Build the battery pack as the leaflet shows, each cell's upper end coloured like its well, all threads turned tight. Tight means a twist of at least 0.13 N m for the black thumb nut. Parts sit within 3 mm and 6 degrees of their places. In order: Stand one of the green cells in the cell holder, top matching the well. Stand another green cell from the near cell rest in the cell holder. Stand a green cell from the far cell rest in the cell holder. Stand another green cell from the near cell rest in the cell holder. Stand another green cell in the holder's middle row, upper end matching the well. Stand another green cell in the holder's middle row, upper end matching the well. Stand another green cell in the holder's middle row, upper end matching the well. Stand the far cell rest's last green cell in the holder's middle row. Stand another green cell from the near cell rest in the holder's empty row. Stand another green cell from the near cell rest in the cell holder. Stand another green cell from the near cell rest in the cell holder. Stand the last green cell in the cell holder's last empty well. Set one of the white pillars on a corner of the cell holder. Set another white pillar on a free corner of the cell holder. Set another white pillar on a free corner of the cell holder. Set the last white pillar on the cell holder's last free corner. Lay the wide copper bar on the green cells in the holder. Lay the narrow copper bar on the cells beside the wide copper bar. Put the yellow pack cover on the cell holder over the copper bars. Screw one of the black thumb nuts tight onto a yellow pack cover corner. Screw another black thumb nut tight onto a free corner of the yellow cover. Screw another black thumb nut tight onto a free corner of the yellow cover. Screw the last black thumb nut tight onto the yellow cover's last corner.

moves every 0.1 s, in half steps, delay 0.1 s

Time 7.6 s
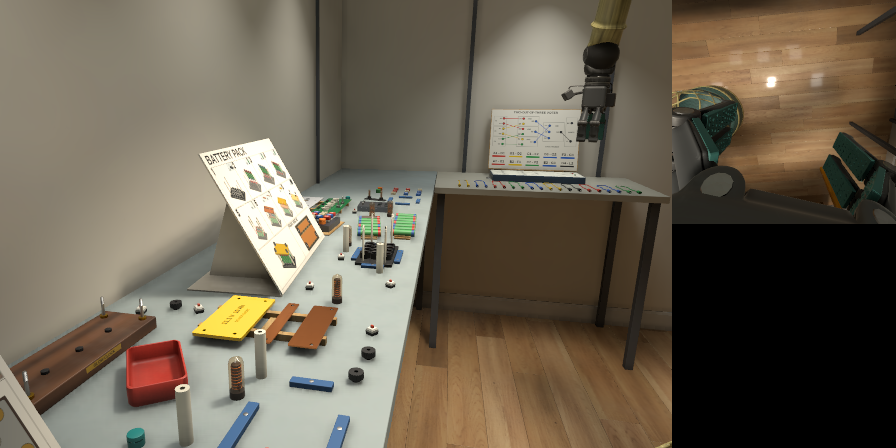C514 R678522598500600500557500582112e674356544

hold
R500498500 B500500505
B498500517
B496500533
R495498497 B495500548
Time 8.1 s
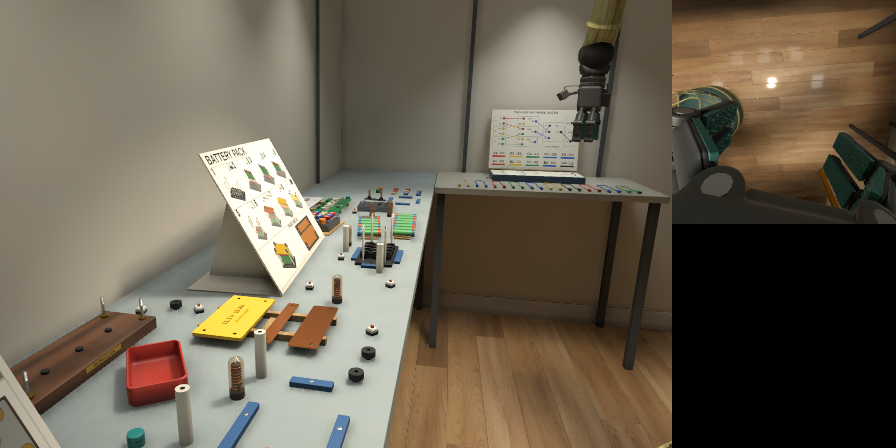C514 R673522598500600500554500584112e672356544

R493498496 B494500559
B493500566
B493500570
B493500568
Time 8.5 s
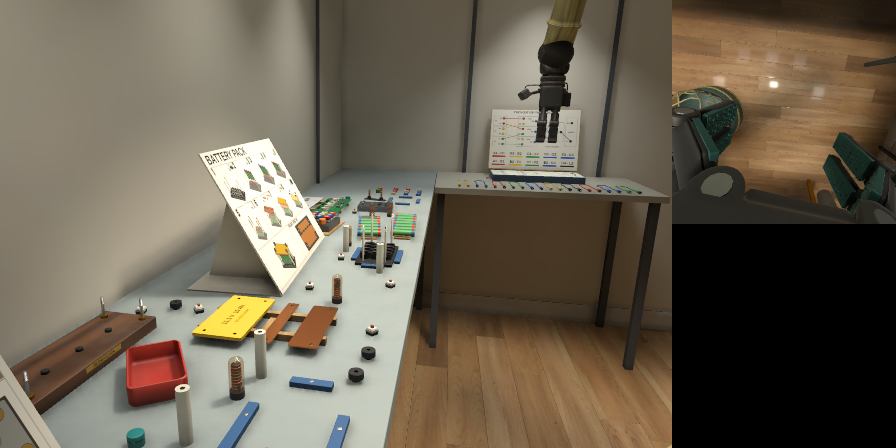C514 R640522590500600500538500592112e651356537

B494500562
B495500553
B496500539
B497500523
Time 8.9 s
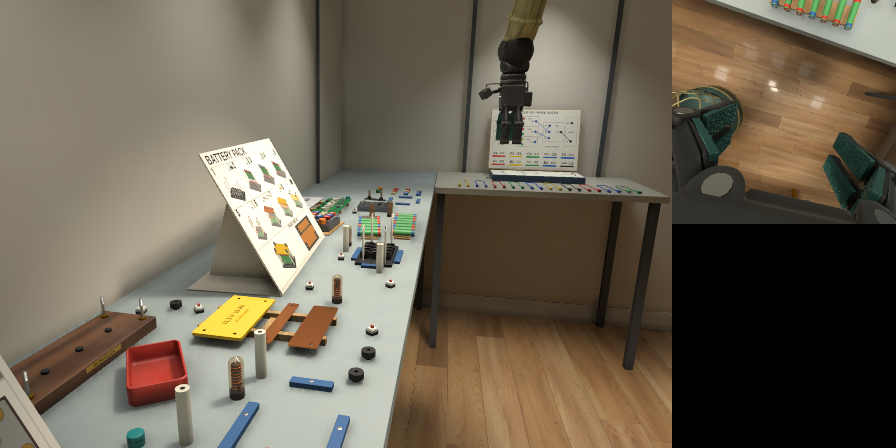C514 R611522577500600500521500598112e629356526

R504500501
R505500503
R503500502
hold
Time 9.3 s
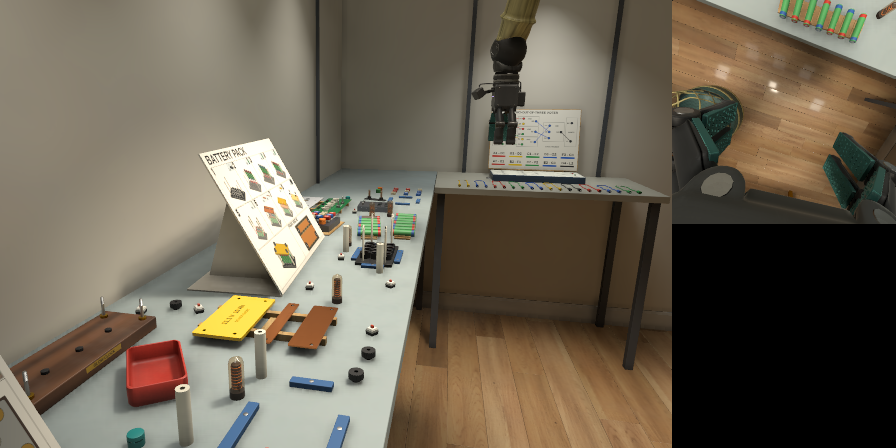C514 R608522575500600500519500598112e625356524

hold
hold
R501504498
R500514500e500514500
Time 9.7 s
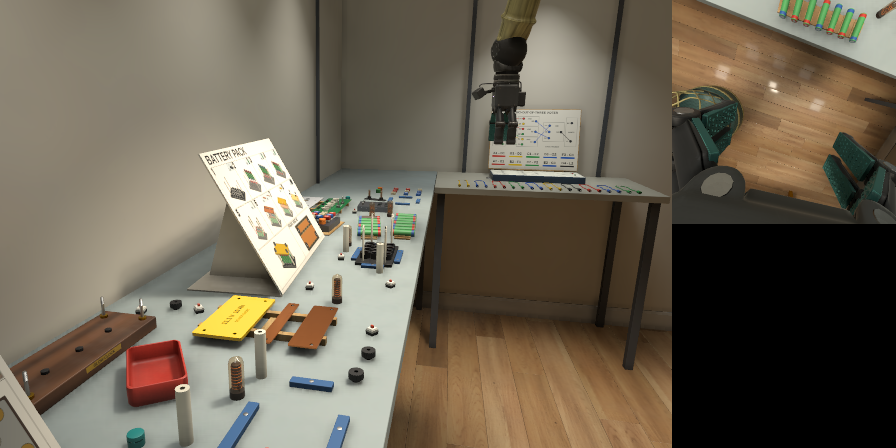C514 R608522575500600500519500598112e626356524

R500526500e499528497
R500538500e501538498
R501546498e499544504
R501548498e498546506
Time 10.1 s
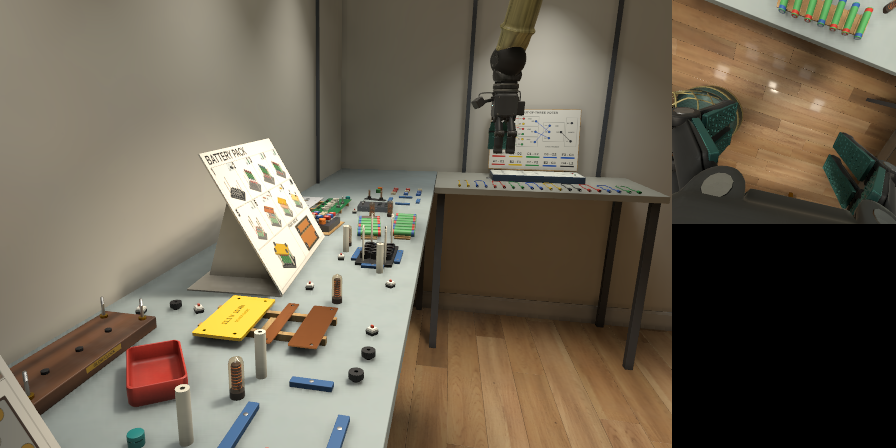C514 R608529575500600500519500598112e626362525

R500546500e498544506
R498540499e500540500
R499538497e501540498
R501538498e501540498
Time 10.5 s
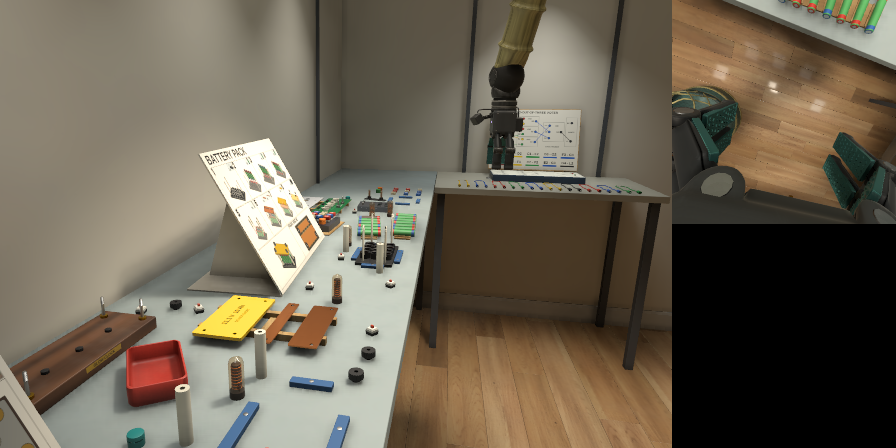C514 R608539575500600500519500598112e625371526

R501540498e500542500
R500540500e500542500
R500540500e500542500
R501540498e500540500
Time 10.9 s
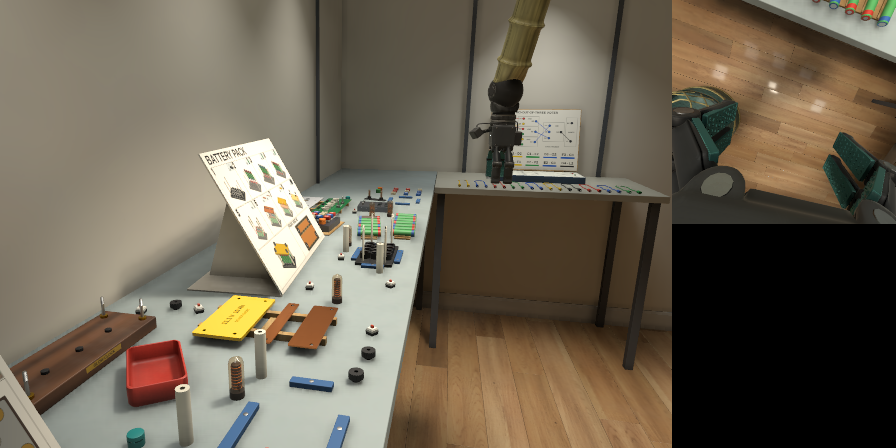C514 R608548575500600500519500598112e625380525

R499538497e500540500
R498538499e500540500
R500540500e500540500
R501540498e500540500
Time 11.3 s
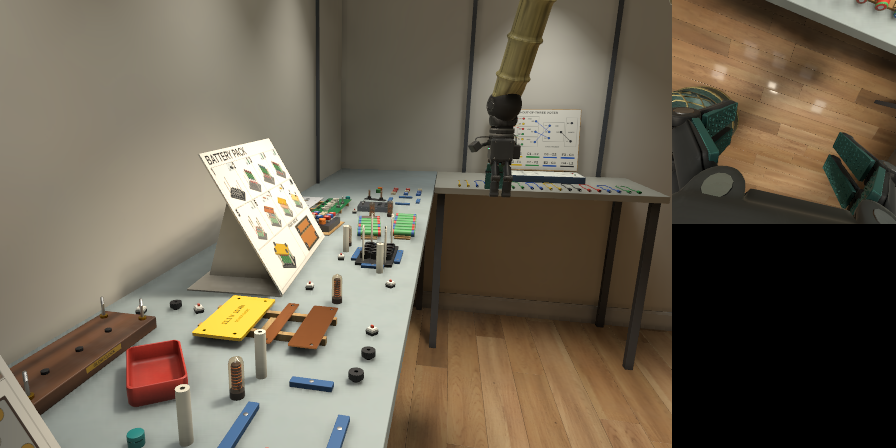C514 R608557575500600500519500598112e625389525

R501536498e501538498
R500528500e503534492
R500518500e504524491
hold
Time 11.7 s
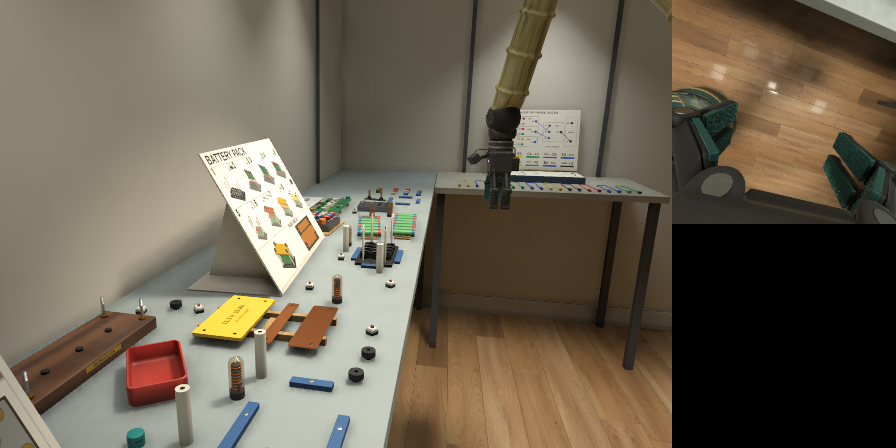C514 R608564575500600500519500598112e626398525

hold
hold
hold
hold
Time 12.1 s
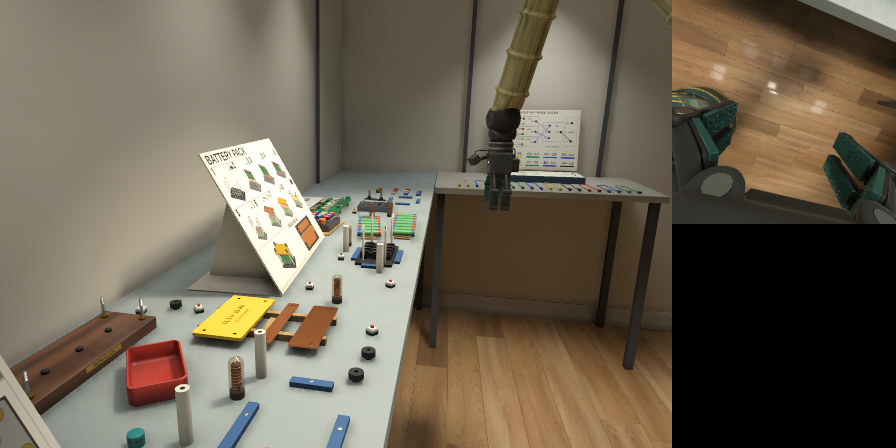C514 R608565575500600500519500598112e626399524

R498490496500504500500
R495478492500510500460
R490466482500526500460
R484462473500544500460
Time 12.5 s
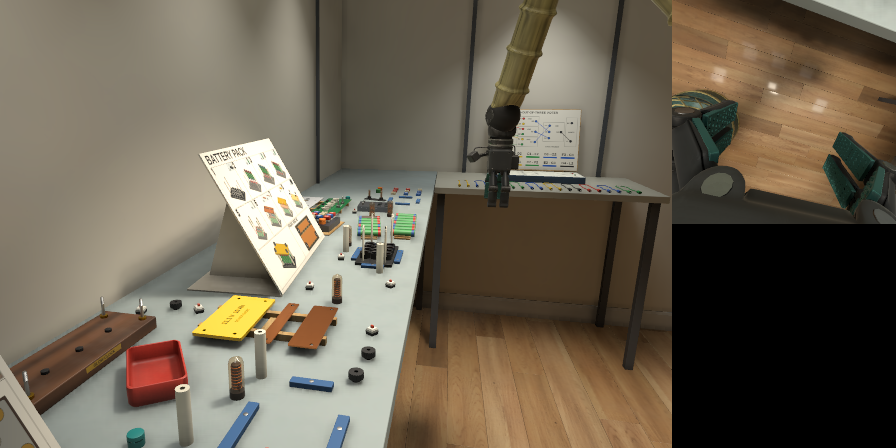C514 R607562574500600500525500597107e626397522

R474474464500562500460
R468490458500578500460
R463498457500586500463e424518415
R462500459500588500500e420526410
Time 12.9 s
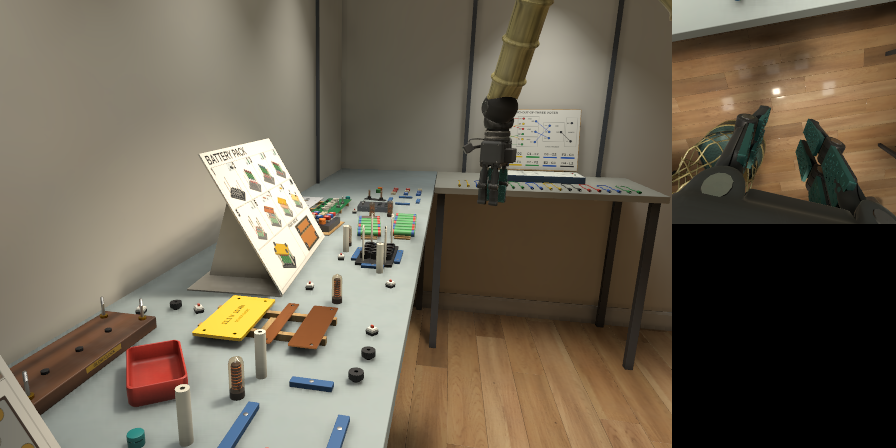C514 R601557566500600500569500573034e617396507

R462500463500588500500e424532412
R462500470500588500500e430538416
R458500480499586502500e433544420
R454500489499586502500e435552427
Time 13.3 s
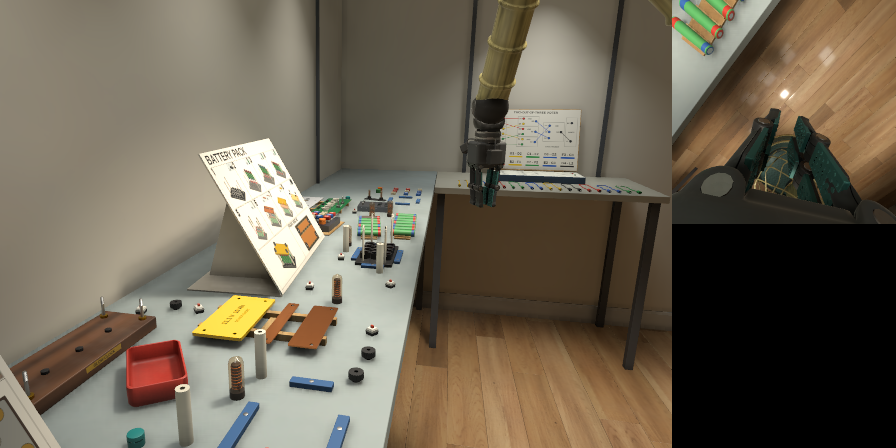C514 R593557559500600501599500515021e600402487

R453500503500586500500
R454500515500584500500
R451500528500584500500
R450500537499584502500e449566479
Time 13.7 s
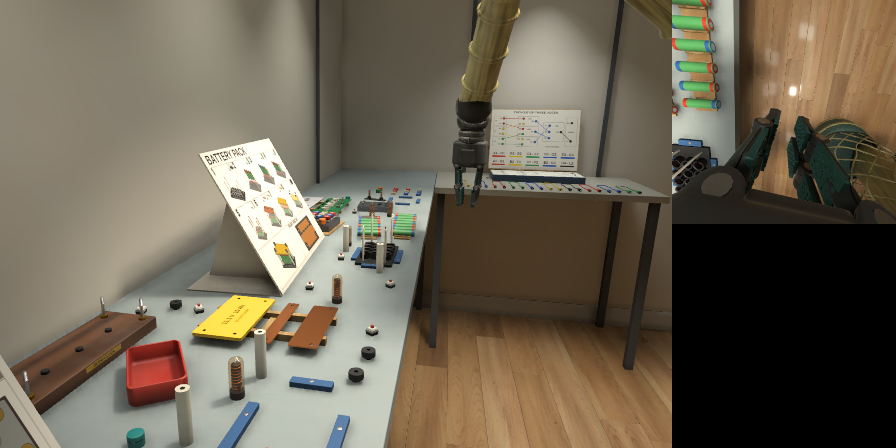C514 R582557561500600500588500452021e587414474

R448500543499584502500
R450500544500584500500
R453500543502584501500e463562498
R452500540502582501500e467560500
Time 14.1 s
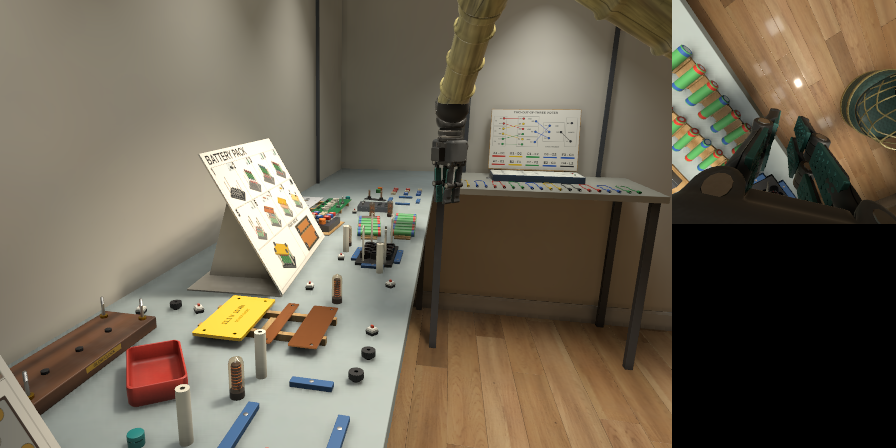C514 R572557570500600500543499410021e577428471

R457500534500576500500e473552501
R465500528500566500500e479542503
R475508520502548501500
R483520511502528501500
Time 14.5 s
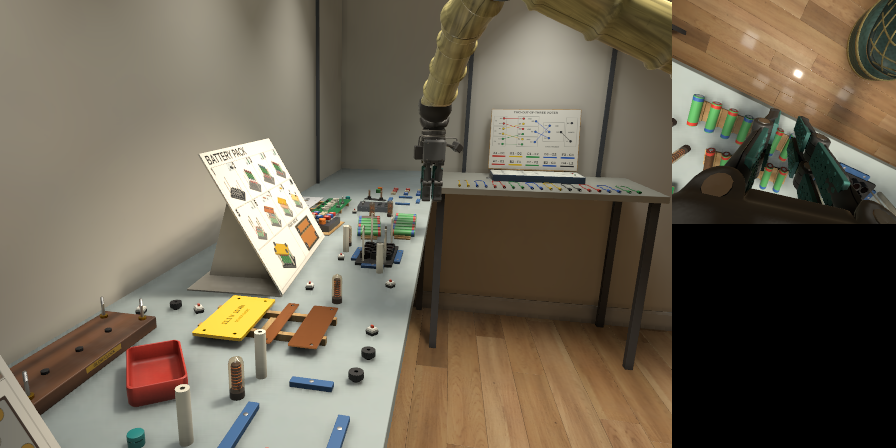C514 R563557577501600500491500400021e570440471

R492540505502514501500
R499554502
R500548500e491528511
R500528500
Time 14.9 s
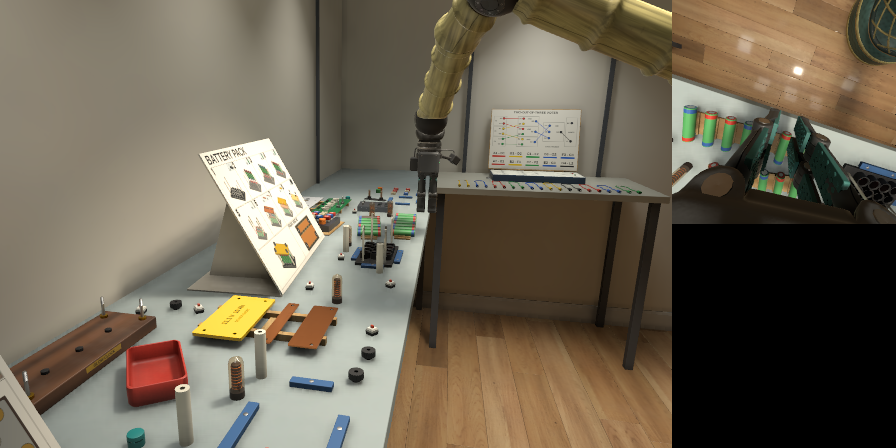C514 R561567578500600500481500402021e568446474

R501510498
hold
hold
hold
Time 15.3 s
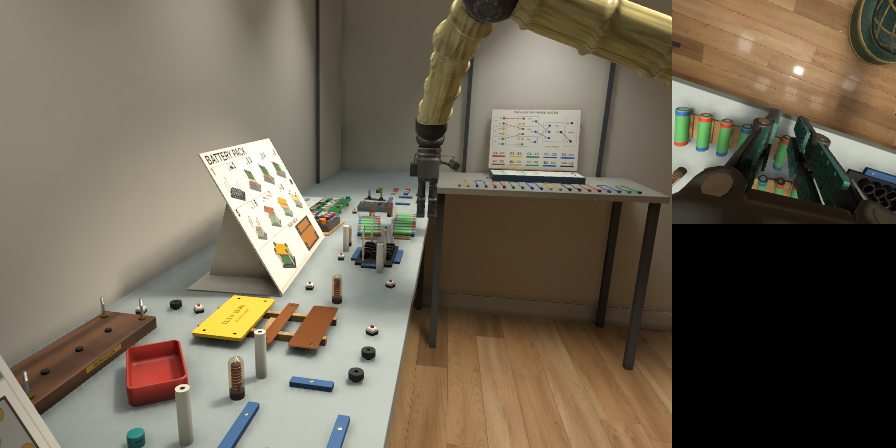C514 R562569578500600500482500402021e567449475

hold
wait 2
R499498497
hold
hold
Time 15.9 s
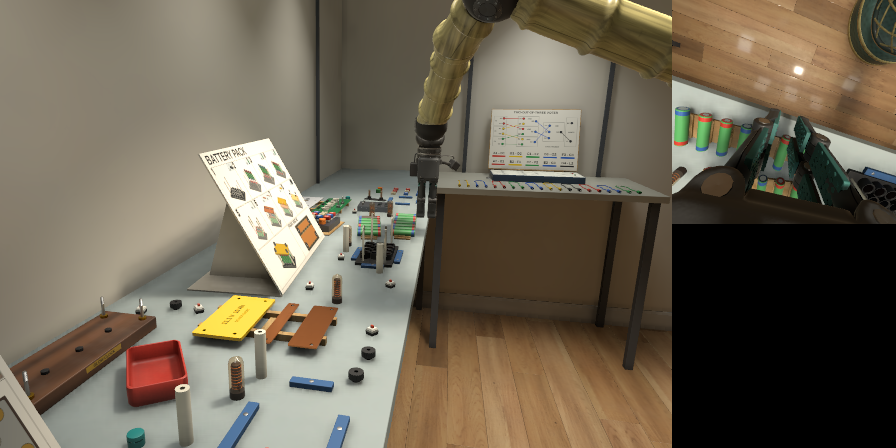C514 R561569578500600500482500402021e567448474

hold
R500500500
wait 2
R501492498
R500482500
R500462500
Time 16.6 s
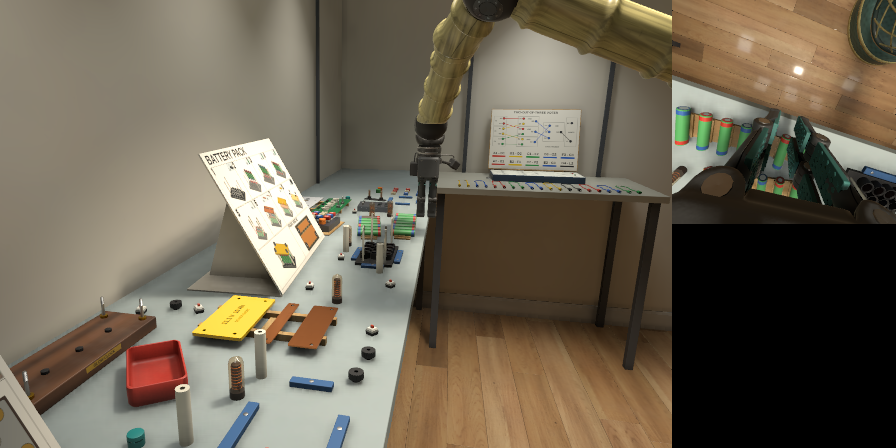C514 R561568578500600500482500402021e567448474

R497446501e508476488
R486438507500498500500e508478488
R470438514498496499500e507484497
R446438520498496499500e504490501
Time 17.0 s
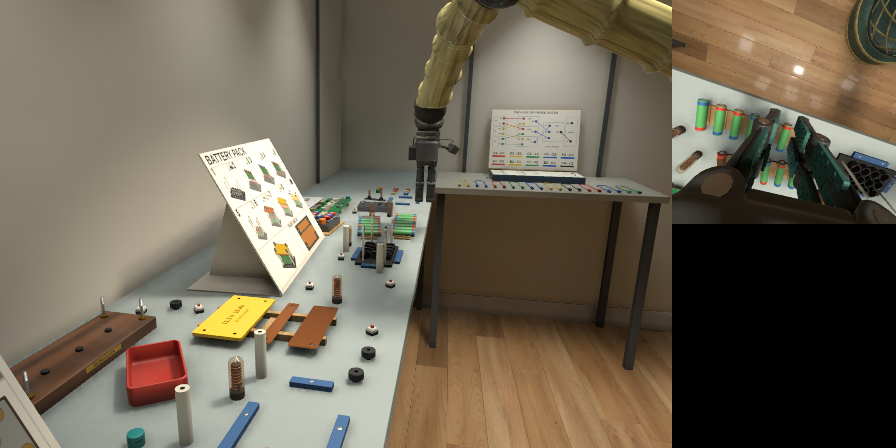C514 R559556579500600500482500402021e569443472

R428442520500498500500e501498506
R423452512500502500500e499504502
R430468502500504500500e496510499
R453484498e496510499
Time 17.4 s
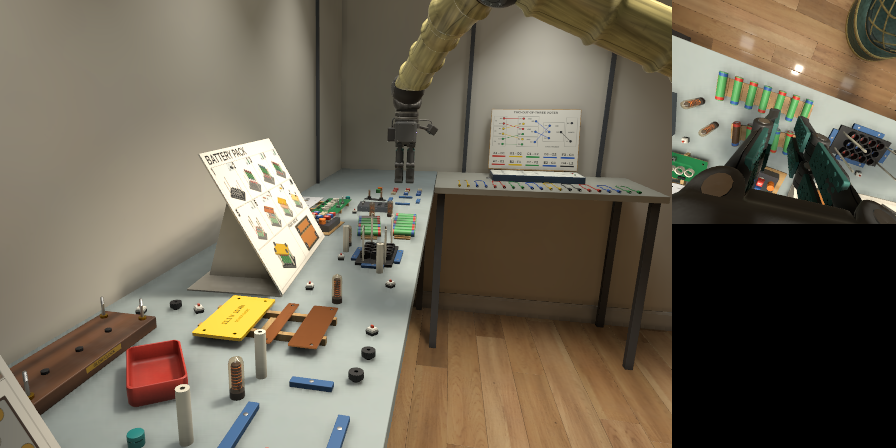C514 R544545582501600500483500402021e569443473

R475496498
R491500499501502503500
R497498498
R499498497500500500500
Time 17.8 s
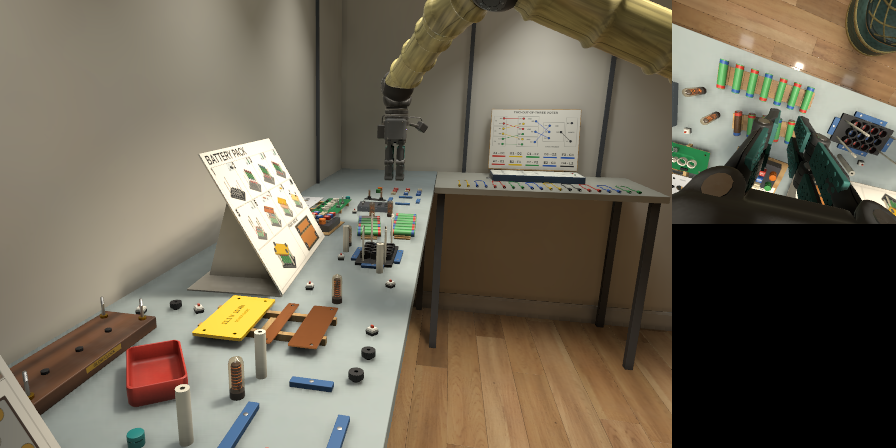C514 R539544582500600500481500402021e569444473

hold
hold
hold
R502498501
R503498502
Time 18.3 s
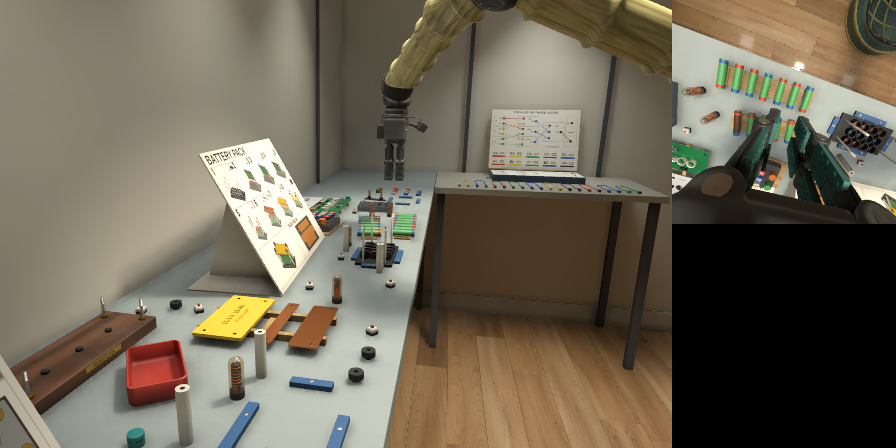C514 R539544582500600500482500402021e569444472

hold
hold
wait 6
R499500497
hold
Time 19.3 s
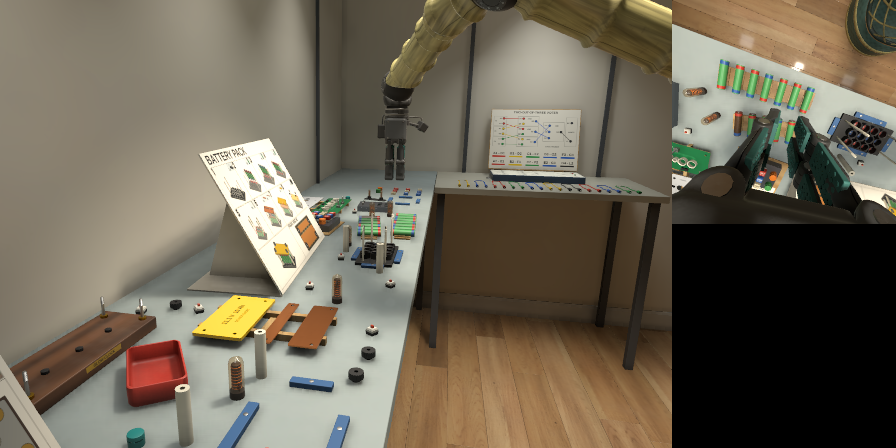C514 R539544582500600500482500402021e569444473

hold
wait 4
R500500500
R506504499
R523522498500498500500
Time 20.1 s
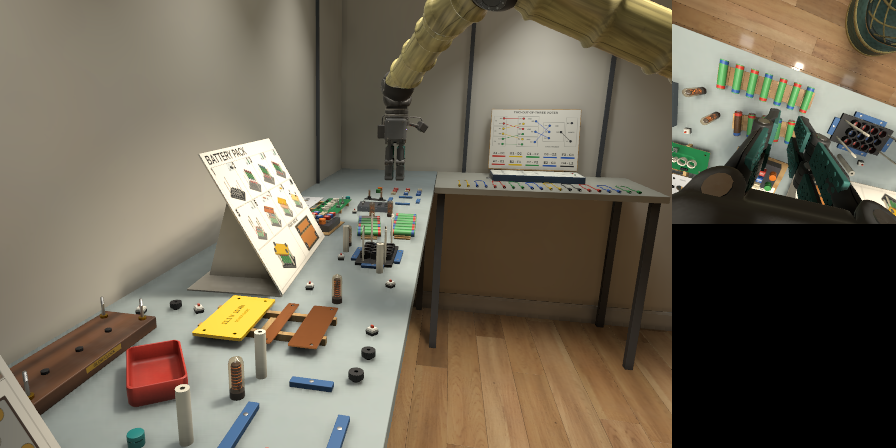C514 R539544582500600500482500402021e569444473

R544542495
R568566491500498500500e497508501
R581582486e494514501
R573586483500502500500e493518507
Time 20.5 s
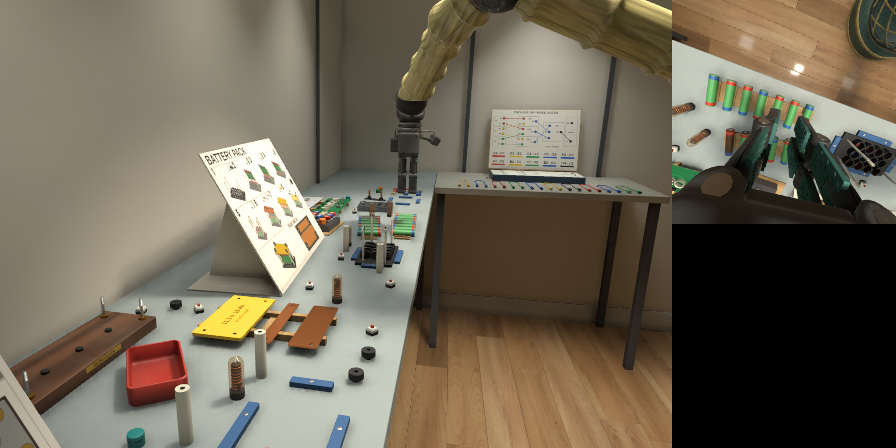C514 R551555581500600500483500401021e568445473

R554576487500504500500e493518510
R530550494e493520507
R513528499500502500500e495514504
R504508501
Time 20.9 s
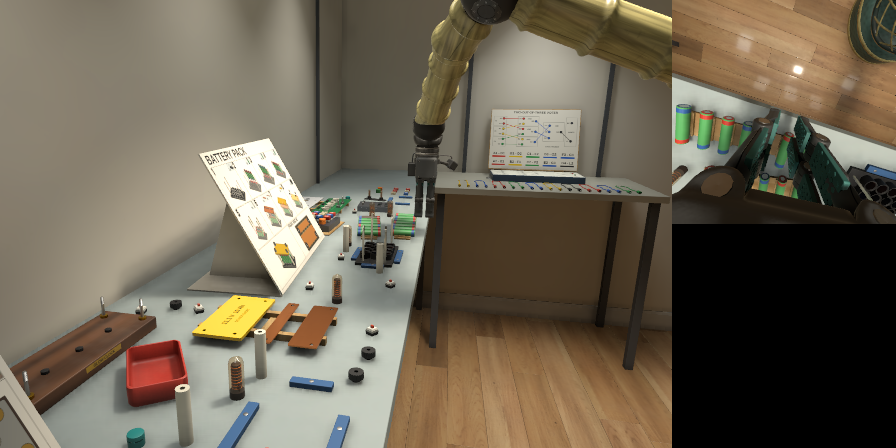C514 R560570579500600500481500402021e567449475

hold
hold
hold
R498500499
hold
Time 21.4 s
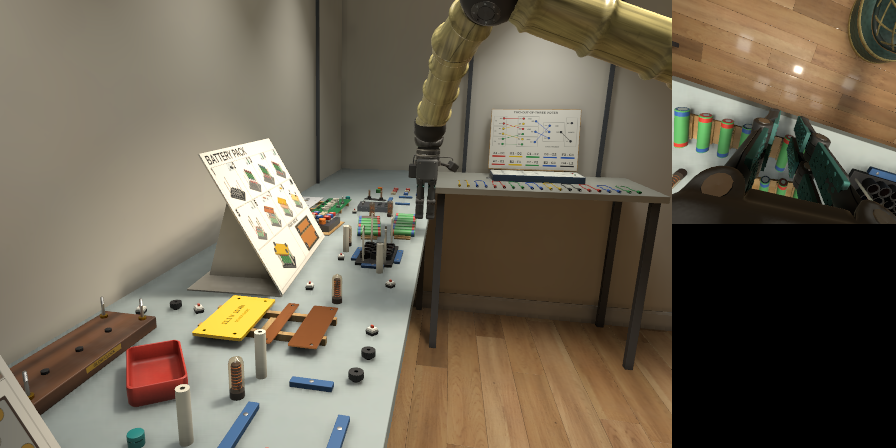C514 R561570579500600500481500402021e567450476

hold
hold
R499498504
R496500509
R496504517500498500500
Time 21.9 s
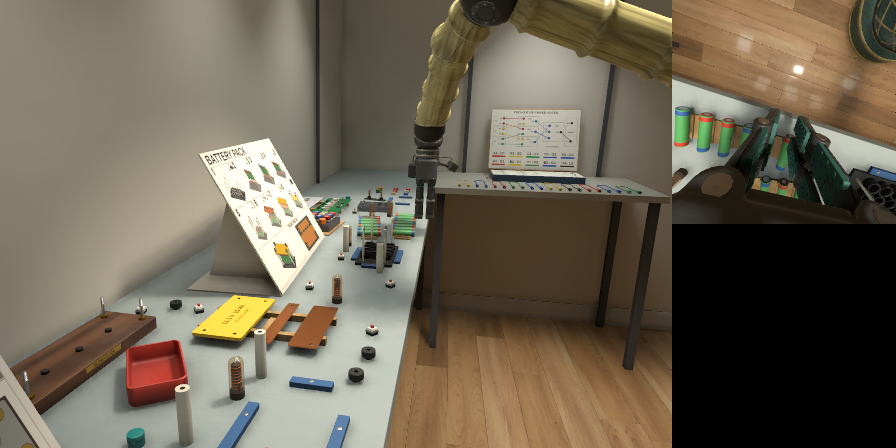C514 R560570580500600500481500402021e567450476

R496510521
R496528517
R498546506
R500542500
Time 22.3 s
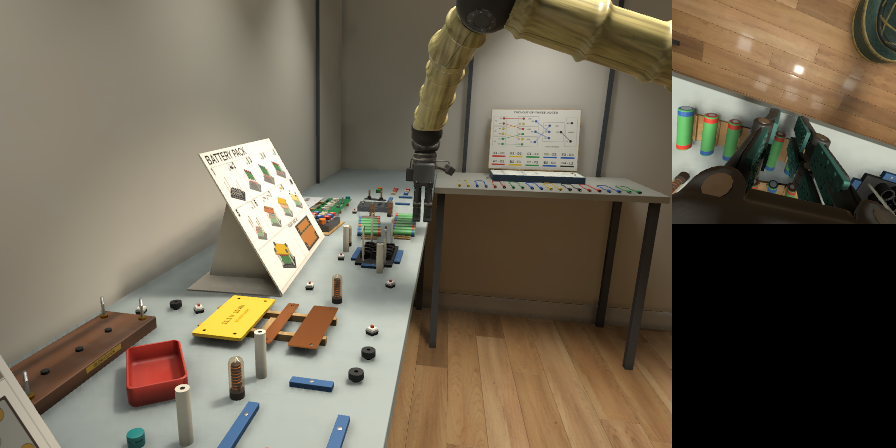C514 R560575583500600500481500402021e566452480

R500526500e493520503
R503510499e496514499
R501504498e498504499
hold
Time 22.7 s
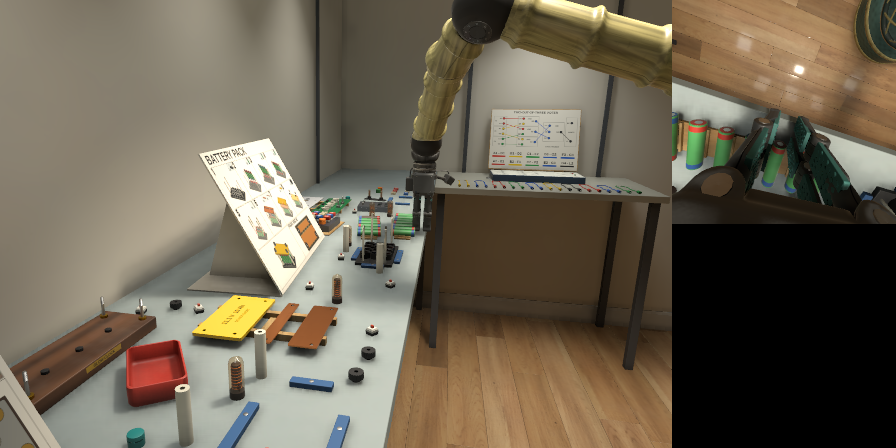C514 R560580583500600500481500402021e565456482

hold
R500498500500500500487
hold
hold
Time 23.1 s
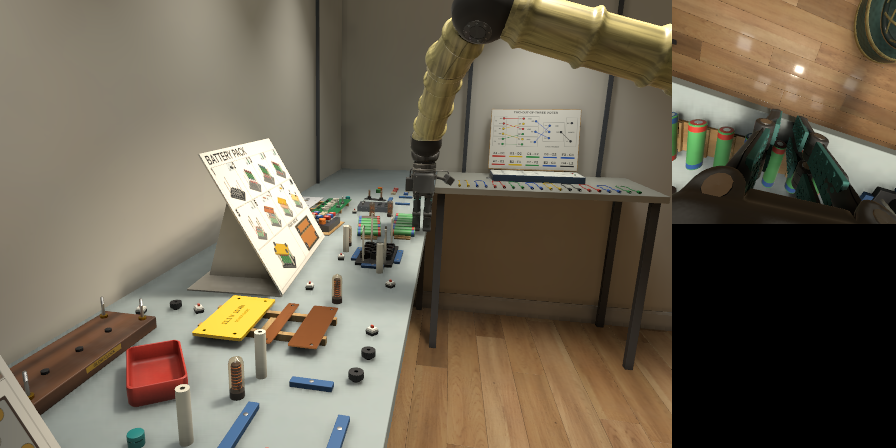C514 R560580583500600500482500402017e565456482

R501500498
hold
hold
R500488500
R500476500
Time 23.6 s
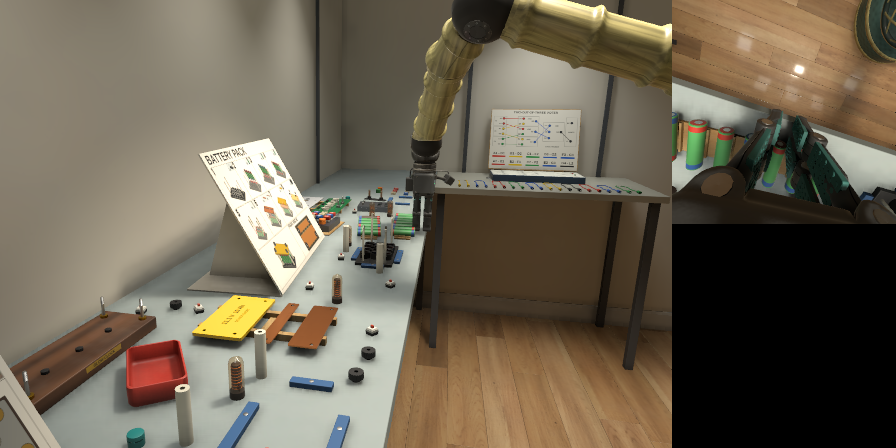C514 R560580583500600500481500402016e565456482

R501452498
R499432497501498498500e509466479
R495418497501488498500e513460477
R488418497500476500500e515458481
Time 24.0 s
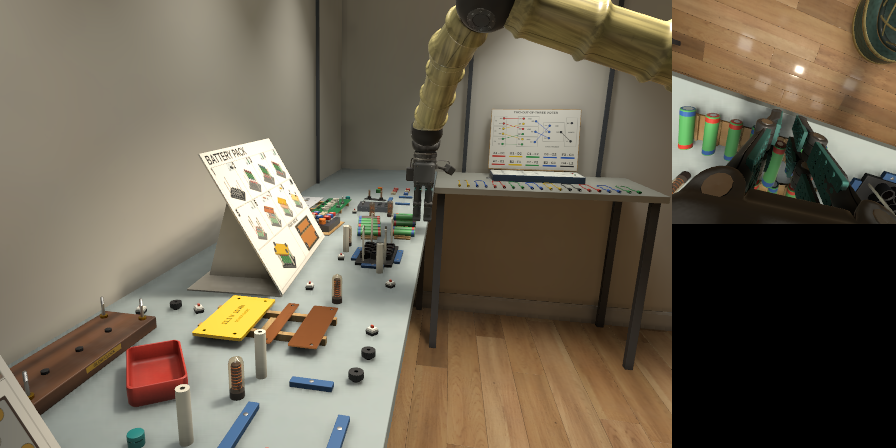C514 R560571583500600500482500402016e567451479

R477418495498458499500
R468420494498438499500
R459422493500422500500e524446492
R456430491500414500500e525450495
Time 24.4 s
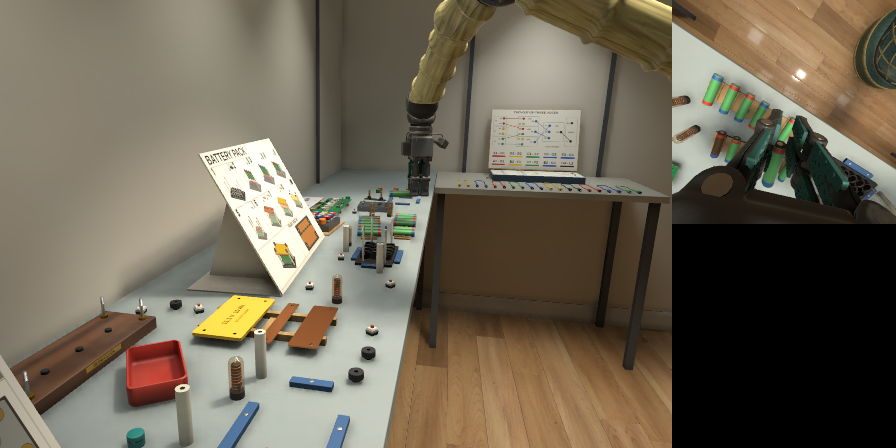C514 R555553582501600500513500401016e571440476

R453452488500412500500e524456504
R453474488501412503500e521462511
R454490487501412506500e521466516
R453498484502412508500e524466518
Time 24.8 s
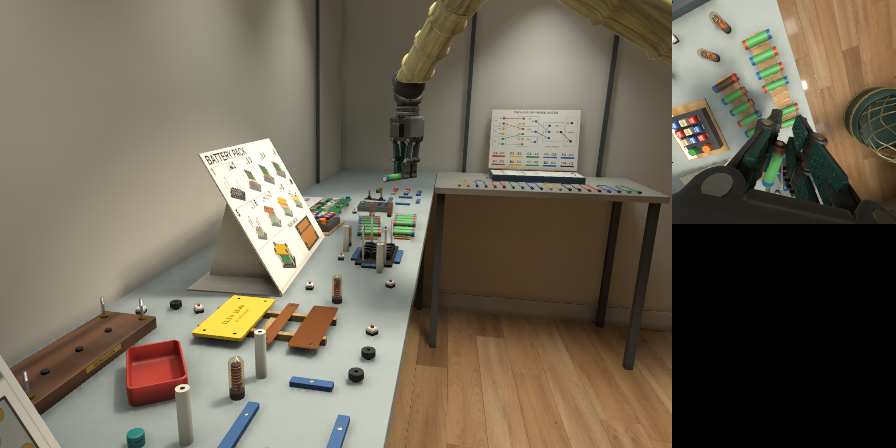C514 R545542580500600501571500430016e576431476

R452500478507414512500e527462517
R453498474512416515500e531454511
R455498466519422519500e537446505
R459498461525428524500e546438503
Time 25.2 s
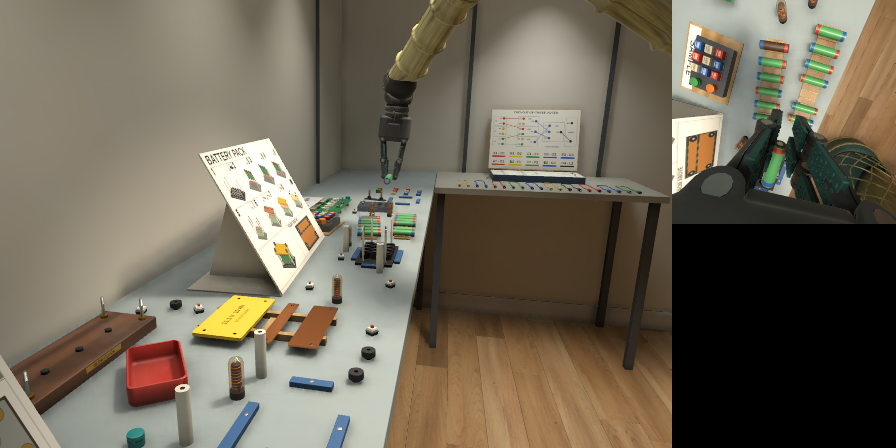C514 R534542576491600503599509487016e581422479

R466496457534438525500
R475498458542450523500
R481498456545464519500
R488500459544472517500
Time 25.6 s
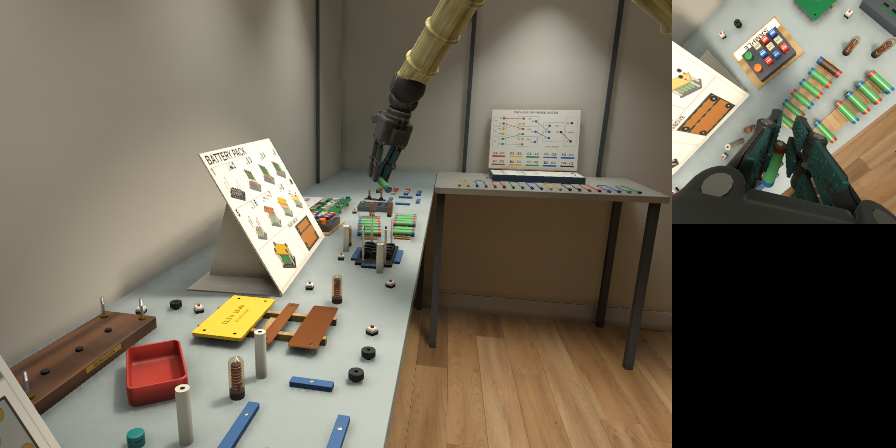C514 R526542567470594519590521537016e592409479

R493502462540478512500
R499500466537482510500
R497498465538482511500e567486617
R494496458543476514500e543506595
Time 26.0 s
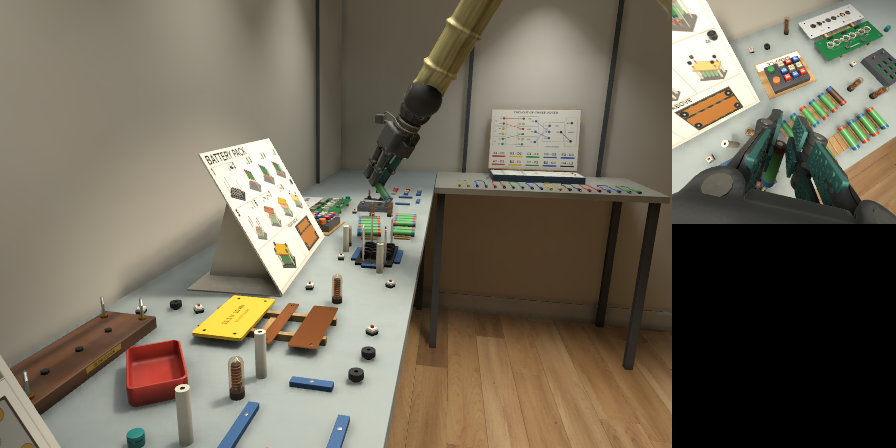C514 R524542559457581540580514558016e609398497

R491496451547470519500e526520584
R493496448547462523500
R495498449542456527500
R495500449533450533500
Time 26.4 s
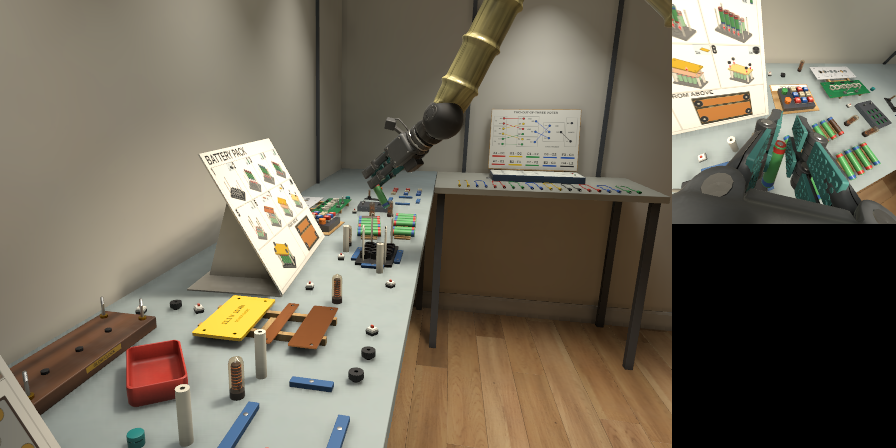C514 R523541549437558552564501576016e615401515

R495500449525446535500
R497500453516444534500
R498502456510442533500
R497502460504442531500
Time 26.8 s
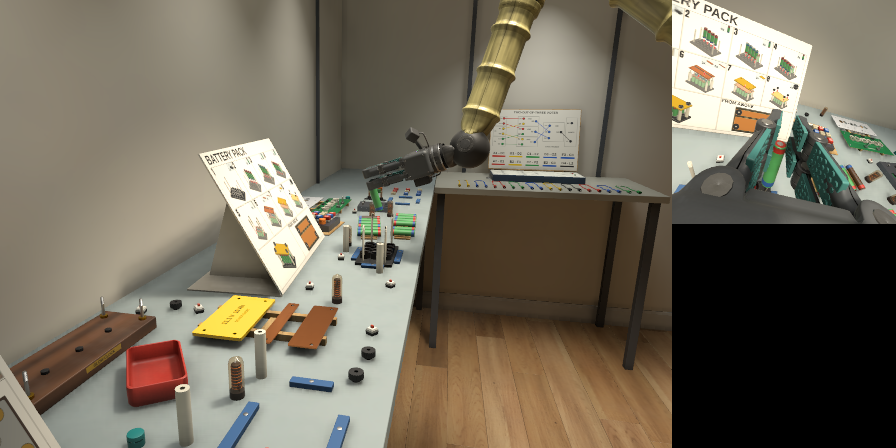C514 R521540538410530532532495595016e619412535

R498506463498444529500
R501516469495446526500
R503532473494452520500
R504554483494466513500
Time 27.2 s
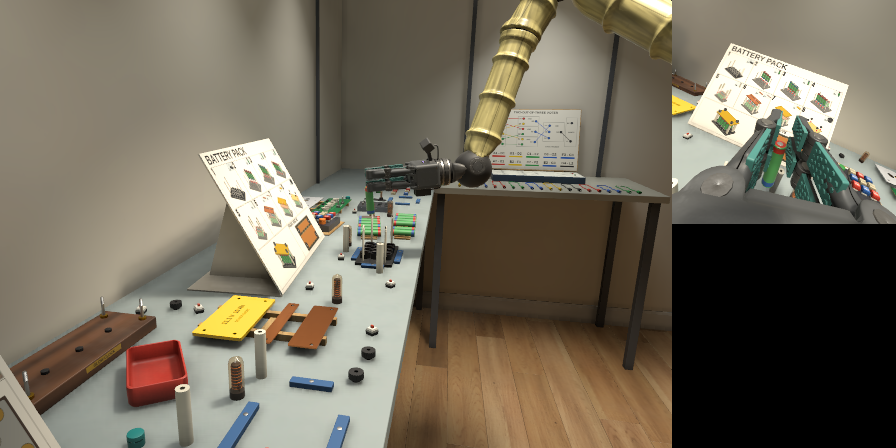C514 R521540529401508493493498600016e626427555

R504564491496478507500
R502550497
R500528500500496500500
R501512498
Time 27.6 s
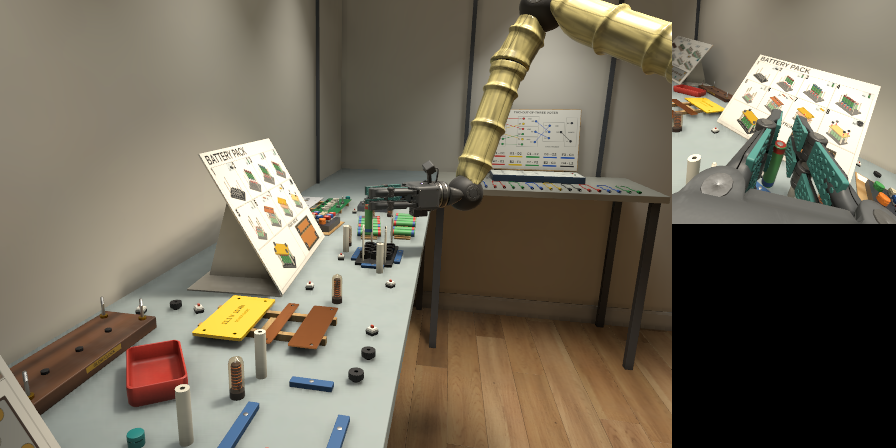C514 R521551526403500475475500597016e623441561

hold
R498502499
hold
hold
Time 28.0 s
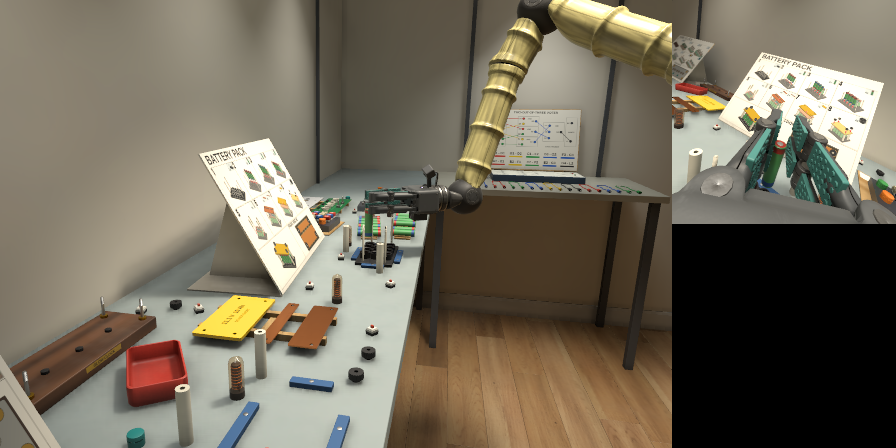C514 R521552526403500475475500597016e622442561

hold
R502498501
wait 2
R501500498
R503500499
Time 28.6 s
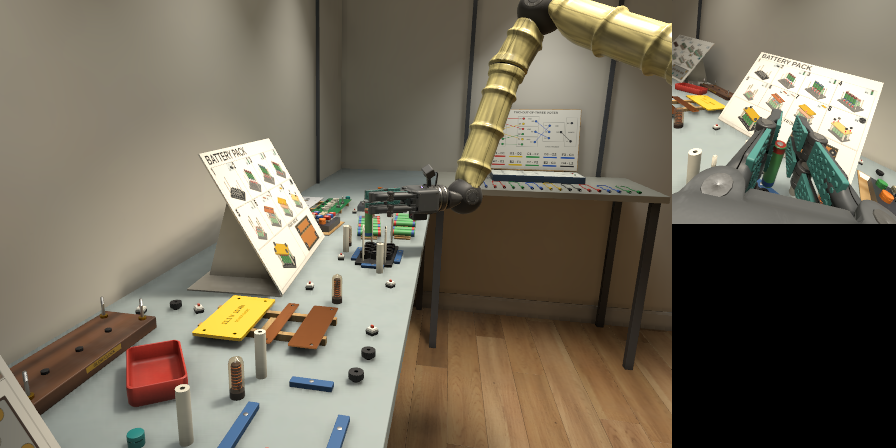C514 R521552526403500475475500597016e622442561

hold
hold
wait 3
R499498497
hold
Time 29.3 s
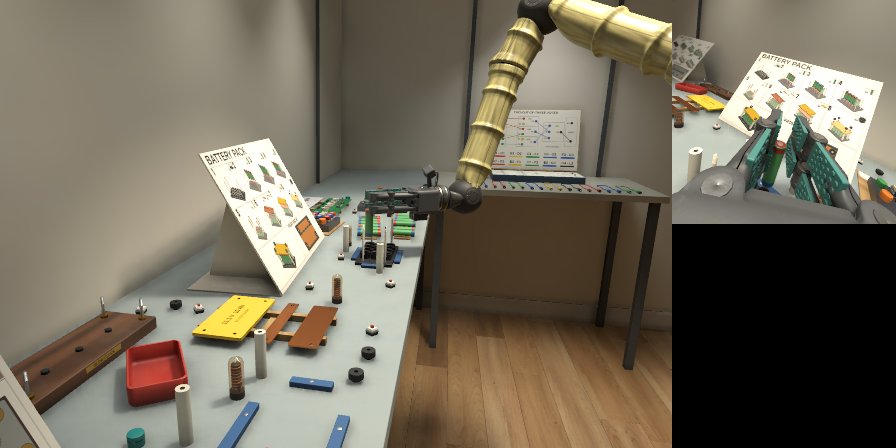C514 R521552527403500475475500597016e622442562

hold
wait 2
R498500499
hold
hold
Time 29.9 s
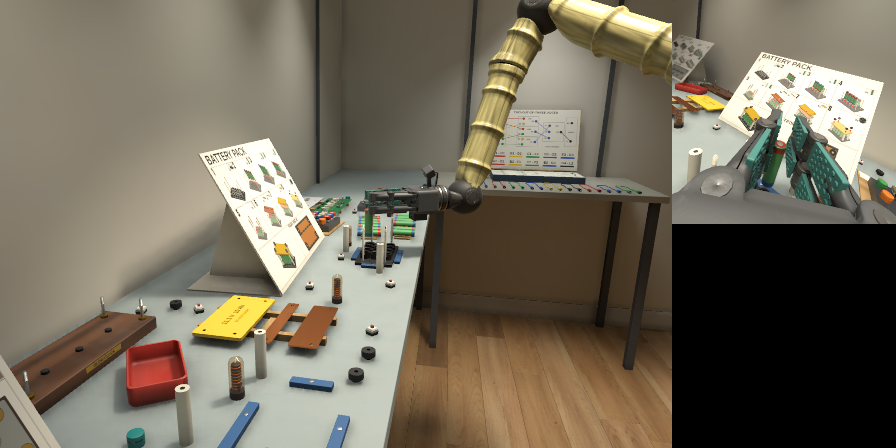C514 R521552526403500475475500597016e622442561

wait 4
R498498489
R494498477502500501500
R489500469
R489504469
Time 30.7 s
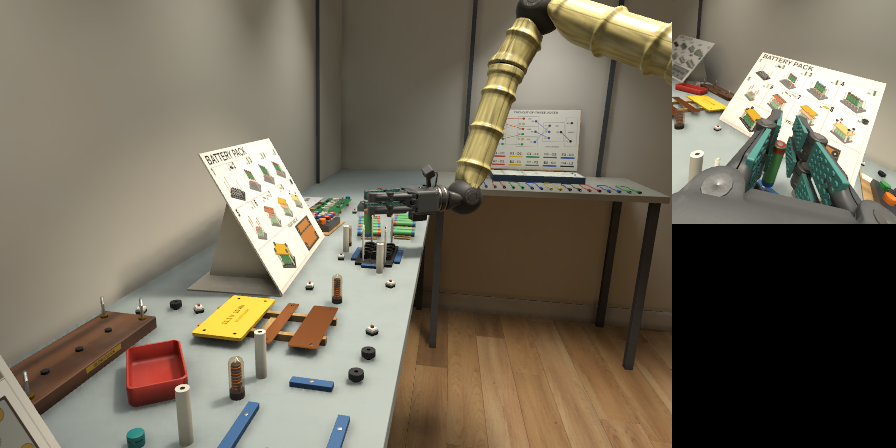C514 R520552524403500475475500597016e621442561

R494508480
R498514492500498500500
R501512498
R499508497
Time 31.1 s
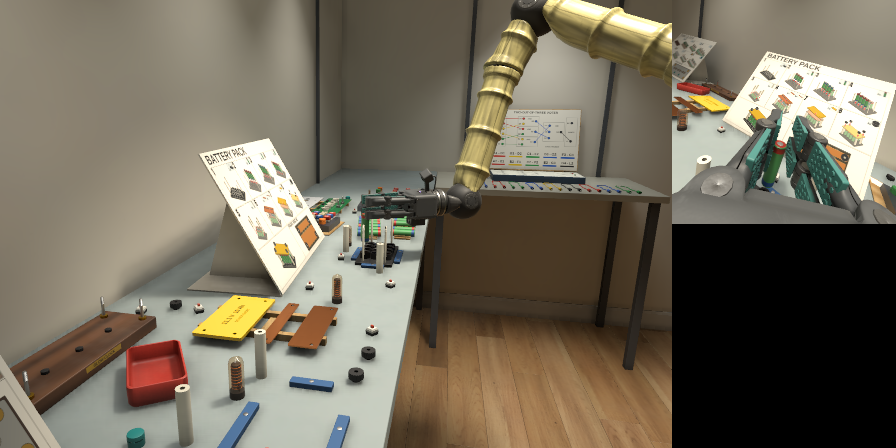C514 R519554520403500474474499597016e617444559

hold
hold
hold
hold
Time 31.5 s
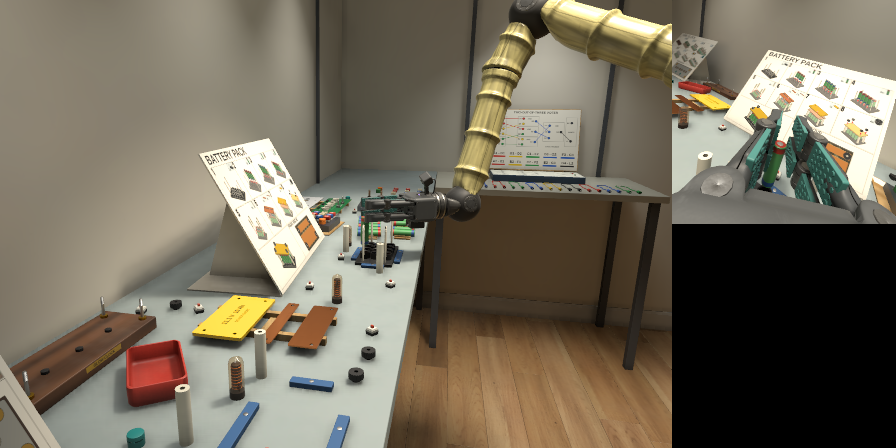C514 R519555520403500474474499597016e617445559

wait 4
R502500501
R502504501
R501510498
R501518498
R501520498
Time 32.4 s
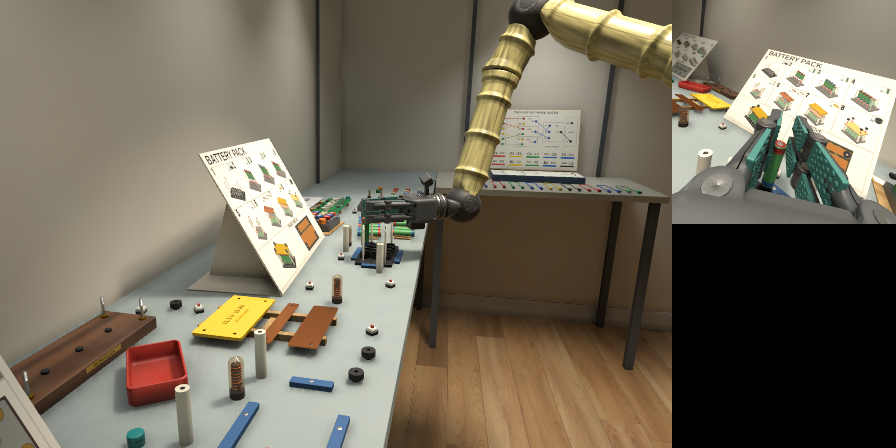C514 R519556520403500474474499597016e616446559

R501518498
R501512498
R501508498
hold
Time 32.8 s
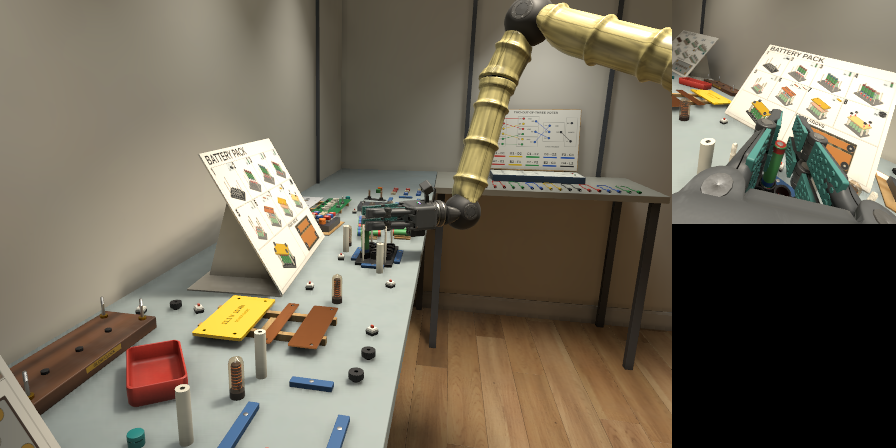C514 R519561520403500474474499597016e614449559

hold
R498498499
hold
hold
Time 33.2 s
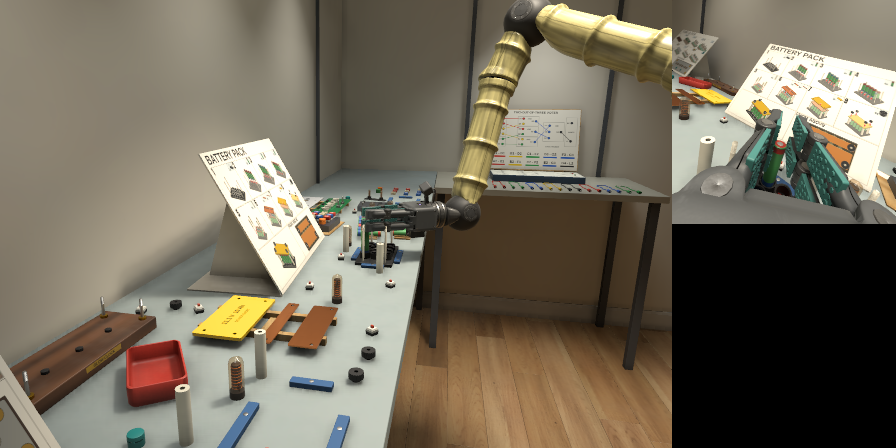C514 R519561520403500474474499597016e614450559

hold
R501498498499500502510
R501498498499500502504
R500500500500500500500
hold
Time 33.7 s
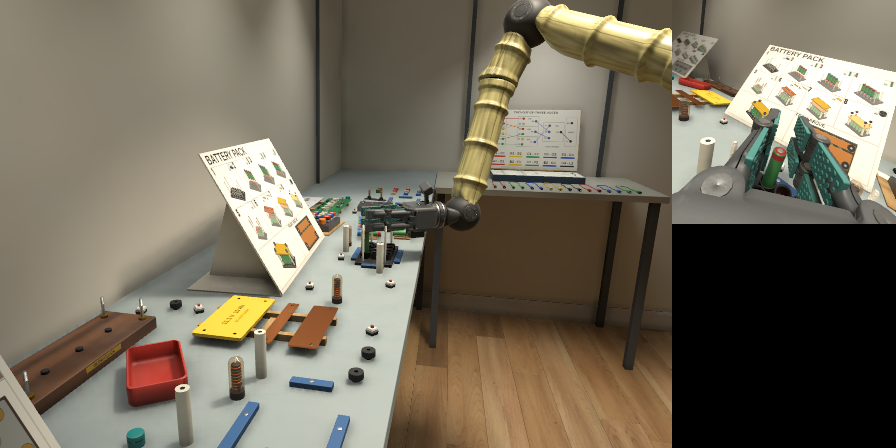C514 R519561520403499474474500597020e614450559

hold
hold
R501490498
R501478498
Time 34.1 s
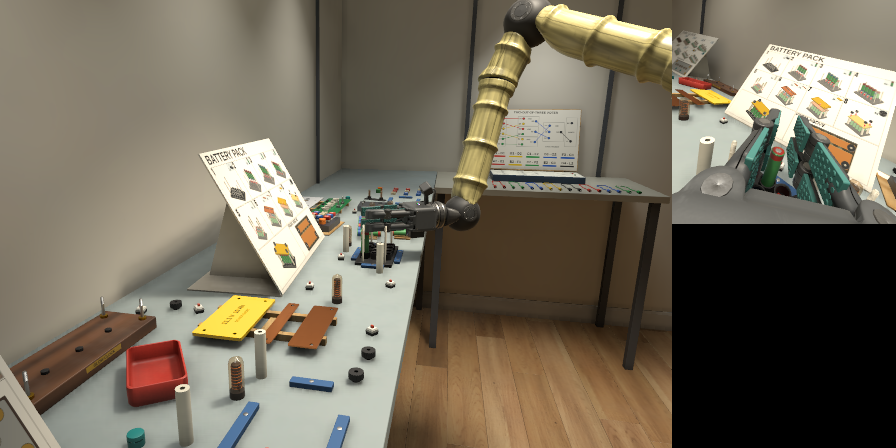C514 R519561520403500474474500597020e614450559

R503458499497502498500
R503444502494506494500
R507448512486514489500
R512466522476524482500
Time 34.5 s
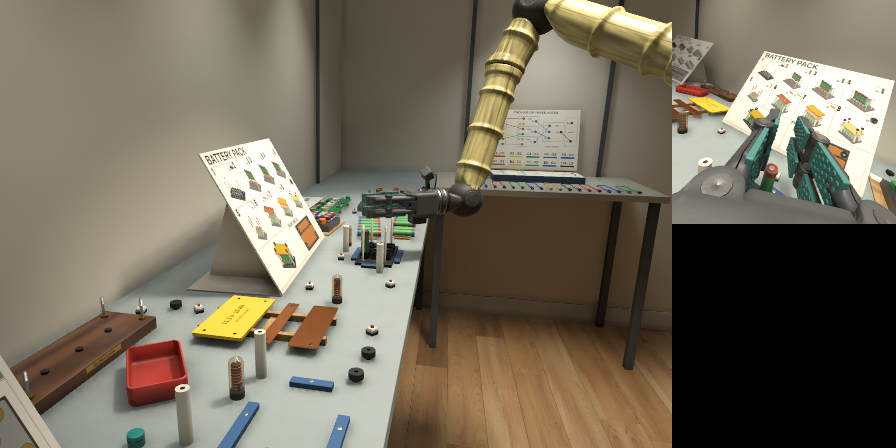C514 R519551521403502477477504597020e619443559

R519486536461538475500
R524496544452548471500
R527502546445554471500
R528502545442556472500
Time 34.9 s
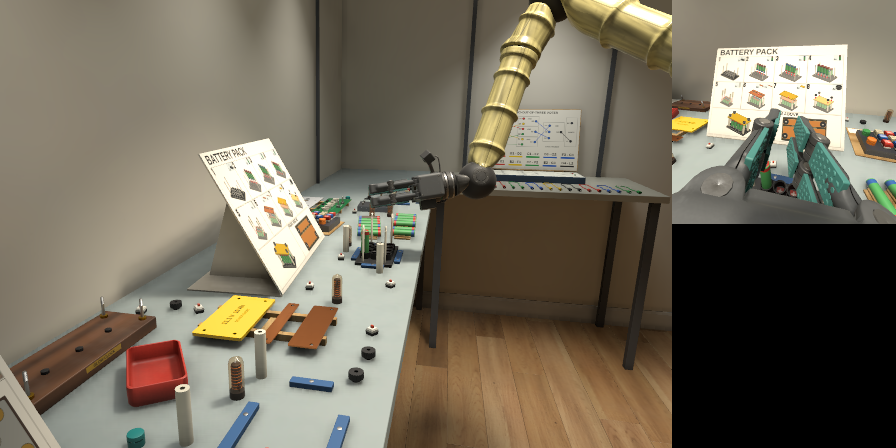C514 R524549529402517503509535593020e629435562

R528502545440558475500
R528502545440560478500
R528502545440562482500
R529502543439562484500
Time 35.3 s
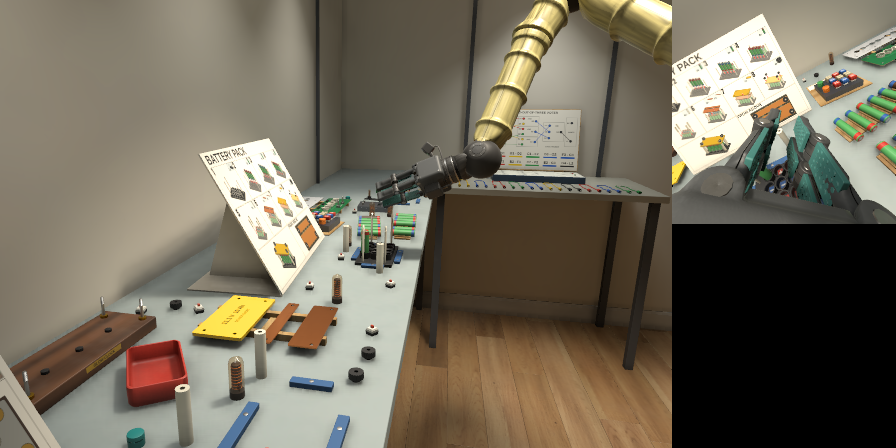C514 R530549539414542530551565556020e637429563

R530502541438560486500
R530500541439560487500e538474501
R529500540439562487500e534472496
R527500539438562488500
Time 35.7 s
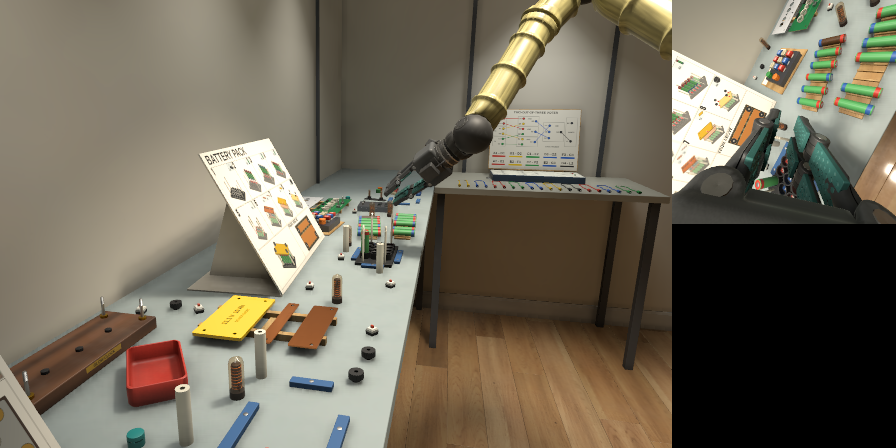C514 R537550548436566539570571495020e646424563

R527500539442560491500
R528500537446558491500e526478493
R528500537450558489500e524488499
R530500538451556487500e530504512
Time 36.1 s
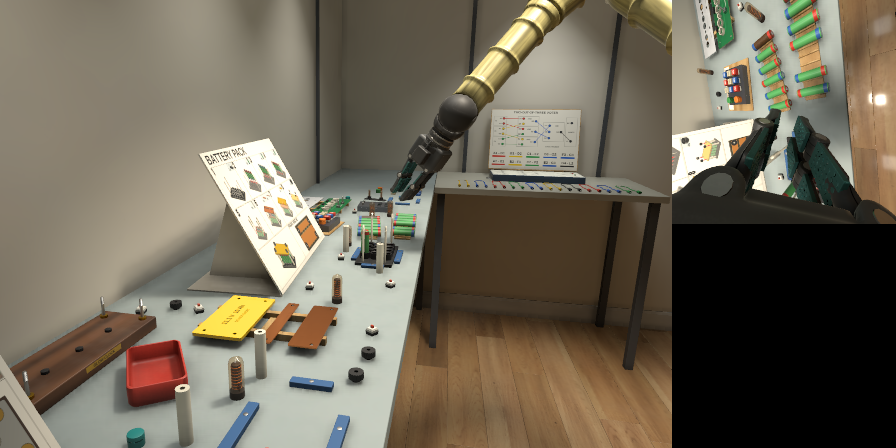C514 R543550556456585530559552438020e653420562

R532508540452558486500e533526531
R535522542454564482500e531550544
R537546543458566477500e509560542
R539572547463568473500e487562535
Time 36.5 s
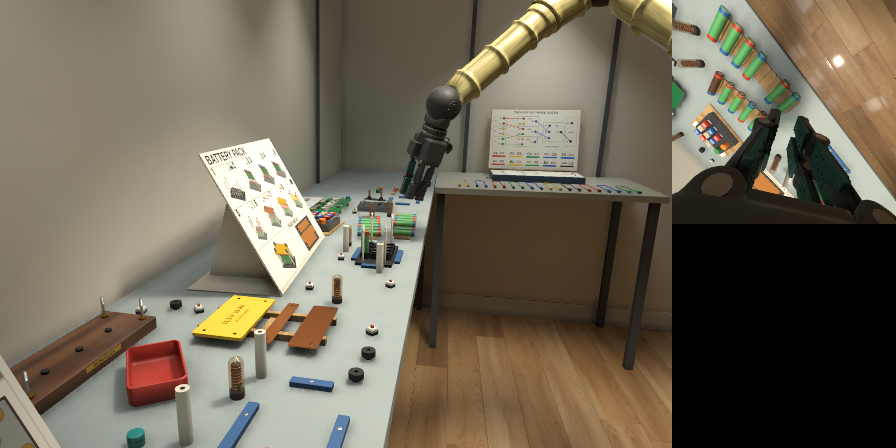C514 R550554565476596513525519405020e660425568

R535580542474560474500e470554524
R529578533485548476500
R520558520494532484500
R511534509498518492500
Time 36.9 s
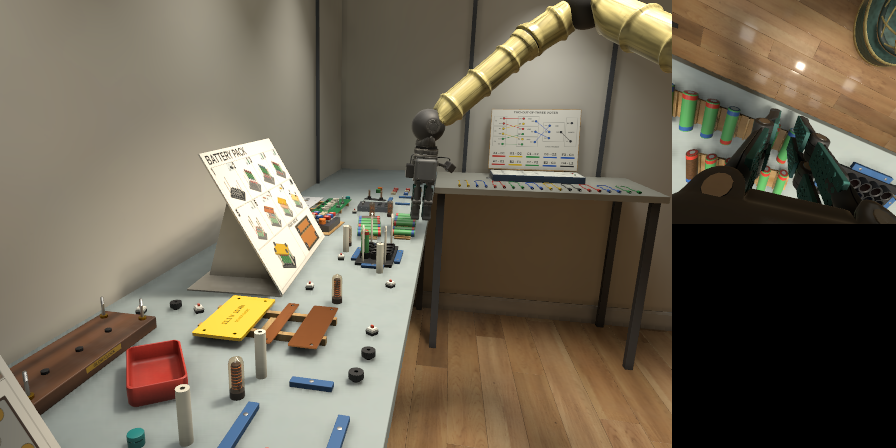C514 R557571574497600500486500401020e654437574

R505512503
hold
R499498497
R498498496
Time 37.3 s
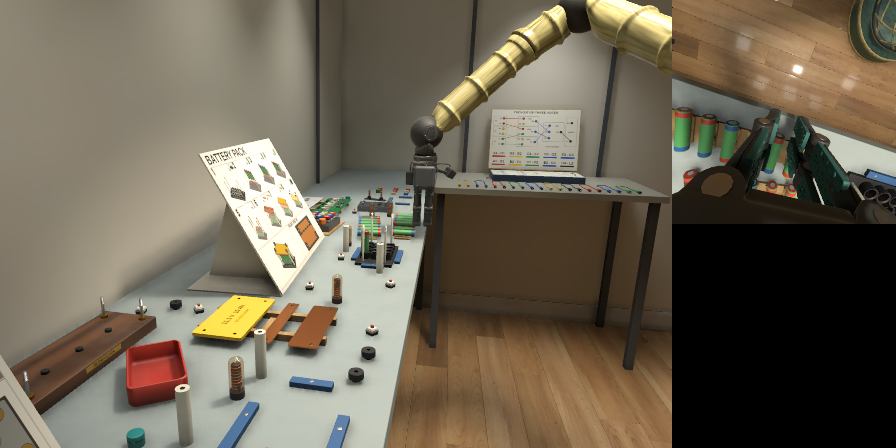C514 R558574575500600500481500402020e651439574

hold
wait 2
R502498501
hold
R502498501
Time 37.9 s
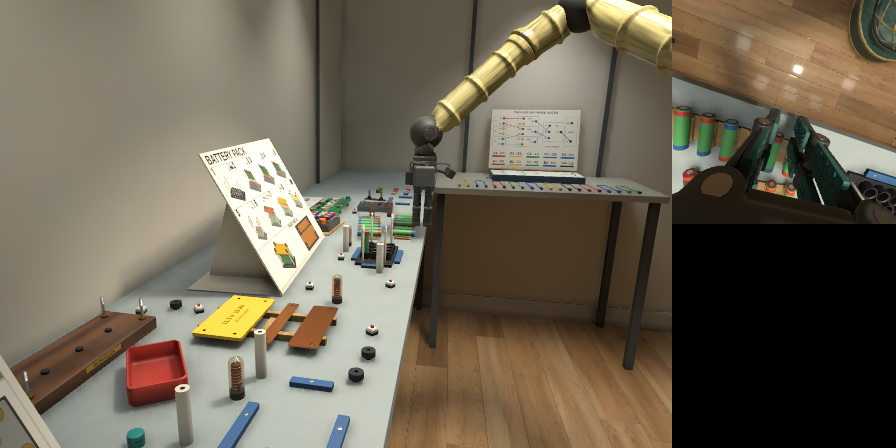C514 R558574575499600500482500402020e651439574

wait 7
R499498497
hold
hold
hold
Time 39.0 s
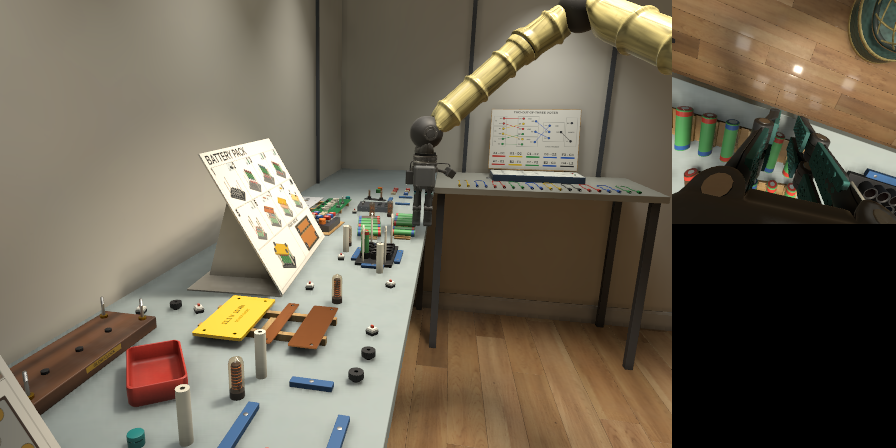C514 R558573575499600500482500402020e651439574

R500502500500502500500
R500506500
R502512501
R502518501
R500522500
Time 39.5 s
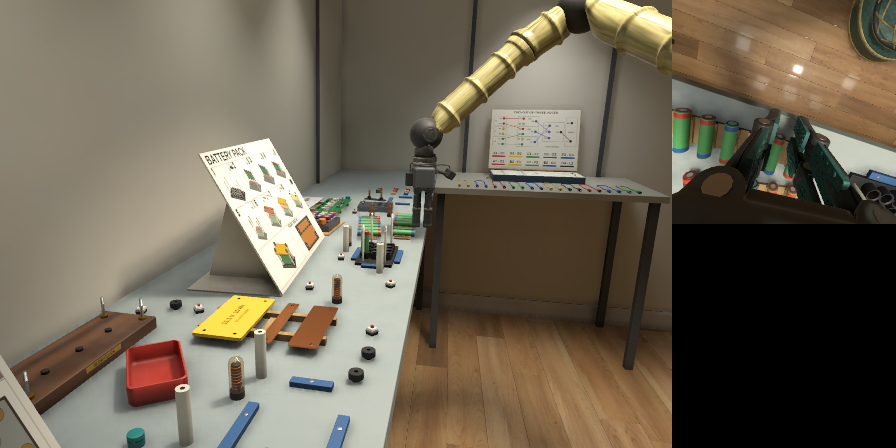C514 R558575575500600500481500402020e651440574

R500520500
R501514498
hold
R499502497
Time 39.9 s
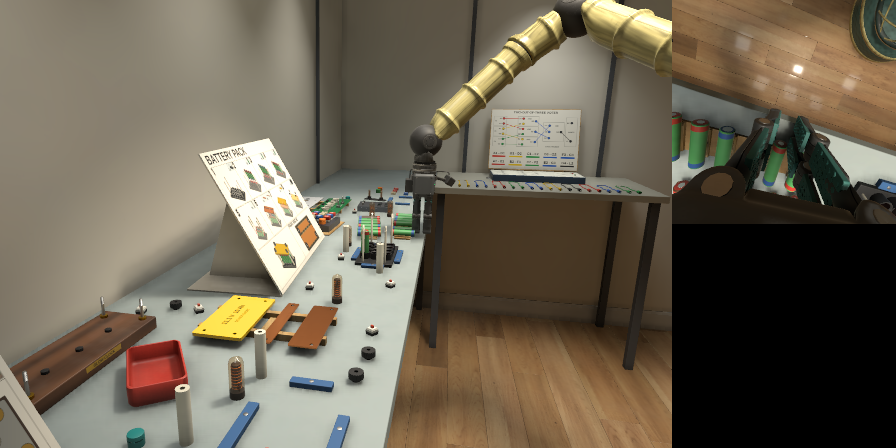C514 R558579576500600500481500402020e649442575

R499500497500500500487
hold
hold
hold
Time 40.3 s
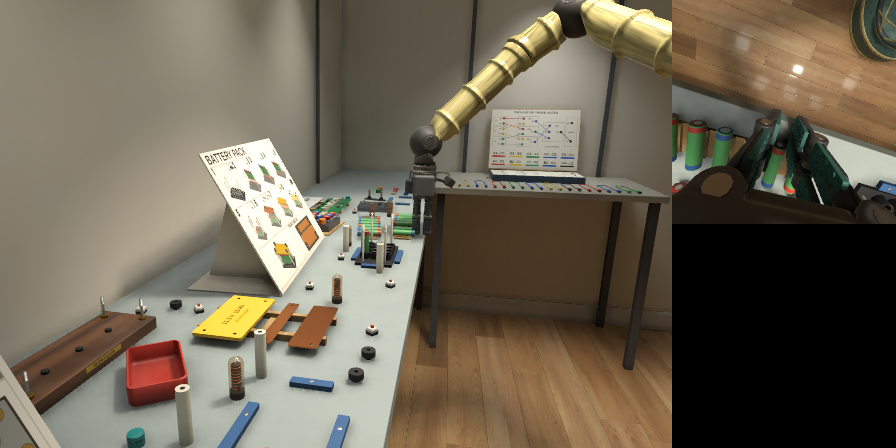C514 R558580575500600500481500402017e649442575

hold
R500498500
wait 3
R499490497
R499476497
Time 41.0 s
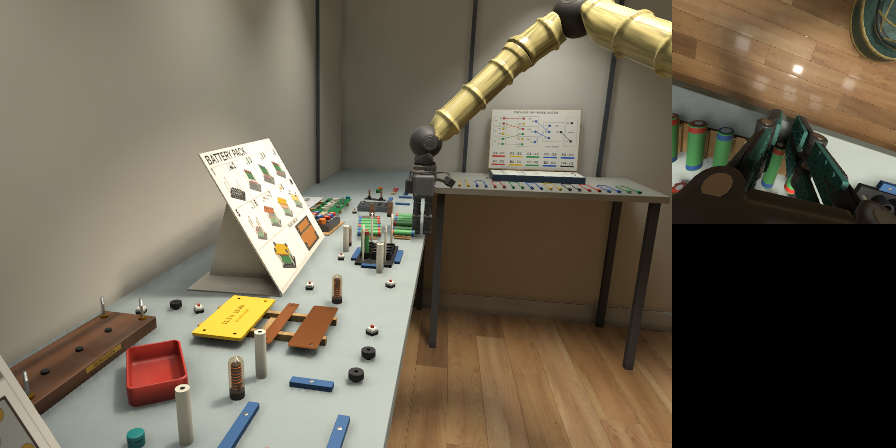C514 R558580575500600500481500402016e649442575

R499454497500498500500
R497434493501494503500e528468494
R491422485503480509500
R483420475507464514500
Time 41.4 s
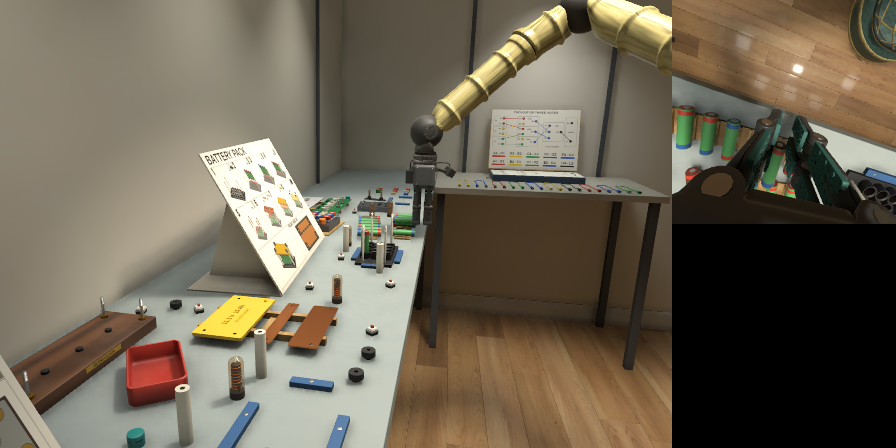C514 R558571575498600500483500401016e653438574

R476422463513448520500
R471424457519434526500
R470436454526426526500
R471454453532424523500
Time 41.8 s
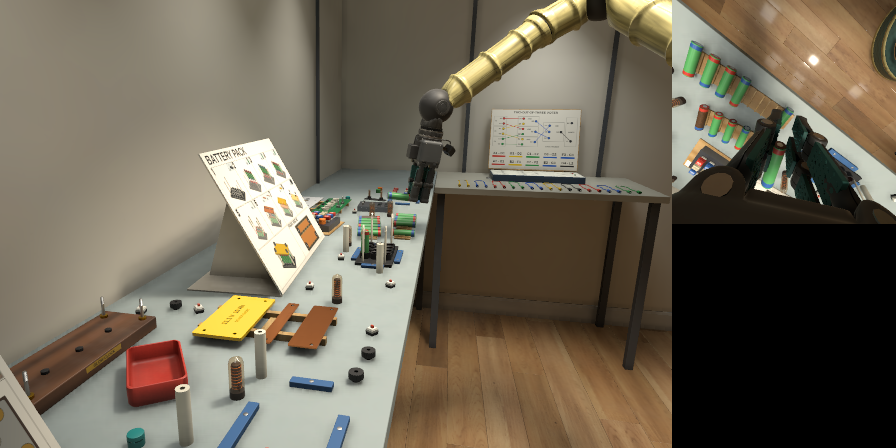C514 R553554568482598506519509402016e664431573

R468476453537426520500
R468490453541428517500
R472498455545430515500
R472498458548430514500
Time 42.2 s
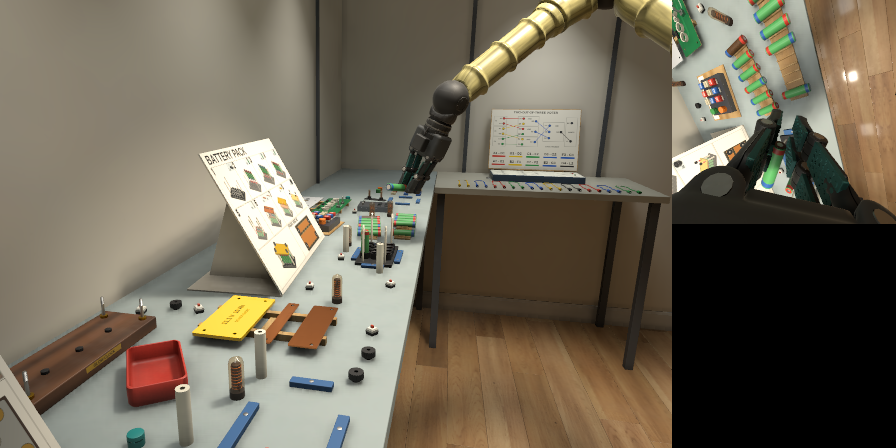C514 R546547558462591517564539434016e664425570

R471498460550434511500e477500492
R471500460553436511500
R470500459557438511500
R470496459561440513500
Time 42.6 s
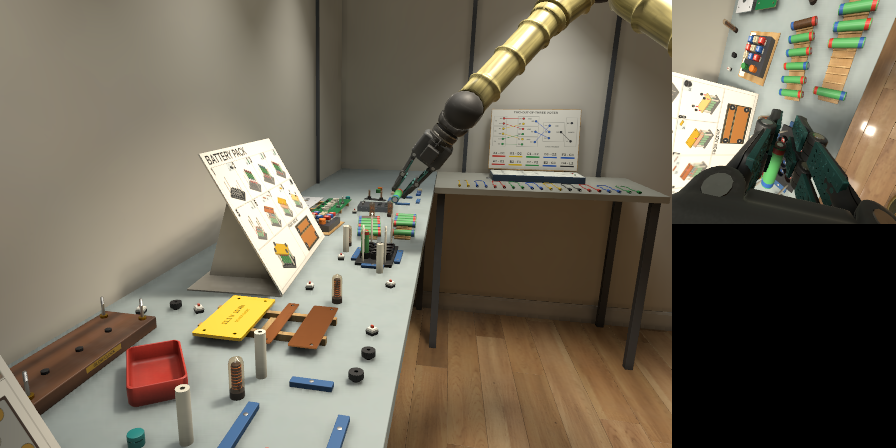C514 R540547549444579526580560491016e658423567

R468496458564444515500
R468496458566448516500
R467498459567452518500
R467498459570456521500
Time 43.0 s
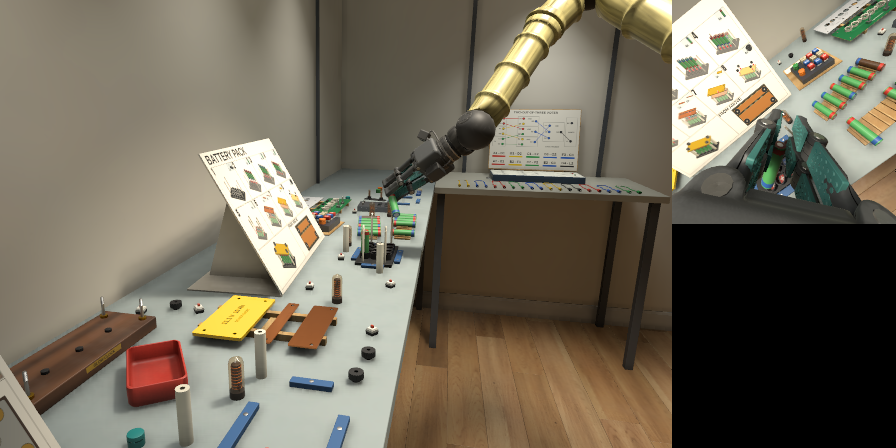C514 R533547540425558531565556551016e649428566

R465496455571460527500e417536482
R463496454570466531500e405538474
R465502458565472533500e399544468
R469510463557478530500e401548464
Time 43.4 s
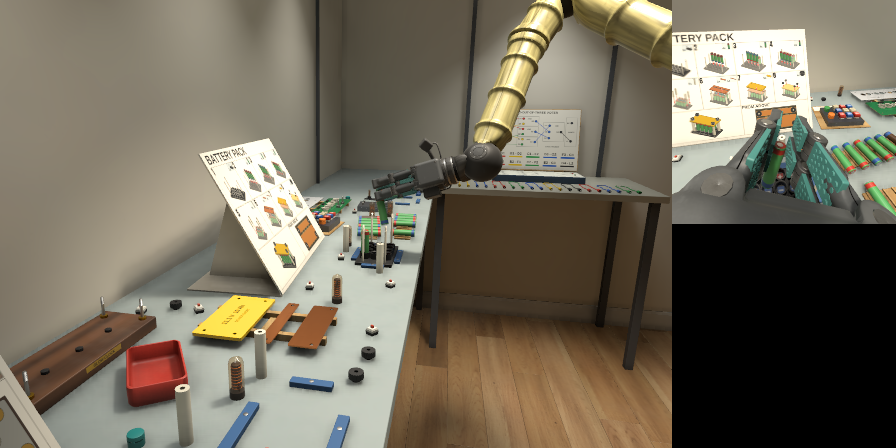C514 R525546531408527529536527589016e631433562

R479528474541486524500
R487546484525494516500
R493542493512498508500
R496526495
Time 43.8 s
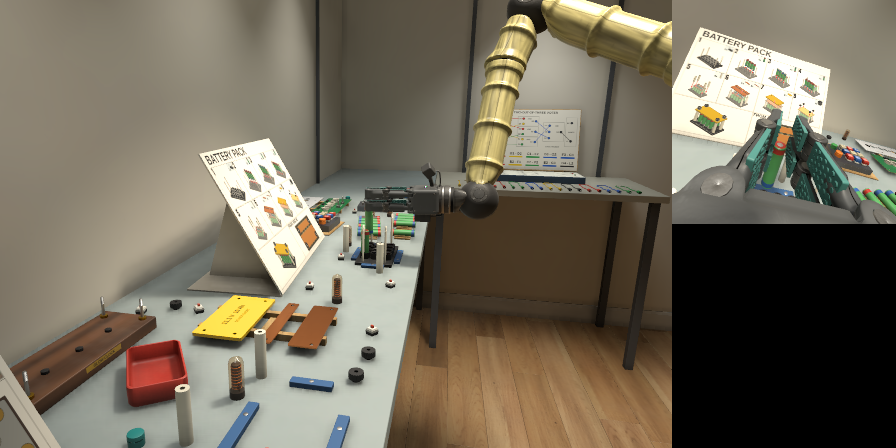C514 R520552525403502523523501597016e613445556

R501510498502500501500
hold
hold
hold
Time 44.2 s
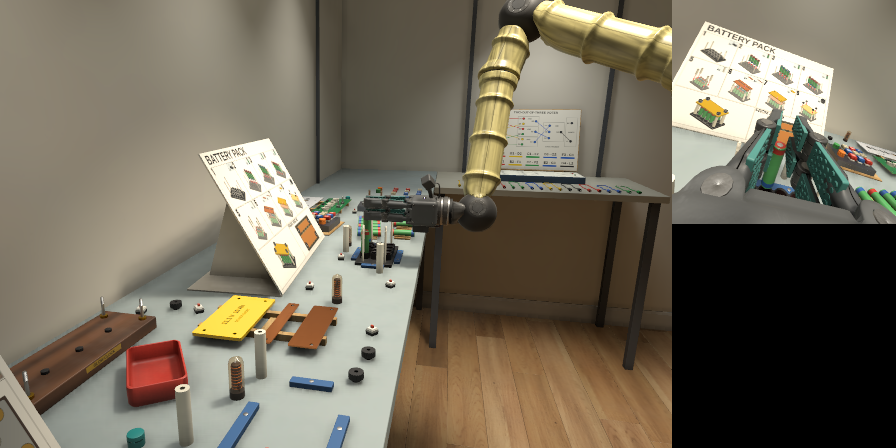C514 R520555524403500523523500597016e609448555

R500500500
R502500501
hold
hold
hold
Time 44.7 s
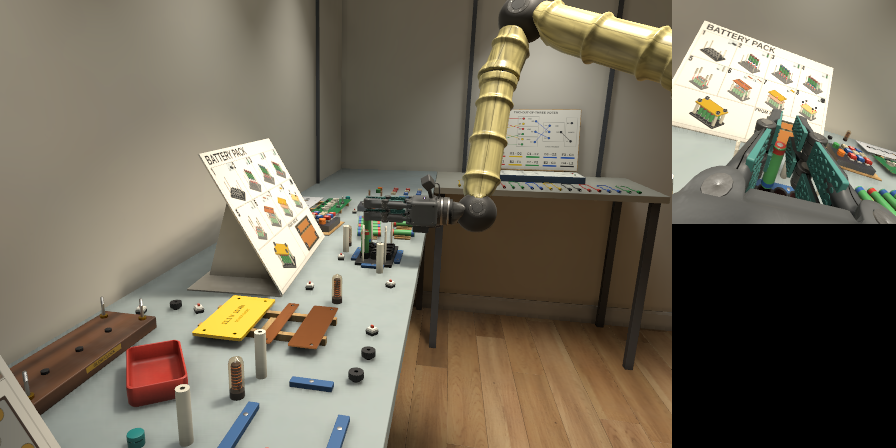C514 R520556525403500523523500597016e609448555

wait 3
R498500499
R498502499
R499510497
R499516497
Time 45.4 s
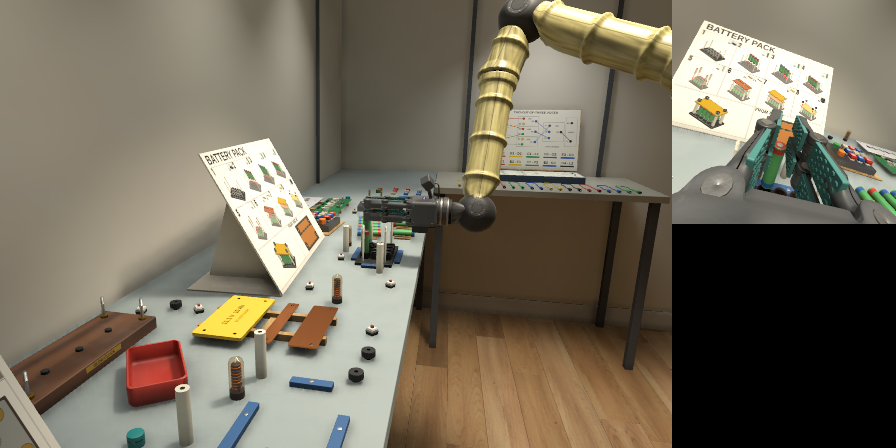C514 R520556525403500523523500597016e609448555

R498520499
R500518500
R501512498
R501506498
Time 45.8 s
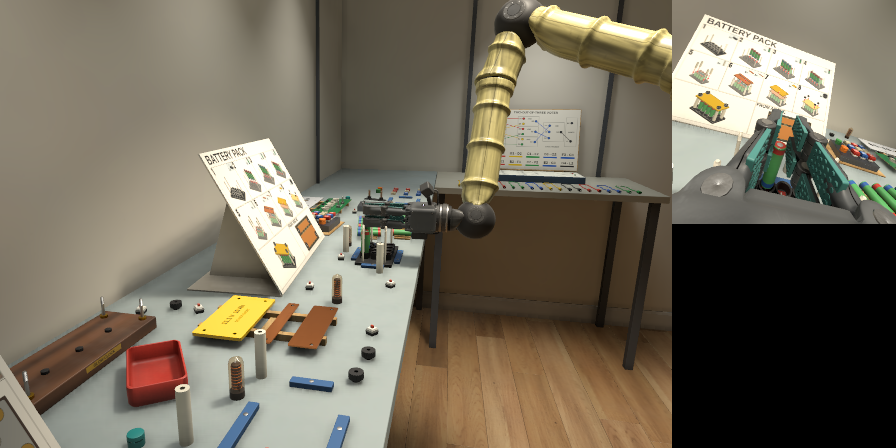C514 R520560524403500523523500597016e607452554

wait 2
R498498499
hold
R501498498500500500510
R501500498499500502505
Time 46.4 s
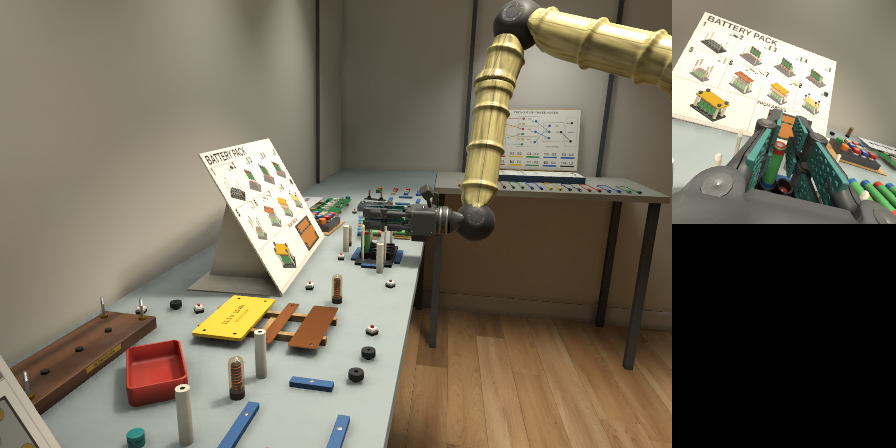C514 R520561524403500523523500597016e606452554

R500500500
hold
hold
hold
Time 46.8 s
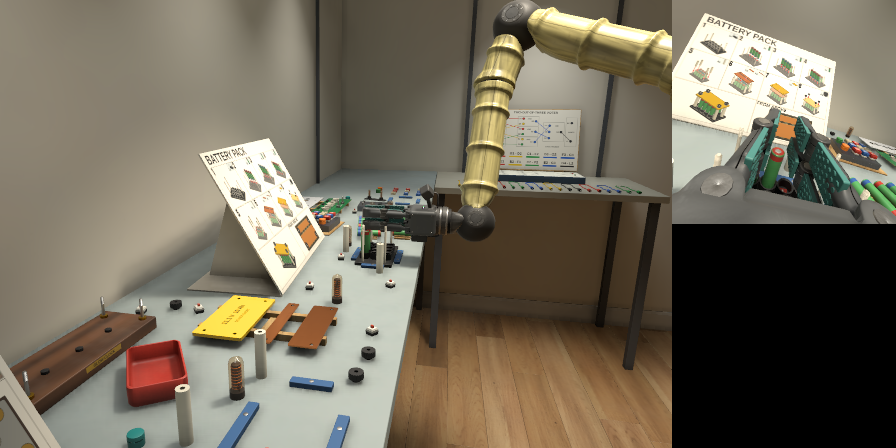C514 R520561524403500523523500597021e606453555

R501490498
R501478498501500498500
R499458502499498497500
R497444505499496494500
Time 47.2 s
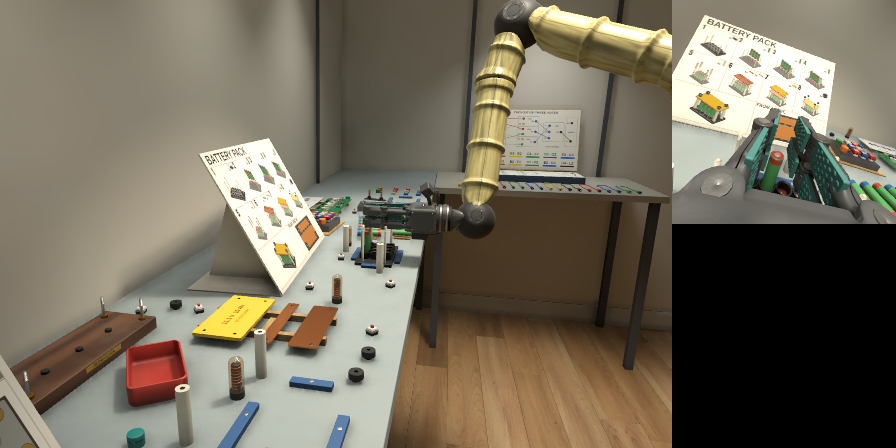C514 R520559524403500523523500597021e607451554

R491450518499488487500
R482468531497482479500e566434512
R474486550495474468500e573434512
R470498561494470458500e567432503
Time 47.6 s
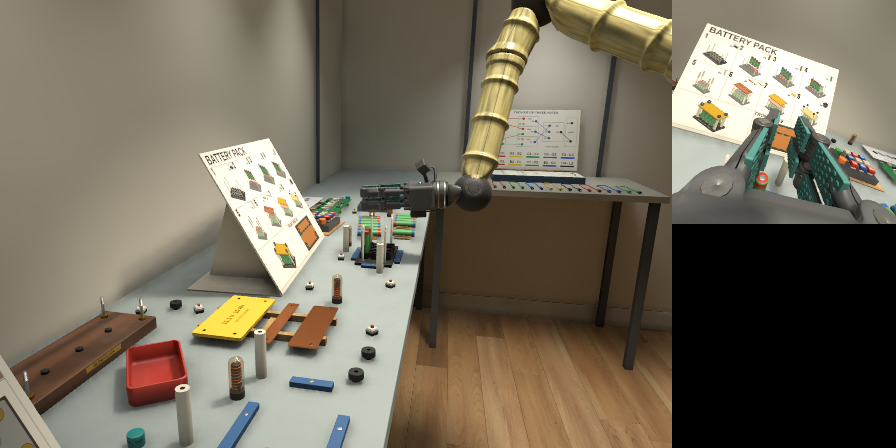C514 R517549528402509515515500599021e618438556

R468500567497474453500e546436487
R471502567498480451500e539454495
R474502566498486451500e538476508
R476504566499492450500e536498518
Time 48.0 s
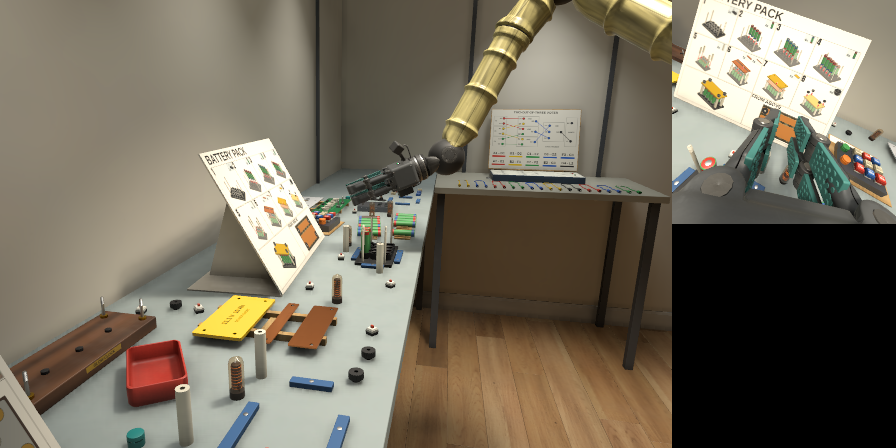C514 R510549542409540495495501600021e629426556

R479504565501498448500e532516528
R482502567504504446500e517524525
R487504571505506444500e491522511
R497514574504510438500e458520492
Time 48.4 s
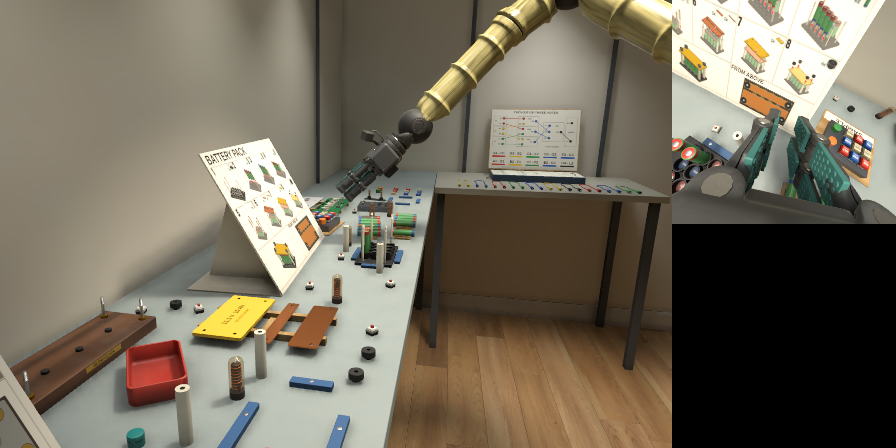C514 R506550557430571493494503600021e636429561

R504530579504512436500e430526476
R511554581505512434500
R519578577503510437500
R519584562501508448500
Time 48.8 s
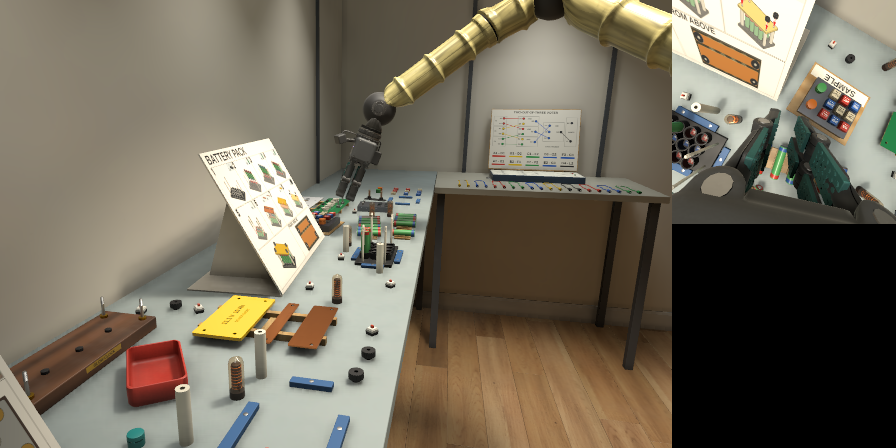C514 R507556575469595499503502600021e624436559

R515578543501504462500
R509552523501502477500
R506526509
R503508502
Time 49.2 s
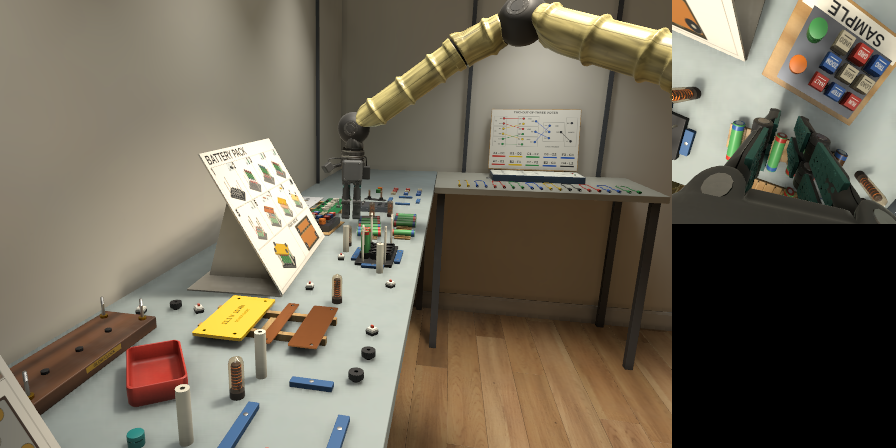C514 R510572586499600499507501600021e608450554

R503502499501500498500
hold
hold
R502498501
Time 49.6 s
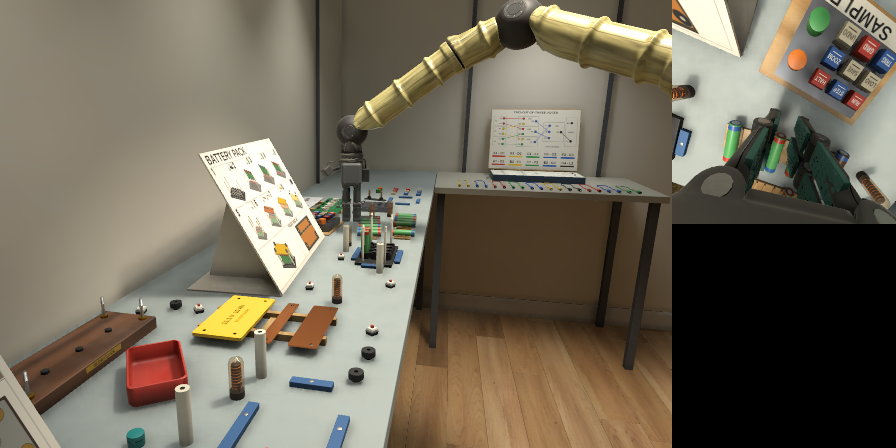C514 R510573586501600500508500600021e607451554

hold
hold
hold
hold
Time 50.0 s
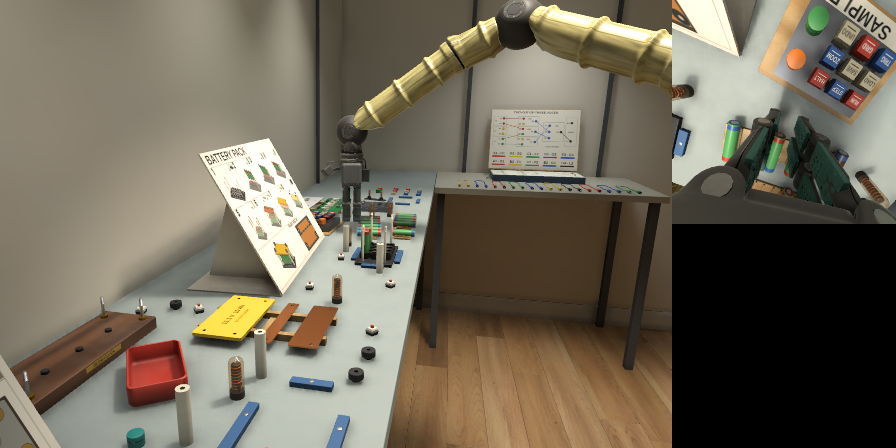C514 R510573587501600500508500600021e607451554

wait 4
R501500498
R501504498
R501512498
R499520497
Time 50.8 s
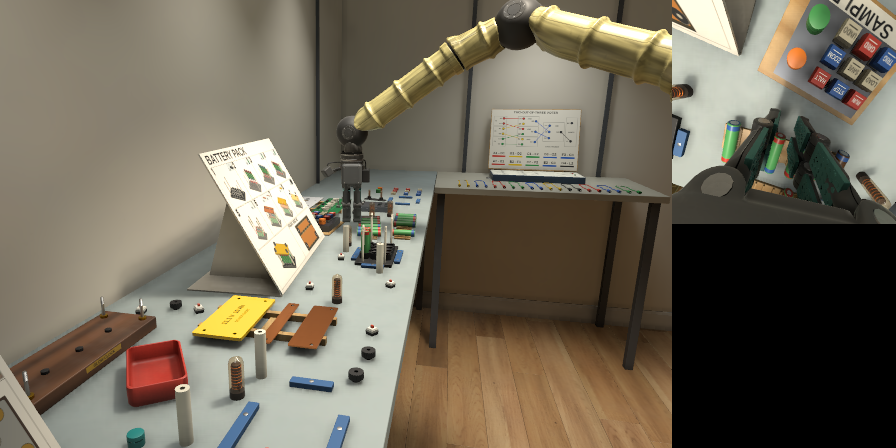C514 R510574587501600500508500600021e607452554

R498522499
R498520499501500503500
R501514498
R503508499
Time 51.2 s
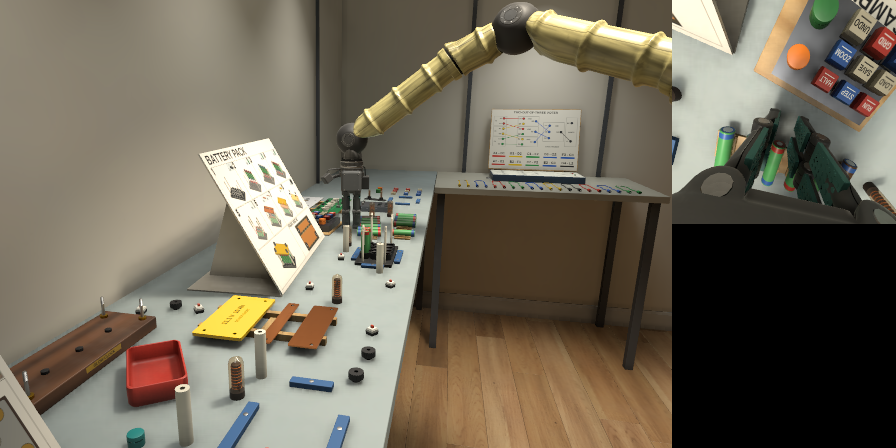C514 R510579586500600500508500600021e605454554

hold
hold
R499498497500500500486
hold
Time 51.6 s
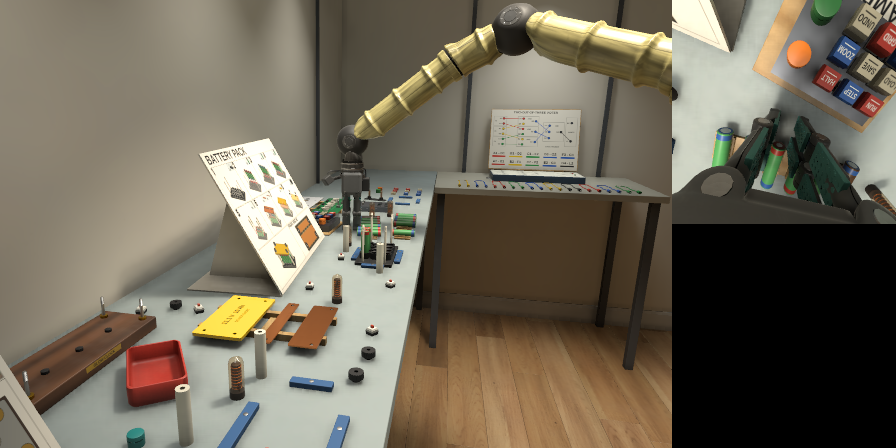C514 R510580587500600500508500600021e605455554

hold
hold
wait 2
R501490498
R501476498e509488504
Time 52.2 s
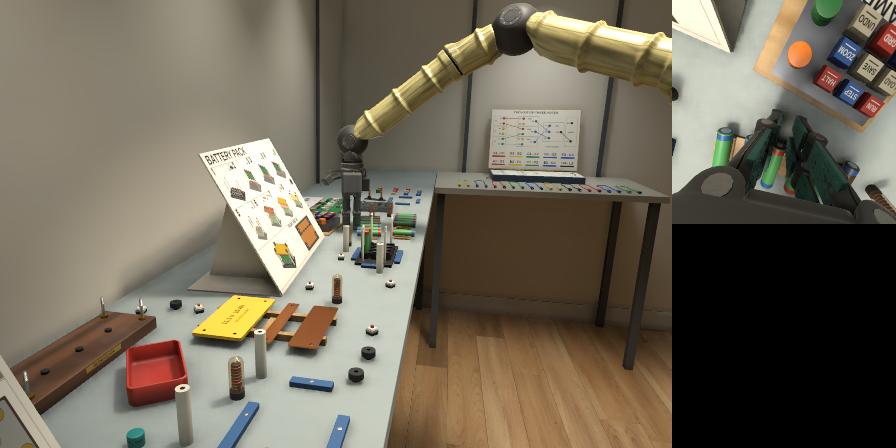C514 R510579586500600500508500600016e605455554

R499452497e518474502
R498432492501500506500e527458503
R495420478502498516500
R491418463501496527500
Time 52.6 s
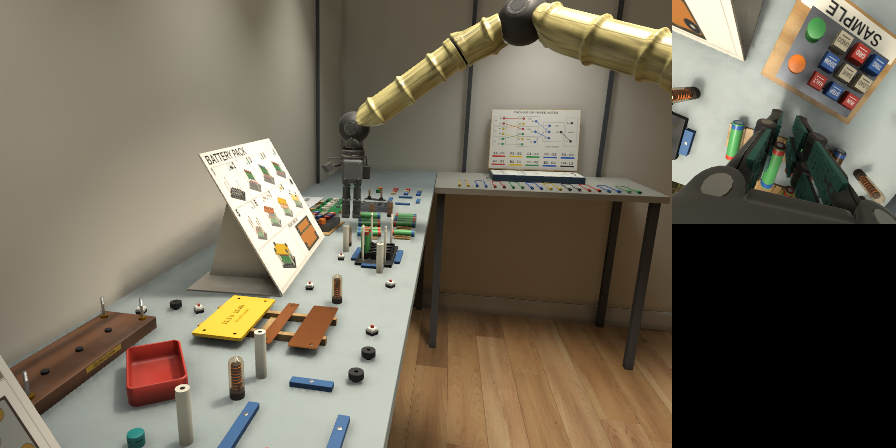C514 R510569585496600500507500600016e609449555

R483418446500492543500
R481420433499488557500
R486422422498486565500
R491428415496484569500
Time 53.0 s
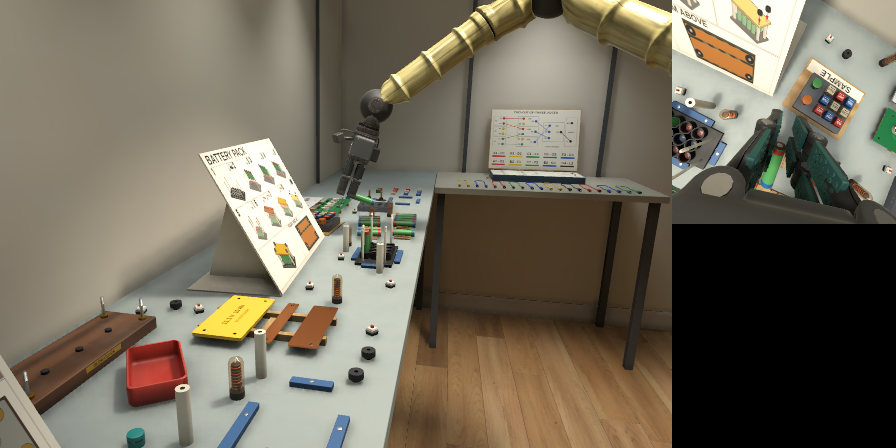C514 R506551573462592500501500600016e625433558

R498450415492484571500
R507474416490484570500
R519490424491490566500e547524538
R526494426491498561500e526530529
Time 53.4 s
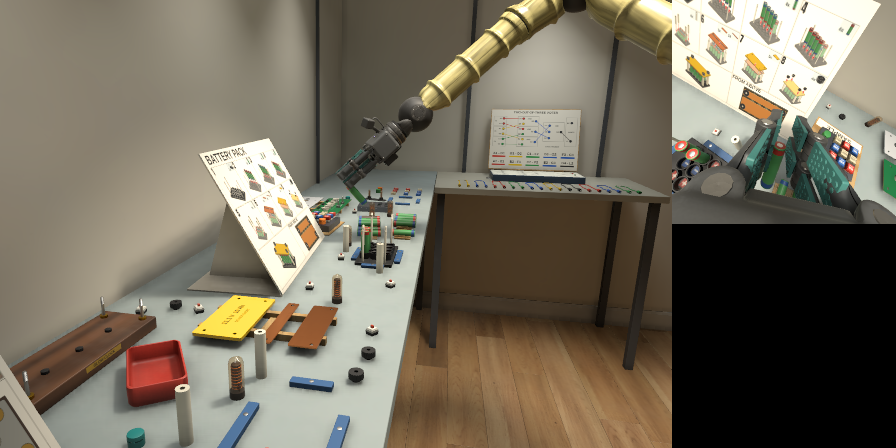C514 R506542555422562490489502599016e643429565

R531498430493508555500e506530520
R534500436496516550500e482530510
R537512443499526545500e454536501
R537530447503532540500e430554497
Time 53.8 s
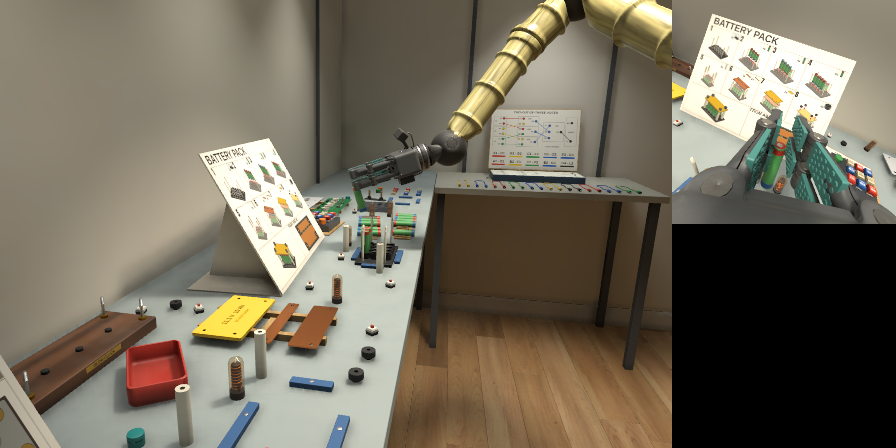C514 R513541541404526496496502600016e644433568

R533548452506532535500
R528564464506530528500
R522562474505524518500
R513544484503514509500
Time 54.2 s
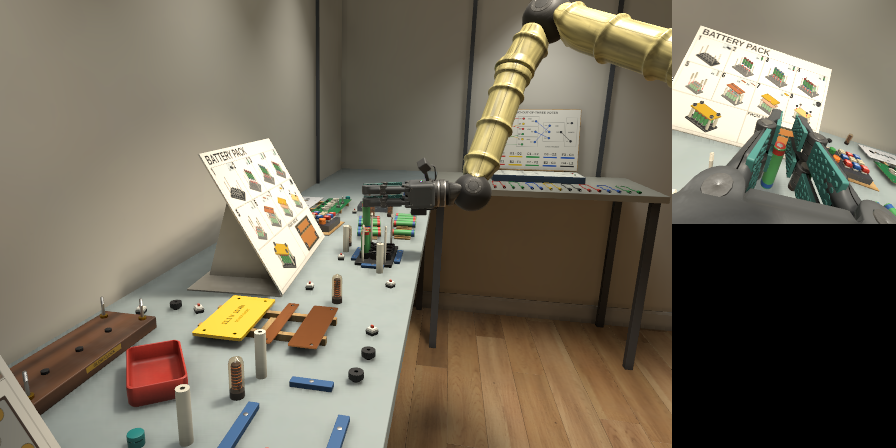C514 R520551532402504518518501598016e628447567

R505522489
hold
R499502497502500501500
R500500500
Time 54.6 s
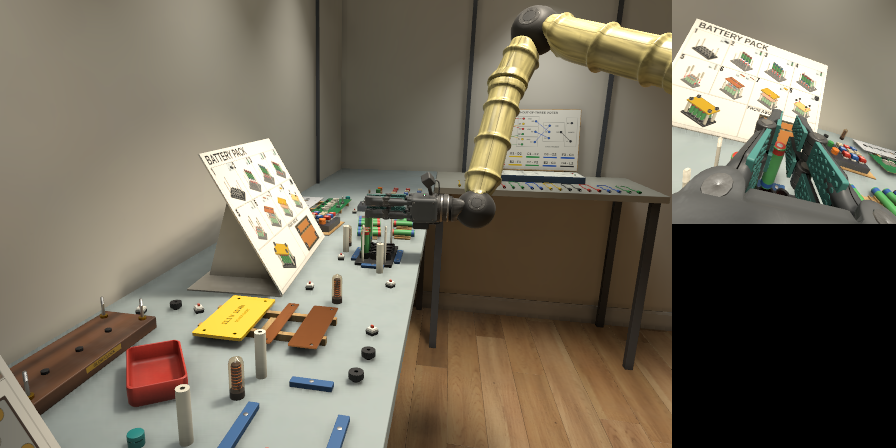C514 R521555530403500522522500597016e621454566

R500500500
hold
hold
R502500501
hold
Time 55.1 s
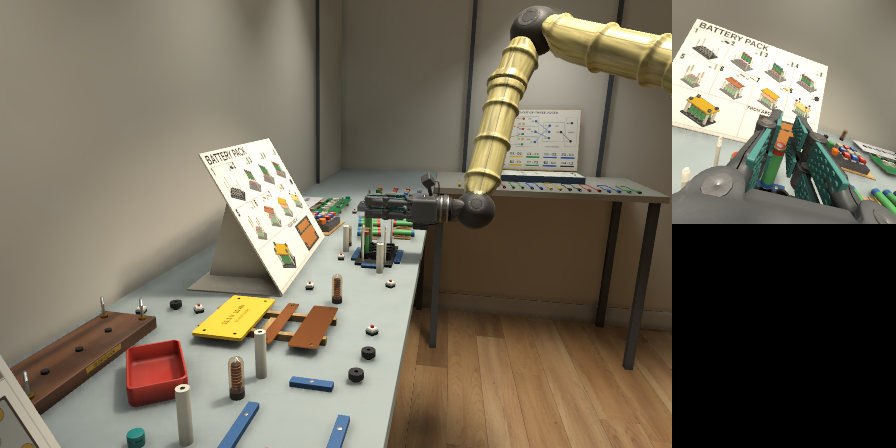C514 R521555530403500522522500597016e621454566

hold
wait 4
R500500500
R500504500
R500510500
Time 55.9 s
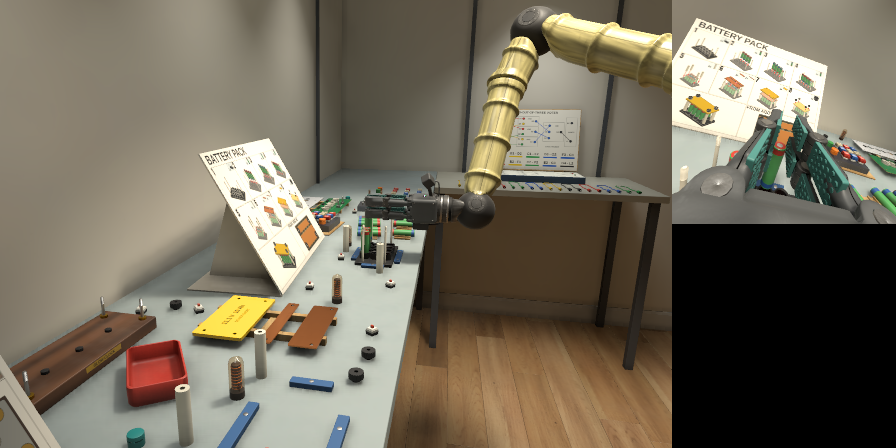C514 R521556531403500522522500597016e621454566

R500516500
R500518500
R500518500
R501512498
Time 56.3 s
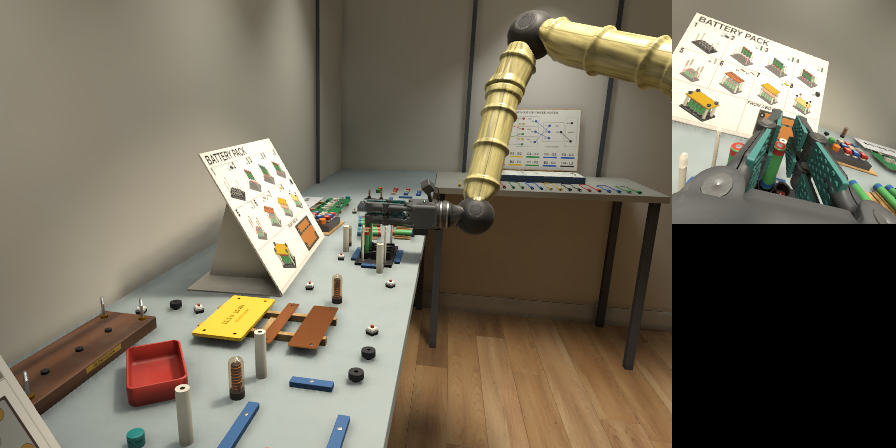C514 R521559531403500522522500597016e619456566

R501506498
hold
hold
R499500497500500500510
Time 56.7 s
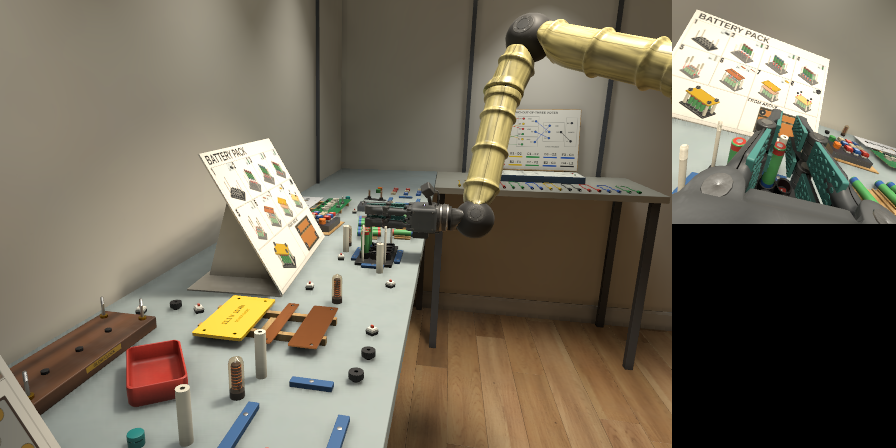C514 R521561531403500522522500597016e618458566

R499500497500500500505
hold
R500498500
hold
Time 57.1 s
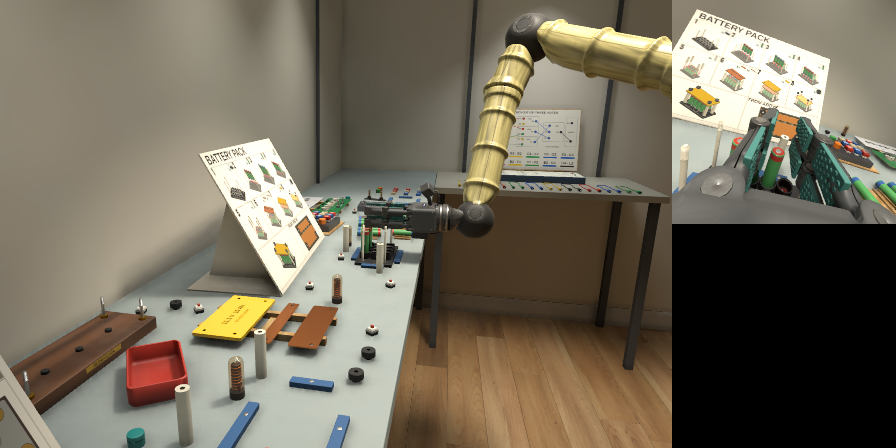C514 R521561531403500522522500597026e618458566

hold
hold
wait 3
R501490498
R501478498
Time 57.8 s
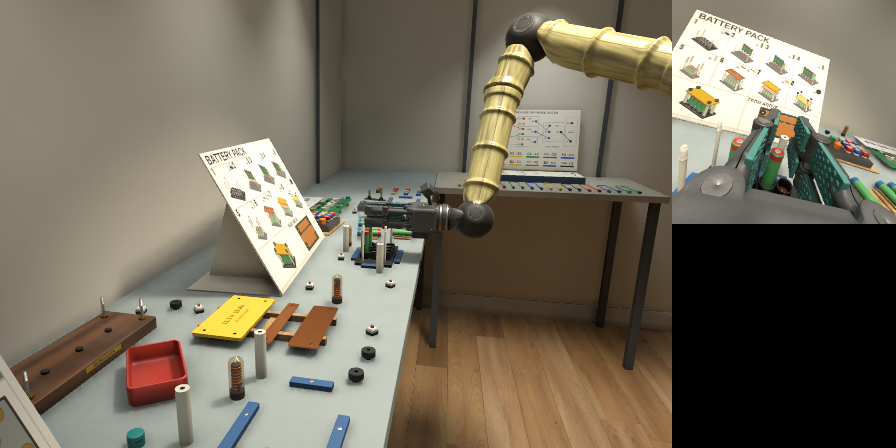C514 R521561531403500522522500597021e618458566

R503456502496502499500e533472512
R508442505491504496500
R521450516478508490500
R532470528463514483500
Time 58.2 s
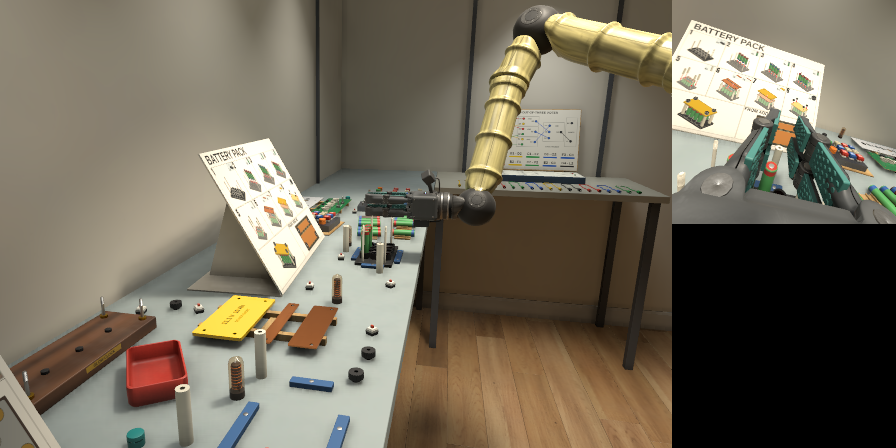C514 R522553532403502524524503597021e624452568

R545488544446524477500
R553498554434532474500
R554502559428536475500e622486539
R552502560426538474500e616486530
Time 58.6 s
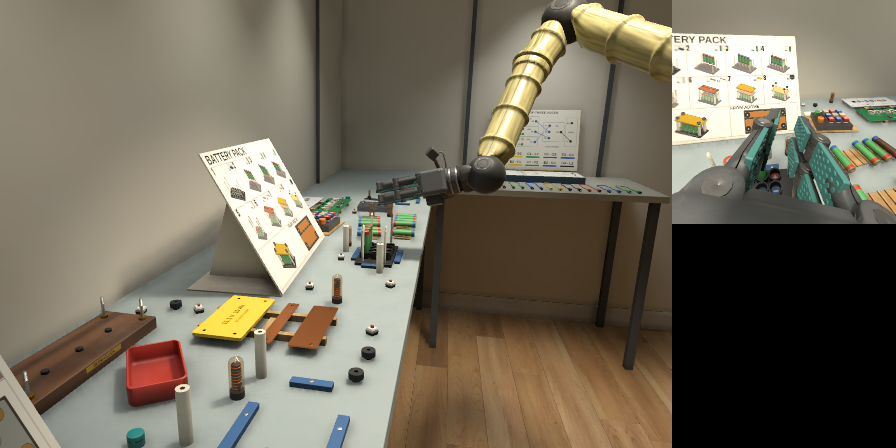C514 R531549541410528534542533585021e646446575

R545504563429540473500
R538502566431540474500
R531502563437540476500
R526498560446540477500
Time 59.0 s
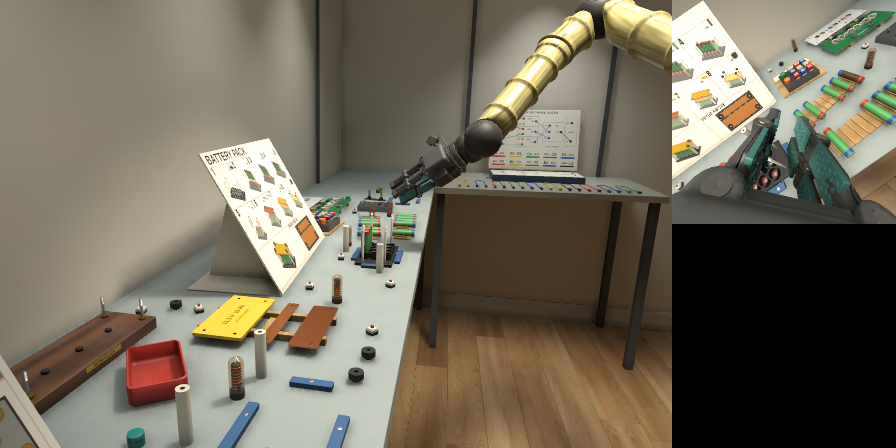C514 R541550554428561532569559543021e667441579

R520498554454538479500e490422453
R514498548462534482500e477428451
R514500545468532484500e463430447
R512498544469534485500e479462470
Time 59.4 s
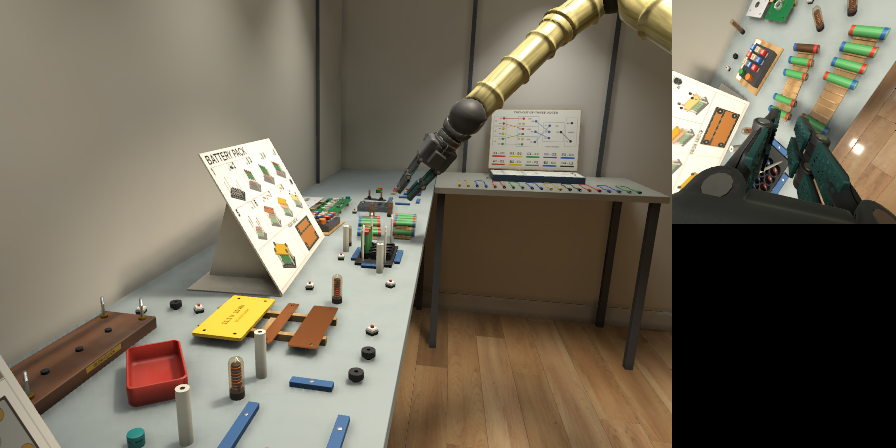C514 R546551565446581523583556500021e668426571

R512498541469538485500e511512509
R515500543468544484500e522536529
R520502546464550482500e516540530
R521502549465560480500
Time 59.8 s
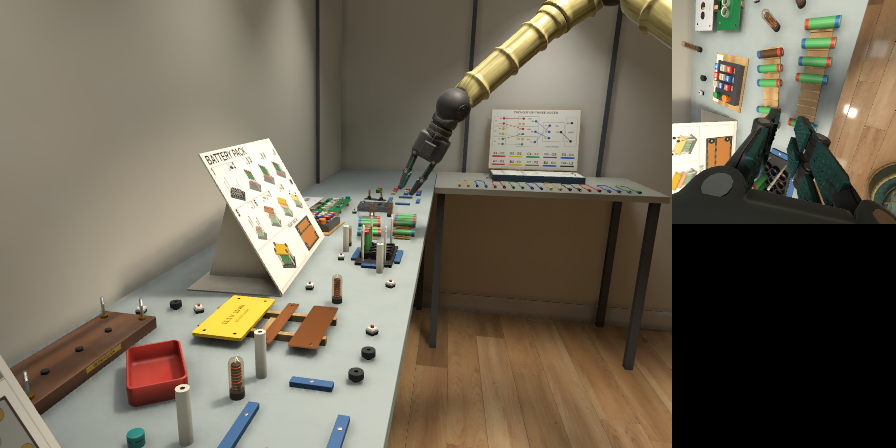C514 R549550575460590515583543464021e668425570

R524500551466570478500
R528506552471580479500
R530514553475584479500
R531542551480586480500e453502491
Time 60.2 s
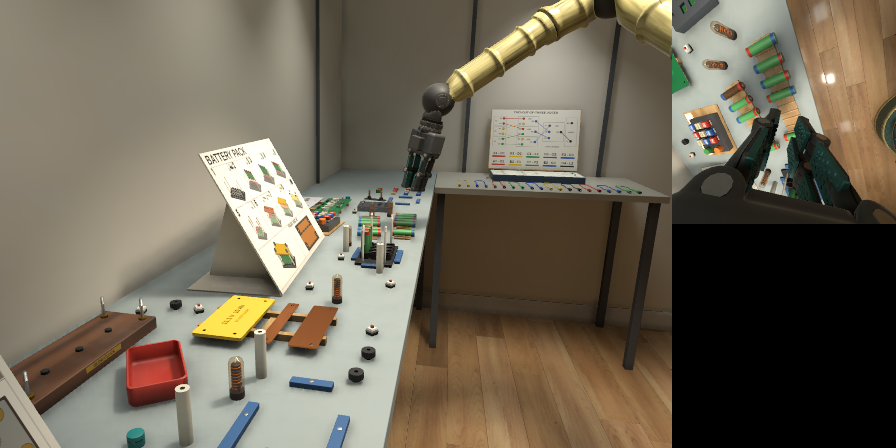C514 R554551586480598506556516419021e668430574

R530568548486586481500e439510491
R526582541491574485500e437520495
R521580533494558487500e443526496
R516558520498538492500
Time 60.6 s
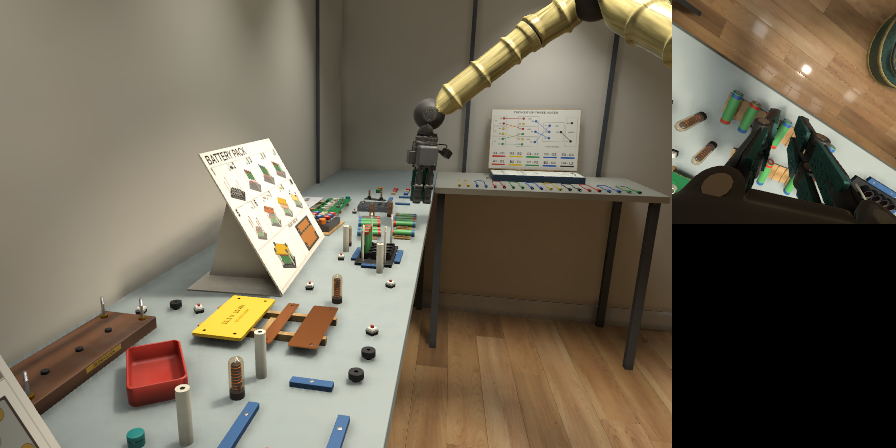C514 R561564597496600501500500400021e656433573

R507532507501518496500
R502510501501506498500
hold
hold
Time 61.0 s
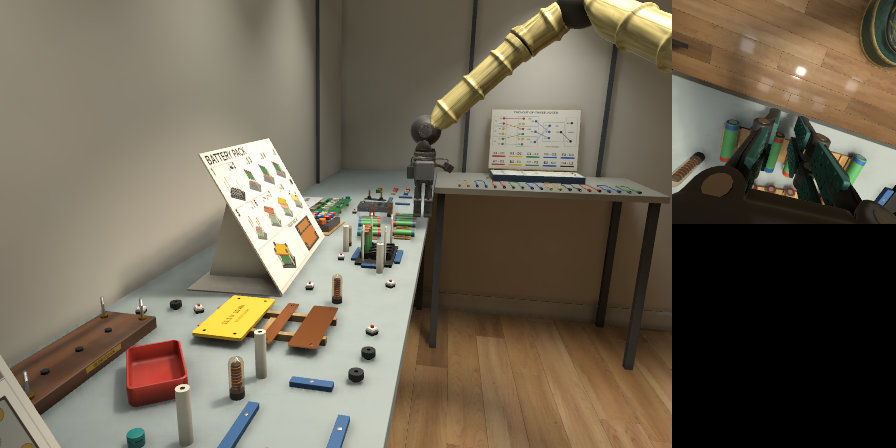C514 R563573600500600500481500402021e650437572

R499498497
hold
hold
R503498499
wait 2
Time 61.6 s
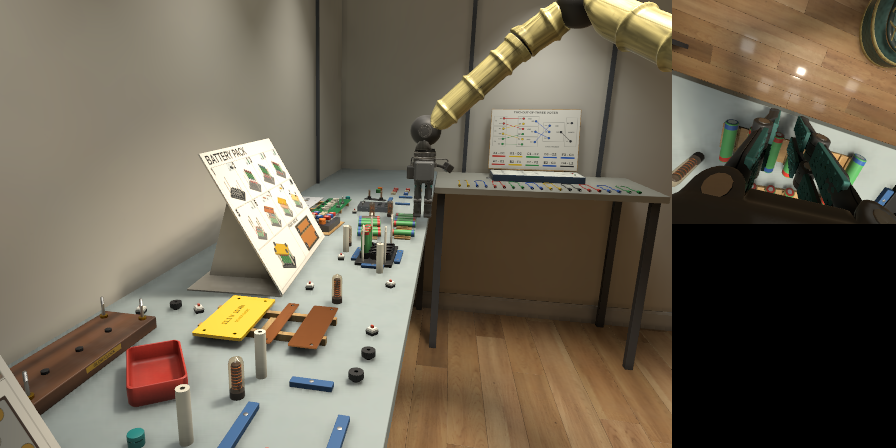C514 R563573600500600500481500402021e650437572

hold
R500500500
R500504500
R502512501500502500500
R502520501
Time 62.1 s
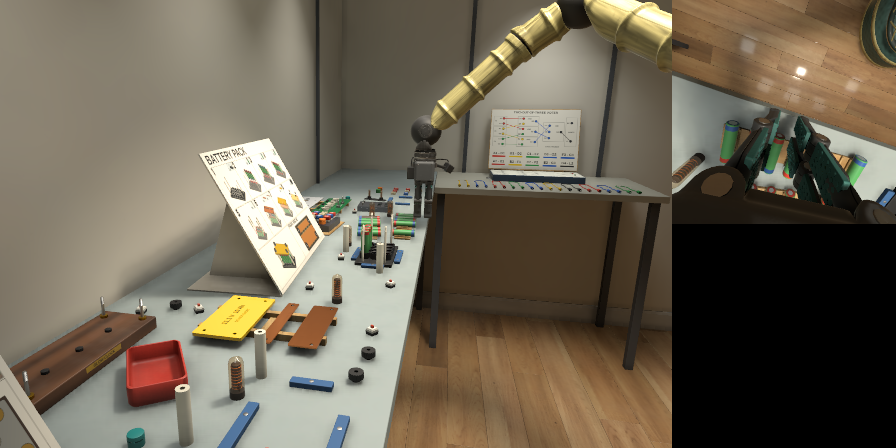C514 R563574600500600500481500402021e650437572

R502524501
R501522498
R499514497
R499506497
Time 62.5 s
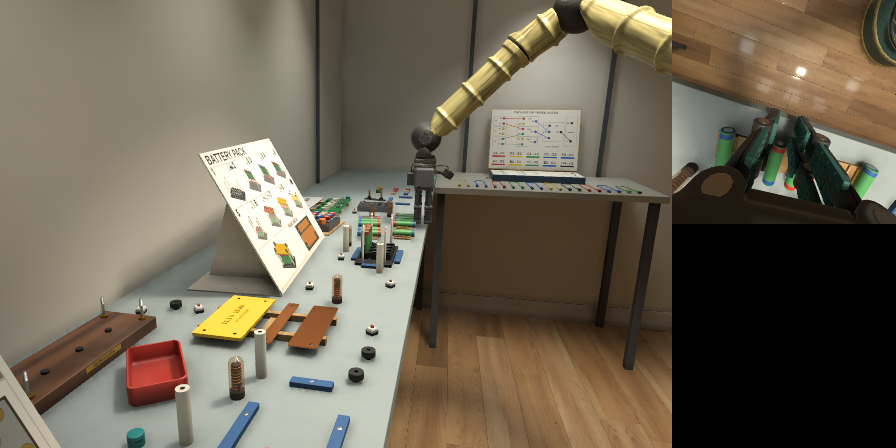C514 R563579600500600500480500402021e648440573

hold
hold
R500500500500500500486
hold
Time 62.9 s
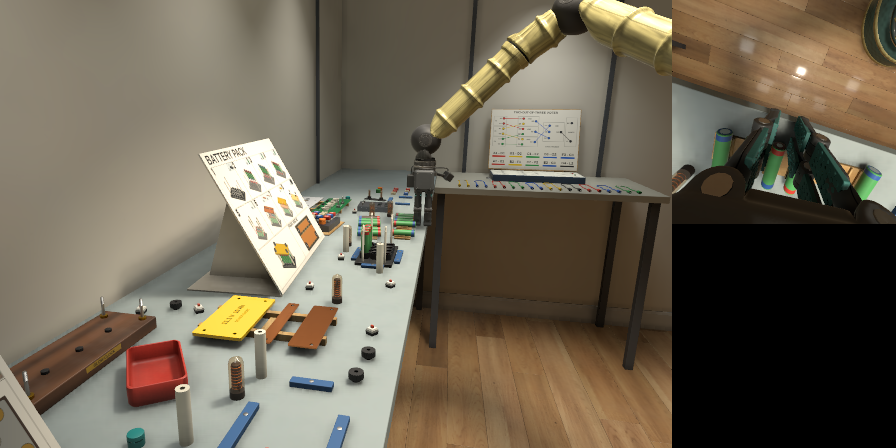C514 R563580600500600500480500402021e648440574

R501498498
hold
hold
hold
R501488498
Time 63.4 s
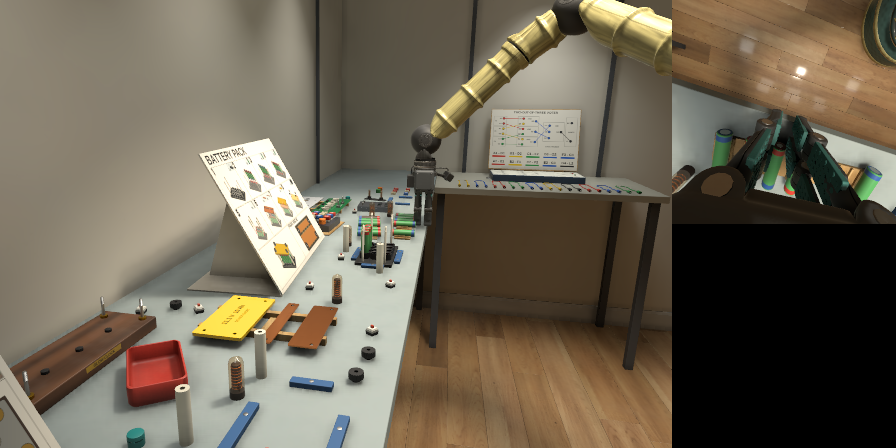C514 R563580600500600500480500402016e648440574

R501474498502498501500
R499450494501496503500e520470491
R498428489501492503500
R494416477505476508500
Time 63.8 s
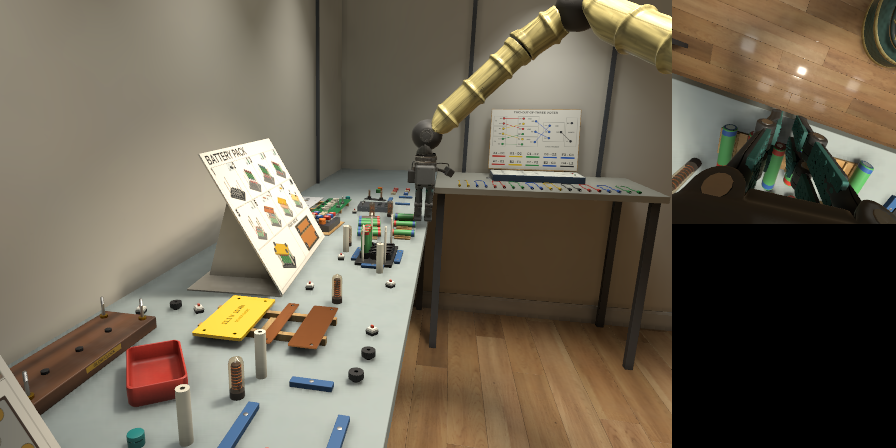C514 R563575600499600500482500402016e651437573

R489414462507458514500
R483416446512440518500e561456490
R477416437520426520500e556456487
R473418435527420517500e548454481
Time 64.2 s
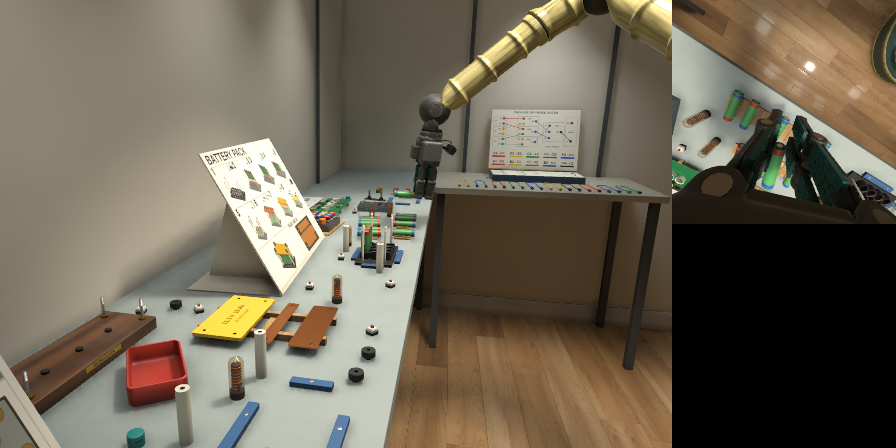C514 R561556593489599504511505401016e662428571

R472424437532418514500e536456478
R468448439537418512500e513460473
R466472442539420509500e492462468
R464490445543422507500
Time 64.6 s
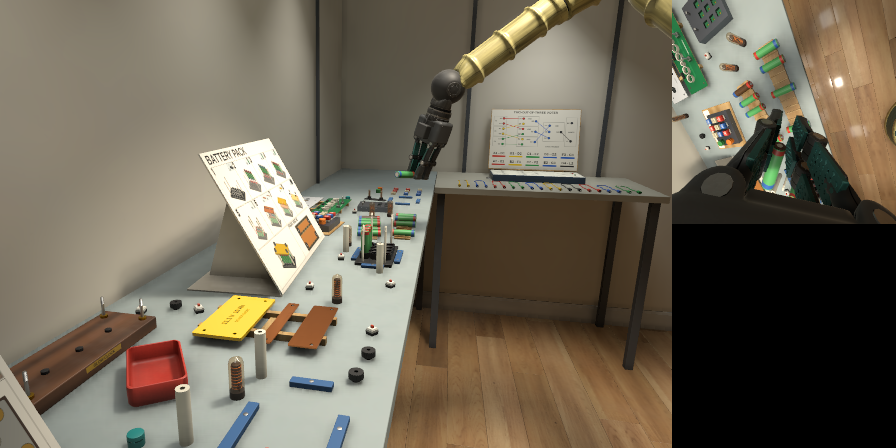C514 R554541579472595516564531429016e669418565

R462496449543426507500
R462498452544434505500e456468462
R465498455544440505500e467488481
R462500456548442507500e486524517
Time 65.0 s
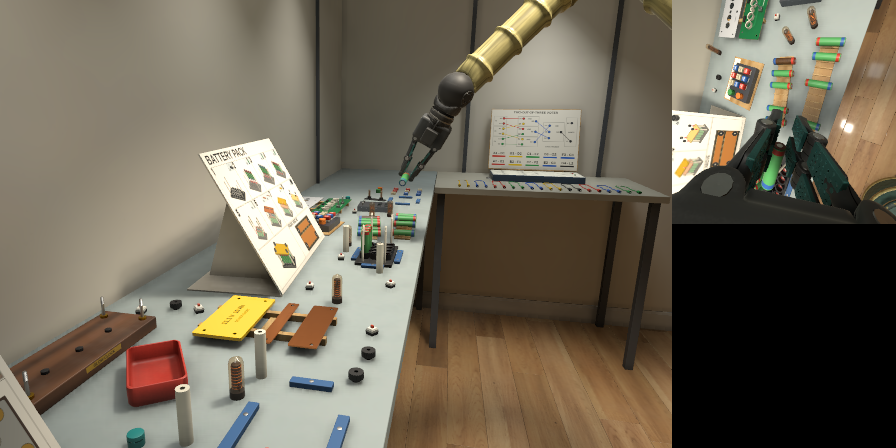C514 R546540568457586527587548486016e661410557

R460498455551446509500e493544536
R458498454556452510500e480550535
R454496449563456513500
R452496445570464517500
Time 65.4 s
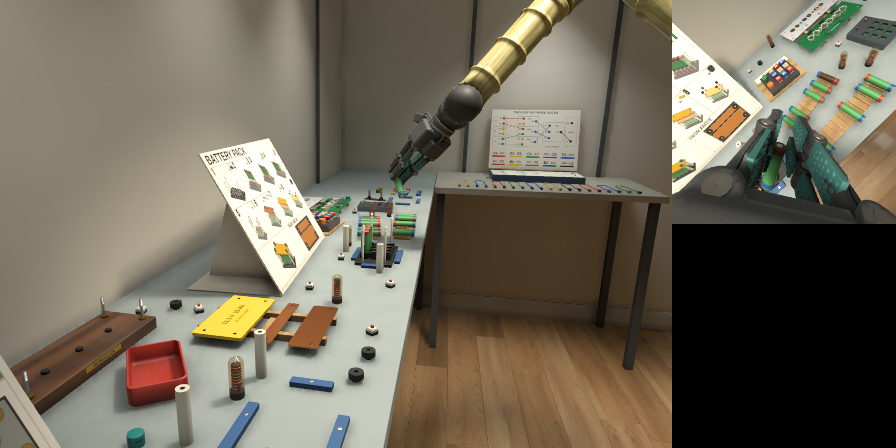C514 R538540558440571537579547539016e657416561

R456498443574474522500
R461508443570486521500
R466522449561496520500e350546445
R472534455555502519500
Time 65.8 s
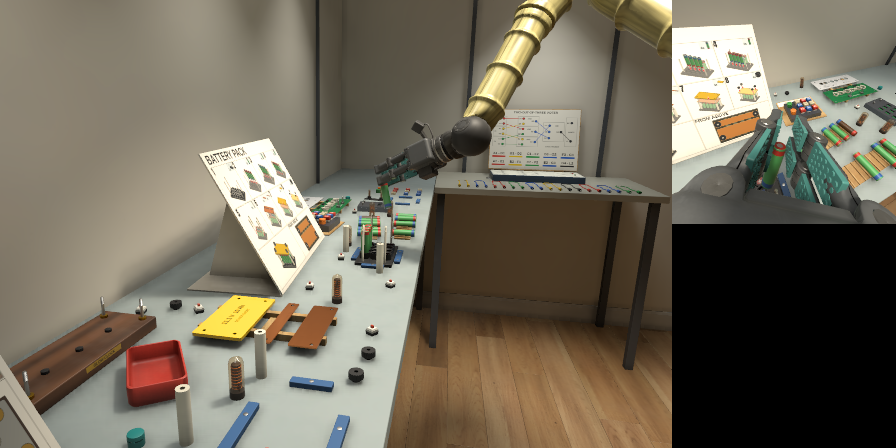C514 R528540547424539552563525573016e635423557

R477548461548504517500
R480562465542508516500
R485558471533508512500
R493540481519506508500
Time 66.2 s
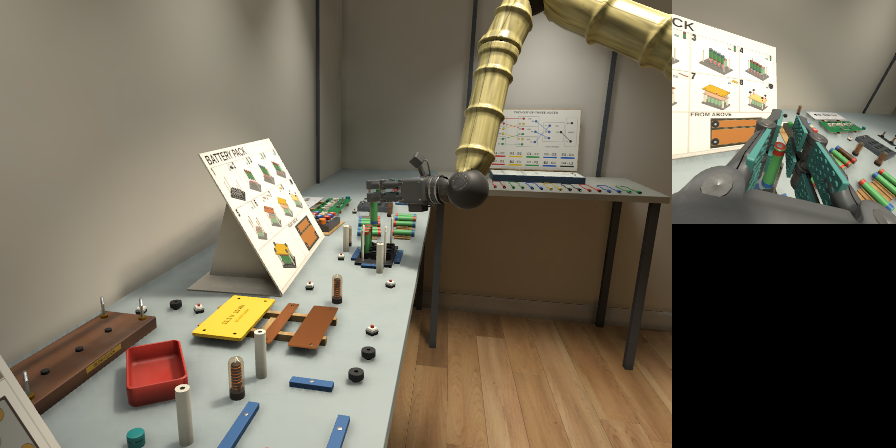C514 R523550538423509563564505577016e603437542

R500518493509502504500
R501504498
hold
hold
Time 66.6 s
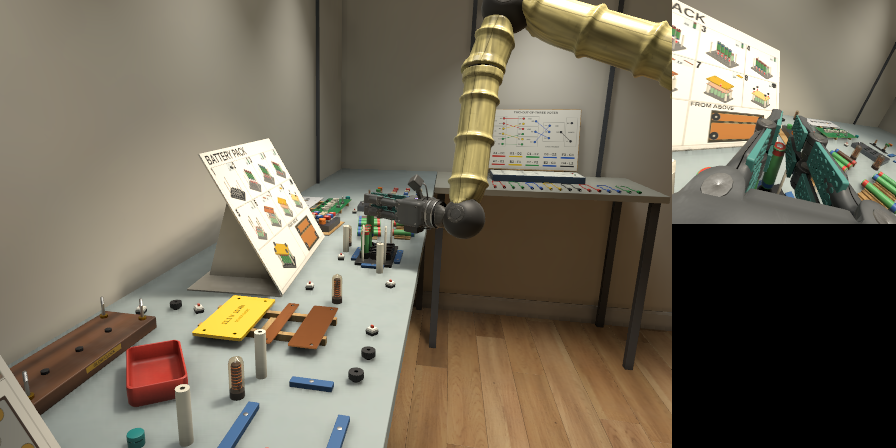C514 R522555535424500565565500576016e594445537

hold
R503500502500502500500
hold
hold
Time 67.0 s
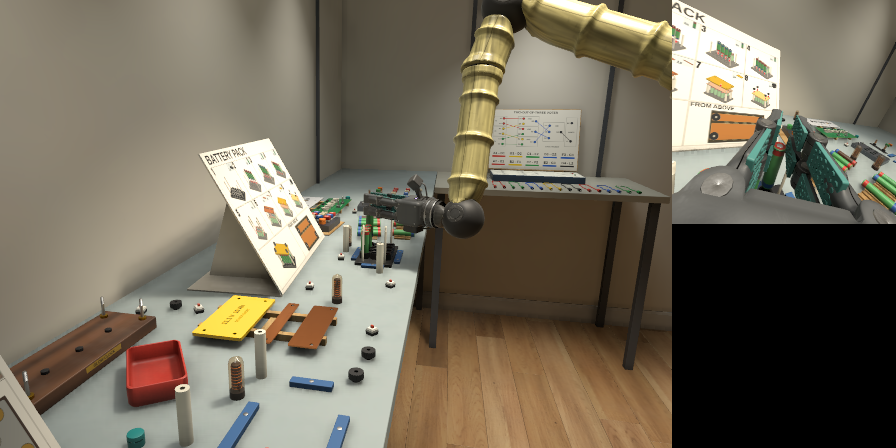C514 R522555535424500565565500576016e594445537

hold
hold
R500498500
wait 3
R499500497
R499504497
R499512497
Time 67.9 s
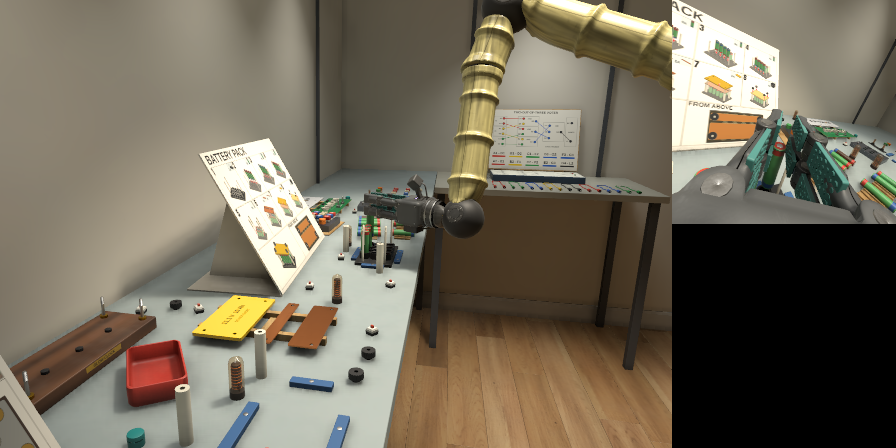C514 R522555535425500566566500575016e594445537

R498518499
R498520499
R501518498
R501512498
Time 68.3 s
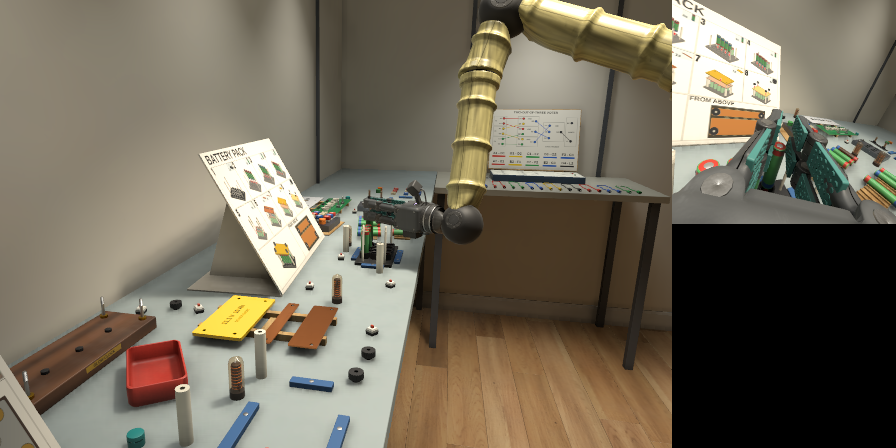C514 R522559535425500566566500575016e592448536

R501506498
hold
R499500497
hold
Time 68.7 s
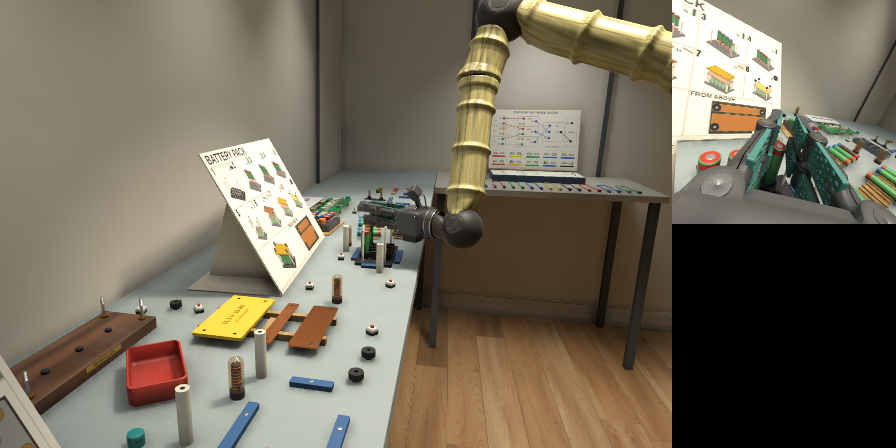C514 R522561535425500566566500575016e591450536

R500498500
R498498499500498500510
R499500497500498500505
hold
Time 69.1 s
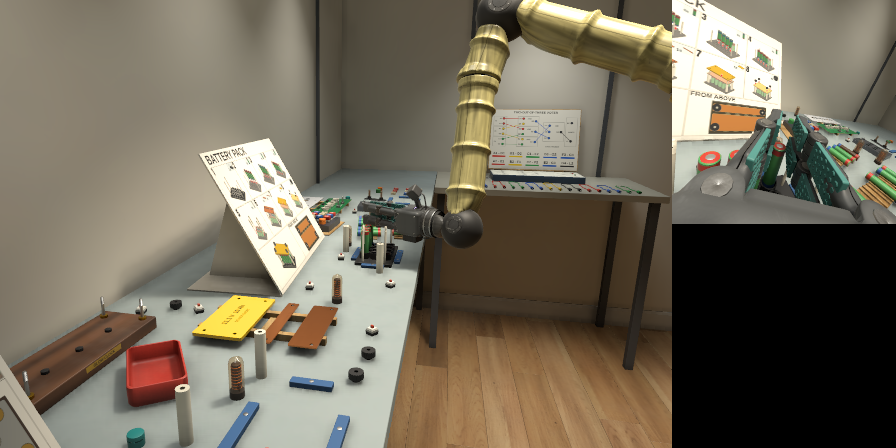C514 R522561535424500565565500576022e591450536

R502500501
hold
hold
hold
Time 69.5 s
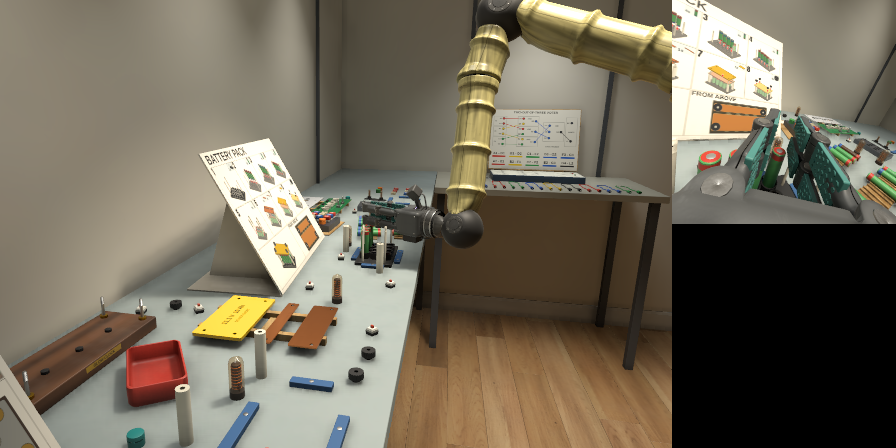C514 R522561535424500565565500576021e591450536

hold
hold
R500488500
R500476500
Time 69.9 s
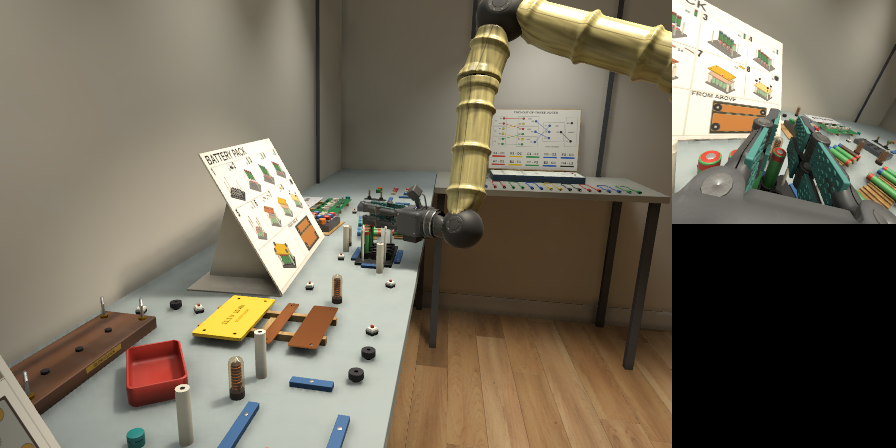C514 R522561535424500565565500576021e591450536

R500454500498498499500e528460511
R496440502497492498500e544442517
R487450508493476493500
R476472511487460487500
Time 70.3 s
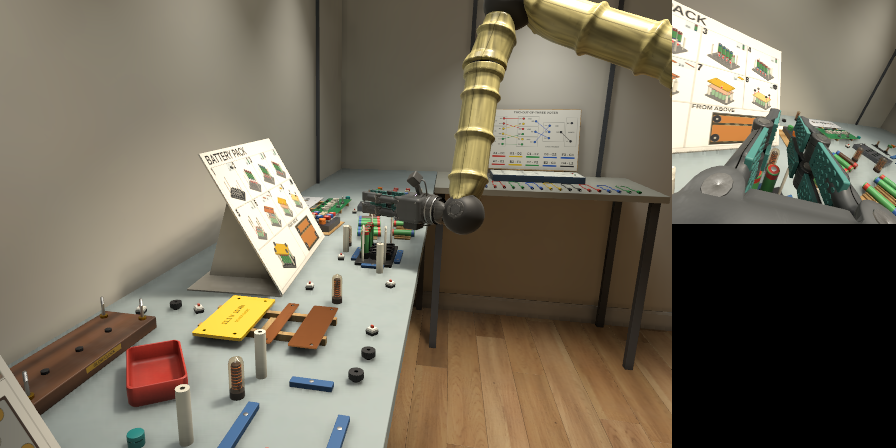C514 R521552535422501563563500578021e597442538

R467490517484446480500
R466500523483440475500
R468502524483442467500e582448532
R470502524486446462500e575456527
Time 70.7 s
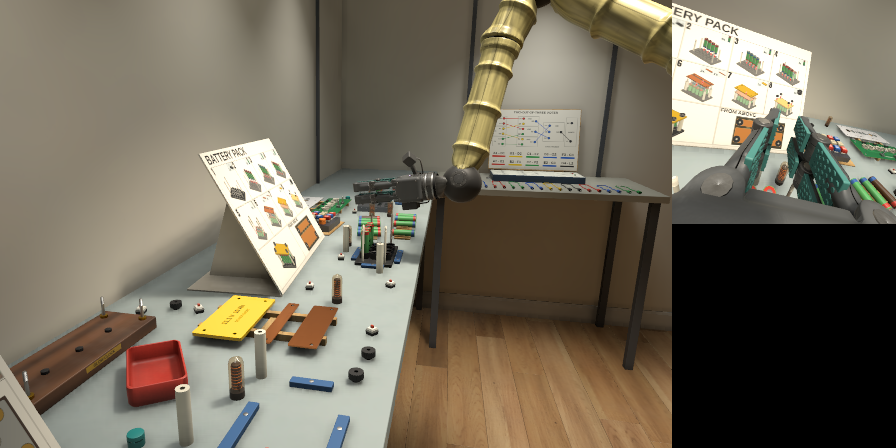C514 R515549539406517531532503595021e613429546

R472502525491456458500e570472531
R476504530494468453500e561488535
R478504531497474453500e553504539
R479502529501482451500e541512536
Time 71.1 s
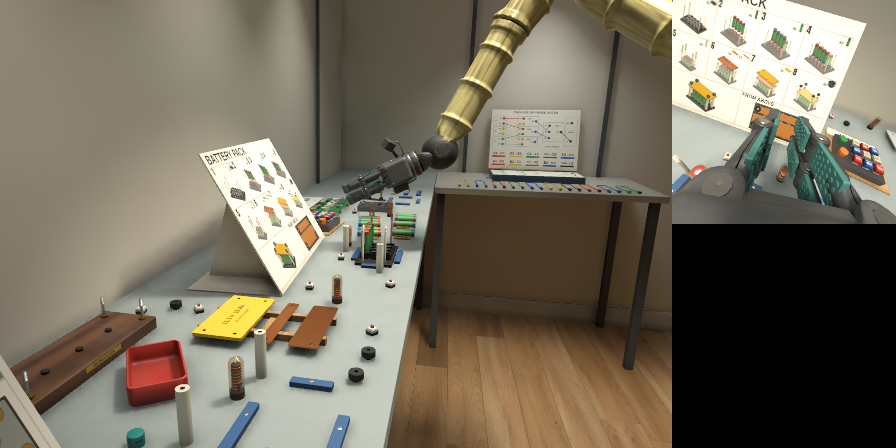C514 R508550544411546498501506600021e627423552

R483502530505488448500
R489504536507494445500
R494512546510500437500
R502532552509506432500
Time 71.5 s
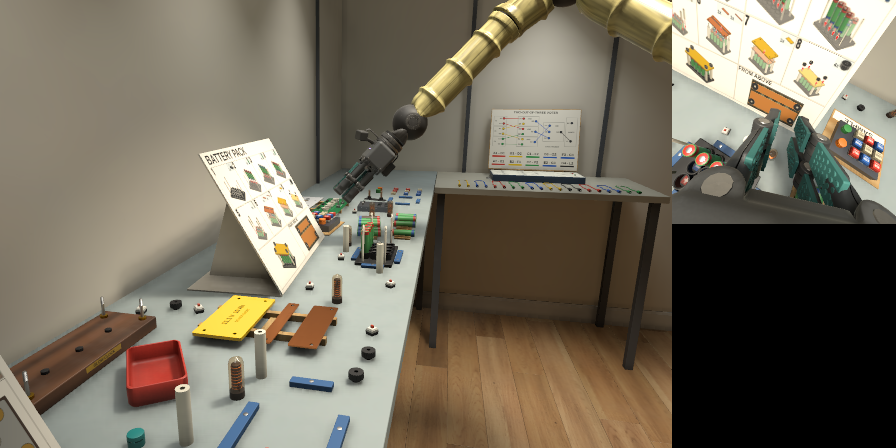C514 R505550552435576492494505600021e632427558

R512560555507512426500
R519580555506514432500
R518588545503512444500
R515574531502510461500
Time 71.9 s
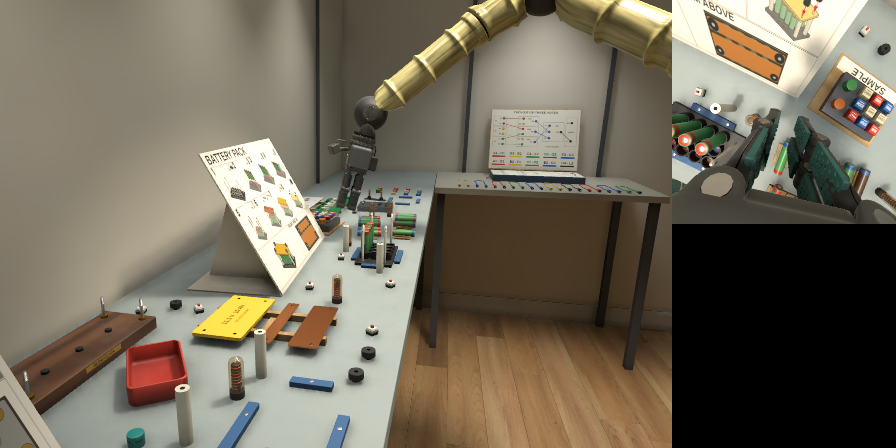C514 R507562565480598499502501600021e615435552

R509546515503506478500
R504518505501502491500
hold
hold
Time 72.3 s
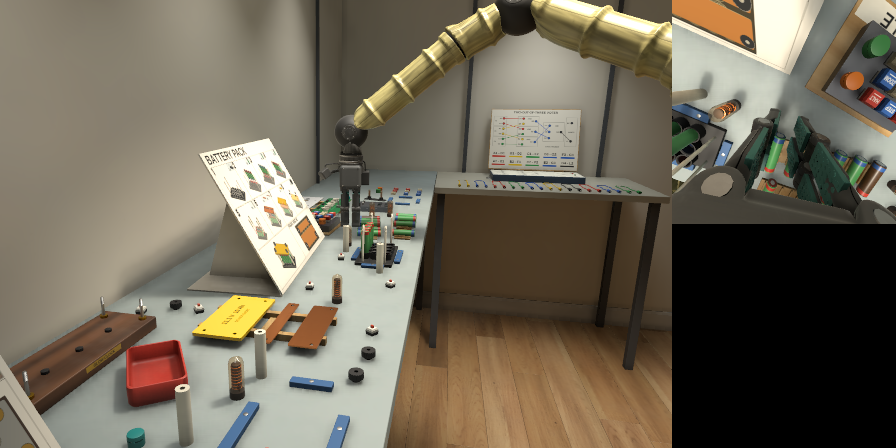C514 R509573569500600500507500600021e604444548

hold
R501500498
R503498499
hold
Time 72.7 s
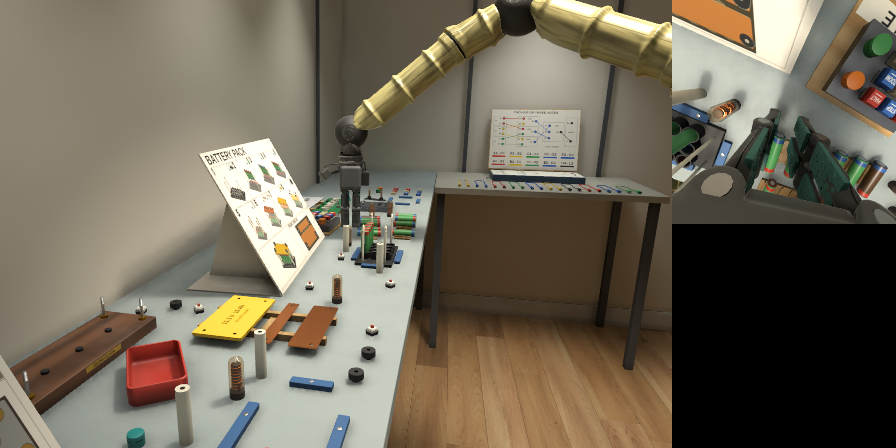C514 R509573569500600500507500600021e604444548

hold
hold
hold
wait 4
R500502500
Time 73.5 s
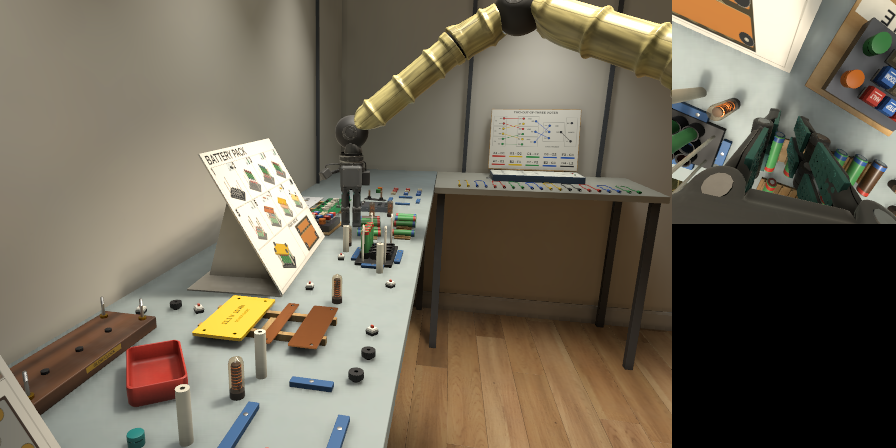C514 R509573570500600500507500600021e604444548

R499504497500502500500
R499512497
R499520497
R499524497
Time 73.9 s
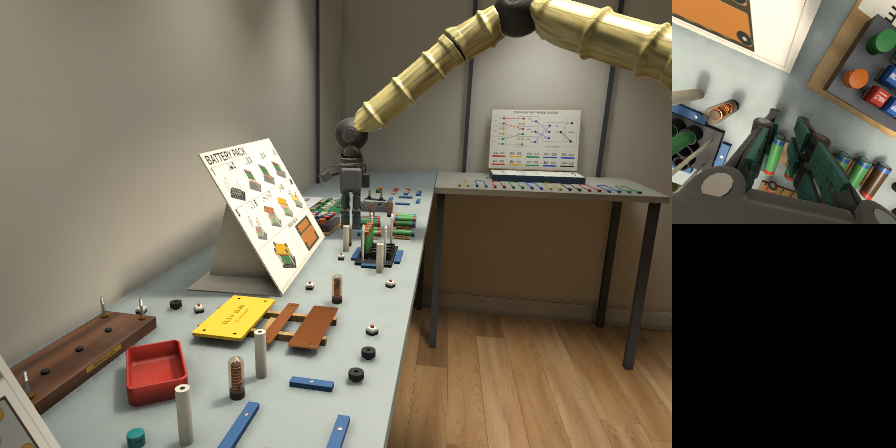C514 R509575569500600500508500600021e604445548

R501522498
R500516500
R500508500
hold
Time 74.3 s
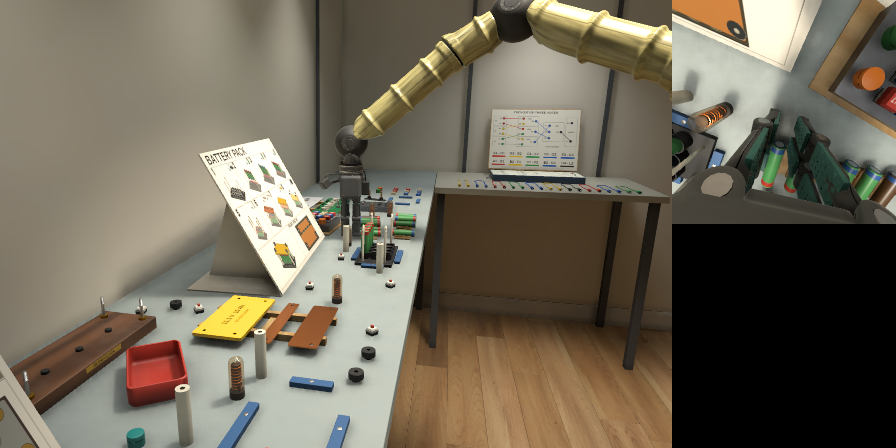C514 R509579570500600500508500600021e602448548

hold
R499498497500500500487
hold
hold
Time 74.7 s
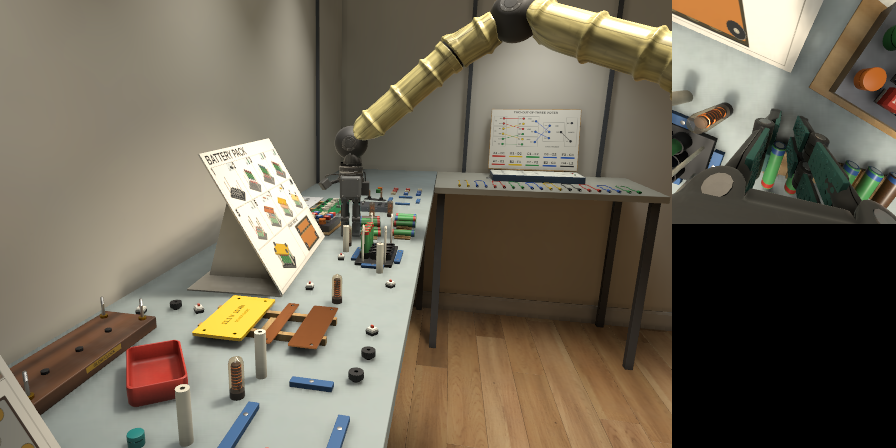C514 R509580569500600500508500600017e602448548

hold
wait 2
R500488500
R501474498
R501448496501500503500
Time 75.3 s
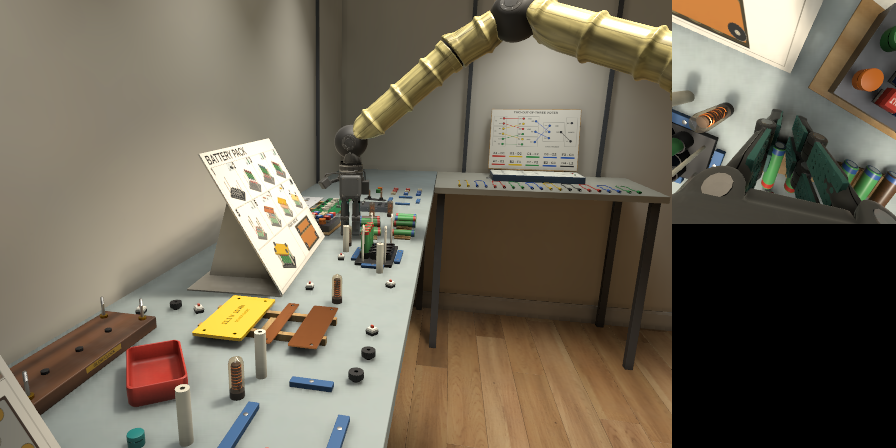C514 R509578569500600500508500600016e602448548

R498428489503500507500
R496416473501496520500
R492414457500494533500e568426513
R490414439499492549500e587424521
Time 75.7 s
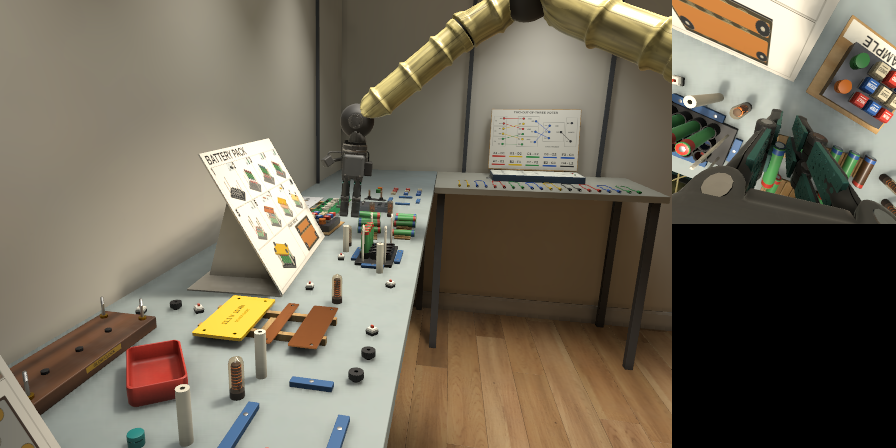C514 R508563566489599501506500600016e608437547

R488416423496488562500e596428522
R493418415492484567500e598442526
R502424413490484570500e595462533
R517446415487482571500
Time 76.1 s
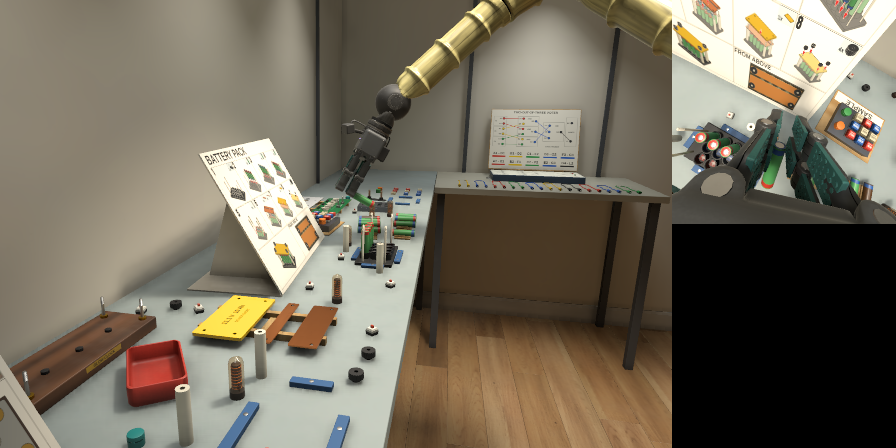C514 R506545549446584495496503600016e628421551

R529472419486480570500e568518554
R539490422487482568500e558556571
R546500425489484569500e550590585
R551516433490488567500e530614586
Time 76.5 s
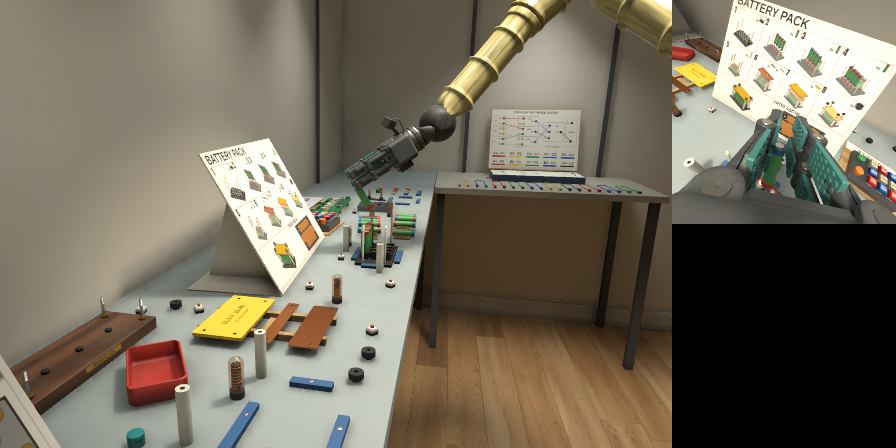C514 R512539531414547480481506598016e642422560

R552534443491492561500e502624573
R544554455493494551500e473618549
R532570469495496537500e455608528
R520566480497498522500e459588516
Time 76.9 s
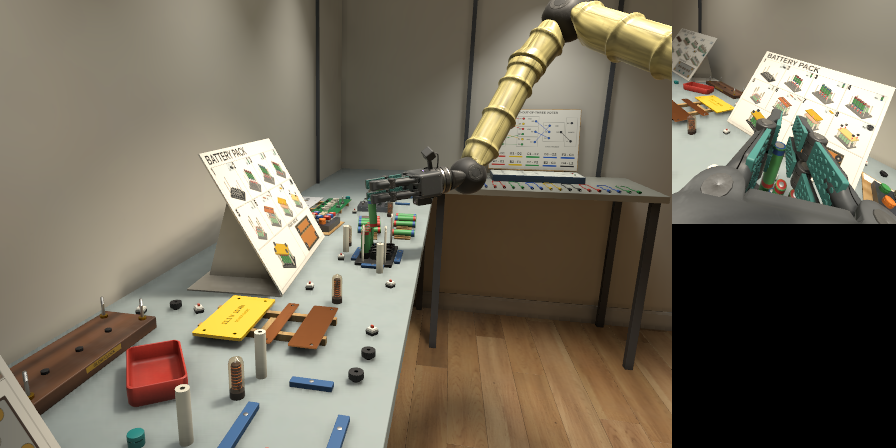C514 R522546520404507474474501597016e642445574

R511546490499500509500
R504524498501500503500
hold
R498502496
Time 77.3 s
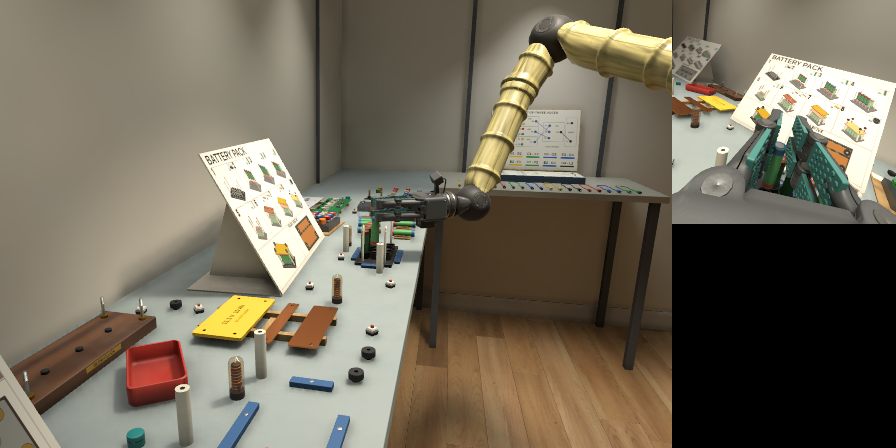C514 R524555519404500474474500596016e636457576

hold
hold
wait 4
R502500501
R503500502
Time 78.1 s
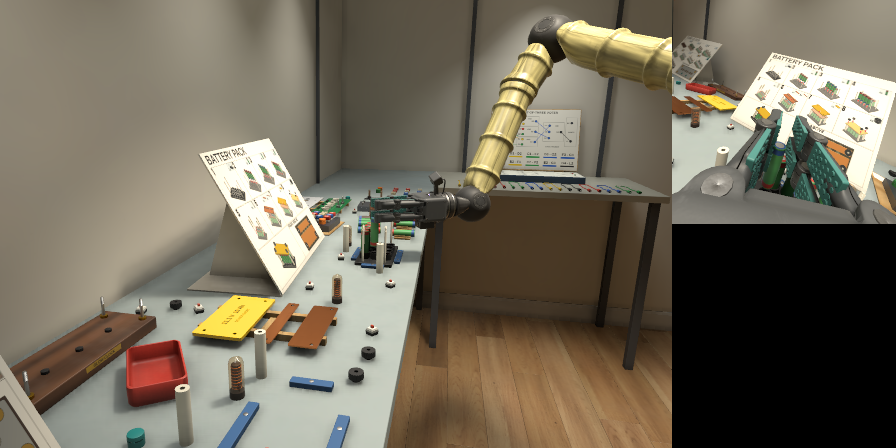C514 R524555518404500474474500596016e636457576

hold
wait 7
R499498497
hold
hold
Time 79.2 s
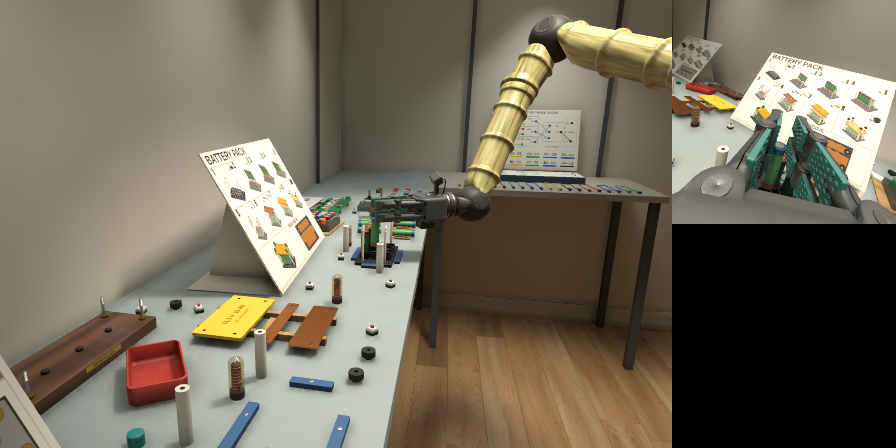C514 R524555519403500474474500597016e636457576

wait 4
R501502498
R503504499
R503510499
R502516501
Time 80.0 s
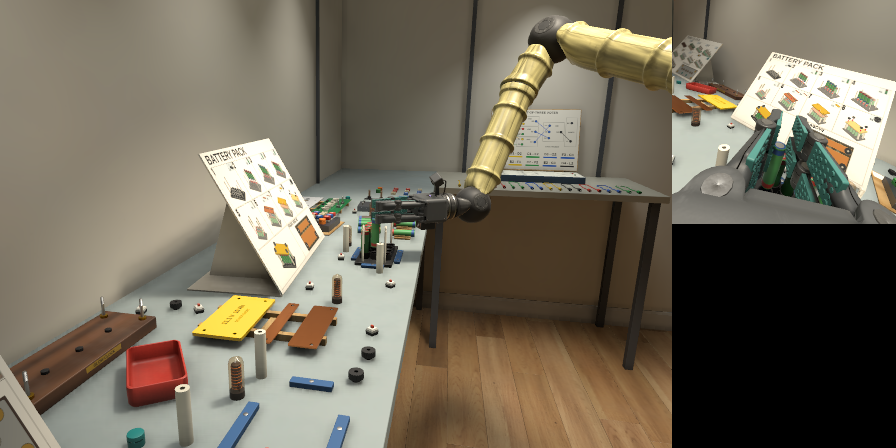C514 R525556519403500474474500597016e636458576

R500520500
R501520498
R501514498
R499506497
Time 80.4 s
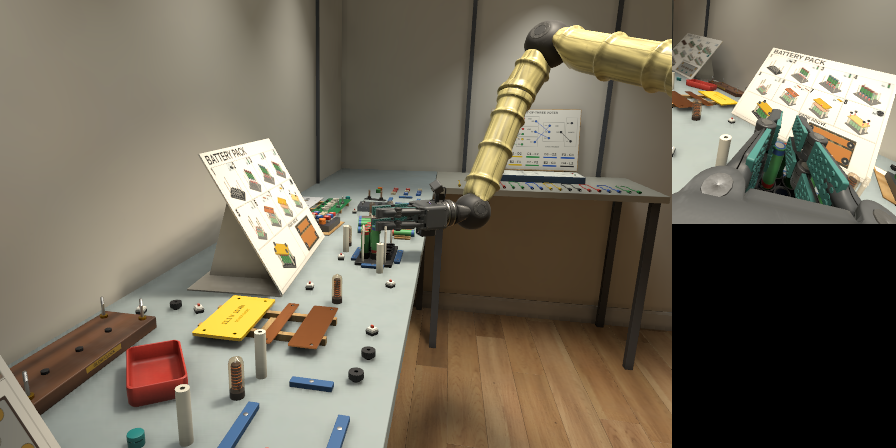C514 R525560519403500474474500597016e634460576

R499502497
hold
hold
R499498497500500500510
R499498497500500500505
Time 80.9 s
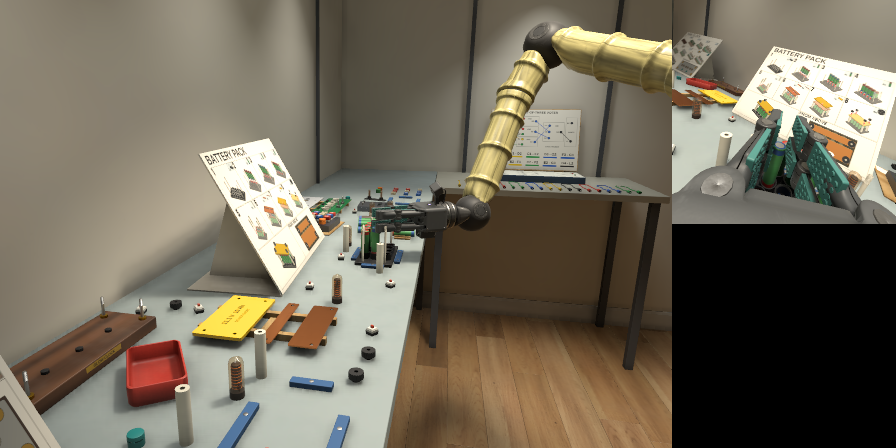C514 R525561519403500474474500597016e633461575

hold
R502500501
hold
hold
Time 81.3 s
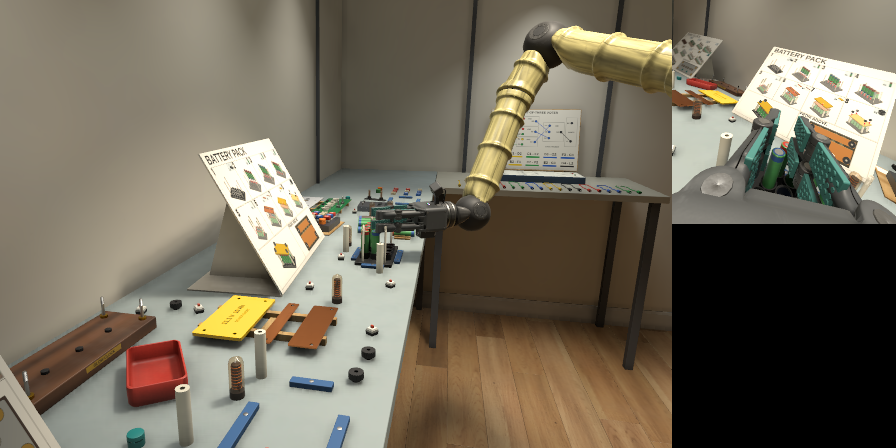C514 R525561518403500474474500597021e633461575

hold
R498490499
R500478500
R499460502499500497500
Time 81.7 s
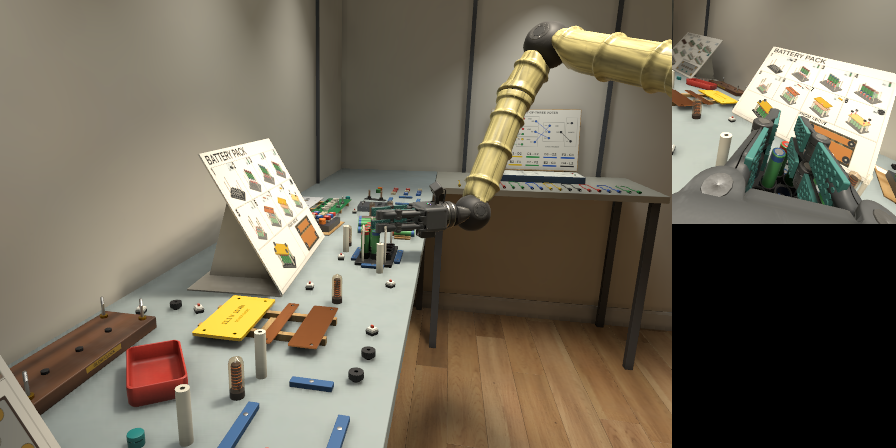C514 R525560519403500474474500597021e633460575

R495450508500500493500
R483462522500500481500
R472482539501502465500
R462498559502504449500
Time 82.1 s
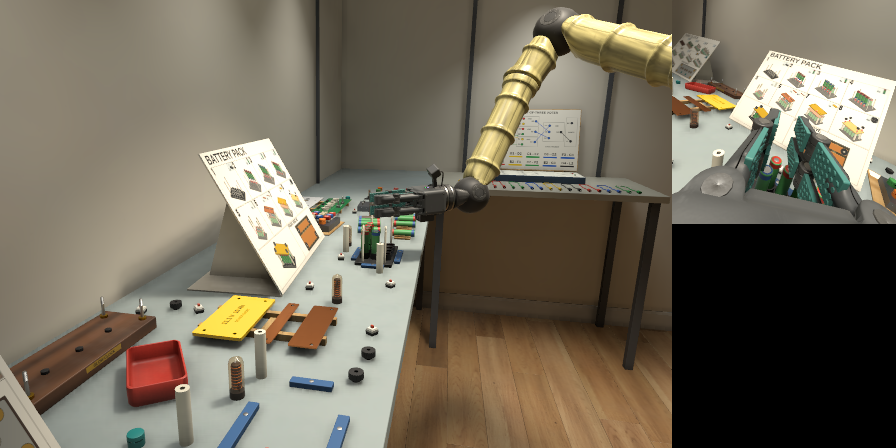C514 R523552521404507474474502596021e639451575

R455502573503508437500e500408452
R458502580505512434500e490414446
R463502579506516435500e478428445
R470502576509518439500e479456463
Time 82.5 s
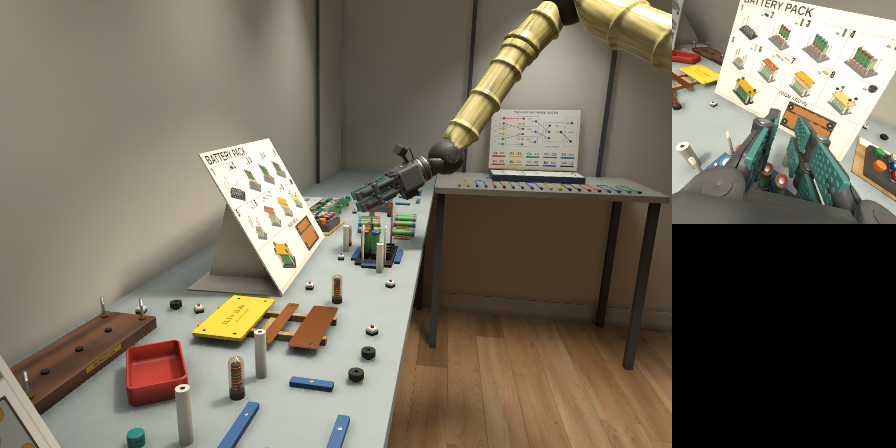C514 R514552536414546478481511598021e639434566

R476502577510518440500e479482477
R484504580510516440500e463490473
R487510582513514437500
R493524581512512434500
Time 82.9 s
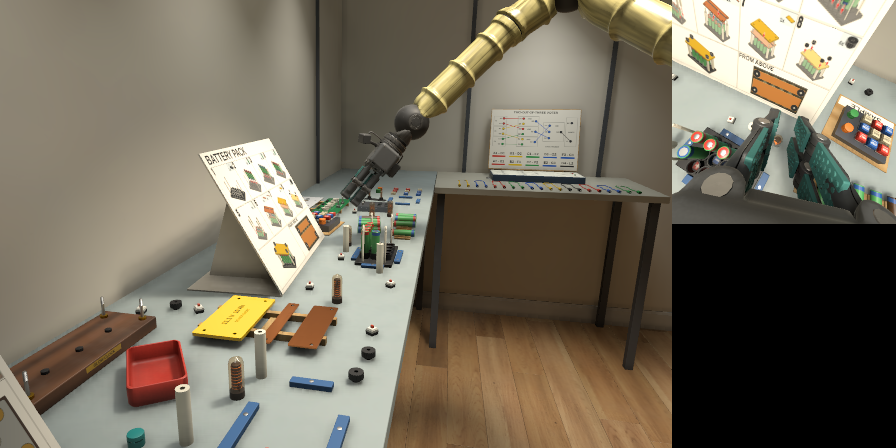C514 R509553554441580492498509600021e635429561

R499548583509508434500
R503570576507504442500
R506582561503502454500
R506572542502500468500
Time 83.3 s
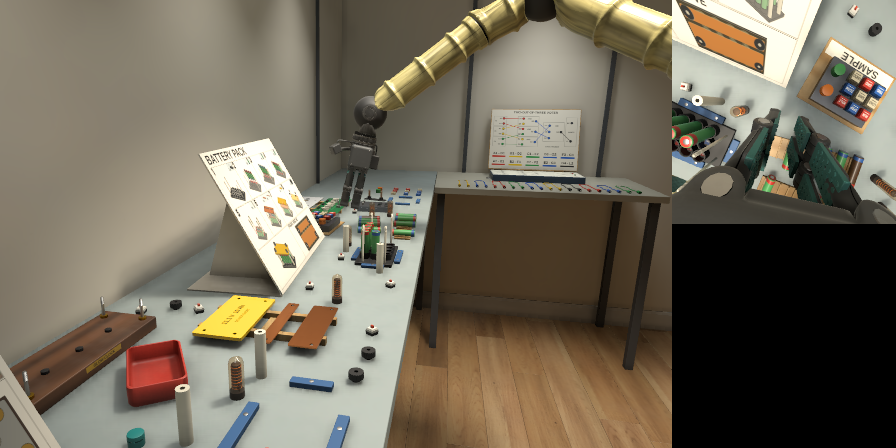C514 R509562571483599499507502600021e617438555

R505546522500500481500
R500520507501500491500
R500506500
hold
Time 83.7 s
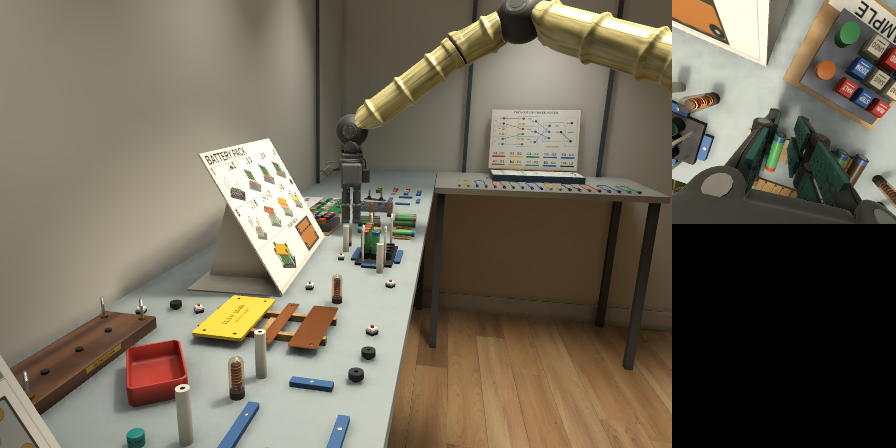C514 R510573578500600499508501600021e607448553

hold
hold
R502498501
hold
R502498501
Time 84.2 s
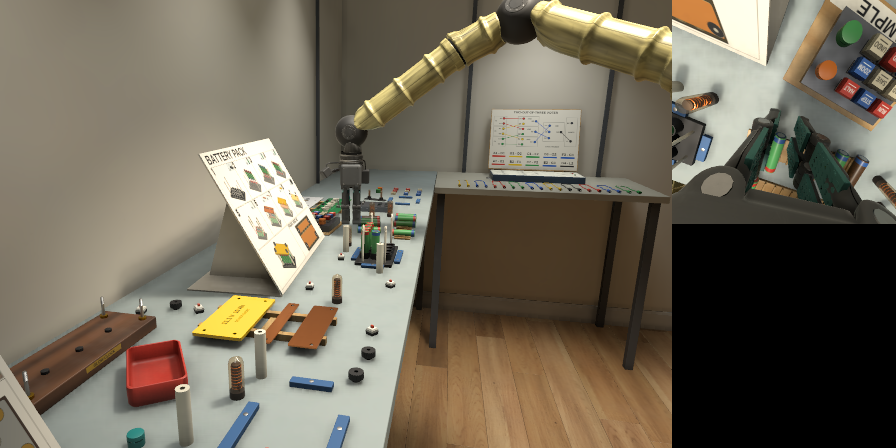C514 R510573578500600500508500600021e607448553

hold
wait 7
R499498497
hold
hold
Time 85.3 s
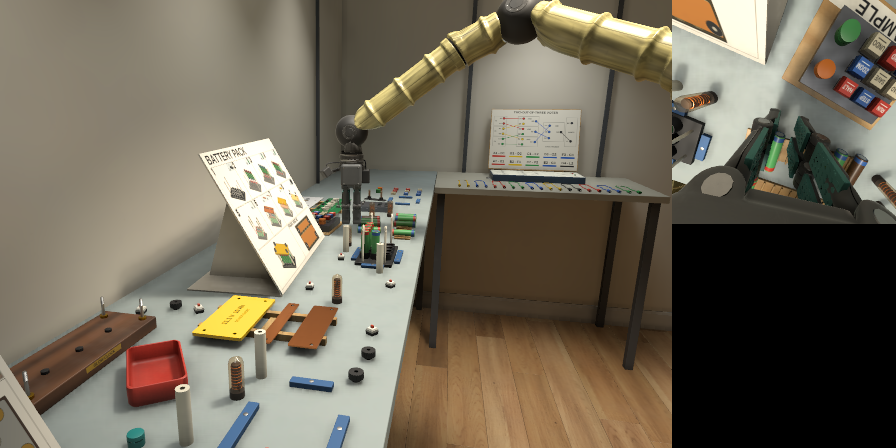C514 R510573578500600500508500600021e607448553

hold
R499502497
R499506497
R499512497
R499518497
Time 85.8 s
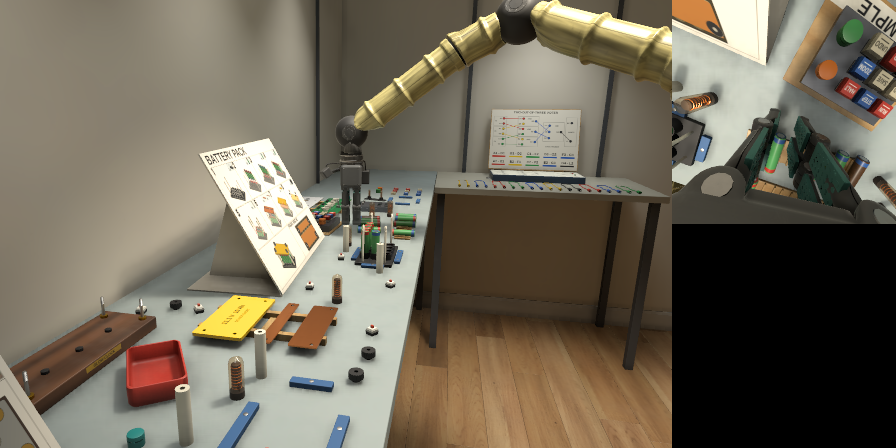C514 R510574578500600500508500600021e606449553

R498522499
R498522499
R501516498
R501508498
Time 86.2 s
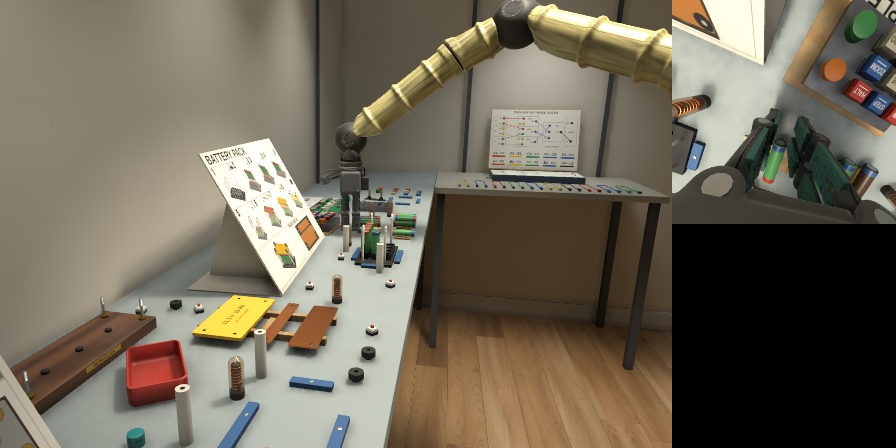C514 R509578578500600500508500600021e605452552

hold
hold
R500498500500500500486
hold
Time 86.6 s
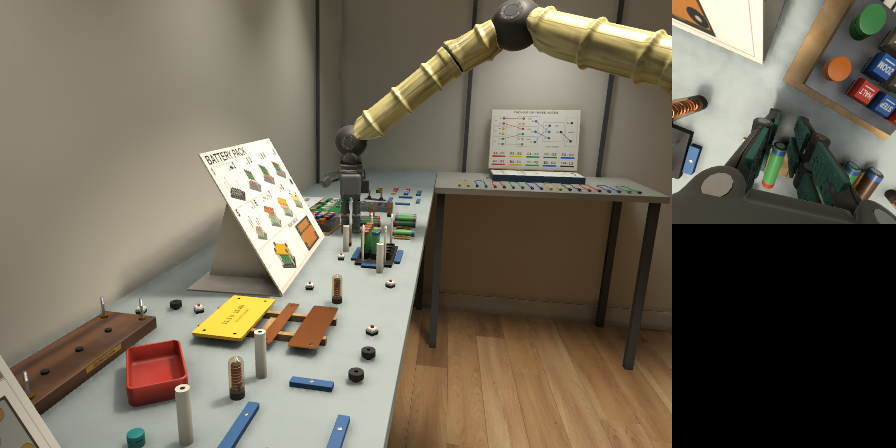C514 R509580578500600500508500600021e604452552

hold
hold
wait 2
R501488498
R499474497502500501500e512486503
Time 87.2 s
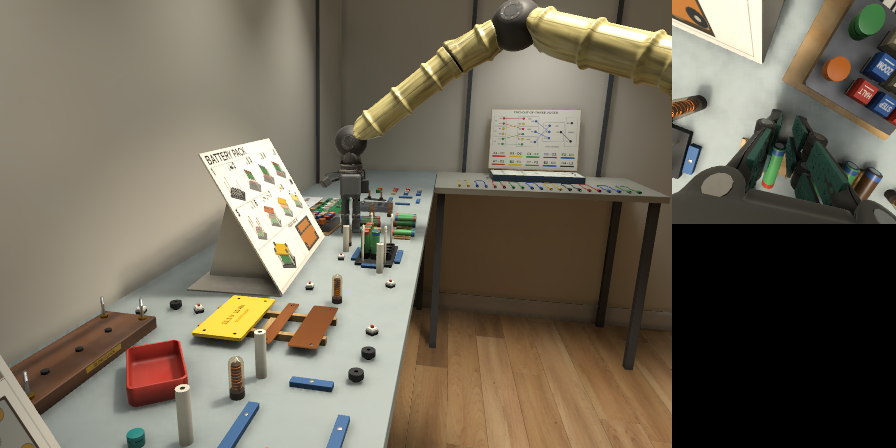C514 R509580578500600500508500600016e604452552

R499448494502500504500
R500426488500500507500
R499414473500498519500
R494414453500494533500
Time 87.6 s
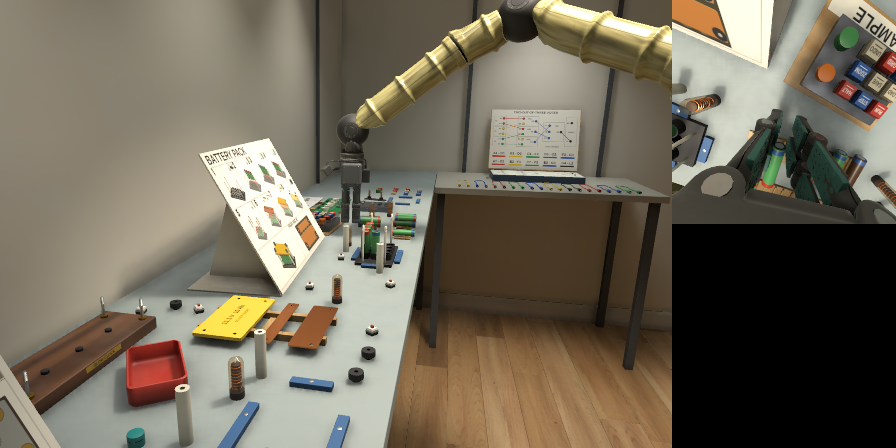C514 R509570577497600500508500600016e609446553

R495414437499490549500
R499414425497488563500
R506416418493484569500
R511426417489484572500
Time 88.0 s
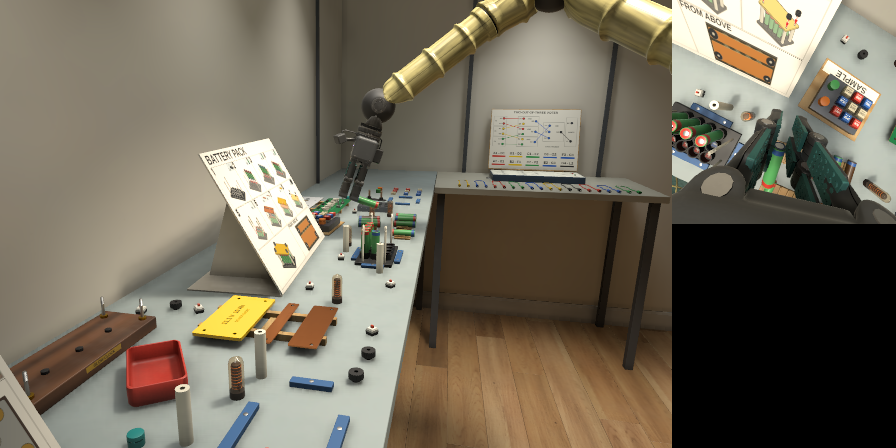C514 R508551564463593499501501600016e627428556

R519450424486484570500
R523476429484486566500
R528490435486494562500e545532541
R533496438489502557500e526540536
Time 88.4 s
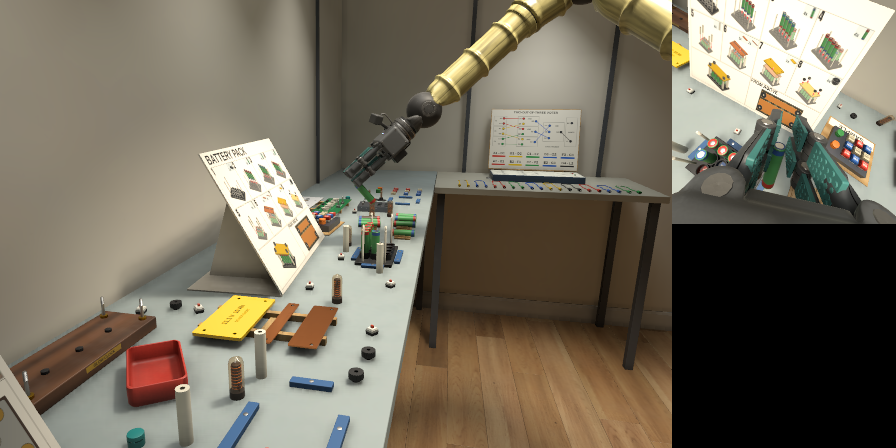C514 R511539547423562486488507599016e647426565

R536498437494510553500e511554538
R537500436499522552500e495572540
R535508442503530547500e474584536
R531528453508534536500e438578515
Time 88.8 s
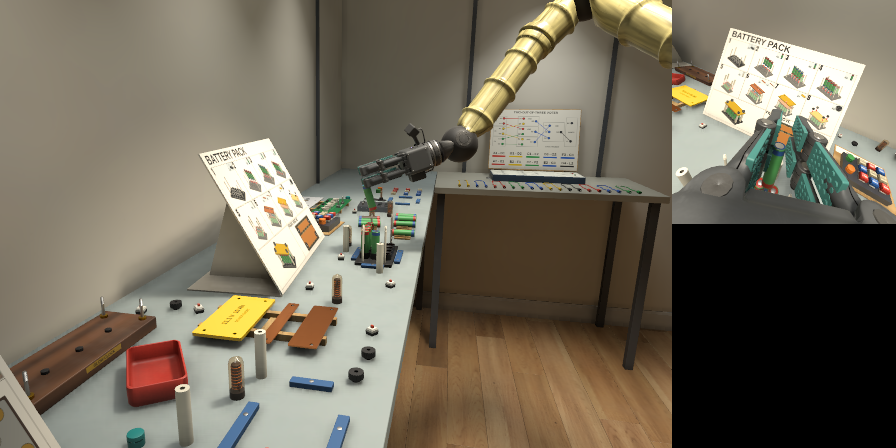C514 R519538534404526491492507599016e650435571

R526542460510536528500e398560484
R522560466510530521500e384560470
R515574474507522514500
R509564487505514508500
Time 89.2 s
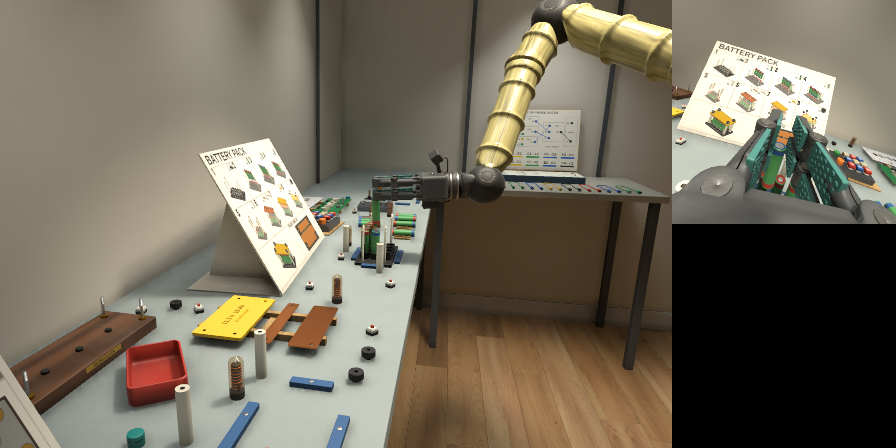C514 R525546525401504516516501599016e632448570

R503542495
R501516496
hold
R499500497
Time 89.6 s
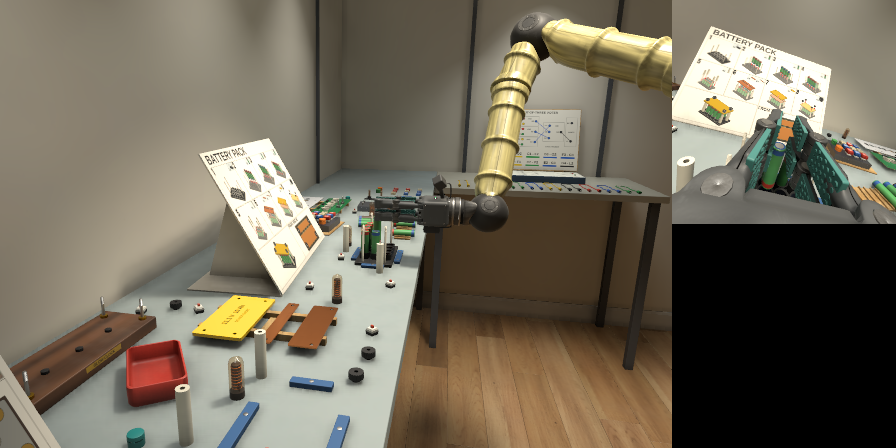C514 R526555523402500522522500598016e622457568

hold
hold
hold
R502498501
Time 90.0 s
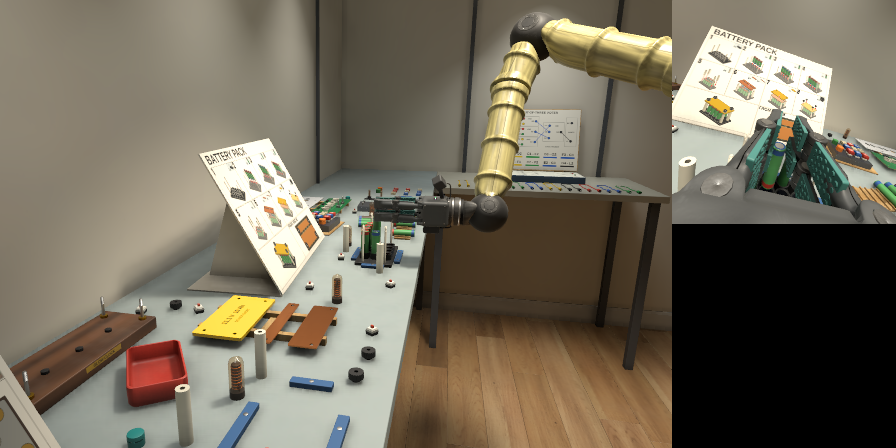C514 R526556523402500522522500598016e621457568

hold
hold
hold
R501498498502500501500
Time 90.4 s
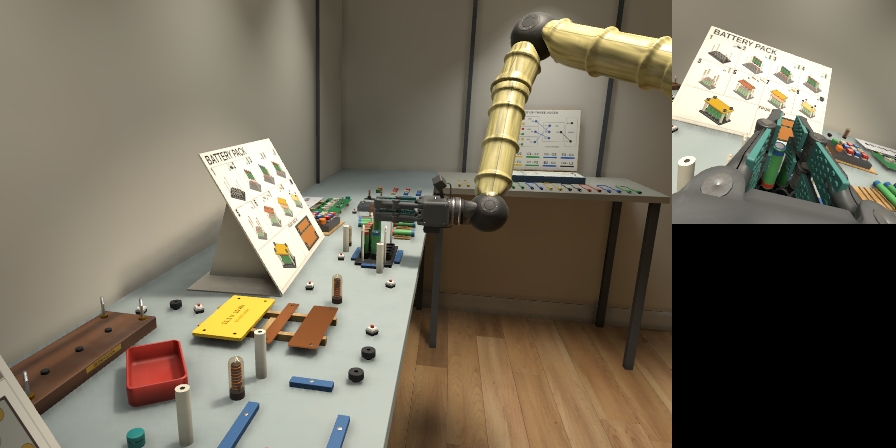C514 R526556523402500522522500598016e622457568

hold
R500500500
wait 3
R501500498
R499504497
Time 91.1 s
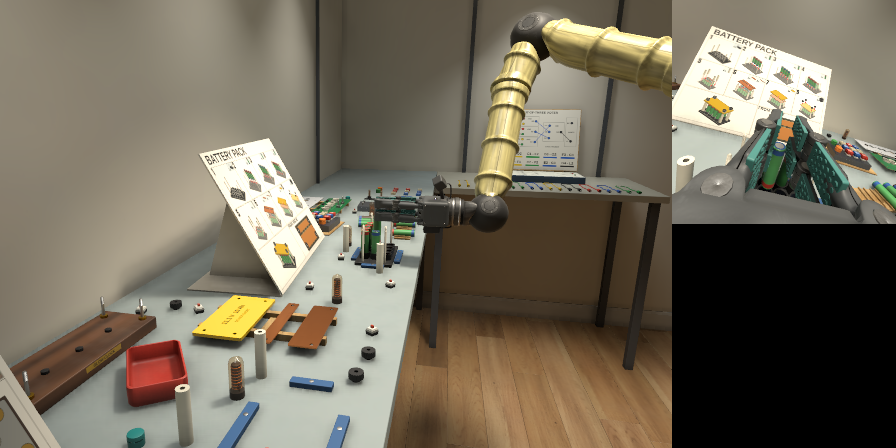C514 R526556523402500522522500598016e622457568

R498512499
R500518500
R501520498
R501518498
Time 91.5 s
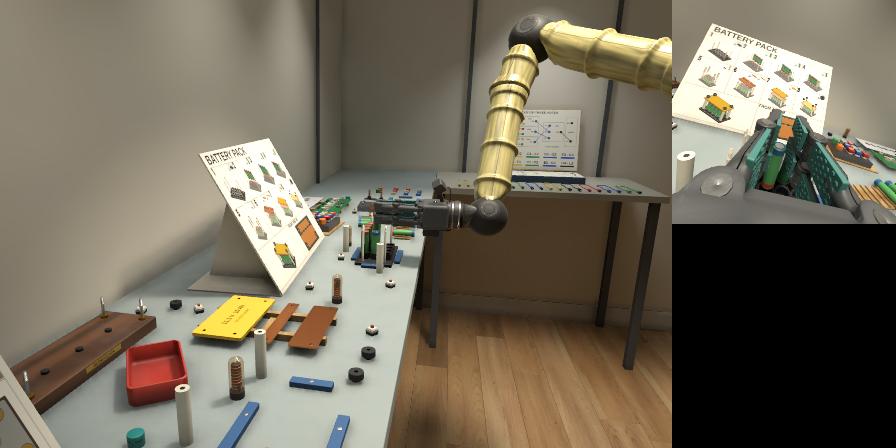C514 R526558523402500522522500598016e620459567

R498512499
R498506499
R501502498
hold
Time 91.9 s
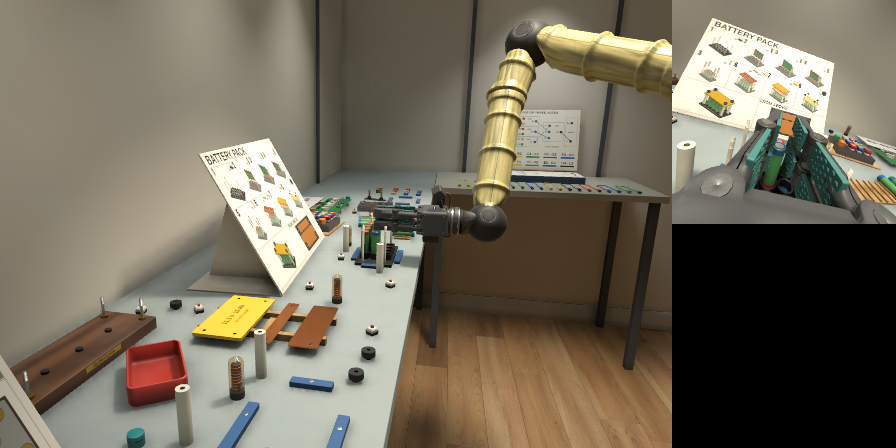C514 R526561523402500522522500598016e618461567

R499498497
hold
R500498500500502500510
R500500500499500502505
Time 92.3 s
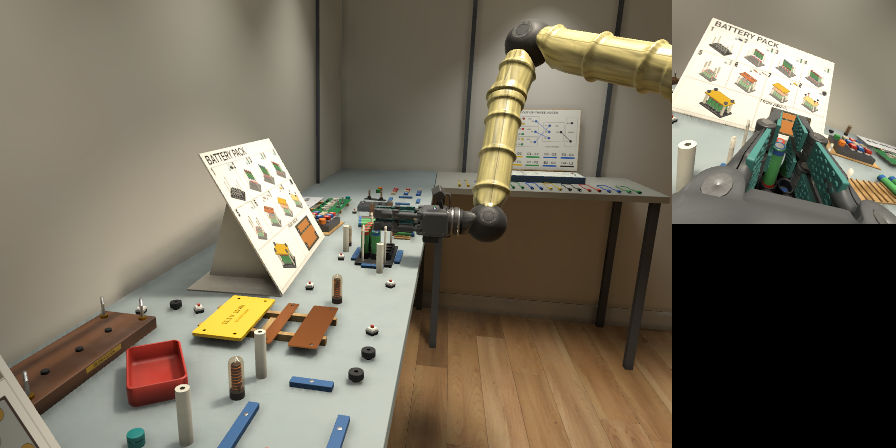C514 R526561523402500522522500598016e618461567

R501500498
R501500498500500500500
hold
hold
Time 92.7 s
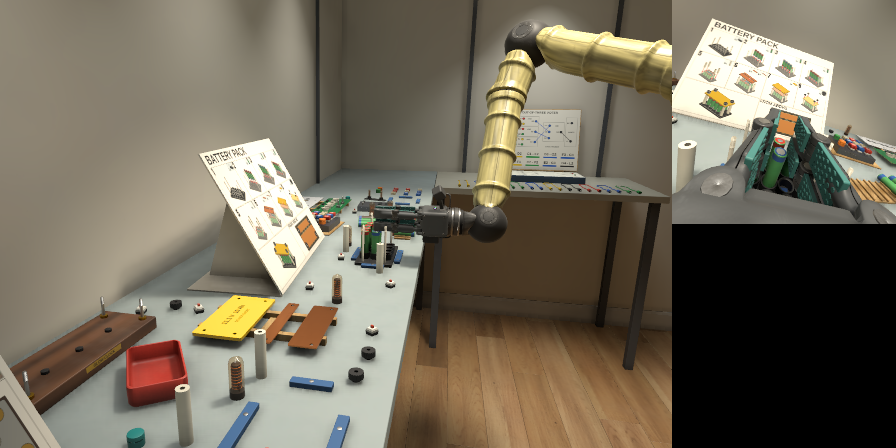C514 R526561523402500522522500598021e618461567

R500490500
R500476500
R499456502499498497500
R496442507498496496500e551452517
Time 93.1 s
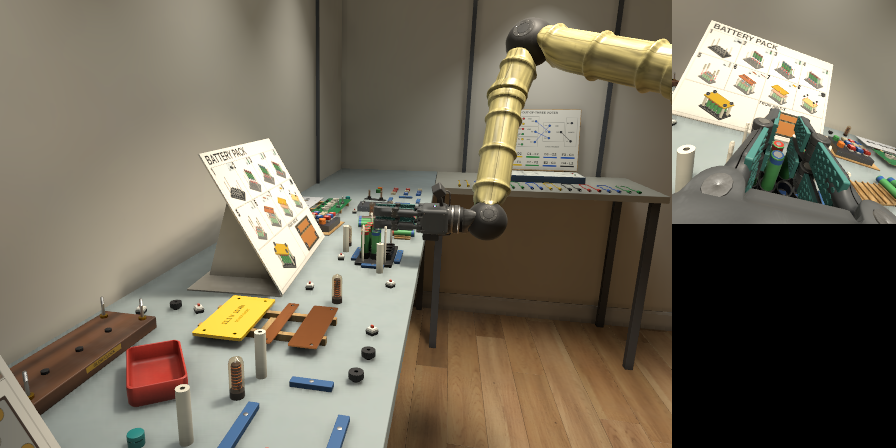C514 R526559523402500522522500598021e619460567

R486450522494488491500e568450523
R476470537491478485500
R467488555489470474500e569436507
R462498566489468466500e564440504
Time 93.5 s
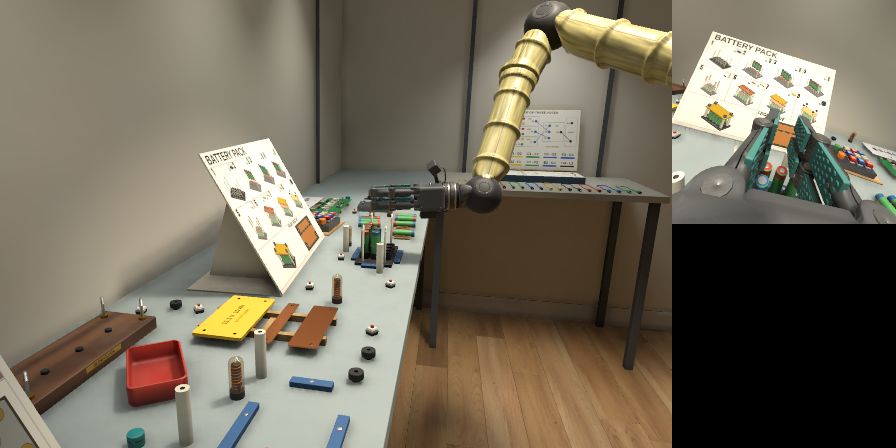C514 R523549528401507513513503599021e632449571

R462500573495472461500
R466502578498476456500
R468504579503482452500
R469504580508488448500
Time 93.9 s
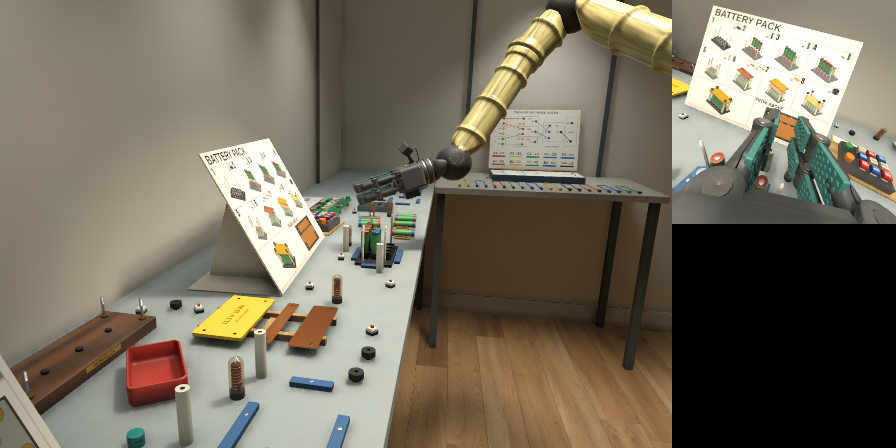C514 R514549543406534491493508599021e645439572

R471502581510494444500
R478502588513500439500
R487506594514504435500
R494512594514508430500
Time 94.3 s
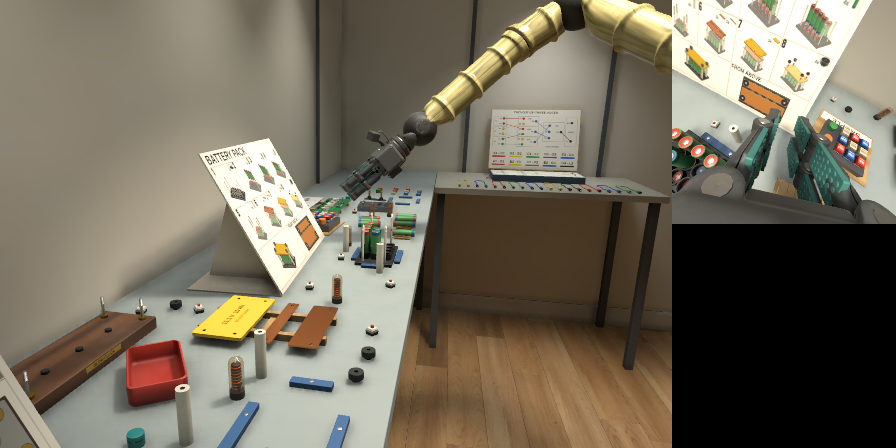C514 R509550562428569490490505599021e646438571

R502526592511512428500
R507552588507514431500
R510576580504514438500
R508588565501512451500
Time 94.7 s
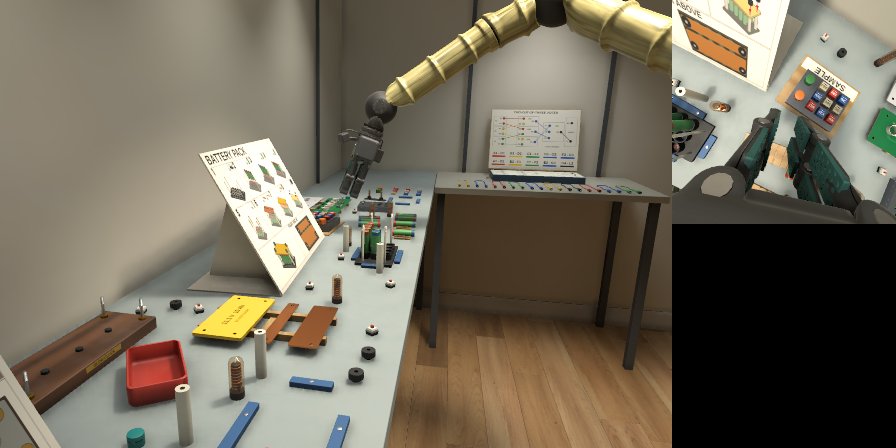C514 R509556583471596499499501600021e627439563

R507580545500510464500
R506554523501506479500
R503524507502502489500
R503508499
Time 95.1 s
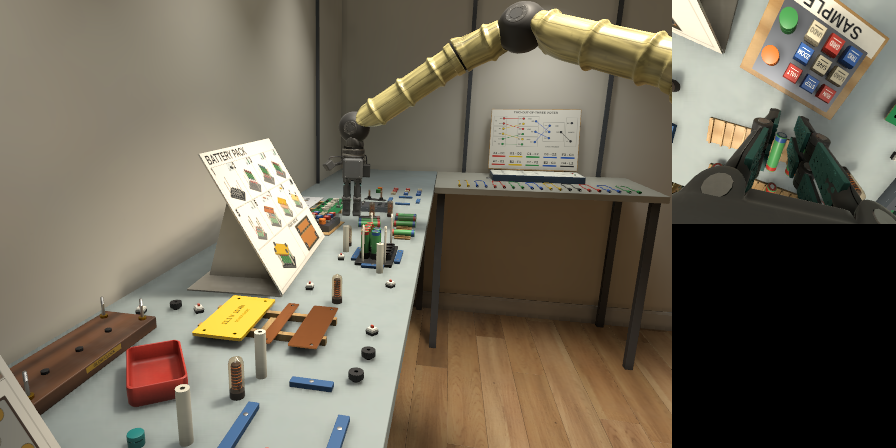C514 R510572594498600499507501600021e609453557

hold
hold
R501498498
R503498499
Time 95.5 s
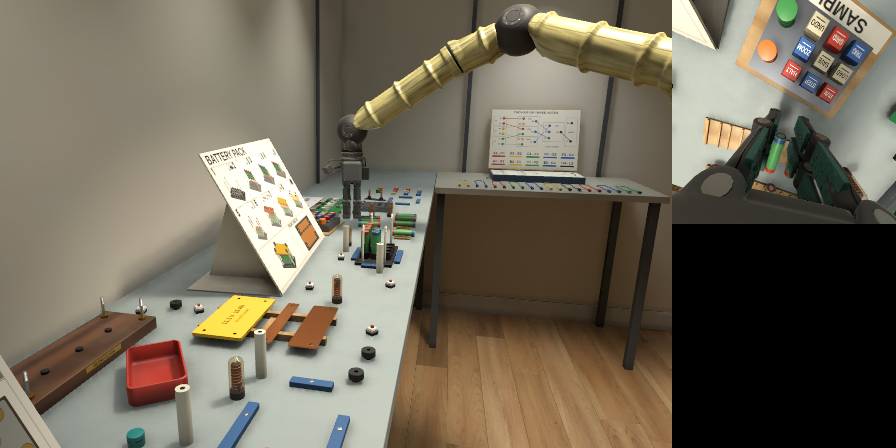C514 R511573595500600500507500600021e608455557

hold
hold
hold
hold
R500498500502502501500
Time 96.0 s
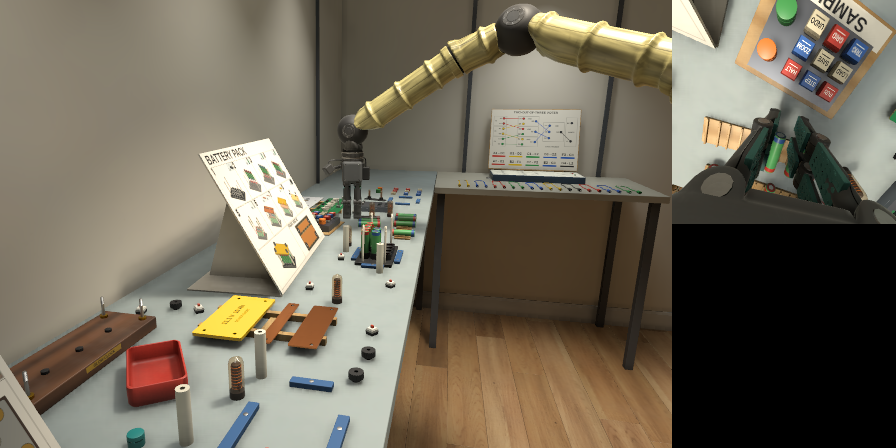C514 R511573595500600500507500600021e608455557

hold
R501498498500500500500
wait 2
R499500497
R499504497
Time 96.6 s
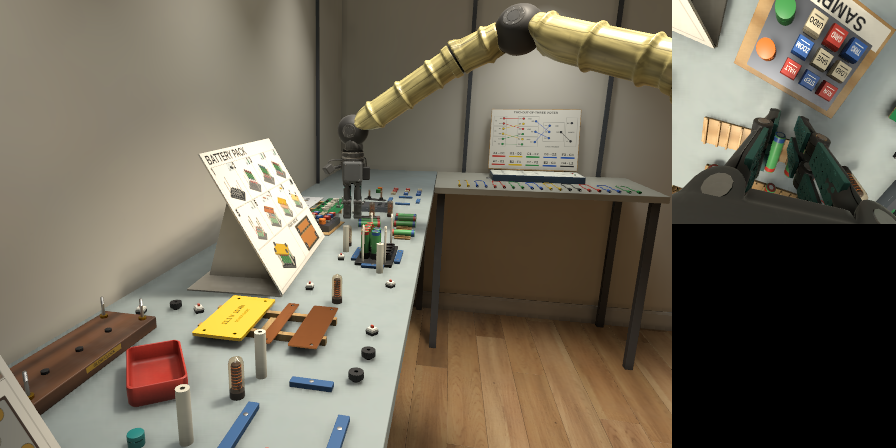C514 R511573595500600500508500600021e608454557

R499512497
R501520498
R501524498
R501522498
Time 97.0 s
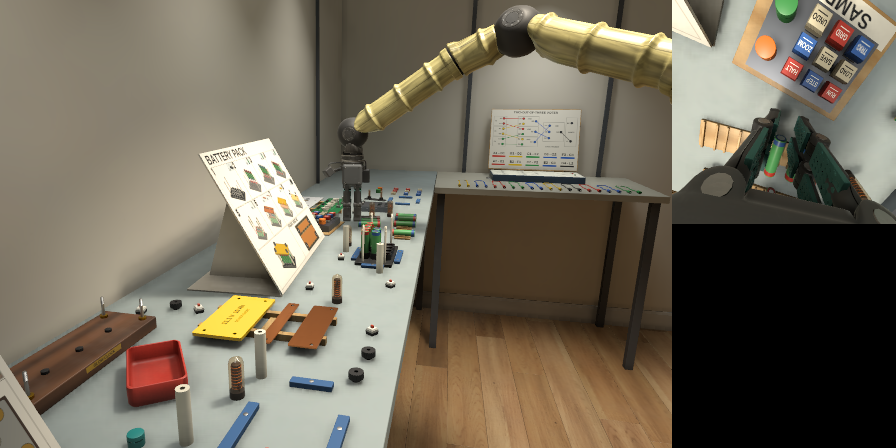C514 R511576595500600500508500600021e607456557

R499514497
R499506497
R501502498
hold
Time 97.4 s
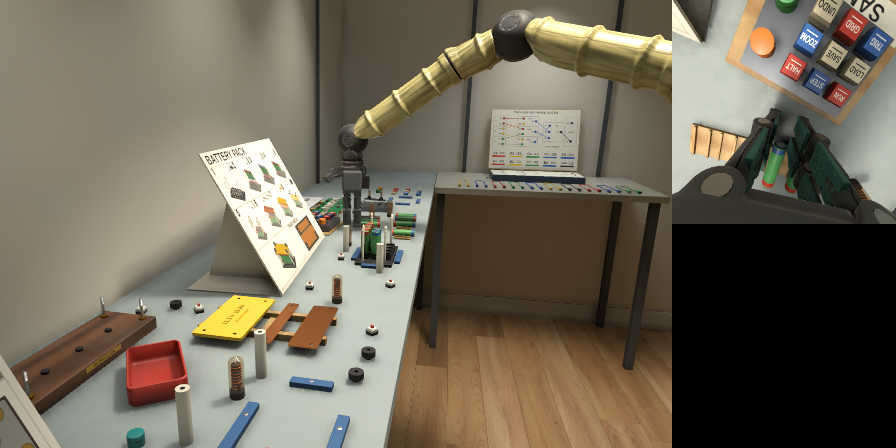C514 R511579595500600500508500600021e606458557

R500498500500500500486
hold
hold
hold
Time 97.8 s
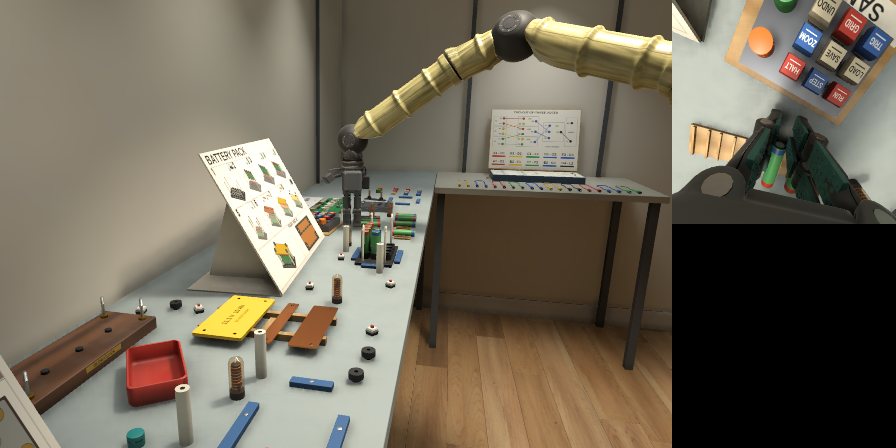C514 R511579595500600500508500600017e606458557

hold
hold
R501490498
R501478498
R501454496501500503500
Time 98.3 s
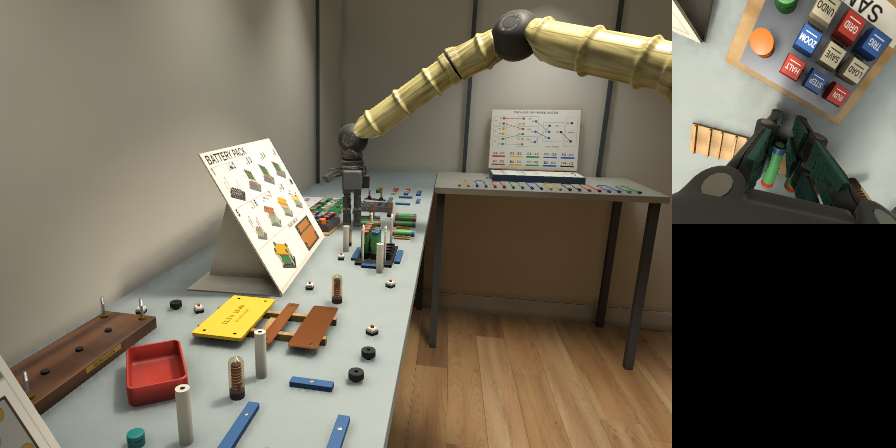C514 R511578595500600500508500600016e606458557

R499432490501500506500
R497418479501500513500
R492418464501498524500
R488418445501494539500
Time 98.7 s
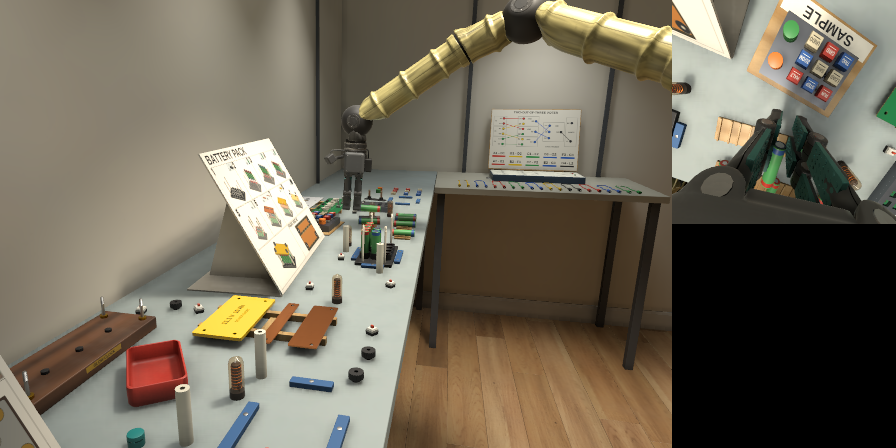C514 R510564592492600501507500600016e612448557

R488420427501492550500
R490418417500488559500e610436529
R496420411497486563500e613454535
R503432411495484566500
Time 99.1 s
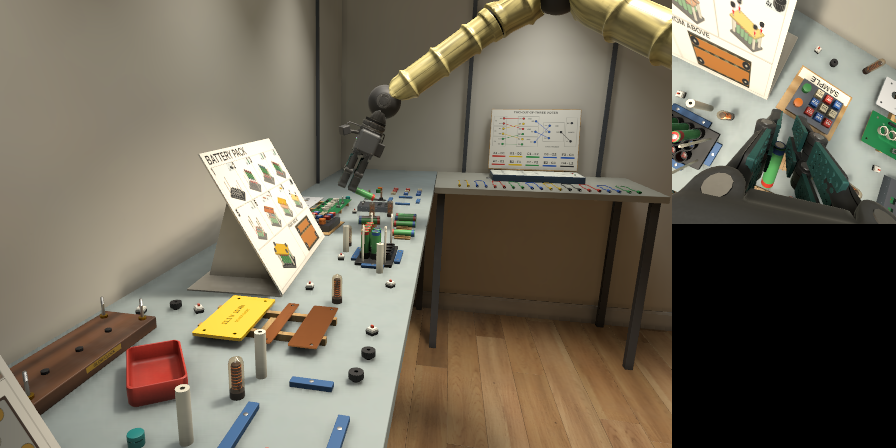C514 R507547576455589500500500600016e631431560

R510446411495482566500
R520468410494486565500
R530486414493490562500e539510521
R535496418495500559500e519518519
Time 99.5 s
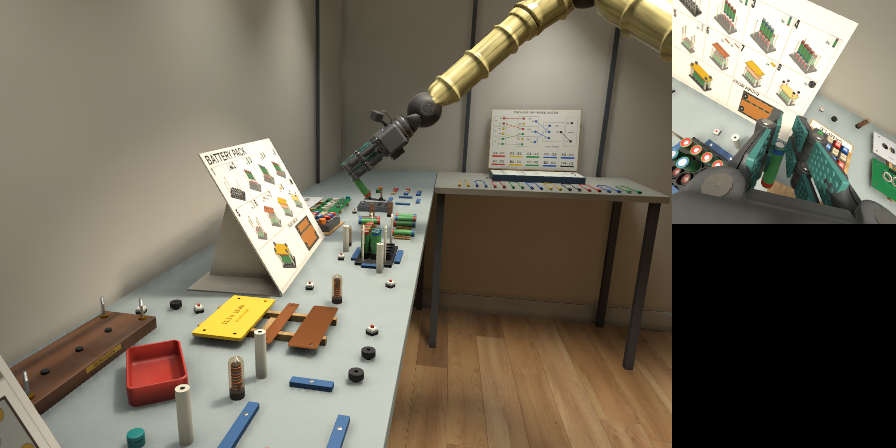C514 R510537557419558491489501599016e649426566

R540500421496510554500e501530520
R544506426498520551500e492556531
R546518430499528545500e485590545
R542538444502532537500e435574515
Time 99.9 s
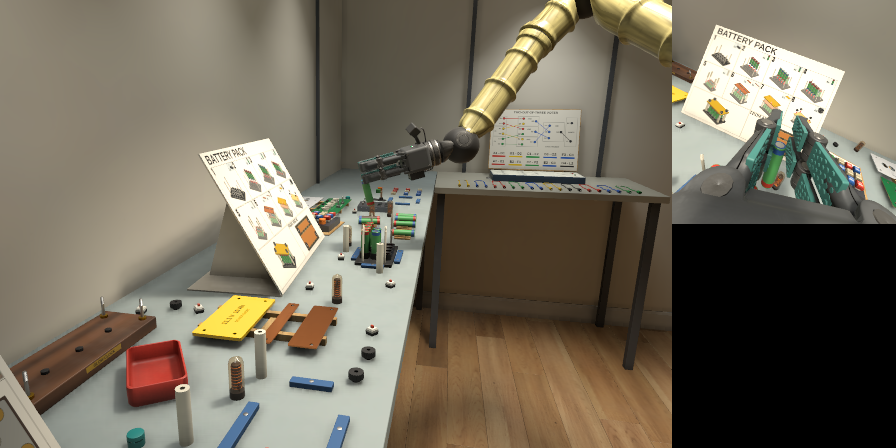C514 R519537540402522499499500600016e650432569

R536558456502532530500e378546471
R525572461503524521500e370550458
R517574470503518514500
R513558484502510508500
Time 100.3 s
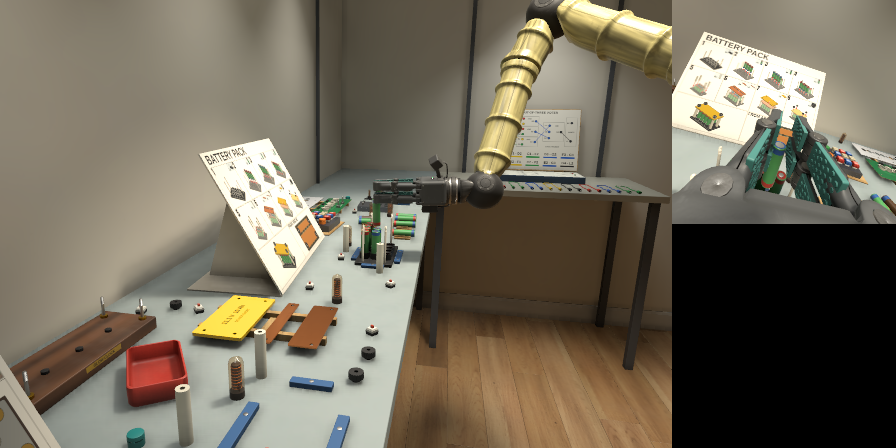C514 R526549530402503519519500598016e630444567

R505536496
R499516497
R499504494
hold
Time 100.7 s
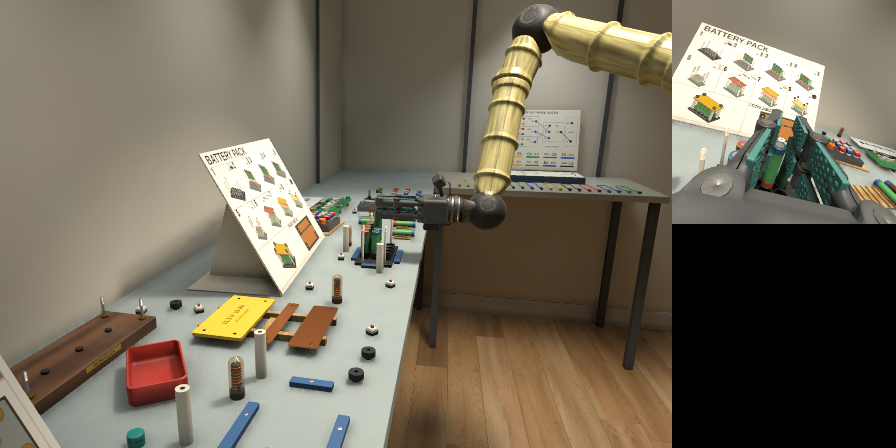C514 R527556529402500522522500598016e622453566

hold
hold
R501498503
R502498501
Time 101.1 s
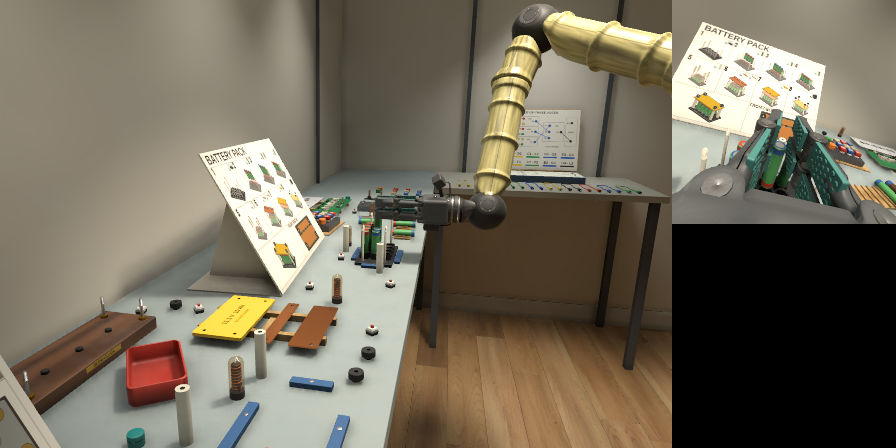C514 R527556529402500522522500598016e622453566

hold
hold
hold
hold
hold
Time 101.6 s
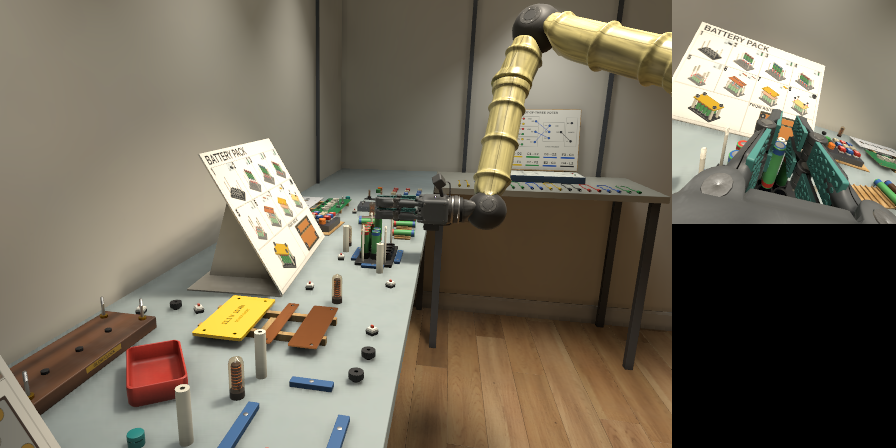C514 R527556530402500522522500598016e622453566

R498498499502502501500
hold
R501500498500500500500
hold
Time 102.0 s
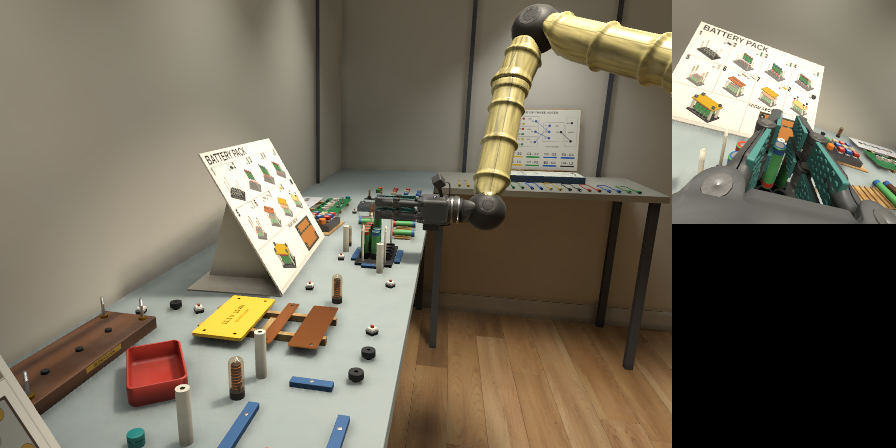C514 R527556529403500523523500597016e621453566

hold
R501500498
R501504498
R502510497
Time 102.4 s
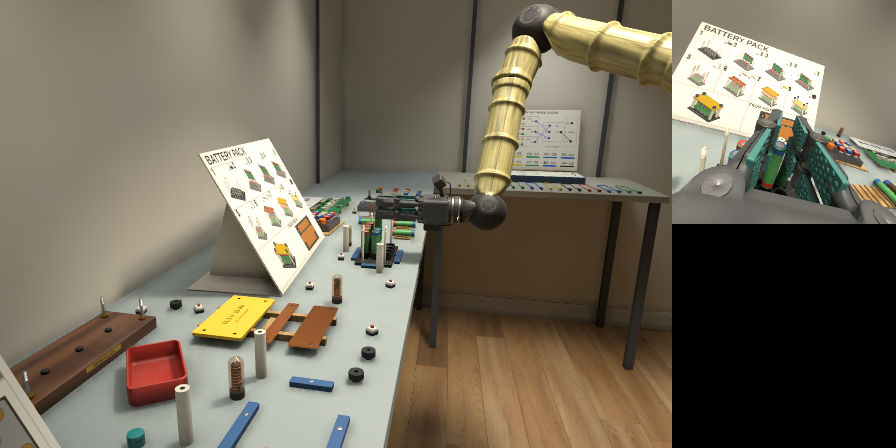C514 R527556529403500523523500597016e622453566

R502516497
R501520498
R501518498
R501512498
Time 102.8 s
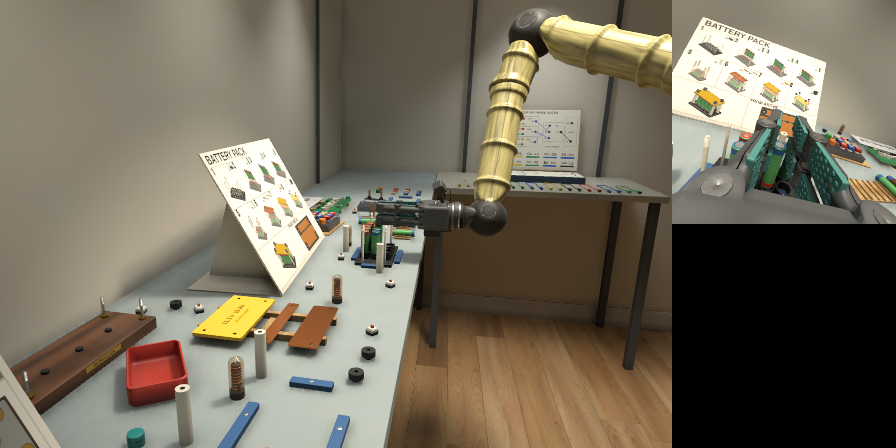C514 R528560529403500523523500597016e620456566

R501506498
hold
R499500497
hold
hold
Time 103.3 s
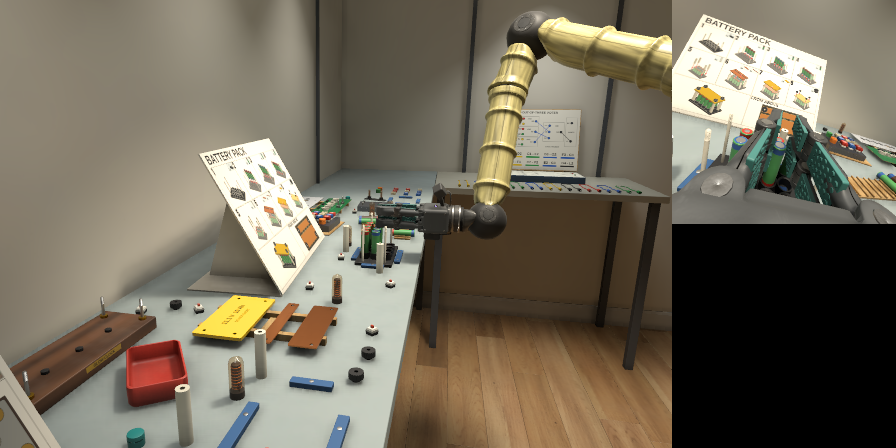C514 R528561529403500523523500597016e619457566

R499498497499500502510
R499498497499500502505
hold
hold
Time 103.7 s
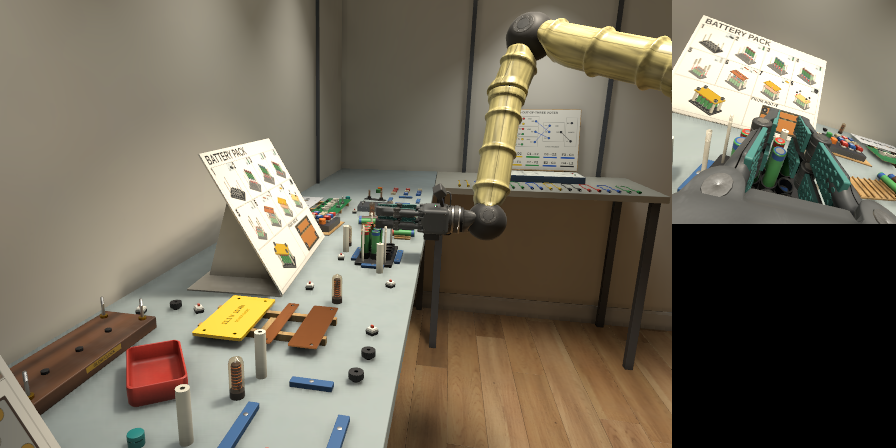C514 R527561529403499523523500597022e618457566

R502500501
hold
hold
hold
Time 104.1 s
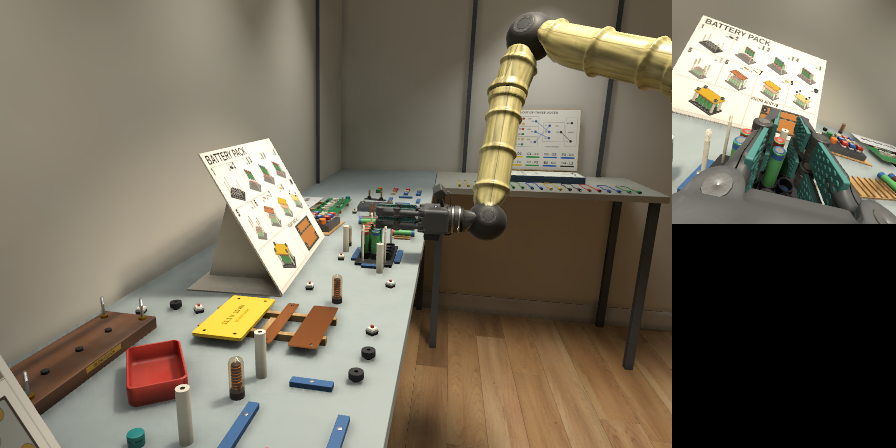C514 R528561529403499523523500597021e618457566

R501490498
R500478500
R501458503499498497500
R497442508498496496500e548448510
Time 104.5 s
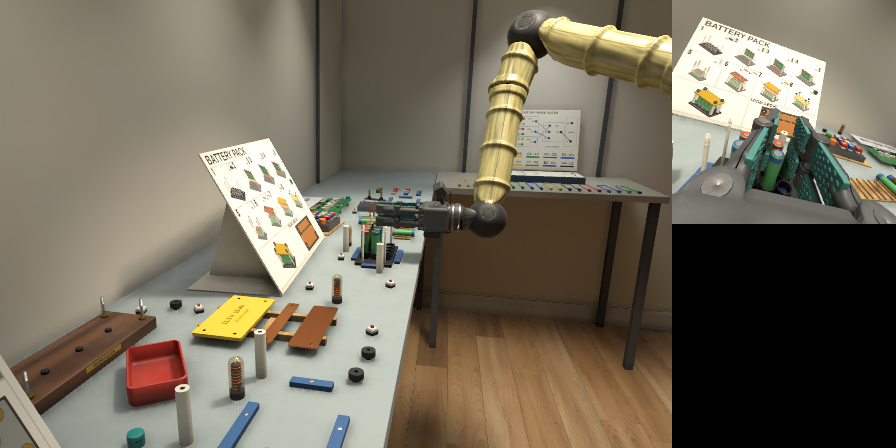C514 R528559529403499523523500597021e620456566

R490450520495490490500
R479468536490482482500
R470486557486476474500
R463496571484474466500
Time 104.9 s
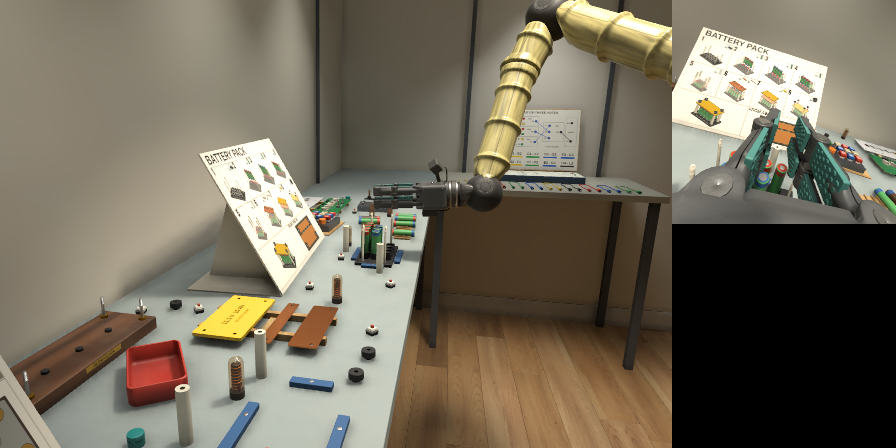C514 R525549534401508515515503599021e632444568

R460502579486478460500
R461502582488482456500e540466500
R462502580493488452500e524474496
R461502578497494450500
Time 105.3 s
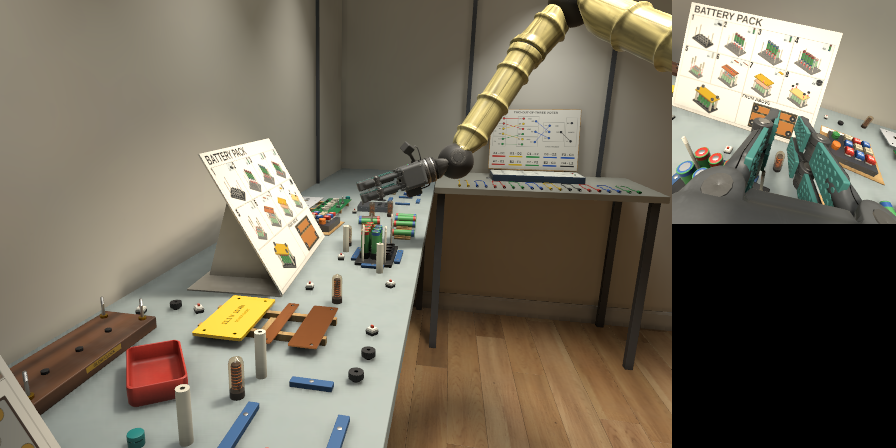C514 R517549550406535496500512599021e644436570

R463504579501500448500
R469504585503502444500
R477502587507504442500
R489502591510506437500
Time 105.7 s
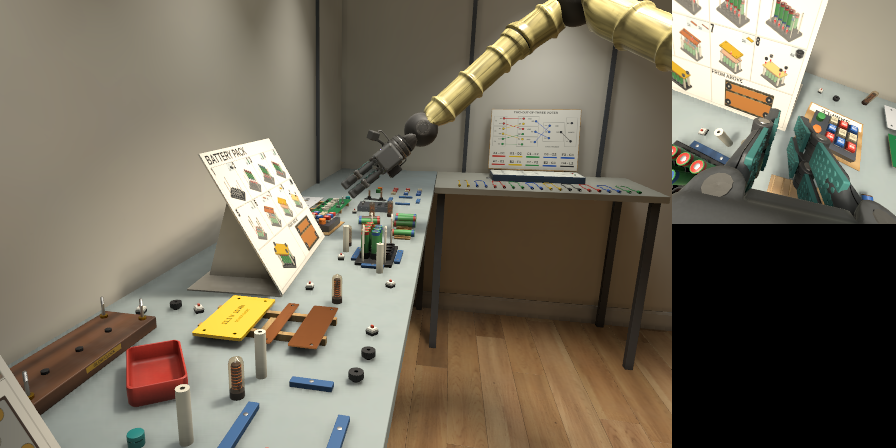C514 R509550569426567494503512599021e646437571

R497506589509504434500
R504514586509500434500
R513532580506498439500
R515560569503496444500
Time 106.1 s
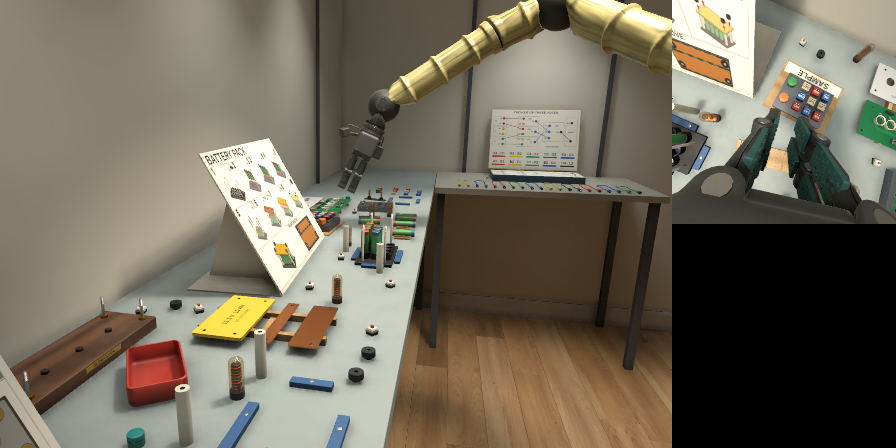C514 R508552589465594500509504600021e631440566

R514580555502496456500
R509586537502498471500e430578483
R507570519502498482500
R506542506
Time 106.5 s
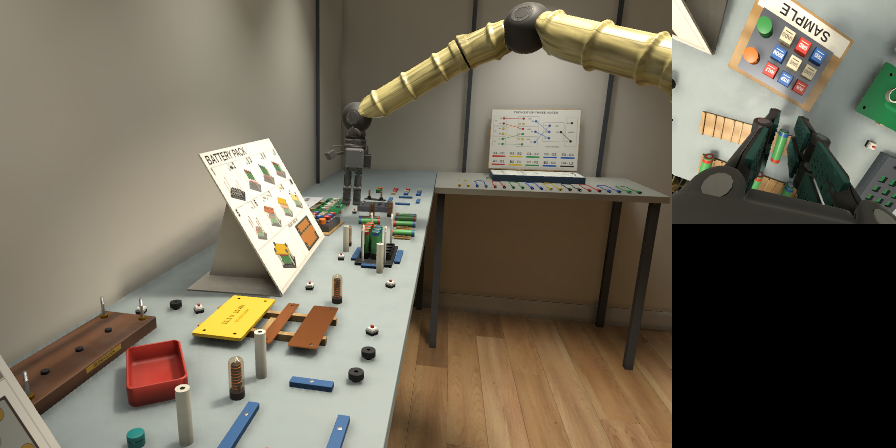C514 R511567602496600500508501600021e613455561

R503518499501500498500
hold
hold
hold
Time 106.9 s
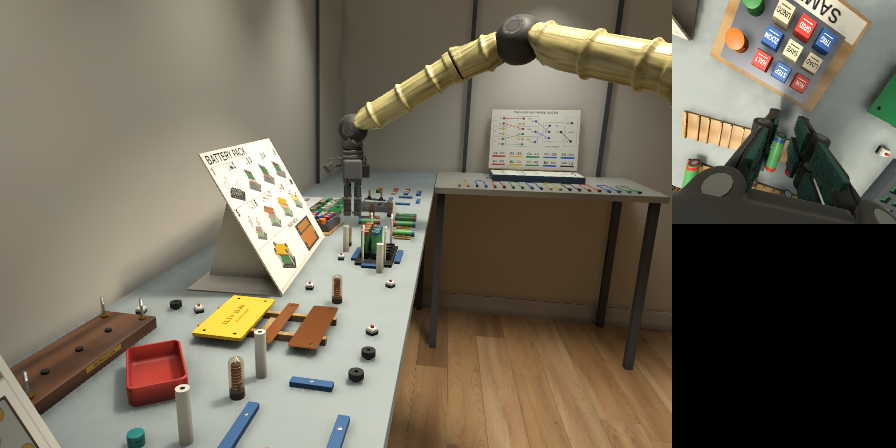C514 R512573603500600500507500600021e610460560

R502500501
hold
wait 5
R499500497
R499504497
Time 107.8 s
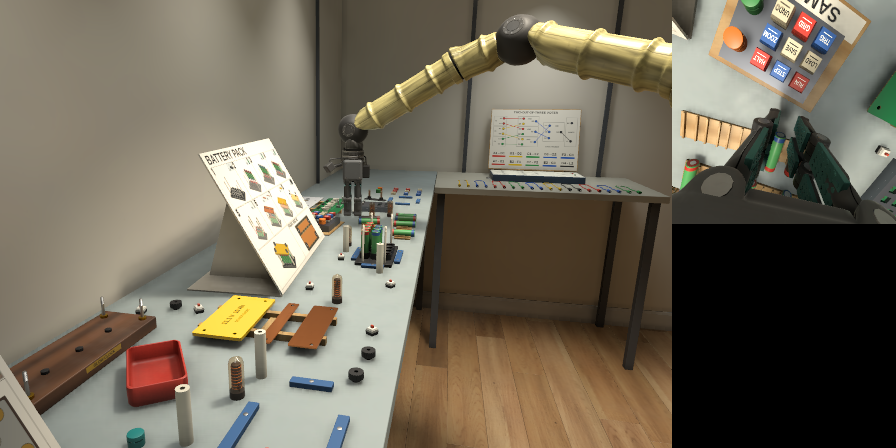C514 R512573603500600500507500600021e610460560

R499514497
R501520498
R500524500
R500522500
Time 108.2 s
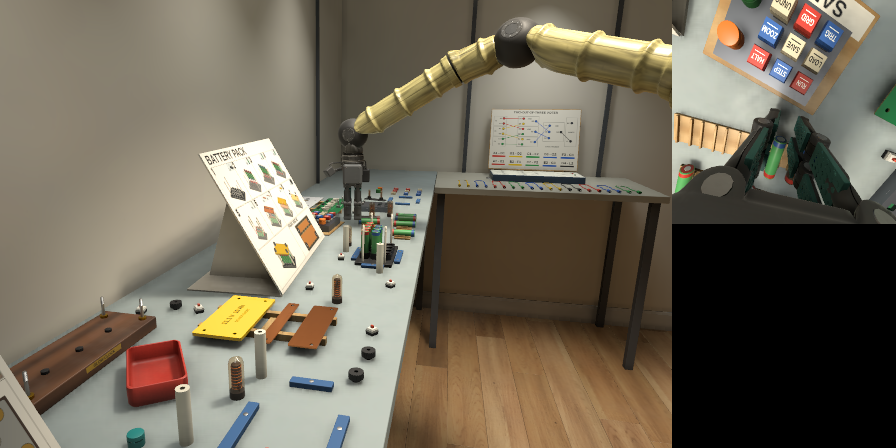C514 R512577603500600500507500600021e609461560

R499516497
R499506497
hold
R501498498500502500486
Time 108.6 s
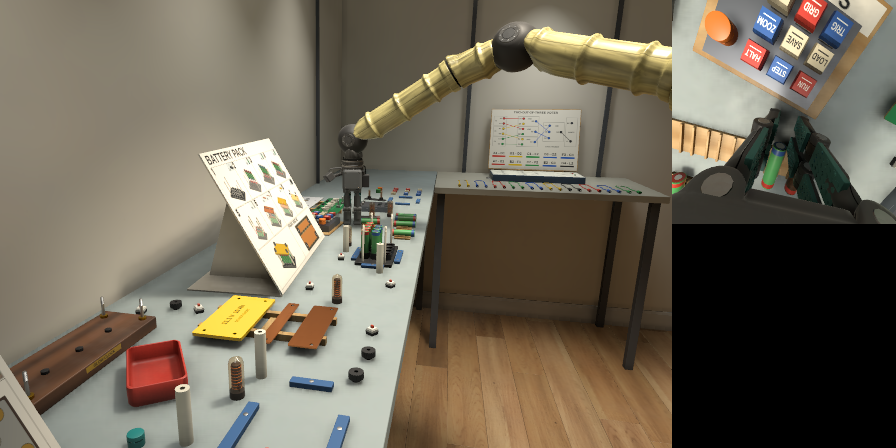C514 R512580603500600500507500600021e608464560

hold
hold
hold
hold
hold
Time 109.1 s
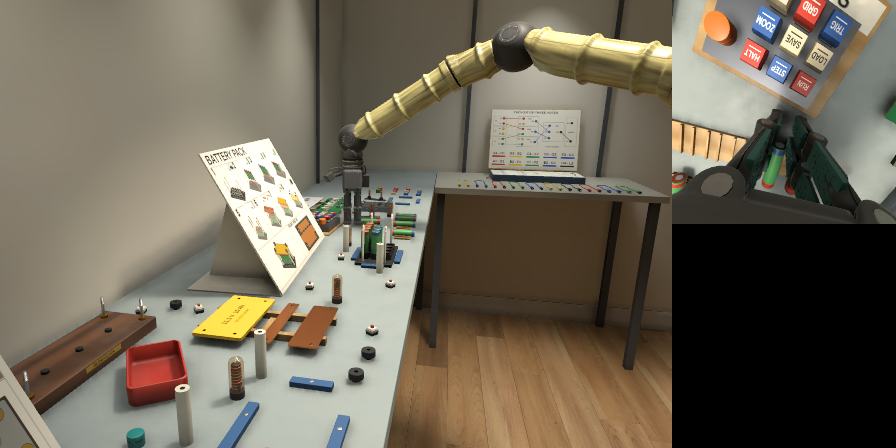C514 R512580603500600500508500600016e608464560

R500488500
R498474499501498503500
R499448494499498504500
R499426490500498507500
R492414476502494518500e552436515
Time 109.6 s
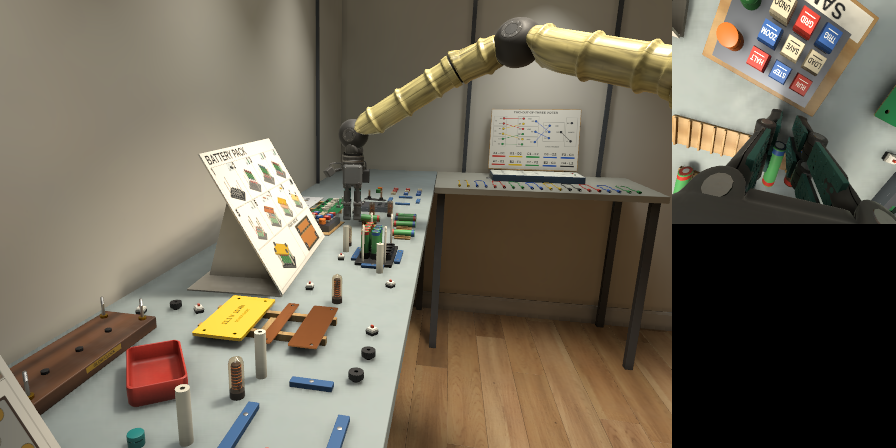C514 R511574603498600500507500600018e610460560

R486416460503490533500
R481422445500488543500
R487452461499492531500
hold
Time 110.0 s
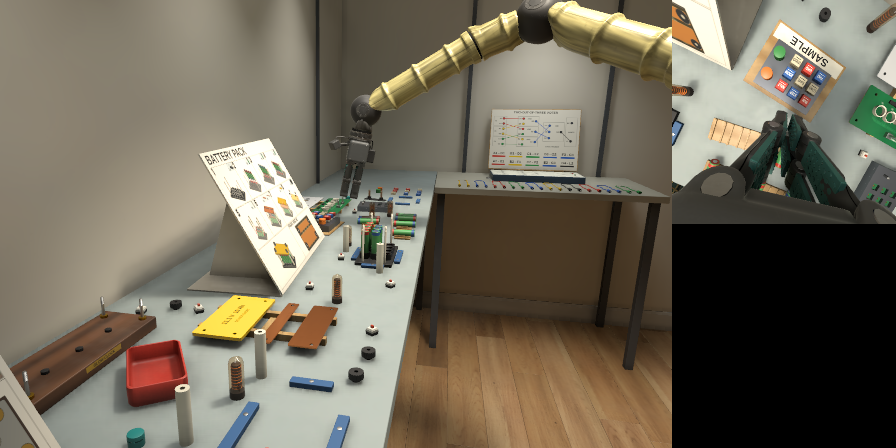C514 R508557595477597501501499600005e624445564

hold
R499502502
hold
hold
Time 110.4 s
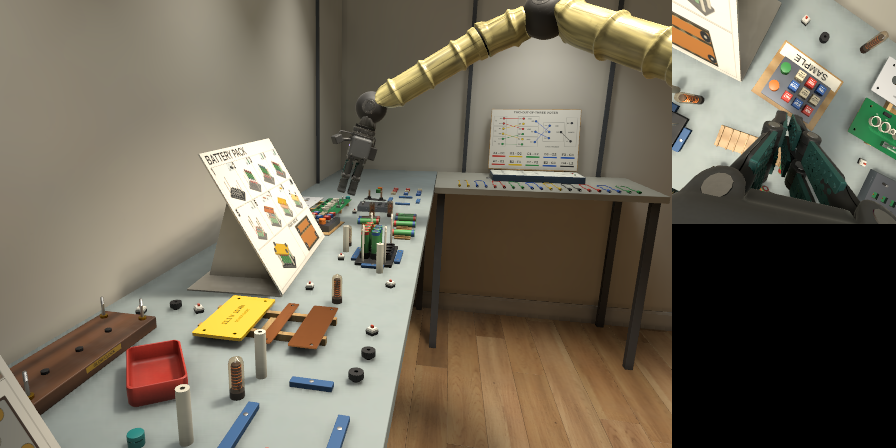C514 R507555594472596500500500600005e627444565

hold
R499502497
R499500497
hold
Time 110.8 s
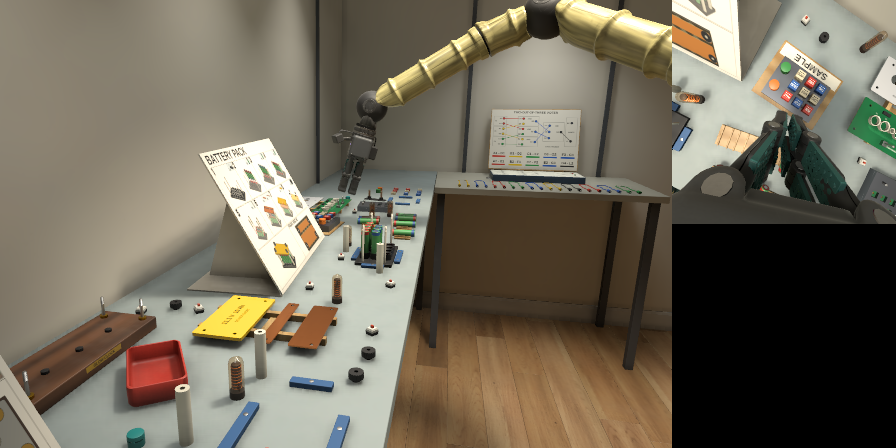C514 R508555594472596500500500600005e627444565

R501498498500500500514
R502500504501500496500
R503500509501502491511
R505510522500506481500
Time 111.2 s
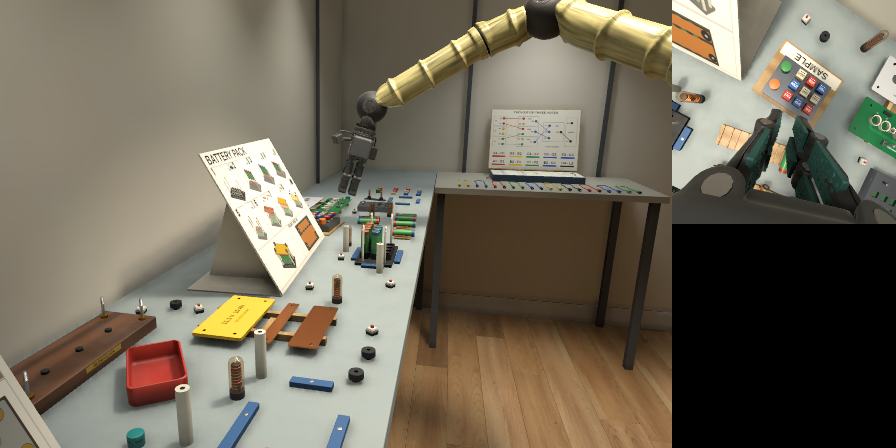C514 R508555594473596500500500600019e626444565

R508524536500508471500
R508548539499508468500
R508566532500508471500
R509558520500506481500
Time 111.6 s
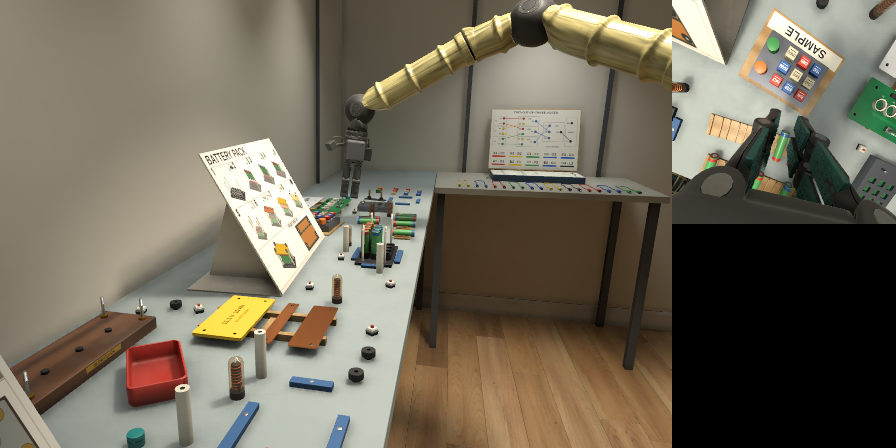C514 R509561601491600500505500600021e616451561

R505534508
R503512499501502498500
hold
hold
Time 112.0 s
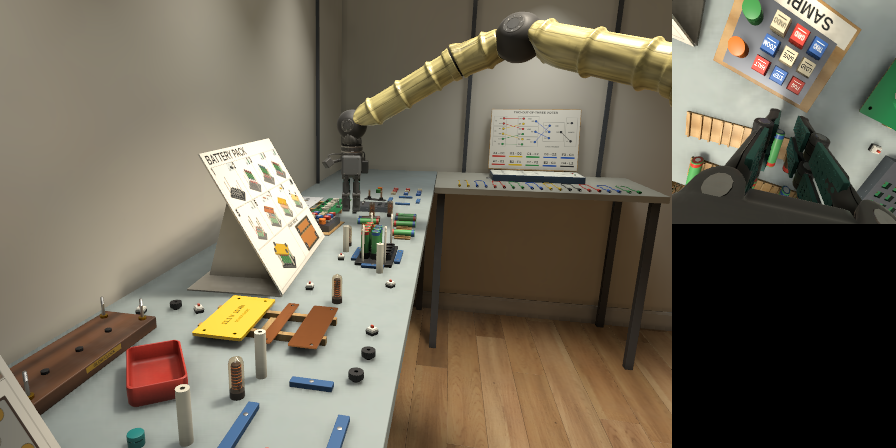C514 R511570604500600500508500600021e609458559

R501500498
hold
hold
hold
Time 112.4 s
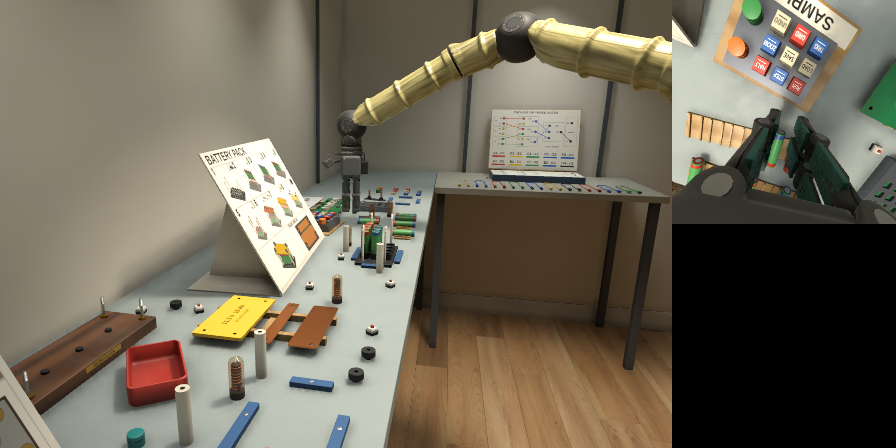C514 R511570603500600500508500600021e609458559

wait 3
R500498500
R502498501
hold
hold
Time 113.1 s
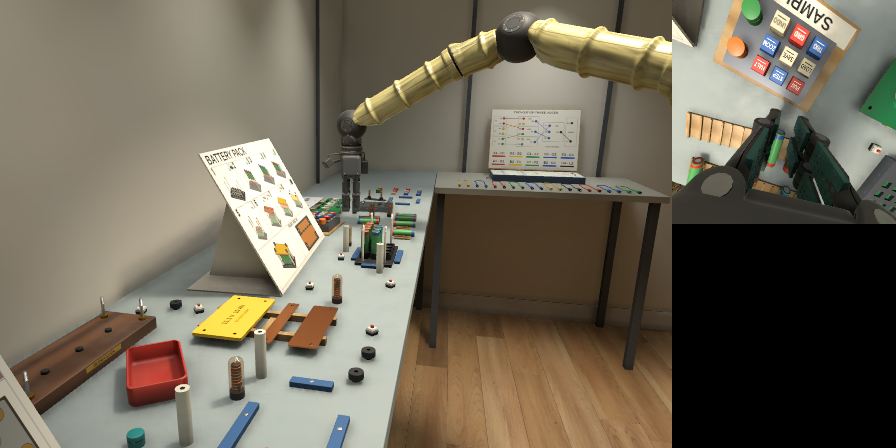C514 R511570604500600500508500600021e609458559

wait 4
R499498497500498500500
hold
R501506498
R501516498
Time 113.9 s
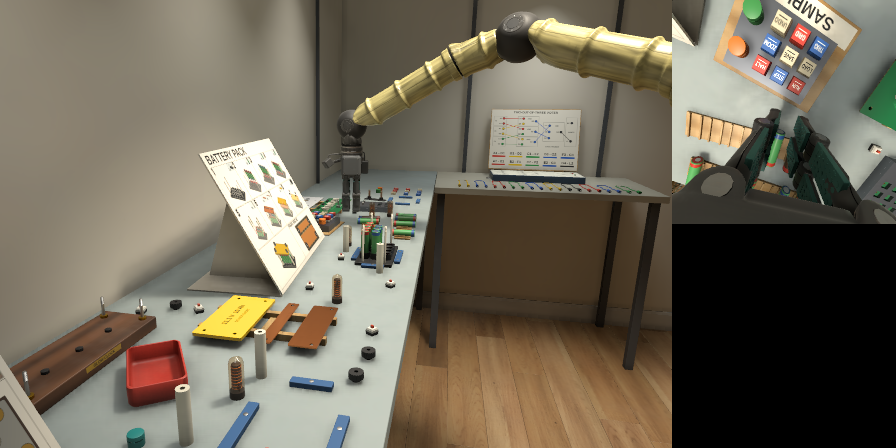C514 R511570604500600500507500600021e609458559

R499532497
R499544497
R501538498
R501522498
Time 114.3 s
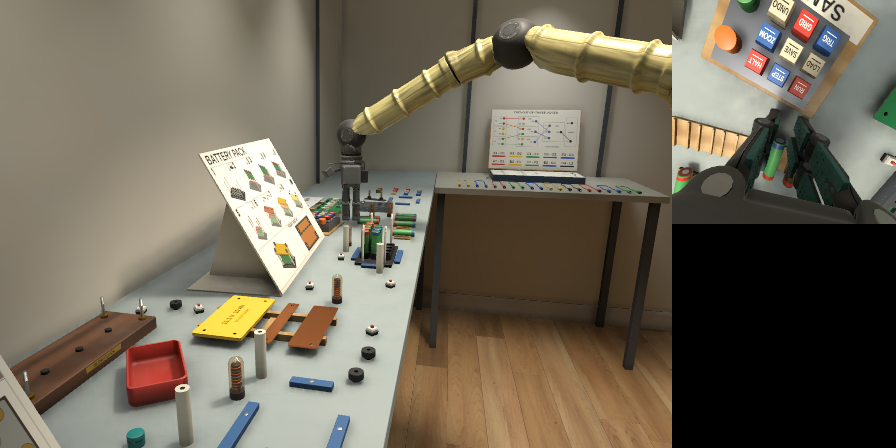C514 R511578603500600500507500600021e607462559

hold
hold
R501498498500500500487
hold
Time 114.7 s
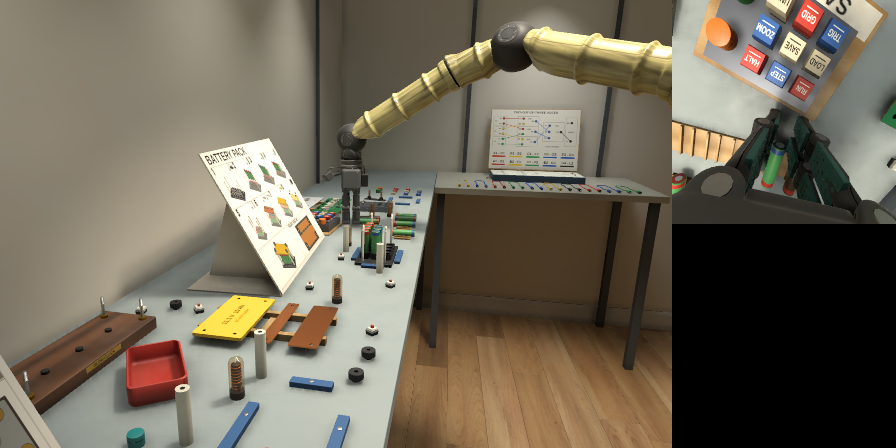C514 R511579603500600500507500600020e607464559

hold
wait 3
R501488498
R501474498e513488506
R498448496499500504500
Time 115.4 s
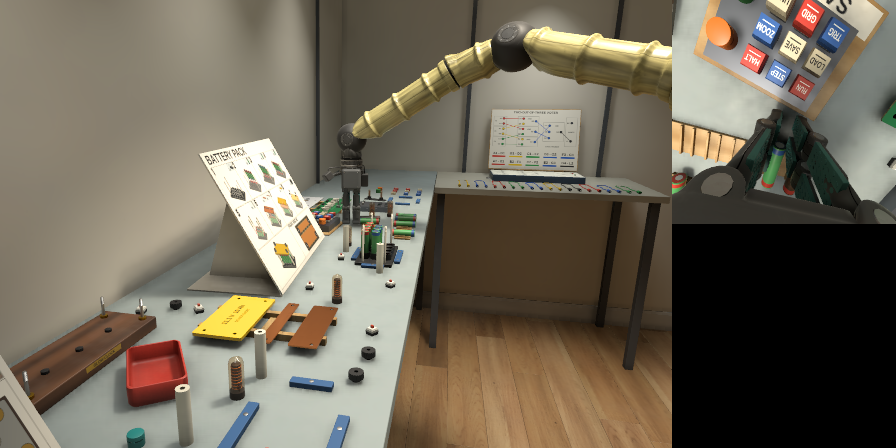C514 R511579603500600500507500600016e607463559

R497428491500500507500
R490416475500498519500
R484414459501496532500
R480414446501496546500
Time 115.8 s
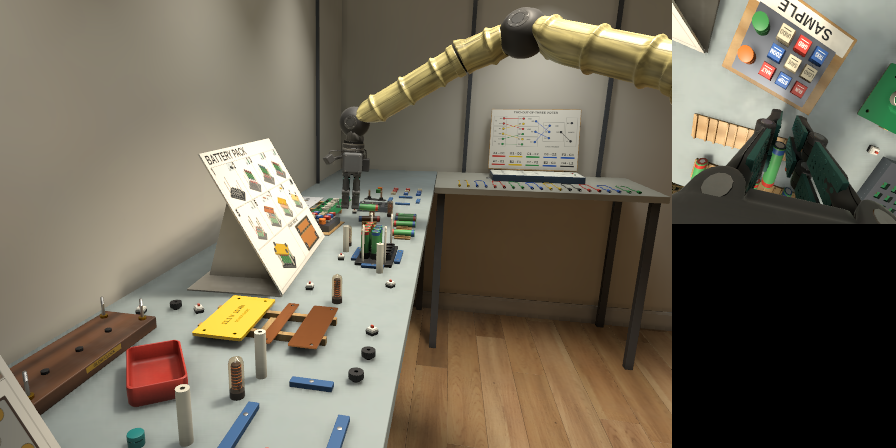C514 R509565601493600500507500600016e614454561

R475416431501496558500
R476420420497494567500e616454542
R482424414495494571500e613474543
R492444414492496567500e591484533
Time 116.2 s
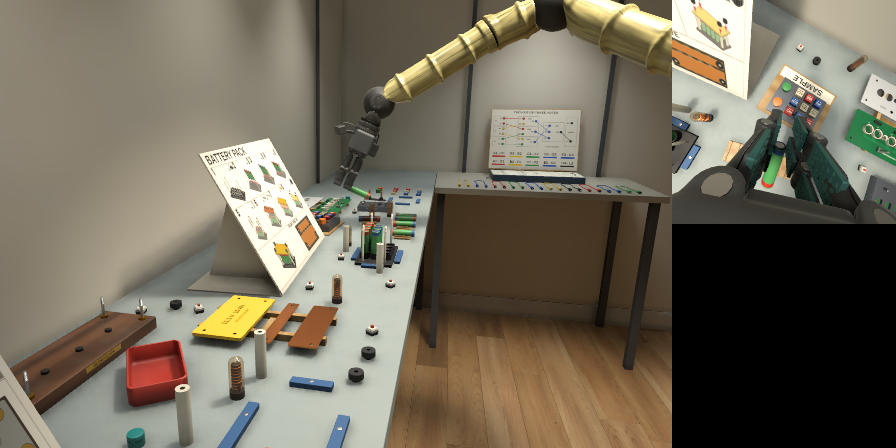C514 R504548587454589500503501600016e635439567

R502470416493496562500
R513486418492500557500e525474495
R526494424493506551500e498464477
R534496429497512546500e475460465
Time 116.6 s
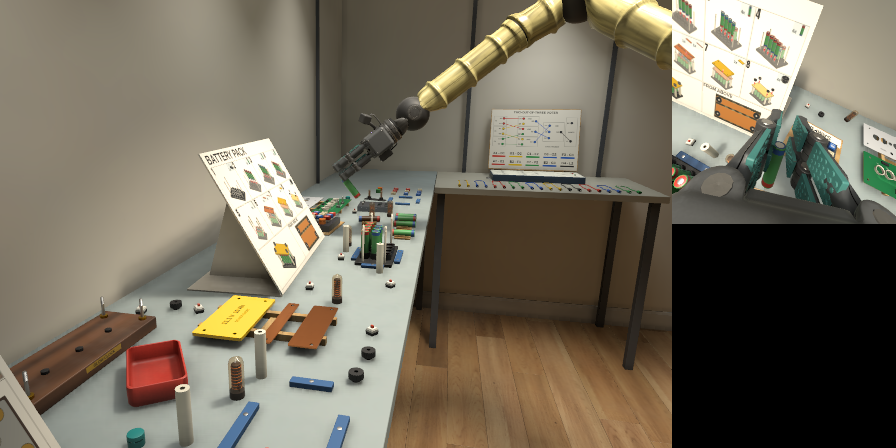C514 R504539569419558496499506600016e647433569

R540498435501520539500e456460454
R543500437503526535500
R546500437508534532500
R548500438510544528500
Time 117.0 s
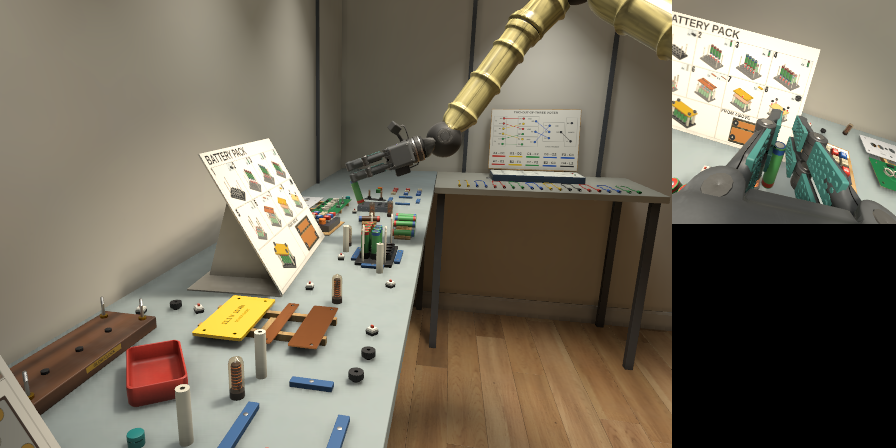C514 R512538554405530507510508599016e640424560

R548502438514552526500
R548506438516556523500
R542522446518554516500
R533544457517546511500e388576456
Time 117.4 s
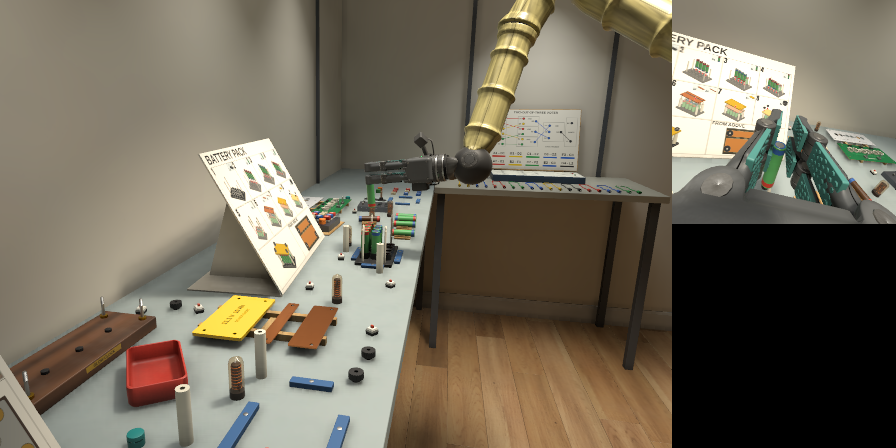C514 R523538541410510543543504590016e620425548

R521566468512532508500e404588471
R509578482507518504500e424590484
R503564492e452568493
R499538497e476538496
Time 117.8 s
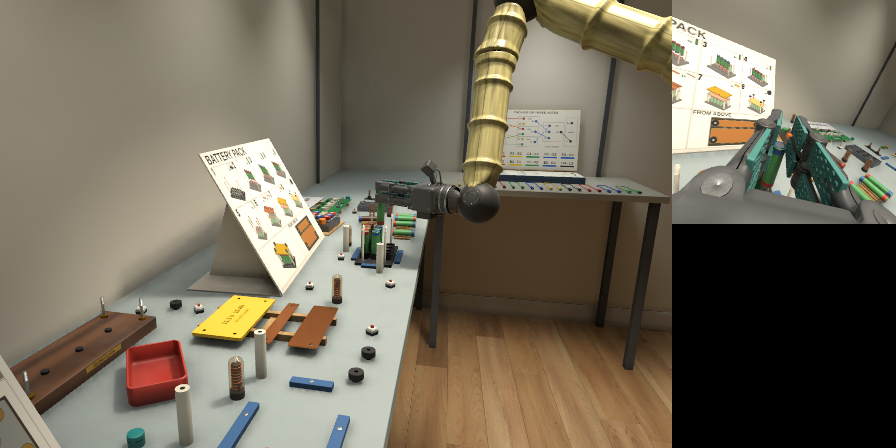C514 R529550534424500564564500576016e600441542

R501518498e491514496
hold
hold
hold
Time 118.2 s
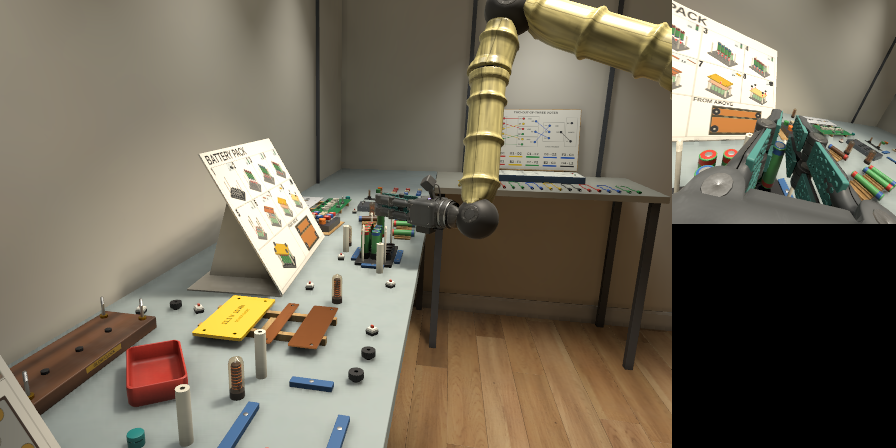C514 R529555534424500565565500576016e597446541

hold
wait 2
R499500497500502500500
R499504497
R498510499
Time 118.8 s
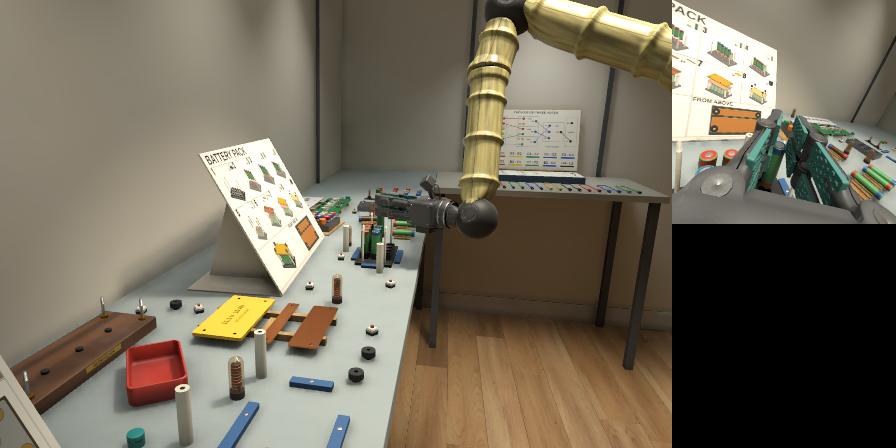C514 R528556534424500565565500576016e597446541

R498516499
R499520497
R499520497
R501512498
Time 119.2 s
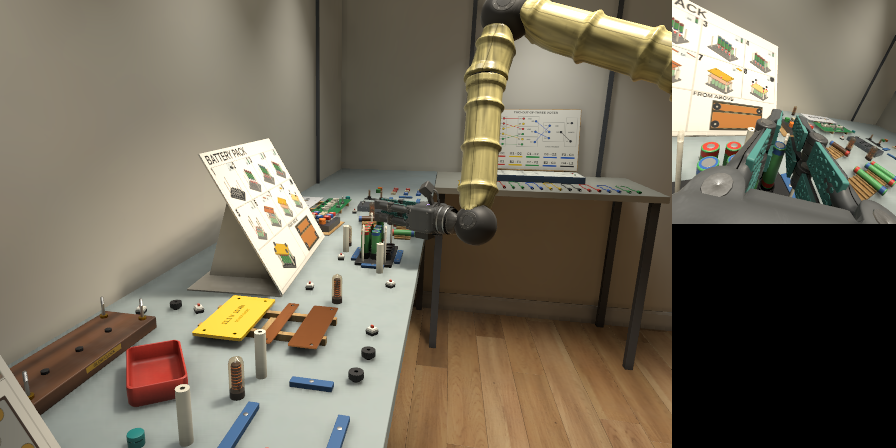C514 R528559534424500565565500576016e595449540

R501506498
hold
R500500500
hold
hold
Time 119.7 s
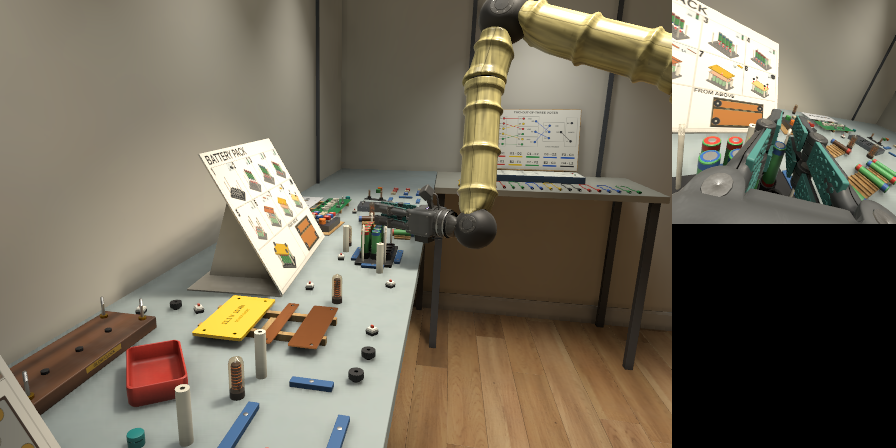C514 R528561534424500565565500576016e594451540

R501500498500500500510
R501500498500500500504
hold
R500498500
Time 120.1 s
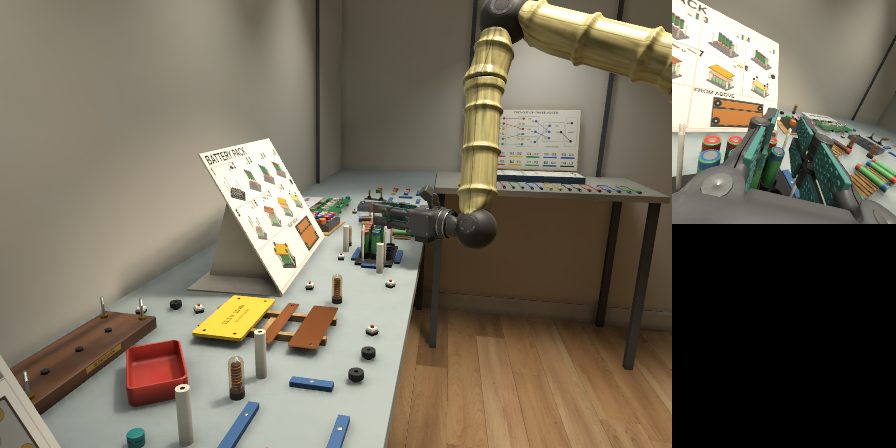C514 R528561534424500565565500576026e594451540

hold
hold
hold
hold
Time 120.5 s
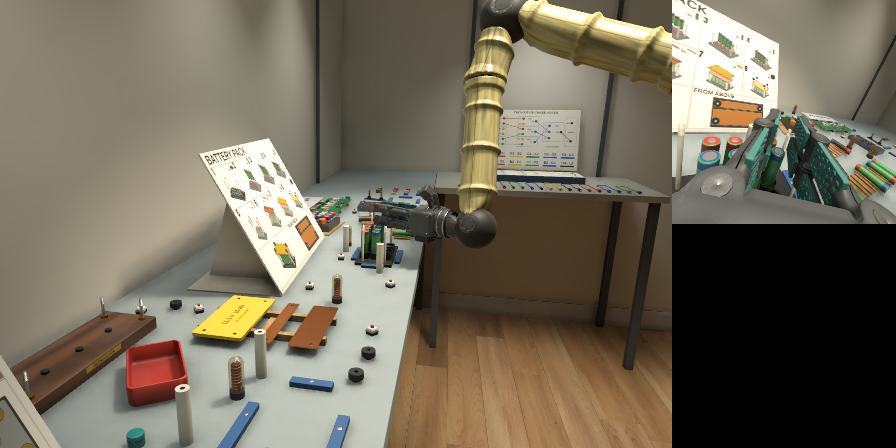C514 R528561534424500565565500576020e594451540

hold
hold
R498490499
R498478499
R500456500500496500500
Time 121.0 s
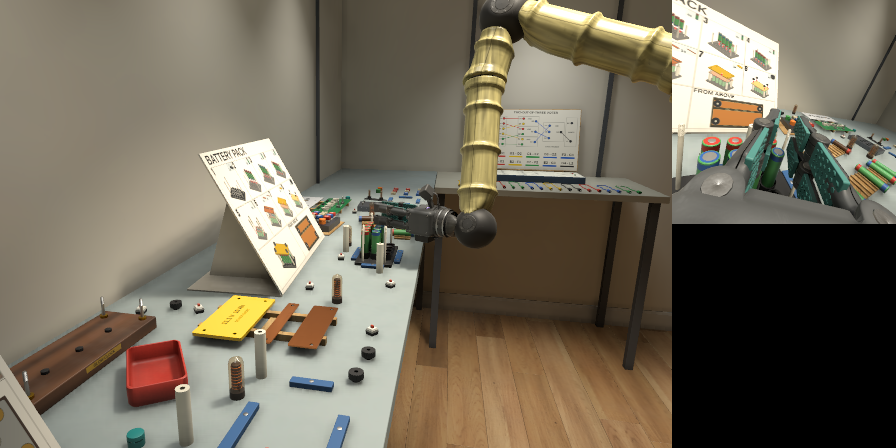C514 R528560534424500565565500576020e594450540

R499442504496490499500
R495450511491478496500
R491470518485464493500e580438542
R484486528478450486500
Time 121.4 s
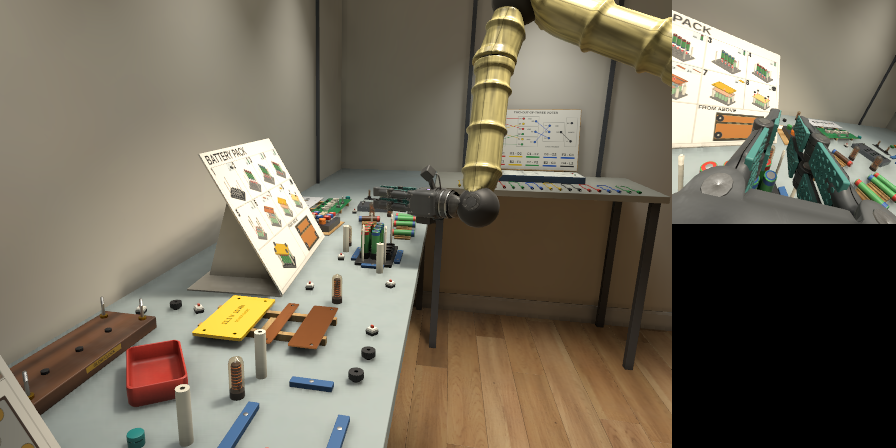C514 R527550535419503558559502581021e602439542

R483498534475440479500e614440555
R487502535478440471500e603438536
R489502536481446464500e598450533
R490502537486458460500e589462529
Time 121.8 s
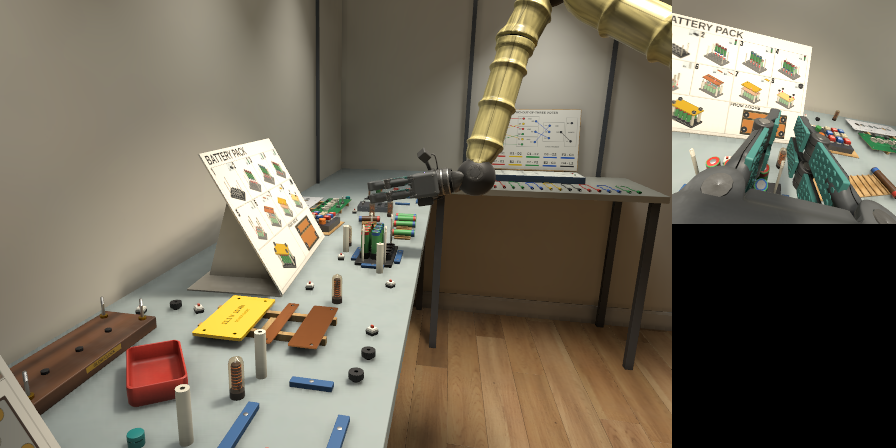C514 R524549541405522520523511597021e624427552

R498504539491468456500e578476527
R500504540497476453500e567486525
R500502540502486449500e550488516
R502502542505494444500
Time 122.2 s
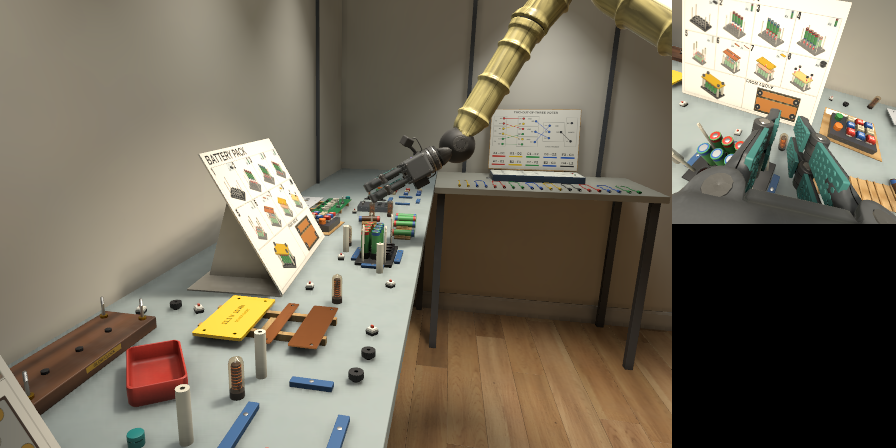C514 R522550550414551494502515599020e641421558

R509506544507500438500
R518516550509506432500e473490480
R524540551509510427500e430498464
R527566546507512423500
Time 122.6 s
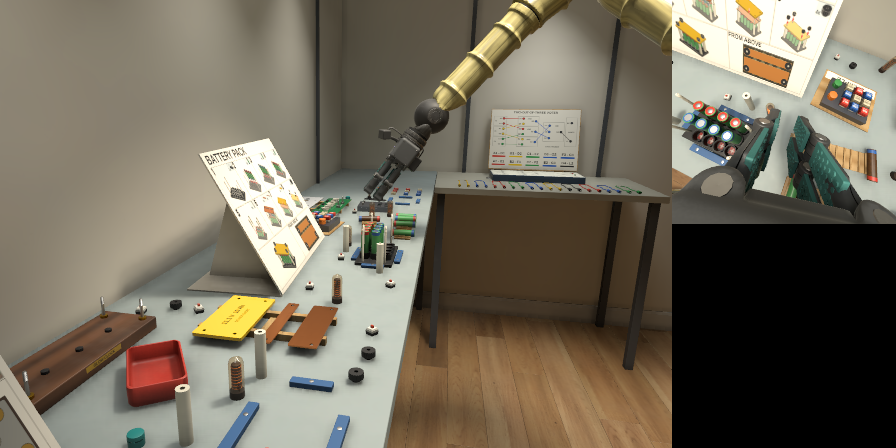C514 R525551560445584496507509599021e643420559

R529582540503512433500
R526586534499510447500
R519568522498506463500
R511538509499504480500
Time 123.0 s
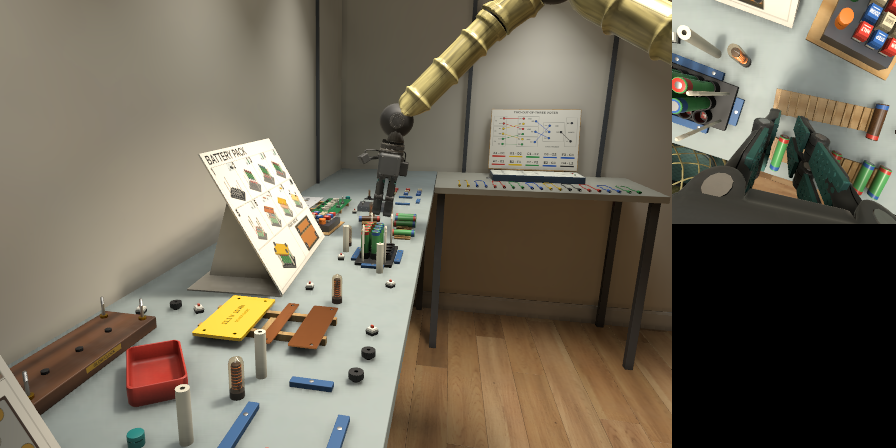C514 R531567570491600501517501599021e623428553

R504514501
hold
R500500500500500500500
hold
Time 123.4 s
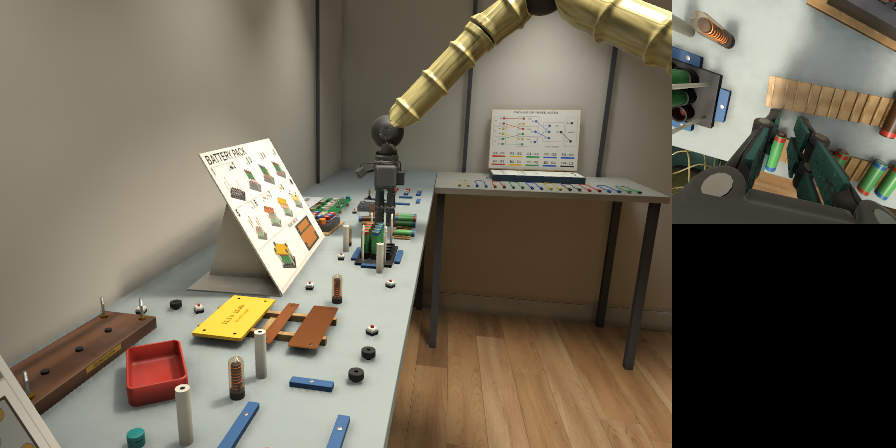C514 R532573571500600500519500598020e618433553

hold
hold
hold
hold
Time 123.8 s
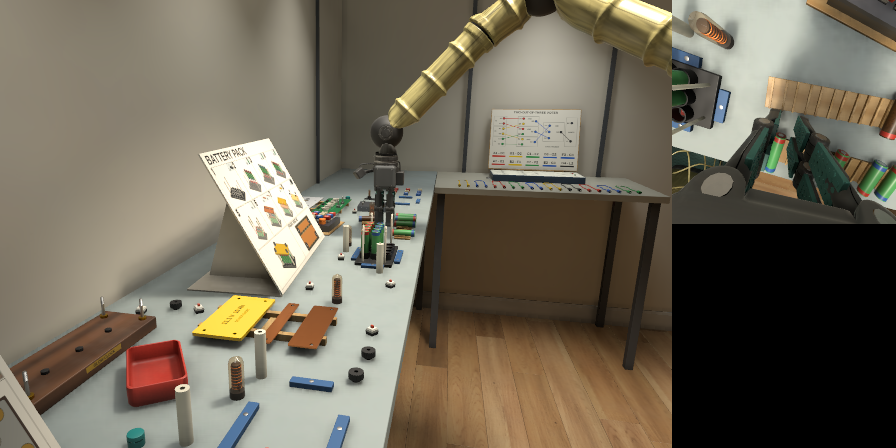C514 R532573571500600500519500598020e618433553

hold
R501504498
R501512498
R498520499
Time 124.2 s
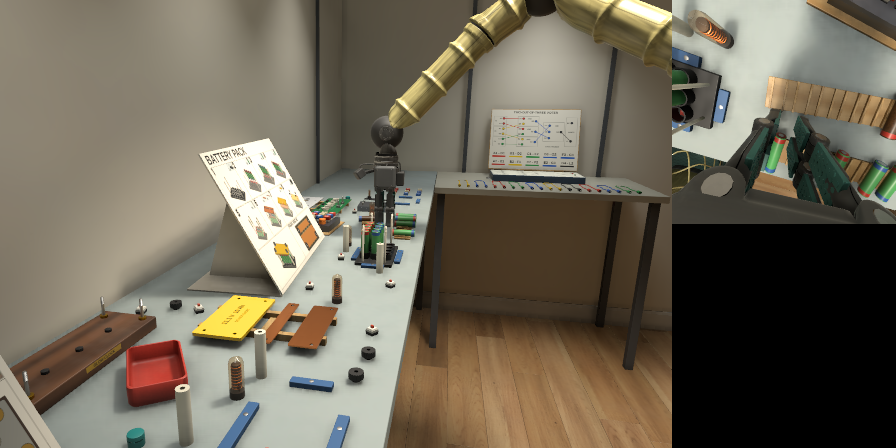C514 R532574571500600500519500598021e618433553

R498522499
R501522498
R501514498
R501506498
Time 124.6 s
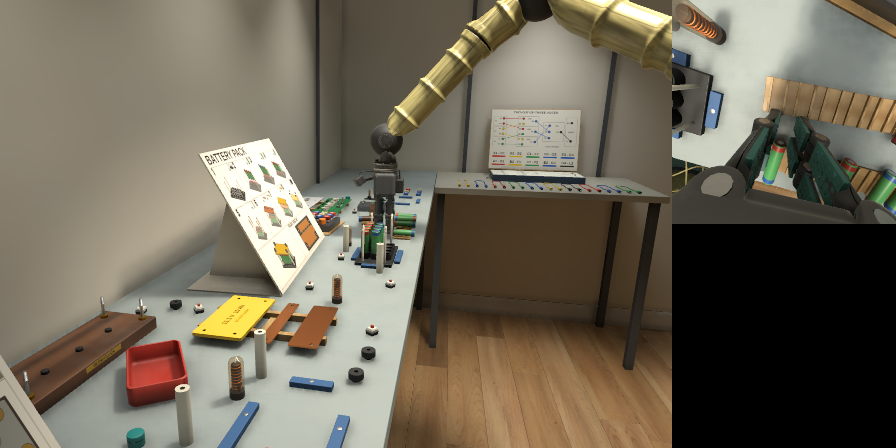C514 R532579571500600500519500598021e616436553

hold
R501500498500502500487
Re502502504
hold
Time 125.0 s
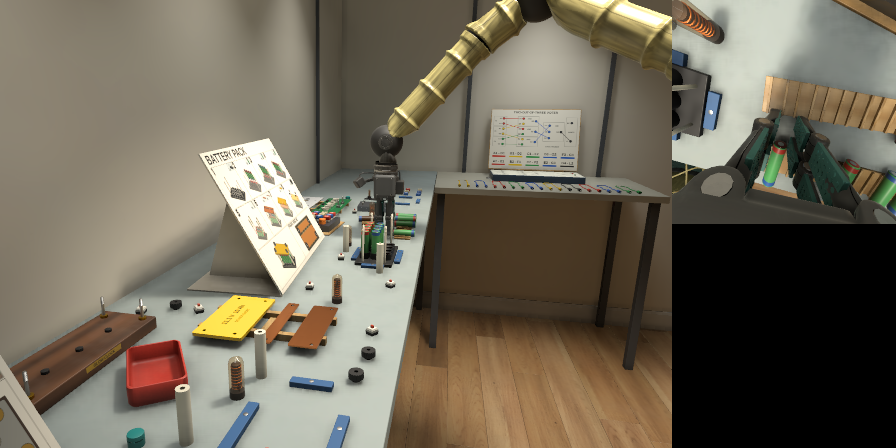C514 R532579571500600500519500598017e615436553

hold
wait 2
R500488500
R500474500
R501450496501498503500
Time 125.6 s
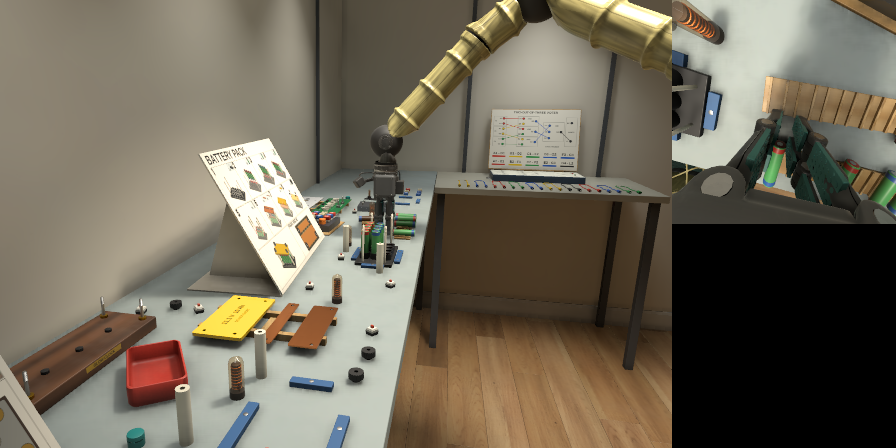C514 R532578571500600500519500598016e616436554

R498430489503496507500
R493418474504494519500e552440493
R488416456503492533500
R484416440499488549500
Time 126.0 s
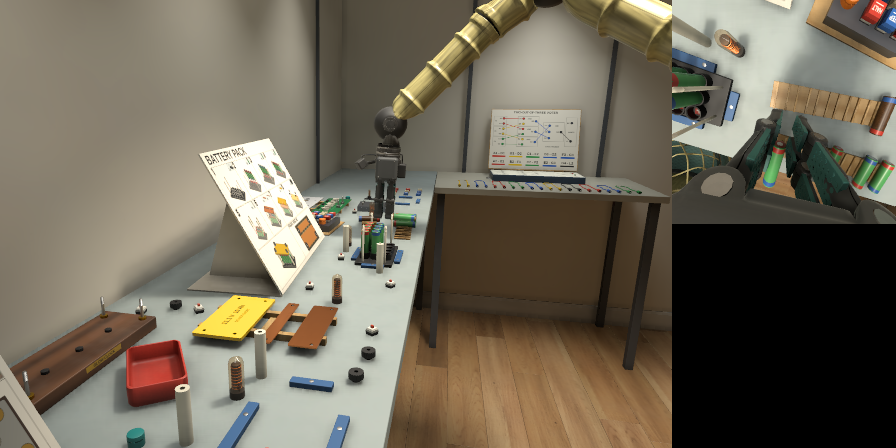C514 R531565569492600501517500599016e623426552

R480416425496484564500
R482418414490484570500
R486424412486482572500
R490448412484480576500
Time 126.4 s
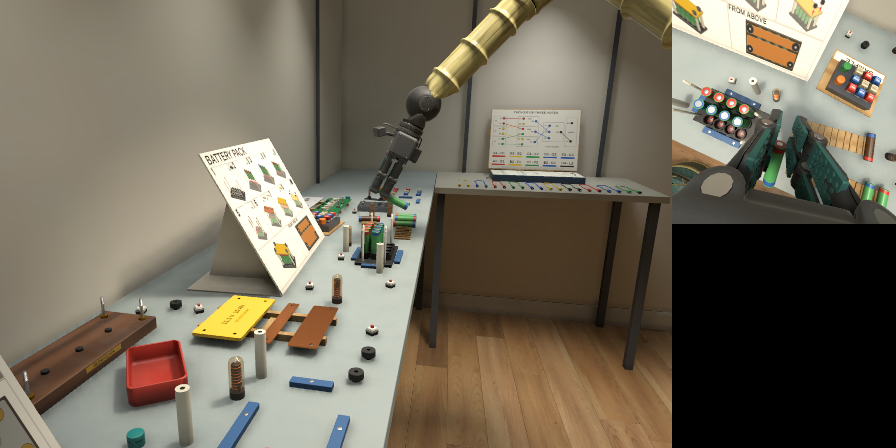C514 R527547554451587496505507600016e643414554

R496472411484480576500
R503490411487480575500e537588579
R509500413492482571500e519614584
R516516424496488564500
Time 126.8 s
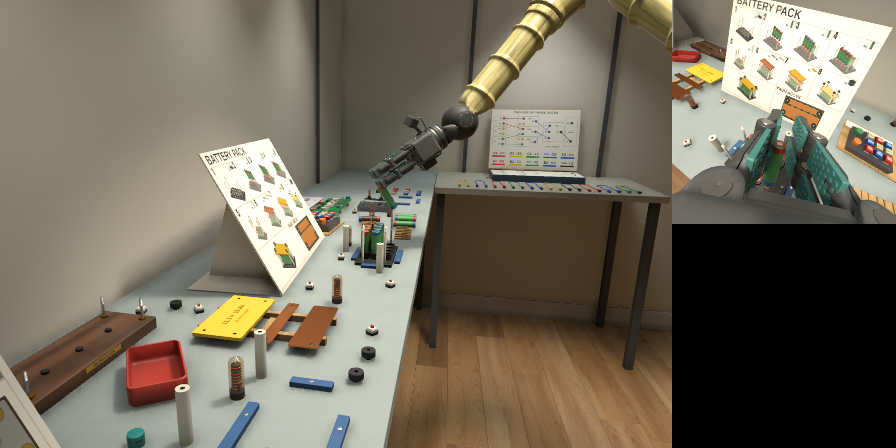C514 R526539534415548480484513598016e654422565

R518532440501492553500e458600542
R516546450504494545500e430580516
R513560461504496534500e413570498
R510568473502500523500e421570496
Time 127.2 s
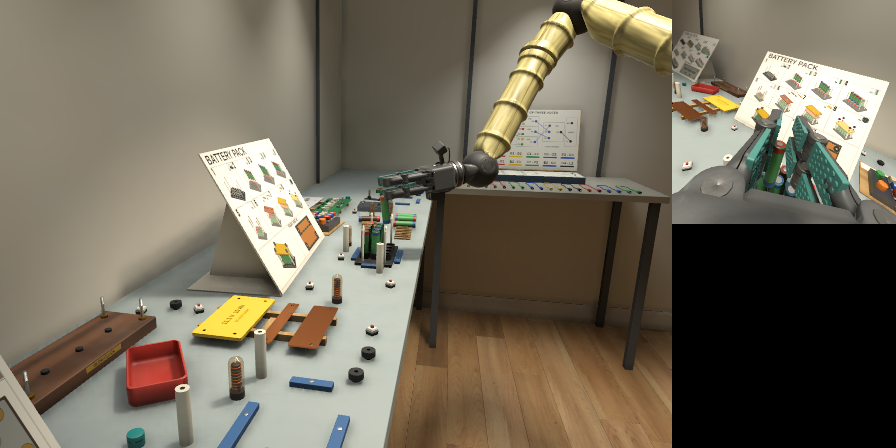C514 R529544521404510474474504596016e646442574

R504552486501500513500
R503530495
hold
R501502498
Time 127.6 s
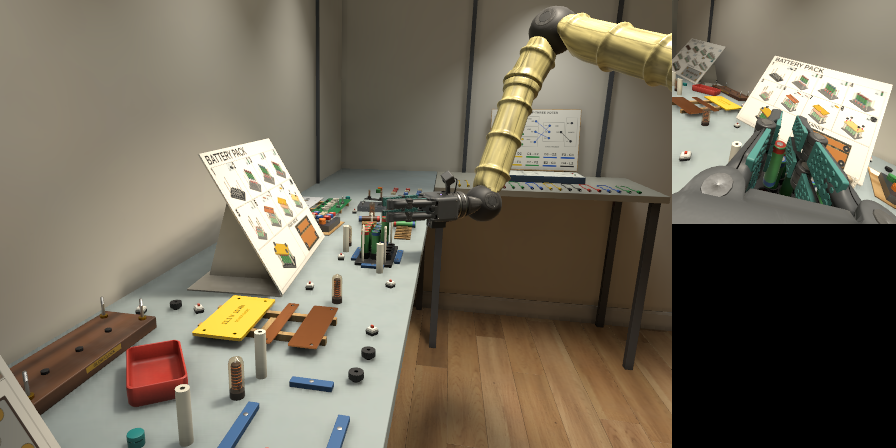C514 R531555517404500473473500596016e635453574

hold
hold
hold
hold
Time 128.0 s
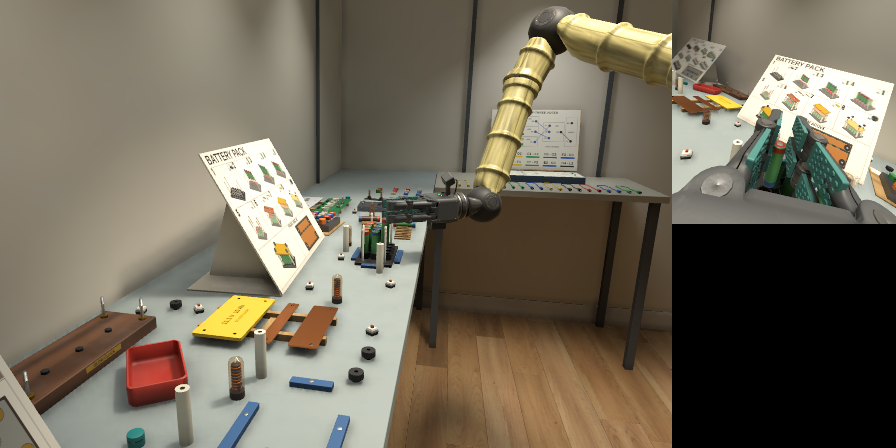C514 R531555517404500473473500596016e635453573

hold
hold
hold
R501500498
R502504497
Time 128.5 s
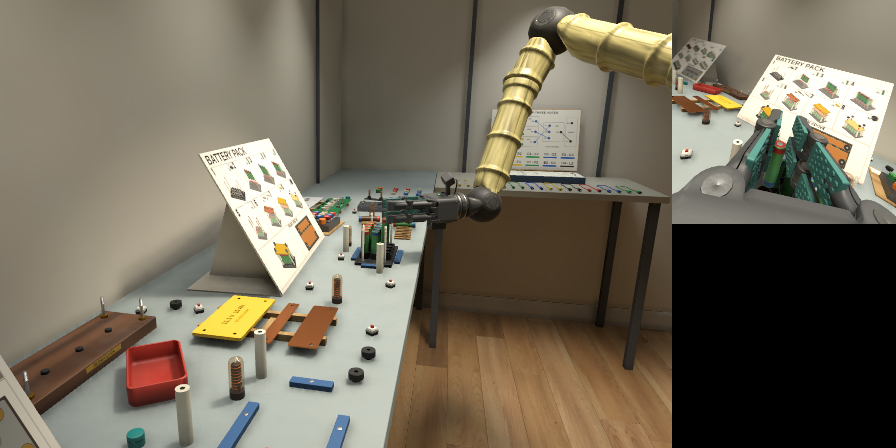C514 R531555517404500473473500596016e635453573

R505512496
R505518496
R504518498
R501518498
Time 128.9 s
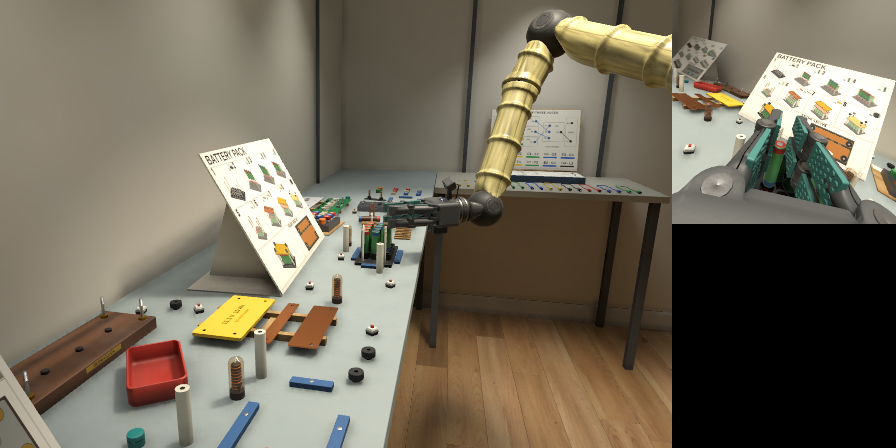C514 R531558517404500473473500596016e634455574

R501512498
R498506499
hold
hold
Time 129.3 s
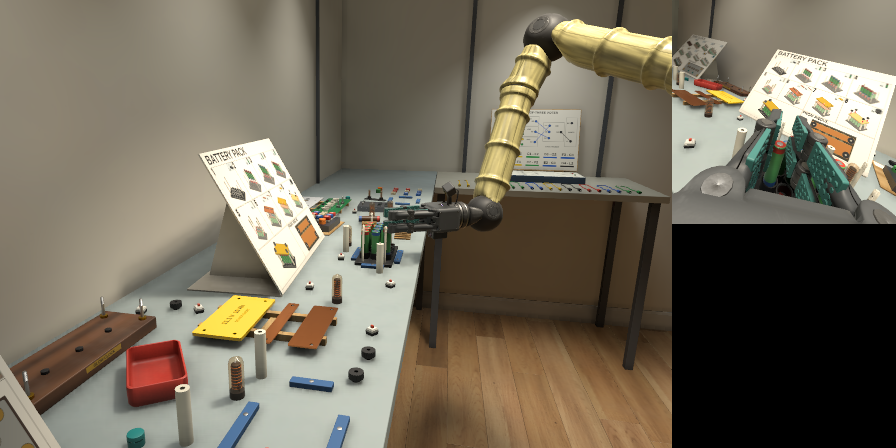C514 R531561517404500473473500596016e632457574

hold
R501500498500500500510
R501500498499500502504
hold
R500498500500500500500
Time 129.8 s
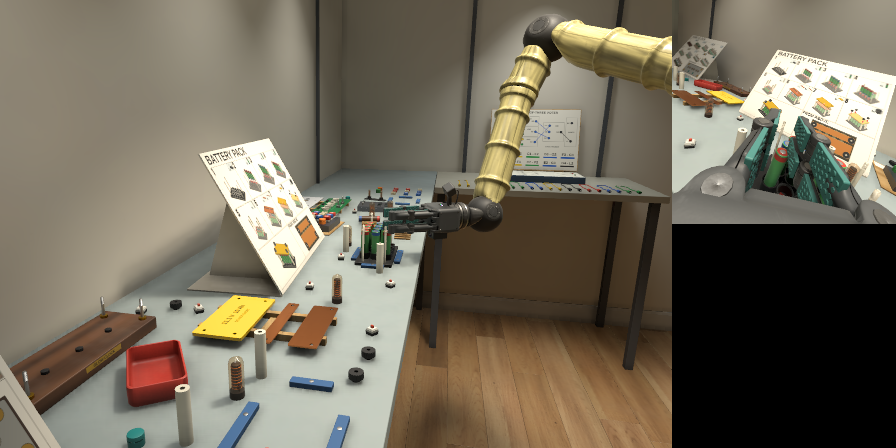C514 R532561517404500473473500596021e632457574

hold
hold
R501500498
hold
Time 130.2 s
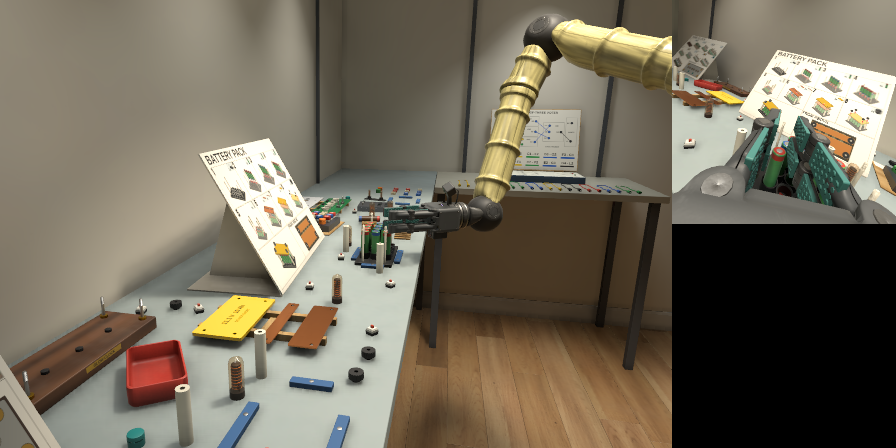C514 R531561517404500473473500596021e632457574

hold
R499492497
R501480498
R499460502501500498500
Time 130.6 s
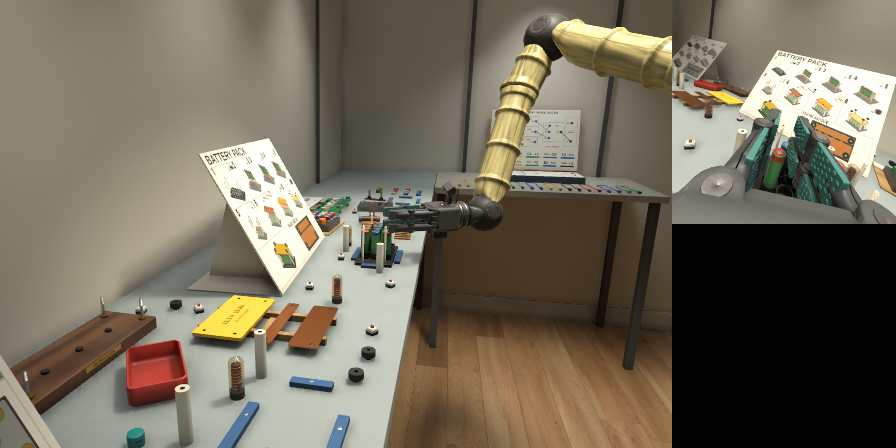C514 R532560517404500473473500596021e632457574

R497444508502500494500
R495450523501502484500
R493464541501504472500
R488484566501506458500
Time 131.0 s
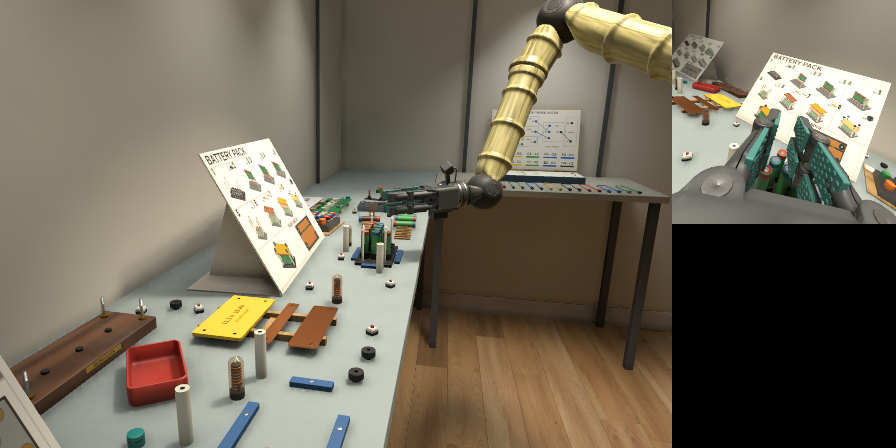C514 R531550520404508474474502597021e639446573

R487498587500510445500
R488502599500516438500e523404450
R490502603502520435500e519422455
R495502604503522437500e516446468
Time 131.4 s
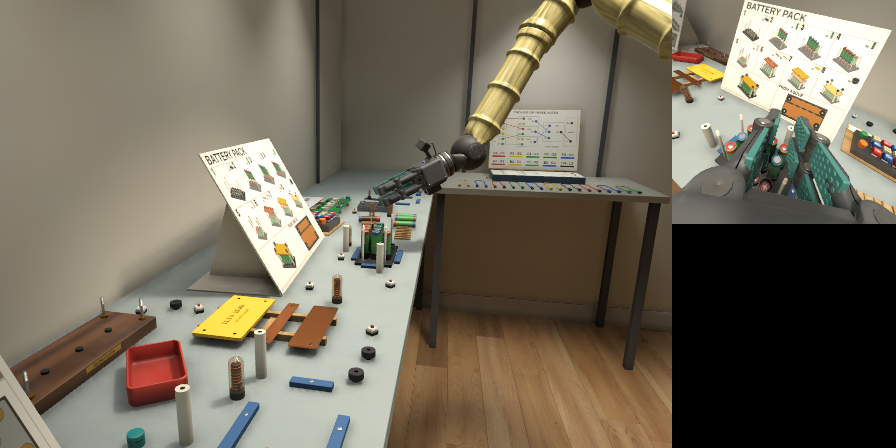C514 R528550539413546482485511598021e646426565

R499502604503524440500e514472485
R503504605503526440500
R509504604505524441500
R515512605507520442500
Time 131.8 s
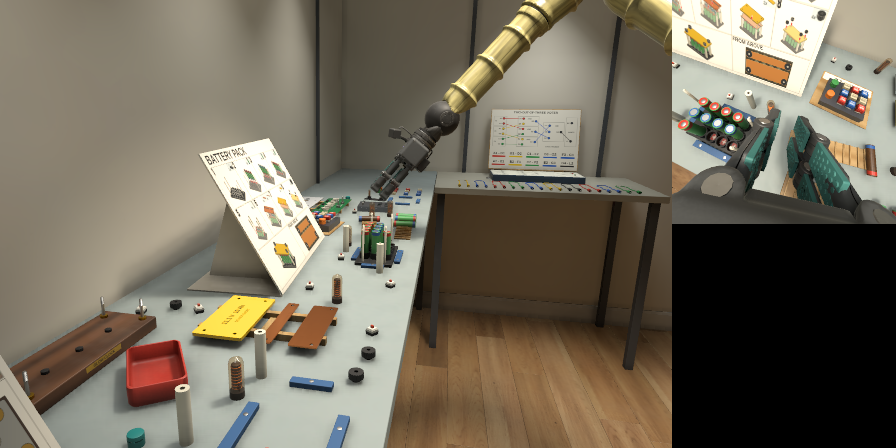C514 R529550562439579495508511599021e651421563

R519526603505514441500
R521552600504508443500
R523574596502504446500
R521584578501500455500
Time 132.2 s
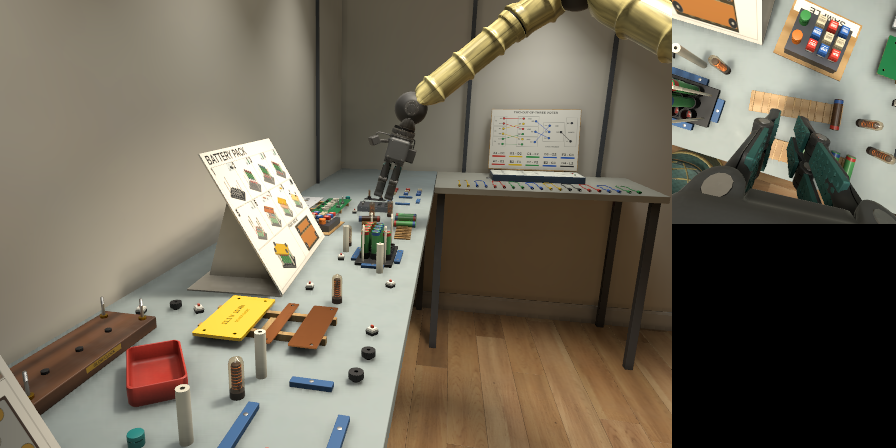C514 R533558585477597502519503598021e644428565

R517578559499498466500e435574508
R510552535499498480500
R506528516499498490500
R502510504
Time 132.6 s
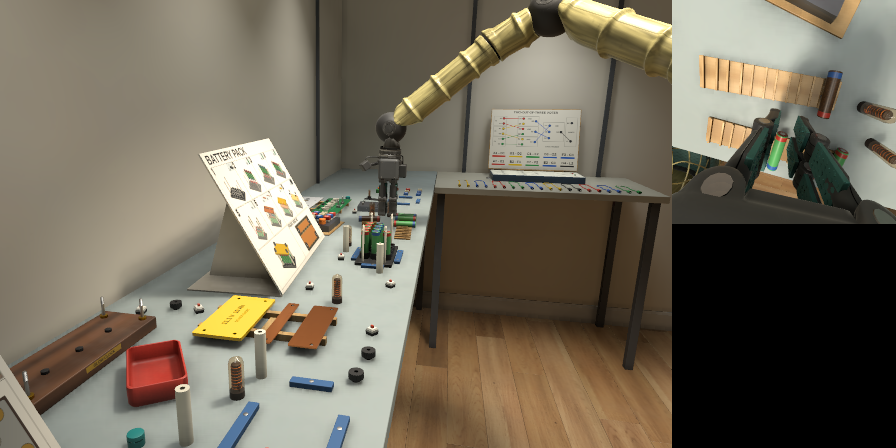C514 R537572597499600500519500598021e631442567

R501502498
hold
hold
hold
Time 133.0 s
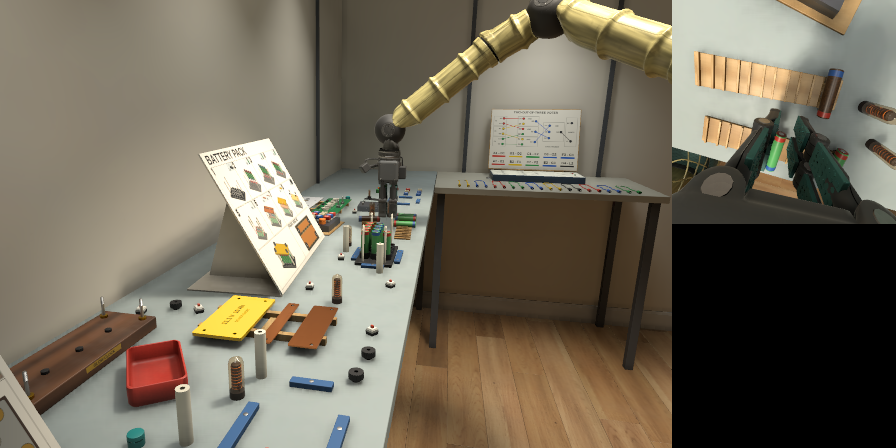C514 R537573597500600500519500598021e629443567

hold
hold
R500500500
R500506500
R498514499500502500500
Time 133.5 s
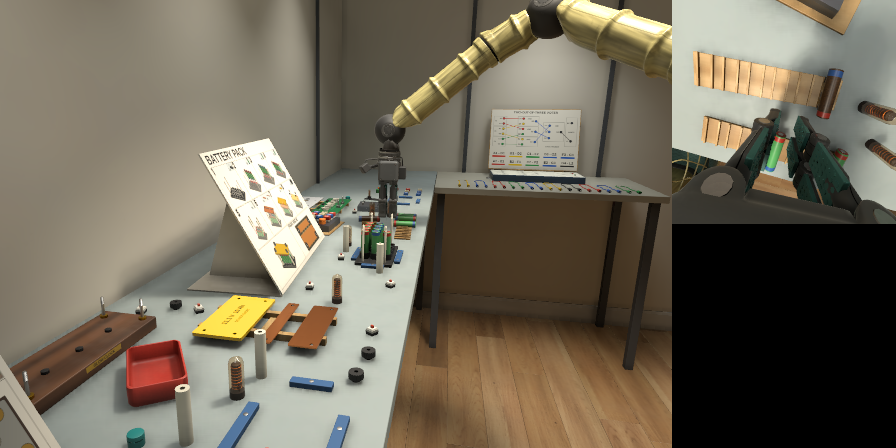C514 R537573597500600500518500598021e629444567

R497522501
R500524500
R501524498
R501516498
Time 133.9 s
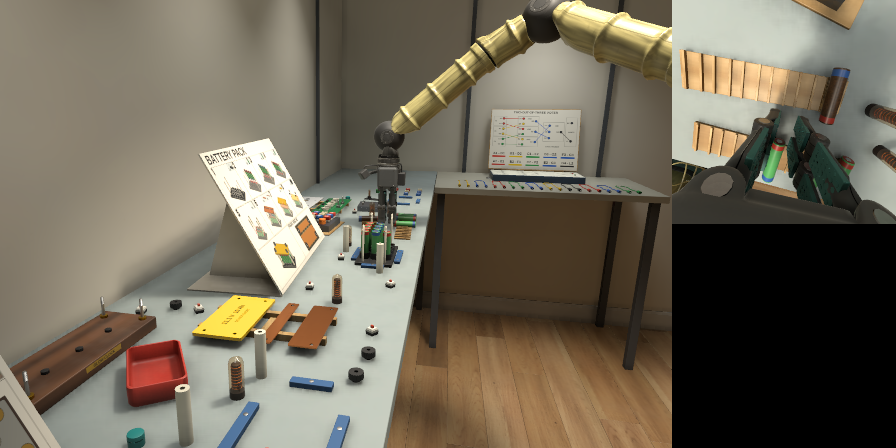C514 R537578597500600500519500598021e627446567

R501508498
R501502498
hold
R500498500500500500487
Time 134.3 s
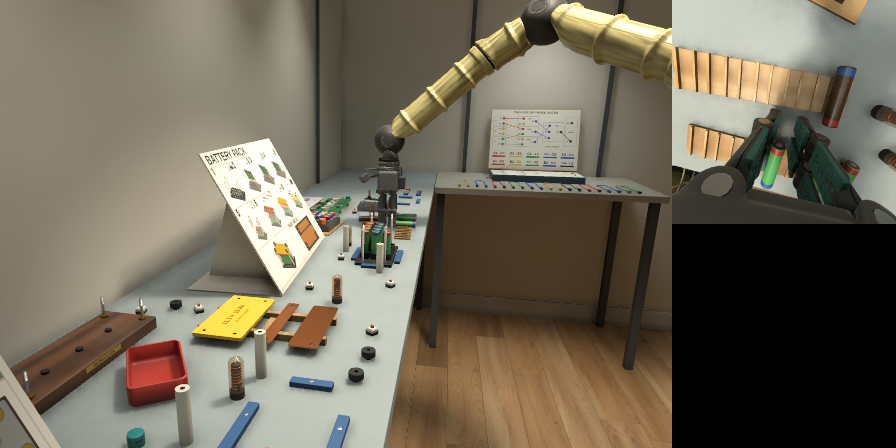C514 R537580597500600500519500598021e627447567

hold
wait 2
R499498497
hold
hold
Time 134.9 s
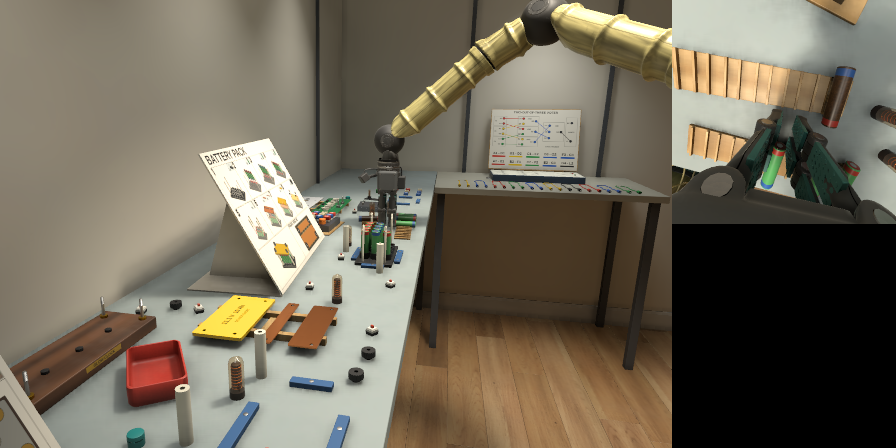C514 R537580597500600500519500598016e627448567

R501498498
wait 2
R501490498
R501476498
R499452494501500503500
R497430491501498506500
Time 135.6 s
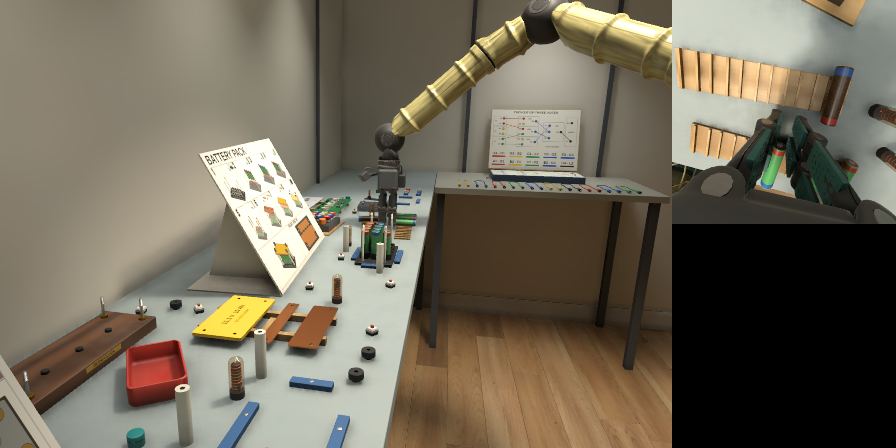C514 R537578597500600500519500598016e627446567

R492420476504496517500e548450500
R486420460506494528500e567444503
R480420442504490541500e582442506
R476420427504488553500e590442504
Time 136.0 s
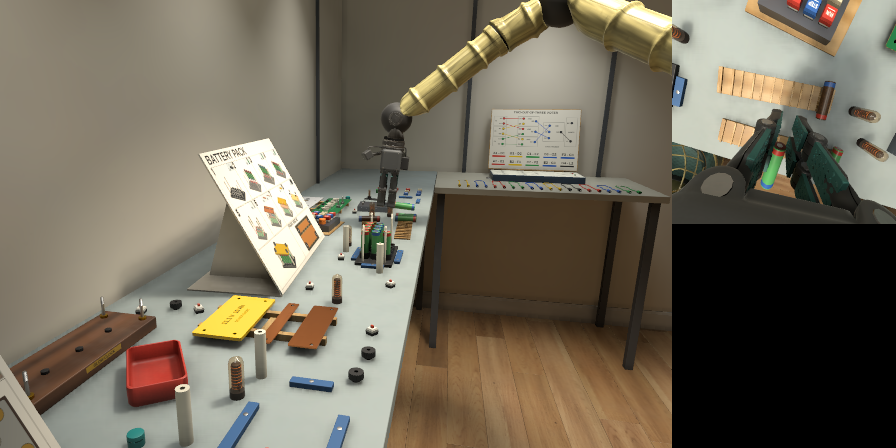C514 R535562592487599503517500599016e637435566

R475422414501484560500
R475422407498482565500
R477438404494480568500
R481458401491478566500
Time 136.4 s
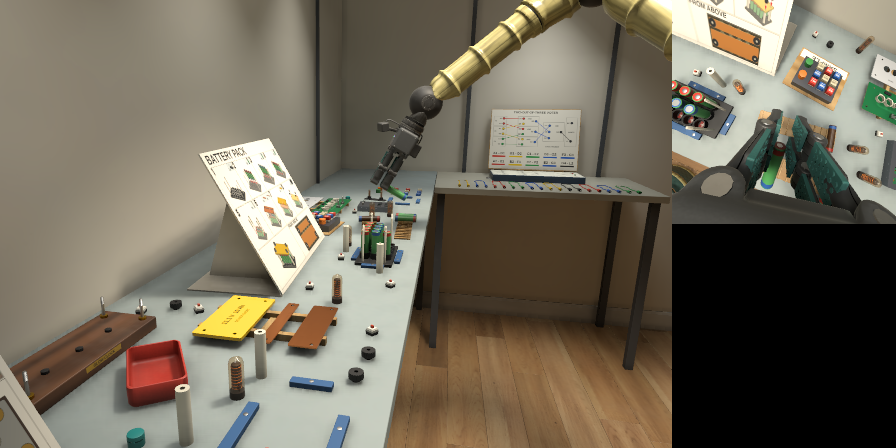C514 R529545575446584501505503600016e656424567

R486478400488482562500
R493492400488486559500e491518511
R501498403491496554500e464514500
R507498412494506549500
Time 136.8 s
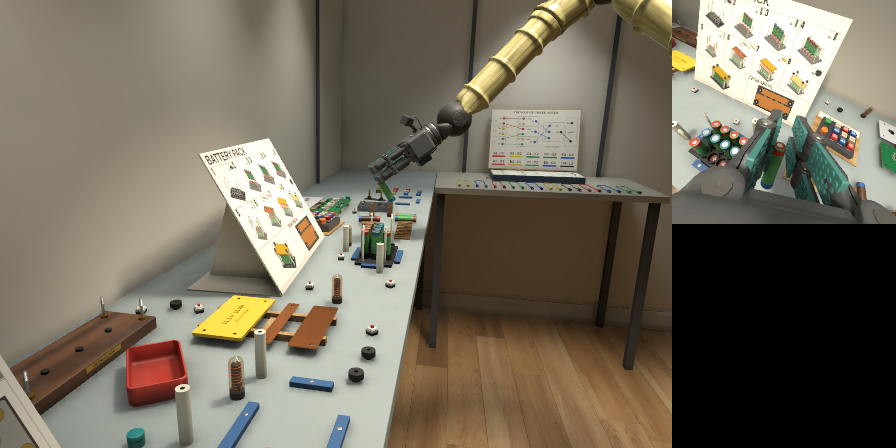C514 R526539553415551487489508599016e660424568

R511500417498516544500
R515504419503524540500
R517516425509530534500
R517534437510532528500
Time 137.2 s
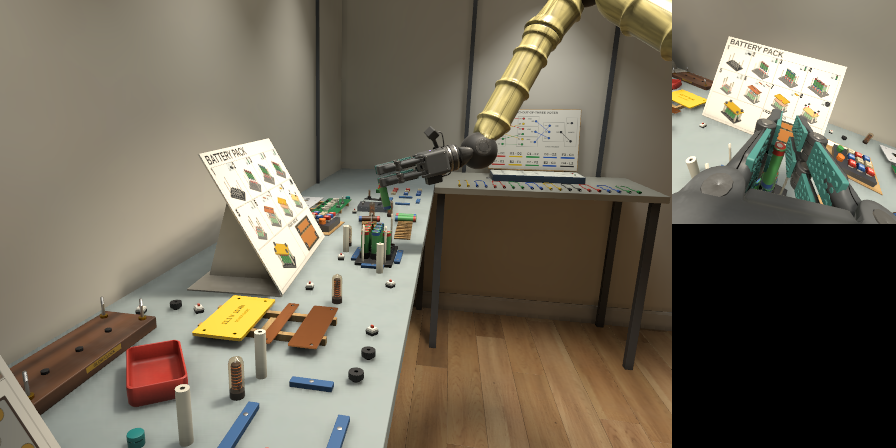C514 R528538535402520496497507600016e646426565

R516550450509532523500e366564463
R512564463509524515500e371568457
R508572469508516510500
R505556484504510505500
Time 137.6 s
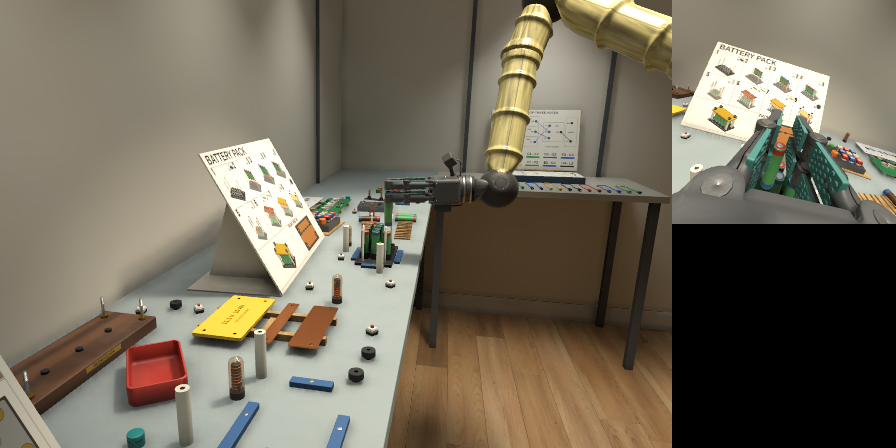C514 R532547524402503518518501598016e621438558

R504534498
R501514498502500501500
hold
hold
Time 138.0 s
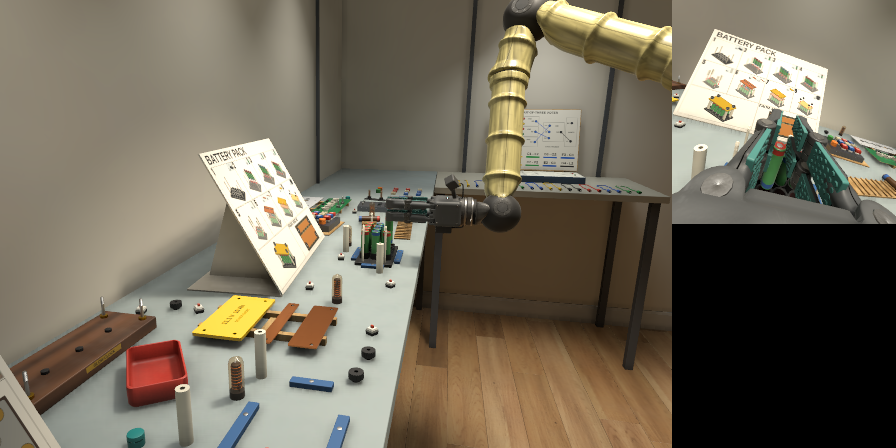C514 R532555522402500522522500598016e613448557

hold
hold
hold
hold
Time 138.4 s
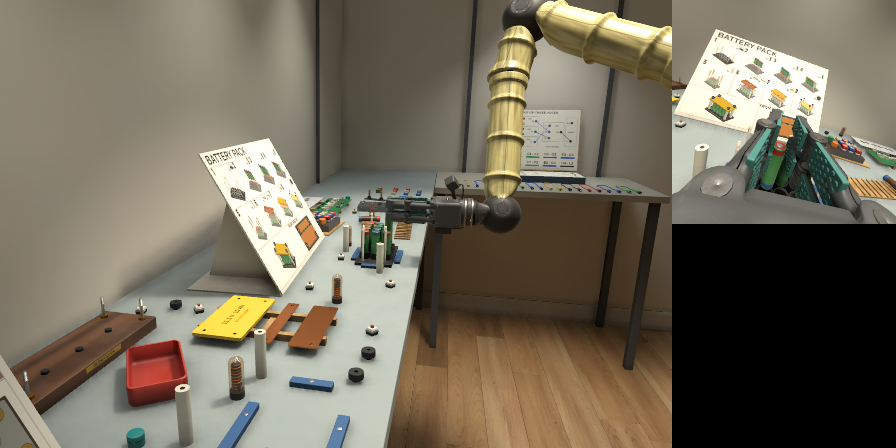C514 R532556522402500522522500598016e612448557

hold
hold
R500500500
R498504499
R497510501
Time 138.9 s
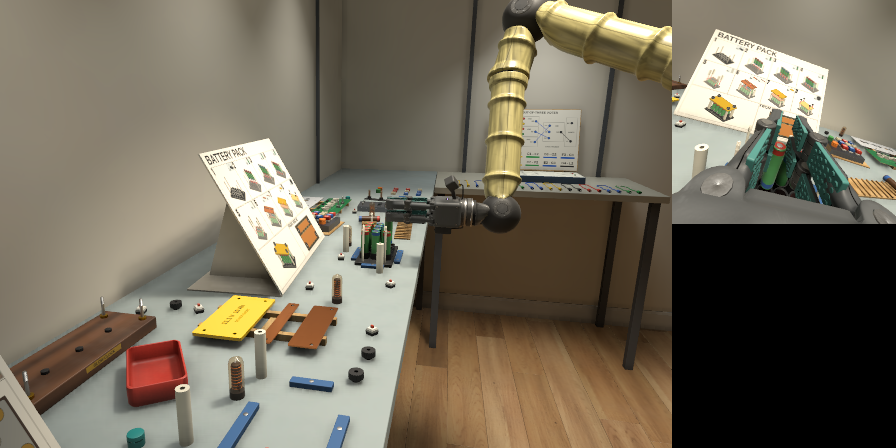C514 R532556522402500522522500598016e612448557

R497516501
R500520500
R501520498
R501512498
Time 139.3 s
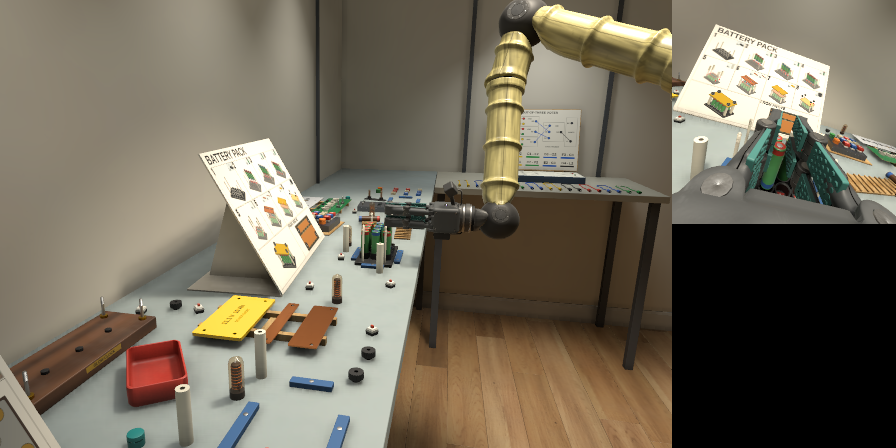C514 R532560522402500522522500598016e610451557

R499506497
hold
R500500500
hold
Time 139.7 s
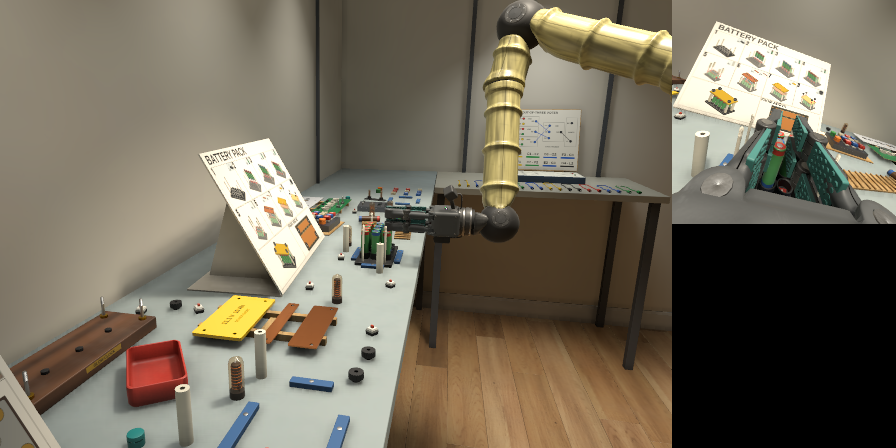C514 R532561522402500522522500598016e609452557

hold
R501500498500500500510
R501498498500500500505
hold
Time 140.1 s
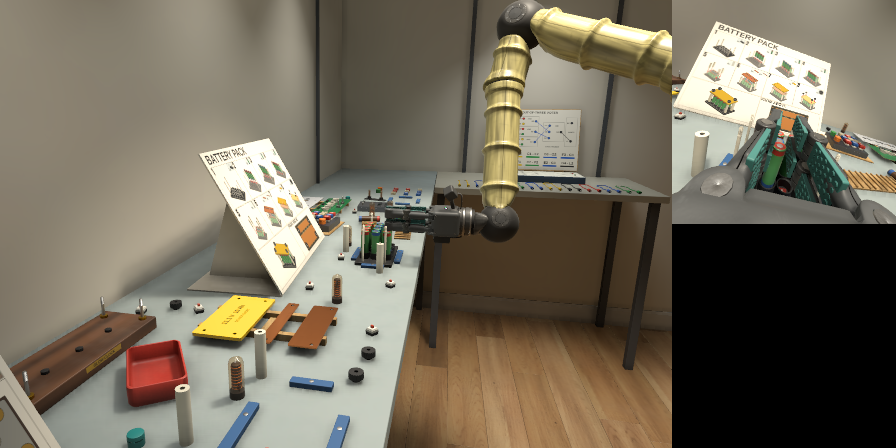C514 R532561522402500522522500598022e609452557

hold
hold
hold
R498492499
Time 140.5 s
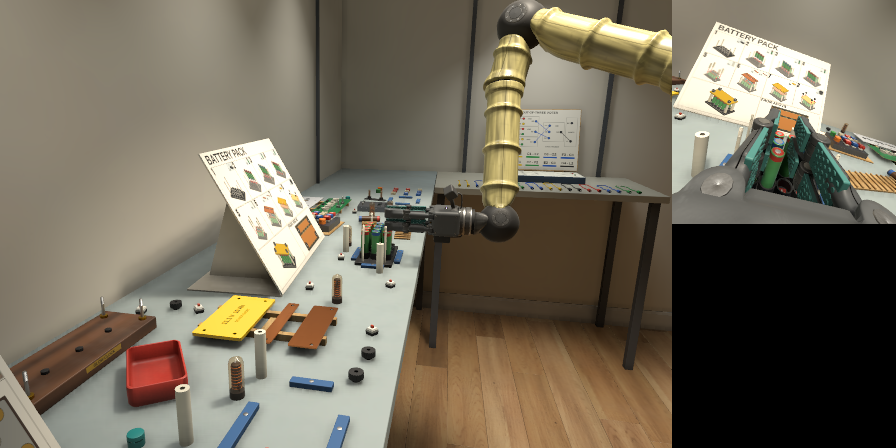C514 R532561522402500522522500598021e609452557

R500478500
R502456501497498501500
R501438506493496500500
R503438521480488501500
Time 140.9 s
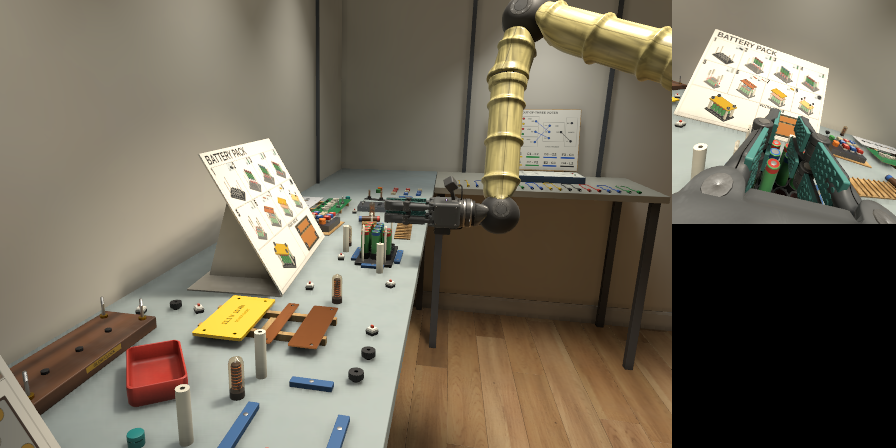C514 R532554522402500521521501598021e612448557

R505452537466478501500
R507474552452470497500
R508492565441466492500
R509500570439470484500
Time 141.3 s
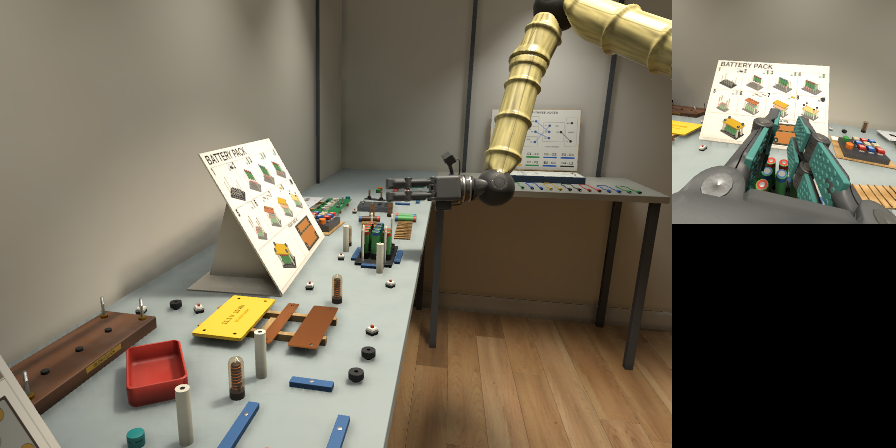C514 R533546531400504503504529595021e634440567

R512502570441474476500
R512502570446484470500
R513502568449494465500
R512502570451506458500
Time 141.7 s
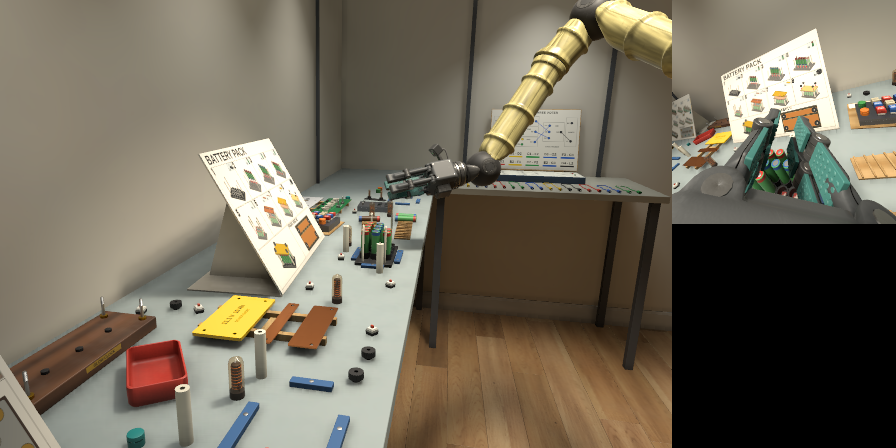C514 R535546546403519483500567574021e662443579

R512502573452516450500
R515502572455526444500
R517502573456538440500
R518502571457548441500
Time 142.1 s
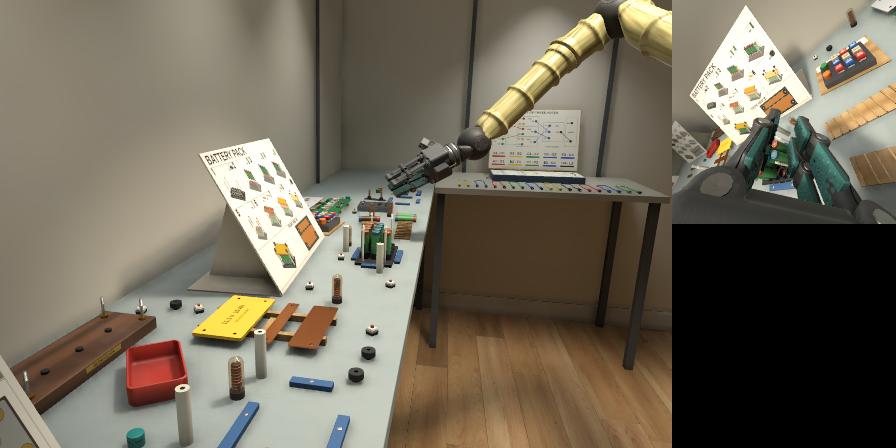C514 R538547562413547484536582544021e678442581

R521500566461554443500
R523500560463560447500e445408445
R523500556464566448500e432410439
R526500552465570451500e425424439
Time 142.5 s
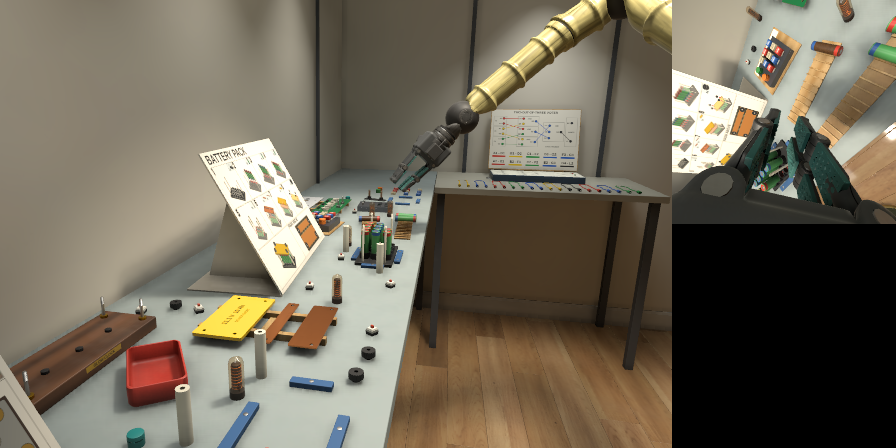C514 R543548578434575496575566496021e676430575

R528500552465574455500
R530502553467578459500
R533502555470580462500e421458446
R534510553472580465500e420472450
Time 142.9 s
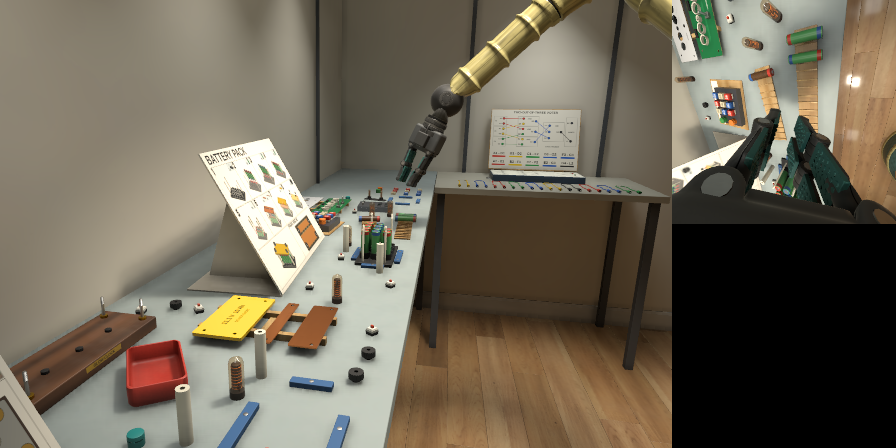C514 R550548590462592503573532439021e662417563

R535520549477582469500e416486457
R534540546481584471500e409504464
R536568547484584473500e399526475
R534588546489578476500e402546486
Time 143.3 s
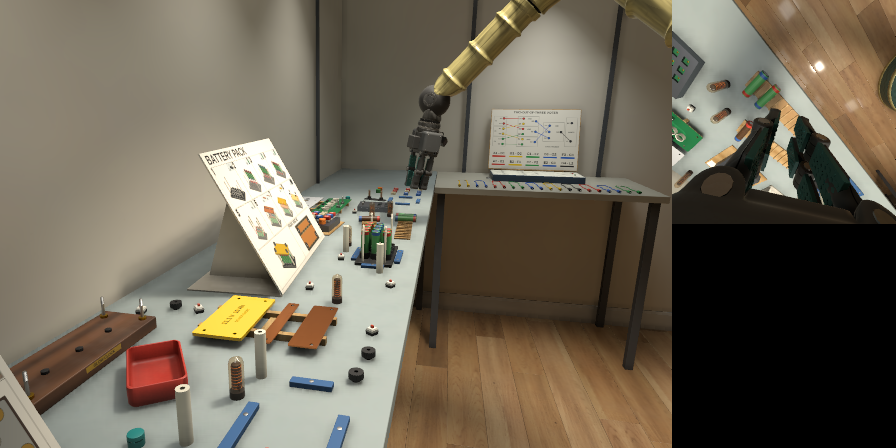C514 R558554601485599502526506404021e645414555

R528588537494564480500e416552493
R522572524497546486500
R514542511500526493500
R507518504501512496500
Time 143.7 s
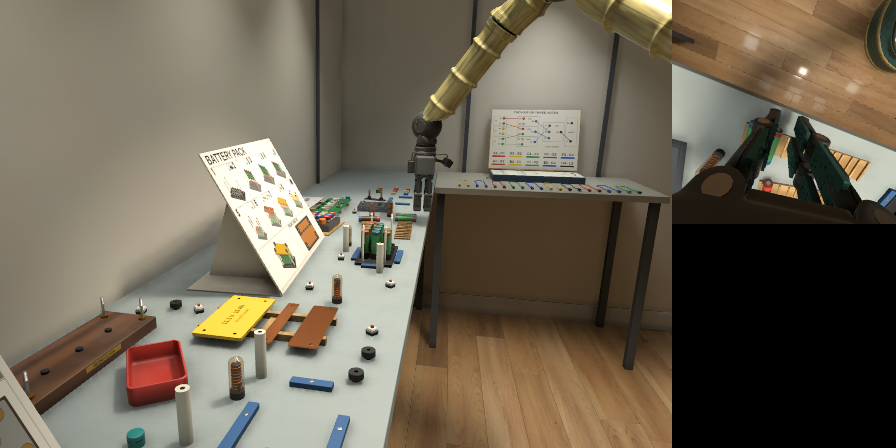C514 R564572608499600500484499401021e628425554

hold
hold
hold
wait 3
R500502500
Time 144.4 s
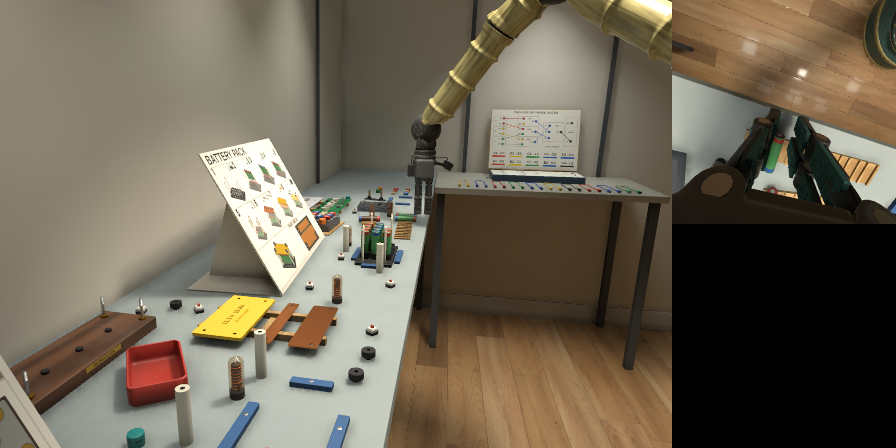C514 R564573609500600500481500402021e625426553

R500506500
R500512500
R500520500
R500524500
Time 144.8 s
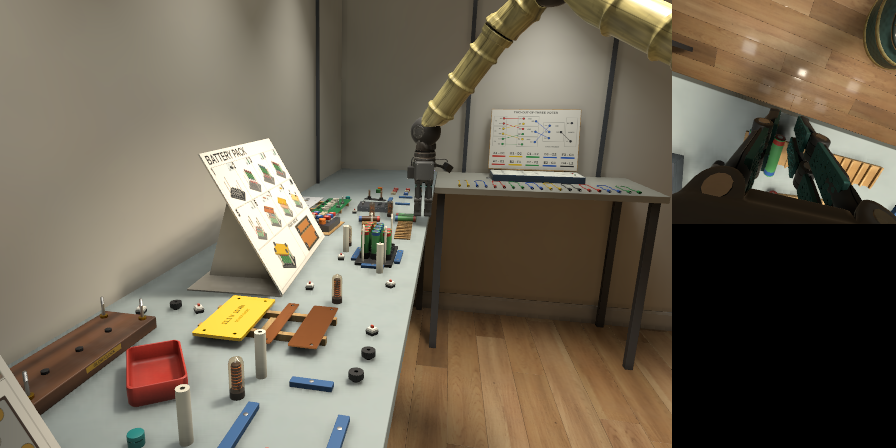C514 R564575609500600500481500402021e624428554

R498522499
R498514499
R501506498
R501502498
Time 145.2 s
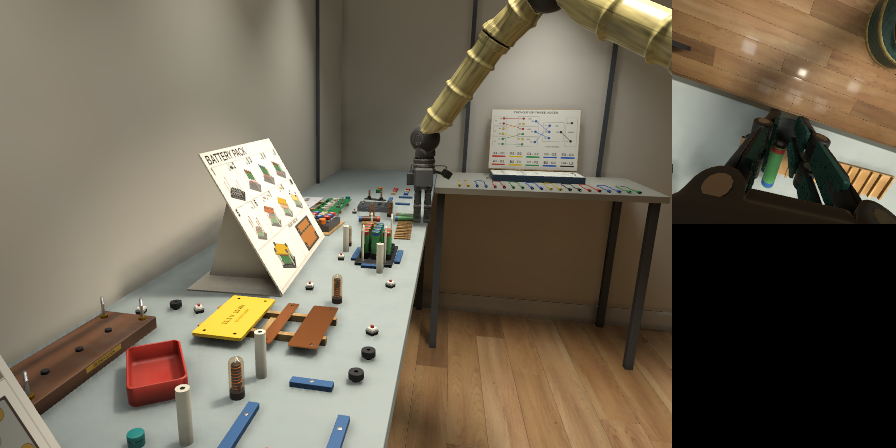C514 R564580609500600500481500402021e623431555

hold
hold
R500498500500500500487
hold
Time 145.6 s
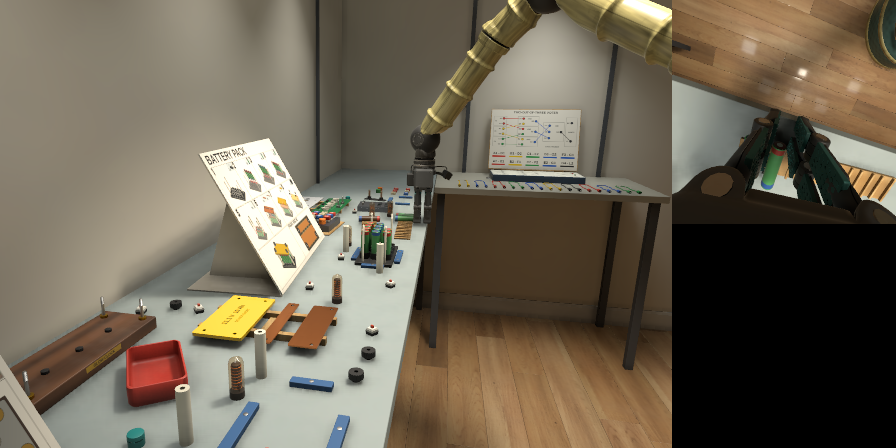C514 R564580609500600500481500402021e622431555

hold
hold
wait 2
R501486498
R499472497502500501500
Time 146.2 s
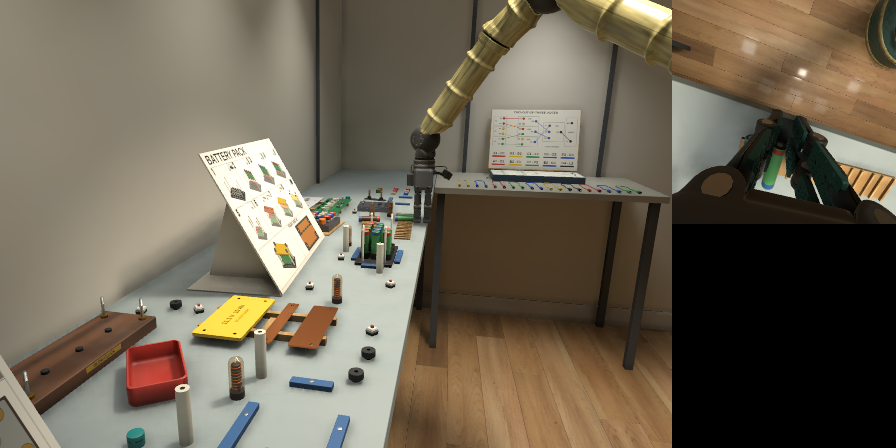C514 R564580609500600500481500402016e622431555

R498448496501496503500e526466493
R494428491501492506500e540454493
R484418480503478514500
R472416470507462522500
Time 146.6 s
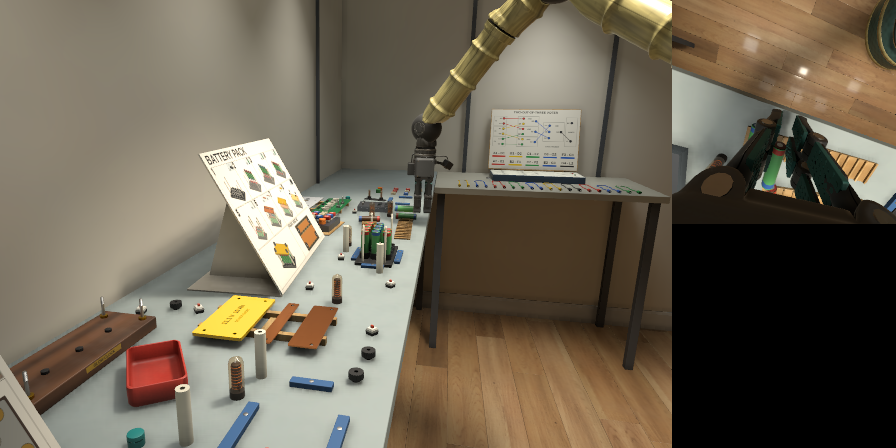C514 R564570608498600500484500401016e628424553

R461416458515444531500
R452418450521432537500e608456518
R452430445526426541500
R454450446530424541500
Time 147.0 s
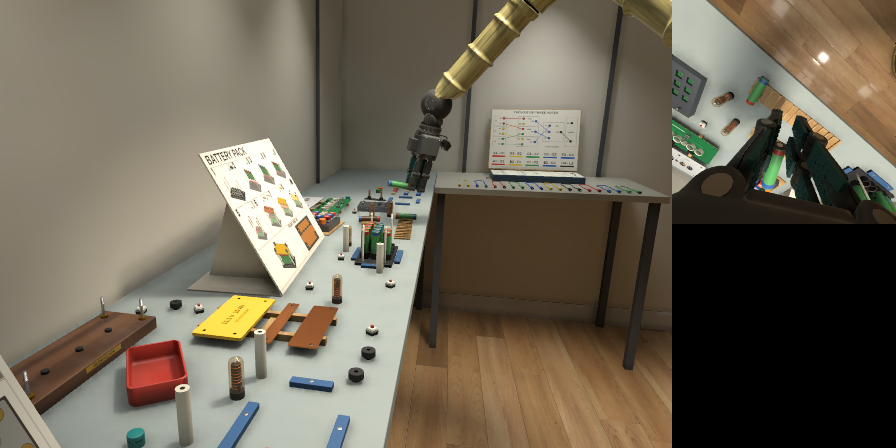C514 R555552600475597506522512403016e645412554

R454474446536424540500
R457490446540426541500
R462498444543428540500
R467500445545430541500
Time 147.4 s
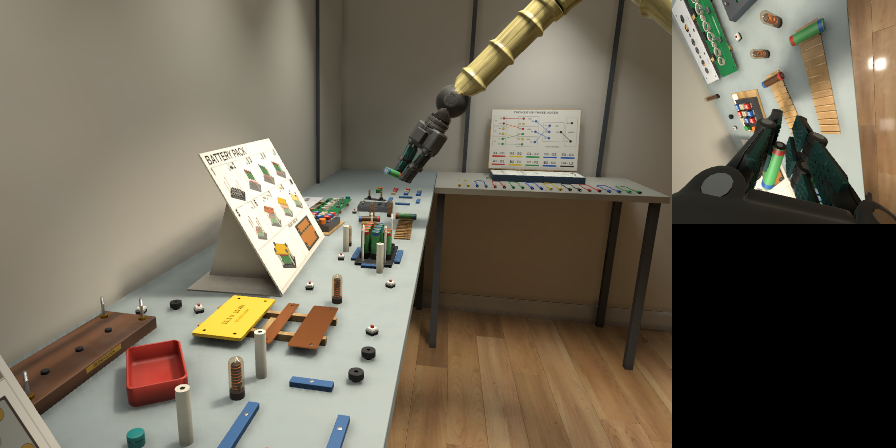C514 R545544588444583508561547436016e662414561

R471498443547430542500
R472500441548432543500e544574557
R475500439552436545500e517560540
R479500434555442548500e498550529
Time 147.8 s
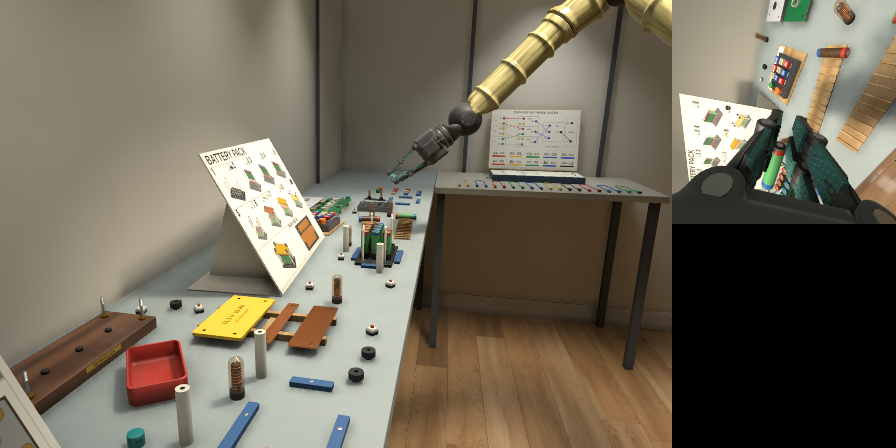C514 R538544576420560498560580493016e671425571

R483500431557448549500
R486500429558456547500
R490502431559468545500
R491502432556480542500
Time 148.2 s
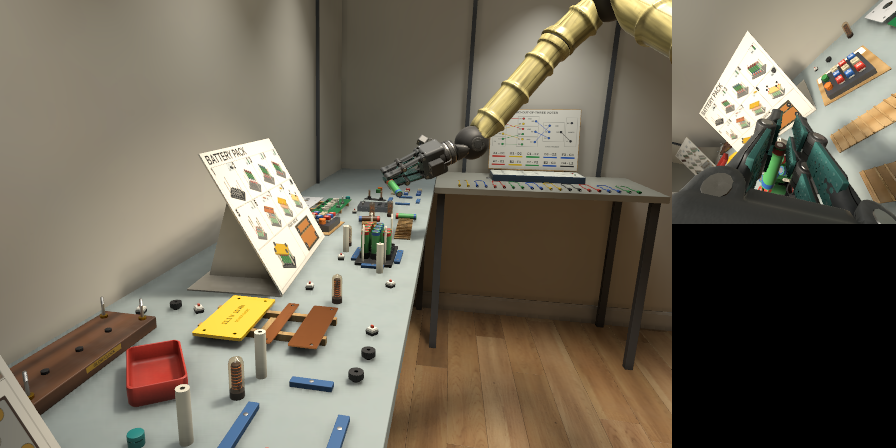C514 R534543562407533484523586547016e667433575

R494500432557492537500
R496498433559502531500
R499500432562512526500
R501500432563520520500
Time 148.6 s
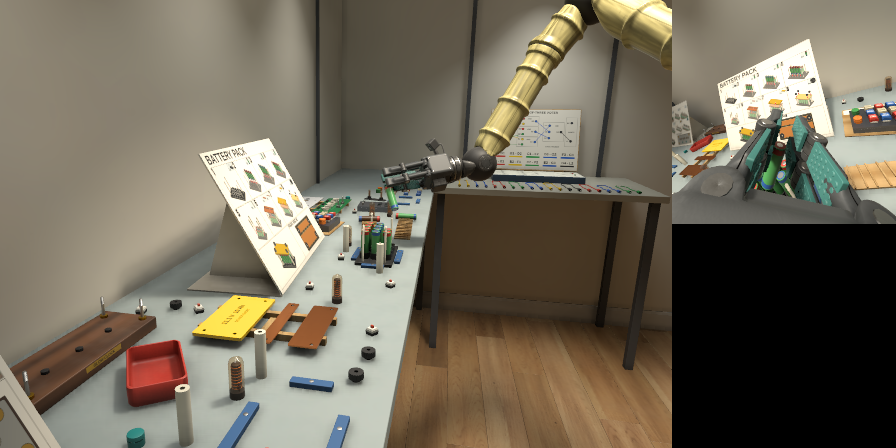C514 R533543547402513487497560580016e653434572

R502506435562528514500
R503514437561532509500
R503532447552530505500
R501554462535522501500
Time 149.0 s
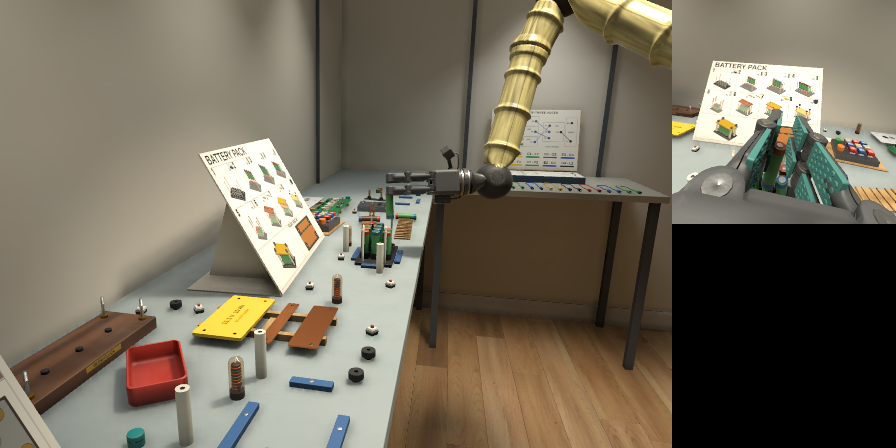C514 R533544533401503510510518598016e629433560

R501558479519514500500
R501542491509506501500
R501520498
R499504497
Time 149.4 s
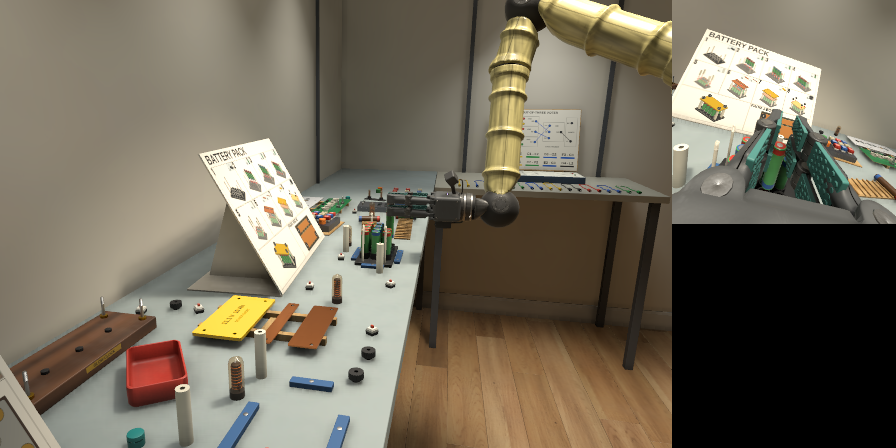C514 R533555528403500522522500597016e612443554

hold
hold
hold
hold
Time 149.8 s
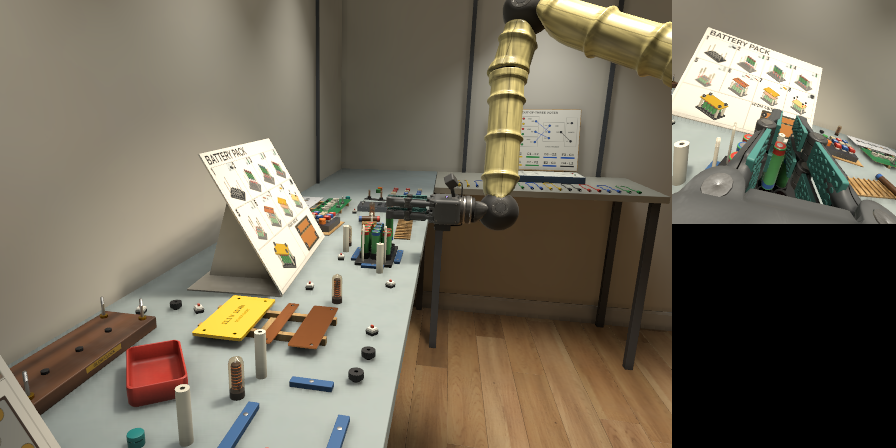C514 R533555528402500522522500598016e611444554

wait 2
R501502498
R501504498
R498510499
R498516499
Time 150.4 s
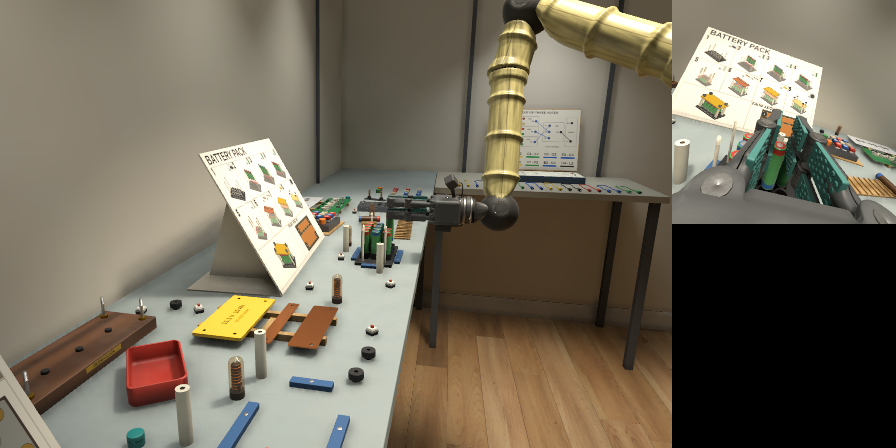C514 R533556528402500522522500598016e611444554

R501520498
R501520498
R500514500
R500506500
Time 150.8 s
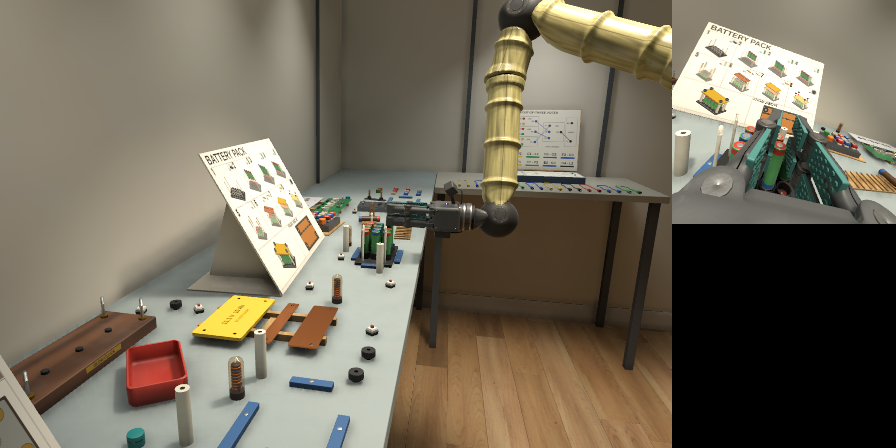C514 R533560528402499522522500598016e609448554

R501502498
hold
hold
R501500498499500497510
R501500498500500500505
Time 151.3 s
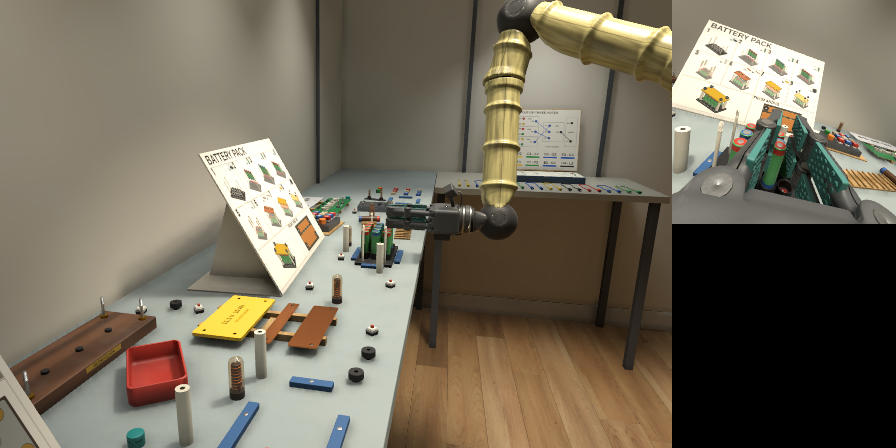C514 R533561528402499522522500598016e608449554

R501498498500500500500
hold
hold
hold
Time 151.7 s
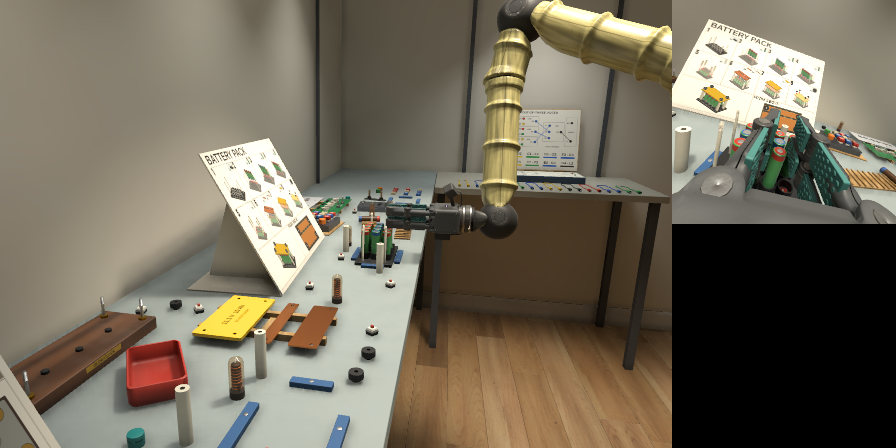C514 R533561528402500522522500598021e608448554

R498492499e508496505
R500480500
R501458503499500497500
R499442509499502494500
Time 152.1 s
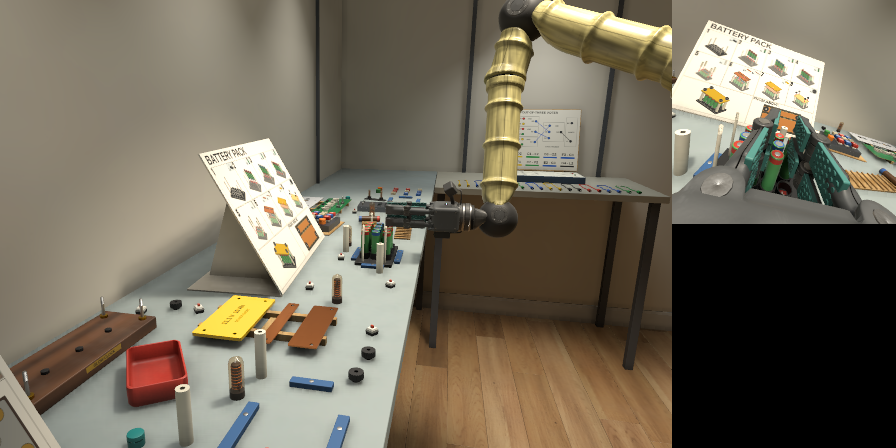C514 R533559528402500522522500598021e610447555

R499450528497504486500
R497468548493508474500
R494486575490512460500
R494498594487516451500
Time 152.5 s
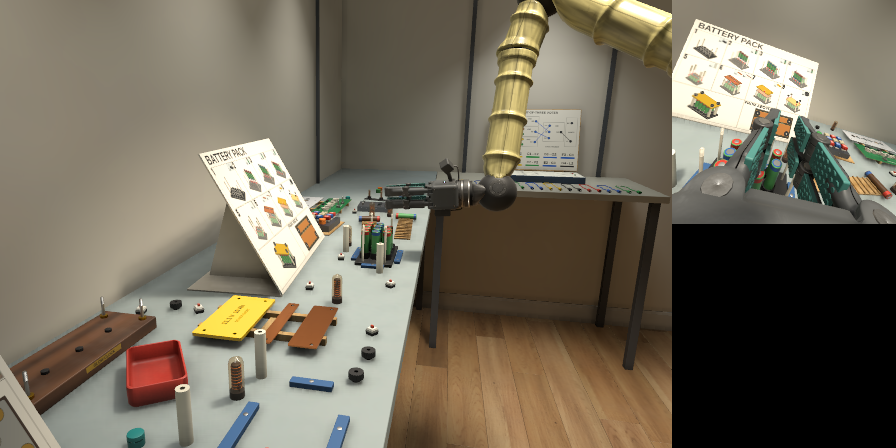C514 R533550534404511525525500597021e620432554

R496502605486518445500
R498502609484520444500
R500502610483520446500
R502502611483518446500
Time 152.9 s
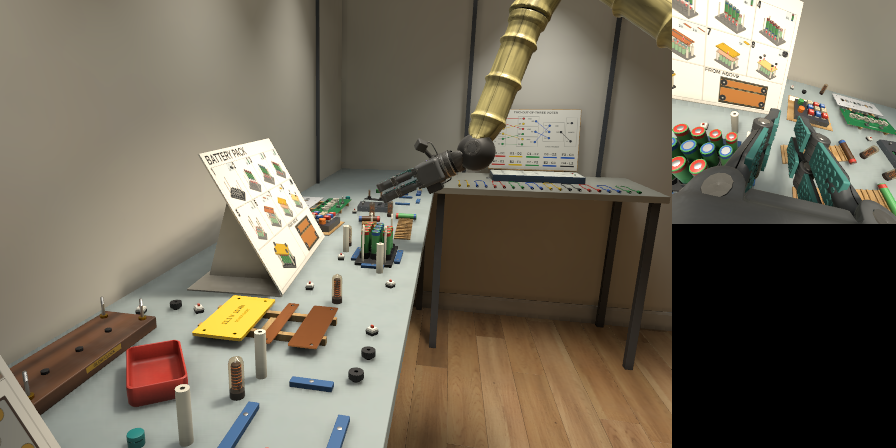C514 R532550556419549532536499593021e629413544

R503500609482514448500
R504498608479510451500
R508500608480504454500
R513502609479496455500
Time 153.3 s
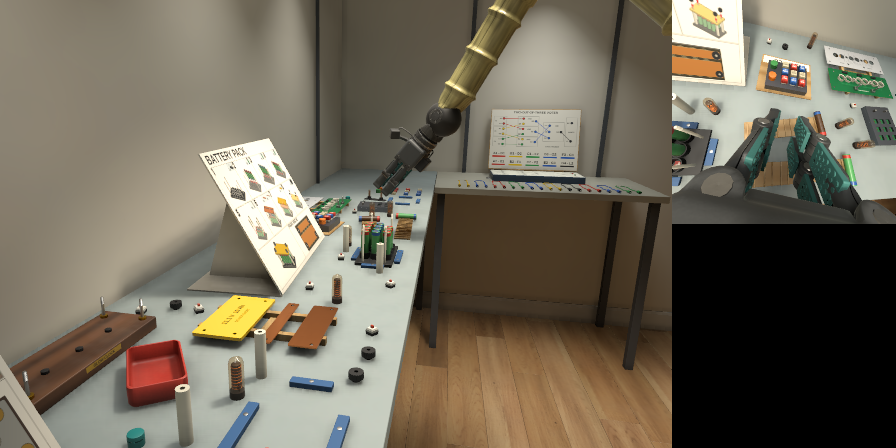C514 R533550579446579529544497590021e625405533

R517512606479488455500
R521526604480484458500
R524552599481480459500e462596561
R524574592485476461500
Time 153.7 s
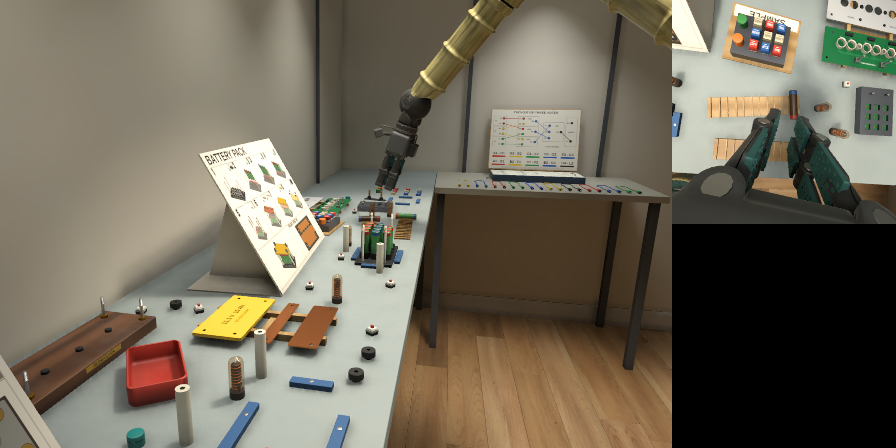C514 R536553603473596512536498593021e620416540

R520582575490476467500
R516574556492482476500
R511548531497490486500
R506524513500496493500
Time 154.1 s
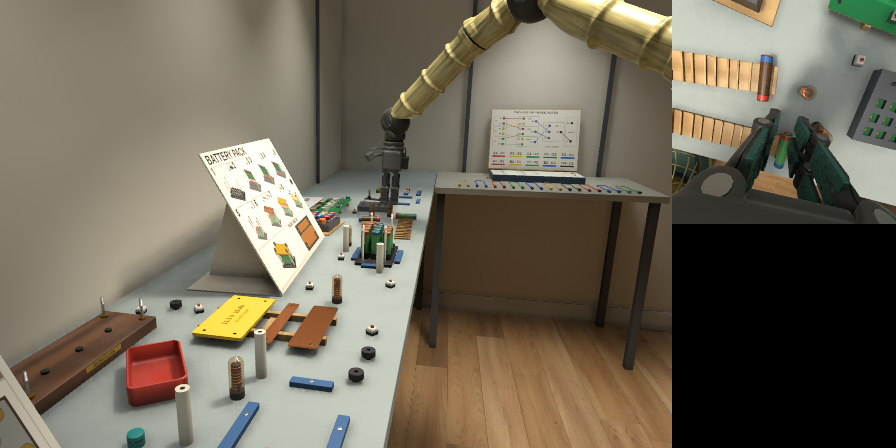C514 R541570620497600500520501598021e611439552

R502506501
hold
hold
R500498500
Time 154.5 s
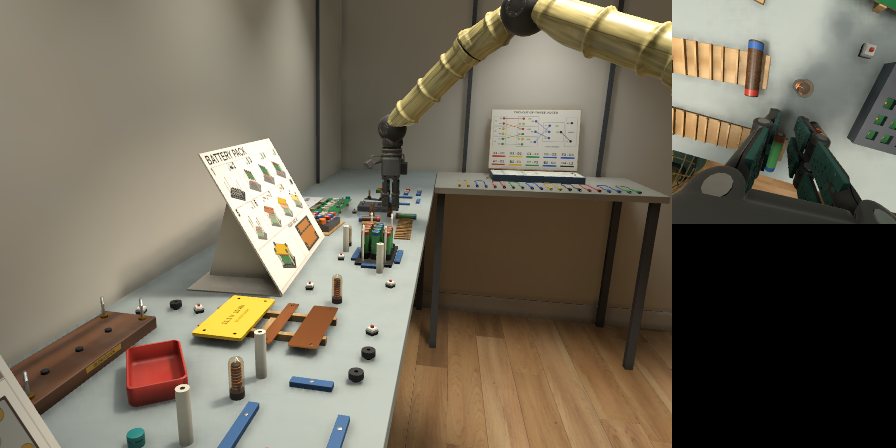C514 R542573622500600500519500598021e610444553

hold
hold
hold
hold
hold
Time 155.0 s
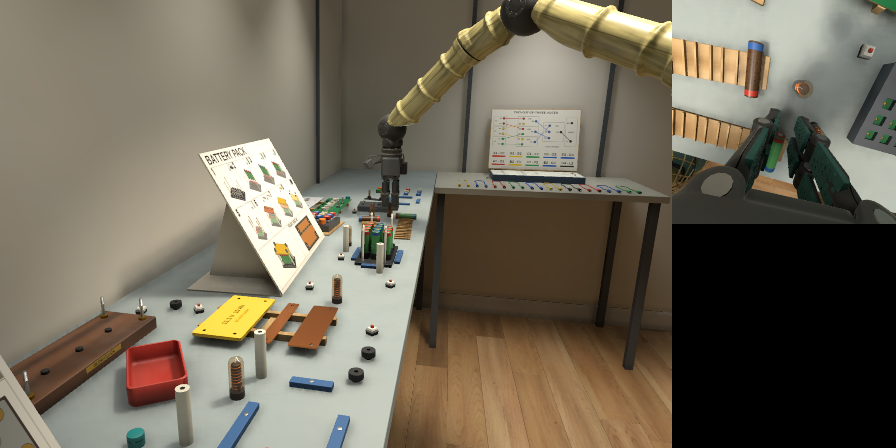C514 R541573622500600500519500598021e609444553

R501500498
R499504497
R499512497
R499520497
R501524498
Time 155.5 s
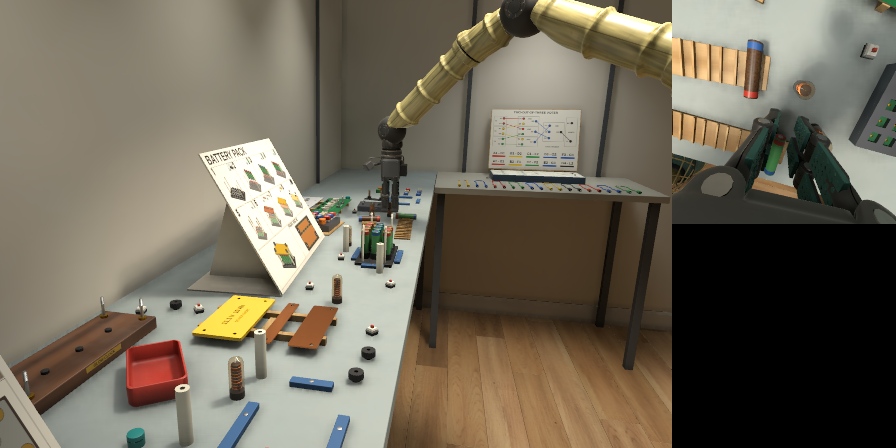C514 R541575622500600500519500598021e609445553

R500522500
R500514500
R499506497
hold
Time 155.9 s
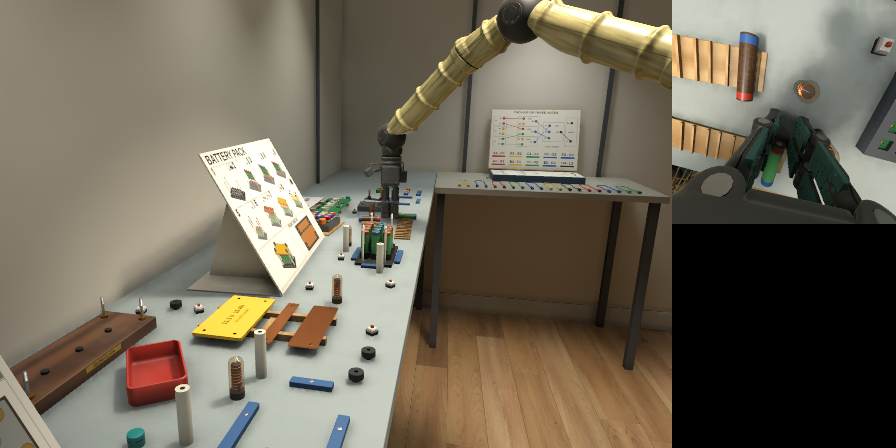C514 R541579622500600500519500598021e608448554

hold
R501498498500500500487
hold
hold
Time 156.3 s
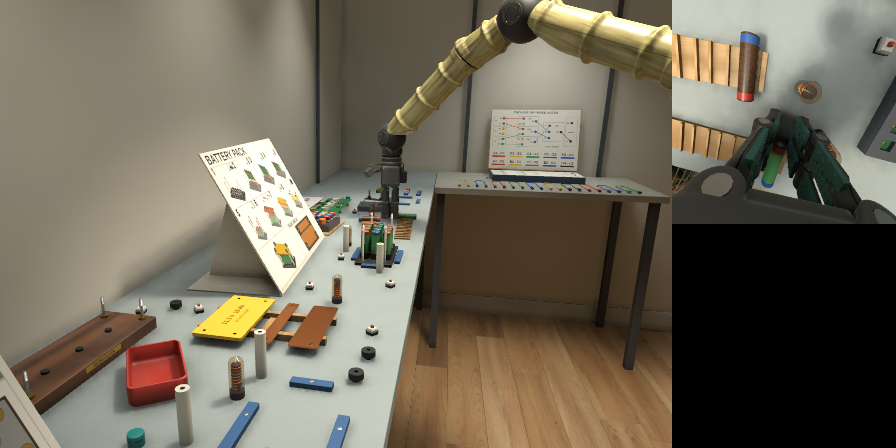C514 R542580622500600500519500598017e608448554

hold
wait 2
R498490499
R498476499
R499450494501502503500
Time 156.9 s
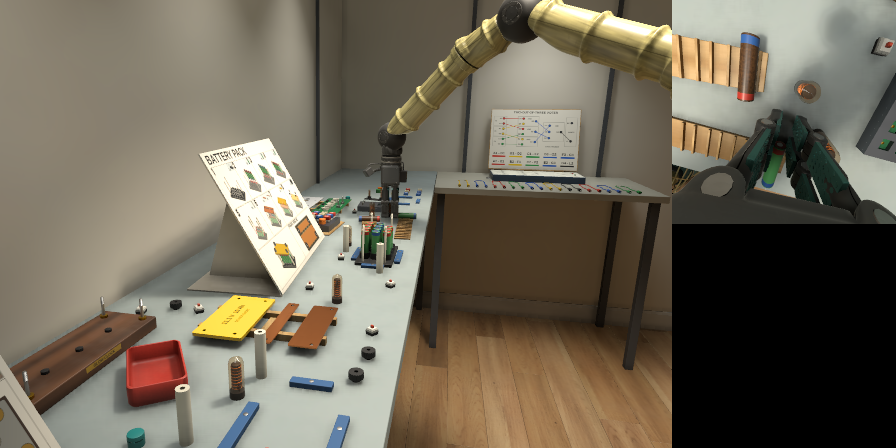C514 R541578622500600500519500598016e608448554

R498428489503502507500
R492416471505502515500
R486416452506504523500
R477418433510506533500
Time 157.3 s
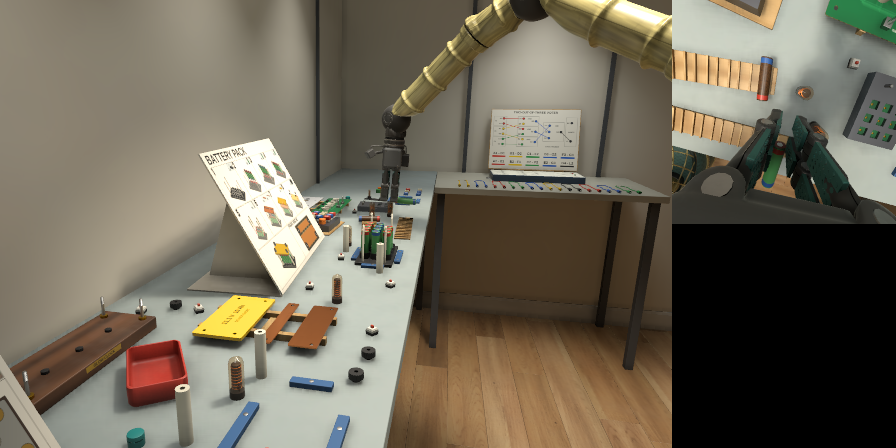C514 R540564618491600502520499598016e613436551

R471418419513508542500
R472418408515508546500
R475422403516510549500
R478444398518512550500
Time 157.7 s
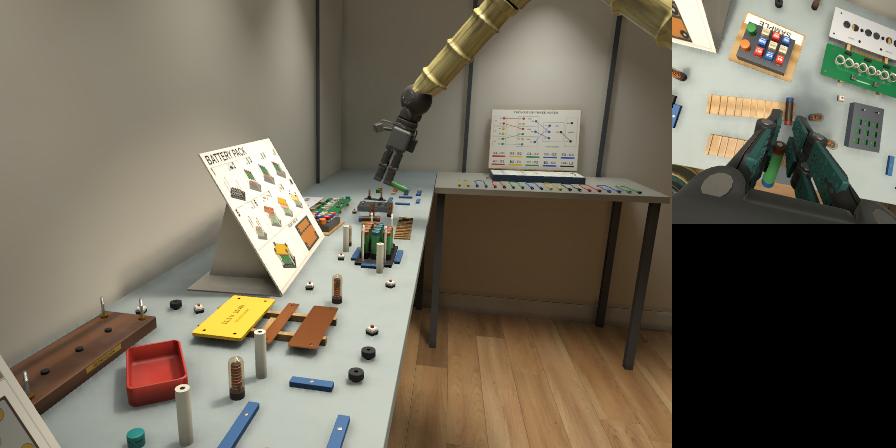C514 R534546600461591514527496596016e627414544

R483468398519512548500
R488486397519514548500
R494494396516514549500e514500511
R500496397516514549500
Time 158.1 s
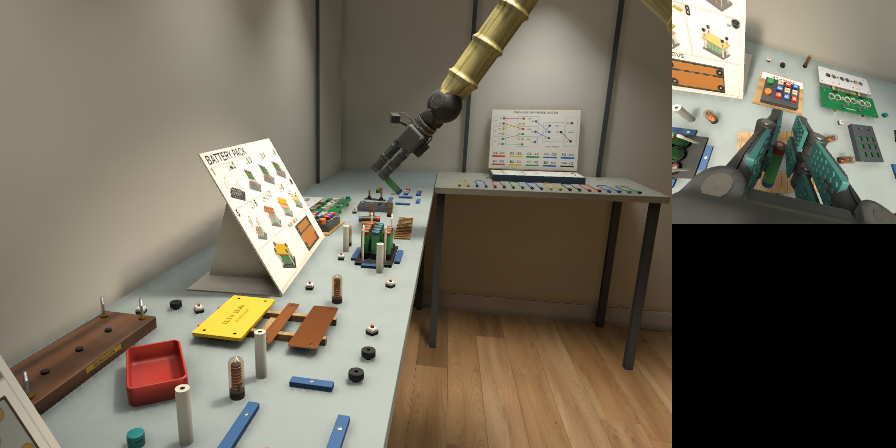C514 R530540577434569531538495592016e636403537

R503498400515514546500
R504498402517516544500
R506498403519518544500
R507500405522518543500e404560483
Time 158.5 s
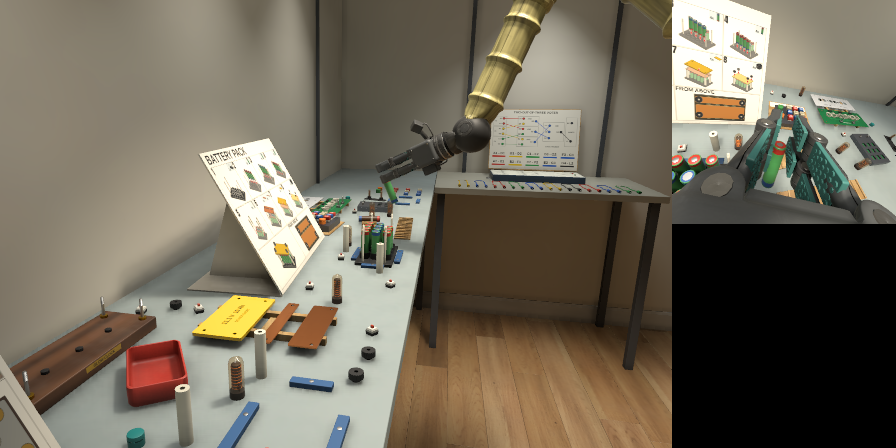C514 R531539556421539547550499586016e631406539

R509504406526520541500e384572470
R507522419523520534500e375586461
R505544434521516526500e378600464
R502564456515510517500
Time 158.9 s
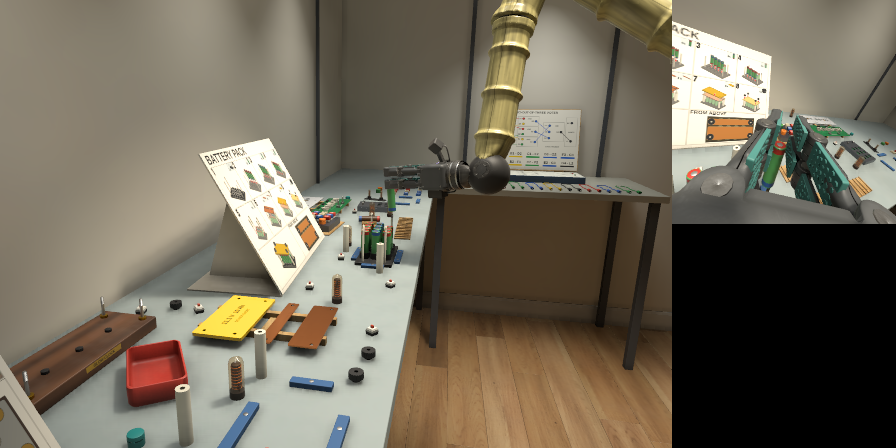C514 R534541537422509562562500578016e608420533

R501574477508506510500
R498562492504502505500
R499538497
R500516500
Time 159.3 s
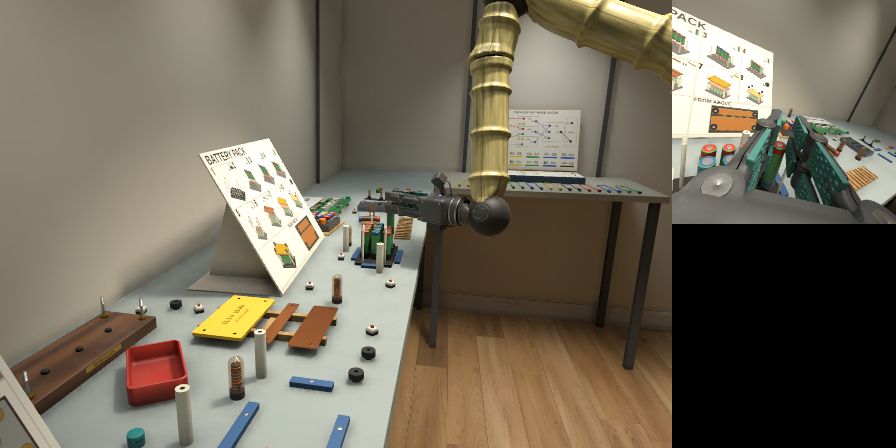C514 R534554532424500565565500576016e591439529

hold
hold
hold
hold
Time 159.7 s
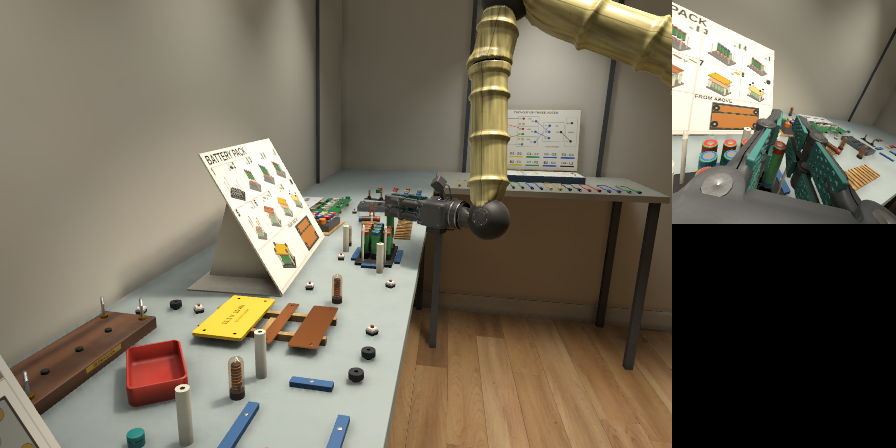C514 R534556532424500565565500576016e590441529

R501500498
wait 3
R499500497
R499504497
R501510498
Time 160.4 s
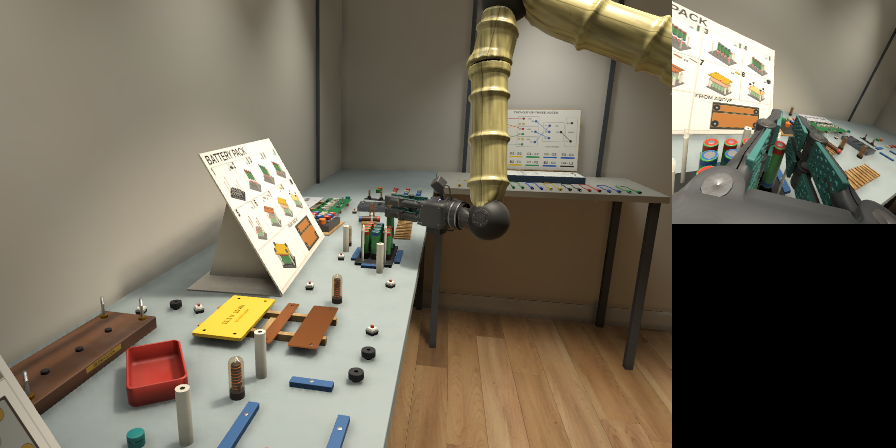C514 R534556532424500565565500576016e590441529

R501518498
R499520497
R498518499
R500512500
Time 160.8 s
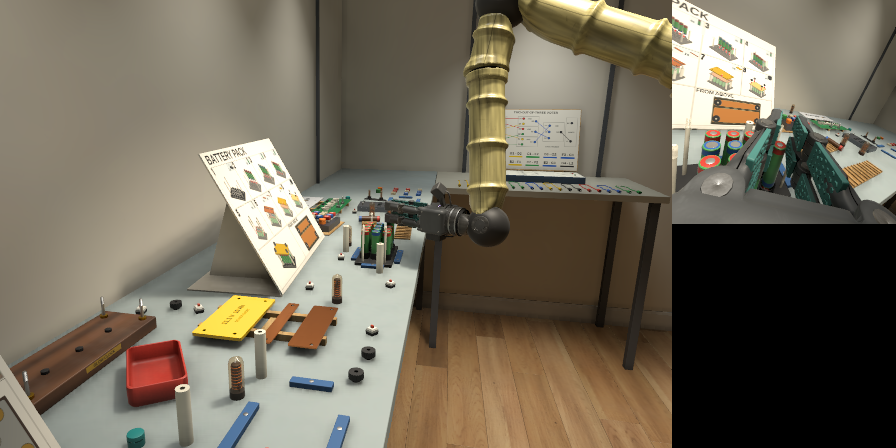C514 R534560532424500565565500576016e588444529

R501506498
R501502498
hold
hold
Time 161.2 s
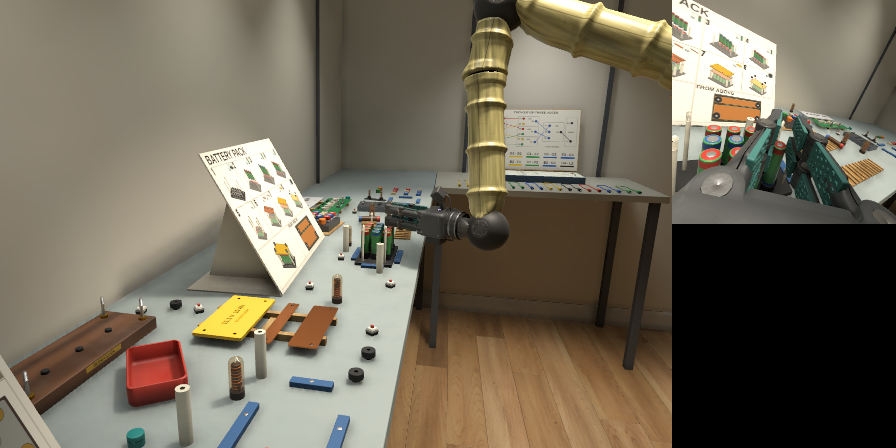C514 R534561532424500565565500576016e587446528

R500500500500500500510
R500500500500500500504
hold
hold
hold
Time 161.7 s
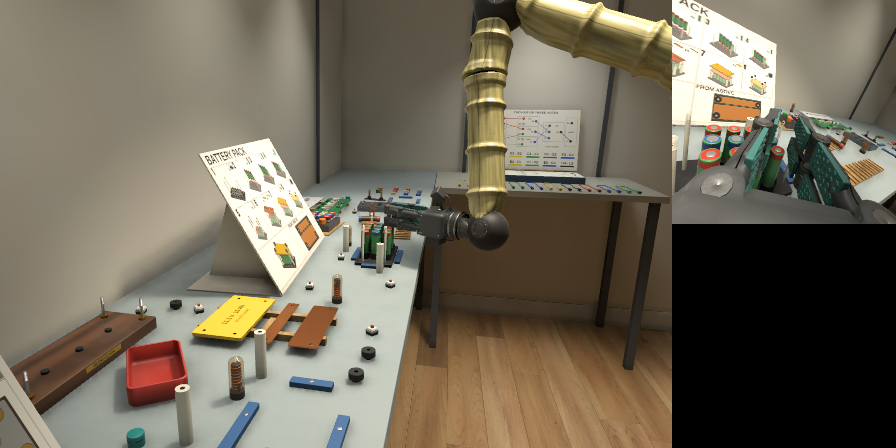C514 R534561532424500565565500576020e587446529

hold
R499490497
R499480497
R501456498
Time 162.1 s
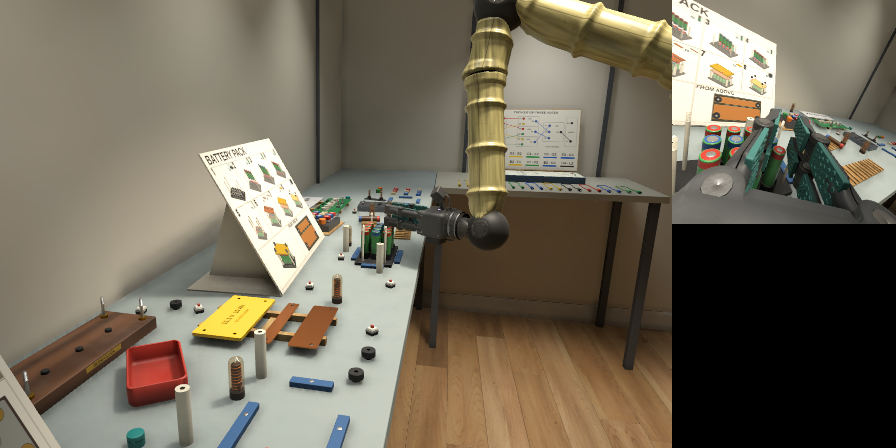C514 R534561532424500565565500576020e587445528

R502436501e536442504
R500426500e543432504
R500430500e543438504
R500450500e531456501
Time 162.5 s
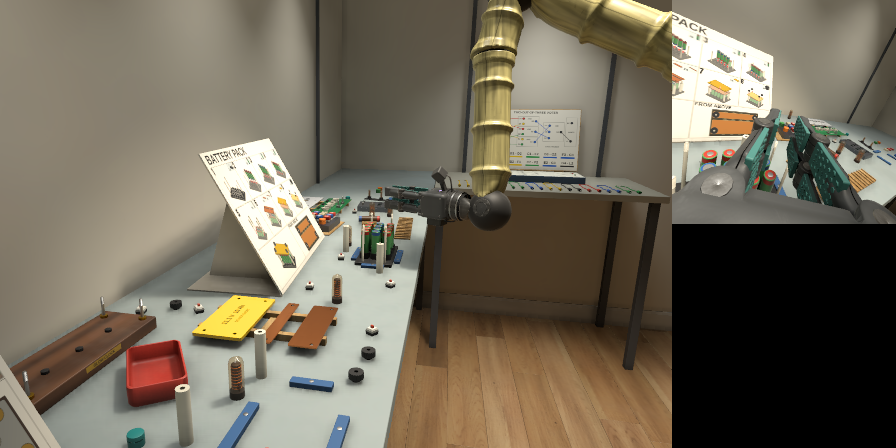C514 R534549532424500565565500576021e594434529

R500472500
hold
hold
R501500498
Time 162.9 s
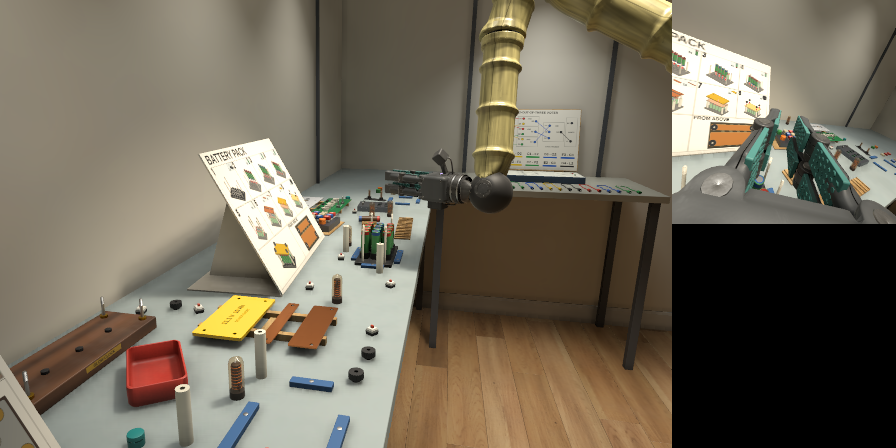C514 R534541532424500565565500576021e599428529

hold
hold
B500500505
B500500513
B500500522
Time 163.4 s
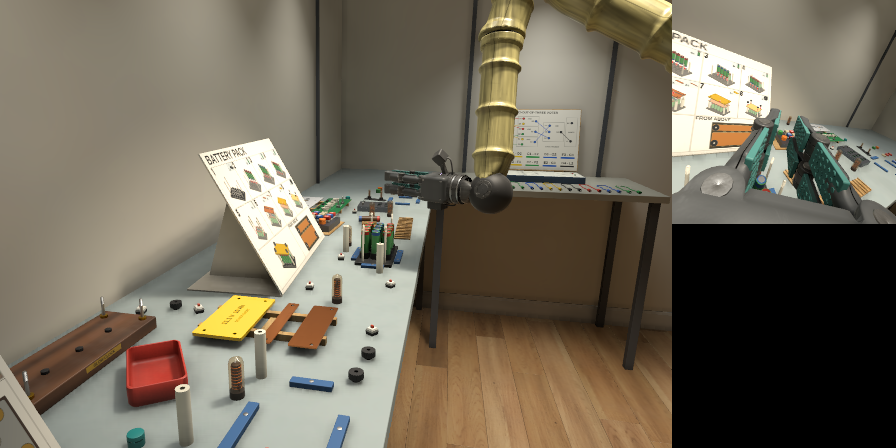C514 R533541530423500564564500577021e598428528

R498498496 B500500531
B500500540
B500500548
R499500497 B500500555
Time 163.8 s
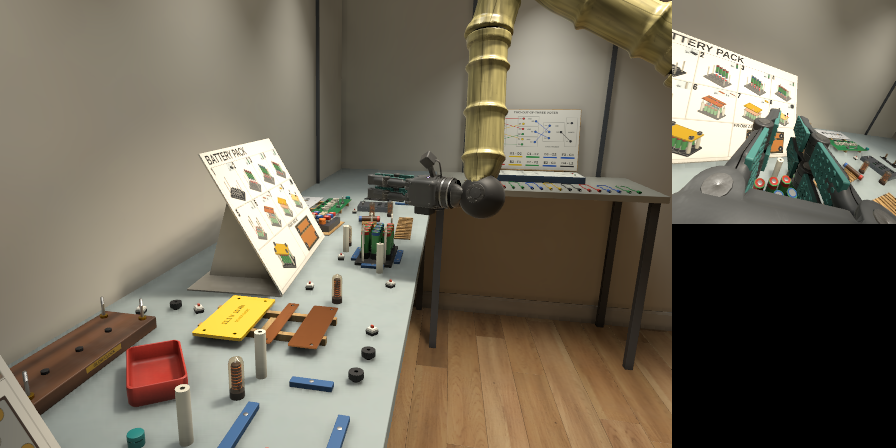C514 R521541513417500556556500583021e587428519

B500500561
R499500497 B500500567
B500500572
R499498497 B500500576
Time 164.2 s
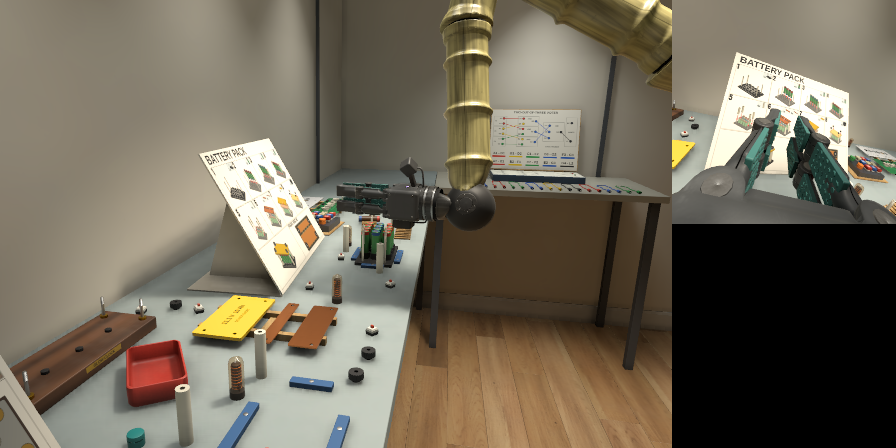C514 R503541477408500539539500592021e568428497

B500500580
B499500581
R501500498 B499500582
B500500582
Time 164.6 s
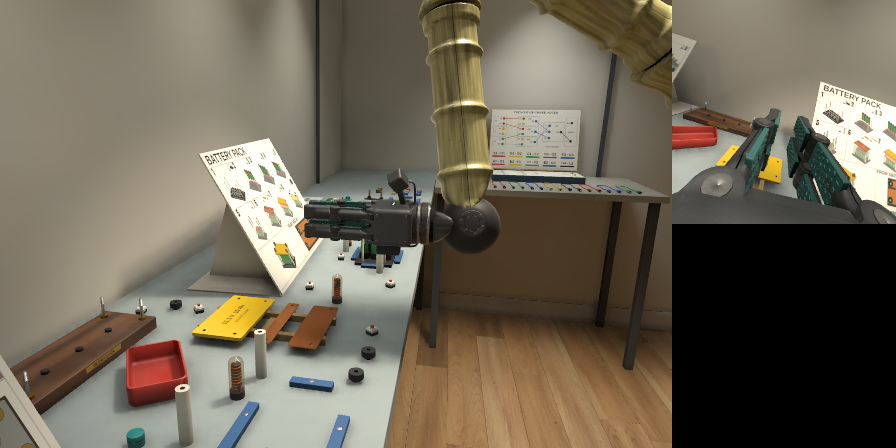C514 R491541429401500517517500599021e550428465

B500500580
B500500578
B500500575
B500500570
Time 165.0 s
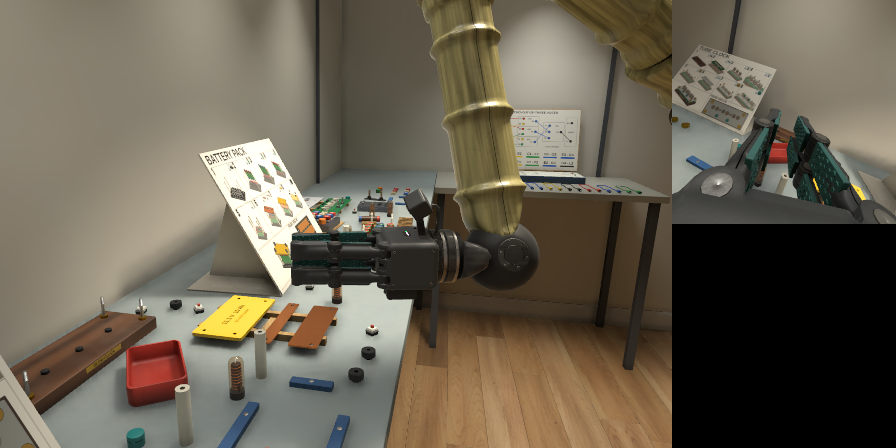C514 R491541380400500492492500600021e540428428

B500500564
B500500558
R501498503 B500500552
B500500544
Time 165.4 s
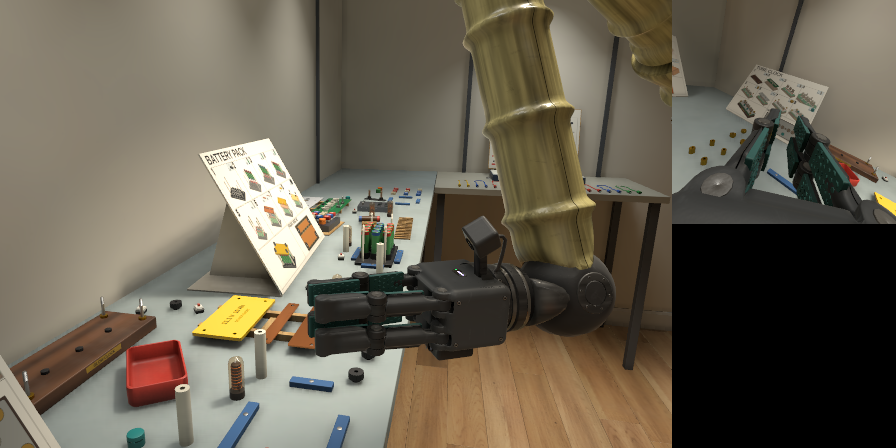C514 R500541342403500474474500597021e538428397

B500500536
R501500503 B500500527
B500500518
R499500504 B500500508
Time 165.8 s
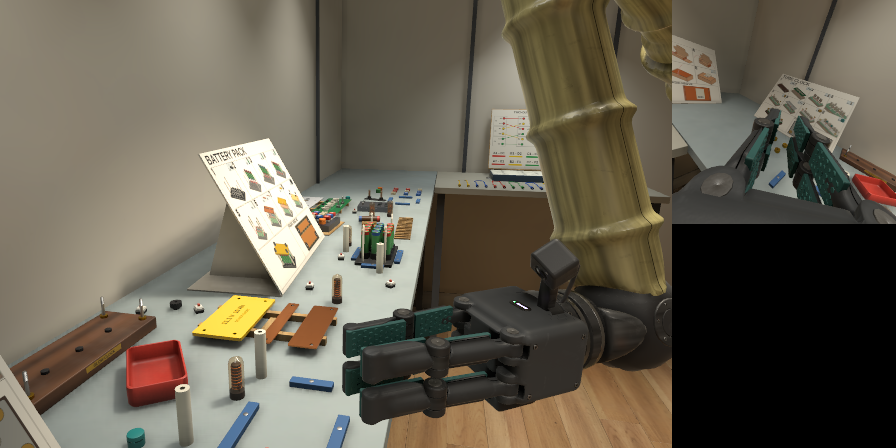C514 R507541323407500464464500593021e540428379

B504500502
B515500500
B529500499
B541500499
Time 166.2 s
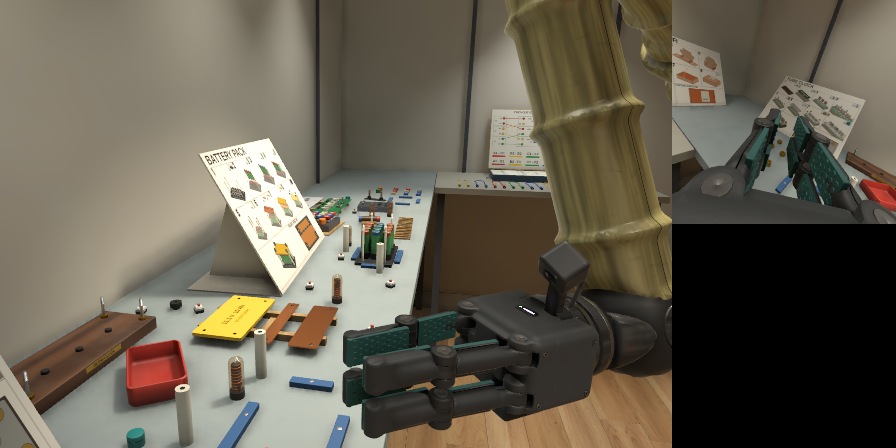C514 R505541318407500463463500593020e539428374

B550500499
B556500499
B559500499
B558500500
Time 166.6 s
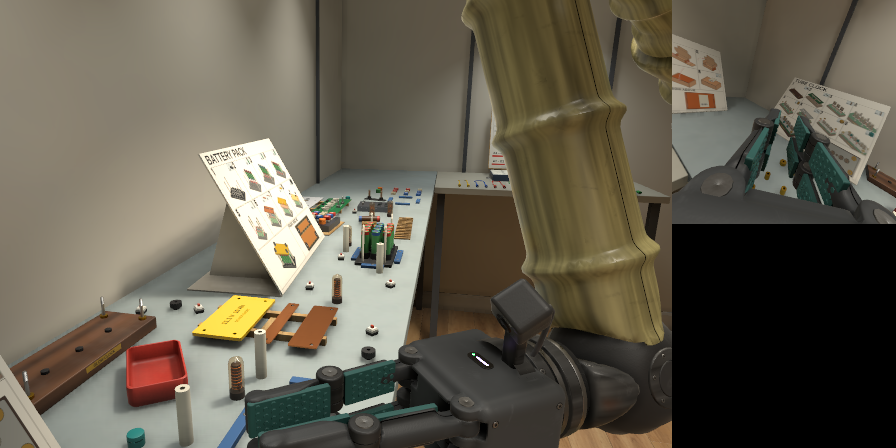C514 R491541300407500463463500593021e526428358

B552500500
B544500500
B533500500
B520500500
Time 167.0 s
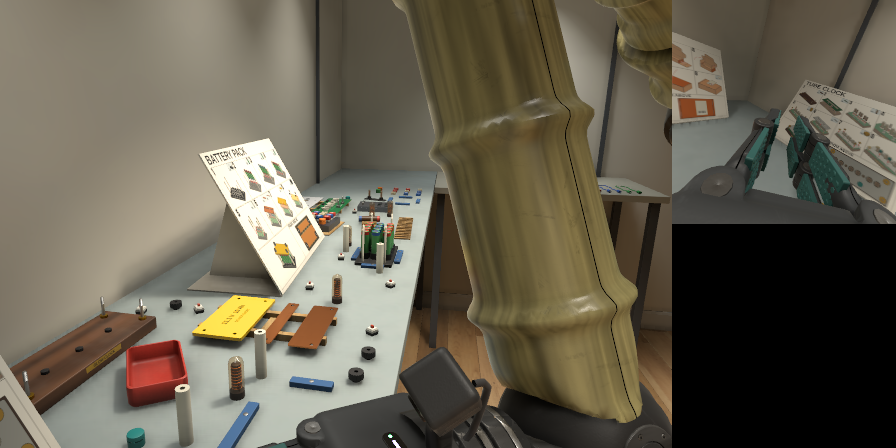C514 R478542284407500463463500593021e512428341

B508500499
B501500495
B499500487
B499500478
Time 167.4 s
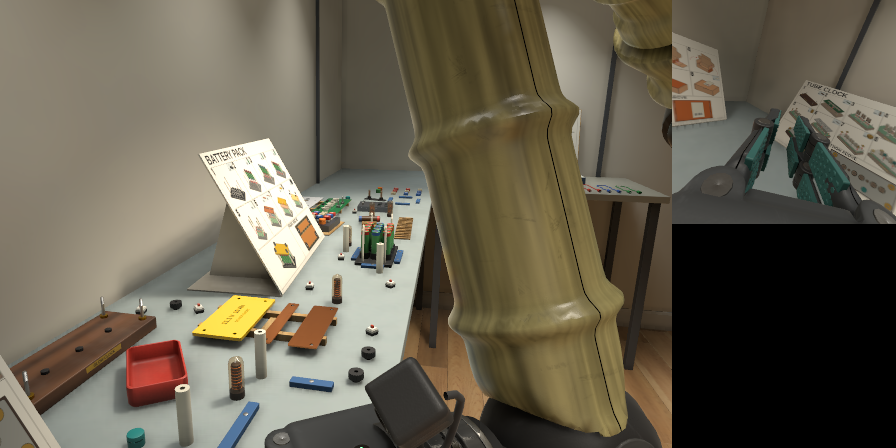C514 R475541284407500465465500593021e509428338

R497500501 B500500469
B500500461
R501498503 B500500453
B499500446
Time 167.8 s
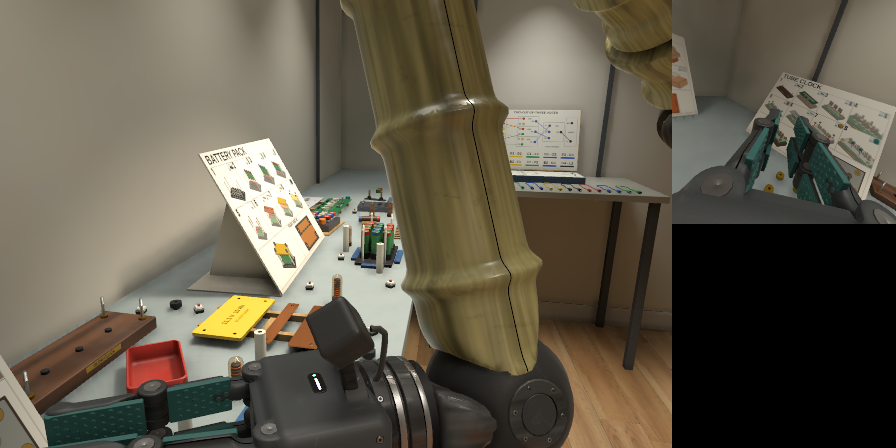C514 R467541303403500474474500597021e507427352

R501500503 B499500439
B500500433
B501500429
R500500500 B500500425
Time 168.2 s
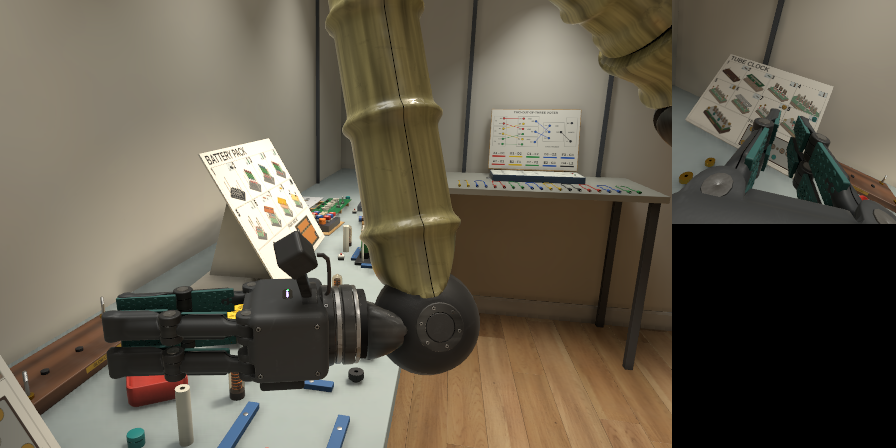C514 R460541342400500493493500600021e507428381

B500500422
B500500419
B500500418
B500500417
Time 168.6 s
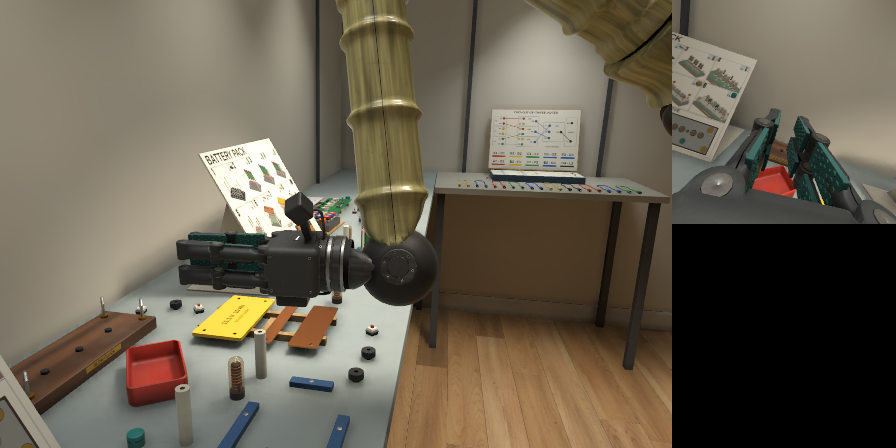C514 R460541391401500517517500599020e515428417

R503498499 B500500418
R502498501500502500500 B500500419
B500500422
B500500425
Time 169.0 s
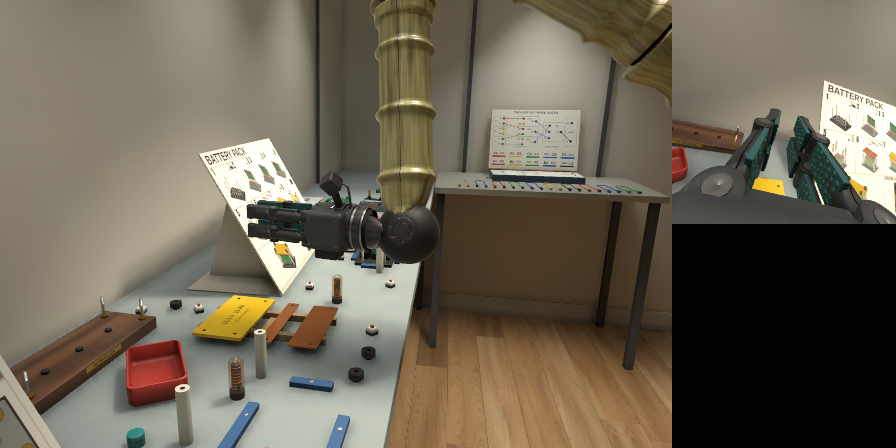C514 R473541441409500541541500591021e533427452

B500500429
B500500434
R501498496 B500500439
B500500446
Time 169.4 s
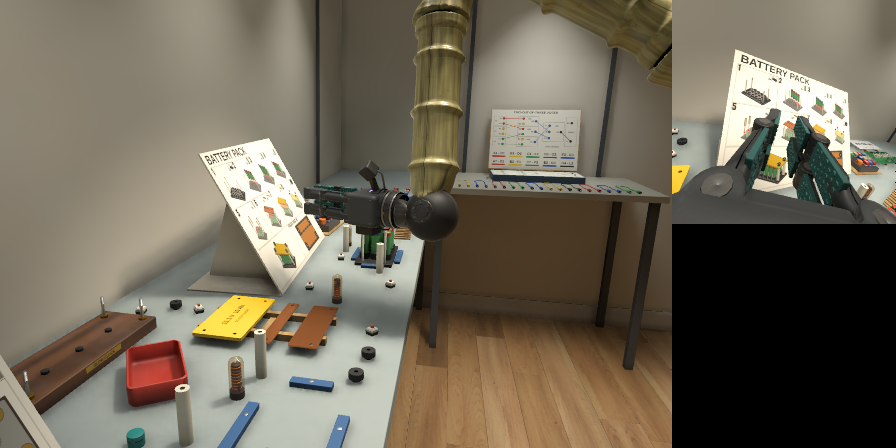C514 R493541479419500559559500581021e555428478

R499500497 B500500453
B500500460
R498500499 B500500468
B500500476
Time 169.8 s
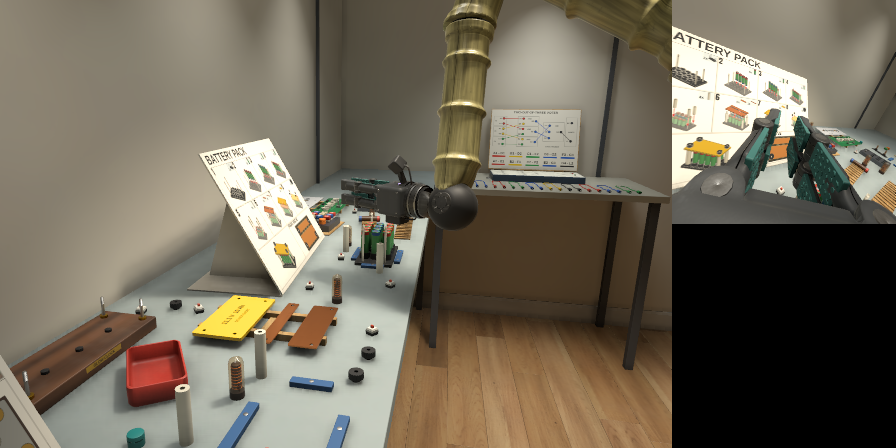C514 R510541501428500569569500572021e572428493

R498498496 B500500485
R496500495 B500500494
R498500496
hold
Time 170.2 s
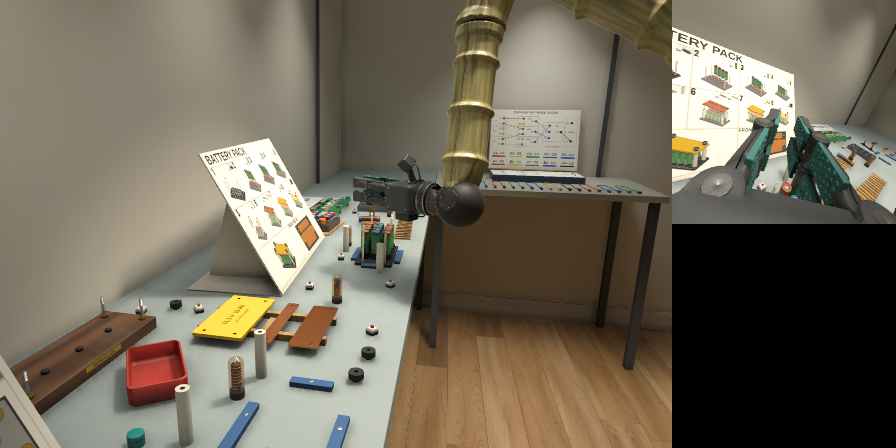C514 R515541506431500572572500569021e578428497

R500498500500498500500
hold
hold
R501500498
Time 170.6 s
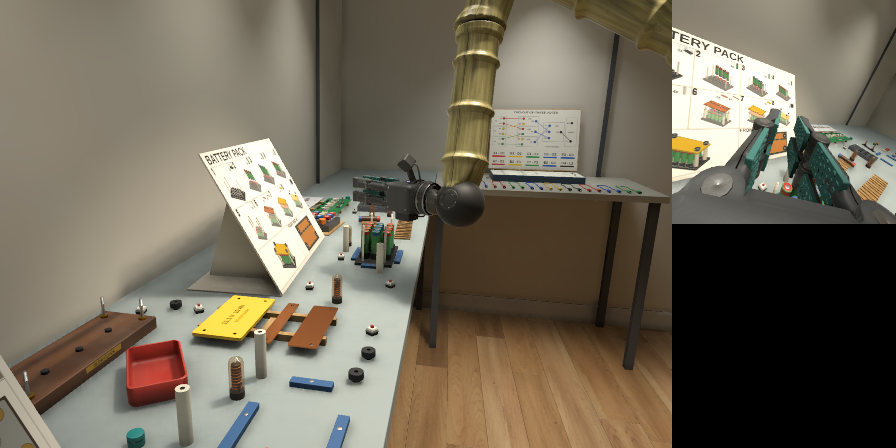C514 R515541506430500572572500570020e578427497

hold
hold
hold
R499500502500496500500
R498500506498492499504
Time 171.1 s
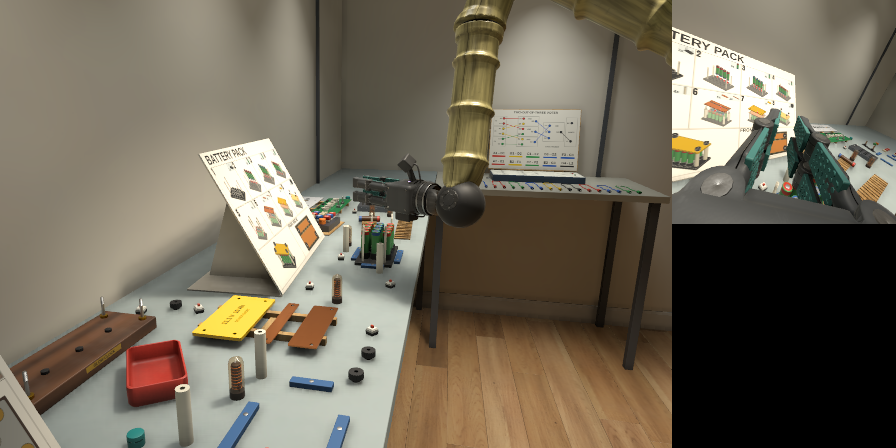C514 R514541506430500571571500570020e578427497

R496500517492480497500
R493498526487466494500
R488498537482452491500
R483500541477442487500e588452533
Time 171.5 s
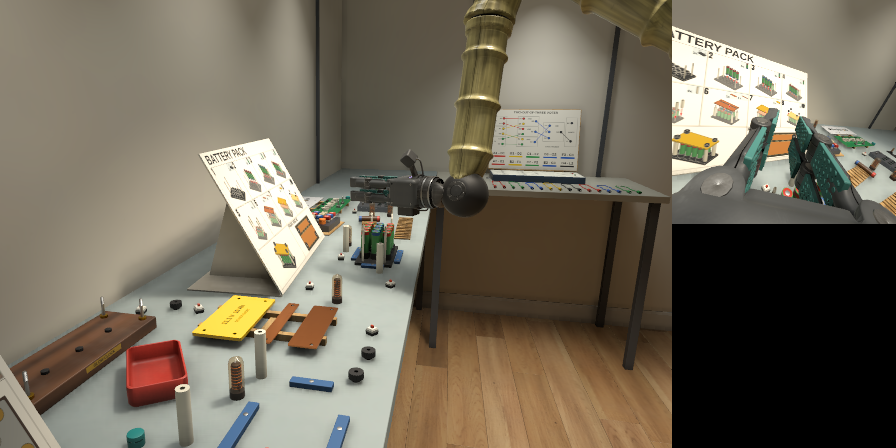C514 R513541510418506557557503582024e585424500

R476502541476440482500e585454527
R468502539478444476500
R461502534479452470500
R453502532481460464500
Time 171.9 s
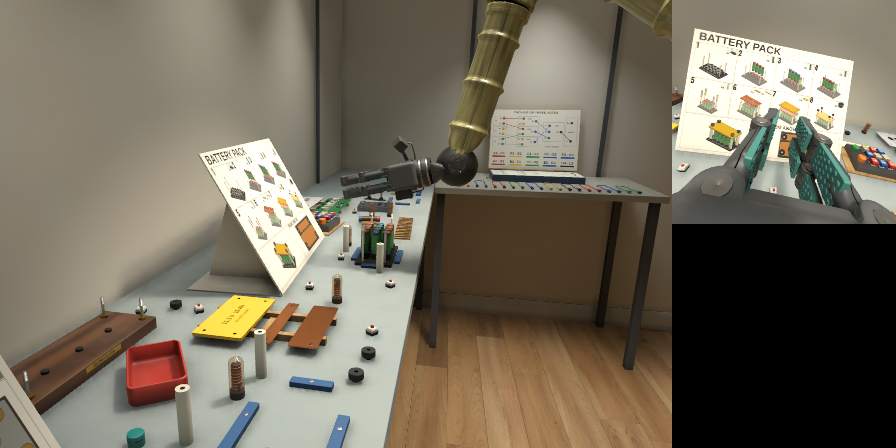C514 R507542519405525516520513597024e603415507

R447502530485470457500e546492521
R447500530492482454500e514488497
R455498528498494456500e505492496
R471498519501500465500e508500505
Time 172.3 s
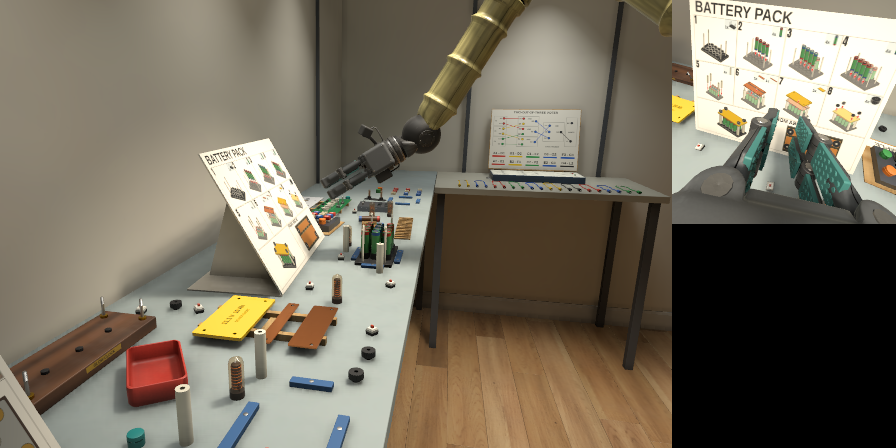C514 R496543525416554495506519598025e612413511

R486498515501504477500
R491500513500504481500e508506510
R488500511502504482500
R488500511504506483500
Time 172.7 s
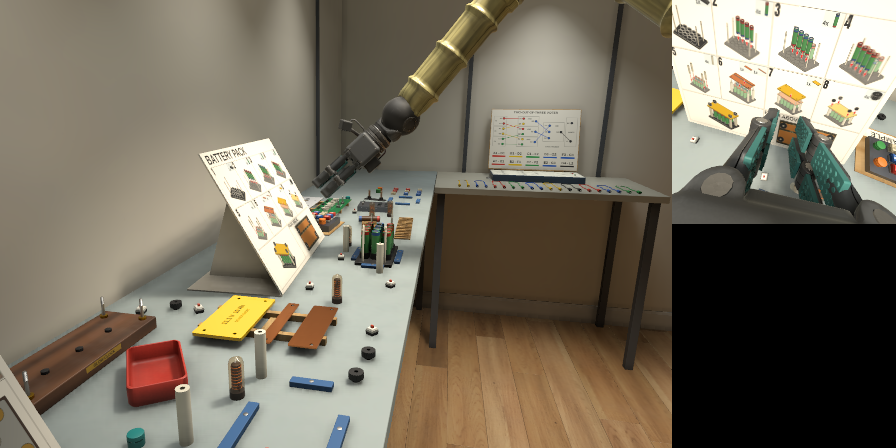C514 R492543529427568497512517598025e614414513

R492498509504506483500
R493498507502506482500
R495498508502506482500
R496500514502506482500
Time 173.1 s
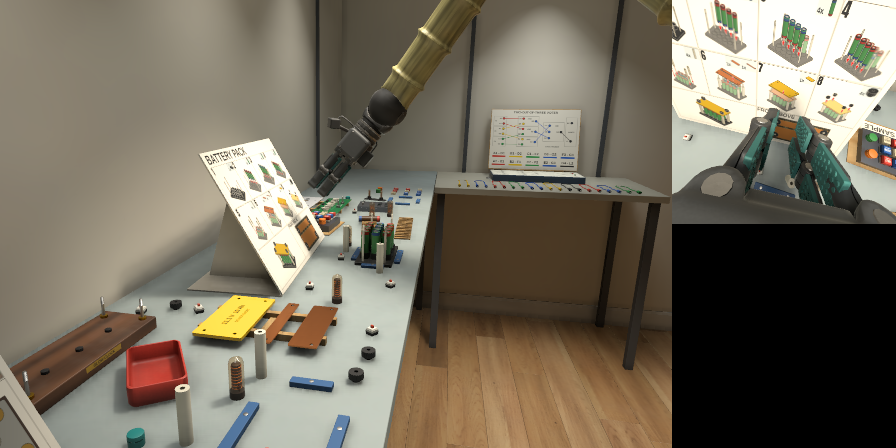C514 R490543531436577501517513598025e598407495

R496500517501508479500
R496500517502510475500
R495500516503510473500
R495502518501512472500
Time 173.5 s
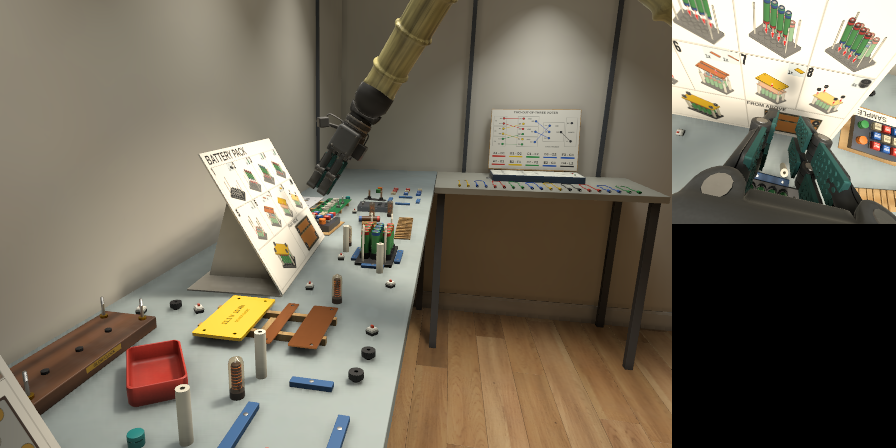C514 R490543535450587505525509596025e577408470

R499512531496516462500e401578407
R501524539494520451500e394612424
R500542536492520450500e408624462
R504562531489520455500e430624505
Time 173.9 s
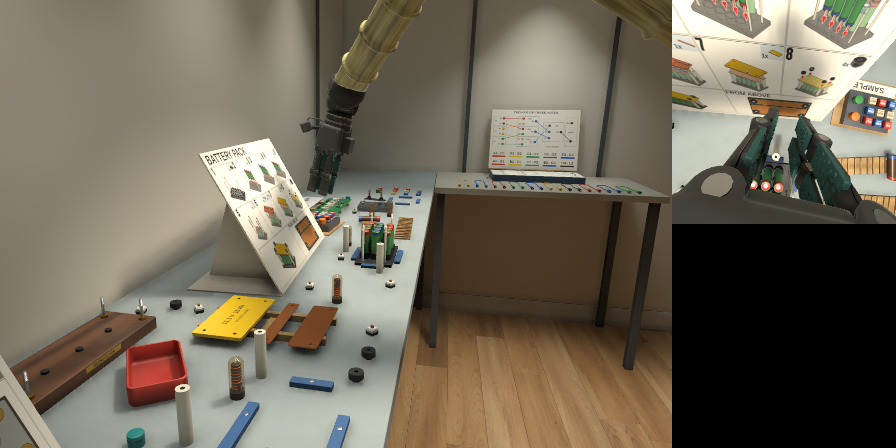C514 R490547542479598506538502593025e556424450

R507560526489514469500
R505542518494508484500
R501518506497504493500
hold
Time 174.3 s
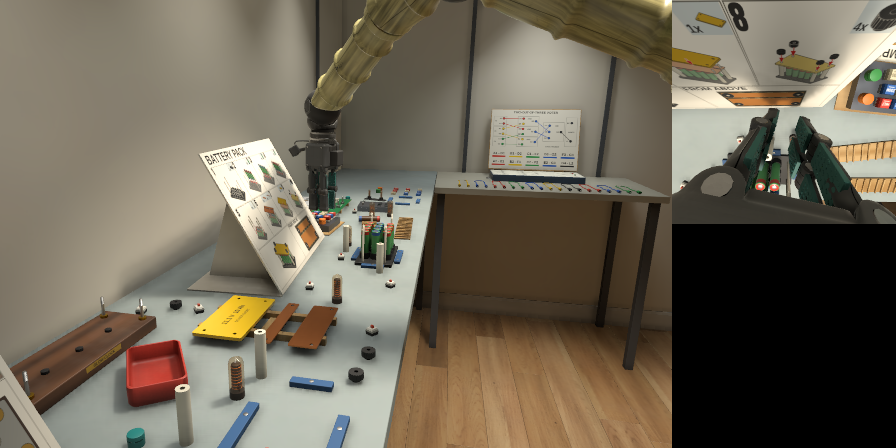C514 R491558547500600500546500589025e546444453

hold
hold
hold
hold
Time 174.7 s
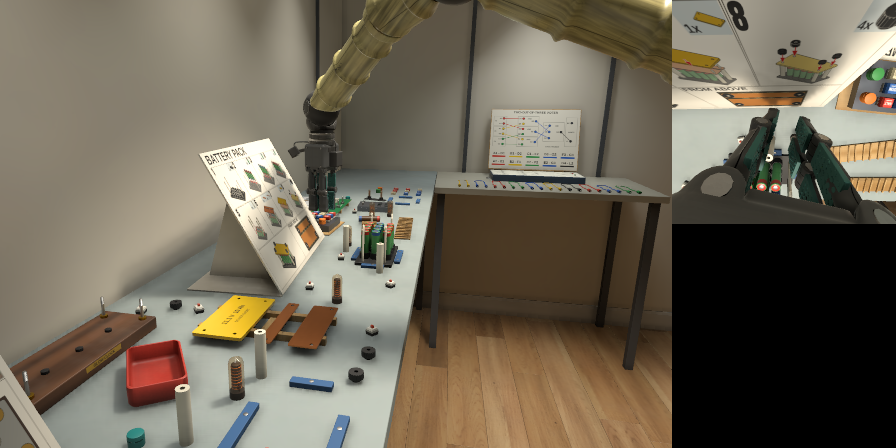C514 R491558546500600500546500589025e545445453

R501498498
hold
hold
hold
hold
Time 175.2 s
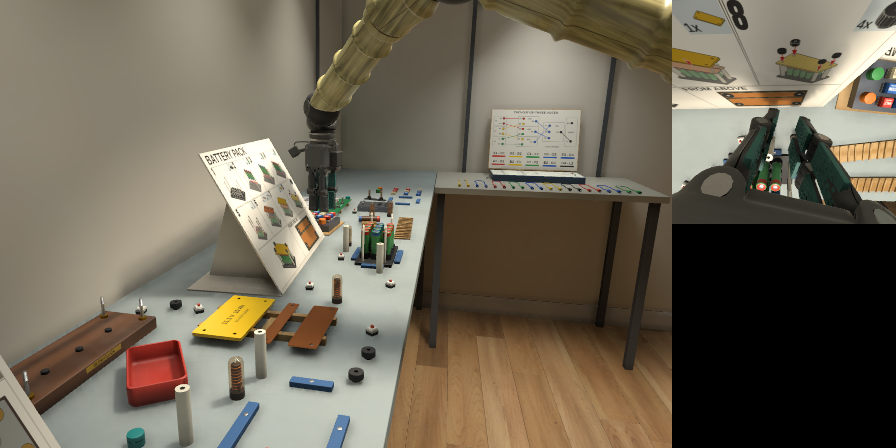C514 R491558546500600500546500589024e545445453

hold
Re488518482
Re477538466
Re471550460
Re473554461
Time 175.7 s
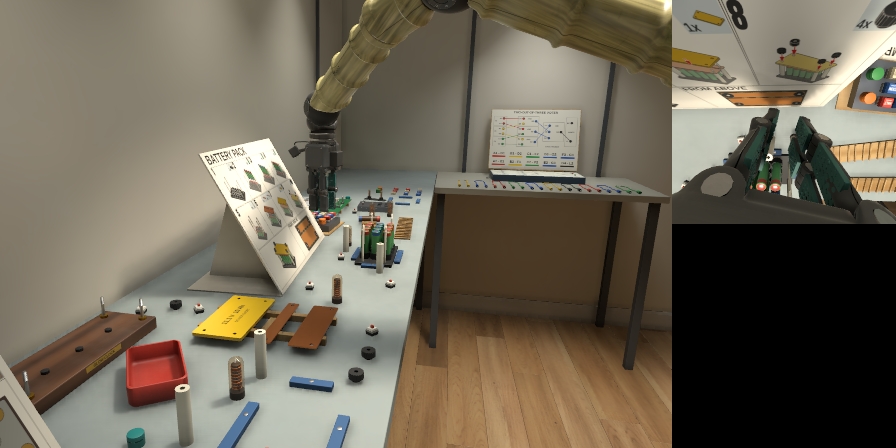C514 R491558546500600500546500589025e543449450

Re476554463
R500500500e477560466
Re479562467
R500500500e481564471
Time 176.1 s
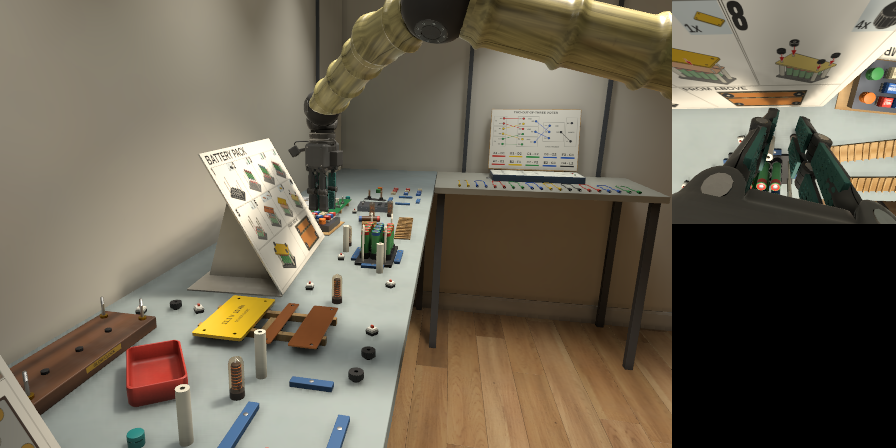C514 R491558546500600500546500589025e537461442

R500498500e484564473
Re490544486
R498500499
hold
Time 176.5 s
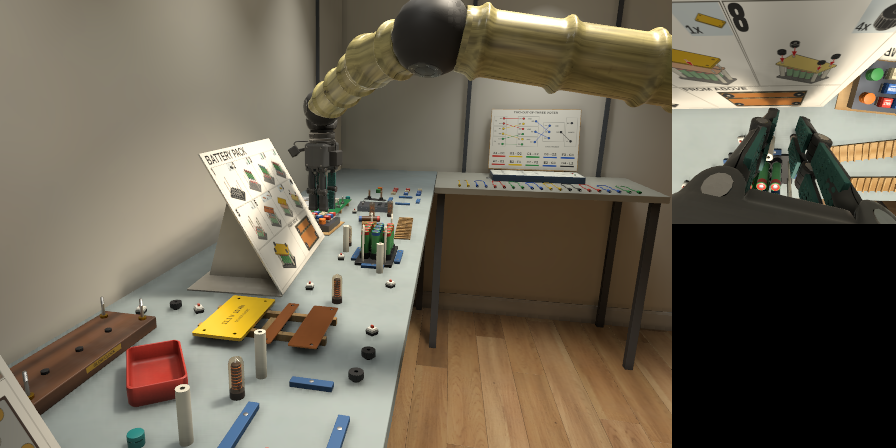C514 R491558546501600500546500589025e534473437

hold
hold
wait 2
R506500499
R511500498502498501500
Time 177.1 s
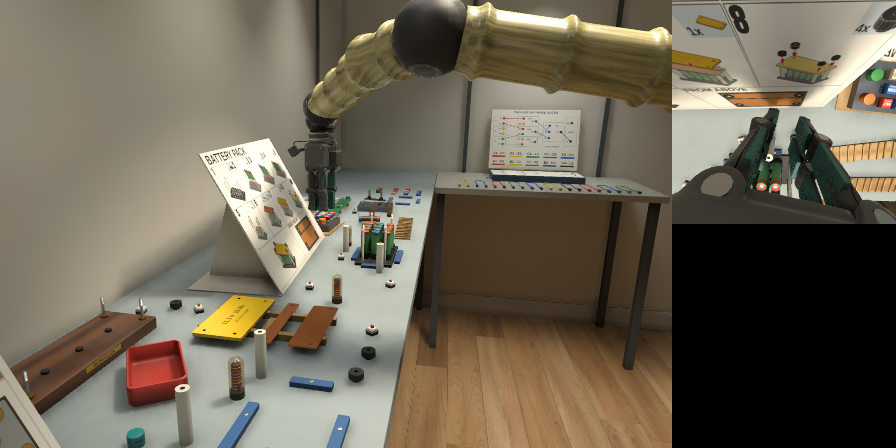C514 R491558546500600500546500589024e534473437

R523498494
R535498487500496500500
R541498477
R540500468500502500500
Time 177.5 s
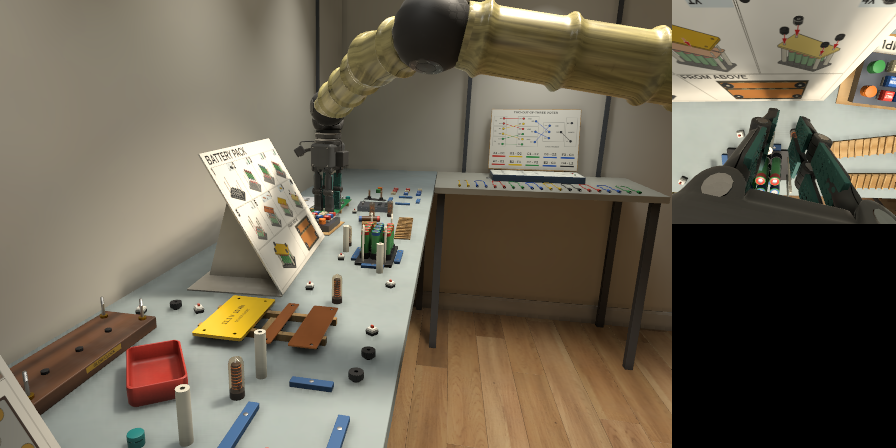C514 R495558545500600500545500589025e534472434

R529508471
R517520478
R508542488498502499500
R502556497
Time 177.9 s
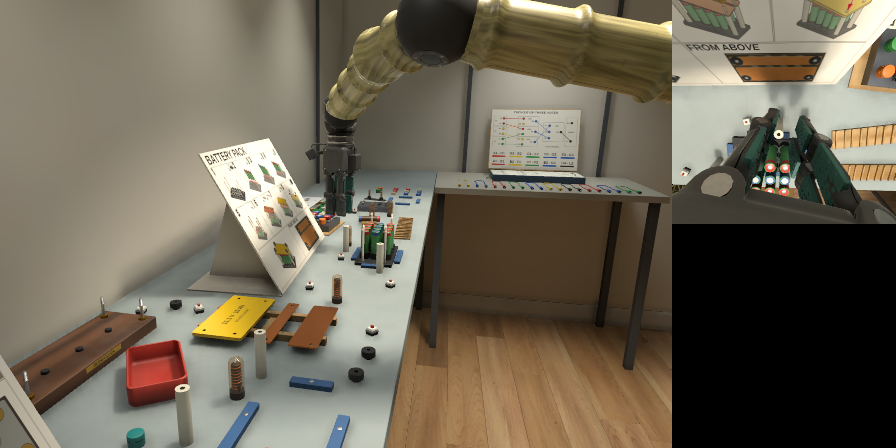C514 R502560539499600500546500589025e534471427

R500546500
R500526500
R501510498
hold
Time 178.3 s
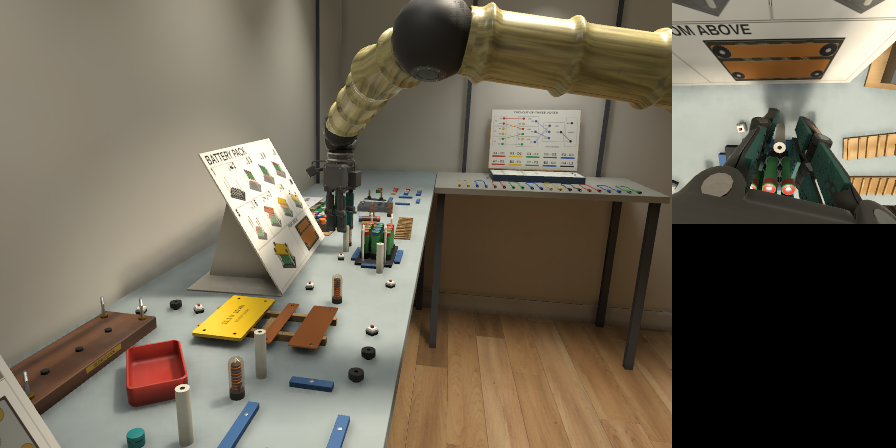C514 R502569539500600500546500589024e533475428

hold
R500498500500500500482
hold
hold
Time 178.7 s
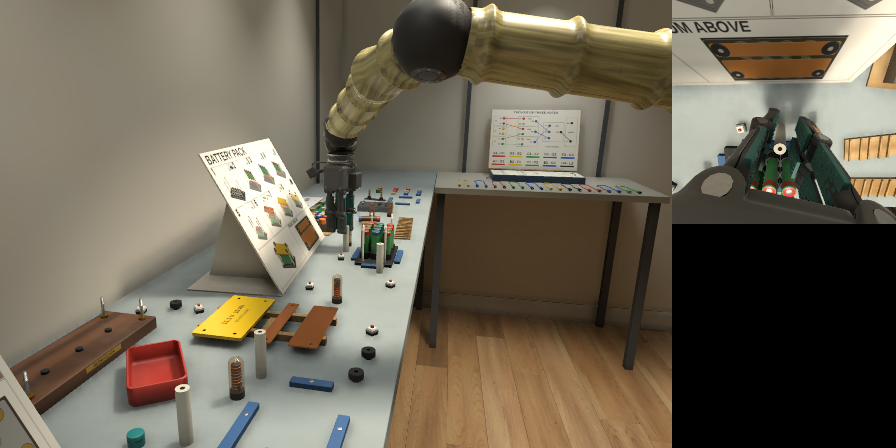C514 R502570539500600500546500589020e533476428

hold
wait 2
R500490500
R500476500501498498500
R502454501501496498500
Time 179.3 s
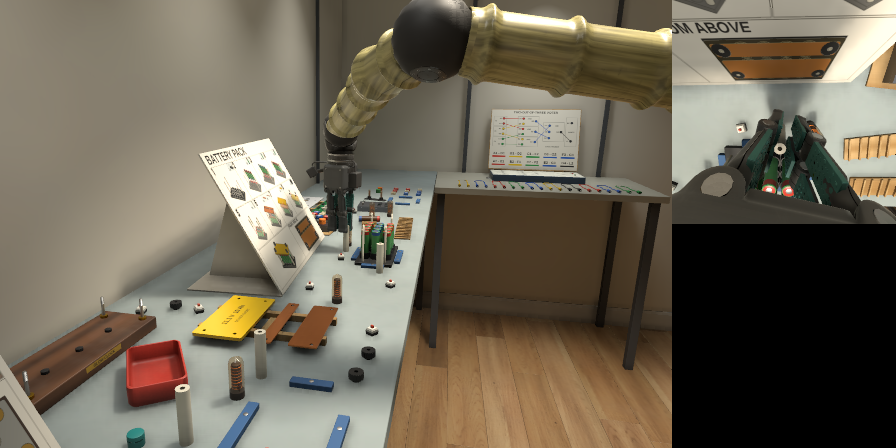C514 R502569539500600500546500589014e533475428

R501434506500492500500
R503422521500478500500
R508420539500460500500
R512422555500442500500
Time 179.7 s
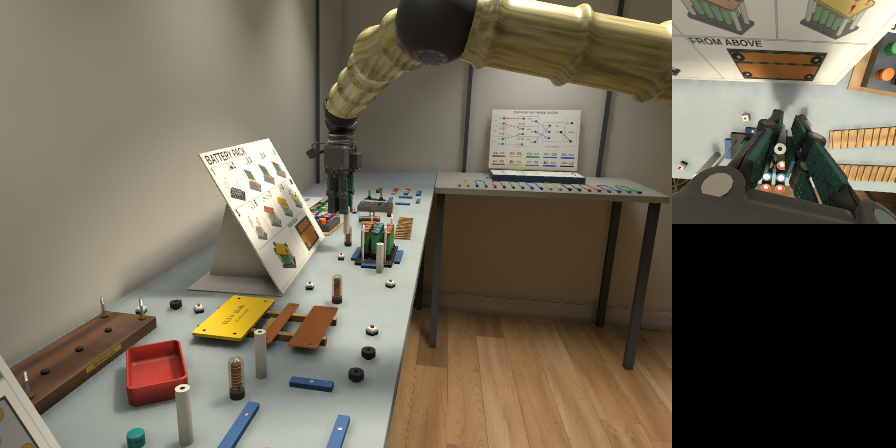C514 R502556541500600500538500592014e534469428

R512426565500428500500
R516446568500418500500
R518470564500416500500
R519488555501416498500
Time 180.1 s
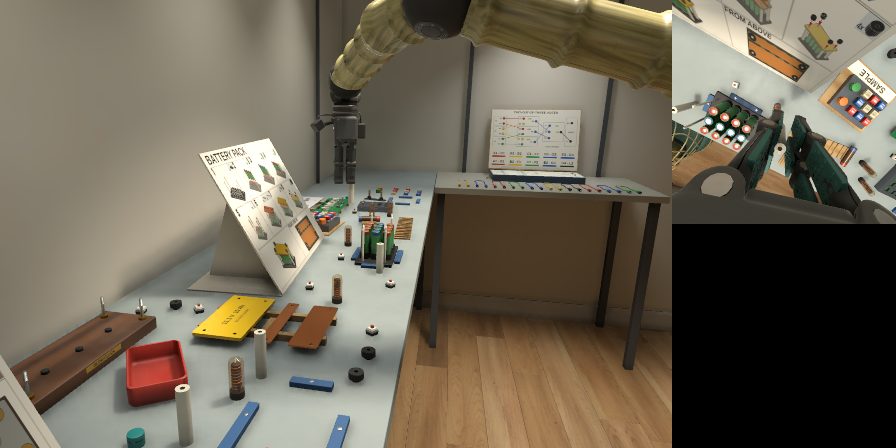C514 R505541554500600500488500599014e538459440

R520496546501414498500
R524498532500414500500
R525498521500414500500
R528498509502416501500
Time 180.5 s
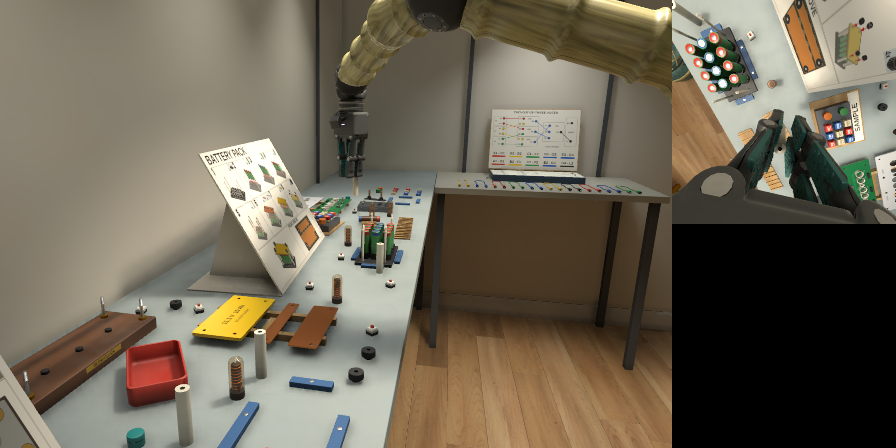C514 R509540564501600500431501572014e541455451

R528500497500416500500
R531498489501414498500
R531498482501414498500e517454492
R532498476500414500500
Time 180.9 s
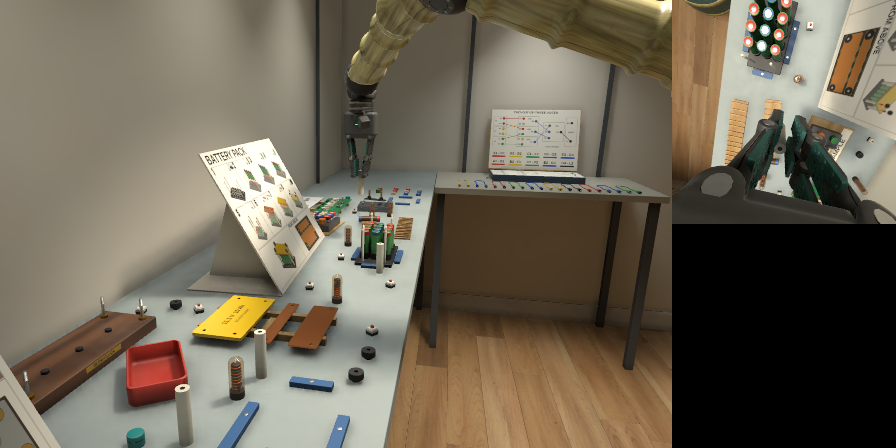C514 R516540565500600500401500517014e544448452

R534498470500416500500
R533498467501416498500
R532498466499414497500
R531498467499414497500
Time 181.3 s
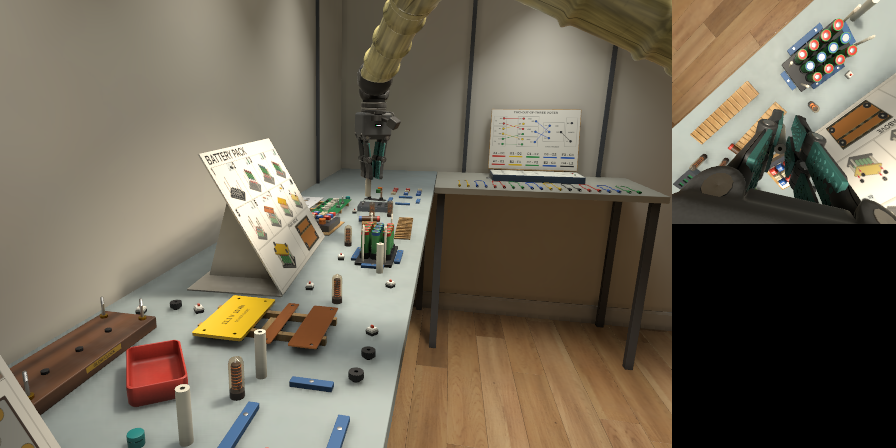C514 R523540559500600501411500454014e548437449

R531500470500414500500
R531500470500412500500e537442505
R530498472498412499500e541440510
R528498475499412497500e541446515
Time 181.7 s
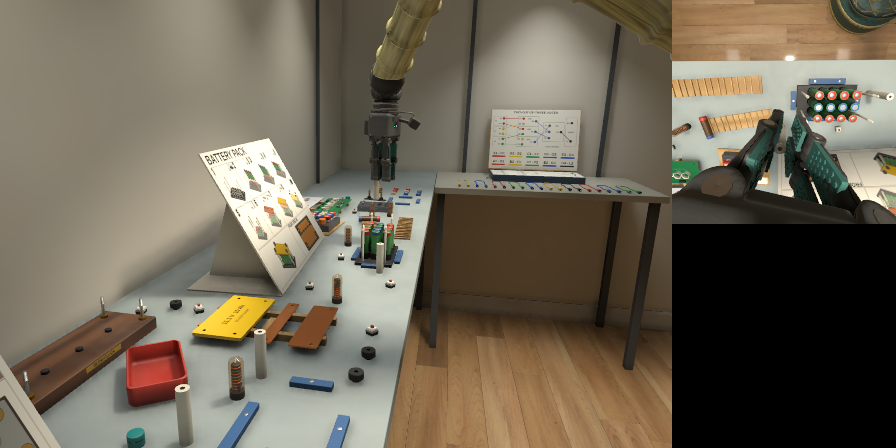C514 R529540552499600501457500410014e555425448

R529500478501412498500
R529500478500414500500
R526498481498418499500
R521498485498432499500
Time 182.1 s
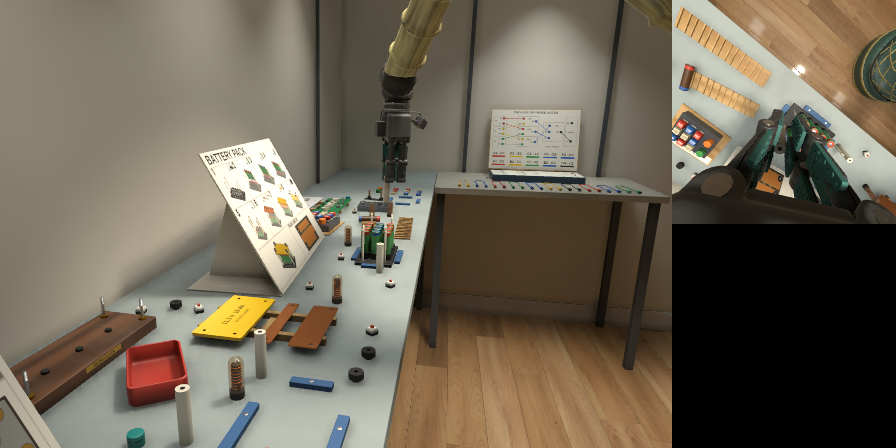C514 R536540547499600501521501402014e564413452

R515502488500448500500
R509510494500468500500
R505514496500484500500
R501512498
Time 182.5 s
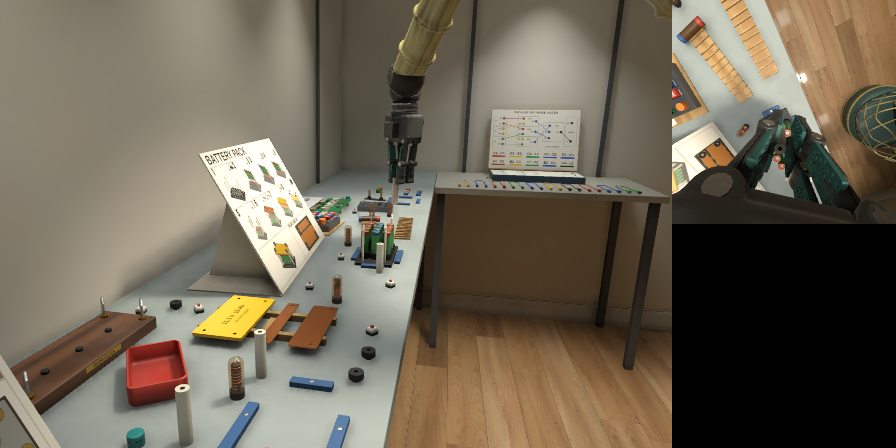C514 R539541545499600500558501419014e571407456

hold
R501498498
hold
hold
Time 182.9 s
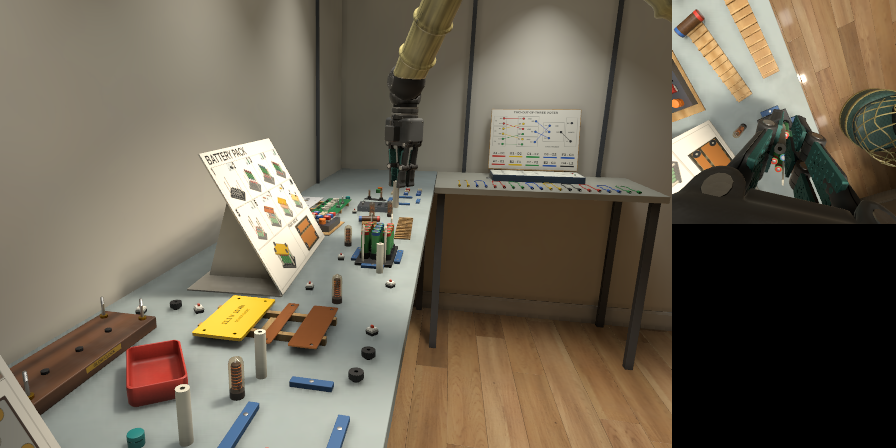C514 R539542545499600500560501420014e571408457

hold
hold
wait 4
R495502497499500497500
R493504493
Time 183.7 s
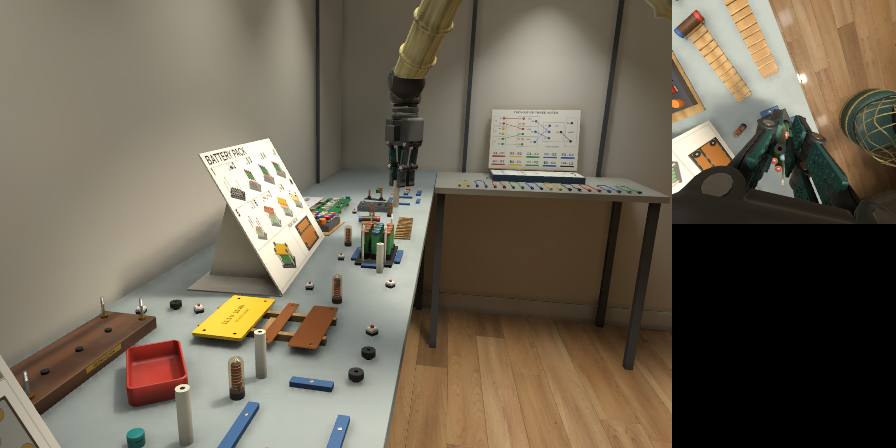C514 R539542545499600500560501420014e571408457

R489510491
R489514491
R494518494
R497518498
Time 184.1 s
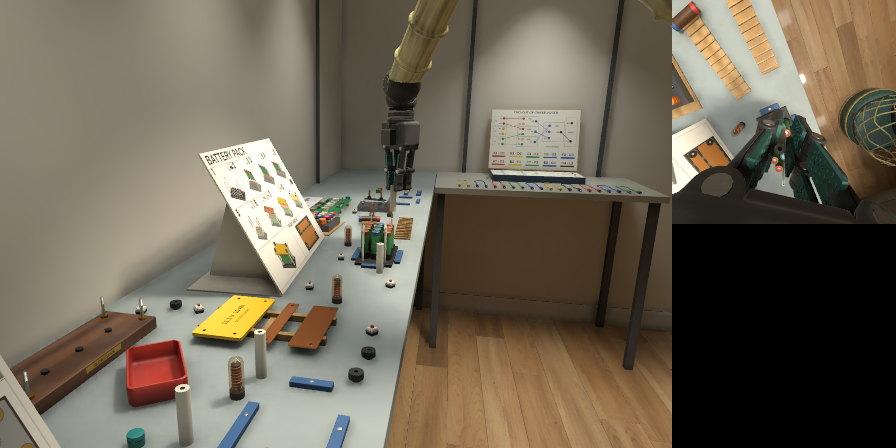C514 R537545543501600500560500420014e569410456

R498512499
R501506498
hold
hold
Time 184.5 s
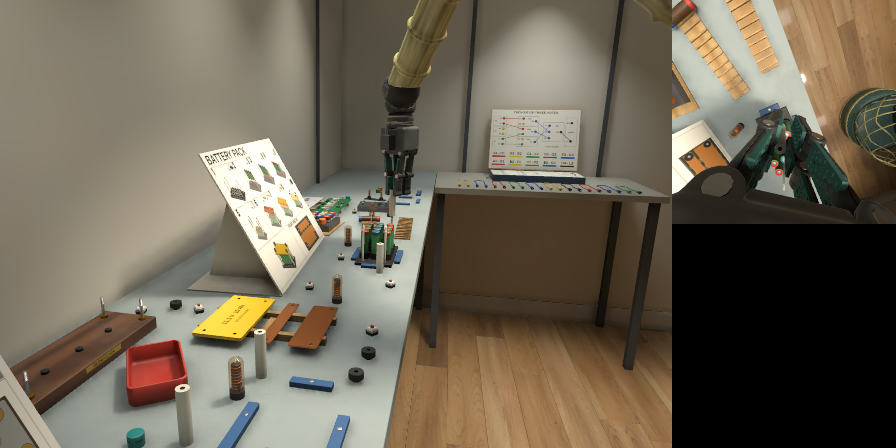C514 R537547543500600500560500420014e568411457

hold
R500504500
R500510500
R500526500
R500542500e492518519
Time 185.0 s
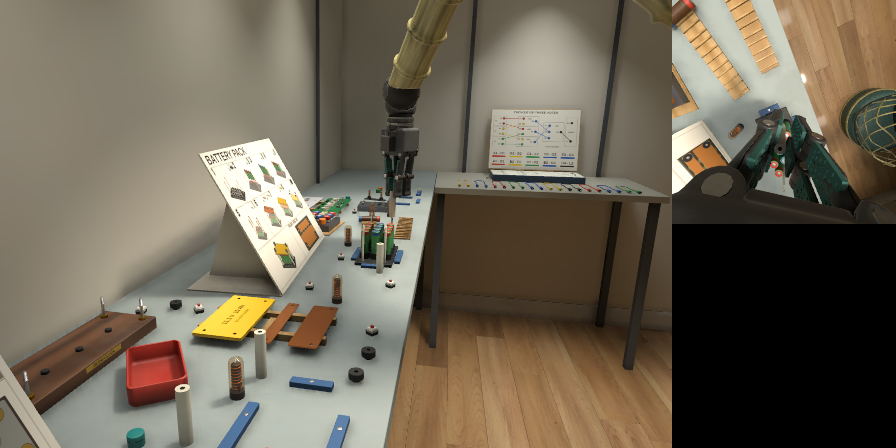C514 R537549543501600500560500420014e568412457

R500554500e489524524
R500556500e487526523
R499554497e486526522
R501546498e490524520
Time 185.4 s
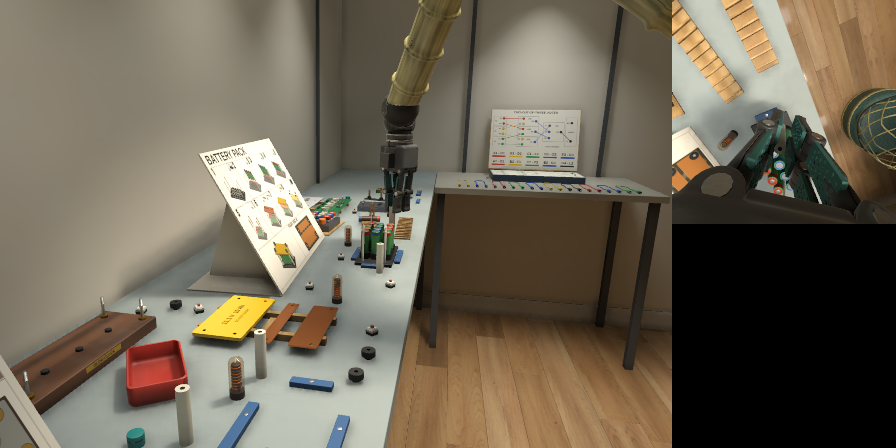C514 R537559543501600500560499420014e565417462

R501532498e493516515
R500516500e497508508
Re499502502
R499500497501500498500
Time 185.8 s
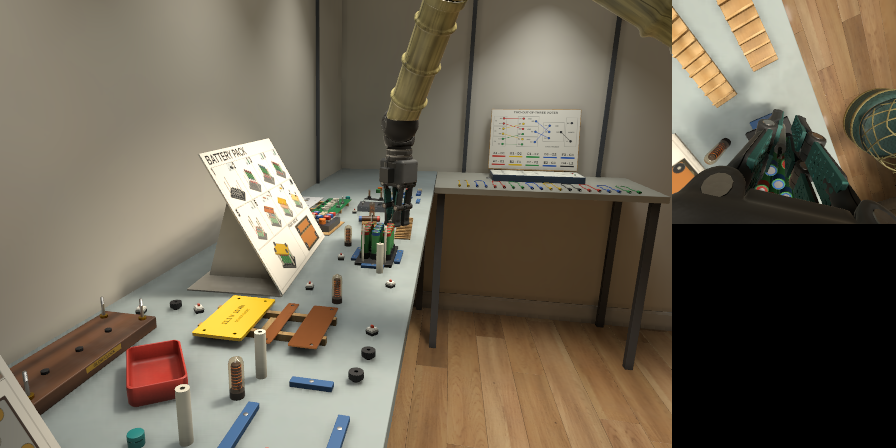C514 R537567543500600500560500420014e563421465

hold
hold
R500500500500498500510
R501500498500498500506
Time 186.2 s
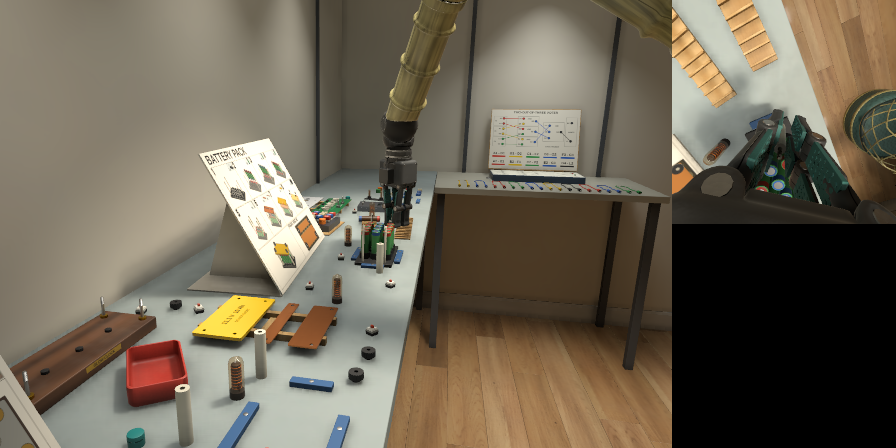C514 R537567543501600500560500420014e563421464

hold
R500498500
R500498500
hold
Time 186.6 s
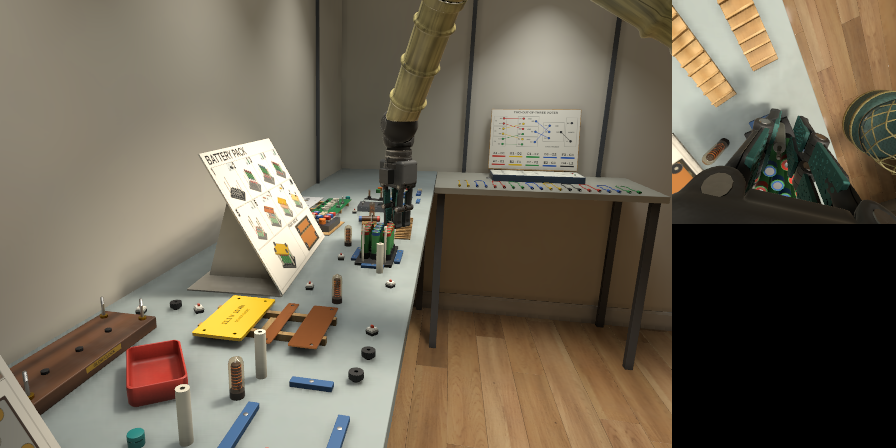C514 R537567543501600500561500420020e563421465

hold
R501490498
R501480498500502500500
R501460496500504500500
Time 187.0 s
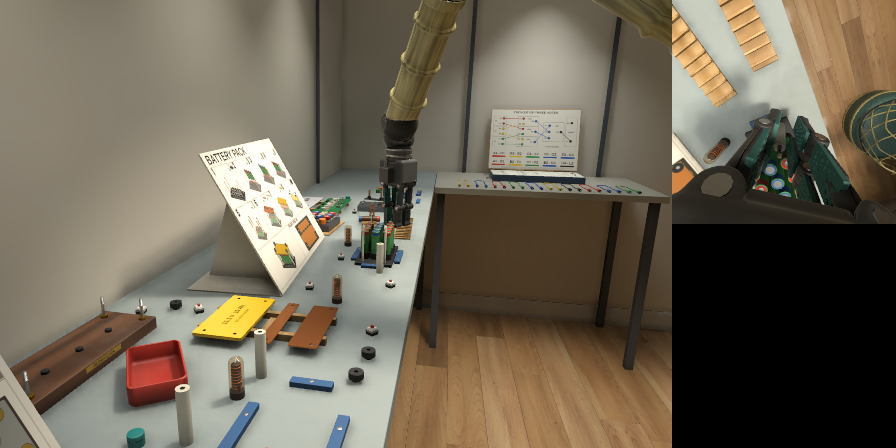C514 R537566543501600500560500420020e563421464

R502446489500508500505
R509450472500518500500
R516468453502532501500e505472448
R524484430502546501500
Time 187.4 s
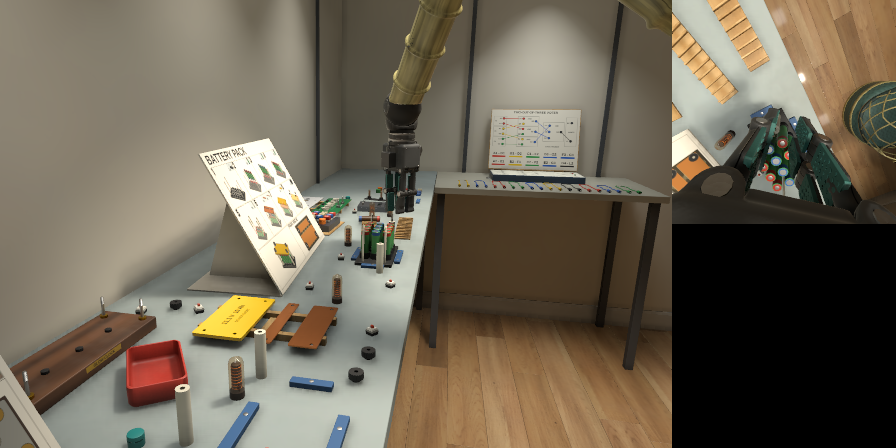C514 R538556539501600500552500414025e565416458

R532496411499558502500
R534500396499564502500
R528498394500566500500
R510498404500570500500
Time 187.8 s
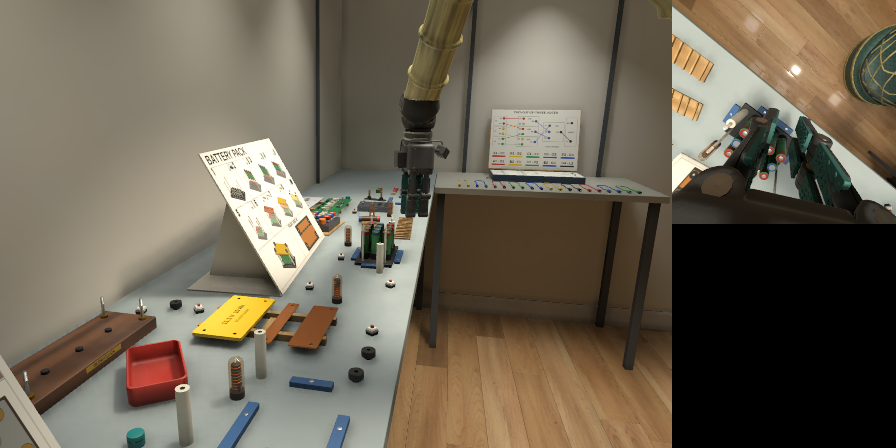C514 R545555519500600501510501401025e564411440

R487500417500574500500e492504416
R466502435497574501500e490512431
R453500451497574501500e491514449
R442502457498574499500e499502476
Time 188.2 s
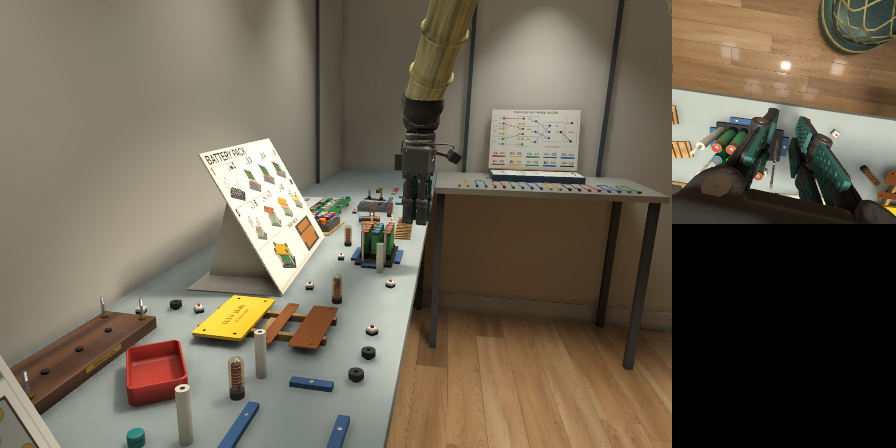C514 R541555503500600500457500410025e561412420

R436502463500572500500e507490500
R444514473499562502500e502496516
R453532481499550502500e494506527
R468536486499534502500e493508529
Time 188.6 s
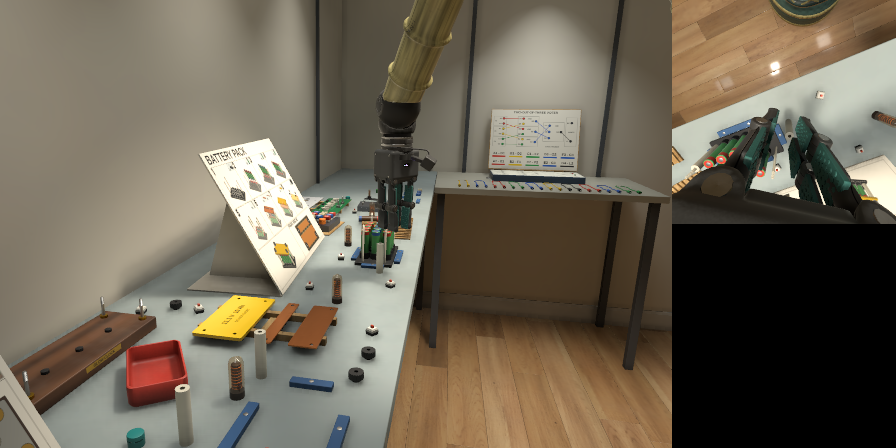C514 R528558496500600500419500441025e561413418

R483528494501518503500e495504526
R495514497502508501500e498500518
Re499500509
hold
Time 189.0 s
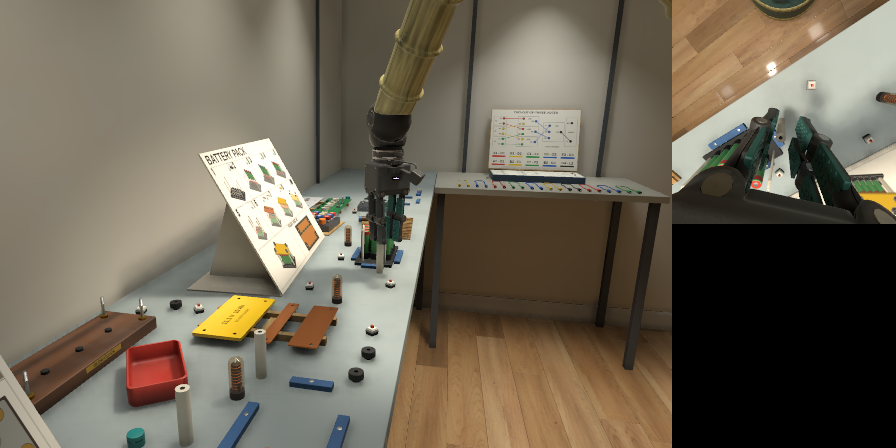C514 R525563494500600501412500452025e560414422

hold
hold
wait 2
Re495508492
Re488518475
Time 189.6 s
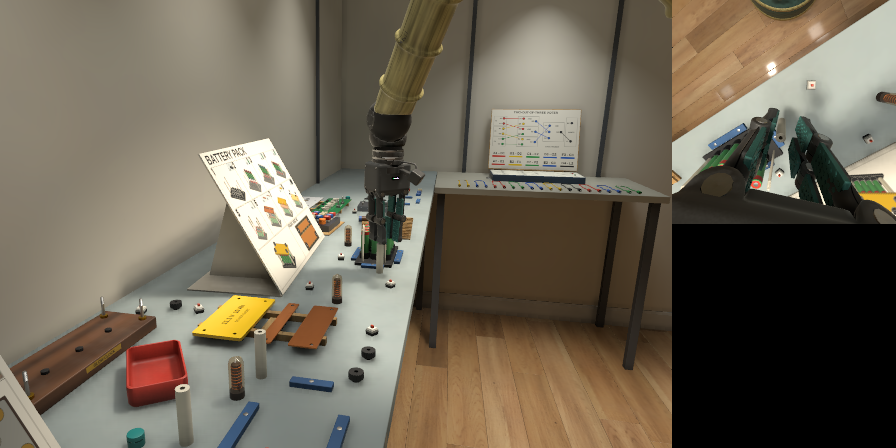C514 R525563494500600501412500452025e560414423

Re482526462
Re484526466
hold
hold
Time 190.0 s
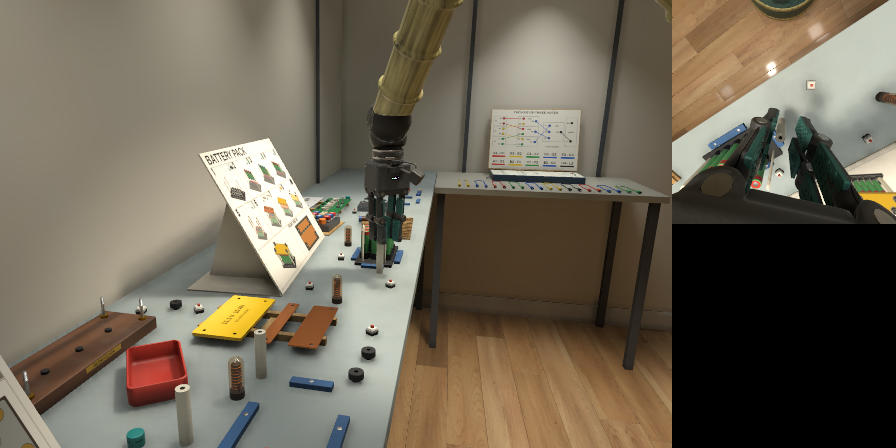C514 R525563494500600501412500452025e557418416

hold
hold
R498500499498500499500
R500500500e505492515
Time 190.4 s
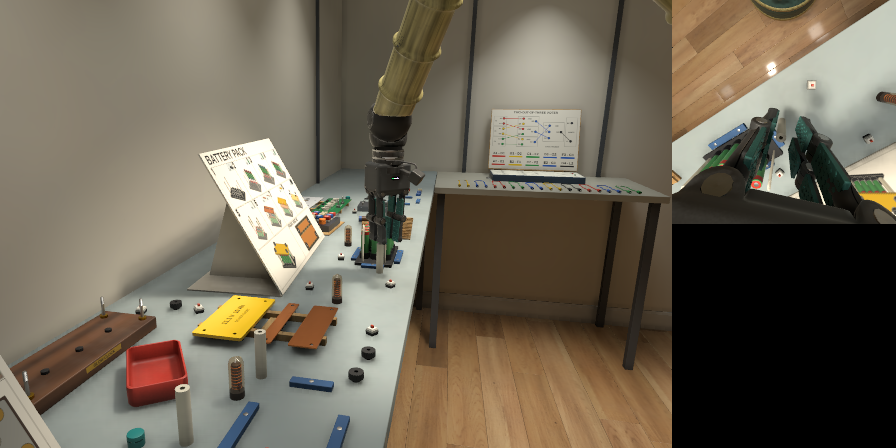C514 R525563494500600501412500452025e557419416

hold
hold
hold
hold
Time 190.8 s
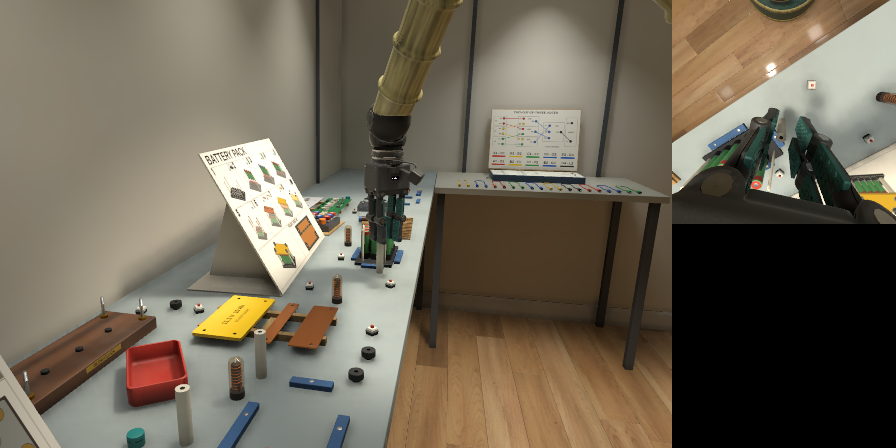C514 R525563494500600500412500452025e557418418

hold
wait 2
R500500500
hold
hold
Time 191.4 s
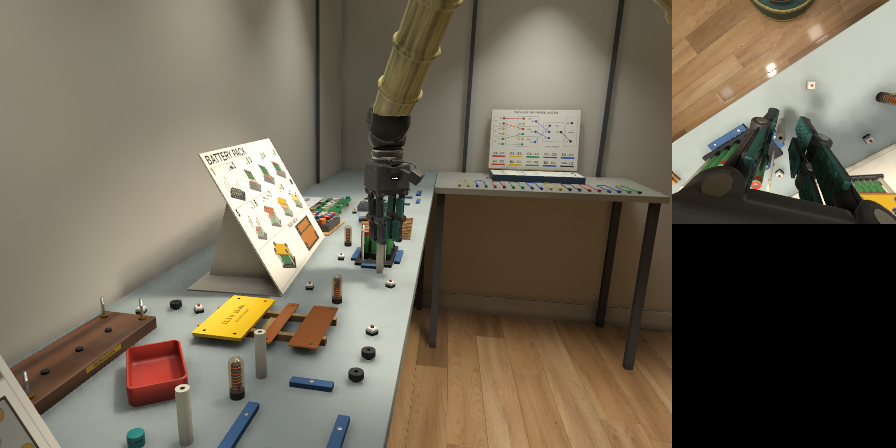C514 R525563494500600500412500452025e557418418

hold
R501502498e504494512
R501506498499500502500e507490522
R500514500e504492527
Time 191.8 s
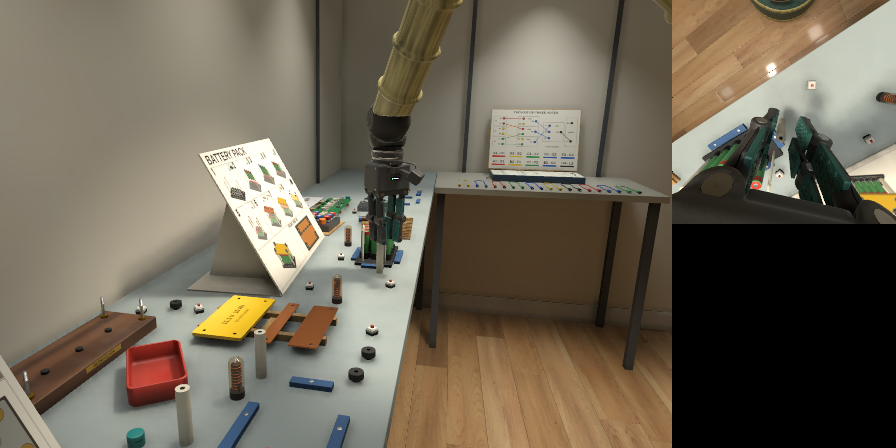C514 R525563494501600500412500452025e557417419

R500520500e501498527
R499524497e496504521
R501522498e493508515
R500516500e495506508
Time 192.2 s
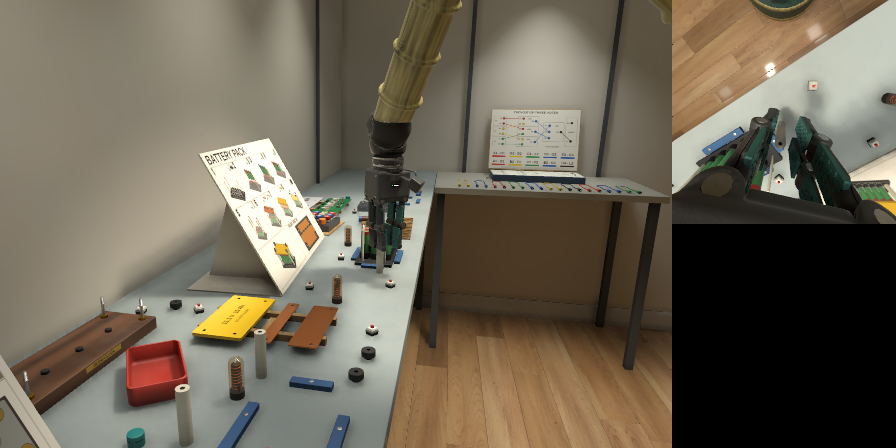C514 R525567494500600499412499452025e557417424

R500508500e497504505
hold
hold
R500500500500500500482
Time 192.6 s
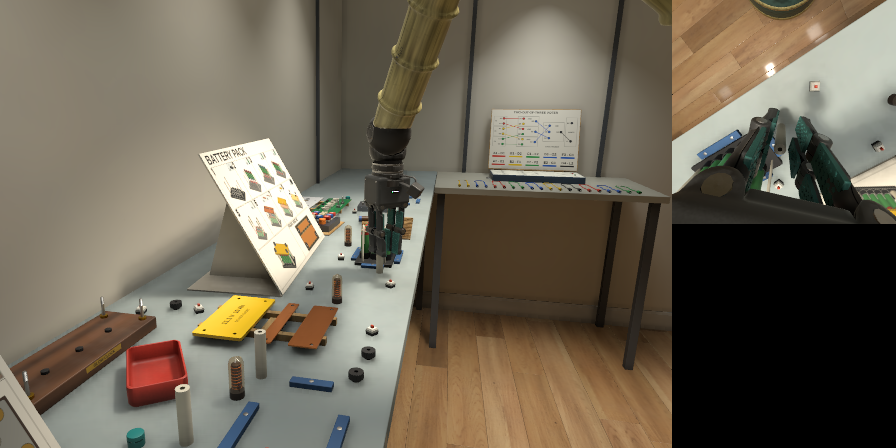C514 R525570494500600499412499452025e557418425

R500500500
hold
hold
hold
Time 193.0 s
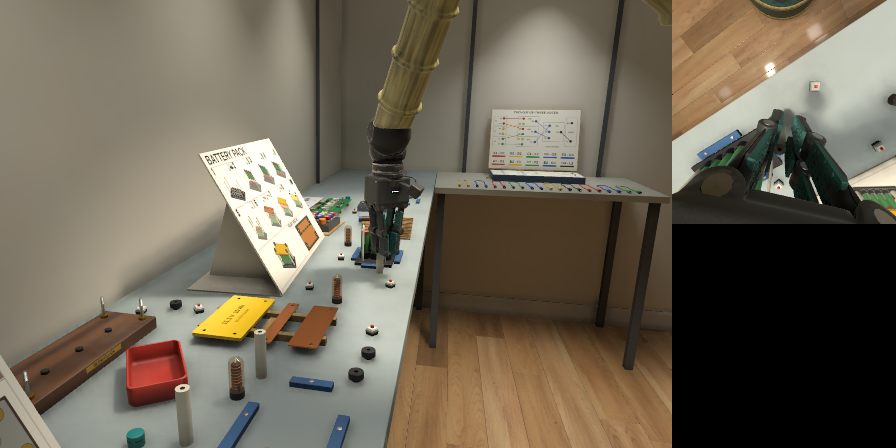C514 R525570494500600499412499452014e557418425

hold
R500492500
R500480500
R501460498
R502440501
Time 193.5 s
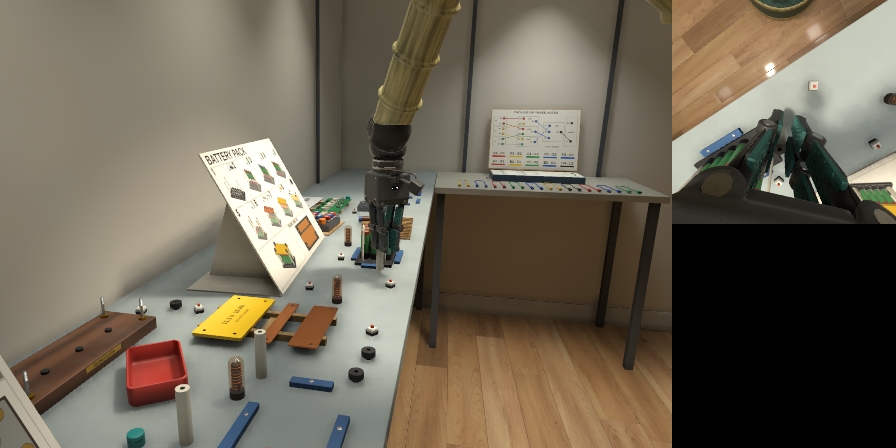C514 R525567494500600499412499452014e557417424

R502428511501494498500e529466478
R505426522501492498500
R515430536500498500500
R522436540500504500500
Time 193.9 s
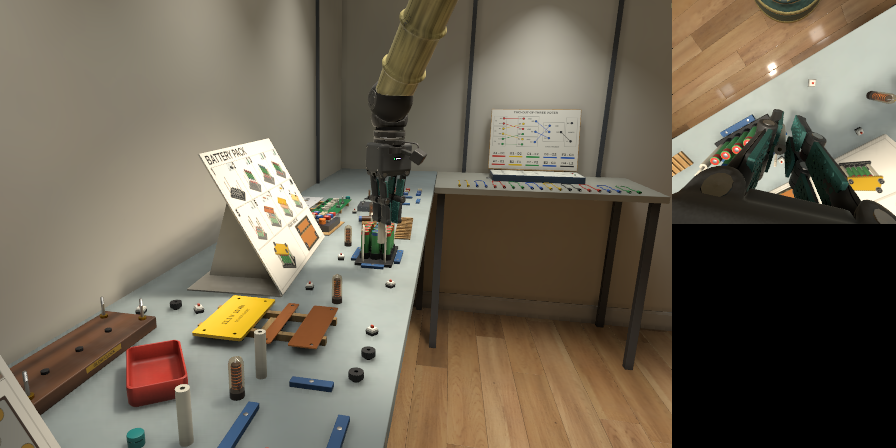C514 R526552498500600500414500449014e563410420

R519452529500508500500
R511474517500510500500
R506490506
hold
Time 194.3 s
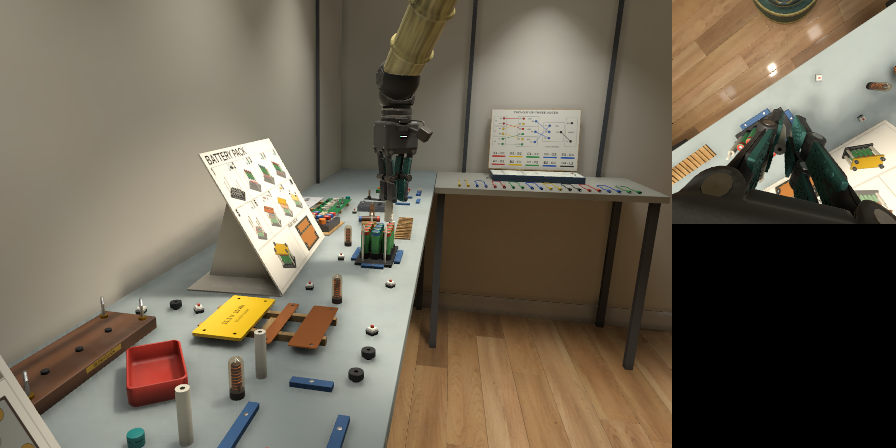C514 R529543503500600500411500454014e567406420

hold
hold
hold
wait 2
R498500503
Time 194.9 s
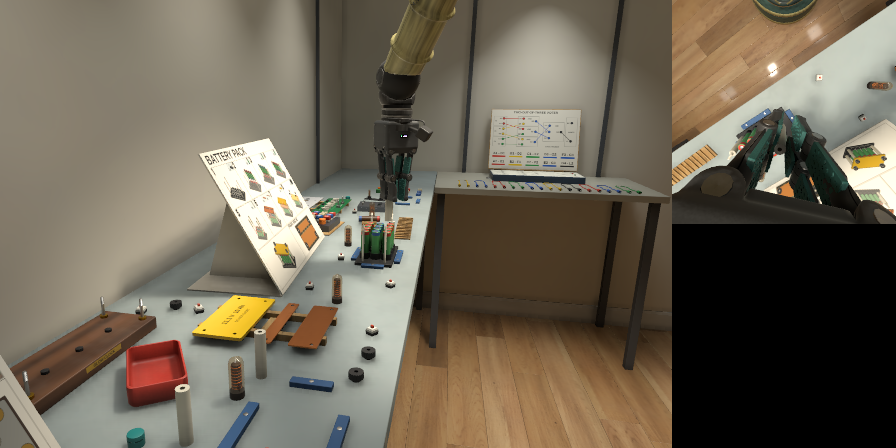C514 R530543503500600500411500454014e567406420

R496502507
R495510508
R495516508
R497518505
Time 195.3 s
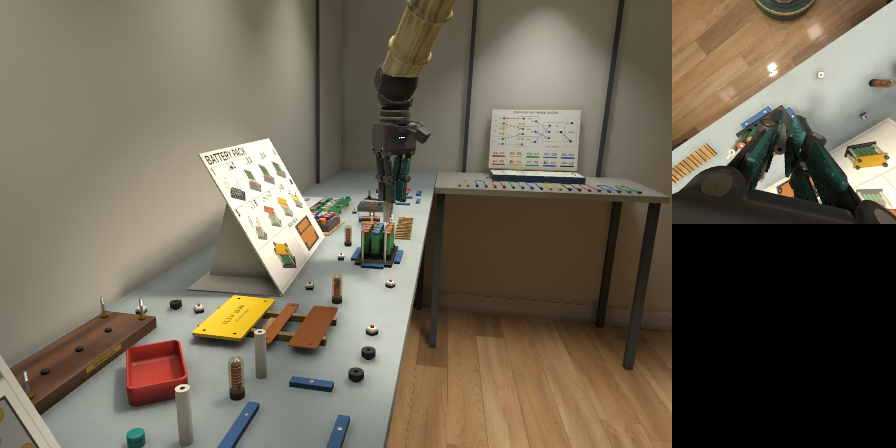C514 R529544505500600500411500454014e566407421

R499516502
R500510500
R501506498
hold
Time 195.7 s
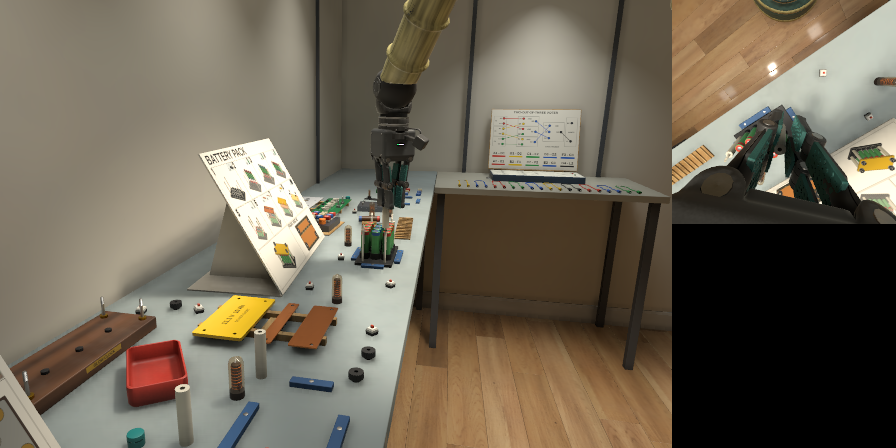C514 R528547505500600500411500454014e564409423

hold
hold
R500504500
R500510500e500500512
R500526500
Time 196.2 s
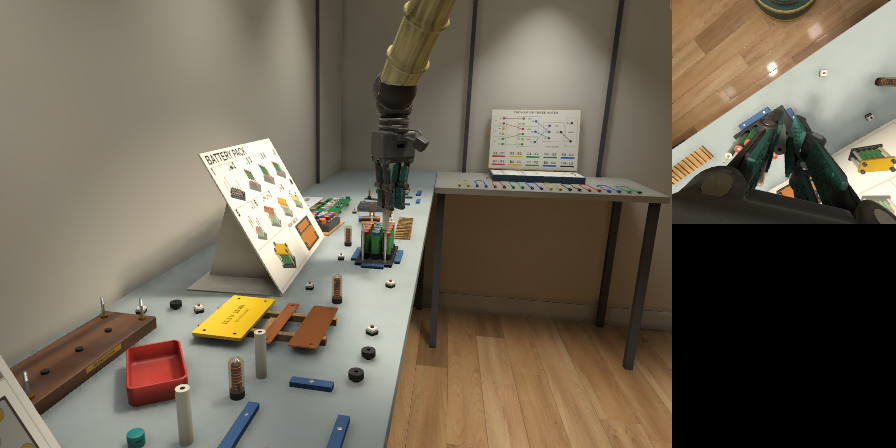C514 R528548505500600500411500454014e564409424

R500542500
R500554500
R500558500
R501554498
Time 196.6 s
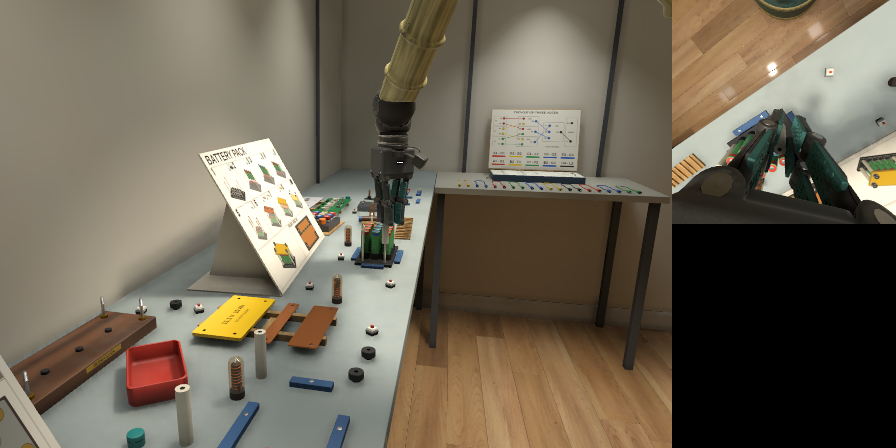C514 R528558506500600500411500454014e561412428

R501546498
R500532500
R500518500e497506512
Re502500508
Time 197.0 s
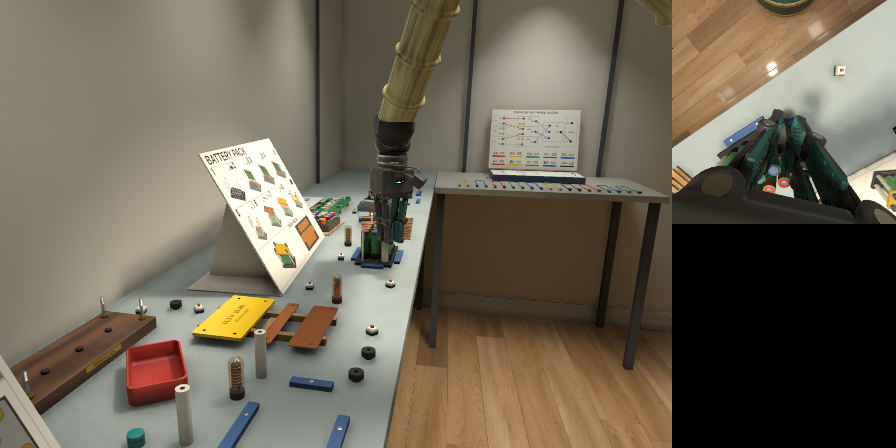C514 R528567506500600500411500454014e558417432

hold
hold
hold
R500500500500500500510
R500500500500500500506
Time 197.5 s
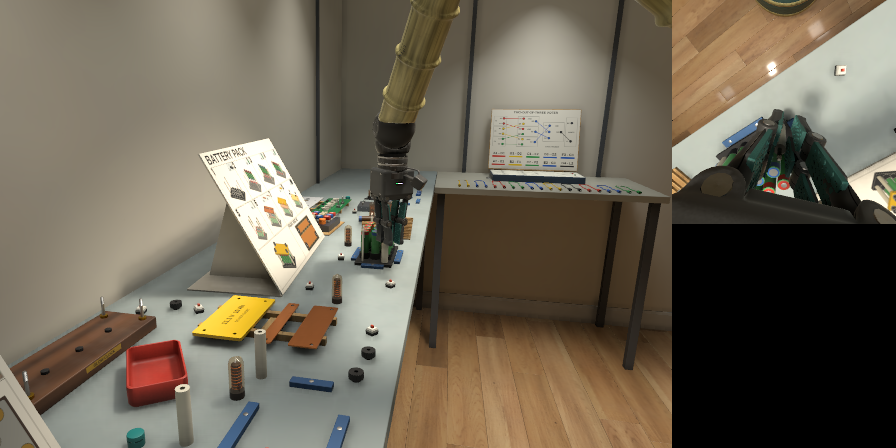C514 R528567505500600500411500454014e558417433

hold
hold
hold
hold
R501488498
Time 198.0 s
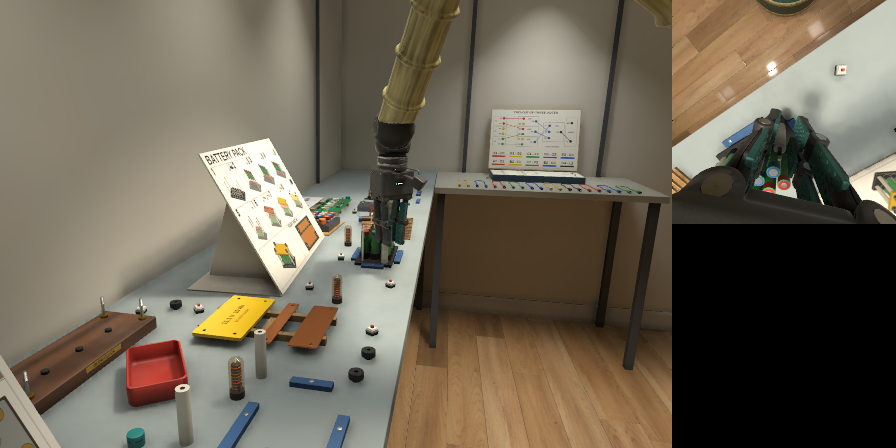C514 R528567506500600500411500454020e558417433

R501474498
R501448498
R499426497
R498412499e531460460
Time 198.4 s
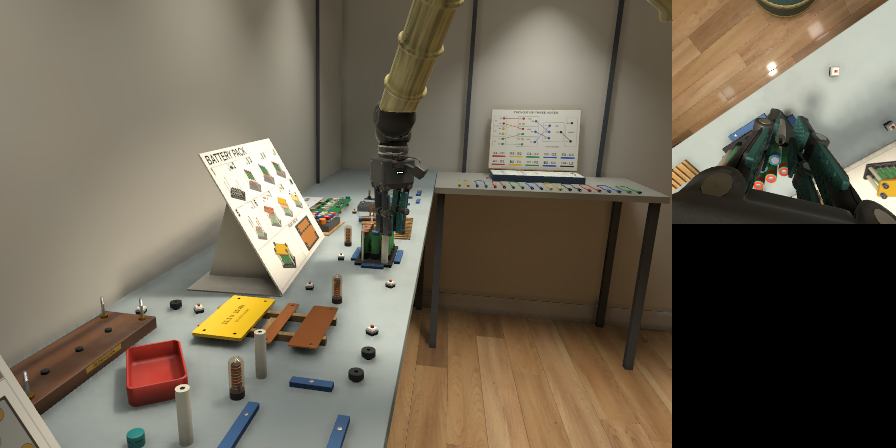C514 R528559505500600500411500454020e560414430

R500410500e533460464
R500412500e531464463
R500418500e529470466
R500440500
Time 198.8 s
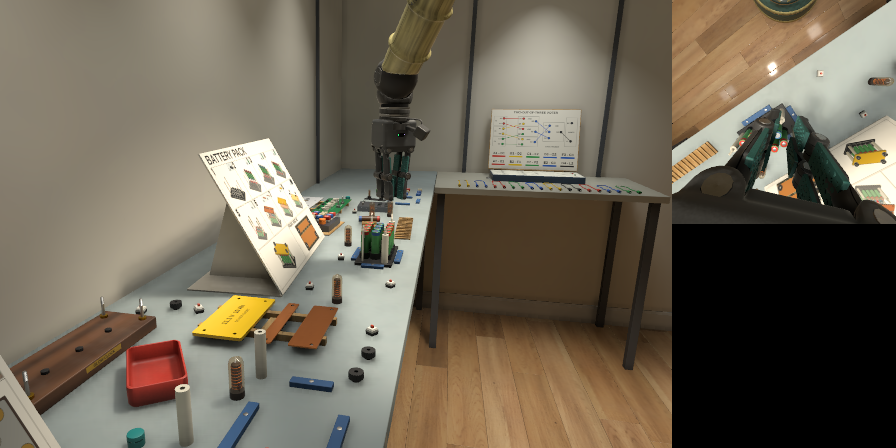C514 R528540505500600500411500454020e566406422

R500466500
R500488500
hold
hold
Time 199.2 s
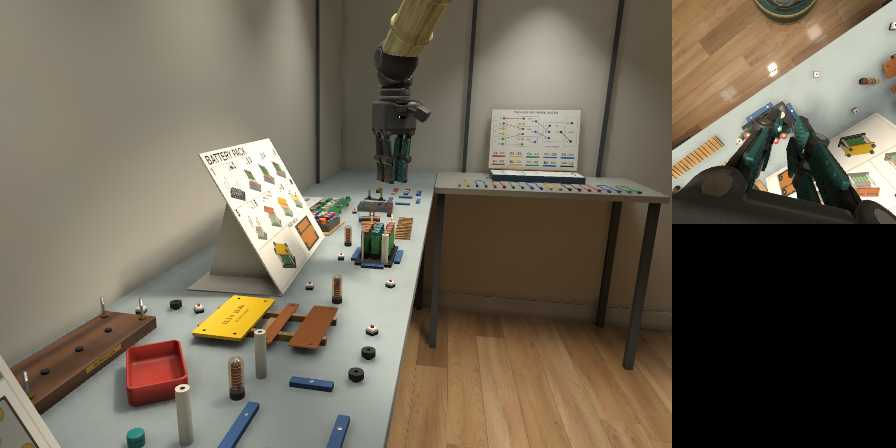C514 R528534505500600500411500454020e570403418

hold
R497500498
R491504496499504504500
R481508492499508509500e507490514
R472512489497510515500e514486523
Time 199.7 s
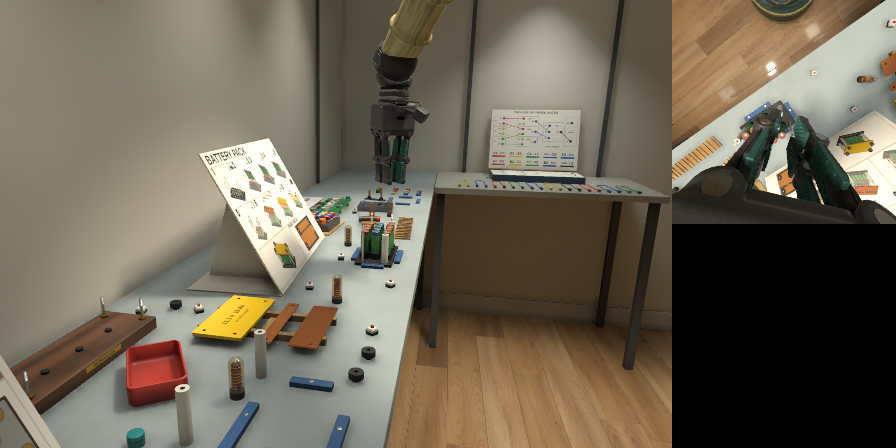C514 R527534505498600500410498456020e570403418

R462514485497514519500e516484527
R454516479496518524500e518482531
R447512475495524526500e524478537
R443508470493530529500e529476543
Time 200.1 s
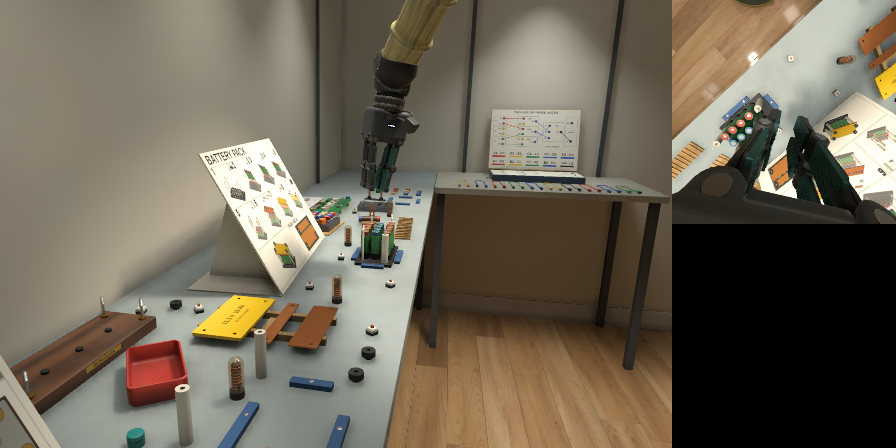C514 R518537501483598498407483467020e573400424

R440504468492534531500e534472551
R437500464489538531500e539472557
R437492461486544532500e543472562
R442484460483548530500e548472565
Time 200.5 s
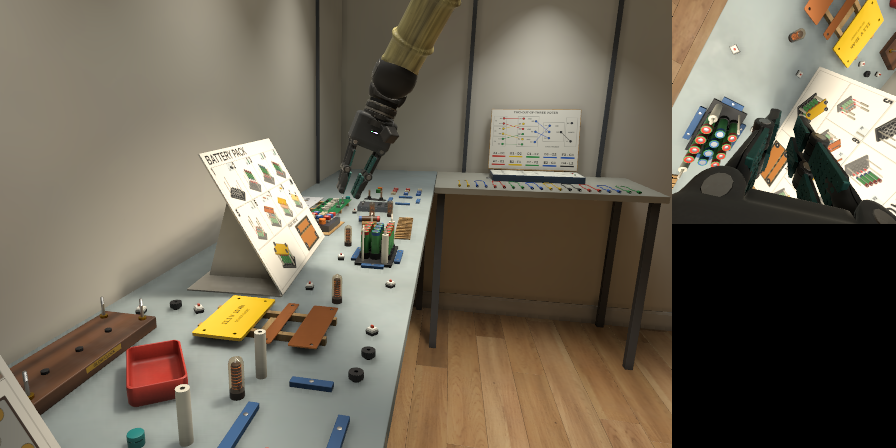C514 R504538494461592500408461494020e579395433

R453476462483552527500e554472571
R466474468480556523500e556474575
R478472479477558516500e557480578
R492476490476558511500e555486581
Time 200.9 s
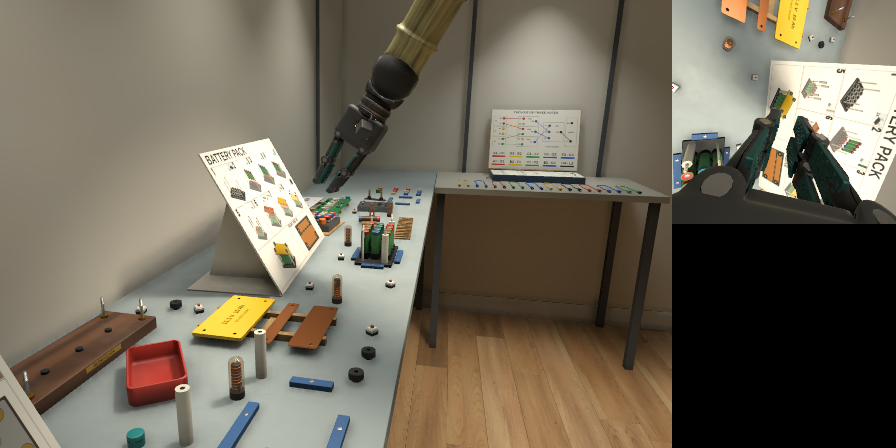C514 R495533487446584507423448536020e589389446

R503480502476558508500e552492582
R517486511476558504500e550496580
R527490517475556498500e549502579
R535498520474554495500e547508578
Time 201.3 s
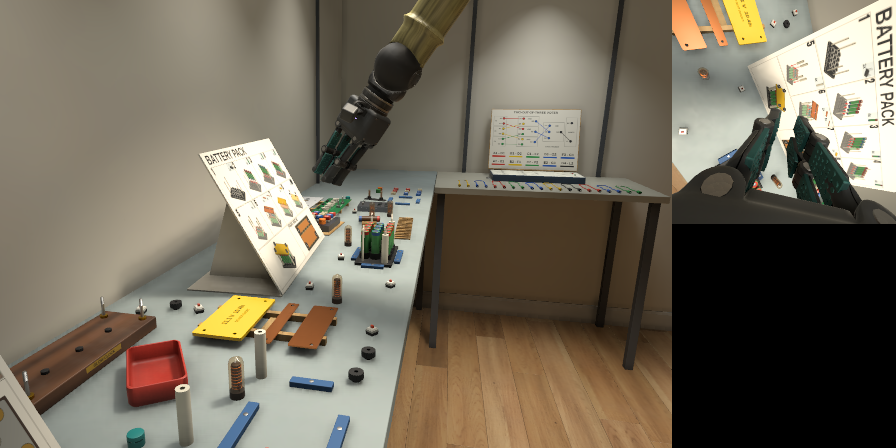C514 R497529488448584515449455573020e600387463

R542504520474552493500e545512577
R546506518473550490500e545516574
R547506512474546488500e542518571
R547508504475542486500e539520568
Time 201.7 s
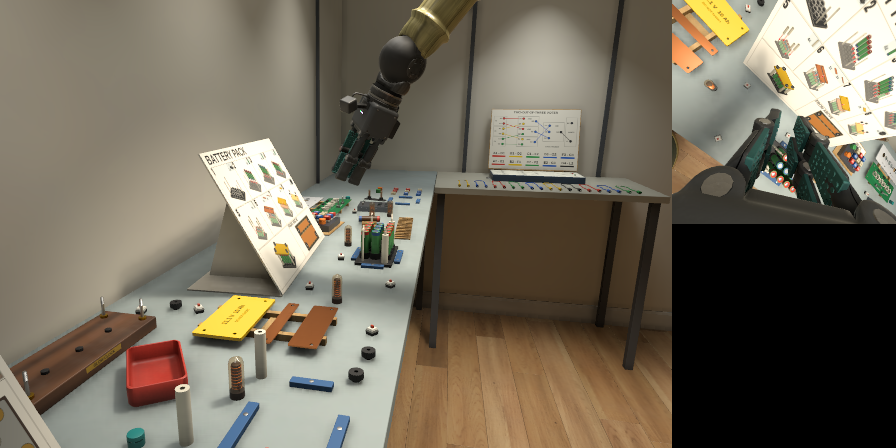C514 R506530493459590516480474595020e610389479

R546508499475538484500
R544506495477534485500
R540504490478530486500e533520548
R536502485478526486500
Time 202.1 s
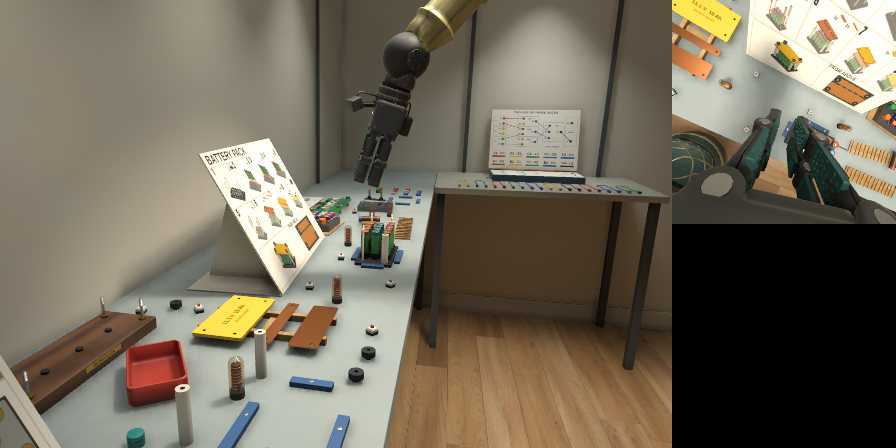C514 R516531492473596509506493600020e618393492

R533500486480522487500
R526498489483518489500
R520498487487514491500e518514528
R517498489490510493500
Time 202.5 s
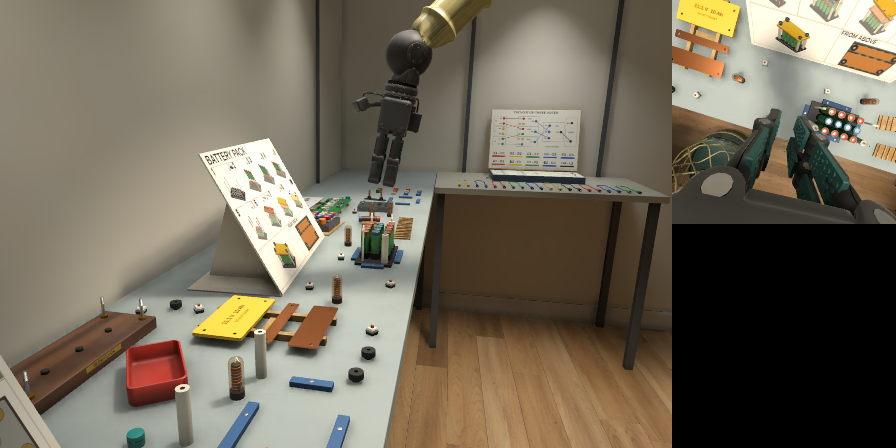C514 R522531490482598499522505597020e624397500

R512498493493506496500
R505500496497504498500
hold
hold
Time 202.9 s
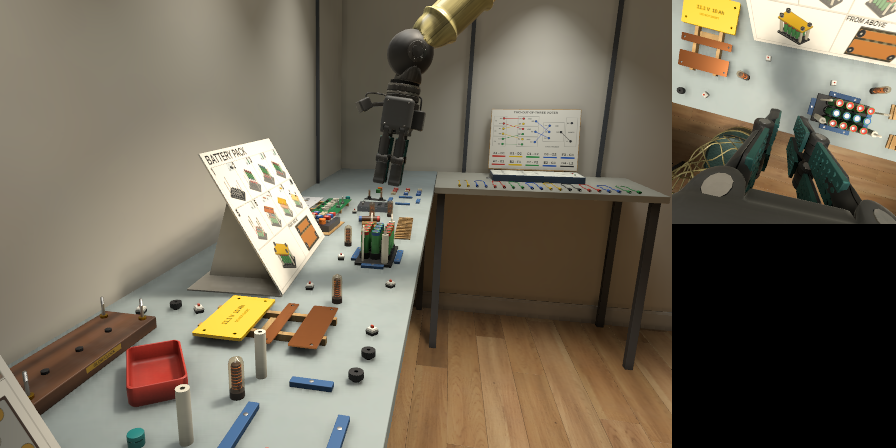C514 R524531488484599495526509596020e626398503

hold
R499498494
R494498487498504499505
R484500470499510497500
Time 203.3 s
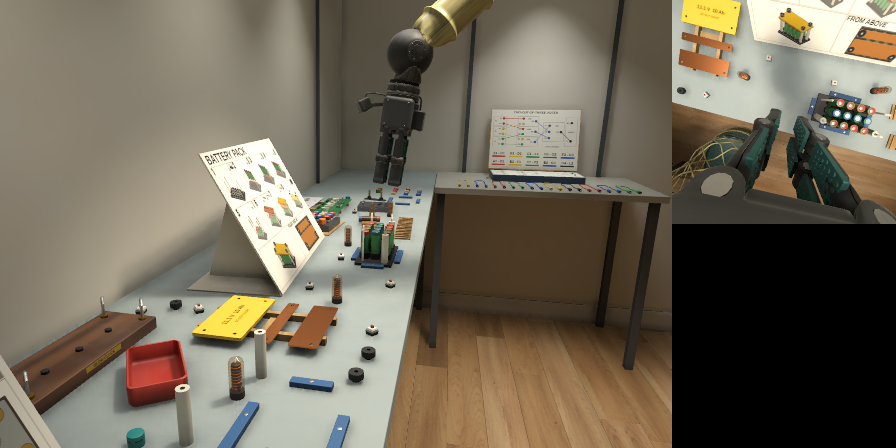C514 R524531488484599495527509596020e626398502

R472500451499518497500
R458498425499524497500e435478431
R448498407501528496500e423478417
R443500396501526496500e420482407
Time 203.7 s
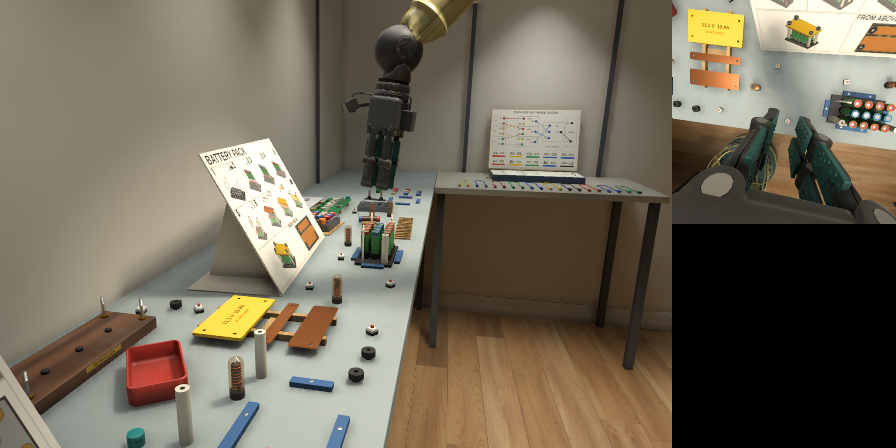C514 R517531475486599496541509591025e616395493

R443500394501522496500e421488408
R443500394501514496500e427496414
R443504394501506496500e430506421
R442516395501496496500e427518429
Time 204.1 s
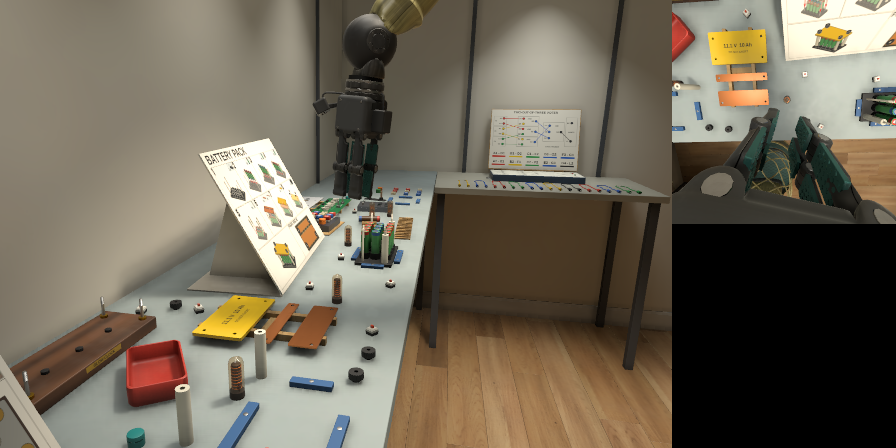C514 R504531452490599499553506584025e599392473

R440530394501490496500e421530434
R440546394502484497500e415544440
R439558396502478497500
R436564396501474496500
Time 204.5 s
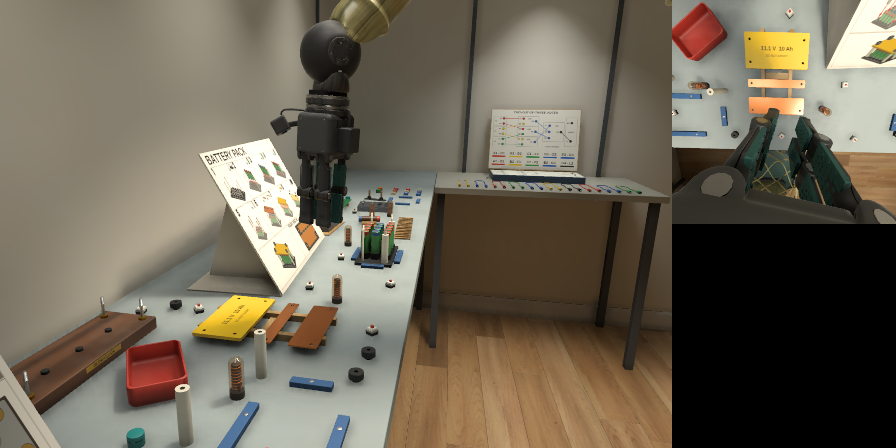C514 R491539429494600500546503589025e582398457

R435564398502472494500
R435564403501470496500
R437562406499472497500e425582461
R446558425499476497500e437576469
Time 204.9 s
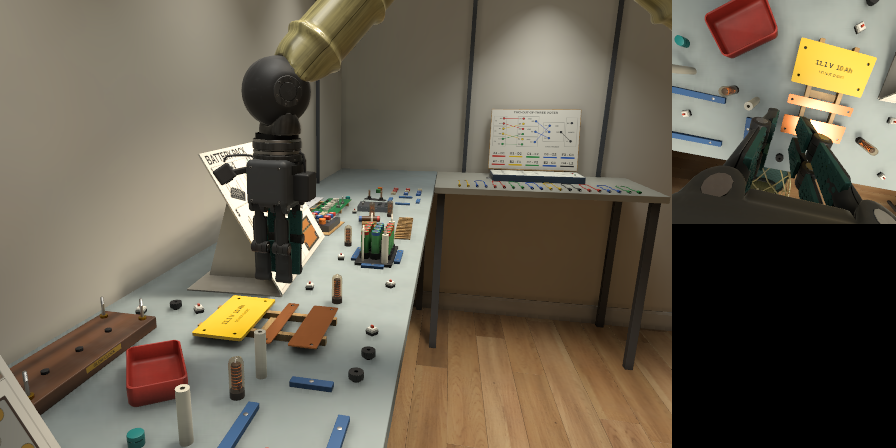C514 R477553407499600500527500596025e563413445

R459550445499482497500
R476532468498488499500
R488516485499494502500
R495504497
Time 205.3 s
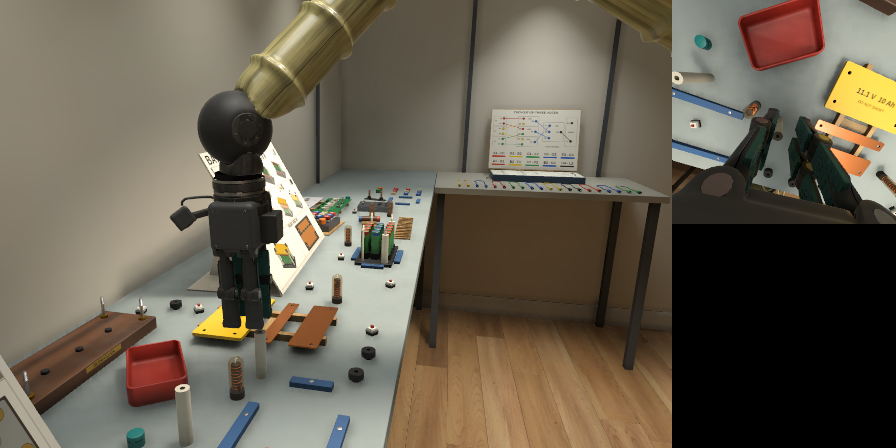C514 R470562396501600500516500599025e552427438

hold
hold
hold
hold
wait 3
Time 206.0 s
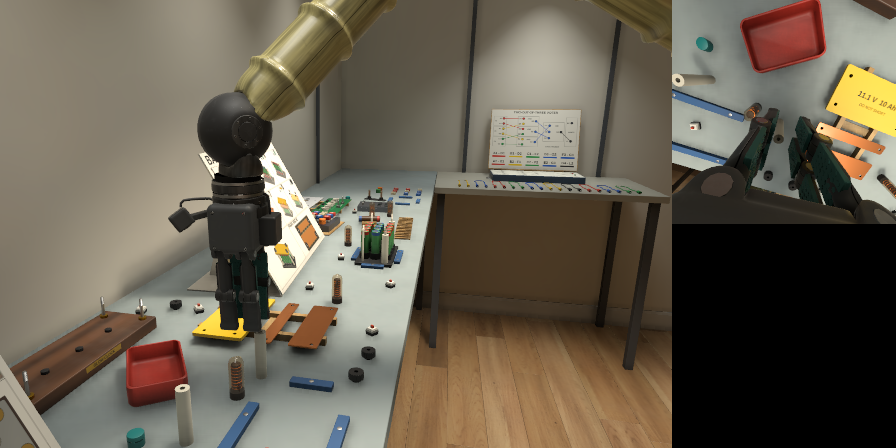C514 R469563396500600500515500599025e551428438

Re496514531
Re492528559
Re491538568
R500500500e491542568
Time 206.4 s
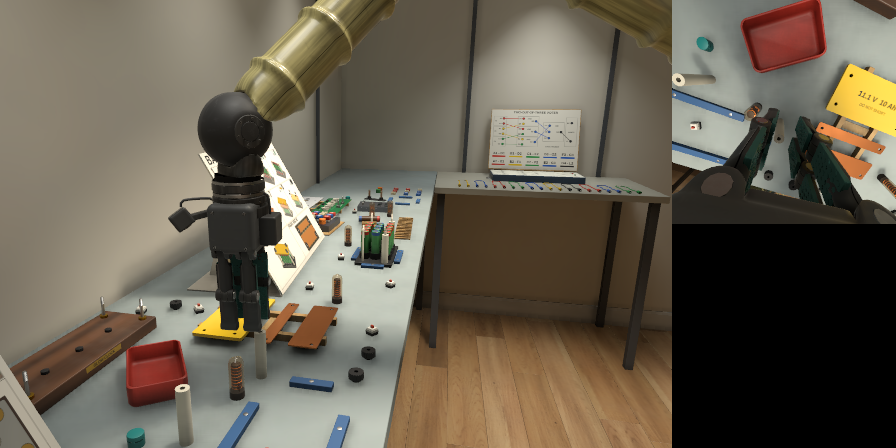C514 R469562396500600500516500599025e551431444

R502500497500498500500e492548567
Re494550565
Re495554563
Re492560559
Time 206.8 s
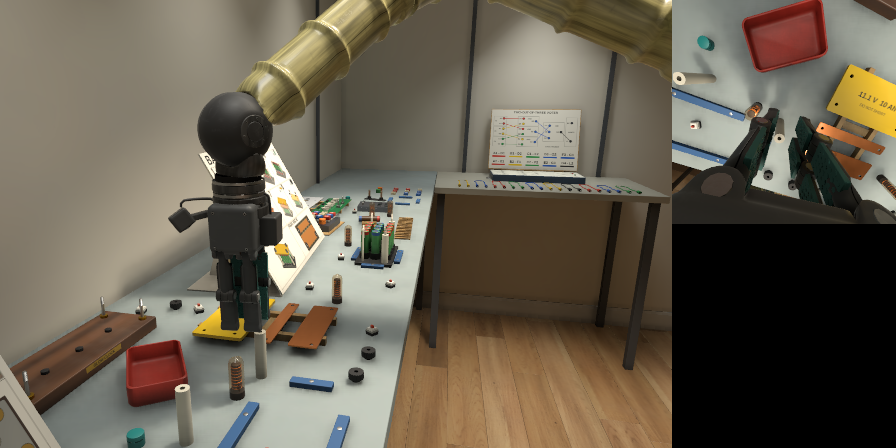C514 R469562396500600500515500599025e549440458

R499502497e493566558
Re496568554
R501500498e496570550
Re497576548
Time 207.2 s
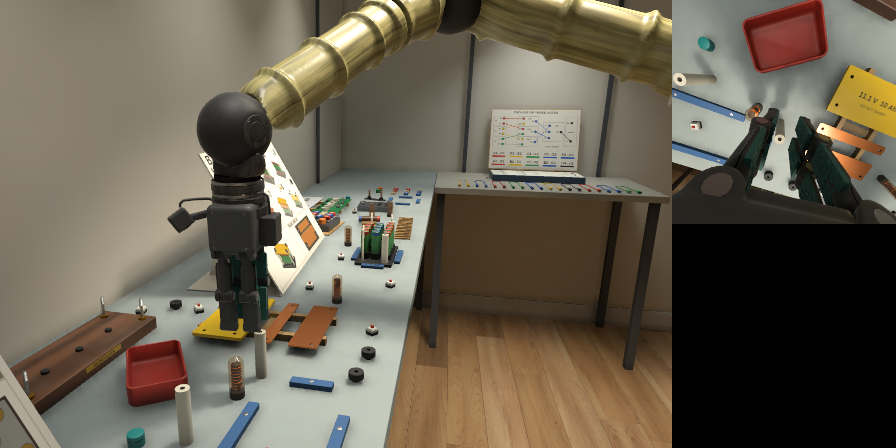C514 R469563396500600500515500599025e548454471

Re498580544
Re499578538
R498500499e500562526
R499500497
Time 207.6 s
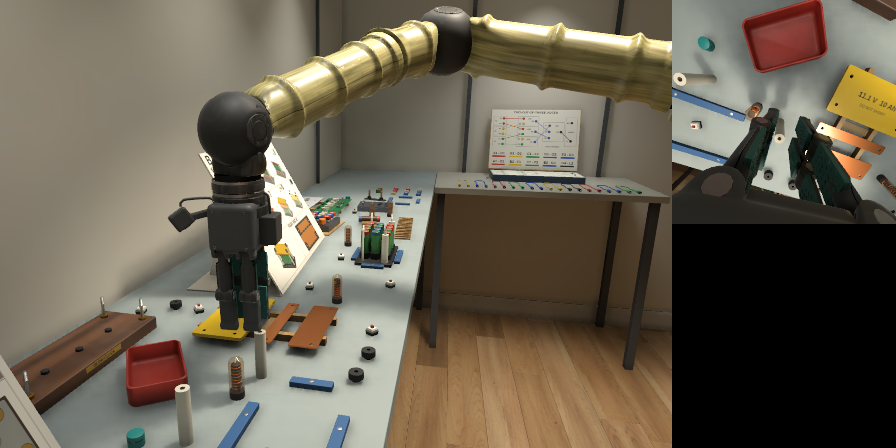C514 R469563396500600500515500599025e547470480

hold
hold
hold
hold
hold
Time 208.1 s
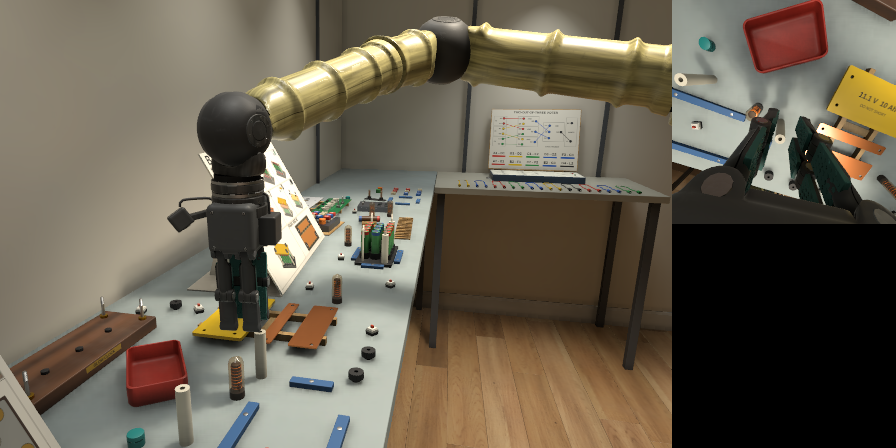C514 R469563396500600500515500599025e547474481

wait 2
R500502500
R500506500
R503514499
R503520499
R500522500499500502500
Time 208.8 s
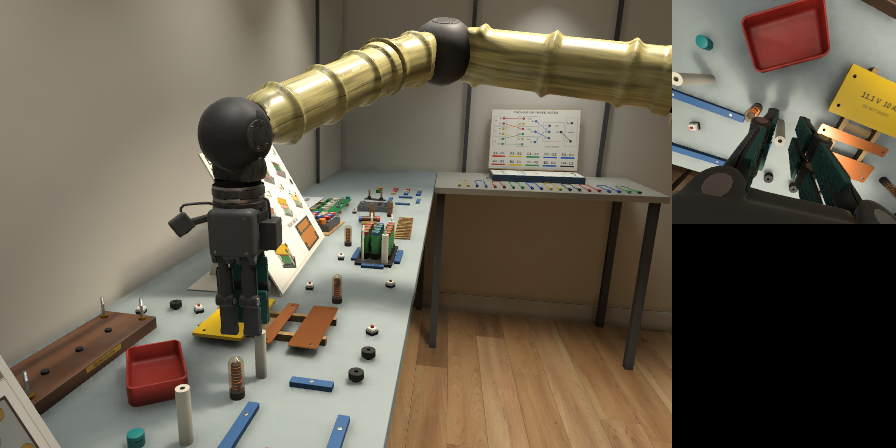C514 R470565396500600500515500599025e547475481

R498522499
R500516500
R501508498
hold
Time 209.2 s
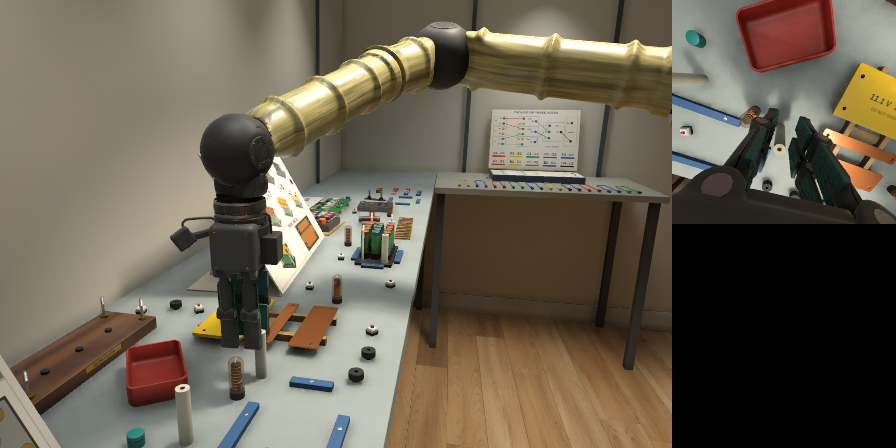C514 R469569396500600500515500599025e547476481

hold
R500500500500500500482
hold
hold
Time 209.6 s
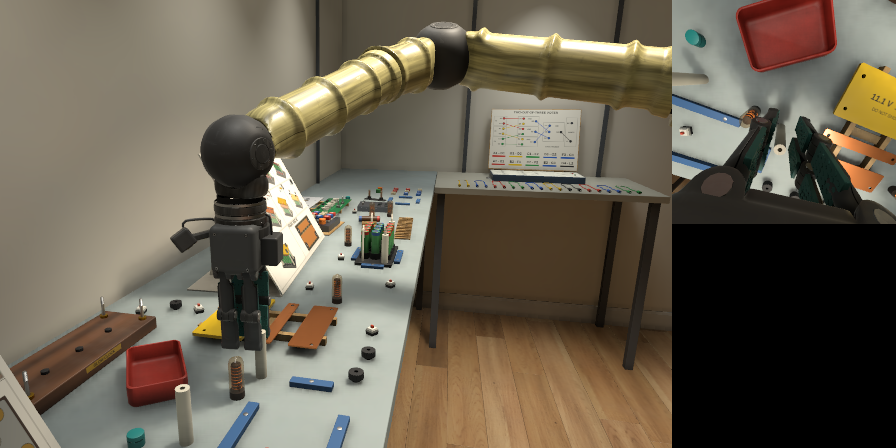C514 R469569396500600500515500599020e547476481

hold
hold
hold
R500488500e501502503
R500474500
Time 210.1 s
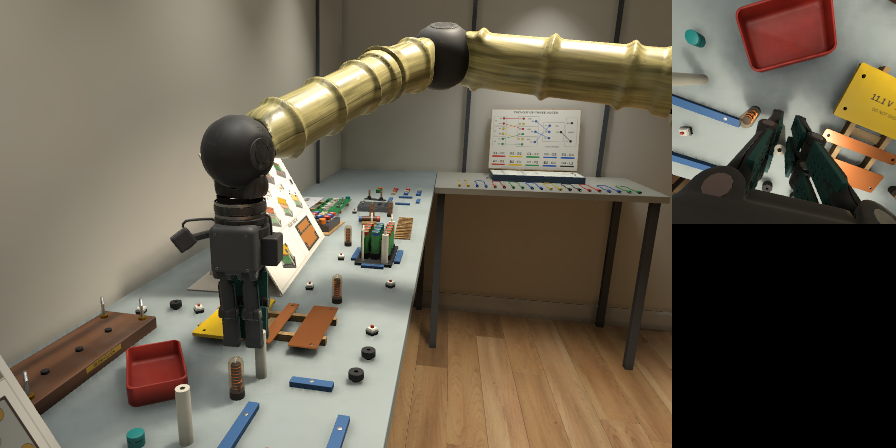C514 R469569396500600500515500599014e547477481

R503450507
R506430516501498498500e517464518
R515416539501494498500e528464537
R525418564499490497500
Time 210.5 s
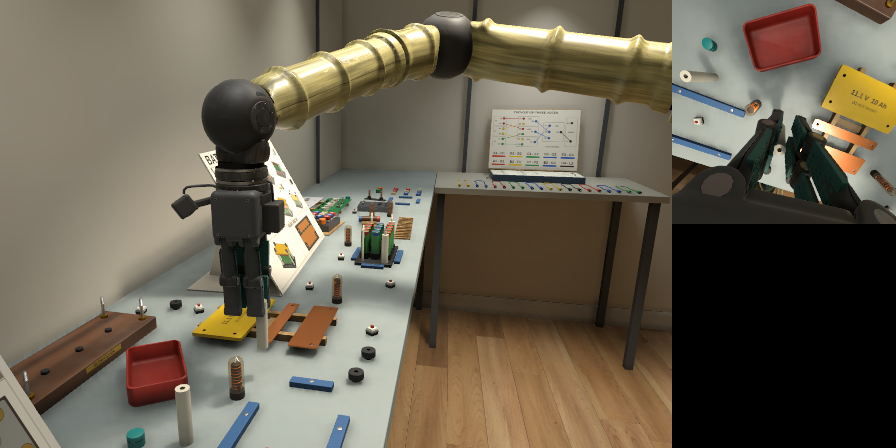C514 R470557399500600500514500599015e549472484

R533422593498486499500e558458576
R540434612500482500500e571468589
R544458619500480500500e574484591
R545482622501480498500e577500591
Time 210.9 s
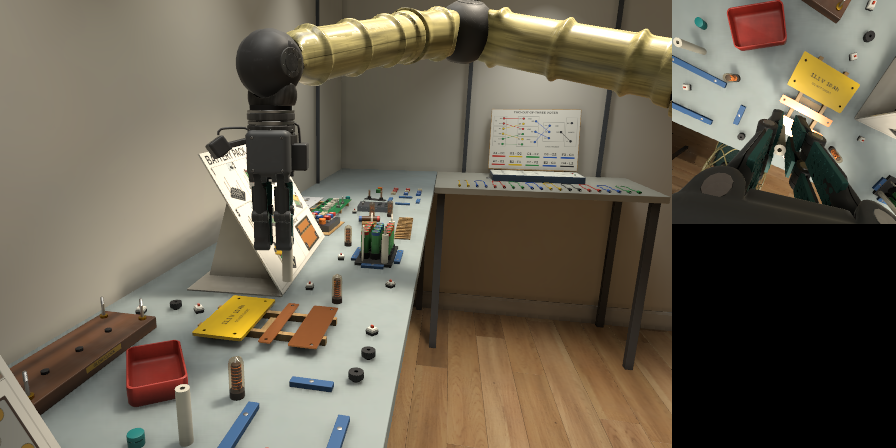C514 R478541419499600499503501600014e561464499

R544496624501478498500e578510586
R542500625501476498500e581512581
R542500625501474498500e582512575
R542502625501474498500e585516572
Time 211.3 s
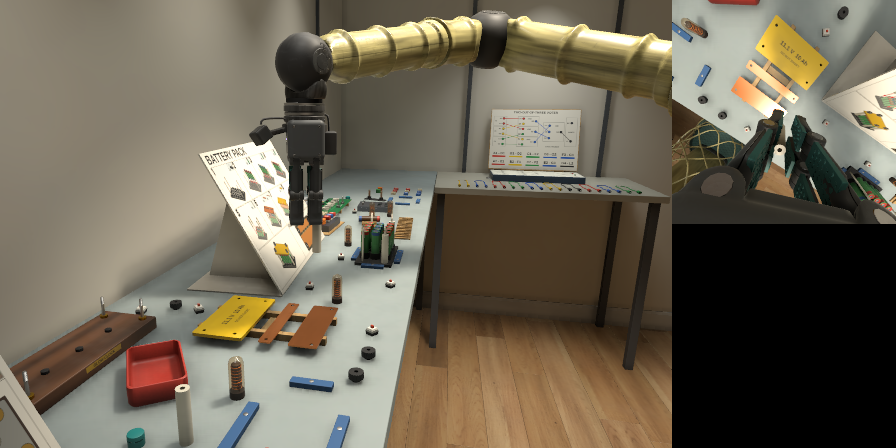C514 R488540446499600500485500599014e578465518

R541502624501472498500e584514565
R540502622500472500500e584512557
R540500622500472500500e587514554
R540498622501470498500e583520549
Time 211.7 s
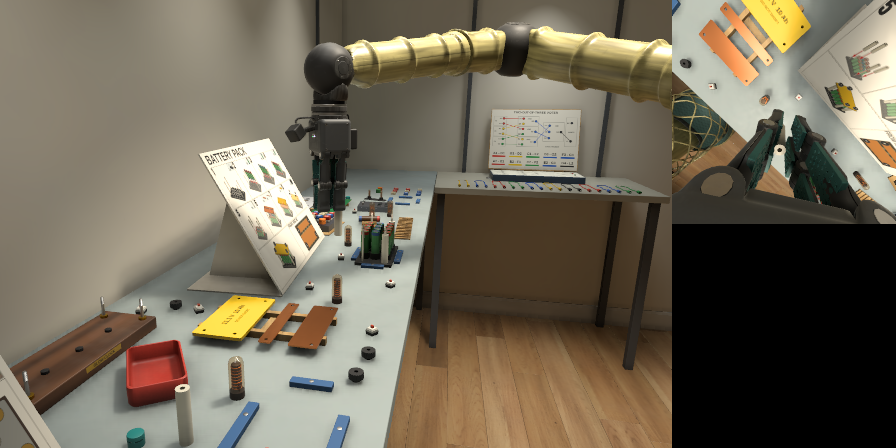C514 R497541473499600499465500594014e597468533

R539498621501470498500e581518543
R537500615500472500500e574520536
R534500598500476500500
R527502575503480499500
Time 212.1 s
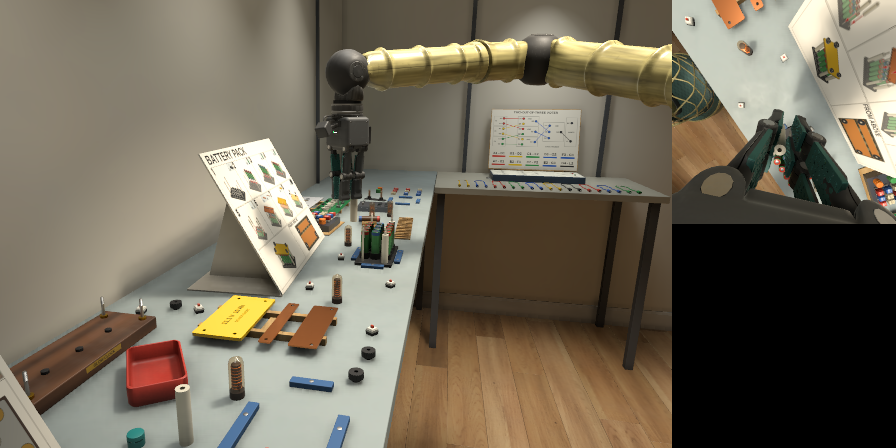C514 R506541499500600499446501584014e615472542

R514510545503488499500
R506516520
R501510506500498500500
R500502500
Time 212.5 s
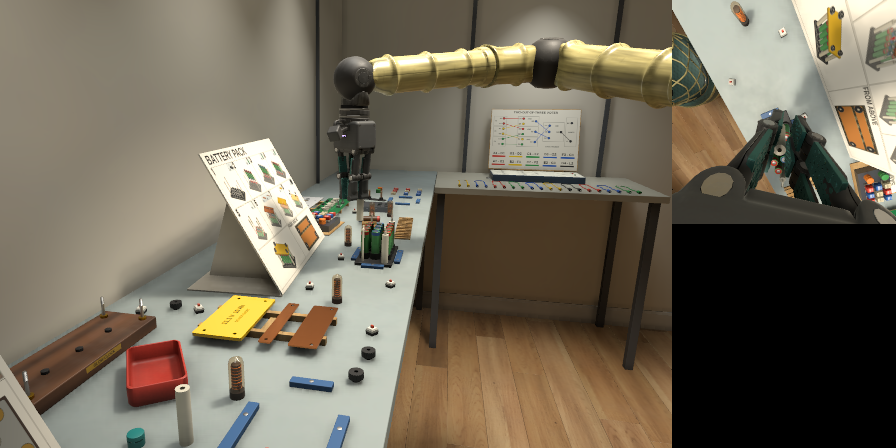C514 R509543508500600500440500580014e622474545

hold
hold
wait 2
R499498497
R499498494
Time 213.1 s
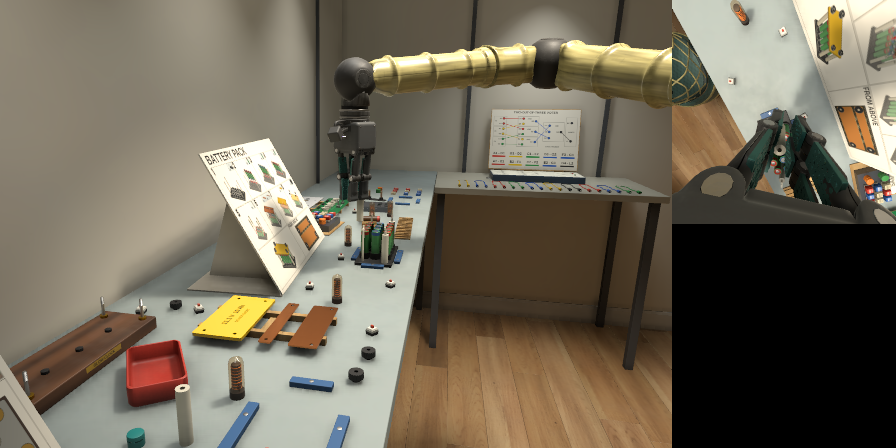C514 R509543508500600499439500579014e622474545

hold
hold
hold
hold
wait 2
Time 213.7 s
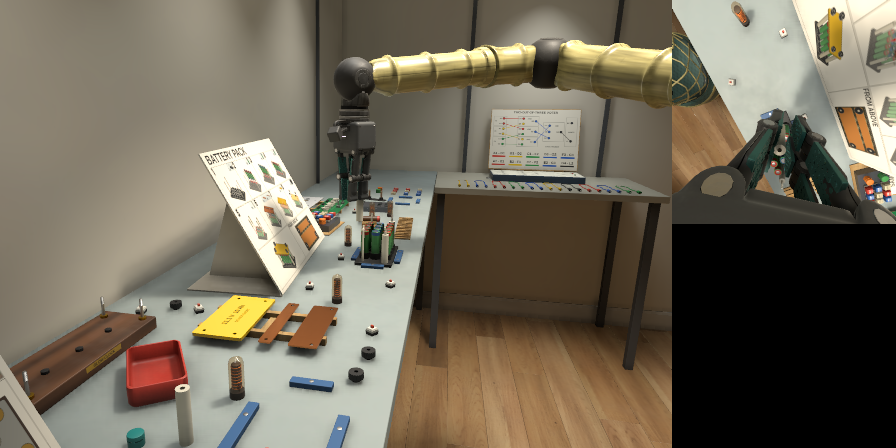C514 R509543508500600499439500579014e622474545

R502500504
R506502509
R511508512
R511512512
R506516509e507514504
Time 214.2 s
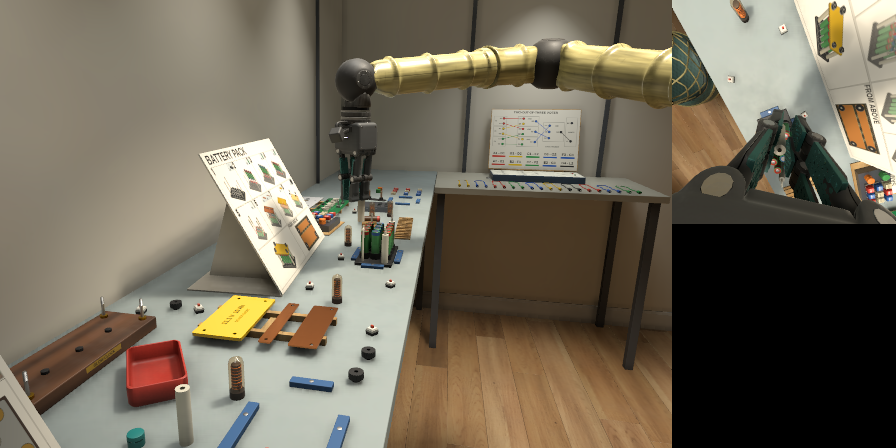C514 R510544510500600499439500579014e624474546

R502516501
R501512498
hold
hold
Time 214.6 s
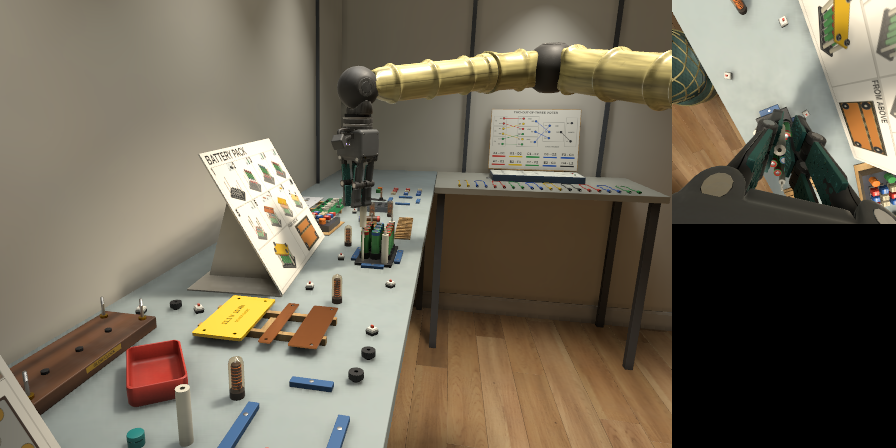C514 R511547511500600499439500579014e625476546

hold
R498500499
hold
hold
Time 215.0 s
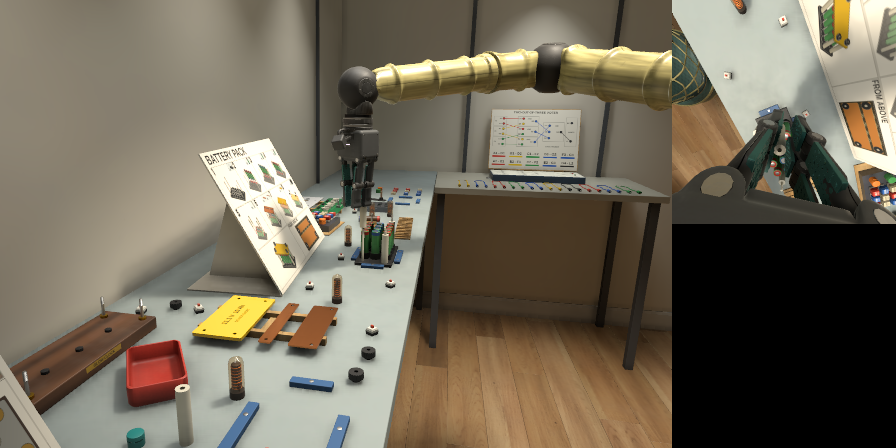C514 R511547511500600499439500579014e625476546

R501502498
R501510498
R500528500
R498542499
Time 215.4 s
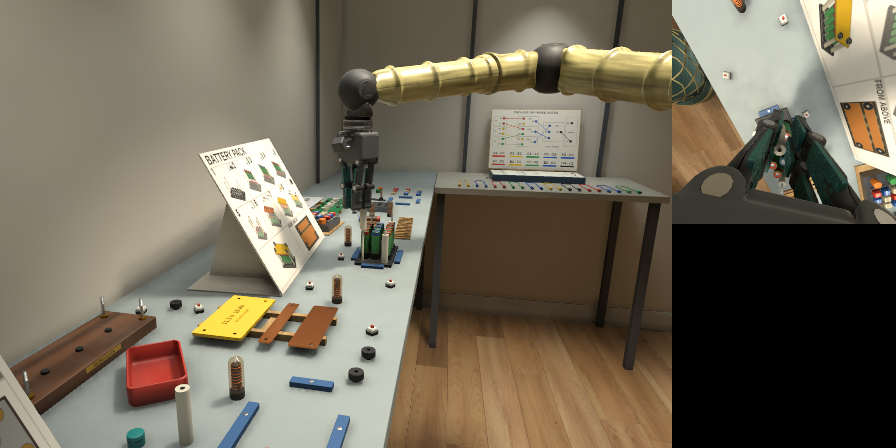C514 R511549511500600499439500579014e625477546

R501552498
R501556498e494524501
R501554498
R500548500
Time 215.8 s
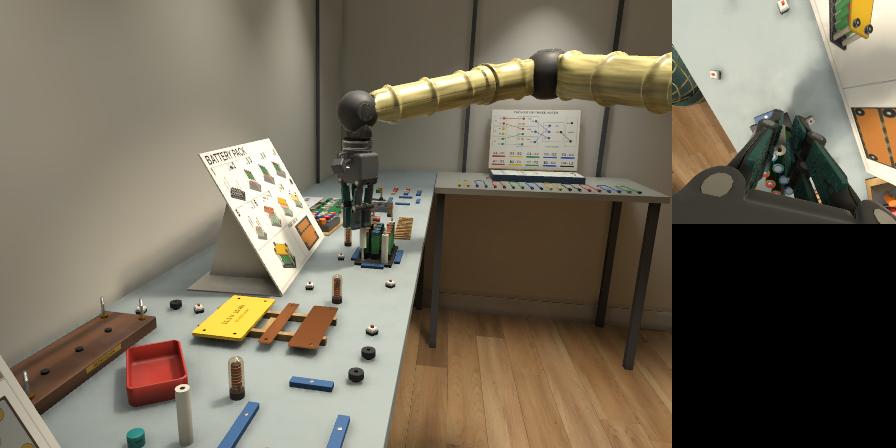C514 R511561511500600500439500579014e623480546

R501532498
R499516497
hold
hold
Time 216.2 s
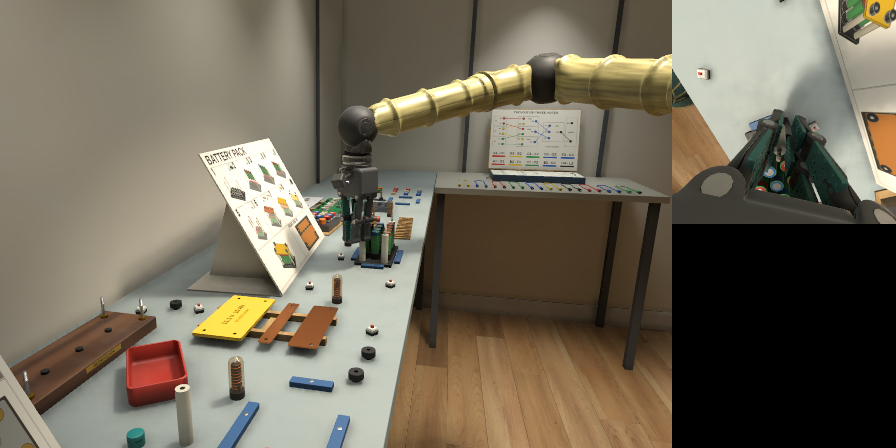C514 R511567511500600500439500579014e622482546

R500500500
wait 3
R501498498500500500510
R499498497500500500506
hold
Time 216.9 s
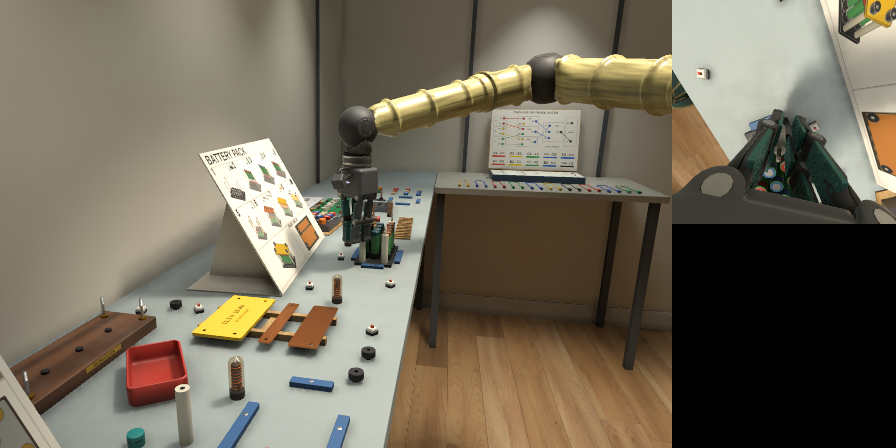C514 R511567511500600499439500579017e622482546

R500500500
hold
hold
hold
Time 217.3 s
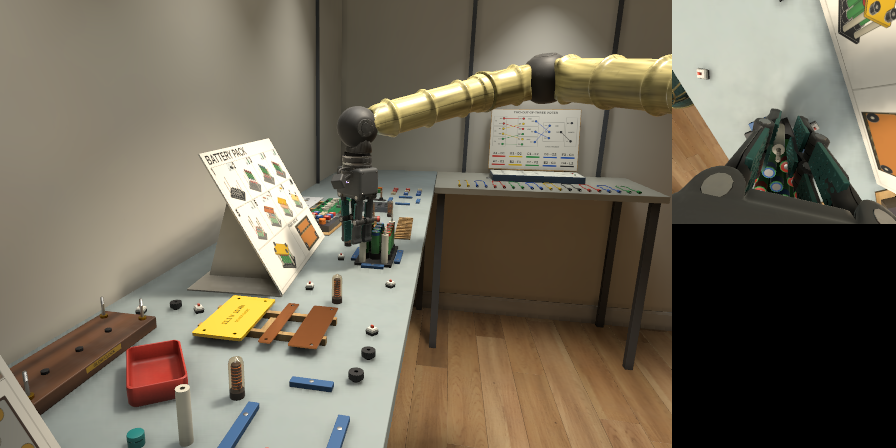C514 R511567511500600499439500579020e622482546

R499488497
R501476496
R500460493
R495452485500500500505e495488497
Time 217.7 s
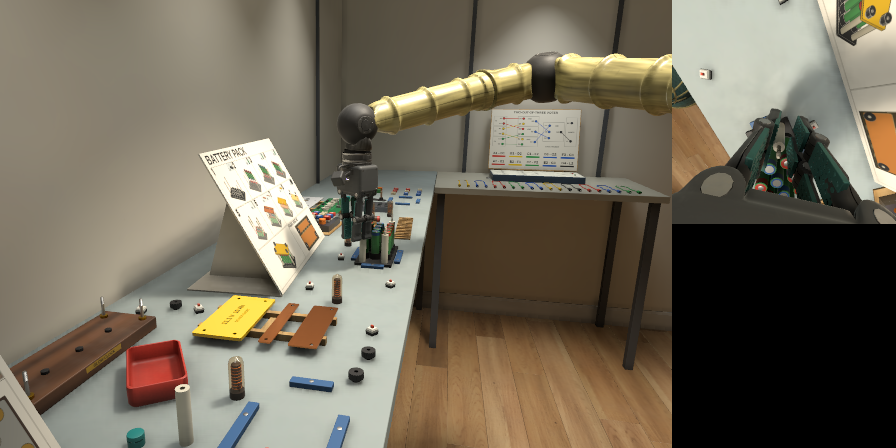C514 R511565511500600499439500579020e622481546

R485464461500502500500e481490492
R477484437501504498500e458492484
R465496411501504498500e435492475
R458500392500506500500e424488467
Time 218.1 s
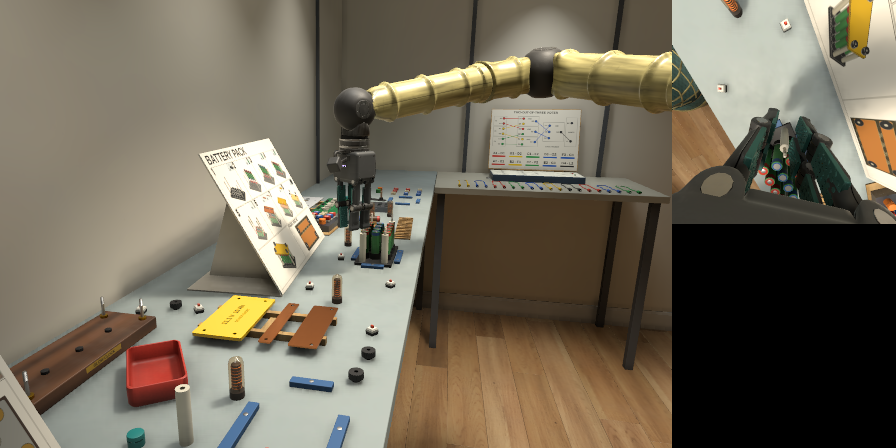C514 R508558503500600500440500580025e618479544

R456500381502508501500e418486461
R454498380502508501500e412490455
R454498380500508500500e413492450
R454498380499508502500e415488444
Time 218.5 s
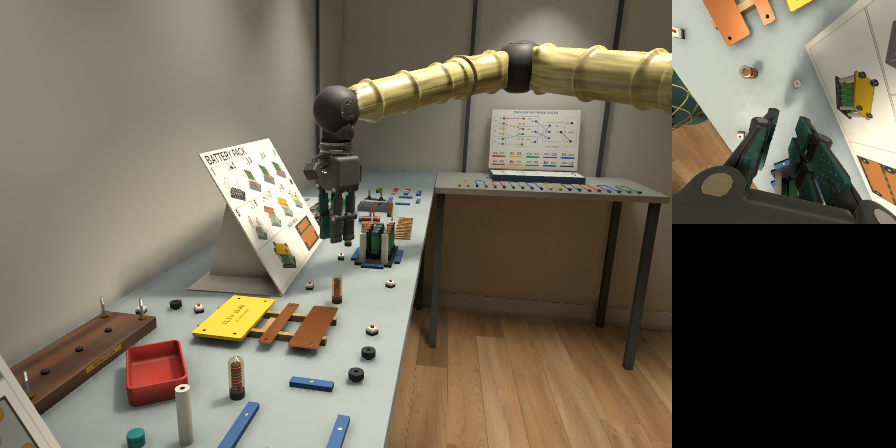C514 R498558478500600501445500583025e600477536

R455500378499510502500e413490439
R455498378500510500500e412494433
R454498380500512500500e416498431
R454502380499512502500e418500425
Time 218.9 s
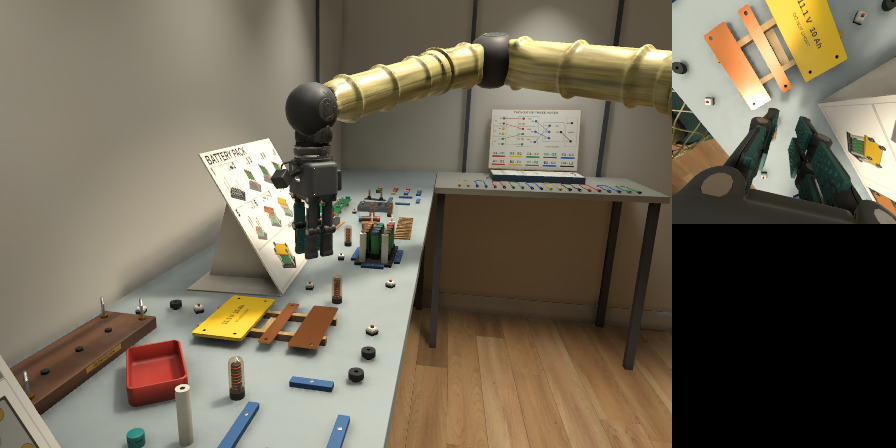C514 R488557452500600500451500587025e581474523

R454500380499514502500e421496420
R455498378499516502500e426498419
R455498378499516502500e428500413
R456500381500516500500e431502408
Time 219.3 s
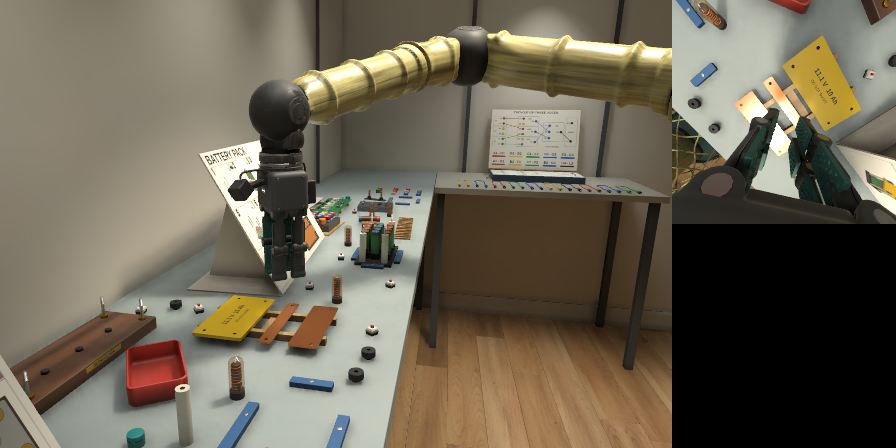C514 R478558426500600500460500592025e563474505

R456500381500516500500e435504403
R455500378499518502500e440506401
R455498378499518502500e445506397
R456498381501518503500e448508392
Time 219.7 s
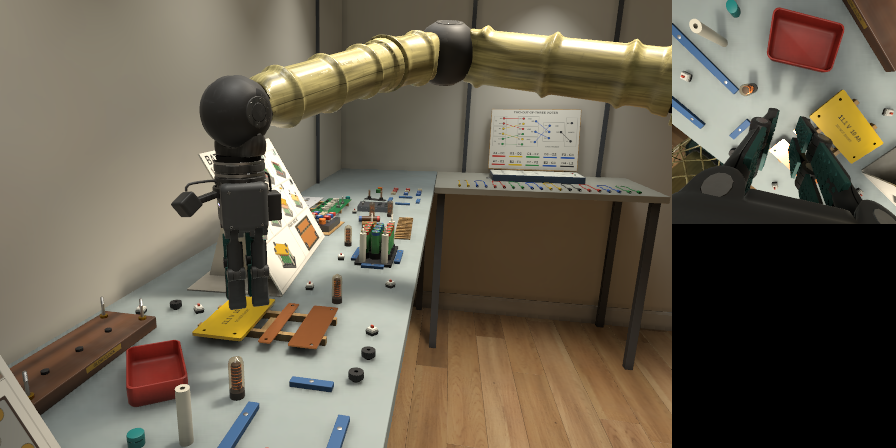C514 R468558400501600500472500596025e549475484

R455498382501520503500e455506390
R459500387499520502500e459510390
R465508403499516502500e470516407
R473518428501512503500e479520426
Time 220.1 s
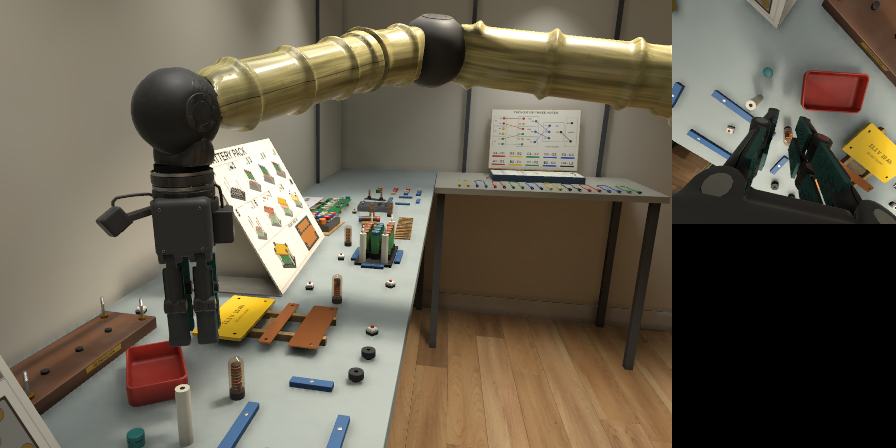C514 R458557374501600500487500599025e538477460

R482522457
R490522482499504502500
R496514495
hold
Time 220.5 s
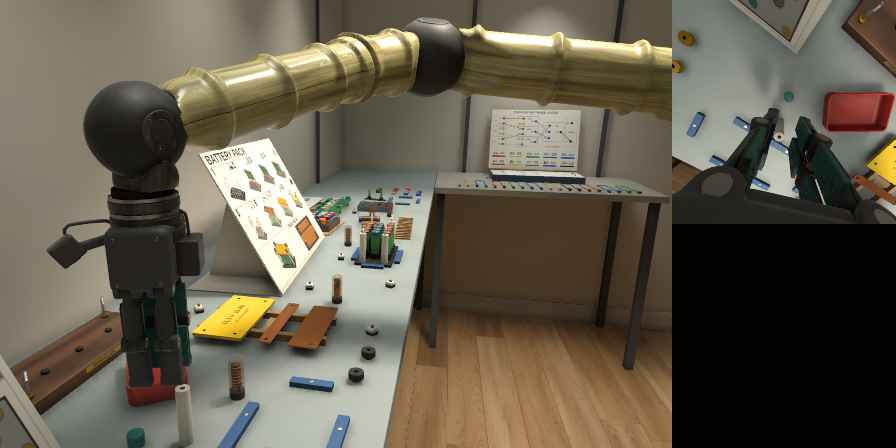C514 R454562363500600500493500600025e535480448

hold
hold
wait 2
R501500503
hold
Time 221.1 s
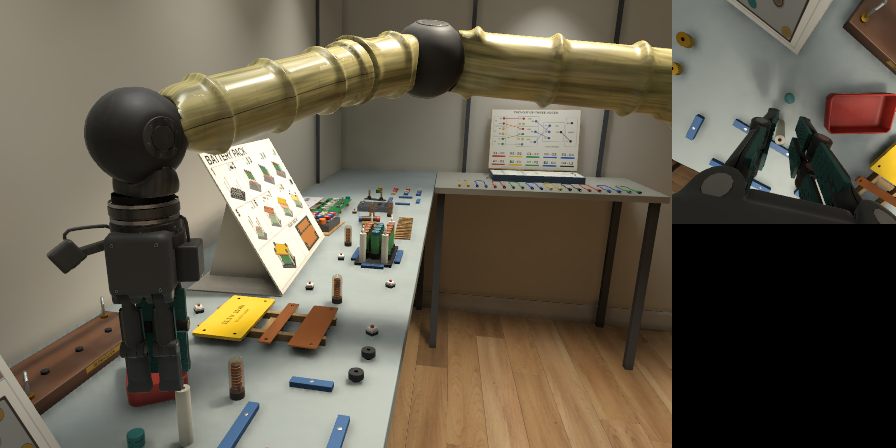C514 R454562363500600500493500600025e535481448

hold
hold
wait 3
R501502498
R503506499
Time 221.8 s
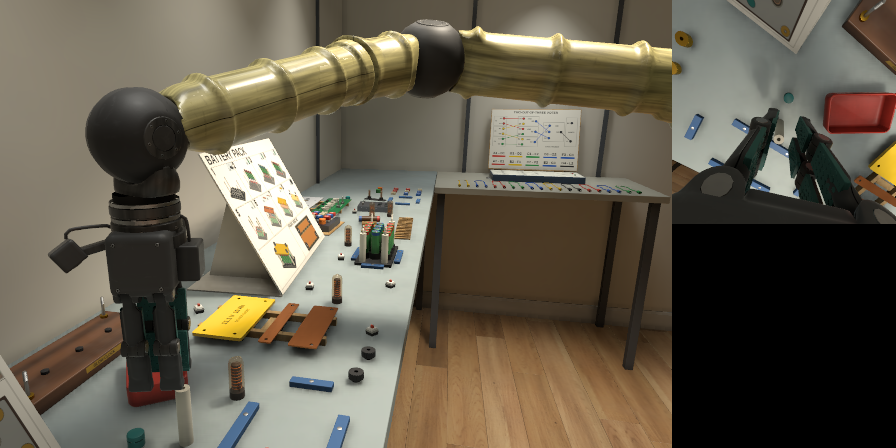C514 R454563363500600500493500600025e535481448

R503514499
R501520498
R502522497
R501522498
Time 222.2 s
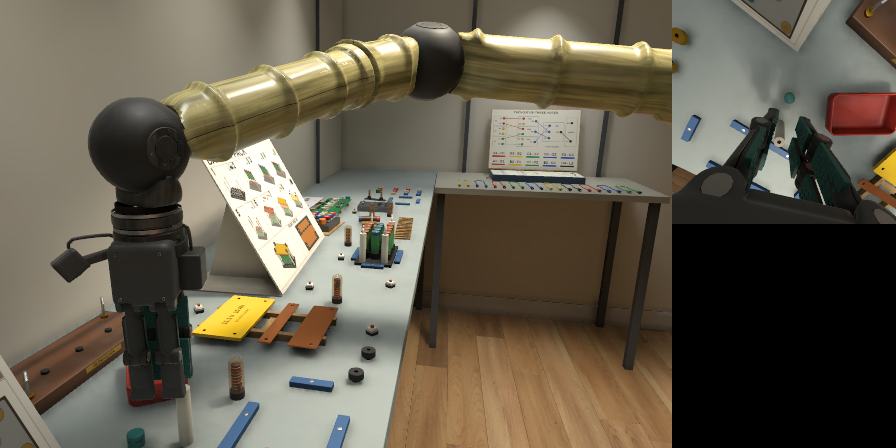C514 R454565363500600500493500600025e535482448

R500516500
Re499510502
R500502500
hold
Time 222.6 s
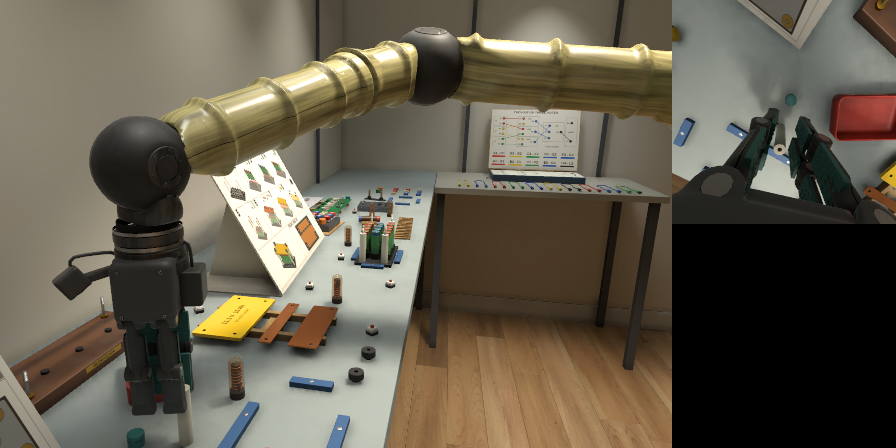C514 R454569363500600500493500600025e534484448

hold
R500498500500500500482
hold
hold
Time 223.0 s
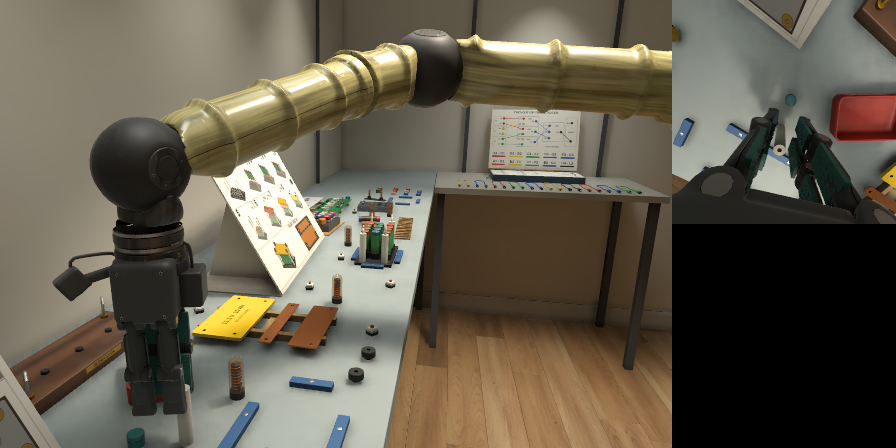C514 R454569363500600500493500600020e534484448

R501500498
hold
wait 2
R500490500
R502476501
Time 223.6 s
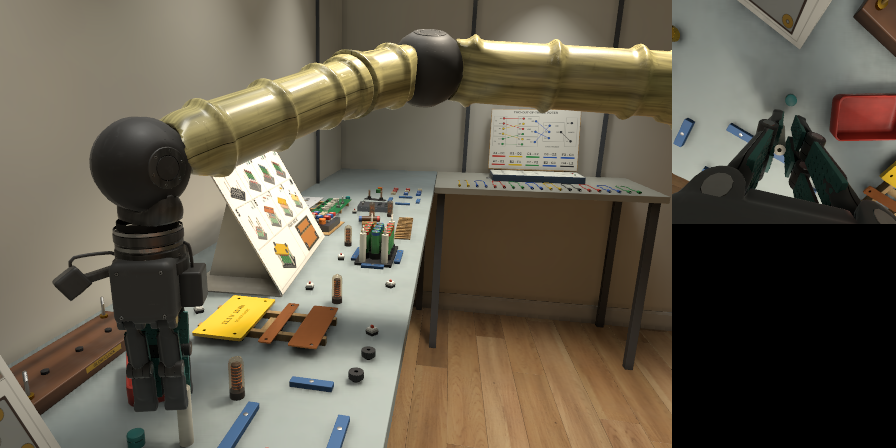C514 R454569363500600500493500600013e534484448

R503452507
R505430515500504500500e509464520
R512418536501512498500e515456539
R520420561501518498500e523450560
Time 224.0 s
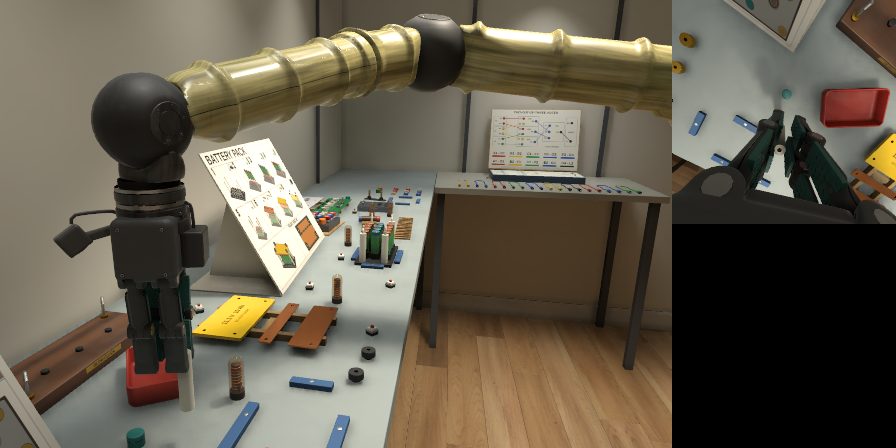C514 R455557365500600500496500600013e535478450

R529422588500526500500e533448586
R537430608500534500500e543450602
R541454620501538498500e552458608
R542478623499538497500e552472603
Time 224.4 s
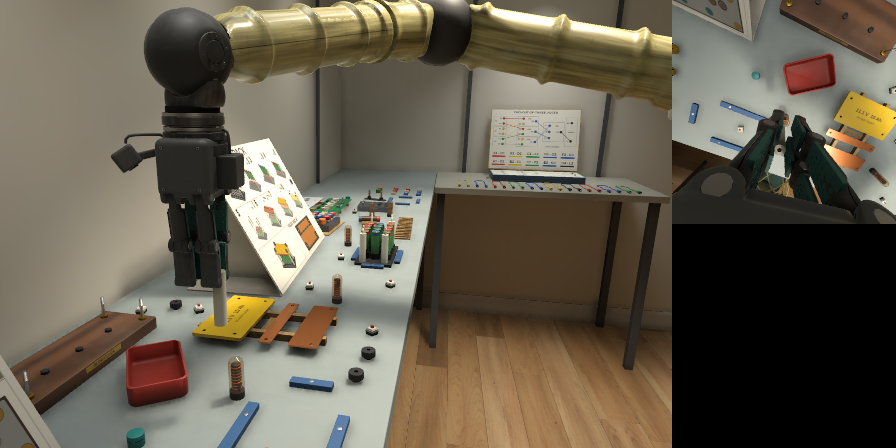C514 R462541385499600500517500599013e543467468

R542494623499536497500e554482600
R542500623501536498500e558488598
R542500623501536498500e563488594
R542500623501536498500e565494590
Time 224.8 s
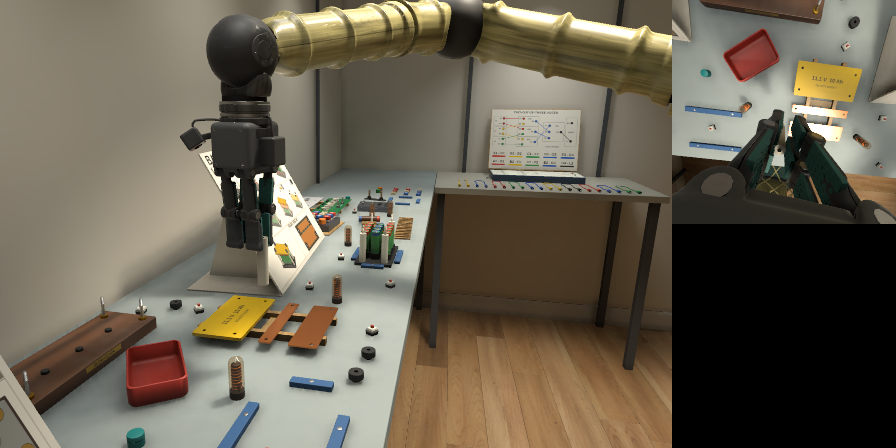C514 R471540411499600500543501590013e555462490

R542502623501534498500e569494585
R542502623501534498500e572496583
R543500621501532498500e575502580
R543500621501530498500e576502573
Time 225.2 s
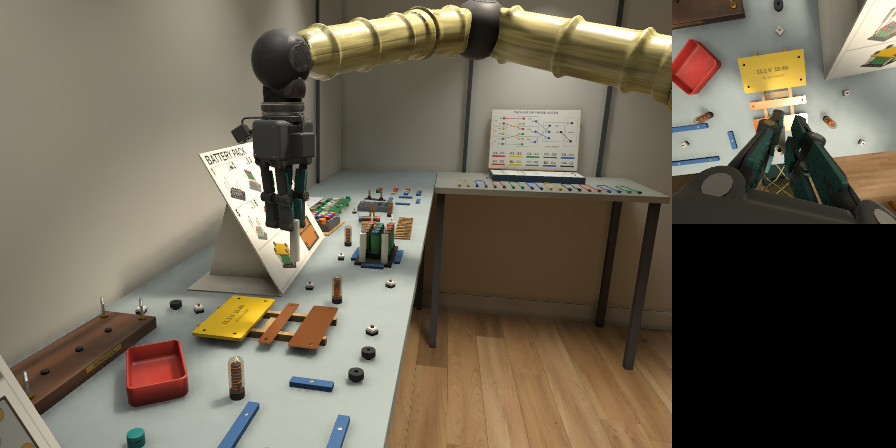C514 R480540437500600500564500577013e570461509

R541500620501526498500e578502567
R540498619500524500500e580502564
R541500620500524500500e579510561
R541498620501522498500e580510557
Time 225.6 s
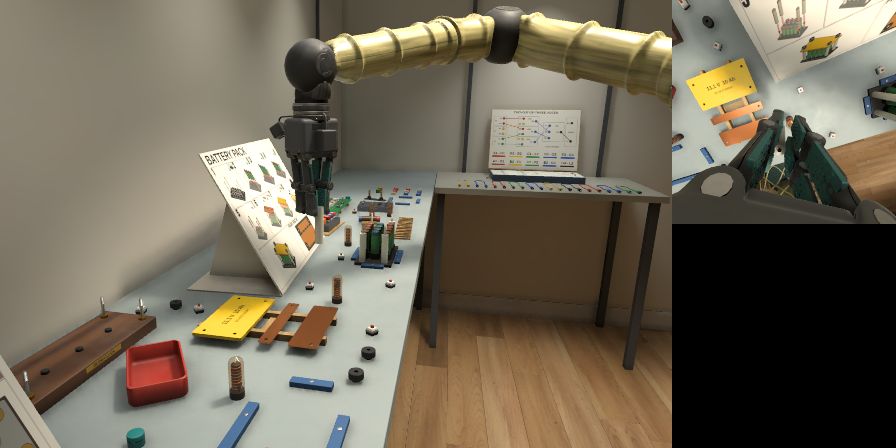C514 R490540464499600499578501562013e588462525

R541500620501518498500e575512549
R540500619501516498500e578512546
R540498619502514501500e578512541
R539498621502512501500e576516537
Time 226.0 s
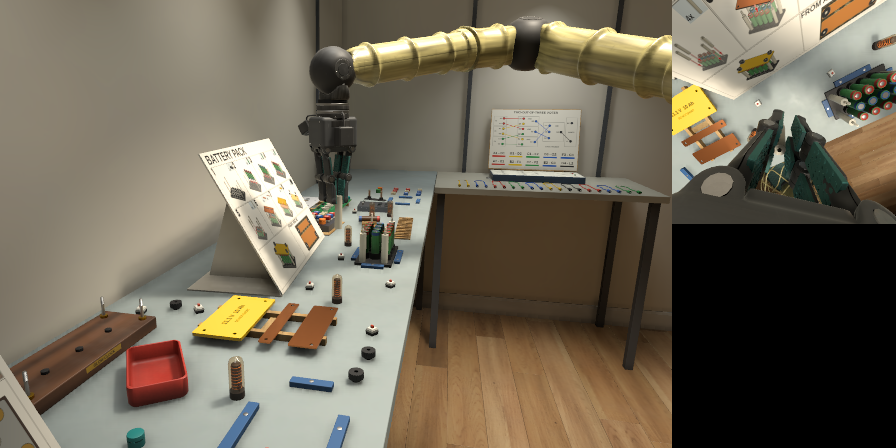C514 R499540490500600499586500551013e606464536

R539498621501508498500e569520533
R537498619501506498500e567518529
R538500618e565516525
R540500619502504501500e562514521
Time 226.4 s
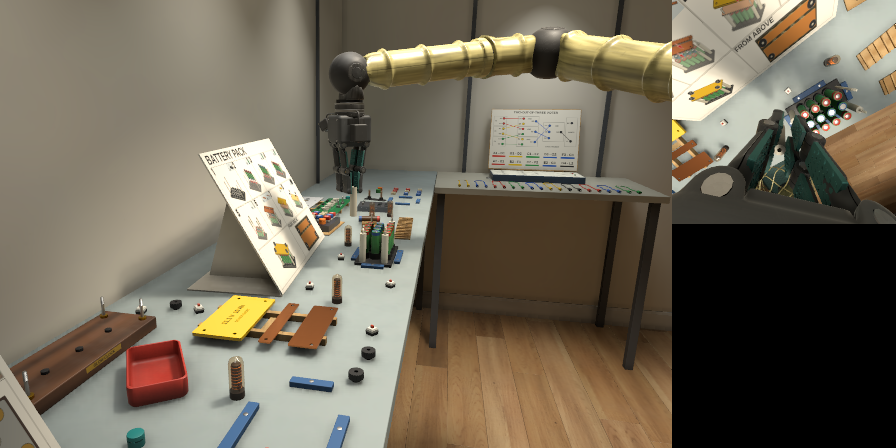C514 R507540517500600499589500546013e622468544

R538498618e557516518
R534498613e550518516
R530498593e536514511
R522502572e522510507
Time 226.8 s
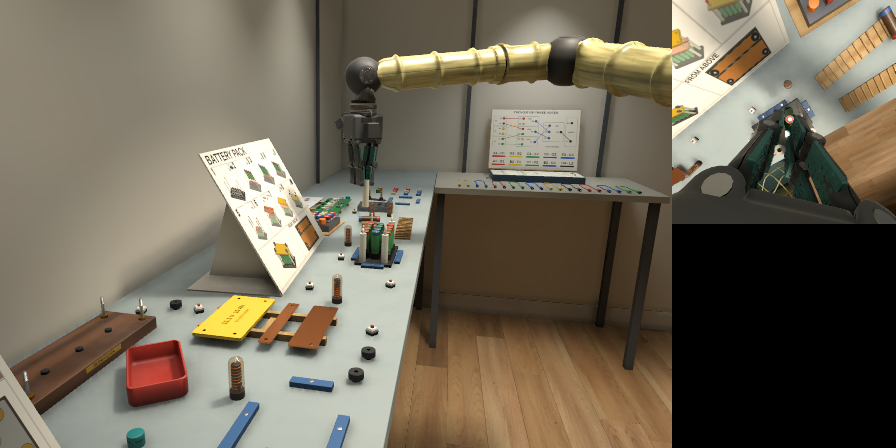C514 R516540542500600499590501544013e634472548

R513508542
R505512518
R501510506
hold
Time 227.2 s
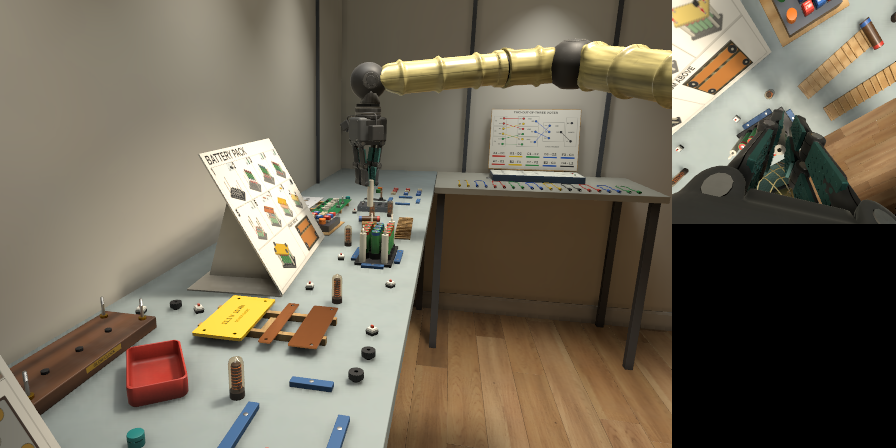C514 R519542551500600500590500544013e638474549

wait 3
R499498497
R499496494
hold
hold
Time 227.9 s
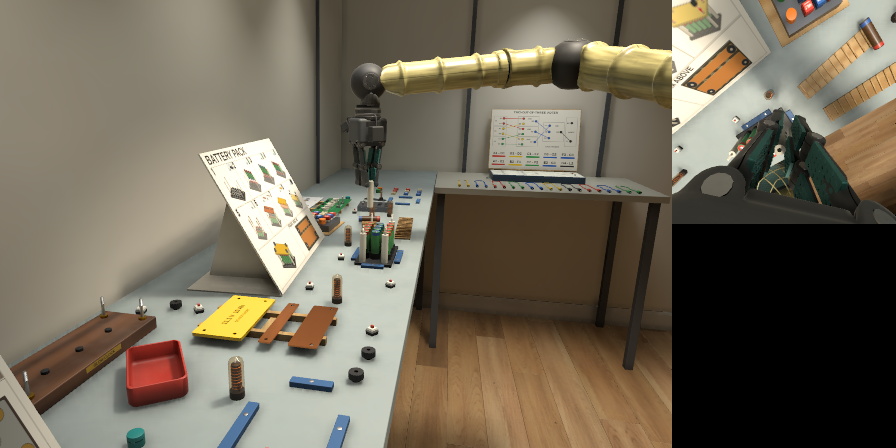C514 R519543551500600500590500544013e638474549

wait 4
R502500497
R504504493
R505508492
R505512492
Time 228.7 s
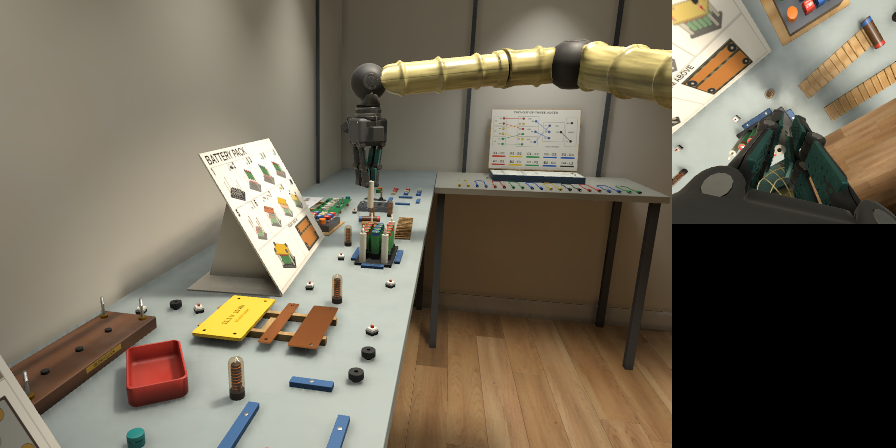C514 R519543550500600500590500544013e638474549

R503516492
R501516496
R499510497
R501506498
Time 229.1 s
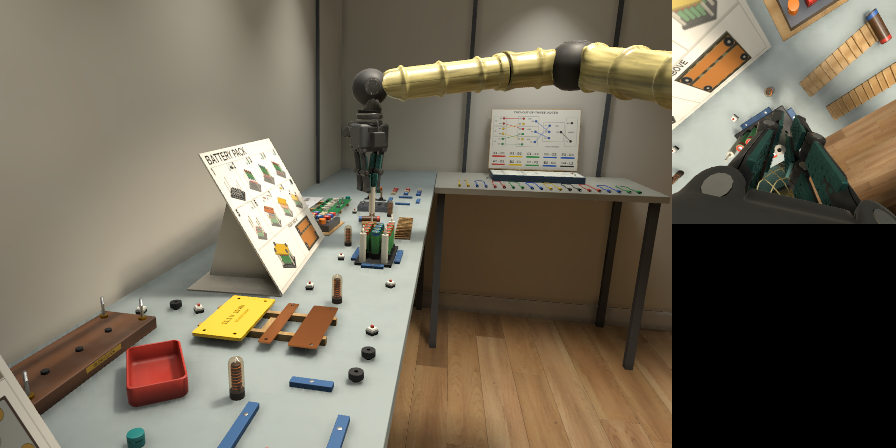C514 R519546549500600500590500544013e639475549

hold
hold
R498498499
hold
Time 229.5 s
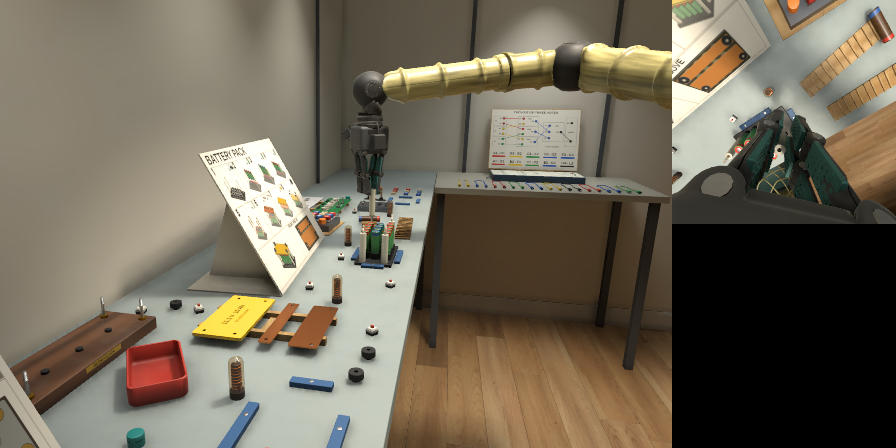C514 R520547549500600500590500544013e639475549

hold
R499502497
R501510498
R501526498
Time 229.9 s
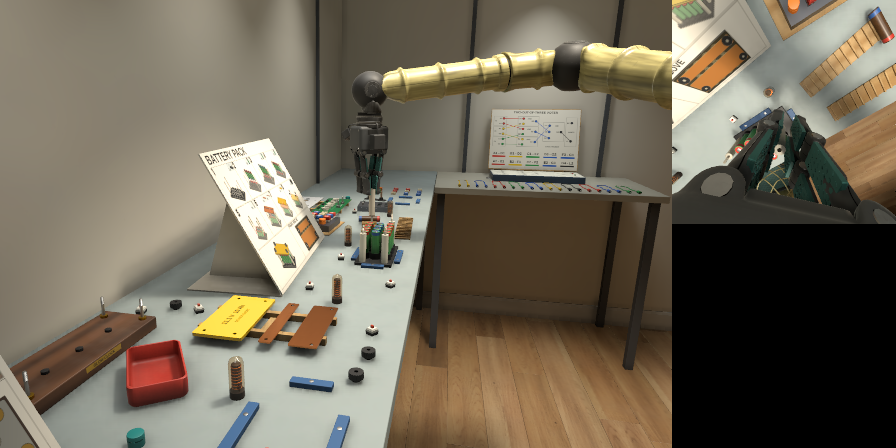C514 R519547549500600500590500544013e639475549

R501542498
R499552497e492520502
R498556499
R501554498
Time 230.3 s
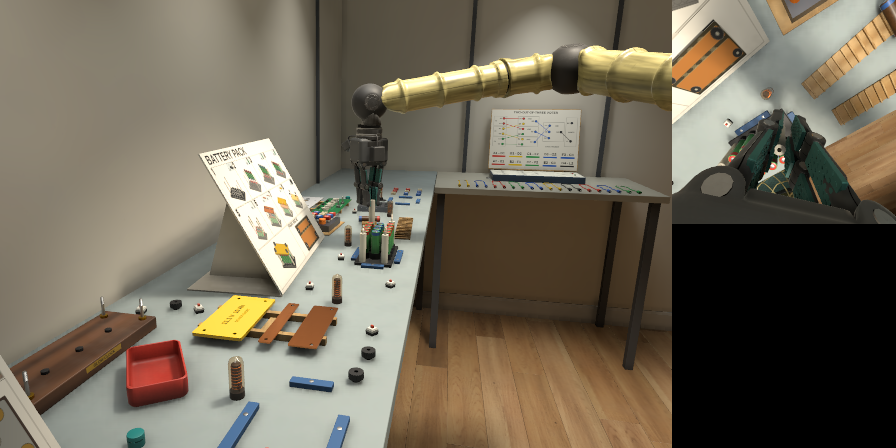C514 R519556549500600500590500544013e638478550

R501546498
R501532498
R501516498
hold
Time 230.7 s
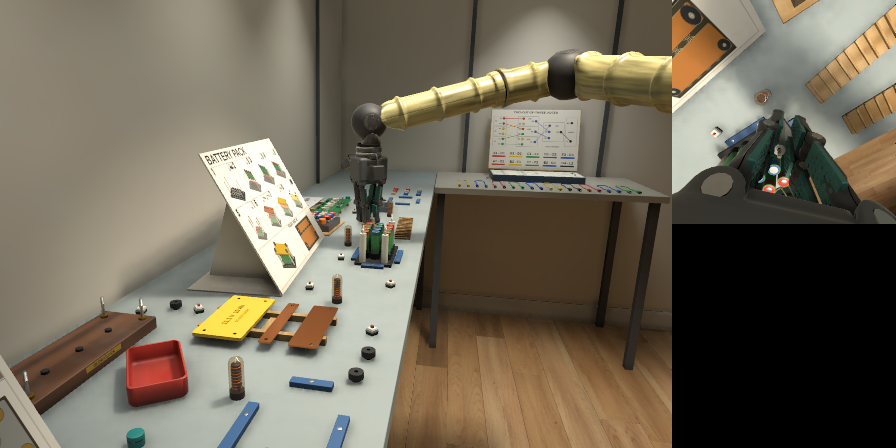C514 R519566549500600500590500545013e636480550

hold
R498498499
hold
R501500498498500499510
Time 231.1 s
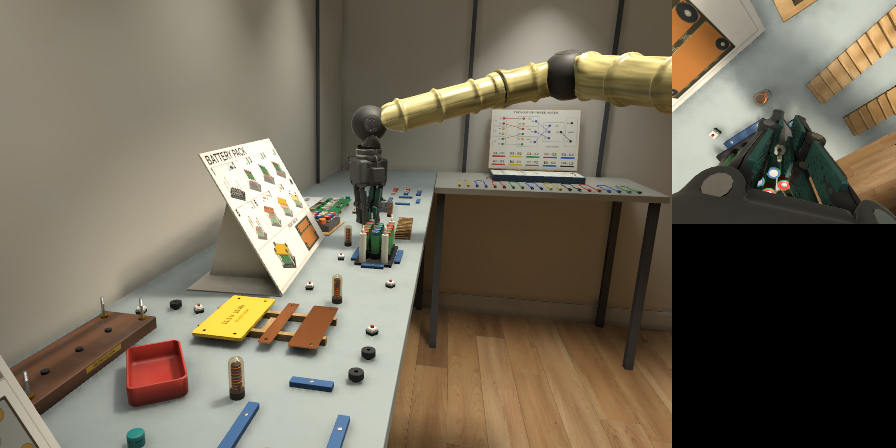C514 R519567549500600500590500545013e636480550

R501500498500500500507
hold
hold
hold
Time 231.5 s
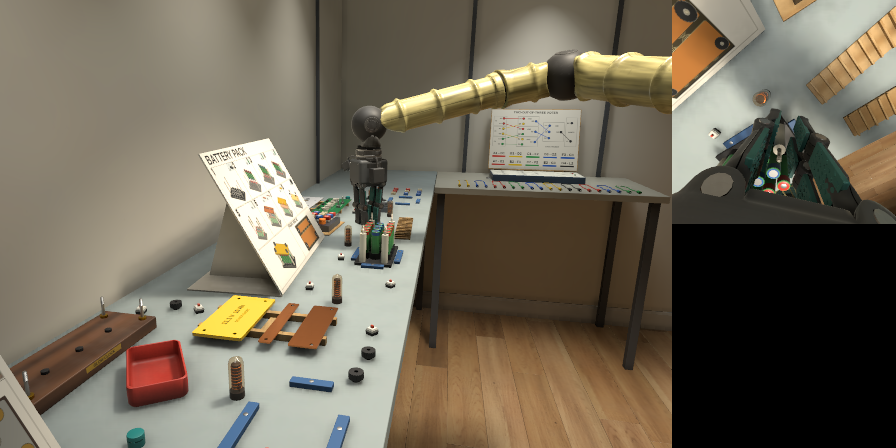C514 R520567549500600500590500545020e636480550

hold
R499490497
R499476497
R499456494500498500500e504496501
R499442487500494500534
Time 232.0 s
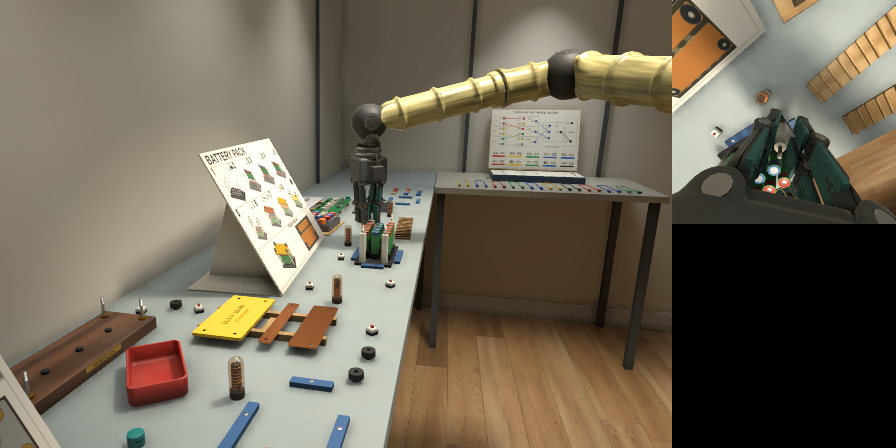C514 R519565549500600500590500545020e636480550

R495450468500482500500
R488464445500468500500
R480482418501454498500
R476494398498442499500e463490490
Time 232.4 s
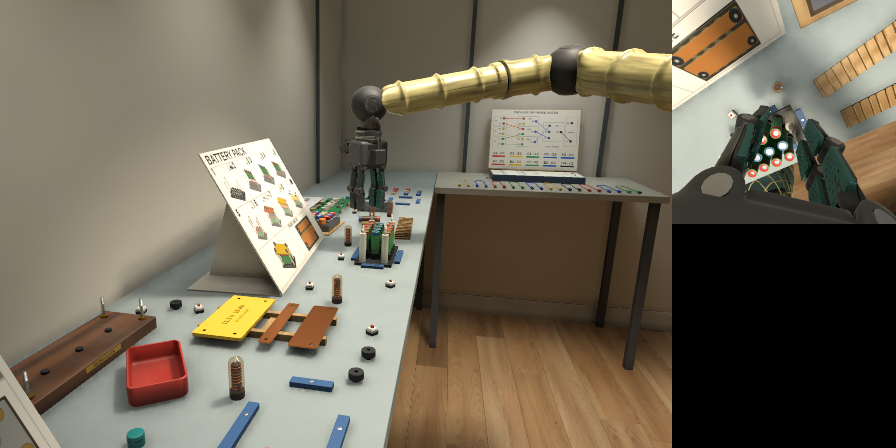C514 R518555542499600500583500556054e636477549

R475500388498436499500e457494489
R475500384500434500500e454494487
R474500383500432500500e443492482
R474500383498432499500e444488480
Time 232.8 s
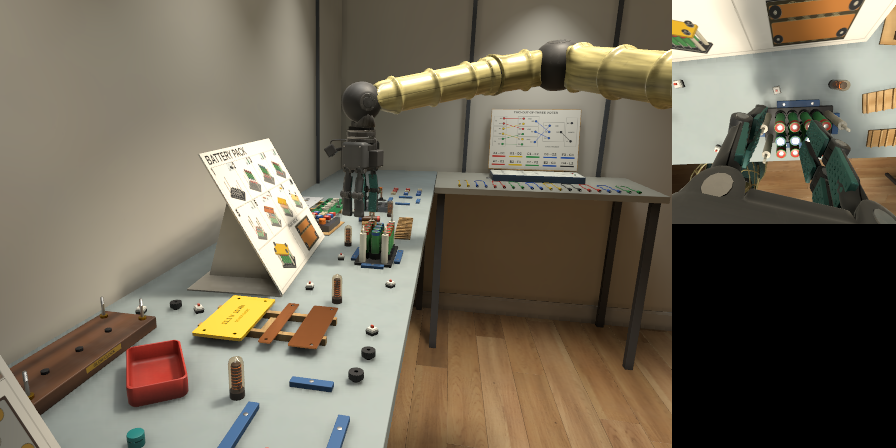C514 R512554519500600500549500587054e627475547

R474500383498434499500e439488477
R474500383498434499500e434492474
R474498383497432501500e433492471
R474498383499432502500e433494468
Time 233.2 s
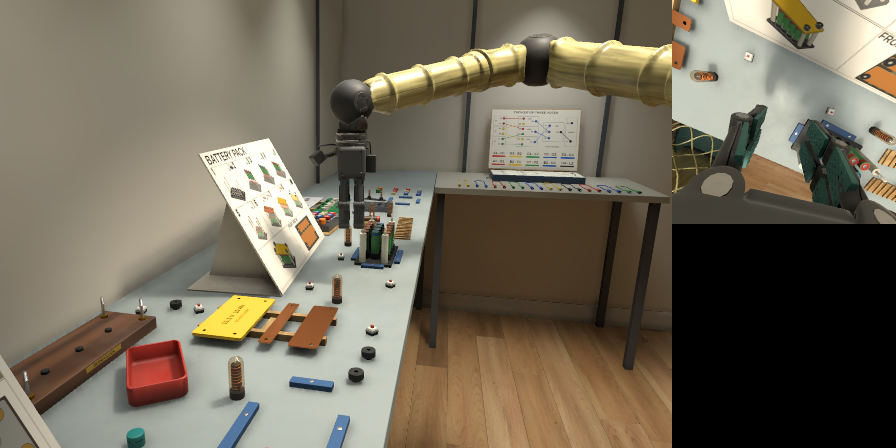C514 R506554494501600500500500600054e613472541

R475500384500434500500e429494463
R474500383498434499500e424490455
R474500383497432501500e427494455
R474500383499432502500e426498452
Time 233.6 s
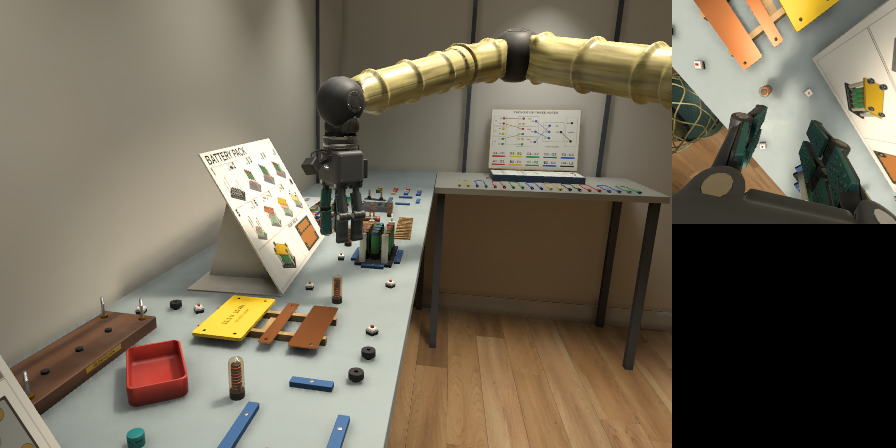C514 R500554468501600500451500587054e597470533

R474506385500434500500e426504449
R474520385498436499500e423510443
R476544394498440499500e426520442
R481566409499448502500e434534447
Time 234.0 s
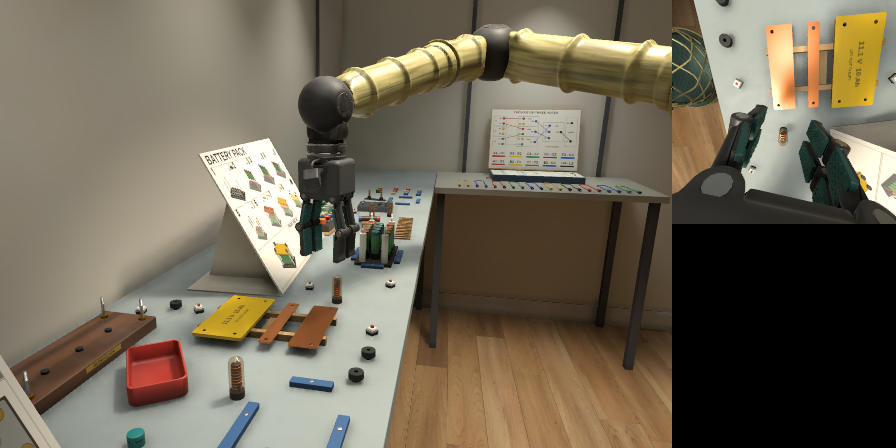C514 R494556443501600500415500552054e580471521

R485576435499462502500e450540460
R490574460497476501500e465538473
R495550482499488502500e485528490
R501528496
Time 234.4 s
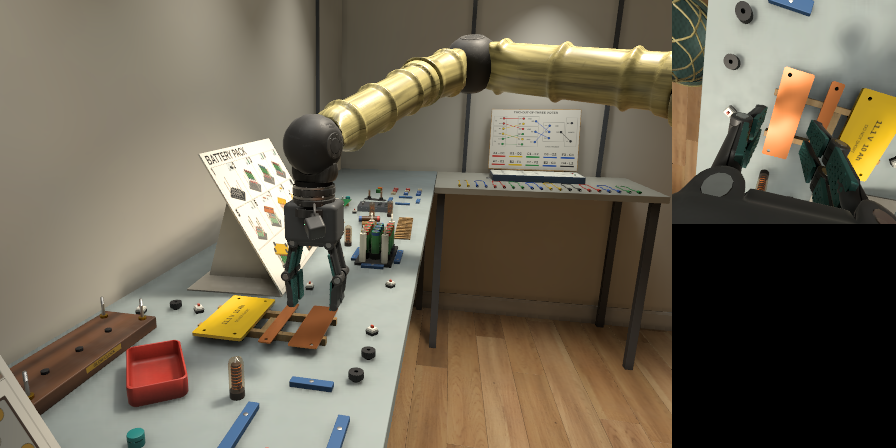C514 R491571428501600500403501524054e568478512

hold
hold
hold
R500500500
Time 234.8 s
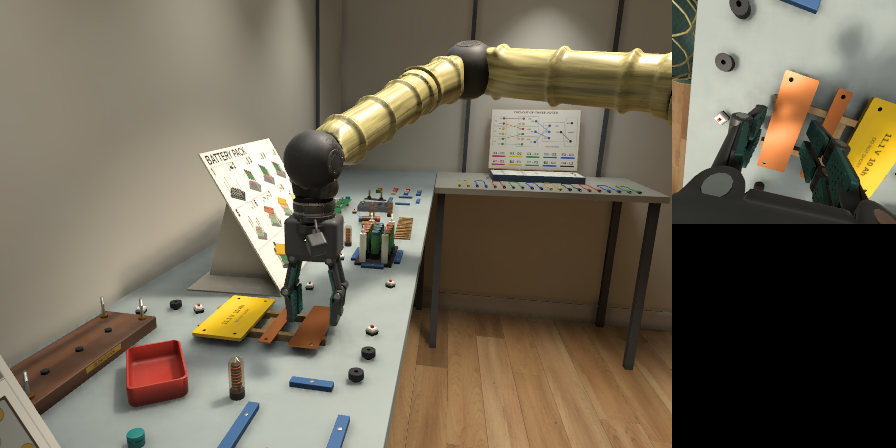C514 R491575427500600500403500522054e567480511

hold
R501502503
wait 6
R500500500
R498502499500502500500
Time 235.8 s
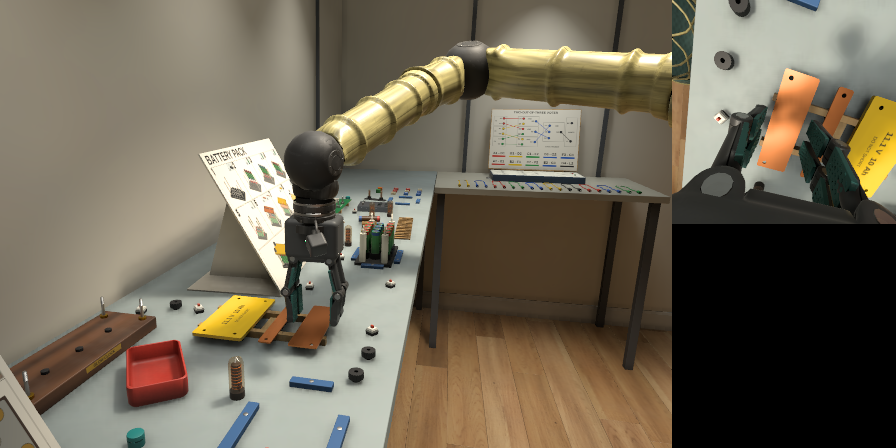C514 R491575428500600500403500523054e568481512

R498508499
R500514500500502500500
R500516500
R500514500
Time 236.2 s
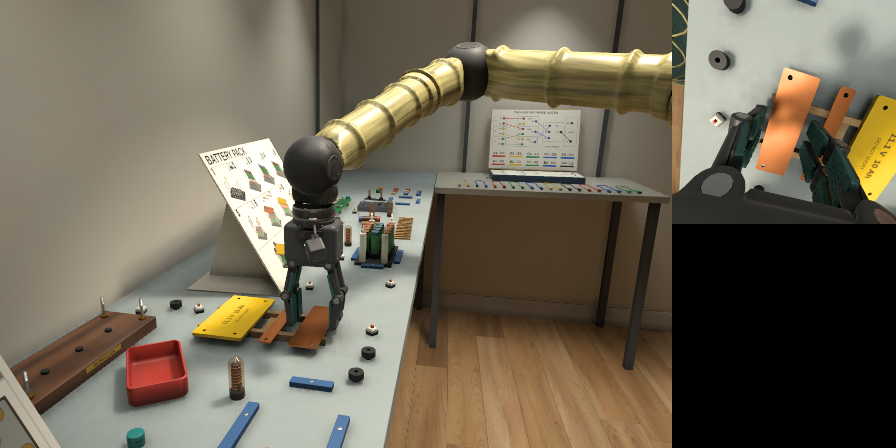C514 R491578428500600500403500524054e567481511

R500510500
hold
hold
R501500498500500500478
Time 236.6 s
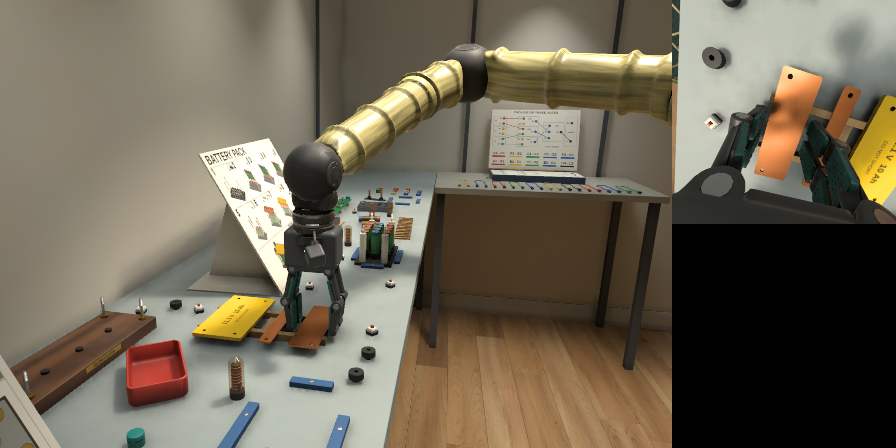C514 R490579428500600500403500524054e567482511

hold
hold
hold
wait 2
R498490499
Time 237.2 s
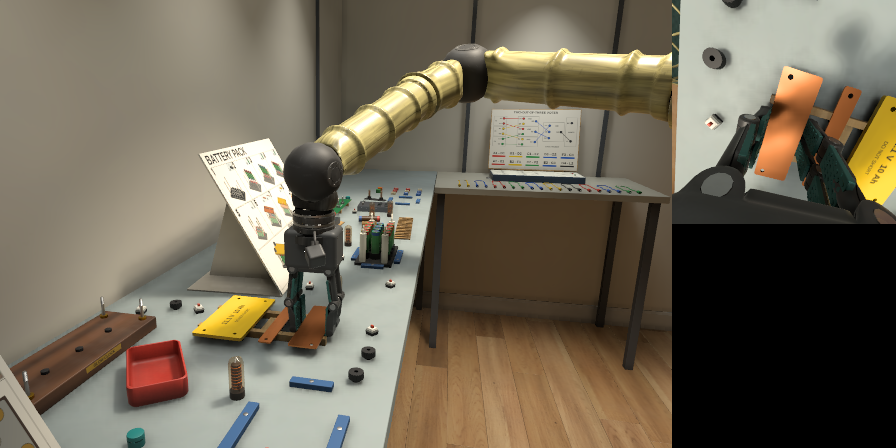C514 R491579428500600500403500524043e567482511

R500476500e503492502
R502450504e512482510
R506430513e519472515
R513420535500502500500e535460527
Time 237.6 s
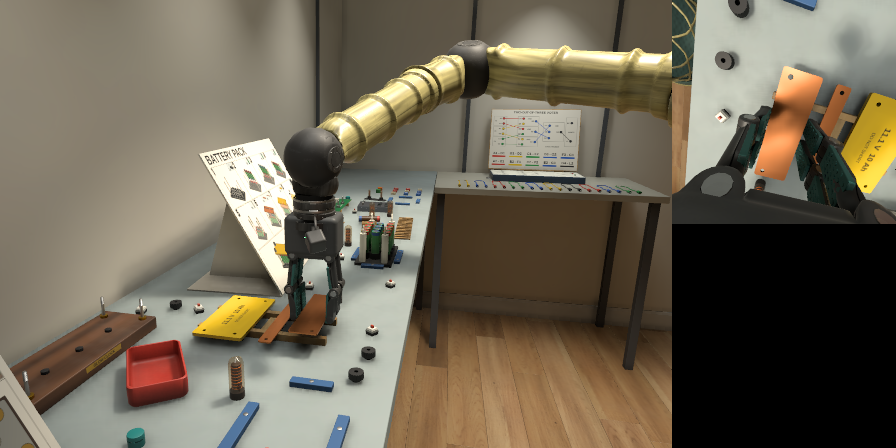C514 R491572428500600500403500524043e568480512

R524422559498504499500e556462546
R534432587498506499500e575470561
R541448605501506498500e584478565
R545472615501506498500e591494566
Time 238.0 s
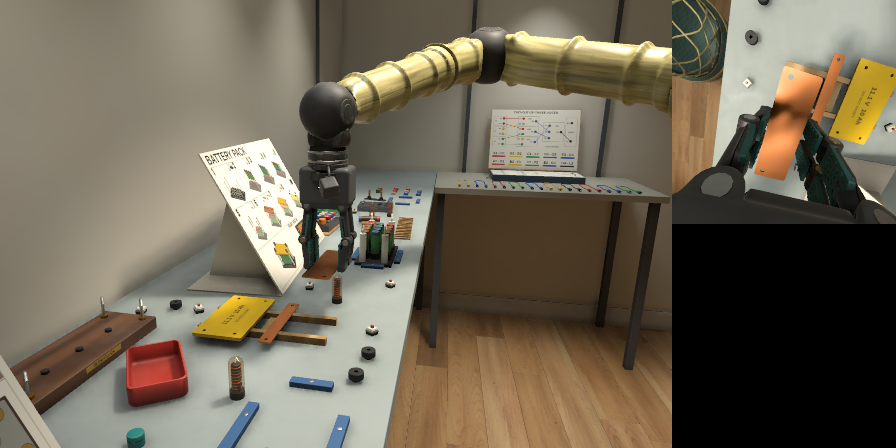C514 R497557443500600499404500527043e580472522

R544490619e595508567
R543498621501504498500e593508558
R544498619e592512553
R545500618500500500500e593516548
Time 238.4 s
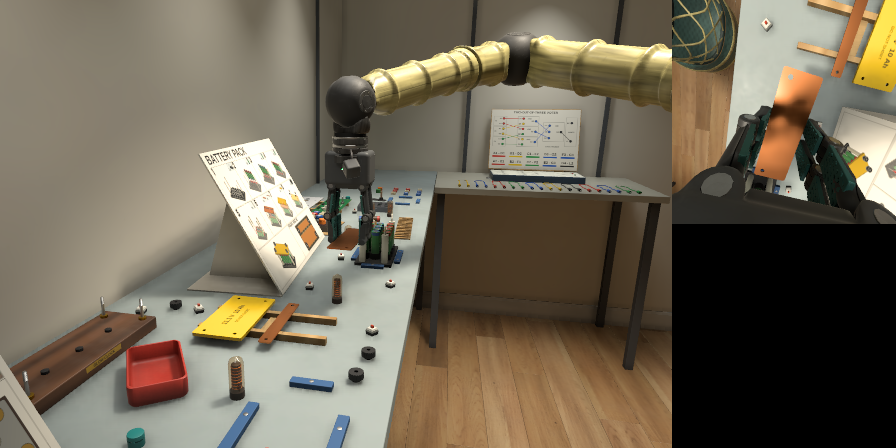C514 R506554469500600500405500530043e600473535

R542500618500498500500e590516542
R541500620e587516535
R541500620501496498500e589514532
R541498617500494500500e585514527
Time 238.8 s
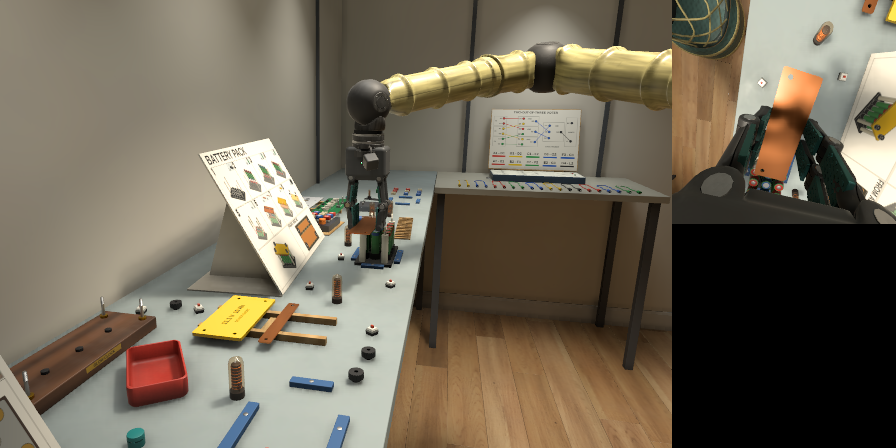C514 R516555496500600499404500529043e621476545

R538496611502494501500e578516522
R533500593503494499500e561514516
R525502571e539510509
R513510542501498498500
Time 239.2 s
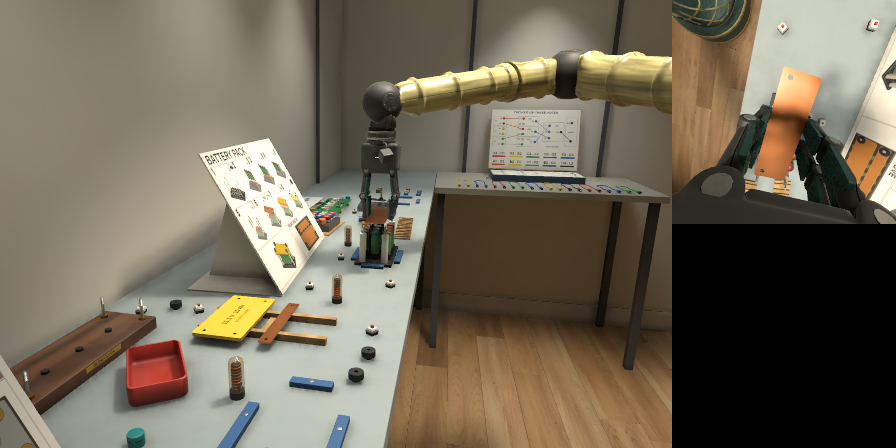C514 R524555518500600499403500525043e637480550

R507514519
R502510504
hold
hold
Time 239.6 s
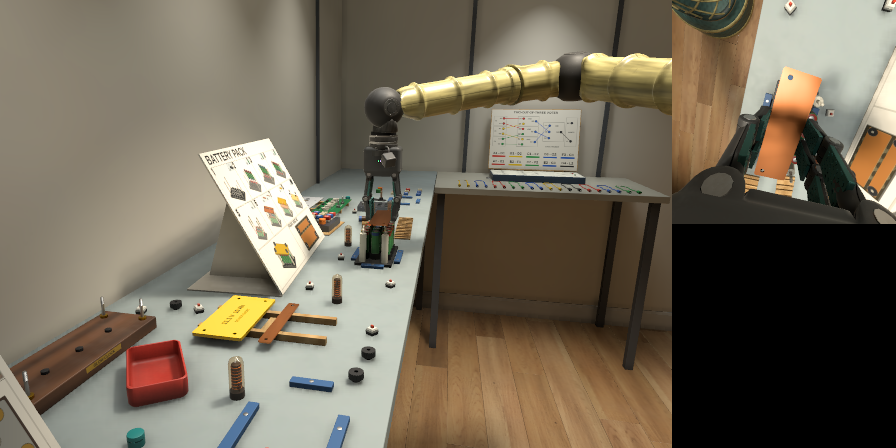C514 R526557522501600500403501524043e641481551

hold
hold
hold
R499496497
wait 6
R502498501
R505500508500498500500
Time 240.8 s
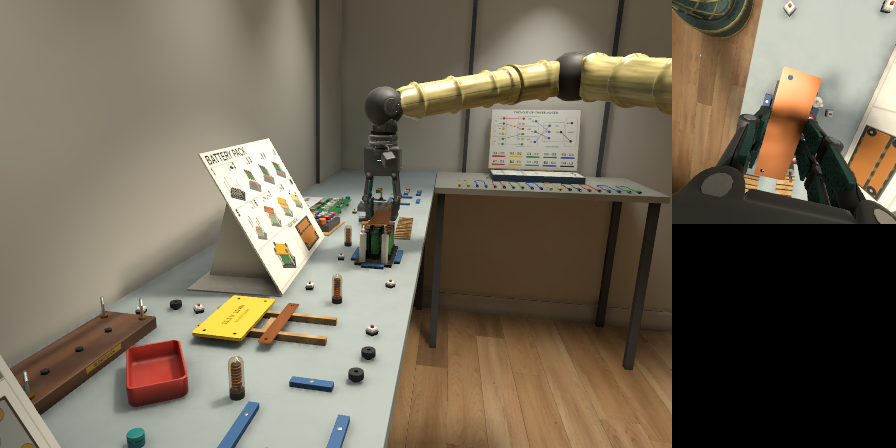C514 R526557522500600500403501524043e641481551

R505504518
R506506523
R505508518
R505510508
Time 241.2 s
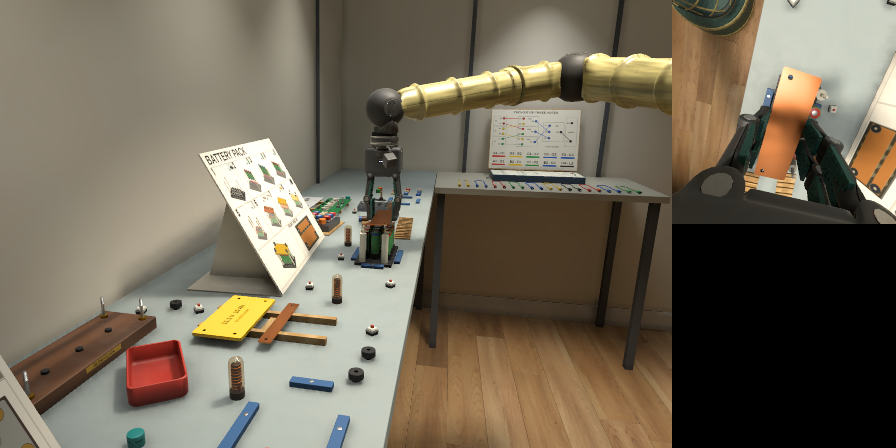C514 R527558526500600499403501523043e642481551

R502510501
R501508498
hold
R501500498
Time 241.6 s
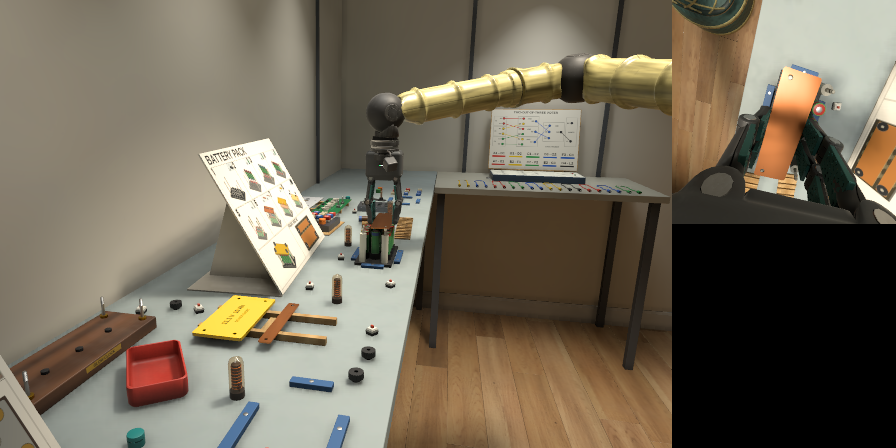C514 R527560527500600500403501523043e643482551

hold
hold
R500504500
R500510500
R499512497
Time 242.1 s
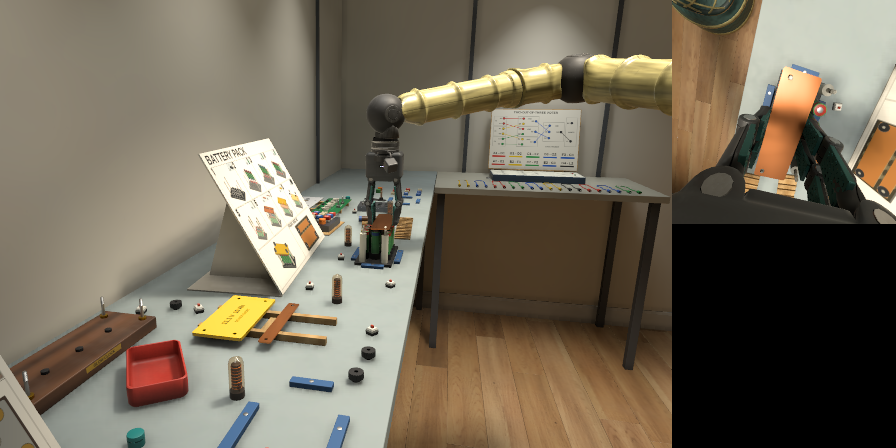C514 R527561527500600500403501523043e643482551

R499508497
R499506497502500501500
hold
hold
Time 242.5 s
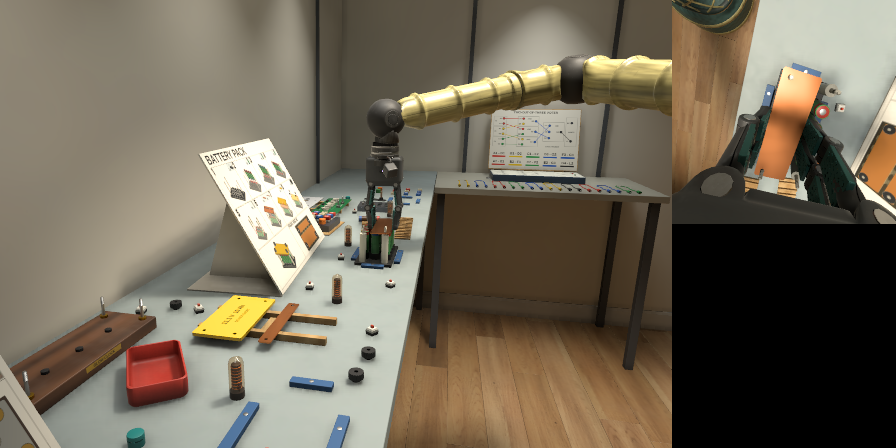C514 R527563527500600500403500523043e642483551

R501498498500500500510
R501498498500500500505
hold
hold
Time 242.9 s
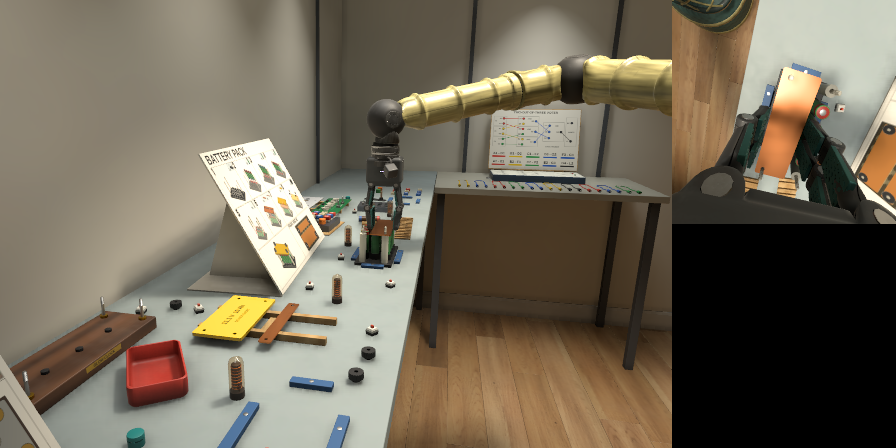C514 R527563527500600500403500523048e643483551

hold
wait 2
R500488500
R500476500
R498460499e504496501
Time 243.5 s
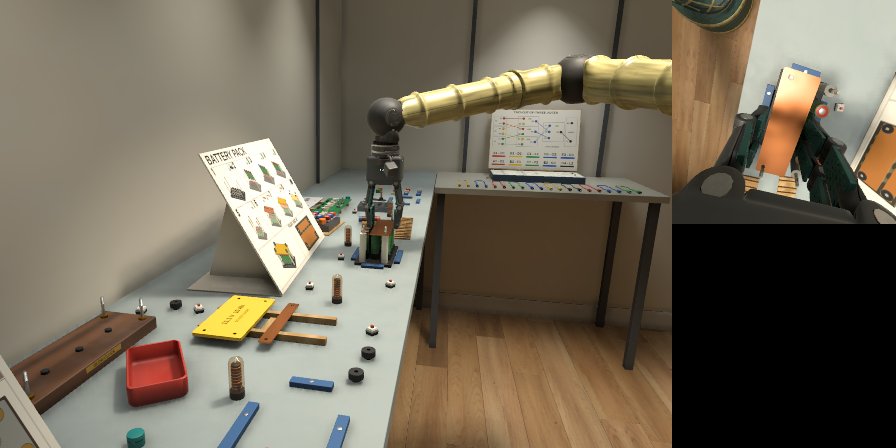C514 R527562527500600500403500523048e643482551

R499450497e503492499
R499462494e498494499
R494480484500500500481
R482494465
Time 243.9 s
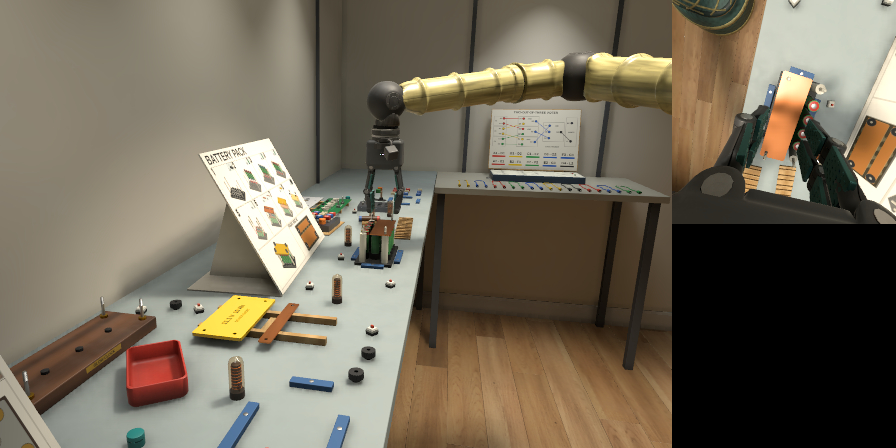C514 R527553526500600500403500523048e644481551

R469498442
R456500414
R448498397e420482479
R444498387e412486474
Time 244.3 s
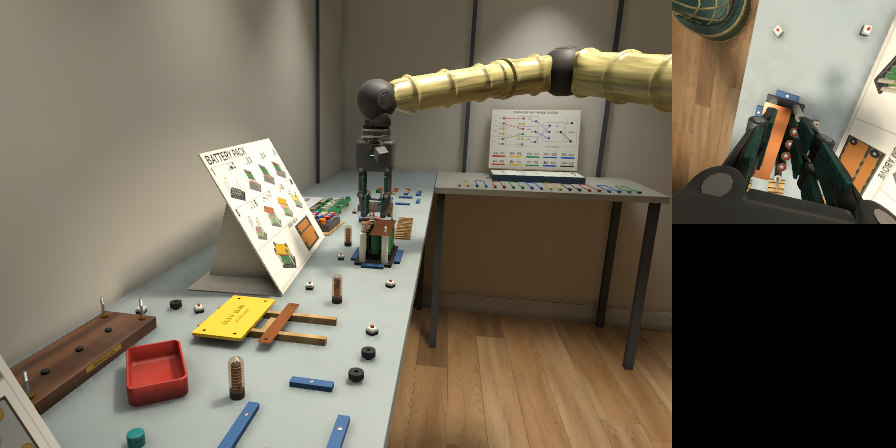C514 R519553512500600500403500523029e634478549

R441500385e408484469
R441500385e403486463
R442498384e401488457
R442500384e403486451
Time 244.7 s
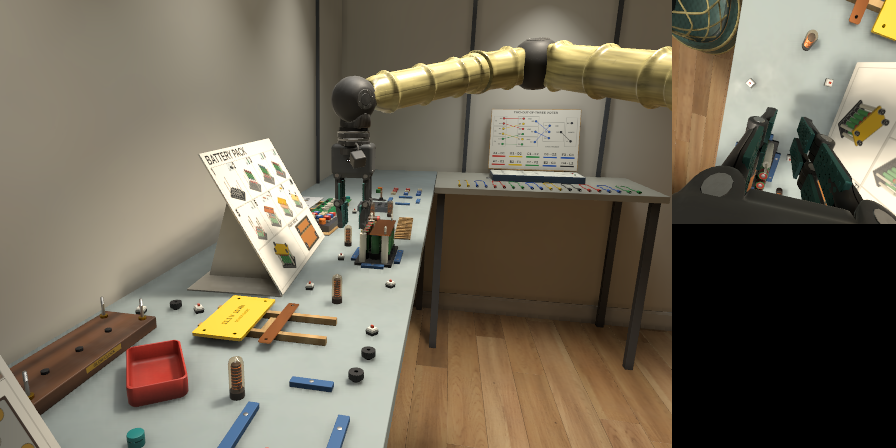C514 R506553487500600500403500523029e614475542

R441500385e403488447
R442500388e407494444
R443500386500498500500e407492437
R441506385e405494429
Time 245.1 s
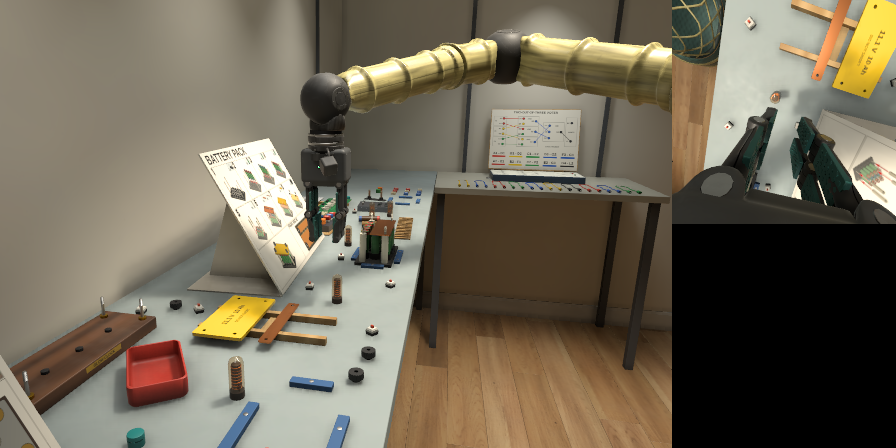C514 R493553463501600500403501523029e592472531

R441516385e409502427
R447544394e418524432
R453570407e425536435
R464584434e443542448
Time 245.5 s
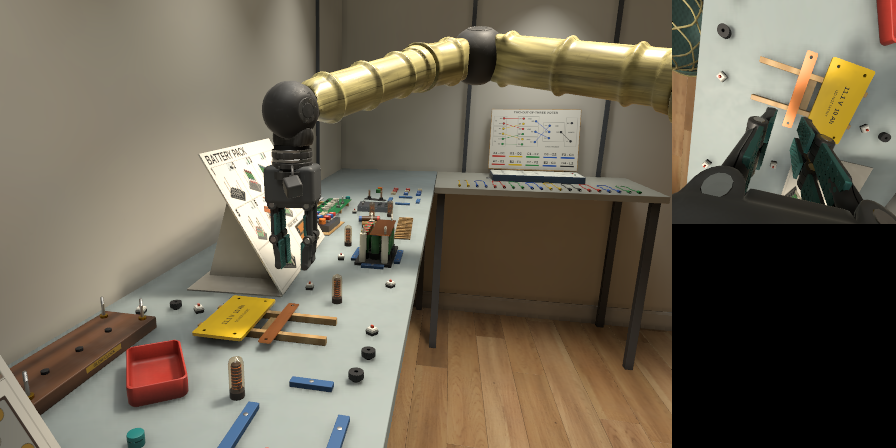C514 R481560439501600500403501523029e572473515

R477580459e462540466
R491556480e480528482
R497528493e495516497
R500510500
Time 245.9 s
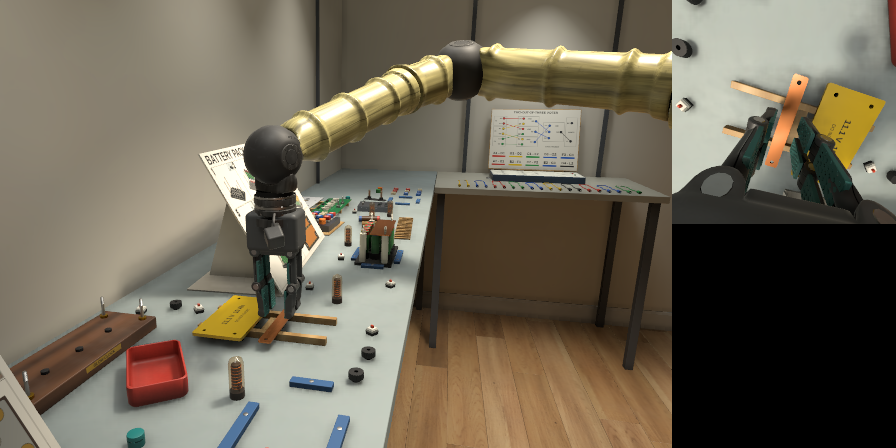C514 R476574430501600500403501522029e562481506

hold
hold
hold
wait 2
R501500503
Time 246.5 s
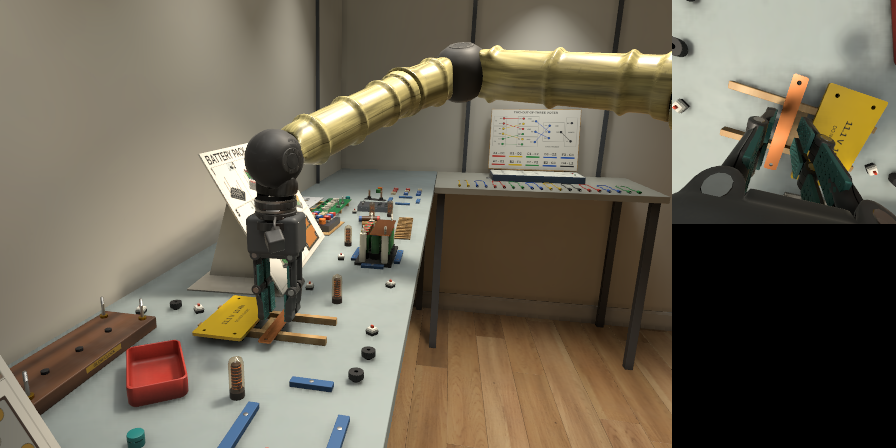C514 R476575430500600500403500522029e562482506

hold
R502500501
hold
hold
hold
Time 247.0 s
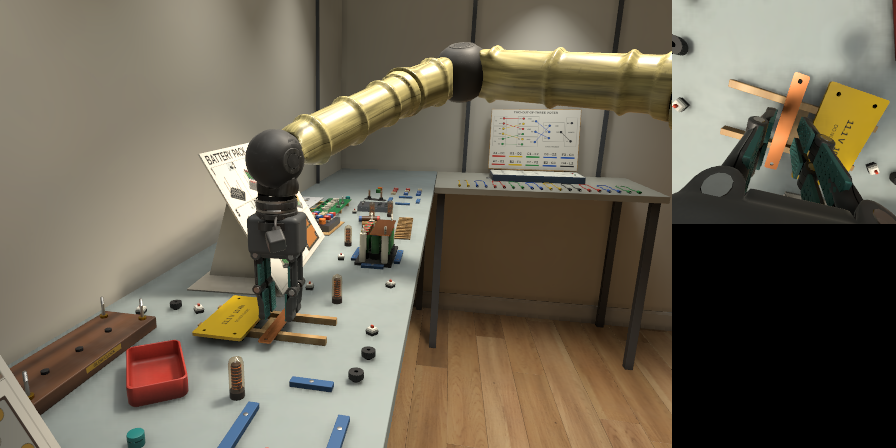C514 R477575431500600500403500522029e563482506

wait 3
R500500500
R500502500500502500500
R500508500
R500514500500502500500
R500516500
R500516500
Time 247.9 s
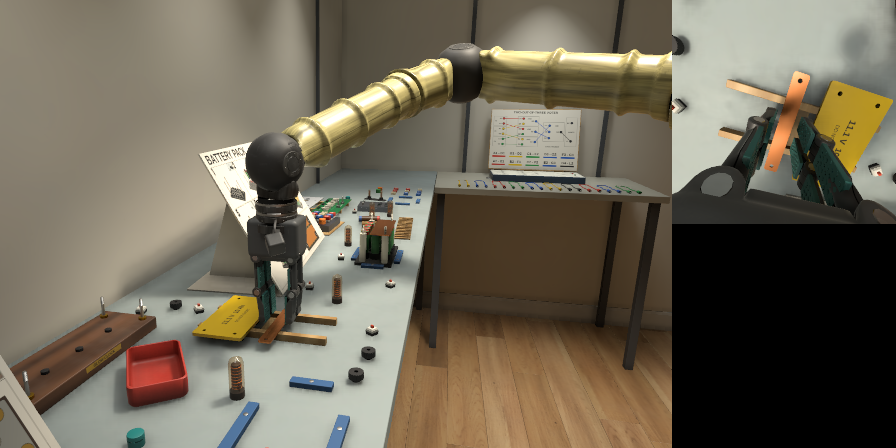C514 R477577431500600500403500524029e562483506

R500510500
R501506498
hold
R500500500
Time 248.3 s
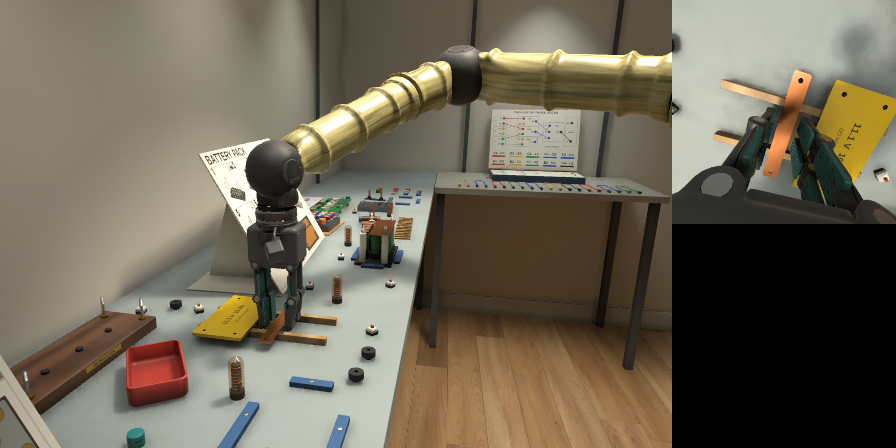C514 R476579431500600500403500524029e562484506

R500498500500500500479
hold
hold
hold
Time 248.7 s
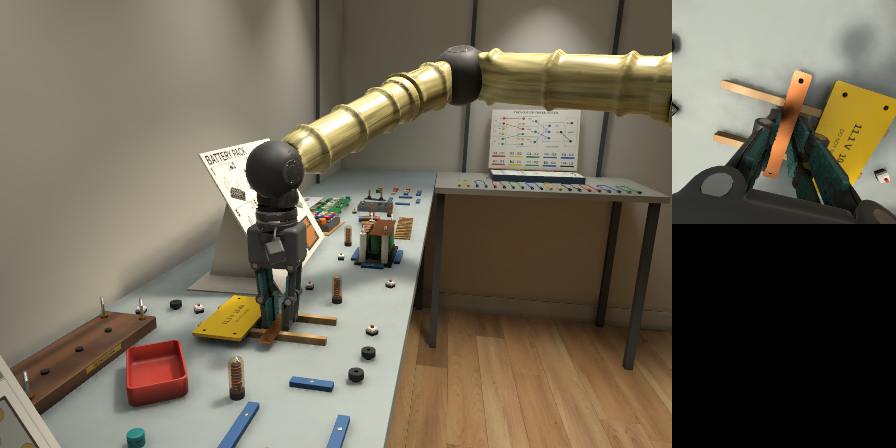C514 R477579431500600500403500524019e562483506

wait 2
R500490500
R500476500e503492502
R502452504e511480509
R506432513500502500500e520468518
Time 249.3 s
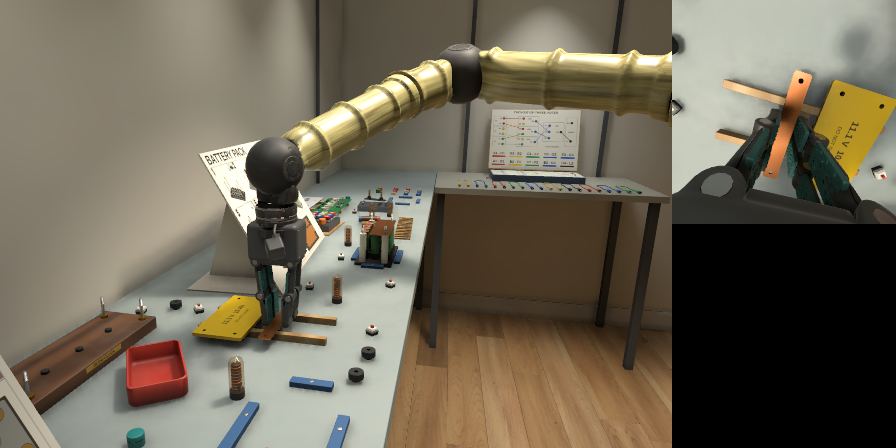C514 R476577431500600500403500524019e562483506

R516418534e536458533
R527420558500504500500e550458544
R537432586500506500500e568468561
R548450605501506498500e580478568
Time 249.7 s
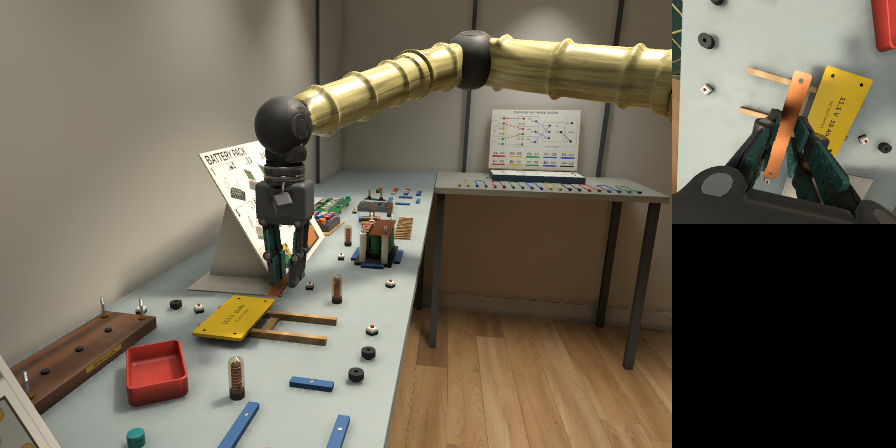C514 R480561438499600500403499526019e570474513

R552472615501504498500e586490570
R551490616501504498500e588504569
R551500616e587510564
R551502616500502500500e589508558
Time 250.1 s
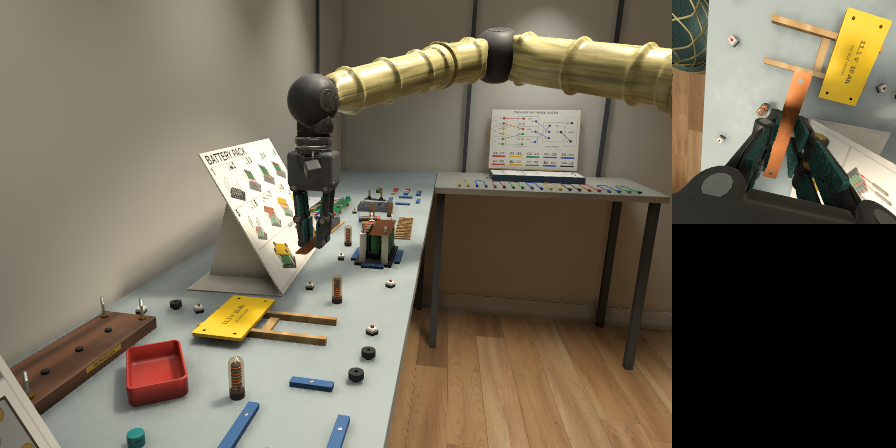C514 R491554462499600500404499529019e588472528

R550500618e592506553
R550498618e587512547
R548498617501498498500e587512542
R548500617501494498500e586512537
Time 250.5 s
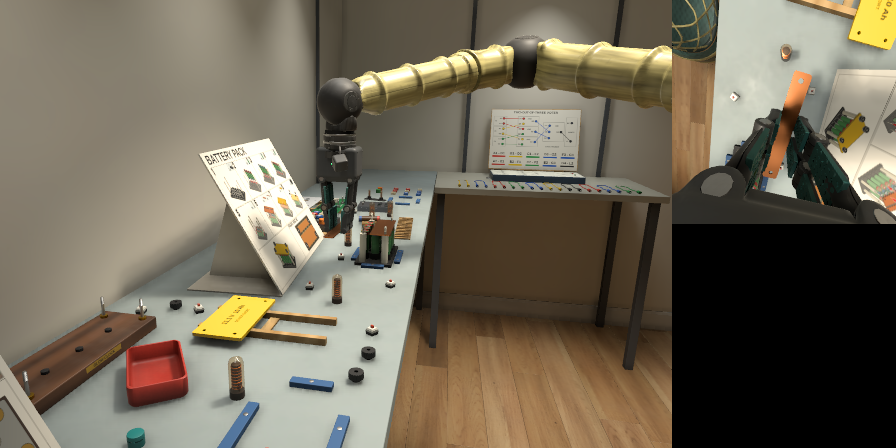C514 R502554488499600500405499530019e608475540

R547500614501494498500e582516532
R545498610501494498500e574514526
R537500593500494500500e559512519
R528502571500496500500e548512514
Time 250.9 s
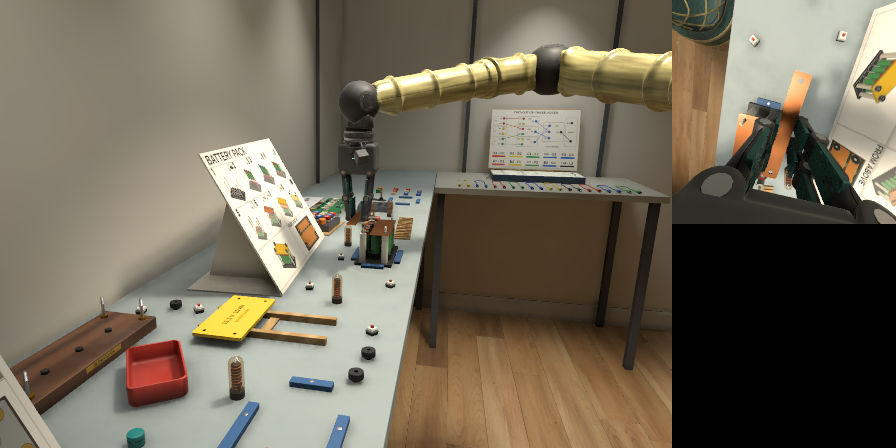C514 R512554513500600500403500526019e626478547

R518508543e526508507
R509514520
R502510504
hold
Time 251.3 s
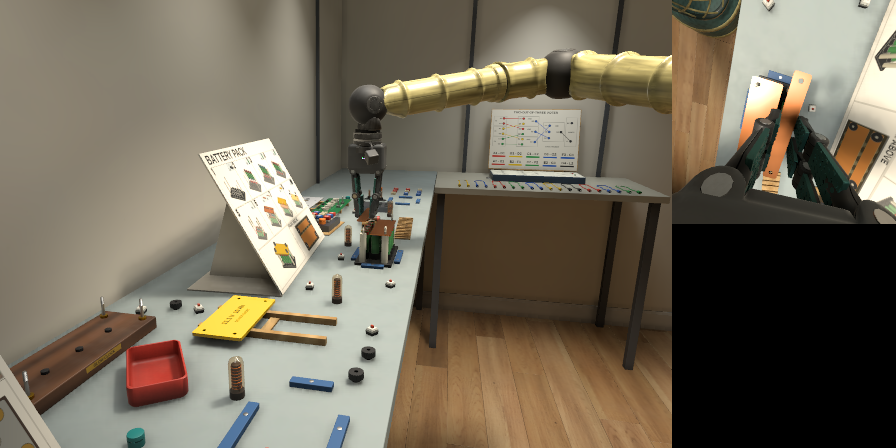C514 R517556525500600499403500524019e633480549

hold
hold
hold
hold
hold
R499498497
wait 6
R501500503500498500500
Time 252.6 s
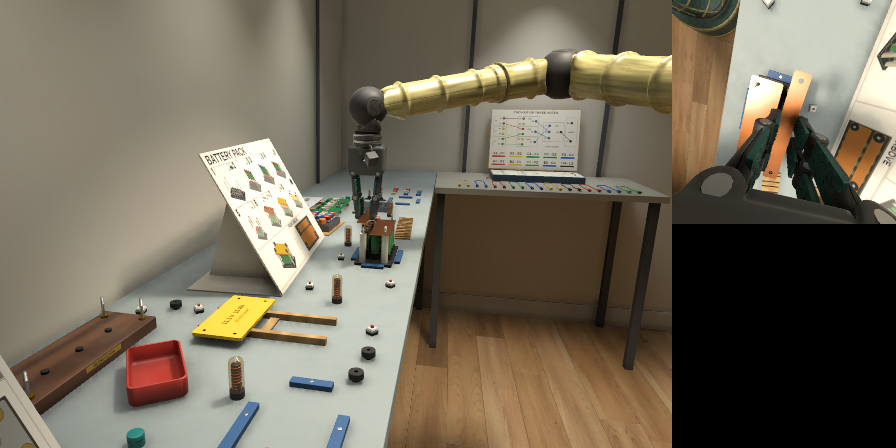C514 R517557524500600500403500524019e633480549

R502500508
R504502517
R506506520
R506510516
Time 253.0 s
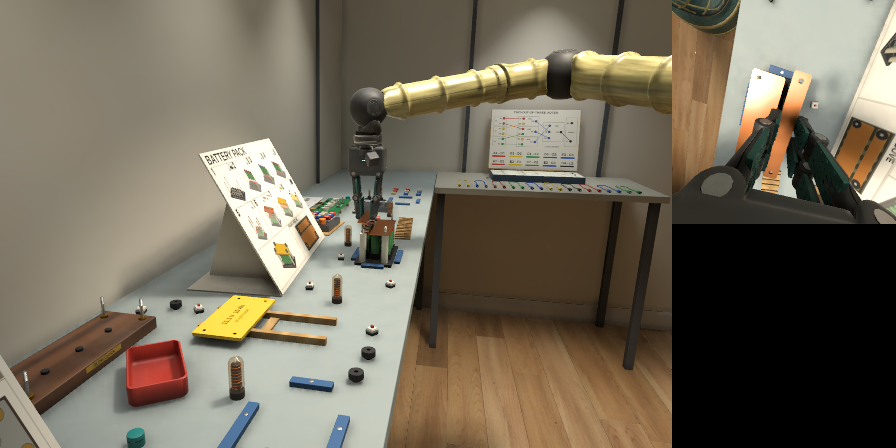C514 R517557527500600499403500523019e634480549

R503510509
R501510503
R501508498
R499504497
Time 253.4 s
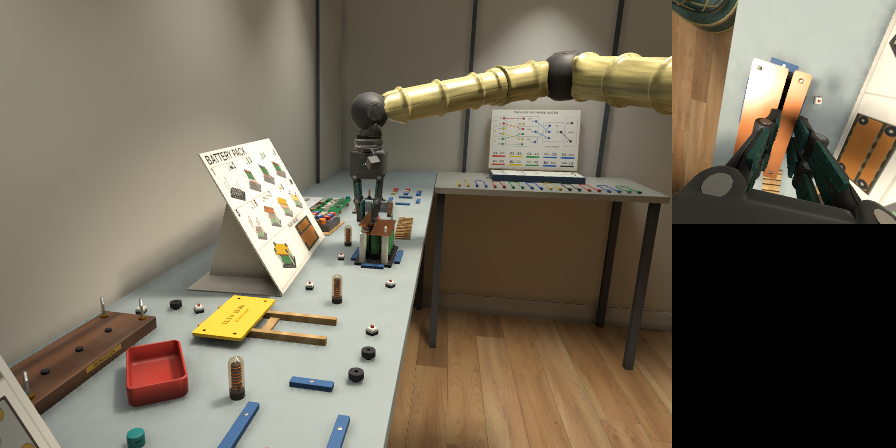C514 R518560529500600500403500523019e634481549

hold
R501500498
R501500498
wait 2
R499502497
R501506498
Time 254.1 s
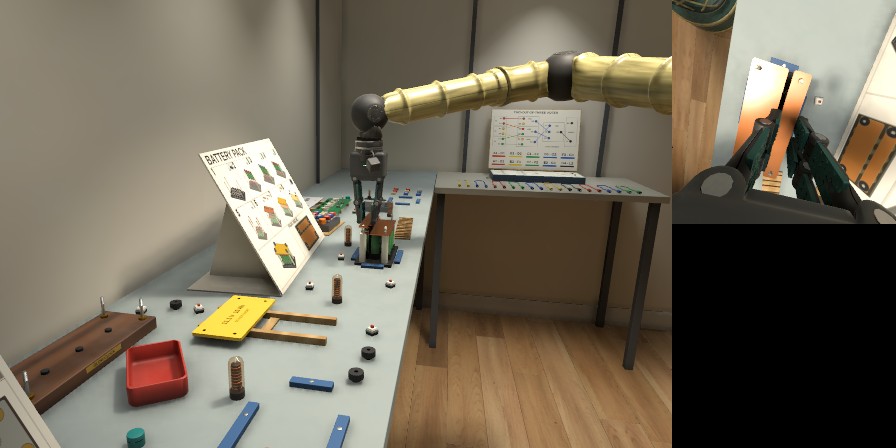C514 R518560529500600500403500523019e634481549

R501508498
R501508498
hold
R501500498500498500500
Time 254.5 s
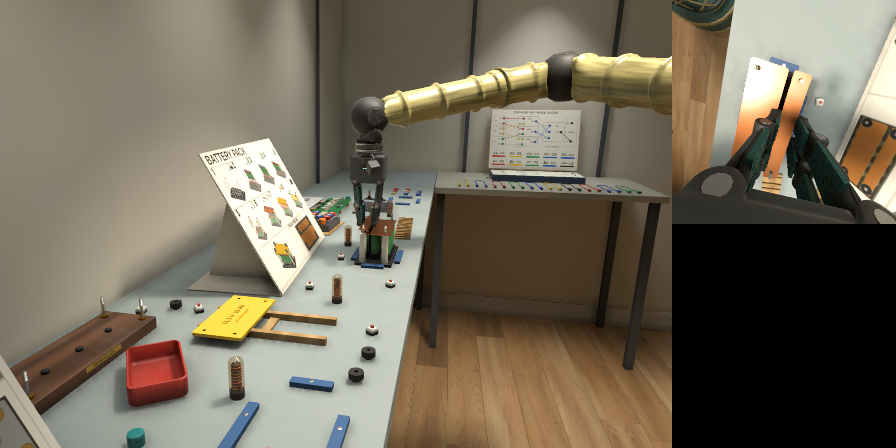C514 R518562529500600500403500523019e634481549

hold
R501500498
R501500498501500498510
R501500498501500498506
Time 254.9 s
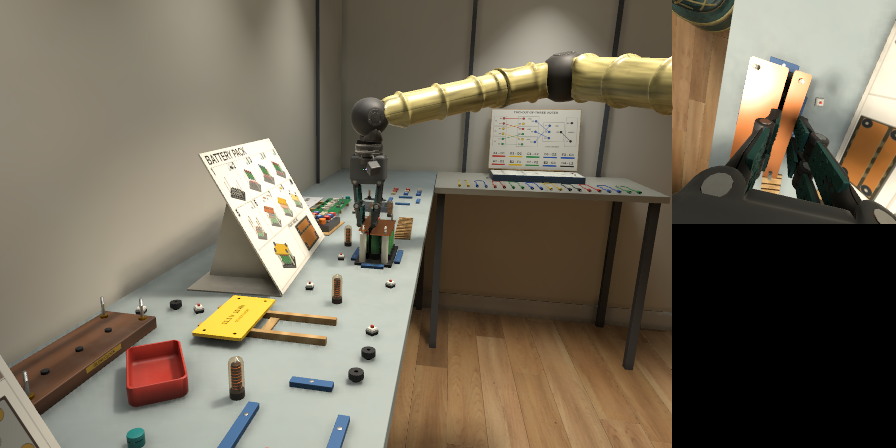C514 R518562529500600499403500523019e634481549

hold
hold
hold
hold
R496488495
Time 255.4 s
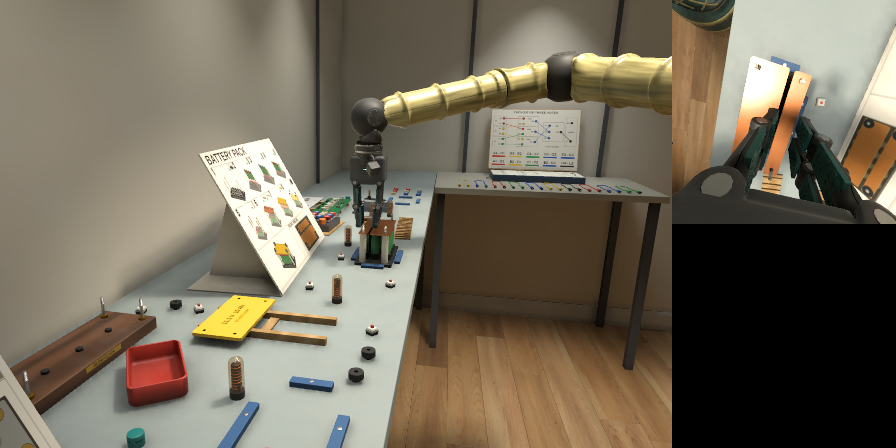C514 R518563529500600500403500523025e634481549

R492476487502500501540
R480452468502500501540e484486495
R467432445500500500540e464482489
R450422422500500500540
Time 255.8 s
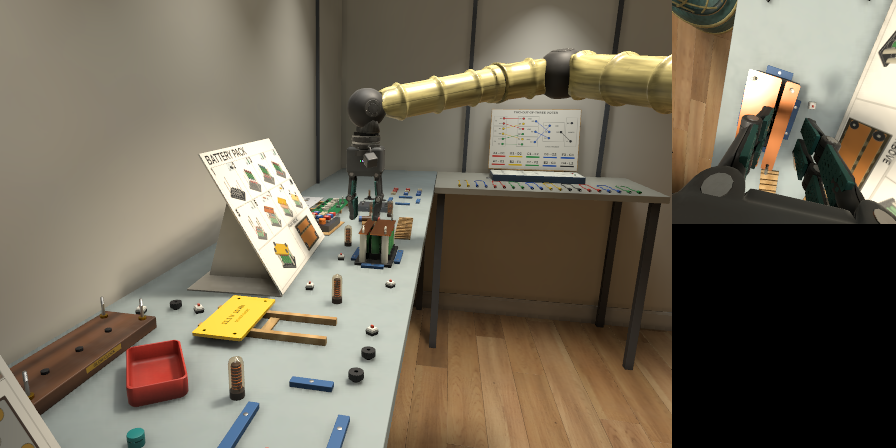C514 R515555524500600500403500523051e632479549

R441422404500500500527
R436426396e418460465
R436434394e414466460
R434458393e410472456
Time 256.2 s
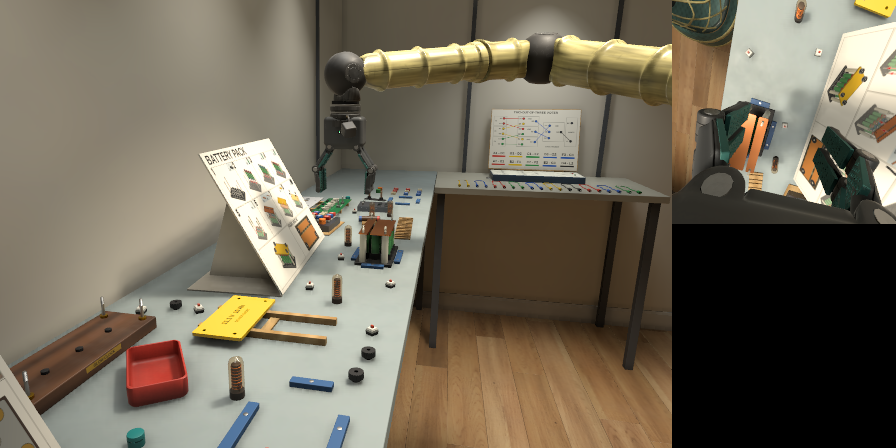C514 R502539504500600500403500523090e618471543

R434480393e412476452
R433496394e410486448
R434500393e410490444
R434500393e411492439
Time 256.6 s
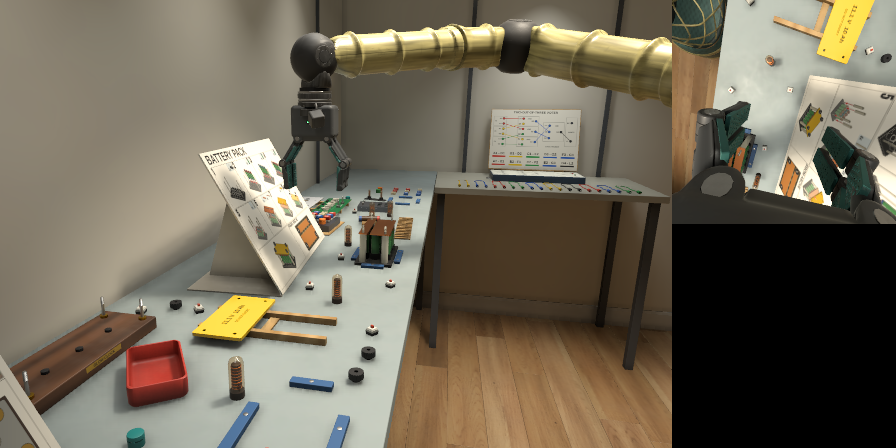C514 R487535481500600500403500523090e598466533

R434500393e414492434
R434504393e414496430
R434512395e417502427
R435534398e419514426
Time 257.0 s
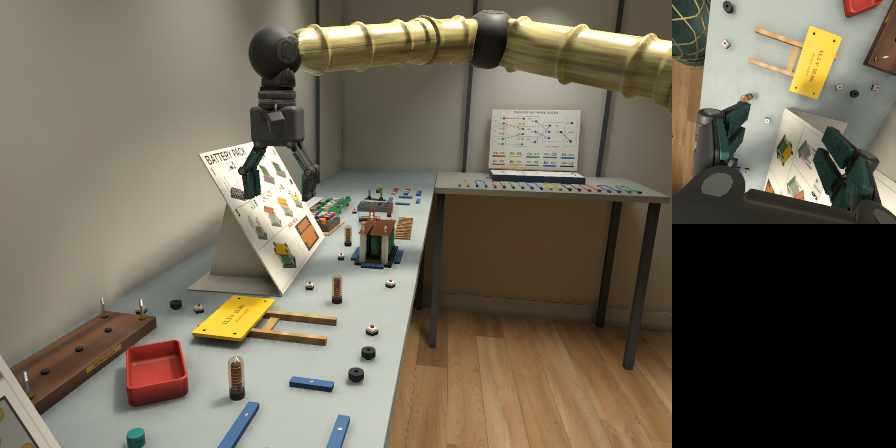C514 R473536458501600500403501523090e578465518

R439558403e422528425
R450582420e434538436
R461594439e449546450
R478598464e466552471
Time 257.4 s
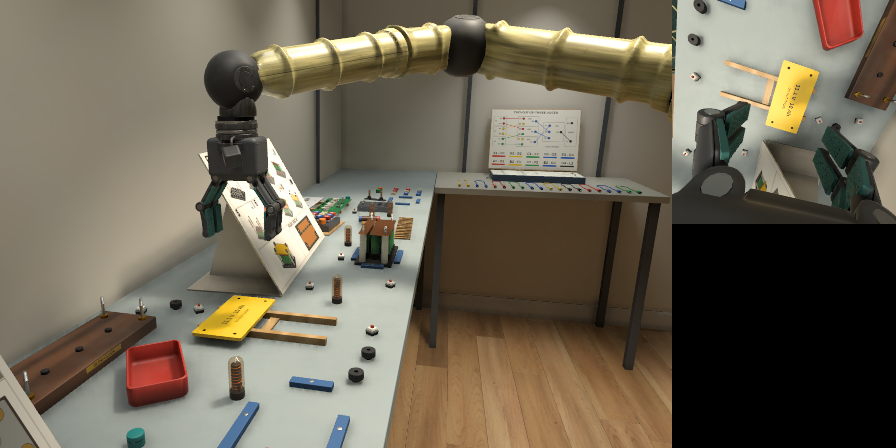C514 R460550438501600500403501523090e562470502

R491598485e480554487
R497592498e489548495
R500580500e494542498
R502552501
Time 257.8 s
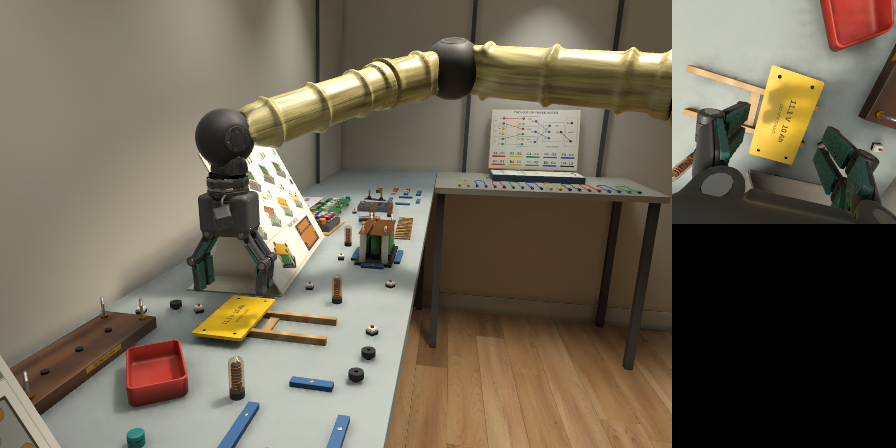C514 R458570435500600500403500523090e556481497

R502528501
R499508502
R500502500
hold
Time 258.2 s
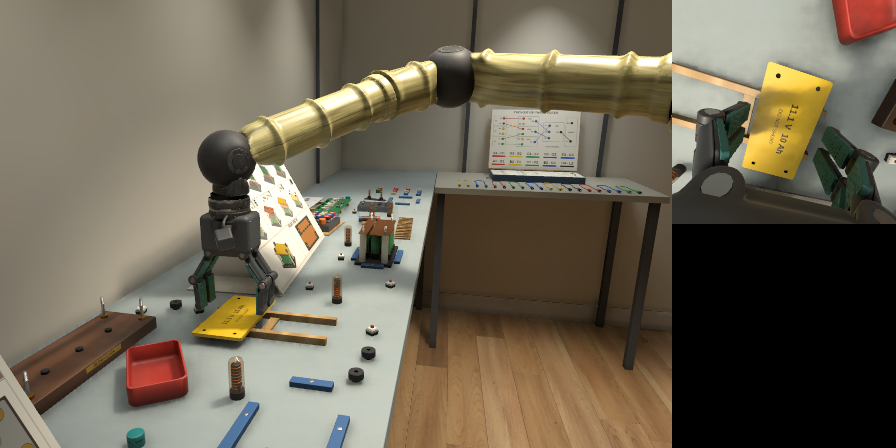C514 R458576435500600500403500523090e555485497

hold
hold
hold
R502500501
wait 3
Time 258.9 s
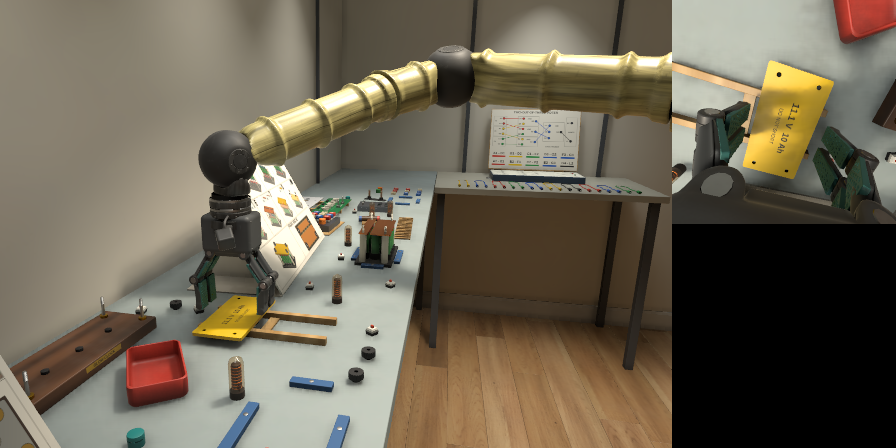C514 R458576435500600500403500523090e555485497

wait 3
R500500500
R500504500
R500510500
R501516498502502501500
R501520498
R500520500
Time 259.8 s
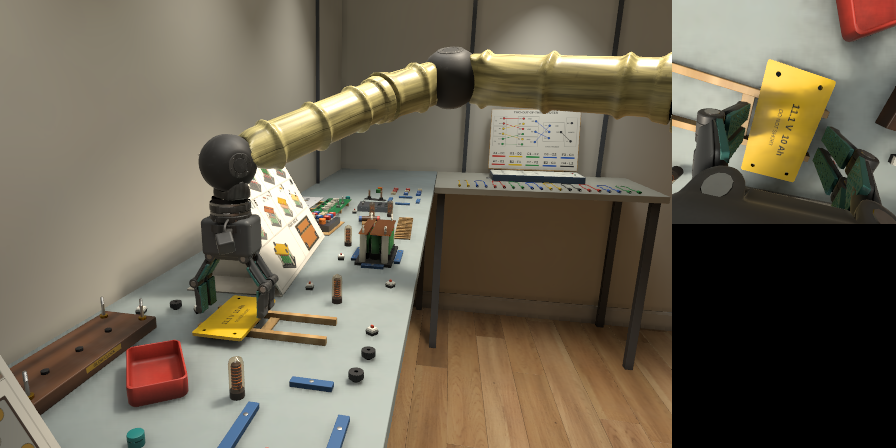C514 R458578435500600500403500524090e555485497

R502514501
R502506501
hold
R500500500500500500478
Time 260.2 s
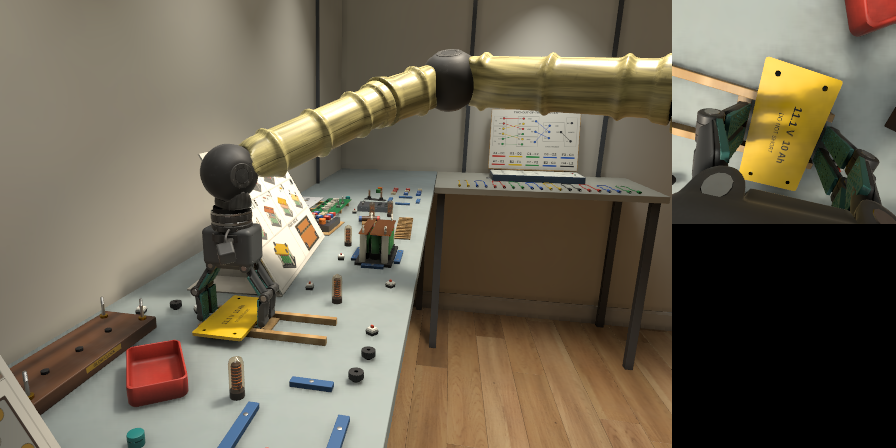C514 R458581435499600500403499524090e555486497

hold
hold
hold
hold
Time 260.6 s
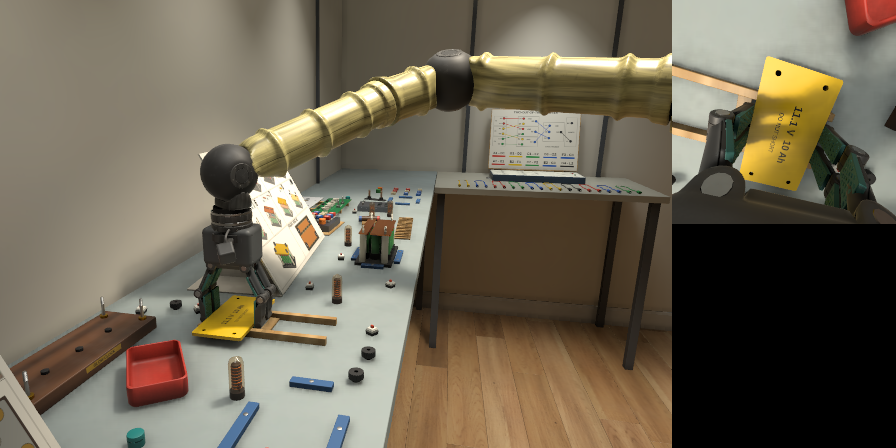C514 R458581435499600500403499524079e555486497

hold
R501490498e502504504
R501476498
R500450500
R498426499
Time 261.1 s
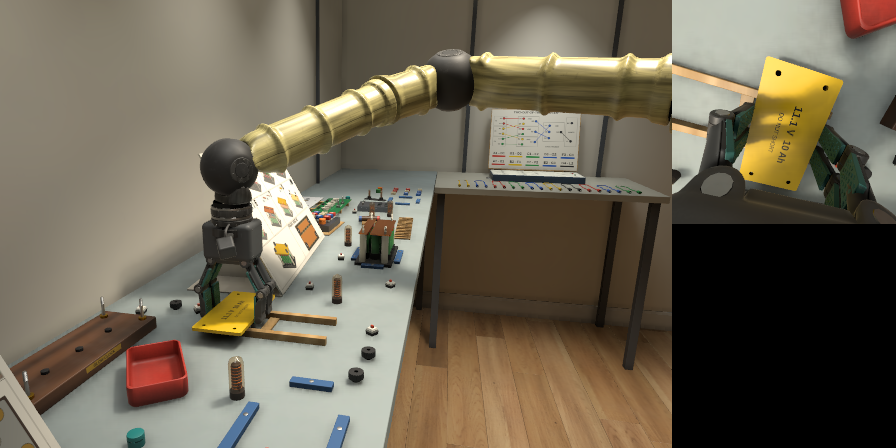C514 R458578435499600500403499524079e555486497

R499416497e508462505
R501416498499500497500e508464503
R502416501e509462504
R502416504e511460505
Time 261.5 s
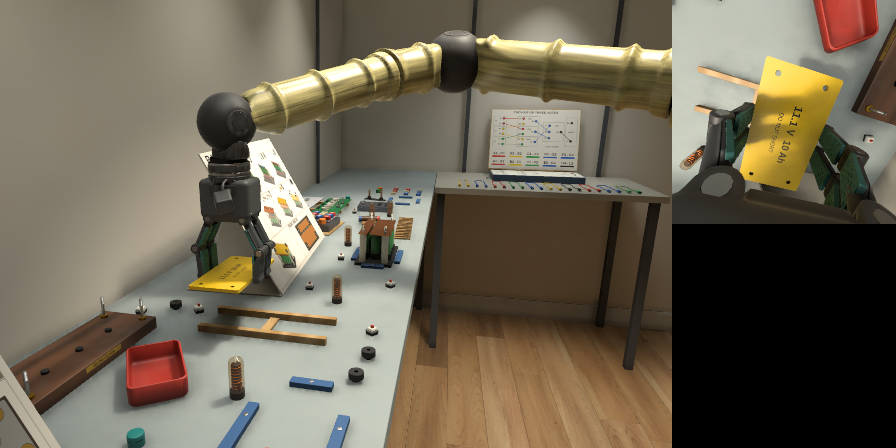C514 R458560435500600500403500524079e557478498

R510418514500502500500e517456511
R522426529500506500500e529462526
R539446554500510500500e547472549
R555470576500512500500e560482565
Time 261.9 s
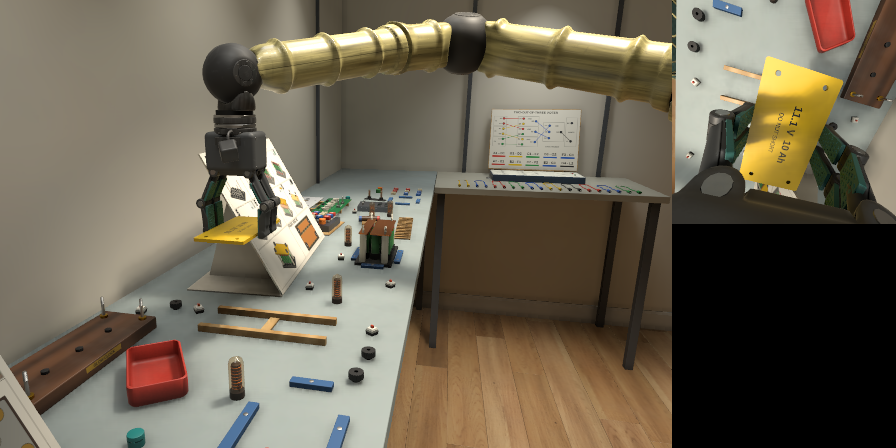C514 R462543440500600500404500527079e561469501

R568488594500512500500e574490577
R572496602499512497500e582496580
R576498604499512497500e587500578
R577500602501508498500e591502573
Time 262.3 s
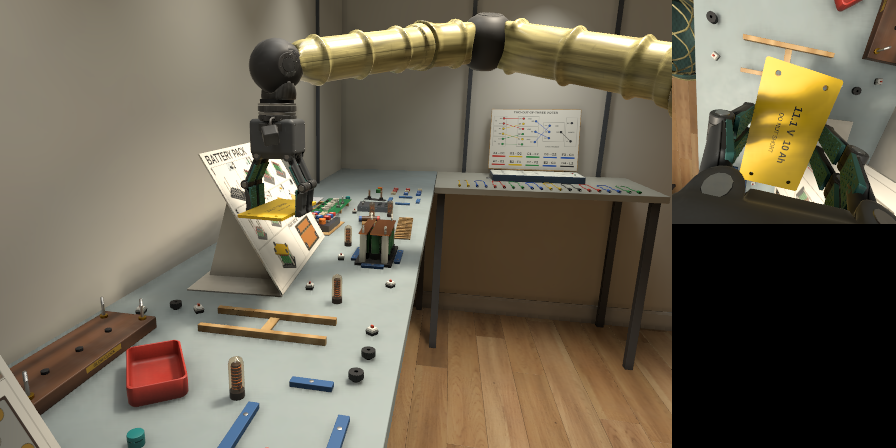C514 R476540460500600500407500536079e577466517

R577500602501504498500e593510570
R577500605e596510565
R577502605501498498500e599510560
R577502602500496500500e598516554
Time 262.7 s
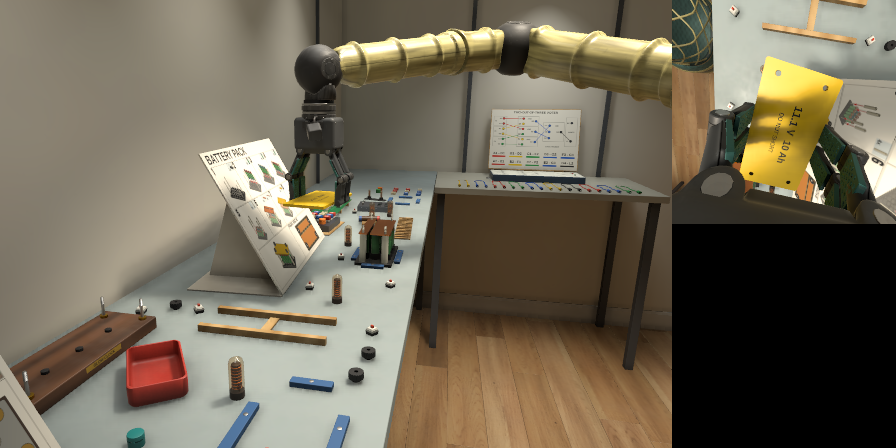C514 R493541483500600500408500538079e598467533

R577500602500492500500e602516549
R577506602501490498500e600520544
R575526601501488498500e596530539
R568546597501486498500e586536532
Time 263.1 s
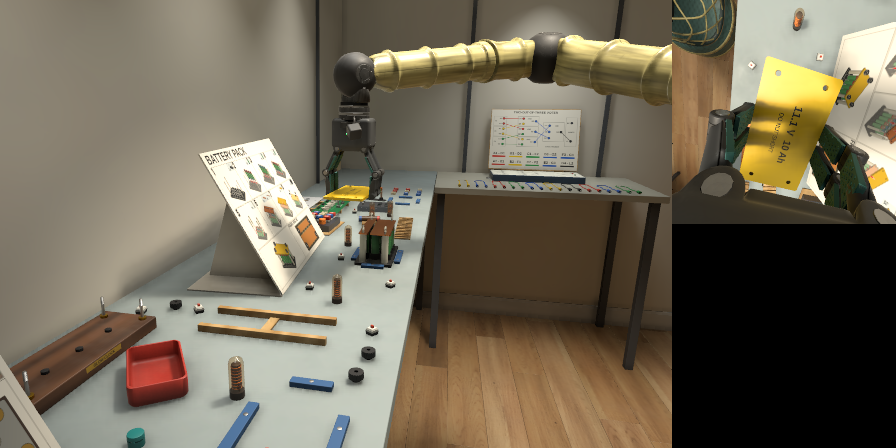C514 R510542505499600500405499532079e620471544

R559564581501488498500
R545570563500492500500
R528554537500494500500
R513528516
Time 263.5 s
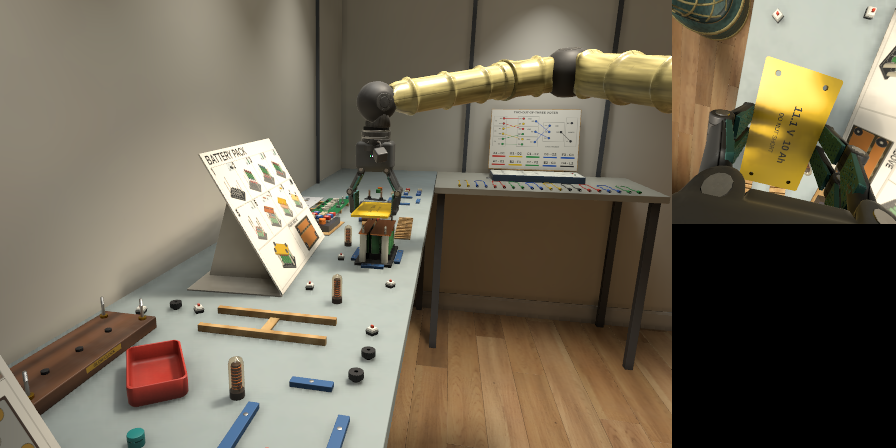C514 R522556522500600500403500524079e636479549

R505510503
hold
hold
hold
hold
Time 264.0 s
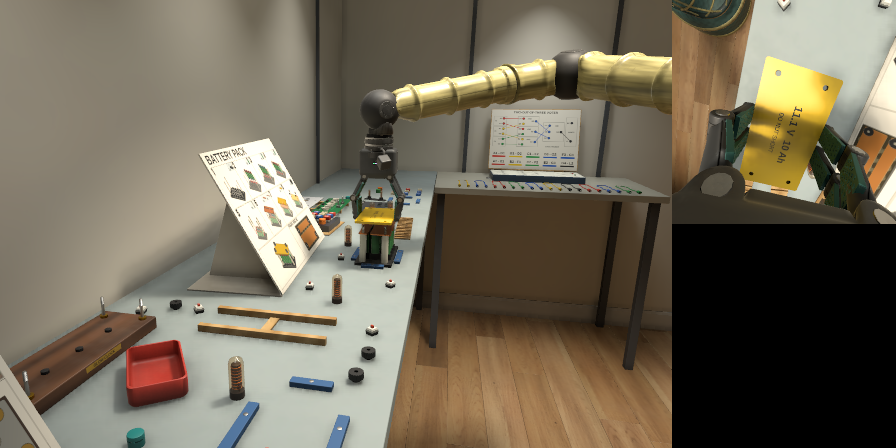C514 R523558523500600500403500524079e638480550

R499498497
R498498496
hold
R499498497
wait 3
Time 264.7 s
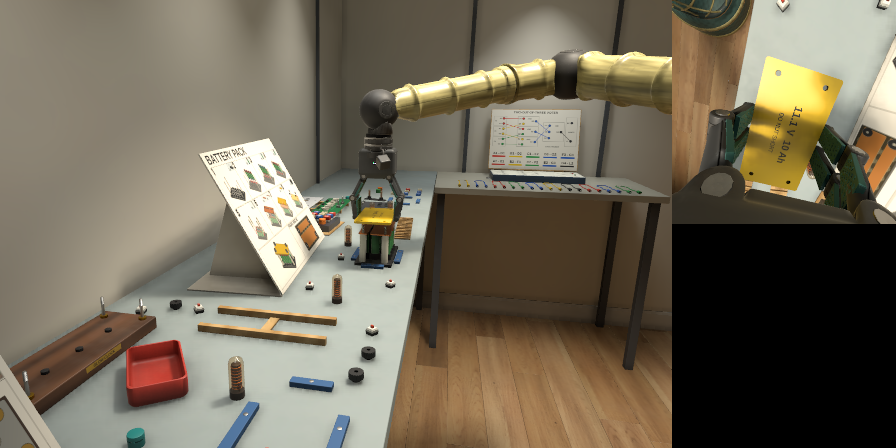C514 R523558523500600500403500524079e638480550

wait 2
R502498504
R503500509
R505502518
R506506523
R504508519
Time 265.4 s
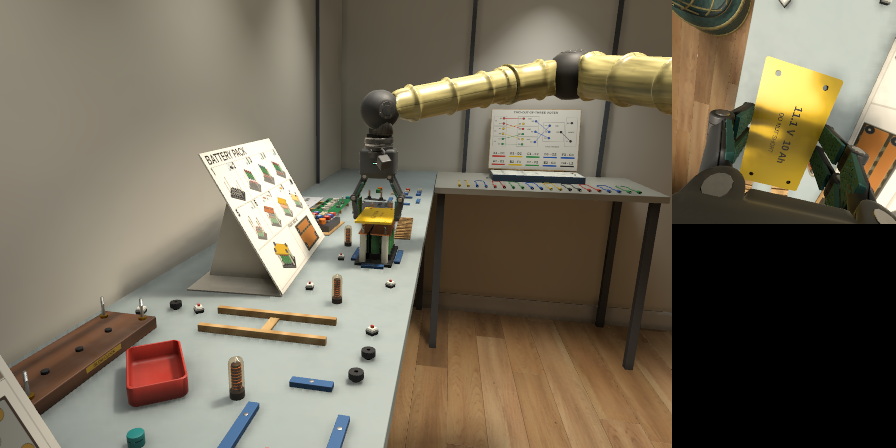C514 R523559525500600500403500524079e639480550

R502510508
R502510501
R501508498
R500504500
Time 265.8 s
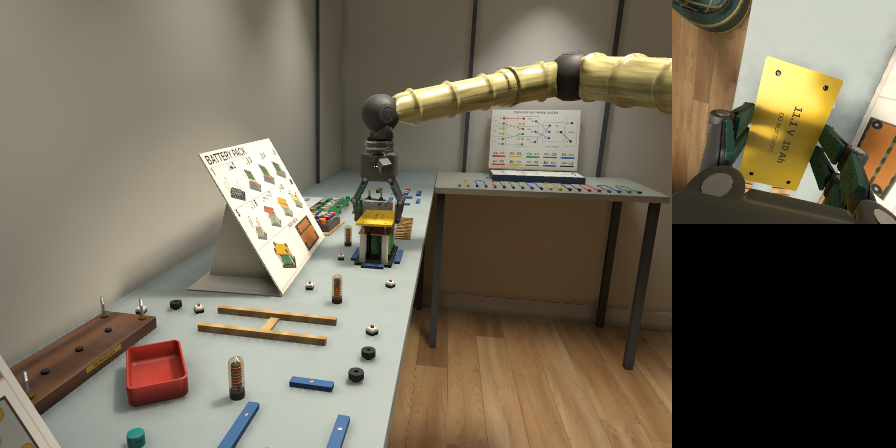C514 R524561528500600500403500524079e640481550

R500502500
hold
hold
hold
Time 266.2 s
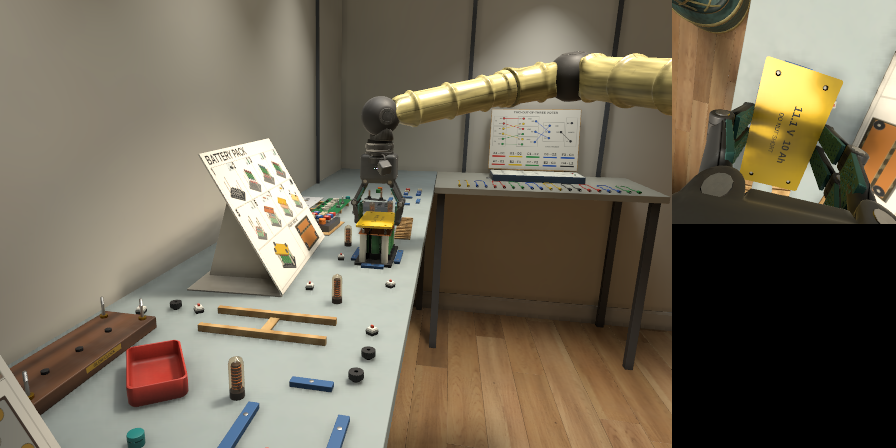C514 R524562528500600500403500524079e640481550

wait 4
R501504498e502508501
R501512498
R501514498
R498510499
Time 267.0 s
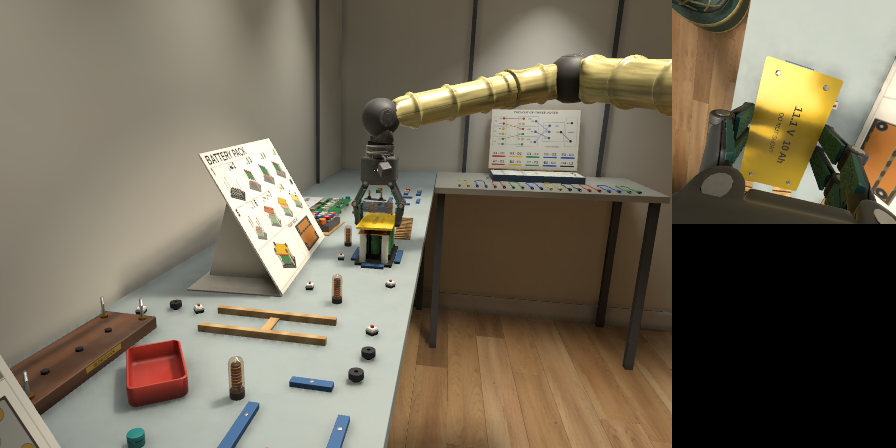C514 R524563528500600500403500524079e640482550

R501506498
hold
hold
hold
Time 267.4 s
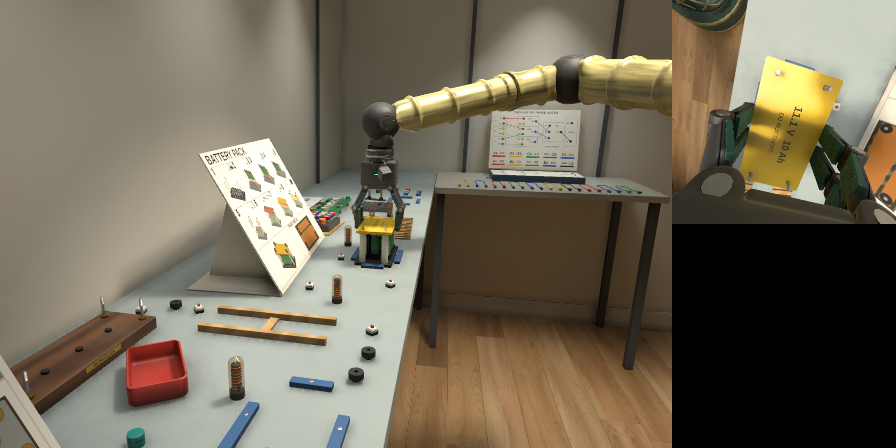C514 R524565528500600500403500524079e640483550

R498498499500500500510
R498498499500500500506
hold
R501500498
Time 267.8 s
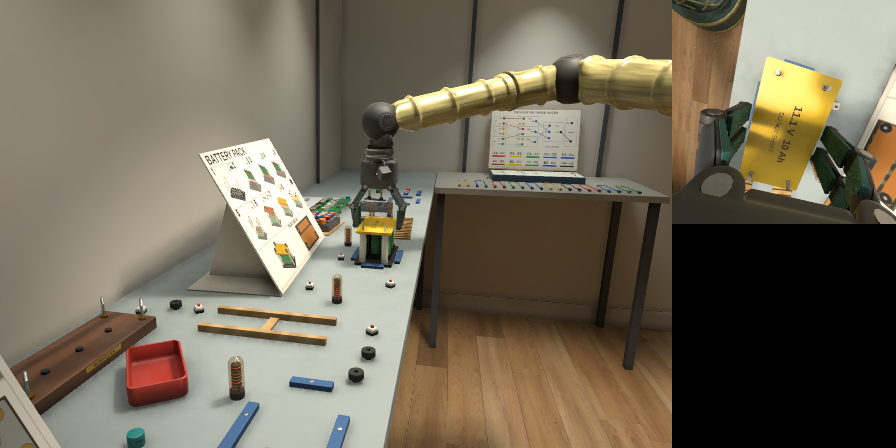C514 R524565528500600500403500524085e639482550

hold
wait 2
R501490498
R501478498
R499460497
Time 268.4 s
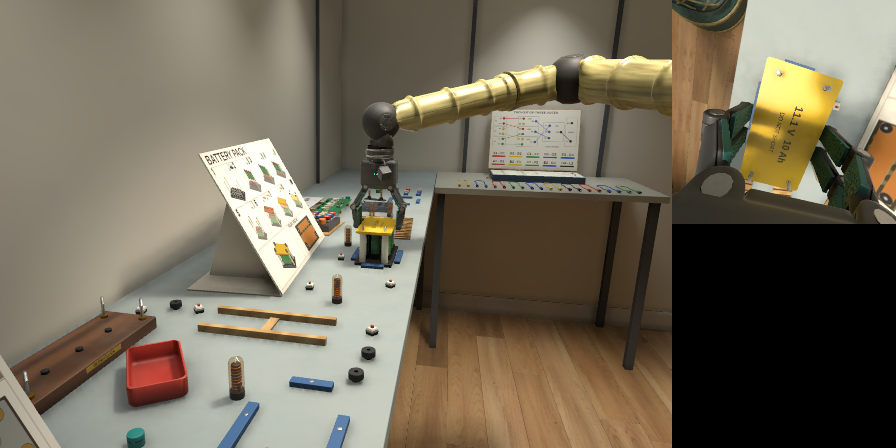C514 R524564528500600500403500524085e640482550

R498450499
R499460497
R501478496500500500460
R499492487500498500460
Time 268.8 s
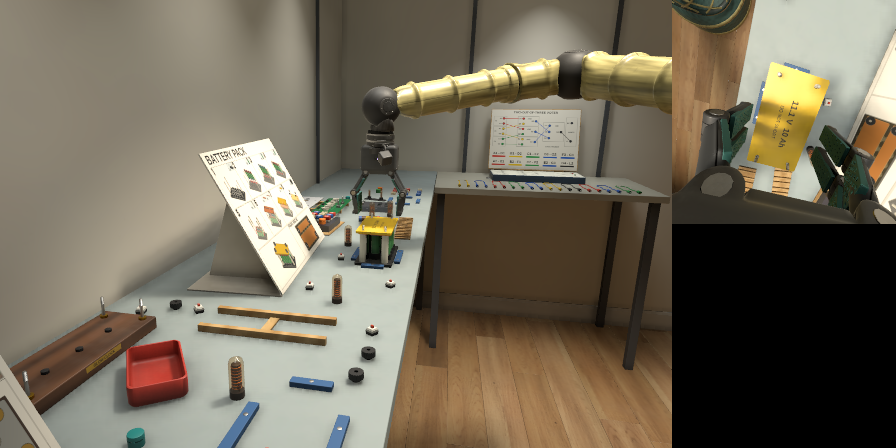C514 R524556528500600500403500524085e641480550

R496498473501498498460e491502499
R493498445501500498467e481500497
R491498418500500500500e473492494
R489498395500498500500e459488490
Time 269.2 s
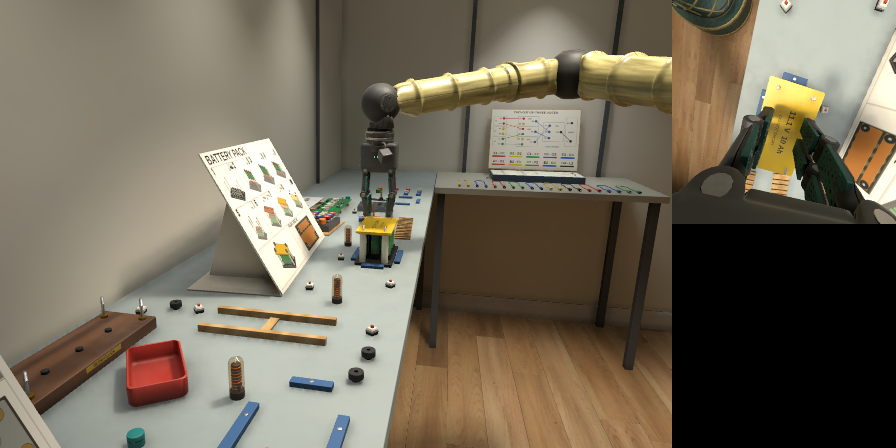C514 R523555522500600500403500523029e638480550

R488500383e451486487
R489500378500498500500e440486482
R489498378500496500500e437486480
R489498378e430488476
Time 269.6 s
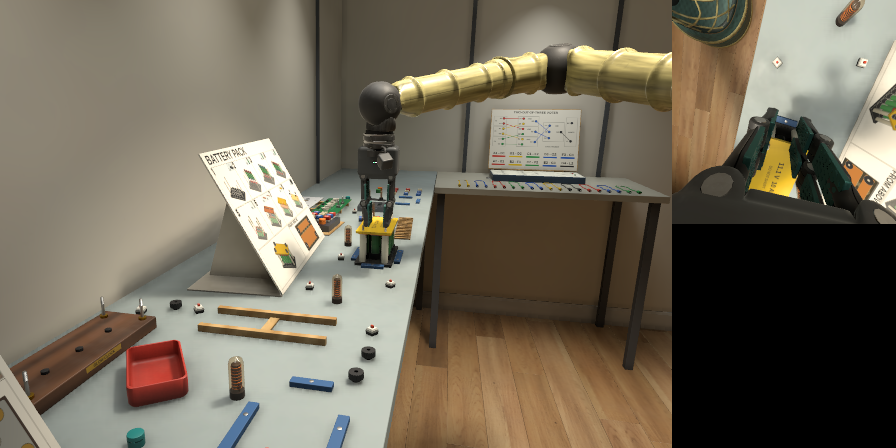C514 R521555498500600501402500522027e628477547

R487500377498498499500e426484471
R487500377498498499500e422484466
R487500377e420484462
R489500378499498502500e417486455
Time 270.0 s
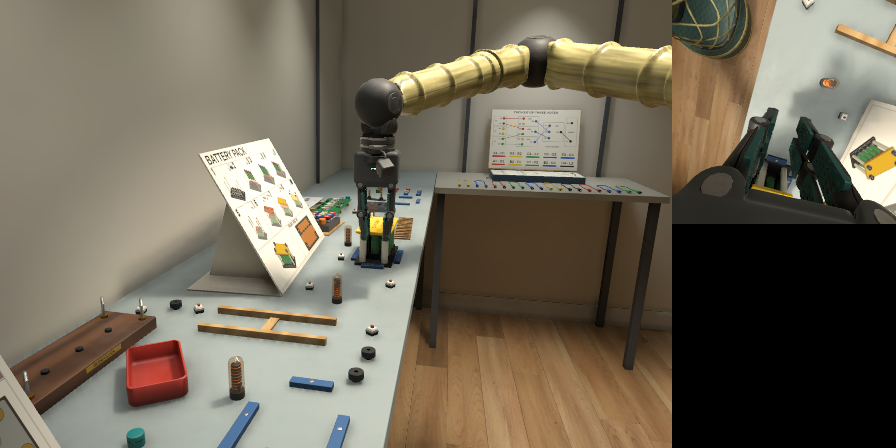C514 R518555471500600501402500520027e611473541

R487500377499496502500e418486454
R487500377e415488447
R486500379498498499500e414488442
R488506380e414496437
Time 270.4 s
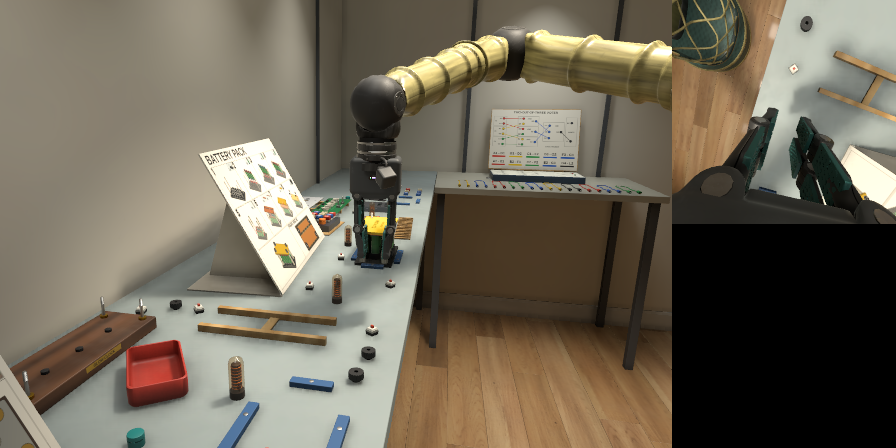C514 R515555444500600501402500518027e593470530

R488518383500498500500e415500433
R490542391e419512433
R490564405499498502500e425528435
R493576431e443538451
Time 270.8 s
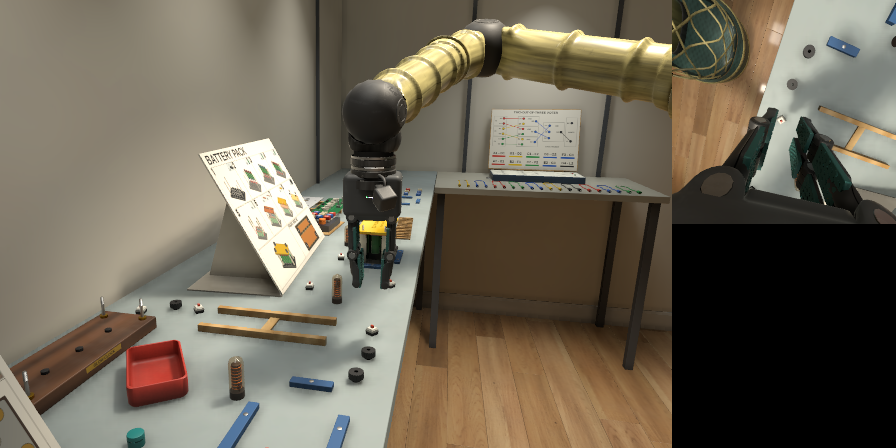C514 R512559419500600501401500517027e574470515

R494572458497498501500e463538469
R498550482e481532485
R501526496
R502510501
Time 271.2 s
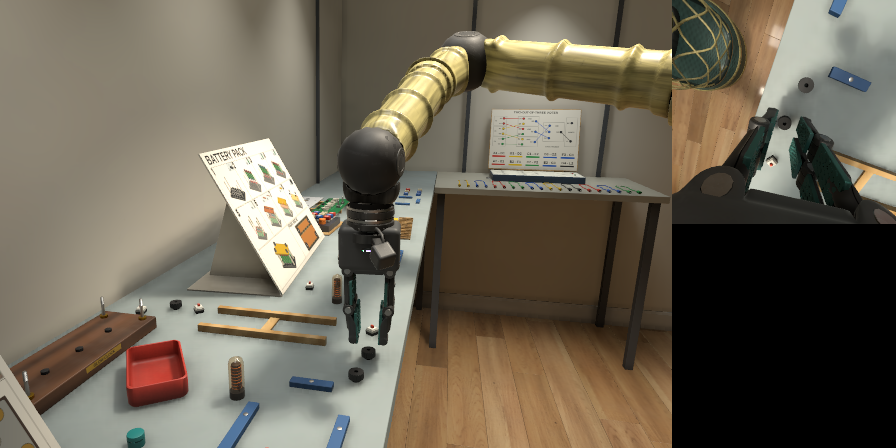C514 R510574408501600500401501516027e564477507

hold
hold
hold
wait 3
R498502499
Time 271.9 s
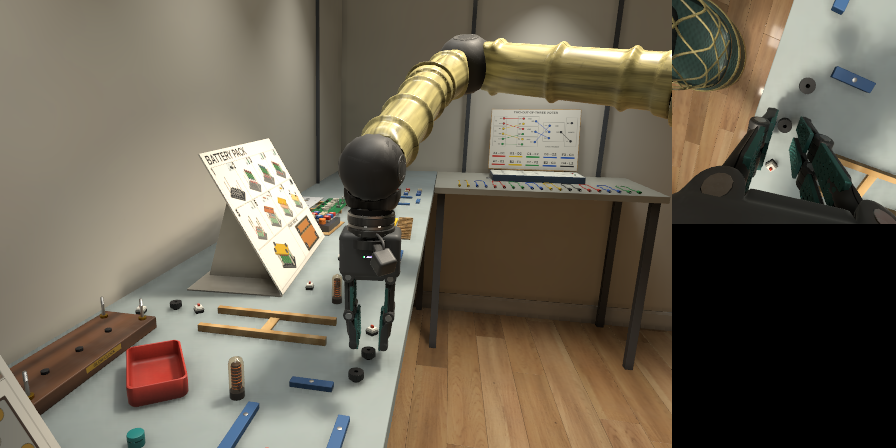C514 R511575408500600500401500516027e564478508

R498506499
R499512497
R499518497
R500522500
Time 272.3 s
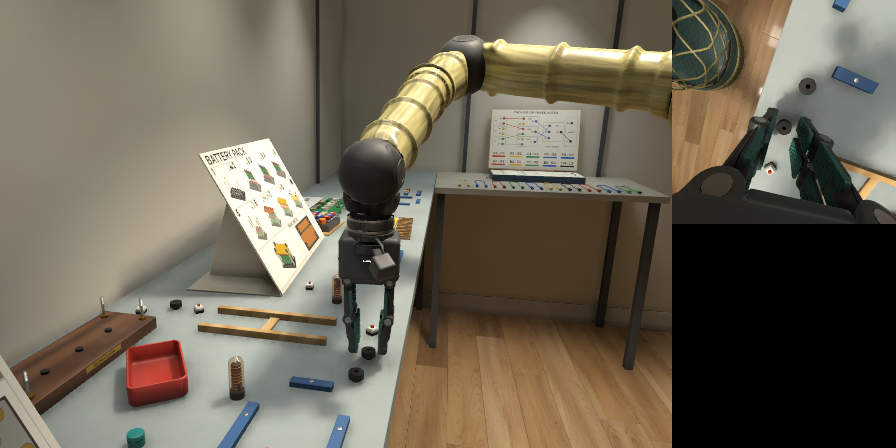C514 R510577408500600500401500516027e564479507

R500520500
R500514500
R500508500
Re500506500
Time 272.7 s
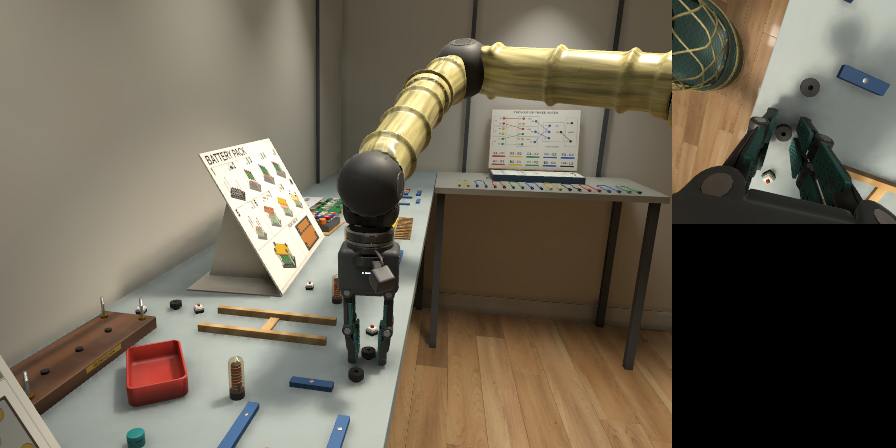C514 R510581408500600500401500516027e563480507

hold
hold
R500498500500500500481
hold
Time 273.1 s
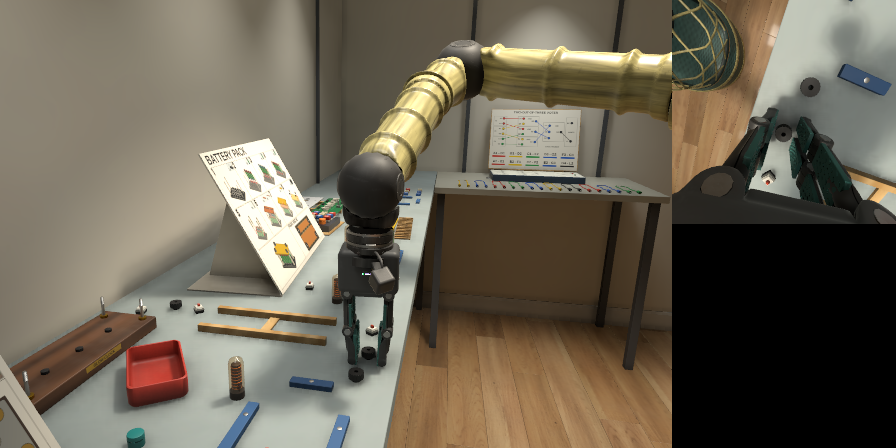C514 R510581408500600500401500516027e563481507

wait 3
R501500498
hold
hold
R500492500
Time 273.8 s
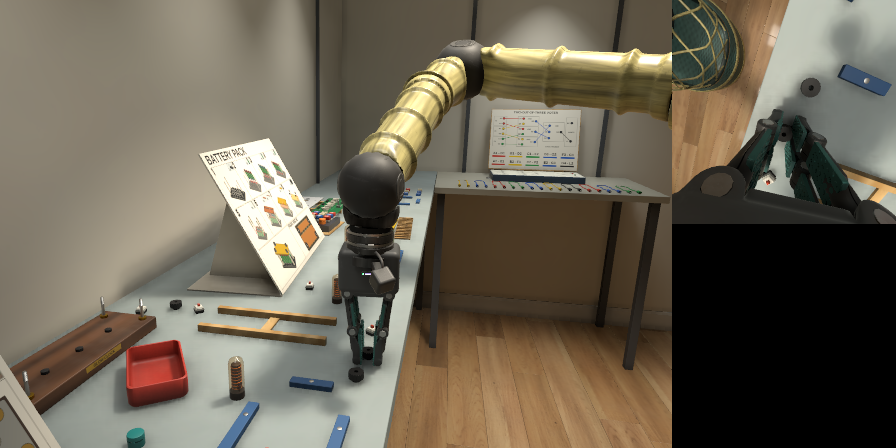C514 R510581408500600500401500516015e563481507

R500478500
R501456503e511478509
R502436511500496500500e517472514
R505426529500486500500e532464528
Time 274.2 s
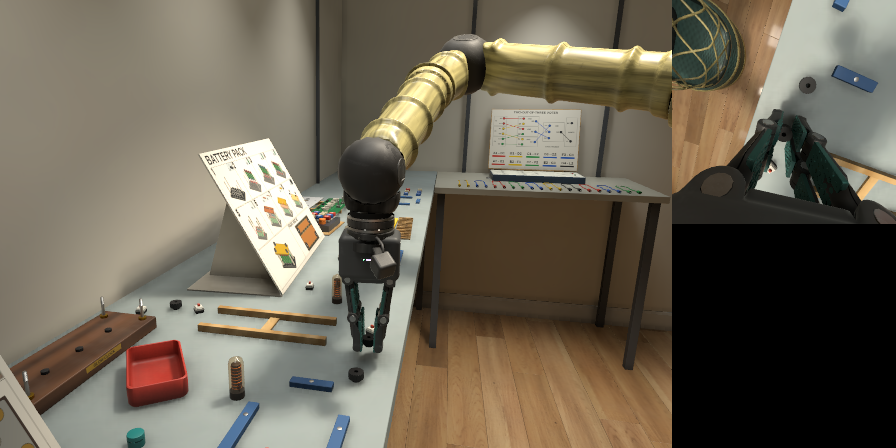C514 R510574408500600500401500515015e564478507

R509424551500476500500e548460541
R515426579500466500500e567468558
R518432600501456498500e583478571
R522452610501450498500e589492572
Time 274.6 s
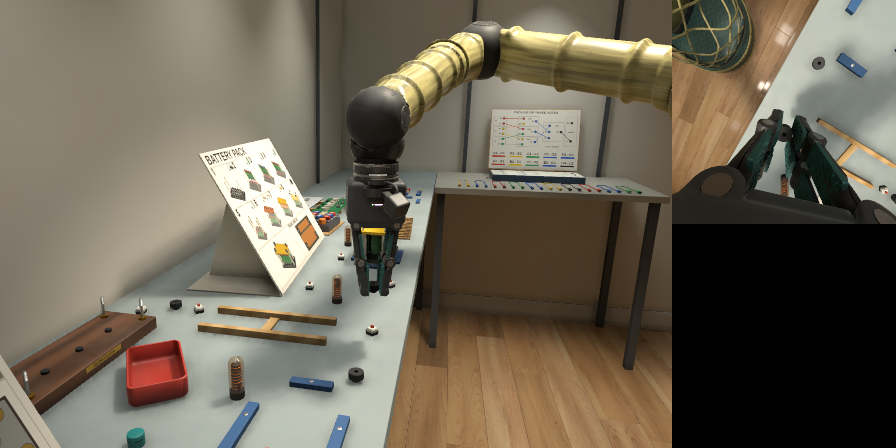C514 R513558422499600500400499494015e575470517

R521476614501448498500e590504568
R520492616501448498500e590510563
R520498616501448498500e589514558
R521500614500448500500e591518554
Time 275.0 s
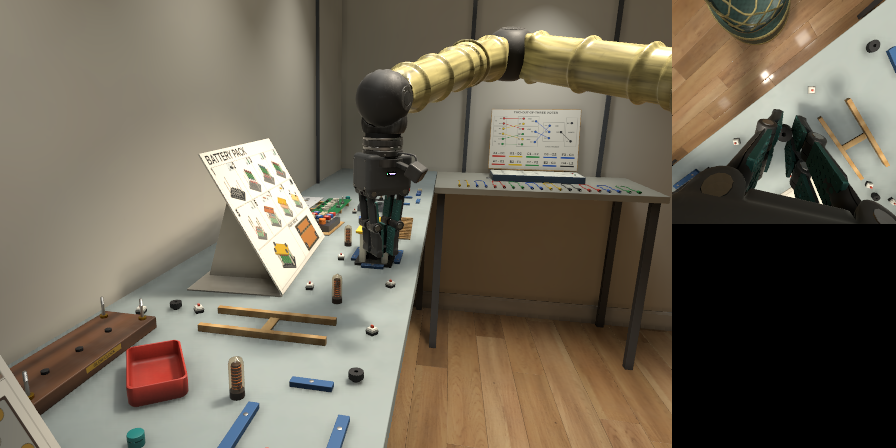C514 R518553447500600500410500457015e595470532

R521500614500448500500e592520550
R523500615501448498500e587520542
R521500614501448498500e584518536
R520500613500448500500e585514531
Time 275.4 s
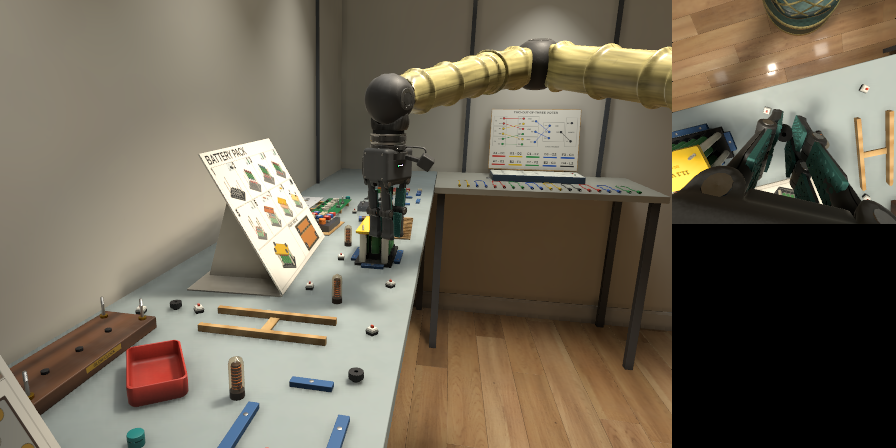C514 R523553472500600500433500426015e615475543

R520498613500450500500e578520527
R521498611502450501500
R519502603502452501500
R515502586501460498500
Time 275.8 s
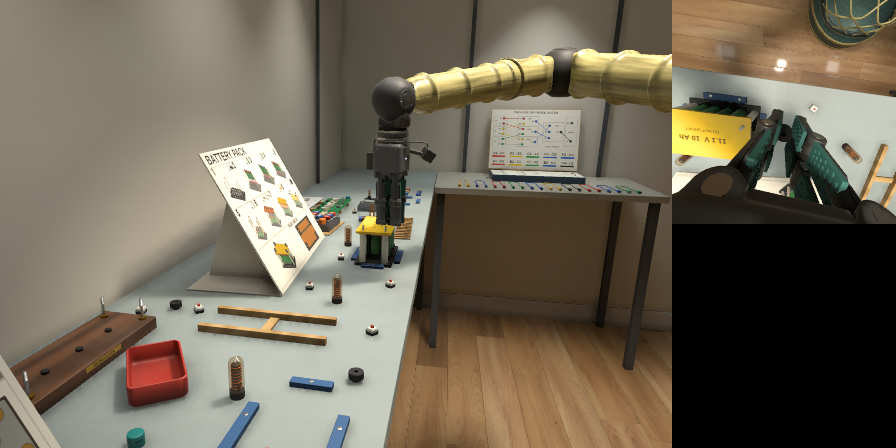C514 R528553497500600500465499406015e633479549

R512502565501470498500
R507508538502482501500
R504514517502490501500
R499510504
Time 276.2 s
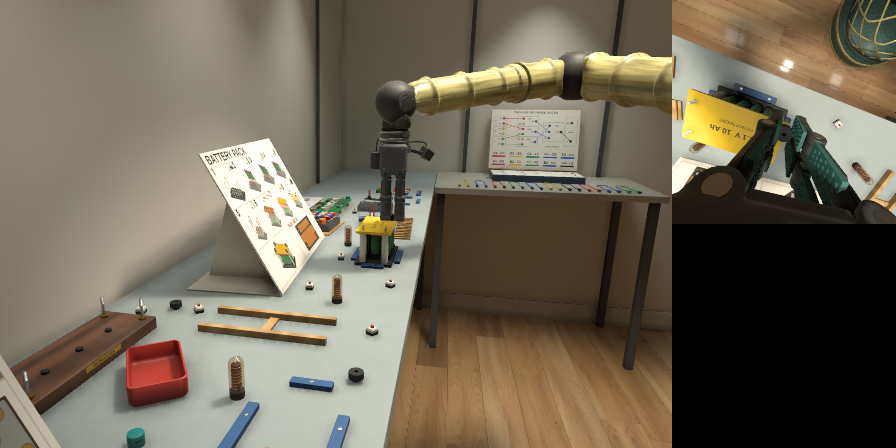C514 R530555510500600500484500401015e641480551

hold
hold
hold
hold
hold
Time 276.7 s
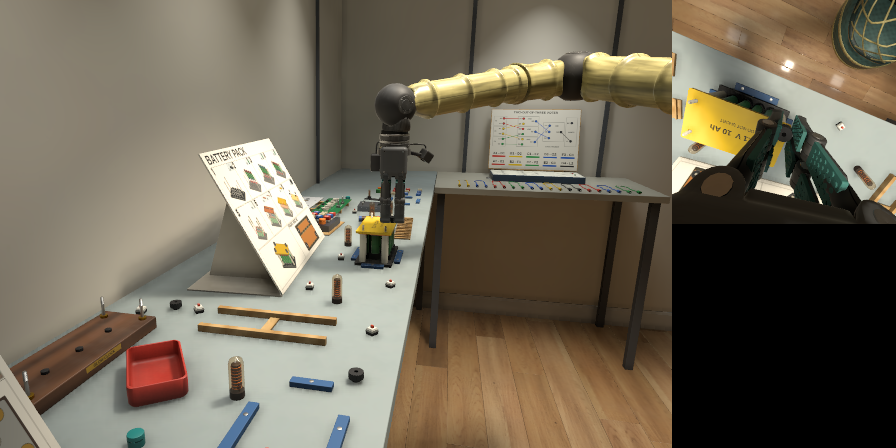C514 R530556510500600500485500401015e642481551

hold
R496500499e496508499
R488502500
R484506502
R484508502
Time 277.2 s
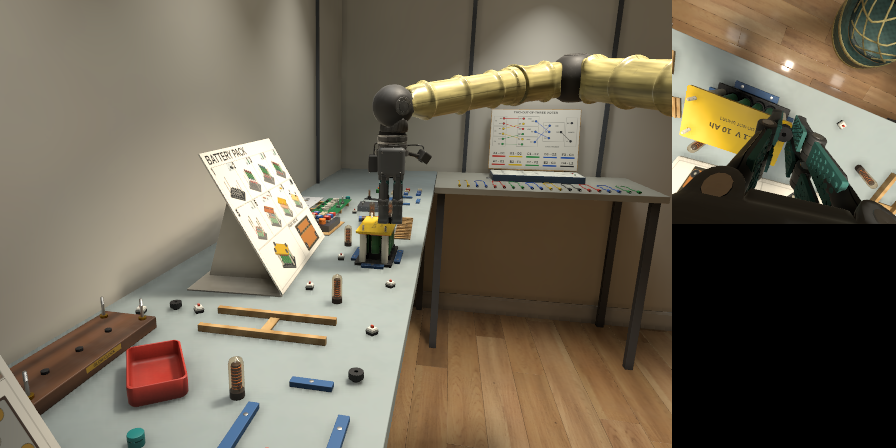C514 R528556510500600500485500401015e640482551

R490512501
R496514499
R500514500
R501512498
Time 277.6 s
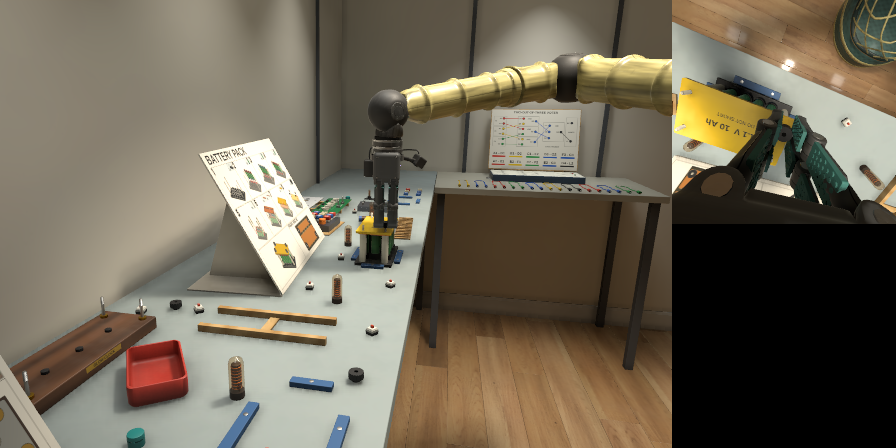C514 R527559511500600500485500401015e638482550

hold
R501502498
hold
hold
R501502498500528500500
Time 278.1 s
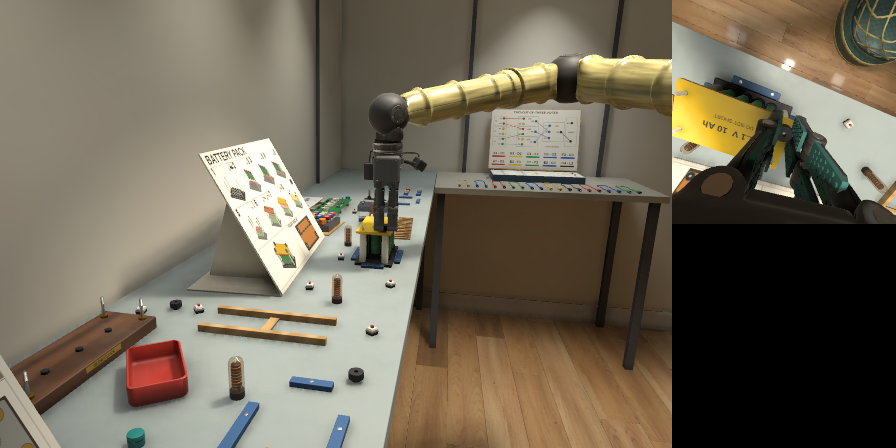C514 R527560511500600500485500401015e638482550

R501502498500558500500
R501502498500580500500e502506501
R501502498500596500500
R501502498500604500500
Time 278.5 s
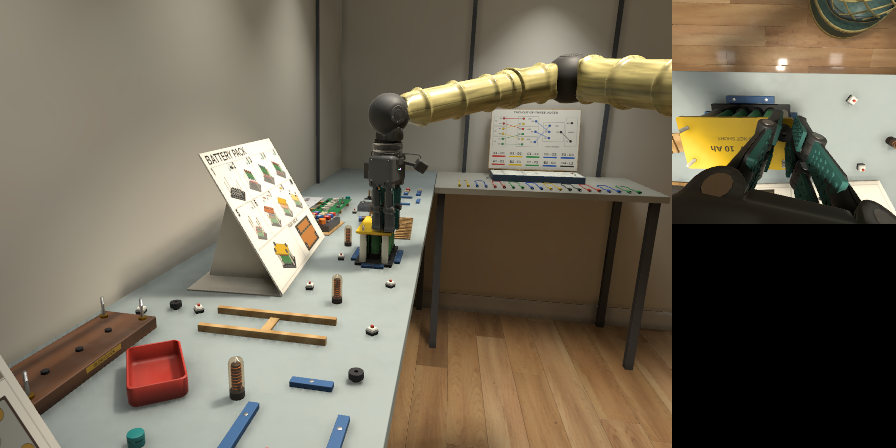C514 R527560511500600500443500418015e638482550

R499502497501604498500e500496500
R499502497501604498500
R501504498500606500500e500502500
R501504498503606499500
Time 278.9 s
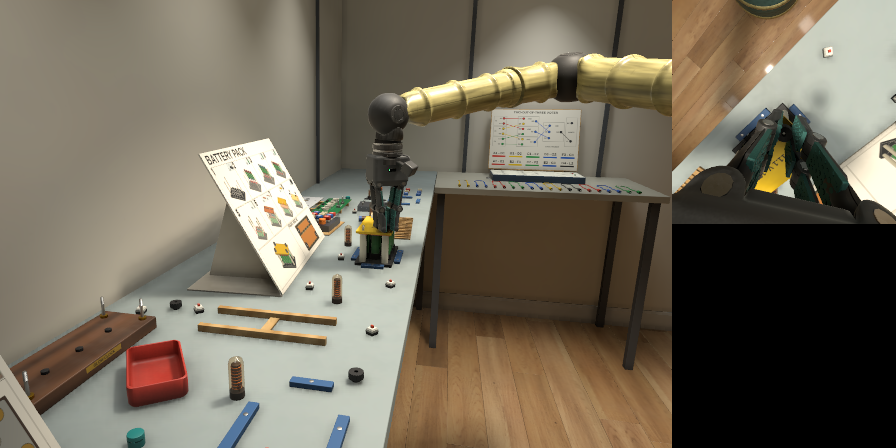C514 R527560511500600500402500482015e638481550

R501504498501604498500e496504499
R499504497500604500500
R499504497500606500500
R498504499501606498500e496500499
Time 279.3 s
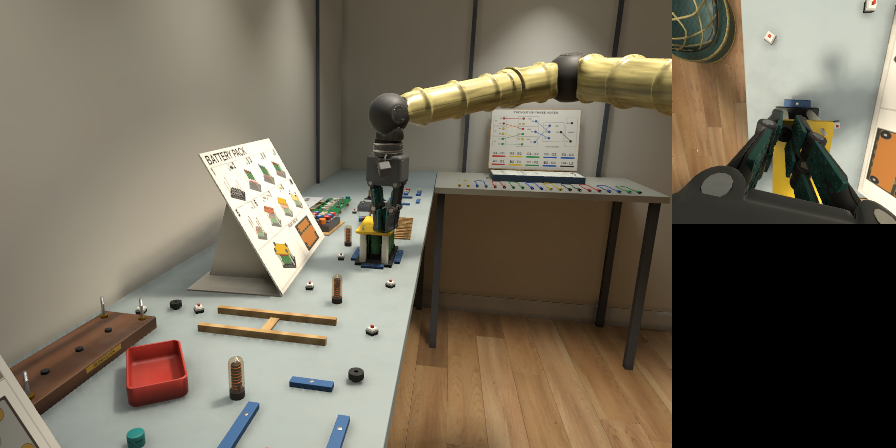C514 R527560511500600500417500556015e638482550

R498504499501604498500
R500504500500604500500
R500504500500606500500e498500499
R500504500501606498500
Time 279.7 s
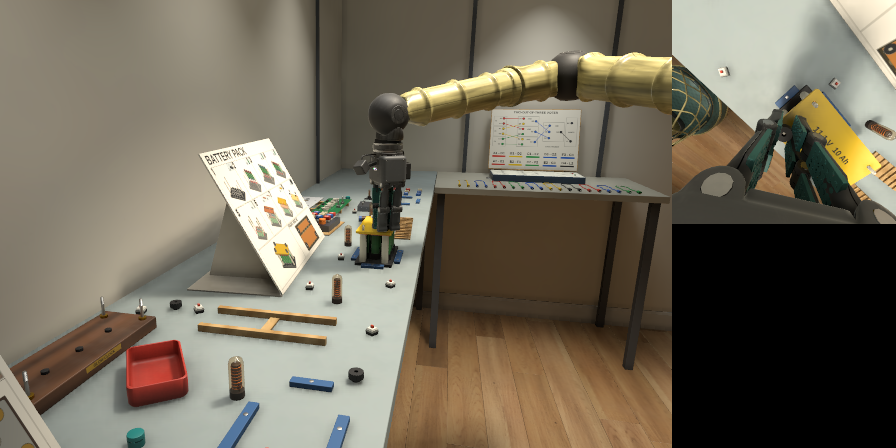C514 R527560511500600500481500598015e638481550

R498504499503604499500e496502499
R498504499503604499500
R498504499500606500500
R500504500500606500500e498498499
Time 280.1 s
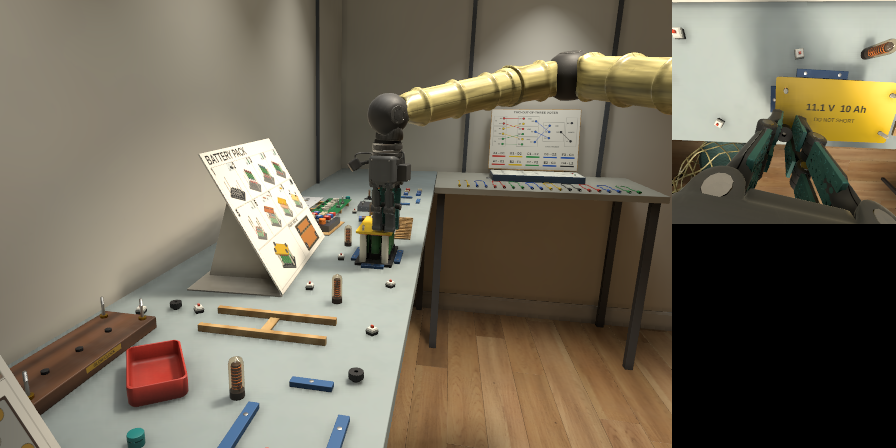C514 R527560511500600500555500583015e638481550

R500504500502606501500
R500504500502604501500e500504500
R500504500501604498500
R500504500501606498500e496502499
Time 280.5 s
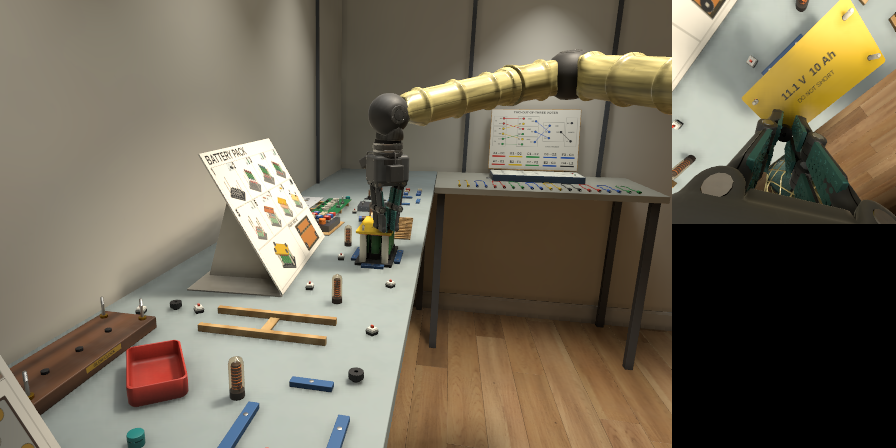C514 R527560511500600500598500521015e638480550

R500504500503604499500
R500502500503592499500
R500502500501574498511e500500500
R500500500500524500500
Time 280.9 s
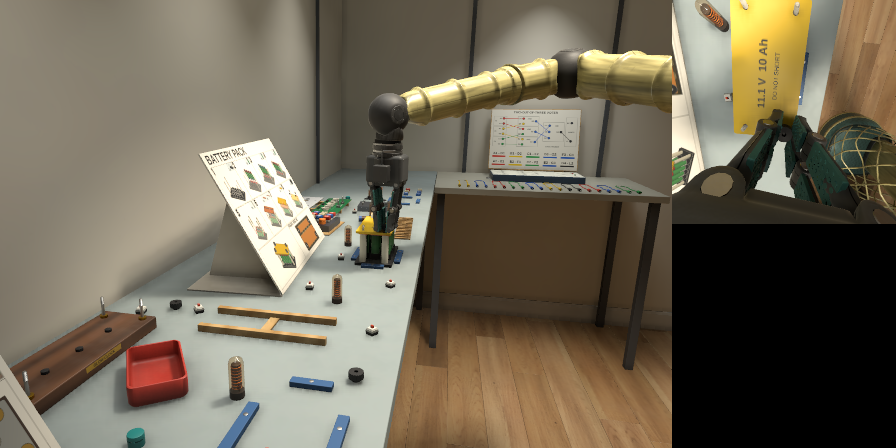C514 R527560511500600500588500452015e638479550

R498498499500468500500
R499496497500430500500
R499498497500410500500e502502501
R501498498500402500500
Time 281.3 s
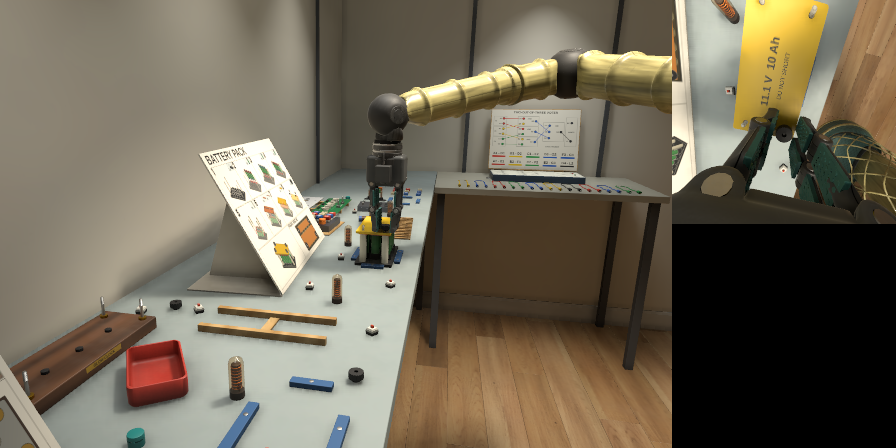C514 R527561511500600500597500478026e638479550

R500500500500400500500e502504501
R498498499500398500500
R499500497500398500500e502504501
R499498497500400500500
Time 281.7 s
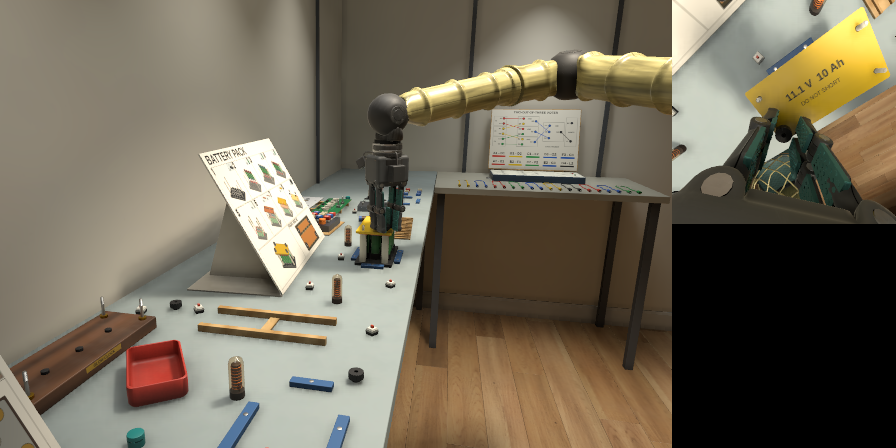C514 R527560511500600500586500551026e638480550

R501500498500400500500
R501498498500400500500e502504501
R501500498500400500500
R500500500498400499500
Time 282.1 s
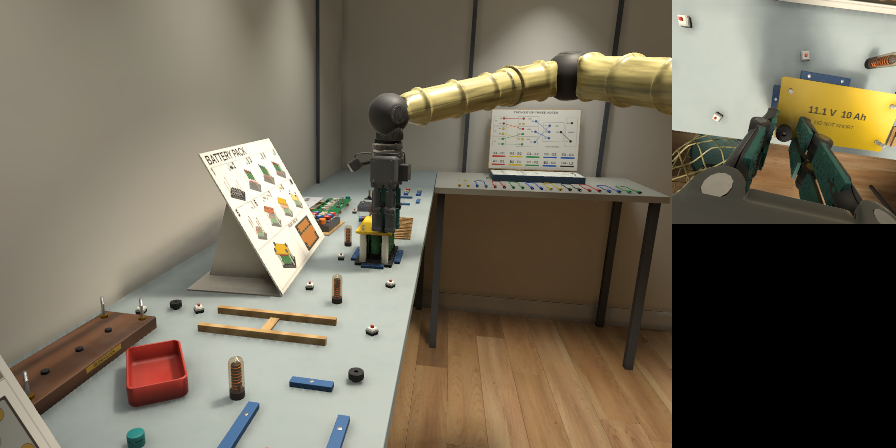C514 R527560511500600500528500596026e638481550

R498498499498400499500e502502501
R499498497500400500500
R501500498500400500500e502506501
R500498500500398500500
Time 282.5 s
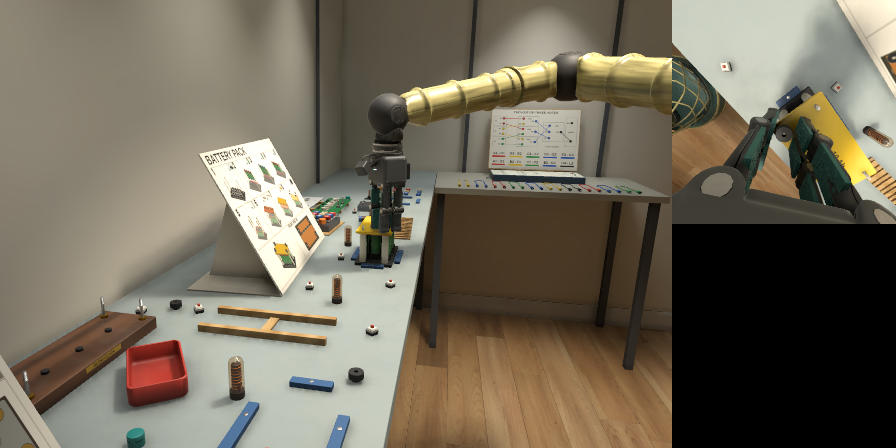C514 R527560511500600500455500589026e638481550

R500500500500398500500
R499498497500400500500e502504501
R499498497498400499500
R501500498498400499500
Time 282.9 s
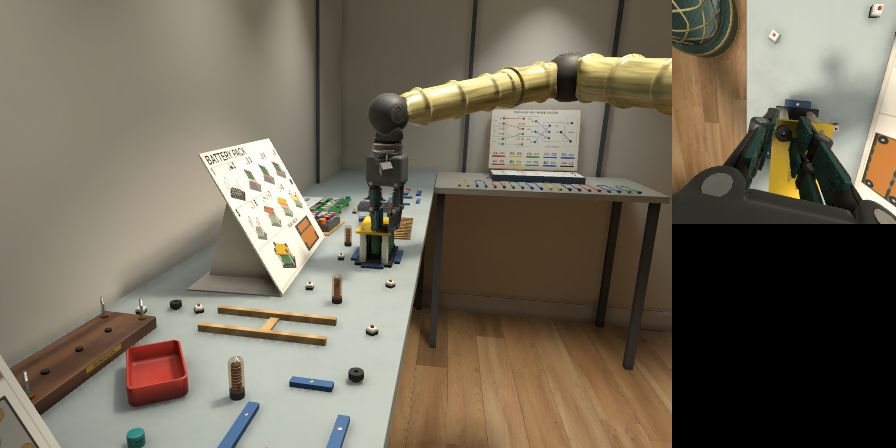C514 R527560511500600500406500534026e638481550

R500500500500400500500e500504500
R501498498499400502500
R501500498498400499500
R501500498500400500500e500502500
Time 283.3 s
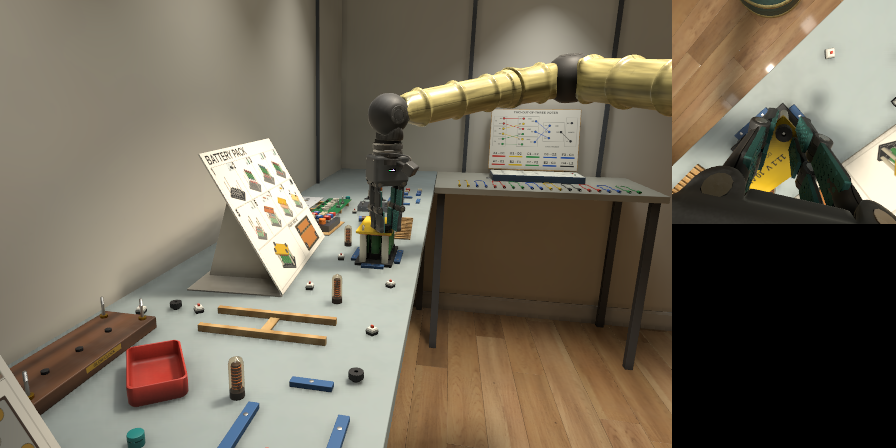C514 R527560511500600500408500461026e638482550

R498498499500400500500
R500498500500400500500
R500500500500406500500e502504501
R499500497498420499500
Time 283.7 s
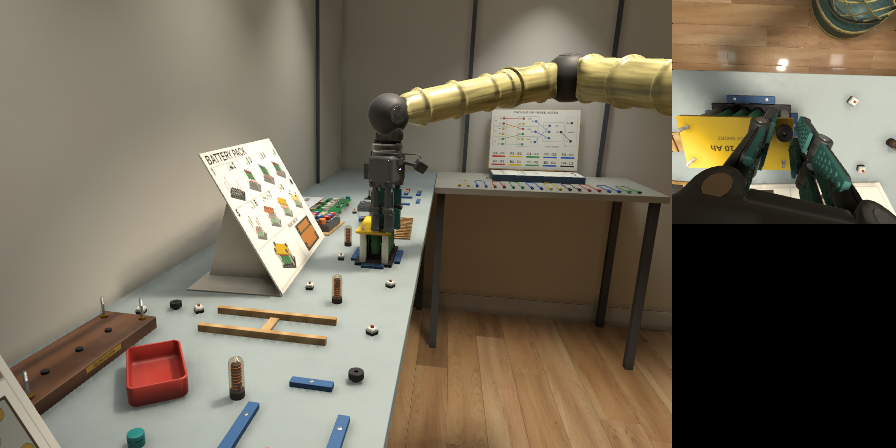C514 R527561511500600501459500409026e638482550

R501500498498446499500
R501498498500476500500
R501498498
R498498499500500500500
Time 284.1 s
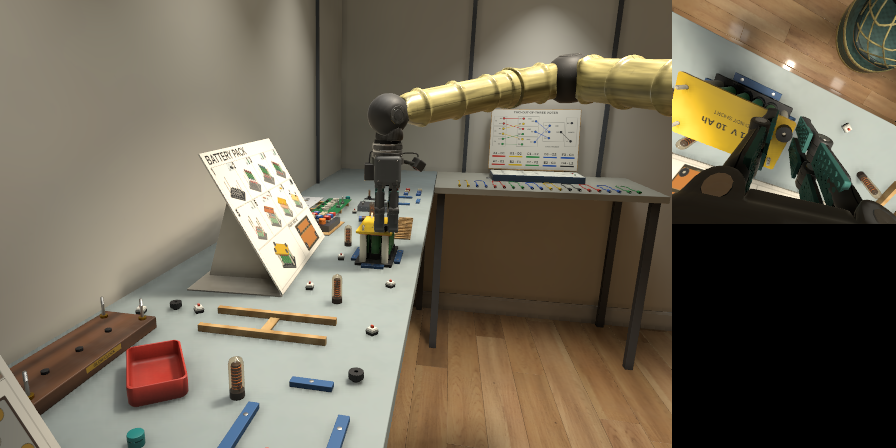C514 R527560511500600500491500400026e638482550

R498500499
hold
R501500498500514500482
R501500498500542500500
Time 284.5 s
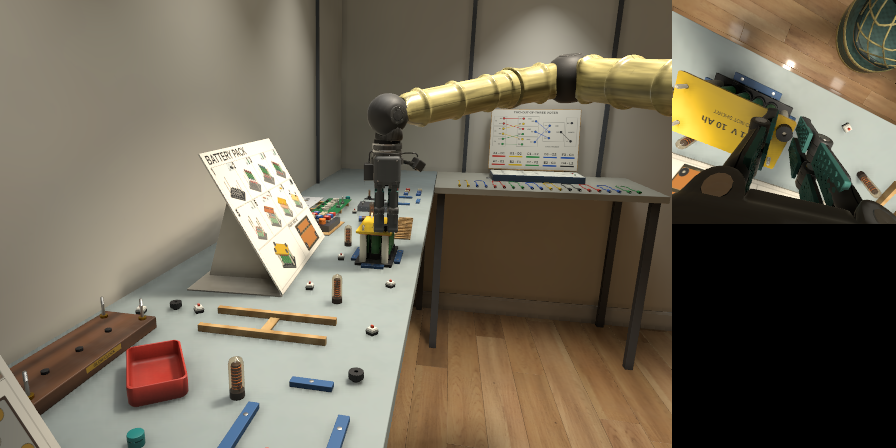C514 R527561511500600500490500400026e638482550

R501500498502568501500e500504500
R501500498502586501500
R501500498500596500500
R498500499500600500500e500500500
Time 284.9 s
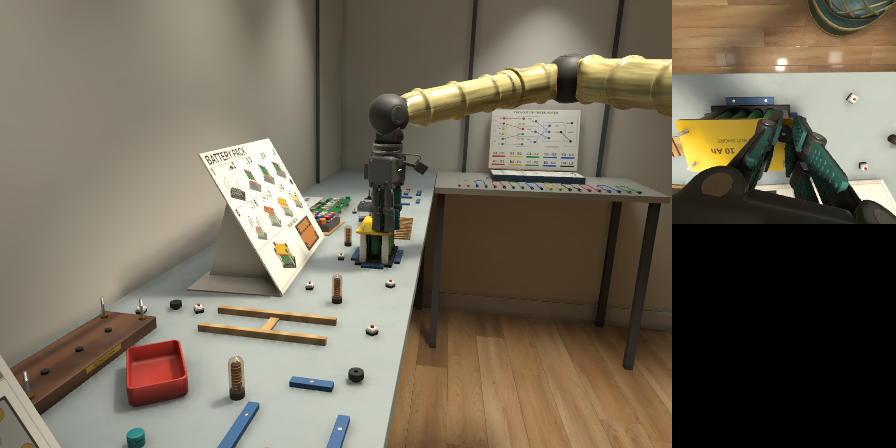C514 R527561511500600500440500420014e638482550

R498502499500602500500
R498502499500602500500e502504501
R501502498503600499500
R501502498503600499500
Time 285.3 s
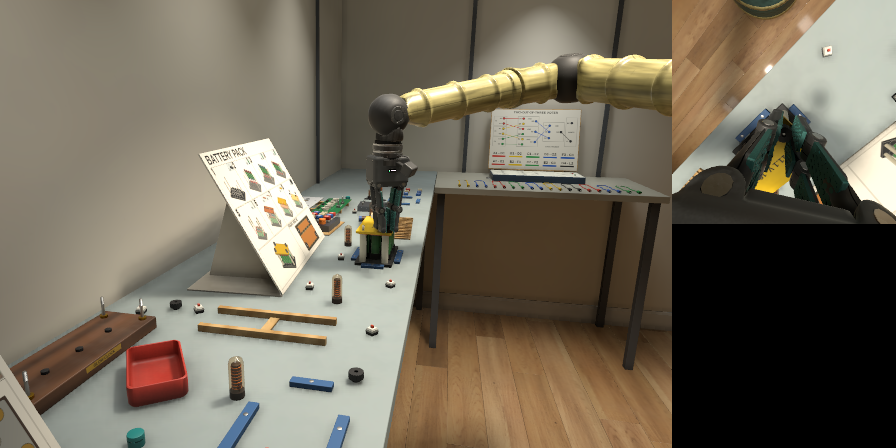C514 R527561511500600500402500483014e638482550

R500502500501600498500e500498500
R500502500500600500500
R500502500500600500500e500502500
R498502499501602498500
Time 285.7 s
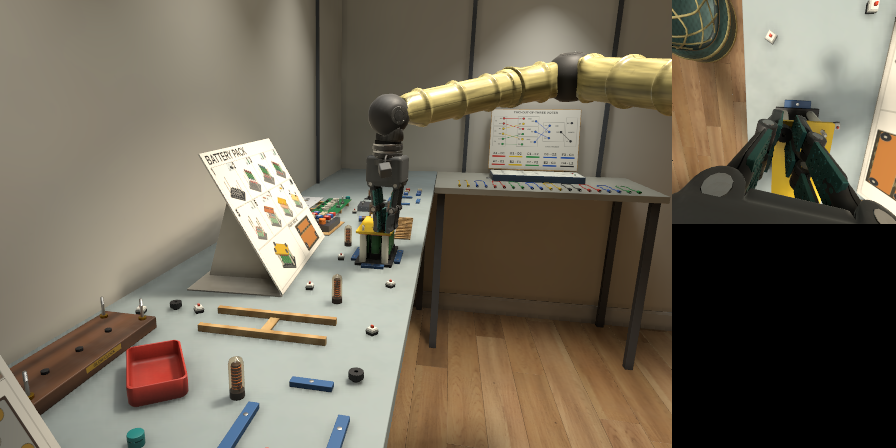C514 R527561511500600500416500555014e638481550

R501502498501602498500e496504499
R501502498501600498500
R501502498500600500500
R501502498501600498500e500496500
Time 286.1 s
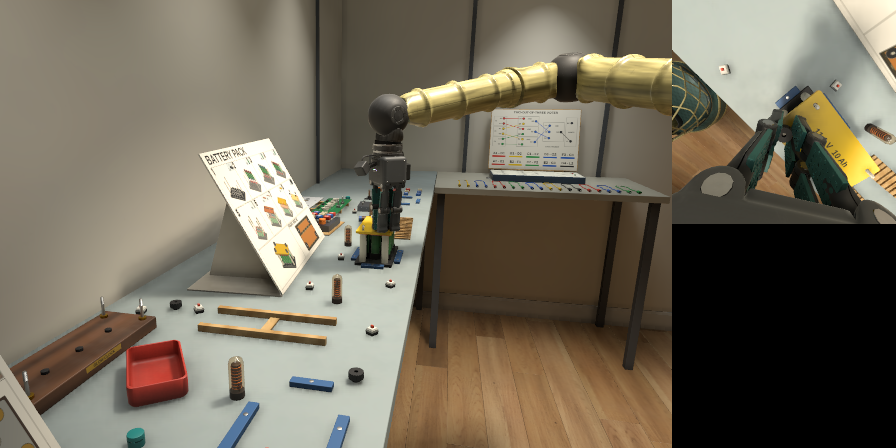C514 R527561511500600500476500597014e638482550

R500502500501600498500
R500502500503600499500e500500500
R500502500503602499500
R500502500501602498500e500498500
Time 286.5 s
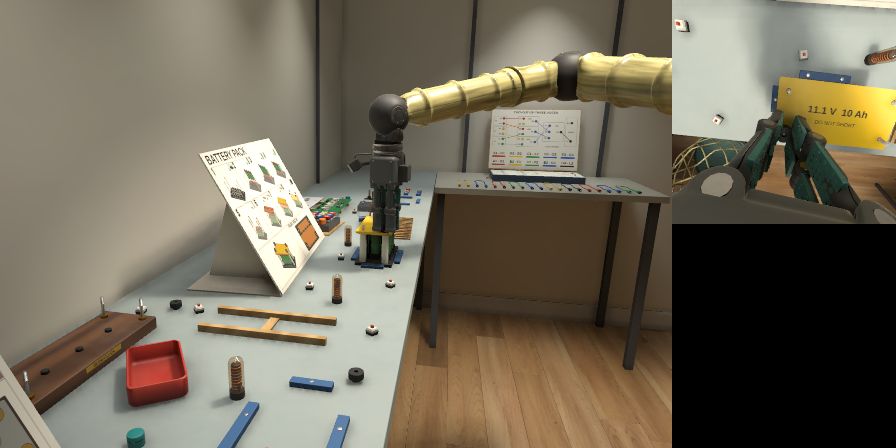C514 R527561511500600500549500587014e638481550

R500502500501600498500
R500502500501600498500e496502499
R500502500501600498500
R500502500503600499500
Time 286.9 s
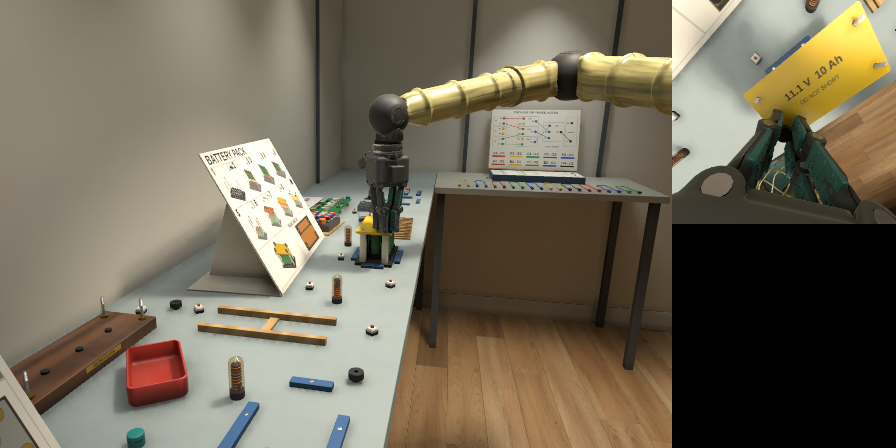C514 R527561511500600499596500529014e638481550

R500502500503600499500e500500500
R500502500501596498500
R500502500501584498500
R500500500501556498511
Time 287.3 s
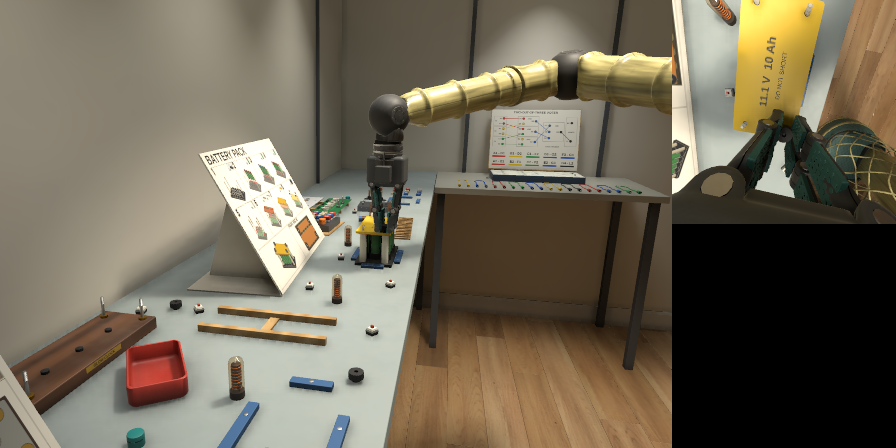C514 R527561511500600500591500459014e638480550

R500498500501502498500e496504499
R500496500501450498500e497508501
R501498498500418500500
R499498497500404500500
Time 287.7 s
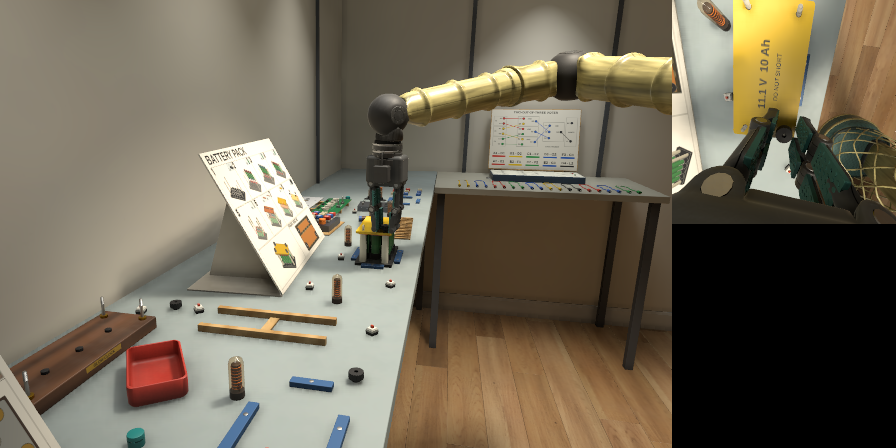C514 R527561511500600500595500467025e638480550

R499498497500400500500e500500500
R499498497498400499500
R501500498498400499500
R498498499500400500500e502504501
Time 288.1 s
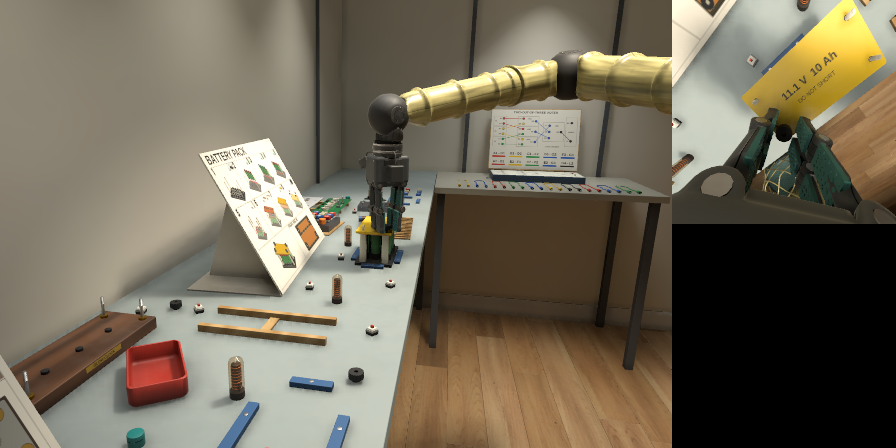C514 R527561511500600500592500540025e638480550

R498498499500400500500
R501500498500400500500
R501500498500400500500e502504501
R501500498500400500500
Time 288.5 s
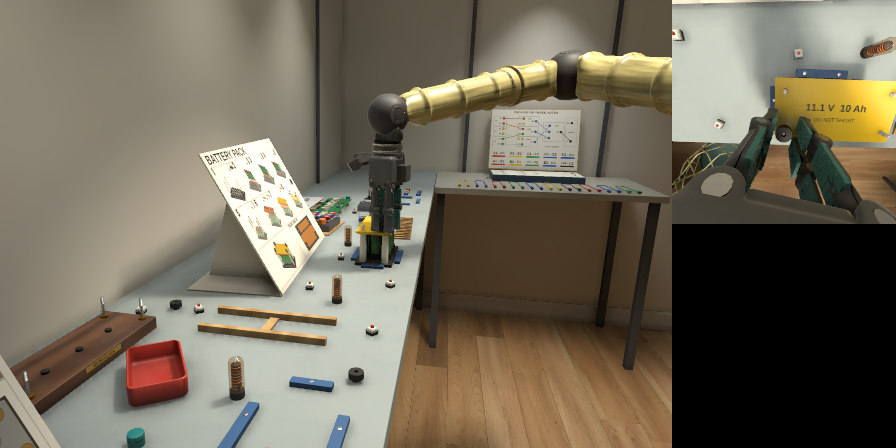C514 R527561511500600500539500592025e638480550

R500500500498400499500
R498498499498398499500e502504501
R499498497499398502500
R501500498499400502500
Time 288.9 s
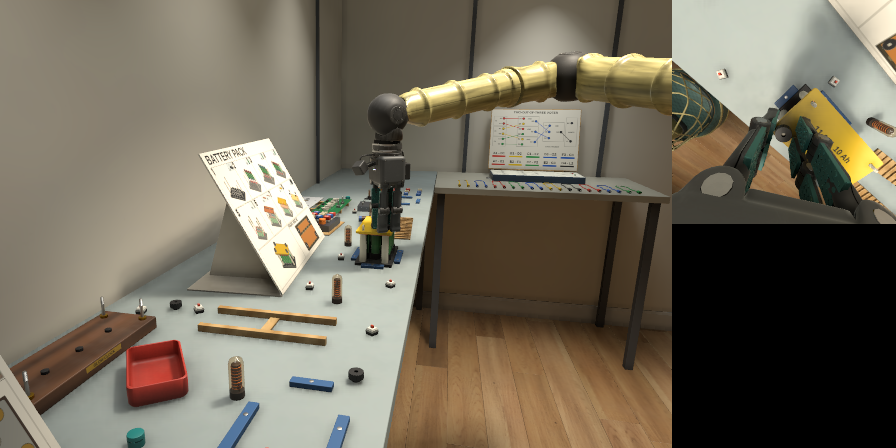C514 R527561511500600500465500594025e638481550

R500498500500400500500e502504501
R499498497500400500500
R499500497500400500500
R501500498500400500500e500502500
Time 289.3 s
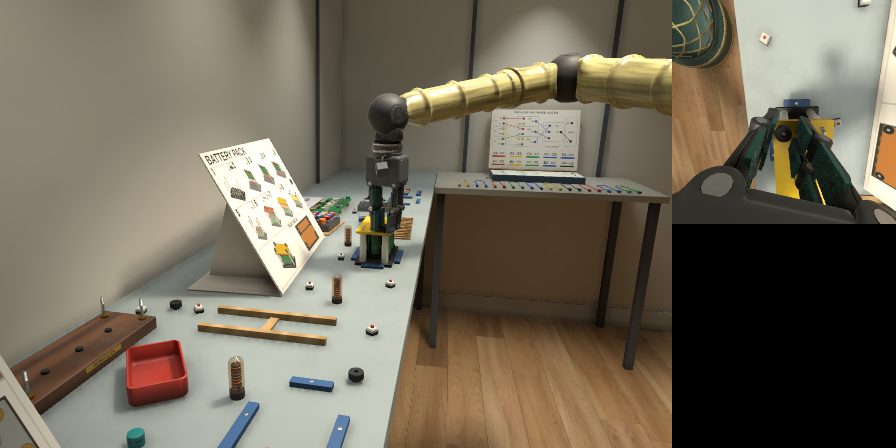C514 R527561511500600500411500545025e638482550

R500498500500400500500
R500498500500400500500
R501498498500400500500e502504501
R499498497498400499500
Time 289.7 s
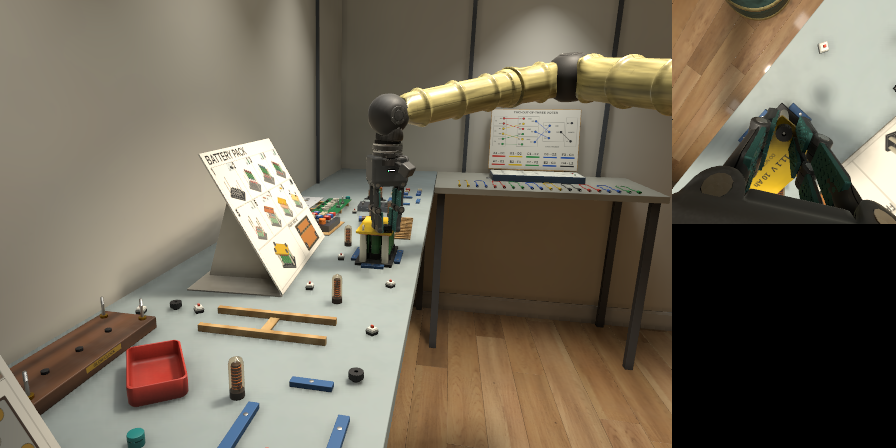C514 R527561511500600500404500471025e638481550

R500500500498400499500
R500500500500400500500e502506501
R501500498500400500500
R501500498500412500500
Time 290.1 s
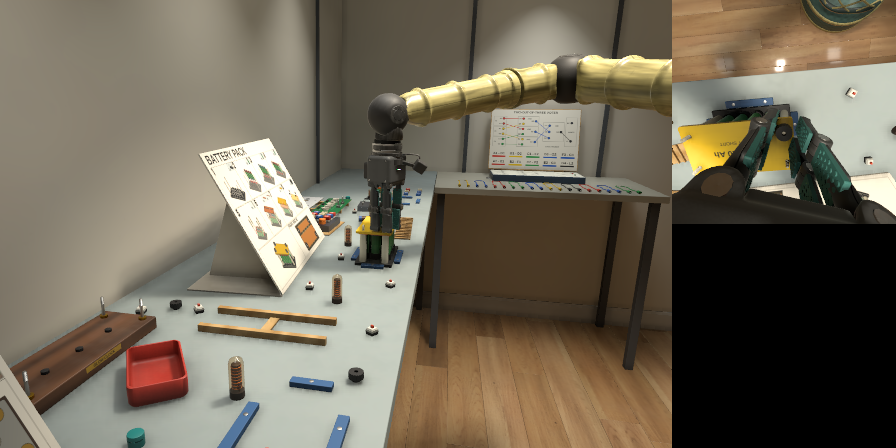C514 R527561511500600500450500414025e638482550

R498498499499428502500
R499498497500458500500
R501500498500486500500
R501500498500498500500
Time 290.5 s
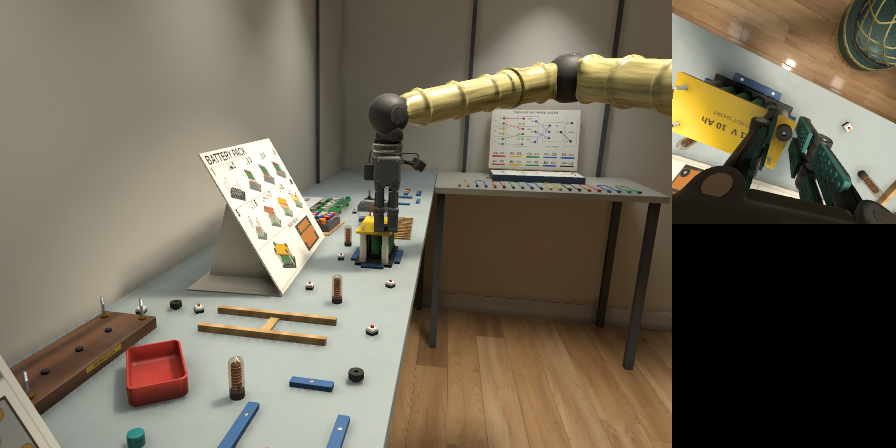C514 R527561511500600500491500400025e638482550

hold
R500498500500504500482
R498498499500526500500
R499500497500552500500e502506501
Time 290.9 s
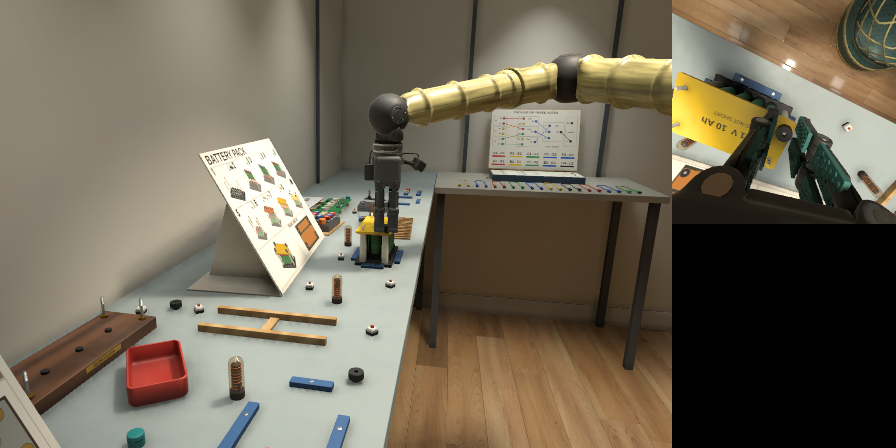C514 R527561511500600500488500401019e638482550

R501500498500576500500
R501500498500592500500
R501500498501598498500e500498500
R499500497501600498500
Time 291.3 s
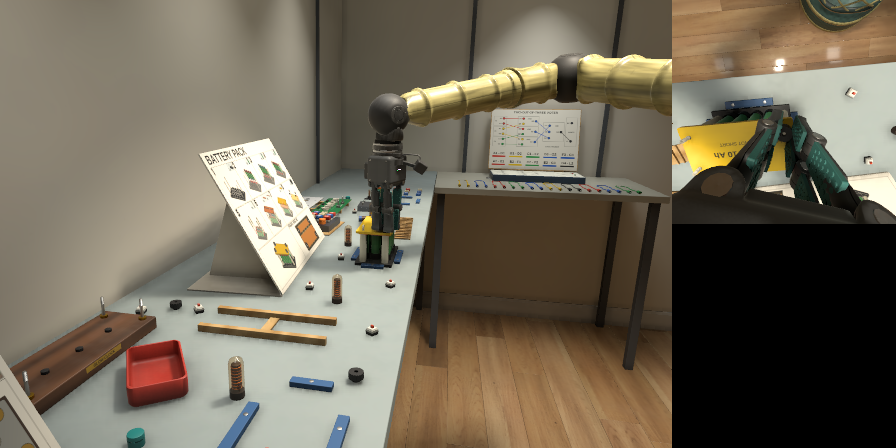C514 R527561511500600500434500425015e638482550

R499502497501600498500e496502499
R499502497501600498500
R501502498503600499500
R501502498503602499500e500500500
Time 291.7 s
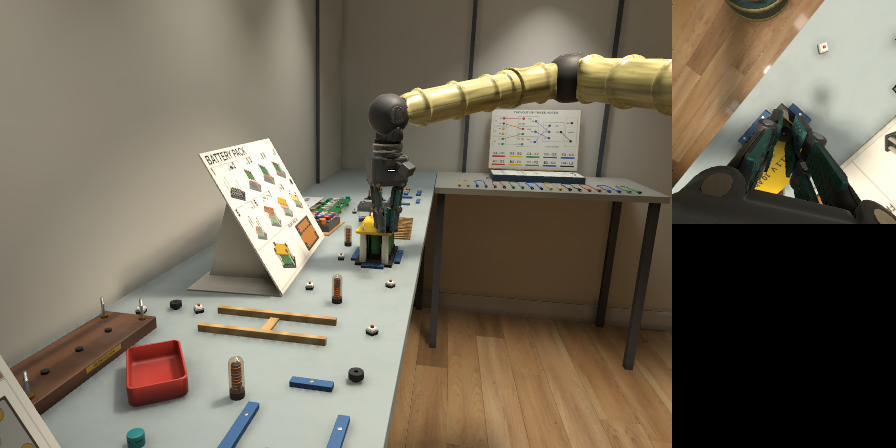C514 R527561511500600500401500490015e638482550

R499502497501602498500
R499502497500600500500
R499502497500600500500e502504501
R499502497500600500500
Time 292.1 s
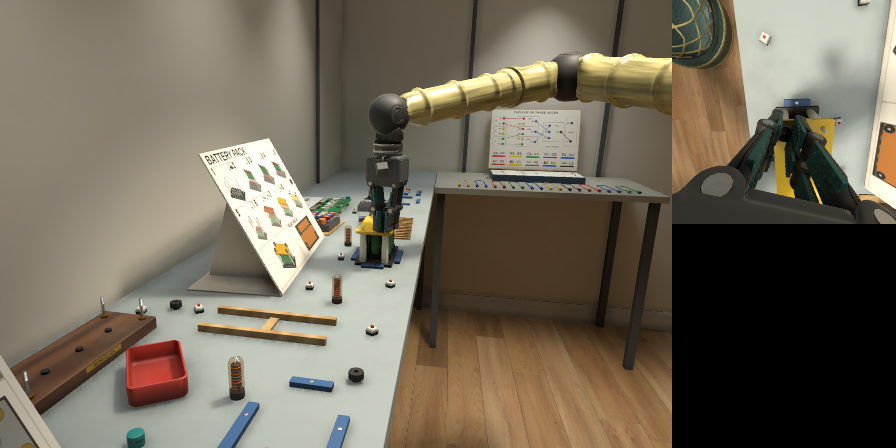C514 R527561511500600500421500561015e638481550

R498502499500600500500
R498502499501600498500e500496500
R498502499501600498500
R498502499501600498500e496502499
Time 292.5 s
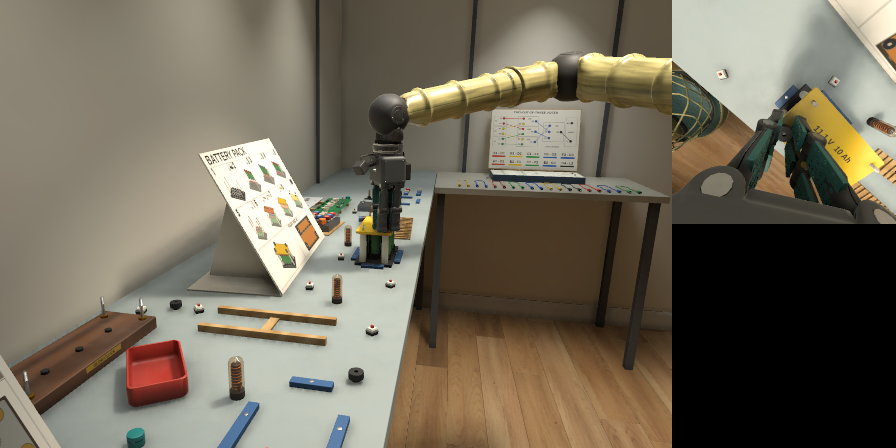C514 R527561511500600500484500599015e638481550

R498502499503600499500
R500502500502602501500
R500502500502602501500e498500499
R500502500501600498500
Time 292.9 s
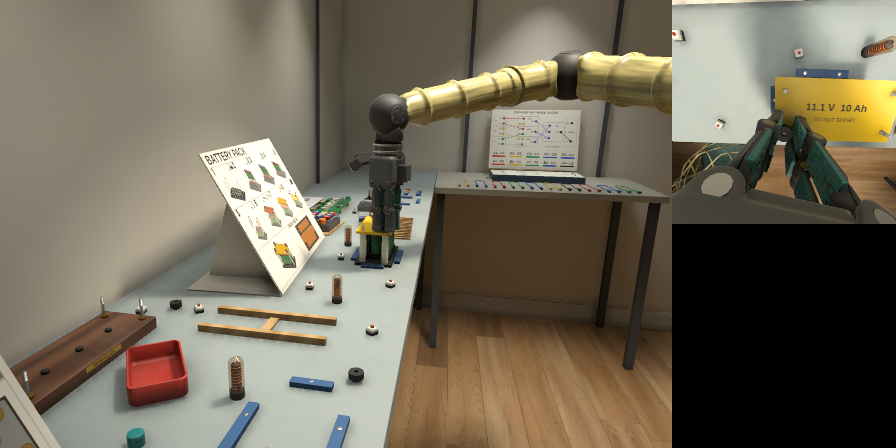C514 R527561511500600500556500583015e638480550

R500502500501600498500e500500500
R500502500503600499500
R500502500503600499500e496502499
R500502500501600498500
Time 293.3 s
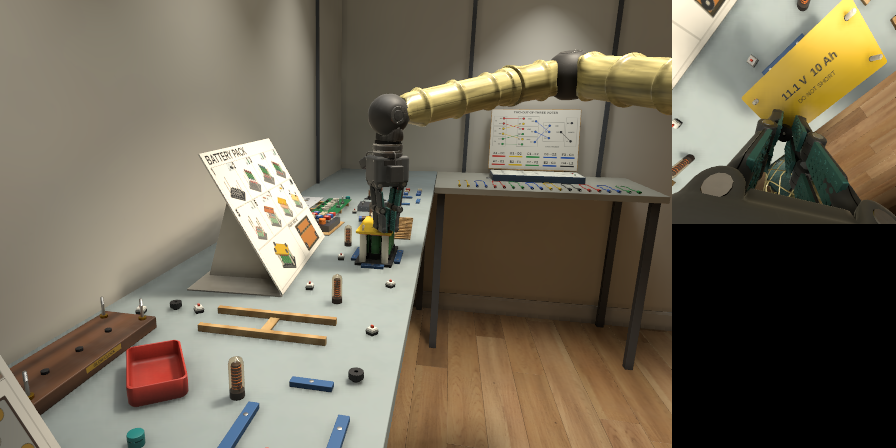C514 R527561511500600500598500522014e638480550

R500502500500600500500
R500502500500592500500e498500499
R500502500501578498511
R500500500501534498500
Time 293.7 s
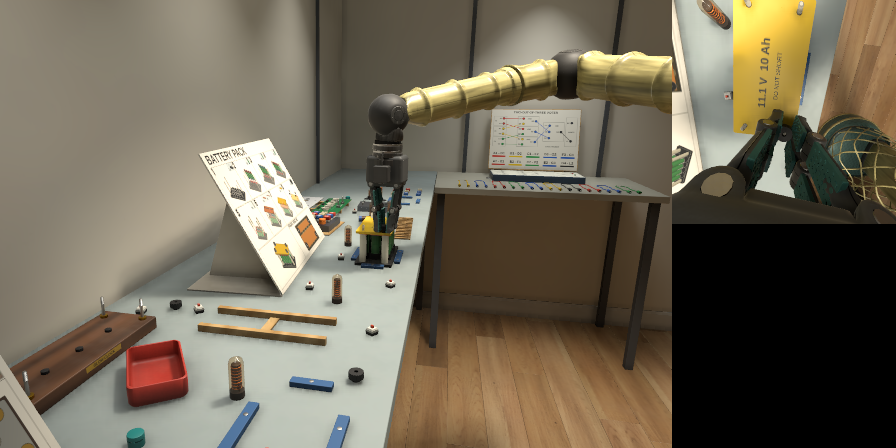C514 R527561511500600500588500453014e638480550

R500498500500478500500
R501496498500436500500e502504501
R501498498500412500500
R499500497500402500500
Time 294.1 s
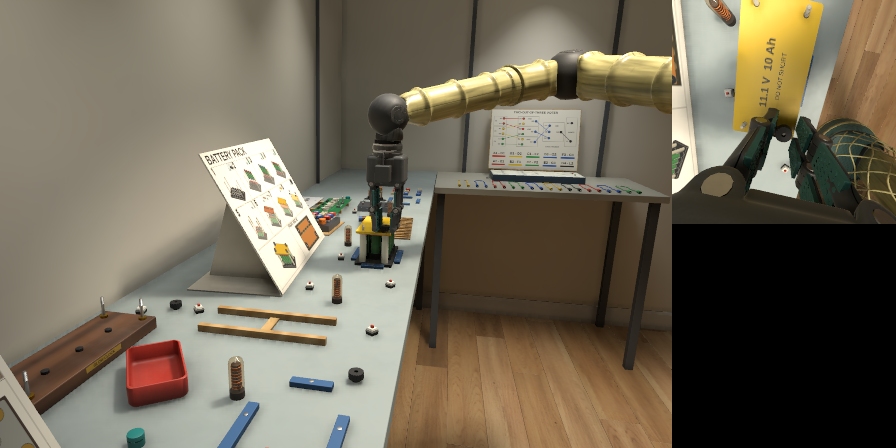C514 R527561511500600500597500474026e638480550

R498498499499400502500e500504500
R499498497500400500500
R501500498500400500500e502508501
R499498497500400500500
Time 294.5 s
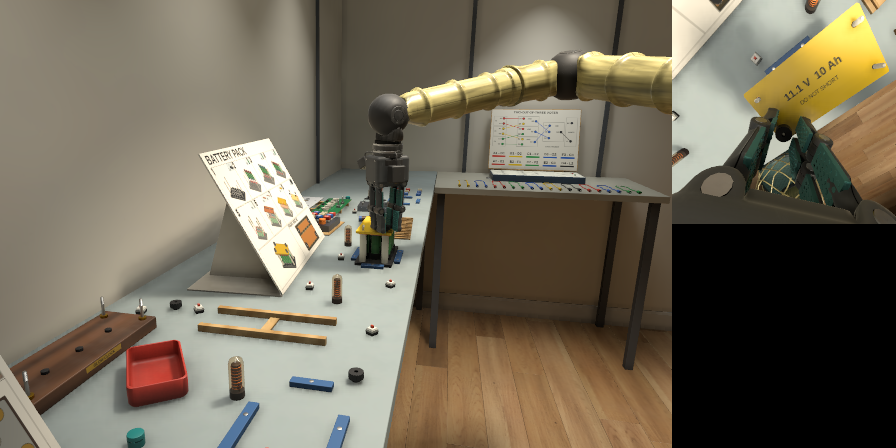C514 R527561511500600500588500547026e638480550

R500500500498400499500
R500498500498398499500e500498500
R501500498500398500500
R499500497499400502500e502506501
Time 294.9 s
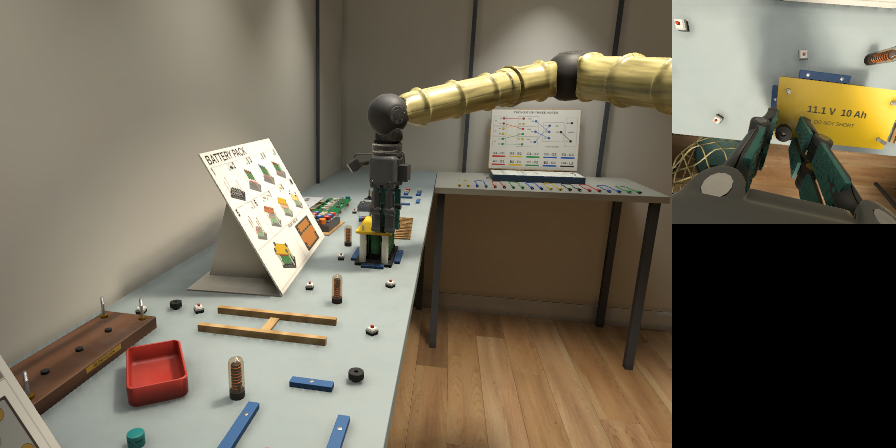C514 R527561511500600500532500595026e638481550

R499498497500400500500
R500500500500400500500
R500498500500400500500e500504500
R501498498500400500500
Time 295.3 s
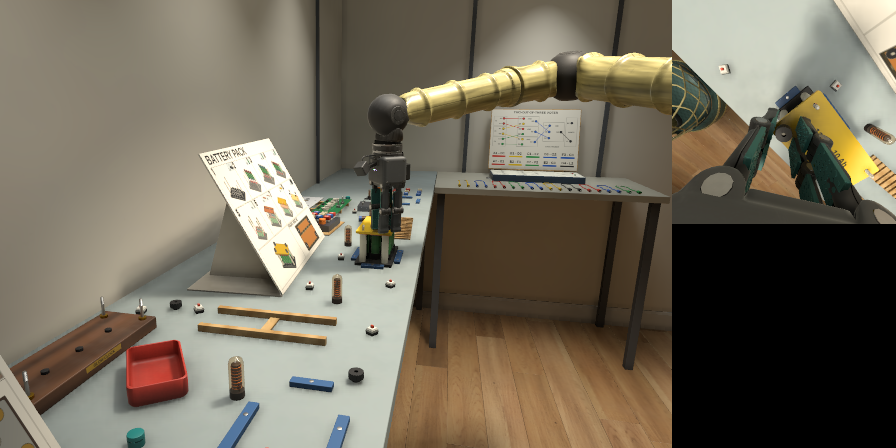C514 R527561511500600500458500591026e638481550

R501500498500400500500
R498498499498400499500e502502501
R499498497498400499500
R501500498500400500500
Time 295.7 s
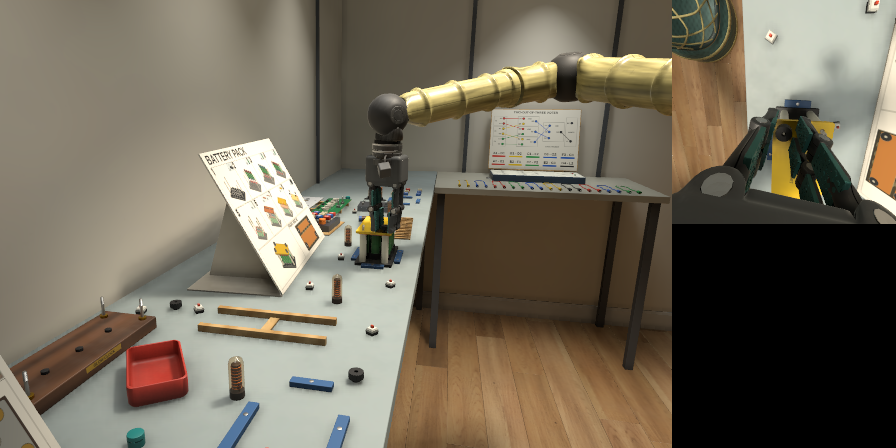C514 R527561511500600500408500538026e638481550

R501498498499398502500e500504500
R498498499499400502500
R500500500500400500500e502506501
R501500498500400500500
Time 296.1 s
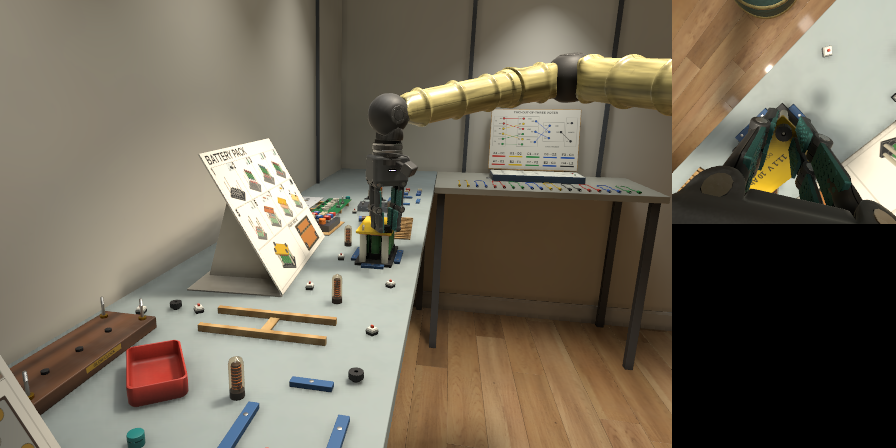C514 R527561511500600500407500464026e638482550

R501500498498400499500
R500498500500400500500e500502500
R498500499500404500500
R501500498500418500500
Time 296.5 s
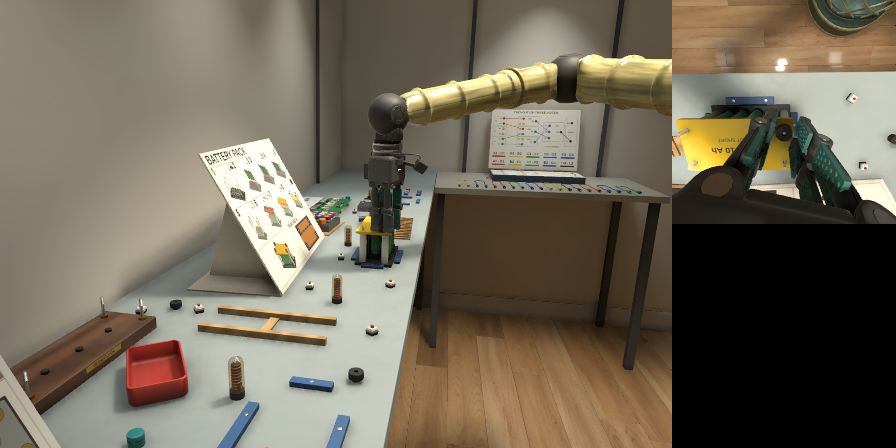C514 R527561511500600500456500410026e638482550

R501498498500440500500
R501498498500470500500e502506501
hold
hold
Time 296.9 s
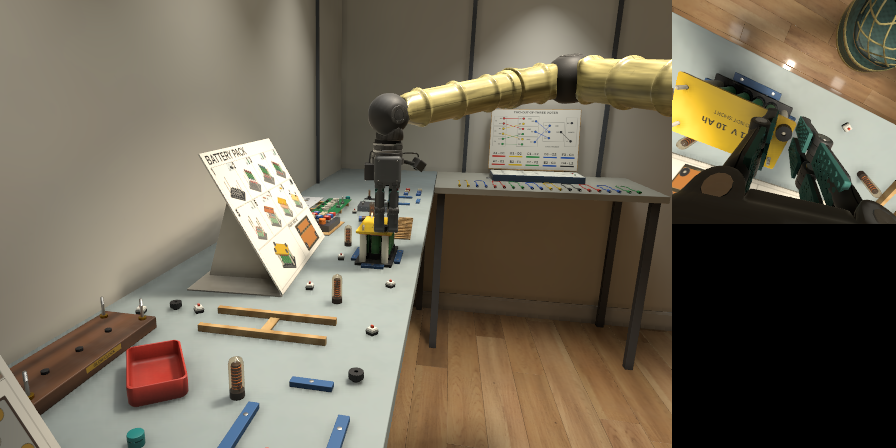C514 R527561511500600500491500400026e638482550

R498498499500500500500
hold
hold
R501500498500528500482
R501500498500558500500
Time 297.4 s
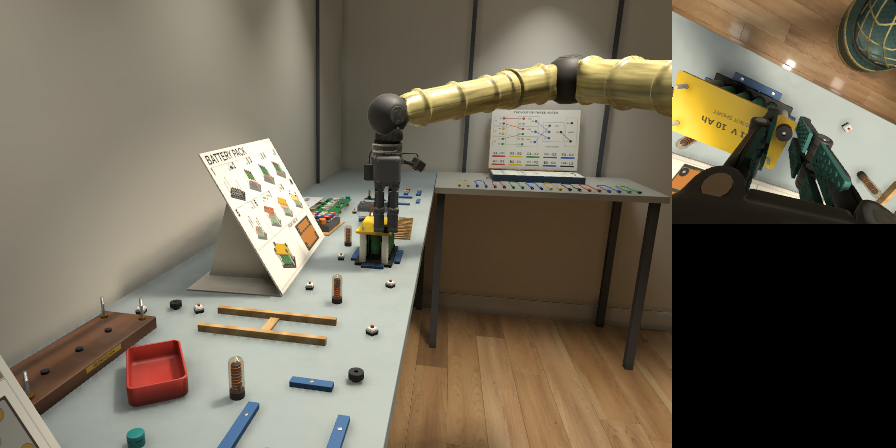C514 R527561511500600500489500401026e638483550

R501498498500580500500e500500500
R501498498500592500500
R501500498500598500500
R501500498501600498500e500500500
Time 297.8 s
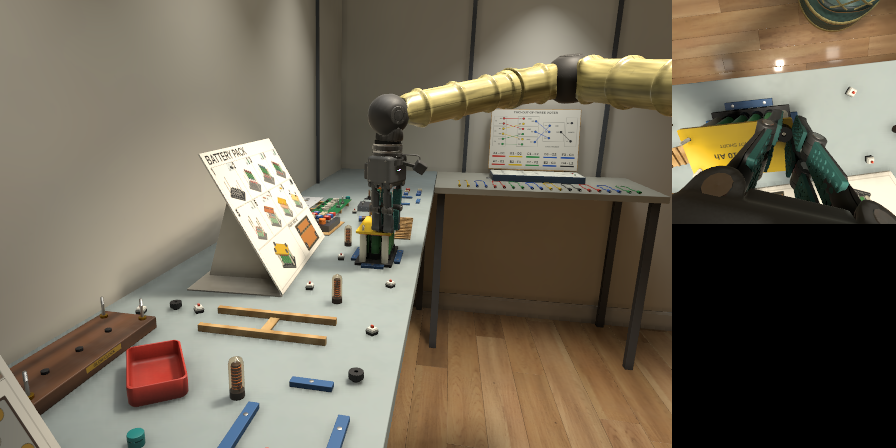C514 R527561511500600500433500426015e638482550

R501500498501602498500
R498500499503602499500e496502499
R498500499503600499500
R501500498501600498500
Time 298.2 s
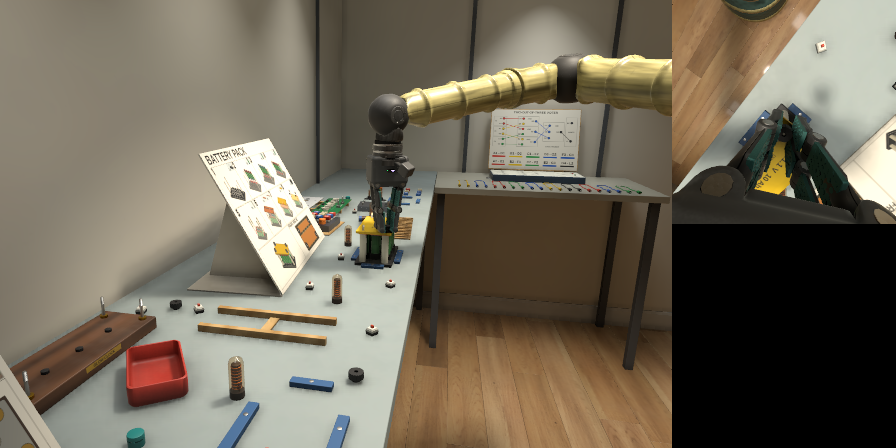C514 R527561511500600500400500492015e638482550

R501500498501600498500e500500500
R501500498501600498500
R501500498501600498500
R501500498501600498500e500498500
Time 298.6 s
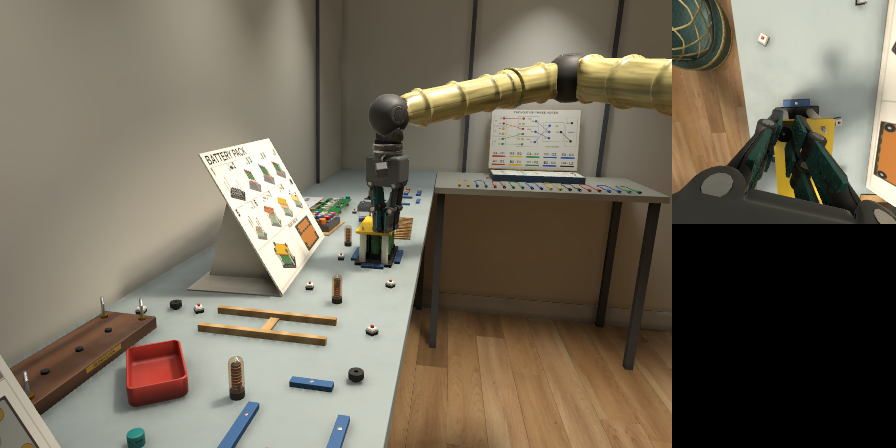C514 R527561511500600500422500562015e638482550

R501500498501600498500
R501500498501600498500e496504499
R500500500501602498500
R500500500501602498500
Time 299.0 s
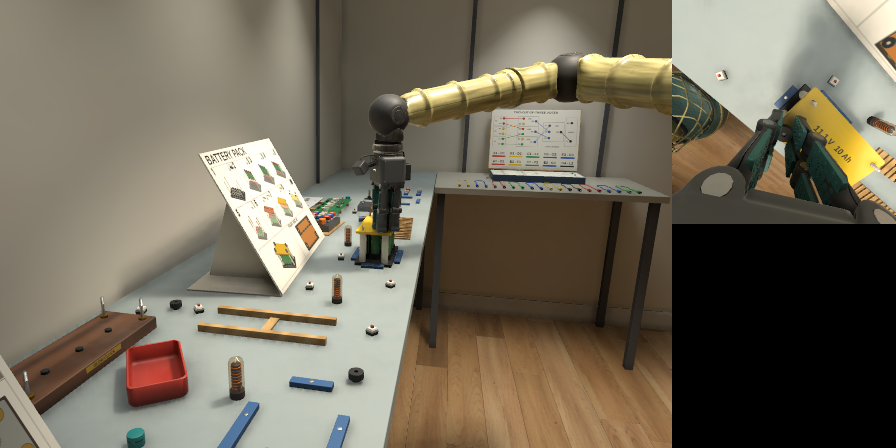C514 R527561511500600500486500599015e638482550

R501500498501600498500e500500500
R500500500501600498500
R500500500500600500500
R501502498500600500500e498498499
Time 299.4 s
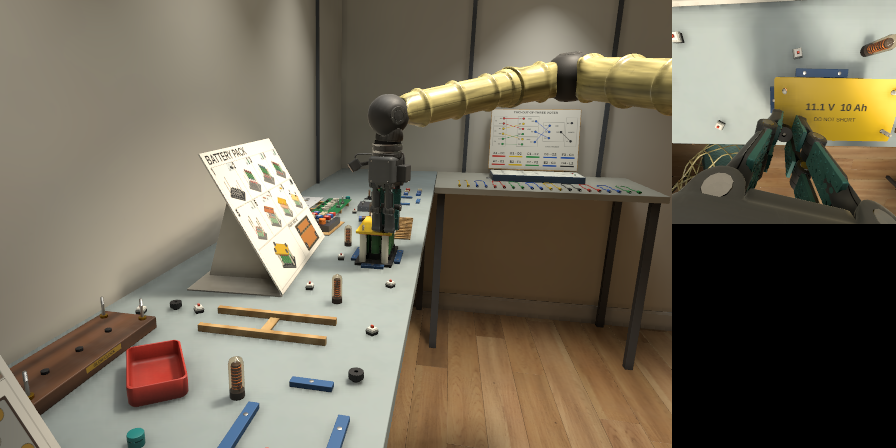C514 R527561511500600500557500582015e638481550

R501502498501600498500
R501502498501600498500e500498500
R501502498501602498500
R500502500501602498500e496504499
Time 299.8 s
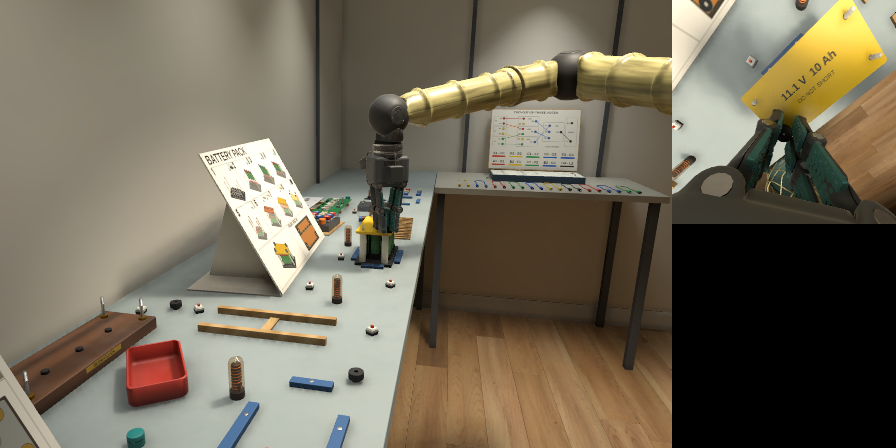C514 R527561511500600499598501520015e638480550

R500502500501600498500
R501500498501590498500
R501500498501574498511
R501498498501528498500e496504499
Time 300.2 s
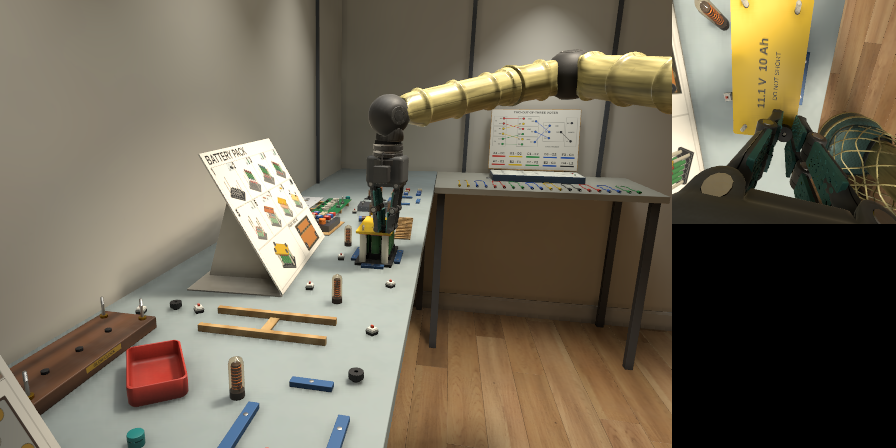C514 R527561511499600499588500452015e638480550

R500498500501474498500
R500498500500432500500
R499498497500410500500
R499498497500402500500e502506501
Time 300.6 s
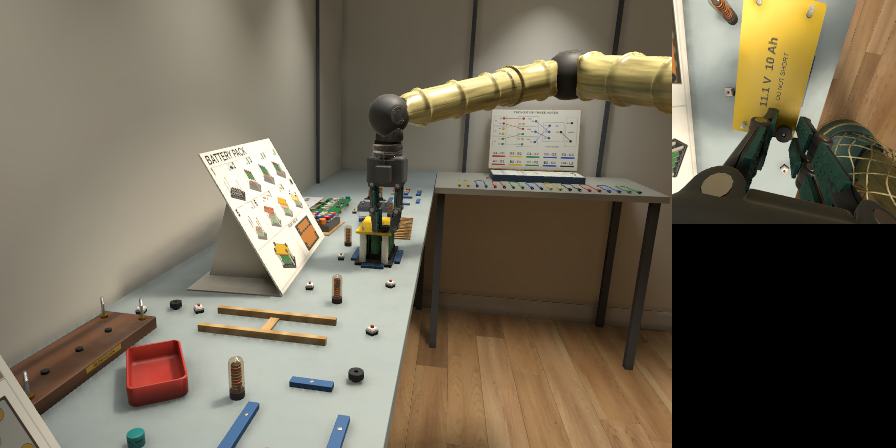C514 R527561511500600500597500476026e638480550

R498498499500400500500
R500500500500400500500
R501498498500400500500e500500500
R501498498500398500500
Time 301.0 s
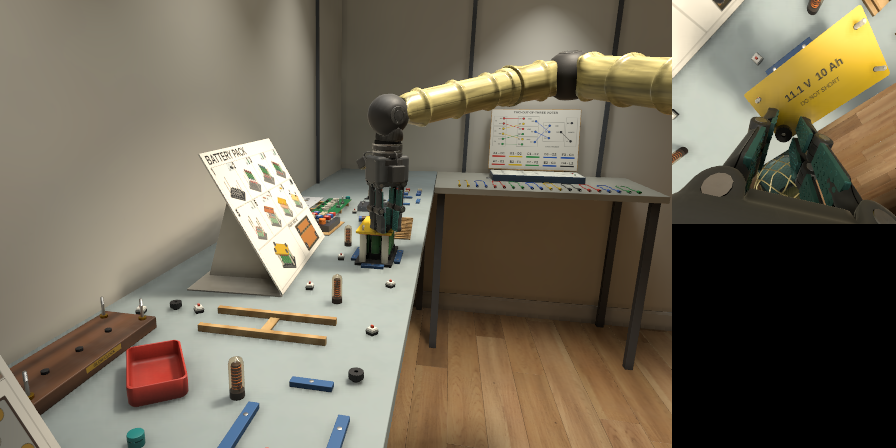C514 R527561511500600500587500548026e638480550

R499500497500398500500e502504501
R498500499498400499500
R500500500498400499500
R500498500500400500500e502504501
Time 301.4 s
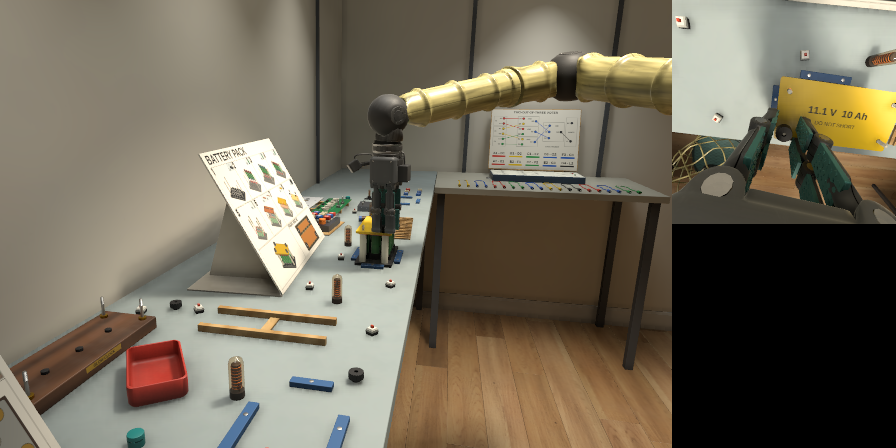C514 R527561511500600500530500595026e638481550

R501498498500400500500
R501500498500400500500
R499498497499400502500e500506500
R499498497499400502500
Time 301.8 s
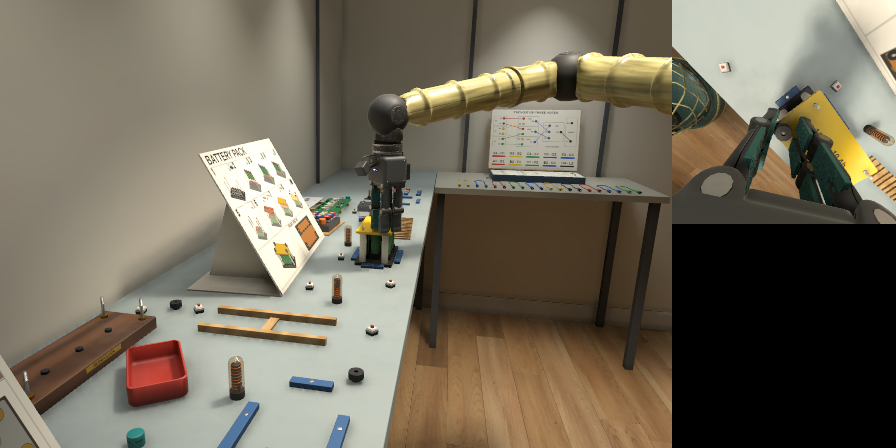C514 R527561511500600500457500590026e638481550

R501500498500400500500
R500500500500400500500e500502500
R498498499500400500500
R501498498500400500500
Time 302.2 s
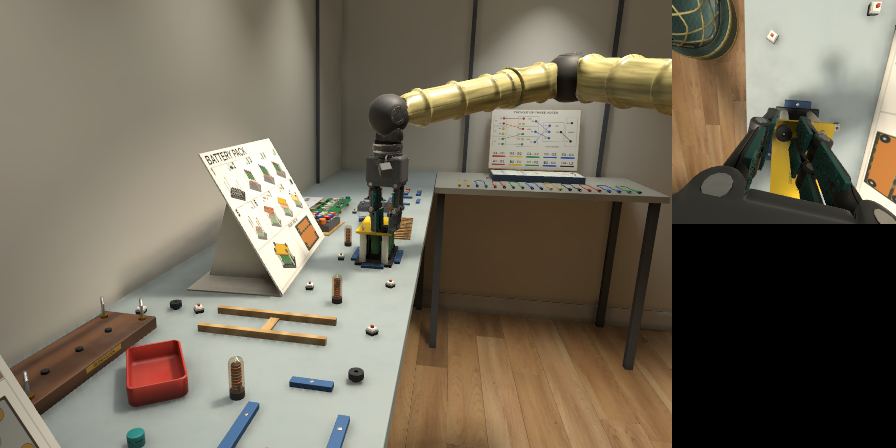C514 R527561511500600500407500536026e638482550

R501498498498400499500e502504501
R499498497498400499500
R498500499500400500500
R500500500500400500500e502504501
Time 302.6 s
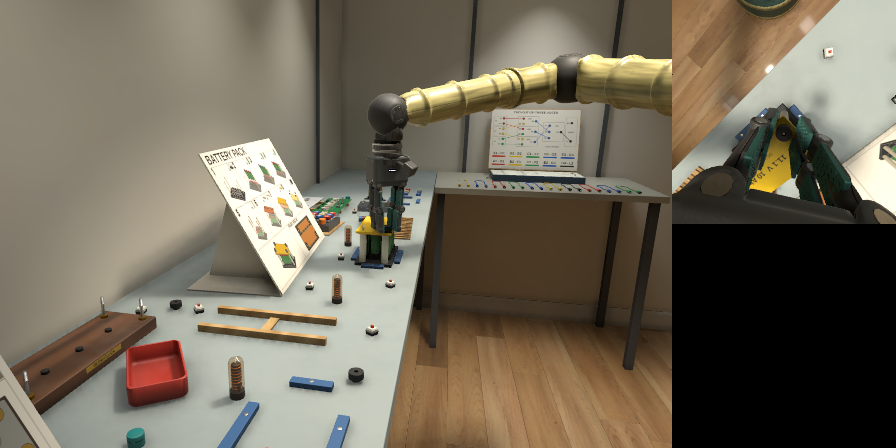C514 R527561511500600500407500463026e638482550

R501498498500398500500
R501500498499398502500
R499500497499406502500e500504500
R501500498500420500500
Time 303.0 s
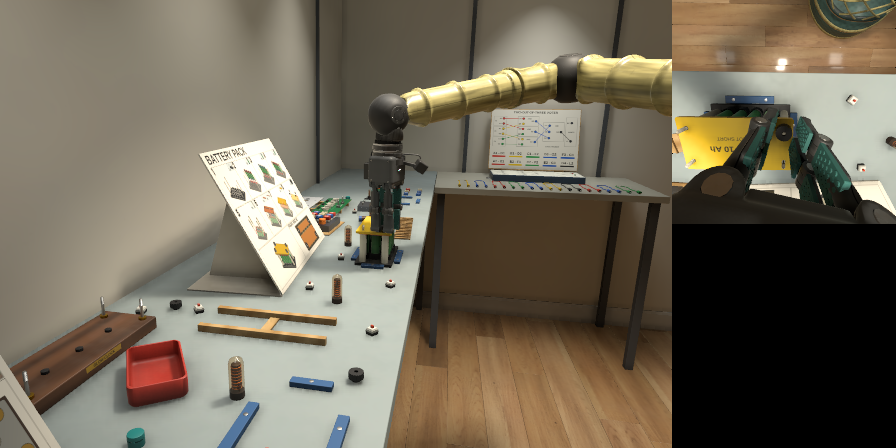C514 R527561511500600500458500409026e638482550

R500500500500442500500
R500498500500472500500
hold
hold
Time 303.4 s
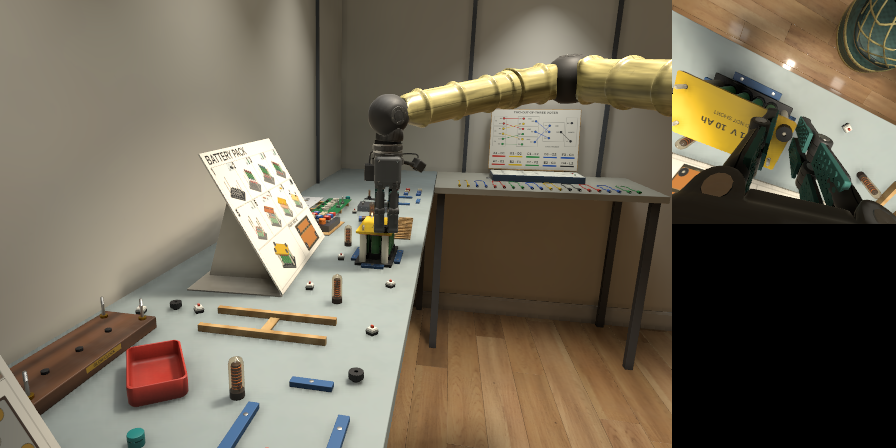C514 R527561511500600500492500400026e638482550

R498498499500528500482
R498498499500558500500e500502500
R501498498500582500500
R501500498501594498500
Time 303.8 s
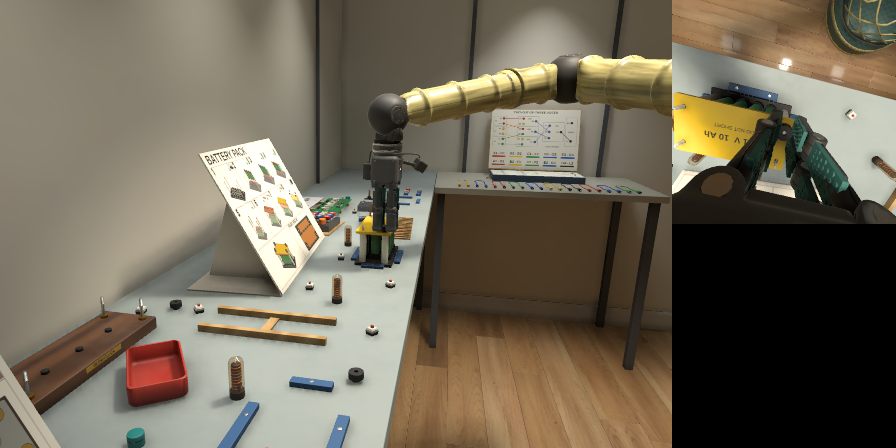C514 R526561511500600500464500407015e638482550

R501500498501598498500e496502499
R501502498500600500500
R501502498500602500500
R501502498501602498500e500500500
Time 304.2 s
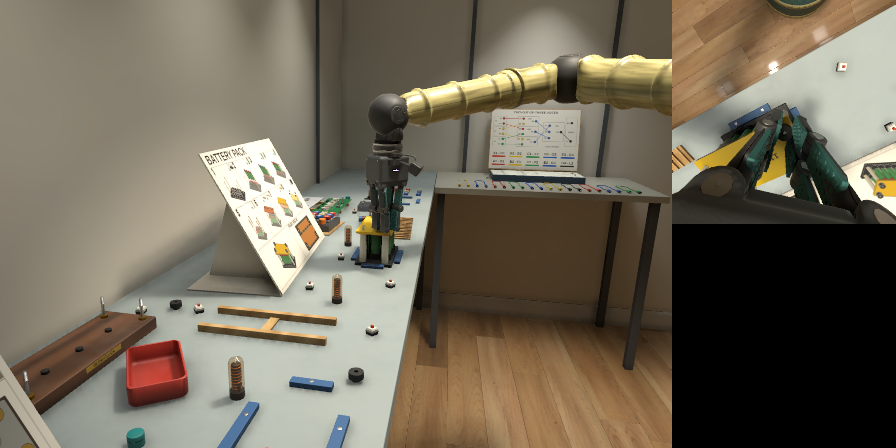C514 R527561511500600500410500456015e638482550

R499502497503600499500
R499502497503600499500
R499502497500600500500e500498500
R499502497500600500500
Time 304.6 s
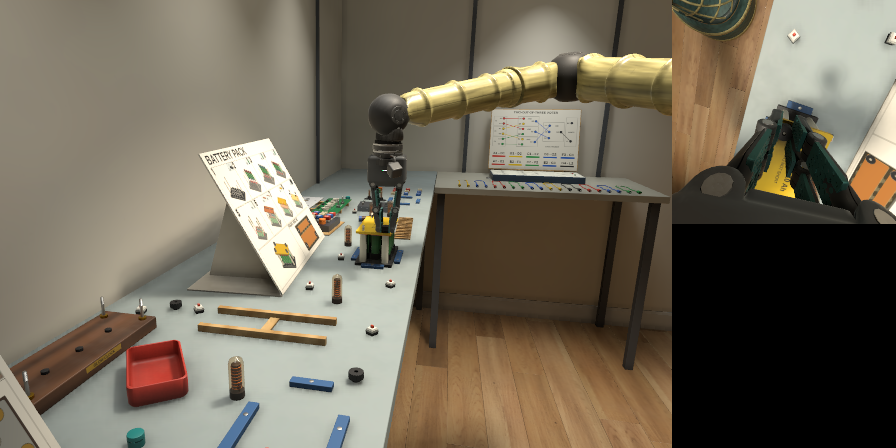C514 R527561511500600500404500530015e638481550

R498502499500600500500e500502500
R498502499500600500500
R498502499501600498500e496502499
R498502499501600498500
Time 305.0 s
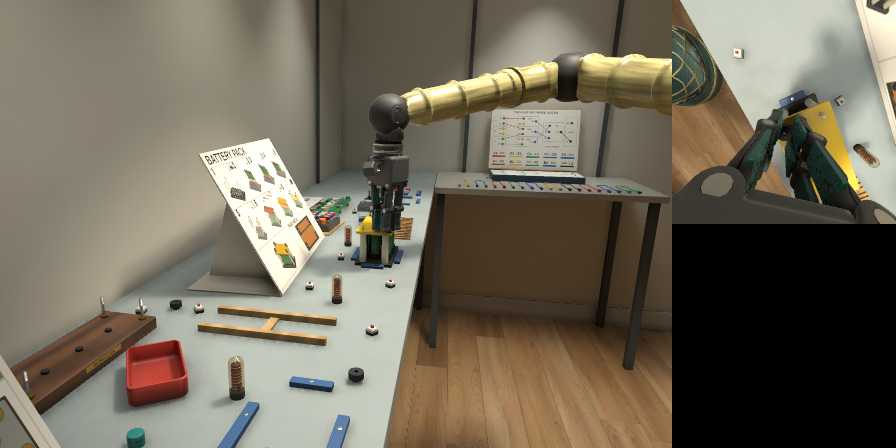C514 R527561511500600500450500587015e638481550

R498502499502602501500
R498502499502602501500e500504500
R498502499501600498500
R498502499501600498500
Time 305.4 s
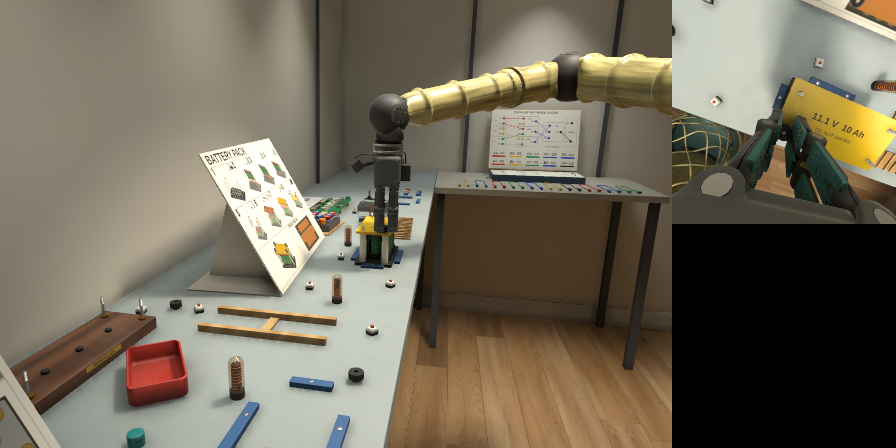C514 R527561511500600500524500597015e638481550

R498502499503600499500e500496500
R500502500503600499500
R500502500501600498500e500498500
R500502500501602498500
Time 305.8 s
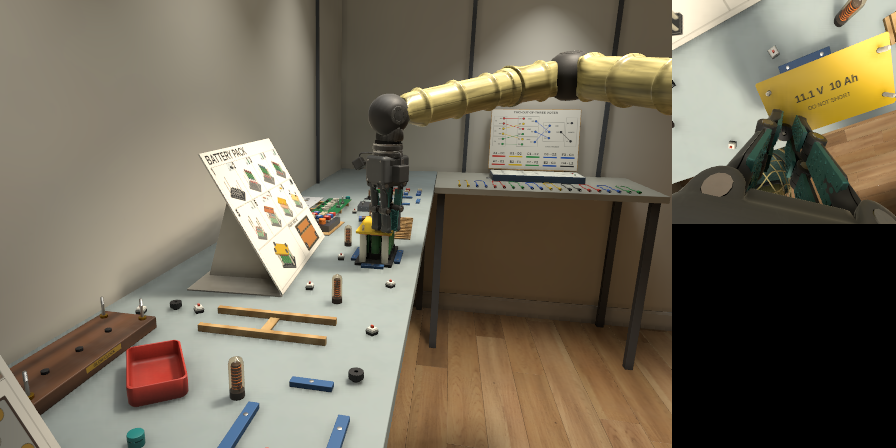C514 R527561510500600500584500555015e638481550

R500502500501600498500e496502499
R500502500501600498500
R500502500501600498500
R500502500501590498500e500498500
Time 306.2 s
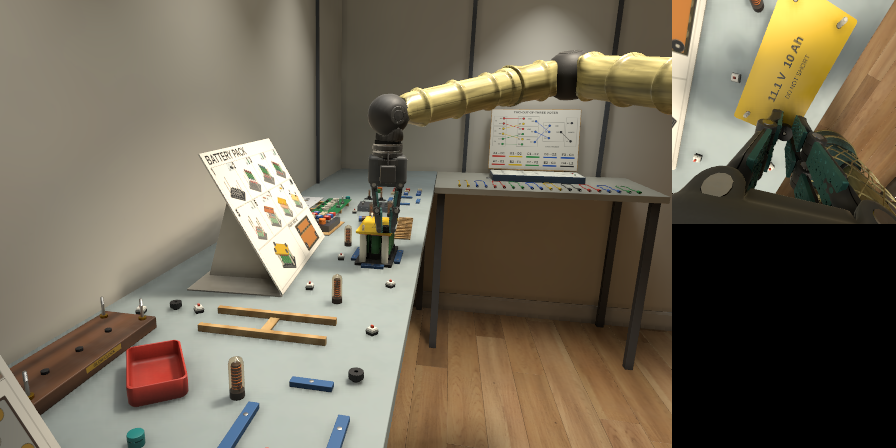C514 R527561510500600500598500483015e638480550

R500502500501576498511
R500500500501534498500
R500498500500482500500
R500498500500458500500e502504501
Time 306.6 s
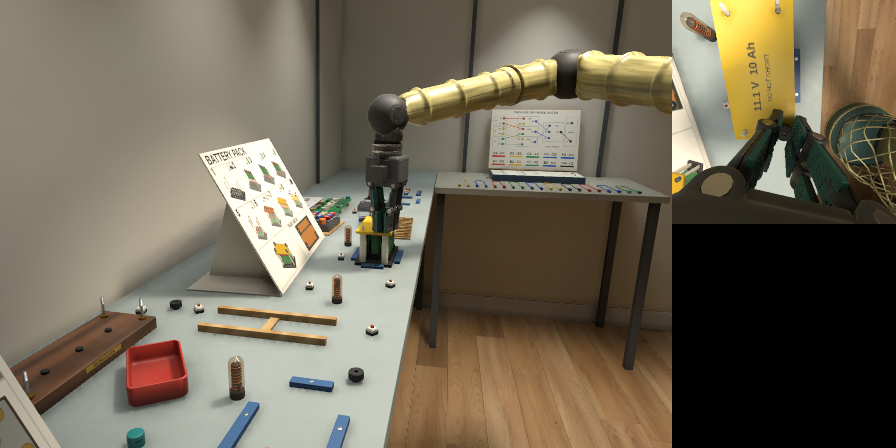C514 R526561511500600500585500447015e637480550

R502498501500458500500
R501500498500464500500
R499500497500466500500
R499498497500466500500
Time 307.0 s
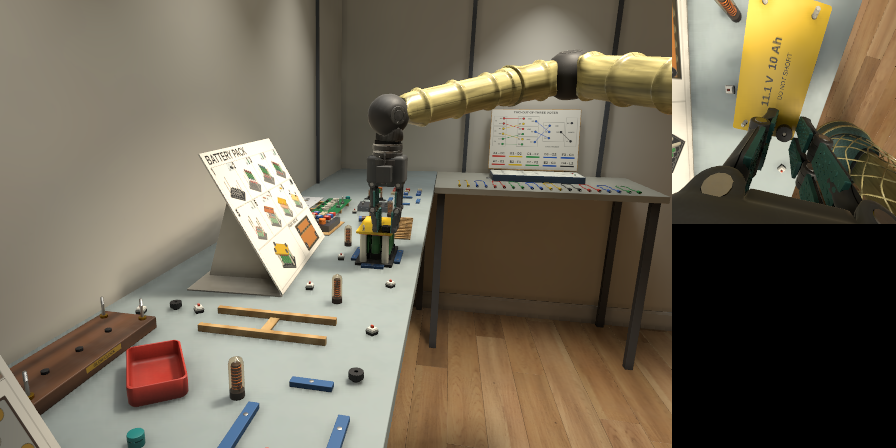C514 R527561511500600500597500475026e638480550

R500498500500466500500
R500498500500446500500e502506501
R501500498500420500500
R499500497500404500500
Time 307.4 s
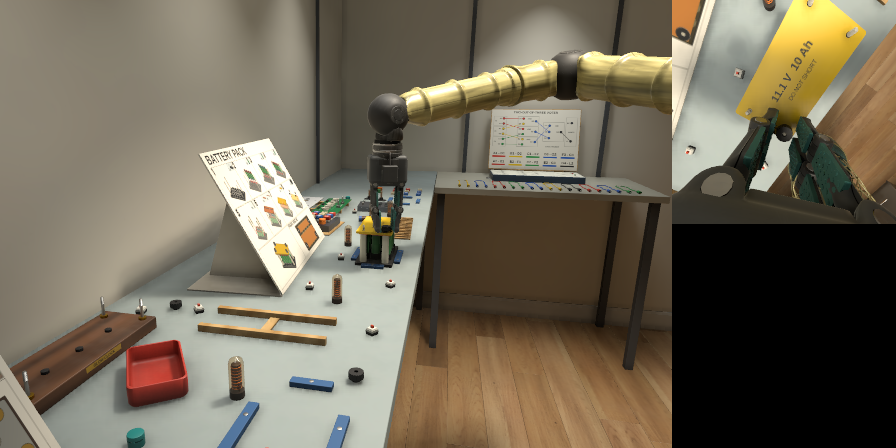C514 R527561511500600500599500511026e638480550

R499498497500400500500e502502501
R499498497500412500500
R500500500500430500500
R500500500500458500500
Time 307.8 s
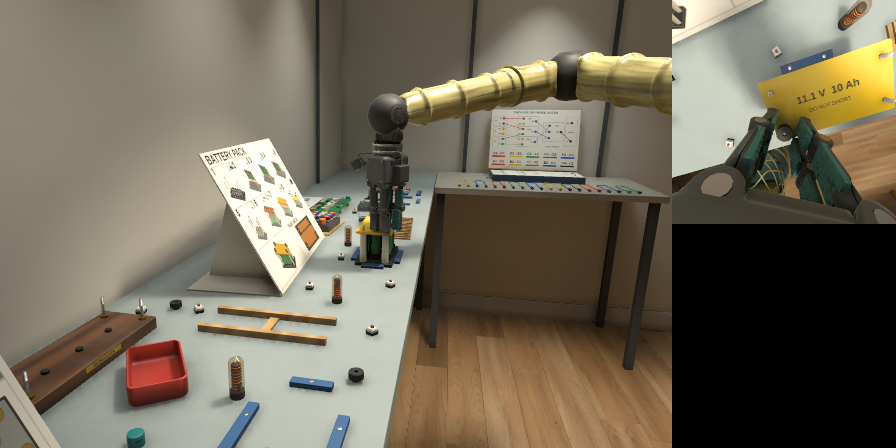C514 R527561511500600500570500571026e638481550

R501498498500484500500
hold
hold
R498500499500524500482
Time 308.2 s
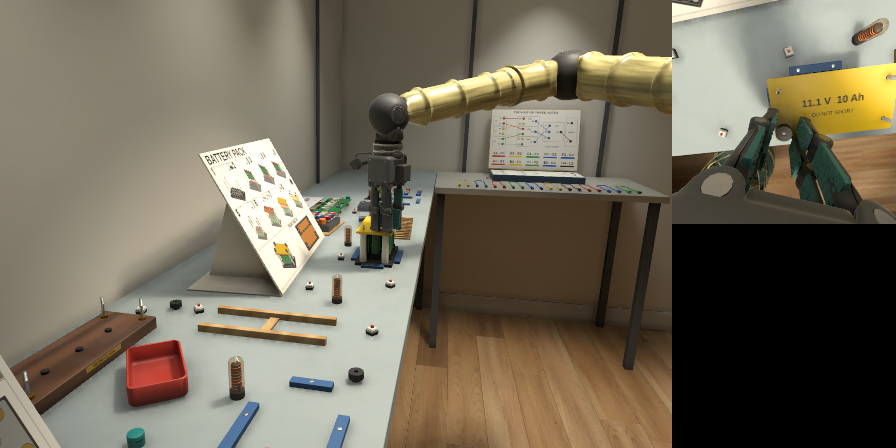C514 R527561511500600500561500580026e638480550

R498500499500552500500e502504501
R501500498500576500500
R501500498500592500500e500502500
R501500498500598500500
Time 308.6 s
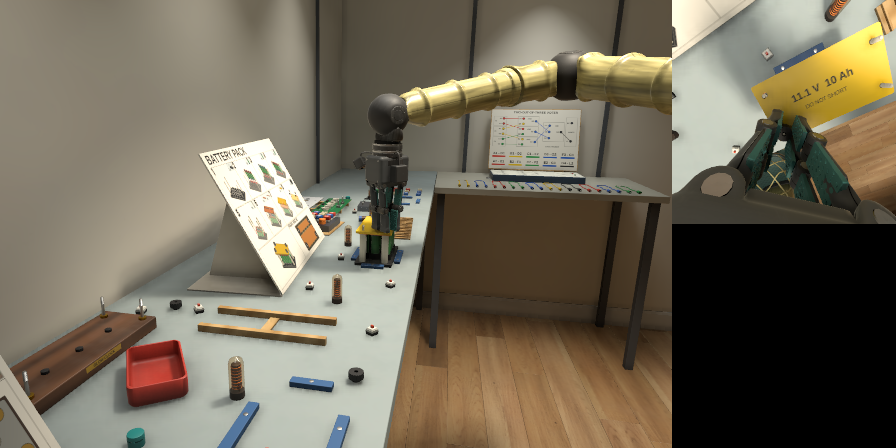C514 R527561511500600500588500547015e638480550

R501498498500478500500
hold
hold
hold
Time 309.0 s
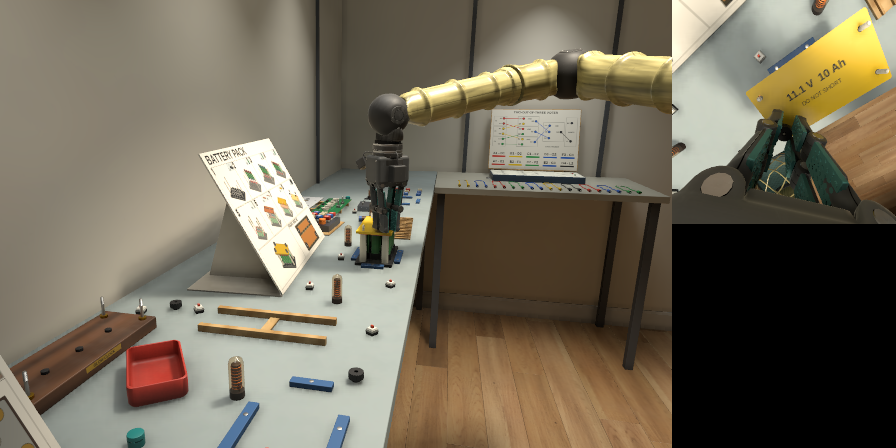C514 R527561511500600500588500547015e638480550

hold
R498498499500508500500
R498498499502514501500
R500498500502512501500
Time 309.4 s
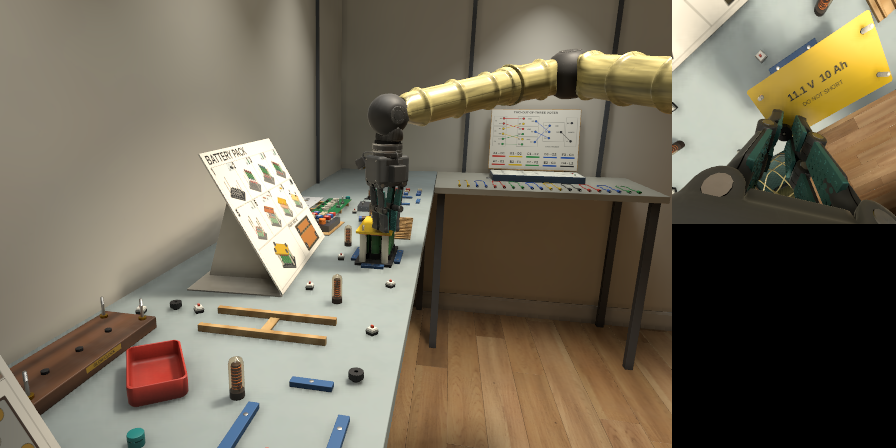C514 R526561511500600500590500544014e638480550

hold
hold
R501498498501502498512
hold
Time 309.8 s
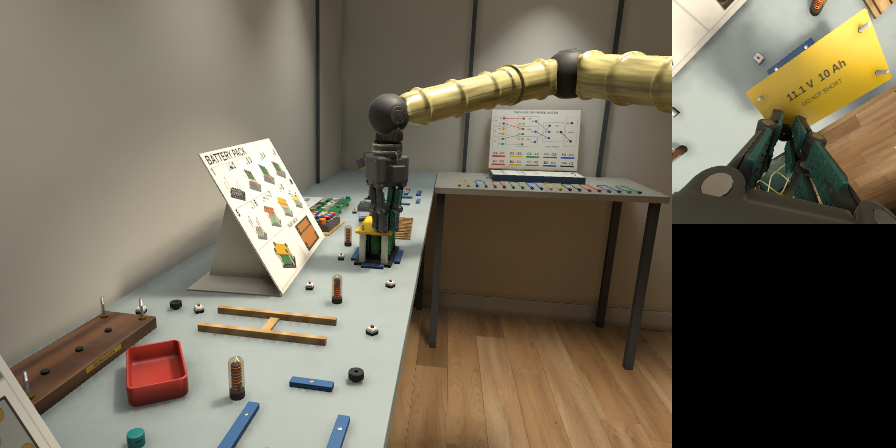C514 R526561511500600500591500542015e638479550

R501500498500502500500
hold
hold
hold
hold
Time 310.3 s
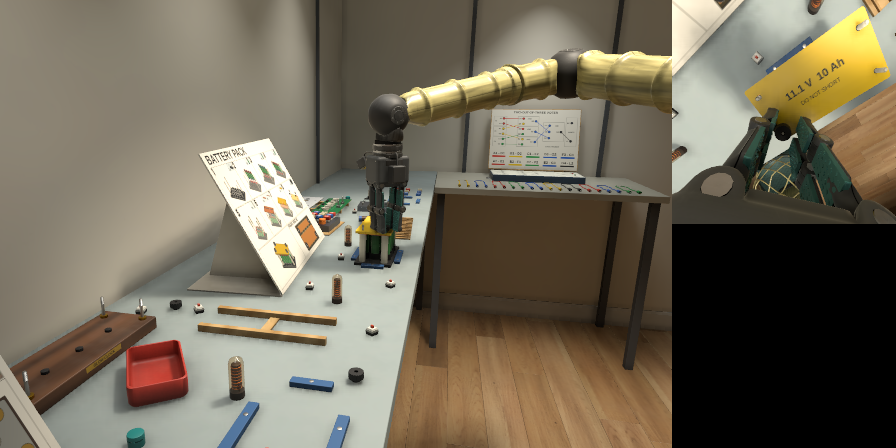C514 R527561511500600500591500541027e637479550

hold
R498488499e502504501
R497476498
R488456490500496500500
R475438479500490500500
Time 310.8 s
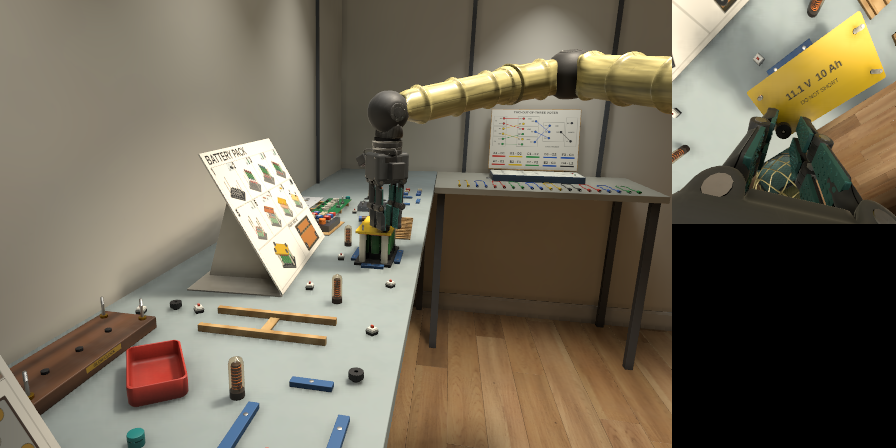C514 R526558511500600500591500541027e638480550

R452426464500482500500
R434428447500476500500e425468475
R418440432501470498500e405470467
R414460420500466500500e397470460
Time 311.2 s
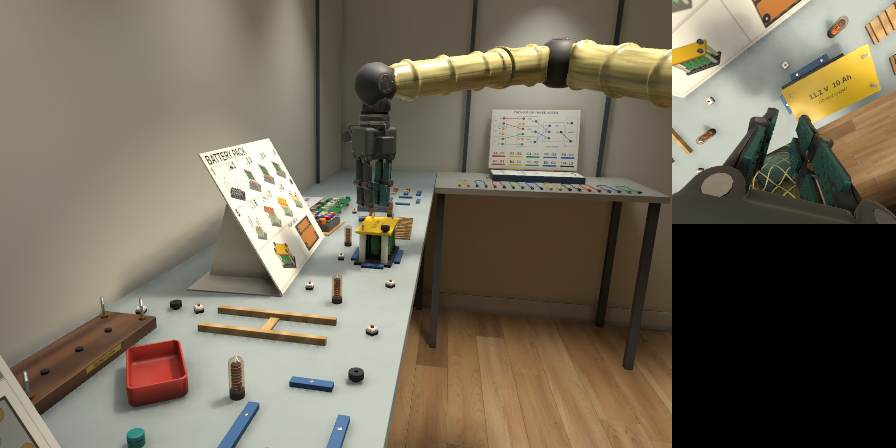C514 R517544503500600500586500552027e628473547

R415476411500464500500e396474454
R420492407500464500500e398484451
R425500403500464500500e402492448
R426502402499464502500e406496446
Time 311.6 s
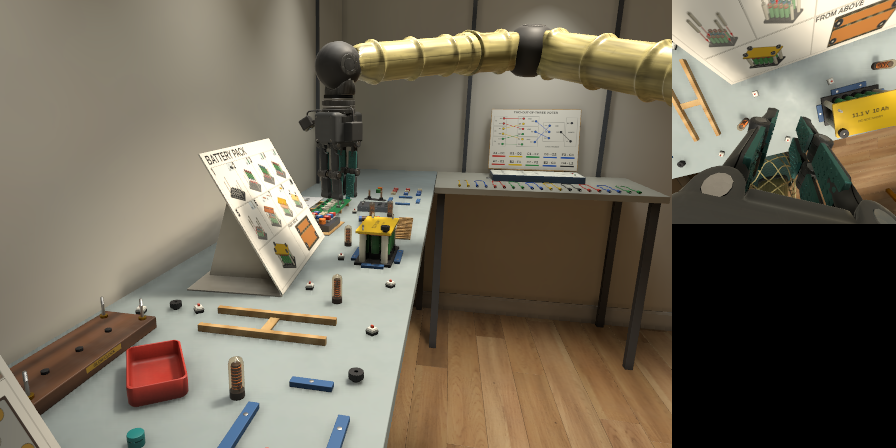C514 R498538485501600500569499572027e605468537

R425500403499466502500e408496440
R421500405499466502500e409496434
R415500411499466502500e410502429
R407498423499468502500e410508425
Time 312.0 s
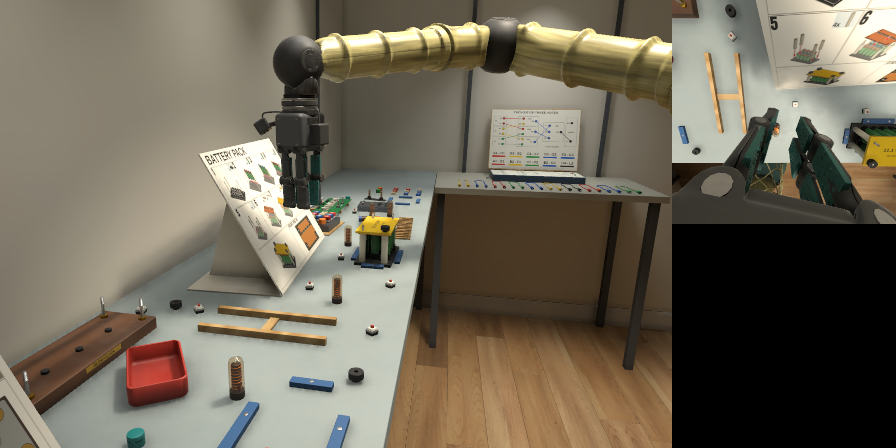C514 R481538464501600500548500588027e584467523

R398500441499470502500e414510420
R391502458501472503500e418516418
R388502475501476503500e423520417
R386506488501480503500e427528414
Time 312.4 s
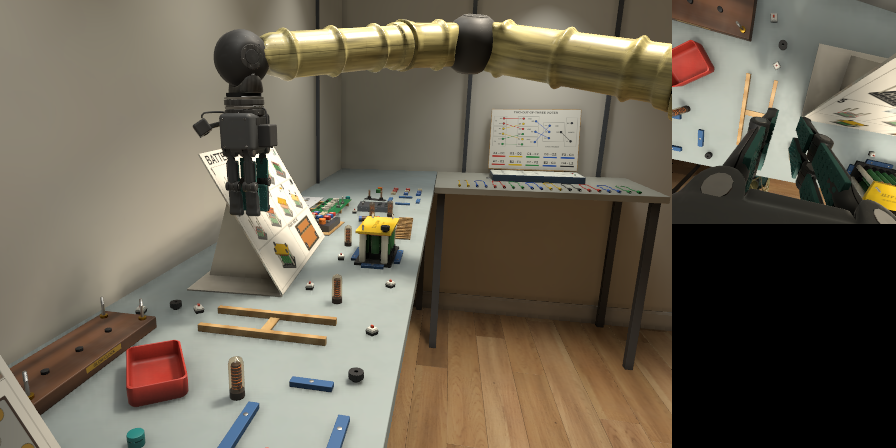C514 R459538451501600500526500597027e565469506

R391524498501482503500
R401546505501484503500
R421570508501490503500
R440586508501494503500e463562443
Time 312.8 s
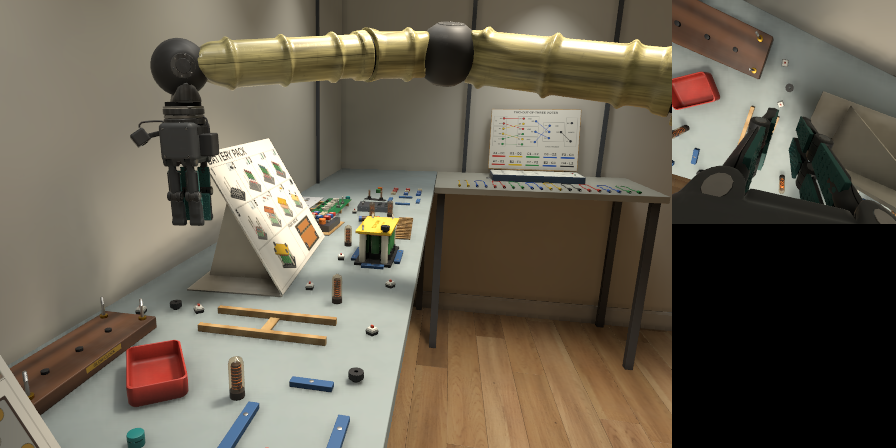C514 R437543449501600499512500599027e550476486

R466596509502496504500e476564468
R486598507e487558487
R497590505501500503500e495550497
R501576503
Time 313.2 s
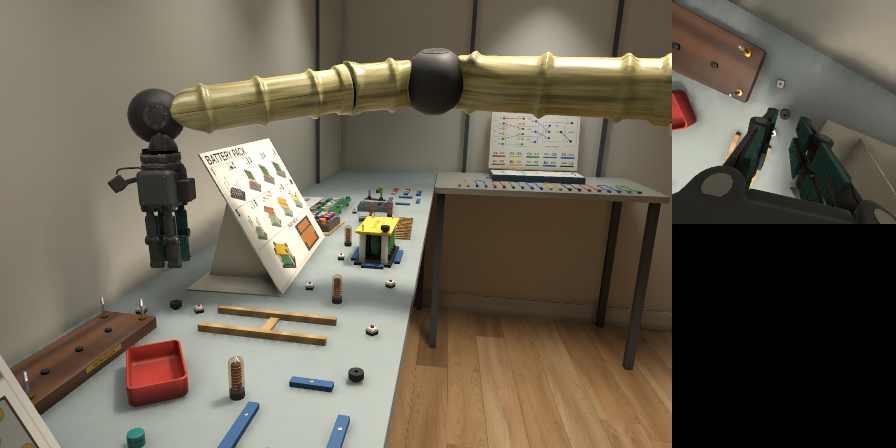C514 R428563450501600500508500600027e544489477

R500550500
R502526501
R500508500
hold
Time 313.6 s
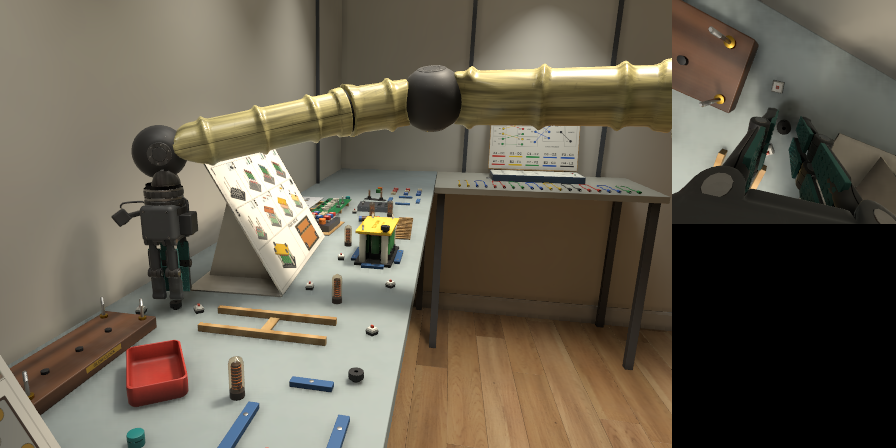C514 R428575451500600500508500600027e543495476

hold
hold
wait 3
R502500501
R504504501
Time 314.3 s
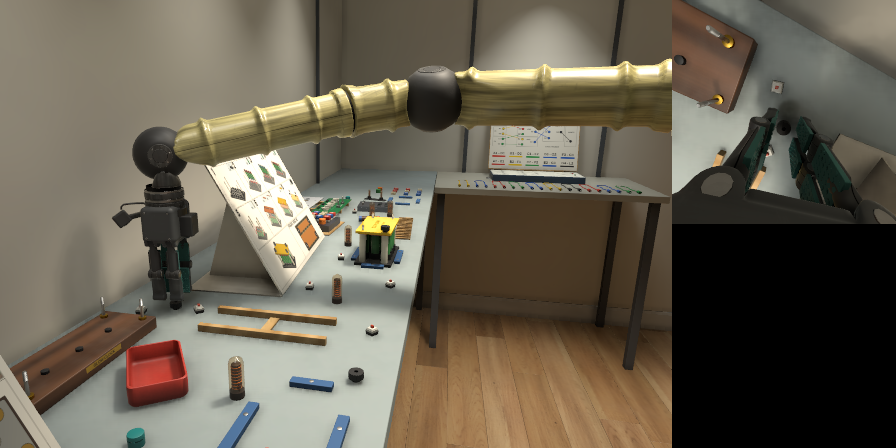C514 R428575451500600500508500600027e543495476

R504512501
R504518501
R502522501
R500522500
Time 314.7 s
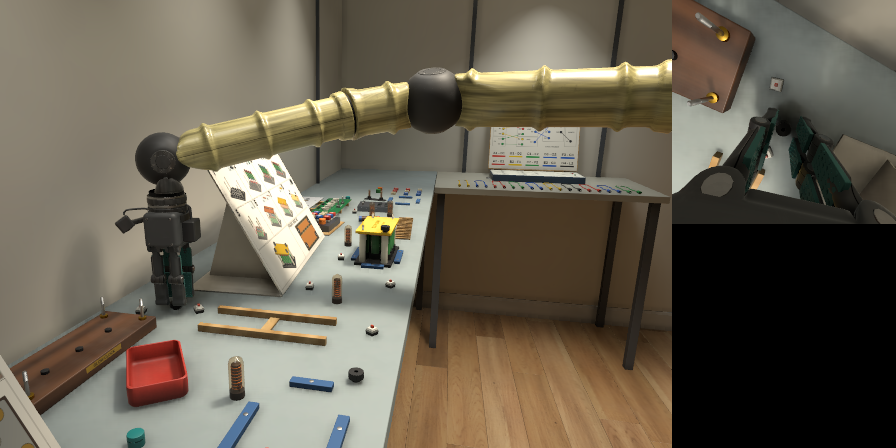C514 R429578451500600500508500600027e543496477

R501516498
R501508498
hold
R500498500500500500481
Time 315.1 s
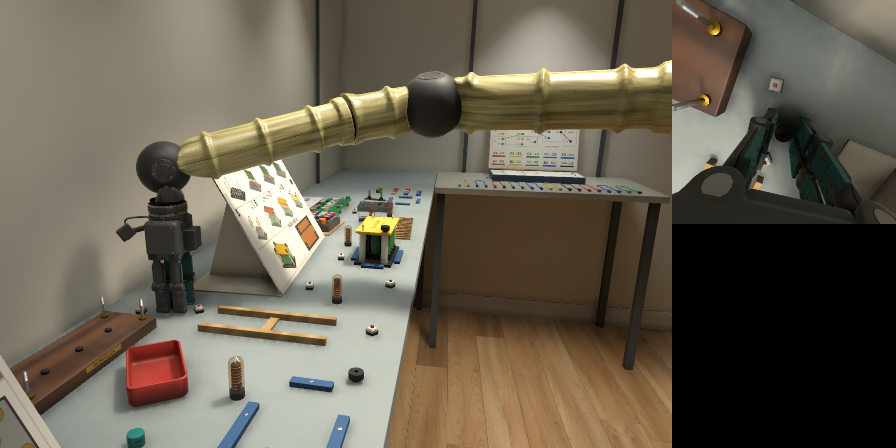C514 R429581451500600500509500600027e543498477

hold
hold
hold
hold
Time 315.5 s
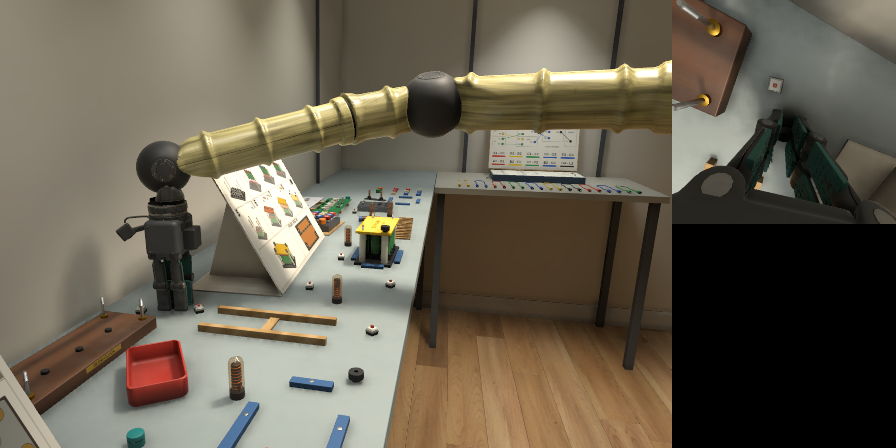C514 R429581451500600500509500600015e543498477

hold
R501490498
R501476498e501494506
R500450500e502480508
R500430500e505464508
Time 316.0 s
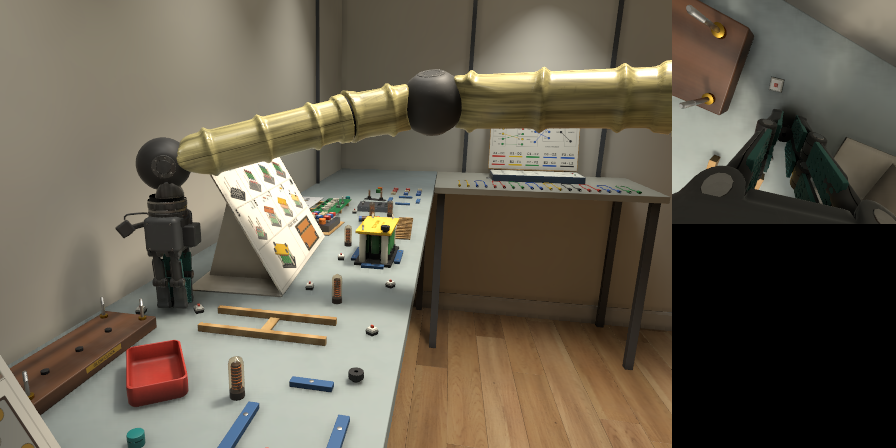C514 R429579451500600500509500600015e543497477

R499416502e503456507
R503420499501498498500e505458503
R504416501501496498500e507456507
R514424497501492498500
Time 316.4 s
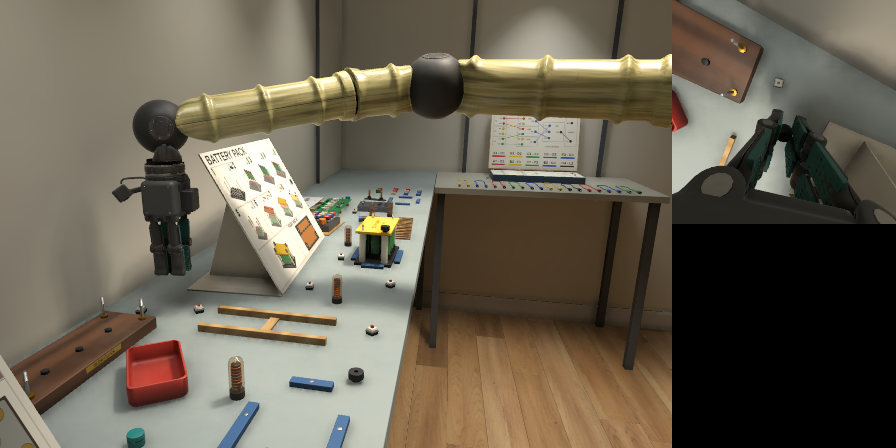C514 R429562451500600500508500600015e544488479

R531434496500478500500
R554458490500462500500
R577478488498444499500e546474573
R594494487498430499500e554486583
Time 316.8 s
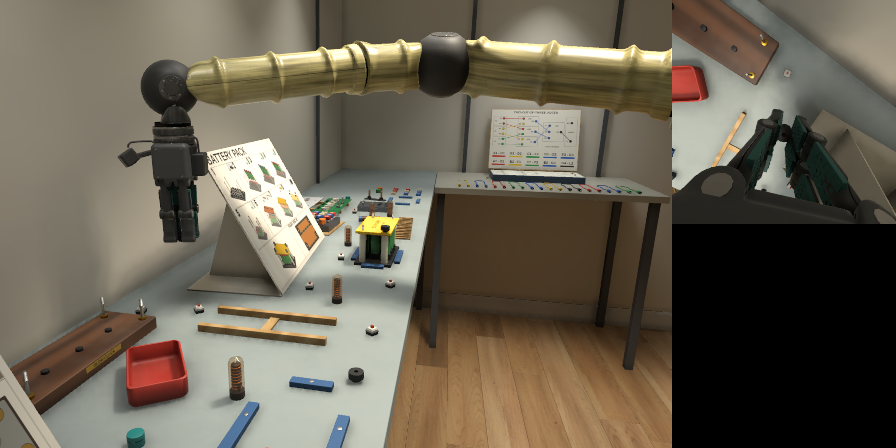C514 R435549450500600501492499600015e549479486

R605502492499422497500e560496587
R608500499498418496500e559494579
R606500509498416496500e562498576
R600502522498416496500e566502574
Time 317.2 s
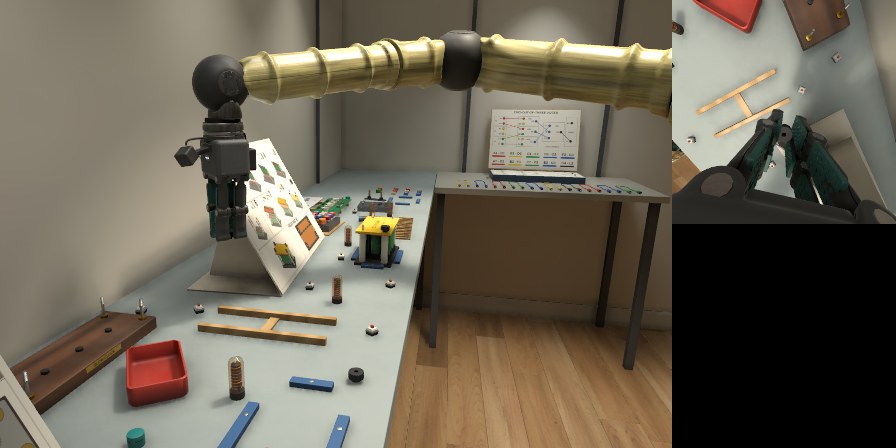C514 R457548448499600501440499580015e562476504

R593502541499416497500e568502571
R585500556499416497500e575508572
R577500572499418497500e578510570
R568502587499420497500e580508564
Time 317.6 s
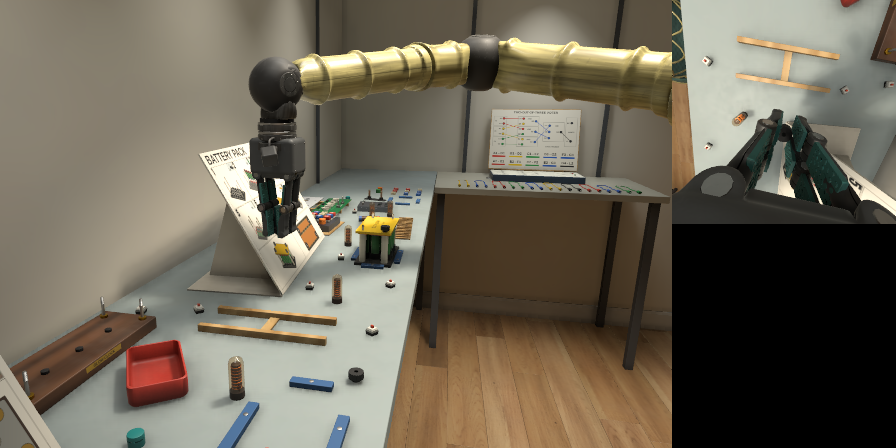C514 R477548456499600501404499529015e577477520

R561504597498422496500e582512561
R555500603498426499500e584510557
R552498603498428499500e585510553
R556500601501428498500e584512547
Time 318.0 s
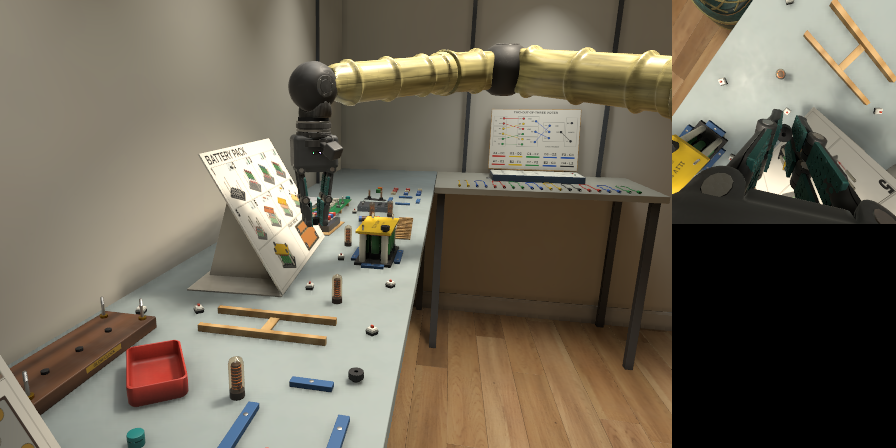C514 R490548476500600500404500472015e595479534

R558500598501426498500e584512543
R562500593500424500500e586510540
R564500585500426500500e584514536
R565502576501428498500e585512531
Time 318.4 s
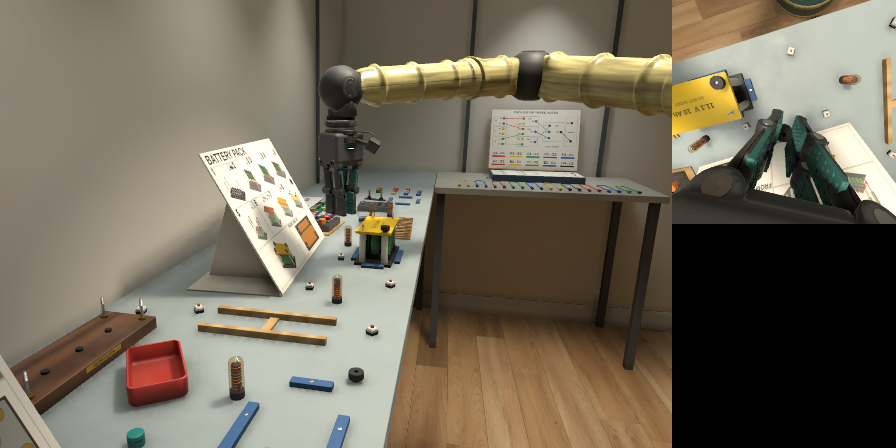C514 R503548498500600500433500426015e614481543

R559518560499438497500e568516523
R547532545499452497500
R527532527500470500500
R514528511500484500500
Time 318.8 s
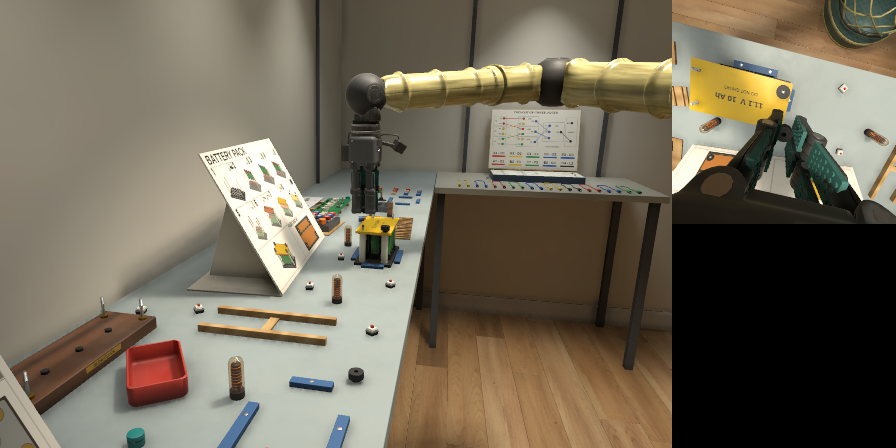C514 R516552512500600500473500404015e629485549

hold
R501502498
hold
hold
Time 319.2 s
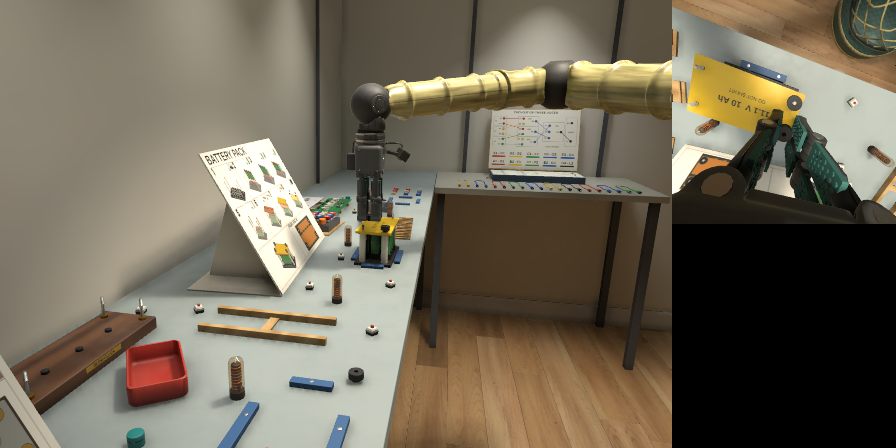C514 R518555513500600500480500402015e632486549

hold
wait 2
R493500500
R486502500
R483508501
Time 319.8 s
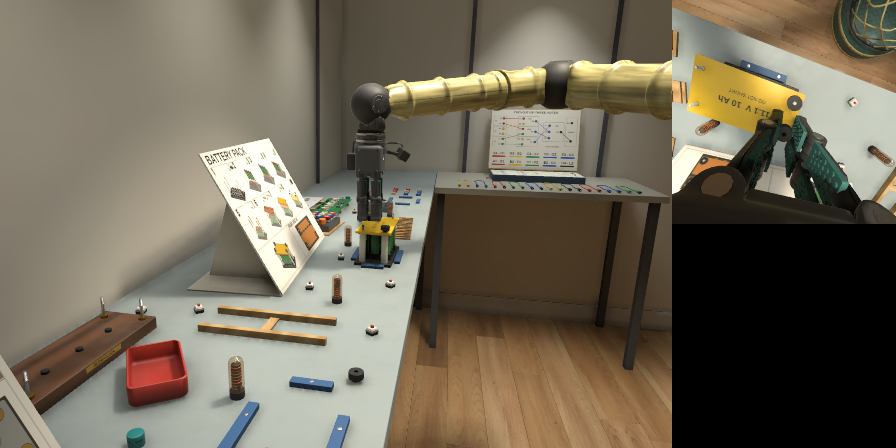C514 R518555514500600500480500402015e631486549

R483512501
R490514501
R497516501
R501514498
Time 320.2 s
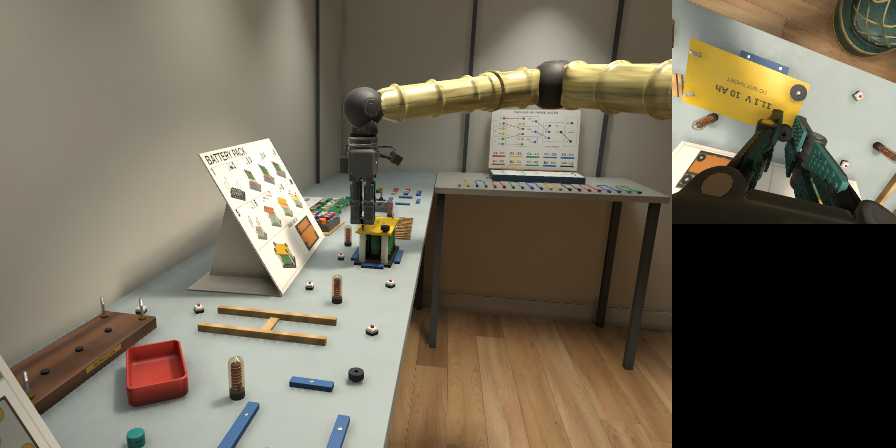C514 R514558514501600500480500402015e628486548

R501512498
R499508497
R498504499
hold
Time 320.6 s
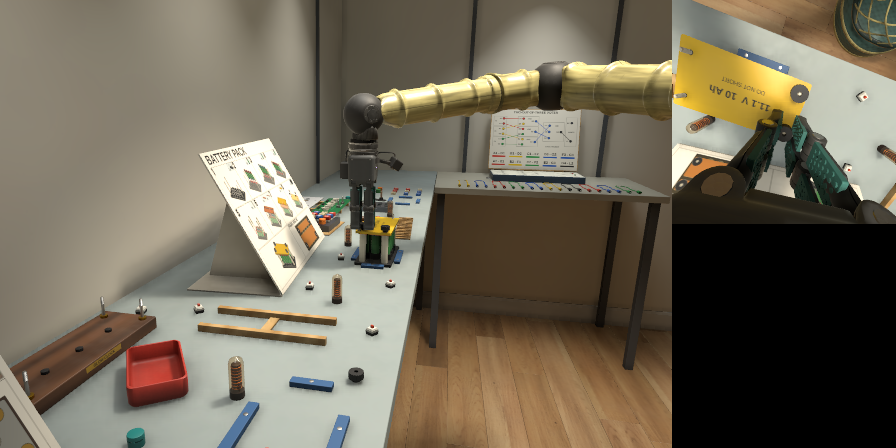C514 R514560514500600500480500402015e628487548

hold
R501502498502526501500e502510501
R501502498502556501500
R501502498500582500500
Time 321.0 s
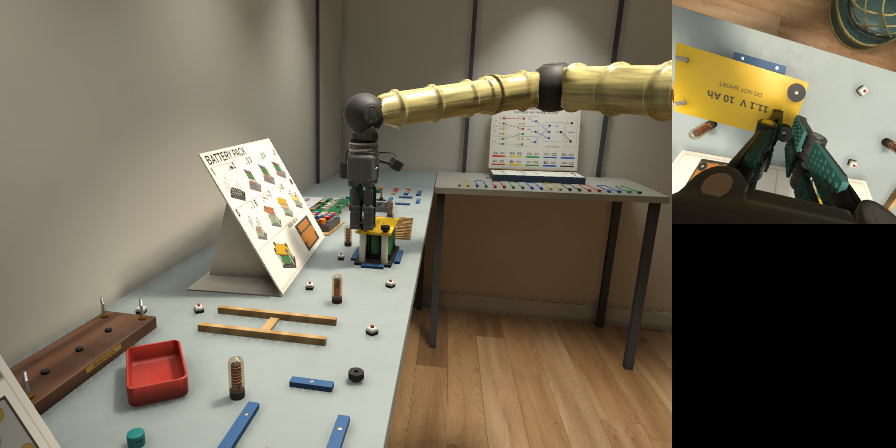C514 R514560514500600500467500406015e628487548

R501502498500596500500e498496499
R499502497503602499500e500500500
R499502497503604499500
R499502497503606499500e500498500
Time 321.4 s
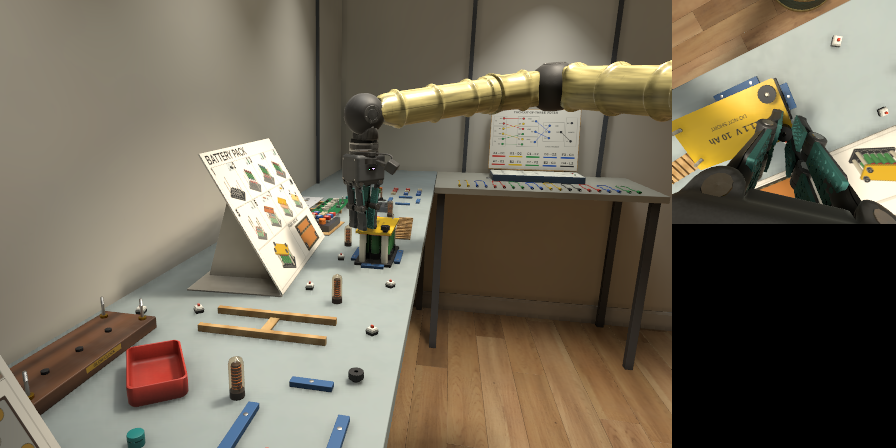C514 R514560514500600500414500450015e628487548

R499502497503606499500
R499502497501604498500e502504501
R499502497501604498500
R499502497503606499500
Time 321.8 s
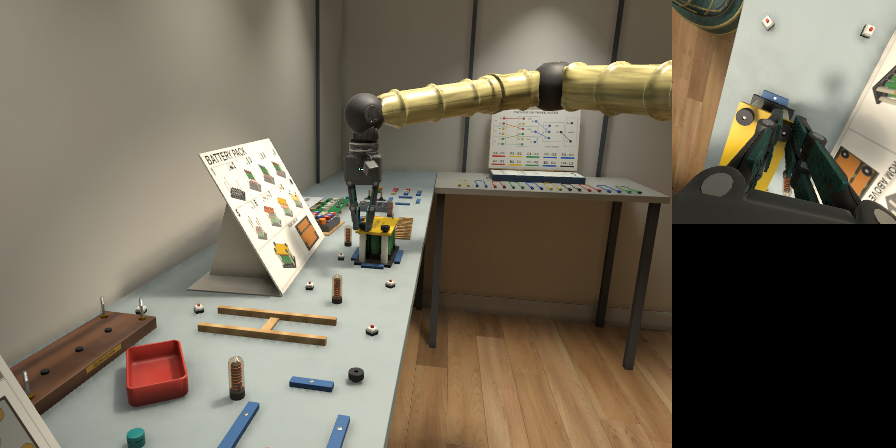C514 R514560514500600500403500525015e628487548

R499502497503606499500e500500500
R499502497500604500500
R499502497500604500500e500500500
R499502497501606498500
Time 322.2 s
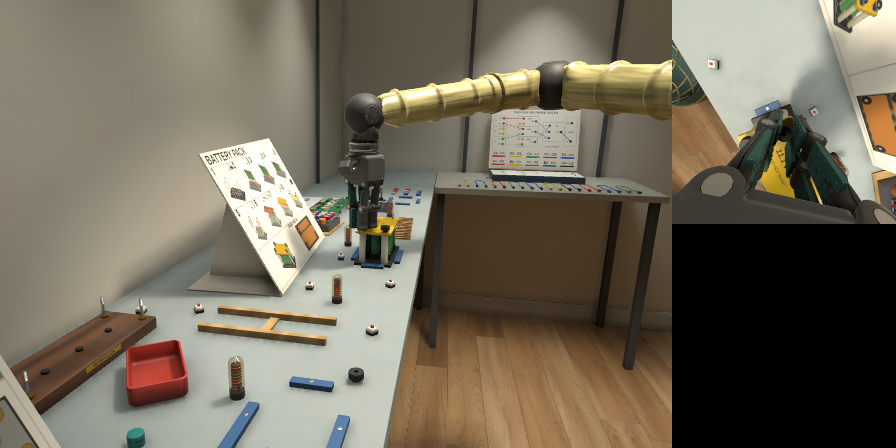C514 R514560514500600500449500586015e628486548

R498502499501606498500e500500500
R498502499503604499500
R498502499503604499500e500500500
R498502499503606499500
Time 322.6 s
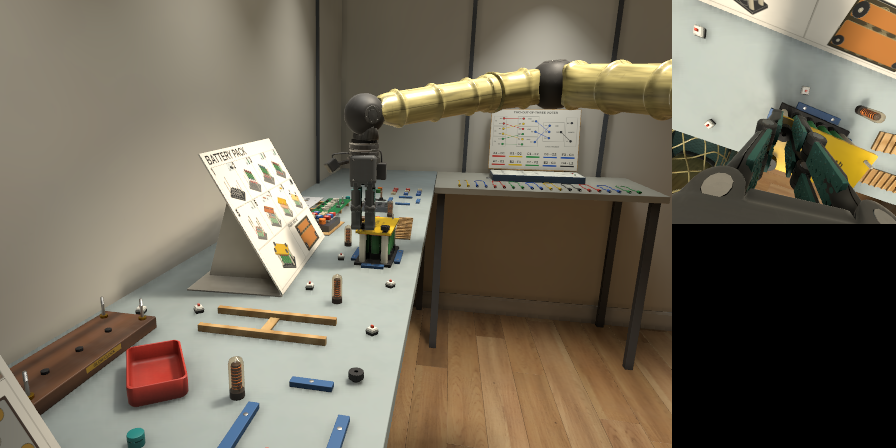C514 R514560514500600500524500597015e628486548

R498502499502606501500e502504501
R498502499502604501500
R498502499503604499500
R498502499503606499500e500500500
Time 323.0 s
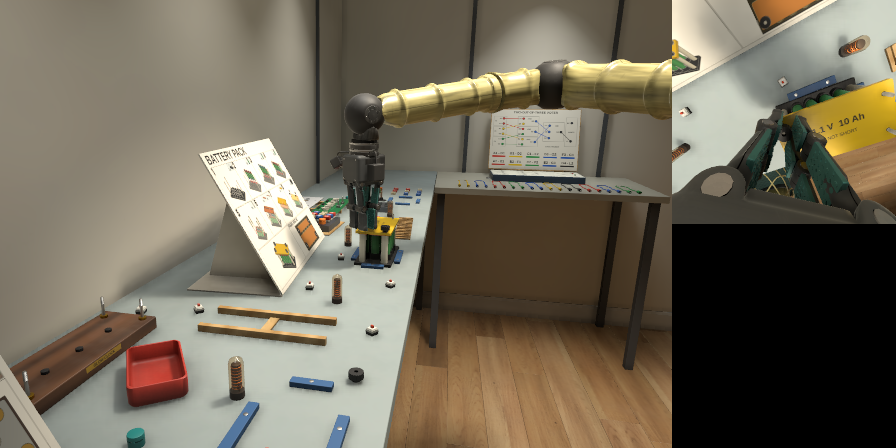C514 R514561514500600499585500552015e628486548

R498502499503606499500
R500502500503604499500e500500500
R500502500503604499500
R500502500501592498500
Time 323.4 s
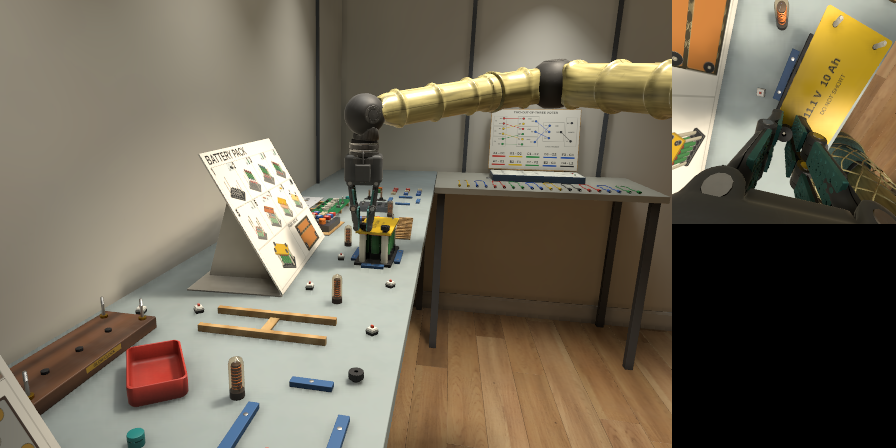C514 R514561514500600500597500477015e628485548

R500500500501574498511e500500500
R500500500500524500500
R500500500500468500500
R498498499500428500500e500500500
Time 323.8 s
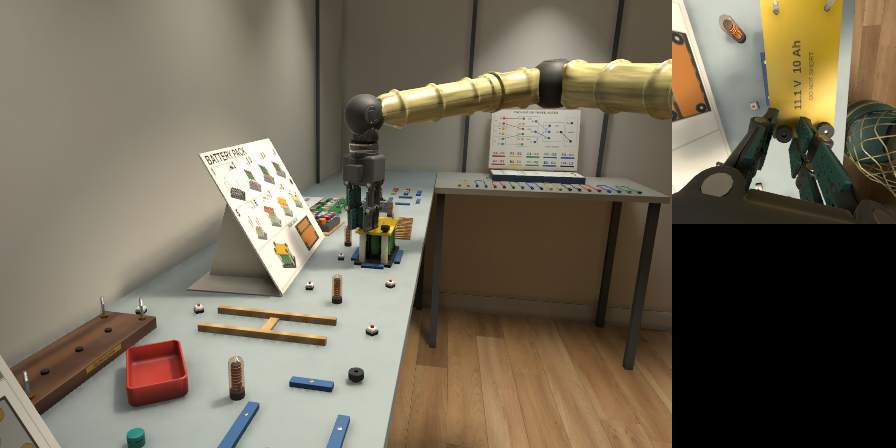C514 R514561514500600500584500446026e628485548

R499498497500408500500
R499498497500402500500e502504501
R501498498500400500500
R501500498498400499500e502506501
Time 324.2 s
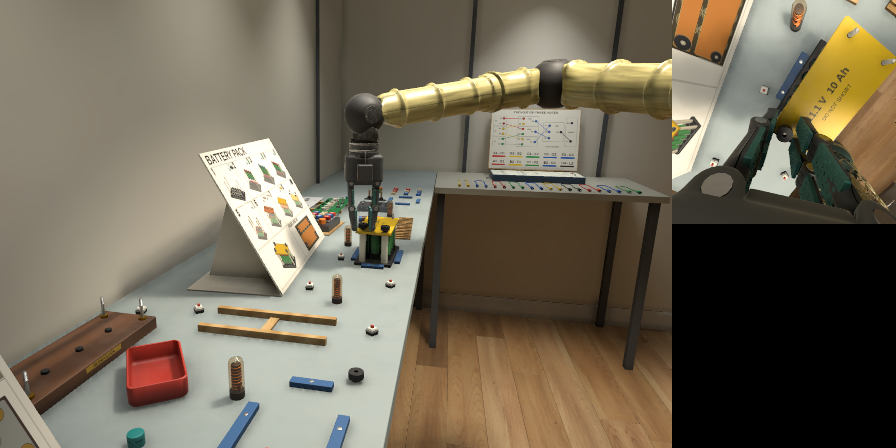C514 R514561514500600500599500510026e628485548

R498498499498400499500
R500498500500400500500
R501498498500400500500e500500500
R501498498500400500500
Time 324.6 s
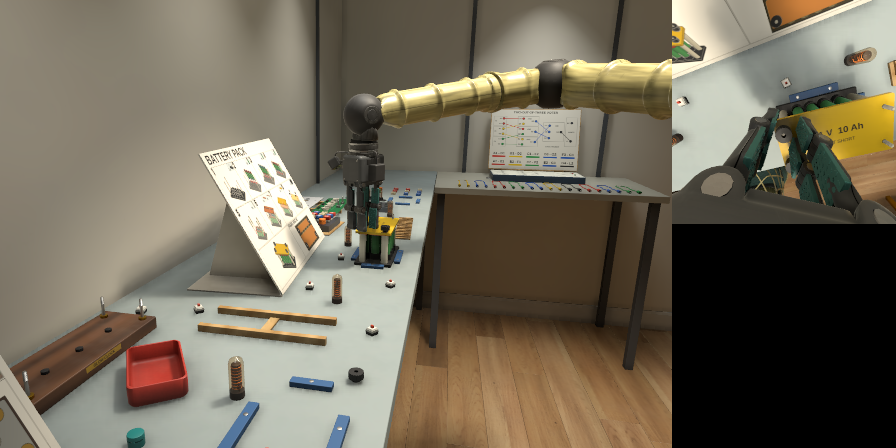C514 R514561514500600500566500576026e628485548

R498500499500398500500e502506501
R498500499500398500500
R501500498500400500500
R501498498500400500500e500502500
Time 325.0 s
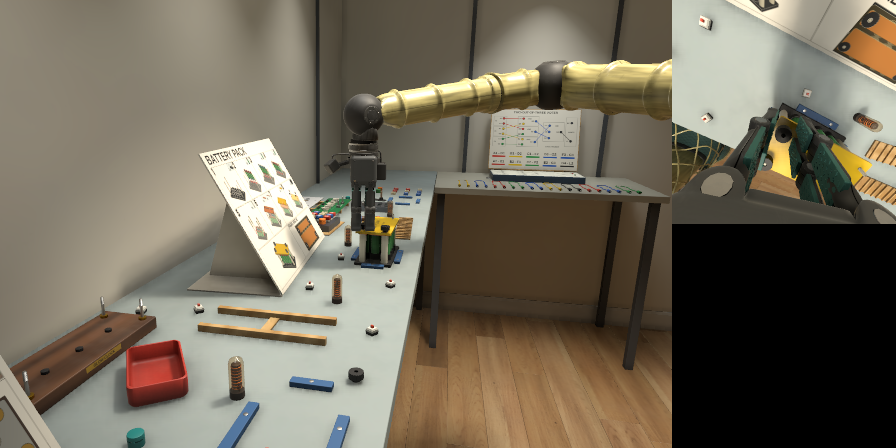C514 R514561514500600500495500600026e628486548

R501498498498400499500
R500500500498400499500e502506501
R498500499500400500500
R501500498500400500500
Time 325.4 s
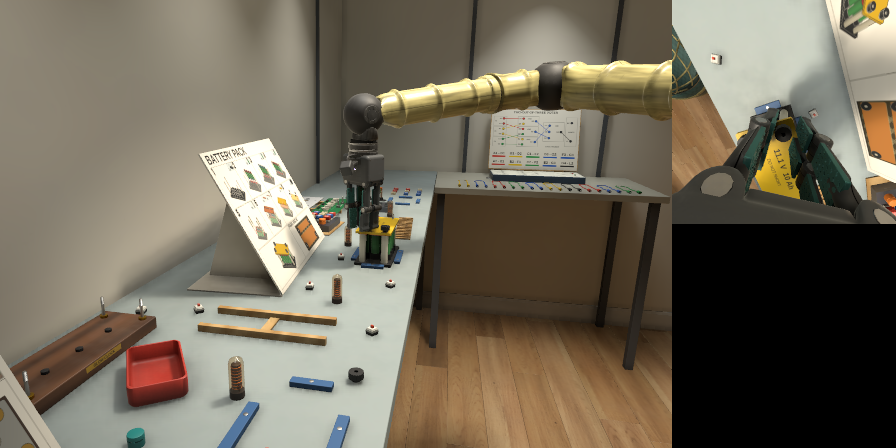C514 R514561514500600500428500570026e628486548

R499498497500400500500e500502500
R501498498498400499500
R501500498498400499500e502508501
R498498499499400502500
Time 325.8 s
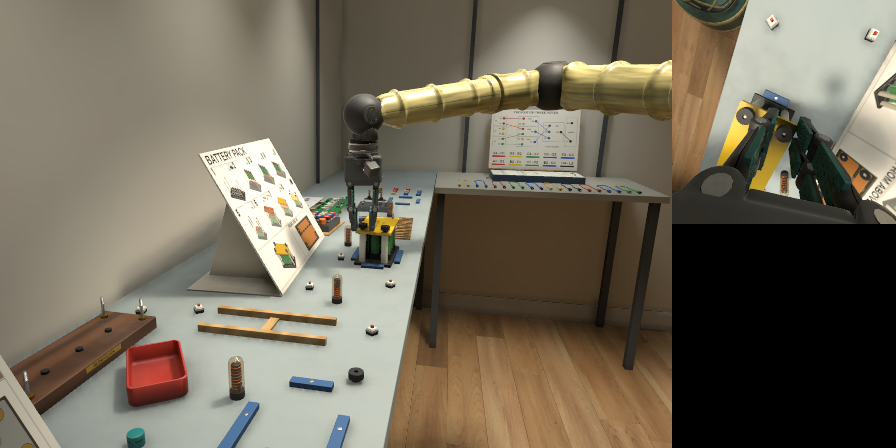C514 R514561514501600500400501502026e628486548

R501500498499400502500
R501498498500400500500e500502500
R501498498500400500500
R498500499498400499500
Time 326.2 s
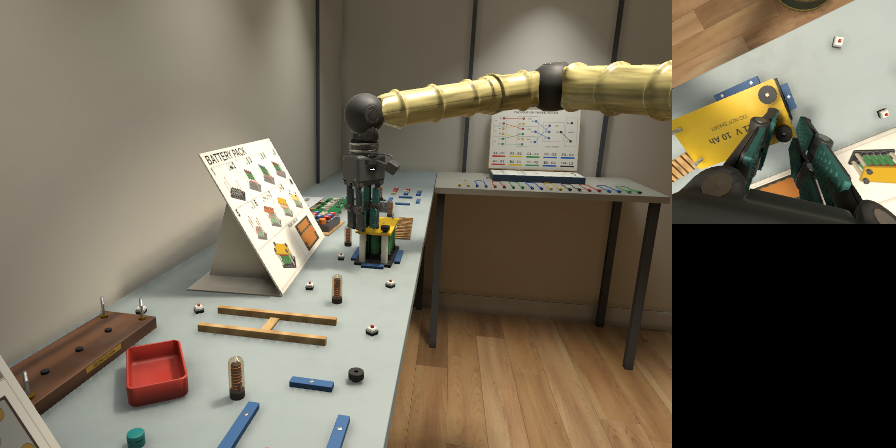C514 R514561514500600500426500433026e628487548

R498498499498406499500e500500500
R499498497500420500500
R501500498500446500500
R500500500500474500500
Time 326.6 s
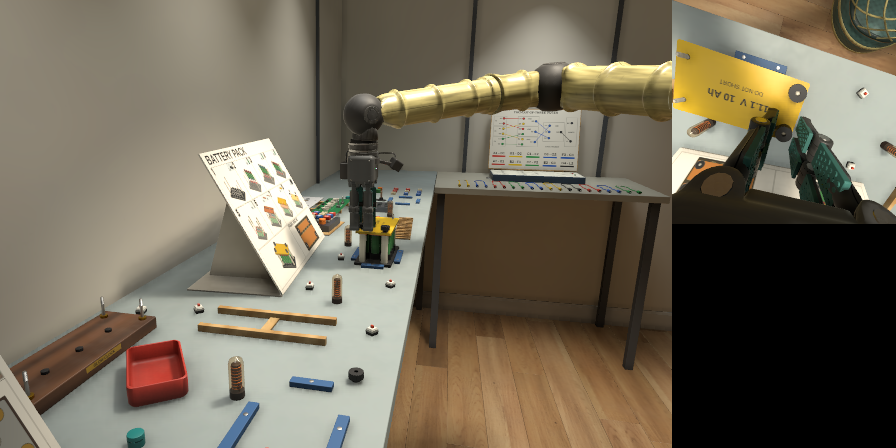C514 R514561514500600500481500402026e628487548

hold
hold
R501498498
R501498498500516500482e502506501
R501498498500542500500
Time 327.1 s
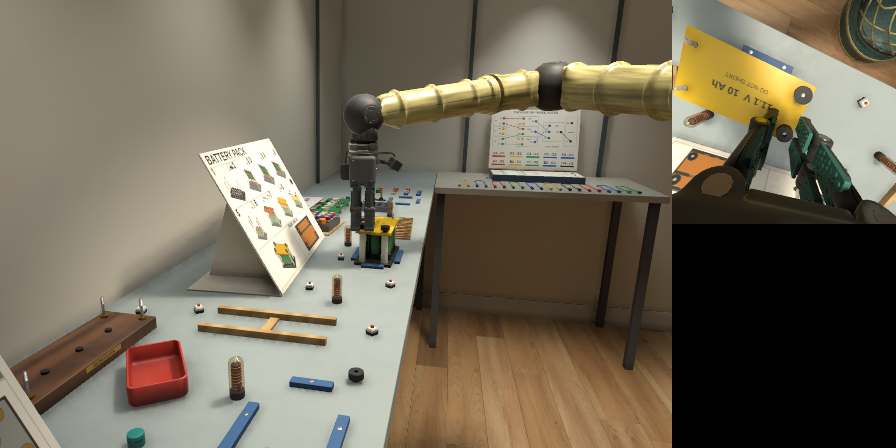C514 R514561514500600500487500401026e628487548

R498500499500568500500
R498500499502588501500e500498500
R498500499502598501500
R498502499502600501500e500502500
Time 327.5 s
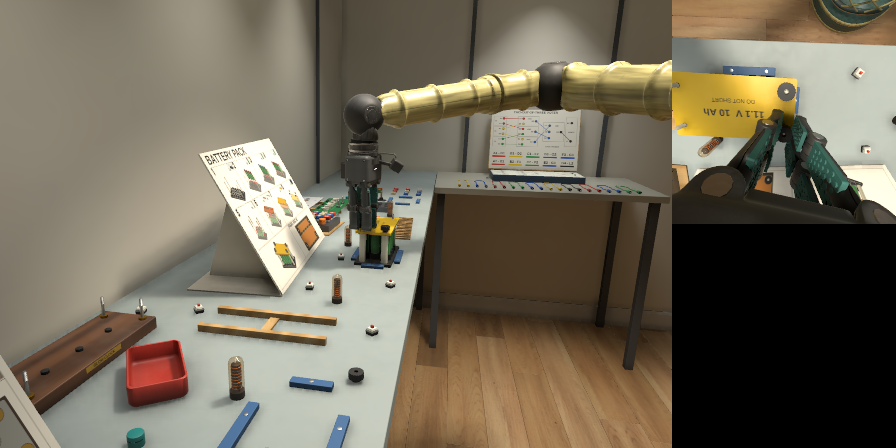C514 R514561514500600500444500417015e628487548

R500502500500600500500
R500502500500600500500e500502500
R498502499503600499500
R498502499503600499500e500502500
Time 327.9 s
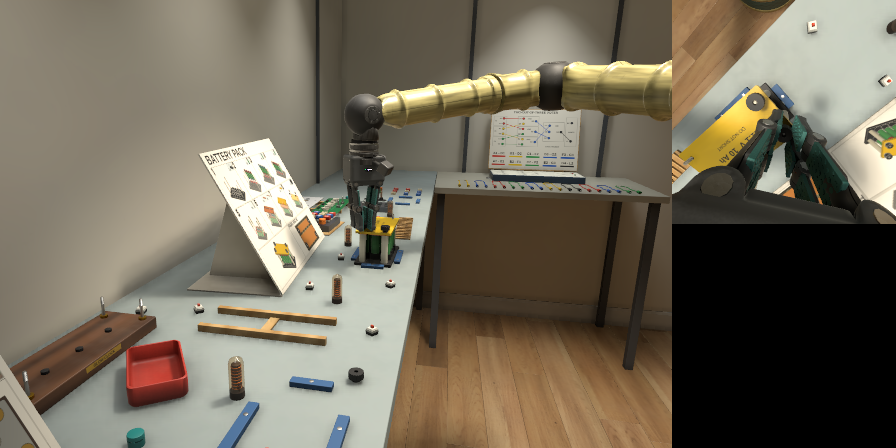C514 R514561514500600500402500478015e628487548

R498502499501602498500
R500502500500602500500e502504501
R500502500502600501500
R500502500503600499500
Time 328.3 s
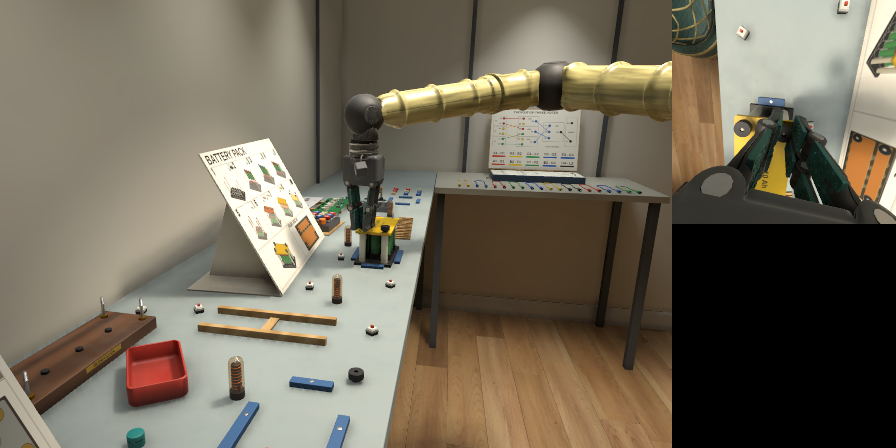C514 R514561514500600500414500551015e628487548

R498502499501600498500e500498500
R498502499501600498500
R498502499502580501500e502506501
R498502499502554501500
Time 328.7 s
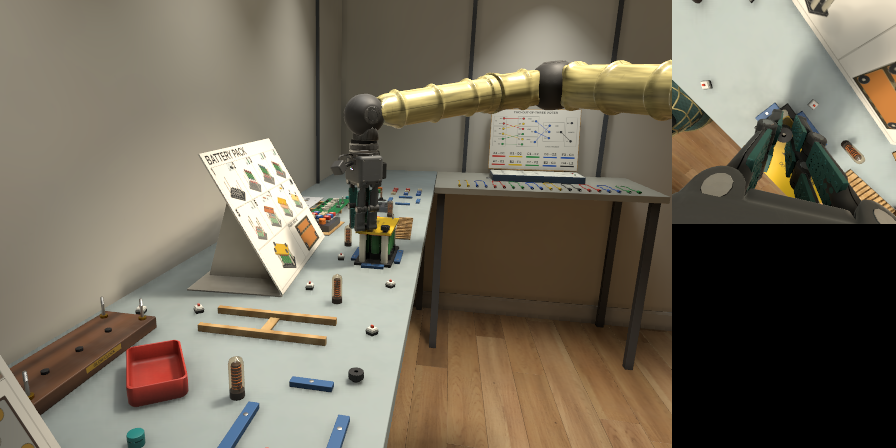C514 R514561514500600500472500596015e628486548

R500502500501538498500
R500502500501534498500
R498502499500534500500
R498502499502534501500
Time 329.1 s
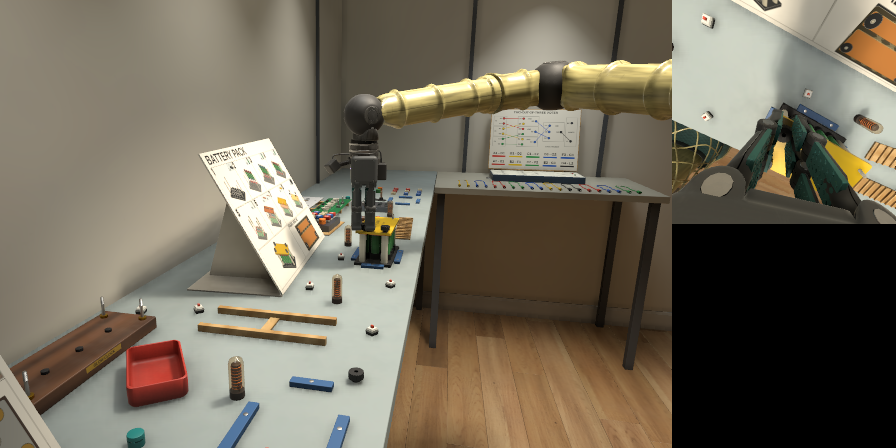C514 R514561514500600500506500600015e628486548

R498502499502536501500
R498502499500558500500e500502500
R498502499500584500500
R500504500501596498500e500500500
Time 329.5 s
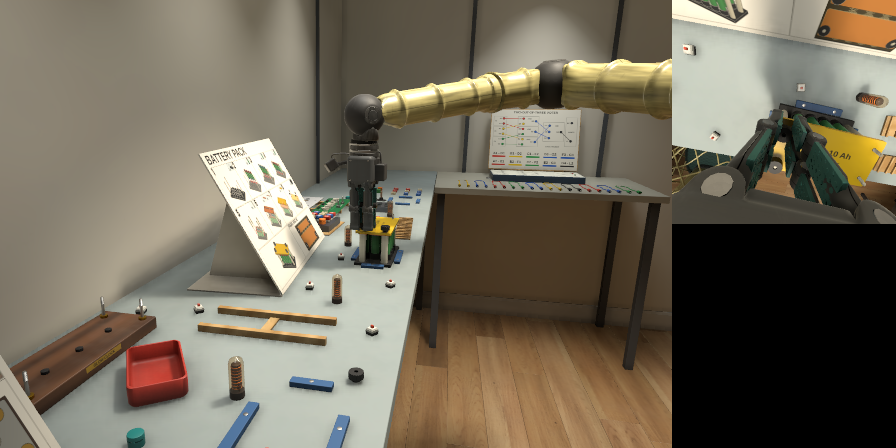C514 R514561514500600500539500592015e628486548

R498504499501600498500
R498504499503600499500e502504501
R498504499503600499500
R500504500500600500500
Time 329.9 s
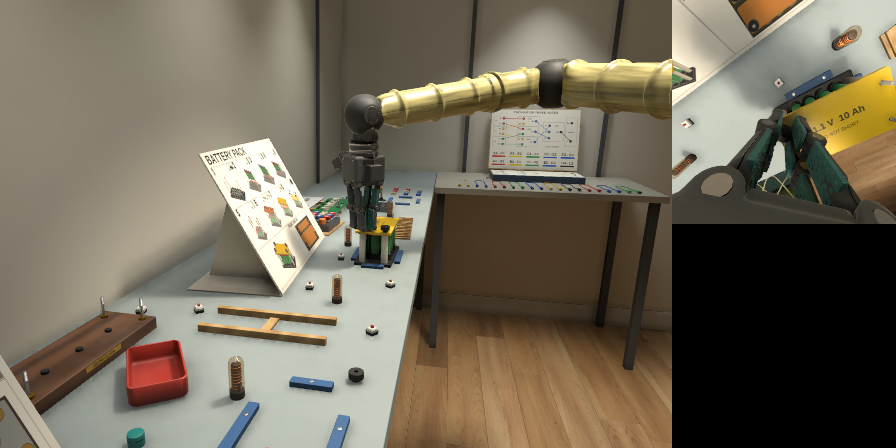C514 R514561514500600500591500542015e628486548

R500504500500600500500e500500500
R498504499502600501500
R498502499502592501500e500500500
R498500499501576498511
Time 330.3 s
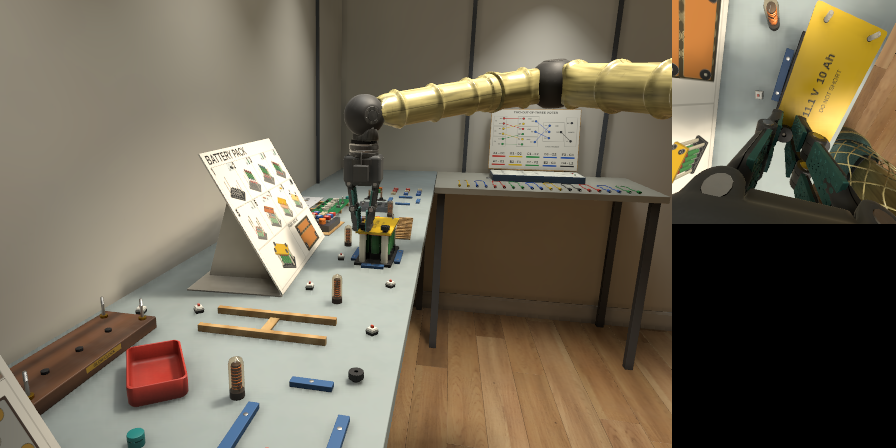C514 R514561514500600500595500469015e628485548

R498500499500528500500
R499496497502472501500e502506501
R503496499500432500500
R501498498500410500500
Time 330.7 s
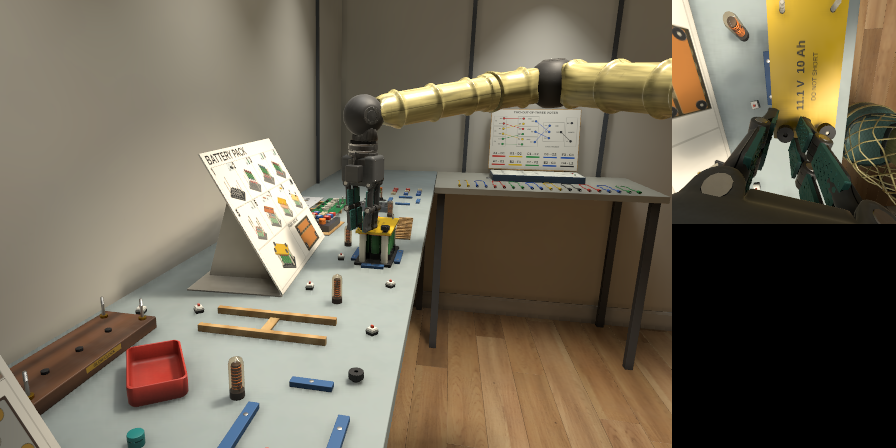C514 R514561514500600500586500450026e628485548

R498498499500402500500e500500500
R499498497500400500500
R501500498498400499500e502506501
R501498498498400499500
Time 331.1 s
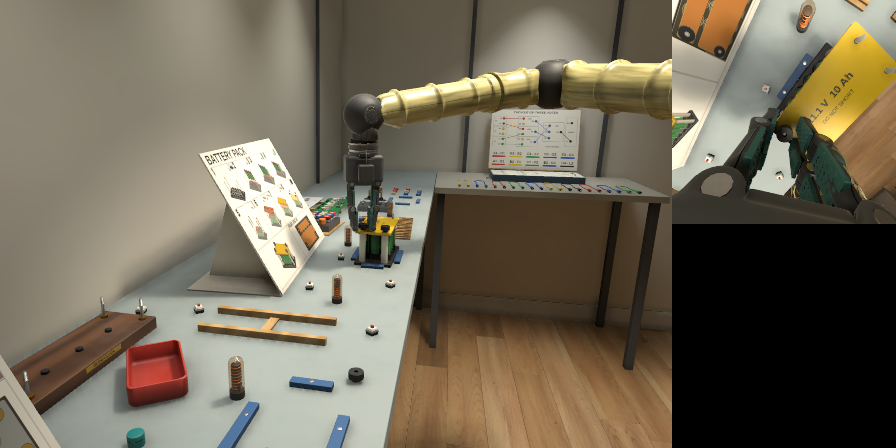C514 R514561514500600500598500518026e628485548

R500500500500400500500
R498500499499400502500e500502500
R499498497500398500500
R501498498500400500500e500502500
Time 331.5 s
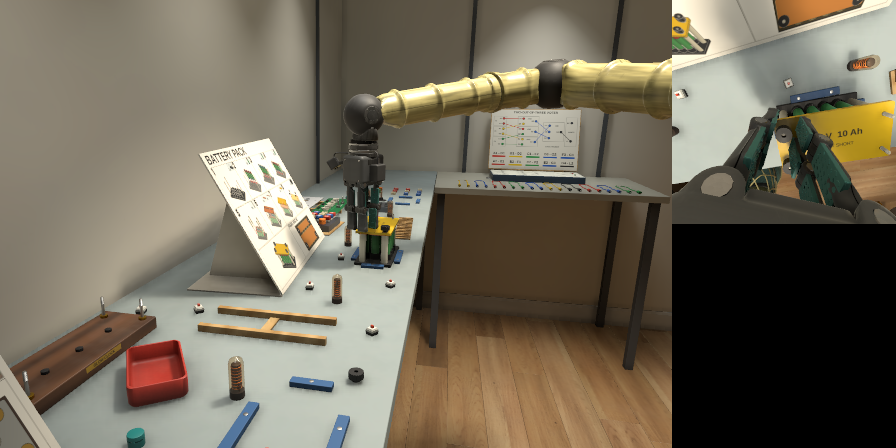C514 R514561514500600500560500580026e628486548

R501498498500400500500
R501500498500400500500e502506501
R500498500498400499500
R500500500498400499500e502506501
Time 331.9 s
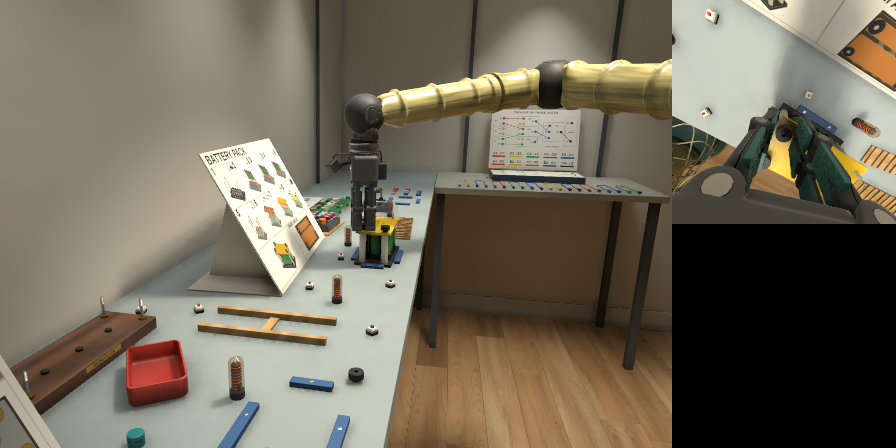C514 R514561514500600500488500599026e628486548

R499500497500400500500
R501500498500400500500
R499498497499400502500e500504500
R501498498499398502500
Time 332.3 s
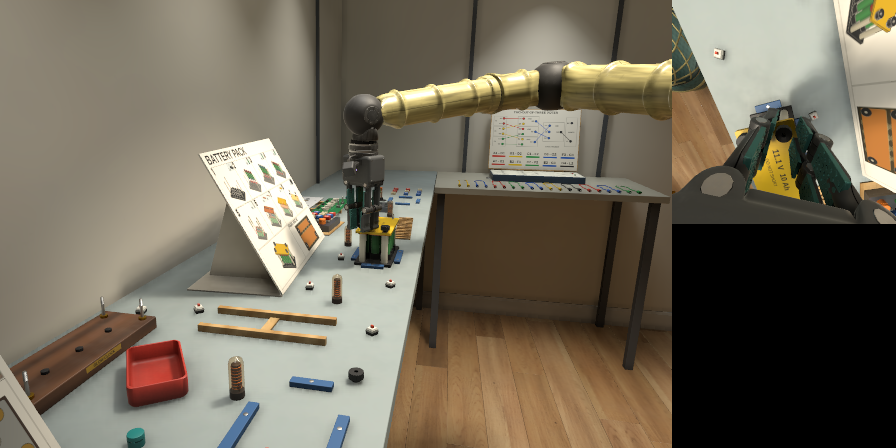C514 R514561514500600500424500565026e628486548

R500500500500398500500
R500498500500400500500e500500500
R499500497500400500500
R501500498500400500500e502508501
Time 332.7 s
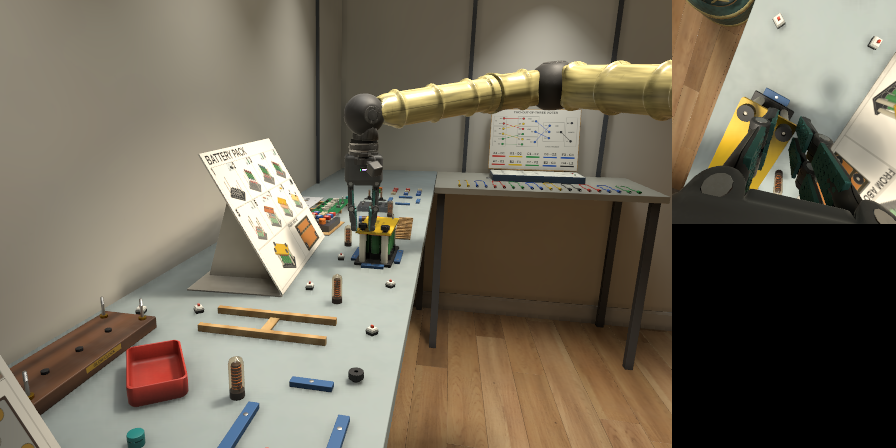C514 R514561514500600500400500494026e628487548

R500498500498400499500
R500500500498400499500
R499498497500400500500e500500500
R499498497500406500500
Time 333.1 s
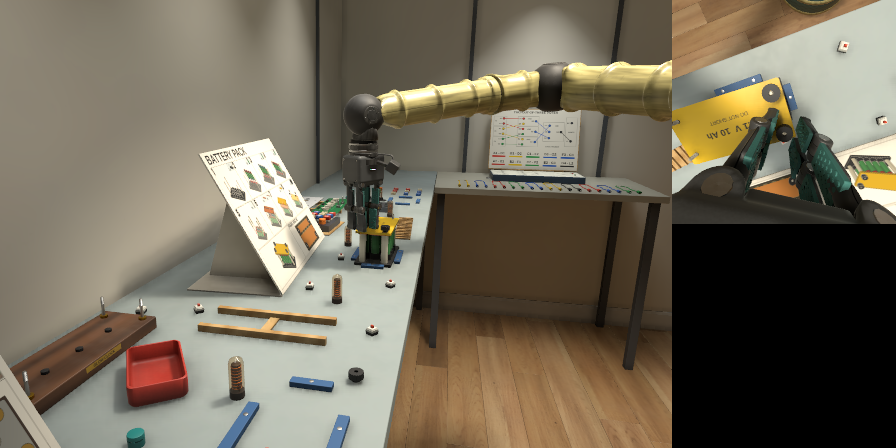C514 R514561514500600500431500428026e628487548

R501500498500420500500
R500498500499442502500e500502500
R501498498500472500500
hold
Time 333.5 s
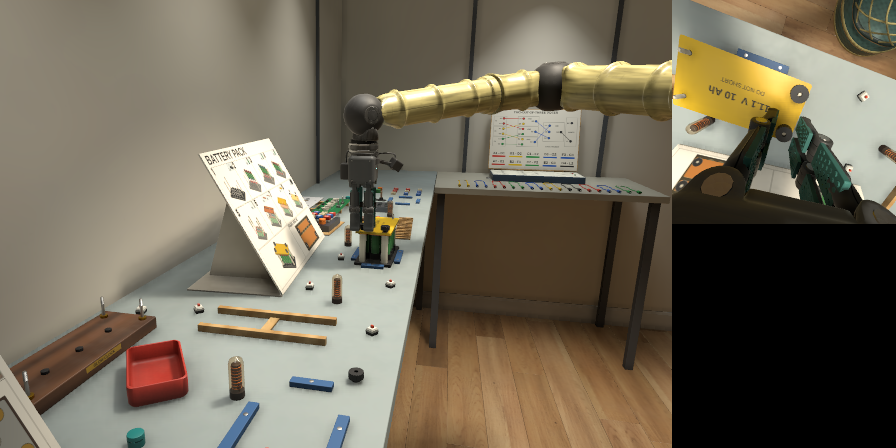C514 R514561514500600500483500401026e628487548

R499500497500500500500
hold
R500498500500512500482
R500498500500538500500
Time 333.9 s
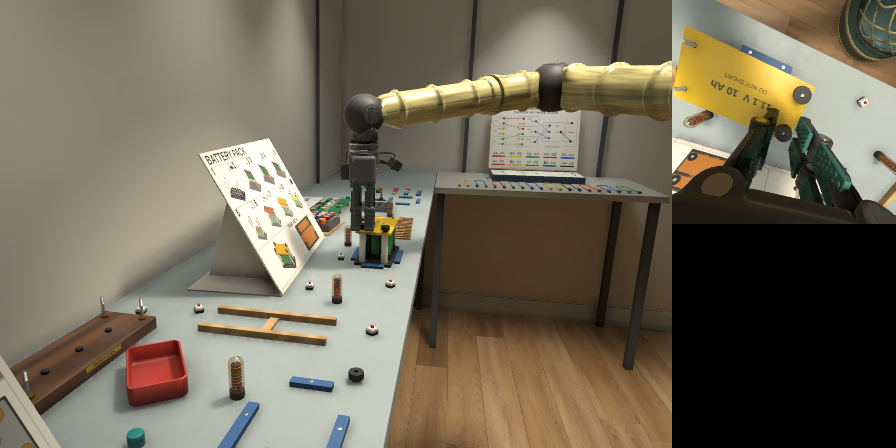C514 R514561514500600500486500401026e628487548

R499500497500566500500e502506501
R499500497502586501500
R501500498502596501500
R499500497500600500500e500500500
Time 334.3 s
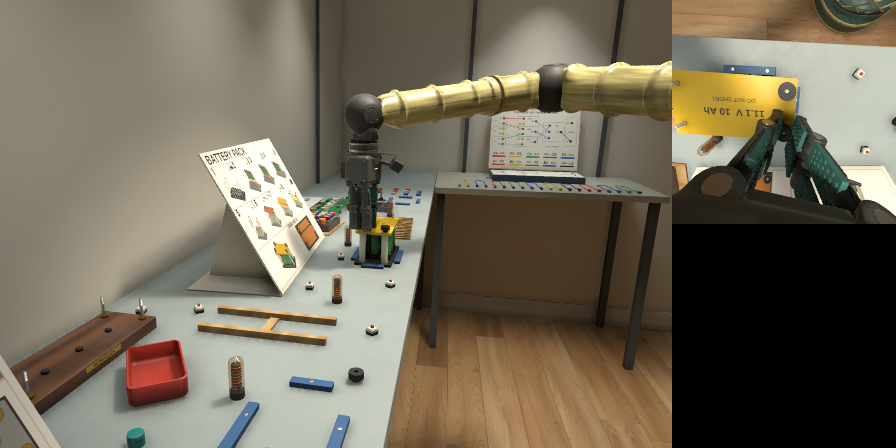C514 R514561514500600500445500416015e628487548

R499502497501600498500
R499502497500600500500e500500500
R499502497500600500500
R500502500501600498500e500500500
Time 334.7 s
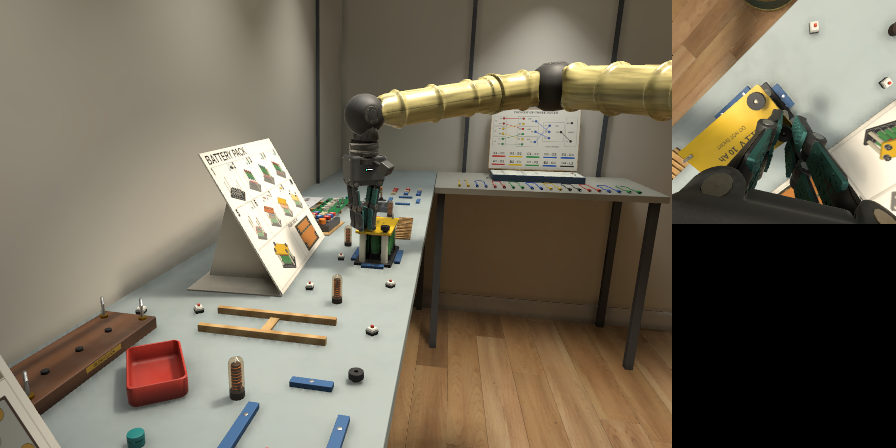C514 R514561514500600500403500476015e628487548

R498502499501602498500
R499502497501602498500e500500500
R499502497503600499500
R498502499501600498500e496504499
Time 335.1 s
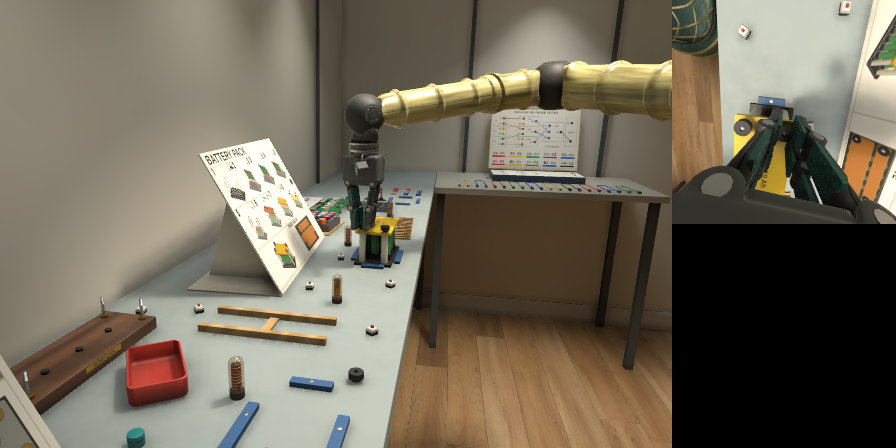C514 R514561514500600500413500550015e628486548

R498502499501600498500
R498502499500600500500e500502500
R498502499500600500500
R498502499500600500500e500502500
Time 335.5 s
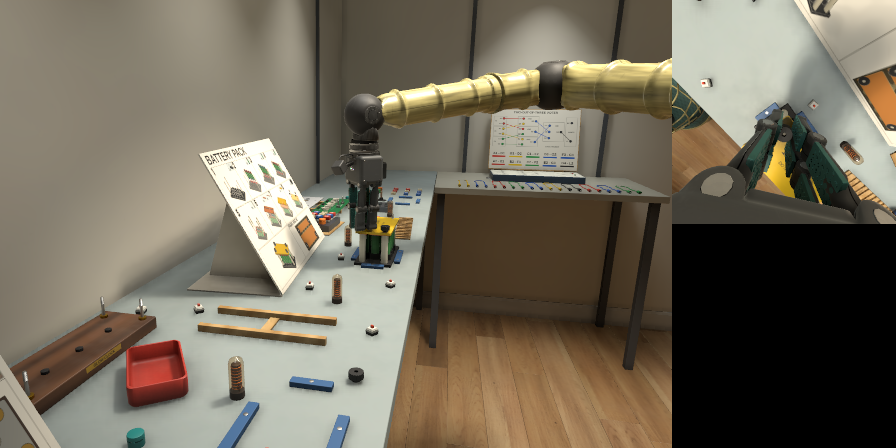C514 R514561514500600500470500595015e628486548

R498502499500600500500
R498502499501600498500e500498500
R498502499501602498500
R498502499502602501500e500500500
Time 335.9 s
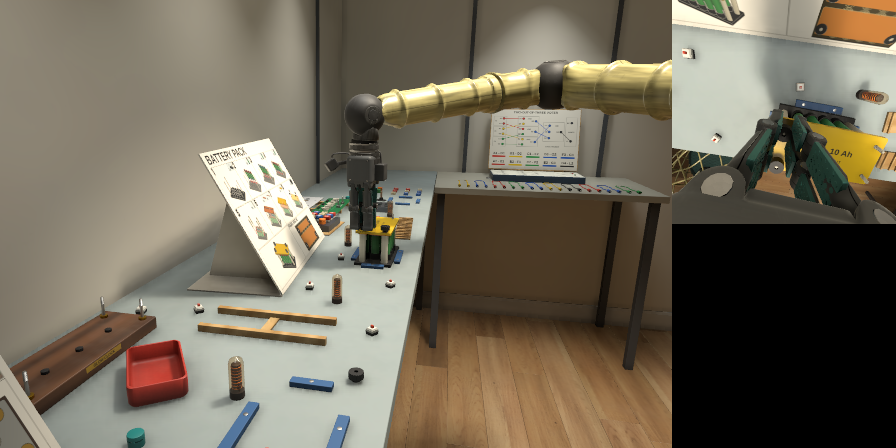C514 R514561514500600500543500590015e628486548

R498502499502600501500
R498502499500600500500e500500500
R498502499501600498500
R498502499501600498500e500500500
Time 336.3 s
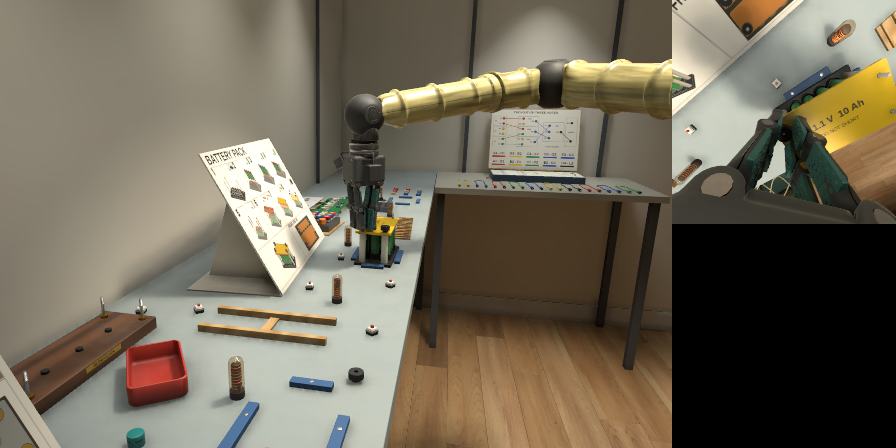C514 R514561514500600500593500536015e628485548

R498502499502600501500
R500502500503598499500e502504501
R500502500501586498500
R500500500500560500511
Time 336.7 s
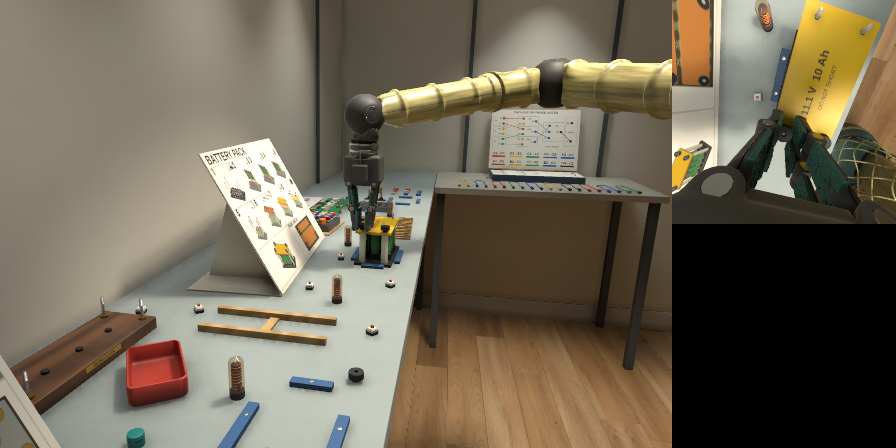C514 R514561514500600500593500463015e628485548

R498500499500506500500
R498498499500454500500e500502500
R501498498500422500500
R501498498500406500500e502506501
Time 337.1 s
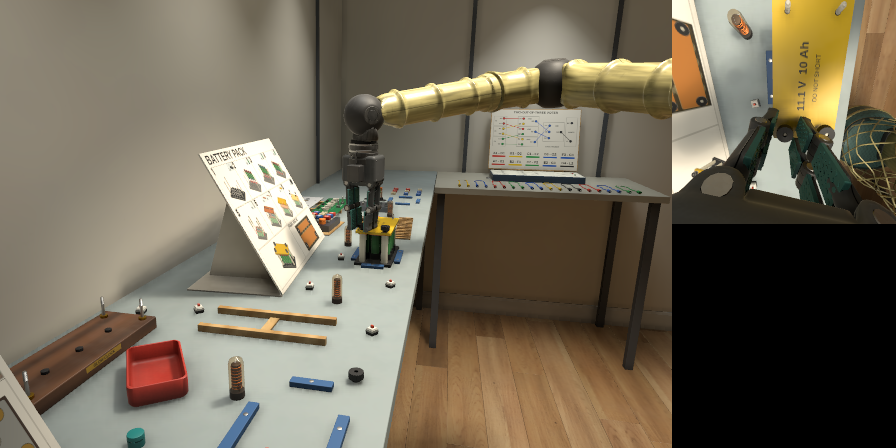C514 R514561514500600500589500455026e628485548

R499498497500400500500
R501500498500400500500
R500498500500400500500e500502500
R500498500500400500500
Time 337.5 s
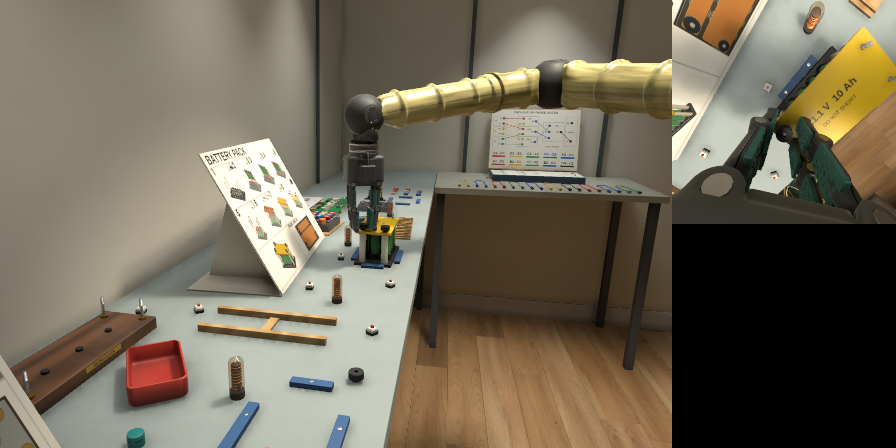C514 R514561514500600500597500525026e628485548

R501500498500400500500e500502500
R499498497500398500500
R499498497500400500500e502506501
R498498499500400500500
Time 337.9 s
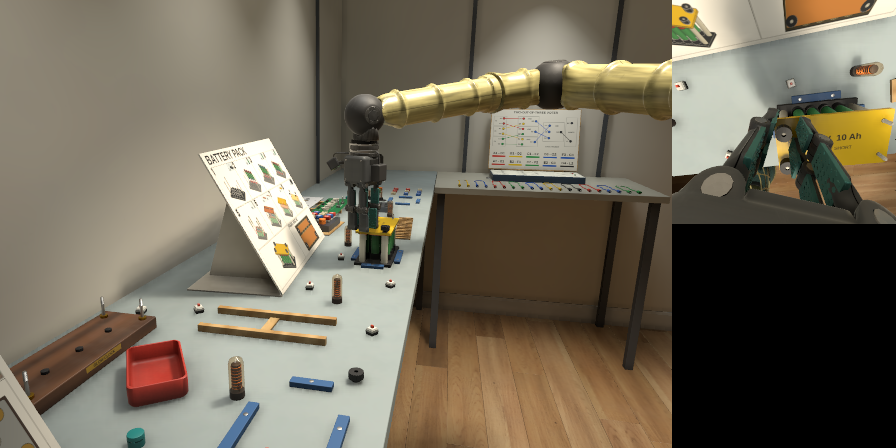C514 R514561514500600500553500585026e628486548

R500502500498400499500
R501500498498400499500e500502500
R501498498500400500500
R501498498500400500500e502506501
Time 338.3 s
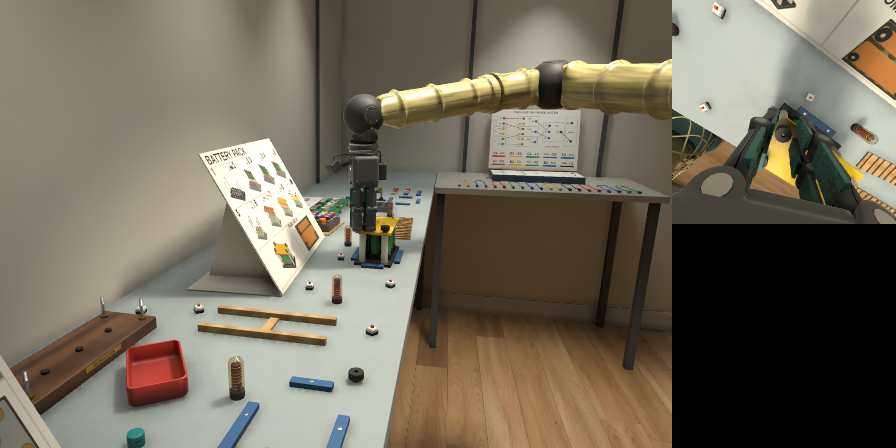C514 R514561514500600500481500598026e628486548

R499498497500400500500
R500500500500398500500
R500500500499398502500e500504500
R501500498500400500500
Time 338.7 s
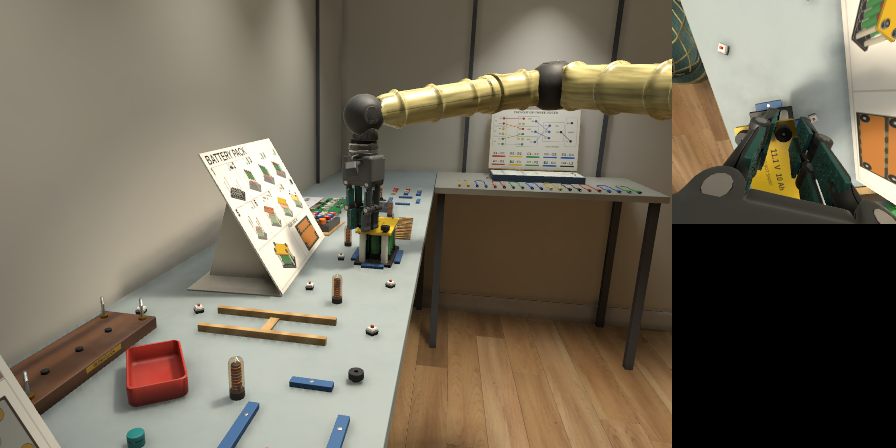C514 R514561514500600500419500558026e628486548

R501500498500400500500e500502500
R498498499500400500500
R501498498498400499500e502508501
R501498498498400499500
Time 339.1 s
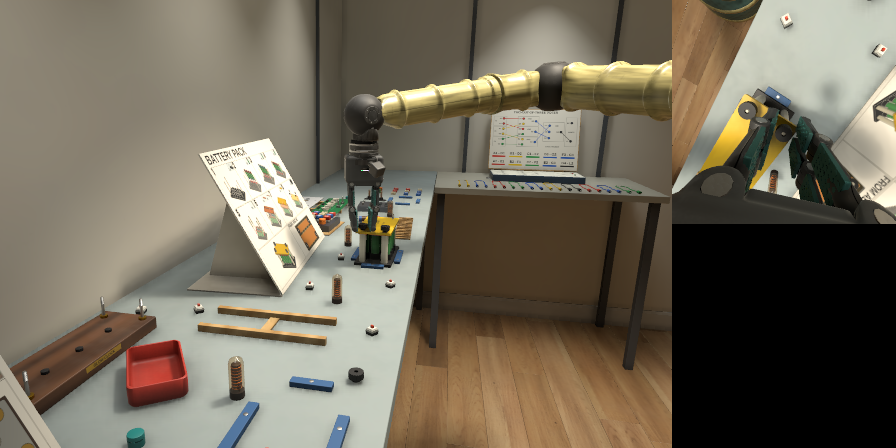C514 R514561514500600500401500487026e628487548

R500500500499400502500
R498498499499400502500e500500500
R499498497500400500500
R499500497500412500500e500502500
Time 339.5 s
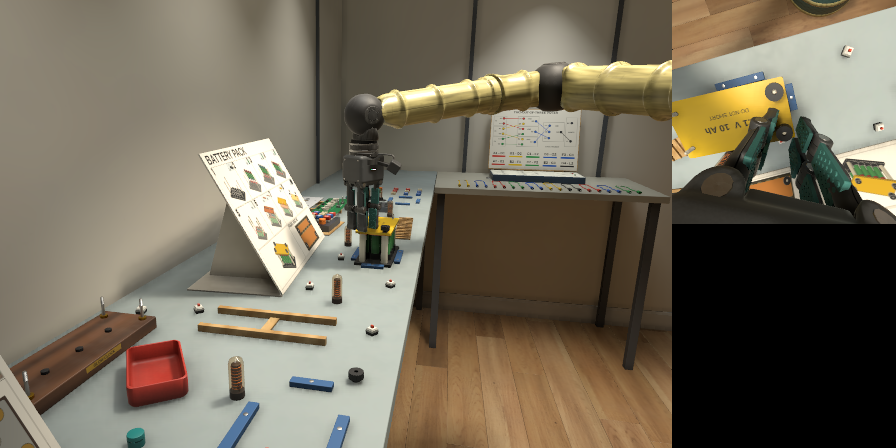C514 R514561514500600500437500423026e628487548

R501500498500426500500
R501500498500454500500
R500498500500482500500
hold
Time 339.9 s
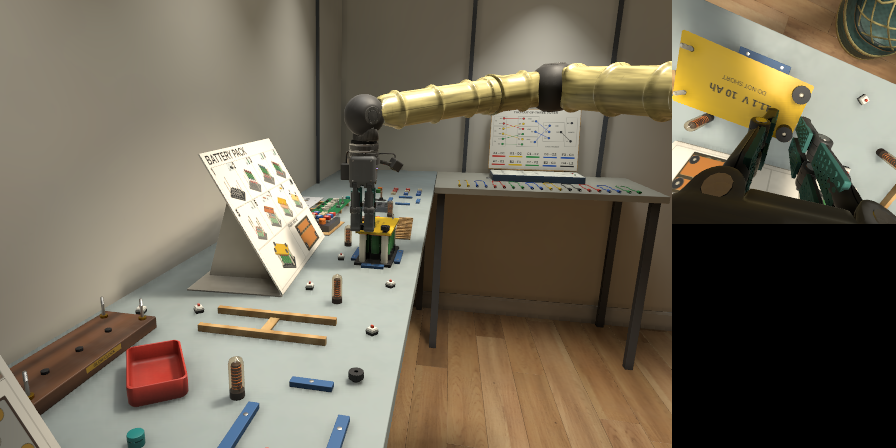C514 R514561514500600500485500401026e628487548

hold
R499498497500530500482
R499498497500558500500e502506501
R501498498500580500500
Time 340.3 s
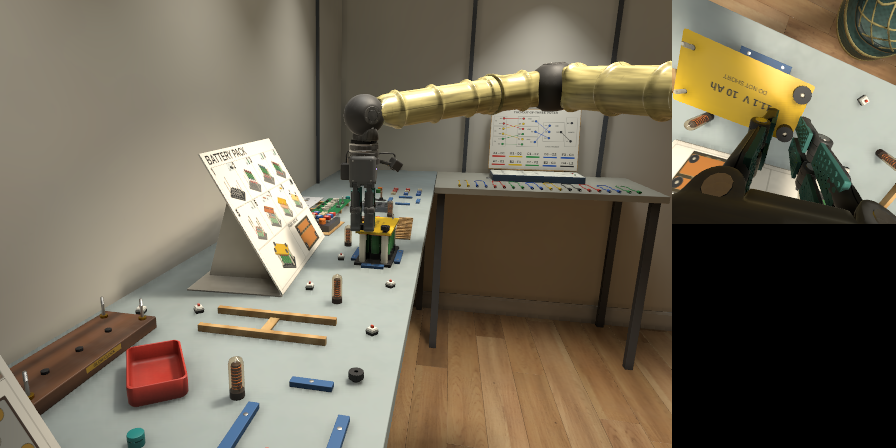C514 R514561514500600500478500402023e628487548

R500500500502594501500
R500500500502600501500e500502500
R498500499501600498500
R498500499501600498500
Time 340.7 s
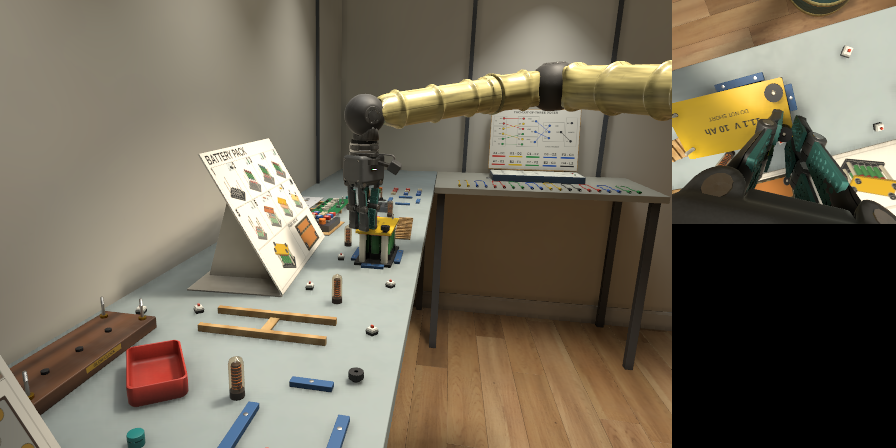C514 R514561514500600500423500436015e628487548

R500500500500600500500e500502500
R500500500502600501500
R500500500501600498500
R498500499501602498500e500498500
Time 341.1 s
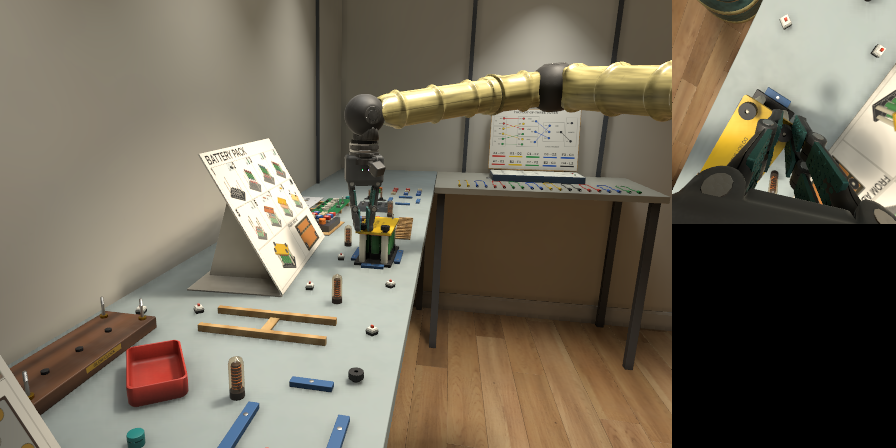C514 R514561514500600500400500506015e628487548

R498502499503602499500
R500502500503600499500e500500500
R500502500500600500500
R500502500500600500500e500502500
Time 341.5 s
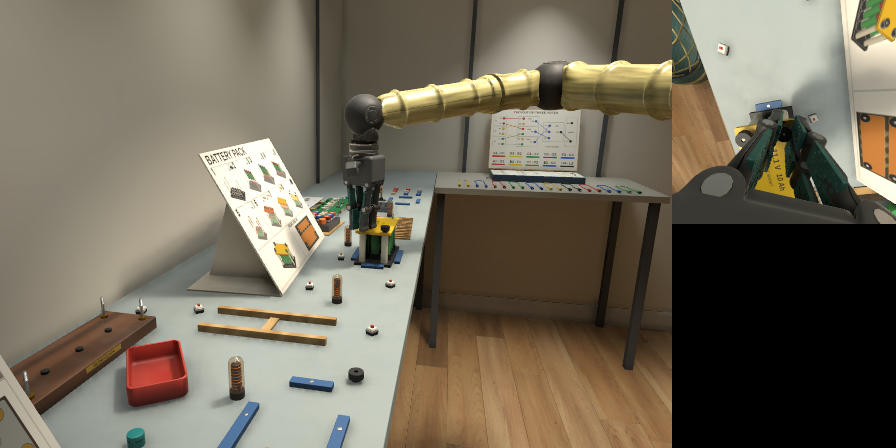C514 R514561514500600500432500573015e628487548

R500502500501600498500
R498502499501600498500e500500500
R498502499503602499500
R500502500503602499500e502504501
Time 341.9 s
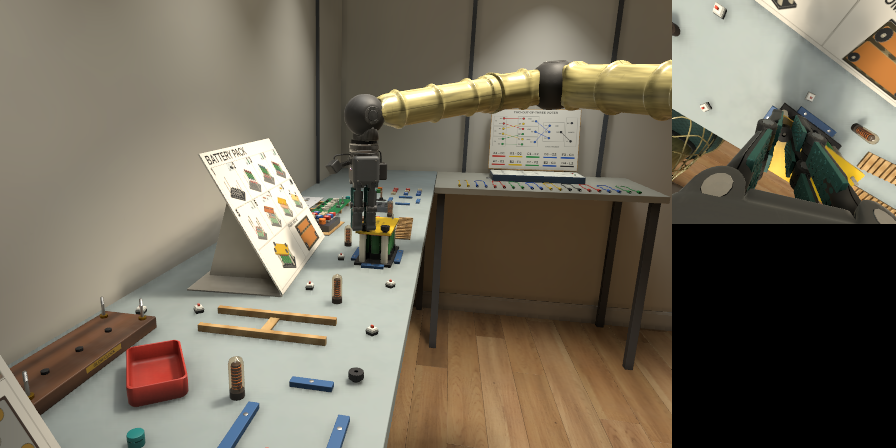C514 R514561514500600499500501600014e628486548

R500502500501600498500
R500502500501600498500
R500502500503600499500e500500500
R498502499503600499500
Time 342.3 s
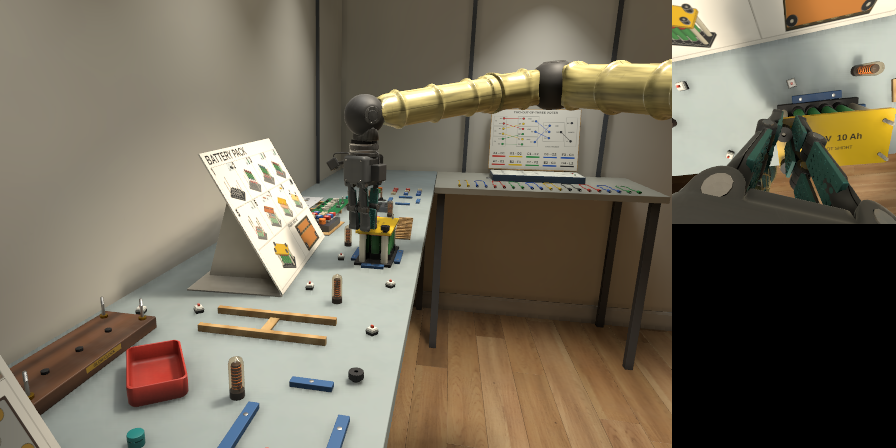C514 R514561514500600499569500573014e628486548

R500502500501600498500
R500502500500602500500e500500500
R500502500501602498500
R500502500501600498500e500498500
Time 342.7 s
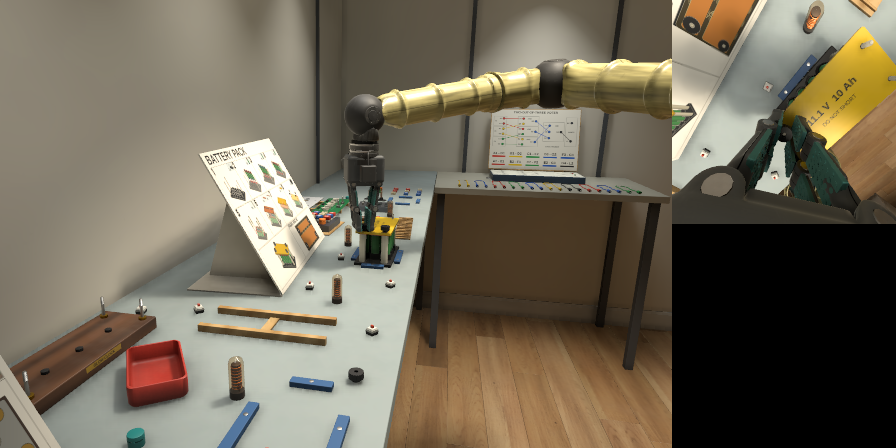C514 R514561514500600500600500506014e628486548

R498500499501590498500
R498500499501574498511e500500500
R500500500500542500500
R500500500500504500500
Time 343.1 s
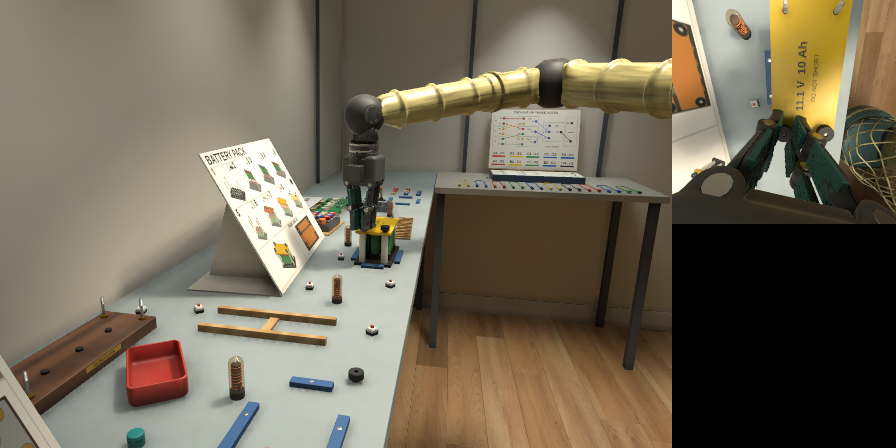C514 R514561514500600500582500443015e628485548

R499498497500484500500
R499496497500478500500
R499498497500478500500
R501498498500476500500
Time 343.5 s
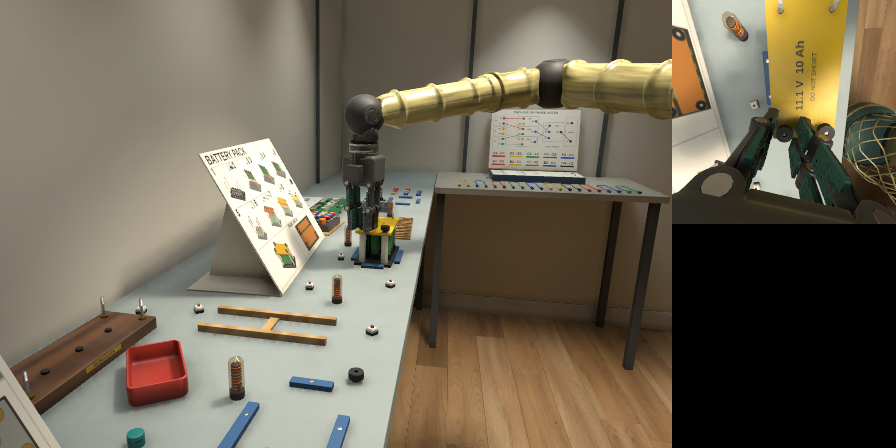C514 R514561514500600500585500447026e628485548

R501498498500454500500e502506501
R501498498500424500500
R501500498500406500500
R498498499500400500500e500500500
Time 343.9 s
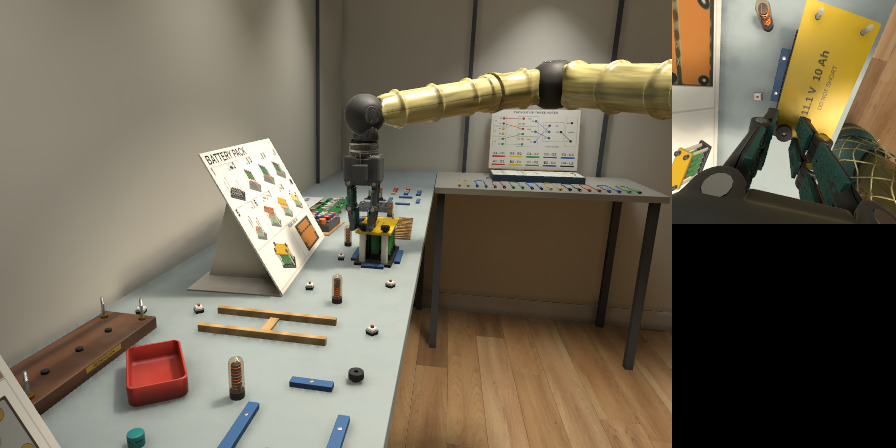C514 R514561514500600500598500480026e628486548

R498498499500398500500
R501500498500400500500e502508501
R501498498500400500500
R501500498500400500500
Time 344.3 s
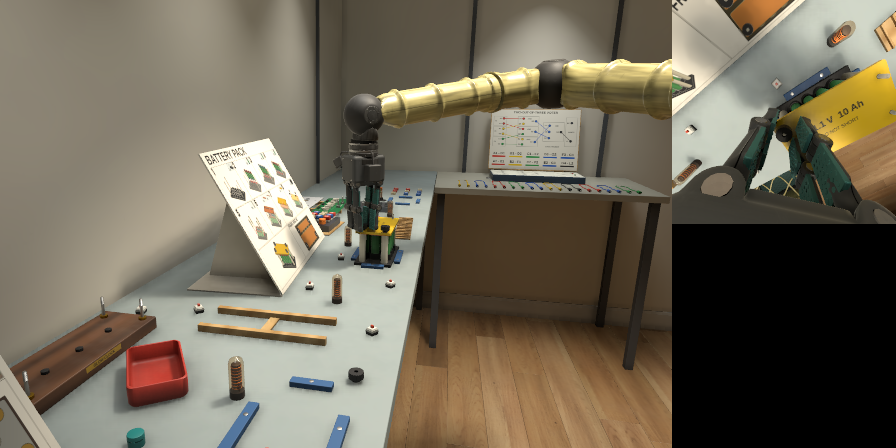C514 R514561514500600500585500552026e628486548

R498500499500400500500e500500500
R498498499500400500500
R500498500498400499500e502506501
R501498498498400499500
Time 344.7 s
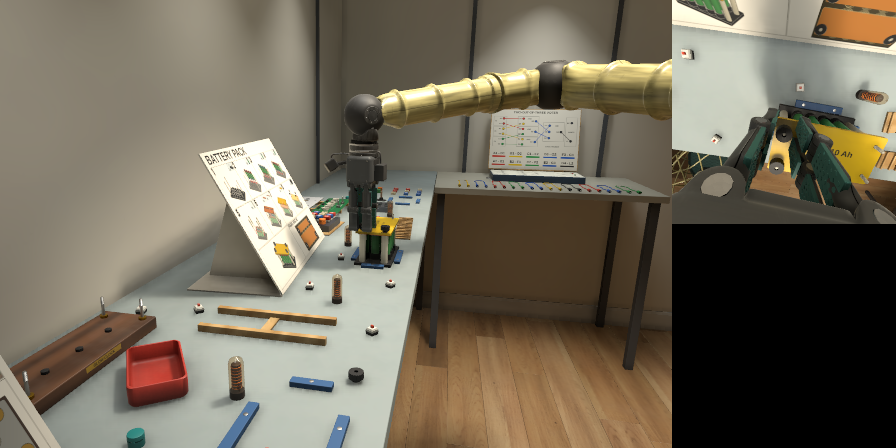C514 R514561514500600500526500597026e628486548

R501500498500400500500
R499500497499398502500e500502500
R501500498500398500500
R500500500500400500500e502508501
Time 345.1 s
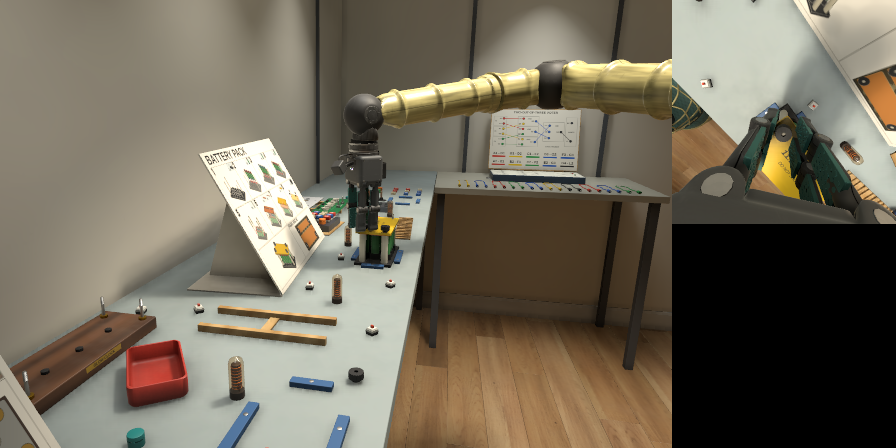C514 R514561514500600500453500588026e628486548

R498498499500400500500
R501500498500400500500
R501498498499400502500e500504500
R501498498500400500500
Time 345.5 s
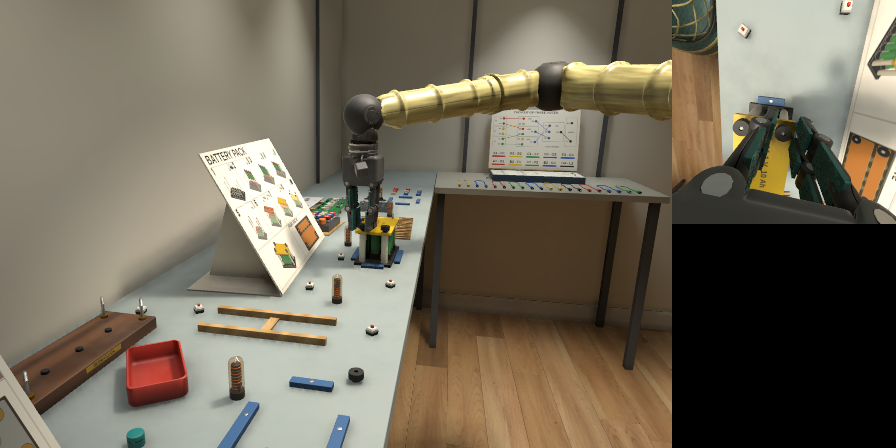C514 R514561514500600500405500532026e628486548

R500500500500400500500
R498498499500400500500e500502500
R499498497498400499500
R501500498498400499500e502506501
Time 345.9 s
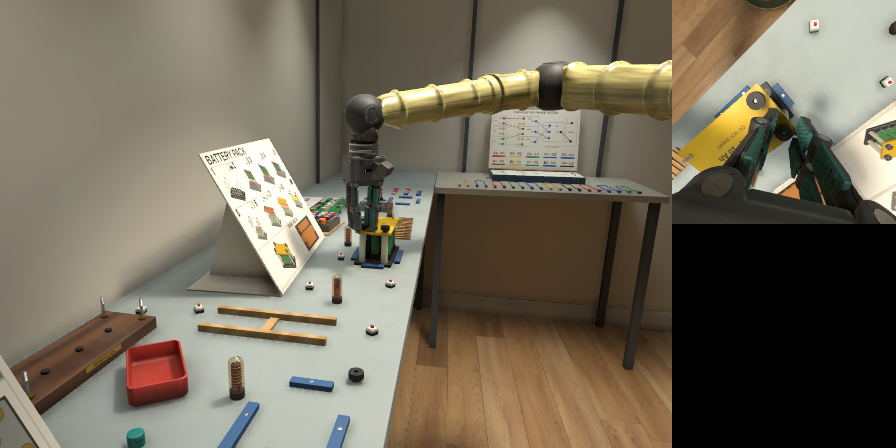C514 R514561514500600500409500458026e628487548

R500498500499400502500
R501500498499406502500
R499498497500418500500e500502500
R499498497500442500500
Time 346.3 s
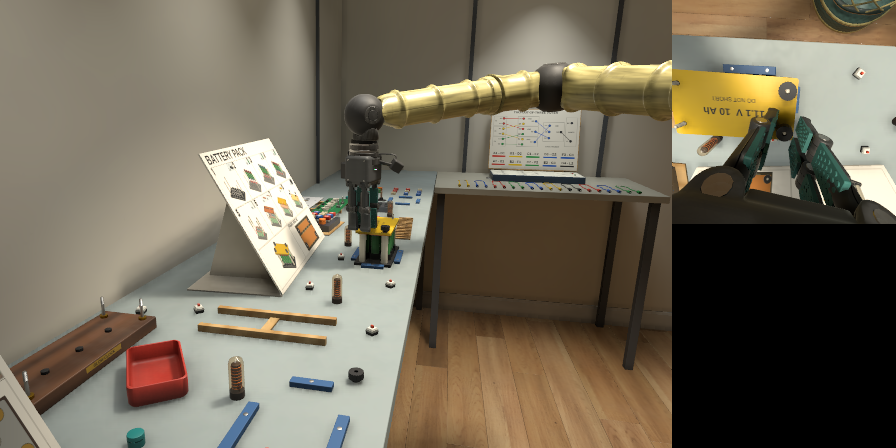C514 R514561514500600500460500408026e628487548

R500500500500472500500
hold
hold
hold
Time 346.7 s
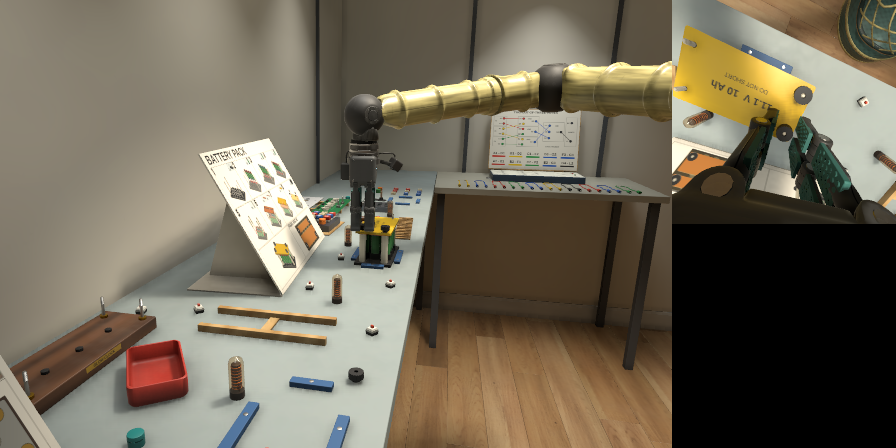C514 R514561514500600500487500401026e628488548

R501498498500528500482
R501498498500558500500
R499498497501580498500e500500500
R498500499501594498500
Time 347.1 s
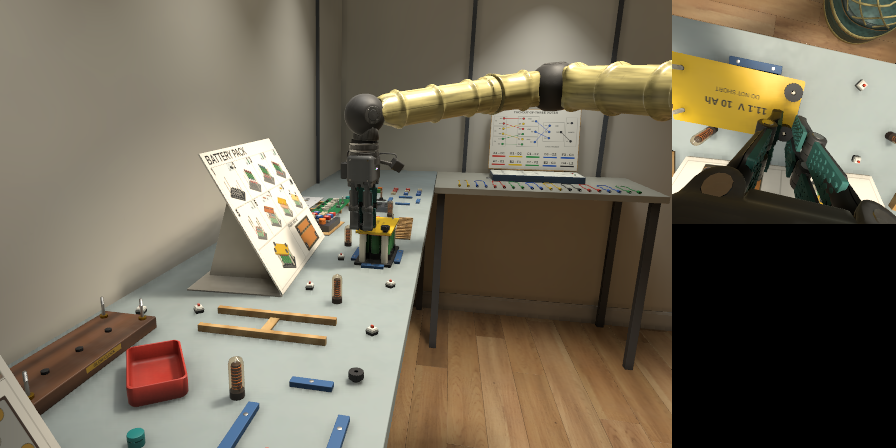C514 R514561514500600500459500409015e628487548

R498500499503600499500e502504501
R499502497502600501500
R498502499500600500500
R498502499500600500500e500500500
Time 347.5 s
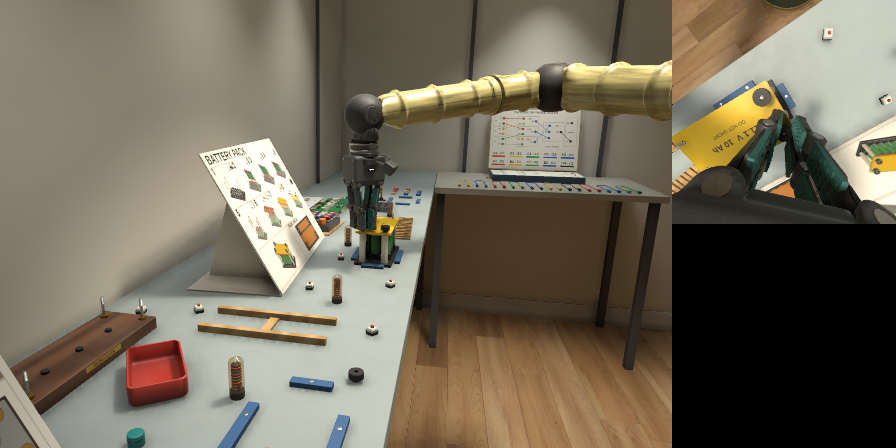C514 R514561514500600500408500460015e628487548

R498502499501600498500
R498502499501600498500e500500500
R499502497503600499500
R501502498503600499500e500500500
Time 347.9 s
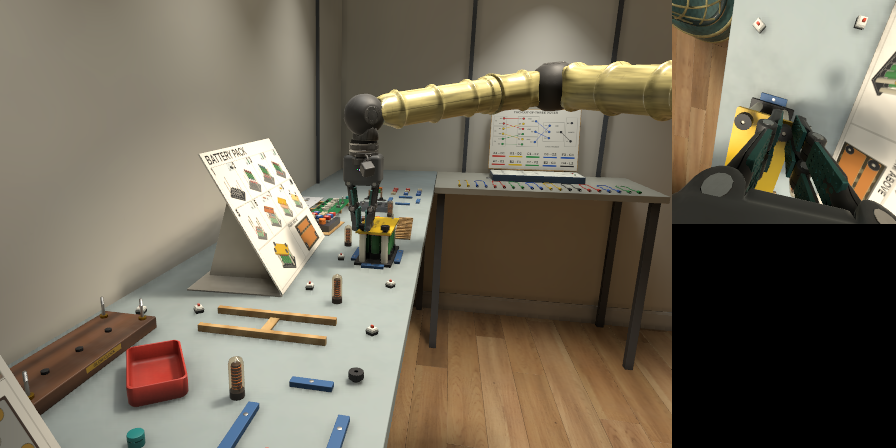C514 R514561514500600500406500534015e628487548

R498502499500600500500
R498502499500602500500e500500500
R498502499500602500500
R498502499500600500500e500500500
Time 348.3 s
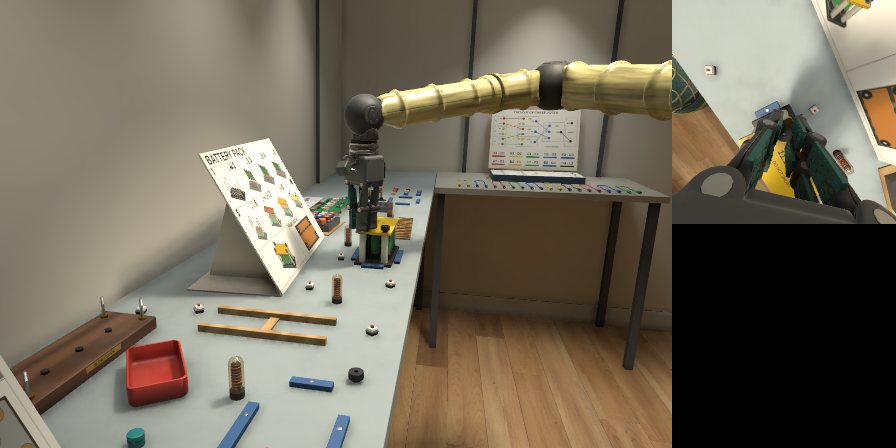C514 R514561514500600500455500589015e628486548

R498502499503600499500
R498502499503600499500e500500500
R498502499500600500500
R498502499500600500500e502506501
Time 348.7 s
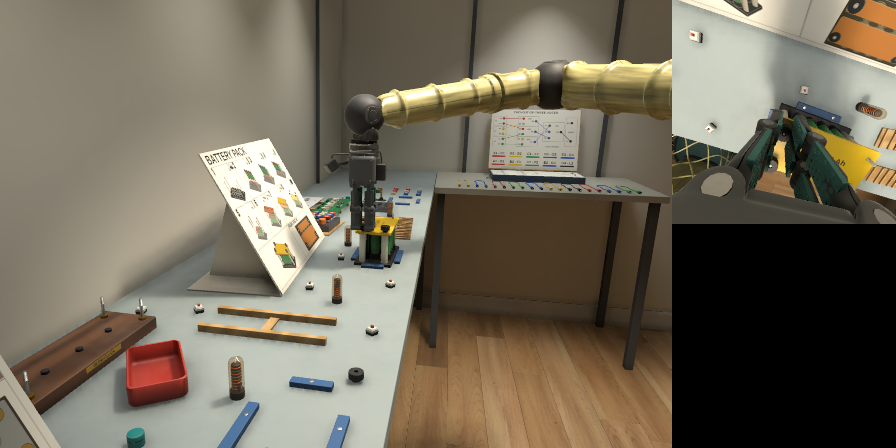C514 R514561514500600500528500596015e628486548

R498502499501600498500
R498502499501600498500
R498502499503602499500e500500500
R500502500503602499500
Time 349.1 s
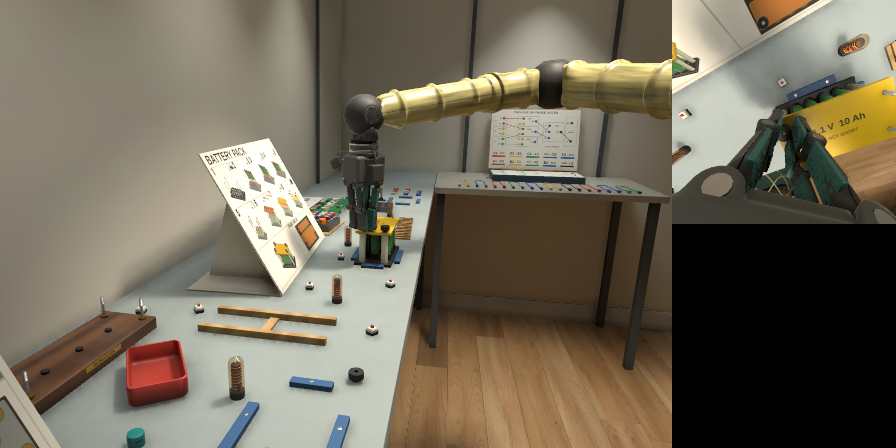C514 R514561514500600500586500551015e628486548

R500502500500600500500
R498502499500600500500e500500500
R498502499502600501500
R498502499502590501500e500500500
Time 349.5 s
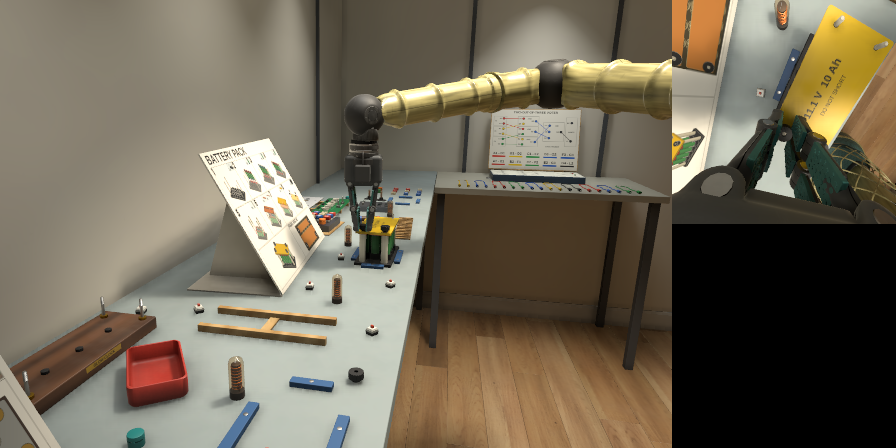C514 R514561514500600500598500478015e628486548

R498500499501576498511
R500500500500532500500
R500498500500480500500e502504501
R501498498500458500500
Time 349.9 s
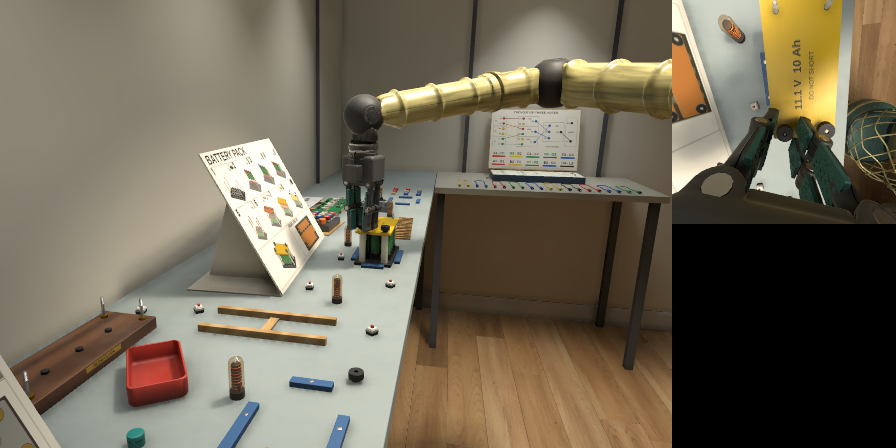C514 R514561514500600500583500444026e628485548

R499498497500460500500
R499498497500464500500
R499498497500466500500
R501498498500466500500
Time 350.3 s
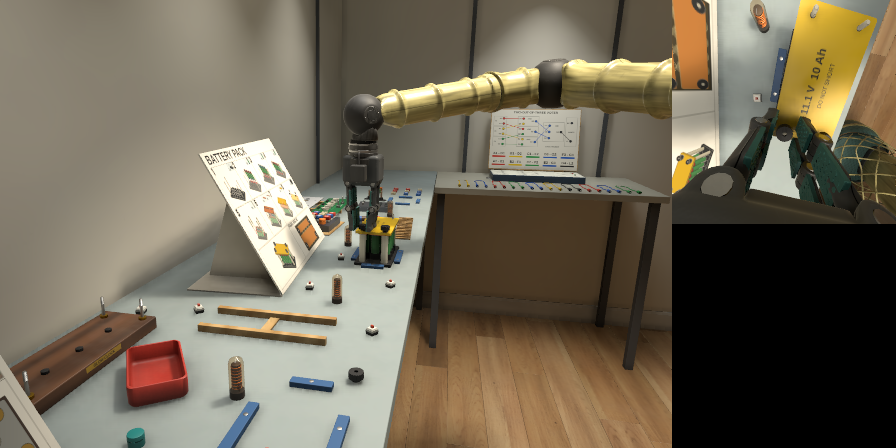C514 R514561514500600500595500470026e628485548

R500500500500466500500e502508501
R500500500500448500500
R501500498500420500500
R499498497500404500500e500500500
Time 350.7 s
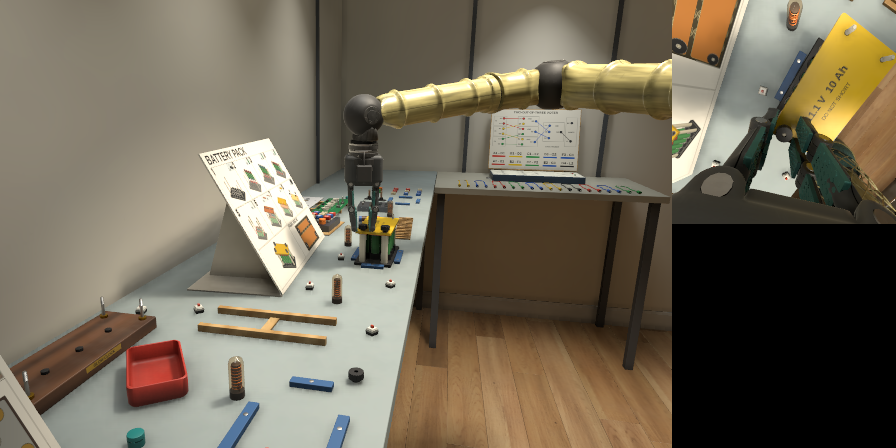C514 R514561514500600500600500506026e628486548

R499498497499400502500
R500500500500412500500e500502500
R500498500500430500500
R499498497500456500500
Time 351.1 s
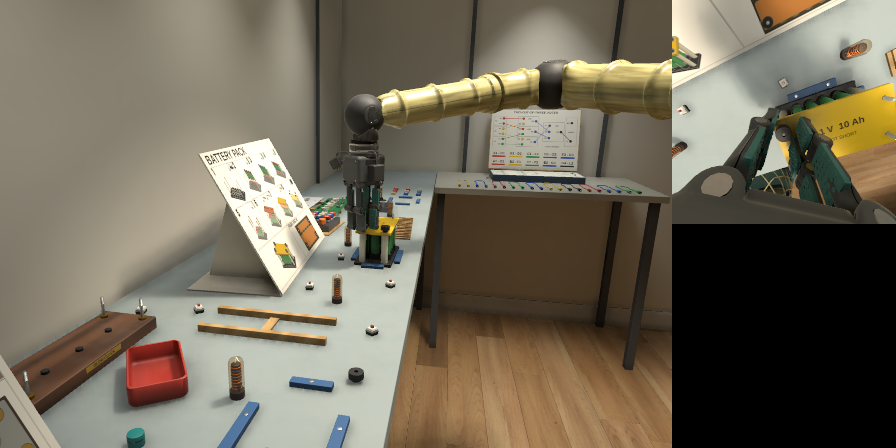C514 R514561514500600500574500568026e628486548

hold
hold
hold
R500500500500524500482e502506501
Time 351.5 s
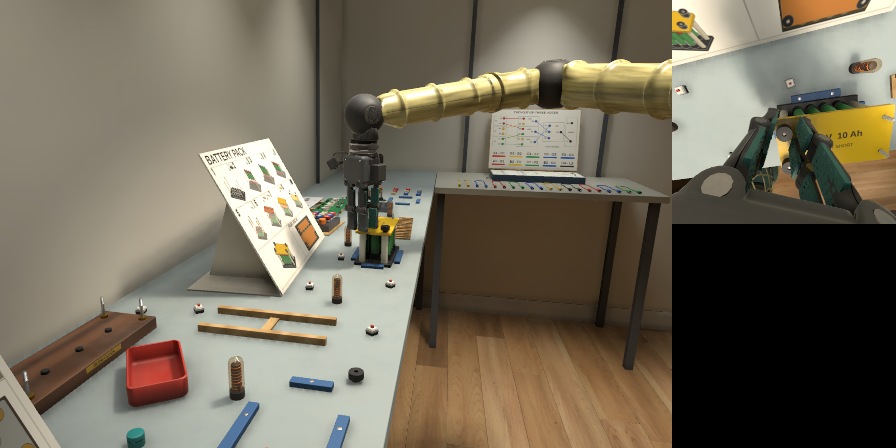C514 R514561514500600500564500577026e628486548

R500500500500550500500
R501500498500576500500
R499500497500592500500e500500500
R498500499500600500500
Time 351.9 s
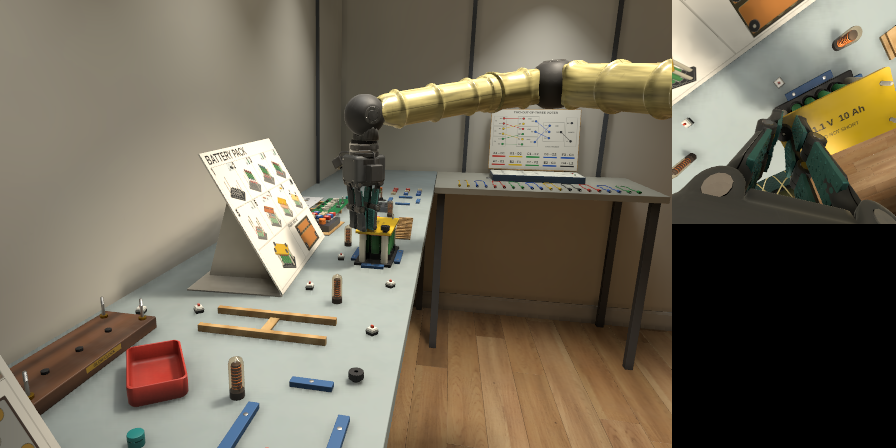C514 R514561514500600500590500543015e628486548

R500500500500484500500
hold
hold
hold
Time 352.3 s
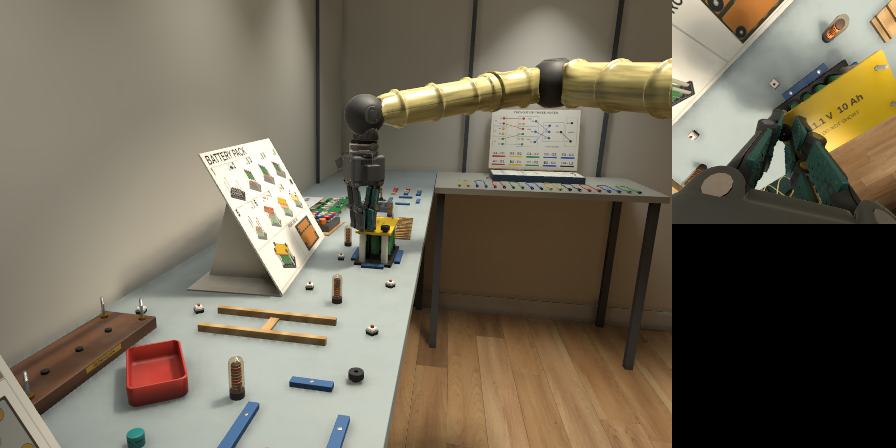C514 R514561514500600500592500540014e628485548

hold
R499500497500506500500
R499500497500512500500
R500500500500510500500
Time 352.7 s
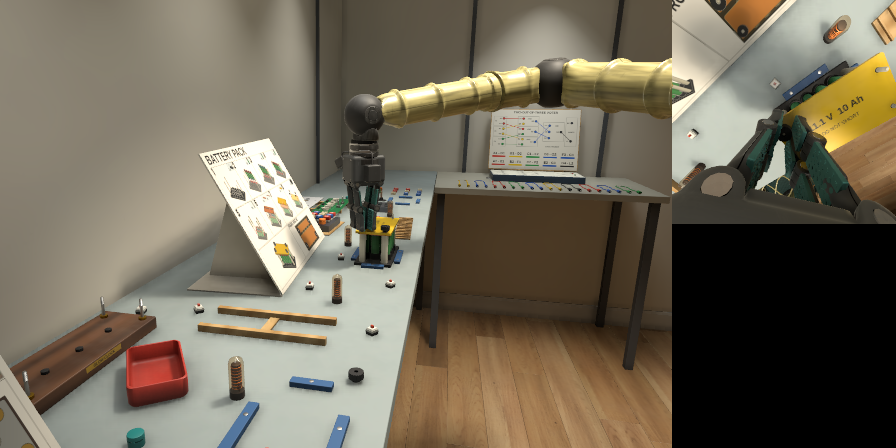C514 R514561514500600500592500538014e628485548

hold
hold
R500500500502504501512
R499500497502506501500
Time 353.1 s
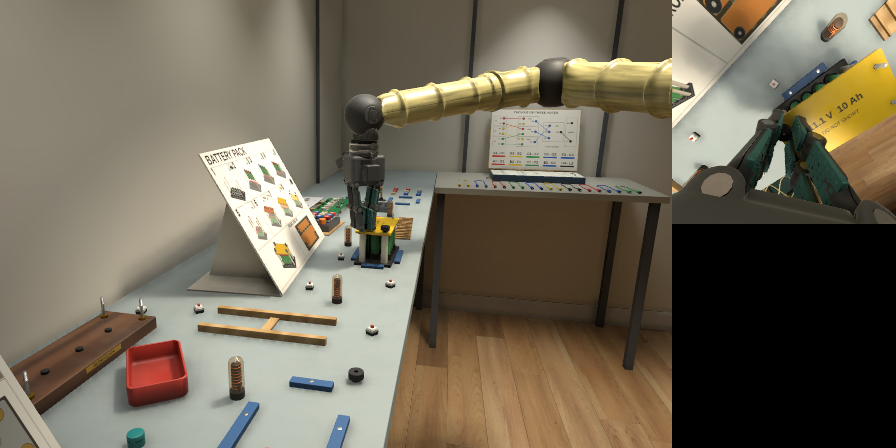C514 R514561514500600500593500536014e628485548

hold
hold
R500498500
hold
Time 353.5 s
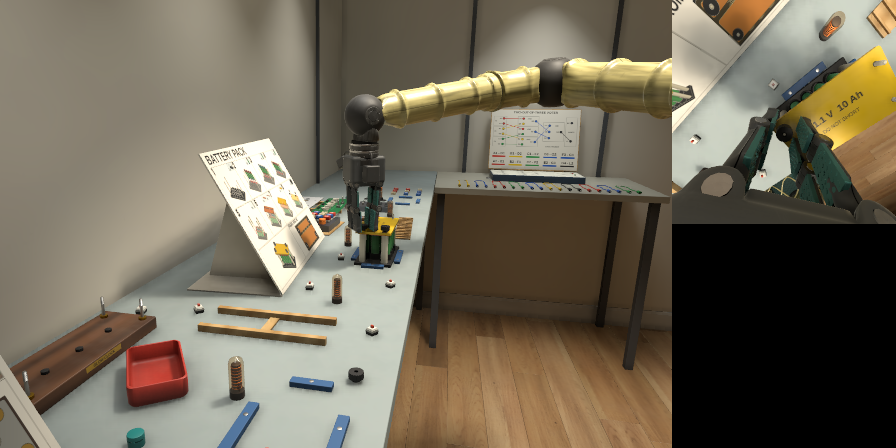C514 R514561514499600500594500534026e628484548

hold
hold
R499488497e502504501
R501478496501498498500
R501476484501494498500
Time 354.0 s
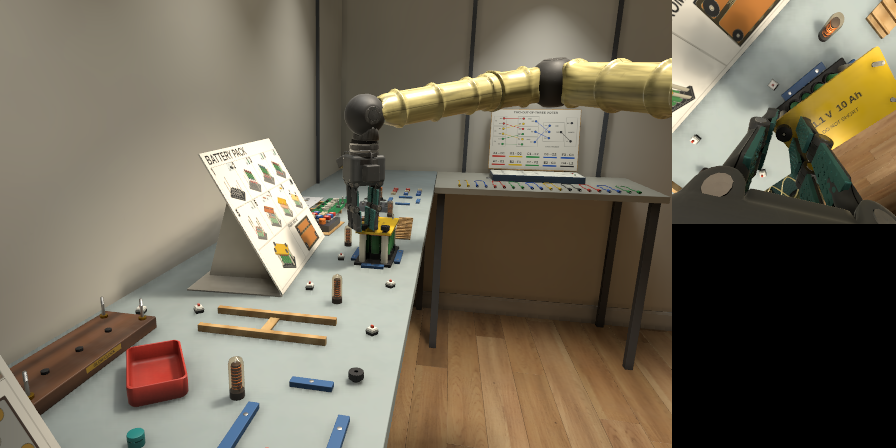C514 R514560514499600500594500534026e628485548

R497478467500488500500
R496486440500476500500
R495494416500466500500e464498489
R492498395498458499500e455496485
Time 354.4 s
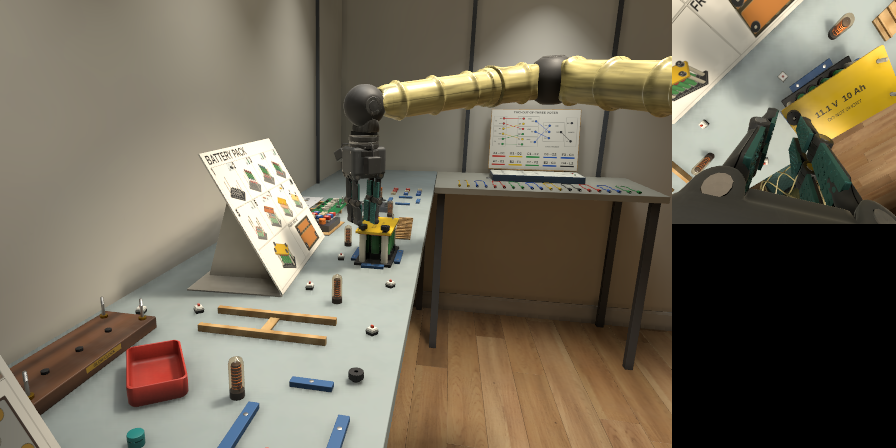C514 R514556507500600500590500543026e625483547

R493500383498452499500e442496479
R493500379500450500500e437496476
R491500377500452500500e432494472
R491500377498452499500e430494469
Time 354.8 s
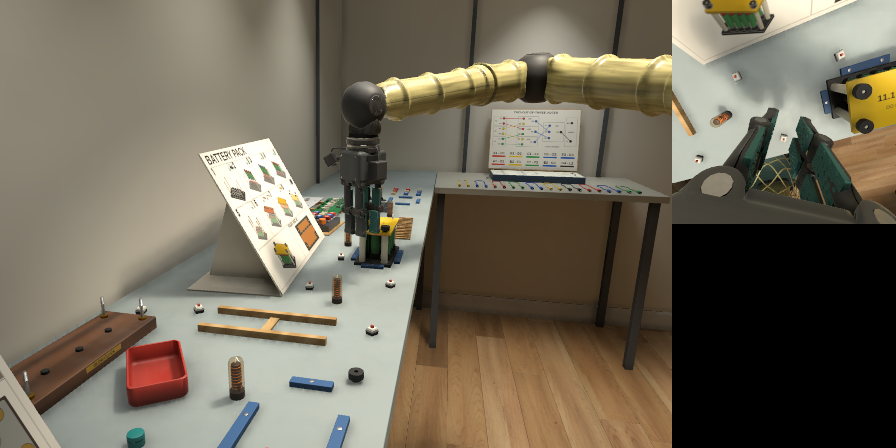C514 R512556483500600501570500571026e614482543

R491500377498450499500e425490461
R493500379500450500500e425494458
R493498379500452500500e424496455
R493500379498452499500e420496448
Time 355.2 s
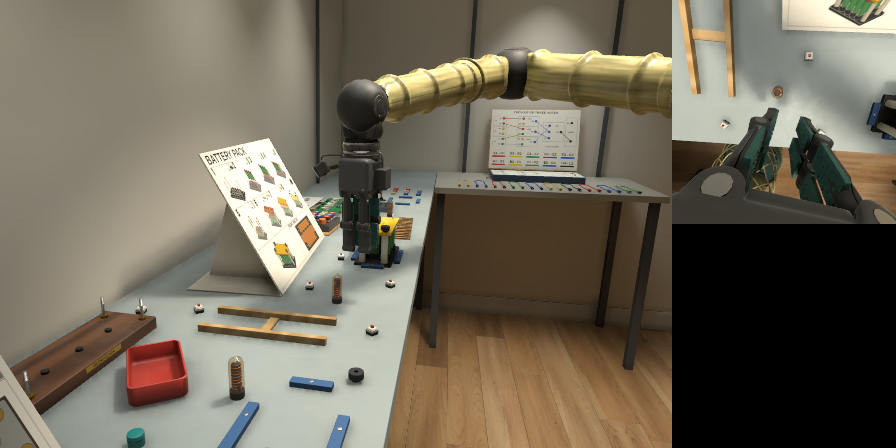C514 R510556456500600501539499592026e597480535

R491500377498450499500e420494443
R490500379497450501500e422496440
R490500379497452501500e423500435
R491506377499452502500e423502431
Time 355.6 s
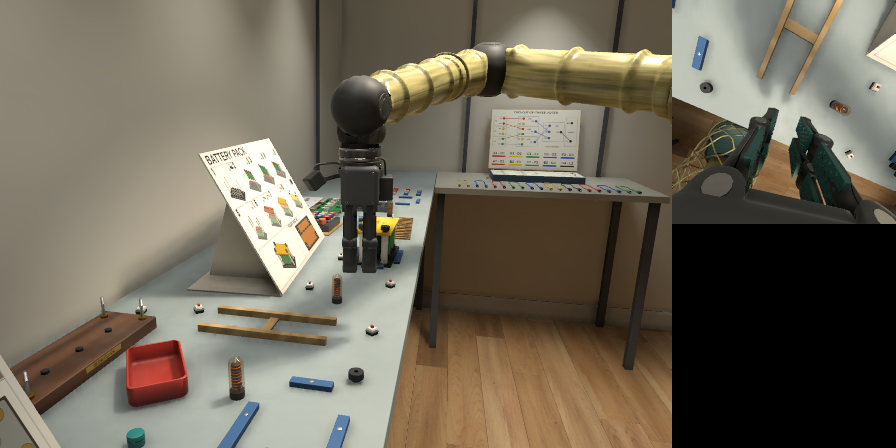C514 R508556429500600501503499600026e580479523

R492516380500452500500e421512423
R494538391500456500500e429522425
R493560407498462499500e439534432
R496572433497474501500e456544450
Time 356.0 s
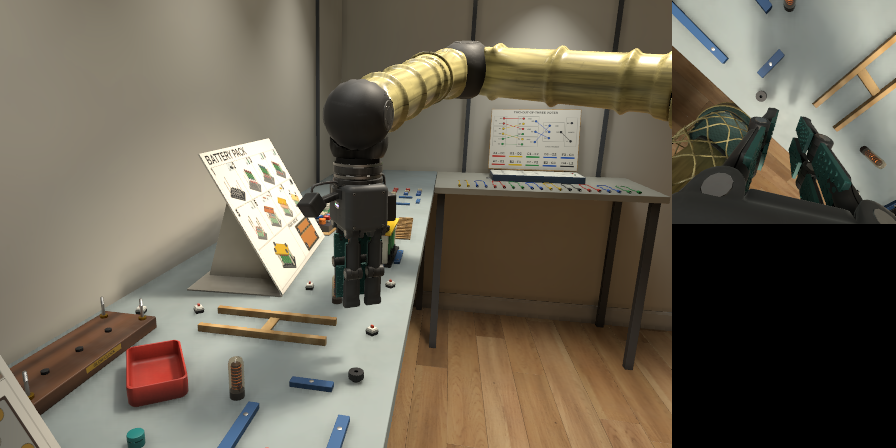C514 R506560404500600501468499595026e563481506

R497572460499484502500e473538468
R500552481499492502500e487526484
R501526496e496518495
R500508500
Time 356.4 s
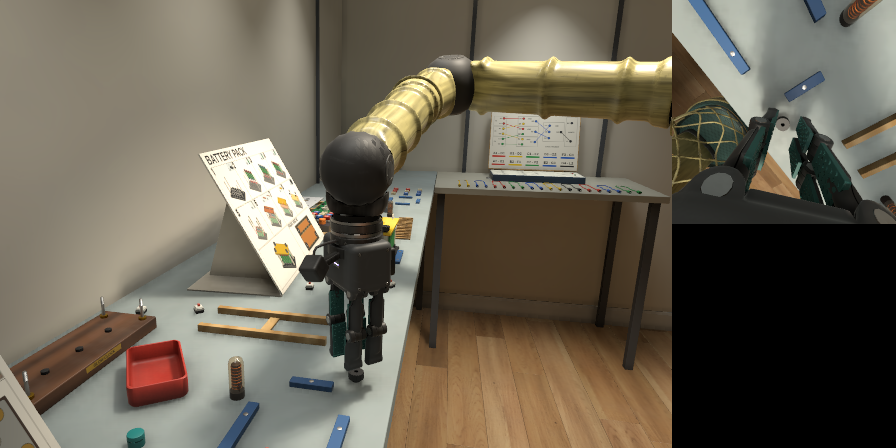C514 R505574393500600501455500589026e556489498

hold
hold
hold
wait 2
R499500502
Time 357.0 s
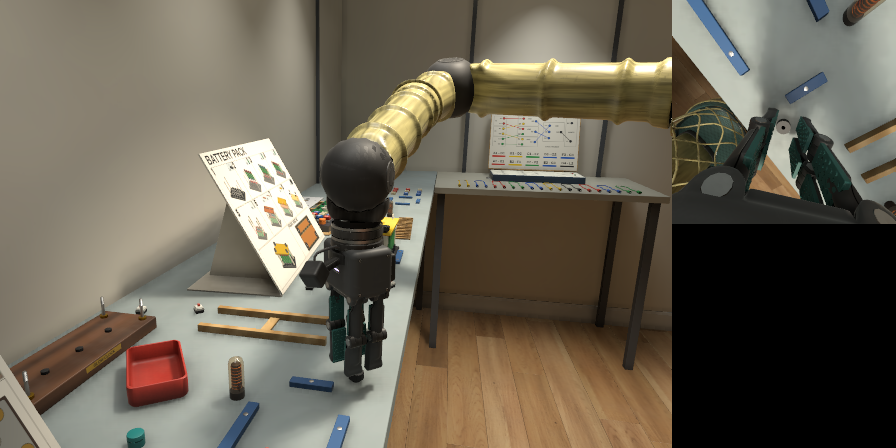C514 R505575393500600500455500589026e556490498

hold
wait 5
R501502498
R503504499
R503512499
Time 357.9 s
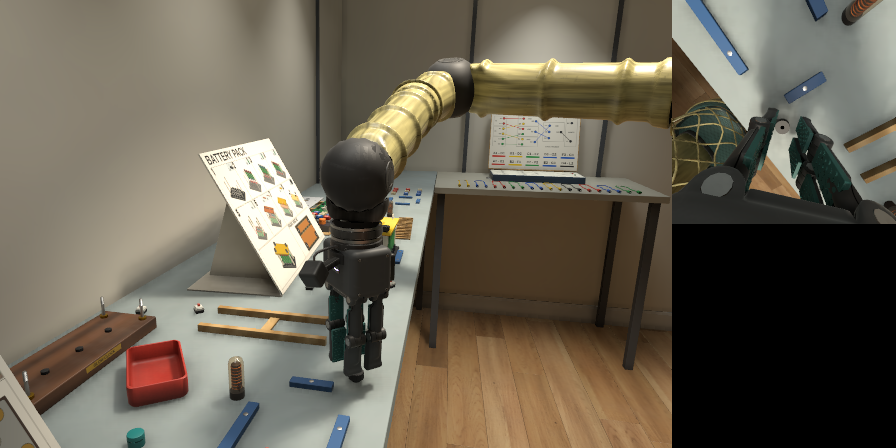C514 R505576393500600500455500589026e556490498

R501518498
R501522498
R500520500
R500514500
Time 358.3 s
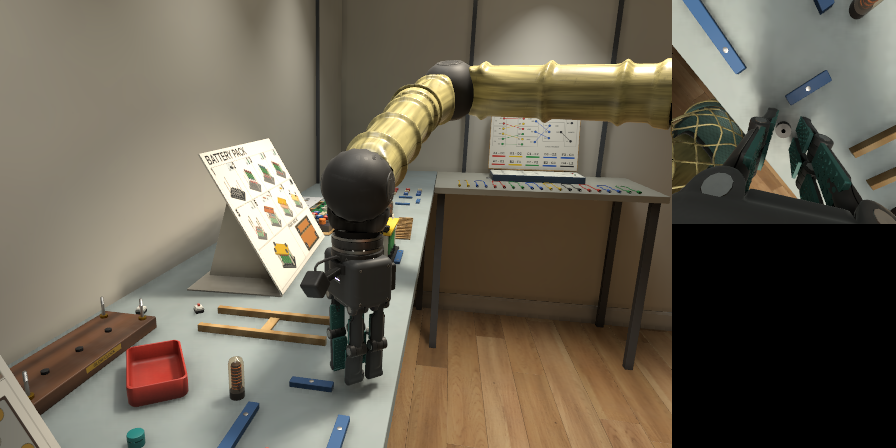C514 R505579393500600500455500589026e555491498

Re500512500
R501502498
hold
hold
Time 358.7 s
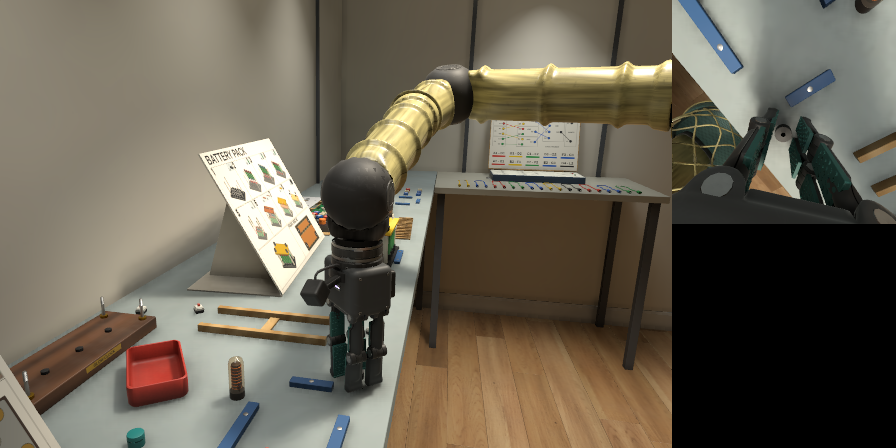C514 R505581393500600500455500589026e555493498

R500500500500500500481
hold
hold
hold
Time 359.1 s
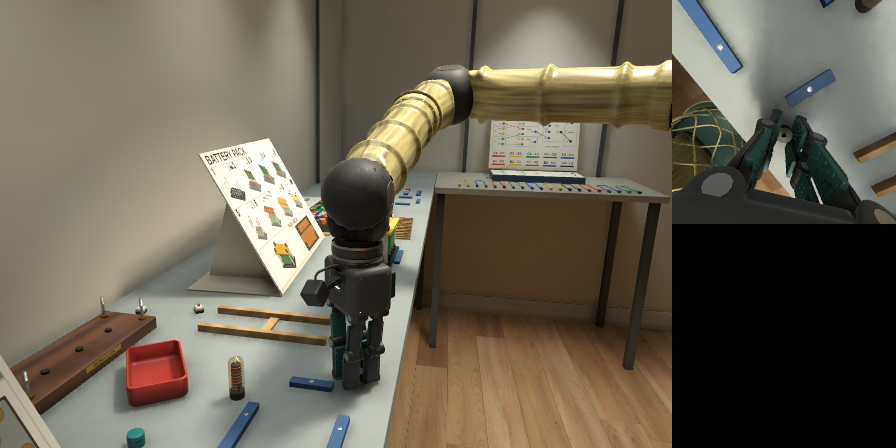C514 R505581394500600500455500589015e555493498

hold
hold
R501490498
R500476500500498500500
R499452504500496500500
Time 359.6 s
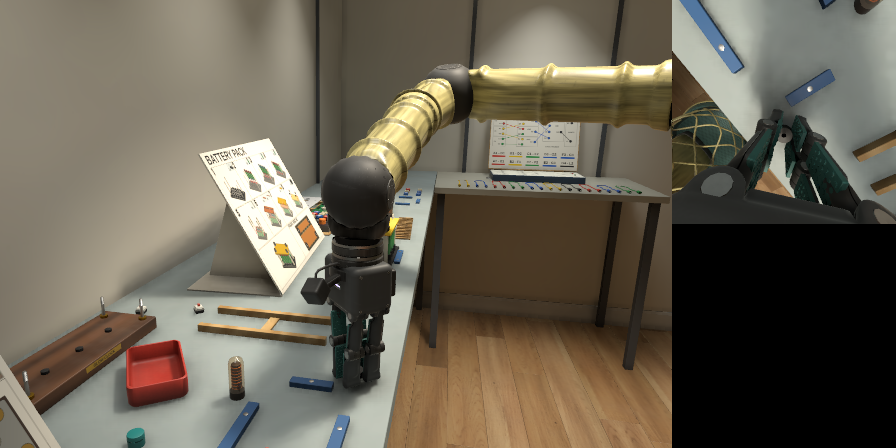C514 R505580393500600500455500589015e555493498

R504432512500494500500e513462516
R509422534500484500500e527462532
R514422559501472498500e544460553
R518424586499460497500e562464569
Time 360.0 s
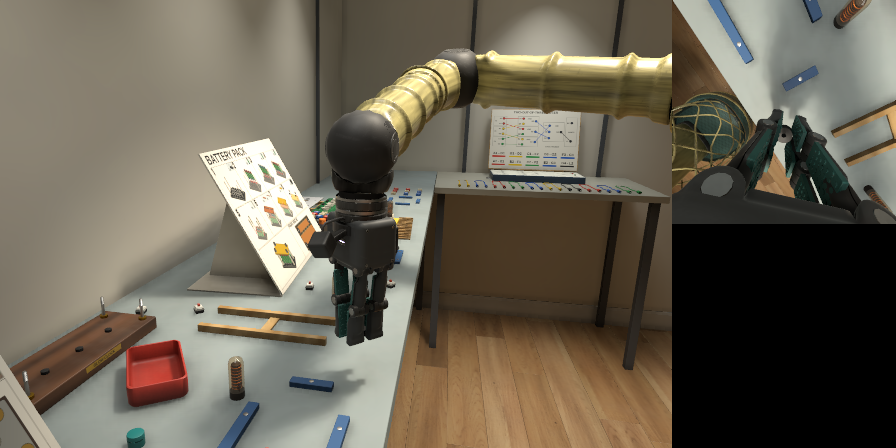C514 R507565399499600500446500584015e559485502

R524434606499450497500e578474582
R526458617501446498500e586486584
R527482620501444498500e587498578
R524496621501444498500e593504577
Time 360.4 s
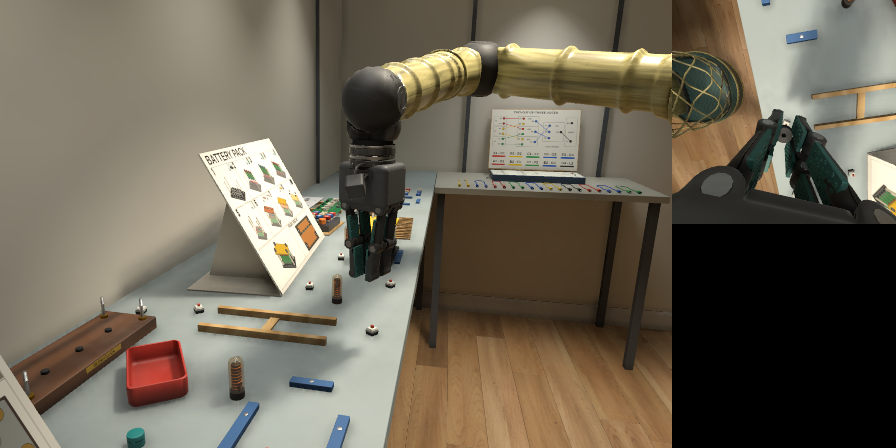C514 R512554422500600500419500559015e575479519

R524500621500444500500e596510572
R524500621500444500500e596510565
R525500619501446498500e593506556
R525500619501448498500e595510552
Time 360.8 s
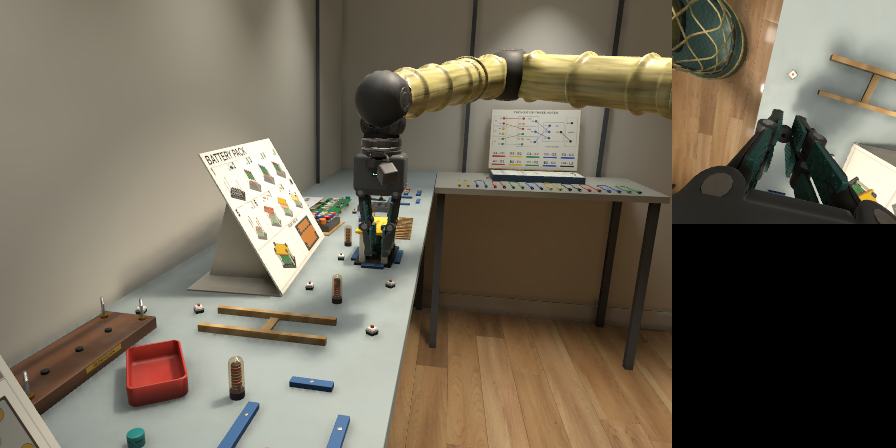C514 R517553448500600500402500521015e596481534

R524500618501448498500e594512547
R524500618500448500500e592508538
R524500618500448500500e588512533
R524498618500448500500e586514530
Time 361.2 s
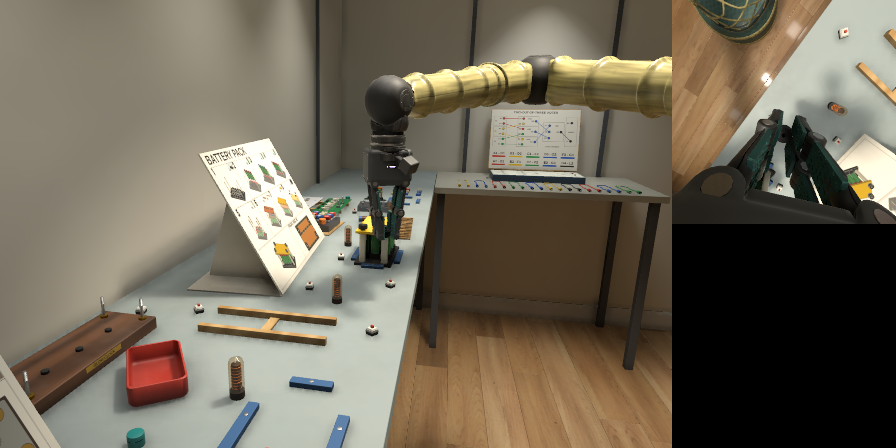C514 R523554474500600499402500482015e616483544

R524498618500448500500e580510524
R525500619502448501500e582510520
R524498621502448501500e577512517
R525498619501448498500
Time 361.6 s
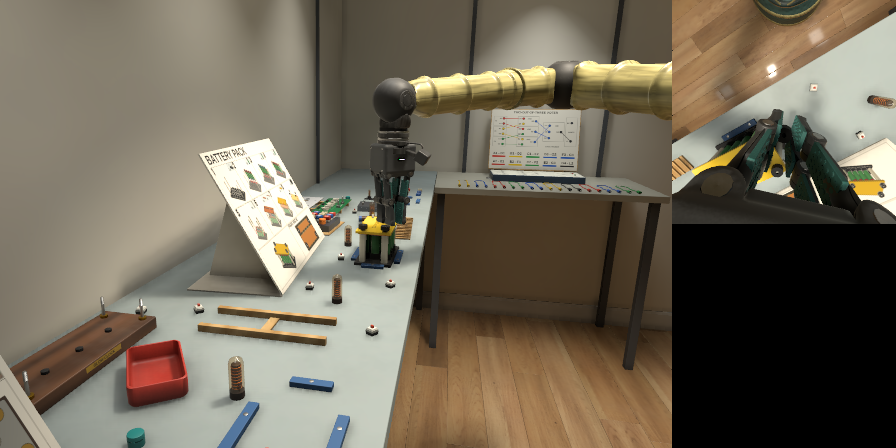C514 R529554501500600499416499446015e635486550

R525498616501448498500
R524500613502448501500
R525500609502452501500
R521500592502460501500e538512503
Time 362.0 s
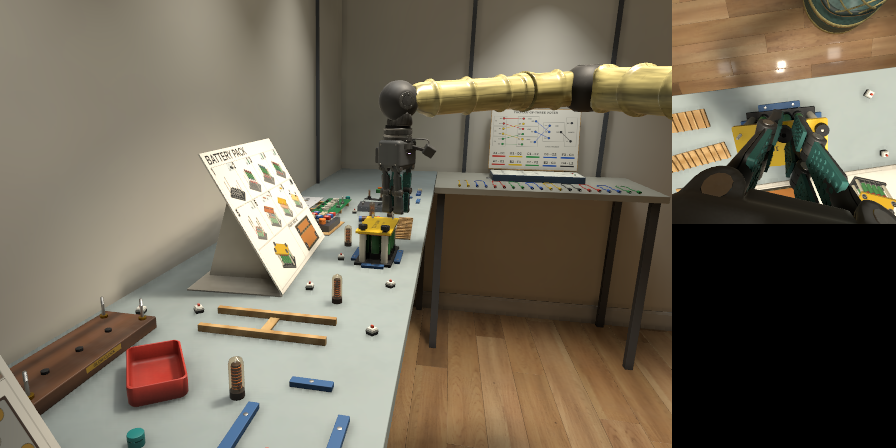C514 R534553526500600499442500418015e650488552

R515502569500468500500
R509508542501480498500
R504512519503490499500
R501510506502496501500
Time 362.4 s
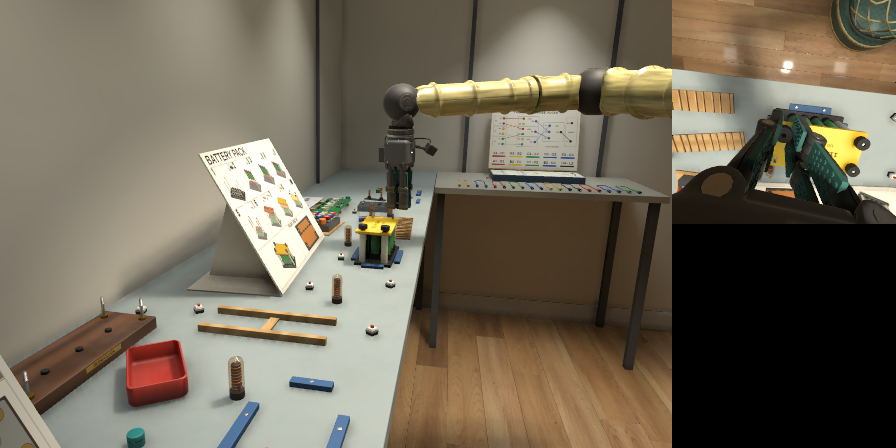C514 R538555540501600500460500408015e656489553

hold
hold
hold
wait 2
R499498494
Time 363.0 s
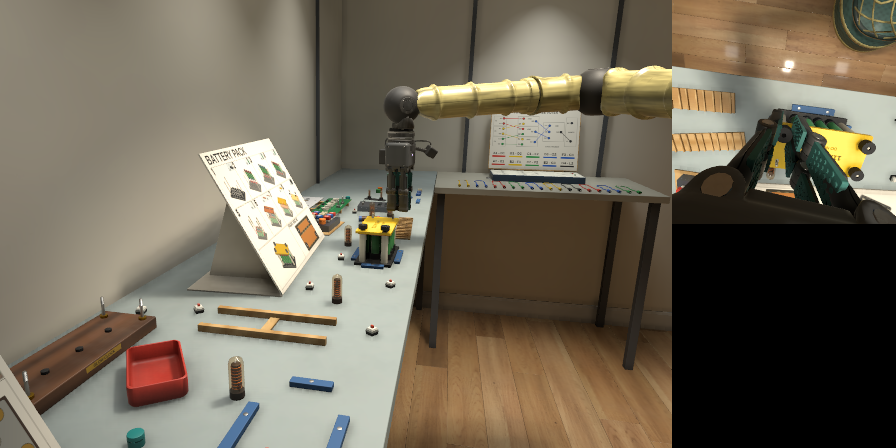C514 R538556541500600500461500408015e657490553

hold
hold
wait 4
R494500501
R488502504
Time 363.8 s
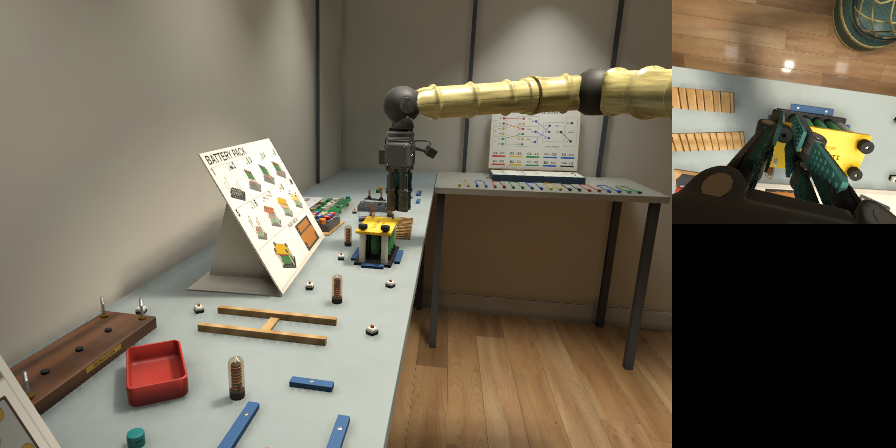C514 R538556540500600500461500408015e656489553

R484506506
R486510507
R492512505
R498514499
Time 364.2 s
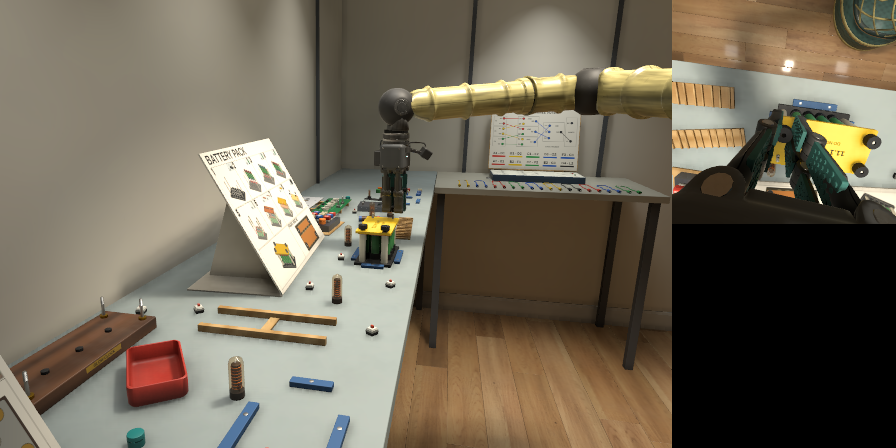C514 R535557542500600500461500408015e654489553

R499512497
R499510497
R500506500
hold
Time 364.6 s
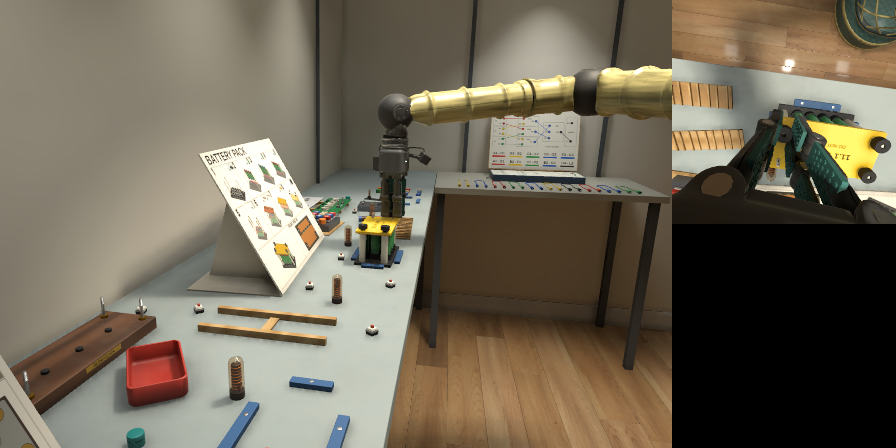C514 R535560542500600500461500408015e653490553

R501500498
hold
hold
R499502497500528500500
R499502497500558500500
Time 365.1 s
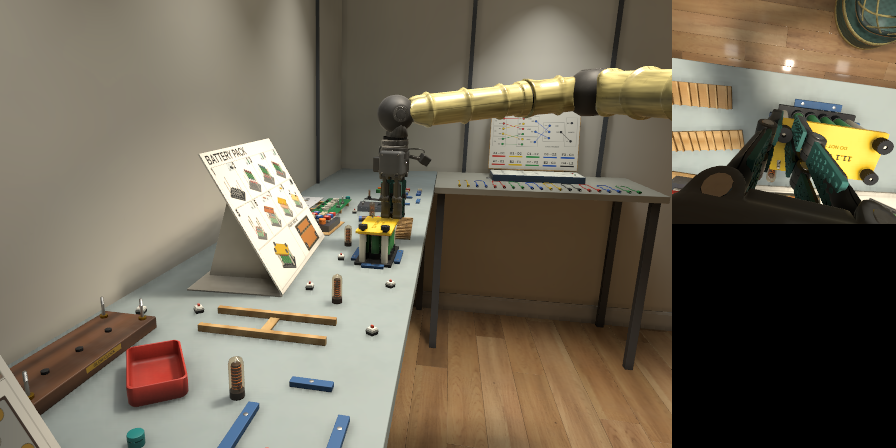C514 R534561542500600500458500409015e653490553

R499502497500580500500e502508501
R499502497501596498500
R501502498501604498500
R501502498500604500500
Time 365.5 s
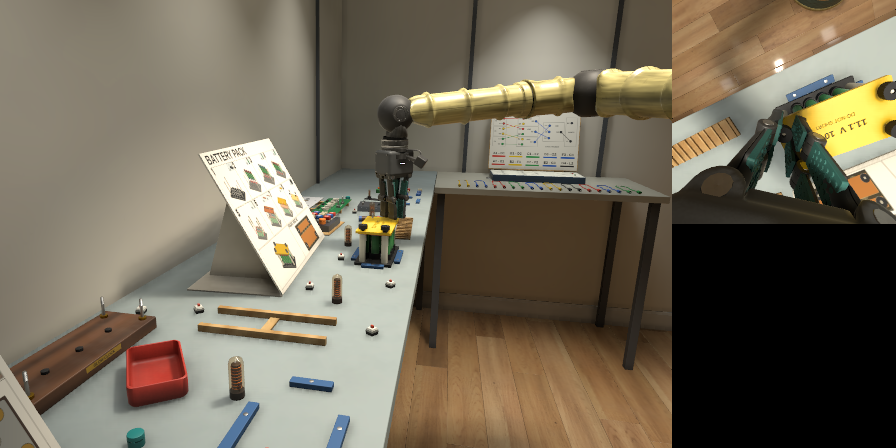C514 R534561542500600500413500451015e653490553

R501502498501604498500
R501502498501604498500e496502499
R499502497501604498500
R499502497501604498500
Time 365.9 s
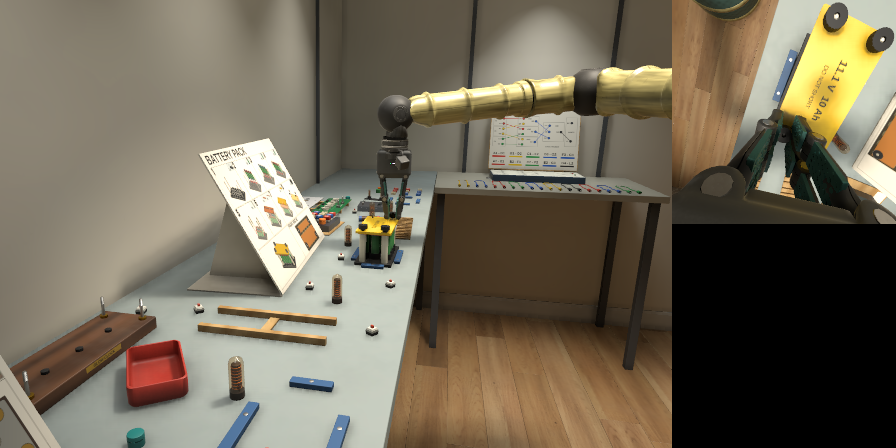C514 R534561542500600500403500526014e653490553

R501502498501604498500e502506501
R501502498501606498500
R501502498501606498500
R499502497501604498500
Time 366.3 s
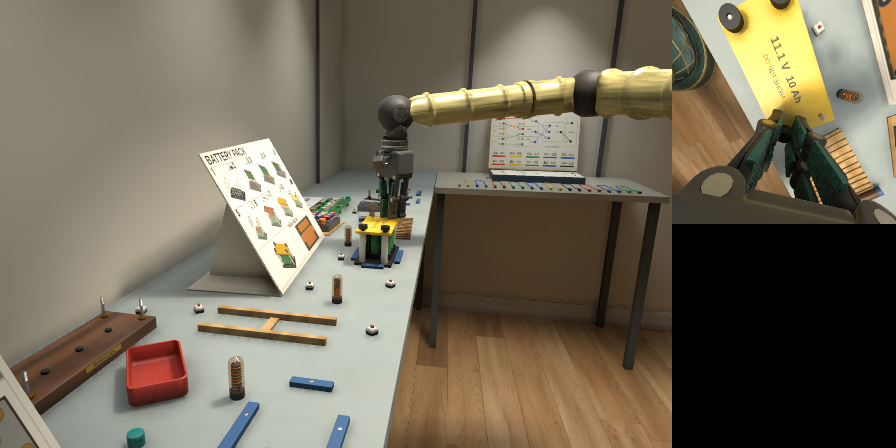C514 R534561542500600500450500587014e653490553

R499502497501604498500
R501504498503604499500e500502500
R501504498503604499500
R501502498500604500500
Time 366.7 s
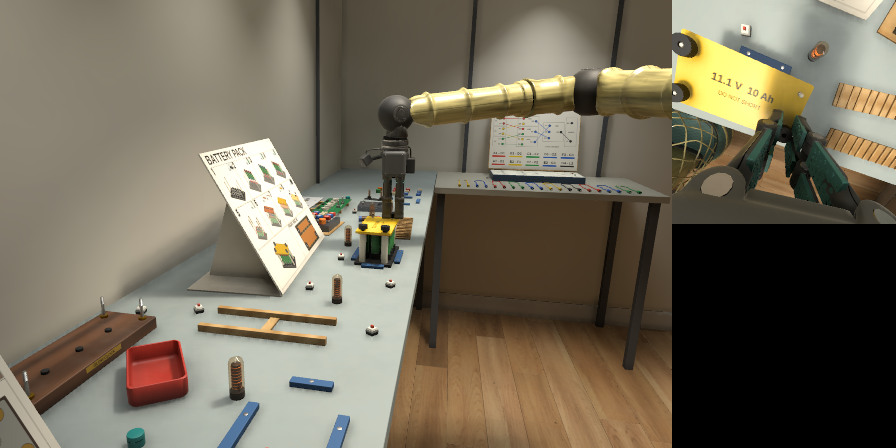C514 R534561542500600500526500597014e653490553

R499502497500604500500e502506501
R499502497501604498500
R499504497500602500500
R499504497500604500500
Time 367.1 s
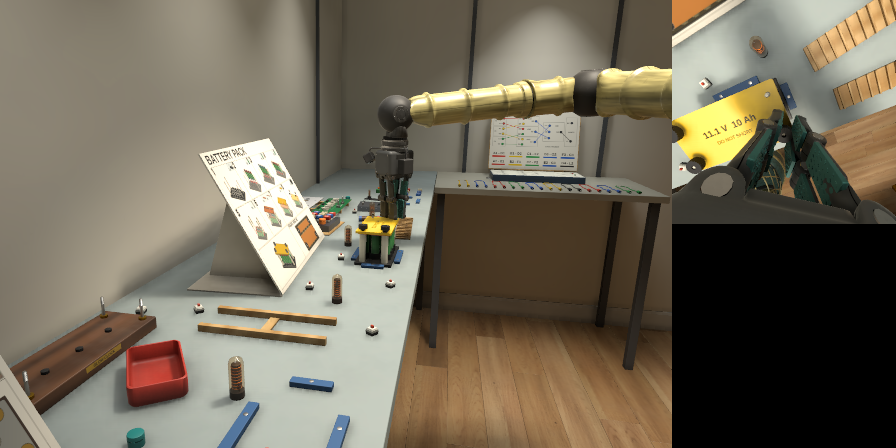C514 R534561542500600500586500551014e653490553

R501504498501604498500
R501504498501604498500e500502500
R499504497500604500500
R499504497500602500500
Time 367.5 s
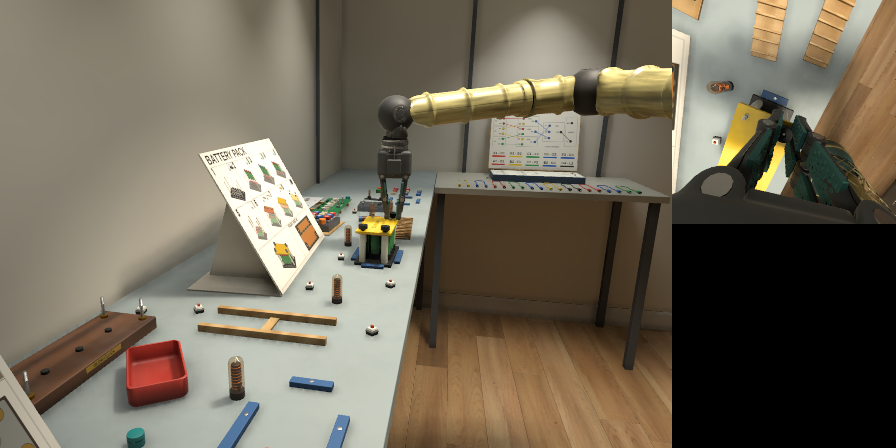C514 R535561542500600500597500476014e653489553

R499502497501590498500e500500500
R499500497501572498511
R499498497500524500500
R499496497500468500500
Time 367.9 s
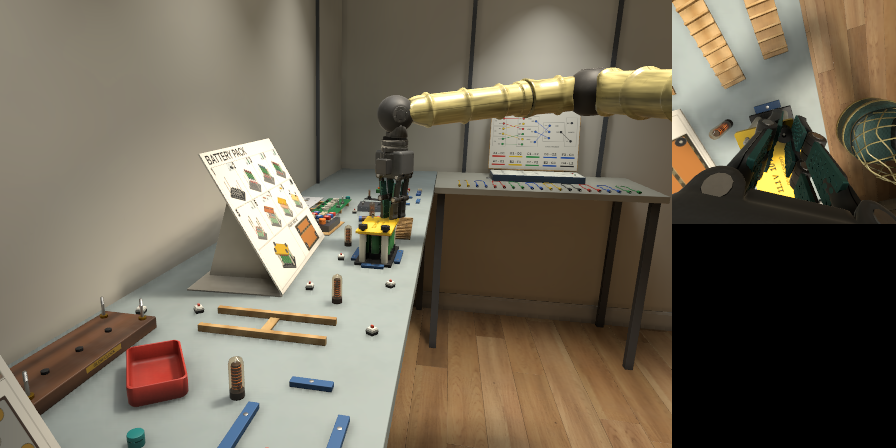C514 R534561542500600500567500426014e653490553

R499496497500428500500e502506501
R499496497500408500500
R501496498500400500500
R500498500500400500500
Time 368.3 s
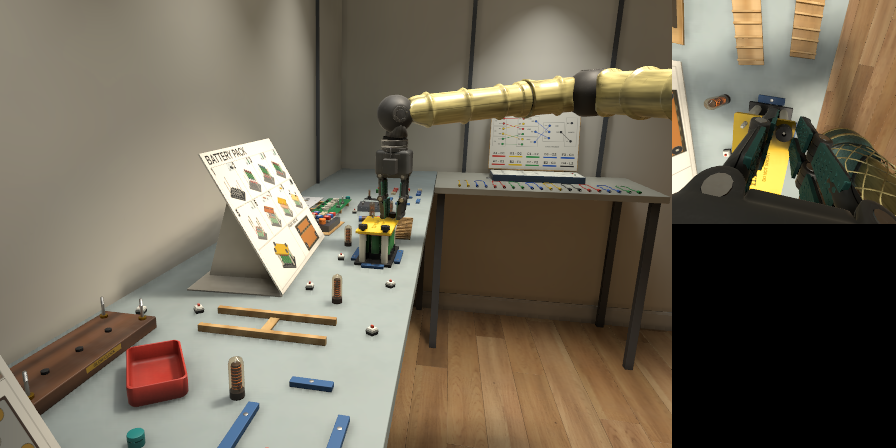C514 R534561542500600500596500472026e653490553

R500500500500400500500
R498498499498400499500e500502500
R499498497498400499500
R501500498500400500500
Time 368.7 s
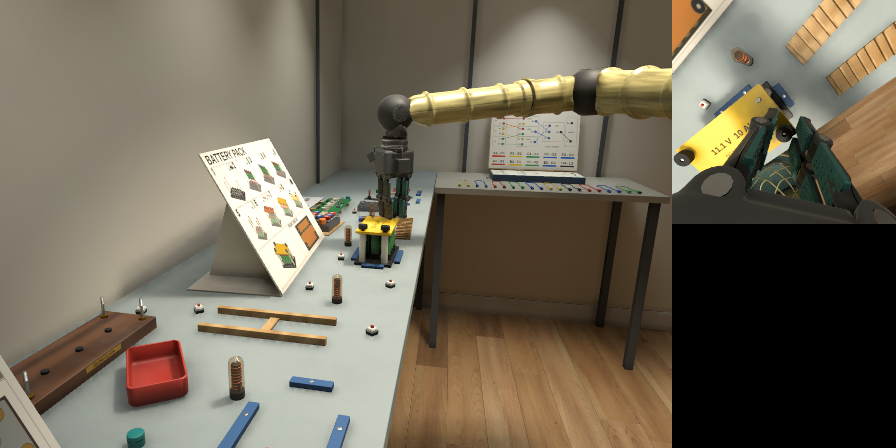C514 R534561542500600500589500545026e653489553

R501498498499400502500e500500500
R501498498500400500500
R500500500500400500500e500502500
R498500499500400500500
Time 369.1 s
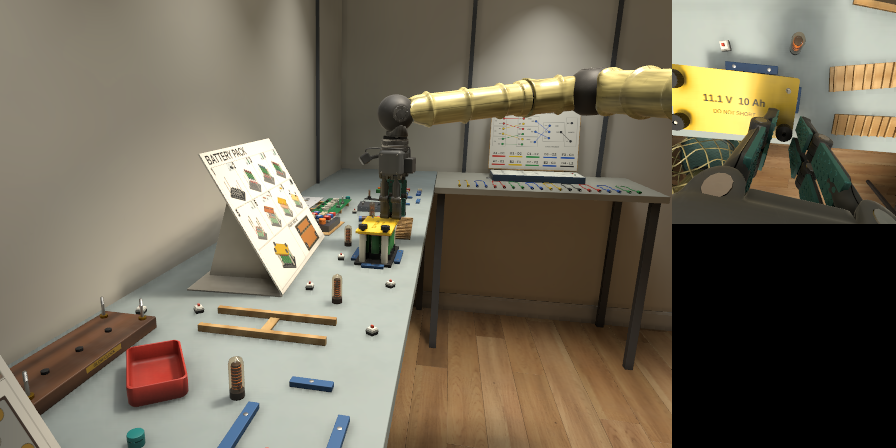C514 R534560542500600500534500594026e653489553

R499500497498398499500
R499496497498398499500e502506501
R501496498500400500500
R501500498500400500500
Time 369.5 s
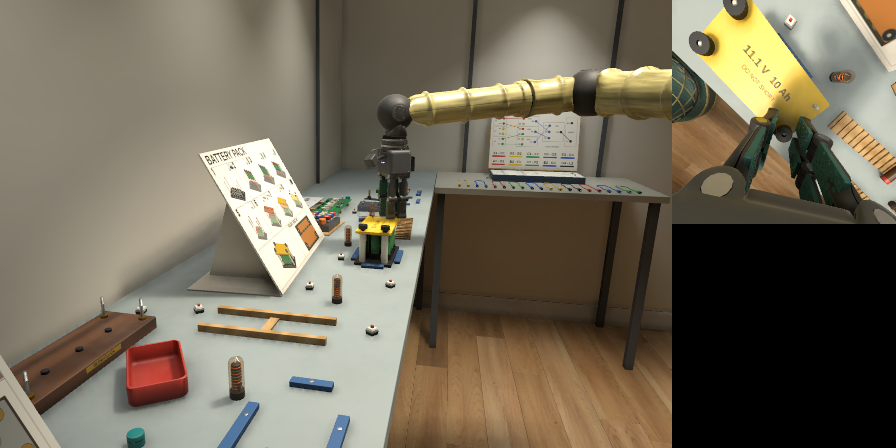C514 R534560542501600500460500592026e653490553

R498500499499400502500
R498500499499400502500
R501498498500400500500e500502500
R501498498500400500500
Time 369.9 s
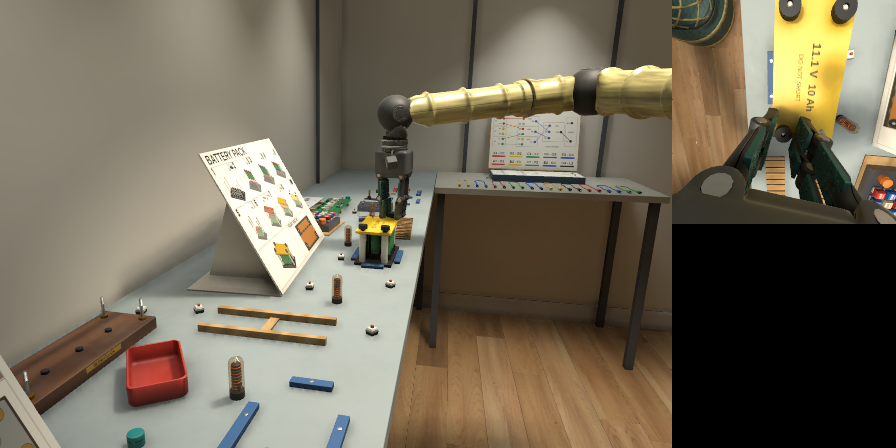C514 R534561542500600500408500540026e653489553

R501498498500400500500
R500498500500400500500e502506501
R501500498500400500500
R501500498498400499500
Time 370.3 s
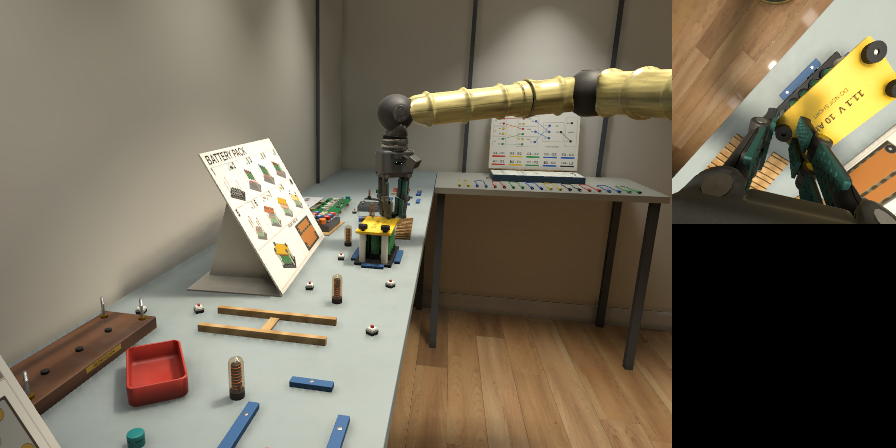C514 R534560542500600500406500466026e653490553

R498498499498400499500
R498498499499406502500
R501498498499420502500e504504501
R501498498500446500500
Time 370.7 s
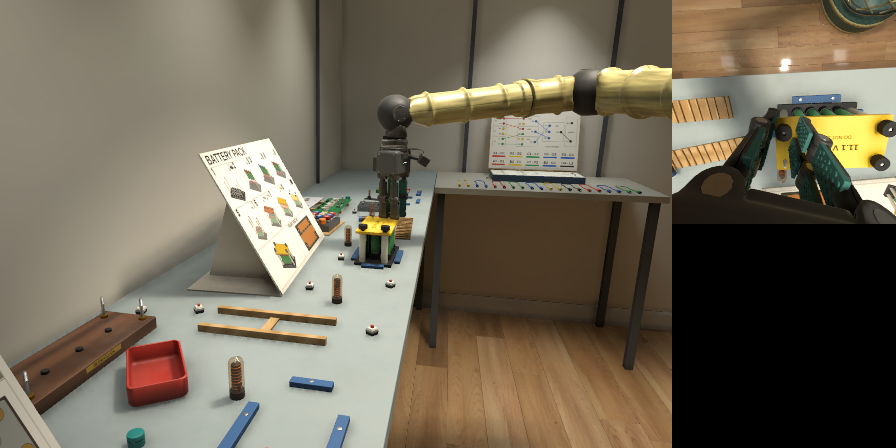C514 R534561542500600500451500413026e653490553

R501500498500476500500
R499500497500494500500
hold
hold
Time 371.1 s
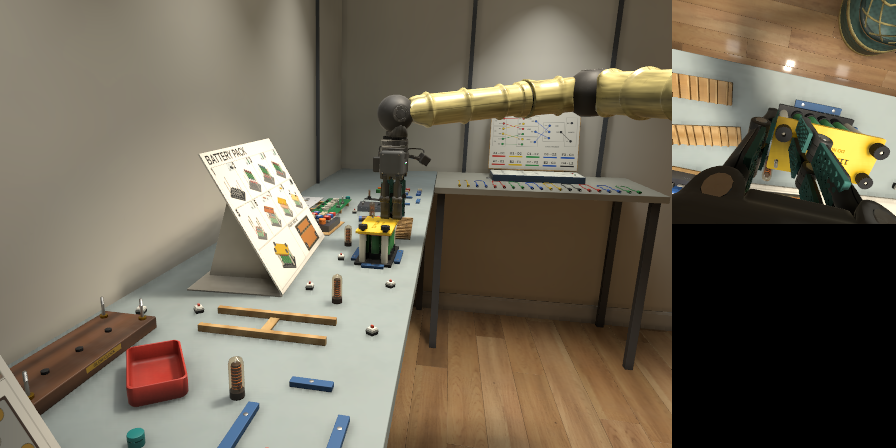C514 R534561542500600500467500406026e653490553

R500498500500528500482
R500498500500558500500
R501498498501580498500
R499500497503594499500e502506501
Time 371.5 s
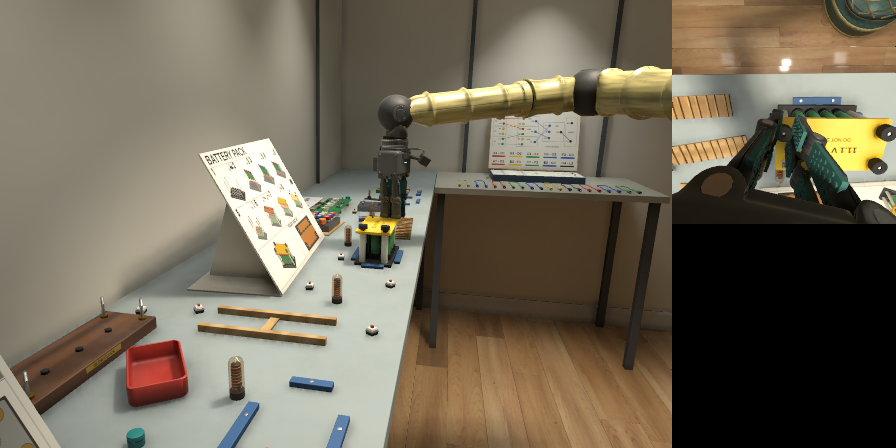C514 R534561542500600500442500419015e653490553

R499500497503600499500
R501502498500600500500
R499502497500600500500
R499502497501600498500
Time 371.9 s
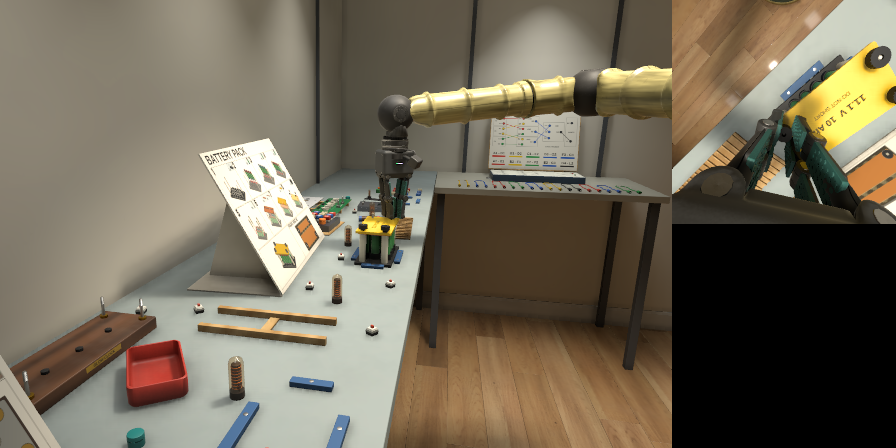C514 R535561542500600500402500479014e653490553

R499502497503600499500e500502500
R499502497503600499500
R499502497500600500500
R498502499500600500500e502506501
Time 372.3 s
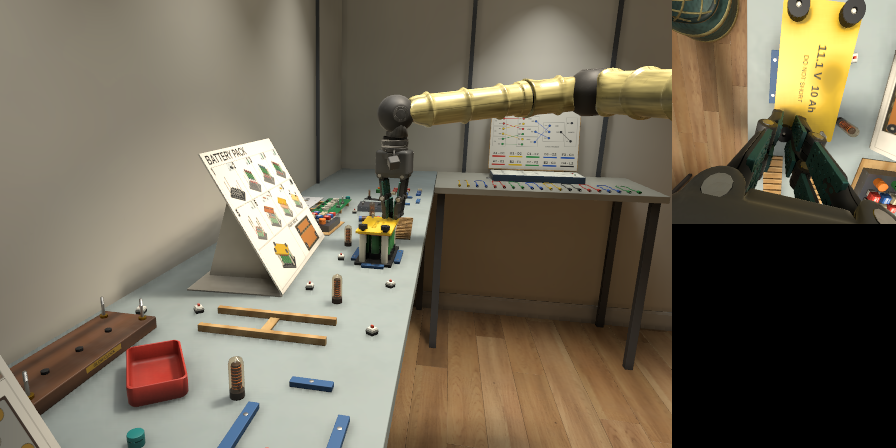C514 R535561542500600500414500552014e653490553

R498502499500600500500
R499502497501602498500
R499502497501602498500
R499502497501600498500
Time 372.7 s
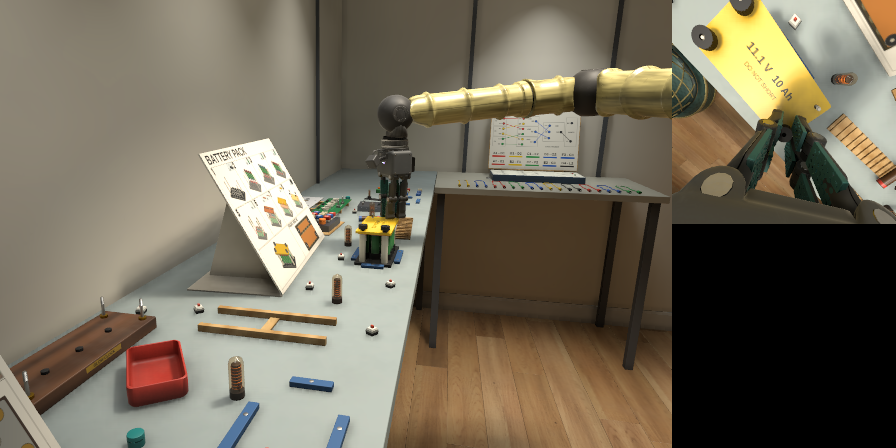C514 R534561542500600500474500596014e653490553

R501502498502600501500e500504500
R501502498502600501500
R501502498501600498500
R499502497501600498500e496500499
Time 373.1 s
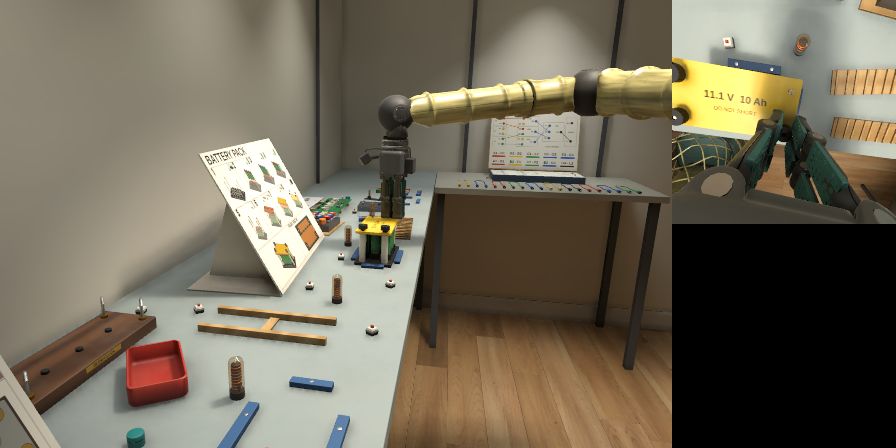C514 R534561542500600500547500589014e653490553

R499502497501600498500
R499502497501600498500
R501502498501600498500e502506501
R501504498501602498500
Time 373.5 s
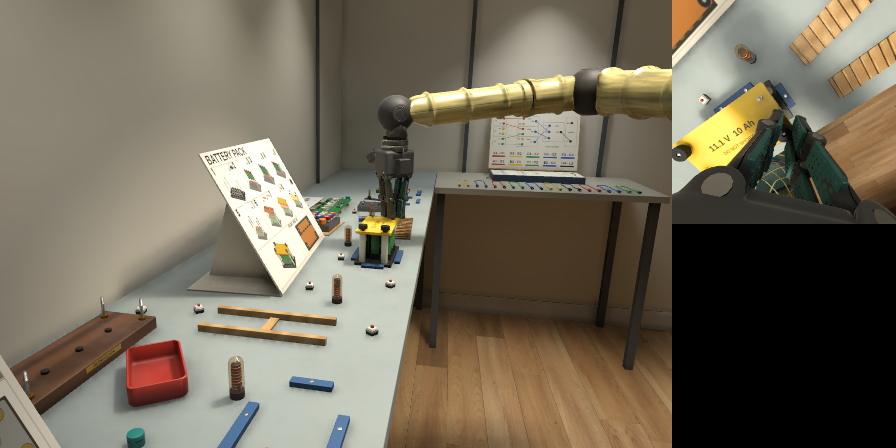C514 R534561542500600500594500533014e653489553

R501504498501602498500
R499504497501600498500
R499504497501598498500
R501502498501590498500e500502500
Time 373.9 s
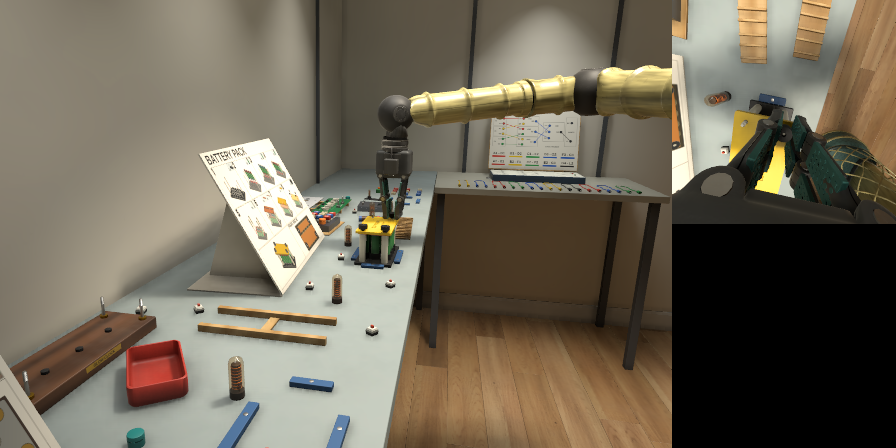C514 R534561542500600500591500459014e653490553

R501500498501576498511
R501500498501530498500
R499498497500472500500
R499496497500430500500
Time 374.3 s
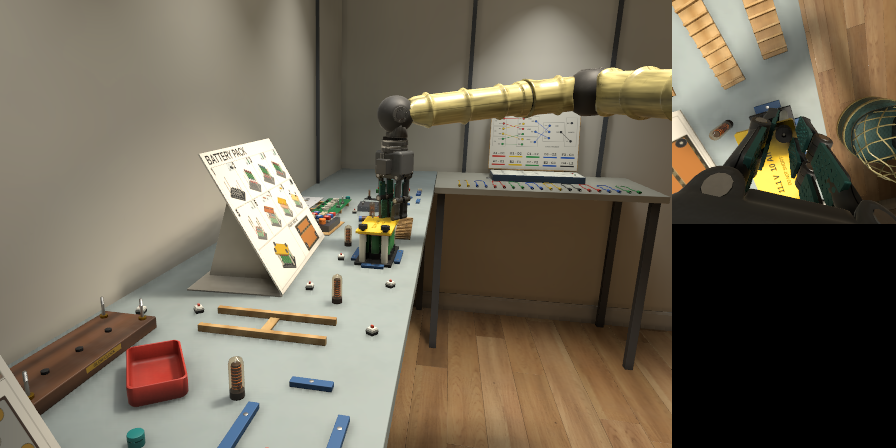C514 R534561542500600500571500429026e653490553

R500496500500410500500e502506501
R500498500500402500500
R501500498500400500500
R499498497500400500500
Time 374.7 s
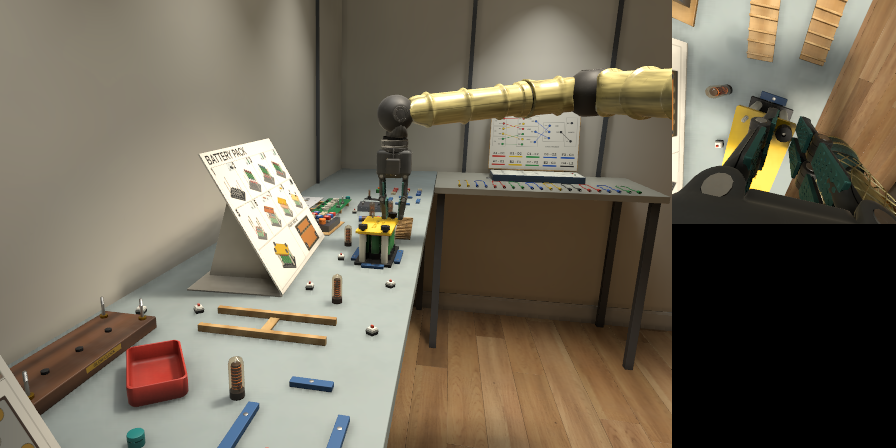C514 R535561542500600500599500489025e653490553

R499498497500400500500
R500498500500400500500e500504500
R500498500500400500500
R501500498498400499500
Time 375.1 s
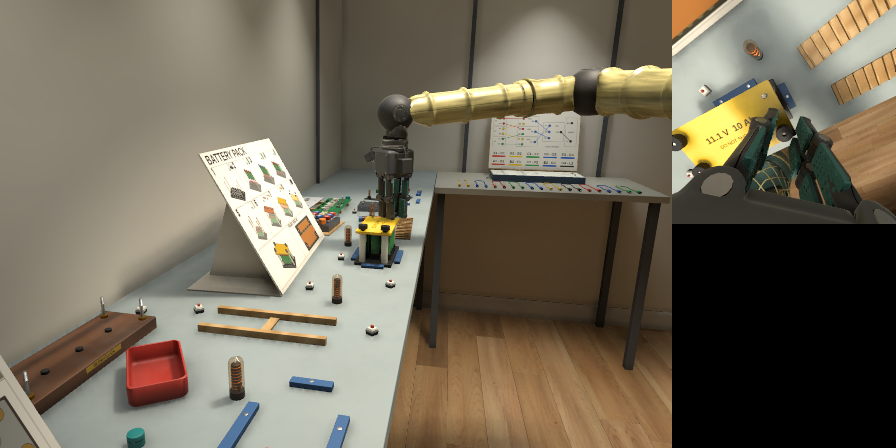C514 R534561542500600500580500560025e653490553

R499498497498400499500
R499498497500400500500e500502500
R501498498500400500500
R500500500500400500500
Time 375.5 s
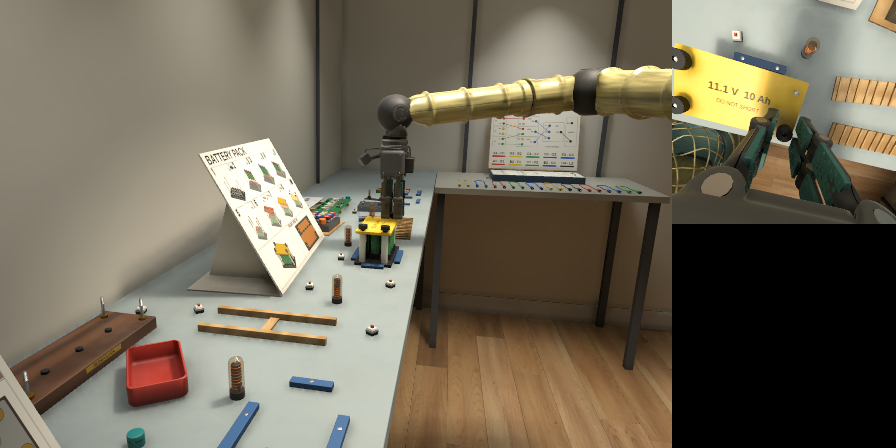C514 R534561542500600500518500598025e653489553

R498500499499398502500e502506501
R499498497498398499500
R501500498500400500500
R500498500499400502500
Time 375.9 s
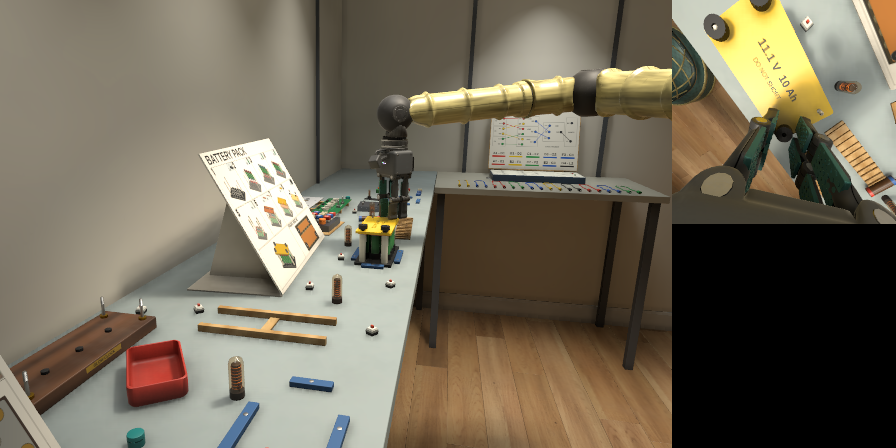C514 R534561542501600500445500584025e653490553

R501498498500400500500e500502500
R501498498500400500500
R499500497500400500500
R500498500500400500500e500500500
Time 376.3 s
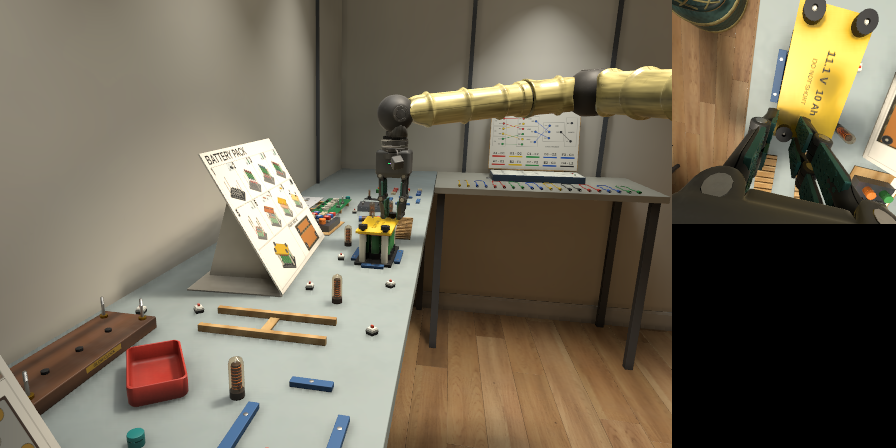C514 R534561542500600500403500524025e653490553

R499498497500400500500
R501498498498400499500
R499498497498400499500e502506501
R498498499499398502500
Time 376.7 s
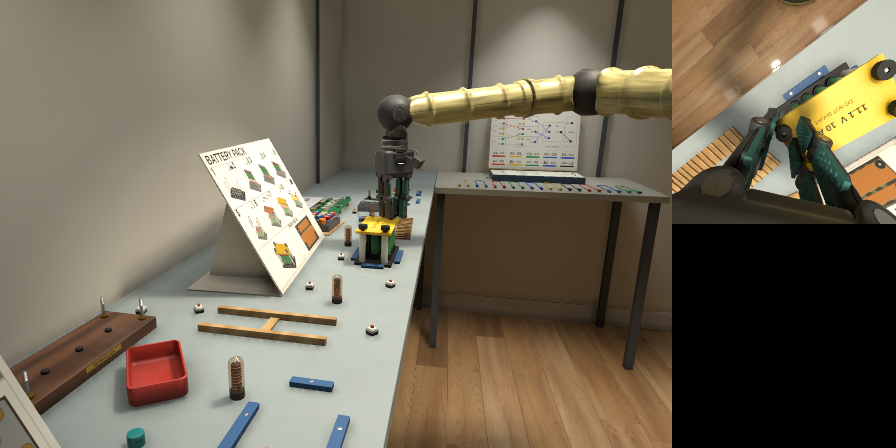C514 R534560542500600500413500451025e653490553

R500500500499406502500
R501500498500420500500
R501498498500442500500
R501498498500472500500
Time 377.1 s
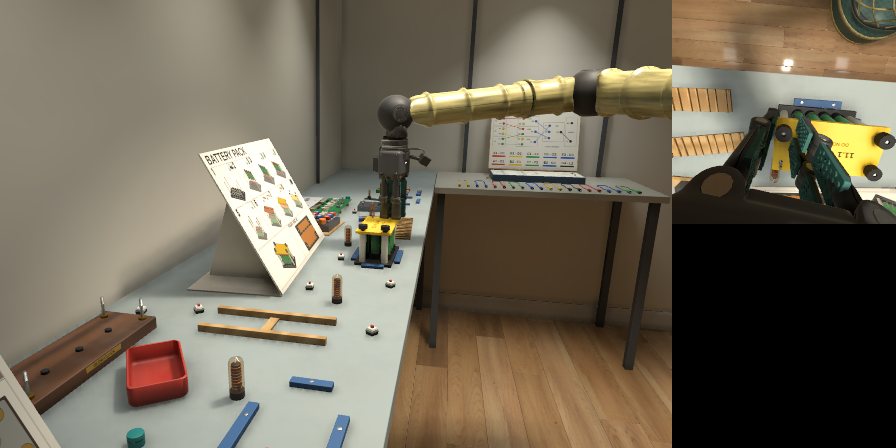C514 R534561542500600500460500408025e653490553

hold
hold
R498500499
R498500499500512500482
R501498498500538500500
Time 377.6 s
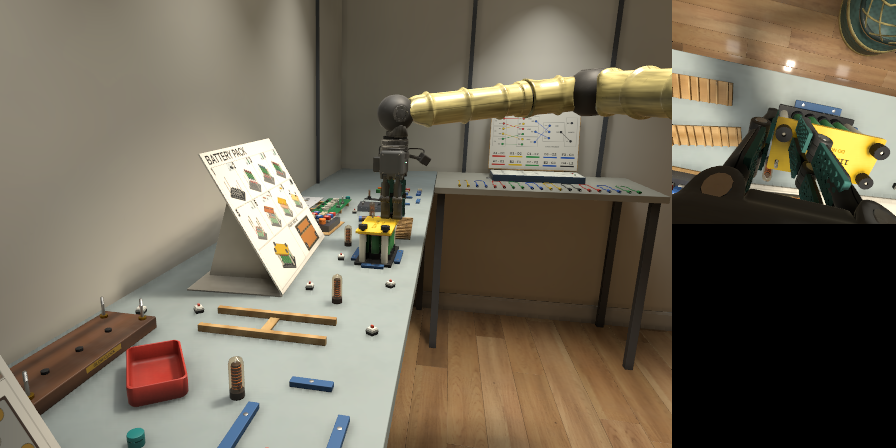C514 R534561542500600500467500406025e653490553

R501498498500566500500e500504500
R499498497503586499500
R499498497503596499500
R499498497500600500500e500500500
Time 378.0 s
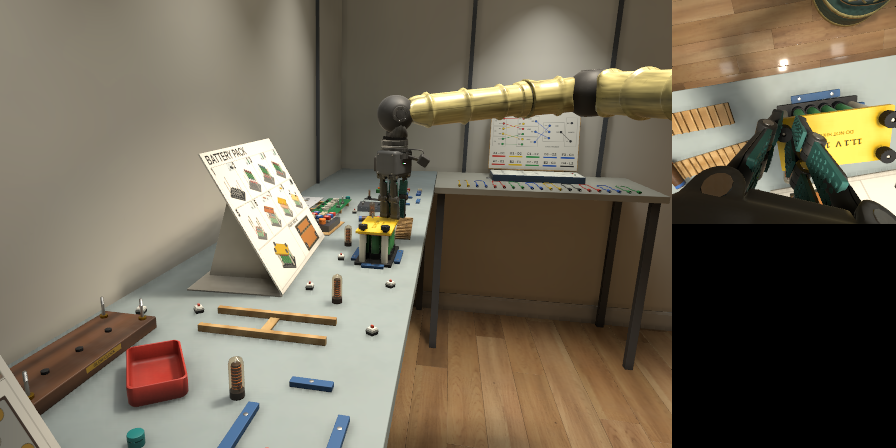C514 R534561542500600500430500429014e653490553

R499500497500600500500
R501500498502600501500
R499500497502600501500e502506501
R499500497501602498500
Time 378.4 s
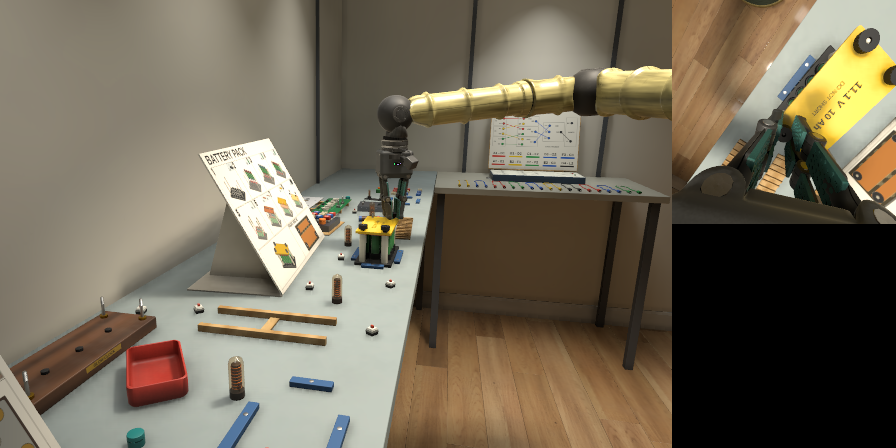C514 R534561542500600500400500496014e653490553

R501500498500602500500
R501500498501600498500
R501500498501600498500
R498500499503600499500e500502500
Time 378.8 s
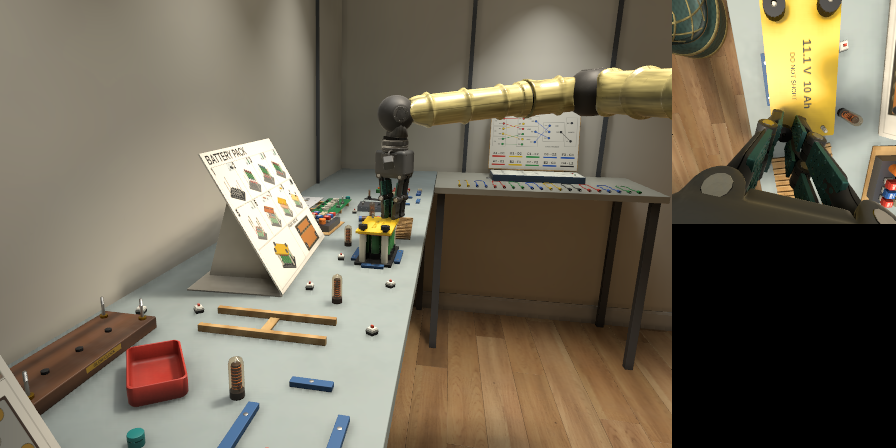C514 R535561542500600500425500566014e653490553

R498500499501600498500
R498500499500600500500
R499500497502600501500e500500500
R499500497503600499500
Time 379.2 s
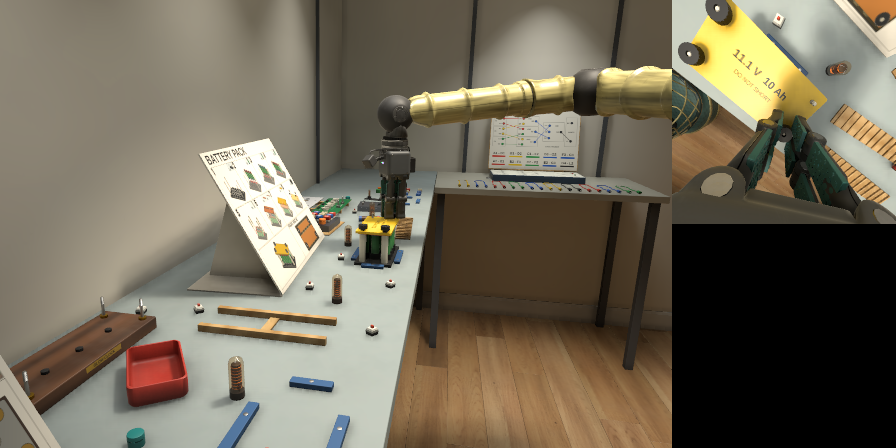C514 R534561542500600500490500599014e653490553

R501500498501600498500
R499500497501602498500e502506501
R499500497501602498500
R501500498501600498500
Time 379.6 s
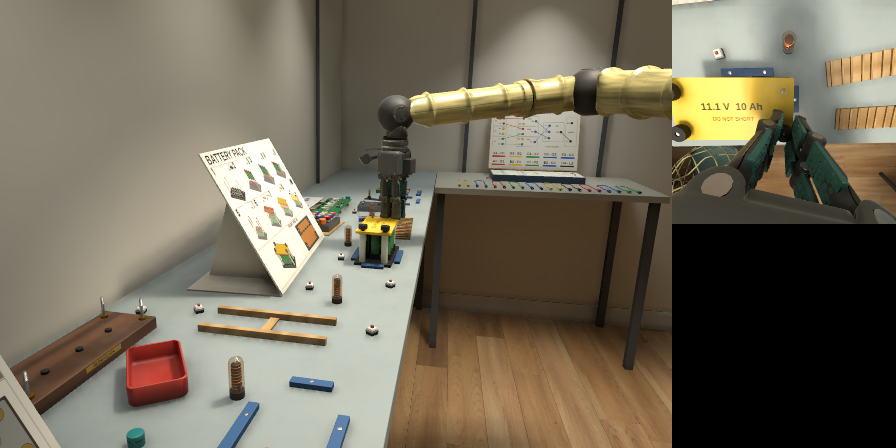C514 R534561542500600500561500579014e653490553

R499500497501600498500
R499500497501600498500
R499500497501600498500e496502499
R499500497501600498500
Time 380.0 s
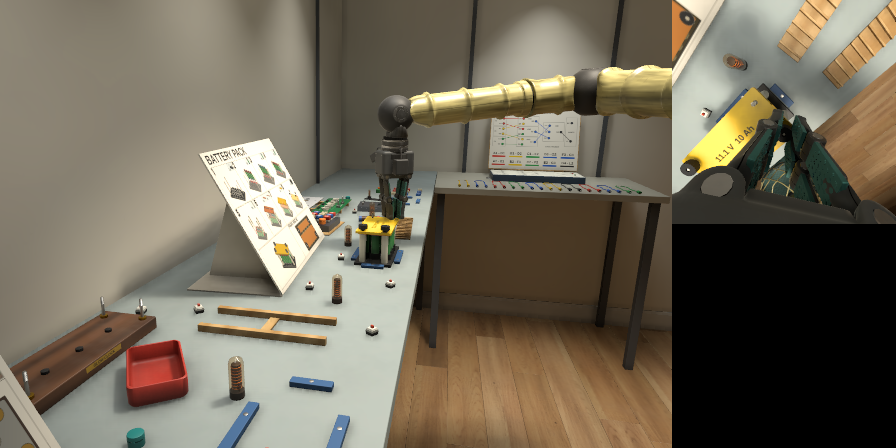C514 R534561542500600500599500516014e653489553

R499500497501600498500
R499500497501598498500e497504501
R499500497501586498500
R499498497501560498511
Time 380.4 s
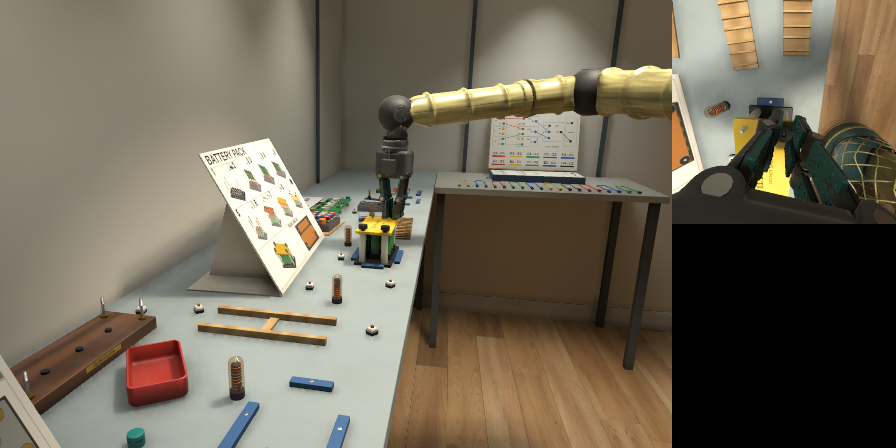C514 R534561542500600500583500445014e653490553

R499498497501506498500
R499496497500454500500
R500496500500422500500
R500498500500406500500e500502500
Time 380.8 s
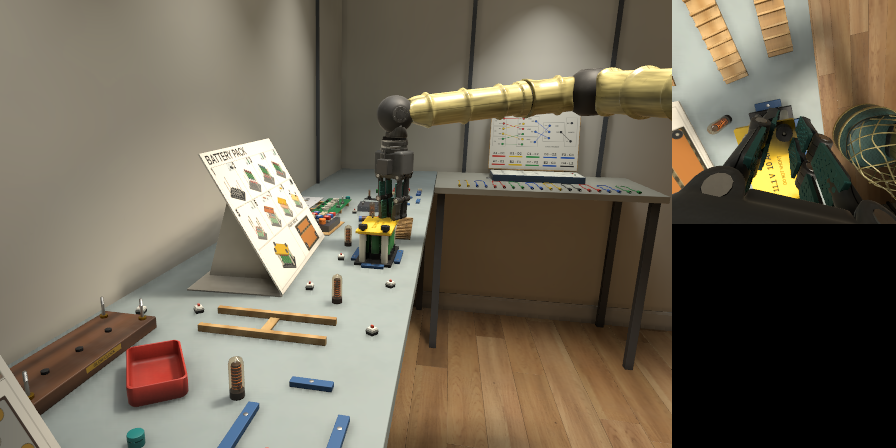C514 R534561542500600500578500438025e653490553

R500498500500400500500
R501498498500400500500
R501496498500400500500e500500500
R499500497500400500500
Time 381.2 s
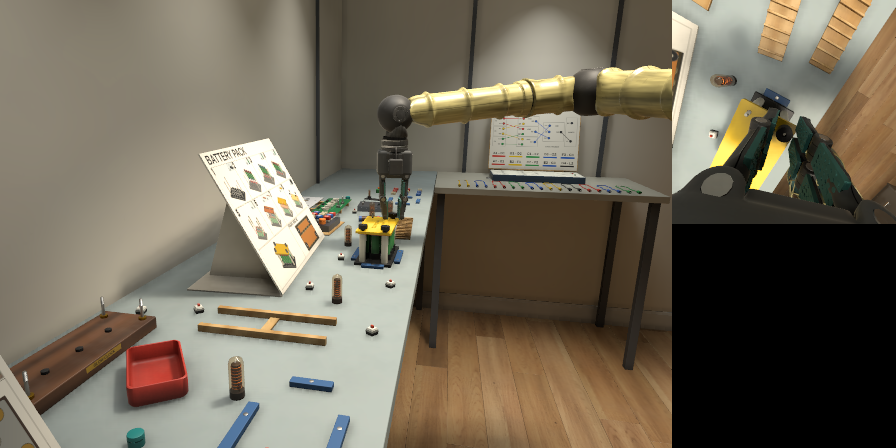C514 R534561542500600500600500505025e653489553

R499502497498400499500
R500498500498400499500e502506501
R500498500500400500500
R501500498500400500500
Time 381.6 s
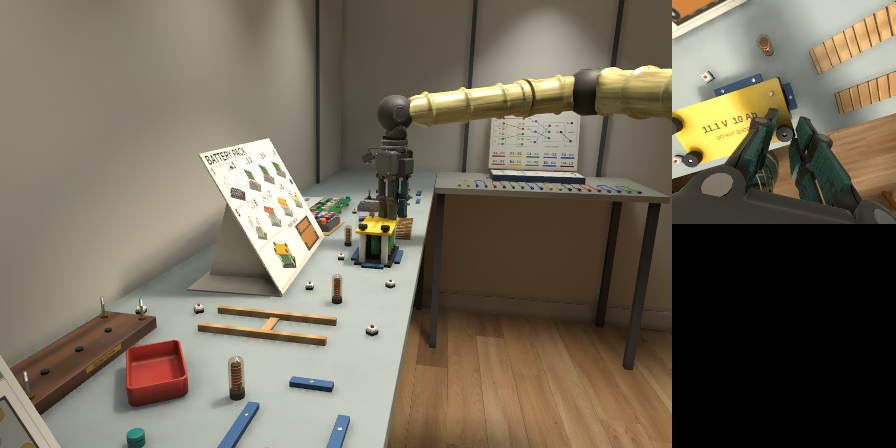C514 R534561542500600500569500572025e653490553

R499498497500400500500
R499498497500398500500
R501498498500398500500e500502500
R500498500499400502500
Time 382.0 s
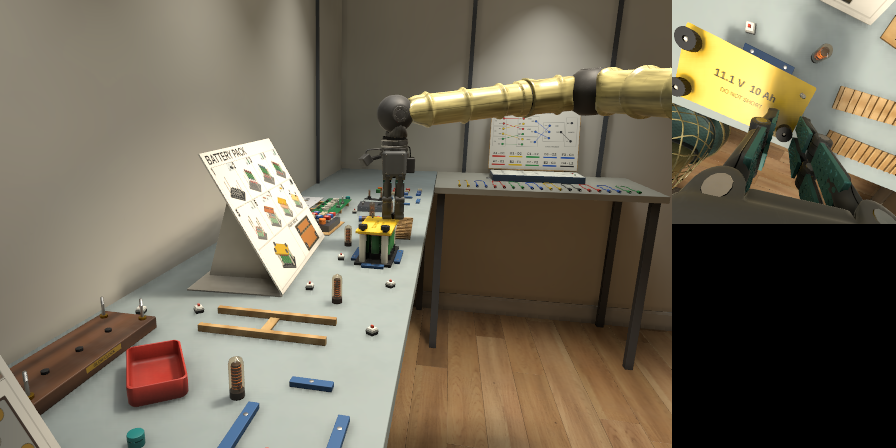C514 R534561542500600500501500600025e653489553

R500500500498400499500
R499498497500400500500e500502500
R499498497500400500500
R501498498500400500500
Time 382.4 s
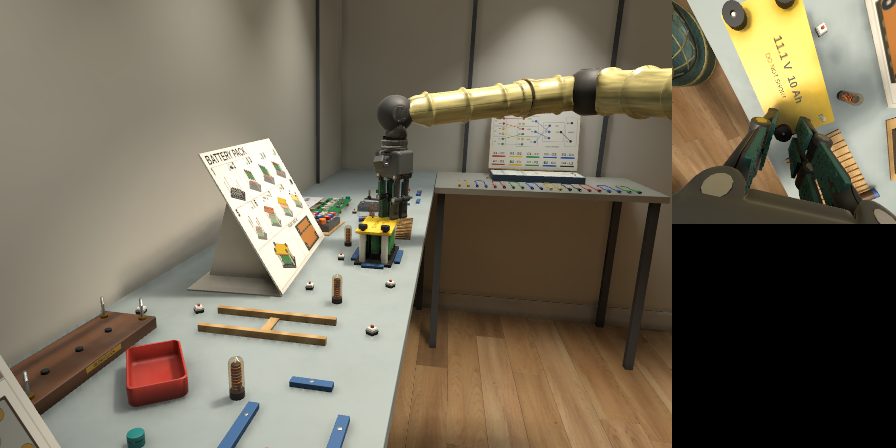C514 R534561542500600500432500573025e653490553

R500498500500400500500e502504501
R501500498498400499500
R501500498498400499500
R498498499499400502500
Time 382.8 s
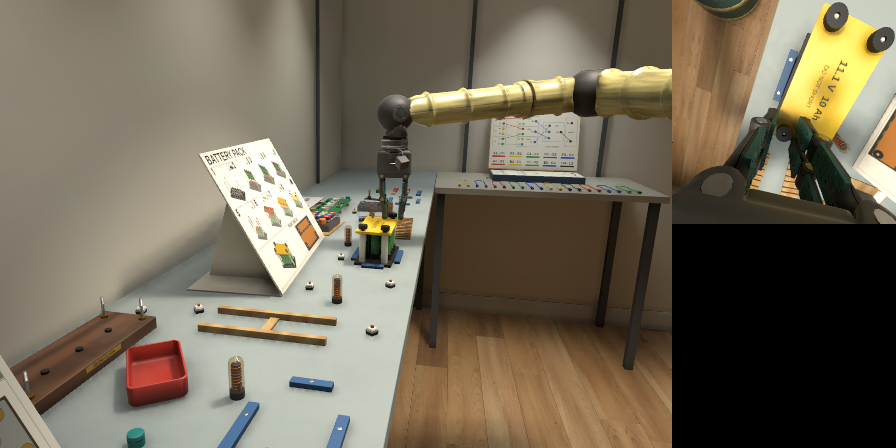C514 R535561542501600500400501507025e653490553

R498498499499400502500e500504500
R501500498500398500500
R501500498500400500500
R501498498500412500500
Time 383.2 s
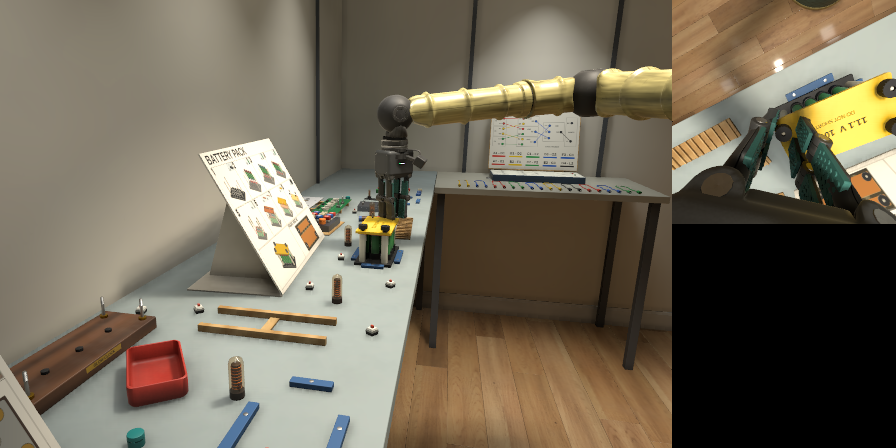C514 R534561542500600500423500437025e653490553

R501498498500426500500
R499498497500454500500e502508501
R498498499
R500500500500498500500
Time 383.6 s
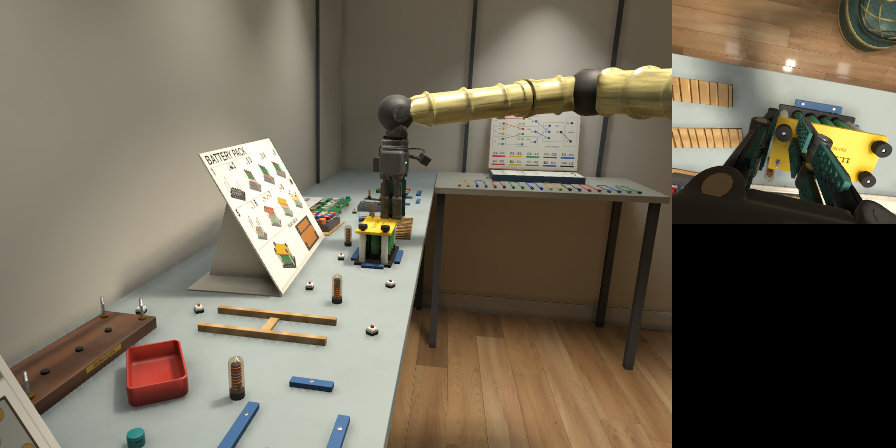C514 R534560542500600500466500406025e653490553

hold
R501498498500502500483
R501498498500522500500
R501500498500550500500
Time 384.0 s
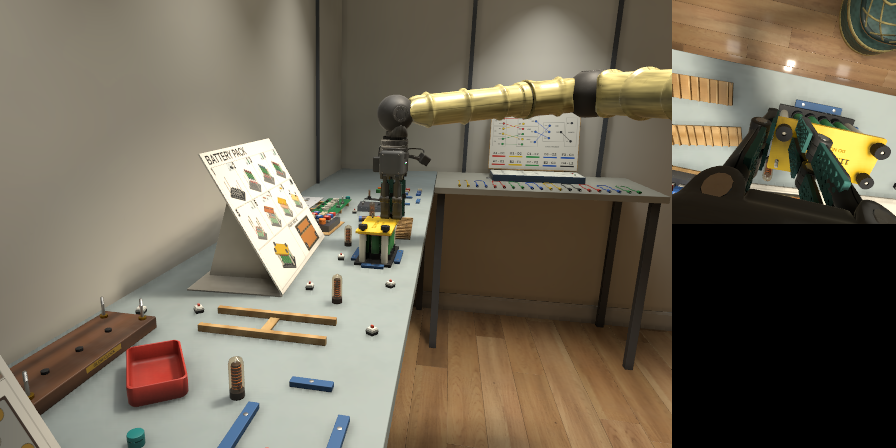C514 R534561542500600500466500406021e653491553

R499500497500574500500
R499500497500590500500
R499500497500598500500
R499502497501600498500e500502500
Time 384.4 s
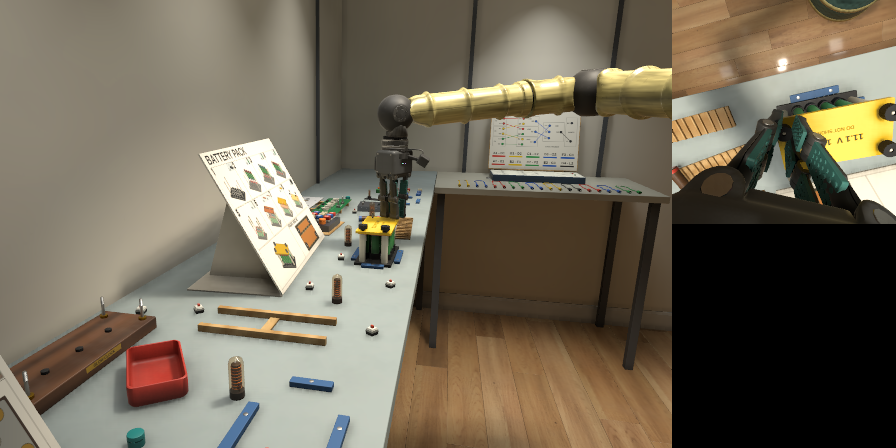C514 R534561542500600500425500434015e653490553

R501502498501602498500
R501502498501602498500
R499502497501600498500e502506501
R499502497501600498500
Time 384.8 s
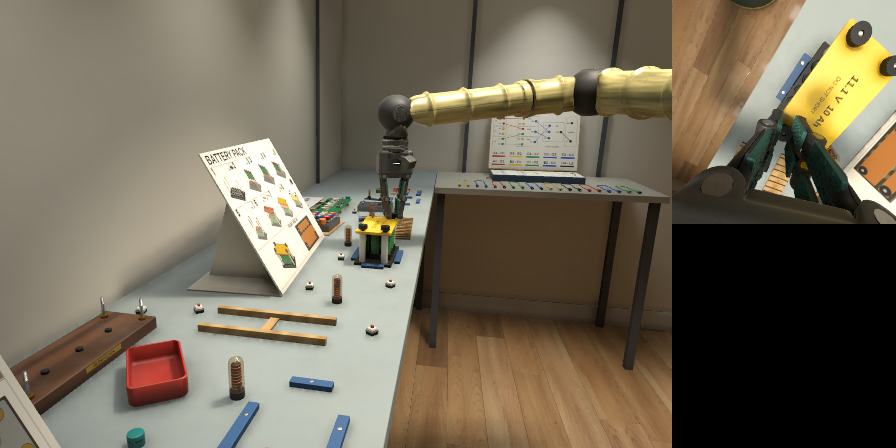C514 R534561542500600500400500504015e653490553

R499502497501600498500
R499502497501600498500
R499502497501600498500
R499502497501600498500e500502500
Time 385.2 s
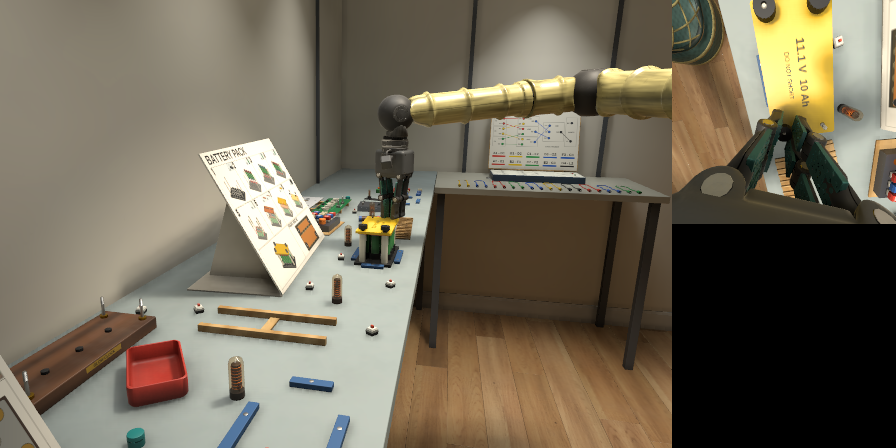C514 R534561542500600500430500571015e653490553

R499502497501600498500
R499502497501602498500
R499502497500602500500e500500500
R499502497500600500500
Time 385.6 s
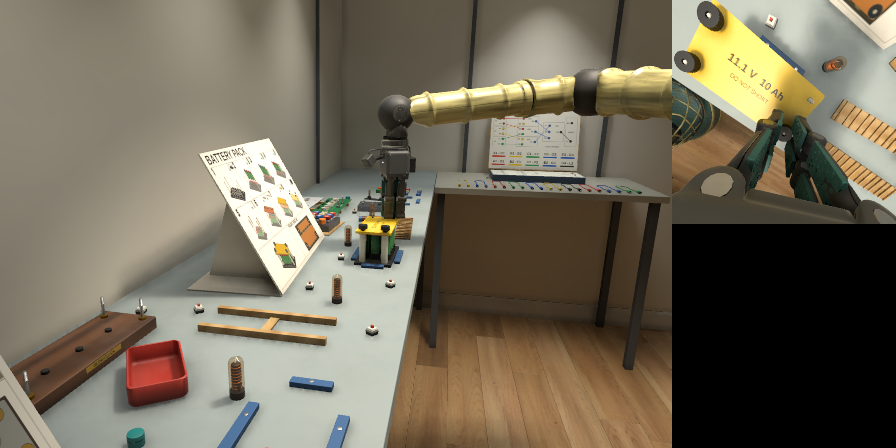C514 R534561542500600500498500600015e653490553

R499502497501600498500
R499502497501600498500e502506501
R499502497500600500500
R499502497502600501500
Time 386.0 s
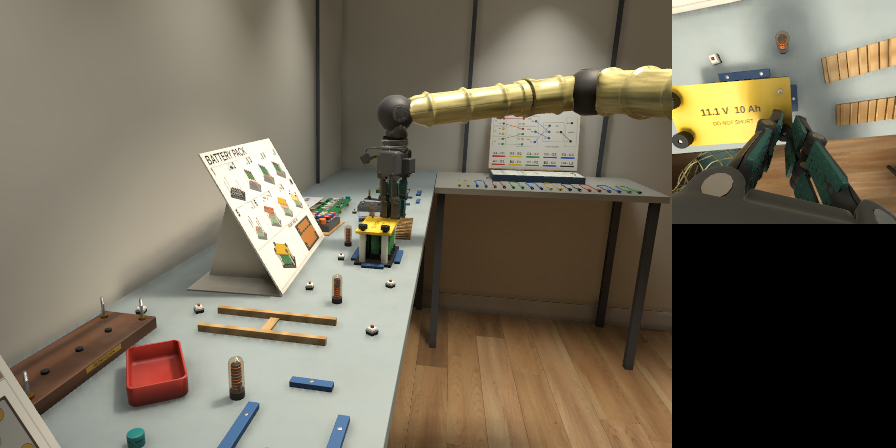C514 R534561542500600500567500575015e653490553

R499502497503600499500
R499502497501600498500
R498502499500600500500e500502500
R499502497500600500500
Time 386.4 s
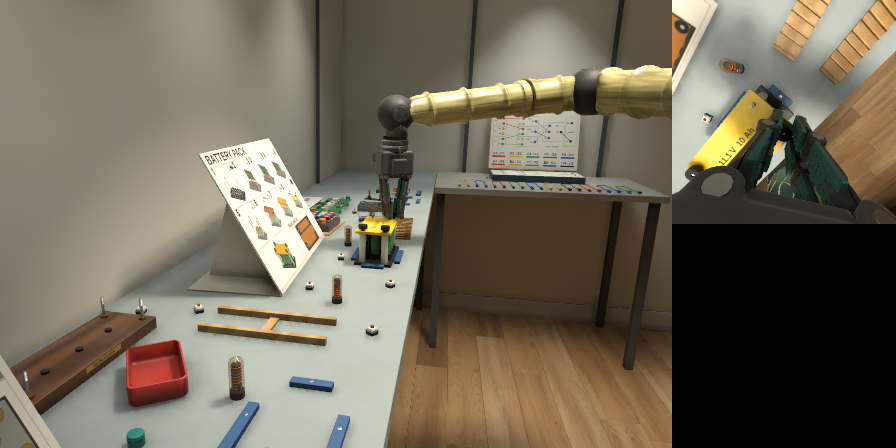C514 R534561542500600500600500509015e653489553

R501502498500602500500
R499502497501594498500e502506501
R499502497501578498500
R499500497500540500511
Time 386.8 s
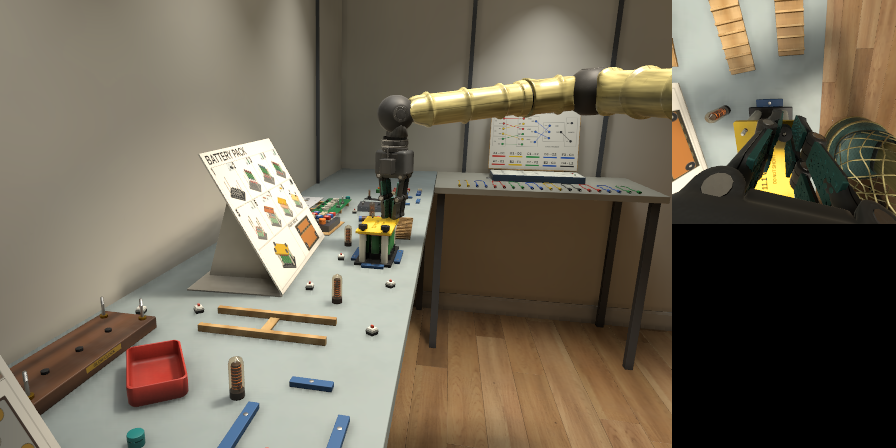C514 R534561542500600500580500440015e653490553

R499500497500484500500
R500498500500438500500
R500496500500414500500
R501498498500402500500
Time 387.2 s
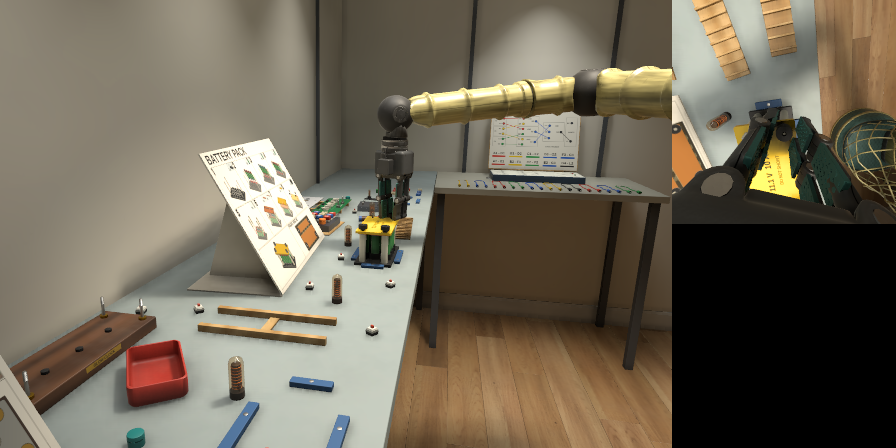C514 R534561542500600500582500443026e653490553

R499498497500400500500e500502500
R499498497500400500500
R500500500500400500500
R500498500500400500500e502506501
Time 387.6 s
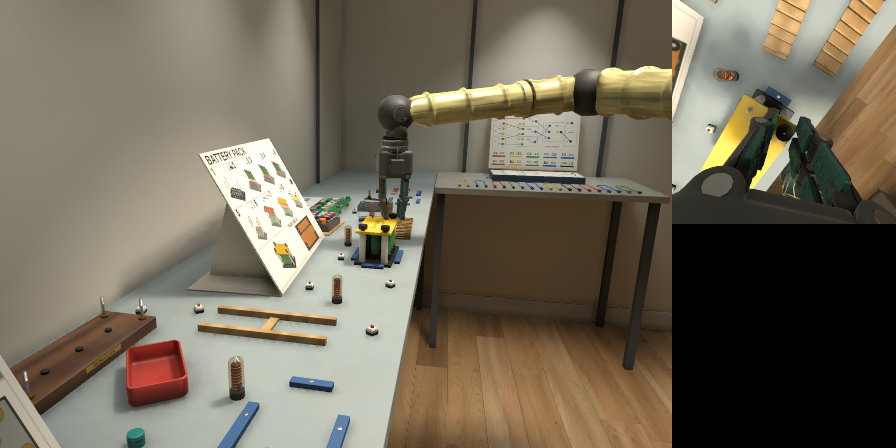C514 R534561542500600500599500513026e653490553

R501498498498400499500
R501500498498400499500
R498498499500400500500
R499498497500398500500
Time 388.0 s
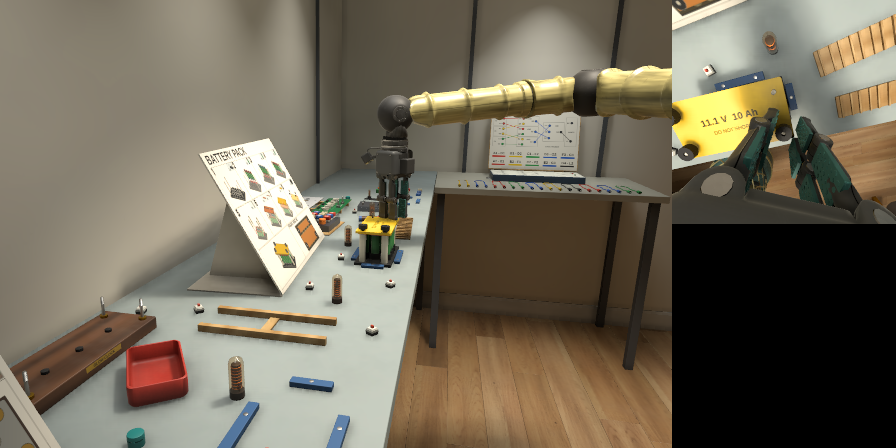C514 R535561542500600500564500577026e653490553

R501498498500398500500e504504501
R501500498499400502500
R500500500500400500500
R498498499500400500500
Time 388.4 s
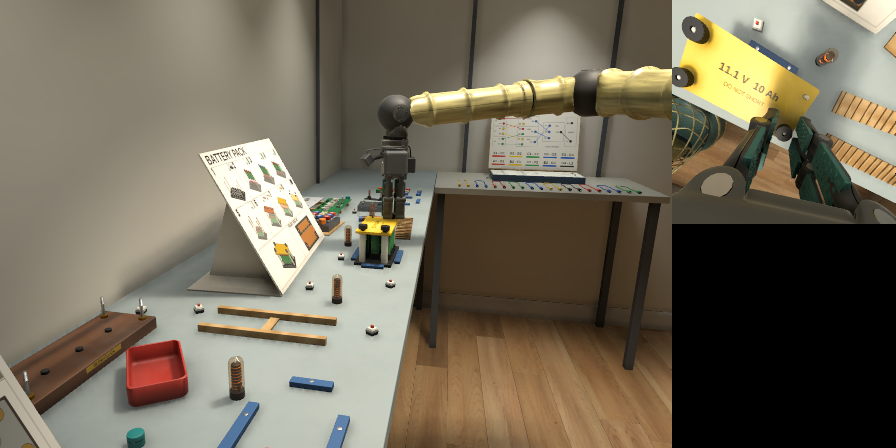C514 R535561542500600500493500600026e653490553

R499498497500400500500e500504500
R499498497500400500500
R501500498498400499500
R498498499498400499500
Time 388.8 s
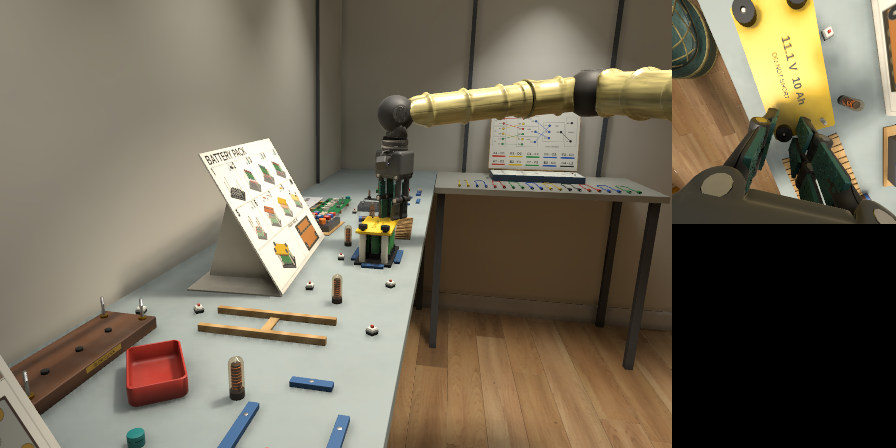C514 R534561542500600500427500568026e653490553

R501498498500400500500e502506501
R501498498499400502500
R501500498499400502500
R498498499500400500500
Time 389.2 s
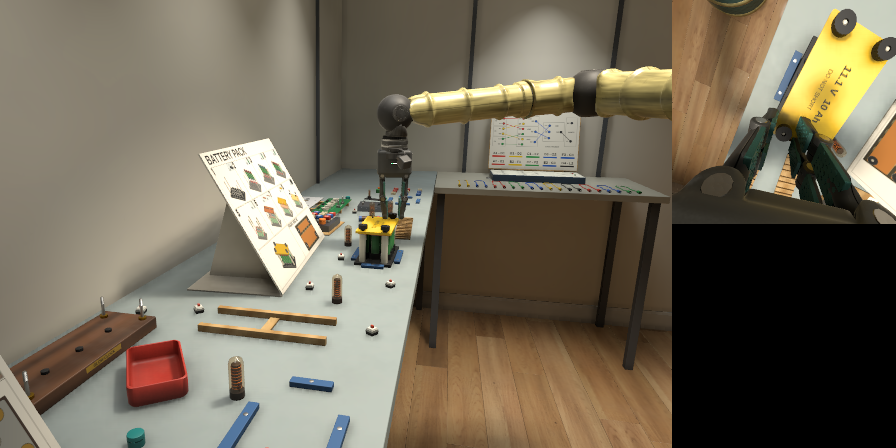C514 R535561542500600500400500500026e653490553

R499498497500398500500
R501500498500398500500e500504500
R501498498500404500500
R500498500500418500500
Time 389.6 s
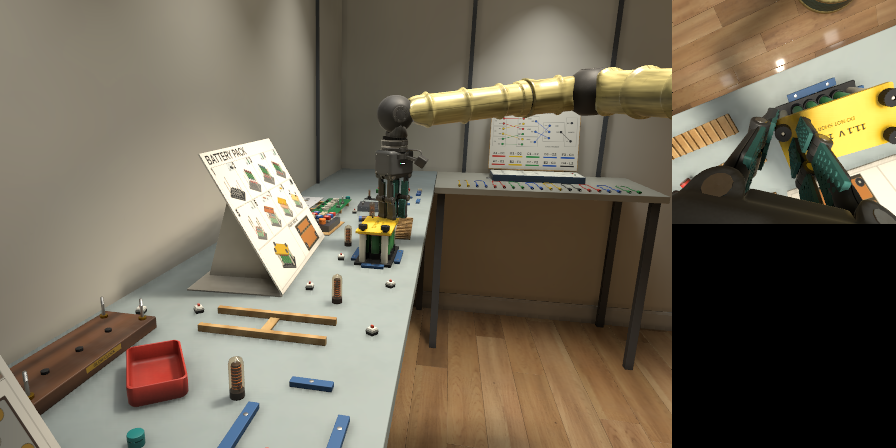C514 R534561542500600500428500431026e653490553

R498498499500436500500
R499498497500466500500
hold
hold
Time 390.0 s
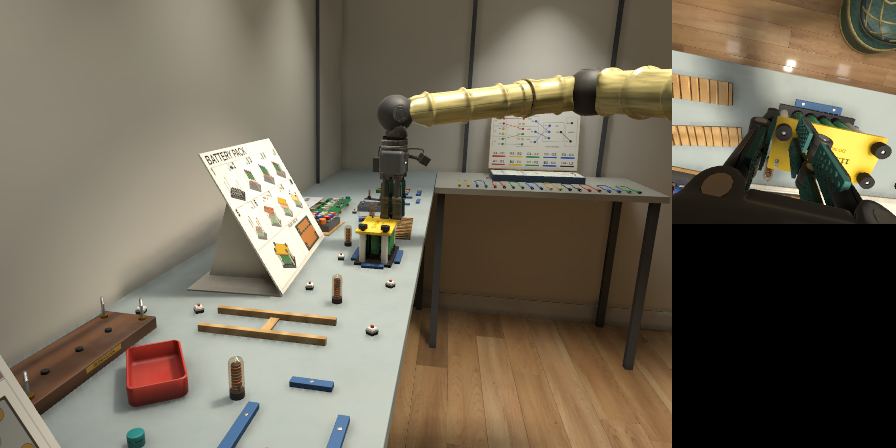C514 R534561542500600501467501406026e653490553

hold
hold
R501498498500528500482
R501498498500558500500e502508501
R501500498500580500500
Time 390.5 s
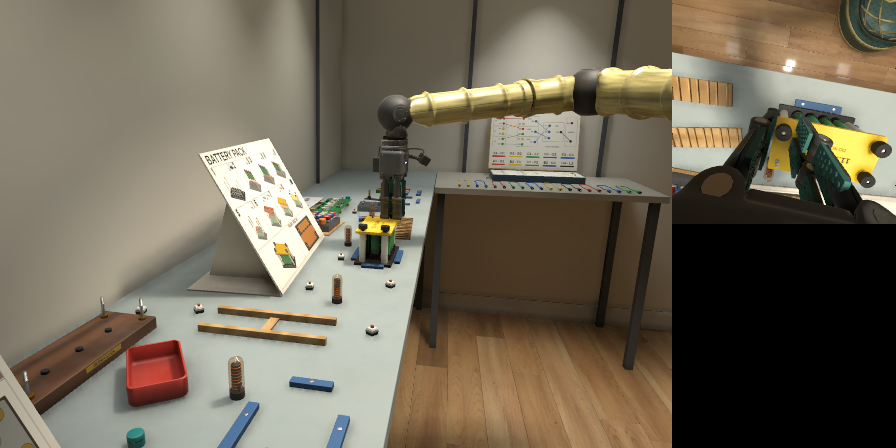C514 R534561542500600500459500409024e653489553

R499500497500592500500
R499502497500598500500
R499502497500600500500
R501502498500602500500e500504500
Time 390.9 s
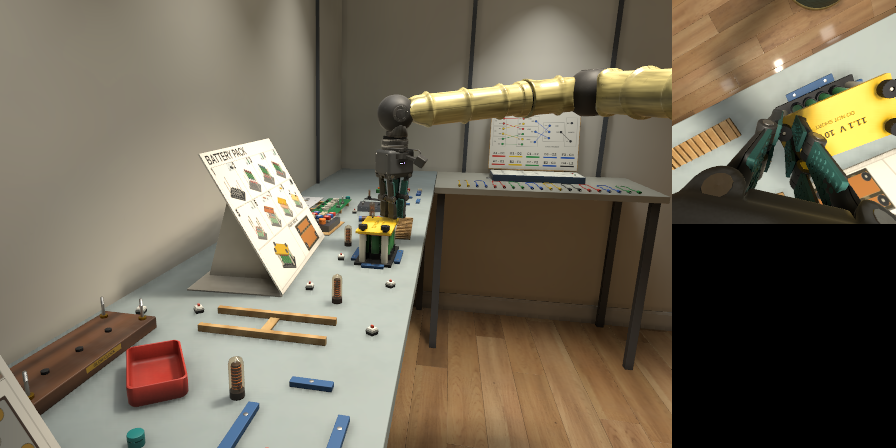C514 R534561542500600500412500452015e653490553

R501502498501602498500
R501502498501600498500
R499502497501600498500e497504501
R499502497501602498500
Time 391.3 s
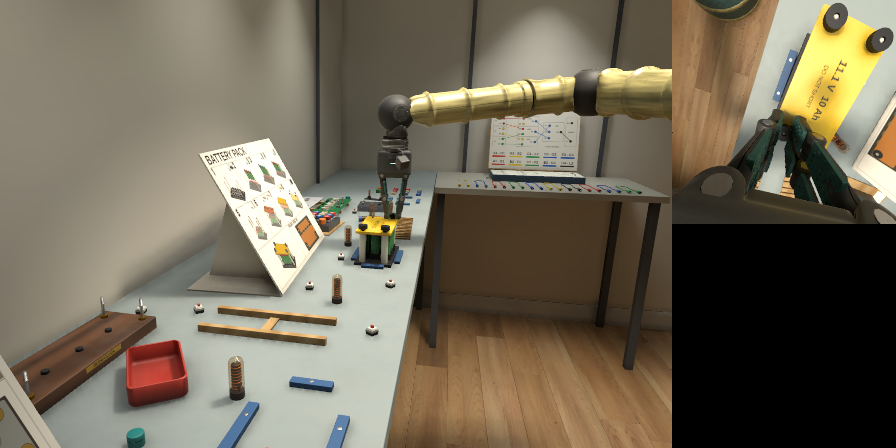C514 R534561542500600500403500526014e653490553

R499502497500602500500
R499502497500600500500
R501502498501600498500
R501502498501600498500e500502500
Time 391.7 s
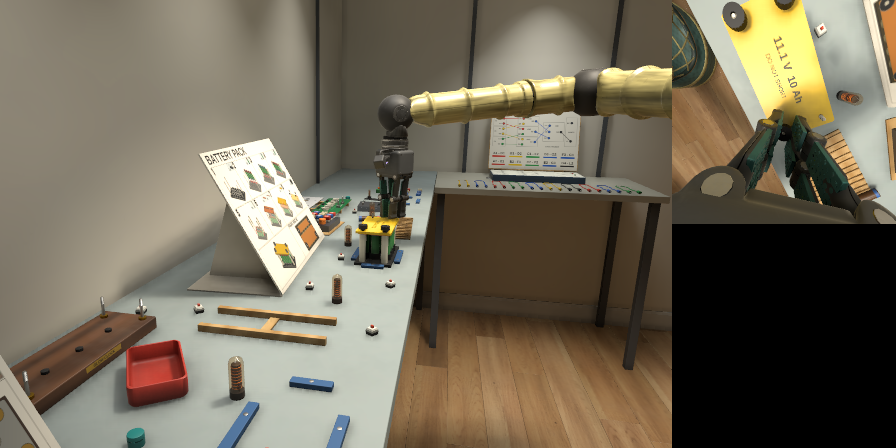C514 R534561542500600500447500585014e653490553

R499502497501602498500
R499502497501602498500
R499502497501600498500e502506501
R499502497501600498500
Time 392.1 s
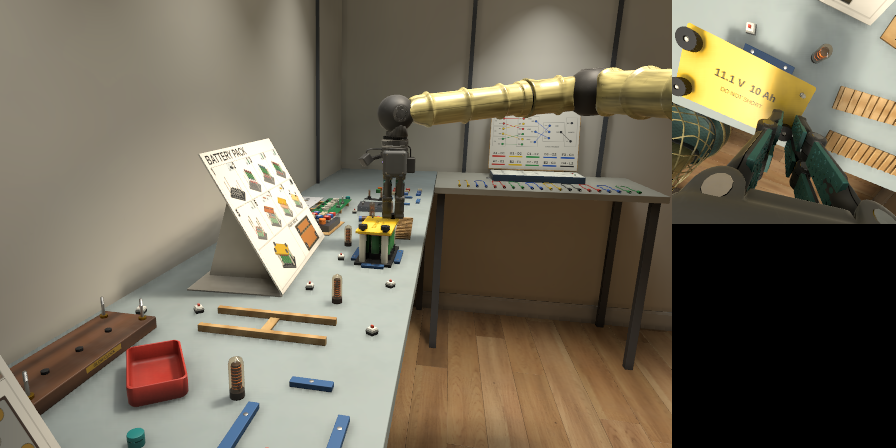C514 R534561542500600500520500598014e653489553

R501502498501602498500
R499502497501602498500
R499502497501600498500
R499502497501600498500e500502500
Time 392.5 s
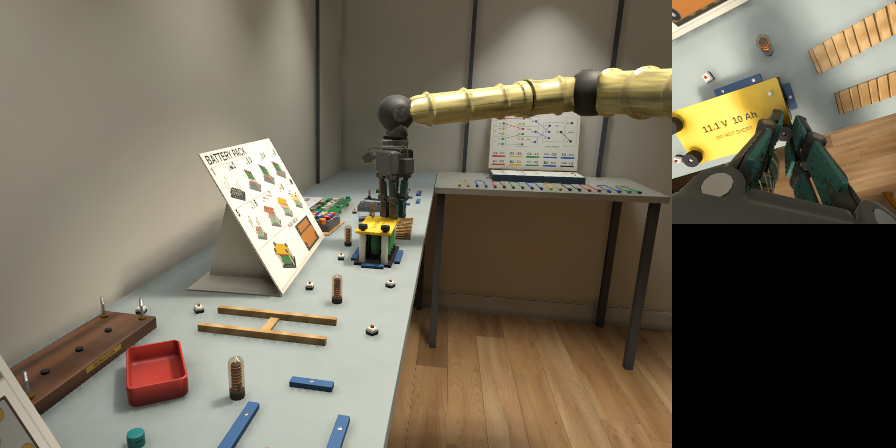C514 R534561542500600500582500558014e653490553

R499502497501600498500
R499502497501600498500
R499502497501602498500e497504501
R499504497501602498500
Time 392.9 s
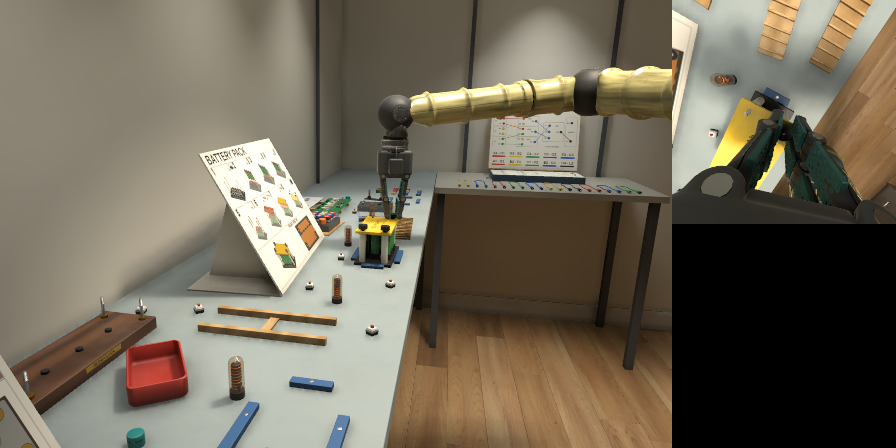C514 R534561542500600500599500487014e653490553

R501502498501590498500
R499502497501576498511
R499500497500532500500
R498498499500480500500
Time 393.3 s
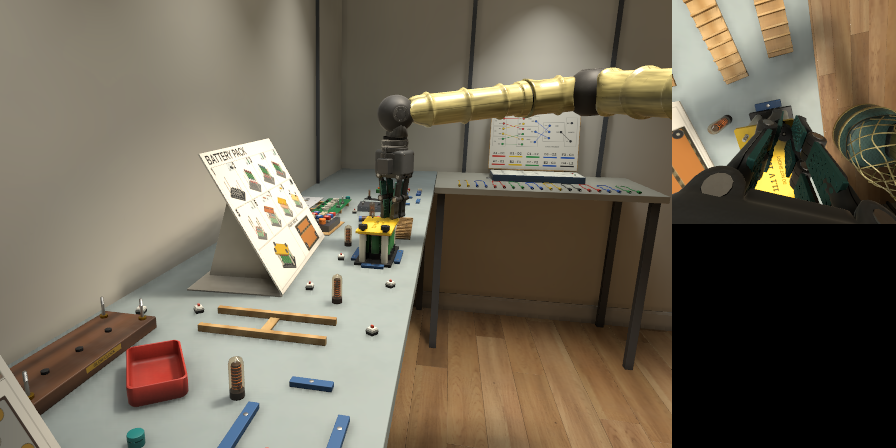C514 R534561542500600500569500428018e653490553

R500496500500438500500
R501498498500412500500e500504500
R501498498500402500500
R500498500500400500500
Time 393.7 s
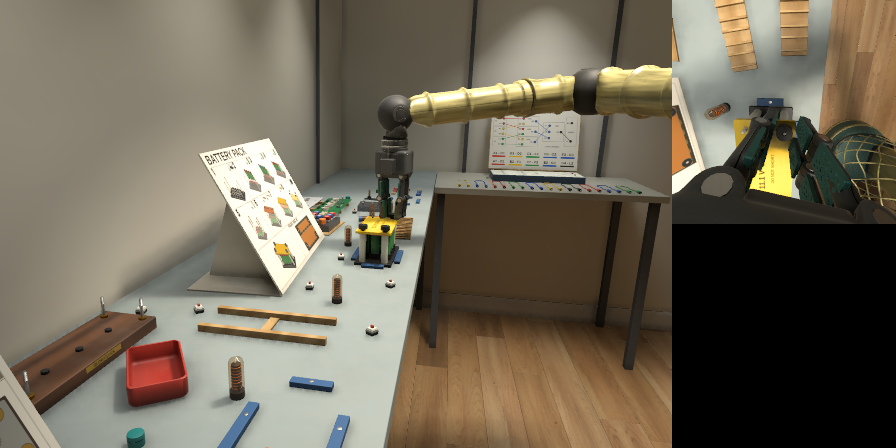C514 R534561542500600500591500458025e653490553

R498498499500398500500
R499500497500400500500e502506501
R499500497500412500500
R501500498500430500500
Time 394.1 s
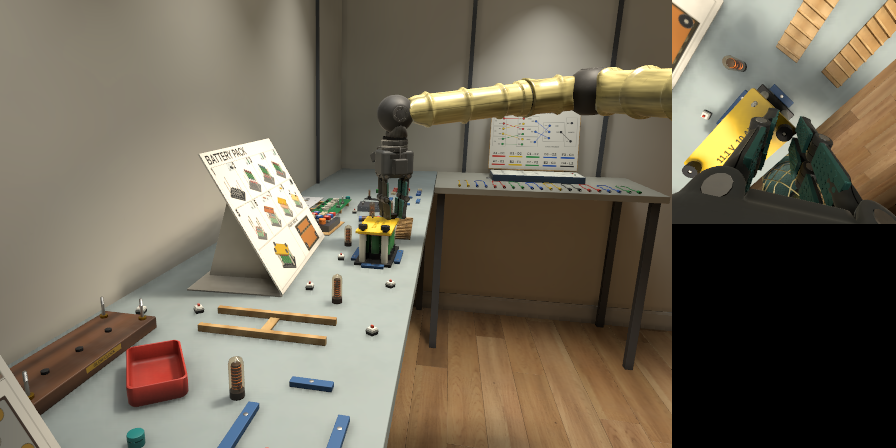C514 R534561542500600500595500532025e653490553

R500498500500456500500
hold
hold
R501498498500500500500
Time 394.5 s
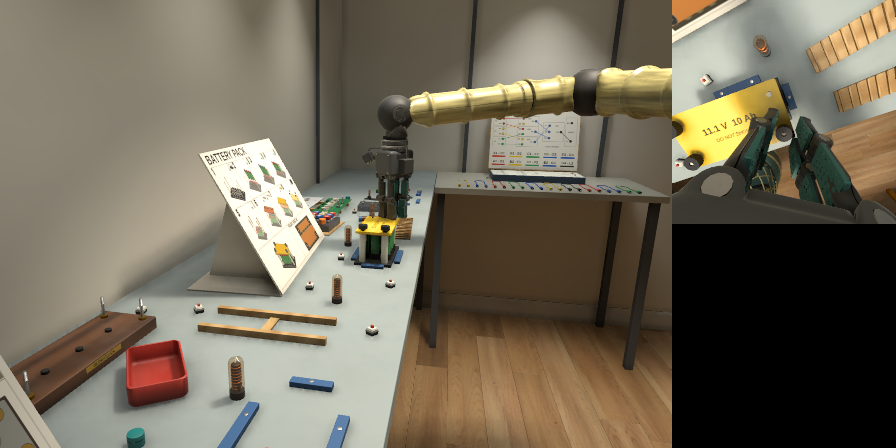C514 R534561542500600500578500563025e653490553

hold
R499498497500502500482
R499500497500518500500
R501500498500542500500
R501500498500566500500
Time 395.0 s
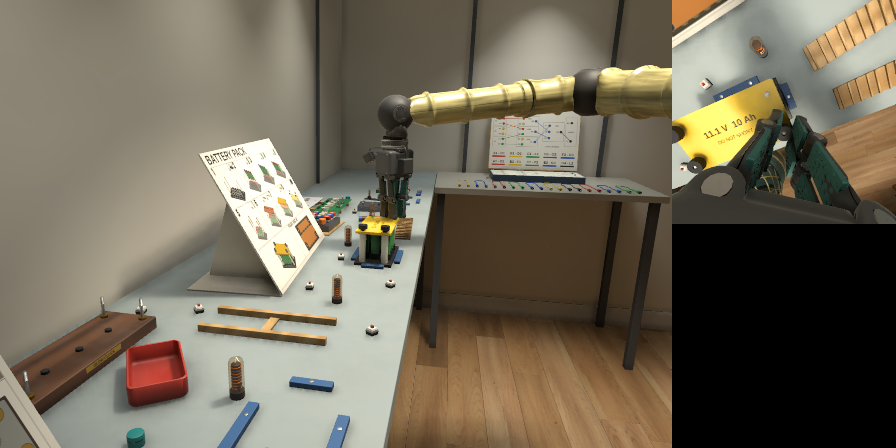C514 R534561542500600500584500555015e653490553

R500500500500586500500e500504500
R499500497500578500500
R499500497500556500500
R500500500500474500500
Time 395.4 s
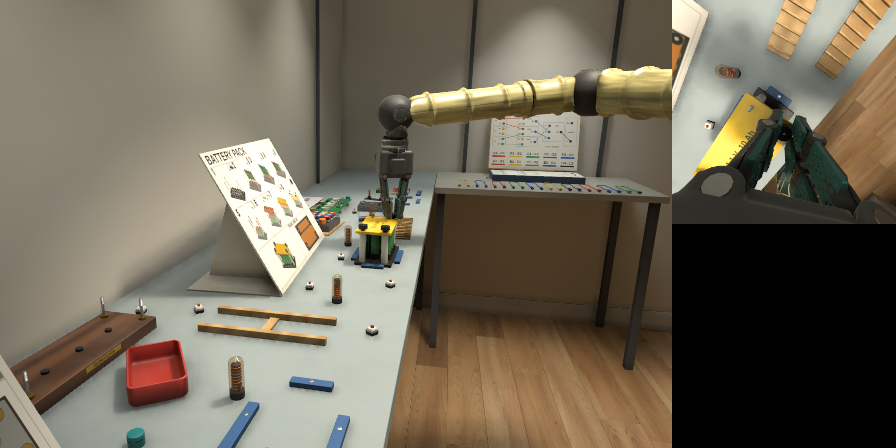C514 R534561542500600500600500504015e653490553

hold
hold
hold
hold
R499498497500508500500
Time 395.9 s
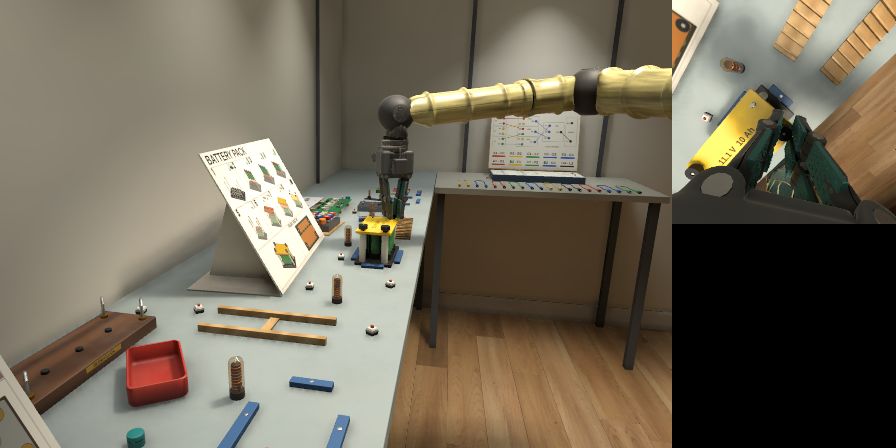C514 R534561542500600500598500519015e653489553

R501498498500514500500
hold
hold
hold
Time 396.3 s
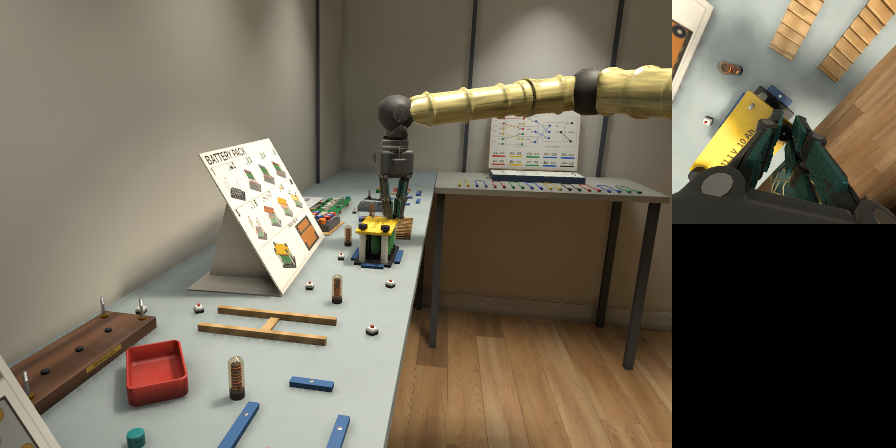C514 R535561542500600500599500514014e653489553

R498498499503504499512
hold
hold
R501500498
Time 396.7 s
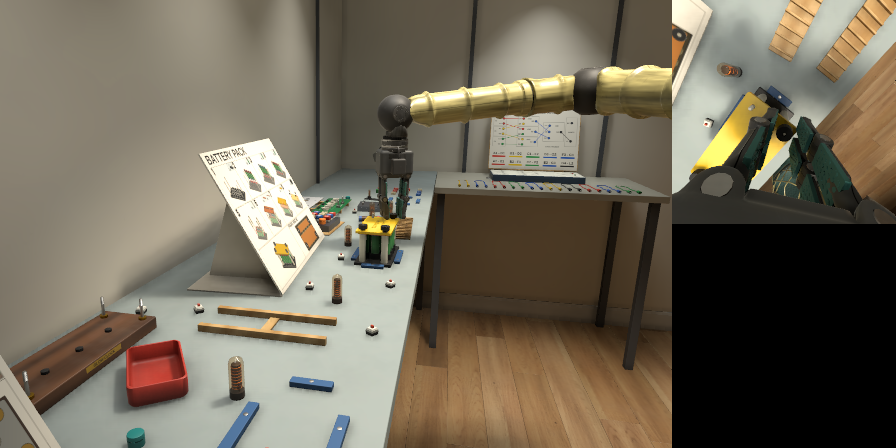C514 R534561542500600501599500512027e653489553

hold
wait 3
R501490498
R501478498
R499458497
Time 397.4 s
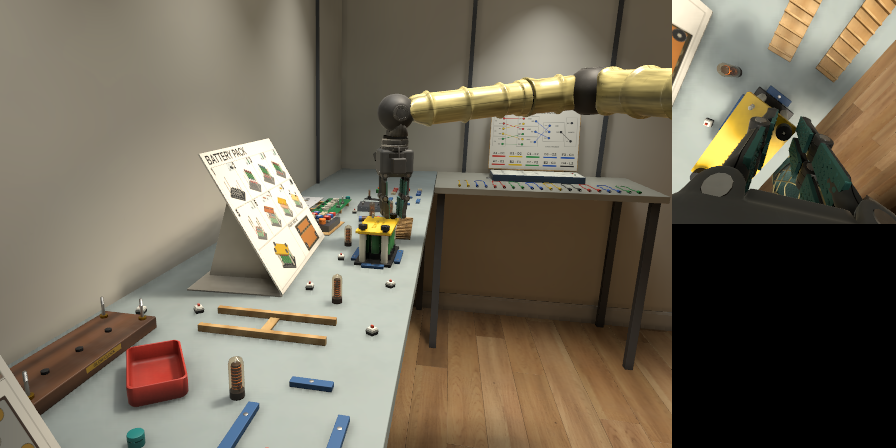C514 R535559542500600501599500512027e653489553

R499444497
R498452499
R500470500e500500500
R500486500498500499500
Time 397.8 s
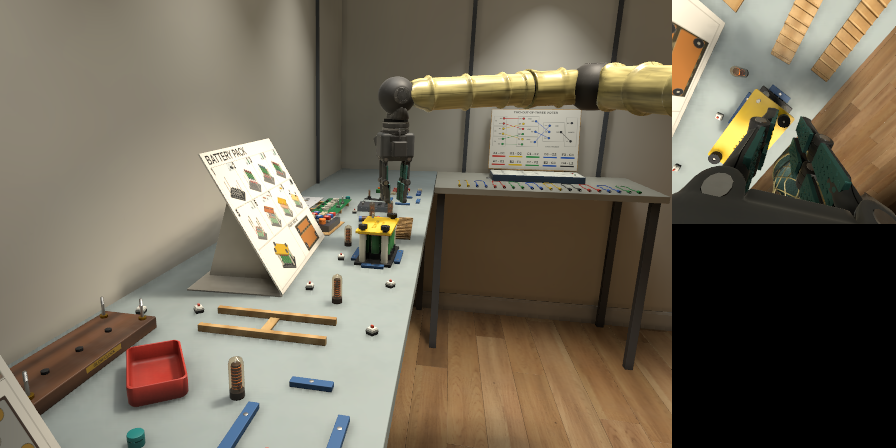C514 R534550542500600501599500512027e654487553

hold
hold
hold
B504500500
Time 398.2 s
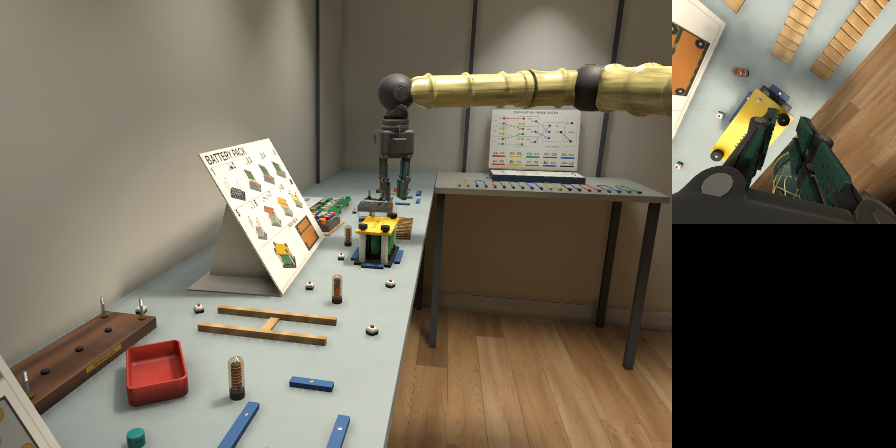C514 R535549542500600500599500512027e654487553

B515500498
B529500496
B542500495
B552500494
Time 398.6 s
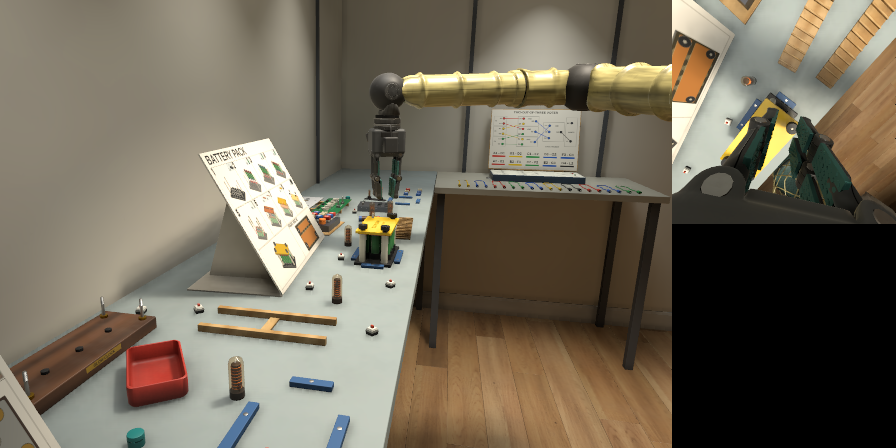C514 R527549545500600500599500512027e648487554

B556500493
B555500493
B549500494
B540500495
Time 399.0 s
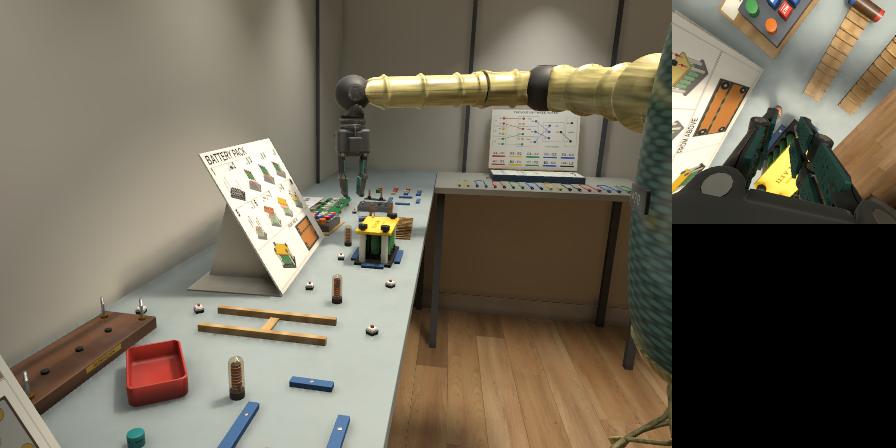C514 R508549554500600500600500510027e629487561

B526500497
hold
hold
hold
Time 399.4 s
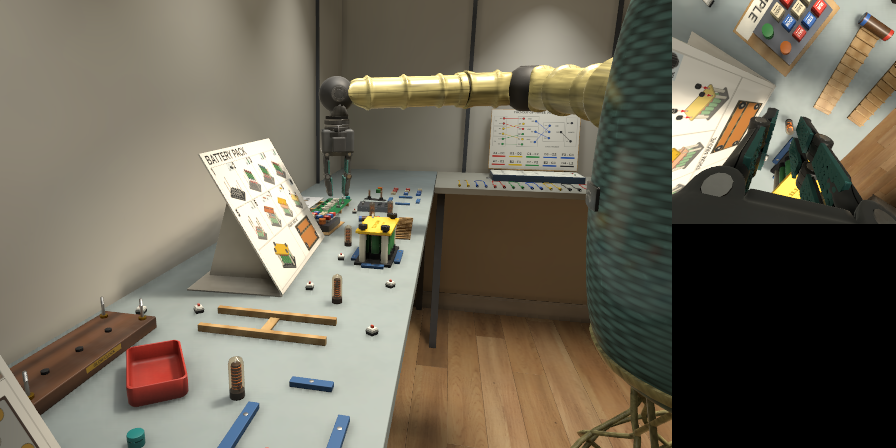C514 R501549558501600500600499509027e620487564

hold
hold
hold
hold
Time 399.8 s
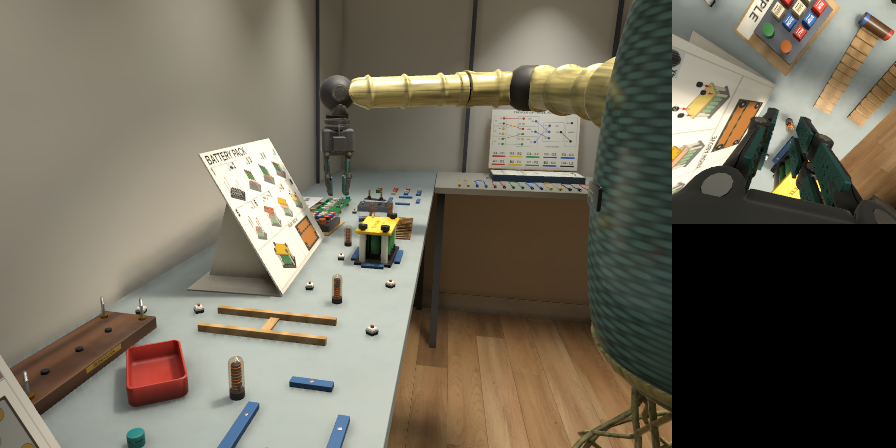C514 R501549558500600500600500509027e620487564

hold
hold
hold
R496486502500498500500
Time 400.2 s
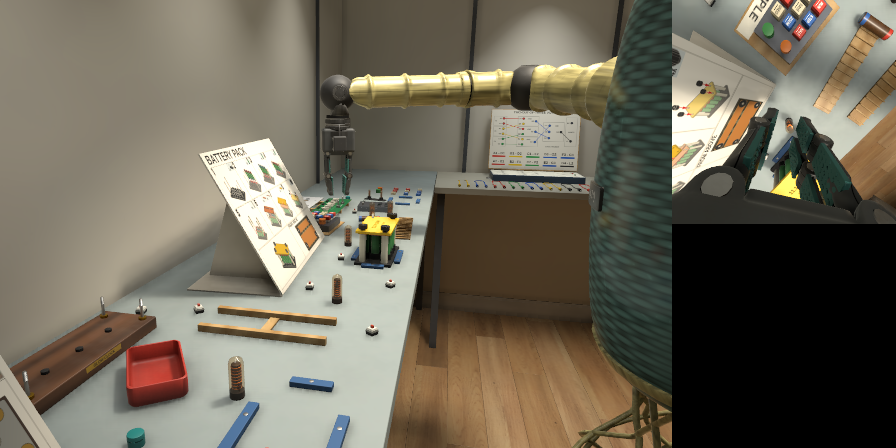C514 R501549558500600500600500509027e620487564

R487466506500492500500
R465436520500482500500
R445412536500470500500
R424402555500458500500e421466489
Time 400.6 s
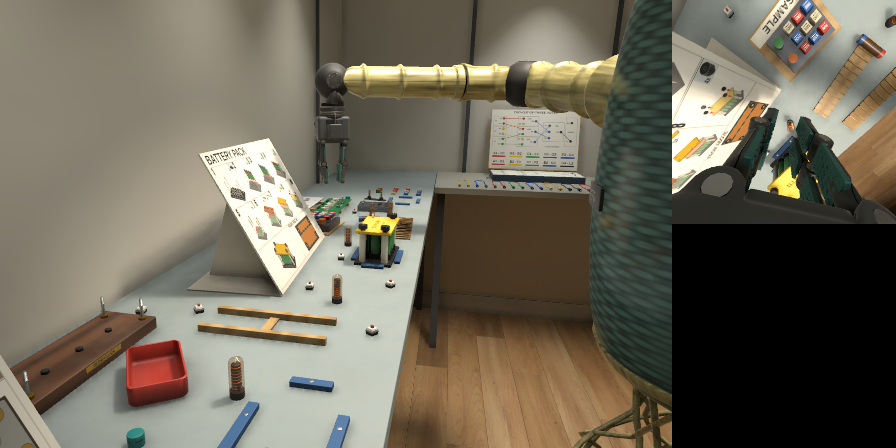C514 R496539561500600499598500519027e617485564

R412406569502450501500e403466484
R407436580502446501500e399472479
R409472584502446501500e399480475
R414520585502448501500e400500473
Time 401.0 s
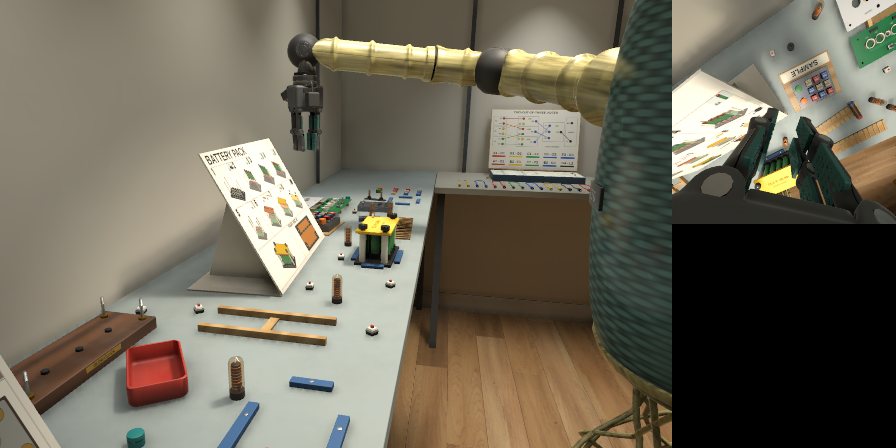C514 R477523577500600499584500554027e598478561

R417556584502448501500e398516470
R420586579502446501500e394530465
R425600571503448502500e396544461
R433606559503452502500
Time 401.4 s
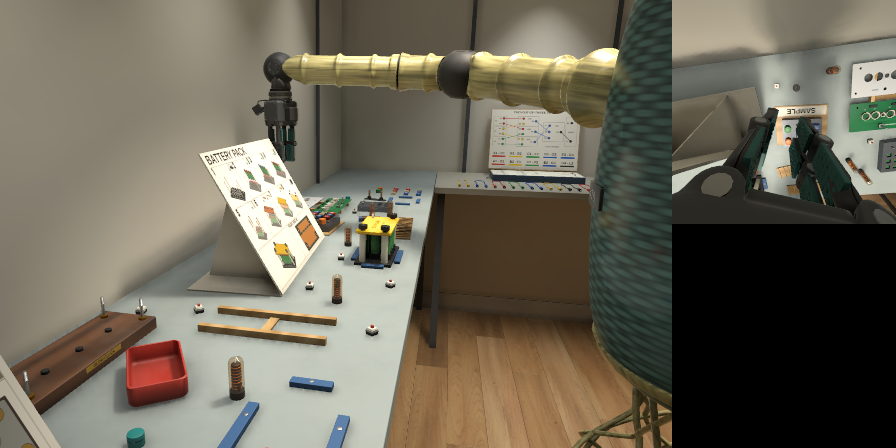C514 R460536595501600498557501582027e575480554

R443606547503458502500
R459608533505468503500
R474606521504480501500
R490600512504490501500e471558479
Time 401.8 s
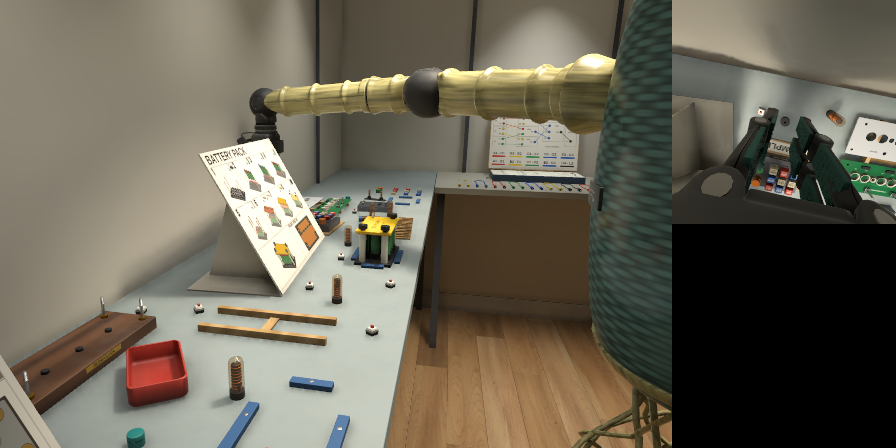C514 R449558604500600499532501595027e554491544

R494588501
R500562500
R501532498
R501510498
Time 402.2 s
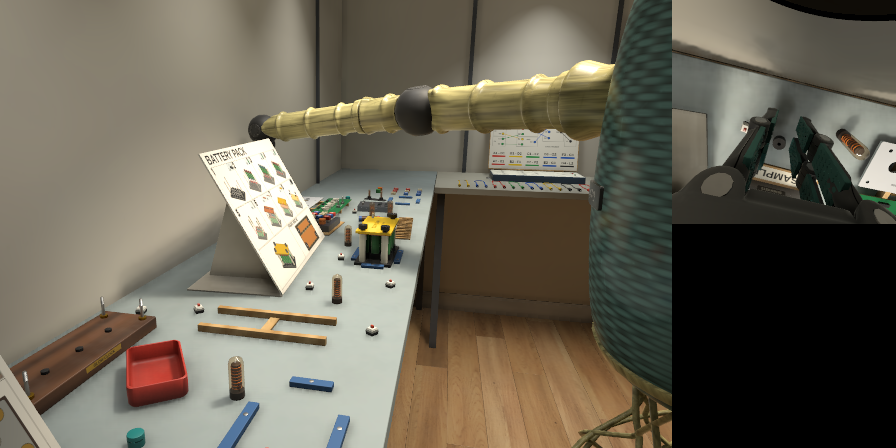C514 R448575605500600500530500596027e548501540

hold
hold
hold
hold
hold
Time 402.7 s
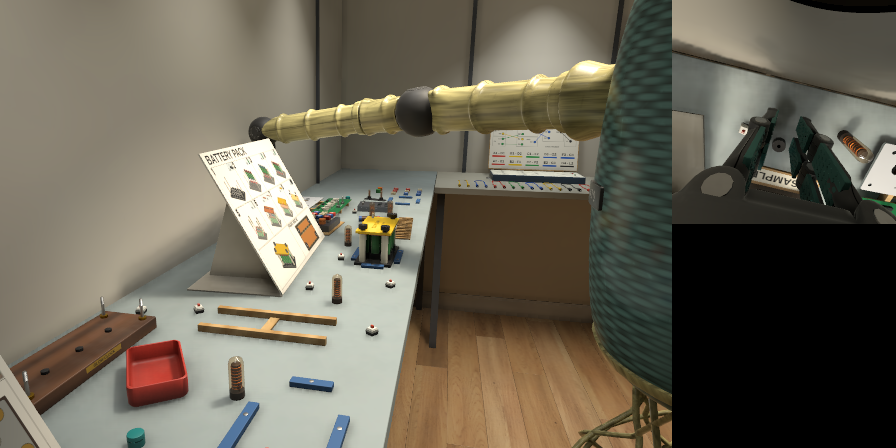C514 R448575605500600500530500595027e548502540

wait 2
R504498498
R509498497
R522498495
R532498492
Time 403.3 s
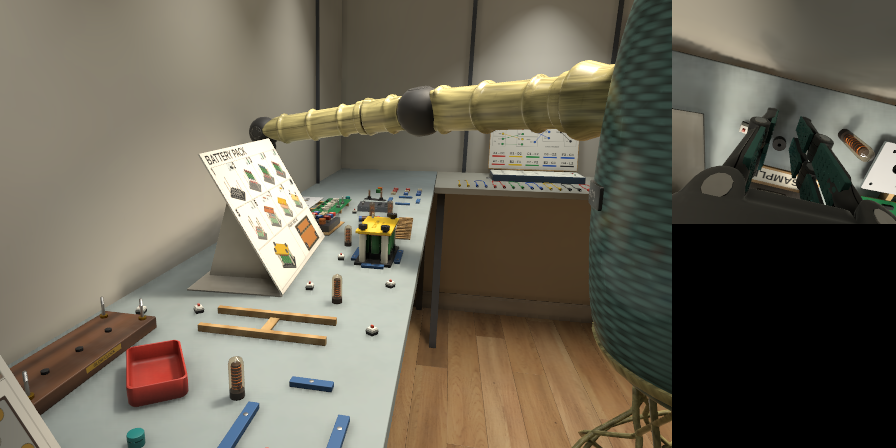C514 R449575605500600500530500595027e550501541

R534498491
R527500491497500501500
R516512494
R505524496
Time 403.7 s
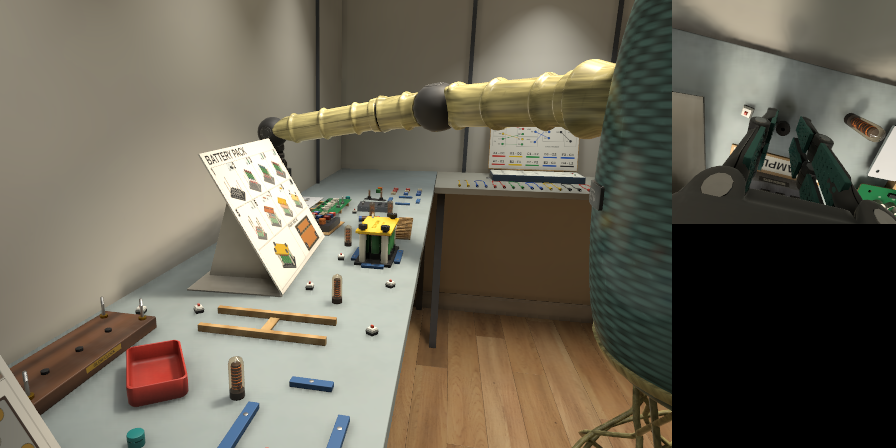C514 R456575604500600500530500595027e561499548

R501526498
R500522500e495516497
R500510500e501516498
Re500506500
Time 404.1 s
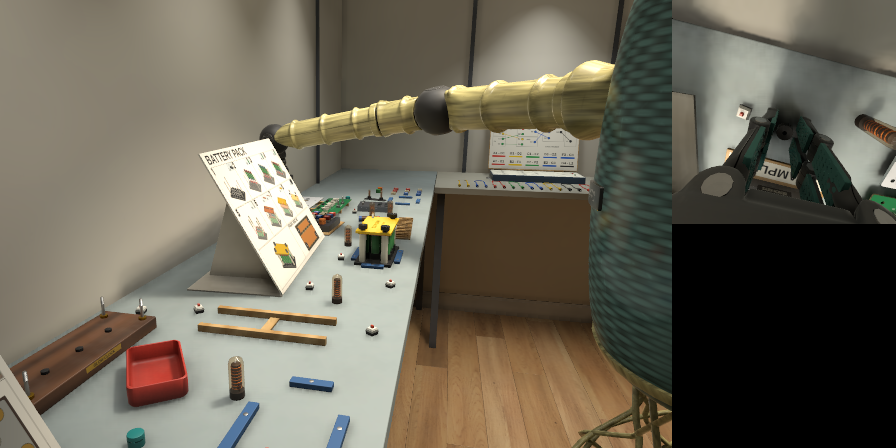C514 R456581603500600499530501595027e561502548

hold
R499498497
hold
R501500498500500500481
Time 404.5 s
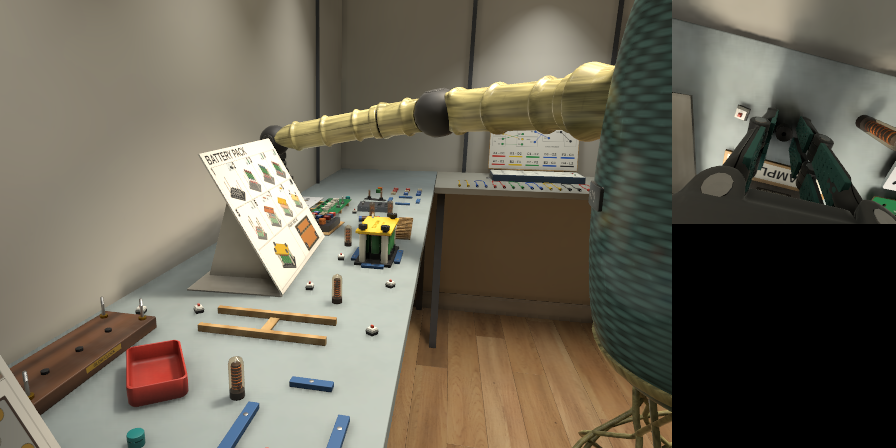C514 R456581603500600499530501595027e561502548

hold
hold
hold
hold
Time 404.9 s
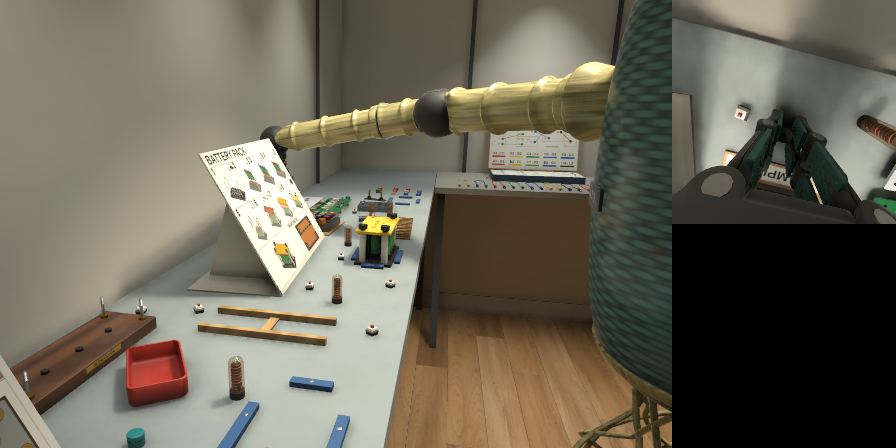C514 R456581603500600499530501595015e561502548

hold
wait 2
R498488499
R498474499
R501448498
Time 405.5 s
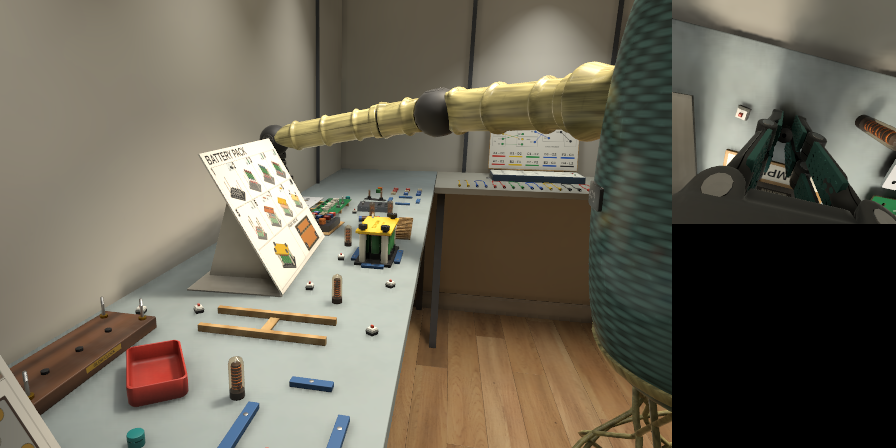C514 R456580603500600499530501595014e561502548

R501428498
R501416498e510464507
R499414497e507470504
R501416498501500498500
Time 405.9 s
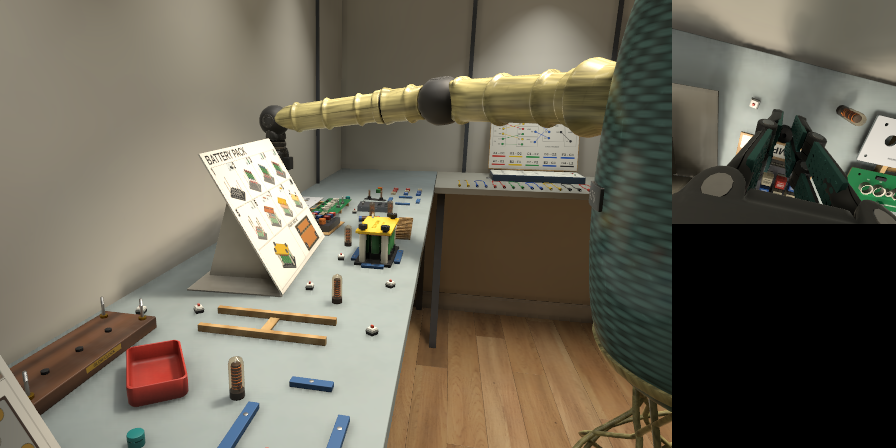C514 R456565603500600499530501595014e563495549

R501416498
R499414497
R499414497500498500500
R505416492500490500500e511468502
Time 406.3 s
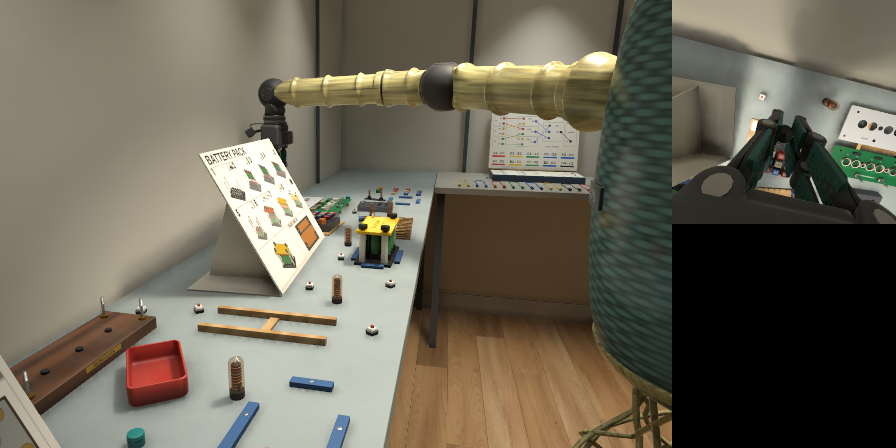C514 R456547603500600500530500596014e564487549

R511416483500480500500e522470507
R522416469500462500500e538466515
R534414455500446500500e555464522
R544416440500430500500e565468525
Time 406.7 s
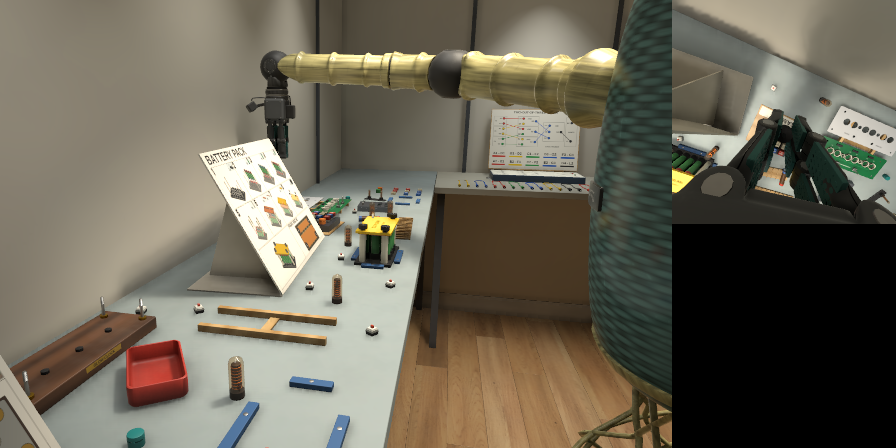C514 R460529599500600500509500600014e569480551

R550420435498418499500e568474523
R556440432498414499500e567484525
R558464433497414498500e568498523
R562484433497412498500e567508522
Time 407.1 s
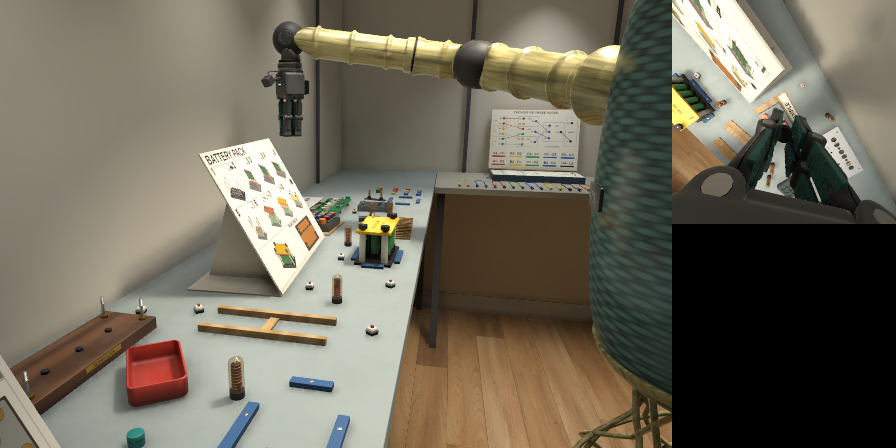C514 R470514585499600501451499587014e584474557

R564496434498412499500e572514521
R569500435498414499500
R572502437497414498500
R574508441497414498500
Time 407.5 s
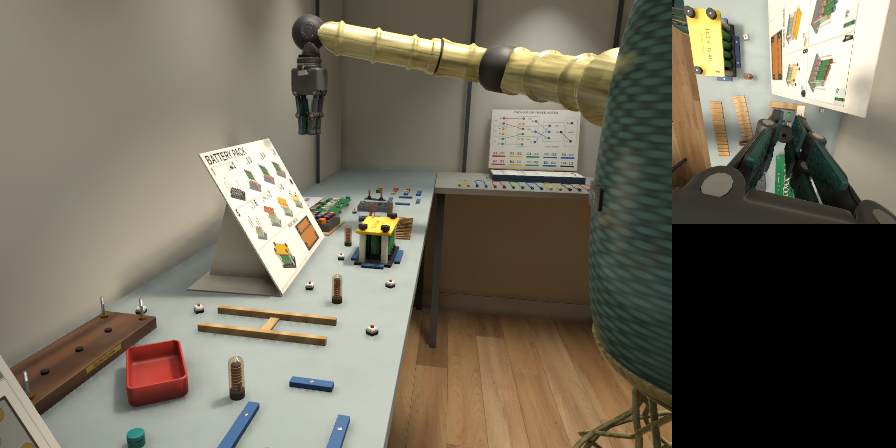C514 R484513571499600501408499540014e600476561

R576520445498414499500e578524512
R580544447498414499500e579532511
R580570450497414498500e583538509
R579588451497412498500e578540505
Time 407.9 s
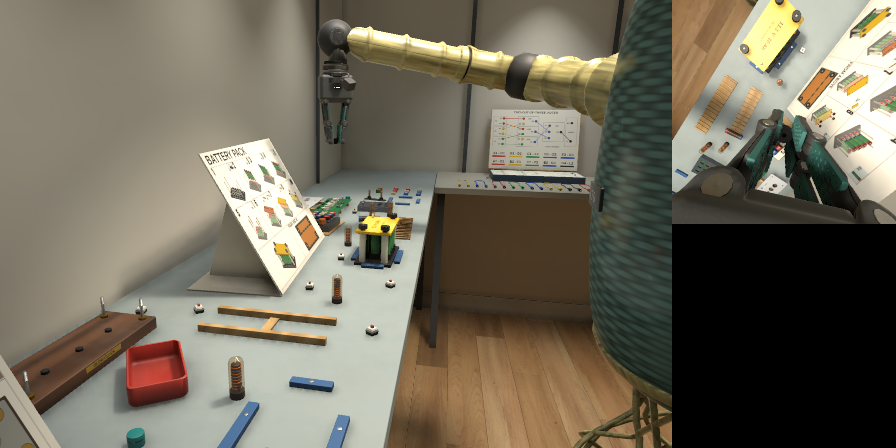C514 R501519559499600501403500477014e617481564

R579598451498412499500
R577602452498416499500
R573598457498420499500
R561590465498432499500
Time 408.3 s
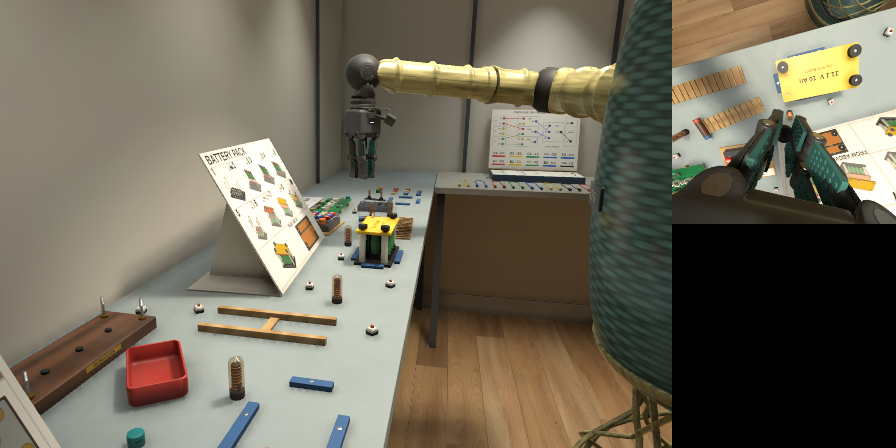C514 R517540549500600501436500423014e634489564

R546580473498448499500
R528554482498468499500
R513528492498484499500
R503508495
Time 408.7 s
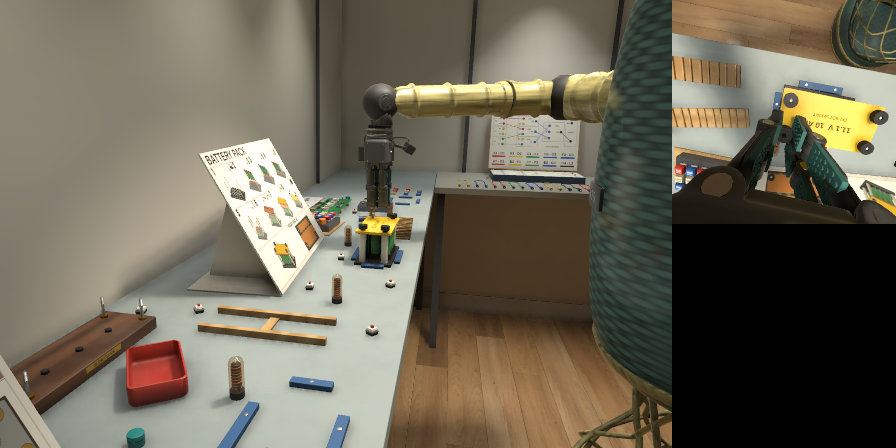C514 R526555545500600500465500406014e644493563

hold
hold
R500498500
hold
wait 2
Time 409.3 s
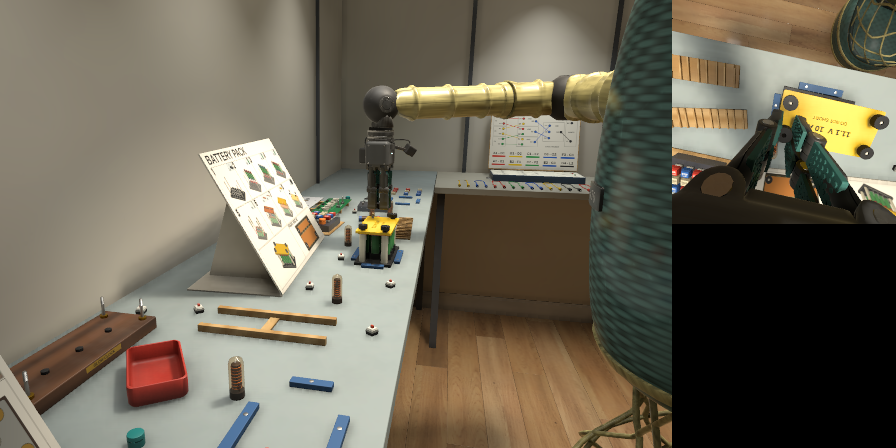C514 R526556544500600500466500406014e644493563

R500500500
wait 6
R493500500
R486502500
R483506501
R483510501
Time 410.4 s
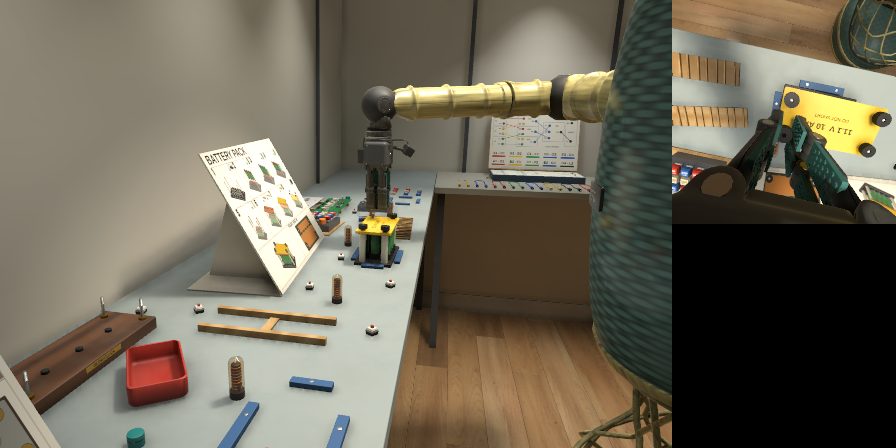C514 R525556545500600500466500406014e643493563

R488514500
R497516498
R501514498
R500512500
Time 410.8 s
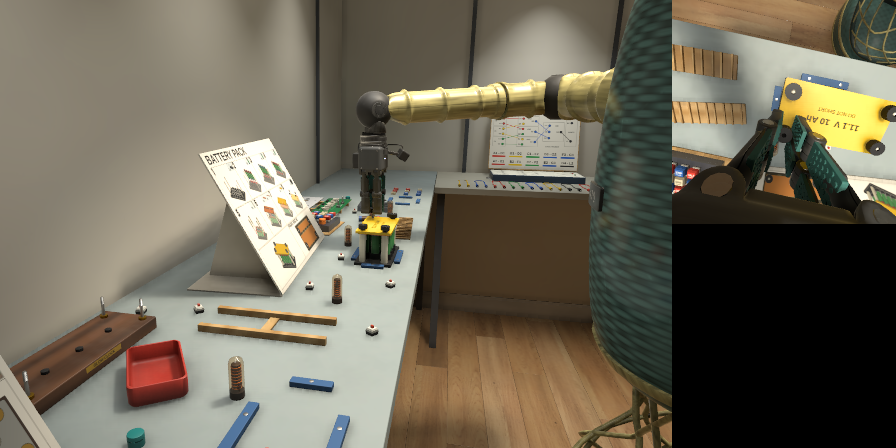C514 R522559545501600500466500406014e640493564

R500508500
hold
hold
R499502497500528500500
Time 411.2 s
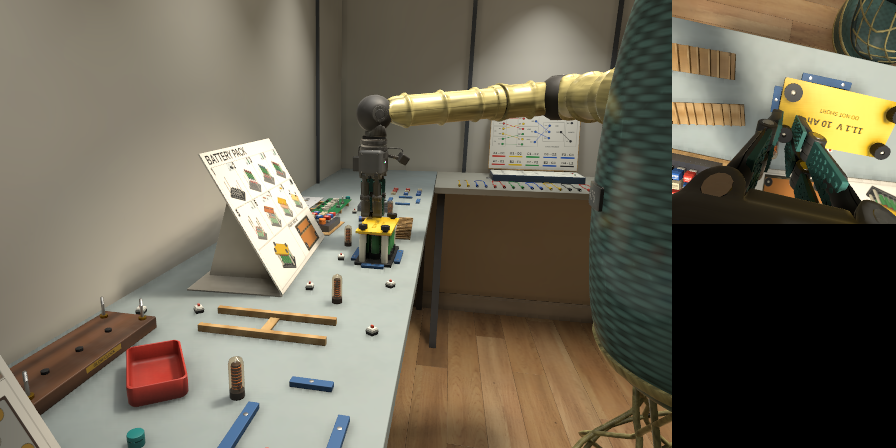C514 R522561545500600500466500406014e640493564

R499502497502558501500
R499502497502580501500
R499502497500596500500
R499502497501602498500
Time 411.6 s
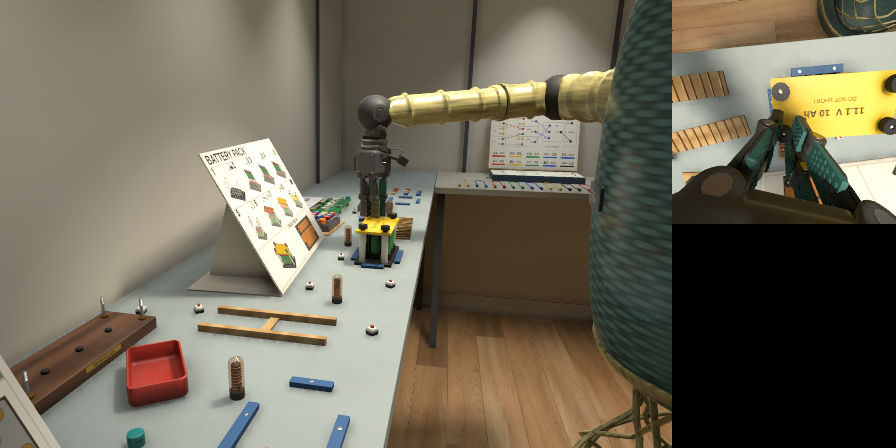C514 R522561545500600500435500424014e640493564

R499502497501604498500
R499502497500606500500
R501502498500606500500e502508501
R501504498501604498500
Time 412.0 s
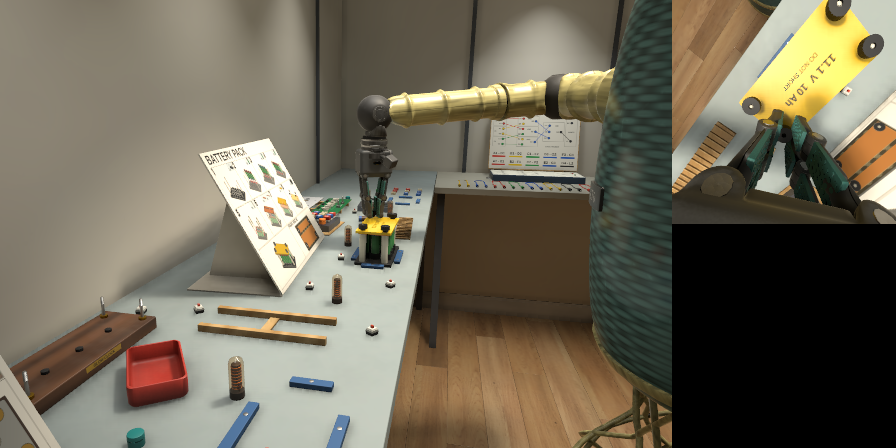C514 R522561545500600500400500491014e640492564

R499504497501604498500
R499504497501604498500
R499504497501604498500
R499504497501604498500
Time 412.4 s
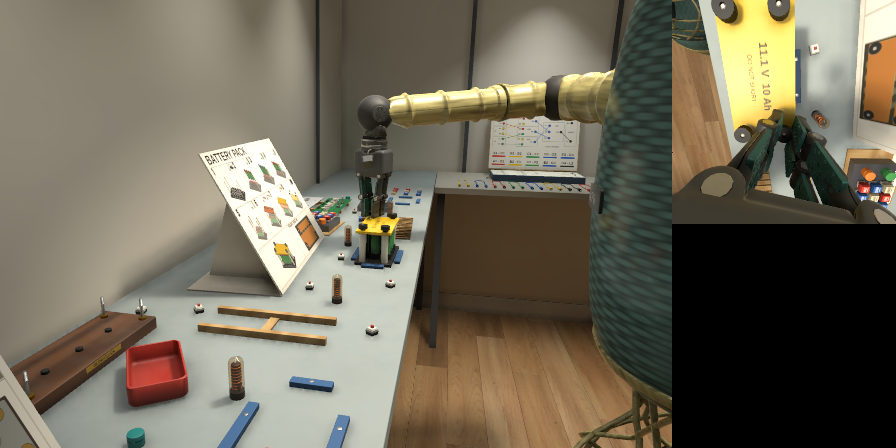C514 R522561545500600500423500563014e640493564

R501504498500606500500
R501504498500606500500
R501504498501604498500
R499504497501604498500
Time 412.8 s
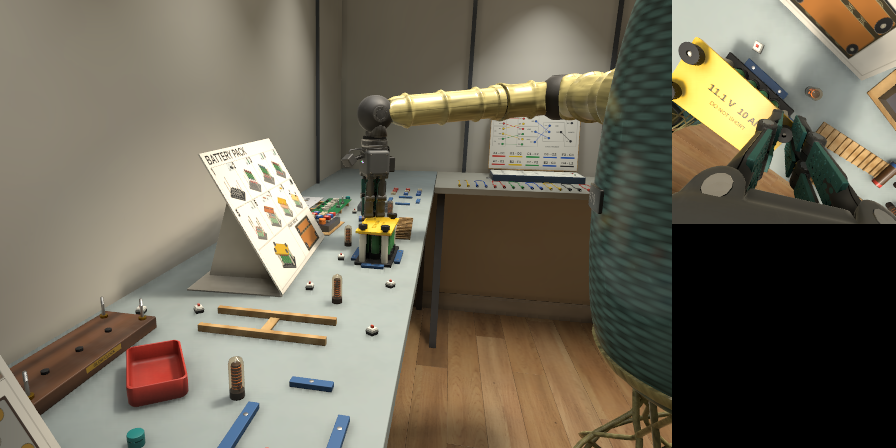C514 R522561545500600500490500599014e640493564

R499504497501604498500
R499504497500604500500
R499504497500604500500
R501504498501606498500
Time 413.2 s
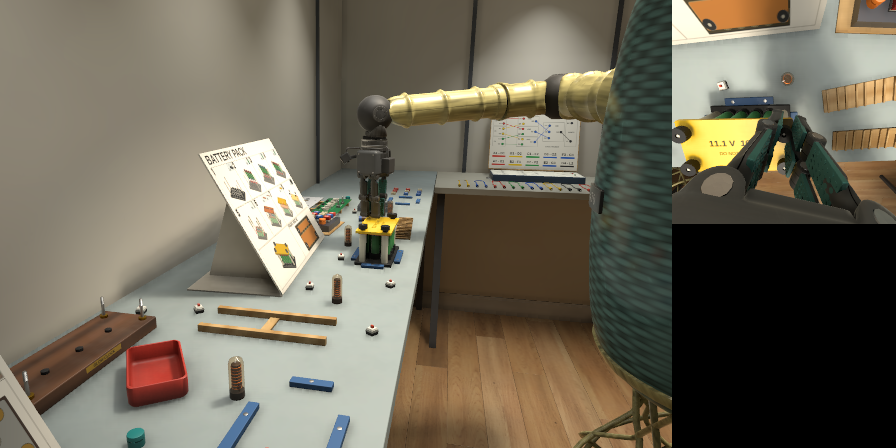C514 R522561545500600500562500578014e640492564

R499504497501606498500
R499504497500604500500
R499504497500604500500
R499504497501604498500
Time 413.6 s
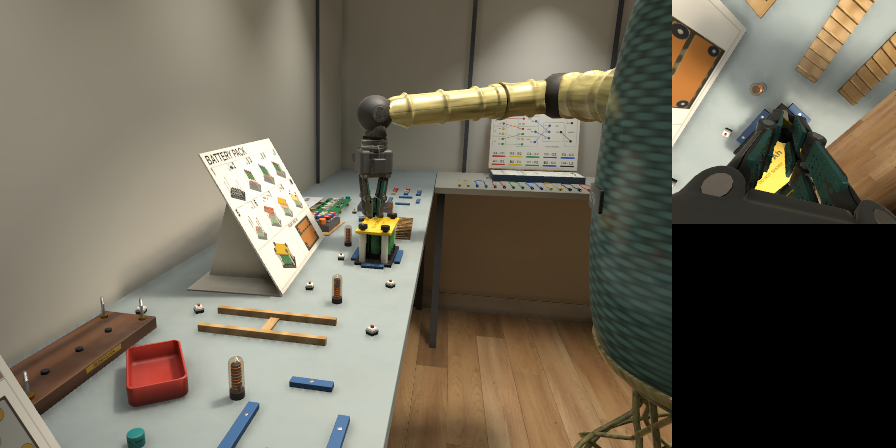C514 R522561545500600500599500512014e640492564

R499504497500604500500
R499502497500592500500
R499502497500574500511
R499500497500524500500
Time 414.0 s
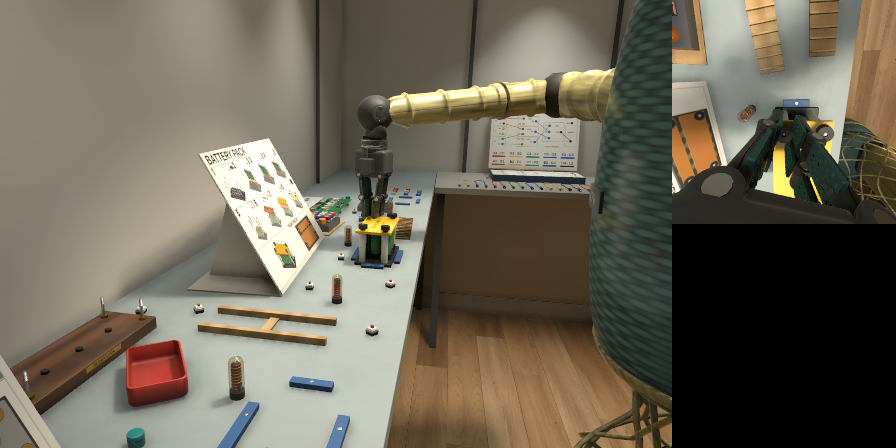C514 R522561545500600500581500442014e640491564

R499498497500468500500
R501496498500428500500
R501496498500410500500
R500498500500402500500
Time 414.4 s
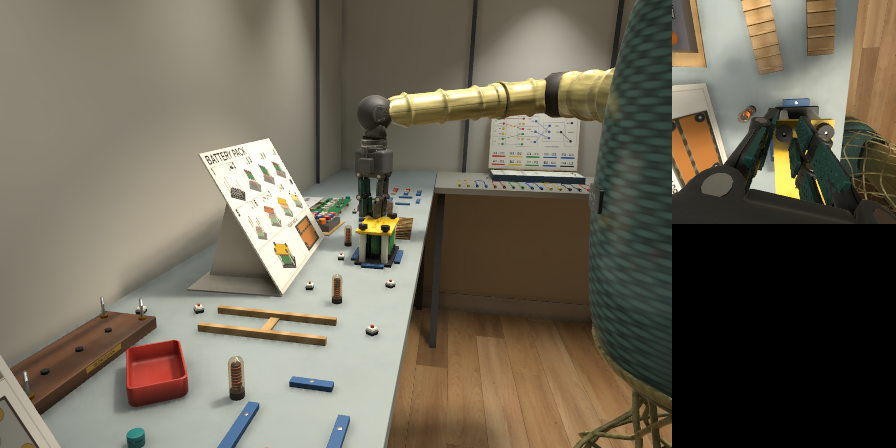C514 R522561545500600500588500453025e640491564

R498498499500400500500
R498498499500400500500
R499498497500400500500
R501500498498400499500
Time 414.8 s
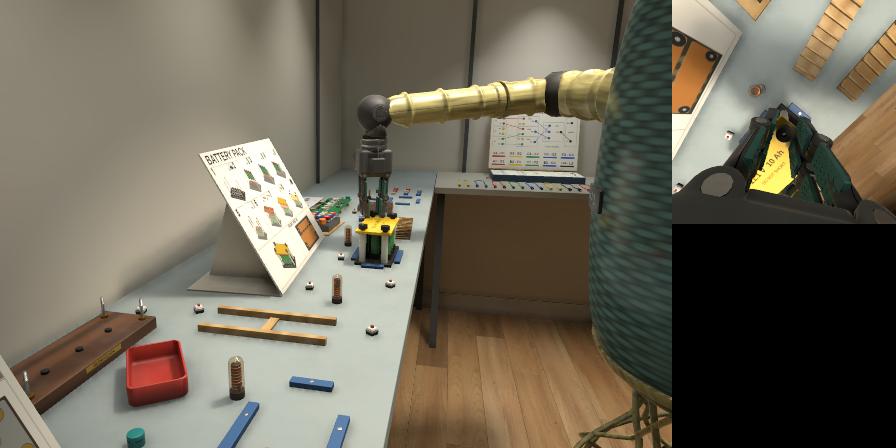C514 R522561545500600500597500525025e640491564

R501500498498400499500
R498498499500400500500
R498498499499398502500
R501500498500398500500
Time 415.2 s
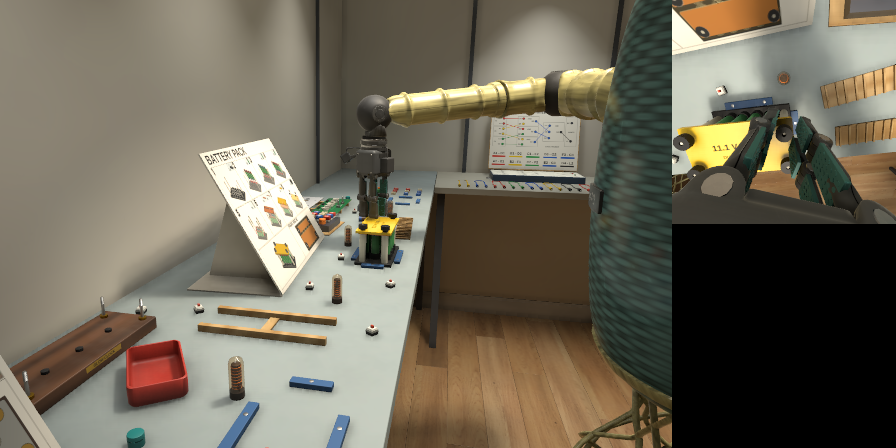C514 R522561545500600500554500584025e640490564

R501500498500400500500
R498498499500400500500
R498498499499400502500
R501498498499400502500
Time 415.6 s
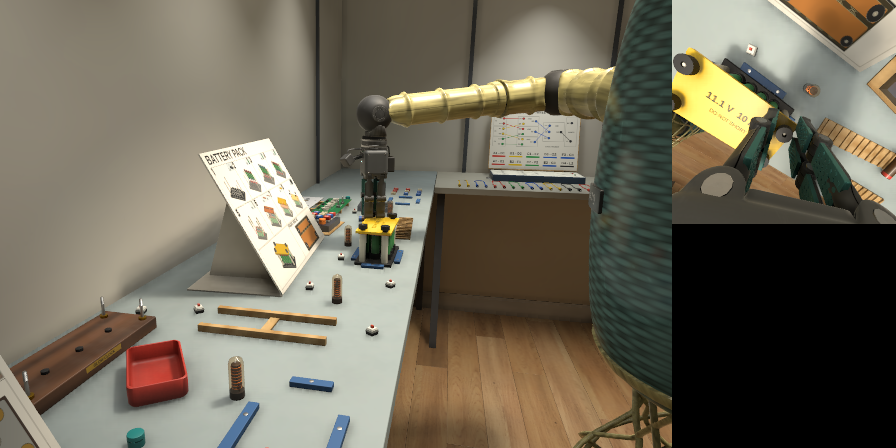C514 R522561545500600500481500598025e640490564

R501500498500400500500
R500500500500400500500
R498498499500400500500
R501498498500400500500
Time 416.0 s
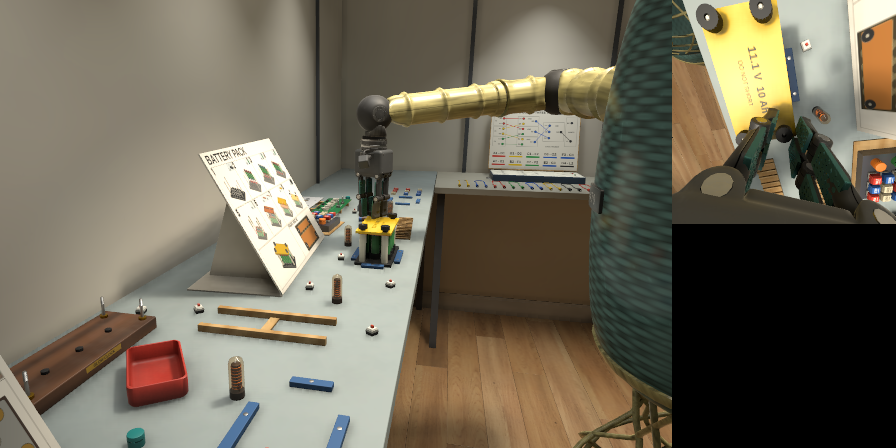C514 R522561545500600500419500559025e640489564

R501498498500400500500
R501500498499400502500e503518502
R498500499499398502500
R500500500500392500500
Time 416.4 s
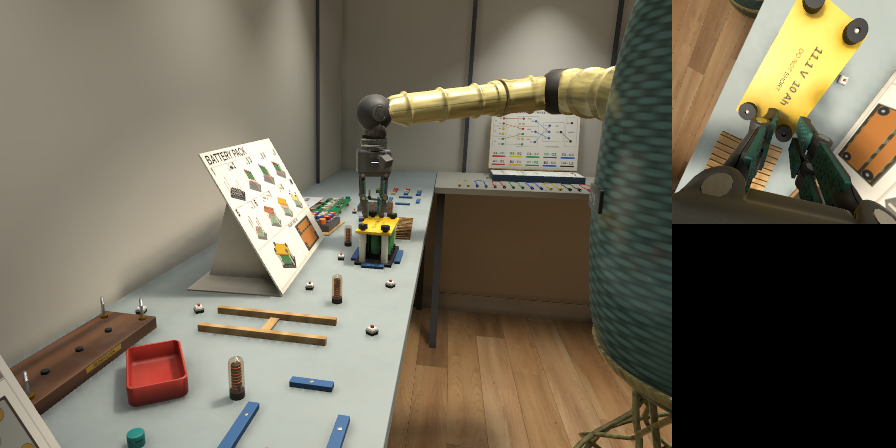C514 R522560545500600500400500491025e640490564

R501498498500394500500
R499498497500398500500
R499498497499408502500
R498498499500422500500
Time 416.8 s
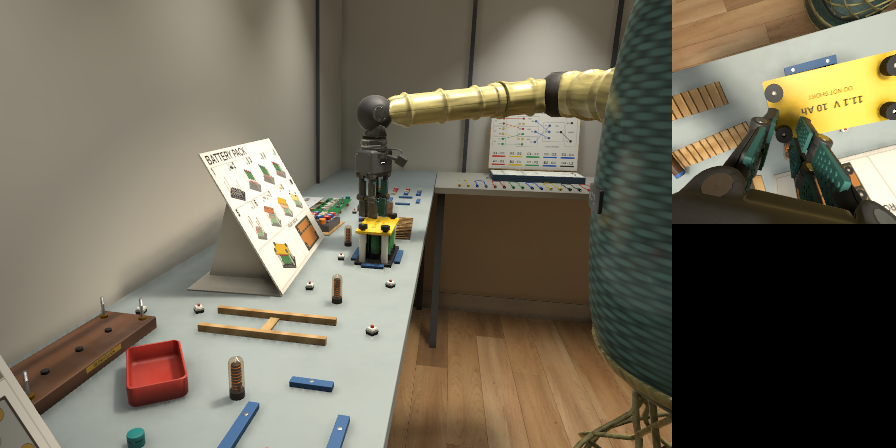C514 R522561545500600500437500423025e640491564

R501500498500446500500
R501500498500474500500
hold
hold
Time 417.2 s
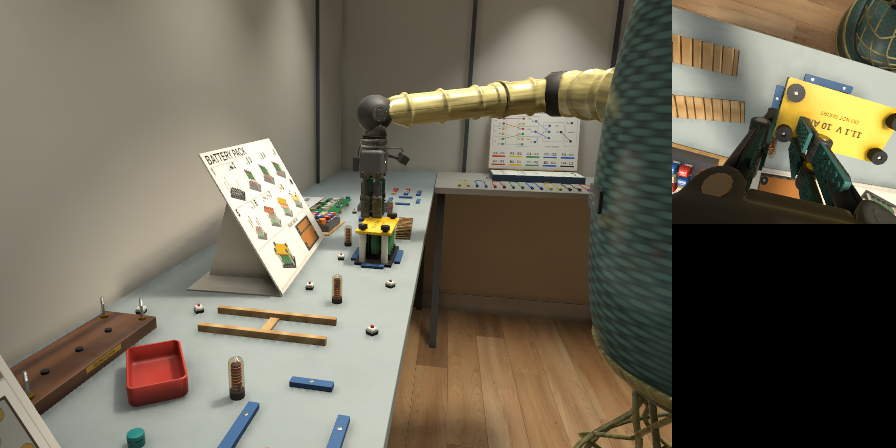C514 R522561545500600500473500404025e640491564

hold
R498498499500528500482
R499498497500558500500
R501500498500580500500
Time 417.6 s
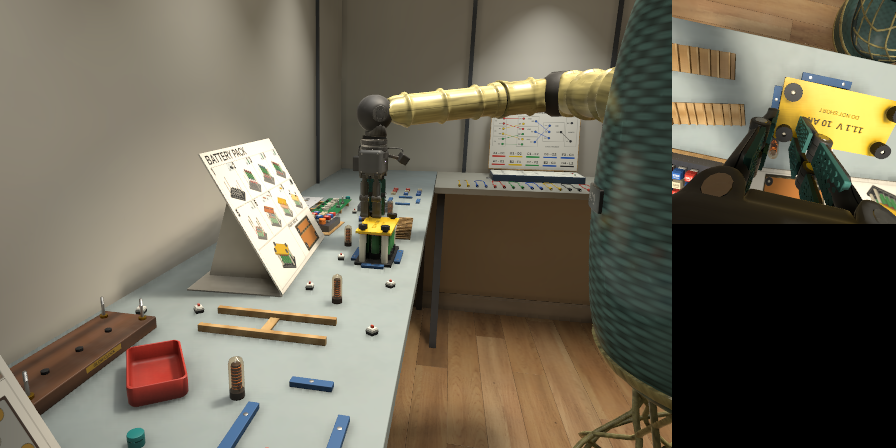C514 R522561545500600500460500408025e640490564

R500500500501594498500
R498500499501600498500
R499502497500600500500
R501502498502600501500
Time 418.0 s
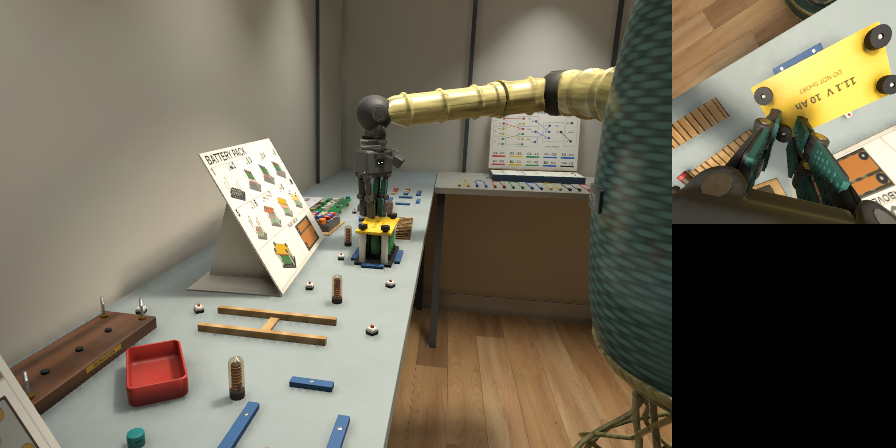C514 R522561545500600500410500456015e640490564

R501502498501600498500
R501502498501600498500
R501502498500600500500
R501502498500600500500e502508501
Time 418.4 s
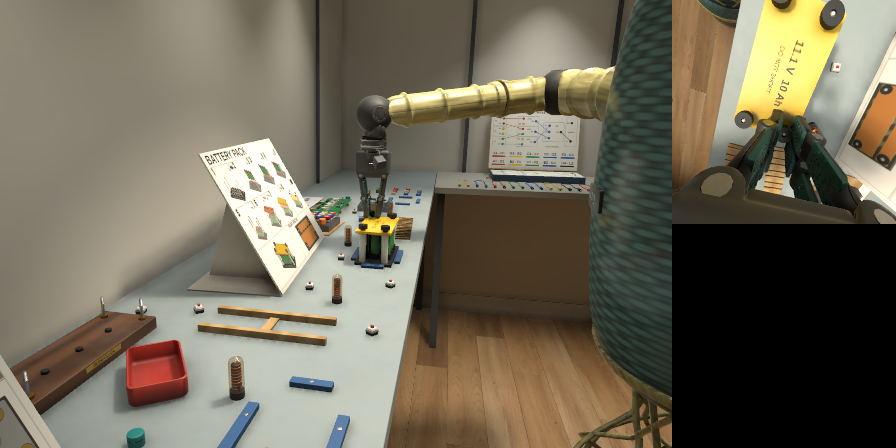C514 R522561545500600500404500529014e640490564

R501502498501600498500
R501502498501602498500
R501502498501602498500
R501502498501600498500
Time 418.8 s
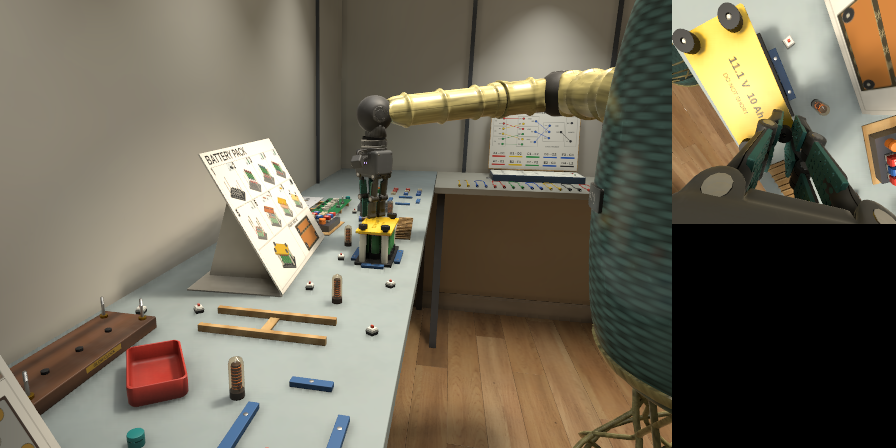C514 R522561545500600500450500587014e640490564

R501502498501600498500
R501502498501600498500
R501502498501600498500
R501502498501600498500
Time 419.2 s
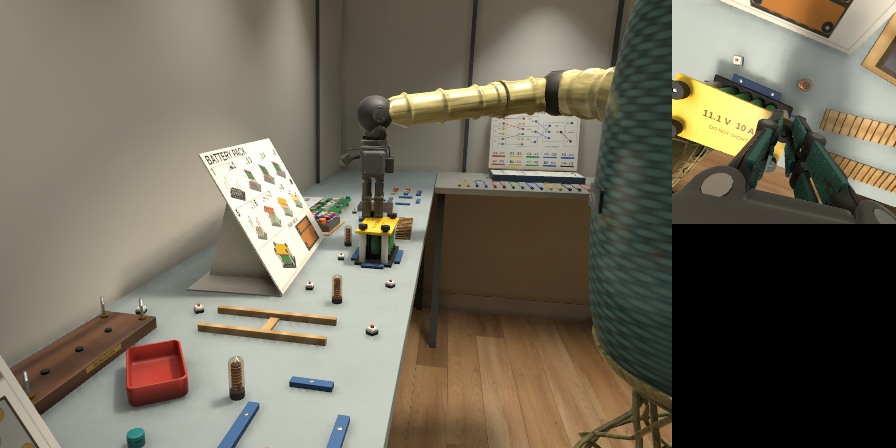C514 R522561545500600500523500597014e640490564

R501502498501600498500
R501502498501602498500e499508502
R501502498501602498500
R501502498501600498500
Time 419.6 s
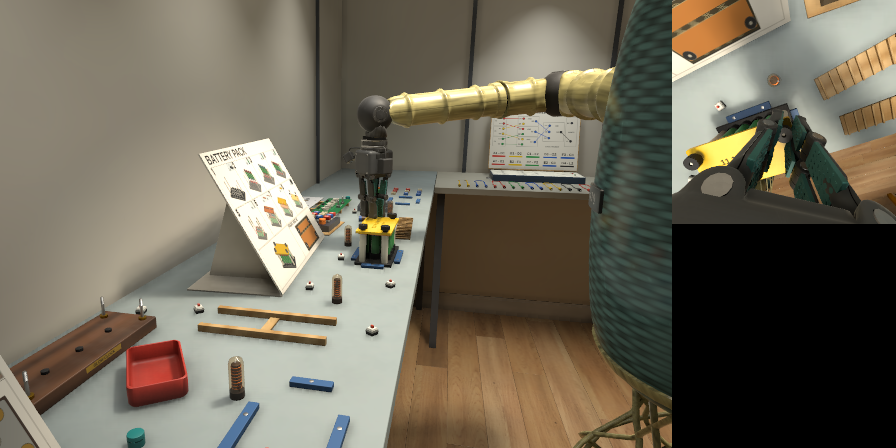C514 R522561545499600500583501555014e640490564

R501502498501600498500
R501502498501600498500
R501502498501600498500
R501502498501600498500
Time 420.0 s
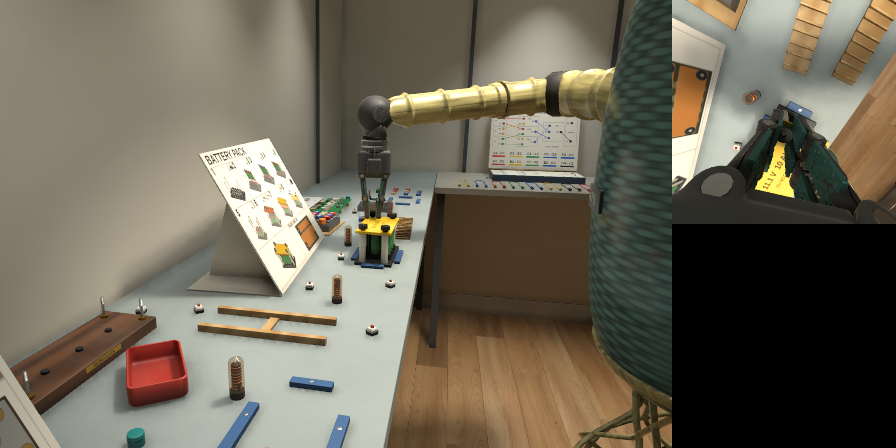C514 R522561545499600500599501483014e640491564

R501500498501590498500
R501500498499576497512
R501498498499530497500
R498496499500474500500
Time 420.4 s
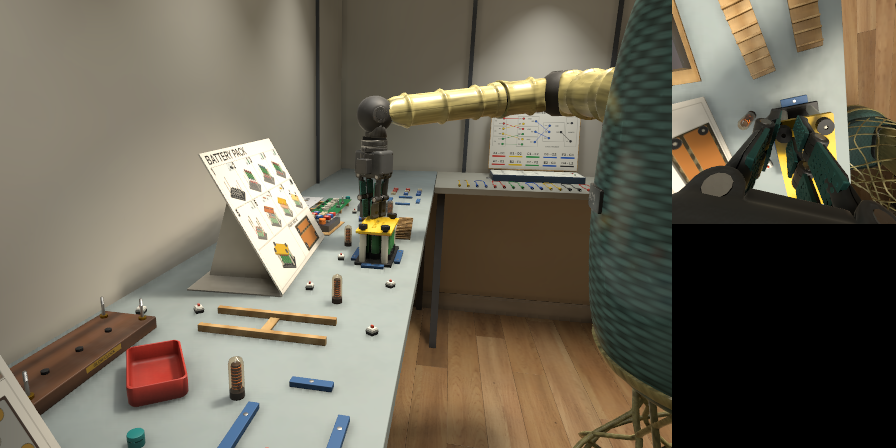C514 R522561545500600499572500430026e640490564

R498496499500432500500
R501496498500410500500
R500498500500400500500
R498498499500400500500e499506502
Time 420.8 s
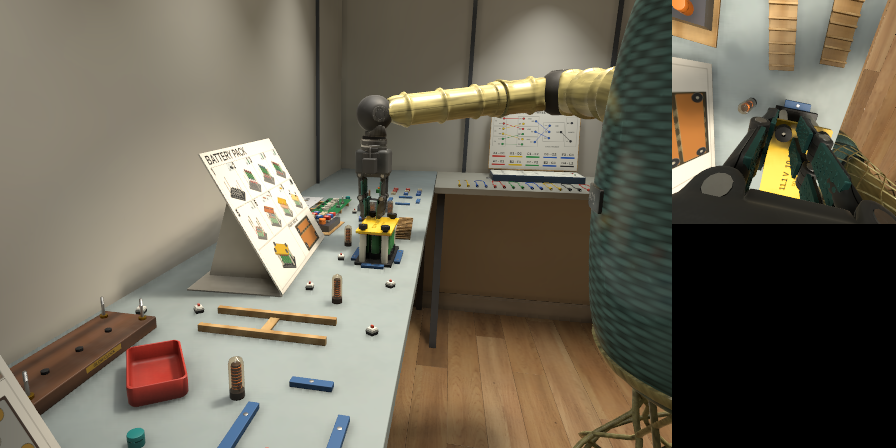C514 R522561545500600500597500476026e640490564

R499500497500400500500
R501500498500400500500
R500498500499400502500
R501498498499398502500
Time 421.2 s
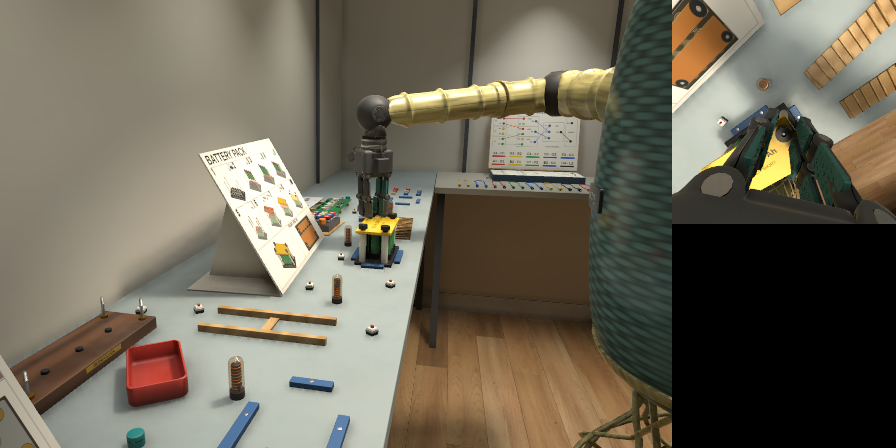C514 R522561545500600500587500549026e640490564

R499498497500398500500
R499498497500400500500
R498500499500400500500
R500500500500400500500
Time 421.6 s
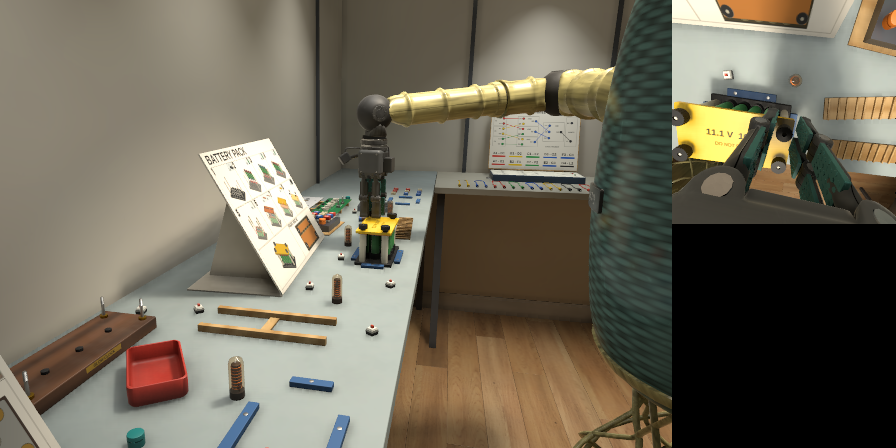C514 R522561545500600500530500596026e640490564

R501500498500400500500
R501498498500400500500
R499498497500400500500e502504501
R498498499500400500500
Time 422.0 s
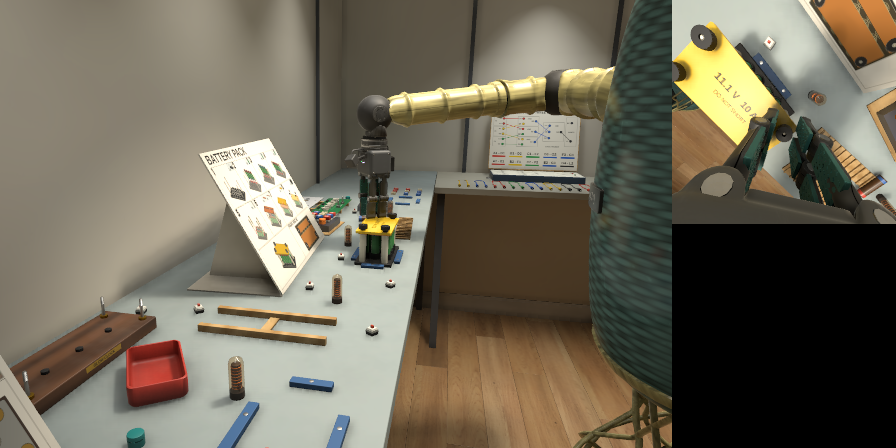C514 R522561545500600500456500590026e640490564

R500500500500400500500
R500498500500400500500
R501500498498400499500
R499500497498400499500
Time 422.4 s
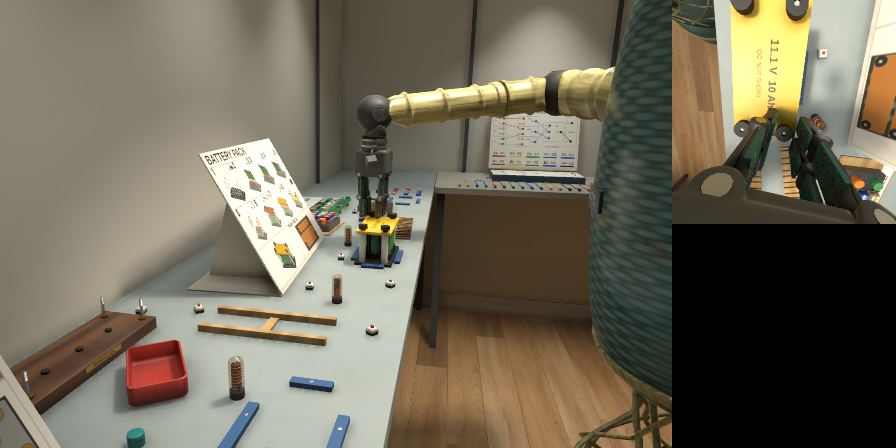C514 R522561545500600500407500536026e640490564

R499498497499400502500
R500498500499400502500
R501498498500400500500e503510502
R499500497500398500500
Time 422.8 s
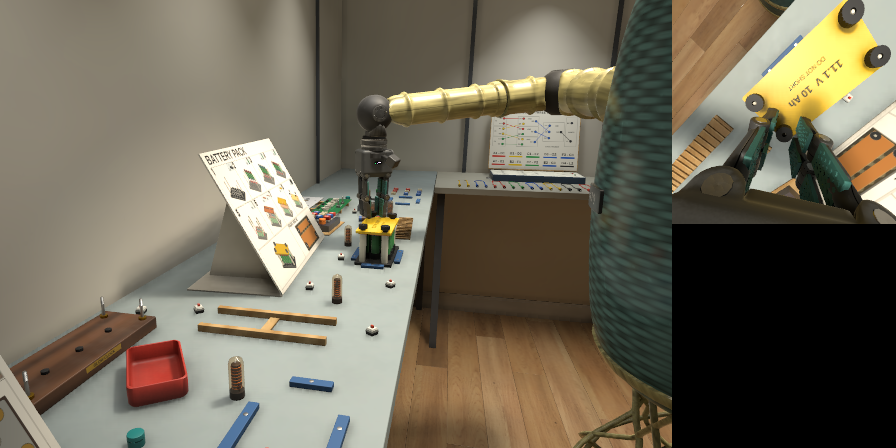C514 R522561545500600500407500462026e640490564

R500500500500398500500
R500498500499406502500
R499498497499420502500
R499498497500442500500
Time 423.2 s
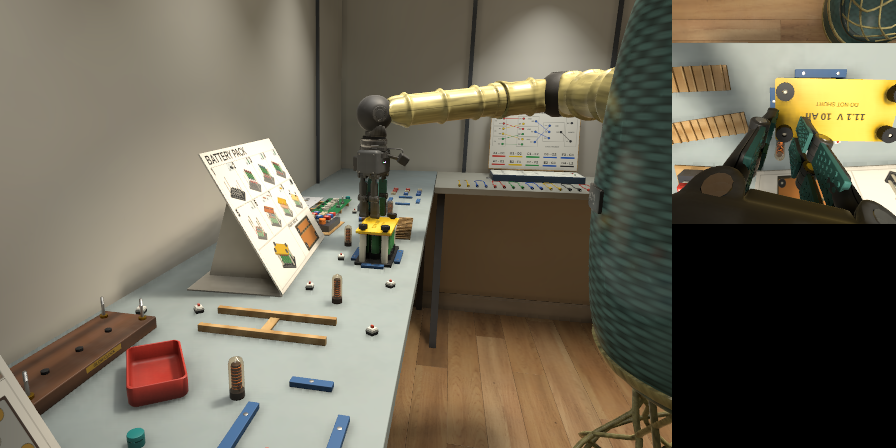C514 R522561545500600500456500410026e640491564

R501500498500472500500
R501500498
hold
hold
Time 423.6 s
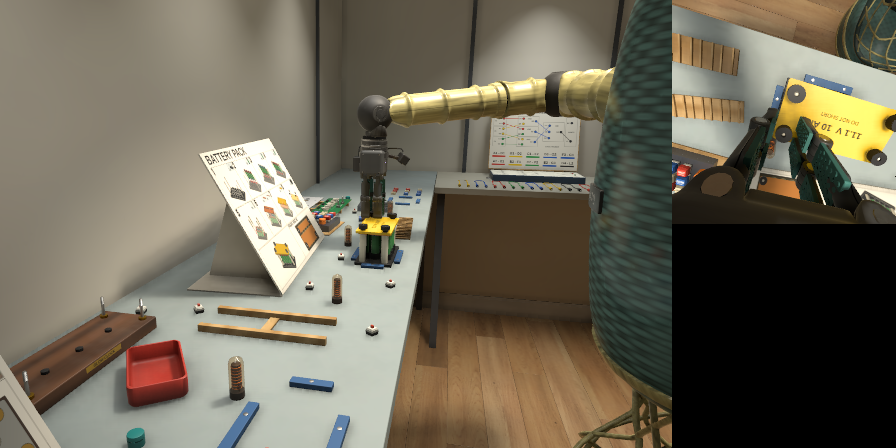C514 R522561545500600500473500404026e640491564

R498498499501528498482
R500498500501558498500
R500500500500580500500
R501500498502594501500
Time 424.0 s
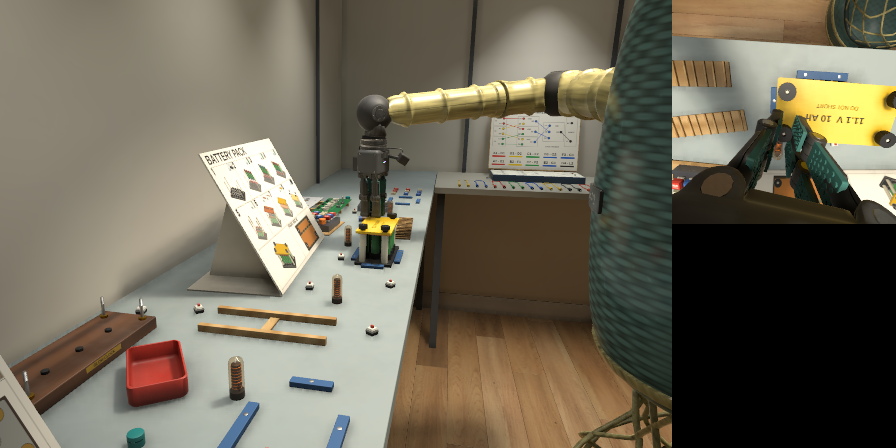C514 R522561545500600500447500415015e640490564

R501500498503600499500
R498502499500600500500
R500502500500600500500
R501502498501600498500
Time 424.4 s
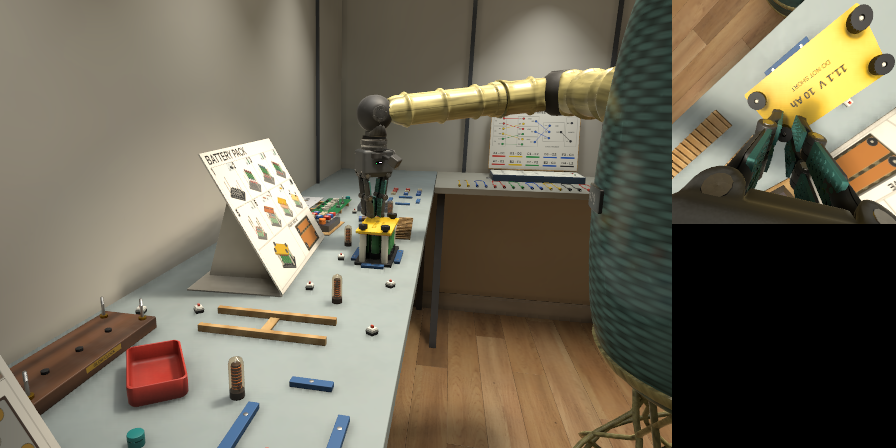C514 R522561545500600500404500473015e640490564

R501502498501600498500
R501502498501600498500
R501502498501602498500e499508502
R501502498501602498500
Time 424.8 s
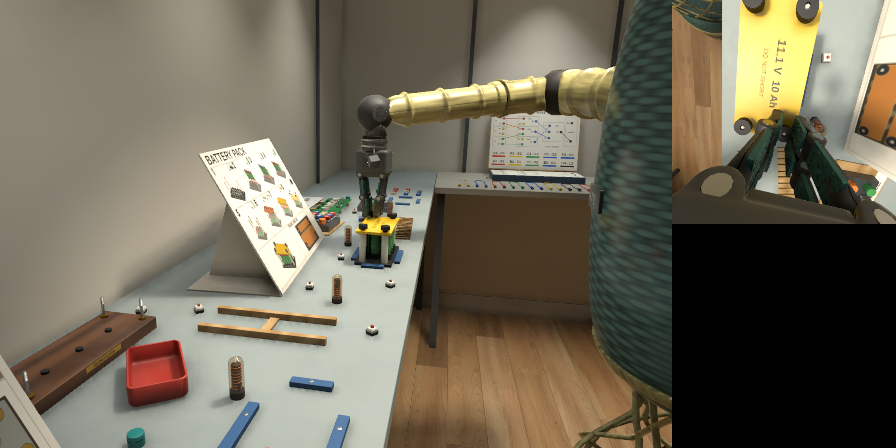C514 R522561545500600500411500546015e640490564

R501502498501600498500
R501502498501600498500
R501502498501600498500
R501502498501600498500
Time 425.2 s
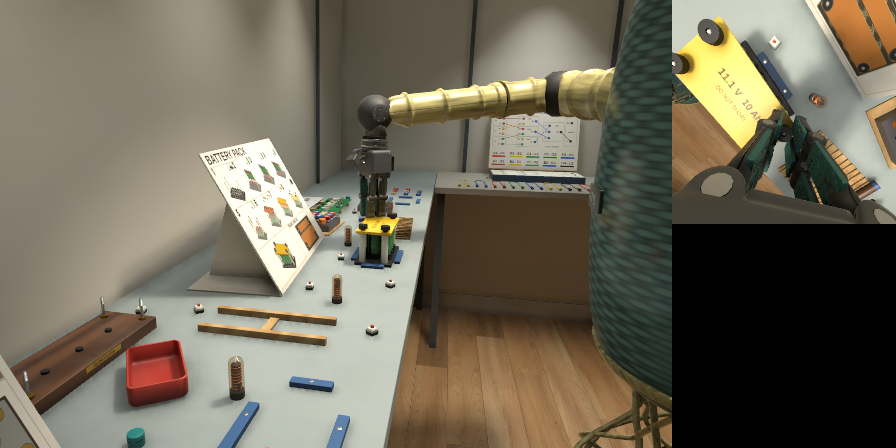C514 R522561545500600500467500594015e640491564

R501502498501600498500
R501502498501602498500
R501502498501602498500
R501502498501600498500
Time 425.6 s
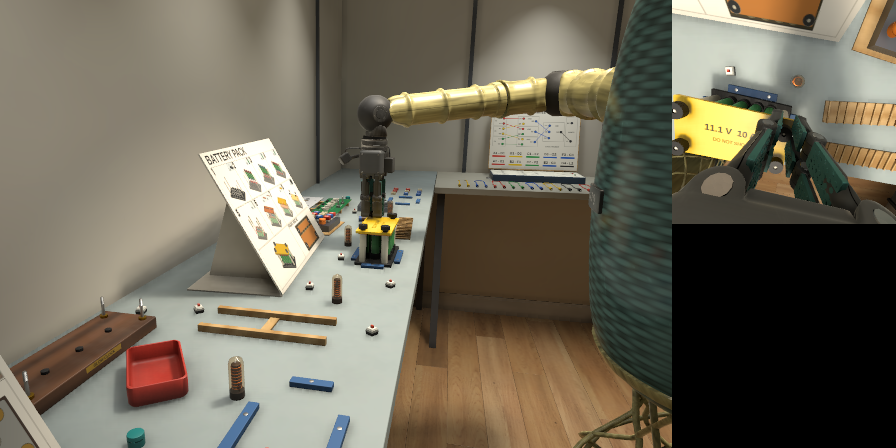C514 R522561545499600500541501591015e640490564

R501502498501600498500
R499502497501600498500
R499502497501600498500e494504501
R501502498501600498500
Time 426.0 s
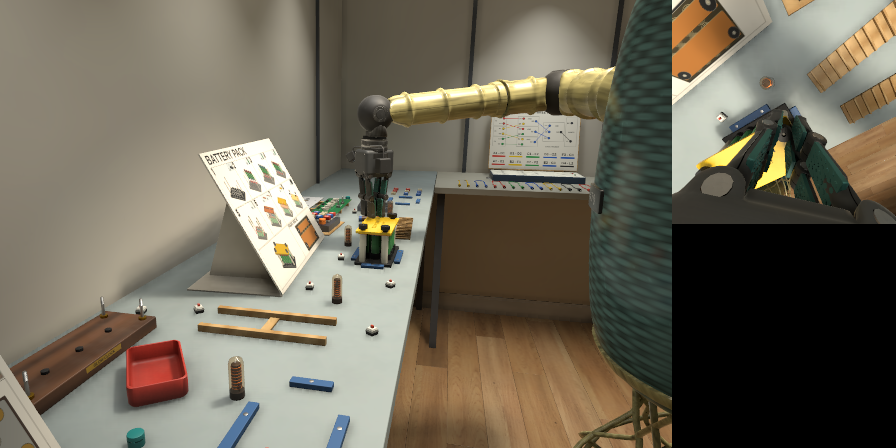C514 R522561545499600500592501539015e640490564

R501502498501600498500
R501502498499600497500
R499502497501600498500
R499502497500592500500
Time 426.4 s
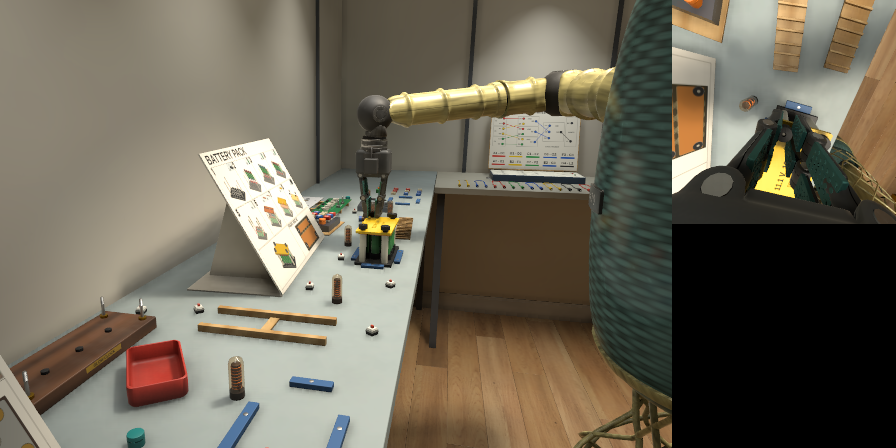C514 R522561545500600500594500465015e640490564

R501502498500576500511
R501500498500528500500
R498498499500472500500
R498496499500432500500
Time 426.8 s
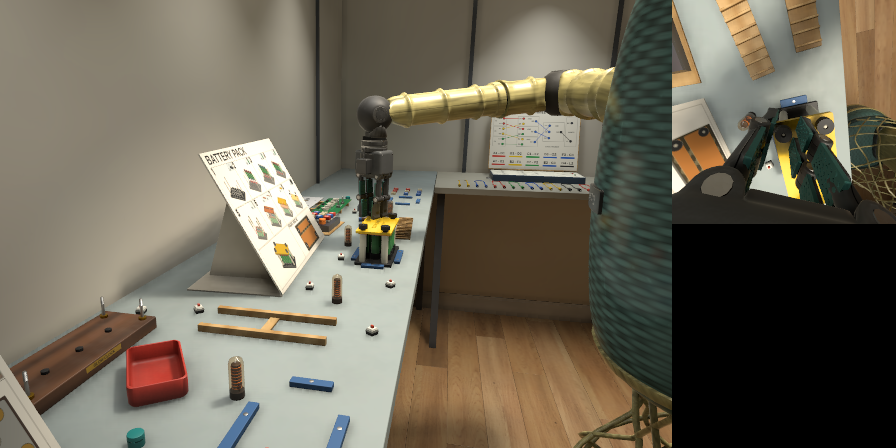C514 R522561545500600500575500434026e640490564

R499496497500410500500
R501498498498402499500e499508502
R500500500498400499500
R500502500500400500500
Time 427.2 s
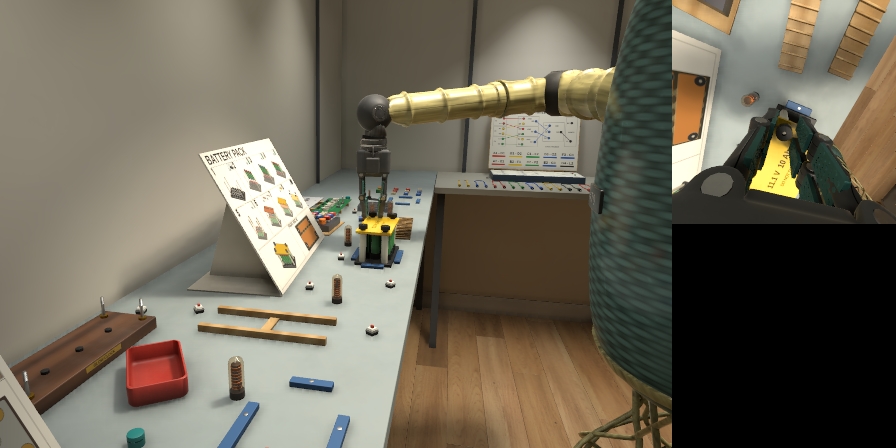C514 R522561545501600500600499495026e640490564

R498498499499400502500
R499498497500400500500
R501498498500400500500
R501498498500398500500
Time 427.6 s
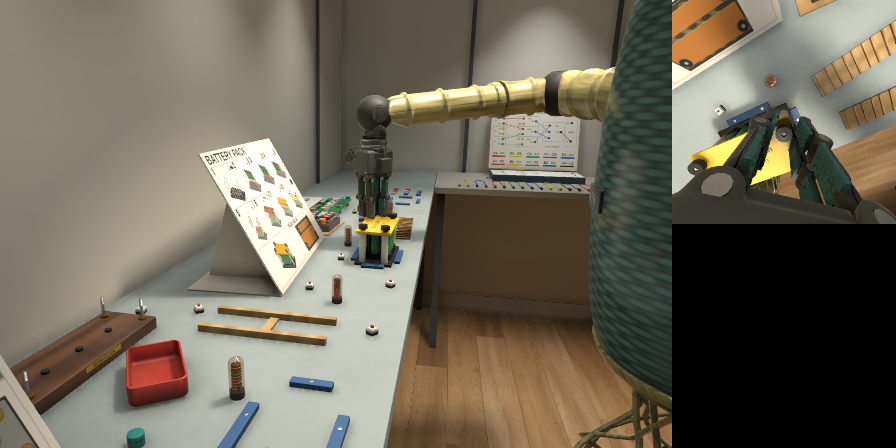C514 R522561545500600500576500564026e640490564

R499498497500398500500
R499498497500400500500
R500500500498400499500
R500500500498400499500
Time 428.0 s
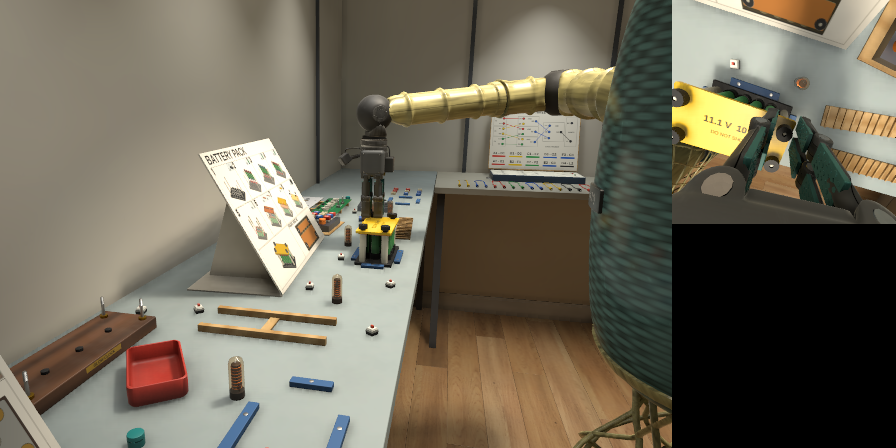C514 R522561545500600500511500599026e640490564

R498498499499400502500
R499498497499400502500e502510501
R501498498500400500500
R501500498500400500500
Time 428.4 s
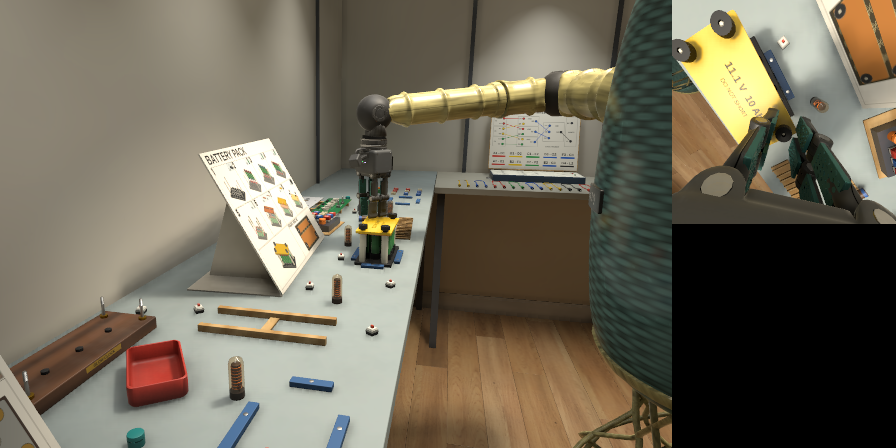C514 R522561545500600500440500580026e640490564

R498498499500400500500
R501500498500400500500
R501500498500400500500
R500500500499400502500
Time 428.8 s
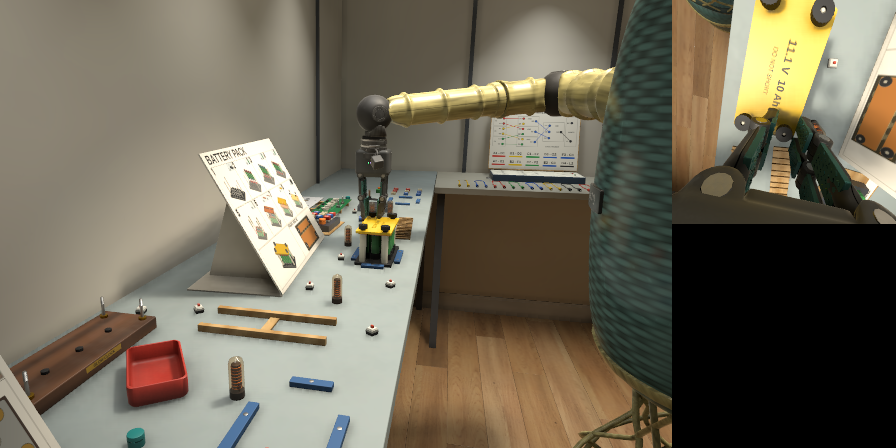C514 R522561545500600500402500518026e640490564

R498498499499398502500
R499498497500398500500
R501498498500400500500
R501500498500400500500
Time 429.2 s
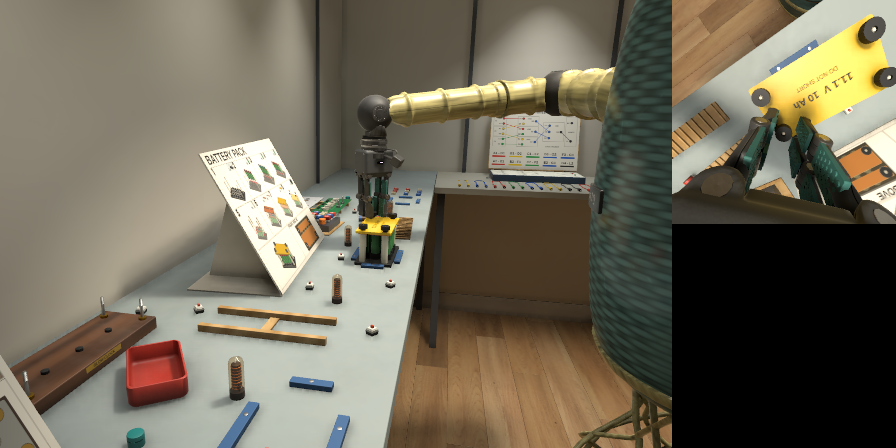C514 R522561545500600500416500445026e640490564

R500500500500406500500
R498498499500420500500
R499498497500442500500
R501498498500472500500
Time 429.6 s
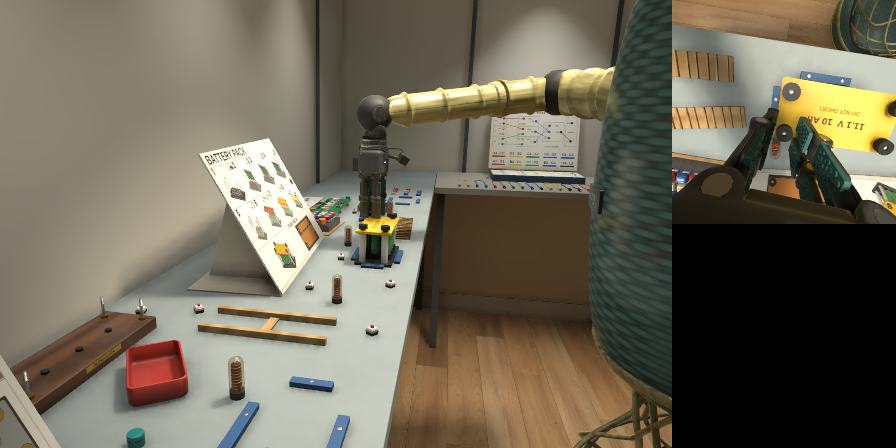C514 R522561545500600500466500406026e640490564

hold
hold
hold
R499500497500528500482e497506501
R499500497500558500500
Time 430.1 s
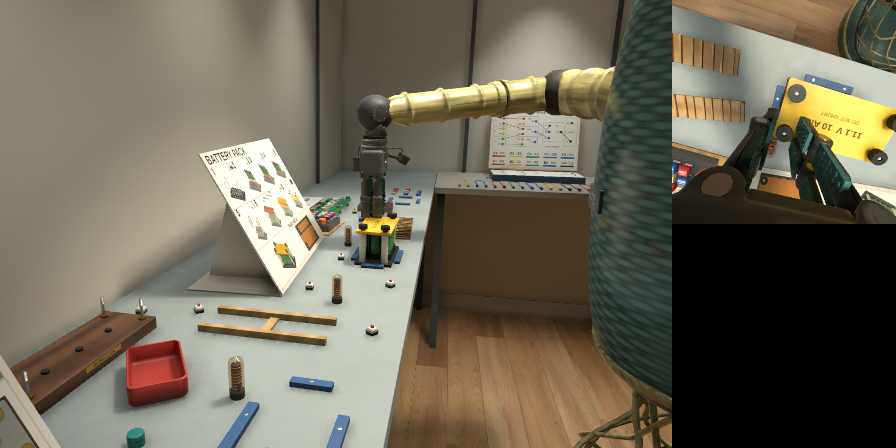C514 R522561545500600500473500404026e640490564

R500500500501580498500
R500498500501592498500
R500498500500598500500
R500500500502602501500
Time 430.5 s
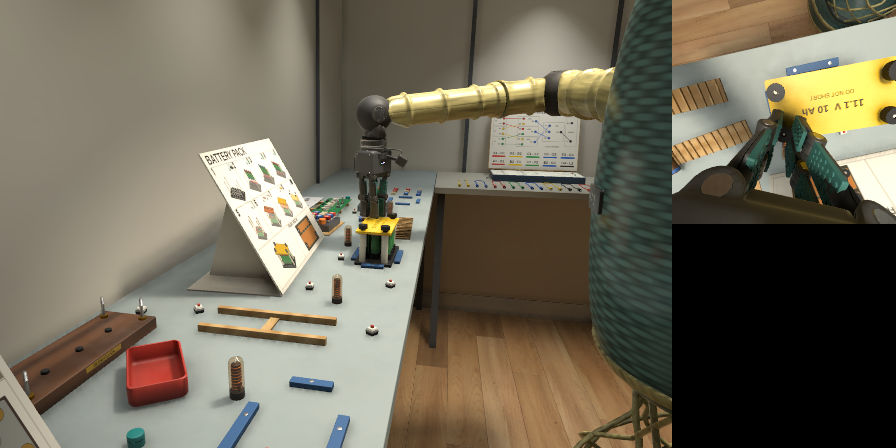C514 R522561545500600500427500432015e640490564

R500500500503602499500
R498500499501600498500
R499500497501600498500
R501500498503600499500e502504501
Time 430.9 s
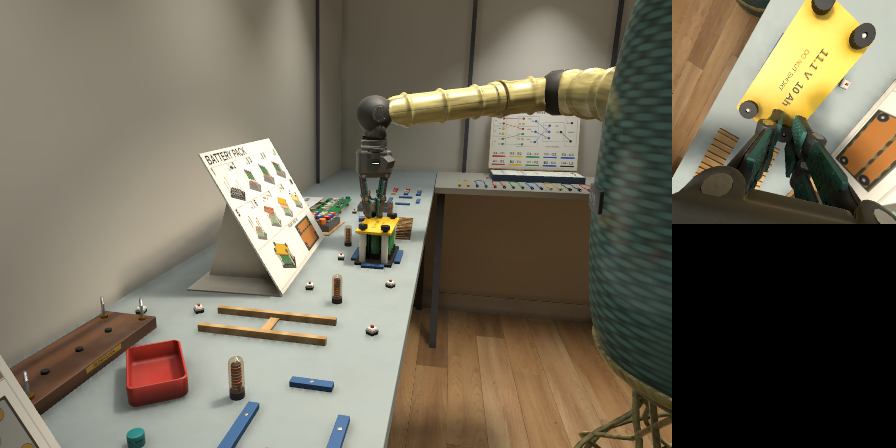C514 R522561545500600499400500501015e640490564

R501500498501600498500
R501500498501600498500
R499500497501600498500
R499500497501602498500
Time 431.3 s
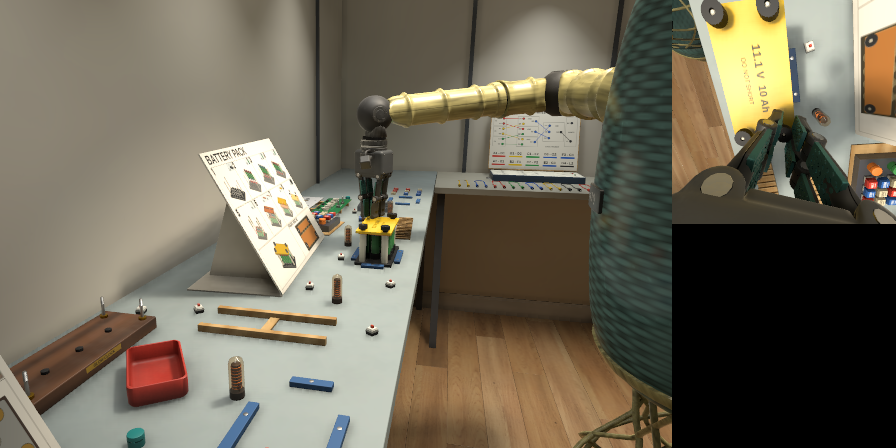C514 R522561545500600500428500569015e640490564

R501500498501602498500
R501500498501600498500
R501500498501600498500e499506502
R499500497501600498500
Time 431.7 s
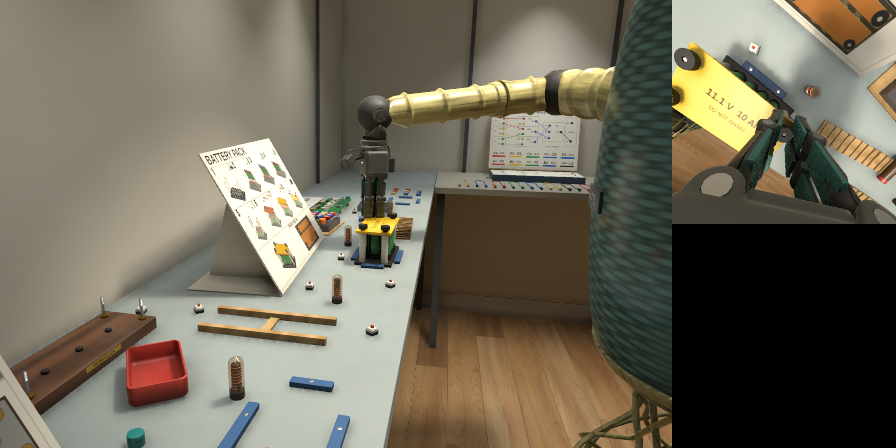C514 R522561545500600500495500600015e640490564

R499500497501600498500
R499500497501600498500
R501500498500602500500
R501500498500602500500
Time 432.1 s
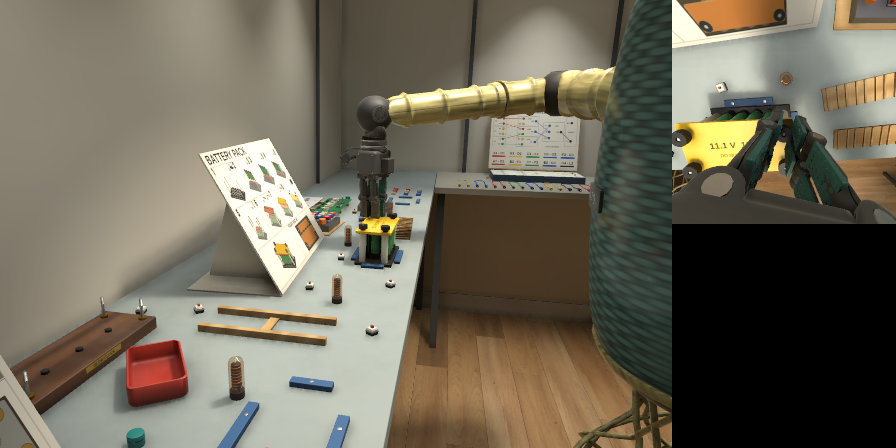C514 R522561545500600500564500576015e640490564

R501500498501600498500
R499500497503600499500
R499500497503600499500
R499500497501600498500
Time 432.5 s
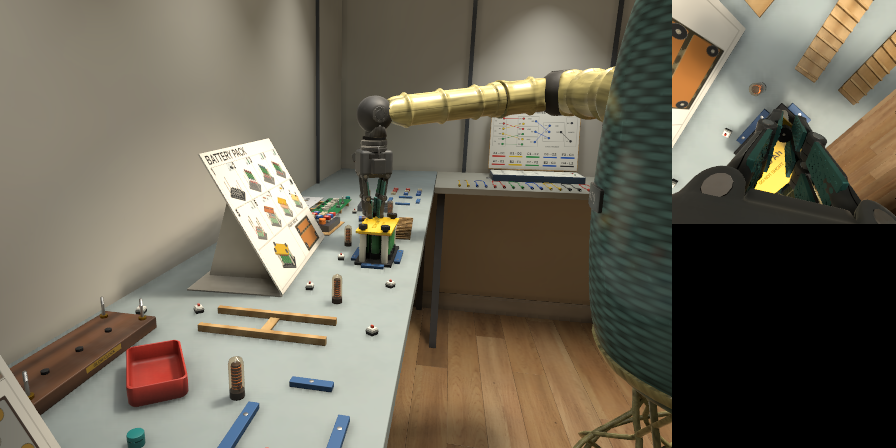C514 R522561545500600500599500511015e640490564

R499500497501600498500e499506502
R499500497501590498500
R499498497500576500511
R499498497500530500500
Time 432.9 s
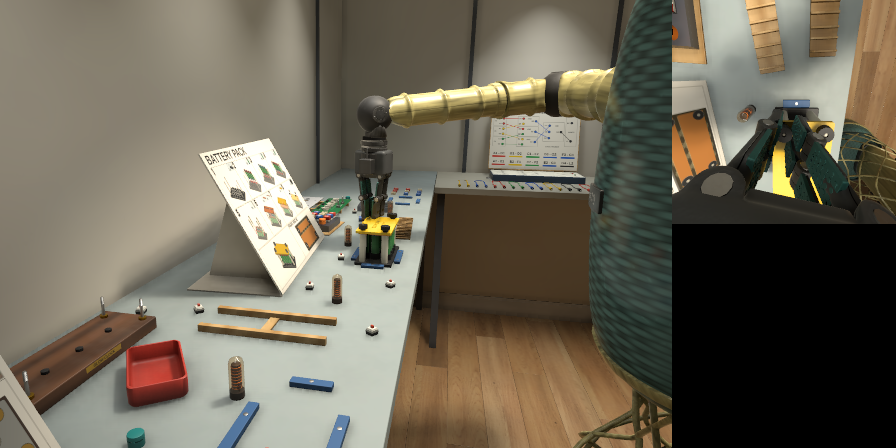C514 R522561545500600500582500443015e640491564

R499496497501472498500
R500496500500432500500
R500498500500410500500
R500498500500402500500
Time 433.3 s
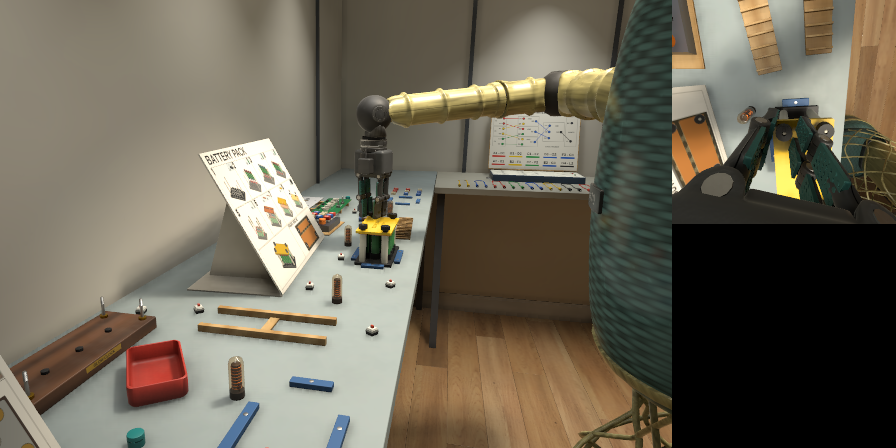C514 R522561545500600500587500451026e640490564

R499498497500400500500
R499500497498400499500
R501500498498398499500
R500498500500398500500
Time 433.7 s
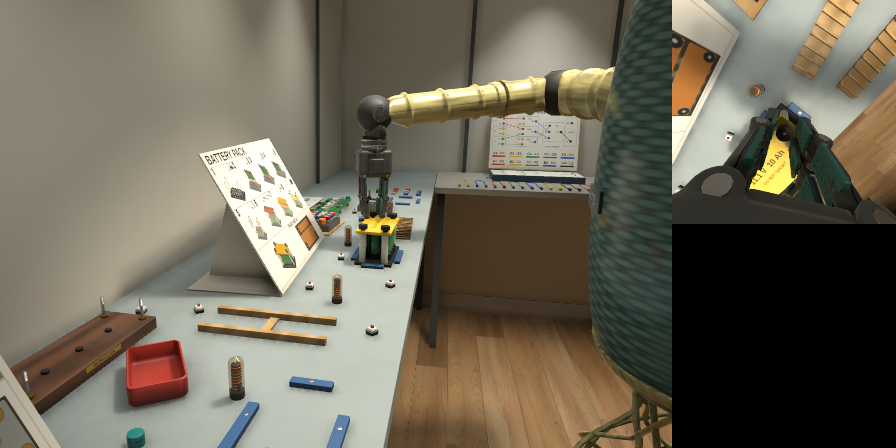C514 R522561545500600500597500523026e640490564

R500498500499400502500
R499498497499400502500e502508501
R499500497500400500500
R500500500500400500500
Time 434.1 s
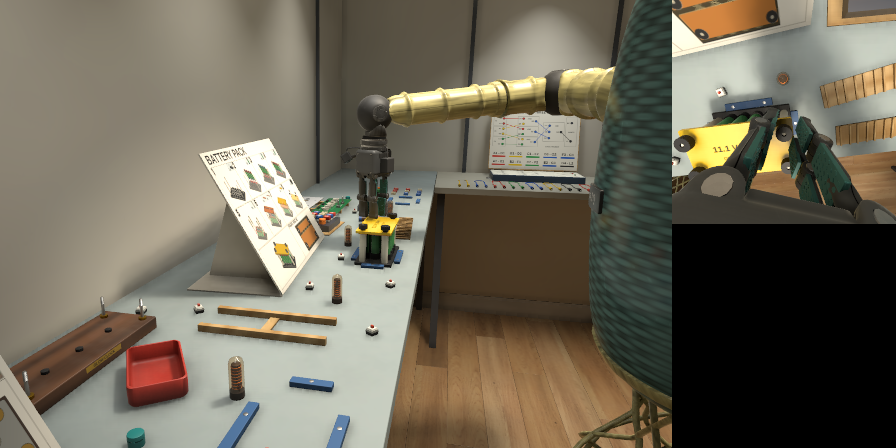C514 R522561545500600500555500583026e640490564

R500498500500400500500
R501498498500400500500
R499498497500400500500
R498498499500400500500
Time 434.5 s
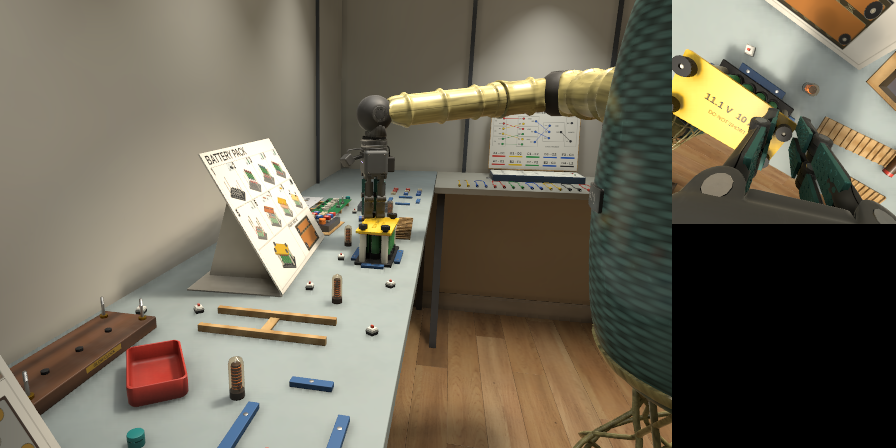C514 R522561545500600500483500599026e640490564

R498500499500400500500
R501500498498400499500
R501500498498400499500
R501498498499400502500e504508501
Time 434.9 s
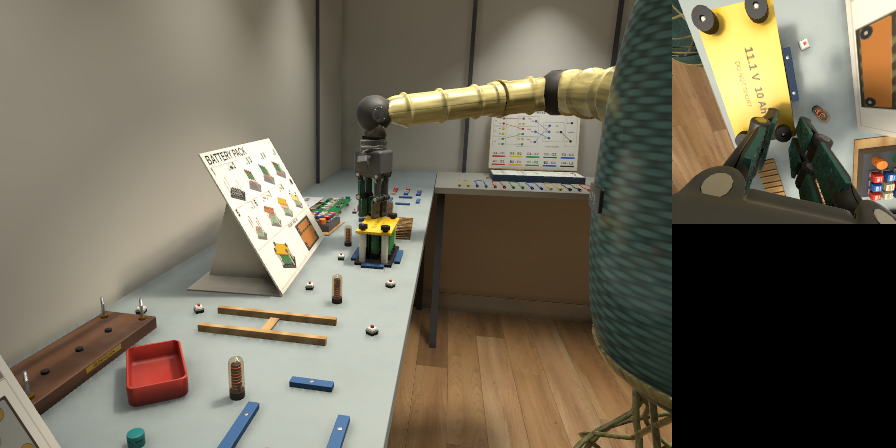C514 R522561545501600500420500560026e640490564

R498498499499400502500
R501500498500400500500
R499498497500398500500
R501498498500398500500
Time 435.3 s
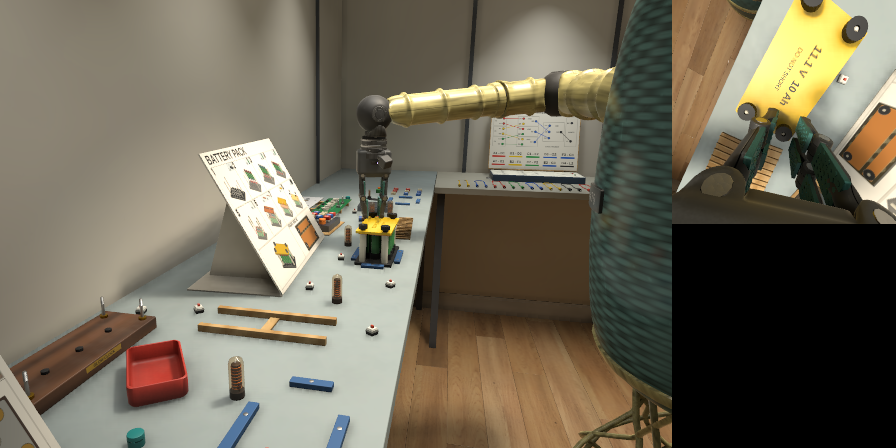C514 R522561545500600500401500490026e640490564

R500498500499400502500
R500500500498400499500
R499500497498406499500
R499500497500420500500
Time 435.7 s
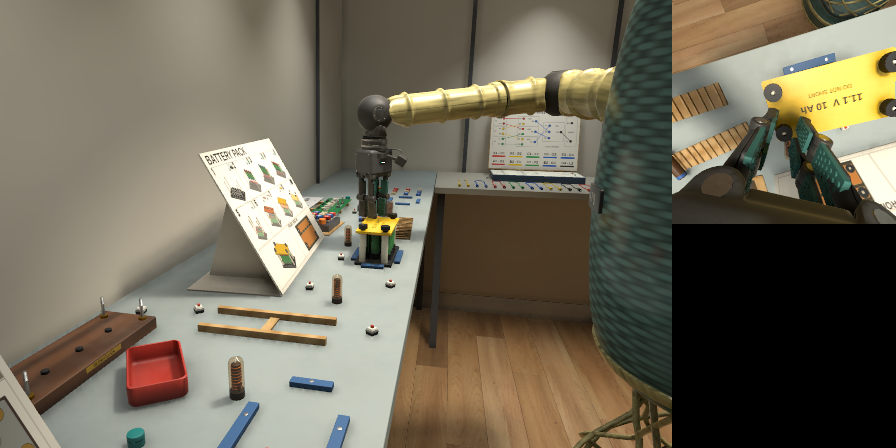C514 R522561545500600500435500424026e640490564

R500498500500442500500
R500498500500472500500
hold
hold
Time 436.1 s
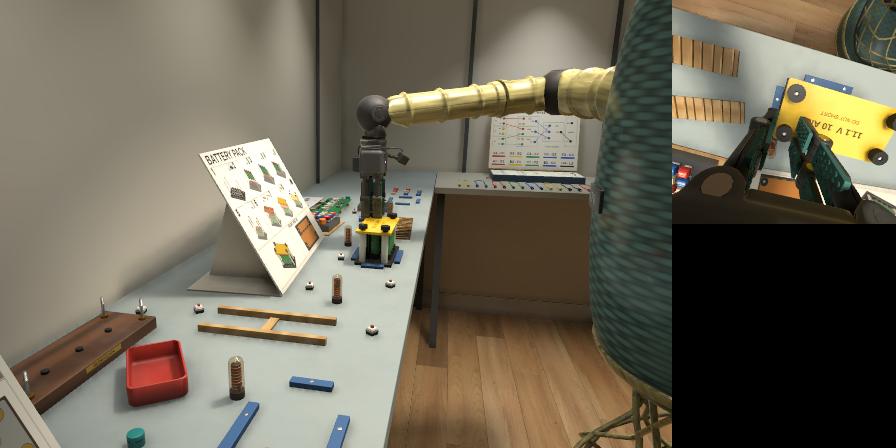C514 R522561545501600500473500404026e640490564

hold
R501498498500528500482
R499498497502558501500
R499498497502580501500e502508501
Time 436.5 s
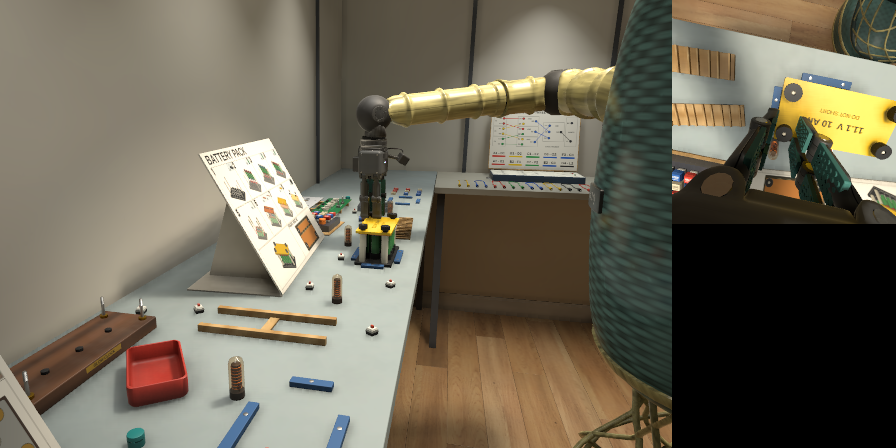C514 R522561545500600500460500408019e640490564

R501498498500592500500
R501500498500600500500
R499500497500602500500
R499500497500600500500
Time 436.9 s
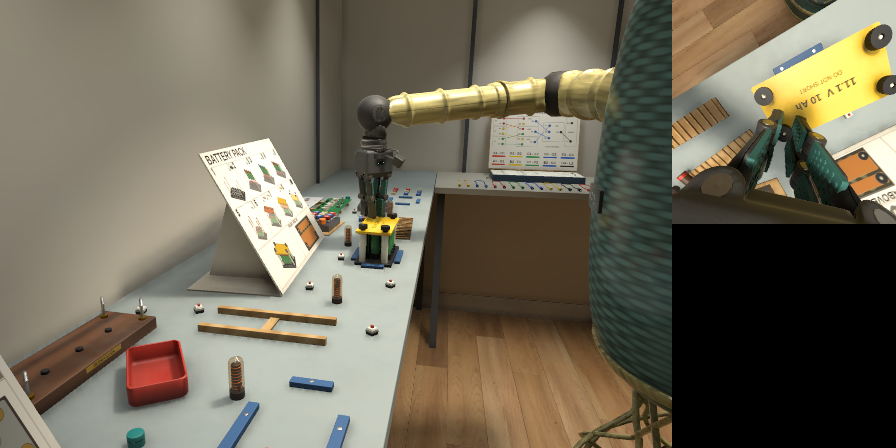C514 R522561545500600500410500456015e640490564

R499500497501600498500
R501500498501600498500
R501500498501600498500
R501500498501600498500
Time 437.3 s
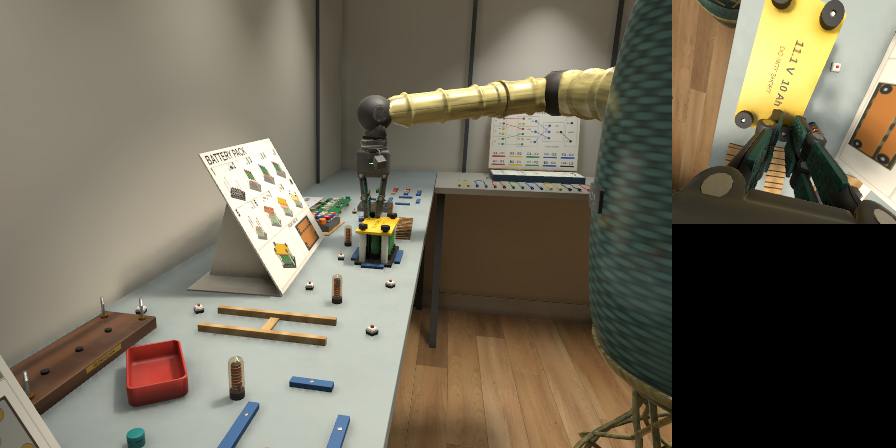C514 R522561545500600500404500529014e640490564

R499500497501600498500
R499500497501600498500e499506502
R499500497501600498500
R501500498501602498500
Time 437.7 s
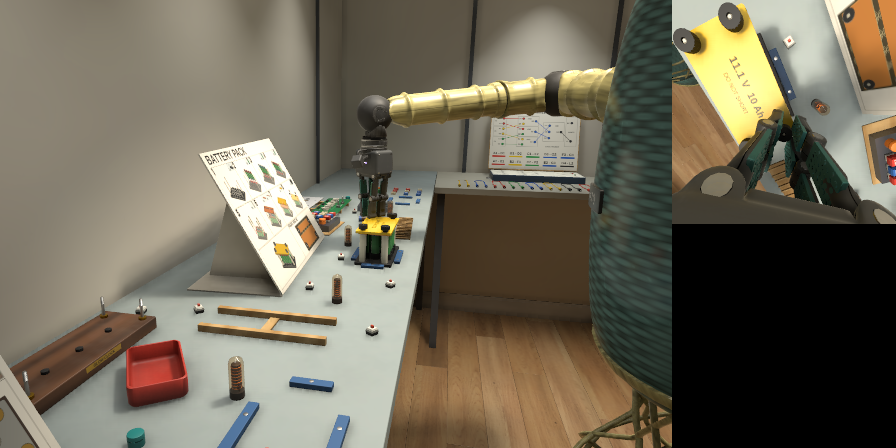C514 R522561545500600500450500586014e640490564

R501500498501602498500
R501500498501600498500
R498500499501600498500
R498500499501600498500
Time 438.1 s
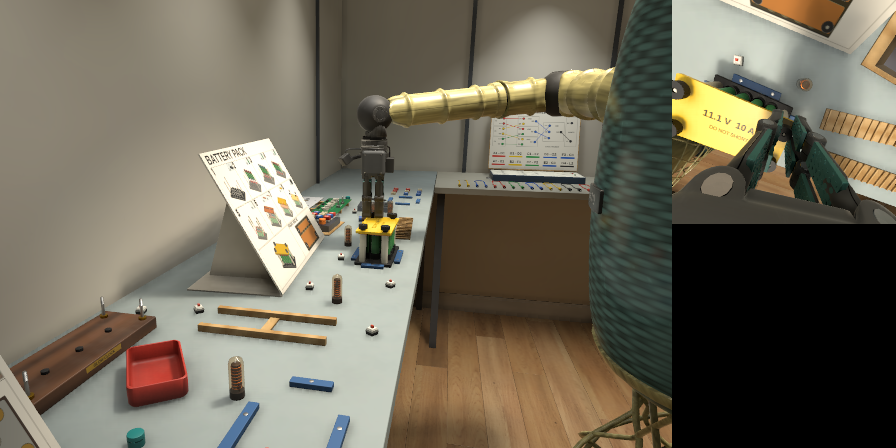C514 R522561545500600500523500597014e640490564

R499500497501600498500
R501500498501600498500
R501502498501600498500
R501502498501602498500
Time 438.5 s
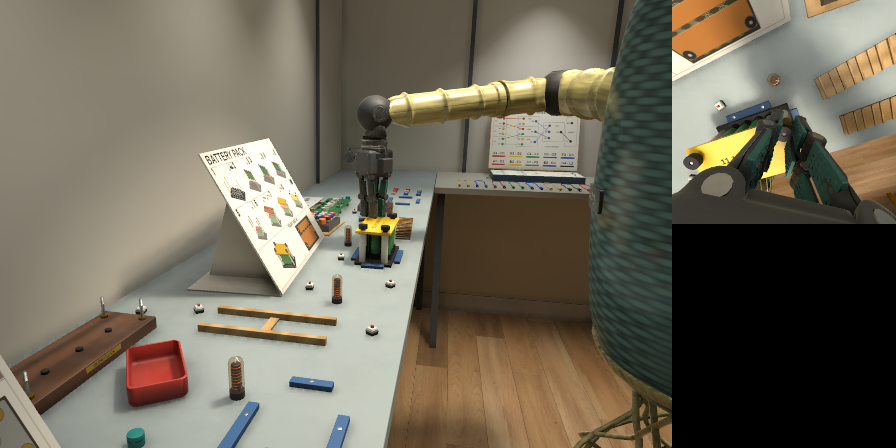C514 R522561545500600499583501555014e640490564

R499502497501602498500e499504502
R499502497501600498500
R501502498501600498500
R501502498501600498500
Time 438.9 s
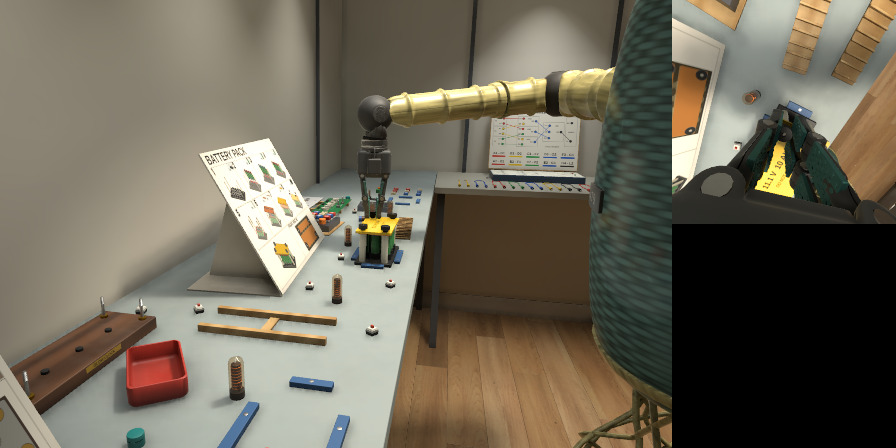C514 R522561545499600500599501483014e640490564

R501500498501590498500
R499500497501574498511
R499498497501532498500
R498498499501480498500
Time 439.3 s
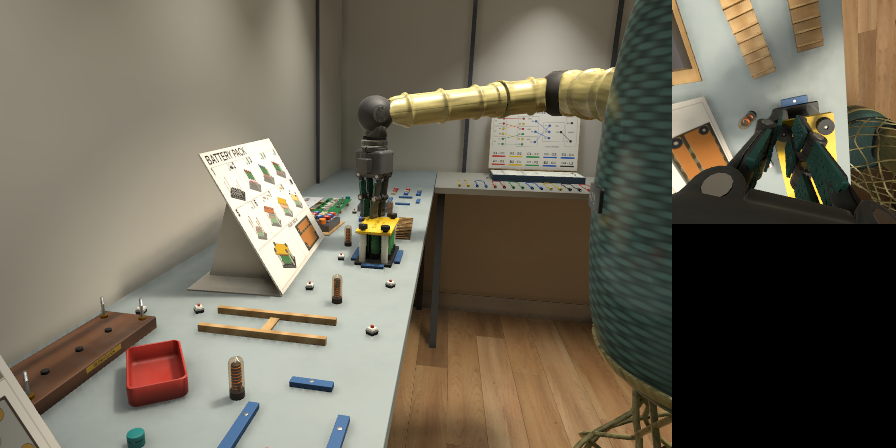C514 R522561545500600500572500430022e640490564

R500496500500438500500
R501498498500412500500
R501498498500400500500e502506501
R498498499500400500500
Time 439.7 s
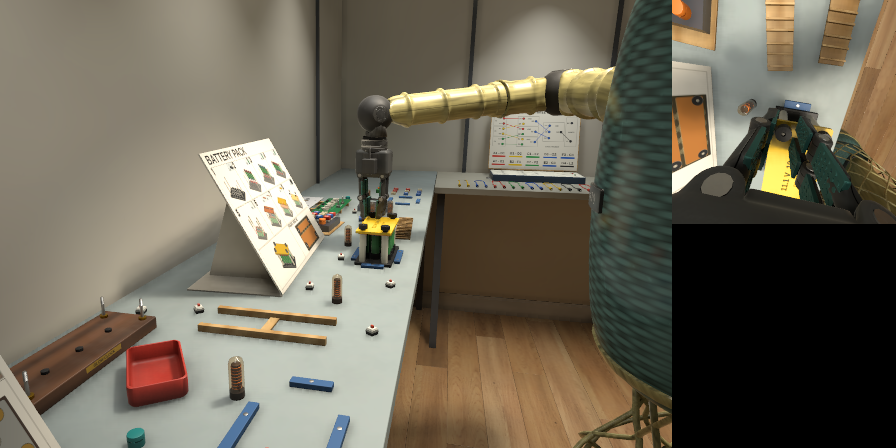C514 R522561545500600500596500473025e640490564

R500500500498400499500
R501498498498400499500
R499498497500412500500
R498498499500430500500
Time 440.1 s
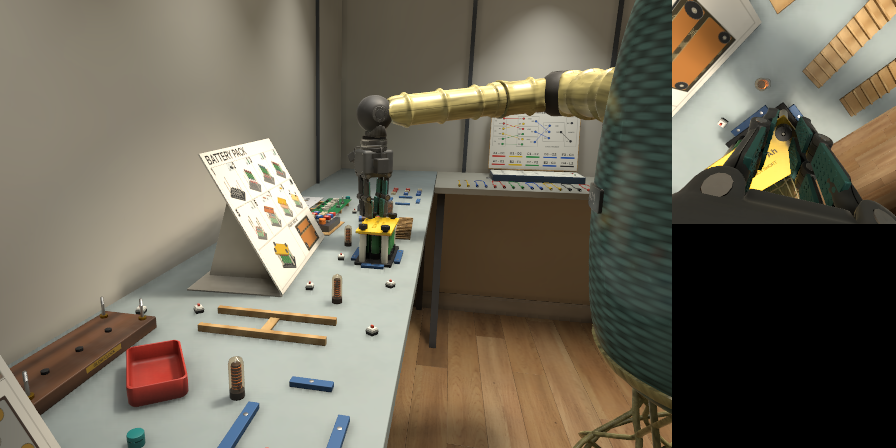C514 R522561545500600500589500545025e640490564

R498500499500456500500
hold
hold
R501498498500524500482
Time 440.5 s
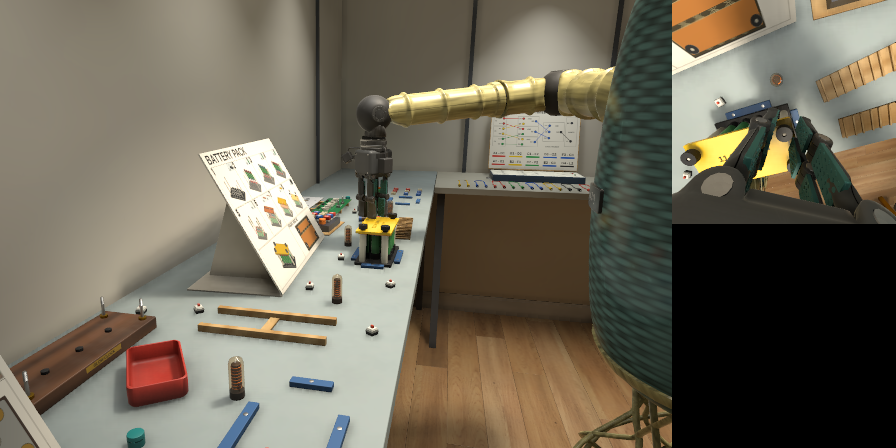C514 R522561545500600500574500567025e640490564

R501498498500552500500
R501498498500576500500
R501500498502592501500
R501500498503598499500
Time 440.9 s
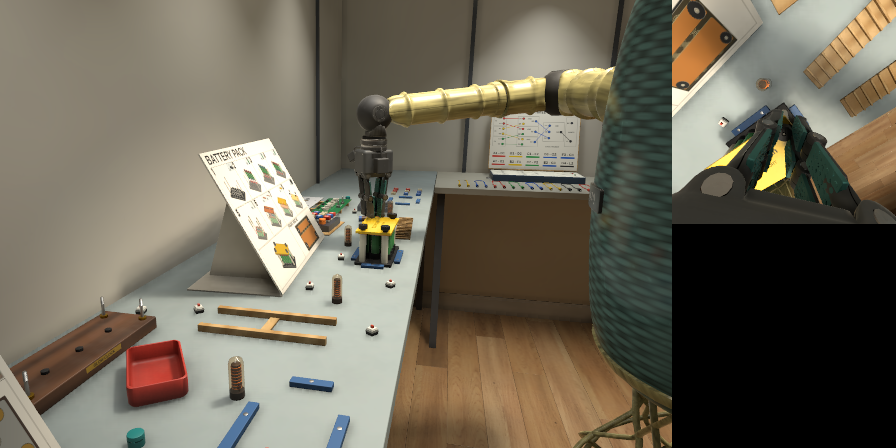C514 R522561545500600500595500530015e640490564

R500502500501600498500e499506502
R498502499500602500500
R500502500500598500500
R500500500500582500500
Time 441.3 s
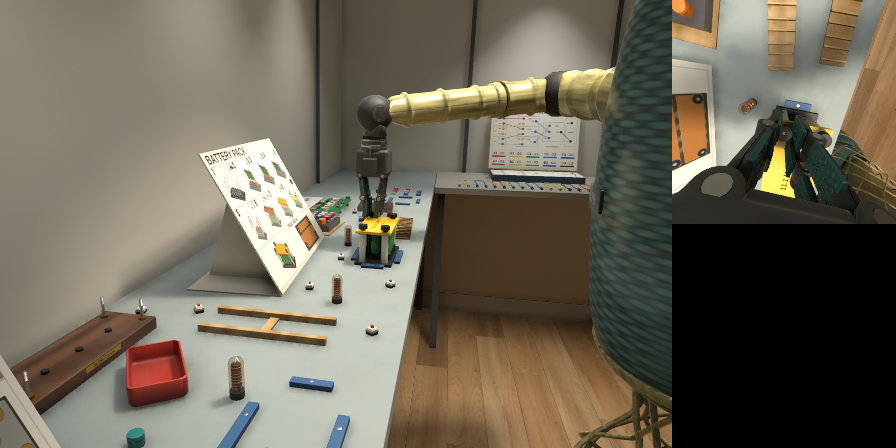C514 R522561545500600500590500457015e640491564

R500500500500562500511
R500500500500500500500
hold
R499498497
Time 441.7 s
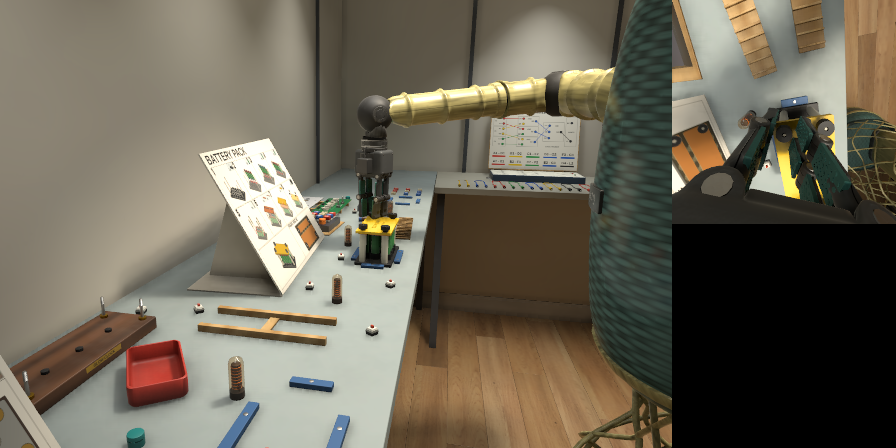C514 R522561545500600500578500438026e640490564

hold
hold
R500498500500500500482
hold
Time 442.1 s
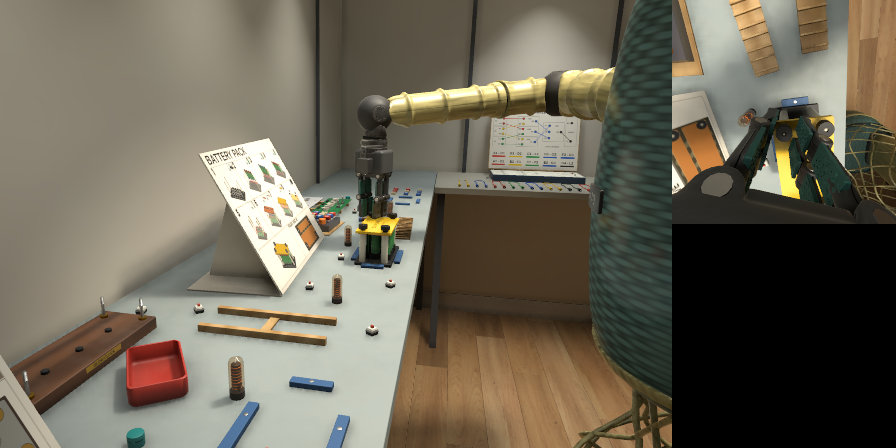C514 R522561545500600500579500438026e640490564

hold
R499500497503508499500
R499500497503514499500
R501500498500510500500
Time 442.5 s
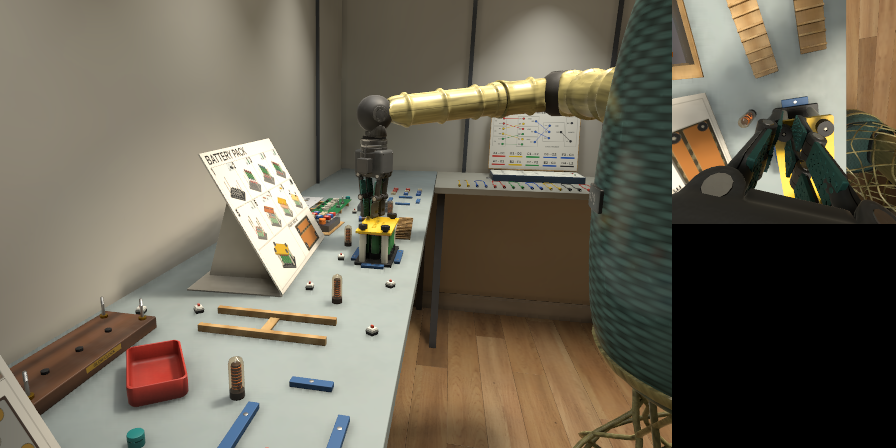C514 R522561545500600501576500435015e640490564

hold
hold
R499500497500520500500
R499500497500534500500
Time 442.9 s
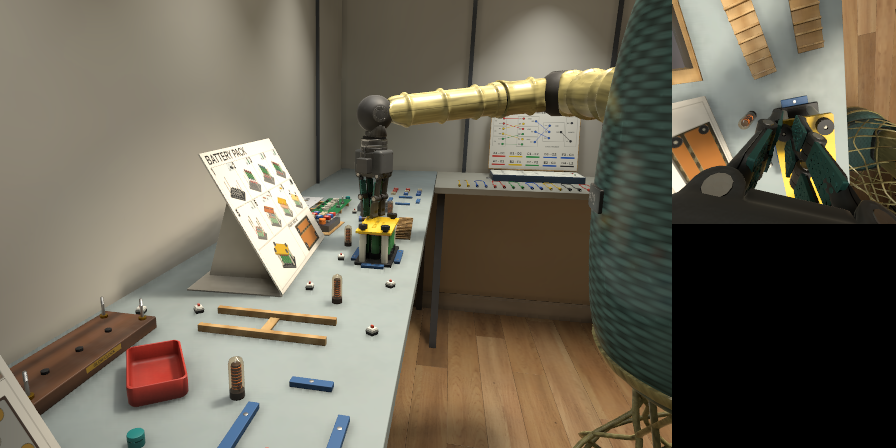C514 R522561545500600500574500432015e640490564

R499500497500526500500
hold
hold
R500500500500504500512
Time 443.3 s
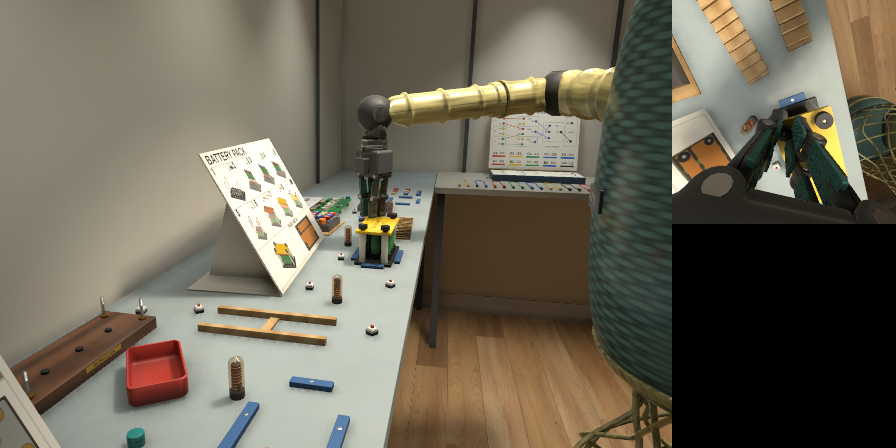C514 R522561545500600500563500423015e640490564

hold
hold
R499498497
hold
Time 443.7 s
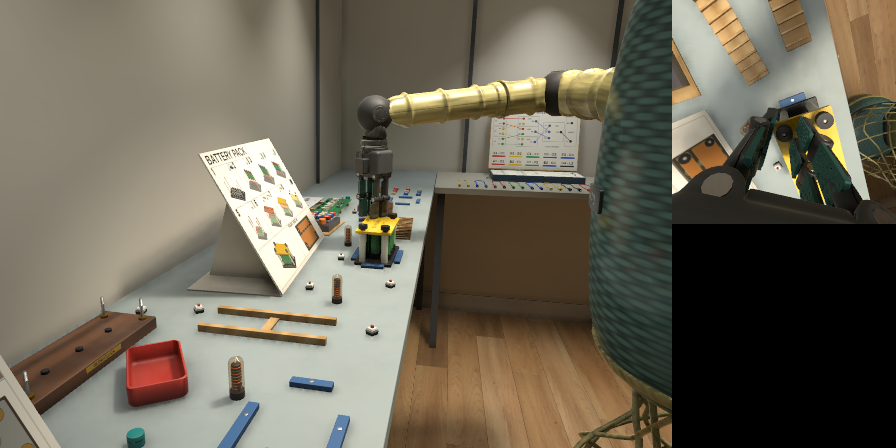C514 R522561545500600500562500422027e640490564

hold
hold
hold
R500488500
R500474500499498502540
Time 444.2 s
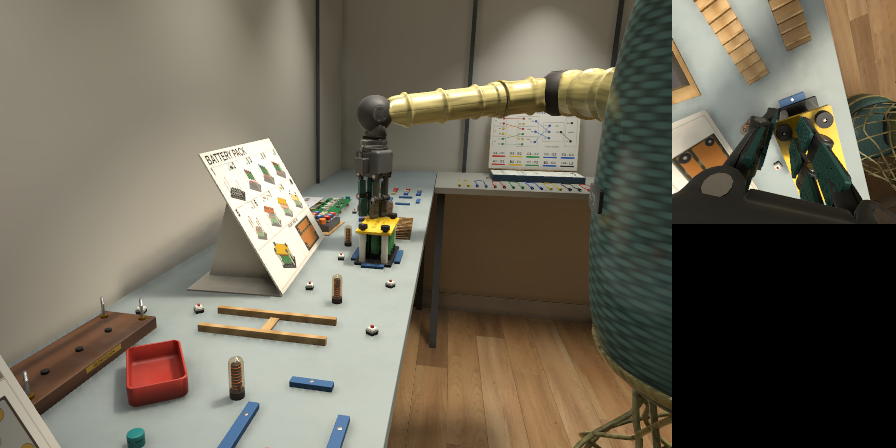C514 R522561545500600500562500421027e640490564

R501444498499498502540
R502414497500500500540
R509396489501500498527
R519396479
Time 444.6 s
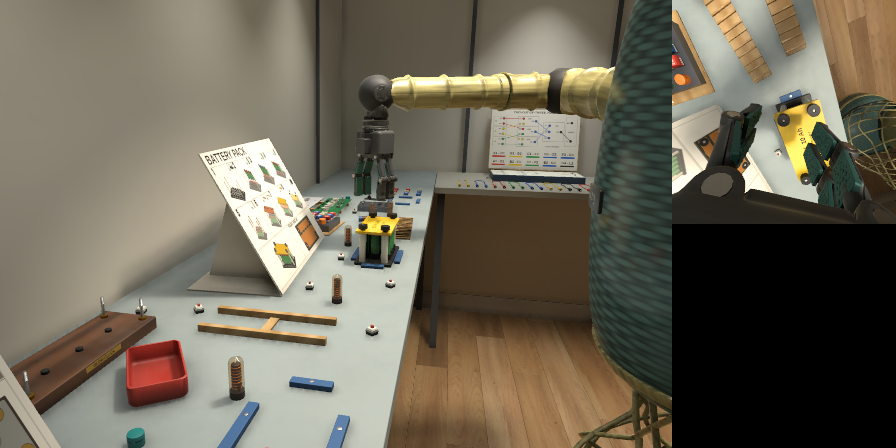C514 R523547545499600500562500422070e641489563

R530410465
R540430457
R541460455
R536484459
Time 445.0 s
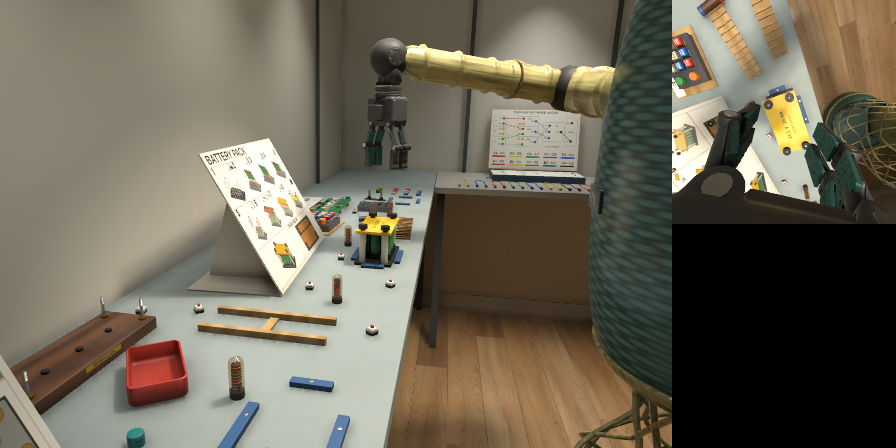C514 R530529537499600500563501422070e645488563

R525498473
R511500486
R504500493
hold
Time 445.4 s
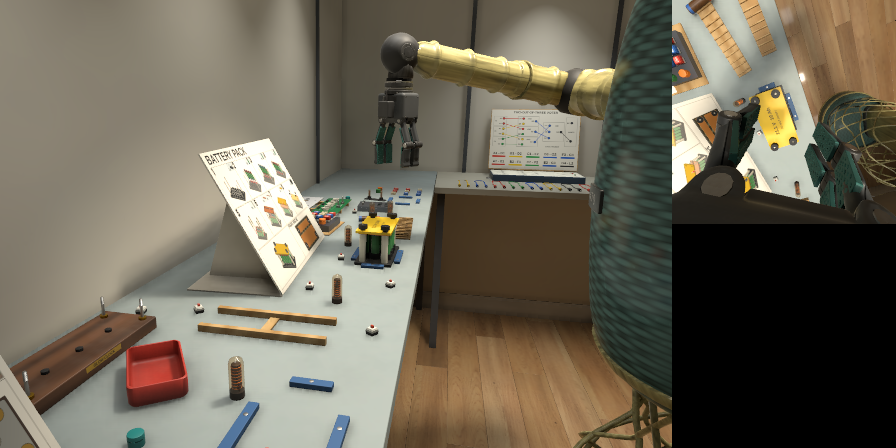C514 R534528532499600500563500422070e649490562

hold
hold
hold
hold
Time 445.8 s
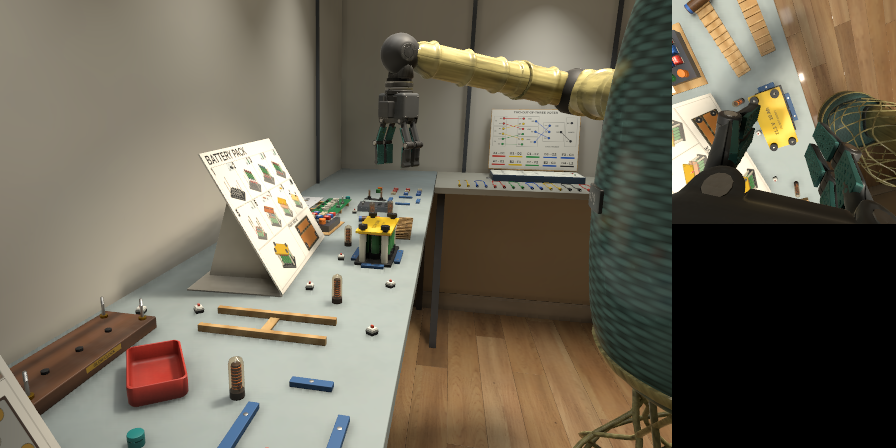C514 R534528532500600500563500422070e649490562

hold
hold
hold
hold
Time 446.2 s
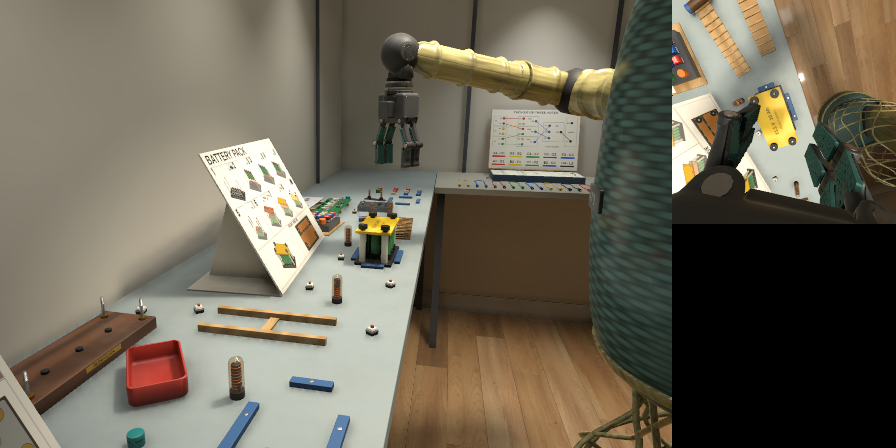C514 R534528532500600500563500422070e649490562

done
